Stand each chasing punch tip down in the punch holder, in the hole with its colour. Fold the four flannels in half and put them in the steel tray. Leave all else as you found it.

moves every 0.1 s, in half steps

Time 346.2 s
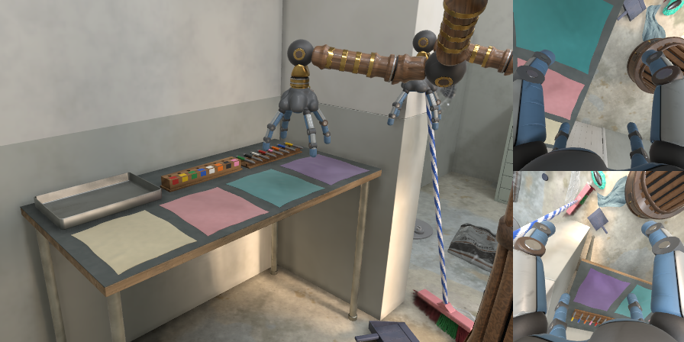C520 R649599667500600500407500464195t500390679i609500679m500609679r391500679e738541613 L532603601500600500593500536195t500610679i610500679m500390679r390500679e632539570

R501498497 L501498497
B502504504
L499500498 B508513513
B516525524
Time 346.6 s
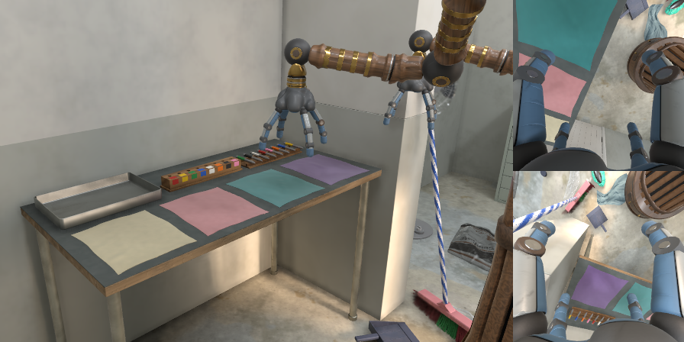C520 R642599667499600500407499462195t500390679i609500679m500609679r391500679e733541615 L526603598499600500592501538195t500610679i610500679m500390679r390500679e628539570

B522536535
B526545544
B529550548
R499496494 B530551549
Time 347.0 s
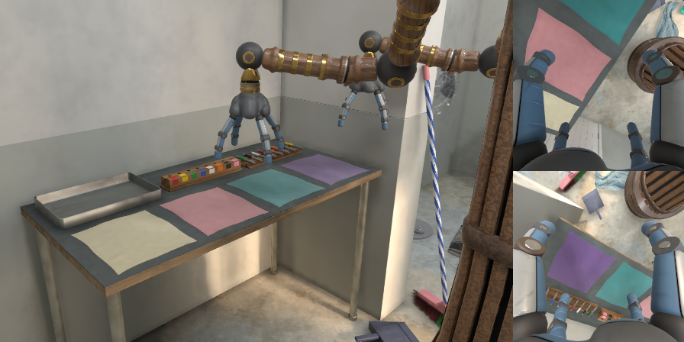C520 R594600666500600500414500450195t500390679i609500679m500609679r391500679e696541625 L489604581500600499586500550195t500610679i610500679m500390679r390500679e597539567

B528547546
B523540540
B518531531
B512519520
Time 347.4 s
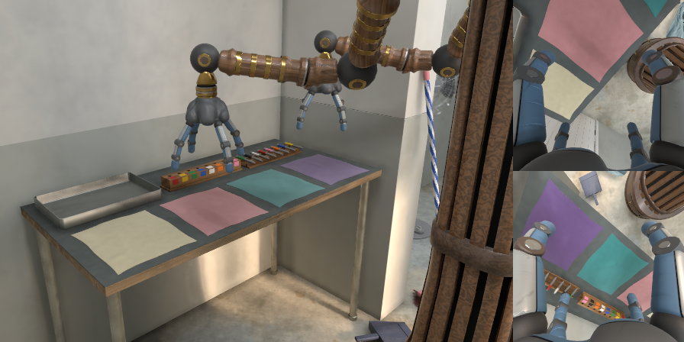C520 R557599658501600500420501441195t500390679i609500679m500609679r391500679e661541630 L462604563500600500580500559195t500610679i610500679m500390679r390500679e569539561

B505507509
B504501504
B509501505
B515503508
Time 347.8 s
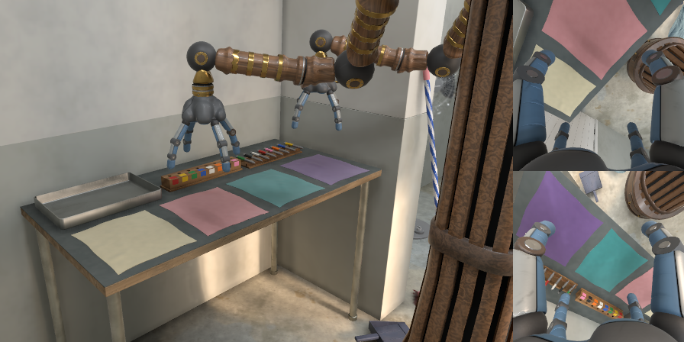C520 R554599659499600500421500439195t500390679i609500679m500609679r391500679e654541632 L461602562499600500579501561195t500610679i610500679m500390679r390500679e564539561

L490506499 B521504512
B527505515
B533506518
B536507520
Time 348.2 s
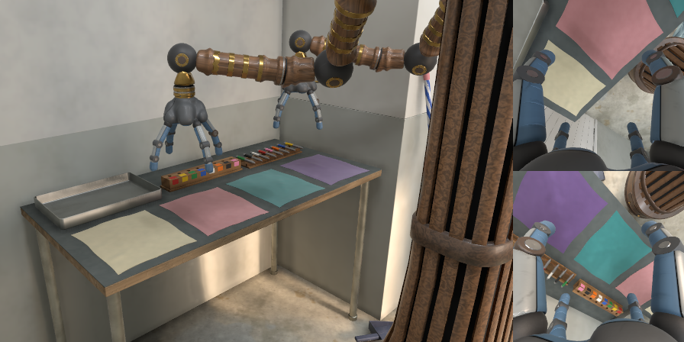C520 R535599664500600500424500435195t500390679i609500679m500609679r391500679e639541641 L446604562500600500576500565195t500610679i610500679m500390679r390500679e552539566

B539507521
B541508523
B543508524
B543508525
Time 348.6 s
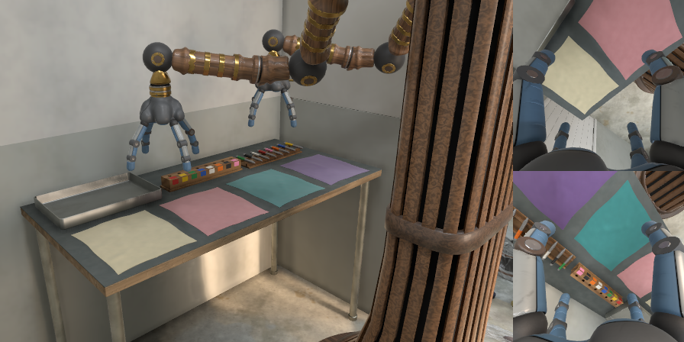C520 R510599670500600500429500430195t500390679i609500679m500609679r391500679e616541654 L429603562500600500571500570195t500610679i610500679m500390679r390500679e535539573

B544508525
B543509525
B541508523
B538507522
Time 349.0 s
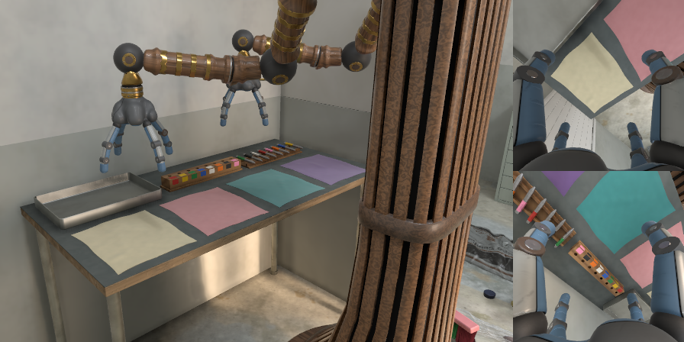C520 R483599674500600500434500425195t500390679i609500679m500609679r391500679e590541666 L411604560500600500566500575195t500610679i610500679m500390679r390500679e515539579

B535506520
B531506517
B526505514
B520504512
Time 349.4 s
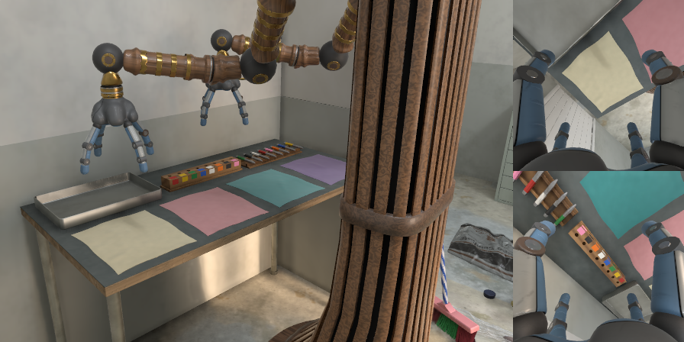C520 R465599675500600500438500422195t500390679i609500679m500609679r391500679e571541673 L398604558500600500562500578195t500610679i610500679m500390679r390500679e501539582

B515503509
B509501505
hold
hold
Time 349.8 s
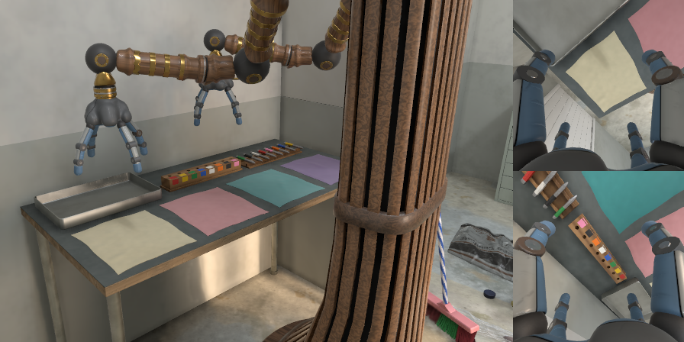C520 R461599675500600500439500421195t500390679i609500679m500609679r391500679e565541675 L395604557500600500561500579195t500610679i610500679m500390679r390500679e497539583

hold
hold
hold
hold
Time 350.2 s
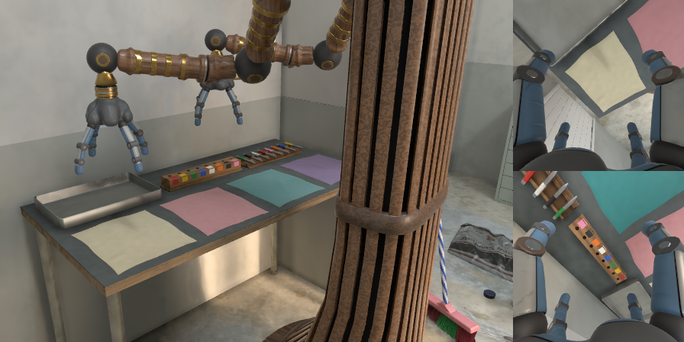C520 R461599675500600500439500421195t500390679i609500679m500609679r391500679e565541675 L396603557500600500561500579195t500610679i610500679m500390679r390500679e496539583

hold
hold
hold
R507496505500516500500t500504500i496500500m500496500r504500500
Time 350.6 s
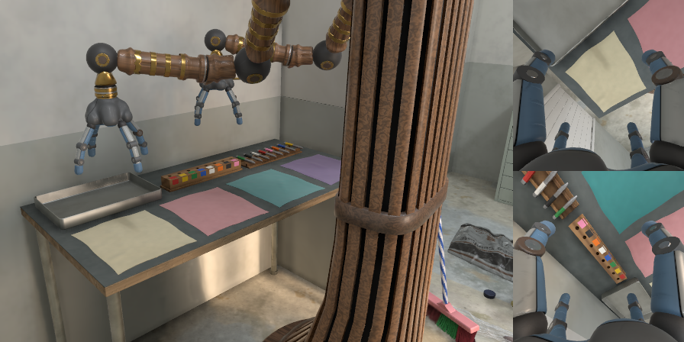C520 R461599675500600500438500422195t500391679i609500679m500609679r391500679e565541675 L396603557500600500561500579195t500610679i610500679m500390679r390500679e496539583

R512494514500532500500t500509500i491500500m500491500r509500500
R516492516499538498500t500512500i489500500m500488500r511500500
R517492518499538498500t500510500i489500500m500489500r511500500
R516494516499538498500t500507500i489500500m500489500r511500500
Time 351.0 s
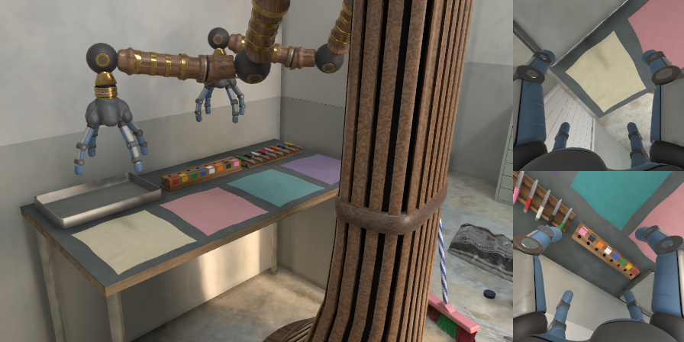C520 R464598680501600499418500443172t500404679i596500679m500595679r404500679e567544673 L395603557500600500561500579195t500610679i610500679m500390679r390500679e496539583

R515494514501538497500t500505500i489500500m500489500r511500500
R513492515501536497500t500505500i489500500m500489500r511500500
R514492517499536498500t500506500i489500500m500489500r511500500
R516492516499536498500t500507500i489500500m500489500r511500500
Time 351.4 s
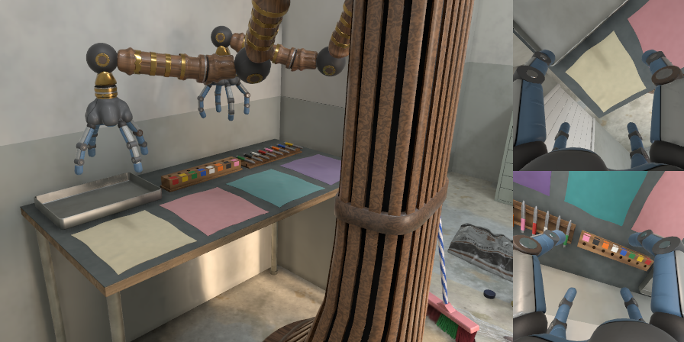C520 R468597684502600497405501469151t500411679i582500679m500582679r418500679e568546670 L395603557500600500561500579195t500610679i610500679m500390679r390500679e496539583

R516492516501536497500t500508500i489500500m500489500r511500500
R516492516501538497500t500509500i489500500m500489500r511500500e497500499
R515494514501538497500t500509500i489500500m500489500r511500500
R513494515501536497500t500509500i488500500m500488500r512500500
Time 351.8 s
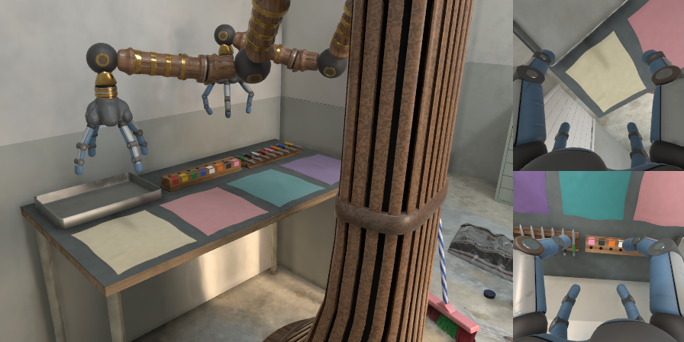C520 R471596688503600497400503498127t500422679i569500679m500569679r431500679e569548669 L396603557500600500561500579195t500610679i610500679m500390679r390500679e496539583

R515492514500536496500t500509500i488500500m500488500r512500500
R516492516500538496500t500509500i488500500m500488500r512500500
R514492517501538497500t500511500i488500500m500488500r512500500
R514492517501536497500t500512500i487500500m500487500r513500500
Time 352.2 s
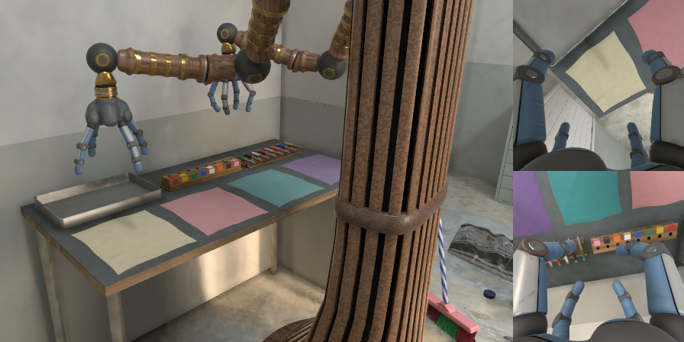C520 R474594692504600495404505526100t500435679i555500679m500554679r445500679e569549667 L395603557500600500561500579195t500610679i610500679m500390679r390500679e496539583

R516492516501536497500t500512500i487500500m500487500r513500500
R515494514501536497500t500513500i487500500m500487500r513500500
R515494514502536496500t500513500i487500500m500487500r513500500
R514492517502538495500t500513499i488500499m500488499r512500499e496496505
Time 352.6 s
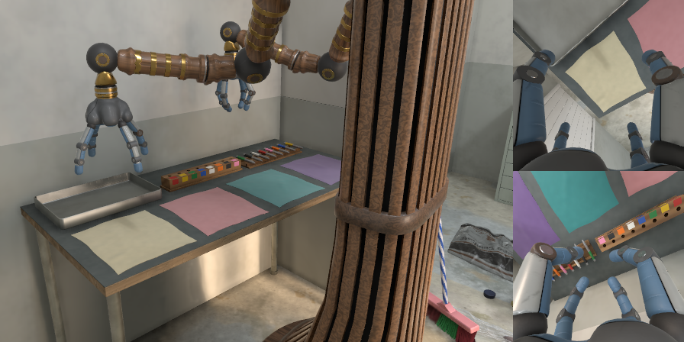C520 R477593696505600495415507552068t500451679i539500679m500539679r461500679e569550665 L396603557500600500561500579195t500610679i610500679m500390679r390500679e496539583

R514492517500538496500t500513499i493500499m500493499r507500499e497494506
R516492516501536497500t500513500i495500500m500496500r505500500e498496504
R516492516502536496500t500502500i498500500m500498500r502500500e499494507
R516492516502538496500t500505498i488500496m500488496r512500496e503490517
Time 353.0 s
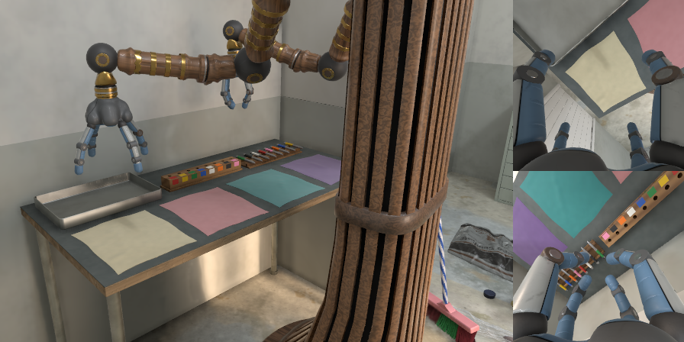C520 R480592700506600494431509572051t500463679i533500679m500534679r467500679e569550666 L395603557500600500561500579195t500610679i610500679m500390679r390500679e496539583

R515492514502534496500t500502500i499500500m500499500r501500500e505488520
R509494508501520497500t500505499i495500498m500495498r505500498e499490514
Rt500510496i488500494m500488494r512500494e495492507
Rt500500501i504500501m500504501r496500501
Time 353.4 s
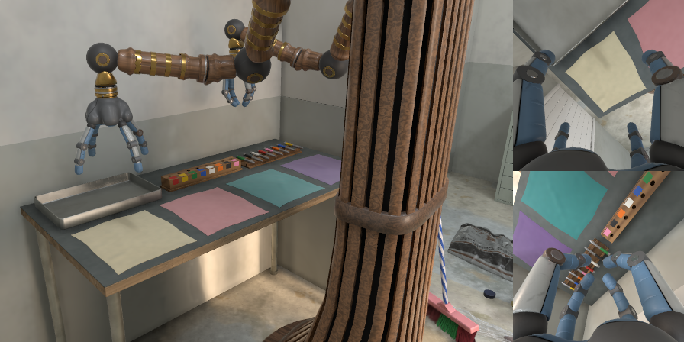C520 R482591702507600493444510582033t500470676i523500675m500523675r477500675e570548668 L396603558500600500561500579195t500610679i610500679m500390679r390500679e496539583

R500498496500500500500t500499501i502500501m500502501r498500501
R501498497500502500500t500497503i510500504m500510504r490500504
R505498504502516499500e499494510
R510496510501530497500e502490515
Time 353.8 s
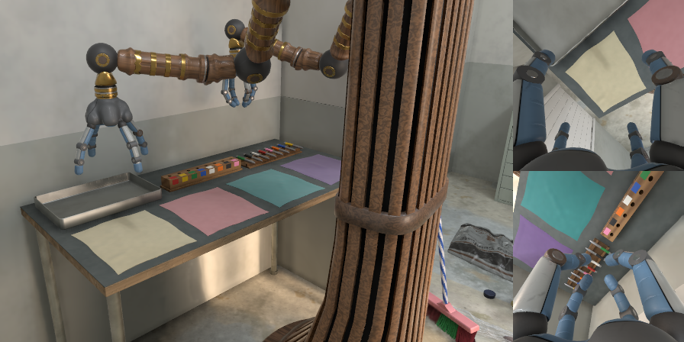C520 R483591703507600493452509587044t500467679i531500678m500531678r469500678e571548668 L396604557500600500561500579195t500610679i610500679m500390679r390500679e496539583

R513492515501536497500i502500501m500502501r498500501e504486519
R514490517502538496500e504486519
R514492517502538495500e505486520
R515492514502538495500e505486520
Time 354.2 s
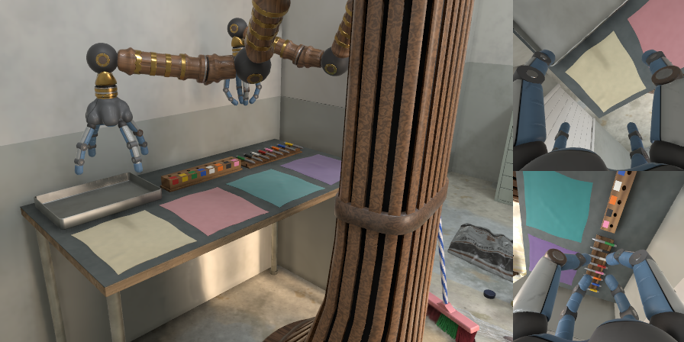C520 R486590707508599492479510597046t500467679i533500679m500533679r467500679e572546672 L396603557500600500561500579195t500610679i610500679m500390679r390500679e496540583

R515492514502536496500e505484518
R515492514502536496500e505484518
R516492516502538495500e504486519
R516492516502538495500e504486519
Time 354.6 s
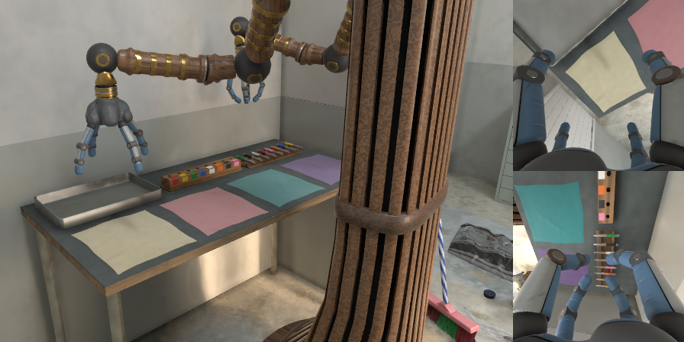C520 R489589711509599491508509599046t500467679i533500679m500533679r467500679e575544675 L396603557500600500561500579195t500610679i610500679m500390679r390500679e496539583

R513492515502536496500e503484517
R513492515502536496500e503484517
R515492514502536495500e503486517
R515490514502536495500e503486517
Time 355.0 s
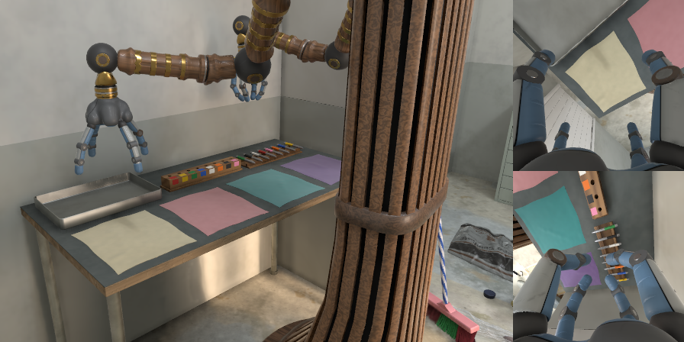C520 R492587715510599489536506593046t500467679i533500679m500533679r467500679e577541678 L396603557500600500561500579195t500610679i610500679m500390679r390500679e496539583

R514490517504536495500e503486517
R514492517504538495500e502486515
R515494514502538495500e502486515
R515492514502536495500e502484515
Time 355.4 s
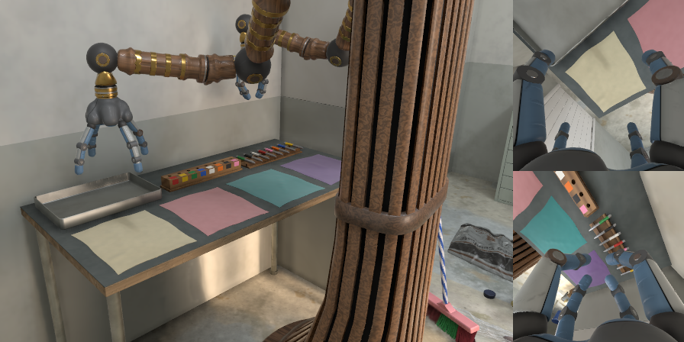C520 R495586719511599488561503579046t500467679i533500679m500533679r467500679e578539681 L396603557500600500561500579195t500610679i610500679m500390679r390500679e496540583

R516490516503536494500e502484515
R516492516503536494500e502484515
R515494514504536495500e502486515
R513492515504536495500e501486513
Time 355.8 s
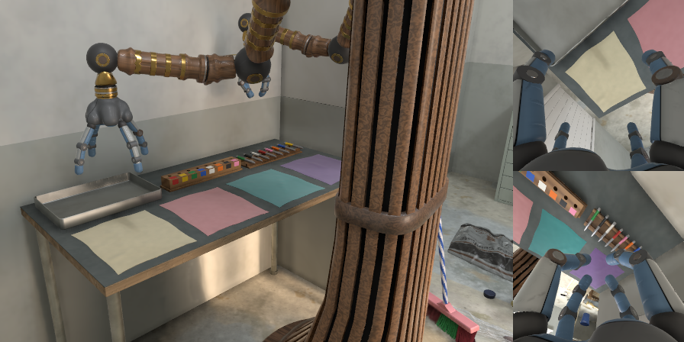C520 R498585724512598487581498559046t500467679i533500679m500533679r467500679e580536683 L396603558500600500561500579195t500610679i610500679m500390679r390500679e496539583

R513490515503536494500e499484514
R515490514503536494500e501484513
R515492514503538494500e502486512
R515492514503538494500e501486513
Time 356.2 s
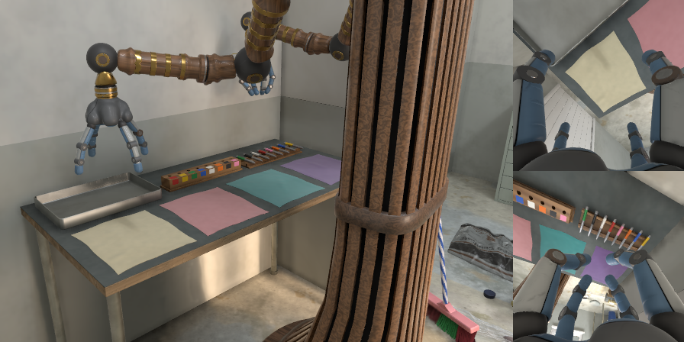C520 R502583728513598486594492533046t500467679i533500679m500533679r467500679e581534686 L396603557500600500561500579195t500610679i610500679m500390679r390500679e496539583

R515492514505536493500e501484513
R516492516505536493500e501484513
R514492517503536494500e500486512
R512492514504534495500e500486512
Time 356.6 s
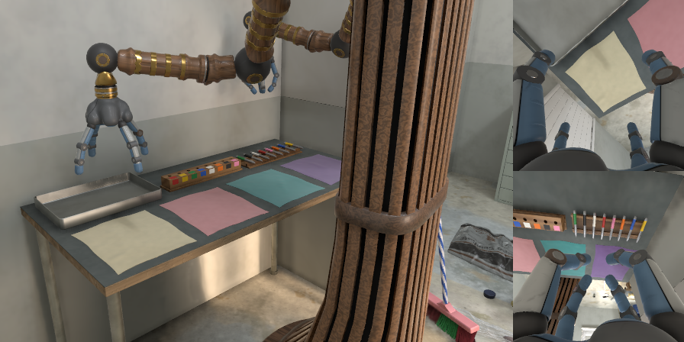C520 R505582732514598485599487505046t500467679i533500679m500533679r467500679e583531688 L396603557500600500561500579195t500610679i610500679m500390679r390500679e496540583

R508492507502520496500
R504496500502506499500
hold
hold
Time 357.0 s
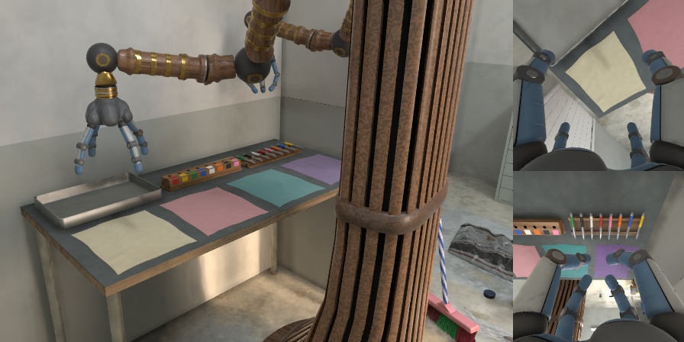C520 R505582733514598485599486499046t500467679i533500679m500533679r467500679e583531689 L396603557500600500561500579195t500610679i610500679m500390679r390500679e496539583

hold
hold
R500496496
R502494495
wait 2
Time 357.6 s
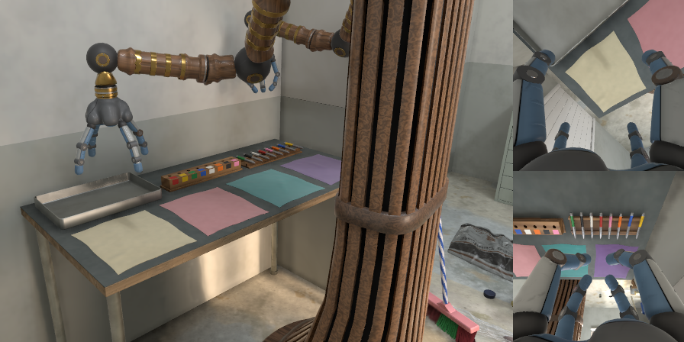C520 R506582732514598485599486499046t500467679i533500679m500533679r467500679e584531689 L396603557500600500561500579195t500610679i610500679m500390679r390500679e496539583

R500498496
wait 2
R501502497
R501506497e495502507 L501498497e495506503
R501512497e495508507 Le494510506
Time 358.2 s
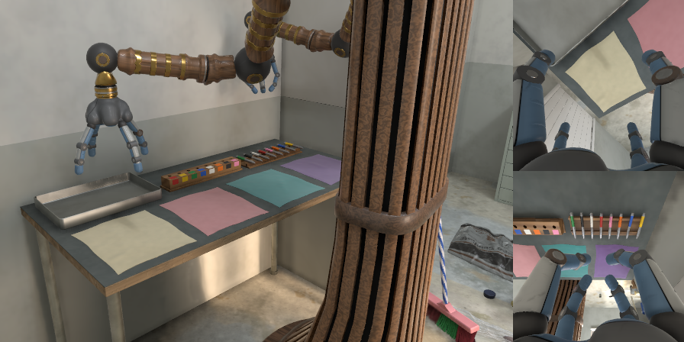C520 R505582732514598485599486500046t500467679i533500679m500533679r467500679e584531689 L396603557500600500561500579195t500610679i610500679m500390679r390500679e496540583

R501516497e493514504 Le492514507
R500520496e492518502 Le492514507
R502524495e492524502 Le492518507
R502526496e493526504 L500498496e491522508
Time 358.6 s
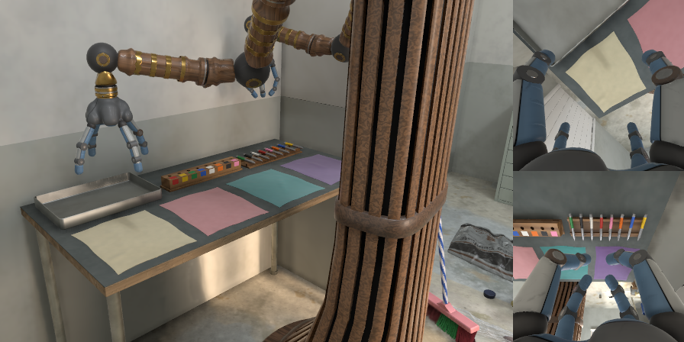C520 R505588732514598485599486500046t500467679i533500679m500533679r467500679e584536689 L395603558500600500561500579195t500610679i610500679m500390679r390500679e496544585

R501530497e493530504 Le489524509
R501532497e493532504 Le490524510
R500536496e492534502 Le488524511
R501538497e492536502 Le487526510
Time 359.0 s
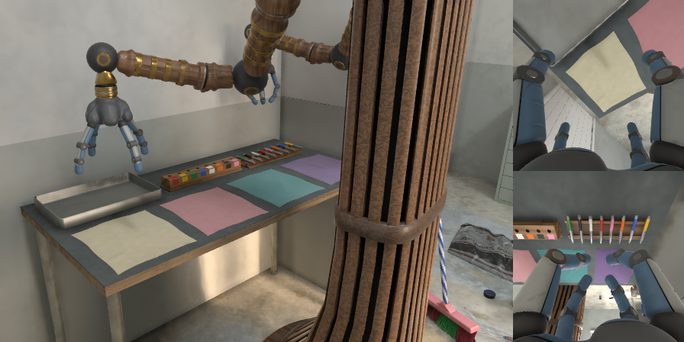C520 R506595732514598485599486500046t500467679i533500679m500533679r467500679e584544689 L396603558500600500561500579195t500610679i610500679m500390679r390500679e494549587

R501540497e492538502 Le487526510
R501540497e492538502 Le487526510
R500540496e494538501 Le487526510
R500540496e494538501 Le487526510
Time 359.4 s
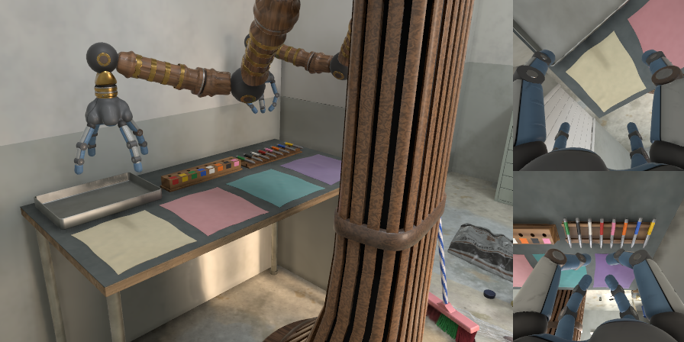C520 R505605732514598485599486500046t500467679i533500679m500533679r467500679e584553689 L395603558500600500561500579195t500610679i610500679m500390679r390500679e492556589

R502542496e494538501 Le487526510
R502540496e495536503 Le486524508
R501538497e493534504 Le486524508
R501536497e493534504 L501500497e485524511
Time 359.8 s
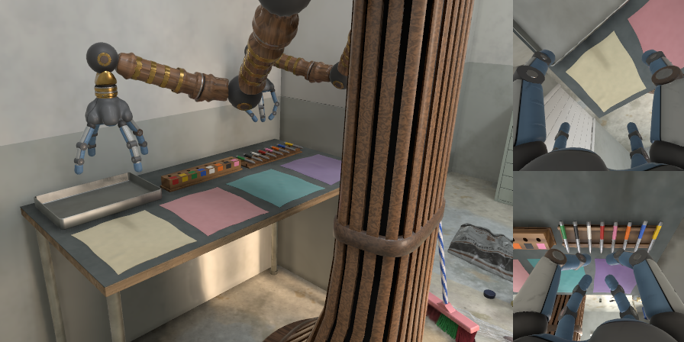C520 R506615732514598485599486500046t500467679i533500679m500533679r467500679e584562689 L396603557500600500561500579195t500610679i610500679m500390679r390500679e490561590

R501534497e493536504 Le485524511
R501530497e493536504 Le484524509
R501526497e493532504 Le484522509
R501522497e493526504 Le488518507
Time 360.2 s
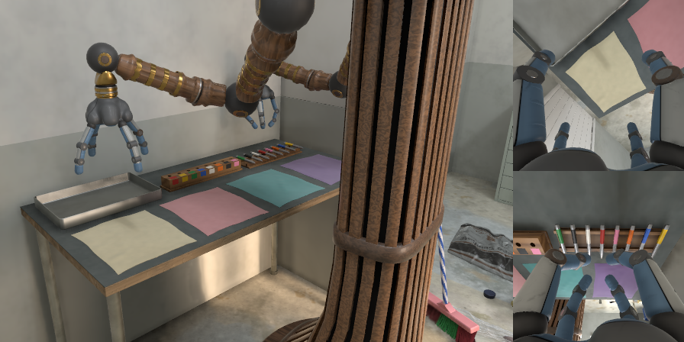C520 R506622732514598485599486500046t500467679i533500679m500533679r467500679e584571689 L396603557500600500561500579195t500610679i610500679m500390679r390500679e487567592

R501520497e493518504 L501500497e490512506
R500516496e492514502 Le493510504
R500512496e492510502
R501506497e492506502
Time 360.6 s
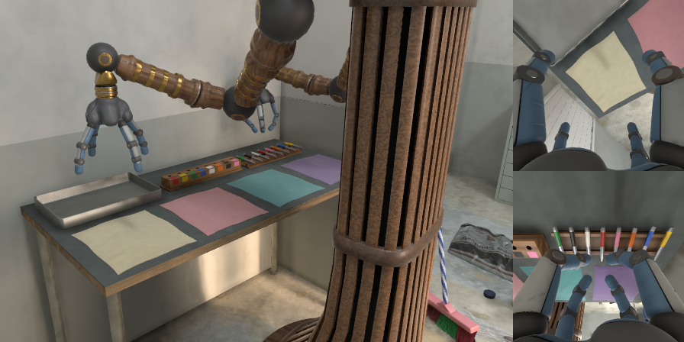C520 R505626732514598485599486500046t500467679i533500679m500533679r467500679e584575689 L396603557500600500561500579195t500610679i610500679m500390679r390500679e486569593

R501502497e493500504
hold
hold
R501508502t500502500i498500500m500498500r502500500
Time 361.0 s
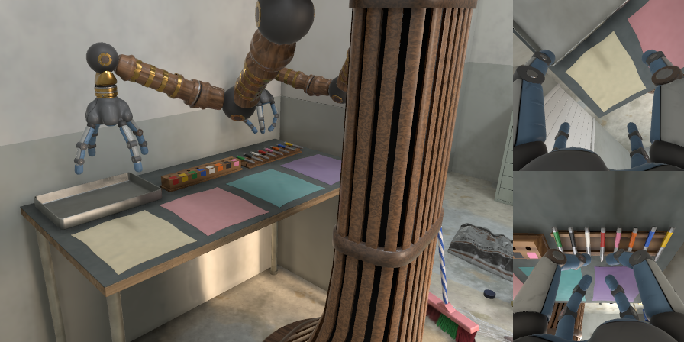C520 R505626732514598485599486500046t500467679i533500679m500533679r467500679e584575689 L396603558500600500561500579195t500610679i610500679m500390679r390500679e486570593

R499518507t500503499i496500499m500496499r504500499
R498530513503500501500t500507497i490500496m500490496r510500496
R495538516t500502499i497500499m500497499r503500499
R496548514504502502500t500499501i502500501m500502501r498500501
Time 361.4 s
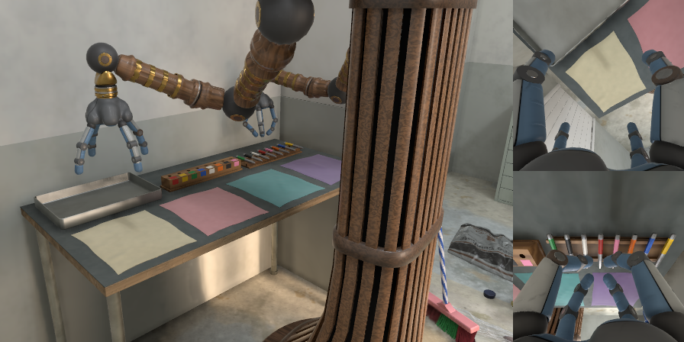C520 R505633735514598486599486499034t500473677i526500677m500526677r474500677e582576689 L396603558500600500561500579195t500610679i610500679m500390679r390500679e486570593

R498552513
R498548508e493504495
R499542503504500502500e494504497
R500530500
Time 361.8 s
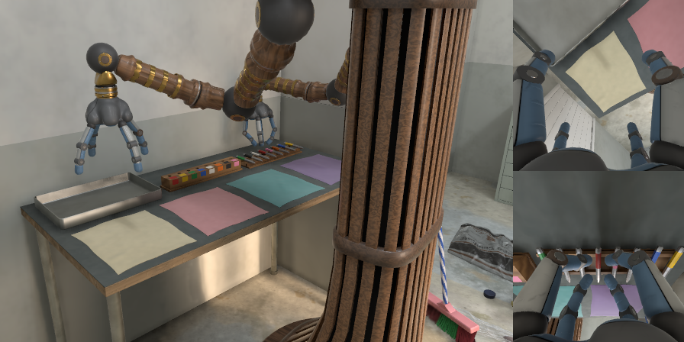C520 R504644738513598487599487498040t500470679i530500679m500530679r470500679e581577687 L396603558500600500561500579195t500610679i610500679m500390679r390500679e486570593

R501520497501500502500
R501510497
hold
hold
hold
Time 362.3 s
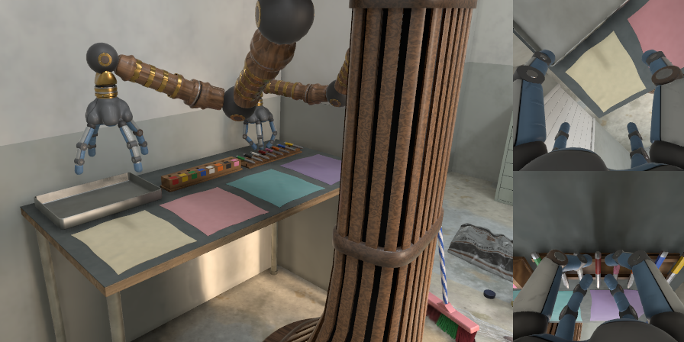C520 R504647738512598487599487498040t500470679i530500679m500530679r470500679e581578686 L396603558500600500561500579195t500610679i610500679m500390679r390500679e486570593

R501506497
R501516497
R500520496
R501522497
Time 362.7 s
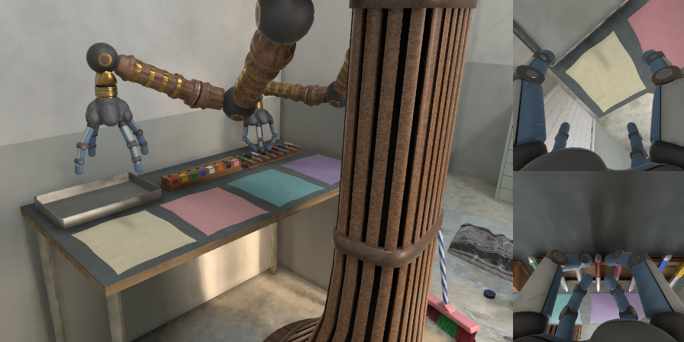C520 R504651738512598487599487498040t500470679i530500679m500530679r470500679e580579686 L396603558500600500561500579195t500610679i610500679m500390679r390500679e486570593

R501520497
R501514497
R501506497
hold
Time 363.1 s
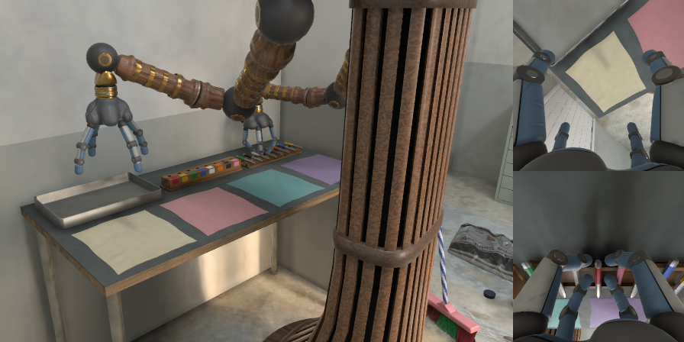C520 R504654738512598487599487498040t500470679i530500679m500530679r470500679e580580685 L396603558500600500561500579195t500610679i610500679m500390679r390500679e486570593

hold
R501498497t500503500i498500500m500498500r502500500
Rt500505500i496500500m500496500r504500500
Rt500505500
Rt500505500i495500500m500495500r505500500
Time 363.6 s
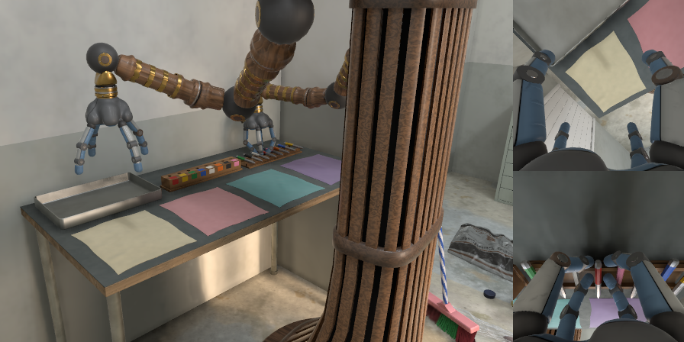C520 R504654738512598487599488498032t500475679i527500679m500527679r473500679e580580685 L396603558500600500561500579195t500610679i610500679m500390679r390500679e486570593

Rt500505500i495500500m500495500r505500500
Rt500505500i495500500m500495500r505500500
Rt500505500i495500500m500495500r505500500
Rt500505500i495500500m500495500r505500500
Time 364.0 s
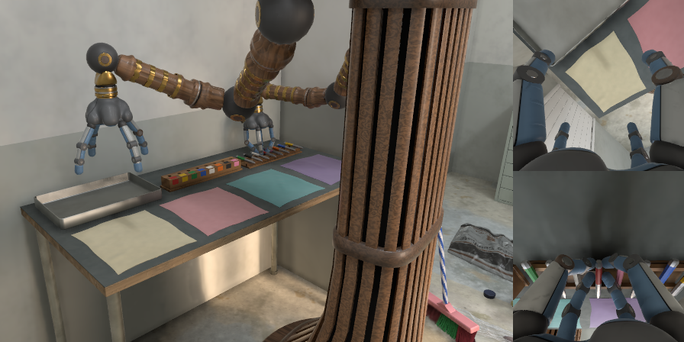C520 R504654738512598487599488498021t500481679i521500679m500522679r478500679e580580685 L396603558500600500561500579195t500610679i610500679m500390679r390500679e486570593

Rt500505500i495500500m500499500r505500500
Rt500501499i498500499m500498499r502500499
Rt500508495i488499493m499487493r512501493
Rt500515490i478499486m499476486r522501486
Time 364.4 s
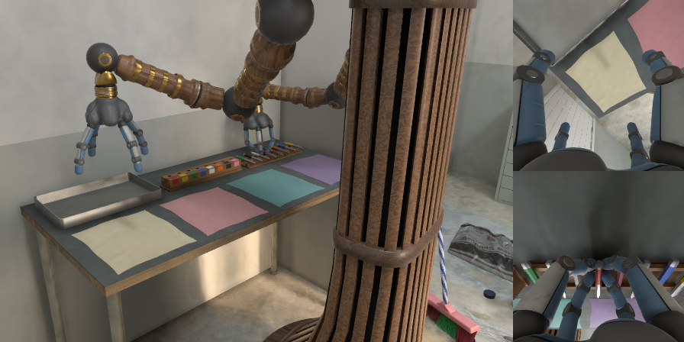C520 R504654738512598487599488498015t500484678i516500677m501518678r482499678e580580685 L396603558500600500561500579195t500610679i610500679m500390679r390500679e486570593

Rt500519488i473499482m499472482r528501482
Ri479501486r523500485
hold
Rm502479486
hold
Rt500513492
Rt500506495i489502492m502488491r512497491
Rt500492501i505502500m502504499r496497499
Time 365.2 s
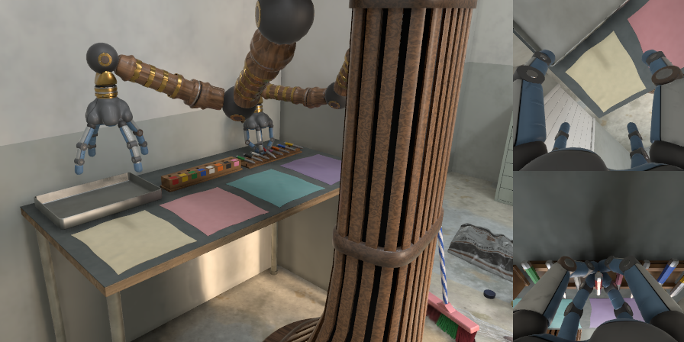C520 R504654738512598487599488498006t500488675i513497675m498514675r486503675e580580685 L396603558500600500561500579195t500610679i610500679m500390679r390500679e486570593

Rt500483503i516502504m502515503r485497503
Rt500481504i519503505m503518504r482497504
Rt500487503m501517504r483499504
Rt500496501i506501501m501507502r493500502
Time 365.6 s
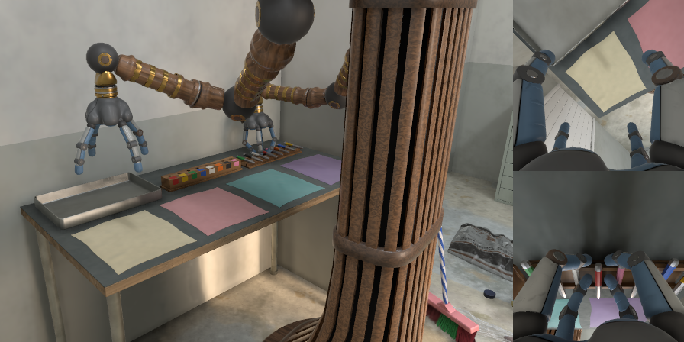C520 R504654738512598487599488498043t500469679i530500679m500531679r469499679e580580685 L396603557500600500561500579195t500610679i610500679m500390679r390500679e486570593

Ri501500500m500501500r499500500
Rt500501500m500498500
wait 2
R501488497
R502476496
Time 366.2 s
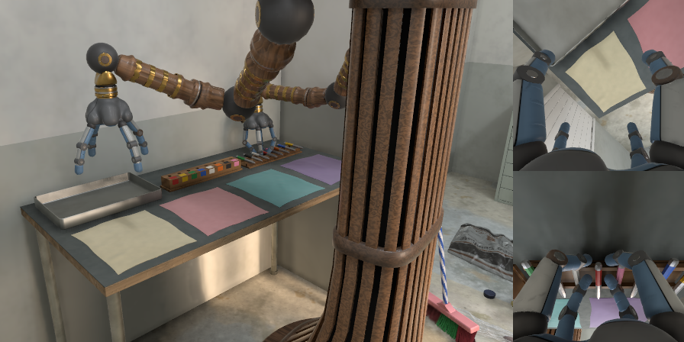C520 R504654738512598487599488498041t500469679i530500679m500530679r469500679e580580685 L396603558500600500561500579195t500610679i610500679m500390679r390500679e486570593

R503464494e506490510
R503458494501498502500e509488511
R503466494499488503500
R505476493498476504500
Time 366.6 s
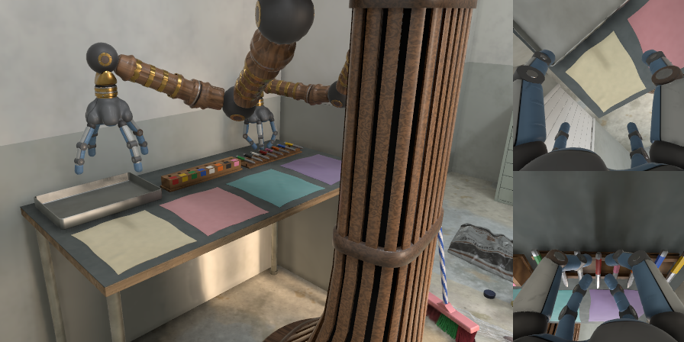C520 R505646737511599488599489502041t500469679i530500679m500530679r469500679e583579686 L396603558500600500561500579195t500610679i610500679m500390679r390500679e486570593

R505482493498472504500
R506484494498470504500
R505488493498470504500
R505490493498470504500
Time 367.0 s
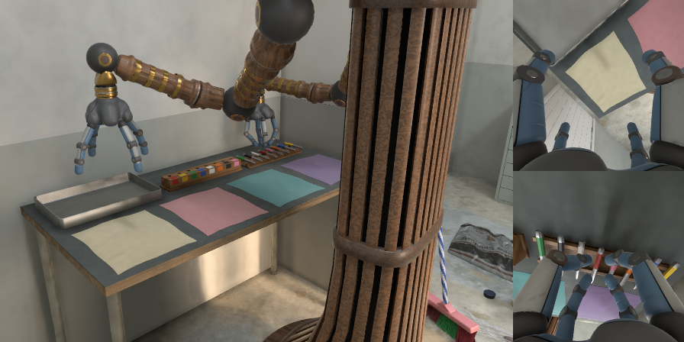C520 R506644736511599489597492525041t500469679i530500679m500530679r469500679e586578687 L396603558500600500561500579195t500610679i610500679m500390679r390500679e486570593

R505490493498470504500e508490509
R505492493498470504500e509488511
R505496493498470504500
R505496493498470504500
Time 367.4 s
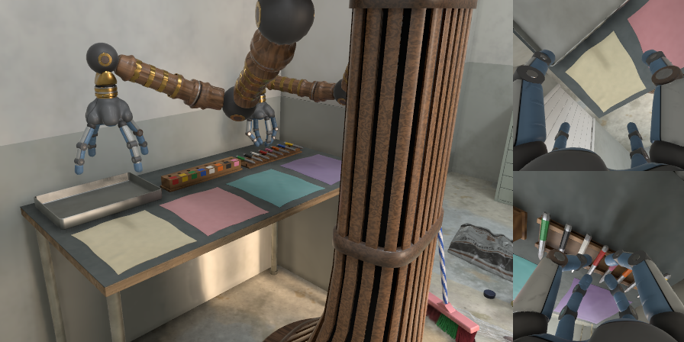C520 R507642735511599490588495547041t500469679i530500679m500530679r469500679e589577688 L396603558500600500561500579195t500610679i610500679m500390679r390500679e486570593

R503498494498472504500
R502498496498476504500
R502498496498478504500
R502500496499482503500
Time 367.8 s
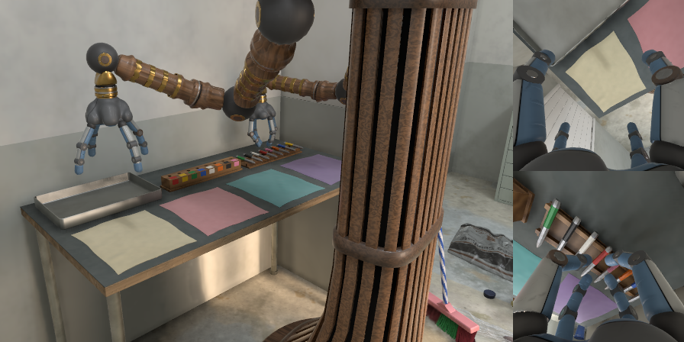C520 R507642735510599490579498562041t500469679i530500679m500530679r469500679e590576688 L396603558500600500561500579195t500610679i610500679m500390679r390500679e486570593

R501500497499488503500 L501500497
R501498497498492501500
hold
hold
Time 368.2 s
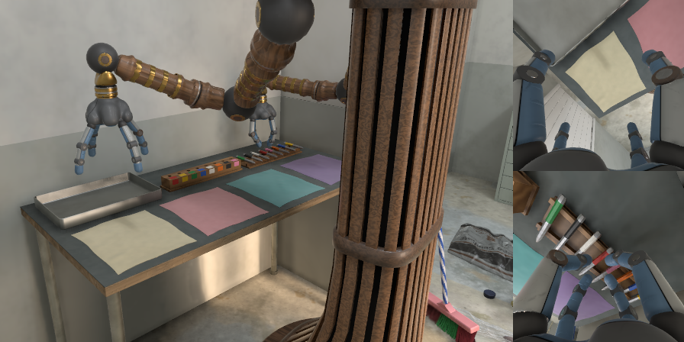C520 R507643735510599490573500569041t500469679i530500679m500530679r469500679e591576688 L396603558500600500561500579195t500610679i610500679m500390679r390500679e486570593

Ri505500499r505500500
Rr507500499
Ri505500499r511500495
Ri507500501r511500495
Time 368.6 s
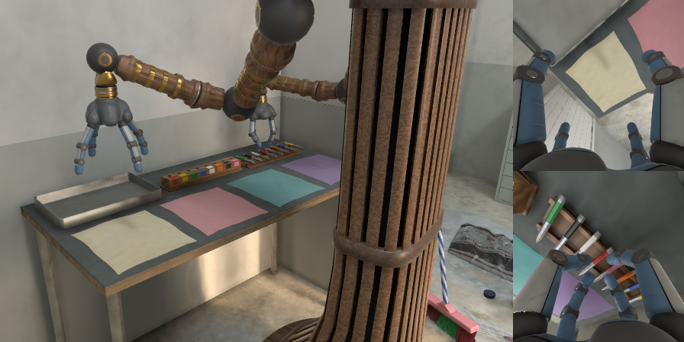C520 R507643735509599490573500568041t500469679i535500678m500530679r478500676e591576688 L396603558500600500561500579195t500610679i610500679m500390679r390500679e486570593

Ri508500501r511500494
Ri508500501r511500494
Ri508500501r510500494
Ri509500501r510500493
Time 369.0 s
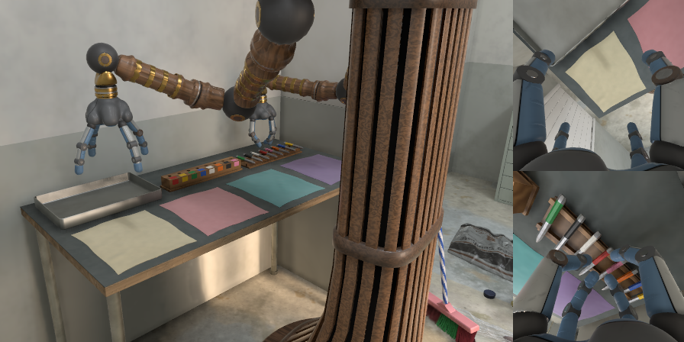C520 R507643735509599490573500568041t500469679i545500679m500530679r490500669e591576688 L396603558500600500561500579195t500610679i610500679m500390679r390500679e486570593

Ri509500501r510500493
Ri509500501r509500493
Ri509500500r509500492
Ri508500500r509500492
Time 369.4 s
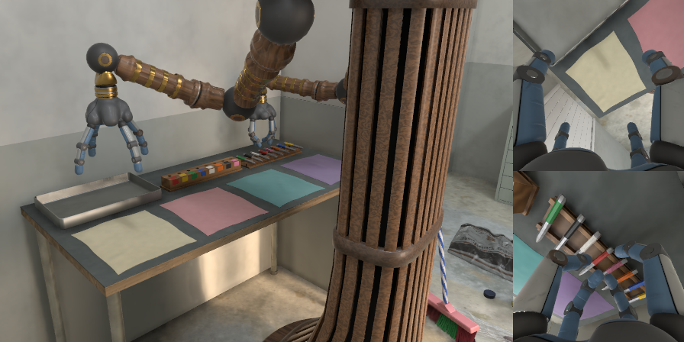C520 R507643735509599490573500568041t500470679i555500680m500530679r501500660e591576688 L396603558500600500561500579195t500610679i610500679m500390679r390500679e486570593

Ri508500500r509500492
Ri509500500r508500492
Ri509500500r508500492
Ri508500499r508500491
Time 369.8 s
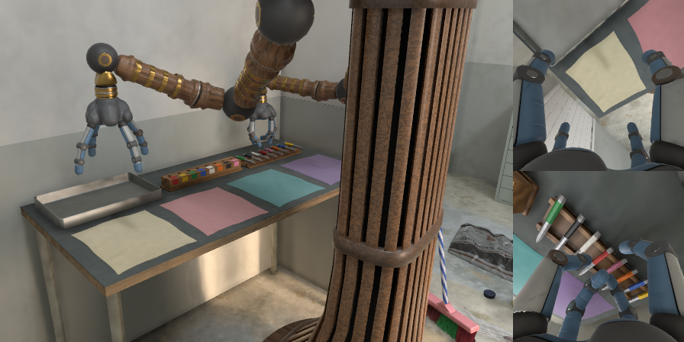C520 R507643735509599490573500568041t500470679i565500680m500530679r511500650e591576688 L396603558500600500561500579195t500610679i610500679m500390679r390500679e486570593

Ri508500499r507500491
Rt500507501m500495500r507500491
Rr506500490
Rt500508500m500495500r506500490
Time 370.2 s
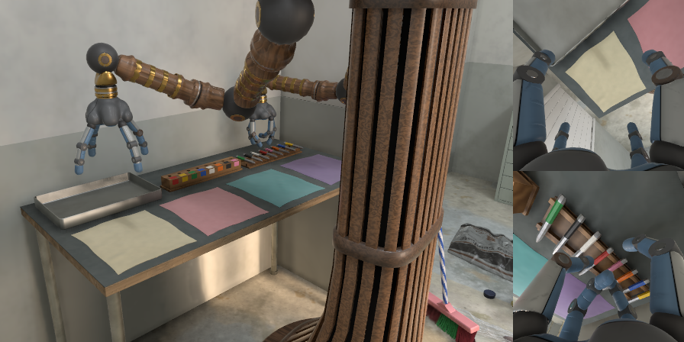C520 R507643735509599490573500568031t500476680i572500679m500526679r520500639e591576688 L396603558500600500561500579195t500610679i610500679m500390679r390500679e486570593

Rt500506499m500495500r506500490
Rm500495500r505500490
Rm500495500r505500490
Rr503500492
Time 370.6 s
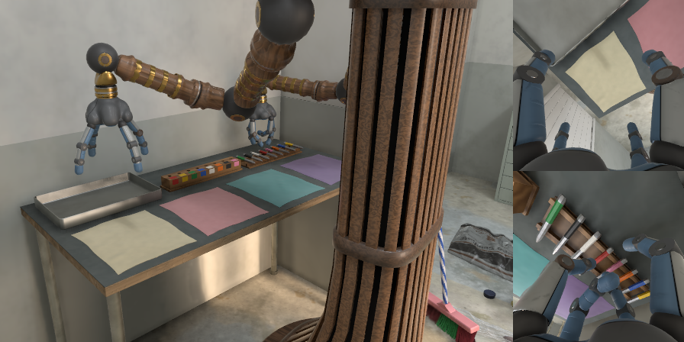C520 R507643735509599490573500568021t500480679i572500679m500521679r526500627e591576688 L396603558500600500561500579195t500610679i610500679m500390679r390500679e486570593

Rr502500493
Rr501500495
Rr500500496
Rr500500496
Rr500500496
Rr499500496
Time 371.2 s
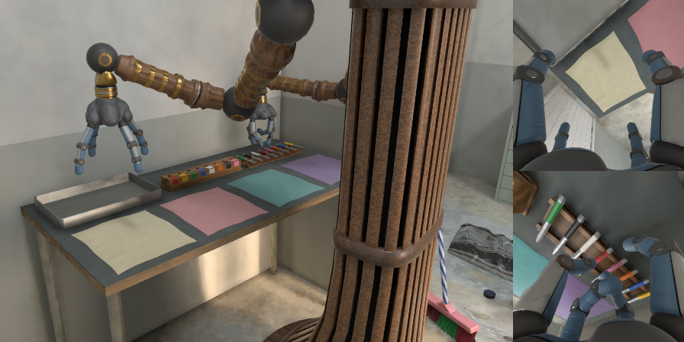C520 R507643735509599490573500568020t500480679i572500679m500520679r527500618e591576688 L396603558500600500561500579195t500610679i610500679m500390679r390500679e486570593

Rr499500496
R501508497501500502500r499500496e499496503
R501520497504498502500
R501528497
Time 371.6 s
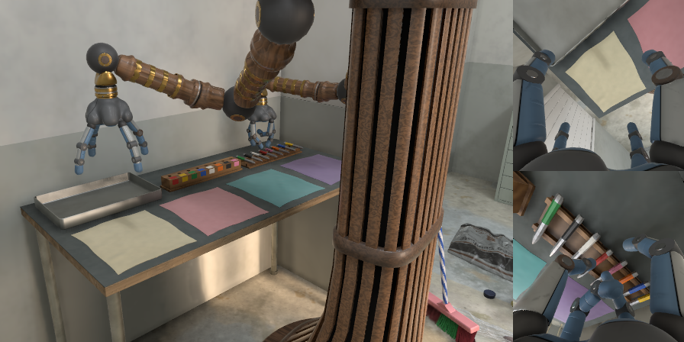C520 R507646735509599491572500569020t500480679i572500679m500520679r526500613e592576688 L396603558500600500561500579195t500610679i610500679m500390679r390500679e486570593

R500532496
R499528498
R501524497
R501516497
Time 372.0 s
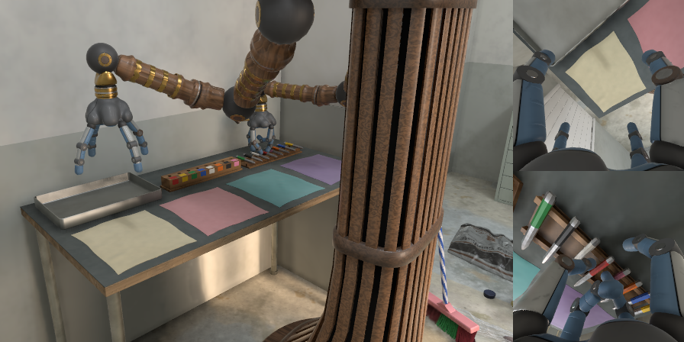C520 R507653735509599491572500569020t500480679i572500679m500520679r526500613e590578686 L396603558500600500561500579195t500610679i610500679m500390679r390500679e486570593

R501510497501500502500
R501504497
hold
Rm500502501
Rm499503501
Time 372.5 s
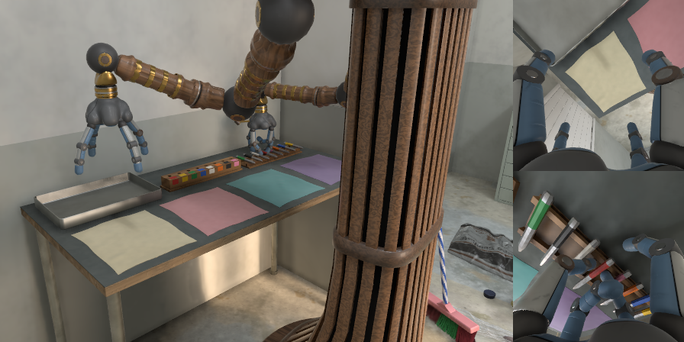C520 R507654735508599492572500569018t500480679i572500679m500519679r526500613e590579686 L396603557500600500561500579195t500610679i610500679m500390679r390500679e486570593

Rm499504501
Rm499505502
Rm500505502
hold
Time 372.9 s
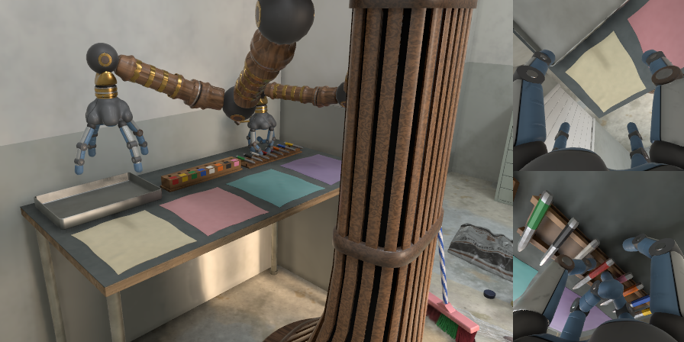C520 R507654735508599492572500569022t500480679i572500679m499522680r526500613e591579686 L396603558500600500561500579195t500610679i610500679m500390679r390500679e486570593

Rm501501500
Rm502498499
Rm502496498
Rt500508499m501495500
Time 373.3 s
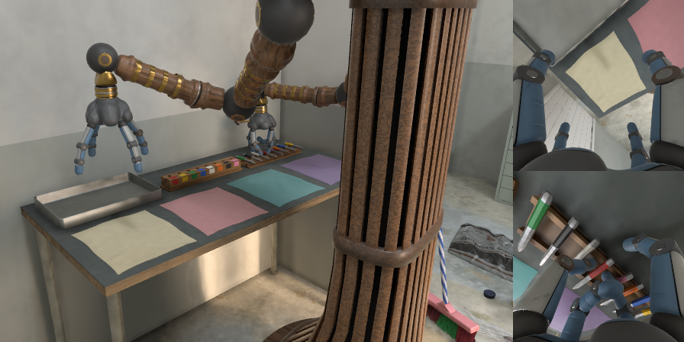C520 R507654735508599492572500569021t500480679i572500679m501521679r526500613e591579686 L396603558500600500561500579195t500610679i610500679m500390679r390500679e486570593

Rm499495500
Rt500508499m499495500
Rt500509498m499495499
Rt500509498m499495499
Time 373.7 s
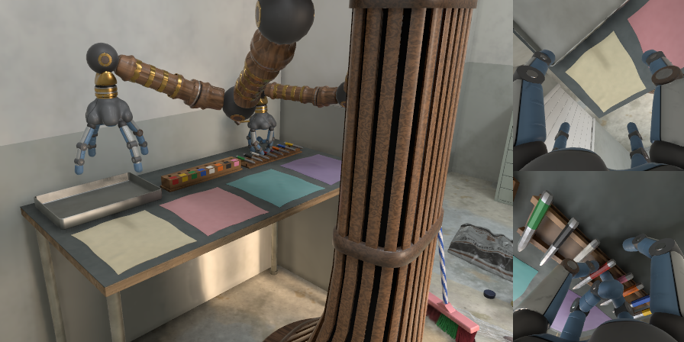C520 R507654735508599492572500569009t500489679i572500679m501518680r526500613e591579686 L396603558500600500561500579195t500610679i610500679m500390679r390500679e486570593

Rt500509497m498495499
Rt500511496m498494499
Rt500512494
Rt500512493
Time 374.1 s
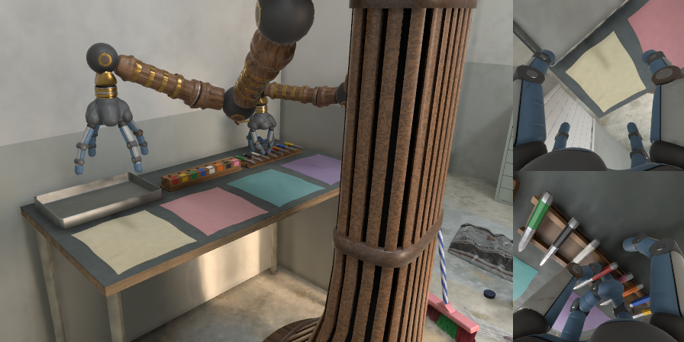C520 R507654735508599492572500569007t500495678i572500679m499522684r526500613e591579686 L396603558500600500561500579195t500610679i610500679m500390679r390500679e486570593

Rt500509493
hold
hold
Rt500493502
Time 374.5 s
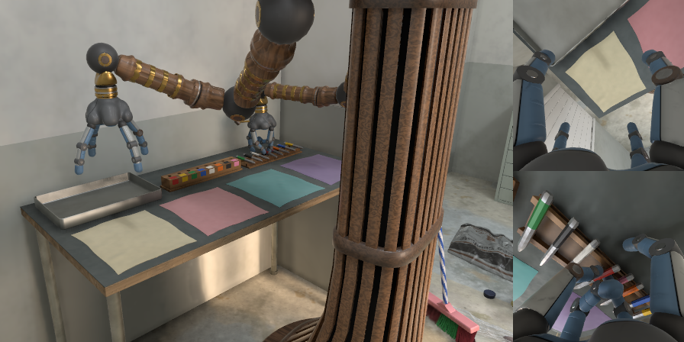C520 R507654735508599492572500569005t500499674i572500679m499524685r526500613e591579686 L396603558500600500561500579195t500610679i610500679m500390679r390500679e486570593

Rt500489505
R501496497t500487506
R501490497t500490505
R501484497t500498501m499495498
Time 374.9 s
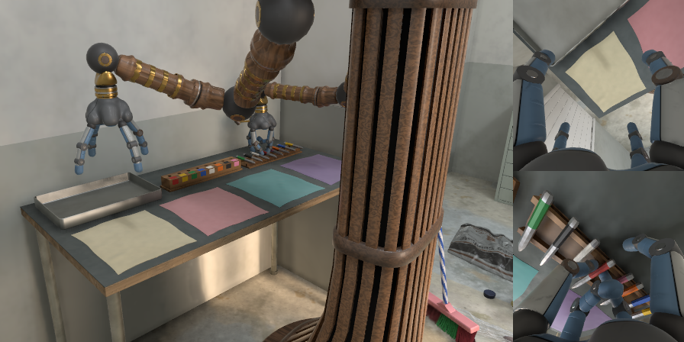C520 R507653735508599492572500569011t500484681i572500679m498515681r526500613e591579686 L396603558500600500561500579195t500610679i610500679m500390679r390500679e486570593

R501480497t500508497m499496499
R501476497t500514494
R499470498t500514493e498486513
R499466498t500508496m500498499e499484514
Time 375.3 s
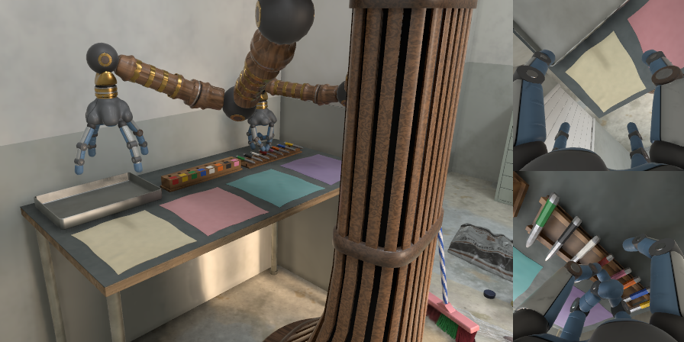C520 R507648735508599492572500569000t500495676i572500679m498512680r526500613e592578687 L396603558500600500561500579195t500610679i610500679m500390679r390500679e486570593

R501464497t500501499
R501466497t500499500
R501470497
R501476497t500499500
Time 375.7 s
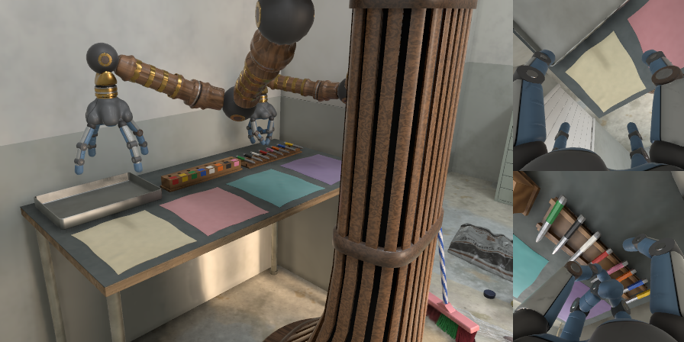C520 R507642735508599492572500569000t500495676i572500679m498512680r526500613e592576688 L396603558500600500561500579195t500610679i610500679m500390679r390500679e486570593

R500480496
R500486496
R501492497
hold
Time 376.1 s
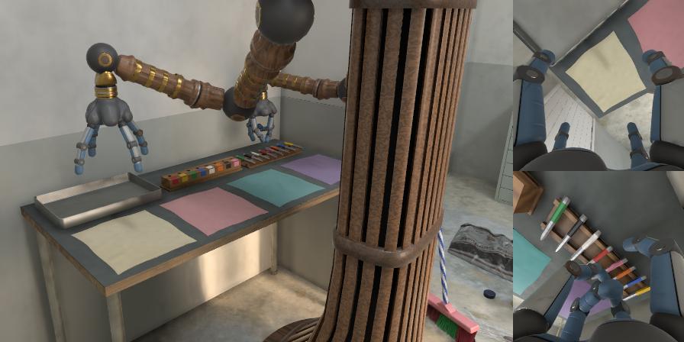C520 R507639735508599492572500569000t500494676i572500679m498512680r526500613e592576689 L396603558500600500561500579195t500610679i610500679m500390679r390500679e486570593

hold
Rt500493500m502505501
hold
Rt500492501m502505501
Rt500491503m501505501
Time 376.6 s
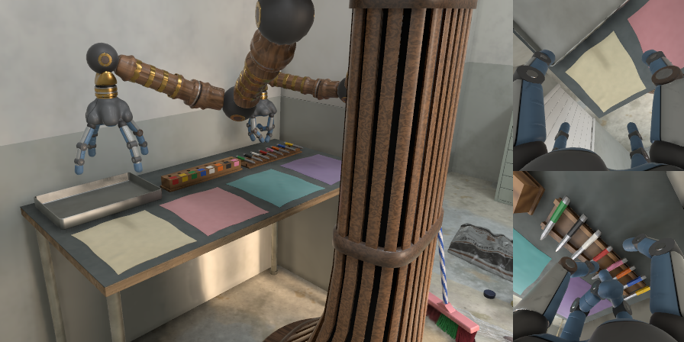C520 R507639735508599492572500569009t500487676i572500679m499516681r526500613e592575689 L396603558500600500561500579195t500610679i610500679m500390679r390500679e486570593

Rm501505501
Rm500505501
Rm500504500
hold
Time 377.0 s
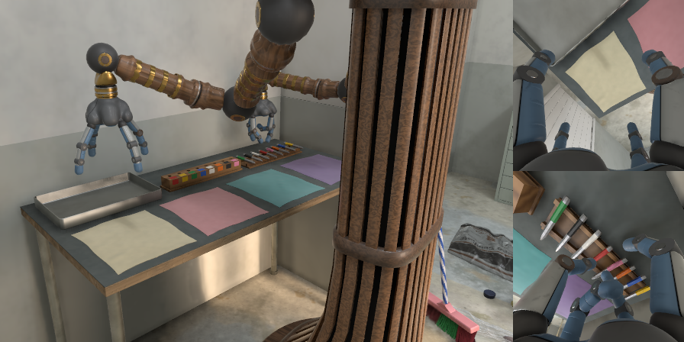C520 R507639735508599492572500569021t500480679i572500679m500521682r526500613e592575689 L396603558500600500561500579195t500610679i610500679m500390679r390500679e486570593

Rm500501499
Rm500499498
Rm500498498
hold
R501500497
R501510497500502500500
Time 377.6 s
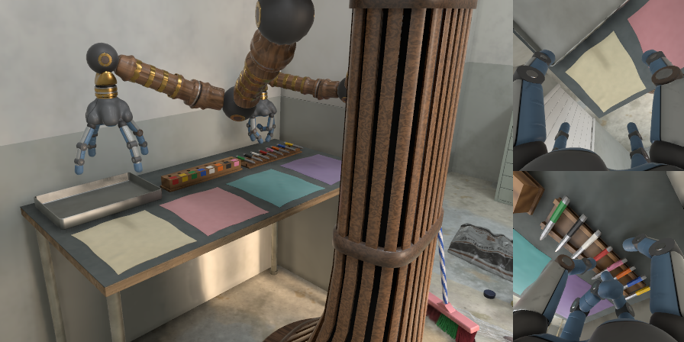C520 R507639735508599492572500569020t500480679i572500679m500520679r526500613e592576689 L396603558500600500561500579195t500610679i610500679m500390679r390500679e486570593

R502520499
R502528499500504500500
R501532497e492502498
R501534497500502500500
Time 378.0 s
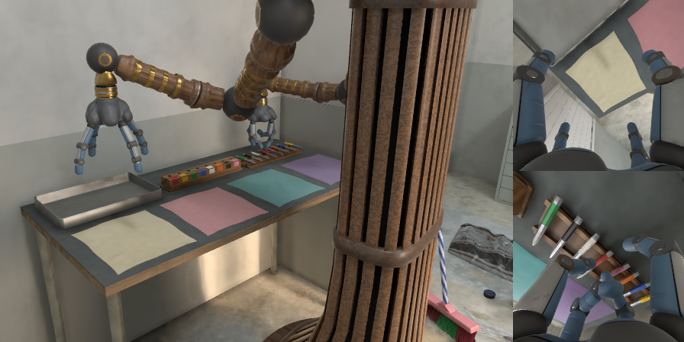C520 R507646735508599491574500567020t500480679i572500679m500520679r526500613e592577688 L396603558500600500561500579195t500610679i610500679m500390679r390500679e486570593

R502532499502502499500
R501530497
R503524498
R503516498
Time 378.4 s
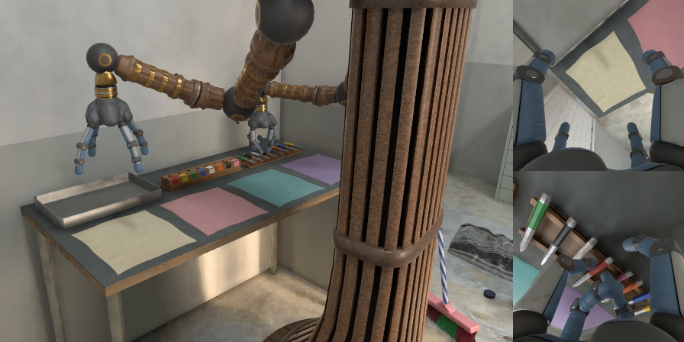C520 R508653735509599491575500567020t500480679i572500679m500520679r526500613e590579686 L396603558500600500561500579195t500610679i610500679m500390679r390500679e486570593

R501510497
hold
hold
R501498497
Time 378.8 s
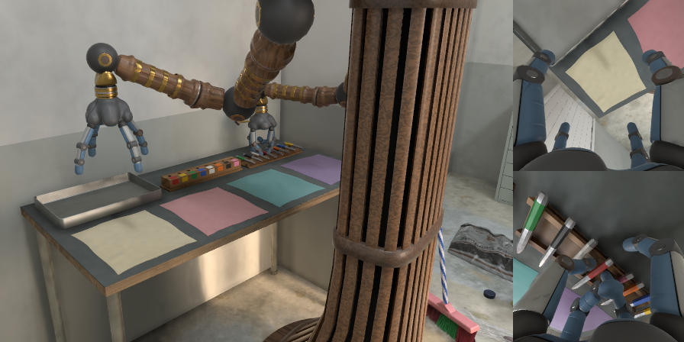C520 R508654735508599491575500567020t500480679i572500679m500520679r526500613e590579686 L396603558500600500561500579195t500610679i610500679m500390679r390500679e486570593

hold
Rt500503500m500498500
hold
Rt500503500m500498500
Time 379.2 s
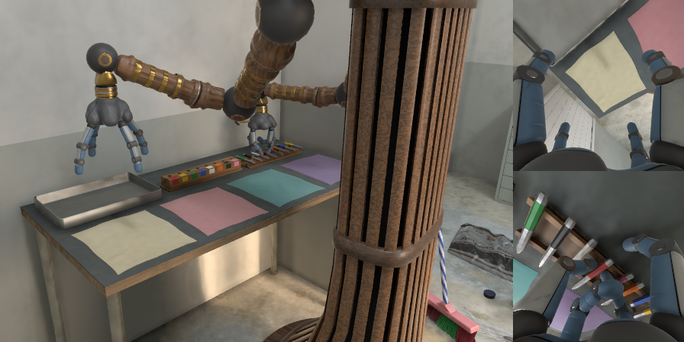C520 R508654735508599491575500567016t500483679i572500679m500518679r526500613e590579686 L396603558500600500561500579195t500610679i610500679m500390679r390500679e486570593

Rt500503500m500498500
Rm500498500
Rm500498500
Rm500497500
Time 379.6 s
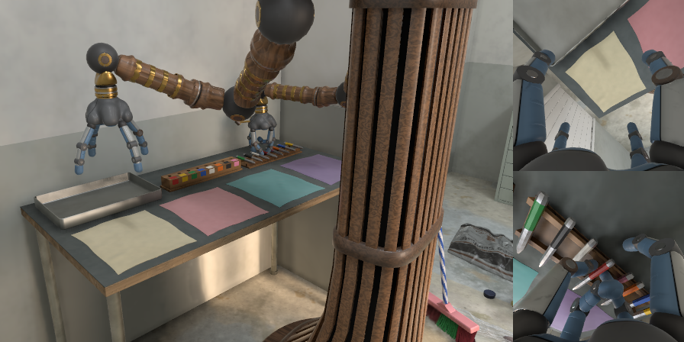C520 R508654735508599491575500567012t500485679i572500679m500517679r526500613e590579685 L396603558500600500561500579195t500610679i610500679m500390679r390500679e486570593

hold
hold
Rm500498499
Rt500501499
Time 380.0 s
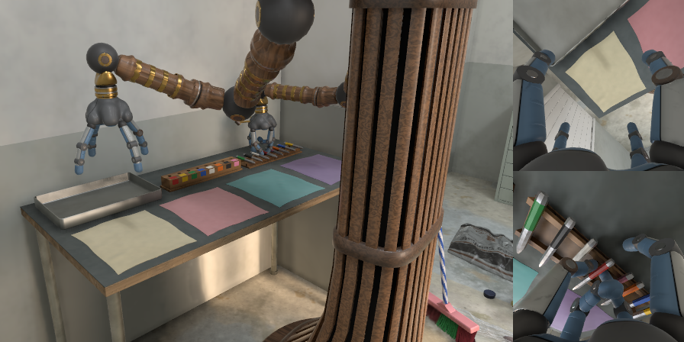C520 R508654735508599491575500567011t500485679i572500679m500515680r526500613e590579686 L396603558500600500561500579195t500610679i610500679m500390679r390500679e486570593

hold
Rt500502498
hold
R501494497t500501499
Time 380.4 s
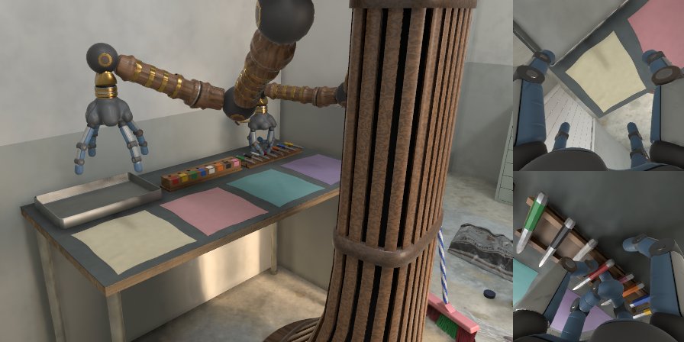C520 R508654735508599491575500567010t500486678i572500679m500516679r526500613e590579685 L396603558500600500561500579195t500610679i610500679m500390679r390500679e486570593

R501488497
R501484497t500501500
R501482497
R501480497
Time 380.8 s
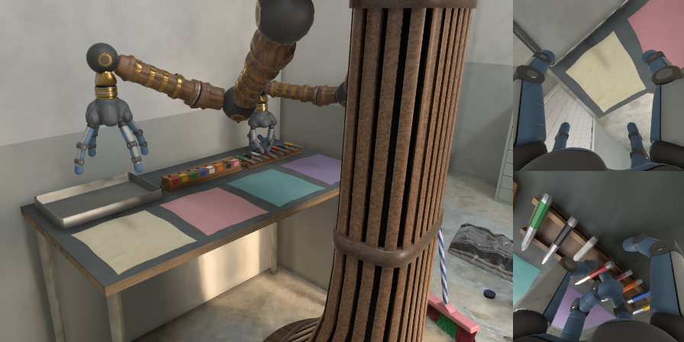C520 R508651735508599491575500567011t500485679i572500679m500516679r526500613e591579686 L396603558500600500561500579195t500610679i610500679m500390679r390500679e486570593

R499480498
R501480497e497488511
R500478496
R501476497
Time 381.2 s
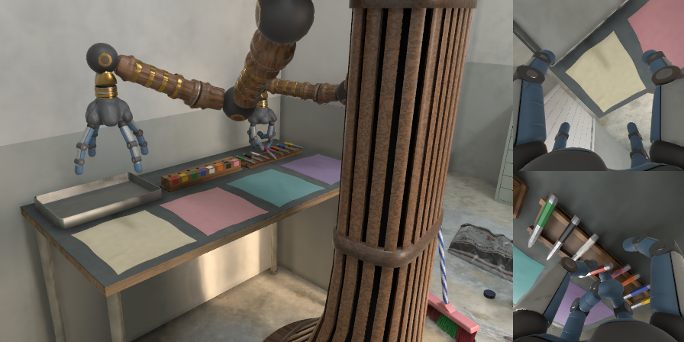C520 R508647735508599491575500567010t500485679i572500679m500515679r526500613e592578687 L396603558500600500561500579195t500610679i610500679m500390679r390500679e486570593

R499476498
R501478497t500499501m500500499
R501480497m500501500
R501482497m500501500
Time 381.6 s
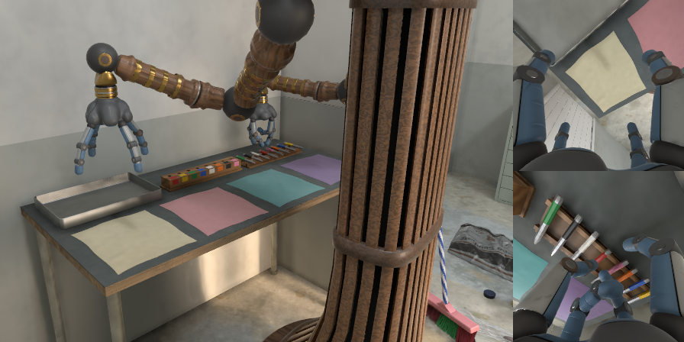C520 R508643735508599491575499567010t500485679i572500679m500515678r526500613e592577688 L396603558500600500561500579195t500610679i610500679m500390679r390500679e486570593

R501486497
R501492497
hold
hold
Rt500497500m500502500
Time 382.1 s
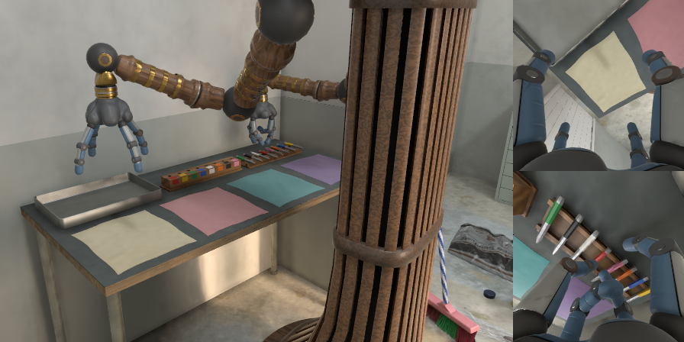C520 R508642735508599491575500567011t500485679i572500679m500515679r526500613e592576688 L396603558500600500561500579195t500610679i610500679m500390679r390500679e486570593

hold
Rm500502500
Rt500498500m500502500
Rm500503500
hold
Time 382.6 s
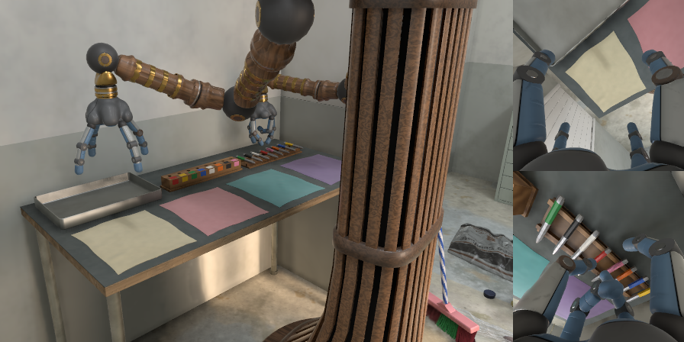C520 R508642735508599491575500567016t500481679i572500679m500517678r526500613e592576688 L396603558500600500561500579195t500610679i610500679m500390679r390500679e486570593

hold
hold
hold
R503510494
R506524490498498501500
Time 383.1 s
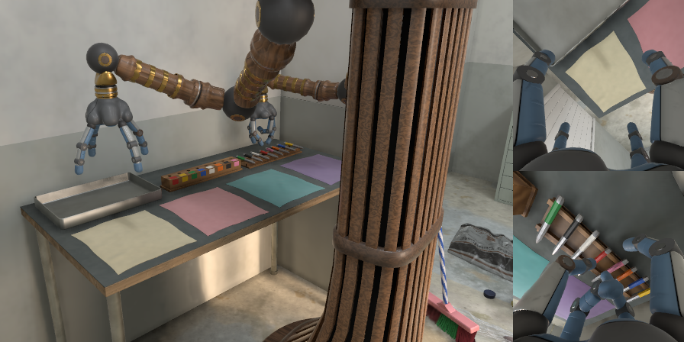C520 R508643735508599491575500567019t500481679i572500679m500519678r526500613e592577688 L396603558500600500561500579195t500610679i610500679m500390679r390500679e486570593

R508532491
R508534493e500506496
R505534493
R504528495
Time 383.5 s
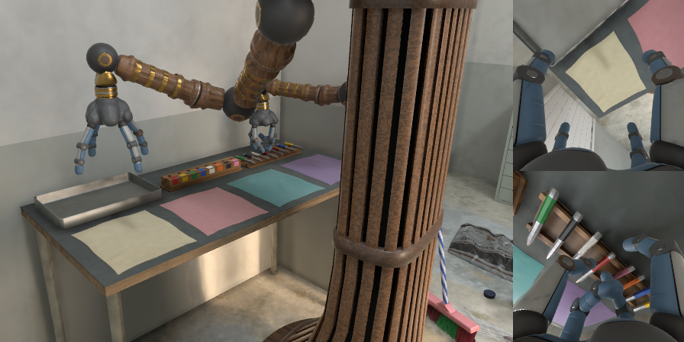C520 R509651734508599490574500567019t500481679i572500679m500519678r526500613e593579686 L396603558500600500561500579195t500610679i610500679m500390679r390500679e486570593

R502518496
R501510497
R500504496
hold
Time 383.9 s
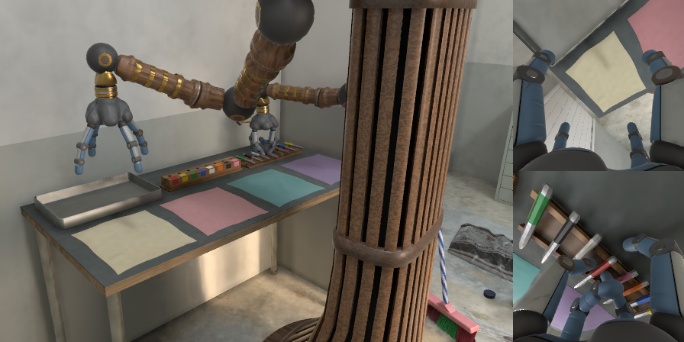C520 R509654733508599490574500567019t500481679i572500679m500519678r526500613e592580685 L396603558500600500561500579195t500610679i610500679m500390679r390500679e486570593

R501498497m500501501
hold
Rt500504500m500495500
hold
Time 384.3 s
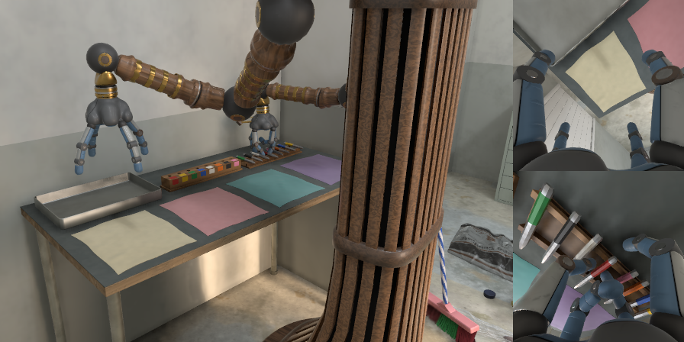C520 R509654733508599491574500567018t500481679i572500679m500519679r526500613e593580685 L396603558500600500561500579195t500610679i610500679m500390679r390500679e486570593

hold
Rm500495499
Rt500502499m500495499
Rt500503498
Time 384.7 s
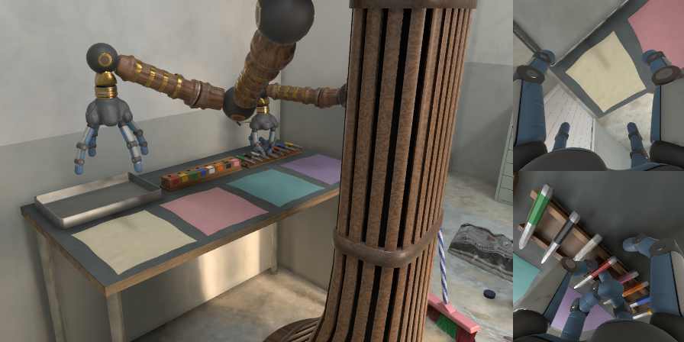C520 R509654733508599490574500567010t500484680i572500679m500514679r526500613e593580685 L396603558500600500561500579195t500610679i610500679m500390679r390500679e486570593

Rt500504498m500495499
Rt500504497m500495499
Rt500504498m500495499
Rm500495499
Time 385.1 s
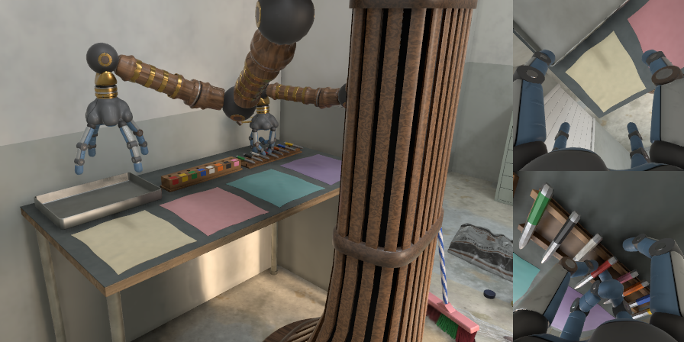C520 R509654733508599490574500567009t500486678i572500679m500514681r526500613e593580685 L396603558500600500561500579195t500610679i610500679m500390679r390500679e486570593

Rt500503499
hold
hold
R501494497
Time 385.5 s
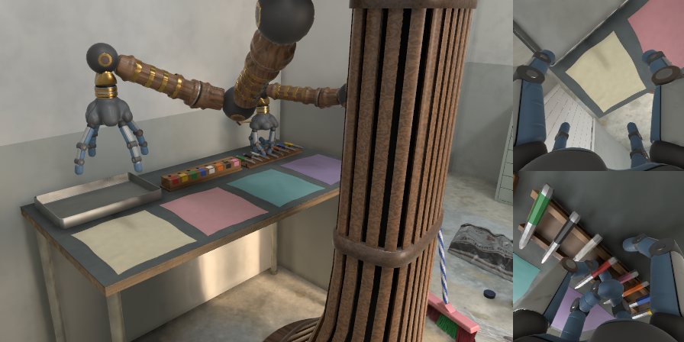C520 R509654733508599490574500567009t500486678i572500679m500514682r526500613e593580685 L396603558500600500561500579195t500610679i610500679m500390679r390500679e486570593

R501490497
R501486497
R501482497
R502480499
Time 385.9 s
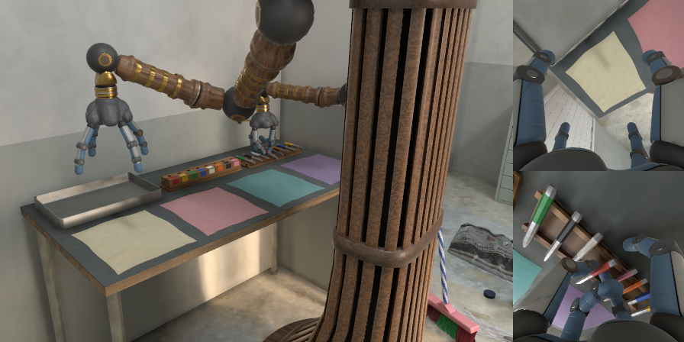C520 R509652733508599491574500567009t500486679i572500679m500514682r526500613e593580685 L396603558500600500561500579195t500610679i610500679m500390679r390500679e486570593

R502478499
R501478497
R498478497
R499480498
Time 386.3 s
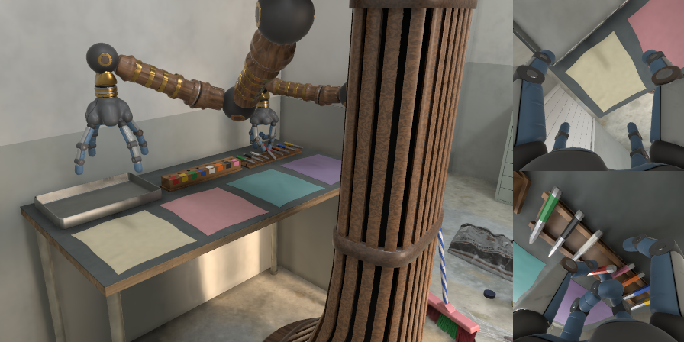C520 R509648733508599491574500567009t500486679i572500679m500514682r526500613e593579686 L396603558500600500561500579195t500610679i610500679m500390679r390500679e486570593

R501484497e497488511
hold
hold
R501496497
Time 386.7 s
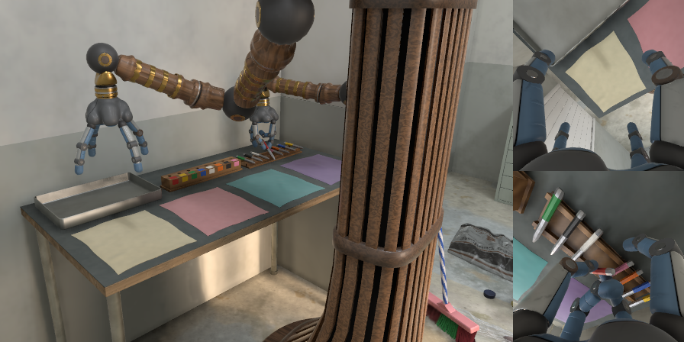C520 R509646733508599491574500567009t500486679i572500679m500514682r526500613e594578687 L396603558500600500561500579195t500610679i610500679m500390679r390500679e486570593

hold
hold
hold
R501492497
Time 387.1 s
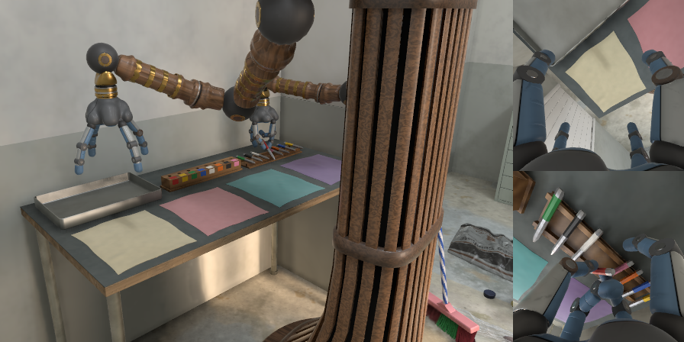C520 R509646733508599490574500567009t500486679i572500679m500514682r526500613e594578687 L396603558500600500561500579195t500610679i610500679m500390679r390500679e486570593

R501484497
R501480497
R501478497
R501474497
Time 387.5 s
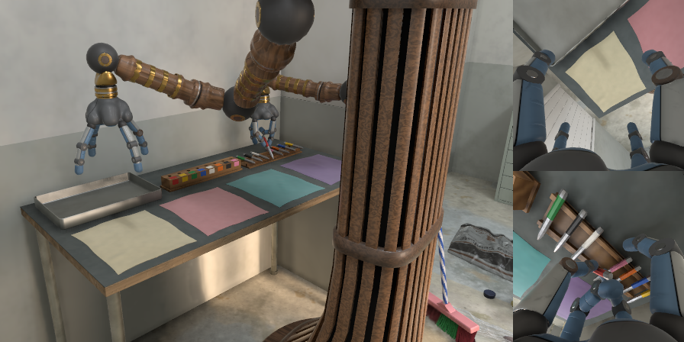C520 R509642733508599491574500567009t500486679i572500679m500514682r526500613e594577687 L396603558500600500561500579195t500610679i610500679m500390679r390500679e486570593

R501472497
R501472497
R498472497
R498470497e498480517
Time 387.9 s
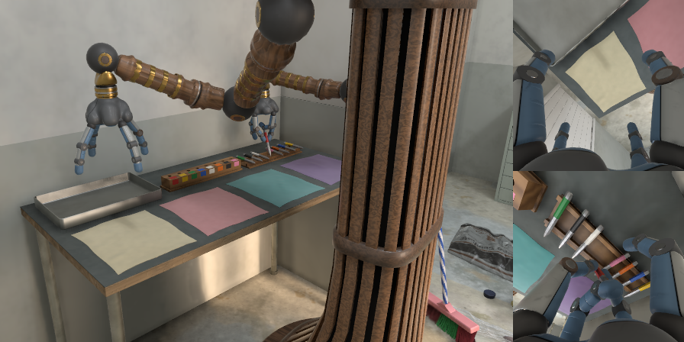C520 R509636733508599491574501567009t500486679i572500679m500514682r526500613e594576688 L396603558500600500561500579195t500610679i610500679m500390679r390500679e486570593

R501470497e503474521
R502472499e502474520
R501474497e501474518
R501478497e501476518
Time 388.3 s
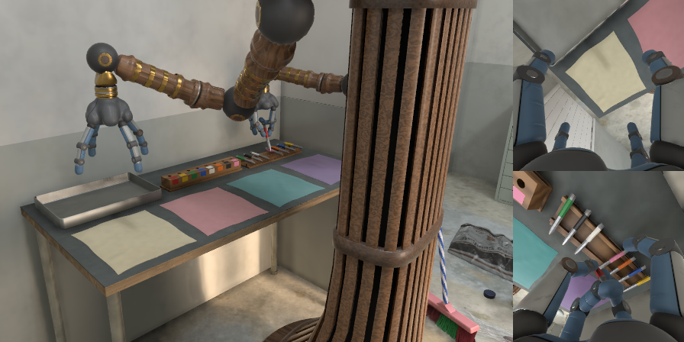C520 R509631733508599491574500567009t500486679i572500679m500514682r526500613e596571692 L396603558500600500561500579195t500610679i610500679m500390679r390500679e486570593

R501482497e500478516
hold
hold
hold
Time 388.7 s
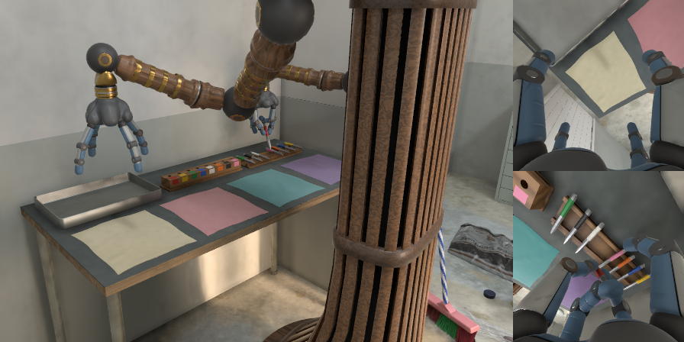C520 R509629733508599491574500567009t500486679i572500679m500514682r526500613e597569694 L396603558500600500561500579195t500610679i610500679m500390679r390500679e486570593

R500488496e496488509
R497480495500498500500e499478514
R492478491501496502500e501472518
R487476482502492503500e499478514
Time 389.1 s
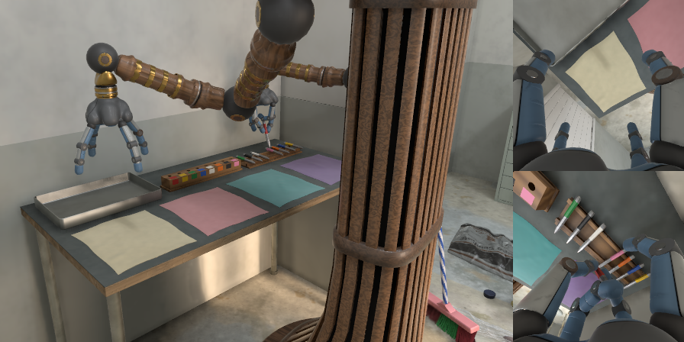C520 R508626732507599491572501569009t500486679i572500679m500514682r526500613e598565696 L396603558500600500561500579195t500610679i610500679m500390679r390500679e486570593

R479474475503488505500e494486510
R470474467501484506500e492480514
R460476458501482506500e488470519
R455478452501484506500e480480514
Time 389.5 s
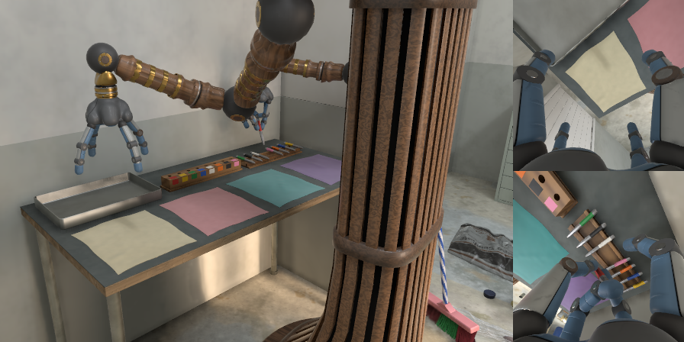C520 R500621725504600494563502577009t500486679i572500679m500514682r526500613e598560699 L396603558500600500561500579195t500610679i610500679m500390679r390500679e486570593

R448480444501484506500e469494506
R442482439501484506500e462502501
R438484436504484507500e456502500
R438488436504484507500e453502499
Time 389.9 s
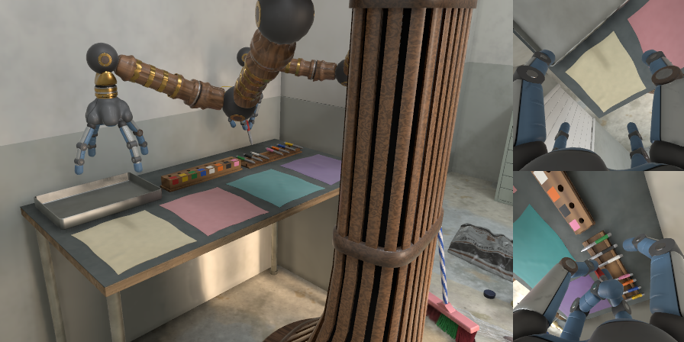C520 R487618712500600497553503585009t500486679i572500679m500514682r526500613e591560700 L396603558500600500561500579195t500610679i610500679m500390679r390500679e486570593

R438490436501486506500e451502498
R439490438501486506500e448502497
R438492436501486506500e445502497
R438494436503486505500e444502495
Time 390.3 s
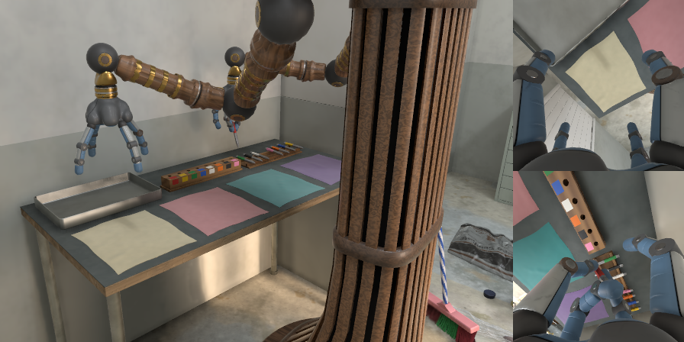C520 R473617699497600498544504590009t500486679i572500679m500514682r526500613e581560699 L396603558500600500561500579195t500610679i610500679m500390679r390500679e486570593

R438494436503486505500e443500493
R438496436501488506500e442500491
R439496438501488506500e441500490
R439498438503486505500e440498488
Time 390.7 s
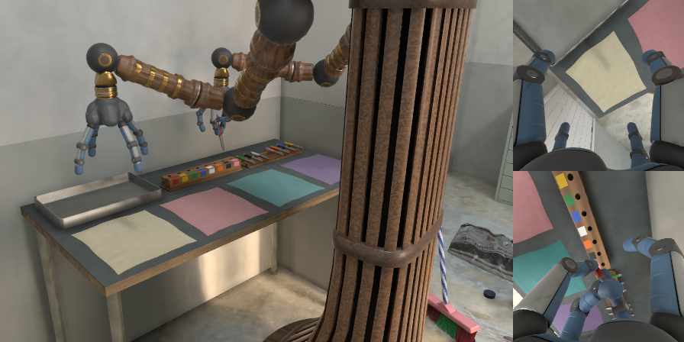C520 R459616685493600499534503594009t500486679i572500679m500514682r526500613e569560697 L396603558500600500561500579195t500610679i610500679m500390679r390500679e486570593

R438498436503486505500e439496486
R440498435501488506500e441498485
R440500435501488506500e442498482
R439500438502486508500e438496480
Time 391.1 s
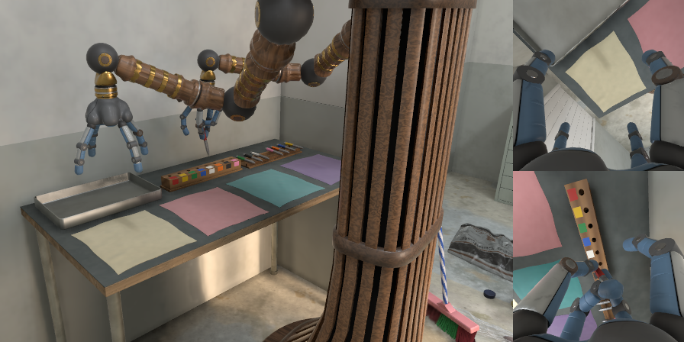C520 R445617672490599499525503597009t500486679i572500679m500514682r526500613e556559694 L396603558500600500561500579195t500610679i610500679m500390679r390500679e486570593

R439502438504486507500e440496479
R439502438502486508500e441496476
R439504438502484508500e441496473
R444504442502484508500e446508466
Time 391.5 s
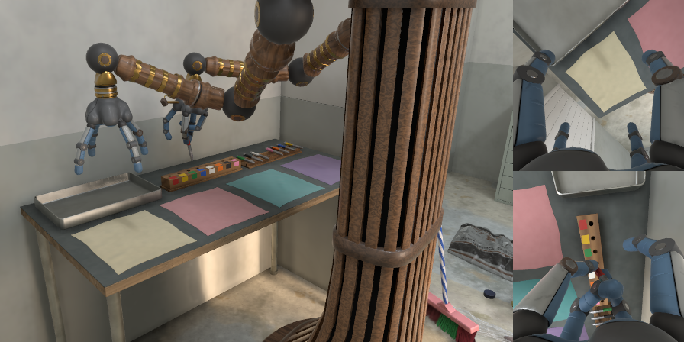C520 R432618659486599500513502599009t500486679i572500679m500514682r526500613e543558689 L395603557500600500561500579195t500610679i610500679m500390679r390500679e486570593

R449506446502484508500
R455506452504486507500
R463506459503488505500
R469506465501490506500
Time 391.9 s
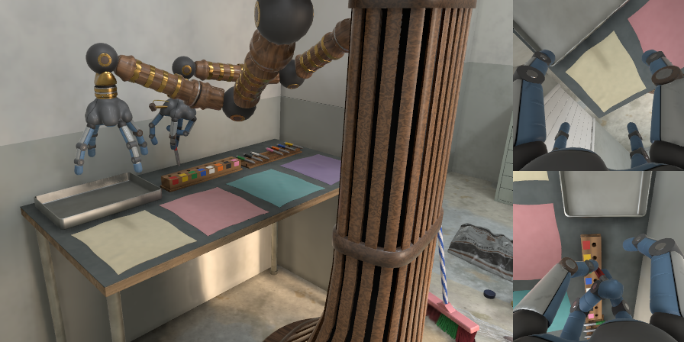C520 R422620649482598500503500600009t500486679i572500679m500514682r526500613e533559683 L395604557500600500561500579195t500610679i610500679m500390679r390500679e486570593

R475508473500494504500
R480508477
R487504485
R491502489
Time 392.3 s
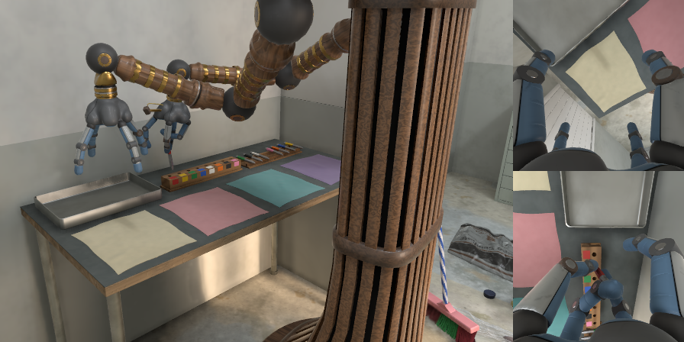C520 R417622645481598500501500600009t500486679i572500679m500514682r526500613e529560680 L395604557500600500561500579195t500610679i610500679m500390679r390500679e486570593

R497500495e490494499
R501500497
hold
hold
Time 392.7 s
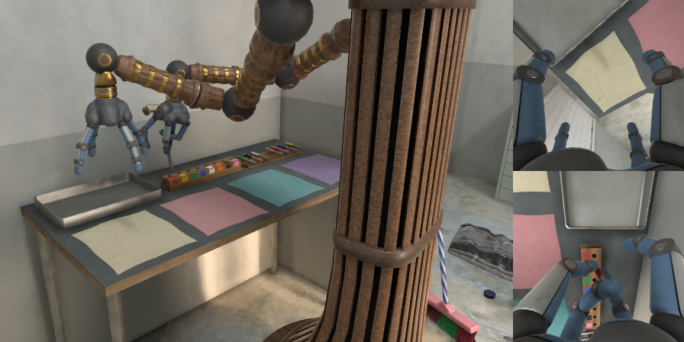C520 R417622644481598500501500600009t500486679i572500679m500514682r526500613e528559680 L395603557500600500561500579195t500610679i610500679m500390679r390500679e486570593

hold
hold
hold
R503498501
hold
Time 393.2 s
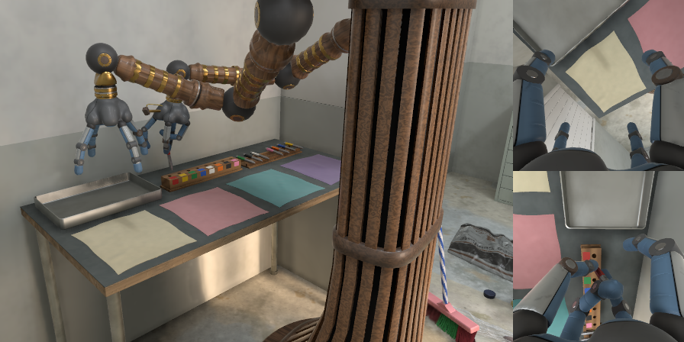C520 R417623644481598500501501600009t500486679i572500679m500514682r526500613e529560680 L395604557500600500561500579195t500610679i610500679m500390679r390500679e486570593

hold
hold
R503500498504500502500
R503502498505500504500
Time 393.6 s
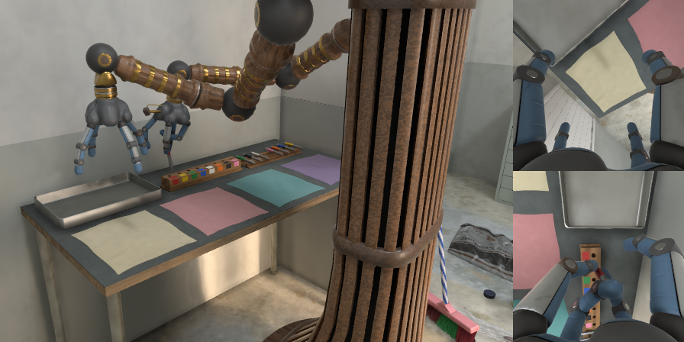C520 R417623645480598501501499600009t500486679i572500679m500514682r526500613e529560680 L395604557500600500561500579195t500610679i610500679m500390679r390500679e486570593

R503504498505500509500
R504506500506500510500
R506508499507500512500
R504508500507500512500
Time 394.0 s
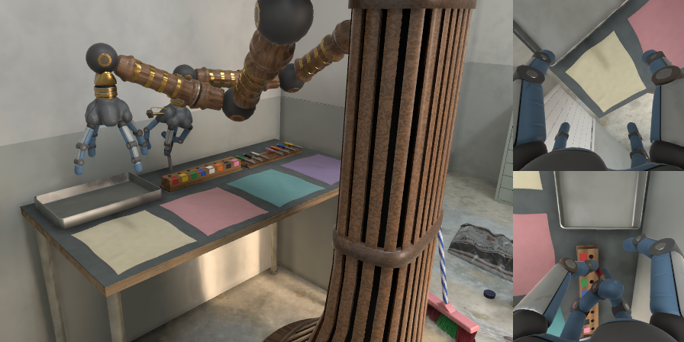C520 R417625645472596505501495600009t500486679i572500679m500514682r526500613e533563680 L395603557500600500561500579195t500610679i610500679m500390679r390500679e486570593

R503508498506500510500
R503506498506500510500
R503502498505500509500
R503502498
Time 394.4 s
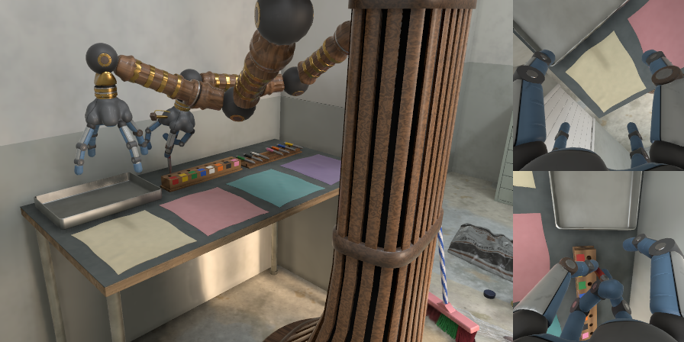C520 R417626645466593509502491600009t500486679i572500679m500514682r526500613e537566681 L395603557500600500561500579195t500610679i610500679m500390679r390500679e486570593

R501500497501500502500
R502498499
hold
hold
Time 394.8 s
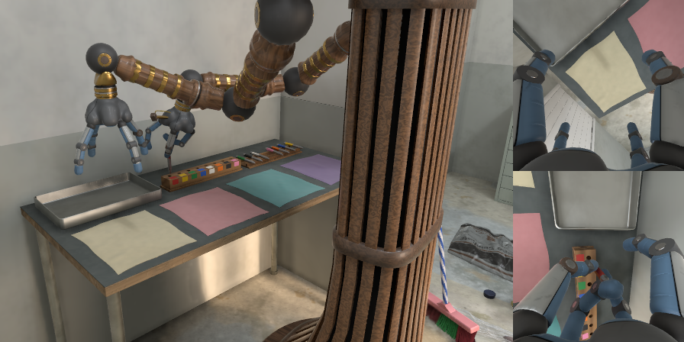C520 R417626645465593509502491600009t500486679i572500679m500514682r526500613e537566681 L395604557500600500561500579195t500610679i610500679m500390679r390500679e486570593

hold
R501502497e493494499
R501506497
R501508497
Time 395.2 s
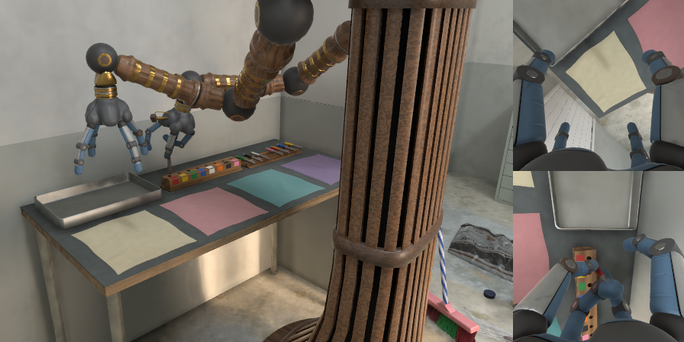C520 R417627645465593509502491600009t500486679i572500679m500514682r526500613e537566681 L395603557500600500561500579195t500610679i610500679m500390679r390500679e486570593

R501508497
R501510497
R502512499
R503512498
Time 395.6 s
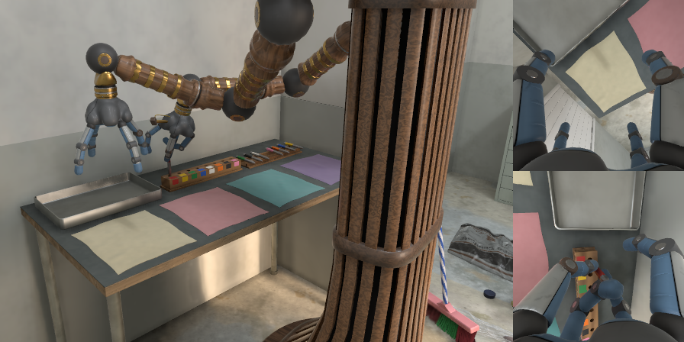C520 R417630645465593509502491600009t500486679i572500679m500514682r526500613e537567680 L395604557500600500561500579195t500610679i610500679m500390679r390500679e486570593

R502512499
R502514499
R502514499
R502512499
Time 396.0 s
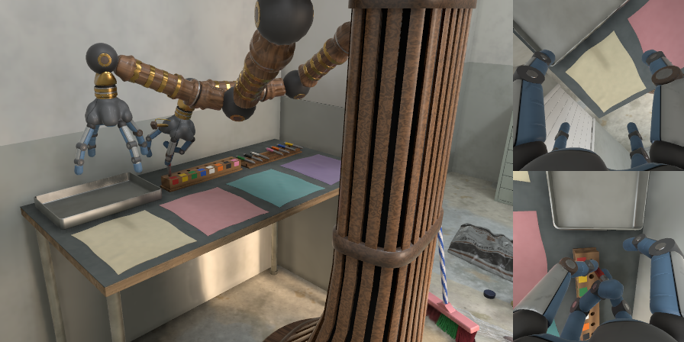C520 R417634645465593509502491600009t500486679i572500679m500514682r526500613e538569679 L395603557500600500561500579195t500610679i610500679m500390679r390500679e486570593

R502510499
R502508499e496496500
R502504499
R502500499
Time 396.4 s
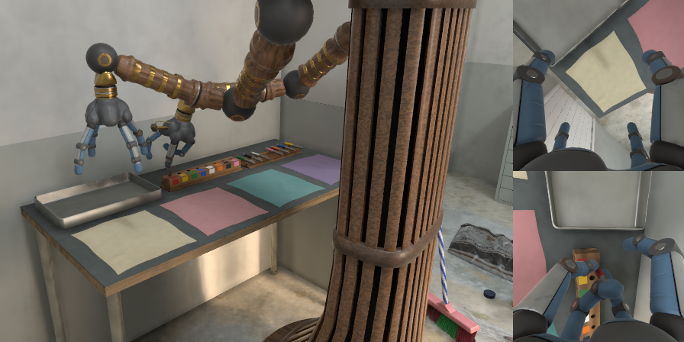C520 R417636645465593509502491600009t500486679i572500679m500514682r526500613e538569679 L395603557500600500561500579195t500610679i610500679m500390679r390500679e486570593

hold
hold
R502500499
R502504499
R501504497
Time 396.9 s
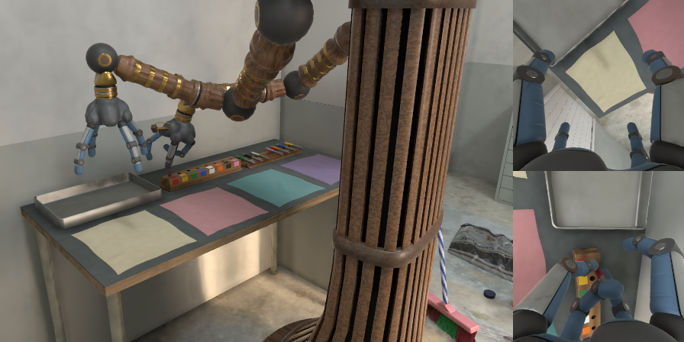C520 R417637645465593509502491600009t500486679i572500679m500514682r526500613e538569679 L395603557500600500561500579195t500610679i610500679m500390679r390500679e486570593

R501502497
hold
hold
R503498498
hold
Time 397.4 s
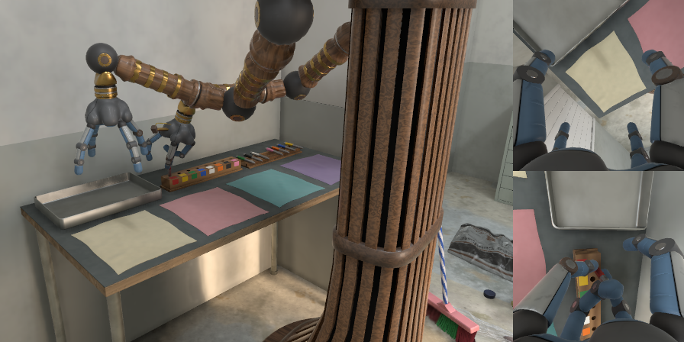C520 R417637645465593509502491600009t500486679i572500679m500514682r526500613e538570678 L395603557500600500561500579195t500610679i610500679m500390679r390500679e486570593

Rt500494500m500503500
Rm500505501
Rt500494500
Rt500494500m500505500
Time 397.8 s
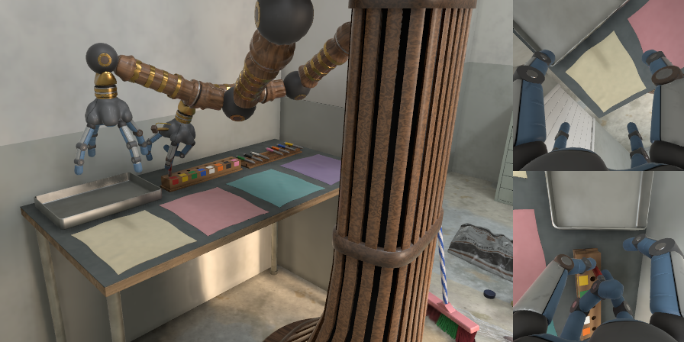C520 R417637645465593509502491600019t500479679i572500679m500519682r526500613e538570678 L395603557500600500561500579195t500610679i610500679m500390679r390500679e486570593

Rt500497500m500505500
Rt500499500m500505500
Rm500505500
Rm500504500
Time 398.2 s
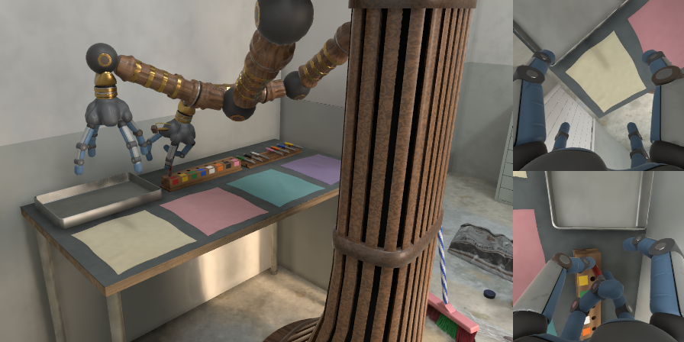C520 R417637645465593509502491600026t500477679i572500679m500523682r526500613e538570678 L395604557500600500561500579195t500610679i610500679m500390679r390500679e486570593

Rm500502499
Rm500500499
Rm500498498
Rm500498498
hold
Rm500499499
R502488499
R502474499
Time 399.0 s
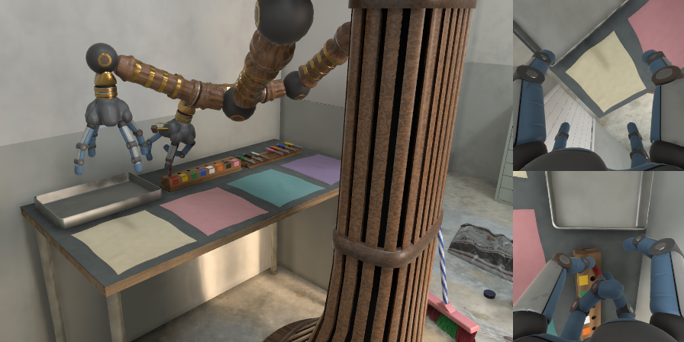C520 R417637645465593509502491600025t500477679i572500679m500522679r526500613e538569679 L395603557500600500561500579195t500610679i610500679m500390679r390500679e486570593

R502460499
R502448499e488476511
R502432499e486468515
R505424504e489468518
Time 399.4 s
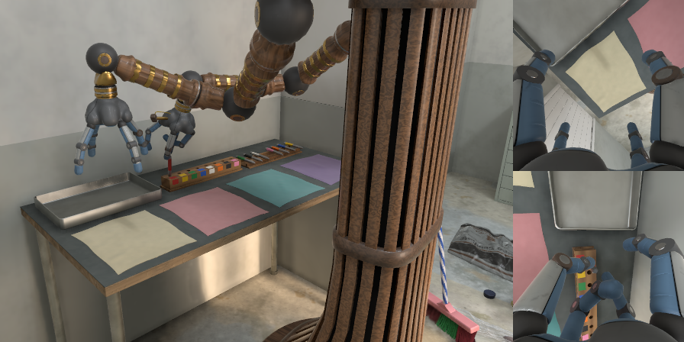C520 R417625645465593509502491600025t500477679i572500679m500522679r526500613e537565681 L395603557500600500561500579195t500610679i610500679m500390679r390500679e486570593

R527432524e513476527
R551446549499504498500e541484536
R568468567498506497500e559494535
R574486573497508495500e566502531
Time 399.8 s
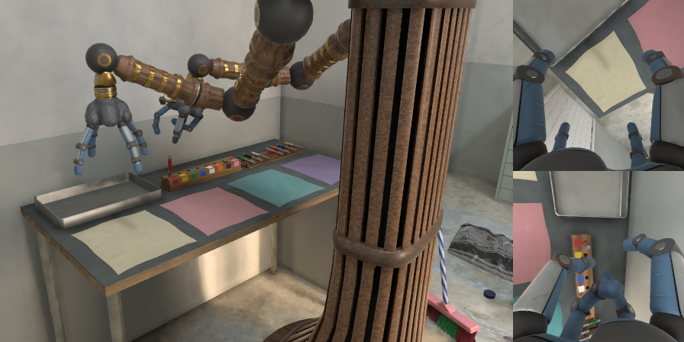C520 R427613654466593510504491600025t500477679i572500679m500522679r526500613e546562689 L395603557500600500561500579195t500610679i610500679m500390679r390500679e486570593

R576500574496512493500e568506526
R575504575495514491500e567506522
R575506575495514491500e565504518
R576506574495514491500e564504516
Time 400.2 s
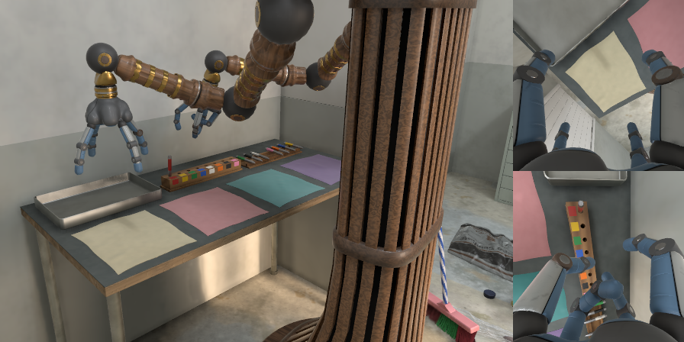C520 R443614671471595509513494599025t500477679i572500679m500522679r526500613e562563694 L395603558500600500561500579195t500610679i610500679m500390679r390500679e486570593

R576506574494516490500e561502514
R575504572494516490500e557500511
R574504573494516490500e554498511
R574504573494518490500e551496508
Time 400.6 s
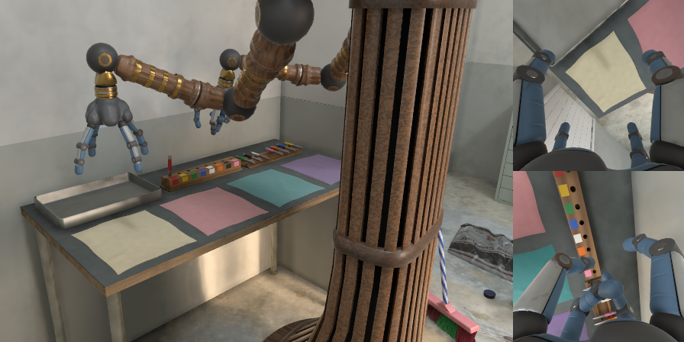C520 R458615685477597508523498597025t500477679i572500679m500522679r526500613e577564697 L396603558500600500561500579195t500610679i610500679m500390679r390500679e486570593

R574504573494518490500e548494507
R573504571494518490500e545494507
R574504570496518489500e542494506
R574502573496518489500e540490505
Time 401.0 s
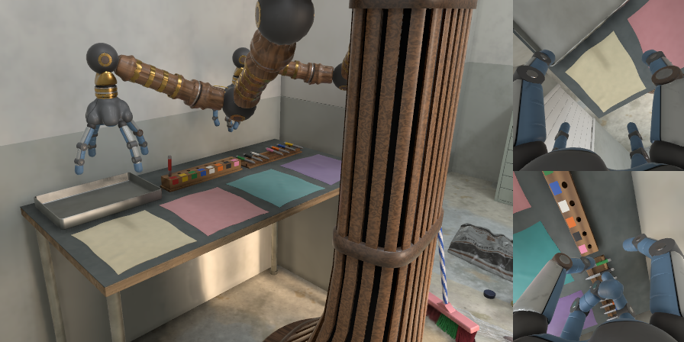C520 R477617704486599506537500593025t500477679i572500679m500522679r526500613e589563698 L396603558500600500561500579195t500610679i610500679m500390679r390500679e486570593

R574502573494518490500e537488504
R573504571494518490500e535488505
R573504571494518490500e531488506
R574502573494518490500e528486505
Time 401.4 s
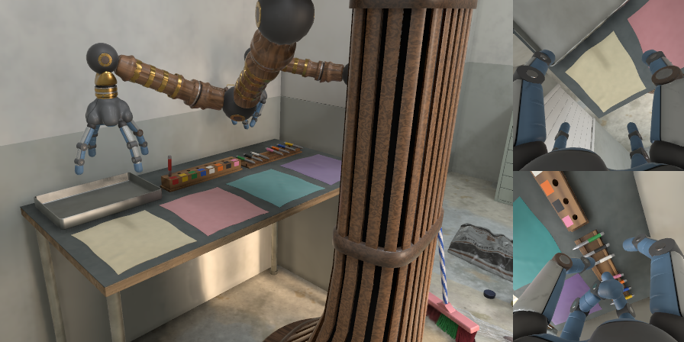C520 R493618720494600502550502587025t500477679i572500679m500522679r526500613e599561698 L396603558500600500561500579195t500610679i610500679m500390679r390500679e486570593

R574502573494518490500e526484506
R574504570495516491500e522484506
R574504570497516490500e520484507
R573502571497516490500e516480507
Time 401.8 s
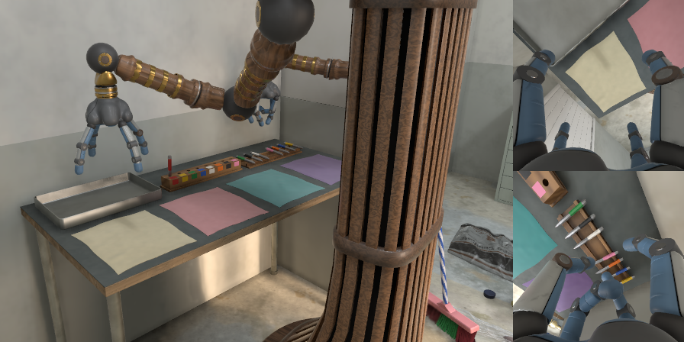C520 R510619737501600497561502579025t500477679i572500679m500522679r526500613e606558699 L396603558500600500561500579195t500610679i610500679m500390679r390500679e486570593

R573502571495514491500e514480508
R573504571496514493500e511480507
R574510570498512492500e508482507
R573514571499510494500e504484507
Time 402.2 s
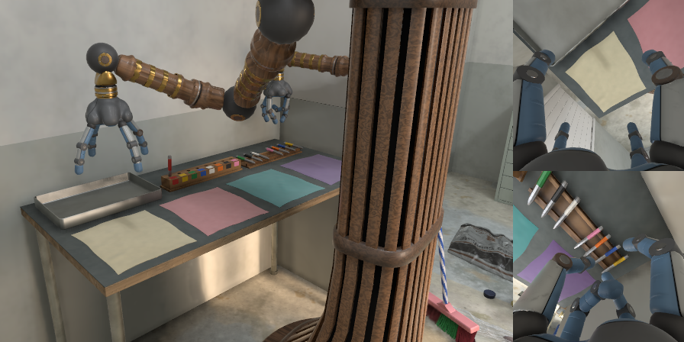C520 R526621753506600493569501573025t500477679i572500679m500522679r526500613e610554700 L396603558500600500561500579195t500610679i610500679m500390679r390500679e486570593

R567526565500508496500e499490507
R560538558500508496500e493496504
R543550540e488506500
R525556520e486514496
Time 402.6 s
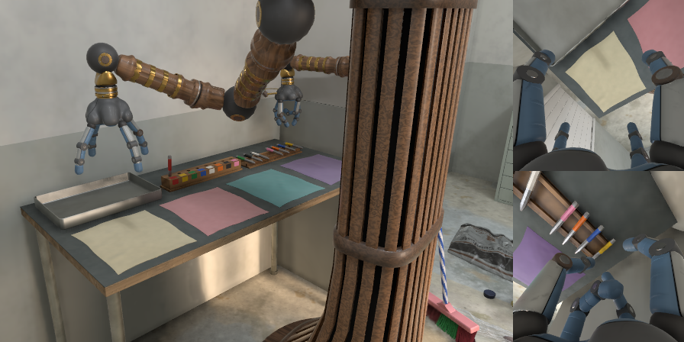C520 R539630766508599491573501569025t500478679i572500679m500522679r526500613e610553701 L396603558500600500561500579195t500610679i610500679m500390679r390500679e486570593

R510554506e484518495
R502544499e484516495
R498530497
R500518496
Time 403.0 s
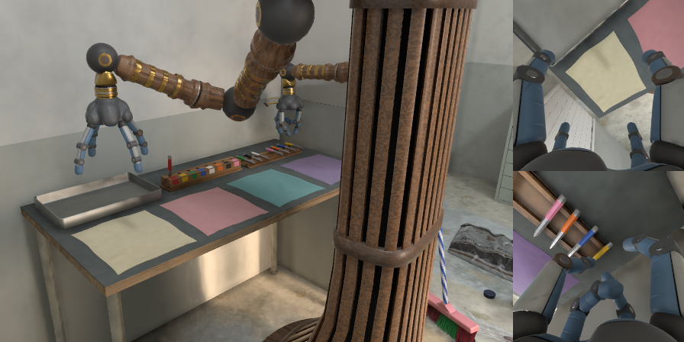C520 R541640767509599491573500569025t500478679i572500679m500522679r526500613e608556700 L396603558500600500561500579195t500610679i610500679m500390679r390500679e486570593

R500508496
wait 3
R501498497
hold
R500496496
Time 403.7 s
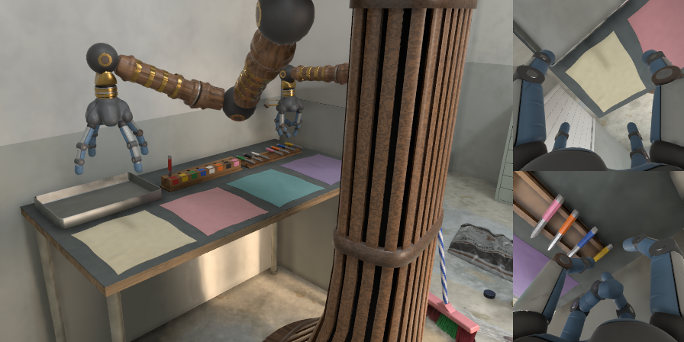C520 R541641767509599492573500569025t500478679i572500679m500522679r526500613e608557699 L396603558500600500561500579195t500610679i610500679m500390679r390500679e486570593

hold
hold
hold
R500512496
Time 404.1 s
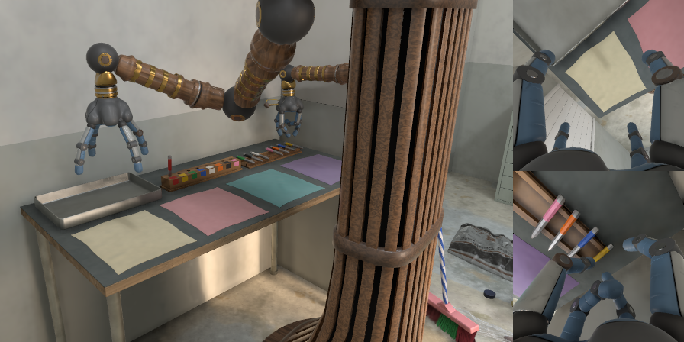C520 R540642767508599492573500569025t500478679i572500679m500522679r526500613e608557699 L396603558500600500561500579195t500610679i610500679m500390679r390500679e486570593

R499526494
R498534492
R499534494500498500500
R498532497
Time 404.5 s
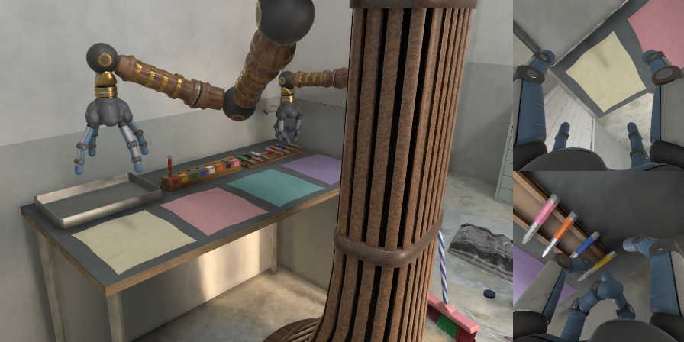C520 R540650766509599491572500569025t500478679i572500679m500522679r526500613e606560698 L396603558500600500561500579195t500610679i610500679m500390679r390500679e486570593

R498528497500500500500
R500520496
R502512496e489498501
hold
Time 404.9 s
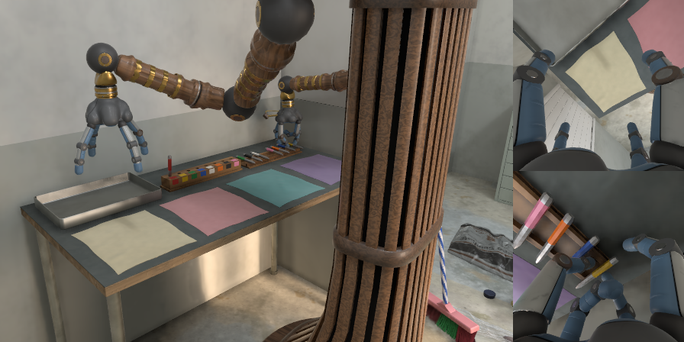C520 R540654766509599491572500569025t500478679i572500679m500522679r526500613e604562697 L396603558500600500561500579195t500610679i610500679m500390679r390500679e486570593

hold
hold
hold
Rt500506500m500495500
hold
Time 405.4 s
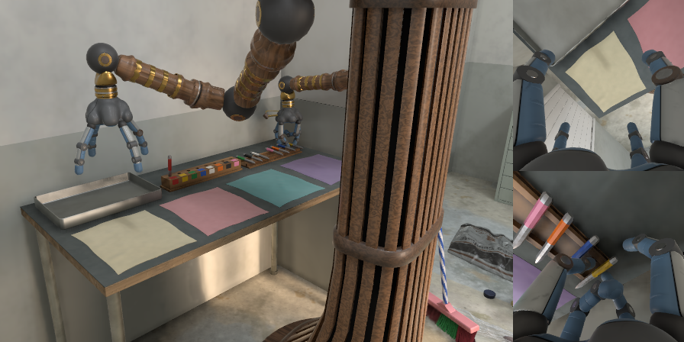C520 R540654766509599491572500569020t500480679i572500679m500520679r526500613e604561697 L396603558500600500561500579195t500610679i610500679m500390679r390500679e486570593

Rt500506500m500495500
Rt500503500m500495500
Rm500495499
Rm500495499
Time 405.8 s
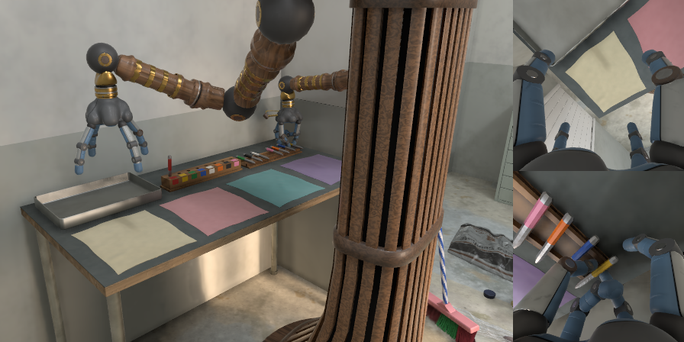C520 R540654766509599491572500569011t500484679i572500679m500515679r526500613e604561697 L396603558500600500561500579195t500610679i610500679m500390679r390500679e486570593

Rt500501500m500495499
Rt500502500m500495499
Rt500503500
Rt500504499m500495499
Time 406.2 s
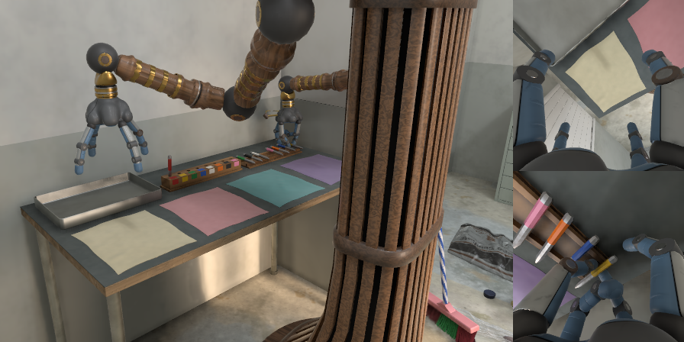C520 R540654766509599491572500569009t500485680i572500679m500514680r526500613e604561697 L396603558500600500561500579195t500610679i610500679m500390679r390500679e486570593

Rt500505498
Rt500505497m500495499
Rt500504496
R501494497
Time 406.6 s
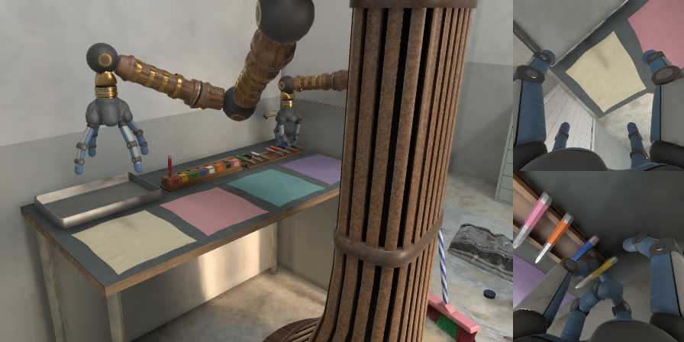C520 R540654766509599491572500569009t500486678i572500679m500515682r526500613e604561697 L396603558500600500561500579195t500610679i610500679m500390679r390500679e486570593

R501490497
R501484497
R501480497
R499478498
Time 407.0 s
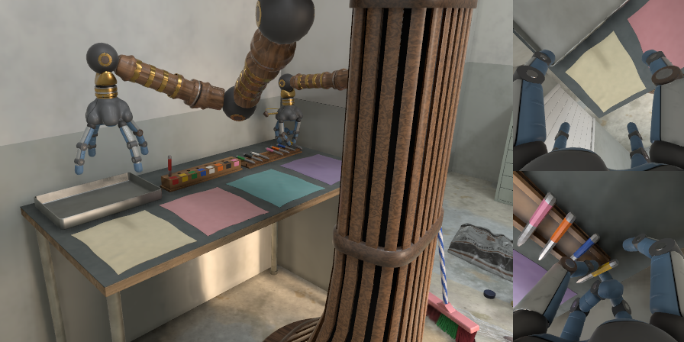C520 R540651766509599491572500569009t500486678i572500679m500514682r526500613e605561697 L396603558500600500561500579195t500610679i610500679m500390679r390500679e486570593

R499476498
R500474496
R500474496
R501472497
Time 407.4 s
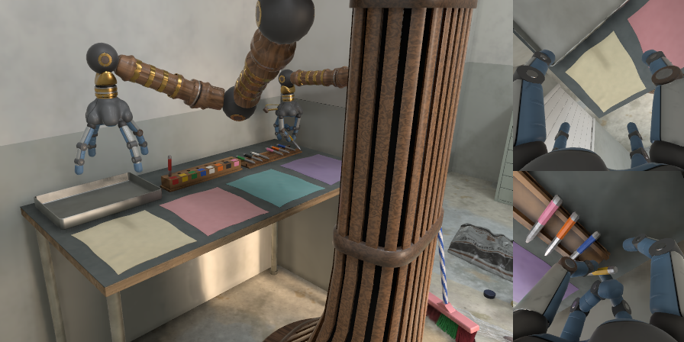C520 R540646766508599491572500569009t500486677i572500679m500514682r526500613e606560698 L396603558500600500561500579195t500610679i610500679m500390679r390500679e486570593

R501468497
R501466497
R501464497e500482512
R501464497
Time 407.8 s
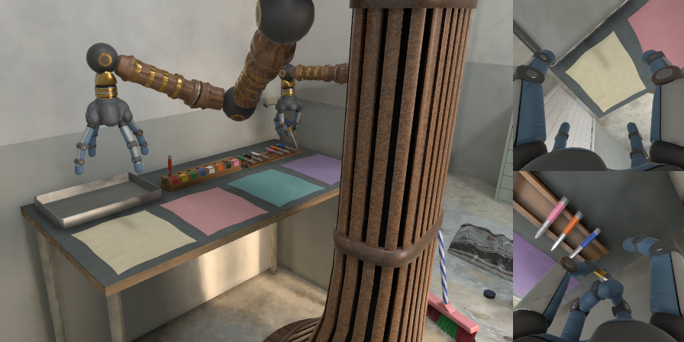C520 R540639766509599492572500569008t500486677i572500679m500514682r526500613e608557699 L396603558500600500561500579195t500610679i610500679m500390679r390500679e486570593

R501462497
R501464497
R501464497
R501466497
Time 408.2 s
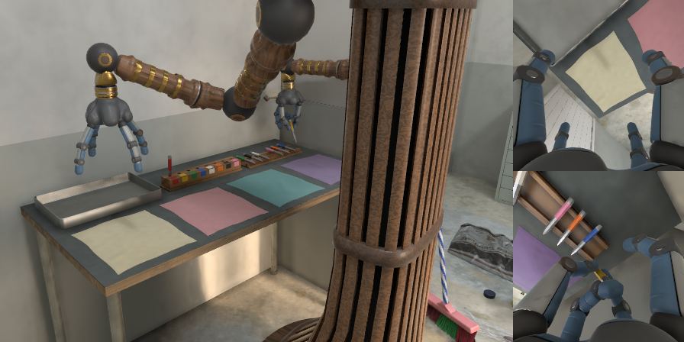C520 R540632766508599491572500569008t500486677i572500679m500514682r526500613e610555700 L396603558500600500561500579195t500610679i610500679m500390679r390500679e486570593

R501470497
R501482497
R501492497
hold
hold
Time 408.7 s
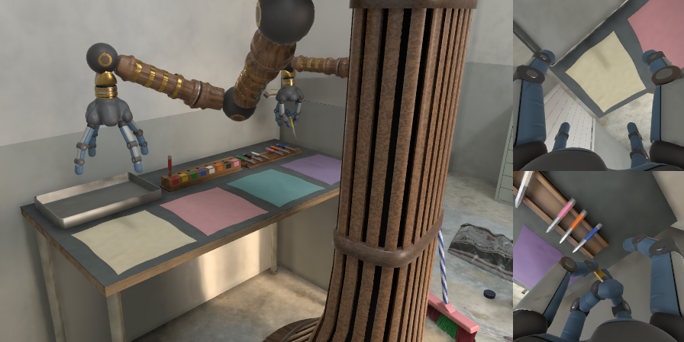C520 R540629766509599491572500569008t500486677i572500679m500514682r526500613e610553701 L396603558500600500561500579195t500610679i610500679m500390679r390500679e486570593

R499488494
R495478491e495488507
R490470487e495486507
R485466481e492488507
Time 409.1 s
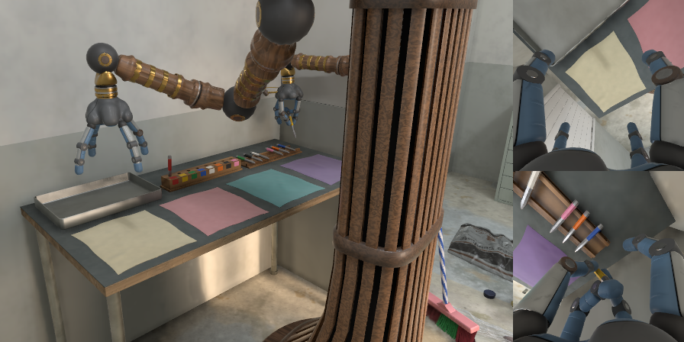C520 R539626765509599491572500569008t500486677i572500679m500514682r526500613e611552701 L396603558500600500561500579195t500610679i610500679m500390679r390500679e486570593

R475466473500498500500
R465470462501496502500
R455476452502494503500
R448480444502492503500e488506500
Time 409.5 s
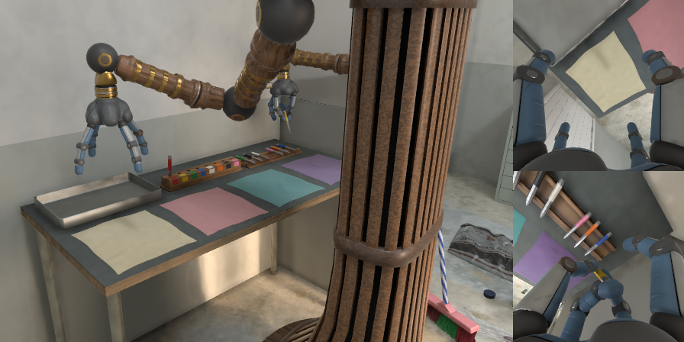C520 R531620758507599493570500571008t500486677i572500679m500514682r526500613e611552701 L396603558500600500561500579195t500610679i610500679m500390679r390500679e486570593

R441486437503490505500e486510499
R435492431504488507500e482516496
R434496427502486508500e478520494
R434498427502484508500e475520493
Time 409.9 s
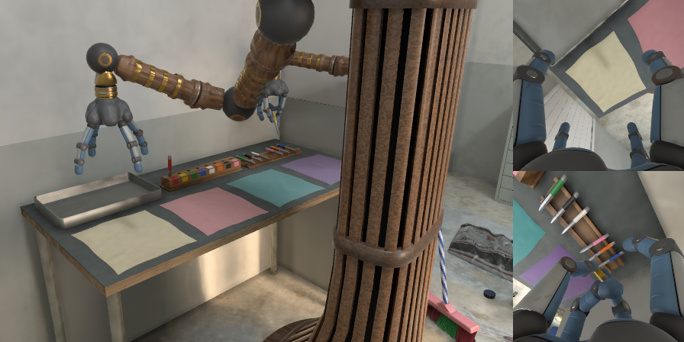C520 R517618744503600496563501577008t500486677i572500679m500514682r526500613e608556700 L396603558500600500561500579195t500610679i610500679m500390679r390500679e486570593

R433498430505484509500e475518493
R433498430506484510500e475516496
R434498427506482510500e472518495
R434498427506482510500e469518494
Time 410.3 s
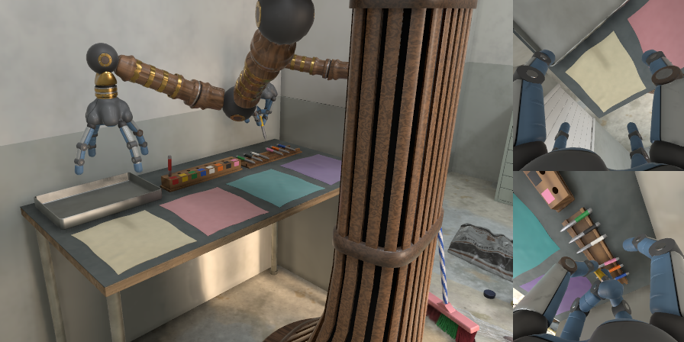C520 R504618731498600500554501584008t500486677i572500679m500514682r526500613e604560699 L396604558500600500561500579195t500610679i610500679m500390679r390500679e486570593

R435498429506482510500e468514495
R434498427506482510500e466514496
R435498429506480510500e463514496
R433498430506480510500e461512497
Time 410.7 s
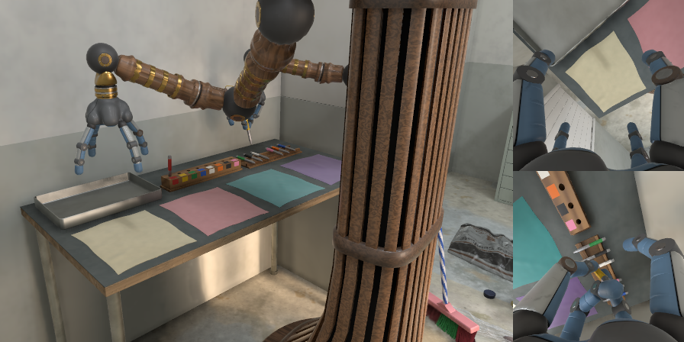C520 R486618713489599505540500592008t500486677i572500679m500514682r526500613e597563698 L396603558500600500561500579195t500610679i610500679m500390679r390500679e486570593

R433498430506482510500e460512495
R434498427506482510500e458512494
R435498429507480512500e456510495
R435498429507482512500e455508493
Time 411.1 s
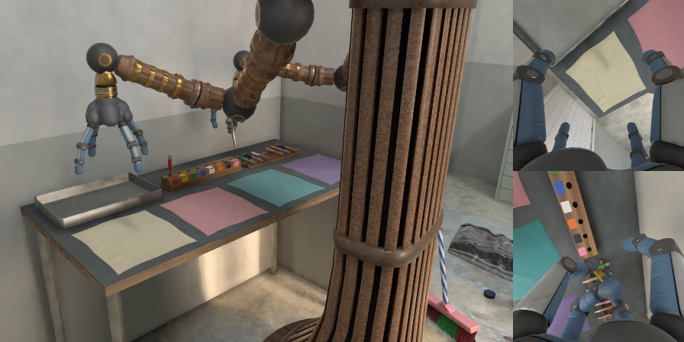C520 R471619698481598507526498596008t500486677i572500679m500514682r526500613e588565697 L396603558500600500561500579195t500610679i610500679m500390679r390500679e486570593

R435498429506482510500e449508492
R434496427506482510500e445506492
R435498429505484509500e442506491
R433498430505486509500e441504490
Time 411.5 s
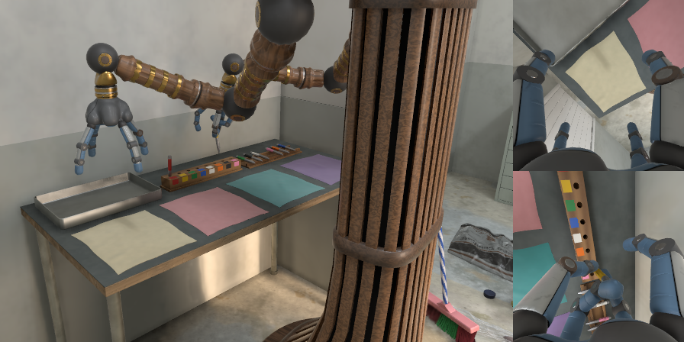C520 R456619683473596509514495599008t500486677i572500679m500514682r526500613e577566695 L396603558500600500561500579195t500610679i610500679m500390679r390500679e486570593

R433498430505486509500e440502488
R435498429505486509500e439502486
R435498431504490507500e436502484
R439498433504492507500e435500482
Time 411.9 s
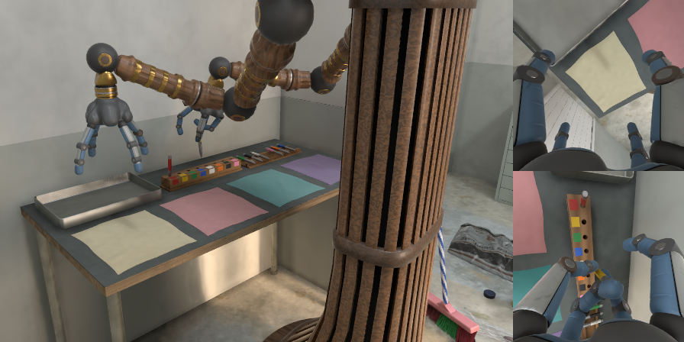C520 R441619669468594509505492600008t500486677i572500679m500514682r526500613e563566692 L396603558500600500561500579195t500610679i610500679m500390679r390500679e486570593

R445498439503494505500e439498482
R451500445e443498480
R458504455e449500478
R465508462e459502480
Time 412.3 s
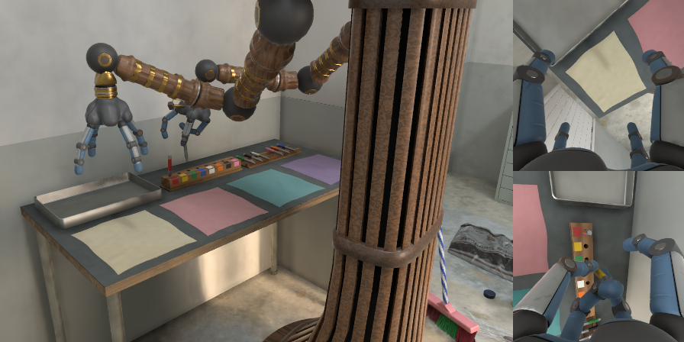C520 R429619657466594509502491600008t500486677i572500679m500514682r526500613e550566688 L395603557500600500561500579195t500610679i610500679m500390679r390500679e486570593

R475514473e472504484
R484518479
R493516488
R499510494
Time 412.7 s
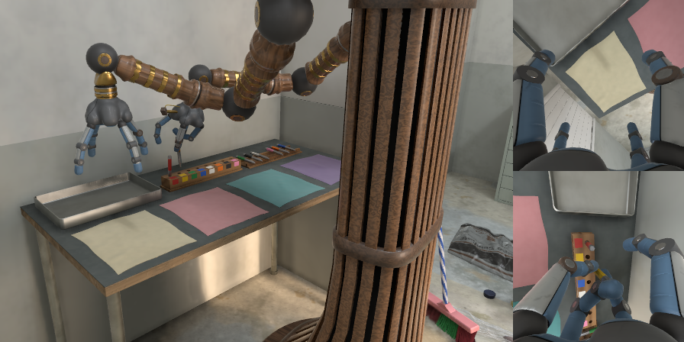C520 R425623652466593509502491600008t500486677i572500679m500514682r526500613e545567685 L395604557500600500561500579195t500610679i610500679m500390679r390500679e486570593

R502504499
R502500499
hold
hold
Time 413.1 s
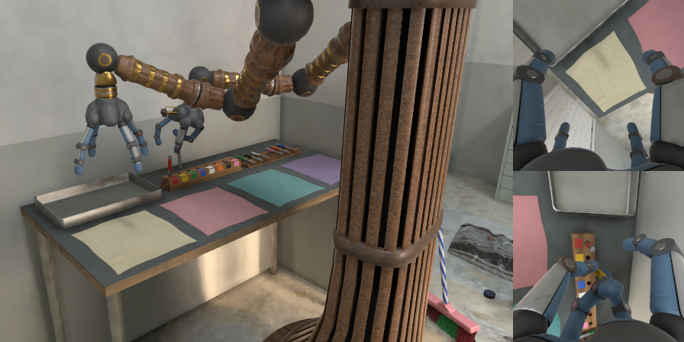C520 R425624652465593509502491600008t500486677i572500679m500514682r526500613e546568685 L395603557500600500561500579195t500610679i610500679m500390679r390500679e486570593

R501502497501498502500
R501508497500498504500
R501512497501500506500
R502512499502500508500
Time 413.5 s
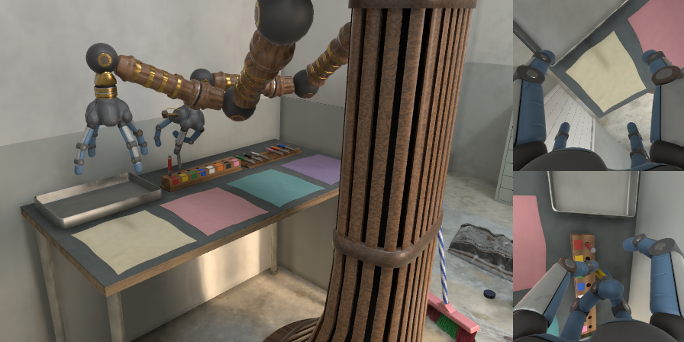C520 R425626652463592509502491600008t500486677i572500679m500514682r526500613e547569684 L395603557500600500561500579195t500610679i610500679m500390679r390500679e486570593

R501510497
R501506497502500503500
hold
hold
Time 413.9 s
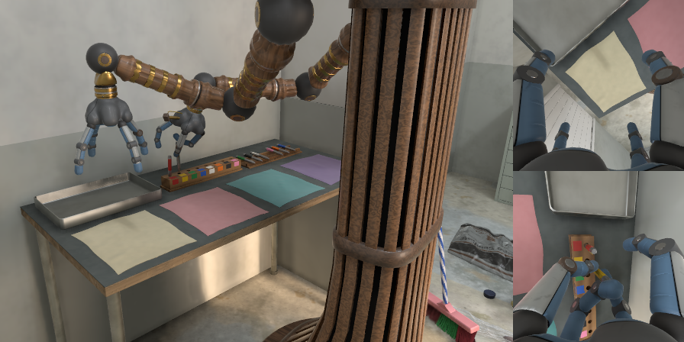C520 R424628652460591510502490599008t500486677i572500679m500514682r526500613e549571683 L395603557500600500561500579195t500610679i610500679m500390679r390500679e486570593

hold
R501502497
R498506497
R501508497e495498498
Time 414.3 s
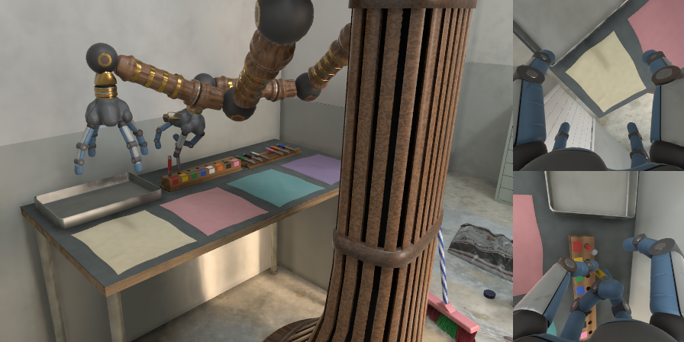C520 R424629652460591510502490599008t500486677i572500679m500514682r526500613e549572683 L395603557500600500561500579195t500610679i610500679m500390679r390500679e486570593

R502506499e496498500
R502508499e496500498
R501510497e498504497
R502512499e497504495
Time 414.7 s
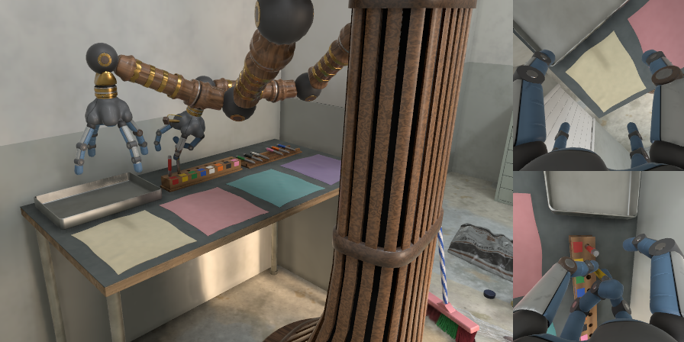C520 R424631652460591510502490599008t500486677i572500679m500514682r526500613e549572683 L395603557500600500561500579195t500610679i610500679m500390679r390500679e486570593

R502514499e499506494
R501514497e499506494
R502516496e499506494
R503514498e498504497
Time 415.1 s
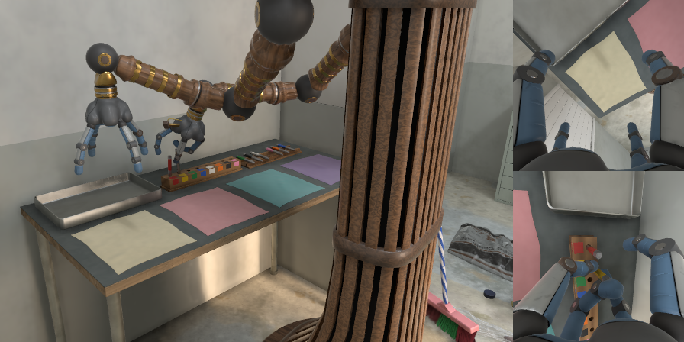C520 R424635652460591510502490599008t500486677i572500679m500514682r526500613e550573682 L395603557500600500561500579195t500610679i610500679m500390679r390500679e486570593

R502512499
R502510499
R502506499
hold
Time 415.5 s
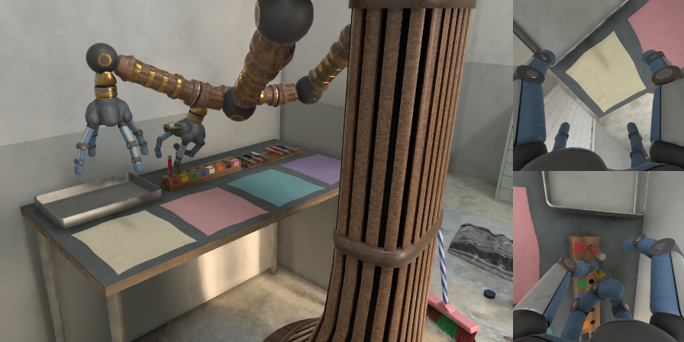C520 R424638652460591510502490599008t500486677i572500679m500514682r526500613e550574681 L395603557500600500561500579195t500610679i610500679m500390679r390500679e486570593

R501498497
hold
hold
Rt500496500m500499500
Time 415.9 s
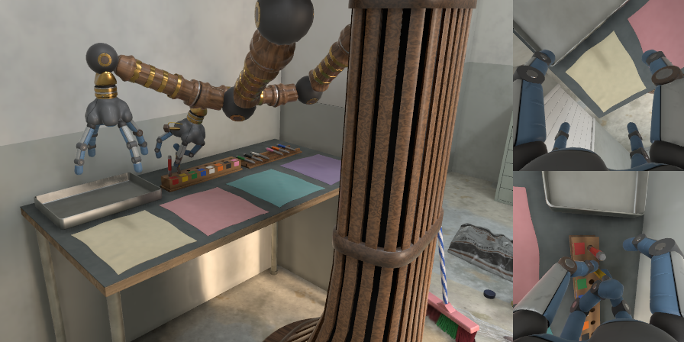C520 R424638652460591510502490599008t500486677i572500679m500514682r526500613e550574681 L395603557500600500561500579195t500610679i610500679m500390679r390500679e486570593

Rt500494500m500499500
Rt500493500m500500499
Rt500498500m500501500
Rt500502500
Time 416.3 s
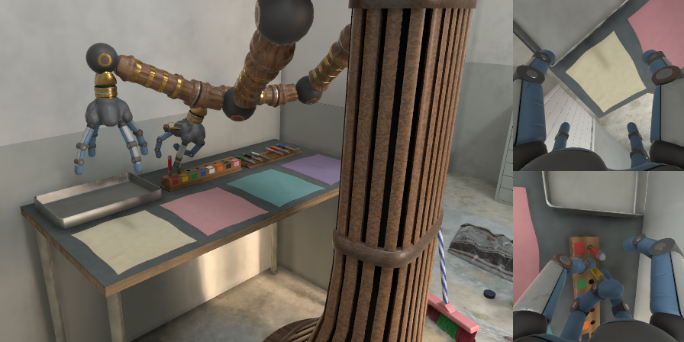C520 R424638652460591510502490599015t500480677i572500679m500514681r526500613e550574681 L395603557500600500561500579195t500610679i610500679m500390679r390500679e486570593

Rt500504500
Rt500501501m500504500
Rt500499501m500505501
Rt500498501
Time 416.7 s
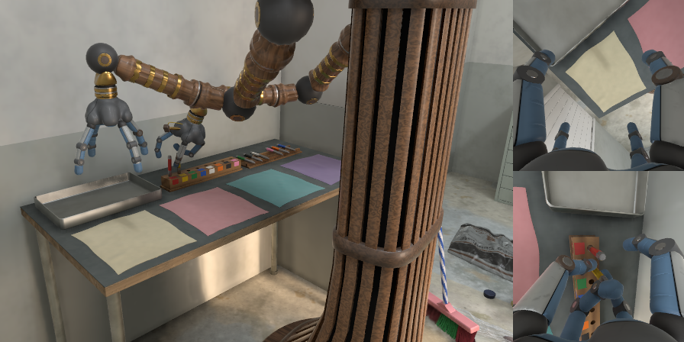C520 R424638652460591510502490599015t500482678i572500679m500517681r526500613e550574681 L395603557500600500561500579195t500610679i610500679m500390679r390500679e486570593

Rm500505501
Rm500505500
Rm500505500
Rt500499500m500503499
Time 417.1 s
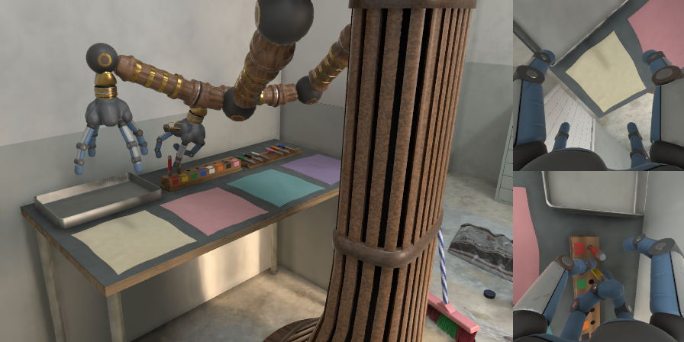C520 R424638652460591510502490599022t500481679i572500679m500522682r526500613e550574681 L395603557500600500561500579195t500610679i610500679m500390679r390500679e486570593

Rm500500499
R502488499m500498498
R502474499m500497498
R502460499m500497498
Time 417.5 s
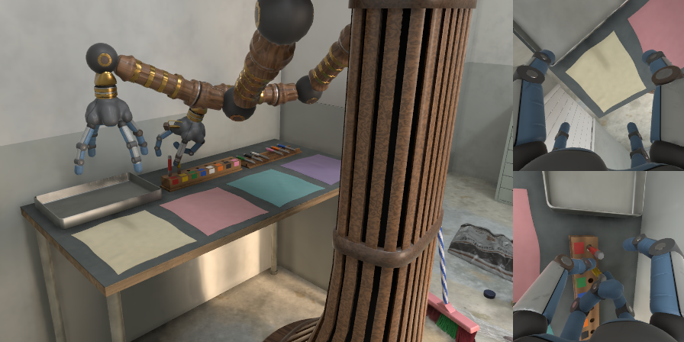C520 R424635652460591510502490599022t500480678i572500679m500522680r526500613e550574682 L395603557500600500561500579195t500610679i610500679m500390679r390500679e486570593

R502450499e489478513
R502436499e484470516
R506428503499504498500e487470517
R525438525496510493500e503476521
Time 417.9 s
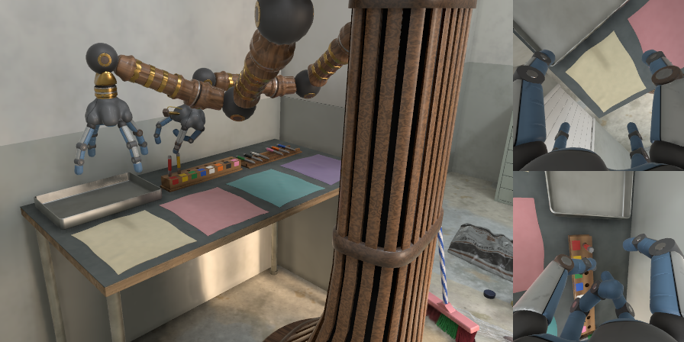C520 R425622653460591511503490599020t500480678i572500679m500520679r526500613e548568685 L395603557500600500561500579195t500610679i610500679m500390679r390500679e486570593

R549454550494516490500e525484525
R564476567490520487500e541492523
R570494571489524485500e542498518
R569508569488526484500e539502512
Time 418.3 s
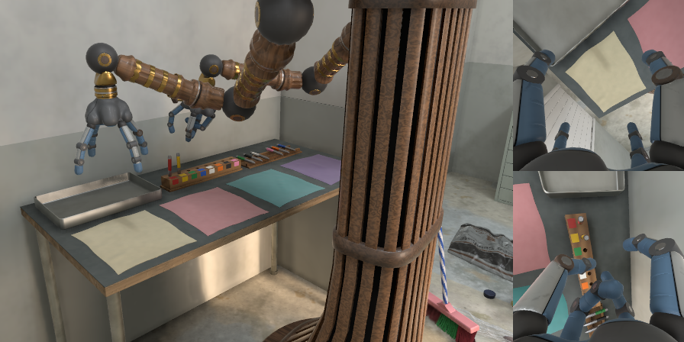C520 R437616666469595510517495598020t500480678i572500679m500520679r526500613e557567690 L396603557500600500561500579195t500610679i610500679m500390679r390500679e486570593

R565512566490528483500e533502509
R563510566490528483500e527500508
R561510562489528481500e525500507
R561510562489528481500e523498508
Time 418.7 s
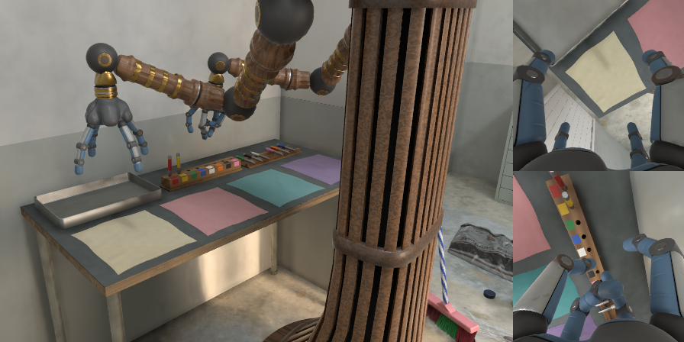C520 R452619680483598506537500593020t500480678i572500679m500520679r526500613e565568692 L396603557500600500561500579195t500610679i610500679m500390679r390500679e486570593

R561510562490528483500e520498507
R562510564490528483500e520496507
R563510563490528483500e520496507
R564514567490528483500e520496507
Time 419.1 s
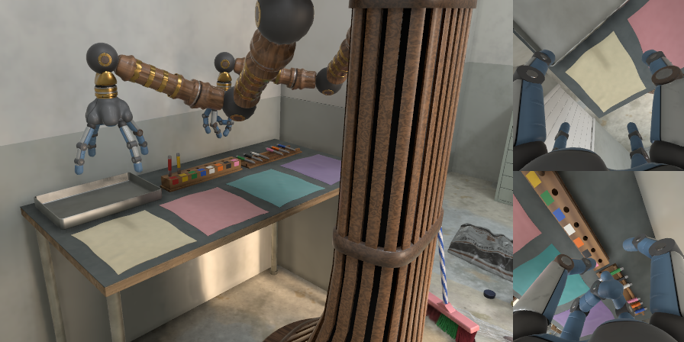C520 R466621695496600500556502583020t500480678i572500679m500520679r526500613e572567693 L396603558500600500561500579195t500610679i610500679m500390679r390500679e486570593

R566520568490526483500e520496507
R563528563491524484500e521498504
R557536560493520488500e519502501
R543546543495514491500e511506496
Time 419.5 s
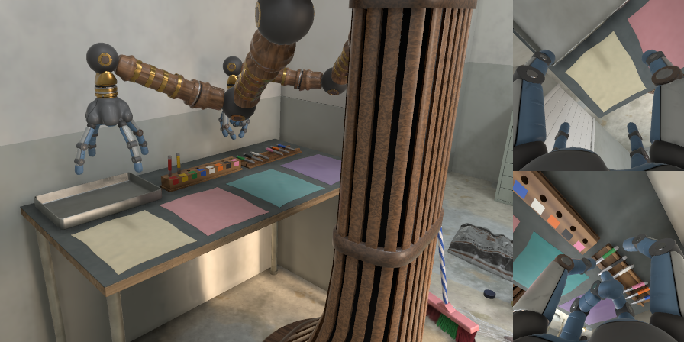C520 R478627707506600493569501572020t500480678i572500679m500520679r526500613e577568694 L396603558500600500561500579195t500610679i610500679m500390679r390500679e486570593

R528552525497508495500e505510493
R512550509e497512490
R504542500e494514490
R501530497e493508492
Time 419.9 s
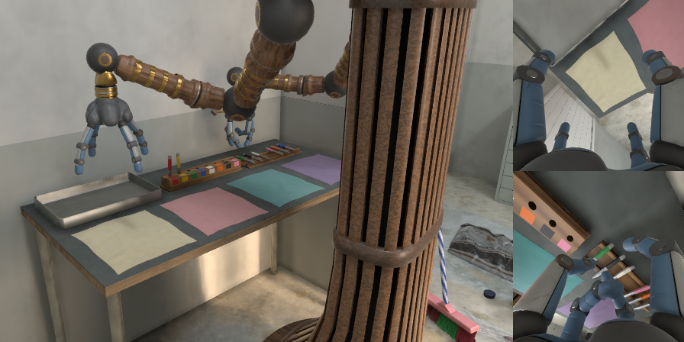C520 R484639713509599490573501569020t500480678i572500679m500520679r526500613e579571692 L396603558500600500561500579195t500610679i610500679m500390679r390500679e486570593

R501518497
R500506496
hold
hold
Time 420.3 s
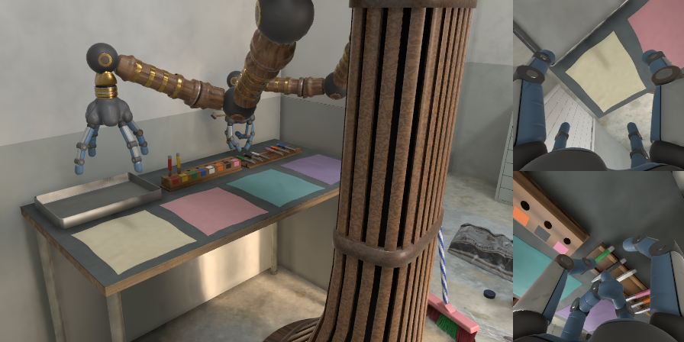C520 R484642713508599491572500569020t500480678i572500679m500520679r526500613e579571691 L396603558500600500561500579195t500610679i610500679m500390679r390500679e486570593

hold
R499510498
R499524498
R500534496502502499500
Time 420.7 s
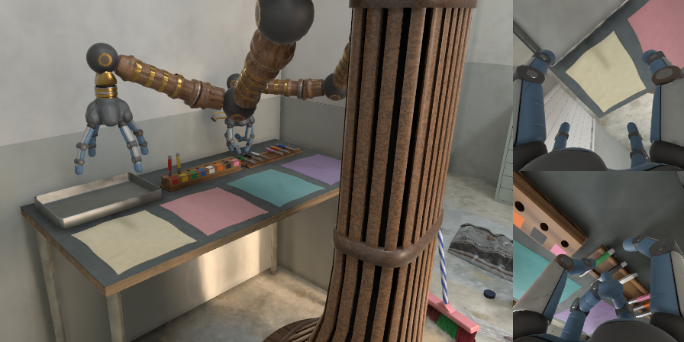C520 R483646713508599491573500569020t500480678i572500679m500520679r526500613e578572691 L396603558500600500561500579195t500610679i610500679m500390679r390500679e486570593

R500536496
R500532496
R501526497e494504497
R502520499e494500501
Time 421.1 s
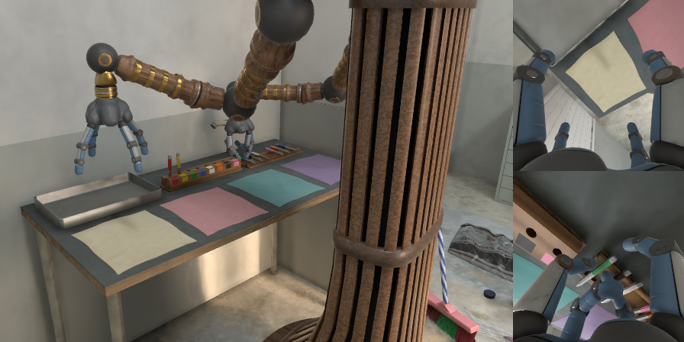C520 R483653712509599491573500568020t500480678i572500679m500520679r526500613e577575689 L396603558500600500561500579195t500610679i610500679m500390679r390500679e486570593

R500512500
hold
hold
Rm500501500
hold
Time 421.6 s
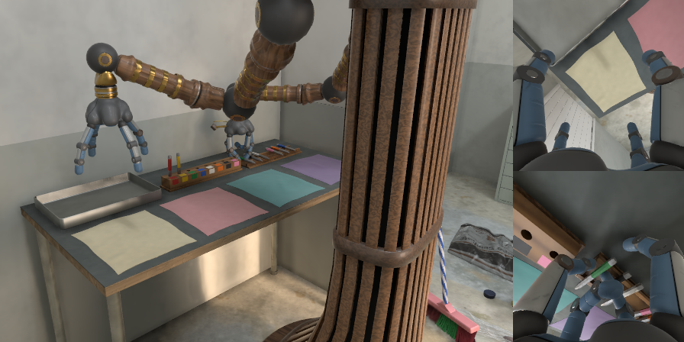C520 R483654713509599491573500568019t500480678i572500679m500519679r526500613e577575689 L396603558500600500561500579195t500610679i610500679m500390679r390500679e486570593

Rt500505501m500495500
hold
Rt500504500
R501498497
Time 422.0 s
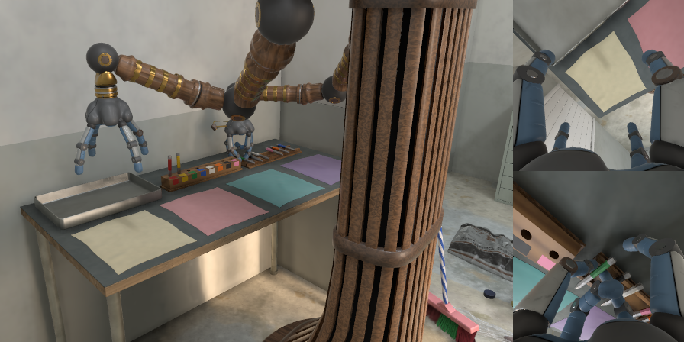C520 R483654713509599491573500568012t500485679i572500679m500516679r526500613e577575689 L396603558500600500561500579195t500610679i610500679m500390679r390500679e486570593

hold
Rt500501499
Rt500502499
hold
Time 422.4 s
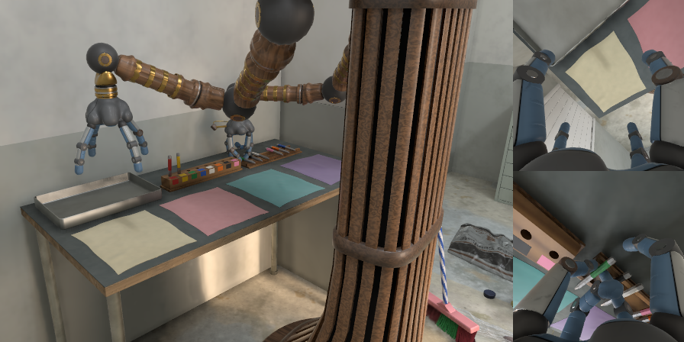C520 R483654713509599491573500568011t500485679i572500679m500516679r526500613e577575689 L396603558500600500561500579195t500610679i610500679m500390679r390500679e486570593

Rt500502499
hold
Rt500502500
hold
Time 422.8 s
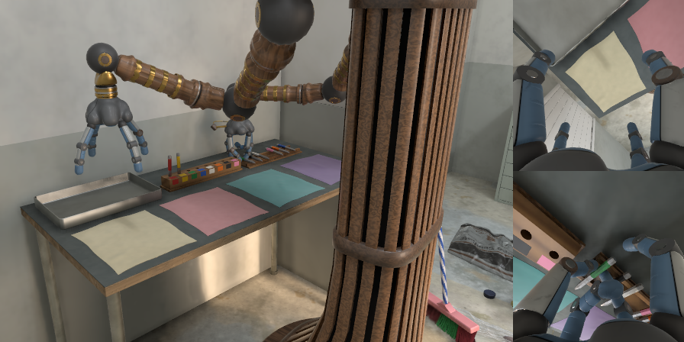C520 R483654713509599491573500568011t500486679i572500679m500516679r526500613e577575689 L396603558500600500561500579195t500610679i610500679m500390679r390500679e486570593

Rt500501501
Rt500500501m500495499
Rt500499500
Rt500499498
Rt500499497m501495499
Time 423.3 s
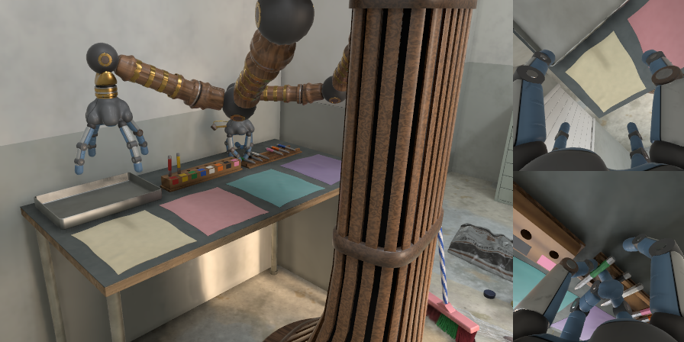C520 R483654713509599491573500568010t500484680i572500679m500514680r526500613e577575689 L396603558500600500561500579195t500610679i610500679m500390679r390500679e486570593

Rt500501496
Rt500503497m500495499
hold
hold
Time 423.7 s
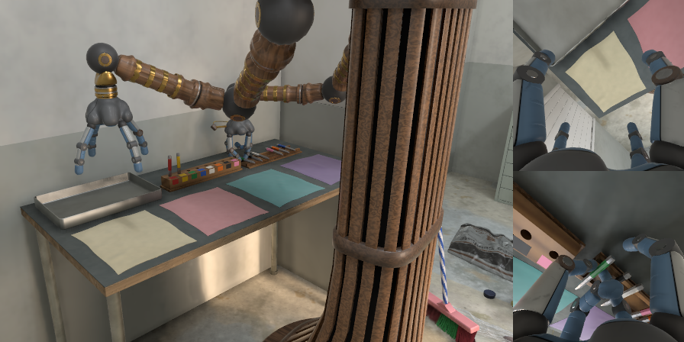C520 R483654713509599491573500568009t500483677i572500679m501512681r526500613e577575689 L396603558500600500561500579195t500610679i610500679m500390679r390500679e486570593

hold
hold
R501494497
R501490497
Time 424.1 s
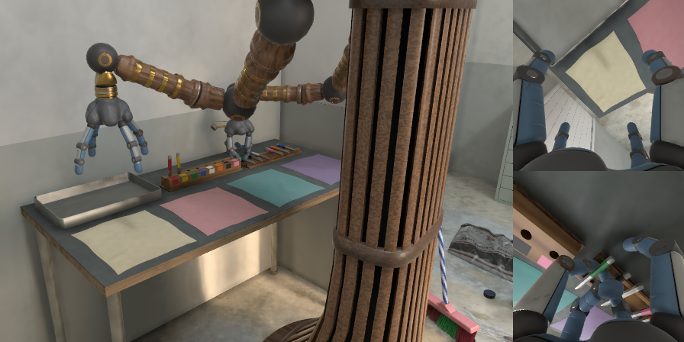C520 R483654713509599491573500568009t500484677i572500679m501513681r526500613e577575689 L396603558500600500561500579195t500610679i610500679m500390679r390500679e486570593

R501484497
R501482497
R501480497
R501478497
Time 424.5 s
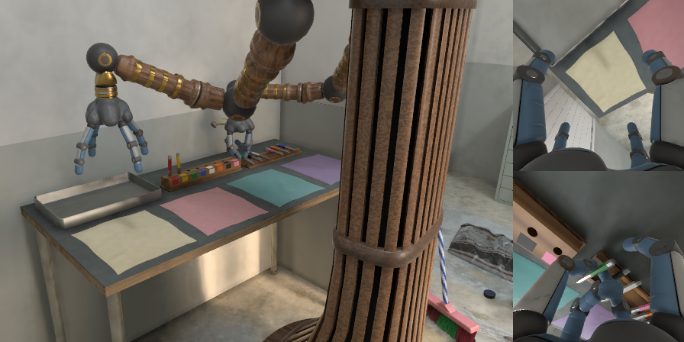C520 R483651713509599491573500568009t500484677i572500679m501513681r526500613e577574689 L396603558500600500561500579195t500610679i610500679m500390679r390500679e486570593

R501474497
R501472497
R501470497
R501468497
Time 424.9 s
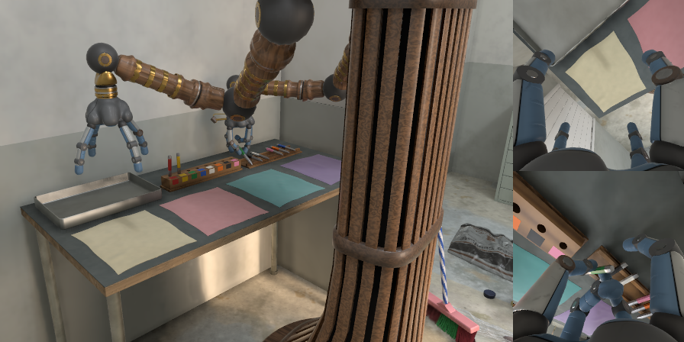C520 R483645713508599492573500568009t500484677i572500679m501513681r526500613e578573690 L396603558500600500561500579195t500610679i610500679m500390679r390500679e486570593

R501468497e495484512
R501466497
R501464497
R500464496
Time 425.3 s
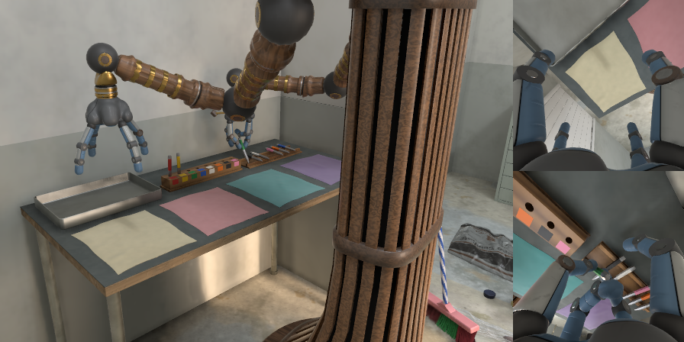C520 R483638713508599492573500568009t500484677i572500679m501513681r526500613e579571692 L396603558500600500561500579195t500610679i610500679m500390679r390500679e486570593

R501464497
R501464497
R501466497t500501502m499498498
R501472497e494484510
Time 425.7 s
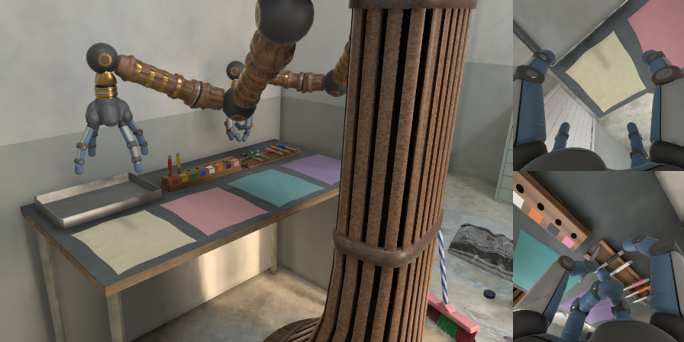C520 R483631713508599492573500568003t500486677i572500679m500509679r526500613e579569694 L396603558500600500561500579195t500610679i610500679m500390679r390500679e486570593

R501484497m500501500
hold
hold
hold
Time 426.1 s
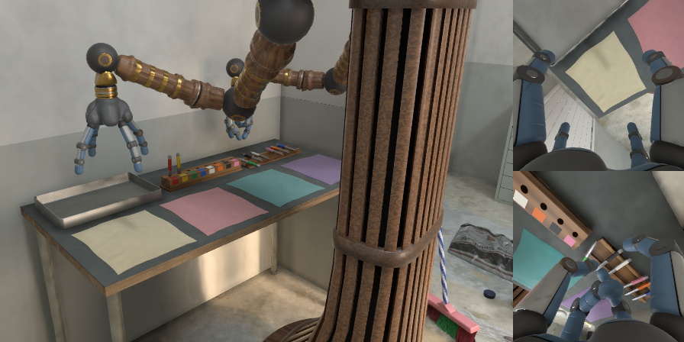C520 R483629713509599491573500568004t500485679i572500679m500509679r526500613e579567694 L396603558500600500561500579195t500610679i610500679m500390679r390500679e486570593

hold
hold
hold
hold
Rt500495500m500505501
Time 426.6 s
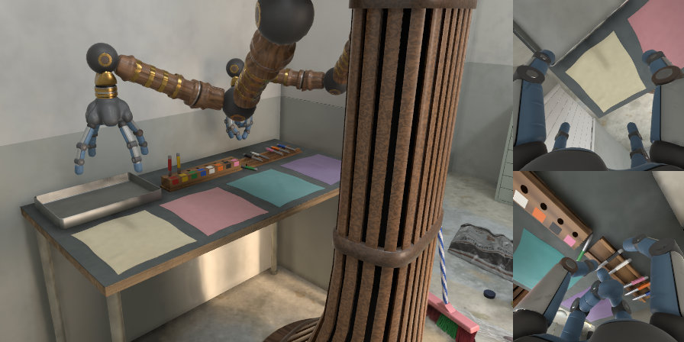C520 R483629713509599491573500568005t500485679i572500679m500510679r526500613e579567695 L396603558500600500561500579195t500610679i610500679m500390679r390500679e486570593

hold
Rm500505501
Rm500505500
Rm500505500
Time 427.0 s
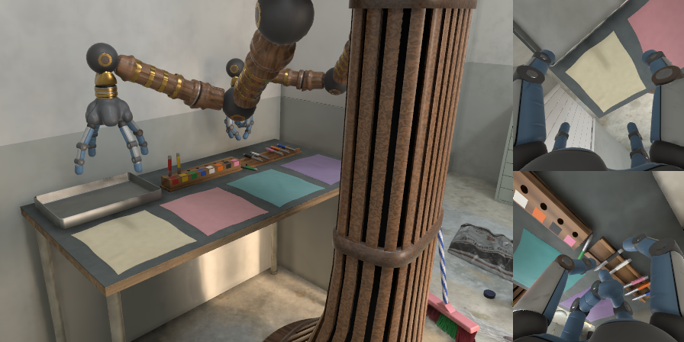C520 R483629713509599491573500568015t500481679i572500679m500515679r526500613e579567694 L396603558500600500561500579195t500610679i610500679m500390679r390500679e486570593

Rm500505500
hold
Rm500502500
hold
hold
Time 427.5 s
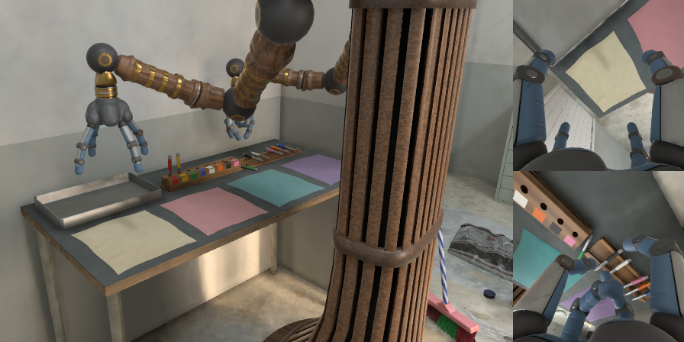C520 R483629713509599491573500568019t500481679i572500679m500520679r526500613e579567694 L396603558500600500561500579195t500610679i610500679m500390679r390500679e486570593

R508498507
R518498515
R530498524
R538498531
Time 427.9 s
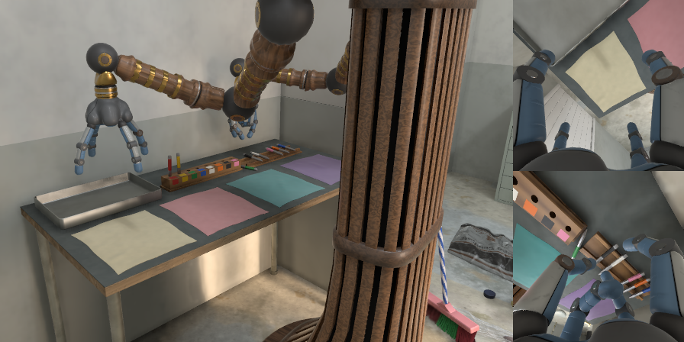C520 R488629717509599491573500568020t500481679i572500679m500520679r526500613e582568695 L396603558500600500561500579195t500610679i610500679m500390679r390500679e486570593

R546498541e527490508
R553498548502500499500e531486510
R559498556e534486508
R563500559503498498500e534488508
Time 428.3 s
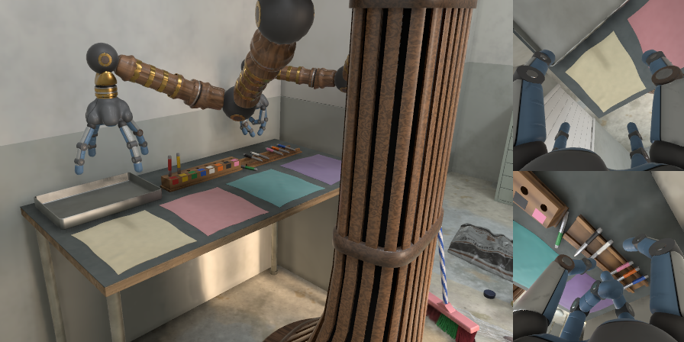C520 R500629729509599492573499568020t500481679i572500679m500520679r526500613e590566696 L396603558500600500561500579195t500610679i610500679m500390679r390500679e486570593

R566498559e534486508
R566498559e532486507
R567498561502500499500e529484507
R566502559502500496500e525486507
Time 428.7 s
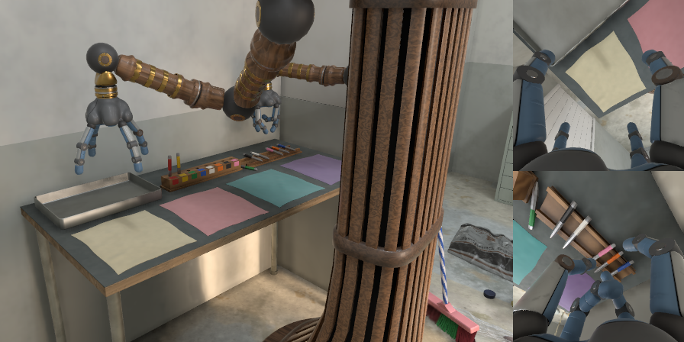C520 R515630743510599493572497569020t500481679i572500679m500520679r526500613e599563697 L396603558500600500561500579195t500610679i610500679m500390679r390500679e486570593

R565506558e522486506
R561514555503500498500e519488505
R553520548
R542526538
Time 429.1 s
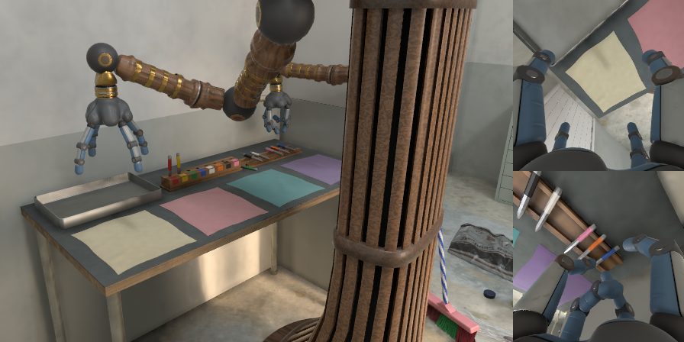C520 R527634755511599494572496569020t500481679i572500679m500520679r526500613e604561698 L396603558500600500561500579195t500610679i610500679m500390679r390500679e486570593

R528530525
R516530512
R505524502
R501516497502500499500
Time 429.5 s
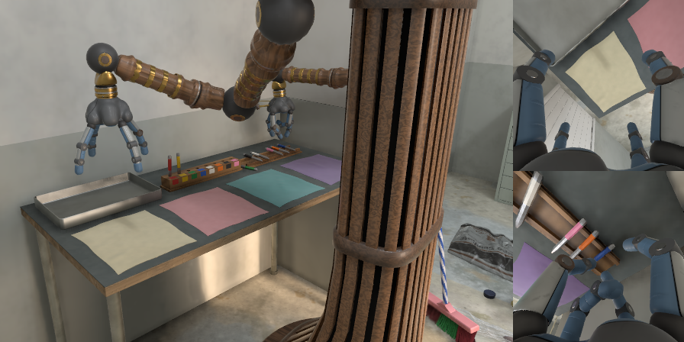C520 R530641758511599494572496569020t500481679i572500679m500520679r526500613e604563697 L396603558500600500561500579195t500610679i610500679m500390679r390500679e486570593

hold
R501500497
hold
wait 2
R502510496
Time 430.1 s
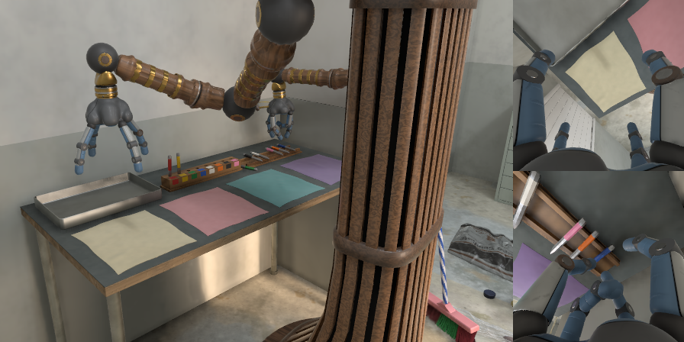C520 R530641758512599495572495569020t500481679i572500679m500520679r526500613e604563697 L396603558500600500561500579195t500610679i610500679m500390679r390500679e486570593

R502524496502502499500e488502500
R502534496
R502536499
R502534499
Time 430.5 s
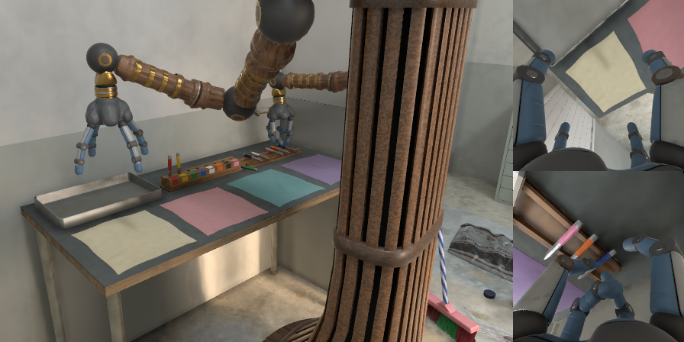C520 R531649758512599495573494568020t500481679i572500679m500520679r526500613e603565695 L396603558500600500561500579195t500610679i610500679m500390679r390500679e486570593

R501526497
R502518495
R500510496
hold
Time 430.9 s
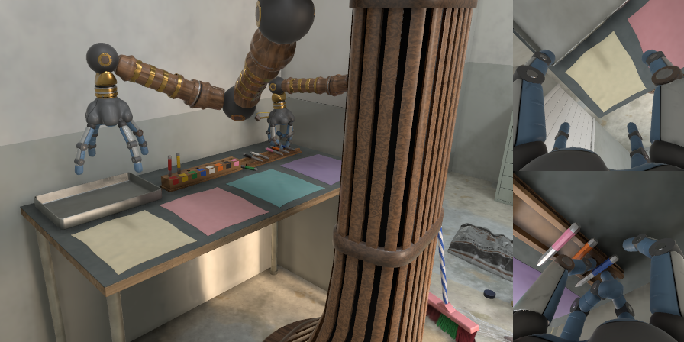C520 R531654758512599495573494568020t500481679i572500679m500520679r526500613e601567694 L396603558500600500561500579195t500610679i610500679m500390679r390500679e486570593

hold
R502498499
hold
Rt500505500m500495500
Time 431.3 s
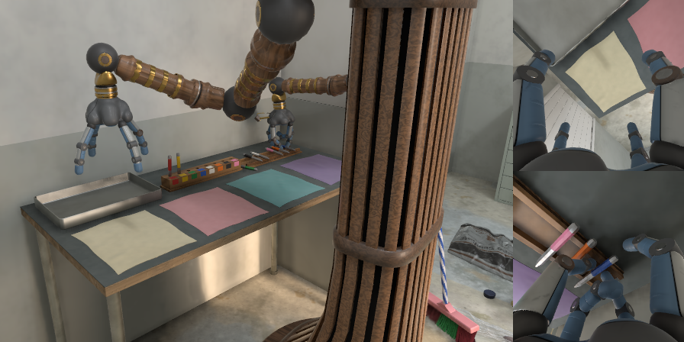C520 R531654758512599495573494568019t500481679i572500679m500520679r526500613e601567694 L396603558500600500561500579195t500610679i610500679m500390679r390500679e486570593

hold
hold
Rm500495499
hold
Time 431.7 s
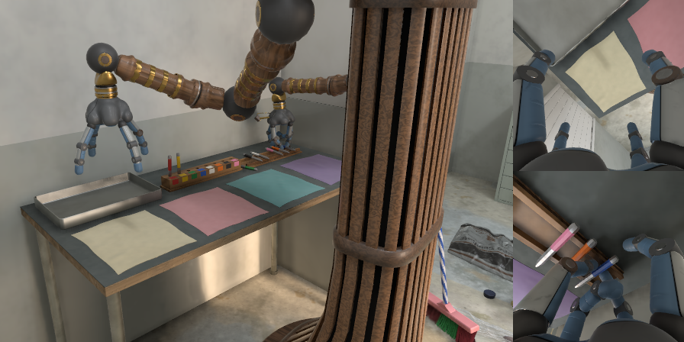C520 R531654758512599495573494568011t500485679i572500679m500515680r526500613e601567694 L396603558500600500561500579195t500610679i610500679m500390679r390500679e486570593

Rm500495499
hold
Rt500502499m499495499
Rt500503499
Rm499495499
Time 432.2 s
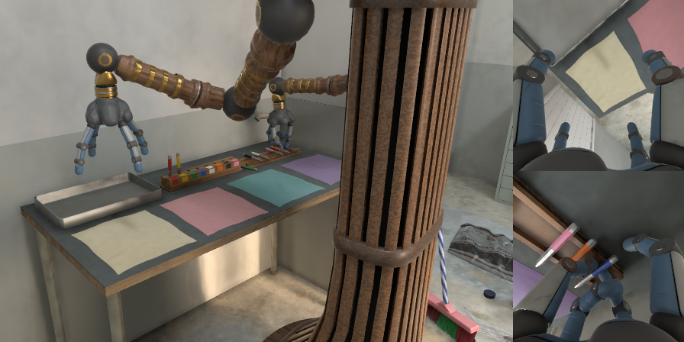C520 R531654758512599495573494568010t500485679i572500679m500514681r526500613e601567694 L396603558500600500561500579195t500610679i610500679m500390679r390500679e486570593

Rt500504498m500494498
hold
hold
Rt500494500m500505501
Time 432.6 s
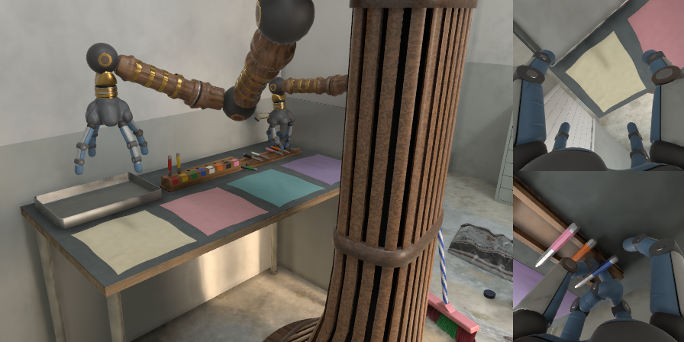C520 R531654758512599495573494568009t500485679i572500679m500514681r526500613e601567694 L396603558500600500561500579195t500610679i610500679m500390679r390500679e486570593

hold
Rt500494500
Rm500504500
Rt500499500m500505500
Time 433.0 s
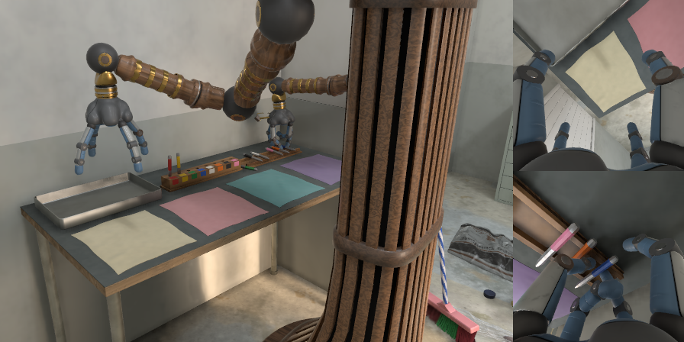C520 R531654758512599495573494568020t500479679i572500679m500518682r526500613e601567694 L396603558500600500561500579195t500610679i610500679m500390679r390500679e486570593

Rt500501500
Rm500503500
Rm500500499
Rt500501500
Rm500499498
Rm500499498
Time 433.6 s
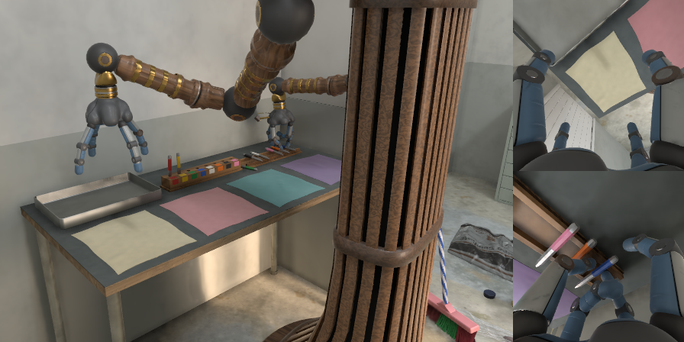C520 R531654758512599495573494568021t500480679i572500679m500521680r526500613e601567694 L396603558500600500561500579195t500610679i610500679m500390679r390500679e486570593

Rm500499498
hold
R501496497
R501494497
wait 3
Rt500505500m500495500
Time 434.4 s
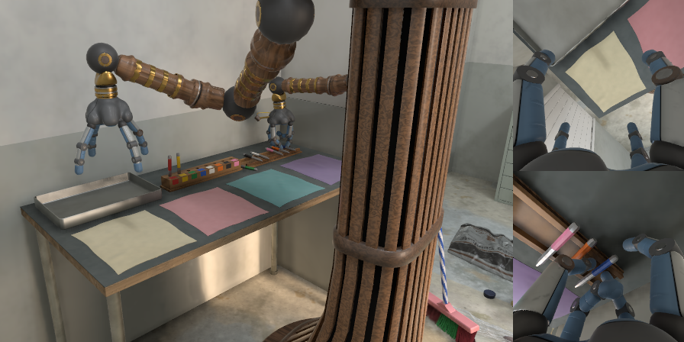C520 R531654758512599495573494568020t500480679i572500679m500520679r526500613e602567694 L396603558500600500561500579195t500610679i610500679m500390679r390500679e486570593

hold
hold
Rm500495500
Rt500501500m500495500
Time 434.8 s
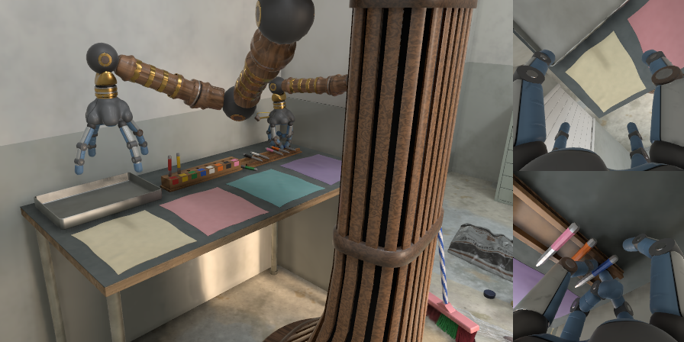C520 R531654758512599495573494568011t500485679i572500679m500516679r526500613e602567694 L396603558500600500561500579195t500610679i610500679m500390679r390500679e486570593

Rt500502499
Rm501495499
Rt500503498m501495499
Rt500504498
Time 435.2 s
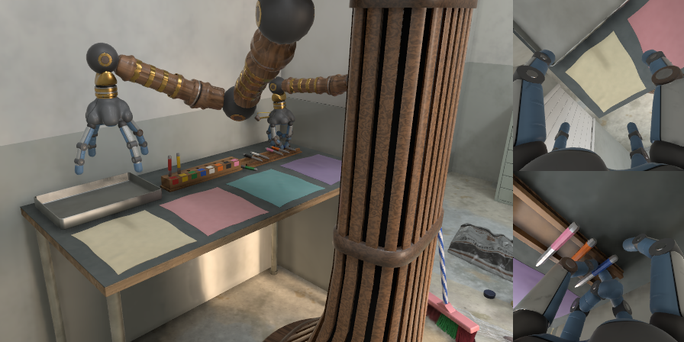C520 R531653758512599495573494568010t500485679i572500679m500514681r526500613e602567694 L396603558500600500561500579195t500610679i610500679m500390679r390500679e486570593

Rm501494498
Rm500492496
hold
hold
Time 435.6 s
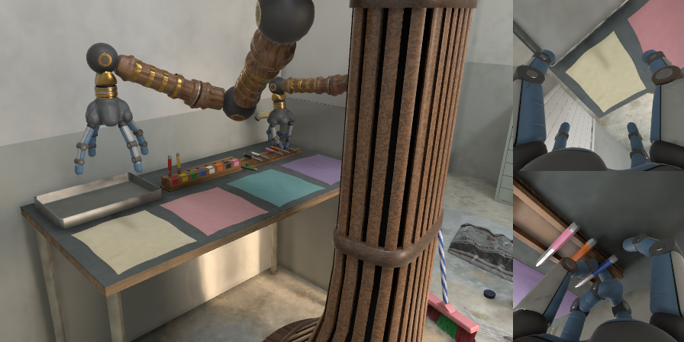C520 R531653758512599495573494568009t500485679i572500679m500514681r526500613e602567694 L396603558500600500561500579195t500610679i610500679m500390679r390500679e486570593

R501494497
R501490497
R501484497
R501480497
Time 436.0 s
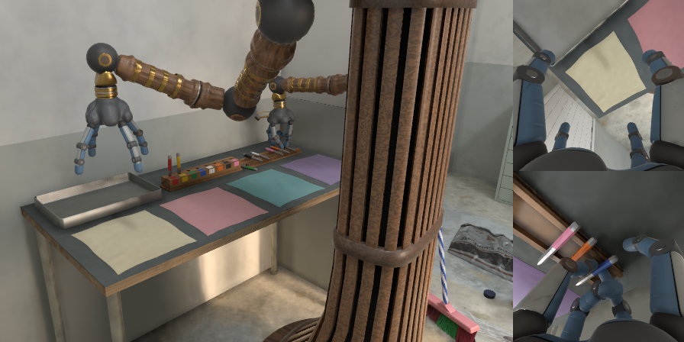C520 R531652758512599495573494568009t500485679i572500679m500513681r526500613e602566694 L396603558500600500561500579195t500610679i610500679m500390679r390500679e486570593

R501480497
R501478497
R501478497e497486511
R501476497
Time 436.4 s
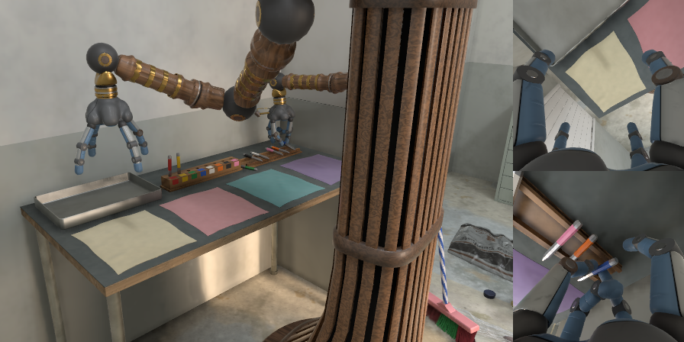C520 R531648758512599495573494568009t500485679i572500679m500513681r526500613e603565695 L396603558500600500561500579195t500610679i610500679m500390679r390500679e486570593

R501476497
R501474497
R501472497
R501472497
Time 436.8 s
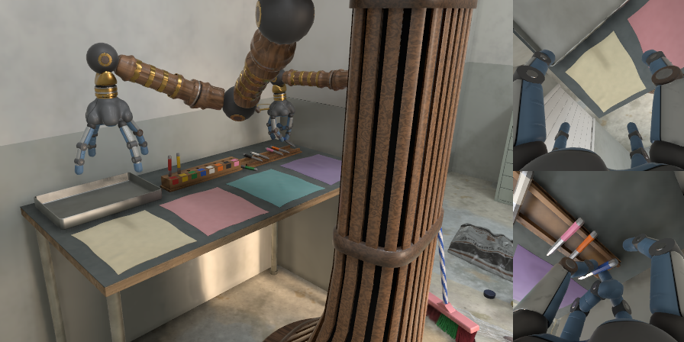C520 R531643758512599495573494568009t500485679i572500679m500513681r526500613e605563696 L396603558500600500561500579195t500610679i610500679m500390679r390500679e486570593

R499472498
R499470498
R501470497
R501470497
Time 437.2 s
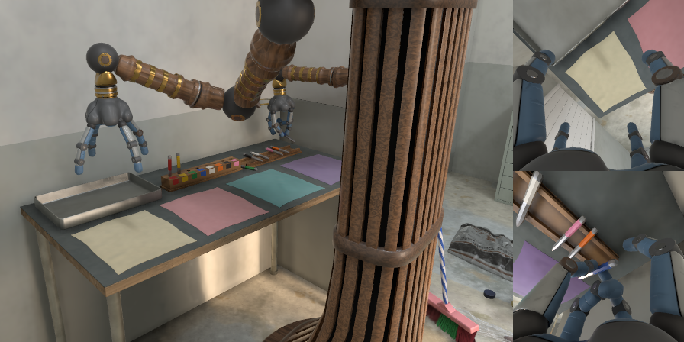C520 R531637758512599495573494568009t500485679i572500679m500513681r526500613e605562697 L396603558500600500561500579195t500610679i610500679m500390679r390500679e486570593

R501472497e496486509
R501474497e494484510
hold
hold
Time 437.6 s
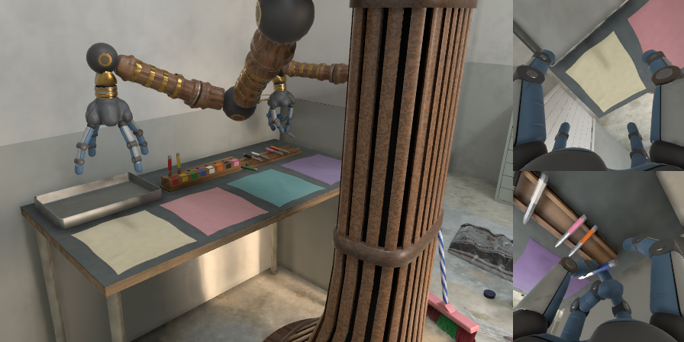C520 R531633758512599495573494568009t500485679i572500679m500513681r526500613e606559698 L396603558500600500561500579195t500610679i610500679m500390679r390500679e486570593

hold
R500486496
R500476496
R498464497
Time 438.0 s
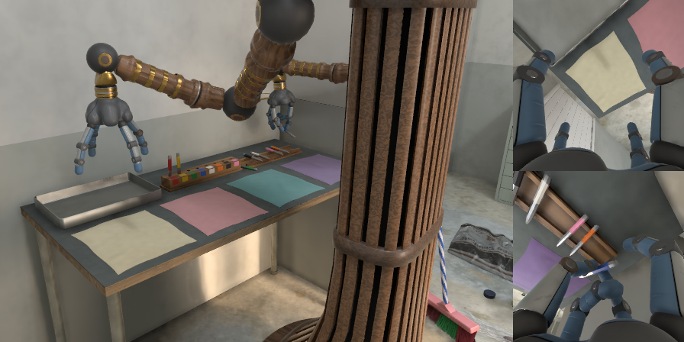C520 R531631758512599495573494568009t500485679i572500679m500513681r526500613e606559698 L396603558500600500561500579195t500610679i610500679m500390679r390500679e486570593

R496458493
R488454484
R478454473500498500500e492486509
R462462457502494503500e492492507
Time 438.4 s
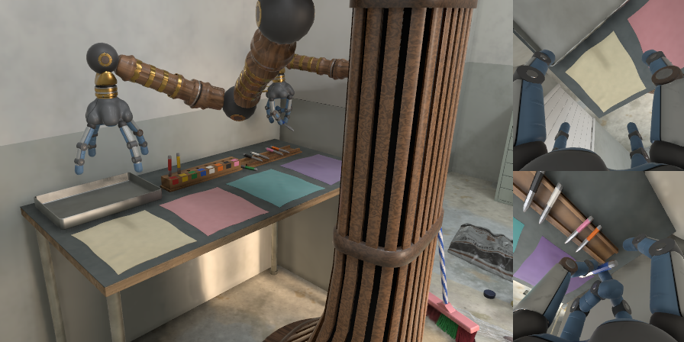C520 R528622755512599496572494569009t500485679i572500679m500513681r526500613e607557700 L396603558500600500561500579195t500610679i610500679m500390679r390500679e486570593

R448472444501490506500e488504500
R440484435502486508500e485516494
R435492429504482511500e485522490
R433496426507480512500e485522490
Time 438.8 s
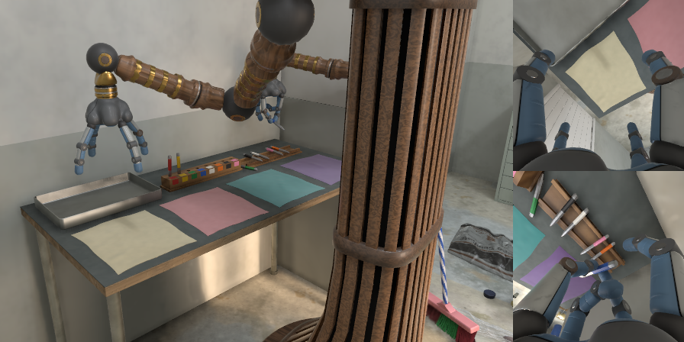C520 R515618742506600500565497576009t500485679i572500679m500513681r526500613e605560698 L396603558500600500561500579195t500610679i610500679m500390679r390500679e486570593

R433498426507480512500e484522488
R434500425506478515500e484524488
R434500427506476515500e484522488
R433500426506476515500e481522488
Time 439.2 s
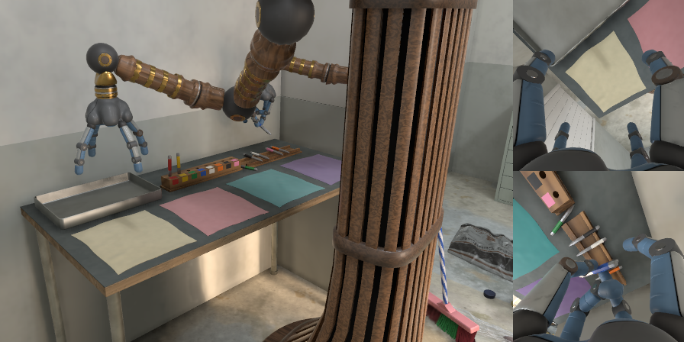C520 R500618726495600506552498586009t500485679i572500679m500513681r526500613e603565696 L396603558500600500561500579195t500610679i610500679m500390679r390500679e486570593

R433500426507476517500e481522488
R434500425507474517500e482522489
R435500426507474517500e480520489
R434498427507474517500e475518489
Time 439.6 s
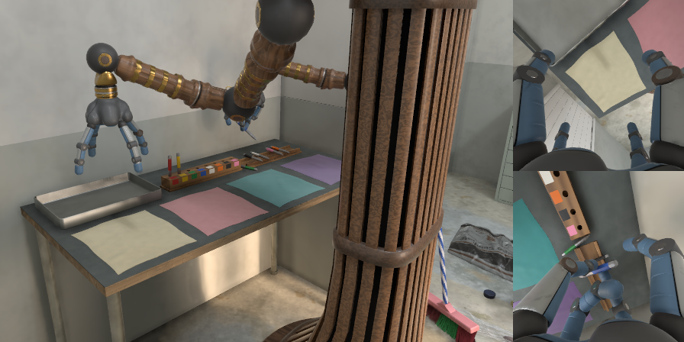C520 R484619711482598509535498594009t500485679i572500679m500513681r526500613e599569693 L396603558500600500561500579195t500610679i610500679m500390679r390500679e486570593

R433500426507476517500e473518490
R433500426507478517500e470516492
R434500427506478515500e467514491
R434500427508478514500e462514489
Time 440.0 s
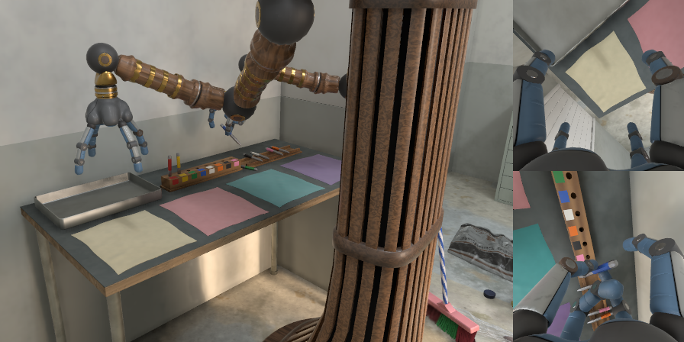C520 R468619695469595510518495598009t500485679i572500679m500513681r526500613e592573691 L396603558500600500561500579195t500610679i610500679m500390679r390500679e486570593

R434500427508480514500e460514490
R436500428505482513500e456512491
R438500432503486510500e451508491
R442500439502490508500e448506490
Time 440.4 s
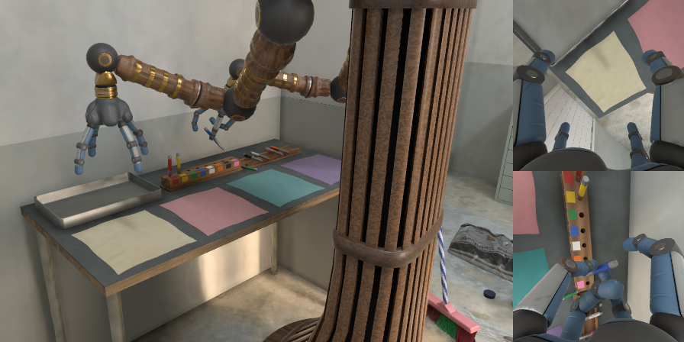C520 R454620680460591509505492600009t500485679i572500679m500513681r526500613e583575689 L396603558500600500561500579195t500610679i610500679m500390679r390500679e486570593

R448502444503494505500e450506489
R458506450502496503500e453506490
R466510460e460506490
R474514471e471508489
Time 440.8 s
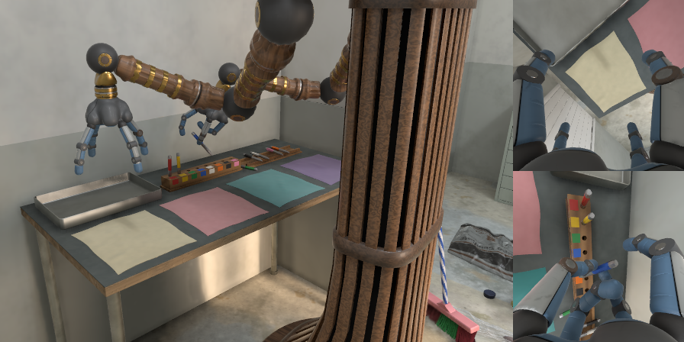C520 R443622670458590509502491600009t500485679i572500679m500513681r526500613e573576687 L395604557500600500561500579195t500610679i610500679m500390679r390500679e486570593

R482516480e480508489
R492516486e489506493
R498512492
hold
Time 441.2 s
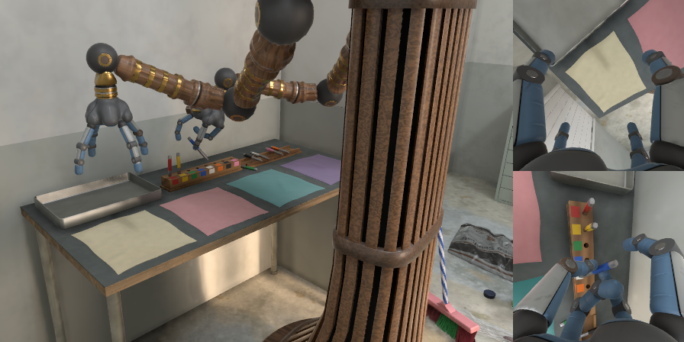C520 R441625667458590509502491600009t500485679i572500679m500513681r526500613e570578685 L396603557500600500561500579195t500610679i610500679m500390679r390500679e486570593

hold
R502498499
hold
hold
hold
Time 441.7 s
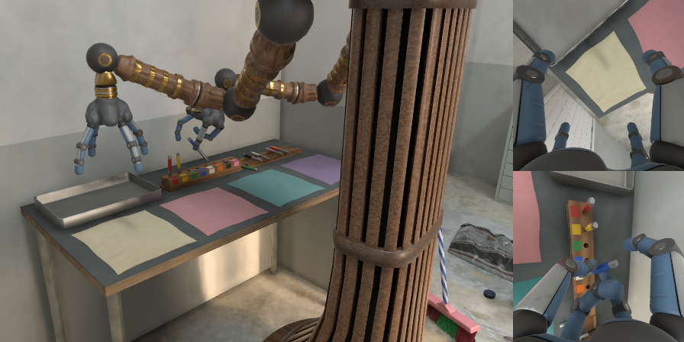C520 R441626667458590509502491600009t500485679i572500679m500513681r526500613e571578685 L396603557500600500561500579195t500610679i610500679m500390679r390500679e486570593

R501498497500500504500
R503498498500500509500
R504498500498500513500
R506500499498498517500
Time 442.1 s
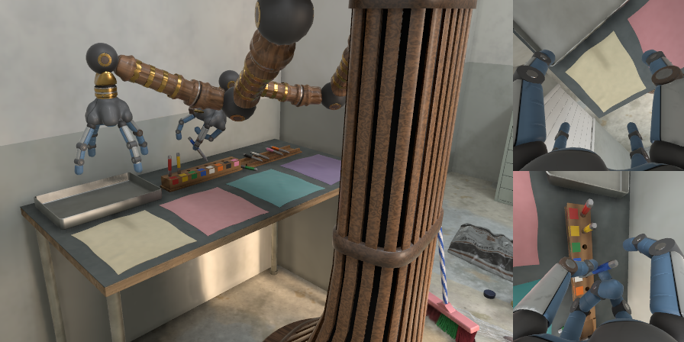C520 R441625667451587508502492600009t500485679i572500679m500513681r526500613e575580684 L395603557500600500561500579195t500610679i610500679m500390679r390500679e486570593

R506502499500498521500
R506502499499498523500
R506502499499498526500
R504504500498498529500e559530466
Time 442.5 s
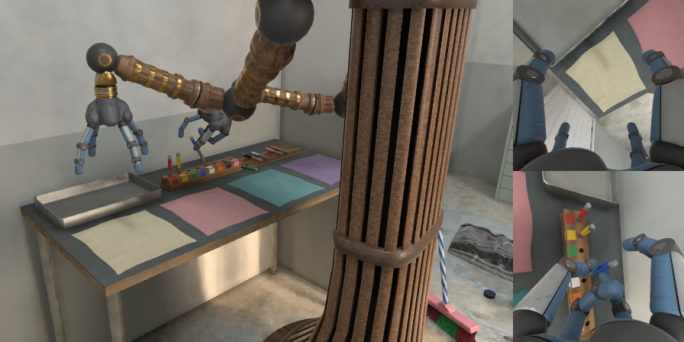C520 R441626667436576507502493600009t500485679i572500679m500513681r526500613e587587678 L396603558500600500561500579195t500610679i610500679m500390679r390500679e486570593

R504504500498498529500
R506504499498498529500
R505506497498498529500
R503506498497498527500
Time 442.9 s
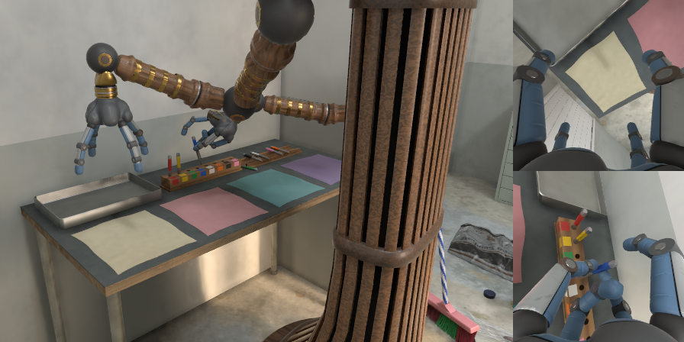C520 R442627667421561504502495600009t500485679i572500679m500513681r526500613e600594669 L396603558500600500561500579195t500610679i610500679m500390679r390500679e486570593

R503506498498498524500
R503506498498500522500
R503504498498500517500
R503504498500498512500
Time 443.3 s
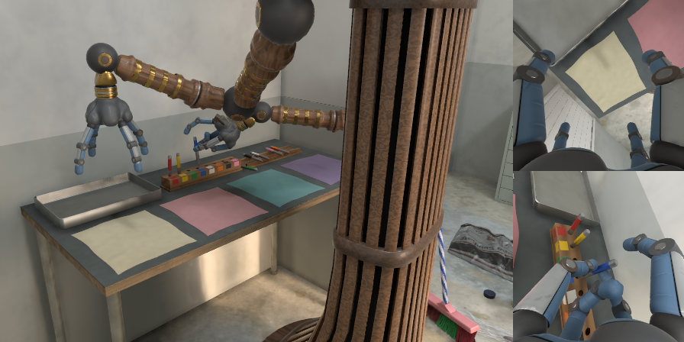C520 R442628667413549503502497600009t500485679i572500679m500513681r526500613e607597663 L396603558500600500561500579195t500610679i610500679m500390679r390500679e486570593

R502504499500498509500
R501504497
hold
hold
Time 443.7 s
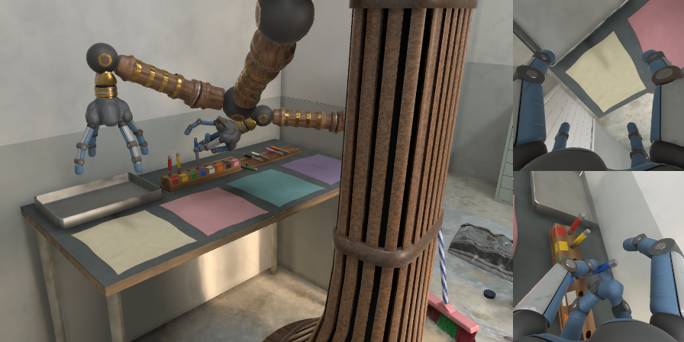C520 R442629668411546503501497600009t500485679i572500679m500513681r526500613e609597662 L396603558500600500561500579195t500610679i610500679m500390679r390500679e486570593

hold
R498500497
R495502496
R497504495
R500508496
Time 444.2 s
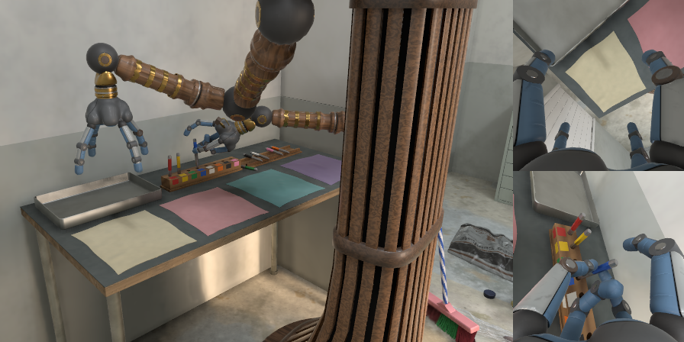C520 R441630667411546503501497600009t500485679i572500679m500513681r526500613e608597662 L396603558500600500561500579195t500610679i610500679m500390679r390500679e486570593

R501510497e497500502
R501512497e495500503
R501516497e496500500
R501518497e495502498
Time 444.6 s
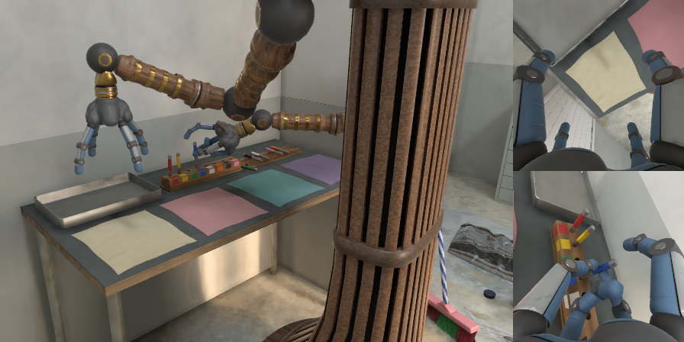C520 R441634667411546503501497600009t500485679i572500679m500513681r526500613e608597662 L396603558500600500561500579195t500610679i610500679m500390679r390500679e486570593

R501520497e495502498
R501518497e495502498
R501516497e496500500
R501514497e496500500
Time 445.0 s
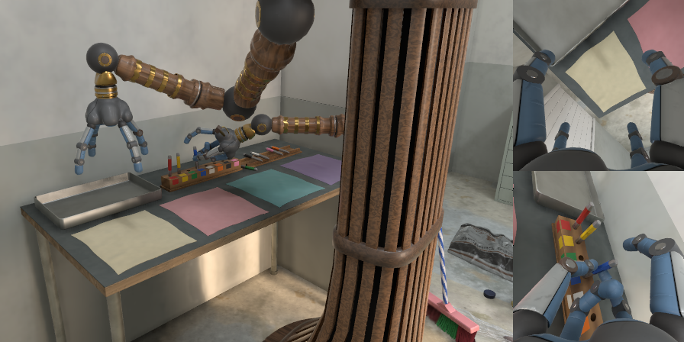C520 R441638667411546503501497600009t500485679i572500679m500513681r526500613e608598661 L396603558500600500561500579195t500610679i610500679m500390679r390500679e486570593

R501512497e496502500
R501508497e496502500
Re497500502
hold
hold
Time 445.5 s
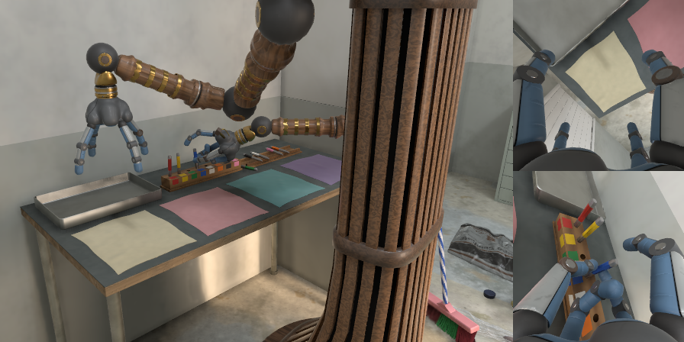C520 R441640667411546503501497600009t500485679i572500679m500513681r526500613e607598661 L396603558500600500561500579195t500610679i610500679m500390679r390500679e486570593

Rt500494500m500505501
hold
Rt500494500
R501500497m500503500
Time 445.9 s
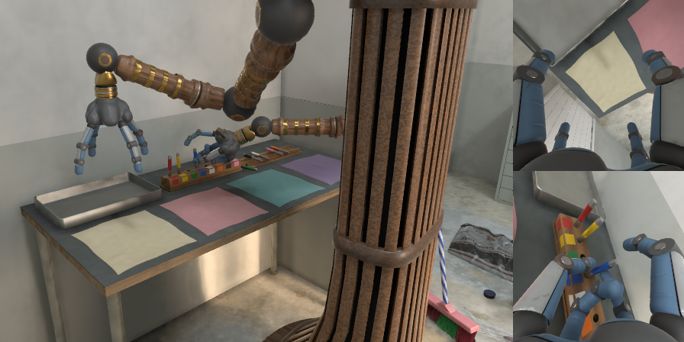C520 R441640667411546503501497600019t500479679i572500679m500518682r526500613e607598661 L396603558500600500561500579195t500610679i610500679m500390679r390500679e486570593

Rt500499500m500504500
Rt500501500m500504500
Rt500502500m500503500
Rm500501499
hold
Rm500499498
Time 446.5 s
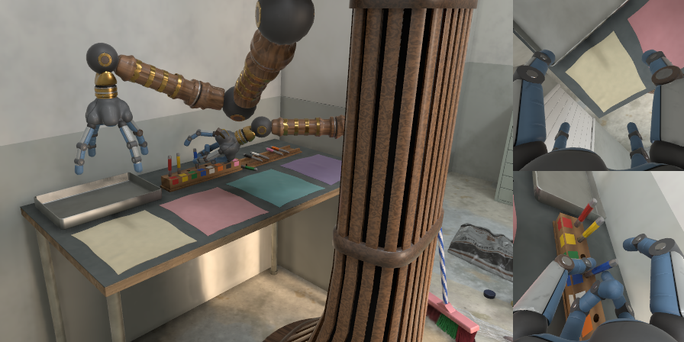C520 R441640667411546503501497600020t500480679i572500679m500520679r526500613e607598660 L396603558500600500561500579195t500610679i610500679m500390679r390500679e486570593

Rm500499498
Rm500499499
R502496496
R508488498
R512478498
R521468497
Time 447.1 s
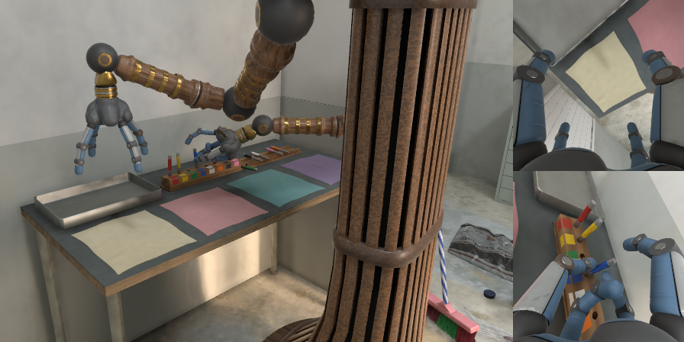C520 R442638667411546503501497600020t500480679i572500679m500520679r526500613e609598661 L396603558500600500561500579195t500610679i610500679m500390679r390500679e486570593

R529458498
R535448501499502498500e531482514
R543444508497504495500
R552456528494508485500
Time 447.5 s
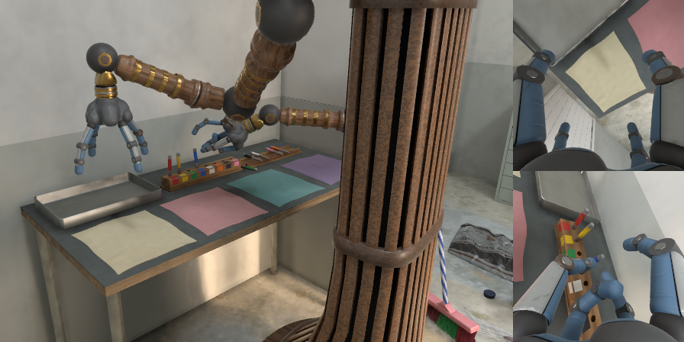C520 R450627668412548504503498600020t500480679i572500679m500520679r526500613e616595662 L396603558500600500561500579195t500610679i610500679m500390679r390500679e486570593

R556470546490514478500
R554482555489518472500
R546490552488518470500e492478534
R539496549488518470500e483476539
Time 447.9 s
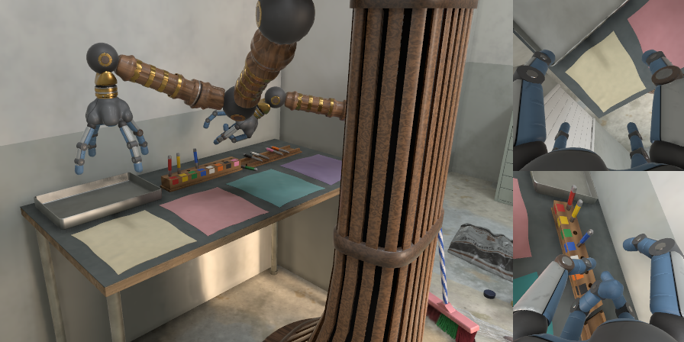C520 R462624680424564509515504599020t500480679i572500679m500520679r526500613e620590667 L396603558500600500561500579195t500610679i610500679m500390679r390500679e486570593

R536498547488518470500e476478539
R533498546489518469500e470478540
R532498544489520469500e465476540
R532498544488520470500e465472543
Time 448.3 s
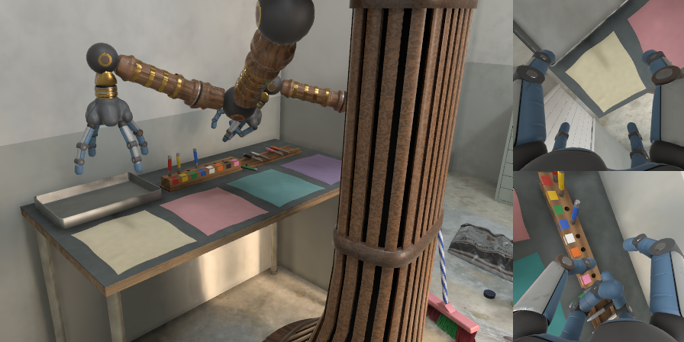C520 R471624690441580512530508595020t500480679i572500679m500520679r526500613e615585675 L396603558500600500561500579195t500610679i610500679m500390679r390500679e486570593

R532498544488518470500e463470544
R530498541489518469500e458468544
R528498542490518471500e458466544
R529498543489518472500e459464542
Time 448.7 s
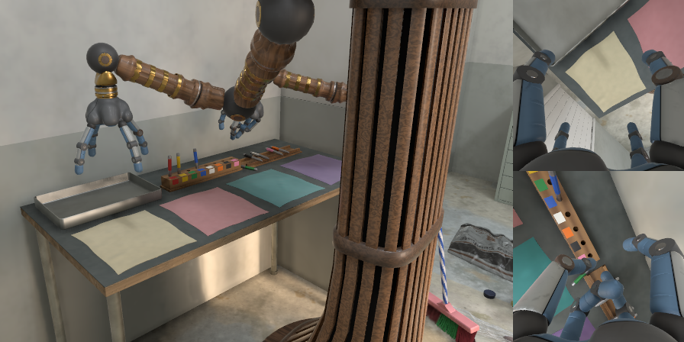C520 R478625700461592511545509589020t500480679i572500679m500520679r526500613e608578684 L396603558500600500561500579195t500610679i610500679m500390679r390500679e486570593

R532500544488520470500e458464540
R532500544489518469500e456464536
R532500544489518469500e457464534
R536500547489518472500e459462533
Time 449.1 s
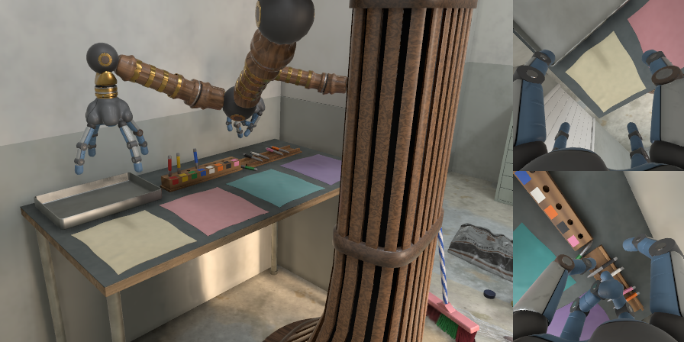C520 R486626710484598506559505581020t500480679i572500679m500520679r526500613e600571692 L396603558500600500561500579195t500610679i610500679m500390679r390500679e486570593

R538504550489518472500e461466529
R540512553489518472500e459468525
R540520553490516474500e461474520
R536532547493514479500e466484513
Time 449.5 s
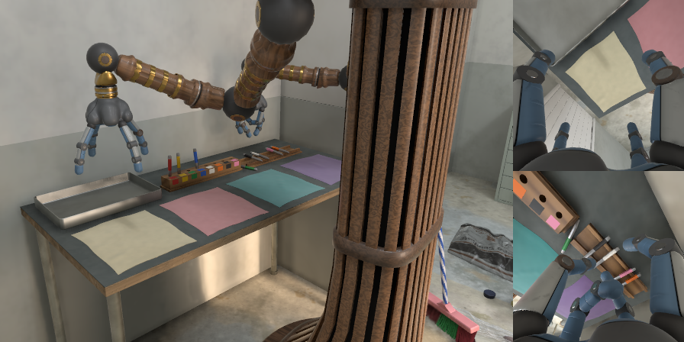C520 R496629722505600497569499572020t500480679i572500679m500520679r526500613e593565697 L396603558500600500561500579195t500610679i610500679m500390679r390500679e486570593

R527542535496510484500e471494505
R517544518500504491500e478504498
R506540503501502497500e487510494
R501528497
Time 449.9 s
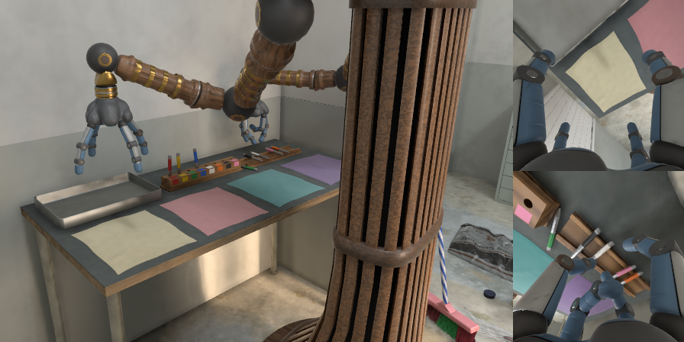C520 R500639727512599494573495568020t500480679i572500679m500520679r526500613e590565696 L396603558500600500561500579195t500610679i610500679m500390679r390500679e486570593

R501518497
R501508497
hold
hold
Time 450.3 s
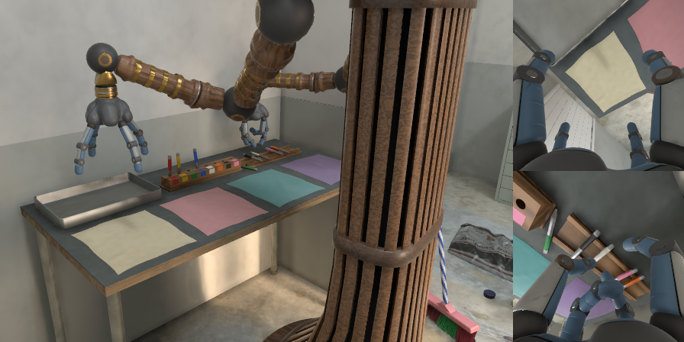C520 R500641727512599494573495568020t500480679i572500679m500520679r526500613e590566696 L396603558500600500561500579195t500610679i610500679m500390679r390500679e486570593

R500510496
R498524497502498499500
R499532498
R499534498
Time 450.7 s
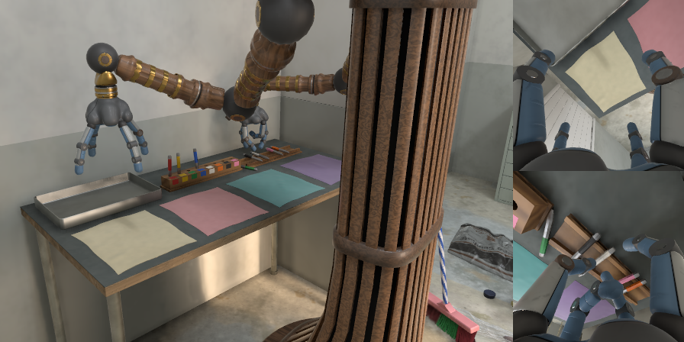C520 R499646727513599495572495569020t500480679i572500679m500520679r526500613e588568695 L396603558500600500561500579195t500610679i610500679m500390679r390500679e486570593

R501532497
R501526497e492504498
R501518497
R501512497
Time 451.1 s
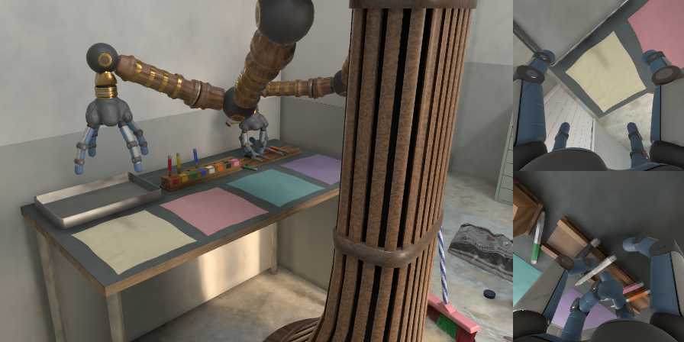C520 R499653727513599495572495569020t500480679i572500679m500520679r526500613e588569694 L396603558500600500561500579195t500610679i610500679m500390679r390500679e486570593

hold
hold
hold
Rt500505500m500495500
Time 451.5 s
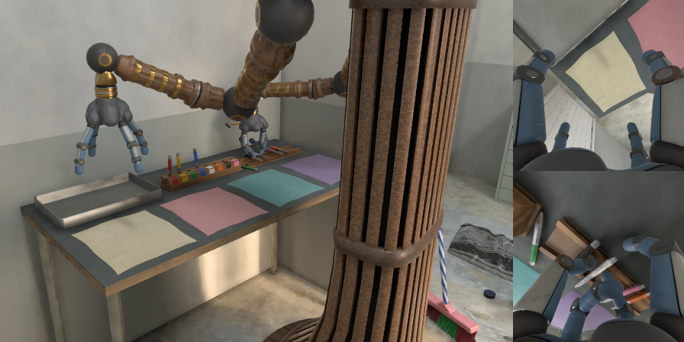C520 R499653727512599495572495569020t500480679i572500679m500520679r526500613e587570693 L396603558500600500561500579195t500610679i610500679m500390679r390500679e486570593

hold
hold
Rm500495499
Rm500495499
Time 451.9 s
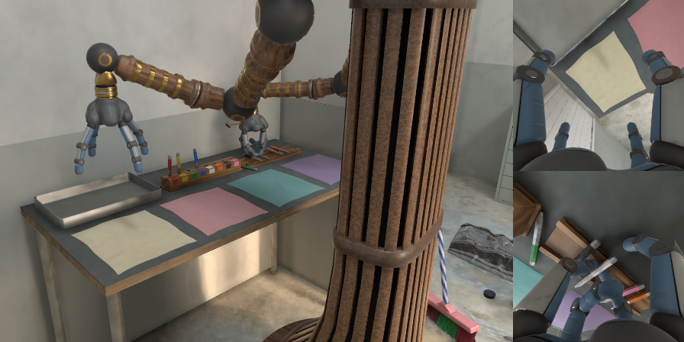C520 R499653727512599495572495569011t500485679i572500679m500515679r526500613e587570693 L396603558500600500561500579195t500610679i610500679m500390679r390500679e486570593

hold
Rt500502499m500495499
Rt500503499
Rt500504498m500495499
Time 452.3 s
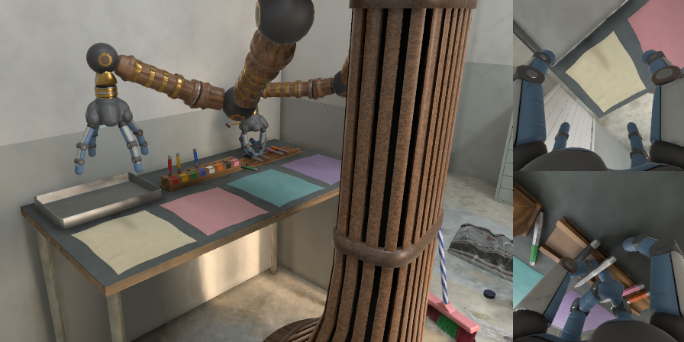C520 R499653727512599495572495569010t500485679i572500679m500514680r526500613e588570693 L396603558500600500561500579195t500610679i610500679m500390679r390500679e486570593

Rm500495499
Rt500505497
hold
hold
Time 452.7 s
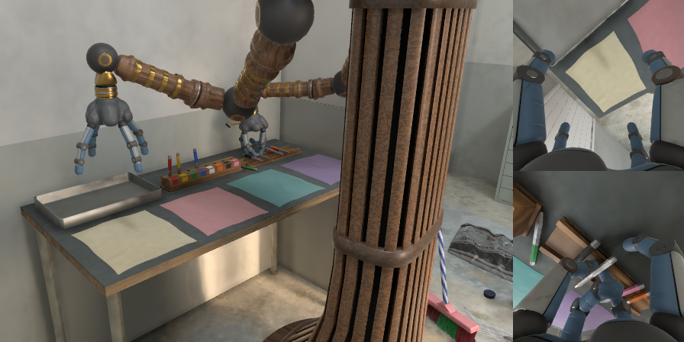C520 R499653727512599495572495569009t500486678i572500679m500515682r526500613e587570693 L396603558500600500561500579195t500610679i610500679m500390679r390500679e486570593

R501494497
R501490497
R502486499
R502482499
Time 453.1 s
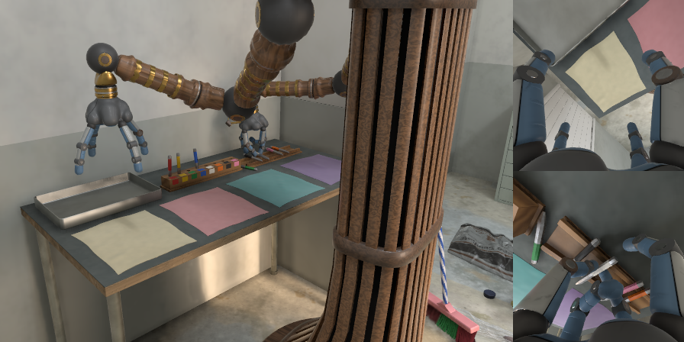C520 R499652727512599495572495569009t500486678i572500679m500515682r526500613e588570694 L396603558500600500561500579195t500610679i610500679m500390679r390500679e486570593

R501480497
R501478497
R501476497
R499476498
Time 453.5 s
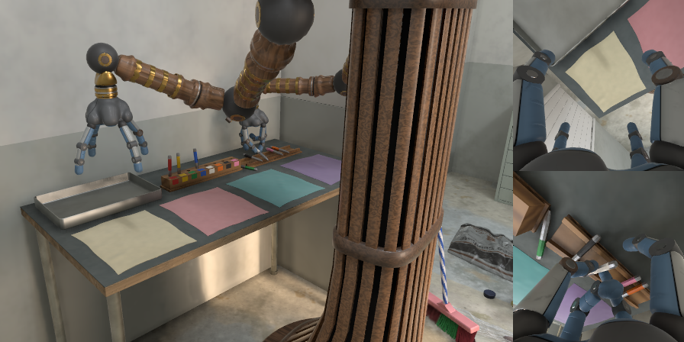C520 R499647727512599495572495569009t500486678i572500679m500515682r526500613e589569694 L396603558500600500561500579195t500610679i610500679m500390679r390500679e486570593

R499476498
R501474497
R501474497e498486508
R501474497e497484511
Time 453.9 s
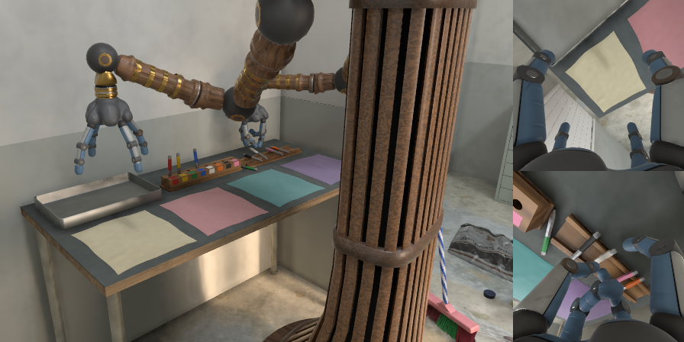C520 R499642727512599495572495569001t500489677i572500679m500510680r526500613e589567695 L396603558500600500561500579195t500610679i610500679m500390679r390500679e486570593

R501474497t500496502
R501472497
R501470497
R500470496
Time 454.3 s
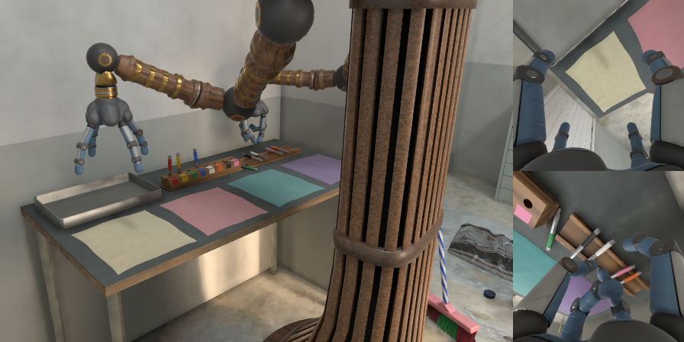C520 R499636727512599495572495569004t500485679i572500679m500509679r526500613e590565697 L396603558500600500561500579195t500610679i610500679m500390679r390500679e486570593

R500472496
R501476497
R501486497
hold
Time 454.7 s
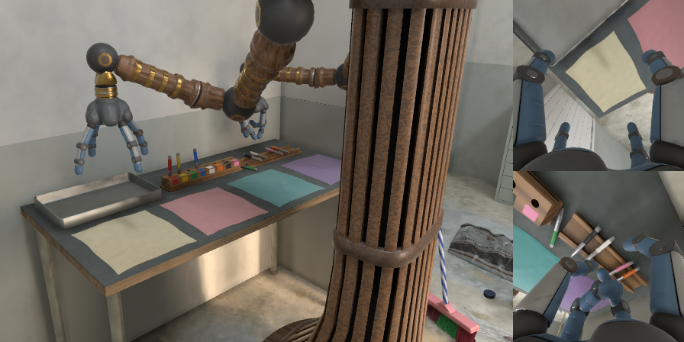C520 R499633727512599495572495569004t500485679i572500679m500509679r526500613e590563698 L396603558500600500561500579195t500610679i610500679m500390679r390500679e486570593

hold
Rt500495500m500505501
hold
hold
Rm500505500
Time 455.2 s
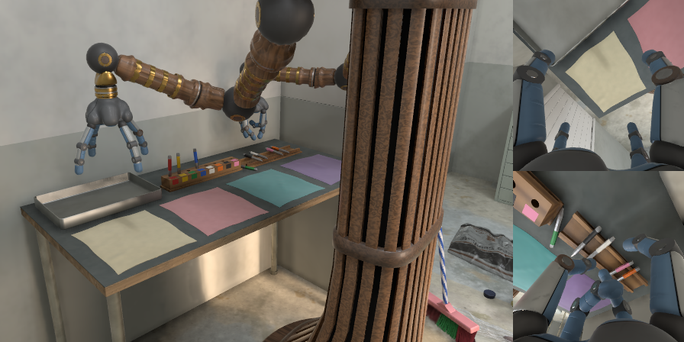C520 R499633727512599495572495569014t500481679i572500679m500514680r526500613e590564698 L396603558500600500561500579195t500610679i610500679m500390679r390500679e486570593

Rm500505500
hold
Rm500505500
hold
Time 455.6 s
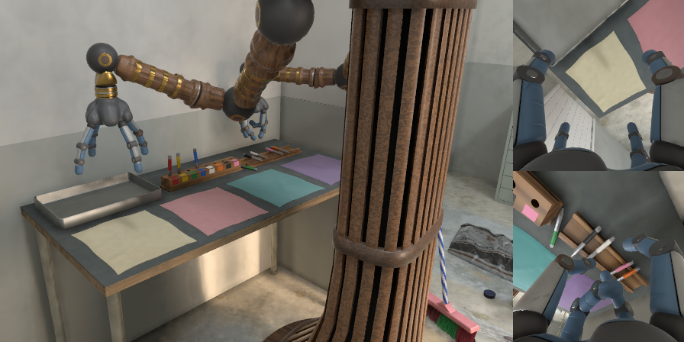C520 R499633727512599495572495569019t500480679i572500679m500519680r526500613e590564698 L396603558500600500561500579195t500610679i610500679m500390679r390500679e486570593

hold
R499508498m500500499
R500518500
R499530498501502502500e493506495
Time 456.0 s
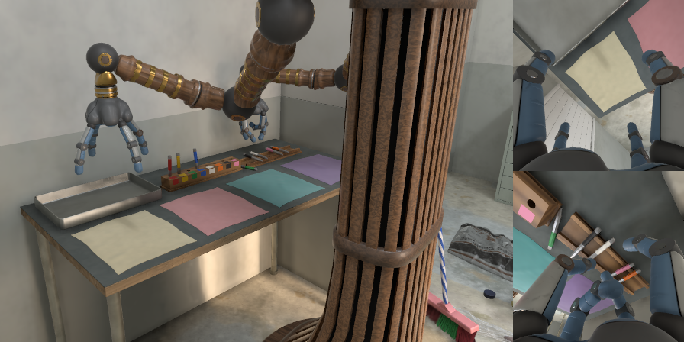C520 R499636727512599495572495569019t500480679i572500679m500519679r526500613e590564697 L396603558500600500561500579195t500610679i610500679m500390679r390500679e486570593

R500536500e493506495
R502538499500502500500
R501540497500502500500
R500542500
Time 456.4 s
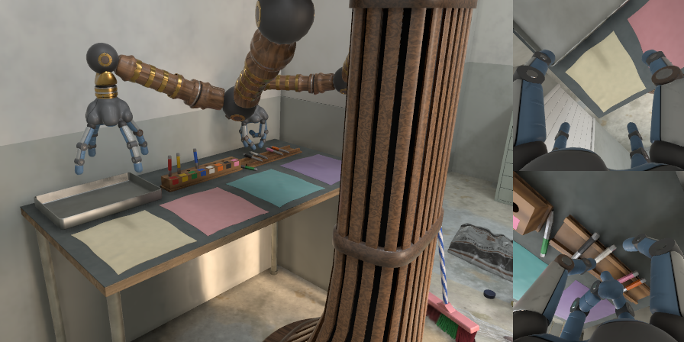C520 R499645728512599494573495568019t500480679i572500679m500519679r526500613e589567695 L396603558500600500561500579195t500610679i610500679m500390679r390500679e486570593

R500540500503502501500
R502532499
R501526497
R501518497
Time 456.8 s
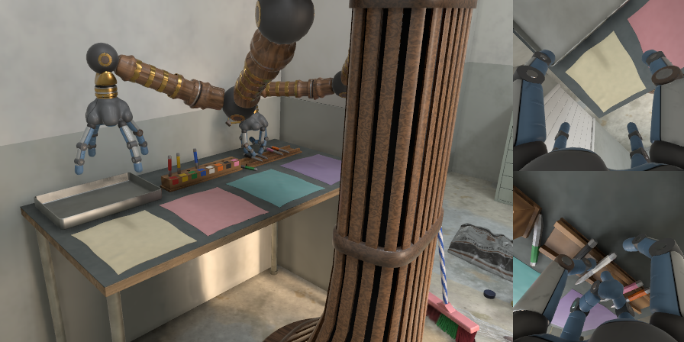C520 R499653728512599495574494567019t500480679i572500679m500519679r526500613e587570693 L396603558500600500561500579195t500610679i610500679m500390679r390500679e486570593

R500508496500500500500e490498503
R499502498
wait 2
Rt500499501
Rt500502501m500495500
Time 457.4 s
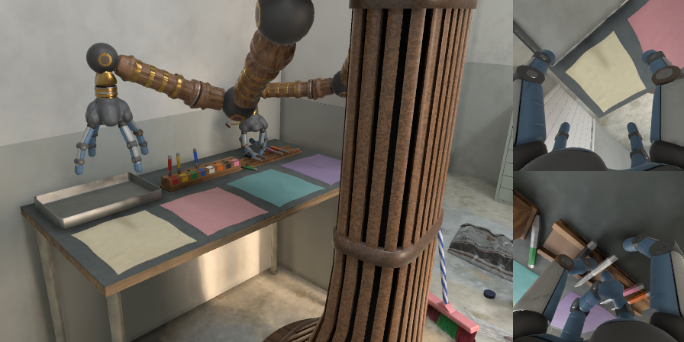C520 R499654728512599495574495567019t500480679i572500679m500519679r526500613e587570693 L396603558500600500561500579195t500610679i610500679m500390679r390500679e486570593

Rt500506500
Rt500507500
Rt500507499m500495499
Rt500507499m500495499
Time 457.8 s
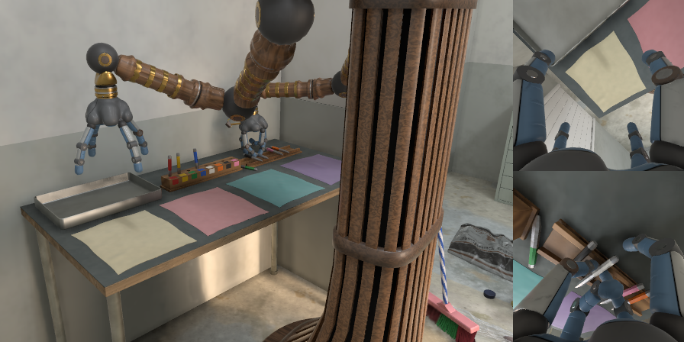C520 R499654728512599495574495567010t500486680i572500679m500516679r526500613e587570693 L396603558500600500561500579195t500610679i610500679m500390679r390500679e486570593

Rt500506498m500495499
Rt500504497m499495499
Rt500499498m499495499
Rt500496498m499495499
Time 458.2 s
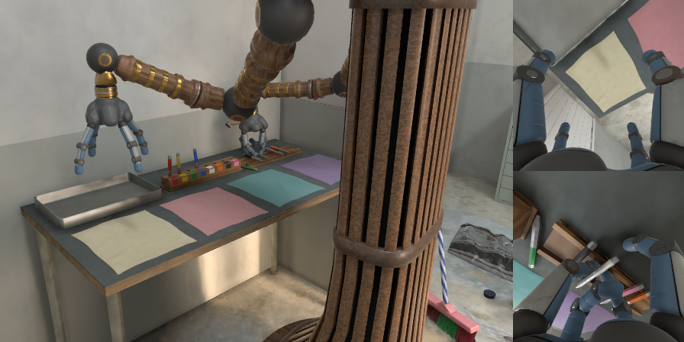C520 R499654728512599495574495567009t500487679i572500679m500516681r526500613e587570693 L396603558500600500561500579195t500610679i610500679m500390679r390500679e486570593

Rt500496498
hold
Rt500502501m501494497
Rt500506500m501492496
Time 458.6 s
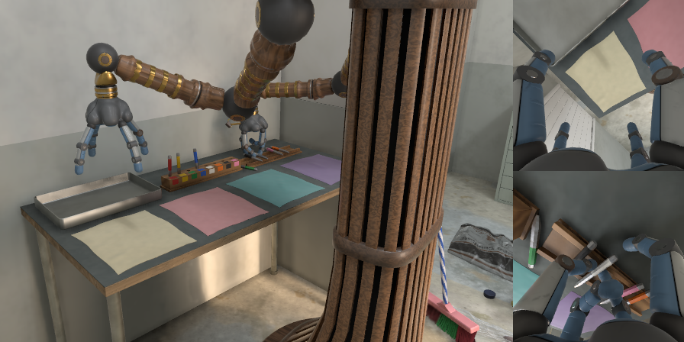C520 R499654728512599495574495567010t500483678i572500679m500513680r526500613e587570693 L396603558500600500561500579195t500610679i610500679m500390679r390500679e486570593

R501496497t500506500m501491495
R501494497t500507500m501490495
R501490497t500507499m501490494
R501484497t500509497
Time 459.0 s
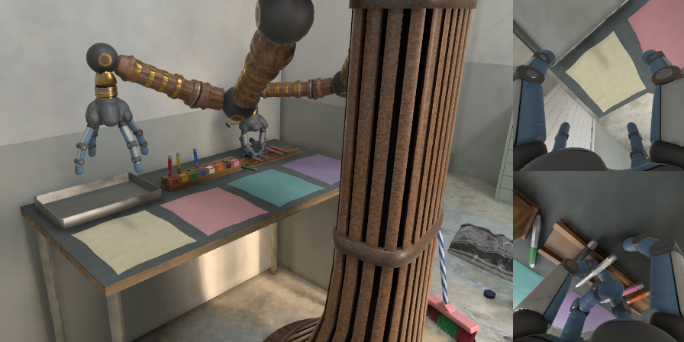C520 R499653728512599495574495567008t500484682i572500679m500512680r526500613e587570693 L396603558500600500561500579195t500610679i610500679m500390679r390500679e486570593

R501482497
R501480497
R501478497
R501476497
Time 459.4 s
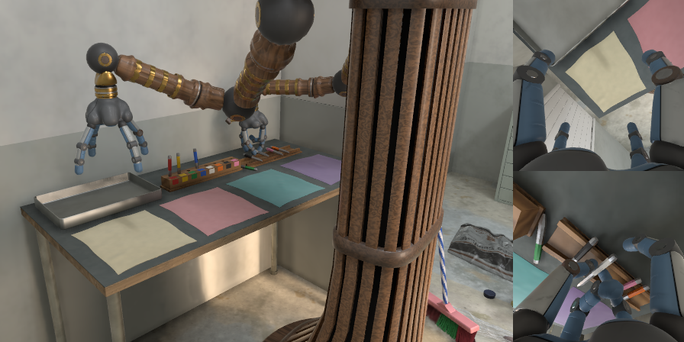C520 R499649728512599495574495567008t500485681i572500679m501513680r526500613e588569694 L396603558500600500561500579195t500610679i610500679m500390679r390500679e486570593

R501476497
R501476497
R502476499
R502474499e496484509
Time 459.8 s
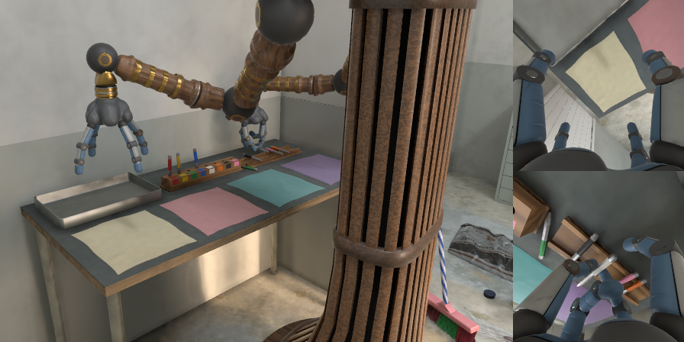C520 R499645728512599495574495567008t500485681i572500679m501513680r526500613e589568695 L396603558500600500561500579195t500610679i610500679m500390679r390500679e486570593

R501472497
R498470497
R498472497
R501470497
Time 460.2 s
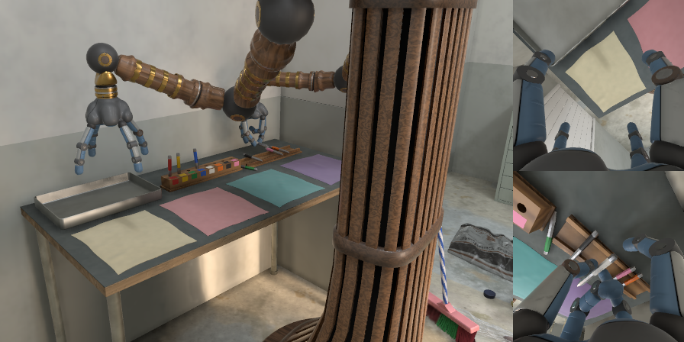C520 R499639728512599495574495567008t500485681i572500679m501513680r526500613e589565696 L396603558500600500561500579195t500610679i610500679m500390679r390500679e486570593

R501470497
R501472497
R501476497
R501484497
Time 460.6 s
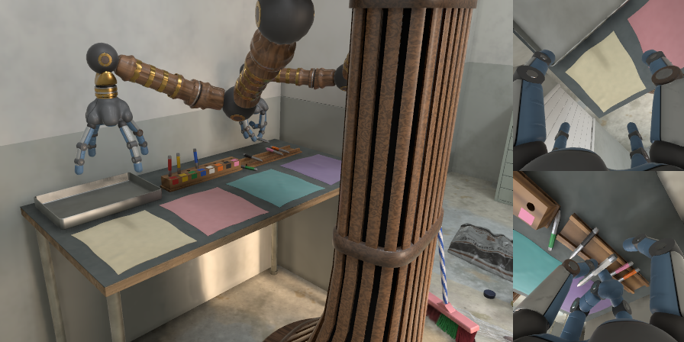C520 R499634728512599495574495567008t500485681i572500679m501513680r526500613e590564697 L396603558500600500561500579195t500610679i610500679m500390679r390500679e486570593

hold
hold
hold
R497490495
R495484491e492490507
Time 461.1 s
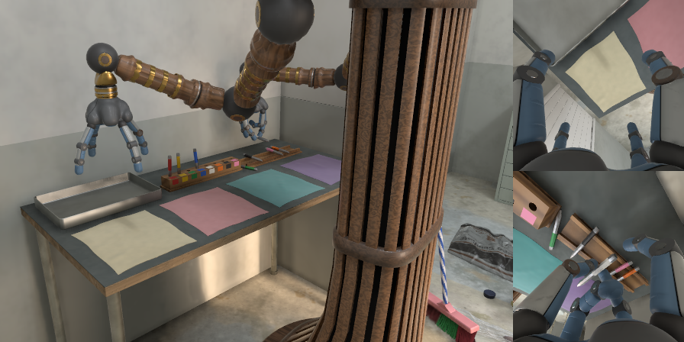C520 R499633728512599495574495567008t500485681i572500679m501513680r526500613e589564697 L396603558500600500561500579195t500610679i610500679m500390679r390500679e486570593

R493478488502498503500e499490507
R490472487502496508500
R488470484504496511500
R486470480506494515500
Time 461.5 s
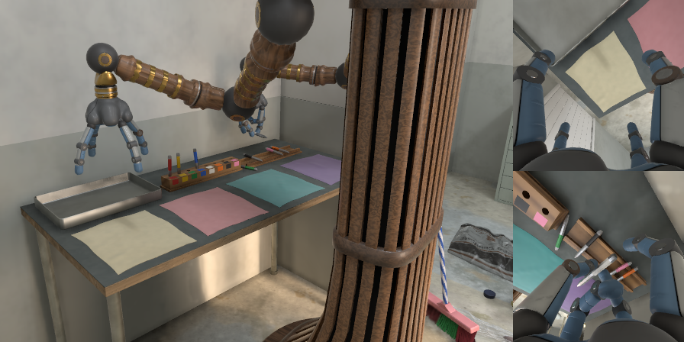C520 R496627725507600497573497569008t500485681i572500679m501513680r526500613e592563698 L396603558500600500561500579195t500610679i610500679m500390679r390500679e486570593

R484474477507492517500
R481478471506490519500
R478482469507490521500
R477486467509490525500e529520481
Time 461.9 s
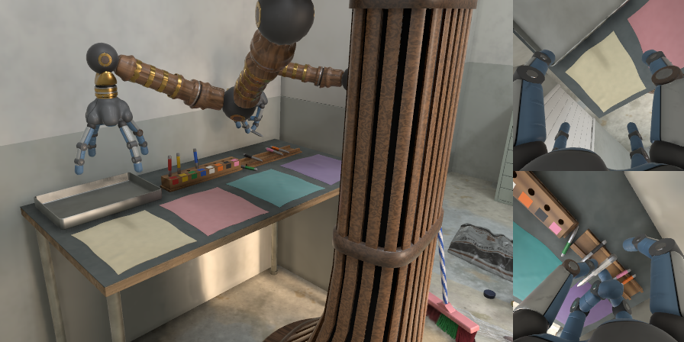C520 R491623720492600503568503574008t500485681i572500679m501513680r526500613e598567695 L396603558500600500561500579195t500610679i610500679m500390679r390500679e486570593

R476490465510488526500
R476490465510486529500
R476494465510486529500
R477496467511486528500
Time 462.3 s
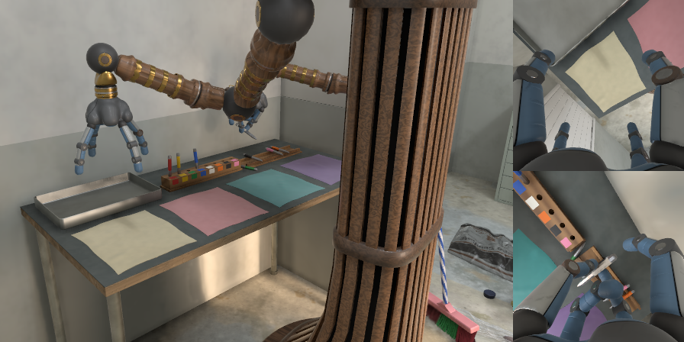C520 R485621714471595509559510580008t500485681i572500679m501513680r526500613e606574688 L396603558500600500561500579195t500610679i610500679m500390679r390500679e486570593

R477496467511488528500e534536462
R479498466510488529500e535536460
R480500468510486529500e533538453
R478500469511486528500e531538450
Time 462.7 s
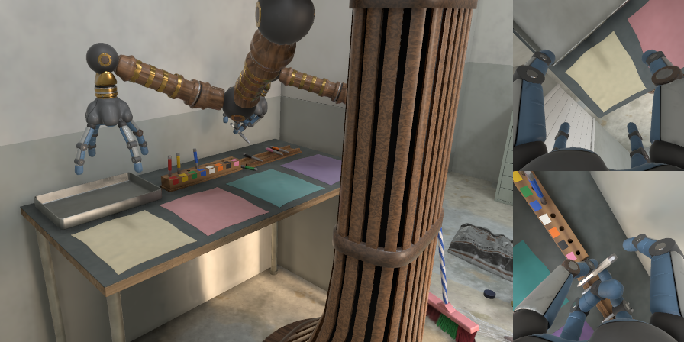C520 R479621707451586512548515587008t500485681i572500679m501513680r526500613e614582679 L396603558500600500561500579195t500610679i610500679m500390679r390500679e486570593

R478500469510486529500e530536448
R480500468510486529500e529536447
R480500468512488530500e529532449
R478502469512488530500e526526453
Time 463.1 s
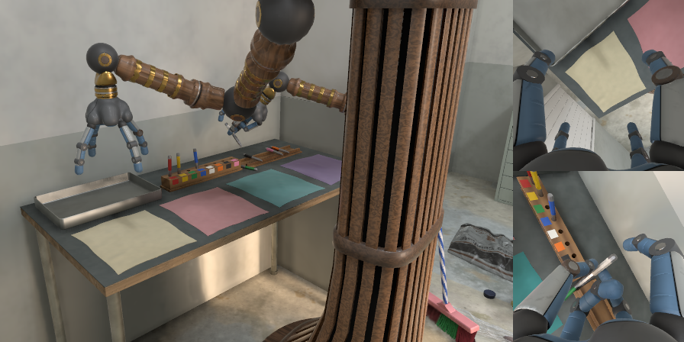C520 R473621701432572513535516592008t500485681i572500679m501513680r526500613e621590667 L396603558500600500561500579195t500610679i610500679m500390679r390500679e486570593

R478502469510486529500
R477502467510486529500
R476502465510486529500
R474502466511486528500
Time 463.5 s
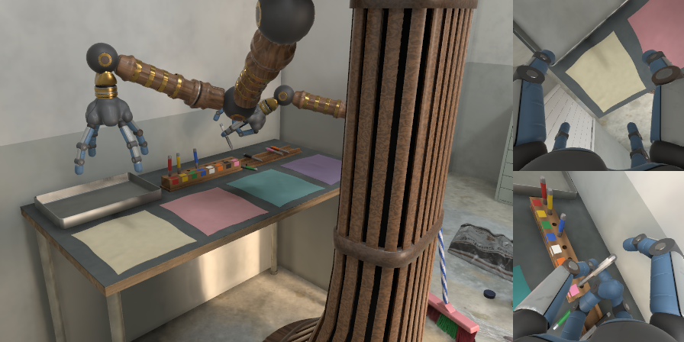C520 R467621694417555510522515596008t500485681i572500679m500513680r526500613e626594659 L396603558500600500561500579195t500610679i610500679m500390679r390500679e486570593

R473502465511488528500
R473502465510488529500
R472500463509488527500
R471502466509488525500
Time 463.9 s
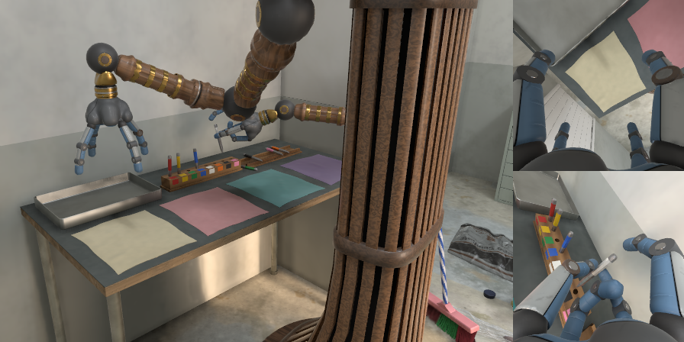C520 R461621687407535506510510599008t500485681i572500679m500513680r526500613e628593658 L396603558500600500561500579195t500610679i610500679m500390679r390500679e486570593

R470502464508488523500
R470504464508490518500
R472506463505494513500
R473508465502498508500
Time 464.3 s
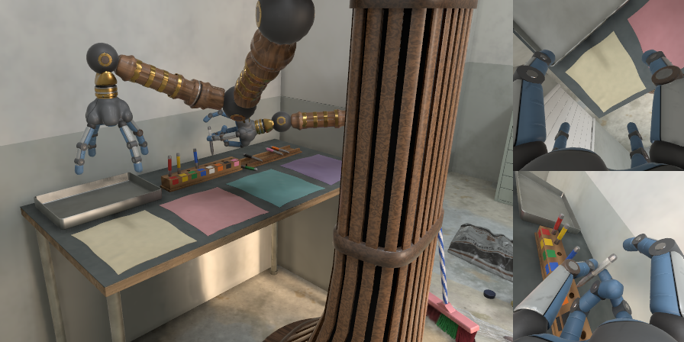C520 R454622679402522501502506600008t500485681i572500679m500513680r526500613e625589665 L396603558500600500561500579195t500610679i610500679m500390679r390500679e486570593

R479514471502498503500
R485516478
R493514488500500500500
R498512492
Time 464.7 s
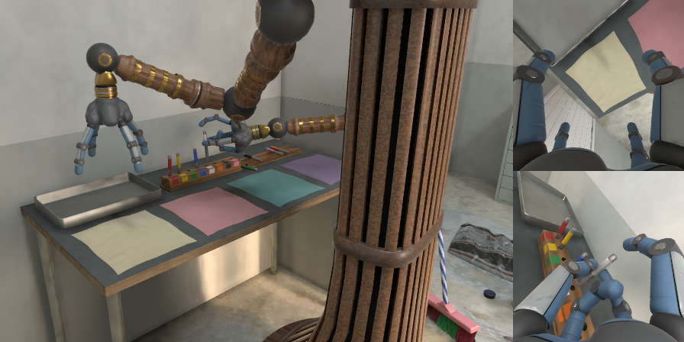C520 R450625675402520500501505600008t500485681i572500679m500513680r526500613e621592664 L396603557500600500561500579195t500610679i610500679m500390679r390500679e486570593

hold
hold
hold
R499502498501500502500
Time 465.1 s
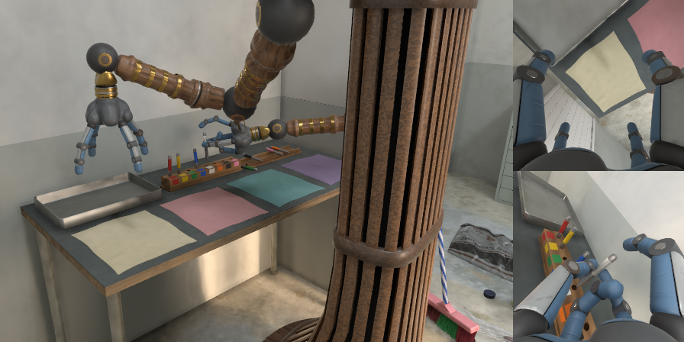C520 R450626675402520500501505600008t500485681i572500679m500513680r526500613e621592664 L396603558500600500561500579195t500610679i610500679m500390679r390500679e486570593

R499508498500500504500
R499512498499500507500
R499510498499500507500
R500508500501500506500
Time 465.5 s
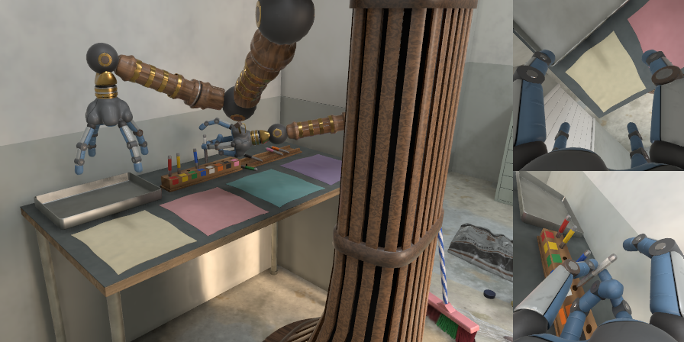C520 R450629675401516500501505600008t500485681i572500679m500513680r526500613e620589669 L396603558500600500561500579195t500610679i610500679m500390679r390500679e486570593

R501504497
R501502497501500502500
hold
R501498497
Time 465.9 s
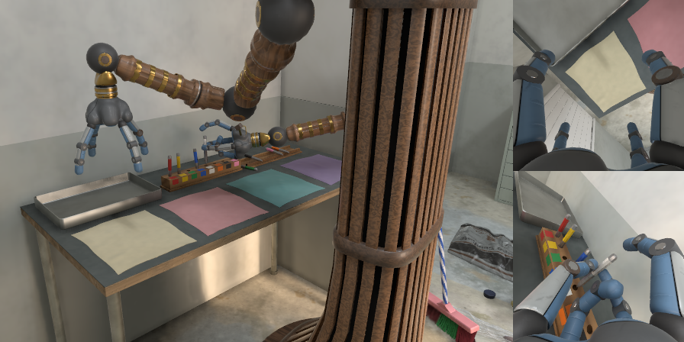C520 R450630675401514500501505600008t500485681i572500679m500513680r526500613e619588671 L396603558500600500561500579195t500610679i610500679m500390679r390500679e486570593

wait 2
R500500496
R502502495
R502504495
R501506497
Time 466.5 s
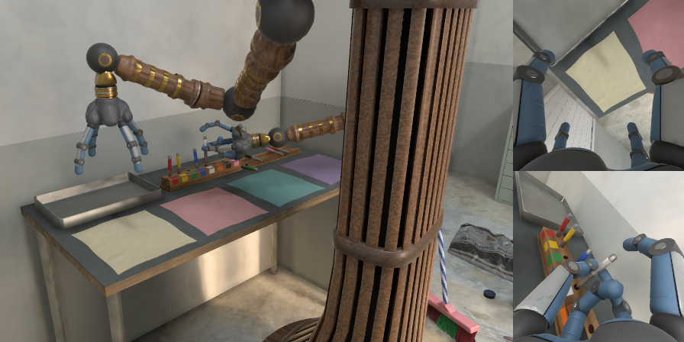C520 R450631675401514500501505600008t500485681i572500679m500513680r526500613e619588671 L396603558500600500561500579195t500610679i610500679m500390679r390500679e486570593

R501510497
R501512497
R501514497
R501516497
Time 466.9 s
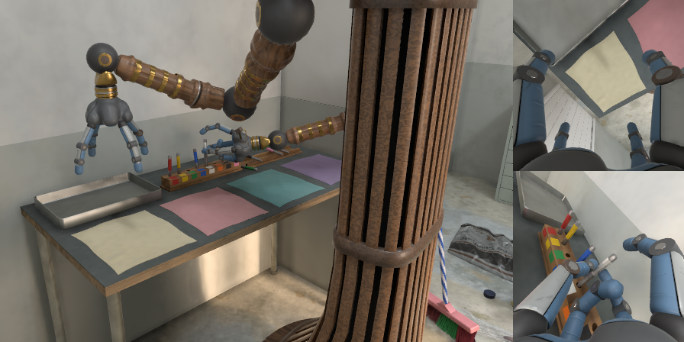C520 R450634675401514500501505600008t500485681i572500679m500513680r526500613e617587672 L396603558500600500561500579195t500610679i610500679m500390679r390500679e486570593

R501518497
R501516497
R501516497
R501514497
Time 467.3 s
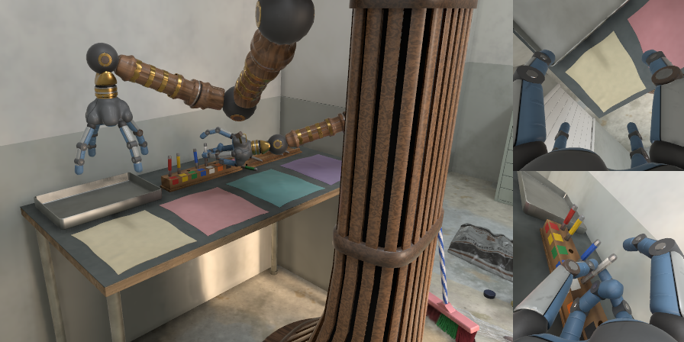C520 R450638675401514500501505600008t500485681i572500679m500513680r526500613e616587673 L396603558500600500561500579195t500610679i610500679m500390679r390500679e486570593

R501510497
R501508497
hold
hold
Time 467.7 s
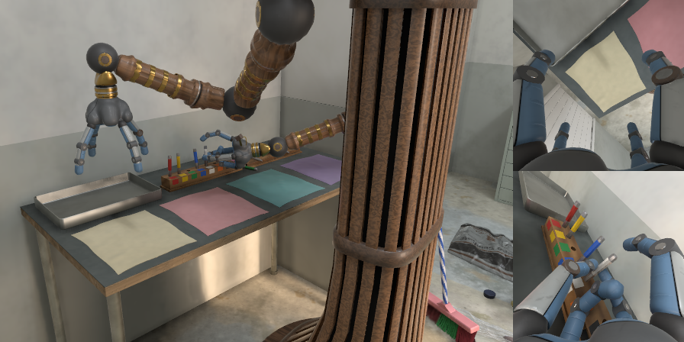C520 R450640675401514500501505600008t500485681i572500679m500513680r526500613e615587674 L396603558500600500561500579195t500610679i610500679m500390679r390500679e486570593

Rt500494500m499495498
Rt500495499m499493497r499501501
Rt500494500m499504500r499501502
Rt500494499m500505500
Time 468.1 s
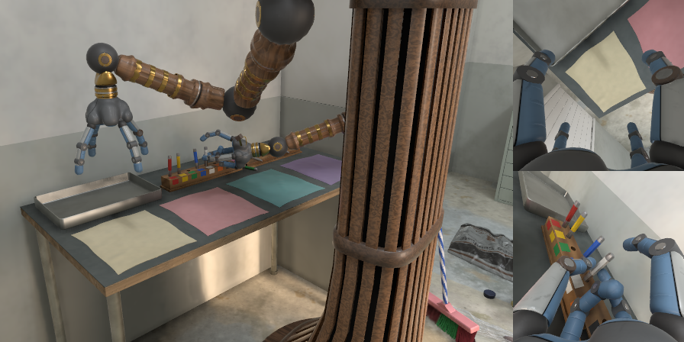C520 R450640675401514500501505600012t500479681i572500679m499511679r526500613e615587673 L396603558500600500561500579195t500610679i610500679m500390679r390500679e486570593

Rt500494499m502505500r499501502
Rt500496500m501506501
Rt500499500m501503501
Rt500501501m500502501r500500501
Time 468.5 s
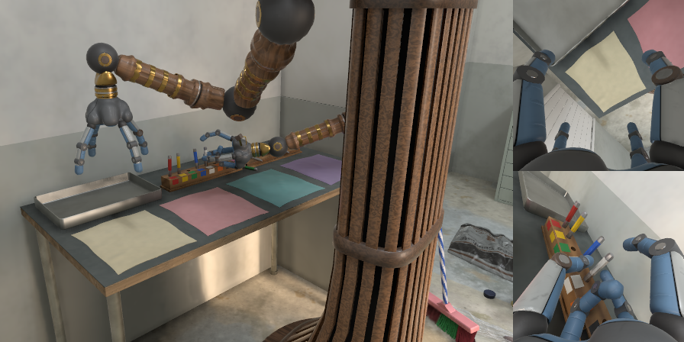C520 R450640675401515500501505600024t500474681i572500679m501518680r526500614e615587673 L396603558500600500561500579195t500610679i610500679m500390679r390500679e486570593

hold
Rr500499500
Rr500499499
hold
Rr500500499
hold
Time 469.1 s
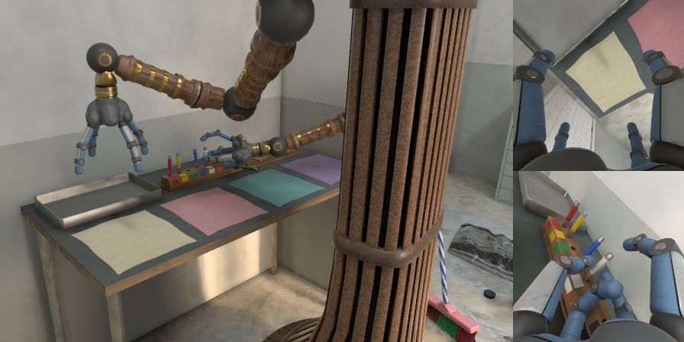C520 R450640675401514500501505600023t500475681i572500679m501518680r526499613e615587673 L396603558500600500561500579195t500610679i610500679m500390679r390500679e486570593

Rr500501500
R501496497r500502500
R508490498r500502501
R515482498r500501501
R526472497t500502499r500499500
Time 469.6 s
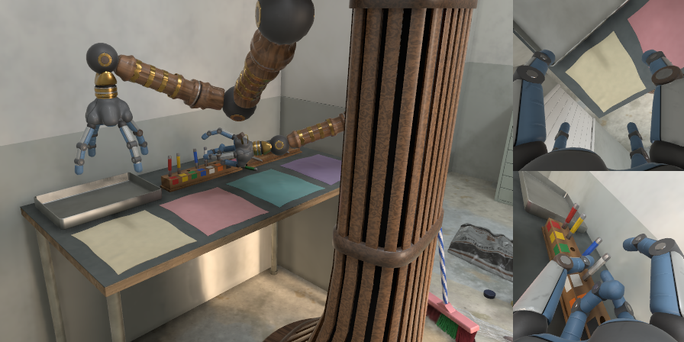C520 R452638675401514500501505600023t500475681i572500679m501518680r526501613e617586673 L396603558500600500561500579195t500610679i610500679m500390679r390500679e486570593

R536464498t500504498m499501499r500499500
R545458507499500498500t500504498m499502499r500499500
R553456516497502495500t500503499
R562464536494506485500
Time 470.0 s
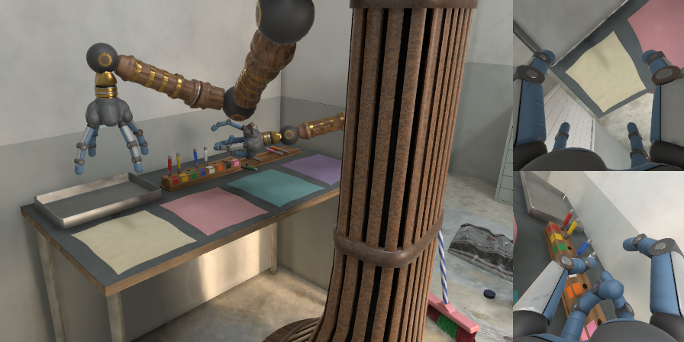C520 R463629678402518502503506600020t500479679i572500679m500519679r526500613e629583671 L396603558500600500561500579195t500610679i610500679m500390679r390500679e486570593

R564474551491510475500
R557484555490512471500e542522440
R548490553489512469500e521512465
R542494554488512467500e509494500
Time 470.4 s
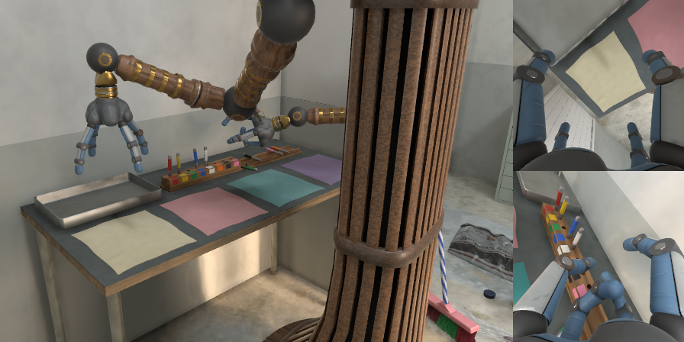C520 R475627690408539508514513598020t500480679i572500679m500520679r526500613e640586659 L396603557500600500561500579195t500610679i610500679m500390679r390500679e486570593

R541494552488512467500e504478528
R539494549488514467500e498478533
R535494545488514467500e490482531
R534494543489514469500e483482535
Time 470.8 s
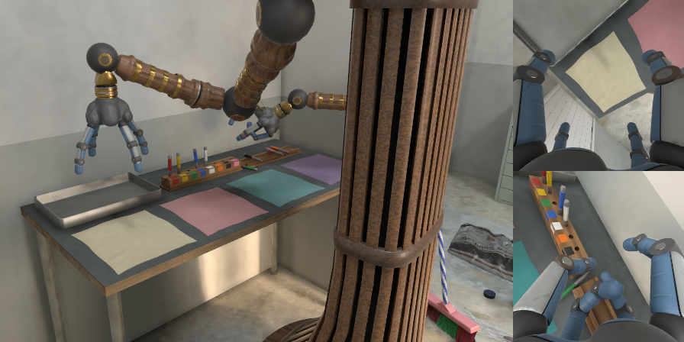C520 R484627702422561512527517595021t500480679i572500679m500520679r526500613e640581665 L396603558500600500561500579195t500610679i610500679m500390679r390500679e486570593

R533492541489514469500
R533494541488514467500
R533496541488512467500
R531496542488512467500
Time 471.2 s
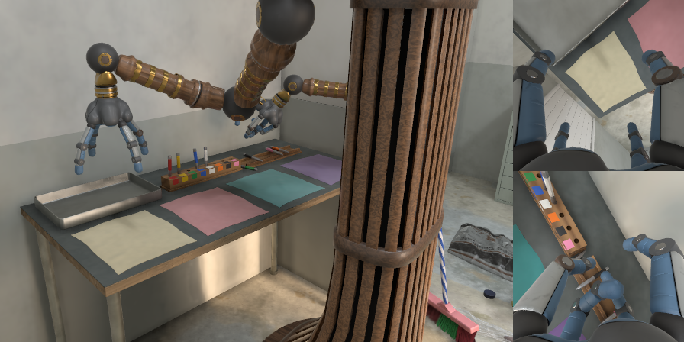C520 R492627712440579513541517590021t500480679i572500679m500520679r526500613e636575674 L396603558500600500561500579195t500610679i610500679m500390679r390500679e486570593

R531494542490514466500
R533494541490514466500e458466551
R533496541488512467500e457464550
R532496544489512469500e457456554
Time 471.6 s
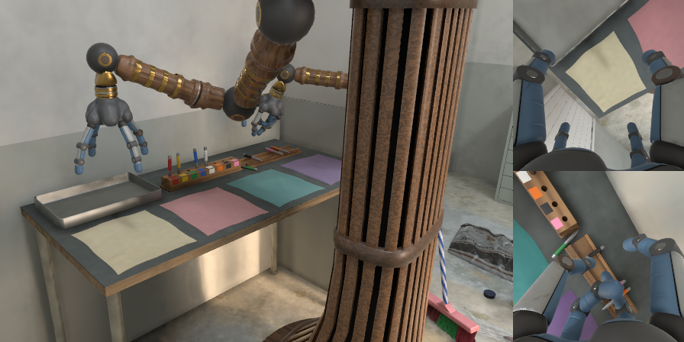C520 R500627722462592510553513584021t500480679i572500679m500520679r526500613e629567685 L396603558500600500561500579195t500610679i610500679m500390679r390500679e486570593

R533496546489514469500e453452554
R536496547488514467500e451450551
R537496548488512467500e447450548
R539498552488512467500e446456542
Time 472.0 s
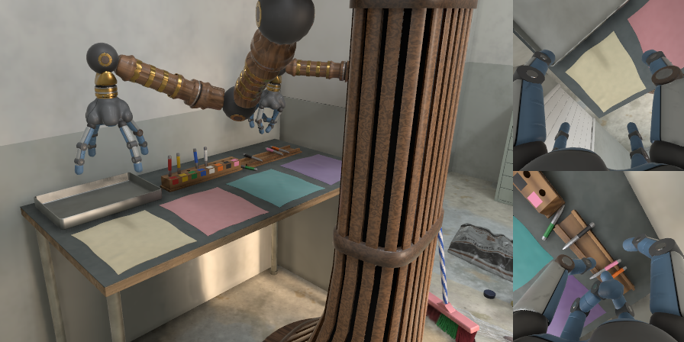C520 R509627733485599504563506577021t500480679i572500679m500520679r526500613e620557696 L396603558500600500561500579195t500610679i610500679m500390679r390500679e486570593

R542502554490514466500e444458539
R544508558491514468500e444460534
R545516559490512471500
R540528551493508479500
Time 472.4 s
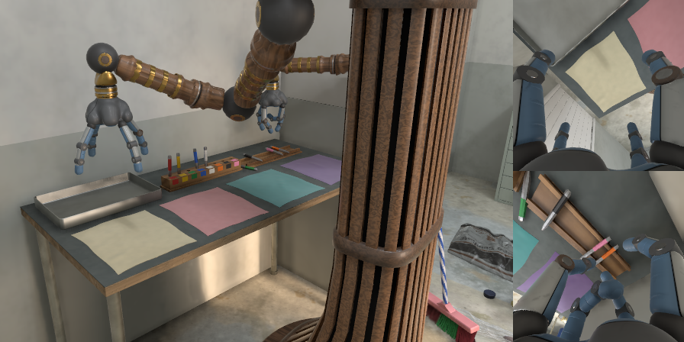C520 R520630746508600496571498570021t500480679i572500679m500520679r526500613e610549703 L396603558500600500561500579195t500610679i610500679m500390679r390500679e486570593

R530540536497504486500
R517544518
R506540503
R502530496e489510497
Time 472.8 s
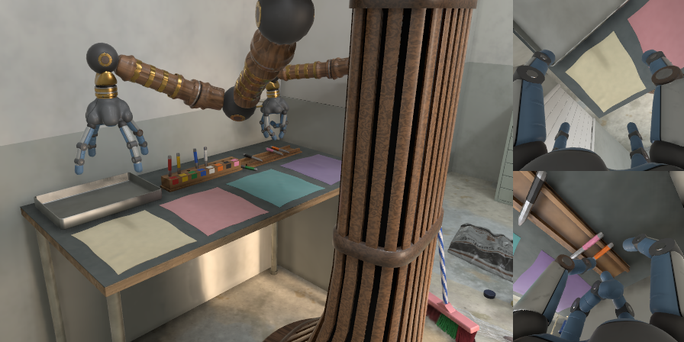C520 R523640749512599494572495570021t500480679i572500679m500520679r526500613e605551703 L396603558500600500561500579195t500610679i610500679m500390679r390500679e486570593

R500518496
hold
R501500497
hold
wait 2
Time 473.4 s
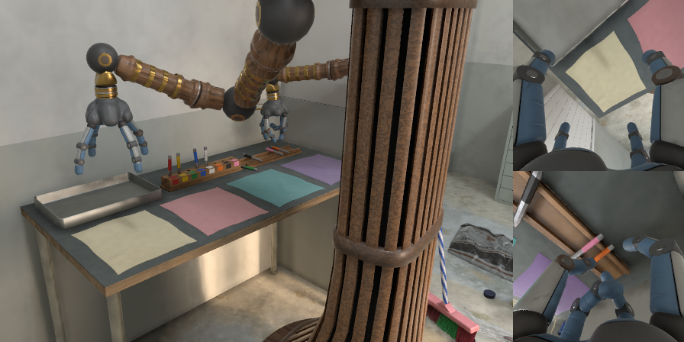C520 R523642749512599495571495570021t500480679i572500679m500520679r526500613e605552703 L396603558500600500561500579195t500610679i610500679m500390679r390500679e486570593

R501508497500502500500
R501518497
R501526497
R499528498
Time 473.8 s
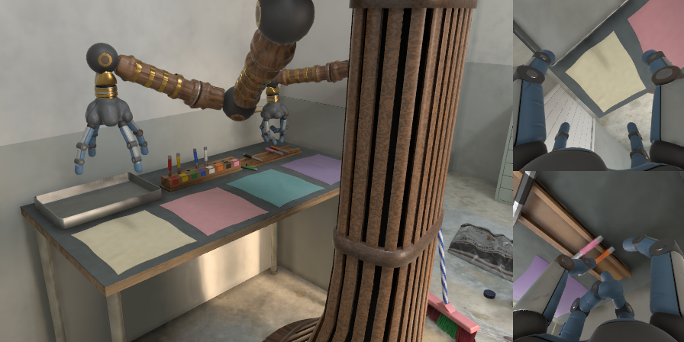C520 R523646749512599495572495569021t500480679i572500679m500520679r526500613e604554702 L396603558500600500561500579195t500610679i610500679m500390679r390500679e486570593

R501528497500502500500
R501526497
R501522497
R501516497e487502501
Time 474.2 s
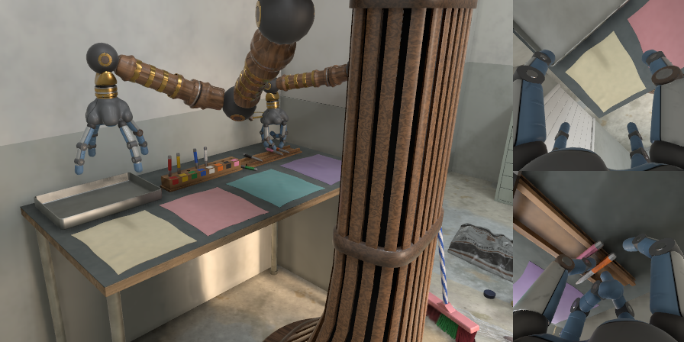C520 R523652749512599494573495569021t500480679i572500679m500520679r526500613e602557700 L396603558500600500561500579195t500610679i610500679m500390679r390500679e486570593

R501510497
R501504497
R501502497t500500499
hold
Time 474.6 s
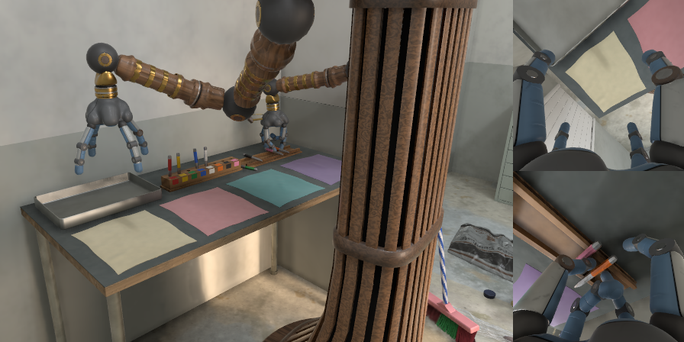C520 R523654750512599494573495569020t500480679i572500679m500520679r526500613e601557700 L396603558500600500561500579195t500610679i610500679m500390679r390500679e486570593

hold
hold
Rt500505501m500495500
hold
hold
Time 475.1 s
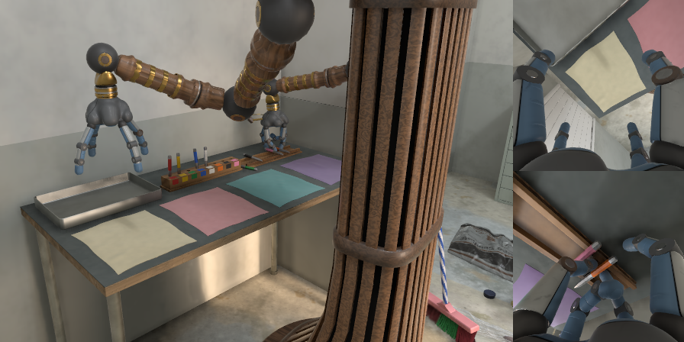C520 R523654750512599494573495568012t500484679i572500679m500516680r526500613e601557700 L396603558500600500561500579195t500610679i610500679m500390679r390500679e486570593

Rm500495499
Rm501495499
Rt500501499
Rm501495499
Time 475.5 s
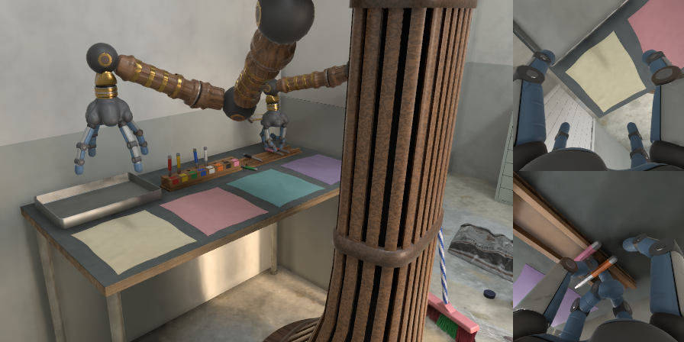C520 R523654750512599494573495568010t500484679i572500679m500514680r526500613e601557700 L396603558500600500561500579195t500610679i610500679m500390679r390500679e486570593

Rt500502498
Rt500503498
Rm500495499
Rt500504498m500494498
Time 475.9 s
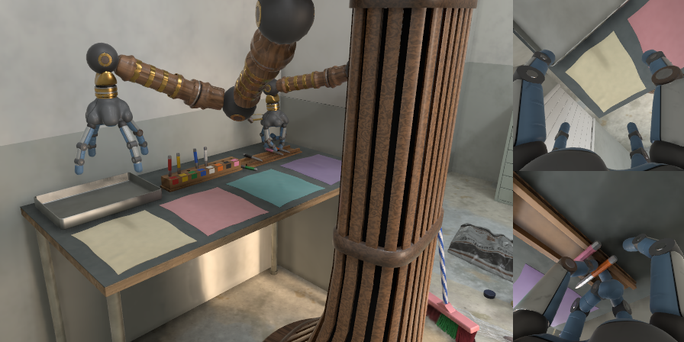C520 R523654750512599494573495568009t500485678i572500679m500514681r526500613e601557700 L396603558500600500561500579195t500610679i610500679m500390679r390500679e486570593

hold
hold
R501494497
R501490497
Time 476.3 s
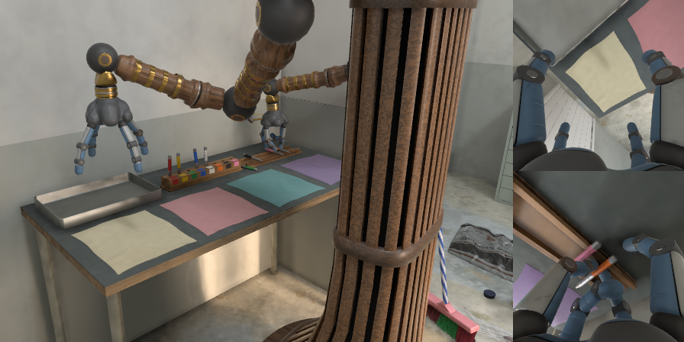C520 R523654750512599494573495569009t500485678i572500679m501514681r526500613e601557700 L396603558500600500561500579195t500610679i610500679m500390679r390500679e486570593

R501484497
R500482496
R500480496
R501478497
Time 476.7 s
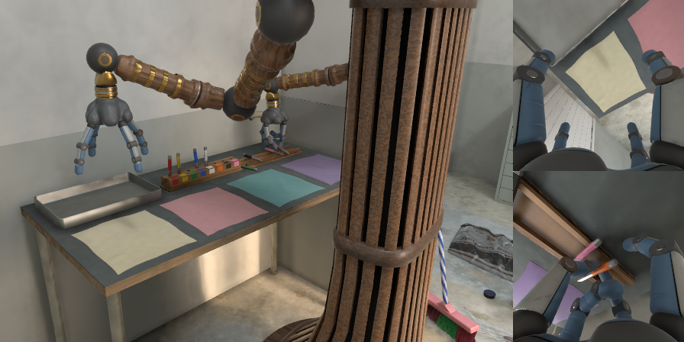C520 R523650749512599494573495568009t500485678i572500679m501514681r526500613e602556701 L396603558500600500561500579195t500610679i610500679m500390679r390500679e486570593

R501476497
R499476498
R499476498
R501474497
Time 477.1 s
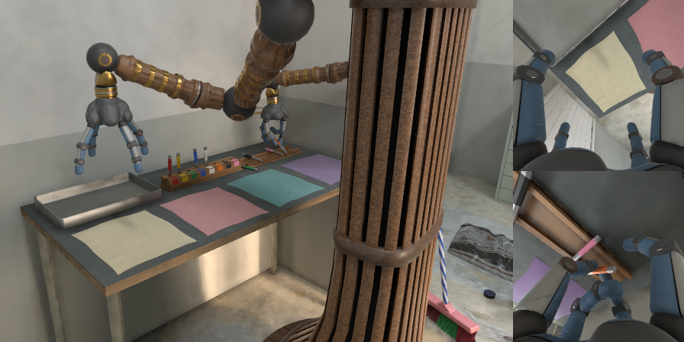C520 R523646750512599494573495568009t500485678i572500679m501514681r526500613e603554701 L396603558500600500561500579195t500610679i610500679m500390679r390500679e486570593

R501474497
R501472497e496484509
R501472497
R501470497
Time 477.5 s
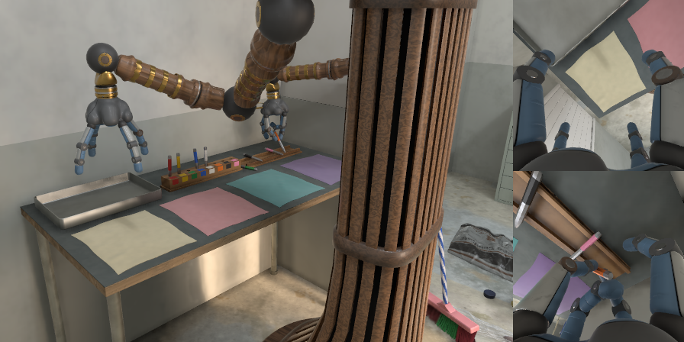C520 R523640750512599495573495569009t500485678i572500679m501514681r526500613e605551703 L396603558500600500561500579195t500610679i610500679m500390679r390500679e486570593

R501470497
R501470497
R501472497
R501474497
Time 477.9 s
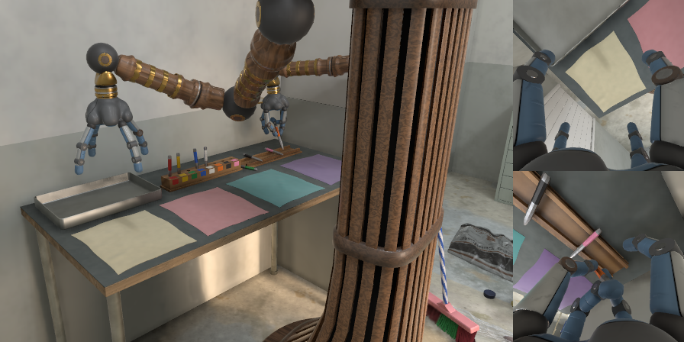C520 R523634750512599495573495568009t500485678i572500679m501514681r526500613e606549703 L396603558500600500561500579195t500610679i610500679m500390679r390500679e486570593

R501484497
hold
hold
R497490495
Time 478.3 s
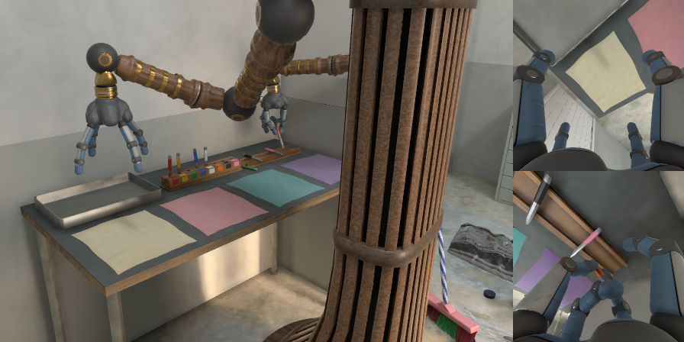C520 R523633750512599494573495568009t500485678i572500679m501514681r526500613e606549704 L396603558500600500561500579195t500610679i610500679m500390679r390500679e486570593

R496482493
R495472491502498499500e495484507
R494464490503496501500e498480508
R490456487502494503500e501484506
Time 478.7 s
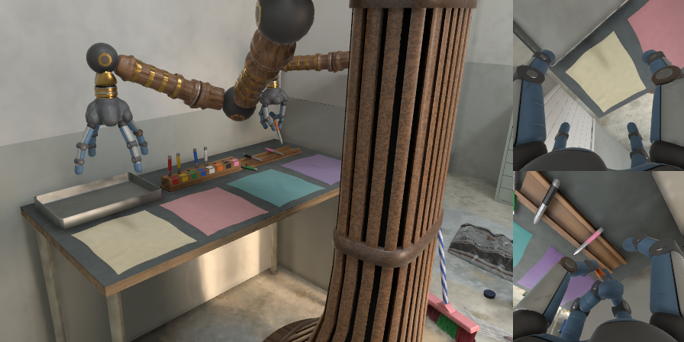C520 R522627748511599496571495570009t500485678i572500679m501514681r526500613e607546705 L396603558500600500561500579195t500610679i610500679m500390679r390500679e486570593

R487454482500492504500e503486505
R476458470503488505500e500490504
R462462457505486509500e495496503
R451472445506482510500e493504499
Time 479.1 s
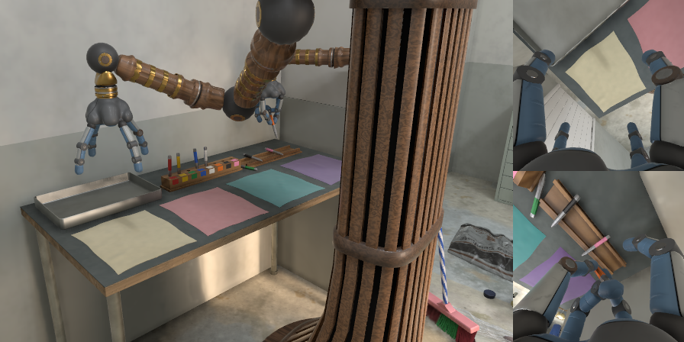C520 R515619741506600500564496576009t500485678i572500679m501514681r526500613e609544705 L396603558500600500561500579195t500610679i610500679m500390679r390500679e486570593

R444484438507478512500e492508498
R441494432508476514500e491514496
R438496432509474516500e490518494
R440500431509472516500e488518495
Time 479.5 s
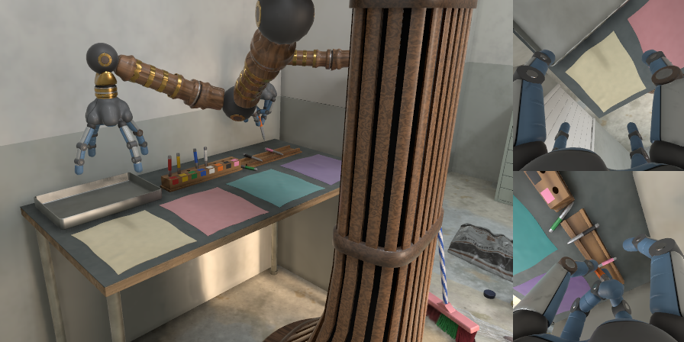C520 R501618727495600507549497587009t500485678i572500679m501514681r526500613e608546704 L396603558500600500561500579195t500610679i610500679m500390679r390500679e486570593

R441502432509472516500e485520494
R442502434507472517500e487522494
R442500434508472518500e487520494
R441502432510472517500e483520494
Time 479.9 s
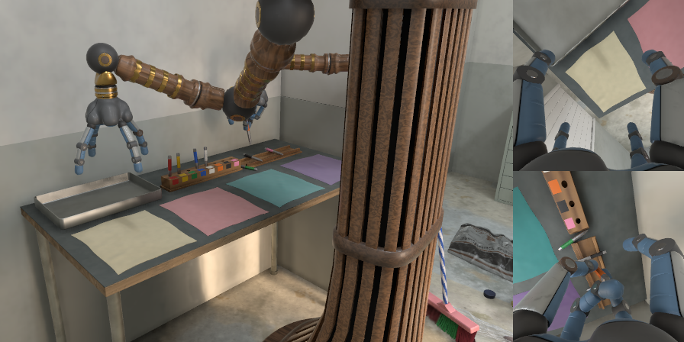C520 R487619713481598511530495595009t500485678i572500679m501514681r526500613e606550703 L396603558500600500561500579195t500610679i610500679m500390679r390500679e486570593

R440502431509472516500e478520494
R437502430509472516500e471520493
R436502428509474516500e467520494
R438500432508478514500e465518495
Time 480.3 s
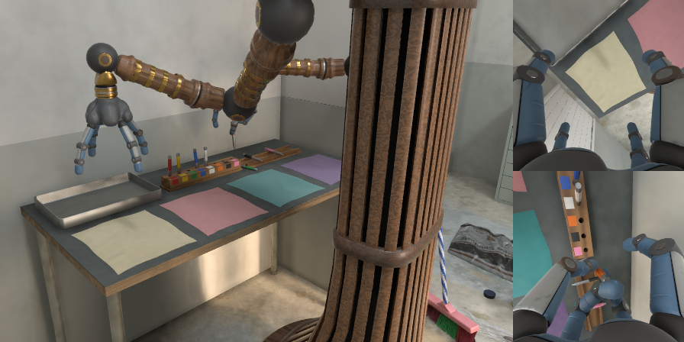C520 R473620698468594512511490599009t500485678i572500679m500514681r526500613e600554702 L396603558500600500561500579195t500610679i610500679m500390679r390500679e486570593

R444500438507482512500e463516496
R451502443503486510500e462516494
R455504449502490508500e462516494
R462506457502494503500e460512495
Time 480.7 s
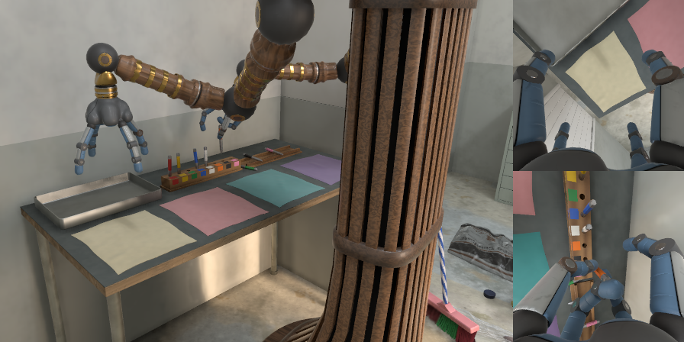C520 R461621687461591512502488599009t500485678i572500679m500514681r526500613e592558701 L396603558500600500561500579195t500610679i610500679m500390679r390500679e486570593

R469508465e462512494
R477512472e468512493
R484516479e480512493
R490514487
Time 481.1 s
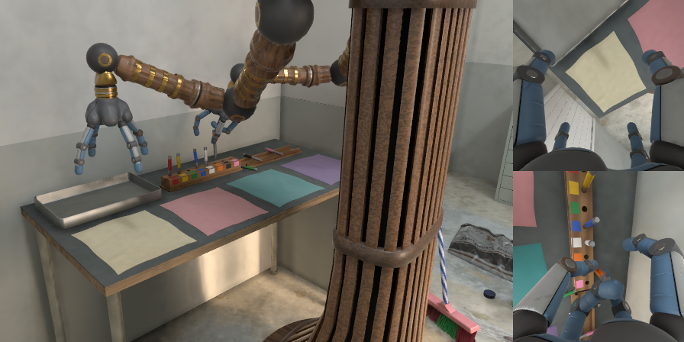C520 R456624682461592512501488599009t500485678i572500679m500514681r526500613e585560700 L396603558500600500561500579195t500610679i610500679m500390679r390500679e486570593

R498510492
hold
R501500497
hold
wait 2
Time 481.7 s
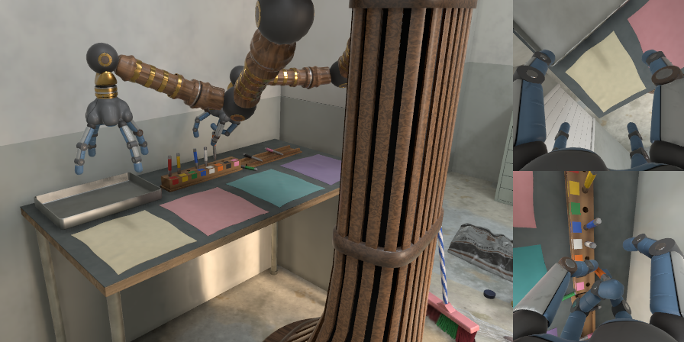C520 R456626682461591512501488599009t500485678i572500679m500514681r526500613e585561699 L396603558500600500561500579195t500610679i610500679m500390679r390500679e486570593

R501498497498500501500
R501500497497500502500
R500502500495500503500
R500504500494500501500
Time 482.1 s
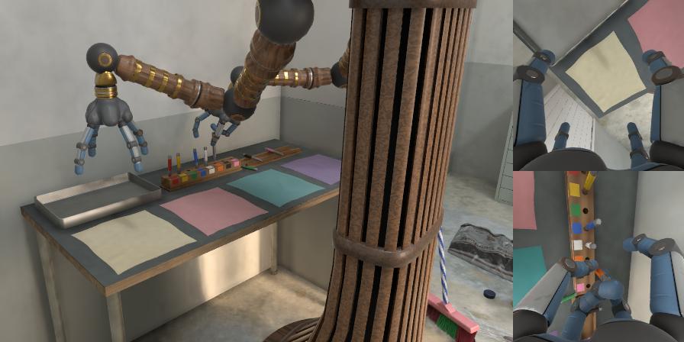C520 R456626682460591509501490600009t500485678i572500679m500514681r526500613e586562698 L396603558500600500561500579195t500610679i610500679m500390679r390500679e486570593

R501504497494500501500
R499504498494500501500
R499502498494500501500
R501500497
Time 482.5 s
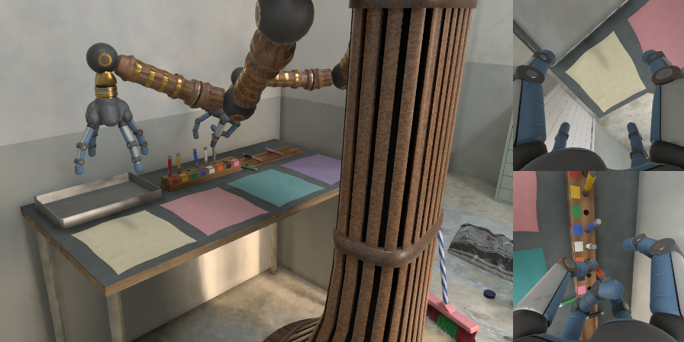C520 R456627682460591505501495600009t500485678i572500679m500514681r526500613e587563698 L396603558500600500561500579195t500610679i610500679m500390679r390500679e486570593

hold
hold
hold
R500500496
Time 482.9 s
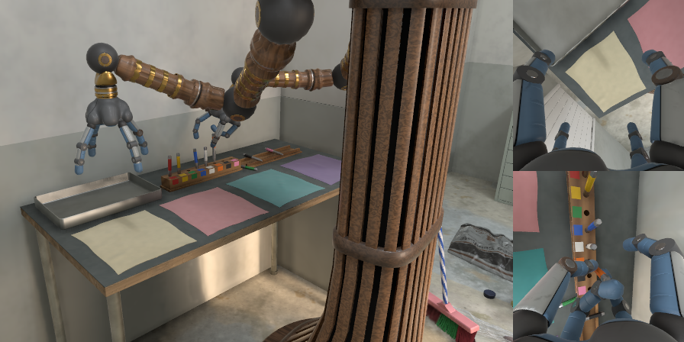C520 R456628682459591504501496600009t500485678i572500679m500514681r526500613e587563698 L396603558500600500561500579195t500610679i610500679m500390679r390500679e486570593

R500502496
R500504496
R501506497
R501510497
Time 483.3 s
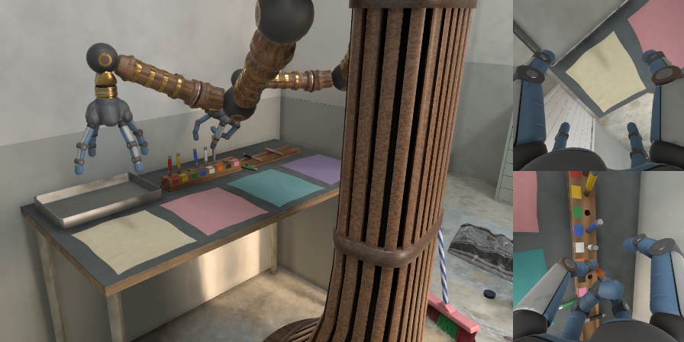C520 R456629681459591504501496600009t500485678i572500679m500514681r526500613e587564697 L396603558500600500561500579195t500610679i610500679m500390679r390500679e486570593

R501512497e497502499
R501516497e497502499
R501518497
R501518497
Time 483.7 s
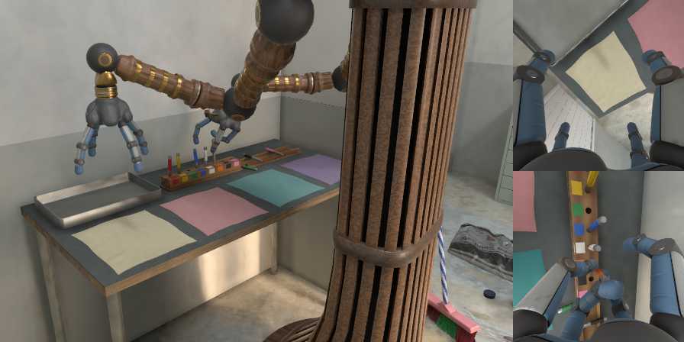C520 R456633681459591505501496600009t500485678i572500679m501514681r526500613e587565696 L396603558500600500561500579195t500610679i610500679m500390679r390500679e486570593

R501516497
R502514495
R500514496
R501510497
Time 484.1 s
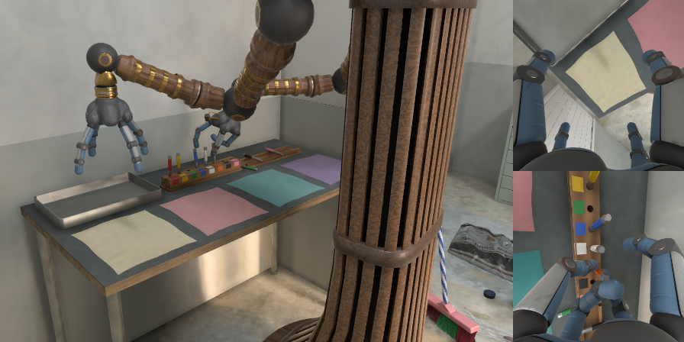C520 R456637681459591504501496600009t500485678i572500679m501514681r526500613e587567695 L396603558500600500561500579195t500610679i610500679m500390679r390500679e486570593

R501506497
R501502497
R501500497
hold
hold
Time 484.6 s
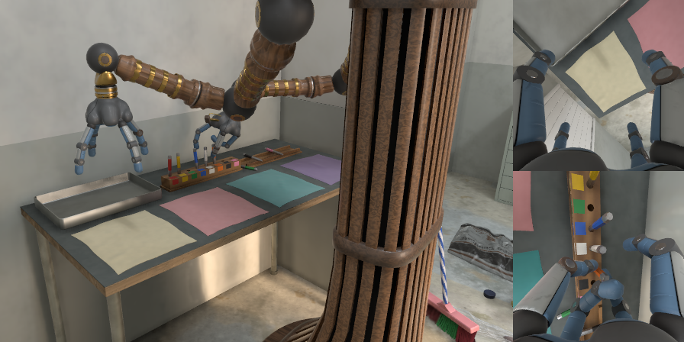C520 R456638681459591505501496600009t500485678i572500679m501514681r526500613e587568695 L396603558500600500561500579195t500610679i610500679m500390679r390500679e486570593

Rt500494499m500504500
Rm500505501
Rt500494500
Rm500503500
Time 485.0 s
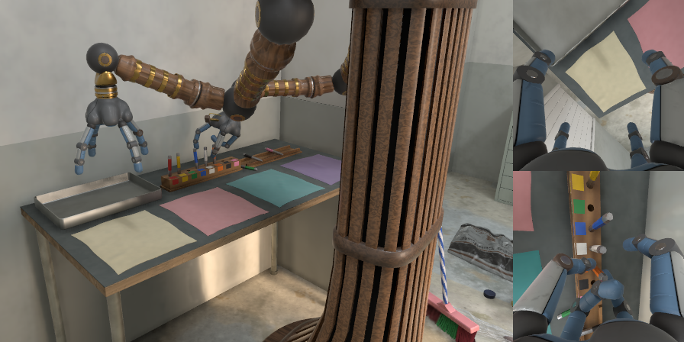C520 R456638681459591504501496600017t500480677i572500679m501517682r526500613e587568695 L396603558500600500561500579195t500610679i610500679m500390679r390500679e486570593

Rt500500501m500504500
Rt500501501m500505500
Rm500504500
Rt500501500m499501499
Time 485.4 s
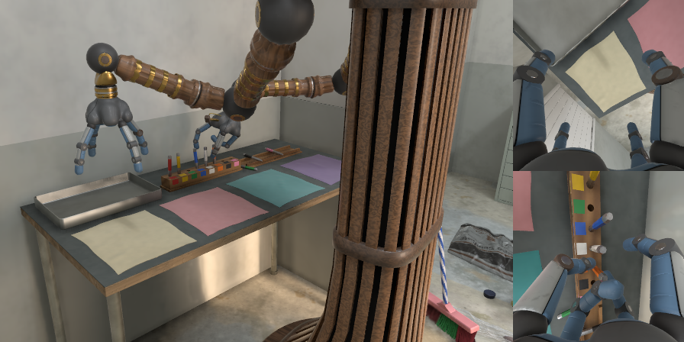C520 R456638681459591504501496600023t500480679i572500679m501522681r526500613e587568695 L396603558500600500561500579195t500610679i610500679m500390679r390500679e486570593

hold
Rm500498498
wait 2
R501488497
R501476497e496486509
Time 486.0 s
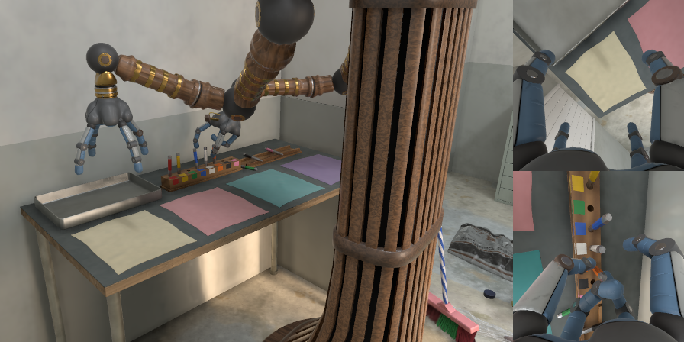C520 R456637681459591504501496600020t500480679i572500679m500520679r526500613e587568695 L396603558500600500561500579195t500610679i610500679m500390679r390500679e486570593

R501462497e494480513
R499450498e494478515
R501438497e493476516
R504432502499502498500e492470518
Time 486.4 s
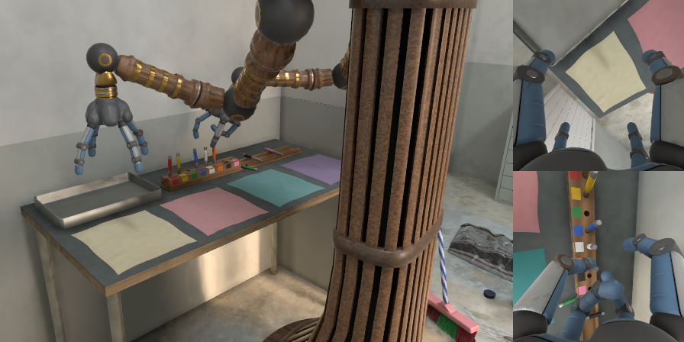C520 R456625681459591505502496600020t500480679i572500679m500520679r526500613e587563698 L396603558500600500561500579195t500610679i610500679m500390679r390500679e486570593

R520438519496510493500e496468518
R535454538495520487500e501470518
R543476547493526483500e501476513
R545498548492528482500e500484509
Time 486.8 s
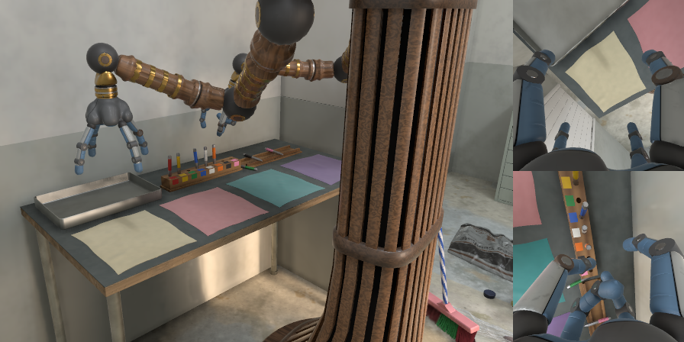C520 R464617690469595506517499599020t500480679i572500679m500520679r526500613e589557701 L396603558500600500561500579195t500610679i610500679m500390679r390500679e486570593

R543508547492528482500
R541512544493528479500
R539510540493528479500
R536510539494528481500e489490504
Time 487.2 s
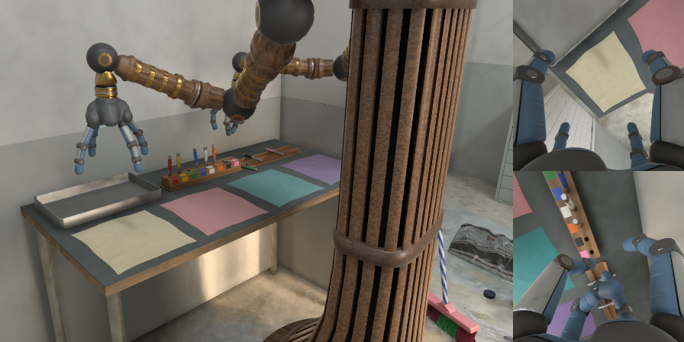C520 R474620700484599505538502593020t500480679i572500679m500520679r526500613e589555702 L396603558500600500561500579195t500610679i610500679m500390679r390500679e486570593

R537512541494530481500e487488505
R537514541494528481500e486492503
R537516541494528481500e485496502
R538520543495528482500e485496502
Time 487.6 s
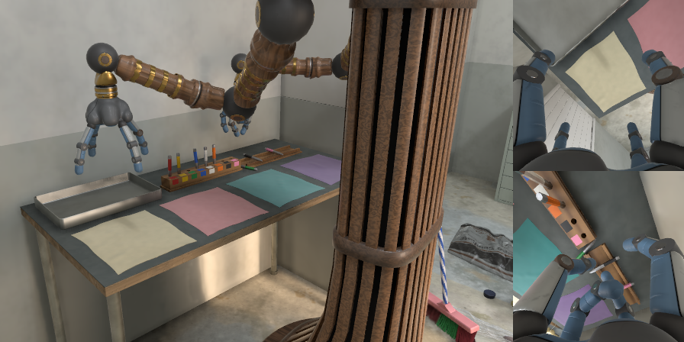C520 R482624710499600501557500582020t500480679i572500679m500520679r526500613e587554703 L396603558500600500561500579195t500610679i610500679m500390679r390500679e486570593

R541526544495526482500e487498501
R540532542495526482500e486502499
R533542534494522485500e482508496
R525548525496516489500e483512494
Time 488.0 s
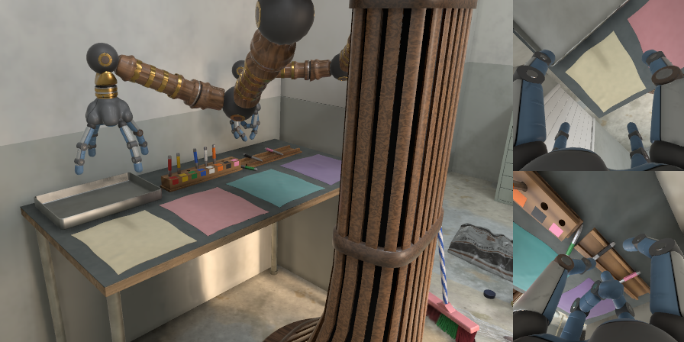C520 R491633719511599494571496571020t500480679i572500679m500520679r526500613e586555702 L396603558500600500561500579195t500610679i610500679m500390679r390500679e486570593

R514546513499508494500
R504538502
R500526496
R500516496503500501500
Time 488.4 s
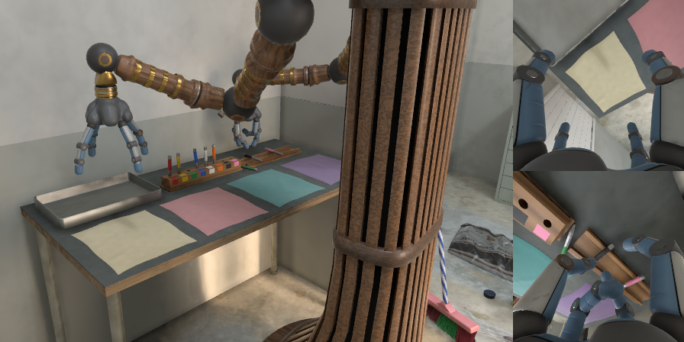C520 R492641720512599494572495569020t500480679i572500679m500520679r526500613e584558701 L396603558500600500561500579195t500610679i610500679m500390679r390500679e486570593

hold
R501500497
hold
R501498497
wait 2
R501508497
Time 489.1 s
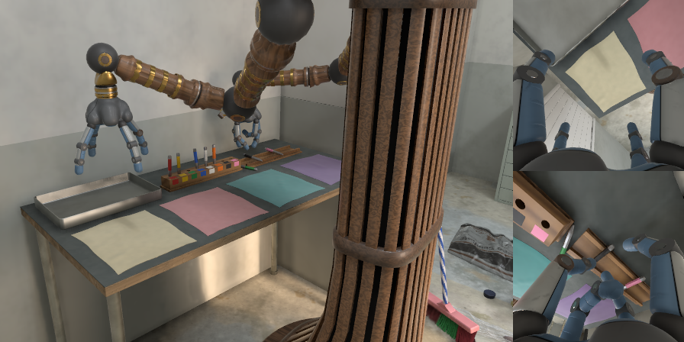C520 R492642720512599495572495569020t500480679i572500679m500520679r526500613e584559700 L396603558500600500561500579195t500610679i610500679m500390679r390500679e486570593

R501518497
R501524497
R499528498e486506496
R501530497
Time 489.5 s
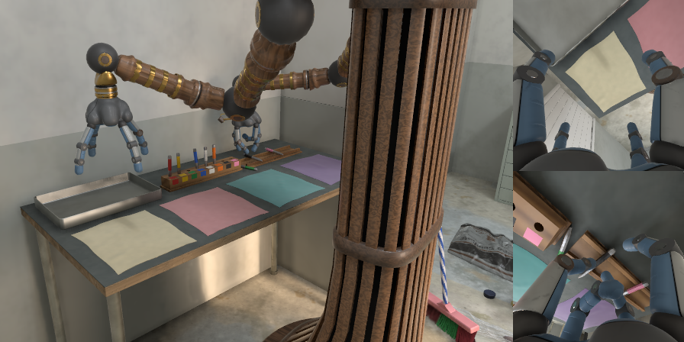C520 R492647720512599494572495569020t500480679i572500679m500520679r526500613e583561699 L396603558500600500561500579195t500610679i610500679m500390679r390500679e486570593

R501526497
R502520499
R501516497
R501512497
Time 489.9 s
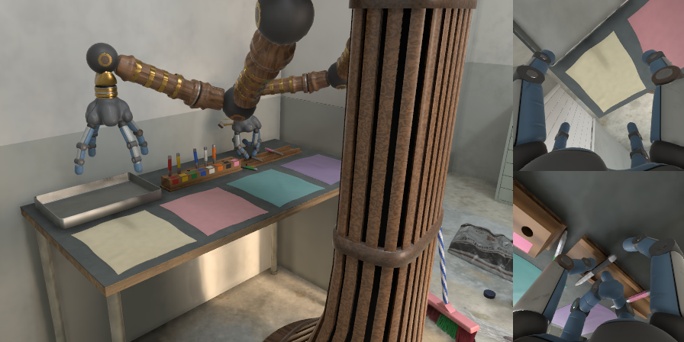C520 R492653720512599494572495569020t500480679i572500679m500520679r526500613e583563698 L396603558500600500561500579195t500610679i610500679m500390679r390500679e486570593

R501506497
hold
R501498497
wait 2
Rt500505500m500495500
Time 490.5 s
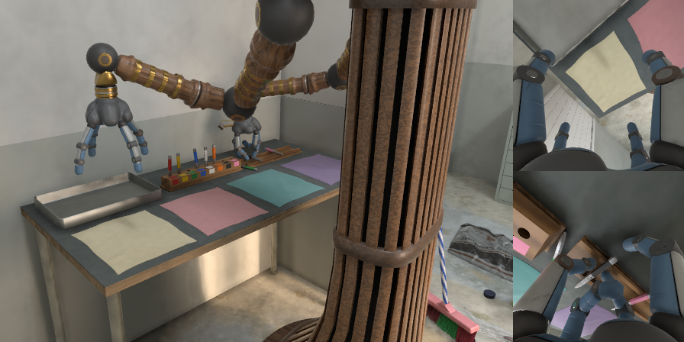C520 R492654720512599495572495569020t500480679i572500679m500520679r526500613e583563698 L396603558500600500561500579195t500610679i610500679m500390679r390500679e486570593

hold
hold
Rm500495499
Rm500495499
Rt500501500m499495499
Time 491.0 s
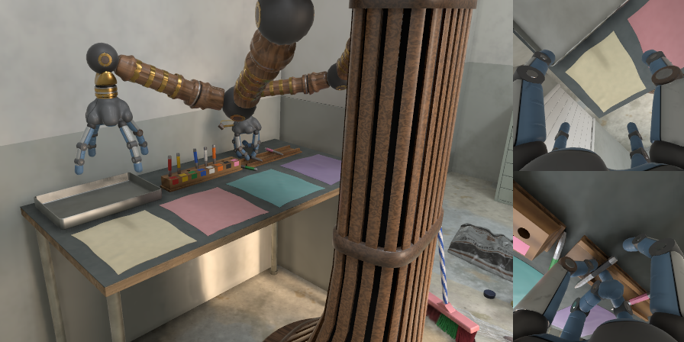C520 R492654720512599495572495569011t500484679i572500679m500515680r526500613e583563698 L396603558500600500561500579195t500610679i610500679m500390679r390500679e486570593

Rt500502500m499495499
Rt500503500
Rt500504499m499495499
Rt500505498
Rt500505497m499494498
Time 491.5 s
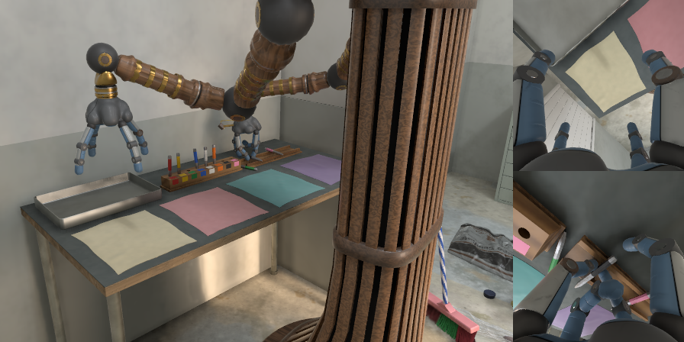C520 R492654720512599495572495569009t500485680i572500679m500514681r526500613e583563698 L396603558500600500561500579195t500610679i610500679m500390679r390500679e486570593

hold
hold
R501494497
R501490497
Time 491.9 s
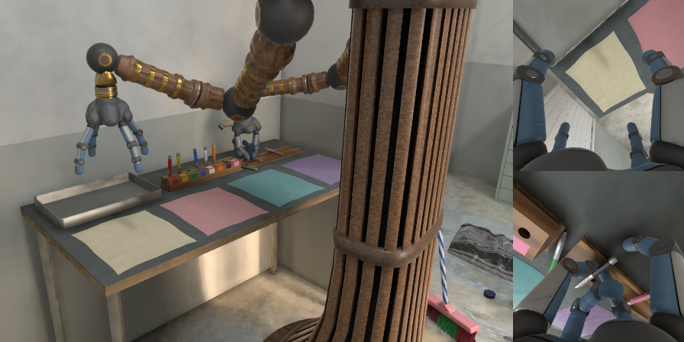C520 R492654720512599494572495569009t500486679i572500679m500515682r526500613e583563698 L396603558500600500561500579195t500610679i610500679m500390679r390500679e486570593

R502486499
R501482497
R501480497
R501478497
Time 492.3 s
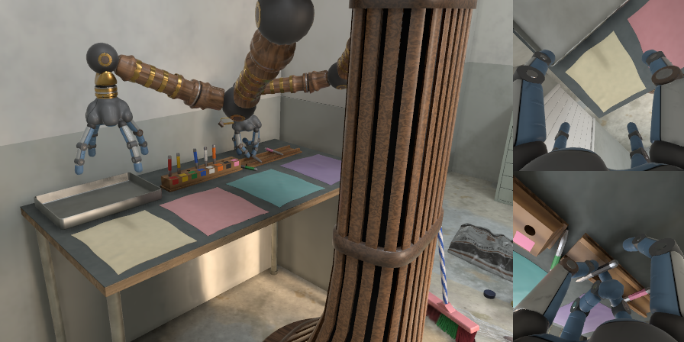C520 R492651720512599495572495569009t500486679i572500679m499515682r526500613e583562698 L396603558500600500561500579195t500610679i610500679m500390679r390500679e486570593

R499478498e492486507
R499476498e492486507
R501476497e494490506
R501474497e494490506
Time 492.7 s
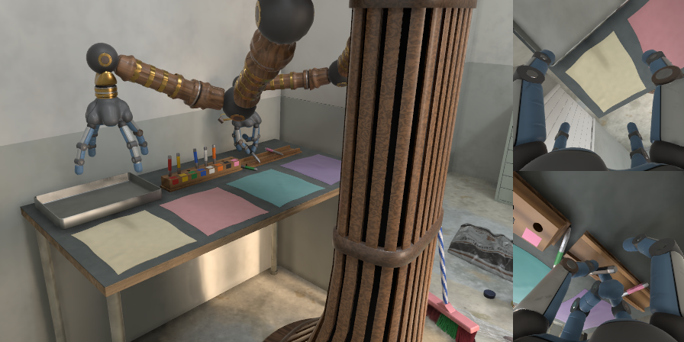C520 R492646720512599495572495569009t500486679i572500679m499515682r526500613e584560699 L396603558500600500561500579195t500610679i610500679m500390679r390500679e486570593

R501472497e494490506
R501472497e494490506
R500474496e494490506
R500472496
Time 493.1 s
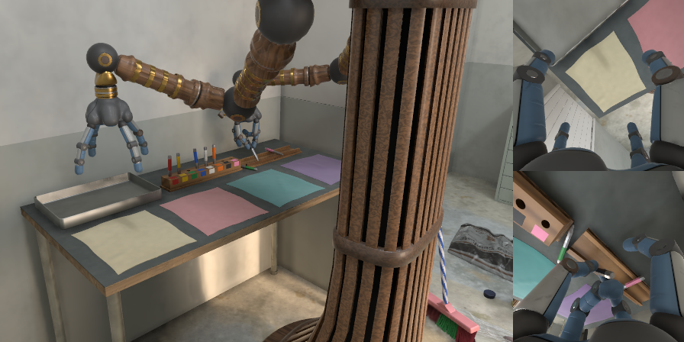C520 R492641720512599495572495569009t500486679i572500679m499515682r526500613e585558701 L396603558500600500561500579195t500610679i610500679m500390679r390500679e486570593

R501470497
R502470499
R501472497
R501474497
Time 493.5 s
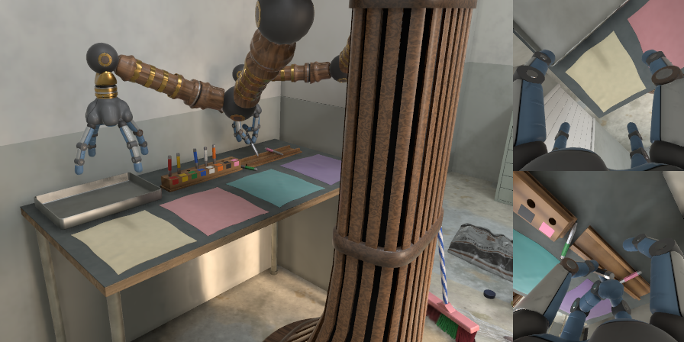C520 R492635720512599495572495569009t500486679i572500679m499515682r526500613e585556702 L396603558500600500561500579195t500610679i610500679m500390679r390500679e486570593

R501484497
hold
hold
R498490497
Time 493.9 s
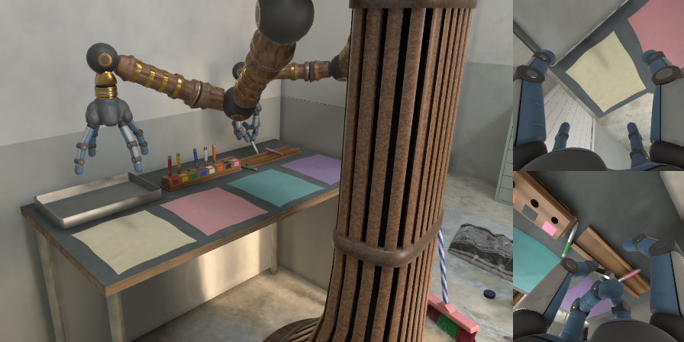C520 R492633720512599495572495569009t500486679i572500679m499515682r526500613e586555702 L396603558500600500561500579195t500610679i610500679m500390679r390500679e486570593

R496482493
R495478491502496503500
R495474491504492507500e506490506
R494470490505490509500e511486507
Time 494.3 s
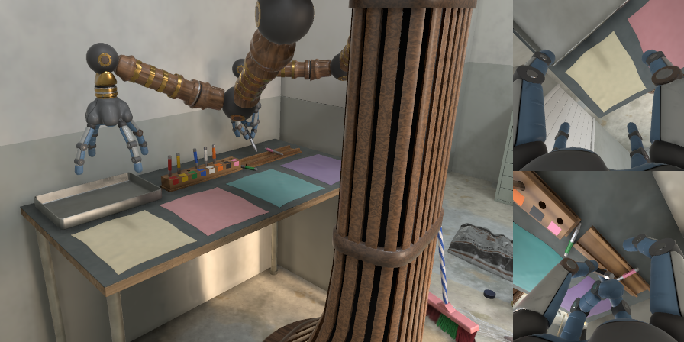C520 R490629719510599496570496571009t500486679i572500679m499515682r526500613e587554703 L396603558500600500561500579195t500610679i610500679m500390679r390500679e486570593

R493470488504488511500
R490472483504484511500
R488474479505484513500
R483478475507482517500
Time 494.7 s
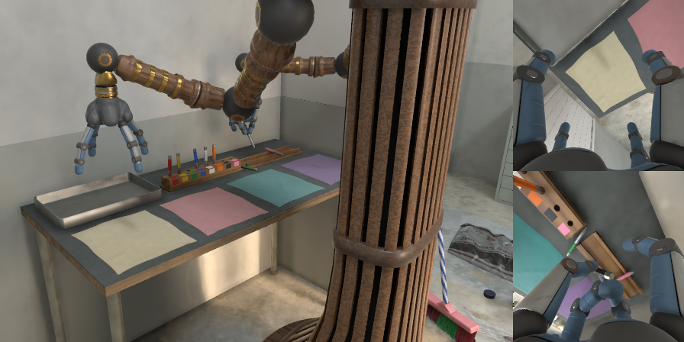C520 R488623716501600501562499578009t500486679i572500679m499515682r526500613e591553703 L396603558500600500561500579195t500610679i610500679m500390679r390500679e486570593

R480482472508478518500
R479486471509476520500
R481488470509476520500e524510493
R481492470509476520500e526510492
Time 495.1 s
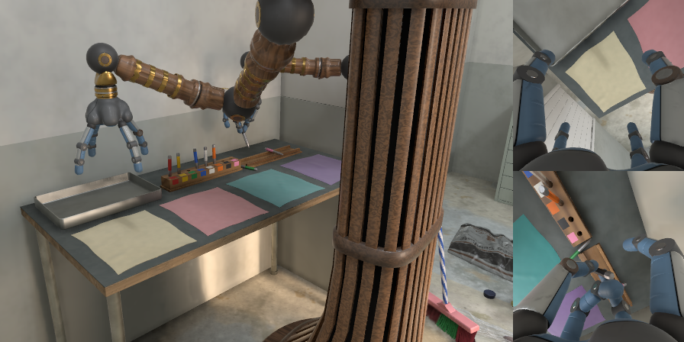C520 R483621710485599507547501588009t500486679i572500679m499515682r526500613e597555702 L396603558500600500561500579195t500610679i610500679m500390679r390500679e486570593

R480494468507476521500e525516488
R480496468507476521500e526520485
R478498469508476523500e526520485
R478500469510476522500
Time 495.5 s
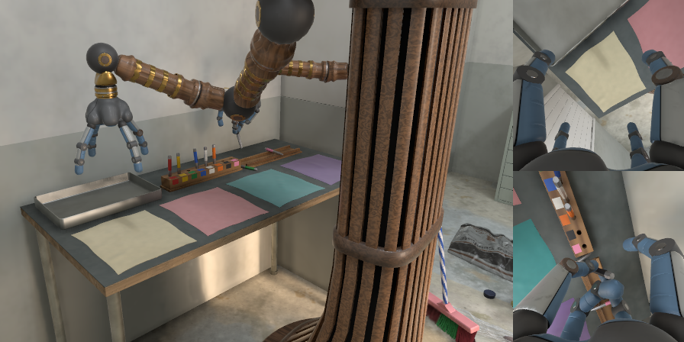C520 R477620704468595508530502595009t500486679i572500679m499515682r526500613e604559699 L396603558500600500561500579195t500610679i610500679m500390679r390500679e486570593

R480500468509476520500
R480498468507478521500
R478498469506480519500
R478502469507482517500e509516488
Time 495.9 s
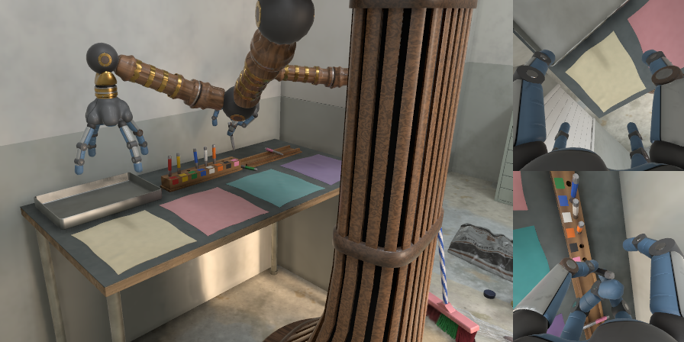C520 R472620698453588508513499599009t500486679i572500679m499515682r526500613e609564695 L396603558500600500561500579195t500610679i610500679m500390679r390500679e486570593

R478504469506484515500e507512492
R479506471505486513500
R481510471504488511500
R484512477
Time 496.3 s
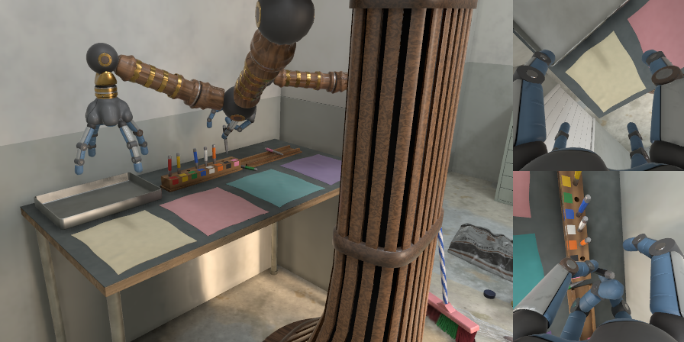C520 R467622692445583506504495600009t500486679i572500679m499515682r526500613e610567693 L396603558500600500561500579195t500610679i610500679m500390679r390500679e486570593

R486516480501498502500
R490514487
R496510493
R500504496
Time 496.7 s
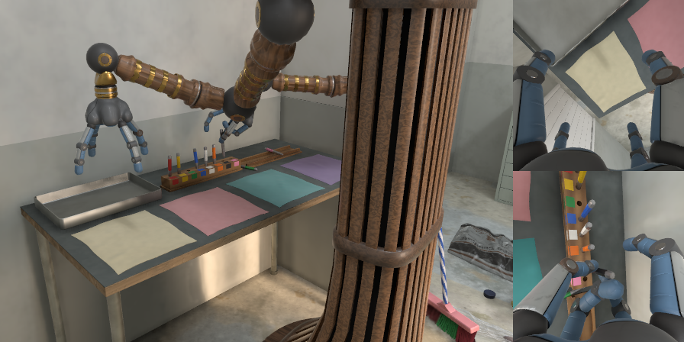C520 R464625689444583505502495600009t500486679i572500679m499515682r526500613e608570691 L395603558500600500561500579195t500610679i610500679m500390679r390500679e486570593

hold
hold
R501500497501500502500
R501502497502500503500
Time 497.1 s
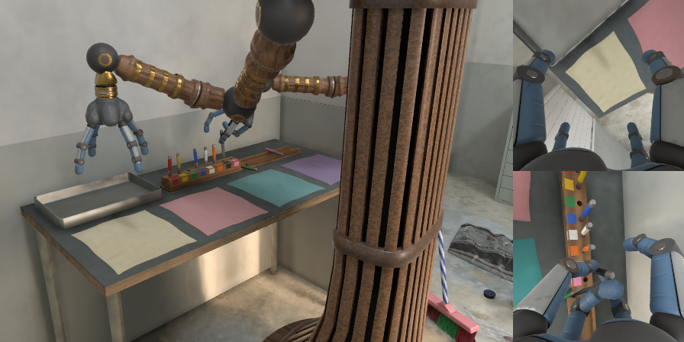C520 R464626689443582505502495600009t500486679i572500679m499515682r526500613e608570691 L396603558500600500561500579195t500610679i610500679m500390679r390500679e486570593

R502504496506500506500
R502504496506500506500
R502506495504500507500
R500506496503500505500
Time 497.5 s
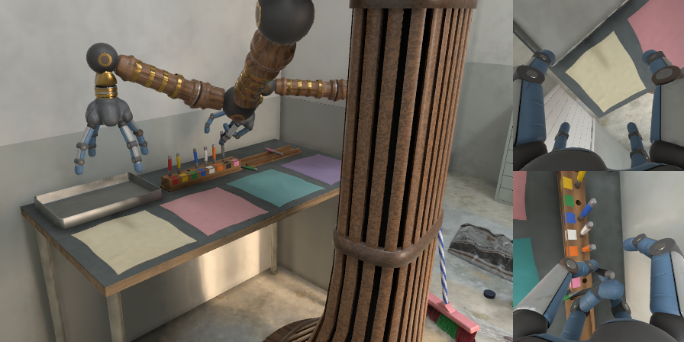C520 R464627689440579508502492600009t500486679i572500679m499515682r526500613e611573688 L396603558500600500561500579195t500610679i610500679m500390679r390500679e486570593

R501504497505500504500e503502498
Re503498501
hold
R501498497
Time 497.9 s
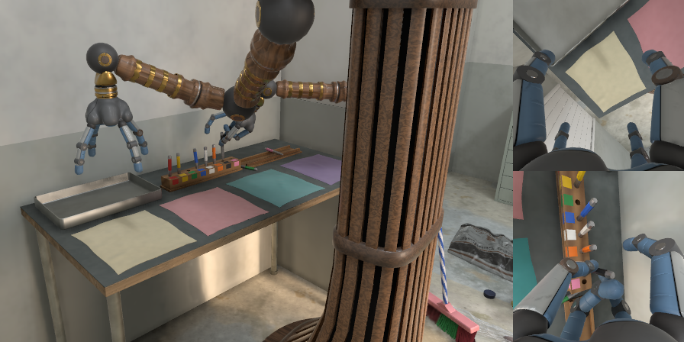C520 R464628689438578509502490599009t500486679i572500679m499515682r526500613e612574687 L396603558500600500561500579195t500610679i610500679m500390679r390500679e486570593

hold
hold
hold
R501500497
R501502497
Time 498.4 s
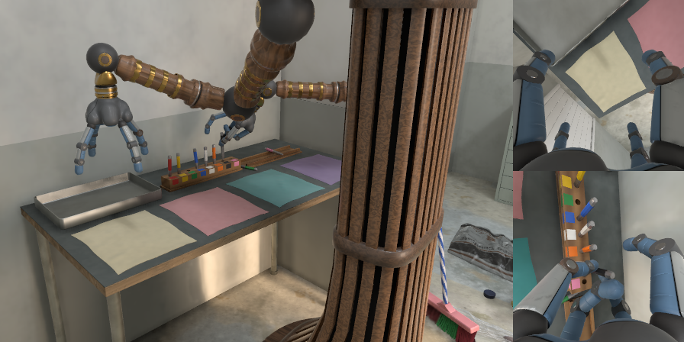C520 R464629689438578509502490599009t500486679i572500679m499515682r526500613e612574687 L396603558500600500561500579195t500610679i610500679m500390679r390500679e486570593

R500504496
R500506496
R501510497
R501512497
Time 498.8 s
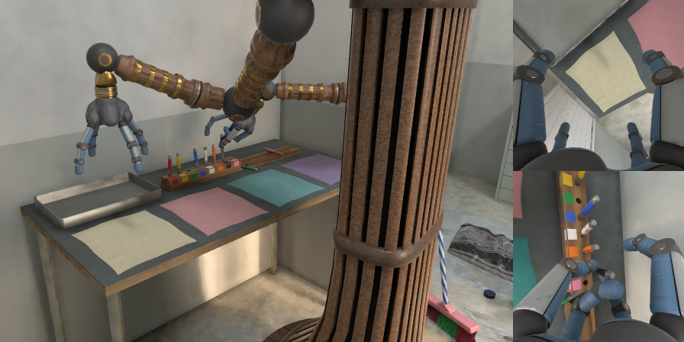C520 R464630689438578509502490599009t500486679i572500679m499515682r526500613e612575686 L396603558500600500561500579195t500610679i610500679m500390679r390500679e486570593

R501516497
R501518497
R501518497
R502516496
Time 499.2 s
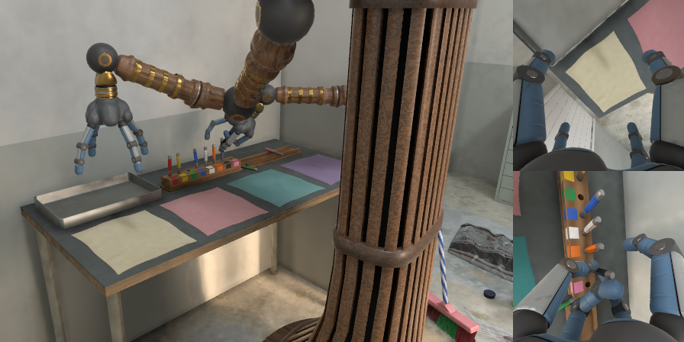C520 R464634689438578509502490599009t500486679i572500679m499515682r526500613e612577685 L396603558500600500561500579195t500610679i610500679m500390679r390500679e486570593

R501514497
R501514497
R501510497e497500502
R501506497e496498505
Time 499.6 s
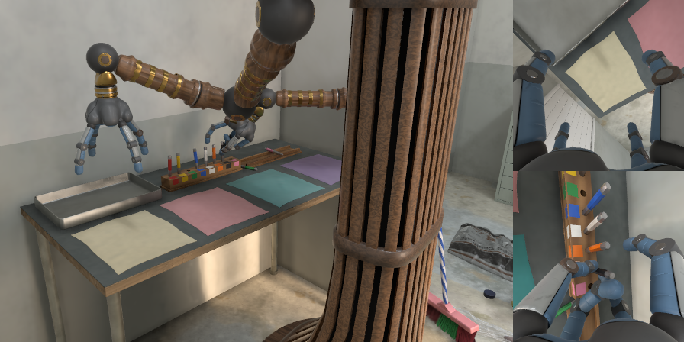C520 R464638689438578509502490599009t500486679i572500679m499515682r526500613e612578684 L396603558500600500561500579195t500610679i610500679m500390679r390500679e486570593

R501502497
hold
hold
Rt500494500m502505501
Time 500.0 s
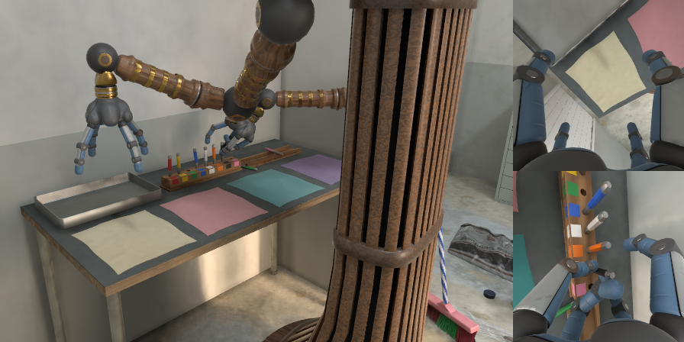C520 R464639689438578509502490599009t500486679i572500679m499515682r526500613e612578684 L396603558500600500561500579195t500610679i610500679m500390679r390500679e486570593

Rm503505501
Rt500494500m504505501
R501500497t500496500m501505500
Rt500499500m499505500
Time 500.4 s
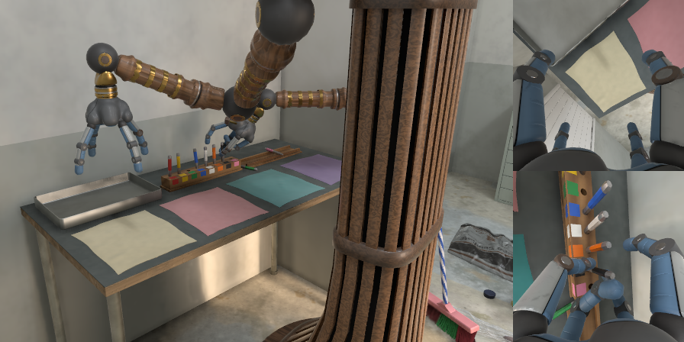C520 R464639689438578509502490599021t500479679i572500679m502520682r526500613e612578684 L396603558500600500561500579195t500610679i610500679m500390679r390500679e486570593

Rm498505500
Rt500501500m498503500
Rm499500499
Rm500499498
Rm500498498
Rm500498498
Rm500498498
R501496497
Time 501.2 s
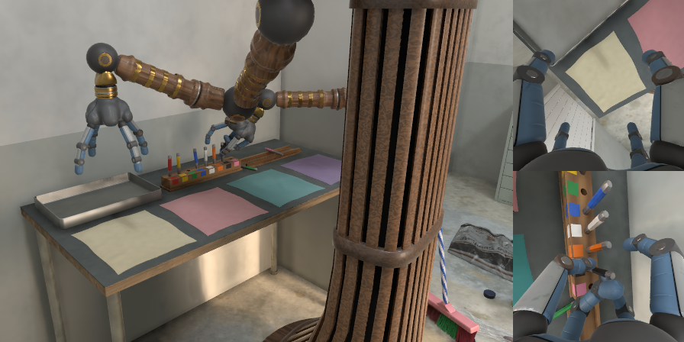C520 R464639689438578509502490599021t500480679i572500679m500521679r526500613e612578684 L396603558500600500561500579195t500610679i610500679m500390679r390500679e486570593

R501486497
R501474497
R501460497
R499448498e496480518
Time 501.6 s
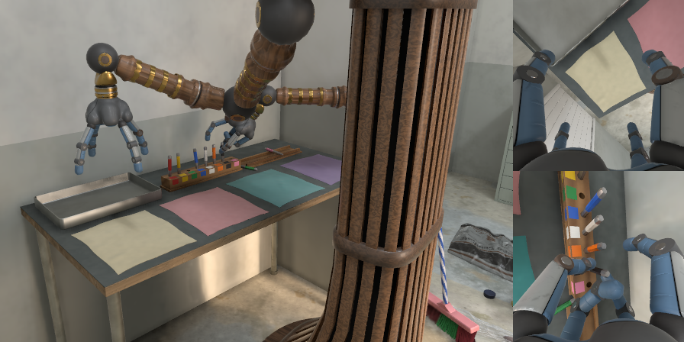C520 R464634689438578509502490599020t500480679i572500679m500520679r526500613e612576685 L396603558500600500561500579195t500610679i610500679m500390679r390500679e486570593

R501434497e493472525
R505426502499502498500e494468526
R526436526495512491500e500464528
R546456550490520483500e504460528
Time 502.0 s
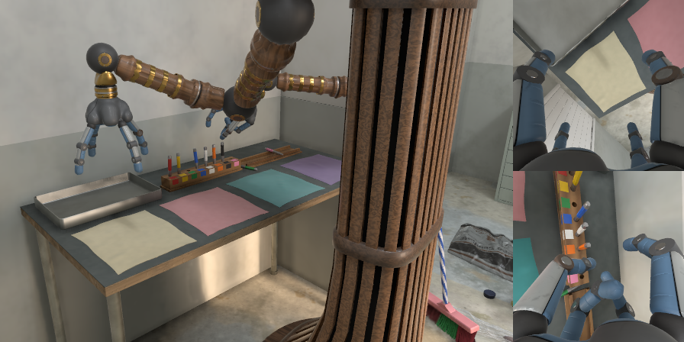C520 R467620691441580511506491599020t500480679i572500679m500520679r526500613e613570690 L396603558500600500561500579195t500610679i610500679m500390679r390500679e486570593

R557478560488522479500e505464525
R557496560487524477500e500470521
R553506557489528476500e492474518
R548508553489528476500e486474520
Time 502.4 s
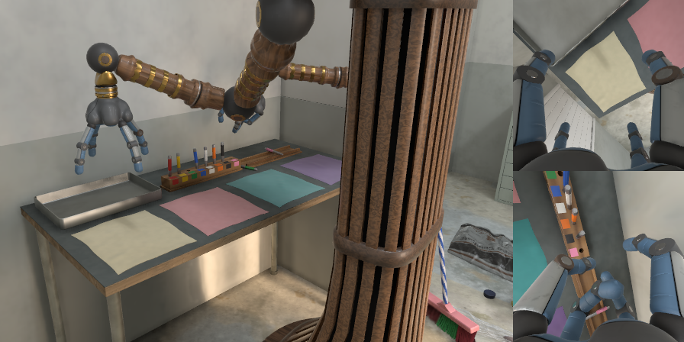C520 R480618705456589513524498597020t500480679i572500679m500520679r526500613e614563694 L396603558500600500561500579195t500610679i610500679m500390679r390500679e486570593

R548510549488526475500e483476519
R546508550488526475500e479478519
R546508550489526476500e477476520
R545508548489528476500e477476520
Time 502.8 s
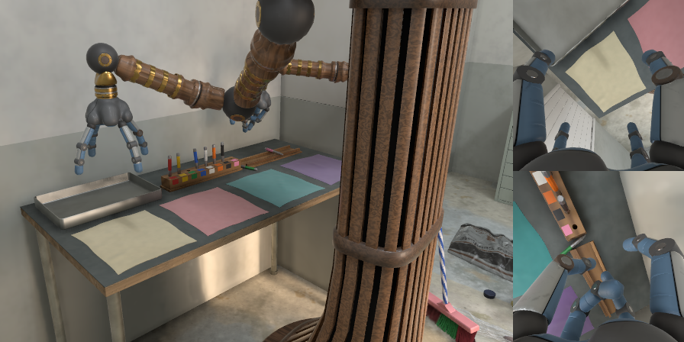C520 R491621716475596511542501591020t500480679i572500679m500520679r526500613e612558698 L396603558500600500561500579195t500610679i610500679m500390679r390500679e486570593

R545508548489528476500e473478518
R546508550489526476500e475478517
R548510553487526477500e472480516
R549514555487526477500e469482515
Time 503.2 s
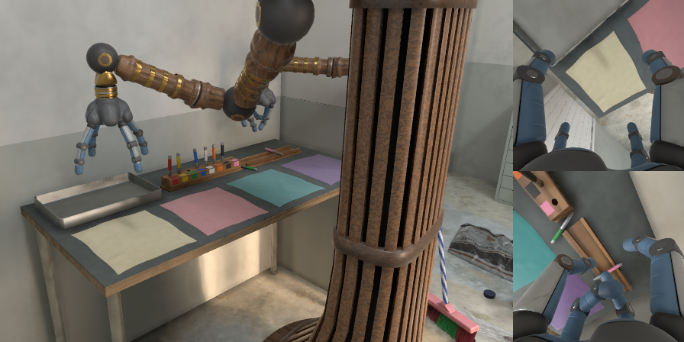C520 R502624728494600504560501580020t500480679i572500679m500520679r526500613e608554701 L396603558500600500561500579195t500610679i610500679m500390679r390500679e486570593

R554522559489526476500e470484512
R553530557490524478500e469490511
R544540546493518483500e472500504
R532546532496512489500e477508499
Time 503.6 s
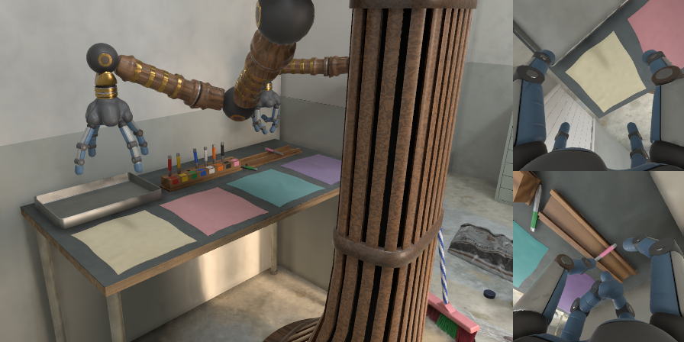C520 R513631740509599495573497568020t500480679i572500679m500520679r526500613e603552703 L396603558500600500561500579195t500610679i610500679m500390679r390500679e486570593

R518546515e480512497
R506542503
R501530497
R501518497
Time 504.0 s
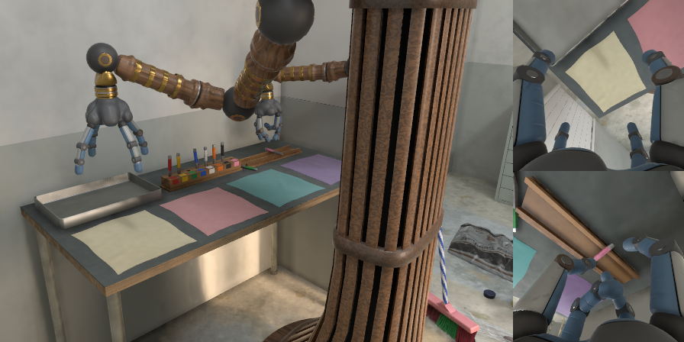C520 R516640742511599493575496566020t500480679i572500679m500520679r526500613e601555702 L396603558500600500561500579195t500610679i610500679m500390679r390500679e486570593

R501506497502500499500
R501500497
hold
hold
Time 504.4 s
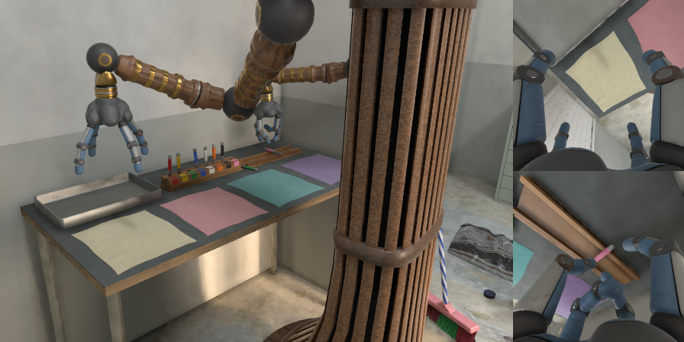C520 R516641742512599494575495566020t500480679i572500679m500520679r526500613e601555701 L396603558500600500561500579195t500610679i610500679m500390679r390500679e486570593

R501508497
R501518497
R500526496
R501528497
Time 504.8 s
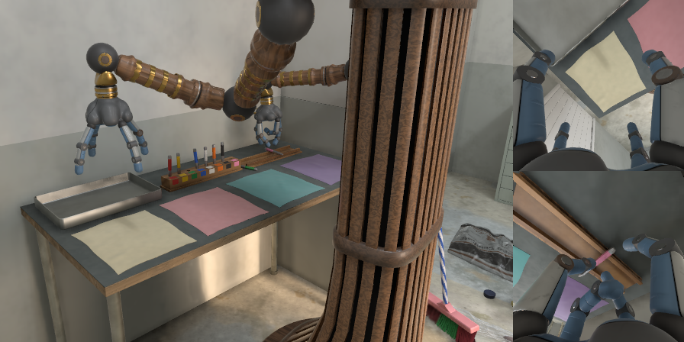C520 R516646742512599494575495566020t500480679i572500679m500520679r526500613e600557700 L396603558500600500561500579195t500610679i610500679m500390679r390500679e486570593

R501528497
R501526497e489506497
R501522497
R499516498
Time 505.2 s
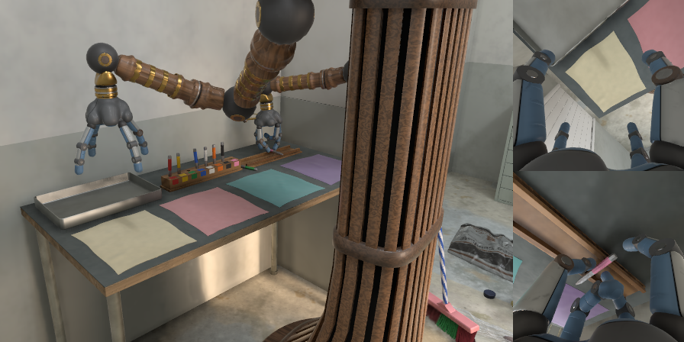C520 R516652742512599494575495566020t500480679i572500679m500520679r526500613e598559700 L396603558500600500561500579195t500610679i610500679m500390679r390500679e486570593

R501512497
R501506497
hold
R501498497
hold
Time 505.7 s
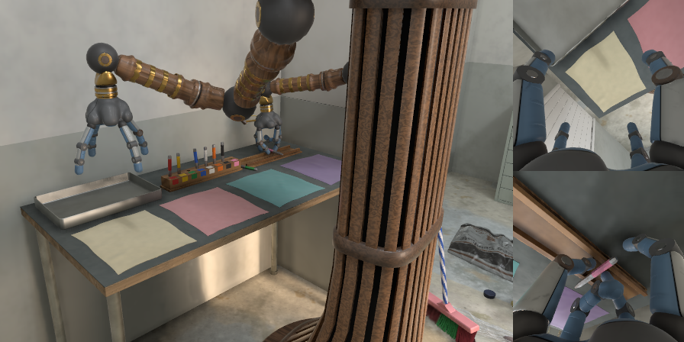C520 R516654742512599494575495566020t500480679i572500679m500520679r526500613e598560699 L396603558500600500561500579195t500610679i610500679m500390679r390500679e486570593

hold
Rt500505500m500495500
hold
hold
Rm500495499
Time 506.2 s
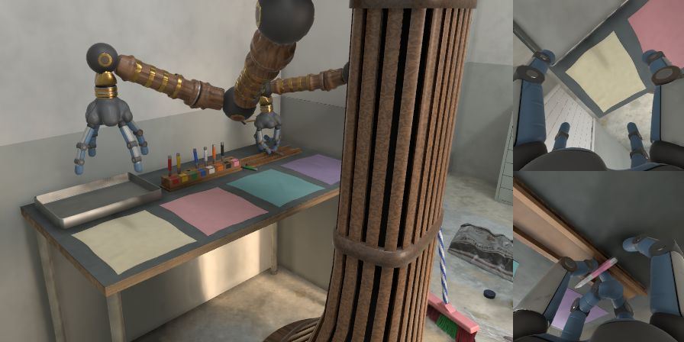C520 R516654742512599494575495566012t500485679i572500679m500516679r526500613e598560699 L396603558500600500561500579195t500610679i610500679m500390679r390500679e486570593

Rm500495499
hold
Rt500502500m500495499
hold
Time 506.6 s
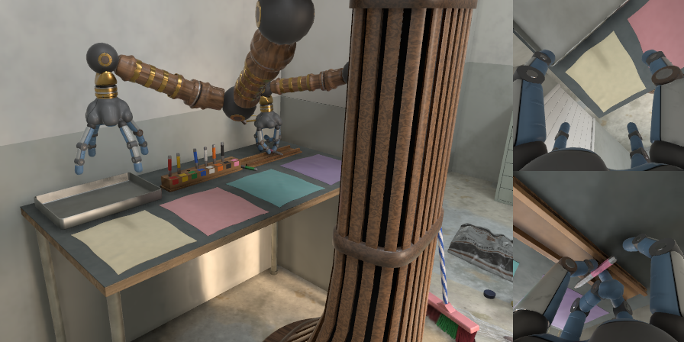C520 R516654742512599494575495566010t500484679i572500679m500514680r526500613e598560699 L396603558500600500561500579195t500610679i610500679m500390679r390500679e486570593

Rt500503500
Rt500504499m499495499
hold
Rt500504497m499495499
hold
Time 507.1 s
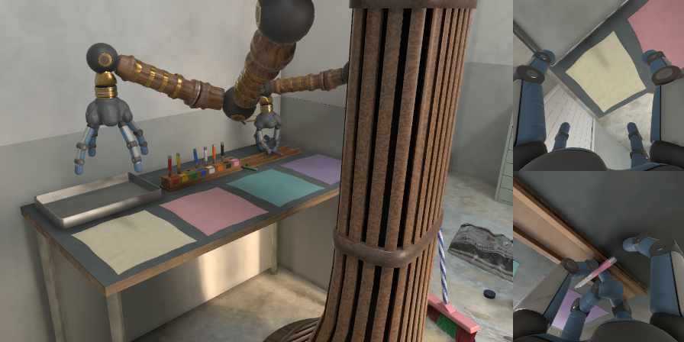C520 R516654742512599494575495566009t500486680i572500679m500514681r526500613e598560699 L396603558500600500561500579195t500610679i610500679m500390679r390500679e486570593

R501494497
R501490497
R501484497
R501482497
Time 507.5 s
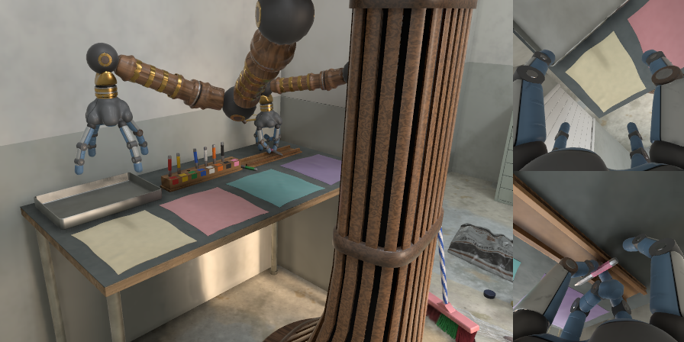C520 R516653742512599494575495566009t500486679i572500679m499515682r526500613e598560699 L396603558500600500561500579195t500610679i610500679m500390679r390500679e486570593

R501480497
R501478497
R501476497
R501476497500502500500
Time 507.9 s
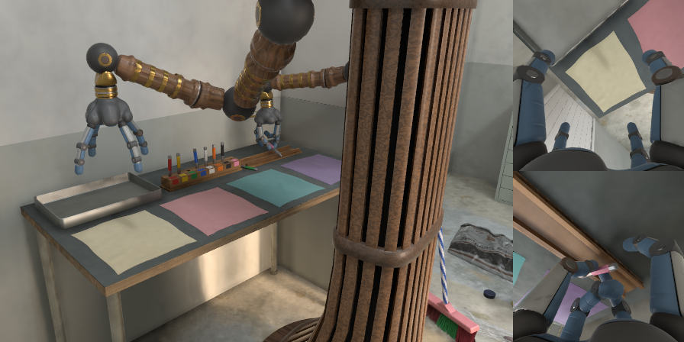C520 R516648742512599494575495566009t500486679i572500679m499515682r526500613e600559700 L396603558500600500561500579195t500610679i610500679m500390679r390500679e486570593

R501476497
R501476497500500500500e496486509
R498474497
R499472498
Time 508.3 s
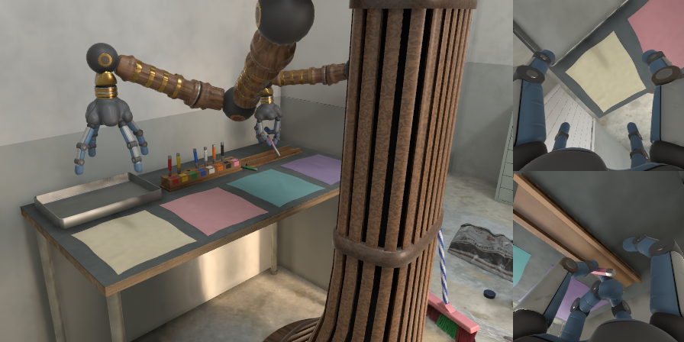C520 R516644742512599494575495566009t500486679i572500679m499515682r526500613e601556701 L396603558500600500561500579195t500610679i610500679m500390679r390500679e486570593

R501470497
R502470496
R501470497
R501472497
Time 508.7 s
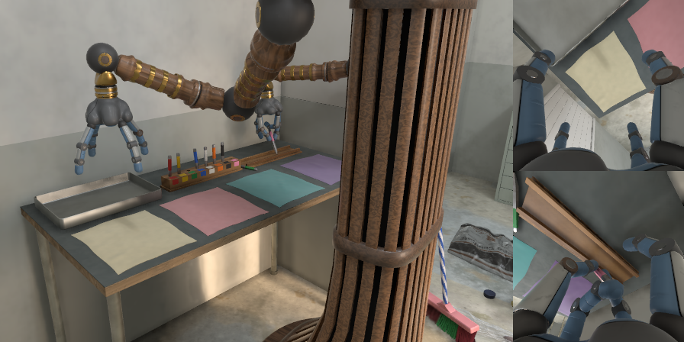C520 R516638742511599495575495566009t500486679i572500679m499515682r526500613e602554702 L396603558500600500561500579195t500610679i610500679m500390679r390500679e486570593

R501472497
R501474497e495484507
R501484497
hold
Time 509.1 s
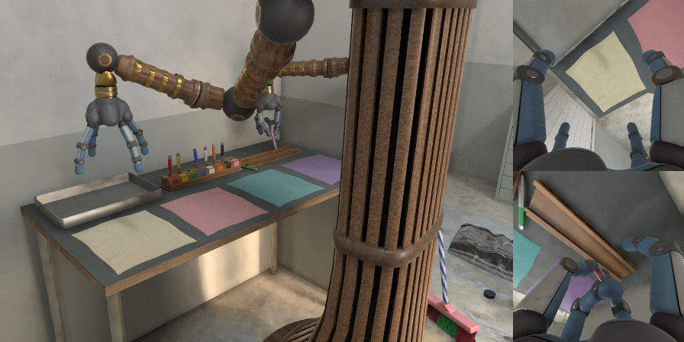C520 R516633742512599495575495566009t500486679i572500679m499515682r526500613e603552703 L396603558500600500561500579195t500610679i610500679m500390679r390500679e486570593

hold
hold
R498490497
R496482493
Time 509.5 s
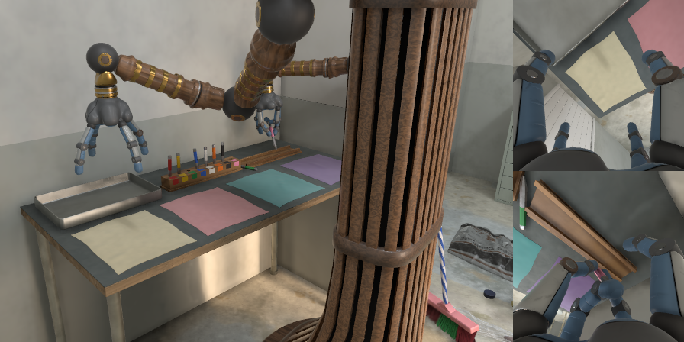C520 R516633742512599494575495566009t500486679i572500679m499515682r526500613e602552703 L396603558500600500561500579195t500610679i610500679m500390679r390500679e486570593

R495472491501498502500
R494466490502494503500
R492460486503490505500
R486458480504486507500
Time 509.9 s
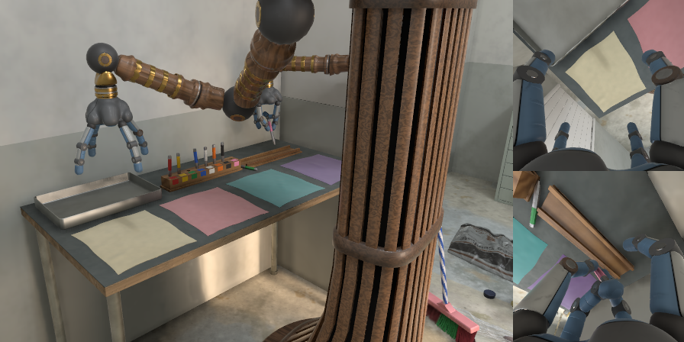C520 R514625740509600497571496570009t500486679i572500679m499515682r526500613e604550703 L396603558500600500561500579195t500610679i610500679m500390679r390500679e486570593

R478462473505484509500e506488503
R471470466506482510500e504492502
R467478461507478512500e504500500
R464484456507476512500e502508496
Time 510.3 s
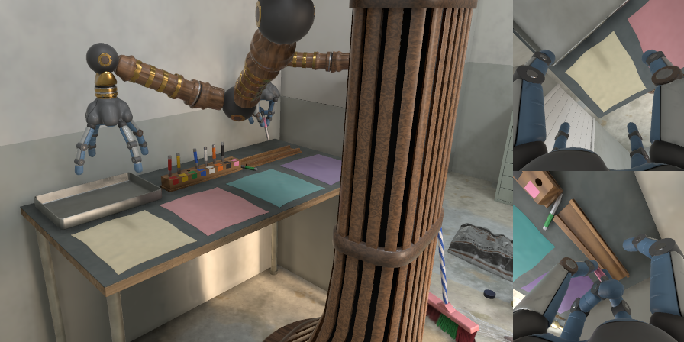C520 R507620733500600503560498580009t500486679i572500679m499515682r526500613e607549703 L396604558500600500561500579195t500610679i610500679m500390679r390500679e486570593

R463490454506474515500e502512495
R462494453506472515500e505514493
R463496454508472514500e505514493
R463498454509472516500e505514493
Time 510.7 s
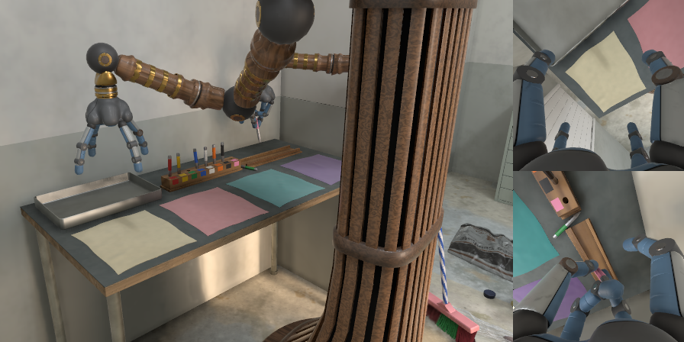C520 R497619724488599508542498591009t500486679i572500679m499515682r526500613e609551702 L396603558500600500561500579195t500610679i610500679m500390679r390500679e486570593

R463500454507472517500e507516492
R462500453507474517500e504518491
R462500453507474517500e501518490
R461500451507472517500e500518491
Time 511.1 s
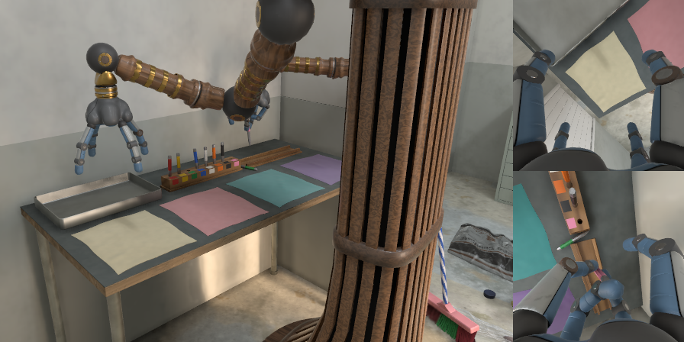C520 R488619714475596509523496597009t500486679i572500679m499515682r526500613e610555700 L396603558500600500561500579195t500610679i610500679m500390679r390500679e486570593

R459500452508474514500e496516493
R459502452508476514500e492516493
R460502454505480513500e487516494
R463504454504482511500e483516494
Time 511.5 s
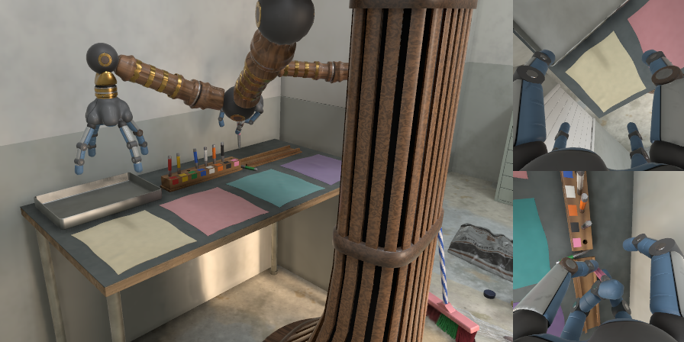C520 R479620704464593509506493600009t500486679i572500679m499515682r526500613e609558698 L396603558500600500561500579195t500610679i610500679m500390679r390500679e486570593

R465506458504488507500e479514496
R470510464503494505500e475514496
R477514472
R485516481
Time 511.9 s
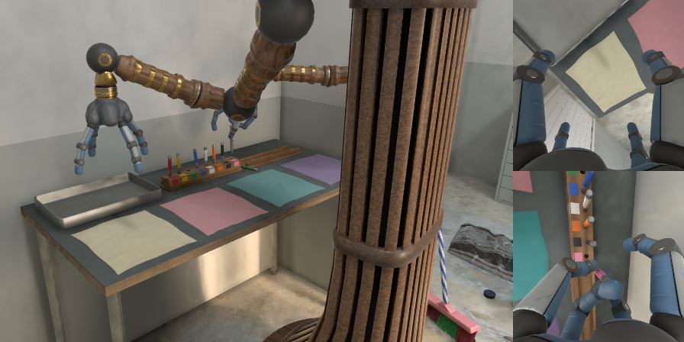C520 R473623698461592509502491600009t500486679i572500679m499514682r526500613e605561697 L396603558500600500561500579195t500610679i610500679m500390679r390500679e486570593

R493512488
R499508494
R501504497
R501500497
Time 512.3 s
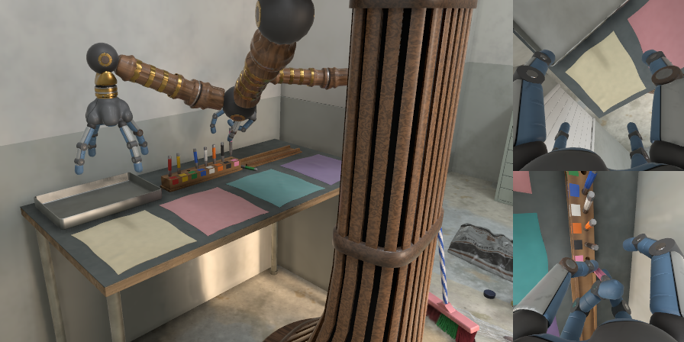C520 R472626697461592509502491600009t500486679i572500679m499514682r526500613e604563697 L396603558500600500561500579195t500610679i610500679m500390679r390500679e486570593

hold
hold
R498502497
R498508497503498501500
R500508496
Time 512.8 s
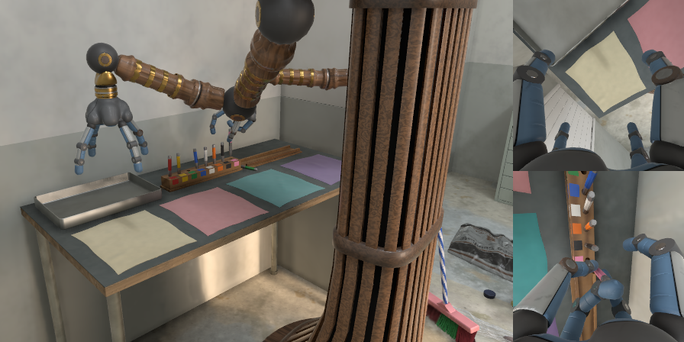C520 R471627697461591509501491600009t500486679i572500679m499514682r526500613e603564696 L396603558500600500561500579195t500610679i610500679m500390679r390500679e486570593

R500504496502500499500
hold
hold
hold
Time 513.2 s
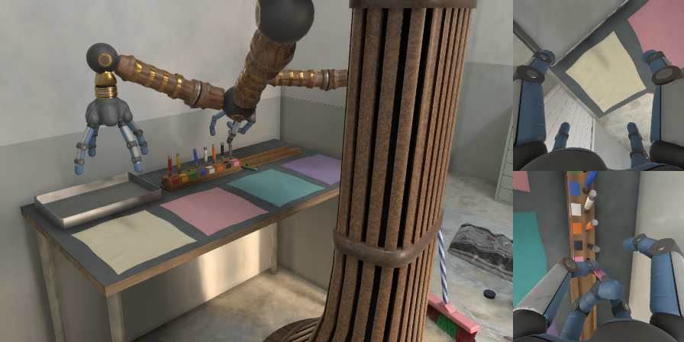C520 R471628696461592510501490600009t500486679i572500679m499514682r526500613e603564696 L396603558500600500561500579195t500610679i610500679m500390679r390500679e486570593

R502500499
R502502499
R501504497
R501506497
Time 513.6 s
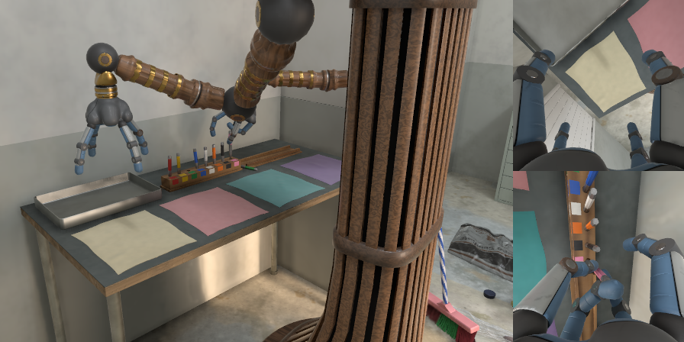C520 R471629696461592510501490600009t500486679i572500679m499514682r526500613e603564696 L396603558500600500561500579195t500610679i610500679m500390679r390500679e486570593

R501510497
R501512497
R501514497e495504498
R501516497e495504498
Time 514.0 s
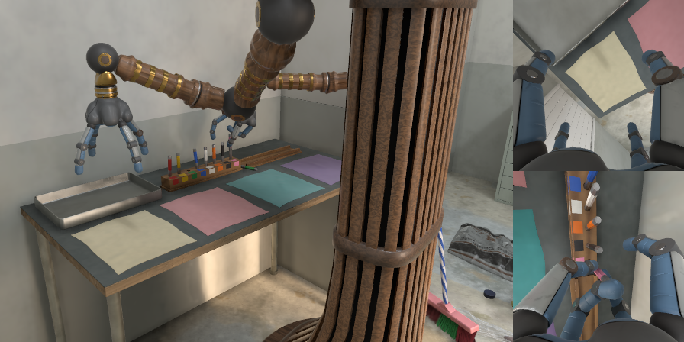C520 R471632697461592510501490600009t500486679i572500679m499514682r526500613e603565695 L396603558500600500561500579195t500610679i610500679m500390679r390500679e486570593

R500518496e495506496
R502518495e495508496
R502516496
R502512499
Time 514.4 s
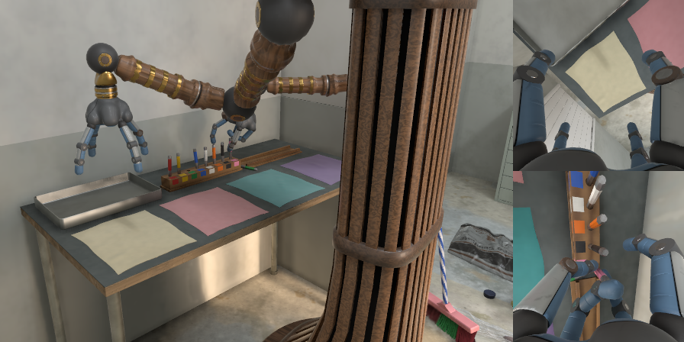C520 R472637696461592509501490600009t500486679i572500679m499514682r526500613e603567694 L396603558500600500561500579195t500610679i610500679m500390679r390500679e486570593

R499508498
R501506497
R501502497
hold
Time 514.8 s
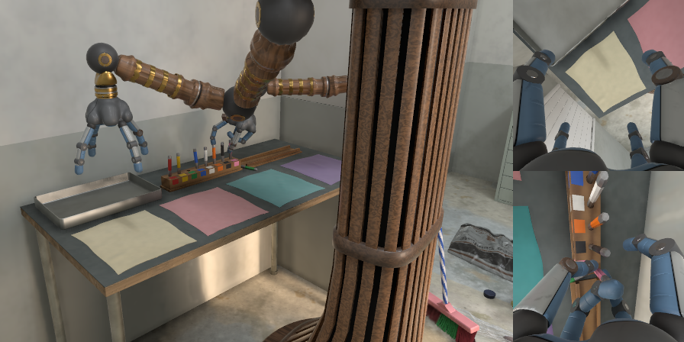C520 R471638696461592510501490600009t500486679i572500679m499514682r526500613e603568693 L396603558500600500561500579195t500610679i610500679m500390679r390500679e486570593

R501498497
hold
Rt500494500m500499500
Rm500499500
Rt500494500m500501500
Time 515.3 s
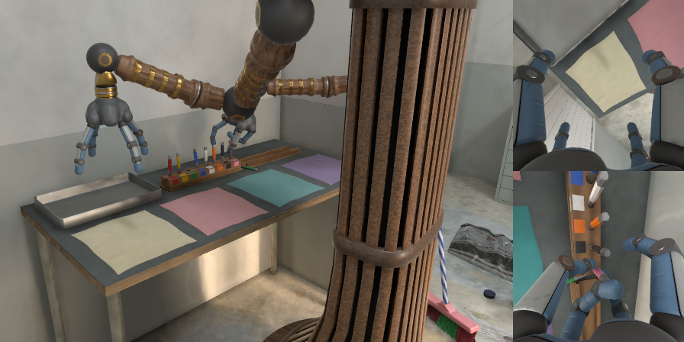C520 R472638696461592510501490600013t500481678i572500679m499514682r526500613e603568693 L396603558500600500561500579195t500610679i610500679m500390679r390500679e486570593

Rm500501500
Rt500499500
Rt500501500m500503500
Rm501505500
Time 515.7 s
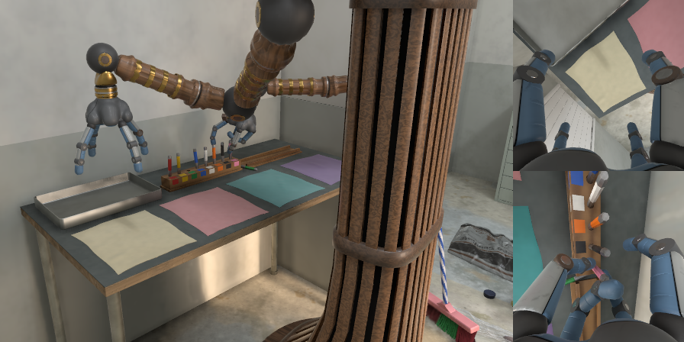C520 R472638696461592510501490600016t500480679i572500679m499516682r526500613e603568693 L396603558500600500561500579195t500610679i610500679m500390679r390500679e486570593

hold
Rm501505500
Rm500505500
Rm500503500
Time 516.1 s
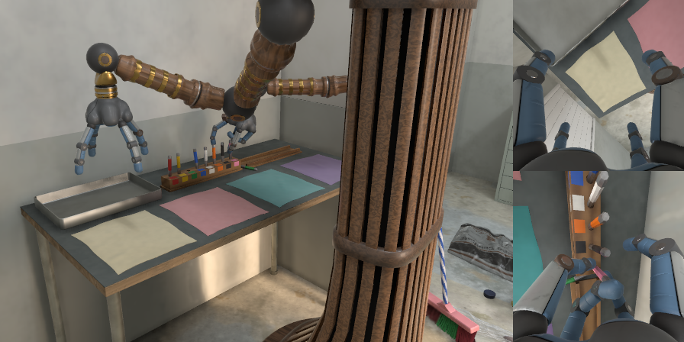C520 R472638696461592510501490600022t500480679i572500679m500522681r526500613e603568693 L396603558500600500561500579195t500610679i610500679m500390679r390500679e486570593

Rm500501499
Rm500499498
Rm500498498
hold
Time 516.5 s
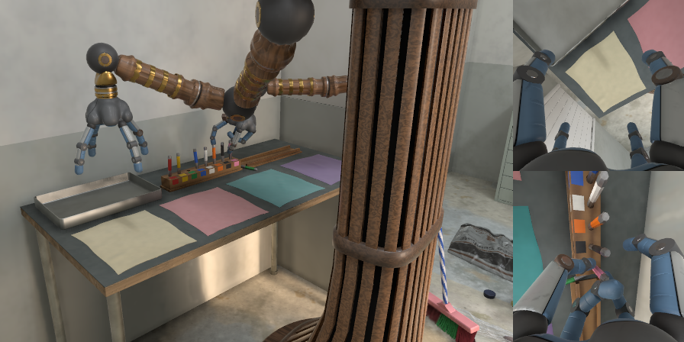C520 R472638696461592510501490600021t500480679i572500679m500521679r526500613e603568693 L396603558500600500561500579195t500610679i610500679m500390679r390500679e486570593

hold
R501488497
R501476497
R501464497
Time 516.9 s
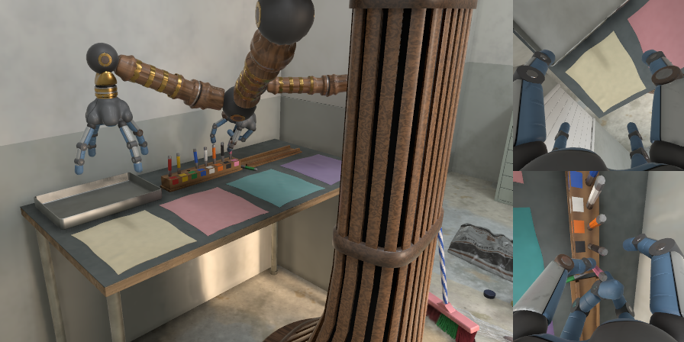C520 R472635696461592510501490600021t500480679i572500679m500520679r526500613e603567694 L396603558500600500561500579195t500610679i610500679m500390679r390500679e486570593

R501454497e493476516
R501446497502496495500
R502442496501490490500
R502446496500484484500
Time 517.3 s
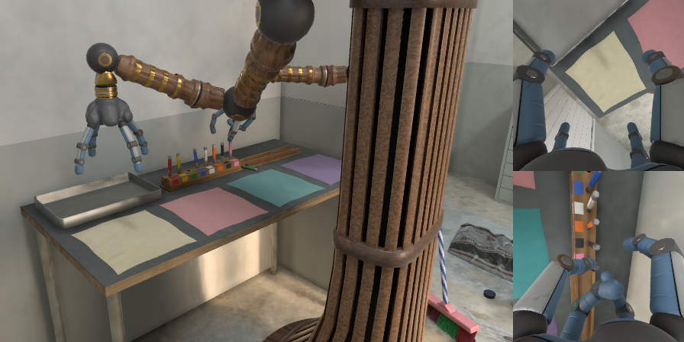C520 R472624696465593508496489599021t500480679i572500679m500520679r526500613e602561698 L396603558500600500561500579195t500610679i610500679m500390679r390500679e486570593

R505454497499480478500e455438539
R508458498498478476500e450434538
R510460497498478476500
R514464497500478475500
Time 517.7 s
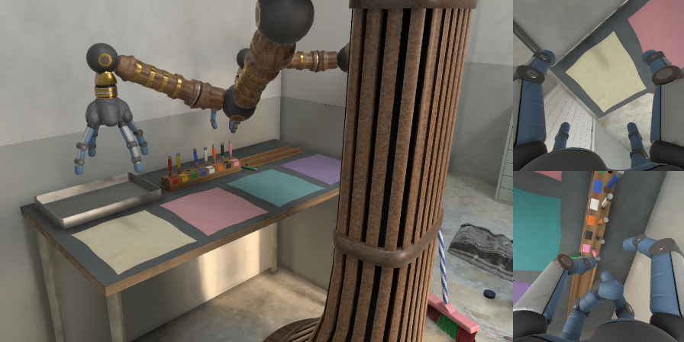C520 R475615696481598503478493597021t500480679i572500679m500520679r526500613e593548706 L395603558500600500561500579195t500610679i610500679m500390679r390500679e486570593

R518468495500478475500
R519474494499478478500
R520480495498482480500
R519486496498486485500
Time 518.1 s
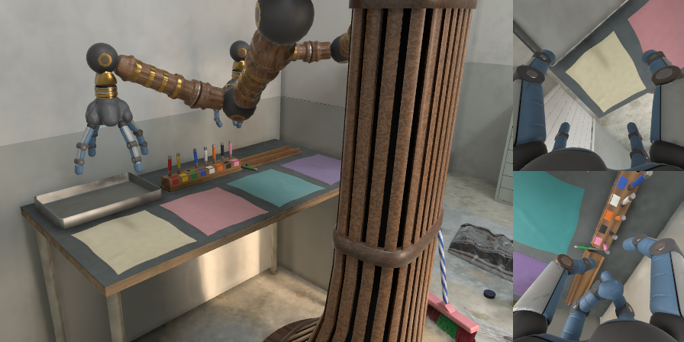C520 R479610695496600501463498593021t500480679i572500679m500520679r526500613e586539709 L396603558500600500561500579195t500610679i610500679m500390679r390500679e486570593

R516490496500490488500
R510494497501494493500
hold
hold
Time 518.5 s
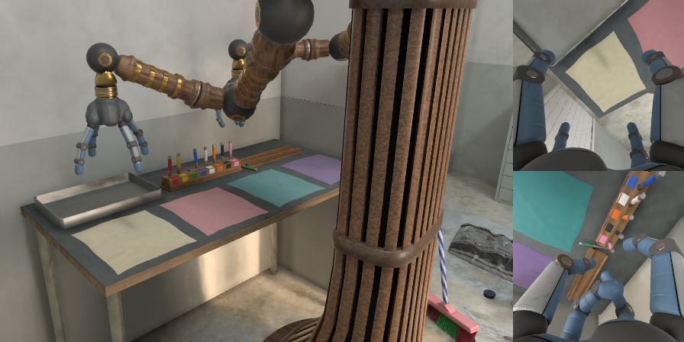C520 R481609695500600501459499591021t500480679i572500679m500520679r526500613e585536710 L396603558500600500561500579195t500610679i610500679m500390679r390500679e486570593

R501498497t500499501i501500500r500500501
Rt500487505i510500501m500512504r490500523
Rt500459509i532500500m500542508r439500567
Rt500431505i558500488m500570505r366500562
Rt500435498i551500486m500572497r350500525
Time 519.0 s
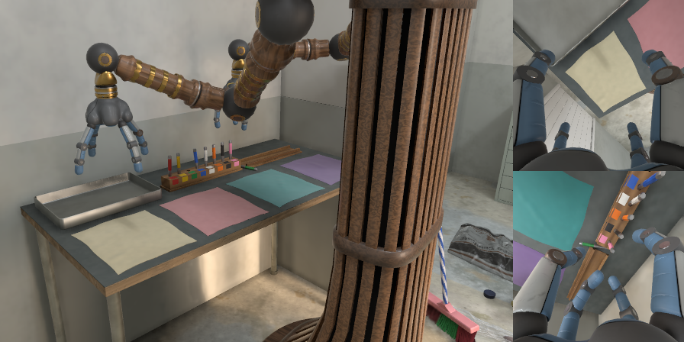C520 R481609695500600501459500591098t500440688i603500679m500557688r474500678e585536710 L396603558500600500561500579195t500610679i610500679m500390679r390500679e486570593

Rt500453492i538500483m500553491
Rt500473492i521500486r450500479
Ri512500490r482500489
Rt500494498r487500490
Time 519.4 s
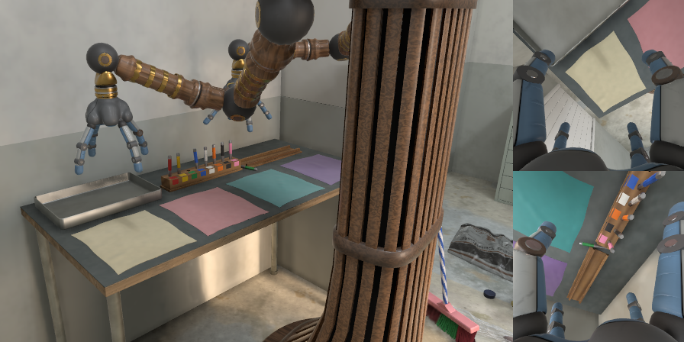C520 R481609695500600501459500591195t500391680i642500661m500608680r366500667e585536710 L396603558500600500561500579195t500610679i610500679m500390679r390500679e486570593

hold
Rt500508500m500498500r493500494
R502500496500494500500t500514500m500492500e497494502
R507502496500486500500m500488500
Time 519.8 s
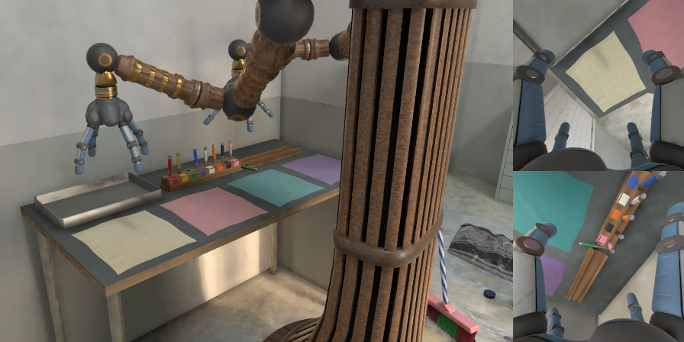C520 R482610695500600500458500591190t500396679i641500662m500606679r355500659e585536710 L396603558500600500561500579195t500610679i610500679m500390679r390500679e486570593

R509502495500478500500t500509500m500489500
R510504494500474500500t500506500m500489500
R511504496500468500500t500505500m500489500
R511504496500464500500t500505500m500489500
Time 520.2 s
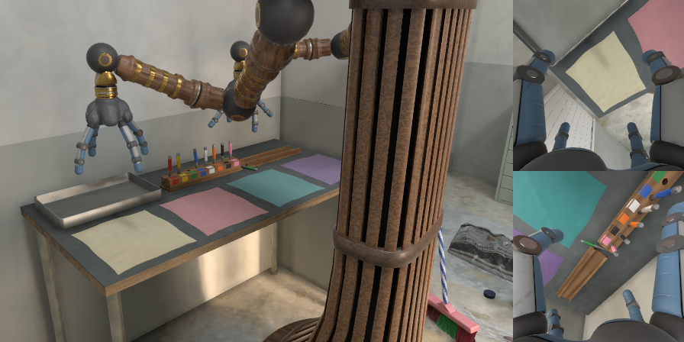C520 R484611695500600500440500580165t500407679i641500662m500591679r354500658e587535710 L396603558500600500561500579195t500610679i610500679m500390679r390500679e486570593

R510504497500464500500t500506500m500489500e502486503
R510504497500464500500t500507500m500489500
R510504497500464500500t500508500m500489500
R509504495500464500500t500508500m500489500
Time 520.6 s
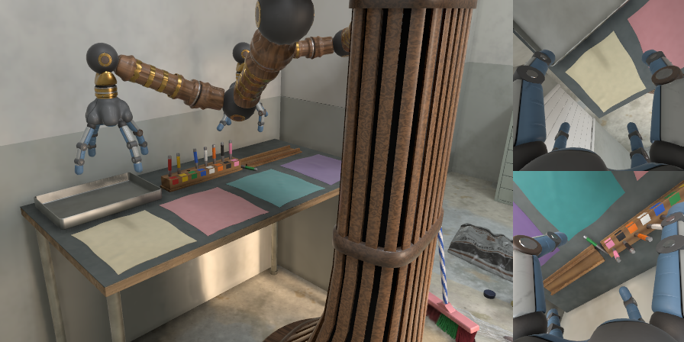C520 R486612695500600500420500560143t500415679i641500662m500578679r354500658e589533711 L396603558500600500561500579195t500610679i610500679m500390679r390500679e486570593

R509502495500464500500t500508500m500489500
R509502495500464500500t500508500m500488500
R509504495500464500500t500508500m500488500e499488503
R509504495500464500500t500508500m500488500
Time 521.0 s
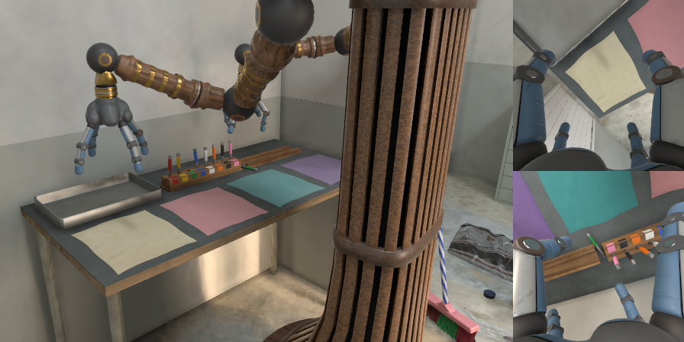C520 R487614694500600500406500535119t500425679i641500662m500564679r354500658e590531711 L396603558500600500561500579195t500610679i610500679m500390679r390500679e486570593

R509502495500464500500t500509500m500488500
R509504495500462500500t500511500m500487500
R508504498502462499500t500512500m500487498
R508504498502464499500t500512500m500487493
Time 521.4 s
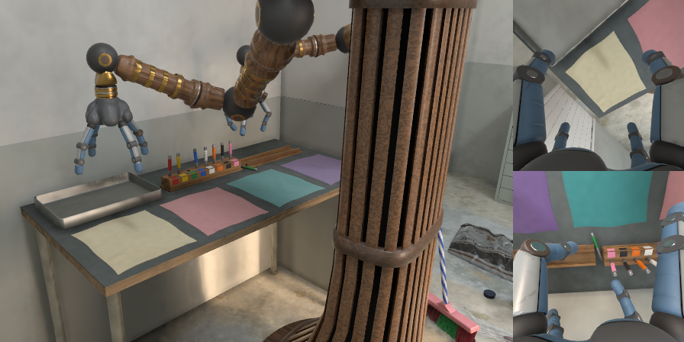C520 R489615694500600500400500506092t500438679i641500662m500549679r354500658e591529712 L396603558500600500561500579195t500610679i610500679m500390679r390500679e486570593

R505504497500464500500t500512500m500488489e495486503
R505504497500464500500t500513499m500489486
R507504496500464500500t500513494m500489490
R506506494500464500500t500512490m500489495
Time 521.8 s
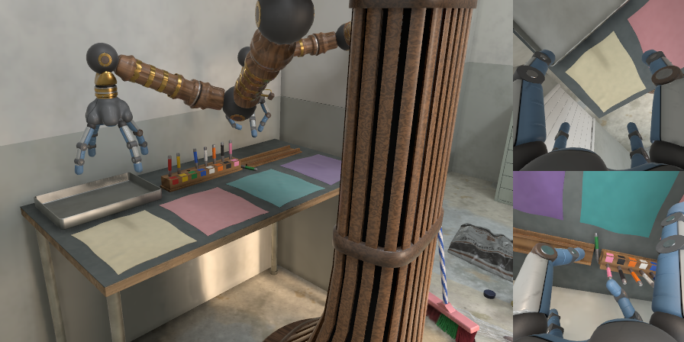C520 R491616694500600500402500478060t500454677i641500662m500534664r354500658e592526712 L396603558500600500561500579195t500610679i610500679m500390679r390500679e486570593

R505506497500464500500t500510488m500489499
R505506497500464500500t500512490m500494500
R505506497500464500500t500511494m500494500
R504508495500464500500t500508497m500496499e492490502
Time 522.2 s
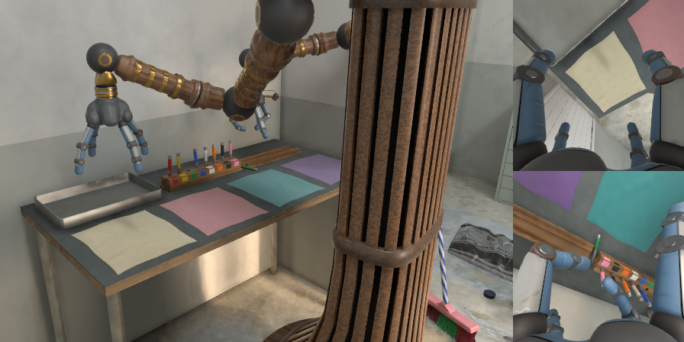C520 R492618694500600500413500451035t500470664i641500662m500524663r354500658e592526712 L396603558500600500561500579195t500610679i610500679m500390679r390500679e486570593

R504508495500464500500t500505499
R505508497500464500500t500504499
R505510497500462500500t500504500
R505510497500464500500t500501500
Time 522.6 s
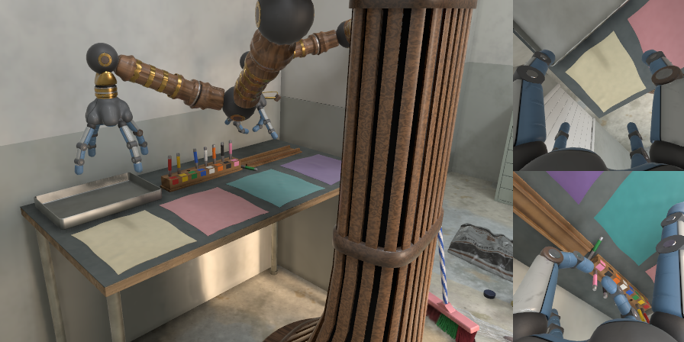C520 R493621693500600500430500428026t500476663i641500662m500521663r354500658e592524713 L396603558500600500561500579195t500610679i610500679m500390679r390500679e486570593

R504514495500468500500t500502499i504500496m500496498r501500501
R505520497501472502500t500502500i505500495m500499500r500500499
R507528496501484502500t500502499i505500496m500498499r501500500e495508498
R507534496t500504498i502500498m500495497r503500503
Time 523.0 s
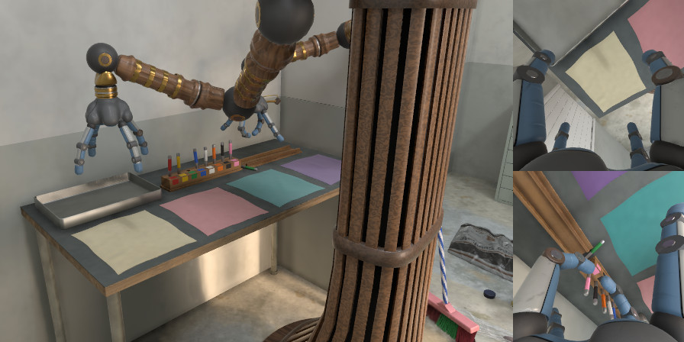C520 R494626693500600500446499416022t500478663i640500662m500519662r357500660e592525713 L396603558500600500561500579195t500610679i610500679m500390679r390500679e486570593

R504536495500500500500t500501500i505500496m500502501r497500497
R502538496i505500496
R502538496i505500496m500504502
R503538498i504500497
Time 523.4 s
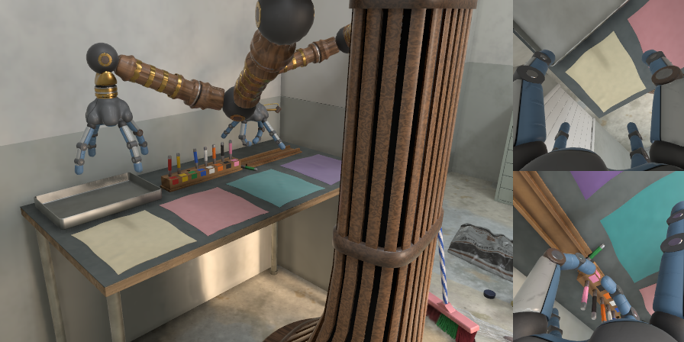C520 R494634693500600499446499416022t500479662i645500659m500521662r355500658e591530711 L396603558500600500561500579195t500610679i610500679m500390679r390500679e486570593

R501538497
R499536498
R501536497
R502532496
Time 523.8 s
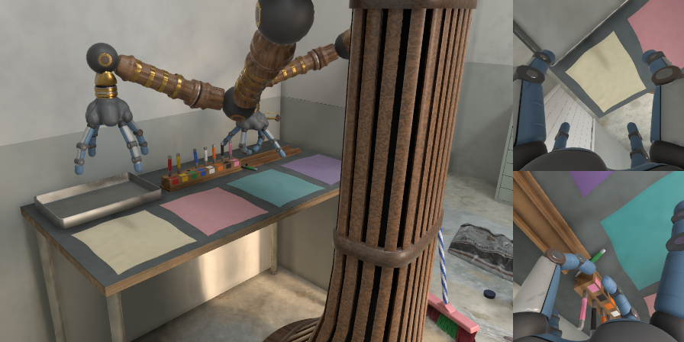C520 R494643693500600499446499416022t500479662i646500658m500521663r354500658e591535710 L396603558500600500561500579195t500610679i610500679m500390679r390500679e486570593

R501526497e486512496
R501520497
R501514497
R501510497
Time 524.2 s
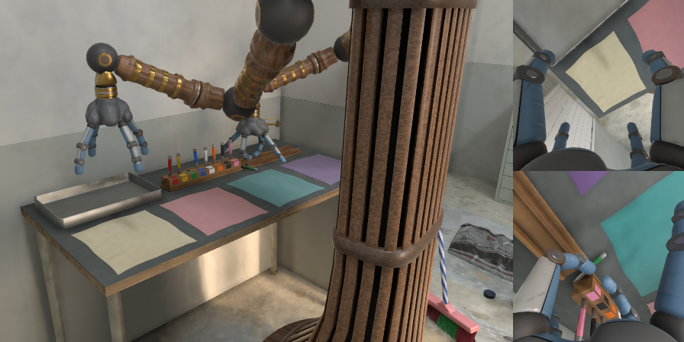C520 R494649693500600499446499416022t500479662i646500657m500521663r354500658e590537709 L396603558500600500561500579195t500610679i610500679m500390679r390500679e486570593

R499504498
hold
hold
R501504497502500499500
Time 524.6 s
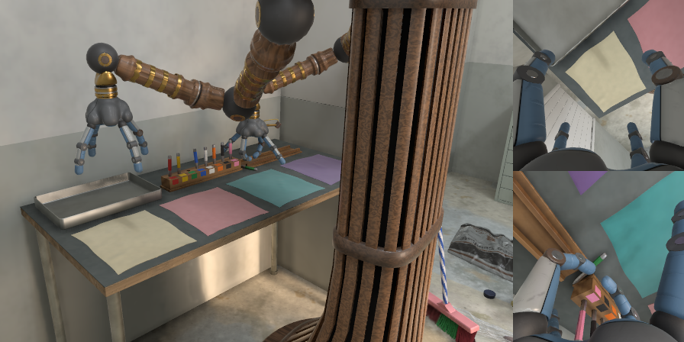C520 R494649693500600500446500416022t500479662i646500657m500521663r354500658e589538709 L396603558500600500561500579195t500610679i610500679m500390679r390500679e486570593

R501512497
R501518497
R501520497
R501524497
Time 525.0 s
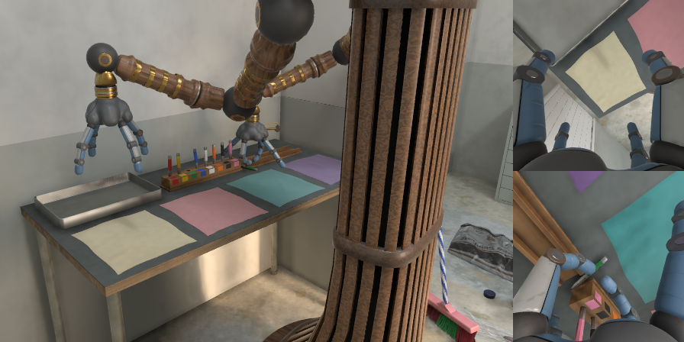C520 R494654693500600500446500416022t500479662i646500657m500521663r354500658e588540708 L396603558500600500561500579195t500610679i610500679m500390679r390500679e486570593

R501526497
R501524497
R501520497
R501516497
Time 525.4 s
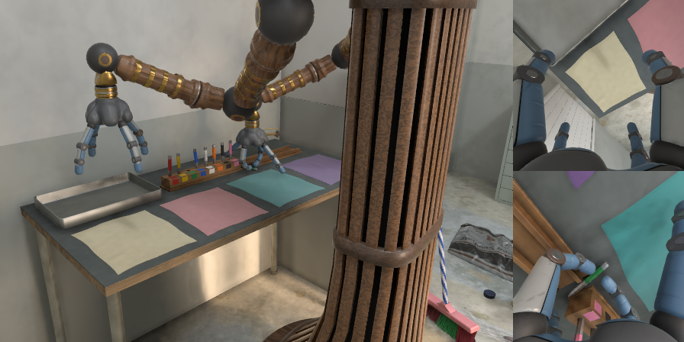C520 R494660693500600500446500416022t500479662i646500657m500521663r354500658e588544707 L396603558500600500561500579195t500610679i610500679m500390679r390500679e486570593

R501512497
R501508497
R501504497
hold
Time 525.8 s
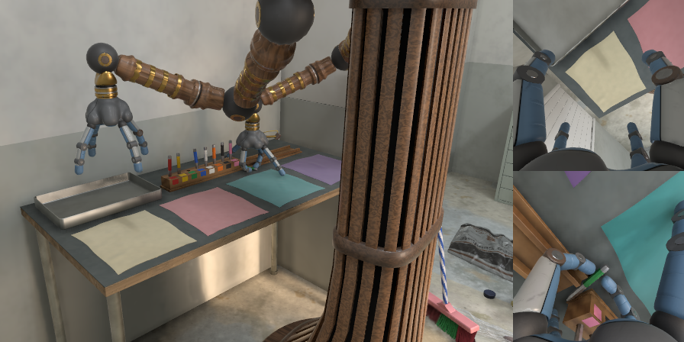C520 R494662693500600500446500416022t500479662i646500657m500521662r354500658e587545707 L396603558500600500561500579195t500610679i610500679m500390679r390500679e486570593

hold
R502500499
R502502499
Rm500500501
Rt500500501
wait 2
Rt500504501m500495501
hold
Rt500505500m500495500
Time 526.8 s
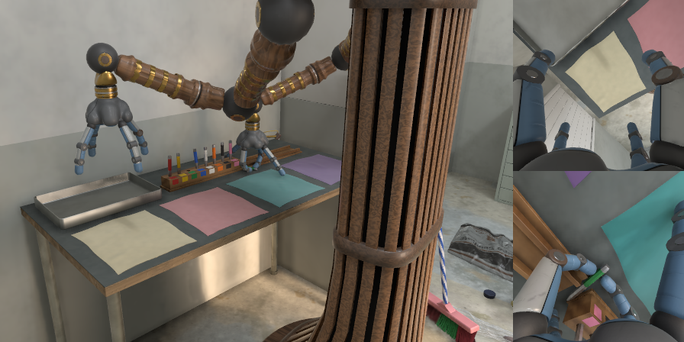C520 R494661693500600500446500416016t500482663i646500657m500518663r354500658e587545707 L396603557500600500561500579195t500610679i610500679m500390679r390500679e486570593

Rt500505500m500495500
Rt500505500m500495500
Rt500502500m500495500
Rt500501499i499500501m500498498r501500501
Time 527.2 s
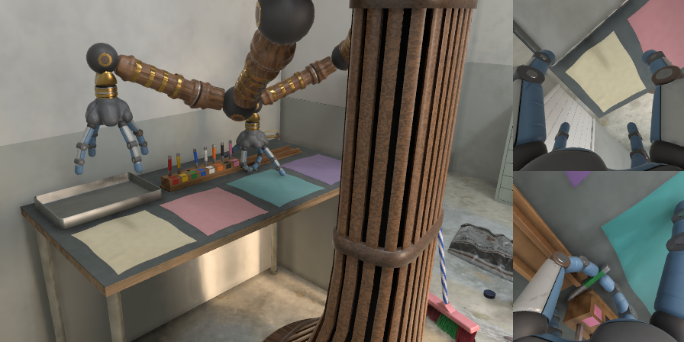C520 R494661693500600500446500416009t500486663i646500657m500515663r354500658e587545707 L396603558500600500561500579195t500610679i610500679m500390679r390500679e486570593

Rt500502497i493500506m500495496r506500505
Rm500496496r508500506
Rt500503498i492500506m500495497r508500506
Ri492500506r508500506
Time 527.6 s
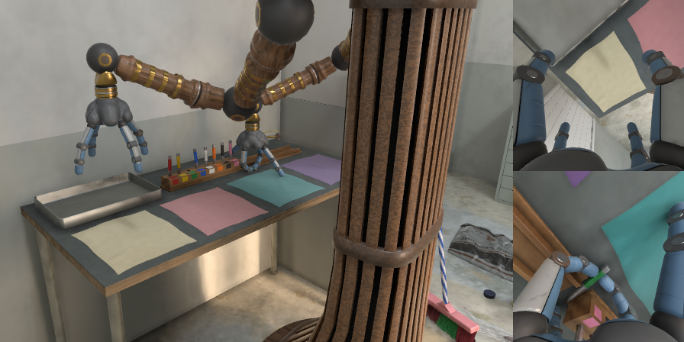C520 R494662693500600500446500416009t500486662i641500662m500514662r361500663e587545707 L396603558500600500561500579195t500610679i610500679m500390679r390500679e486570593

Rr508500506
hold
R501500497i492500506r508500506
R501496497
R501490497
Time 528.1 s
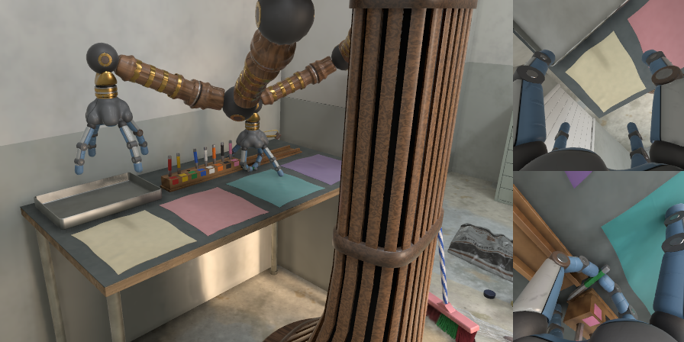C520 R494661693500600500446500416009t500486662i638500664m500514662r365500666e587545707 L396603558500600500561500579195t500610679i610500679m500390679r390500679e486570593

R501486497i492500506r508500505
R499482498i492500505r508500505
R499480498i492500505r508500505e491486505
R501480497i493500504r508500505
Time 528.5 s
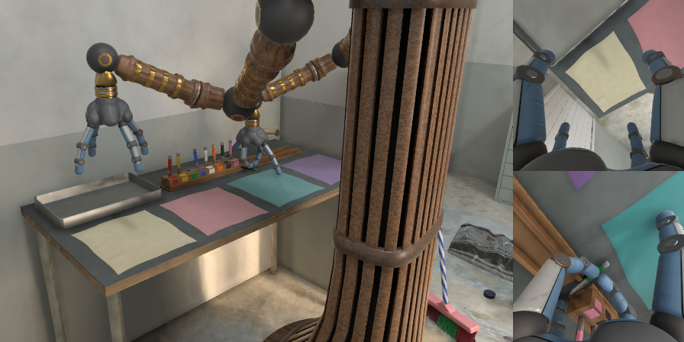C520 R494657693500600500446500416002t500489661i628500671m500511660r374500672e588543708 L396603558500600500561500579195t500610679i610500679m500390679r390500679e486570593

R501480497t500501500i493500504r506500503
R501480497t500500502i519500486m500502503r478500484
R501480497t500502502m500499503r476500483
R501480497t500503502
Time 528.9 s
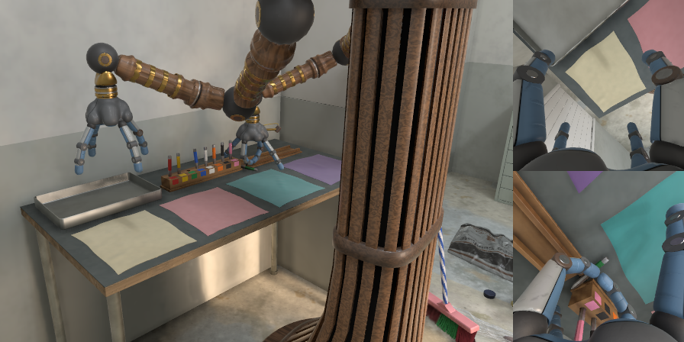C520 R494653693500600500446500416001t500490662i642500661m500511663r358500661e588540708 L396603558500600500561500579195t500610679i610500679m500390679r390500679e486570593

R501480497t500504501i507500494m500496501
R501480497t500500499m500499500
Rt500502498i498500502m500496497r503500502
Rt500504497i492500506m500494496r508500506
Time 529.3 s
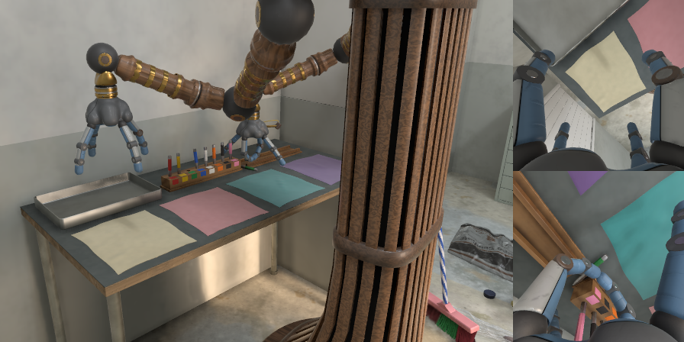C520 R494650693500600500446500416000t500492662i645500659m500508662r356500659e589539709 L396603558500600500561500579195t500610679i610500679m500390679r390500679e486570593

R501498497r507500506
Rt500501499i496500503m500497498r503500503
Rt500495500i503500498m500504499r498500499
Rt500489500i506500495m500511500r494500495
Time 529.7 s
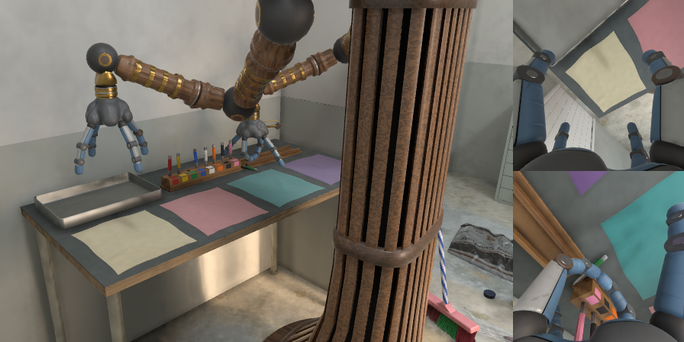C520 R495650693500600500446500416000t500490662i641500662m500509662r359500662e589539709 L396603558500600500561500579195t500610679i610500679m500390679r390500679e486570593

Rt500488501i506500495m500513501r494500495
hold
Ri503500498m500505501
Rt500499500
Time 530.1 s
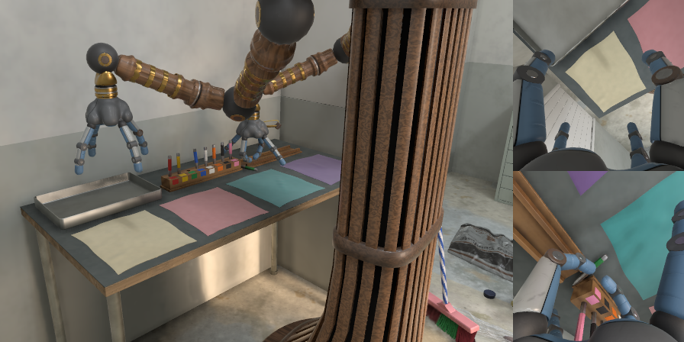C520 R495650693500600500446500416022t500479663i647500657m500521663r354500658e589539709 L396603558500600500561500579195t500610679i610500679m500390679r390500679e486570593

hold
hold
R499504498
R497512499
R496518498
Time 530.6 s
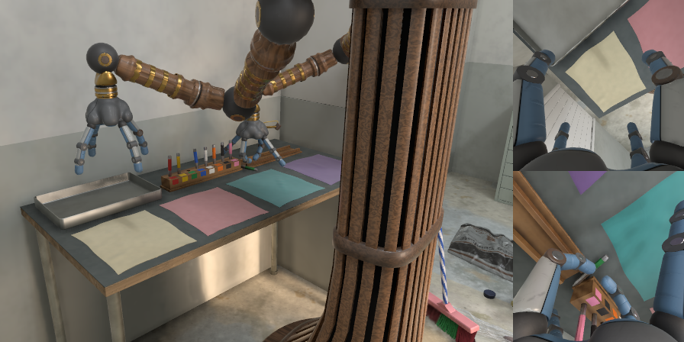C520 R494652693500600500446500416022t500479663i646500657m500521663r354500658e589540709 L396603558500600500561500579195t500610679i610500679m500390679r390500679e486570593

R498520497
R498524497
R499524498501502502500
R499522498
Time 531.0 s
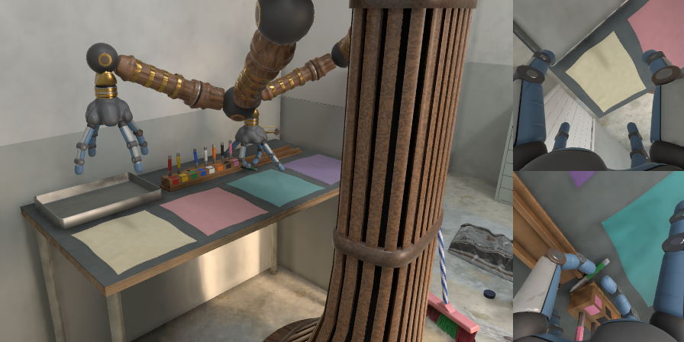C520 R493657693500600500446500416022t500479663i646500657m500521663r354500658e587543707 L396603558500600500561500579195t500610679i610500679m500390679r390500679e486570593

R499520498
R501516497
R501512497
R499508498
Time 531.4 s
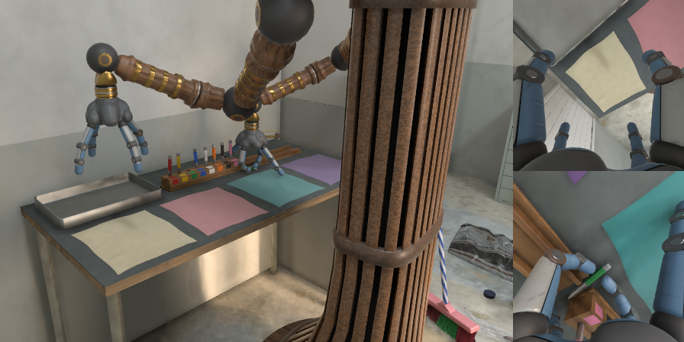C520 R493661693500600500445500416022t500479663i646500657m500521663r354500658e587546706 L396603558500600500561500579195t500610679i610500679m500390679r390500679e486570593

R499506498
hold
hold
Rt500504501m500496501
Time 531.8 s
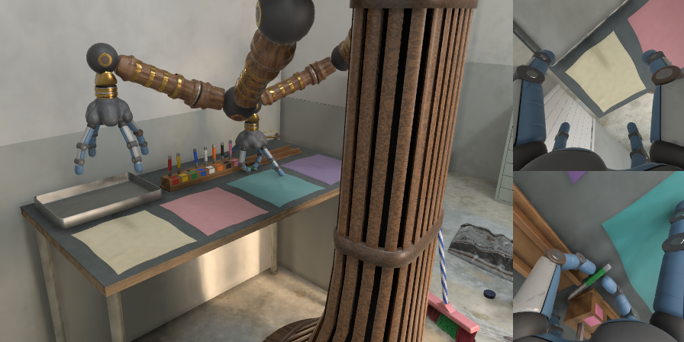C520 R493662693500600500445500416022t500479662i646500657m500521662r354500658e587546706 L396603557500600500561500579195t500610679i610500679m500390679r390500679e486570593

hold
Rt500504501
Rt500504500m500495500
Rt500505500
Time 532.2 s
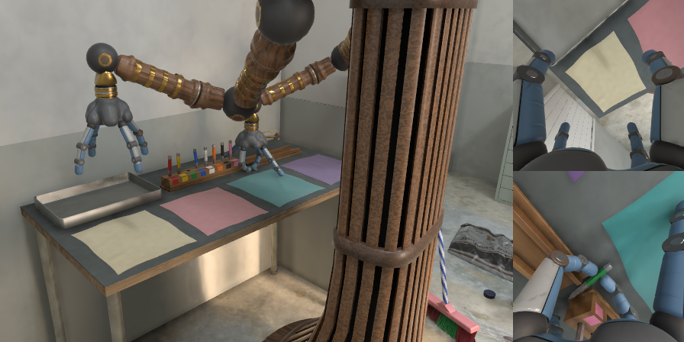C520 R493662693499600500445500416012t500485662i646500657m500517662r354500658e587546706 L396603557500600500561500579195t500610679i610500679m500390679r390500679e486570593

Rm500495500
Rt500499501m500500501
Rt500501498i499500501m500496497r501500501
Rt500504496i495500505m500492494r505500504
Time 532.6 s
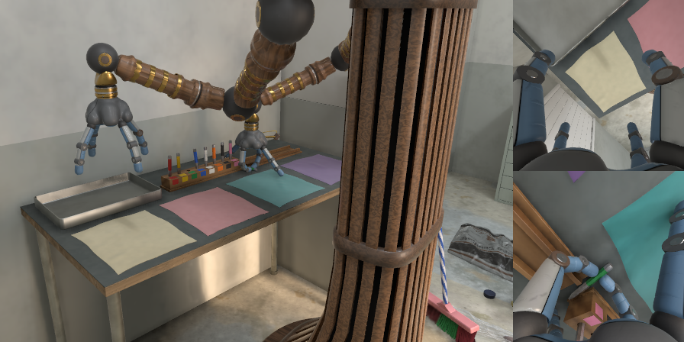C520 R493662693499600500445500416009t500486661i646500658m500515661r354500658e587546706 L396603557500600500561500579195t500610679i610500679m500390679r390500679e486570593

Rt500507495i491500508m500489492r508500507
Ri491500507r508500506
Rm500491494r508500506
Ri492500506r508500506
Rr508500506
hold
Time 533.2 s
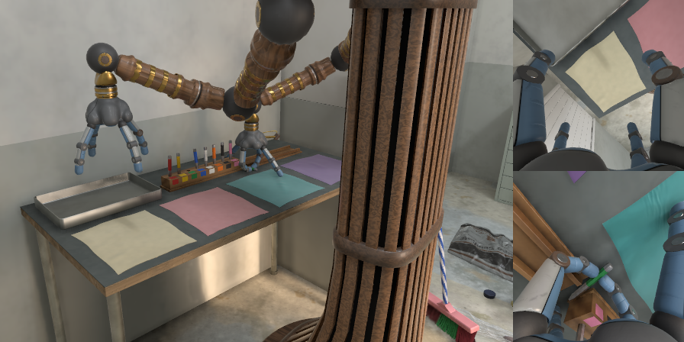C520 R493662693500600500445500416007t500487661i642500661m500514661r360500663e587546706 L396603558500600500561500579195t500610679i610500679m500390679r390500679e486570593

R501500497
R501498497
R501496497
R501494497i492500506r508500506
R501492497
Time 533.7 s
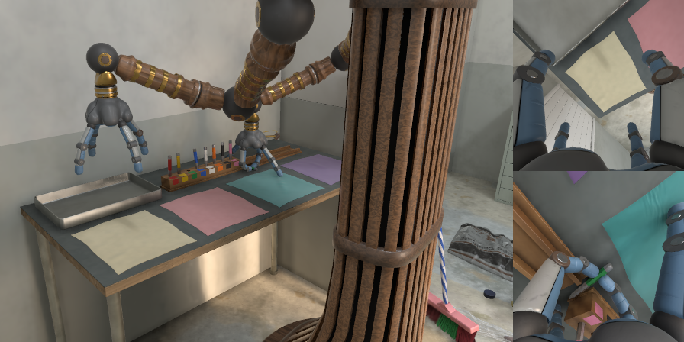C520 R493661693500600500445500416007t500487661i640500663m500514661r364500666e587546706 L396603558500600500561500579195t500610679i610500679m500390679r390500679e486570593

R501490497i492500506r508500505
R501492497i492500506r508500505
Ri492500505m500491494r508500505
Ri492500505r508500505
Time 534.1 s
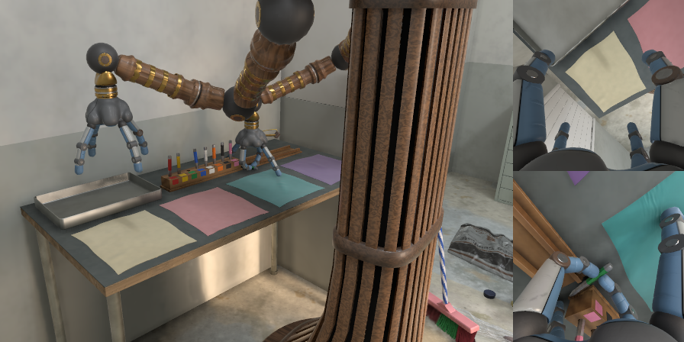C520 R493660693500600500445500416006t500488661i633500668m500514661r371500670e587545707 L396603558500600500561500579195t500610679i610500679m500390679r390500679e486570593

Ri492500505r508500504
Ri492500505r506500503
Ri492500505r506500503
Ri492500505r508500504
R501498497
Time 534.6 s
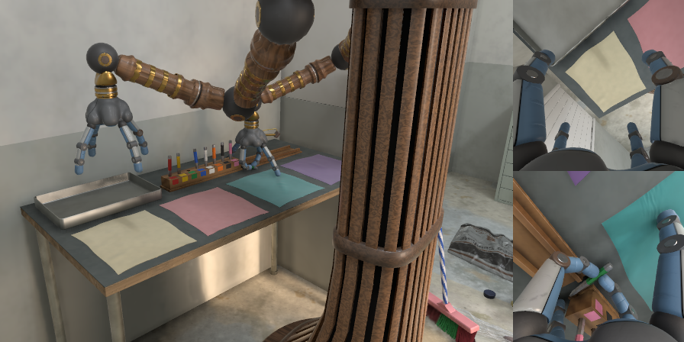C520 R493659693500600500445500416006t500487661i630500670m500513661r375500672e587545707 L396603558500600500561500579195t500610679i610500679m500390679r390500679e486570593

R501494497
R501490497i492500505r508500504
R501488497
R501490497
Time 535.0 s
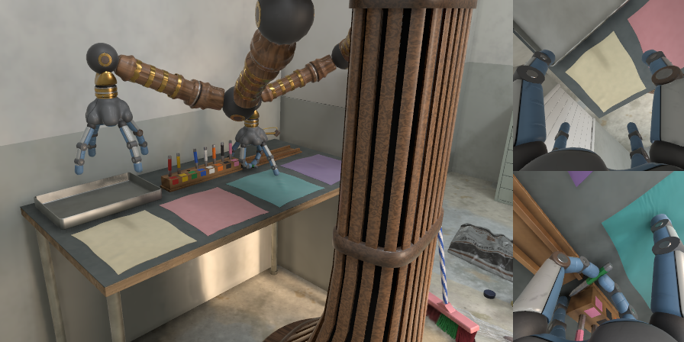C520 R493658693500600500445500416006t500487661i622500675m500513661r383500676e588544707 L396603558500600500561500579195t500610679i610500679m500390679r390500679e486570593

Re490492503
hold
hold
R499490498
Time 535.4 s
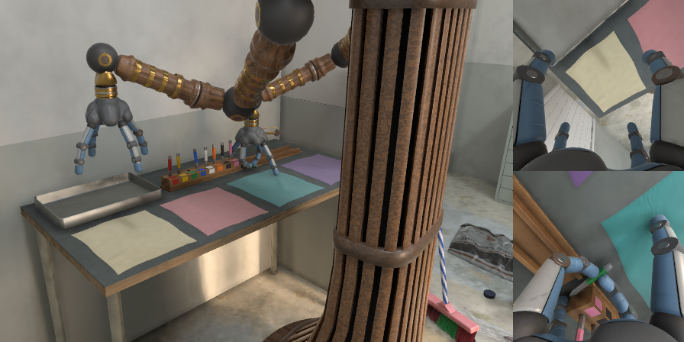C520 R493658693500600500445500416006t500487661i621500675m500513661r383500677e587543708 L396603558500600500561500579195t500610679i610500679m500390679r390500679e486570593

R499482498
R502478499
R502474499
R504472502
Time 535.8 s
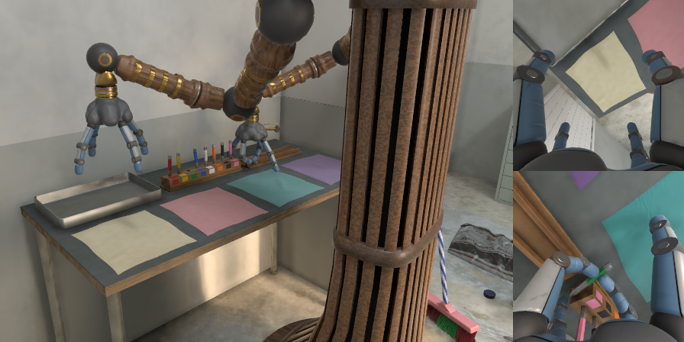C520 R493653693499600500445500416006t500487661i621500675m500513661r383500677e588541708 L396603558500600500561500579195t500610679i610500679m500390679r390500679e486570593

R505472509
R508476518500504500500
R513482527501508502500
R518490536503512501500
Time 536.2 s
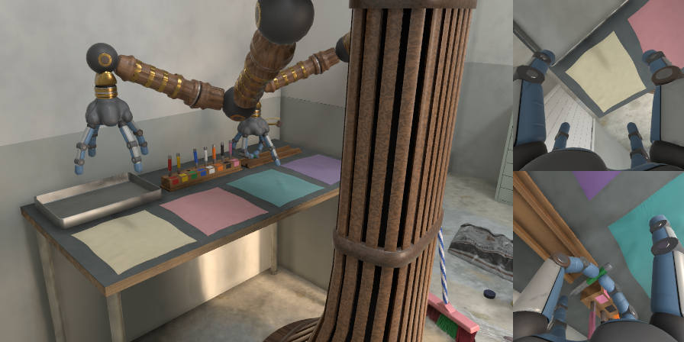C520 R496649699499600501442500419006t500487661i621500675m500513661r383500677e592538709 L396603558500600500561500579195t500610679i610500679m500390679r390500679e486570593

R520494539503514501500
R518496540502514503500
R517496543502516503500
R515498542504516502500e513498499
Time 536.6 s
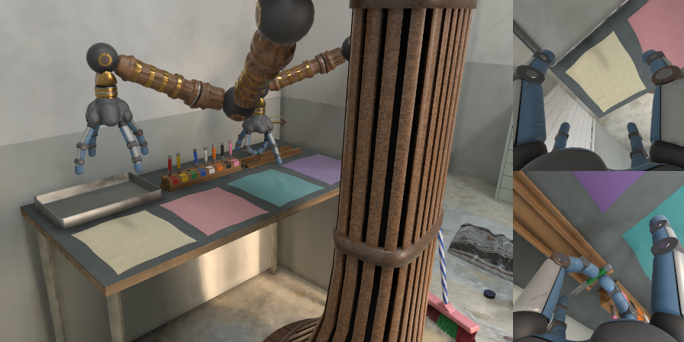C520 R500648709498600502433500426006t500487661i621500675m500513661r383500677e598538709 L396603558500600500561500579195t500610679i610500679m500390679r390500679e486570593

R513500539504512502500e509496500
R510502538504508502500
R505504534503506501500
R503510526
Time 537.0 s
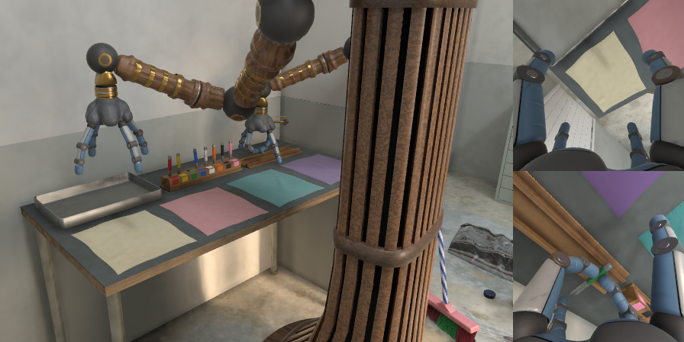C520 R501650717497600504428500430006t500487661i621500675m500513661r383500677e600537709 L396603558500600500561500579195t500610679i610500679m500390679r390500679e486570593

R503514517
R502516508
R501514502501500502500
R500512500
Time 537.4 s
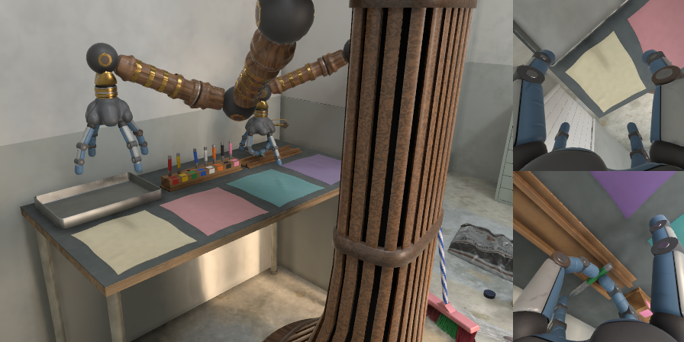C520 R502654719496600504428500430006t500487661i621500675m500513661r383500677e599540708 L396603558500600500561500579195t500610679i610500679m500390679r390500679e486570593

R502510499
hold
hold
hold
R500502496
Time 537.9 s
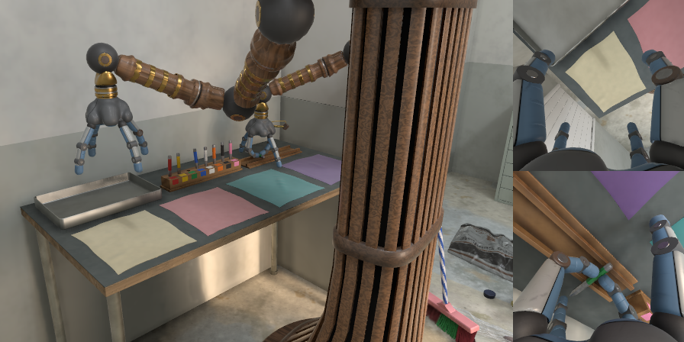C520 R502655719496600504428500430006t500487661i621500675m500513661r383500677e599541708 L396603558500600500561500579195t500610679i610500679m500390679r390500679e486570593

R502506495
R502506496
R501504497
R501502497
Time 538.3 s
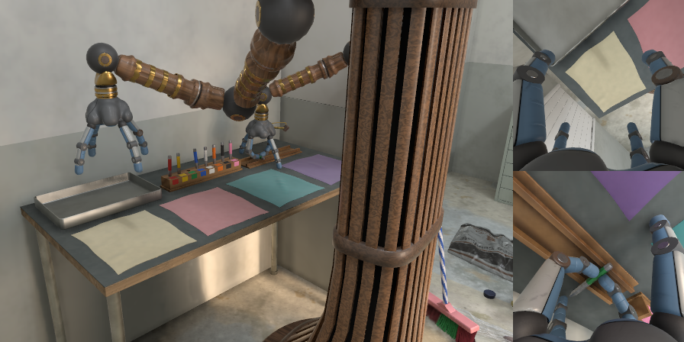C520 R502657719496600504428500430006t500487661i621500675m500513661r383500677e599542707 L396603558500600500561500579195t500610679i610500679m500390679r390500679e486570593

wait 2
Rt500503498m500495497
Rt500500501m500499500
Rt500499500m500501500
Rt500498500m500502500
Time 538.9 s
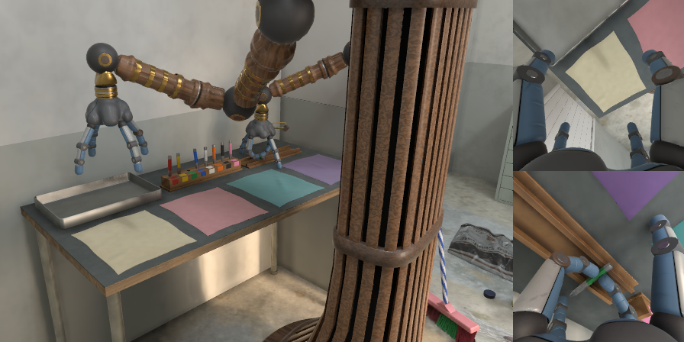C520 R502657719496600504428500430007t500487662i621500675m500514661r383500677e599542707 L396603558500600500561500579195t500610679i610500679m500390679r390500679e486570593

Rt500497500m500503500
Rt500497500m500503500
R501500497500500500500t500493501i506500496m500507501r488500494
Ri517500489r483500490
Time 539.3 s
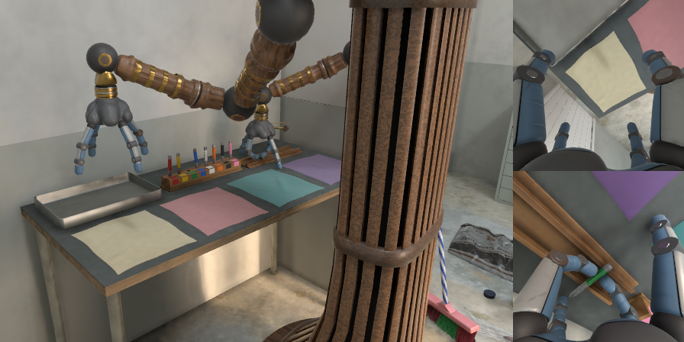C520 R502657719497600504428500430016t500482662i622500675m500518661r381500676e599542707 L396603558500600500561500579195t500610679i610500679m500390679r390500679e486570593

Rt500495501i519500487m500505502r483500490
Ri516500488r484500489
Ri510500491r487500490
Rr491500492
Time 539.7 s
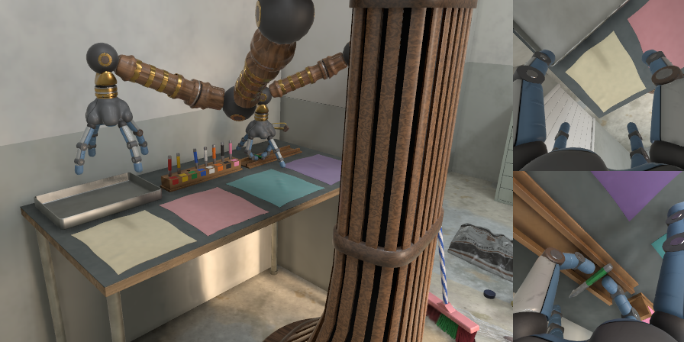C520 R502657719496600504428500430025t500478663i642500661m500522663r360500662e599542707 L396603558500600500561500579195t500610679i610500679m500390679r390500679e486570593

Ri504500497r495500495
hold
Rr498500499
R501494497
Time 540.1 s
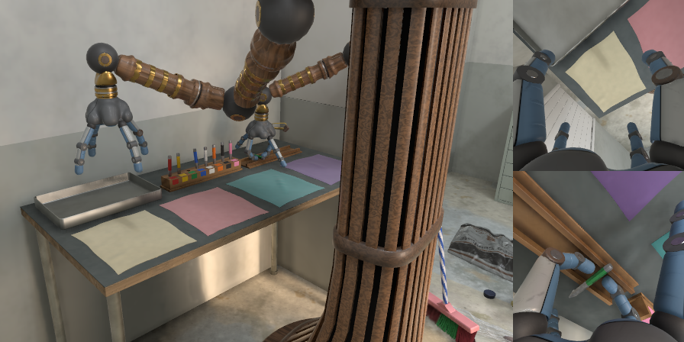C520 R502657719496600504428500430025t500477663i646500657m500522663r354500657e599542707 L396603558500600500561500579195t500610679i610500679m500390679r390500679e486570593

R500490496
R501486497
R501482497501500502500
R501478497503500505500
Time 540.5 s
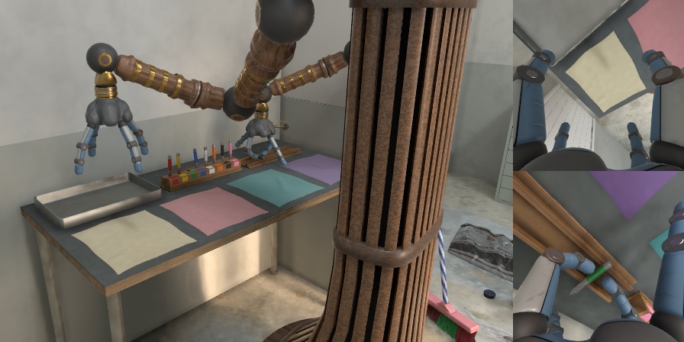C520 R502655719496600504428500430025t500477663i646500658m500522663r354500658e600541708 L396603558500600500561500579195t500610679i610500679m500390679r390500679e486570593

R502476499503500510500e522490502
R502474499504500511500
R502476496504500511500
R502480496503502510500
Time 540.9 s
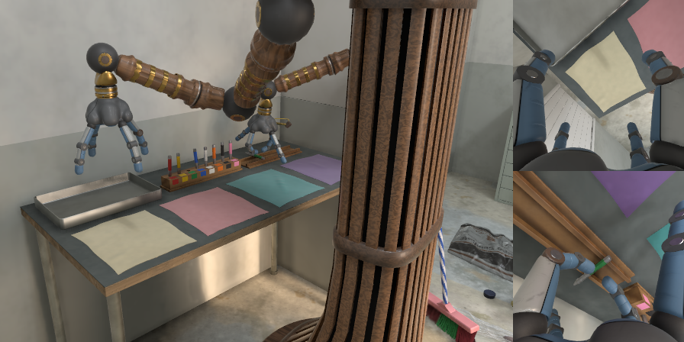C520 R502650719488599507428496430025t500477663i646500658m500522663r354500658e606539707 L396603558500600500561500579195t500610679i610500679m500390679r390500679e486570593

R501486497504500507500
R501490497503500505500
hold
hold
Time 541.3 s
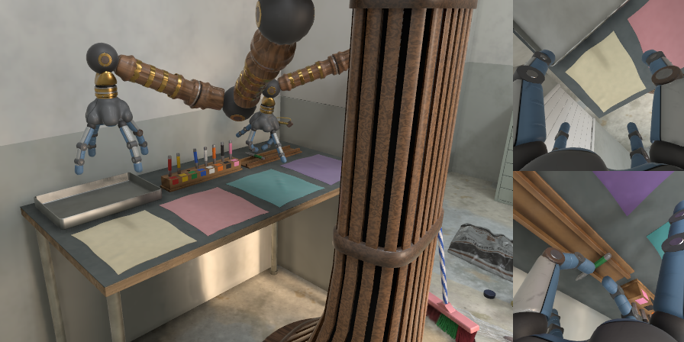C520 R502648719484598509428495430025t500477663i646500658m500522663r354500658e610539707 L396603558500600500561500579195t500610679i610500679m500390679r390500679e486570593

hold
Rt500504503i502500498m500497500r498500498
hold
Rt500504503i502500498m500497500r498500498
Rt500504503m500497501r497500498
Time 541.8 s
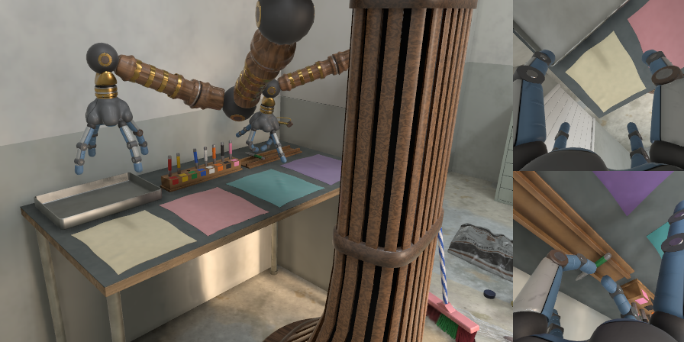C520 R502648719484598509428495430019t500481666i646500658m500520663r354500657e610539707 L396603558500600500561500579195t500610679i610500679m500390679r390500679e486570593

Rm500497500
Rt500504501m500497500
Rt500506500m500497500r498500497
Rt500506499m500497500r498500498
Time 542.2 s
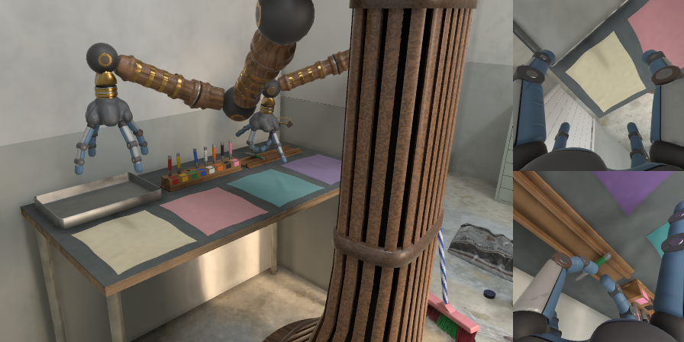C520 R502648719484598509428495430011t500486668i646500657m500517663r352500655e610539707 L396603558500600500561500579195t500610679i610500679m500390679r390500679e486570593

Rt500504500m500497500r500500499
Rm500497500r502500502
Rt500500501m500497500r502500502
Rm500497500r502500502
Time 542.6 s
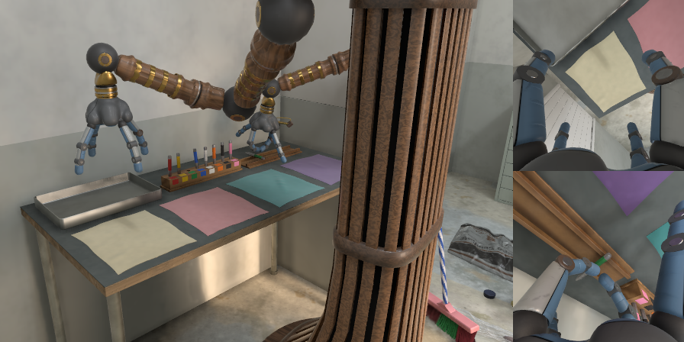C520 R502648719484598509428495430003t500490668i646500657m500513664r352500655e610539707 L396603558500600500561500579195t500610679i610500679m500390679r390500679e486570593

Rm500497500r501500501
Rm500497500
Rm500497500
Rm500497500
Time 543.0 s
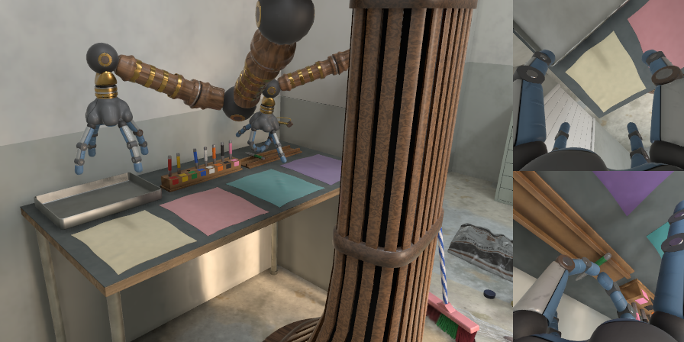C520 R502648719484598509428495430000t500490668i646500657m500510664r353500656e610539707 L396603558500600500561500579195t500610679i610500679m500390679r390500679e486570593

Rm500497500
Rm500497500
Rm500498501
Rm500499501
Rm500501502
hold
Rt500495501m500497500
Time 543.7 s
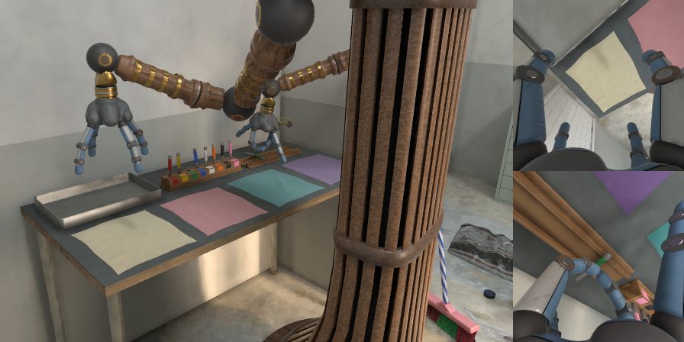C520 R502648719484598509428495430000t500489669i646500657m500508666r353500656e610539707 L396603558500600500561500579195t500610679i610500679m500390679r390500679e486570593

Rm500507504
Rt500495501m500507504
Rt500495501m500507504
Rt500495501m500507504
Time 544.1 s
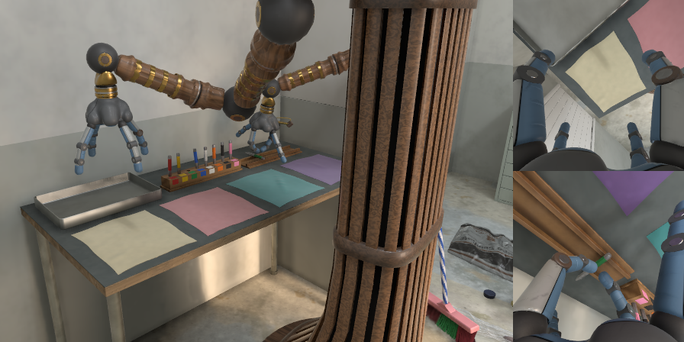C520 R502648719484598509428495430010t500483670i646500657m500513669r353500656e610539707 L396603558500600500561500579195t500610679i610500679m500390679r390500679e486570593

Rt500495501m500507504
Rt500495501m500507504
Rt500495501m500507504
Rt500495501m500507504
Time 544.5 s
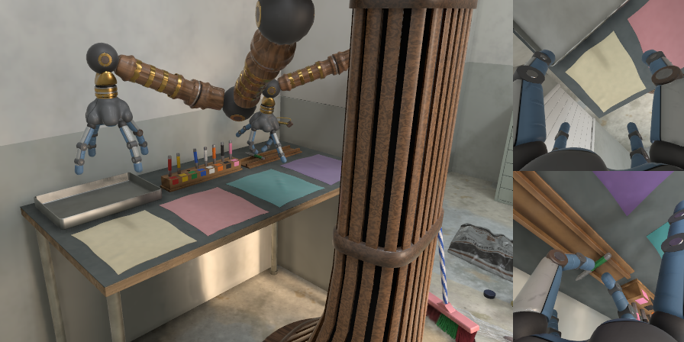C520 R502648719484598509428495430026t500476671i646500657m500522675r353500656e610539707 L396603558500600500561500579195t500610679i610500679m500390679r390500679e486570593

Rt500497500m500507503
Rt500498500m500506502
Rt500498502m500506502
Rt500497503m500506502
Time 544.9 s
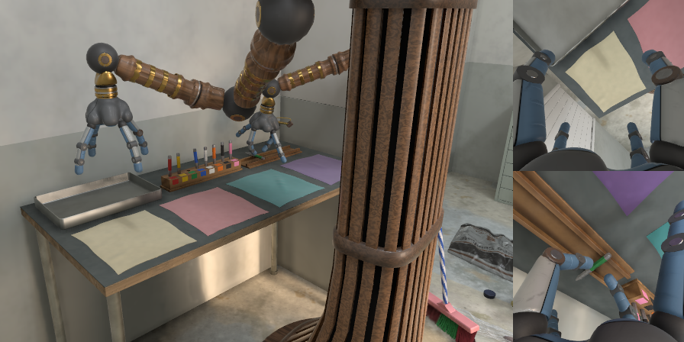C520 R502648719484598509428495430037t500473673i646500657m500529678r353500656e610539707 L396603558500600500561500579195t500610679i610500679m500390679r390500679e486570593

Rt500497503m500506501
R499502498t500496504
R499506498t500495504
R501508497t500495503
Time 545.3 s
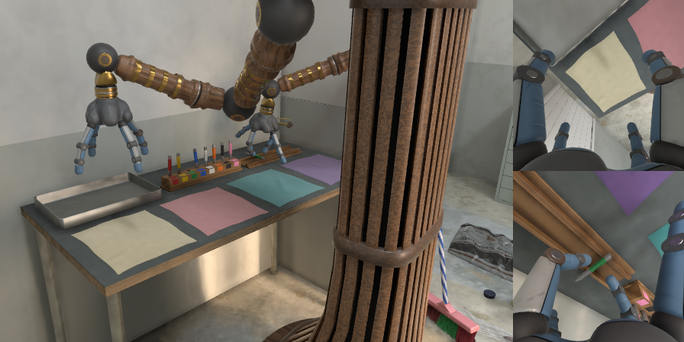C520 R502649719484598509428495430048t500467678i646500657m501534678r353500656e609539707 L396603558500600500561500579195t500610679i610500679m500390679r390500679e486570593

R501510497
R501512497t500499501
R500512496
R501510497
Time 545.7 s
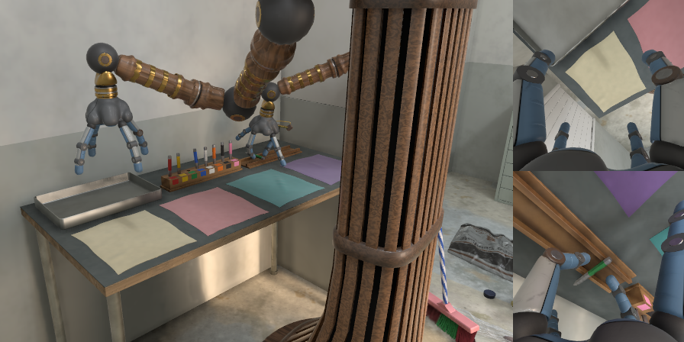C520 R502652719484598509428495430049t500465679i646500657m501534678r353500656e609541706 L396603558500600500561500579195t500610679i610500679m500390679r390500679e486570593

R501510497
R501508497
R501504497
R499500498
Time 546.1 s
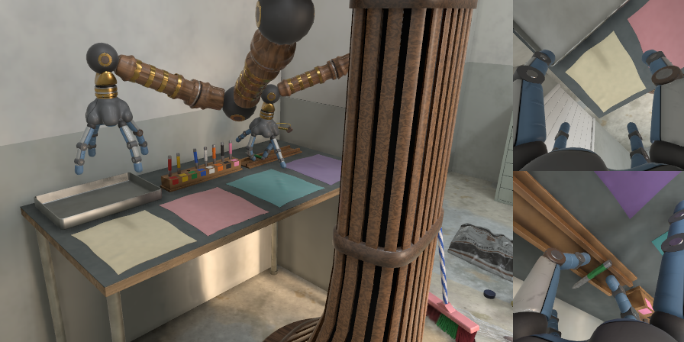C520 R502654719484598509428495430049t500465679i646500657m501534678r353500656e609543706 L396603558500600500561500579195t500610679i610500679m500390679r390500679e486570593

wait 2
R501498497
Ri503500497r501500500
R499498498
R496498498r502500501
Ri503500497r503500502
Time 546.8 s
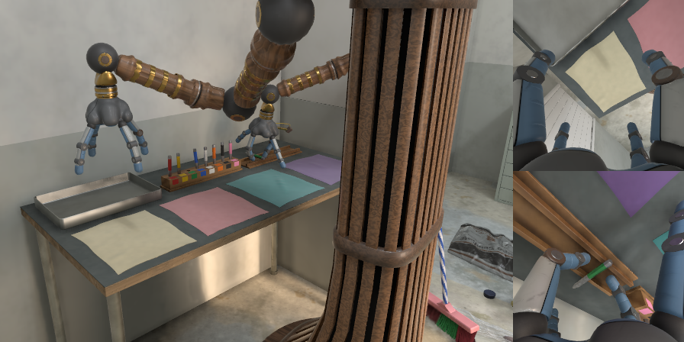C520 R501654719484598509428495430049t500465679i647500657m501534678r356500658e608543706 L396603558500600500561500579195t500610679i610500679m500390679r390500679e486570593

Ri503500497r503500502
Ri503500497r503500502
Ri503500497
Rt500506501i503500496m499495500
Ri503500496
Rt500506501i503500496
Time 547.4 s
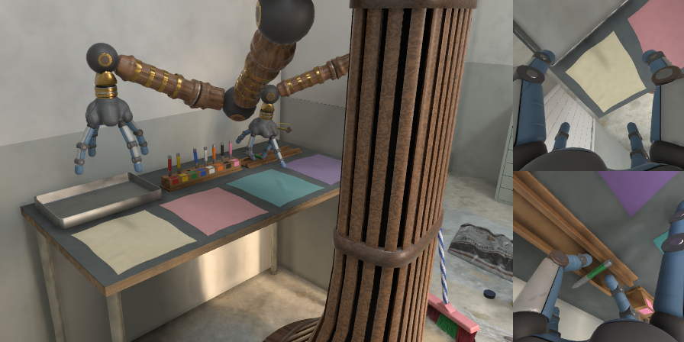C520 R501654719484598509428495430041t500470680i647500656m500531678r359500660e608543706 L396603558500600500561500579195t500610679i610500679m500390679r390500679e486570593

Rt500506501i504500496m500495500
Rt500506501i504500496m500495501
Rt500507500m500495500
Rt500509498i503500496m500495500
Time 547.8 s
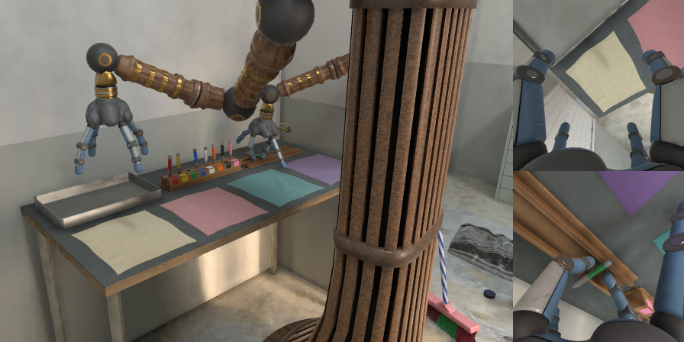C520 R501654719484598509428495430028t500478681i648500655m500525679r359500660e608543706 L396603558500600500561500579195t500610679i610500679m500390679r390500679e486570593

Rt500508498m500495500
Rm500495500
Ri504500496m500495500
Ri504500496m500495500
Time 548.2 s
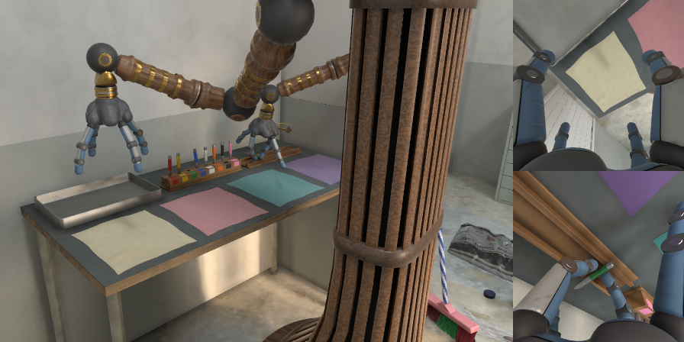C520 R501654719484598509428495430016t500485679i647500656m500520679r359500660e608543706 L396603558500600500561500579195t500610679i610500679m500390679r390500679e486570593

Rm500495500
Rm500495500
Ri503500496m500495500
Rm500495500
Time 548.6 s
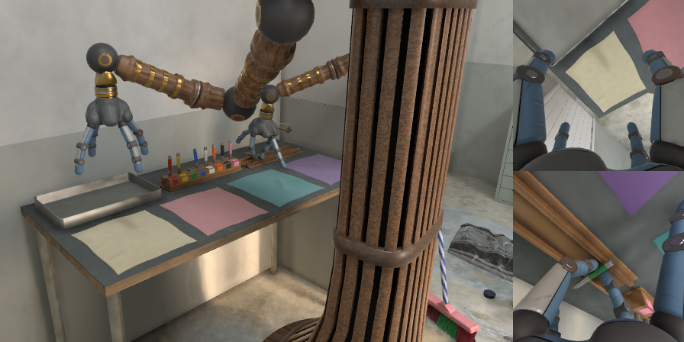C520 R501654719484598509428495430011t500485679i648500656m500515680r359500660e608543706 L396603558500600500561500579195t500610679i610500679m500390679r390500679e486570593

hold
Rt500501499i504500496m501495499
Rt500502499i504500496m501495499
Rt500503499m501494499
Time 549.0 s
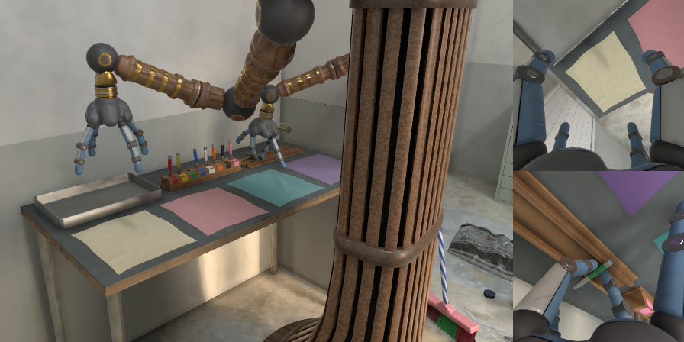C520 R501654719484598509428495430009t500484679i648500656m500513681r359500660e608543706 L396603558500600500561500579195t500610679i610500679m500390679r390500679e486570593

Rt500504498m501493497
Rt500505498m500490495
Rt500506498m500492496
hold
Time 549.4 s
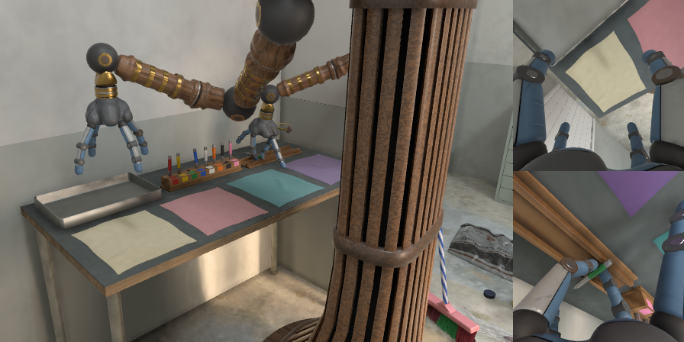C520 R501654719484598509428495430008t500485680i648500656m501512681r359500660e608543706 L396603558500600500561500579195t500610679i610500679m500390679r390500679e486570593

R501494497
R501492497
R501488497
R501484497
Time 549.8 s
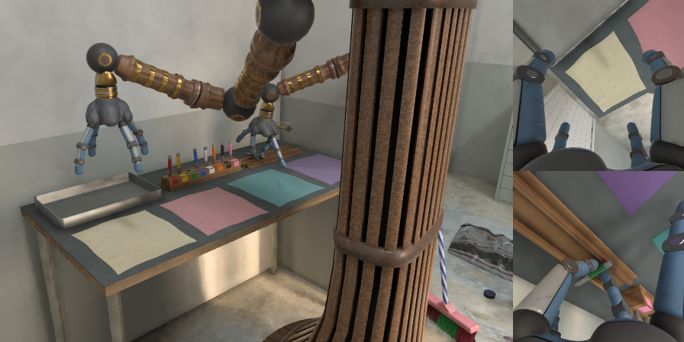C520 R501653719484598509428495430008t500485680i648500656m501513681r359500660e608542706 L396603558500600500561500579195t500610679i610500679m500390679r390500679e486570593

R501480497
R501480497
R501478497e494486506
R499478498e494486506
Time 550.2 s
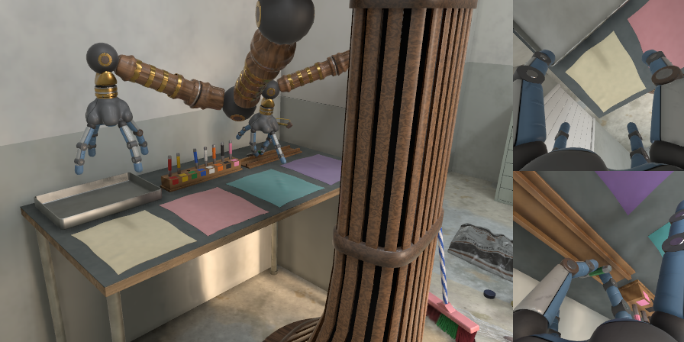C520 R501648719484598509428495430007t500486680i648500656m501513681r359500660e609540707 L396603558500600500561500579195t500610679i610500679m500390679r390500679e486570593

R499476498e494486506
R501476497
R501474497
R501474497
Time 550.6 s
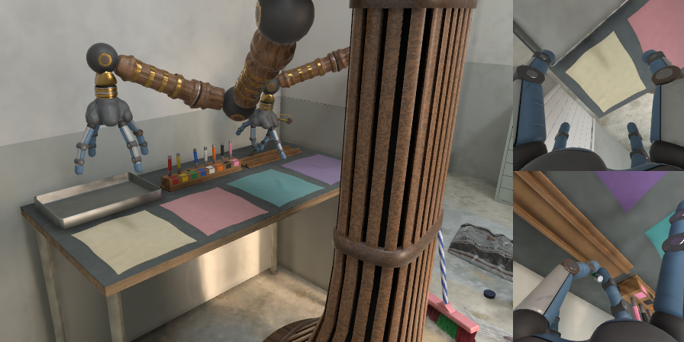C520 R501644719484598509428495430000t500489678i648500656m501507679r359500660e610537707 L396603558500600500561500579195t500610679i610500679m500390679r390500679e486570593

R501472497t500497500m499501499
R501472497t500496501
R501472497
R499470498
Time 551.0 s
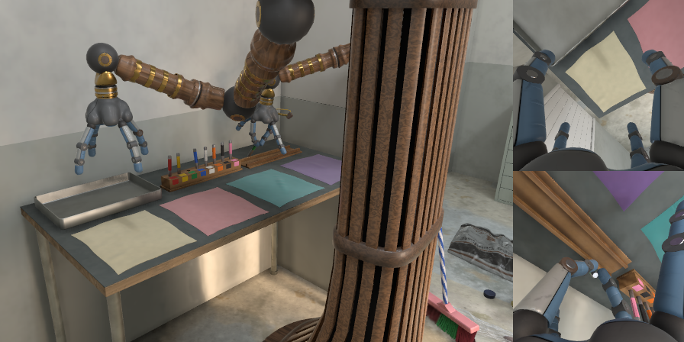C520 R501638719484598509428495430005t500485679i648500656m500510679r359500660e611534708 L396603558500600500561500579195t500610679i610500679m500390679r390500679e486570593

R499470498
R501472497
R501472497
R501470497
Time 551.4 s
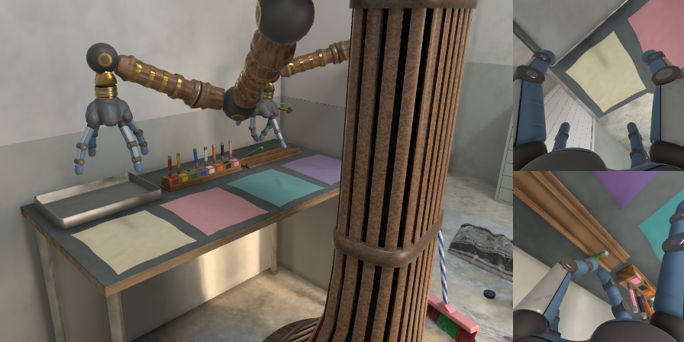C520 R501632719484598509428495430005t500485679i648500656m500510678r359500660e612531709 L396603558500600500561500579195t500610679i610500679m500390679r390500679e486570593

R501472497i504500496
R501474497
R501480497e496484505
Ri503500496
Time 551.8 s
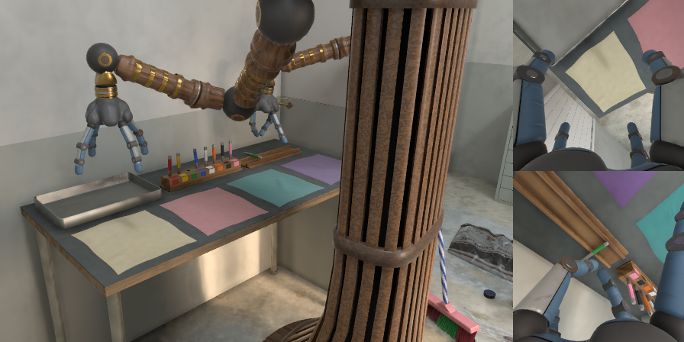C520 R501627719484598509428495430005t500485679i651500653m500510678r359500660e612527709 L396603558500600500561500579195t500610679i610500679m500390679r390500679e486570593

R499496498i503500496
hold
Ri504500496
Rt500493500i504500496m500505501
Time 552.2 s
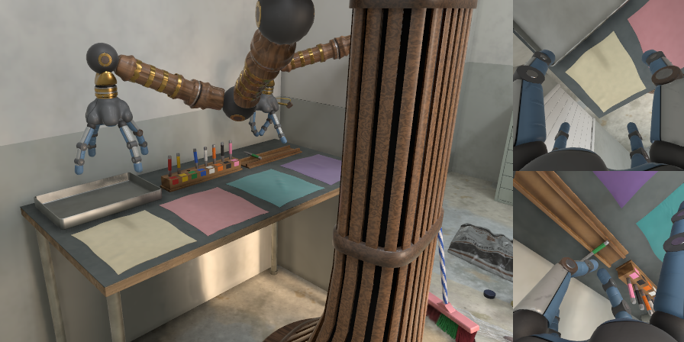C520 R501627719484598509428495430005t500485679i650500653m500510678r359500660e612527710 L396603558500600500561500579195t500610679i610500679m500390679r390500679e486570593

hold
Rt500494500i503500497
Rm500505501
Rm500505501
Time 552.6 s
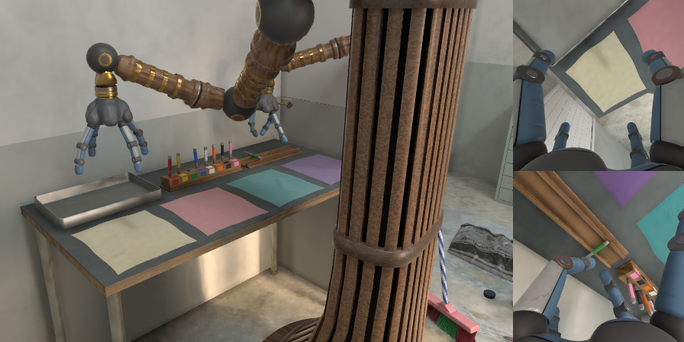C520 R501627719484598509428495430018t500478679i653500650m500516680r359500660e612527710 L396603558500600500561500579195t500610679i610500679m500390679r390500679e486570593

Rm500505500
Rm500505500
Rm500505500
hold
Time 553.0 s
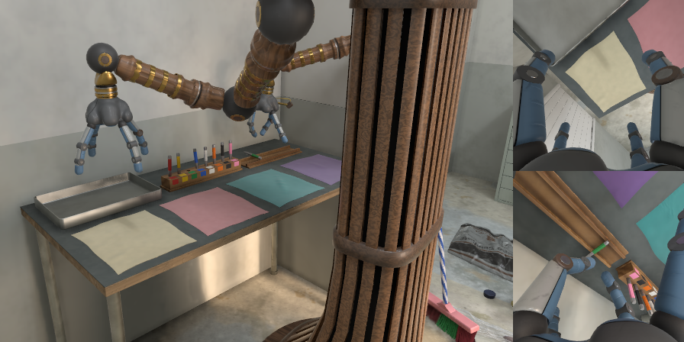C520 R501627719484598509428495430024t500478679i653500650m500522680r359500660e612527710 L396603558500600500561500579195t500610679i610500679m500390679r390500679e486570593

Rm500501499
Rm500500499
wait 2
R499506498499502498500
R496518500
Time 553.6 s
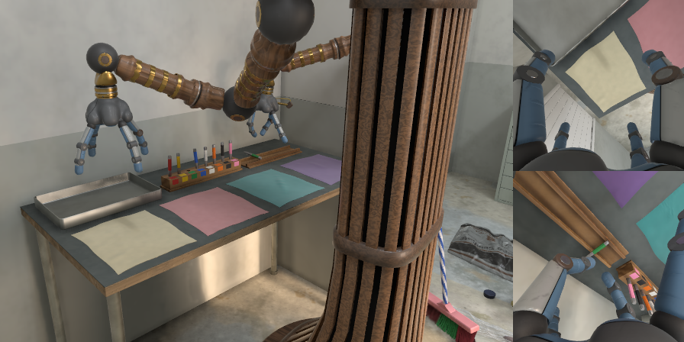C520 R501628719485598509428495431024t500478679i653500650m500522679r359500660e611527710 L396603558500600500561500579195t500610679i610500679m500390679r390500679e486570593

R492528502499504498500
R490534503497506499500
R488538502497506499500
R490540503498508497500
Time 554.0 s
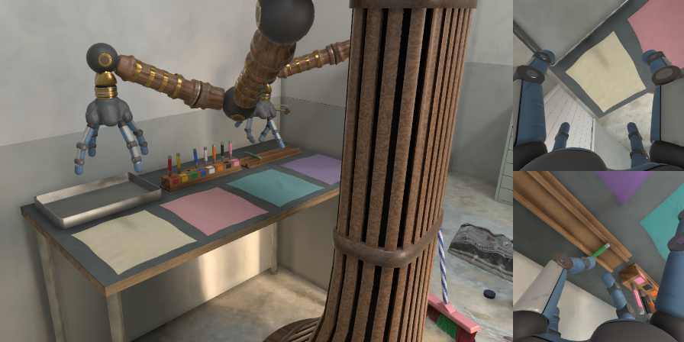C520 R499636721486599507425494434024t500478679i653500650m500522679r359500660e607532709 L396603558500600500561500579195t500610679i610500679m500390679r390500679e486570593

R492542502498508497500
R492540502499508498500
R496532500
R497526499e483512498
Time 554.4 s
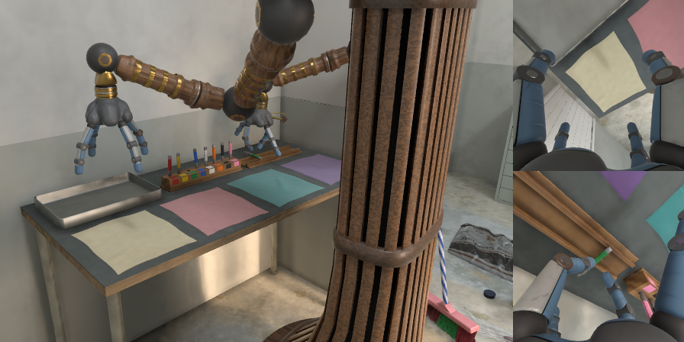C520 R497645722489599506422495438024t500478679i653500650m500522679r359500660e603538708 L395603558500600500561500579195t500610679i610500679m500390679r390500679e486570593

R499518498500500500500
R500510496
R501504497
hold
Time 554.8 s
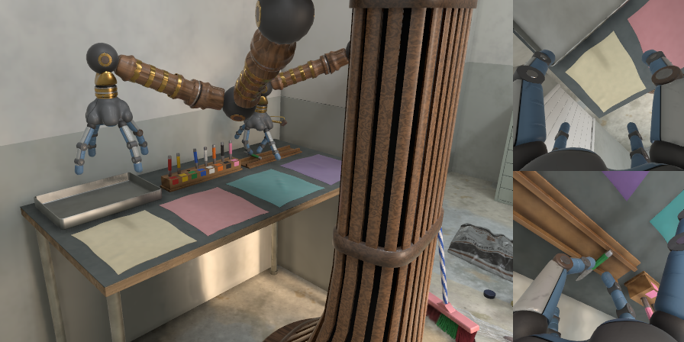C520 R497648722489599506422495438024t500478679i653500650m500522679r359500660e602539708 L396603558500600500561500579195t500610679i610500679m500390679r390500679e486570593

hold
hold
R501502497500498500500
R501508497
R501512497501496502500
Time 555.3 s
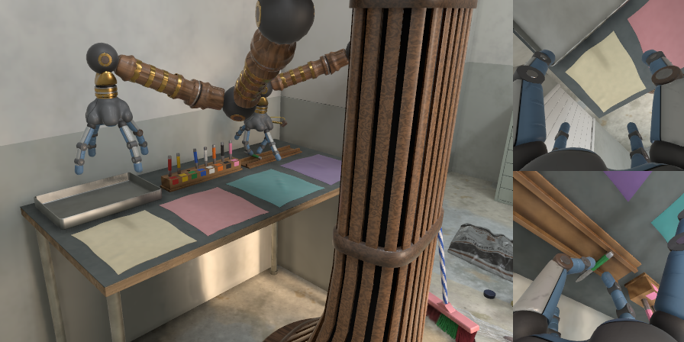C520 R497649722489599506422495437024t500478679i653500650m500522679r359500660e602540708 L396603558500600500561500579195t500610679i610500679m500390679r390500679e486570593

R502512499
R503512498502496499500
R503512498
R502510499500500500500
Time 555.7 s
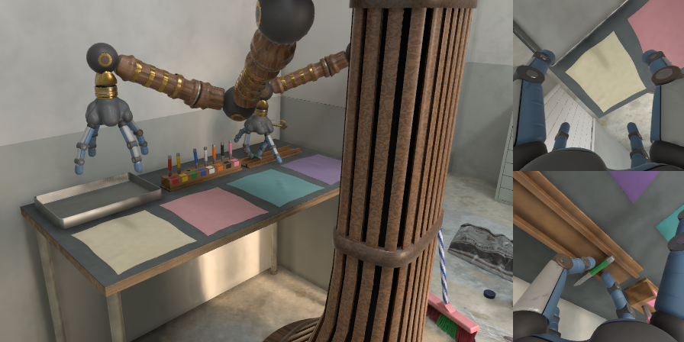C520 R498653722488599506424495435024t500478679i653500650m500522679r359500660e601541707 L396603558500600500561500579195t500610679i610500679m500390679r390500679e486570593

R502506499
hold
hold
hold
Rt500506500m500495500
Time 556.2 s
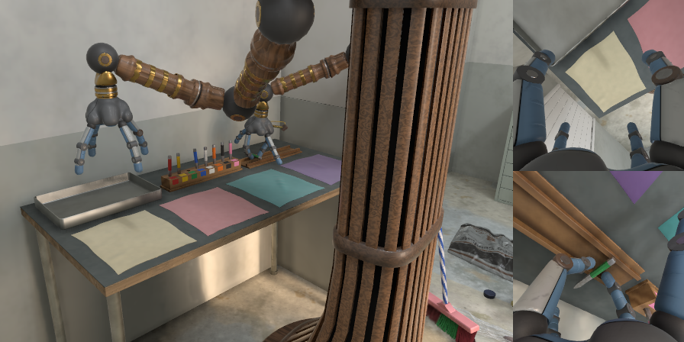C520 R498654722488599506424495435024t500478679i653500650m500522679r359500660e602542707 L396603558500600500561500579195t500610679i610500679m500390679r390500679e486570593

hold
Rt500506500
Rm500495500
Rm500495500
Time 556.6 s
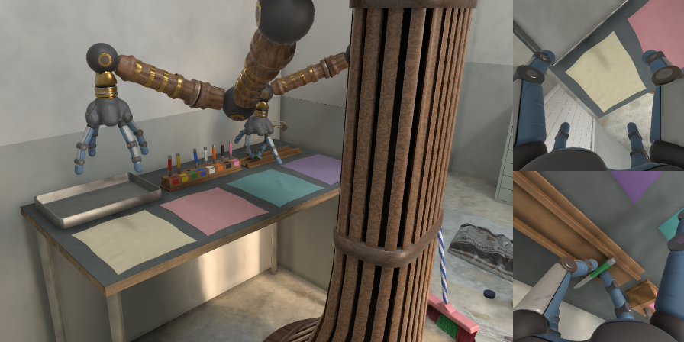C520 R498654722488599506424495435013t500484679i653500650m500517679r359500660e602542707 L396603558500600500561500579195t500610679i610500679m500390679r390500679e486570593

hold
Rm500495499
Rt500502499
R501498497m501495499
Rt500503498
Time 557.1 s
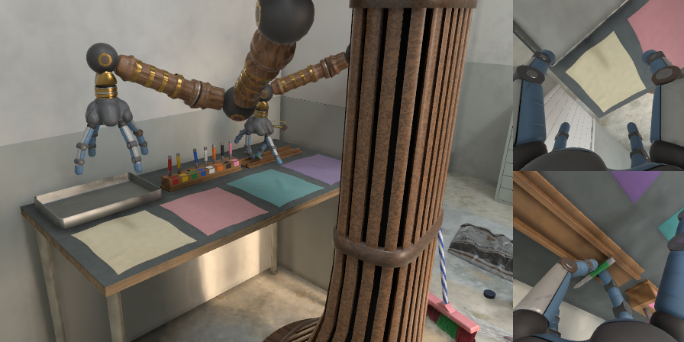C520 R498654722488599506424495435010t500484679i653500650m500514680r359500660e602542707 L396603558500600500561500579195t500610679i610500679m500390679r390500679e486570593

Rt500504497
Rm500495499
Rt500505498m500494498
R501494497
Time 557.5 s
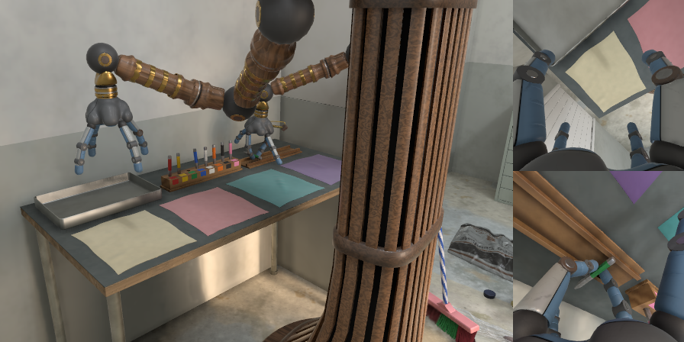C520 R498654722488599506424495435009t500486678i653500650m501515682r359500660e602542707 L396603558500600500561500579195t500610679i610500679m500390679r390500679e486570593

R501490497
R501486497
R501482497
R501480497
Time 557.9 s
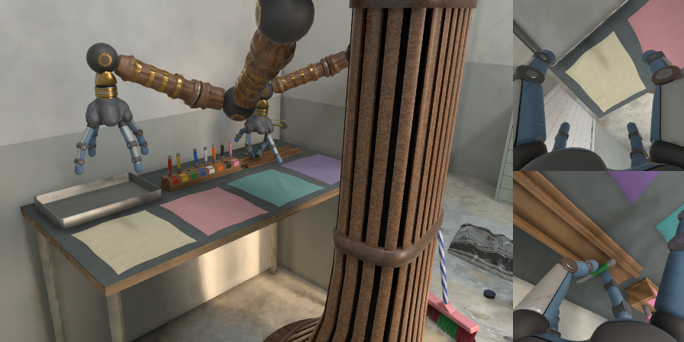C520 R498651722488599506424495435009t500486679i653500650m501515682r359500660e602541707 L396603558500600500561500579195t500610679i610500679m500390679r390500679e486570593

R501478497
R499476498
R499476498
R501476497
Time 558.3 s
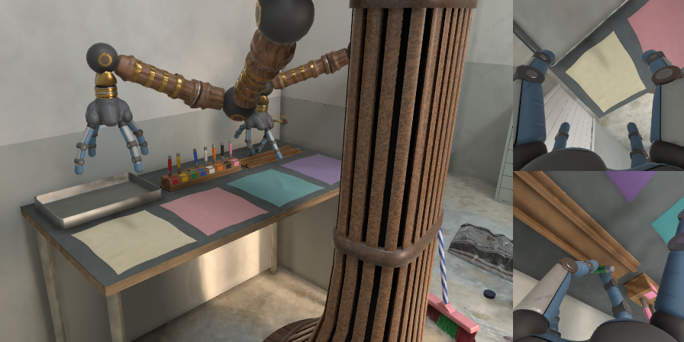C520 R498647722488599506424495435009t500486679i653500650m501515682r359500660e603539708 L396603558500600500561500579195t500610679i610500679m500390679r390500679e486570593

R501478497
R501484497
hold
hold
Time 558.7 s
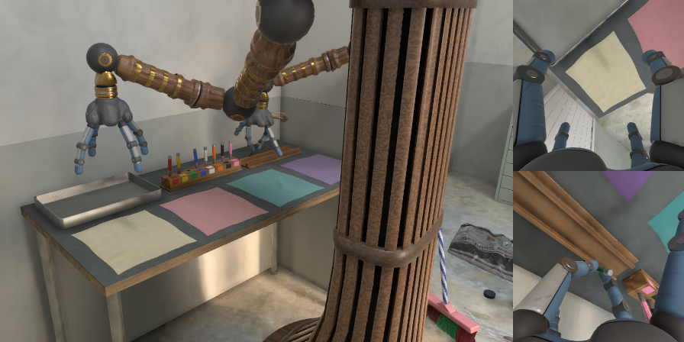C520 R498644722488599506424495435009t500486679i653500650m501515682r359500660e604537708 L396603558500600500561500579195t500610679i610500679m500390679r390500679e486570593

hold
R501494497e495494503
R501488497e493492504
R501482497e495492503
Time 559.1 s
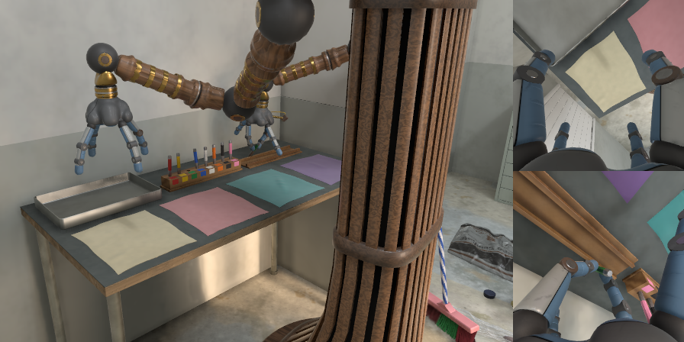C520 R498643722488599506424495435009t500486679i653500650m501515682r359500660e604536709 L396603558500600500561500579195t500610679i610500679m500390679r390500679e486570593

R501482497e497494502
R501480497e497494502
R500480496e499492503
R499478498
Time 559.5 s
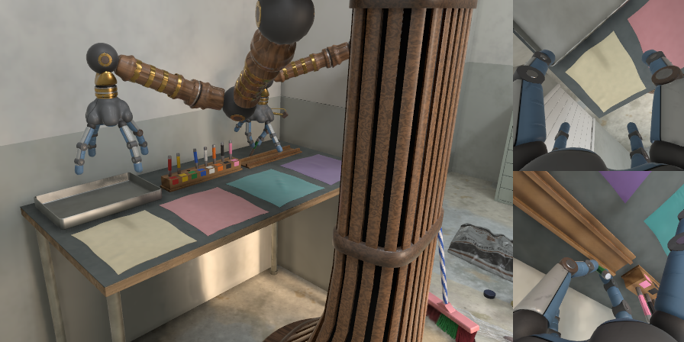C520 R498640722488599506424495435009t500486679i653500650m501515682r359500660e604534709 L396603558500600500561500579195t500610679i610500679m500390679r390500679e486570593

R499478498
R501478497
R501478497
R501476497
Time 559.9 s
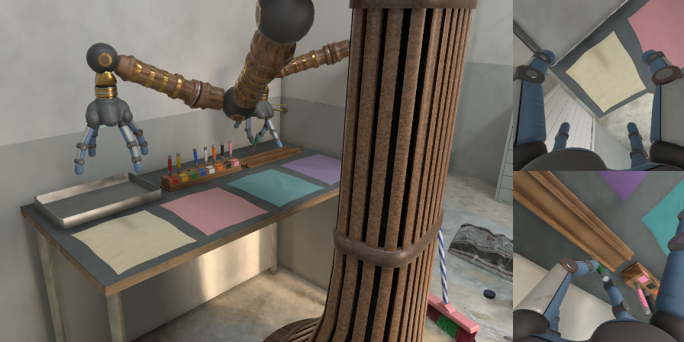C520 R498635722488599506424495435009t500486679i653500650m501515682r359500660e605532710 L396603558500600500561500579195t500610679i610500679m500390679r390500679e486570593

R501476497
R501476497
R501474497
R501476497
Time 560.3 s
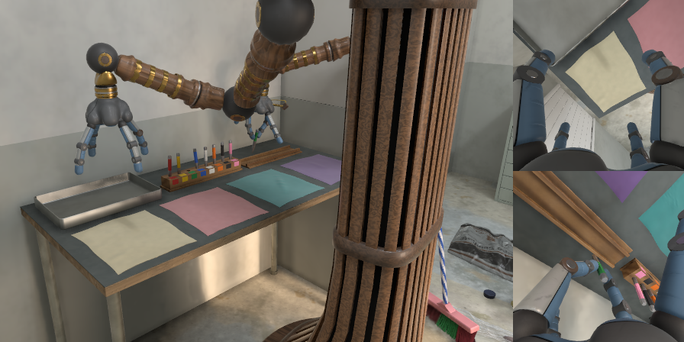C520 R498630722488599506424495435009t500486679i653500650m501515682r359500660e606529710 L396603558500600500561500579195t500610679i610500679m500390679r390500679e486570593

R500482496
R500490496
hold
hold
R500490496
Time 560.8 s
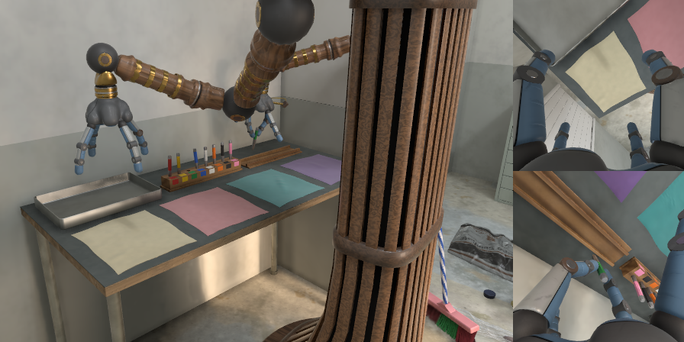C520 R498628722488599506424495435009t500486679i653500650m501515682r359500660e606528710 L396603558500600500561500579195t500610679i610500679m500390679r390500679e486570593

R500482496
R502476495e498484504
R501472493
R498466485
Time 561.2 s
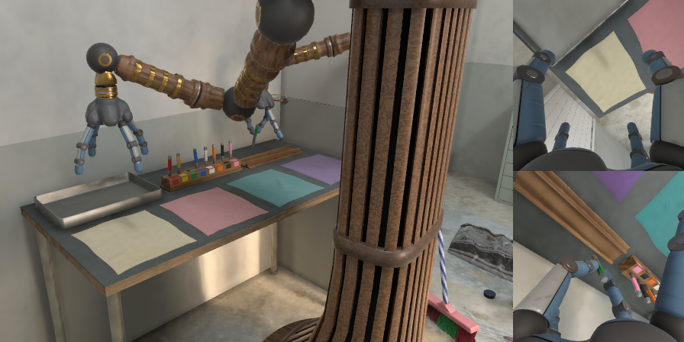C520 R498624721488599506424495435009t500486679i653500650m501515682r359500660e607525711 L396603558500600500561500579195t500610679i610500679m500390679r390500679e486570593

R495466475
R494470465
R489476453
R485482442498504501500e479498503
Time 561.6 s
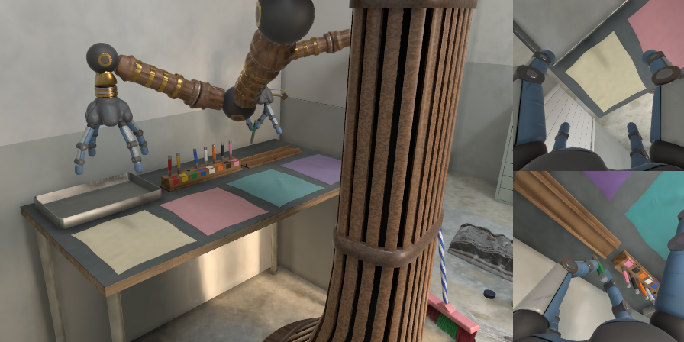C520 R496618714488599506424495435009t500486679i653500650m501515682r359500660e606523711 L396603558500600500561500579195t500610679i610500679m500390679r390500679e486570593

R481488435497508499500e472500504
R479492431494512497500
R473496428492516498500
R465496430489520497500
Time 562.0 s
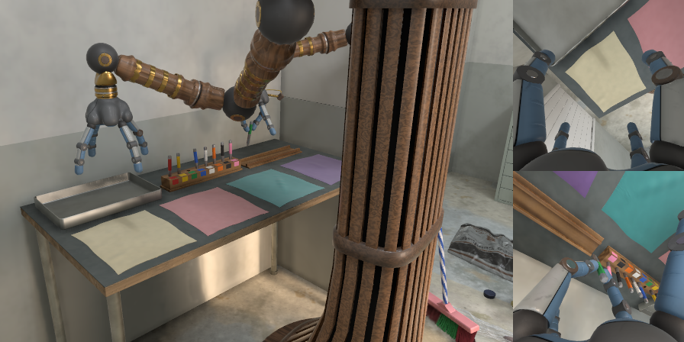C520 R491617700489599503418493443009t500486679i653500650m501515682r359500660e600525712 L396603558500600500561500579195t500610679i610500679m500390679r390500679e486570593

R460498433489522497500e444524499
R455498436489524497500e437520499
R450498436489524497500e434520496
R448498440487524498500
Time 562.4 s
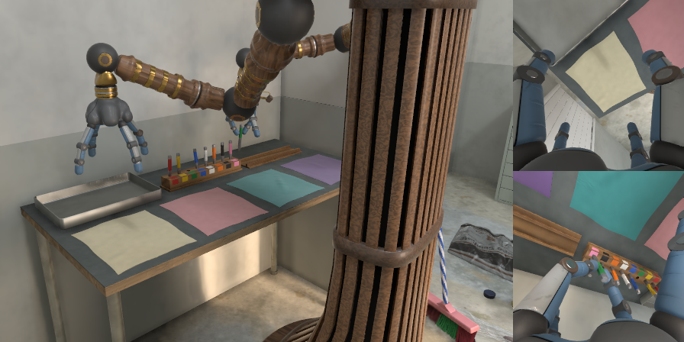C520 R481617686492600496409491460009t500486679i653500650m501515682r359500660e587529712 L396603558500600500561500579195t500610679i610500679m500390679r390500679e486570593

R447498443487526498500
R447500443487526498500
R447500443489524497500e435524486
R445500444489524497500e435518486
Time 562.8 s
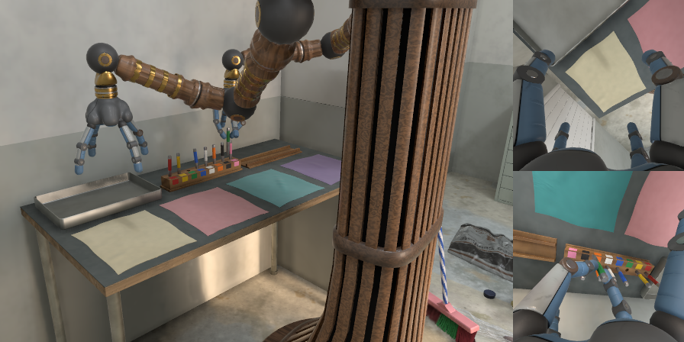C520 R469617673493599489403491479009t500486679i653500650m501515682r359500660e574535709 L396603558500600500561500579195t500610679i610500679m500390679r390500679e486570593

R443498445490524499500e437520483
R445498444490522499500e439518482
R445500444490518499500
R444500449493514499500
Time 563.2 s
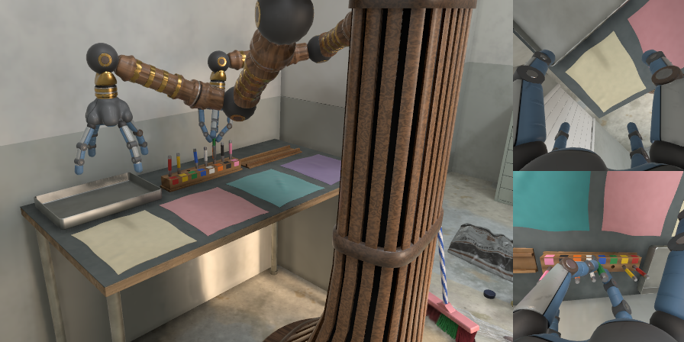C520 R457617661493598482400492497009t500486679i653500650m500515682r359500660e561539705 L396603558500600500561500579195t500610679i610500679m500390679r390500679e486570593

R440500456496510500500
R439502470
R444504486
R449502504e453494483
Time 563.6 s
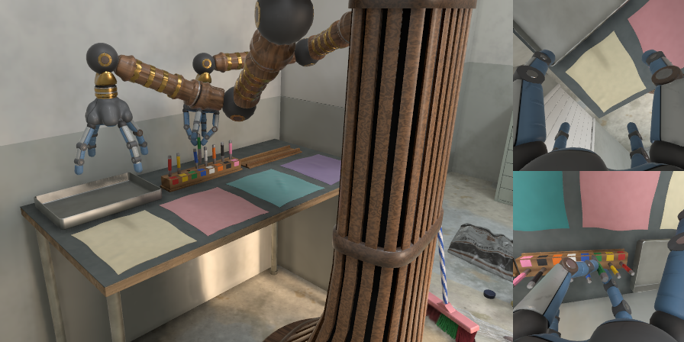C520 R444618655493598480400493501009t500486679i653500650m500515682r359500660e548541700 L395603557500600500561500579195t500610679i610500679m500390679r390500679e486570593

R456502516e460490486
R463504521
R470508517
R478510510
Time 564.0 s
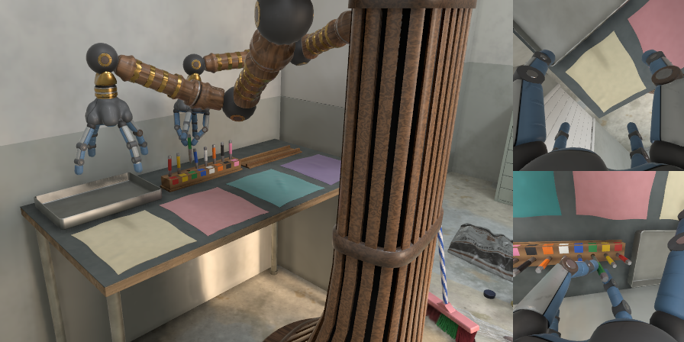C520 R435620659493598480400493501009t500486679i653500650m500515682r359500660e541540698 L395603557500600500561500579195t500610679i610500679m500390679r390500679e486570593

R485510506
R492510502
R497508499
hold
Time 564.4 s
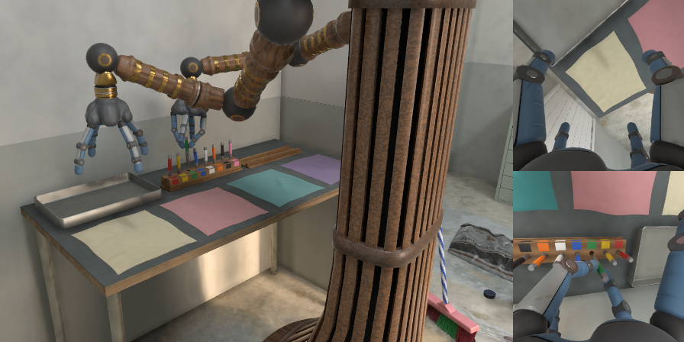C520 R432623660492598480400492501009t500486679i653500650m500515682r359500660e539541696 L395603557500600500561500579195t500610679i610500679m500390679r390500679e486570593

hold
R502498499
R502498499500502500500
hold
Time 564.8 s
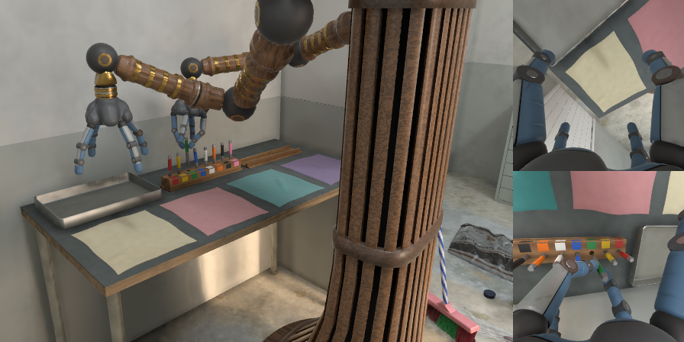C520 R432623660492598480400492502009t500486679i653500650m500515682r359500660e539541696 L395603557500600500561500579195t500610679i610500679m500390679r390500679e486570593

hold
R500504500498500501500
R501510502496500500500
R501510502496500500500
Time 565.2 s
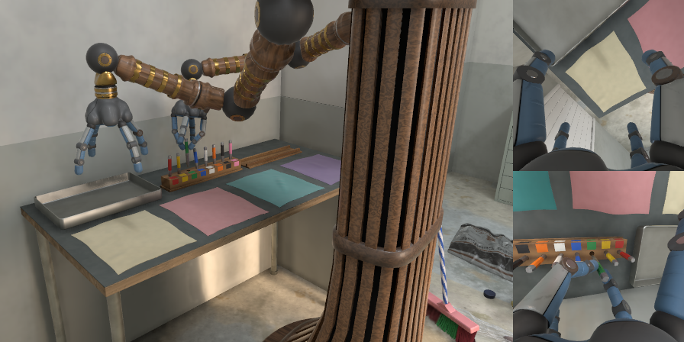C520 R432625661492597478400492502009t500486679i653500650m500515682r359500660e540542696 L395603557500600500561500579195t500610679i610500679m500390679r390500679e486570593

R503506501496500500500
R502502499
R502500499
hold
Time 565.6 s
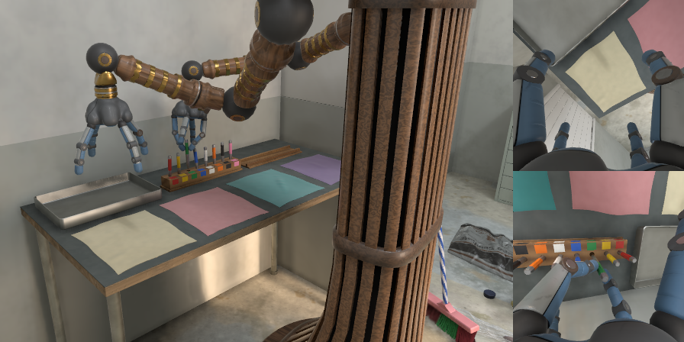C520 R432626661492597476400492503009t500486679i653500650m500515682r359500660e540544696 L395603557500600500561500579195t500610679i610500679m500390679r390500679e486570593

hold
hold
R502498496
R504502495
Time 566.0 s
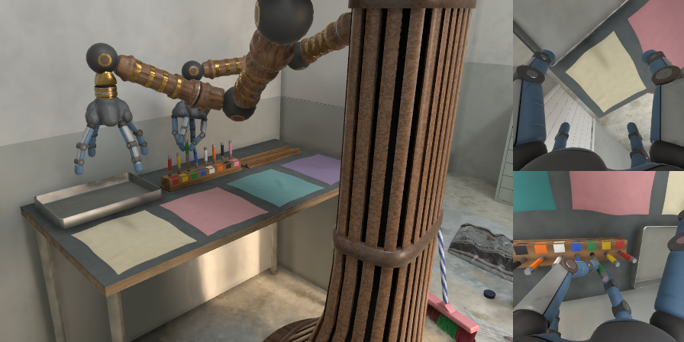C520 R432626661492597476400492503009t500486679i653500650m500515682r359500660e540544696 L395603557500600500561500579195t500610679i610500679m500390679r390500679e486570593

R502506496
R501508497
R501510497
R501512497
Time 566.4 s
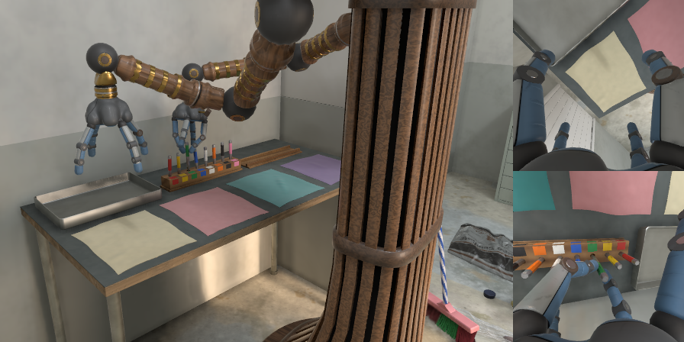C520 R433628661492597477400492503009t500486679i653500650m500515682r359500660e541545695 L395603557500600500561500579195t500610679i610500679m500390679r390500679e486570593

R501514497
R501516497e493502495
R503518498
R503516498
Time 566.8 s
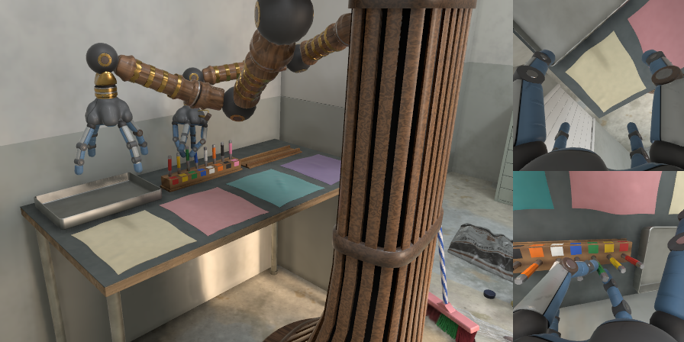C520 R433632661492597477400492502009t500486679i653500650m500515682r359500660e540546695 L395603557500600500561500579195t500610679i610500679m500390679r390500679e486570593

R502516499
R501514497
R501510497
R502506499
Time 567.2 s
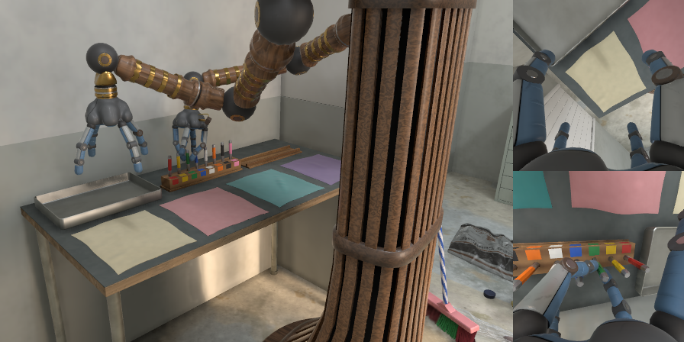C520 R433636661492597476400492502009t500486679i653500650m500515682r359500660e540548694 L395603557500600500561500579195t500610679i610500679m500390679r390500679e486570593

hold
hold
hold
hold
Rt500494500m499505501
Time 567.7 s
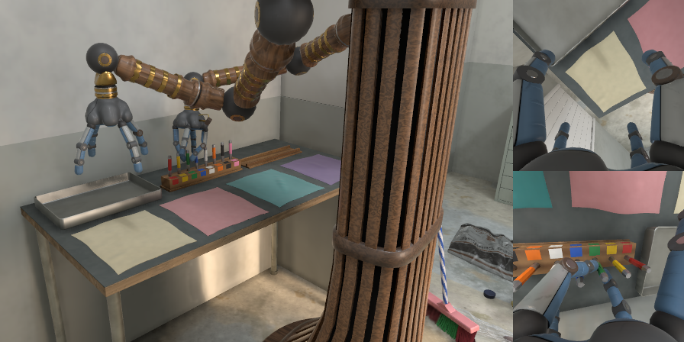C520 R433636661492597476400492503009t500486679i653500650m500515682r359500660e540548694 L395603557500600500561500579195t500610679i610500679m500390679r390500679e486570593

hold
Rt500493500
R501498497m500505500
Rt500499500m500505500
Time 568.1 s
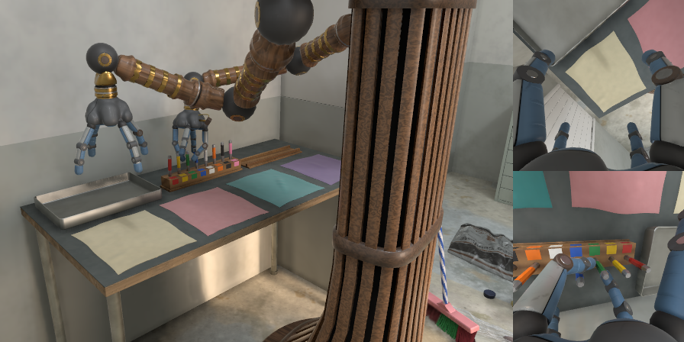C520 R433636661492597477400492503022t500479678i653500650m500520682r359500660e540548694 L395603557500600500561500579195t500610679i610500679m500390679r390500679e486570593

Rt500501500
Rm500503500
Rm500500499
hold
Rm500498498
hold
Rm500498498
hold
R501490497
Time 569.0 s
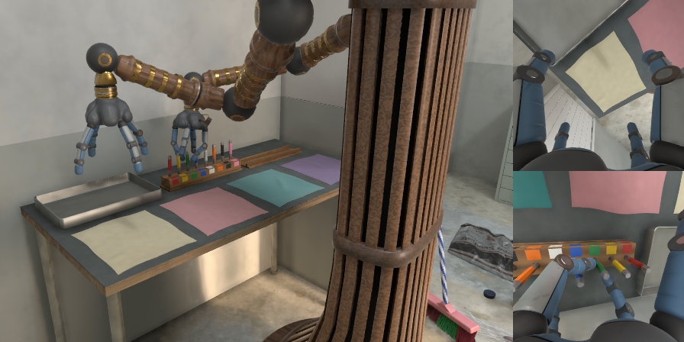C520 R433636661492597476400492503021t500480678i653500650m500520679r359500660e540548694 L395603557500600500561500579195t500610679i610500679m500390679r390500679e486570593

R501480497
R502470499
R501460497
R502450496e495476507
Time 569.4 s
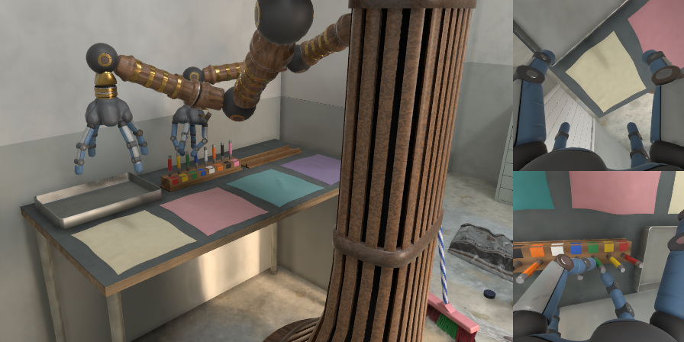C520 R433630661491597477400492503020t500480678i653500650m500520679r359500660e541546695 L395603557500600500561500579195t500610679i610500679m500390679r390500679e486570593

R503444494500498500500e493472508
R503438489504492500500e486464508
R504436482511486499500e478456506
R505438472514478497500
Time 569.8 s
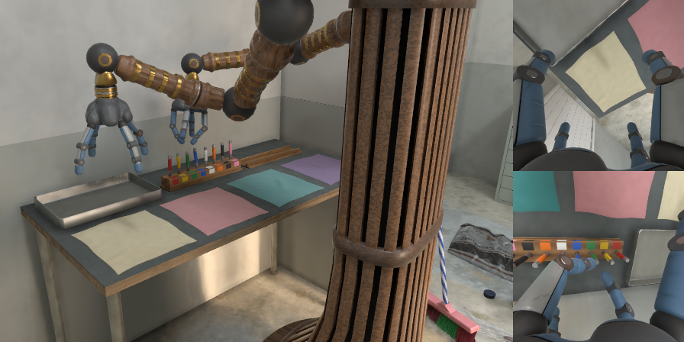C520 R433617659493598480400492497020t500480678i653500650m500520679r359500660e539538698 L396603558500600500561500579195t500610679i610500679m500390679r390500679e486570593

R507444464518474495500
R510450453519474496500
R513458446519476496500
R514468448514480497500
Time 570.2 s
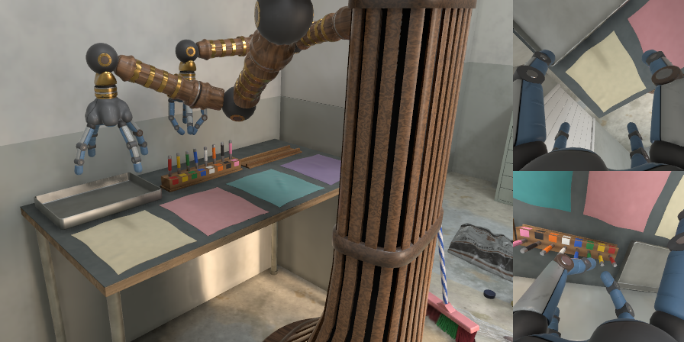C520 R435606650498600493403496477020t500480678i653500650m500520679r359500660e533528697 L395603557500600500561500579195t500610679i610500679m500390679r390500679e486570593

R512476452510484497500e470474487
R511482462508488498500
R510488469506492499500
R505494481
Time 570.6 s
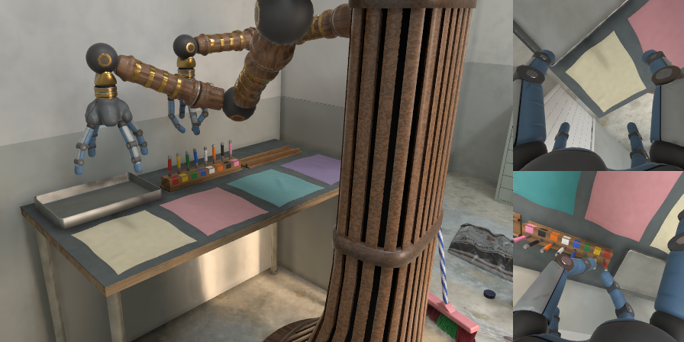C520 R438602642499600500405499467020t500480678i653500650m500520679r359500660e528523695 L395604557500600500561500579195t500610679i610500679m500390679r390500679e486570593

hold
R502498499
hold
hold
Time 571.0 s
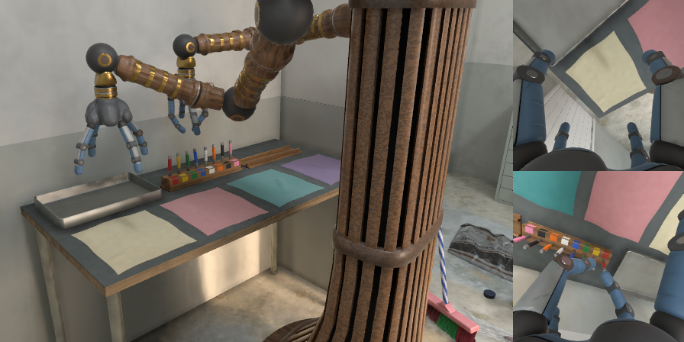C520 R438602641500600500406499467020t500480678i653500650m500520679r359500660e527523695 L395603557500600500561500579195t500610679i610500679m500390679r390500679e486570593

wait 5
Rt500496503i499500501m500504502r502500502
Rt500474508i489500510m500526507r509500507
Rt500453509i474500521m500558508r519500513
Rt500433502i464500523m500573501r526500515
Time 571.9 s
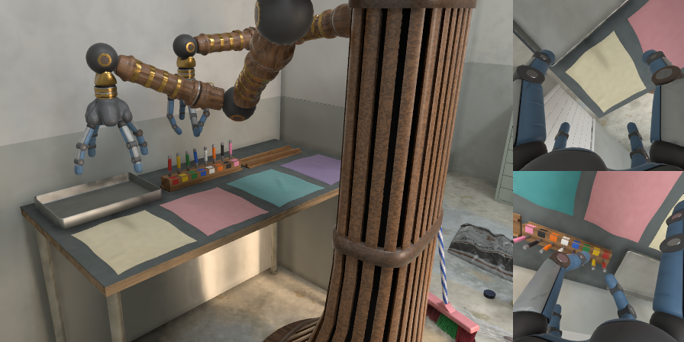C520 R438602641500600500405499467070t500455687i640500663m500544686r367500667e527524695 L395603557500600500561500579195t500610679i610500679m500390679r390500679e486570593

Rt500439494i472500516m500566493r523500513
Rt500459491i482500507r514500507
Rt500479493
hold
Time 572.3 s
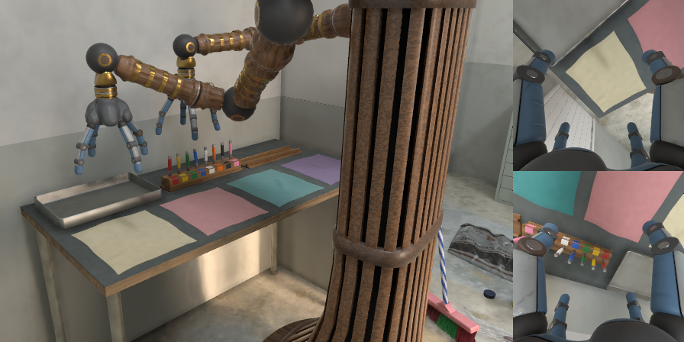C520 R438602641500600500405499467195t500393680i610500679m500608680r389500679e527523695 L395603557500600500561500579195t500610679i610500679m500390679r390500679e486570593

hold
Rt500499500
Rt500501500
Rt500501500 L501500493500496500500t500494500i494500500m500506500r506500500
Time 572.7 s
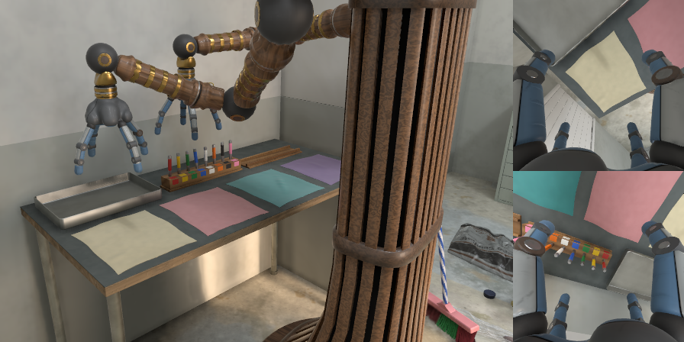C520 R438602641500600500405499467195t500390679i610500679m500610679r390500679e527523695 L395603557500600500561500579195t500610679i610500679m500390679r390500679e486570593

L499502482500490500500t500489500i489500500m500511500r511500500e491486508
R502500499 L495506471500484500500t500489500i488500500m500512500r512500500e487472517
L493508463500478500500t500491500i489500500m500511500r511500500e480462521
R502498499 L493510456500474500500t500494500i489500500m500511500r511500500e475456521
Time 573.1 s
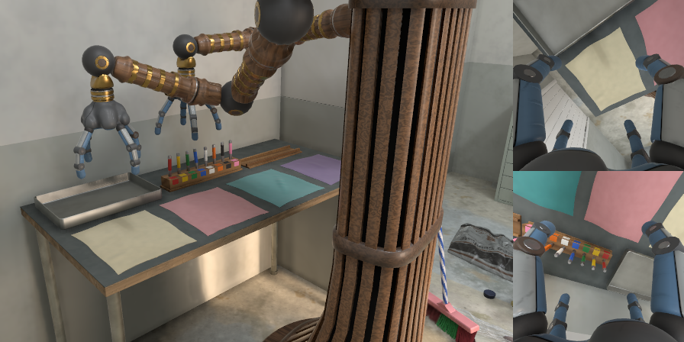C520 R438602641500600500406499467195t500390679i610500679m500610679r390500679e528524695 L394605552500600500551500586173t500597679i596500679m500404679r404500679e483565596

L494512453500472500500t500495500i489500500m500511500r511500500e472452520
L493512451498470501500t500495500i489500500m500511500r511500500e468452516
L491512448498468501500t500493500i489500500m500511500r511500500e464452514
L490510450498470501500t500492500i489500500m500511500r511500500e462452510
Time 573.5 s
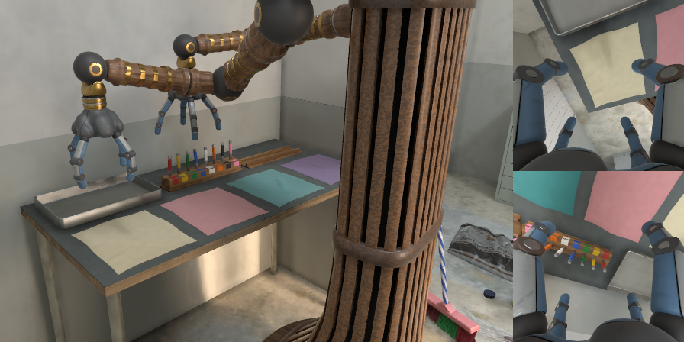C520 R438602641500600500405499467195t500390679i610500679m500610679r390500679e528524695 L392608541500600501530499595153t500590679i583500679m500417679r417500679e476554600

L492510454498474501500t500491500i489500500m500511500r512500500e465462504
L494508462498478501500t500491500i488500500m500512500r512500500
L497506470498480501500t500491500i488500500m500512500r512500500
L499504478500486500500t500491500i488500500m500512500r512500500
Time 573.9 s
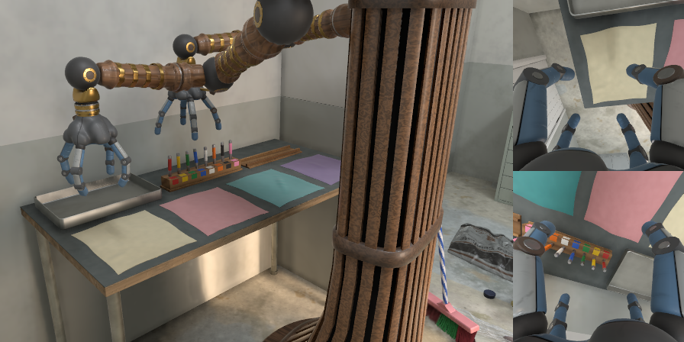C520 R438602641500600500405499467195t500390679i610500679m500610679r390500679e528524695 L390610533500600500512500599127t500578679i569500679m500431679r431500679e470549600

Lt500491500i488500500m500512500r512500500
Lt500490500i488500500m500512500r512500500
Lt500488500i488500500m500512500r512500500
Lt500488500i494500500m500506500r506500500
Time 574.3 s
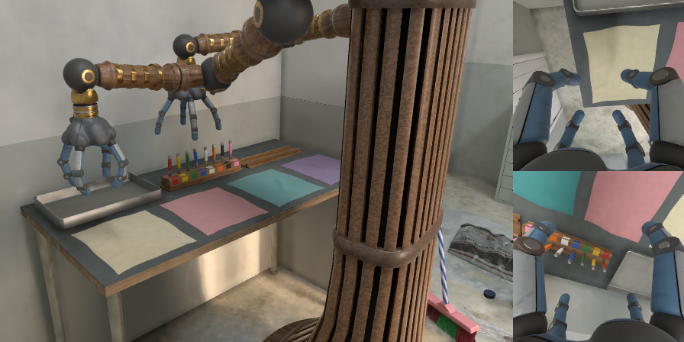C520 R438602641500600500405499467195t500390679i610500679m500610679r390500679e528524695 L390611532500600500510499600100t500566679i555500679m500445679r445500679e469549599

Lt500488500i495500500m500505500r505500500
Li499500500m500501500r501500500
L502498496t500495499i490500498m500510498r510500498
Lt500497500i499500500m500501500r501500500
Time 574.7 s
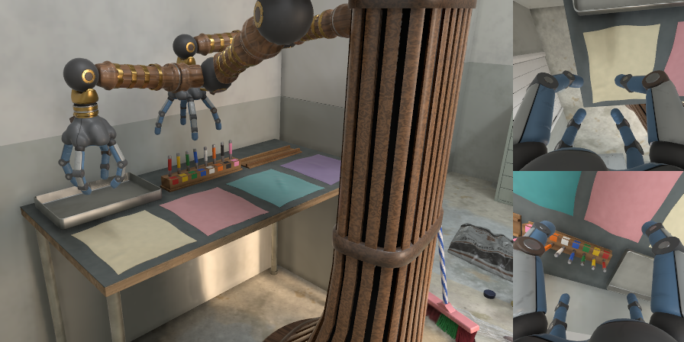C520 R438602641500600500406499467195t500390679i610500679m500610679r390500679e528524695 L390611532500600500510500599083t500554679i550500679m500450679r451500679e469549599

Lt500496499i496500499m500504499r503500499
L502498499t500497500i503500501m500497501r496500501
hold
B500501499
Lr499500500 B502509491
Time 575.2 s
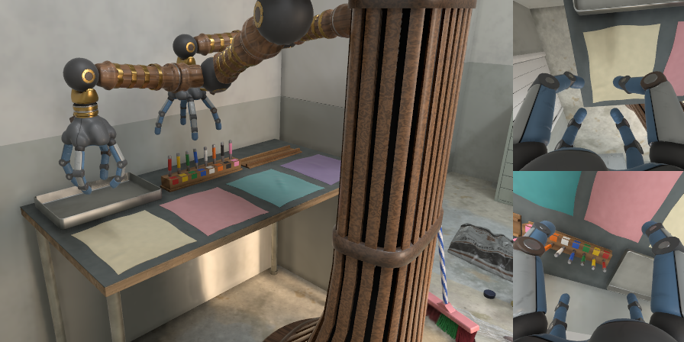C520 R438602641500600500405499467195t500390679i610500679m500610679r390500679e528524695 L390610532500600500510500599079t500550679i549500679m500451679r450500679e469549599

Li501500500m500499500 B505523476
R498500497502500499500 B508537462
B510545454
L496502493500500500500 B510546454
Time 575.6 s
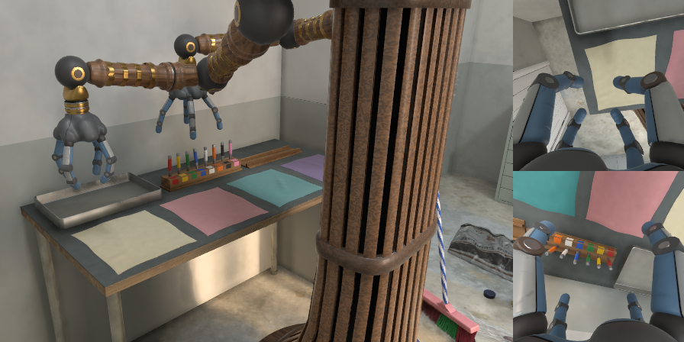C520 R438602645500600500403500477195t500390679i610500679m500610679r390500679e532523688 L379610541500600500520500598080t500550679i550500679m500450679r450500679e463549600

R501498497 B508539461
B505526473
hold
hold
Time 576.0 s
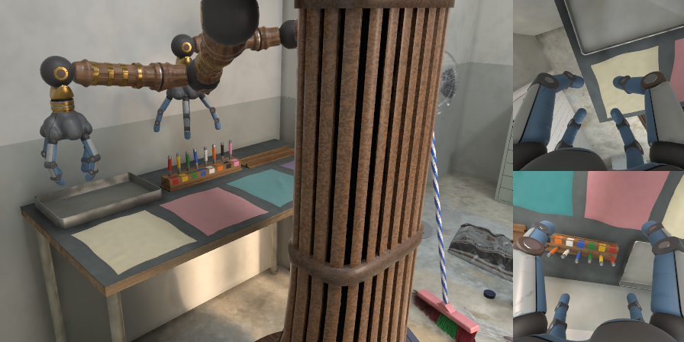C520 R436602647500600500401500486195t500390679i610500679m500610679r390500679e535523683 L369611548500600500529500596080t500550679i550500679m500450679r450500679e460549601

hold
hold
hold
hold
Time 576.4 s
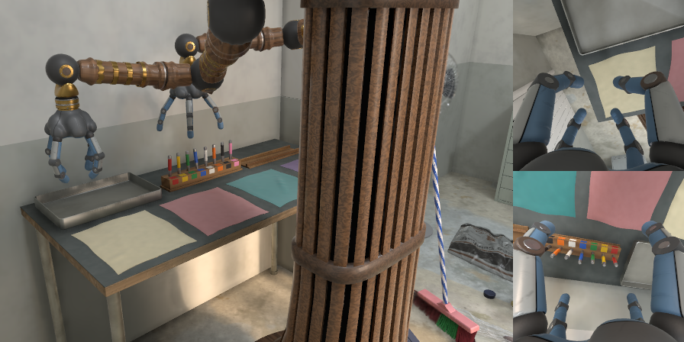C520 R438602648500600500401500485195t500390679i610500679m500610679r390500679e535523684 L371610549500600500528500596080t500550679i550500679m500450679r450500679e460549601

hold
hold
hold
hold
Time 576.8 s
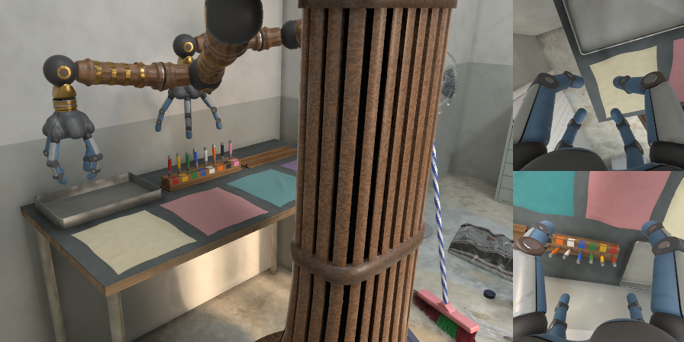C520 R437602648500600500401500485195t500390679i610500679m500610679r390500679e535523683 L370610549500600500528500596080t500550679i550500679m500450679r450500679e460549601

hold
hold
L501498497501504502500
L502498499501508502500
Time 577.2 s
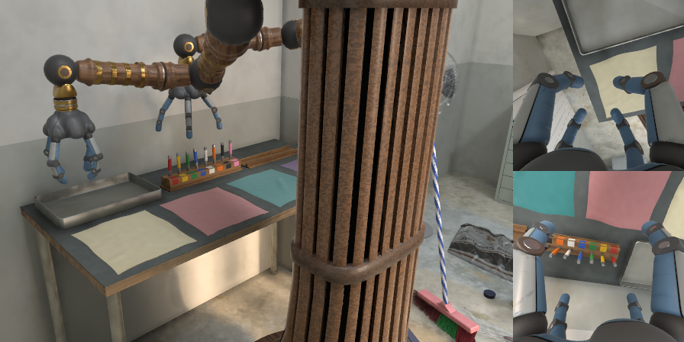C520 R437602648500600500401500485195t500390679i610500679m500610679r390500679e535523683 L370610549499600500529500596080t500550679i550500679m500450679r450500679e460549601

L503496501501510502500
L501496502502514503500
L501494502503518505500e503498501
L501494502506520506500
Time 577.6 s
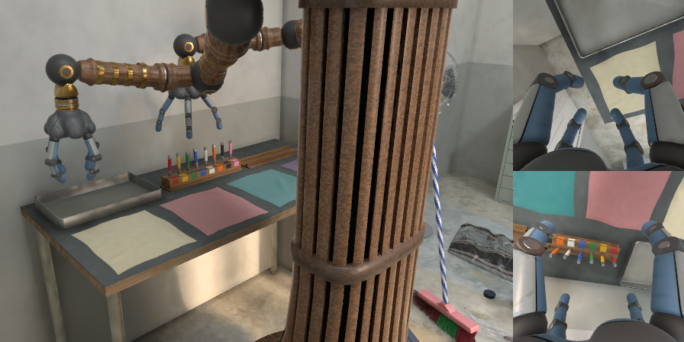C520 R437602648500600500401500485195t500390679i610500679m500610679r390500679e535523683 L370610549497600502540500592080t500550679i550500679m500450679r450500679e461550601

L501492502504524507500e505500502
L503492501502526508500e507502501
L501490502503530510500e507502501
L501490502503532510500e507504501
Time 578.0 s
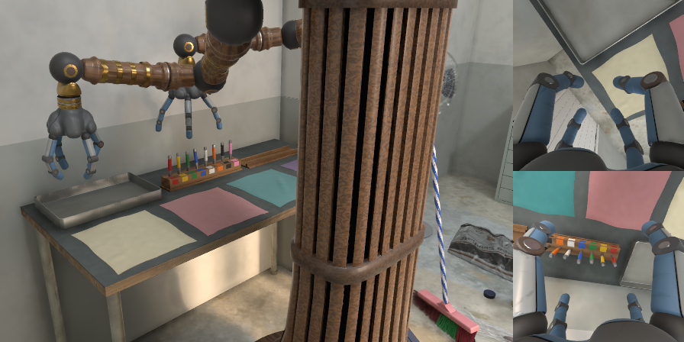C520 R437602648500600500401500485195t500390679i610500679m500610679r390500679e535523683 L370608550492599506558500582080t500550679i550500679m500450679r450500679e463550601

L501488502501534511500e510504501
L500488504502538512500e512504500
L501486502502538515500e511504499
L501484502502540515500e512504500
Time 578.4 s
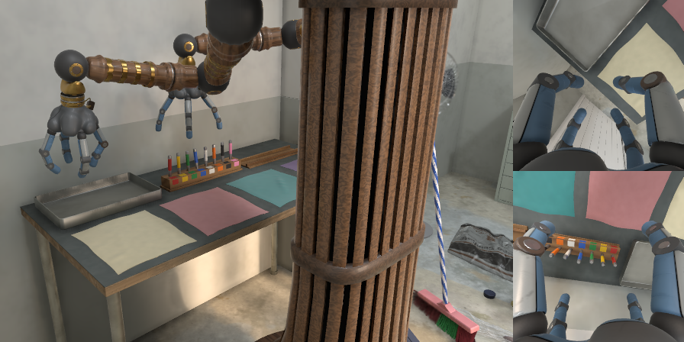C520 R437602648500600500401500485195t500390679i610500679m500610679r390500679e535523683 L370605551485598510578506563080t500550679i550500679m500450679r450500679e466551601

L501482502500542516500e512504500
L502482503498542517500e514504501
L501482502496544518500e514504501
L501480502496544521500e514504501
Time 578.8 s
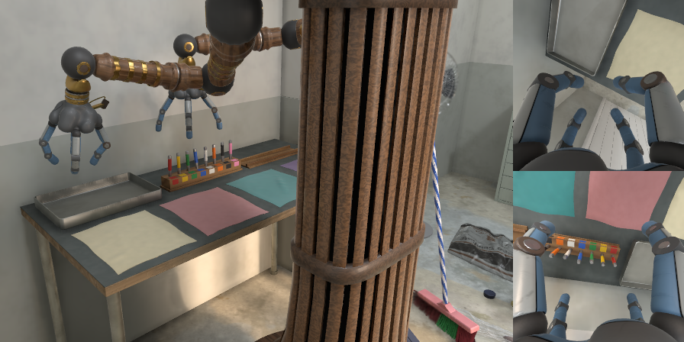C520 R437602648500600500401500485195t500390679i610500679m500610679r390500679e535523683 L369602553476596515593518533080t500550679i550500679m500450679r450500679e469552601

L501478502496544521500e514504501
L501478502494544522500e513506499
L500476500492544523500e516506500
L502476499490542522500e516504500
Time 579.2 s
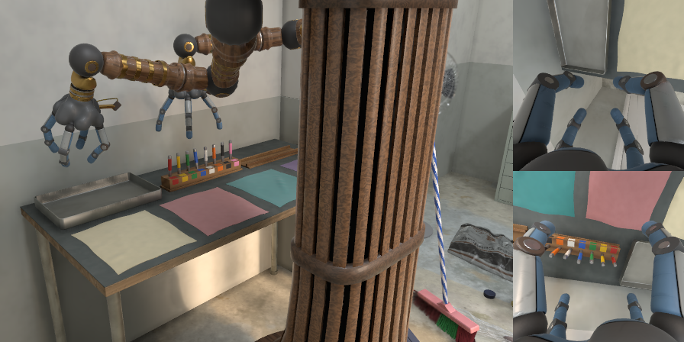C520 R437602648500600500401500485195t500390679i610500679m500610679r390500679e535523683 L369597553466592521594534499080t500550679i550500679m500450679r450500679e472553601

L503474501490540522500e516504500
L503474501490540524500e514504501
L503474498490540522500e513504502
L503476498488536523500e513502499
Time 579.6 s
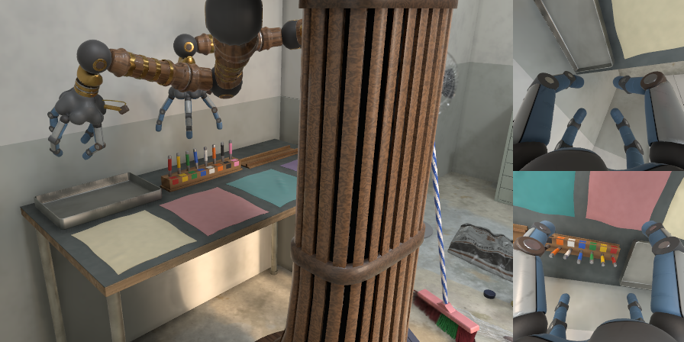C520 R437602648500600500401500485195t500390679i610500679m500610679r390500679e535523683 L369591554458587525581548468080t500550679i550500679m500450679r450500679e475554601

L503476498488534523500e516504500
L504476500487532521500e515504498
L503476498487530521500e513502499
L503478498489528520500e511502499
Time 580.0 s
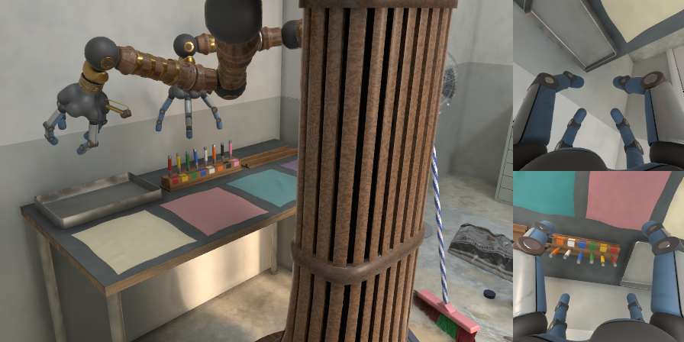C520 R437602648500600500401500485195t500390679i610500679m500610679r390500679e535523683 L369585554450582528561556444080t500550679i550500679m500450679r450500679e478555601

L503478498489526518500e509504500
L503480498488522516500e509502500
L503482498490518515500e509502500
L503484498492516514500e509502500
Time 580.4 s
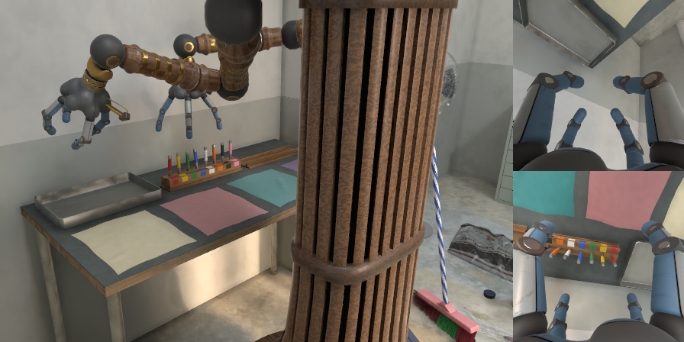C520 R437602648500600500401500485195t500390679i610500679m500610679r390500679e535524683 L369581554445578530543557430080t500550679i550500679m500450679r450500679e480555601

L503488498493514511500e508502498
L502490496493512508500e504502500
L502490496495508507500e504500500
L501494497498506504500e501500502
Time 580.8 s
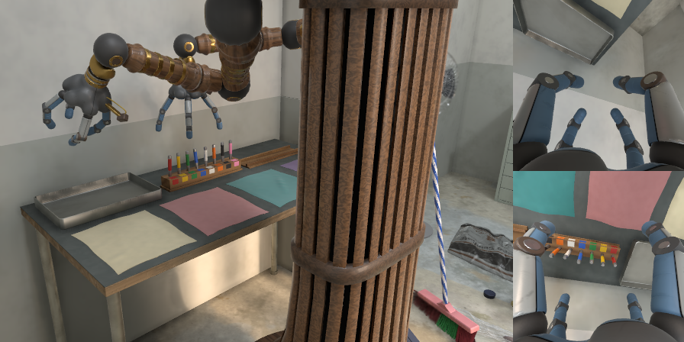C520 R437602648500600500401500485195t500390679i610500679m500610679r390500679e535523683 L370579554443576531532556423080t500550679i550500679m500450679r450500679e481556601

L502496499
hold
hold
L501500497
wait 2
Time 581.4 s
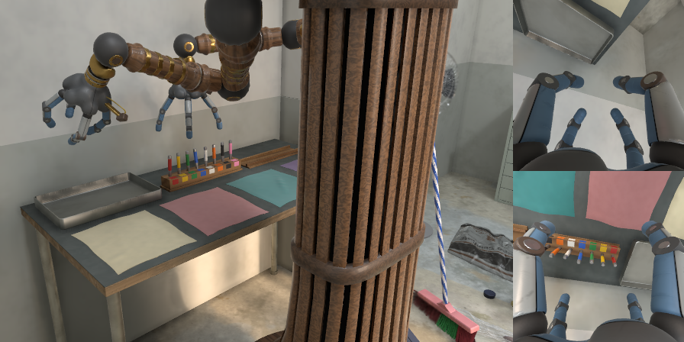C520 R437602648500600500401500485195t500390679i610500679m500610679r390500679e535523683 L370578554443576532531556423080t500550679i550500679m500450679r450500679e481556601

L500500496
hold
hold
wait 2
L501498497499500503500
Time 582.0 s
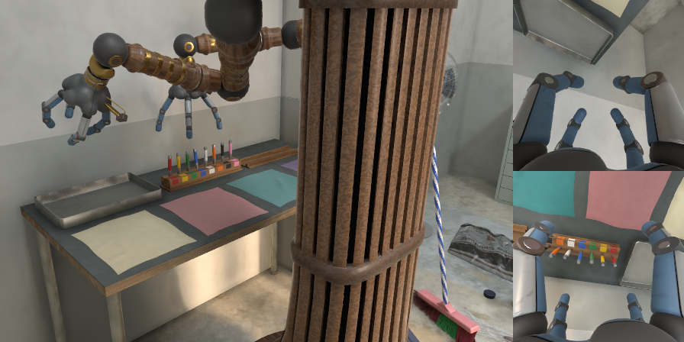C520 R437602648500600500401500485195t500390679i610500679m500610679r390500679e535523683 L370579554443575532531556423080t500550679i550500679m500450679r450500679e480556601

hold
L498498497
L496496498
L495496496501500502500e496510493
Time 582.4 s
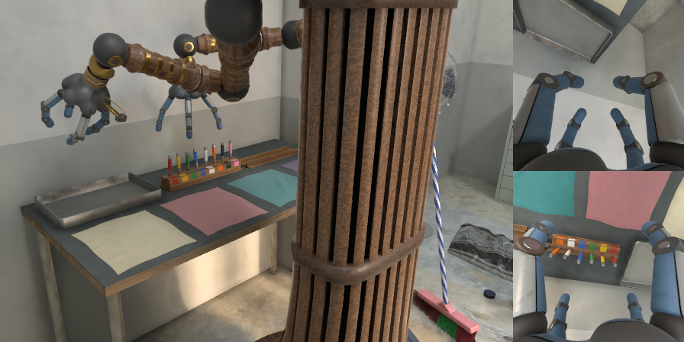C520 R437602648500600500401500485195t500390679i610500679m500610679r390500679e535523683 L369578554442575532530556423080t500550679i550500679m500450679r450500679e480556601

L495496496e497516490
L495494496502502503500e495514491
L493494495e493514492
L492494493e491516492
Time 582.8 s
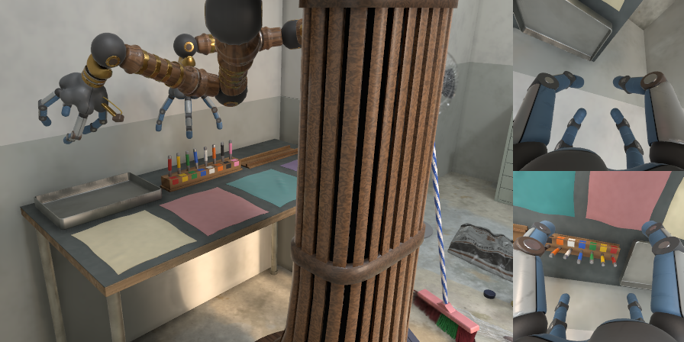C520 R437602648500600500401500485195t500390679i610500679m500610679r390500679e535523683 L367577553441574532529557423080t500550679i550500679m500450679r450500679e479560599

L493494495500502504500e494518490
L491492496e493520488
L492492493502502503500e492522486
L492492493502502503500e491522484
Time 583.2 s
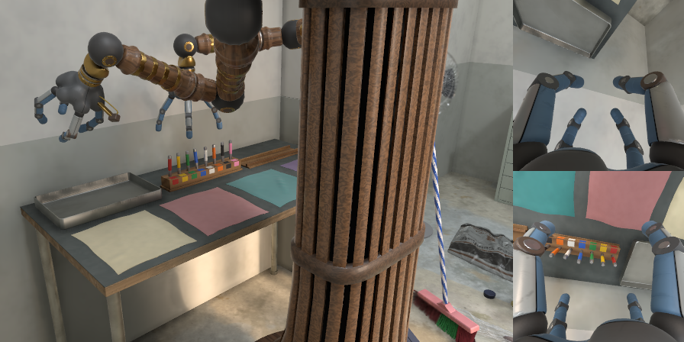C520 R437602648500600500401500485195t500390679i610500679m500610679r390500679e535523683 L365576553439572534526558423080t500550679i550500679m500450679r450500679e477564596

L489494493500502504500e491524484
L490494494500502504500e490526483
L490492494502504503500e487528482
L490492494502504503500e487528477
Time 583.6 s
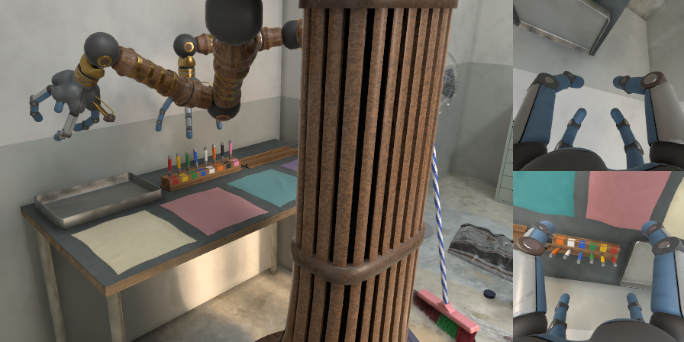C520 R437602648500600500401500485195t500390679i610500679m500610679r390500679e535523683 L362574552438570535523559422080t500550679i550500679m500450679r450500679e474569592

L490492494501504506500e491530475
L492494493500504504500e491532475
L493496492500506504500e487532473
L493496495500506504500e488532470
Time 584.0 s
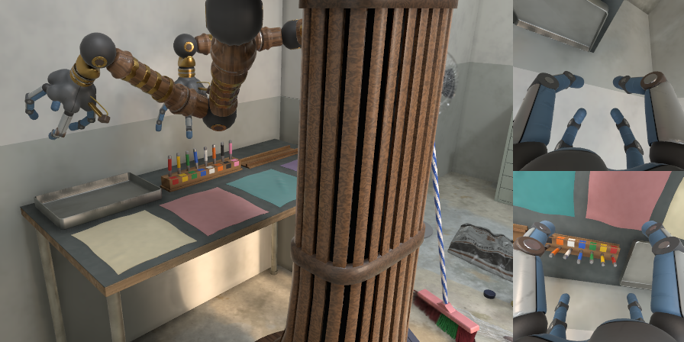C520 R437602648500600500401500485195t500390679i610500679m500610679r390500679e535523683 L360573551437568537518559421080t500550679i550500679m500450679r450500679e471576586

L493498495499506503500e488532467
L494498494501506502500e487532466
L497498495501508502500e486534464
L500502496499508503500e490536462
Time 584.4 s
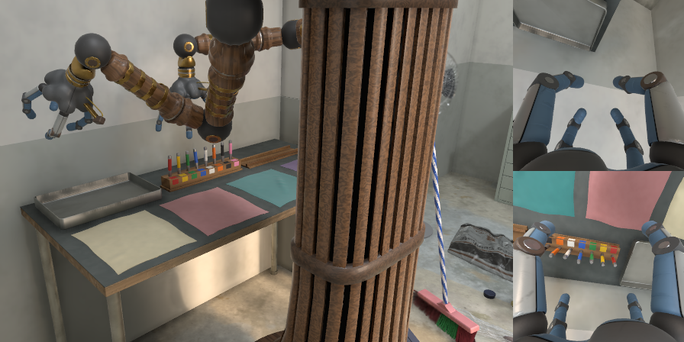C520 R437602648500600500401500485195t500390679i610500679m500610679r390500679e535523683 L359573550438568540513559420080t500550679i550500679m500450679r450500679e468583579

L499504494498508501500e491536459
L499506498500508500500e490534458
L501512502501510497500e490534455
L501516506502510496500e491534452
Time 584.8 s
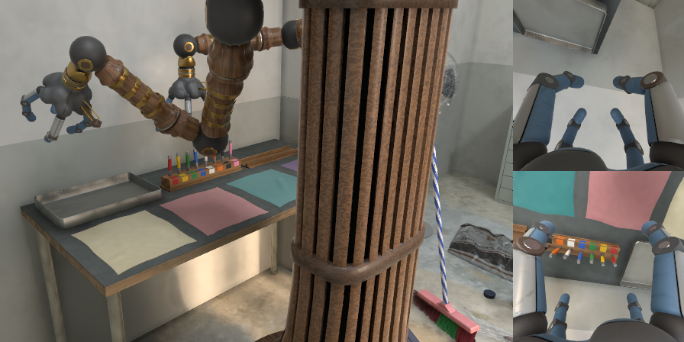C520 R437602648500600500401500485195t500390679i610500679m500610679r390500679e535523683 L359575551441569542510558419080t500550679i550500679m500450679r450500679e465591569

L500522512503508494500e495534450
L500530521505508488500e495534450
L502540531506508483500e495532447
L501552543510506478500e497530446
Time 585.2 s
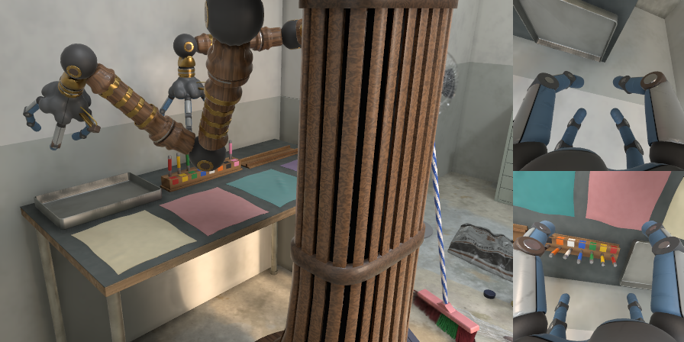C520 R437602648500600500401500485195t500390679i610500679m500610679r390500679e535523683 L359584557452573548511560421080t500550679i550500679m500450679r450500679e464598558

L503564554512504473500e500528447
L507570558509502467500e499526450
L513572559506498467500e501522453
L517566555501494469500e501518458
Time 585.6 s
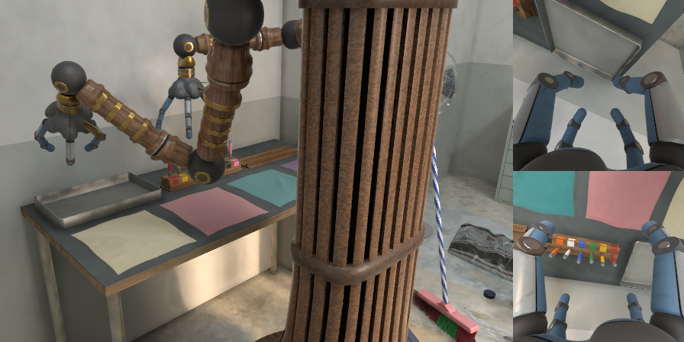C520 R437602648500600500401500485195t500390679i610500679m500610679r390500679e535523683 L361600570471580552527559424080t500550679i550500679m500450679r450500679e464604546

L516552541493494476500e498514464
L513530527489494488500e495510471
L507512517485492497500e494508478
L506502510483492503500e494506481
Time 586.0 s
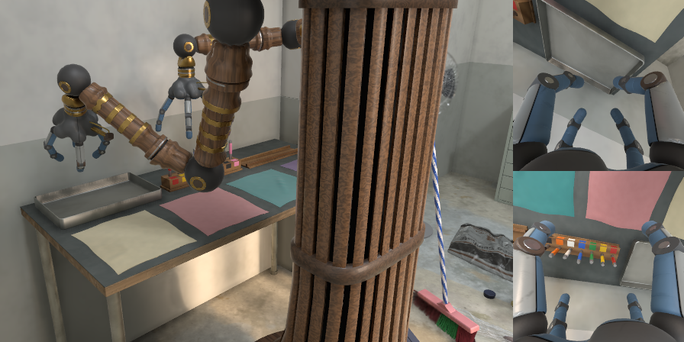C520 R437602648500600500401500485195t500390679i610500679m500610679r390500679e535523683 L363606576475587542536548420080t500550679i550500679m500450679r450500679e464607539

L508502509483494503500e495506482
L509502508483492503500e495504482
L509502508482492505500e496504481
L513504506483492507500e498506480
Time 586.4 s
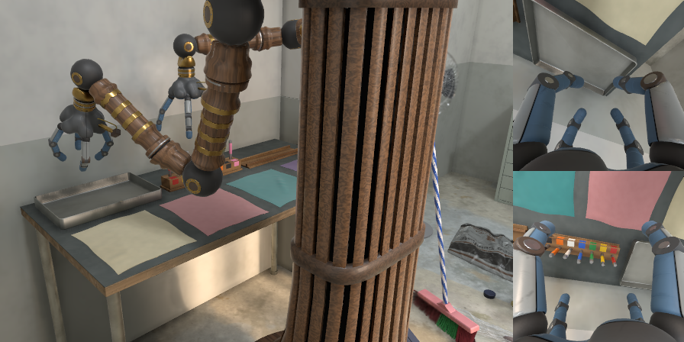C520 R437602648500600500401500485195t500390679i610500679m500610679r390500679e535523683 L364608577470591528539538416080t500550679i550500679m500450679r450500679e463608535

L516506507485492506500e501506481
L519508510485492506500e502506483
L521508509483492507500e502504483
L521508509483492507500e502504483
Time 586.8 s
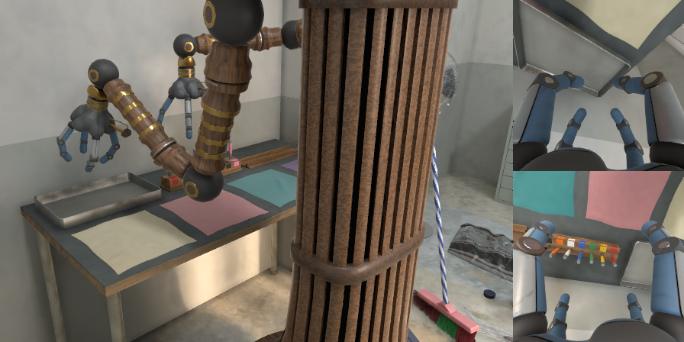C520 R437602648500600500401500485195t500390679i610500679m500610679r390500679e535523683 L368610579464592514543530415080t500550679i550500679m500450679r450500679e464610530

L524510510486492508500e504504482
L529512511486494508500e508506482
L531512510487494510500e509506483
L531510510489496509500e507506484
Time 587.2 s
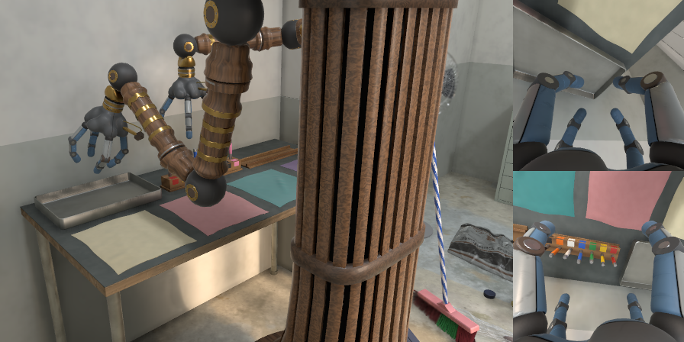C520 R437602648500600500401500485195t500390679i610500679m500610679r390500679e535523683 L374612581458591503546524414080t500550679i550500679m500450679r450500679e466612525

L527502515491504508500e502504487
L514490517494520506500e492500491
L499476519499536503500e481496495
L487466517501546502500e471494498
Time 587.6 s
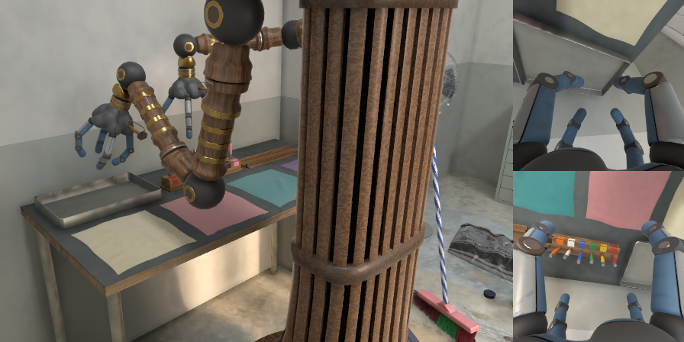C520 R437602648500600500401500485195t500390679i610500679m500610679r390500679e535523683 L375609585455589508528522407080t500550679i550500679m500450679r450500679e465612522

L480458514504550502500e467492498
L481454511503552505500e466492496
L482452508502552508500e465492495
L484450504503552510500e465492490
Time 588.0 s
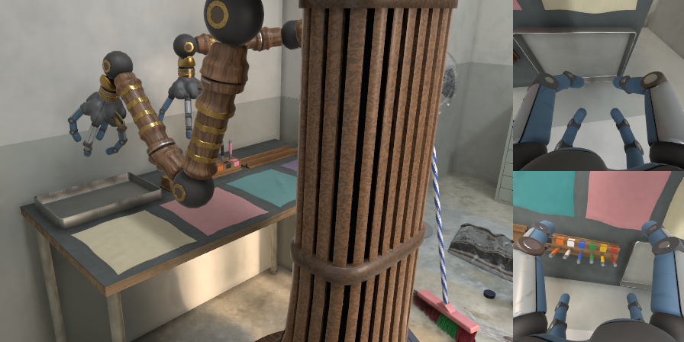C520 R437602648500600500401500485195t500390679i610500679m500610679r390500679e535523683 L371599588458587526489524403080t500550679i550500679m500450679r450500679e458611521

L488448502502552512500e465492487
L488446500503550517500e467492486
L489446497502550520500e468492484
L494448497500548521500e467492482
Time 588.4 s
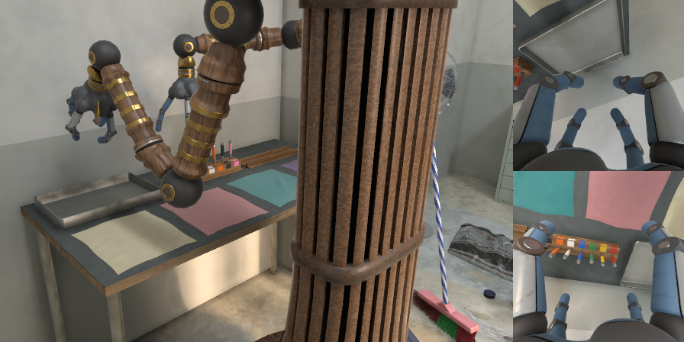C520 R437602648500600500401500485195t500390679i610500679m500610679r390500679e535523683 L368588589460581543450520416080t500550679i550500679m500450679r450500679e451609518

L497450495500546521500e467490482
L497456495499542519500e466490480
L497464495496536518500e465488479
L497472495493530516500e464486477
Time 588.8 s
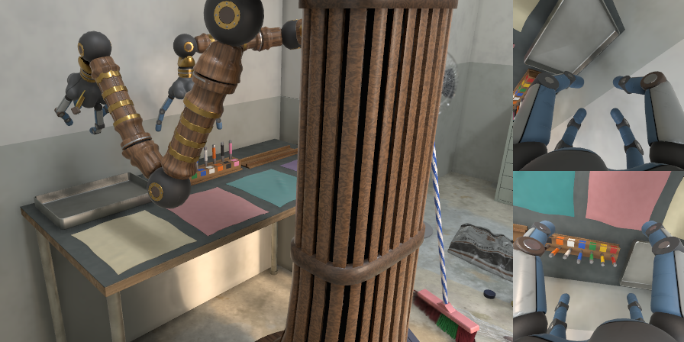C520 R437602648500600500401500485195t500390679i610500679m500610679r390500679e535524683 L367579588463577552425508435080t500550679i550500679m500450679r450500679e444607513

L499482494491524512500e466486476
L498488492490520510500e465486474
L498494492489518509500e466486473
L497498490488518507500e465484471
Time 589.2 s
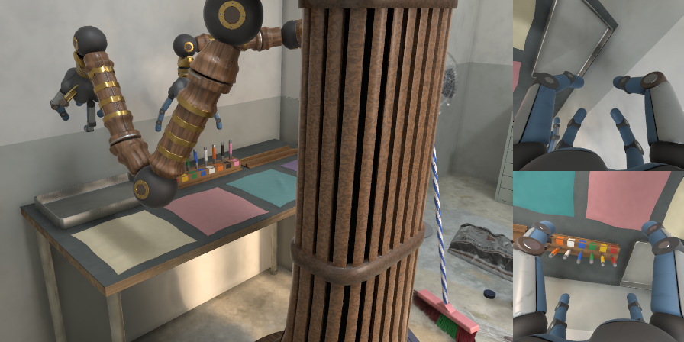C520 R437602648500600500401500485195t500390679i610500679m500610679r390500679e535523683 L366577587465579551415497447080t500550679i550500679m500450679r450500679e437604507

L498504485487518505500e468484468
L499506482487518505500e469484465
L500508479485518506500e472484463
L501512477484518504500e474482462
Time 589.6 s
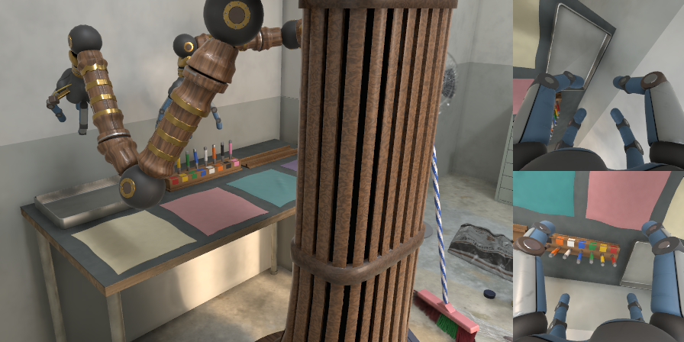C520 R437602647500600500401500485195t500390679i610500679m500610679r390500679e535523683 L365580583468583546409487460080t500550679i550500679m500450679r450500679e431601499

L502516476485516502500e477482463
L503518473485516502500e478484462
L504520470485516502500e479484459
L503522469485514502500e481484458
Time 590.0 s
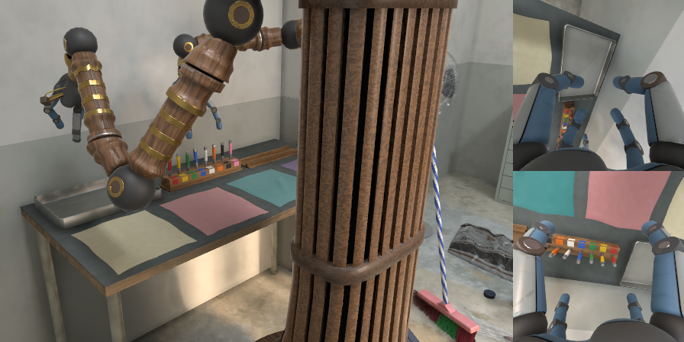C520 R437602647500600500401500485195t500390679i610500679m500610679r390500679e535524683 L366585576472587540405482473080t500550679i550500679m500450679r450500679e428598490

L504524466484514500500e484482459
L507526464483514498500e486482460
L508528461485514497500e488482459
L508528461485514497500e488482459
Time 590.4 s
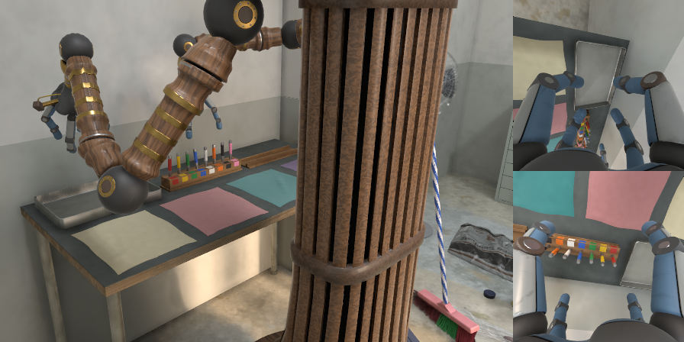C520 R437602647500600500401500485195t500390679i610500679m500610679r390500679e535523683 L366591568476592532403480486080t500550679i550500679m500450679r450500679e426595480

L508526461485512497500e488482459
L509526463486510496500e487478457
L511526466486510496500e488476454
L511524466487510498500e485472453
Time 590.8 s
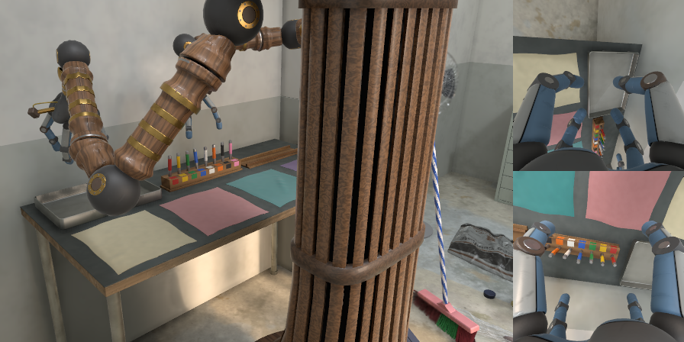C520 R437602647500600500401500485195t500390679i610500679m500610679r390500679e535523683 L368598560480595524402480496080t500550679i550500679m500450679r450500679e424591470

L513522470489508497500e484470452
L513520474491506496500e483466454
L511518475494506497500e486466455
L513520474494504497500e488468459
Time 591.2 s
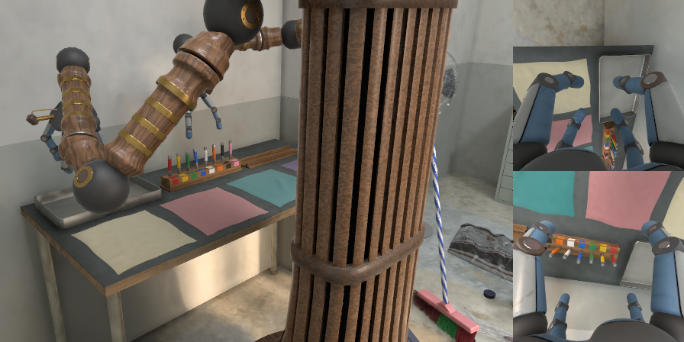C520 R437602647500600500401500485195t500390679i610500679m500610679r390500679e535523683 L370603554483597518402482502080t500550679i550500679m500450679r450500679e422585459

L515520473494502497500e489468460
L515522473493502495500e490468462
L515522471493502495500e494470465
L517522470494502494500e496472465
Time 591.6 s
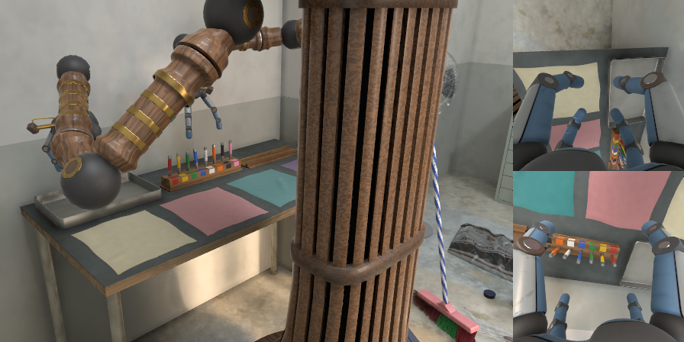C520 R437602647500600500401500485195t500390679i610500679m500610679r390500679e535523683 L373609547486598513401485504080t500550679i550500679m500450679r450500679e421578450

L519522469494502494500e496472465
L519524469494500494500e497474470
L517522470494500494500e498474471
L519520469494500494500e500476475
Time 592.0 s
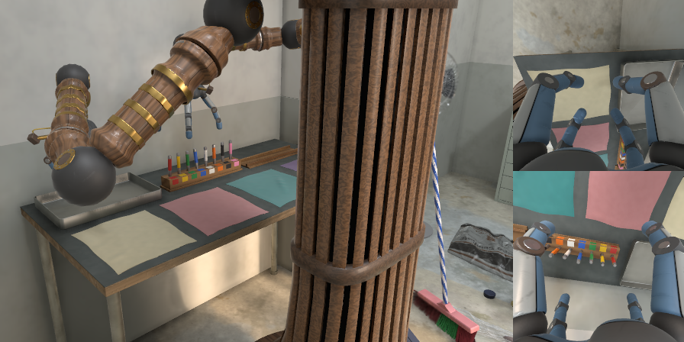C520 R437602647500600500401500485195t500390679i610500679m500610679r390500679e535524683 L377614540490599509401490505080t500550679i550500679m500450679r450500679e422573442

L519520469494498494500e501478477
L520520470494498494500e501478477
L518518471494500494500e500478479
L516516472495500496500e501482481
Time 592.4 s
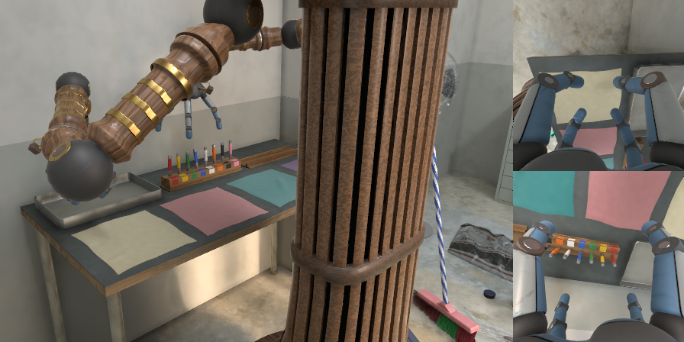C520 R437602647500600500401500485195t500390679i610500679m500610679r390500679e535523683 L380619534494600504400494505080t500550679i550500679m500450679r450500679e423568436

L517516474497498495500e502484483
L518514476497498495500e500484484
L515510478495498496500e499486489
L514510480495498496500e500488491
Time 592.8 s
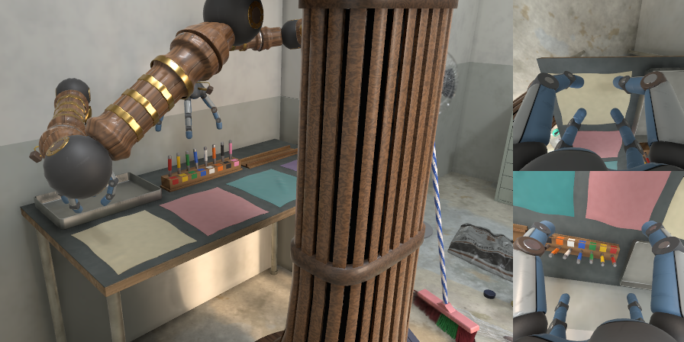C520 R437602647500600500401500485195t500390679i610500679m500610679r390500679e535524683 L384623528497600502400497503080t500550679i550500679m500450679r450500679e424565431

L512508481e500488491
L512506484498500497500e500490491
L511506487498500497500e500494496
L508504491e499494498
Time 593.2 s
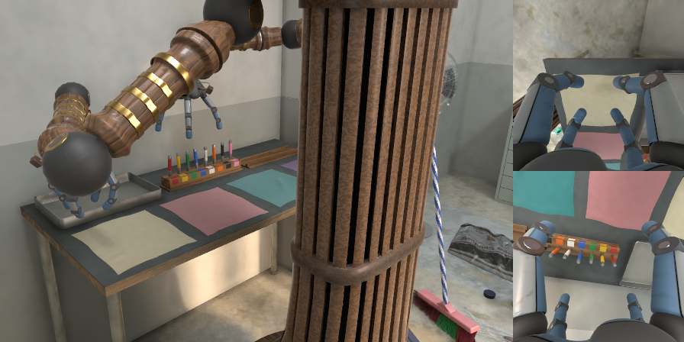C520 R437602647500600500401500485195t500390679i610500679m500610679r390500679e535523683 L386625525500600500400500503080t500550679i550500679m500450679r450500679e425562429

L507502492499498498500e497496499
hold
L503500498
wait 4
L503496501
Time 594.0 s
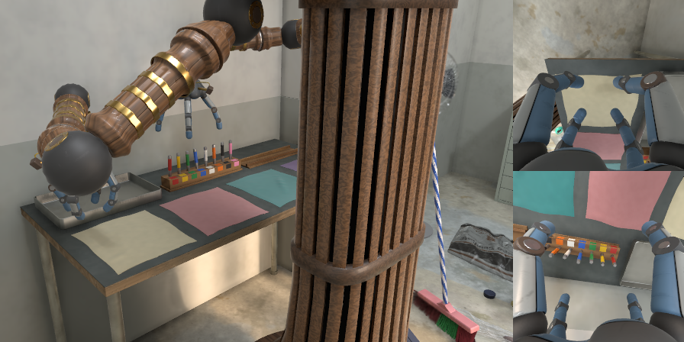C520 R437602647500600500401500485195t500390679i610500679m500610679r390500679e535523683 L386625524500600500400500502080t500550679i550500679m500450679r450500679e425562428

L504496502
L505496502
hold
hold
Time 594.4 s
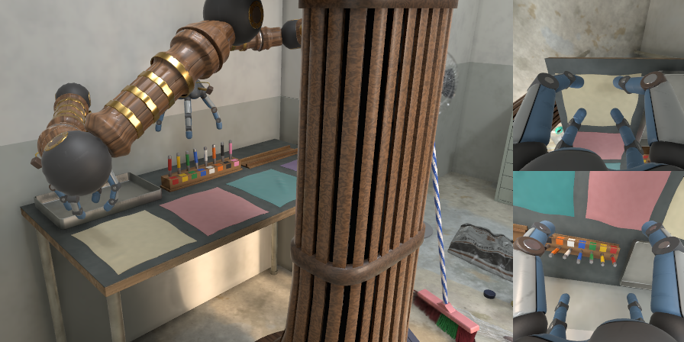C520 R437602647500600500401500485195t500390679i610500679m500610679r390500679e535523683 L386625525500600500400500502080t500550679i550500679m500450679r450500679e425562428

R503498498t500501500m500500499r501500500
R502500487500496500500t500507500i494500500m500494499r507500500 L503502501e489490501
R501502477500492500500t500512500i488500500m500488500r512500500 L503504501e483480498
R499504466500488500500t500511500i489500500m500488500r512500500 L502506499e485478497
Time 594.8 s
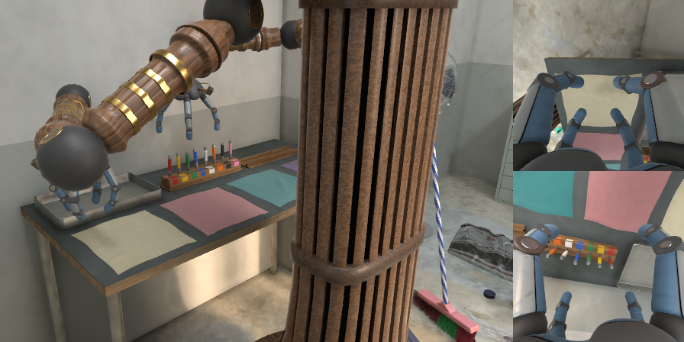C520 R437603644500600500402500481181t500400679i600500679m500601679r399500679e534524683 L386626525500600499400500502080t500550679i550500679m500450679r450500679e424560428

R499506457500484500500t500508500i490500500m500489500r511500500 L502508499e486480499
R498508448500480500500t500505500i489500500m500489500r511500500 L502510499e486480499
R500508443500474500500t500505500i489500500m500489500r511500500 L504510500e486482499
R498508439500470500500t500506500i490500500m500489500r511500500 L503510501e486482499
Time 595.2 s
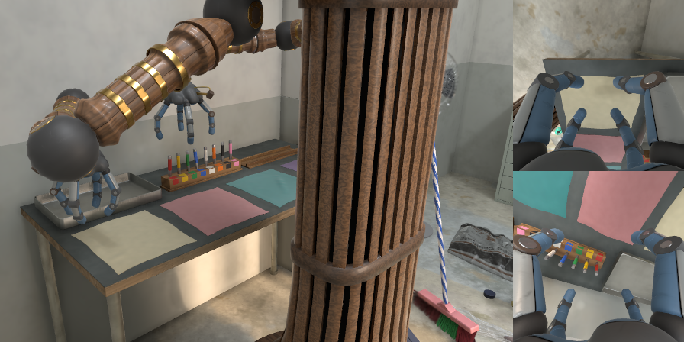C520 R436605632500600500407500464159t500408679i588500679m500587679r413500679e529525680 L386628524500600499400500502080t500550679i550500679m500450679r450500679e421555426

R498510439500466500500t500507500i489500500m500489500r512500500 L502512499e487482501
R499508441498466501500t500508500i489500500m500489500r512500500 L502512499e492492502
R498508444498466501500t500508500i489500500m500489500r512500500 L502512499e497500502
R499508445500464500500t500509500i489500500m500488500r512500500 L503512498e495496503
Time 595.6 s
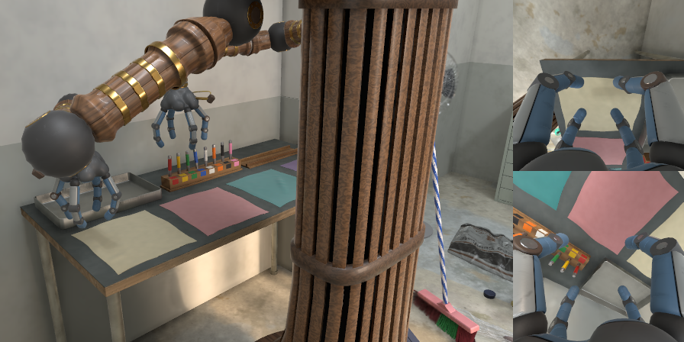C520 R435607619500600500419500441137t500418679i575500679m500574679r427500679e522525677 L386632524501600500400501502080t500550679i550500679m500450679r450500679e420553426

R499508445500466500500t500509500i489500500m500488500r512500500 L503510498e489486501
R497506446500466500500t500509500i489500500m500488500r512500500 L502510499e485480502
R498508448500466500500t500509500i488500500m500488500r512500500 L503510501e485482502
R498506448498466501500t500510500i488500500m500488500r512500500 L503510501
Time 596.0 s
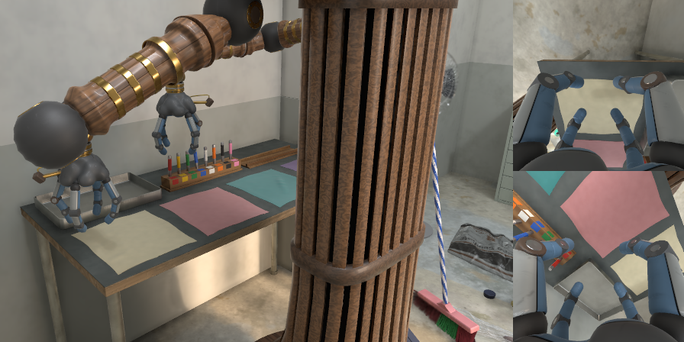C520 R434609608501600500438501422111t500429679i562500679m500560679r441500679e515525672 L386634524500600499400500502080t500550679i550500679m500450679r450500679e417549426

R498508448498466501500t500512500i487500500m500488500r511500500 L502510499
R498510448501466502500t500512500i494500500m500494500r505500500 L502510499
R499512445500464500500t500512500i494500500m500496500r504500500 L502510499
R499514445500466500500i498500500r501500500e465502471 L502512499e493496504
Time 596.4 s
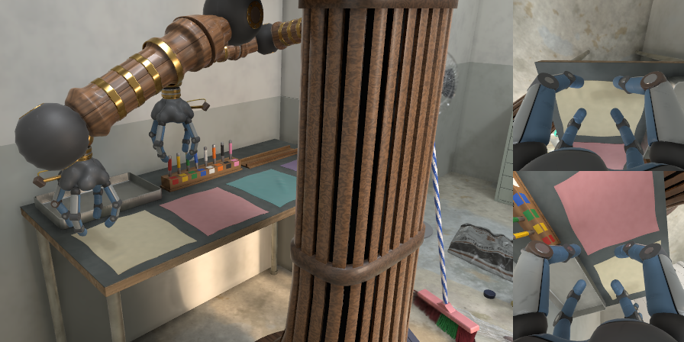C520 R432612596500600500461501408087t500444679i552500679m500551679r449500679e509527667 L386637524501600500400501502080t500550679i550500679m500450679r450500679e418550426

R499520445498466501500t500504499i489500498m500490498r510500498e467504470 L503512501e486486503
R499526441498466501500t500502500i498500500m500499500r501500500 L504512500e484482504
R499534441500466500500t500503499i496500499m500497499r503500499 L502514499e487486505
R498544444500468500500t500510498i491500497m500491497r509500497 L502514499e491494505
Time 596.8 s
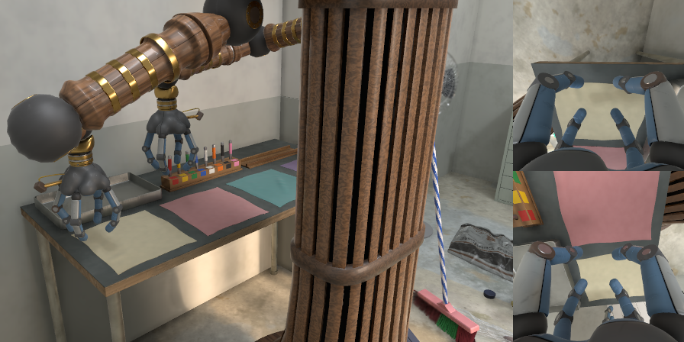C520 R431619583501600500487500401079t500448678i547500678m500547678r453500678e501528660 L386641524500600500400500502080t500550679i550500679m500450679r450500679e415546427

R499552445499472503500t500503500i503500500m500503500r497500500 L502516499
R500558452499482503500t500500501r495500501 L502516499
R501562458 L504516500
R500562468500498500500e486536467 L504514500
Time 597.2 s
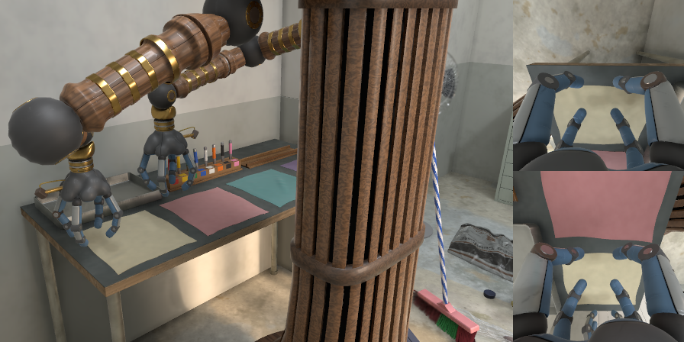C520 R431632573501600500498500400079t500451679i549500679m500549678r451500678e496536652 L386645524501600500400501502080t500550679i550500679m500450679r450500679e415548428

R501560474e488530470 L502514499501500502500
R503554480e492530474 L502512499
R503548485e498528480 L502510499
R501538490499500503500e498522485 L502508499
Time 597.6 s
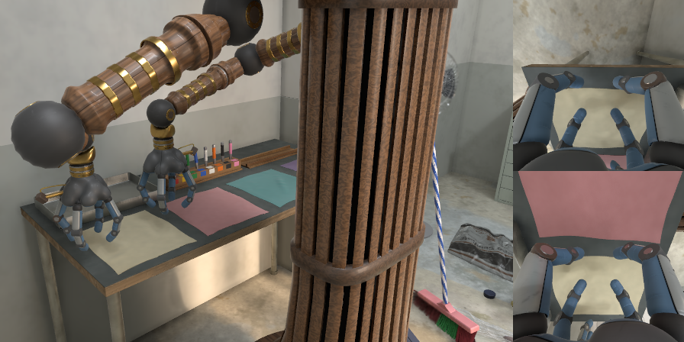C520 R430644569501600500499500400079t500451679i550500679m500550678r450500678e494542646 L386648524500600500400500502080t500550679i550500679m500450679r450500679e416549428

R504530491 L503506501
R502520495 L503502501
R502512496 L503500501
R503506498
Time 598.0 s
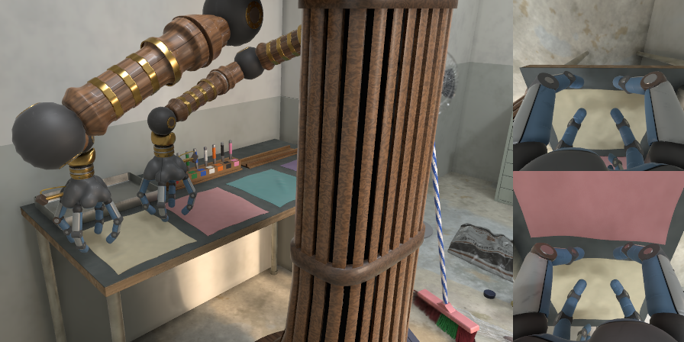C520 R430649568500600500499500400079t500451679i550500679m500550678r450500678e494545644 L386649524500600500400500502080t500550679i550500679m500450679r450500679e416550428

hold
hold
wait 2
R503504501 L504506500
R503512501 L503512501
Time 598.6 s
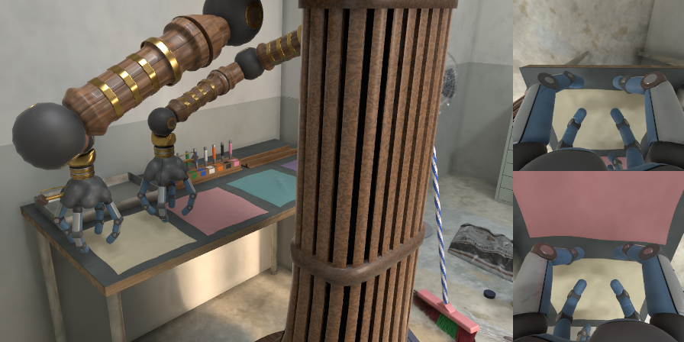C520 R430649568500600500499500400080t500451679i550500679m500550678r450500678e494546644 L386649524500600500400500502080t500550679i550500679m500450679r450500679e416550428

R504518500 L503516501
R504520502 L503520501
R504520502 L503520501
R504518502 L503518501
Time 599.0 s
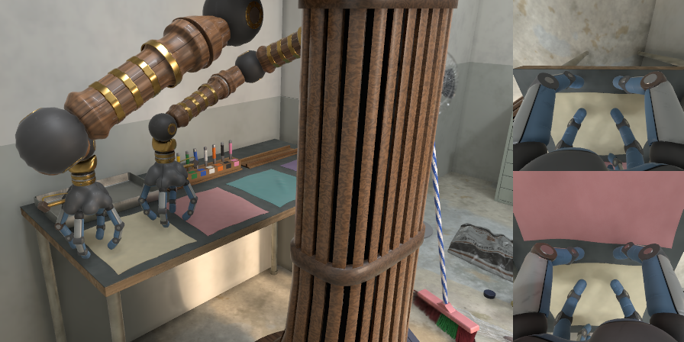C520 R431654568500600500499500400080t500451679i550500679m500550678r450500678e495548643 L386654524500600500400500502080t500550679i550500679m500450679r450500679e416552429

R504516500 L504516502
R503512501 L504512502
R503508501 L503508501
R503504501 L502504499
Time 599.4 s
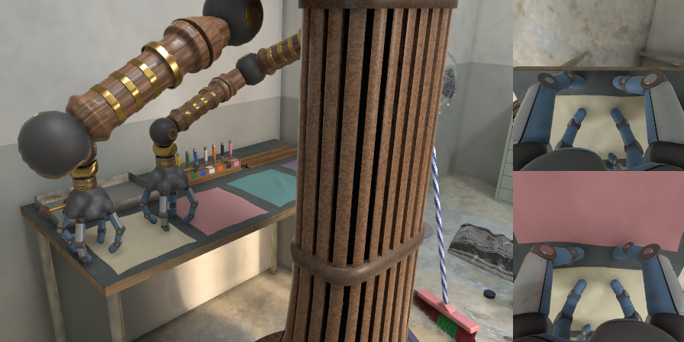C520 R431657568500600500499500400079t500451679i550500679m499550678r450500678e495550642 L386657525500600500400500502080t500550679i550500679m500450679r450500679e416554430

L502504499
Rm501500501
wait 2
R500502500t500505500i495500500m501496500r505500500 L503504501t500495500i494500500m500505500r505500500
R499502498t500511500i489500500m501490500r510500500 L505504502t500489500i489500500m500511500r511500500
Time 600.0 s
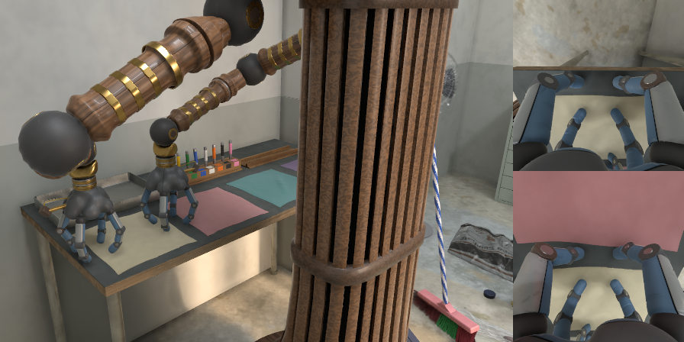C520 R431657568500600499499499400078t500451679i549500679m500549679r451500679e495550642 L386657525500600500400500502079t500549679i550500679m500450679r451500679e416554430

R498502497t500512500i489500500m500489500r511500500 L506504503t500488500i488500500m500512500r512500500
R498502497t500512500i488500500m499500500r511500500e490494490 L506504503t500488500i487500500m499500500r500499500
R499504498t500512500i488500500r512500500 L504504502t500488500i487500499
R498504501t500507500i489500500r512500500 L504504502t500499500i497500499m499504499r505499499
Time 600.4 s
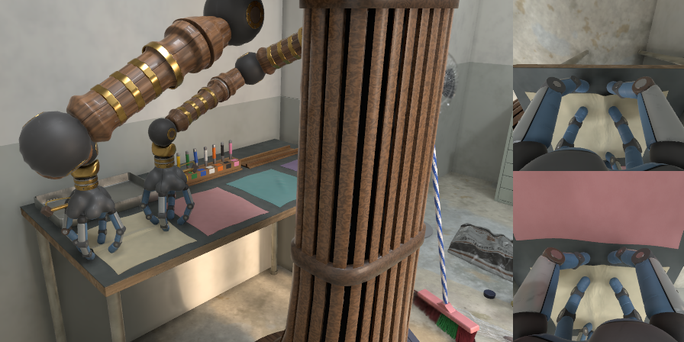C520 R430657567500600499499499400060t500466679i535500679m501546679r462501679e494549641 L387657525500600500400500502059t500533679i537500679m500454679r456501679e416554431

R501502497t500506500i495500500r500499500 L506504506t500495497i488500495m500517496r517499496
R504504495t500501500m500498500r503499499 L507504508t500489493i478500489m500528490r528500490
R504504495t500509496i489500495m500486496r513500494 L506502503t500482491i473500486m499531486r532499486
R502502495t500515492i479500489m500475492r524500489 L505498502i481500490m499521490r523500489
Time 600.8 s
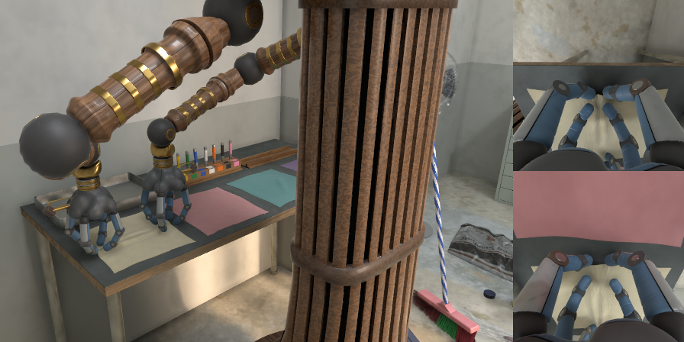C520 R429657567499600500499500400053t500472678i528500678m500545678r467500678e494549640 L388658526500600500400500502023t500521673i517500670m500478671r480500670e416555431

R500502496t500519490i473500485m500470488r529500485 L505498502t500510507i514500509m500487508r486500509
R498498497t500513493i481500489r520500490 L506498503t500511508i517499512m501486511r484500512
R499498498t500507497i490500495m500489495 L507498505t500509507m501488509r487500510
R501498497t500504499i495499498m500498501r506499498 Li504500503m500499503
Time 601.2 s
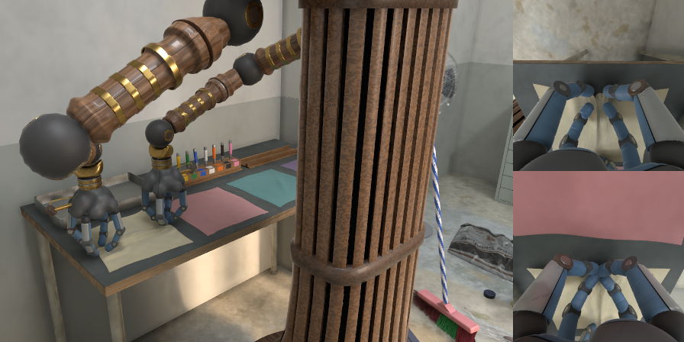C520 R428657566500600500499500400010t500488671i508501668m500517668r488501669e493550639 L388657527500600500400500502033t500526677i525500677m500473677r474501677e416555431

R501498497t500503500i497499500m500503503r504499499 L505500504t500497499i494500498m500505498r504499498
Rt500501501i500499501m500506504r501499501 Lt500491496i486500493m500512494r512499494
Rt500499502i503499503m500508505r498499503 Li486500494
Rt500497503i505499504m500509505r496499504 Lt500505502i506500503m500495503r494500503
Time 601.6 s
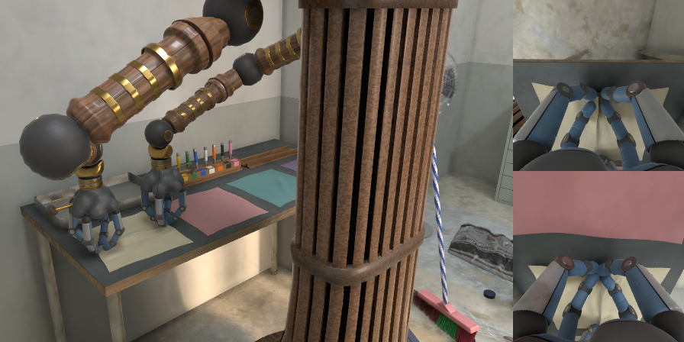C520 R428657566500600500499500400015t500487674i509501671m500522672r487501671e493550639 L389658527500600500400500502017t500519675i515500673m500482673r484500673e416555432

Rt500497503i507499505m500509505r494499505 Li512500506r489500506
Rt500497502i506499504m500507503r494499503
Rt500498502i505500504m500505503r495500503 Li507500503
Rm500504502r496500502 Lt500503502i505500502m499497502r497500502
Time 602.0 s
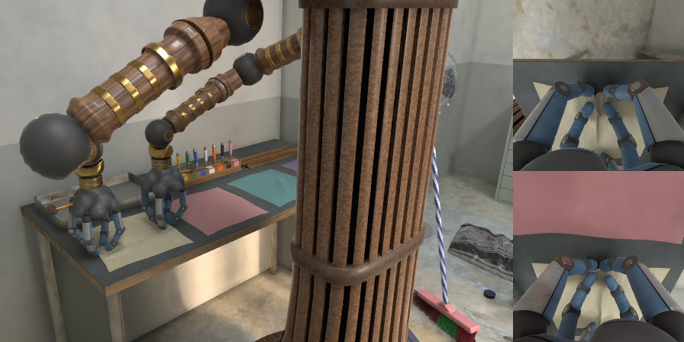C520 R428657566500600500499500400029t500483677i517500677m500531677r481500676e493550639 L389657527500600500400500502032t500526678i525500678m501475678r475500678e416555432

Rt500498501i503500502r497500502 Li505500502m499497502r496500502
Rt500499501 Lm499497502
R502498499t500496501i504500501m500505501r496500501 L504502500t500496501i497500501m500503501r503500501
R502492499t500483502i517500502m500512501r484500502 Lm500504501
R503490501t500470502i530500502m500519502r472500502 L505504502t500495500i495500500m500505500r504500500
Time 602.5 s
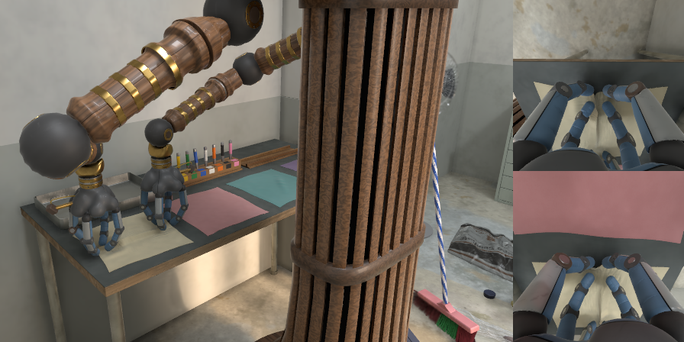C520 R428656566500600500499500400047t500472679i527500679m500538678r471500679e493549639 L389657527500600500400500502028t500524680i526501680m500476680r476500679e416555432

R504490502t500470500i532500501m500519501r471500501 L506506503t500493499i493500499m500506499r506500499
R506492503t500479499 L507508505t500494499i493499499m500507499r506500499
R507494505i511500499 Lt500495500i493499499m500506500r505500500
R507496505t500497500 L507508508t500495500i493499499m500505500r505500500
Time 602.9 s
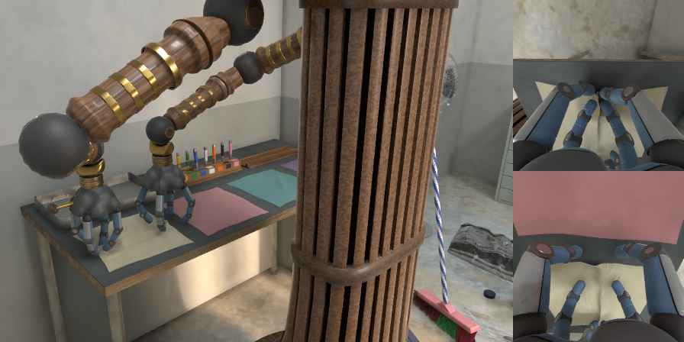C520 R429655566500600500499500400089t500445679i554500679m500554679r446500679e493549640 L389657527500600499400500502014t500517679i524502680m500483679r482500679e415555432

R507498505 L507508508t500495500i492498499m500505500r505500500
R506498503 Lt500495500m500506500r506500500
R508498502 L507510508t500494499i491498498m500506499r506500499
R508498502 Lt500494500i489498498m500507499r507500499
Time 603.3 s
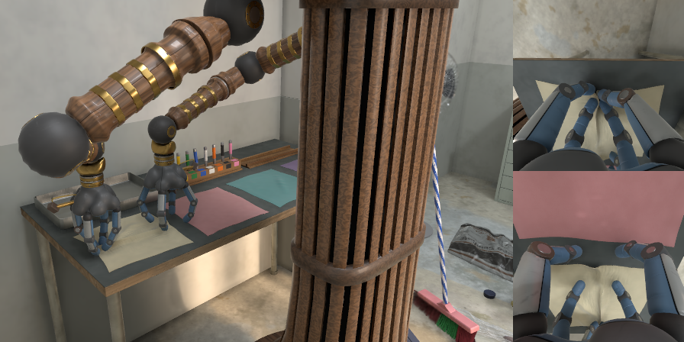C520 R430655567500600500499500400090t500445679i554500679m500555679r446500679e494549641 L389656527500600498400500502006t500512679i525502682m501486680r485500680e415555433

R509500504 Lt500494499m499508498r503500498
R508500502 Lt500495500i488498497m499509500
R508498502 Lt500493500i487498496m499504498
R506498503 Lt500492500i486498496r502499499
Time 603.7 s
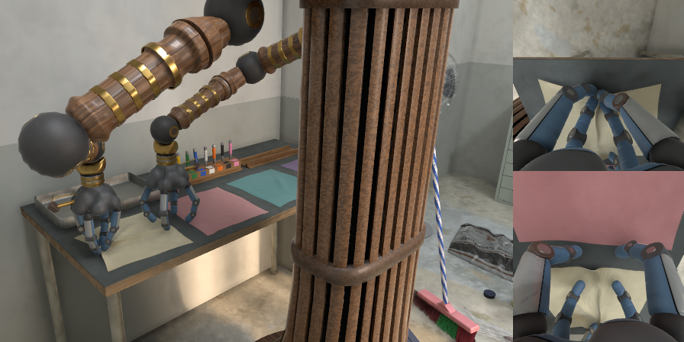C520 R432655568500600500499500400090t500445679i554500679m500555679r446500679e495549643 L389656528500600498400500502000t500508682i520502682m503488682r486501679e415555433

R506498503 Lt500492496i487498494m497512496r508499497
R505500502 L507514505t500486490i476499487m497527489r519500490
Lt500478484i466499478m498539480r529500481
R503502501 Lt500474483i464497476m497540476r531499479
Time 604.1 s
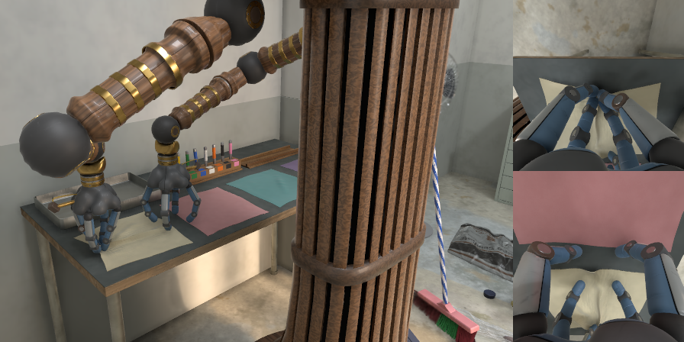C520 R432655568500600500499500400090t500445679i554500679m500555679r446500679e496549643 L390656528500600499400500502000t500509682i517506681m504492683r488502679e415555432

R500502500 Lm497539475
R500502500 Lm496539475
R502500499 Lt500473483
Lr530499479
hold
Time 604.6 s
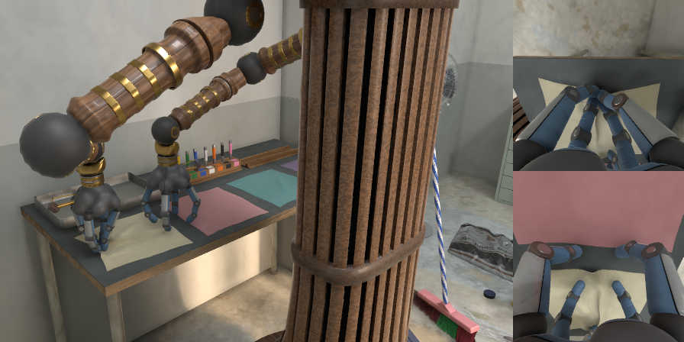C520 R432656568500600500499500400090t500445679i554500679m500555679r446500679e496549643 L390656528500600500400500502000t500509682i516505680m505491683r489501679e415555432

hold
hold
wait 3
L505508502
L505502502
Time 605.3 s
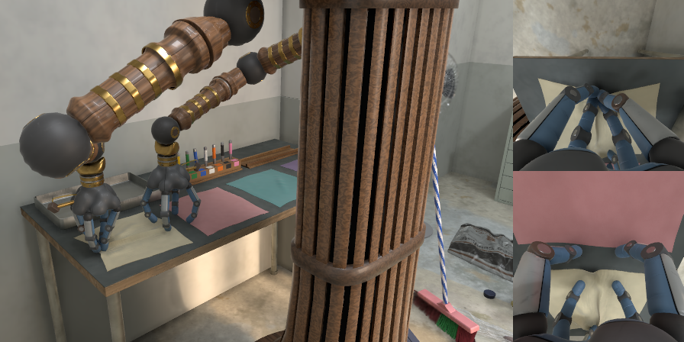C520 R432656568500600500499500400090t500445679i554500679m500555679r446500679e495549643 L390656528500600500400500502000t500509681i516505680m505491683r489501679e415555432

L505496502
L505490502
L504486500
L502484499
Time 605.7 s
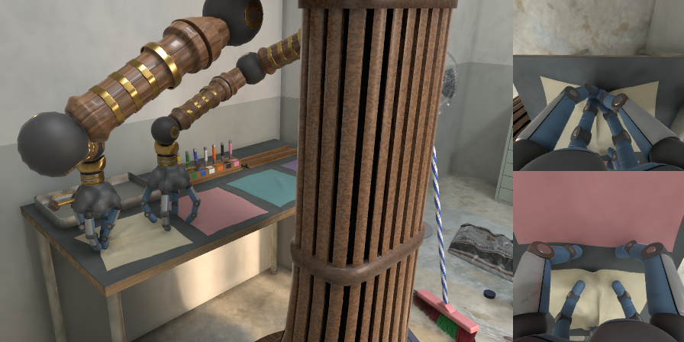C520 R432656568500600500499500400090t500445679i554500679m500555679r446500679e496549643 L390654528500600500400500502000t500508681i516505680m505491683r489500679e415554432

L502482499
L502482499
L503484501
L503486501
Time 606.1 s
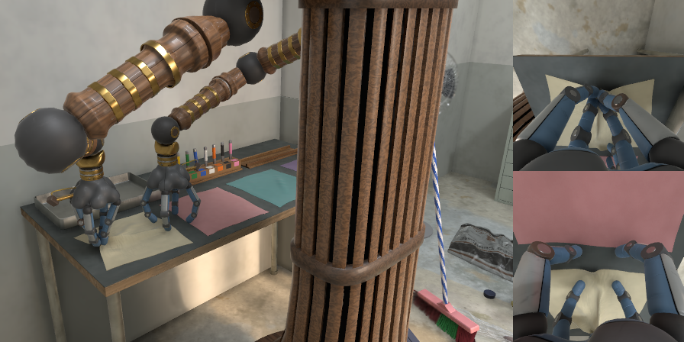C520 R432656568500600500499500400090t500445679i554500679m500555679r446500679e496549643 L390651528500600500400500502000t500508681i516505680m505491683r489500679e415552431

hold
hold
hold
hold
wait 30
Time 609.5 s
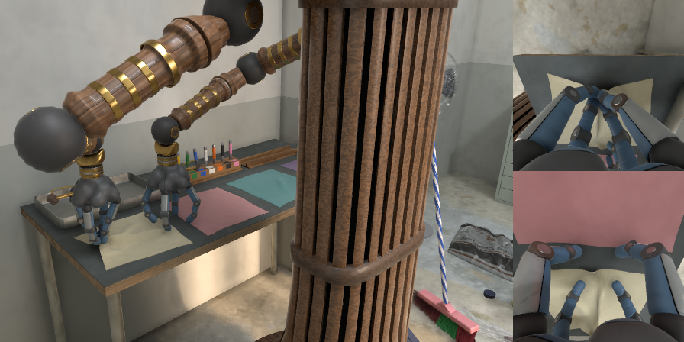C520 R432656568500600500499500400090t500445679i554500679m500555679r446500679e496549643 L390650528500600500400500502000t500508681i516505680m505491683r489500679e415552431

R501502497500502500500
R500506496
R499506494
R500504496
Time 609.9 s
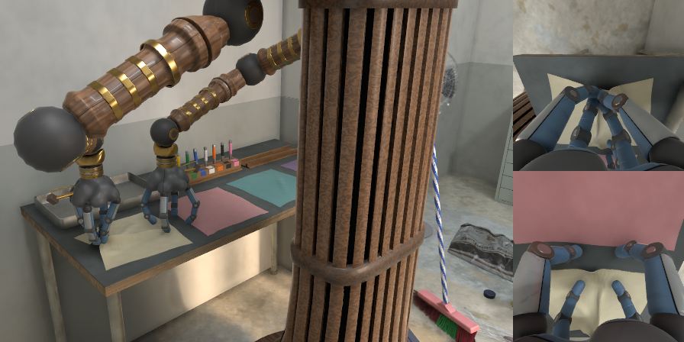C520 R432657567500600500498500400089t500445679i554500679m500554679r447499679e495550642 L390650528500600500400500502000t500508681i515504680m505491683r489500679e415552431

R501504497
R501504497r498501500
Rr498502500
Rm499502501r497502501
Rm499503501r497503501
hold
Rr496503501
Rm498504501r496503501
hold
Rr495503501
Rm498503501r497503501
R501504497t500505500i496500500m499497501r503501501
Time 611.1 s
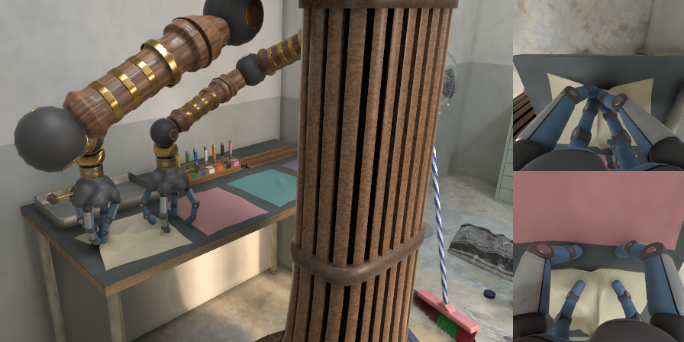C520 R431657567500600500498500400088t500446679i555500679m501553678r446499678e495550642 L390650528500600500400500502000t500508681i515505680m505491683r489500679e415552431

R499504494m499496501
R495504491t500505500r504501501
R496506493t500505500i496500500m498495500r505502500
R499506494t500505500i496500500m497495500r505503500
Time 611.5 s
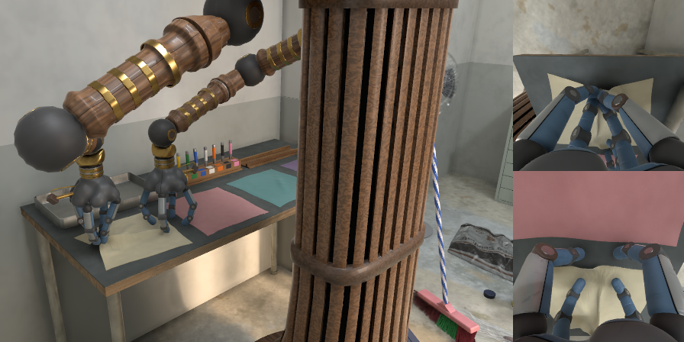C520 R430657566500600500498500400075t500453679i550500679m504548678r452496678e494551640 L390650528500600500400500502000t500508681i515505680m505491683r489500679e415552431

R499506494t500505500i496500500r504504500
R500506496t500505500i496500501m496496501r504504501
Rt500505500i496500501m496496501r504504501e492496491
Rt500505500i495500500m496496501r504504501 Le503506501
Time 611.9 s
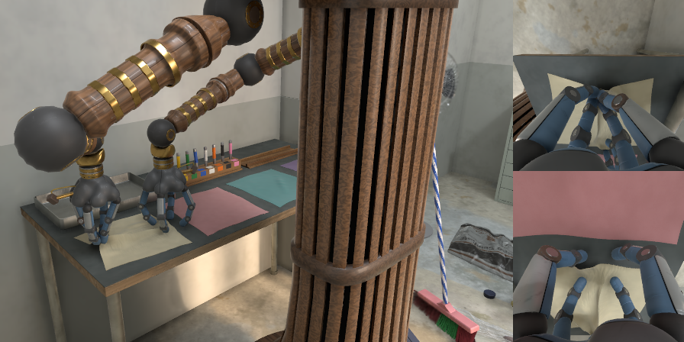C520 R430657565500600500498500400065t500459679i547500680m503544679r455496679e494550640 L390650528500600500400500502000t500508681i515505680m505491683r489500679e415552431

Rt500505500i494500500m496495500r505504500
Rt500505500i493500499m497494500r501504500
Rt500505500i494500500m497494500
Rt500505500i494500500m497499500
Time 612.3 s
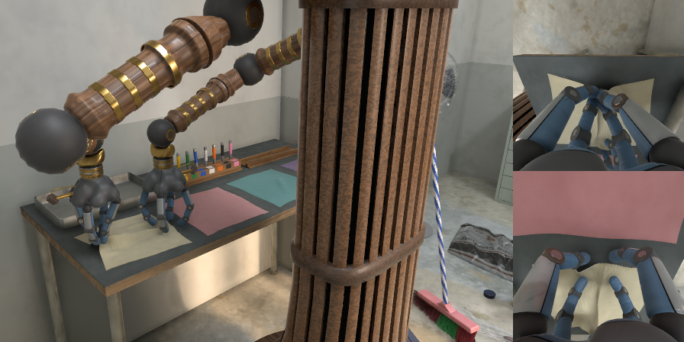C520 R430657565500600499498499400056t500465679i540500679m503541679r457497679e493550640 L390650528500600500400500502000t500508681i515505680m505491683r489500679e415553431

Rt500505500i495500500r500503500
Rt500505500i494500500
Rt500505500i494500500
Rt500505500i493500500
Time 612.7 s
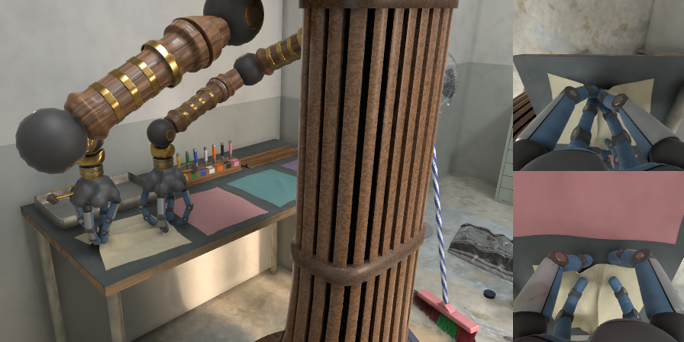C520 R430657565500600499498499400051t500472679i537501680m502542679r455498679e493550640 L390650528500600500400500502000t500508681i515505680m505491683r489500679e415553431

Rt500505500i493500499
Rt500505500i492499499
Rt500505500i491499499
Rt500506500
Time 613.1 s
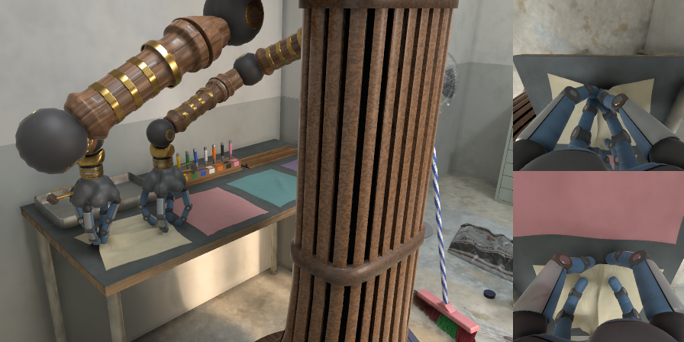C520 R430657565501600500498500400044t500478679i532500680m501542679r456498679e493550639 L390650528500600500400500502000t500508681i515504680m506491683r489499679e415553431

Rt500506500i493500499
R499508498t500506500i492500499
R495508496t500506500
R492510493t500506500i492500499m499500500
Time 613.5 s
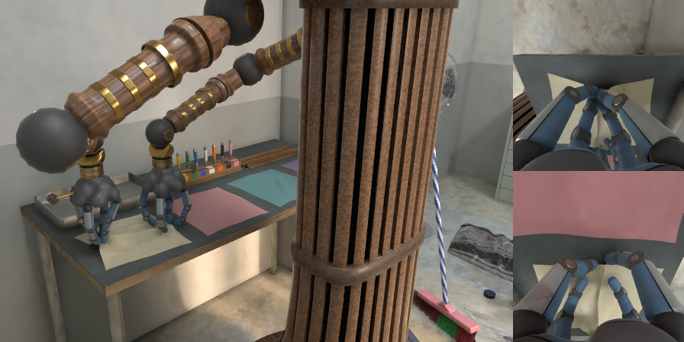C520 R429657564501600500498500400037t500485679i531499680m501541679r457499679e493550639 L390650528500600500400500502000t500508681i515504680m506491683r489499679e415553431

R492510493t500506500i491501499
R493510495t500506500
R495510496t500506499i490503498
R496512498t500506499i489503498
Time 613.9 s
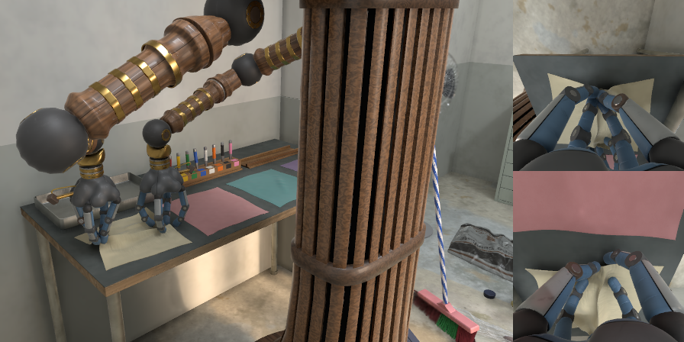C520 R428657563502600500498500400029t500493679i530497681m500541679r457500679e492550637 L390650528500600500400500502000t500508681i515504680m506491683r489499679e415553431

Rt500507501
Ri490503498
Ri490503498
Ri492501499r499500500
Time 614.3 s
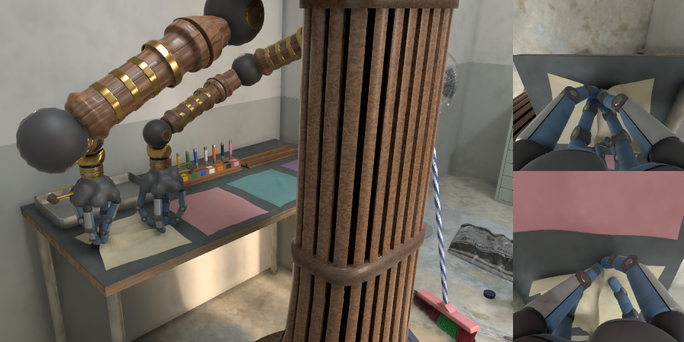C520 R428657564501600500498500400024t500498680i520499679m501542679r457500679e492550637 L390650528500600500400500502000t500508681i515504680m506491683r489499679e415553431

Ri494501500
Ri494501500
Ri493500499
Ri492500499
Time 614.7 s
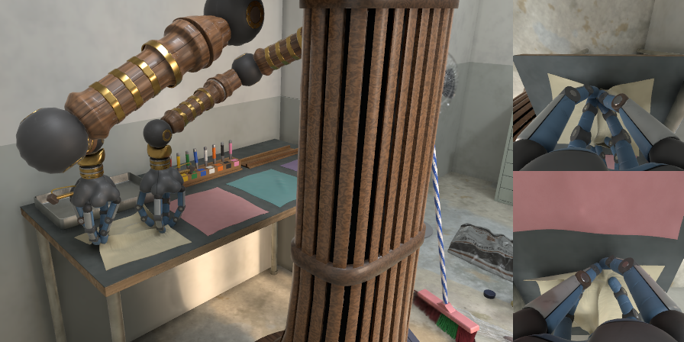C520 R428657563501600500498500400025t500497681i517499681m500542679r456500679e492550637 L390650528500600500400500502000t500508681i515504680m506491683r489499679e415553431

Ri491501498
Ri491502498
Ri490502498
Ri489502499
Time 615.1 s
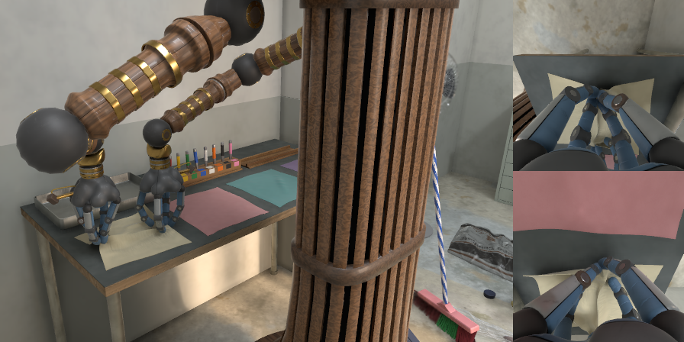C520 R428656563502600500498500400025t500497681i515498682m500542679r456500679e491550637 L390650528500600500400500502000t500508681i515504680m506491683r489499679e415553431

Ri488502499
Rt500503499i486502497m500498500r501500500
R499518498t500512494i479502487m500486495r513500496
R498518497t500521489i468502477m500476490r524500491
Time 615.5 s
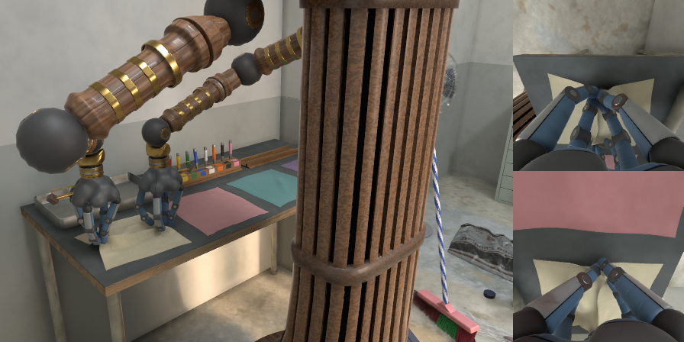C520 R428656563502600500498500400021t500497681i513498685m500538678r459500678e491549637 L390650528500600500400500502000t500508681i515504680m506491683r489499679e415553431

R497518495t500524485i460502470m500472486r529500487
R493516492t500516489i458502473m500481490
R496504493t500507495i473504484m500484493r509500496
R498500497r501500501
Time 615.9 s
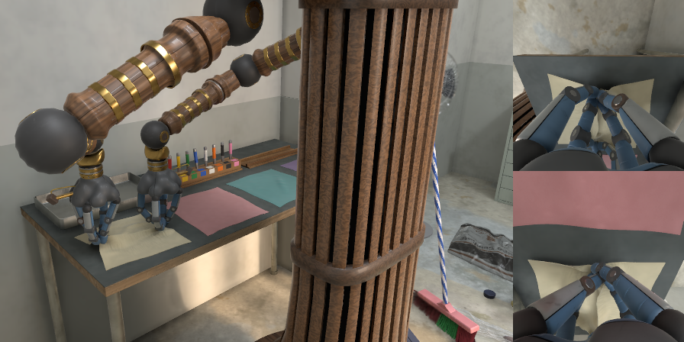C520 R427657562501600500498500400000t500513672i499493678m500526673r484500668e491550635 L390650528500600500400500502000t500508681i515504680m506491683r489499679e415553431

R499504498i473506483
Rt500507495i471507481r502500500 L503498501
Rt500486507i504507502m500507505r485501510
Rm500505505r487501510
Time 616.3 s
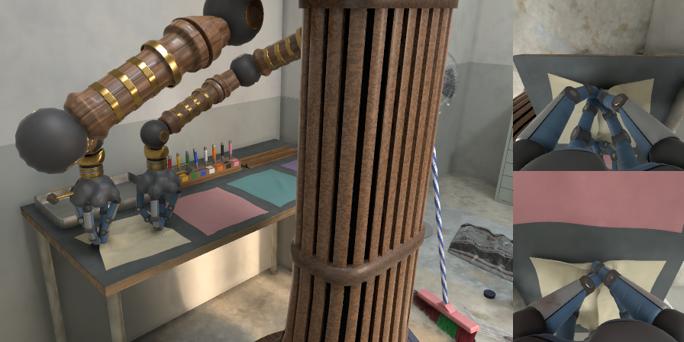C520 R426657562500600500498500400000t500512672i502492680m500528676r478500674e491550635 L390650528500600500400500502000t500508681i515504680m506491683r489499679e415553431

Rt500487507r490501508
Rm500499501r500500502
Rm500496500r504500500
Rm500496500r505500500
Rm500496500r504500500
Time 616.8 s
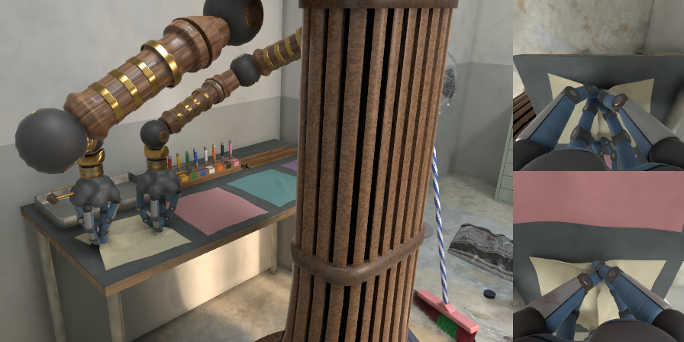C520 R426657561500600500498500400000t500512672i502492679m500529679r475500679e491550635 L390650528500600500400500502000t500508681i515504680m506491683r489499679e415553431

Rm500495500r504500500
Rm500495500r505500500
Rm500494500r505500500
Rm500493499r505500500
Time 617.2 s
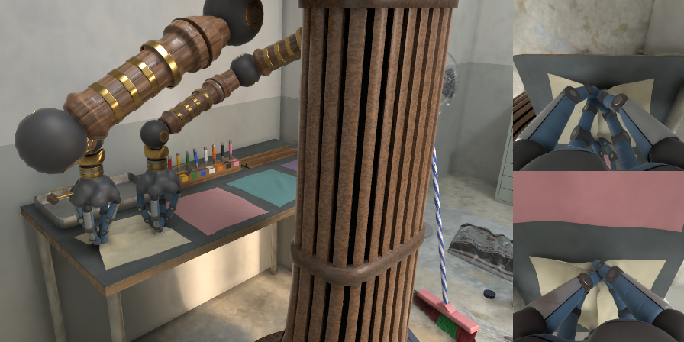C520 R426657561500600500498500400000t500511673i503491680m500527680r480500679e491550635 L390650528500600500400500502000t500508681i515504680m506491683r489499679e415553431

Rm500498499r505500500
Rr505500500
Rr505500500
Rr506500500
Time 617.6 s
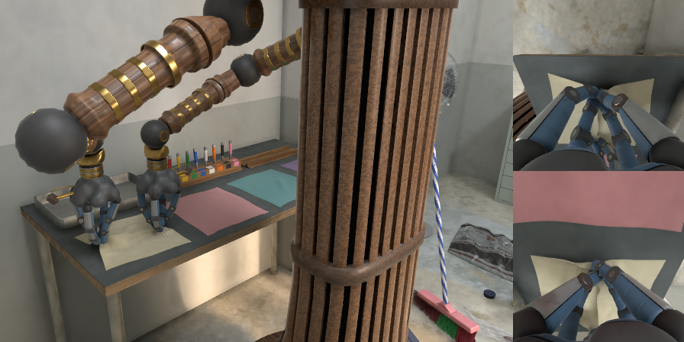C520 R426657561500600499498499400000t500510673i503491680m500526680r485500680e491550635 L390650528500600500400500502000t500508681i515504680m506491683r489499679e415553431

Rr507500499
Rt500493505i493509497m500491496r509499495
Rt500501500i480509489m500480490r519499488
Rt500508494i469509480m500471483r529499479
Rt500510494i468508479m500471483r530500479
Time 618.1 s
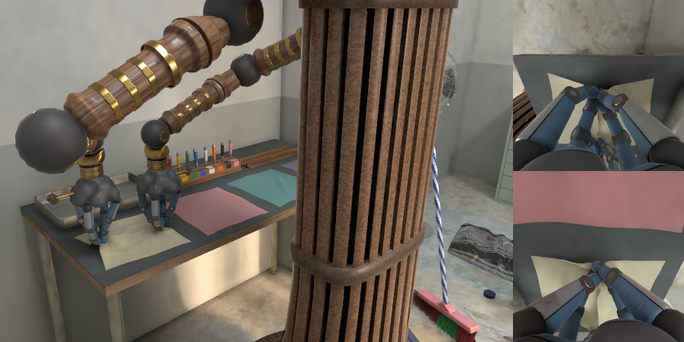C520 R426657562500600500498500400000t500511673i502492680m500524679r487501679e491550636 L390650528500600500400500502000t500508681i515504680m506491683r489499679e415553431

Ri469508479
hold
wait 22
R504502500
R504496500
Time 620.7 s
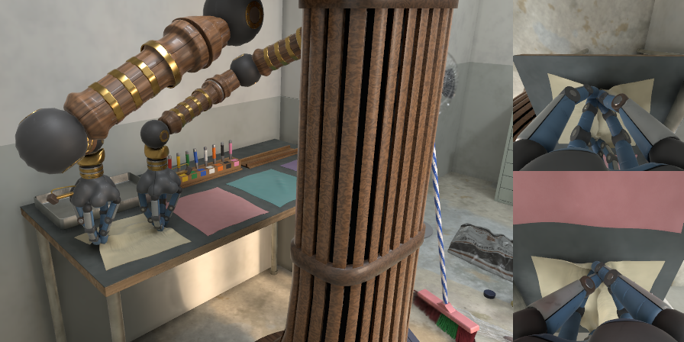C520 R426657562500600500498500400000t500512673i502493680m500524679r488501679e491550635 L390650528500600500400500502000t500508681i515504680m506491683r490499679e415553431

R504490500
R503486501r528499480
R503484501
R503482501
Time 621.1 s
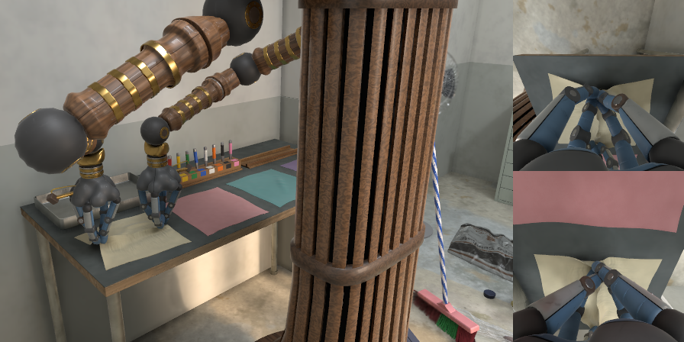C520 R426654562500600500498500400000t500512672i502493680m500524679r489500678e491549636 L390650528500600500400500502000t500508681i515504679m507491683r490498678e415553431

R503482501 Li468496479
R504484500
R504486500e493488499
R502488499
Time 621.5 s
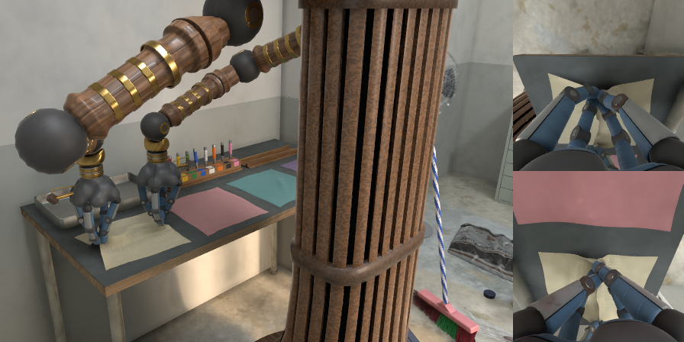C520 R426651562500600500498500400000t500512672i502493680m500524679r489500678e490547637 L390650528500600500400500502000t500508681i515504679m507491683r490498678e415553431

R502492499t500497497i481507483m500479488r520500486
Rt500490501i491507490m500488494r511500493
R503498501t500484504i499508496m500497498r502501498
Rt500484506i499509498m500499499
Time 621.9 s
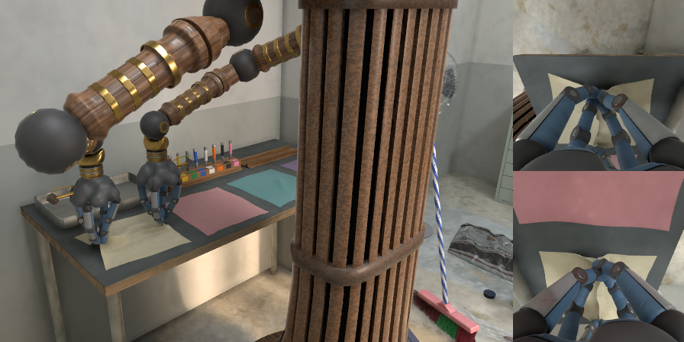C520 R426650562500600500498500400000t500508669i506491679m500522678r487498678e490546637 L390650528500600500400500502000t500508681i515504679m507491683r490498678e415553431

Rt500485508r503501498
Rm500499500
Rt500489507
Rt500482509i502507499m500503501r498503499
R502498499501498502500t500466510i518507501m500511501r485503500
Rt500461509i528505500m500516501r477503500
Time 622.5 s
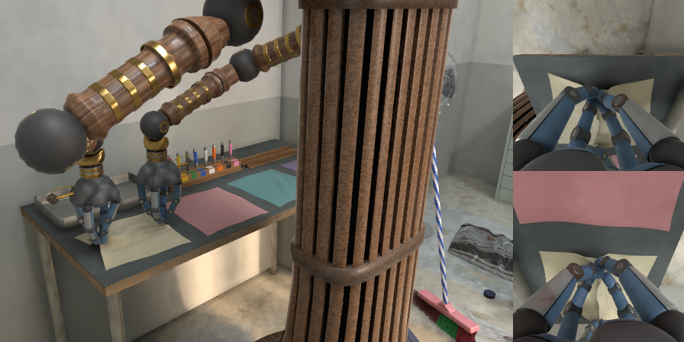C520 R426650562500600500498500400011t500495673i516493681m500525678r483499678e490546637 L390650528500600500400500502000t500508681i515504679m507491683r490498678e415553431

R501500497t500468505i525504501r480501500
R497500495t500484500i516503499
R497500495t500492500
R497500495
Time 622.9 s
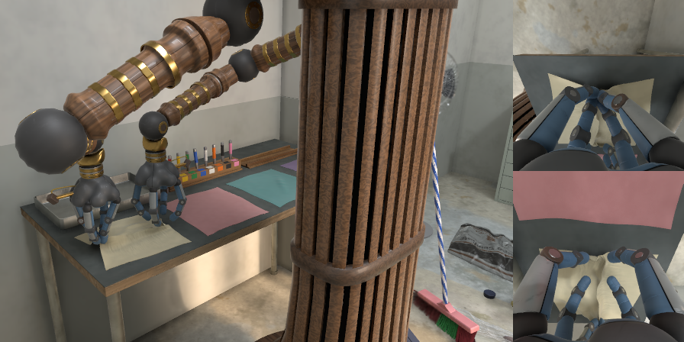C520 R425650561500600500499500400057t500462678i537500679m500538679r463500678e489546636 L390650528500600500400500502000t500508681i515504679m507491683r490498678e415553431

R497500495t500499500
R498500497t500501500
R498500497
R497500495m500499500
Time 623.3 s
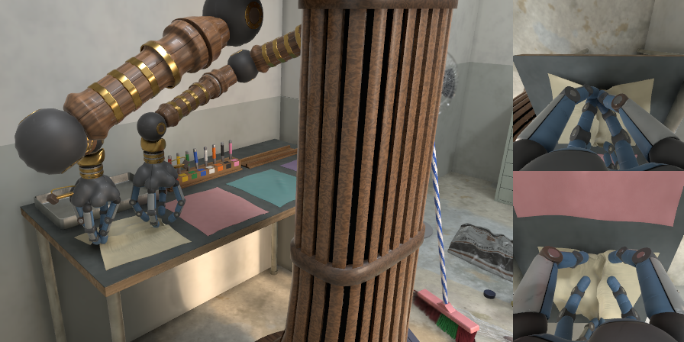C520 R424651560500600500499500400057t500462679i538500679m500538679r463500678e489547635 L390650528500600500400500502000t500508681i515504679m507491683r490498678e415553431

R498498497
R499498498
R499500498
hold
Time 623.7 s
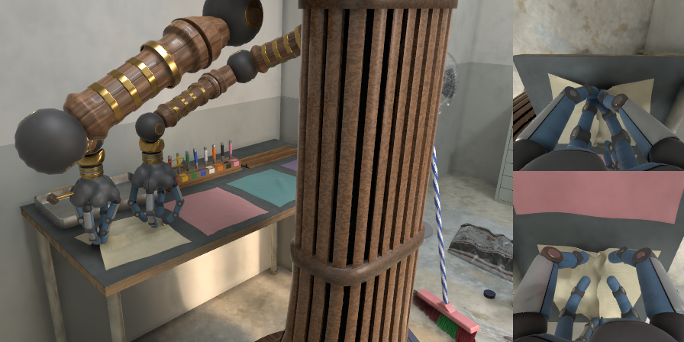C520 R423651559500600500499500400056t500462679i538500679m500537679r463500678e488547634 L390650528500600500400500502000t500508681i515504679m507491683r490498678e415553431

R502498499
hold
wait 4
R500504496
R498512492499500498500
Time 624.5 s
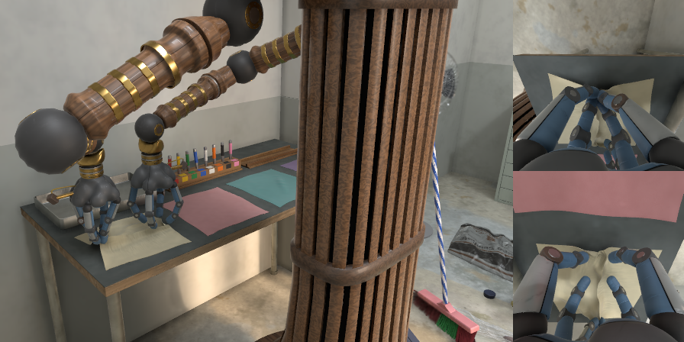C520 R423652559500600500499500400056t500462679i538500679m500537679r463500678e488547633 L390650528500600500400500502000t500508681i515504679m507491683r490498678e415553431

R499516489
R499516494
R502514496
R503512498
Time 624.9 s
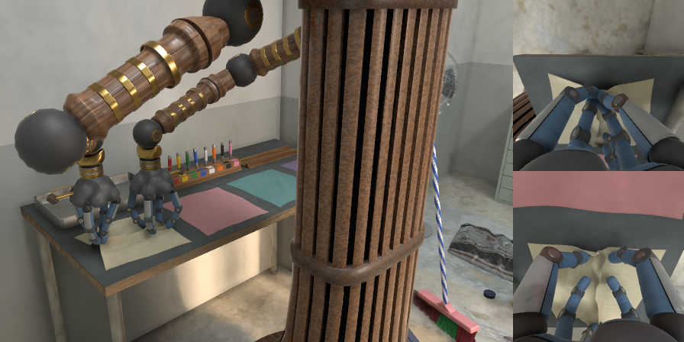C520 R422656557501600500499500400056t500462679i538500679m500537679r463500678e488549631 L390650528500600500400500502000t500508681i515504679m507491683r490498678e415553431

R502508499
R502504499
R503502501
R503502501
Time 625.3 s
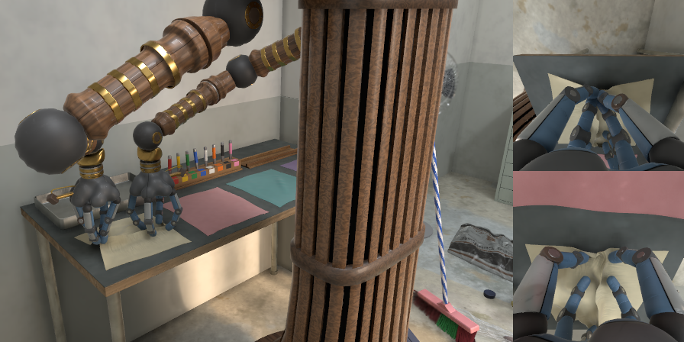C520 R422657557501600500499500400056t500462679i538500679m500537679r463500678e488550630 L390650528500600500400500502000t500508681i515504680m507491683r490498678e415553431

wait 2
Rt500505500i495499500m500495500r505500500
Rt500511500i489499500m500489500r510500500
Rt500512500i488500500m500488500r511500500
Rt500512500i499500499m500487499r512500500
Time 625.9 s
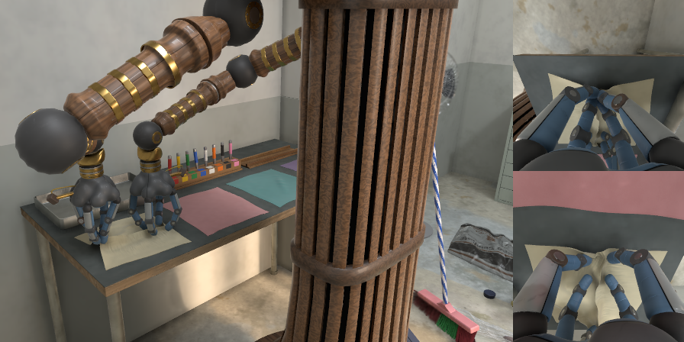C520 R423657557501600500499500400038t500471679i534500680m500529679r470500679e488550630 L390650528500600500400500502000t500508681i515504680m507491683r490498678e415553431

R500502500499500503500t500503499i492500497m500495498r505500498
R500502500t500510495i480500492m500484492r515500493
Rt500516491i469500486m500476486r524500486
Rt500518490i472500485m500475485r524500485
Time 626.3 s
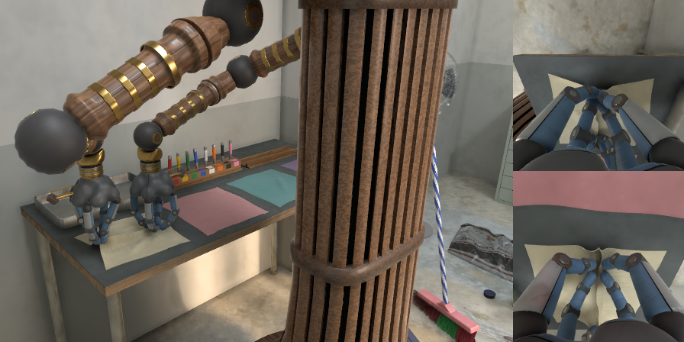C520 R422657557500600500499500400017t500480676i521500675m500517675r482500675e488551630 L390650528500600500400500502000t500508681i515504680m507491683r490498678e415553431

Rt500511494i484500491m500484491r516500491
Rm498486492
hold
Ri486500492m498486491r514503491
Rt500508496m498485491
hold
Rt500509495r515503491
Ri485500491
hold
Rt500508495i486500492m498486491r514503491
Rt500507496i487500493m498487492r513503492
Ri488500493m498488493r512503493
Rt500507496
Ri489500494m498489494r511503494
Rt500506497i490500494
Rt500505497i491500495m498490495r510503495
Rt500505498i492500496m498491495r509503495
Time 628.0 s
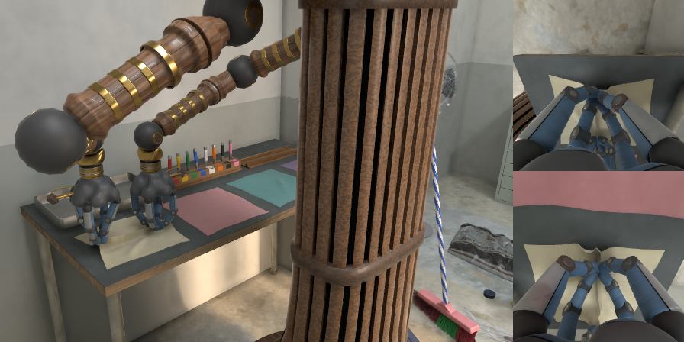C520 R422657557500600500499500400004t500487674i513500673m502511674r488497674e488551631 L390650528500600500400500502000t500508681i515504680m507491683r490498678e415553431

Rt500504498i493500497m498492496r508503496
Rt500503498i494500497m498493496r507503496
Rt500503499i495500498m498495498r505503498
Rt500501500i497500499m498496499r504503499
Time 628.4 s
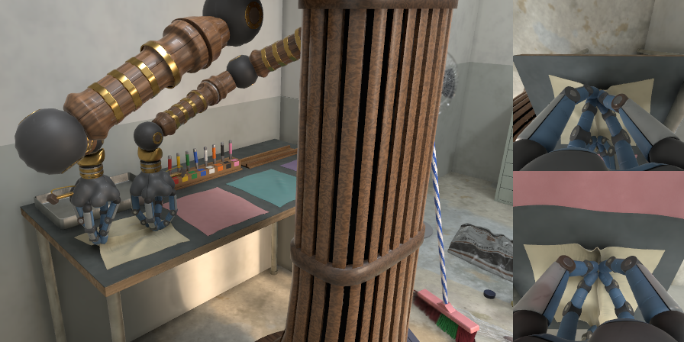C520 R422657557500600500499500400005t500487675i513500674m502511674r488498674e488551631 L390650528500600500400500502000t500508681i515504680m507491683r490498678e415553431

Rt500501500i498500499m498498499r502502499
Ri499500500m498498499r502502499
Rt500499501i501500501m498500500r500502500
Rt500498501i502500501m499502501r498502501
Rt500498502i503500502m499503502r497501502
Ri503500502
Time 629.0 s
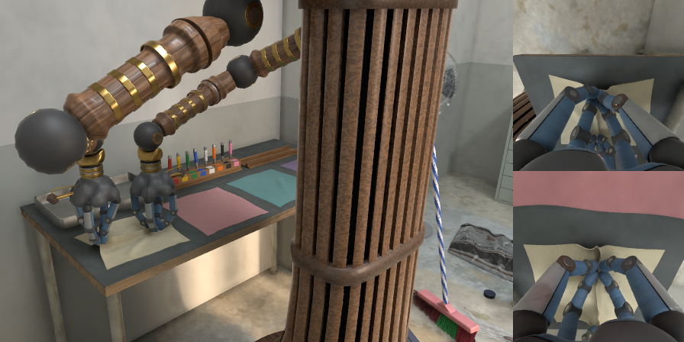C520 R422657557500600500499500400009t500485677i515500676m500514676r485500676e488551631 L390650528500600500400500502000t500508681i515504680m507491683r490498678e415553431

R503498501t500498501i503500502m500502502r497500502
Rr499500501
hold
Rr499500501
Ri501500501
Rm500501501
Rm500501500
hold
Ri499500499m500500499r500500499
Rt500506498i491500496m500492496r508500496
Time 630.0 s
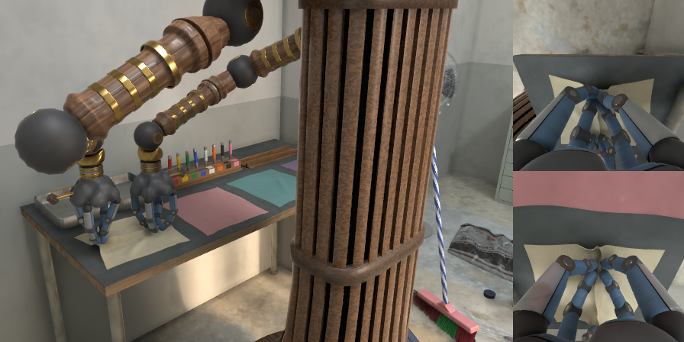C520 R422657558500600500499500400013t500483678i518500678m500516678r483500678e488551631 L390650528500600500400500502000t500508681i515504680m507491683r491498678e415553431

Rt500512494i482500490m500482490r517500490
Rt500518489i475500483m500475483r525500483
Rr523501485
Rt500514491m497479486r521503486
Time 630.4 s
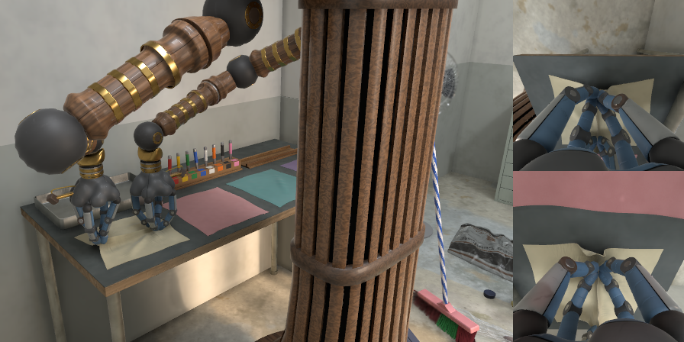C520 R422657557500600500499500400002t500488676i513501676m502510675r489497675e488551631 L390650528500600500400500502000t500508681i515504680m507491683r491498678e415553431

Ri479499486
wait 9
R503492501
R502488499
R502486499
R502484499e494488497
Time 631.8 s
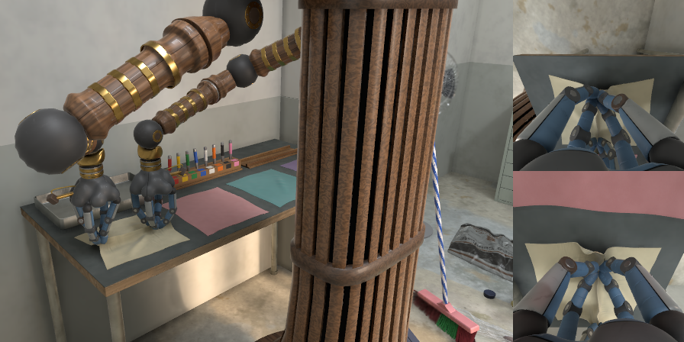C520 R422655557500600500499500400002t500488676i513501676m502510675r489497675e488550631 L390650528500600500400500502000t500508681i515504680m507491683r491498678e415553431

R503482501
R503480501
R504480500
R502480499
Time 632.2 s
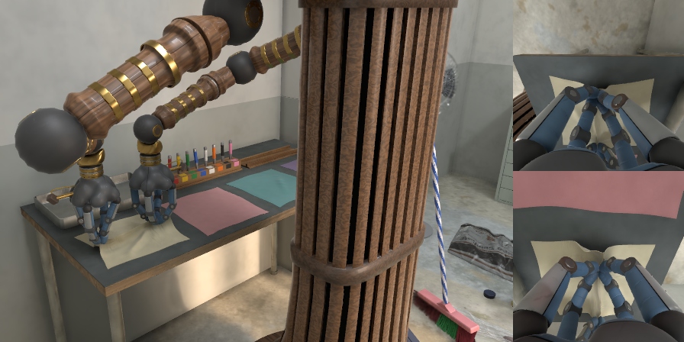C520 R422651557500600500499500400002t500488676i513501676m502510675r489497675e488547632 L390650528500600500400500502000t500508681i515504680m507491683r491498678e415553431

R503488501502502499500
R503494501
R503498501500500500500
hold
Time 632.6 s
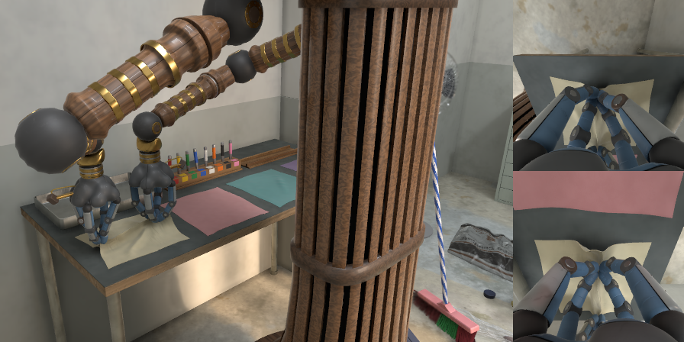C520 R422650557500600500498500400002t500488676i513501676m502510675r489497675e487547632 L390650528500600500400500502000t500508681i515504680m507491683r491498678e415553431

hold
hold
R502498499
hold
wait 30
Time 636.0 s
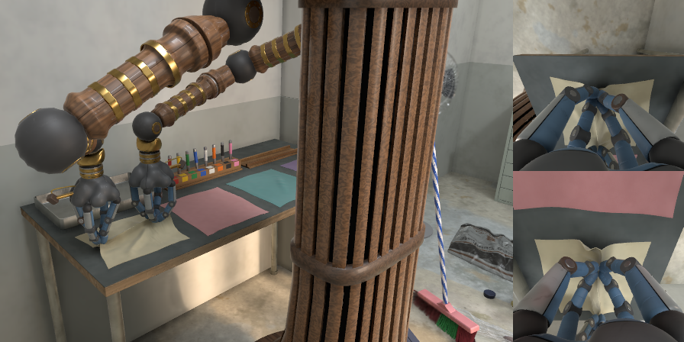C520 R422650557500600500498500400002t500488676i513501676m502510675r489497675e487547632 L390650528500600500400500502000t500508681i515504680m507491683r491497678e415553431

R503492501 L502492499
R503486501 L502486499
R503480501 L503478501
R503474498 L503474501
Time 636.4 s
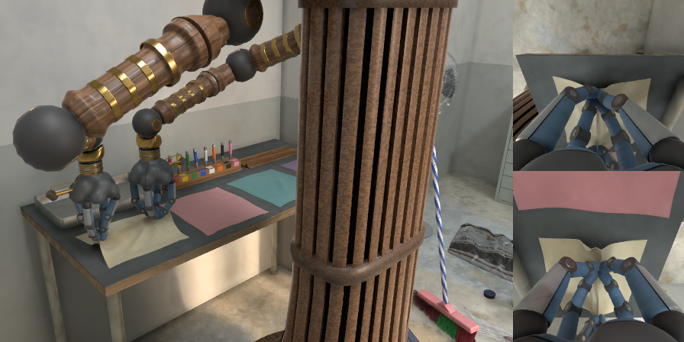C520 R422647558500600500498500400002t500488676i513501676m502510675r489497675e487546633 L390647528500600500400500502000t500508681i515504680m508491683r492497677e415551430

R503468498 L503470501
R503466501e493480504 L502466499
R503462501e491476505 L502462499
R502458499 L504460500
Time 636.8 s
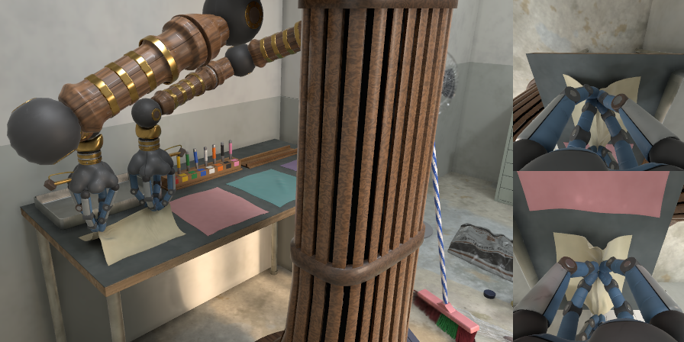C520 R422639558500600500498500400002t500488676i513501676m502510675r489497675e486541635 L390639528500600500400500502000t500508681i515504680m508491683r492497677e414548429

R502458499 L504458500
R504458500 L503458501
R504458502 L503460501
R505458504 L502458503
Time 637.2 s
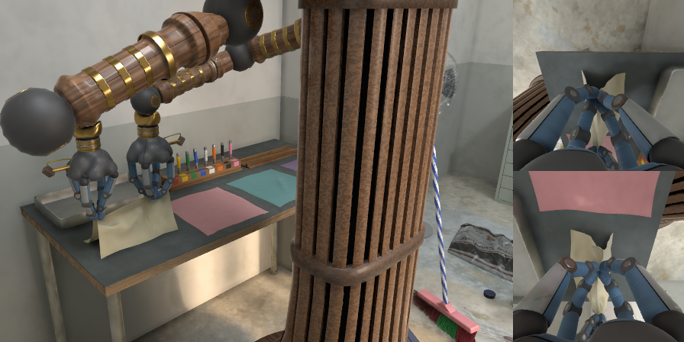C520 R422630558500600500498500400002t500488676i513501676m502510675r489497675e486537637 L390631529500600500400500502000t500507681i515504680m508491683r492497677e412544428

R505460509e499476510 L502458508
R503462514 L505462513
R505464520 L508466518
R508470526 L508468523
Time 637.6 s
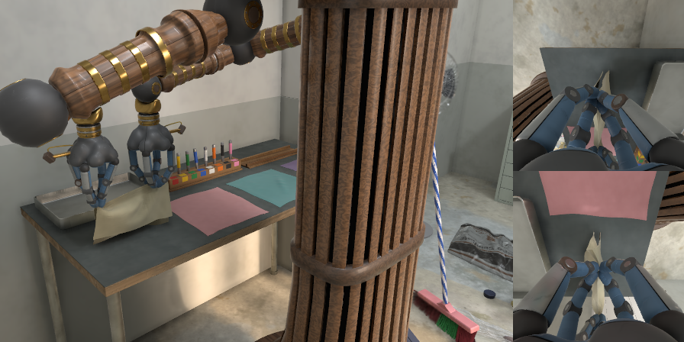C520 R423623561500600500498500400002t500489676i513501676m502510675r489497675e487533641 L391624531500600500400500502000t500507681i515504680m508491683r492496677e410541429

R506472531 L507470528
R507476533 L509476532
R507482533 L509480532
R508486530500498500500 L510484529
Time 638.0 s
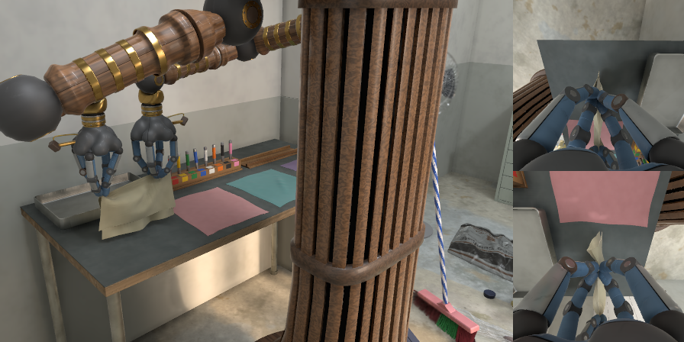C520 R424618569500600500498500400002t500489676i513501676m502510675r489497675e490530647 L392618539500600500400500502000t500507681i515504680m508491683r492496677e405540435

R509488527e510488517 L508486526
R507488524 L508488523
R504490519 L507490517
R503492514 L505492513
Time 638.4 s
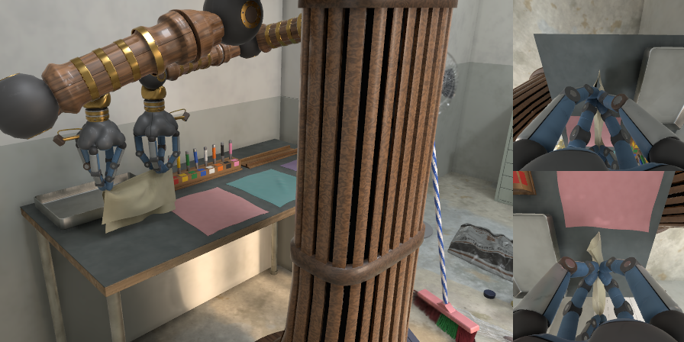C520 R424616573500600500499500400002t500489676i513501676m502510675r489497675e493528650 L393616543500600500400500502000t500507681i515504680m508491683r492496677e401540439

L504494507
hold
hold
hold
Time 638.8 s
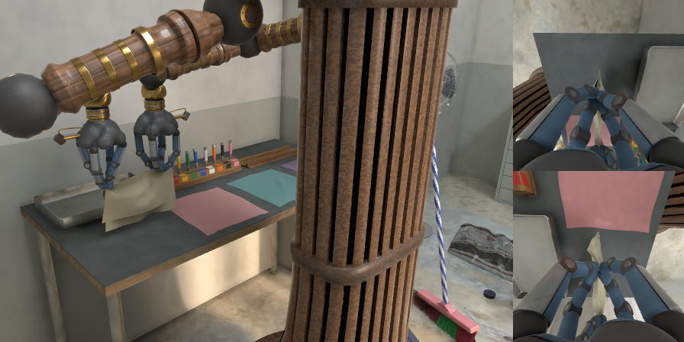C520 R424616574500600500499500400002t500489676i513501676m502510675r489497675e493528651 L393615544500600500400500502000t500507681i515504680m508491683r492496677e401540440

hold
hold
hold
hold
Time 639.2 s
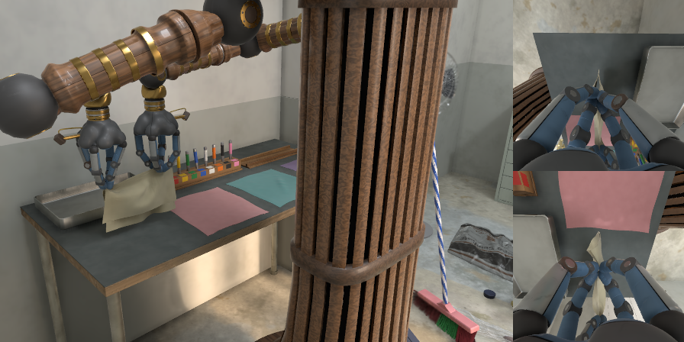C520 R424616574500600500499500400002t500489676i513501676m502510675r489497675e493528651 L393615544500600500400500502000t500507681i515504680m508491683r492496677e401540440

hold
hold
hold
hold
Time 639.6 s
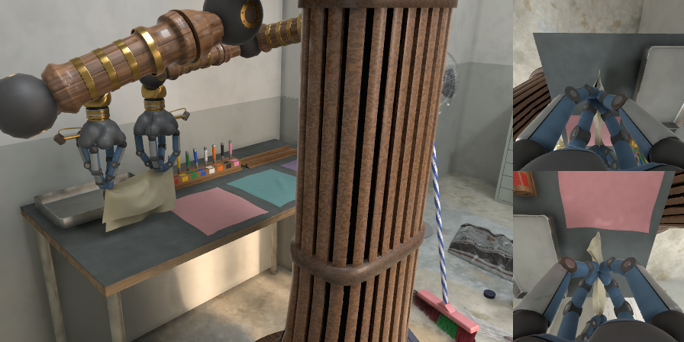C520 R424616574500600500499500400002t500489676i513501676m502510675r489497675e493528651 L393615544500600500400500502000t500507681i515504680m508491683r492496677e401540440

hold
hold
hold
hold
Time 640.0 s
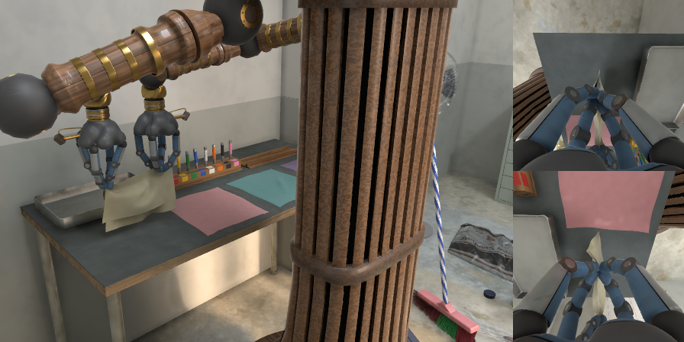C520 R424616574500600500499500400002t500489676i513501676m502510675r489497675e493528651 L393615544500600500400500502000t500507681i515504680m508491683r492496677e401540440

hold
hold
hold
hold
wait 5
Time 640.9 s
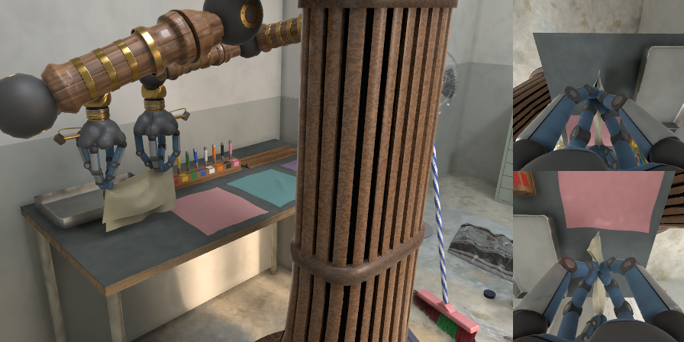C520 R424616574500600500499500400002t500489676i513501676m502510675r489497675e493528651 L393615544500600500400500502000t500507681i515504680m508491683r492496677e401540440

hold
hold
hold
hold
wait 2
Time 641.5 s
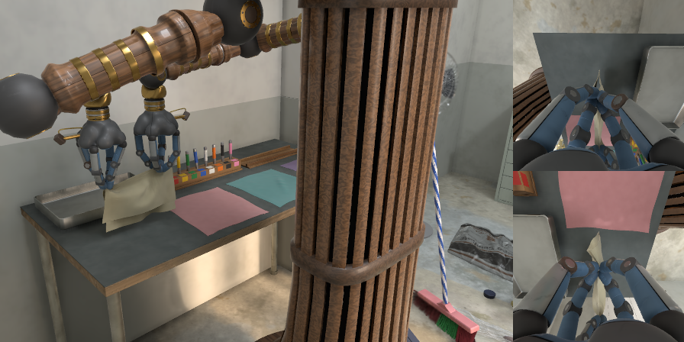C520 R424616574500600500499500400002t500489676i513501676m502510675r489497675e493528651 L393615544500600500400500502000t500507681i515504680m508491683r492496677e401540440

hold
hold
hold
hold
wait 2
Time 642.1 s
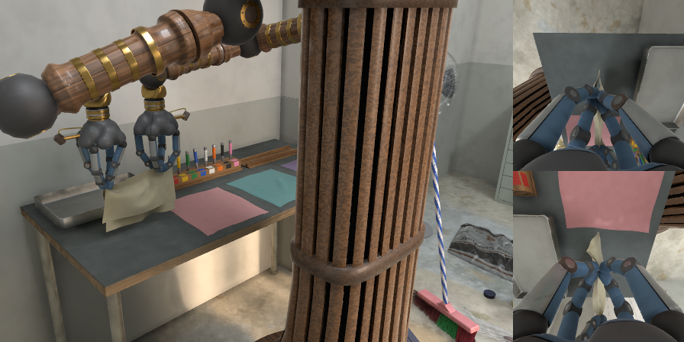C520 R424616574500600500499500400002t500489676i513501676m502510675r489497675e493528651 L393615544500600500400500502000t500507681i515504680m508491683r492496677e401540440

hold
hold
hold
hold
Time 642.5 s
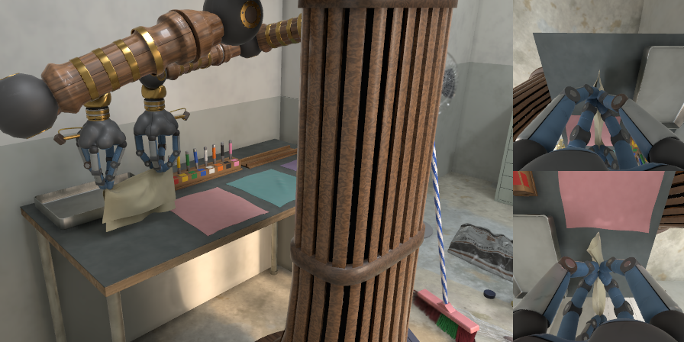C520 R424616574500600500499500400002t500489676i513501675m502510675r489497675e493528651 L393615544500600500400500502000t500507681i515504680m508491683r492496677e401540440

hold
hold
hold
hold
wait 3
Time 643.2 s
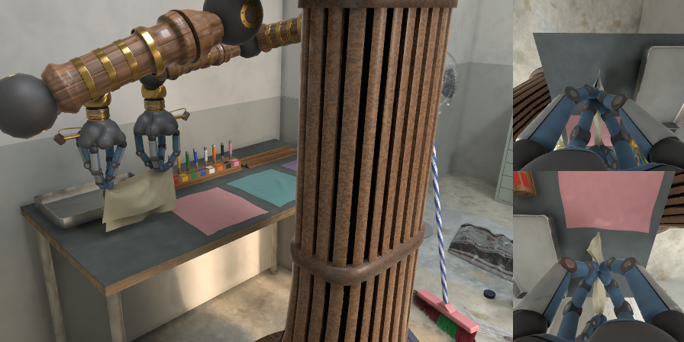C520 R424616574500600500499500400002t500489676i513502675m502510675r489497675e493528651 L393615544500600500400500502000t500507681i515504680m508491683r492496677e401540440

hold
hold
hold
hold
hold
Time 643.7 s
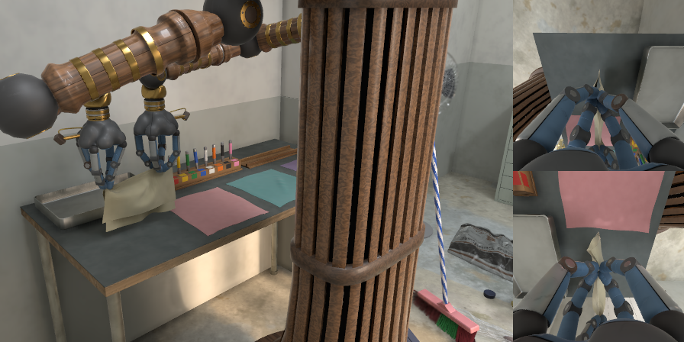C520 R424616574500600500499500400002t500489676i513502675m502510675r489497675e493528651 L393615544500600500400500502000t500507681i515504680m508491683r492496677e401540440

hold
hold
hold
hold
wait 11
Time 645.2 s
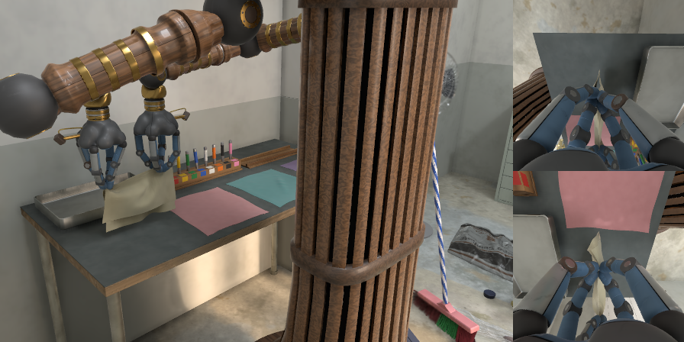C520 R424616574500600500499500400002t500489676i513502675m502510675r489497675e493528651 L393615544500600500400500502000t500507681i515504680m508491683r492496677e401540440

hold
hold
hold
hold
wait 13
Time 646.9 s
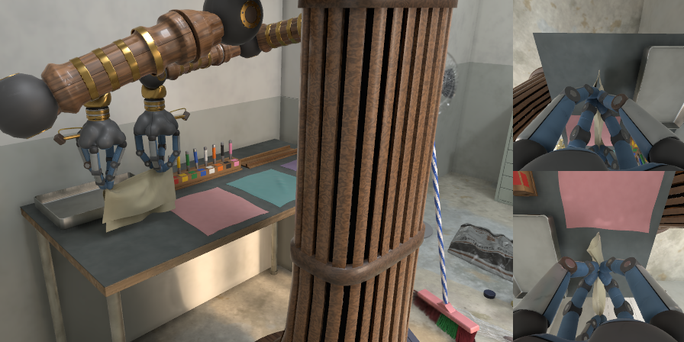C520 R424616574500600500499500400002t500489676i513502675m502510675r489497675e493528651 L393615544500600500400500502000t500507681i515504680m508491683r492496677e401540440

hold
hold
hold
hold
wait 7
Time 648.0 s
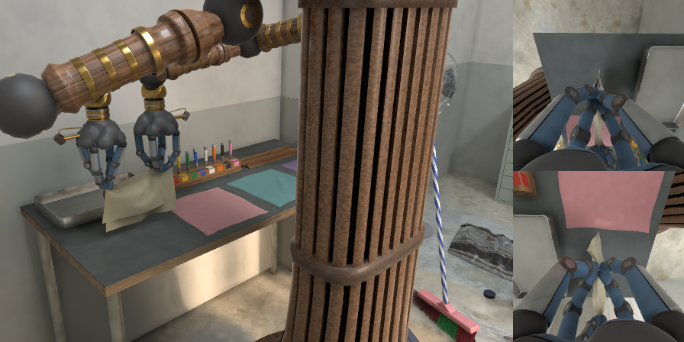C520 R424616574500600500499500400002t500489676i513502675m502510675r489497675e493528651 L393615544500600500400500502000t500507681i515504680m508491683r492496677e401540440

hold
hold
hold
hold
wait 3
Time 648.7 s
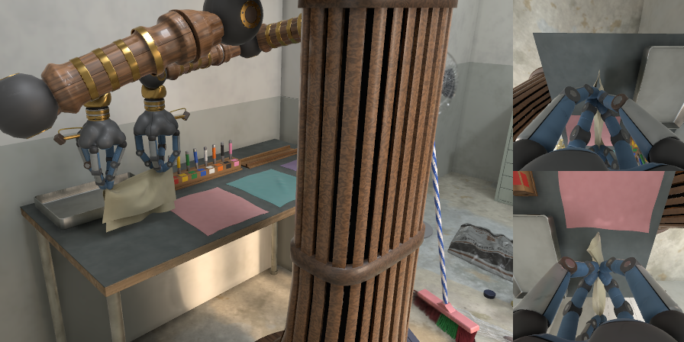C520 R424616574500600500499500400002t500489676i513502675m502510675r489497675e493528651 L393615544500600500400500502000t500508681i515504680m508491683r492496677e401540440

hold
hold
hold
hold
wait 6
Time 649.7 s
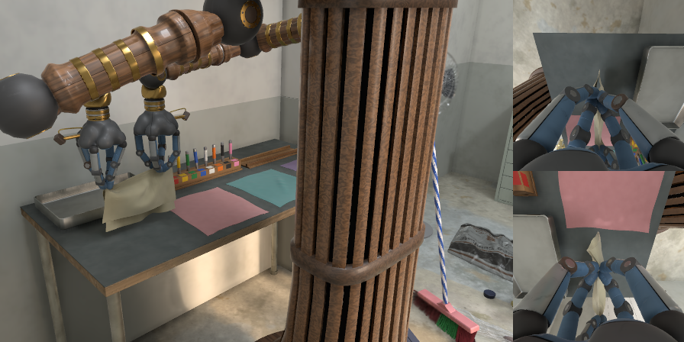C520 R424616574500600500499500400002t500489676i513502675m502510675r489497675e493528651 L393615544500600500400500502000t500508681i515504680m508491683r492496677e401540440

hold
hold
hold
hold
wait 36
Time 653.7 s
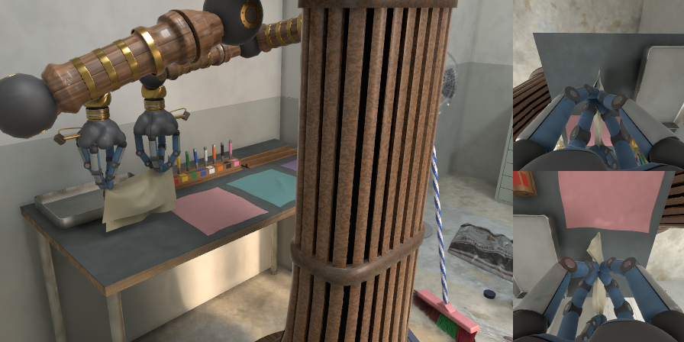C520 R424616574500600500499500400002t500489676i513502675m502510675r489497675e493528651 L393615544500600500400500502000t500508681i515504680m508491683r492496677e401540440

hold
hold
hold
hold
hold
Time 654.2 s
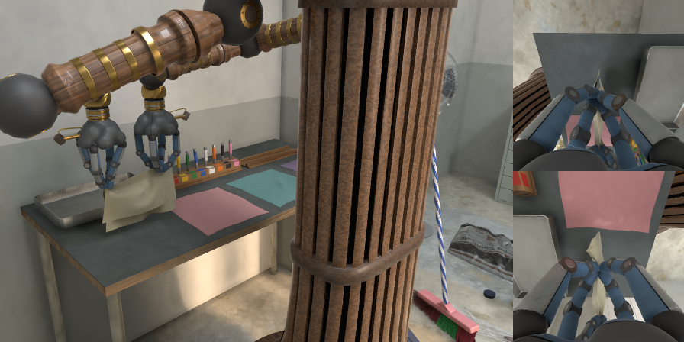C520 R424616574500600500499500400002t500489676i513502675m502510675r489497675e493528651 L393615544500600500400500502000t500508681i515504680m508491683r492496677e401540440

hold
hold
hold
hold
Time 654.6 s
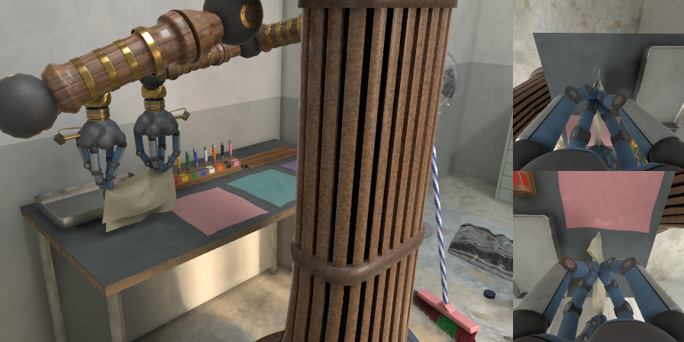C520 R424616574500600500499500400002t500489676i513502675m502510675r489497675e493528651 L393615544500600500400500502000t500508681i515504680m508491683r492496677e401540440

hold
hold
hold
hold
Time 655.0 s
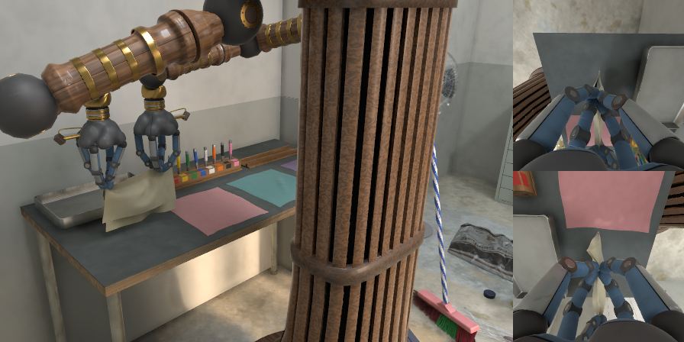C520 R424616574500600500499500400002t500489676i513502675m502510675r489497675e493528651 L393615544500600500400500502000t500508681i515504680m508491683r492496677e401540440

hold
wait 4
R500496504501500502500 L498496505
R496492509 L493492508
R491490512 L491490512
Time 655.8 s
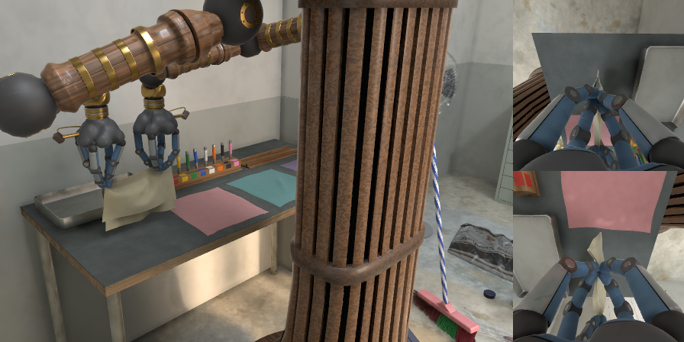C520 R423615575499600500499500400002t500489676i513502675m502510675r489497675e493527651 L392615545500600500400500502000t500507681i515504680m508491683r492496677e400540441

R488488516501500502500 L488490516501498502500
R484486521 L485488518
R481484523502500503500 L481484520502500503500
R477484524504502502500 L477482524505500504500
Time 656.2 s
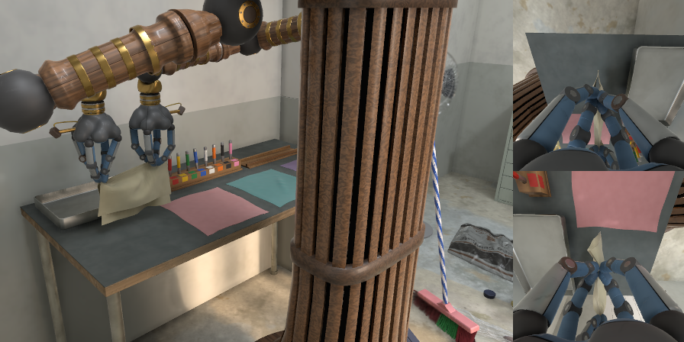C520 R419612580498600501499501400002t500489676i513502675m502510675r489497675e493526652 L388612550498600501400498501000t500507681i515504680m508491683r492496677e397539444

R476482527504500502500e495484498 L475482528505500504500
R474480531505500504500e496480500 L472482532
R471482535505500504500e495482498 L470484533505500504500
R471486535505500504500e497488499 L469486534506500506500
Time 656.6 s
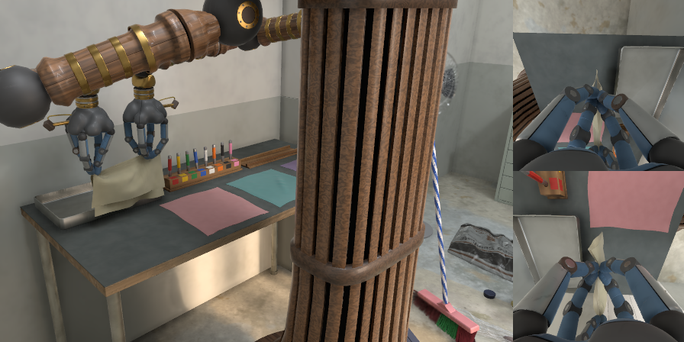C520 R412609587496600505498505400002t500489676i513502675m502510675r489497675e492522652 L380609557496600505400496501000t500507681i515504680m508491683r492496677e394538449

R470486533506500506500e496490498 L470486533506500506500
R469488534506500506500e495490496 L470488533506500506500
R469492534506500506500e494494494 L470492533506500506500
R470494536506500506500e494496494 L469496534505500504500
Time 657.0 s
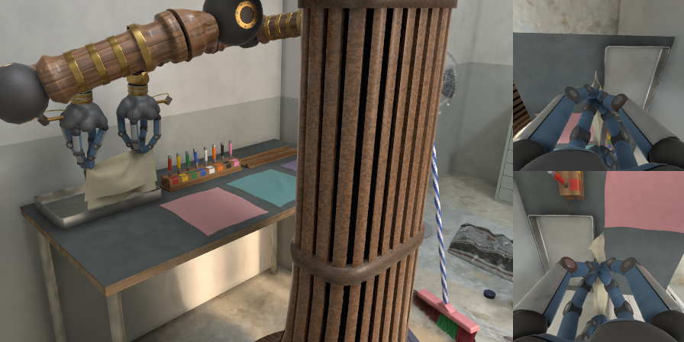C520 R404607595492599509498508400002t500489676i513502675m502510675r489497675e492520652 L373607564493599508400493501000t500507681i515504680m508491683r492496677e391537454

R471496535503500505500e495494496 L469496534505500504500
R470498536503500505500 L470496536504500507500
R470498536506502506500 L470498536504500507500
R470502533506502506500 L470502533506500506500
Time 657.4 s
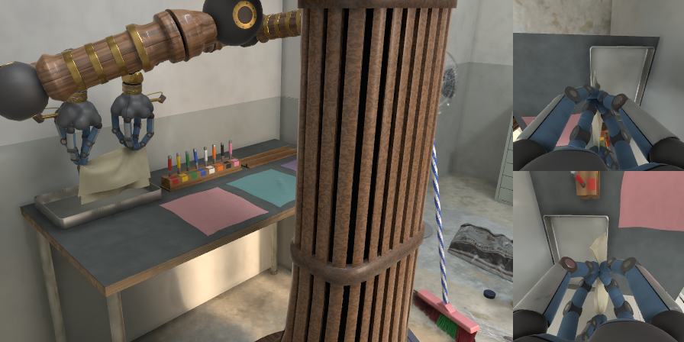C520 R397607603489599512497511401002t500489676i513502675m502510675r489497675e491519651 L365607573490599511401489501000t500508681i515504680m508491683r492496677e388537461

R474510531505500504500 L473510529506500506500
R481522523505500504500 L480522521505500504500
R489530513503500505500 L489530513505500504500
R498532505503500505500 L498532505
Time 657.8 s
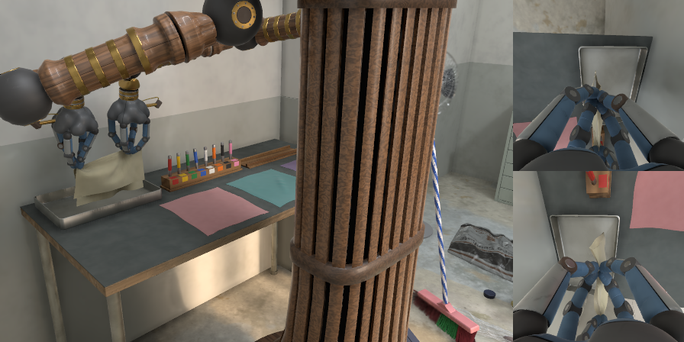C520 R392613607487598514497514401002t500489676i513502675m502510675r489497675e490521650 L361613577487598514401487500000t500508681i515504680m508491683r492496677e388541464

R504528502e495512491 L503528501502500503500
R504524500 L504522500
R503520498501500502500 L503520498
R503516498 L503516498501500502500
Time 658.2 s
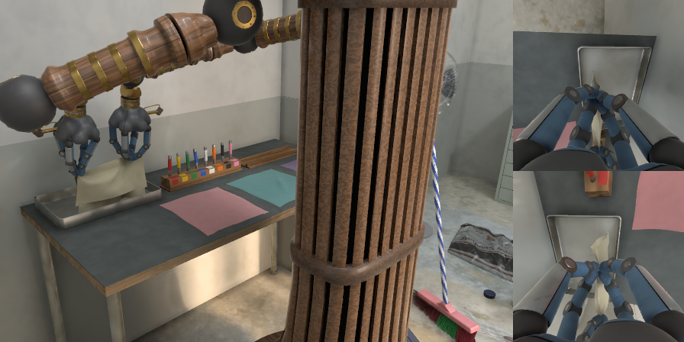C520 R392618607486598515497515401002t500489676i513502675m502510675r489497675e490524649 L361618577486598514401486500000t500508681i515504680m508491683r492496677e389544464

R503510501501500502500 L503508501
L503502501
hold
hold
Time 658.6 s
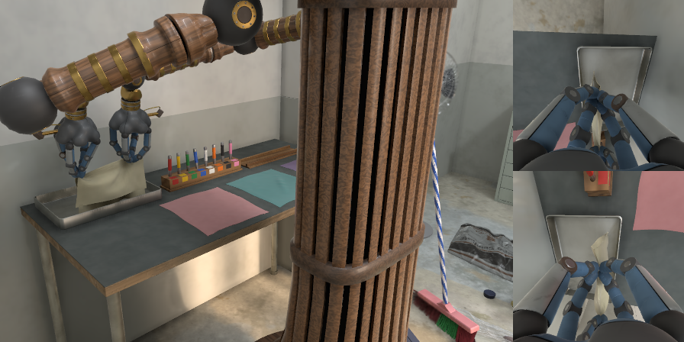C520 R392619607485598515497515401002t500489676i513502675m502510675r489497675e490525649 L361619577486598515401485500000t500508681i515504680m508491683r492496677e390545464

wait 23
Lr525504482
hold
hold
R502502499 L502502499
R502506499 L501506502
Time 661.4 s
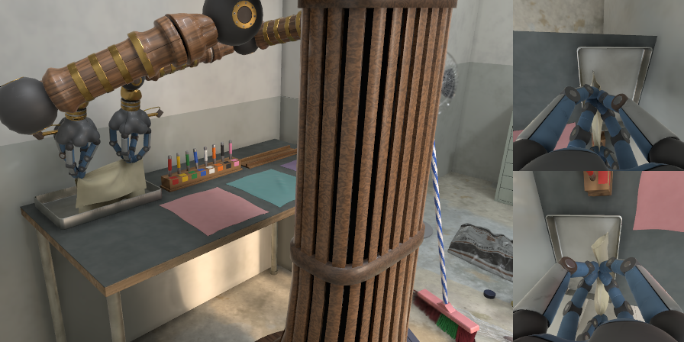C520 R392620607485598515497515401002t500489676i513502675m502510675r489497675e490525649 L361620577486598515401485500000t500508681i515504680m508491683r493496677e390545464

R501510502 L501510502501500502500
R499514503 L501514502
R499518503501500502500 L499516503501500502500
R500518504 L498518505
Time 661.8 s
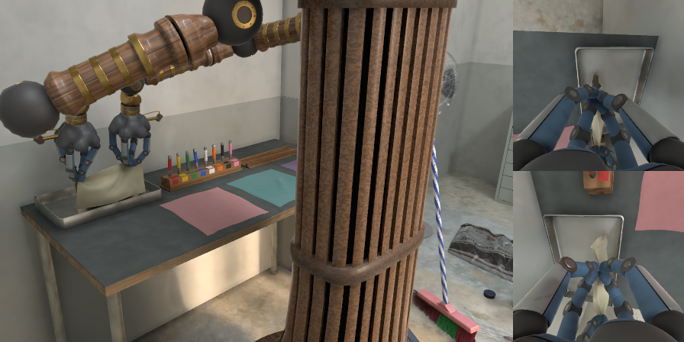C520 R391623608485598516497515401002t500489676i513502675m502510675r489497675e490527648 L360624578485598515401485500000t500508681i515504680m508491683r493496677e391547464

R498520505504500502500 L498520505504500502500
R498520505 L498520505
R498518504 L496518505502500503500
R497516506502498503500 L497516506502500503500
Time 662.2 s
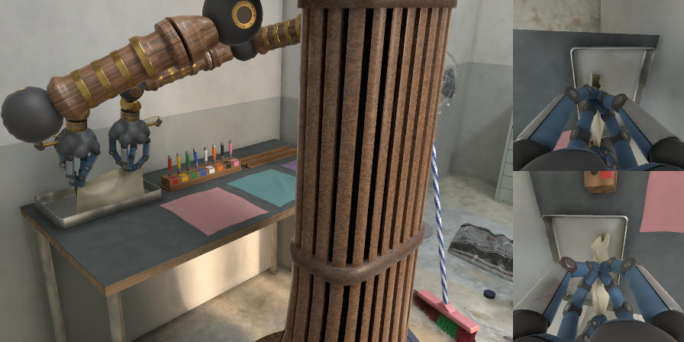C520 R390628609484597517497517401002t500489676i513502675m502510675r489497675e490530646 L359628579483597517401483500000t500508681i515504680m508491683r493496677e392550465

R495518507 L497516506
R496518509501500502500e493506488 L495516507502500503500
R495514507501500502500 L493514508
R495510507 L495512507
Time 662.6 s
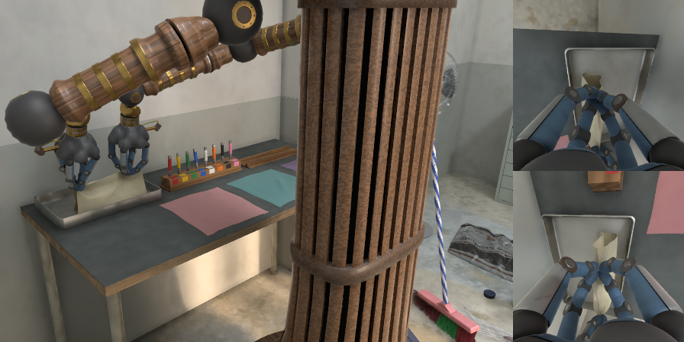C520 R388632611483597518497518402002t500489676i513502675m502510675r489497675e489531645 L357632581482597518402482500000t500508681i515504680m508491683r493496677e392552467

R498508505501500502500 L497508506
R500506504 L500504504501500502500
R501502502 L501500502
hold
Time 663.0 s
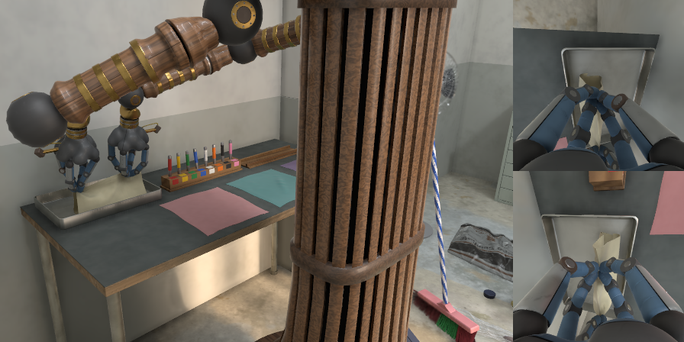C520 R388634612482597518497518402002t500489676i513502675m502510675r489497675e489532644 L356634582482597518402481500000t500508681i515504680m508491683r493496677e392553468

hold
hold
hold
hold
R503498501
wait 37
R503496501
R504492500 L504492500
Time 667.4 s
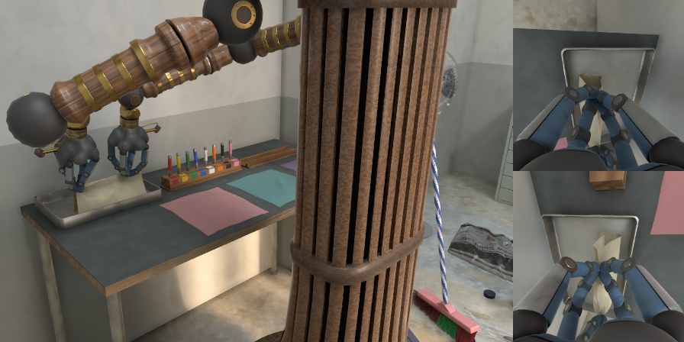C520 R388633612482597518497518402002t500489676i513502675m502511675r489497675e489532644 L356633582482597518402481500000t500508681i515504680m508491683r493496677e392553467

R505486497 L506486499
R507482496 L507482496
R507478496 L506478494
R510476494 L508476493
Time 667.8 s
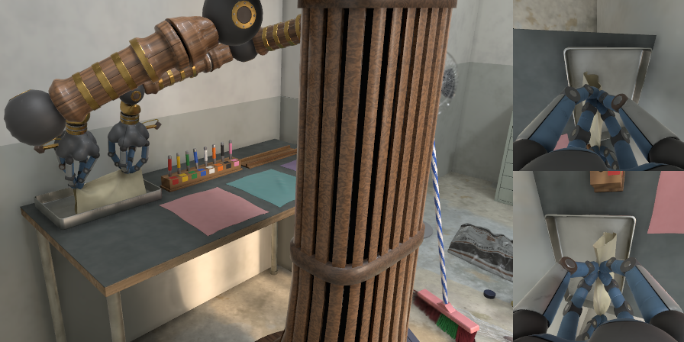C520 R388630611482597518497518402002t500489676i513502675m502511675r489497675e489530645 L357630581481596519402481500000t500508681i515504680m508491683r493496677e392551466

R511478491 L514478492
R514482488 L516482488
R516486484 L516486484
R519492485 L518492483501500497500
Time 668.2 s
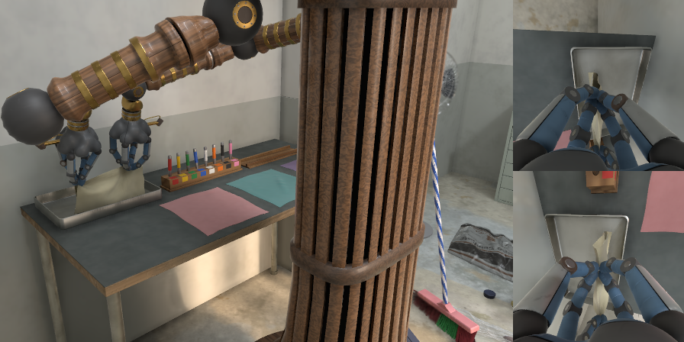C520 R391626608482597518497518402002t500489676i513502675m502511675r489497675e490529647 L360626578482596519402481500000t500508681i515504680m508491683r493496677e393550463

R517496486 L517496486
R515498489 L515498489500500500500
R511498491e495496496 L511498491
hold
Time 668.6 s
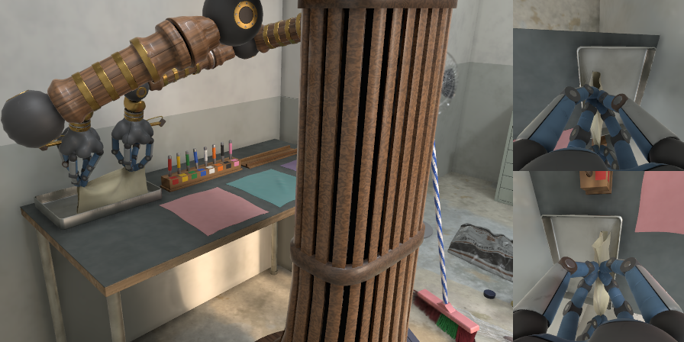C520 R393626606482597519497518402002t500489676i513502675m502511675r489497675e490528648 L362626576482597519402482499000t500508681i515504680m508491683r493496677e394551460

hold
hold
hold
hold
hold
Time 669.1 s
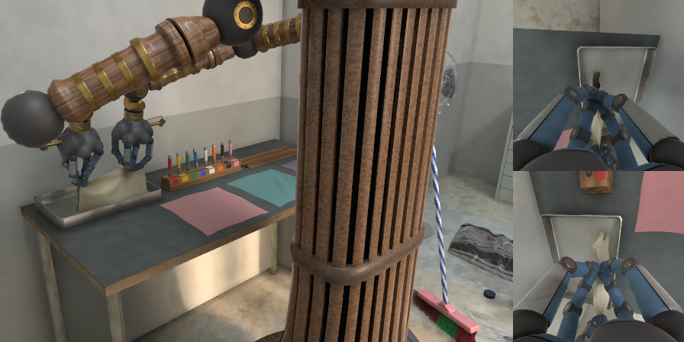C520 R393626606482597518497518402002t500489676i513502675m502511675r489497675e490528648 L362626576482597519402482499000t500508681i515504680m508491683r493496677e394551460

hold
hold
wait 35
R503502501 L503502501
R503506501 L501508502
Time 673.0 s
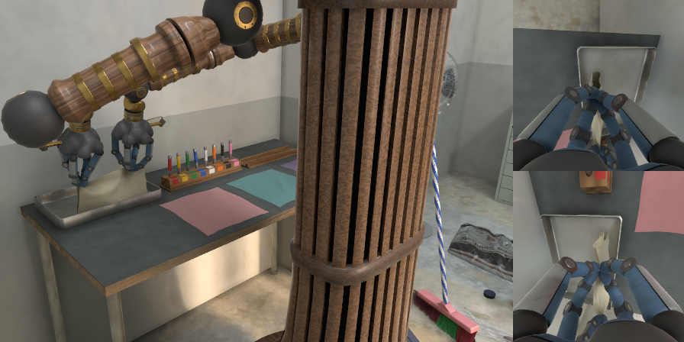C520 R393627606482597518497518402002t500489676i513502675m502511675r489497675e490528648 L362627576482597519402482500000t500508681i515504680m508491683r493496677e394551460

R501510502 L499510503
R498512505501502502500 L498510504
R494510510 L493508508
R491506512 L491506512
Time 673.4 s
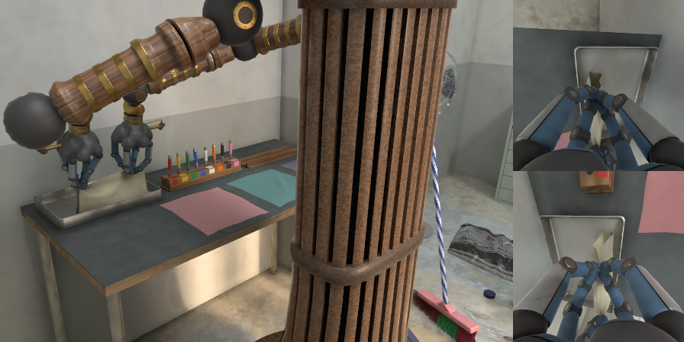C520 R392630608482596519496519402002t500489676i513502675m502511675r489497675e490530647 L361629578482597519402482500000t500508681i515504680m508491683r493496677e394552462

R491502512 L489504513501500502500
R489502513 L489502513
R489502513501500502500 L489502513
R490504515 L489504513
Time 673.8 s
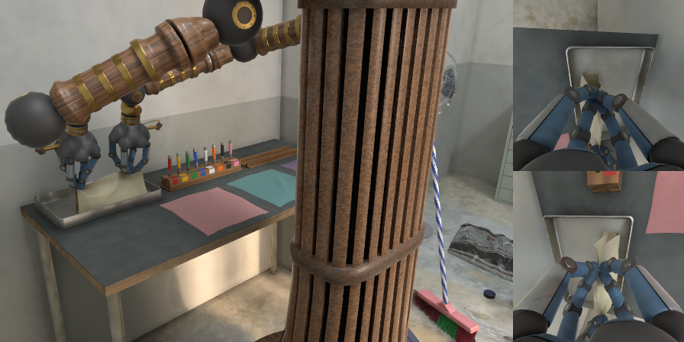C520 R389630611482596519496519402002t500489676i513502675m502511675r489497675e490531646 L358631580482596519402482500000t500508681i515504680m508491683r493496677e393552465

R491506512 L489506513501500502500
R491508512 L492506514
R491508512501500502500 L491508512
R492508514 L491508512
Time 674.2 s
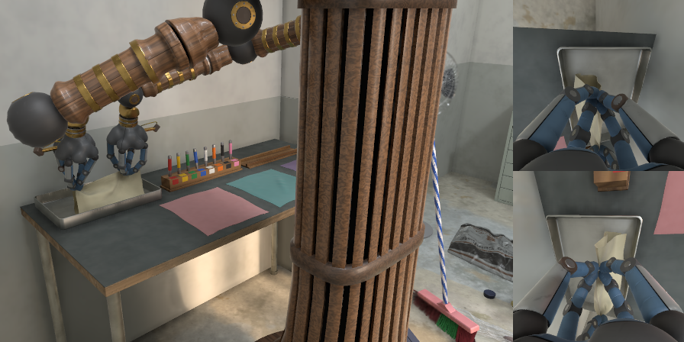C520 R386633614481596520496519402002t500489676i513502675m502511675r489497675e489532644 L355633584482596519402481500000t500508681i515504680m508491683r493496677e392553468

R493508511 L493508511
R494508510501500502500 L494508510501500502500
R495506507e493500488 L493506508
R497504506 L494504506
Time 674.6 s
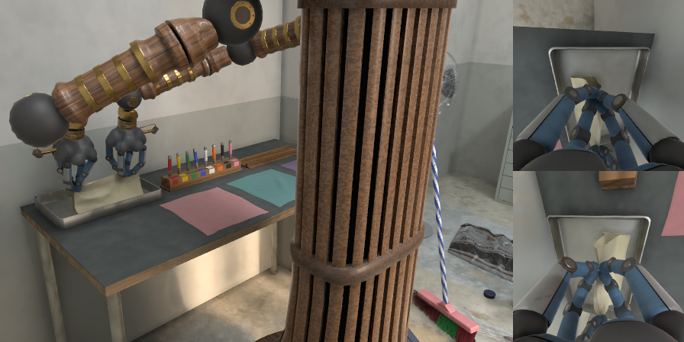C520 R384635616481596520496519402002t500489676i513502675m502511675r489497675e488533643 L352635586481596520402481500000t500508681i515504680m508491683r493496677e391554471

R498500504
L503498501
hold
hold
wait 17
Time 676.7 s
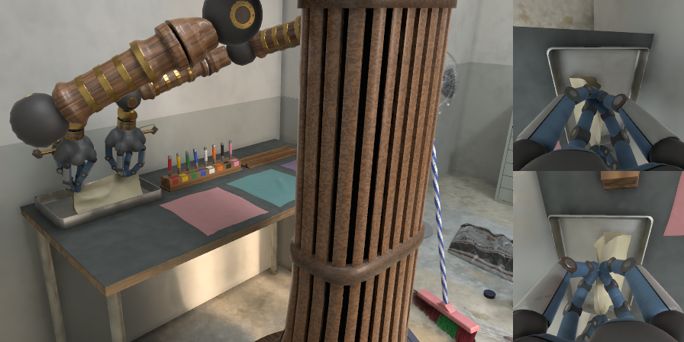C520 R384635616481596520496520402002t500489676i513502675m502511675r489497675e488533642 L352635586481596520402481499000t500508681i515504680m508491683r493496677e391554472

R500498504 L499498503
R496500509 L495500507
R493500511 L491500512
R491500512501500502500 L489500513501502502500
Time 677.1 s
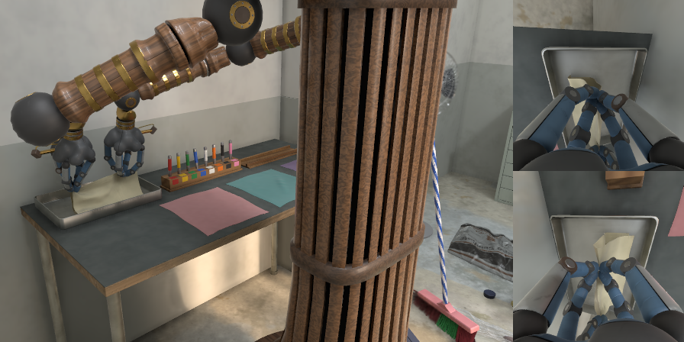C520 R382636618481596520496520402002t500489676i513502675m502511675r489497675e488533641 L350636588481596520402481500000t500508681i515504680m508491683r493496677e391554474

R489500513 L490500515
R488500516503500501500 L490500515502500503500
R488502516 L487504514
R489506513502500503500 L487506514
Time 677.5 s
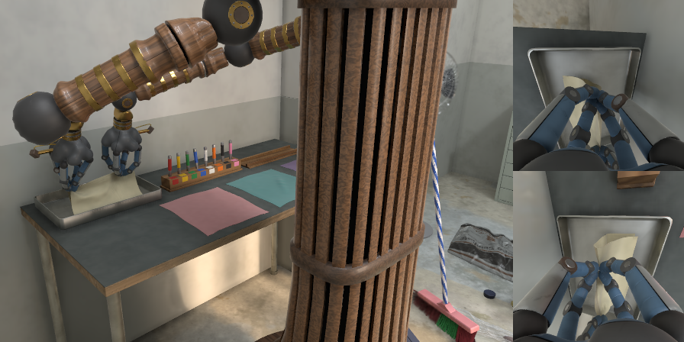C520 R378637622480596521496521402002t500489676i513502675m502511675r489497675e486534639 L347637591480596521402480500000t500508681i515504680m508491683r493496677e390554477

R491510512 L489508513501500502500
R492512514502498503500 L491510512502500503500
R491512512 L493512511502500503500
R493512511 L493514511502500503500
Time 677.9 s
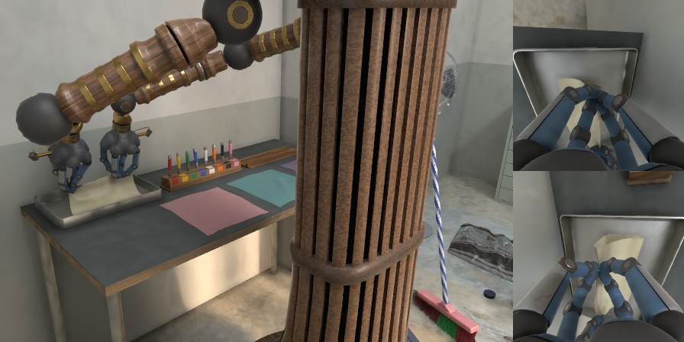C520 R376640624479595522496522402002t500489676i513502675m502511675r489497675e486536637 L344640594479595522402478500000t500508681i515504680m508491683r493496677e390555480

R493514511501500502500 L493514511
R493514511504500502500 L493514511
R494512510 L493512511503500501500
R496510509 L493510508
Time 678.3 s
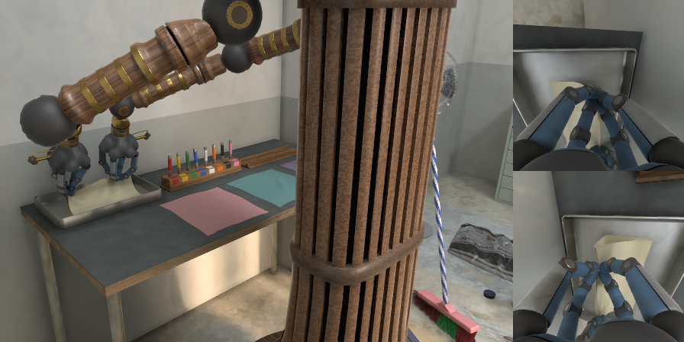C520 R373643627478595523496523403002t500489676i513502675m502511675r489497675e484538634 L342643597478595523402478499000t500508681i514504680m508491683r494496676e390557483

R497508506 L495508507502500503500
R496506505 L497506506
R499502503501500502500
hold
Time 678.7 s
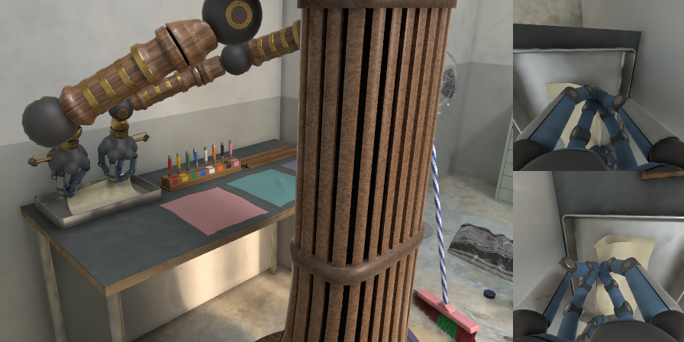C520 R372645628478595524496523403002t500489676i513502675m502511675r489497675e484540631 L341645598477594523403477499000t500508681i514504680m508491683r494496676e391558484

hold
hold
hold
hold
R503496498
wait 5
R502502503 L501502502
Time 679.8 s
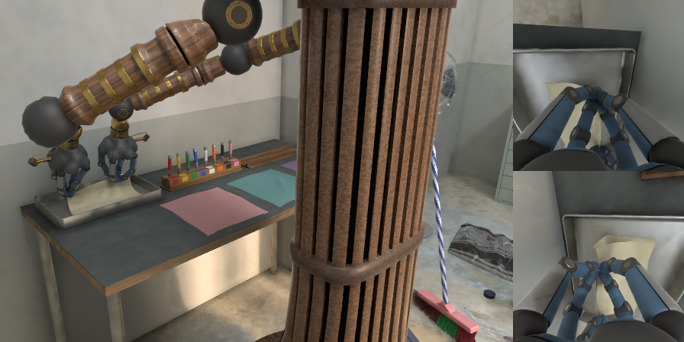C520 R372645628478595524496523403002t500489676i513502675m502511675r489497675e484540632 L341645598477594523403477499000t500508681i514504680m508491683r494496676e391558484

R500506504 L498506504
R498510505501500502500 L497510506
R497512506 L495512507501500502500e498500517
R497514506502500503500 L495512507
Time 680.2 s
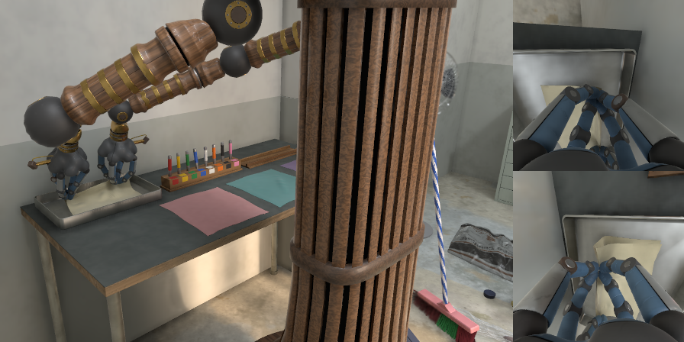C520 R371648630477594524496524403002t500489676i513502675m502511675r489497675e483541629 L339648599477594524403476499000t500508681i514504680m508491683r494496676e390558486

R496514509 L495512507503500501500
R496514509 L495516507503500501500
R497512506502500503500 L495516507502500503500
R499512503 L498514504
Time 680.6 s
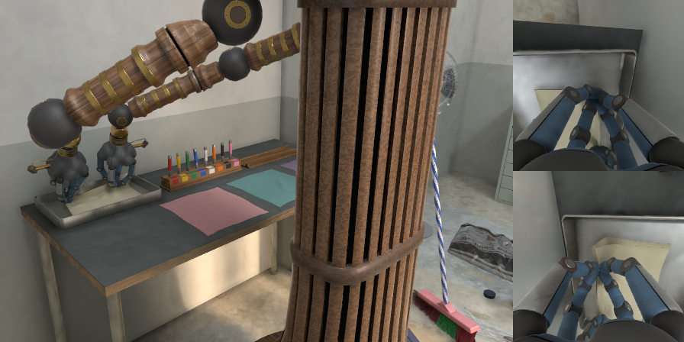C520 R369651631476594525495525403002t500489676i513502675m502511675r489497675e483544626 L338652601476594525403475499000t500508681i514504680m508491683r494496676e391560488

R502512503 L499510503
R502508503 L499506503501500502500
R501504502 L501504502
R503500501 L503502501
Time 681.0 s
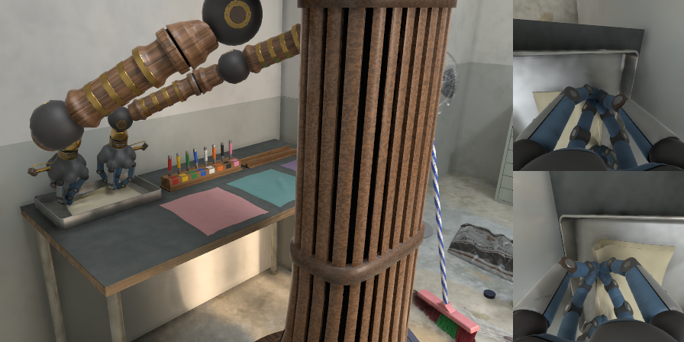C520 R368654632475594525495525403002t500489676i513502675m502511675r489497675e482545623 L337654602475594525403475499000t500508681i514504680m508491683r494496676e392561489

R504498500501500502500
hold
hold
R505496497i479498486m498479486r520503487 L501500502t500475484i469496479m492539475r523504483
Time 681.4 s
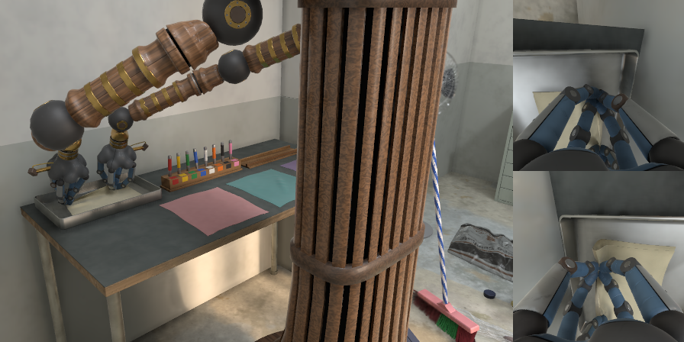C520 R368654632475593526495525403002t500489676i513502675m502511675r489497675e482546623 L337654602475594525403475499000t500508681i514504680m508491683r494496676e392561489

Rt500504496i489498492m498490492r510503493 Lt500490493i481496487m492522488r511504491
Rt500487501i509498500m498510500r490503501 Lt500510497i504496496m495495496r487504500
R504496500t500482502i523498503m498525503r476503504 Lt500526498i522496500m493476498r476504503
Rt500475504i526499505m499528505r473503505 Lt500527500i523496500m492469496r468504504
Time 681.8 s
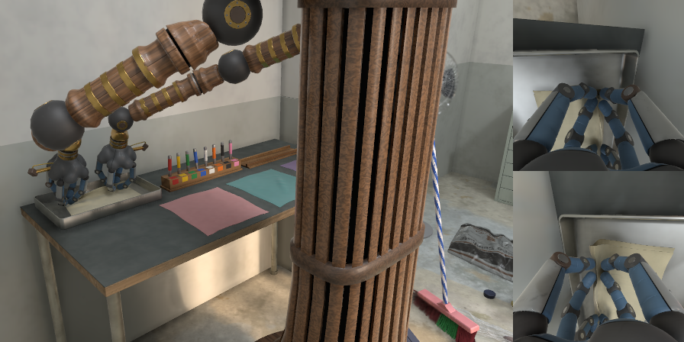C520 R368654632475593526495525403030t500475677i525500676m500524676r475500677e482545623 L337654602475594525403475499022t500524679i525500677m503482680r480499676e392561490

R504494500t500484503i518500504m500520504r481501504 Lt500522500i521498502m496472498r474502504
Rm500508501r492500501 L503494501t500509500i508500501r487501502
R503494501 Lt500503500m499490501r496500501
R503494501 L501494502
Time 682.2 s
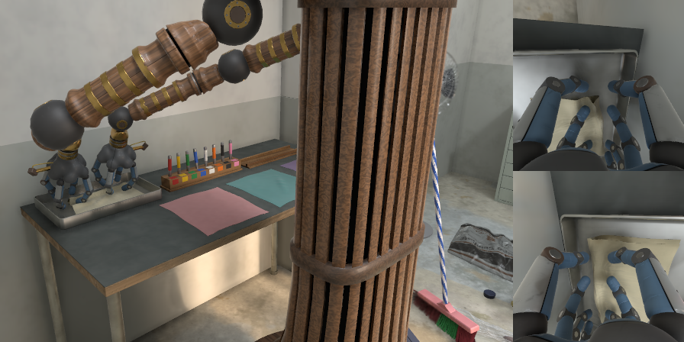C520 R368653632475593526495525403055t500463679i537500679m500537679r462500679e482545623 L337653602475594525403475499057t500538679i538500679m500461678r462500679e391561490

R503492501 L500492500t500499500r501500500
R503490501 L500490500
R503486501 L501488502m500501501
R504482500 L503484501m501503500
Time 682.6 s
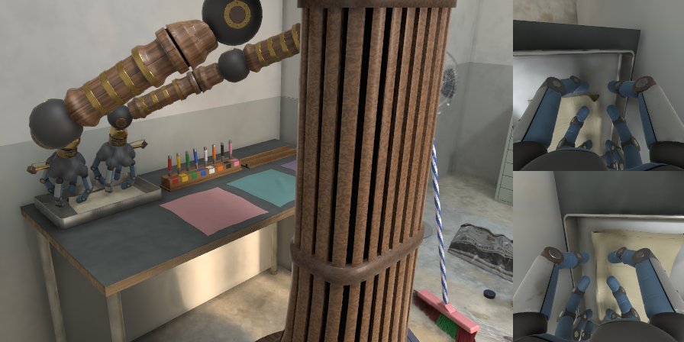C520 R368651632475593526495525403055t500463679i537500679m500537679r462500679e482544624 L336652602475594525403475499058t500537679i538500679m499459679r463500679e391560490

R507480501e493488499 L504480500m501504500
R506476499e495484503 L503476498
R507470496 L505472497
R509468495 L507468496502500499500
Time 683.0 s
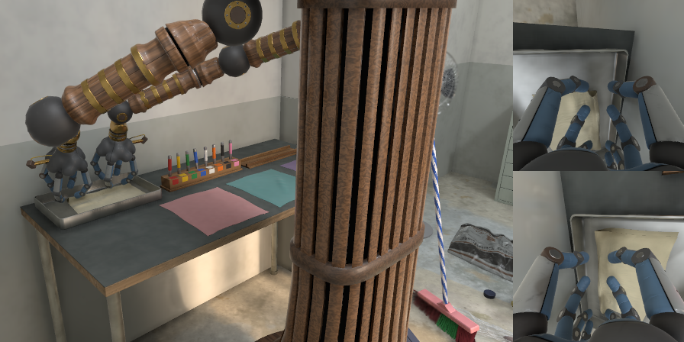C520 R368646632474593526495525403055t500463679i537500679m500537679r462500679e482541628 L337647602475593526403475498055t500537679i538500679m500462679r463500679e390558488

R510468494 L508466493
R511468491 L509468492
R509472492 L509474492
R508484498 L507484496
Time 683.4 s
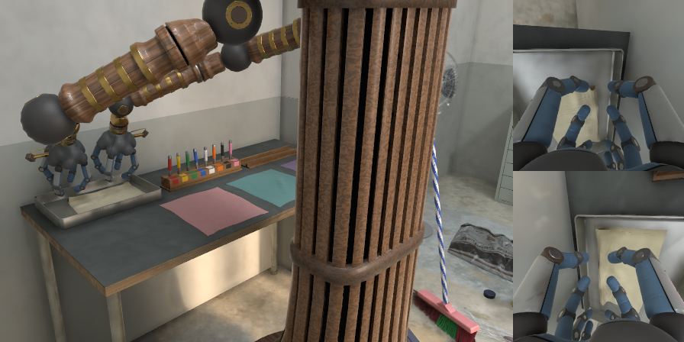C520 R370640631475593526495525403055t500463679i537500679m500537679r462500679e484537633 L338641600475593526403475498055t500537679i538500679m500462679r463500679e390556485

hold
hold
hold
hold
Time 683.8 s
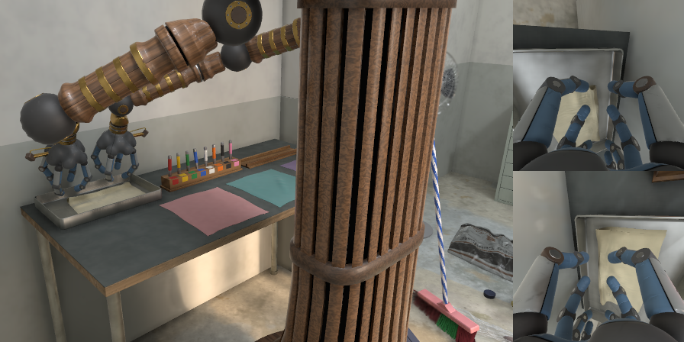C520 R370641631475593526495525403055t500463679i537500679m500537679r462500679e484537633 L338641600476593526403475498055t500537679i538500679m500462679r463500679e390556485

R509490492t500498500i503500500m500502500r498500500 L508490493t500502500i502500500m500498500r498500500
R515480487t500495500i505500500m500505500r495500500 L514482488t500505500i505500500m500495500r495500500
R522472483i505500500 L520472479t500505500
R529466479499502498500 L525466472
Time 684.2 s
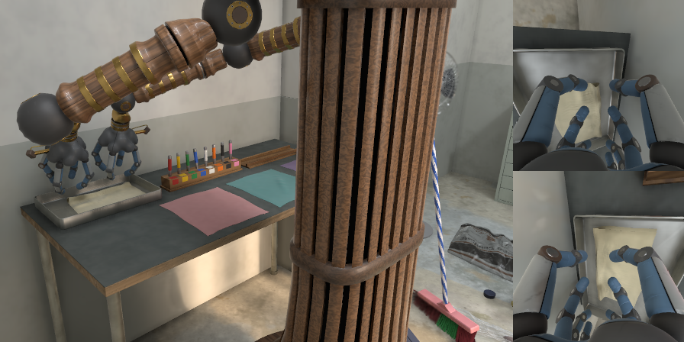C520 R373636628475593526495525403064t500458679i542500679m500542679r458500679e485535637 L341637597475593526403475498064t500542679i542500679m500458679r459500679e390555481

R538460469e507474524 L532458463497500499500e497480467
R546456463496500498500 L540454457495500496500
R553458456495500496500 L548456450495502496500
R560466452494502494500 L556466445496502493500
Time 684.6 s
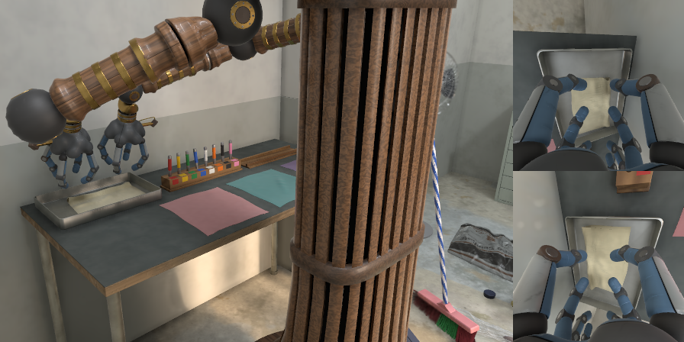C520 R383628619476594524495523403065t500458679i543500679m500542679r457500679e489529645 L350628587477594524403476499065t500543679i543500679m500458679r458500679e391552470

R565476449492502493500e513488523 L561476442495500491500
R569486447492500493500e515494522 L565488440493502492500
R572496448492500493500e515502519 L566494442493502492500
R572500448491500492500e516506516 L566498442492502491500
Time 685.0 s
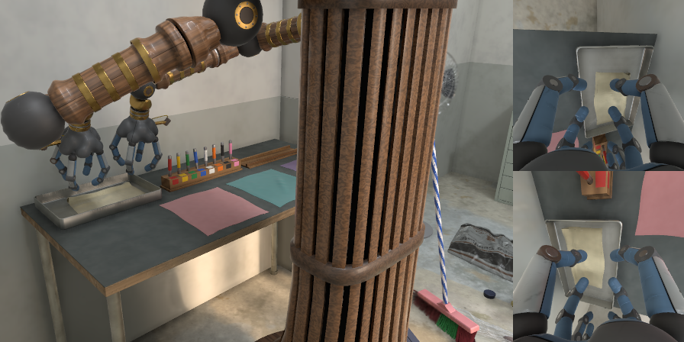C520 R398625607480596518495518402065t500458679i543500679m500542679r457500679e493527652 L364625574482596521402481501065t500543679i543500679m500458679r458500679e395551458

R571500451491502492500e514510513 L569500443492502491500
R571500451491502492500e513512511 L570500444492502491500
R574500451491500492500e514512513 L573500450492502491500
R577500454491500492500e518512515 L578500456490502490500
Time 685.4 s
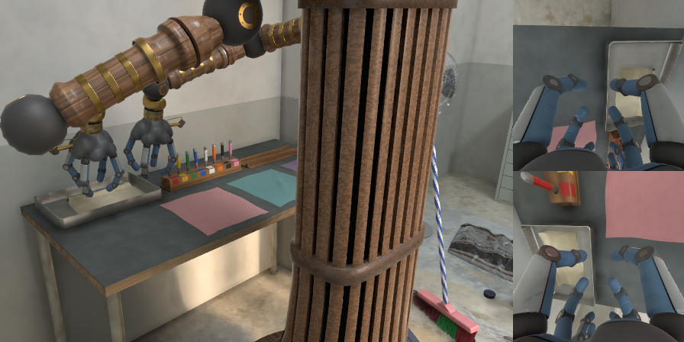C520 R413625596484598512495512401065t500458679i543500679m500542679r457500679e497528656 L380626562488598516401487503065t500543679i543500679m500458679r458500679e400550448

R581502464491502492500e523512519 L583502469490502490500
R584504473491502492500 L586504481492502491500
R586506486491502492500 L587504495492502491500
R587506495492500493500 L589504507492502491500
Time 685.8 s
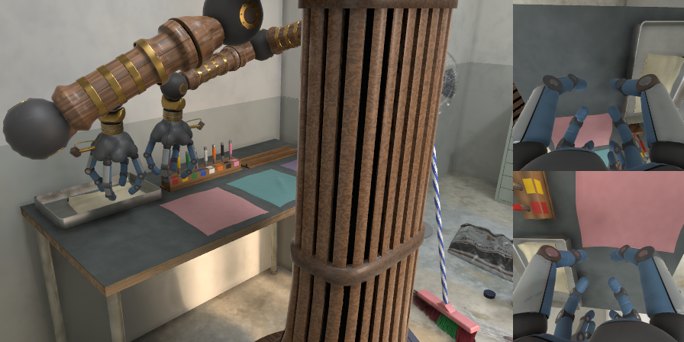C520 R431626591489599506494506400065t500458679i543500679m500542679r457500679e505531662 L398626558494599511400494505065t500543679i543500679m500458679r458500679e402552446

R586506506492500493500e549510539 L588506521492502491500
R586508518492502493500e556506542 L585508532493502492500
R583508529492502493500e564506544 L580508540493502492500
R581508534492500493500e569506544 L579506542493502492500
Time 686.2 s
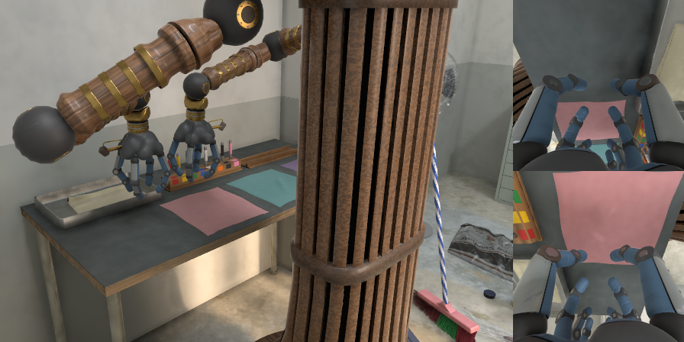C520 R450628595493600500494500400065t500458679i543500679m500542679r457500679e518533672 L416628566500600506400500506065t500543679i543500679m500458679r458500679e400557457

R581508537494500494500e569504541 L579506542494500494500
R579508538494500494500e573502539 L579506542495500496500
R577510539e574498536 L579510542
R576514540e571498531 L577514542499502498500
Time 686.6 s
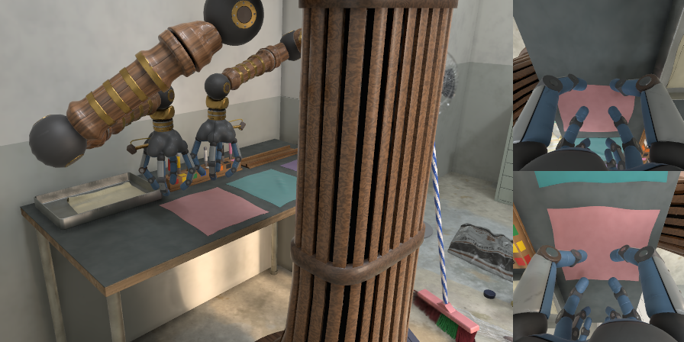C520 R466630604495600497494497400065t500458679i543500679m500542679r457500679e534533681 L433631575503600504400503506065t500543679i543500679m500458679r458500679e398565472

R566524536e564506524 L567522538
R554532531499502498500e553508516 L555530533499500498500
R542534525 L542534525
R530532520 L531532519
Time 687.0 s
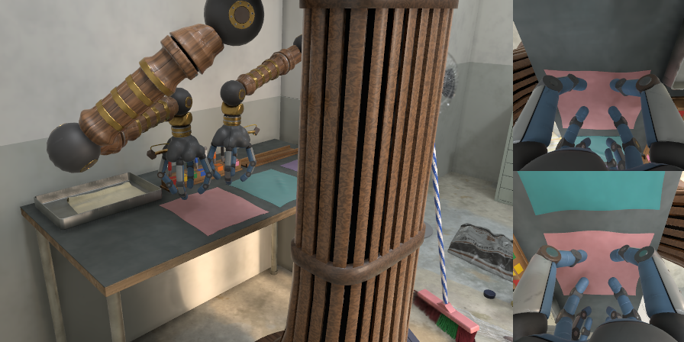C520 R477637610496600496493496400065t500458679i543500679m500542679r457500679e547535685 L444637582504600502400503506065t500543679i543500679m500458679r458500679e400573484

R520524511 L520526514
R514516508 L514516508
R507508505 L506508503
hold
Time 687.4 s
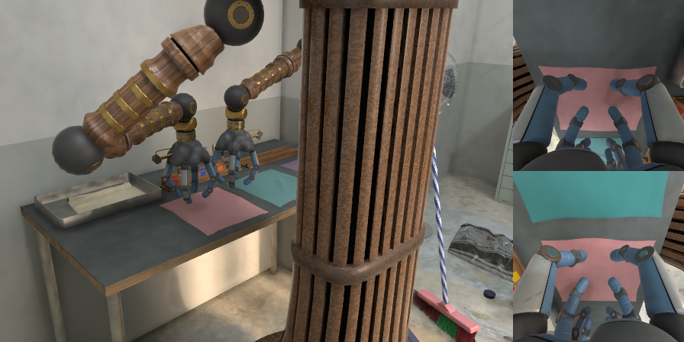C520 R479640612496600496493496400065t500458679i543500679m500542679r457500679e550536685 L446641584504600503400504506065t500543679i543500679m500458679r458500679e402575487

hold
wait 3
R502500499 L501498497
hold
hold
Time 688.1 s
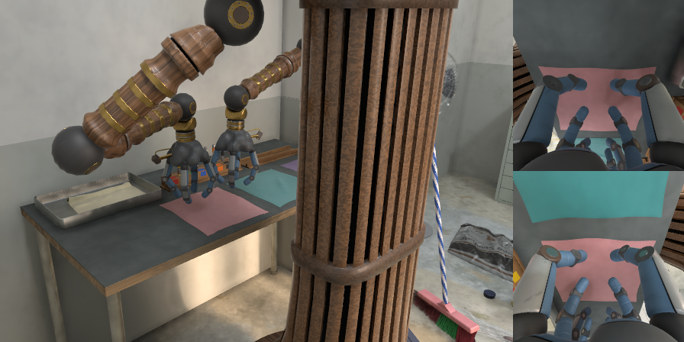C520 R479640612496600496493496400065t500458679i543500679m500542679r457500679e550536685 L446641583504600503400504506065t500543679i543500679m500458679r458500679e402575486

hold
R502510499500498500500 L503508501
R502522499 L503518501503500501500
R502528499 L504526500
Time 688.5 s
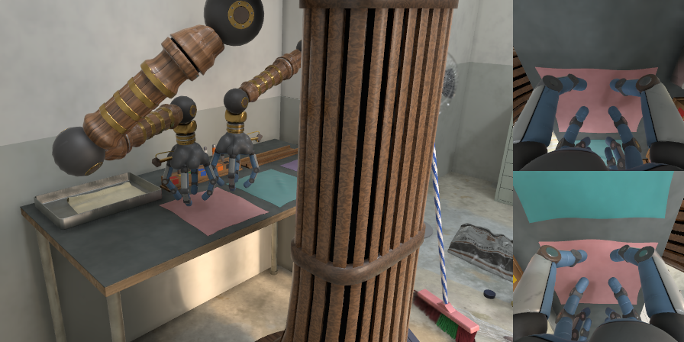C520 R479644612496600496494496400065t500458679i543500679m500542679r457500679e550538685 L446644584504600504400503506065t500543679i543500679m500458679r458500679e402575486

R501530497 L505530497500500500500
R501532497 L506532499
R502532499 L506534499
R503530498 L506530499
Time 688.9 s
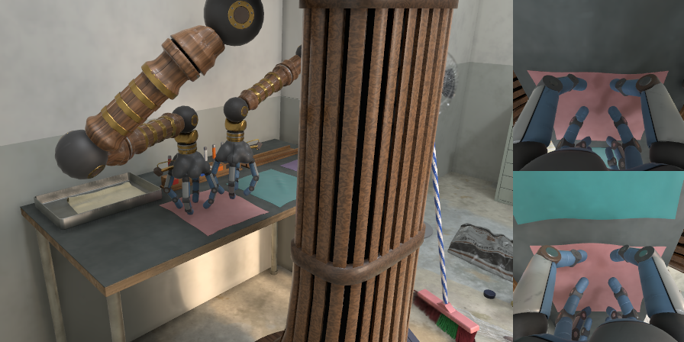C520 R479651612497600496494496400065t500458679i543500679m500542679r457500679e550542683 L447651583504600503400504506065t500543679i543500679m500458679r458500679e403577485

R502526499 L504526500
R502520499 L502520499
R502516499 L502514499
R502512499 L502510499
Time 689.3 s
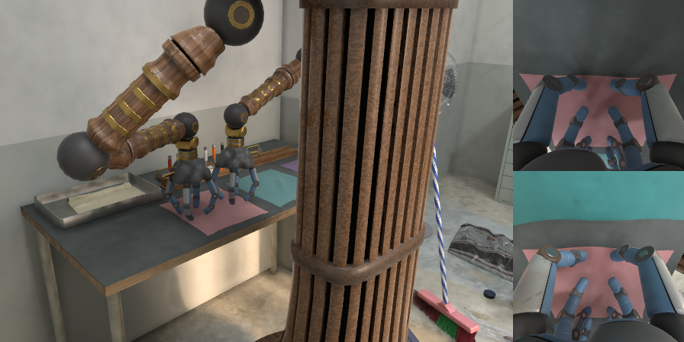C520 R479655612496600496494496400065t500458679i543500679m500542679r457500679e550545682 L447656583504600504400504506065t500543679i543500679m500458679r458500679e404578485

R502506499 L502508499
R502504499 L502504499
L502502499
hold
hold
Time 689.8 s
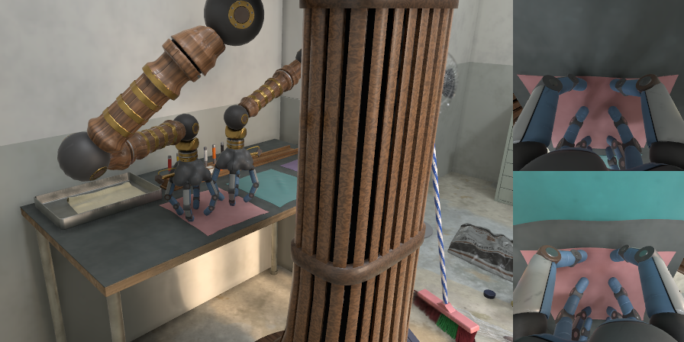C520 R479656612496600497494496400065t500458679i543500679m500542679r457500679e550546682 L447656583503600503400503506065t500542679i543500679m500458679r458500679e404578485

hold
R502502499t500499500 L502504499
R502504499
Lt500501500
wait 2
R504502502t500505500i495500500m500495500r506500500 L501504497t500494500i495501500m500506500r506500500
R505502502t500511500i489500500m500490500r511500500 L498504497t500489500i489500500m500511500r512500500
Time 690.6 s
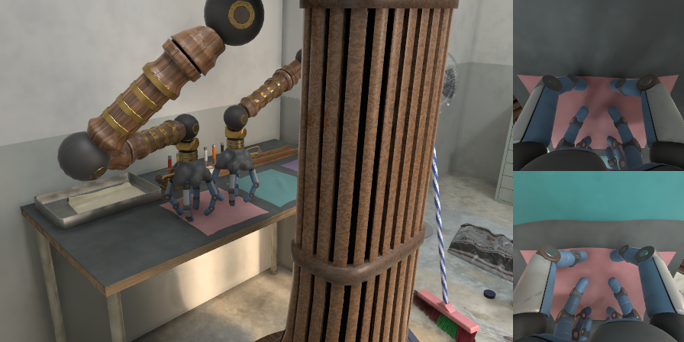C520 R479656612497600497494497400064t500458679i542501679m500542679r458500679e549546682 L447656583503600503400503507063t500542679i542499679m500458679r459500679e404578486

R506504503t500512500i488499500m500489500r512500500 L498504497t500488500i489501500m500512500r513500500
Rt500512500i499499500m500488500r513500500 L501504497t500487500i501502500m500513500r513500500
R502504503t500512500m500488500r512500500 L497506499t500493500i497502499m500506500r505500499
R502504503t500504498i490498497m500494498r506500497 L497506499t500492496i484501494m500512494r513500494
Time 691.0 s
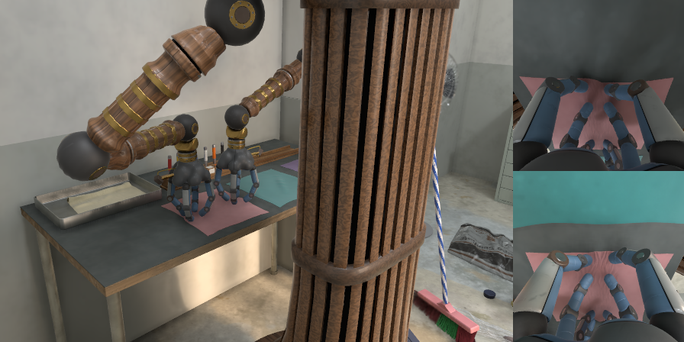C520 R480656612497600497494497400037t500472679i538501679m500528679r473500680e550545682 L447657582503600503400503506035t500527679i538498679m500472679r473500679e404578485

R504504502t500512494i476499492m500484492r516500491 L496504498t500486492i472502490m500522488r522500488
R504504500t500518489i465499485m500476485r525500484 Lt500482490i466503485m500527484r527500484
R504500500t500518490i471500485m500477486r524500486 L498498497t500487493i478501489m500519489r519500489
R505498502t500510495i484500492m500486492r514500492 L500496496t500493497i489500495m500510495r510500495
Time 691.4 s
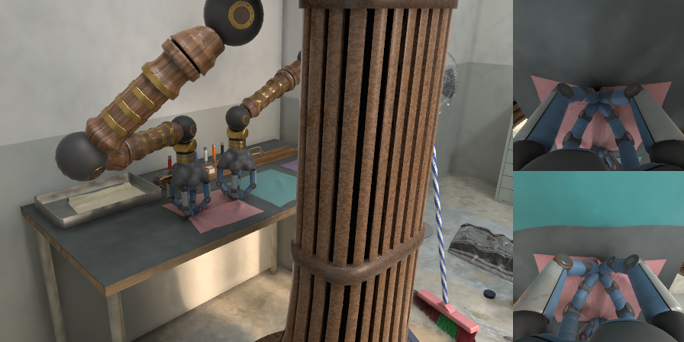C520 R481657613496600496494496400004t500487672i512501670m501510670r491499669e551546682 L446657582504600503400504506002t500513671i513500669m501491669r492502669e404577484

R506498503m499491495r509501495 L499498494r510498495
R506500503m499490495r510501495 L498500497t500494497i490500495
R506500503t500507496m499489494r511501494 L498500497t500493496i489500494m499511494r512499493
Rr511501494 L498500497r511499494
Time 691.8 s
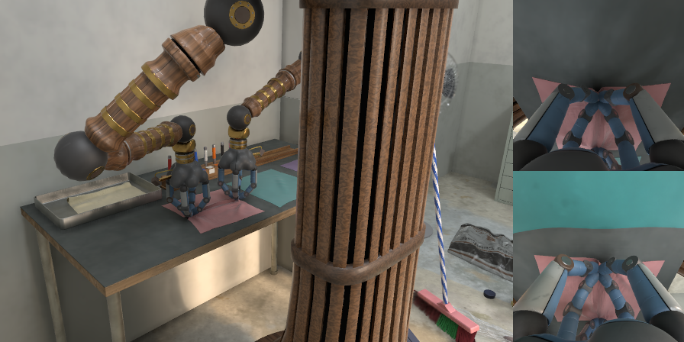C520 R481657614496600496494496400004t500487672i512501671m500511671r491499670e553545683 L445657581504600504400504506002t500513672i513500671m501491670r491501670e404577483

R504500502t500507497i490499495m500490495r510501495 L498500497t500494497i490500495m499510495
Rt500506497i492499495m500491495r509501495 Li491500495m499509495r510499494
Rt500505498i493499496m500492496r508501496 Lt500495498i493501496m499508496r508499496
Rt500504498i495499497m500494497r506501497 Lt500496498i494501497m499506497r506499497
Ri494499497m500493496 Lt500495498i493501496m499507496r508499496
Rt500509495i488499493m500487492r512501492 Lt500491495i487500493m499513492r513498492
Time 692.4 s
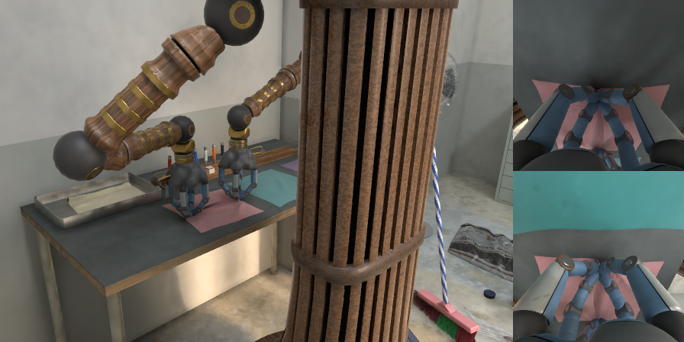C520 R482657614496600496494496400004t500487674i511501671m500511672r491499672e553545683 L445657581504600504400504506003t500513674i513500672m501490672r492501672e404576482

Rt500510494i487499492m500486491r514501491 Lt500490494i486500492m499514491r514498491
Ri487499492m500485491 Lt500490494r514499491
Rt500510494 Lm499515491r515499491
Lt500490494i486501491
Rr514501491
Ri487499492 Lt500489494r515499490
L502500499
R503498501 L502498499
R503494501 L502494499i485500491m499516490e504504500
R502492499 L502490499t500489493r516499490
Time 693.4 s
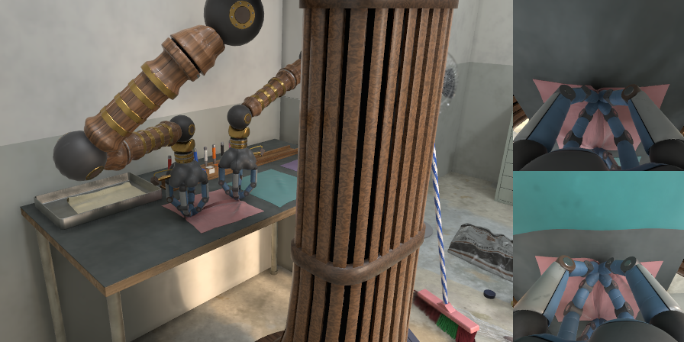C520 R482656614496600496494496400003t500488674i510501672m500511673r492499672e553545683 L445657581504600504400504506002t500513675i512500672m501491673r492501672e404577482

R503488498m500484490 L502488499
R503486498 L502486499t500488493
R502484499t500511494 L502484499i485500490r516499489
R502482499i486500491r515501491 L502482499
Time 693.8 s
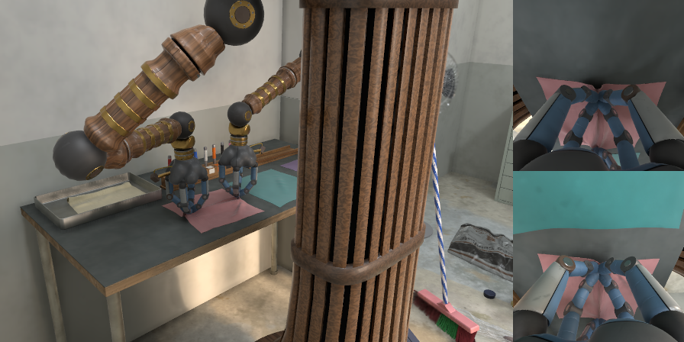C520 R482654614496600496494496400003t500488674i510500672m500510673r492499672e553543684 L445654581504600504400503506002t500513675i512500673m501491673r492501673e404576482

R502480499 L502482499i484500490m499517489r517499489
R500482500i486500491 L503482501
R502484499t500512493r516501490e495488503 L501484502
Re492488502 L500490500
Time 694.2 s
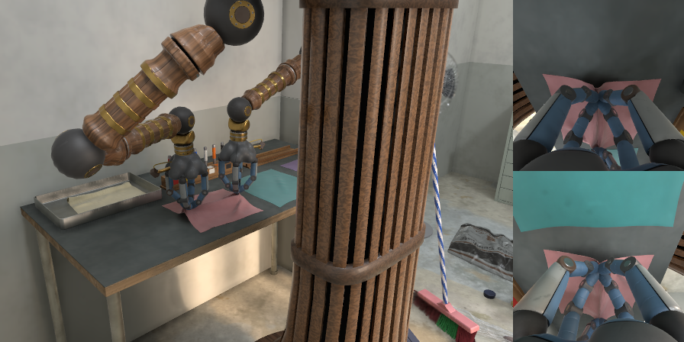C520 R482650614496600497494496400003t500488675i510500672m500511673r492499673e553541685 L445650581504600504400503506002t500513675i512500673m501490673r492501673e403575482

R502496499i485500491m500483489 Lt500487492
Rr516501489
Rm500482489
Rt500512492r517501489
Ri485500490
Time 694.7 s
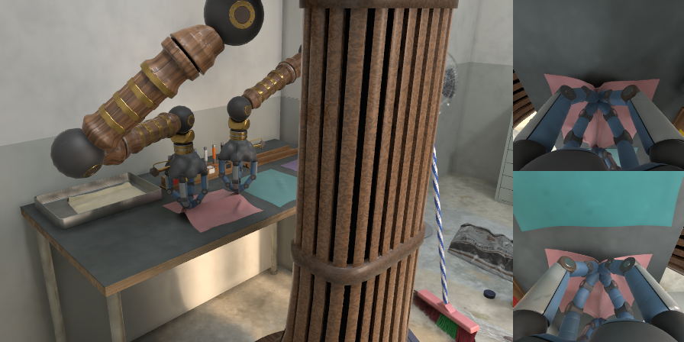C520 R482649614496600496494496400003t500488675i510500673m500511674r492499673e552540685 L445650581504600504400503506002t500513675i512500673m501490673r492501673e403575482

hold
Rt500513492m500482488 L502498499
R502492499 L502492499
R502484499 L503484501
R502476499 L504476500
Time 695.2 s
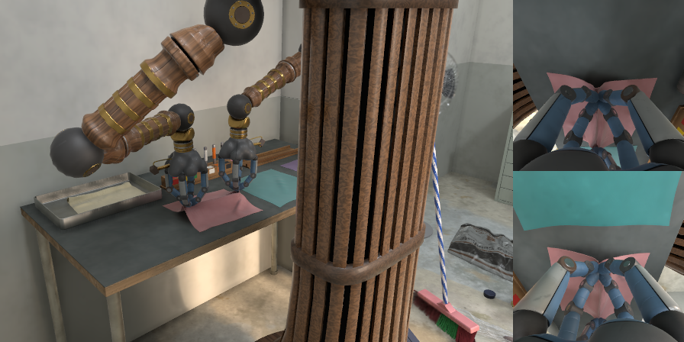C520 R482647614496600496494496400003t500488675i510500673m500511674r492499673e553539685 L445647581504600504400503506002t500513675i512500673m501490673r492501673e402575483

R502472499 L503470498
R502466499 L502466499
R503460498 L502460499
R502454499 L502456499
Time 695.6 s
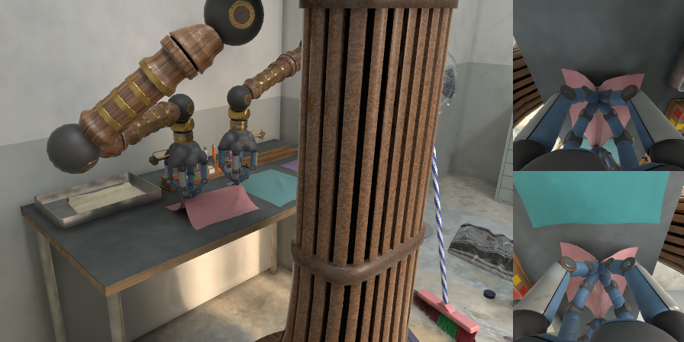C520 R482639614496600496494496400003t500488675i510500673m500511674r492499673e553535686 L445639581504600504400503506002t500513675i512500673m501490673r492501673e401573483

R502450499 L500450500e493494508
R502444499 L502444499
R502438499 L502438499
R501434497 L502432499e477472520
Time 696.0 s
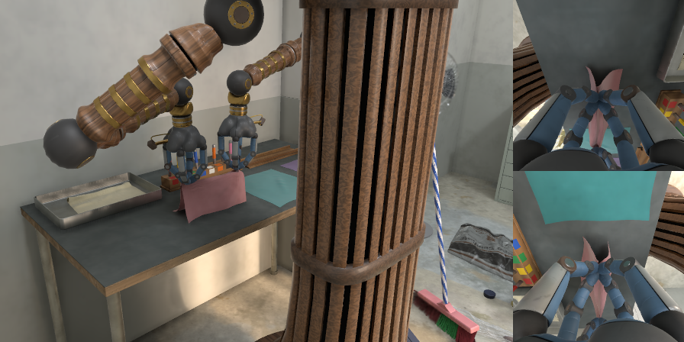C520 R482627614496600496494496400003t500488675i510500673m500511674r492499673e553528688 L445627581504600504400503506002t500513675i512500673m501490673r492501673e398570485

R498430497 L499430498e458446524
R487432489 L489432488e459440509
R474438478502500499500 L477438479e462432489
R460456465 L462456466500500500500e466422464
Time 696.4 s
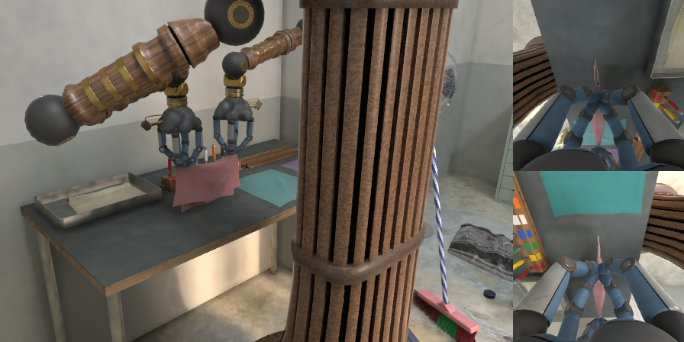C520 R477612611496600497494497400003t500488675i510500673m500511674r492499673e549520689 L441613578503600504400503506002t500513675i512500673m501490673r492501673e390558486

R449474455502498499500 L449474455499498503500e481438442
R443488452503498501500 L445486451e498462428
R443494452503498501500 L445494451501498502500
R442496455503498501500 L444496454
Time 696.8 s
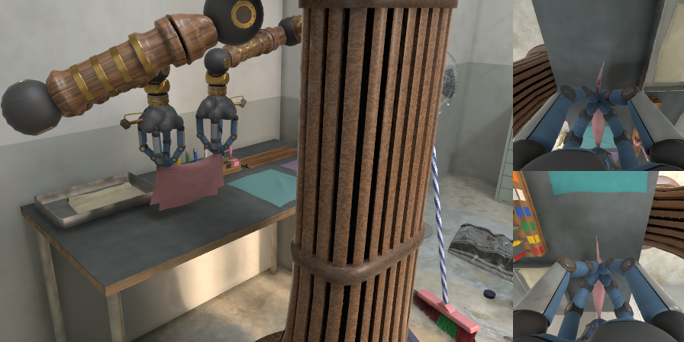C520 R464610600497600499495499400003t500488675i510500673m500511674r492499673e532520683 L428610567502600504400501505002t500513675i512500673m501490673r492501673e389547470

R445498455504498502500e425500462 L446496453500498504500
R445498455504498502500 L446498453
R444498454504498502500 L446498453500498504500
R444498454 L446496453500498504500
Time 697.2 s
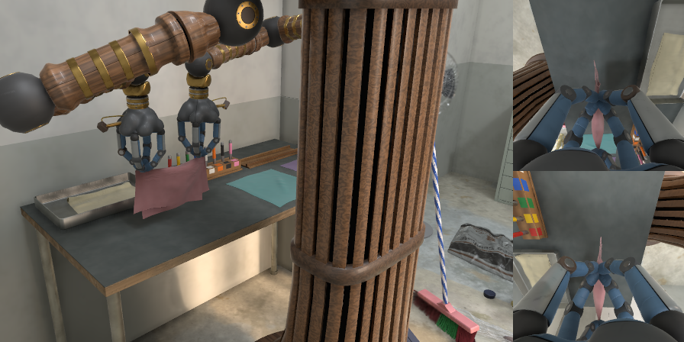C520 R451610591496600502497502400003t500488675i510500673m500511674r492499673e516521674 L415610557499600505400499504002t500513675i512500673m501490673r492501673e393542454

R444498454503498501500e437500453 L446496453500498504500
R444496458504498502500e437494450 L448496456500498504500
R444496463 L448496461
R446498473501500502500 L448498472499498503500
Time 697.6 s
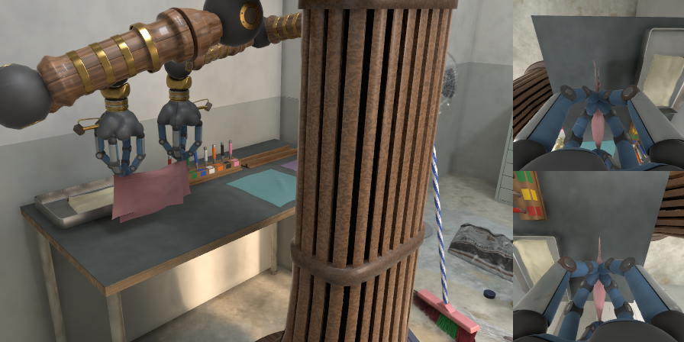C520 R438610582496600504498504400003t500488675i510500673m500511674r492499673e503521663 L402610548497600505400497503002t500513675i512500673m501490673r492501673e398536442

R449498483501498502500 L449496483
R453498494501498502500 L452496493
R457498501 L458498499499500503500
R462498506501500502500 L464498505
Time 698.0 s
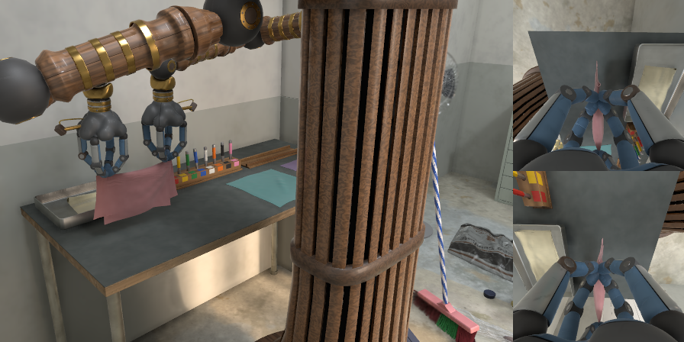C520 R427610581496600504498504400003t500488675i510500673m500511674r492499673e496521657 L392610546496600504400496502002t500513675i512500673m501490673r492501673e399534439

R467498507e484490484 L468496509
R475498509e490492490 L474496510502500503500
R482496508 L480498509
R486498508501500502500 L488498507
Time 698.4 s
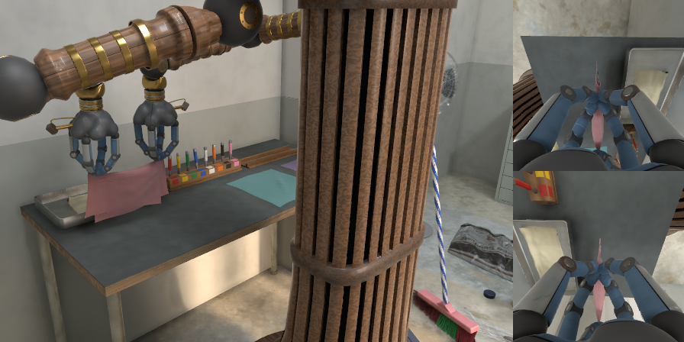C520 R421609583496600505498505400003t500488675i510500673m500511674r492499673e494520655 L386609549495600505400495502002t500513675i512500673m501490673r492501673e397533441

R491498508 L491498505
L495498503
L501498502500500500500
hold
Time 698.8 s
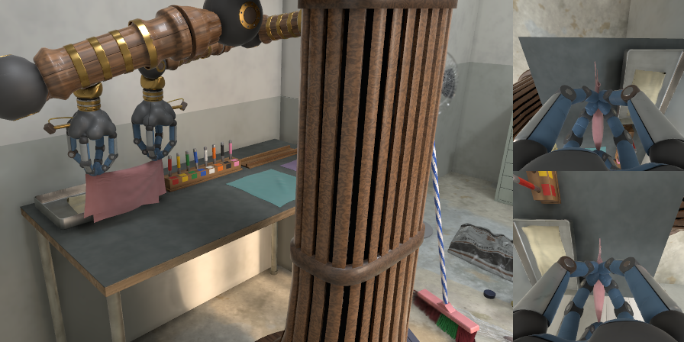C520 R420610583496600505498505400003t500488675i510500673m500511674r492499673e494520654 L384609549495600505400495502002t500513675i512500673m501490673r492501673e397533442

R502498499
hold
hold
hold
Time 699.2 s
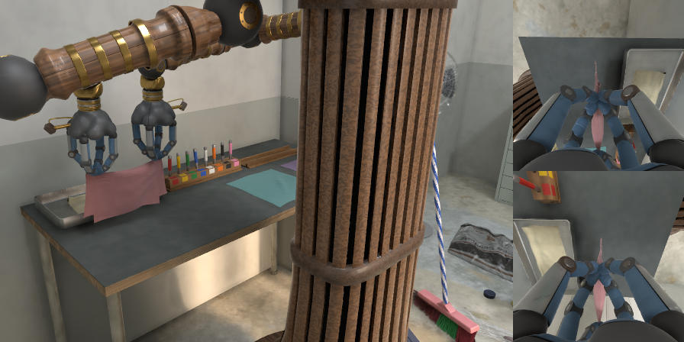C520 R420610583495600505498505400003t500488675i510500673m500511674r492499673e494520654 L384609549495600505400495502002t500513675i512500673m501490673r492501673e397533442

hold
R504498500
L504496500
R504498500
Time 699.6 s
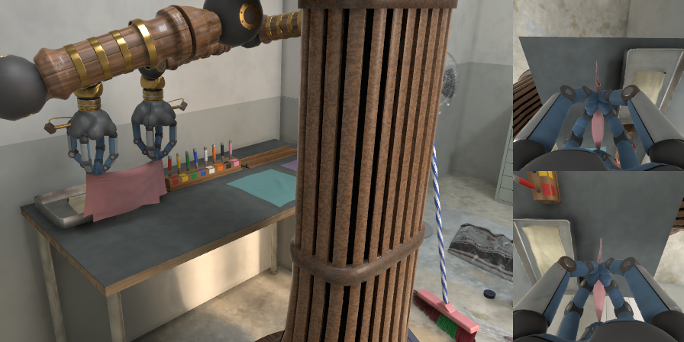C520 R420610583495600505498505400003t500488675i510500673m500511674r492499673e494520654 L385609549495600505400495502002t500513675i512500673m501490673r492501673e397533442

L504498500
hold
hold
hold
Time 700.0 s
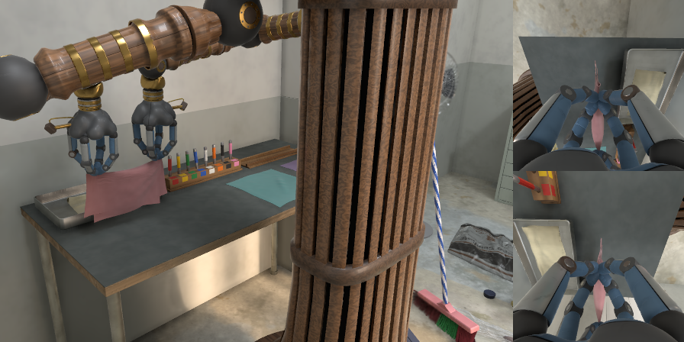C520 R420610583495600505498505400003t500488675i510500673m500511674r492499673e494520654 L385609549495600505400495502002t500513675i512500673m501490673r492501673e397533442

hold
hold
R499496507 L498496505
R495496512501500502500 L494496513
R491496517 L491494517501500502500
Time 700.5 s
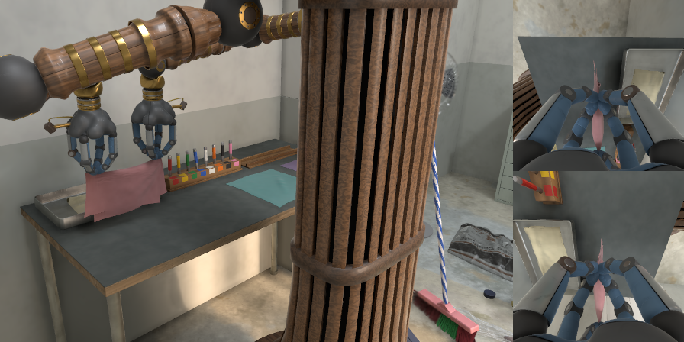C520 R419609585495600506498506400003t500488675i510500673m500511674r492499673e494520655 L384609551495600505400495502002t500513675i512500673m501490673r492501673e396533443

R489494520501500502500 L489494520
R484492525502500503500 L484492525504500502500
R482492529505500504500 L482492529504500502500
R479492532505500504500e497488499 L479490532505500504500
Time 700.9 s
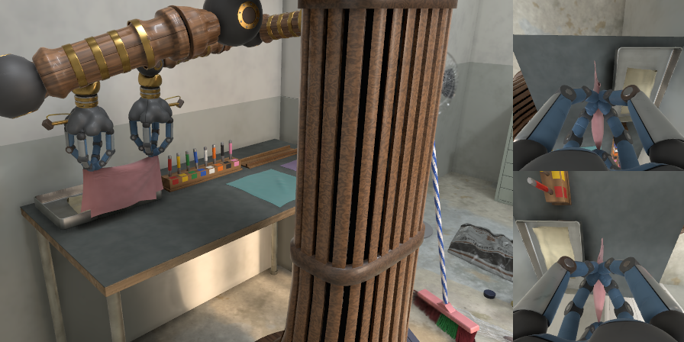C520 R415608590493600507498507400003t500488675i510500673m500511674r492499673e495519656 L380608556494600507400493502002t500513675i512500673m501490673r492501673e393533447

R475492537505500504500 L477490536505500504500
R472492544506500506500 L473490541506500506500
R471494546507500508500 L470490545507498508500m499518488
R469494547507500508500 L469492547507498508500
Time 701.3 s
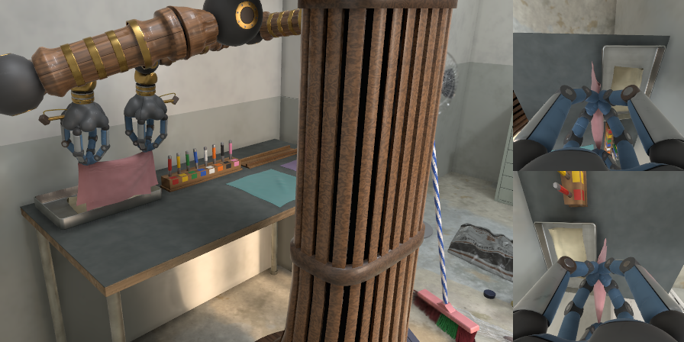C520 R408607600490599511498511401003t500488675i510500673m500511674r492499673e495517657 L373606565490599511401490501002t500513675i512500673m501490673r492501673e390533454

R467494547507500508500e496490498 L467492547508500509500
R465494548508500509500e496490498 L465492548509500508500
R467496547509500508500e495492496 L465494548509500508500
R465498548509500508500 L464496546509500508500
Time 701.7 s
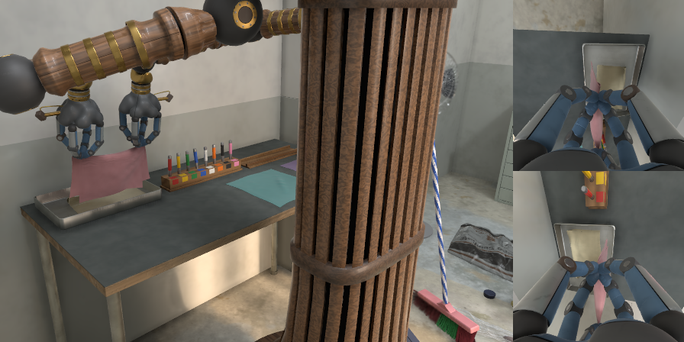C520 R400607610484597517497517401003t500488675i510500673m500511674r492499673e495515657 L365605576485597516401484500002t500513675i512500673m501490673r492501673e387534461

R464496546508500509500 L464496546509500508500
R465498548508500509500 L464494546508500509500
R465498548508500509500 L465496548508500509500
R465498548508500509500e492500491 L465496548508500509500e489502534
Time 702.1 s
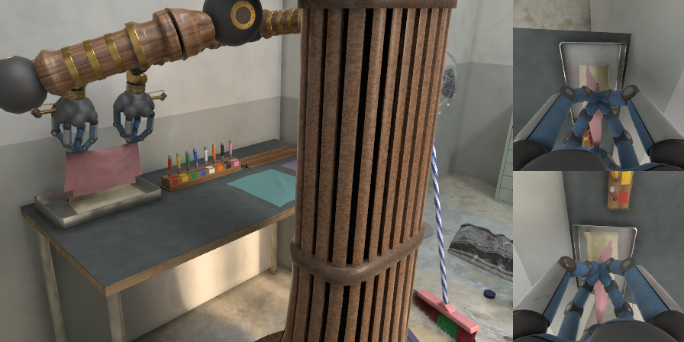C520 R391606621479595522496522402003t500488675i510500673m500511674r492499673e495515656 L356605587479595522402479499002t500513675i512500673m501490673r492501673e385536468

R465498548508500509500e490498490 L465496548509500508500e490502535
R464498546508500509500e489502488 L464496546509500508500
R466500545507500508500 L464496546507500508500
R464498546507500508500 L464494546507498508500
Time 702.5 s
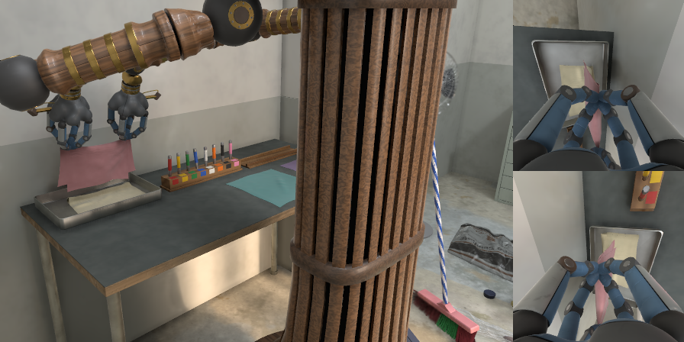C520 R382607632474593527495527404003t500488675i510500673m500511674r492499673e493515655 L347605598475593527403474498002t500513675i511500673m501490673r492501673e383536476

R465498548506500506500 L465496548507498508500
R469502543505500504500 L467502544506500506500
R473508538505500504500 L471506537
R479518528e485516478 L478516526
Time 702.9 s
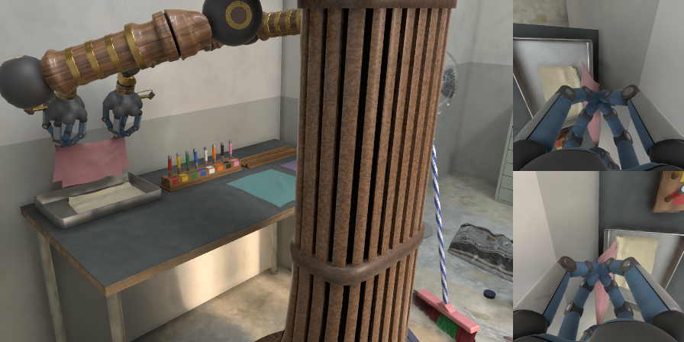C520 R374608642471591530494530405003t500488675i510500673m500511674r492499673e491517652 L339605607472591530404471497002t500513675i511500673m501490673r492501673e382537484

R488528519e485520478 L488526519
R496530509e493524483 L496530509
R501528502e494524485 L502528503
R504524500e492520486 L504524500
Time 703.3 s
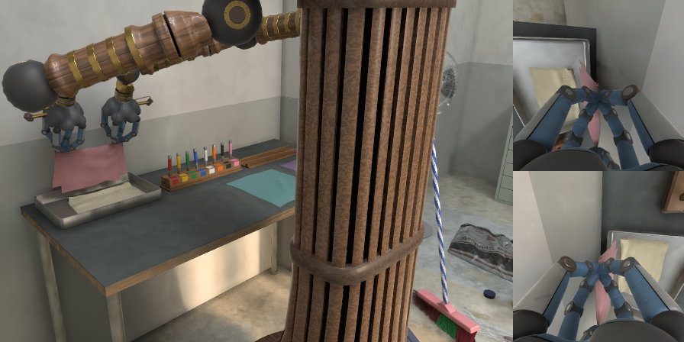C520 R372614645471591530494530405003t500488675i510500673m500511674r492499673e490520649 L336612610471591530404471497002t500513675i511500673m501490673r492501673e382540488

R504520500 L504520500
R503514498 L502514499501500502500
R503510498 L502508499
L503504498
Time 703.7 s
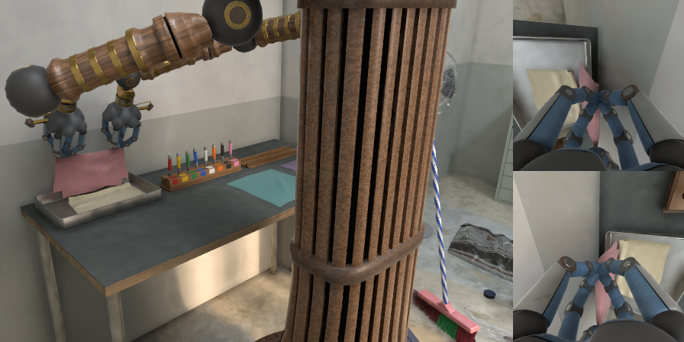C520 R372619644471591531494530405003t500488675i510500673m500511674r492499673e490523649 L336616610471591530405470497002t500513675i511500673m501490673r492501673e383542488

R503498501
hold
hold
hold
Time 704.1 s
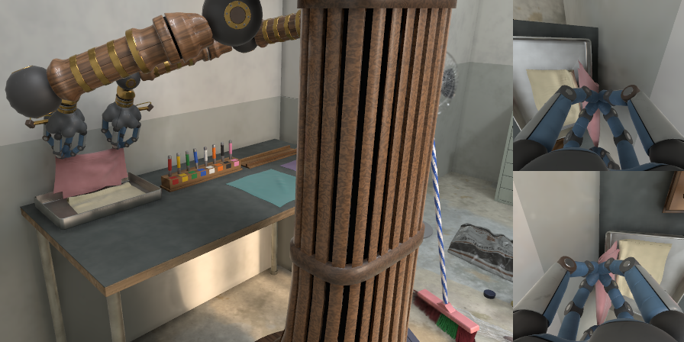C520 R372619645471591531494530405003t500488675i510500673m500511674r492499673e490523649 L336616610471591530405470497002t500513675i511500673m501490673r492501673e383542488

hold
hold
R503502498 L502500499
R502506496 L501504497
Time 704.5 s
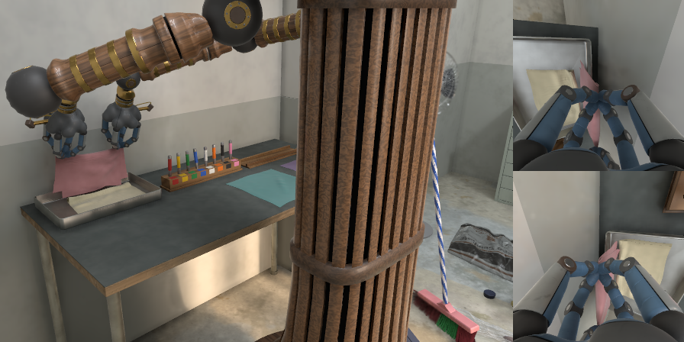C520 R372619645471590531494530405003t500488675i510500673m500511674r492499673e490523648 L336616610471591530405470497002t500513675i511500673m501490673r492501673e383543488

R501510493 L502508495
R500512491 L501510493
R498514492498500501500 L498512492
R497514490 L495512491
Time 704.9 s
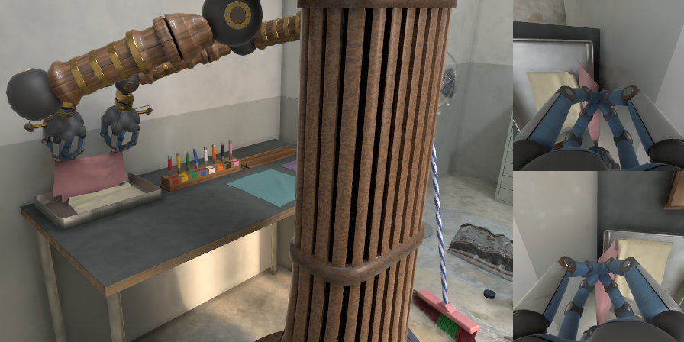C520 R371622643470591530494530405003t500488675i510500673m500511674r492499673e489525646 L336619609471591530405470497002t500513675i511500673m501490673r492501673e384544487

R497512490 L493510492
R496508493 L494508494
R497506495 L497506495
R498504497 L499504494
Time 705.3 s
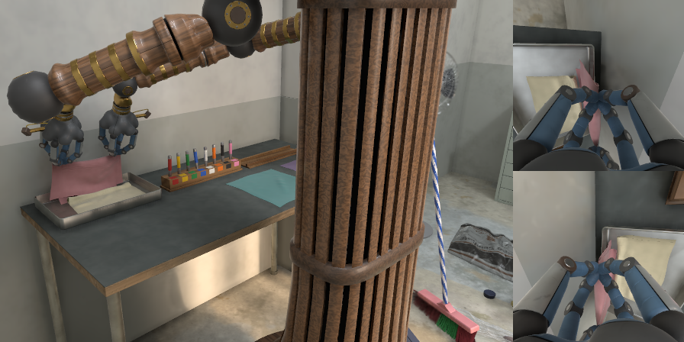C520 R369625642470591530494529405003t500488675i510500673m500511674r492499673e487527644 L334622608471591530405470497002t500513675i511500673m501490673r492501673e384545486

R501502497
hold
hold
hold
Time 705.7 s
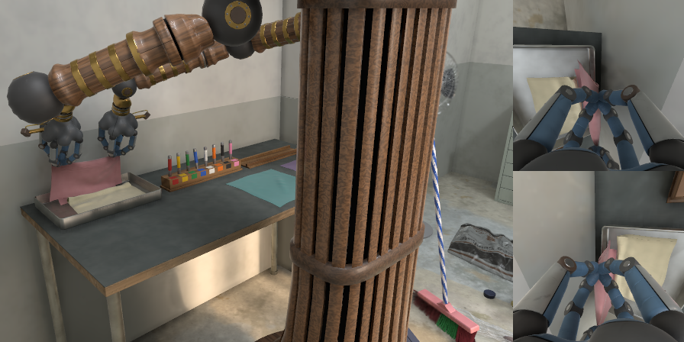C520 R369625641470591530494529405003t500488675i510500673m500511674r492499673e487528643 L334622607471591530405470497002t500513675i511500673m501490673r492501673e384545486

hold
hold
hold
R503488501 L504488502
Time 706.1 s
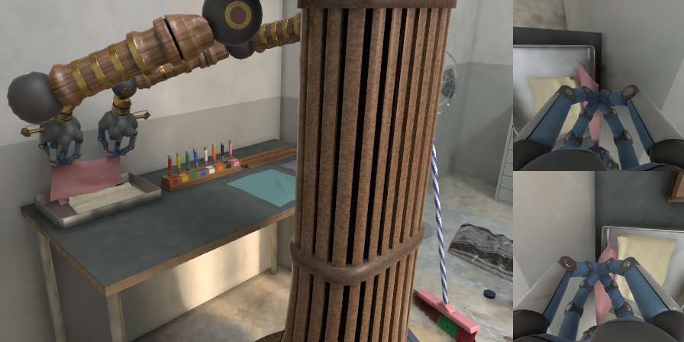C520 R369625641470591530494529405003t500488675i510500673m500511674r492499673e487528643 L334622607471591530405470497002t500513675i511500673m501490673r492501673e384545486

R505478504502500499500 L503480505
R503474510 L500474509e491482517
R500476512 L500472512
R497476515 L497474515
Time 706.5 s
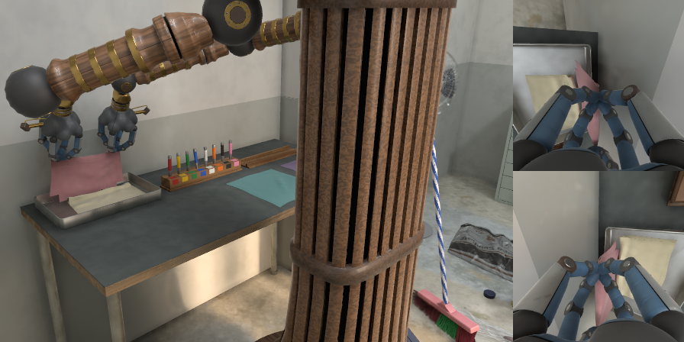C520 R369621643471591531494530405003t500488675i510500673m500511674r492499673e487525644 L333618608471591530405470496002t500513675i511500673m501490673r492501673e383542487

R497480515 L498480517
R497486515 L497486515
R500494512 L497494511
R502502503e489502485 L501502506
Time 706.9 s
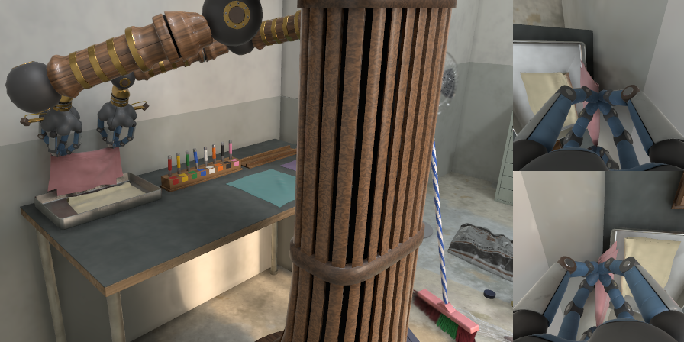C520 R367618646471591531494530405003t500488675i510500673m500511674r492499673e487524644 L332615612471591530405470497002t500513675i511500673m501490673r492501673e382541491

R505508497 L504504500
R509506492 L509504492
R515506489 L514502488
R515504487 L517502486
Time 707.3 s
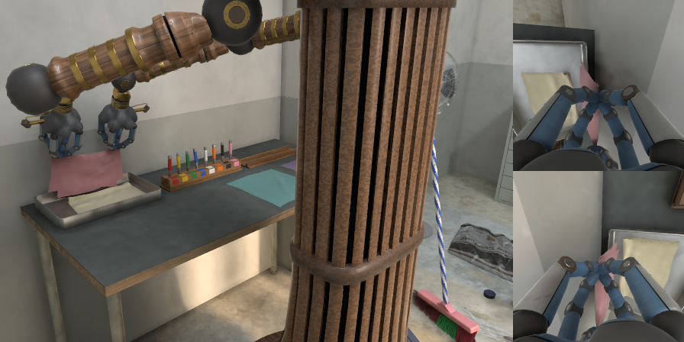C520 R368620645471591531494530405003t500488675i510500673m500511674r492499673e487524645 L333616611471591530405470497002t500513675i511500673m501490673r492501673e382541489

R516502484 L516500484
R516502484 L515500482
R515504482 L513502483
R510508485 L508506486
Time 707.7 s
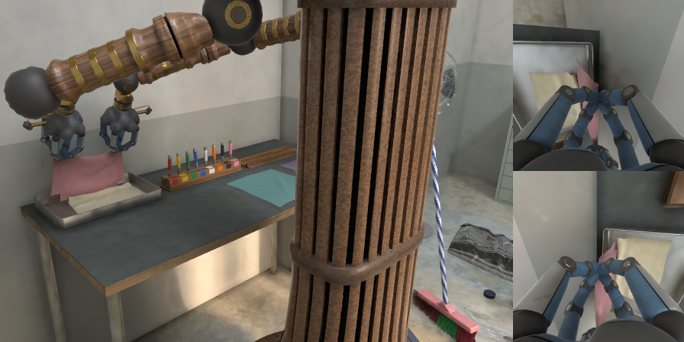C520 R371621641471591531494530405003t500488675i510500673m500511674r492499673e488525646 L336617607470591530405470497002t500513675i511500673m501490673r492501673e383543485

R503510489 L504506491
R495510496 L496508498
R491508500 L489508501
R488506507 L487506505
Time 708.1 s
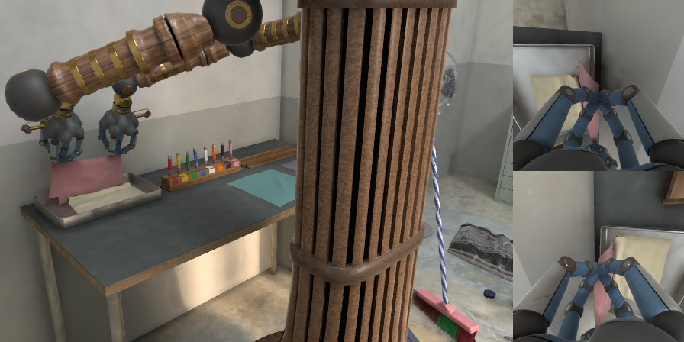C520 R370624640471591531494530405003t500488675i510500673m500511674r492499673e487527644 L335619607471591530405470497003t500513675i511500673m501490673r492501673e384544485

R486506508 L486502508
R488504507 L488498507
R491500505 L490496506
R497496502
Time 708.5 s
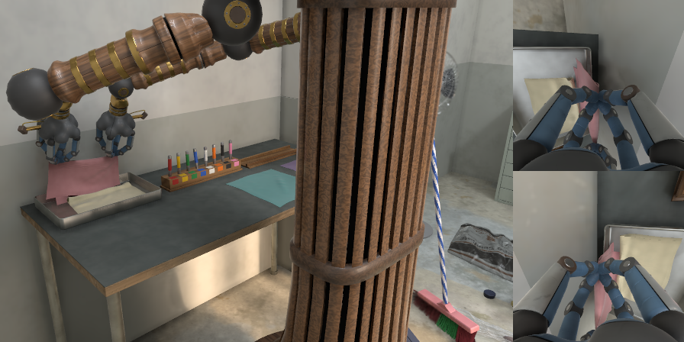C520 R366626642471591531494530405003t500488675i510500673m500511674r492499673e485528640 L331620608471591530405471497003t500513675i511500673m501490673r492501673e383544488

hold
hold
hold
hold
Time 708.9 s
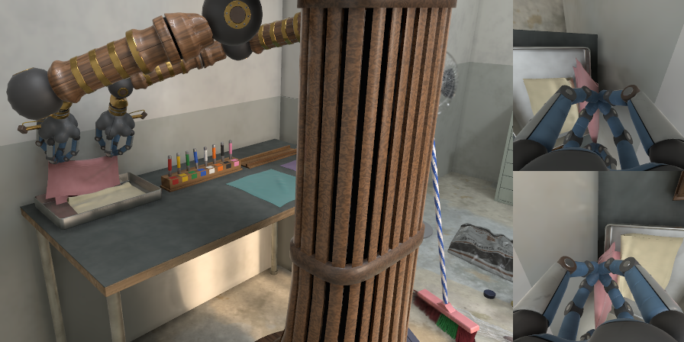C520 R366625642471591531494530405003t500488675i510500673m500511674r492499673e485528640 L331620608471591530405470497003t500513675i511500673m501490673r492501673e383543488

hold
hold
R504490500 L503492498
R505482497 L503486498
R507476496 L504480495
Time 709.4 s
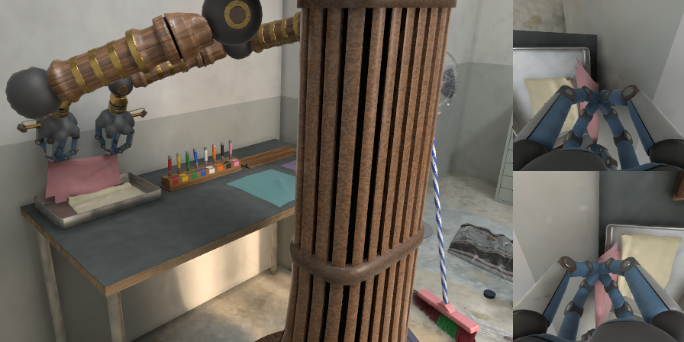C520 R366623642471591531494530405003t500488675i510500673m500511674r492499673e485527641 L331618608471591530405470497003t500513675i511500673m501490673r492501673e383543487

R508472493e495484498 L506478494
R508466493 L506476494
R507462492499500498500 L507476492497500499500
R512464489496500498500 L511474487
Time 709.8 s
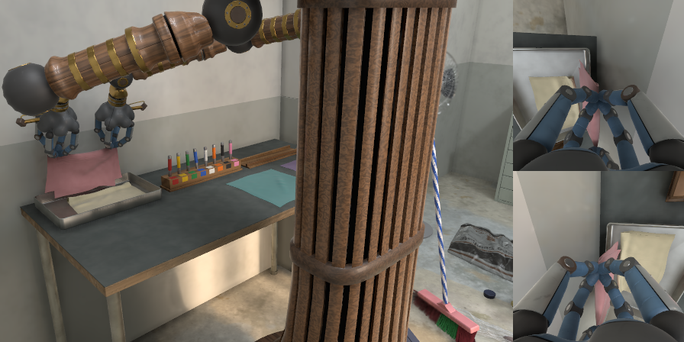C520 R367616640471591530494530405003t500488675i510500673m500511674r492499673e486523643 L332614606471591530405470497003t500513675i511500673m501490673r492501673e383541486

R518462483496500498500 L515474482498500497500e496482489
R525466475496500498500 L523478471495500496500
R530476464495500496500 L531482466495502496500
R536488461494502494500e498492501 L534492462495500496500
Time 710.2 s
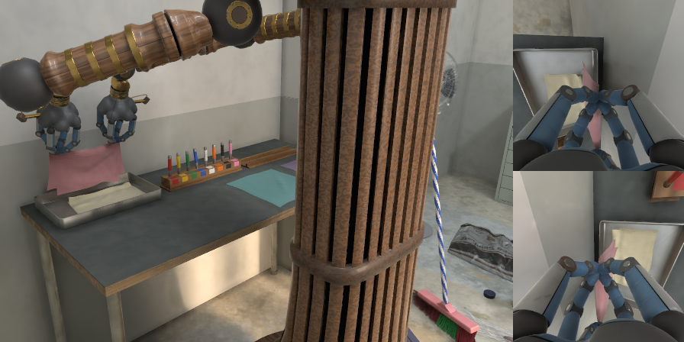C520 R373611634473592527494527404003t500488675i510500673m500511674r492499673e488519647 L337610600473592527404473498003t500513675i511500673m501490673r492501673e383538480

R536494459494500494500 L533498461494500494500
R536498459494500494500 L533502461494500494500
R537500460494500494500 L534502462494500494500
R537498460494500494500 L536502461494500494500
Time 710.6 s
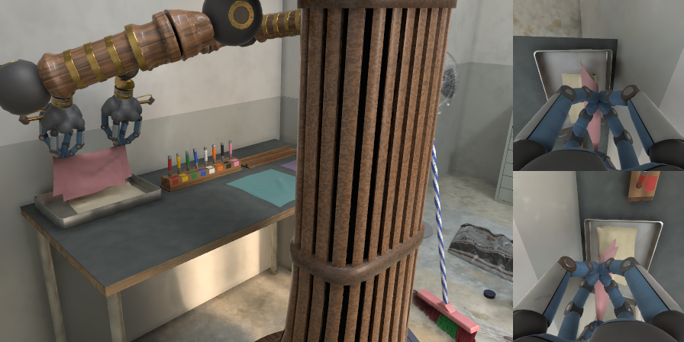C520 R380610625477594524495523403003t500488675i510500673m500511674r492499673e489518649 L344611591477594524403476499003t500513675i511500673m501490673r492501673e384538473

R536498459494500494500e499502498 L536502461493500495500
R536498459494500494500e499498498 L536502461494500494500
R536498459494500494500 L534502462494500494500
R536498461495500496500 L531502462495500496500
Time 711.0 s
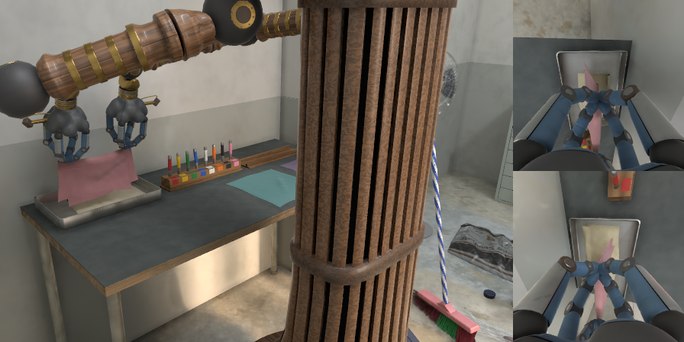C520 R388610615480596520496520402003t500488675i510500673m500511674r492499673e491518651 L351612582480596520402480500003t500513675i511500673m501490673r492501673e386538467

R531500466495500496500 L530502467495502496500e505496481
R527506471 L527508471e505498484
R523512476 L524514477
R520516482 L518520483
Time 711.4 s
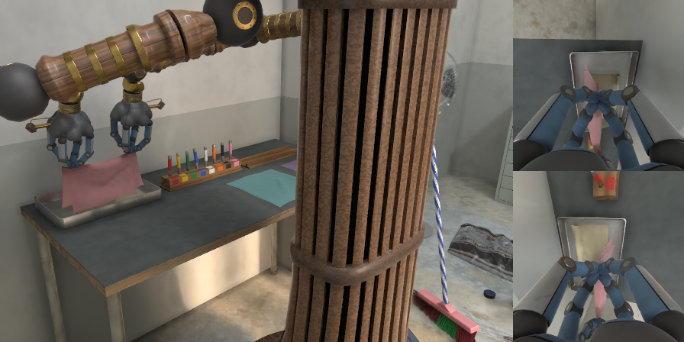C520 R393613609482597519497518402003t500488675i510500673m500511674r492499673e491519651 L356614576482596519402481501003t500513675i511500673m501490673r492501673e388538461

R514518488 L512520489
R509518492e495508491 L508518493
R508516493 L505516497
R507510496 L505512497
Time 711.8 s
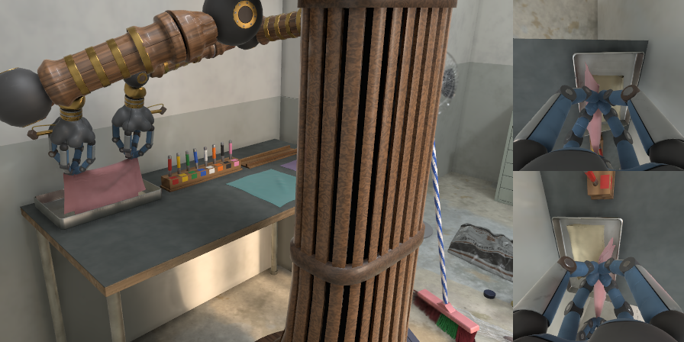C520 R394616608482597519496518402003t500488675i510500673m500511674r492499673e491521651 L357618575482597519402481501003t500513675i511500673m501490673r492501673e390540460

R506508499 L505508497
R504502500
hold
hold
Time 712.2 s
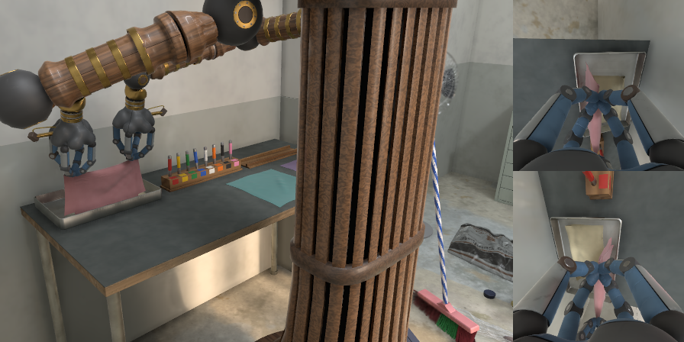C520 R395618607482597518497518402003t500488675i510500673m500511674r492499673e491521651 L358620575482597519402482501003t500513675i511500673m501490673r492501673e390541460

hold
hold
hold
hold
hold
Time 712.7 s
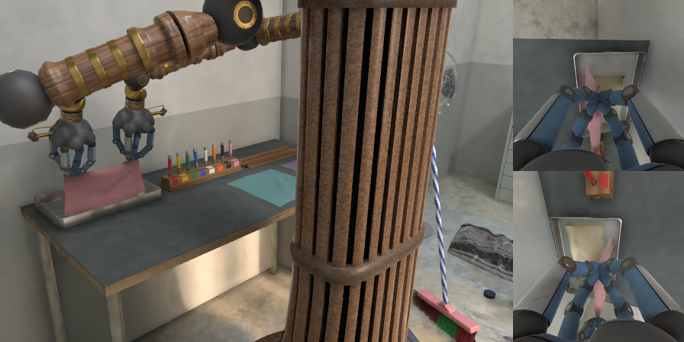C520 R395617607482597518497518402003t500488675i510500673m500511674r492499673e491521651 L357620575482597519402482501003t500513675i511500673m501490673r492501673e390541460

R501498502 L503504501500498500500
R501500502 L505510502
R501502502 L505512502
R499500503 L504514500
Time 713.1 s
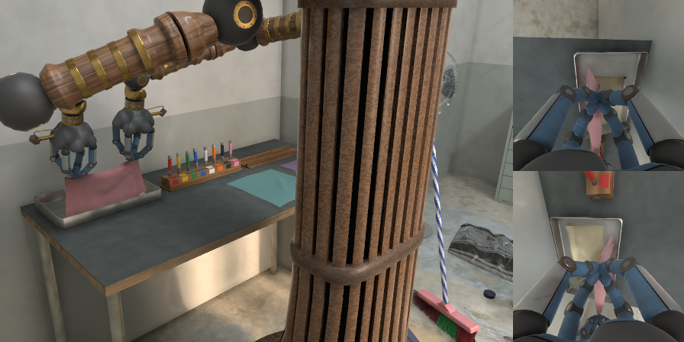C520 R394618608482597518497518402003t500488675i510500673m500511674r492499673e491522651 L358622575482597518402482500003t500513675i511500673m501490673r492501673e390542460

R500500504 L505516502
R503500505501500502500 L508514502
R503500505 L510514501501500502500
R500500504 L509514500
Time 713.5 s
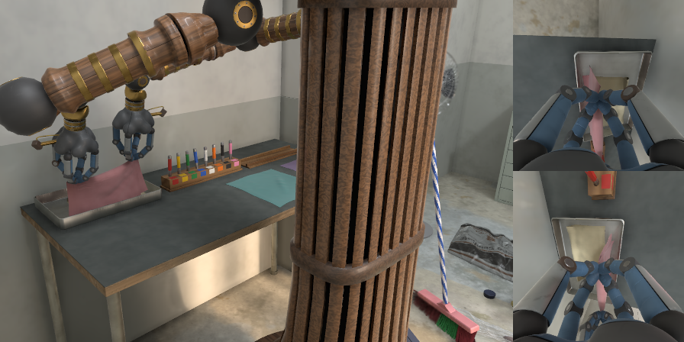C520 R394618609481596519496519402003t500488675i510500673m500511674r492499673e491522651 L359626575481596519402481500003t500513675i511500673m501490673r492501673e391545461

R498500505 L507510501
R498500505501500502500 L504508502
R497500506 L498506505
R494502510 L493502508
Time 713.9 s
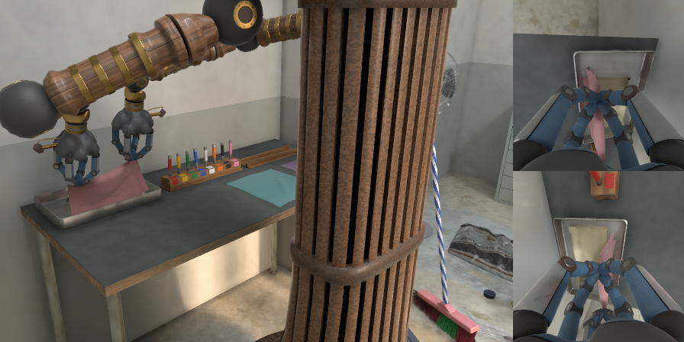C520 R392619611481596519496519402003t500488675i510500673m500511674r492499673e491522651 L359628576481596519402481500003t500513675i511500673m501490673r492501673e392546461

R493504511 L491500512
R491504512501500502500 L490502515
R492504514 L490502515501500502500
R494506513 L487502514
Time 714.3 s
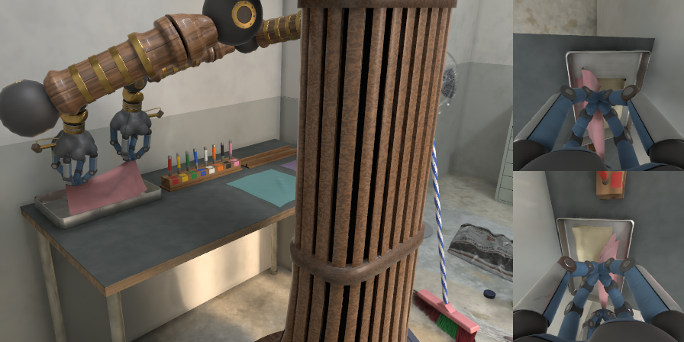C520 R390621614481596520496519402003t500488675i510500673m500511674r492499673e491524650 L355629579481596519402481499003t500513675i511500673m501490673r492501673e390546464

R493508511501500502500 L489502513
R493510511 L492504514
R494510510e491502489 L493504511
R495506507501500502500e492498491 L495504507
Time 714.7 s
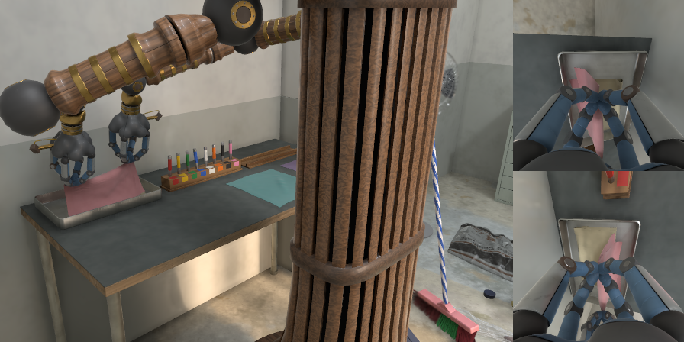C520 R388623616480596520496520402003t500488675i510500673m500511674r492499673e491524649 L353631582481596519402481500003t500513675i511500673m501490673r492501673e389547468

R499500503e496506493 L498500504
Re497506495 L501498502501500502500
hold
hold
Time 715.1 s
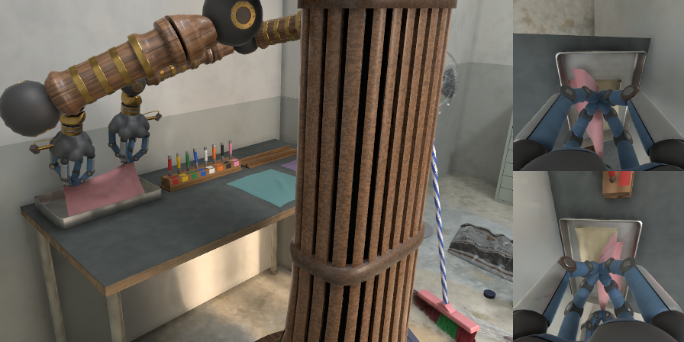C520 R387623616480596520496520402003t500488675i510500673m500511674r492499673e490524649 L352631583480596519402480500003t500513675i511500673m501490673r492501673e389547468

hold
hold
R503504501503500501500 L502502499502500499500
R503510501505500502500 L501504502
R503514501505500504500 L499508503
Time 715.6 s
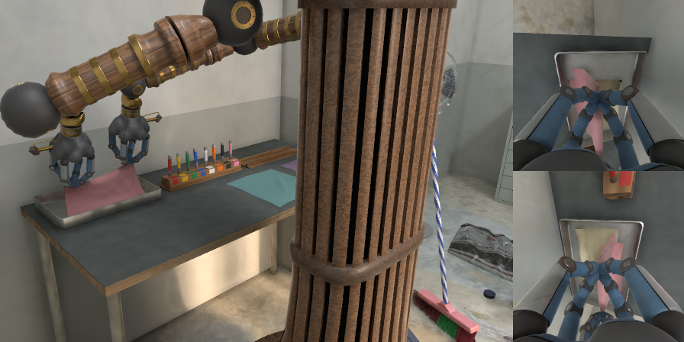C520 R387625616479595523496522403003t500488675i510500673m500511674r492499673e490525648 L352632583481596520402481499003t500513675i511500673m501490673r492501673e390548468

R500516504 L497512506
R499520507502500503500 L496514509
R496522509504500502500 L493516511501500502500
R491522512504500502500 L491516512
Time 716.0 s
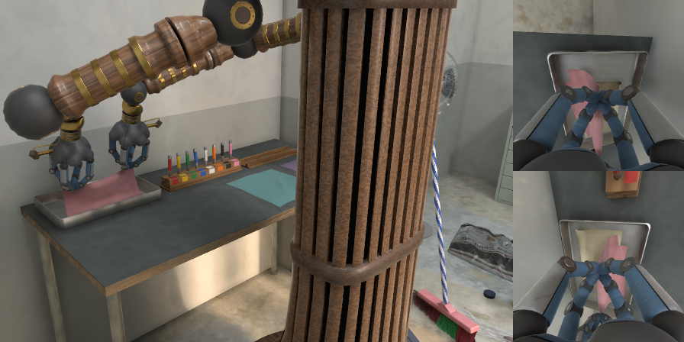C520 R386629618477594524496524403003t500488675i510500673m500511674r492499673e490528647 L351635585481596520402481499003t500513675i511500673m501490673r492501673e390550470

R489522513502500503500 L489516513
R487524517503500505500 L487518514501500502500
R486524520 L488520516
R486524520504500502500 L488520516
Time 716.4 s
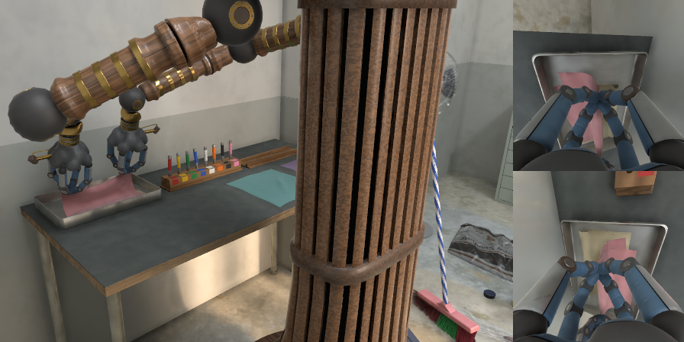C520 R382636622475593526495526404003t500488675i510500673m500511674r492499673e489531645 L347641588481596521402480499003t500513675i511500673m501490674r492501673e389552475

R484526521505500504500 L486518515
R484526521e488516475 L488518516501500502500
R484524521503500505500 L488518516
R484522521 L487518514
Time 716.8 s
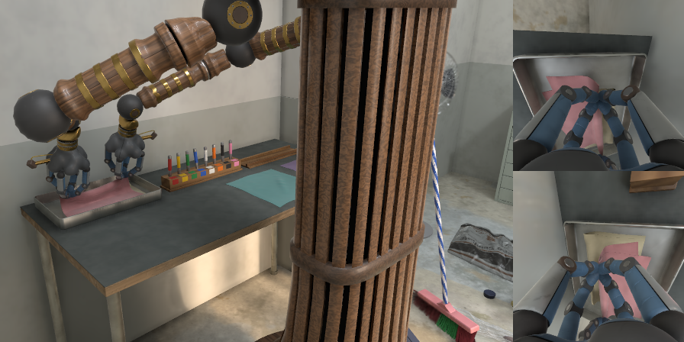C520 R378642627473592529494528404003t500488675i510500673m500511674r492499673e487535641 L343645592480596521402480499003t500513675i511500673m501490674r492501673e389553480

R484524521502500503500 L489518513501500502500
R484524521505500504500 L489516513
R485522518 L491516512
R487520517502500503500 L493512511501500502500
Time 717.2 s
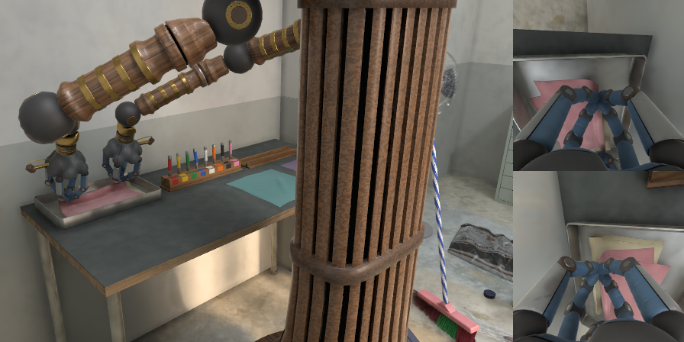C520 R373648632472591530494530405003t500488675i510500673m500511674r492499673e486539636 L341650595480596521402480499003t500513675i511500673m501490674r492501673e389555484

R487518514503500505500 L494510510
R491514512 L495508507
R493512511505500504500 L498506505501500502500
R497510506 L501504502
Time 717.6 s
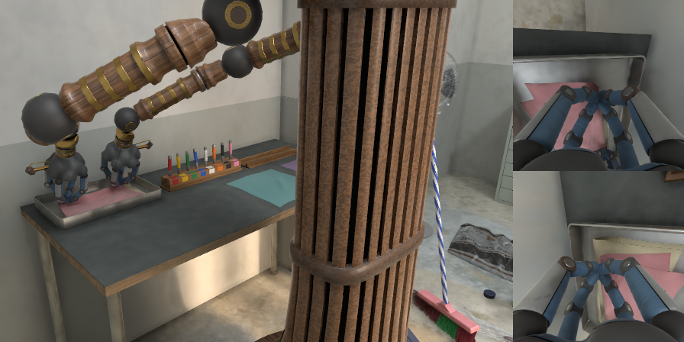C520 R370651634470589533493532406003t500488675i510500673m500511674r492499673e485542632 L339652597479595522402479499003t500513675i511500673m501490674r492501673e389556486

R499508503502500503500 L503504501501500502500
R501502502503500505500
L502498499
hold
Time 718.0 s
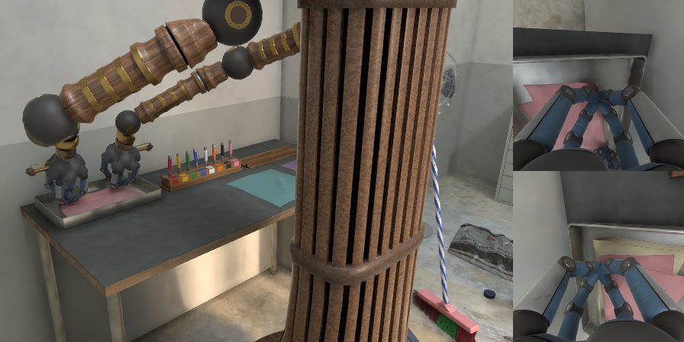C520 R370652635468588534492533406003t500488675i510500673m500511674r492499673e485543631 L339653597479595522402478499003t500513675i511500673m501490674r492501673e390557487

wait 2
Rt500511493i487500492m500484490r514501490 Lt500490493i487500492m499515490r514499490
R504496500501498502500t500502498i498500499m500496497r503501498 L503496501t500502499i500500499m499501498r499499498
R504494500t500491502i510500504m500509503r489501504 L503494501t500515503i515500505m499484504r482499504
R503492501500500500500t500488504i515500506m500514505r484501506 Lt500519504i521500506m500478505r476499506
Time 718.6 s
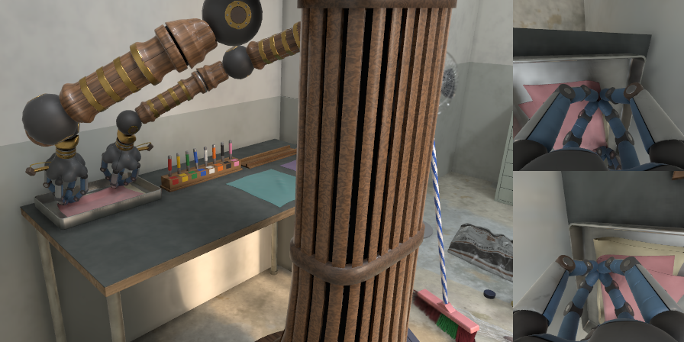C520 R370652635467588534493534406008t500485676i511500674m500513675r490500674e485543632 L339652597479595522402478499010t500517676i514500673m500487674r488501673e390557487

R502490499t500489503 L503494498m500481505r479499506
R503490498t500495502r491500503 L503492498t500507501e496494505
R504490500 L502490499e494492506
R504488500 L503488501
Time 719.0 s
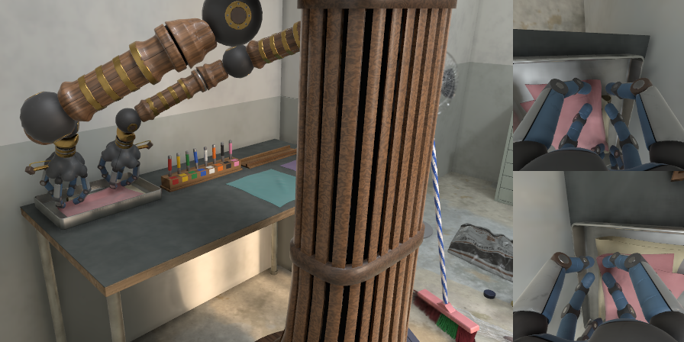C520 R370650635467588534493534406030t500475679i524500679m500525679r475500679e485542633 L339651596479595522402478499044t500532679i532500679m500468679r468500679e389556486

R503486498e493492492 L503484501
R505486497 L502480499
R505486493 L502476495
R506488490 L502472492
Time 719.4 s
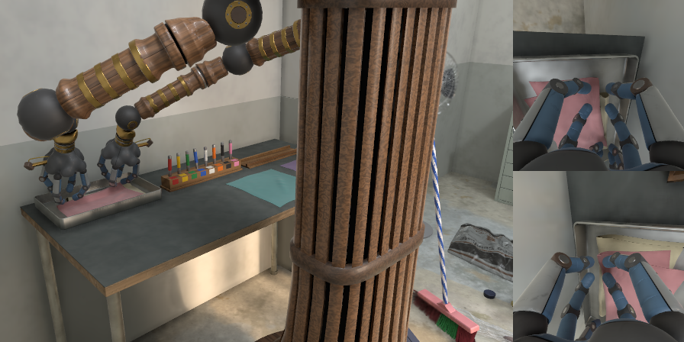C520 R370648634467588534493533406030t500475679i524500679m500525679r475500679e485540634 L339647596479595522402478499044t500532679i532500679m500468679r468500679e388554485

R506490485 L501468490
R506496485 L501468490
R507502484 L500470488
R507504484 L500472488
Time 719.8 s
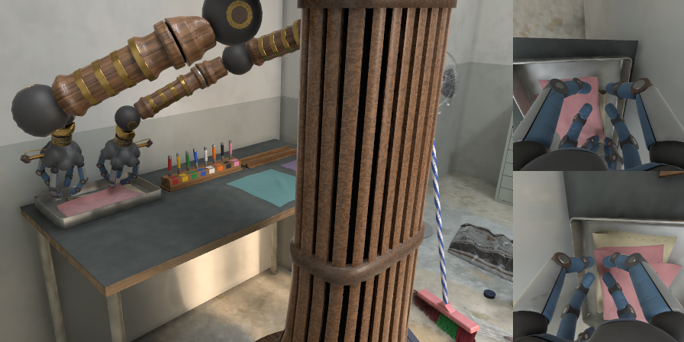C520 R371648631467588534493533406030t500475679i524500679m500525679r475500679e485540634 L338640594479595522402478499044t500532679i532500679m500468679r468500679e388551482

R506504485 L501476490
R505506488 L502480495
R502504492 L502488496
R502500496
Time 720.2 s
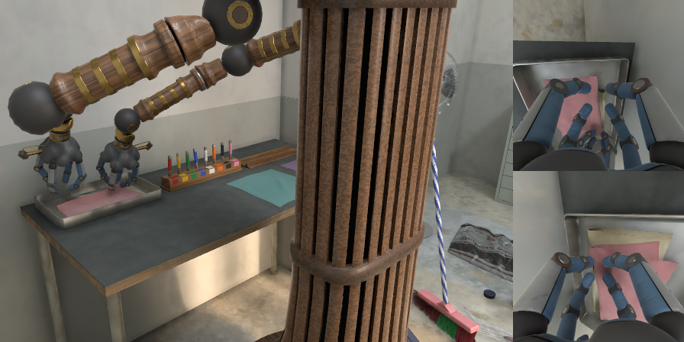C520 R371649629467588534493534406030t500475679i524500679m500525679r475500679e485541632 L338637592479595522402478499044t500532679i532500679m500468679r468500679e387549480

hold
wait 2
R503500501
R503504501
R504504500
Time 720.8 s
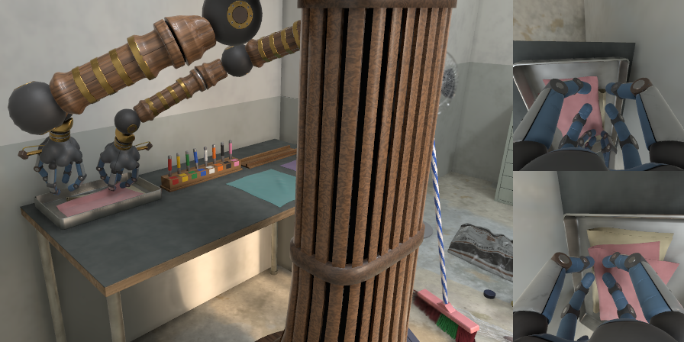C520 R371650629467588534493533406030t500475679i524500679m500525679r475500679e485541632 L338638592479595522402478499044t500532679i532500679m500468679r468500679e387549480

R504504500
hold
R504502500
hold
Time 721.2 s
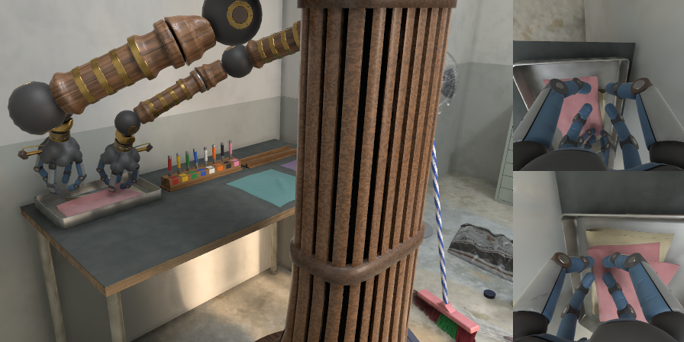C520 R371651629467588534493533406030t500475679i524500679m500525679r475500679e485542631 L338638592479595522402478499044t500532679i532500679m500468679r468500679e387549480

R503500498
hold
hold
hold
R503498501
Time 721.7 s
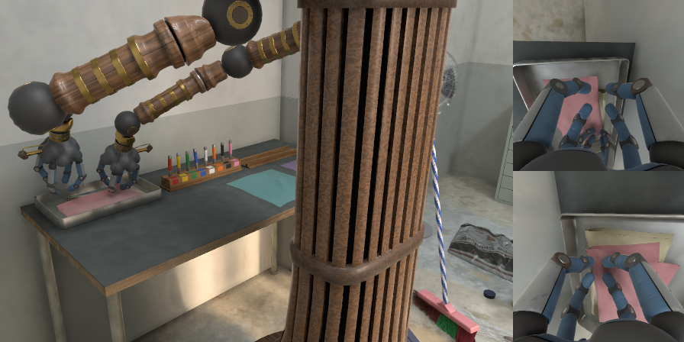C520 R371651629467588534493534406030t500475679i524500679m500525679r475500679e485542631 L338638592479595522402478499044t500532679i532500679m500468679r468500679e387549480

R503500501
R504500500
hold
R504498500
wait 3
R503498501
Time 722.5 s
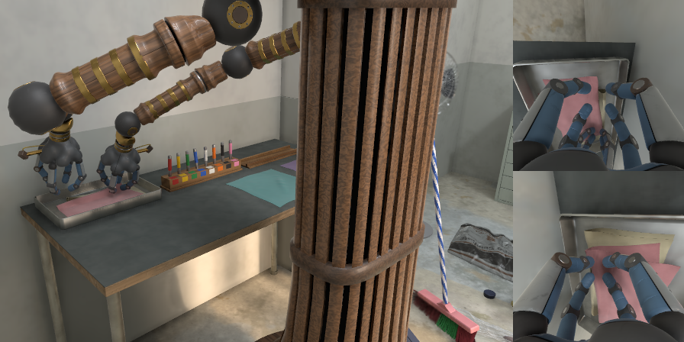C520 R371652629467588534493533406030t500475679i524500679m500525679r475500679e485542631 L338638592479595522402478499044t500532679i532500679m500468679r468500679e387549480

R501498502
R501498502
R500498504
R499498507
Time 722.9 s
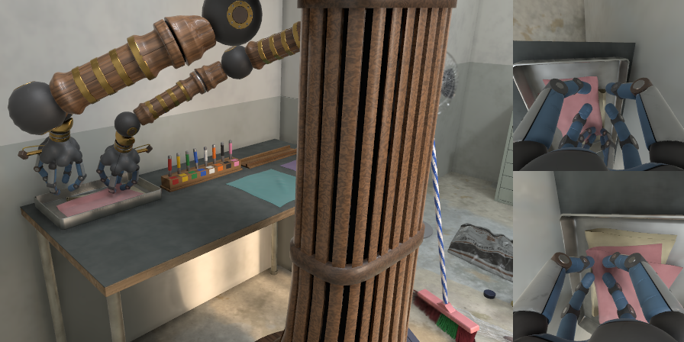C520 R371652629467588534493534406030t500475679i524500679m500525679r475500679e484543630 L338638592479595522402478499044t500532679i532500679m500468679r468500679e387549480

R499496507
R500496504
R499496503
R501498502
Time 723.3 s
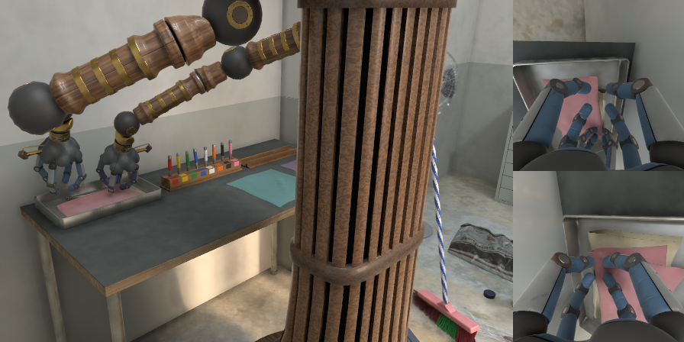C520 R370652631467588534493533406030t500475679i524500679m500525679r475500679e484543630 L338638592479595522402478499044t500532679i532500679m500468679r468500679e387549480

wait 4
R504498500
hold
hold
hold
R503498501
R501500502
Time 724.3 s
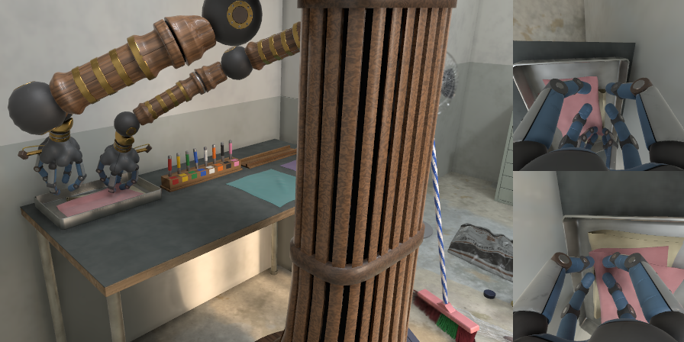C520 R370653631467588534493534406030t500475679i524500679m500525679r475500679e484543630 L338638592479595522402478499044t500532679i532500679m500468679r468500679e387549480

R501498502
R502496503
R502496503
R500498504
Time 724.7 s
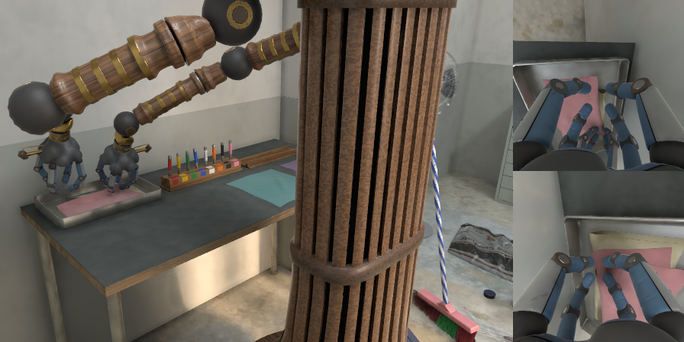C520 R369653632467588534493533406030t500475679i524500679m500525679r475500679e484543629 L338638592479595522402478499044t500532679i532500679m500468679r468500679e387549480

R500498504
hold
hold
hold
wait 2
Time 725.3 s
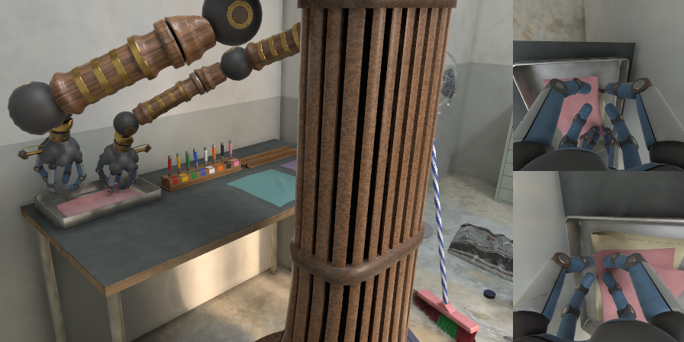C520 R369653632467588534493533406030t500475679i524500679m500525679r475500679e484544629 L338638592479595522402478499044t500532679i532500679m500468679r468500679e387549480

R505496497
R508496493
R512496489
R512496484
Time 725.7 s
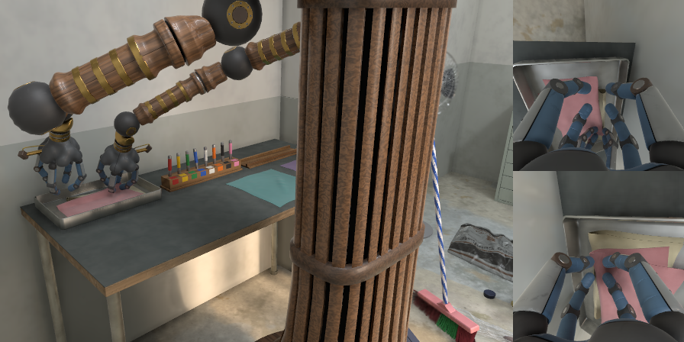C520 R370653631467588534493533406030t500475679i524500679m500525679r475500679e484543630 L338638592479595522402478499044t500532679i532500679m500468679r468500679e387549480

R512496484e494496494
R512498489
R509500492
R507502496
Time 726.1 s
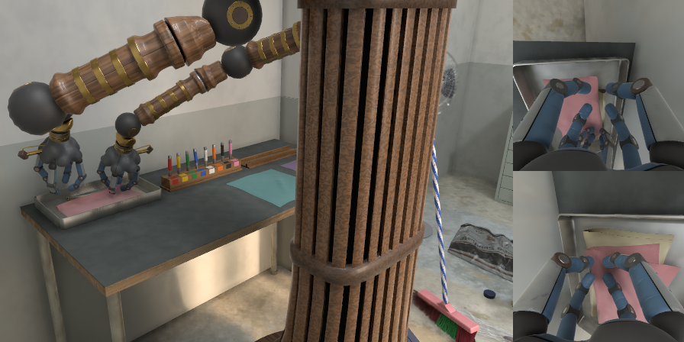C520 R371653628467588534493534406030t500475679i524500679m500525679r475500679e484542631 L338638592479595522402478499044t500532679i532500679m500468679r468500679e387550480

R505500497
hold
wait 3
R504500500
hold
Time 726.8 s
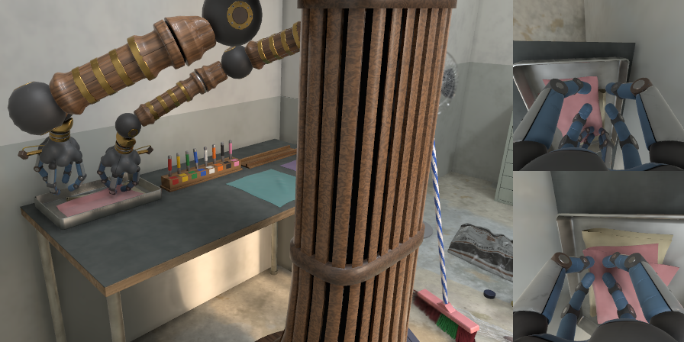C520 R372653628467588534493533406030t500475679i524500679m500525679r475500679e484543631 L338638592479595522402478499044t500532679i532500679m500468679r468500679e387549480

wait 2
R503498501
R503500501
hold
R503498498
hold
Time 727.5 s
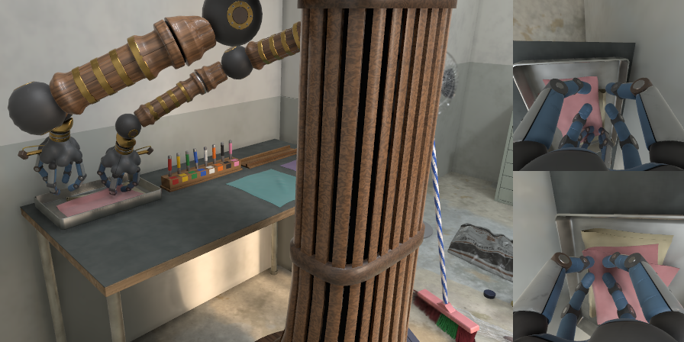C520 R372654628467588534493533406030t500475679i524500679m500525679r475500679e484543630 L338638592479595522402478499044t500532679i532500679m500468679r468500679e387549480

hold
R503500501i501501500
hold
R504500500
hold
Ri501501501
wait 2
R501498502i502501501
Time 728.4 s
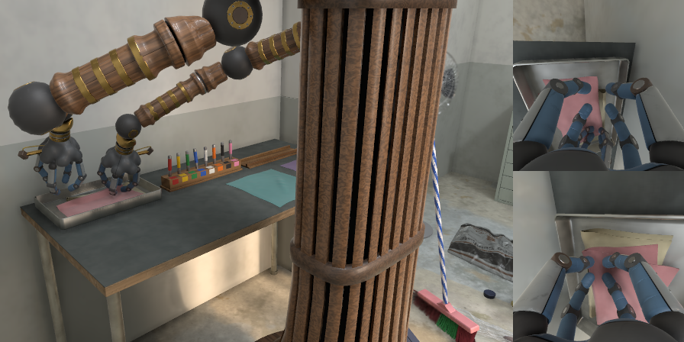C520 R372654628467588534493533406029t500475679i524500678m499524679r475500679e484543630 L338638592479595522402478499044t500532679i532500679m500468679r468500679e387550480

Ri502502501m501501500
R500500504
R499500507i502501501m501501501
R499498507
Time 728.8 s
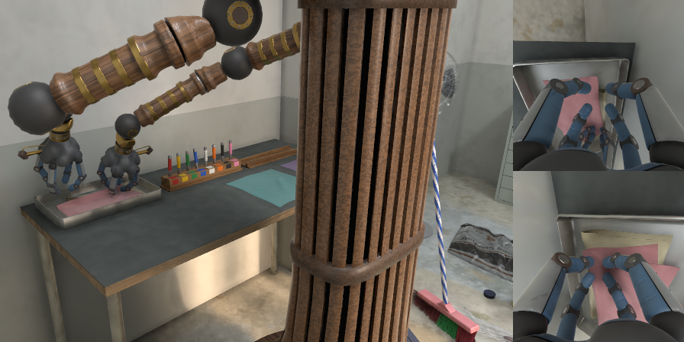C520 R371654629467588534493533406030t500475679i524500678m500525679r475500679e484543630 L338638592479595522402478499044t500532679i532500679m500468679r468500679e387550480

R500498504m501501501
R499500507i503501502
R499500507
hold
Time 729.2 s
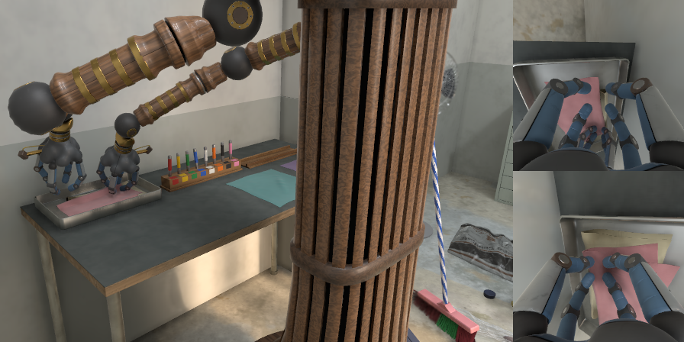C520 R370654631467588534493533406029t500475679i524500679m500525679r475500679e484543629 L338637592479595522402478499044t500532679i532500679m500468679r468500679e387549480

Ri503500501
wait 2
R503500498m500502500
R503500494i504500501
R501500490
R500498488
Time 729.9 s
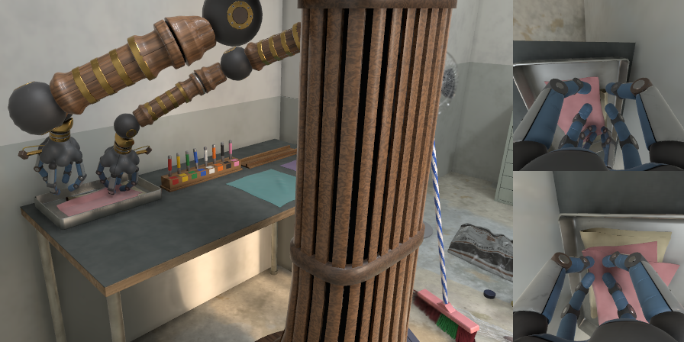C520 R370654630467588534493534406029t500475679i525499679m500524678r475500679e484544629 L338638592479595522402478499044t500532679i532500679m500468679r468500679e387550480

R501498486i503502501m500502501
R501498486
R501500486
R501500486i502502502m500502502
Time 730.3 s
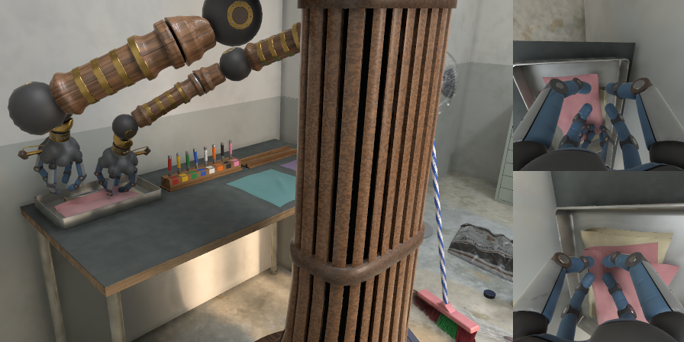C520 R369654627467588534493534406030t500475679i525499678m500525678r475500679e483544627 L338637592479595522402478499044t500532679i532500679m500468679r468500679e387549480

R501498486i502503502
R500498488
R501500490
hold
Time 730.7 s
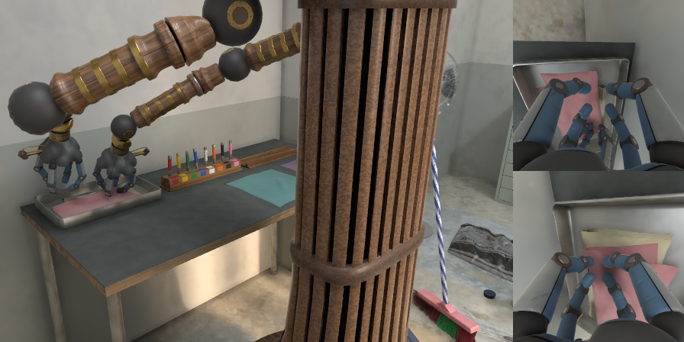C520 R369654625467588534493534406029t500475679i525500679m500524679r475500679e483544626 L338638592479595522402478499044t500532679i532500679m500468679r468500679e387549480

hold
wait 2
R504494495t500495500i508503501m501507501r495500500 L502496499
R504488495t500490499i515503500m501515500r490500499 L502494496
R505484497499498498500t500485499i523502499m501522499r485500499 L502492495
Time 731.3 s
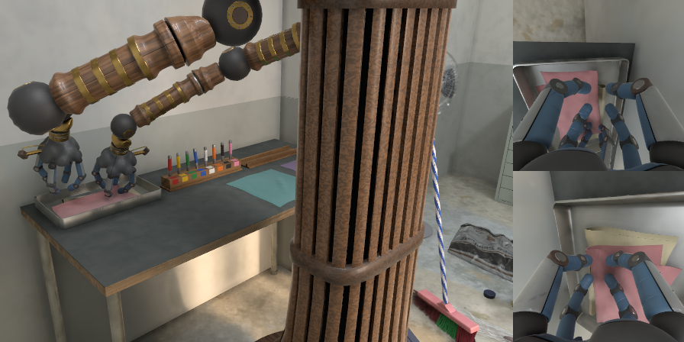C520 R369652624467588534493533406045t500469679i533502679m501533679r469500678e483543626 L338637592479595522402478499044t500532679i532500679m500468679r468500679e387549479

R506482499496496498500t500483500i527500498m500521499r482500500 L501492493
R508480498494492497500t500482501i520498500m499516500r481500501 L502494495
R510482497493490495500t500484500i512498500m499513500r483500500 L503494494
R509484495493488495500i504498501m500508500r488500500 L503494494
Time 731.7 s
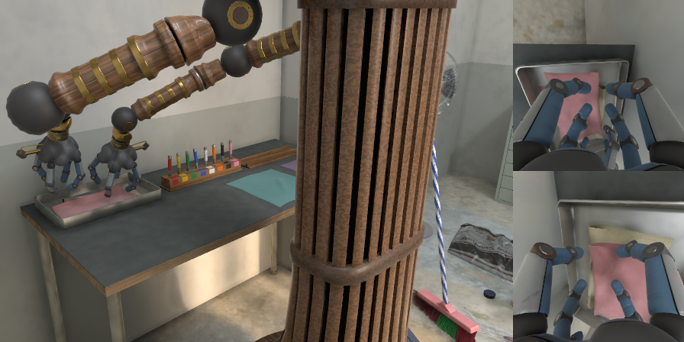C520 R370649623468591528500529404087t500447679i556501678m500554679r448500679e484541631 L338636590479595522402478499044t500532679i532500679m500468679r468500679e387549478

R509486492490486494500m500504500 L502494495
R510488494489484493500t500498500e502494508 L502492495
R512490493488484491500r499500500 L502492495
R512492493488484491500 L502494495
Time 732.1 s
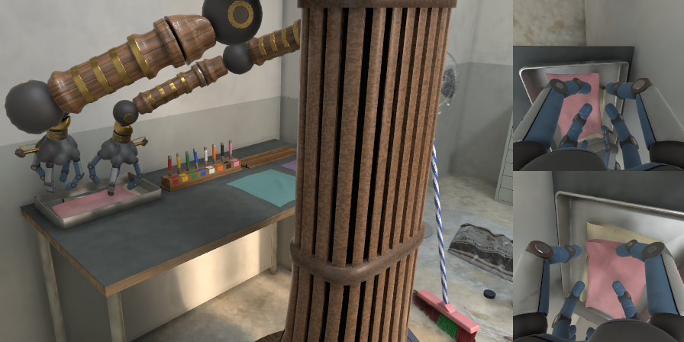C520 R372647621471594517513521403092t500444679i556500679m500556679r444500679e485539635 L338635589479595522402478499044t500532679i532500679m500468679r468500679e387548477

R512494493489484493500 L502494495
R511494491489484493500 L502494495
R511496491488484491500 L502494495
R512498493488486491500 L502494495
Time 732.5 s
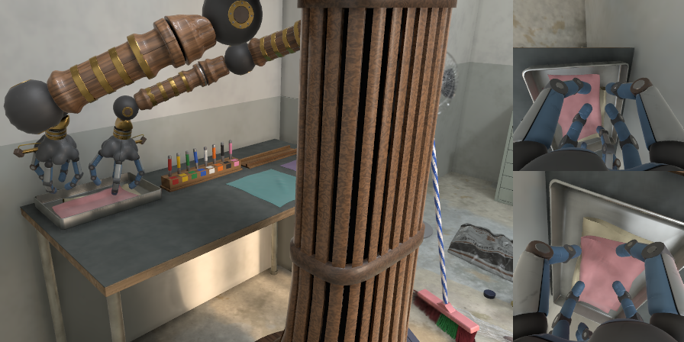C520 R374647620476597505526512404092t500444679i556500679m500556679r444500679e487540636 L337635588479595522402478499044t500532679i532500679m500468679r468500679e388548476

R514498492489484493500 L502494495
R514498492489484493500 L502494495
R512498493489484493500 L502494496
R511498491489484493500 L502494495
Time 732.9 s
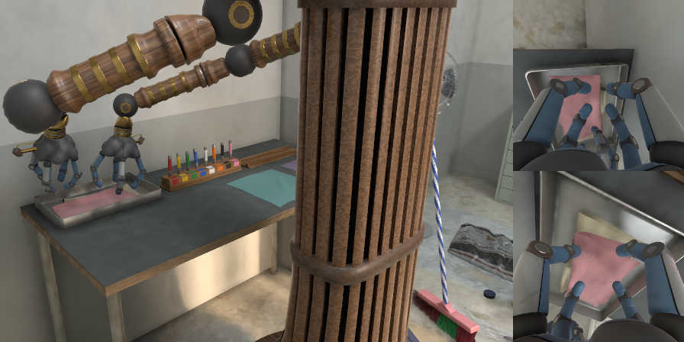C520 R376647618482598494538502408092t500444679i556500679m500556679r444500679e487542636 L337634587479595522402478499044t500532679i532500679m500468679r468500679e388548475

R513498490489484493500 L502494495
R515498489489486493500 L502494495
R513502490491486492500 L502492495
R514504492491486492500 L502492492
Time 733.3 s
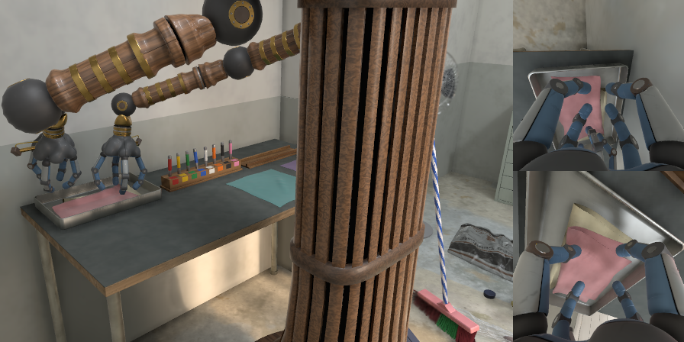C520 R378648615489598485549492413092t500444679i556500679m500556679r444500679e486544632 L337633586479595522402478499044t500532679i532500679m500468679r468500679e388547474

R511506491492488493500 L502494492
R510510494495492496500 L502494495
R510514494496496498500 L502492495
R510514497497498499500 L503492494
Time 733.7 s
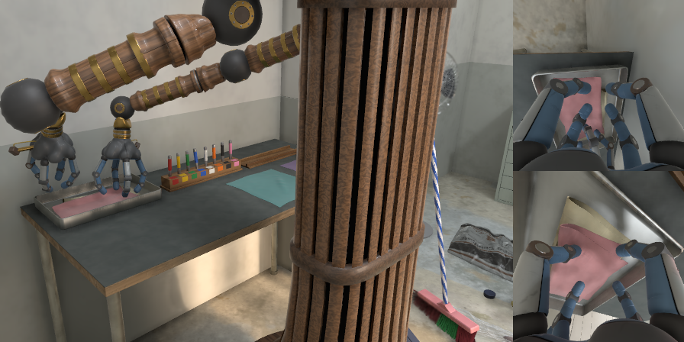C520 R380651614494598480553486416092t500444679i556500679m500556679r444500679e483545626 L336632584479595522402478499044t500532679i532500679m500468679r468500679e388547472

R508512498 L503494494
R506508499 L502496496
R504504500 L501496497
hold
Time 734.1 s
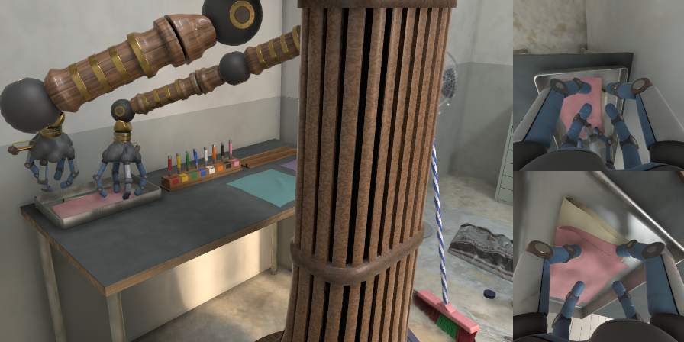C520 R380653614494598480553486416092t500444679i556500679m500556679r444500679e483547623 L336631584479595522402478499044t500532679i532500679m500468679r468500679e388546471

hold
hold
R507498496
R505498493
R506500494
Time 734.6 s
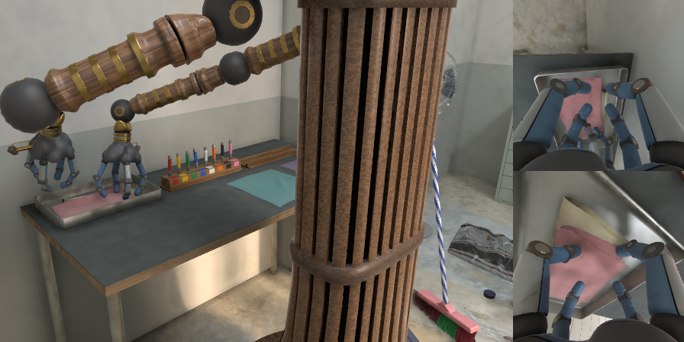C520 R380653613494598480553486416092t500444679i556500679m500556679r444500679e483547623 L336631584479595522402478499044t500532679i532500679m500468679r468500679e388546471

R506500494
hold
hold
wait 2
R508502498
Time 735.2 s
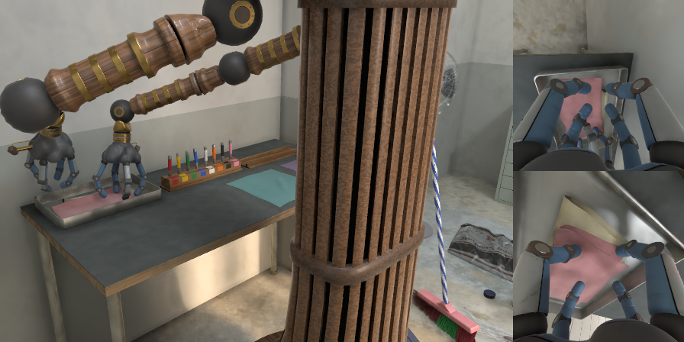C520 R380653613494598480553486416092t500444679i556500678m500556679r444500679e483547623 L336631584479595522402478499044t500532679i532500679m500468679r468500679e388546471

hold
Ri501500501
R505500497
Ri502500501
hold
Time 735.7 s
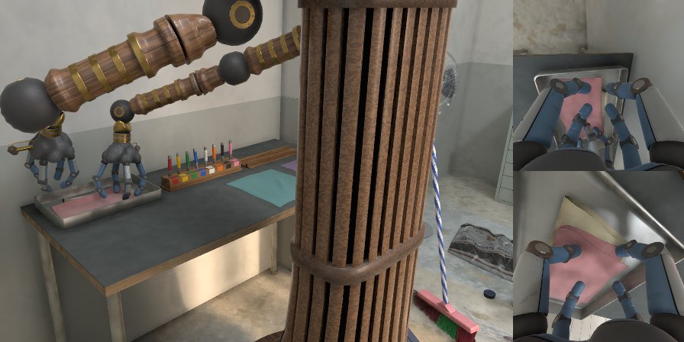C520 R380653613494598480553487416092t500444679i555500678m500556679r444500679e483547623 L336631584479595522402478499044t500532679i532500679m500468679r468500679e388546471

Ri502500501
R505502497499500498500t500500501
hold
Ri503500501
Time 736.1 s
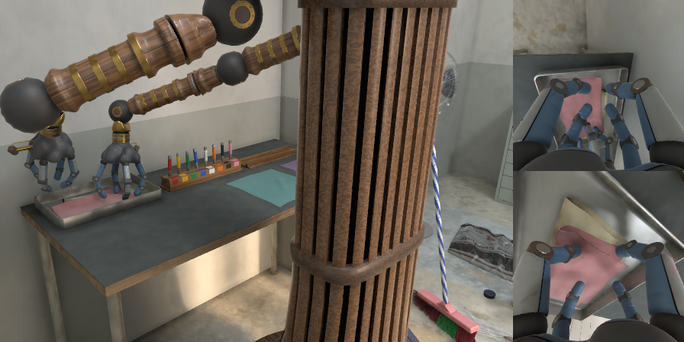C520 R380653613495598481553486416092t500444679i555500679m500556679r444500679e481547619 L336631584479595522402478499044t500532679i532500679m500468679r468500679e388546471

Ri503500501
hold
Rt500497500i505499501m500502500r498500500
R505500497498506501500t500490500i512499501m500508500r492500500
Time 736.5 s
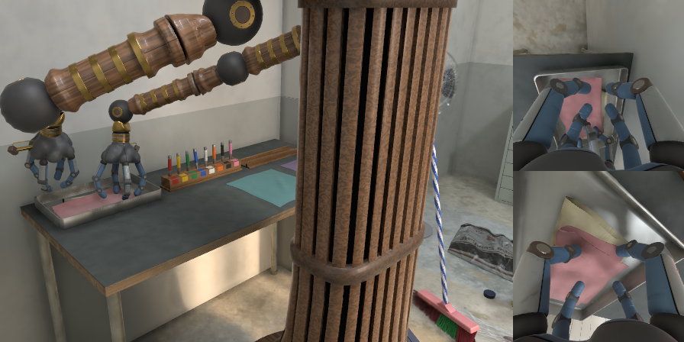C520 R379653613495598481552486416093t500444679i556500679m500557679r443500679e481547619 L336631584479595522402478499044t500532679i532500679m500468679r468500679e388546472

R502500499498512501500t500489499i513499501
R500500500498514501500t500490499i514500501
R500500500498514501500t500493500i512500501
R501500502499514503500
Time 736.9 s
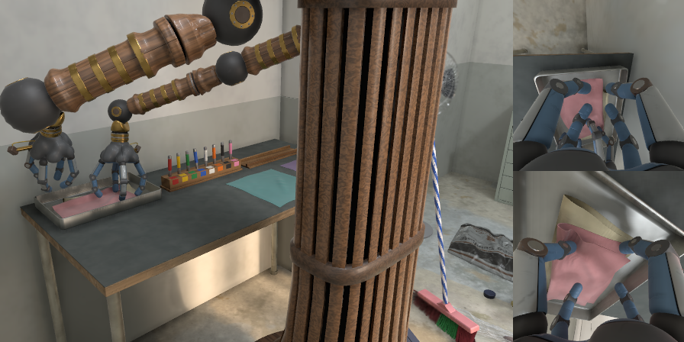C520 R378653613493598481543486411111t500433678i565499679m500563679r436500679e480546618 L336631583479595522402478499044t500532679i532500679m500468679r468500679e388546471

R503502501499512503500i503500501m500499500r501500500
R504502500t500505499i492501499m500493499r507500499
Rt500512499i483500498m500485498r515500498
Rt500517497i477500495m500479495r521500495
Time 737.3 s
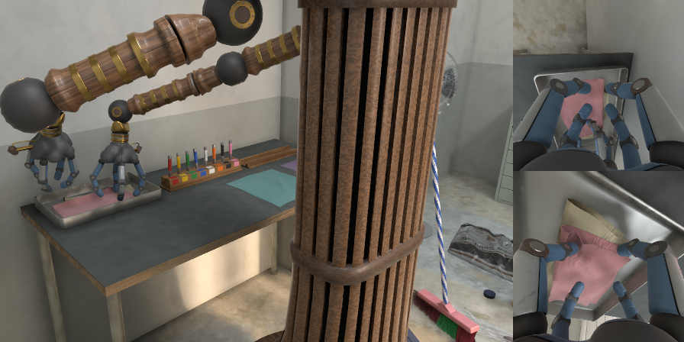C520 R377654613492598482540486409094t500440678i555500677m500554677r446500677e481547618 L336631584479595522402478499044t500532679i532500679m500468679r468500679e388546472

Rt500512498i484500497m500485497r515500497
R506496499498502501500t500507499i492500499m500493499r507500499
Rt500495503i512500504m500513504r487500504 L504496500
Rt500488503i520500504m500520504r480500504
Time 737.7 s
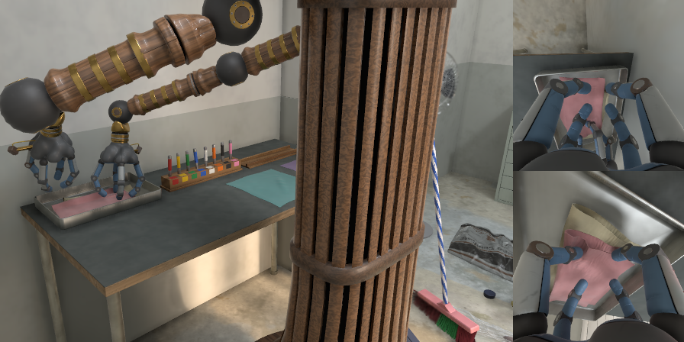C520 R377654613492598481539485409084t500446678i550500677m500550677r450500677e481547618 L336631584479595522402478499044t500532679i532500679m500468679r468500679e388546471

R509496500t500488502m500518503
Rt500489501i512500501
Rt500492500i509500500m500504500r496500500
Ri509501501
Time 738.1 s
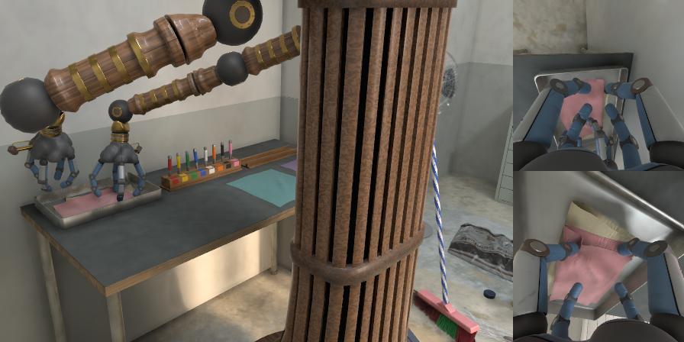C520 R377653613492598481539486409107t500436679i561499678m500563679r437500679e481547619 L336631583479595522402478499044t500532679i532500679m500468679r468500679e388546471

Rt500495500i509501501
hold
Rt500497501i508501501
Ri508501501
Ri508502501 L504500500t500496500i496500500m500504500r505500500
Ri508502501 L508504498501500497500t500495500i495500500m500505500
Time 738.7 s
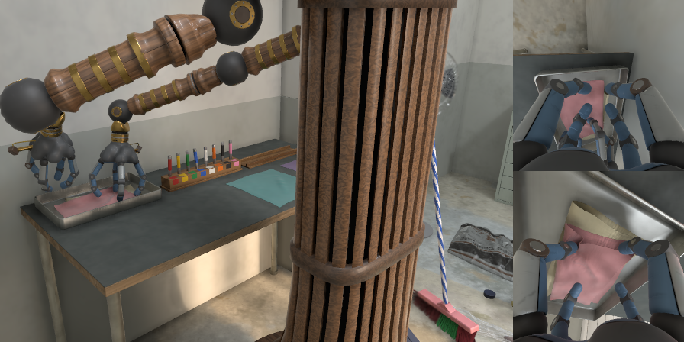C520 R377653613492598481539486409109t500435679i563499678m500564679r436500679e481547619 L337632584479595522402479499041t500530679i531500679m500470679r470500679e388546471

Rt500498501i508502501 L514510497t500495500i495500500m500505500r506500500
L516514496500500496500t500496500i495500500m500504500r505500500
L519518496500500491500t500496498i493500497m500506497r507500497
Rt500498500i508502501 L520520495500500488500t500499500i499500500m500501500r502500500e499506510
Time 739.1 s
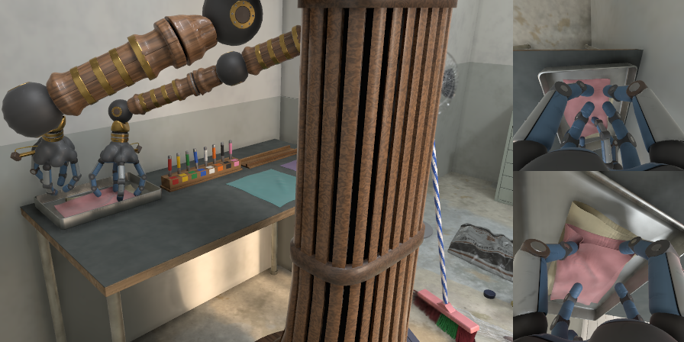C520 R377653613492598481539486409109t500436679i564500678m500564679r436500679e481547619 L340636583484596522401484499029t500525678i524500678m500476678r477500678e389548471

L524524493501500486500t500497499i496500498m500505498r505500498
L524526493500502484500t500494497i490500496m500510496r510500495
Rt500498500i508502502 L527530494499502482500t500501501i501500501m500499501r498500501
L525532495499500482500t500502502r495500502
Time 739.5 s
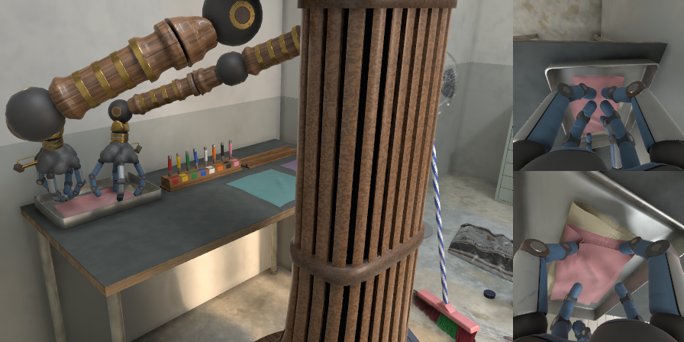C520 R377653613492598481539486409108t500436679i564500679m500564679r436500679e481547619 L345643581497597522400497500023t500523677i520500677m500480677r480500677e390551472

L520534495499500487500i506500503
L514530497500502491500
Rt500499500 L512528498
L511524499
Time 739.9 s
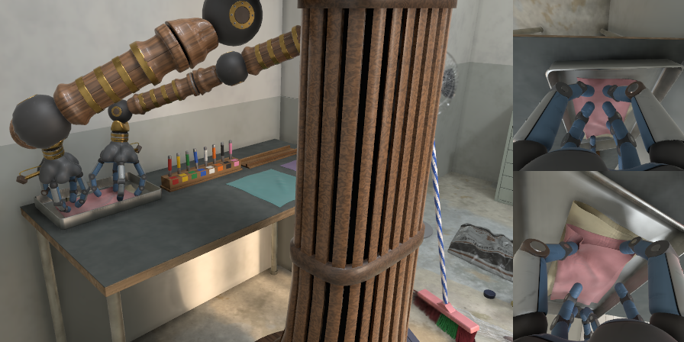C520 R377653614492598481539486409108t500436679i565500679m500564679r436500679e481547619 L348650581503597522400503501029t500524679i524500679m500475679r476500679e391555474

L508520498
L504516500
Ri506501500 L504514500
L504508500
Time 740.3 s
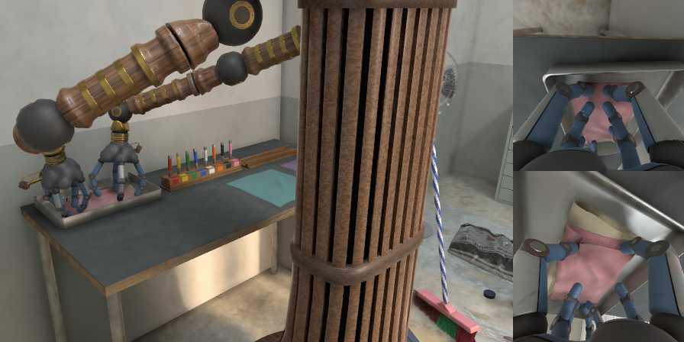C520 R377653613492598481539486409108t500436679i565501679m500564679r436500679e481547618 L349654581503597522400503501029t500524679i524500679m500475679r475500679e392557474

L503504501
hold
Ri505501501
hold
Ri505500501
Ri504500501
hold
L502498499
Rt500499501 L502500499
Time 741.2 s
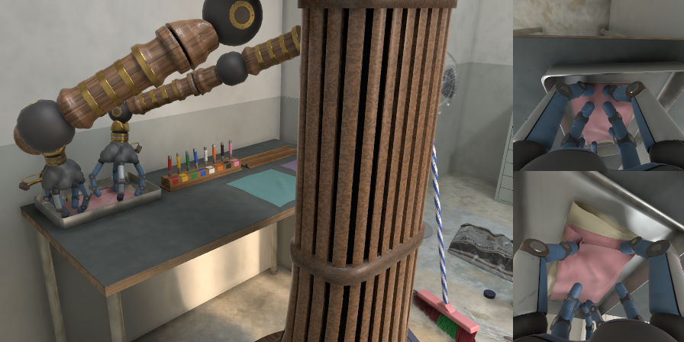C520 R377653613492598481539486409108t500436679i565500679m500564679r436500679e481547619 L349654581502597522400502501029t500524679i524500679m500475679r475500679e393558475

Ri504500501 L502500499
hold
Ri503500501 L502498499
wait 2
Rt500498500
L503500501
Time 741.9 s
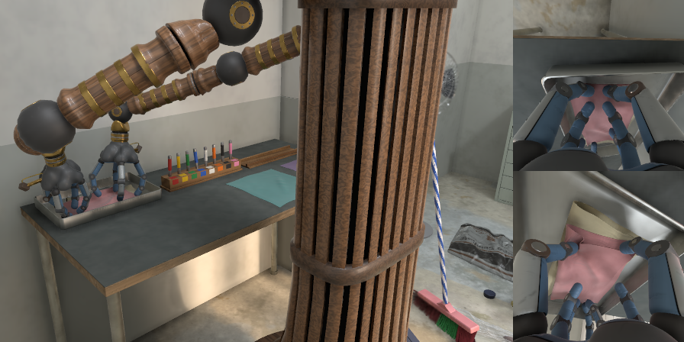C520 R377653614492598482539486409108t500436679i565500679m500564679r436500679e481547619 L349655581502597522400502501029t500524679i524500679m500475679r475500679e393558475

hold
Ri503499500
hold
Ri502499500
Rt500499500
L502500499i501500501
hold
Li502500501
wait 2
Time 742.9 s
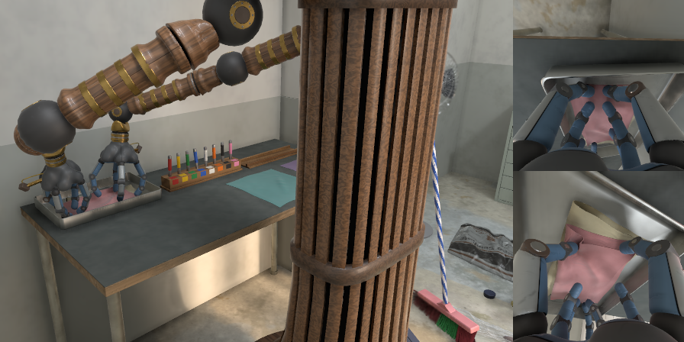C520 R377653613492598481539486409108t500436679i564500679m500564679r436500679e481547619 L349655580502598522400502501029t500525679i523500678m500475679r475500679e393558475

L506500499i503500501
L508500498
Ri501500501 L511500496
L514500497i504500502
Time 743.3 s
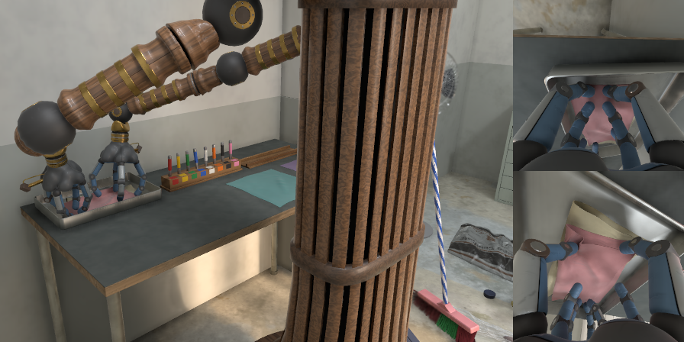C520 R377653613492598481539486409108t500436679i564500679m500564679r436500679e481547619 L350655580502598522400502501029t500525679i523500678m500475679r475500679e393558474

L514500497
L514500497i505500502e500498500
L516500496i505499502
L516500496
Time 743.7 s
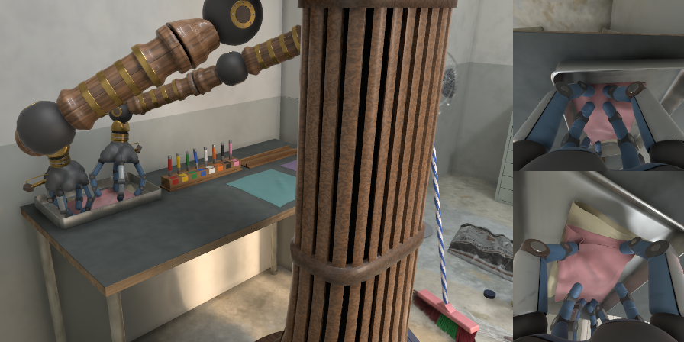C520 R377653614492598481539486409108t500436679i564500679m500564679r436500679e481546618 L353655579502597522400502501029t500525679i524501678m500475679r475500679e394558472

L512500498i505499502
Ri501499501 L510500497i505499503
hold
hold
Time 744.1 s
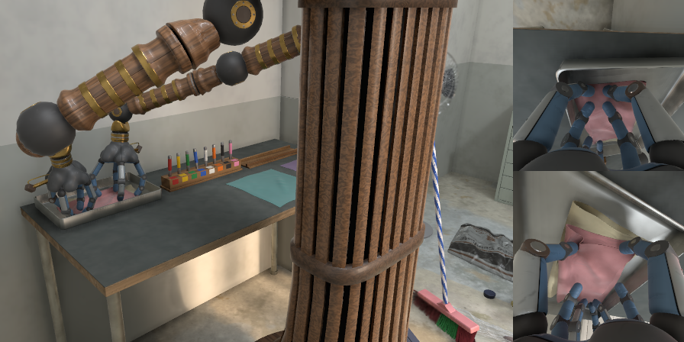C520 R377653613492598481539486409108t500436679i564500679m500564679r436500679e481546618 L354655578502598522400502501029t500525679i524501679m500475679r475500679e394558471

hold
R506496499 L503496501
R506490499t500499500 L503490501i506498503
R506482499i501500500 L503480501
R508472498e505486525 L503472501i503499501
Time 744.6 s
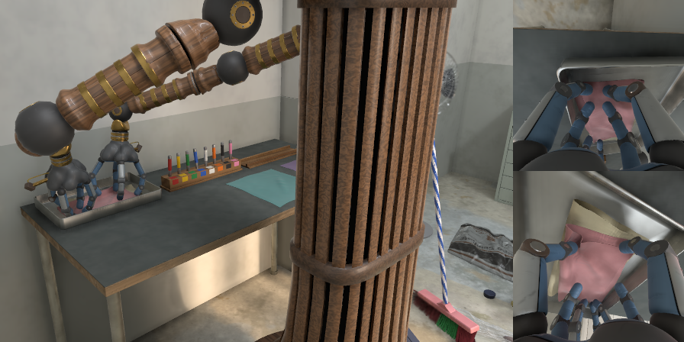C520 R377652613492598481539486409109t500435679i565499680m500564679r436500679e481546621 L354653579502598522400502501029t500525679i529499681m500475679r475500679e394557470

R509464500t500501500i500501499 L503464501i498501498
R510458501i499501499 L503460501i496501498
R509452500503508501500 L501456502497500502500i496501498
R512454500507516501500 L500452504496500505500
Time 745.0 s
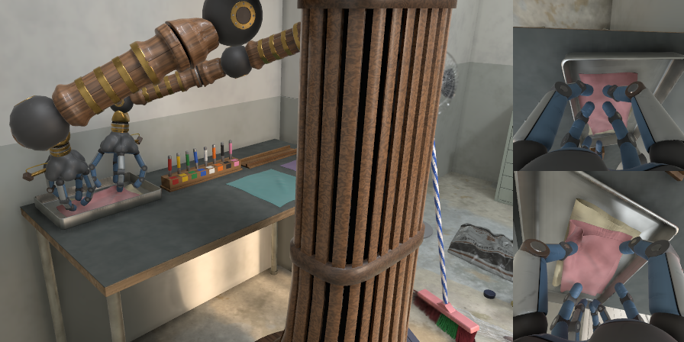C520 R378643614491598483537487408108t500436679i564500679m500564679r436500679e484541632 L354645579502598521400501501029t500525679i526500679m500475679r475500679e392554469

R513458499512520500500 L498454505494500506500e480468514
R516460500513522499500 L497460506494500506500
R516464500513522499500e500468516 L497462506492500507500
R515468503512524500500e497470511 L497466506492500507500
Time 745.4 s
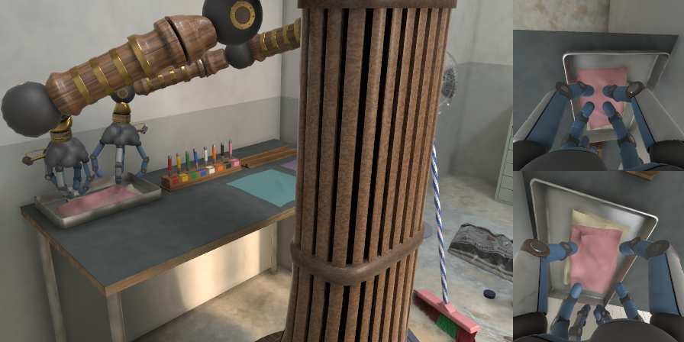C520 R380636614489599493523495403108t500436679i564500679m500564679r436500679e487535640 L353637580498598518400498500029t500525679i525500679m500475679r475500679e389547471

R516468500512522500500 L498466508494500506500
R516470500511520499500 L498468508494500506500
R514472501511518499500 L497468506494500506500
R515474503509516500500 L497470506496500505500
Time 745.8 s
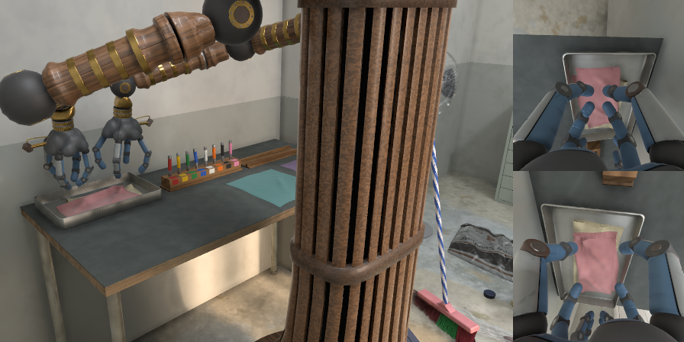C520 R383629615488599505505505400108t500436679i564500679m500564679r436500679e487529643 L351629581492599512400492500029t500525679i525500679m500475679r475500679e386542474

R514474501506512499500 L498474505496500505500
R512478500504508500500 L498476505
R507486501502504499500 L500484504498500501500
R504494500502502499500
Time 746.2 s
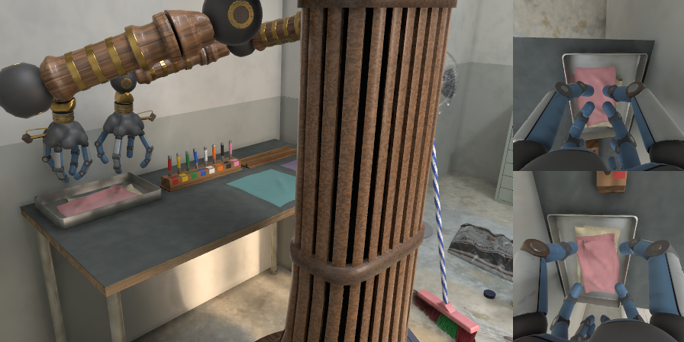C520 R385625615489599509498509400108t500436679i564500679m500564679r436500679e487526644 L350625583490599510400490501029t500525679i525500679m500475679r475500679e384539476

hold
hold
R504498500 L503498498
hold
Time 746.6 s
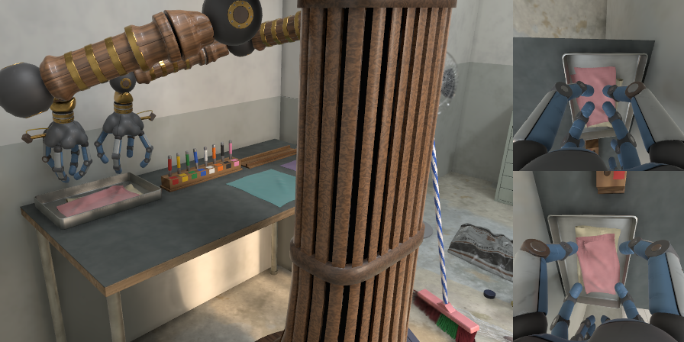C520 R385625615489599510498510400108t500436679i564500679m500564679r436500679e487526644 L350625583491599510400490501029t500525679i525500679m500475679r475500679e384539476

R506498499t500503500i497500500m500497500r503500500 L506498499t500503500i502500500m500498500r497500500
R517498490t500509500i492500500m500491500r508500500 L519498489t500508500i508500500m500492500r492500500
R534496479t500512500i488500500m500488500r512500500e507496512 L533496477t500513500i513500500m500487500r487500500
R548494468497500499500t500512500i488500500m500488500r512500500e511494519 L547496469t500515500i516500500m500484500r484500500
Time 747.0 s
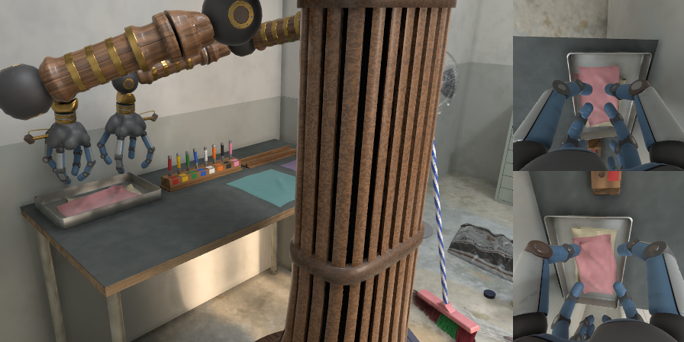C520 R387625614489599510498509400097t500442679i559500679m500559679r441500679e489525646 L353625581491599510400490501039t500530679i529500679m500471679r471500678e385540472

R557494463t500512500i488500500m500487500r512500500e515494522 L559494462499500498500
R568496454t500501500i499500500m500498500r501500500 L570494453e517500456
R577496449t500507498i491500498m500490497r509500498 L576496448e520500450
R584496450498500497500t500503500i498500500m500497500r502500500 L583498448498500497500
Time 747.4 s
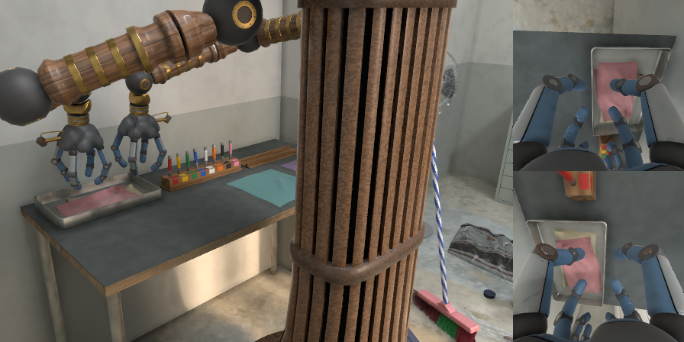C520 R403624603489599509498509400075t500453679i548500679m500547679r452500679e493523653 L368624570491599510400490501065t500543679i543500679m500458679r457500679e389540461

R586496453t500505500i496500500m500496500r504500500 L588498452
R590498460496500498500t500501500i499500500m500499500r501500500 L590498460498500497500
R591500467496500498500t500509497i486500496m500487496r514500496e527502528 L593498466497500495500
R595500476495500496500t500500501i499500500m500499500r501500500 L598498474
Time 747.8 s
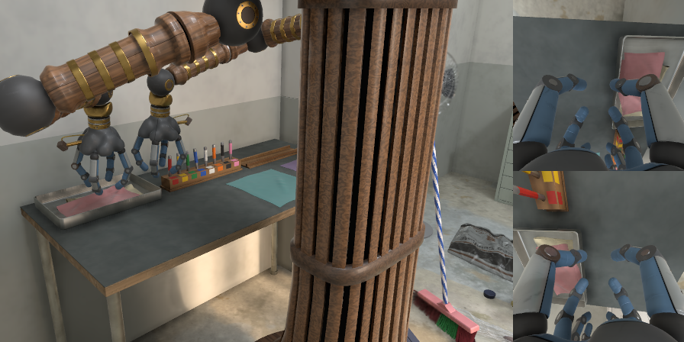C520 R422624594490599507498507400062t500459678i542500678m500541677r458500678e500523660 L387624561493599509400493501065t500543679i543500679m500457679r457500679e395543451

R597498484t500502499i497500499m500497499r503500499 L599498483498502497500
R598500495496498498500t500496501i505500502m500506502r495500502 L598500495497502495500
R600502506496498498500t500498501e547500538 L600502506
R598502515495500496500 L599502517498500497500
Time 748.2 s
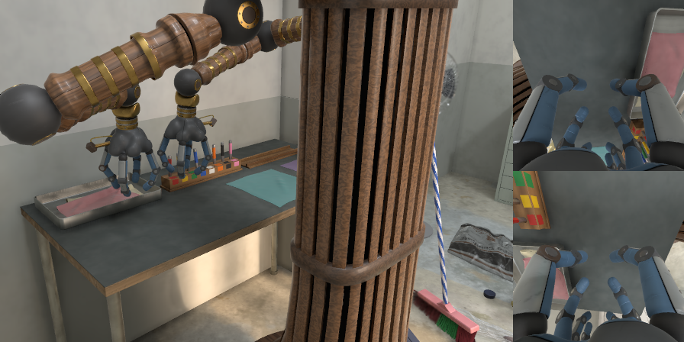C520 R443624592491599505499505400063t500458678i542500678m500541678r458500678e510524669 L409624559495600508400495501065t500543679i543500679m500457679r457500679e397547451

R596502524 L598502523497500495500
R594504532497500495500 L594502532
R591504538e571494545 L592502537496500498500
R588504542496500498500e577488543 L591502543498500497500
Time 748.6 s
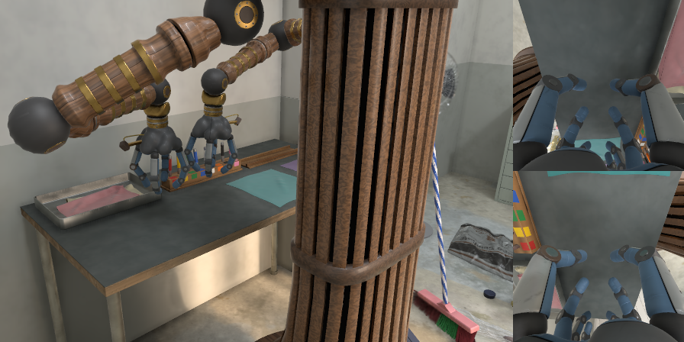C520 R463624599492600503499502400065t500458679i542500678m500543678r457500678e526524679 L429625566497600507400497501065t500543679i543500679m500457679r457500679e395555464

R587504545496500498500e584486542 L590504545498502497500
R588502546498500497500e586486539 L588504546498502497500
R588504546498500497500e589484535 L587504547498500497500
R586504546496500498500 L587502547
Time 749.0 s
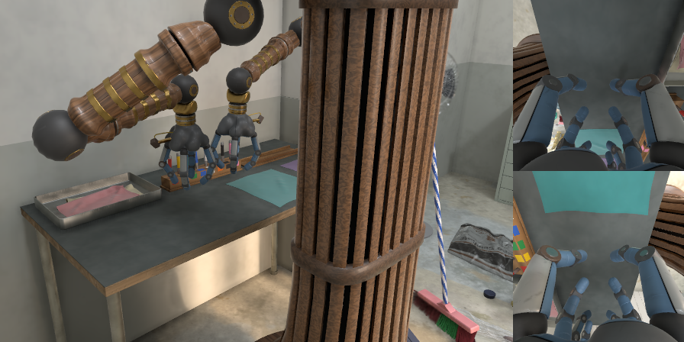C520 R482625609493600500499500400065t500458679i542500678m500543678r457500678e545520688 L449626576500600505400500501065t500543679i543500679m500457679r457500679e396566484

R586502546 L588502546499500498500
R587504545498500497500 L590504545498500497500e530548593
R588504546498500497500 L588504546e536546592
R586504546 L588504546501502497500e541542592
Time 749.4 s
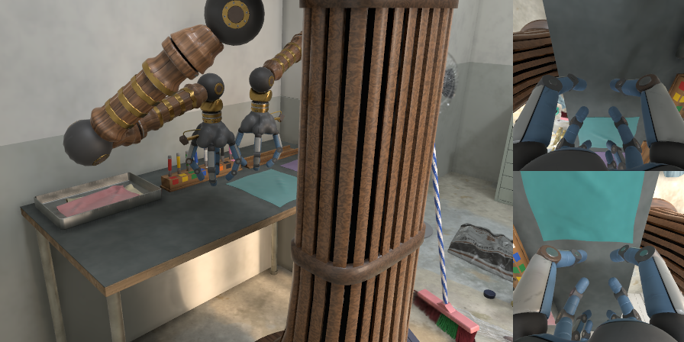C520 R501626619495600498499498400065t500458679i542500678m500543678r457500678e568516693 L468626586501600504400501501065t500543679i543500679m500457679r457500679e402576506

R586504546499500498500 L588504546501502497500
R587502545498500497500 L586504546
R586504546 L586504546
R585508544499500498500 L586506543501500497500e540508590
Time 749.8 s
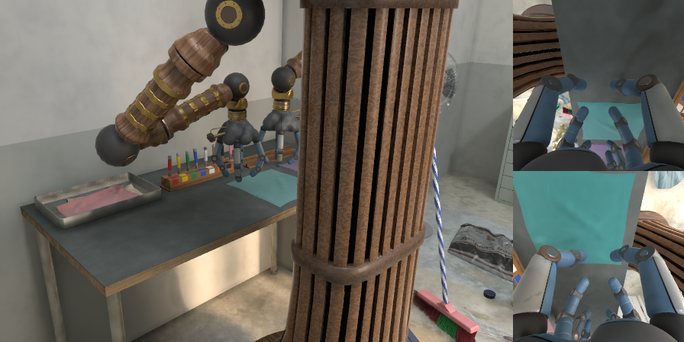C520 R520627629496600497499497400065t500458679i542500678m500543678r457500678e591508693 L487628597502600503400502502065t500543679i543500679m500457679r457500679e412584526

R585510544 L586510543e515474604
R582518543 L582520543e502446616
R578528541 L577526542e514454602
R571532536e589506470 L569530537e532486569
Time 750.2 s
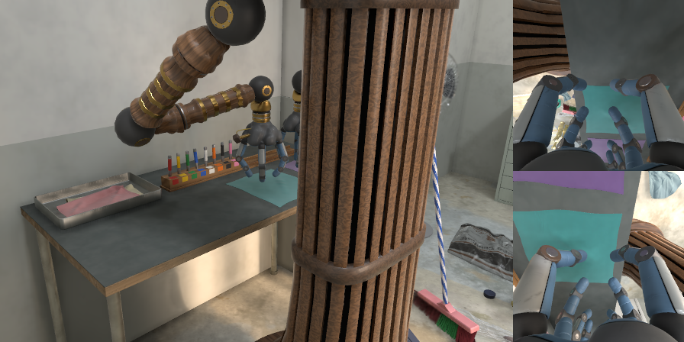C520 R539632640496600496499496400065t500458679i542500678m500543678r457500678e612501688 L506632607502600502400502502065t500543679i543500679m500457679r457500679e417576550

R560532528e600536462 L558532529e518502527
R547530522e585542463 L547532522e535514526
R537526516e554526474 L537528516
R525520511e534516483 L525520511
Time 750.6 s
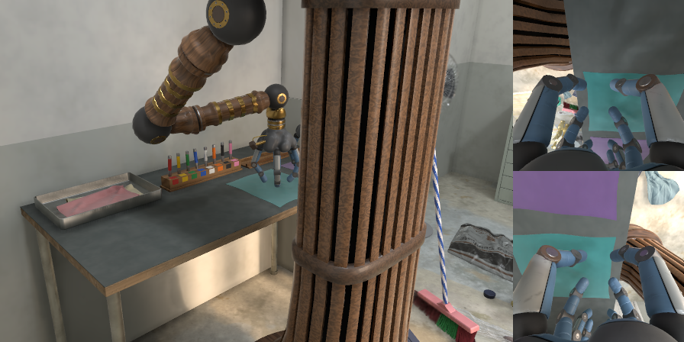C520 R550639645496600496499496400065t500458679i542500678m500543678r457500678e630508681 L517639613503600502400503502065t500543679i543500679m500457679r457500679e426579558

R516510507e528514484 L512512509
R508504502e517510490 L506506503
R503500498500500500500
hold
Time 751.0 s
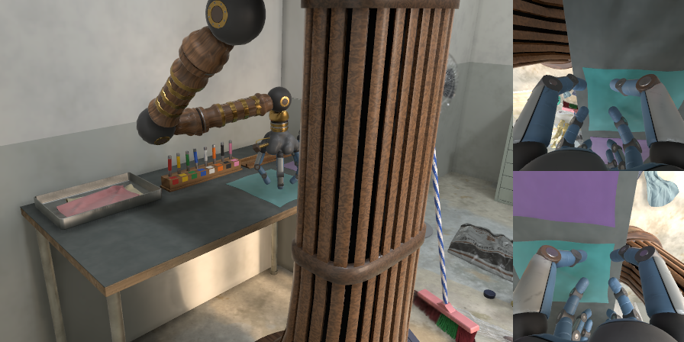C520 R552641646496600496499496400065t500458679i542500678m500543678r457500678e634510678 L519641614504600503400503502065t500543679i543500679m500457679r457500679e427579559

R499498498
hold
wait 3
R498498497 L498500497
R497498495 L495500496
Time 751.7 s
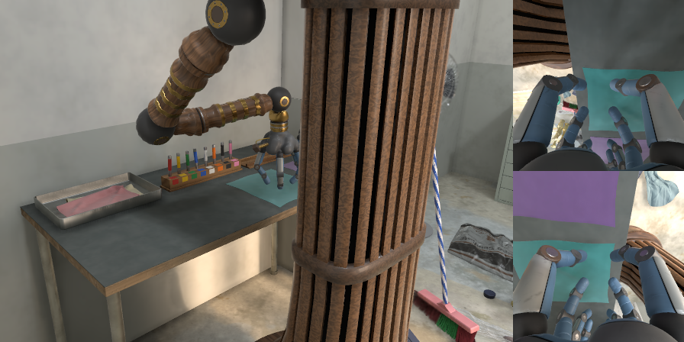C520 R552641646496600496499496400065t500458679i542500678m500543678r457500678e634510678 L519641614504600503400504502065t500543679i543500679m500457679r457500679e427579559

hold
hold
hold
R498510497 L500508500
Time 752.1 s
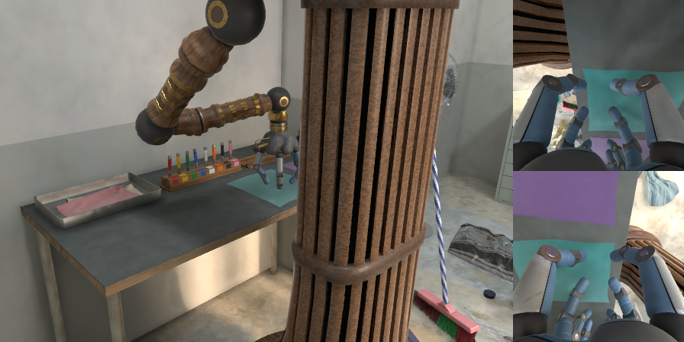C520 R552641646496600496499496400065t500458679i542500678m500543678r457500678e634510678 L519641614504600503400504502065t500543679i543500679m500457679r457500679e427579559

R495522496502502499500 L500518500
R493528495 L501526502
R492528493 L499528503
R492530493 L499532503
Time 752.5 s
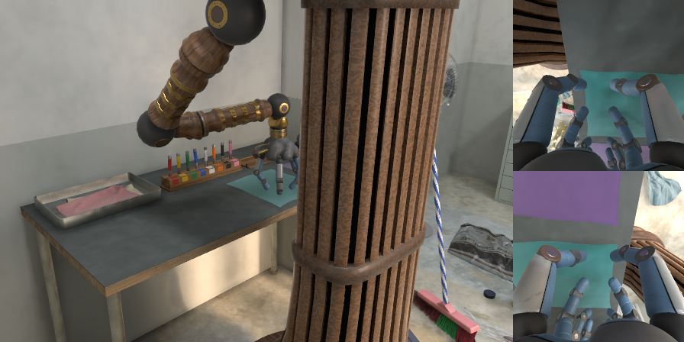C520 R550647646497600496498496400065t500458679i542500678m500543678r457500678e632516679 L519647615504600503400503502065t500543679i543500679m500457679r457500679e428581558

R492532493 L499532503
R494528494 L498528501
R495524496 L498524501
R498518497 L500520500
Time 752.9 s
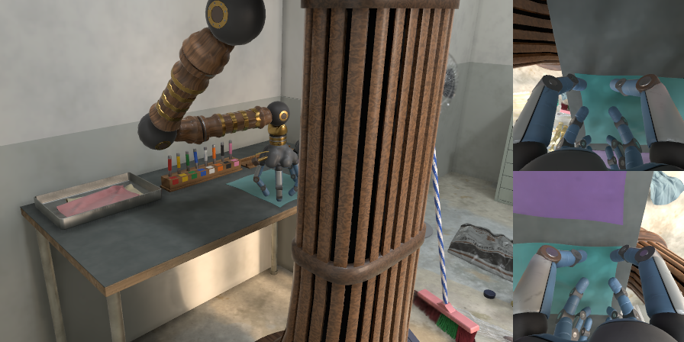C520 R549654645497600496498496400065t500458679i542500678m500543678r457500678e630523679 L519654616504600503400504502065t500543679i543500679m500457679r457500679e429582557

R498514497 L499514498
R499510498 L501508497
R501504497 L501504497
R501500497 L501502497
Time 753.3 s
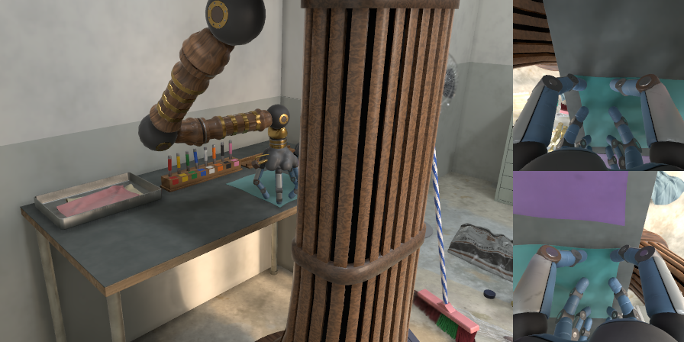C520 R549656645497600497498496400065t500458679i542500678m500543678r457500678e629525679 L519656616504600503400503502065t500543679i543500679m500457679r457500679e429583556

hold
hold
R499500498 L499500498
R501502497 L499502498
R500504496 L499504498
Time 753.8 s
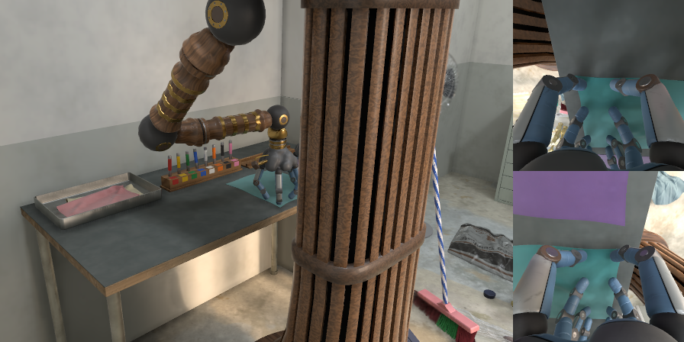C520 R549656645496600497498497400065t500457679i542500678m500543678r457500678e629525679 L519656616504600503400504502065t500543679i543500679m500457679r457500679e429583556

hold
hold
R502502499t500503500i498500501m500498501r502500501 L498500497t500496499i498500500m500502500r502500500
R503502501501500502500t500509500i493500501m500493501r507500501 L497500495t500491499i492500500m500508500r508500500
R503502501t500512500i489500500m500488500r512500500e515510489 L495500496t500488500i488501500m500512500r511500500
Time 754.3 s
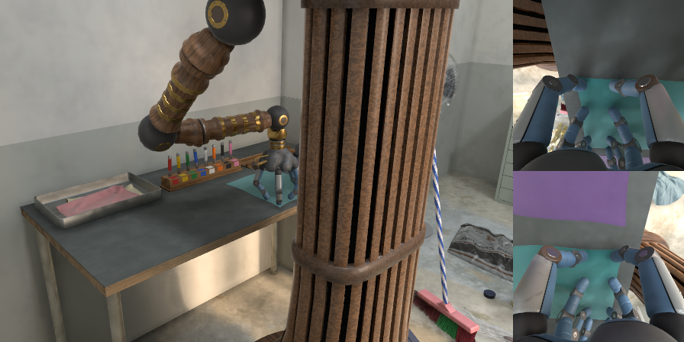C520 R549656645496600497498497400061t500460679i541501679m500541679r459500679e630525678 L518656616504600503400504502059t500539679i541499679m500459679r459500679e429583556

R501502502t500513500i487499500m500487500r513500500e522516485 L495500496t500489500i488501500m500512500r512500500
R499502503t500513499i500499499m500487499r513500499e523516484 L495502496t500489500i487501500m500512500r512500500
R499502503t500504498i493498497m500494497r506500497e519516485 L495502498t500495500i499501500m500510500r511500500
R500502504t500511494i480499492m500483492r517500492e512512489 L495502498503498501500t500495500i501501499m500506500r505500500
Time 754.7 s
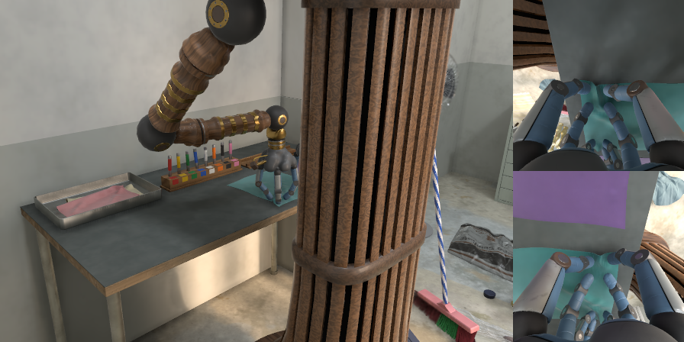C520 R549657646496600497498497400031t500475678i535501678m500526678r474500678e634529675 L517656615504600503400504502032t500526679i532498680m500474679r473500679e428583555

R502500503t500516491i469499487m500476486r524500486e507500496 L495502498t500499500i496502498m500502499
R503498501t500517491i472500486m500476486r524500486 L495502496t500492496i484502494m500510494r510500494
R503498501t500510495i484500492m500486492r514500492 L494500494t500486492i474502489m500521488r521500488
R501498502 L494500494t500482490i471501485m500526484r526500484
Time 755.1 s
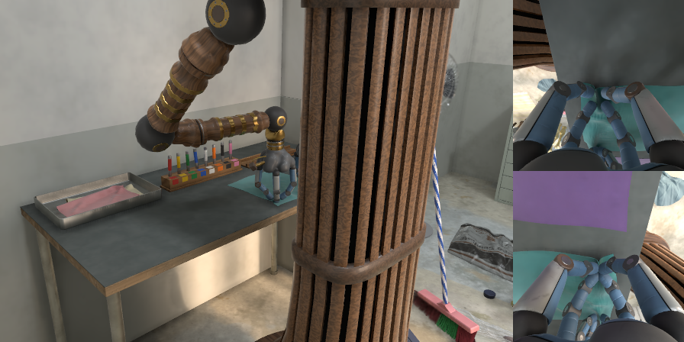C520 R550657647496600497498497400003t500488672i512501670m501510669r490499669e635528675 L516657615503600504400503501013t500517675i519500674m500485674r484500674e428583554

R502498503t500506497 L495498496i481500489m500518489r518500489
R504498502t500507497i489499494m499490495r510501495 L496498498t500492496i488501494m498512493r512498493
R503498501 L495498496t500494497i490501495m498510494r510498494
Lt500495497i492501496m498509495r508497495
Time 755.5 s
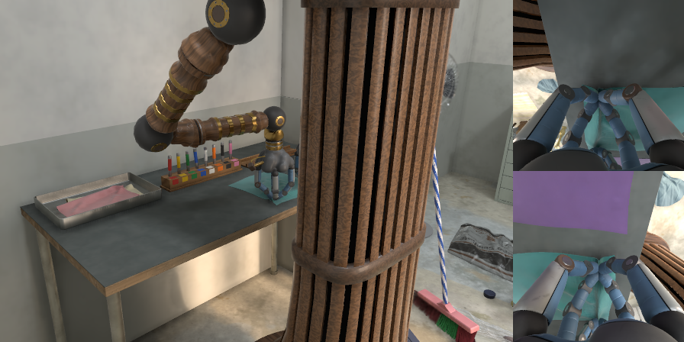C520 R550657648496600497498497400003t500487673i512501671m501510670r490499671e635528675 L515657615503600504400503501004t500513674i513499672m502489672r489503671e427583553

Ri491499495m499491495r509501495 Lt500496498i494501497m498507496r506497497
Rt500505498i494499497m499494497r506501497 L501500497t500498499i496501499m498505498r504497499
Rt500503499i496499499m499496499r504501499 Lt500499500i498501500m498503499r502498500
Rt500502499i497500499m500497499r503501499 Lt500499500i499500500m499502499r501498500
Rt500501500i499500500m500499500r501501500 Lt500500501i501500501m499500501r499498501
Rt500500501i502500501m500501501r499501501 Lt500502502i503500502m499498502r497498502
Rt500498502i504500503m500504503r496500503 Lt500503502i505500503m500497502r496499503
Rt500497502i505500503m499505503r495500503 Li505500503m500497502r496499503
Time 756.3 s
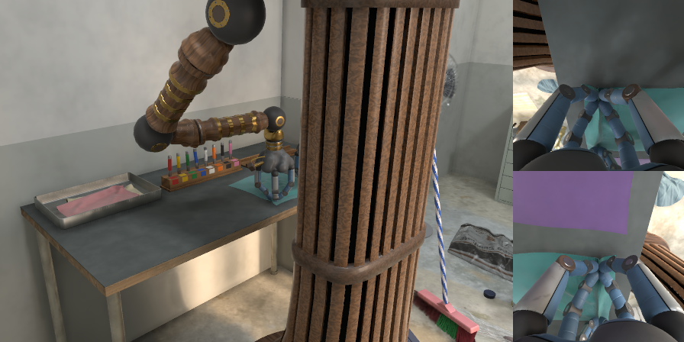C520 R550657648496600497498497400007t500486676i515500674m501513674r488500674e635528675 L515657614503600504400503501009t500516676i515500675m500487675r486500675e427583553

Ri505500503m499505503r495500503 Lt500502501m500497502r496500502
Rt500493503i506500504m500508504r492500504 Lt500506502i505500503m500492503r493500503
hold
hold
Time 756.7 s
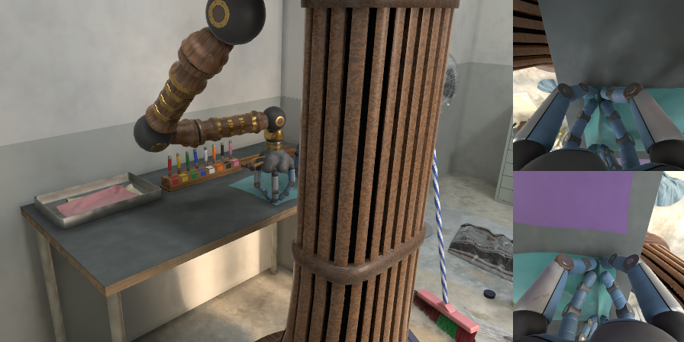C520 R550657648496600497498497400021t500480678i521500678m500520678r480500678e635528675 L515657614503600504400503501020t500520678i521500678m500480678r480500678e427583553

Rm500502501 Lm500498501
Rt500500501i500500501 Lt500502501r500500501
Rt500505500i495500500m500495500r504500500 Lt500497501i496500500m500504500r505500500
Li496500501m500505500
Rt500505500i494500500m500495500r505500500 Lt500496501m500505500r506500500
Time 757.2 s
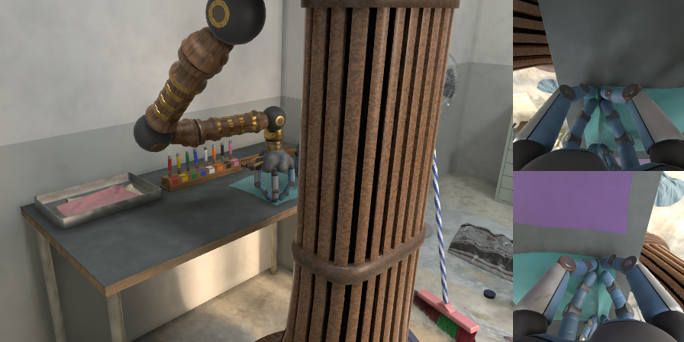C520 R550657648496600497498497400015t500484679i518500679m500518679r481500679e635527675 L515657614503600504400503501018t500519679i519500679m500481679r482500679e427583553

R499500498t500505500i494500499m500495500r505500500 Lt500495500i495500500m500505500r506500500
Rt500505500i494500499m500495500r505500500 Lt500494500i494500500m500505500r506500500
Rt500505500i493500499m500494500r505500500 Lt500494499i493500499m500505499r506500499
Rt500506500m500494500r506500500 Lt500494500i498500499m500506500r506500500
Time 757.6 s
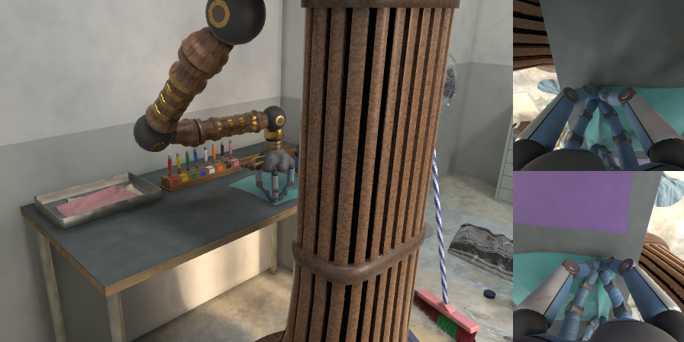C520 R550656648496600497498497400006t500487680i515501680m500513680r486500679e635527675 L515656614503600504400503501008t500513679i515500680m501486679r487500680e427583553

Rt500507499i498499499m500494499r506500500 Lt500494499m500506499r507500499
Rt500503498m500492499r507500499 Lt500494499m499507499r508500500
Rm500491500r509500501 Lt500498499m499503499r509499500
Rm499496498r509500500 Lt500490495i485501493m498515492r515499491
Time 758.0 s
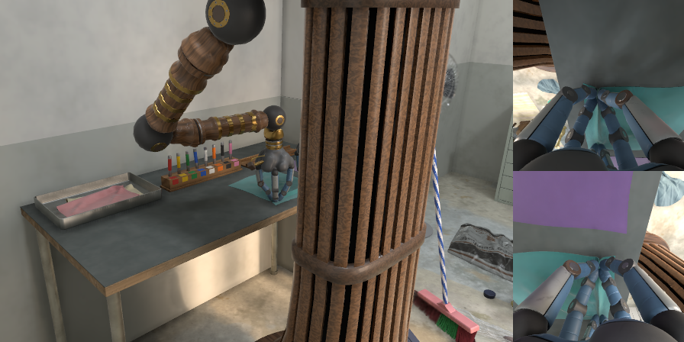C520 R550656648496600497498497400003t500487681i515501680m501510682r490499683e635527675 L515656614503600504400503501006t500512681i517499680m503486681r491501683e427583553

Rt500505498i496499498m499494496r509501498 Lt500482489i474501485m497527483r526499481
Rt500513493i485500491m499483488r517501487 Lt500476485i468501479m497534476r533499473
Rt500521488i475500484m498472481r527501478
Rt500524484i469499479m498466476r532500472 Lt500477485r533499475
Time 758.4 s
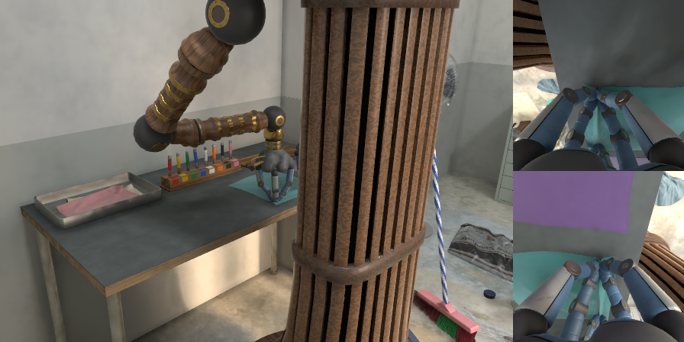C520 R550656648495600497498497400000t500489680i513501679m502509680r492500681e636527675 L515656615503600504400503501001t500510680i515498679m504489680r490501681e427583553

Rr532500475
Rt500522486i471499480
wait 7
R500500500 L499500498
R500498500 L499498498
R501494502 L499494498
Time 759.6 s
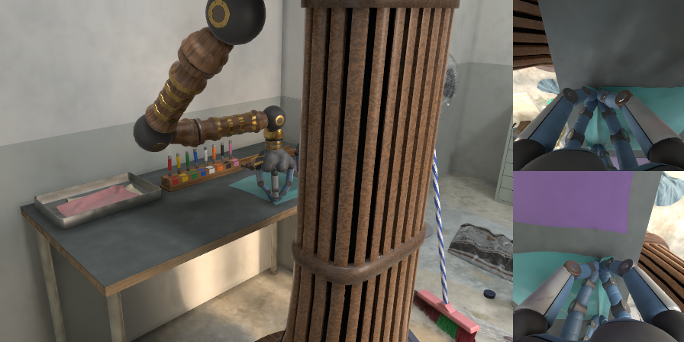C520 R550656648496600497498497400000t500490679i513501679m502509680r492500680e635527675 L515656615503600504400503501001t500510680i514498679m503489680r490500681e427583553

R500490500 L499490498
R497486499 L499488498
R497484499 L497484499
R497482499 L497482499
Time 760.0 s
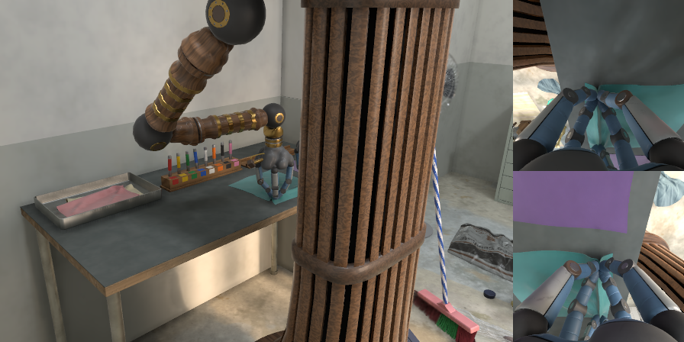C520 R550654649496600497498497400000t500490679i513501678m502509680r491500680e635525675 L515654615503600504400503501001t500509679i514497679m503489680r490500681e426582554

R497480499 L497480499
R498480501 L497480499
R498480501 L497480502
R497484499 L498486501
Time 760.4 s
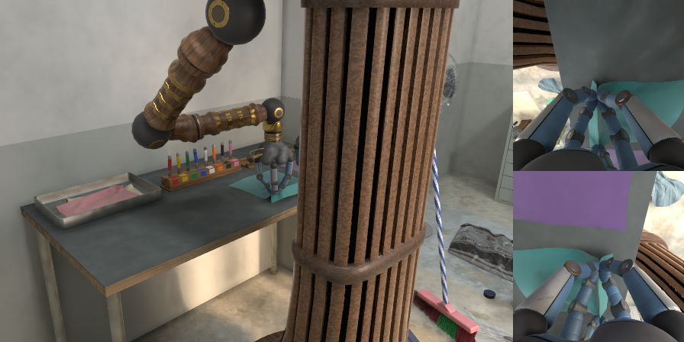C520 R549649649496600497498497400000t500490679i513501678m502509680r491500680e635522676 L514650616503600504400503501001t500509679i514497679m503489680r490500681e425581555

hold
hold
hold
hold
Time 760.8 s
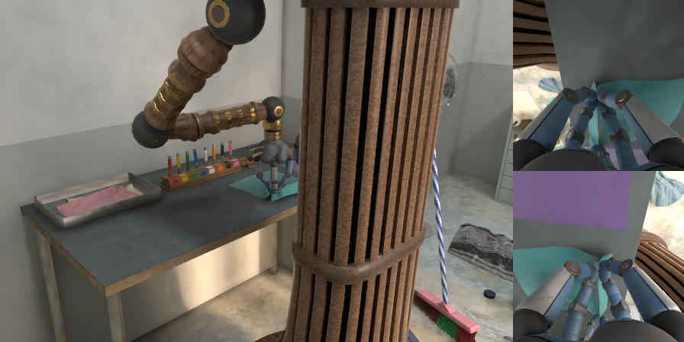C520 R549649650496600497498497400000t500490679i513501678m502509680r491500680e635521676 L514649616503600504400503501001t500509679i514497679m503489680r490500681e425581555

hold
hold
L499498498
hold
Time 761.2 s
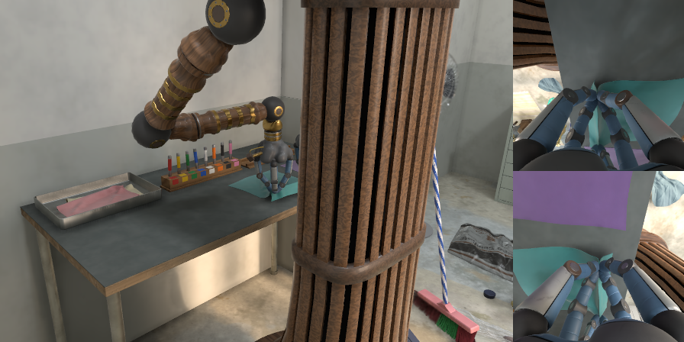C520 R549649649496600497498497400000t500490679i513501678m502509680r491500680e635521676 L514649616503600504400503501001t500509679i514497679m503489680r490500681e425581555

hold
hold
hold
hold
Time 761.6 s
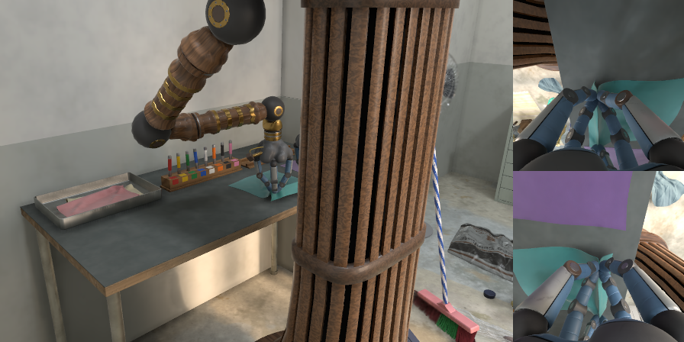C520 R549649649496600497498497400000t500490679i513501678m502509680r491500680e635521676 L514649616503600504400503501001t500509679i514497679m503489680r490500681e425580555

hold
hold
hold
hold
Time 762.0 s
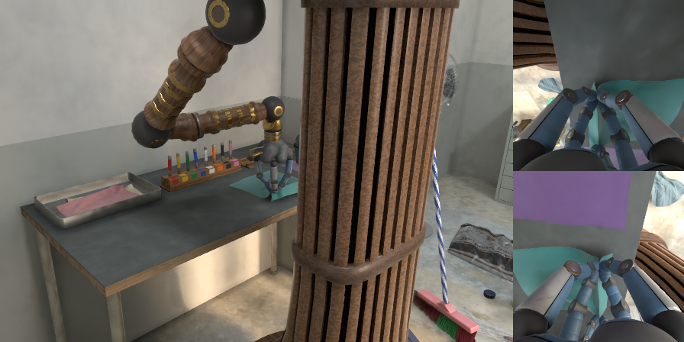C520 R549649649496600497498497400000t500490679i513501678m502509680r491500680e635521676 L514649616503600504400503501001t500509679i514497679m503489680r490500681e425580555

hold
hold
hold
hold
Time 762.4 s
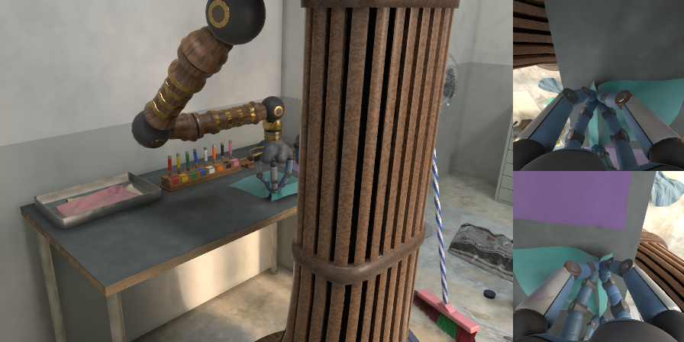C520 R549649649496600497498497400000t500490679i513501678m502509680r491500680e635521676 L514649616503600504400503501001t500509679i514497679m503489680r490500681e425580555

hold
hold
hold
hold
hold
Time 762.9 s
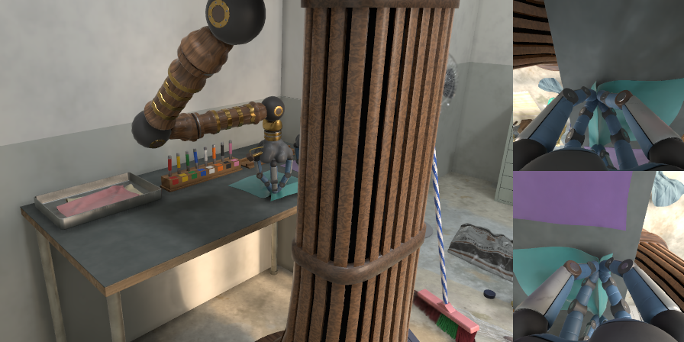C520 R549649649496600497498497400000t500490679i513501678m502509680r491500680e635521676 L514649616503600504400503501001t500509679i514497679m503489680r490500681e425580555

hold
hold
hold
hold
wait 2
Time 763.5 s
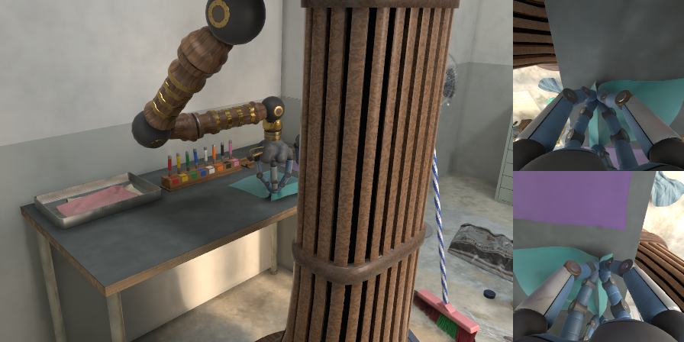C520 R549649649496600497498497400000t500490679i513501678m502509680r491500680e635521676 L514649616503600504400503501001t500509679i514497679m503489680r490500681e425580555

hold
hold
hold
hold
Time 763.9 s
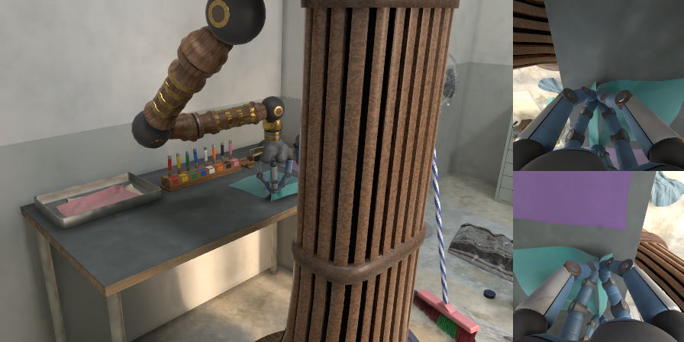C520 R549649649496600497498497400000t500490679i513501678m502509680r491500680e635521676 L514649616503600504400503501001t500509679i514497679m503489680r490500681e425580555

hold
hold
hold
hold
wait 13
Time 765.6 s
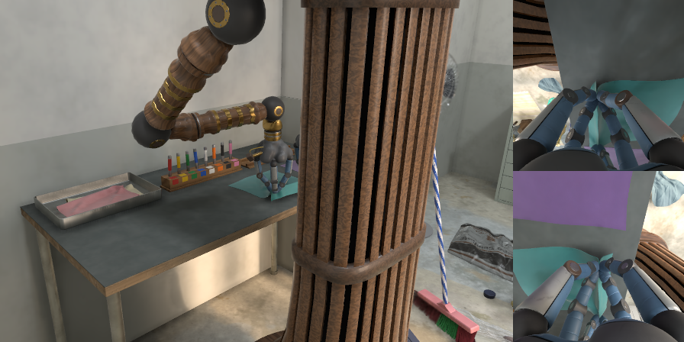C520 R549649649496600497498497400000t500490679i513501678m502509680r491500680e635521676 L514649616503600504400503501000t500509679i514497679m503489680r489500681e425580555

hold
hold
Lt500479486
hold
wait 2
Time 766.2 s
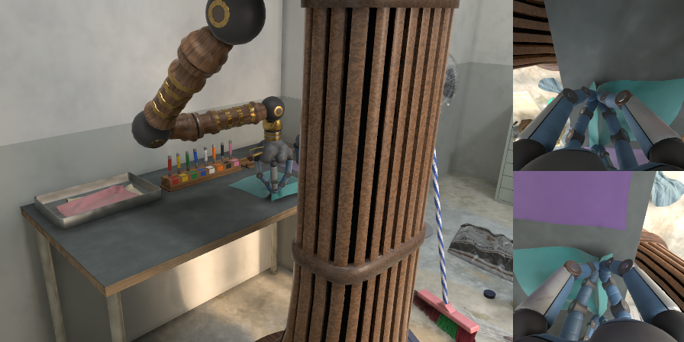C520 R549649649496600497498497400000t500490679i513501678m502509680r491500680e635521676 L514649616503600504400503501000t500509679i514497679m502489680r489500681e425580555

hold
hold
hold
hold
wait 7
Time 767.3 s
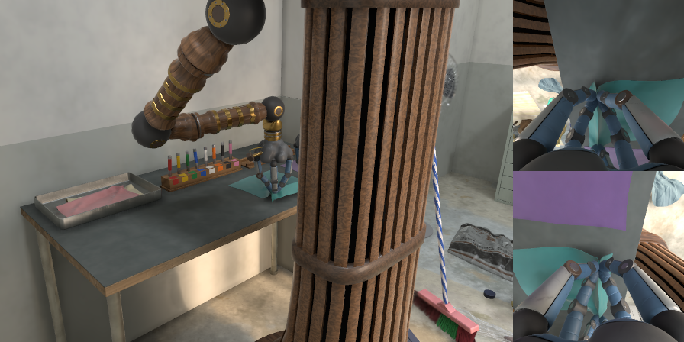C520 R549649649496600497498497400000t500490679i513501678m502509680r491500680e635521676 L514649616503600504400503501000t500509679i514497679m502489680r489500681e425580555

hold
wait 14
R497492502 L497492499
R493484504 L493484504
R491476508 L491476508
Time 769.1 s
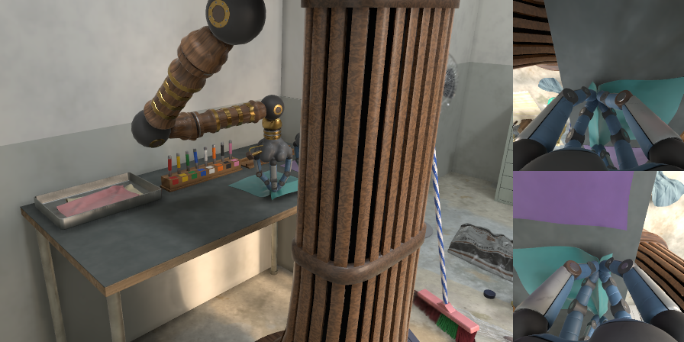C520 R549647650496600497498497400000t500490679i513501678m502509680r491500680e635520677 L513647616503600504400503501000t500508679i514497679m502489680r489500681e425580555

R487470510 L489470509
R484464512 L485464513
R484460516 L482460517
R481452520 L479452519
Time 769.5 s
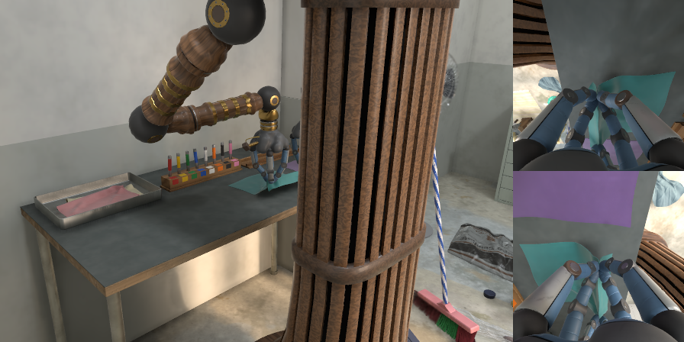C520 R545640654496600497498497400000t500490679i513501678m502509680r491500680e633513679 L510640620503600504400503501000t500508679i514497679m502489680r489500681e423577557

R477446520501500502500 L477446520501500502500
R473438522 L474440524e485464527
R471434526503500501500 L472434527501500502500
R465428531503500501500 L467428530502500503500
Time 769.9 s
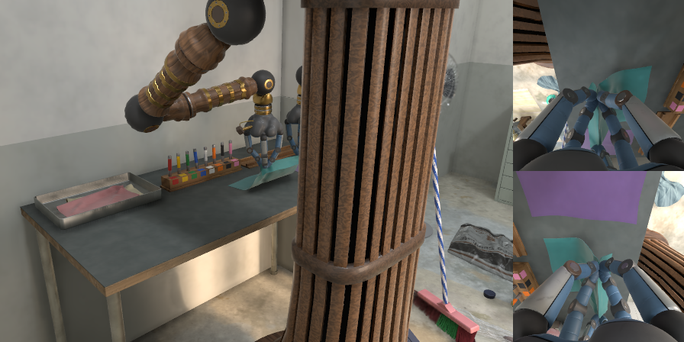C520 R540627659495600499498499400000t500490679i513501678m502509680r491500680e630502681 L505627626502600505400502501000t500508679i514496679m502489680r489500681e419570562

R461424536504500502500 L461424533
R457422538504500502500 L457422538502500503500
R452424541504500502500 L452424541501500506500
R448424543505500502500 L448426543501500506500
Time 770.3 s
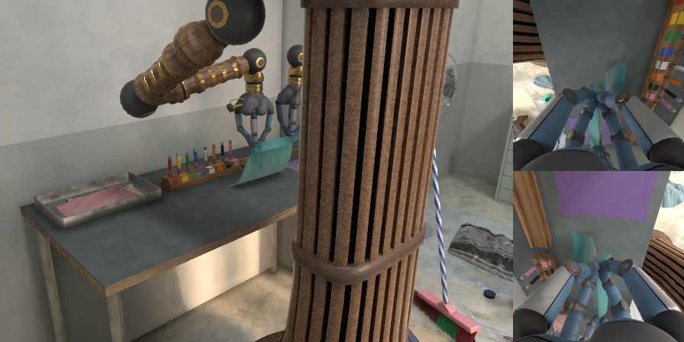C520 R530610668493600501498501400000t500490679i513501678m502509680r491500680e625489682 L495610635499600506400499501000t500508679i514496679m502489680r489500681e415560567

R445426540505500502500 L446426542503500505500
R436428534505500504500 L437428536503500505500
R430432523505500504500 L430432523503500505500e463440500
R424442499506500503500 L425440501503500505500e440414483
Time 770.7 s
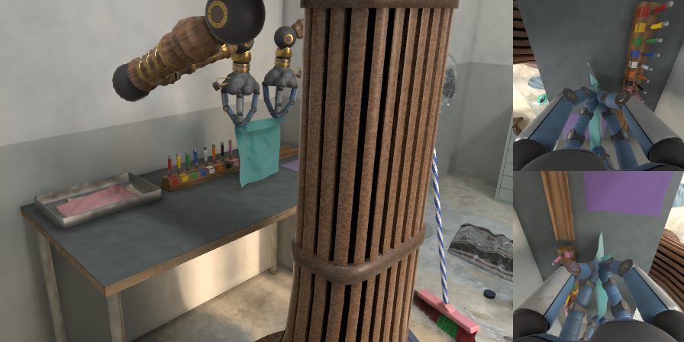C520 R516594677491600505498505400000t500490679i513501678m502509680r491500680e616481684 L481595643496600508400495501000t500508679i514496679m502489680r489500681e409548569

R417452476 L418450477506500506500e422388464
R416466453505500502500e413490522 L416466453503500505500e420390444
R419480438506500503500e406496521 L419480438502500503500e432432428
R424488431e404504518 L422488432502500503500e445474416
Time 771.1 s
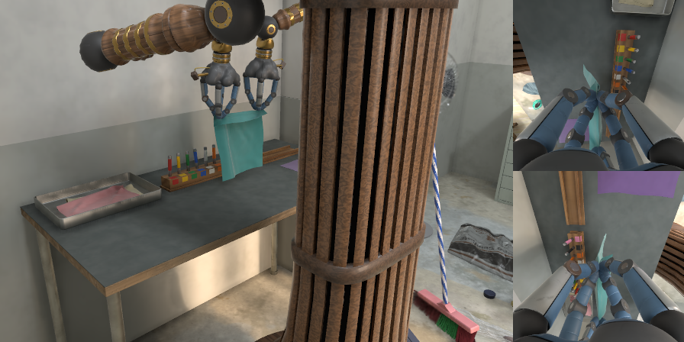C520 R498587668490599509498509400000t500490679i513501679m502509680r491500680e598477688 L463587635491599511400491501000t500508679i514496679m502489680r489500681e393527557

R426490427504500502500e400508515 L426492430502500503500e451492410
R426492427504500502500e398510510 L427494429500500504500e458496406
R426494427504498502500e393510506 L426494427500500504500e462494404
R425494428504498502500e392510499 L425494428
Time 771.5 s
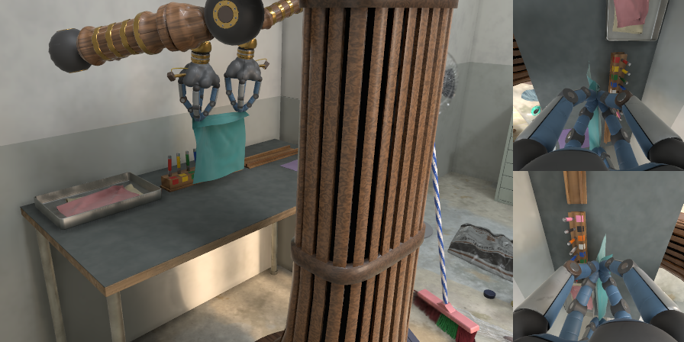C520 R482585653489599511498511401000t500490679i513501679m502509680r491500680e575478691 L446585620489599513401488501000t500508679i514496679m502489680r489500681e383526536

R426492427e393512494 L425492428
R426492427e395512488 L426492430
R426492427e396510483 L427492429
R427492429e397512476 L427492429
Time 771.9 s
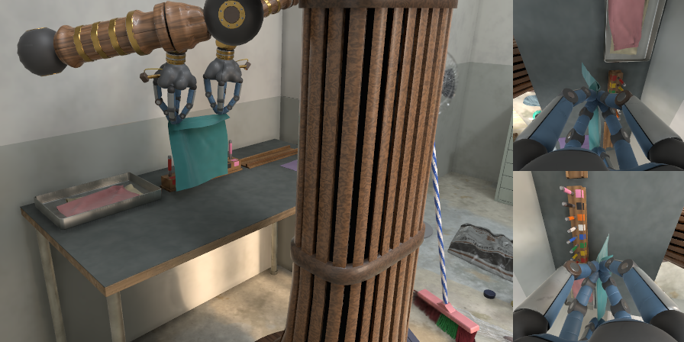C520 R467584639488599512498512401000t500490679i513501679m502509680r491500680e551480688 L431584606489599513401488501000t500508679i514497679m502489680r489500681e378524511

R427492429e402512473 L427492431
R427492429e403514467 L427492431
R428492430e409514464 L428492430
R429492432e409514457 L427494431
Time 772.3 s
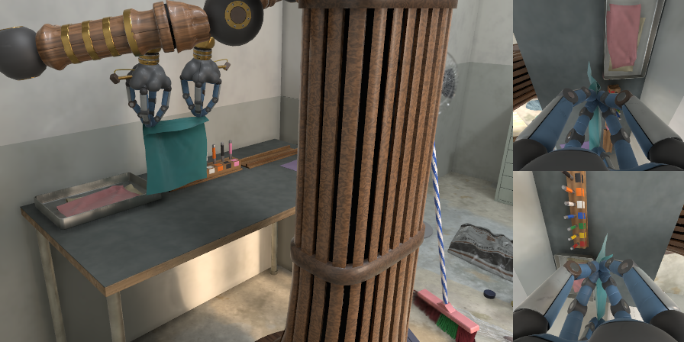C520 R448583622489599512498512401000t500490679i513501679m502509680r491500680e529482680 L413583589489599513401488501000t500508679i514497679m502489680r489500681e378523486

R428494433e415512456 L426494434
R430494436e422514455 L431492438
R435494442e427514452 L435492442
R441494448e439512457 L441494448499500503500
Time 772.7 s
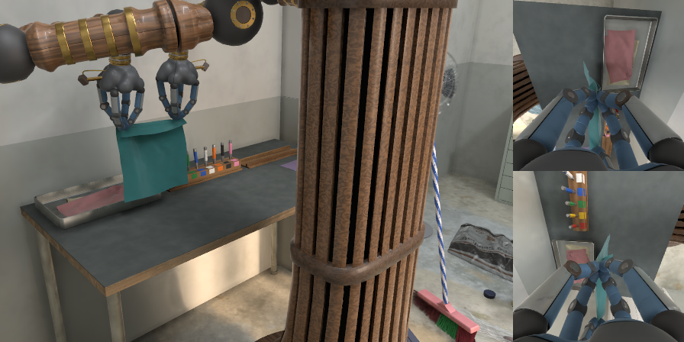C520 R432582608489599513498512401000t500490679i513501679m502509680r491500680e511484670 L396582575489599513401489501000t500508679i514497679m502489680r489500681e383521465

R446494453e442512455 L444494454
R451494459e452510460 L450494460
R456496463e455514461 L456496463
R461496467e462512466 L462496469
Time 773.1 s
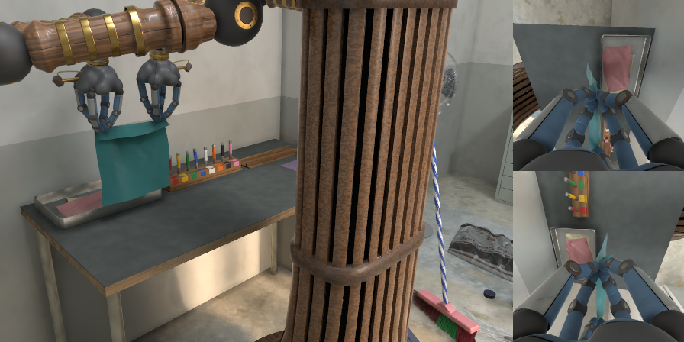C520 R420581598489599512498512401000t500490679i513501679m502509680r491500680e500486661 L384581566488599512401488502000t500508679i514497679m502489680r489500681e387520453

R467496470e469508469 L465496471
R475498475e473508472 L473496476
R480498481 L479496480
R486496487 L485496486
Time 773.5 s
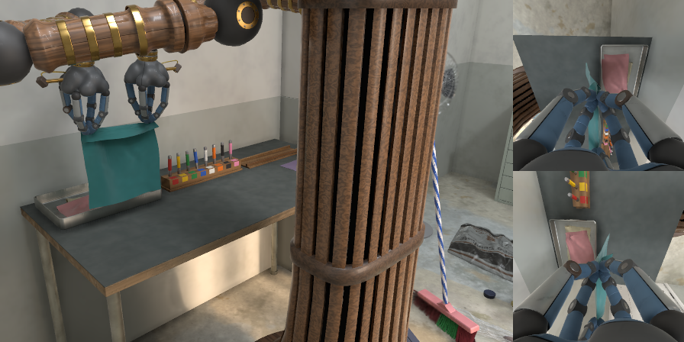C520 R413581593489599513498512401000t500490679i513501679m502509680r491500680e494487655 L377581560488599512401488501000t500508678i514497679m502489680r489500681e390519448

R491496489 L491496492
R495498496
L502498499
R504498500
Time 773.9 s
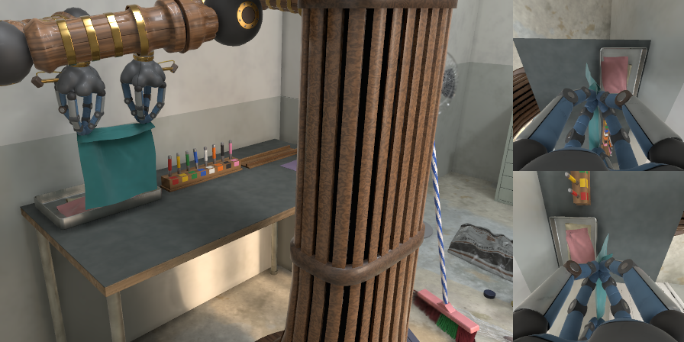C520 R411581592488599512498512401000t500490679i513501679m502509680r491500680e493488653 L375581559488599512401488501000t500508678i514497679m502489680r489500681e391519447

hold
hold
hold
R504498500 L505498502
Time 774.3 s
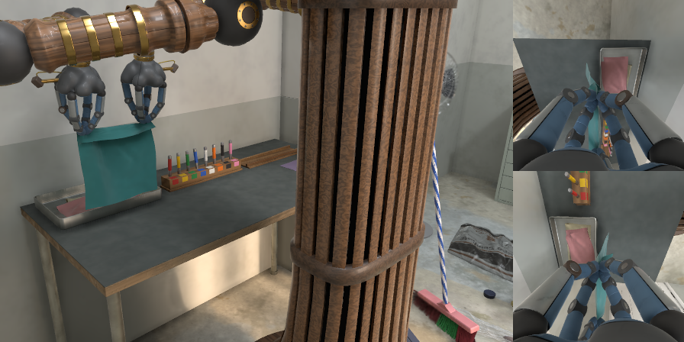C520 R411580592488599512498512401000t500490679i513501679m502509680r491500680e493488653 L375581559488599512401488501000t500508678i514497679m502489680r489500681e391519447

R505498502
L505496502
hold
hold
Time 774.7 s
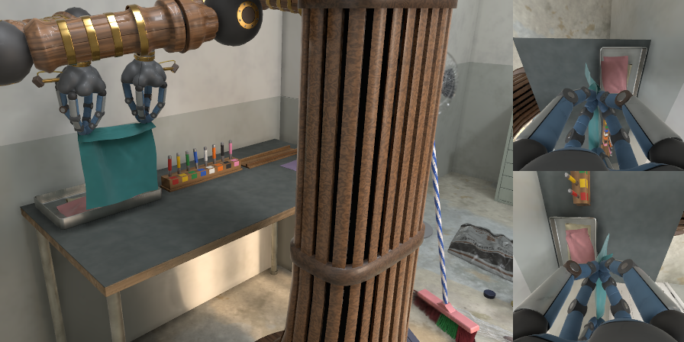C520 R411580592488599512498512401000t500490679i513501679m502509680r491500680e493488654 L376580559488599512401488501000t500508678i514497679m502489680r489500681e390519447

hold
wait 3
R500498504 L500498504
R498498508 L497498506
R493500511 L493498511
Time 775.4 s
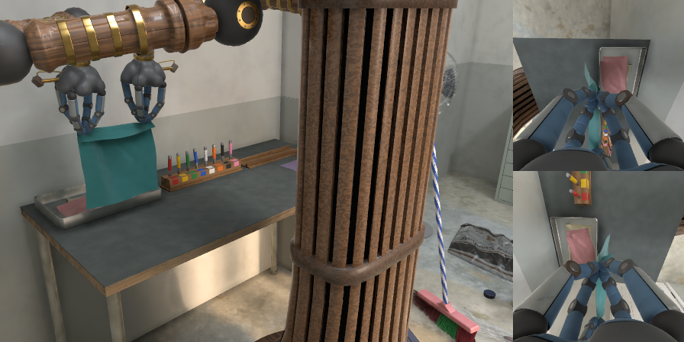C520 R410580593488599512498512401000t500490679i513501679m502509680r491500680e494488654 L375581560488599512401488501000t500508678i514497679m502489680r489500681e390519448

R489500513501500502500 L489500513
R488500516 L487500514503500501500
R486500520e495504496 L487498517
R482498522e494502494 L482498522
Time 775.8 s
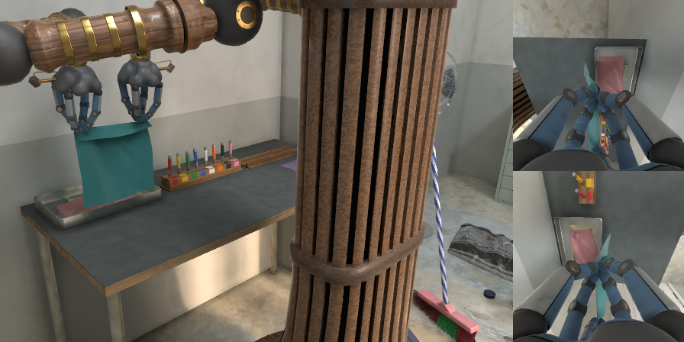C520 R406581597488598513498513401000t500490679i513501679m502509680r491500680e493489654 L371581564488598513401488501000t500508678i514497679m502489680r489500681e389519450

R479498523501500502500e494504494 L480500525501500502500
R479500528 L477500524
R477500529502502503500 L478498526502500503500
R477500529 L478498526
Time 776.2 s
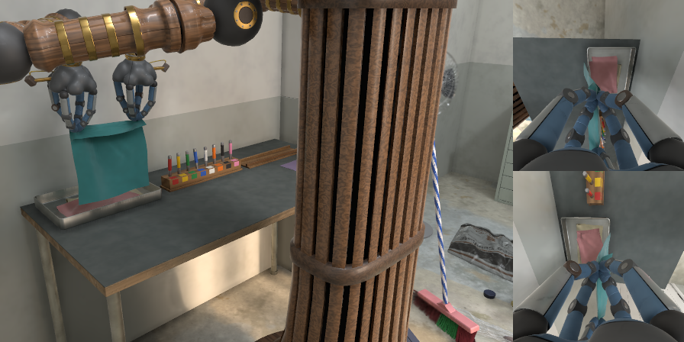C520 R401581603487598514497513401000t500490679i513501679m502509680r491500680e493490654 L365581570487598514401486501000t500508678i514497679m503489680r489500681e386519456

R476500527502500503500 L478500526
R476502527 L477502524503498501500e490502527
R478504526 L477504524504498502500e490498524
R482512524504500502500 L481512523e492506523
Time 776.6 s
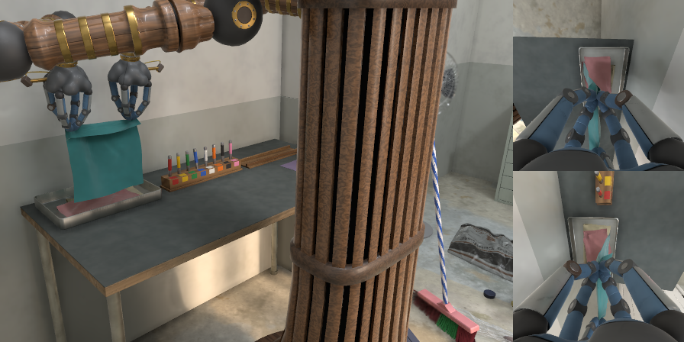C520 R395582609486598514497514401000t500490679i513501679m502509680r491500680e492492653 L360583576486598515401486500000t500508678i514497679m503489680r489500681e384519461

R486522520 L485520518502500503500
R491528512 L493526511
R496528505e493514492 L498528505
R501524502e493510492 L503526501
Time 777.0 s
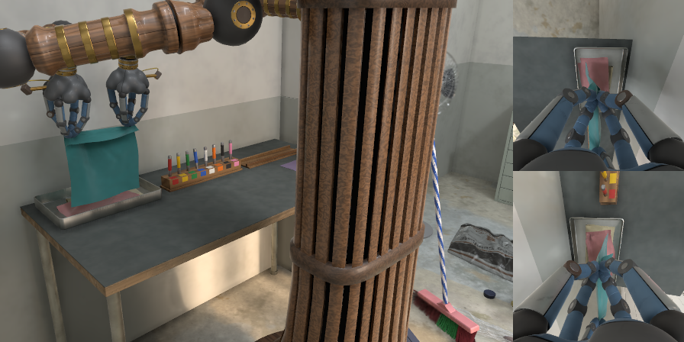C520 R392589612485598515497515401000t500490679i513501679m502509680r491500680e491495652 L357589578485598516401485500000t500508678i514497679m503489680r489500681e384523464

R504520500502500503500e496518498 L503520498501500502500
R504518500e496516498 L504516500
R504514500e495514496 L504514500
R503510501e495516496 L504510500
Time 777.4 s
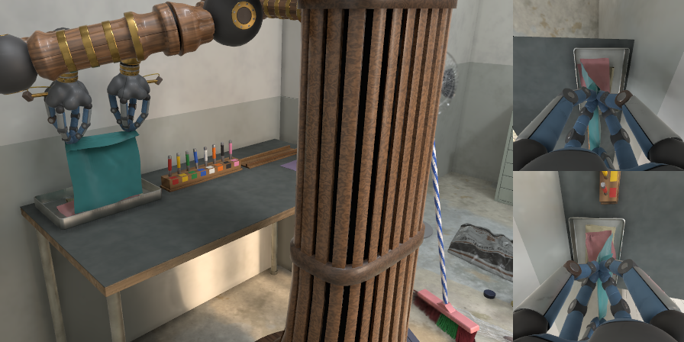C520 R392593612484597516497516401000t500490679i513501679m502509680r491500680e491497652 L358593578485598516401484500000t500508678i514497679m503489680r489500681e384525463

R503508501e495514496 L503506501
Re494506494 L503502501
hold
hold
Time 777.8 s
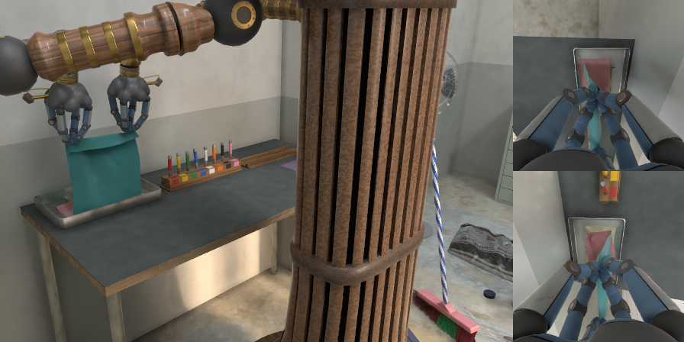C520 R392594612484597516497516401000t500490679i513501679m502509680r491500680e491498652 L357594578485598516401484500000t500508678i514497679m503489680r489500681e384526463

hold
R504498500
hold
hold
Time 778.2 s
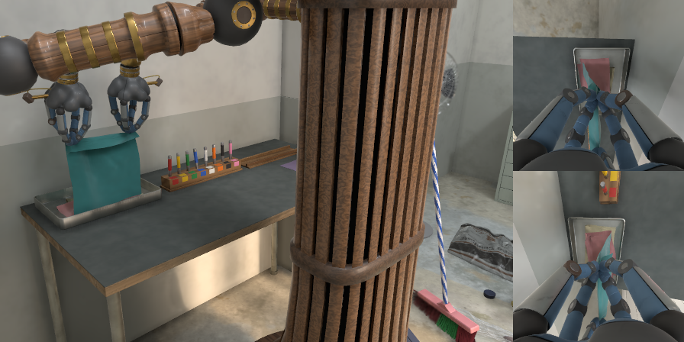C520 R392594612484597516497516401000t500490679i513501679m502509680r491500680e491498652 L357594578485598516401484500000t500508678i514497679m503489680r489500681e384526463

hold
hold
hold
hold
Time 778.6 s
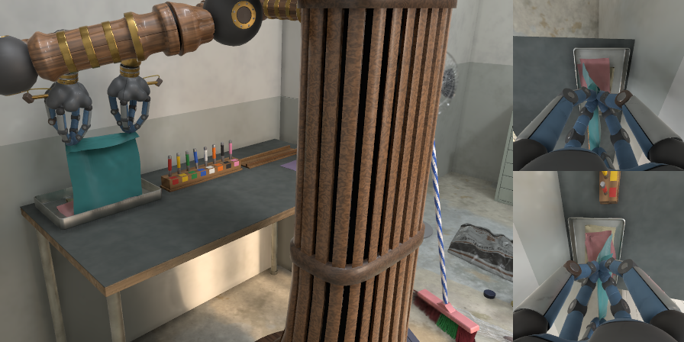C520 R392594612484597516497516401000t500490679i513501679m502509680r491500680e491498652 L357594578485598516401484500000t500508678i514497679m503489680r489500681e384526463

hold
hold
hold
hold
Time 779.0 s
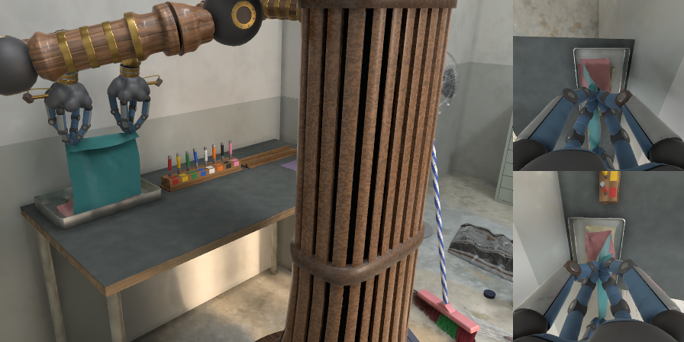C520 R392594612484597516497516401000t500490679i513501679m502509680r491500680e491498652 L357594578485598516401484500000t500508678i514497679m503489680r489500681e384526463

hold
hold
hold
hold
R503502501 L502502499
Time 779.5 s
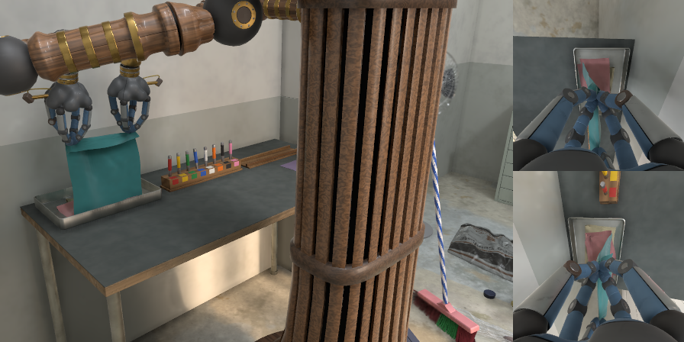C520 R392594612484597516497516401000t500490679i513501679m502509680r491500680e491498652 L357594578485598516401484500000t500508679i514497679m503489680r489500681e384526463

R503506501 L502506499
R501508502 L501508502
R498510504 L498508505
R495510507 L493508508
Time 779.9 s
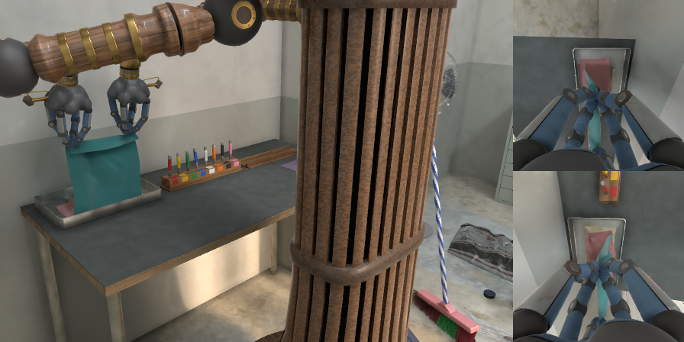C520 R392596612484597516497516401000t500490679i513501679m502509680r491500680e490499652 L357596578485598516401485500000t500508679i514497679m503489680r489500681e384527464

R493508511 L491508512
R488506516 L488506516501500502500
R487508517501502502500 L487506517
R485512518 L485510518504500502500
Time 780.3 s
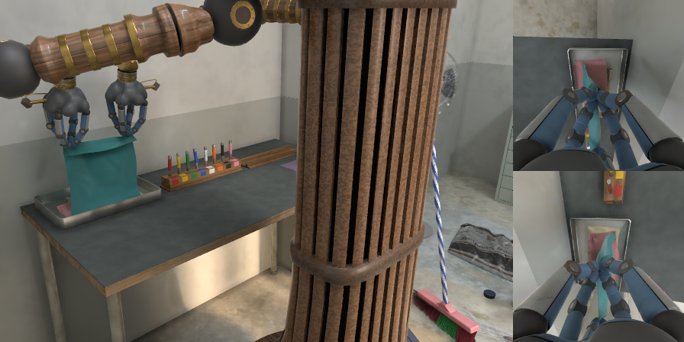C520 R389598615484597516496516401000t500490679i513501679m502509680r491500680e490502651 L354598582484597516401484500000t500508679i514497679m503489680r489500681e383528467

R485514518504500502500e490514487 L483516519
R484518521505500504500e487512485 L485520518502500503500
R484524521505500504500 L486522520503500505500
R484528521503500505500 L484526521505500504500
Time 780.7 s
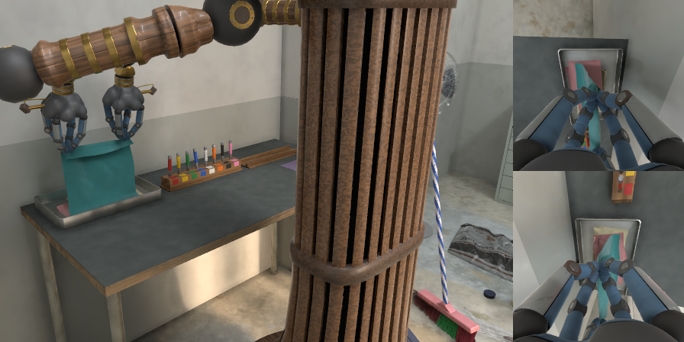C520 R384603620482597519496518402000t500490679i513501679m502509680r491500680e488504649 L349603586483597518402482500000t500508679i514497679m503489680r489500681e383531471

R484528521503500505500 L484528521505500504500
R486528520505500504500 L484528521506500506500
R486526520506500506500 L483526519506500506500
R483526519506500506500 L483526519506500506500
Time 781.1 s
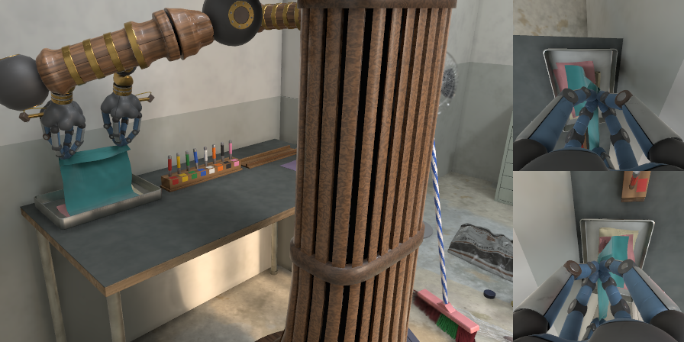C520 R380610625480596521496521402000t500490679i513501679m502509680r491500680e487509647 L345609591480595522402479499000t500508678i514497679m503489680r490500681e383536474

R484526521506500506500 L484528521506500506500
R484528521506500506500e489520481 L484526521506500506500e500516521
R484528521506500506500 L483526519506500506500
R484526521506500506500 L483526519506500506500
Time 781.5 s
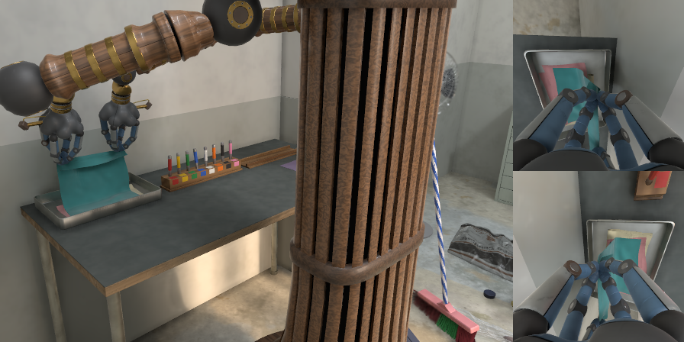C520 R375616629476594525495525403000t500490679i513501679m501509680r491500680e485513644 L340616596476594525403476499000t500508679i514497679m503489680r490500681e384539477

R484528521506500506500 L484526521506500506500
R484528521506500506500 L484526521504500507500
R484528521505500504500 L484526521504500507500
R485524518503500505500 L484524521505500504500
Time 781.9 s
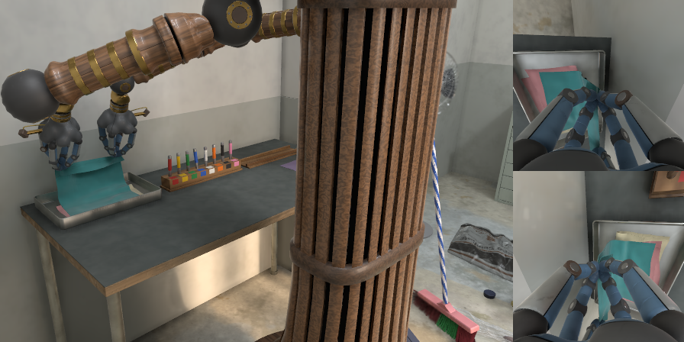C520 R371623634474592529494528404000t500490679i513501679m501509680r491500680e484519641 L336623600473592528404472498000t500508679i514497679m503489680r490500681e385544481

R487522517503500505500 L485524518505500504500
R488520516505500504500 L487520514505500504500
R489518513 L491518512
R493518511502500503500 L491516512502500503500
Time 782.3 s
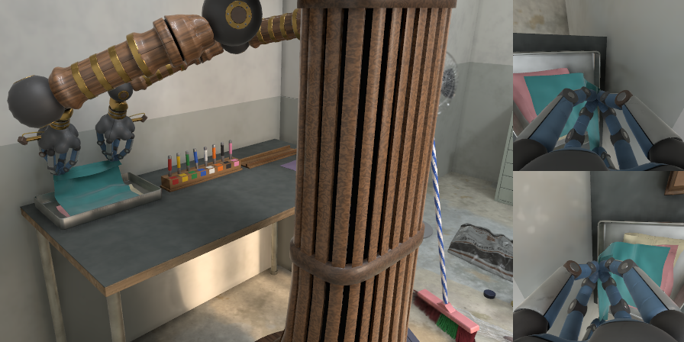C520 R367628638472591530494530405000t500490679i513501679m501509680r491500680e482523637 L332628604471591531404471497000t500508679i514497679m503489680r490500681e385547484

R495516512502500503500 L493514511502500503500
R498512508 L495514507
R499512503501500502500e489512476 L498512505
R499510503e489512476 L499510503501500502500
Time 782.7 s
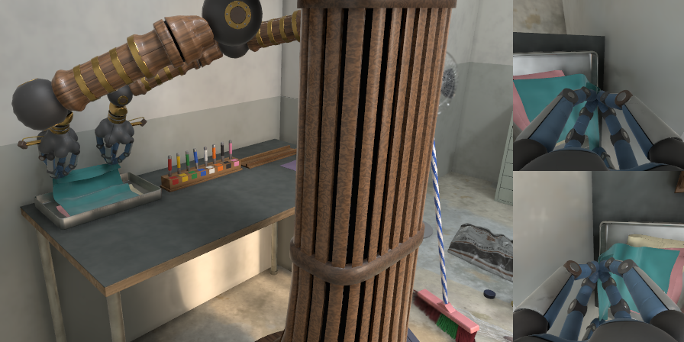C520 R365632640471590531493530405000t500490679i513501679m501509680r491500680e481526635 L330632606470590531405470497000t500508679i514497679m503489680r490500681e386549487

R501506502501500502500 L501508502
R503502501501500502500 L503502501501500502500
hold
hold
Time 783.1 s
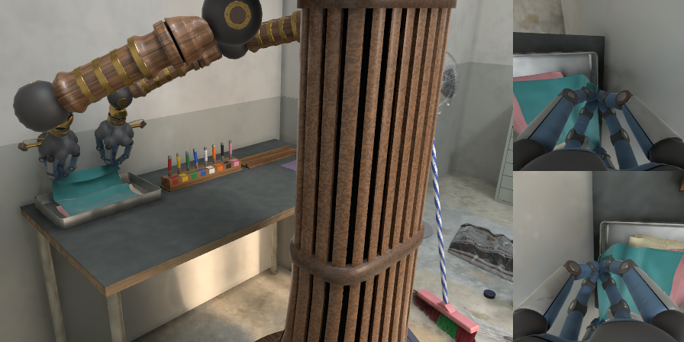C520 R365633640470590532493531405000t500490679i513501679m501509680r491500680e481527634 L330633606470590532405469497000t500508679i514497679m503489680r490500681e386550487

R504498500
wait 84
L503498498
R505500497 L503502498
R507504496 L505506497
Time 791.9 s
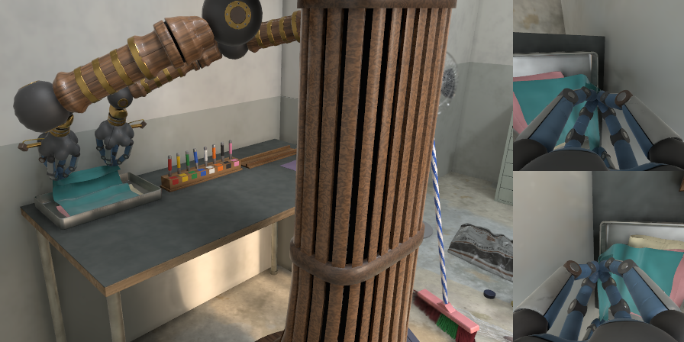C520 R365633640470590532493531405000t500490679i513501679m501509680r491500680e481527634 L330633606470590532405469497000t500508679i514497679m503489680r490499681e386550487

R509508495 L507508496
R509510492 L508510493
R511512491499500498500 L510512490499500498500
R512512489 L512512489498500497500
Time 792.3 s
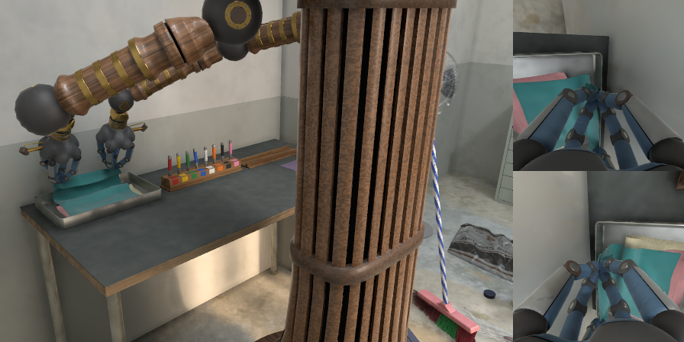C520 R366636639470590531493531405000t500490679i513501678m501509680r491500680e481528634 L331636605470590532405469497000t500508679i514497679m503489680r490499681e387552486

R514514488495500496500 L514514488495500496500
R517516486492500493500 L515516487492500493500
R519516485491500492500 L519516485491500492500e494492517
R521514484490500490500 L521514484490498490500
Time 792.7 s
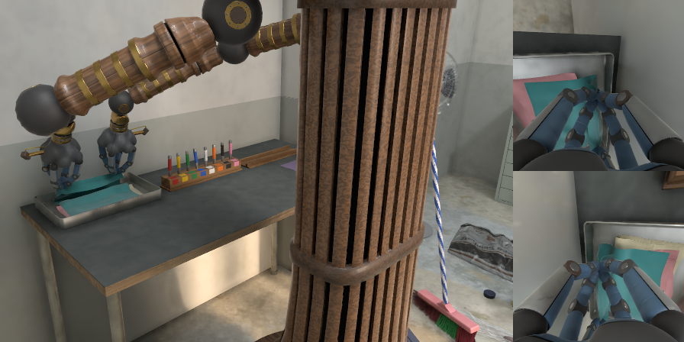C520 R369640636474593528494527404000t500490679i513501678m501509680r491500680e482531633 L334640602474592528404473498000t500508679i514497679m503489680r490499681e387551486

R521514481488500491500 L520514482487498489500
R521514481488500491500 L520514482487500489500
R521514484490500490500 L519514485490500490500
R517512486492500491500 L517512486491500492500
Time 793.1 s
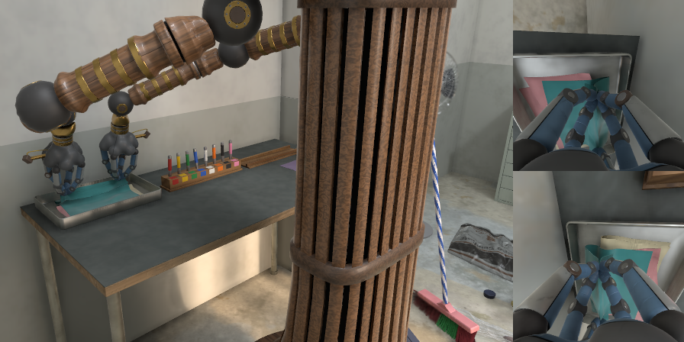C520 R373644631482597519496518402000t500490679i513501678m501509680r491500680e482534631 L338644598482597519402482499000t500508679i514497679m503489680r490499681e386550489

R515510487492500493500 L515510487492500493500
R515508487493500495500 L514508488494500494500
R515506489495500496500 L513508490494500494500
R511504491498498497500 L511506491495500496500
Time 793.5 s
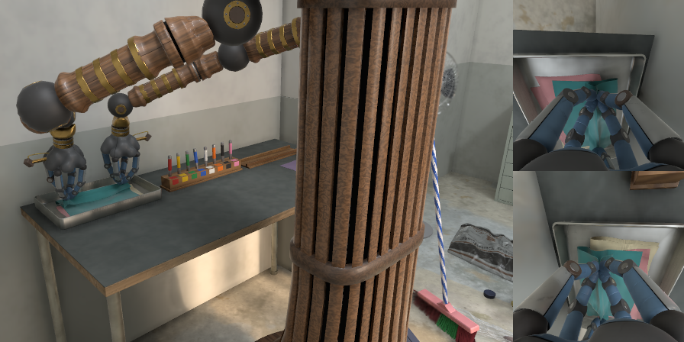C520 R376647629487598514497513401000t500490679i513501678m501509680r491500680e482536630 L341647595487598514401487500000t500508679i514497679m503489680r490499681e386551490

R509502492499500498500 L509504495r533501476
R509502495497500499500 L506502494499500498500
L505500497
R504498500500500500500
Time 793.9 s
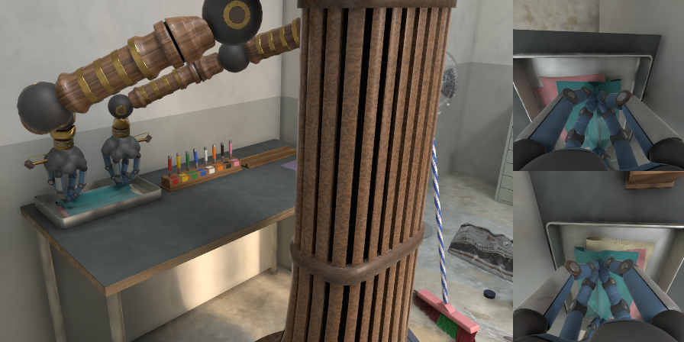C520 R377648628488598512498512401000t500490679i513501678m501509680r491500680e482537630 L342648594488598513401488500000t500508679i514497679m503489680r490499681e386551490

hold
hold
R504496500
hold
R506494499
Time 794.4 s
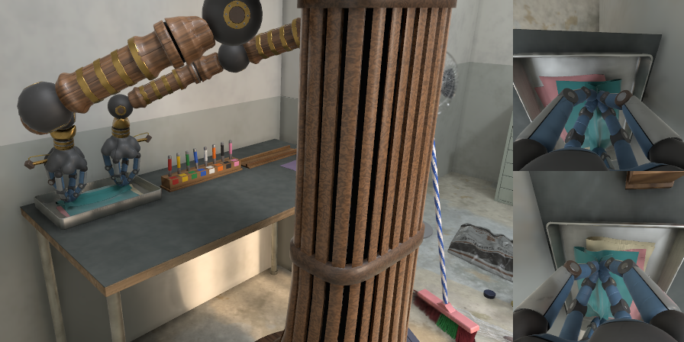C520 R377648628488598513498512401000t500490679i513501678m501509680r491500680e482537630 L342648594488598513401488500000t500508679i514497679m503489680r490499681e386551490

hold
hold
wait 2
R504500500 L502500499
R504504500 L502504499
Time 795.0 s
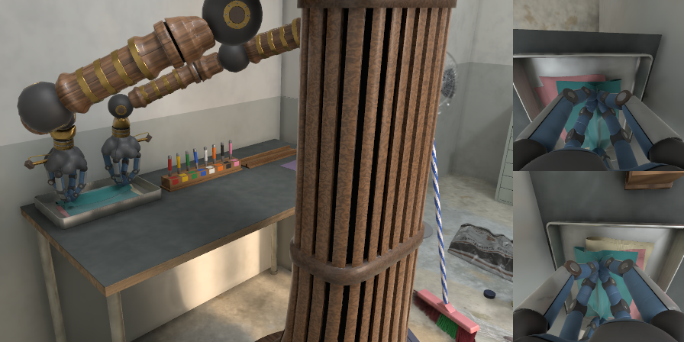C520 R377648628488598513498512401000t500490679i513501678m501509680r491500680e482537630 L342648594488598513401488500000t500508679i514497679m503489680r490499681e386551490

R503508501 L503508501
R503510501 L503508501
R504512500 L503510498
R505512497499500498500 L505510497497500499500
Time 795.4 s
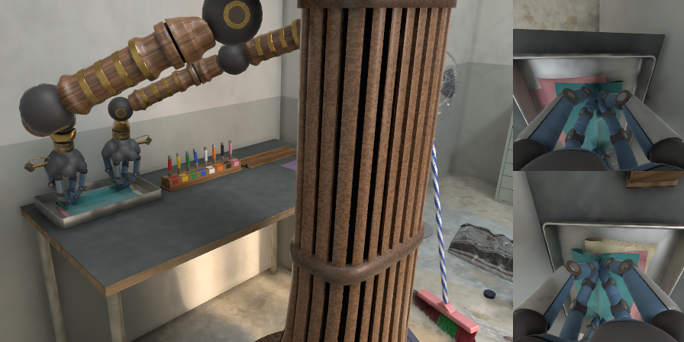C520 R377650628488598512498512401000t500490679i513501678m501509680r491500680e482539628 L342651594488599513401488500000t500508679i514497679m503489680r490499681e387552491

R510506494496500498500 L509508495496500498500
R515502489495500496500 L513502490496500498500
R515498489495500496500 L514498488495500496500
R515498487495500496500 L514496488495500496500
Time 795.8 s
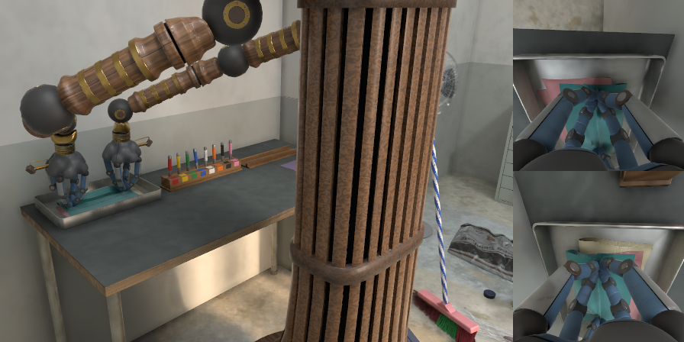C520 R378652626491599509498509400000t500490679i513501678m501508680r491500680e482540626 L344652592491599510400491501000t500508679i514497679m503489680r490499681e387553491

R515498489495500496500e492500482 L513498490495502496500
R513498490495500496500e492500482 L511498491495502496500
R509496492 L509498492496500498500
R510498494 L509498492497500499500
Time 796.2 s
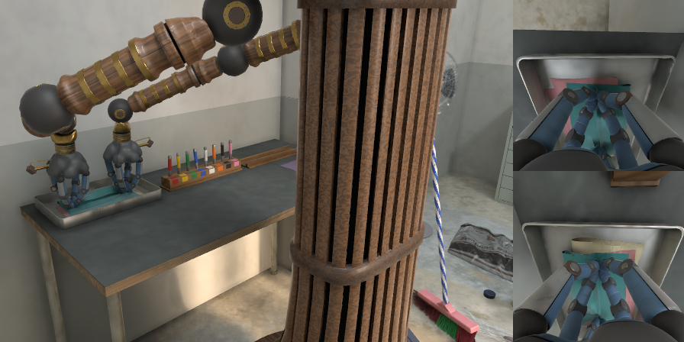C520 R380652624494600506498506400000t500490679i513501678m501508680r491500680e481540627 L346652590493600507400493502000t500508679i514497679m503489680r490499681e387552491

R509496495
hold
R504496500
hold
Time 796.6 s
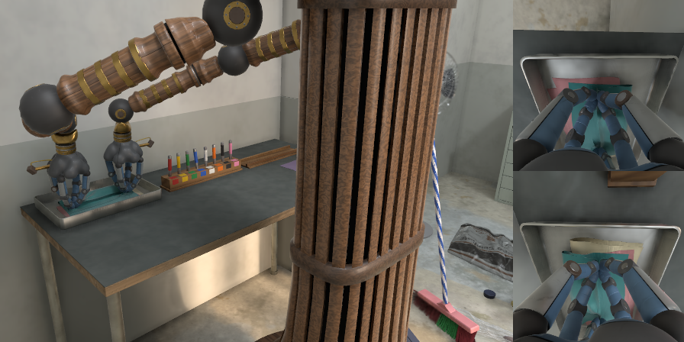C520 R381652623494600506498506400000t500490679i513501678m501508680r491500680e482540627 L346652589494600506400493502000t500508679i514497679m503489680r490499681e387552491

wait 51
Li470503480
hold
hold
hold
hold
hold
hold
hold
hold
hold
hold
hold
R506498499 L503498498
R507498496 L507498496
R509498495 L509498495e498496504
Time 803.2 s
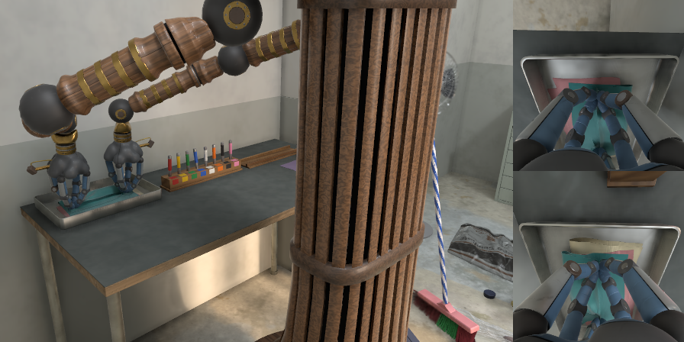C520 R381652623494600506498506400000t500490679i513501678m501508680r491500680e482540628 L347652589494600506400493502000t500508679i514497679m503489680r490499681e387552490

R510498494 L508498493
R509498495 L506498494
R507498496 L506500494
hold
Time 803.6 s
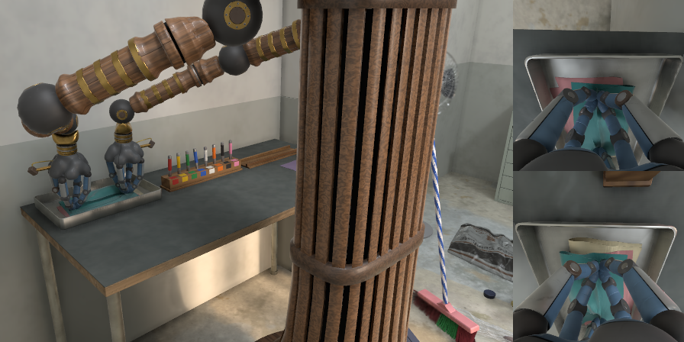C520 R382653622494600506498506400000t500490679i513501678m502508680r491500680e482539629 L347653588494600506400493502000t500508679i514497679m503489680r490499681e387552489

R506498499
hold
hold
Ri472499481m498468478r532500477 Lt500480487m497531478
Rt500509492i485499488m498483486r517500486 Lt500493493i483503488m497517487r518501486
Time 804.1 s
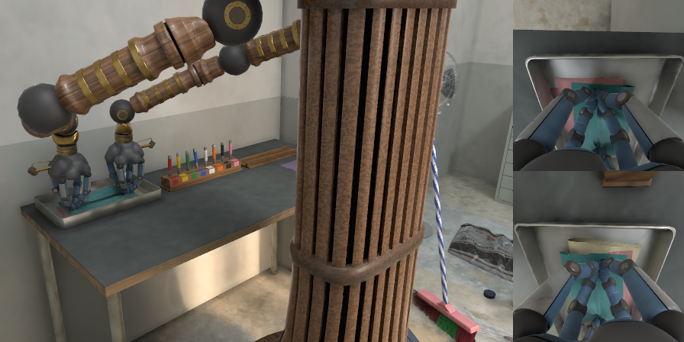C520 R382653622494600506498506400000t500490679i513501678m501508680r491500681e482539629 L348653588494600506400493502000t500508679i514497679m503489680r490499681e387552489

Rt500486499i510499498m498511497r489500496 Lt500516499i509503497m497487499r490501496
Rt500471500i523499500m499529501r472500500 Lt500532501i529503501m497474500r470501498
Rt500473501i529500501m499533501r468501500 Lt500532502i528502501m497466502r468500500
Rt500479501i524500503m500526502r474500502 Lt500521501i523500502m499475501
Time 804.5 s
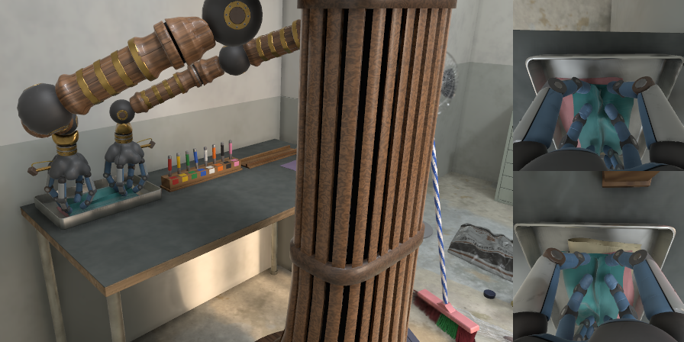C520 R382653622494600506498506400052t500463679i535500678m500534679r466500679e482539629 L347653588494600506400494502056t500539679i538500678m500463679r464500678e387552489

Rt500492500i512500502r487500500 Li509500501m500488500
Ri504500501 Lt500502500r497500500
Lm501500500
Lm500501500
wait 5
L503496501
R504496500
R504494500 L503494501
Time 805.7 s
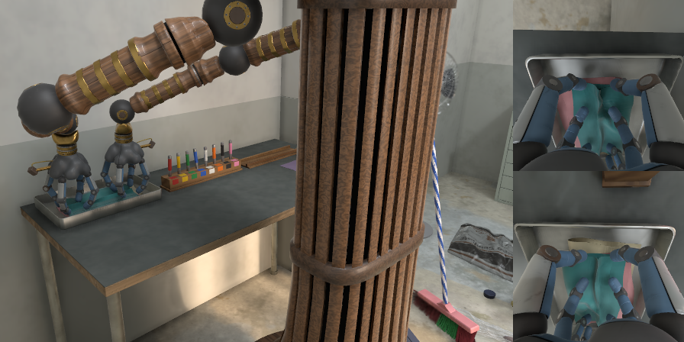C520 R382653622494600506498506400065t500458679i542500679m500542679r457500679e482539629 L347652588494600506400493502066t500543679i543500679m500458679r457500679e387552489

hold
R503492498 L502492499
R503490498 L503490498
R503486501 L503486498
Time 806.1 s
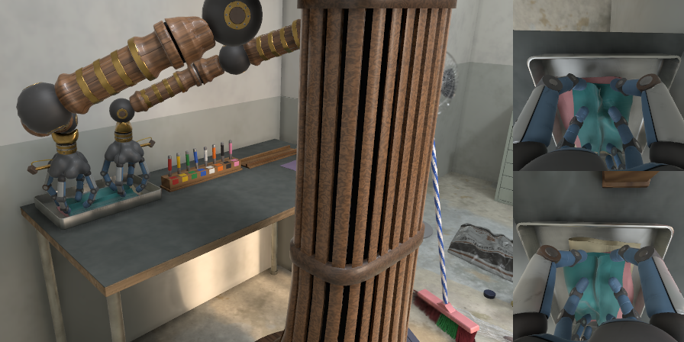C520 R382651622494600506498506400065t500458679i543500679m500542679r457500679e483539630 L347651588494600506400493502066t500543679i543500679m500458679r457500679e386551489

R504482500 L503484501
R504476500 L503476501
R504470500499500498500 L503470501
R504462500 L503464498
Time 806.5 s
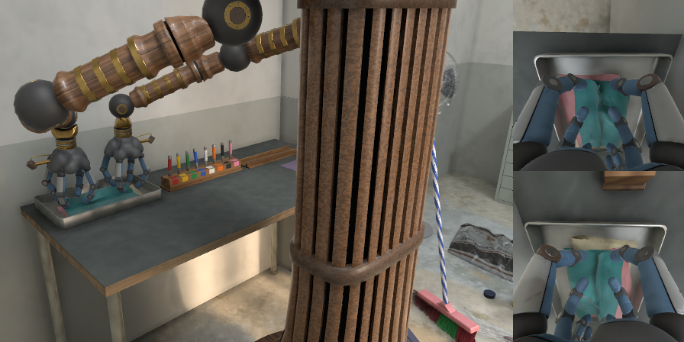C520 R382647622494600506498506400065t500458679i543500679m500542679r457500679e483536632 L347647588493600506400493502066t500543679i543500679m500458679r457500679e386549488

R505458497 L505458497
R509456495 L507456496
R511456491e500472512 L510456494
R511456491 L511458491
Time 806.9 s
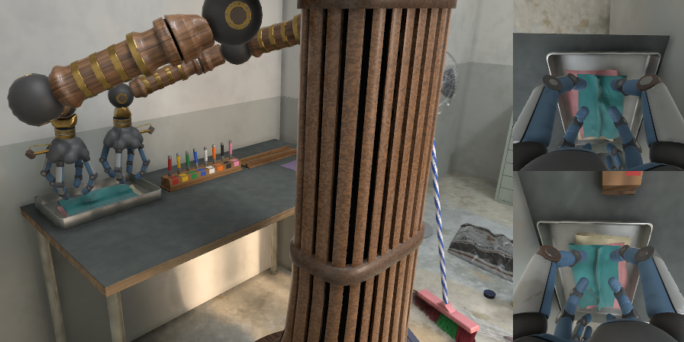C520 R383638621494600506498506400065t500458679i543500679m500542679r457500679e484530637 L349638587493600506400493502066t500543679i543500679m500458679r457500679e385546485

R511462491 L510460490
R511470491 L509470492e495484496
R510478494 L508480493
R507486496 L507488496
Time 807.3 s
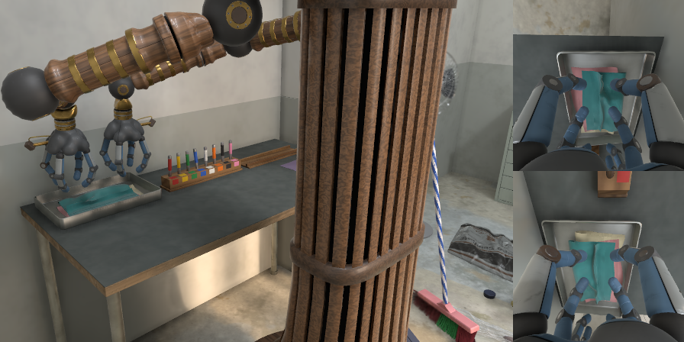C520 R385631619494600506498506400065t500458679i543500679m500542679r457500679e485526641 L350632585493600506400493502066t500543679i543500679m500458679r457500679e384542482

hold
hold
hold
hold
R503498501
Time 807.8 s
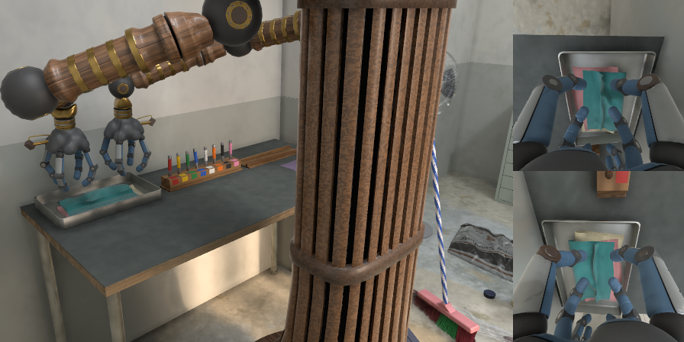C520 R385631619494600506498506400065t500458679i543500679m500542679r457500679e485526641 L350631585494600506400493502066t500543679i543500679m500458679r457500679e384542482

R503502501t500506500i494500500m500494500r506500500 L503500501t500494500i493500499m500506500r505500500
R501506502498500501500t500512500i489500500m500489500r511500500 L502506503501500497500t500489500i488500499m500511500r511500500
R497512502495500503500t500503499i495500499m500495499r505500499 L500512504502500495500t500497500i498500500m500502500r501500500
R496516505493500504500t500510496i485500494m500485494r514500494 L499516507503502494500t500494498i490500497m500509497r509500497
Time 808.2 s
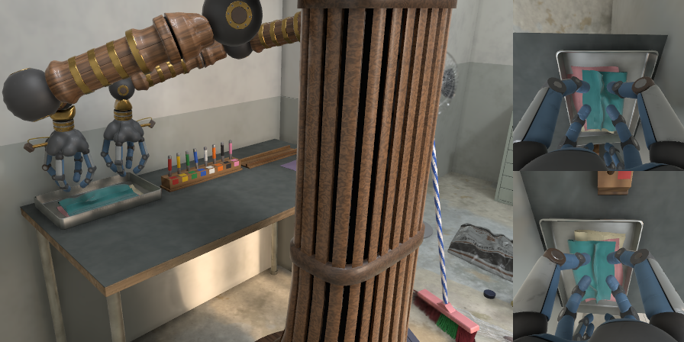C520 R384633619493600504498503400050t500465678i535500678m500534679r465500678e485527640 L350633586496600507400496502052t500536679i536500679m500464679r463500679e384543483

R496520505491500505500t500503500i496500500m500496500r503500500 L499520507505502493500t500497500i498500500m500503500r502500500
R496522505490500506500t500504499i495500499m500495498r505500499 L499524507506502490500t500496500i496500500m500504500r503500500
R494526506488500507500t500508497i488500495m500488495r512500495 L496528509504504486500t500497501i499500501m500502501r502500501
R492530507484498509500t500500501i501500501m500502501r499500501 L497530511506504485500t500496498i495500498m500506498r505500498
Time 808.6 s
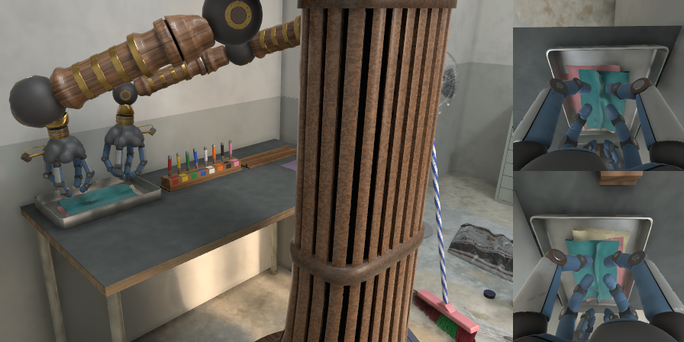C520 R382638620490599497498496400035t500471677i527500676m500526676r473500676e487533641 L349639588504599510400504504044t500532679i532500678m500468679r467500678e385547486

R492532507484498509500t500503499i496500499m500496499r504500499 L497532511507504484500t500489495i484500493m500516493r516500493
R495532507486500508500t500495503i508500504m500508504r493500504 L498532508506502487500t500499500i499500500m500501500r500500501
R498530504491500505500m500505503r496500503e500526479 L501532506504502491500t500497499i495500498m500505498r505500498
R501528502496500505500e492520477 L501528502t500506503i508500504m500491504r493500504
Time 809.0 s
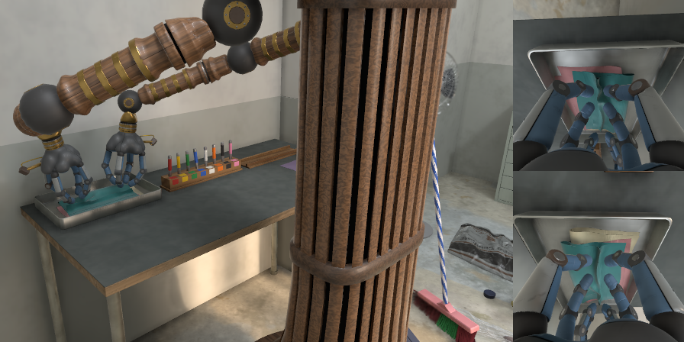C520 R380647621485598486500486401040t500470678i529500678m500530678r471500678e489540640 L349647590516598514401515507031t500526677i525500676m500476676r474500676e387552491

R502522499r498500501 L502524499
R504520500i501500501 L502520499
R504516500 L503516501
R503512501500500500500 L503512501
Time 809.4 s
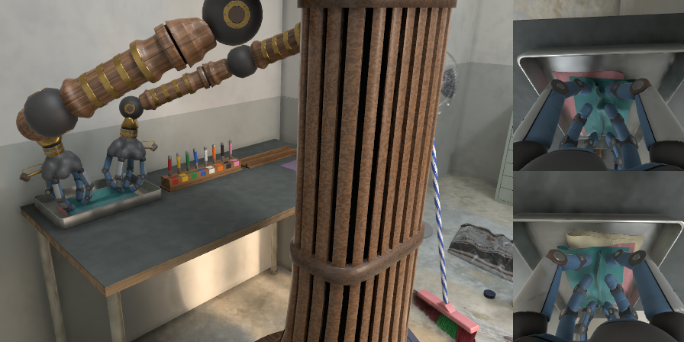C520 R380651621485598485500485401042t500469679i531500679m500531679r470500679e488543637 L348652590515598514401515507041t500531679i530500678m500469679r469500679e388555492

R503510501 L503510501
R503506498 L503506501
hold
R504498500 L503498498
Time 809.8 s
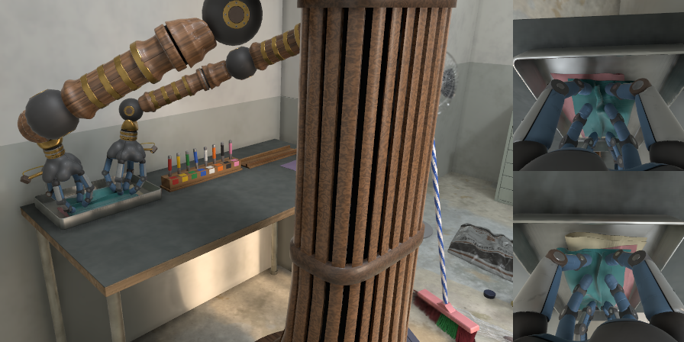C520 R380653621485598485500485401042t500469679i531500679m500531679r470500679e488544635 L348653590515598514401514507041t500531679i530500678m500469679r469500679e388556493

Le496496509
hold
hold
hold
R504498500 L503500501
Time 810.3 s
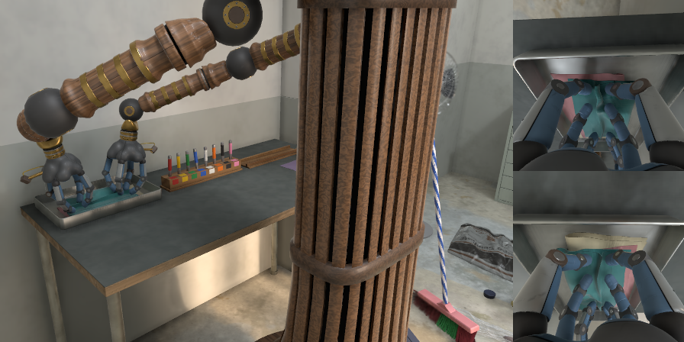C520 R380653621485598486500485401042t500469679i531500679m500531679r470500679e488544636 L348654590515598514401514507041t500531679i530500678m500469679r469500679e388555493

R504500500 L503504501
hold
R503498498
Lt500501501i501500501
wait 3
Li502501501
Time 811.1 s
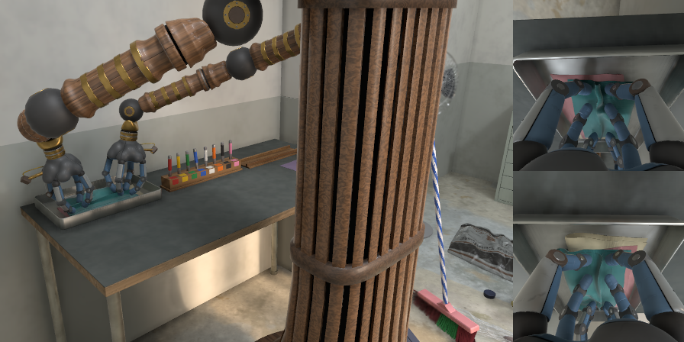C520 R380653621485598486499485401042t500469679i531500679m500531679r470500679e488544635 L348654590515598514401514507041t500530679i530500679m500469679r469500679e388555493

R503498498 Lt500502501
hold
hold
R504500500
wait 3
R503500498 Li502501501
hold
R503500498i501500500 Lt500503500i503501501
hold
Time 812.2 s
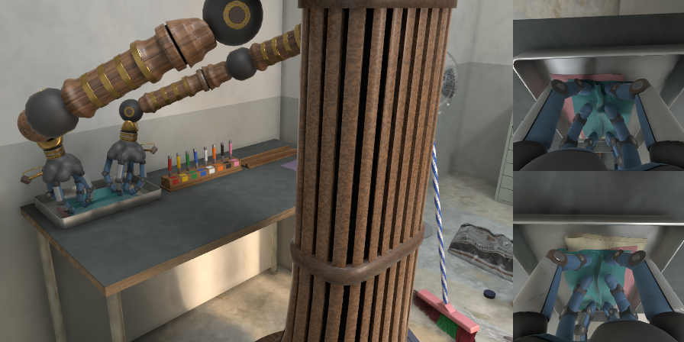C520 R380654621485598486499485401042t500469679i530500679m500531679r470500679e488545635 L348654590515598514401514507041t500530679i530500679m500469679r469500679e388555493

hold
Lt500502501
Rt500496501i504500500m500503500r497500500 L503500498t500502501i501501501m500501500r501500500
Rt500490501i511500500m500509500r491500500 L505500497t500505501i505501501m500496500r496500500
R504500495t500482500i519500500m500514500r486500500 L506498499t500511501i511500501m500489501r489500501
R506500494t500480500i520500501m500513500r487500500 L508498498502498499500t500514500i516499500m500485500r485500500
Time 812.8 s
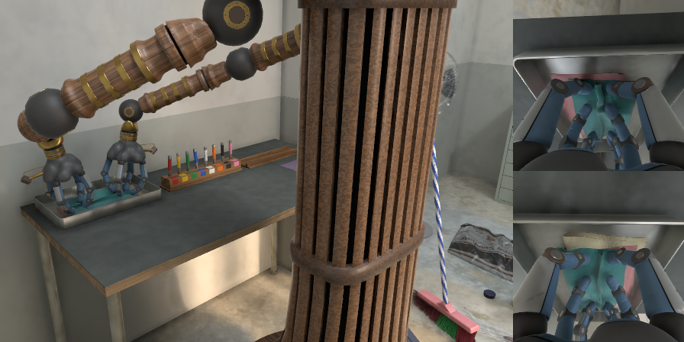C520 R380654621485598486499485401056t500463678i538500677m500538679r462500679e488545635 L349654590515598514401514507049t500535679i533501678m500466679r466500679e388555493

R506500494t500483500i518500501m500508500 L508498498t500513500i515499500m500487500r487500500
R505500497t500488501i514500501 L508500498t500510500i514500500
R505500497t500493501i508500501m500498499r502500500 L506500499t500507501i511500501
R505500497t500506499i491500499m500488496r512500497 L506500499i508500501
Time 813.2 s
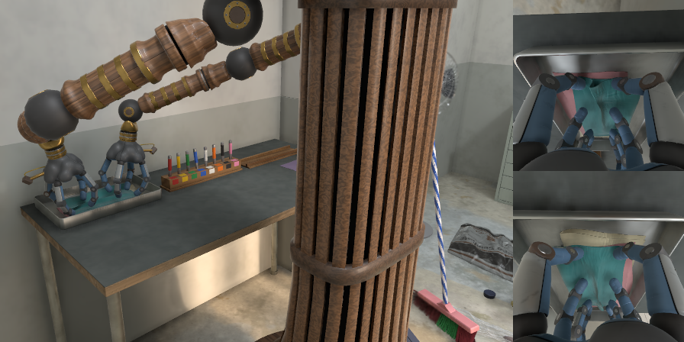C520 R380653619485598486500485401076t500449678i550500677m500545679r454500679e488544635 L350653590515598514401514506073t500547678i547500678m500453679r454500679e388556491

R505500497t500516496i478500495m500478492r522500492 L508500498i504500501m500501500r501500500
R507500496t500522494i470500490m500472488r528500488 L508500498500498500500t500498499i495500499m500506498r506500498
R506498494i478500492m500481492r519500492 L508500498t500493498i488500497m500512496r512500496
R503496494t500505500i493500499m500494500r505500500 L508498498t500489497i484500496m500516495r515500495
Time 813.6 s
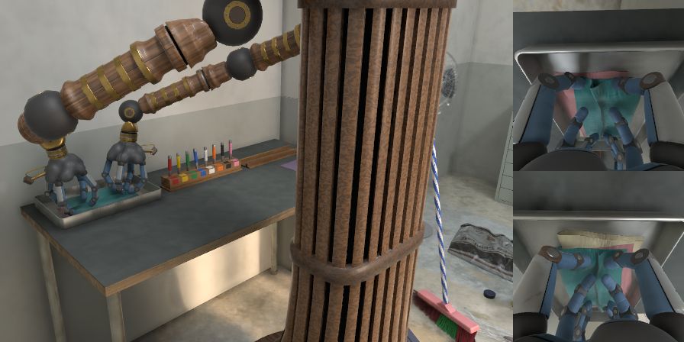C520 R380654619485598486500485401029t500470672i523500669m500519668r481500669e488545635 L351654590515598515401514506067t500545677i545500677m500459677r459500677e389556490

R504494495t500485506i523500509m500527510r473500510 L508498498m500511497
Rm500528510 Lt500496500i496500500m500504500r504500500
R504496500i519500506 Lt500500501i501500502m500498502r499500502
Rt500495502 Lt500501502i503500503m500496503r496500503
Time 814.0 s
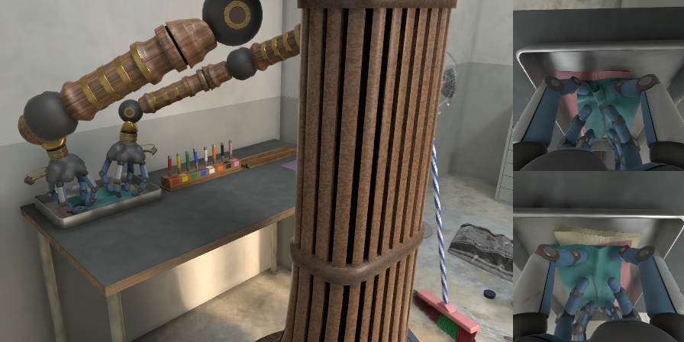C520 R380653618485598486500485401067t500456678i542500677m500543678r457500678e488544636 L352654589515598515401514505050t500538676i535500676m500468675r467500675e389556490

Ri505500502 Lt500501501i503500502
Rt500497501 Lt500501501m500497501
Ri505500502 Li502500501m500498501r498500501
Lt500501501i502500501
Lt500501501i503500501m500498501r498500501
hold
Ri505500501
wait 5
Lr499500501
Ri505500501
hold
hold
Ri504500502
Ri504500502
L503496501
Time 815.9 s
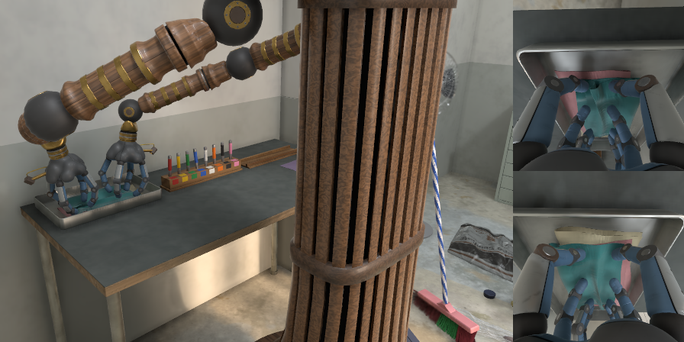C520 R380653618485598486499485401072t500454679i546500679m500545678r455500678e488544635 L352654589515598515401514505057t500539678i539500678m500462678r462500679e389556490

R504498500 L503494501
R503492498 L503490498
R505484497 L503482498
R506476499t500501500 L503474501
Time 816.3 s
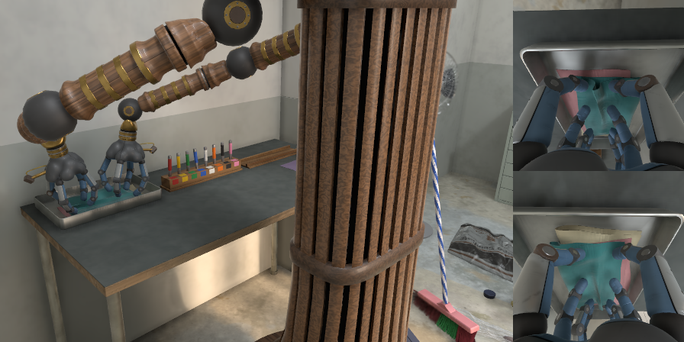C520 R380652618485598486499485401073t500453679i549500680m500545678r455500678e488544636 L352652589515598515401514505057t500540678i540500678m500462678r462500679e388555489

R504468500500500500500i499500499 L503466501t500504501i504500501m500494501r495500500
R504462500i497500499e493478504 L503462498t500507501i507500501m500491501r491500500
R507454496503500498500i497500499 L504454495498500505500
R510448494507500496500 L505448493496498509500t500504500m500495500e488470486
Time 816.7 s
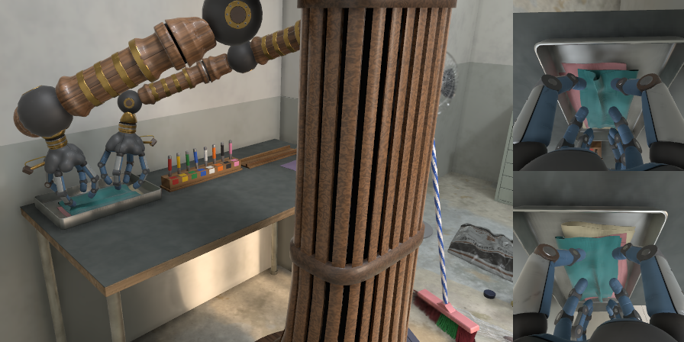C520 R381644618485598487499487401071t500454679i547500679m500545678r455500679e489538641 L352644589513598514401513505070t500546679i545500679m500455679r455500679e387552487

R514446492511500496500 L507448489497496511500e488470484
R518450492513500495500 L509450483495496512500e490470483
R520456491511502496500 L508456482495498512500
R520462491509502495500 L507460484496498509500
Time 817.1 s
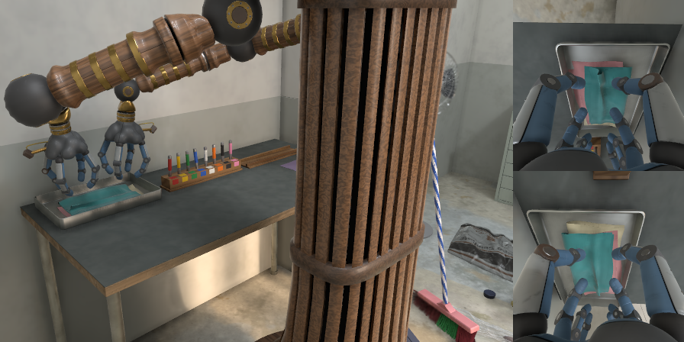C520 R384634616488599496498496400071t500454679i547500679m500545678r454500679e488529645 L352633586504599511400503502074t500547679i547500679m500453679r453500679e385545480

R517468493507500496500 L508468486497498506500
R513474495505500497500 L505474488
R511484496 L505484493499500503500
hold
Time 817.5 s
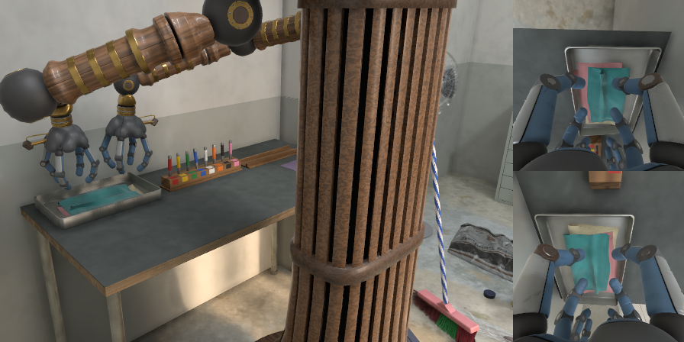C520 R386628615490600500497500400071t500454679i547500679m500545678r454500679e488525646 L353628583500599510400500501074t500547679i547500679m500453679r453500679e385542477

hold
R503498501
hold
R510498497t500503500i496500500m500498501r503500501 L510496497t500496500i496500500m500504500r504500500
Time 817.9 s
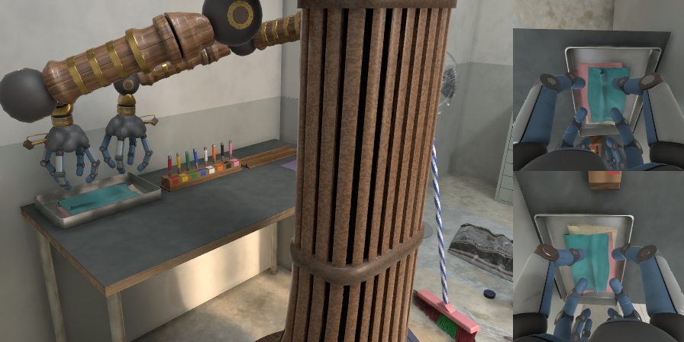C520 R386628615490600500498499400071t500454679i547500679m500545678r454500679e488525646 L353628583500599510400499501074t500547679i547500679m500453679r453500679e385542477

R528496484t500504499i493500498m500496499r504500499e505494509 L526494485t500495498i493500498m500506498r506500498
R546494472t500501500i498500500m499500500r501500500e511488519 L546494472t500499500i499500500m500501500r501500500
R562492463t500501500i499500500m500499500r501500500e514490524 L563492462t500498499i497500499m500502499r502500499
R575492458e521492529 L575492458499500498500t500493498i490500497m500510497r510500497
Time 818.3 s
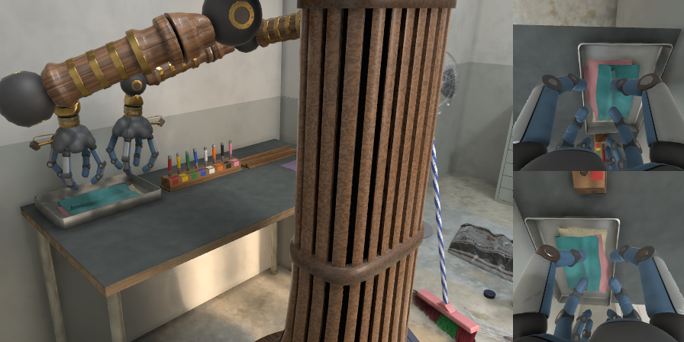C520 R395628610490599500498500400067t500457679i543500679m500543678r457500679e492522652 L362627578499599510400499501067t500544678i543500678m500457678r456500678e387543470

R587490455499500498500e526488534 L587492455t500501500i500499500m500499500r499500500
R596492455 L596492455499502498500t500497499i494500498m500505499r505500499
R600494462 L602492461t500503502i506500502m500495502r495500502
R604492469e534492536 L607494469496502498500e515504473
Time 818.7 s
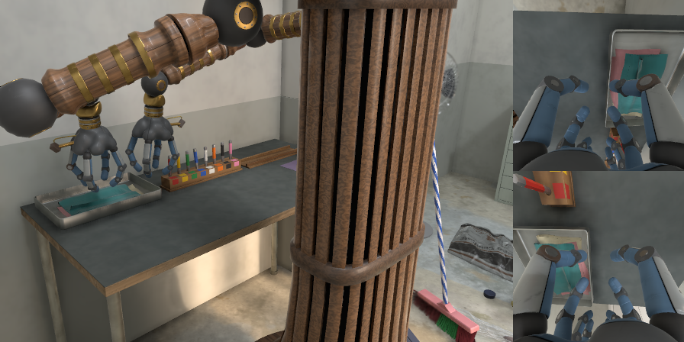C520 R415626600490599500497500400066t500457679i543500679m500543679r457500679e500519661 L382626568499599510400499502060t500541678i538500677m500461677r461500677e393545458

R608494480500500496500e536492535 L608496480i505500502
R609496489e543490540 L609494489
R609498498498502497500e549494541 L610496500
R609496510e554490543 L609496510496502498500
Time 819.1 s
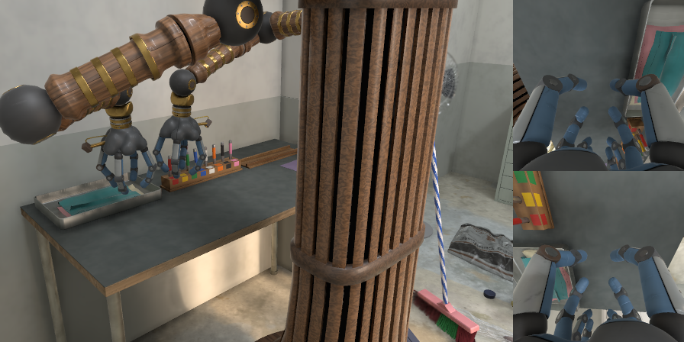C520 R438625597491600500497500400066t500457679i543500679m500543679r457500679e510517670 L405625565500600509400500502065t500543679i543500679m500457678r457500678e395548456

R608498519 L608498524
R606500529498500497500 L606498532
R602500539e573488544 L603500540499502498500
R599500545500502496500 L599500549
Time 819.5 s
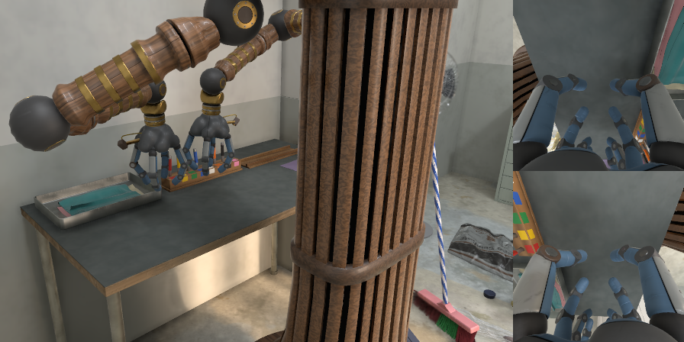C520 R461625603491600499496499400066t500457679i543500679m500543679r457500679e525514680 L428625572501600508400500503065t500543679i543500679m500457678r457500678e393555468

R596500551 L595500554499502498500
R593502558 L593500558496502498500
R593502558498502497500e596476535 L594502560e511546613
R593502558 L593502562499502498500e519546611
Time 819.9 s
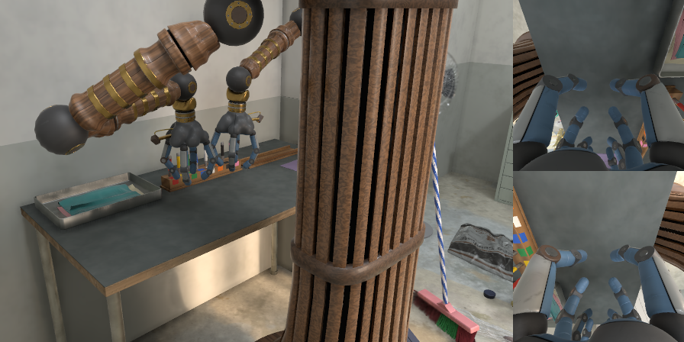C520 R482625615493600498495498400066t500457679i543500679m500543679r457500679e546511689 L449625584502600506400502504065t500543679i543500679m500457678r457500678e394565492

R592500561 L592500561e524540611
R591500559501500497500 L591500559500502500500e531536611
R591500559 L591502559500502500500
R590502557499502498500 L592502561
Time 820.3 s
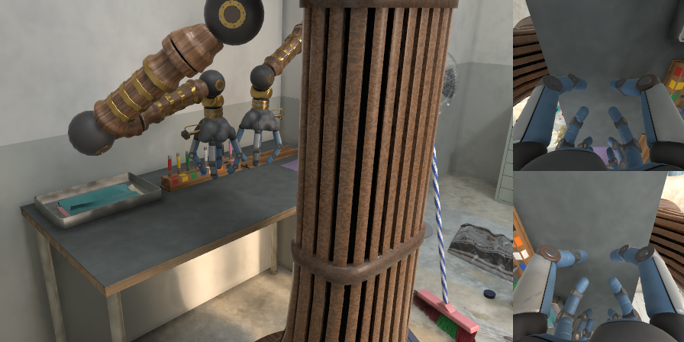C520 R501626629494600498495498400066t500457679i543500679m500543679r457500679e570504693 L469625598502600505400502506065t500543679i543500679m500457678r457500678e401573517

R593502558 L592502561502502499500
R591502559501500497500 L591502559
R590500557501500497500e590450488 L588500558499502498500e546504601
R589500555501502497500 L588500558e534476609
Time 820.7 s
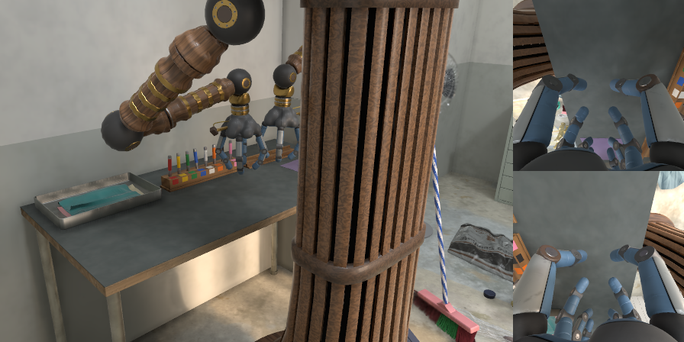C520 R522626642495600498494498400066t500457679i543500679m500543679r457500679e594495692 L489626612503600503400503507065t500543679i543500679m500457678r457500678e412577541

R589500555 L586500559e539476605
R587500556499502498500 L588500558e554490591
R587500556e598470465 L588500558
R590500557e627502453 L586500559502502496500
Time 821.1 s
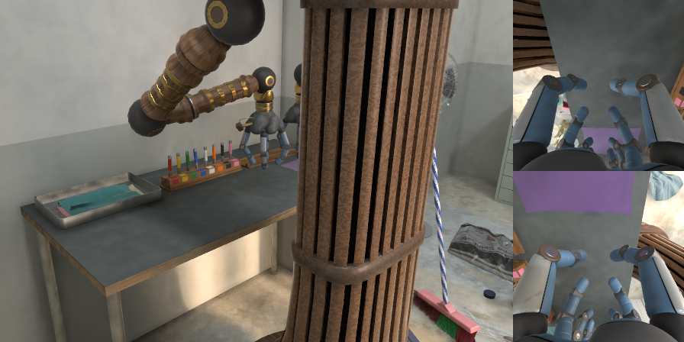C520 R541627655496600497493497400066t500457679i543500679m500543679r457500679e615485686 L509626625503600503400503507065t500543679i543500679m500457678r457500678e424573563

R590500557501500497500e638526443 L589500560
R590500557e634532433 L589500560
R589502555e602512437 L586502559502500499500
R589502555e565482449 L585502560
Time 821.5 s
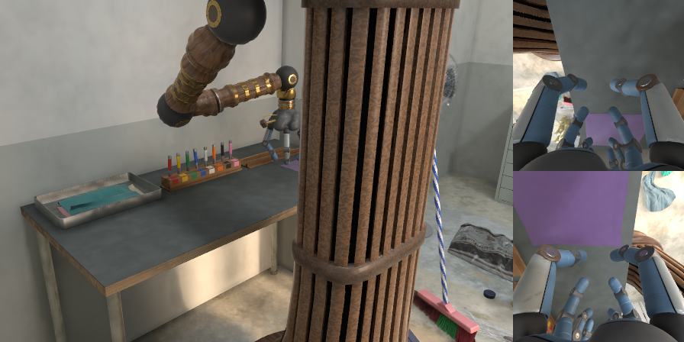C520 R562627668496600497493497400066t500457679i543500679m500543679r457500679e643489671 L529627639503600502400503508065t500543679i543500679m500457678r457500678e441570579

R586506555 L585504560503502498500
R586510555500502500500 L584510558
R587518556 L585518557
R587526552 L582524555e586476543
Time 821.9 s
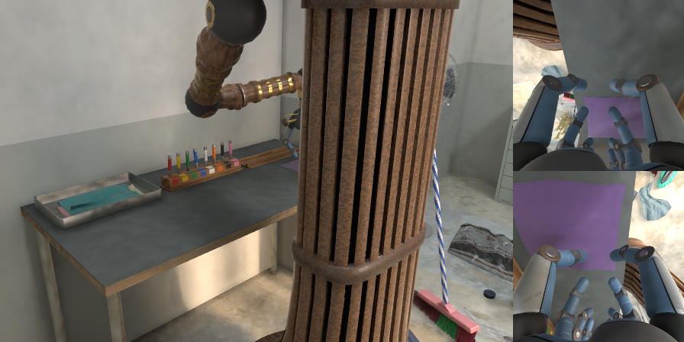C520 R581630681496600497492496400066t500457679i543500679m500543679r457500679e652483663 L548630652504600502400504509065t500543679i543500679m500457678r457500678e460566591

R576530544502500499500 L573528548
R563530538 L562530541e576496517
R549526530 L548528532e565500509
R540522521 L535522526
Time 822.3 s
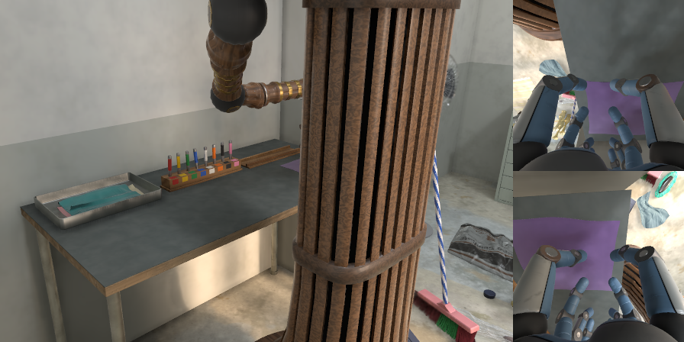C520 R596637690496600497492497400066t500457679i543500679m500543679r457500679e656486660 L563637661504600501400503509065t500543679i543500679m500457678r457500678e477564596

R528516514 L525514520
R519510510 L517508513
L506502506
R502500499 L500500500
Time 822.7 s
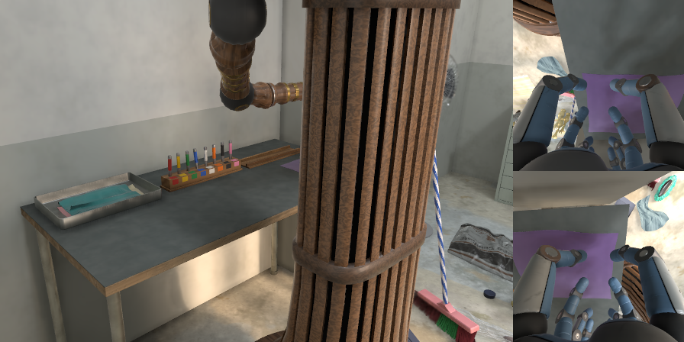C520 R600640693497600497492497400066t500457679i543500679m500543679r457500679e658488659 L568640664504600503400504509065t500543679i543500679m500457678r457500678e483563597

hold
hold
hold
hold
R498498497 L496498498
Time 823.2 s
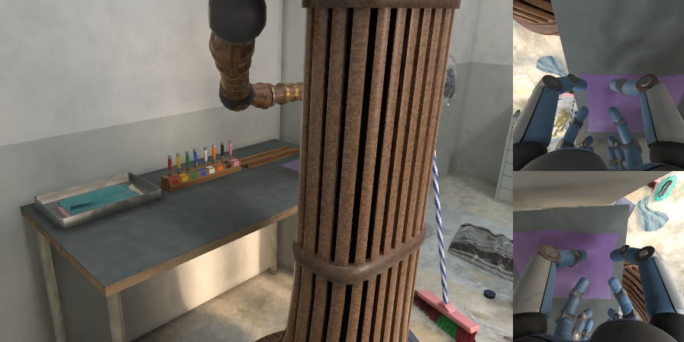C520 R600640693497600497492497400066t500457679i543500679m500543679r457500679e658488659 L568640664504600503400504509065t500543679i543500679m500457678r457500678e483563597

R495498496 L495498496
hold
hold
L501500497
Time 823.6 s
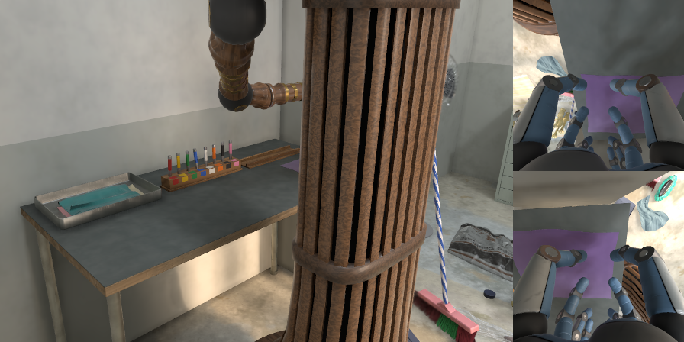C520 R600640693497600497492497400066t500457679i543500679m500543679r457500679e657488659 L567640664504600503400504509065t500543679i543500679m500457678r457500678e482563597

R502508499 L503508501
R504518500498502501500 L505518504
R505526502 L506526506
R508530502e508540498 L508530507
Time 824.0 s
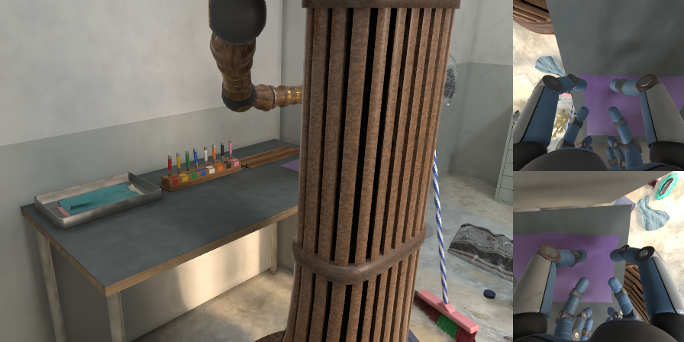C520 R601645694496600496491496400066t500457679i543500679m500543679r457500679e657492659 L568645665504600503400504509065t500543679i543500679m500457678r457500678e485564597

R507532501e518554487 L508534507
R507532501e515550489 L507534505
R505530502 L507530505
R503526501 L506526503
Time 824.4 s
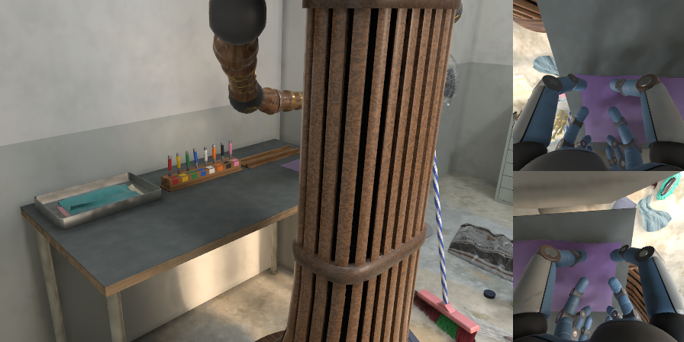C520 R602652694496600496491496400066t500457679i543500679m500543679r457500679e660501658 L570652667504600503400504509065t500543679i543500679m500457678r457500678e490565596

R502518499 L501520502
R501512497 L501512497
R501508497 L500506496
R499504498 L500504496
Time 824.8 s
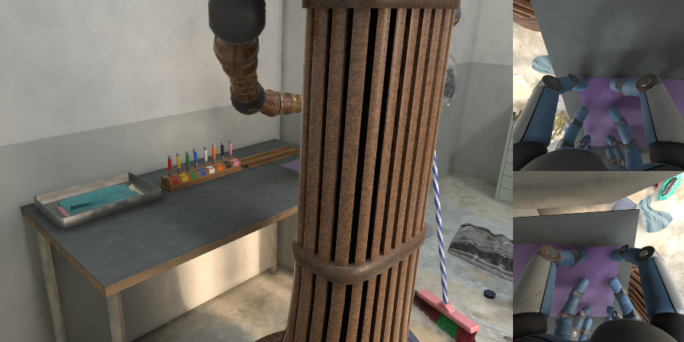C520 R602655694496600496491496400066t500457679i543500679m500543679r457500679e660504658 L570655668504600503400504509065t500543679i543500679m500457678r457500678e492565595

R499502498 L499502498
hold
R500498496
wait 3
R499500498 L500500496
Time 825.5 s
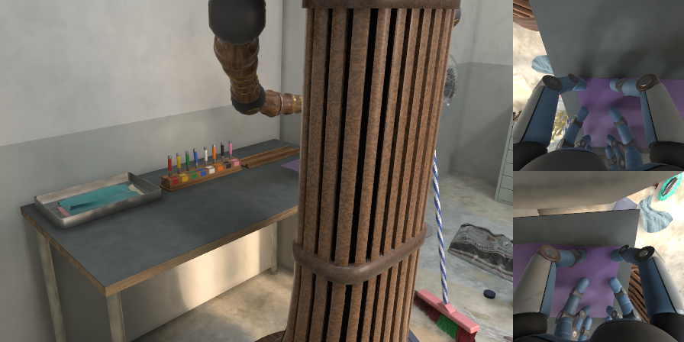C520 R602656694496600496491496400066t500457679i543500679m500543679r457500679e660505658 L570656668504600503400504509065t500543679i543500679m500457678r457500678e492566595

R499502498 L500502496
R501502497 L499502498
R500502496 L499502498
hold
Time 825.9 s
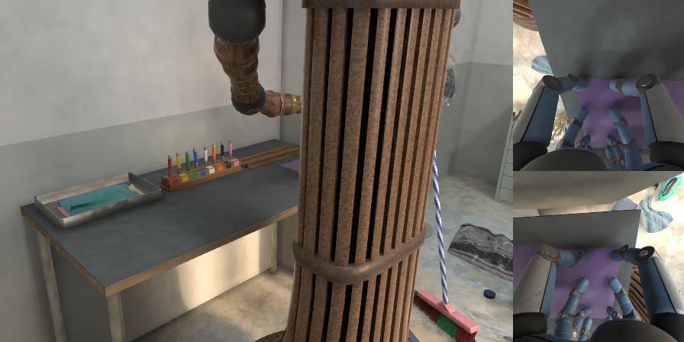C520 R602656694496600497491496400066t500457679i543500679m500543679r457500679e660505658 L570656668504600503400504509065t500542679i543500679m500457678r457500678e492566595

L501500497500500500500t500501500
hold
hold
R502500499501500502500t500503500i497500500m500497500r503500500 L496500498t500497500i497500500m500502500r502500500
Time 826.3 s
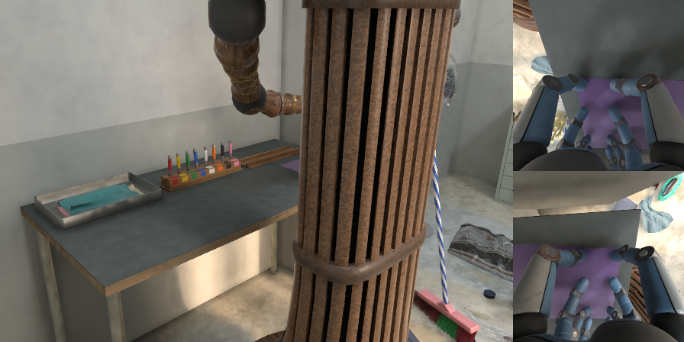C520 R602656694496600497491496400066t500457679i543500679m500543679r457500679e660505658 L571656668504600503400504509065t500543679i543500679m500457678r457500678e493566595

R503500501t500508500i491500500m500492500r508500500 L495500496t500492500i491500500m500507500r508500500
R501500502501500502500t500512500i488500500m500488500r512500500 L494500494t500488500i488500500m500511500r511500500
R499500503t500512500i488499500m500488500r512500500 L494502494t500488500i487500500m500511500r511500500
R499500503t500512500i501499499m500488500r513500500 L495502496500500500500t500487499i487500499m500512500r512500500
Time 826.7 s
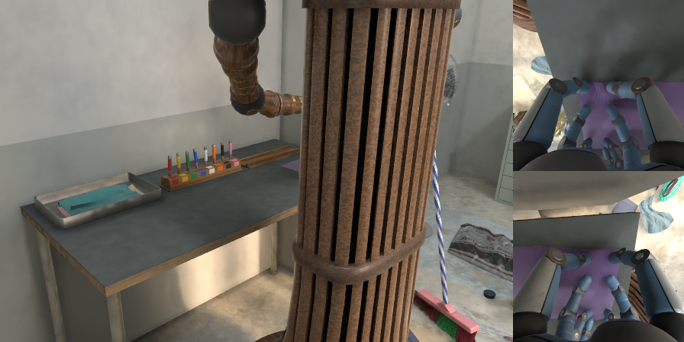C520 R603656695496600497491497400044t500469679i535502680m500533679r468500679e660505658 L569656667504600503400503509047t500533679i532500679m500466679r466500679e491566595

R499502503t500504499i493498497m500494498r506500498 L499502494t500501499i494500499m500511500r511500500
R501500502t500511495i480498492m500484492r517500492 L499500494i494500500m500505500r505500500
R503498501t500517491i468499487m500475486r525500486 L495500496i500500499m500505500r505500500
R503498501t500517491i471500486m500475486r524500486 L495500496t500489497i489500495m500509495r509500495
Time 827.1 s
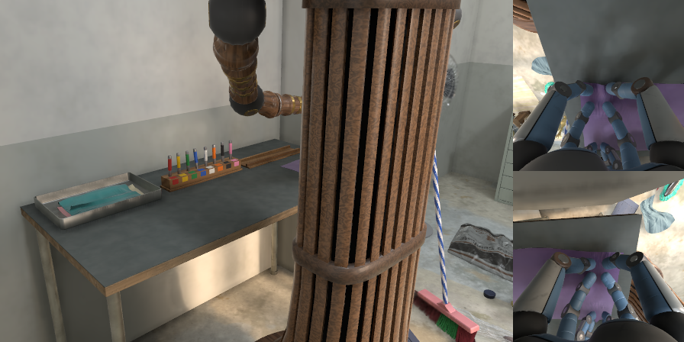C520 R603657696495600497491497400021t500479676i523500675m500520675r481500675e660506658 L569656667504600503400503509038t500533678i527500679m500475679r475500679e490566595

R501498502i483500491m500485491r515500491 L493500495t500480493i479501488m500519489r519500489
R501498502t500490507i513501509m500513509r487501509 Lt500477490i473501484m500524484r524500484
R503498501t500492505i509501506m500510506r490501506 L495498496i481500489m500517489r518500489
R502498499t500491505i512501507m500512507r488501507 Lt500493497r511499493
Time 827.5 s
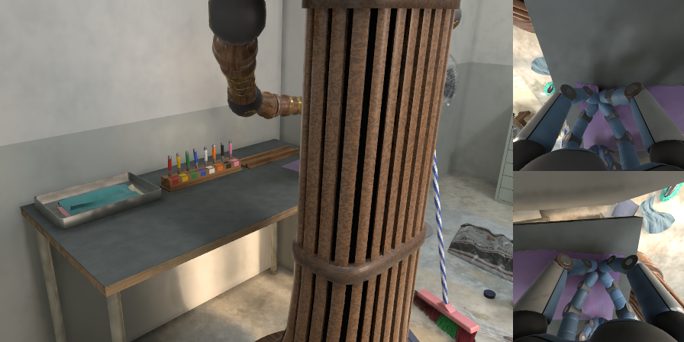C520 R604657697495600497491497400017t500481677i517500676m500517675r483500676e660506658 L568657667504600503400504509004t500514671i509501670m500490670r491502670e489567595

Rt500501500i500500501m500501501r500500501
Rt500508496i490500495m500490495r511500495 Lt500494498r511498494
Rt500495501i505500501m500505501r494500501 Lt500494497m500512493
R501494497t500487503i514500503m500514503r485500503 L499494498t500500499i497498498m500505498r504499498
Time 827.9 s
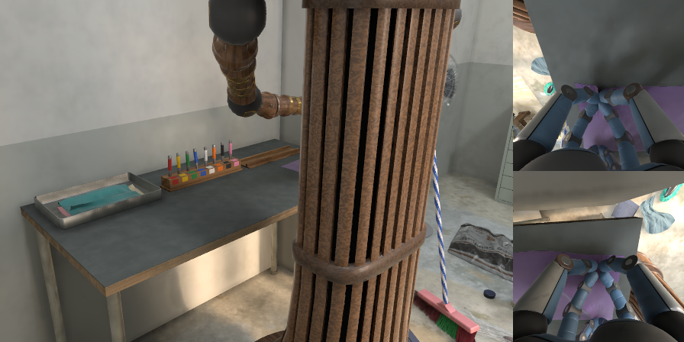C520 R604657697495600497491497400013t500483676i515500675m500516674r485500675e660506658 L568657667504600503400503509004t500513673i509501670m500490671r491501671e489567594

R501490497t500480503i522500504m500522504r477500504 L499490498t500512504i512499505m500489504r488499504
R498490497t500481501i521500502m500520502r479500502 L501490497t500521506i525499508m500477507r475499507
R498492497t500484500i518500501m500517501r482500501 L501494497t500519505i525499507m500476506r475499507
R497496495i512500500 L503496501
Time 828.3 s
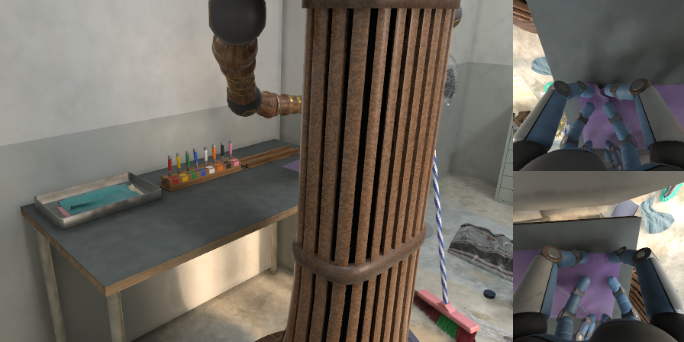C520 R604655697495600497491497400063t500458679i541500679m500540679r459500679e660505657 L568655667504600503400504509041t500532678i528501677m500471677r471500677e489567595

Rr494500500 L504496502t500504501m500493502
R499498494500502500500 L504498500
R498496492 L504498500
R496496493 L503498501
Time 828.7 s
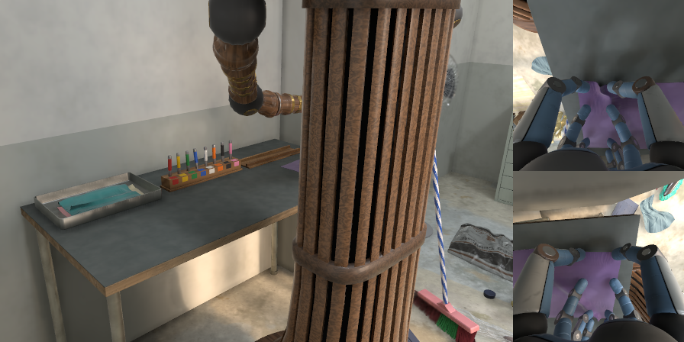C520 R603655696495600497490497401073t500454679i547500679m500546679r453500679e661505657 L569655667504600503400504509052t500536679i536500678m500464679r464500679e490566595

R496498493 L504496502
R496500493499500498500 L504498500
L504498500
R497498495500502500500 L503500501502500499500
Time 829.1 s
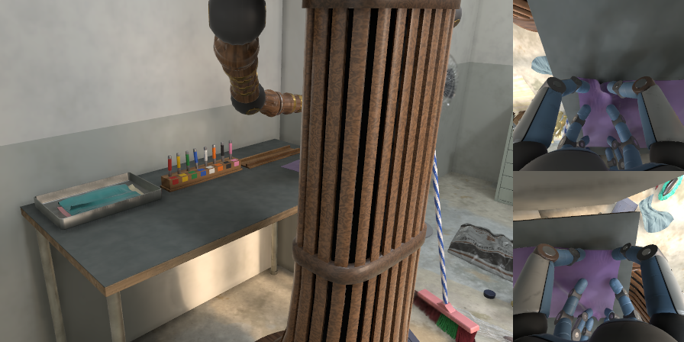C520 R603655695496600497490496401073t500454679i547500679m500546679r453500679e660505658 L570655668504600503400503509052t500536679i536500678m500464679r464500679e492565595

R497498495 L503500501
hold
R500498496
hold
hold
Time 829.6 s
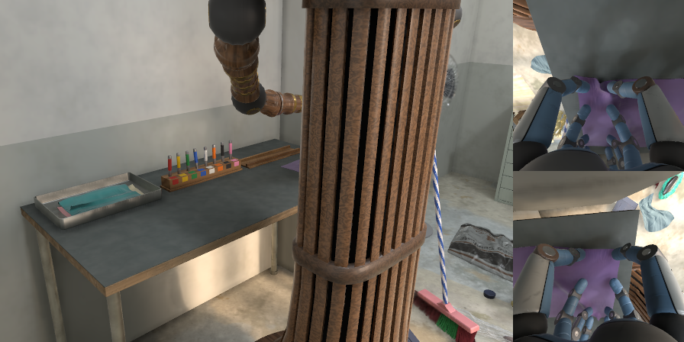C520 R603655695496600497490497401073t500454679i547500679m500546679r453500679e660505657 L570656669504600504400504509052t500536679i536500678m500464679r464500679e492565595

hold
R499502498
R499506498 L499502498
L499504498
R500502496 L500502496
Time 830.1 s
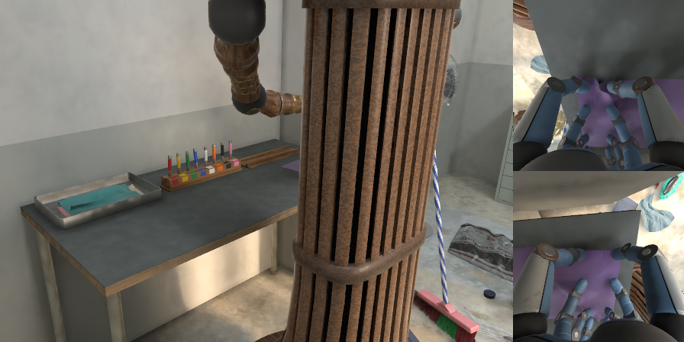C520 R603656695496600497490497401073t500454679i547500679m500546679r453500679e660506658 L570656669504600503400504509052t500536679i536500678m500464679r464500679e492566595

hold
hold
hold
R502502499t500505500i495500501m500494500r506500500
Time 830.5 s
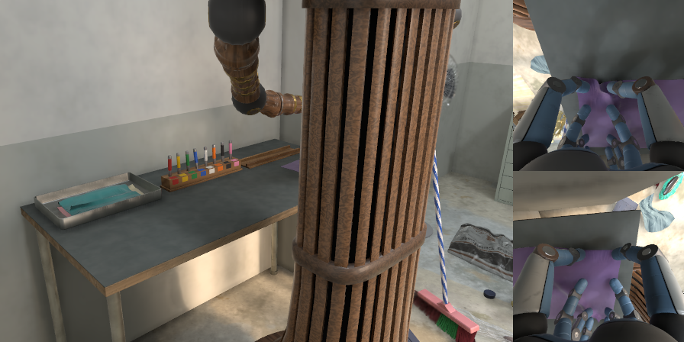C520 R603656695496600497490497401073t500454679i547500678m500546679r453500679e660506658 L570656669504600504400504509052t500536679i536500678m500464679r464500679e492566595

Rt500511500i490500501m500488500r511500500
R502502499t500512500i489500500m500487500r512500500
R500502500t500512500i500499500m500487500r513500500
R498502501t500512500m500486499r513500500
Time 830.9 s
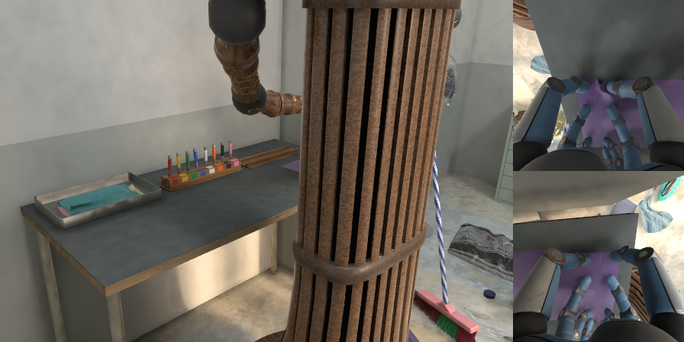C520 R604656696497600497489497401044t500468679i543502679m500532680r467500679e660506658 L570656669504600504400504509052t500536679i536500678m500464679r464500679e493566595

R498502501t500512500m500492500r512500500
R499502503t500507497i484498496m500489495r511500495
R501502502t500514492i469498490m500479488r520500488
Rt500518489i462498484m500471483r526500483
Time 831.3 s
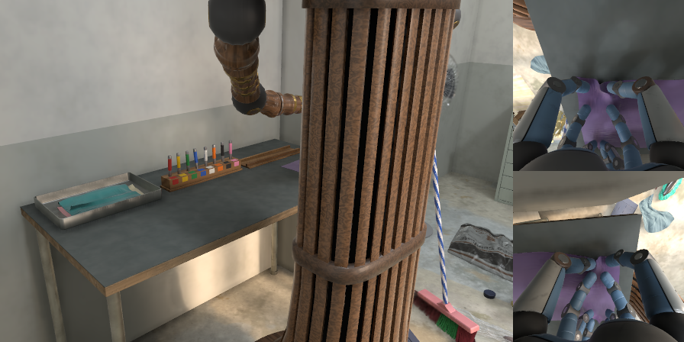C520 R603657696496600497490496401011t500482674i524500673m500513672r486500672e660506658 L570656669504600504400504509051t500536679i536500678m500464679r464500679e492566595

R503498501i474499488m500479488r520500488
Rt500507497i489500495m499489494r511501495
R503498501t500506497i492501497m499490494
R503498501m499489494r511501494
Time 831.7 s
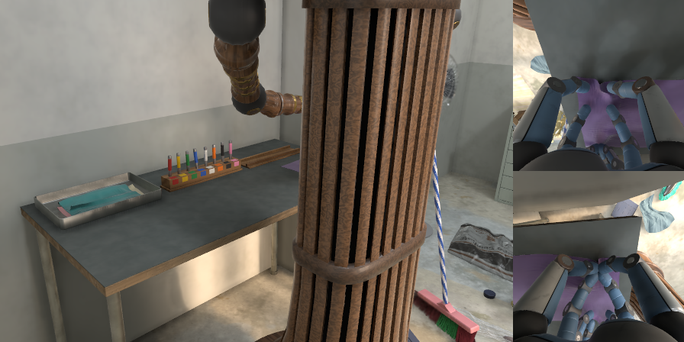C520 R604657697496600497490496401001t500488672i513499670m501508670r490499671e660506658 L570656669504600504400504509051t500536679i536500678m500464679r464500679e492566595

R503498501t500507496i491501496r512501493
R503498501t500506497i492501496m499489494r511501494
Rt500505498i494501497m499490495r510501495
R503496501i495502498m499492496r508501496
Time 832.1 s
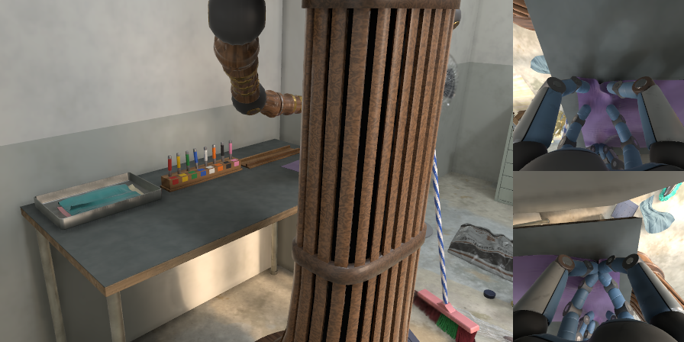C520 R604657697496600497489497401001t500487673i513498671m501508672r490499672e660507658 L570656669504600504400504509051t500535679i536500678m500464679r464500679e492566595

Rt500504499i497502499m499494497r507501497 Lt500501500
Rt500502499i499502500m499496498r504501498
Rt500501500i501501501m499498499r502501500
Rt500499501i504501502m499500501r499501501
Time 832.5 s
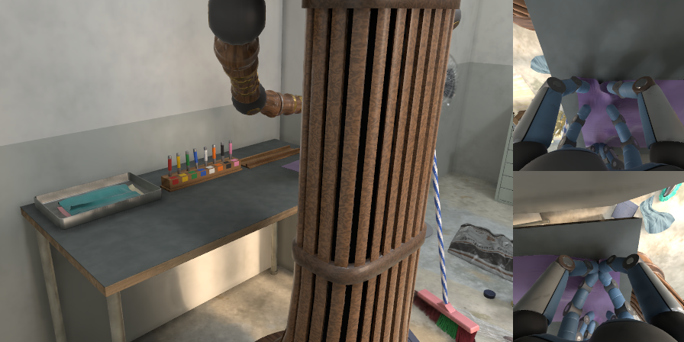C520 R604657698496600498489497401003t500487674i515499672m501509673r489499673e660506658 L570656669504600504400504509052t500536679i536500678m500464679r464500679e492566595

Rt500497502i506501503m499503502r497501502
Rt500497502i506501504m499504503r496501503
Rt500497502i506501503m499504502r496501503
Rt500497502i504500502m499504502r496500502
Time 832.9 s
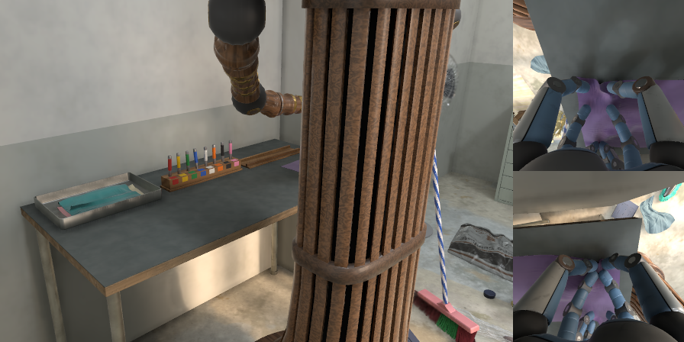C520 R604657698496600498489497401010t500484676i522500676m501513676r485500676e660506658 L570656669504600504400504509052t500536679i536500678m500464679r464500679e492566595

Rt500497502i503500502m499503502r497500502
hold
Ri502500501m500502501r498500501
hold
R502494499t500496501i504500501m500504501r496500501
R502490499t500490501i507500501m500511501r490500501
R502488499t500486501i510500501m500516501r486500501
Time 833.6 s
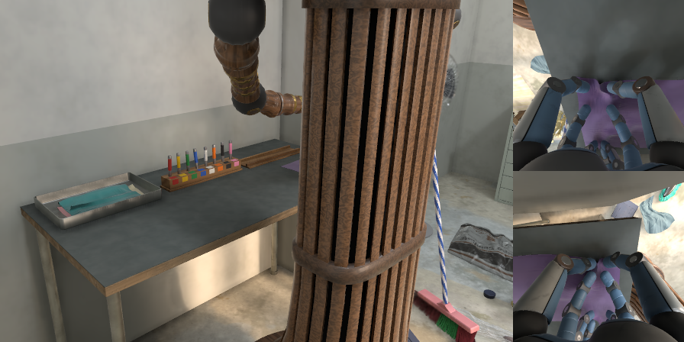C520 R604656698496600498489497401022t500478678i526500678m500520678r479500678e660506658 L570656669504600504400504509052t500536679i536500678m500464679r464500679e492566595

R501490497t500488501i508500501m500514501r487500501
R498494497t500493500 Lt500501501
R495496496r496500500
R494496494498498501500m500502500
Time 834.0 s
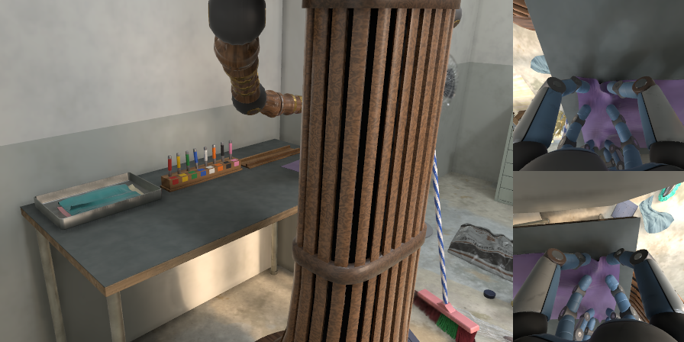C520 R604655697496600497489497401047t500466679i534500679m500533679r466500679e660505658 L570656669504600504400504509052t500536679i536500678m500464679r464500679e492566595

R494498494
R494498494498500501500
R494498494
hold
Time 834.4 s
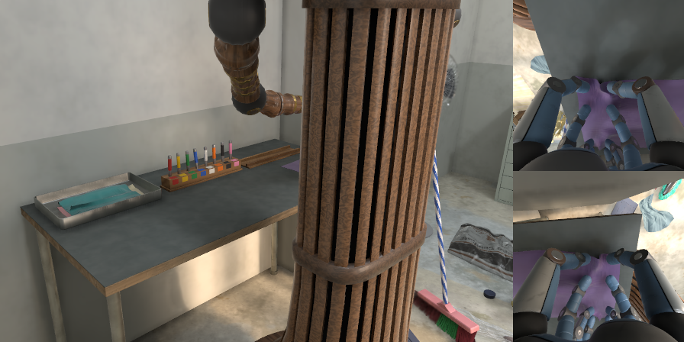C520 R603655697496600496490496401049t500466679i534500679m500534679r466500679e660505658 L570656669504600504400504509052t500536679i536500678m500464679r464500679e492566595

hold
R500500496
R501502497
R501502497 Lt500501500
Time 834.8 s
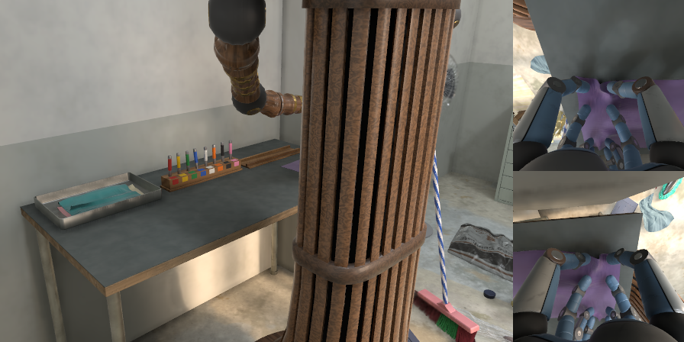C520 R603656697496600496490496401049t500466679i534500679m500534679r466500679e660506658 L570656669504600504400504509052t500536679i536500678m500464679r464500679e492566595

R499502498
hold
R498500497
R500500496
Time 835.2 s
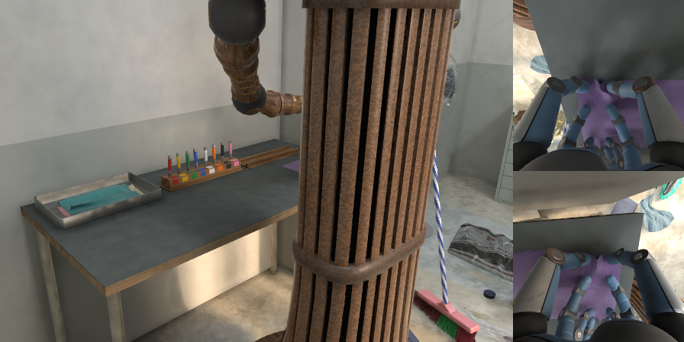C520 R603656697496600496490496401048t500466679i534500679m500534679r466500679e660506658 L570656669504600504400504509052t500536679i536500678m500464679r464500679e492566595

hold
Rt500499500
hold
Rt500501500i499500500m500498500r501500500 Lt500499500m500502500r501500500
Rt500507500i493500500m500492500r507500500 Lt500493500i494500500m500508500r507500500
Rt500511500i488500500m500488500r512500500 L498498497t500488500i489500501m500512500r511500500
R499500498t500505500i496500499m500497499r503500499 L497498495t500488500i489500501m500511500r512500500
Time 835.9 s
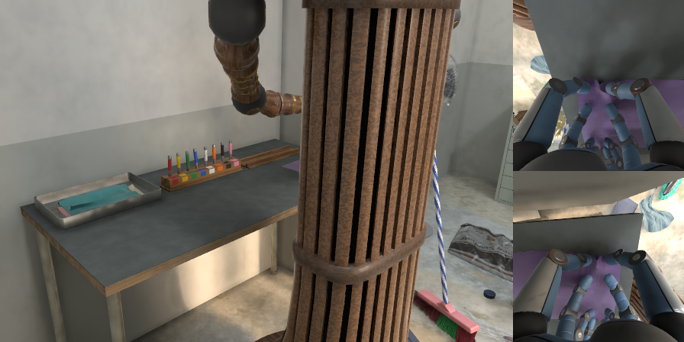C520 R603656697496600496490496401037t500472679i531500680m500528679r471500679e660506658 L570656669504600504400504509039t500530679i532500679m500470679r470500679e492566595

R499500498t500509496i484500493m500485493r514500493 L497500495t500495500i495500500m500506500r505500500
R500500500t500516491i475500486m500475486r524500486 L495500496i497500499m500502499
Rt500519490i472500484m500472484r528500485 L495498496t500494497i489500495m500510495r509500496
Rt500512494i482500490m500482490r518500491 L497498495t500487494i481500491m500519490r518500491
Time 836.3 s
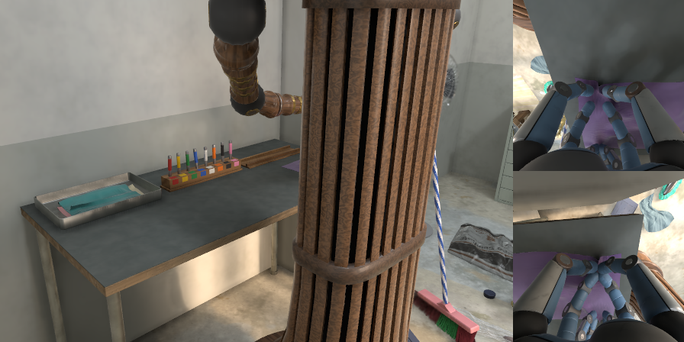C520 R603657697496600496490496401003t500487672i510499670m500510670r490499670e660507658 L569656668504600503400504509025t500523678i524500678m500478678r476500678e491566595

Rt500488507i514501509m500514509r485501509 L497498495t500485493i479500489m500521489r521500489
R502498499t500490506i511502507m500511507r489501507 L497498495t500492495i488500493m500512493r512500493
Rt500500501i500502501m500499500r501501501 L497498495t500498499i495500498m500504499r503499499
Rt500512494i484500491m500483490r517500491 Lt500501501i500500501m500499501r499499501
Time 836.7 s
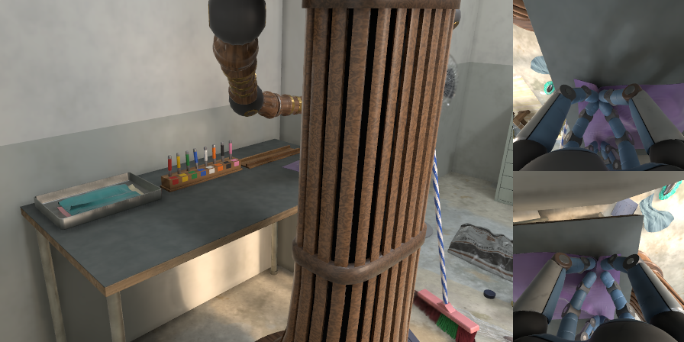C520 R603657697496600496490496401019t500479677i518500676m500518676r482500676e660507658 L568656668504600504400504509004t500514674i512500673m500490672r489501672e490567595

Rt500498501i504500502m500503502r496500502 L500498496t500502502i502500502m500497502r497499502
Rt500498501i501500501m500501501r498500501 L500498496t500502502i503500502m500496503r496499503
Rt500502500i497501499m500497499r503501499 Lt500502502i503500502m500496503r495499503
Rt500497503i506500504m500508504r493501504 Lt500502501i504500502m500496502
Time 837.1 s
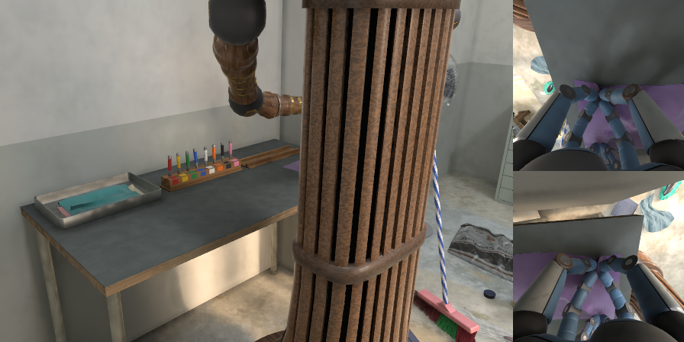C520 R603657697496600496490496401011t500483676i514500675m500513675r486500675e660507658 L568656668504600504400504509010t500517677i515500675m500486676r485500676e490567595

Rt500495503i508500504m500509504 Li503500502m500497502r497500502
Rt500494503i509500504r491500504 Lt500501501
Lt500501501i502500501m500498501r498500501
Rt500497501 Lt500501501m500499501
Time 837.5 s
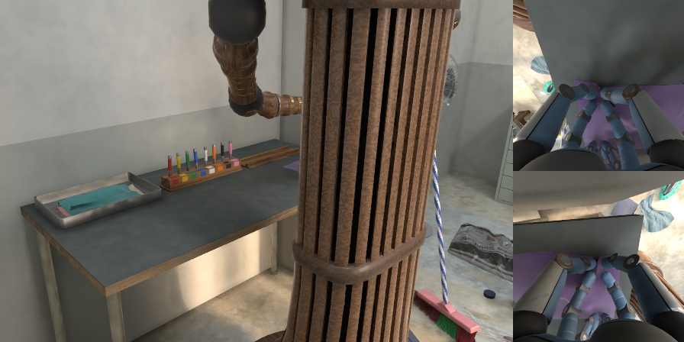C520 R603657697496600496490496401023t500479678i522500678m500522679r478500679e660507658 L568656667504600504400504509016t500518678i519500677m500483678r481500678e490567595

Rt500497501 Li501500501
R501496497t500491501i508500501m500506500r495500500 L501496497t500502501i503500501m500498501r497500501
R501492497t500483501i515500500m500511500r489500500 L501492497t500509501i509500501m500490501r491500501
R498492497t500477500i518500500m500516500r484500500 L501492497t500517501i516500501m500482501r483500501
R495492496t500485500i516500500m500516501r483500500 L502492499t500517500i517500501m500481501r483500501
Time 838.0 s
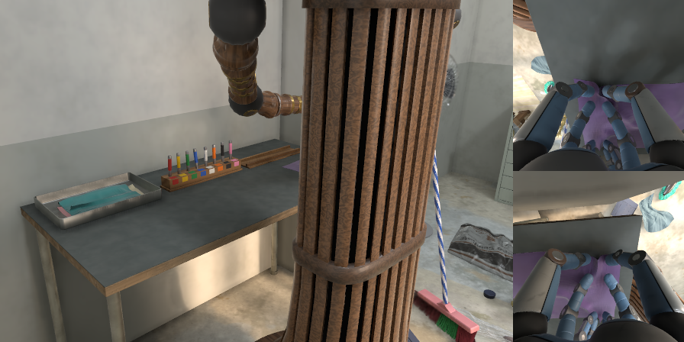C520 R603656697496600496490496401049t500463679i534500678m500531678r469500679e660506658 L569656668504600504400504509033t500527679i526500678m500474679r473500678e490567595

R495494496t500494500i509500501 L503494501m500487500
R497496495i504500500 L503496501500502500500r494500500
R496498493i501500500 L504498500t500502500
R494498494 L505498502500502500500
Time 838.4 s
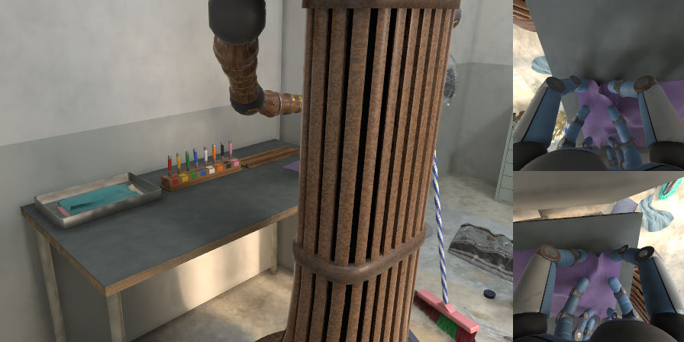C520 R602655697496600496490496401066t500457679i542500679m500542679r457500679e660505658 L569655668504600503401504510057t500538679i538500679m500462679r462500679e491566595

R494498494502498499500 L505498502
R496498493 L504498500
R496498493 L503498501
R496498493 L503498501500502500500
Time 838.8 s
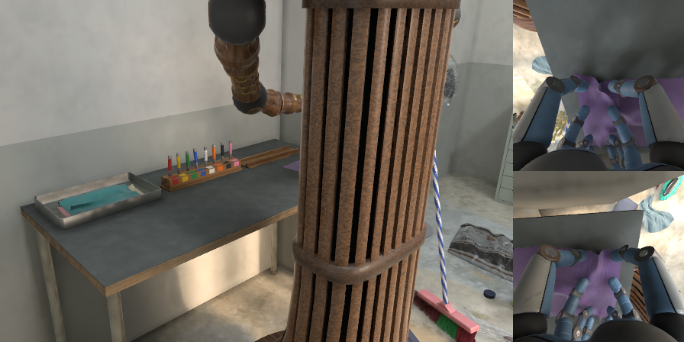C520 R601655696496600497491496400066t500457679i542500679m500542679r457500679e660505658 L571655669504600503401504510057t500539679i539500679m500462679r461500679e493565596

hold
R498500497
L500500496
R499500498 L500502496
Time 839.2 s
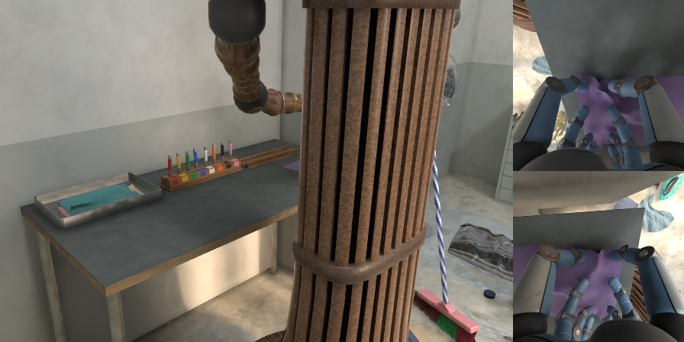C520 R601656695496600497491496400066t500457679i542500679m500542679r457500679e659506658 L571655669504600503401504511057t500539679i539500679m500462679r461500679e494565596

R501502497 L501502497
L501502497
R499502498 L499502498
R499502498 L498502497
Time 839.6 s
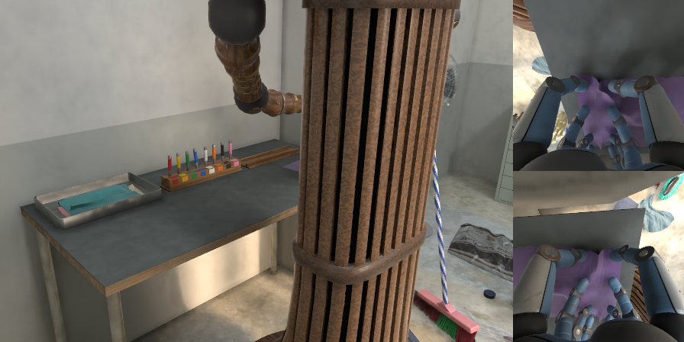C520 R601656696496600497491496400066t500457679i542500679m500542679r457500679e659507658 L571656669504600503401504511057t500539679i539500679m500462679r461500679e494565596

hold
hold
L499500498i501500500
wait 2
R501502497t500505500i496500500m500494499r504500500 L498500497t500495500i495500500m500505500r505500500
L497500495
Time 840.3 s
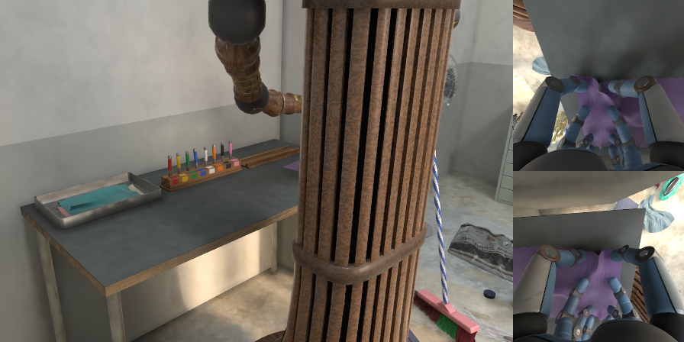C520 R601656696496600497491497400064t500458679i542501679m500541679r458500679e659507658 L571656669504600503401504511056t500538679i538500679m500462679r462500679e494565596

R503502498t500505500i496499500m500494500r504500500 L497500495t500495500m500505500
Rt500500499i495499500m500495500r505500500 L495500496t500495500i494501500m500505500r505500500
R502502496m500495500 Lt500495500m500505500r505500500
R505502497t500499500i495500500m500495500r505500500 L497500495t500495500i495501500m500505500r505500500
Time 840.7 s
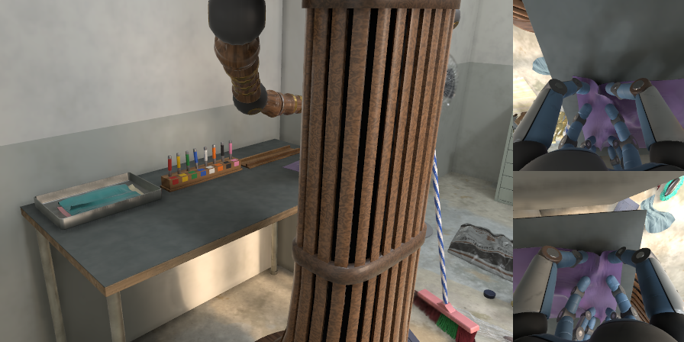C520 R601657696496600497491497400055t500460678i537500679m500534679r463500679e659507658 L570656669504600503401504511043t500531679i533498679m500469679r468500679e493565595

Ri495500500m500495500r505500500 L497502495t500494500i494502500m500505500r505500500
R503500498t500499501i495500500m500495500r505500500 L495502496t500495500i494502500m500505500r505500500
R503502501i495500500m500495500r505500500 Lt500494500i499502500m500505500r505500500
R503502501i494500500m500495500r505500500 L495502498t500494500m500505500r505500500
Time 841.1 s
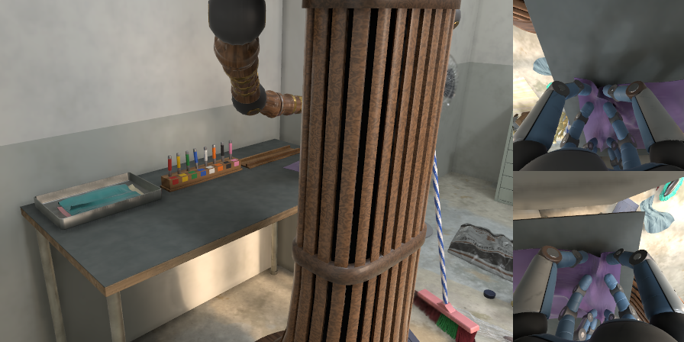C520 R602657696496600497491497400049t500460679i533500679m500529679r468500679e660507658 L570656668504600502401504511030t500525679i530498680m500474679r474500679e492566595

R504502500i494500500m500495500r505500500 L495502498t500494500m500505500r505500500
Ri494500499m500495500r505500500 L495502496t500494500m500506500r505500500
R503502501i493499499m500494500r505500500 L497502495t500494500m500506500r506500500
Rm500494500r505500500 L497502495t500493499m500506500r506500500
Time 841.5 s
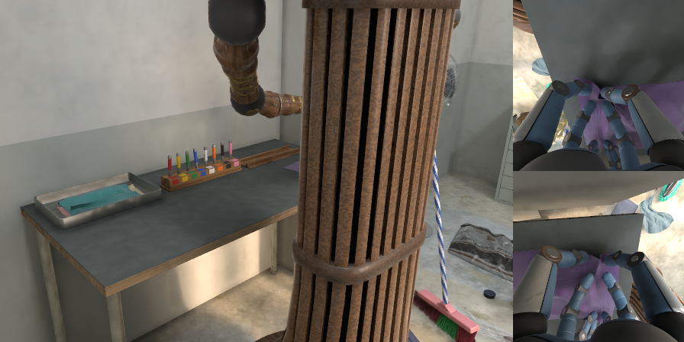C520 R603657697496600497491497400044t500460679i529501679m500524679r473500679e660507658 L569656668504600503401504511020t500519680i529499679m500480679r479500679e491566595

R503502501i494499500m500494500r505500500 L499502494t500493499m500506500r506500500
Ri495499500m500494500r505500500 L499502494t500493499m500506499r506500499
R504500500i495499500m500494500r506500500 L498502492t500494499m500507499r507500499
Ri494499500m500494500r506500500 L498502492t500494499m500507499r507501499
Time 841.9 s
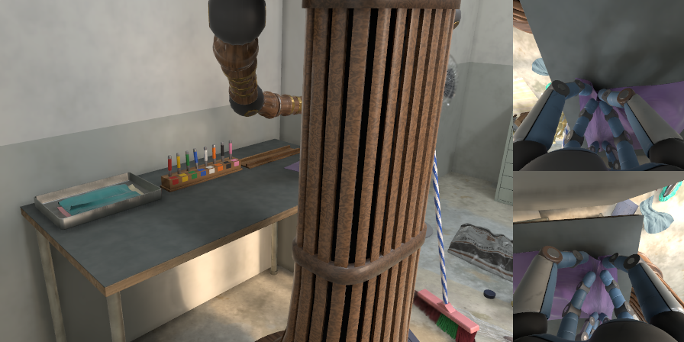C520 R603657697496600497491496400035t500461678i522501679m500516680r480500679e660507658 L568657668504600503401504511006t500512680i529499679m500486680r484499680e490567595

R503502501i494499499m500493499r506500499 L498502492t500493499m500506499r503501498
R504502502i494499499m500493499r507500499 L498502492500500500500t500498499m500508499
Ri493499499m500493499r506500499 Lm500510500
R504502500m500492500r506500499 Lt500492495i493501497m500510494r512503495
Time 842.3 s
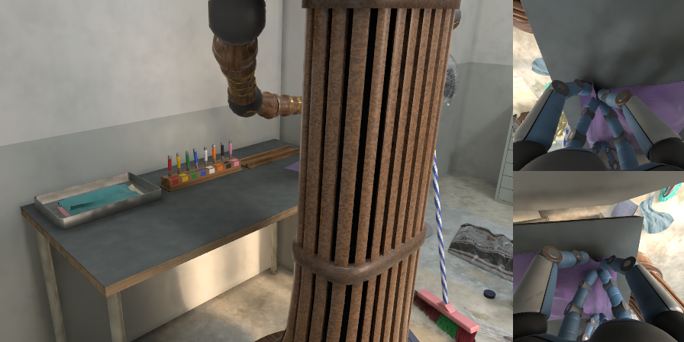C520 R603657697496600497491496400031t500461678i516500679m500512681r484500680e660507658 L568656667504600504401504511003t500512681i530499679m499490682r484498680e490567594

Ri495500500m500497498r508500499 Lt500483491i482501492m501519486r522502489
Ri495500500r503501498 Lt500476485i473500485m501528476r531502480
R504504502t500499500i494500500m500499497 Lt500476485i476501486m501531476r531504479
Ri494500500
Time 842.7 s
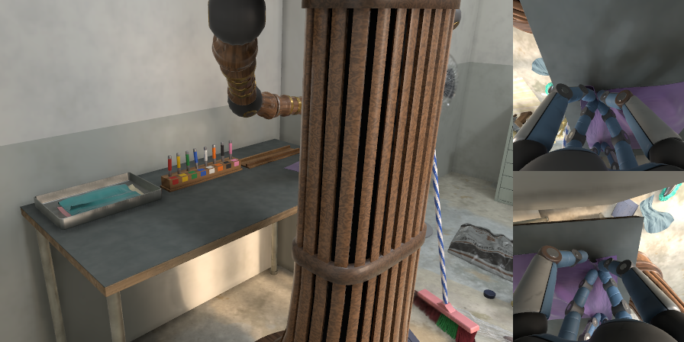C520 R603656697496600496491496400033t500459679i512500680m500512681r485500680e660507658 L568656667504600504401504511000t500509679i517497673m501490680r488495679e489567594

Rt500502499i497500498m500494497r506500497 Li485503491
Rt500511496i487500491m500483491r518500491 Lr529505480
Rt500518493i477500483m501473482r528500483
Rt500503501i494501502m500498499r502500499
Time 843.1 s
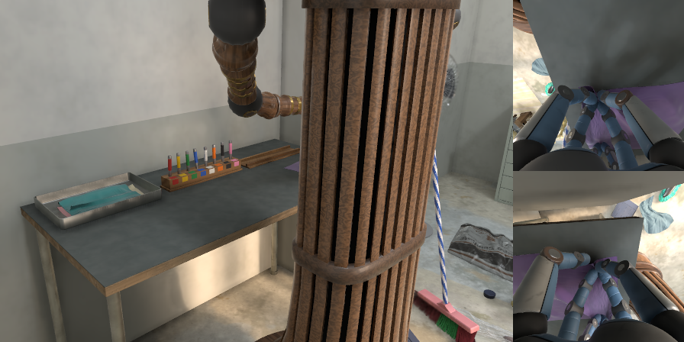C520 R603657698496600497491496400021t500469675i505496676m501510680r487498679e660507658 L568656667504600504401504511000t500510680i512496671m502490680r488495679e490567594

Rt500498503i503504503
Rt500497504i506505502
Rt500502502
Rt500504500
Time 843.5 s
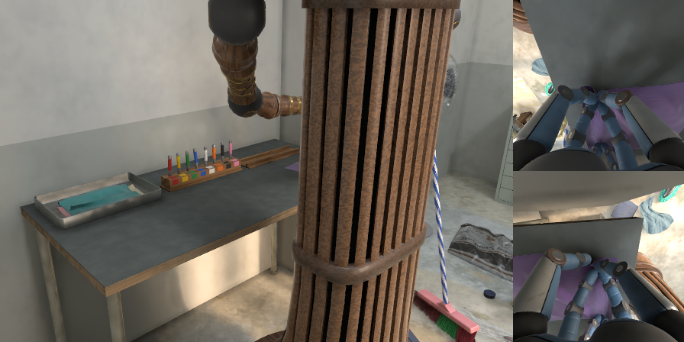C520 R604657698496600497491497400024t500468679i508497679m500512680r485499680e660507658 L568656667504600504401504511000t500510680i512496671m502490680r488495679e490567594

Rt500505500
Rt500506500
Rt500505500
Rt500506500
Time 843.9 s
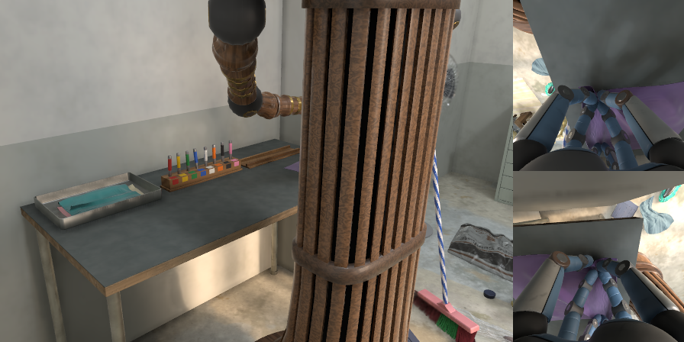C520 R604657698496600497491497400019t500473680i510499679m500512680r485500680e660507658 L568656667504600504401504511000t500510680i512496671m502490680r488495679e490567594

Rt500507499
Rt500508499
Rt500508499
Rt500508499
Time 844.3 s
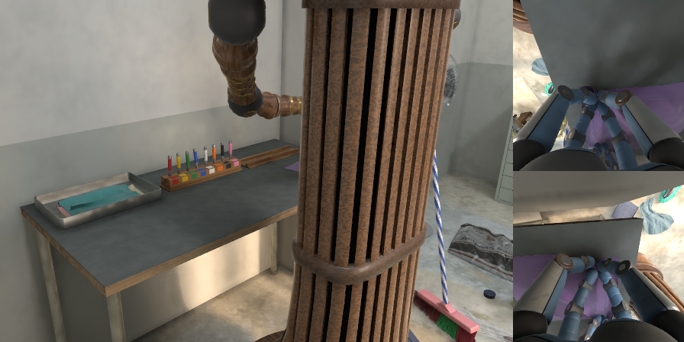C520 R604656698497600498491497400017t500477681i511499679m500513681r485500680e660506658 L568656667504600504401504511000t500510680i512496671m502490680r488495678e490567594

Rt500509498
R502504495t500510498
Rt500506497i497500499m501493497r504500498
Rt500514492i485500491m501481489r516500491
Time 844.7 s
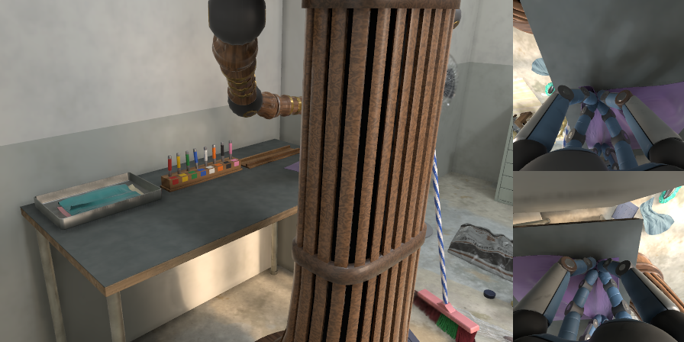C520 R604656698497600498491498400014t500480682i511500679m499513681r485500680e660506658 L568656667504600504401504511000t500510680i512496671m502490680r488495678e490567594

Rt500521487i474500483m501470481r526500483
Rt500525485i471500479m501466476r532501479
Rt500519489m500468478
Rt500518489
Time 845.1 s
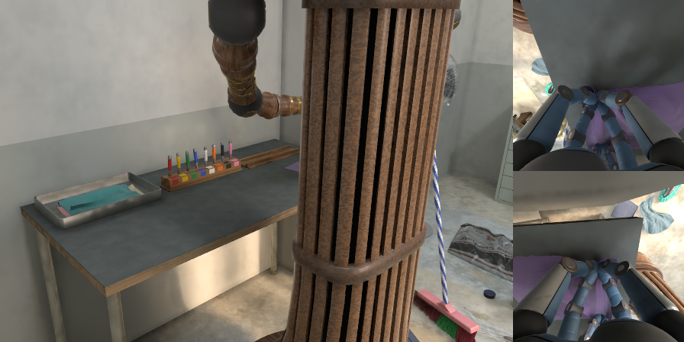C520 R604657698496600497491497400003t500487678i507499678m500510679r487498679e660507658 L568656667504600504401504511000t500510680i512496671m502490680r488495678e490567594

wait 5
R501500497 L498500497
R501498497 L498498497
R499496498 L498494497
R499490498 L498490497
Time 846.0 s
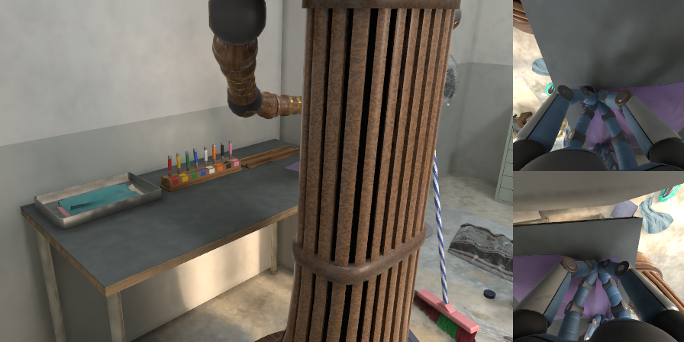C520 R604656698496600497491496400004t500487678i508499678m500510680r487498679e660506658 L568656667504600503401504511000t500510680i512496671m502490680r489495678e489567594

R497486499 L496488498m498530478
R497484499 L496484498
R496484498 L496482498
R496482498 L496482498
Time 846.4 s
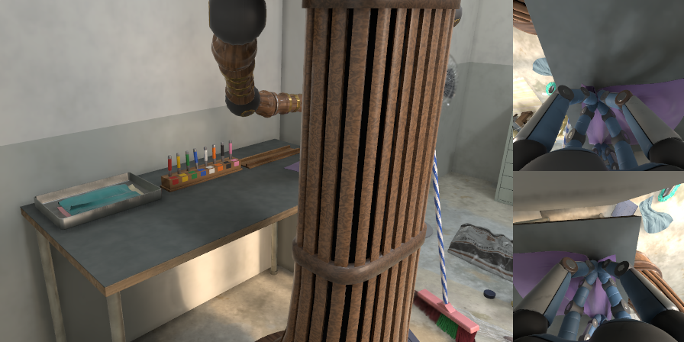C520 R603653698496600497491496400003t500487678i508499678m500510680r487498679e660504658 L567653667504600503401504511000t500510680i512496671m502490680r489495678e487567595

R497480499 L496480498
R496480500 L495480498
R495482498e496486505 L495482498
R496488498 L497488499
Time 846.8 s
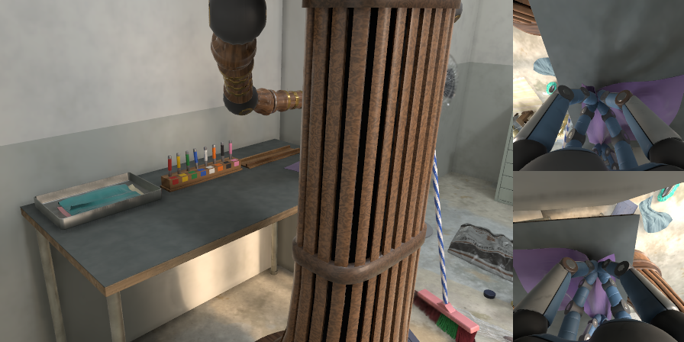C520 R602649698496600497491496400003t500487678i508499678m500510680r487498679e660501658 L566649667504600503401504511000t500510680i512496671m502490680r489495678e486566595

hold
hold
hold
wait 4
R496488500 L496488500
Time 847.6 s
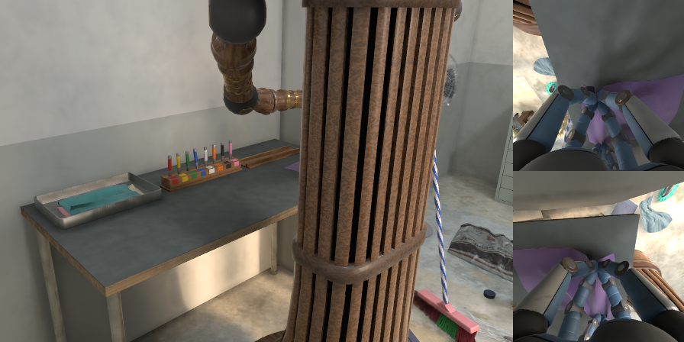C520 R602649698496600497491496400003t500487678i508499678m500510680r487498679e660500658 L566649668504600503401504511000t500510680i512496671m502490680r489495678e486565595

R490478506 L489478504
R484466512503500501500 L483468510
R477458513 L479460512501498502500
R473448518503498501500 L475448517502498503500e488472519
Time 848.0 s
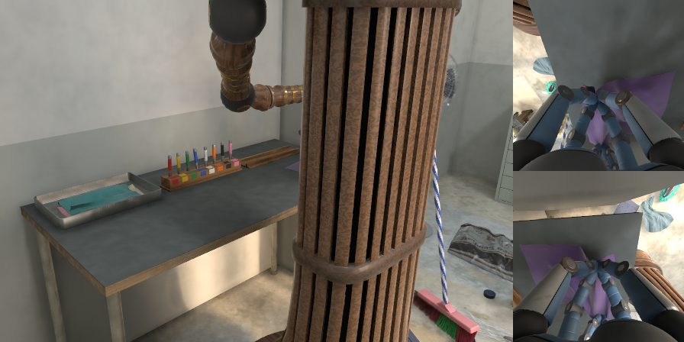C520 R599643701496600498491497400003t500487678i508499678m500510680r487498679e659496659 L563643670504600504401503510000t500510680i512496671m502490680r489495678e483563597

R469440522 L470440519
R469436522503498501500e486464508 L469436522502498503500
R466436521504498502500e484462509 L470436519502498503500
R466436521504498502500 L468436520500498504500
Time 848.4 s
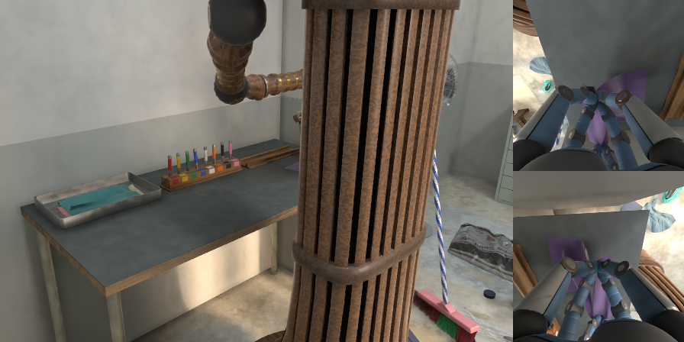C520 R591629706495600500493500400003t500487678i508499678m500510680r487498679e656487660 L556629675502600506400501509000t500510680i512496671m502490680r489495678e478557600

R467438523504498502500 L469436522500498504500
R465440524504498502500 L467440523503498505500
R463440528504500502500e481476511 L465440524503498505500
R463440528504500502500e477476513 L464440525503496505500
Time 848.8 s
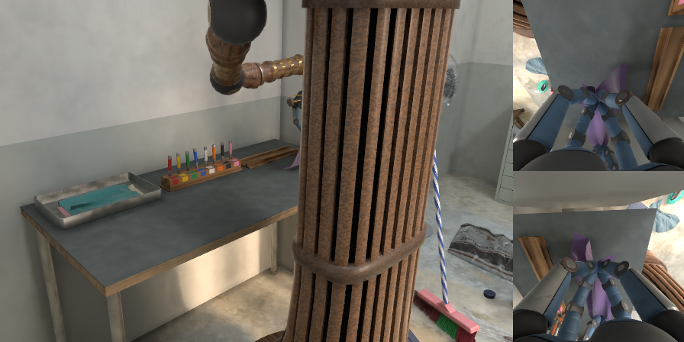C520 R584616713493600503494503400003t500487678i508499678m500509680r487498679e653480661 L549616681498600507400498508000t500510680i512496671m502490680r489495678e475550603

R463442528504498502500e483474507 L463442528503496505500
R461442529504498502500 L463444528503498505500
R461442529505498502500 L465444527503498505500
R461444529505498502500 L465442527503496505500
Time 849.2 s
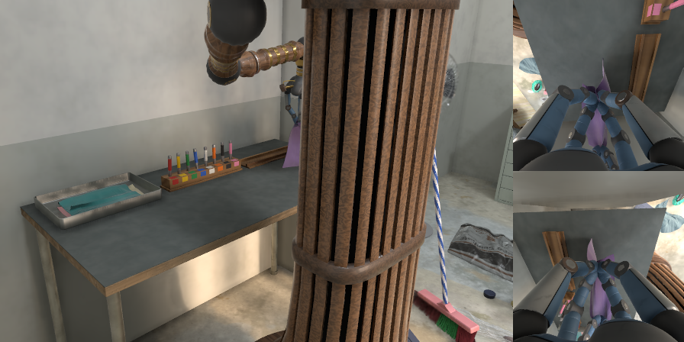C520 R575603720492599506495506400003t500487678i507499678m500509680r487498679e649473662 L540604688494599509400494505000t500510680i512496671m502490680r489495678e472543606

R460444527505498504500e492502509 L462442526e496456514
R455446521505498504500e498514508 L457446517502498503500
R451448511504498502500e488504511 L452448509503498505500
R444452495504498500500e478490515 L448454493503498505500
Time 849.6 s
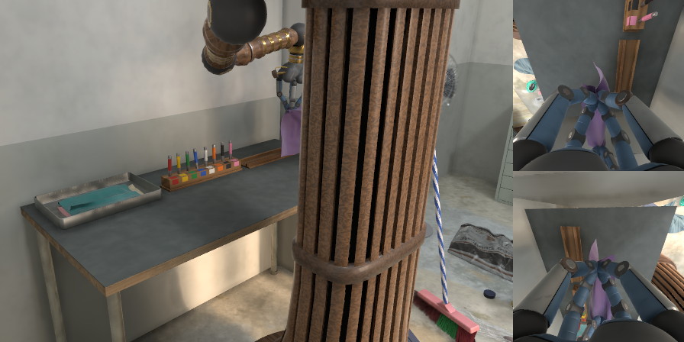C520 R565592725489599509496509400003t500487678i507499678m499509680r487498679e647472664 L531592693491599511400491503000t500510680i512497671m502490680r489495678e468536607

R440458479505498502500e476488514 L442458478502498503500
R440468467e491512512 L439468466502498503500
R443474461503500501500e492520514 L445476460
R454480464503500501500 L456482463499498503500e454492487
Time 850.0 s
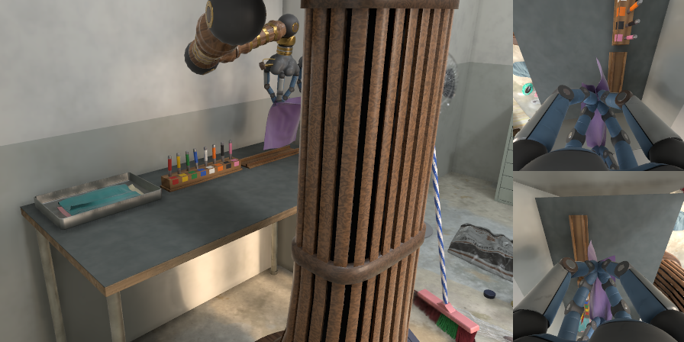C520 R552585719489599512497511401003t500487678i507499678m499509680r487498679e644471666 L518585687489599513401489502000t500510680i512497671m502490680r489495678e455536604

R463486471501498502500 L464486470499498503500e457474492
R471488477 L474486478e469470497
R481492483501500502500 L481490483e481478499
R490494490 L491494489e493488499
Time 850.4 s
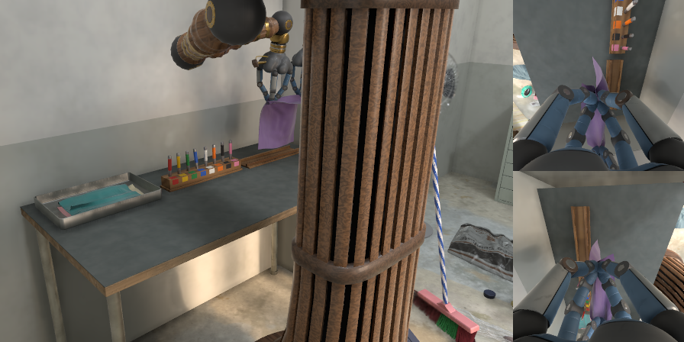C520 R546582715488598513497512401003t500487678i507499678m499509680r487498679e641469667 L512582682488598513401488501000t500510680i512497671m502490680r489495678e446532602

hold
R501498497 L500498496
hold
hold
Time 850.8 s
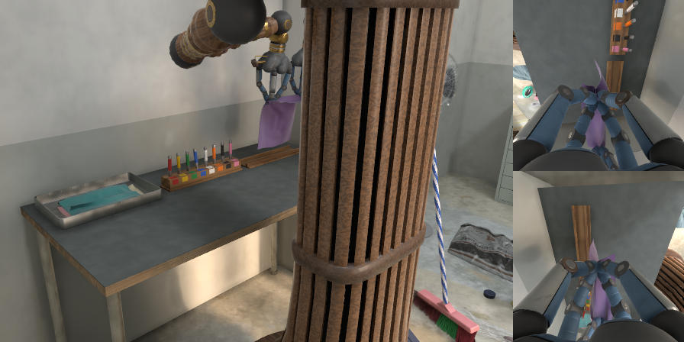C520 R545582715488598513497512401003t500487678i507499678m499509680r487498679e641469667 L512582682488599512401488501000t500510680i512497671m502490680r489495678e446531602

hold
hold
hold
hold
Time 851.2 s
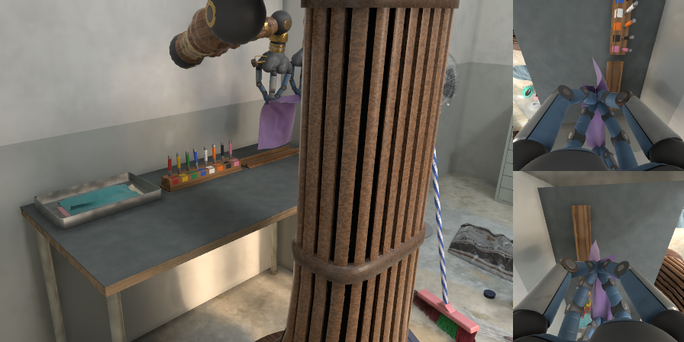C520 R545582715488598513497512401003t500487678i507499678m499509680r487498679e641469667 L512582682488599512401488501000t500510680i512497671m502490680r489495678e446531602

hold
hold
hold
hold
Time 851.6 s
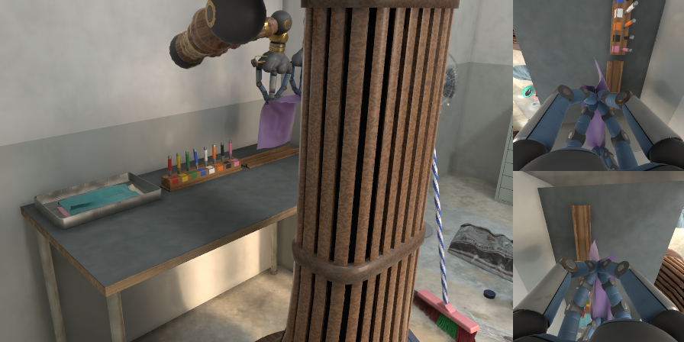C520 R545582715488598513497512401003t500487678i507499678m499509680r487498679e641469667 L512582682488599512401488501000t500510680i512497671m502490680r489495678e446531602

hold
hold
hold
hold
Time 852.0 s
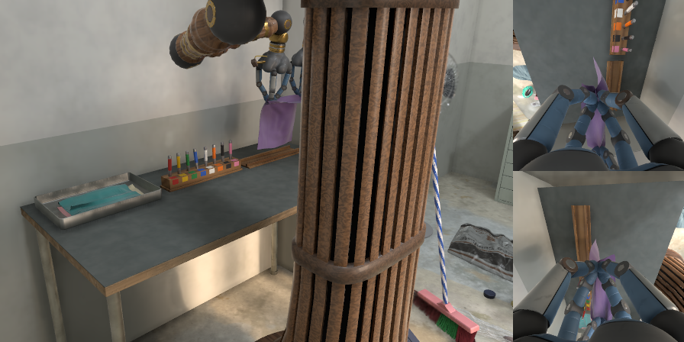C520 R545582715488598513497512401003t500487678i507499678m499509680r487498679e641469667 L512582682488599512401488501000t500510680i512497671m502490680r489495678e446531602

hold
hold
hold
hold
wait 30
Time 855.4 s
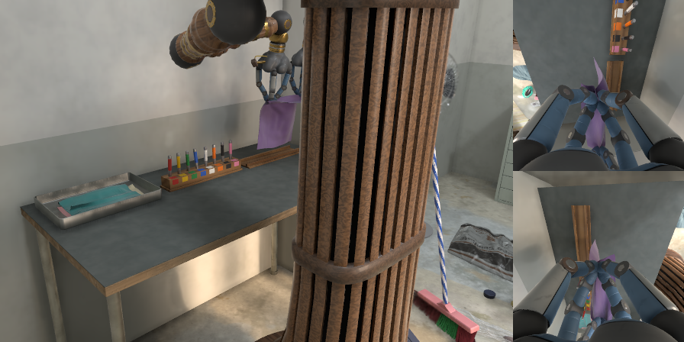C520 R545582715488598513497512401003t500487678i507499678m499509680r487498679e641469667 L512582682488599512401488501000t500510680i512497671m502490680r489495678e446531602

hold
hold
hold
hold
hold
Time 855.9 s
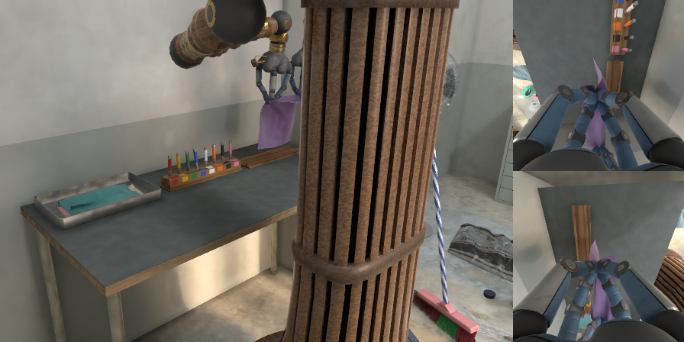C520 R545582715488598513497512401003t500487678i507499678m499509680r487498679e641469667 L512582682488599512401488501000t500510680i512497671m502490680r489495678e446531602

hold
hold
hold
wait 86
R491498489 L491498489e493494499
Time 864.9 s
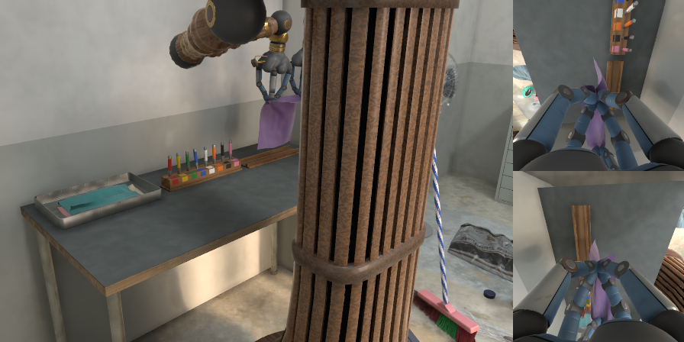C520 R545582715488598513497512401003t500487678i507499678m499509680r487498679e641469667 L512582682488599512401488501001t500510680i512497671m502490680r490495678e446531602

R482498480 L482498480e478488494
R474498471e494526515 L473498472e465482490
R466496464e498542517 L467498466e461490483
R460498458 L459498456e452494477
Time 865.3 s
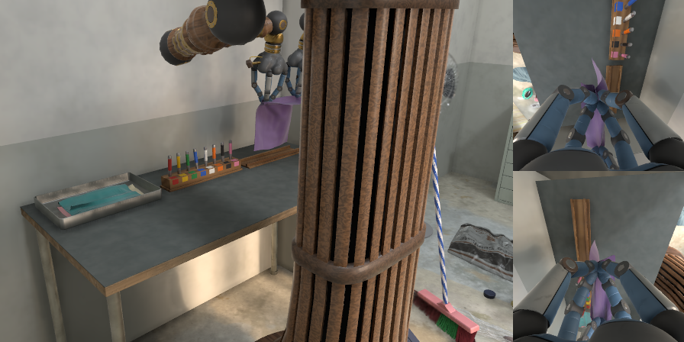C520 R540582710488598513497513401003t500487678i507499678m499509680r487498679e640473669 L506582677488598513401488501001t500510680i512497671m502490680r490495678e438529599

R452498451 L452496451e443480473
R442498443 L442498443e434480464
R436496435 L437498437
R435496434 L433498435e431488452
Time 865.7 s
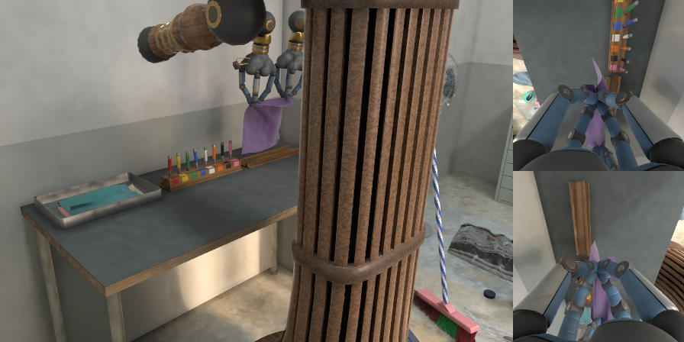C520 R528582698488598513497513401003t500487678i507499678m499509680r487498679e632473675 L494582665488598513401488501001t500510680i512497671m502490680r490495678e423526590

R435498434 L433498435498500501500e430470450
R435498434 L433498435e435480447
R436498435 L437498434e439500440
R436498435 L436496435e445506439
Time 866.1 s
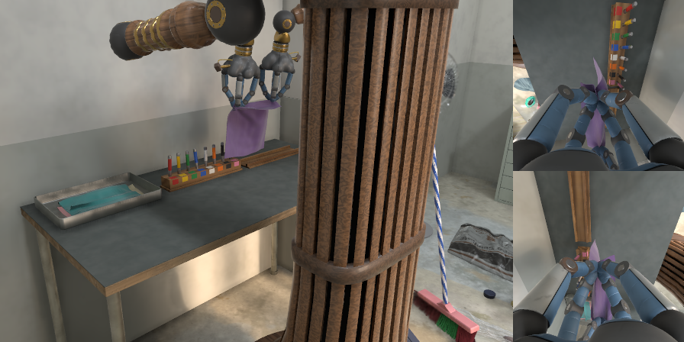C520 R513582684488598513497513401003t500487678i507499678m499509680r487498679e618473681 L480582652488598514401487501001t500510680i512497671m502490680r490495678e407523577

R435498434 L433498435e444504433
R435498434501498502500 L433500435
R435498434 L434498436
R436498435 L436498435501500502500
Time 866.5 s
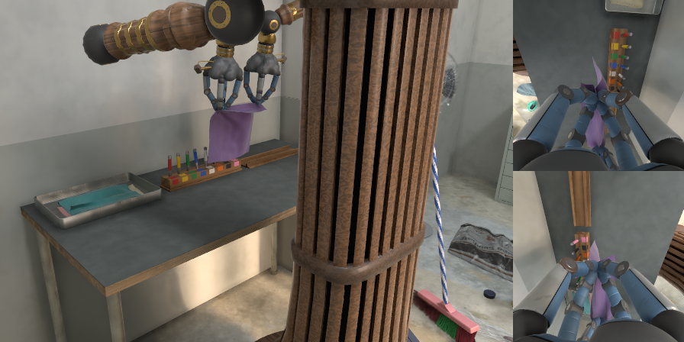C520 R499582670487598513498513401003t500487678i507499678m499509680r487498679e601475687 L465582638488598513401487501001t500510680i512497671m502490680r490495678e395524561

R434498436e409508517 L436498435
R435498434e404506513 L436498435e455498417
R435498434e404510509 L435498434e462496416
R435498434e403514504 L435500434e466498411
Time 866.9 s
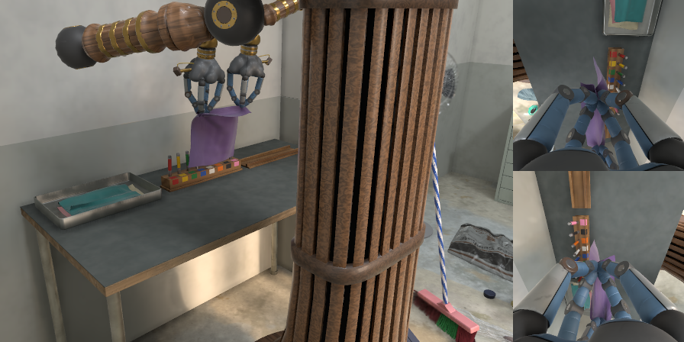C520 R484582656487598513498513401003t500487678i507499678m499509680r487498679e580476690 L450582624487598514401487501001t500510680i512497671m502490680r490495678e385525542

R436498435e403514500 L436500435498498501500
R436498435501500502500e403512495 L436498435
R436498435e406512491 L436498435
R436498435e404512485 L436498435
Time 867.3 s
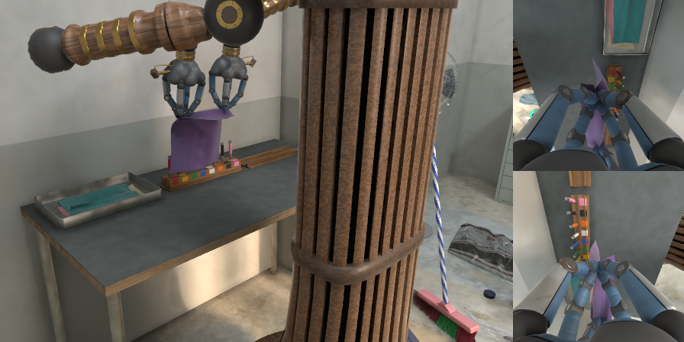C520 R469582643487598514497514401003t500487678i507499678m499509680r487498679e559478689 L436582610487598514401487500001t500510680i512497671m502490680r490495678e379524521

R436498435 L436498435
R437496437 L436498435
R437498437e412514474 L437498437499500503500
R438498436e413510469 L437498437
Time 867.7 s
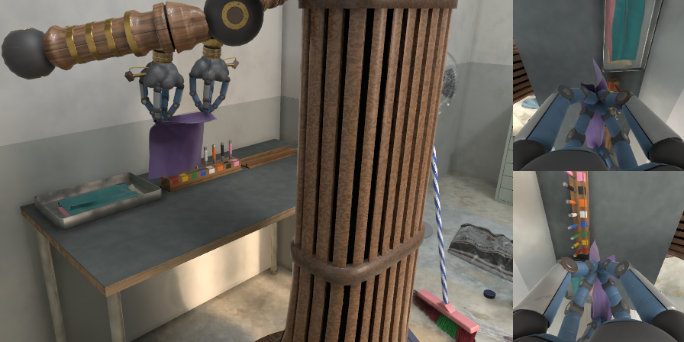C520 R454582629487598514497514401003t500487678i507499678m499509680r487498679e538480684 L421582596486598514401486500000t500510680i512497671m502490680r490495678e377524498

R438498436501500502500e416512465 L437498437
R438498439e419516463 L438498439
R436498440e422514459 L436496440
R436498440e424514456 L436496440
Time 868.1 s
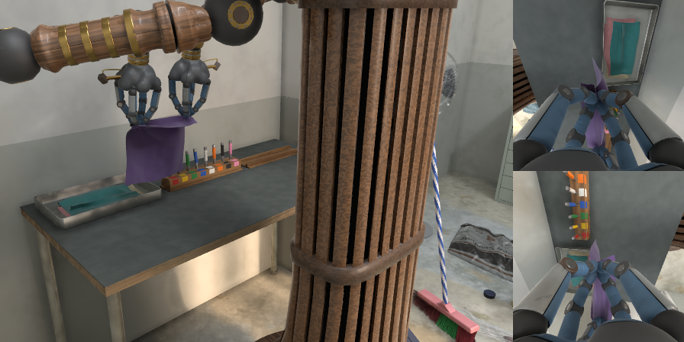C520 R441582617487598514497514401003t500487678i507499678m499509680r487498679e520483675 L408582584486598514401486501000t500510680i512497671m502490680r490495678e380523475

R437496441e428518454 L434496441501500502500
R435494442e430514450 L435496442
R433496443500498504500e434512448 L434496445
R429496453e438516448 L428494451
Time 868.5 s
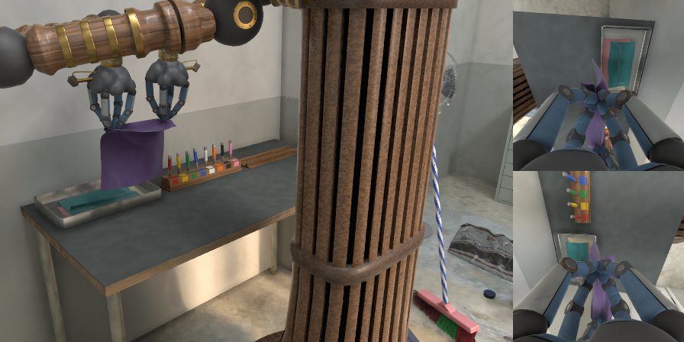C520 R424581602487598515498514401003t500487678i507499678m499509680r487498679e504485664 L391581569486598515401486501000t500510680i512497671m502490680r490495678e386522457

R425496465e443518447 L424494463
R422496484e453518453 L422496484e509508483
R425496506 L425496506e498516505
R438496524 L437496522e489510525
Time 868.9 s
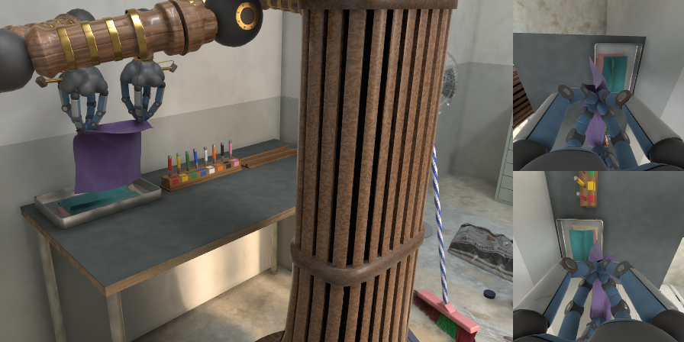C520 R406581598486598515498514401003t500487678i507499678m499509680r487498679e494488654 L373581565486598515401486501000t500510680i512497671m503490680r490495678e389522452

R451496530 L451496530
R463496532 L462496531
R472496527 L473496525502498503500
R481498520 L483496519
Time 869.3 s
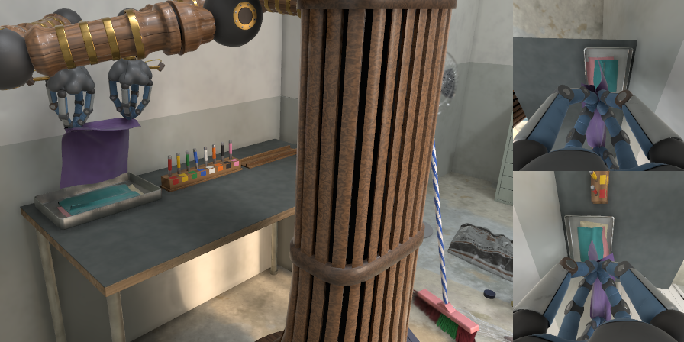C520 R397581604486598514498514401003t500487678i507499678m499509680r487498679e492491652 L363581572486598515401486500000t500510680i512497671m503490680r490495678e386522458

R489498513 L491496512
L497498506
L501498502
hold
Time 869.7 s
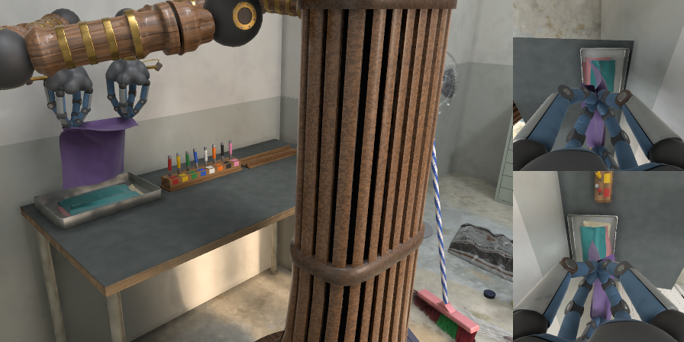C520 R395581606486598514498514401003t500487678i507499678m499509680r487498679e491491652 L361581573485598515401485500000t500510680i512497671m503490680r490495678e385522460

hold
hold
R503498501
R504498502 L505498502
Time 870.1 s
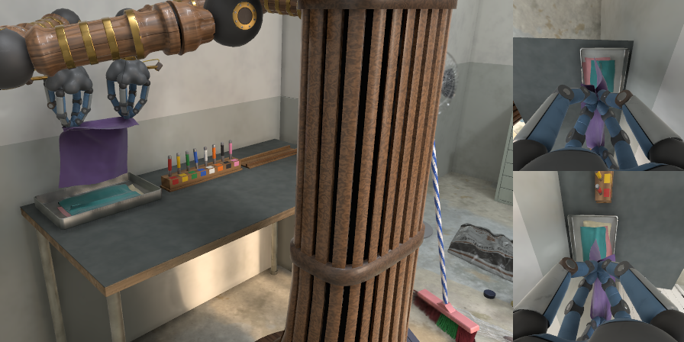C520 R395581606485598514498514401003t500487678i507499678m499509680r487498679e491491652 L361581573485598515401485500000t500510680i512497671m503490680r490495678e385522460

R506498503 L508498502
hold
hold
R504498500
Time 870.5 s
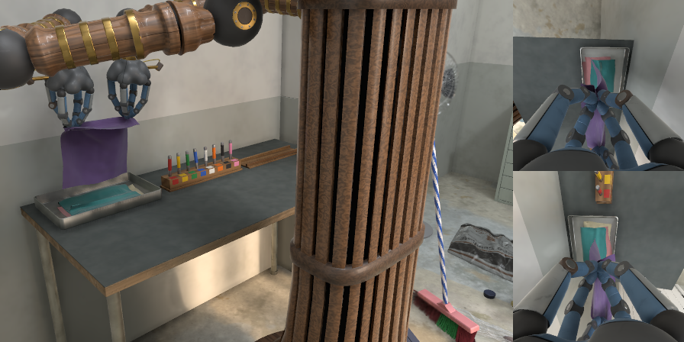C520 R395581606485598514498514401003t500487678i507499678m499509680r487498679e492491653 L362581574485598515401485500000t500510680i512497671m503490680r490495678e385523460

hold
hold
hold
hold
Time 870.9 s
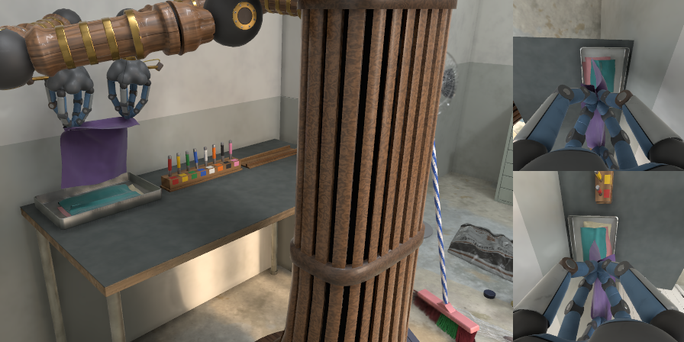C520 R395581606485598514498514401003t500487678i507499678m499509680r487498679e492491653 L362581573485598515401485500000t500510680i512497671m503490680r490495678e385523460

hold
hold
hold
hold
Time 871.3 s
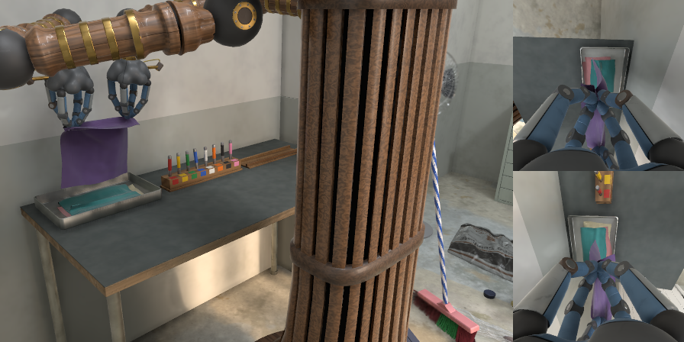C520 R395581606485598514498514401003t500487678i507499678m499509680r487498679e492491653 L362581574485598515401485500000t500510680i512497671m503490680r490495678e385523460

hold
hold
hold
hold
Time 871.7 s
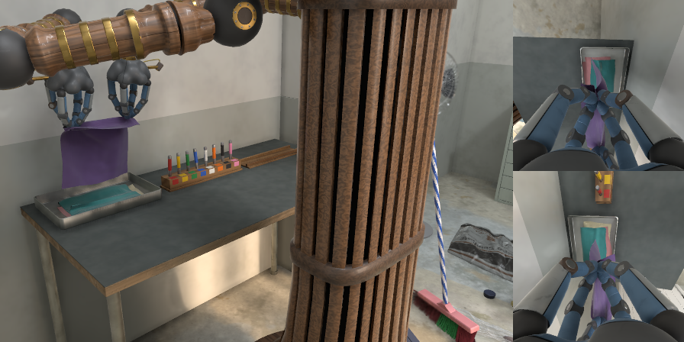C520 R395581606485598514498514401003t500487678i507499678m499509680r487498679e492491653 L362581574485598515401485500000t500510680i512497671m503490680r490495678e385523460

hold
hold
hold
R509502495502502499500 L506502499500502500500
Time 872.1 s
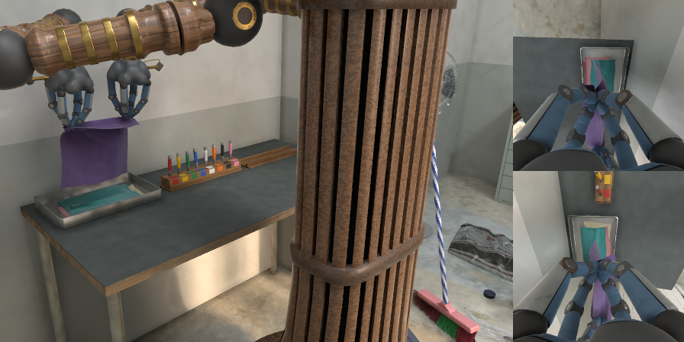C520 R395581606485598515498514401003t500487678i507499678m499509680r487498679e492491653 L362581574485598515401485500000t500510680i512497671m503490680r490495678e385523460

R514508492e493500492 L511510496
R517512490500502500500 L515516494500502500500
R521516488500504500500 L517522493500504500500
R524524486500506500500 L517530493500506500500
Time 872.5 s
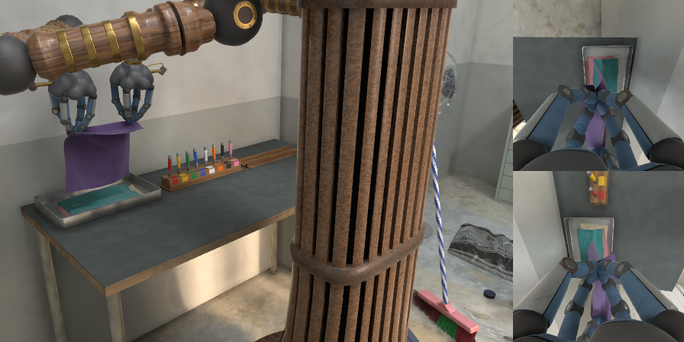C520 R399584604486598516495515401003t500487678i507499678m499509680r487498679e492492652 L365585572486598516401485503000t500510680i512497671m503490680r490495678e386525458

R522530485500508500500 L515536494500506500500
R518532487500508500500 L513538495500508500500
R517534490500506500500e495516496 L510538497500508500500
R515532494500506500500 L507536501500506500500
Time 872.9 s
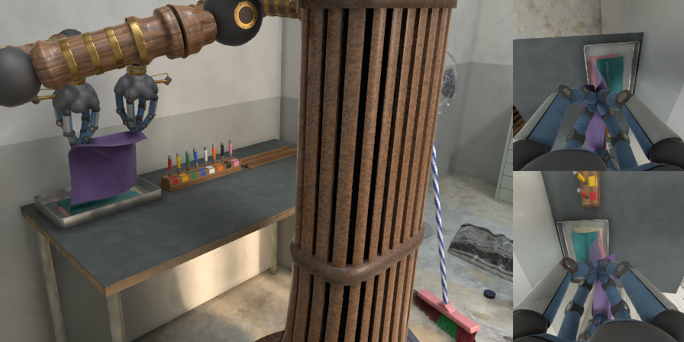C520 R402592602487598516490515402003t500487678i507499678m499509680r487498679e491495652 L366594571487598516401486508000t500510680i512497671m503490680r490495678e388530457

R509526495500506500500 L504532502500506500500e500510504
R507522496 L501526502e500508504
R506518499500502500500 L503520501500502500500
R506512499 L503514501
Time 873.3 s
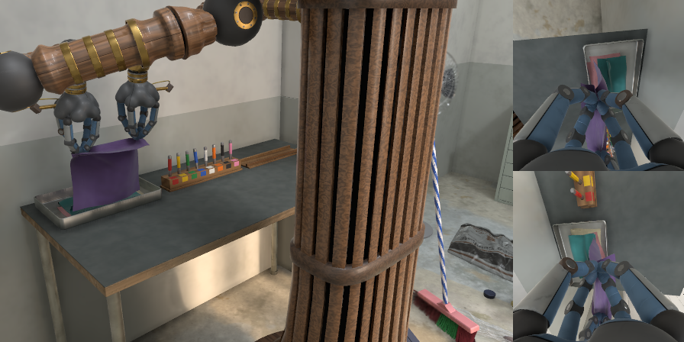C520 R403597601488598517487515402003t500487678i507499678m499509679r487498679e490498652 L366600572488598516402486511000t500510680i512497671m503490680r490495678e388532457

R503506498 L503508501
hold
R504498500
hold
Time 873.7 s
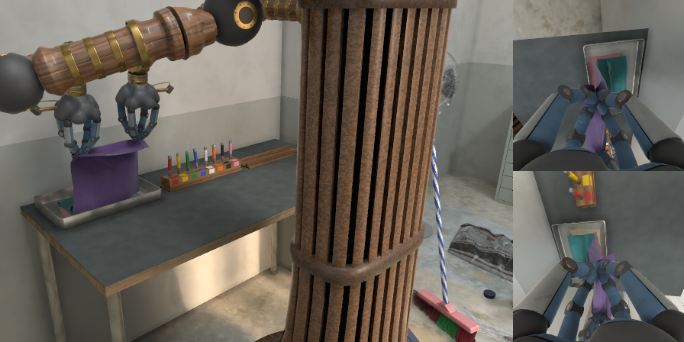C520 R403598601488598517487515402003t500487678i507499678m499509679r487498679e490499652 L366601572488598517402486511000t500510680i512497671m503490680r490495678e389533457

hold
hold
hold
hold
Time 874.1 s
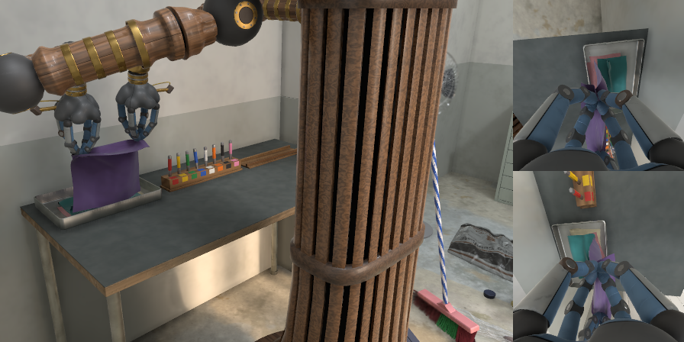C520 R403598601488598517487515402003t500487678i507499678m499509679r487498679e490499652 L366601572488598517402486511000t500510680i512497671m503490680r490495678e389533457

hold
hold
hold
hold
hold
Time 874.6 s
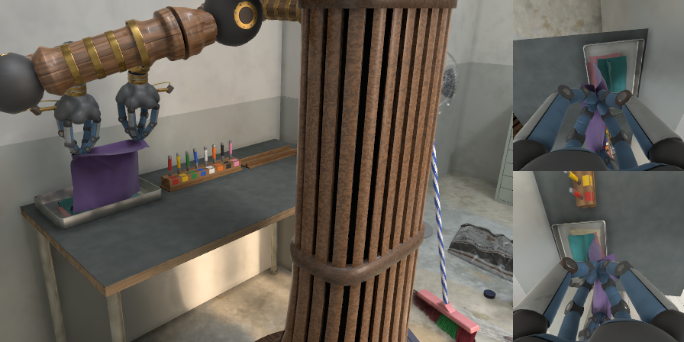C520 R403598601488598517487515402003t500487678i507499678m499509679r487498679e490499652 L366601572488598517402486511000t500510680i512497671m503490680r490495678e389533457

hold
R501504502501500502500 L501502502
R499508503 L499508503
R497512506 L498512504
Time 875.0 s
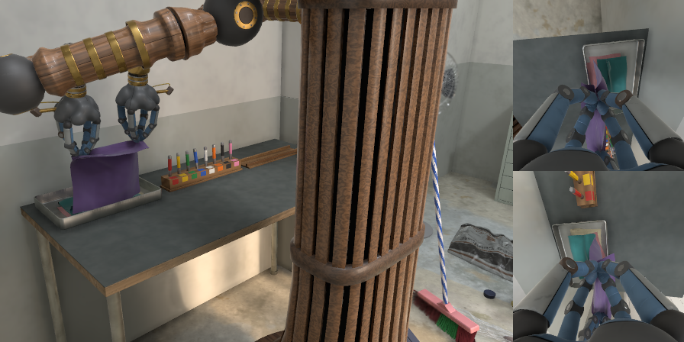C520 R403599601487598517487515402003t500487678i507499678m499509679r487498679e490499651 L366602572488598517402486511000t500510680i512497671m503490680r490495678e389534457

R494512510501500502500 L495514507501500502500
R491514512 L493514511502500503500
R487512517501500502500 L487512514
R482508522502498503500e493506492 L481506520502498503500
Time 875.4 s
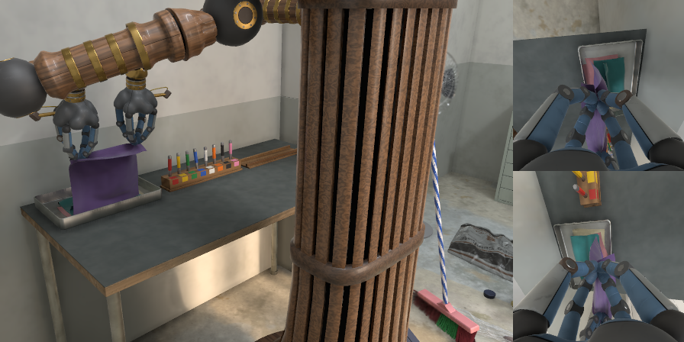C520 R399602605487597518487516402003t500487678i507499678m499509680r487498679e490502651 L363606575487598517402485510000t500510680i512497671m503490680r490495678e388536459

R477502524 L479502523
R476500527504500502500 L479502523502498503500
R478502526504498502500 L480502525504498502500
R478502526505498504500 L479504523504498502500
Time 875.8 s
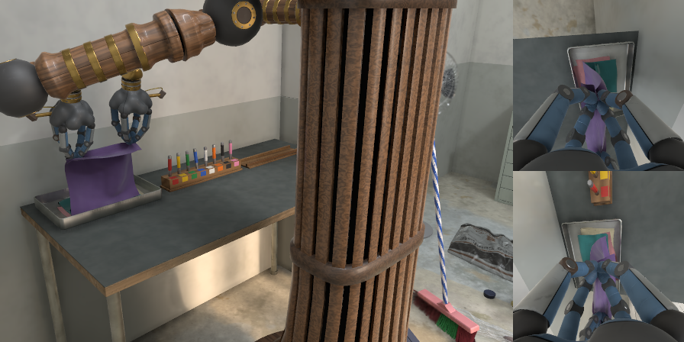C520 R393603611485597520488518402003t500487678i507499678m499509679r487498679e489503650 L357607581485597519402483509000t500510680i512497671m503490680r490495678e387537464

R476502527503498505500 L479504523505500504500
R477504524503498505500 L479504523503498505500
R478506526e491508489 L479504523503498505500
R478506526505498504500 L479504523505498504500
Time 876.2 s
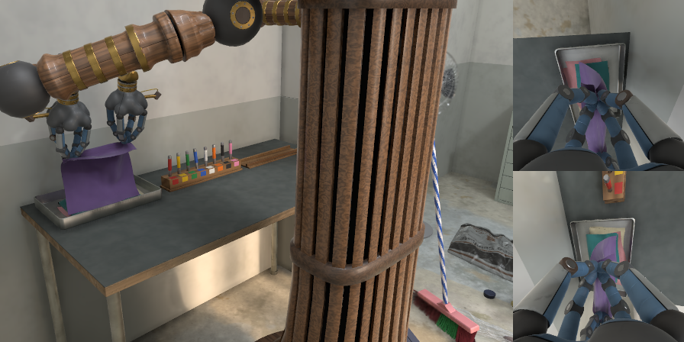C520 R388605616482596521489519403003t500487678i507499678m499509679r487498679e488504649 L352609586482596521402481508000t500510680i512497671m503490680r490495678e386538469

R477504524505498504500 L478506522505498504500
R479508523505498504500 L481506523505498504500
R478510526505498504500 L481508523505498504500
R480510525503498505500 L481510523503498505500
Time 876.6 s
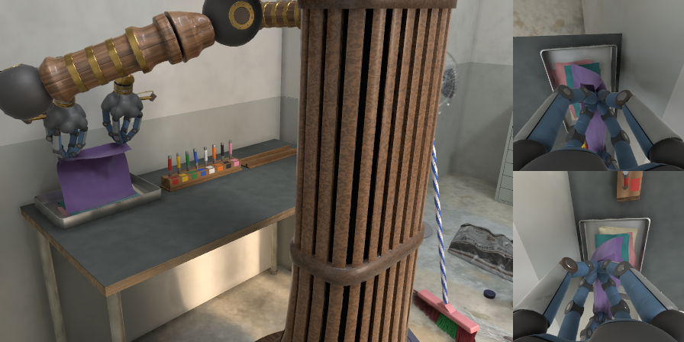C520 R382607622480595524490523403003t500487678i507499678m499509679r487498679e487506647 L346611592480595524403478505000t500510680i512497671m503490680r490495678e385540473

R480510525503498505500 L481512523503498505500
R480512525505498504500e488514484 L481514523505498504500e497506523
R479514523505498504500e486516480 L481514523505498504500
R479512523505498504500e490518483 L481512520505498504500
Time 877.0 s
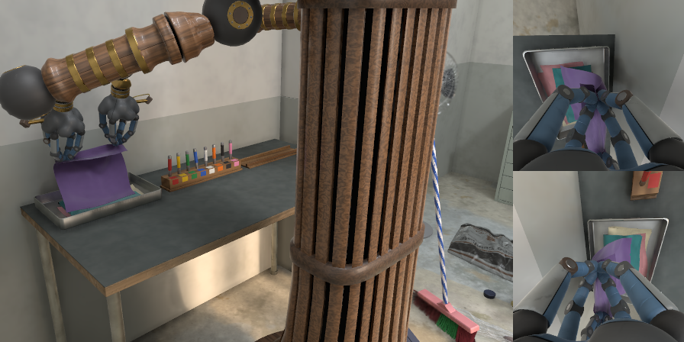C520 R376610628477594526491525404003t500487678i507499678m499509679r487498679e485509645 L341615597477594526403475503000t500510680i512497671m503490680r490495678e384541477

R481514523503498505500e488522484 L482514522505498504500
R481516523503498505500e490520483 L481516520503498505500
R482518522505498504500e492524482 L484520521503498505500
R482520522505498504500e491528480 L485520518505498504500
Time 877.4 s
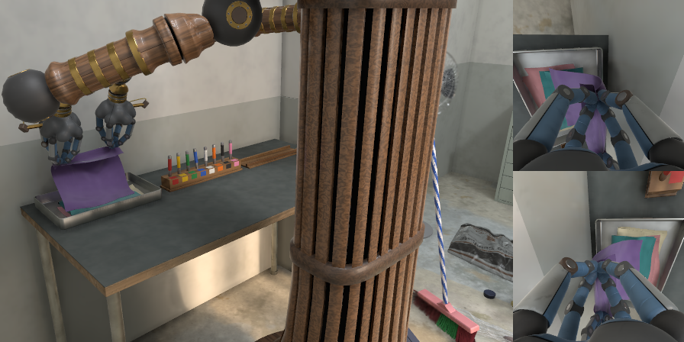C520 R371614633474592528492527404003t500487678i507499678m499509679r487498679e484512643 L337619602474593528404473501000t500510680i512497671m503490680r490495678e384543481

R484522521503498505500e489528481 L485522518505498504500
R486522520503498505500 L485522518505498504500
R488524519505498504500 L488524516503498505500
R488528516 L491526512502498503500
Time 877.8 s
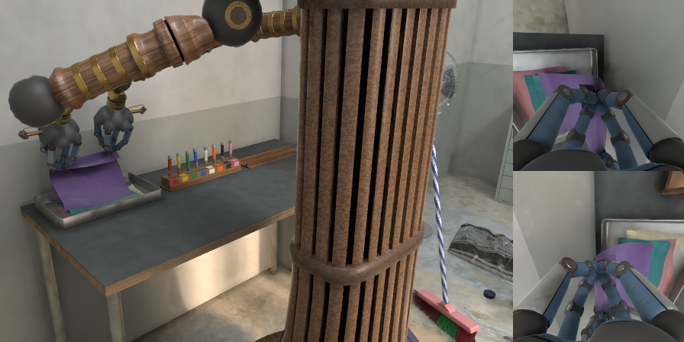C520 R367620638472591530493529405002t500487678i507499678m499509679r487498679e483517640 L333625605472591530404471499000t500510680i512497671m503490680r490495678e385547485

R491528512502500503500 L492530509502498503500
R495528507502498503500 L495530507504498502500
R497526506502498503500 L498528504504498502500
R498522505 L501522502
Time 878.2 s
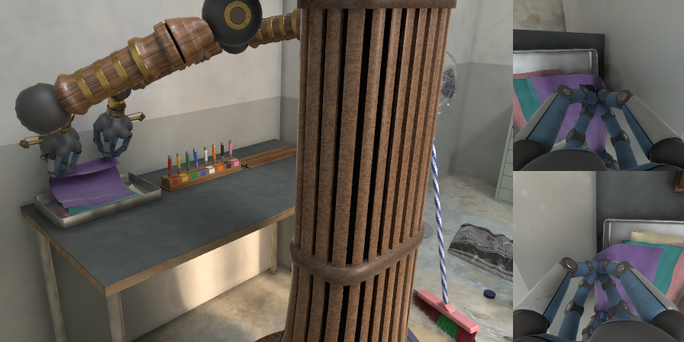C520 R365627640470590531493530405002t500487678i507499678m499509679r487498679e482523637 L331632607470590531405470497000t500510680i512497671m503490680r490495678e387551487

R502518503502500503500 L501518502
R501512502 L501514502501500502500
R501510502 L501510502
L503504501
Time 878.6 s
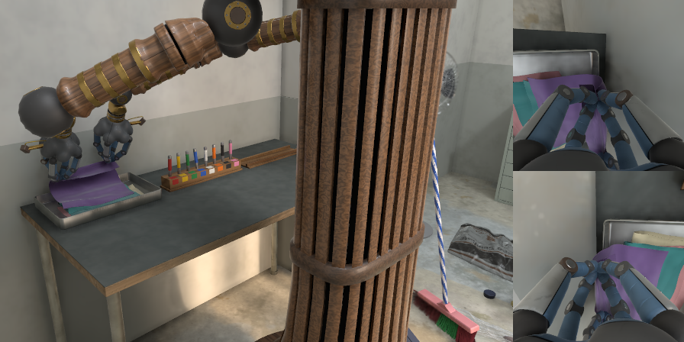C520 R364630640469590531493531405002t500487678i507499678m499509679r487498679e482526635 L331635607470590532405469497000t500510680i512497671m503490680r490495678e387553488

hold
hold
R504498500
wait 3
R505496497
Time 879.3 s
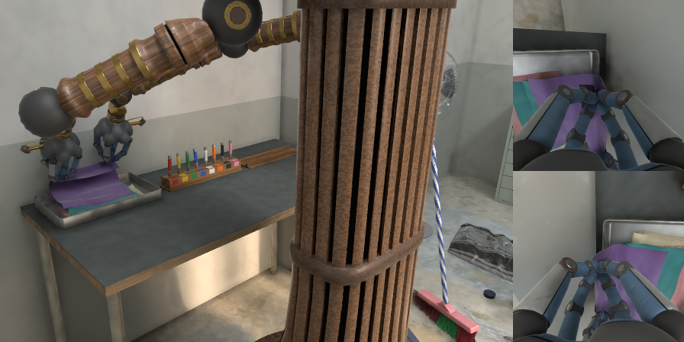C520 R364631640469590531493531405002t500487678i507499678m499509679r487498679e481526635 L331635608470590532405469497000t500510680i512497671m503490680r490495678e388554488

hold
hold
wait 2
R506502499 L503502498
R507508496499500498500 L503506498499500498500
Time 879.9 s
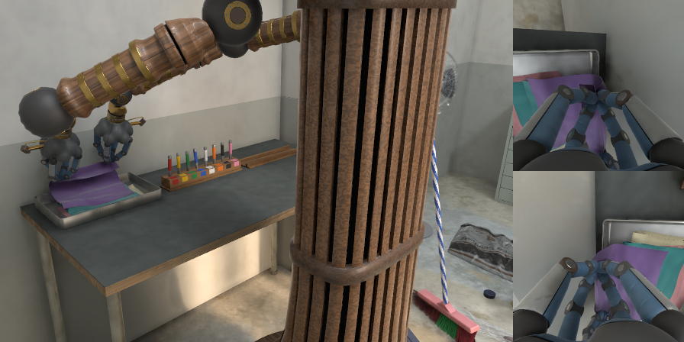C520 R364631640469590531493531405002t500487678i507499678m499509679r487498679e482526635 L331636607470590532405469497000t500510680i512497671m503490680r490495678e388554488

R509514495 L505508497
R509516495496500498500 L505510497498500497500
R510518494493498499500e497516490 L506514494497500495500
R512522493492498498500 L507516496496500493500
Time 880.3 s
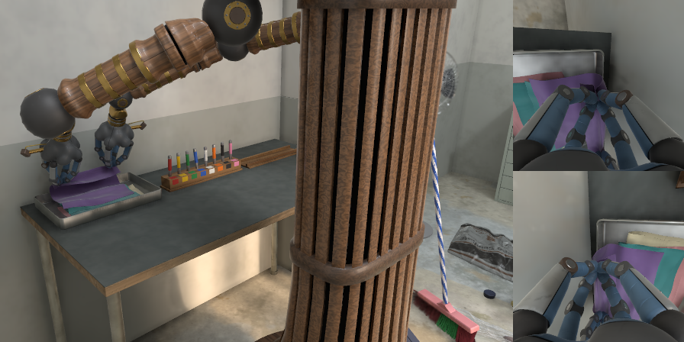C520 R365634639471591529493529404002t500487678i507499678m499509679r487498679e482528634 L331638607472591530404471498000t500510680i512497671m503490680r490495678e388554489

R514522492492500498500 L509516495497500490500
R516522488491500496500 L508516493497500490500
R516520488491498496500 L508516491495500491500
R515520487489498497500 L511516491495500491500
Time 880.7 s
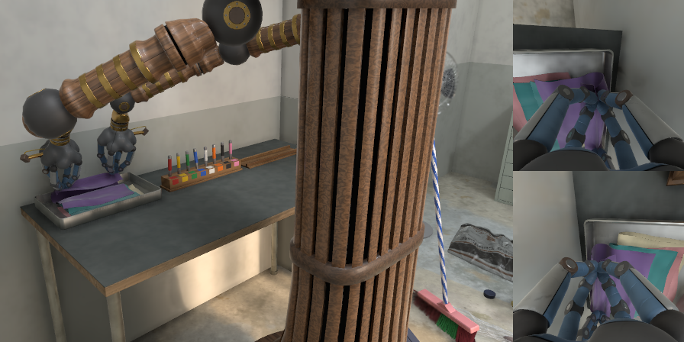C520 R368641636473594522495522402002t500487678i507499678m499509679r487498679e483532634 L333643605479594527402479498000t500510680i512497671m503490680r490495678e388555491

R516520488489500497500 L511514491497500490500
R519520485491500496500 L512512489497500490500
R519516485491500496500 L514512488497500490500
R519514485491498496500 L515512489495500491500
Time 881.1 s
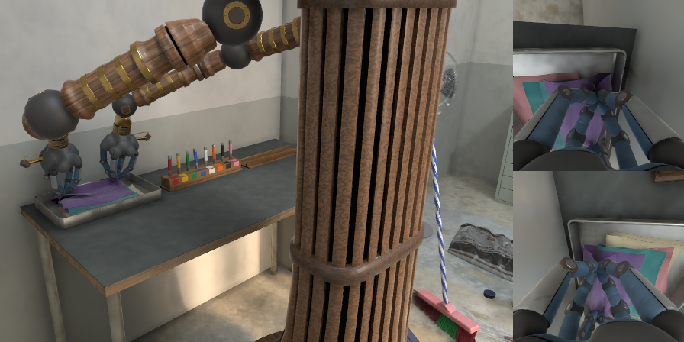C520 R371645633476596515496514401002t500487678i507499678m499509679r487498679e484536635 L335647603486596525401486499000t500510680i512497671m503490680r490495678e388556492

R519514485491498496500 L512510489495500491500
R520512486492500498500 L513506490496500493500
R518508487495500498500 L510504490497500495500
R515506489 L511504491
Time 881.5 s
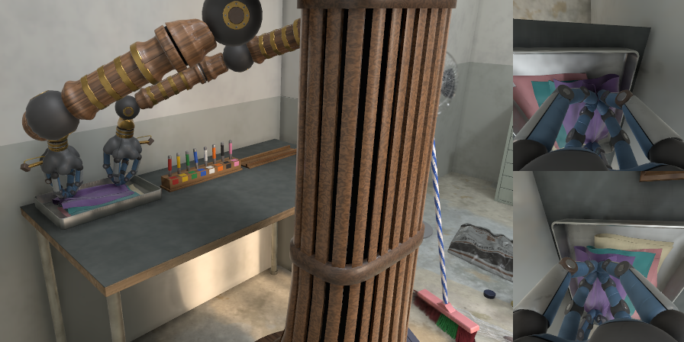C520 R374649630478597509497509400002t500487678i507499678m499509679r487498679e486538636 L337649601491597522400491499000t500510680i512497671m503490680r490495678e388556493

R511504491497500499500 L509502492499500498500e498498505
R509502492 L506500494499500498500
Re493500488 L503498498
hold
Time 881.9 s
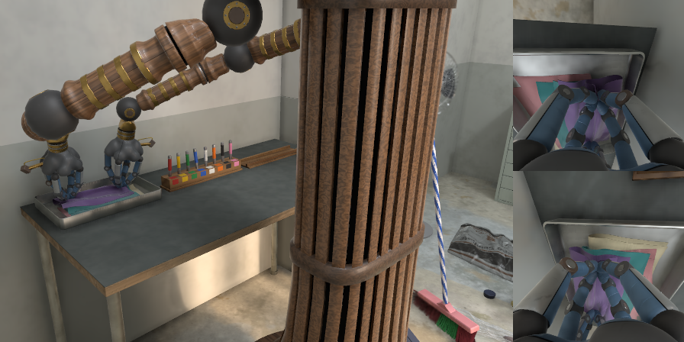C520 R376650628478597508497508400002t500487678i507499678m499509679r487498679e486538637 L338650600492597522400492499000t500510680i512497671m503490680r490495678e388556492

hold
hold
hold
R503496498 L503490498
L503484498503500501500
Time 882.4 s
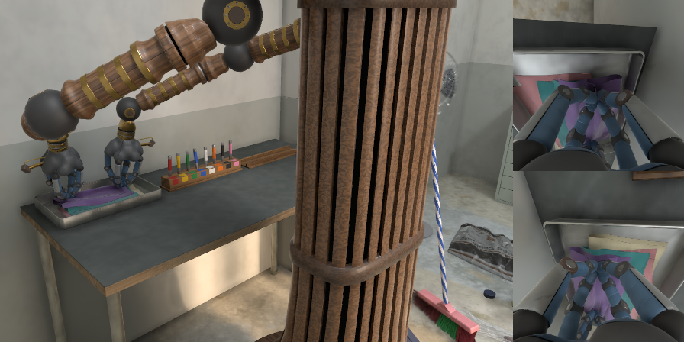C520 R376650628478597508497508400002t500487678i507499678m499509679r487498679e486537637 L339649599492597522400492499000t500510680i512497671m503490680r490495678e388556492

R503496498499500503500 L505480497
R505498497 L506480494502500499500
R504498500499500503500 L508482491502500499500
R504498500 L511486491
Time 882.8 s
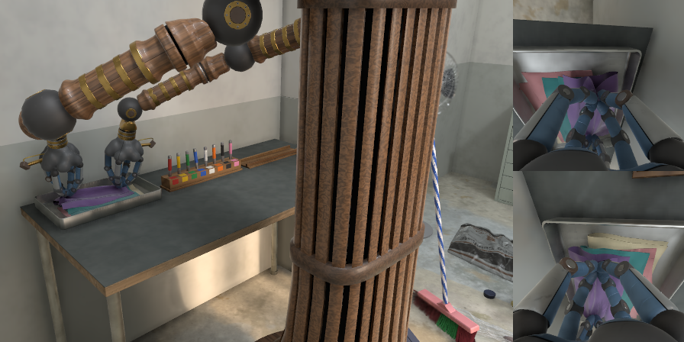C520 R376650628477597508497507400002t500487678i507499678m499509679r487498679e486537638 L340645598493597524400493499000t500510680i512497671m503490680r490495678e388555489

R504496500499502503500 L513494490503500501500
L511500491
R506498499502500503500 L509508492502500499500
R505500497 L505512497503500498500
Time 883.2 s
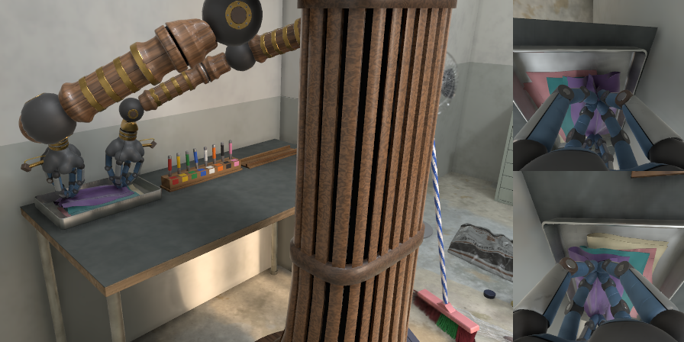C520 R376650628475596509496508400002t500487678i507499678m499509679r487498679e487537639 L341646597493596525400493499000t500510680i512497671m503490680r490495678e389556486

R504502500499500503500 L503514501
R503502498 L498512504503500501500
R504502500499500503500 L495510507
L493510508503500501500
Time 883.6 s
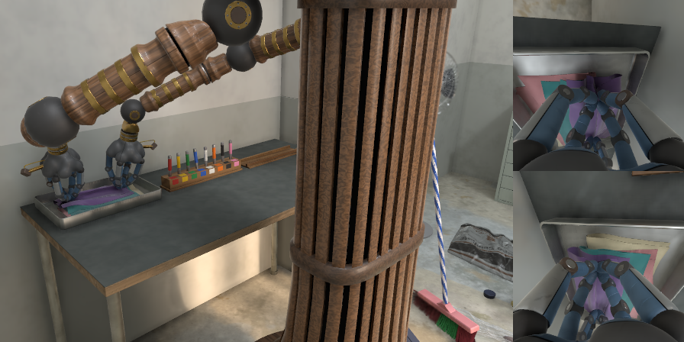C520 R376651628473596508496507400002t500487678i507499678m499509679r487498679e488538640 L340650598493596527400493499000t500510680i512497671m503490680r490495678e390558487

R504502500499500503500 L493510508
R503502501 L493508508503500501500
R503502501499500503500 L495506507
R504500500 L498506505503500501500
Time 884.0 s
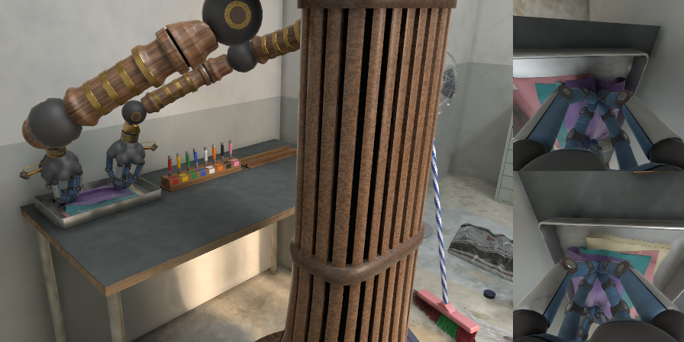C520 R376652628472596507496506400002t500487678i507499678m499509679r487498679e489538640 L338652600493596529400493499000t500510680i512497671m503490680r490495678e391560489

R504500500501500502500
hold
hold
hold
hold
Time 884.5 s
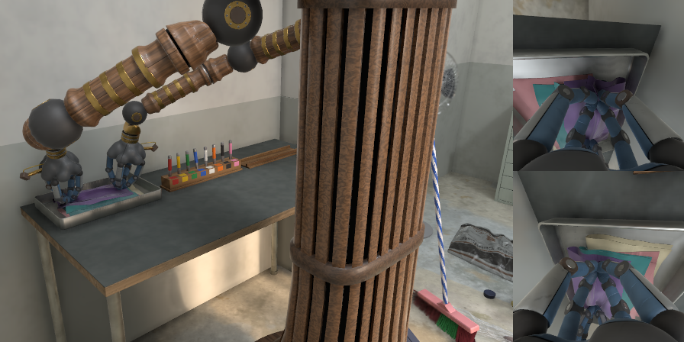C520 R376652628472596508496507400002t500487678i507499678m499509679r487498679e489539641 L338652600493595529400493499000t500510680i512497671m503490680r490495678e391560489

R504498500498496501500t500515490i477501484m501474481r527502482 L503498498499504498500t500481487i493503495m497525481r523504484
R505500502498492501500t500503496i494501493m501491491r510502491 L503500498497508495500t500501495i507503502m497503492r502504494
R504502500495494498500t500490500i514501500m501512498r491502498 L504500500495506491500t500519500i523503507m497477501r478504500
R504500495492498498500t500485501i521502502m501519500r485502500 L507500501491502489500t500532502i527502508m497464504r474504502
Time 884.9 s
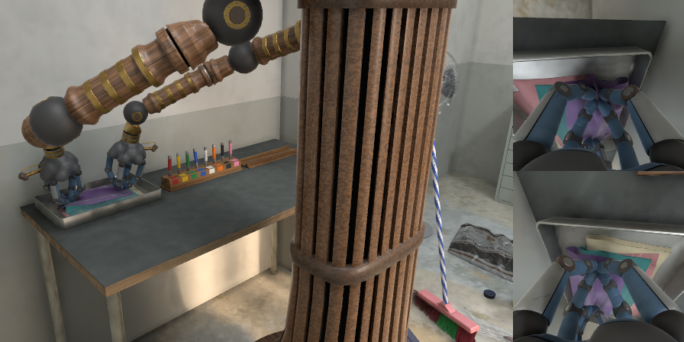C520 R376653628472596504499504400011t500482677i512499676m499513676r484499677e490540641 L339653600499596527400498503019t500521678i525500675m501482677r481498676e390559492

R503498494492500498500t500484502i523501503m501521501r483502501 L506498499491500489500t500527501i523500506m498469503r469503504
R502496495492500498500t500492501i513501502m500513502r489501502 L506496499495502491500m500484500r482502502
R503496494493498499500t500498501i505500501m500505501r496500501 L506496499495502491500i509500502r492501501
R504494495495498498500 L507498501498500492500i508500502e492490527
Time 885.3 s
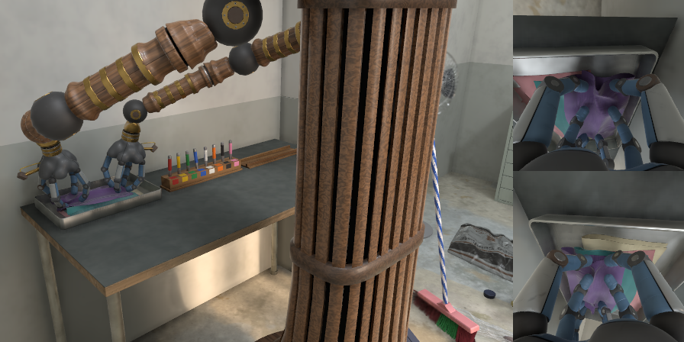C520 R376652626473596498500498400039t500471679i529500678m500529679r471500679e490541641 L340653600506597523400506504063t500542679i540500678m500458679r458500679e389557497

R504496495495500498500t500502499i498500499m500497499r503500499 L507498501497500495500t500499500e495492524
R503496494t500506498i492500497m500492497r509500497 L508498498495500496500i506499502
R503496494499500498500t500505498i493500497r508500497 L509498500495500496500
R502496495498500497500t500503499i496500499m500496499r504500498 L506498499
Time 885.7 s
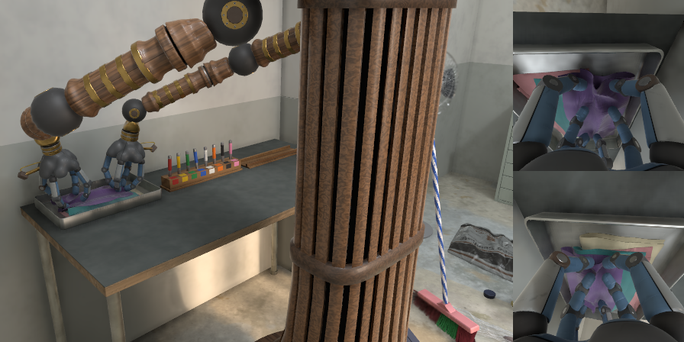C520 R376652625475597496500496400027t500476677i523500676m500523676r478500676e490541640 L341652599509598520400509503063t500541679i543500679m500458679r458500679e388556499

R503496494 L508498498498500497500
Rt500499501i502500501m500502501r498500501 L508498498498500497500
R503496498t500498501i502500501m500503501 L507498501499500498500
Ri503500501r497500502 L509498500497500499500i502499501
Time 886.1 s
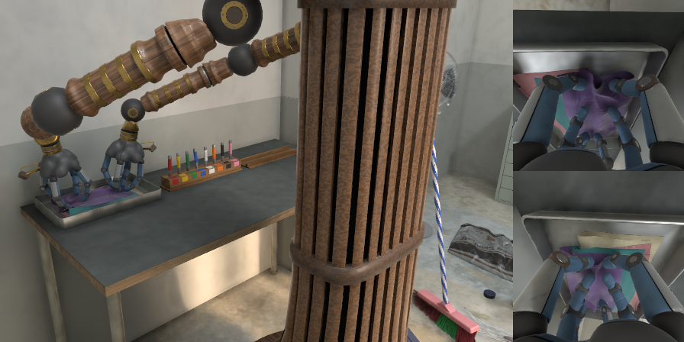C520 R376652624476597496500496400030t500475678i524500677m500524677r477500677e489541639 L342652599511598518401511503063t500541679i543500679m500458679r458500679e388556500

Ri502500501m500502501 L509498500496500498500
L509498500
Ri501500501m500501501 L507498501499500498500i500499500
L507498501
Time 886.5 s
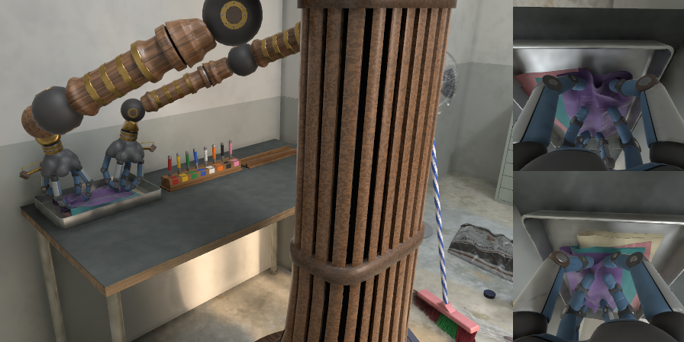C520 R376652624476597496500496400032t500474678i526500678m500526678r475500678e489541639 L343652599513598516401512503063t500541679i544500680m500458679r458500679e388555501

Rt500499501r499500501 L509496500499500498500
Li499500500
Rr499500500 L506496499
Li499500500
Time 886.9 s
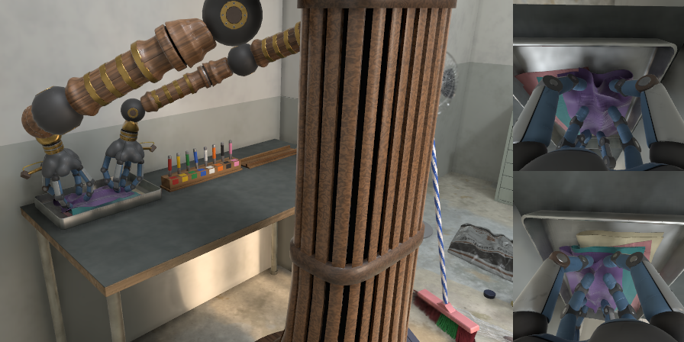C520 R376652624476597496500496400034t500473679i526500678m500526678r474500679e489541639 L344652599514598516401513503063t500541679i543500679m500458679r458500679e388555501

Rt500501500 L504498500i499500500
Li499500500
Li499500500
Li499500500
hold
R504494500 L503492498i499500499
R504488500 L503486498
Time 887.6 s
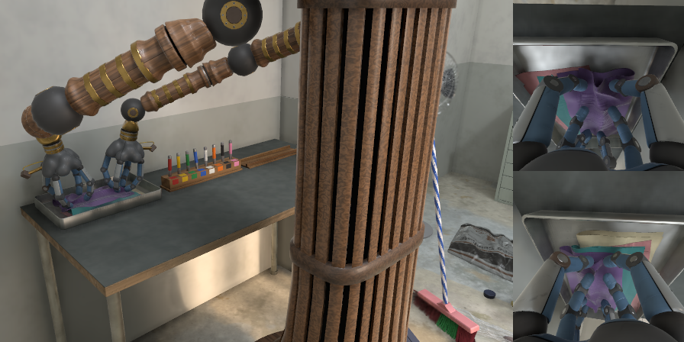C520 R376651624476597496500496400033t500474679i526500678m500526678r474500678e489541639 L344652599514598516401513503063t500541679i541500679m500458679r458500679e388555501

R504480500 L503482501
R504476500t500497500i503500501m500502501r497500501 L503478501
R503474501 L502474499
R502472499m500502500e492486498 L502472499i501500501
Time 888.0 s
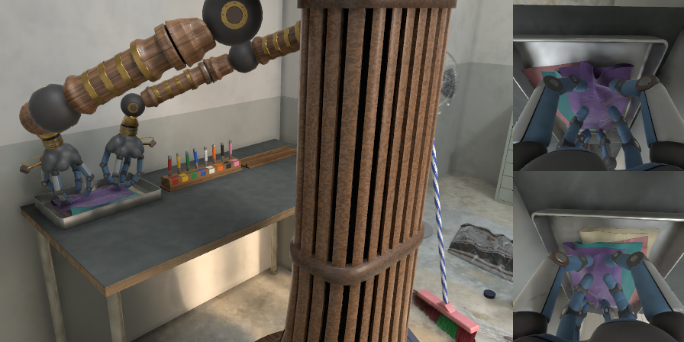C520 R376647625476597496500496400037t500472679i528500679m500528679r472500679e490539642 L344647599513598516401513503063t500541679i541500678m500458679r458500679e387554500

R503472498i501500500r499500500e493486499 L502472499
R503474498e495490498 L503474498
R503478501497500499500 L504478500
R503482501 L503484501
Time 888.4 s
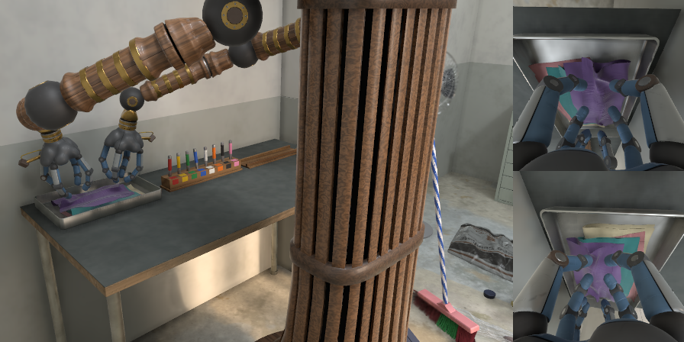C520 R376642625476597495500495400038t500471679i529500679m500528679r471500679e490535644 L344642599513598516401513503063t500541679i542500679m500458679r458500679e386552498

L503490501
hold
hold
hold
L499506498496500498500t500498501i496500500m500504500r504500500
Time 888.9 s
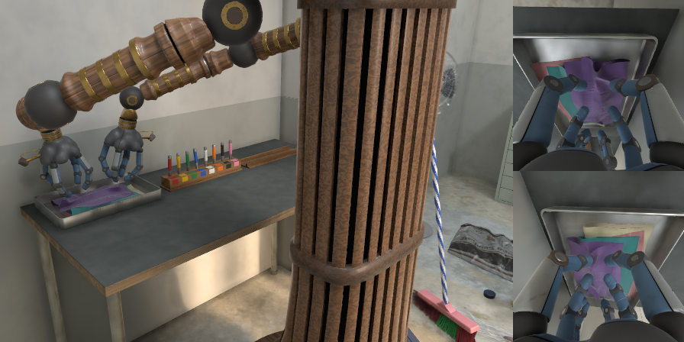C520 R376642624476597495500495400038t500471679i529500679m500528679r471500679e490535644 L344642599514598516401513503063t500541679i542500679m500458679r458500679e386551498

L497514499492500493500t500496501i494500500m500506500r506500500
L497514499491502492500t500495500i494500500r506500500
L497514499491502492500t500494500i494500500m500506500r506500500e498490557
L496514498491500492500t500494498i492500497m500508497r508500497
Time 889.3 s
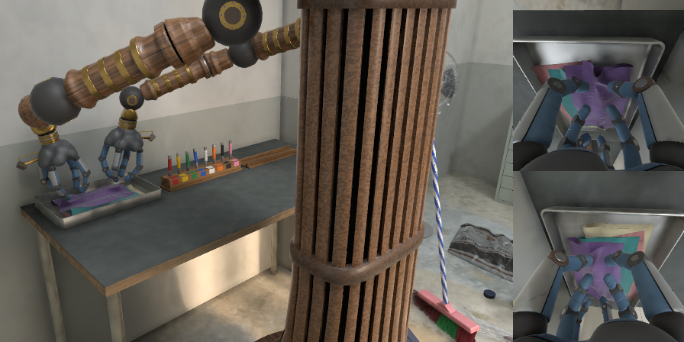C520 R376642625476597495500495400038t500471679i529500679m500528679r471500679e490535644 L343646598520598509402520503051t500536679i535500679m500464679r465500679e385550507

L495514496491500492500t500498500i497500500m500503500r502500500
L496516498491502492500
L497516499492502493500i502500501r498500501
R504496500 L500514500493502495500
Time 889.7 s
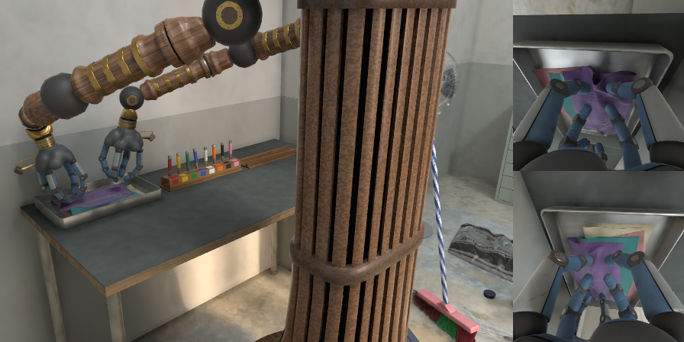C520 R376642624476597495500495400038t500471679i529500679m500528679r471500679e490535644 L342650598527596503404527502047t500534679i533500679m500467679r467500679e386550518

L501512497t500499500
L502510499497500499500
L503508498
L503506498
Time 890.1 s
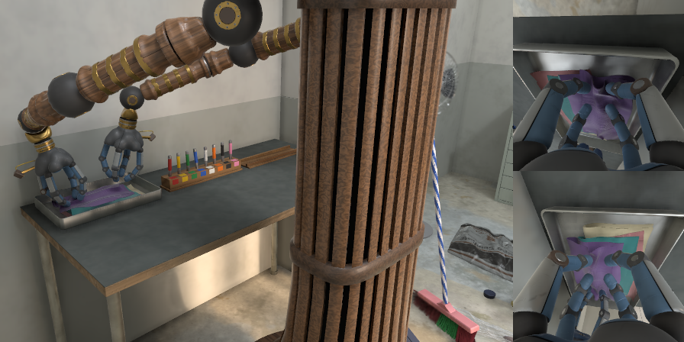C520 R376641624476597495500495400038t500471679i529500679m500528679r471500679e490535644 L341653598529596500404529502046t500533679i533500679m500467679r467500679e388551523

L503504498
Lt500501500
L504500500
hold
Lt500503501
hold
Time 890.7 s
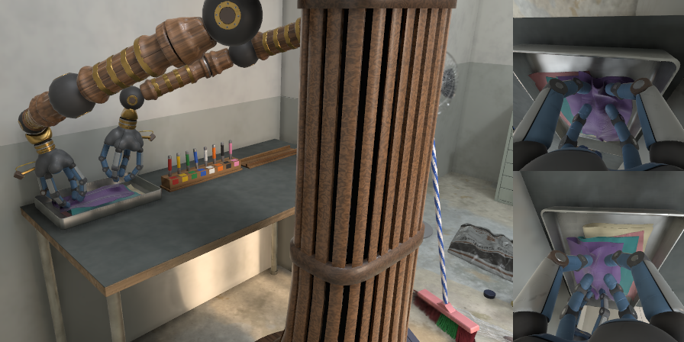C520 R376641624476597495500495400038t500471679i529500679m500528679r471500679e490535644 L341653598528596500404528502044t500531678i533500679m500467679r467500679e388551523

L504502500
L504504500t500503501
Lt500504502
L506502499500500500500t500505502
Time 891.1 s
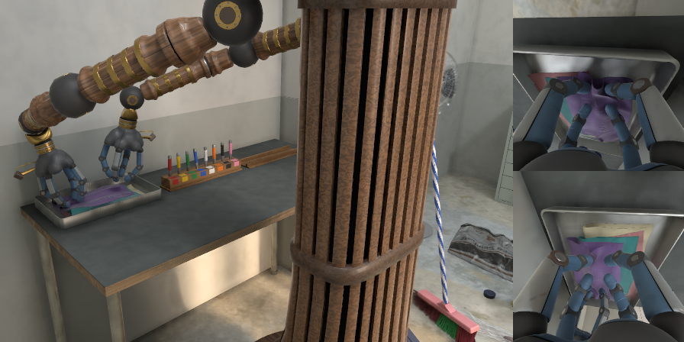C520 R376641624476597495500495400038t500471679i529500679m500528679r471500679e490535644 L341654598528596500404528501044t500531678i533500679m500467679r467500679e388551524

hold
Lt500506503
Lt500509503i503500500m500497500r497500500
L508502498504498502500t500517503i508500500m500491500r492500500
L512502498505498504500t500525502i514500500m500486500r487500500
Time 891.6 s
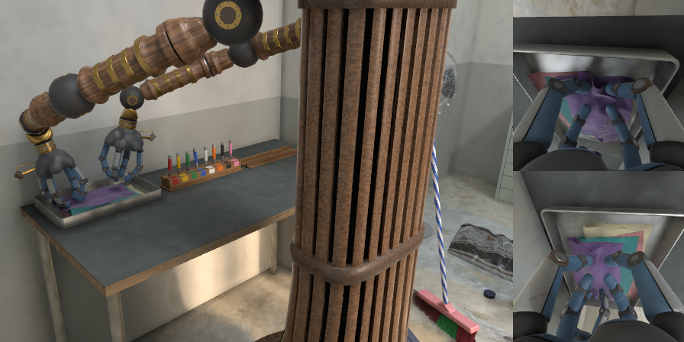C520 R376641624476597495500495400038t500471679i529500679m500528679r471500679e490535644 L341653598527596501404527501049t500533678i536500679m500464679r464500679e388551521

L511502496506498503500t500532501i517500500m500483500r483500500
L510504497506496503500t500536500i518500500m500482500r482500500
L511506496t500532500i513500500
L512506498502498499500t500525501
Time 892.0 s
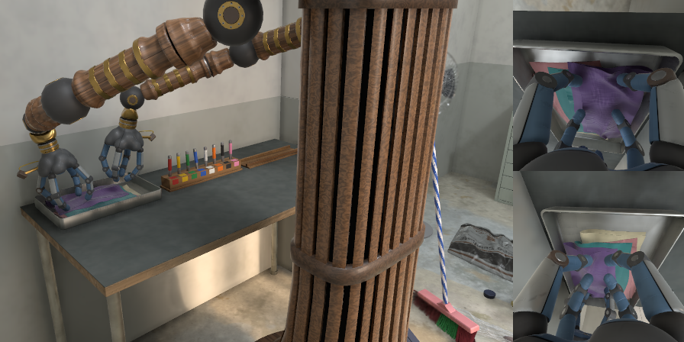C520 R376641624476597495500495400038t500471679i529500679m500528679r471500679e490535644 L343653598522597506403523500097t500562676i555500679m500445679r445500679e387553514

L511508499501498497500i504500500
L509508500501496497500t500501502i492500498m500510498r509500498
L511508499t500487500i480500495m500521495r520500495
L511508496502498495500t500477498i470500491m500530490r530500491
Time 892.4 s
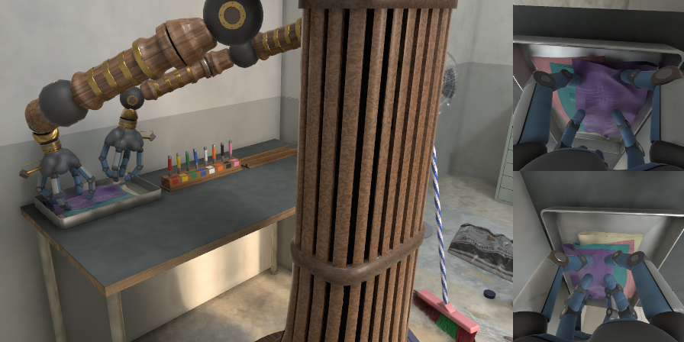C520 R376641624476597495500495400038t500471679i529500679m500528679r471500679e490535644 L344653598520598507402520498094t500565677i550500677m500451677r451500677e387553511

L512506498502498495500t500478497i474500492m500525491r525500492
L513502499t500488499i487500497m500512497r513500497
L513496499501498497500t500496501i499500502m500501503r501500502
L511494499t500500502i505500505m500495505r495500505
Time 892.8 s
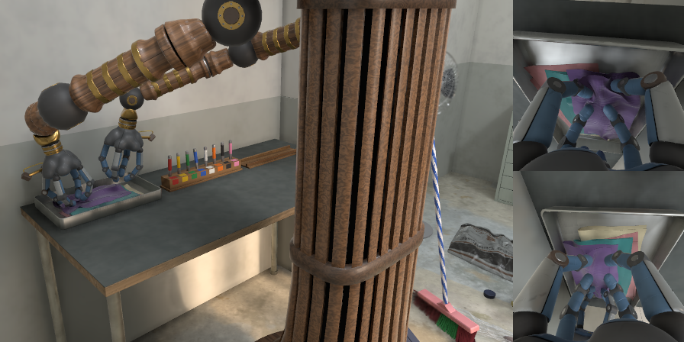C520 R376641625476597495500495400038t500471679i529500679m500528679r471500679e490535644 L346654598522597508403522497051t500544675i528500671m500473672r473500672e387555509

L509496500t500502502i505500505m500495505r494500505e500494509
L509498500501498502500t500502502i504500504m500496504
L509498500i503500502m500497502r497500502
L509498500i502500501m500498501r498500501
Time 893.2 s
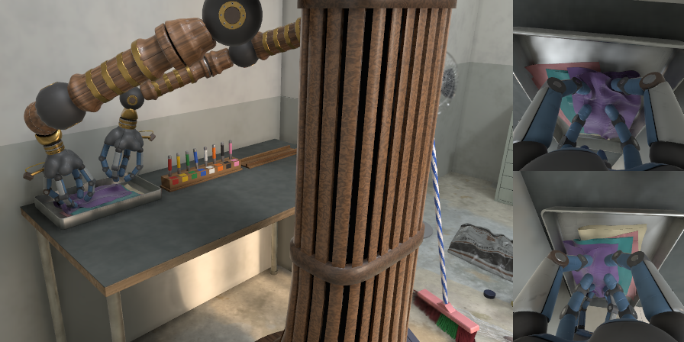C520 R376641624476597495500495400038t500471679i529500679m500528679r471500679e490535644 L347653598521597509402521496059t500545677i533500677m500467677r467500676e387554507

L509498500t500501501i502500501m500498501r498500501
Lt500501501r498500501
Li502500501m500498501r498500501
hold
Lr499500501
Lt500499500i498500500m500502500r501500500
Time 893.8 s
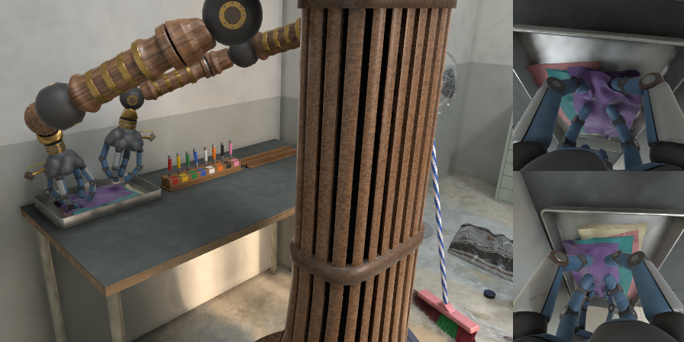C520 R376641624476597495500495400038t500471679i529500679m500528679r471500679e490535644 L348653598521597509402521496061t500546678i536500678m500464678r464500678e387554507

L503496501t500493498i489500496m500511496r510500496
L502492499t500486495i479500491m500521491r521500491
L502488496503500501500t500482493i474500487m500526487r526500487
L503484494504502502500t500486494r520500490
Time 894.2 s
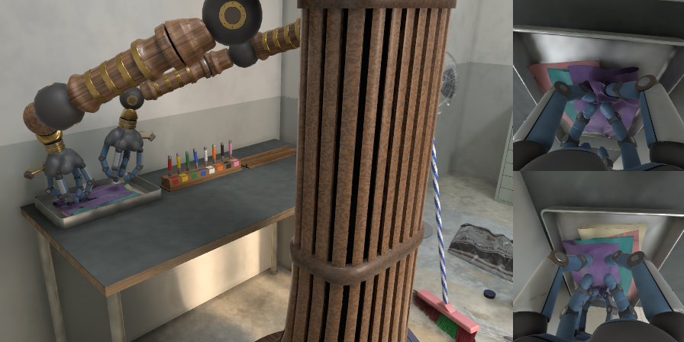C520 R376641625476597495500495400038t500471679i529500679m500528679r471500679e490535644 L348652598520597510402521497023t500530672i514500668m500487668r486500668e387554506

L505480493504504502500t500491497i489500495m500511495r511500495
L503476494504504502500t500496500i495499499m501506499r505500500
L502472492505502504500t500499502i497498501m501502501r501499502
L501470493t500502503i500498502m501500502r498499503
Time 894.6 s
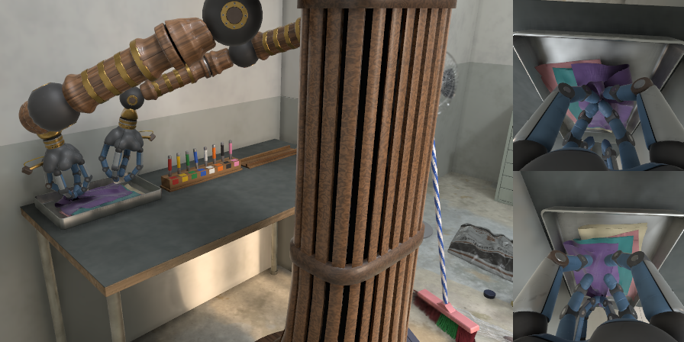C520 R376641624476597495500495400038t500471679i529500679m500528679r471500679e490535644 L347647596518598512402518499017t500525672i512502670m499488670r489501669e387553500

L502472495504502502500t500504504i503498504m501497504r495499505
L501476497504504502500t500505503i505499504m501495504r494499504
L501478497504504502500t500505503i506499504m501495504r494499504
L500482496502502503500i505500503m500495503r495500503
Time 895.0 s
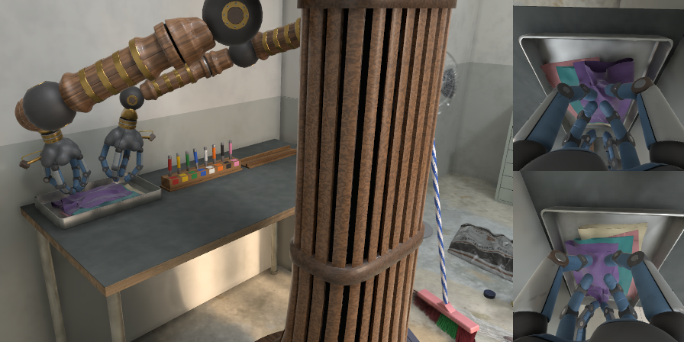C520 R376641624476597495500495400038t500471679i529500679m500528679r471500679e490535644 L347642595516598514401516502028t500531676i518500674m500483675r483500674e386552496

L501488497t500503503i517500505m500483505r483500505
L502496499501500502500t500504502i516500504m500483504r483500504
L503498501i513500503
hold
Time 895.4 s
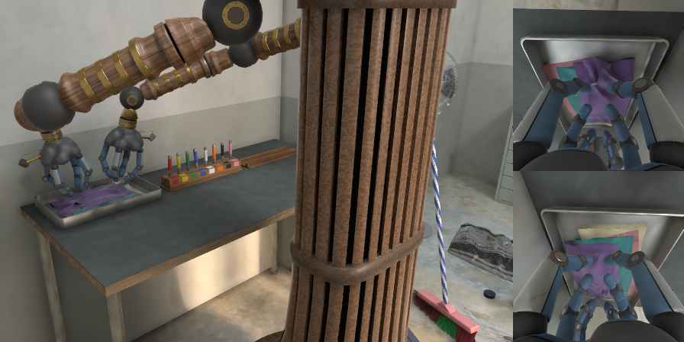C520 R376641624476597495500495400038t500471679i529500679m500528679r471500679e490535644 L346641595515598515401515502048t500535679i533500679m500467679r467500679e386551495

hold
R506490499t500496500i504500500m500504500r496500500 L503490498t500503500i504500500m500496500r496500500
R508482498t500490500i510500500m500510500r490500500 L503482494501500502500t500509500i510500500m500490500r491500500
R509476500t500486500i515500500m500515500r485500500 L502476492502500503500t500514500i515500500m500486500r486500500
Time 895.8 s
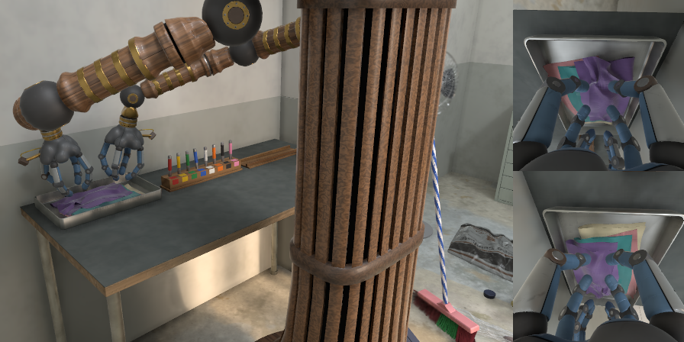C520 R377639624476597495500495400050t500465679i534500679m500534678r466500679e490534645 L347639594514598515401514502061t500541679i540500679m500460679r460500679e386551493

R510472497502500499500t500483500i518500500m500518500r483500500 L502472492t500517500i518500500m500483500r483500500
R510466497t500483500i518500500m500519500r482500500 L502466492502498503500t500516500i517500500m500482500r482500500
R511462499502502499500t500484500i518500500m500518500r482500500 L503462489501498506500t500511500i512500500
R512460498504502500500t500489500i512500500 L504458486502500508500m500493500
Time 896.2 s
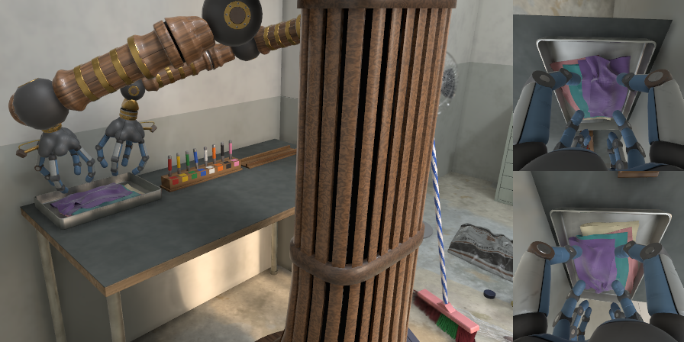C520 R378632624476597497499496400093t500444679i556500679m500556679r445500679e492530649 L346632592510598517401510502098t500559679i558500679m500441679r442500679e385549488

R515456494504502500500r493500500e498468508 L503454485502500508500e497482474
R519454494503502498500 L504454482504498507500e498482469
R520454495503502498500 L504456479505498509500e500484468
R521460493 L505460476503500510500
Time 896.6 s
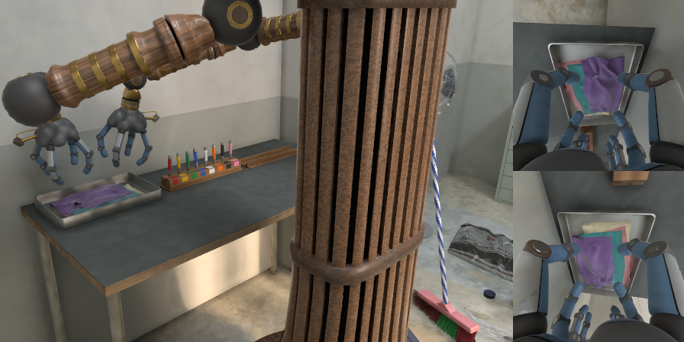C520 R382623623477597500498500400100t500440679i560500679m500560679r440500679e493522653 L346622588503598520400503501099t500560679i560500679m500441679r440500679e385545480

R523462492503500498500 L506462474502500508500
R524466493 L505466476503498505500
R522470494502502499500 L503470477502500503500
R519476494 L505476481501500502500
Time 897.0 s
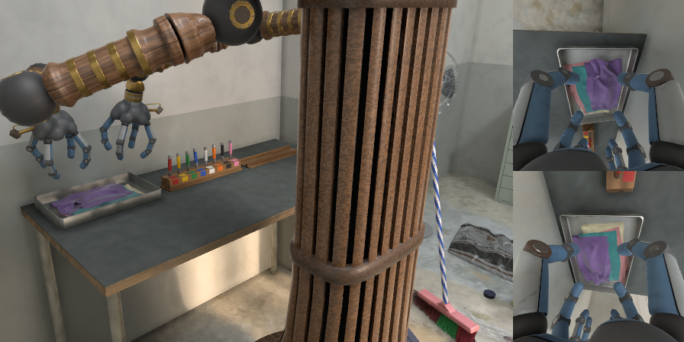C520 R386616621477597502497502400100t500440679i560500679m500560679r440500679e495516656 L347616583499598521400499500099t500560679i560500679m500441679r440500679e387543472

R515480494501500497500 L505480484501500502500
R512482498 L505484488501500502500
R511486496 L503488489
hold
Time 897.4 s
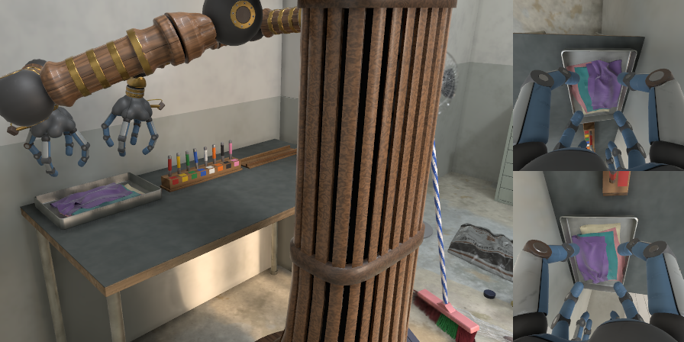C520 R388613621478598503497502400100t500440679i560500679m500560679r440500679e496514658 L347613581498598522400498500099t500560679i560500679m500441679r440500679e387542468

L504496500
hold
hold
R499504498501500502500t500503500i497500500m500498500r503500500 L503504501501500502500t500497500i497500500m500503500r503500500
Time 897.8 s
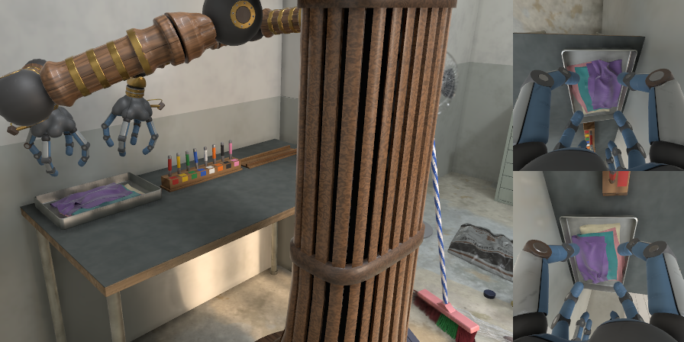C520 R388613621478598503497502400100t500440679i560500679m500560679r440500679e496514658 L347613581498598522400498500099t500560679i560500679m500441679r440500679e387542468

R496510498t500509500i492500500m500492500r508500500 L504512502t500492500i491500500m500509500r508500500
R494516497502500503500t500512500i488500500m500488500r512500500e490510487 L505518504503500501500t500488500i488500500m500512500r512500500
R492520498t500512500i488500500m500488500r512500500e489512485 L506520506504498502500t500488500i488500500m500513500r512500500
R489524497502502503500t500512500i488500500m500489500r512500500e487518482 L506524506505498504500t500488500i488500500m500513500r512500500
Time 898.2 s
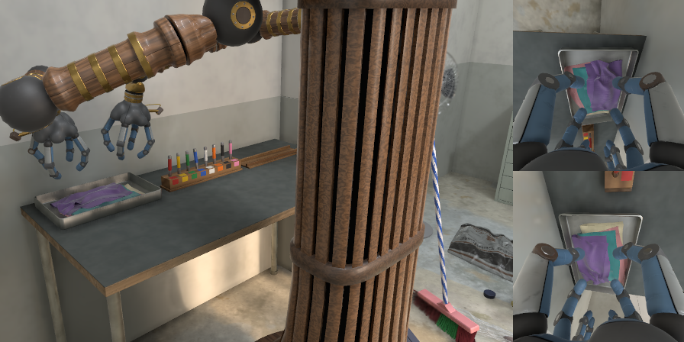C520 R386618620477597504497503400075t500454679i548500679m500548679r452500679e495516656 L347618582496597524400496499073t500547679i547500679m500453679r452500679e388545468

R486526496501502506500t500512500i488500500m500489500r512500500e487522482 L507528508506500503500t500488500i488500500m500513500r512500500
R484530495502502508500t500512500i488500500m500489500r512500500 L505532509506500503500t500488500i487500500m500513500r512500500
R485534494505502509500t500511500i488500500m500488500r512500500 L505536509507498505500t500489500i488500500m500511500r512500500
R485538494505500509500t500505500i495500500m500490500r505500500 L508538509510498506500t500495500i494500500m500506500r505500500
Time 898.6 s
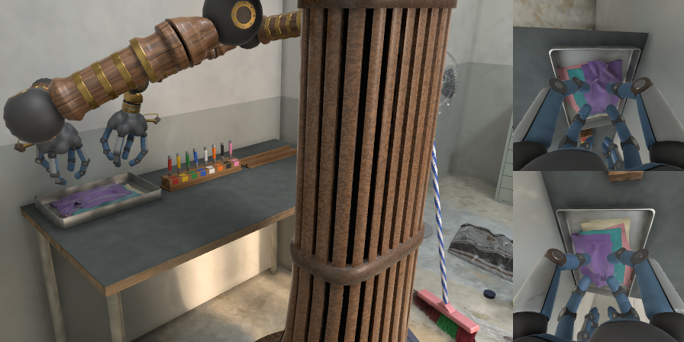C520 R381625619472596506495505400047t500468679i534500679m500535679r466500679e493520653 L348626584494596529400494499045t500532679i533500679m500468679r466500679e391551467

R484536495503500510500t500503500i494500500m500495500r506500500 L508536509510498506500t500496500i495500500m500504500r505500500e516530496
R485536494503502510500t500502499i498500499m500499499r502500499 L505536509510498506500t500497499i495500498m500505498r504500498
R485536494505502509500t500505498i493500497m500496498r507500497 L507538508509498504500t500494498i491500496m500510496r509500497
R487536494505502509500t500501500i499500500m500498500r501500500e488524475 L507538508509498504500t500499500i498500499m500502499r501500500
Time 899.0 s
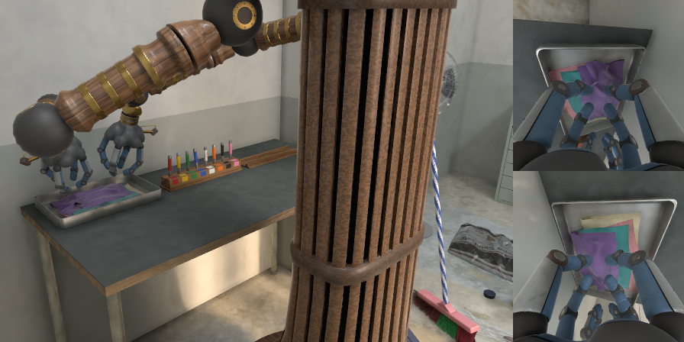C520 R377634618466594509494508400039t500472678i529500677m500530678r471500677e491526649 L348635587491593536400491497032t500527678i526500677m500475677r472500677e395557466

R489538493503502510500t500501499i497500499m500497499r503500499e485524474 L507538508507498505500t500501501i502500501m500497501r499500501
R488536495502500508500t500504499i493500498m500493498r507500498 L506536506507498505500t500503501
R492536493503500505500t500499501i501500501m500500501r499500501 L505536504506498503500r499500501
R494534494 L505532504
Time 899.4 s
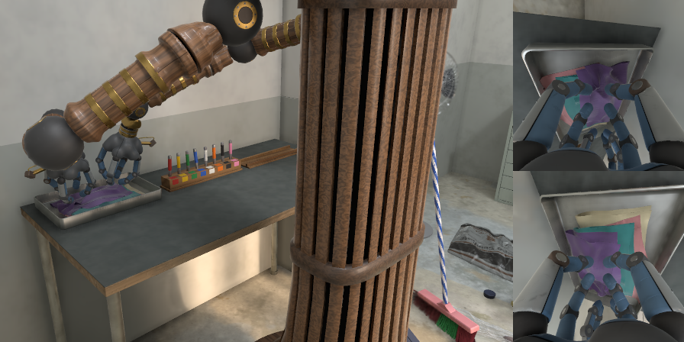C520 R374642617463592511493509401035t500473678i526500678m500527678r474500678e489531644 L349643588488591540401489495039t500530679i529500678m500471679r470500679e400564465

R495530496 L505528504501500502500
R498524497 L506524503
R498520497 L505522502
R498516497 L503516501
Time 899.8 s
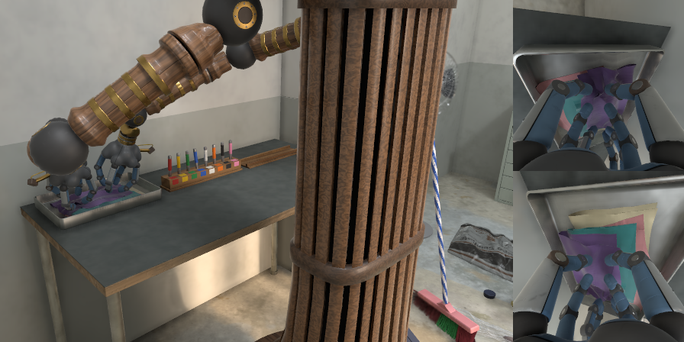C520 R372648616462592511493509401039t500471679i530500679m500529679r471500679e488536640 L349649589488591540401489495040t500530679i529500678m500470679r470500679e401567467

R500514496 L503512501
R501508497 L503508501
R502504499 L503504501
L503500501
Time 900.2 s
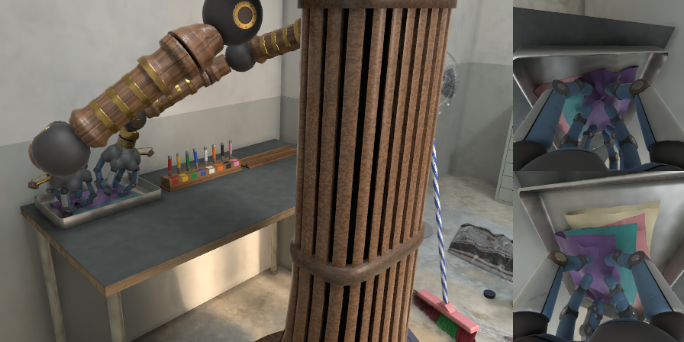C520 R372650616462592511493509401039t500471679i530500679m500529679r471500679e487538639 L349651589488591540401489495040t500530679i529500678m500470679r470500679e402568467

hold
hold
R503500501 L503502501
R503502501 L503506501
hold
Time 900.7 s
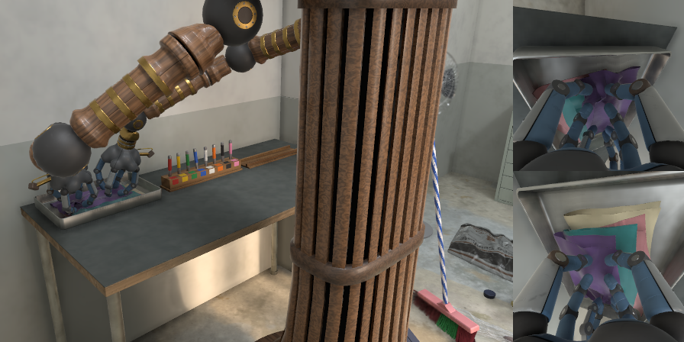C520 R372651616462592511493509401039t500471679i530500679m500529679r471500679e487538638 L349652589488591540401489495040t500530679i528500678m500470679r470500679e402568468

L504500500i501500501
Li502500501
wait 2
R505498502 Li503499502
R506498503
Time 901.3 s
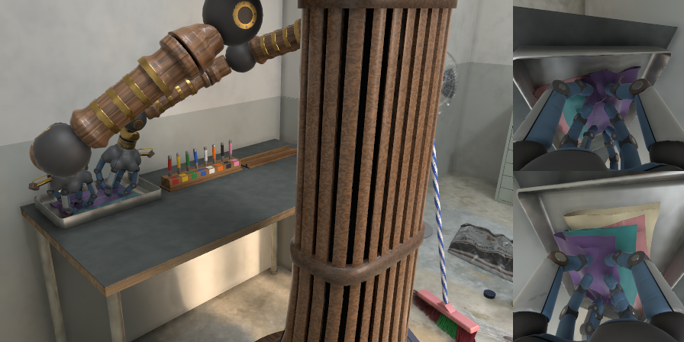C520 R372651616462592512493510401039t500471679i530500679m500529679r471500679e487538638 L349652589488591540401489495039t500530679i528500678m500470679r470500679e402569468

R507498505 Li504499502
R508498507
R508498507
R508498509 Li504499502
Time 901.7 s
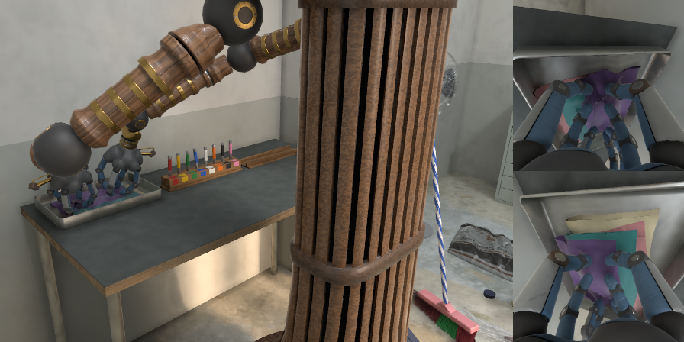C520 R373651618462592511493509401039t500471679i530500679m500529679r471500679e488538640 L349652589488591540401489495039t500530679i528500679m500470679r470500679e402568468

R508498509e500498500 Li505499502
R509498508e501498502
R508496509e504500502
R509496511e504502502
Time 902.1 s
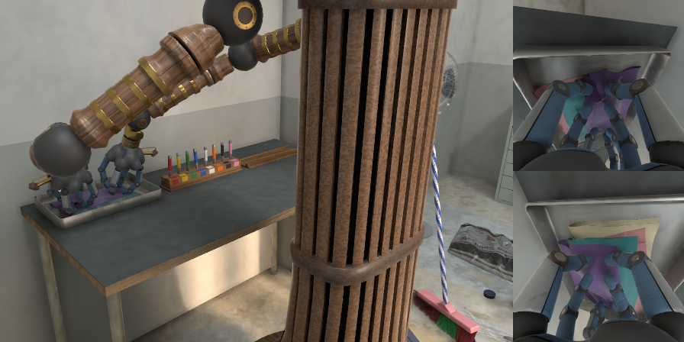C520 R374651620462592512493509401039t500471679i530500679m500529679r471500679e489537642 L349652589488591540401489495039t500530679i529500679m500470679r470500679e402569468

R509498508e503502501 Li505498502
R508498507
R508498507 Li506498502
R507498505
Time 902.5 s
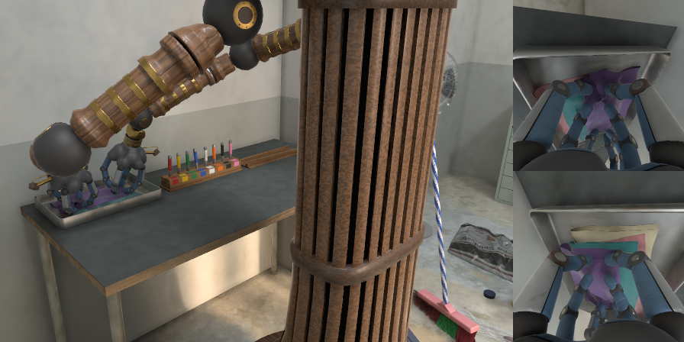C520 R376651622462592511493509401039t500471679i530500679m500529679r471500679e490537644 L349652589488591540401489495039t500530679i529500679m500470679r470500679e402568468

R505498504
hold
hold
hold
R504492500 Li506499502
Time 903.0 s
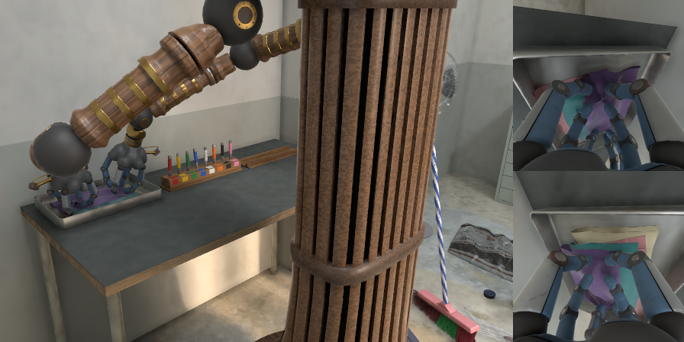C520 R376651622462592511493509401039t500471679i530500679m500529679r471500679e490537644 L349652589488591540401489495039t500530679i529500679m500470679r470500679e402568468

R503488498
R500486496 L503502501
R496490489 Li506499502
R490492483
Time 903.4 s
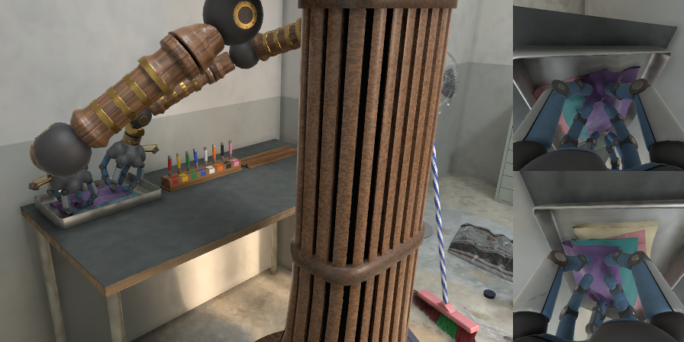C520 R375649621462592511493509401039t500471679i530500679m500529679r471500679e490536644 L349652589488591540401489495039t500530679i529500678m500470679r470500679e402569468

R488494479 L502502499
R488498479 Li507499503
R491502480
R495506487
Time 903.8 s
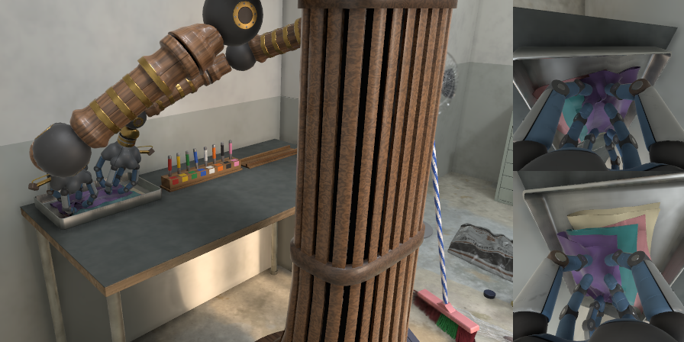C520 R372649616462592511493509401039t500471679i530500679m500529679r471500679e487537639 L349652589488591540401489495039t500530679i529500678m500470679r470500679e402569468

R497506495
R502506499
R503506501
R503504501 Li508499504
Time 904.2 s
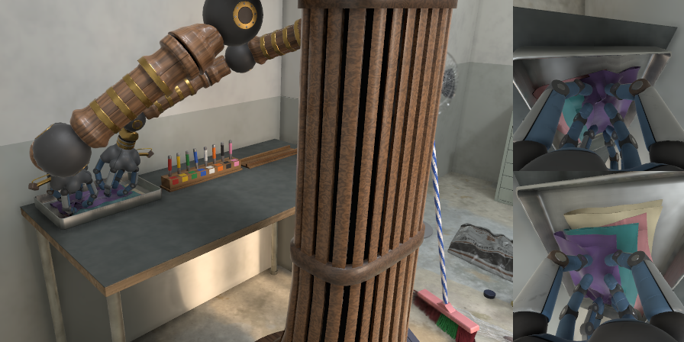C520 R371651616462592511493509401039t500471679i530500679m500529679r471500679e487539638 L349652589488591540401489495039t500530679i529500678m500470679r470500679e402568468

hold
Li508500504
hold
Li509500503
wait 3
L504504500
R505498502
R506498503
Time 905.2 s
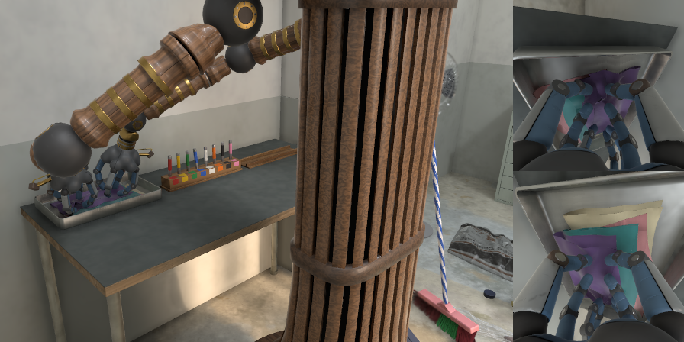C520 R372651616462592511493509401039t500471679i530500679m500529679r471500679e487539638 L349652589488591540401489495039t500530679i529500678m500470679r470500679e402569468

R506498506 Li510499504
R507498508
R508498507
R509498508e501498502
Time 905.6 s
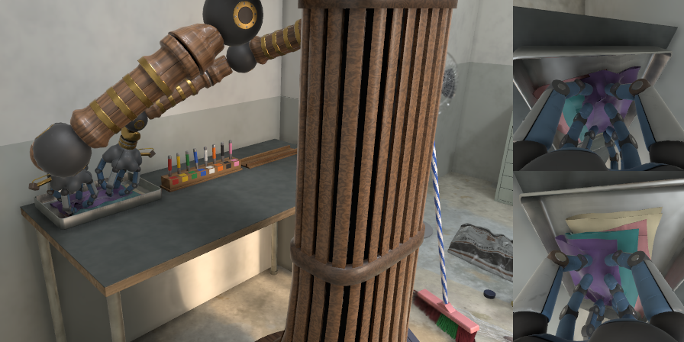C520 R373651618462592511493509401039t500471679i530500679m500529679r471500679e488539639 L349652589488591540401489495039t500530679i529500678m500470679r470500679e402569468

R509498508e501498502 Li511499504
R508498507
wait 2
Li511499505
hold
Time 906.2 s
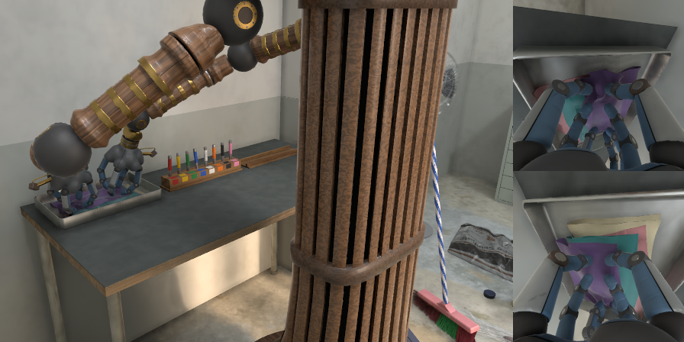C520 R374651619462592511493509401039t500471679i530500679m500529679r471500679e488538641 L349652589488591540401489495039t500530679i529500679m500470679r470500679e402569468

hold
R503498501
R504498502 Li512498504
R505498504
R507498505
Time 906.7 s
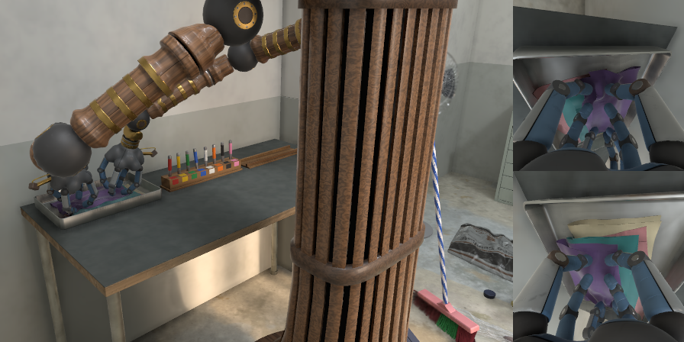C520 R374651620462592511493509401039t500471679i530500679m500529679r471500679e489538641 L349652589488591540401489495039t500530679i529500679m500470679r470500679e402569468

R509498508
R509498508
R508498507
R510498506
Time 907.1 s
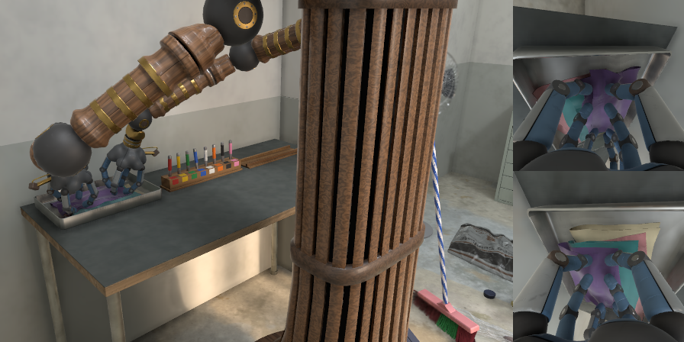C520 R375651621462592511493509401039t500471679i529500679m500529679r471500679e490538643 L349652589488591540401489495039t500530679i529500679m500470679r470500679e402569468

R511498507
R508500507 Li512498504
hold
R503498501
L502504499
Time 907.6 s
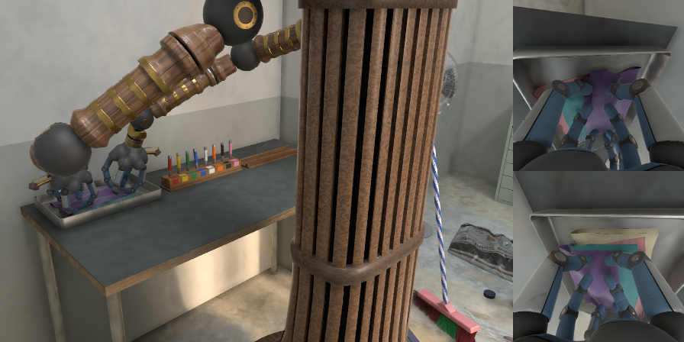C520 R376652622462592511493509401039t500471679i529500679m500529679r471500679e491538644 L349652589488591540401489495039t500530679i529500679m500470679r470500679e402569468

Li513498504
Rt500497500i503499500m500503500r498500500 Lt500503500i516499504m500497500r497500500
R504494500t500492500i510499500m500508500r492500500 L504500500t500509500i523499503m500491500r491500500
R504488500t500487500i518499500m500513500r487500500 L503494498t500514500i531499502m500486500r486500500
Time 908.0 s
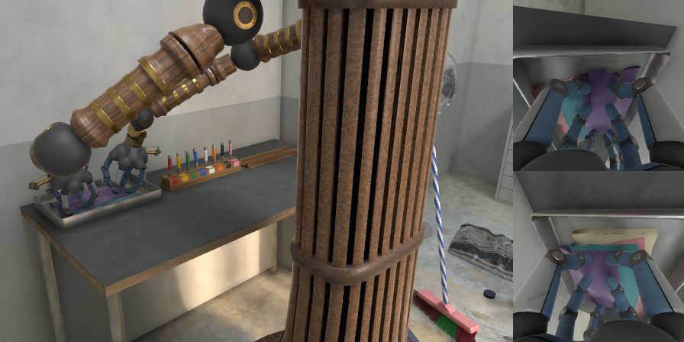C520 R377651623462592512493509401048t500466679i534500678m500534679r466500679e491538645 L349651589488591540401489495050t500536679i535500678m500466679r465500679e402568468

R504480500t500484500i524500499m500517500r483500500 L502486496t500516500i537499501m500483500r483500500
R506474499t500483500i519500500m500518500r482500500e498484505 L504480495t500517500i540499499m500482500r482500500
R508468498t500482500i516500500m500519500r481500500e497482506 L503474494t500517500i539500497m500481500r481500500
R510464497t500482500i514500501m500519500r481500500e501480511 L502466492t500518500i536500495m500481500r481500500
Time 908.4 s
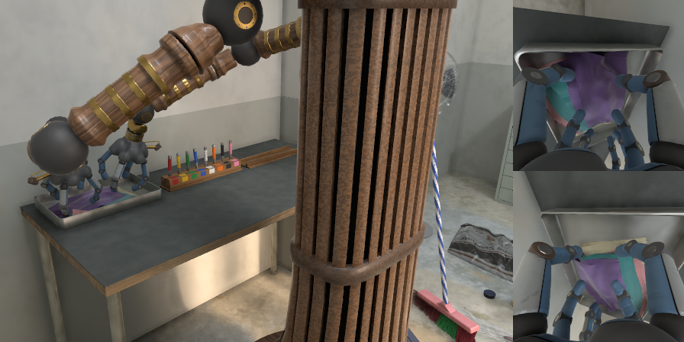C520 R377645622462592512493510401092t500444679i557500678m500555679r445500679e492534647 L350647588488591540401489495093t500557679i576499677m500444679r444500679e401567466

R513458499t500482500i516500501m500519500r481500500e507476517 L503458489t500518500i531500494m500481500r481500500
R519452496t500483500i517500501m500519500r481500500e505474518 L506452485t500517500i509501500m500481500r482500500
R526446492t500485500i516500500m500516500r484500500e507466521 L508446482498500501500t500514500i493501504m500485500r485500500
R533444488501500497500 L508442477i485501505
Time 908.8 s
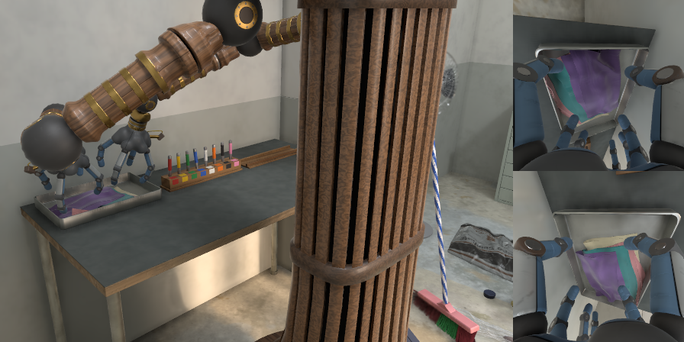C520 R381635621462592512493510401134t500423679i576500679m500577679r424500679e494527653 L350636585487591539401488495135t500578679i589500677m500423679r423500679e400563462

R536444486 L508440473498500501500i488500503
R539446487501500497500 L508442470498502501500
R539446487502500496500 L506442469497502502500e489462476
R539446487502500496500e505458513 L508442470496500500500
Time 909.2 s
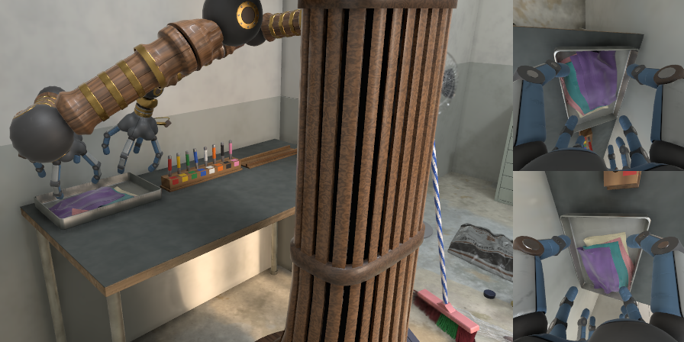C520 R389623618463592513493512401139t500420679i580500679m500579679r421500679e498518659 L351623578486591538401486496139t500580679i581500679m500421679r421500679e400556455

R538446485502500496500 L508442470496500500500i499500500
R539446487502500496500 L510444469
R539444485502500495500 L513444470497500502500
R539446483502500495500 L514442469495500503500
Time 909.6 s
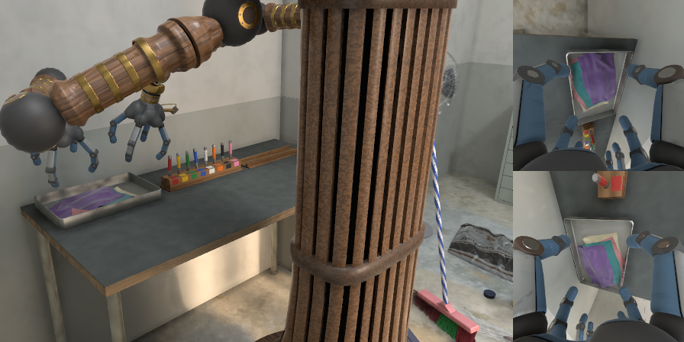C520 R398611615465593515493514401139t500420679i580500679m500579679r421500679e500509663 L353611571484592536401485496139t500580679i580500679m500421679r421500679e400549448

R536444482502500496500e503460505 L518444471
R537446479502500496500e501458502 L520448470496502500500e500482491
R533448477e500464500 L522450469e500472479
R529454479502500496500 L521454472498500501500
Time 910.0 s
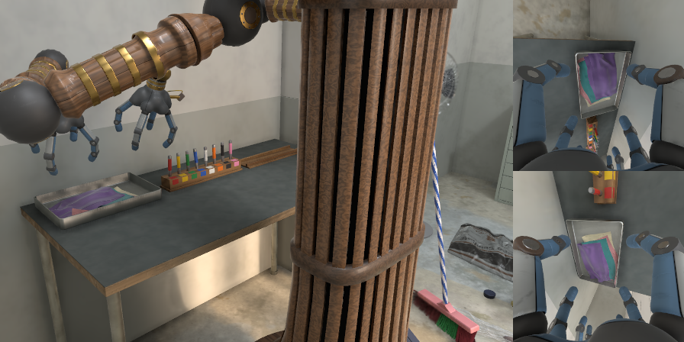C520 R405600611467593517493515401139t500420679i580500679m500579679r421500679e502500664 L357600564483593533401484497139t500580679i580500679m500421679r421500679e400543443

R529458481 L520458475498500501500
R525462483501500497500 L519464480497500499500
R522470485 L515468482
R516474488 L514474485
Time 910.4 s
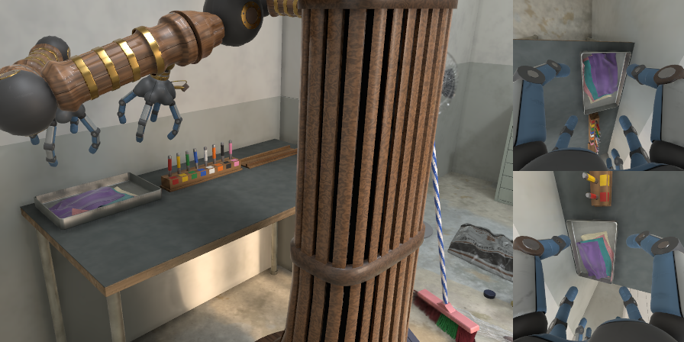C520 R409592607468593517494516402139t500420679i580500679m500579679r421500679e503495665 L360593560483593532401483496139t500580679i580500679m500421679r421500679e401538438

R514478492 L511480487
R512484493 L508484491498502501500
R509492495 L506490494
L504496500500500500500
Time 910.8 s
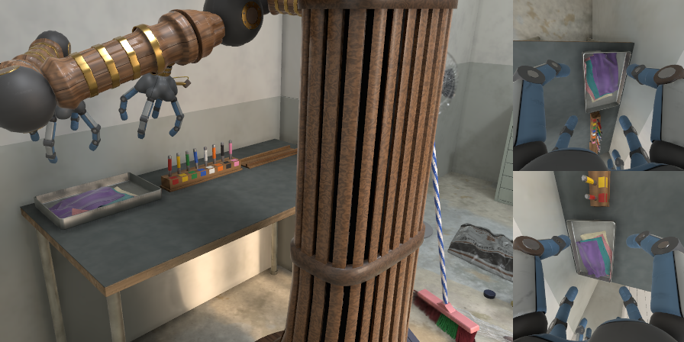C520 R411589606468593517494516402139t500420679i580500679m500579679r421500679e504493665 L362590558483593532401483497139t500580679i580500679m500421679r421500679e402537436

L503498501
hold
Lt500497500i497500500m500503500r502500500
L502504503t500492500i491500500m500509500r508500500
L499510507t500488500i488500500m500512500r512500500
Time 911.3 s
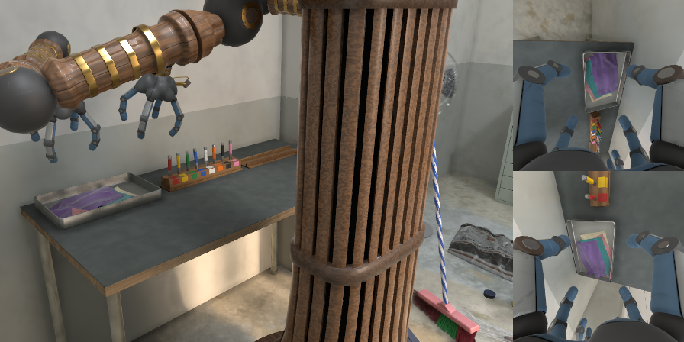C520 R411590606469593517494516402139t500420679i580500679m500579679r421500679e504493665 L361591558483593532401483497133t500577679i577500679m500424679r423500679e402537436

L496516514t500490500i488500500m500512500r512500500
L495520516t500490500i488500500m500512500r512500500
L495524519502500499500t500489500i488500500m500512500r512500500
L493528520t500488500i488500500m500512500r512500500
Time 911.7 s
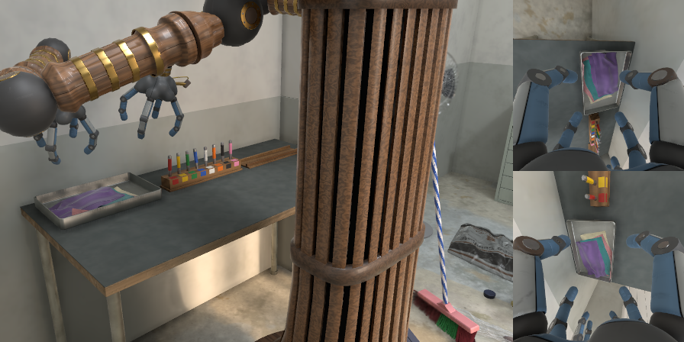C520 R411590606469593517494516402139t500420679i580500679m500579679r421500679e504493665 L360595562484593532401484497104t500563679i562500679m500438679r438500679e401540440

L492534523502500499500t500488500i488500500m500512500r512500500
L490536527502500499500t500488500i488500500m500512500r513500500
L489540529502500499500t500488500i488500500m500512500r513500500
L488542532503500498500t500489500i488500500m500511500r512500500
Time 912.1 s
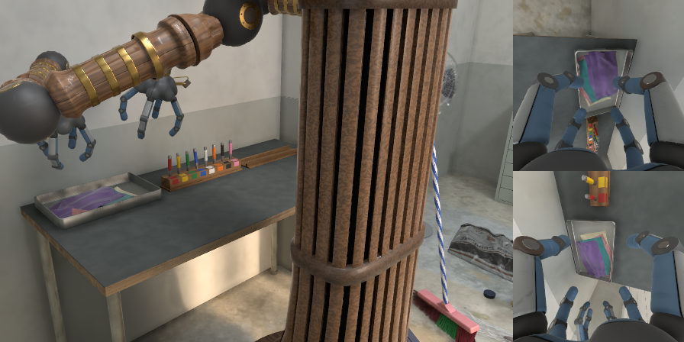C520 R411590606469593517494516402139t500420679i580500679m500579679r421500679e504493665 L357604568485593533401486497075t500547679i548500679m500453679r453500679e399545445

L488542532t500495499i493500498m500507498r508500498
L487542530503498498500t500499500i499500500m500501500r502500500e491520533
L487542530t500498499i497500499m500503499r503500499
L487542530502500499500t500490497i488500496m500512496r513500496
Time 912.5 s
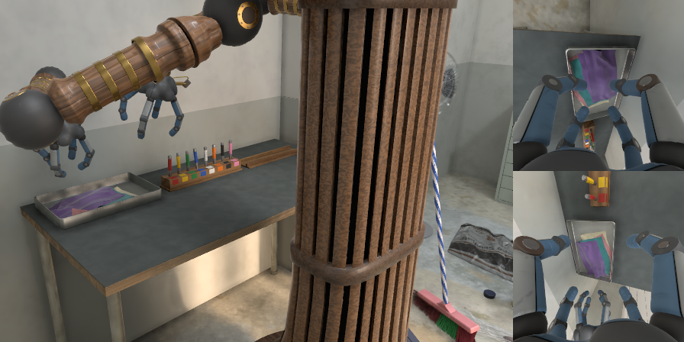C520 R411590606469593517494516402139t500420679i580500679m500579679r421500679e504493665 L353614575487593535401488496063t500542679i542500678m500459678r459500679e397549452

L490544531503500498500t500499500i499500500m500501500r501500500
L489546529t500499500i498500500m500503500r503500499
L490546527502500499500t500504502i505500503m500495503r494500502
L492546523503500498500
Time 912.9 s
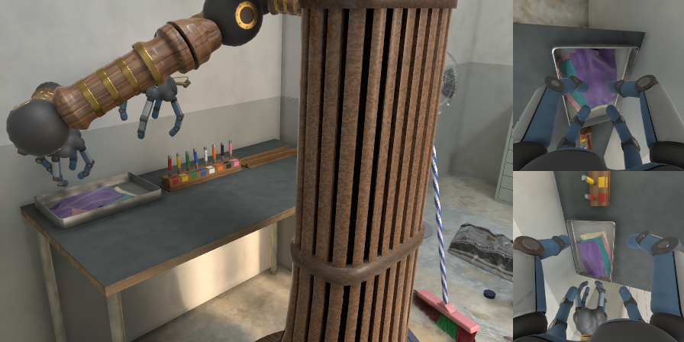C520 R411590606469593517494516402139t500420679i580500679m500579679r421500679e504493665 L350625582490593536401490496056t500539678i538500678m500463678r464500677e397555459

L493548520m500497501
L494550517r498500501
L496550514
L499548510
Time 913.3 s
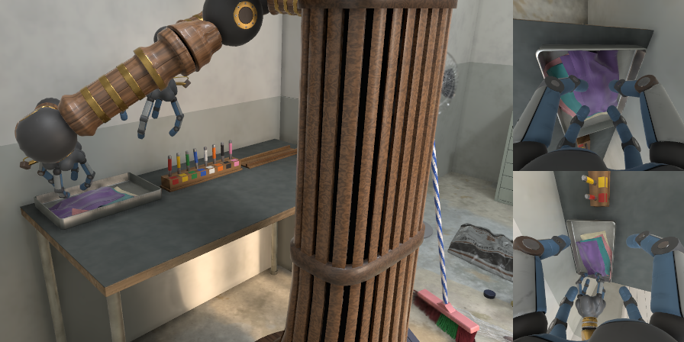C520 R411590606469593517494516402139t500420679i580500679m500579679r421500679e504493665 L348637586490592537400491496060t500540679i539500679m500460679r461500679e398560464

L499542507
L500536504
L502532503
L503526501
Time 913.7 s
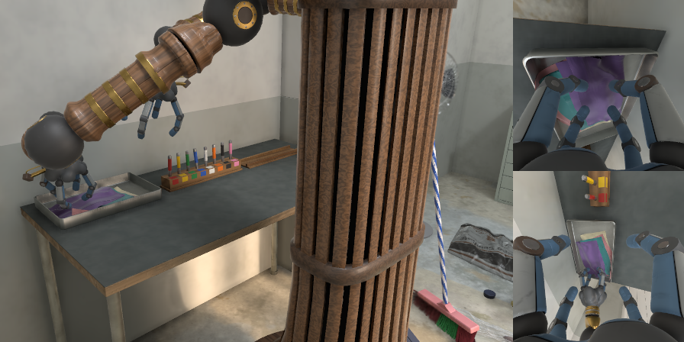C520 R411590606469593517494516402139t500420679i580500679m500579679r421500679e504493665 L348646587490592538400491496060t500540679i539500679m500460679r460500679e399564467

L503520501e500506509
L503516501502500499500e499504510
L503512501
L503506501
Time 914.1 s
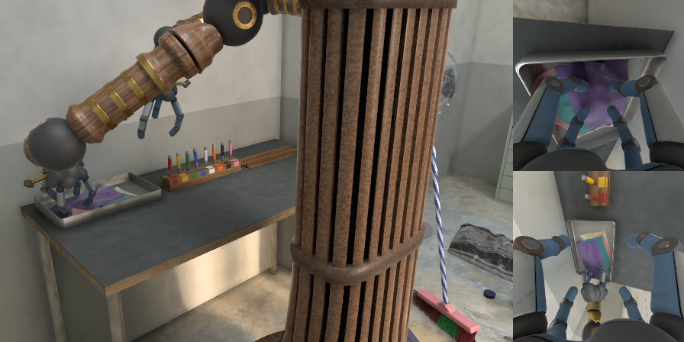C520 R411590606469593517494516402139t500420679i580500679m500579679r421500679e504493665 L348650587491592538400492496060t500540679i539500679m500460679r460500679e400566468

hold
hold
L503500498
L503502498
hold
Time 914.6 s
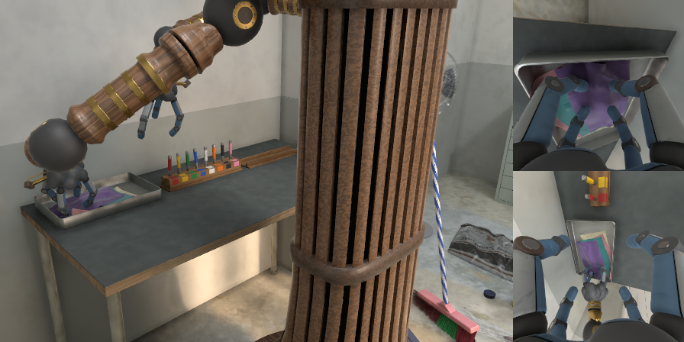C520 R411590606469593517494516402139t500420679i580500679m500579679r421500679e504493665 L348651587491592538400491496060t500540679i539500679m500460679r460500679e400566468

L503500501
L502500503
L501500506
L502498508i502500501
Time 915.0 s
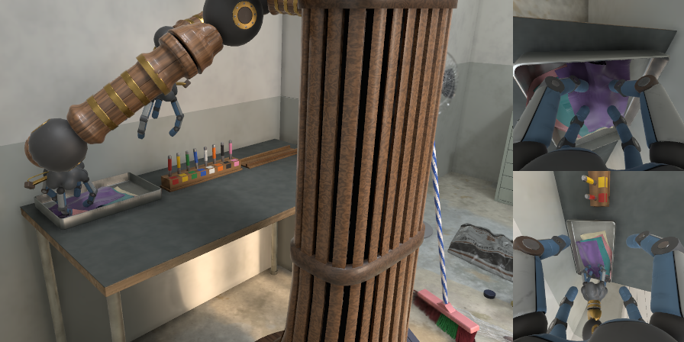C520 R411590606469593517494516402139t500420679i580500679m500579679r421500679e504493665 L348651588491592538400491496060t500540679i539500678m500460679r460500679e400566469

L501498511
L501498513
L502498515i502500501
L503500517
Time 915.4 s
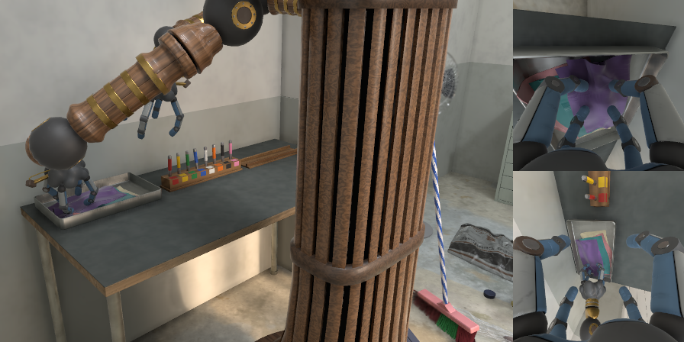C520 R411590606469593517494516402139t500420679i580500679m500579679r421500679e504493665 L347651591491592538400492497060t500540679i539500679m500460679r460500679e399566471

L503500517i502500501
L502498515
L502498515i503499501
L501498518
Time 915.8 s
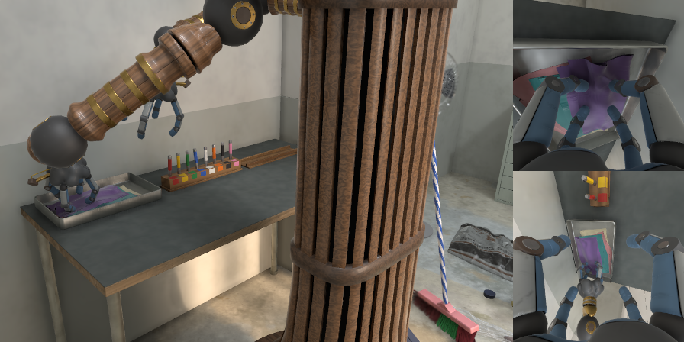C520 R411590606469593517494516402139t500420679i580500679m500579679r421500679e504493665 L347651594491592538400492496060t500540679i539500679m500460679r460500679e398566474

L501500518
L502500515
L502500512
L502500508
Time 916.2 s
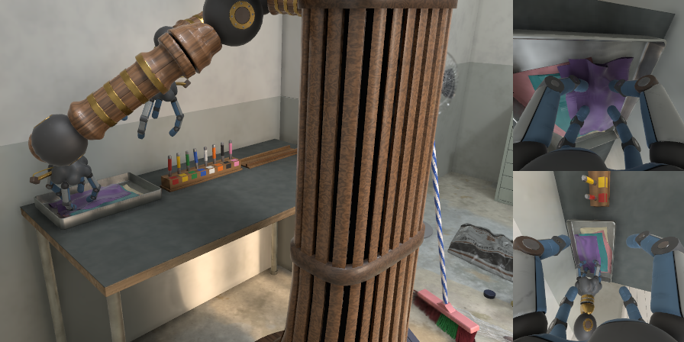C520 R411590606469593517494516402139t500420679i580500679m500579679r421500679e504493665 L347651598491592538400492496060t500540679i539500679m500460679r460500679e397566477

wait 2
Li503500501
hold
L504498502
L503498505
L500500509
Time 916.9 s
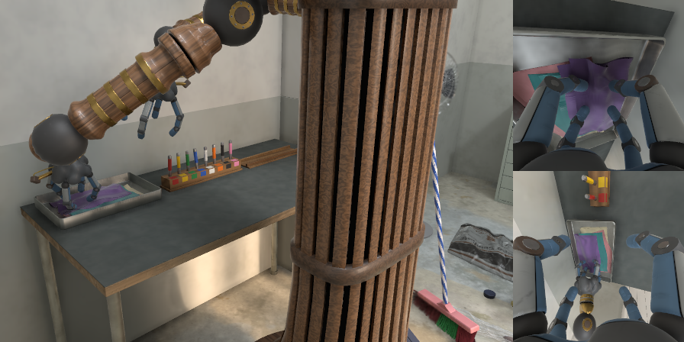C520 R411590606469593517494516402139t500420679i580500679m500579679r421500679e504493665 L347651598491592538400491496060t500540679i540500679m500460679r460500679e397566478

L500500512
L502500512
L501500511
hold
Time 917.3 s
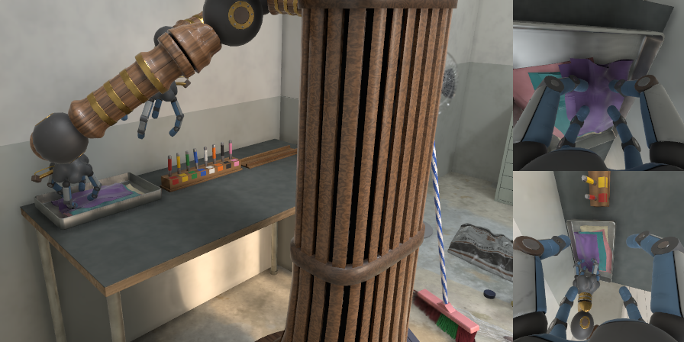C520 R411590606469593517494516402139t500420679i580500679m500579679r421500679e504493665 L347651601491592538400491496060t500540679i540500679m500460679r460500679e396566480

L502498503
hold
L503496501
L502490499
L502484499
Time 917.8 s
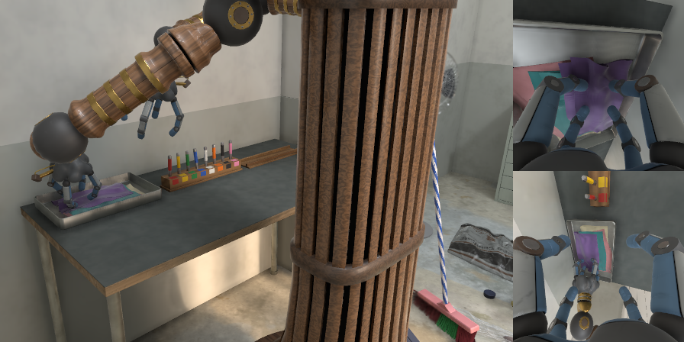C520 R411590606469593517494516402139t500420679i580500679m500579679r421500679e504493665 L347650601491592538400491496060t500540679i541500679m500460679r460500679e396566481

L502480499
L503476501i499500499
L503470501i498500499
L503468498
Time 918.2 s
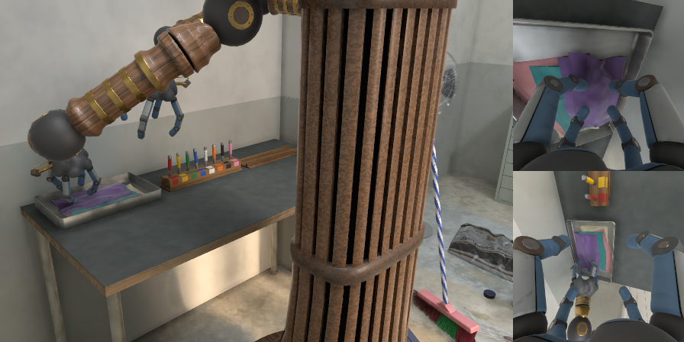C520 R411590606469593517494516402139t500420679i580500679m500579679r421500679e504493665 L347645601491592538400491496060t500540679i541500679m500460679r460500679e395564480

L503464498
L503462501e488480502
L502466499e488480502
L503472501
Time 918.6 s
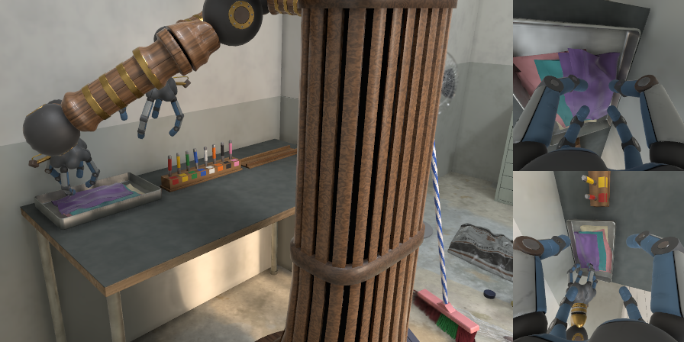C520 R411589606468593517494516402139t500420679i580500679m500579679r421500679e504492665 L347638601490592538400491496060t500540679i540500679m500460679r460500679e393560478

R504498500 L503482501
hold
hold
hold
L504490495t500506500i505500500m500494500r494500500
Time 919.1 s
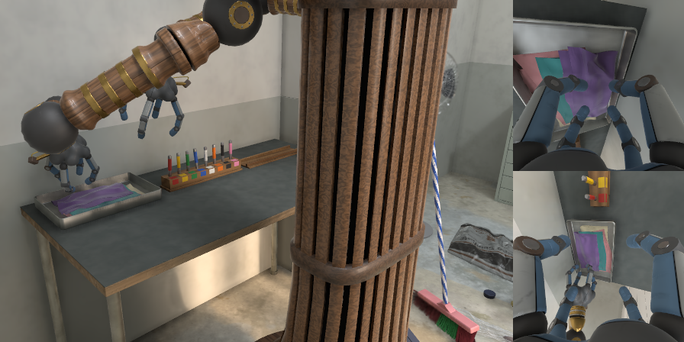C520 R411589606469593517494516402139t500420679i580500679m500579679r421500679e504492665 L347636601491592538400491496060t500540679i540500679m500460679r460500679e393559478

L505484493t500511500i511500500m500488500r488500500
L506478490498500501500t500516500i516500500m500484500r484500500
L509472488t500517500i518500500m500482500r482500500
L509466483t500517500i519500500m500482500r482500500
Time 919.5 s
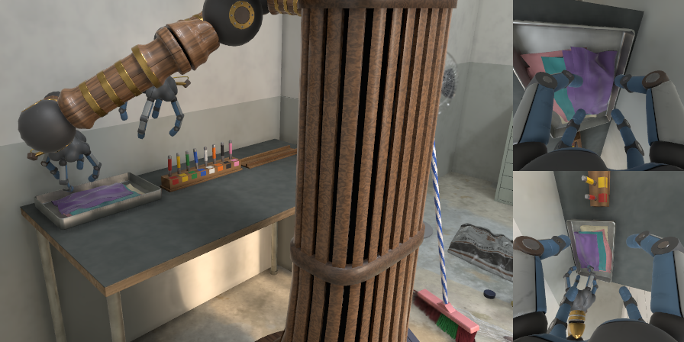C520 R411589606469593517494516402139t500420679i580500679m500579679r421500679e504492665 L347632599490592538400491496092t500556679i555500679m500445679r445500679e392558475

L508462482498500501500t500517500i519500500m500481500r481500500
L510458476t500518500i519500500m500481500r481500500
L511454475498500501500
L512452473497500502500
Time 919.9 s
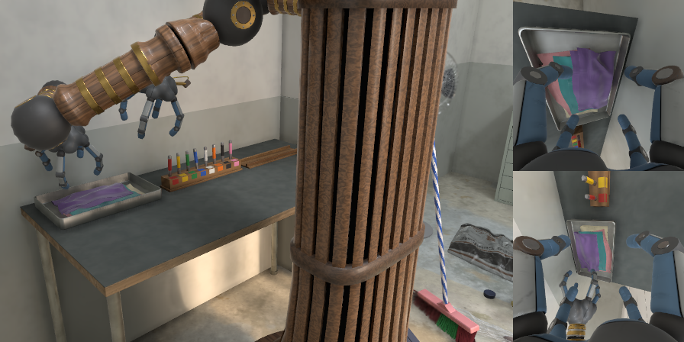C520 R411589606469593517494516402139t500420679i580500679m500579679r421500679e504492665 L349623594489592537401490496135t500578679i577500679m500423679r423500679e392554470

L514450469
L513450465496500500500e494470473
Re494496494 L514452464496500500500e495470475
L516456463r499500500e499474473
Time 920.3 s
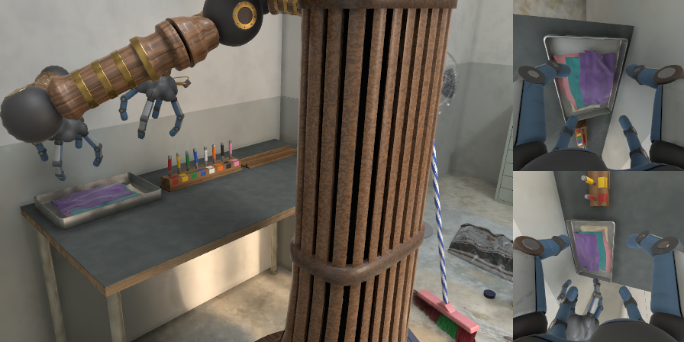C520 R411590606469593517494516402139t500420679i580500679m500579679r421500679e504492665 L351613586488593534401488496139t500579679i579500679m500421679r421500679e392549463

L516456463497502502500e501478474
L516458459e503478473
L516460459496500500500
L518462458496500500500
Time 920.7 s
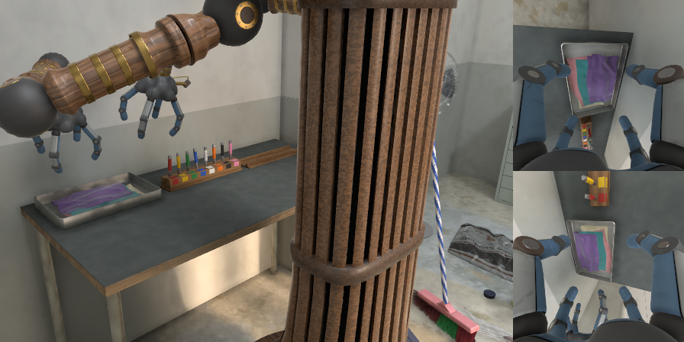C520 R411589606469593517494516401139t500420679i580500679m500579679r421500679e504491665 L354604577487594532401487497139t500579679i579500679m500421679r420500679e393544455

L518460458
L518462458498500501500
L516464459496500500500
L514466464
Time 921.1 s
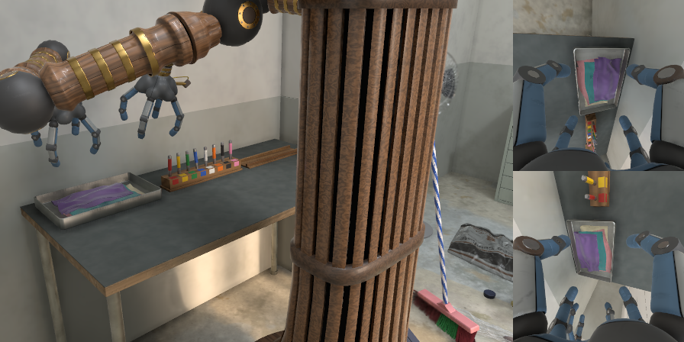C520 R411589606469593517494516402139t500420679i580500679m500579679r421500679e504491665 L357596568486594530401486497139t500579679i579500679m500421679r420500679e396539447

L513470470
L511476475498500501500
L510480478
L508482482
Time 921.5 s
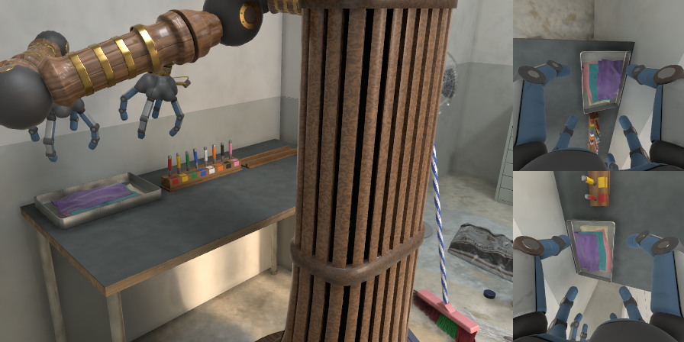C520 R411589606469593517494516402139t500420679i580500679m500579679r421500679e504491665 L359591562485594529401485497139t500580679i579500679m500421679r420500679e398537442

L506486485
L505492493
hold
hold
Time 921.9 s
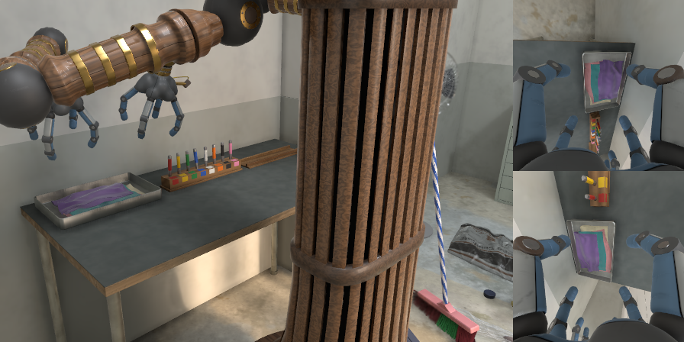C520 R411589606469593517494516402139t500420679i580500679m500579679r421500679e504491665 L360589560485595529401485497139t500580679i579500679m500421679r420500679e399536440

hold
hold
hold
hold
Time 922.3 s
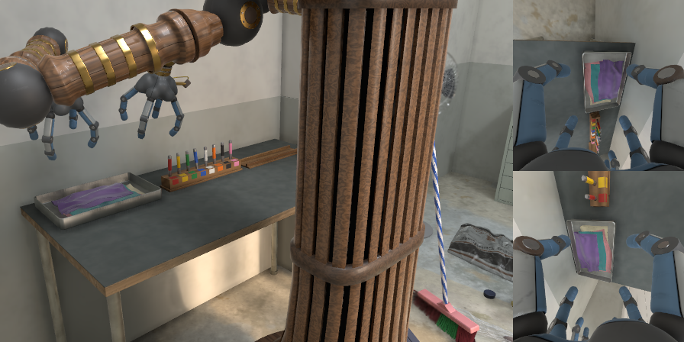C520 R411589606469593517494516402139t500420679i580500679m500579679r421500679e504491665 L360589560485595529401485497139t500580679i579500679m500421679r420500679e399536440

hold
hold
hold
hold
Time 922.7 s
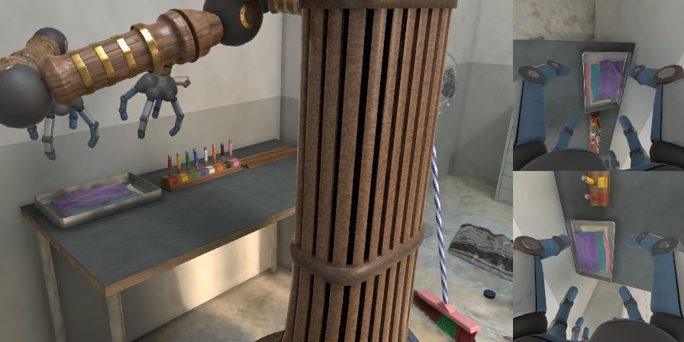C520 R411589606469593517494516402139t500420679i580500679m500579679r421500679e504491665 L360589560485595529401485497139t500580679i579500679m500421679r420500679e399536440

done
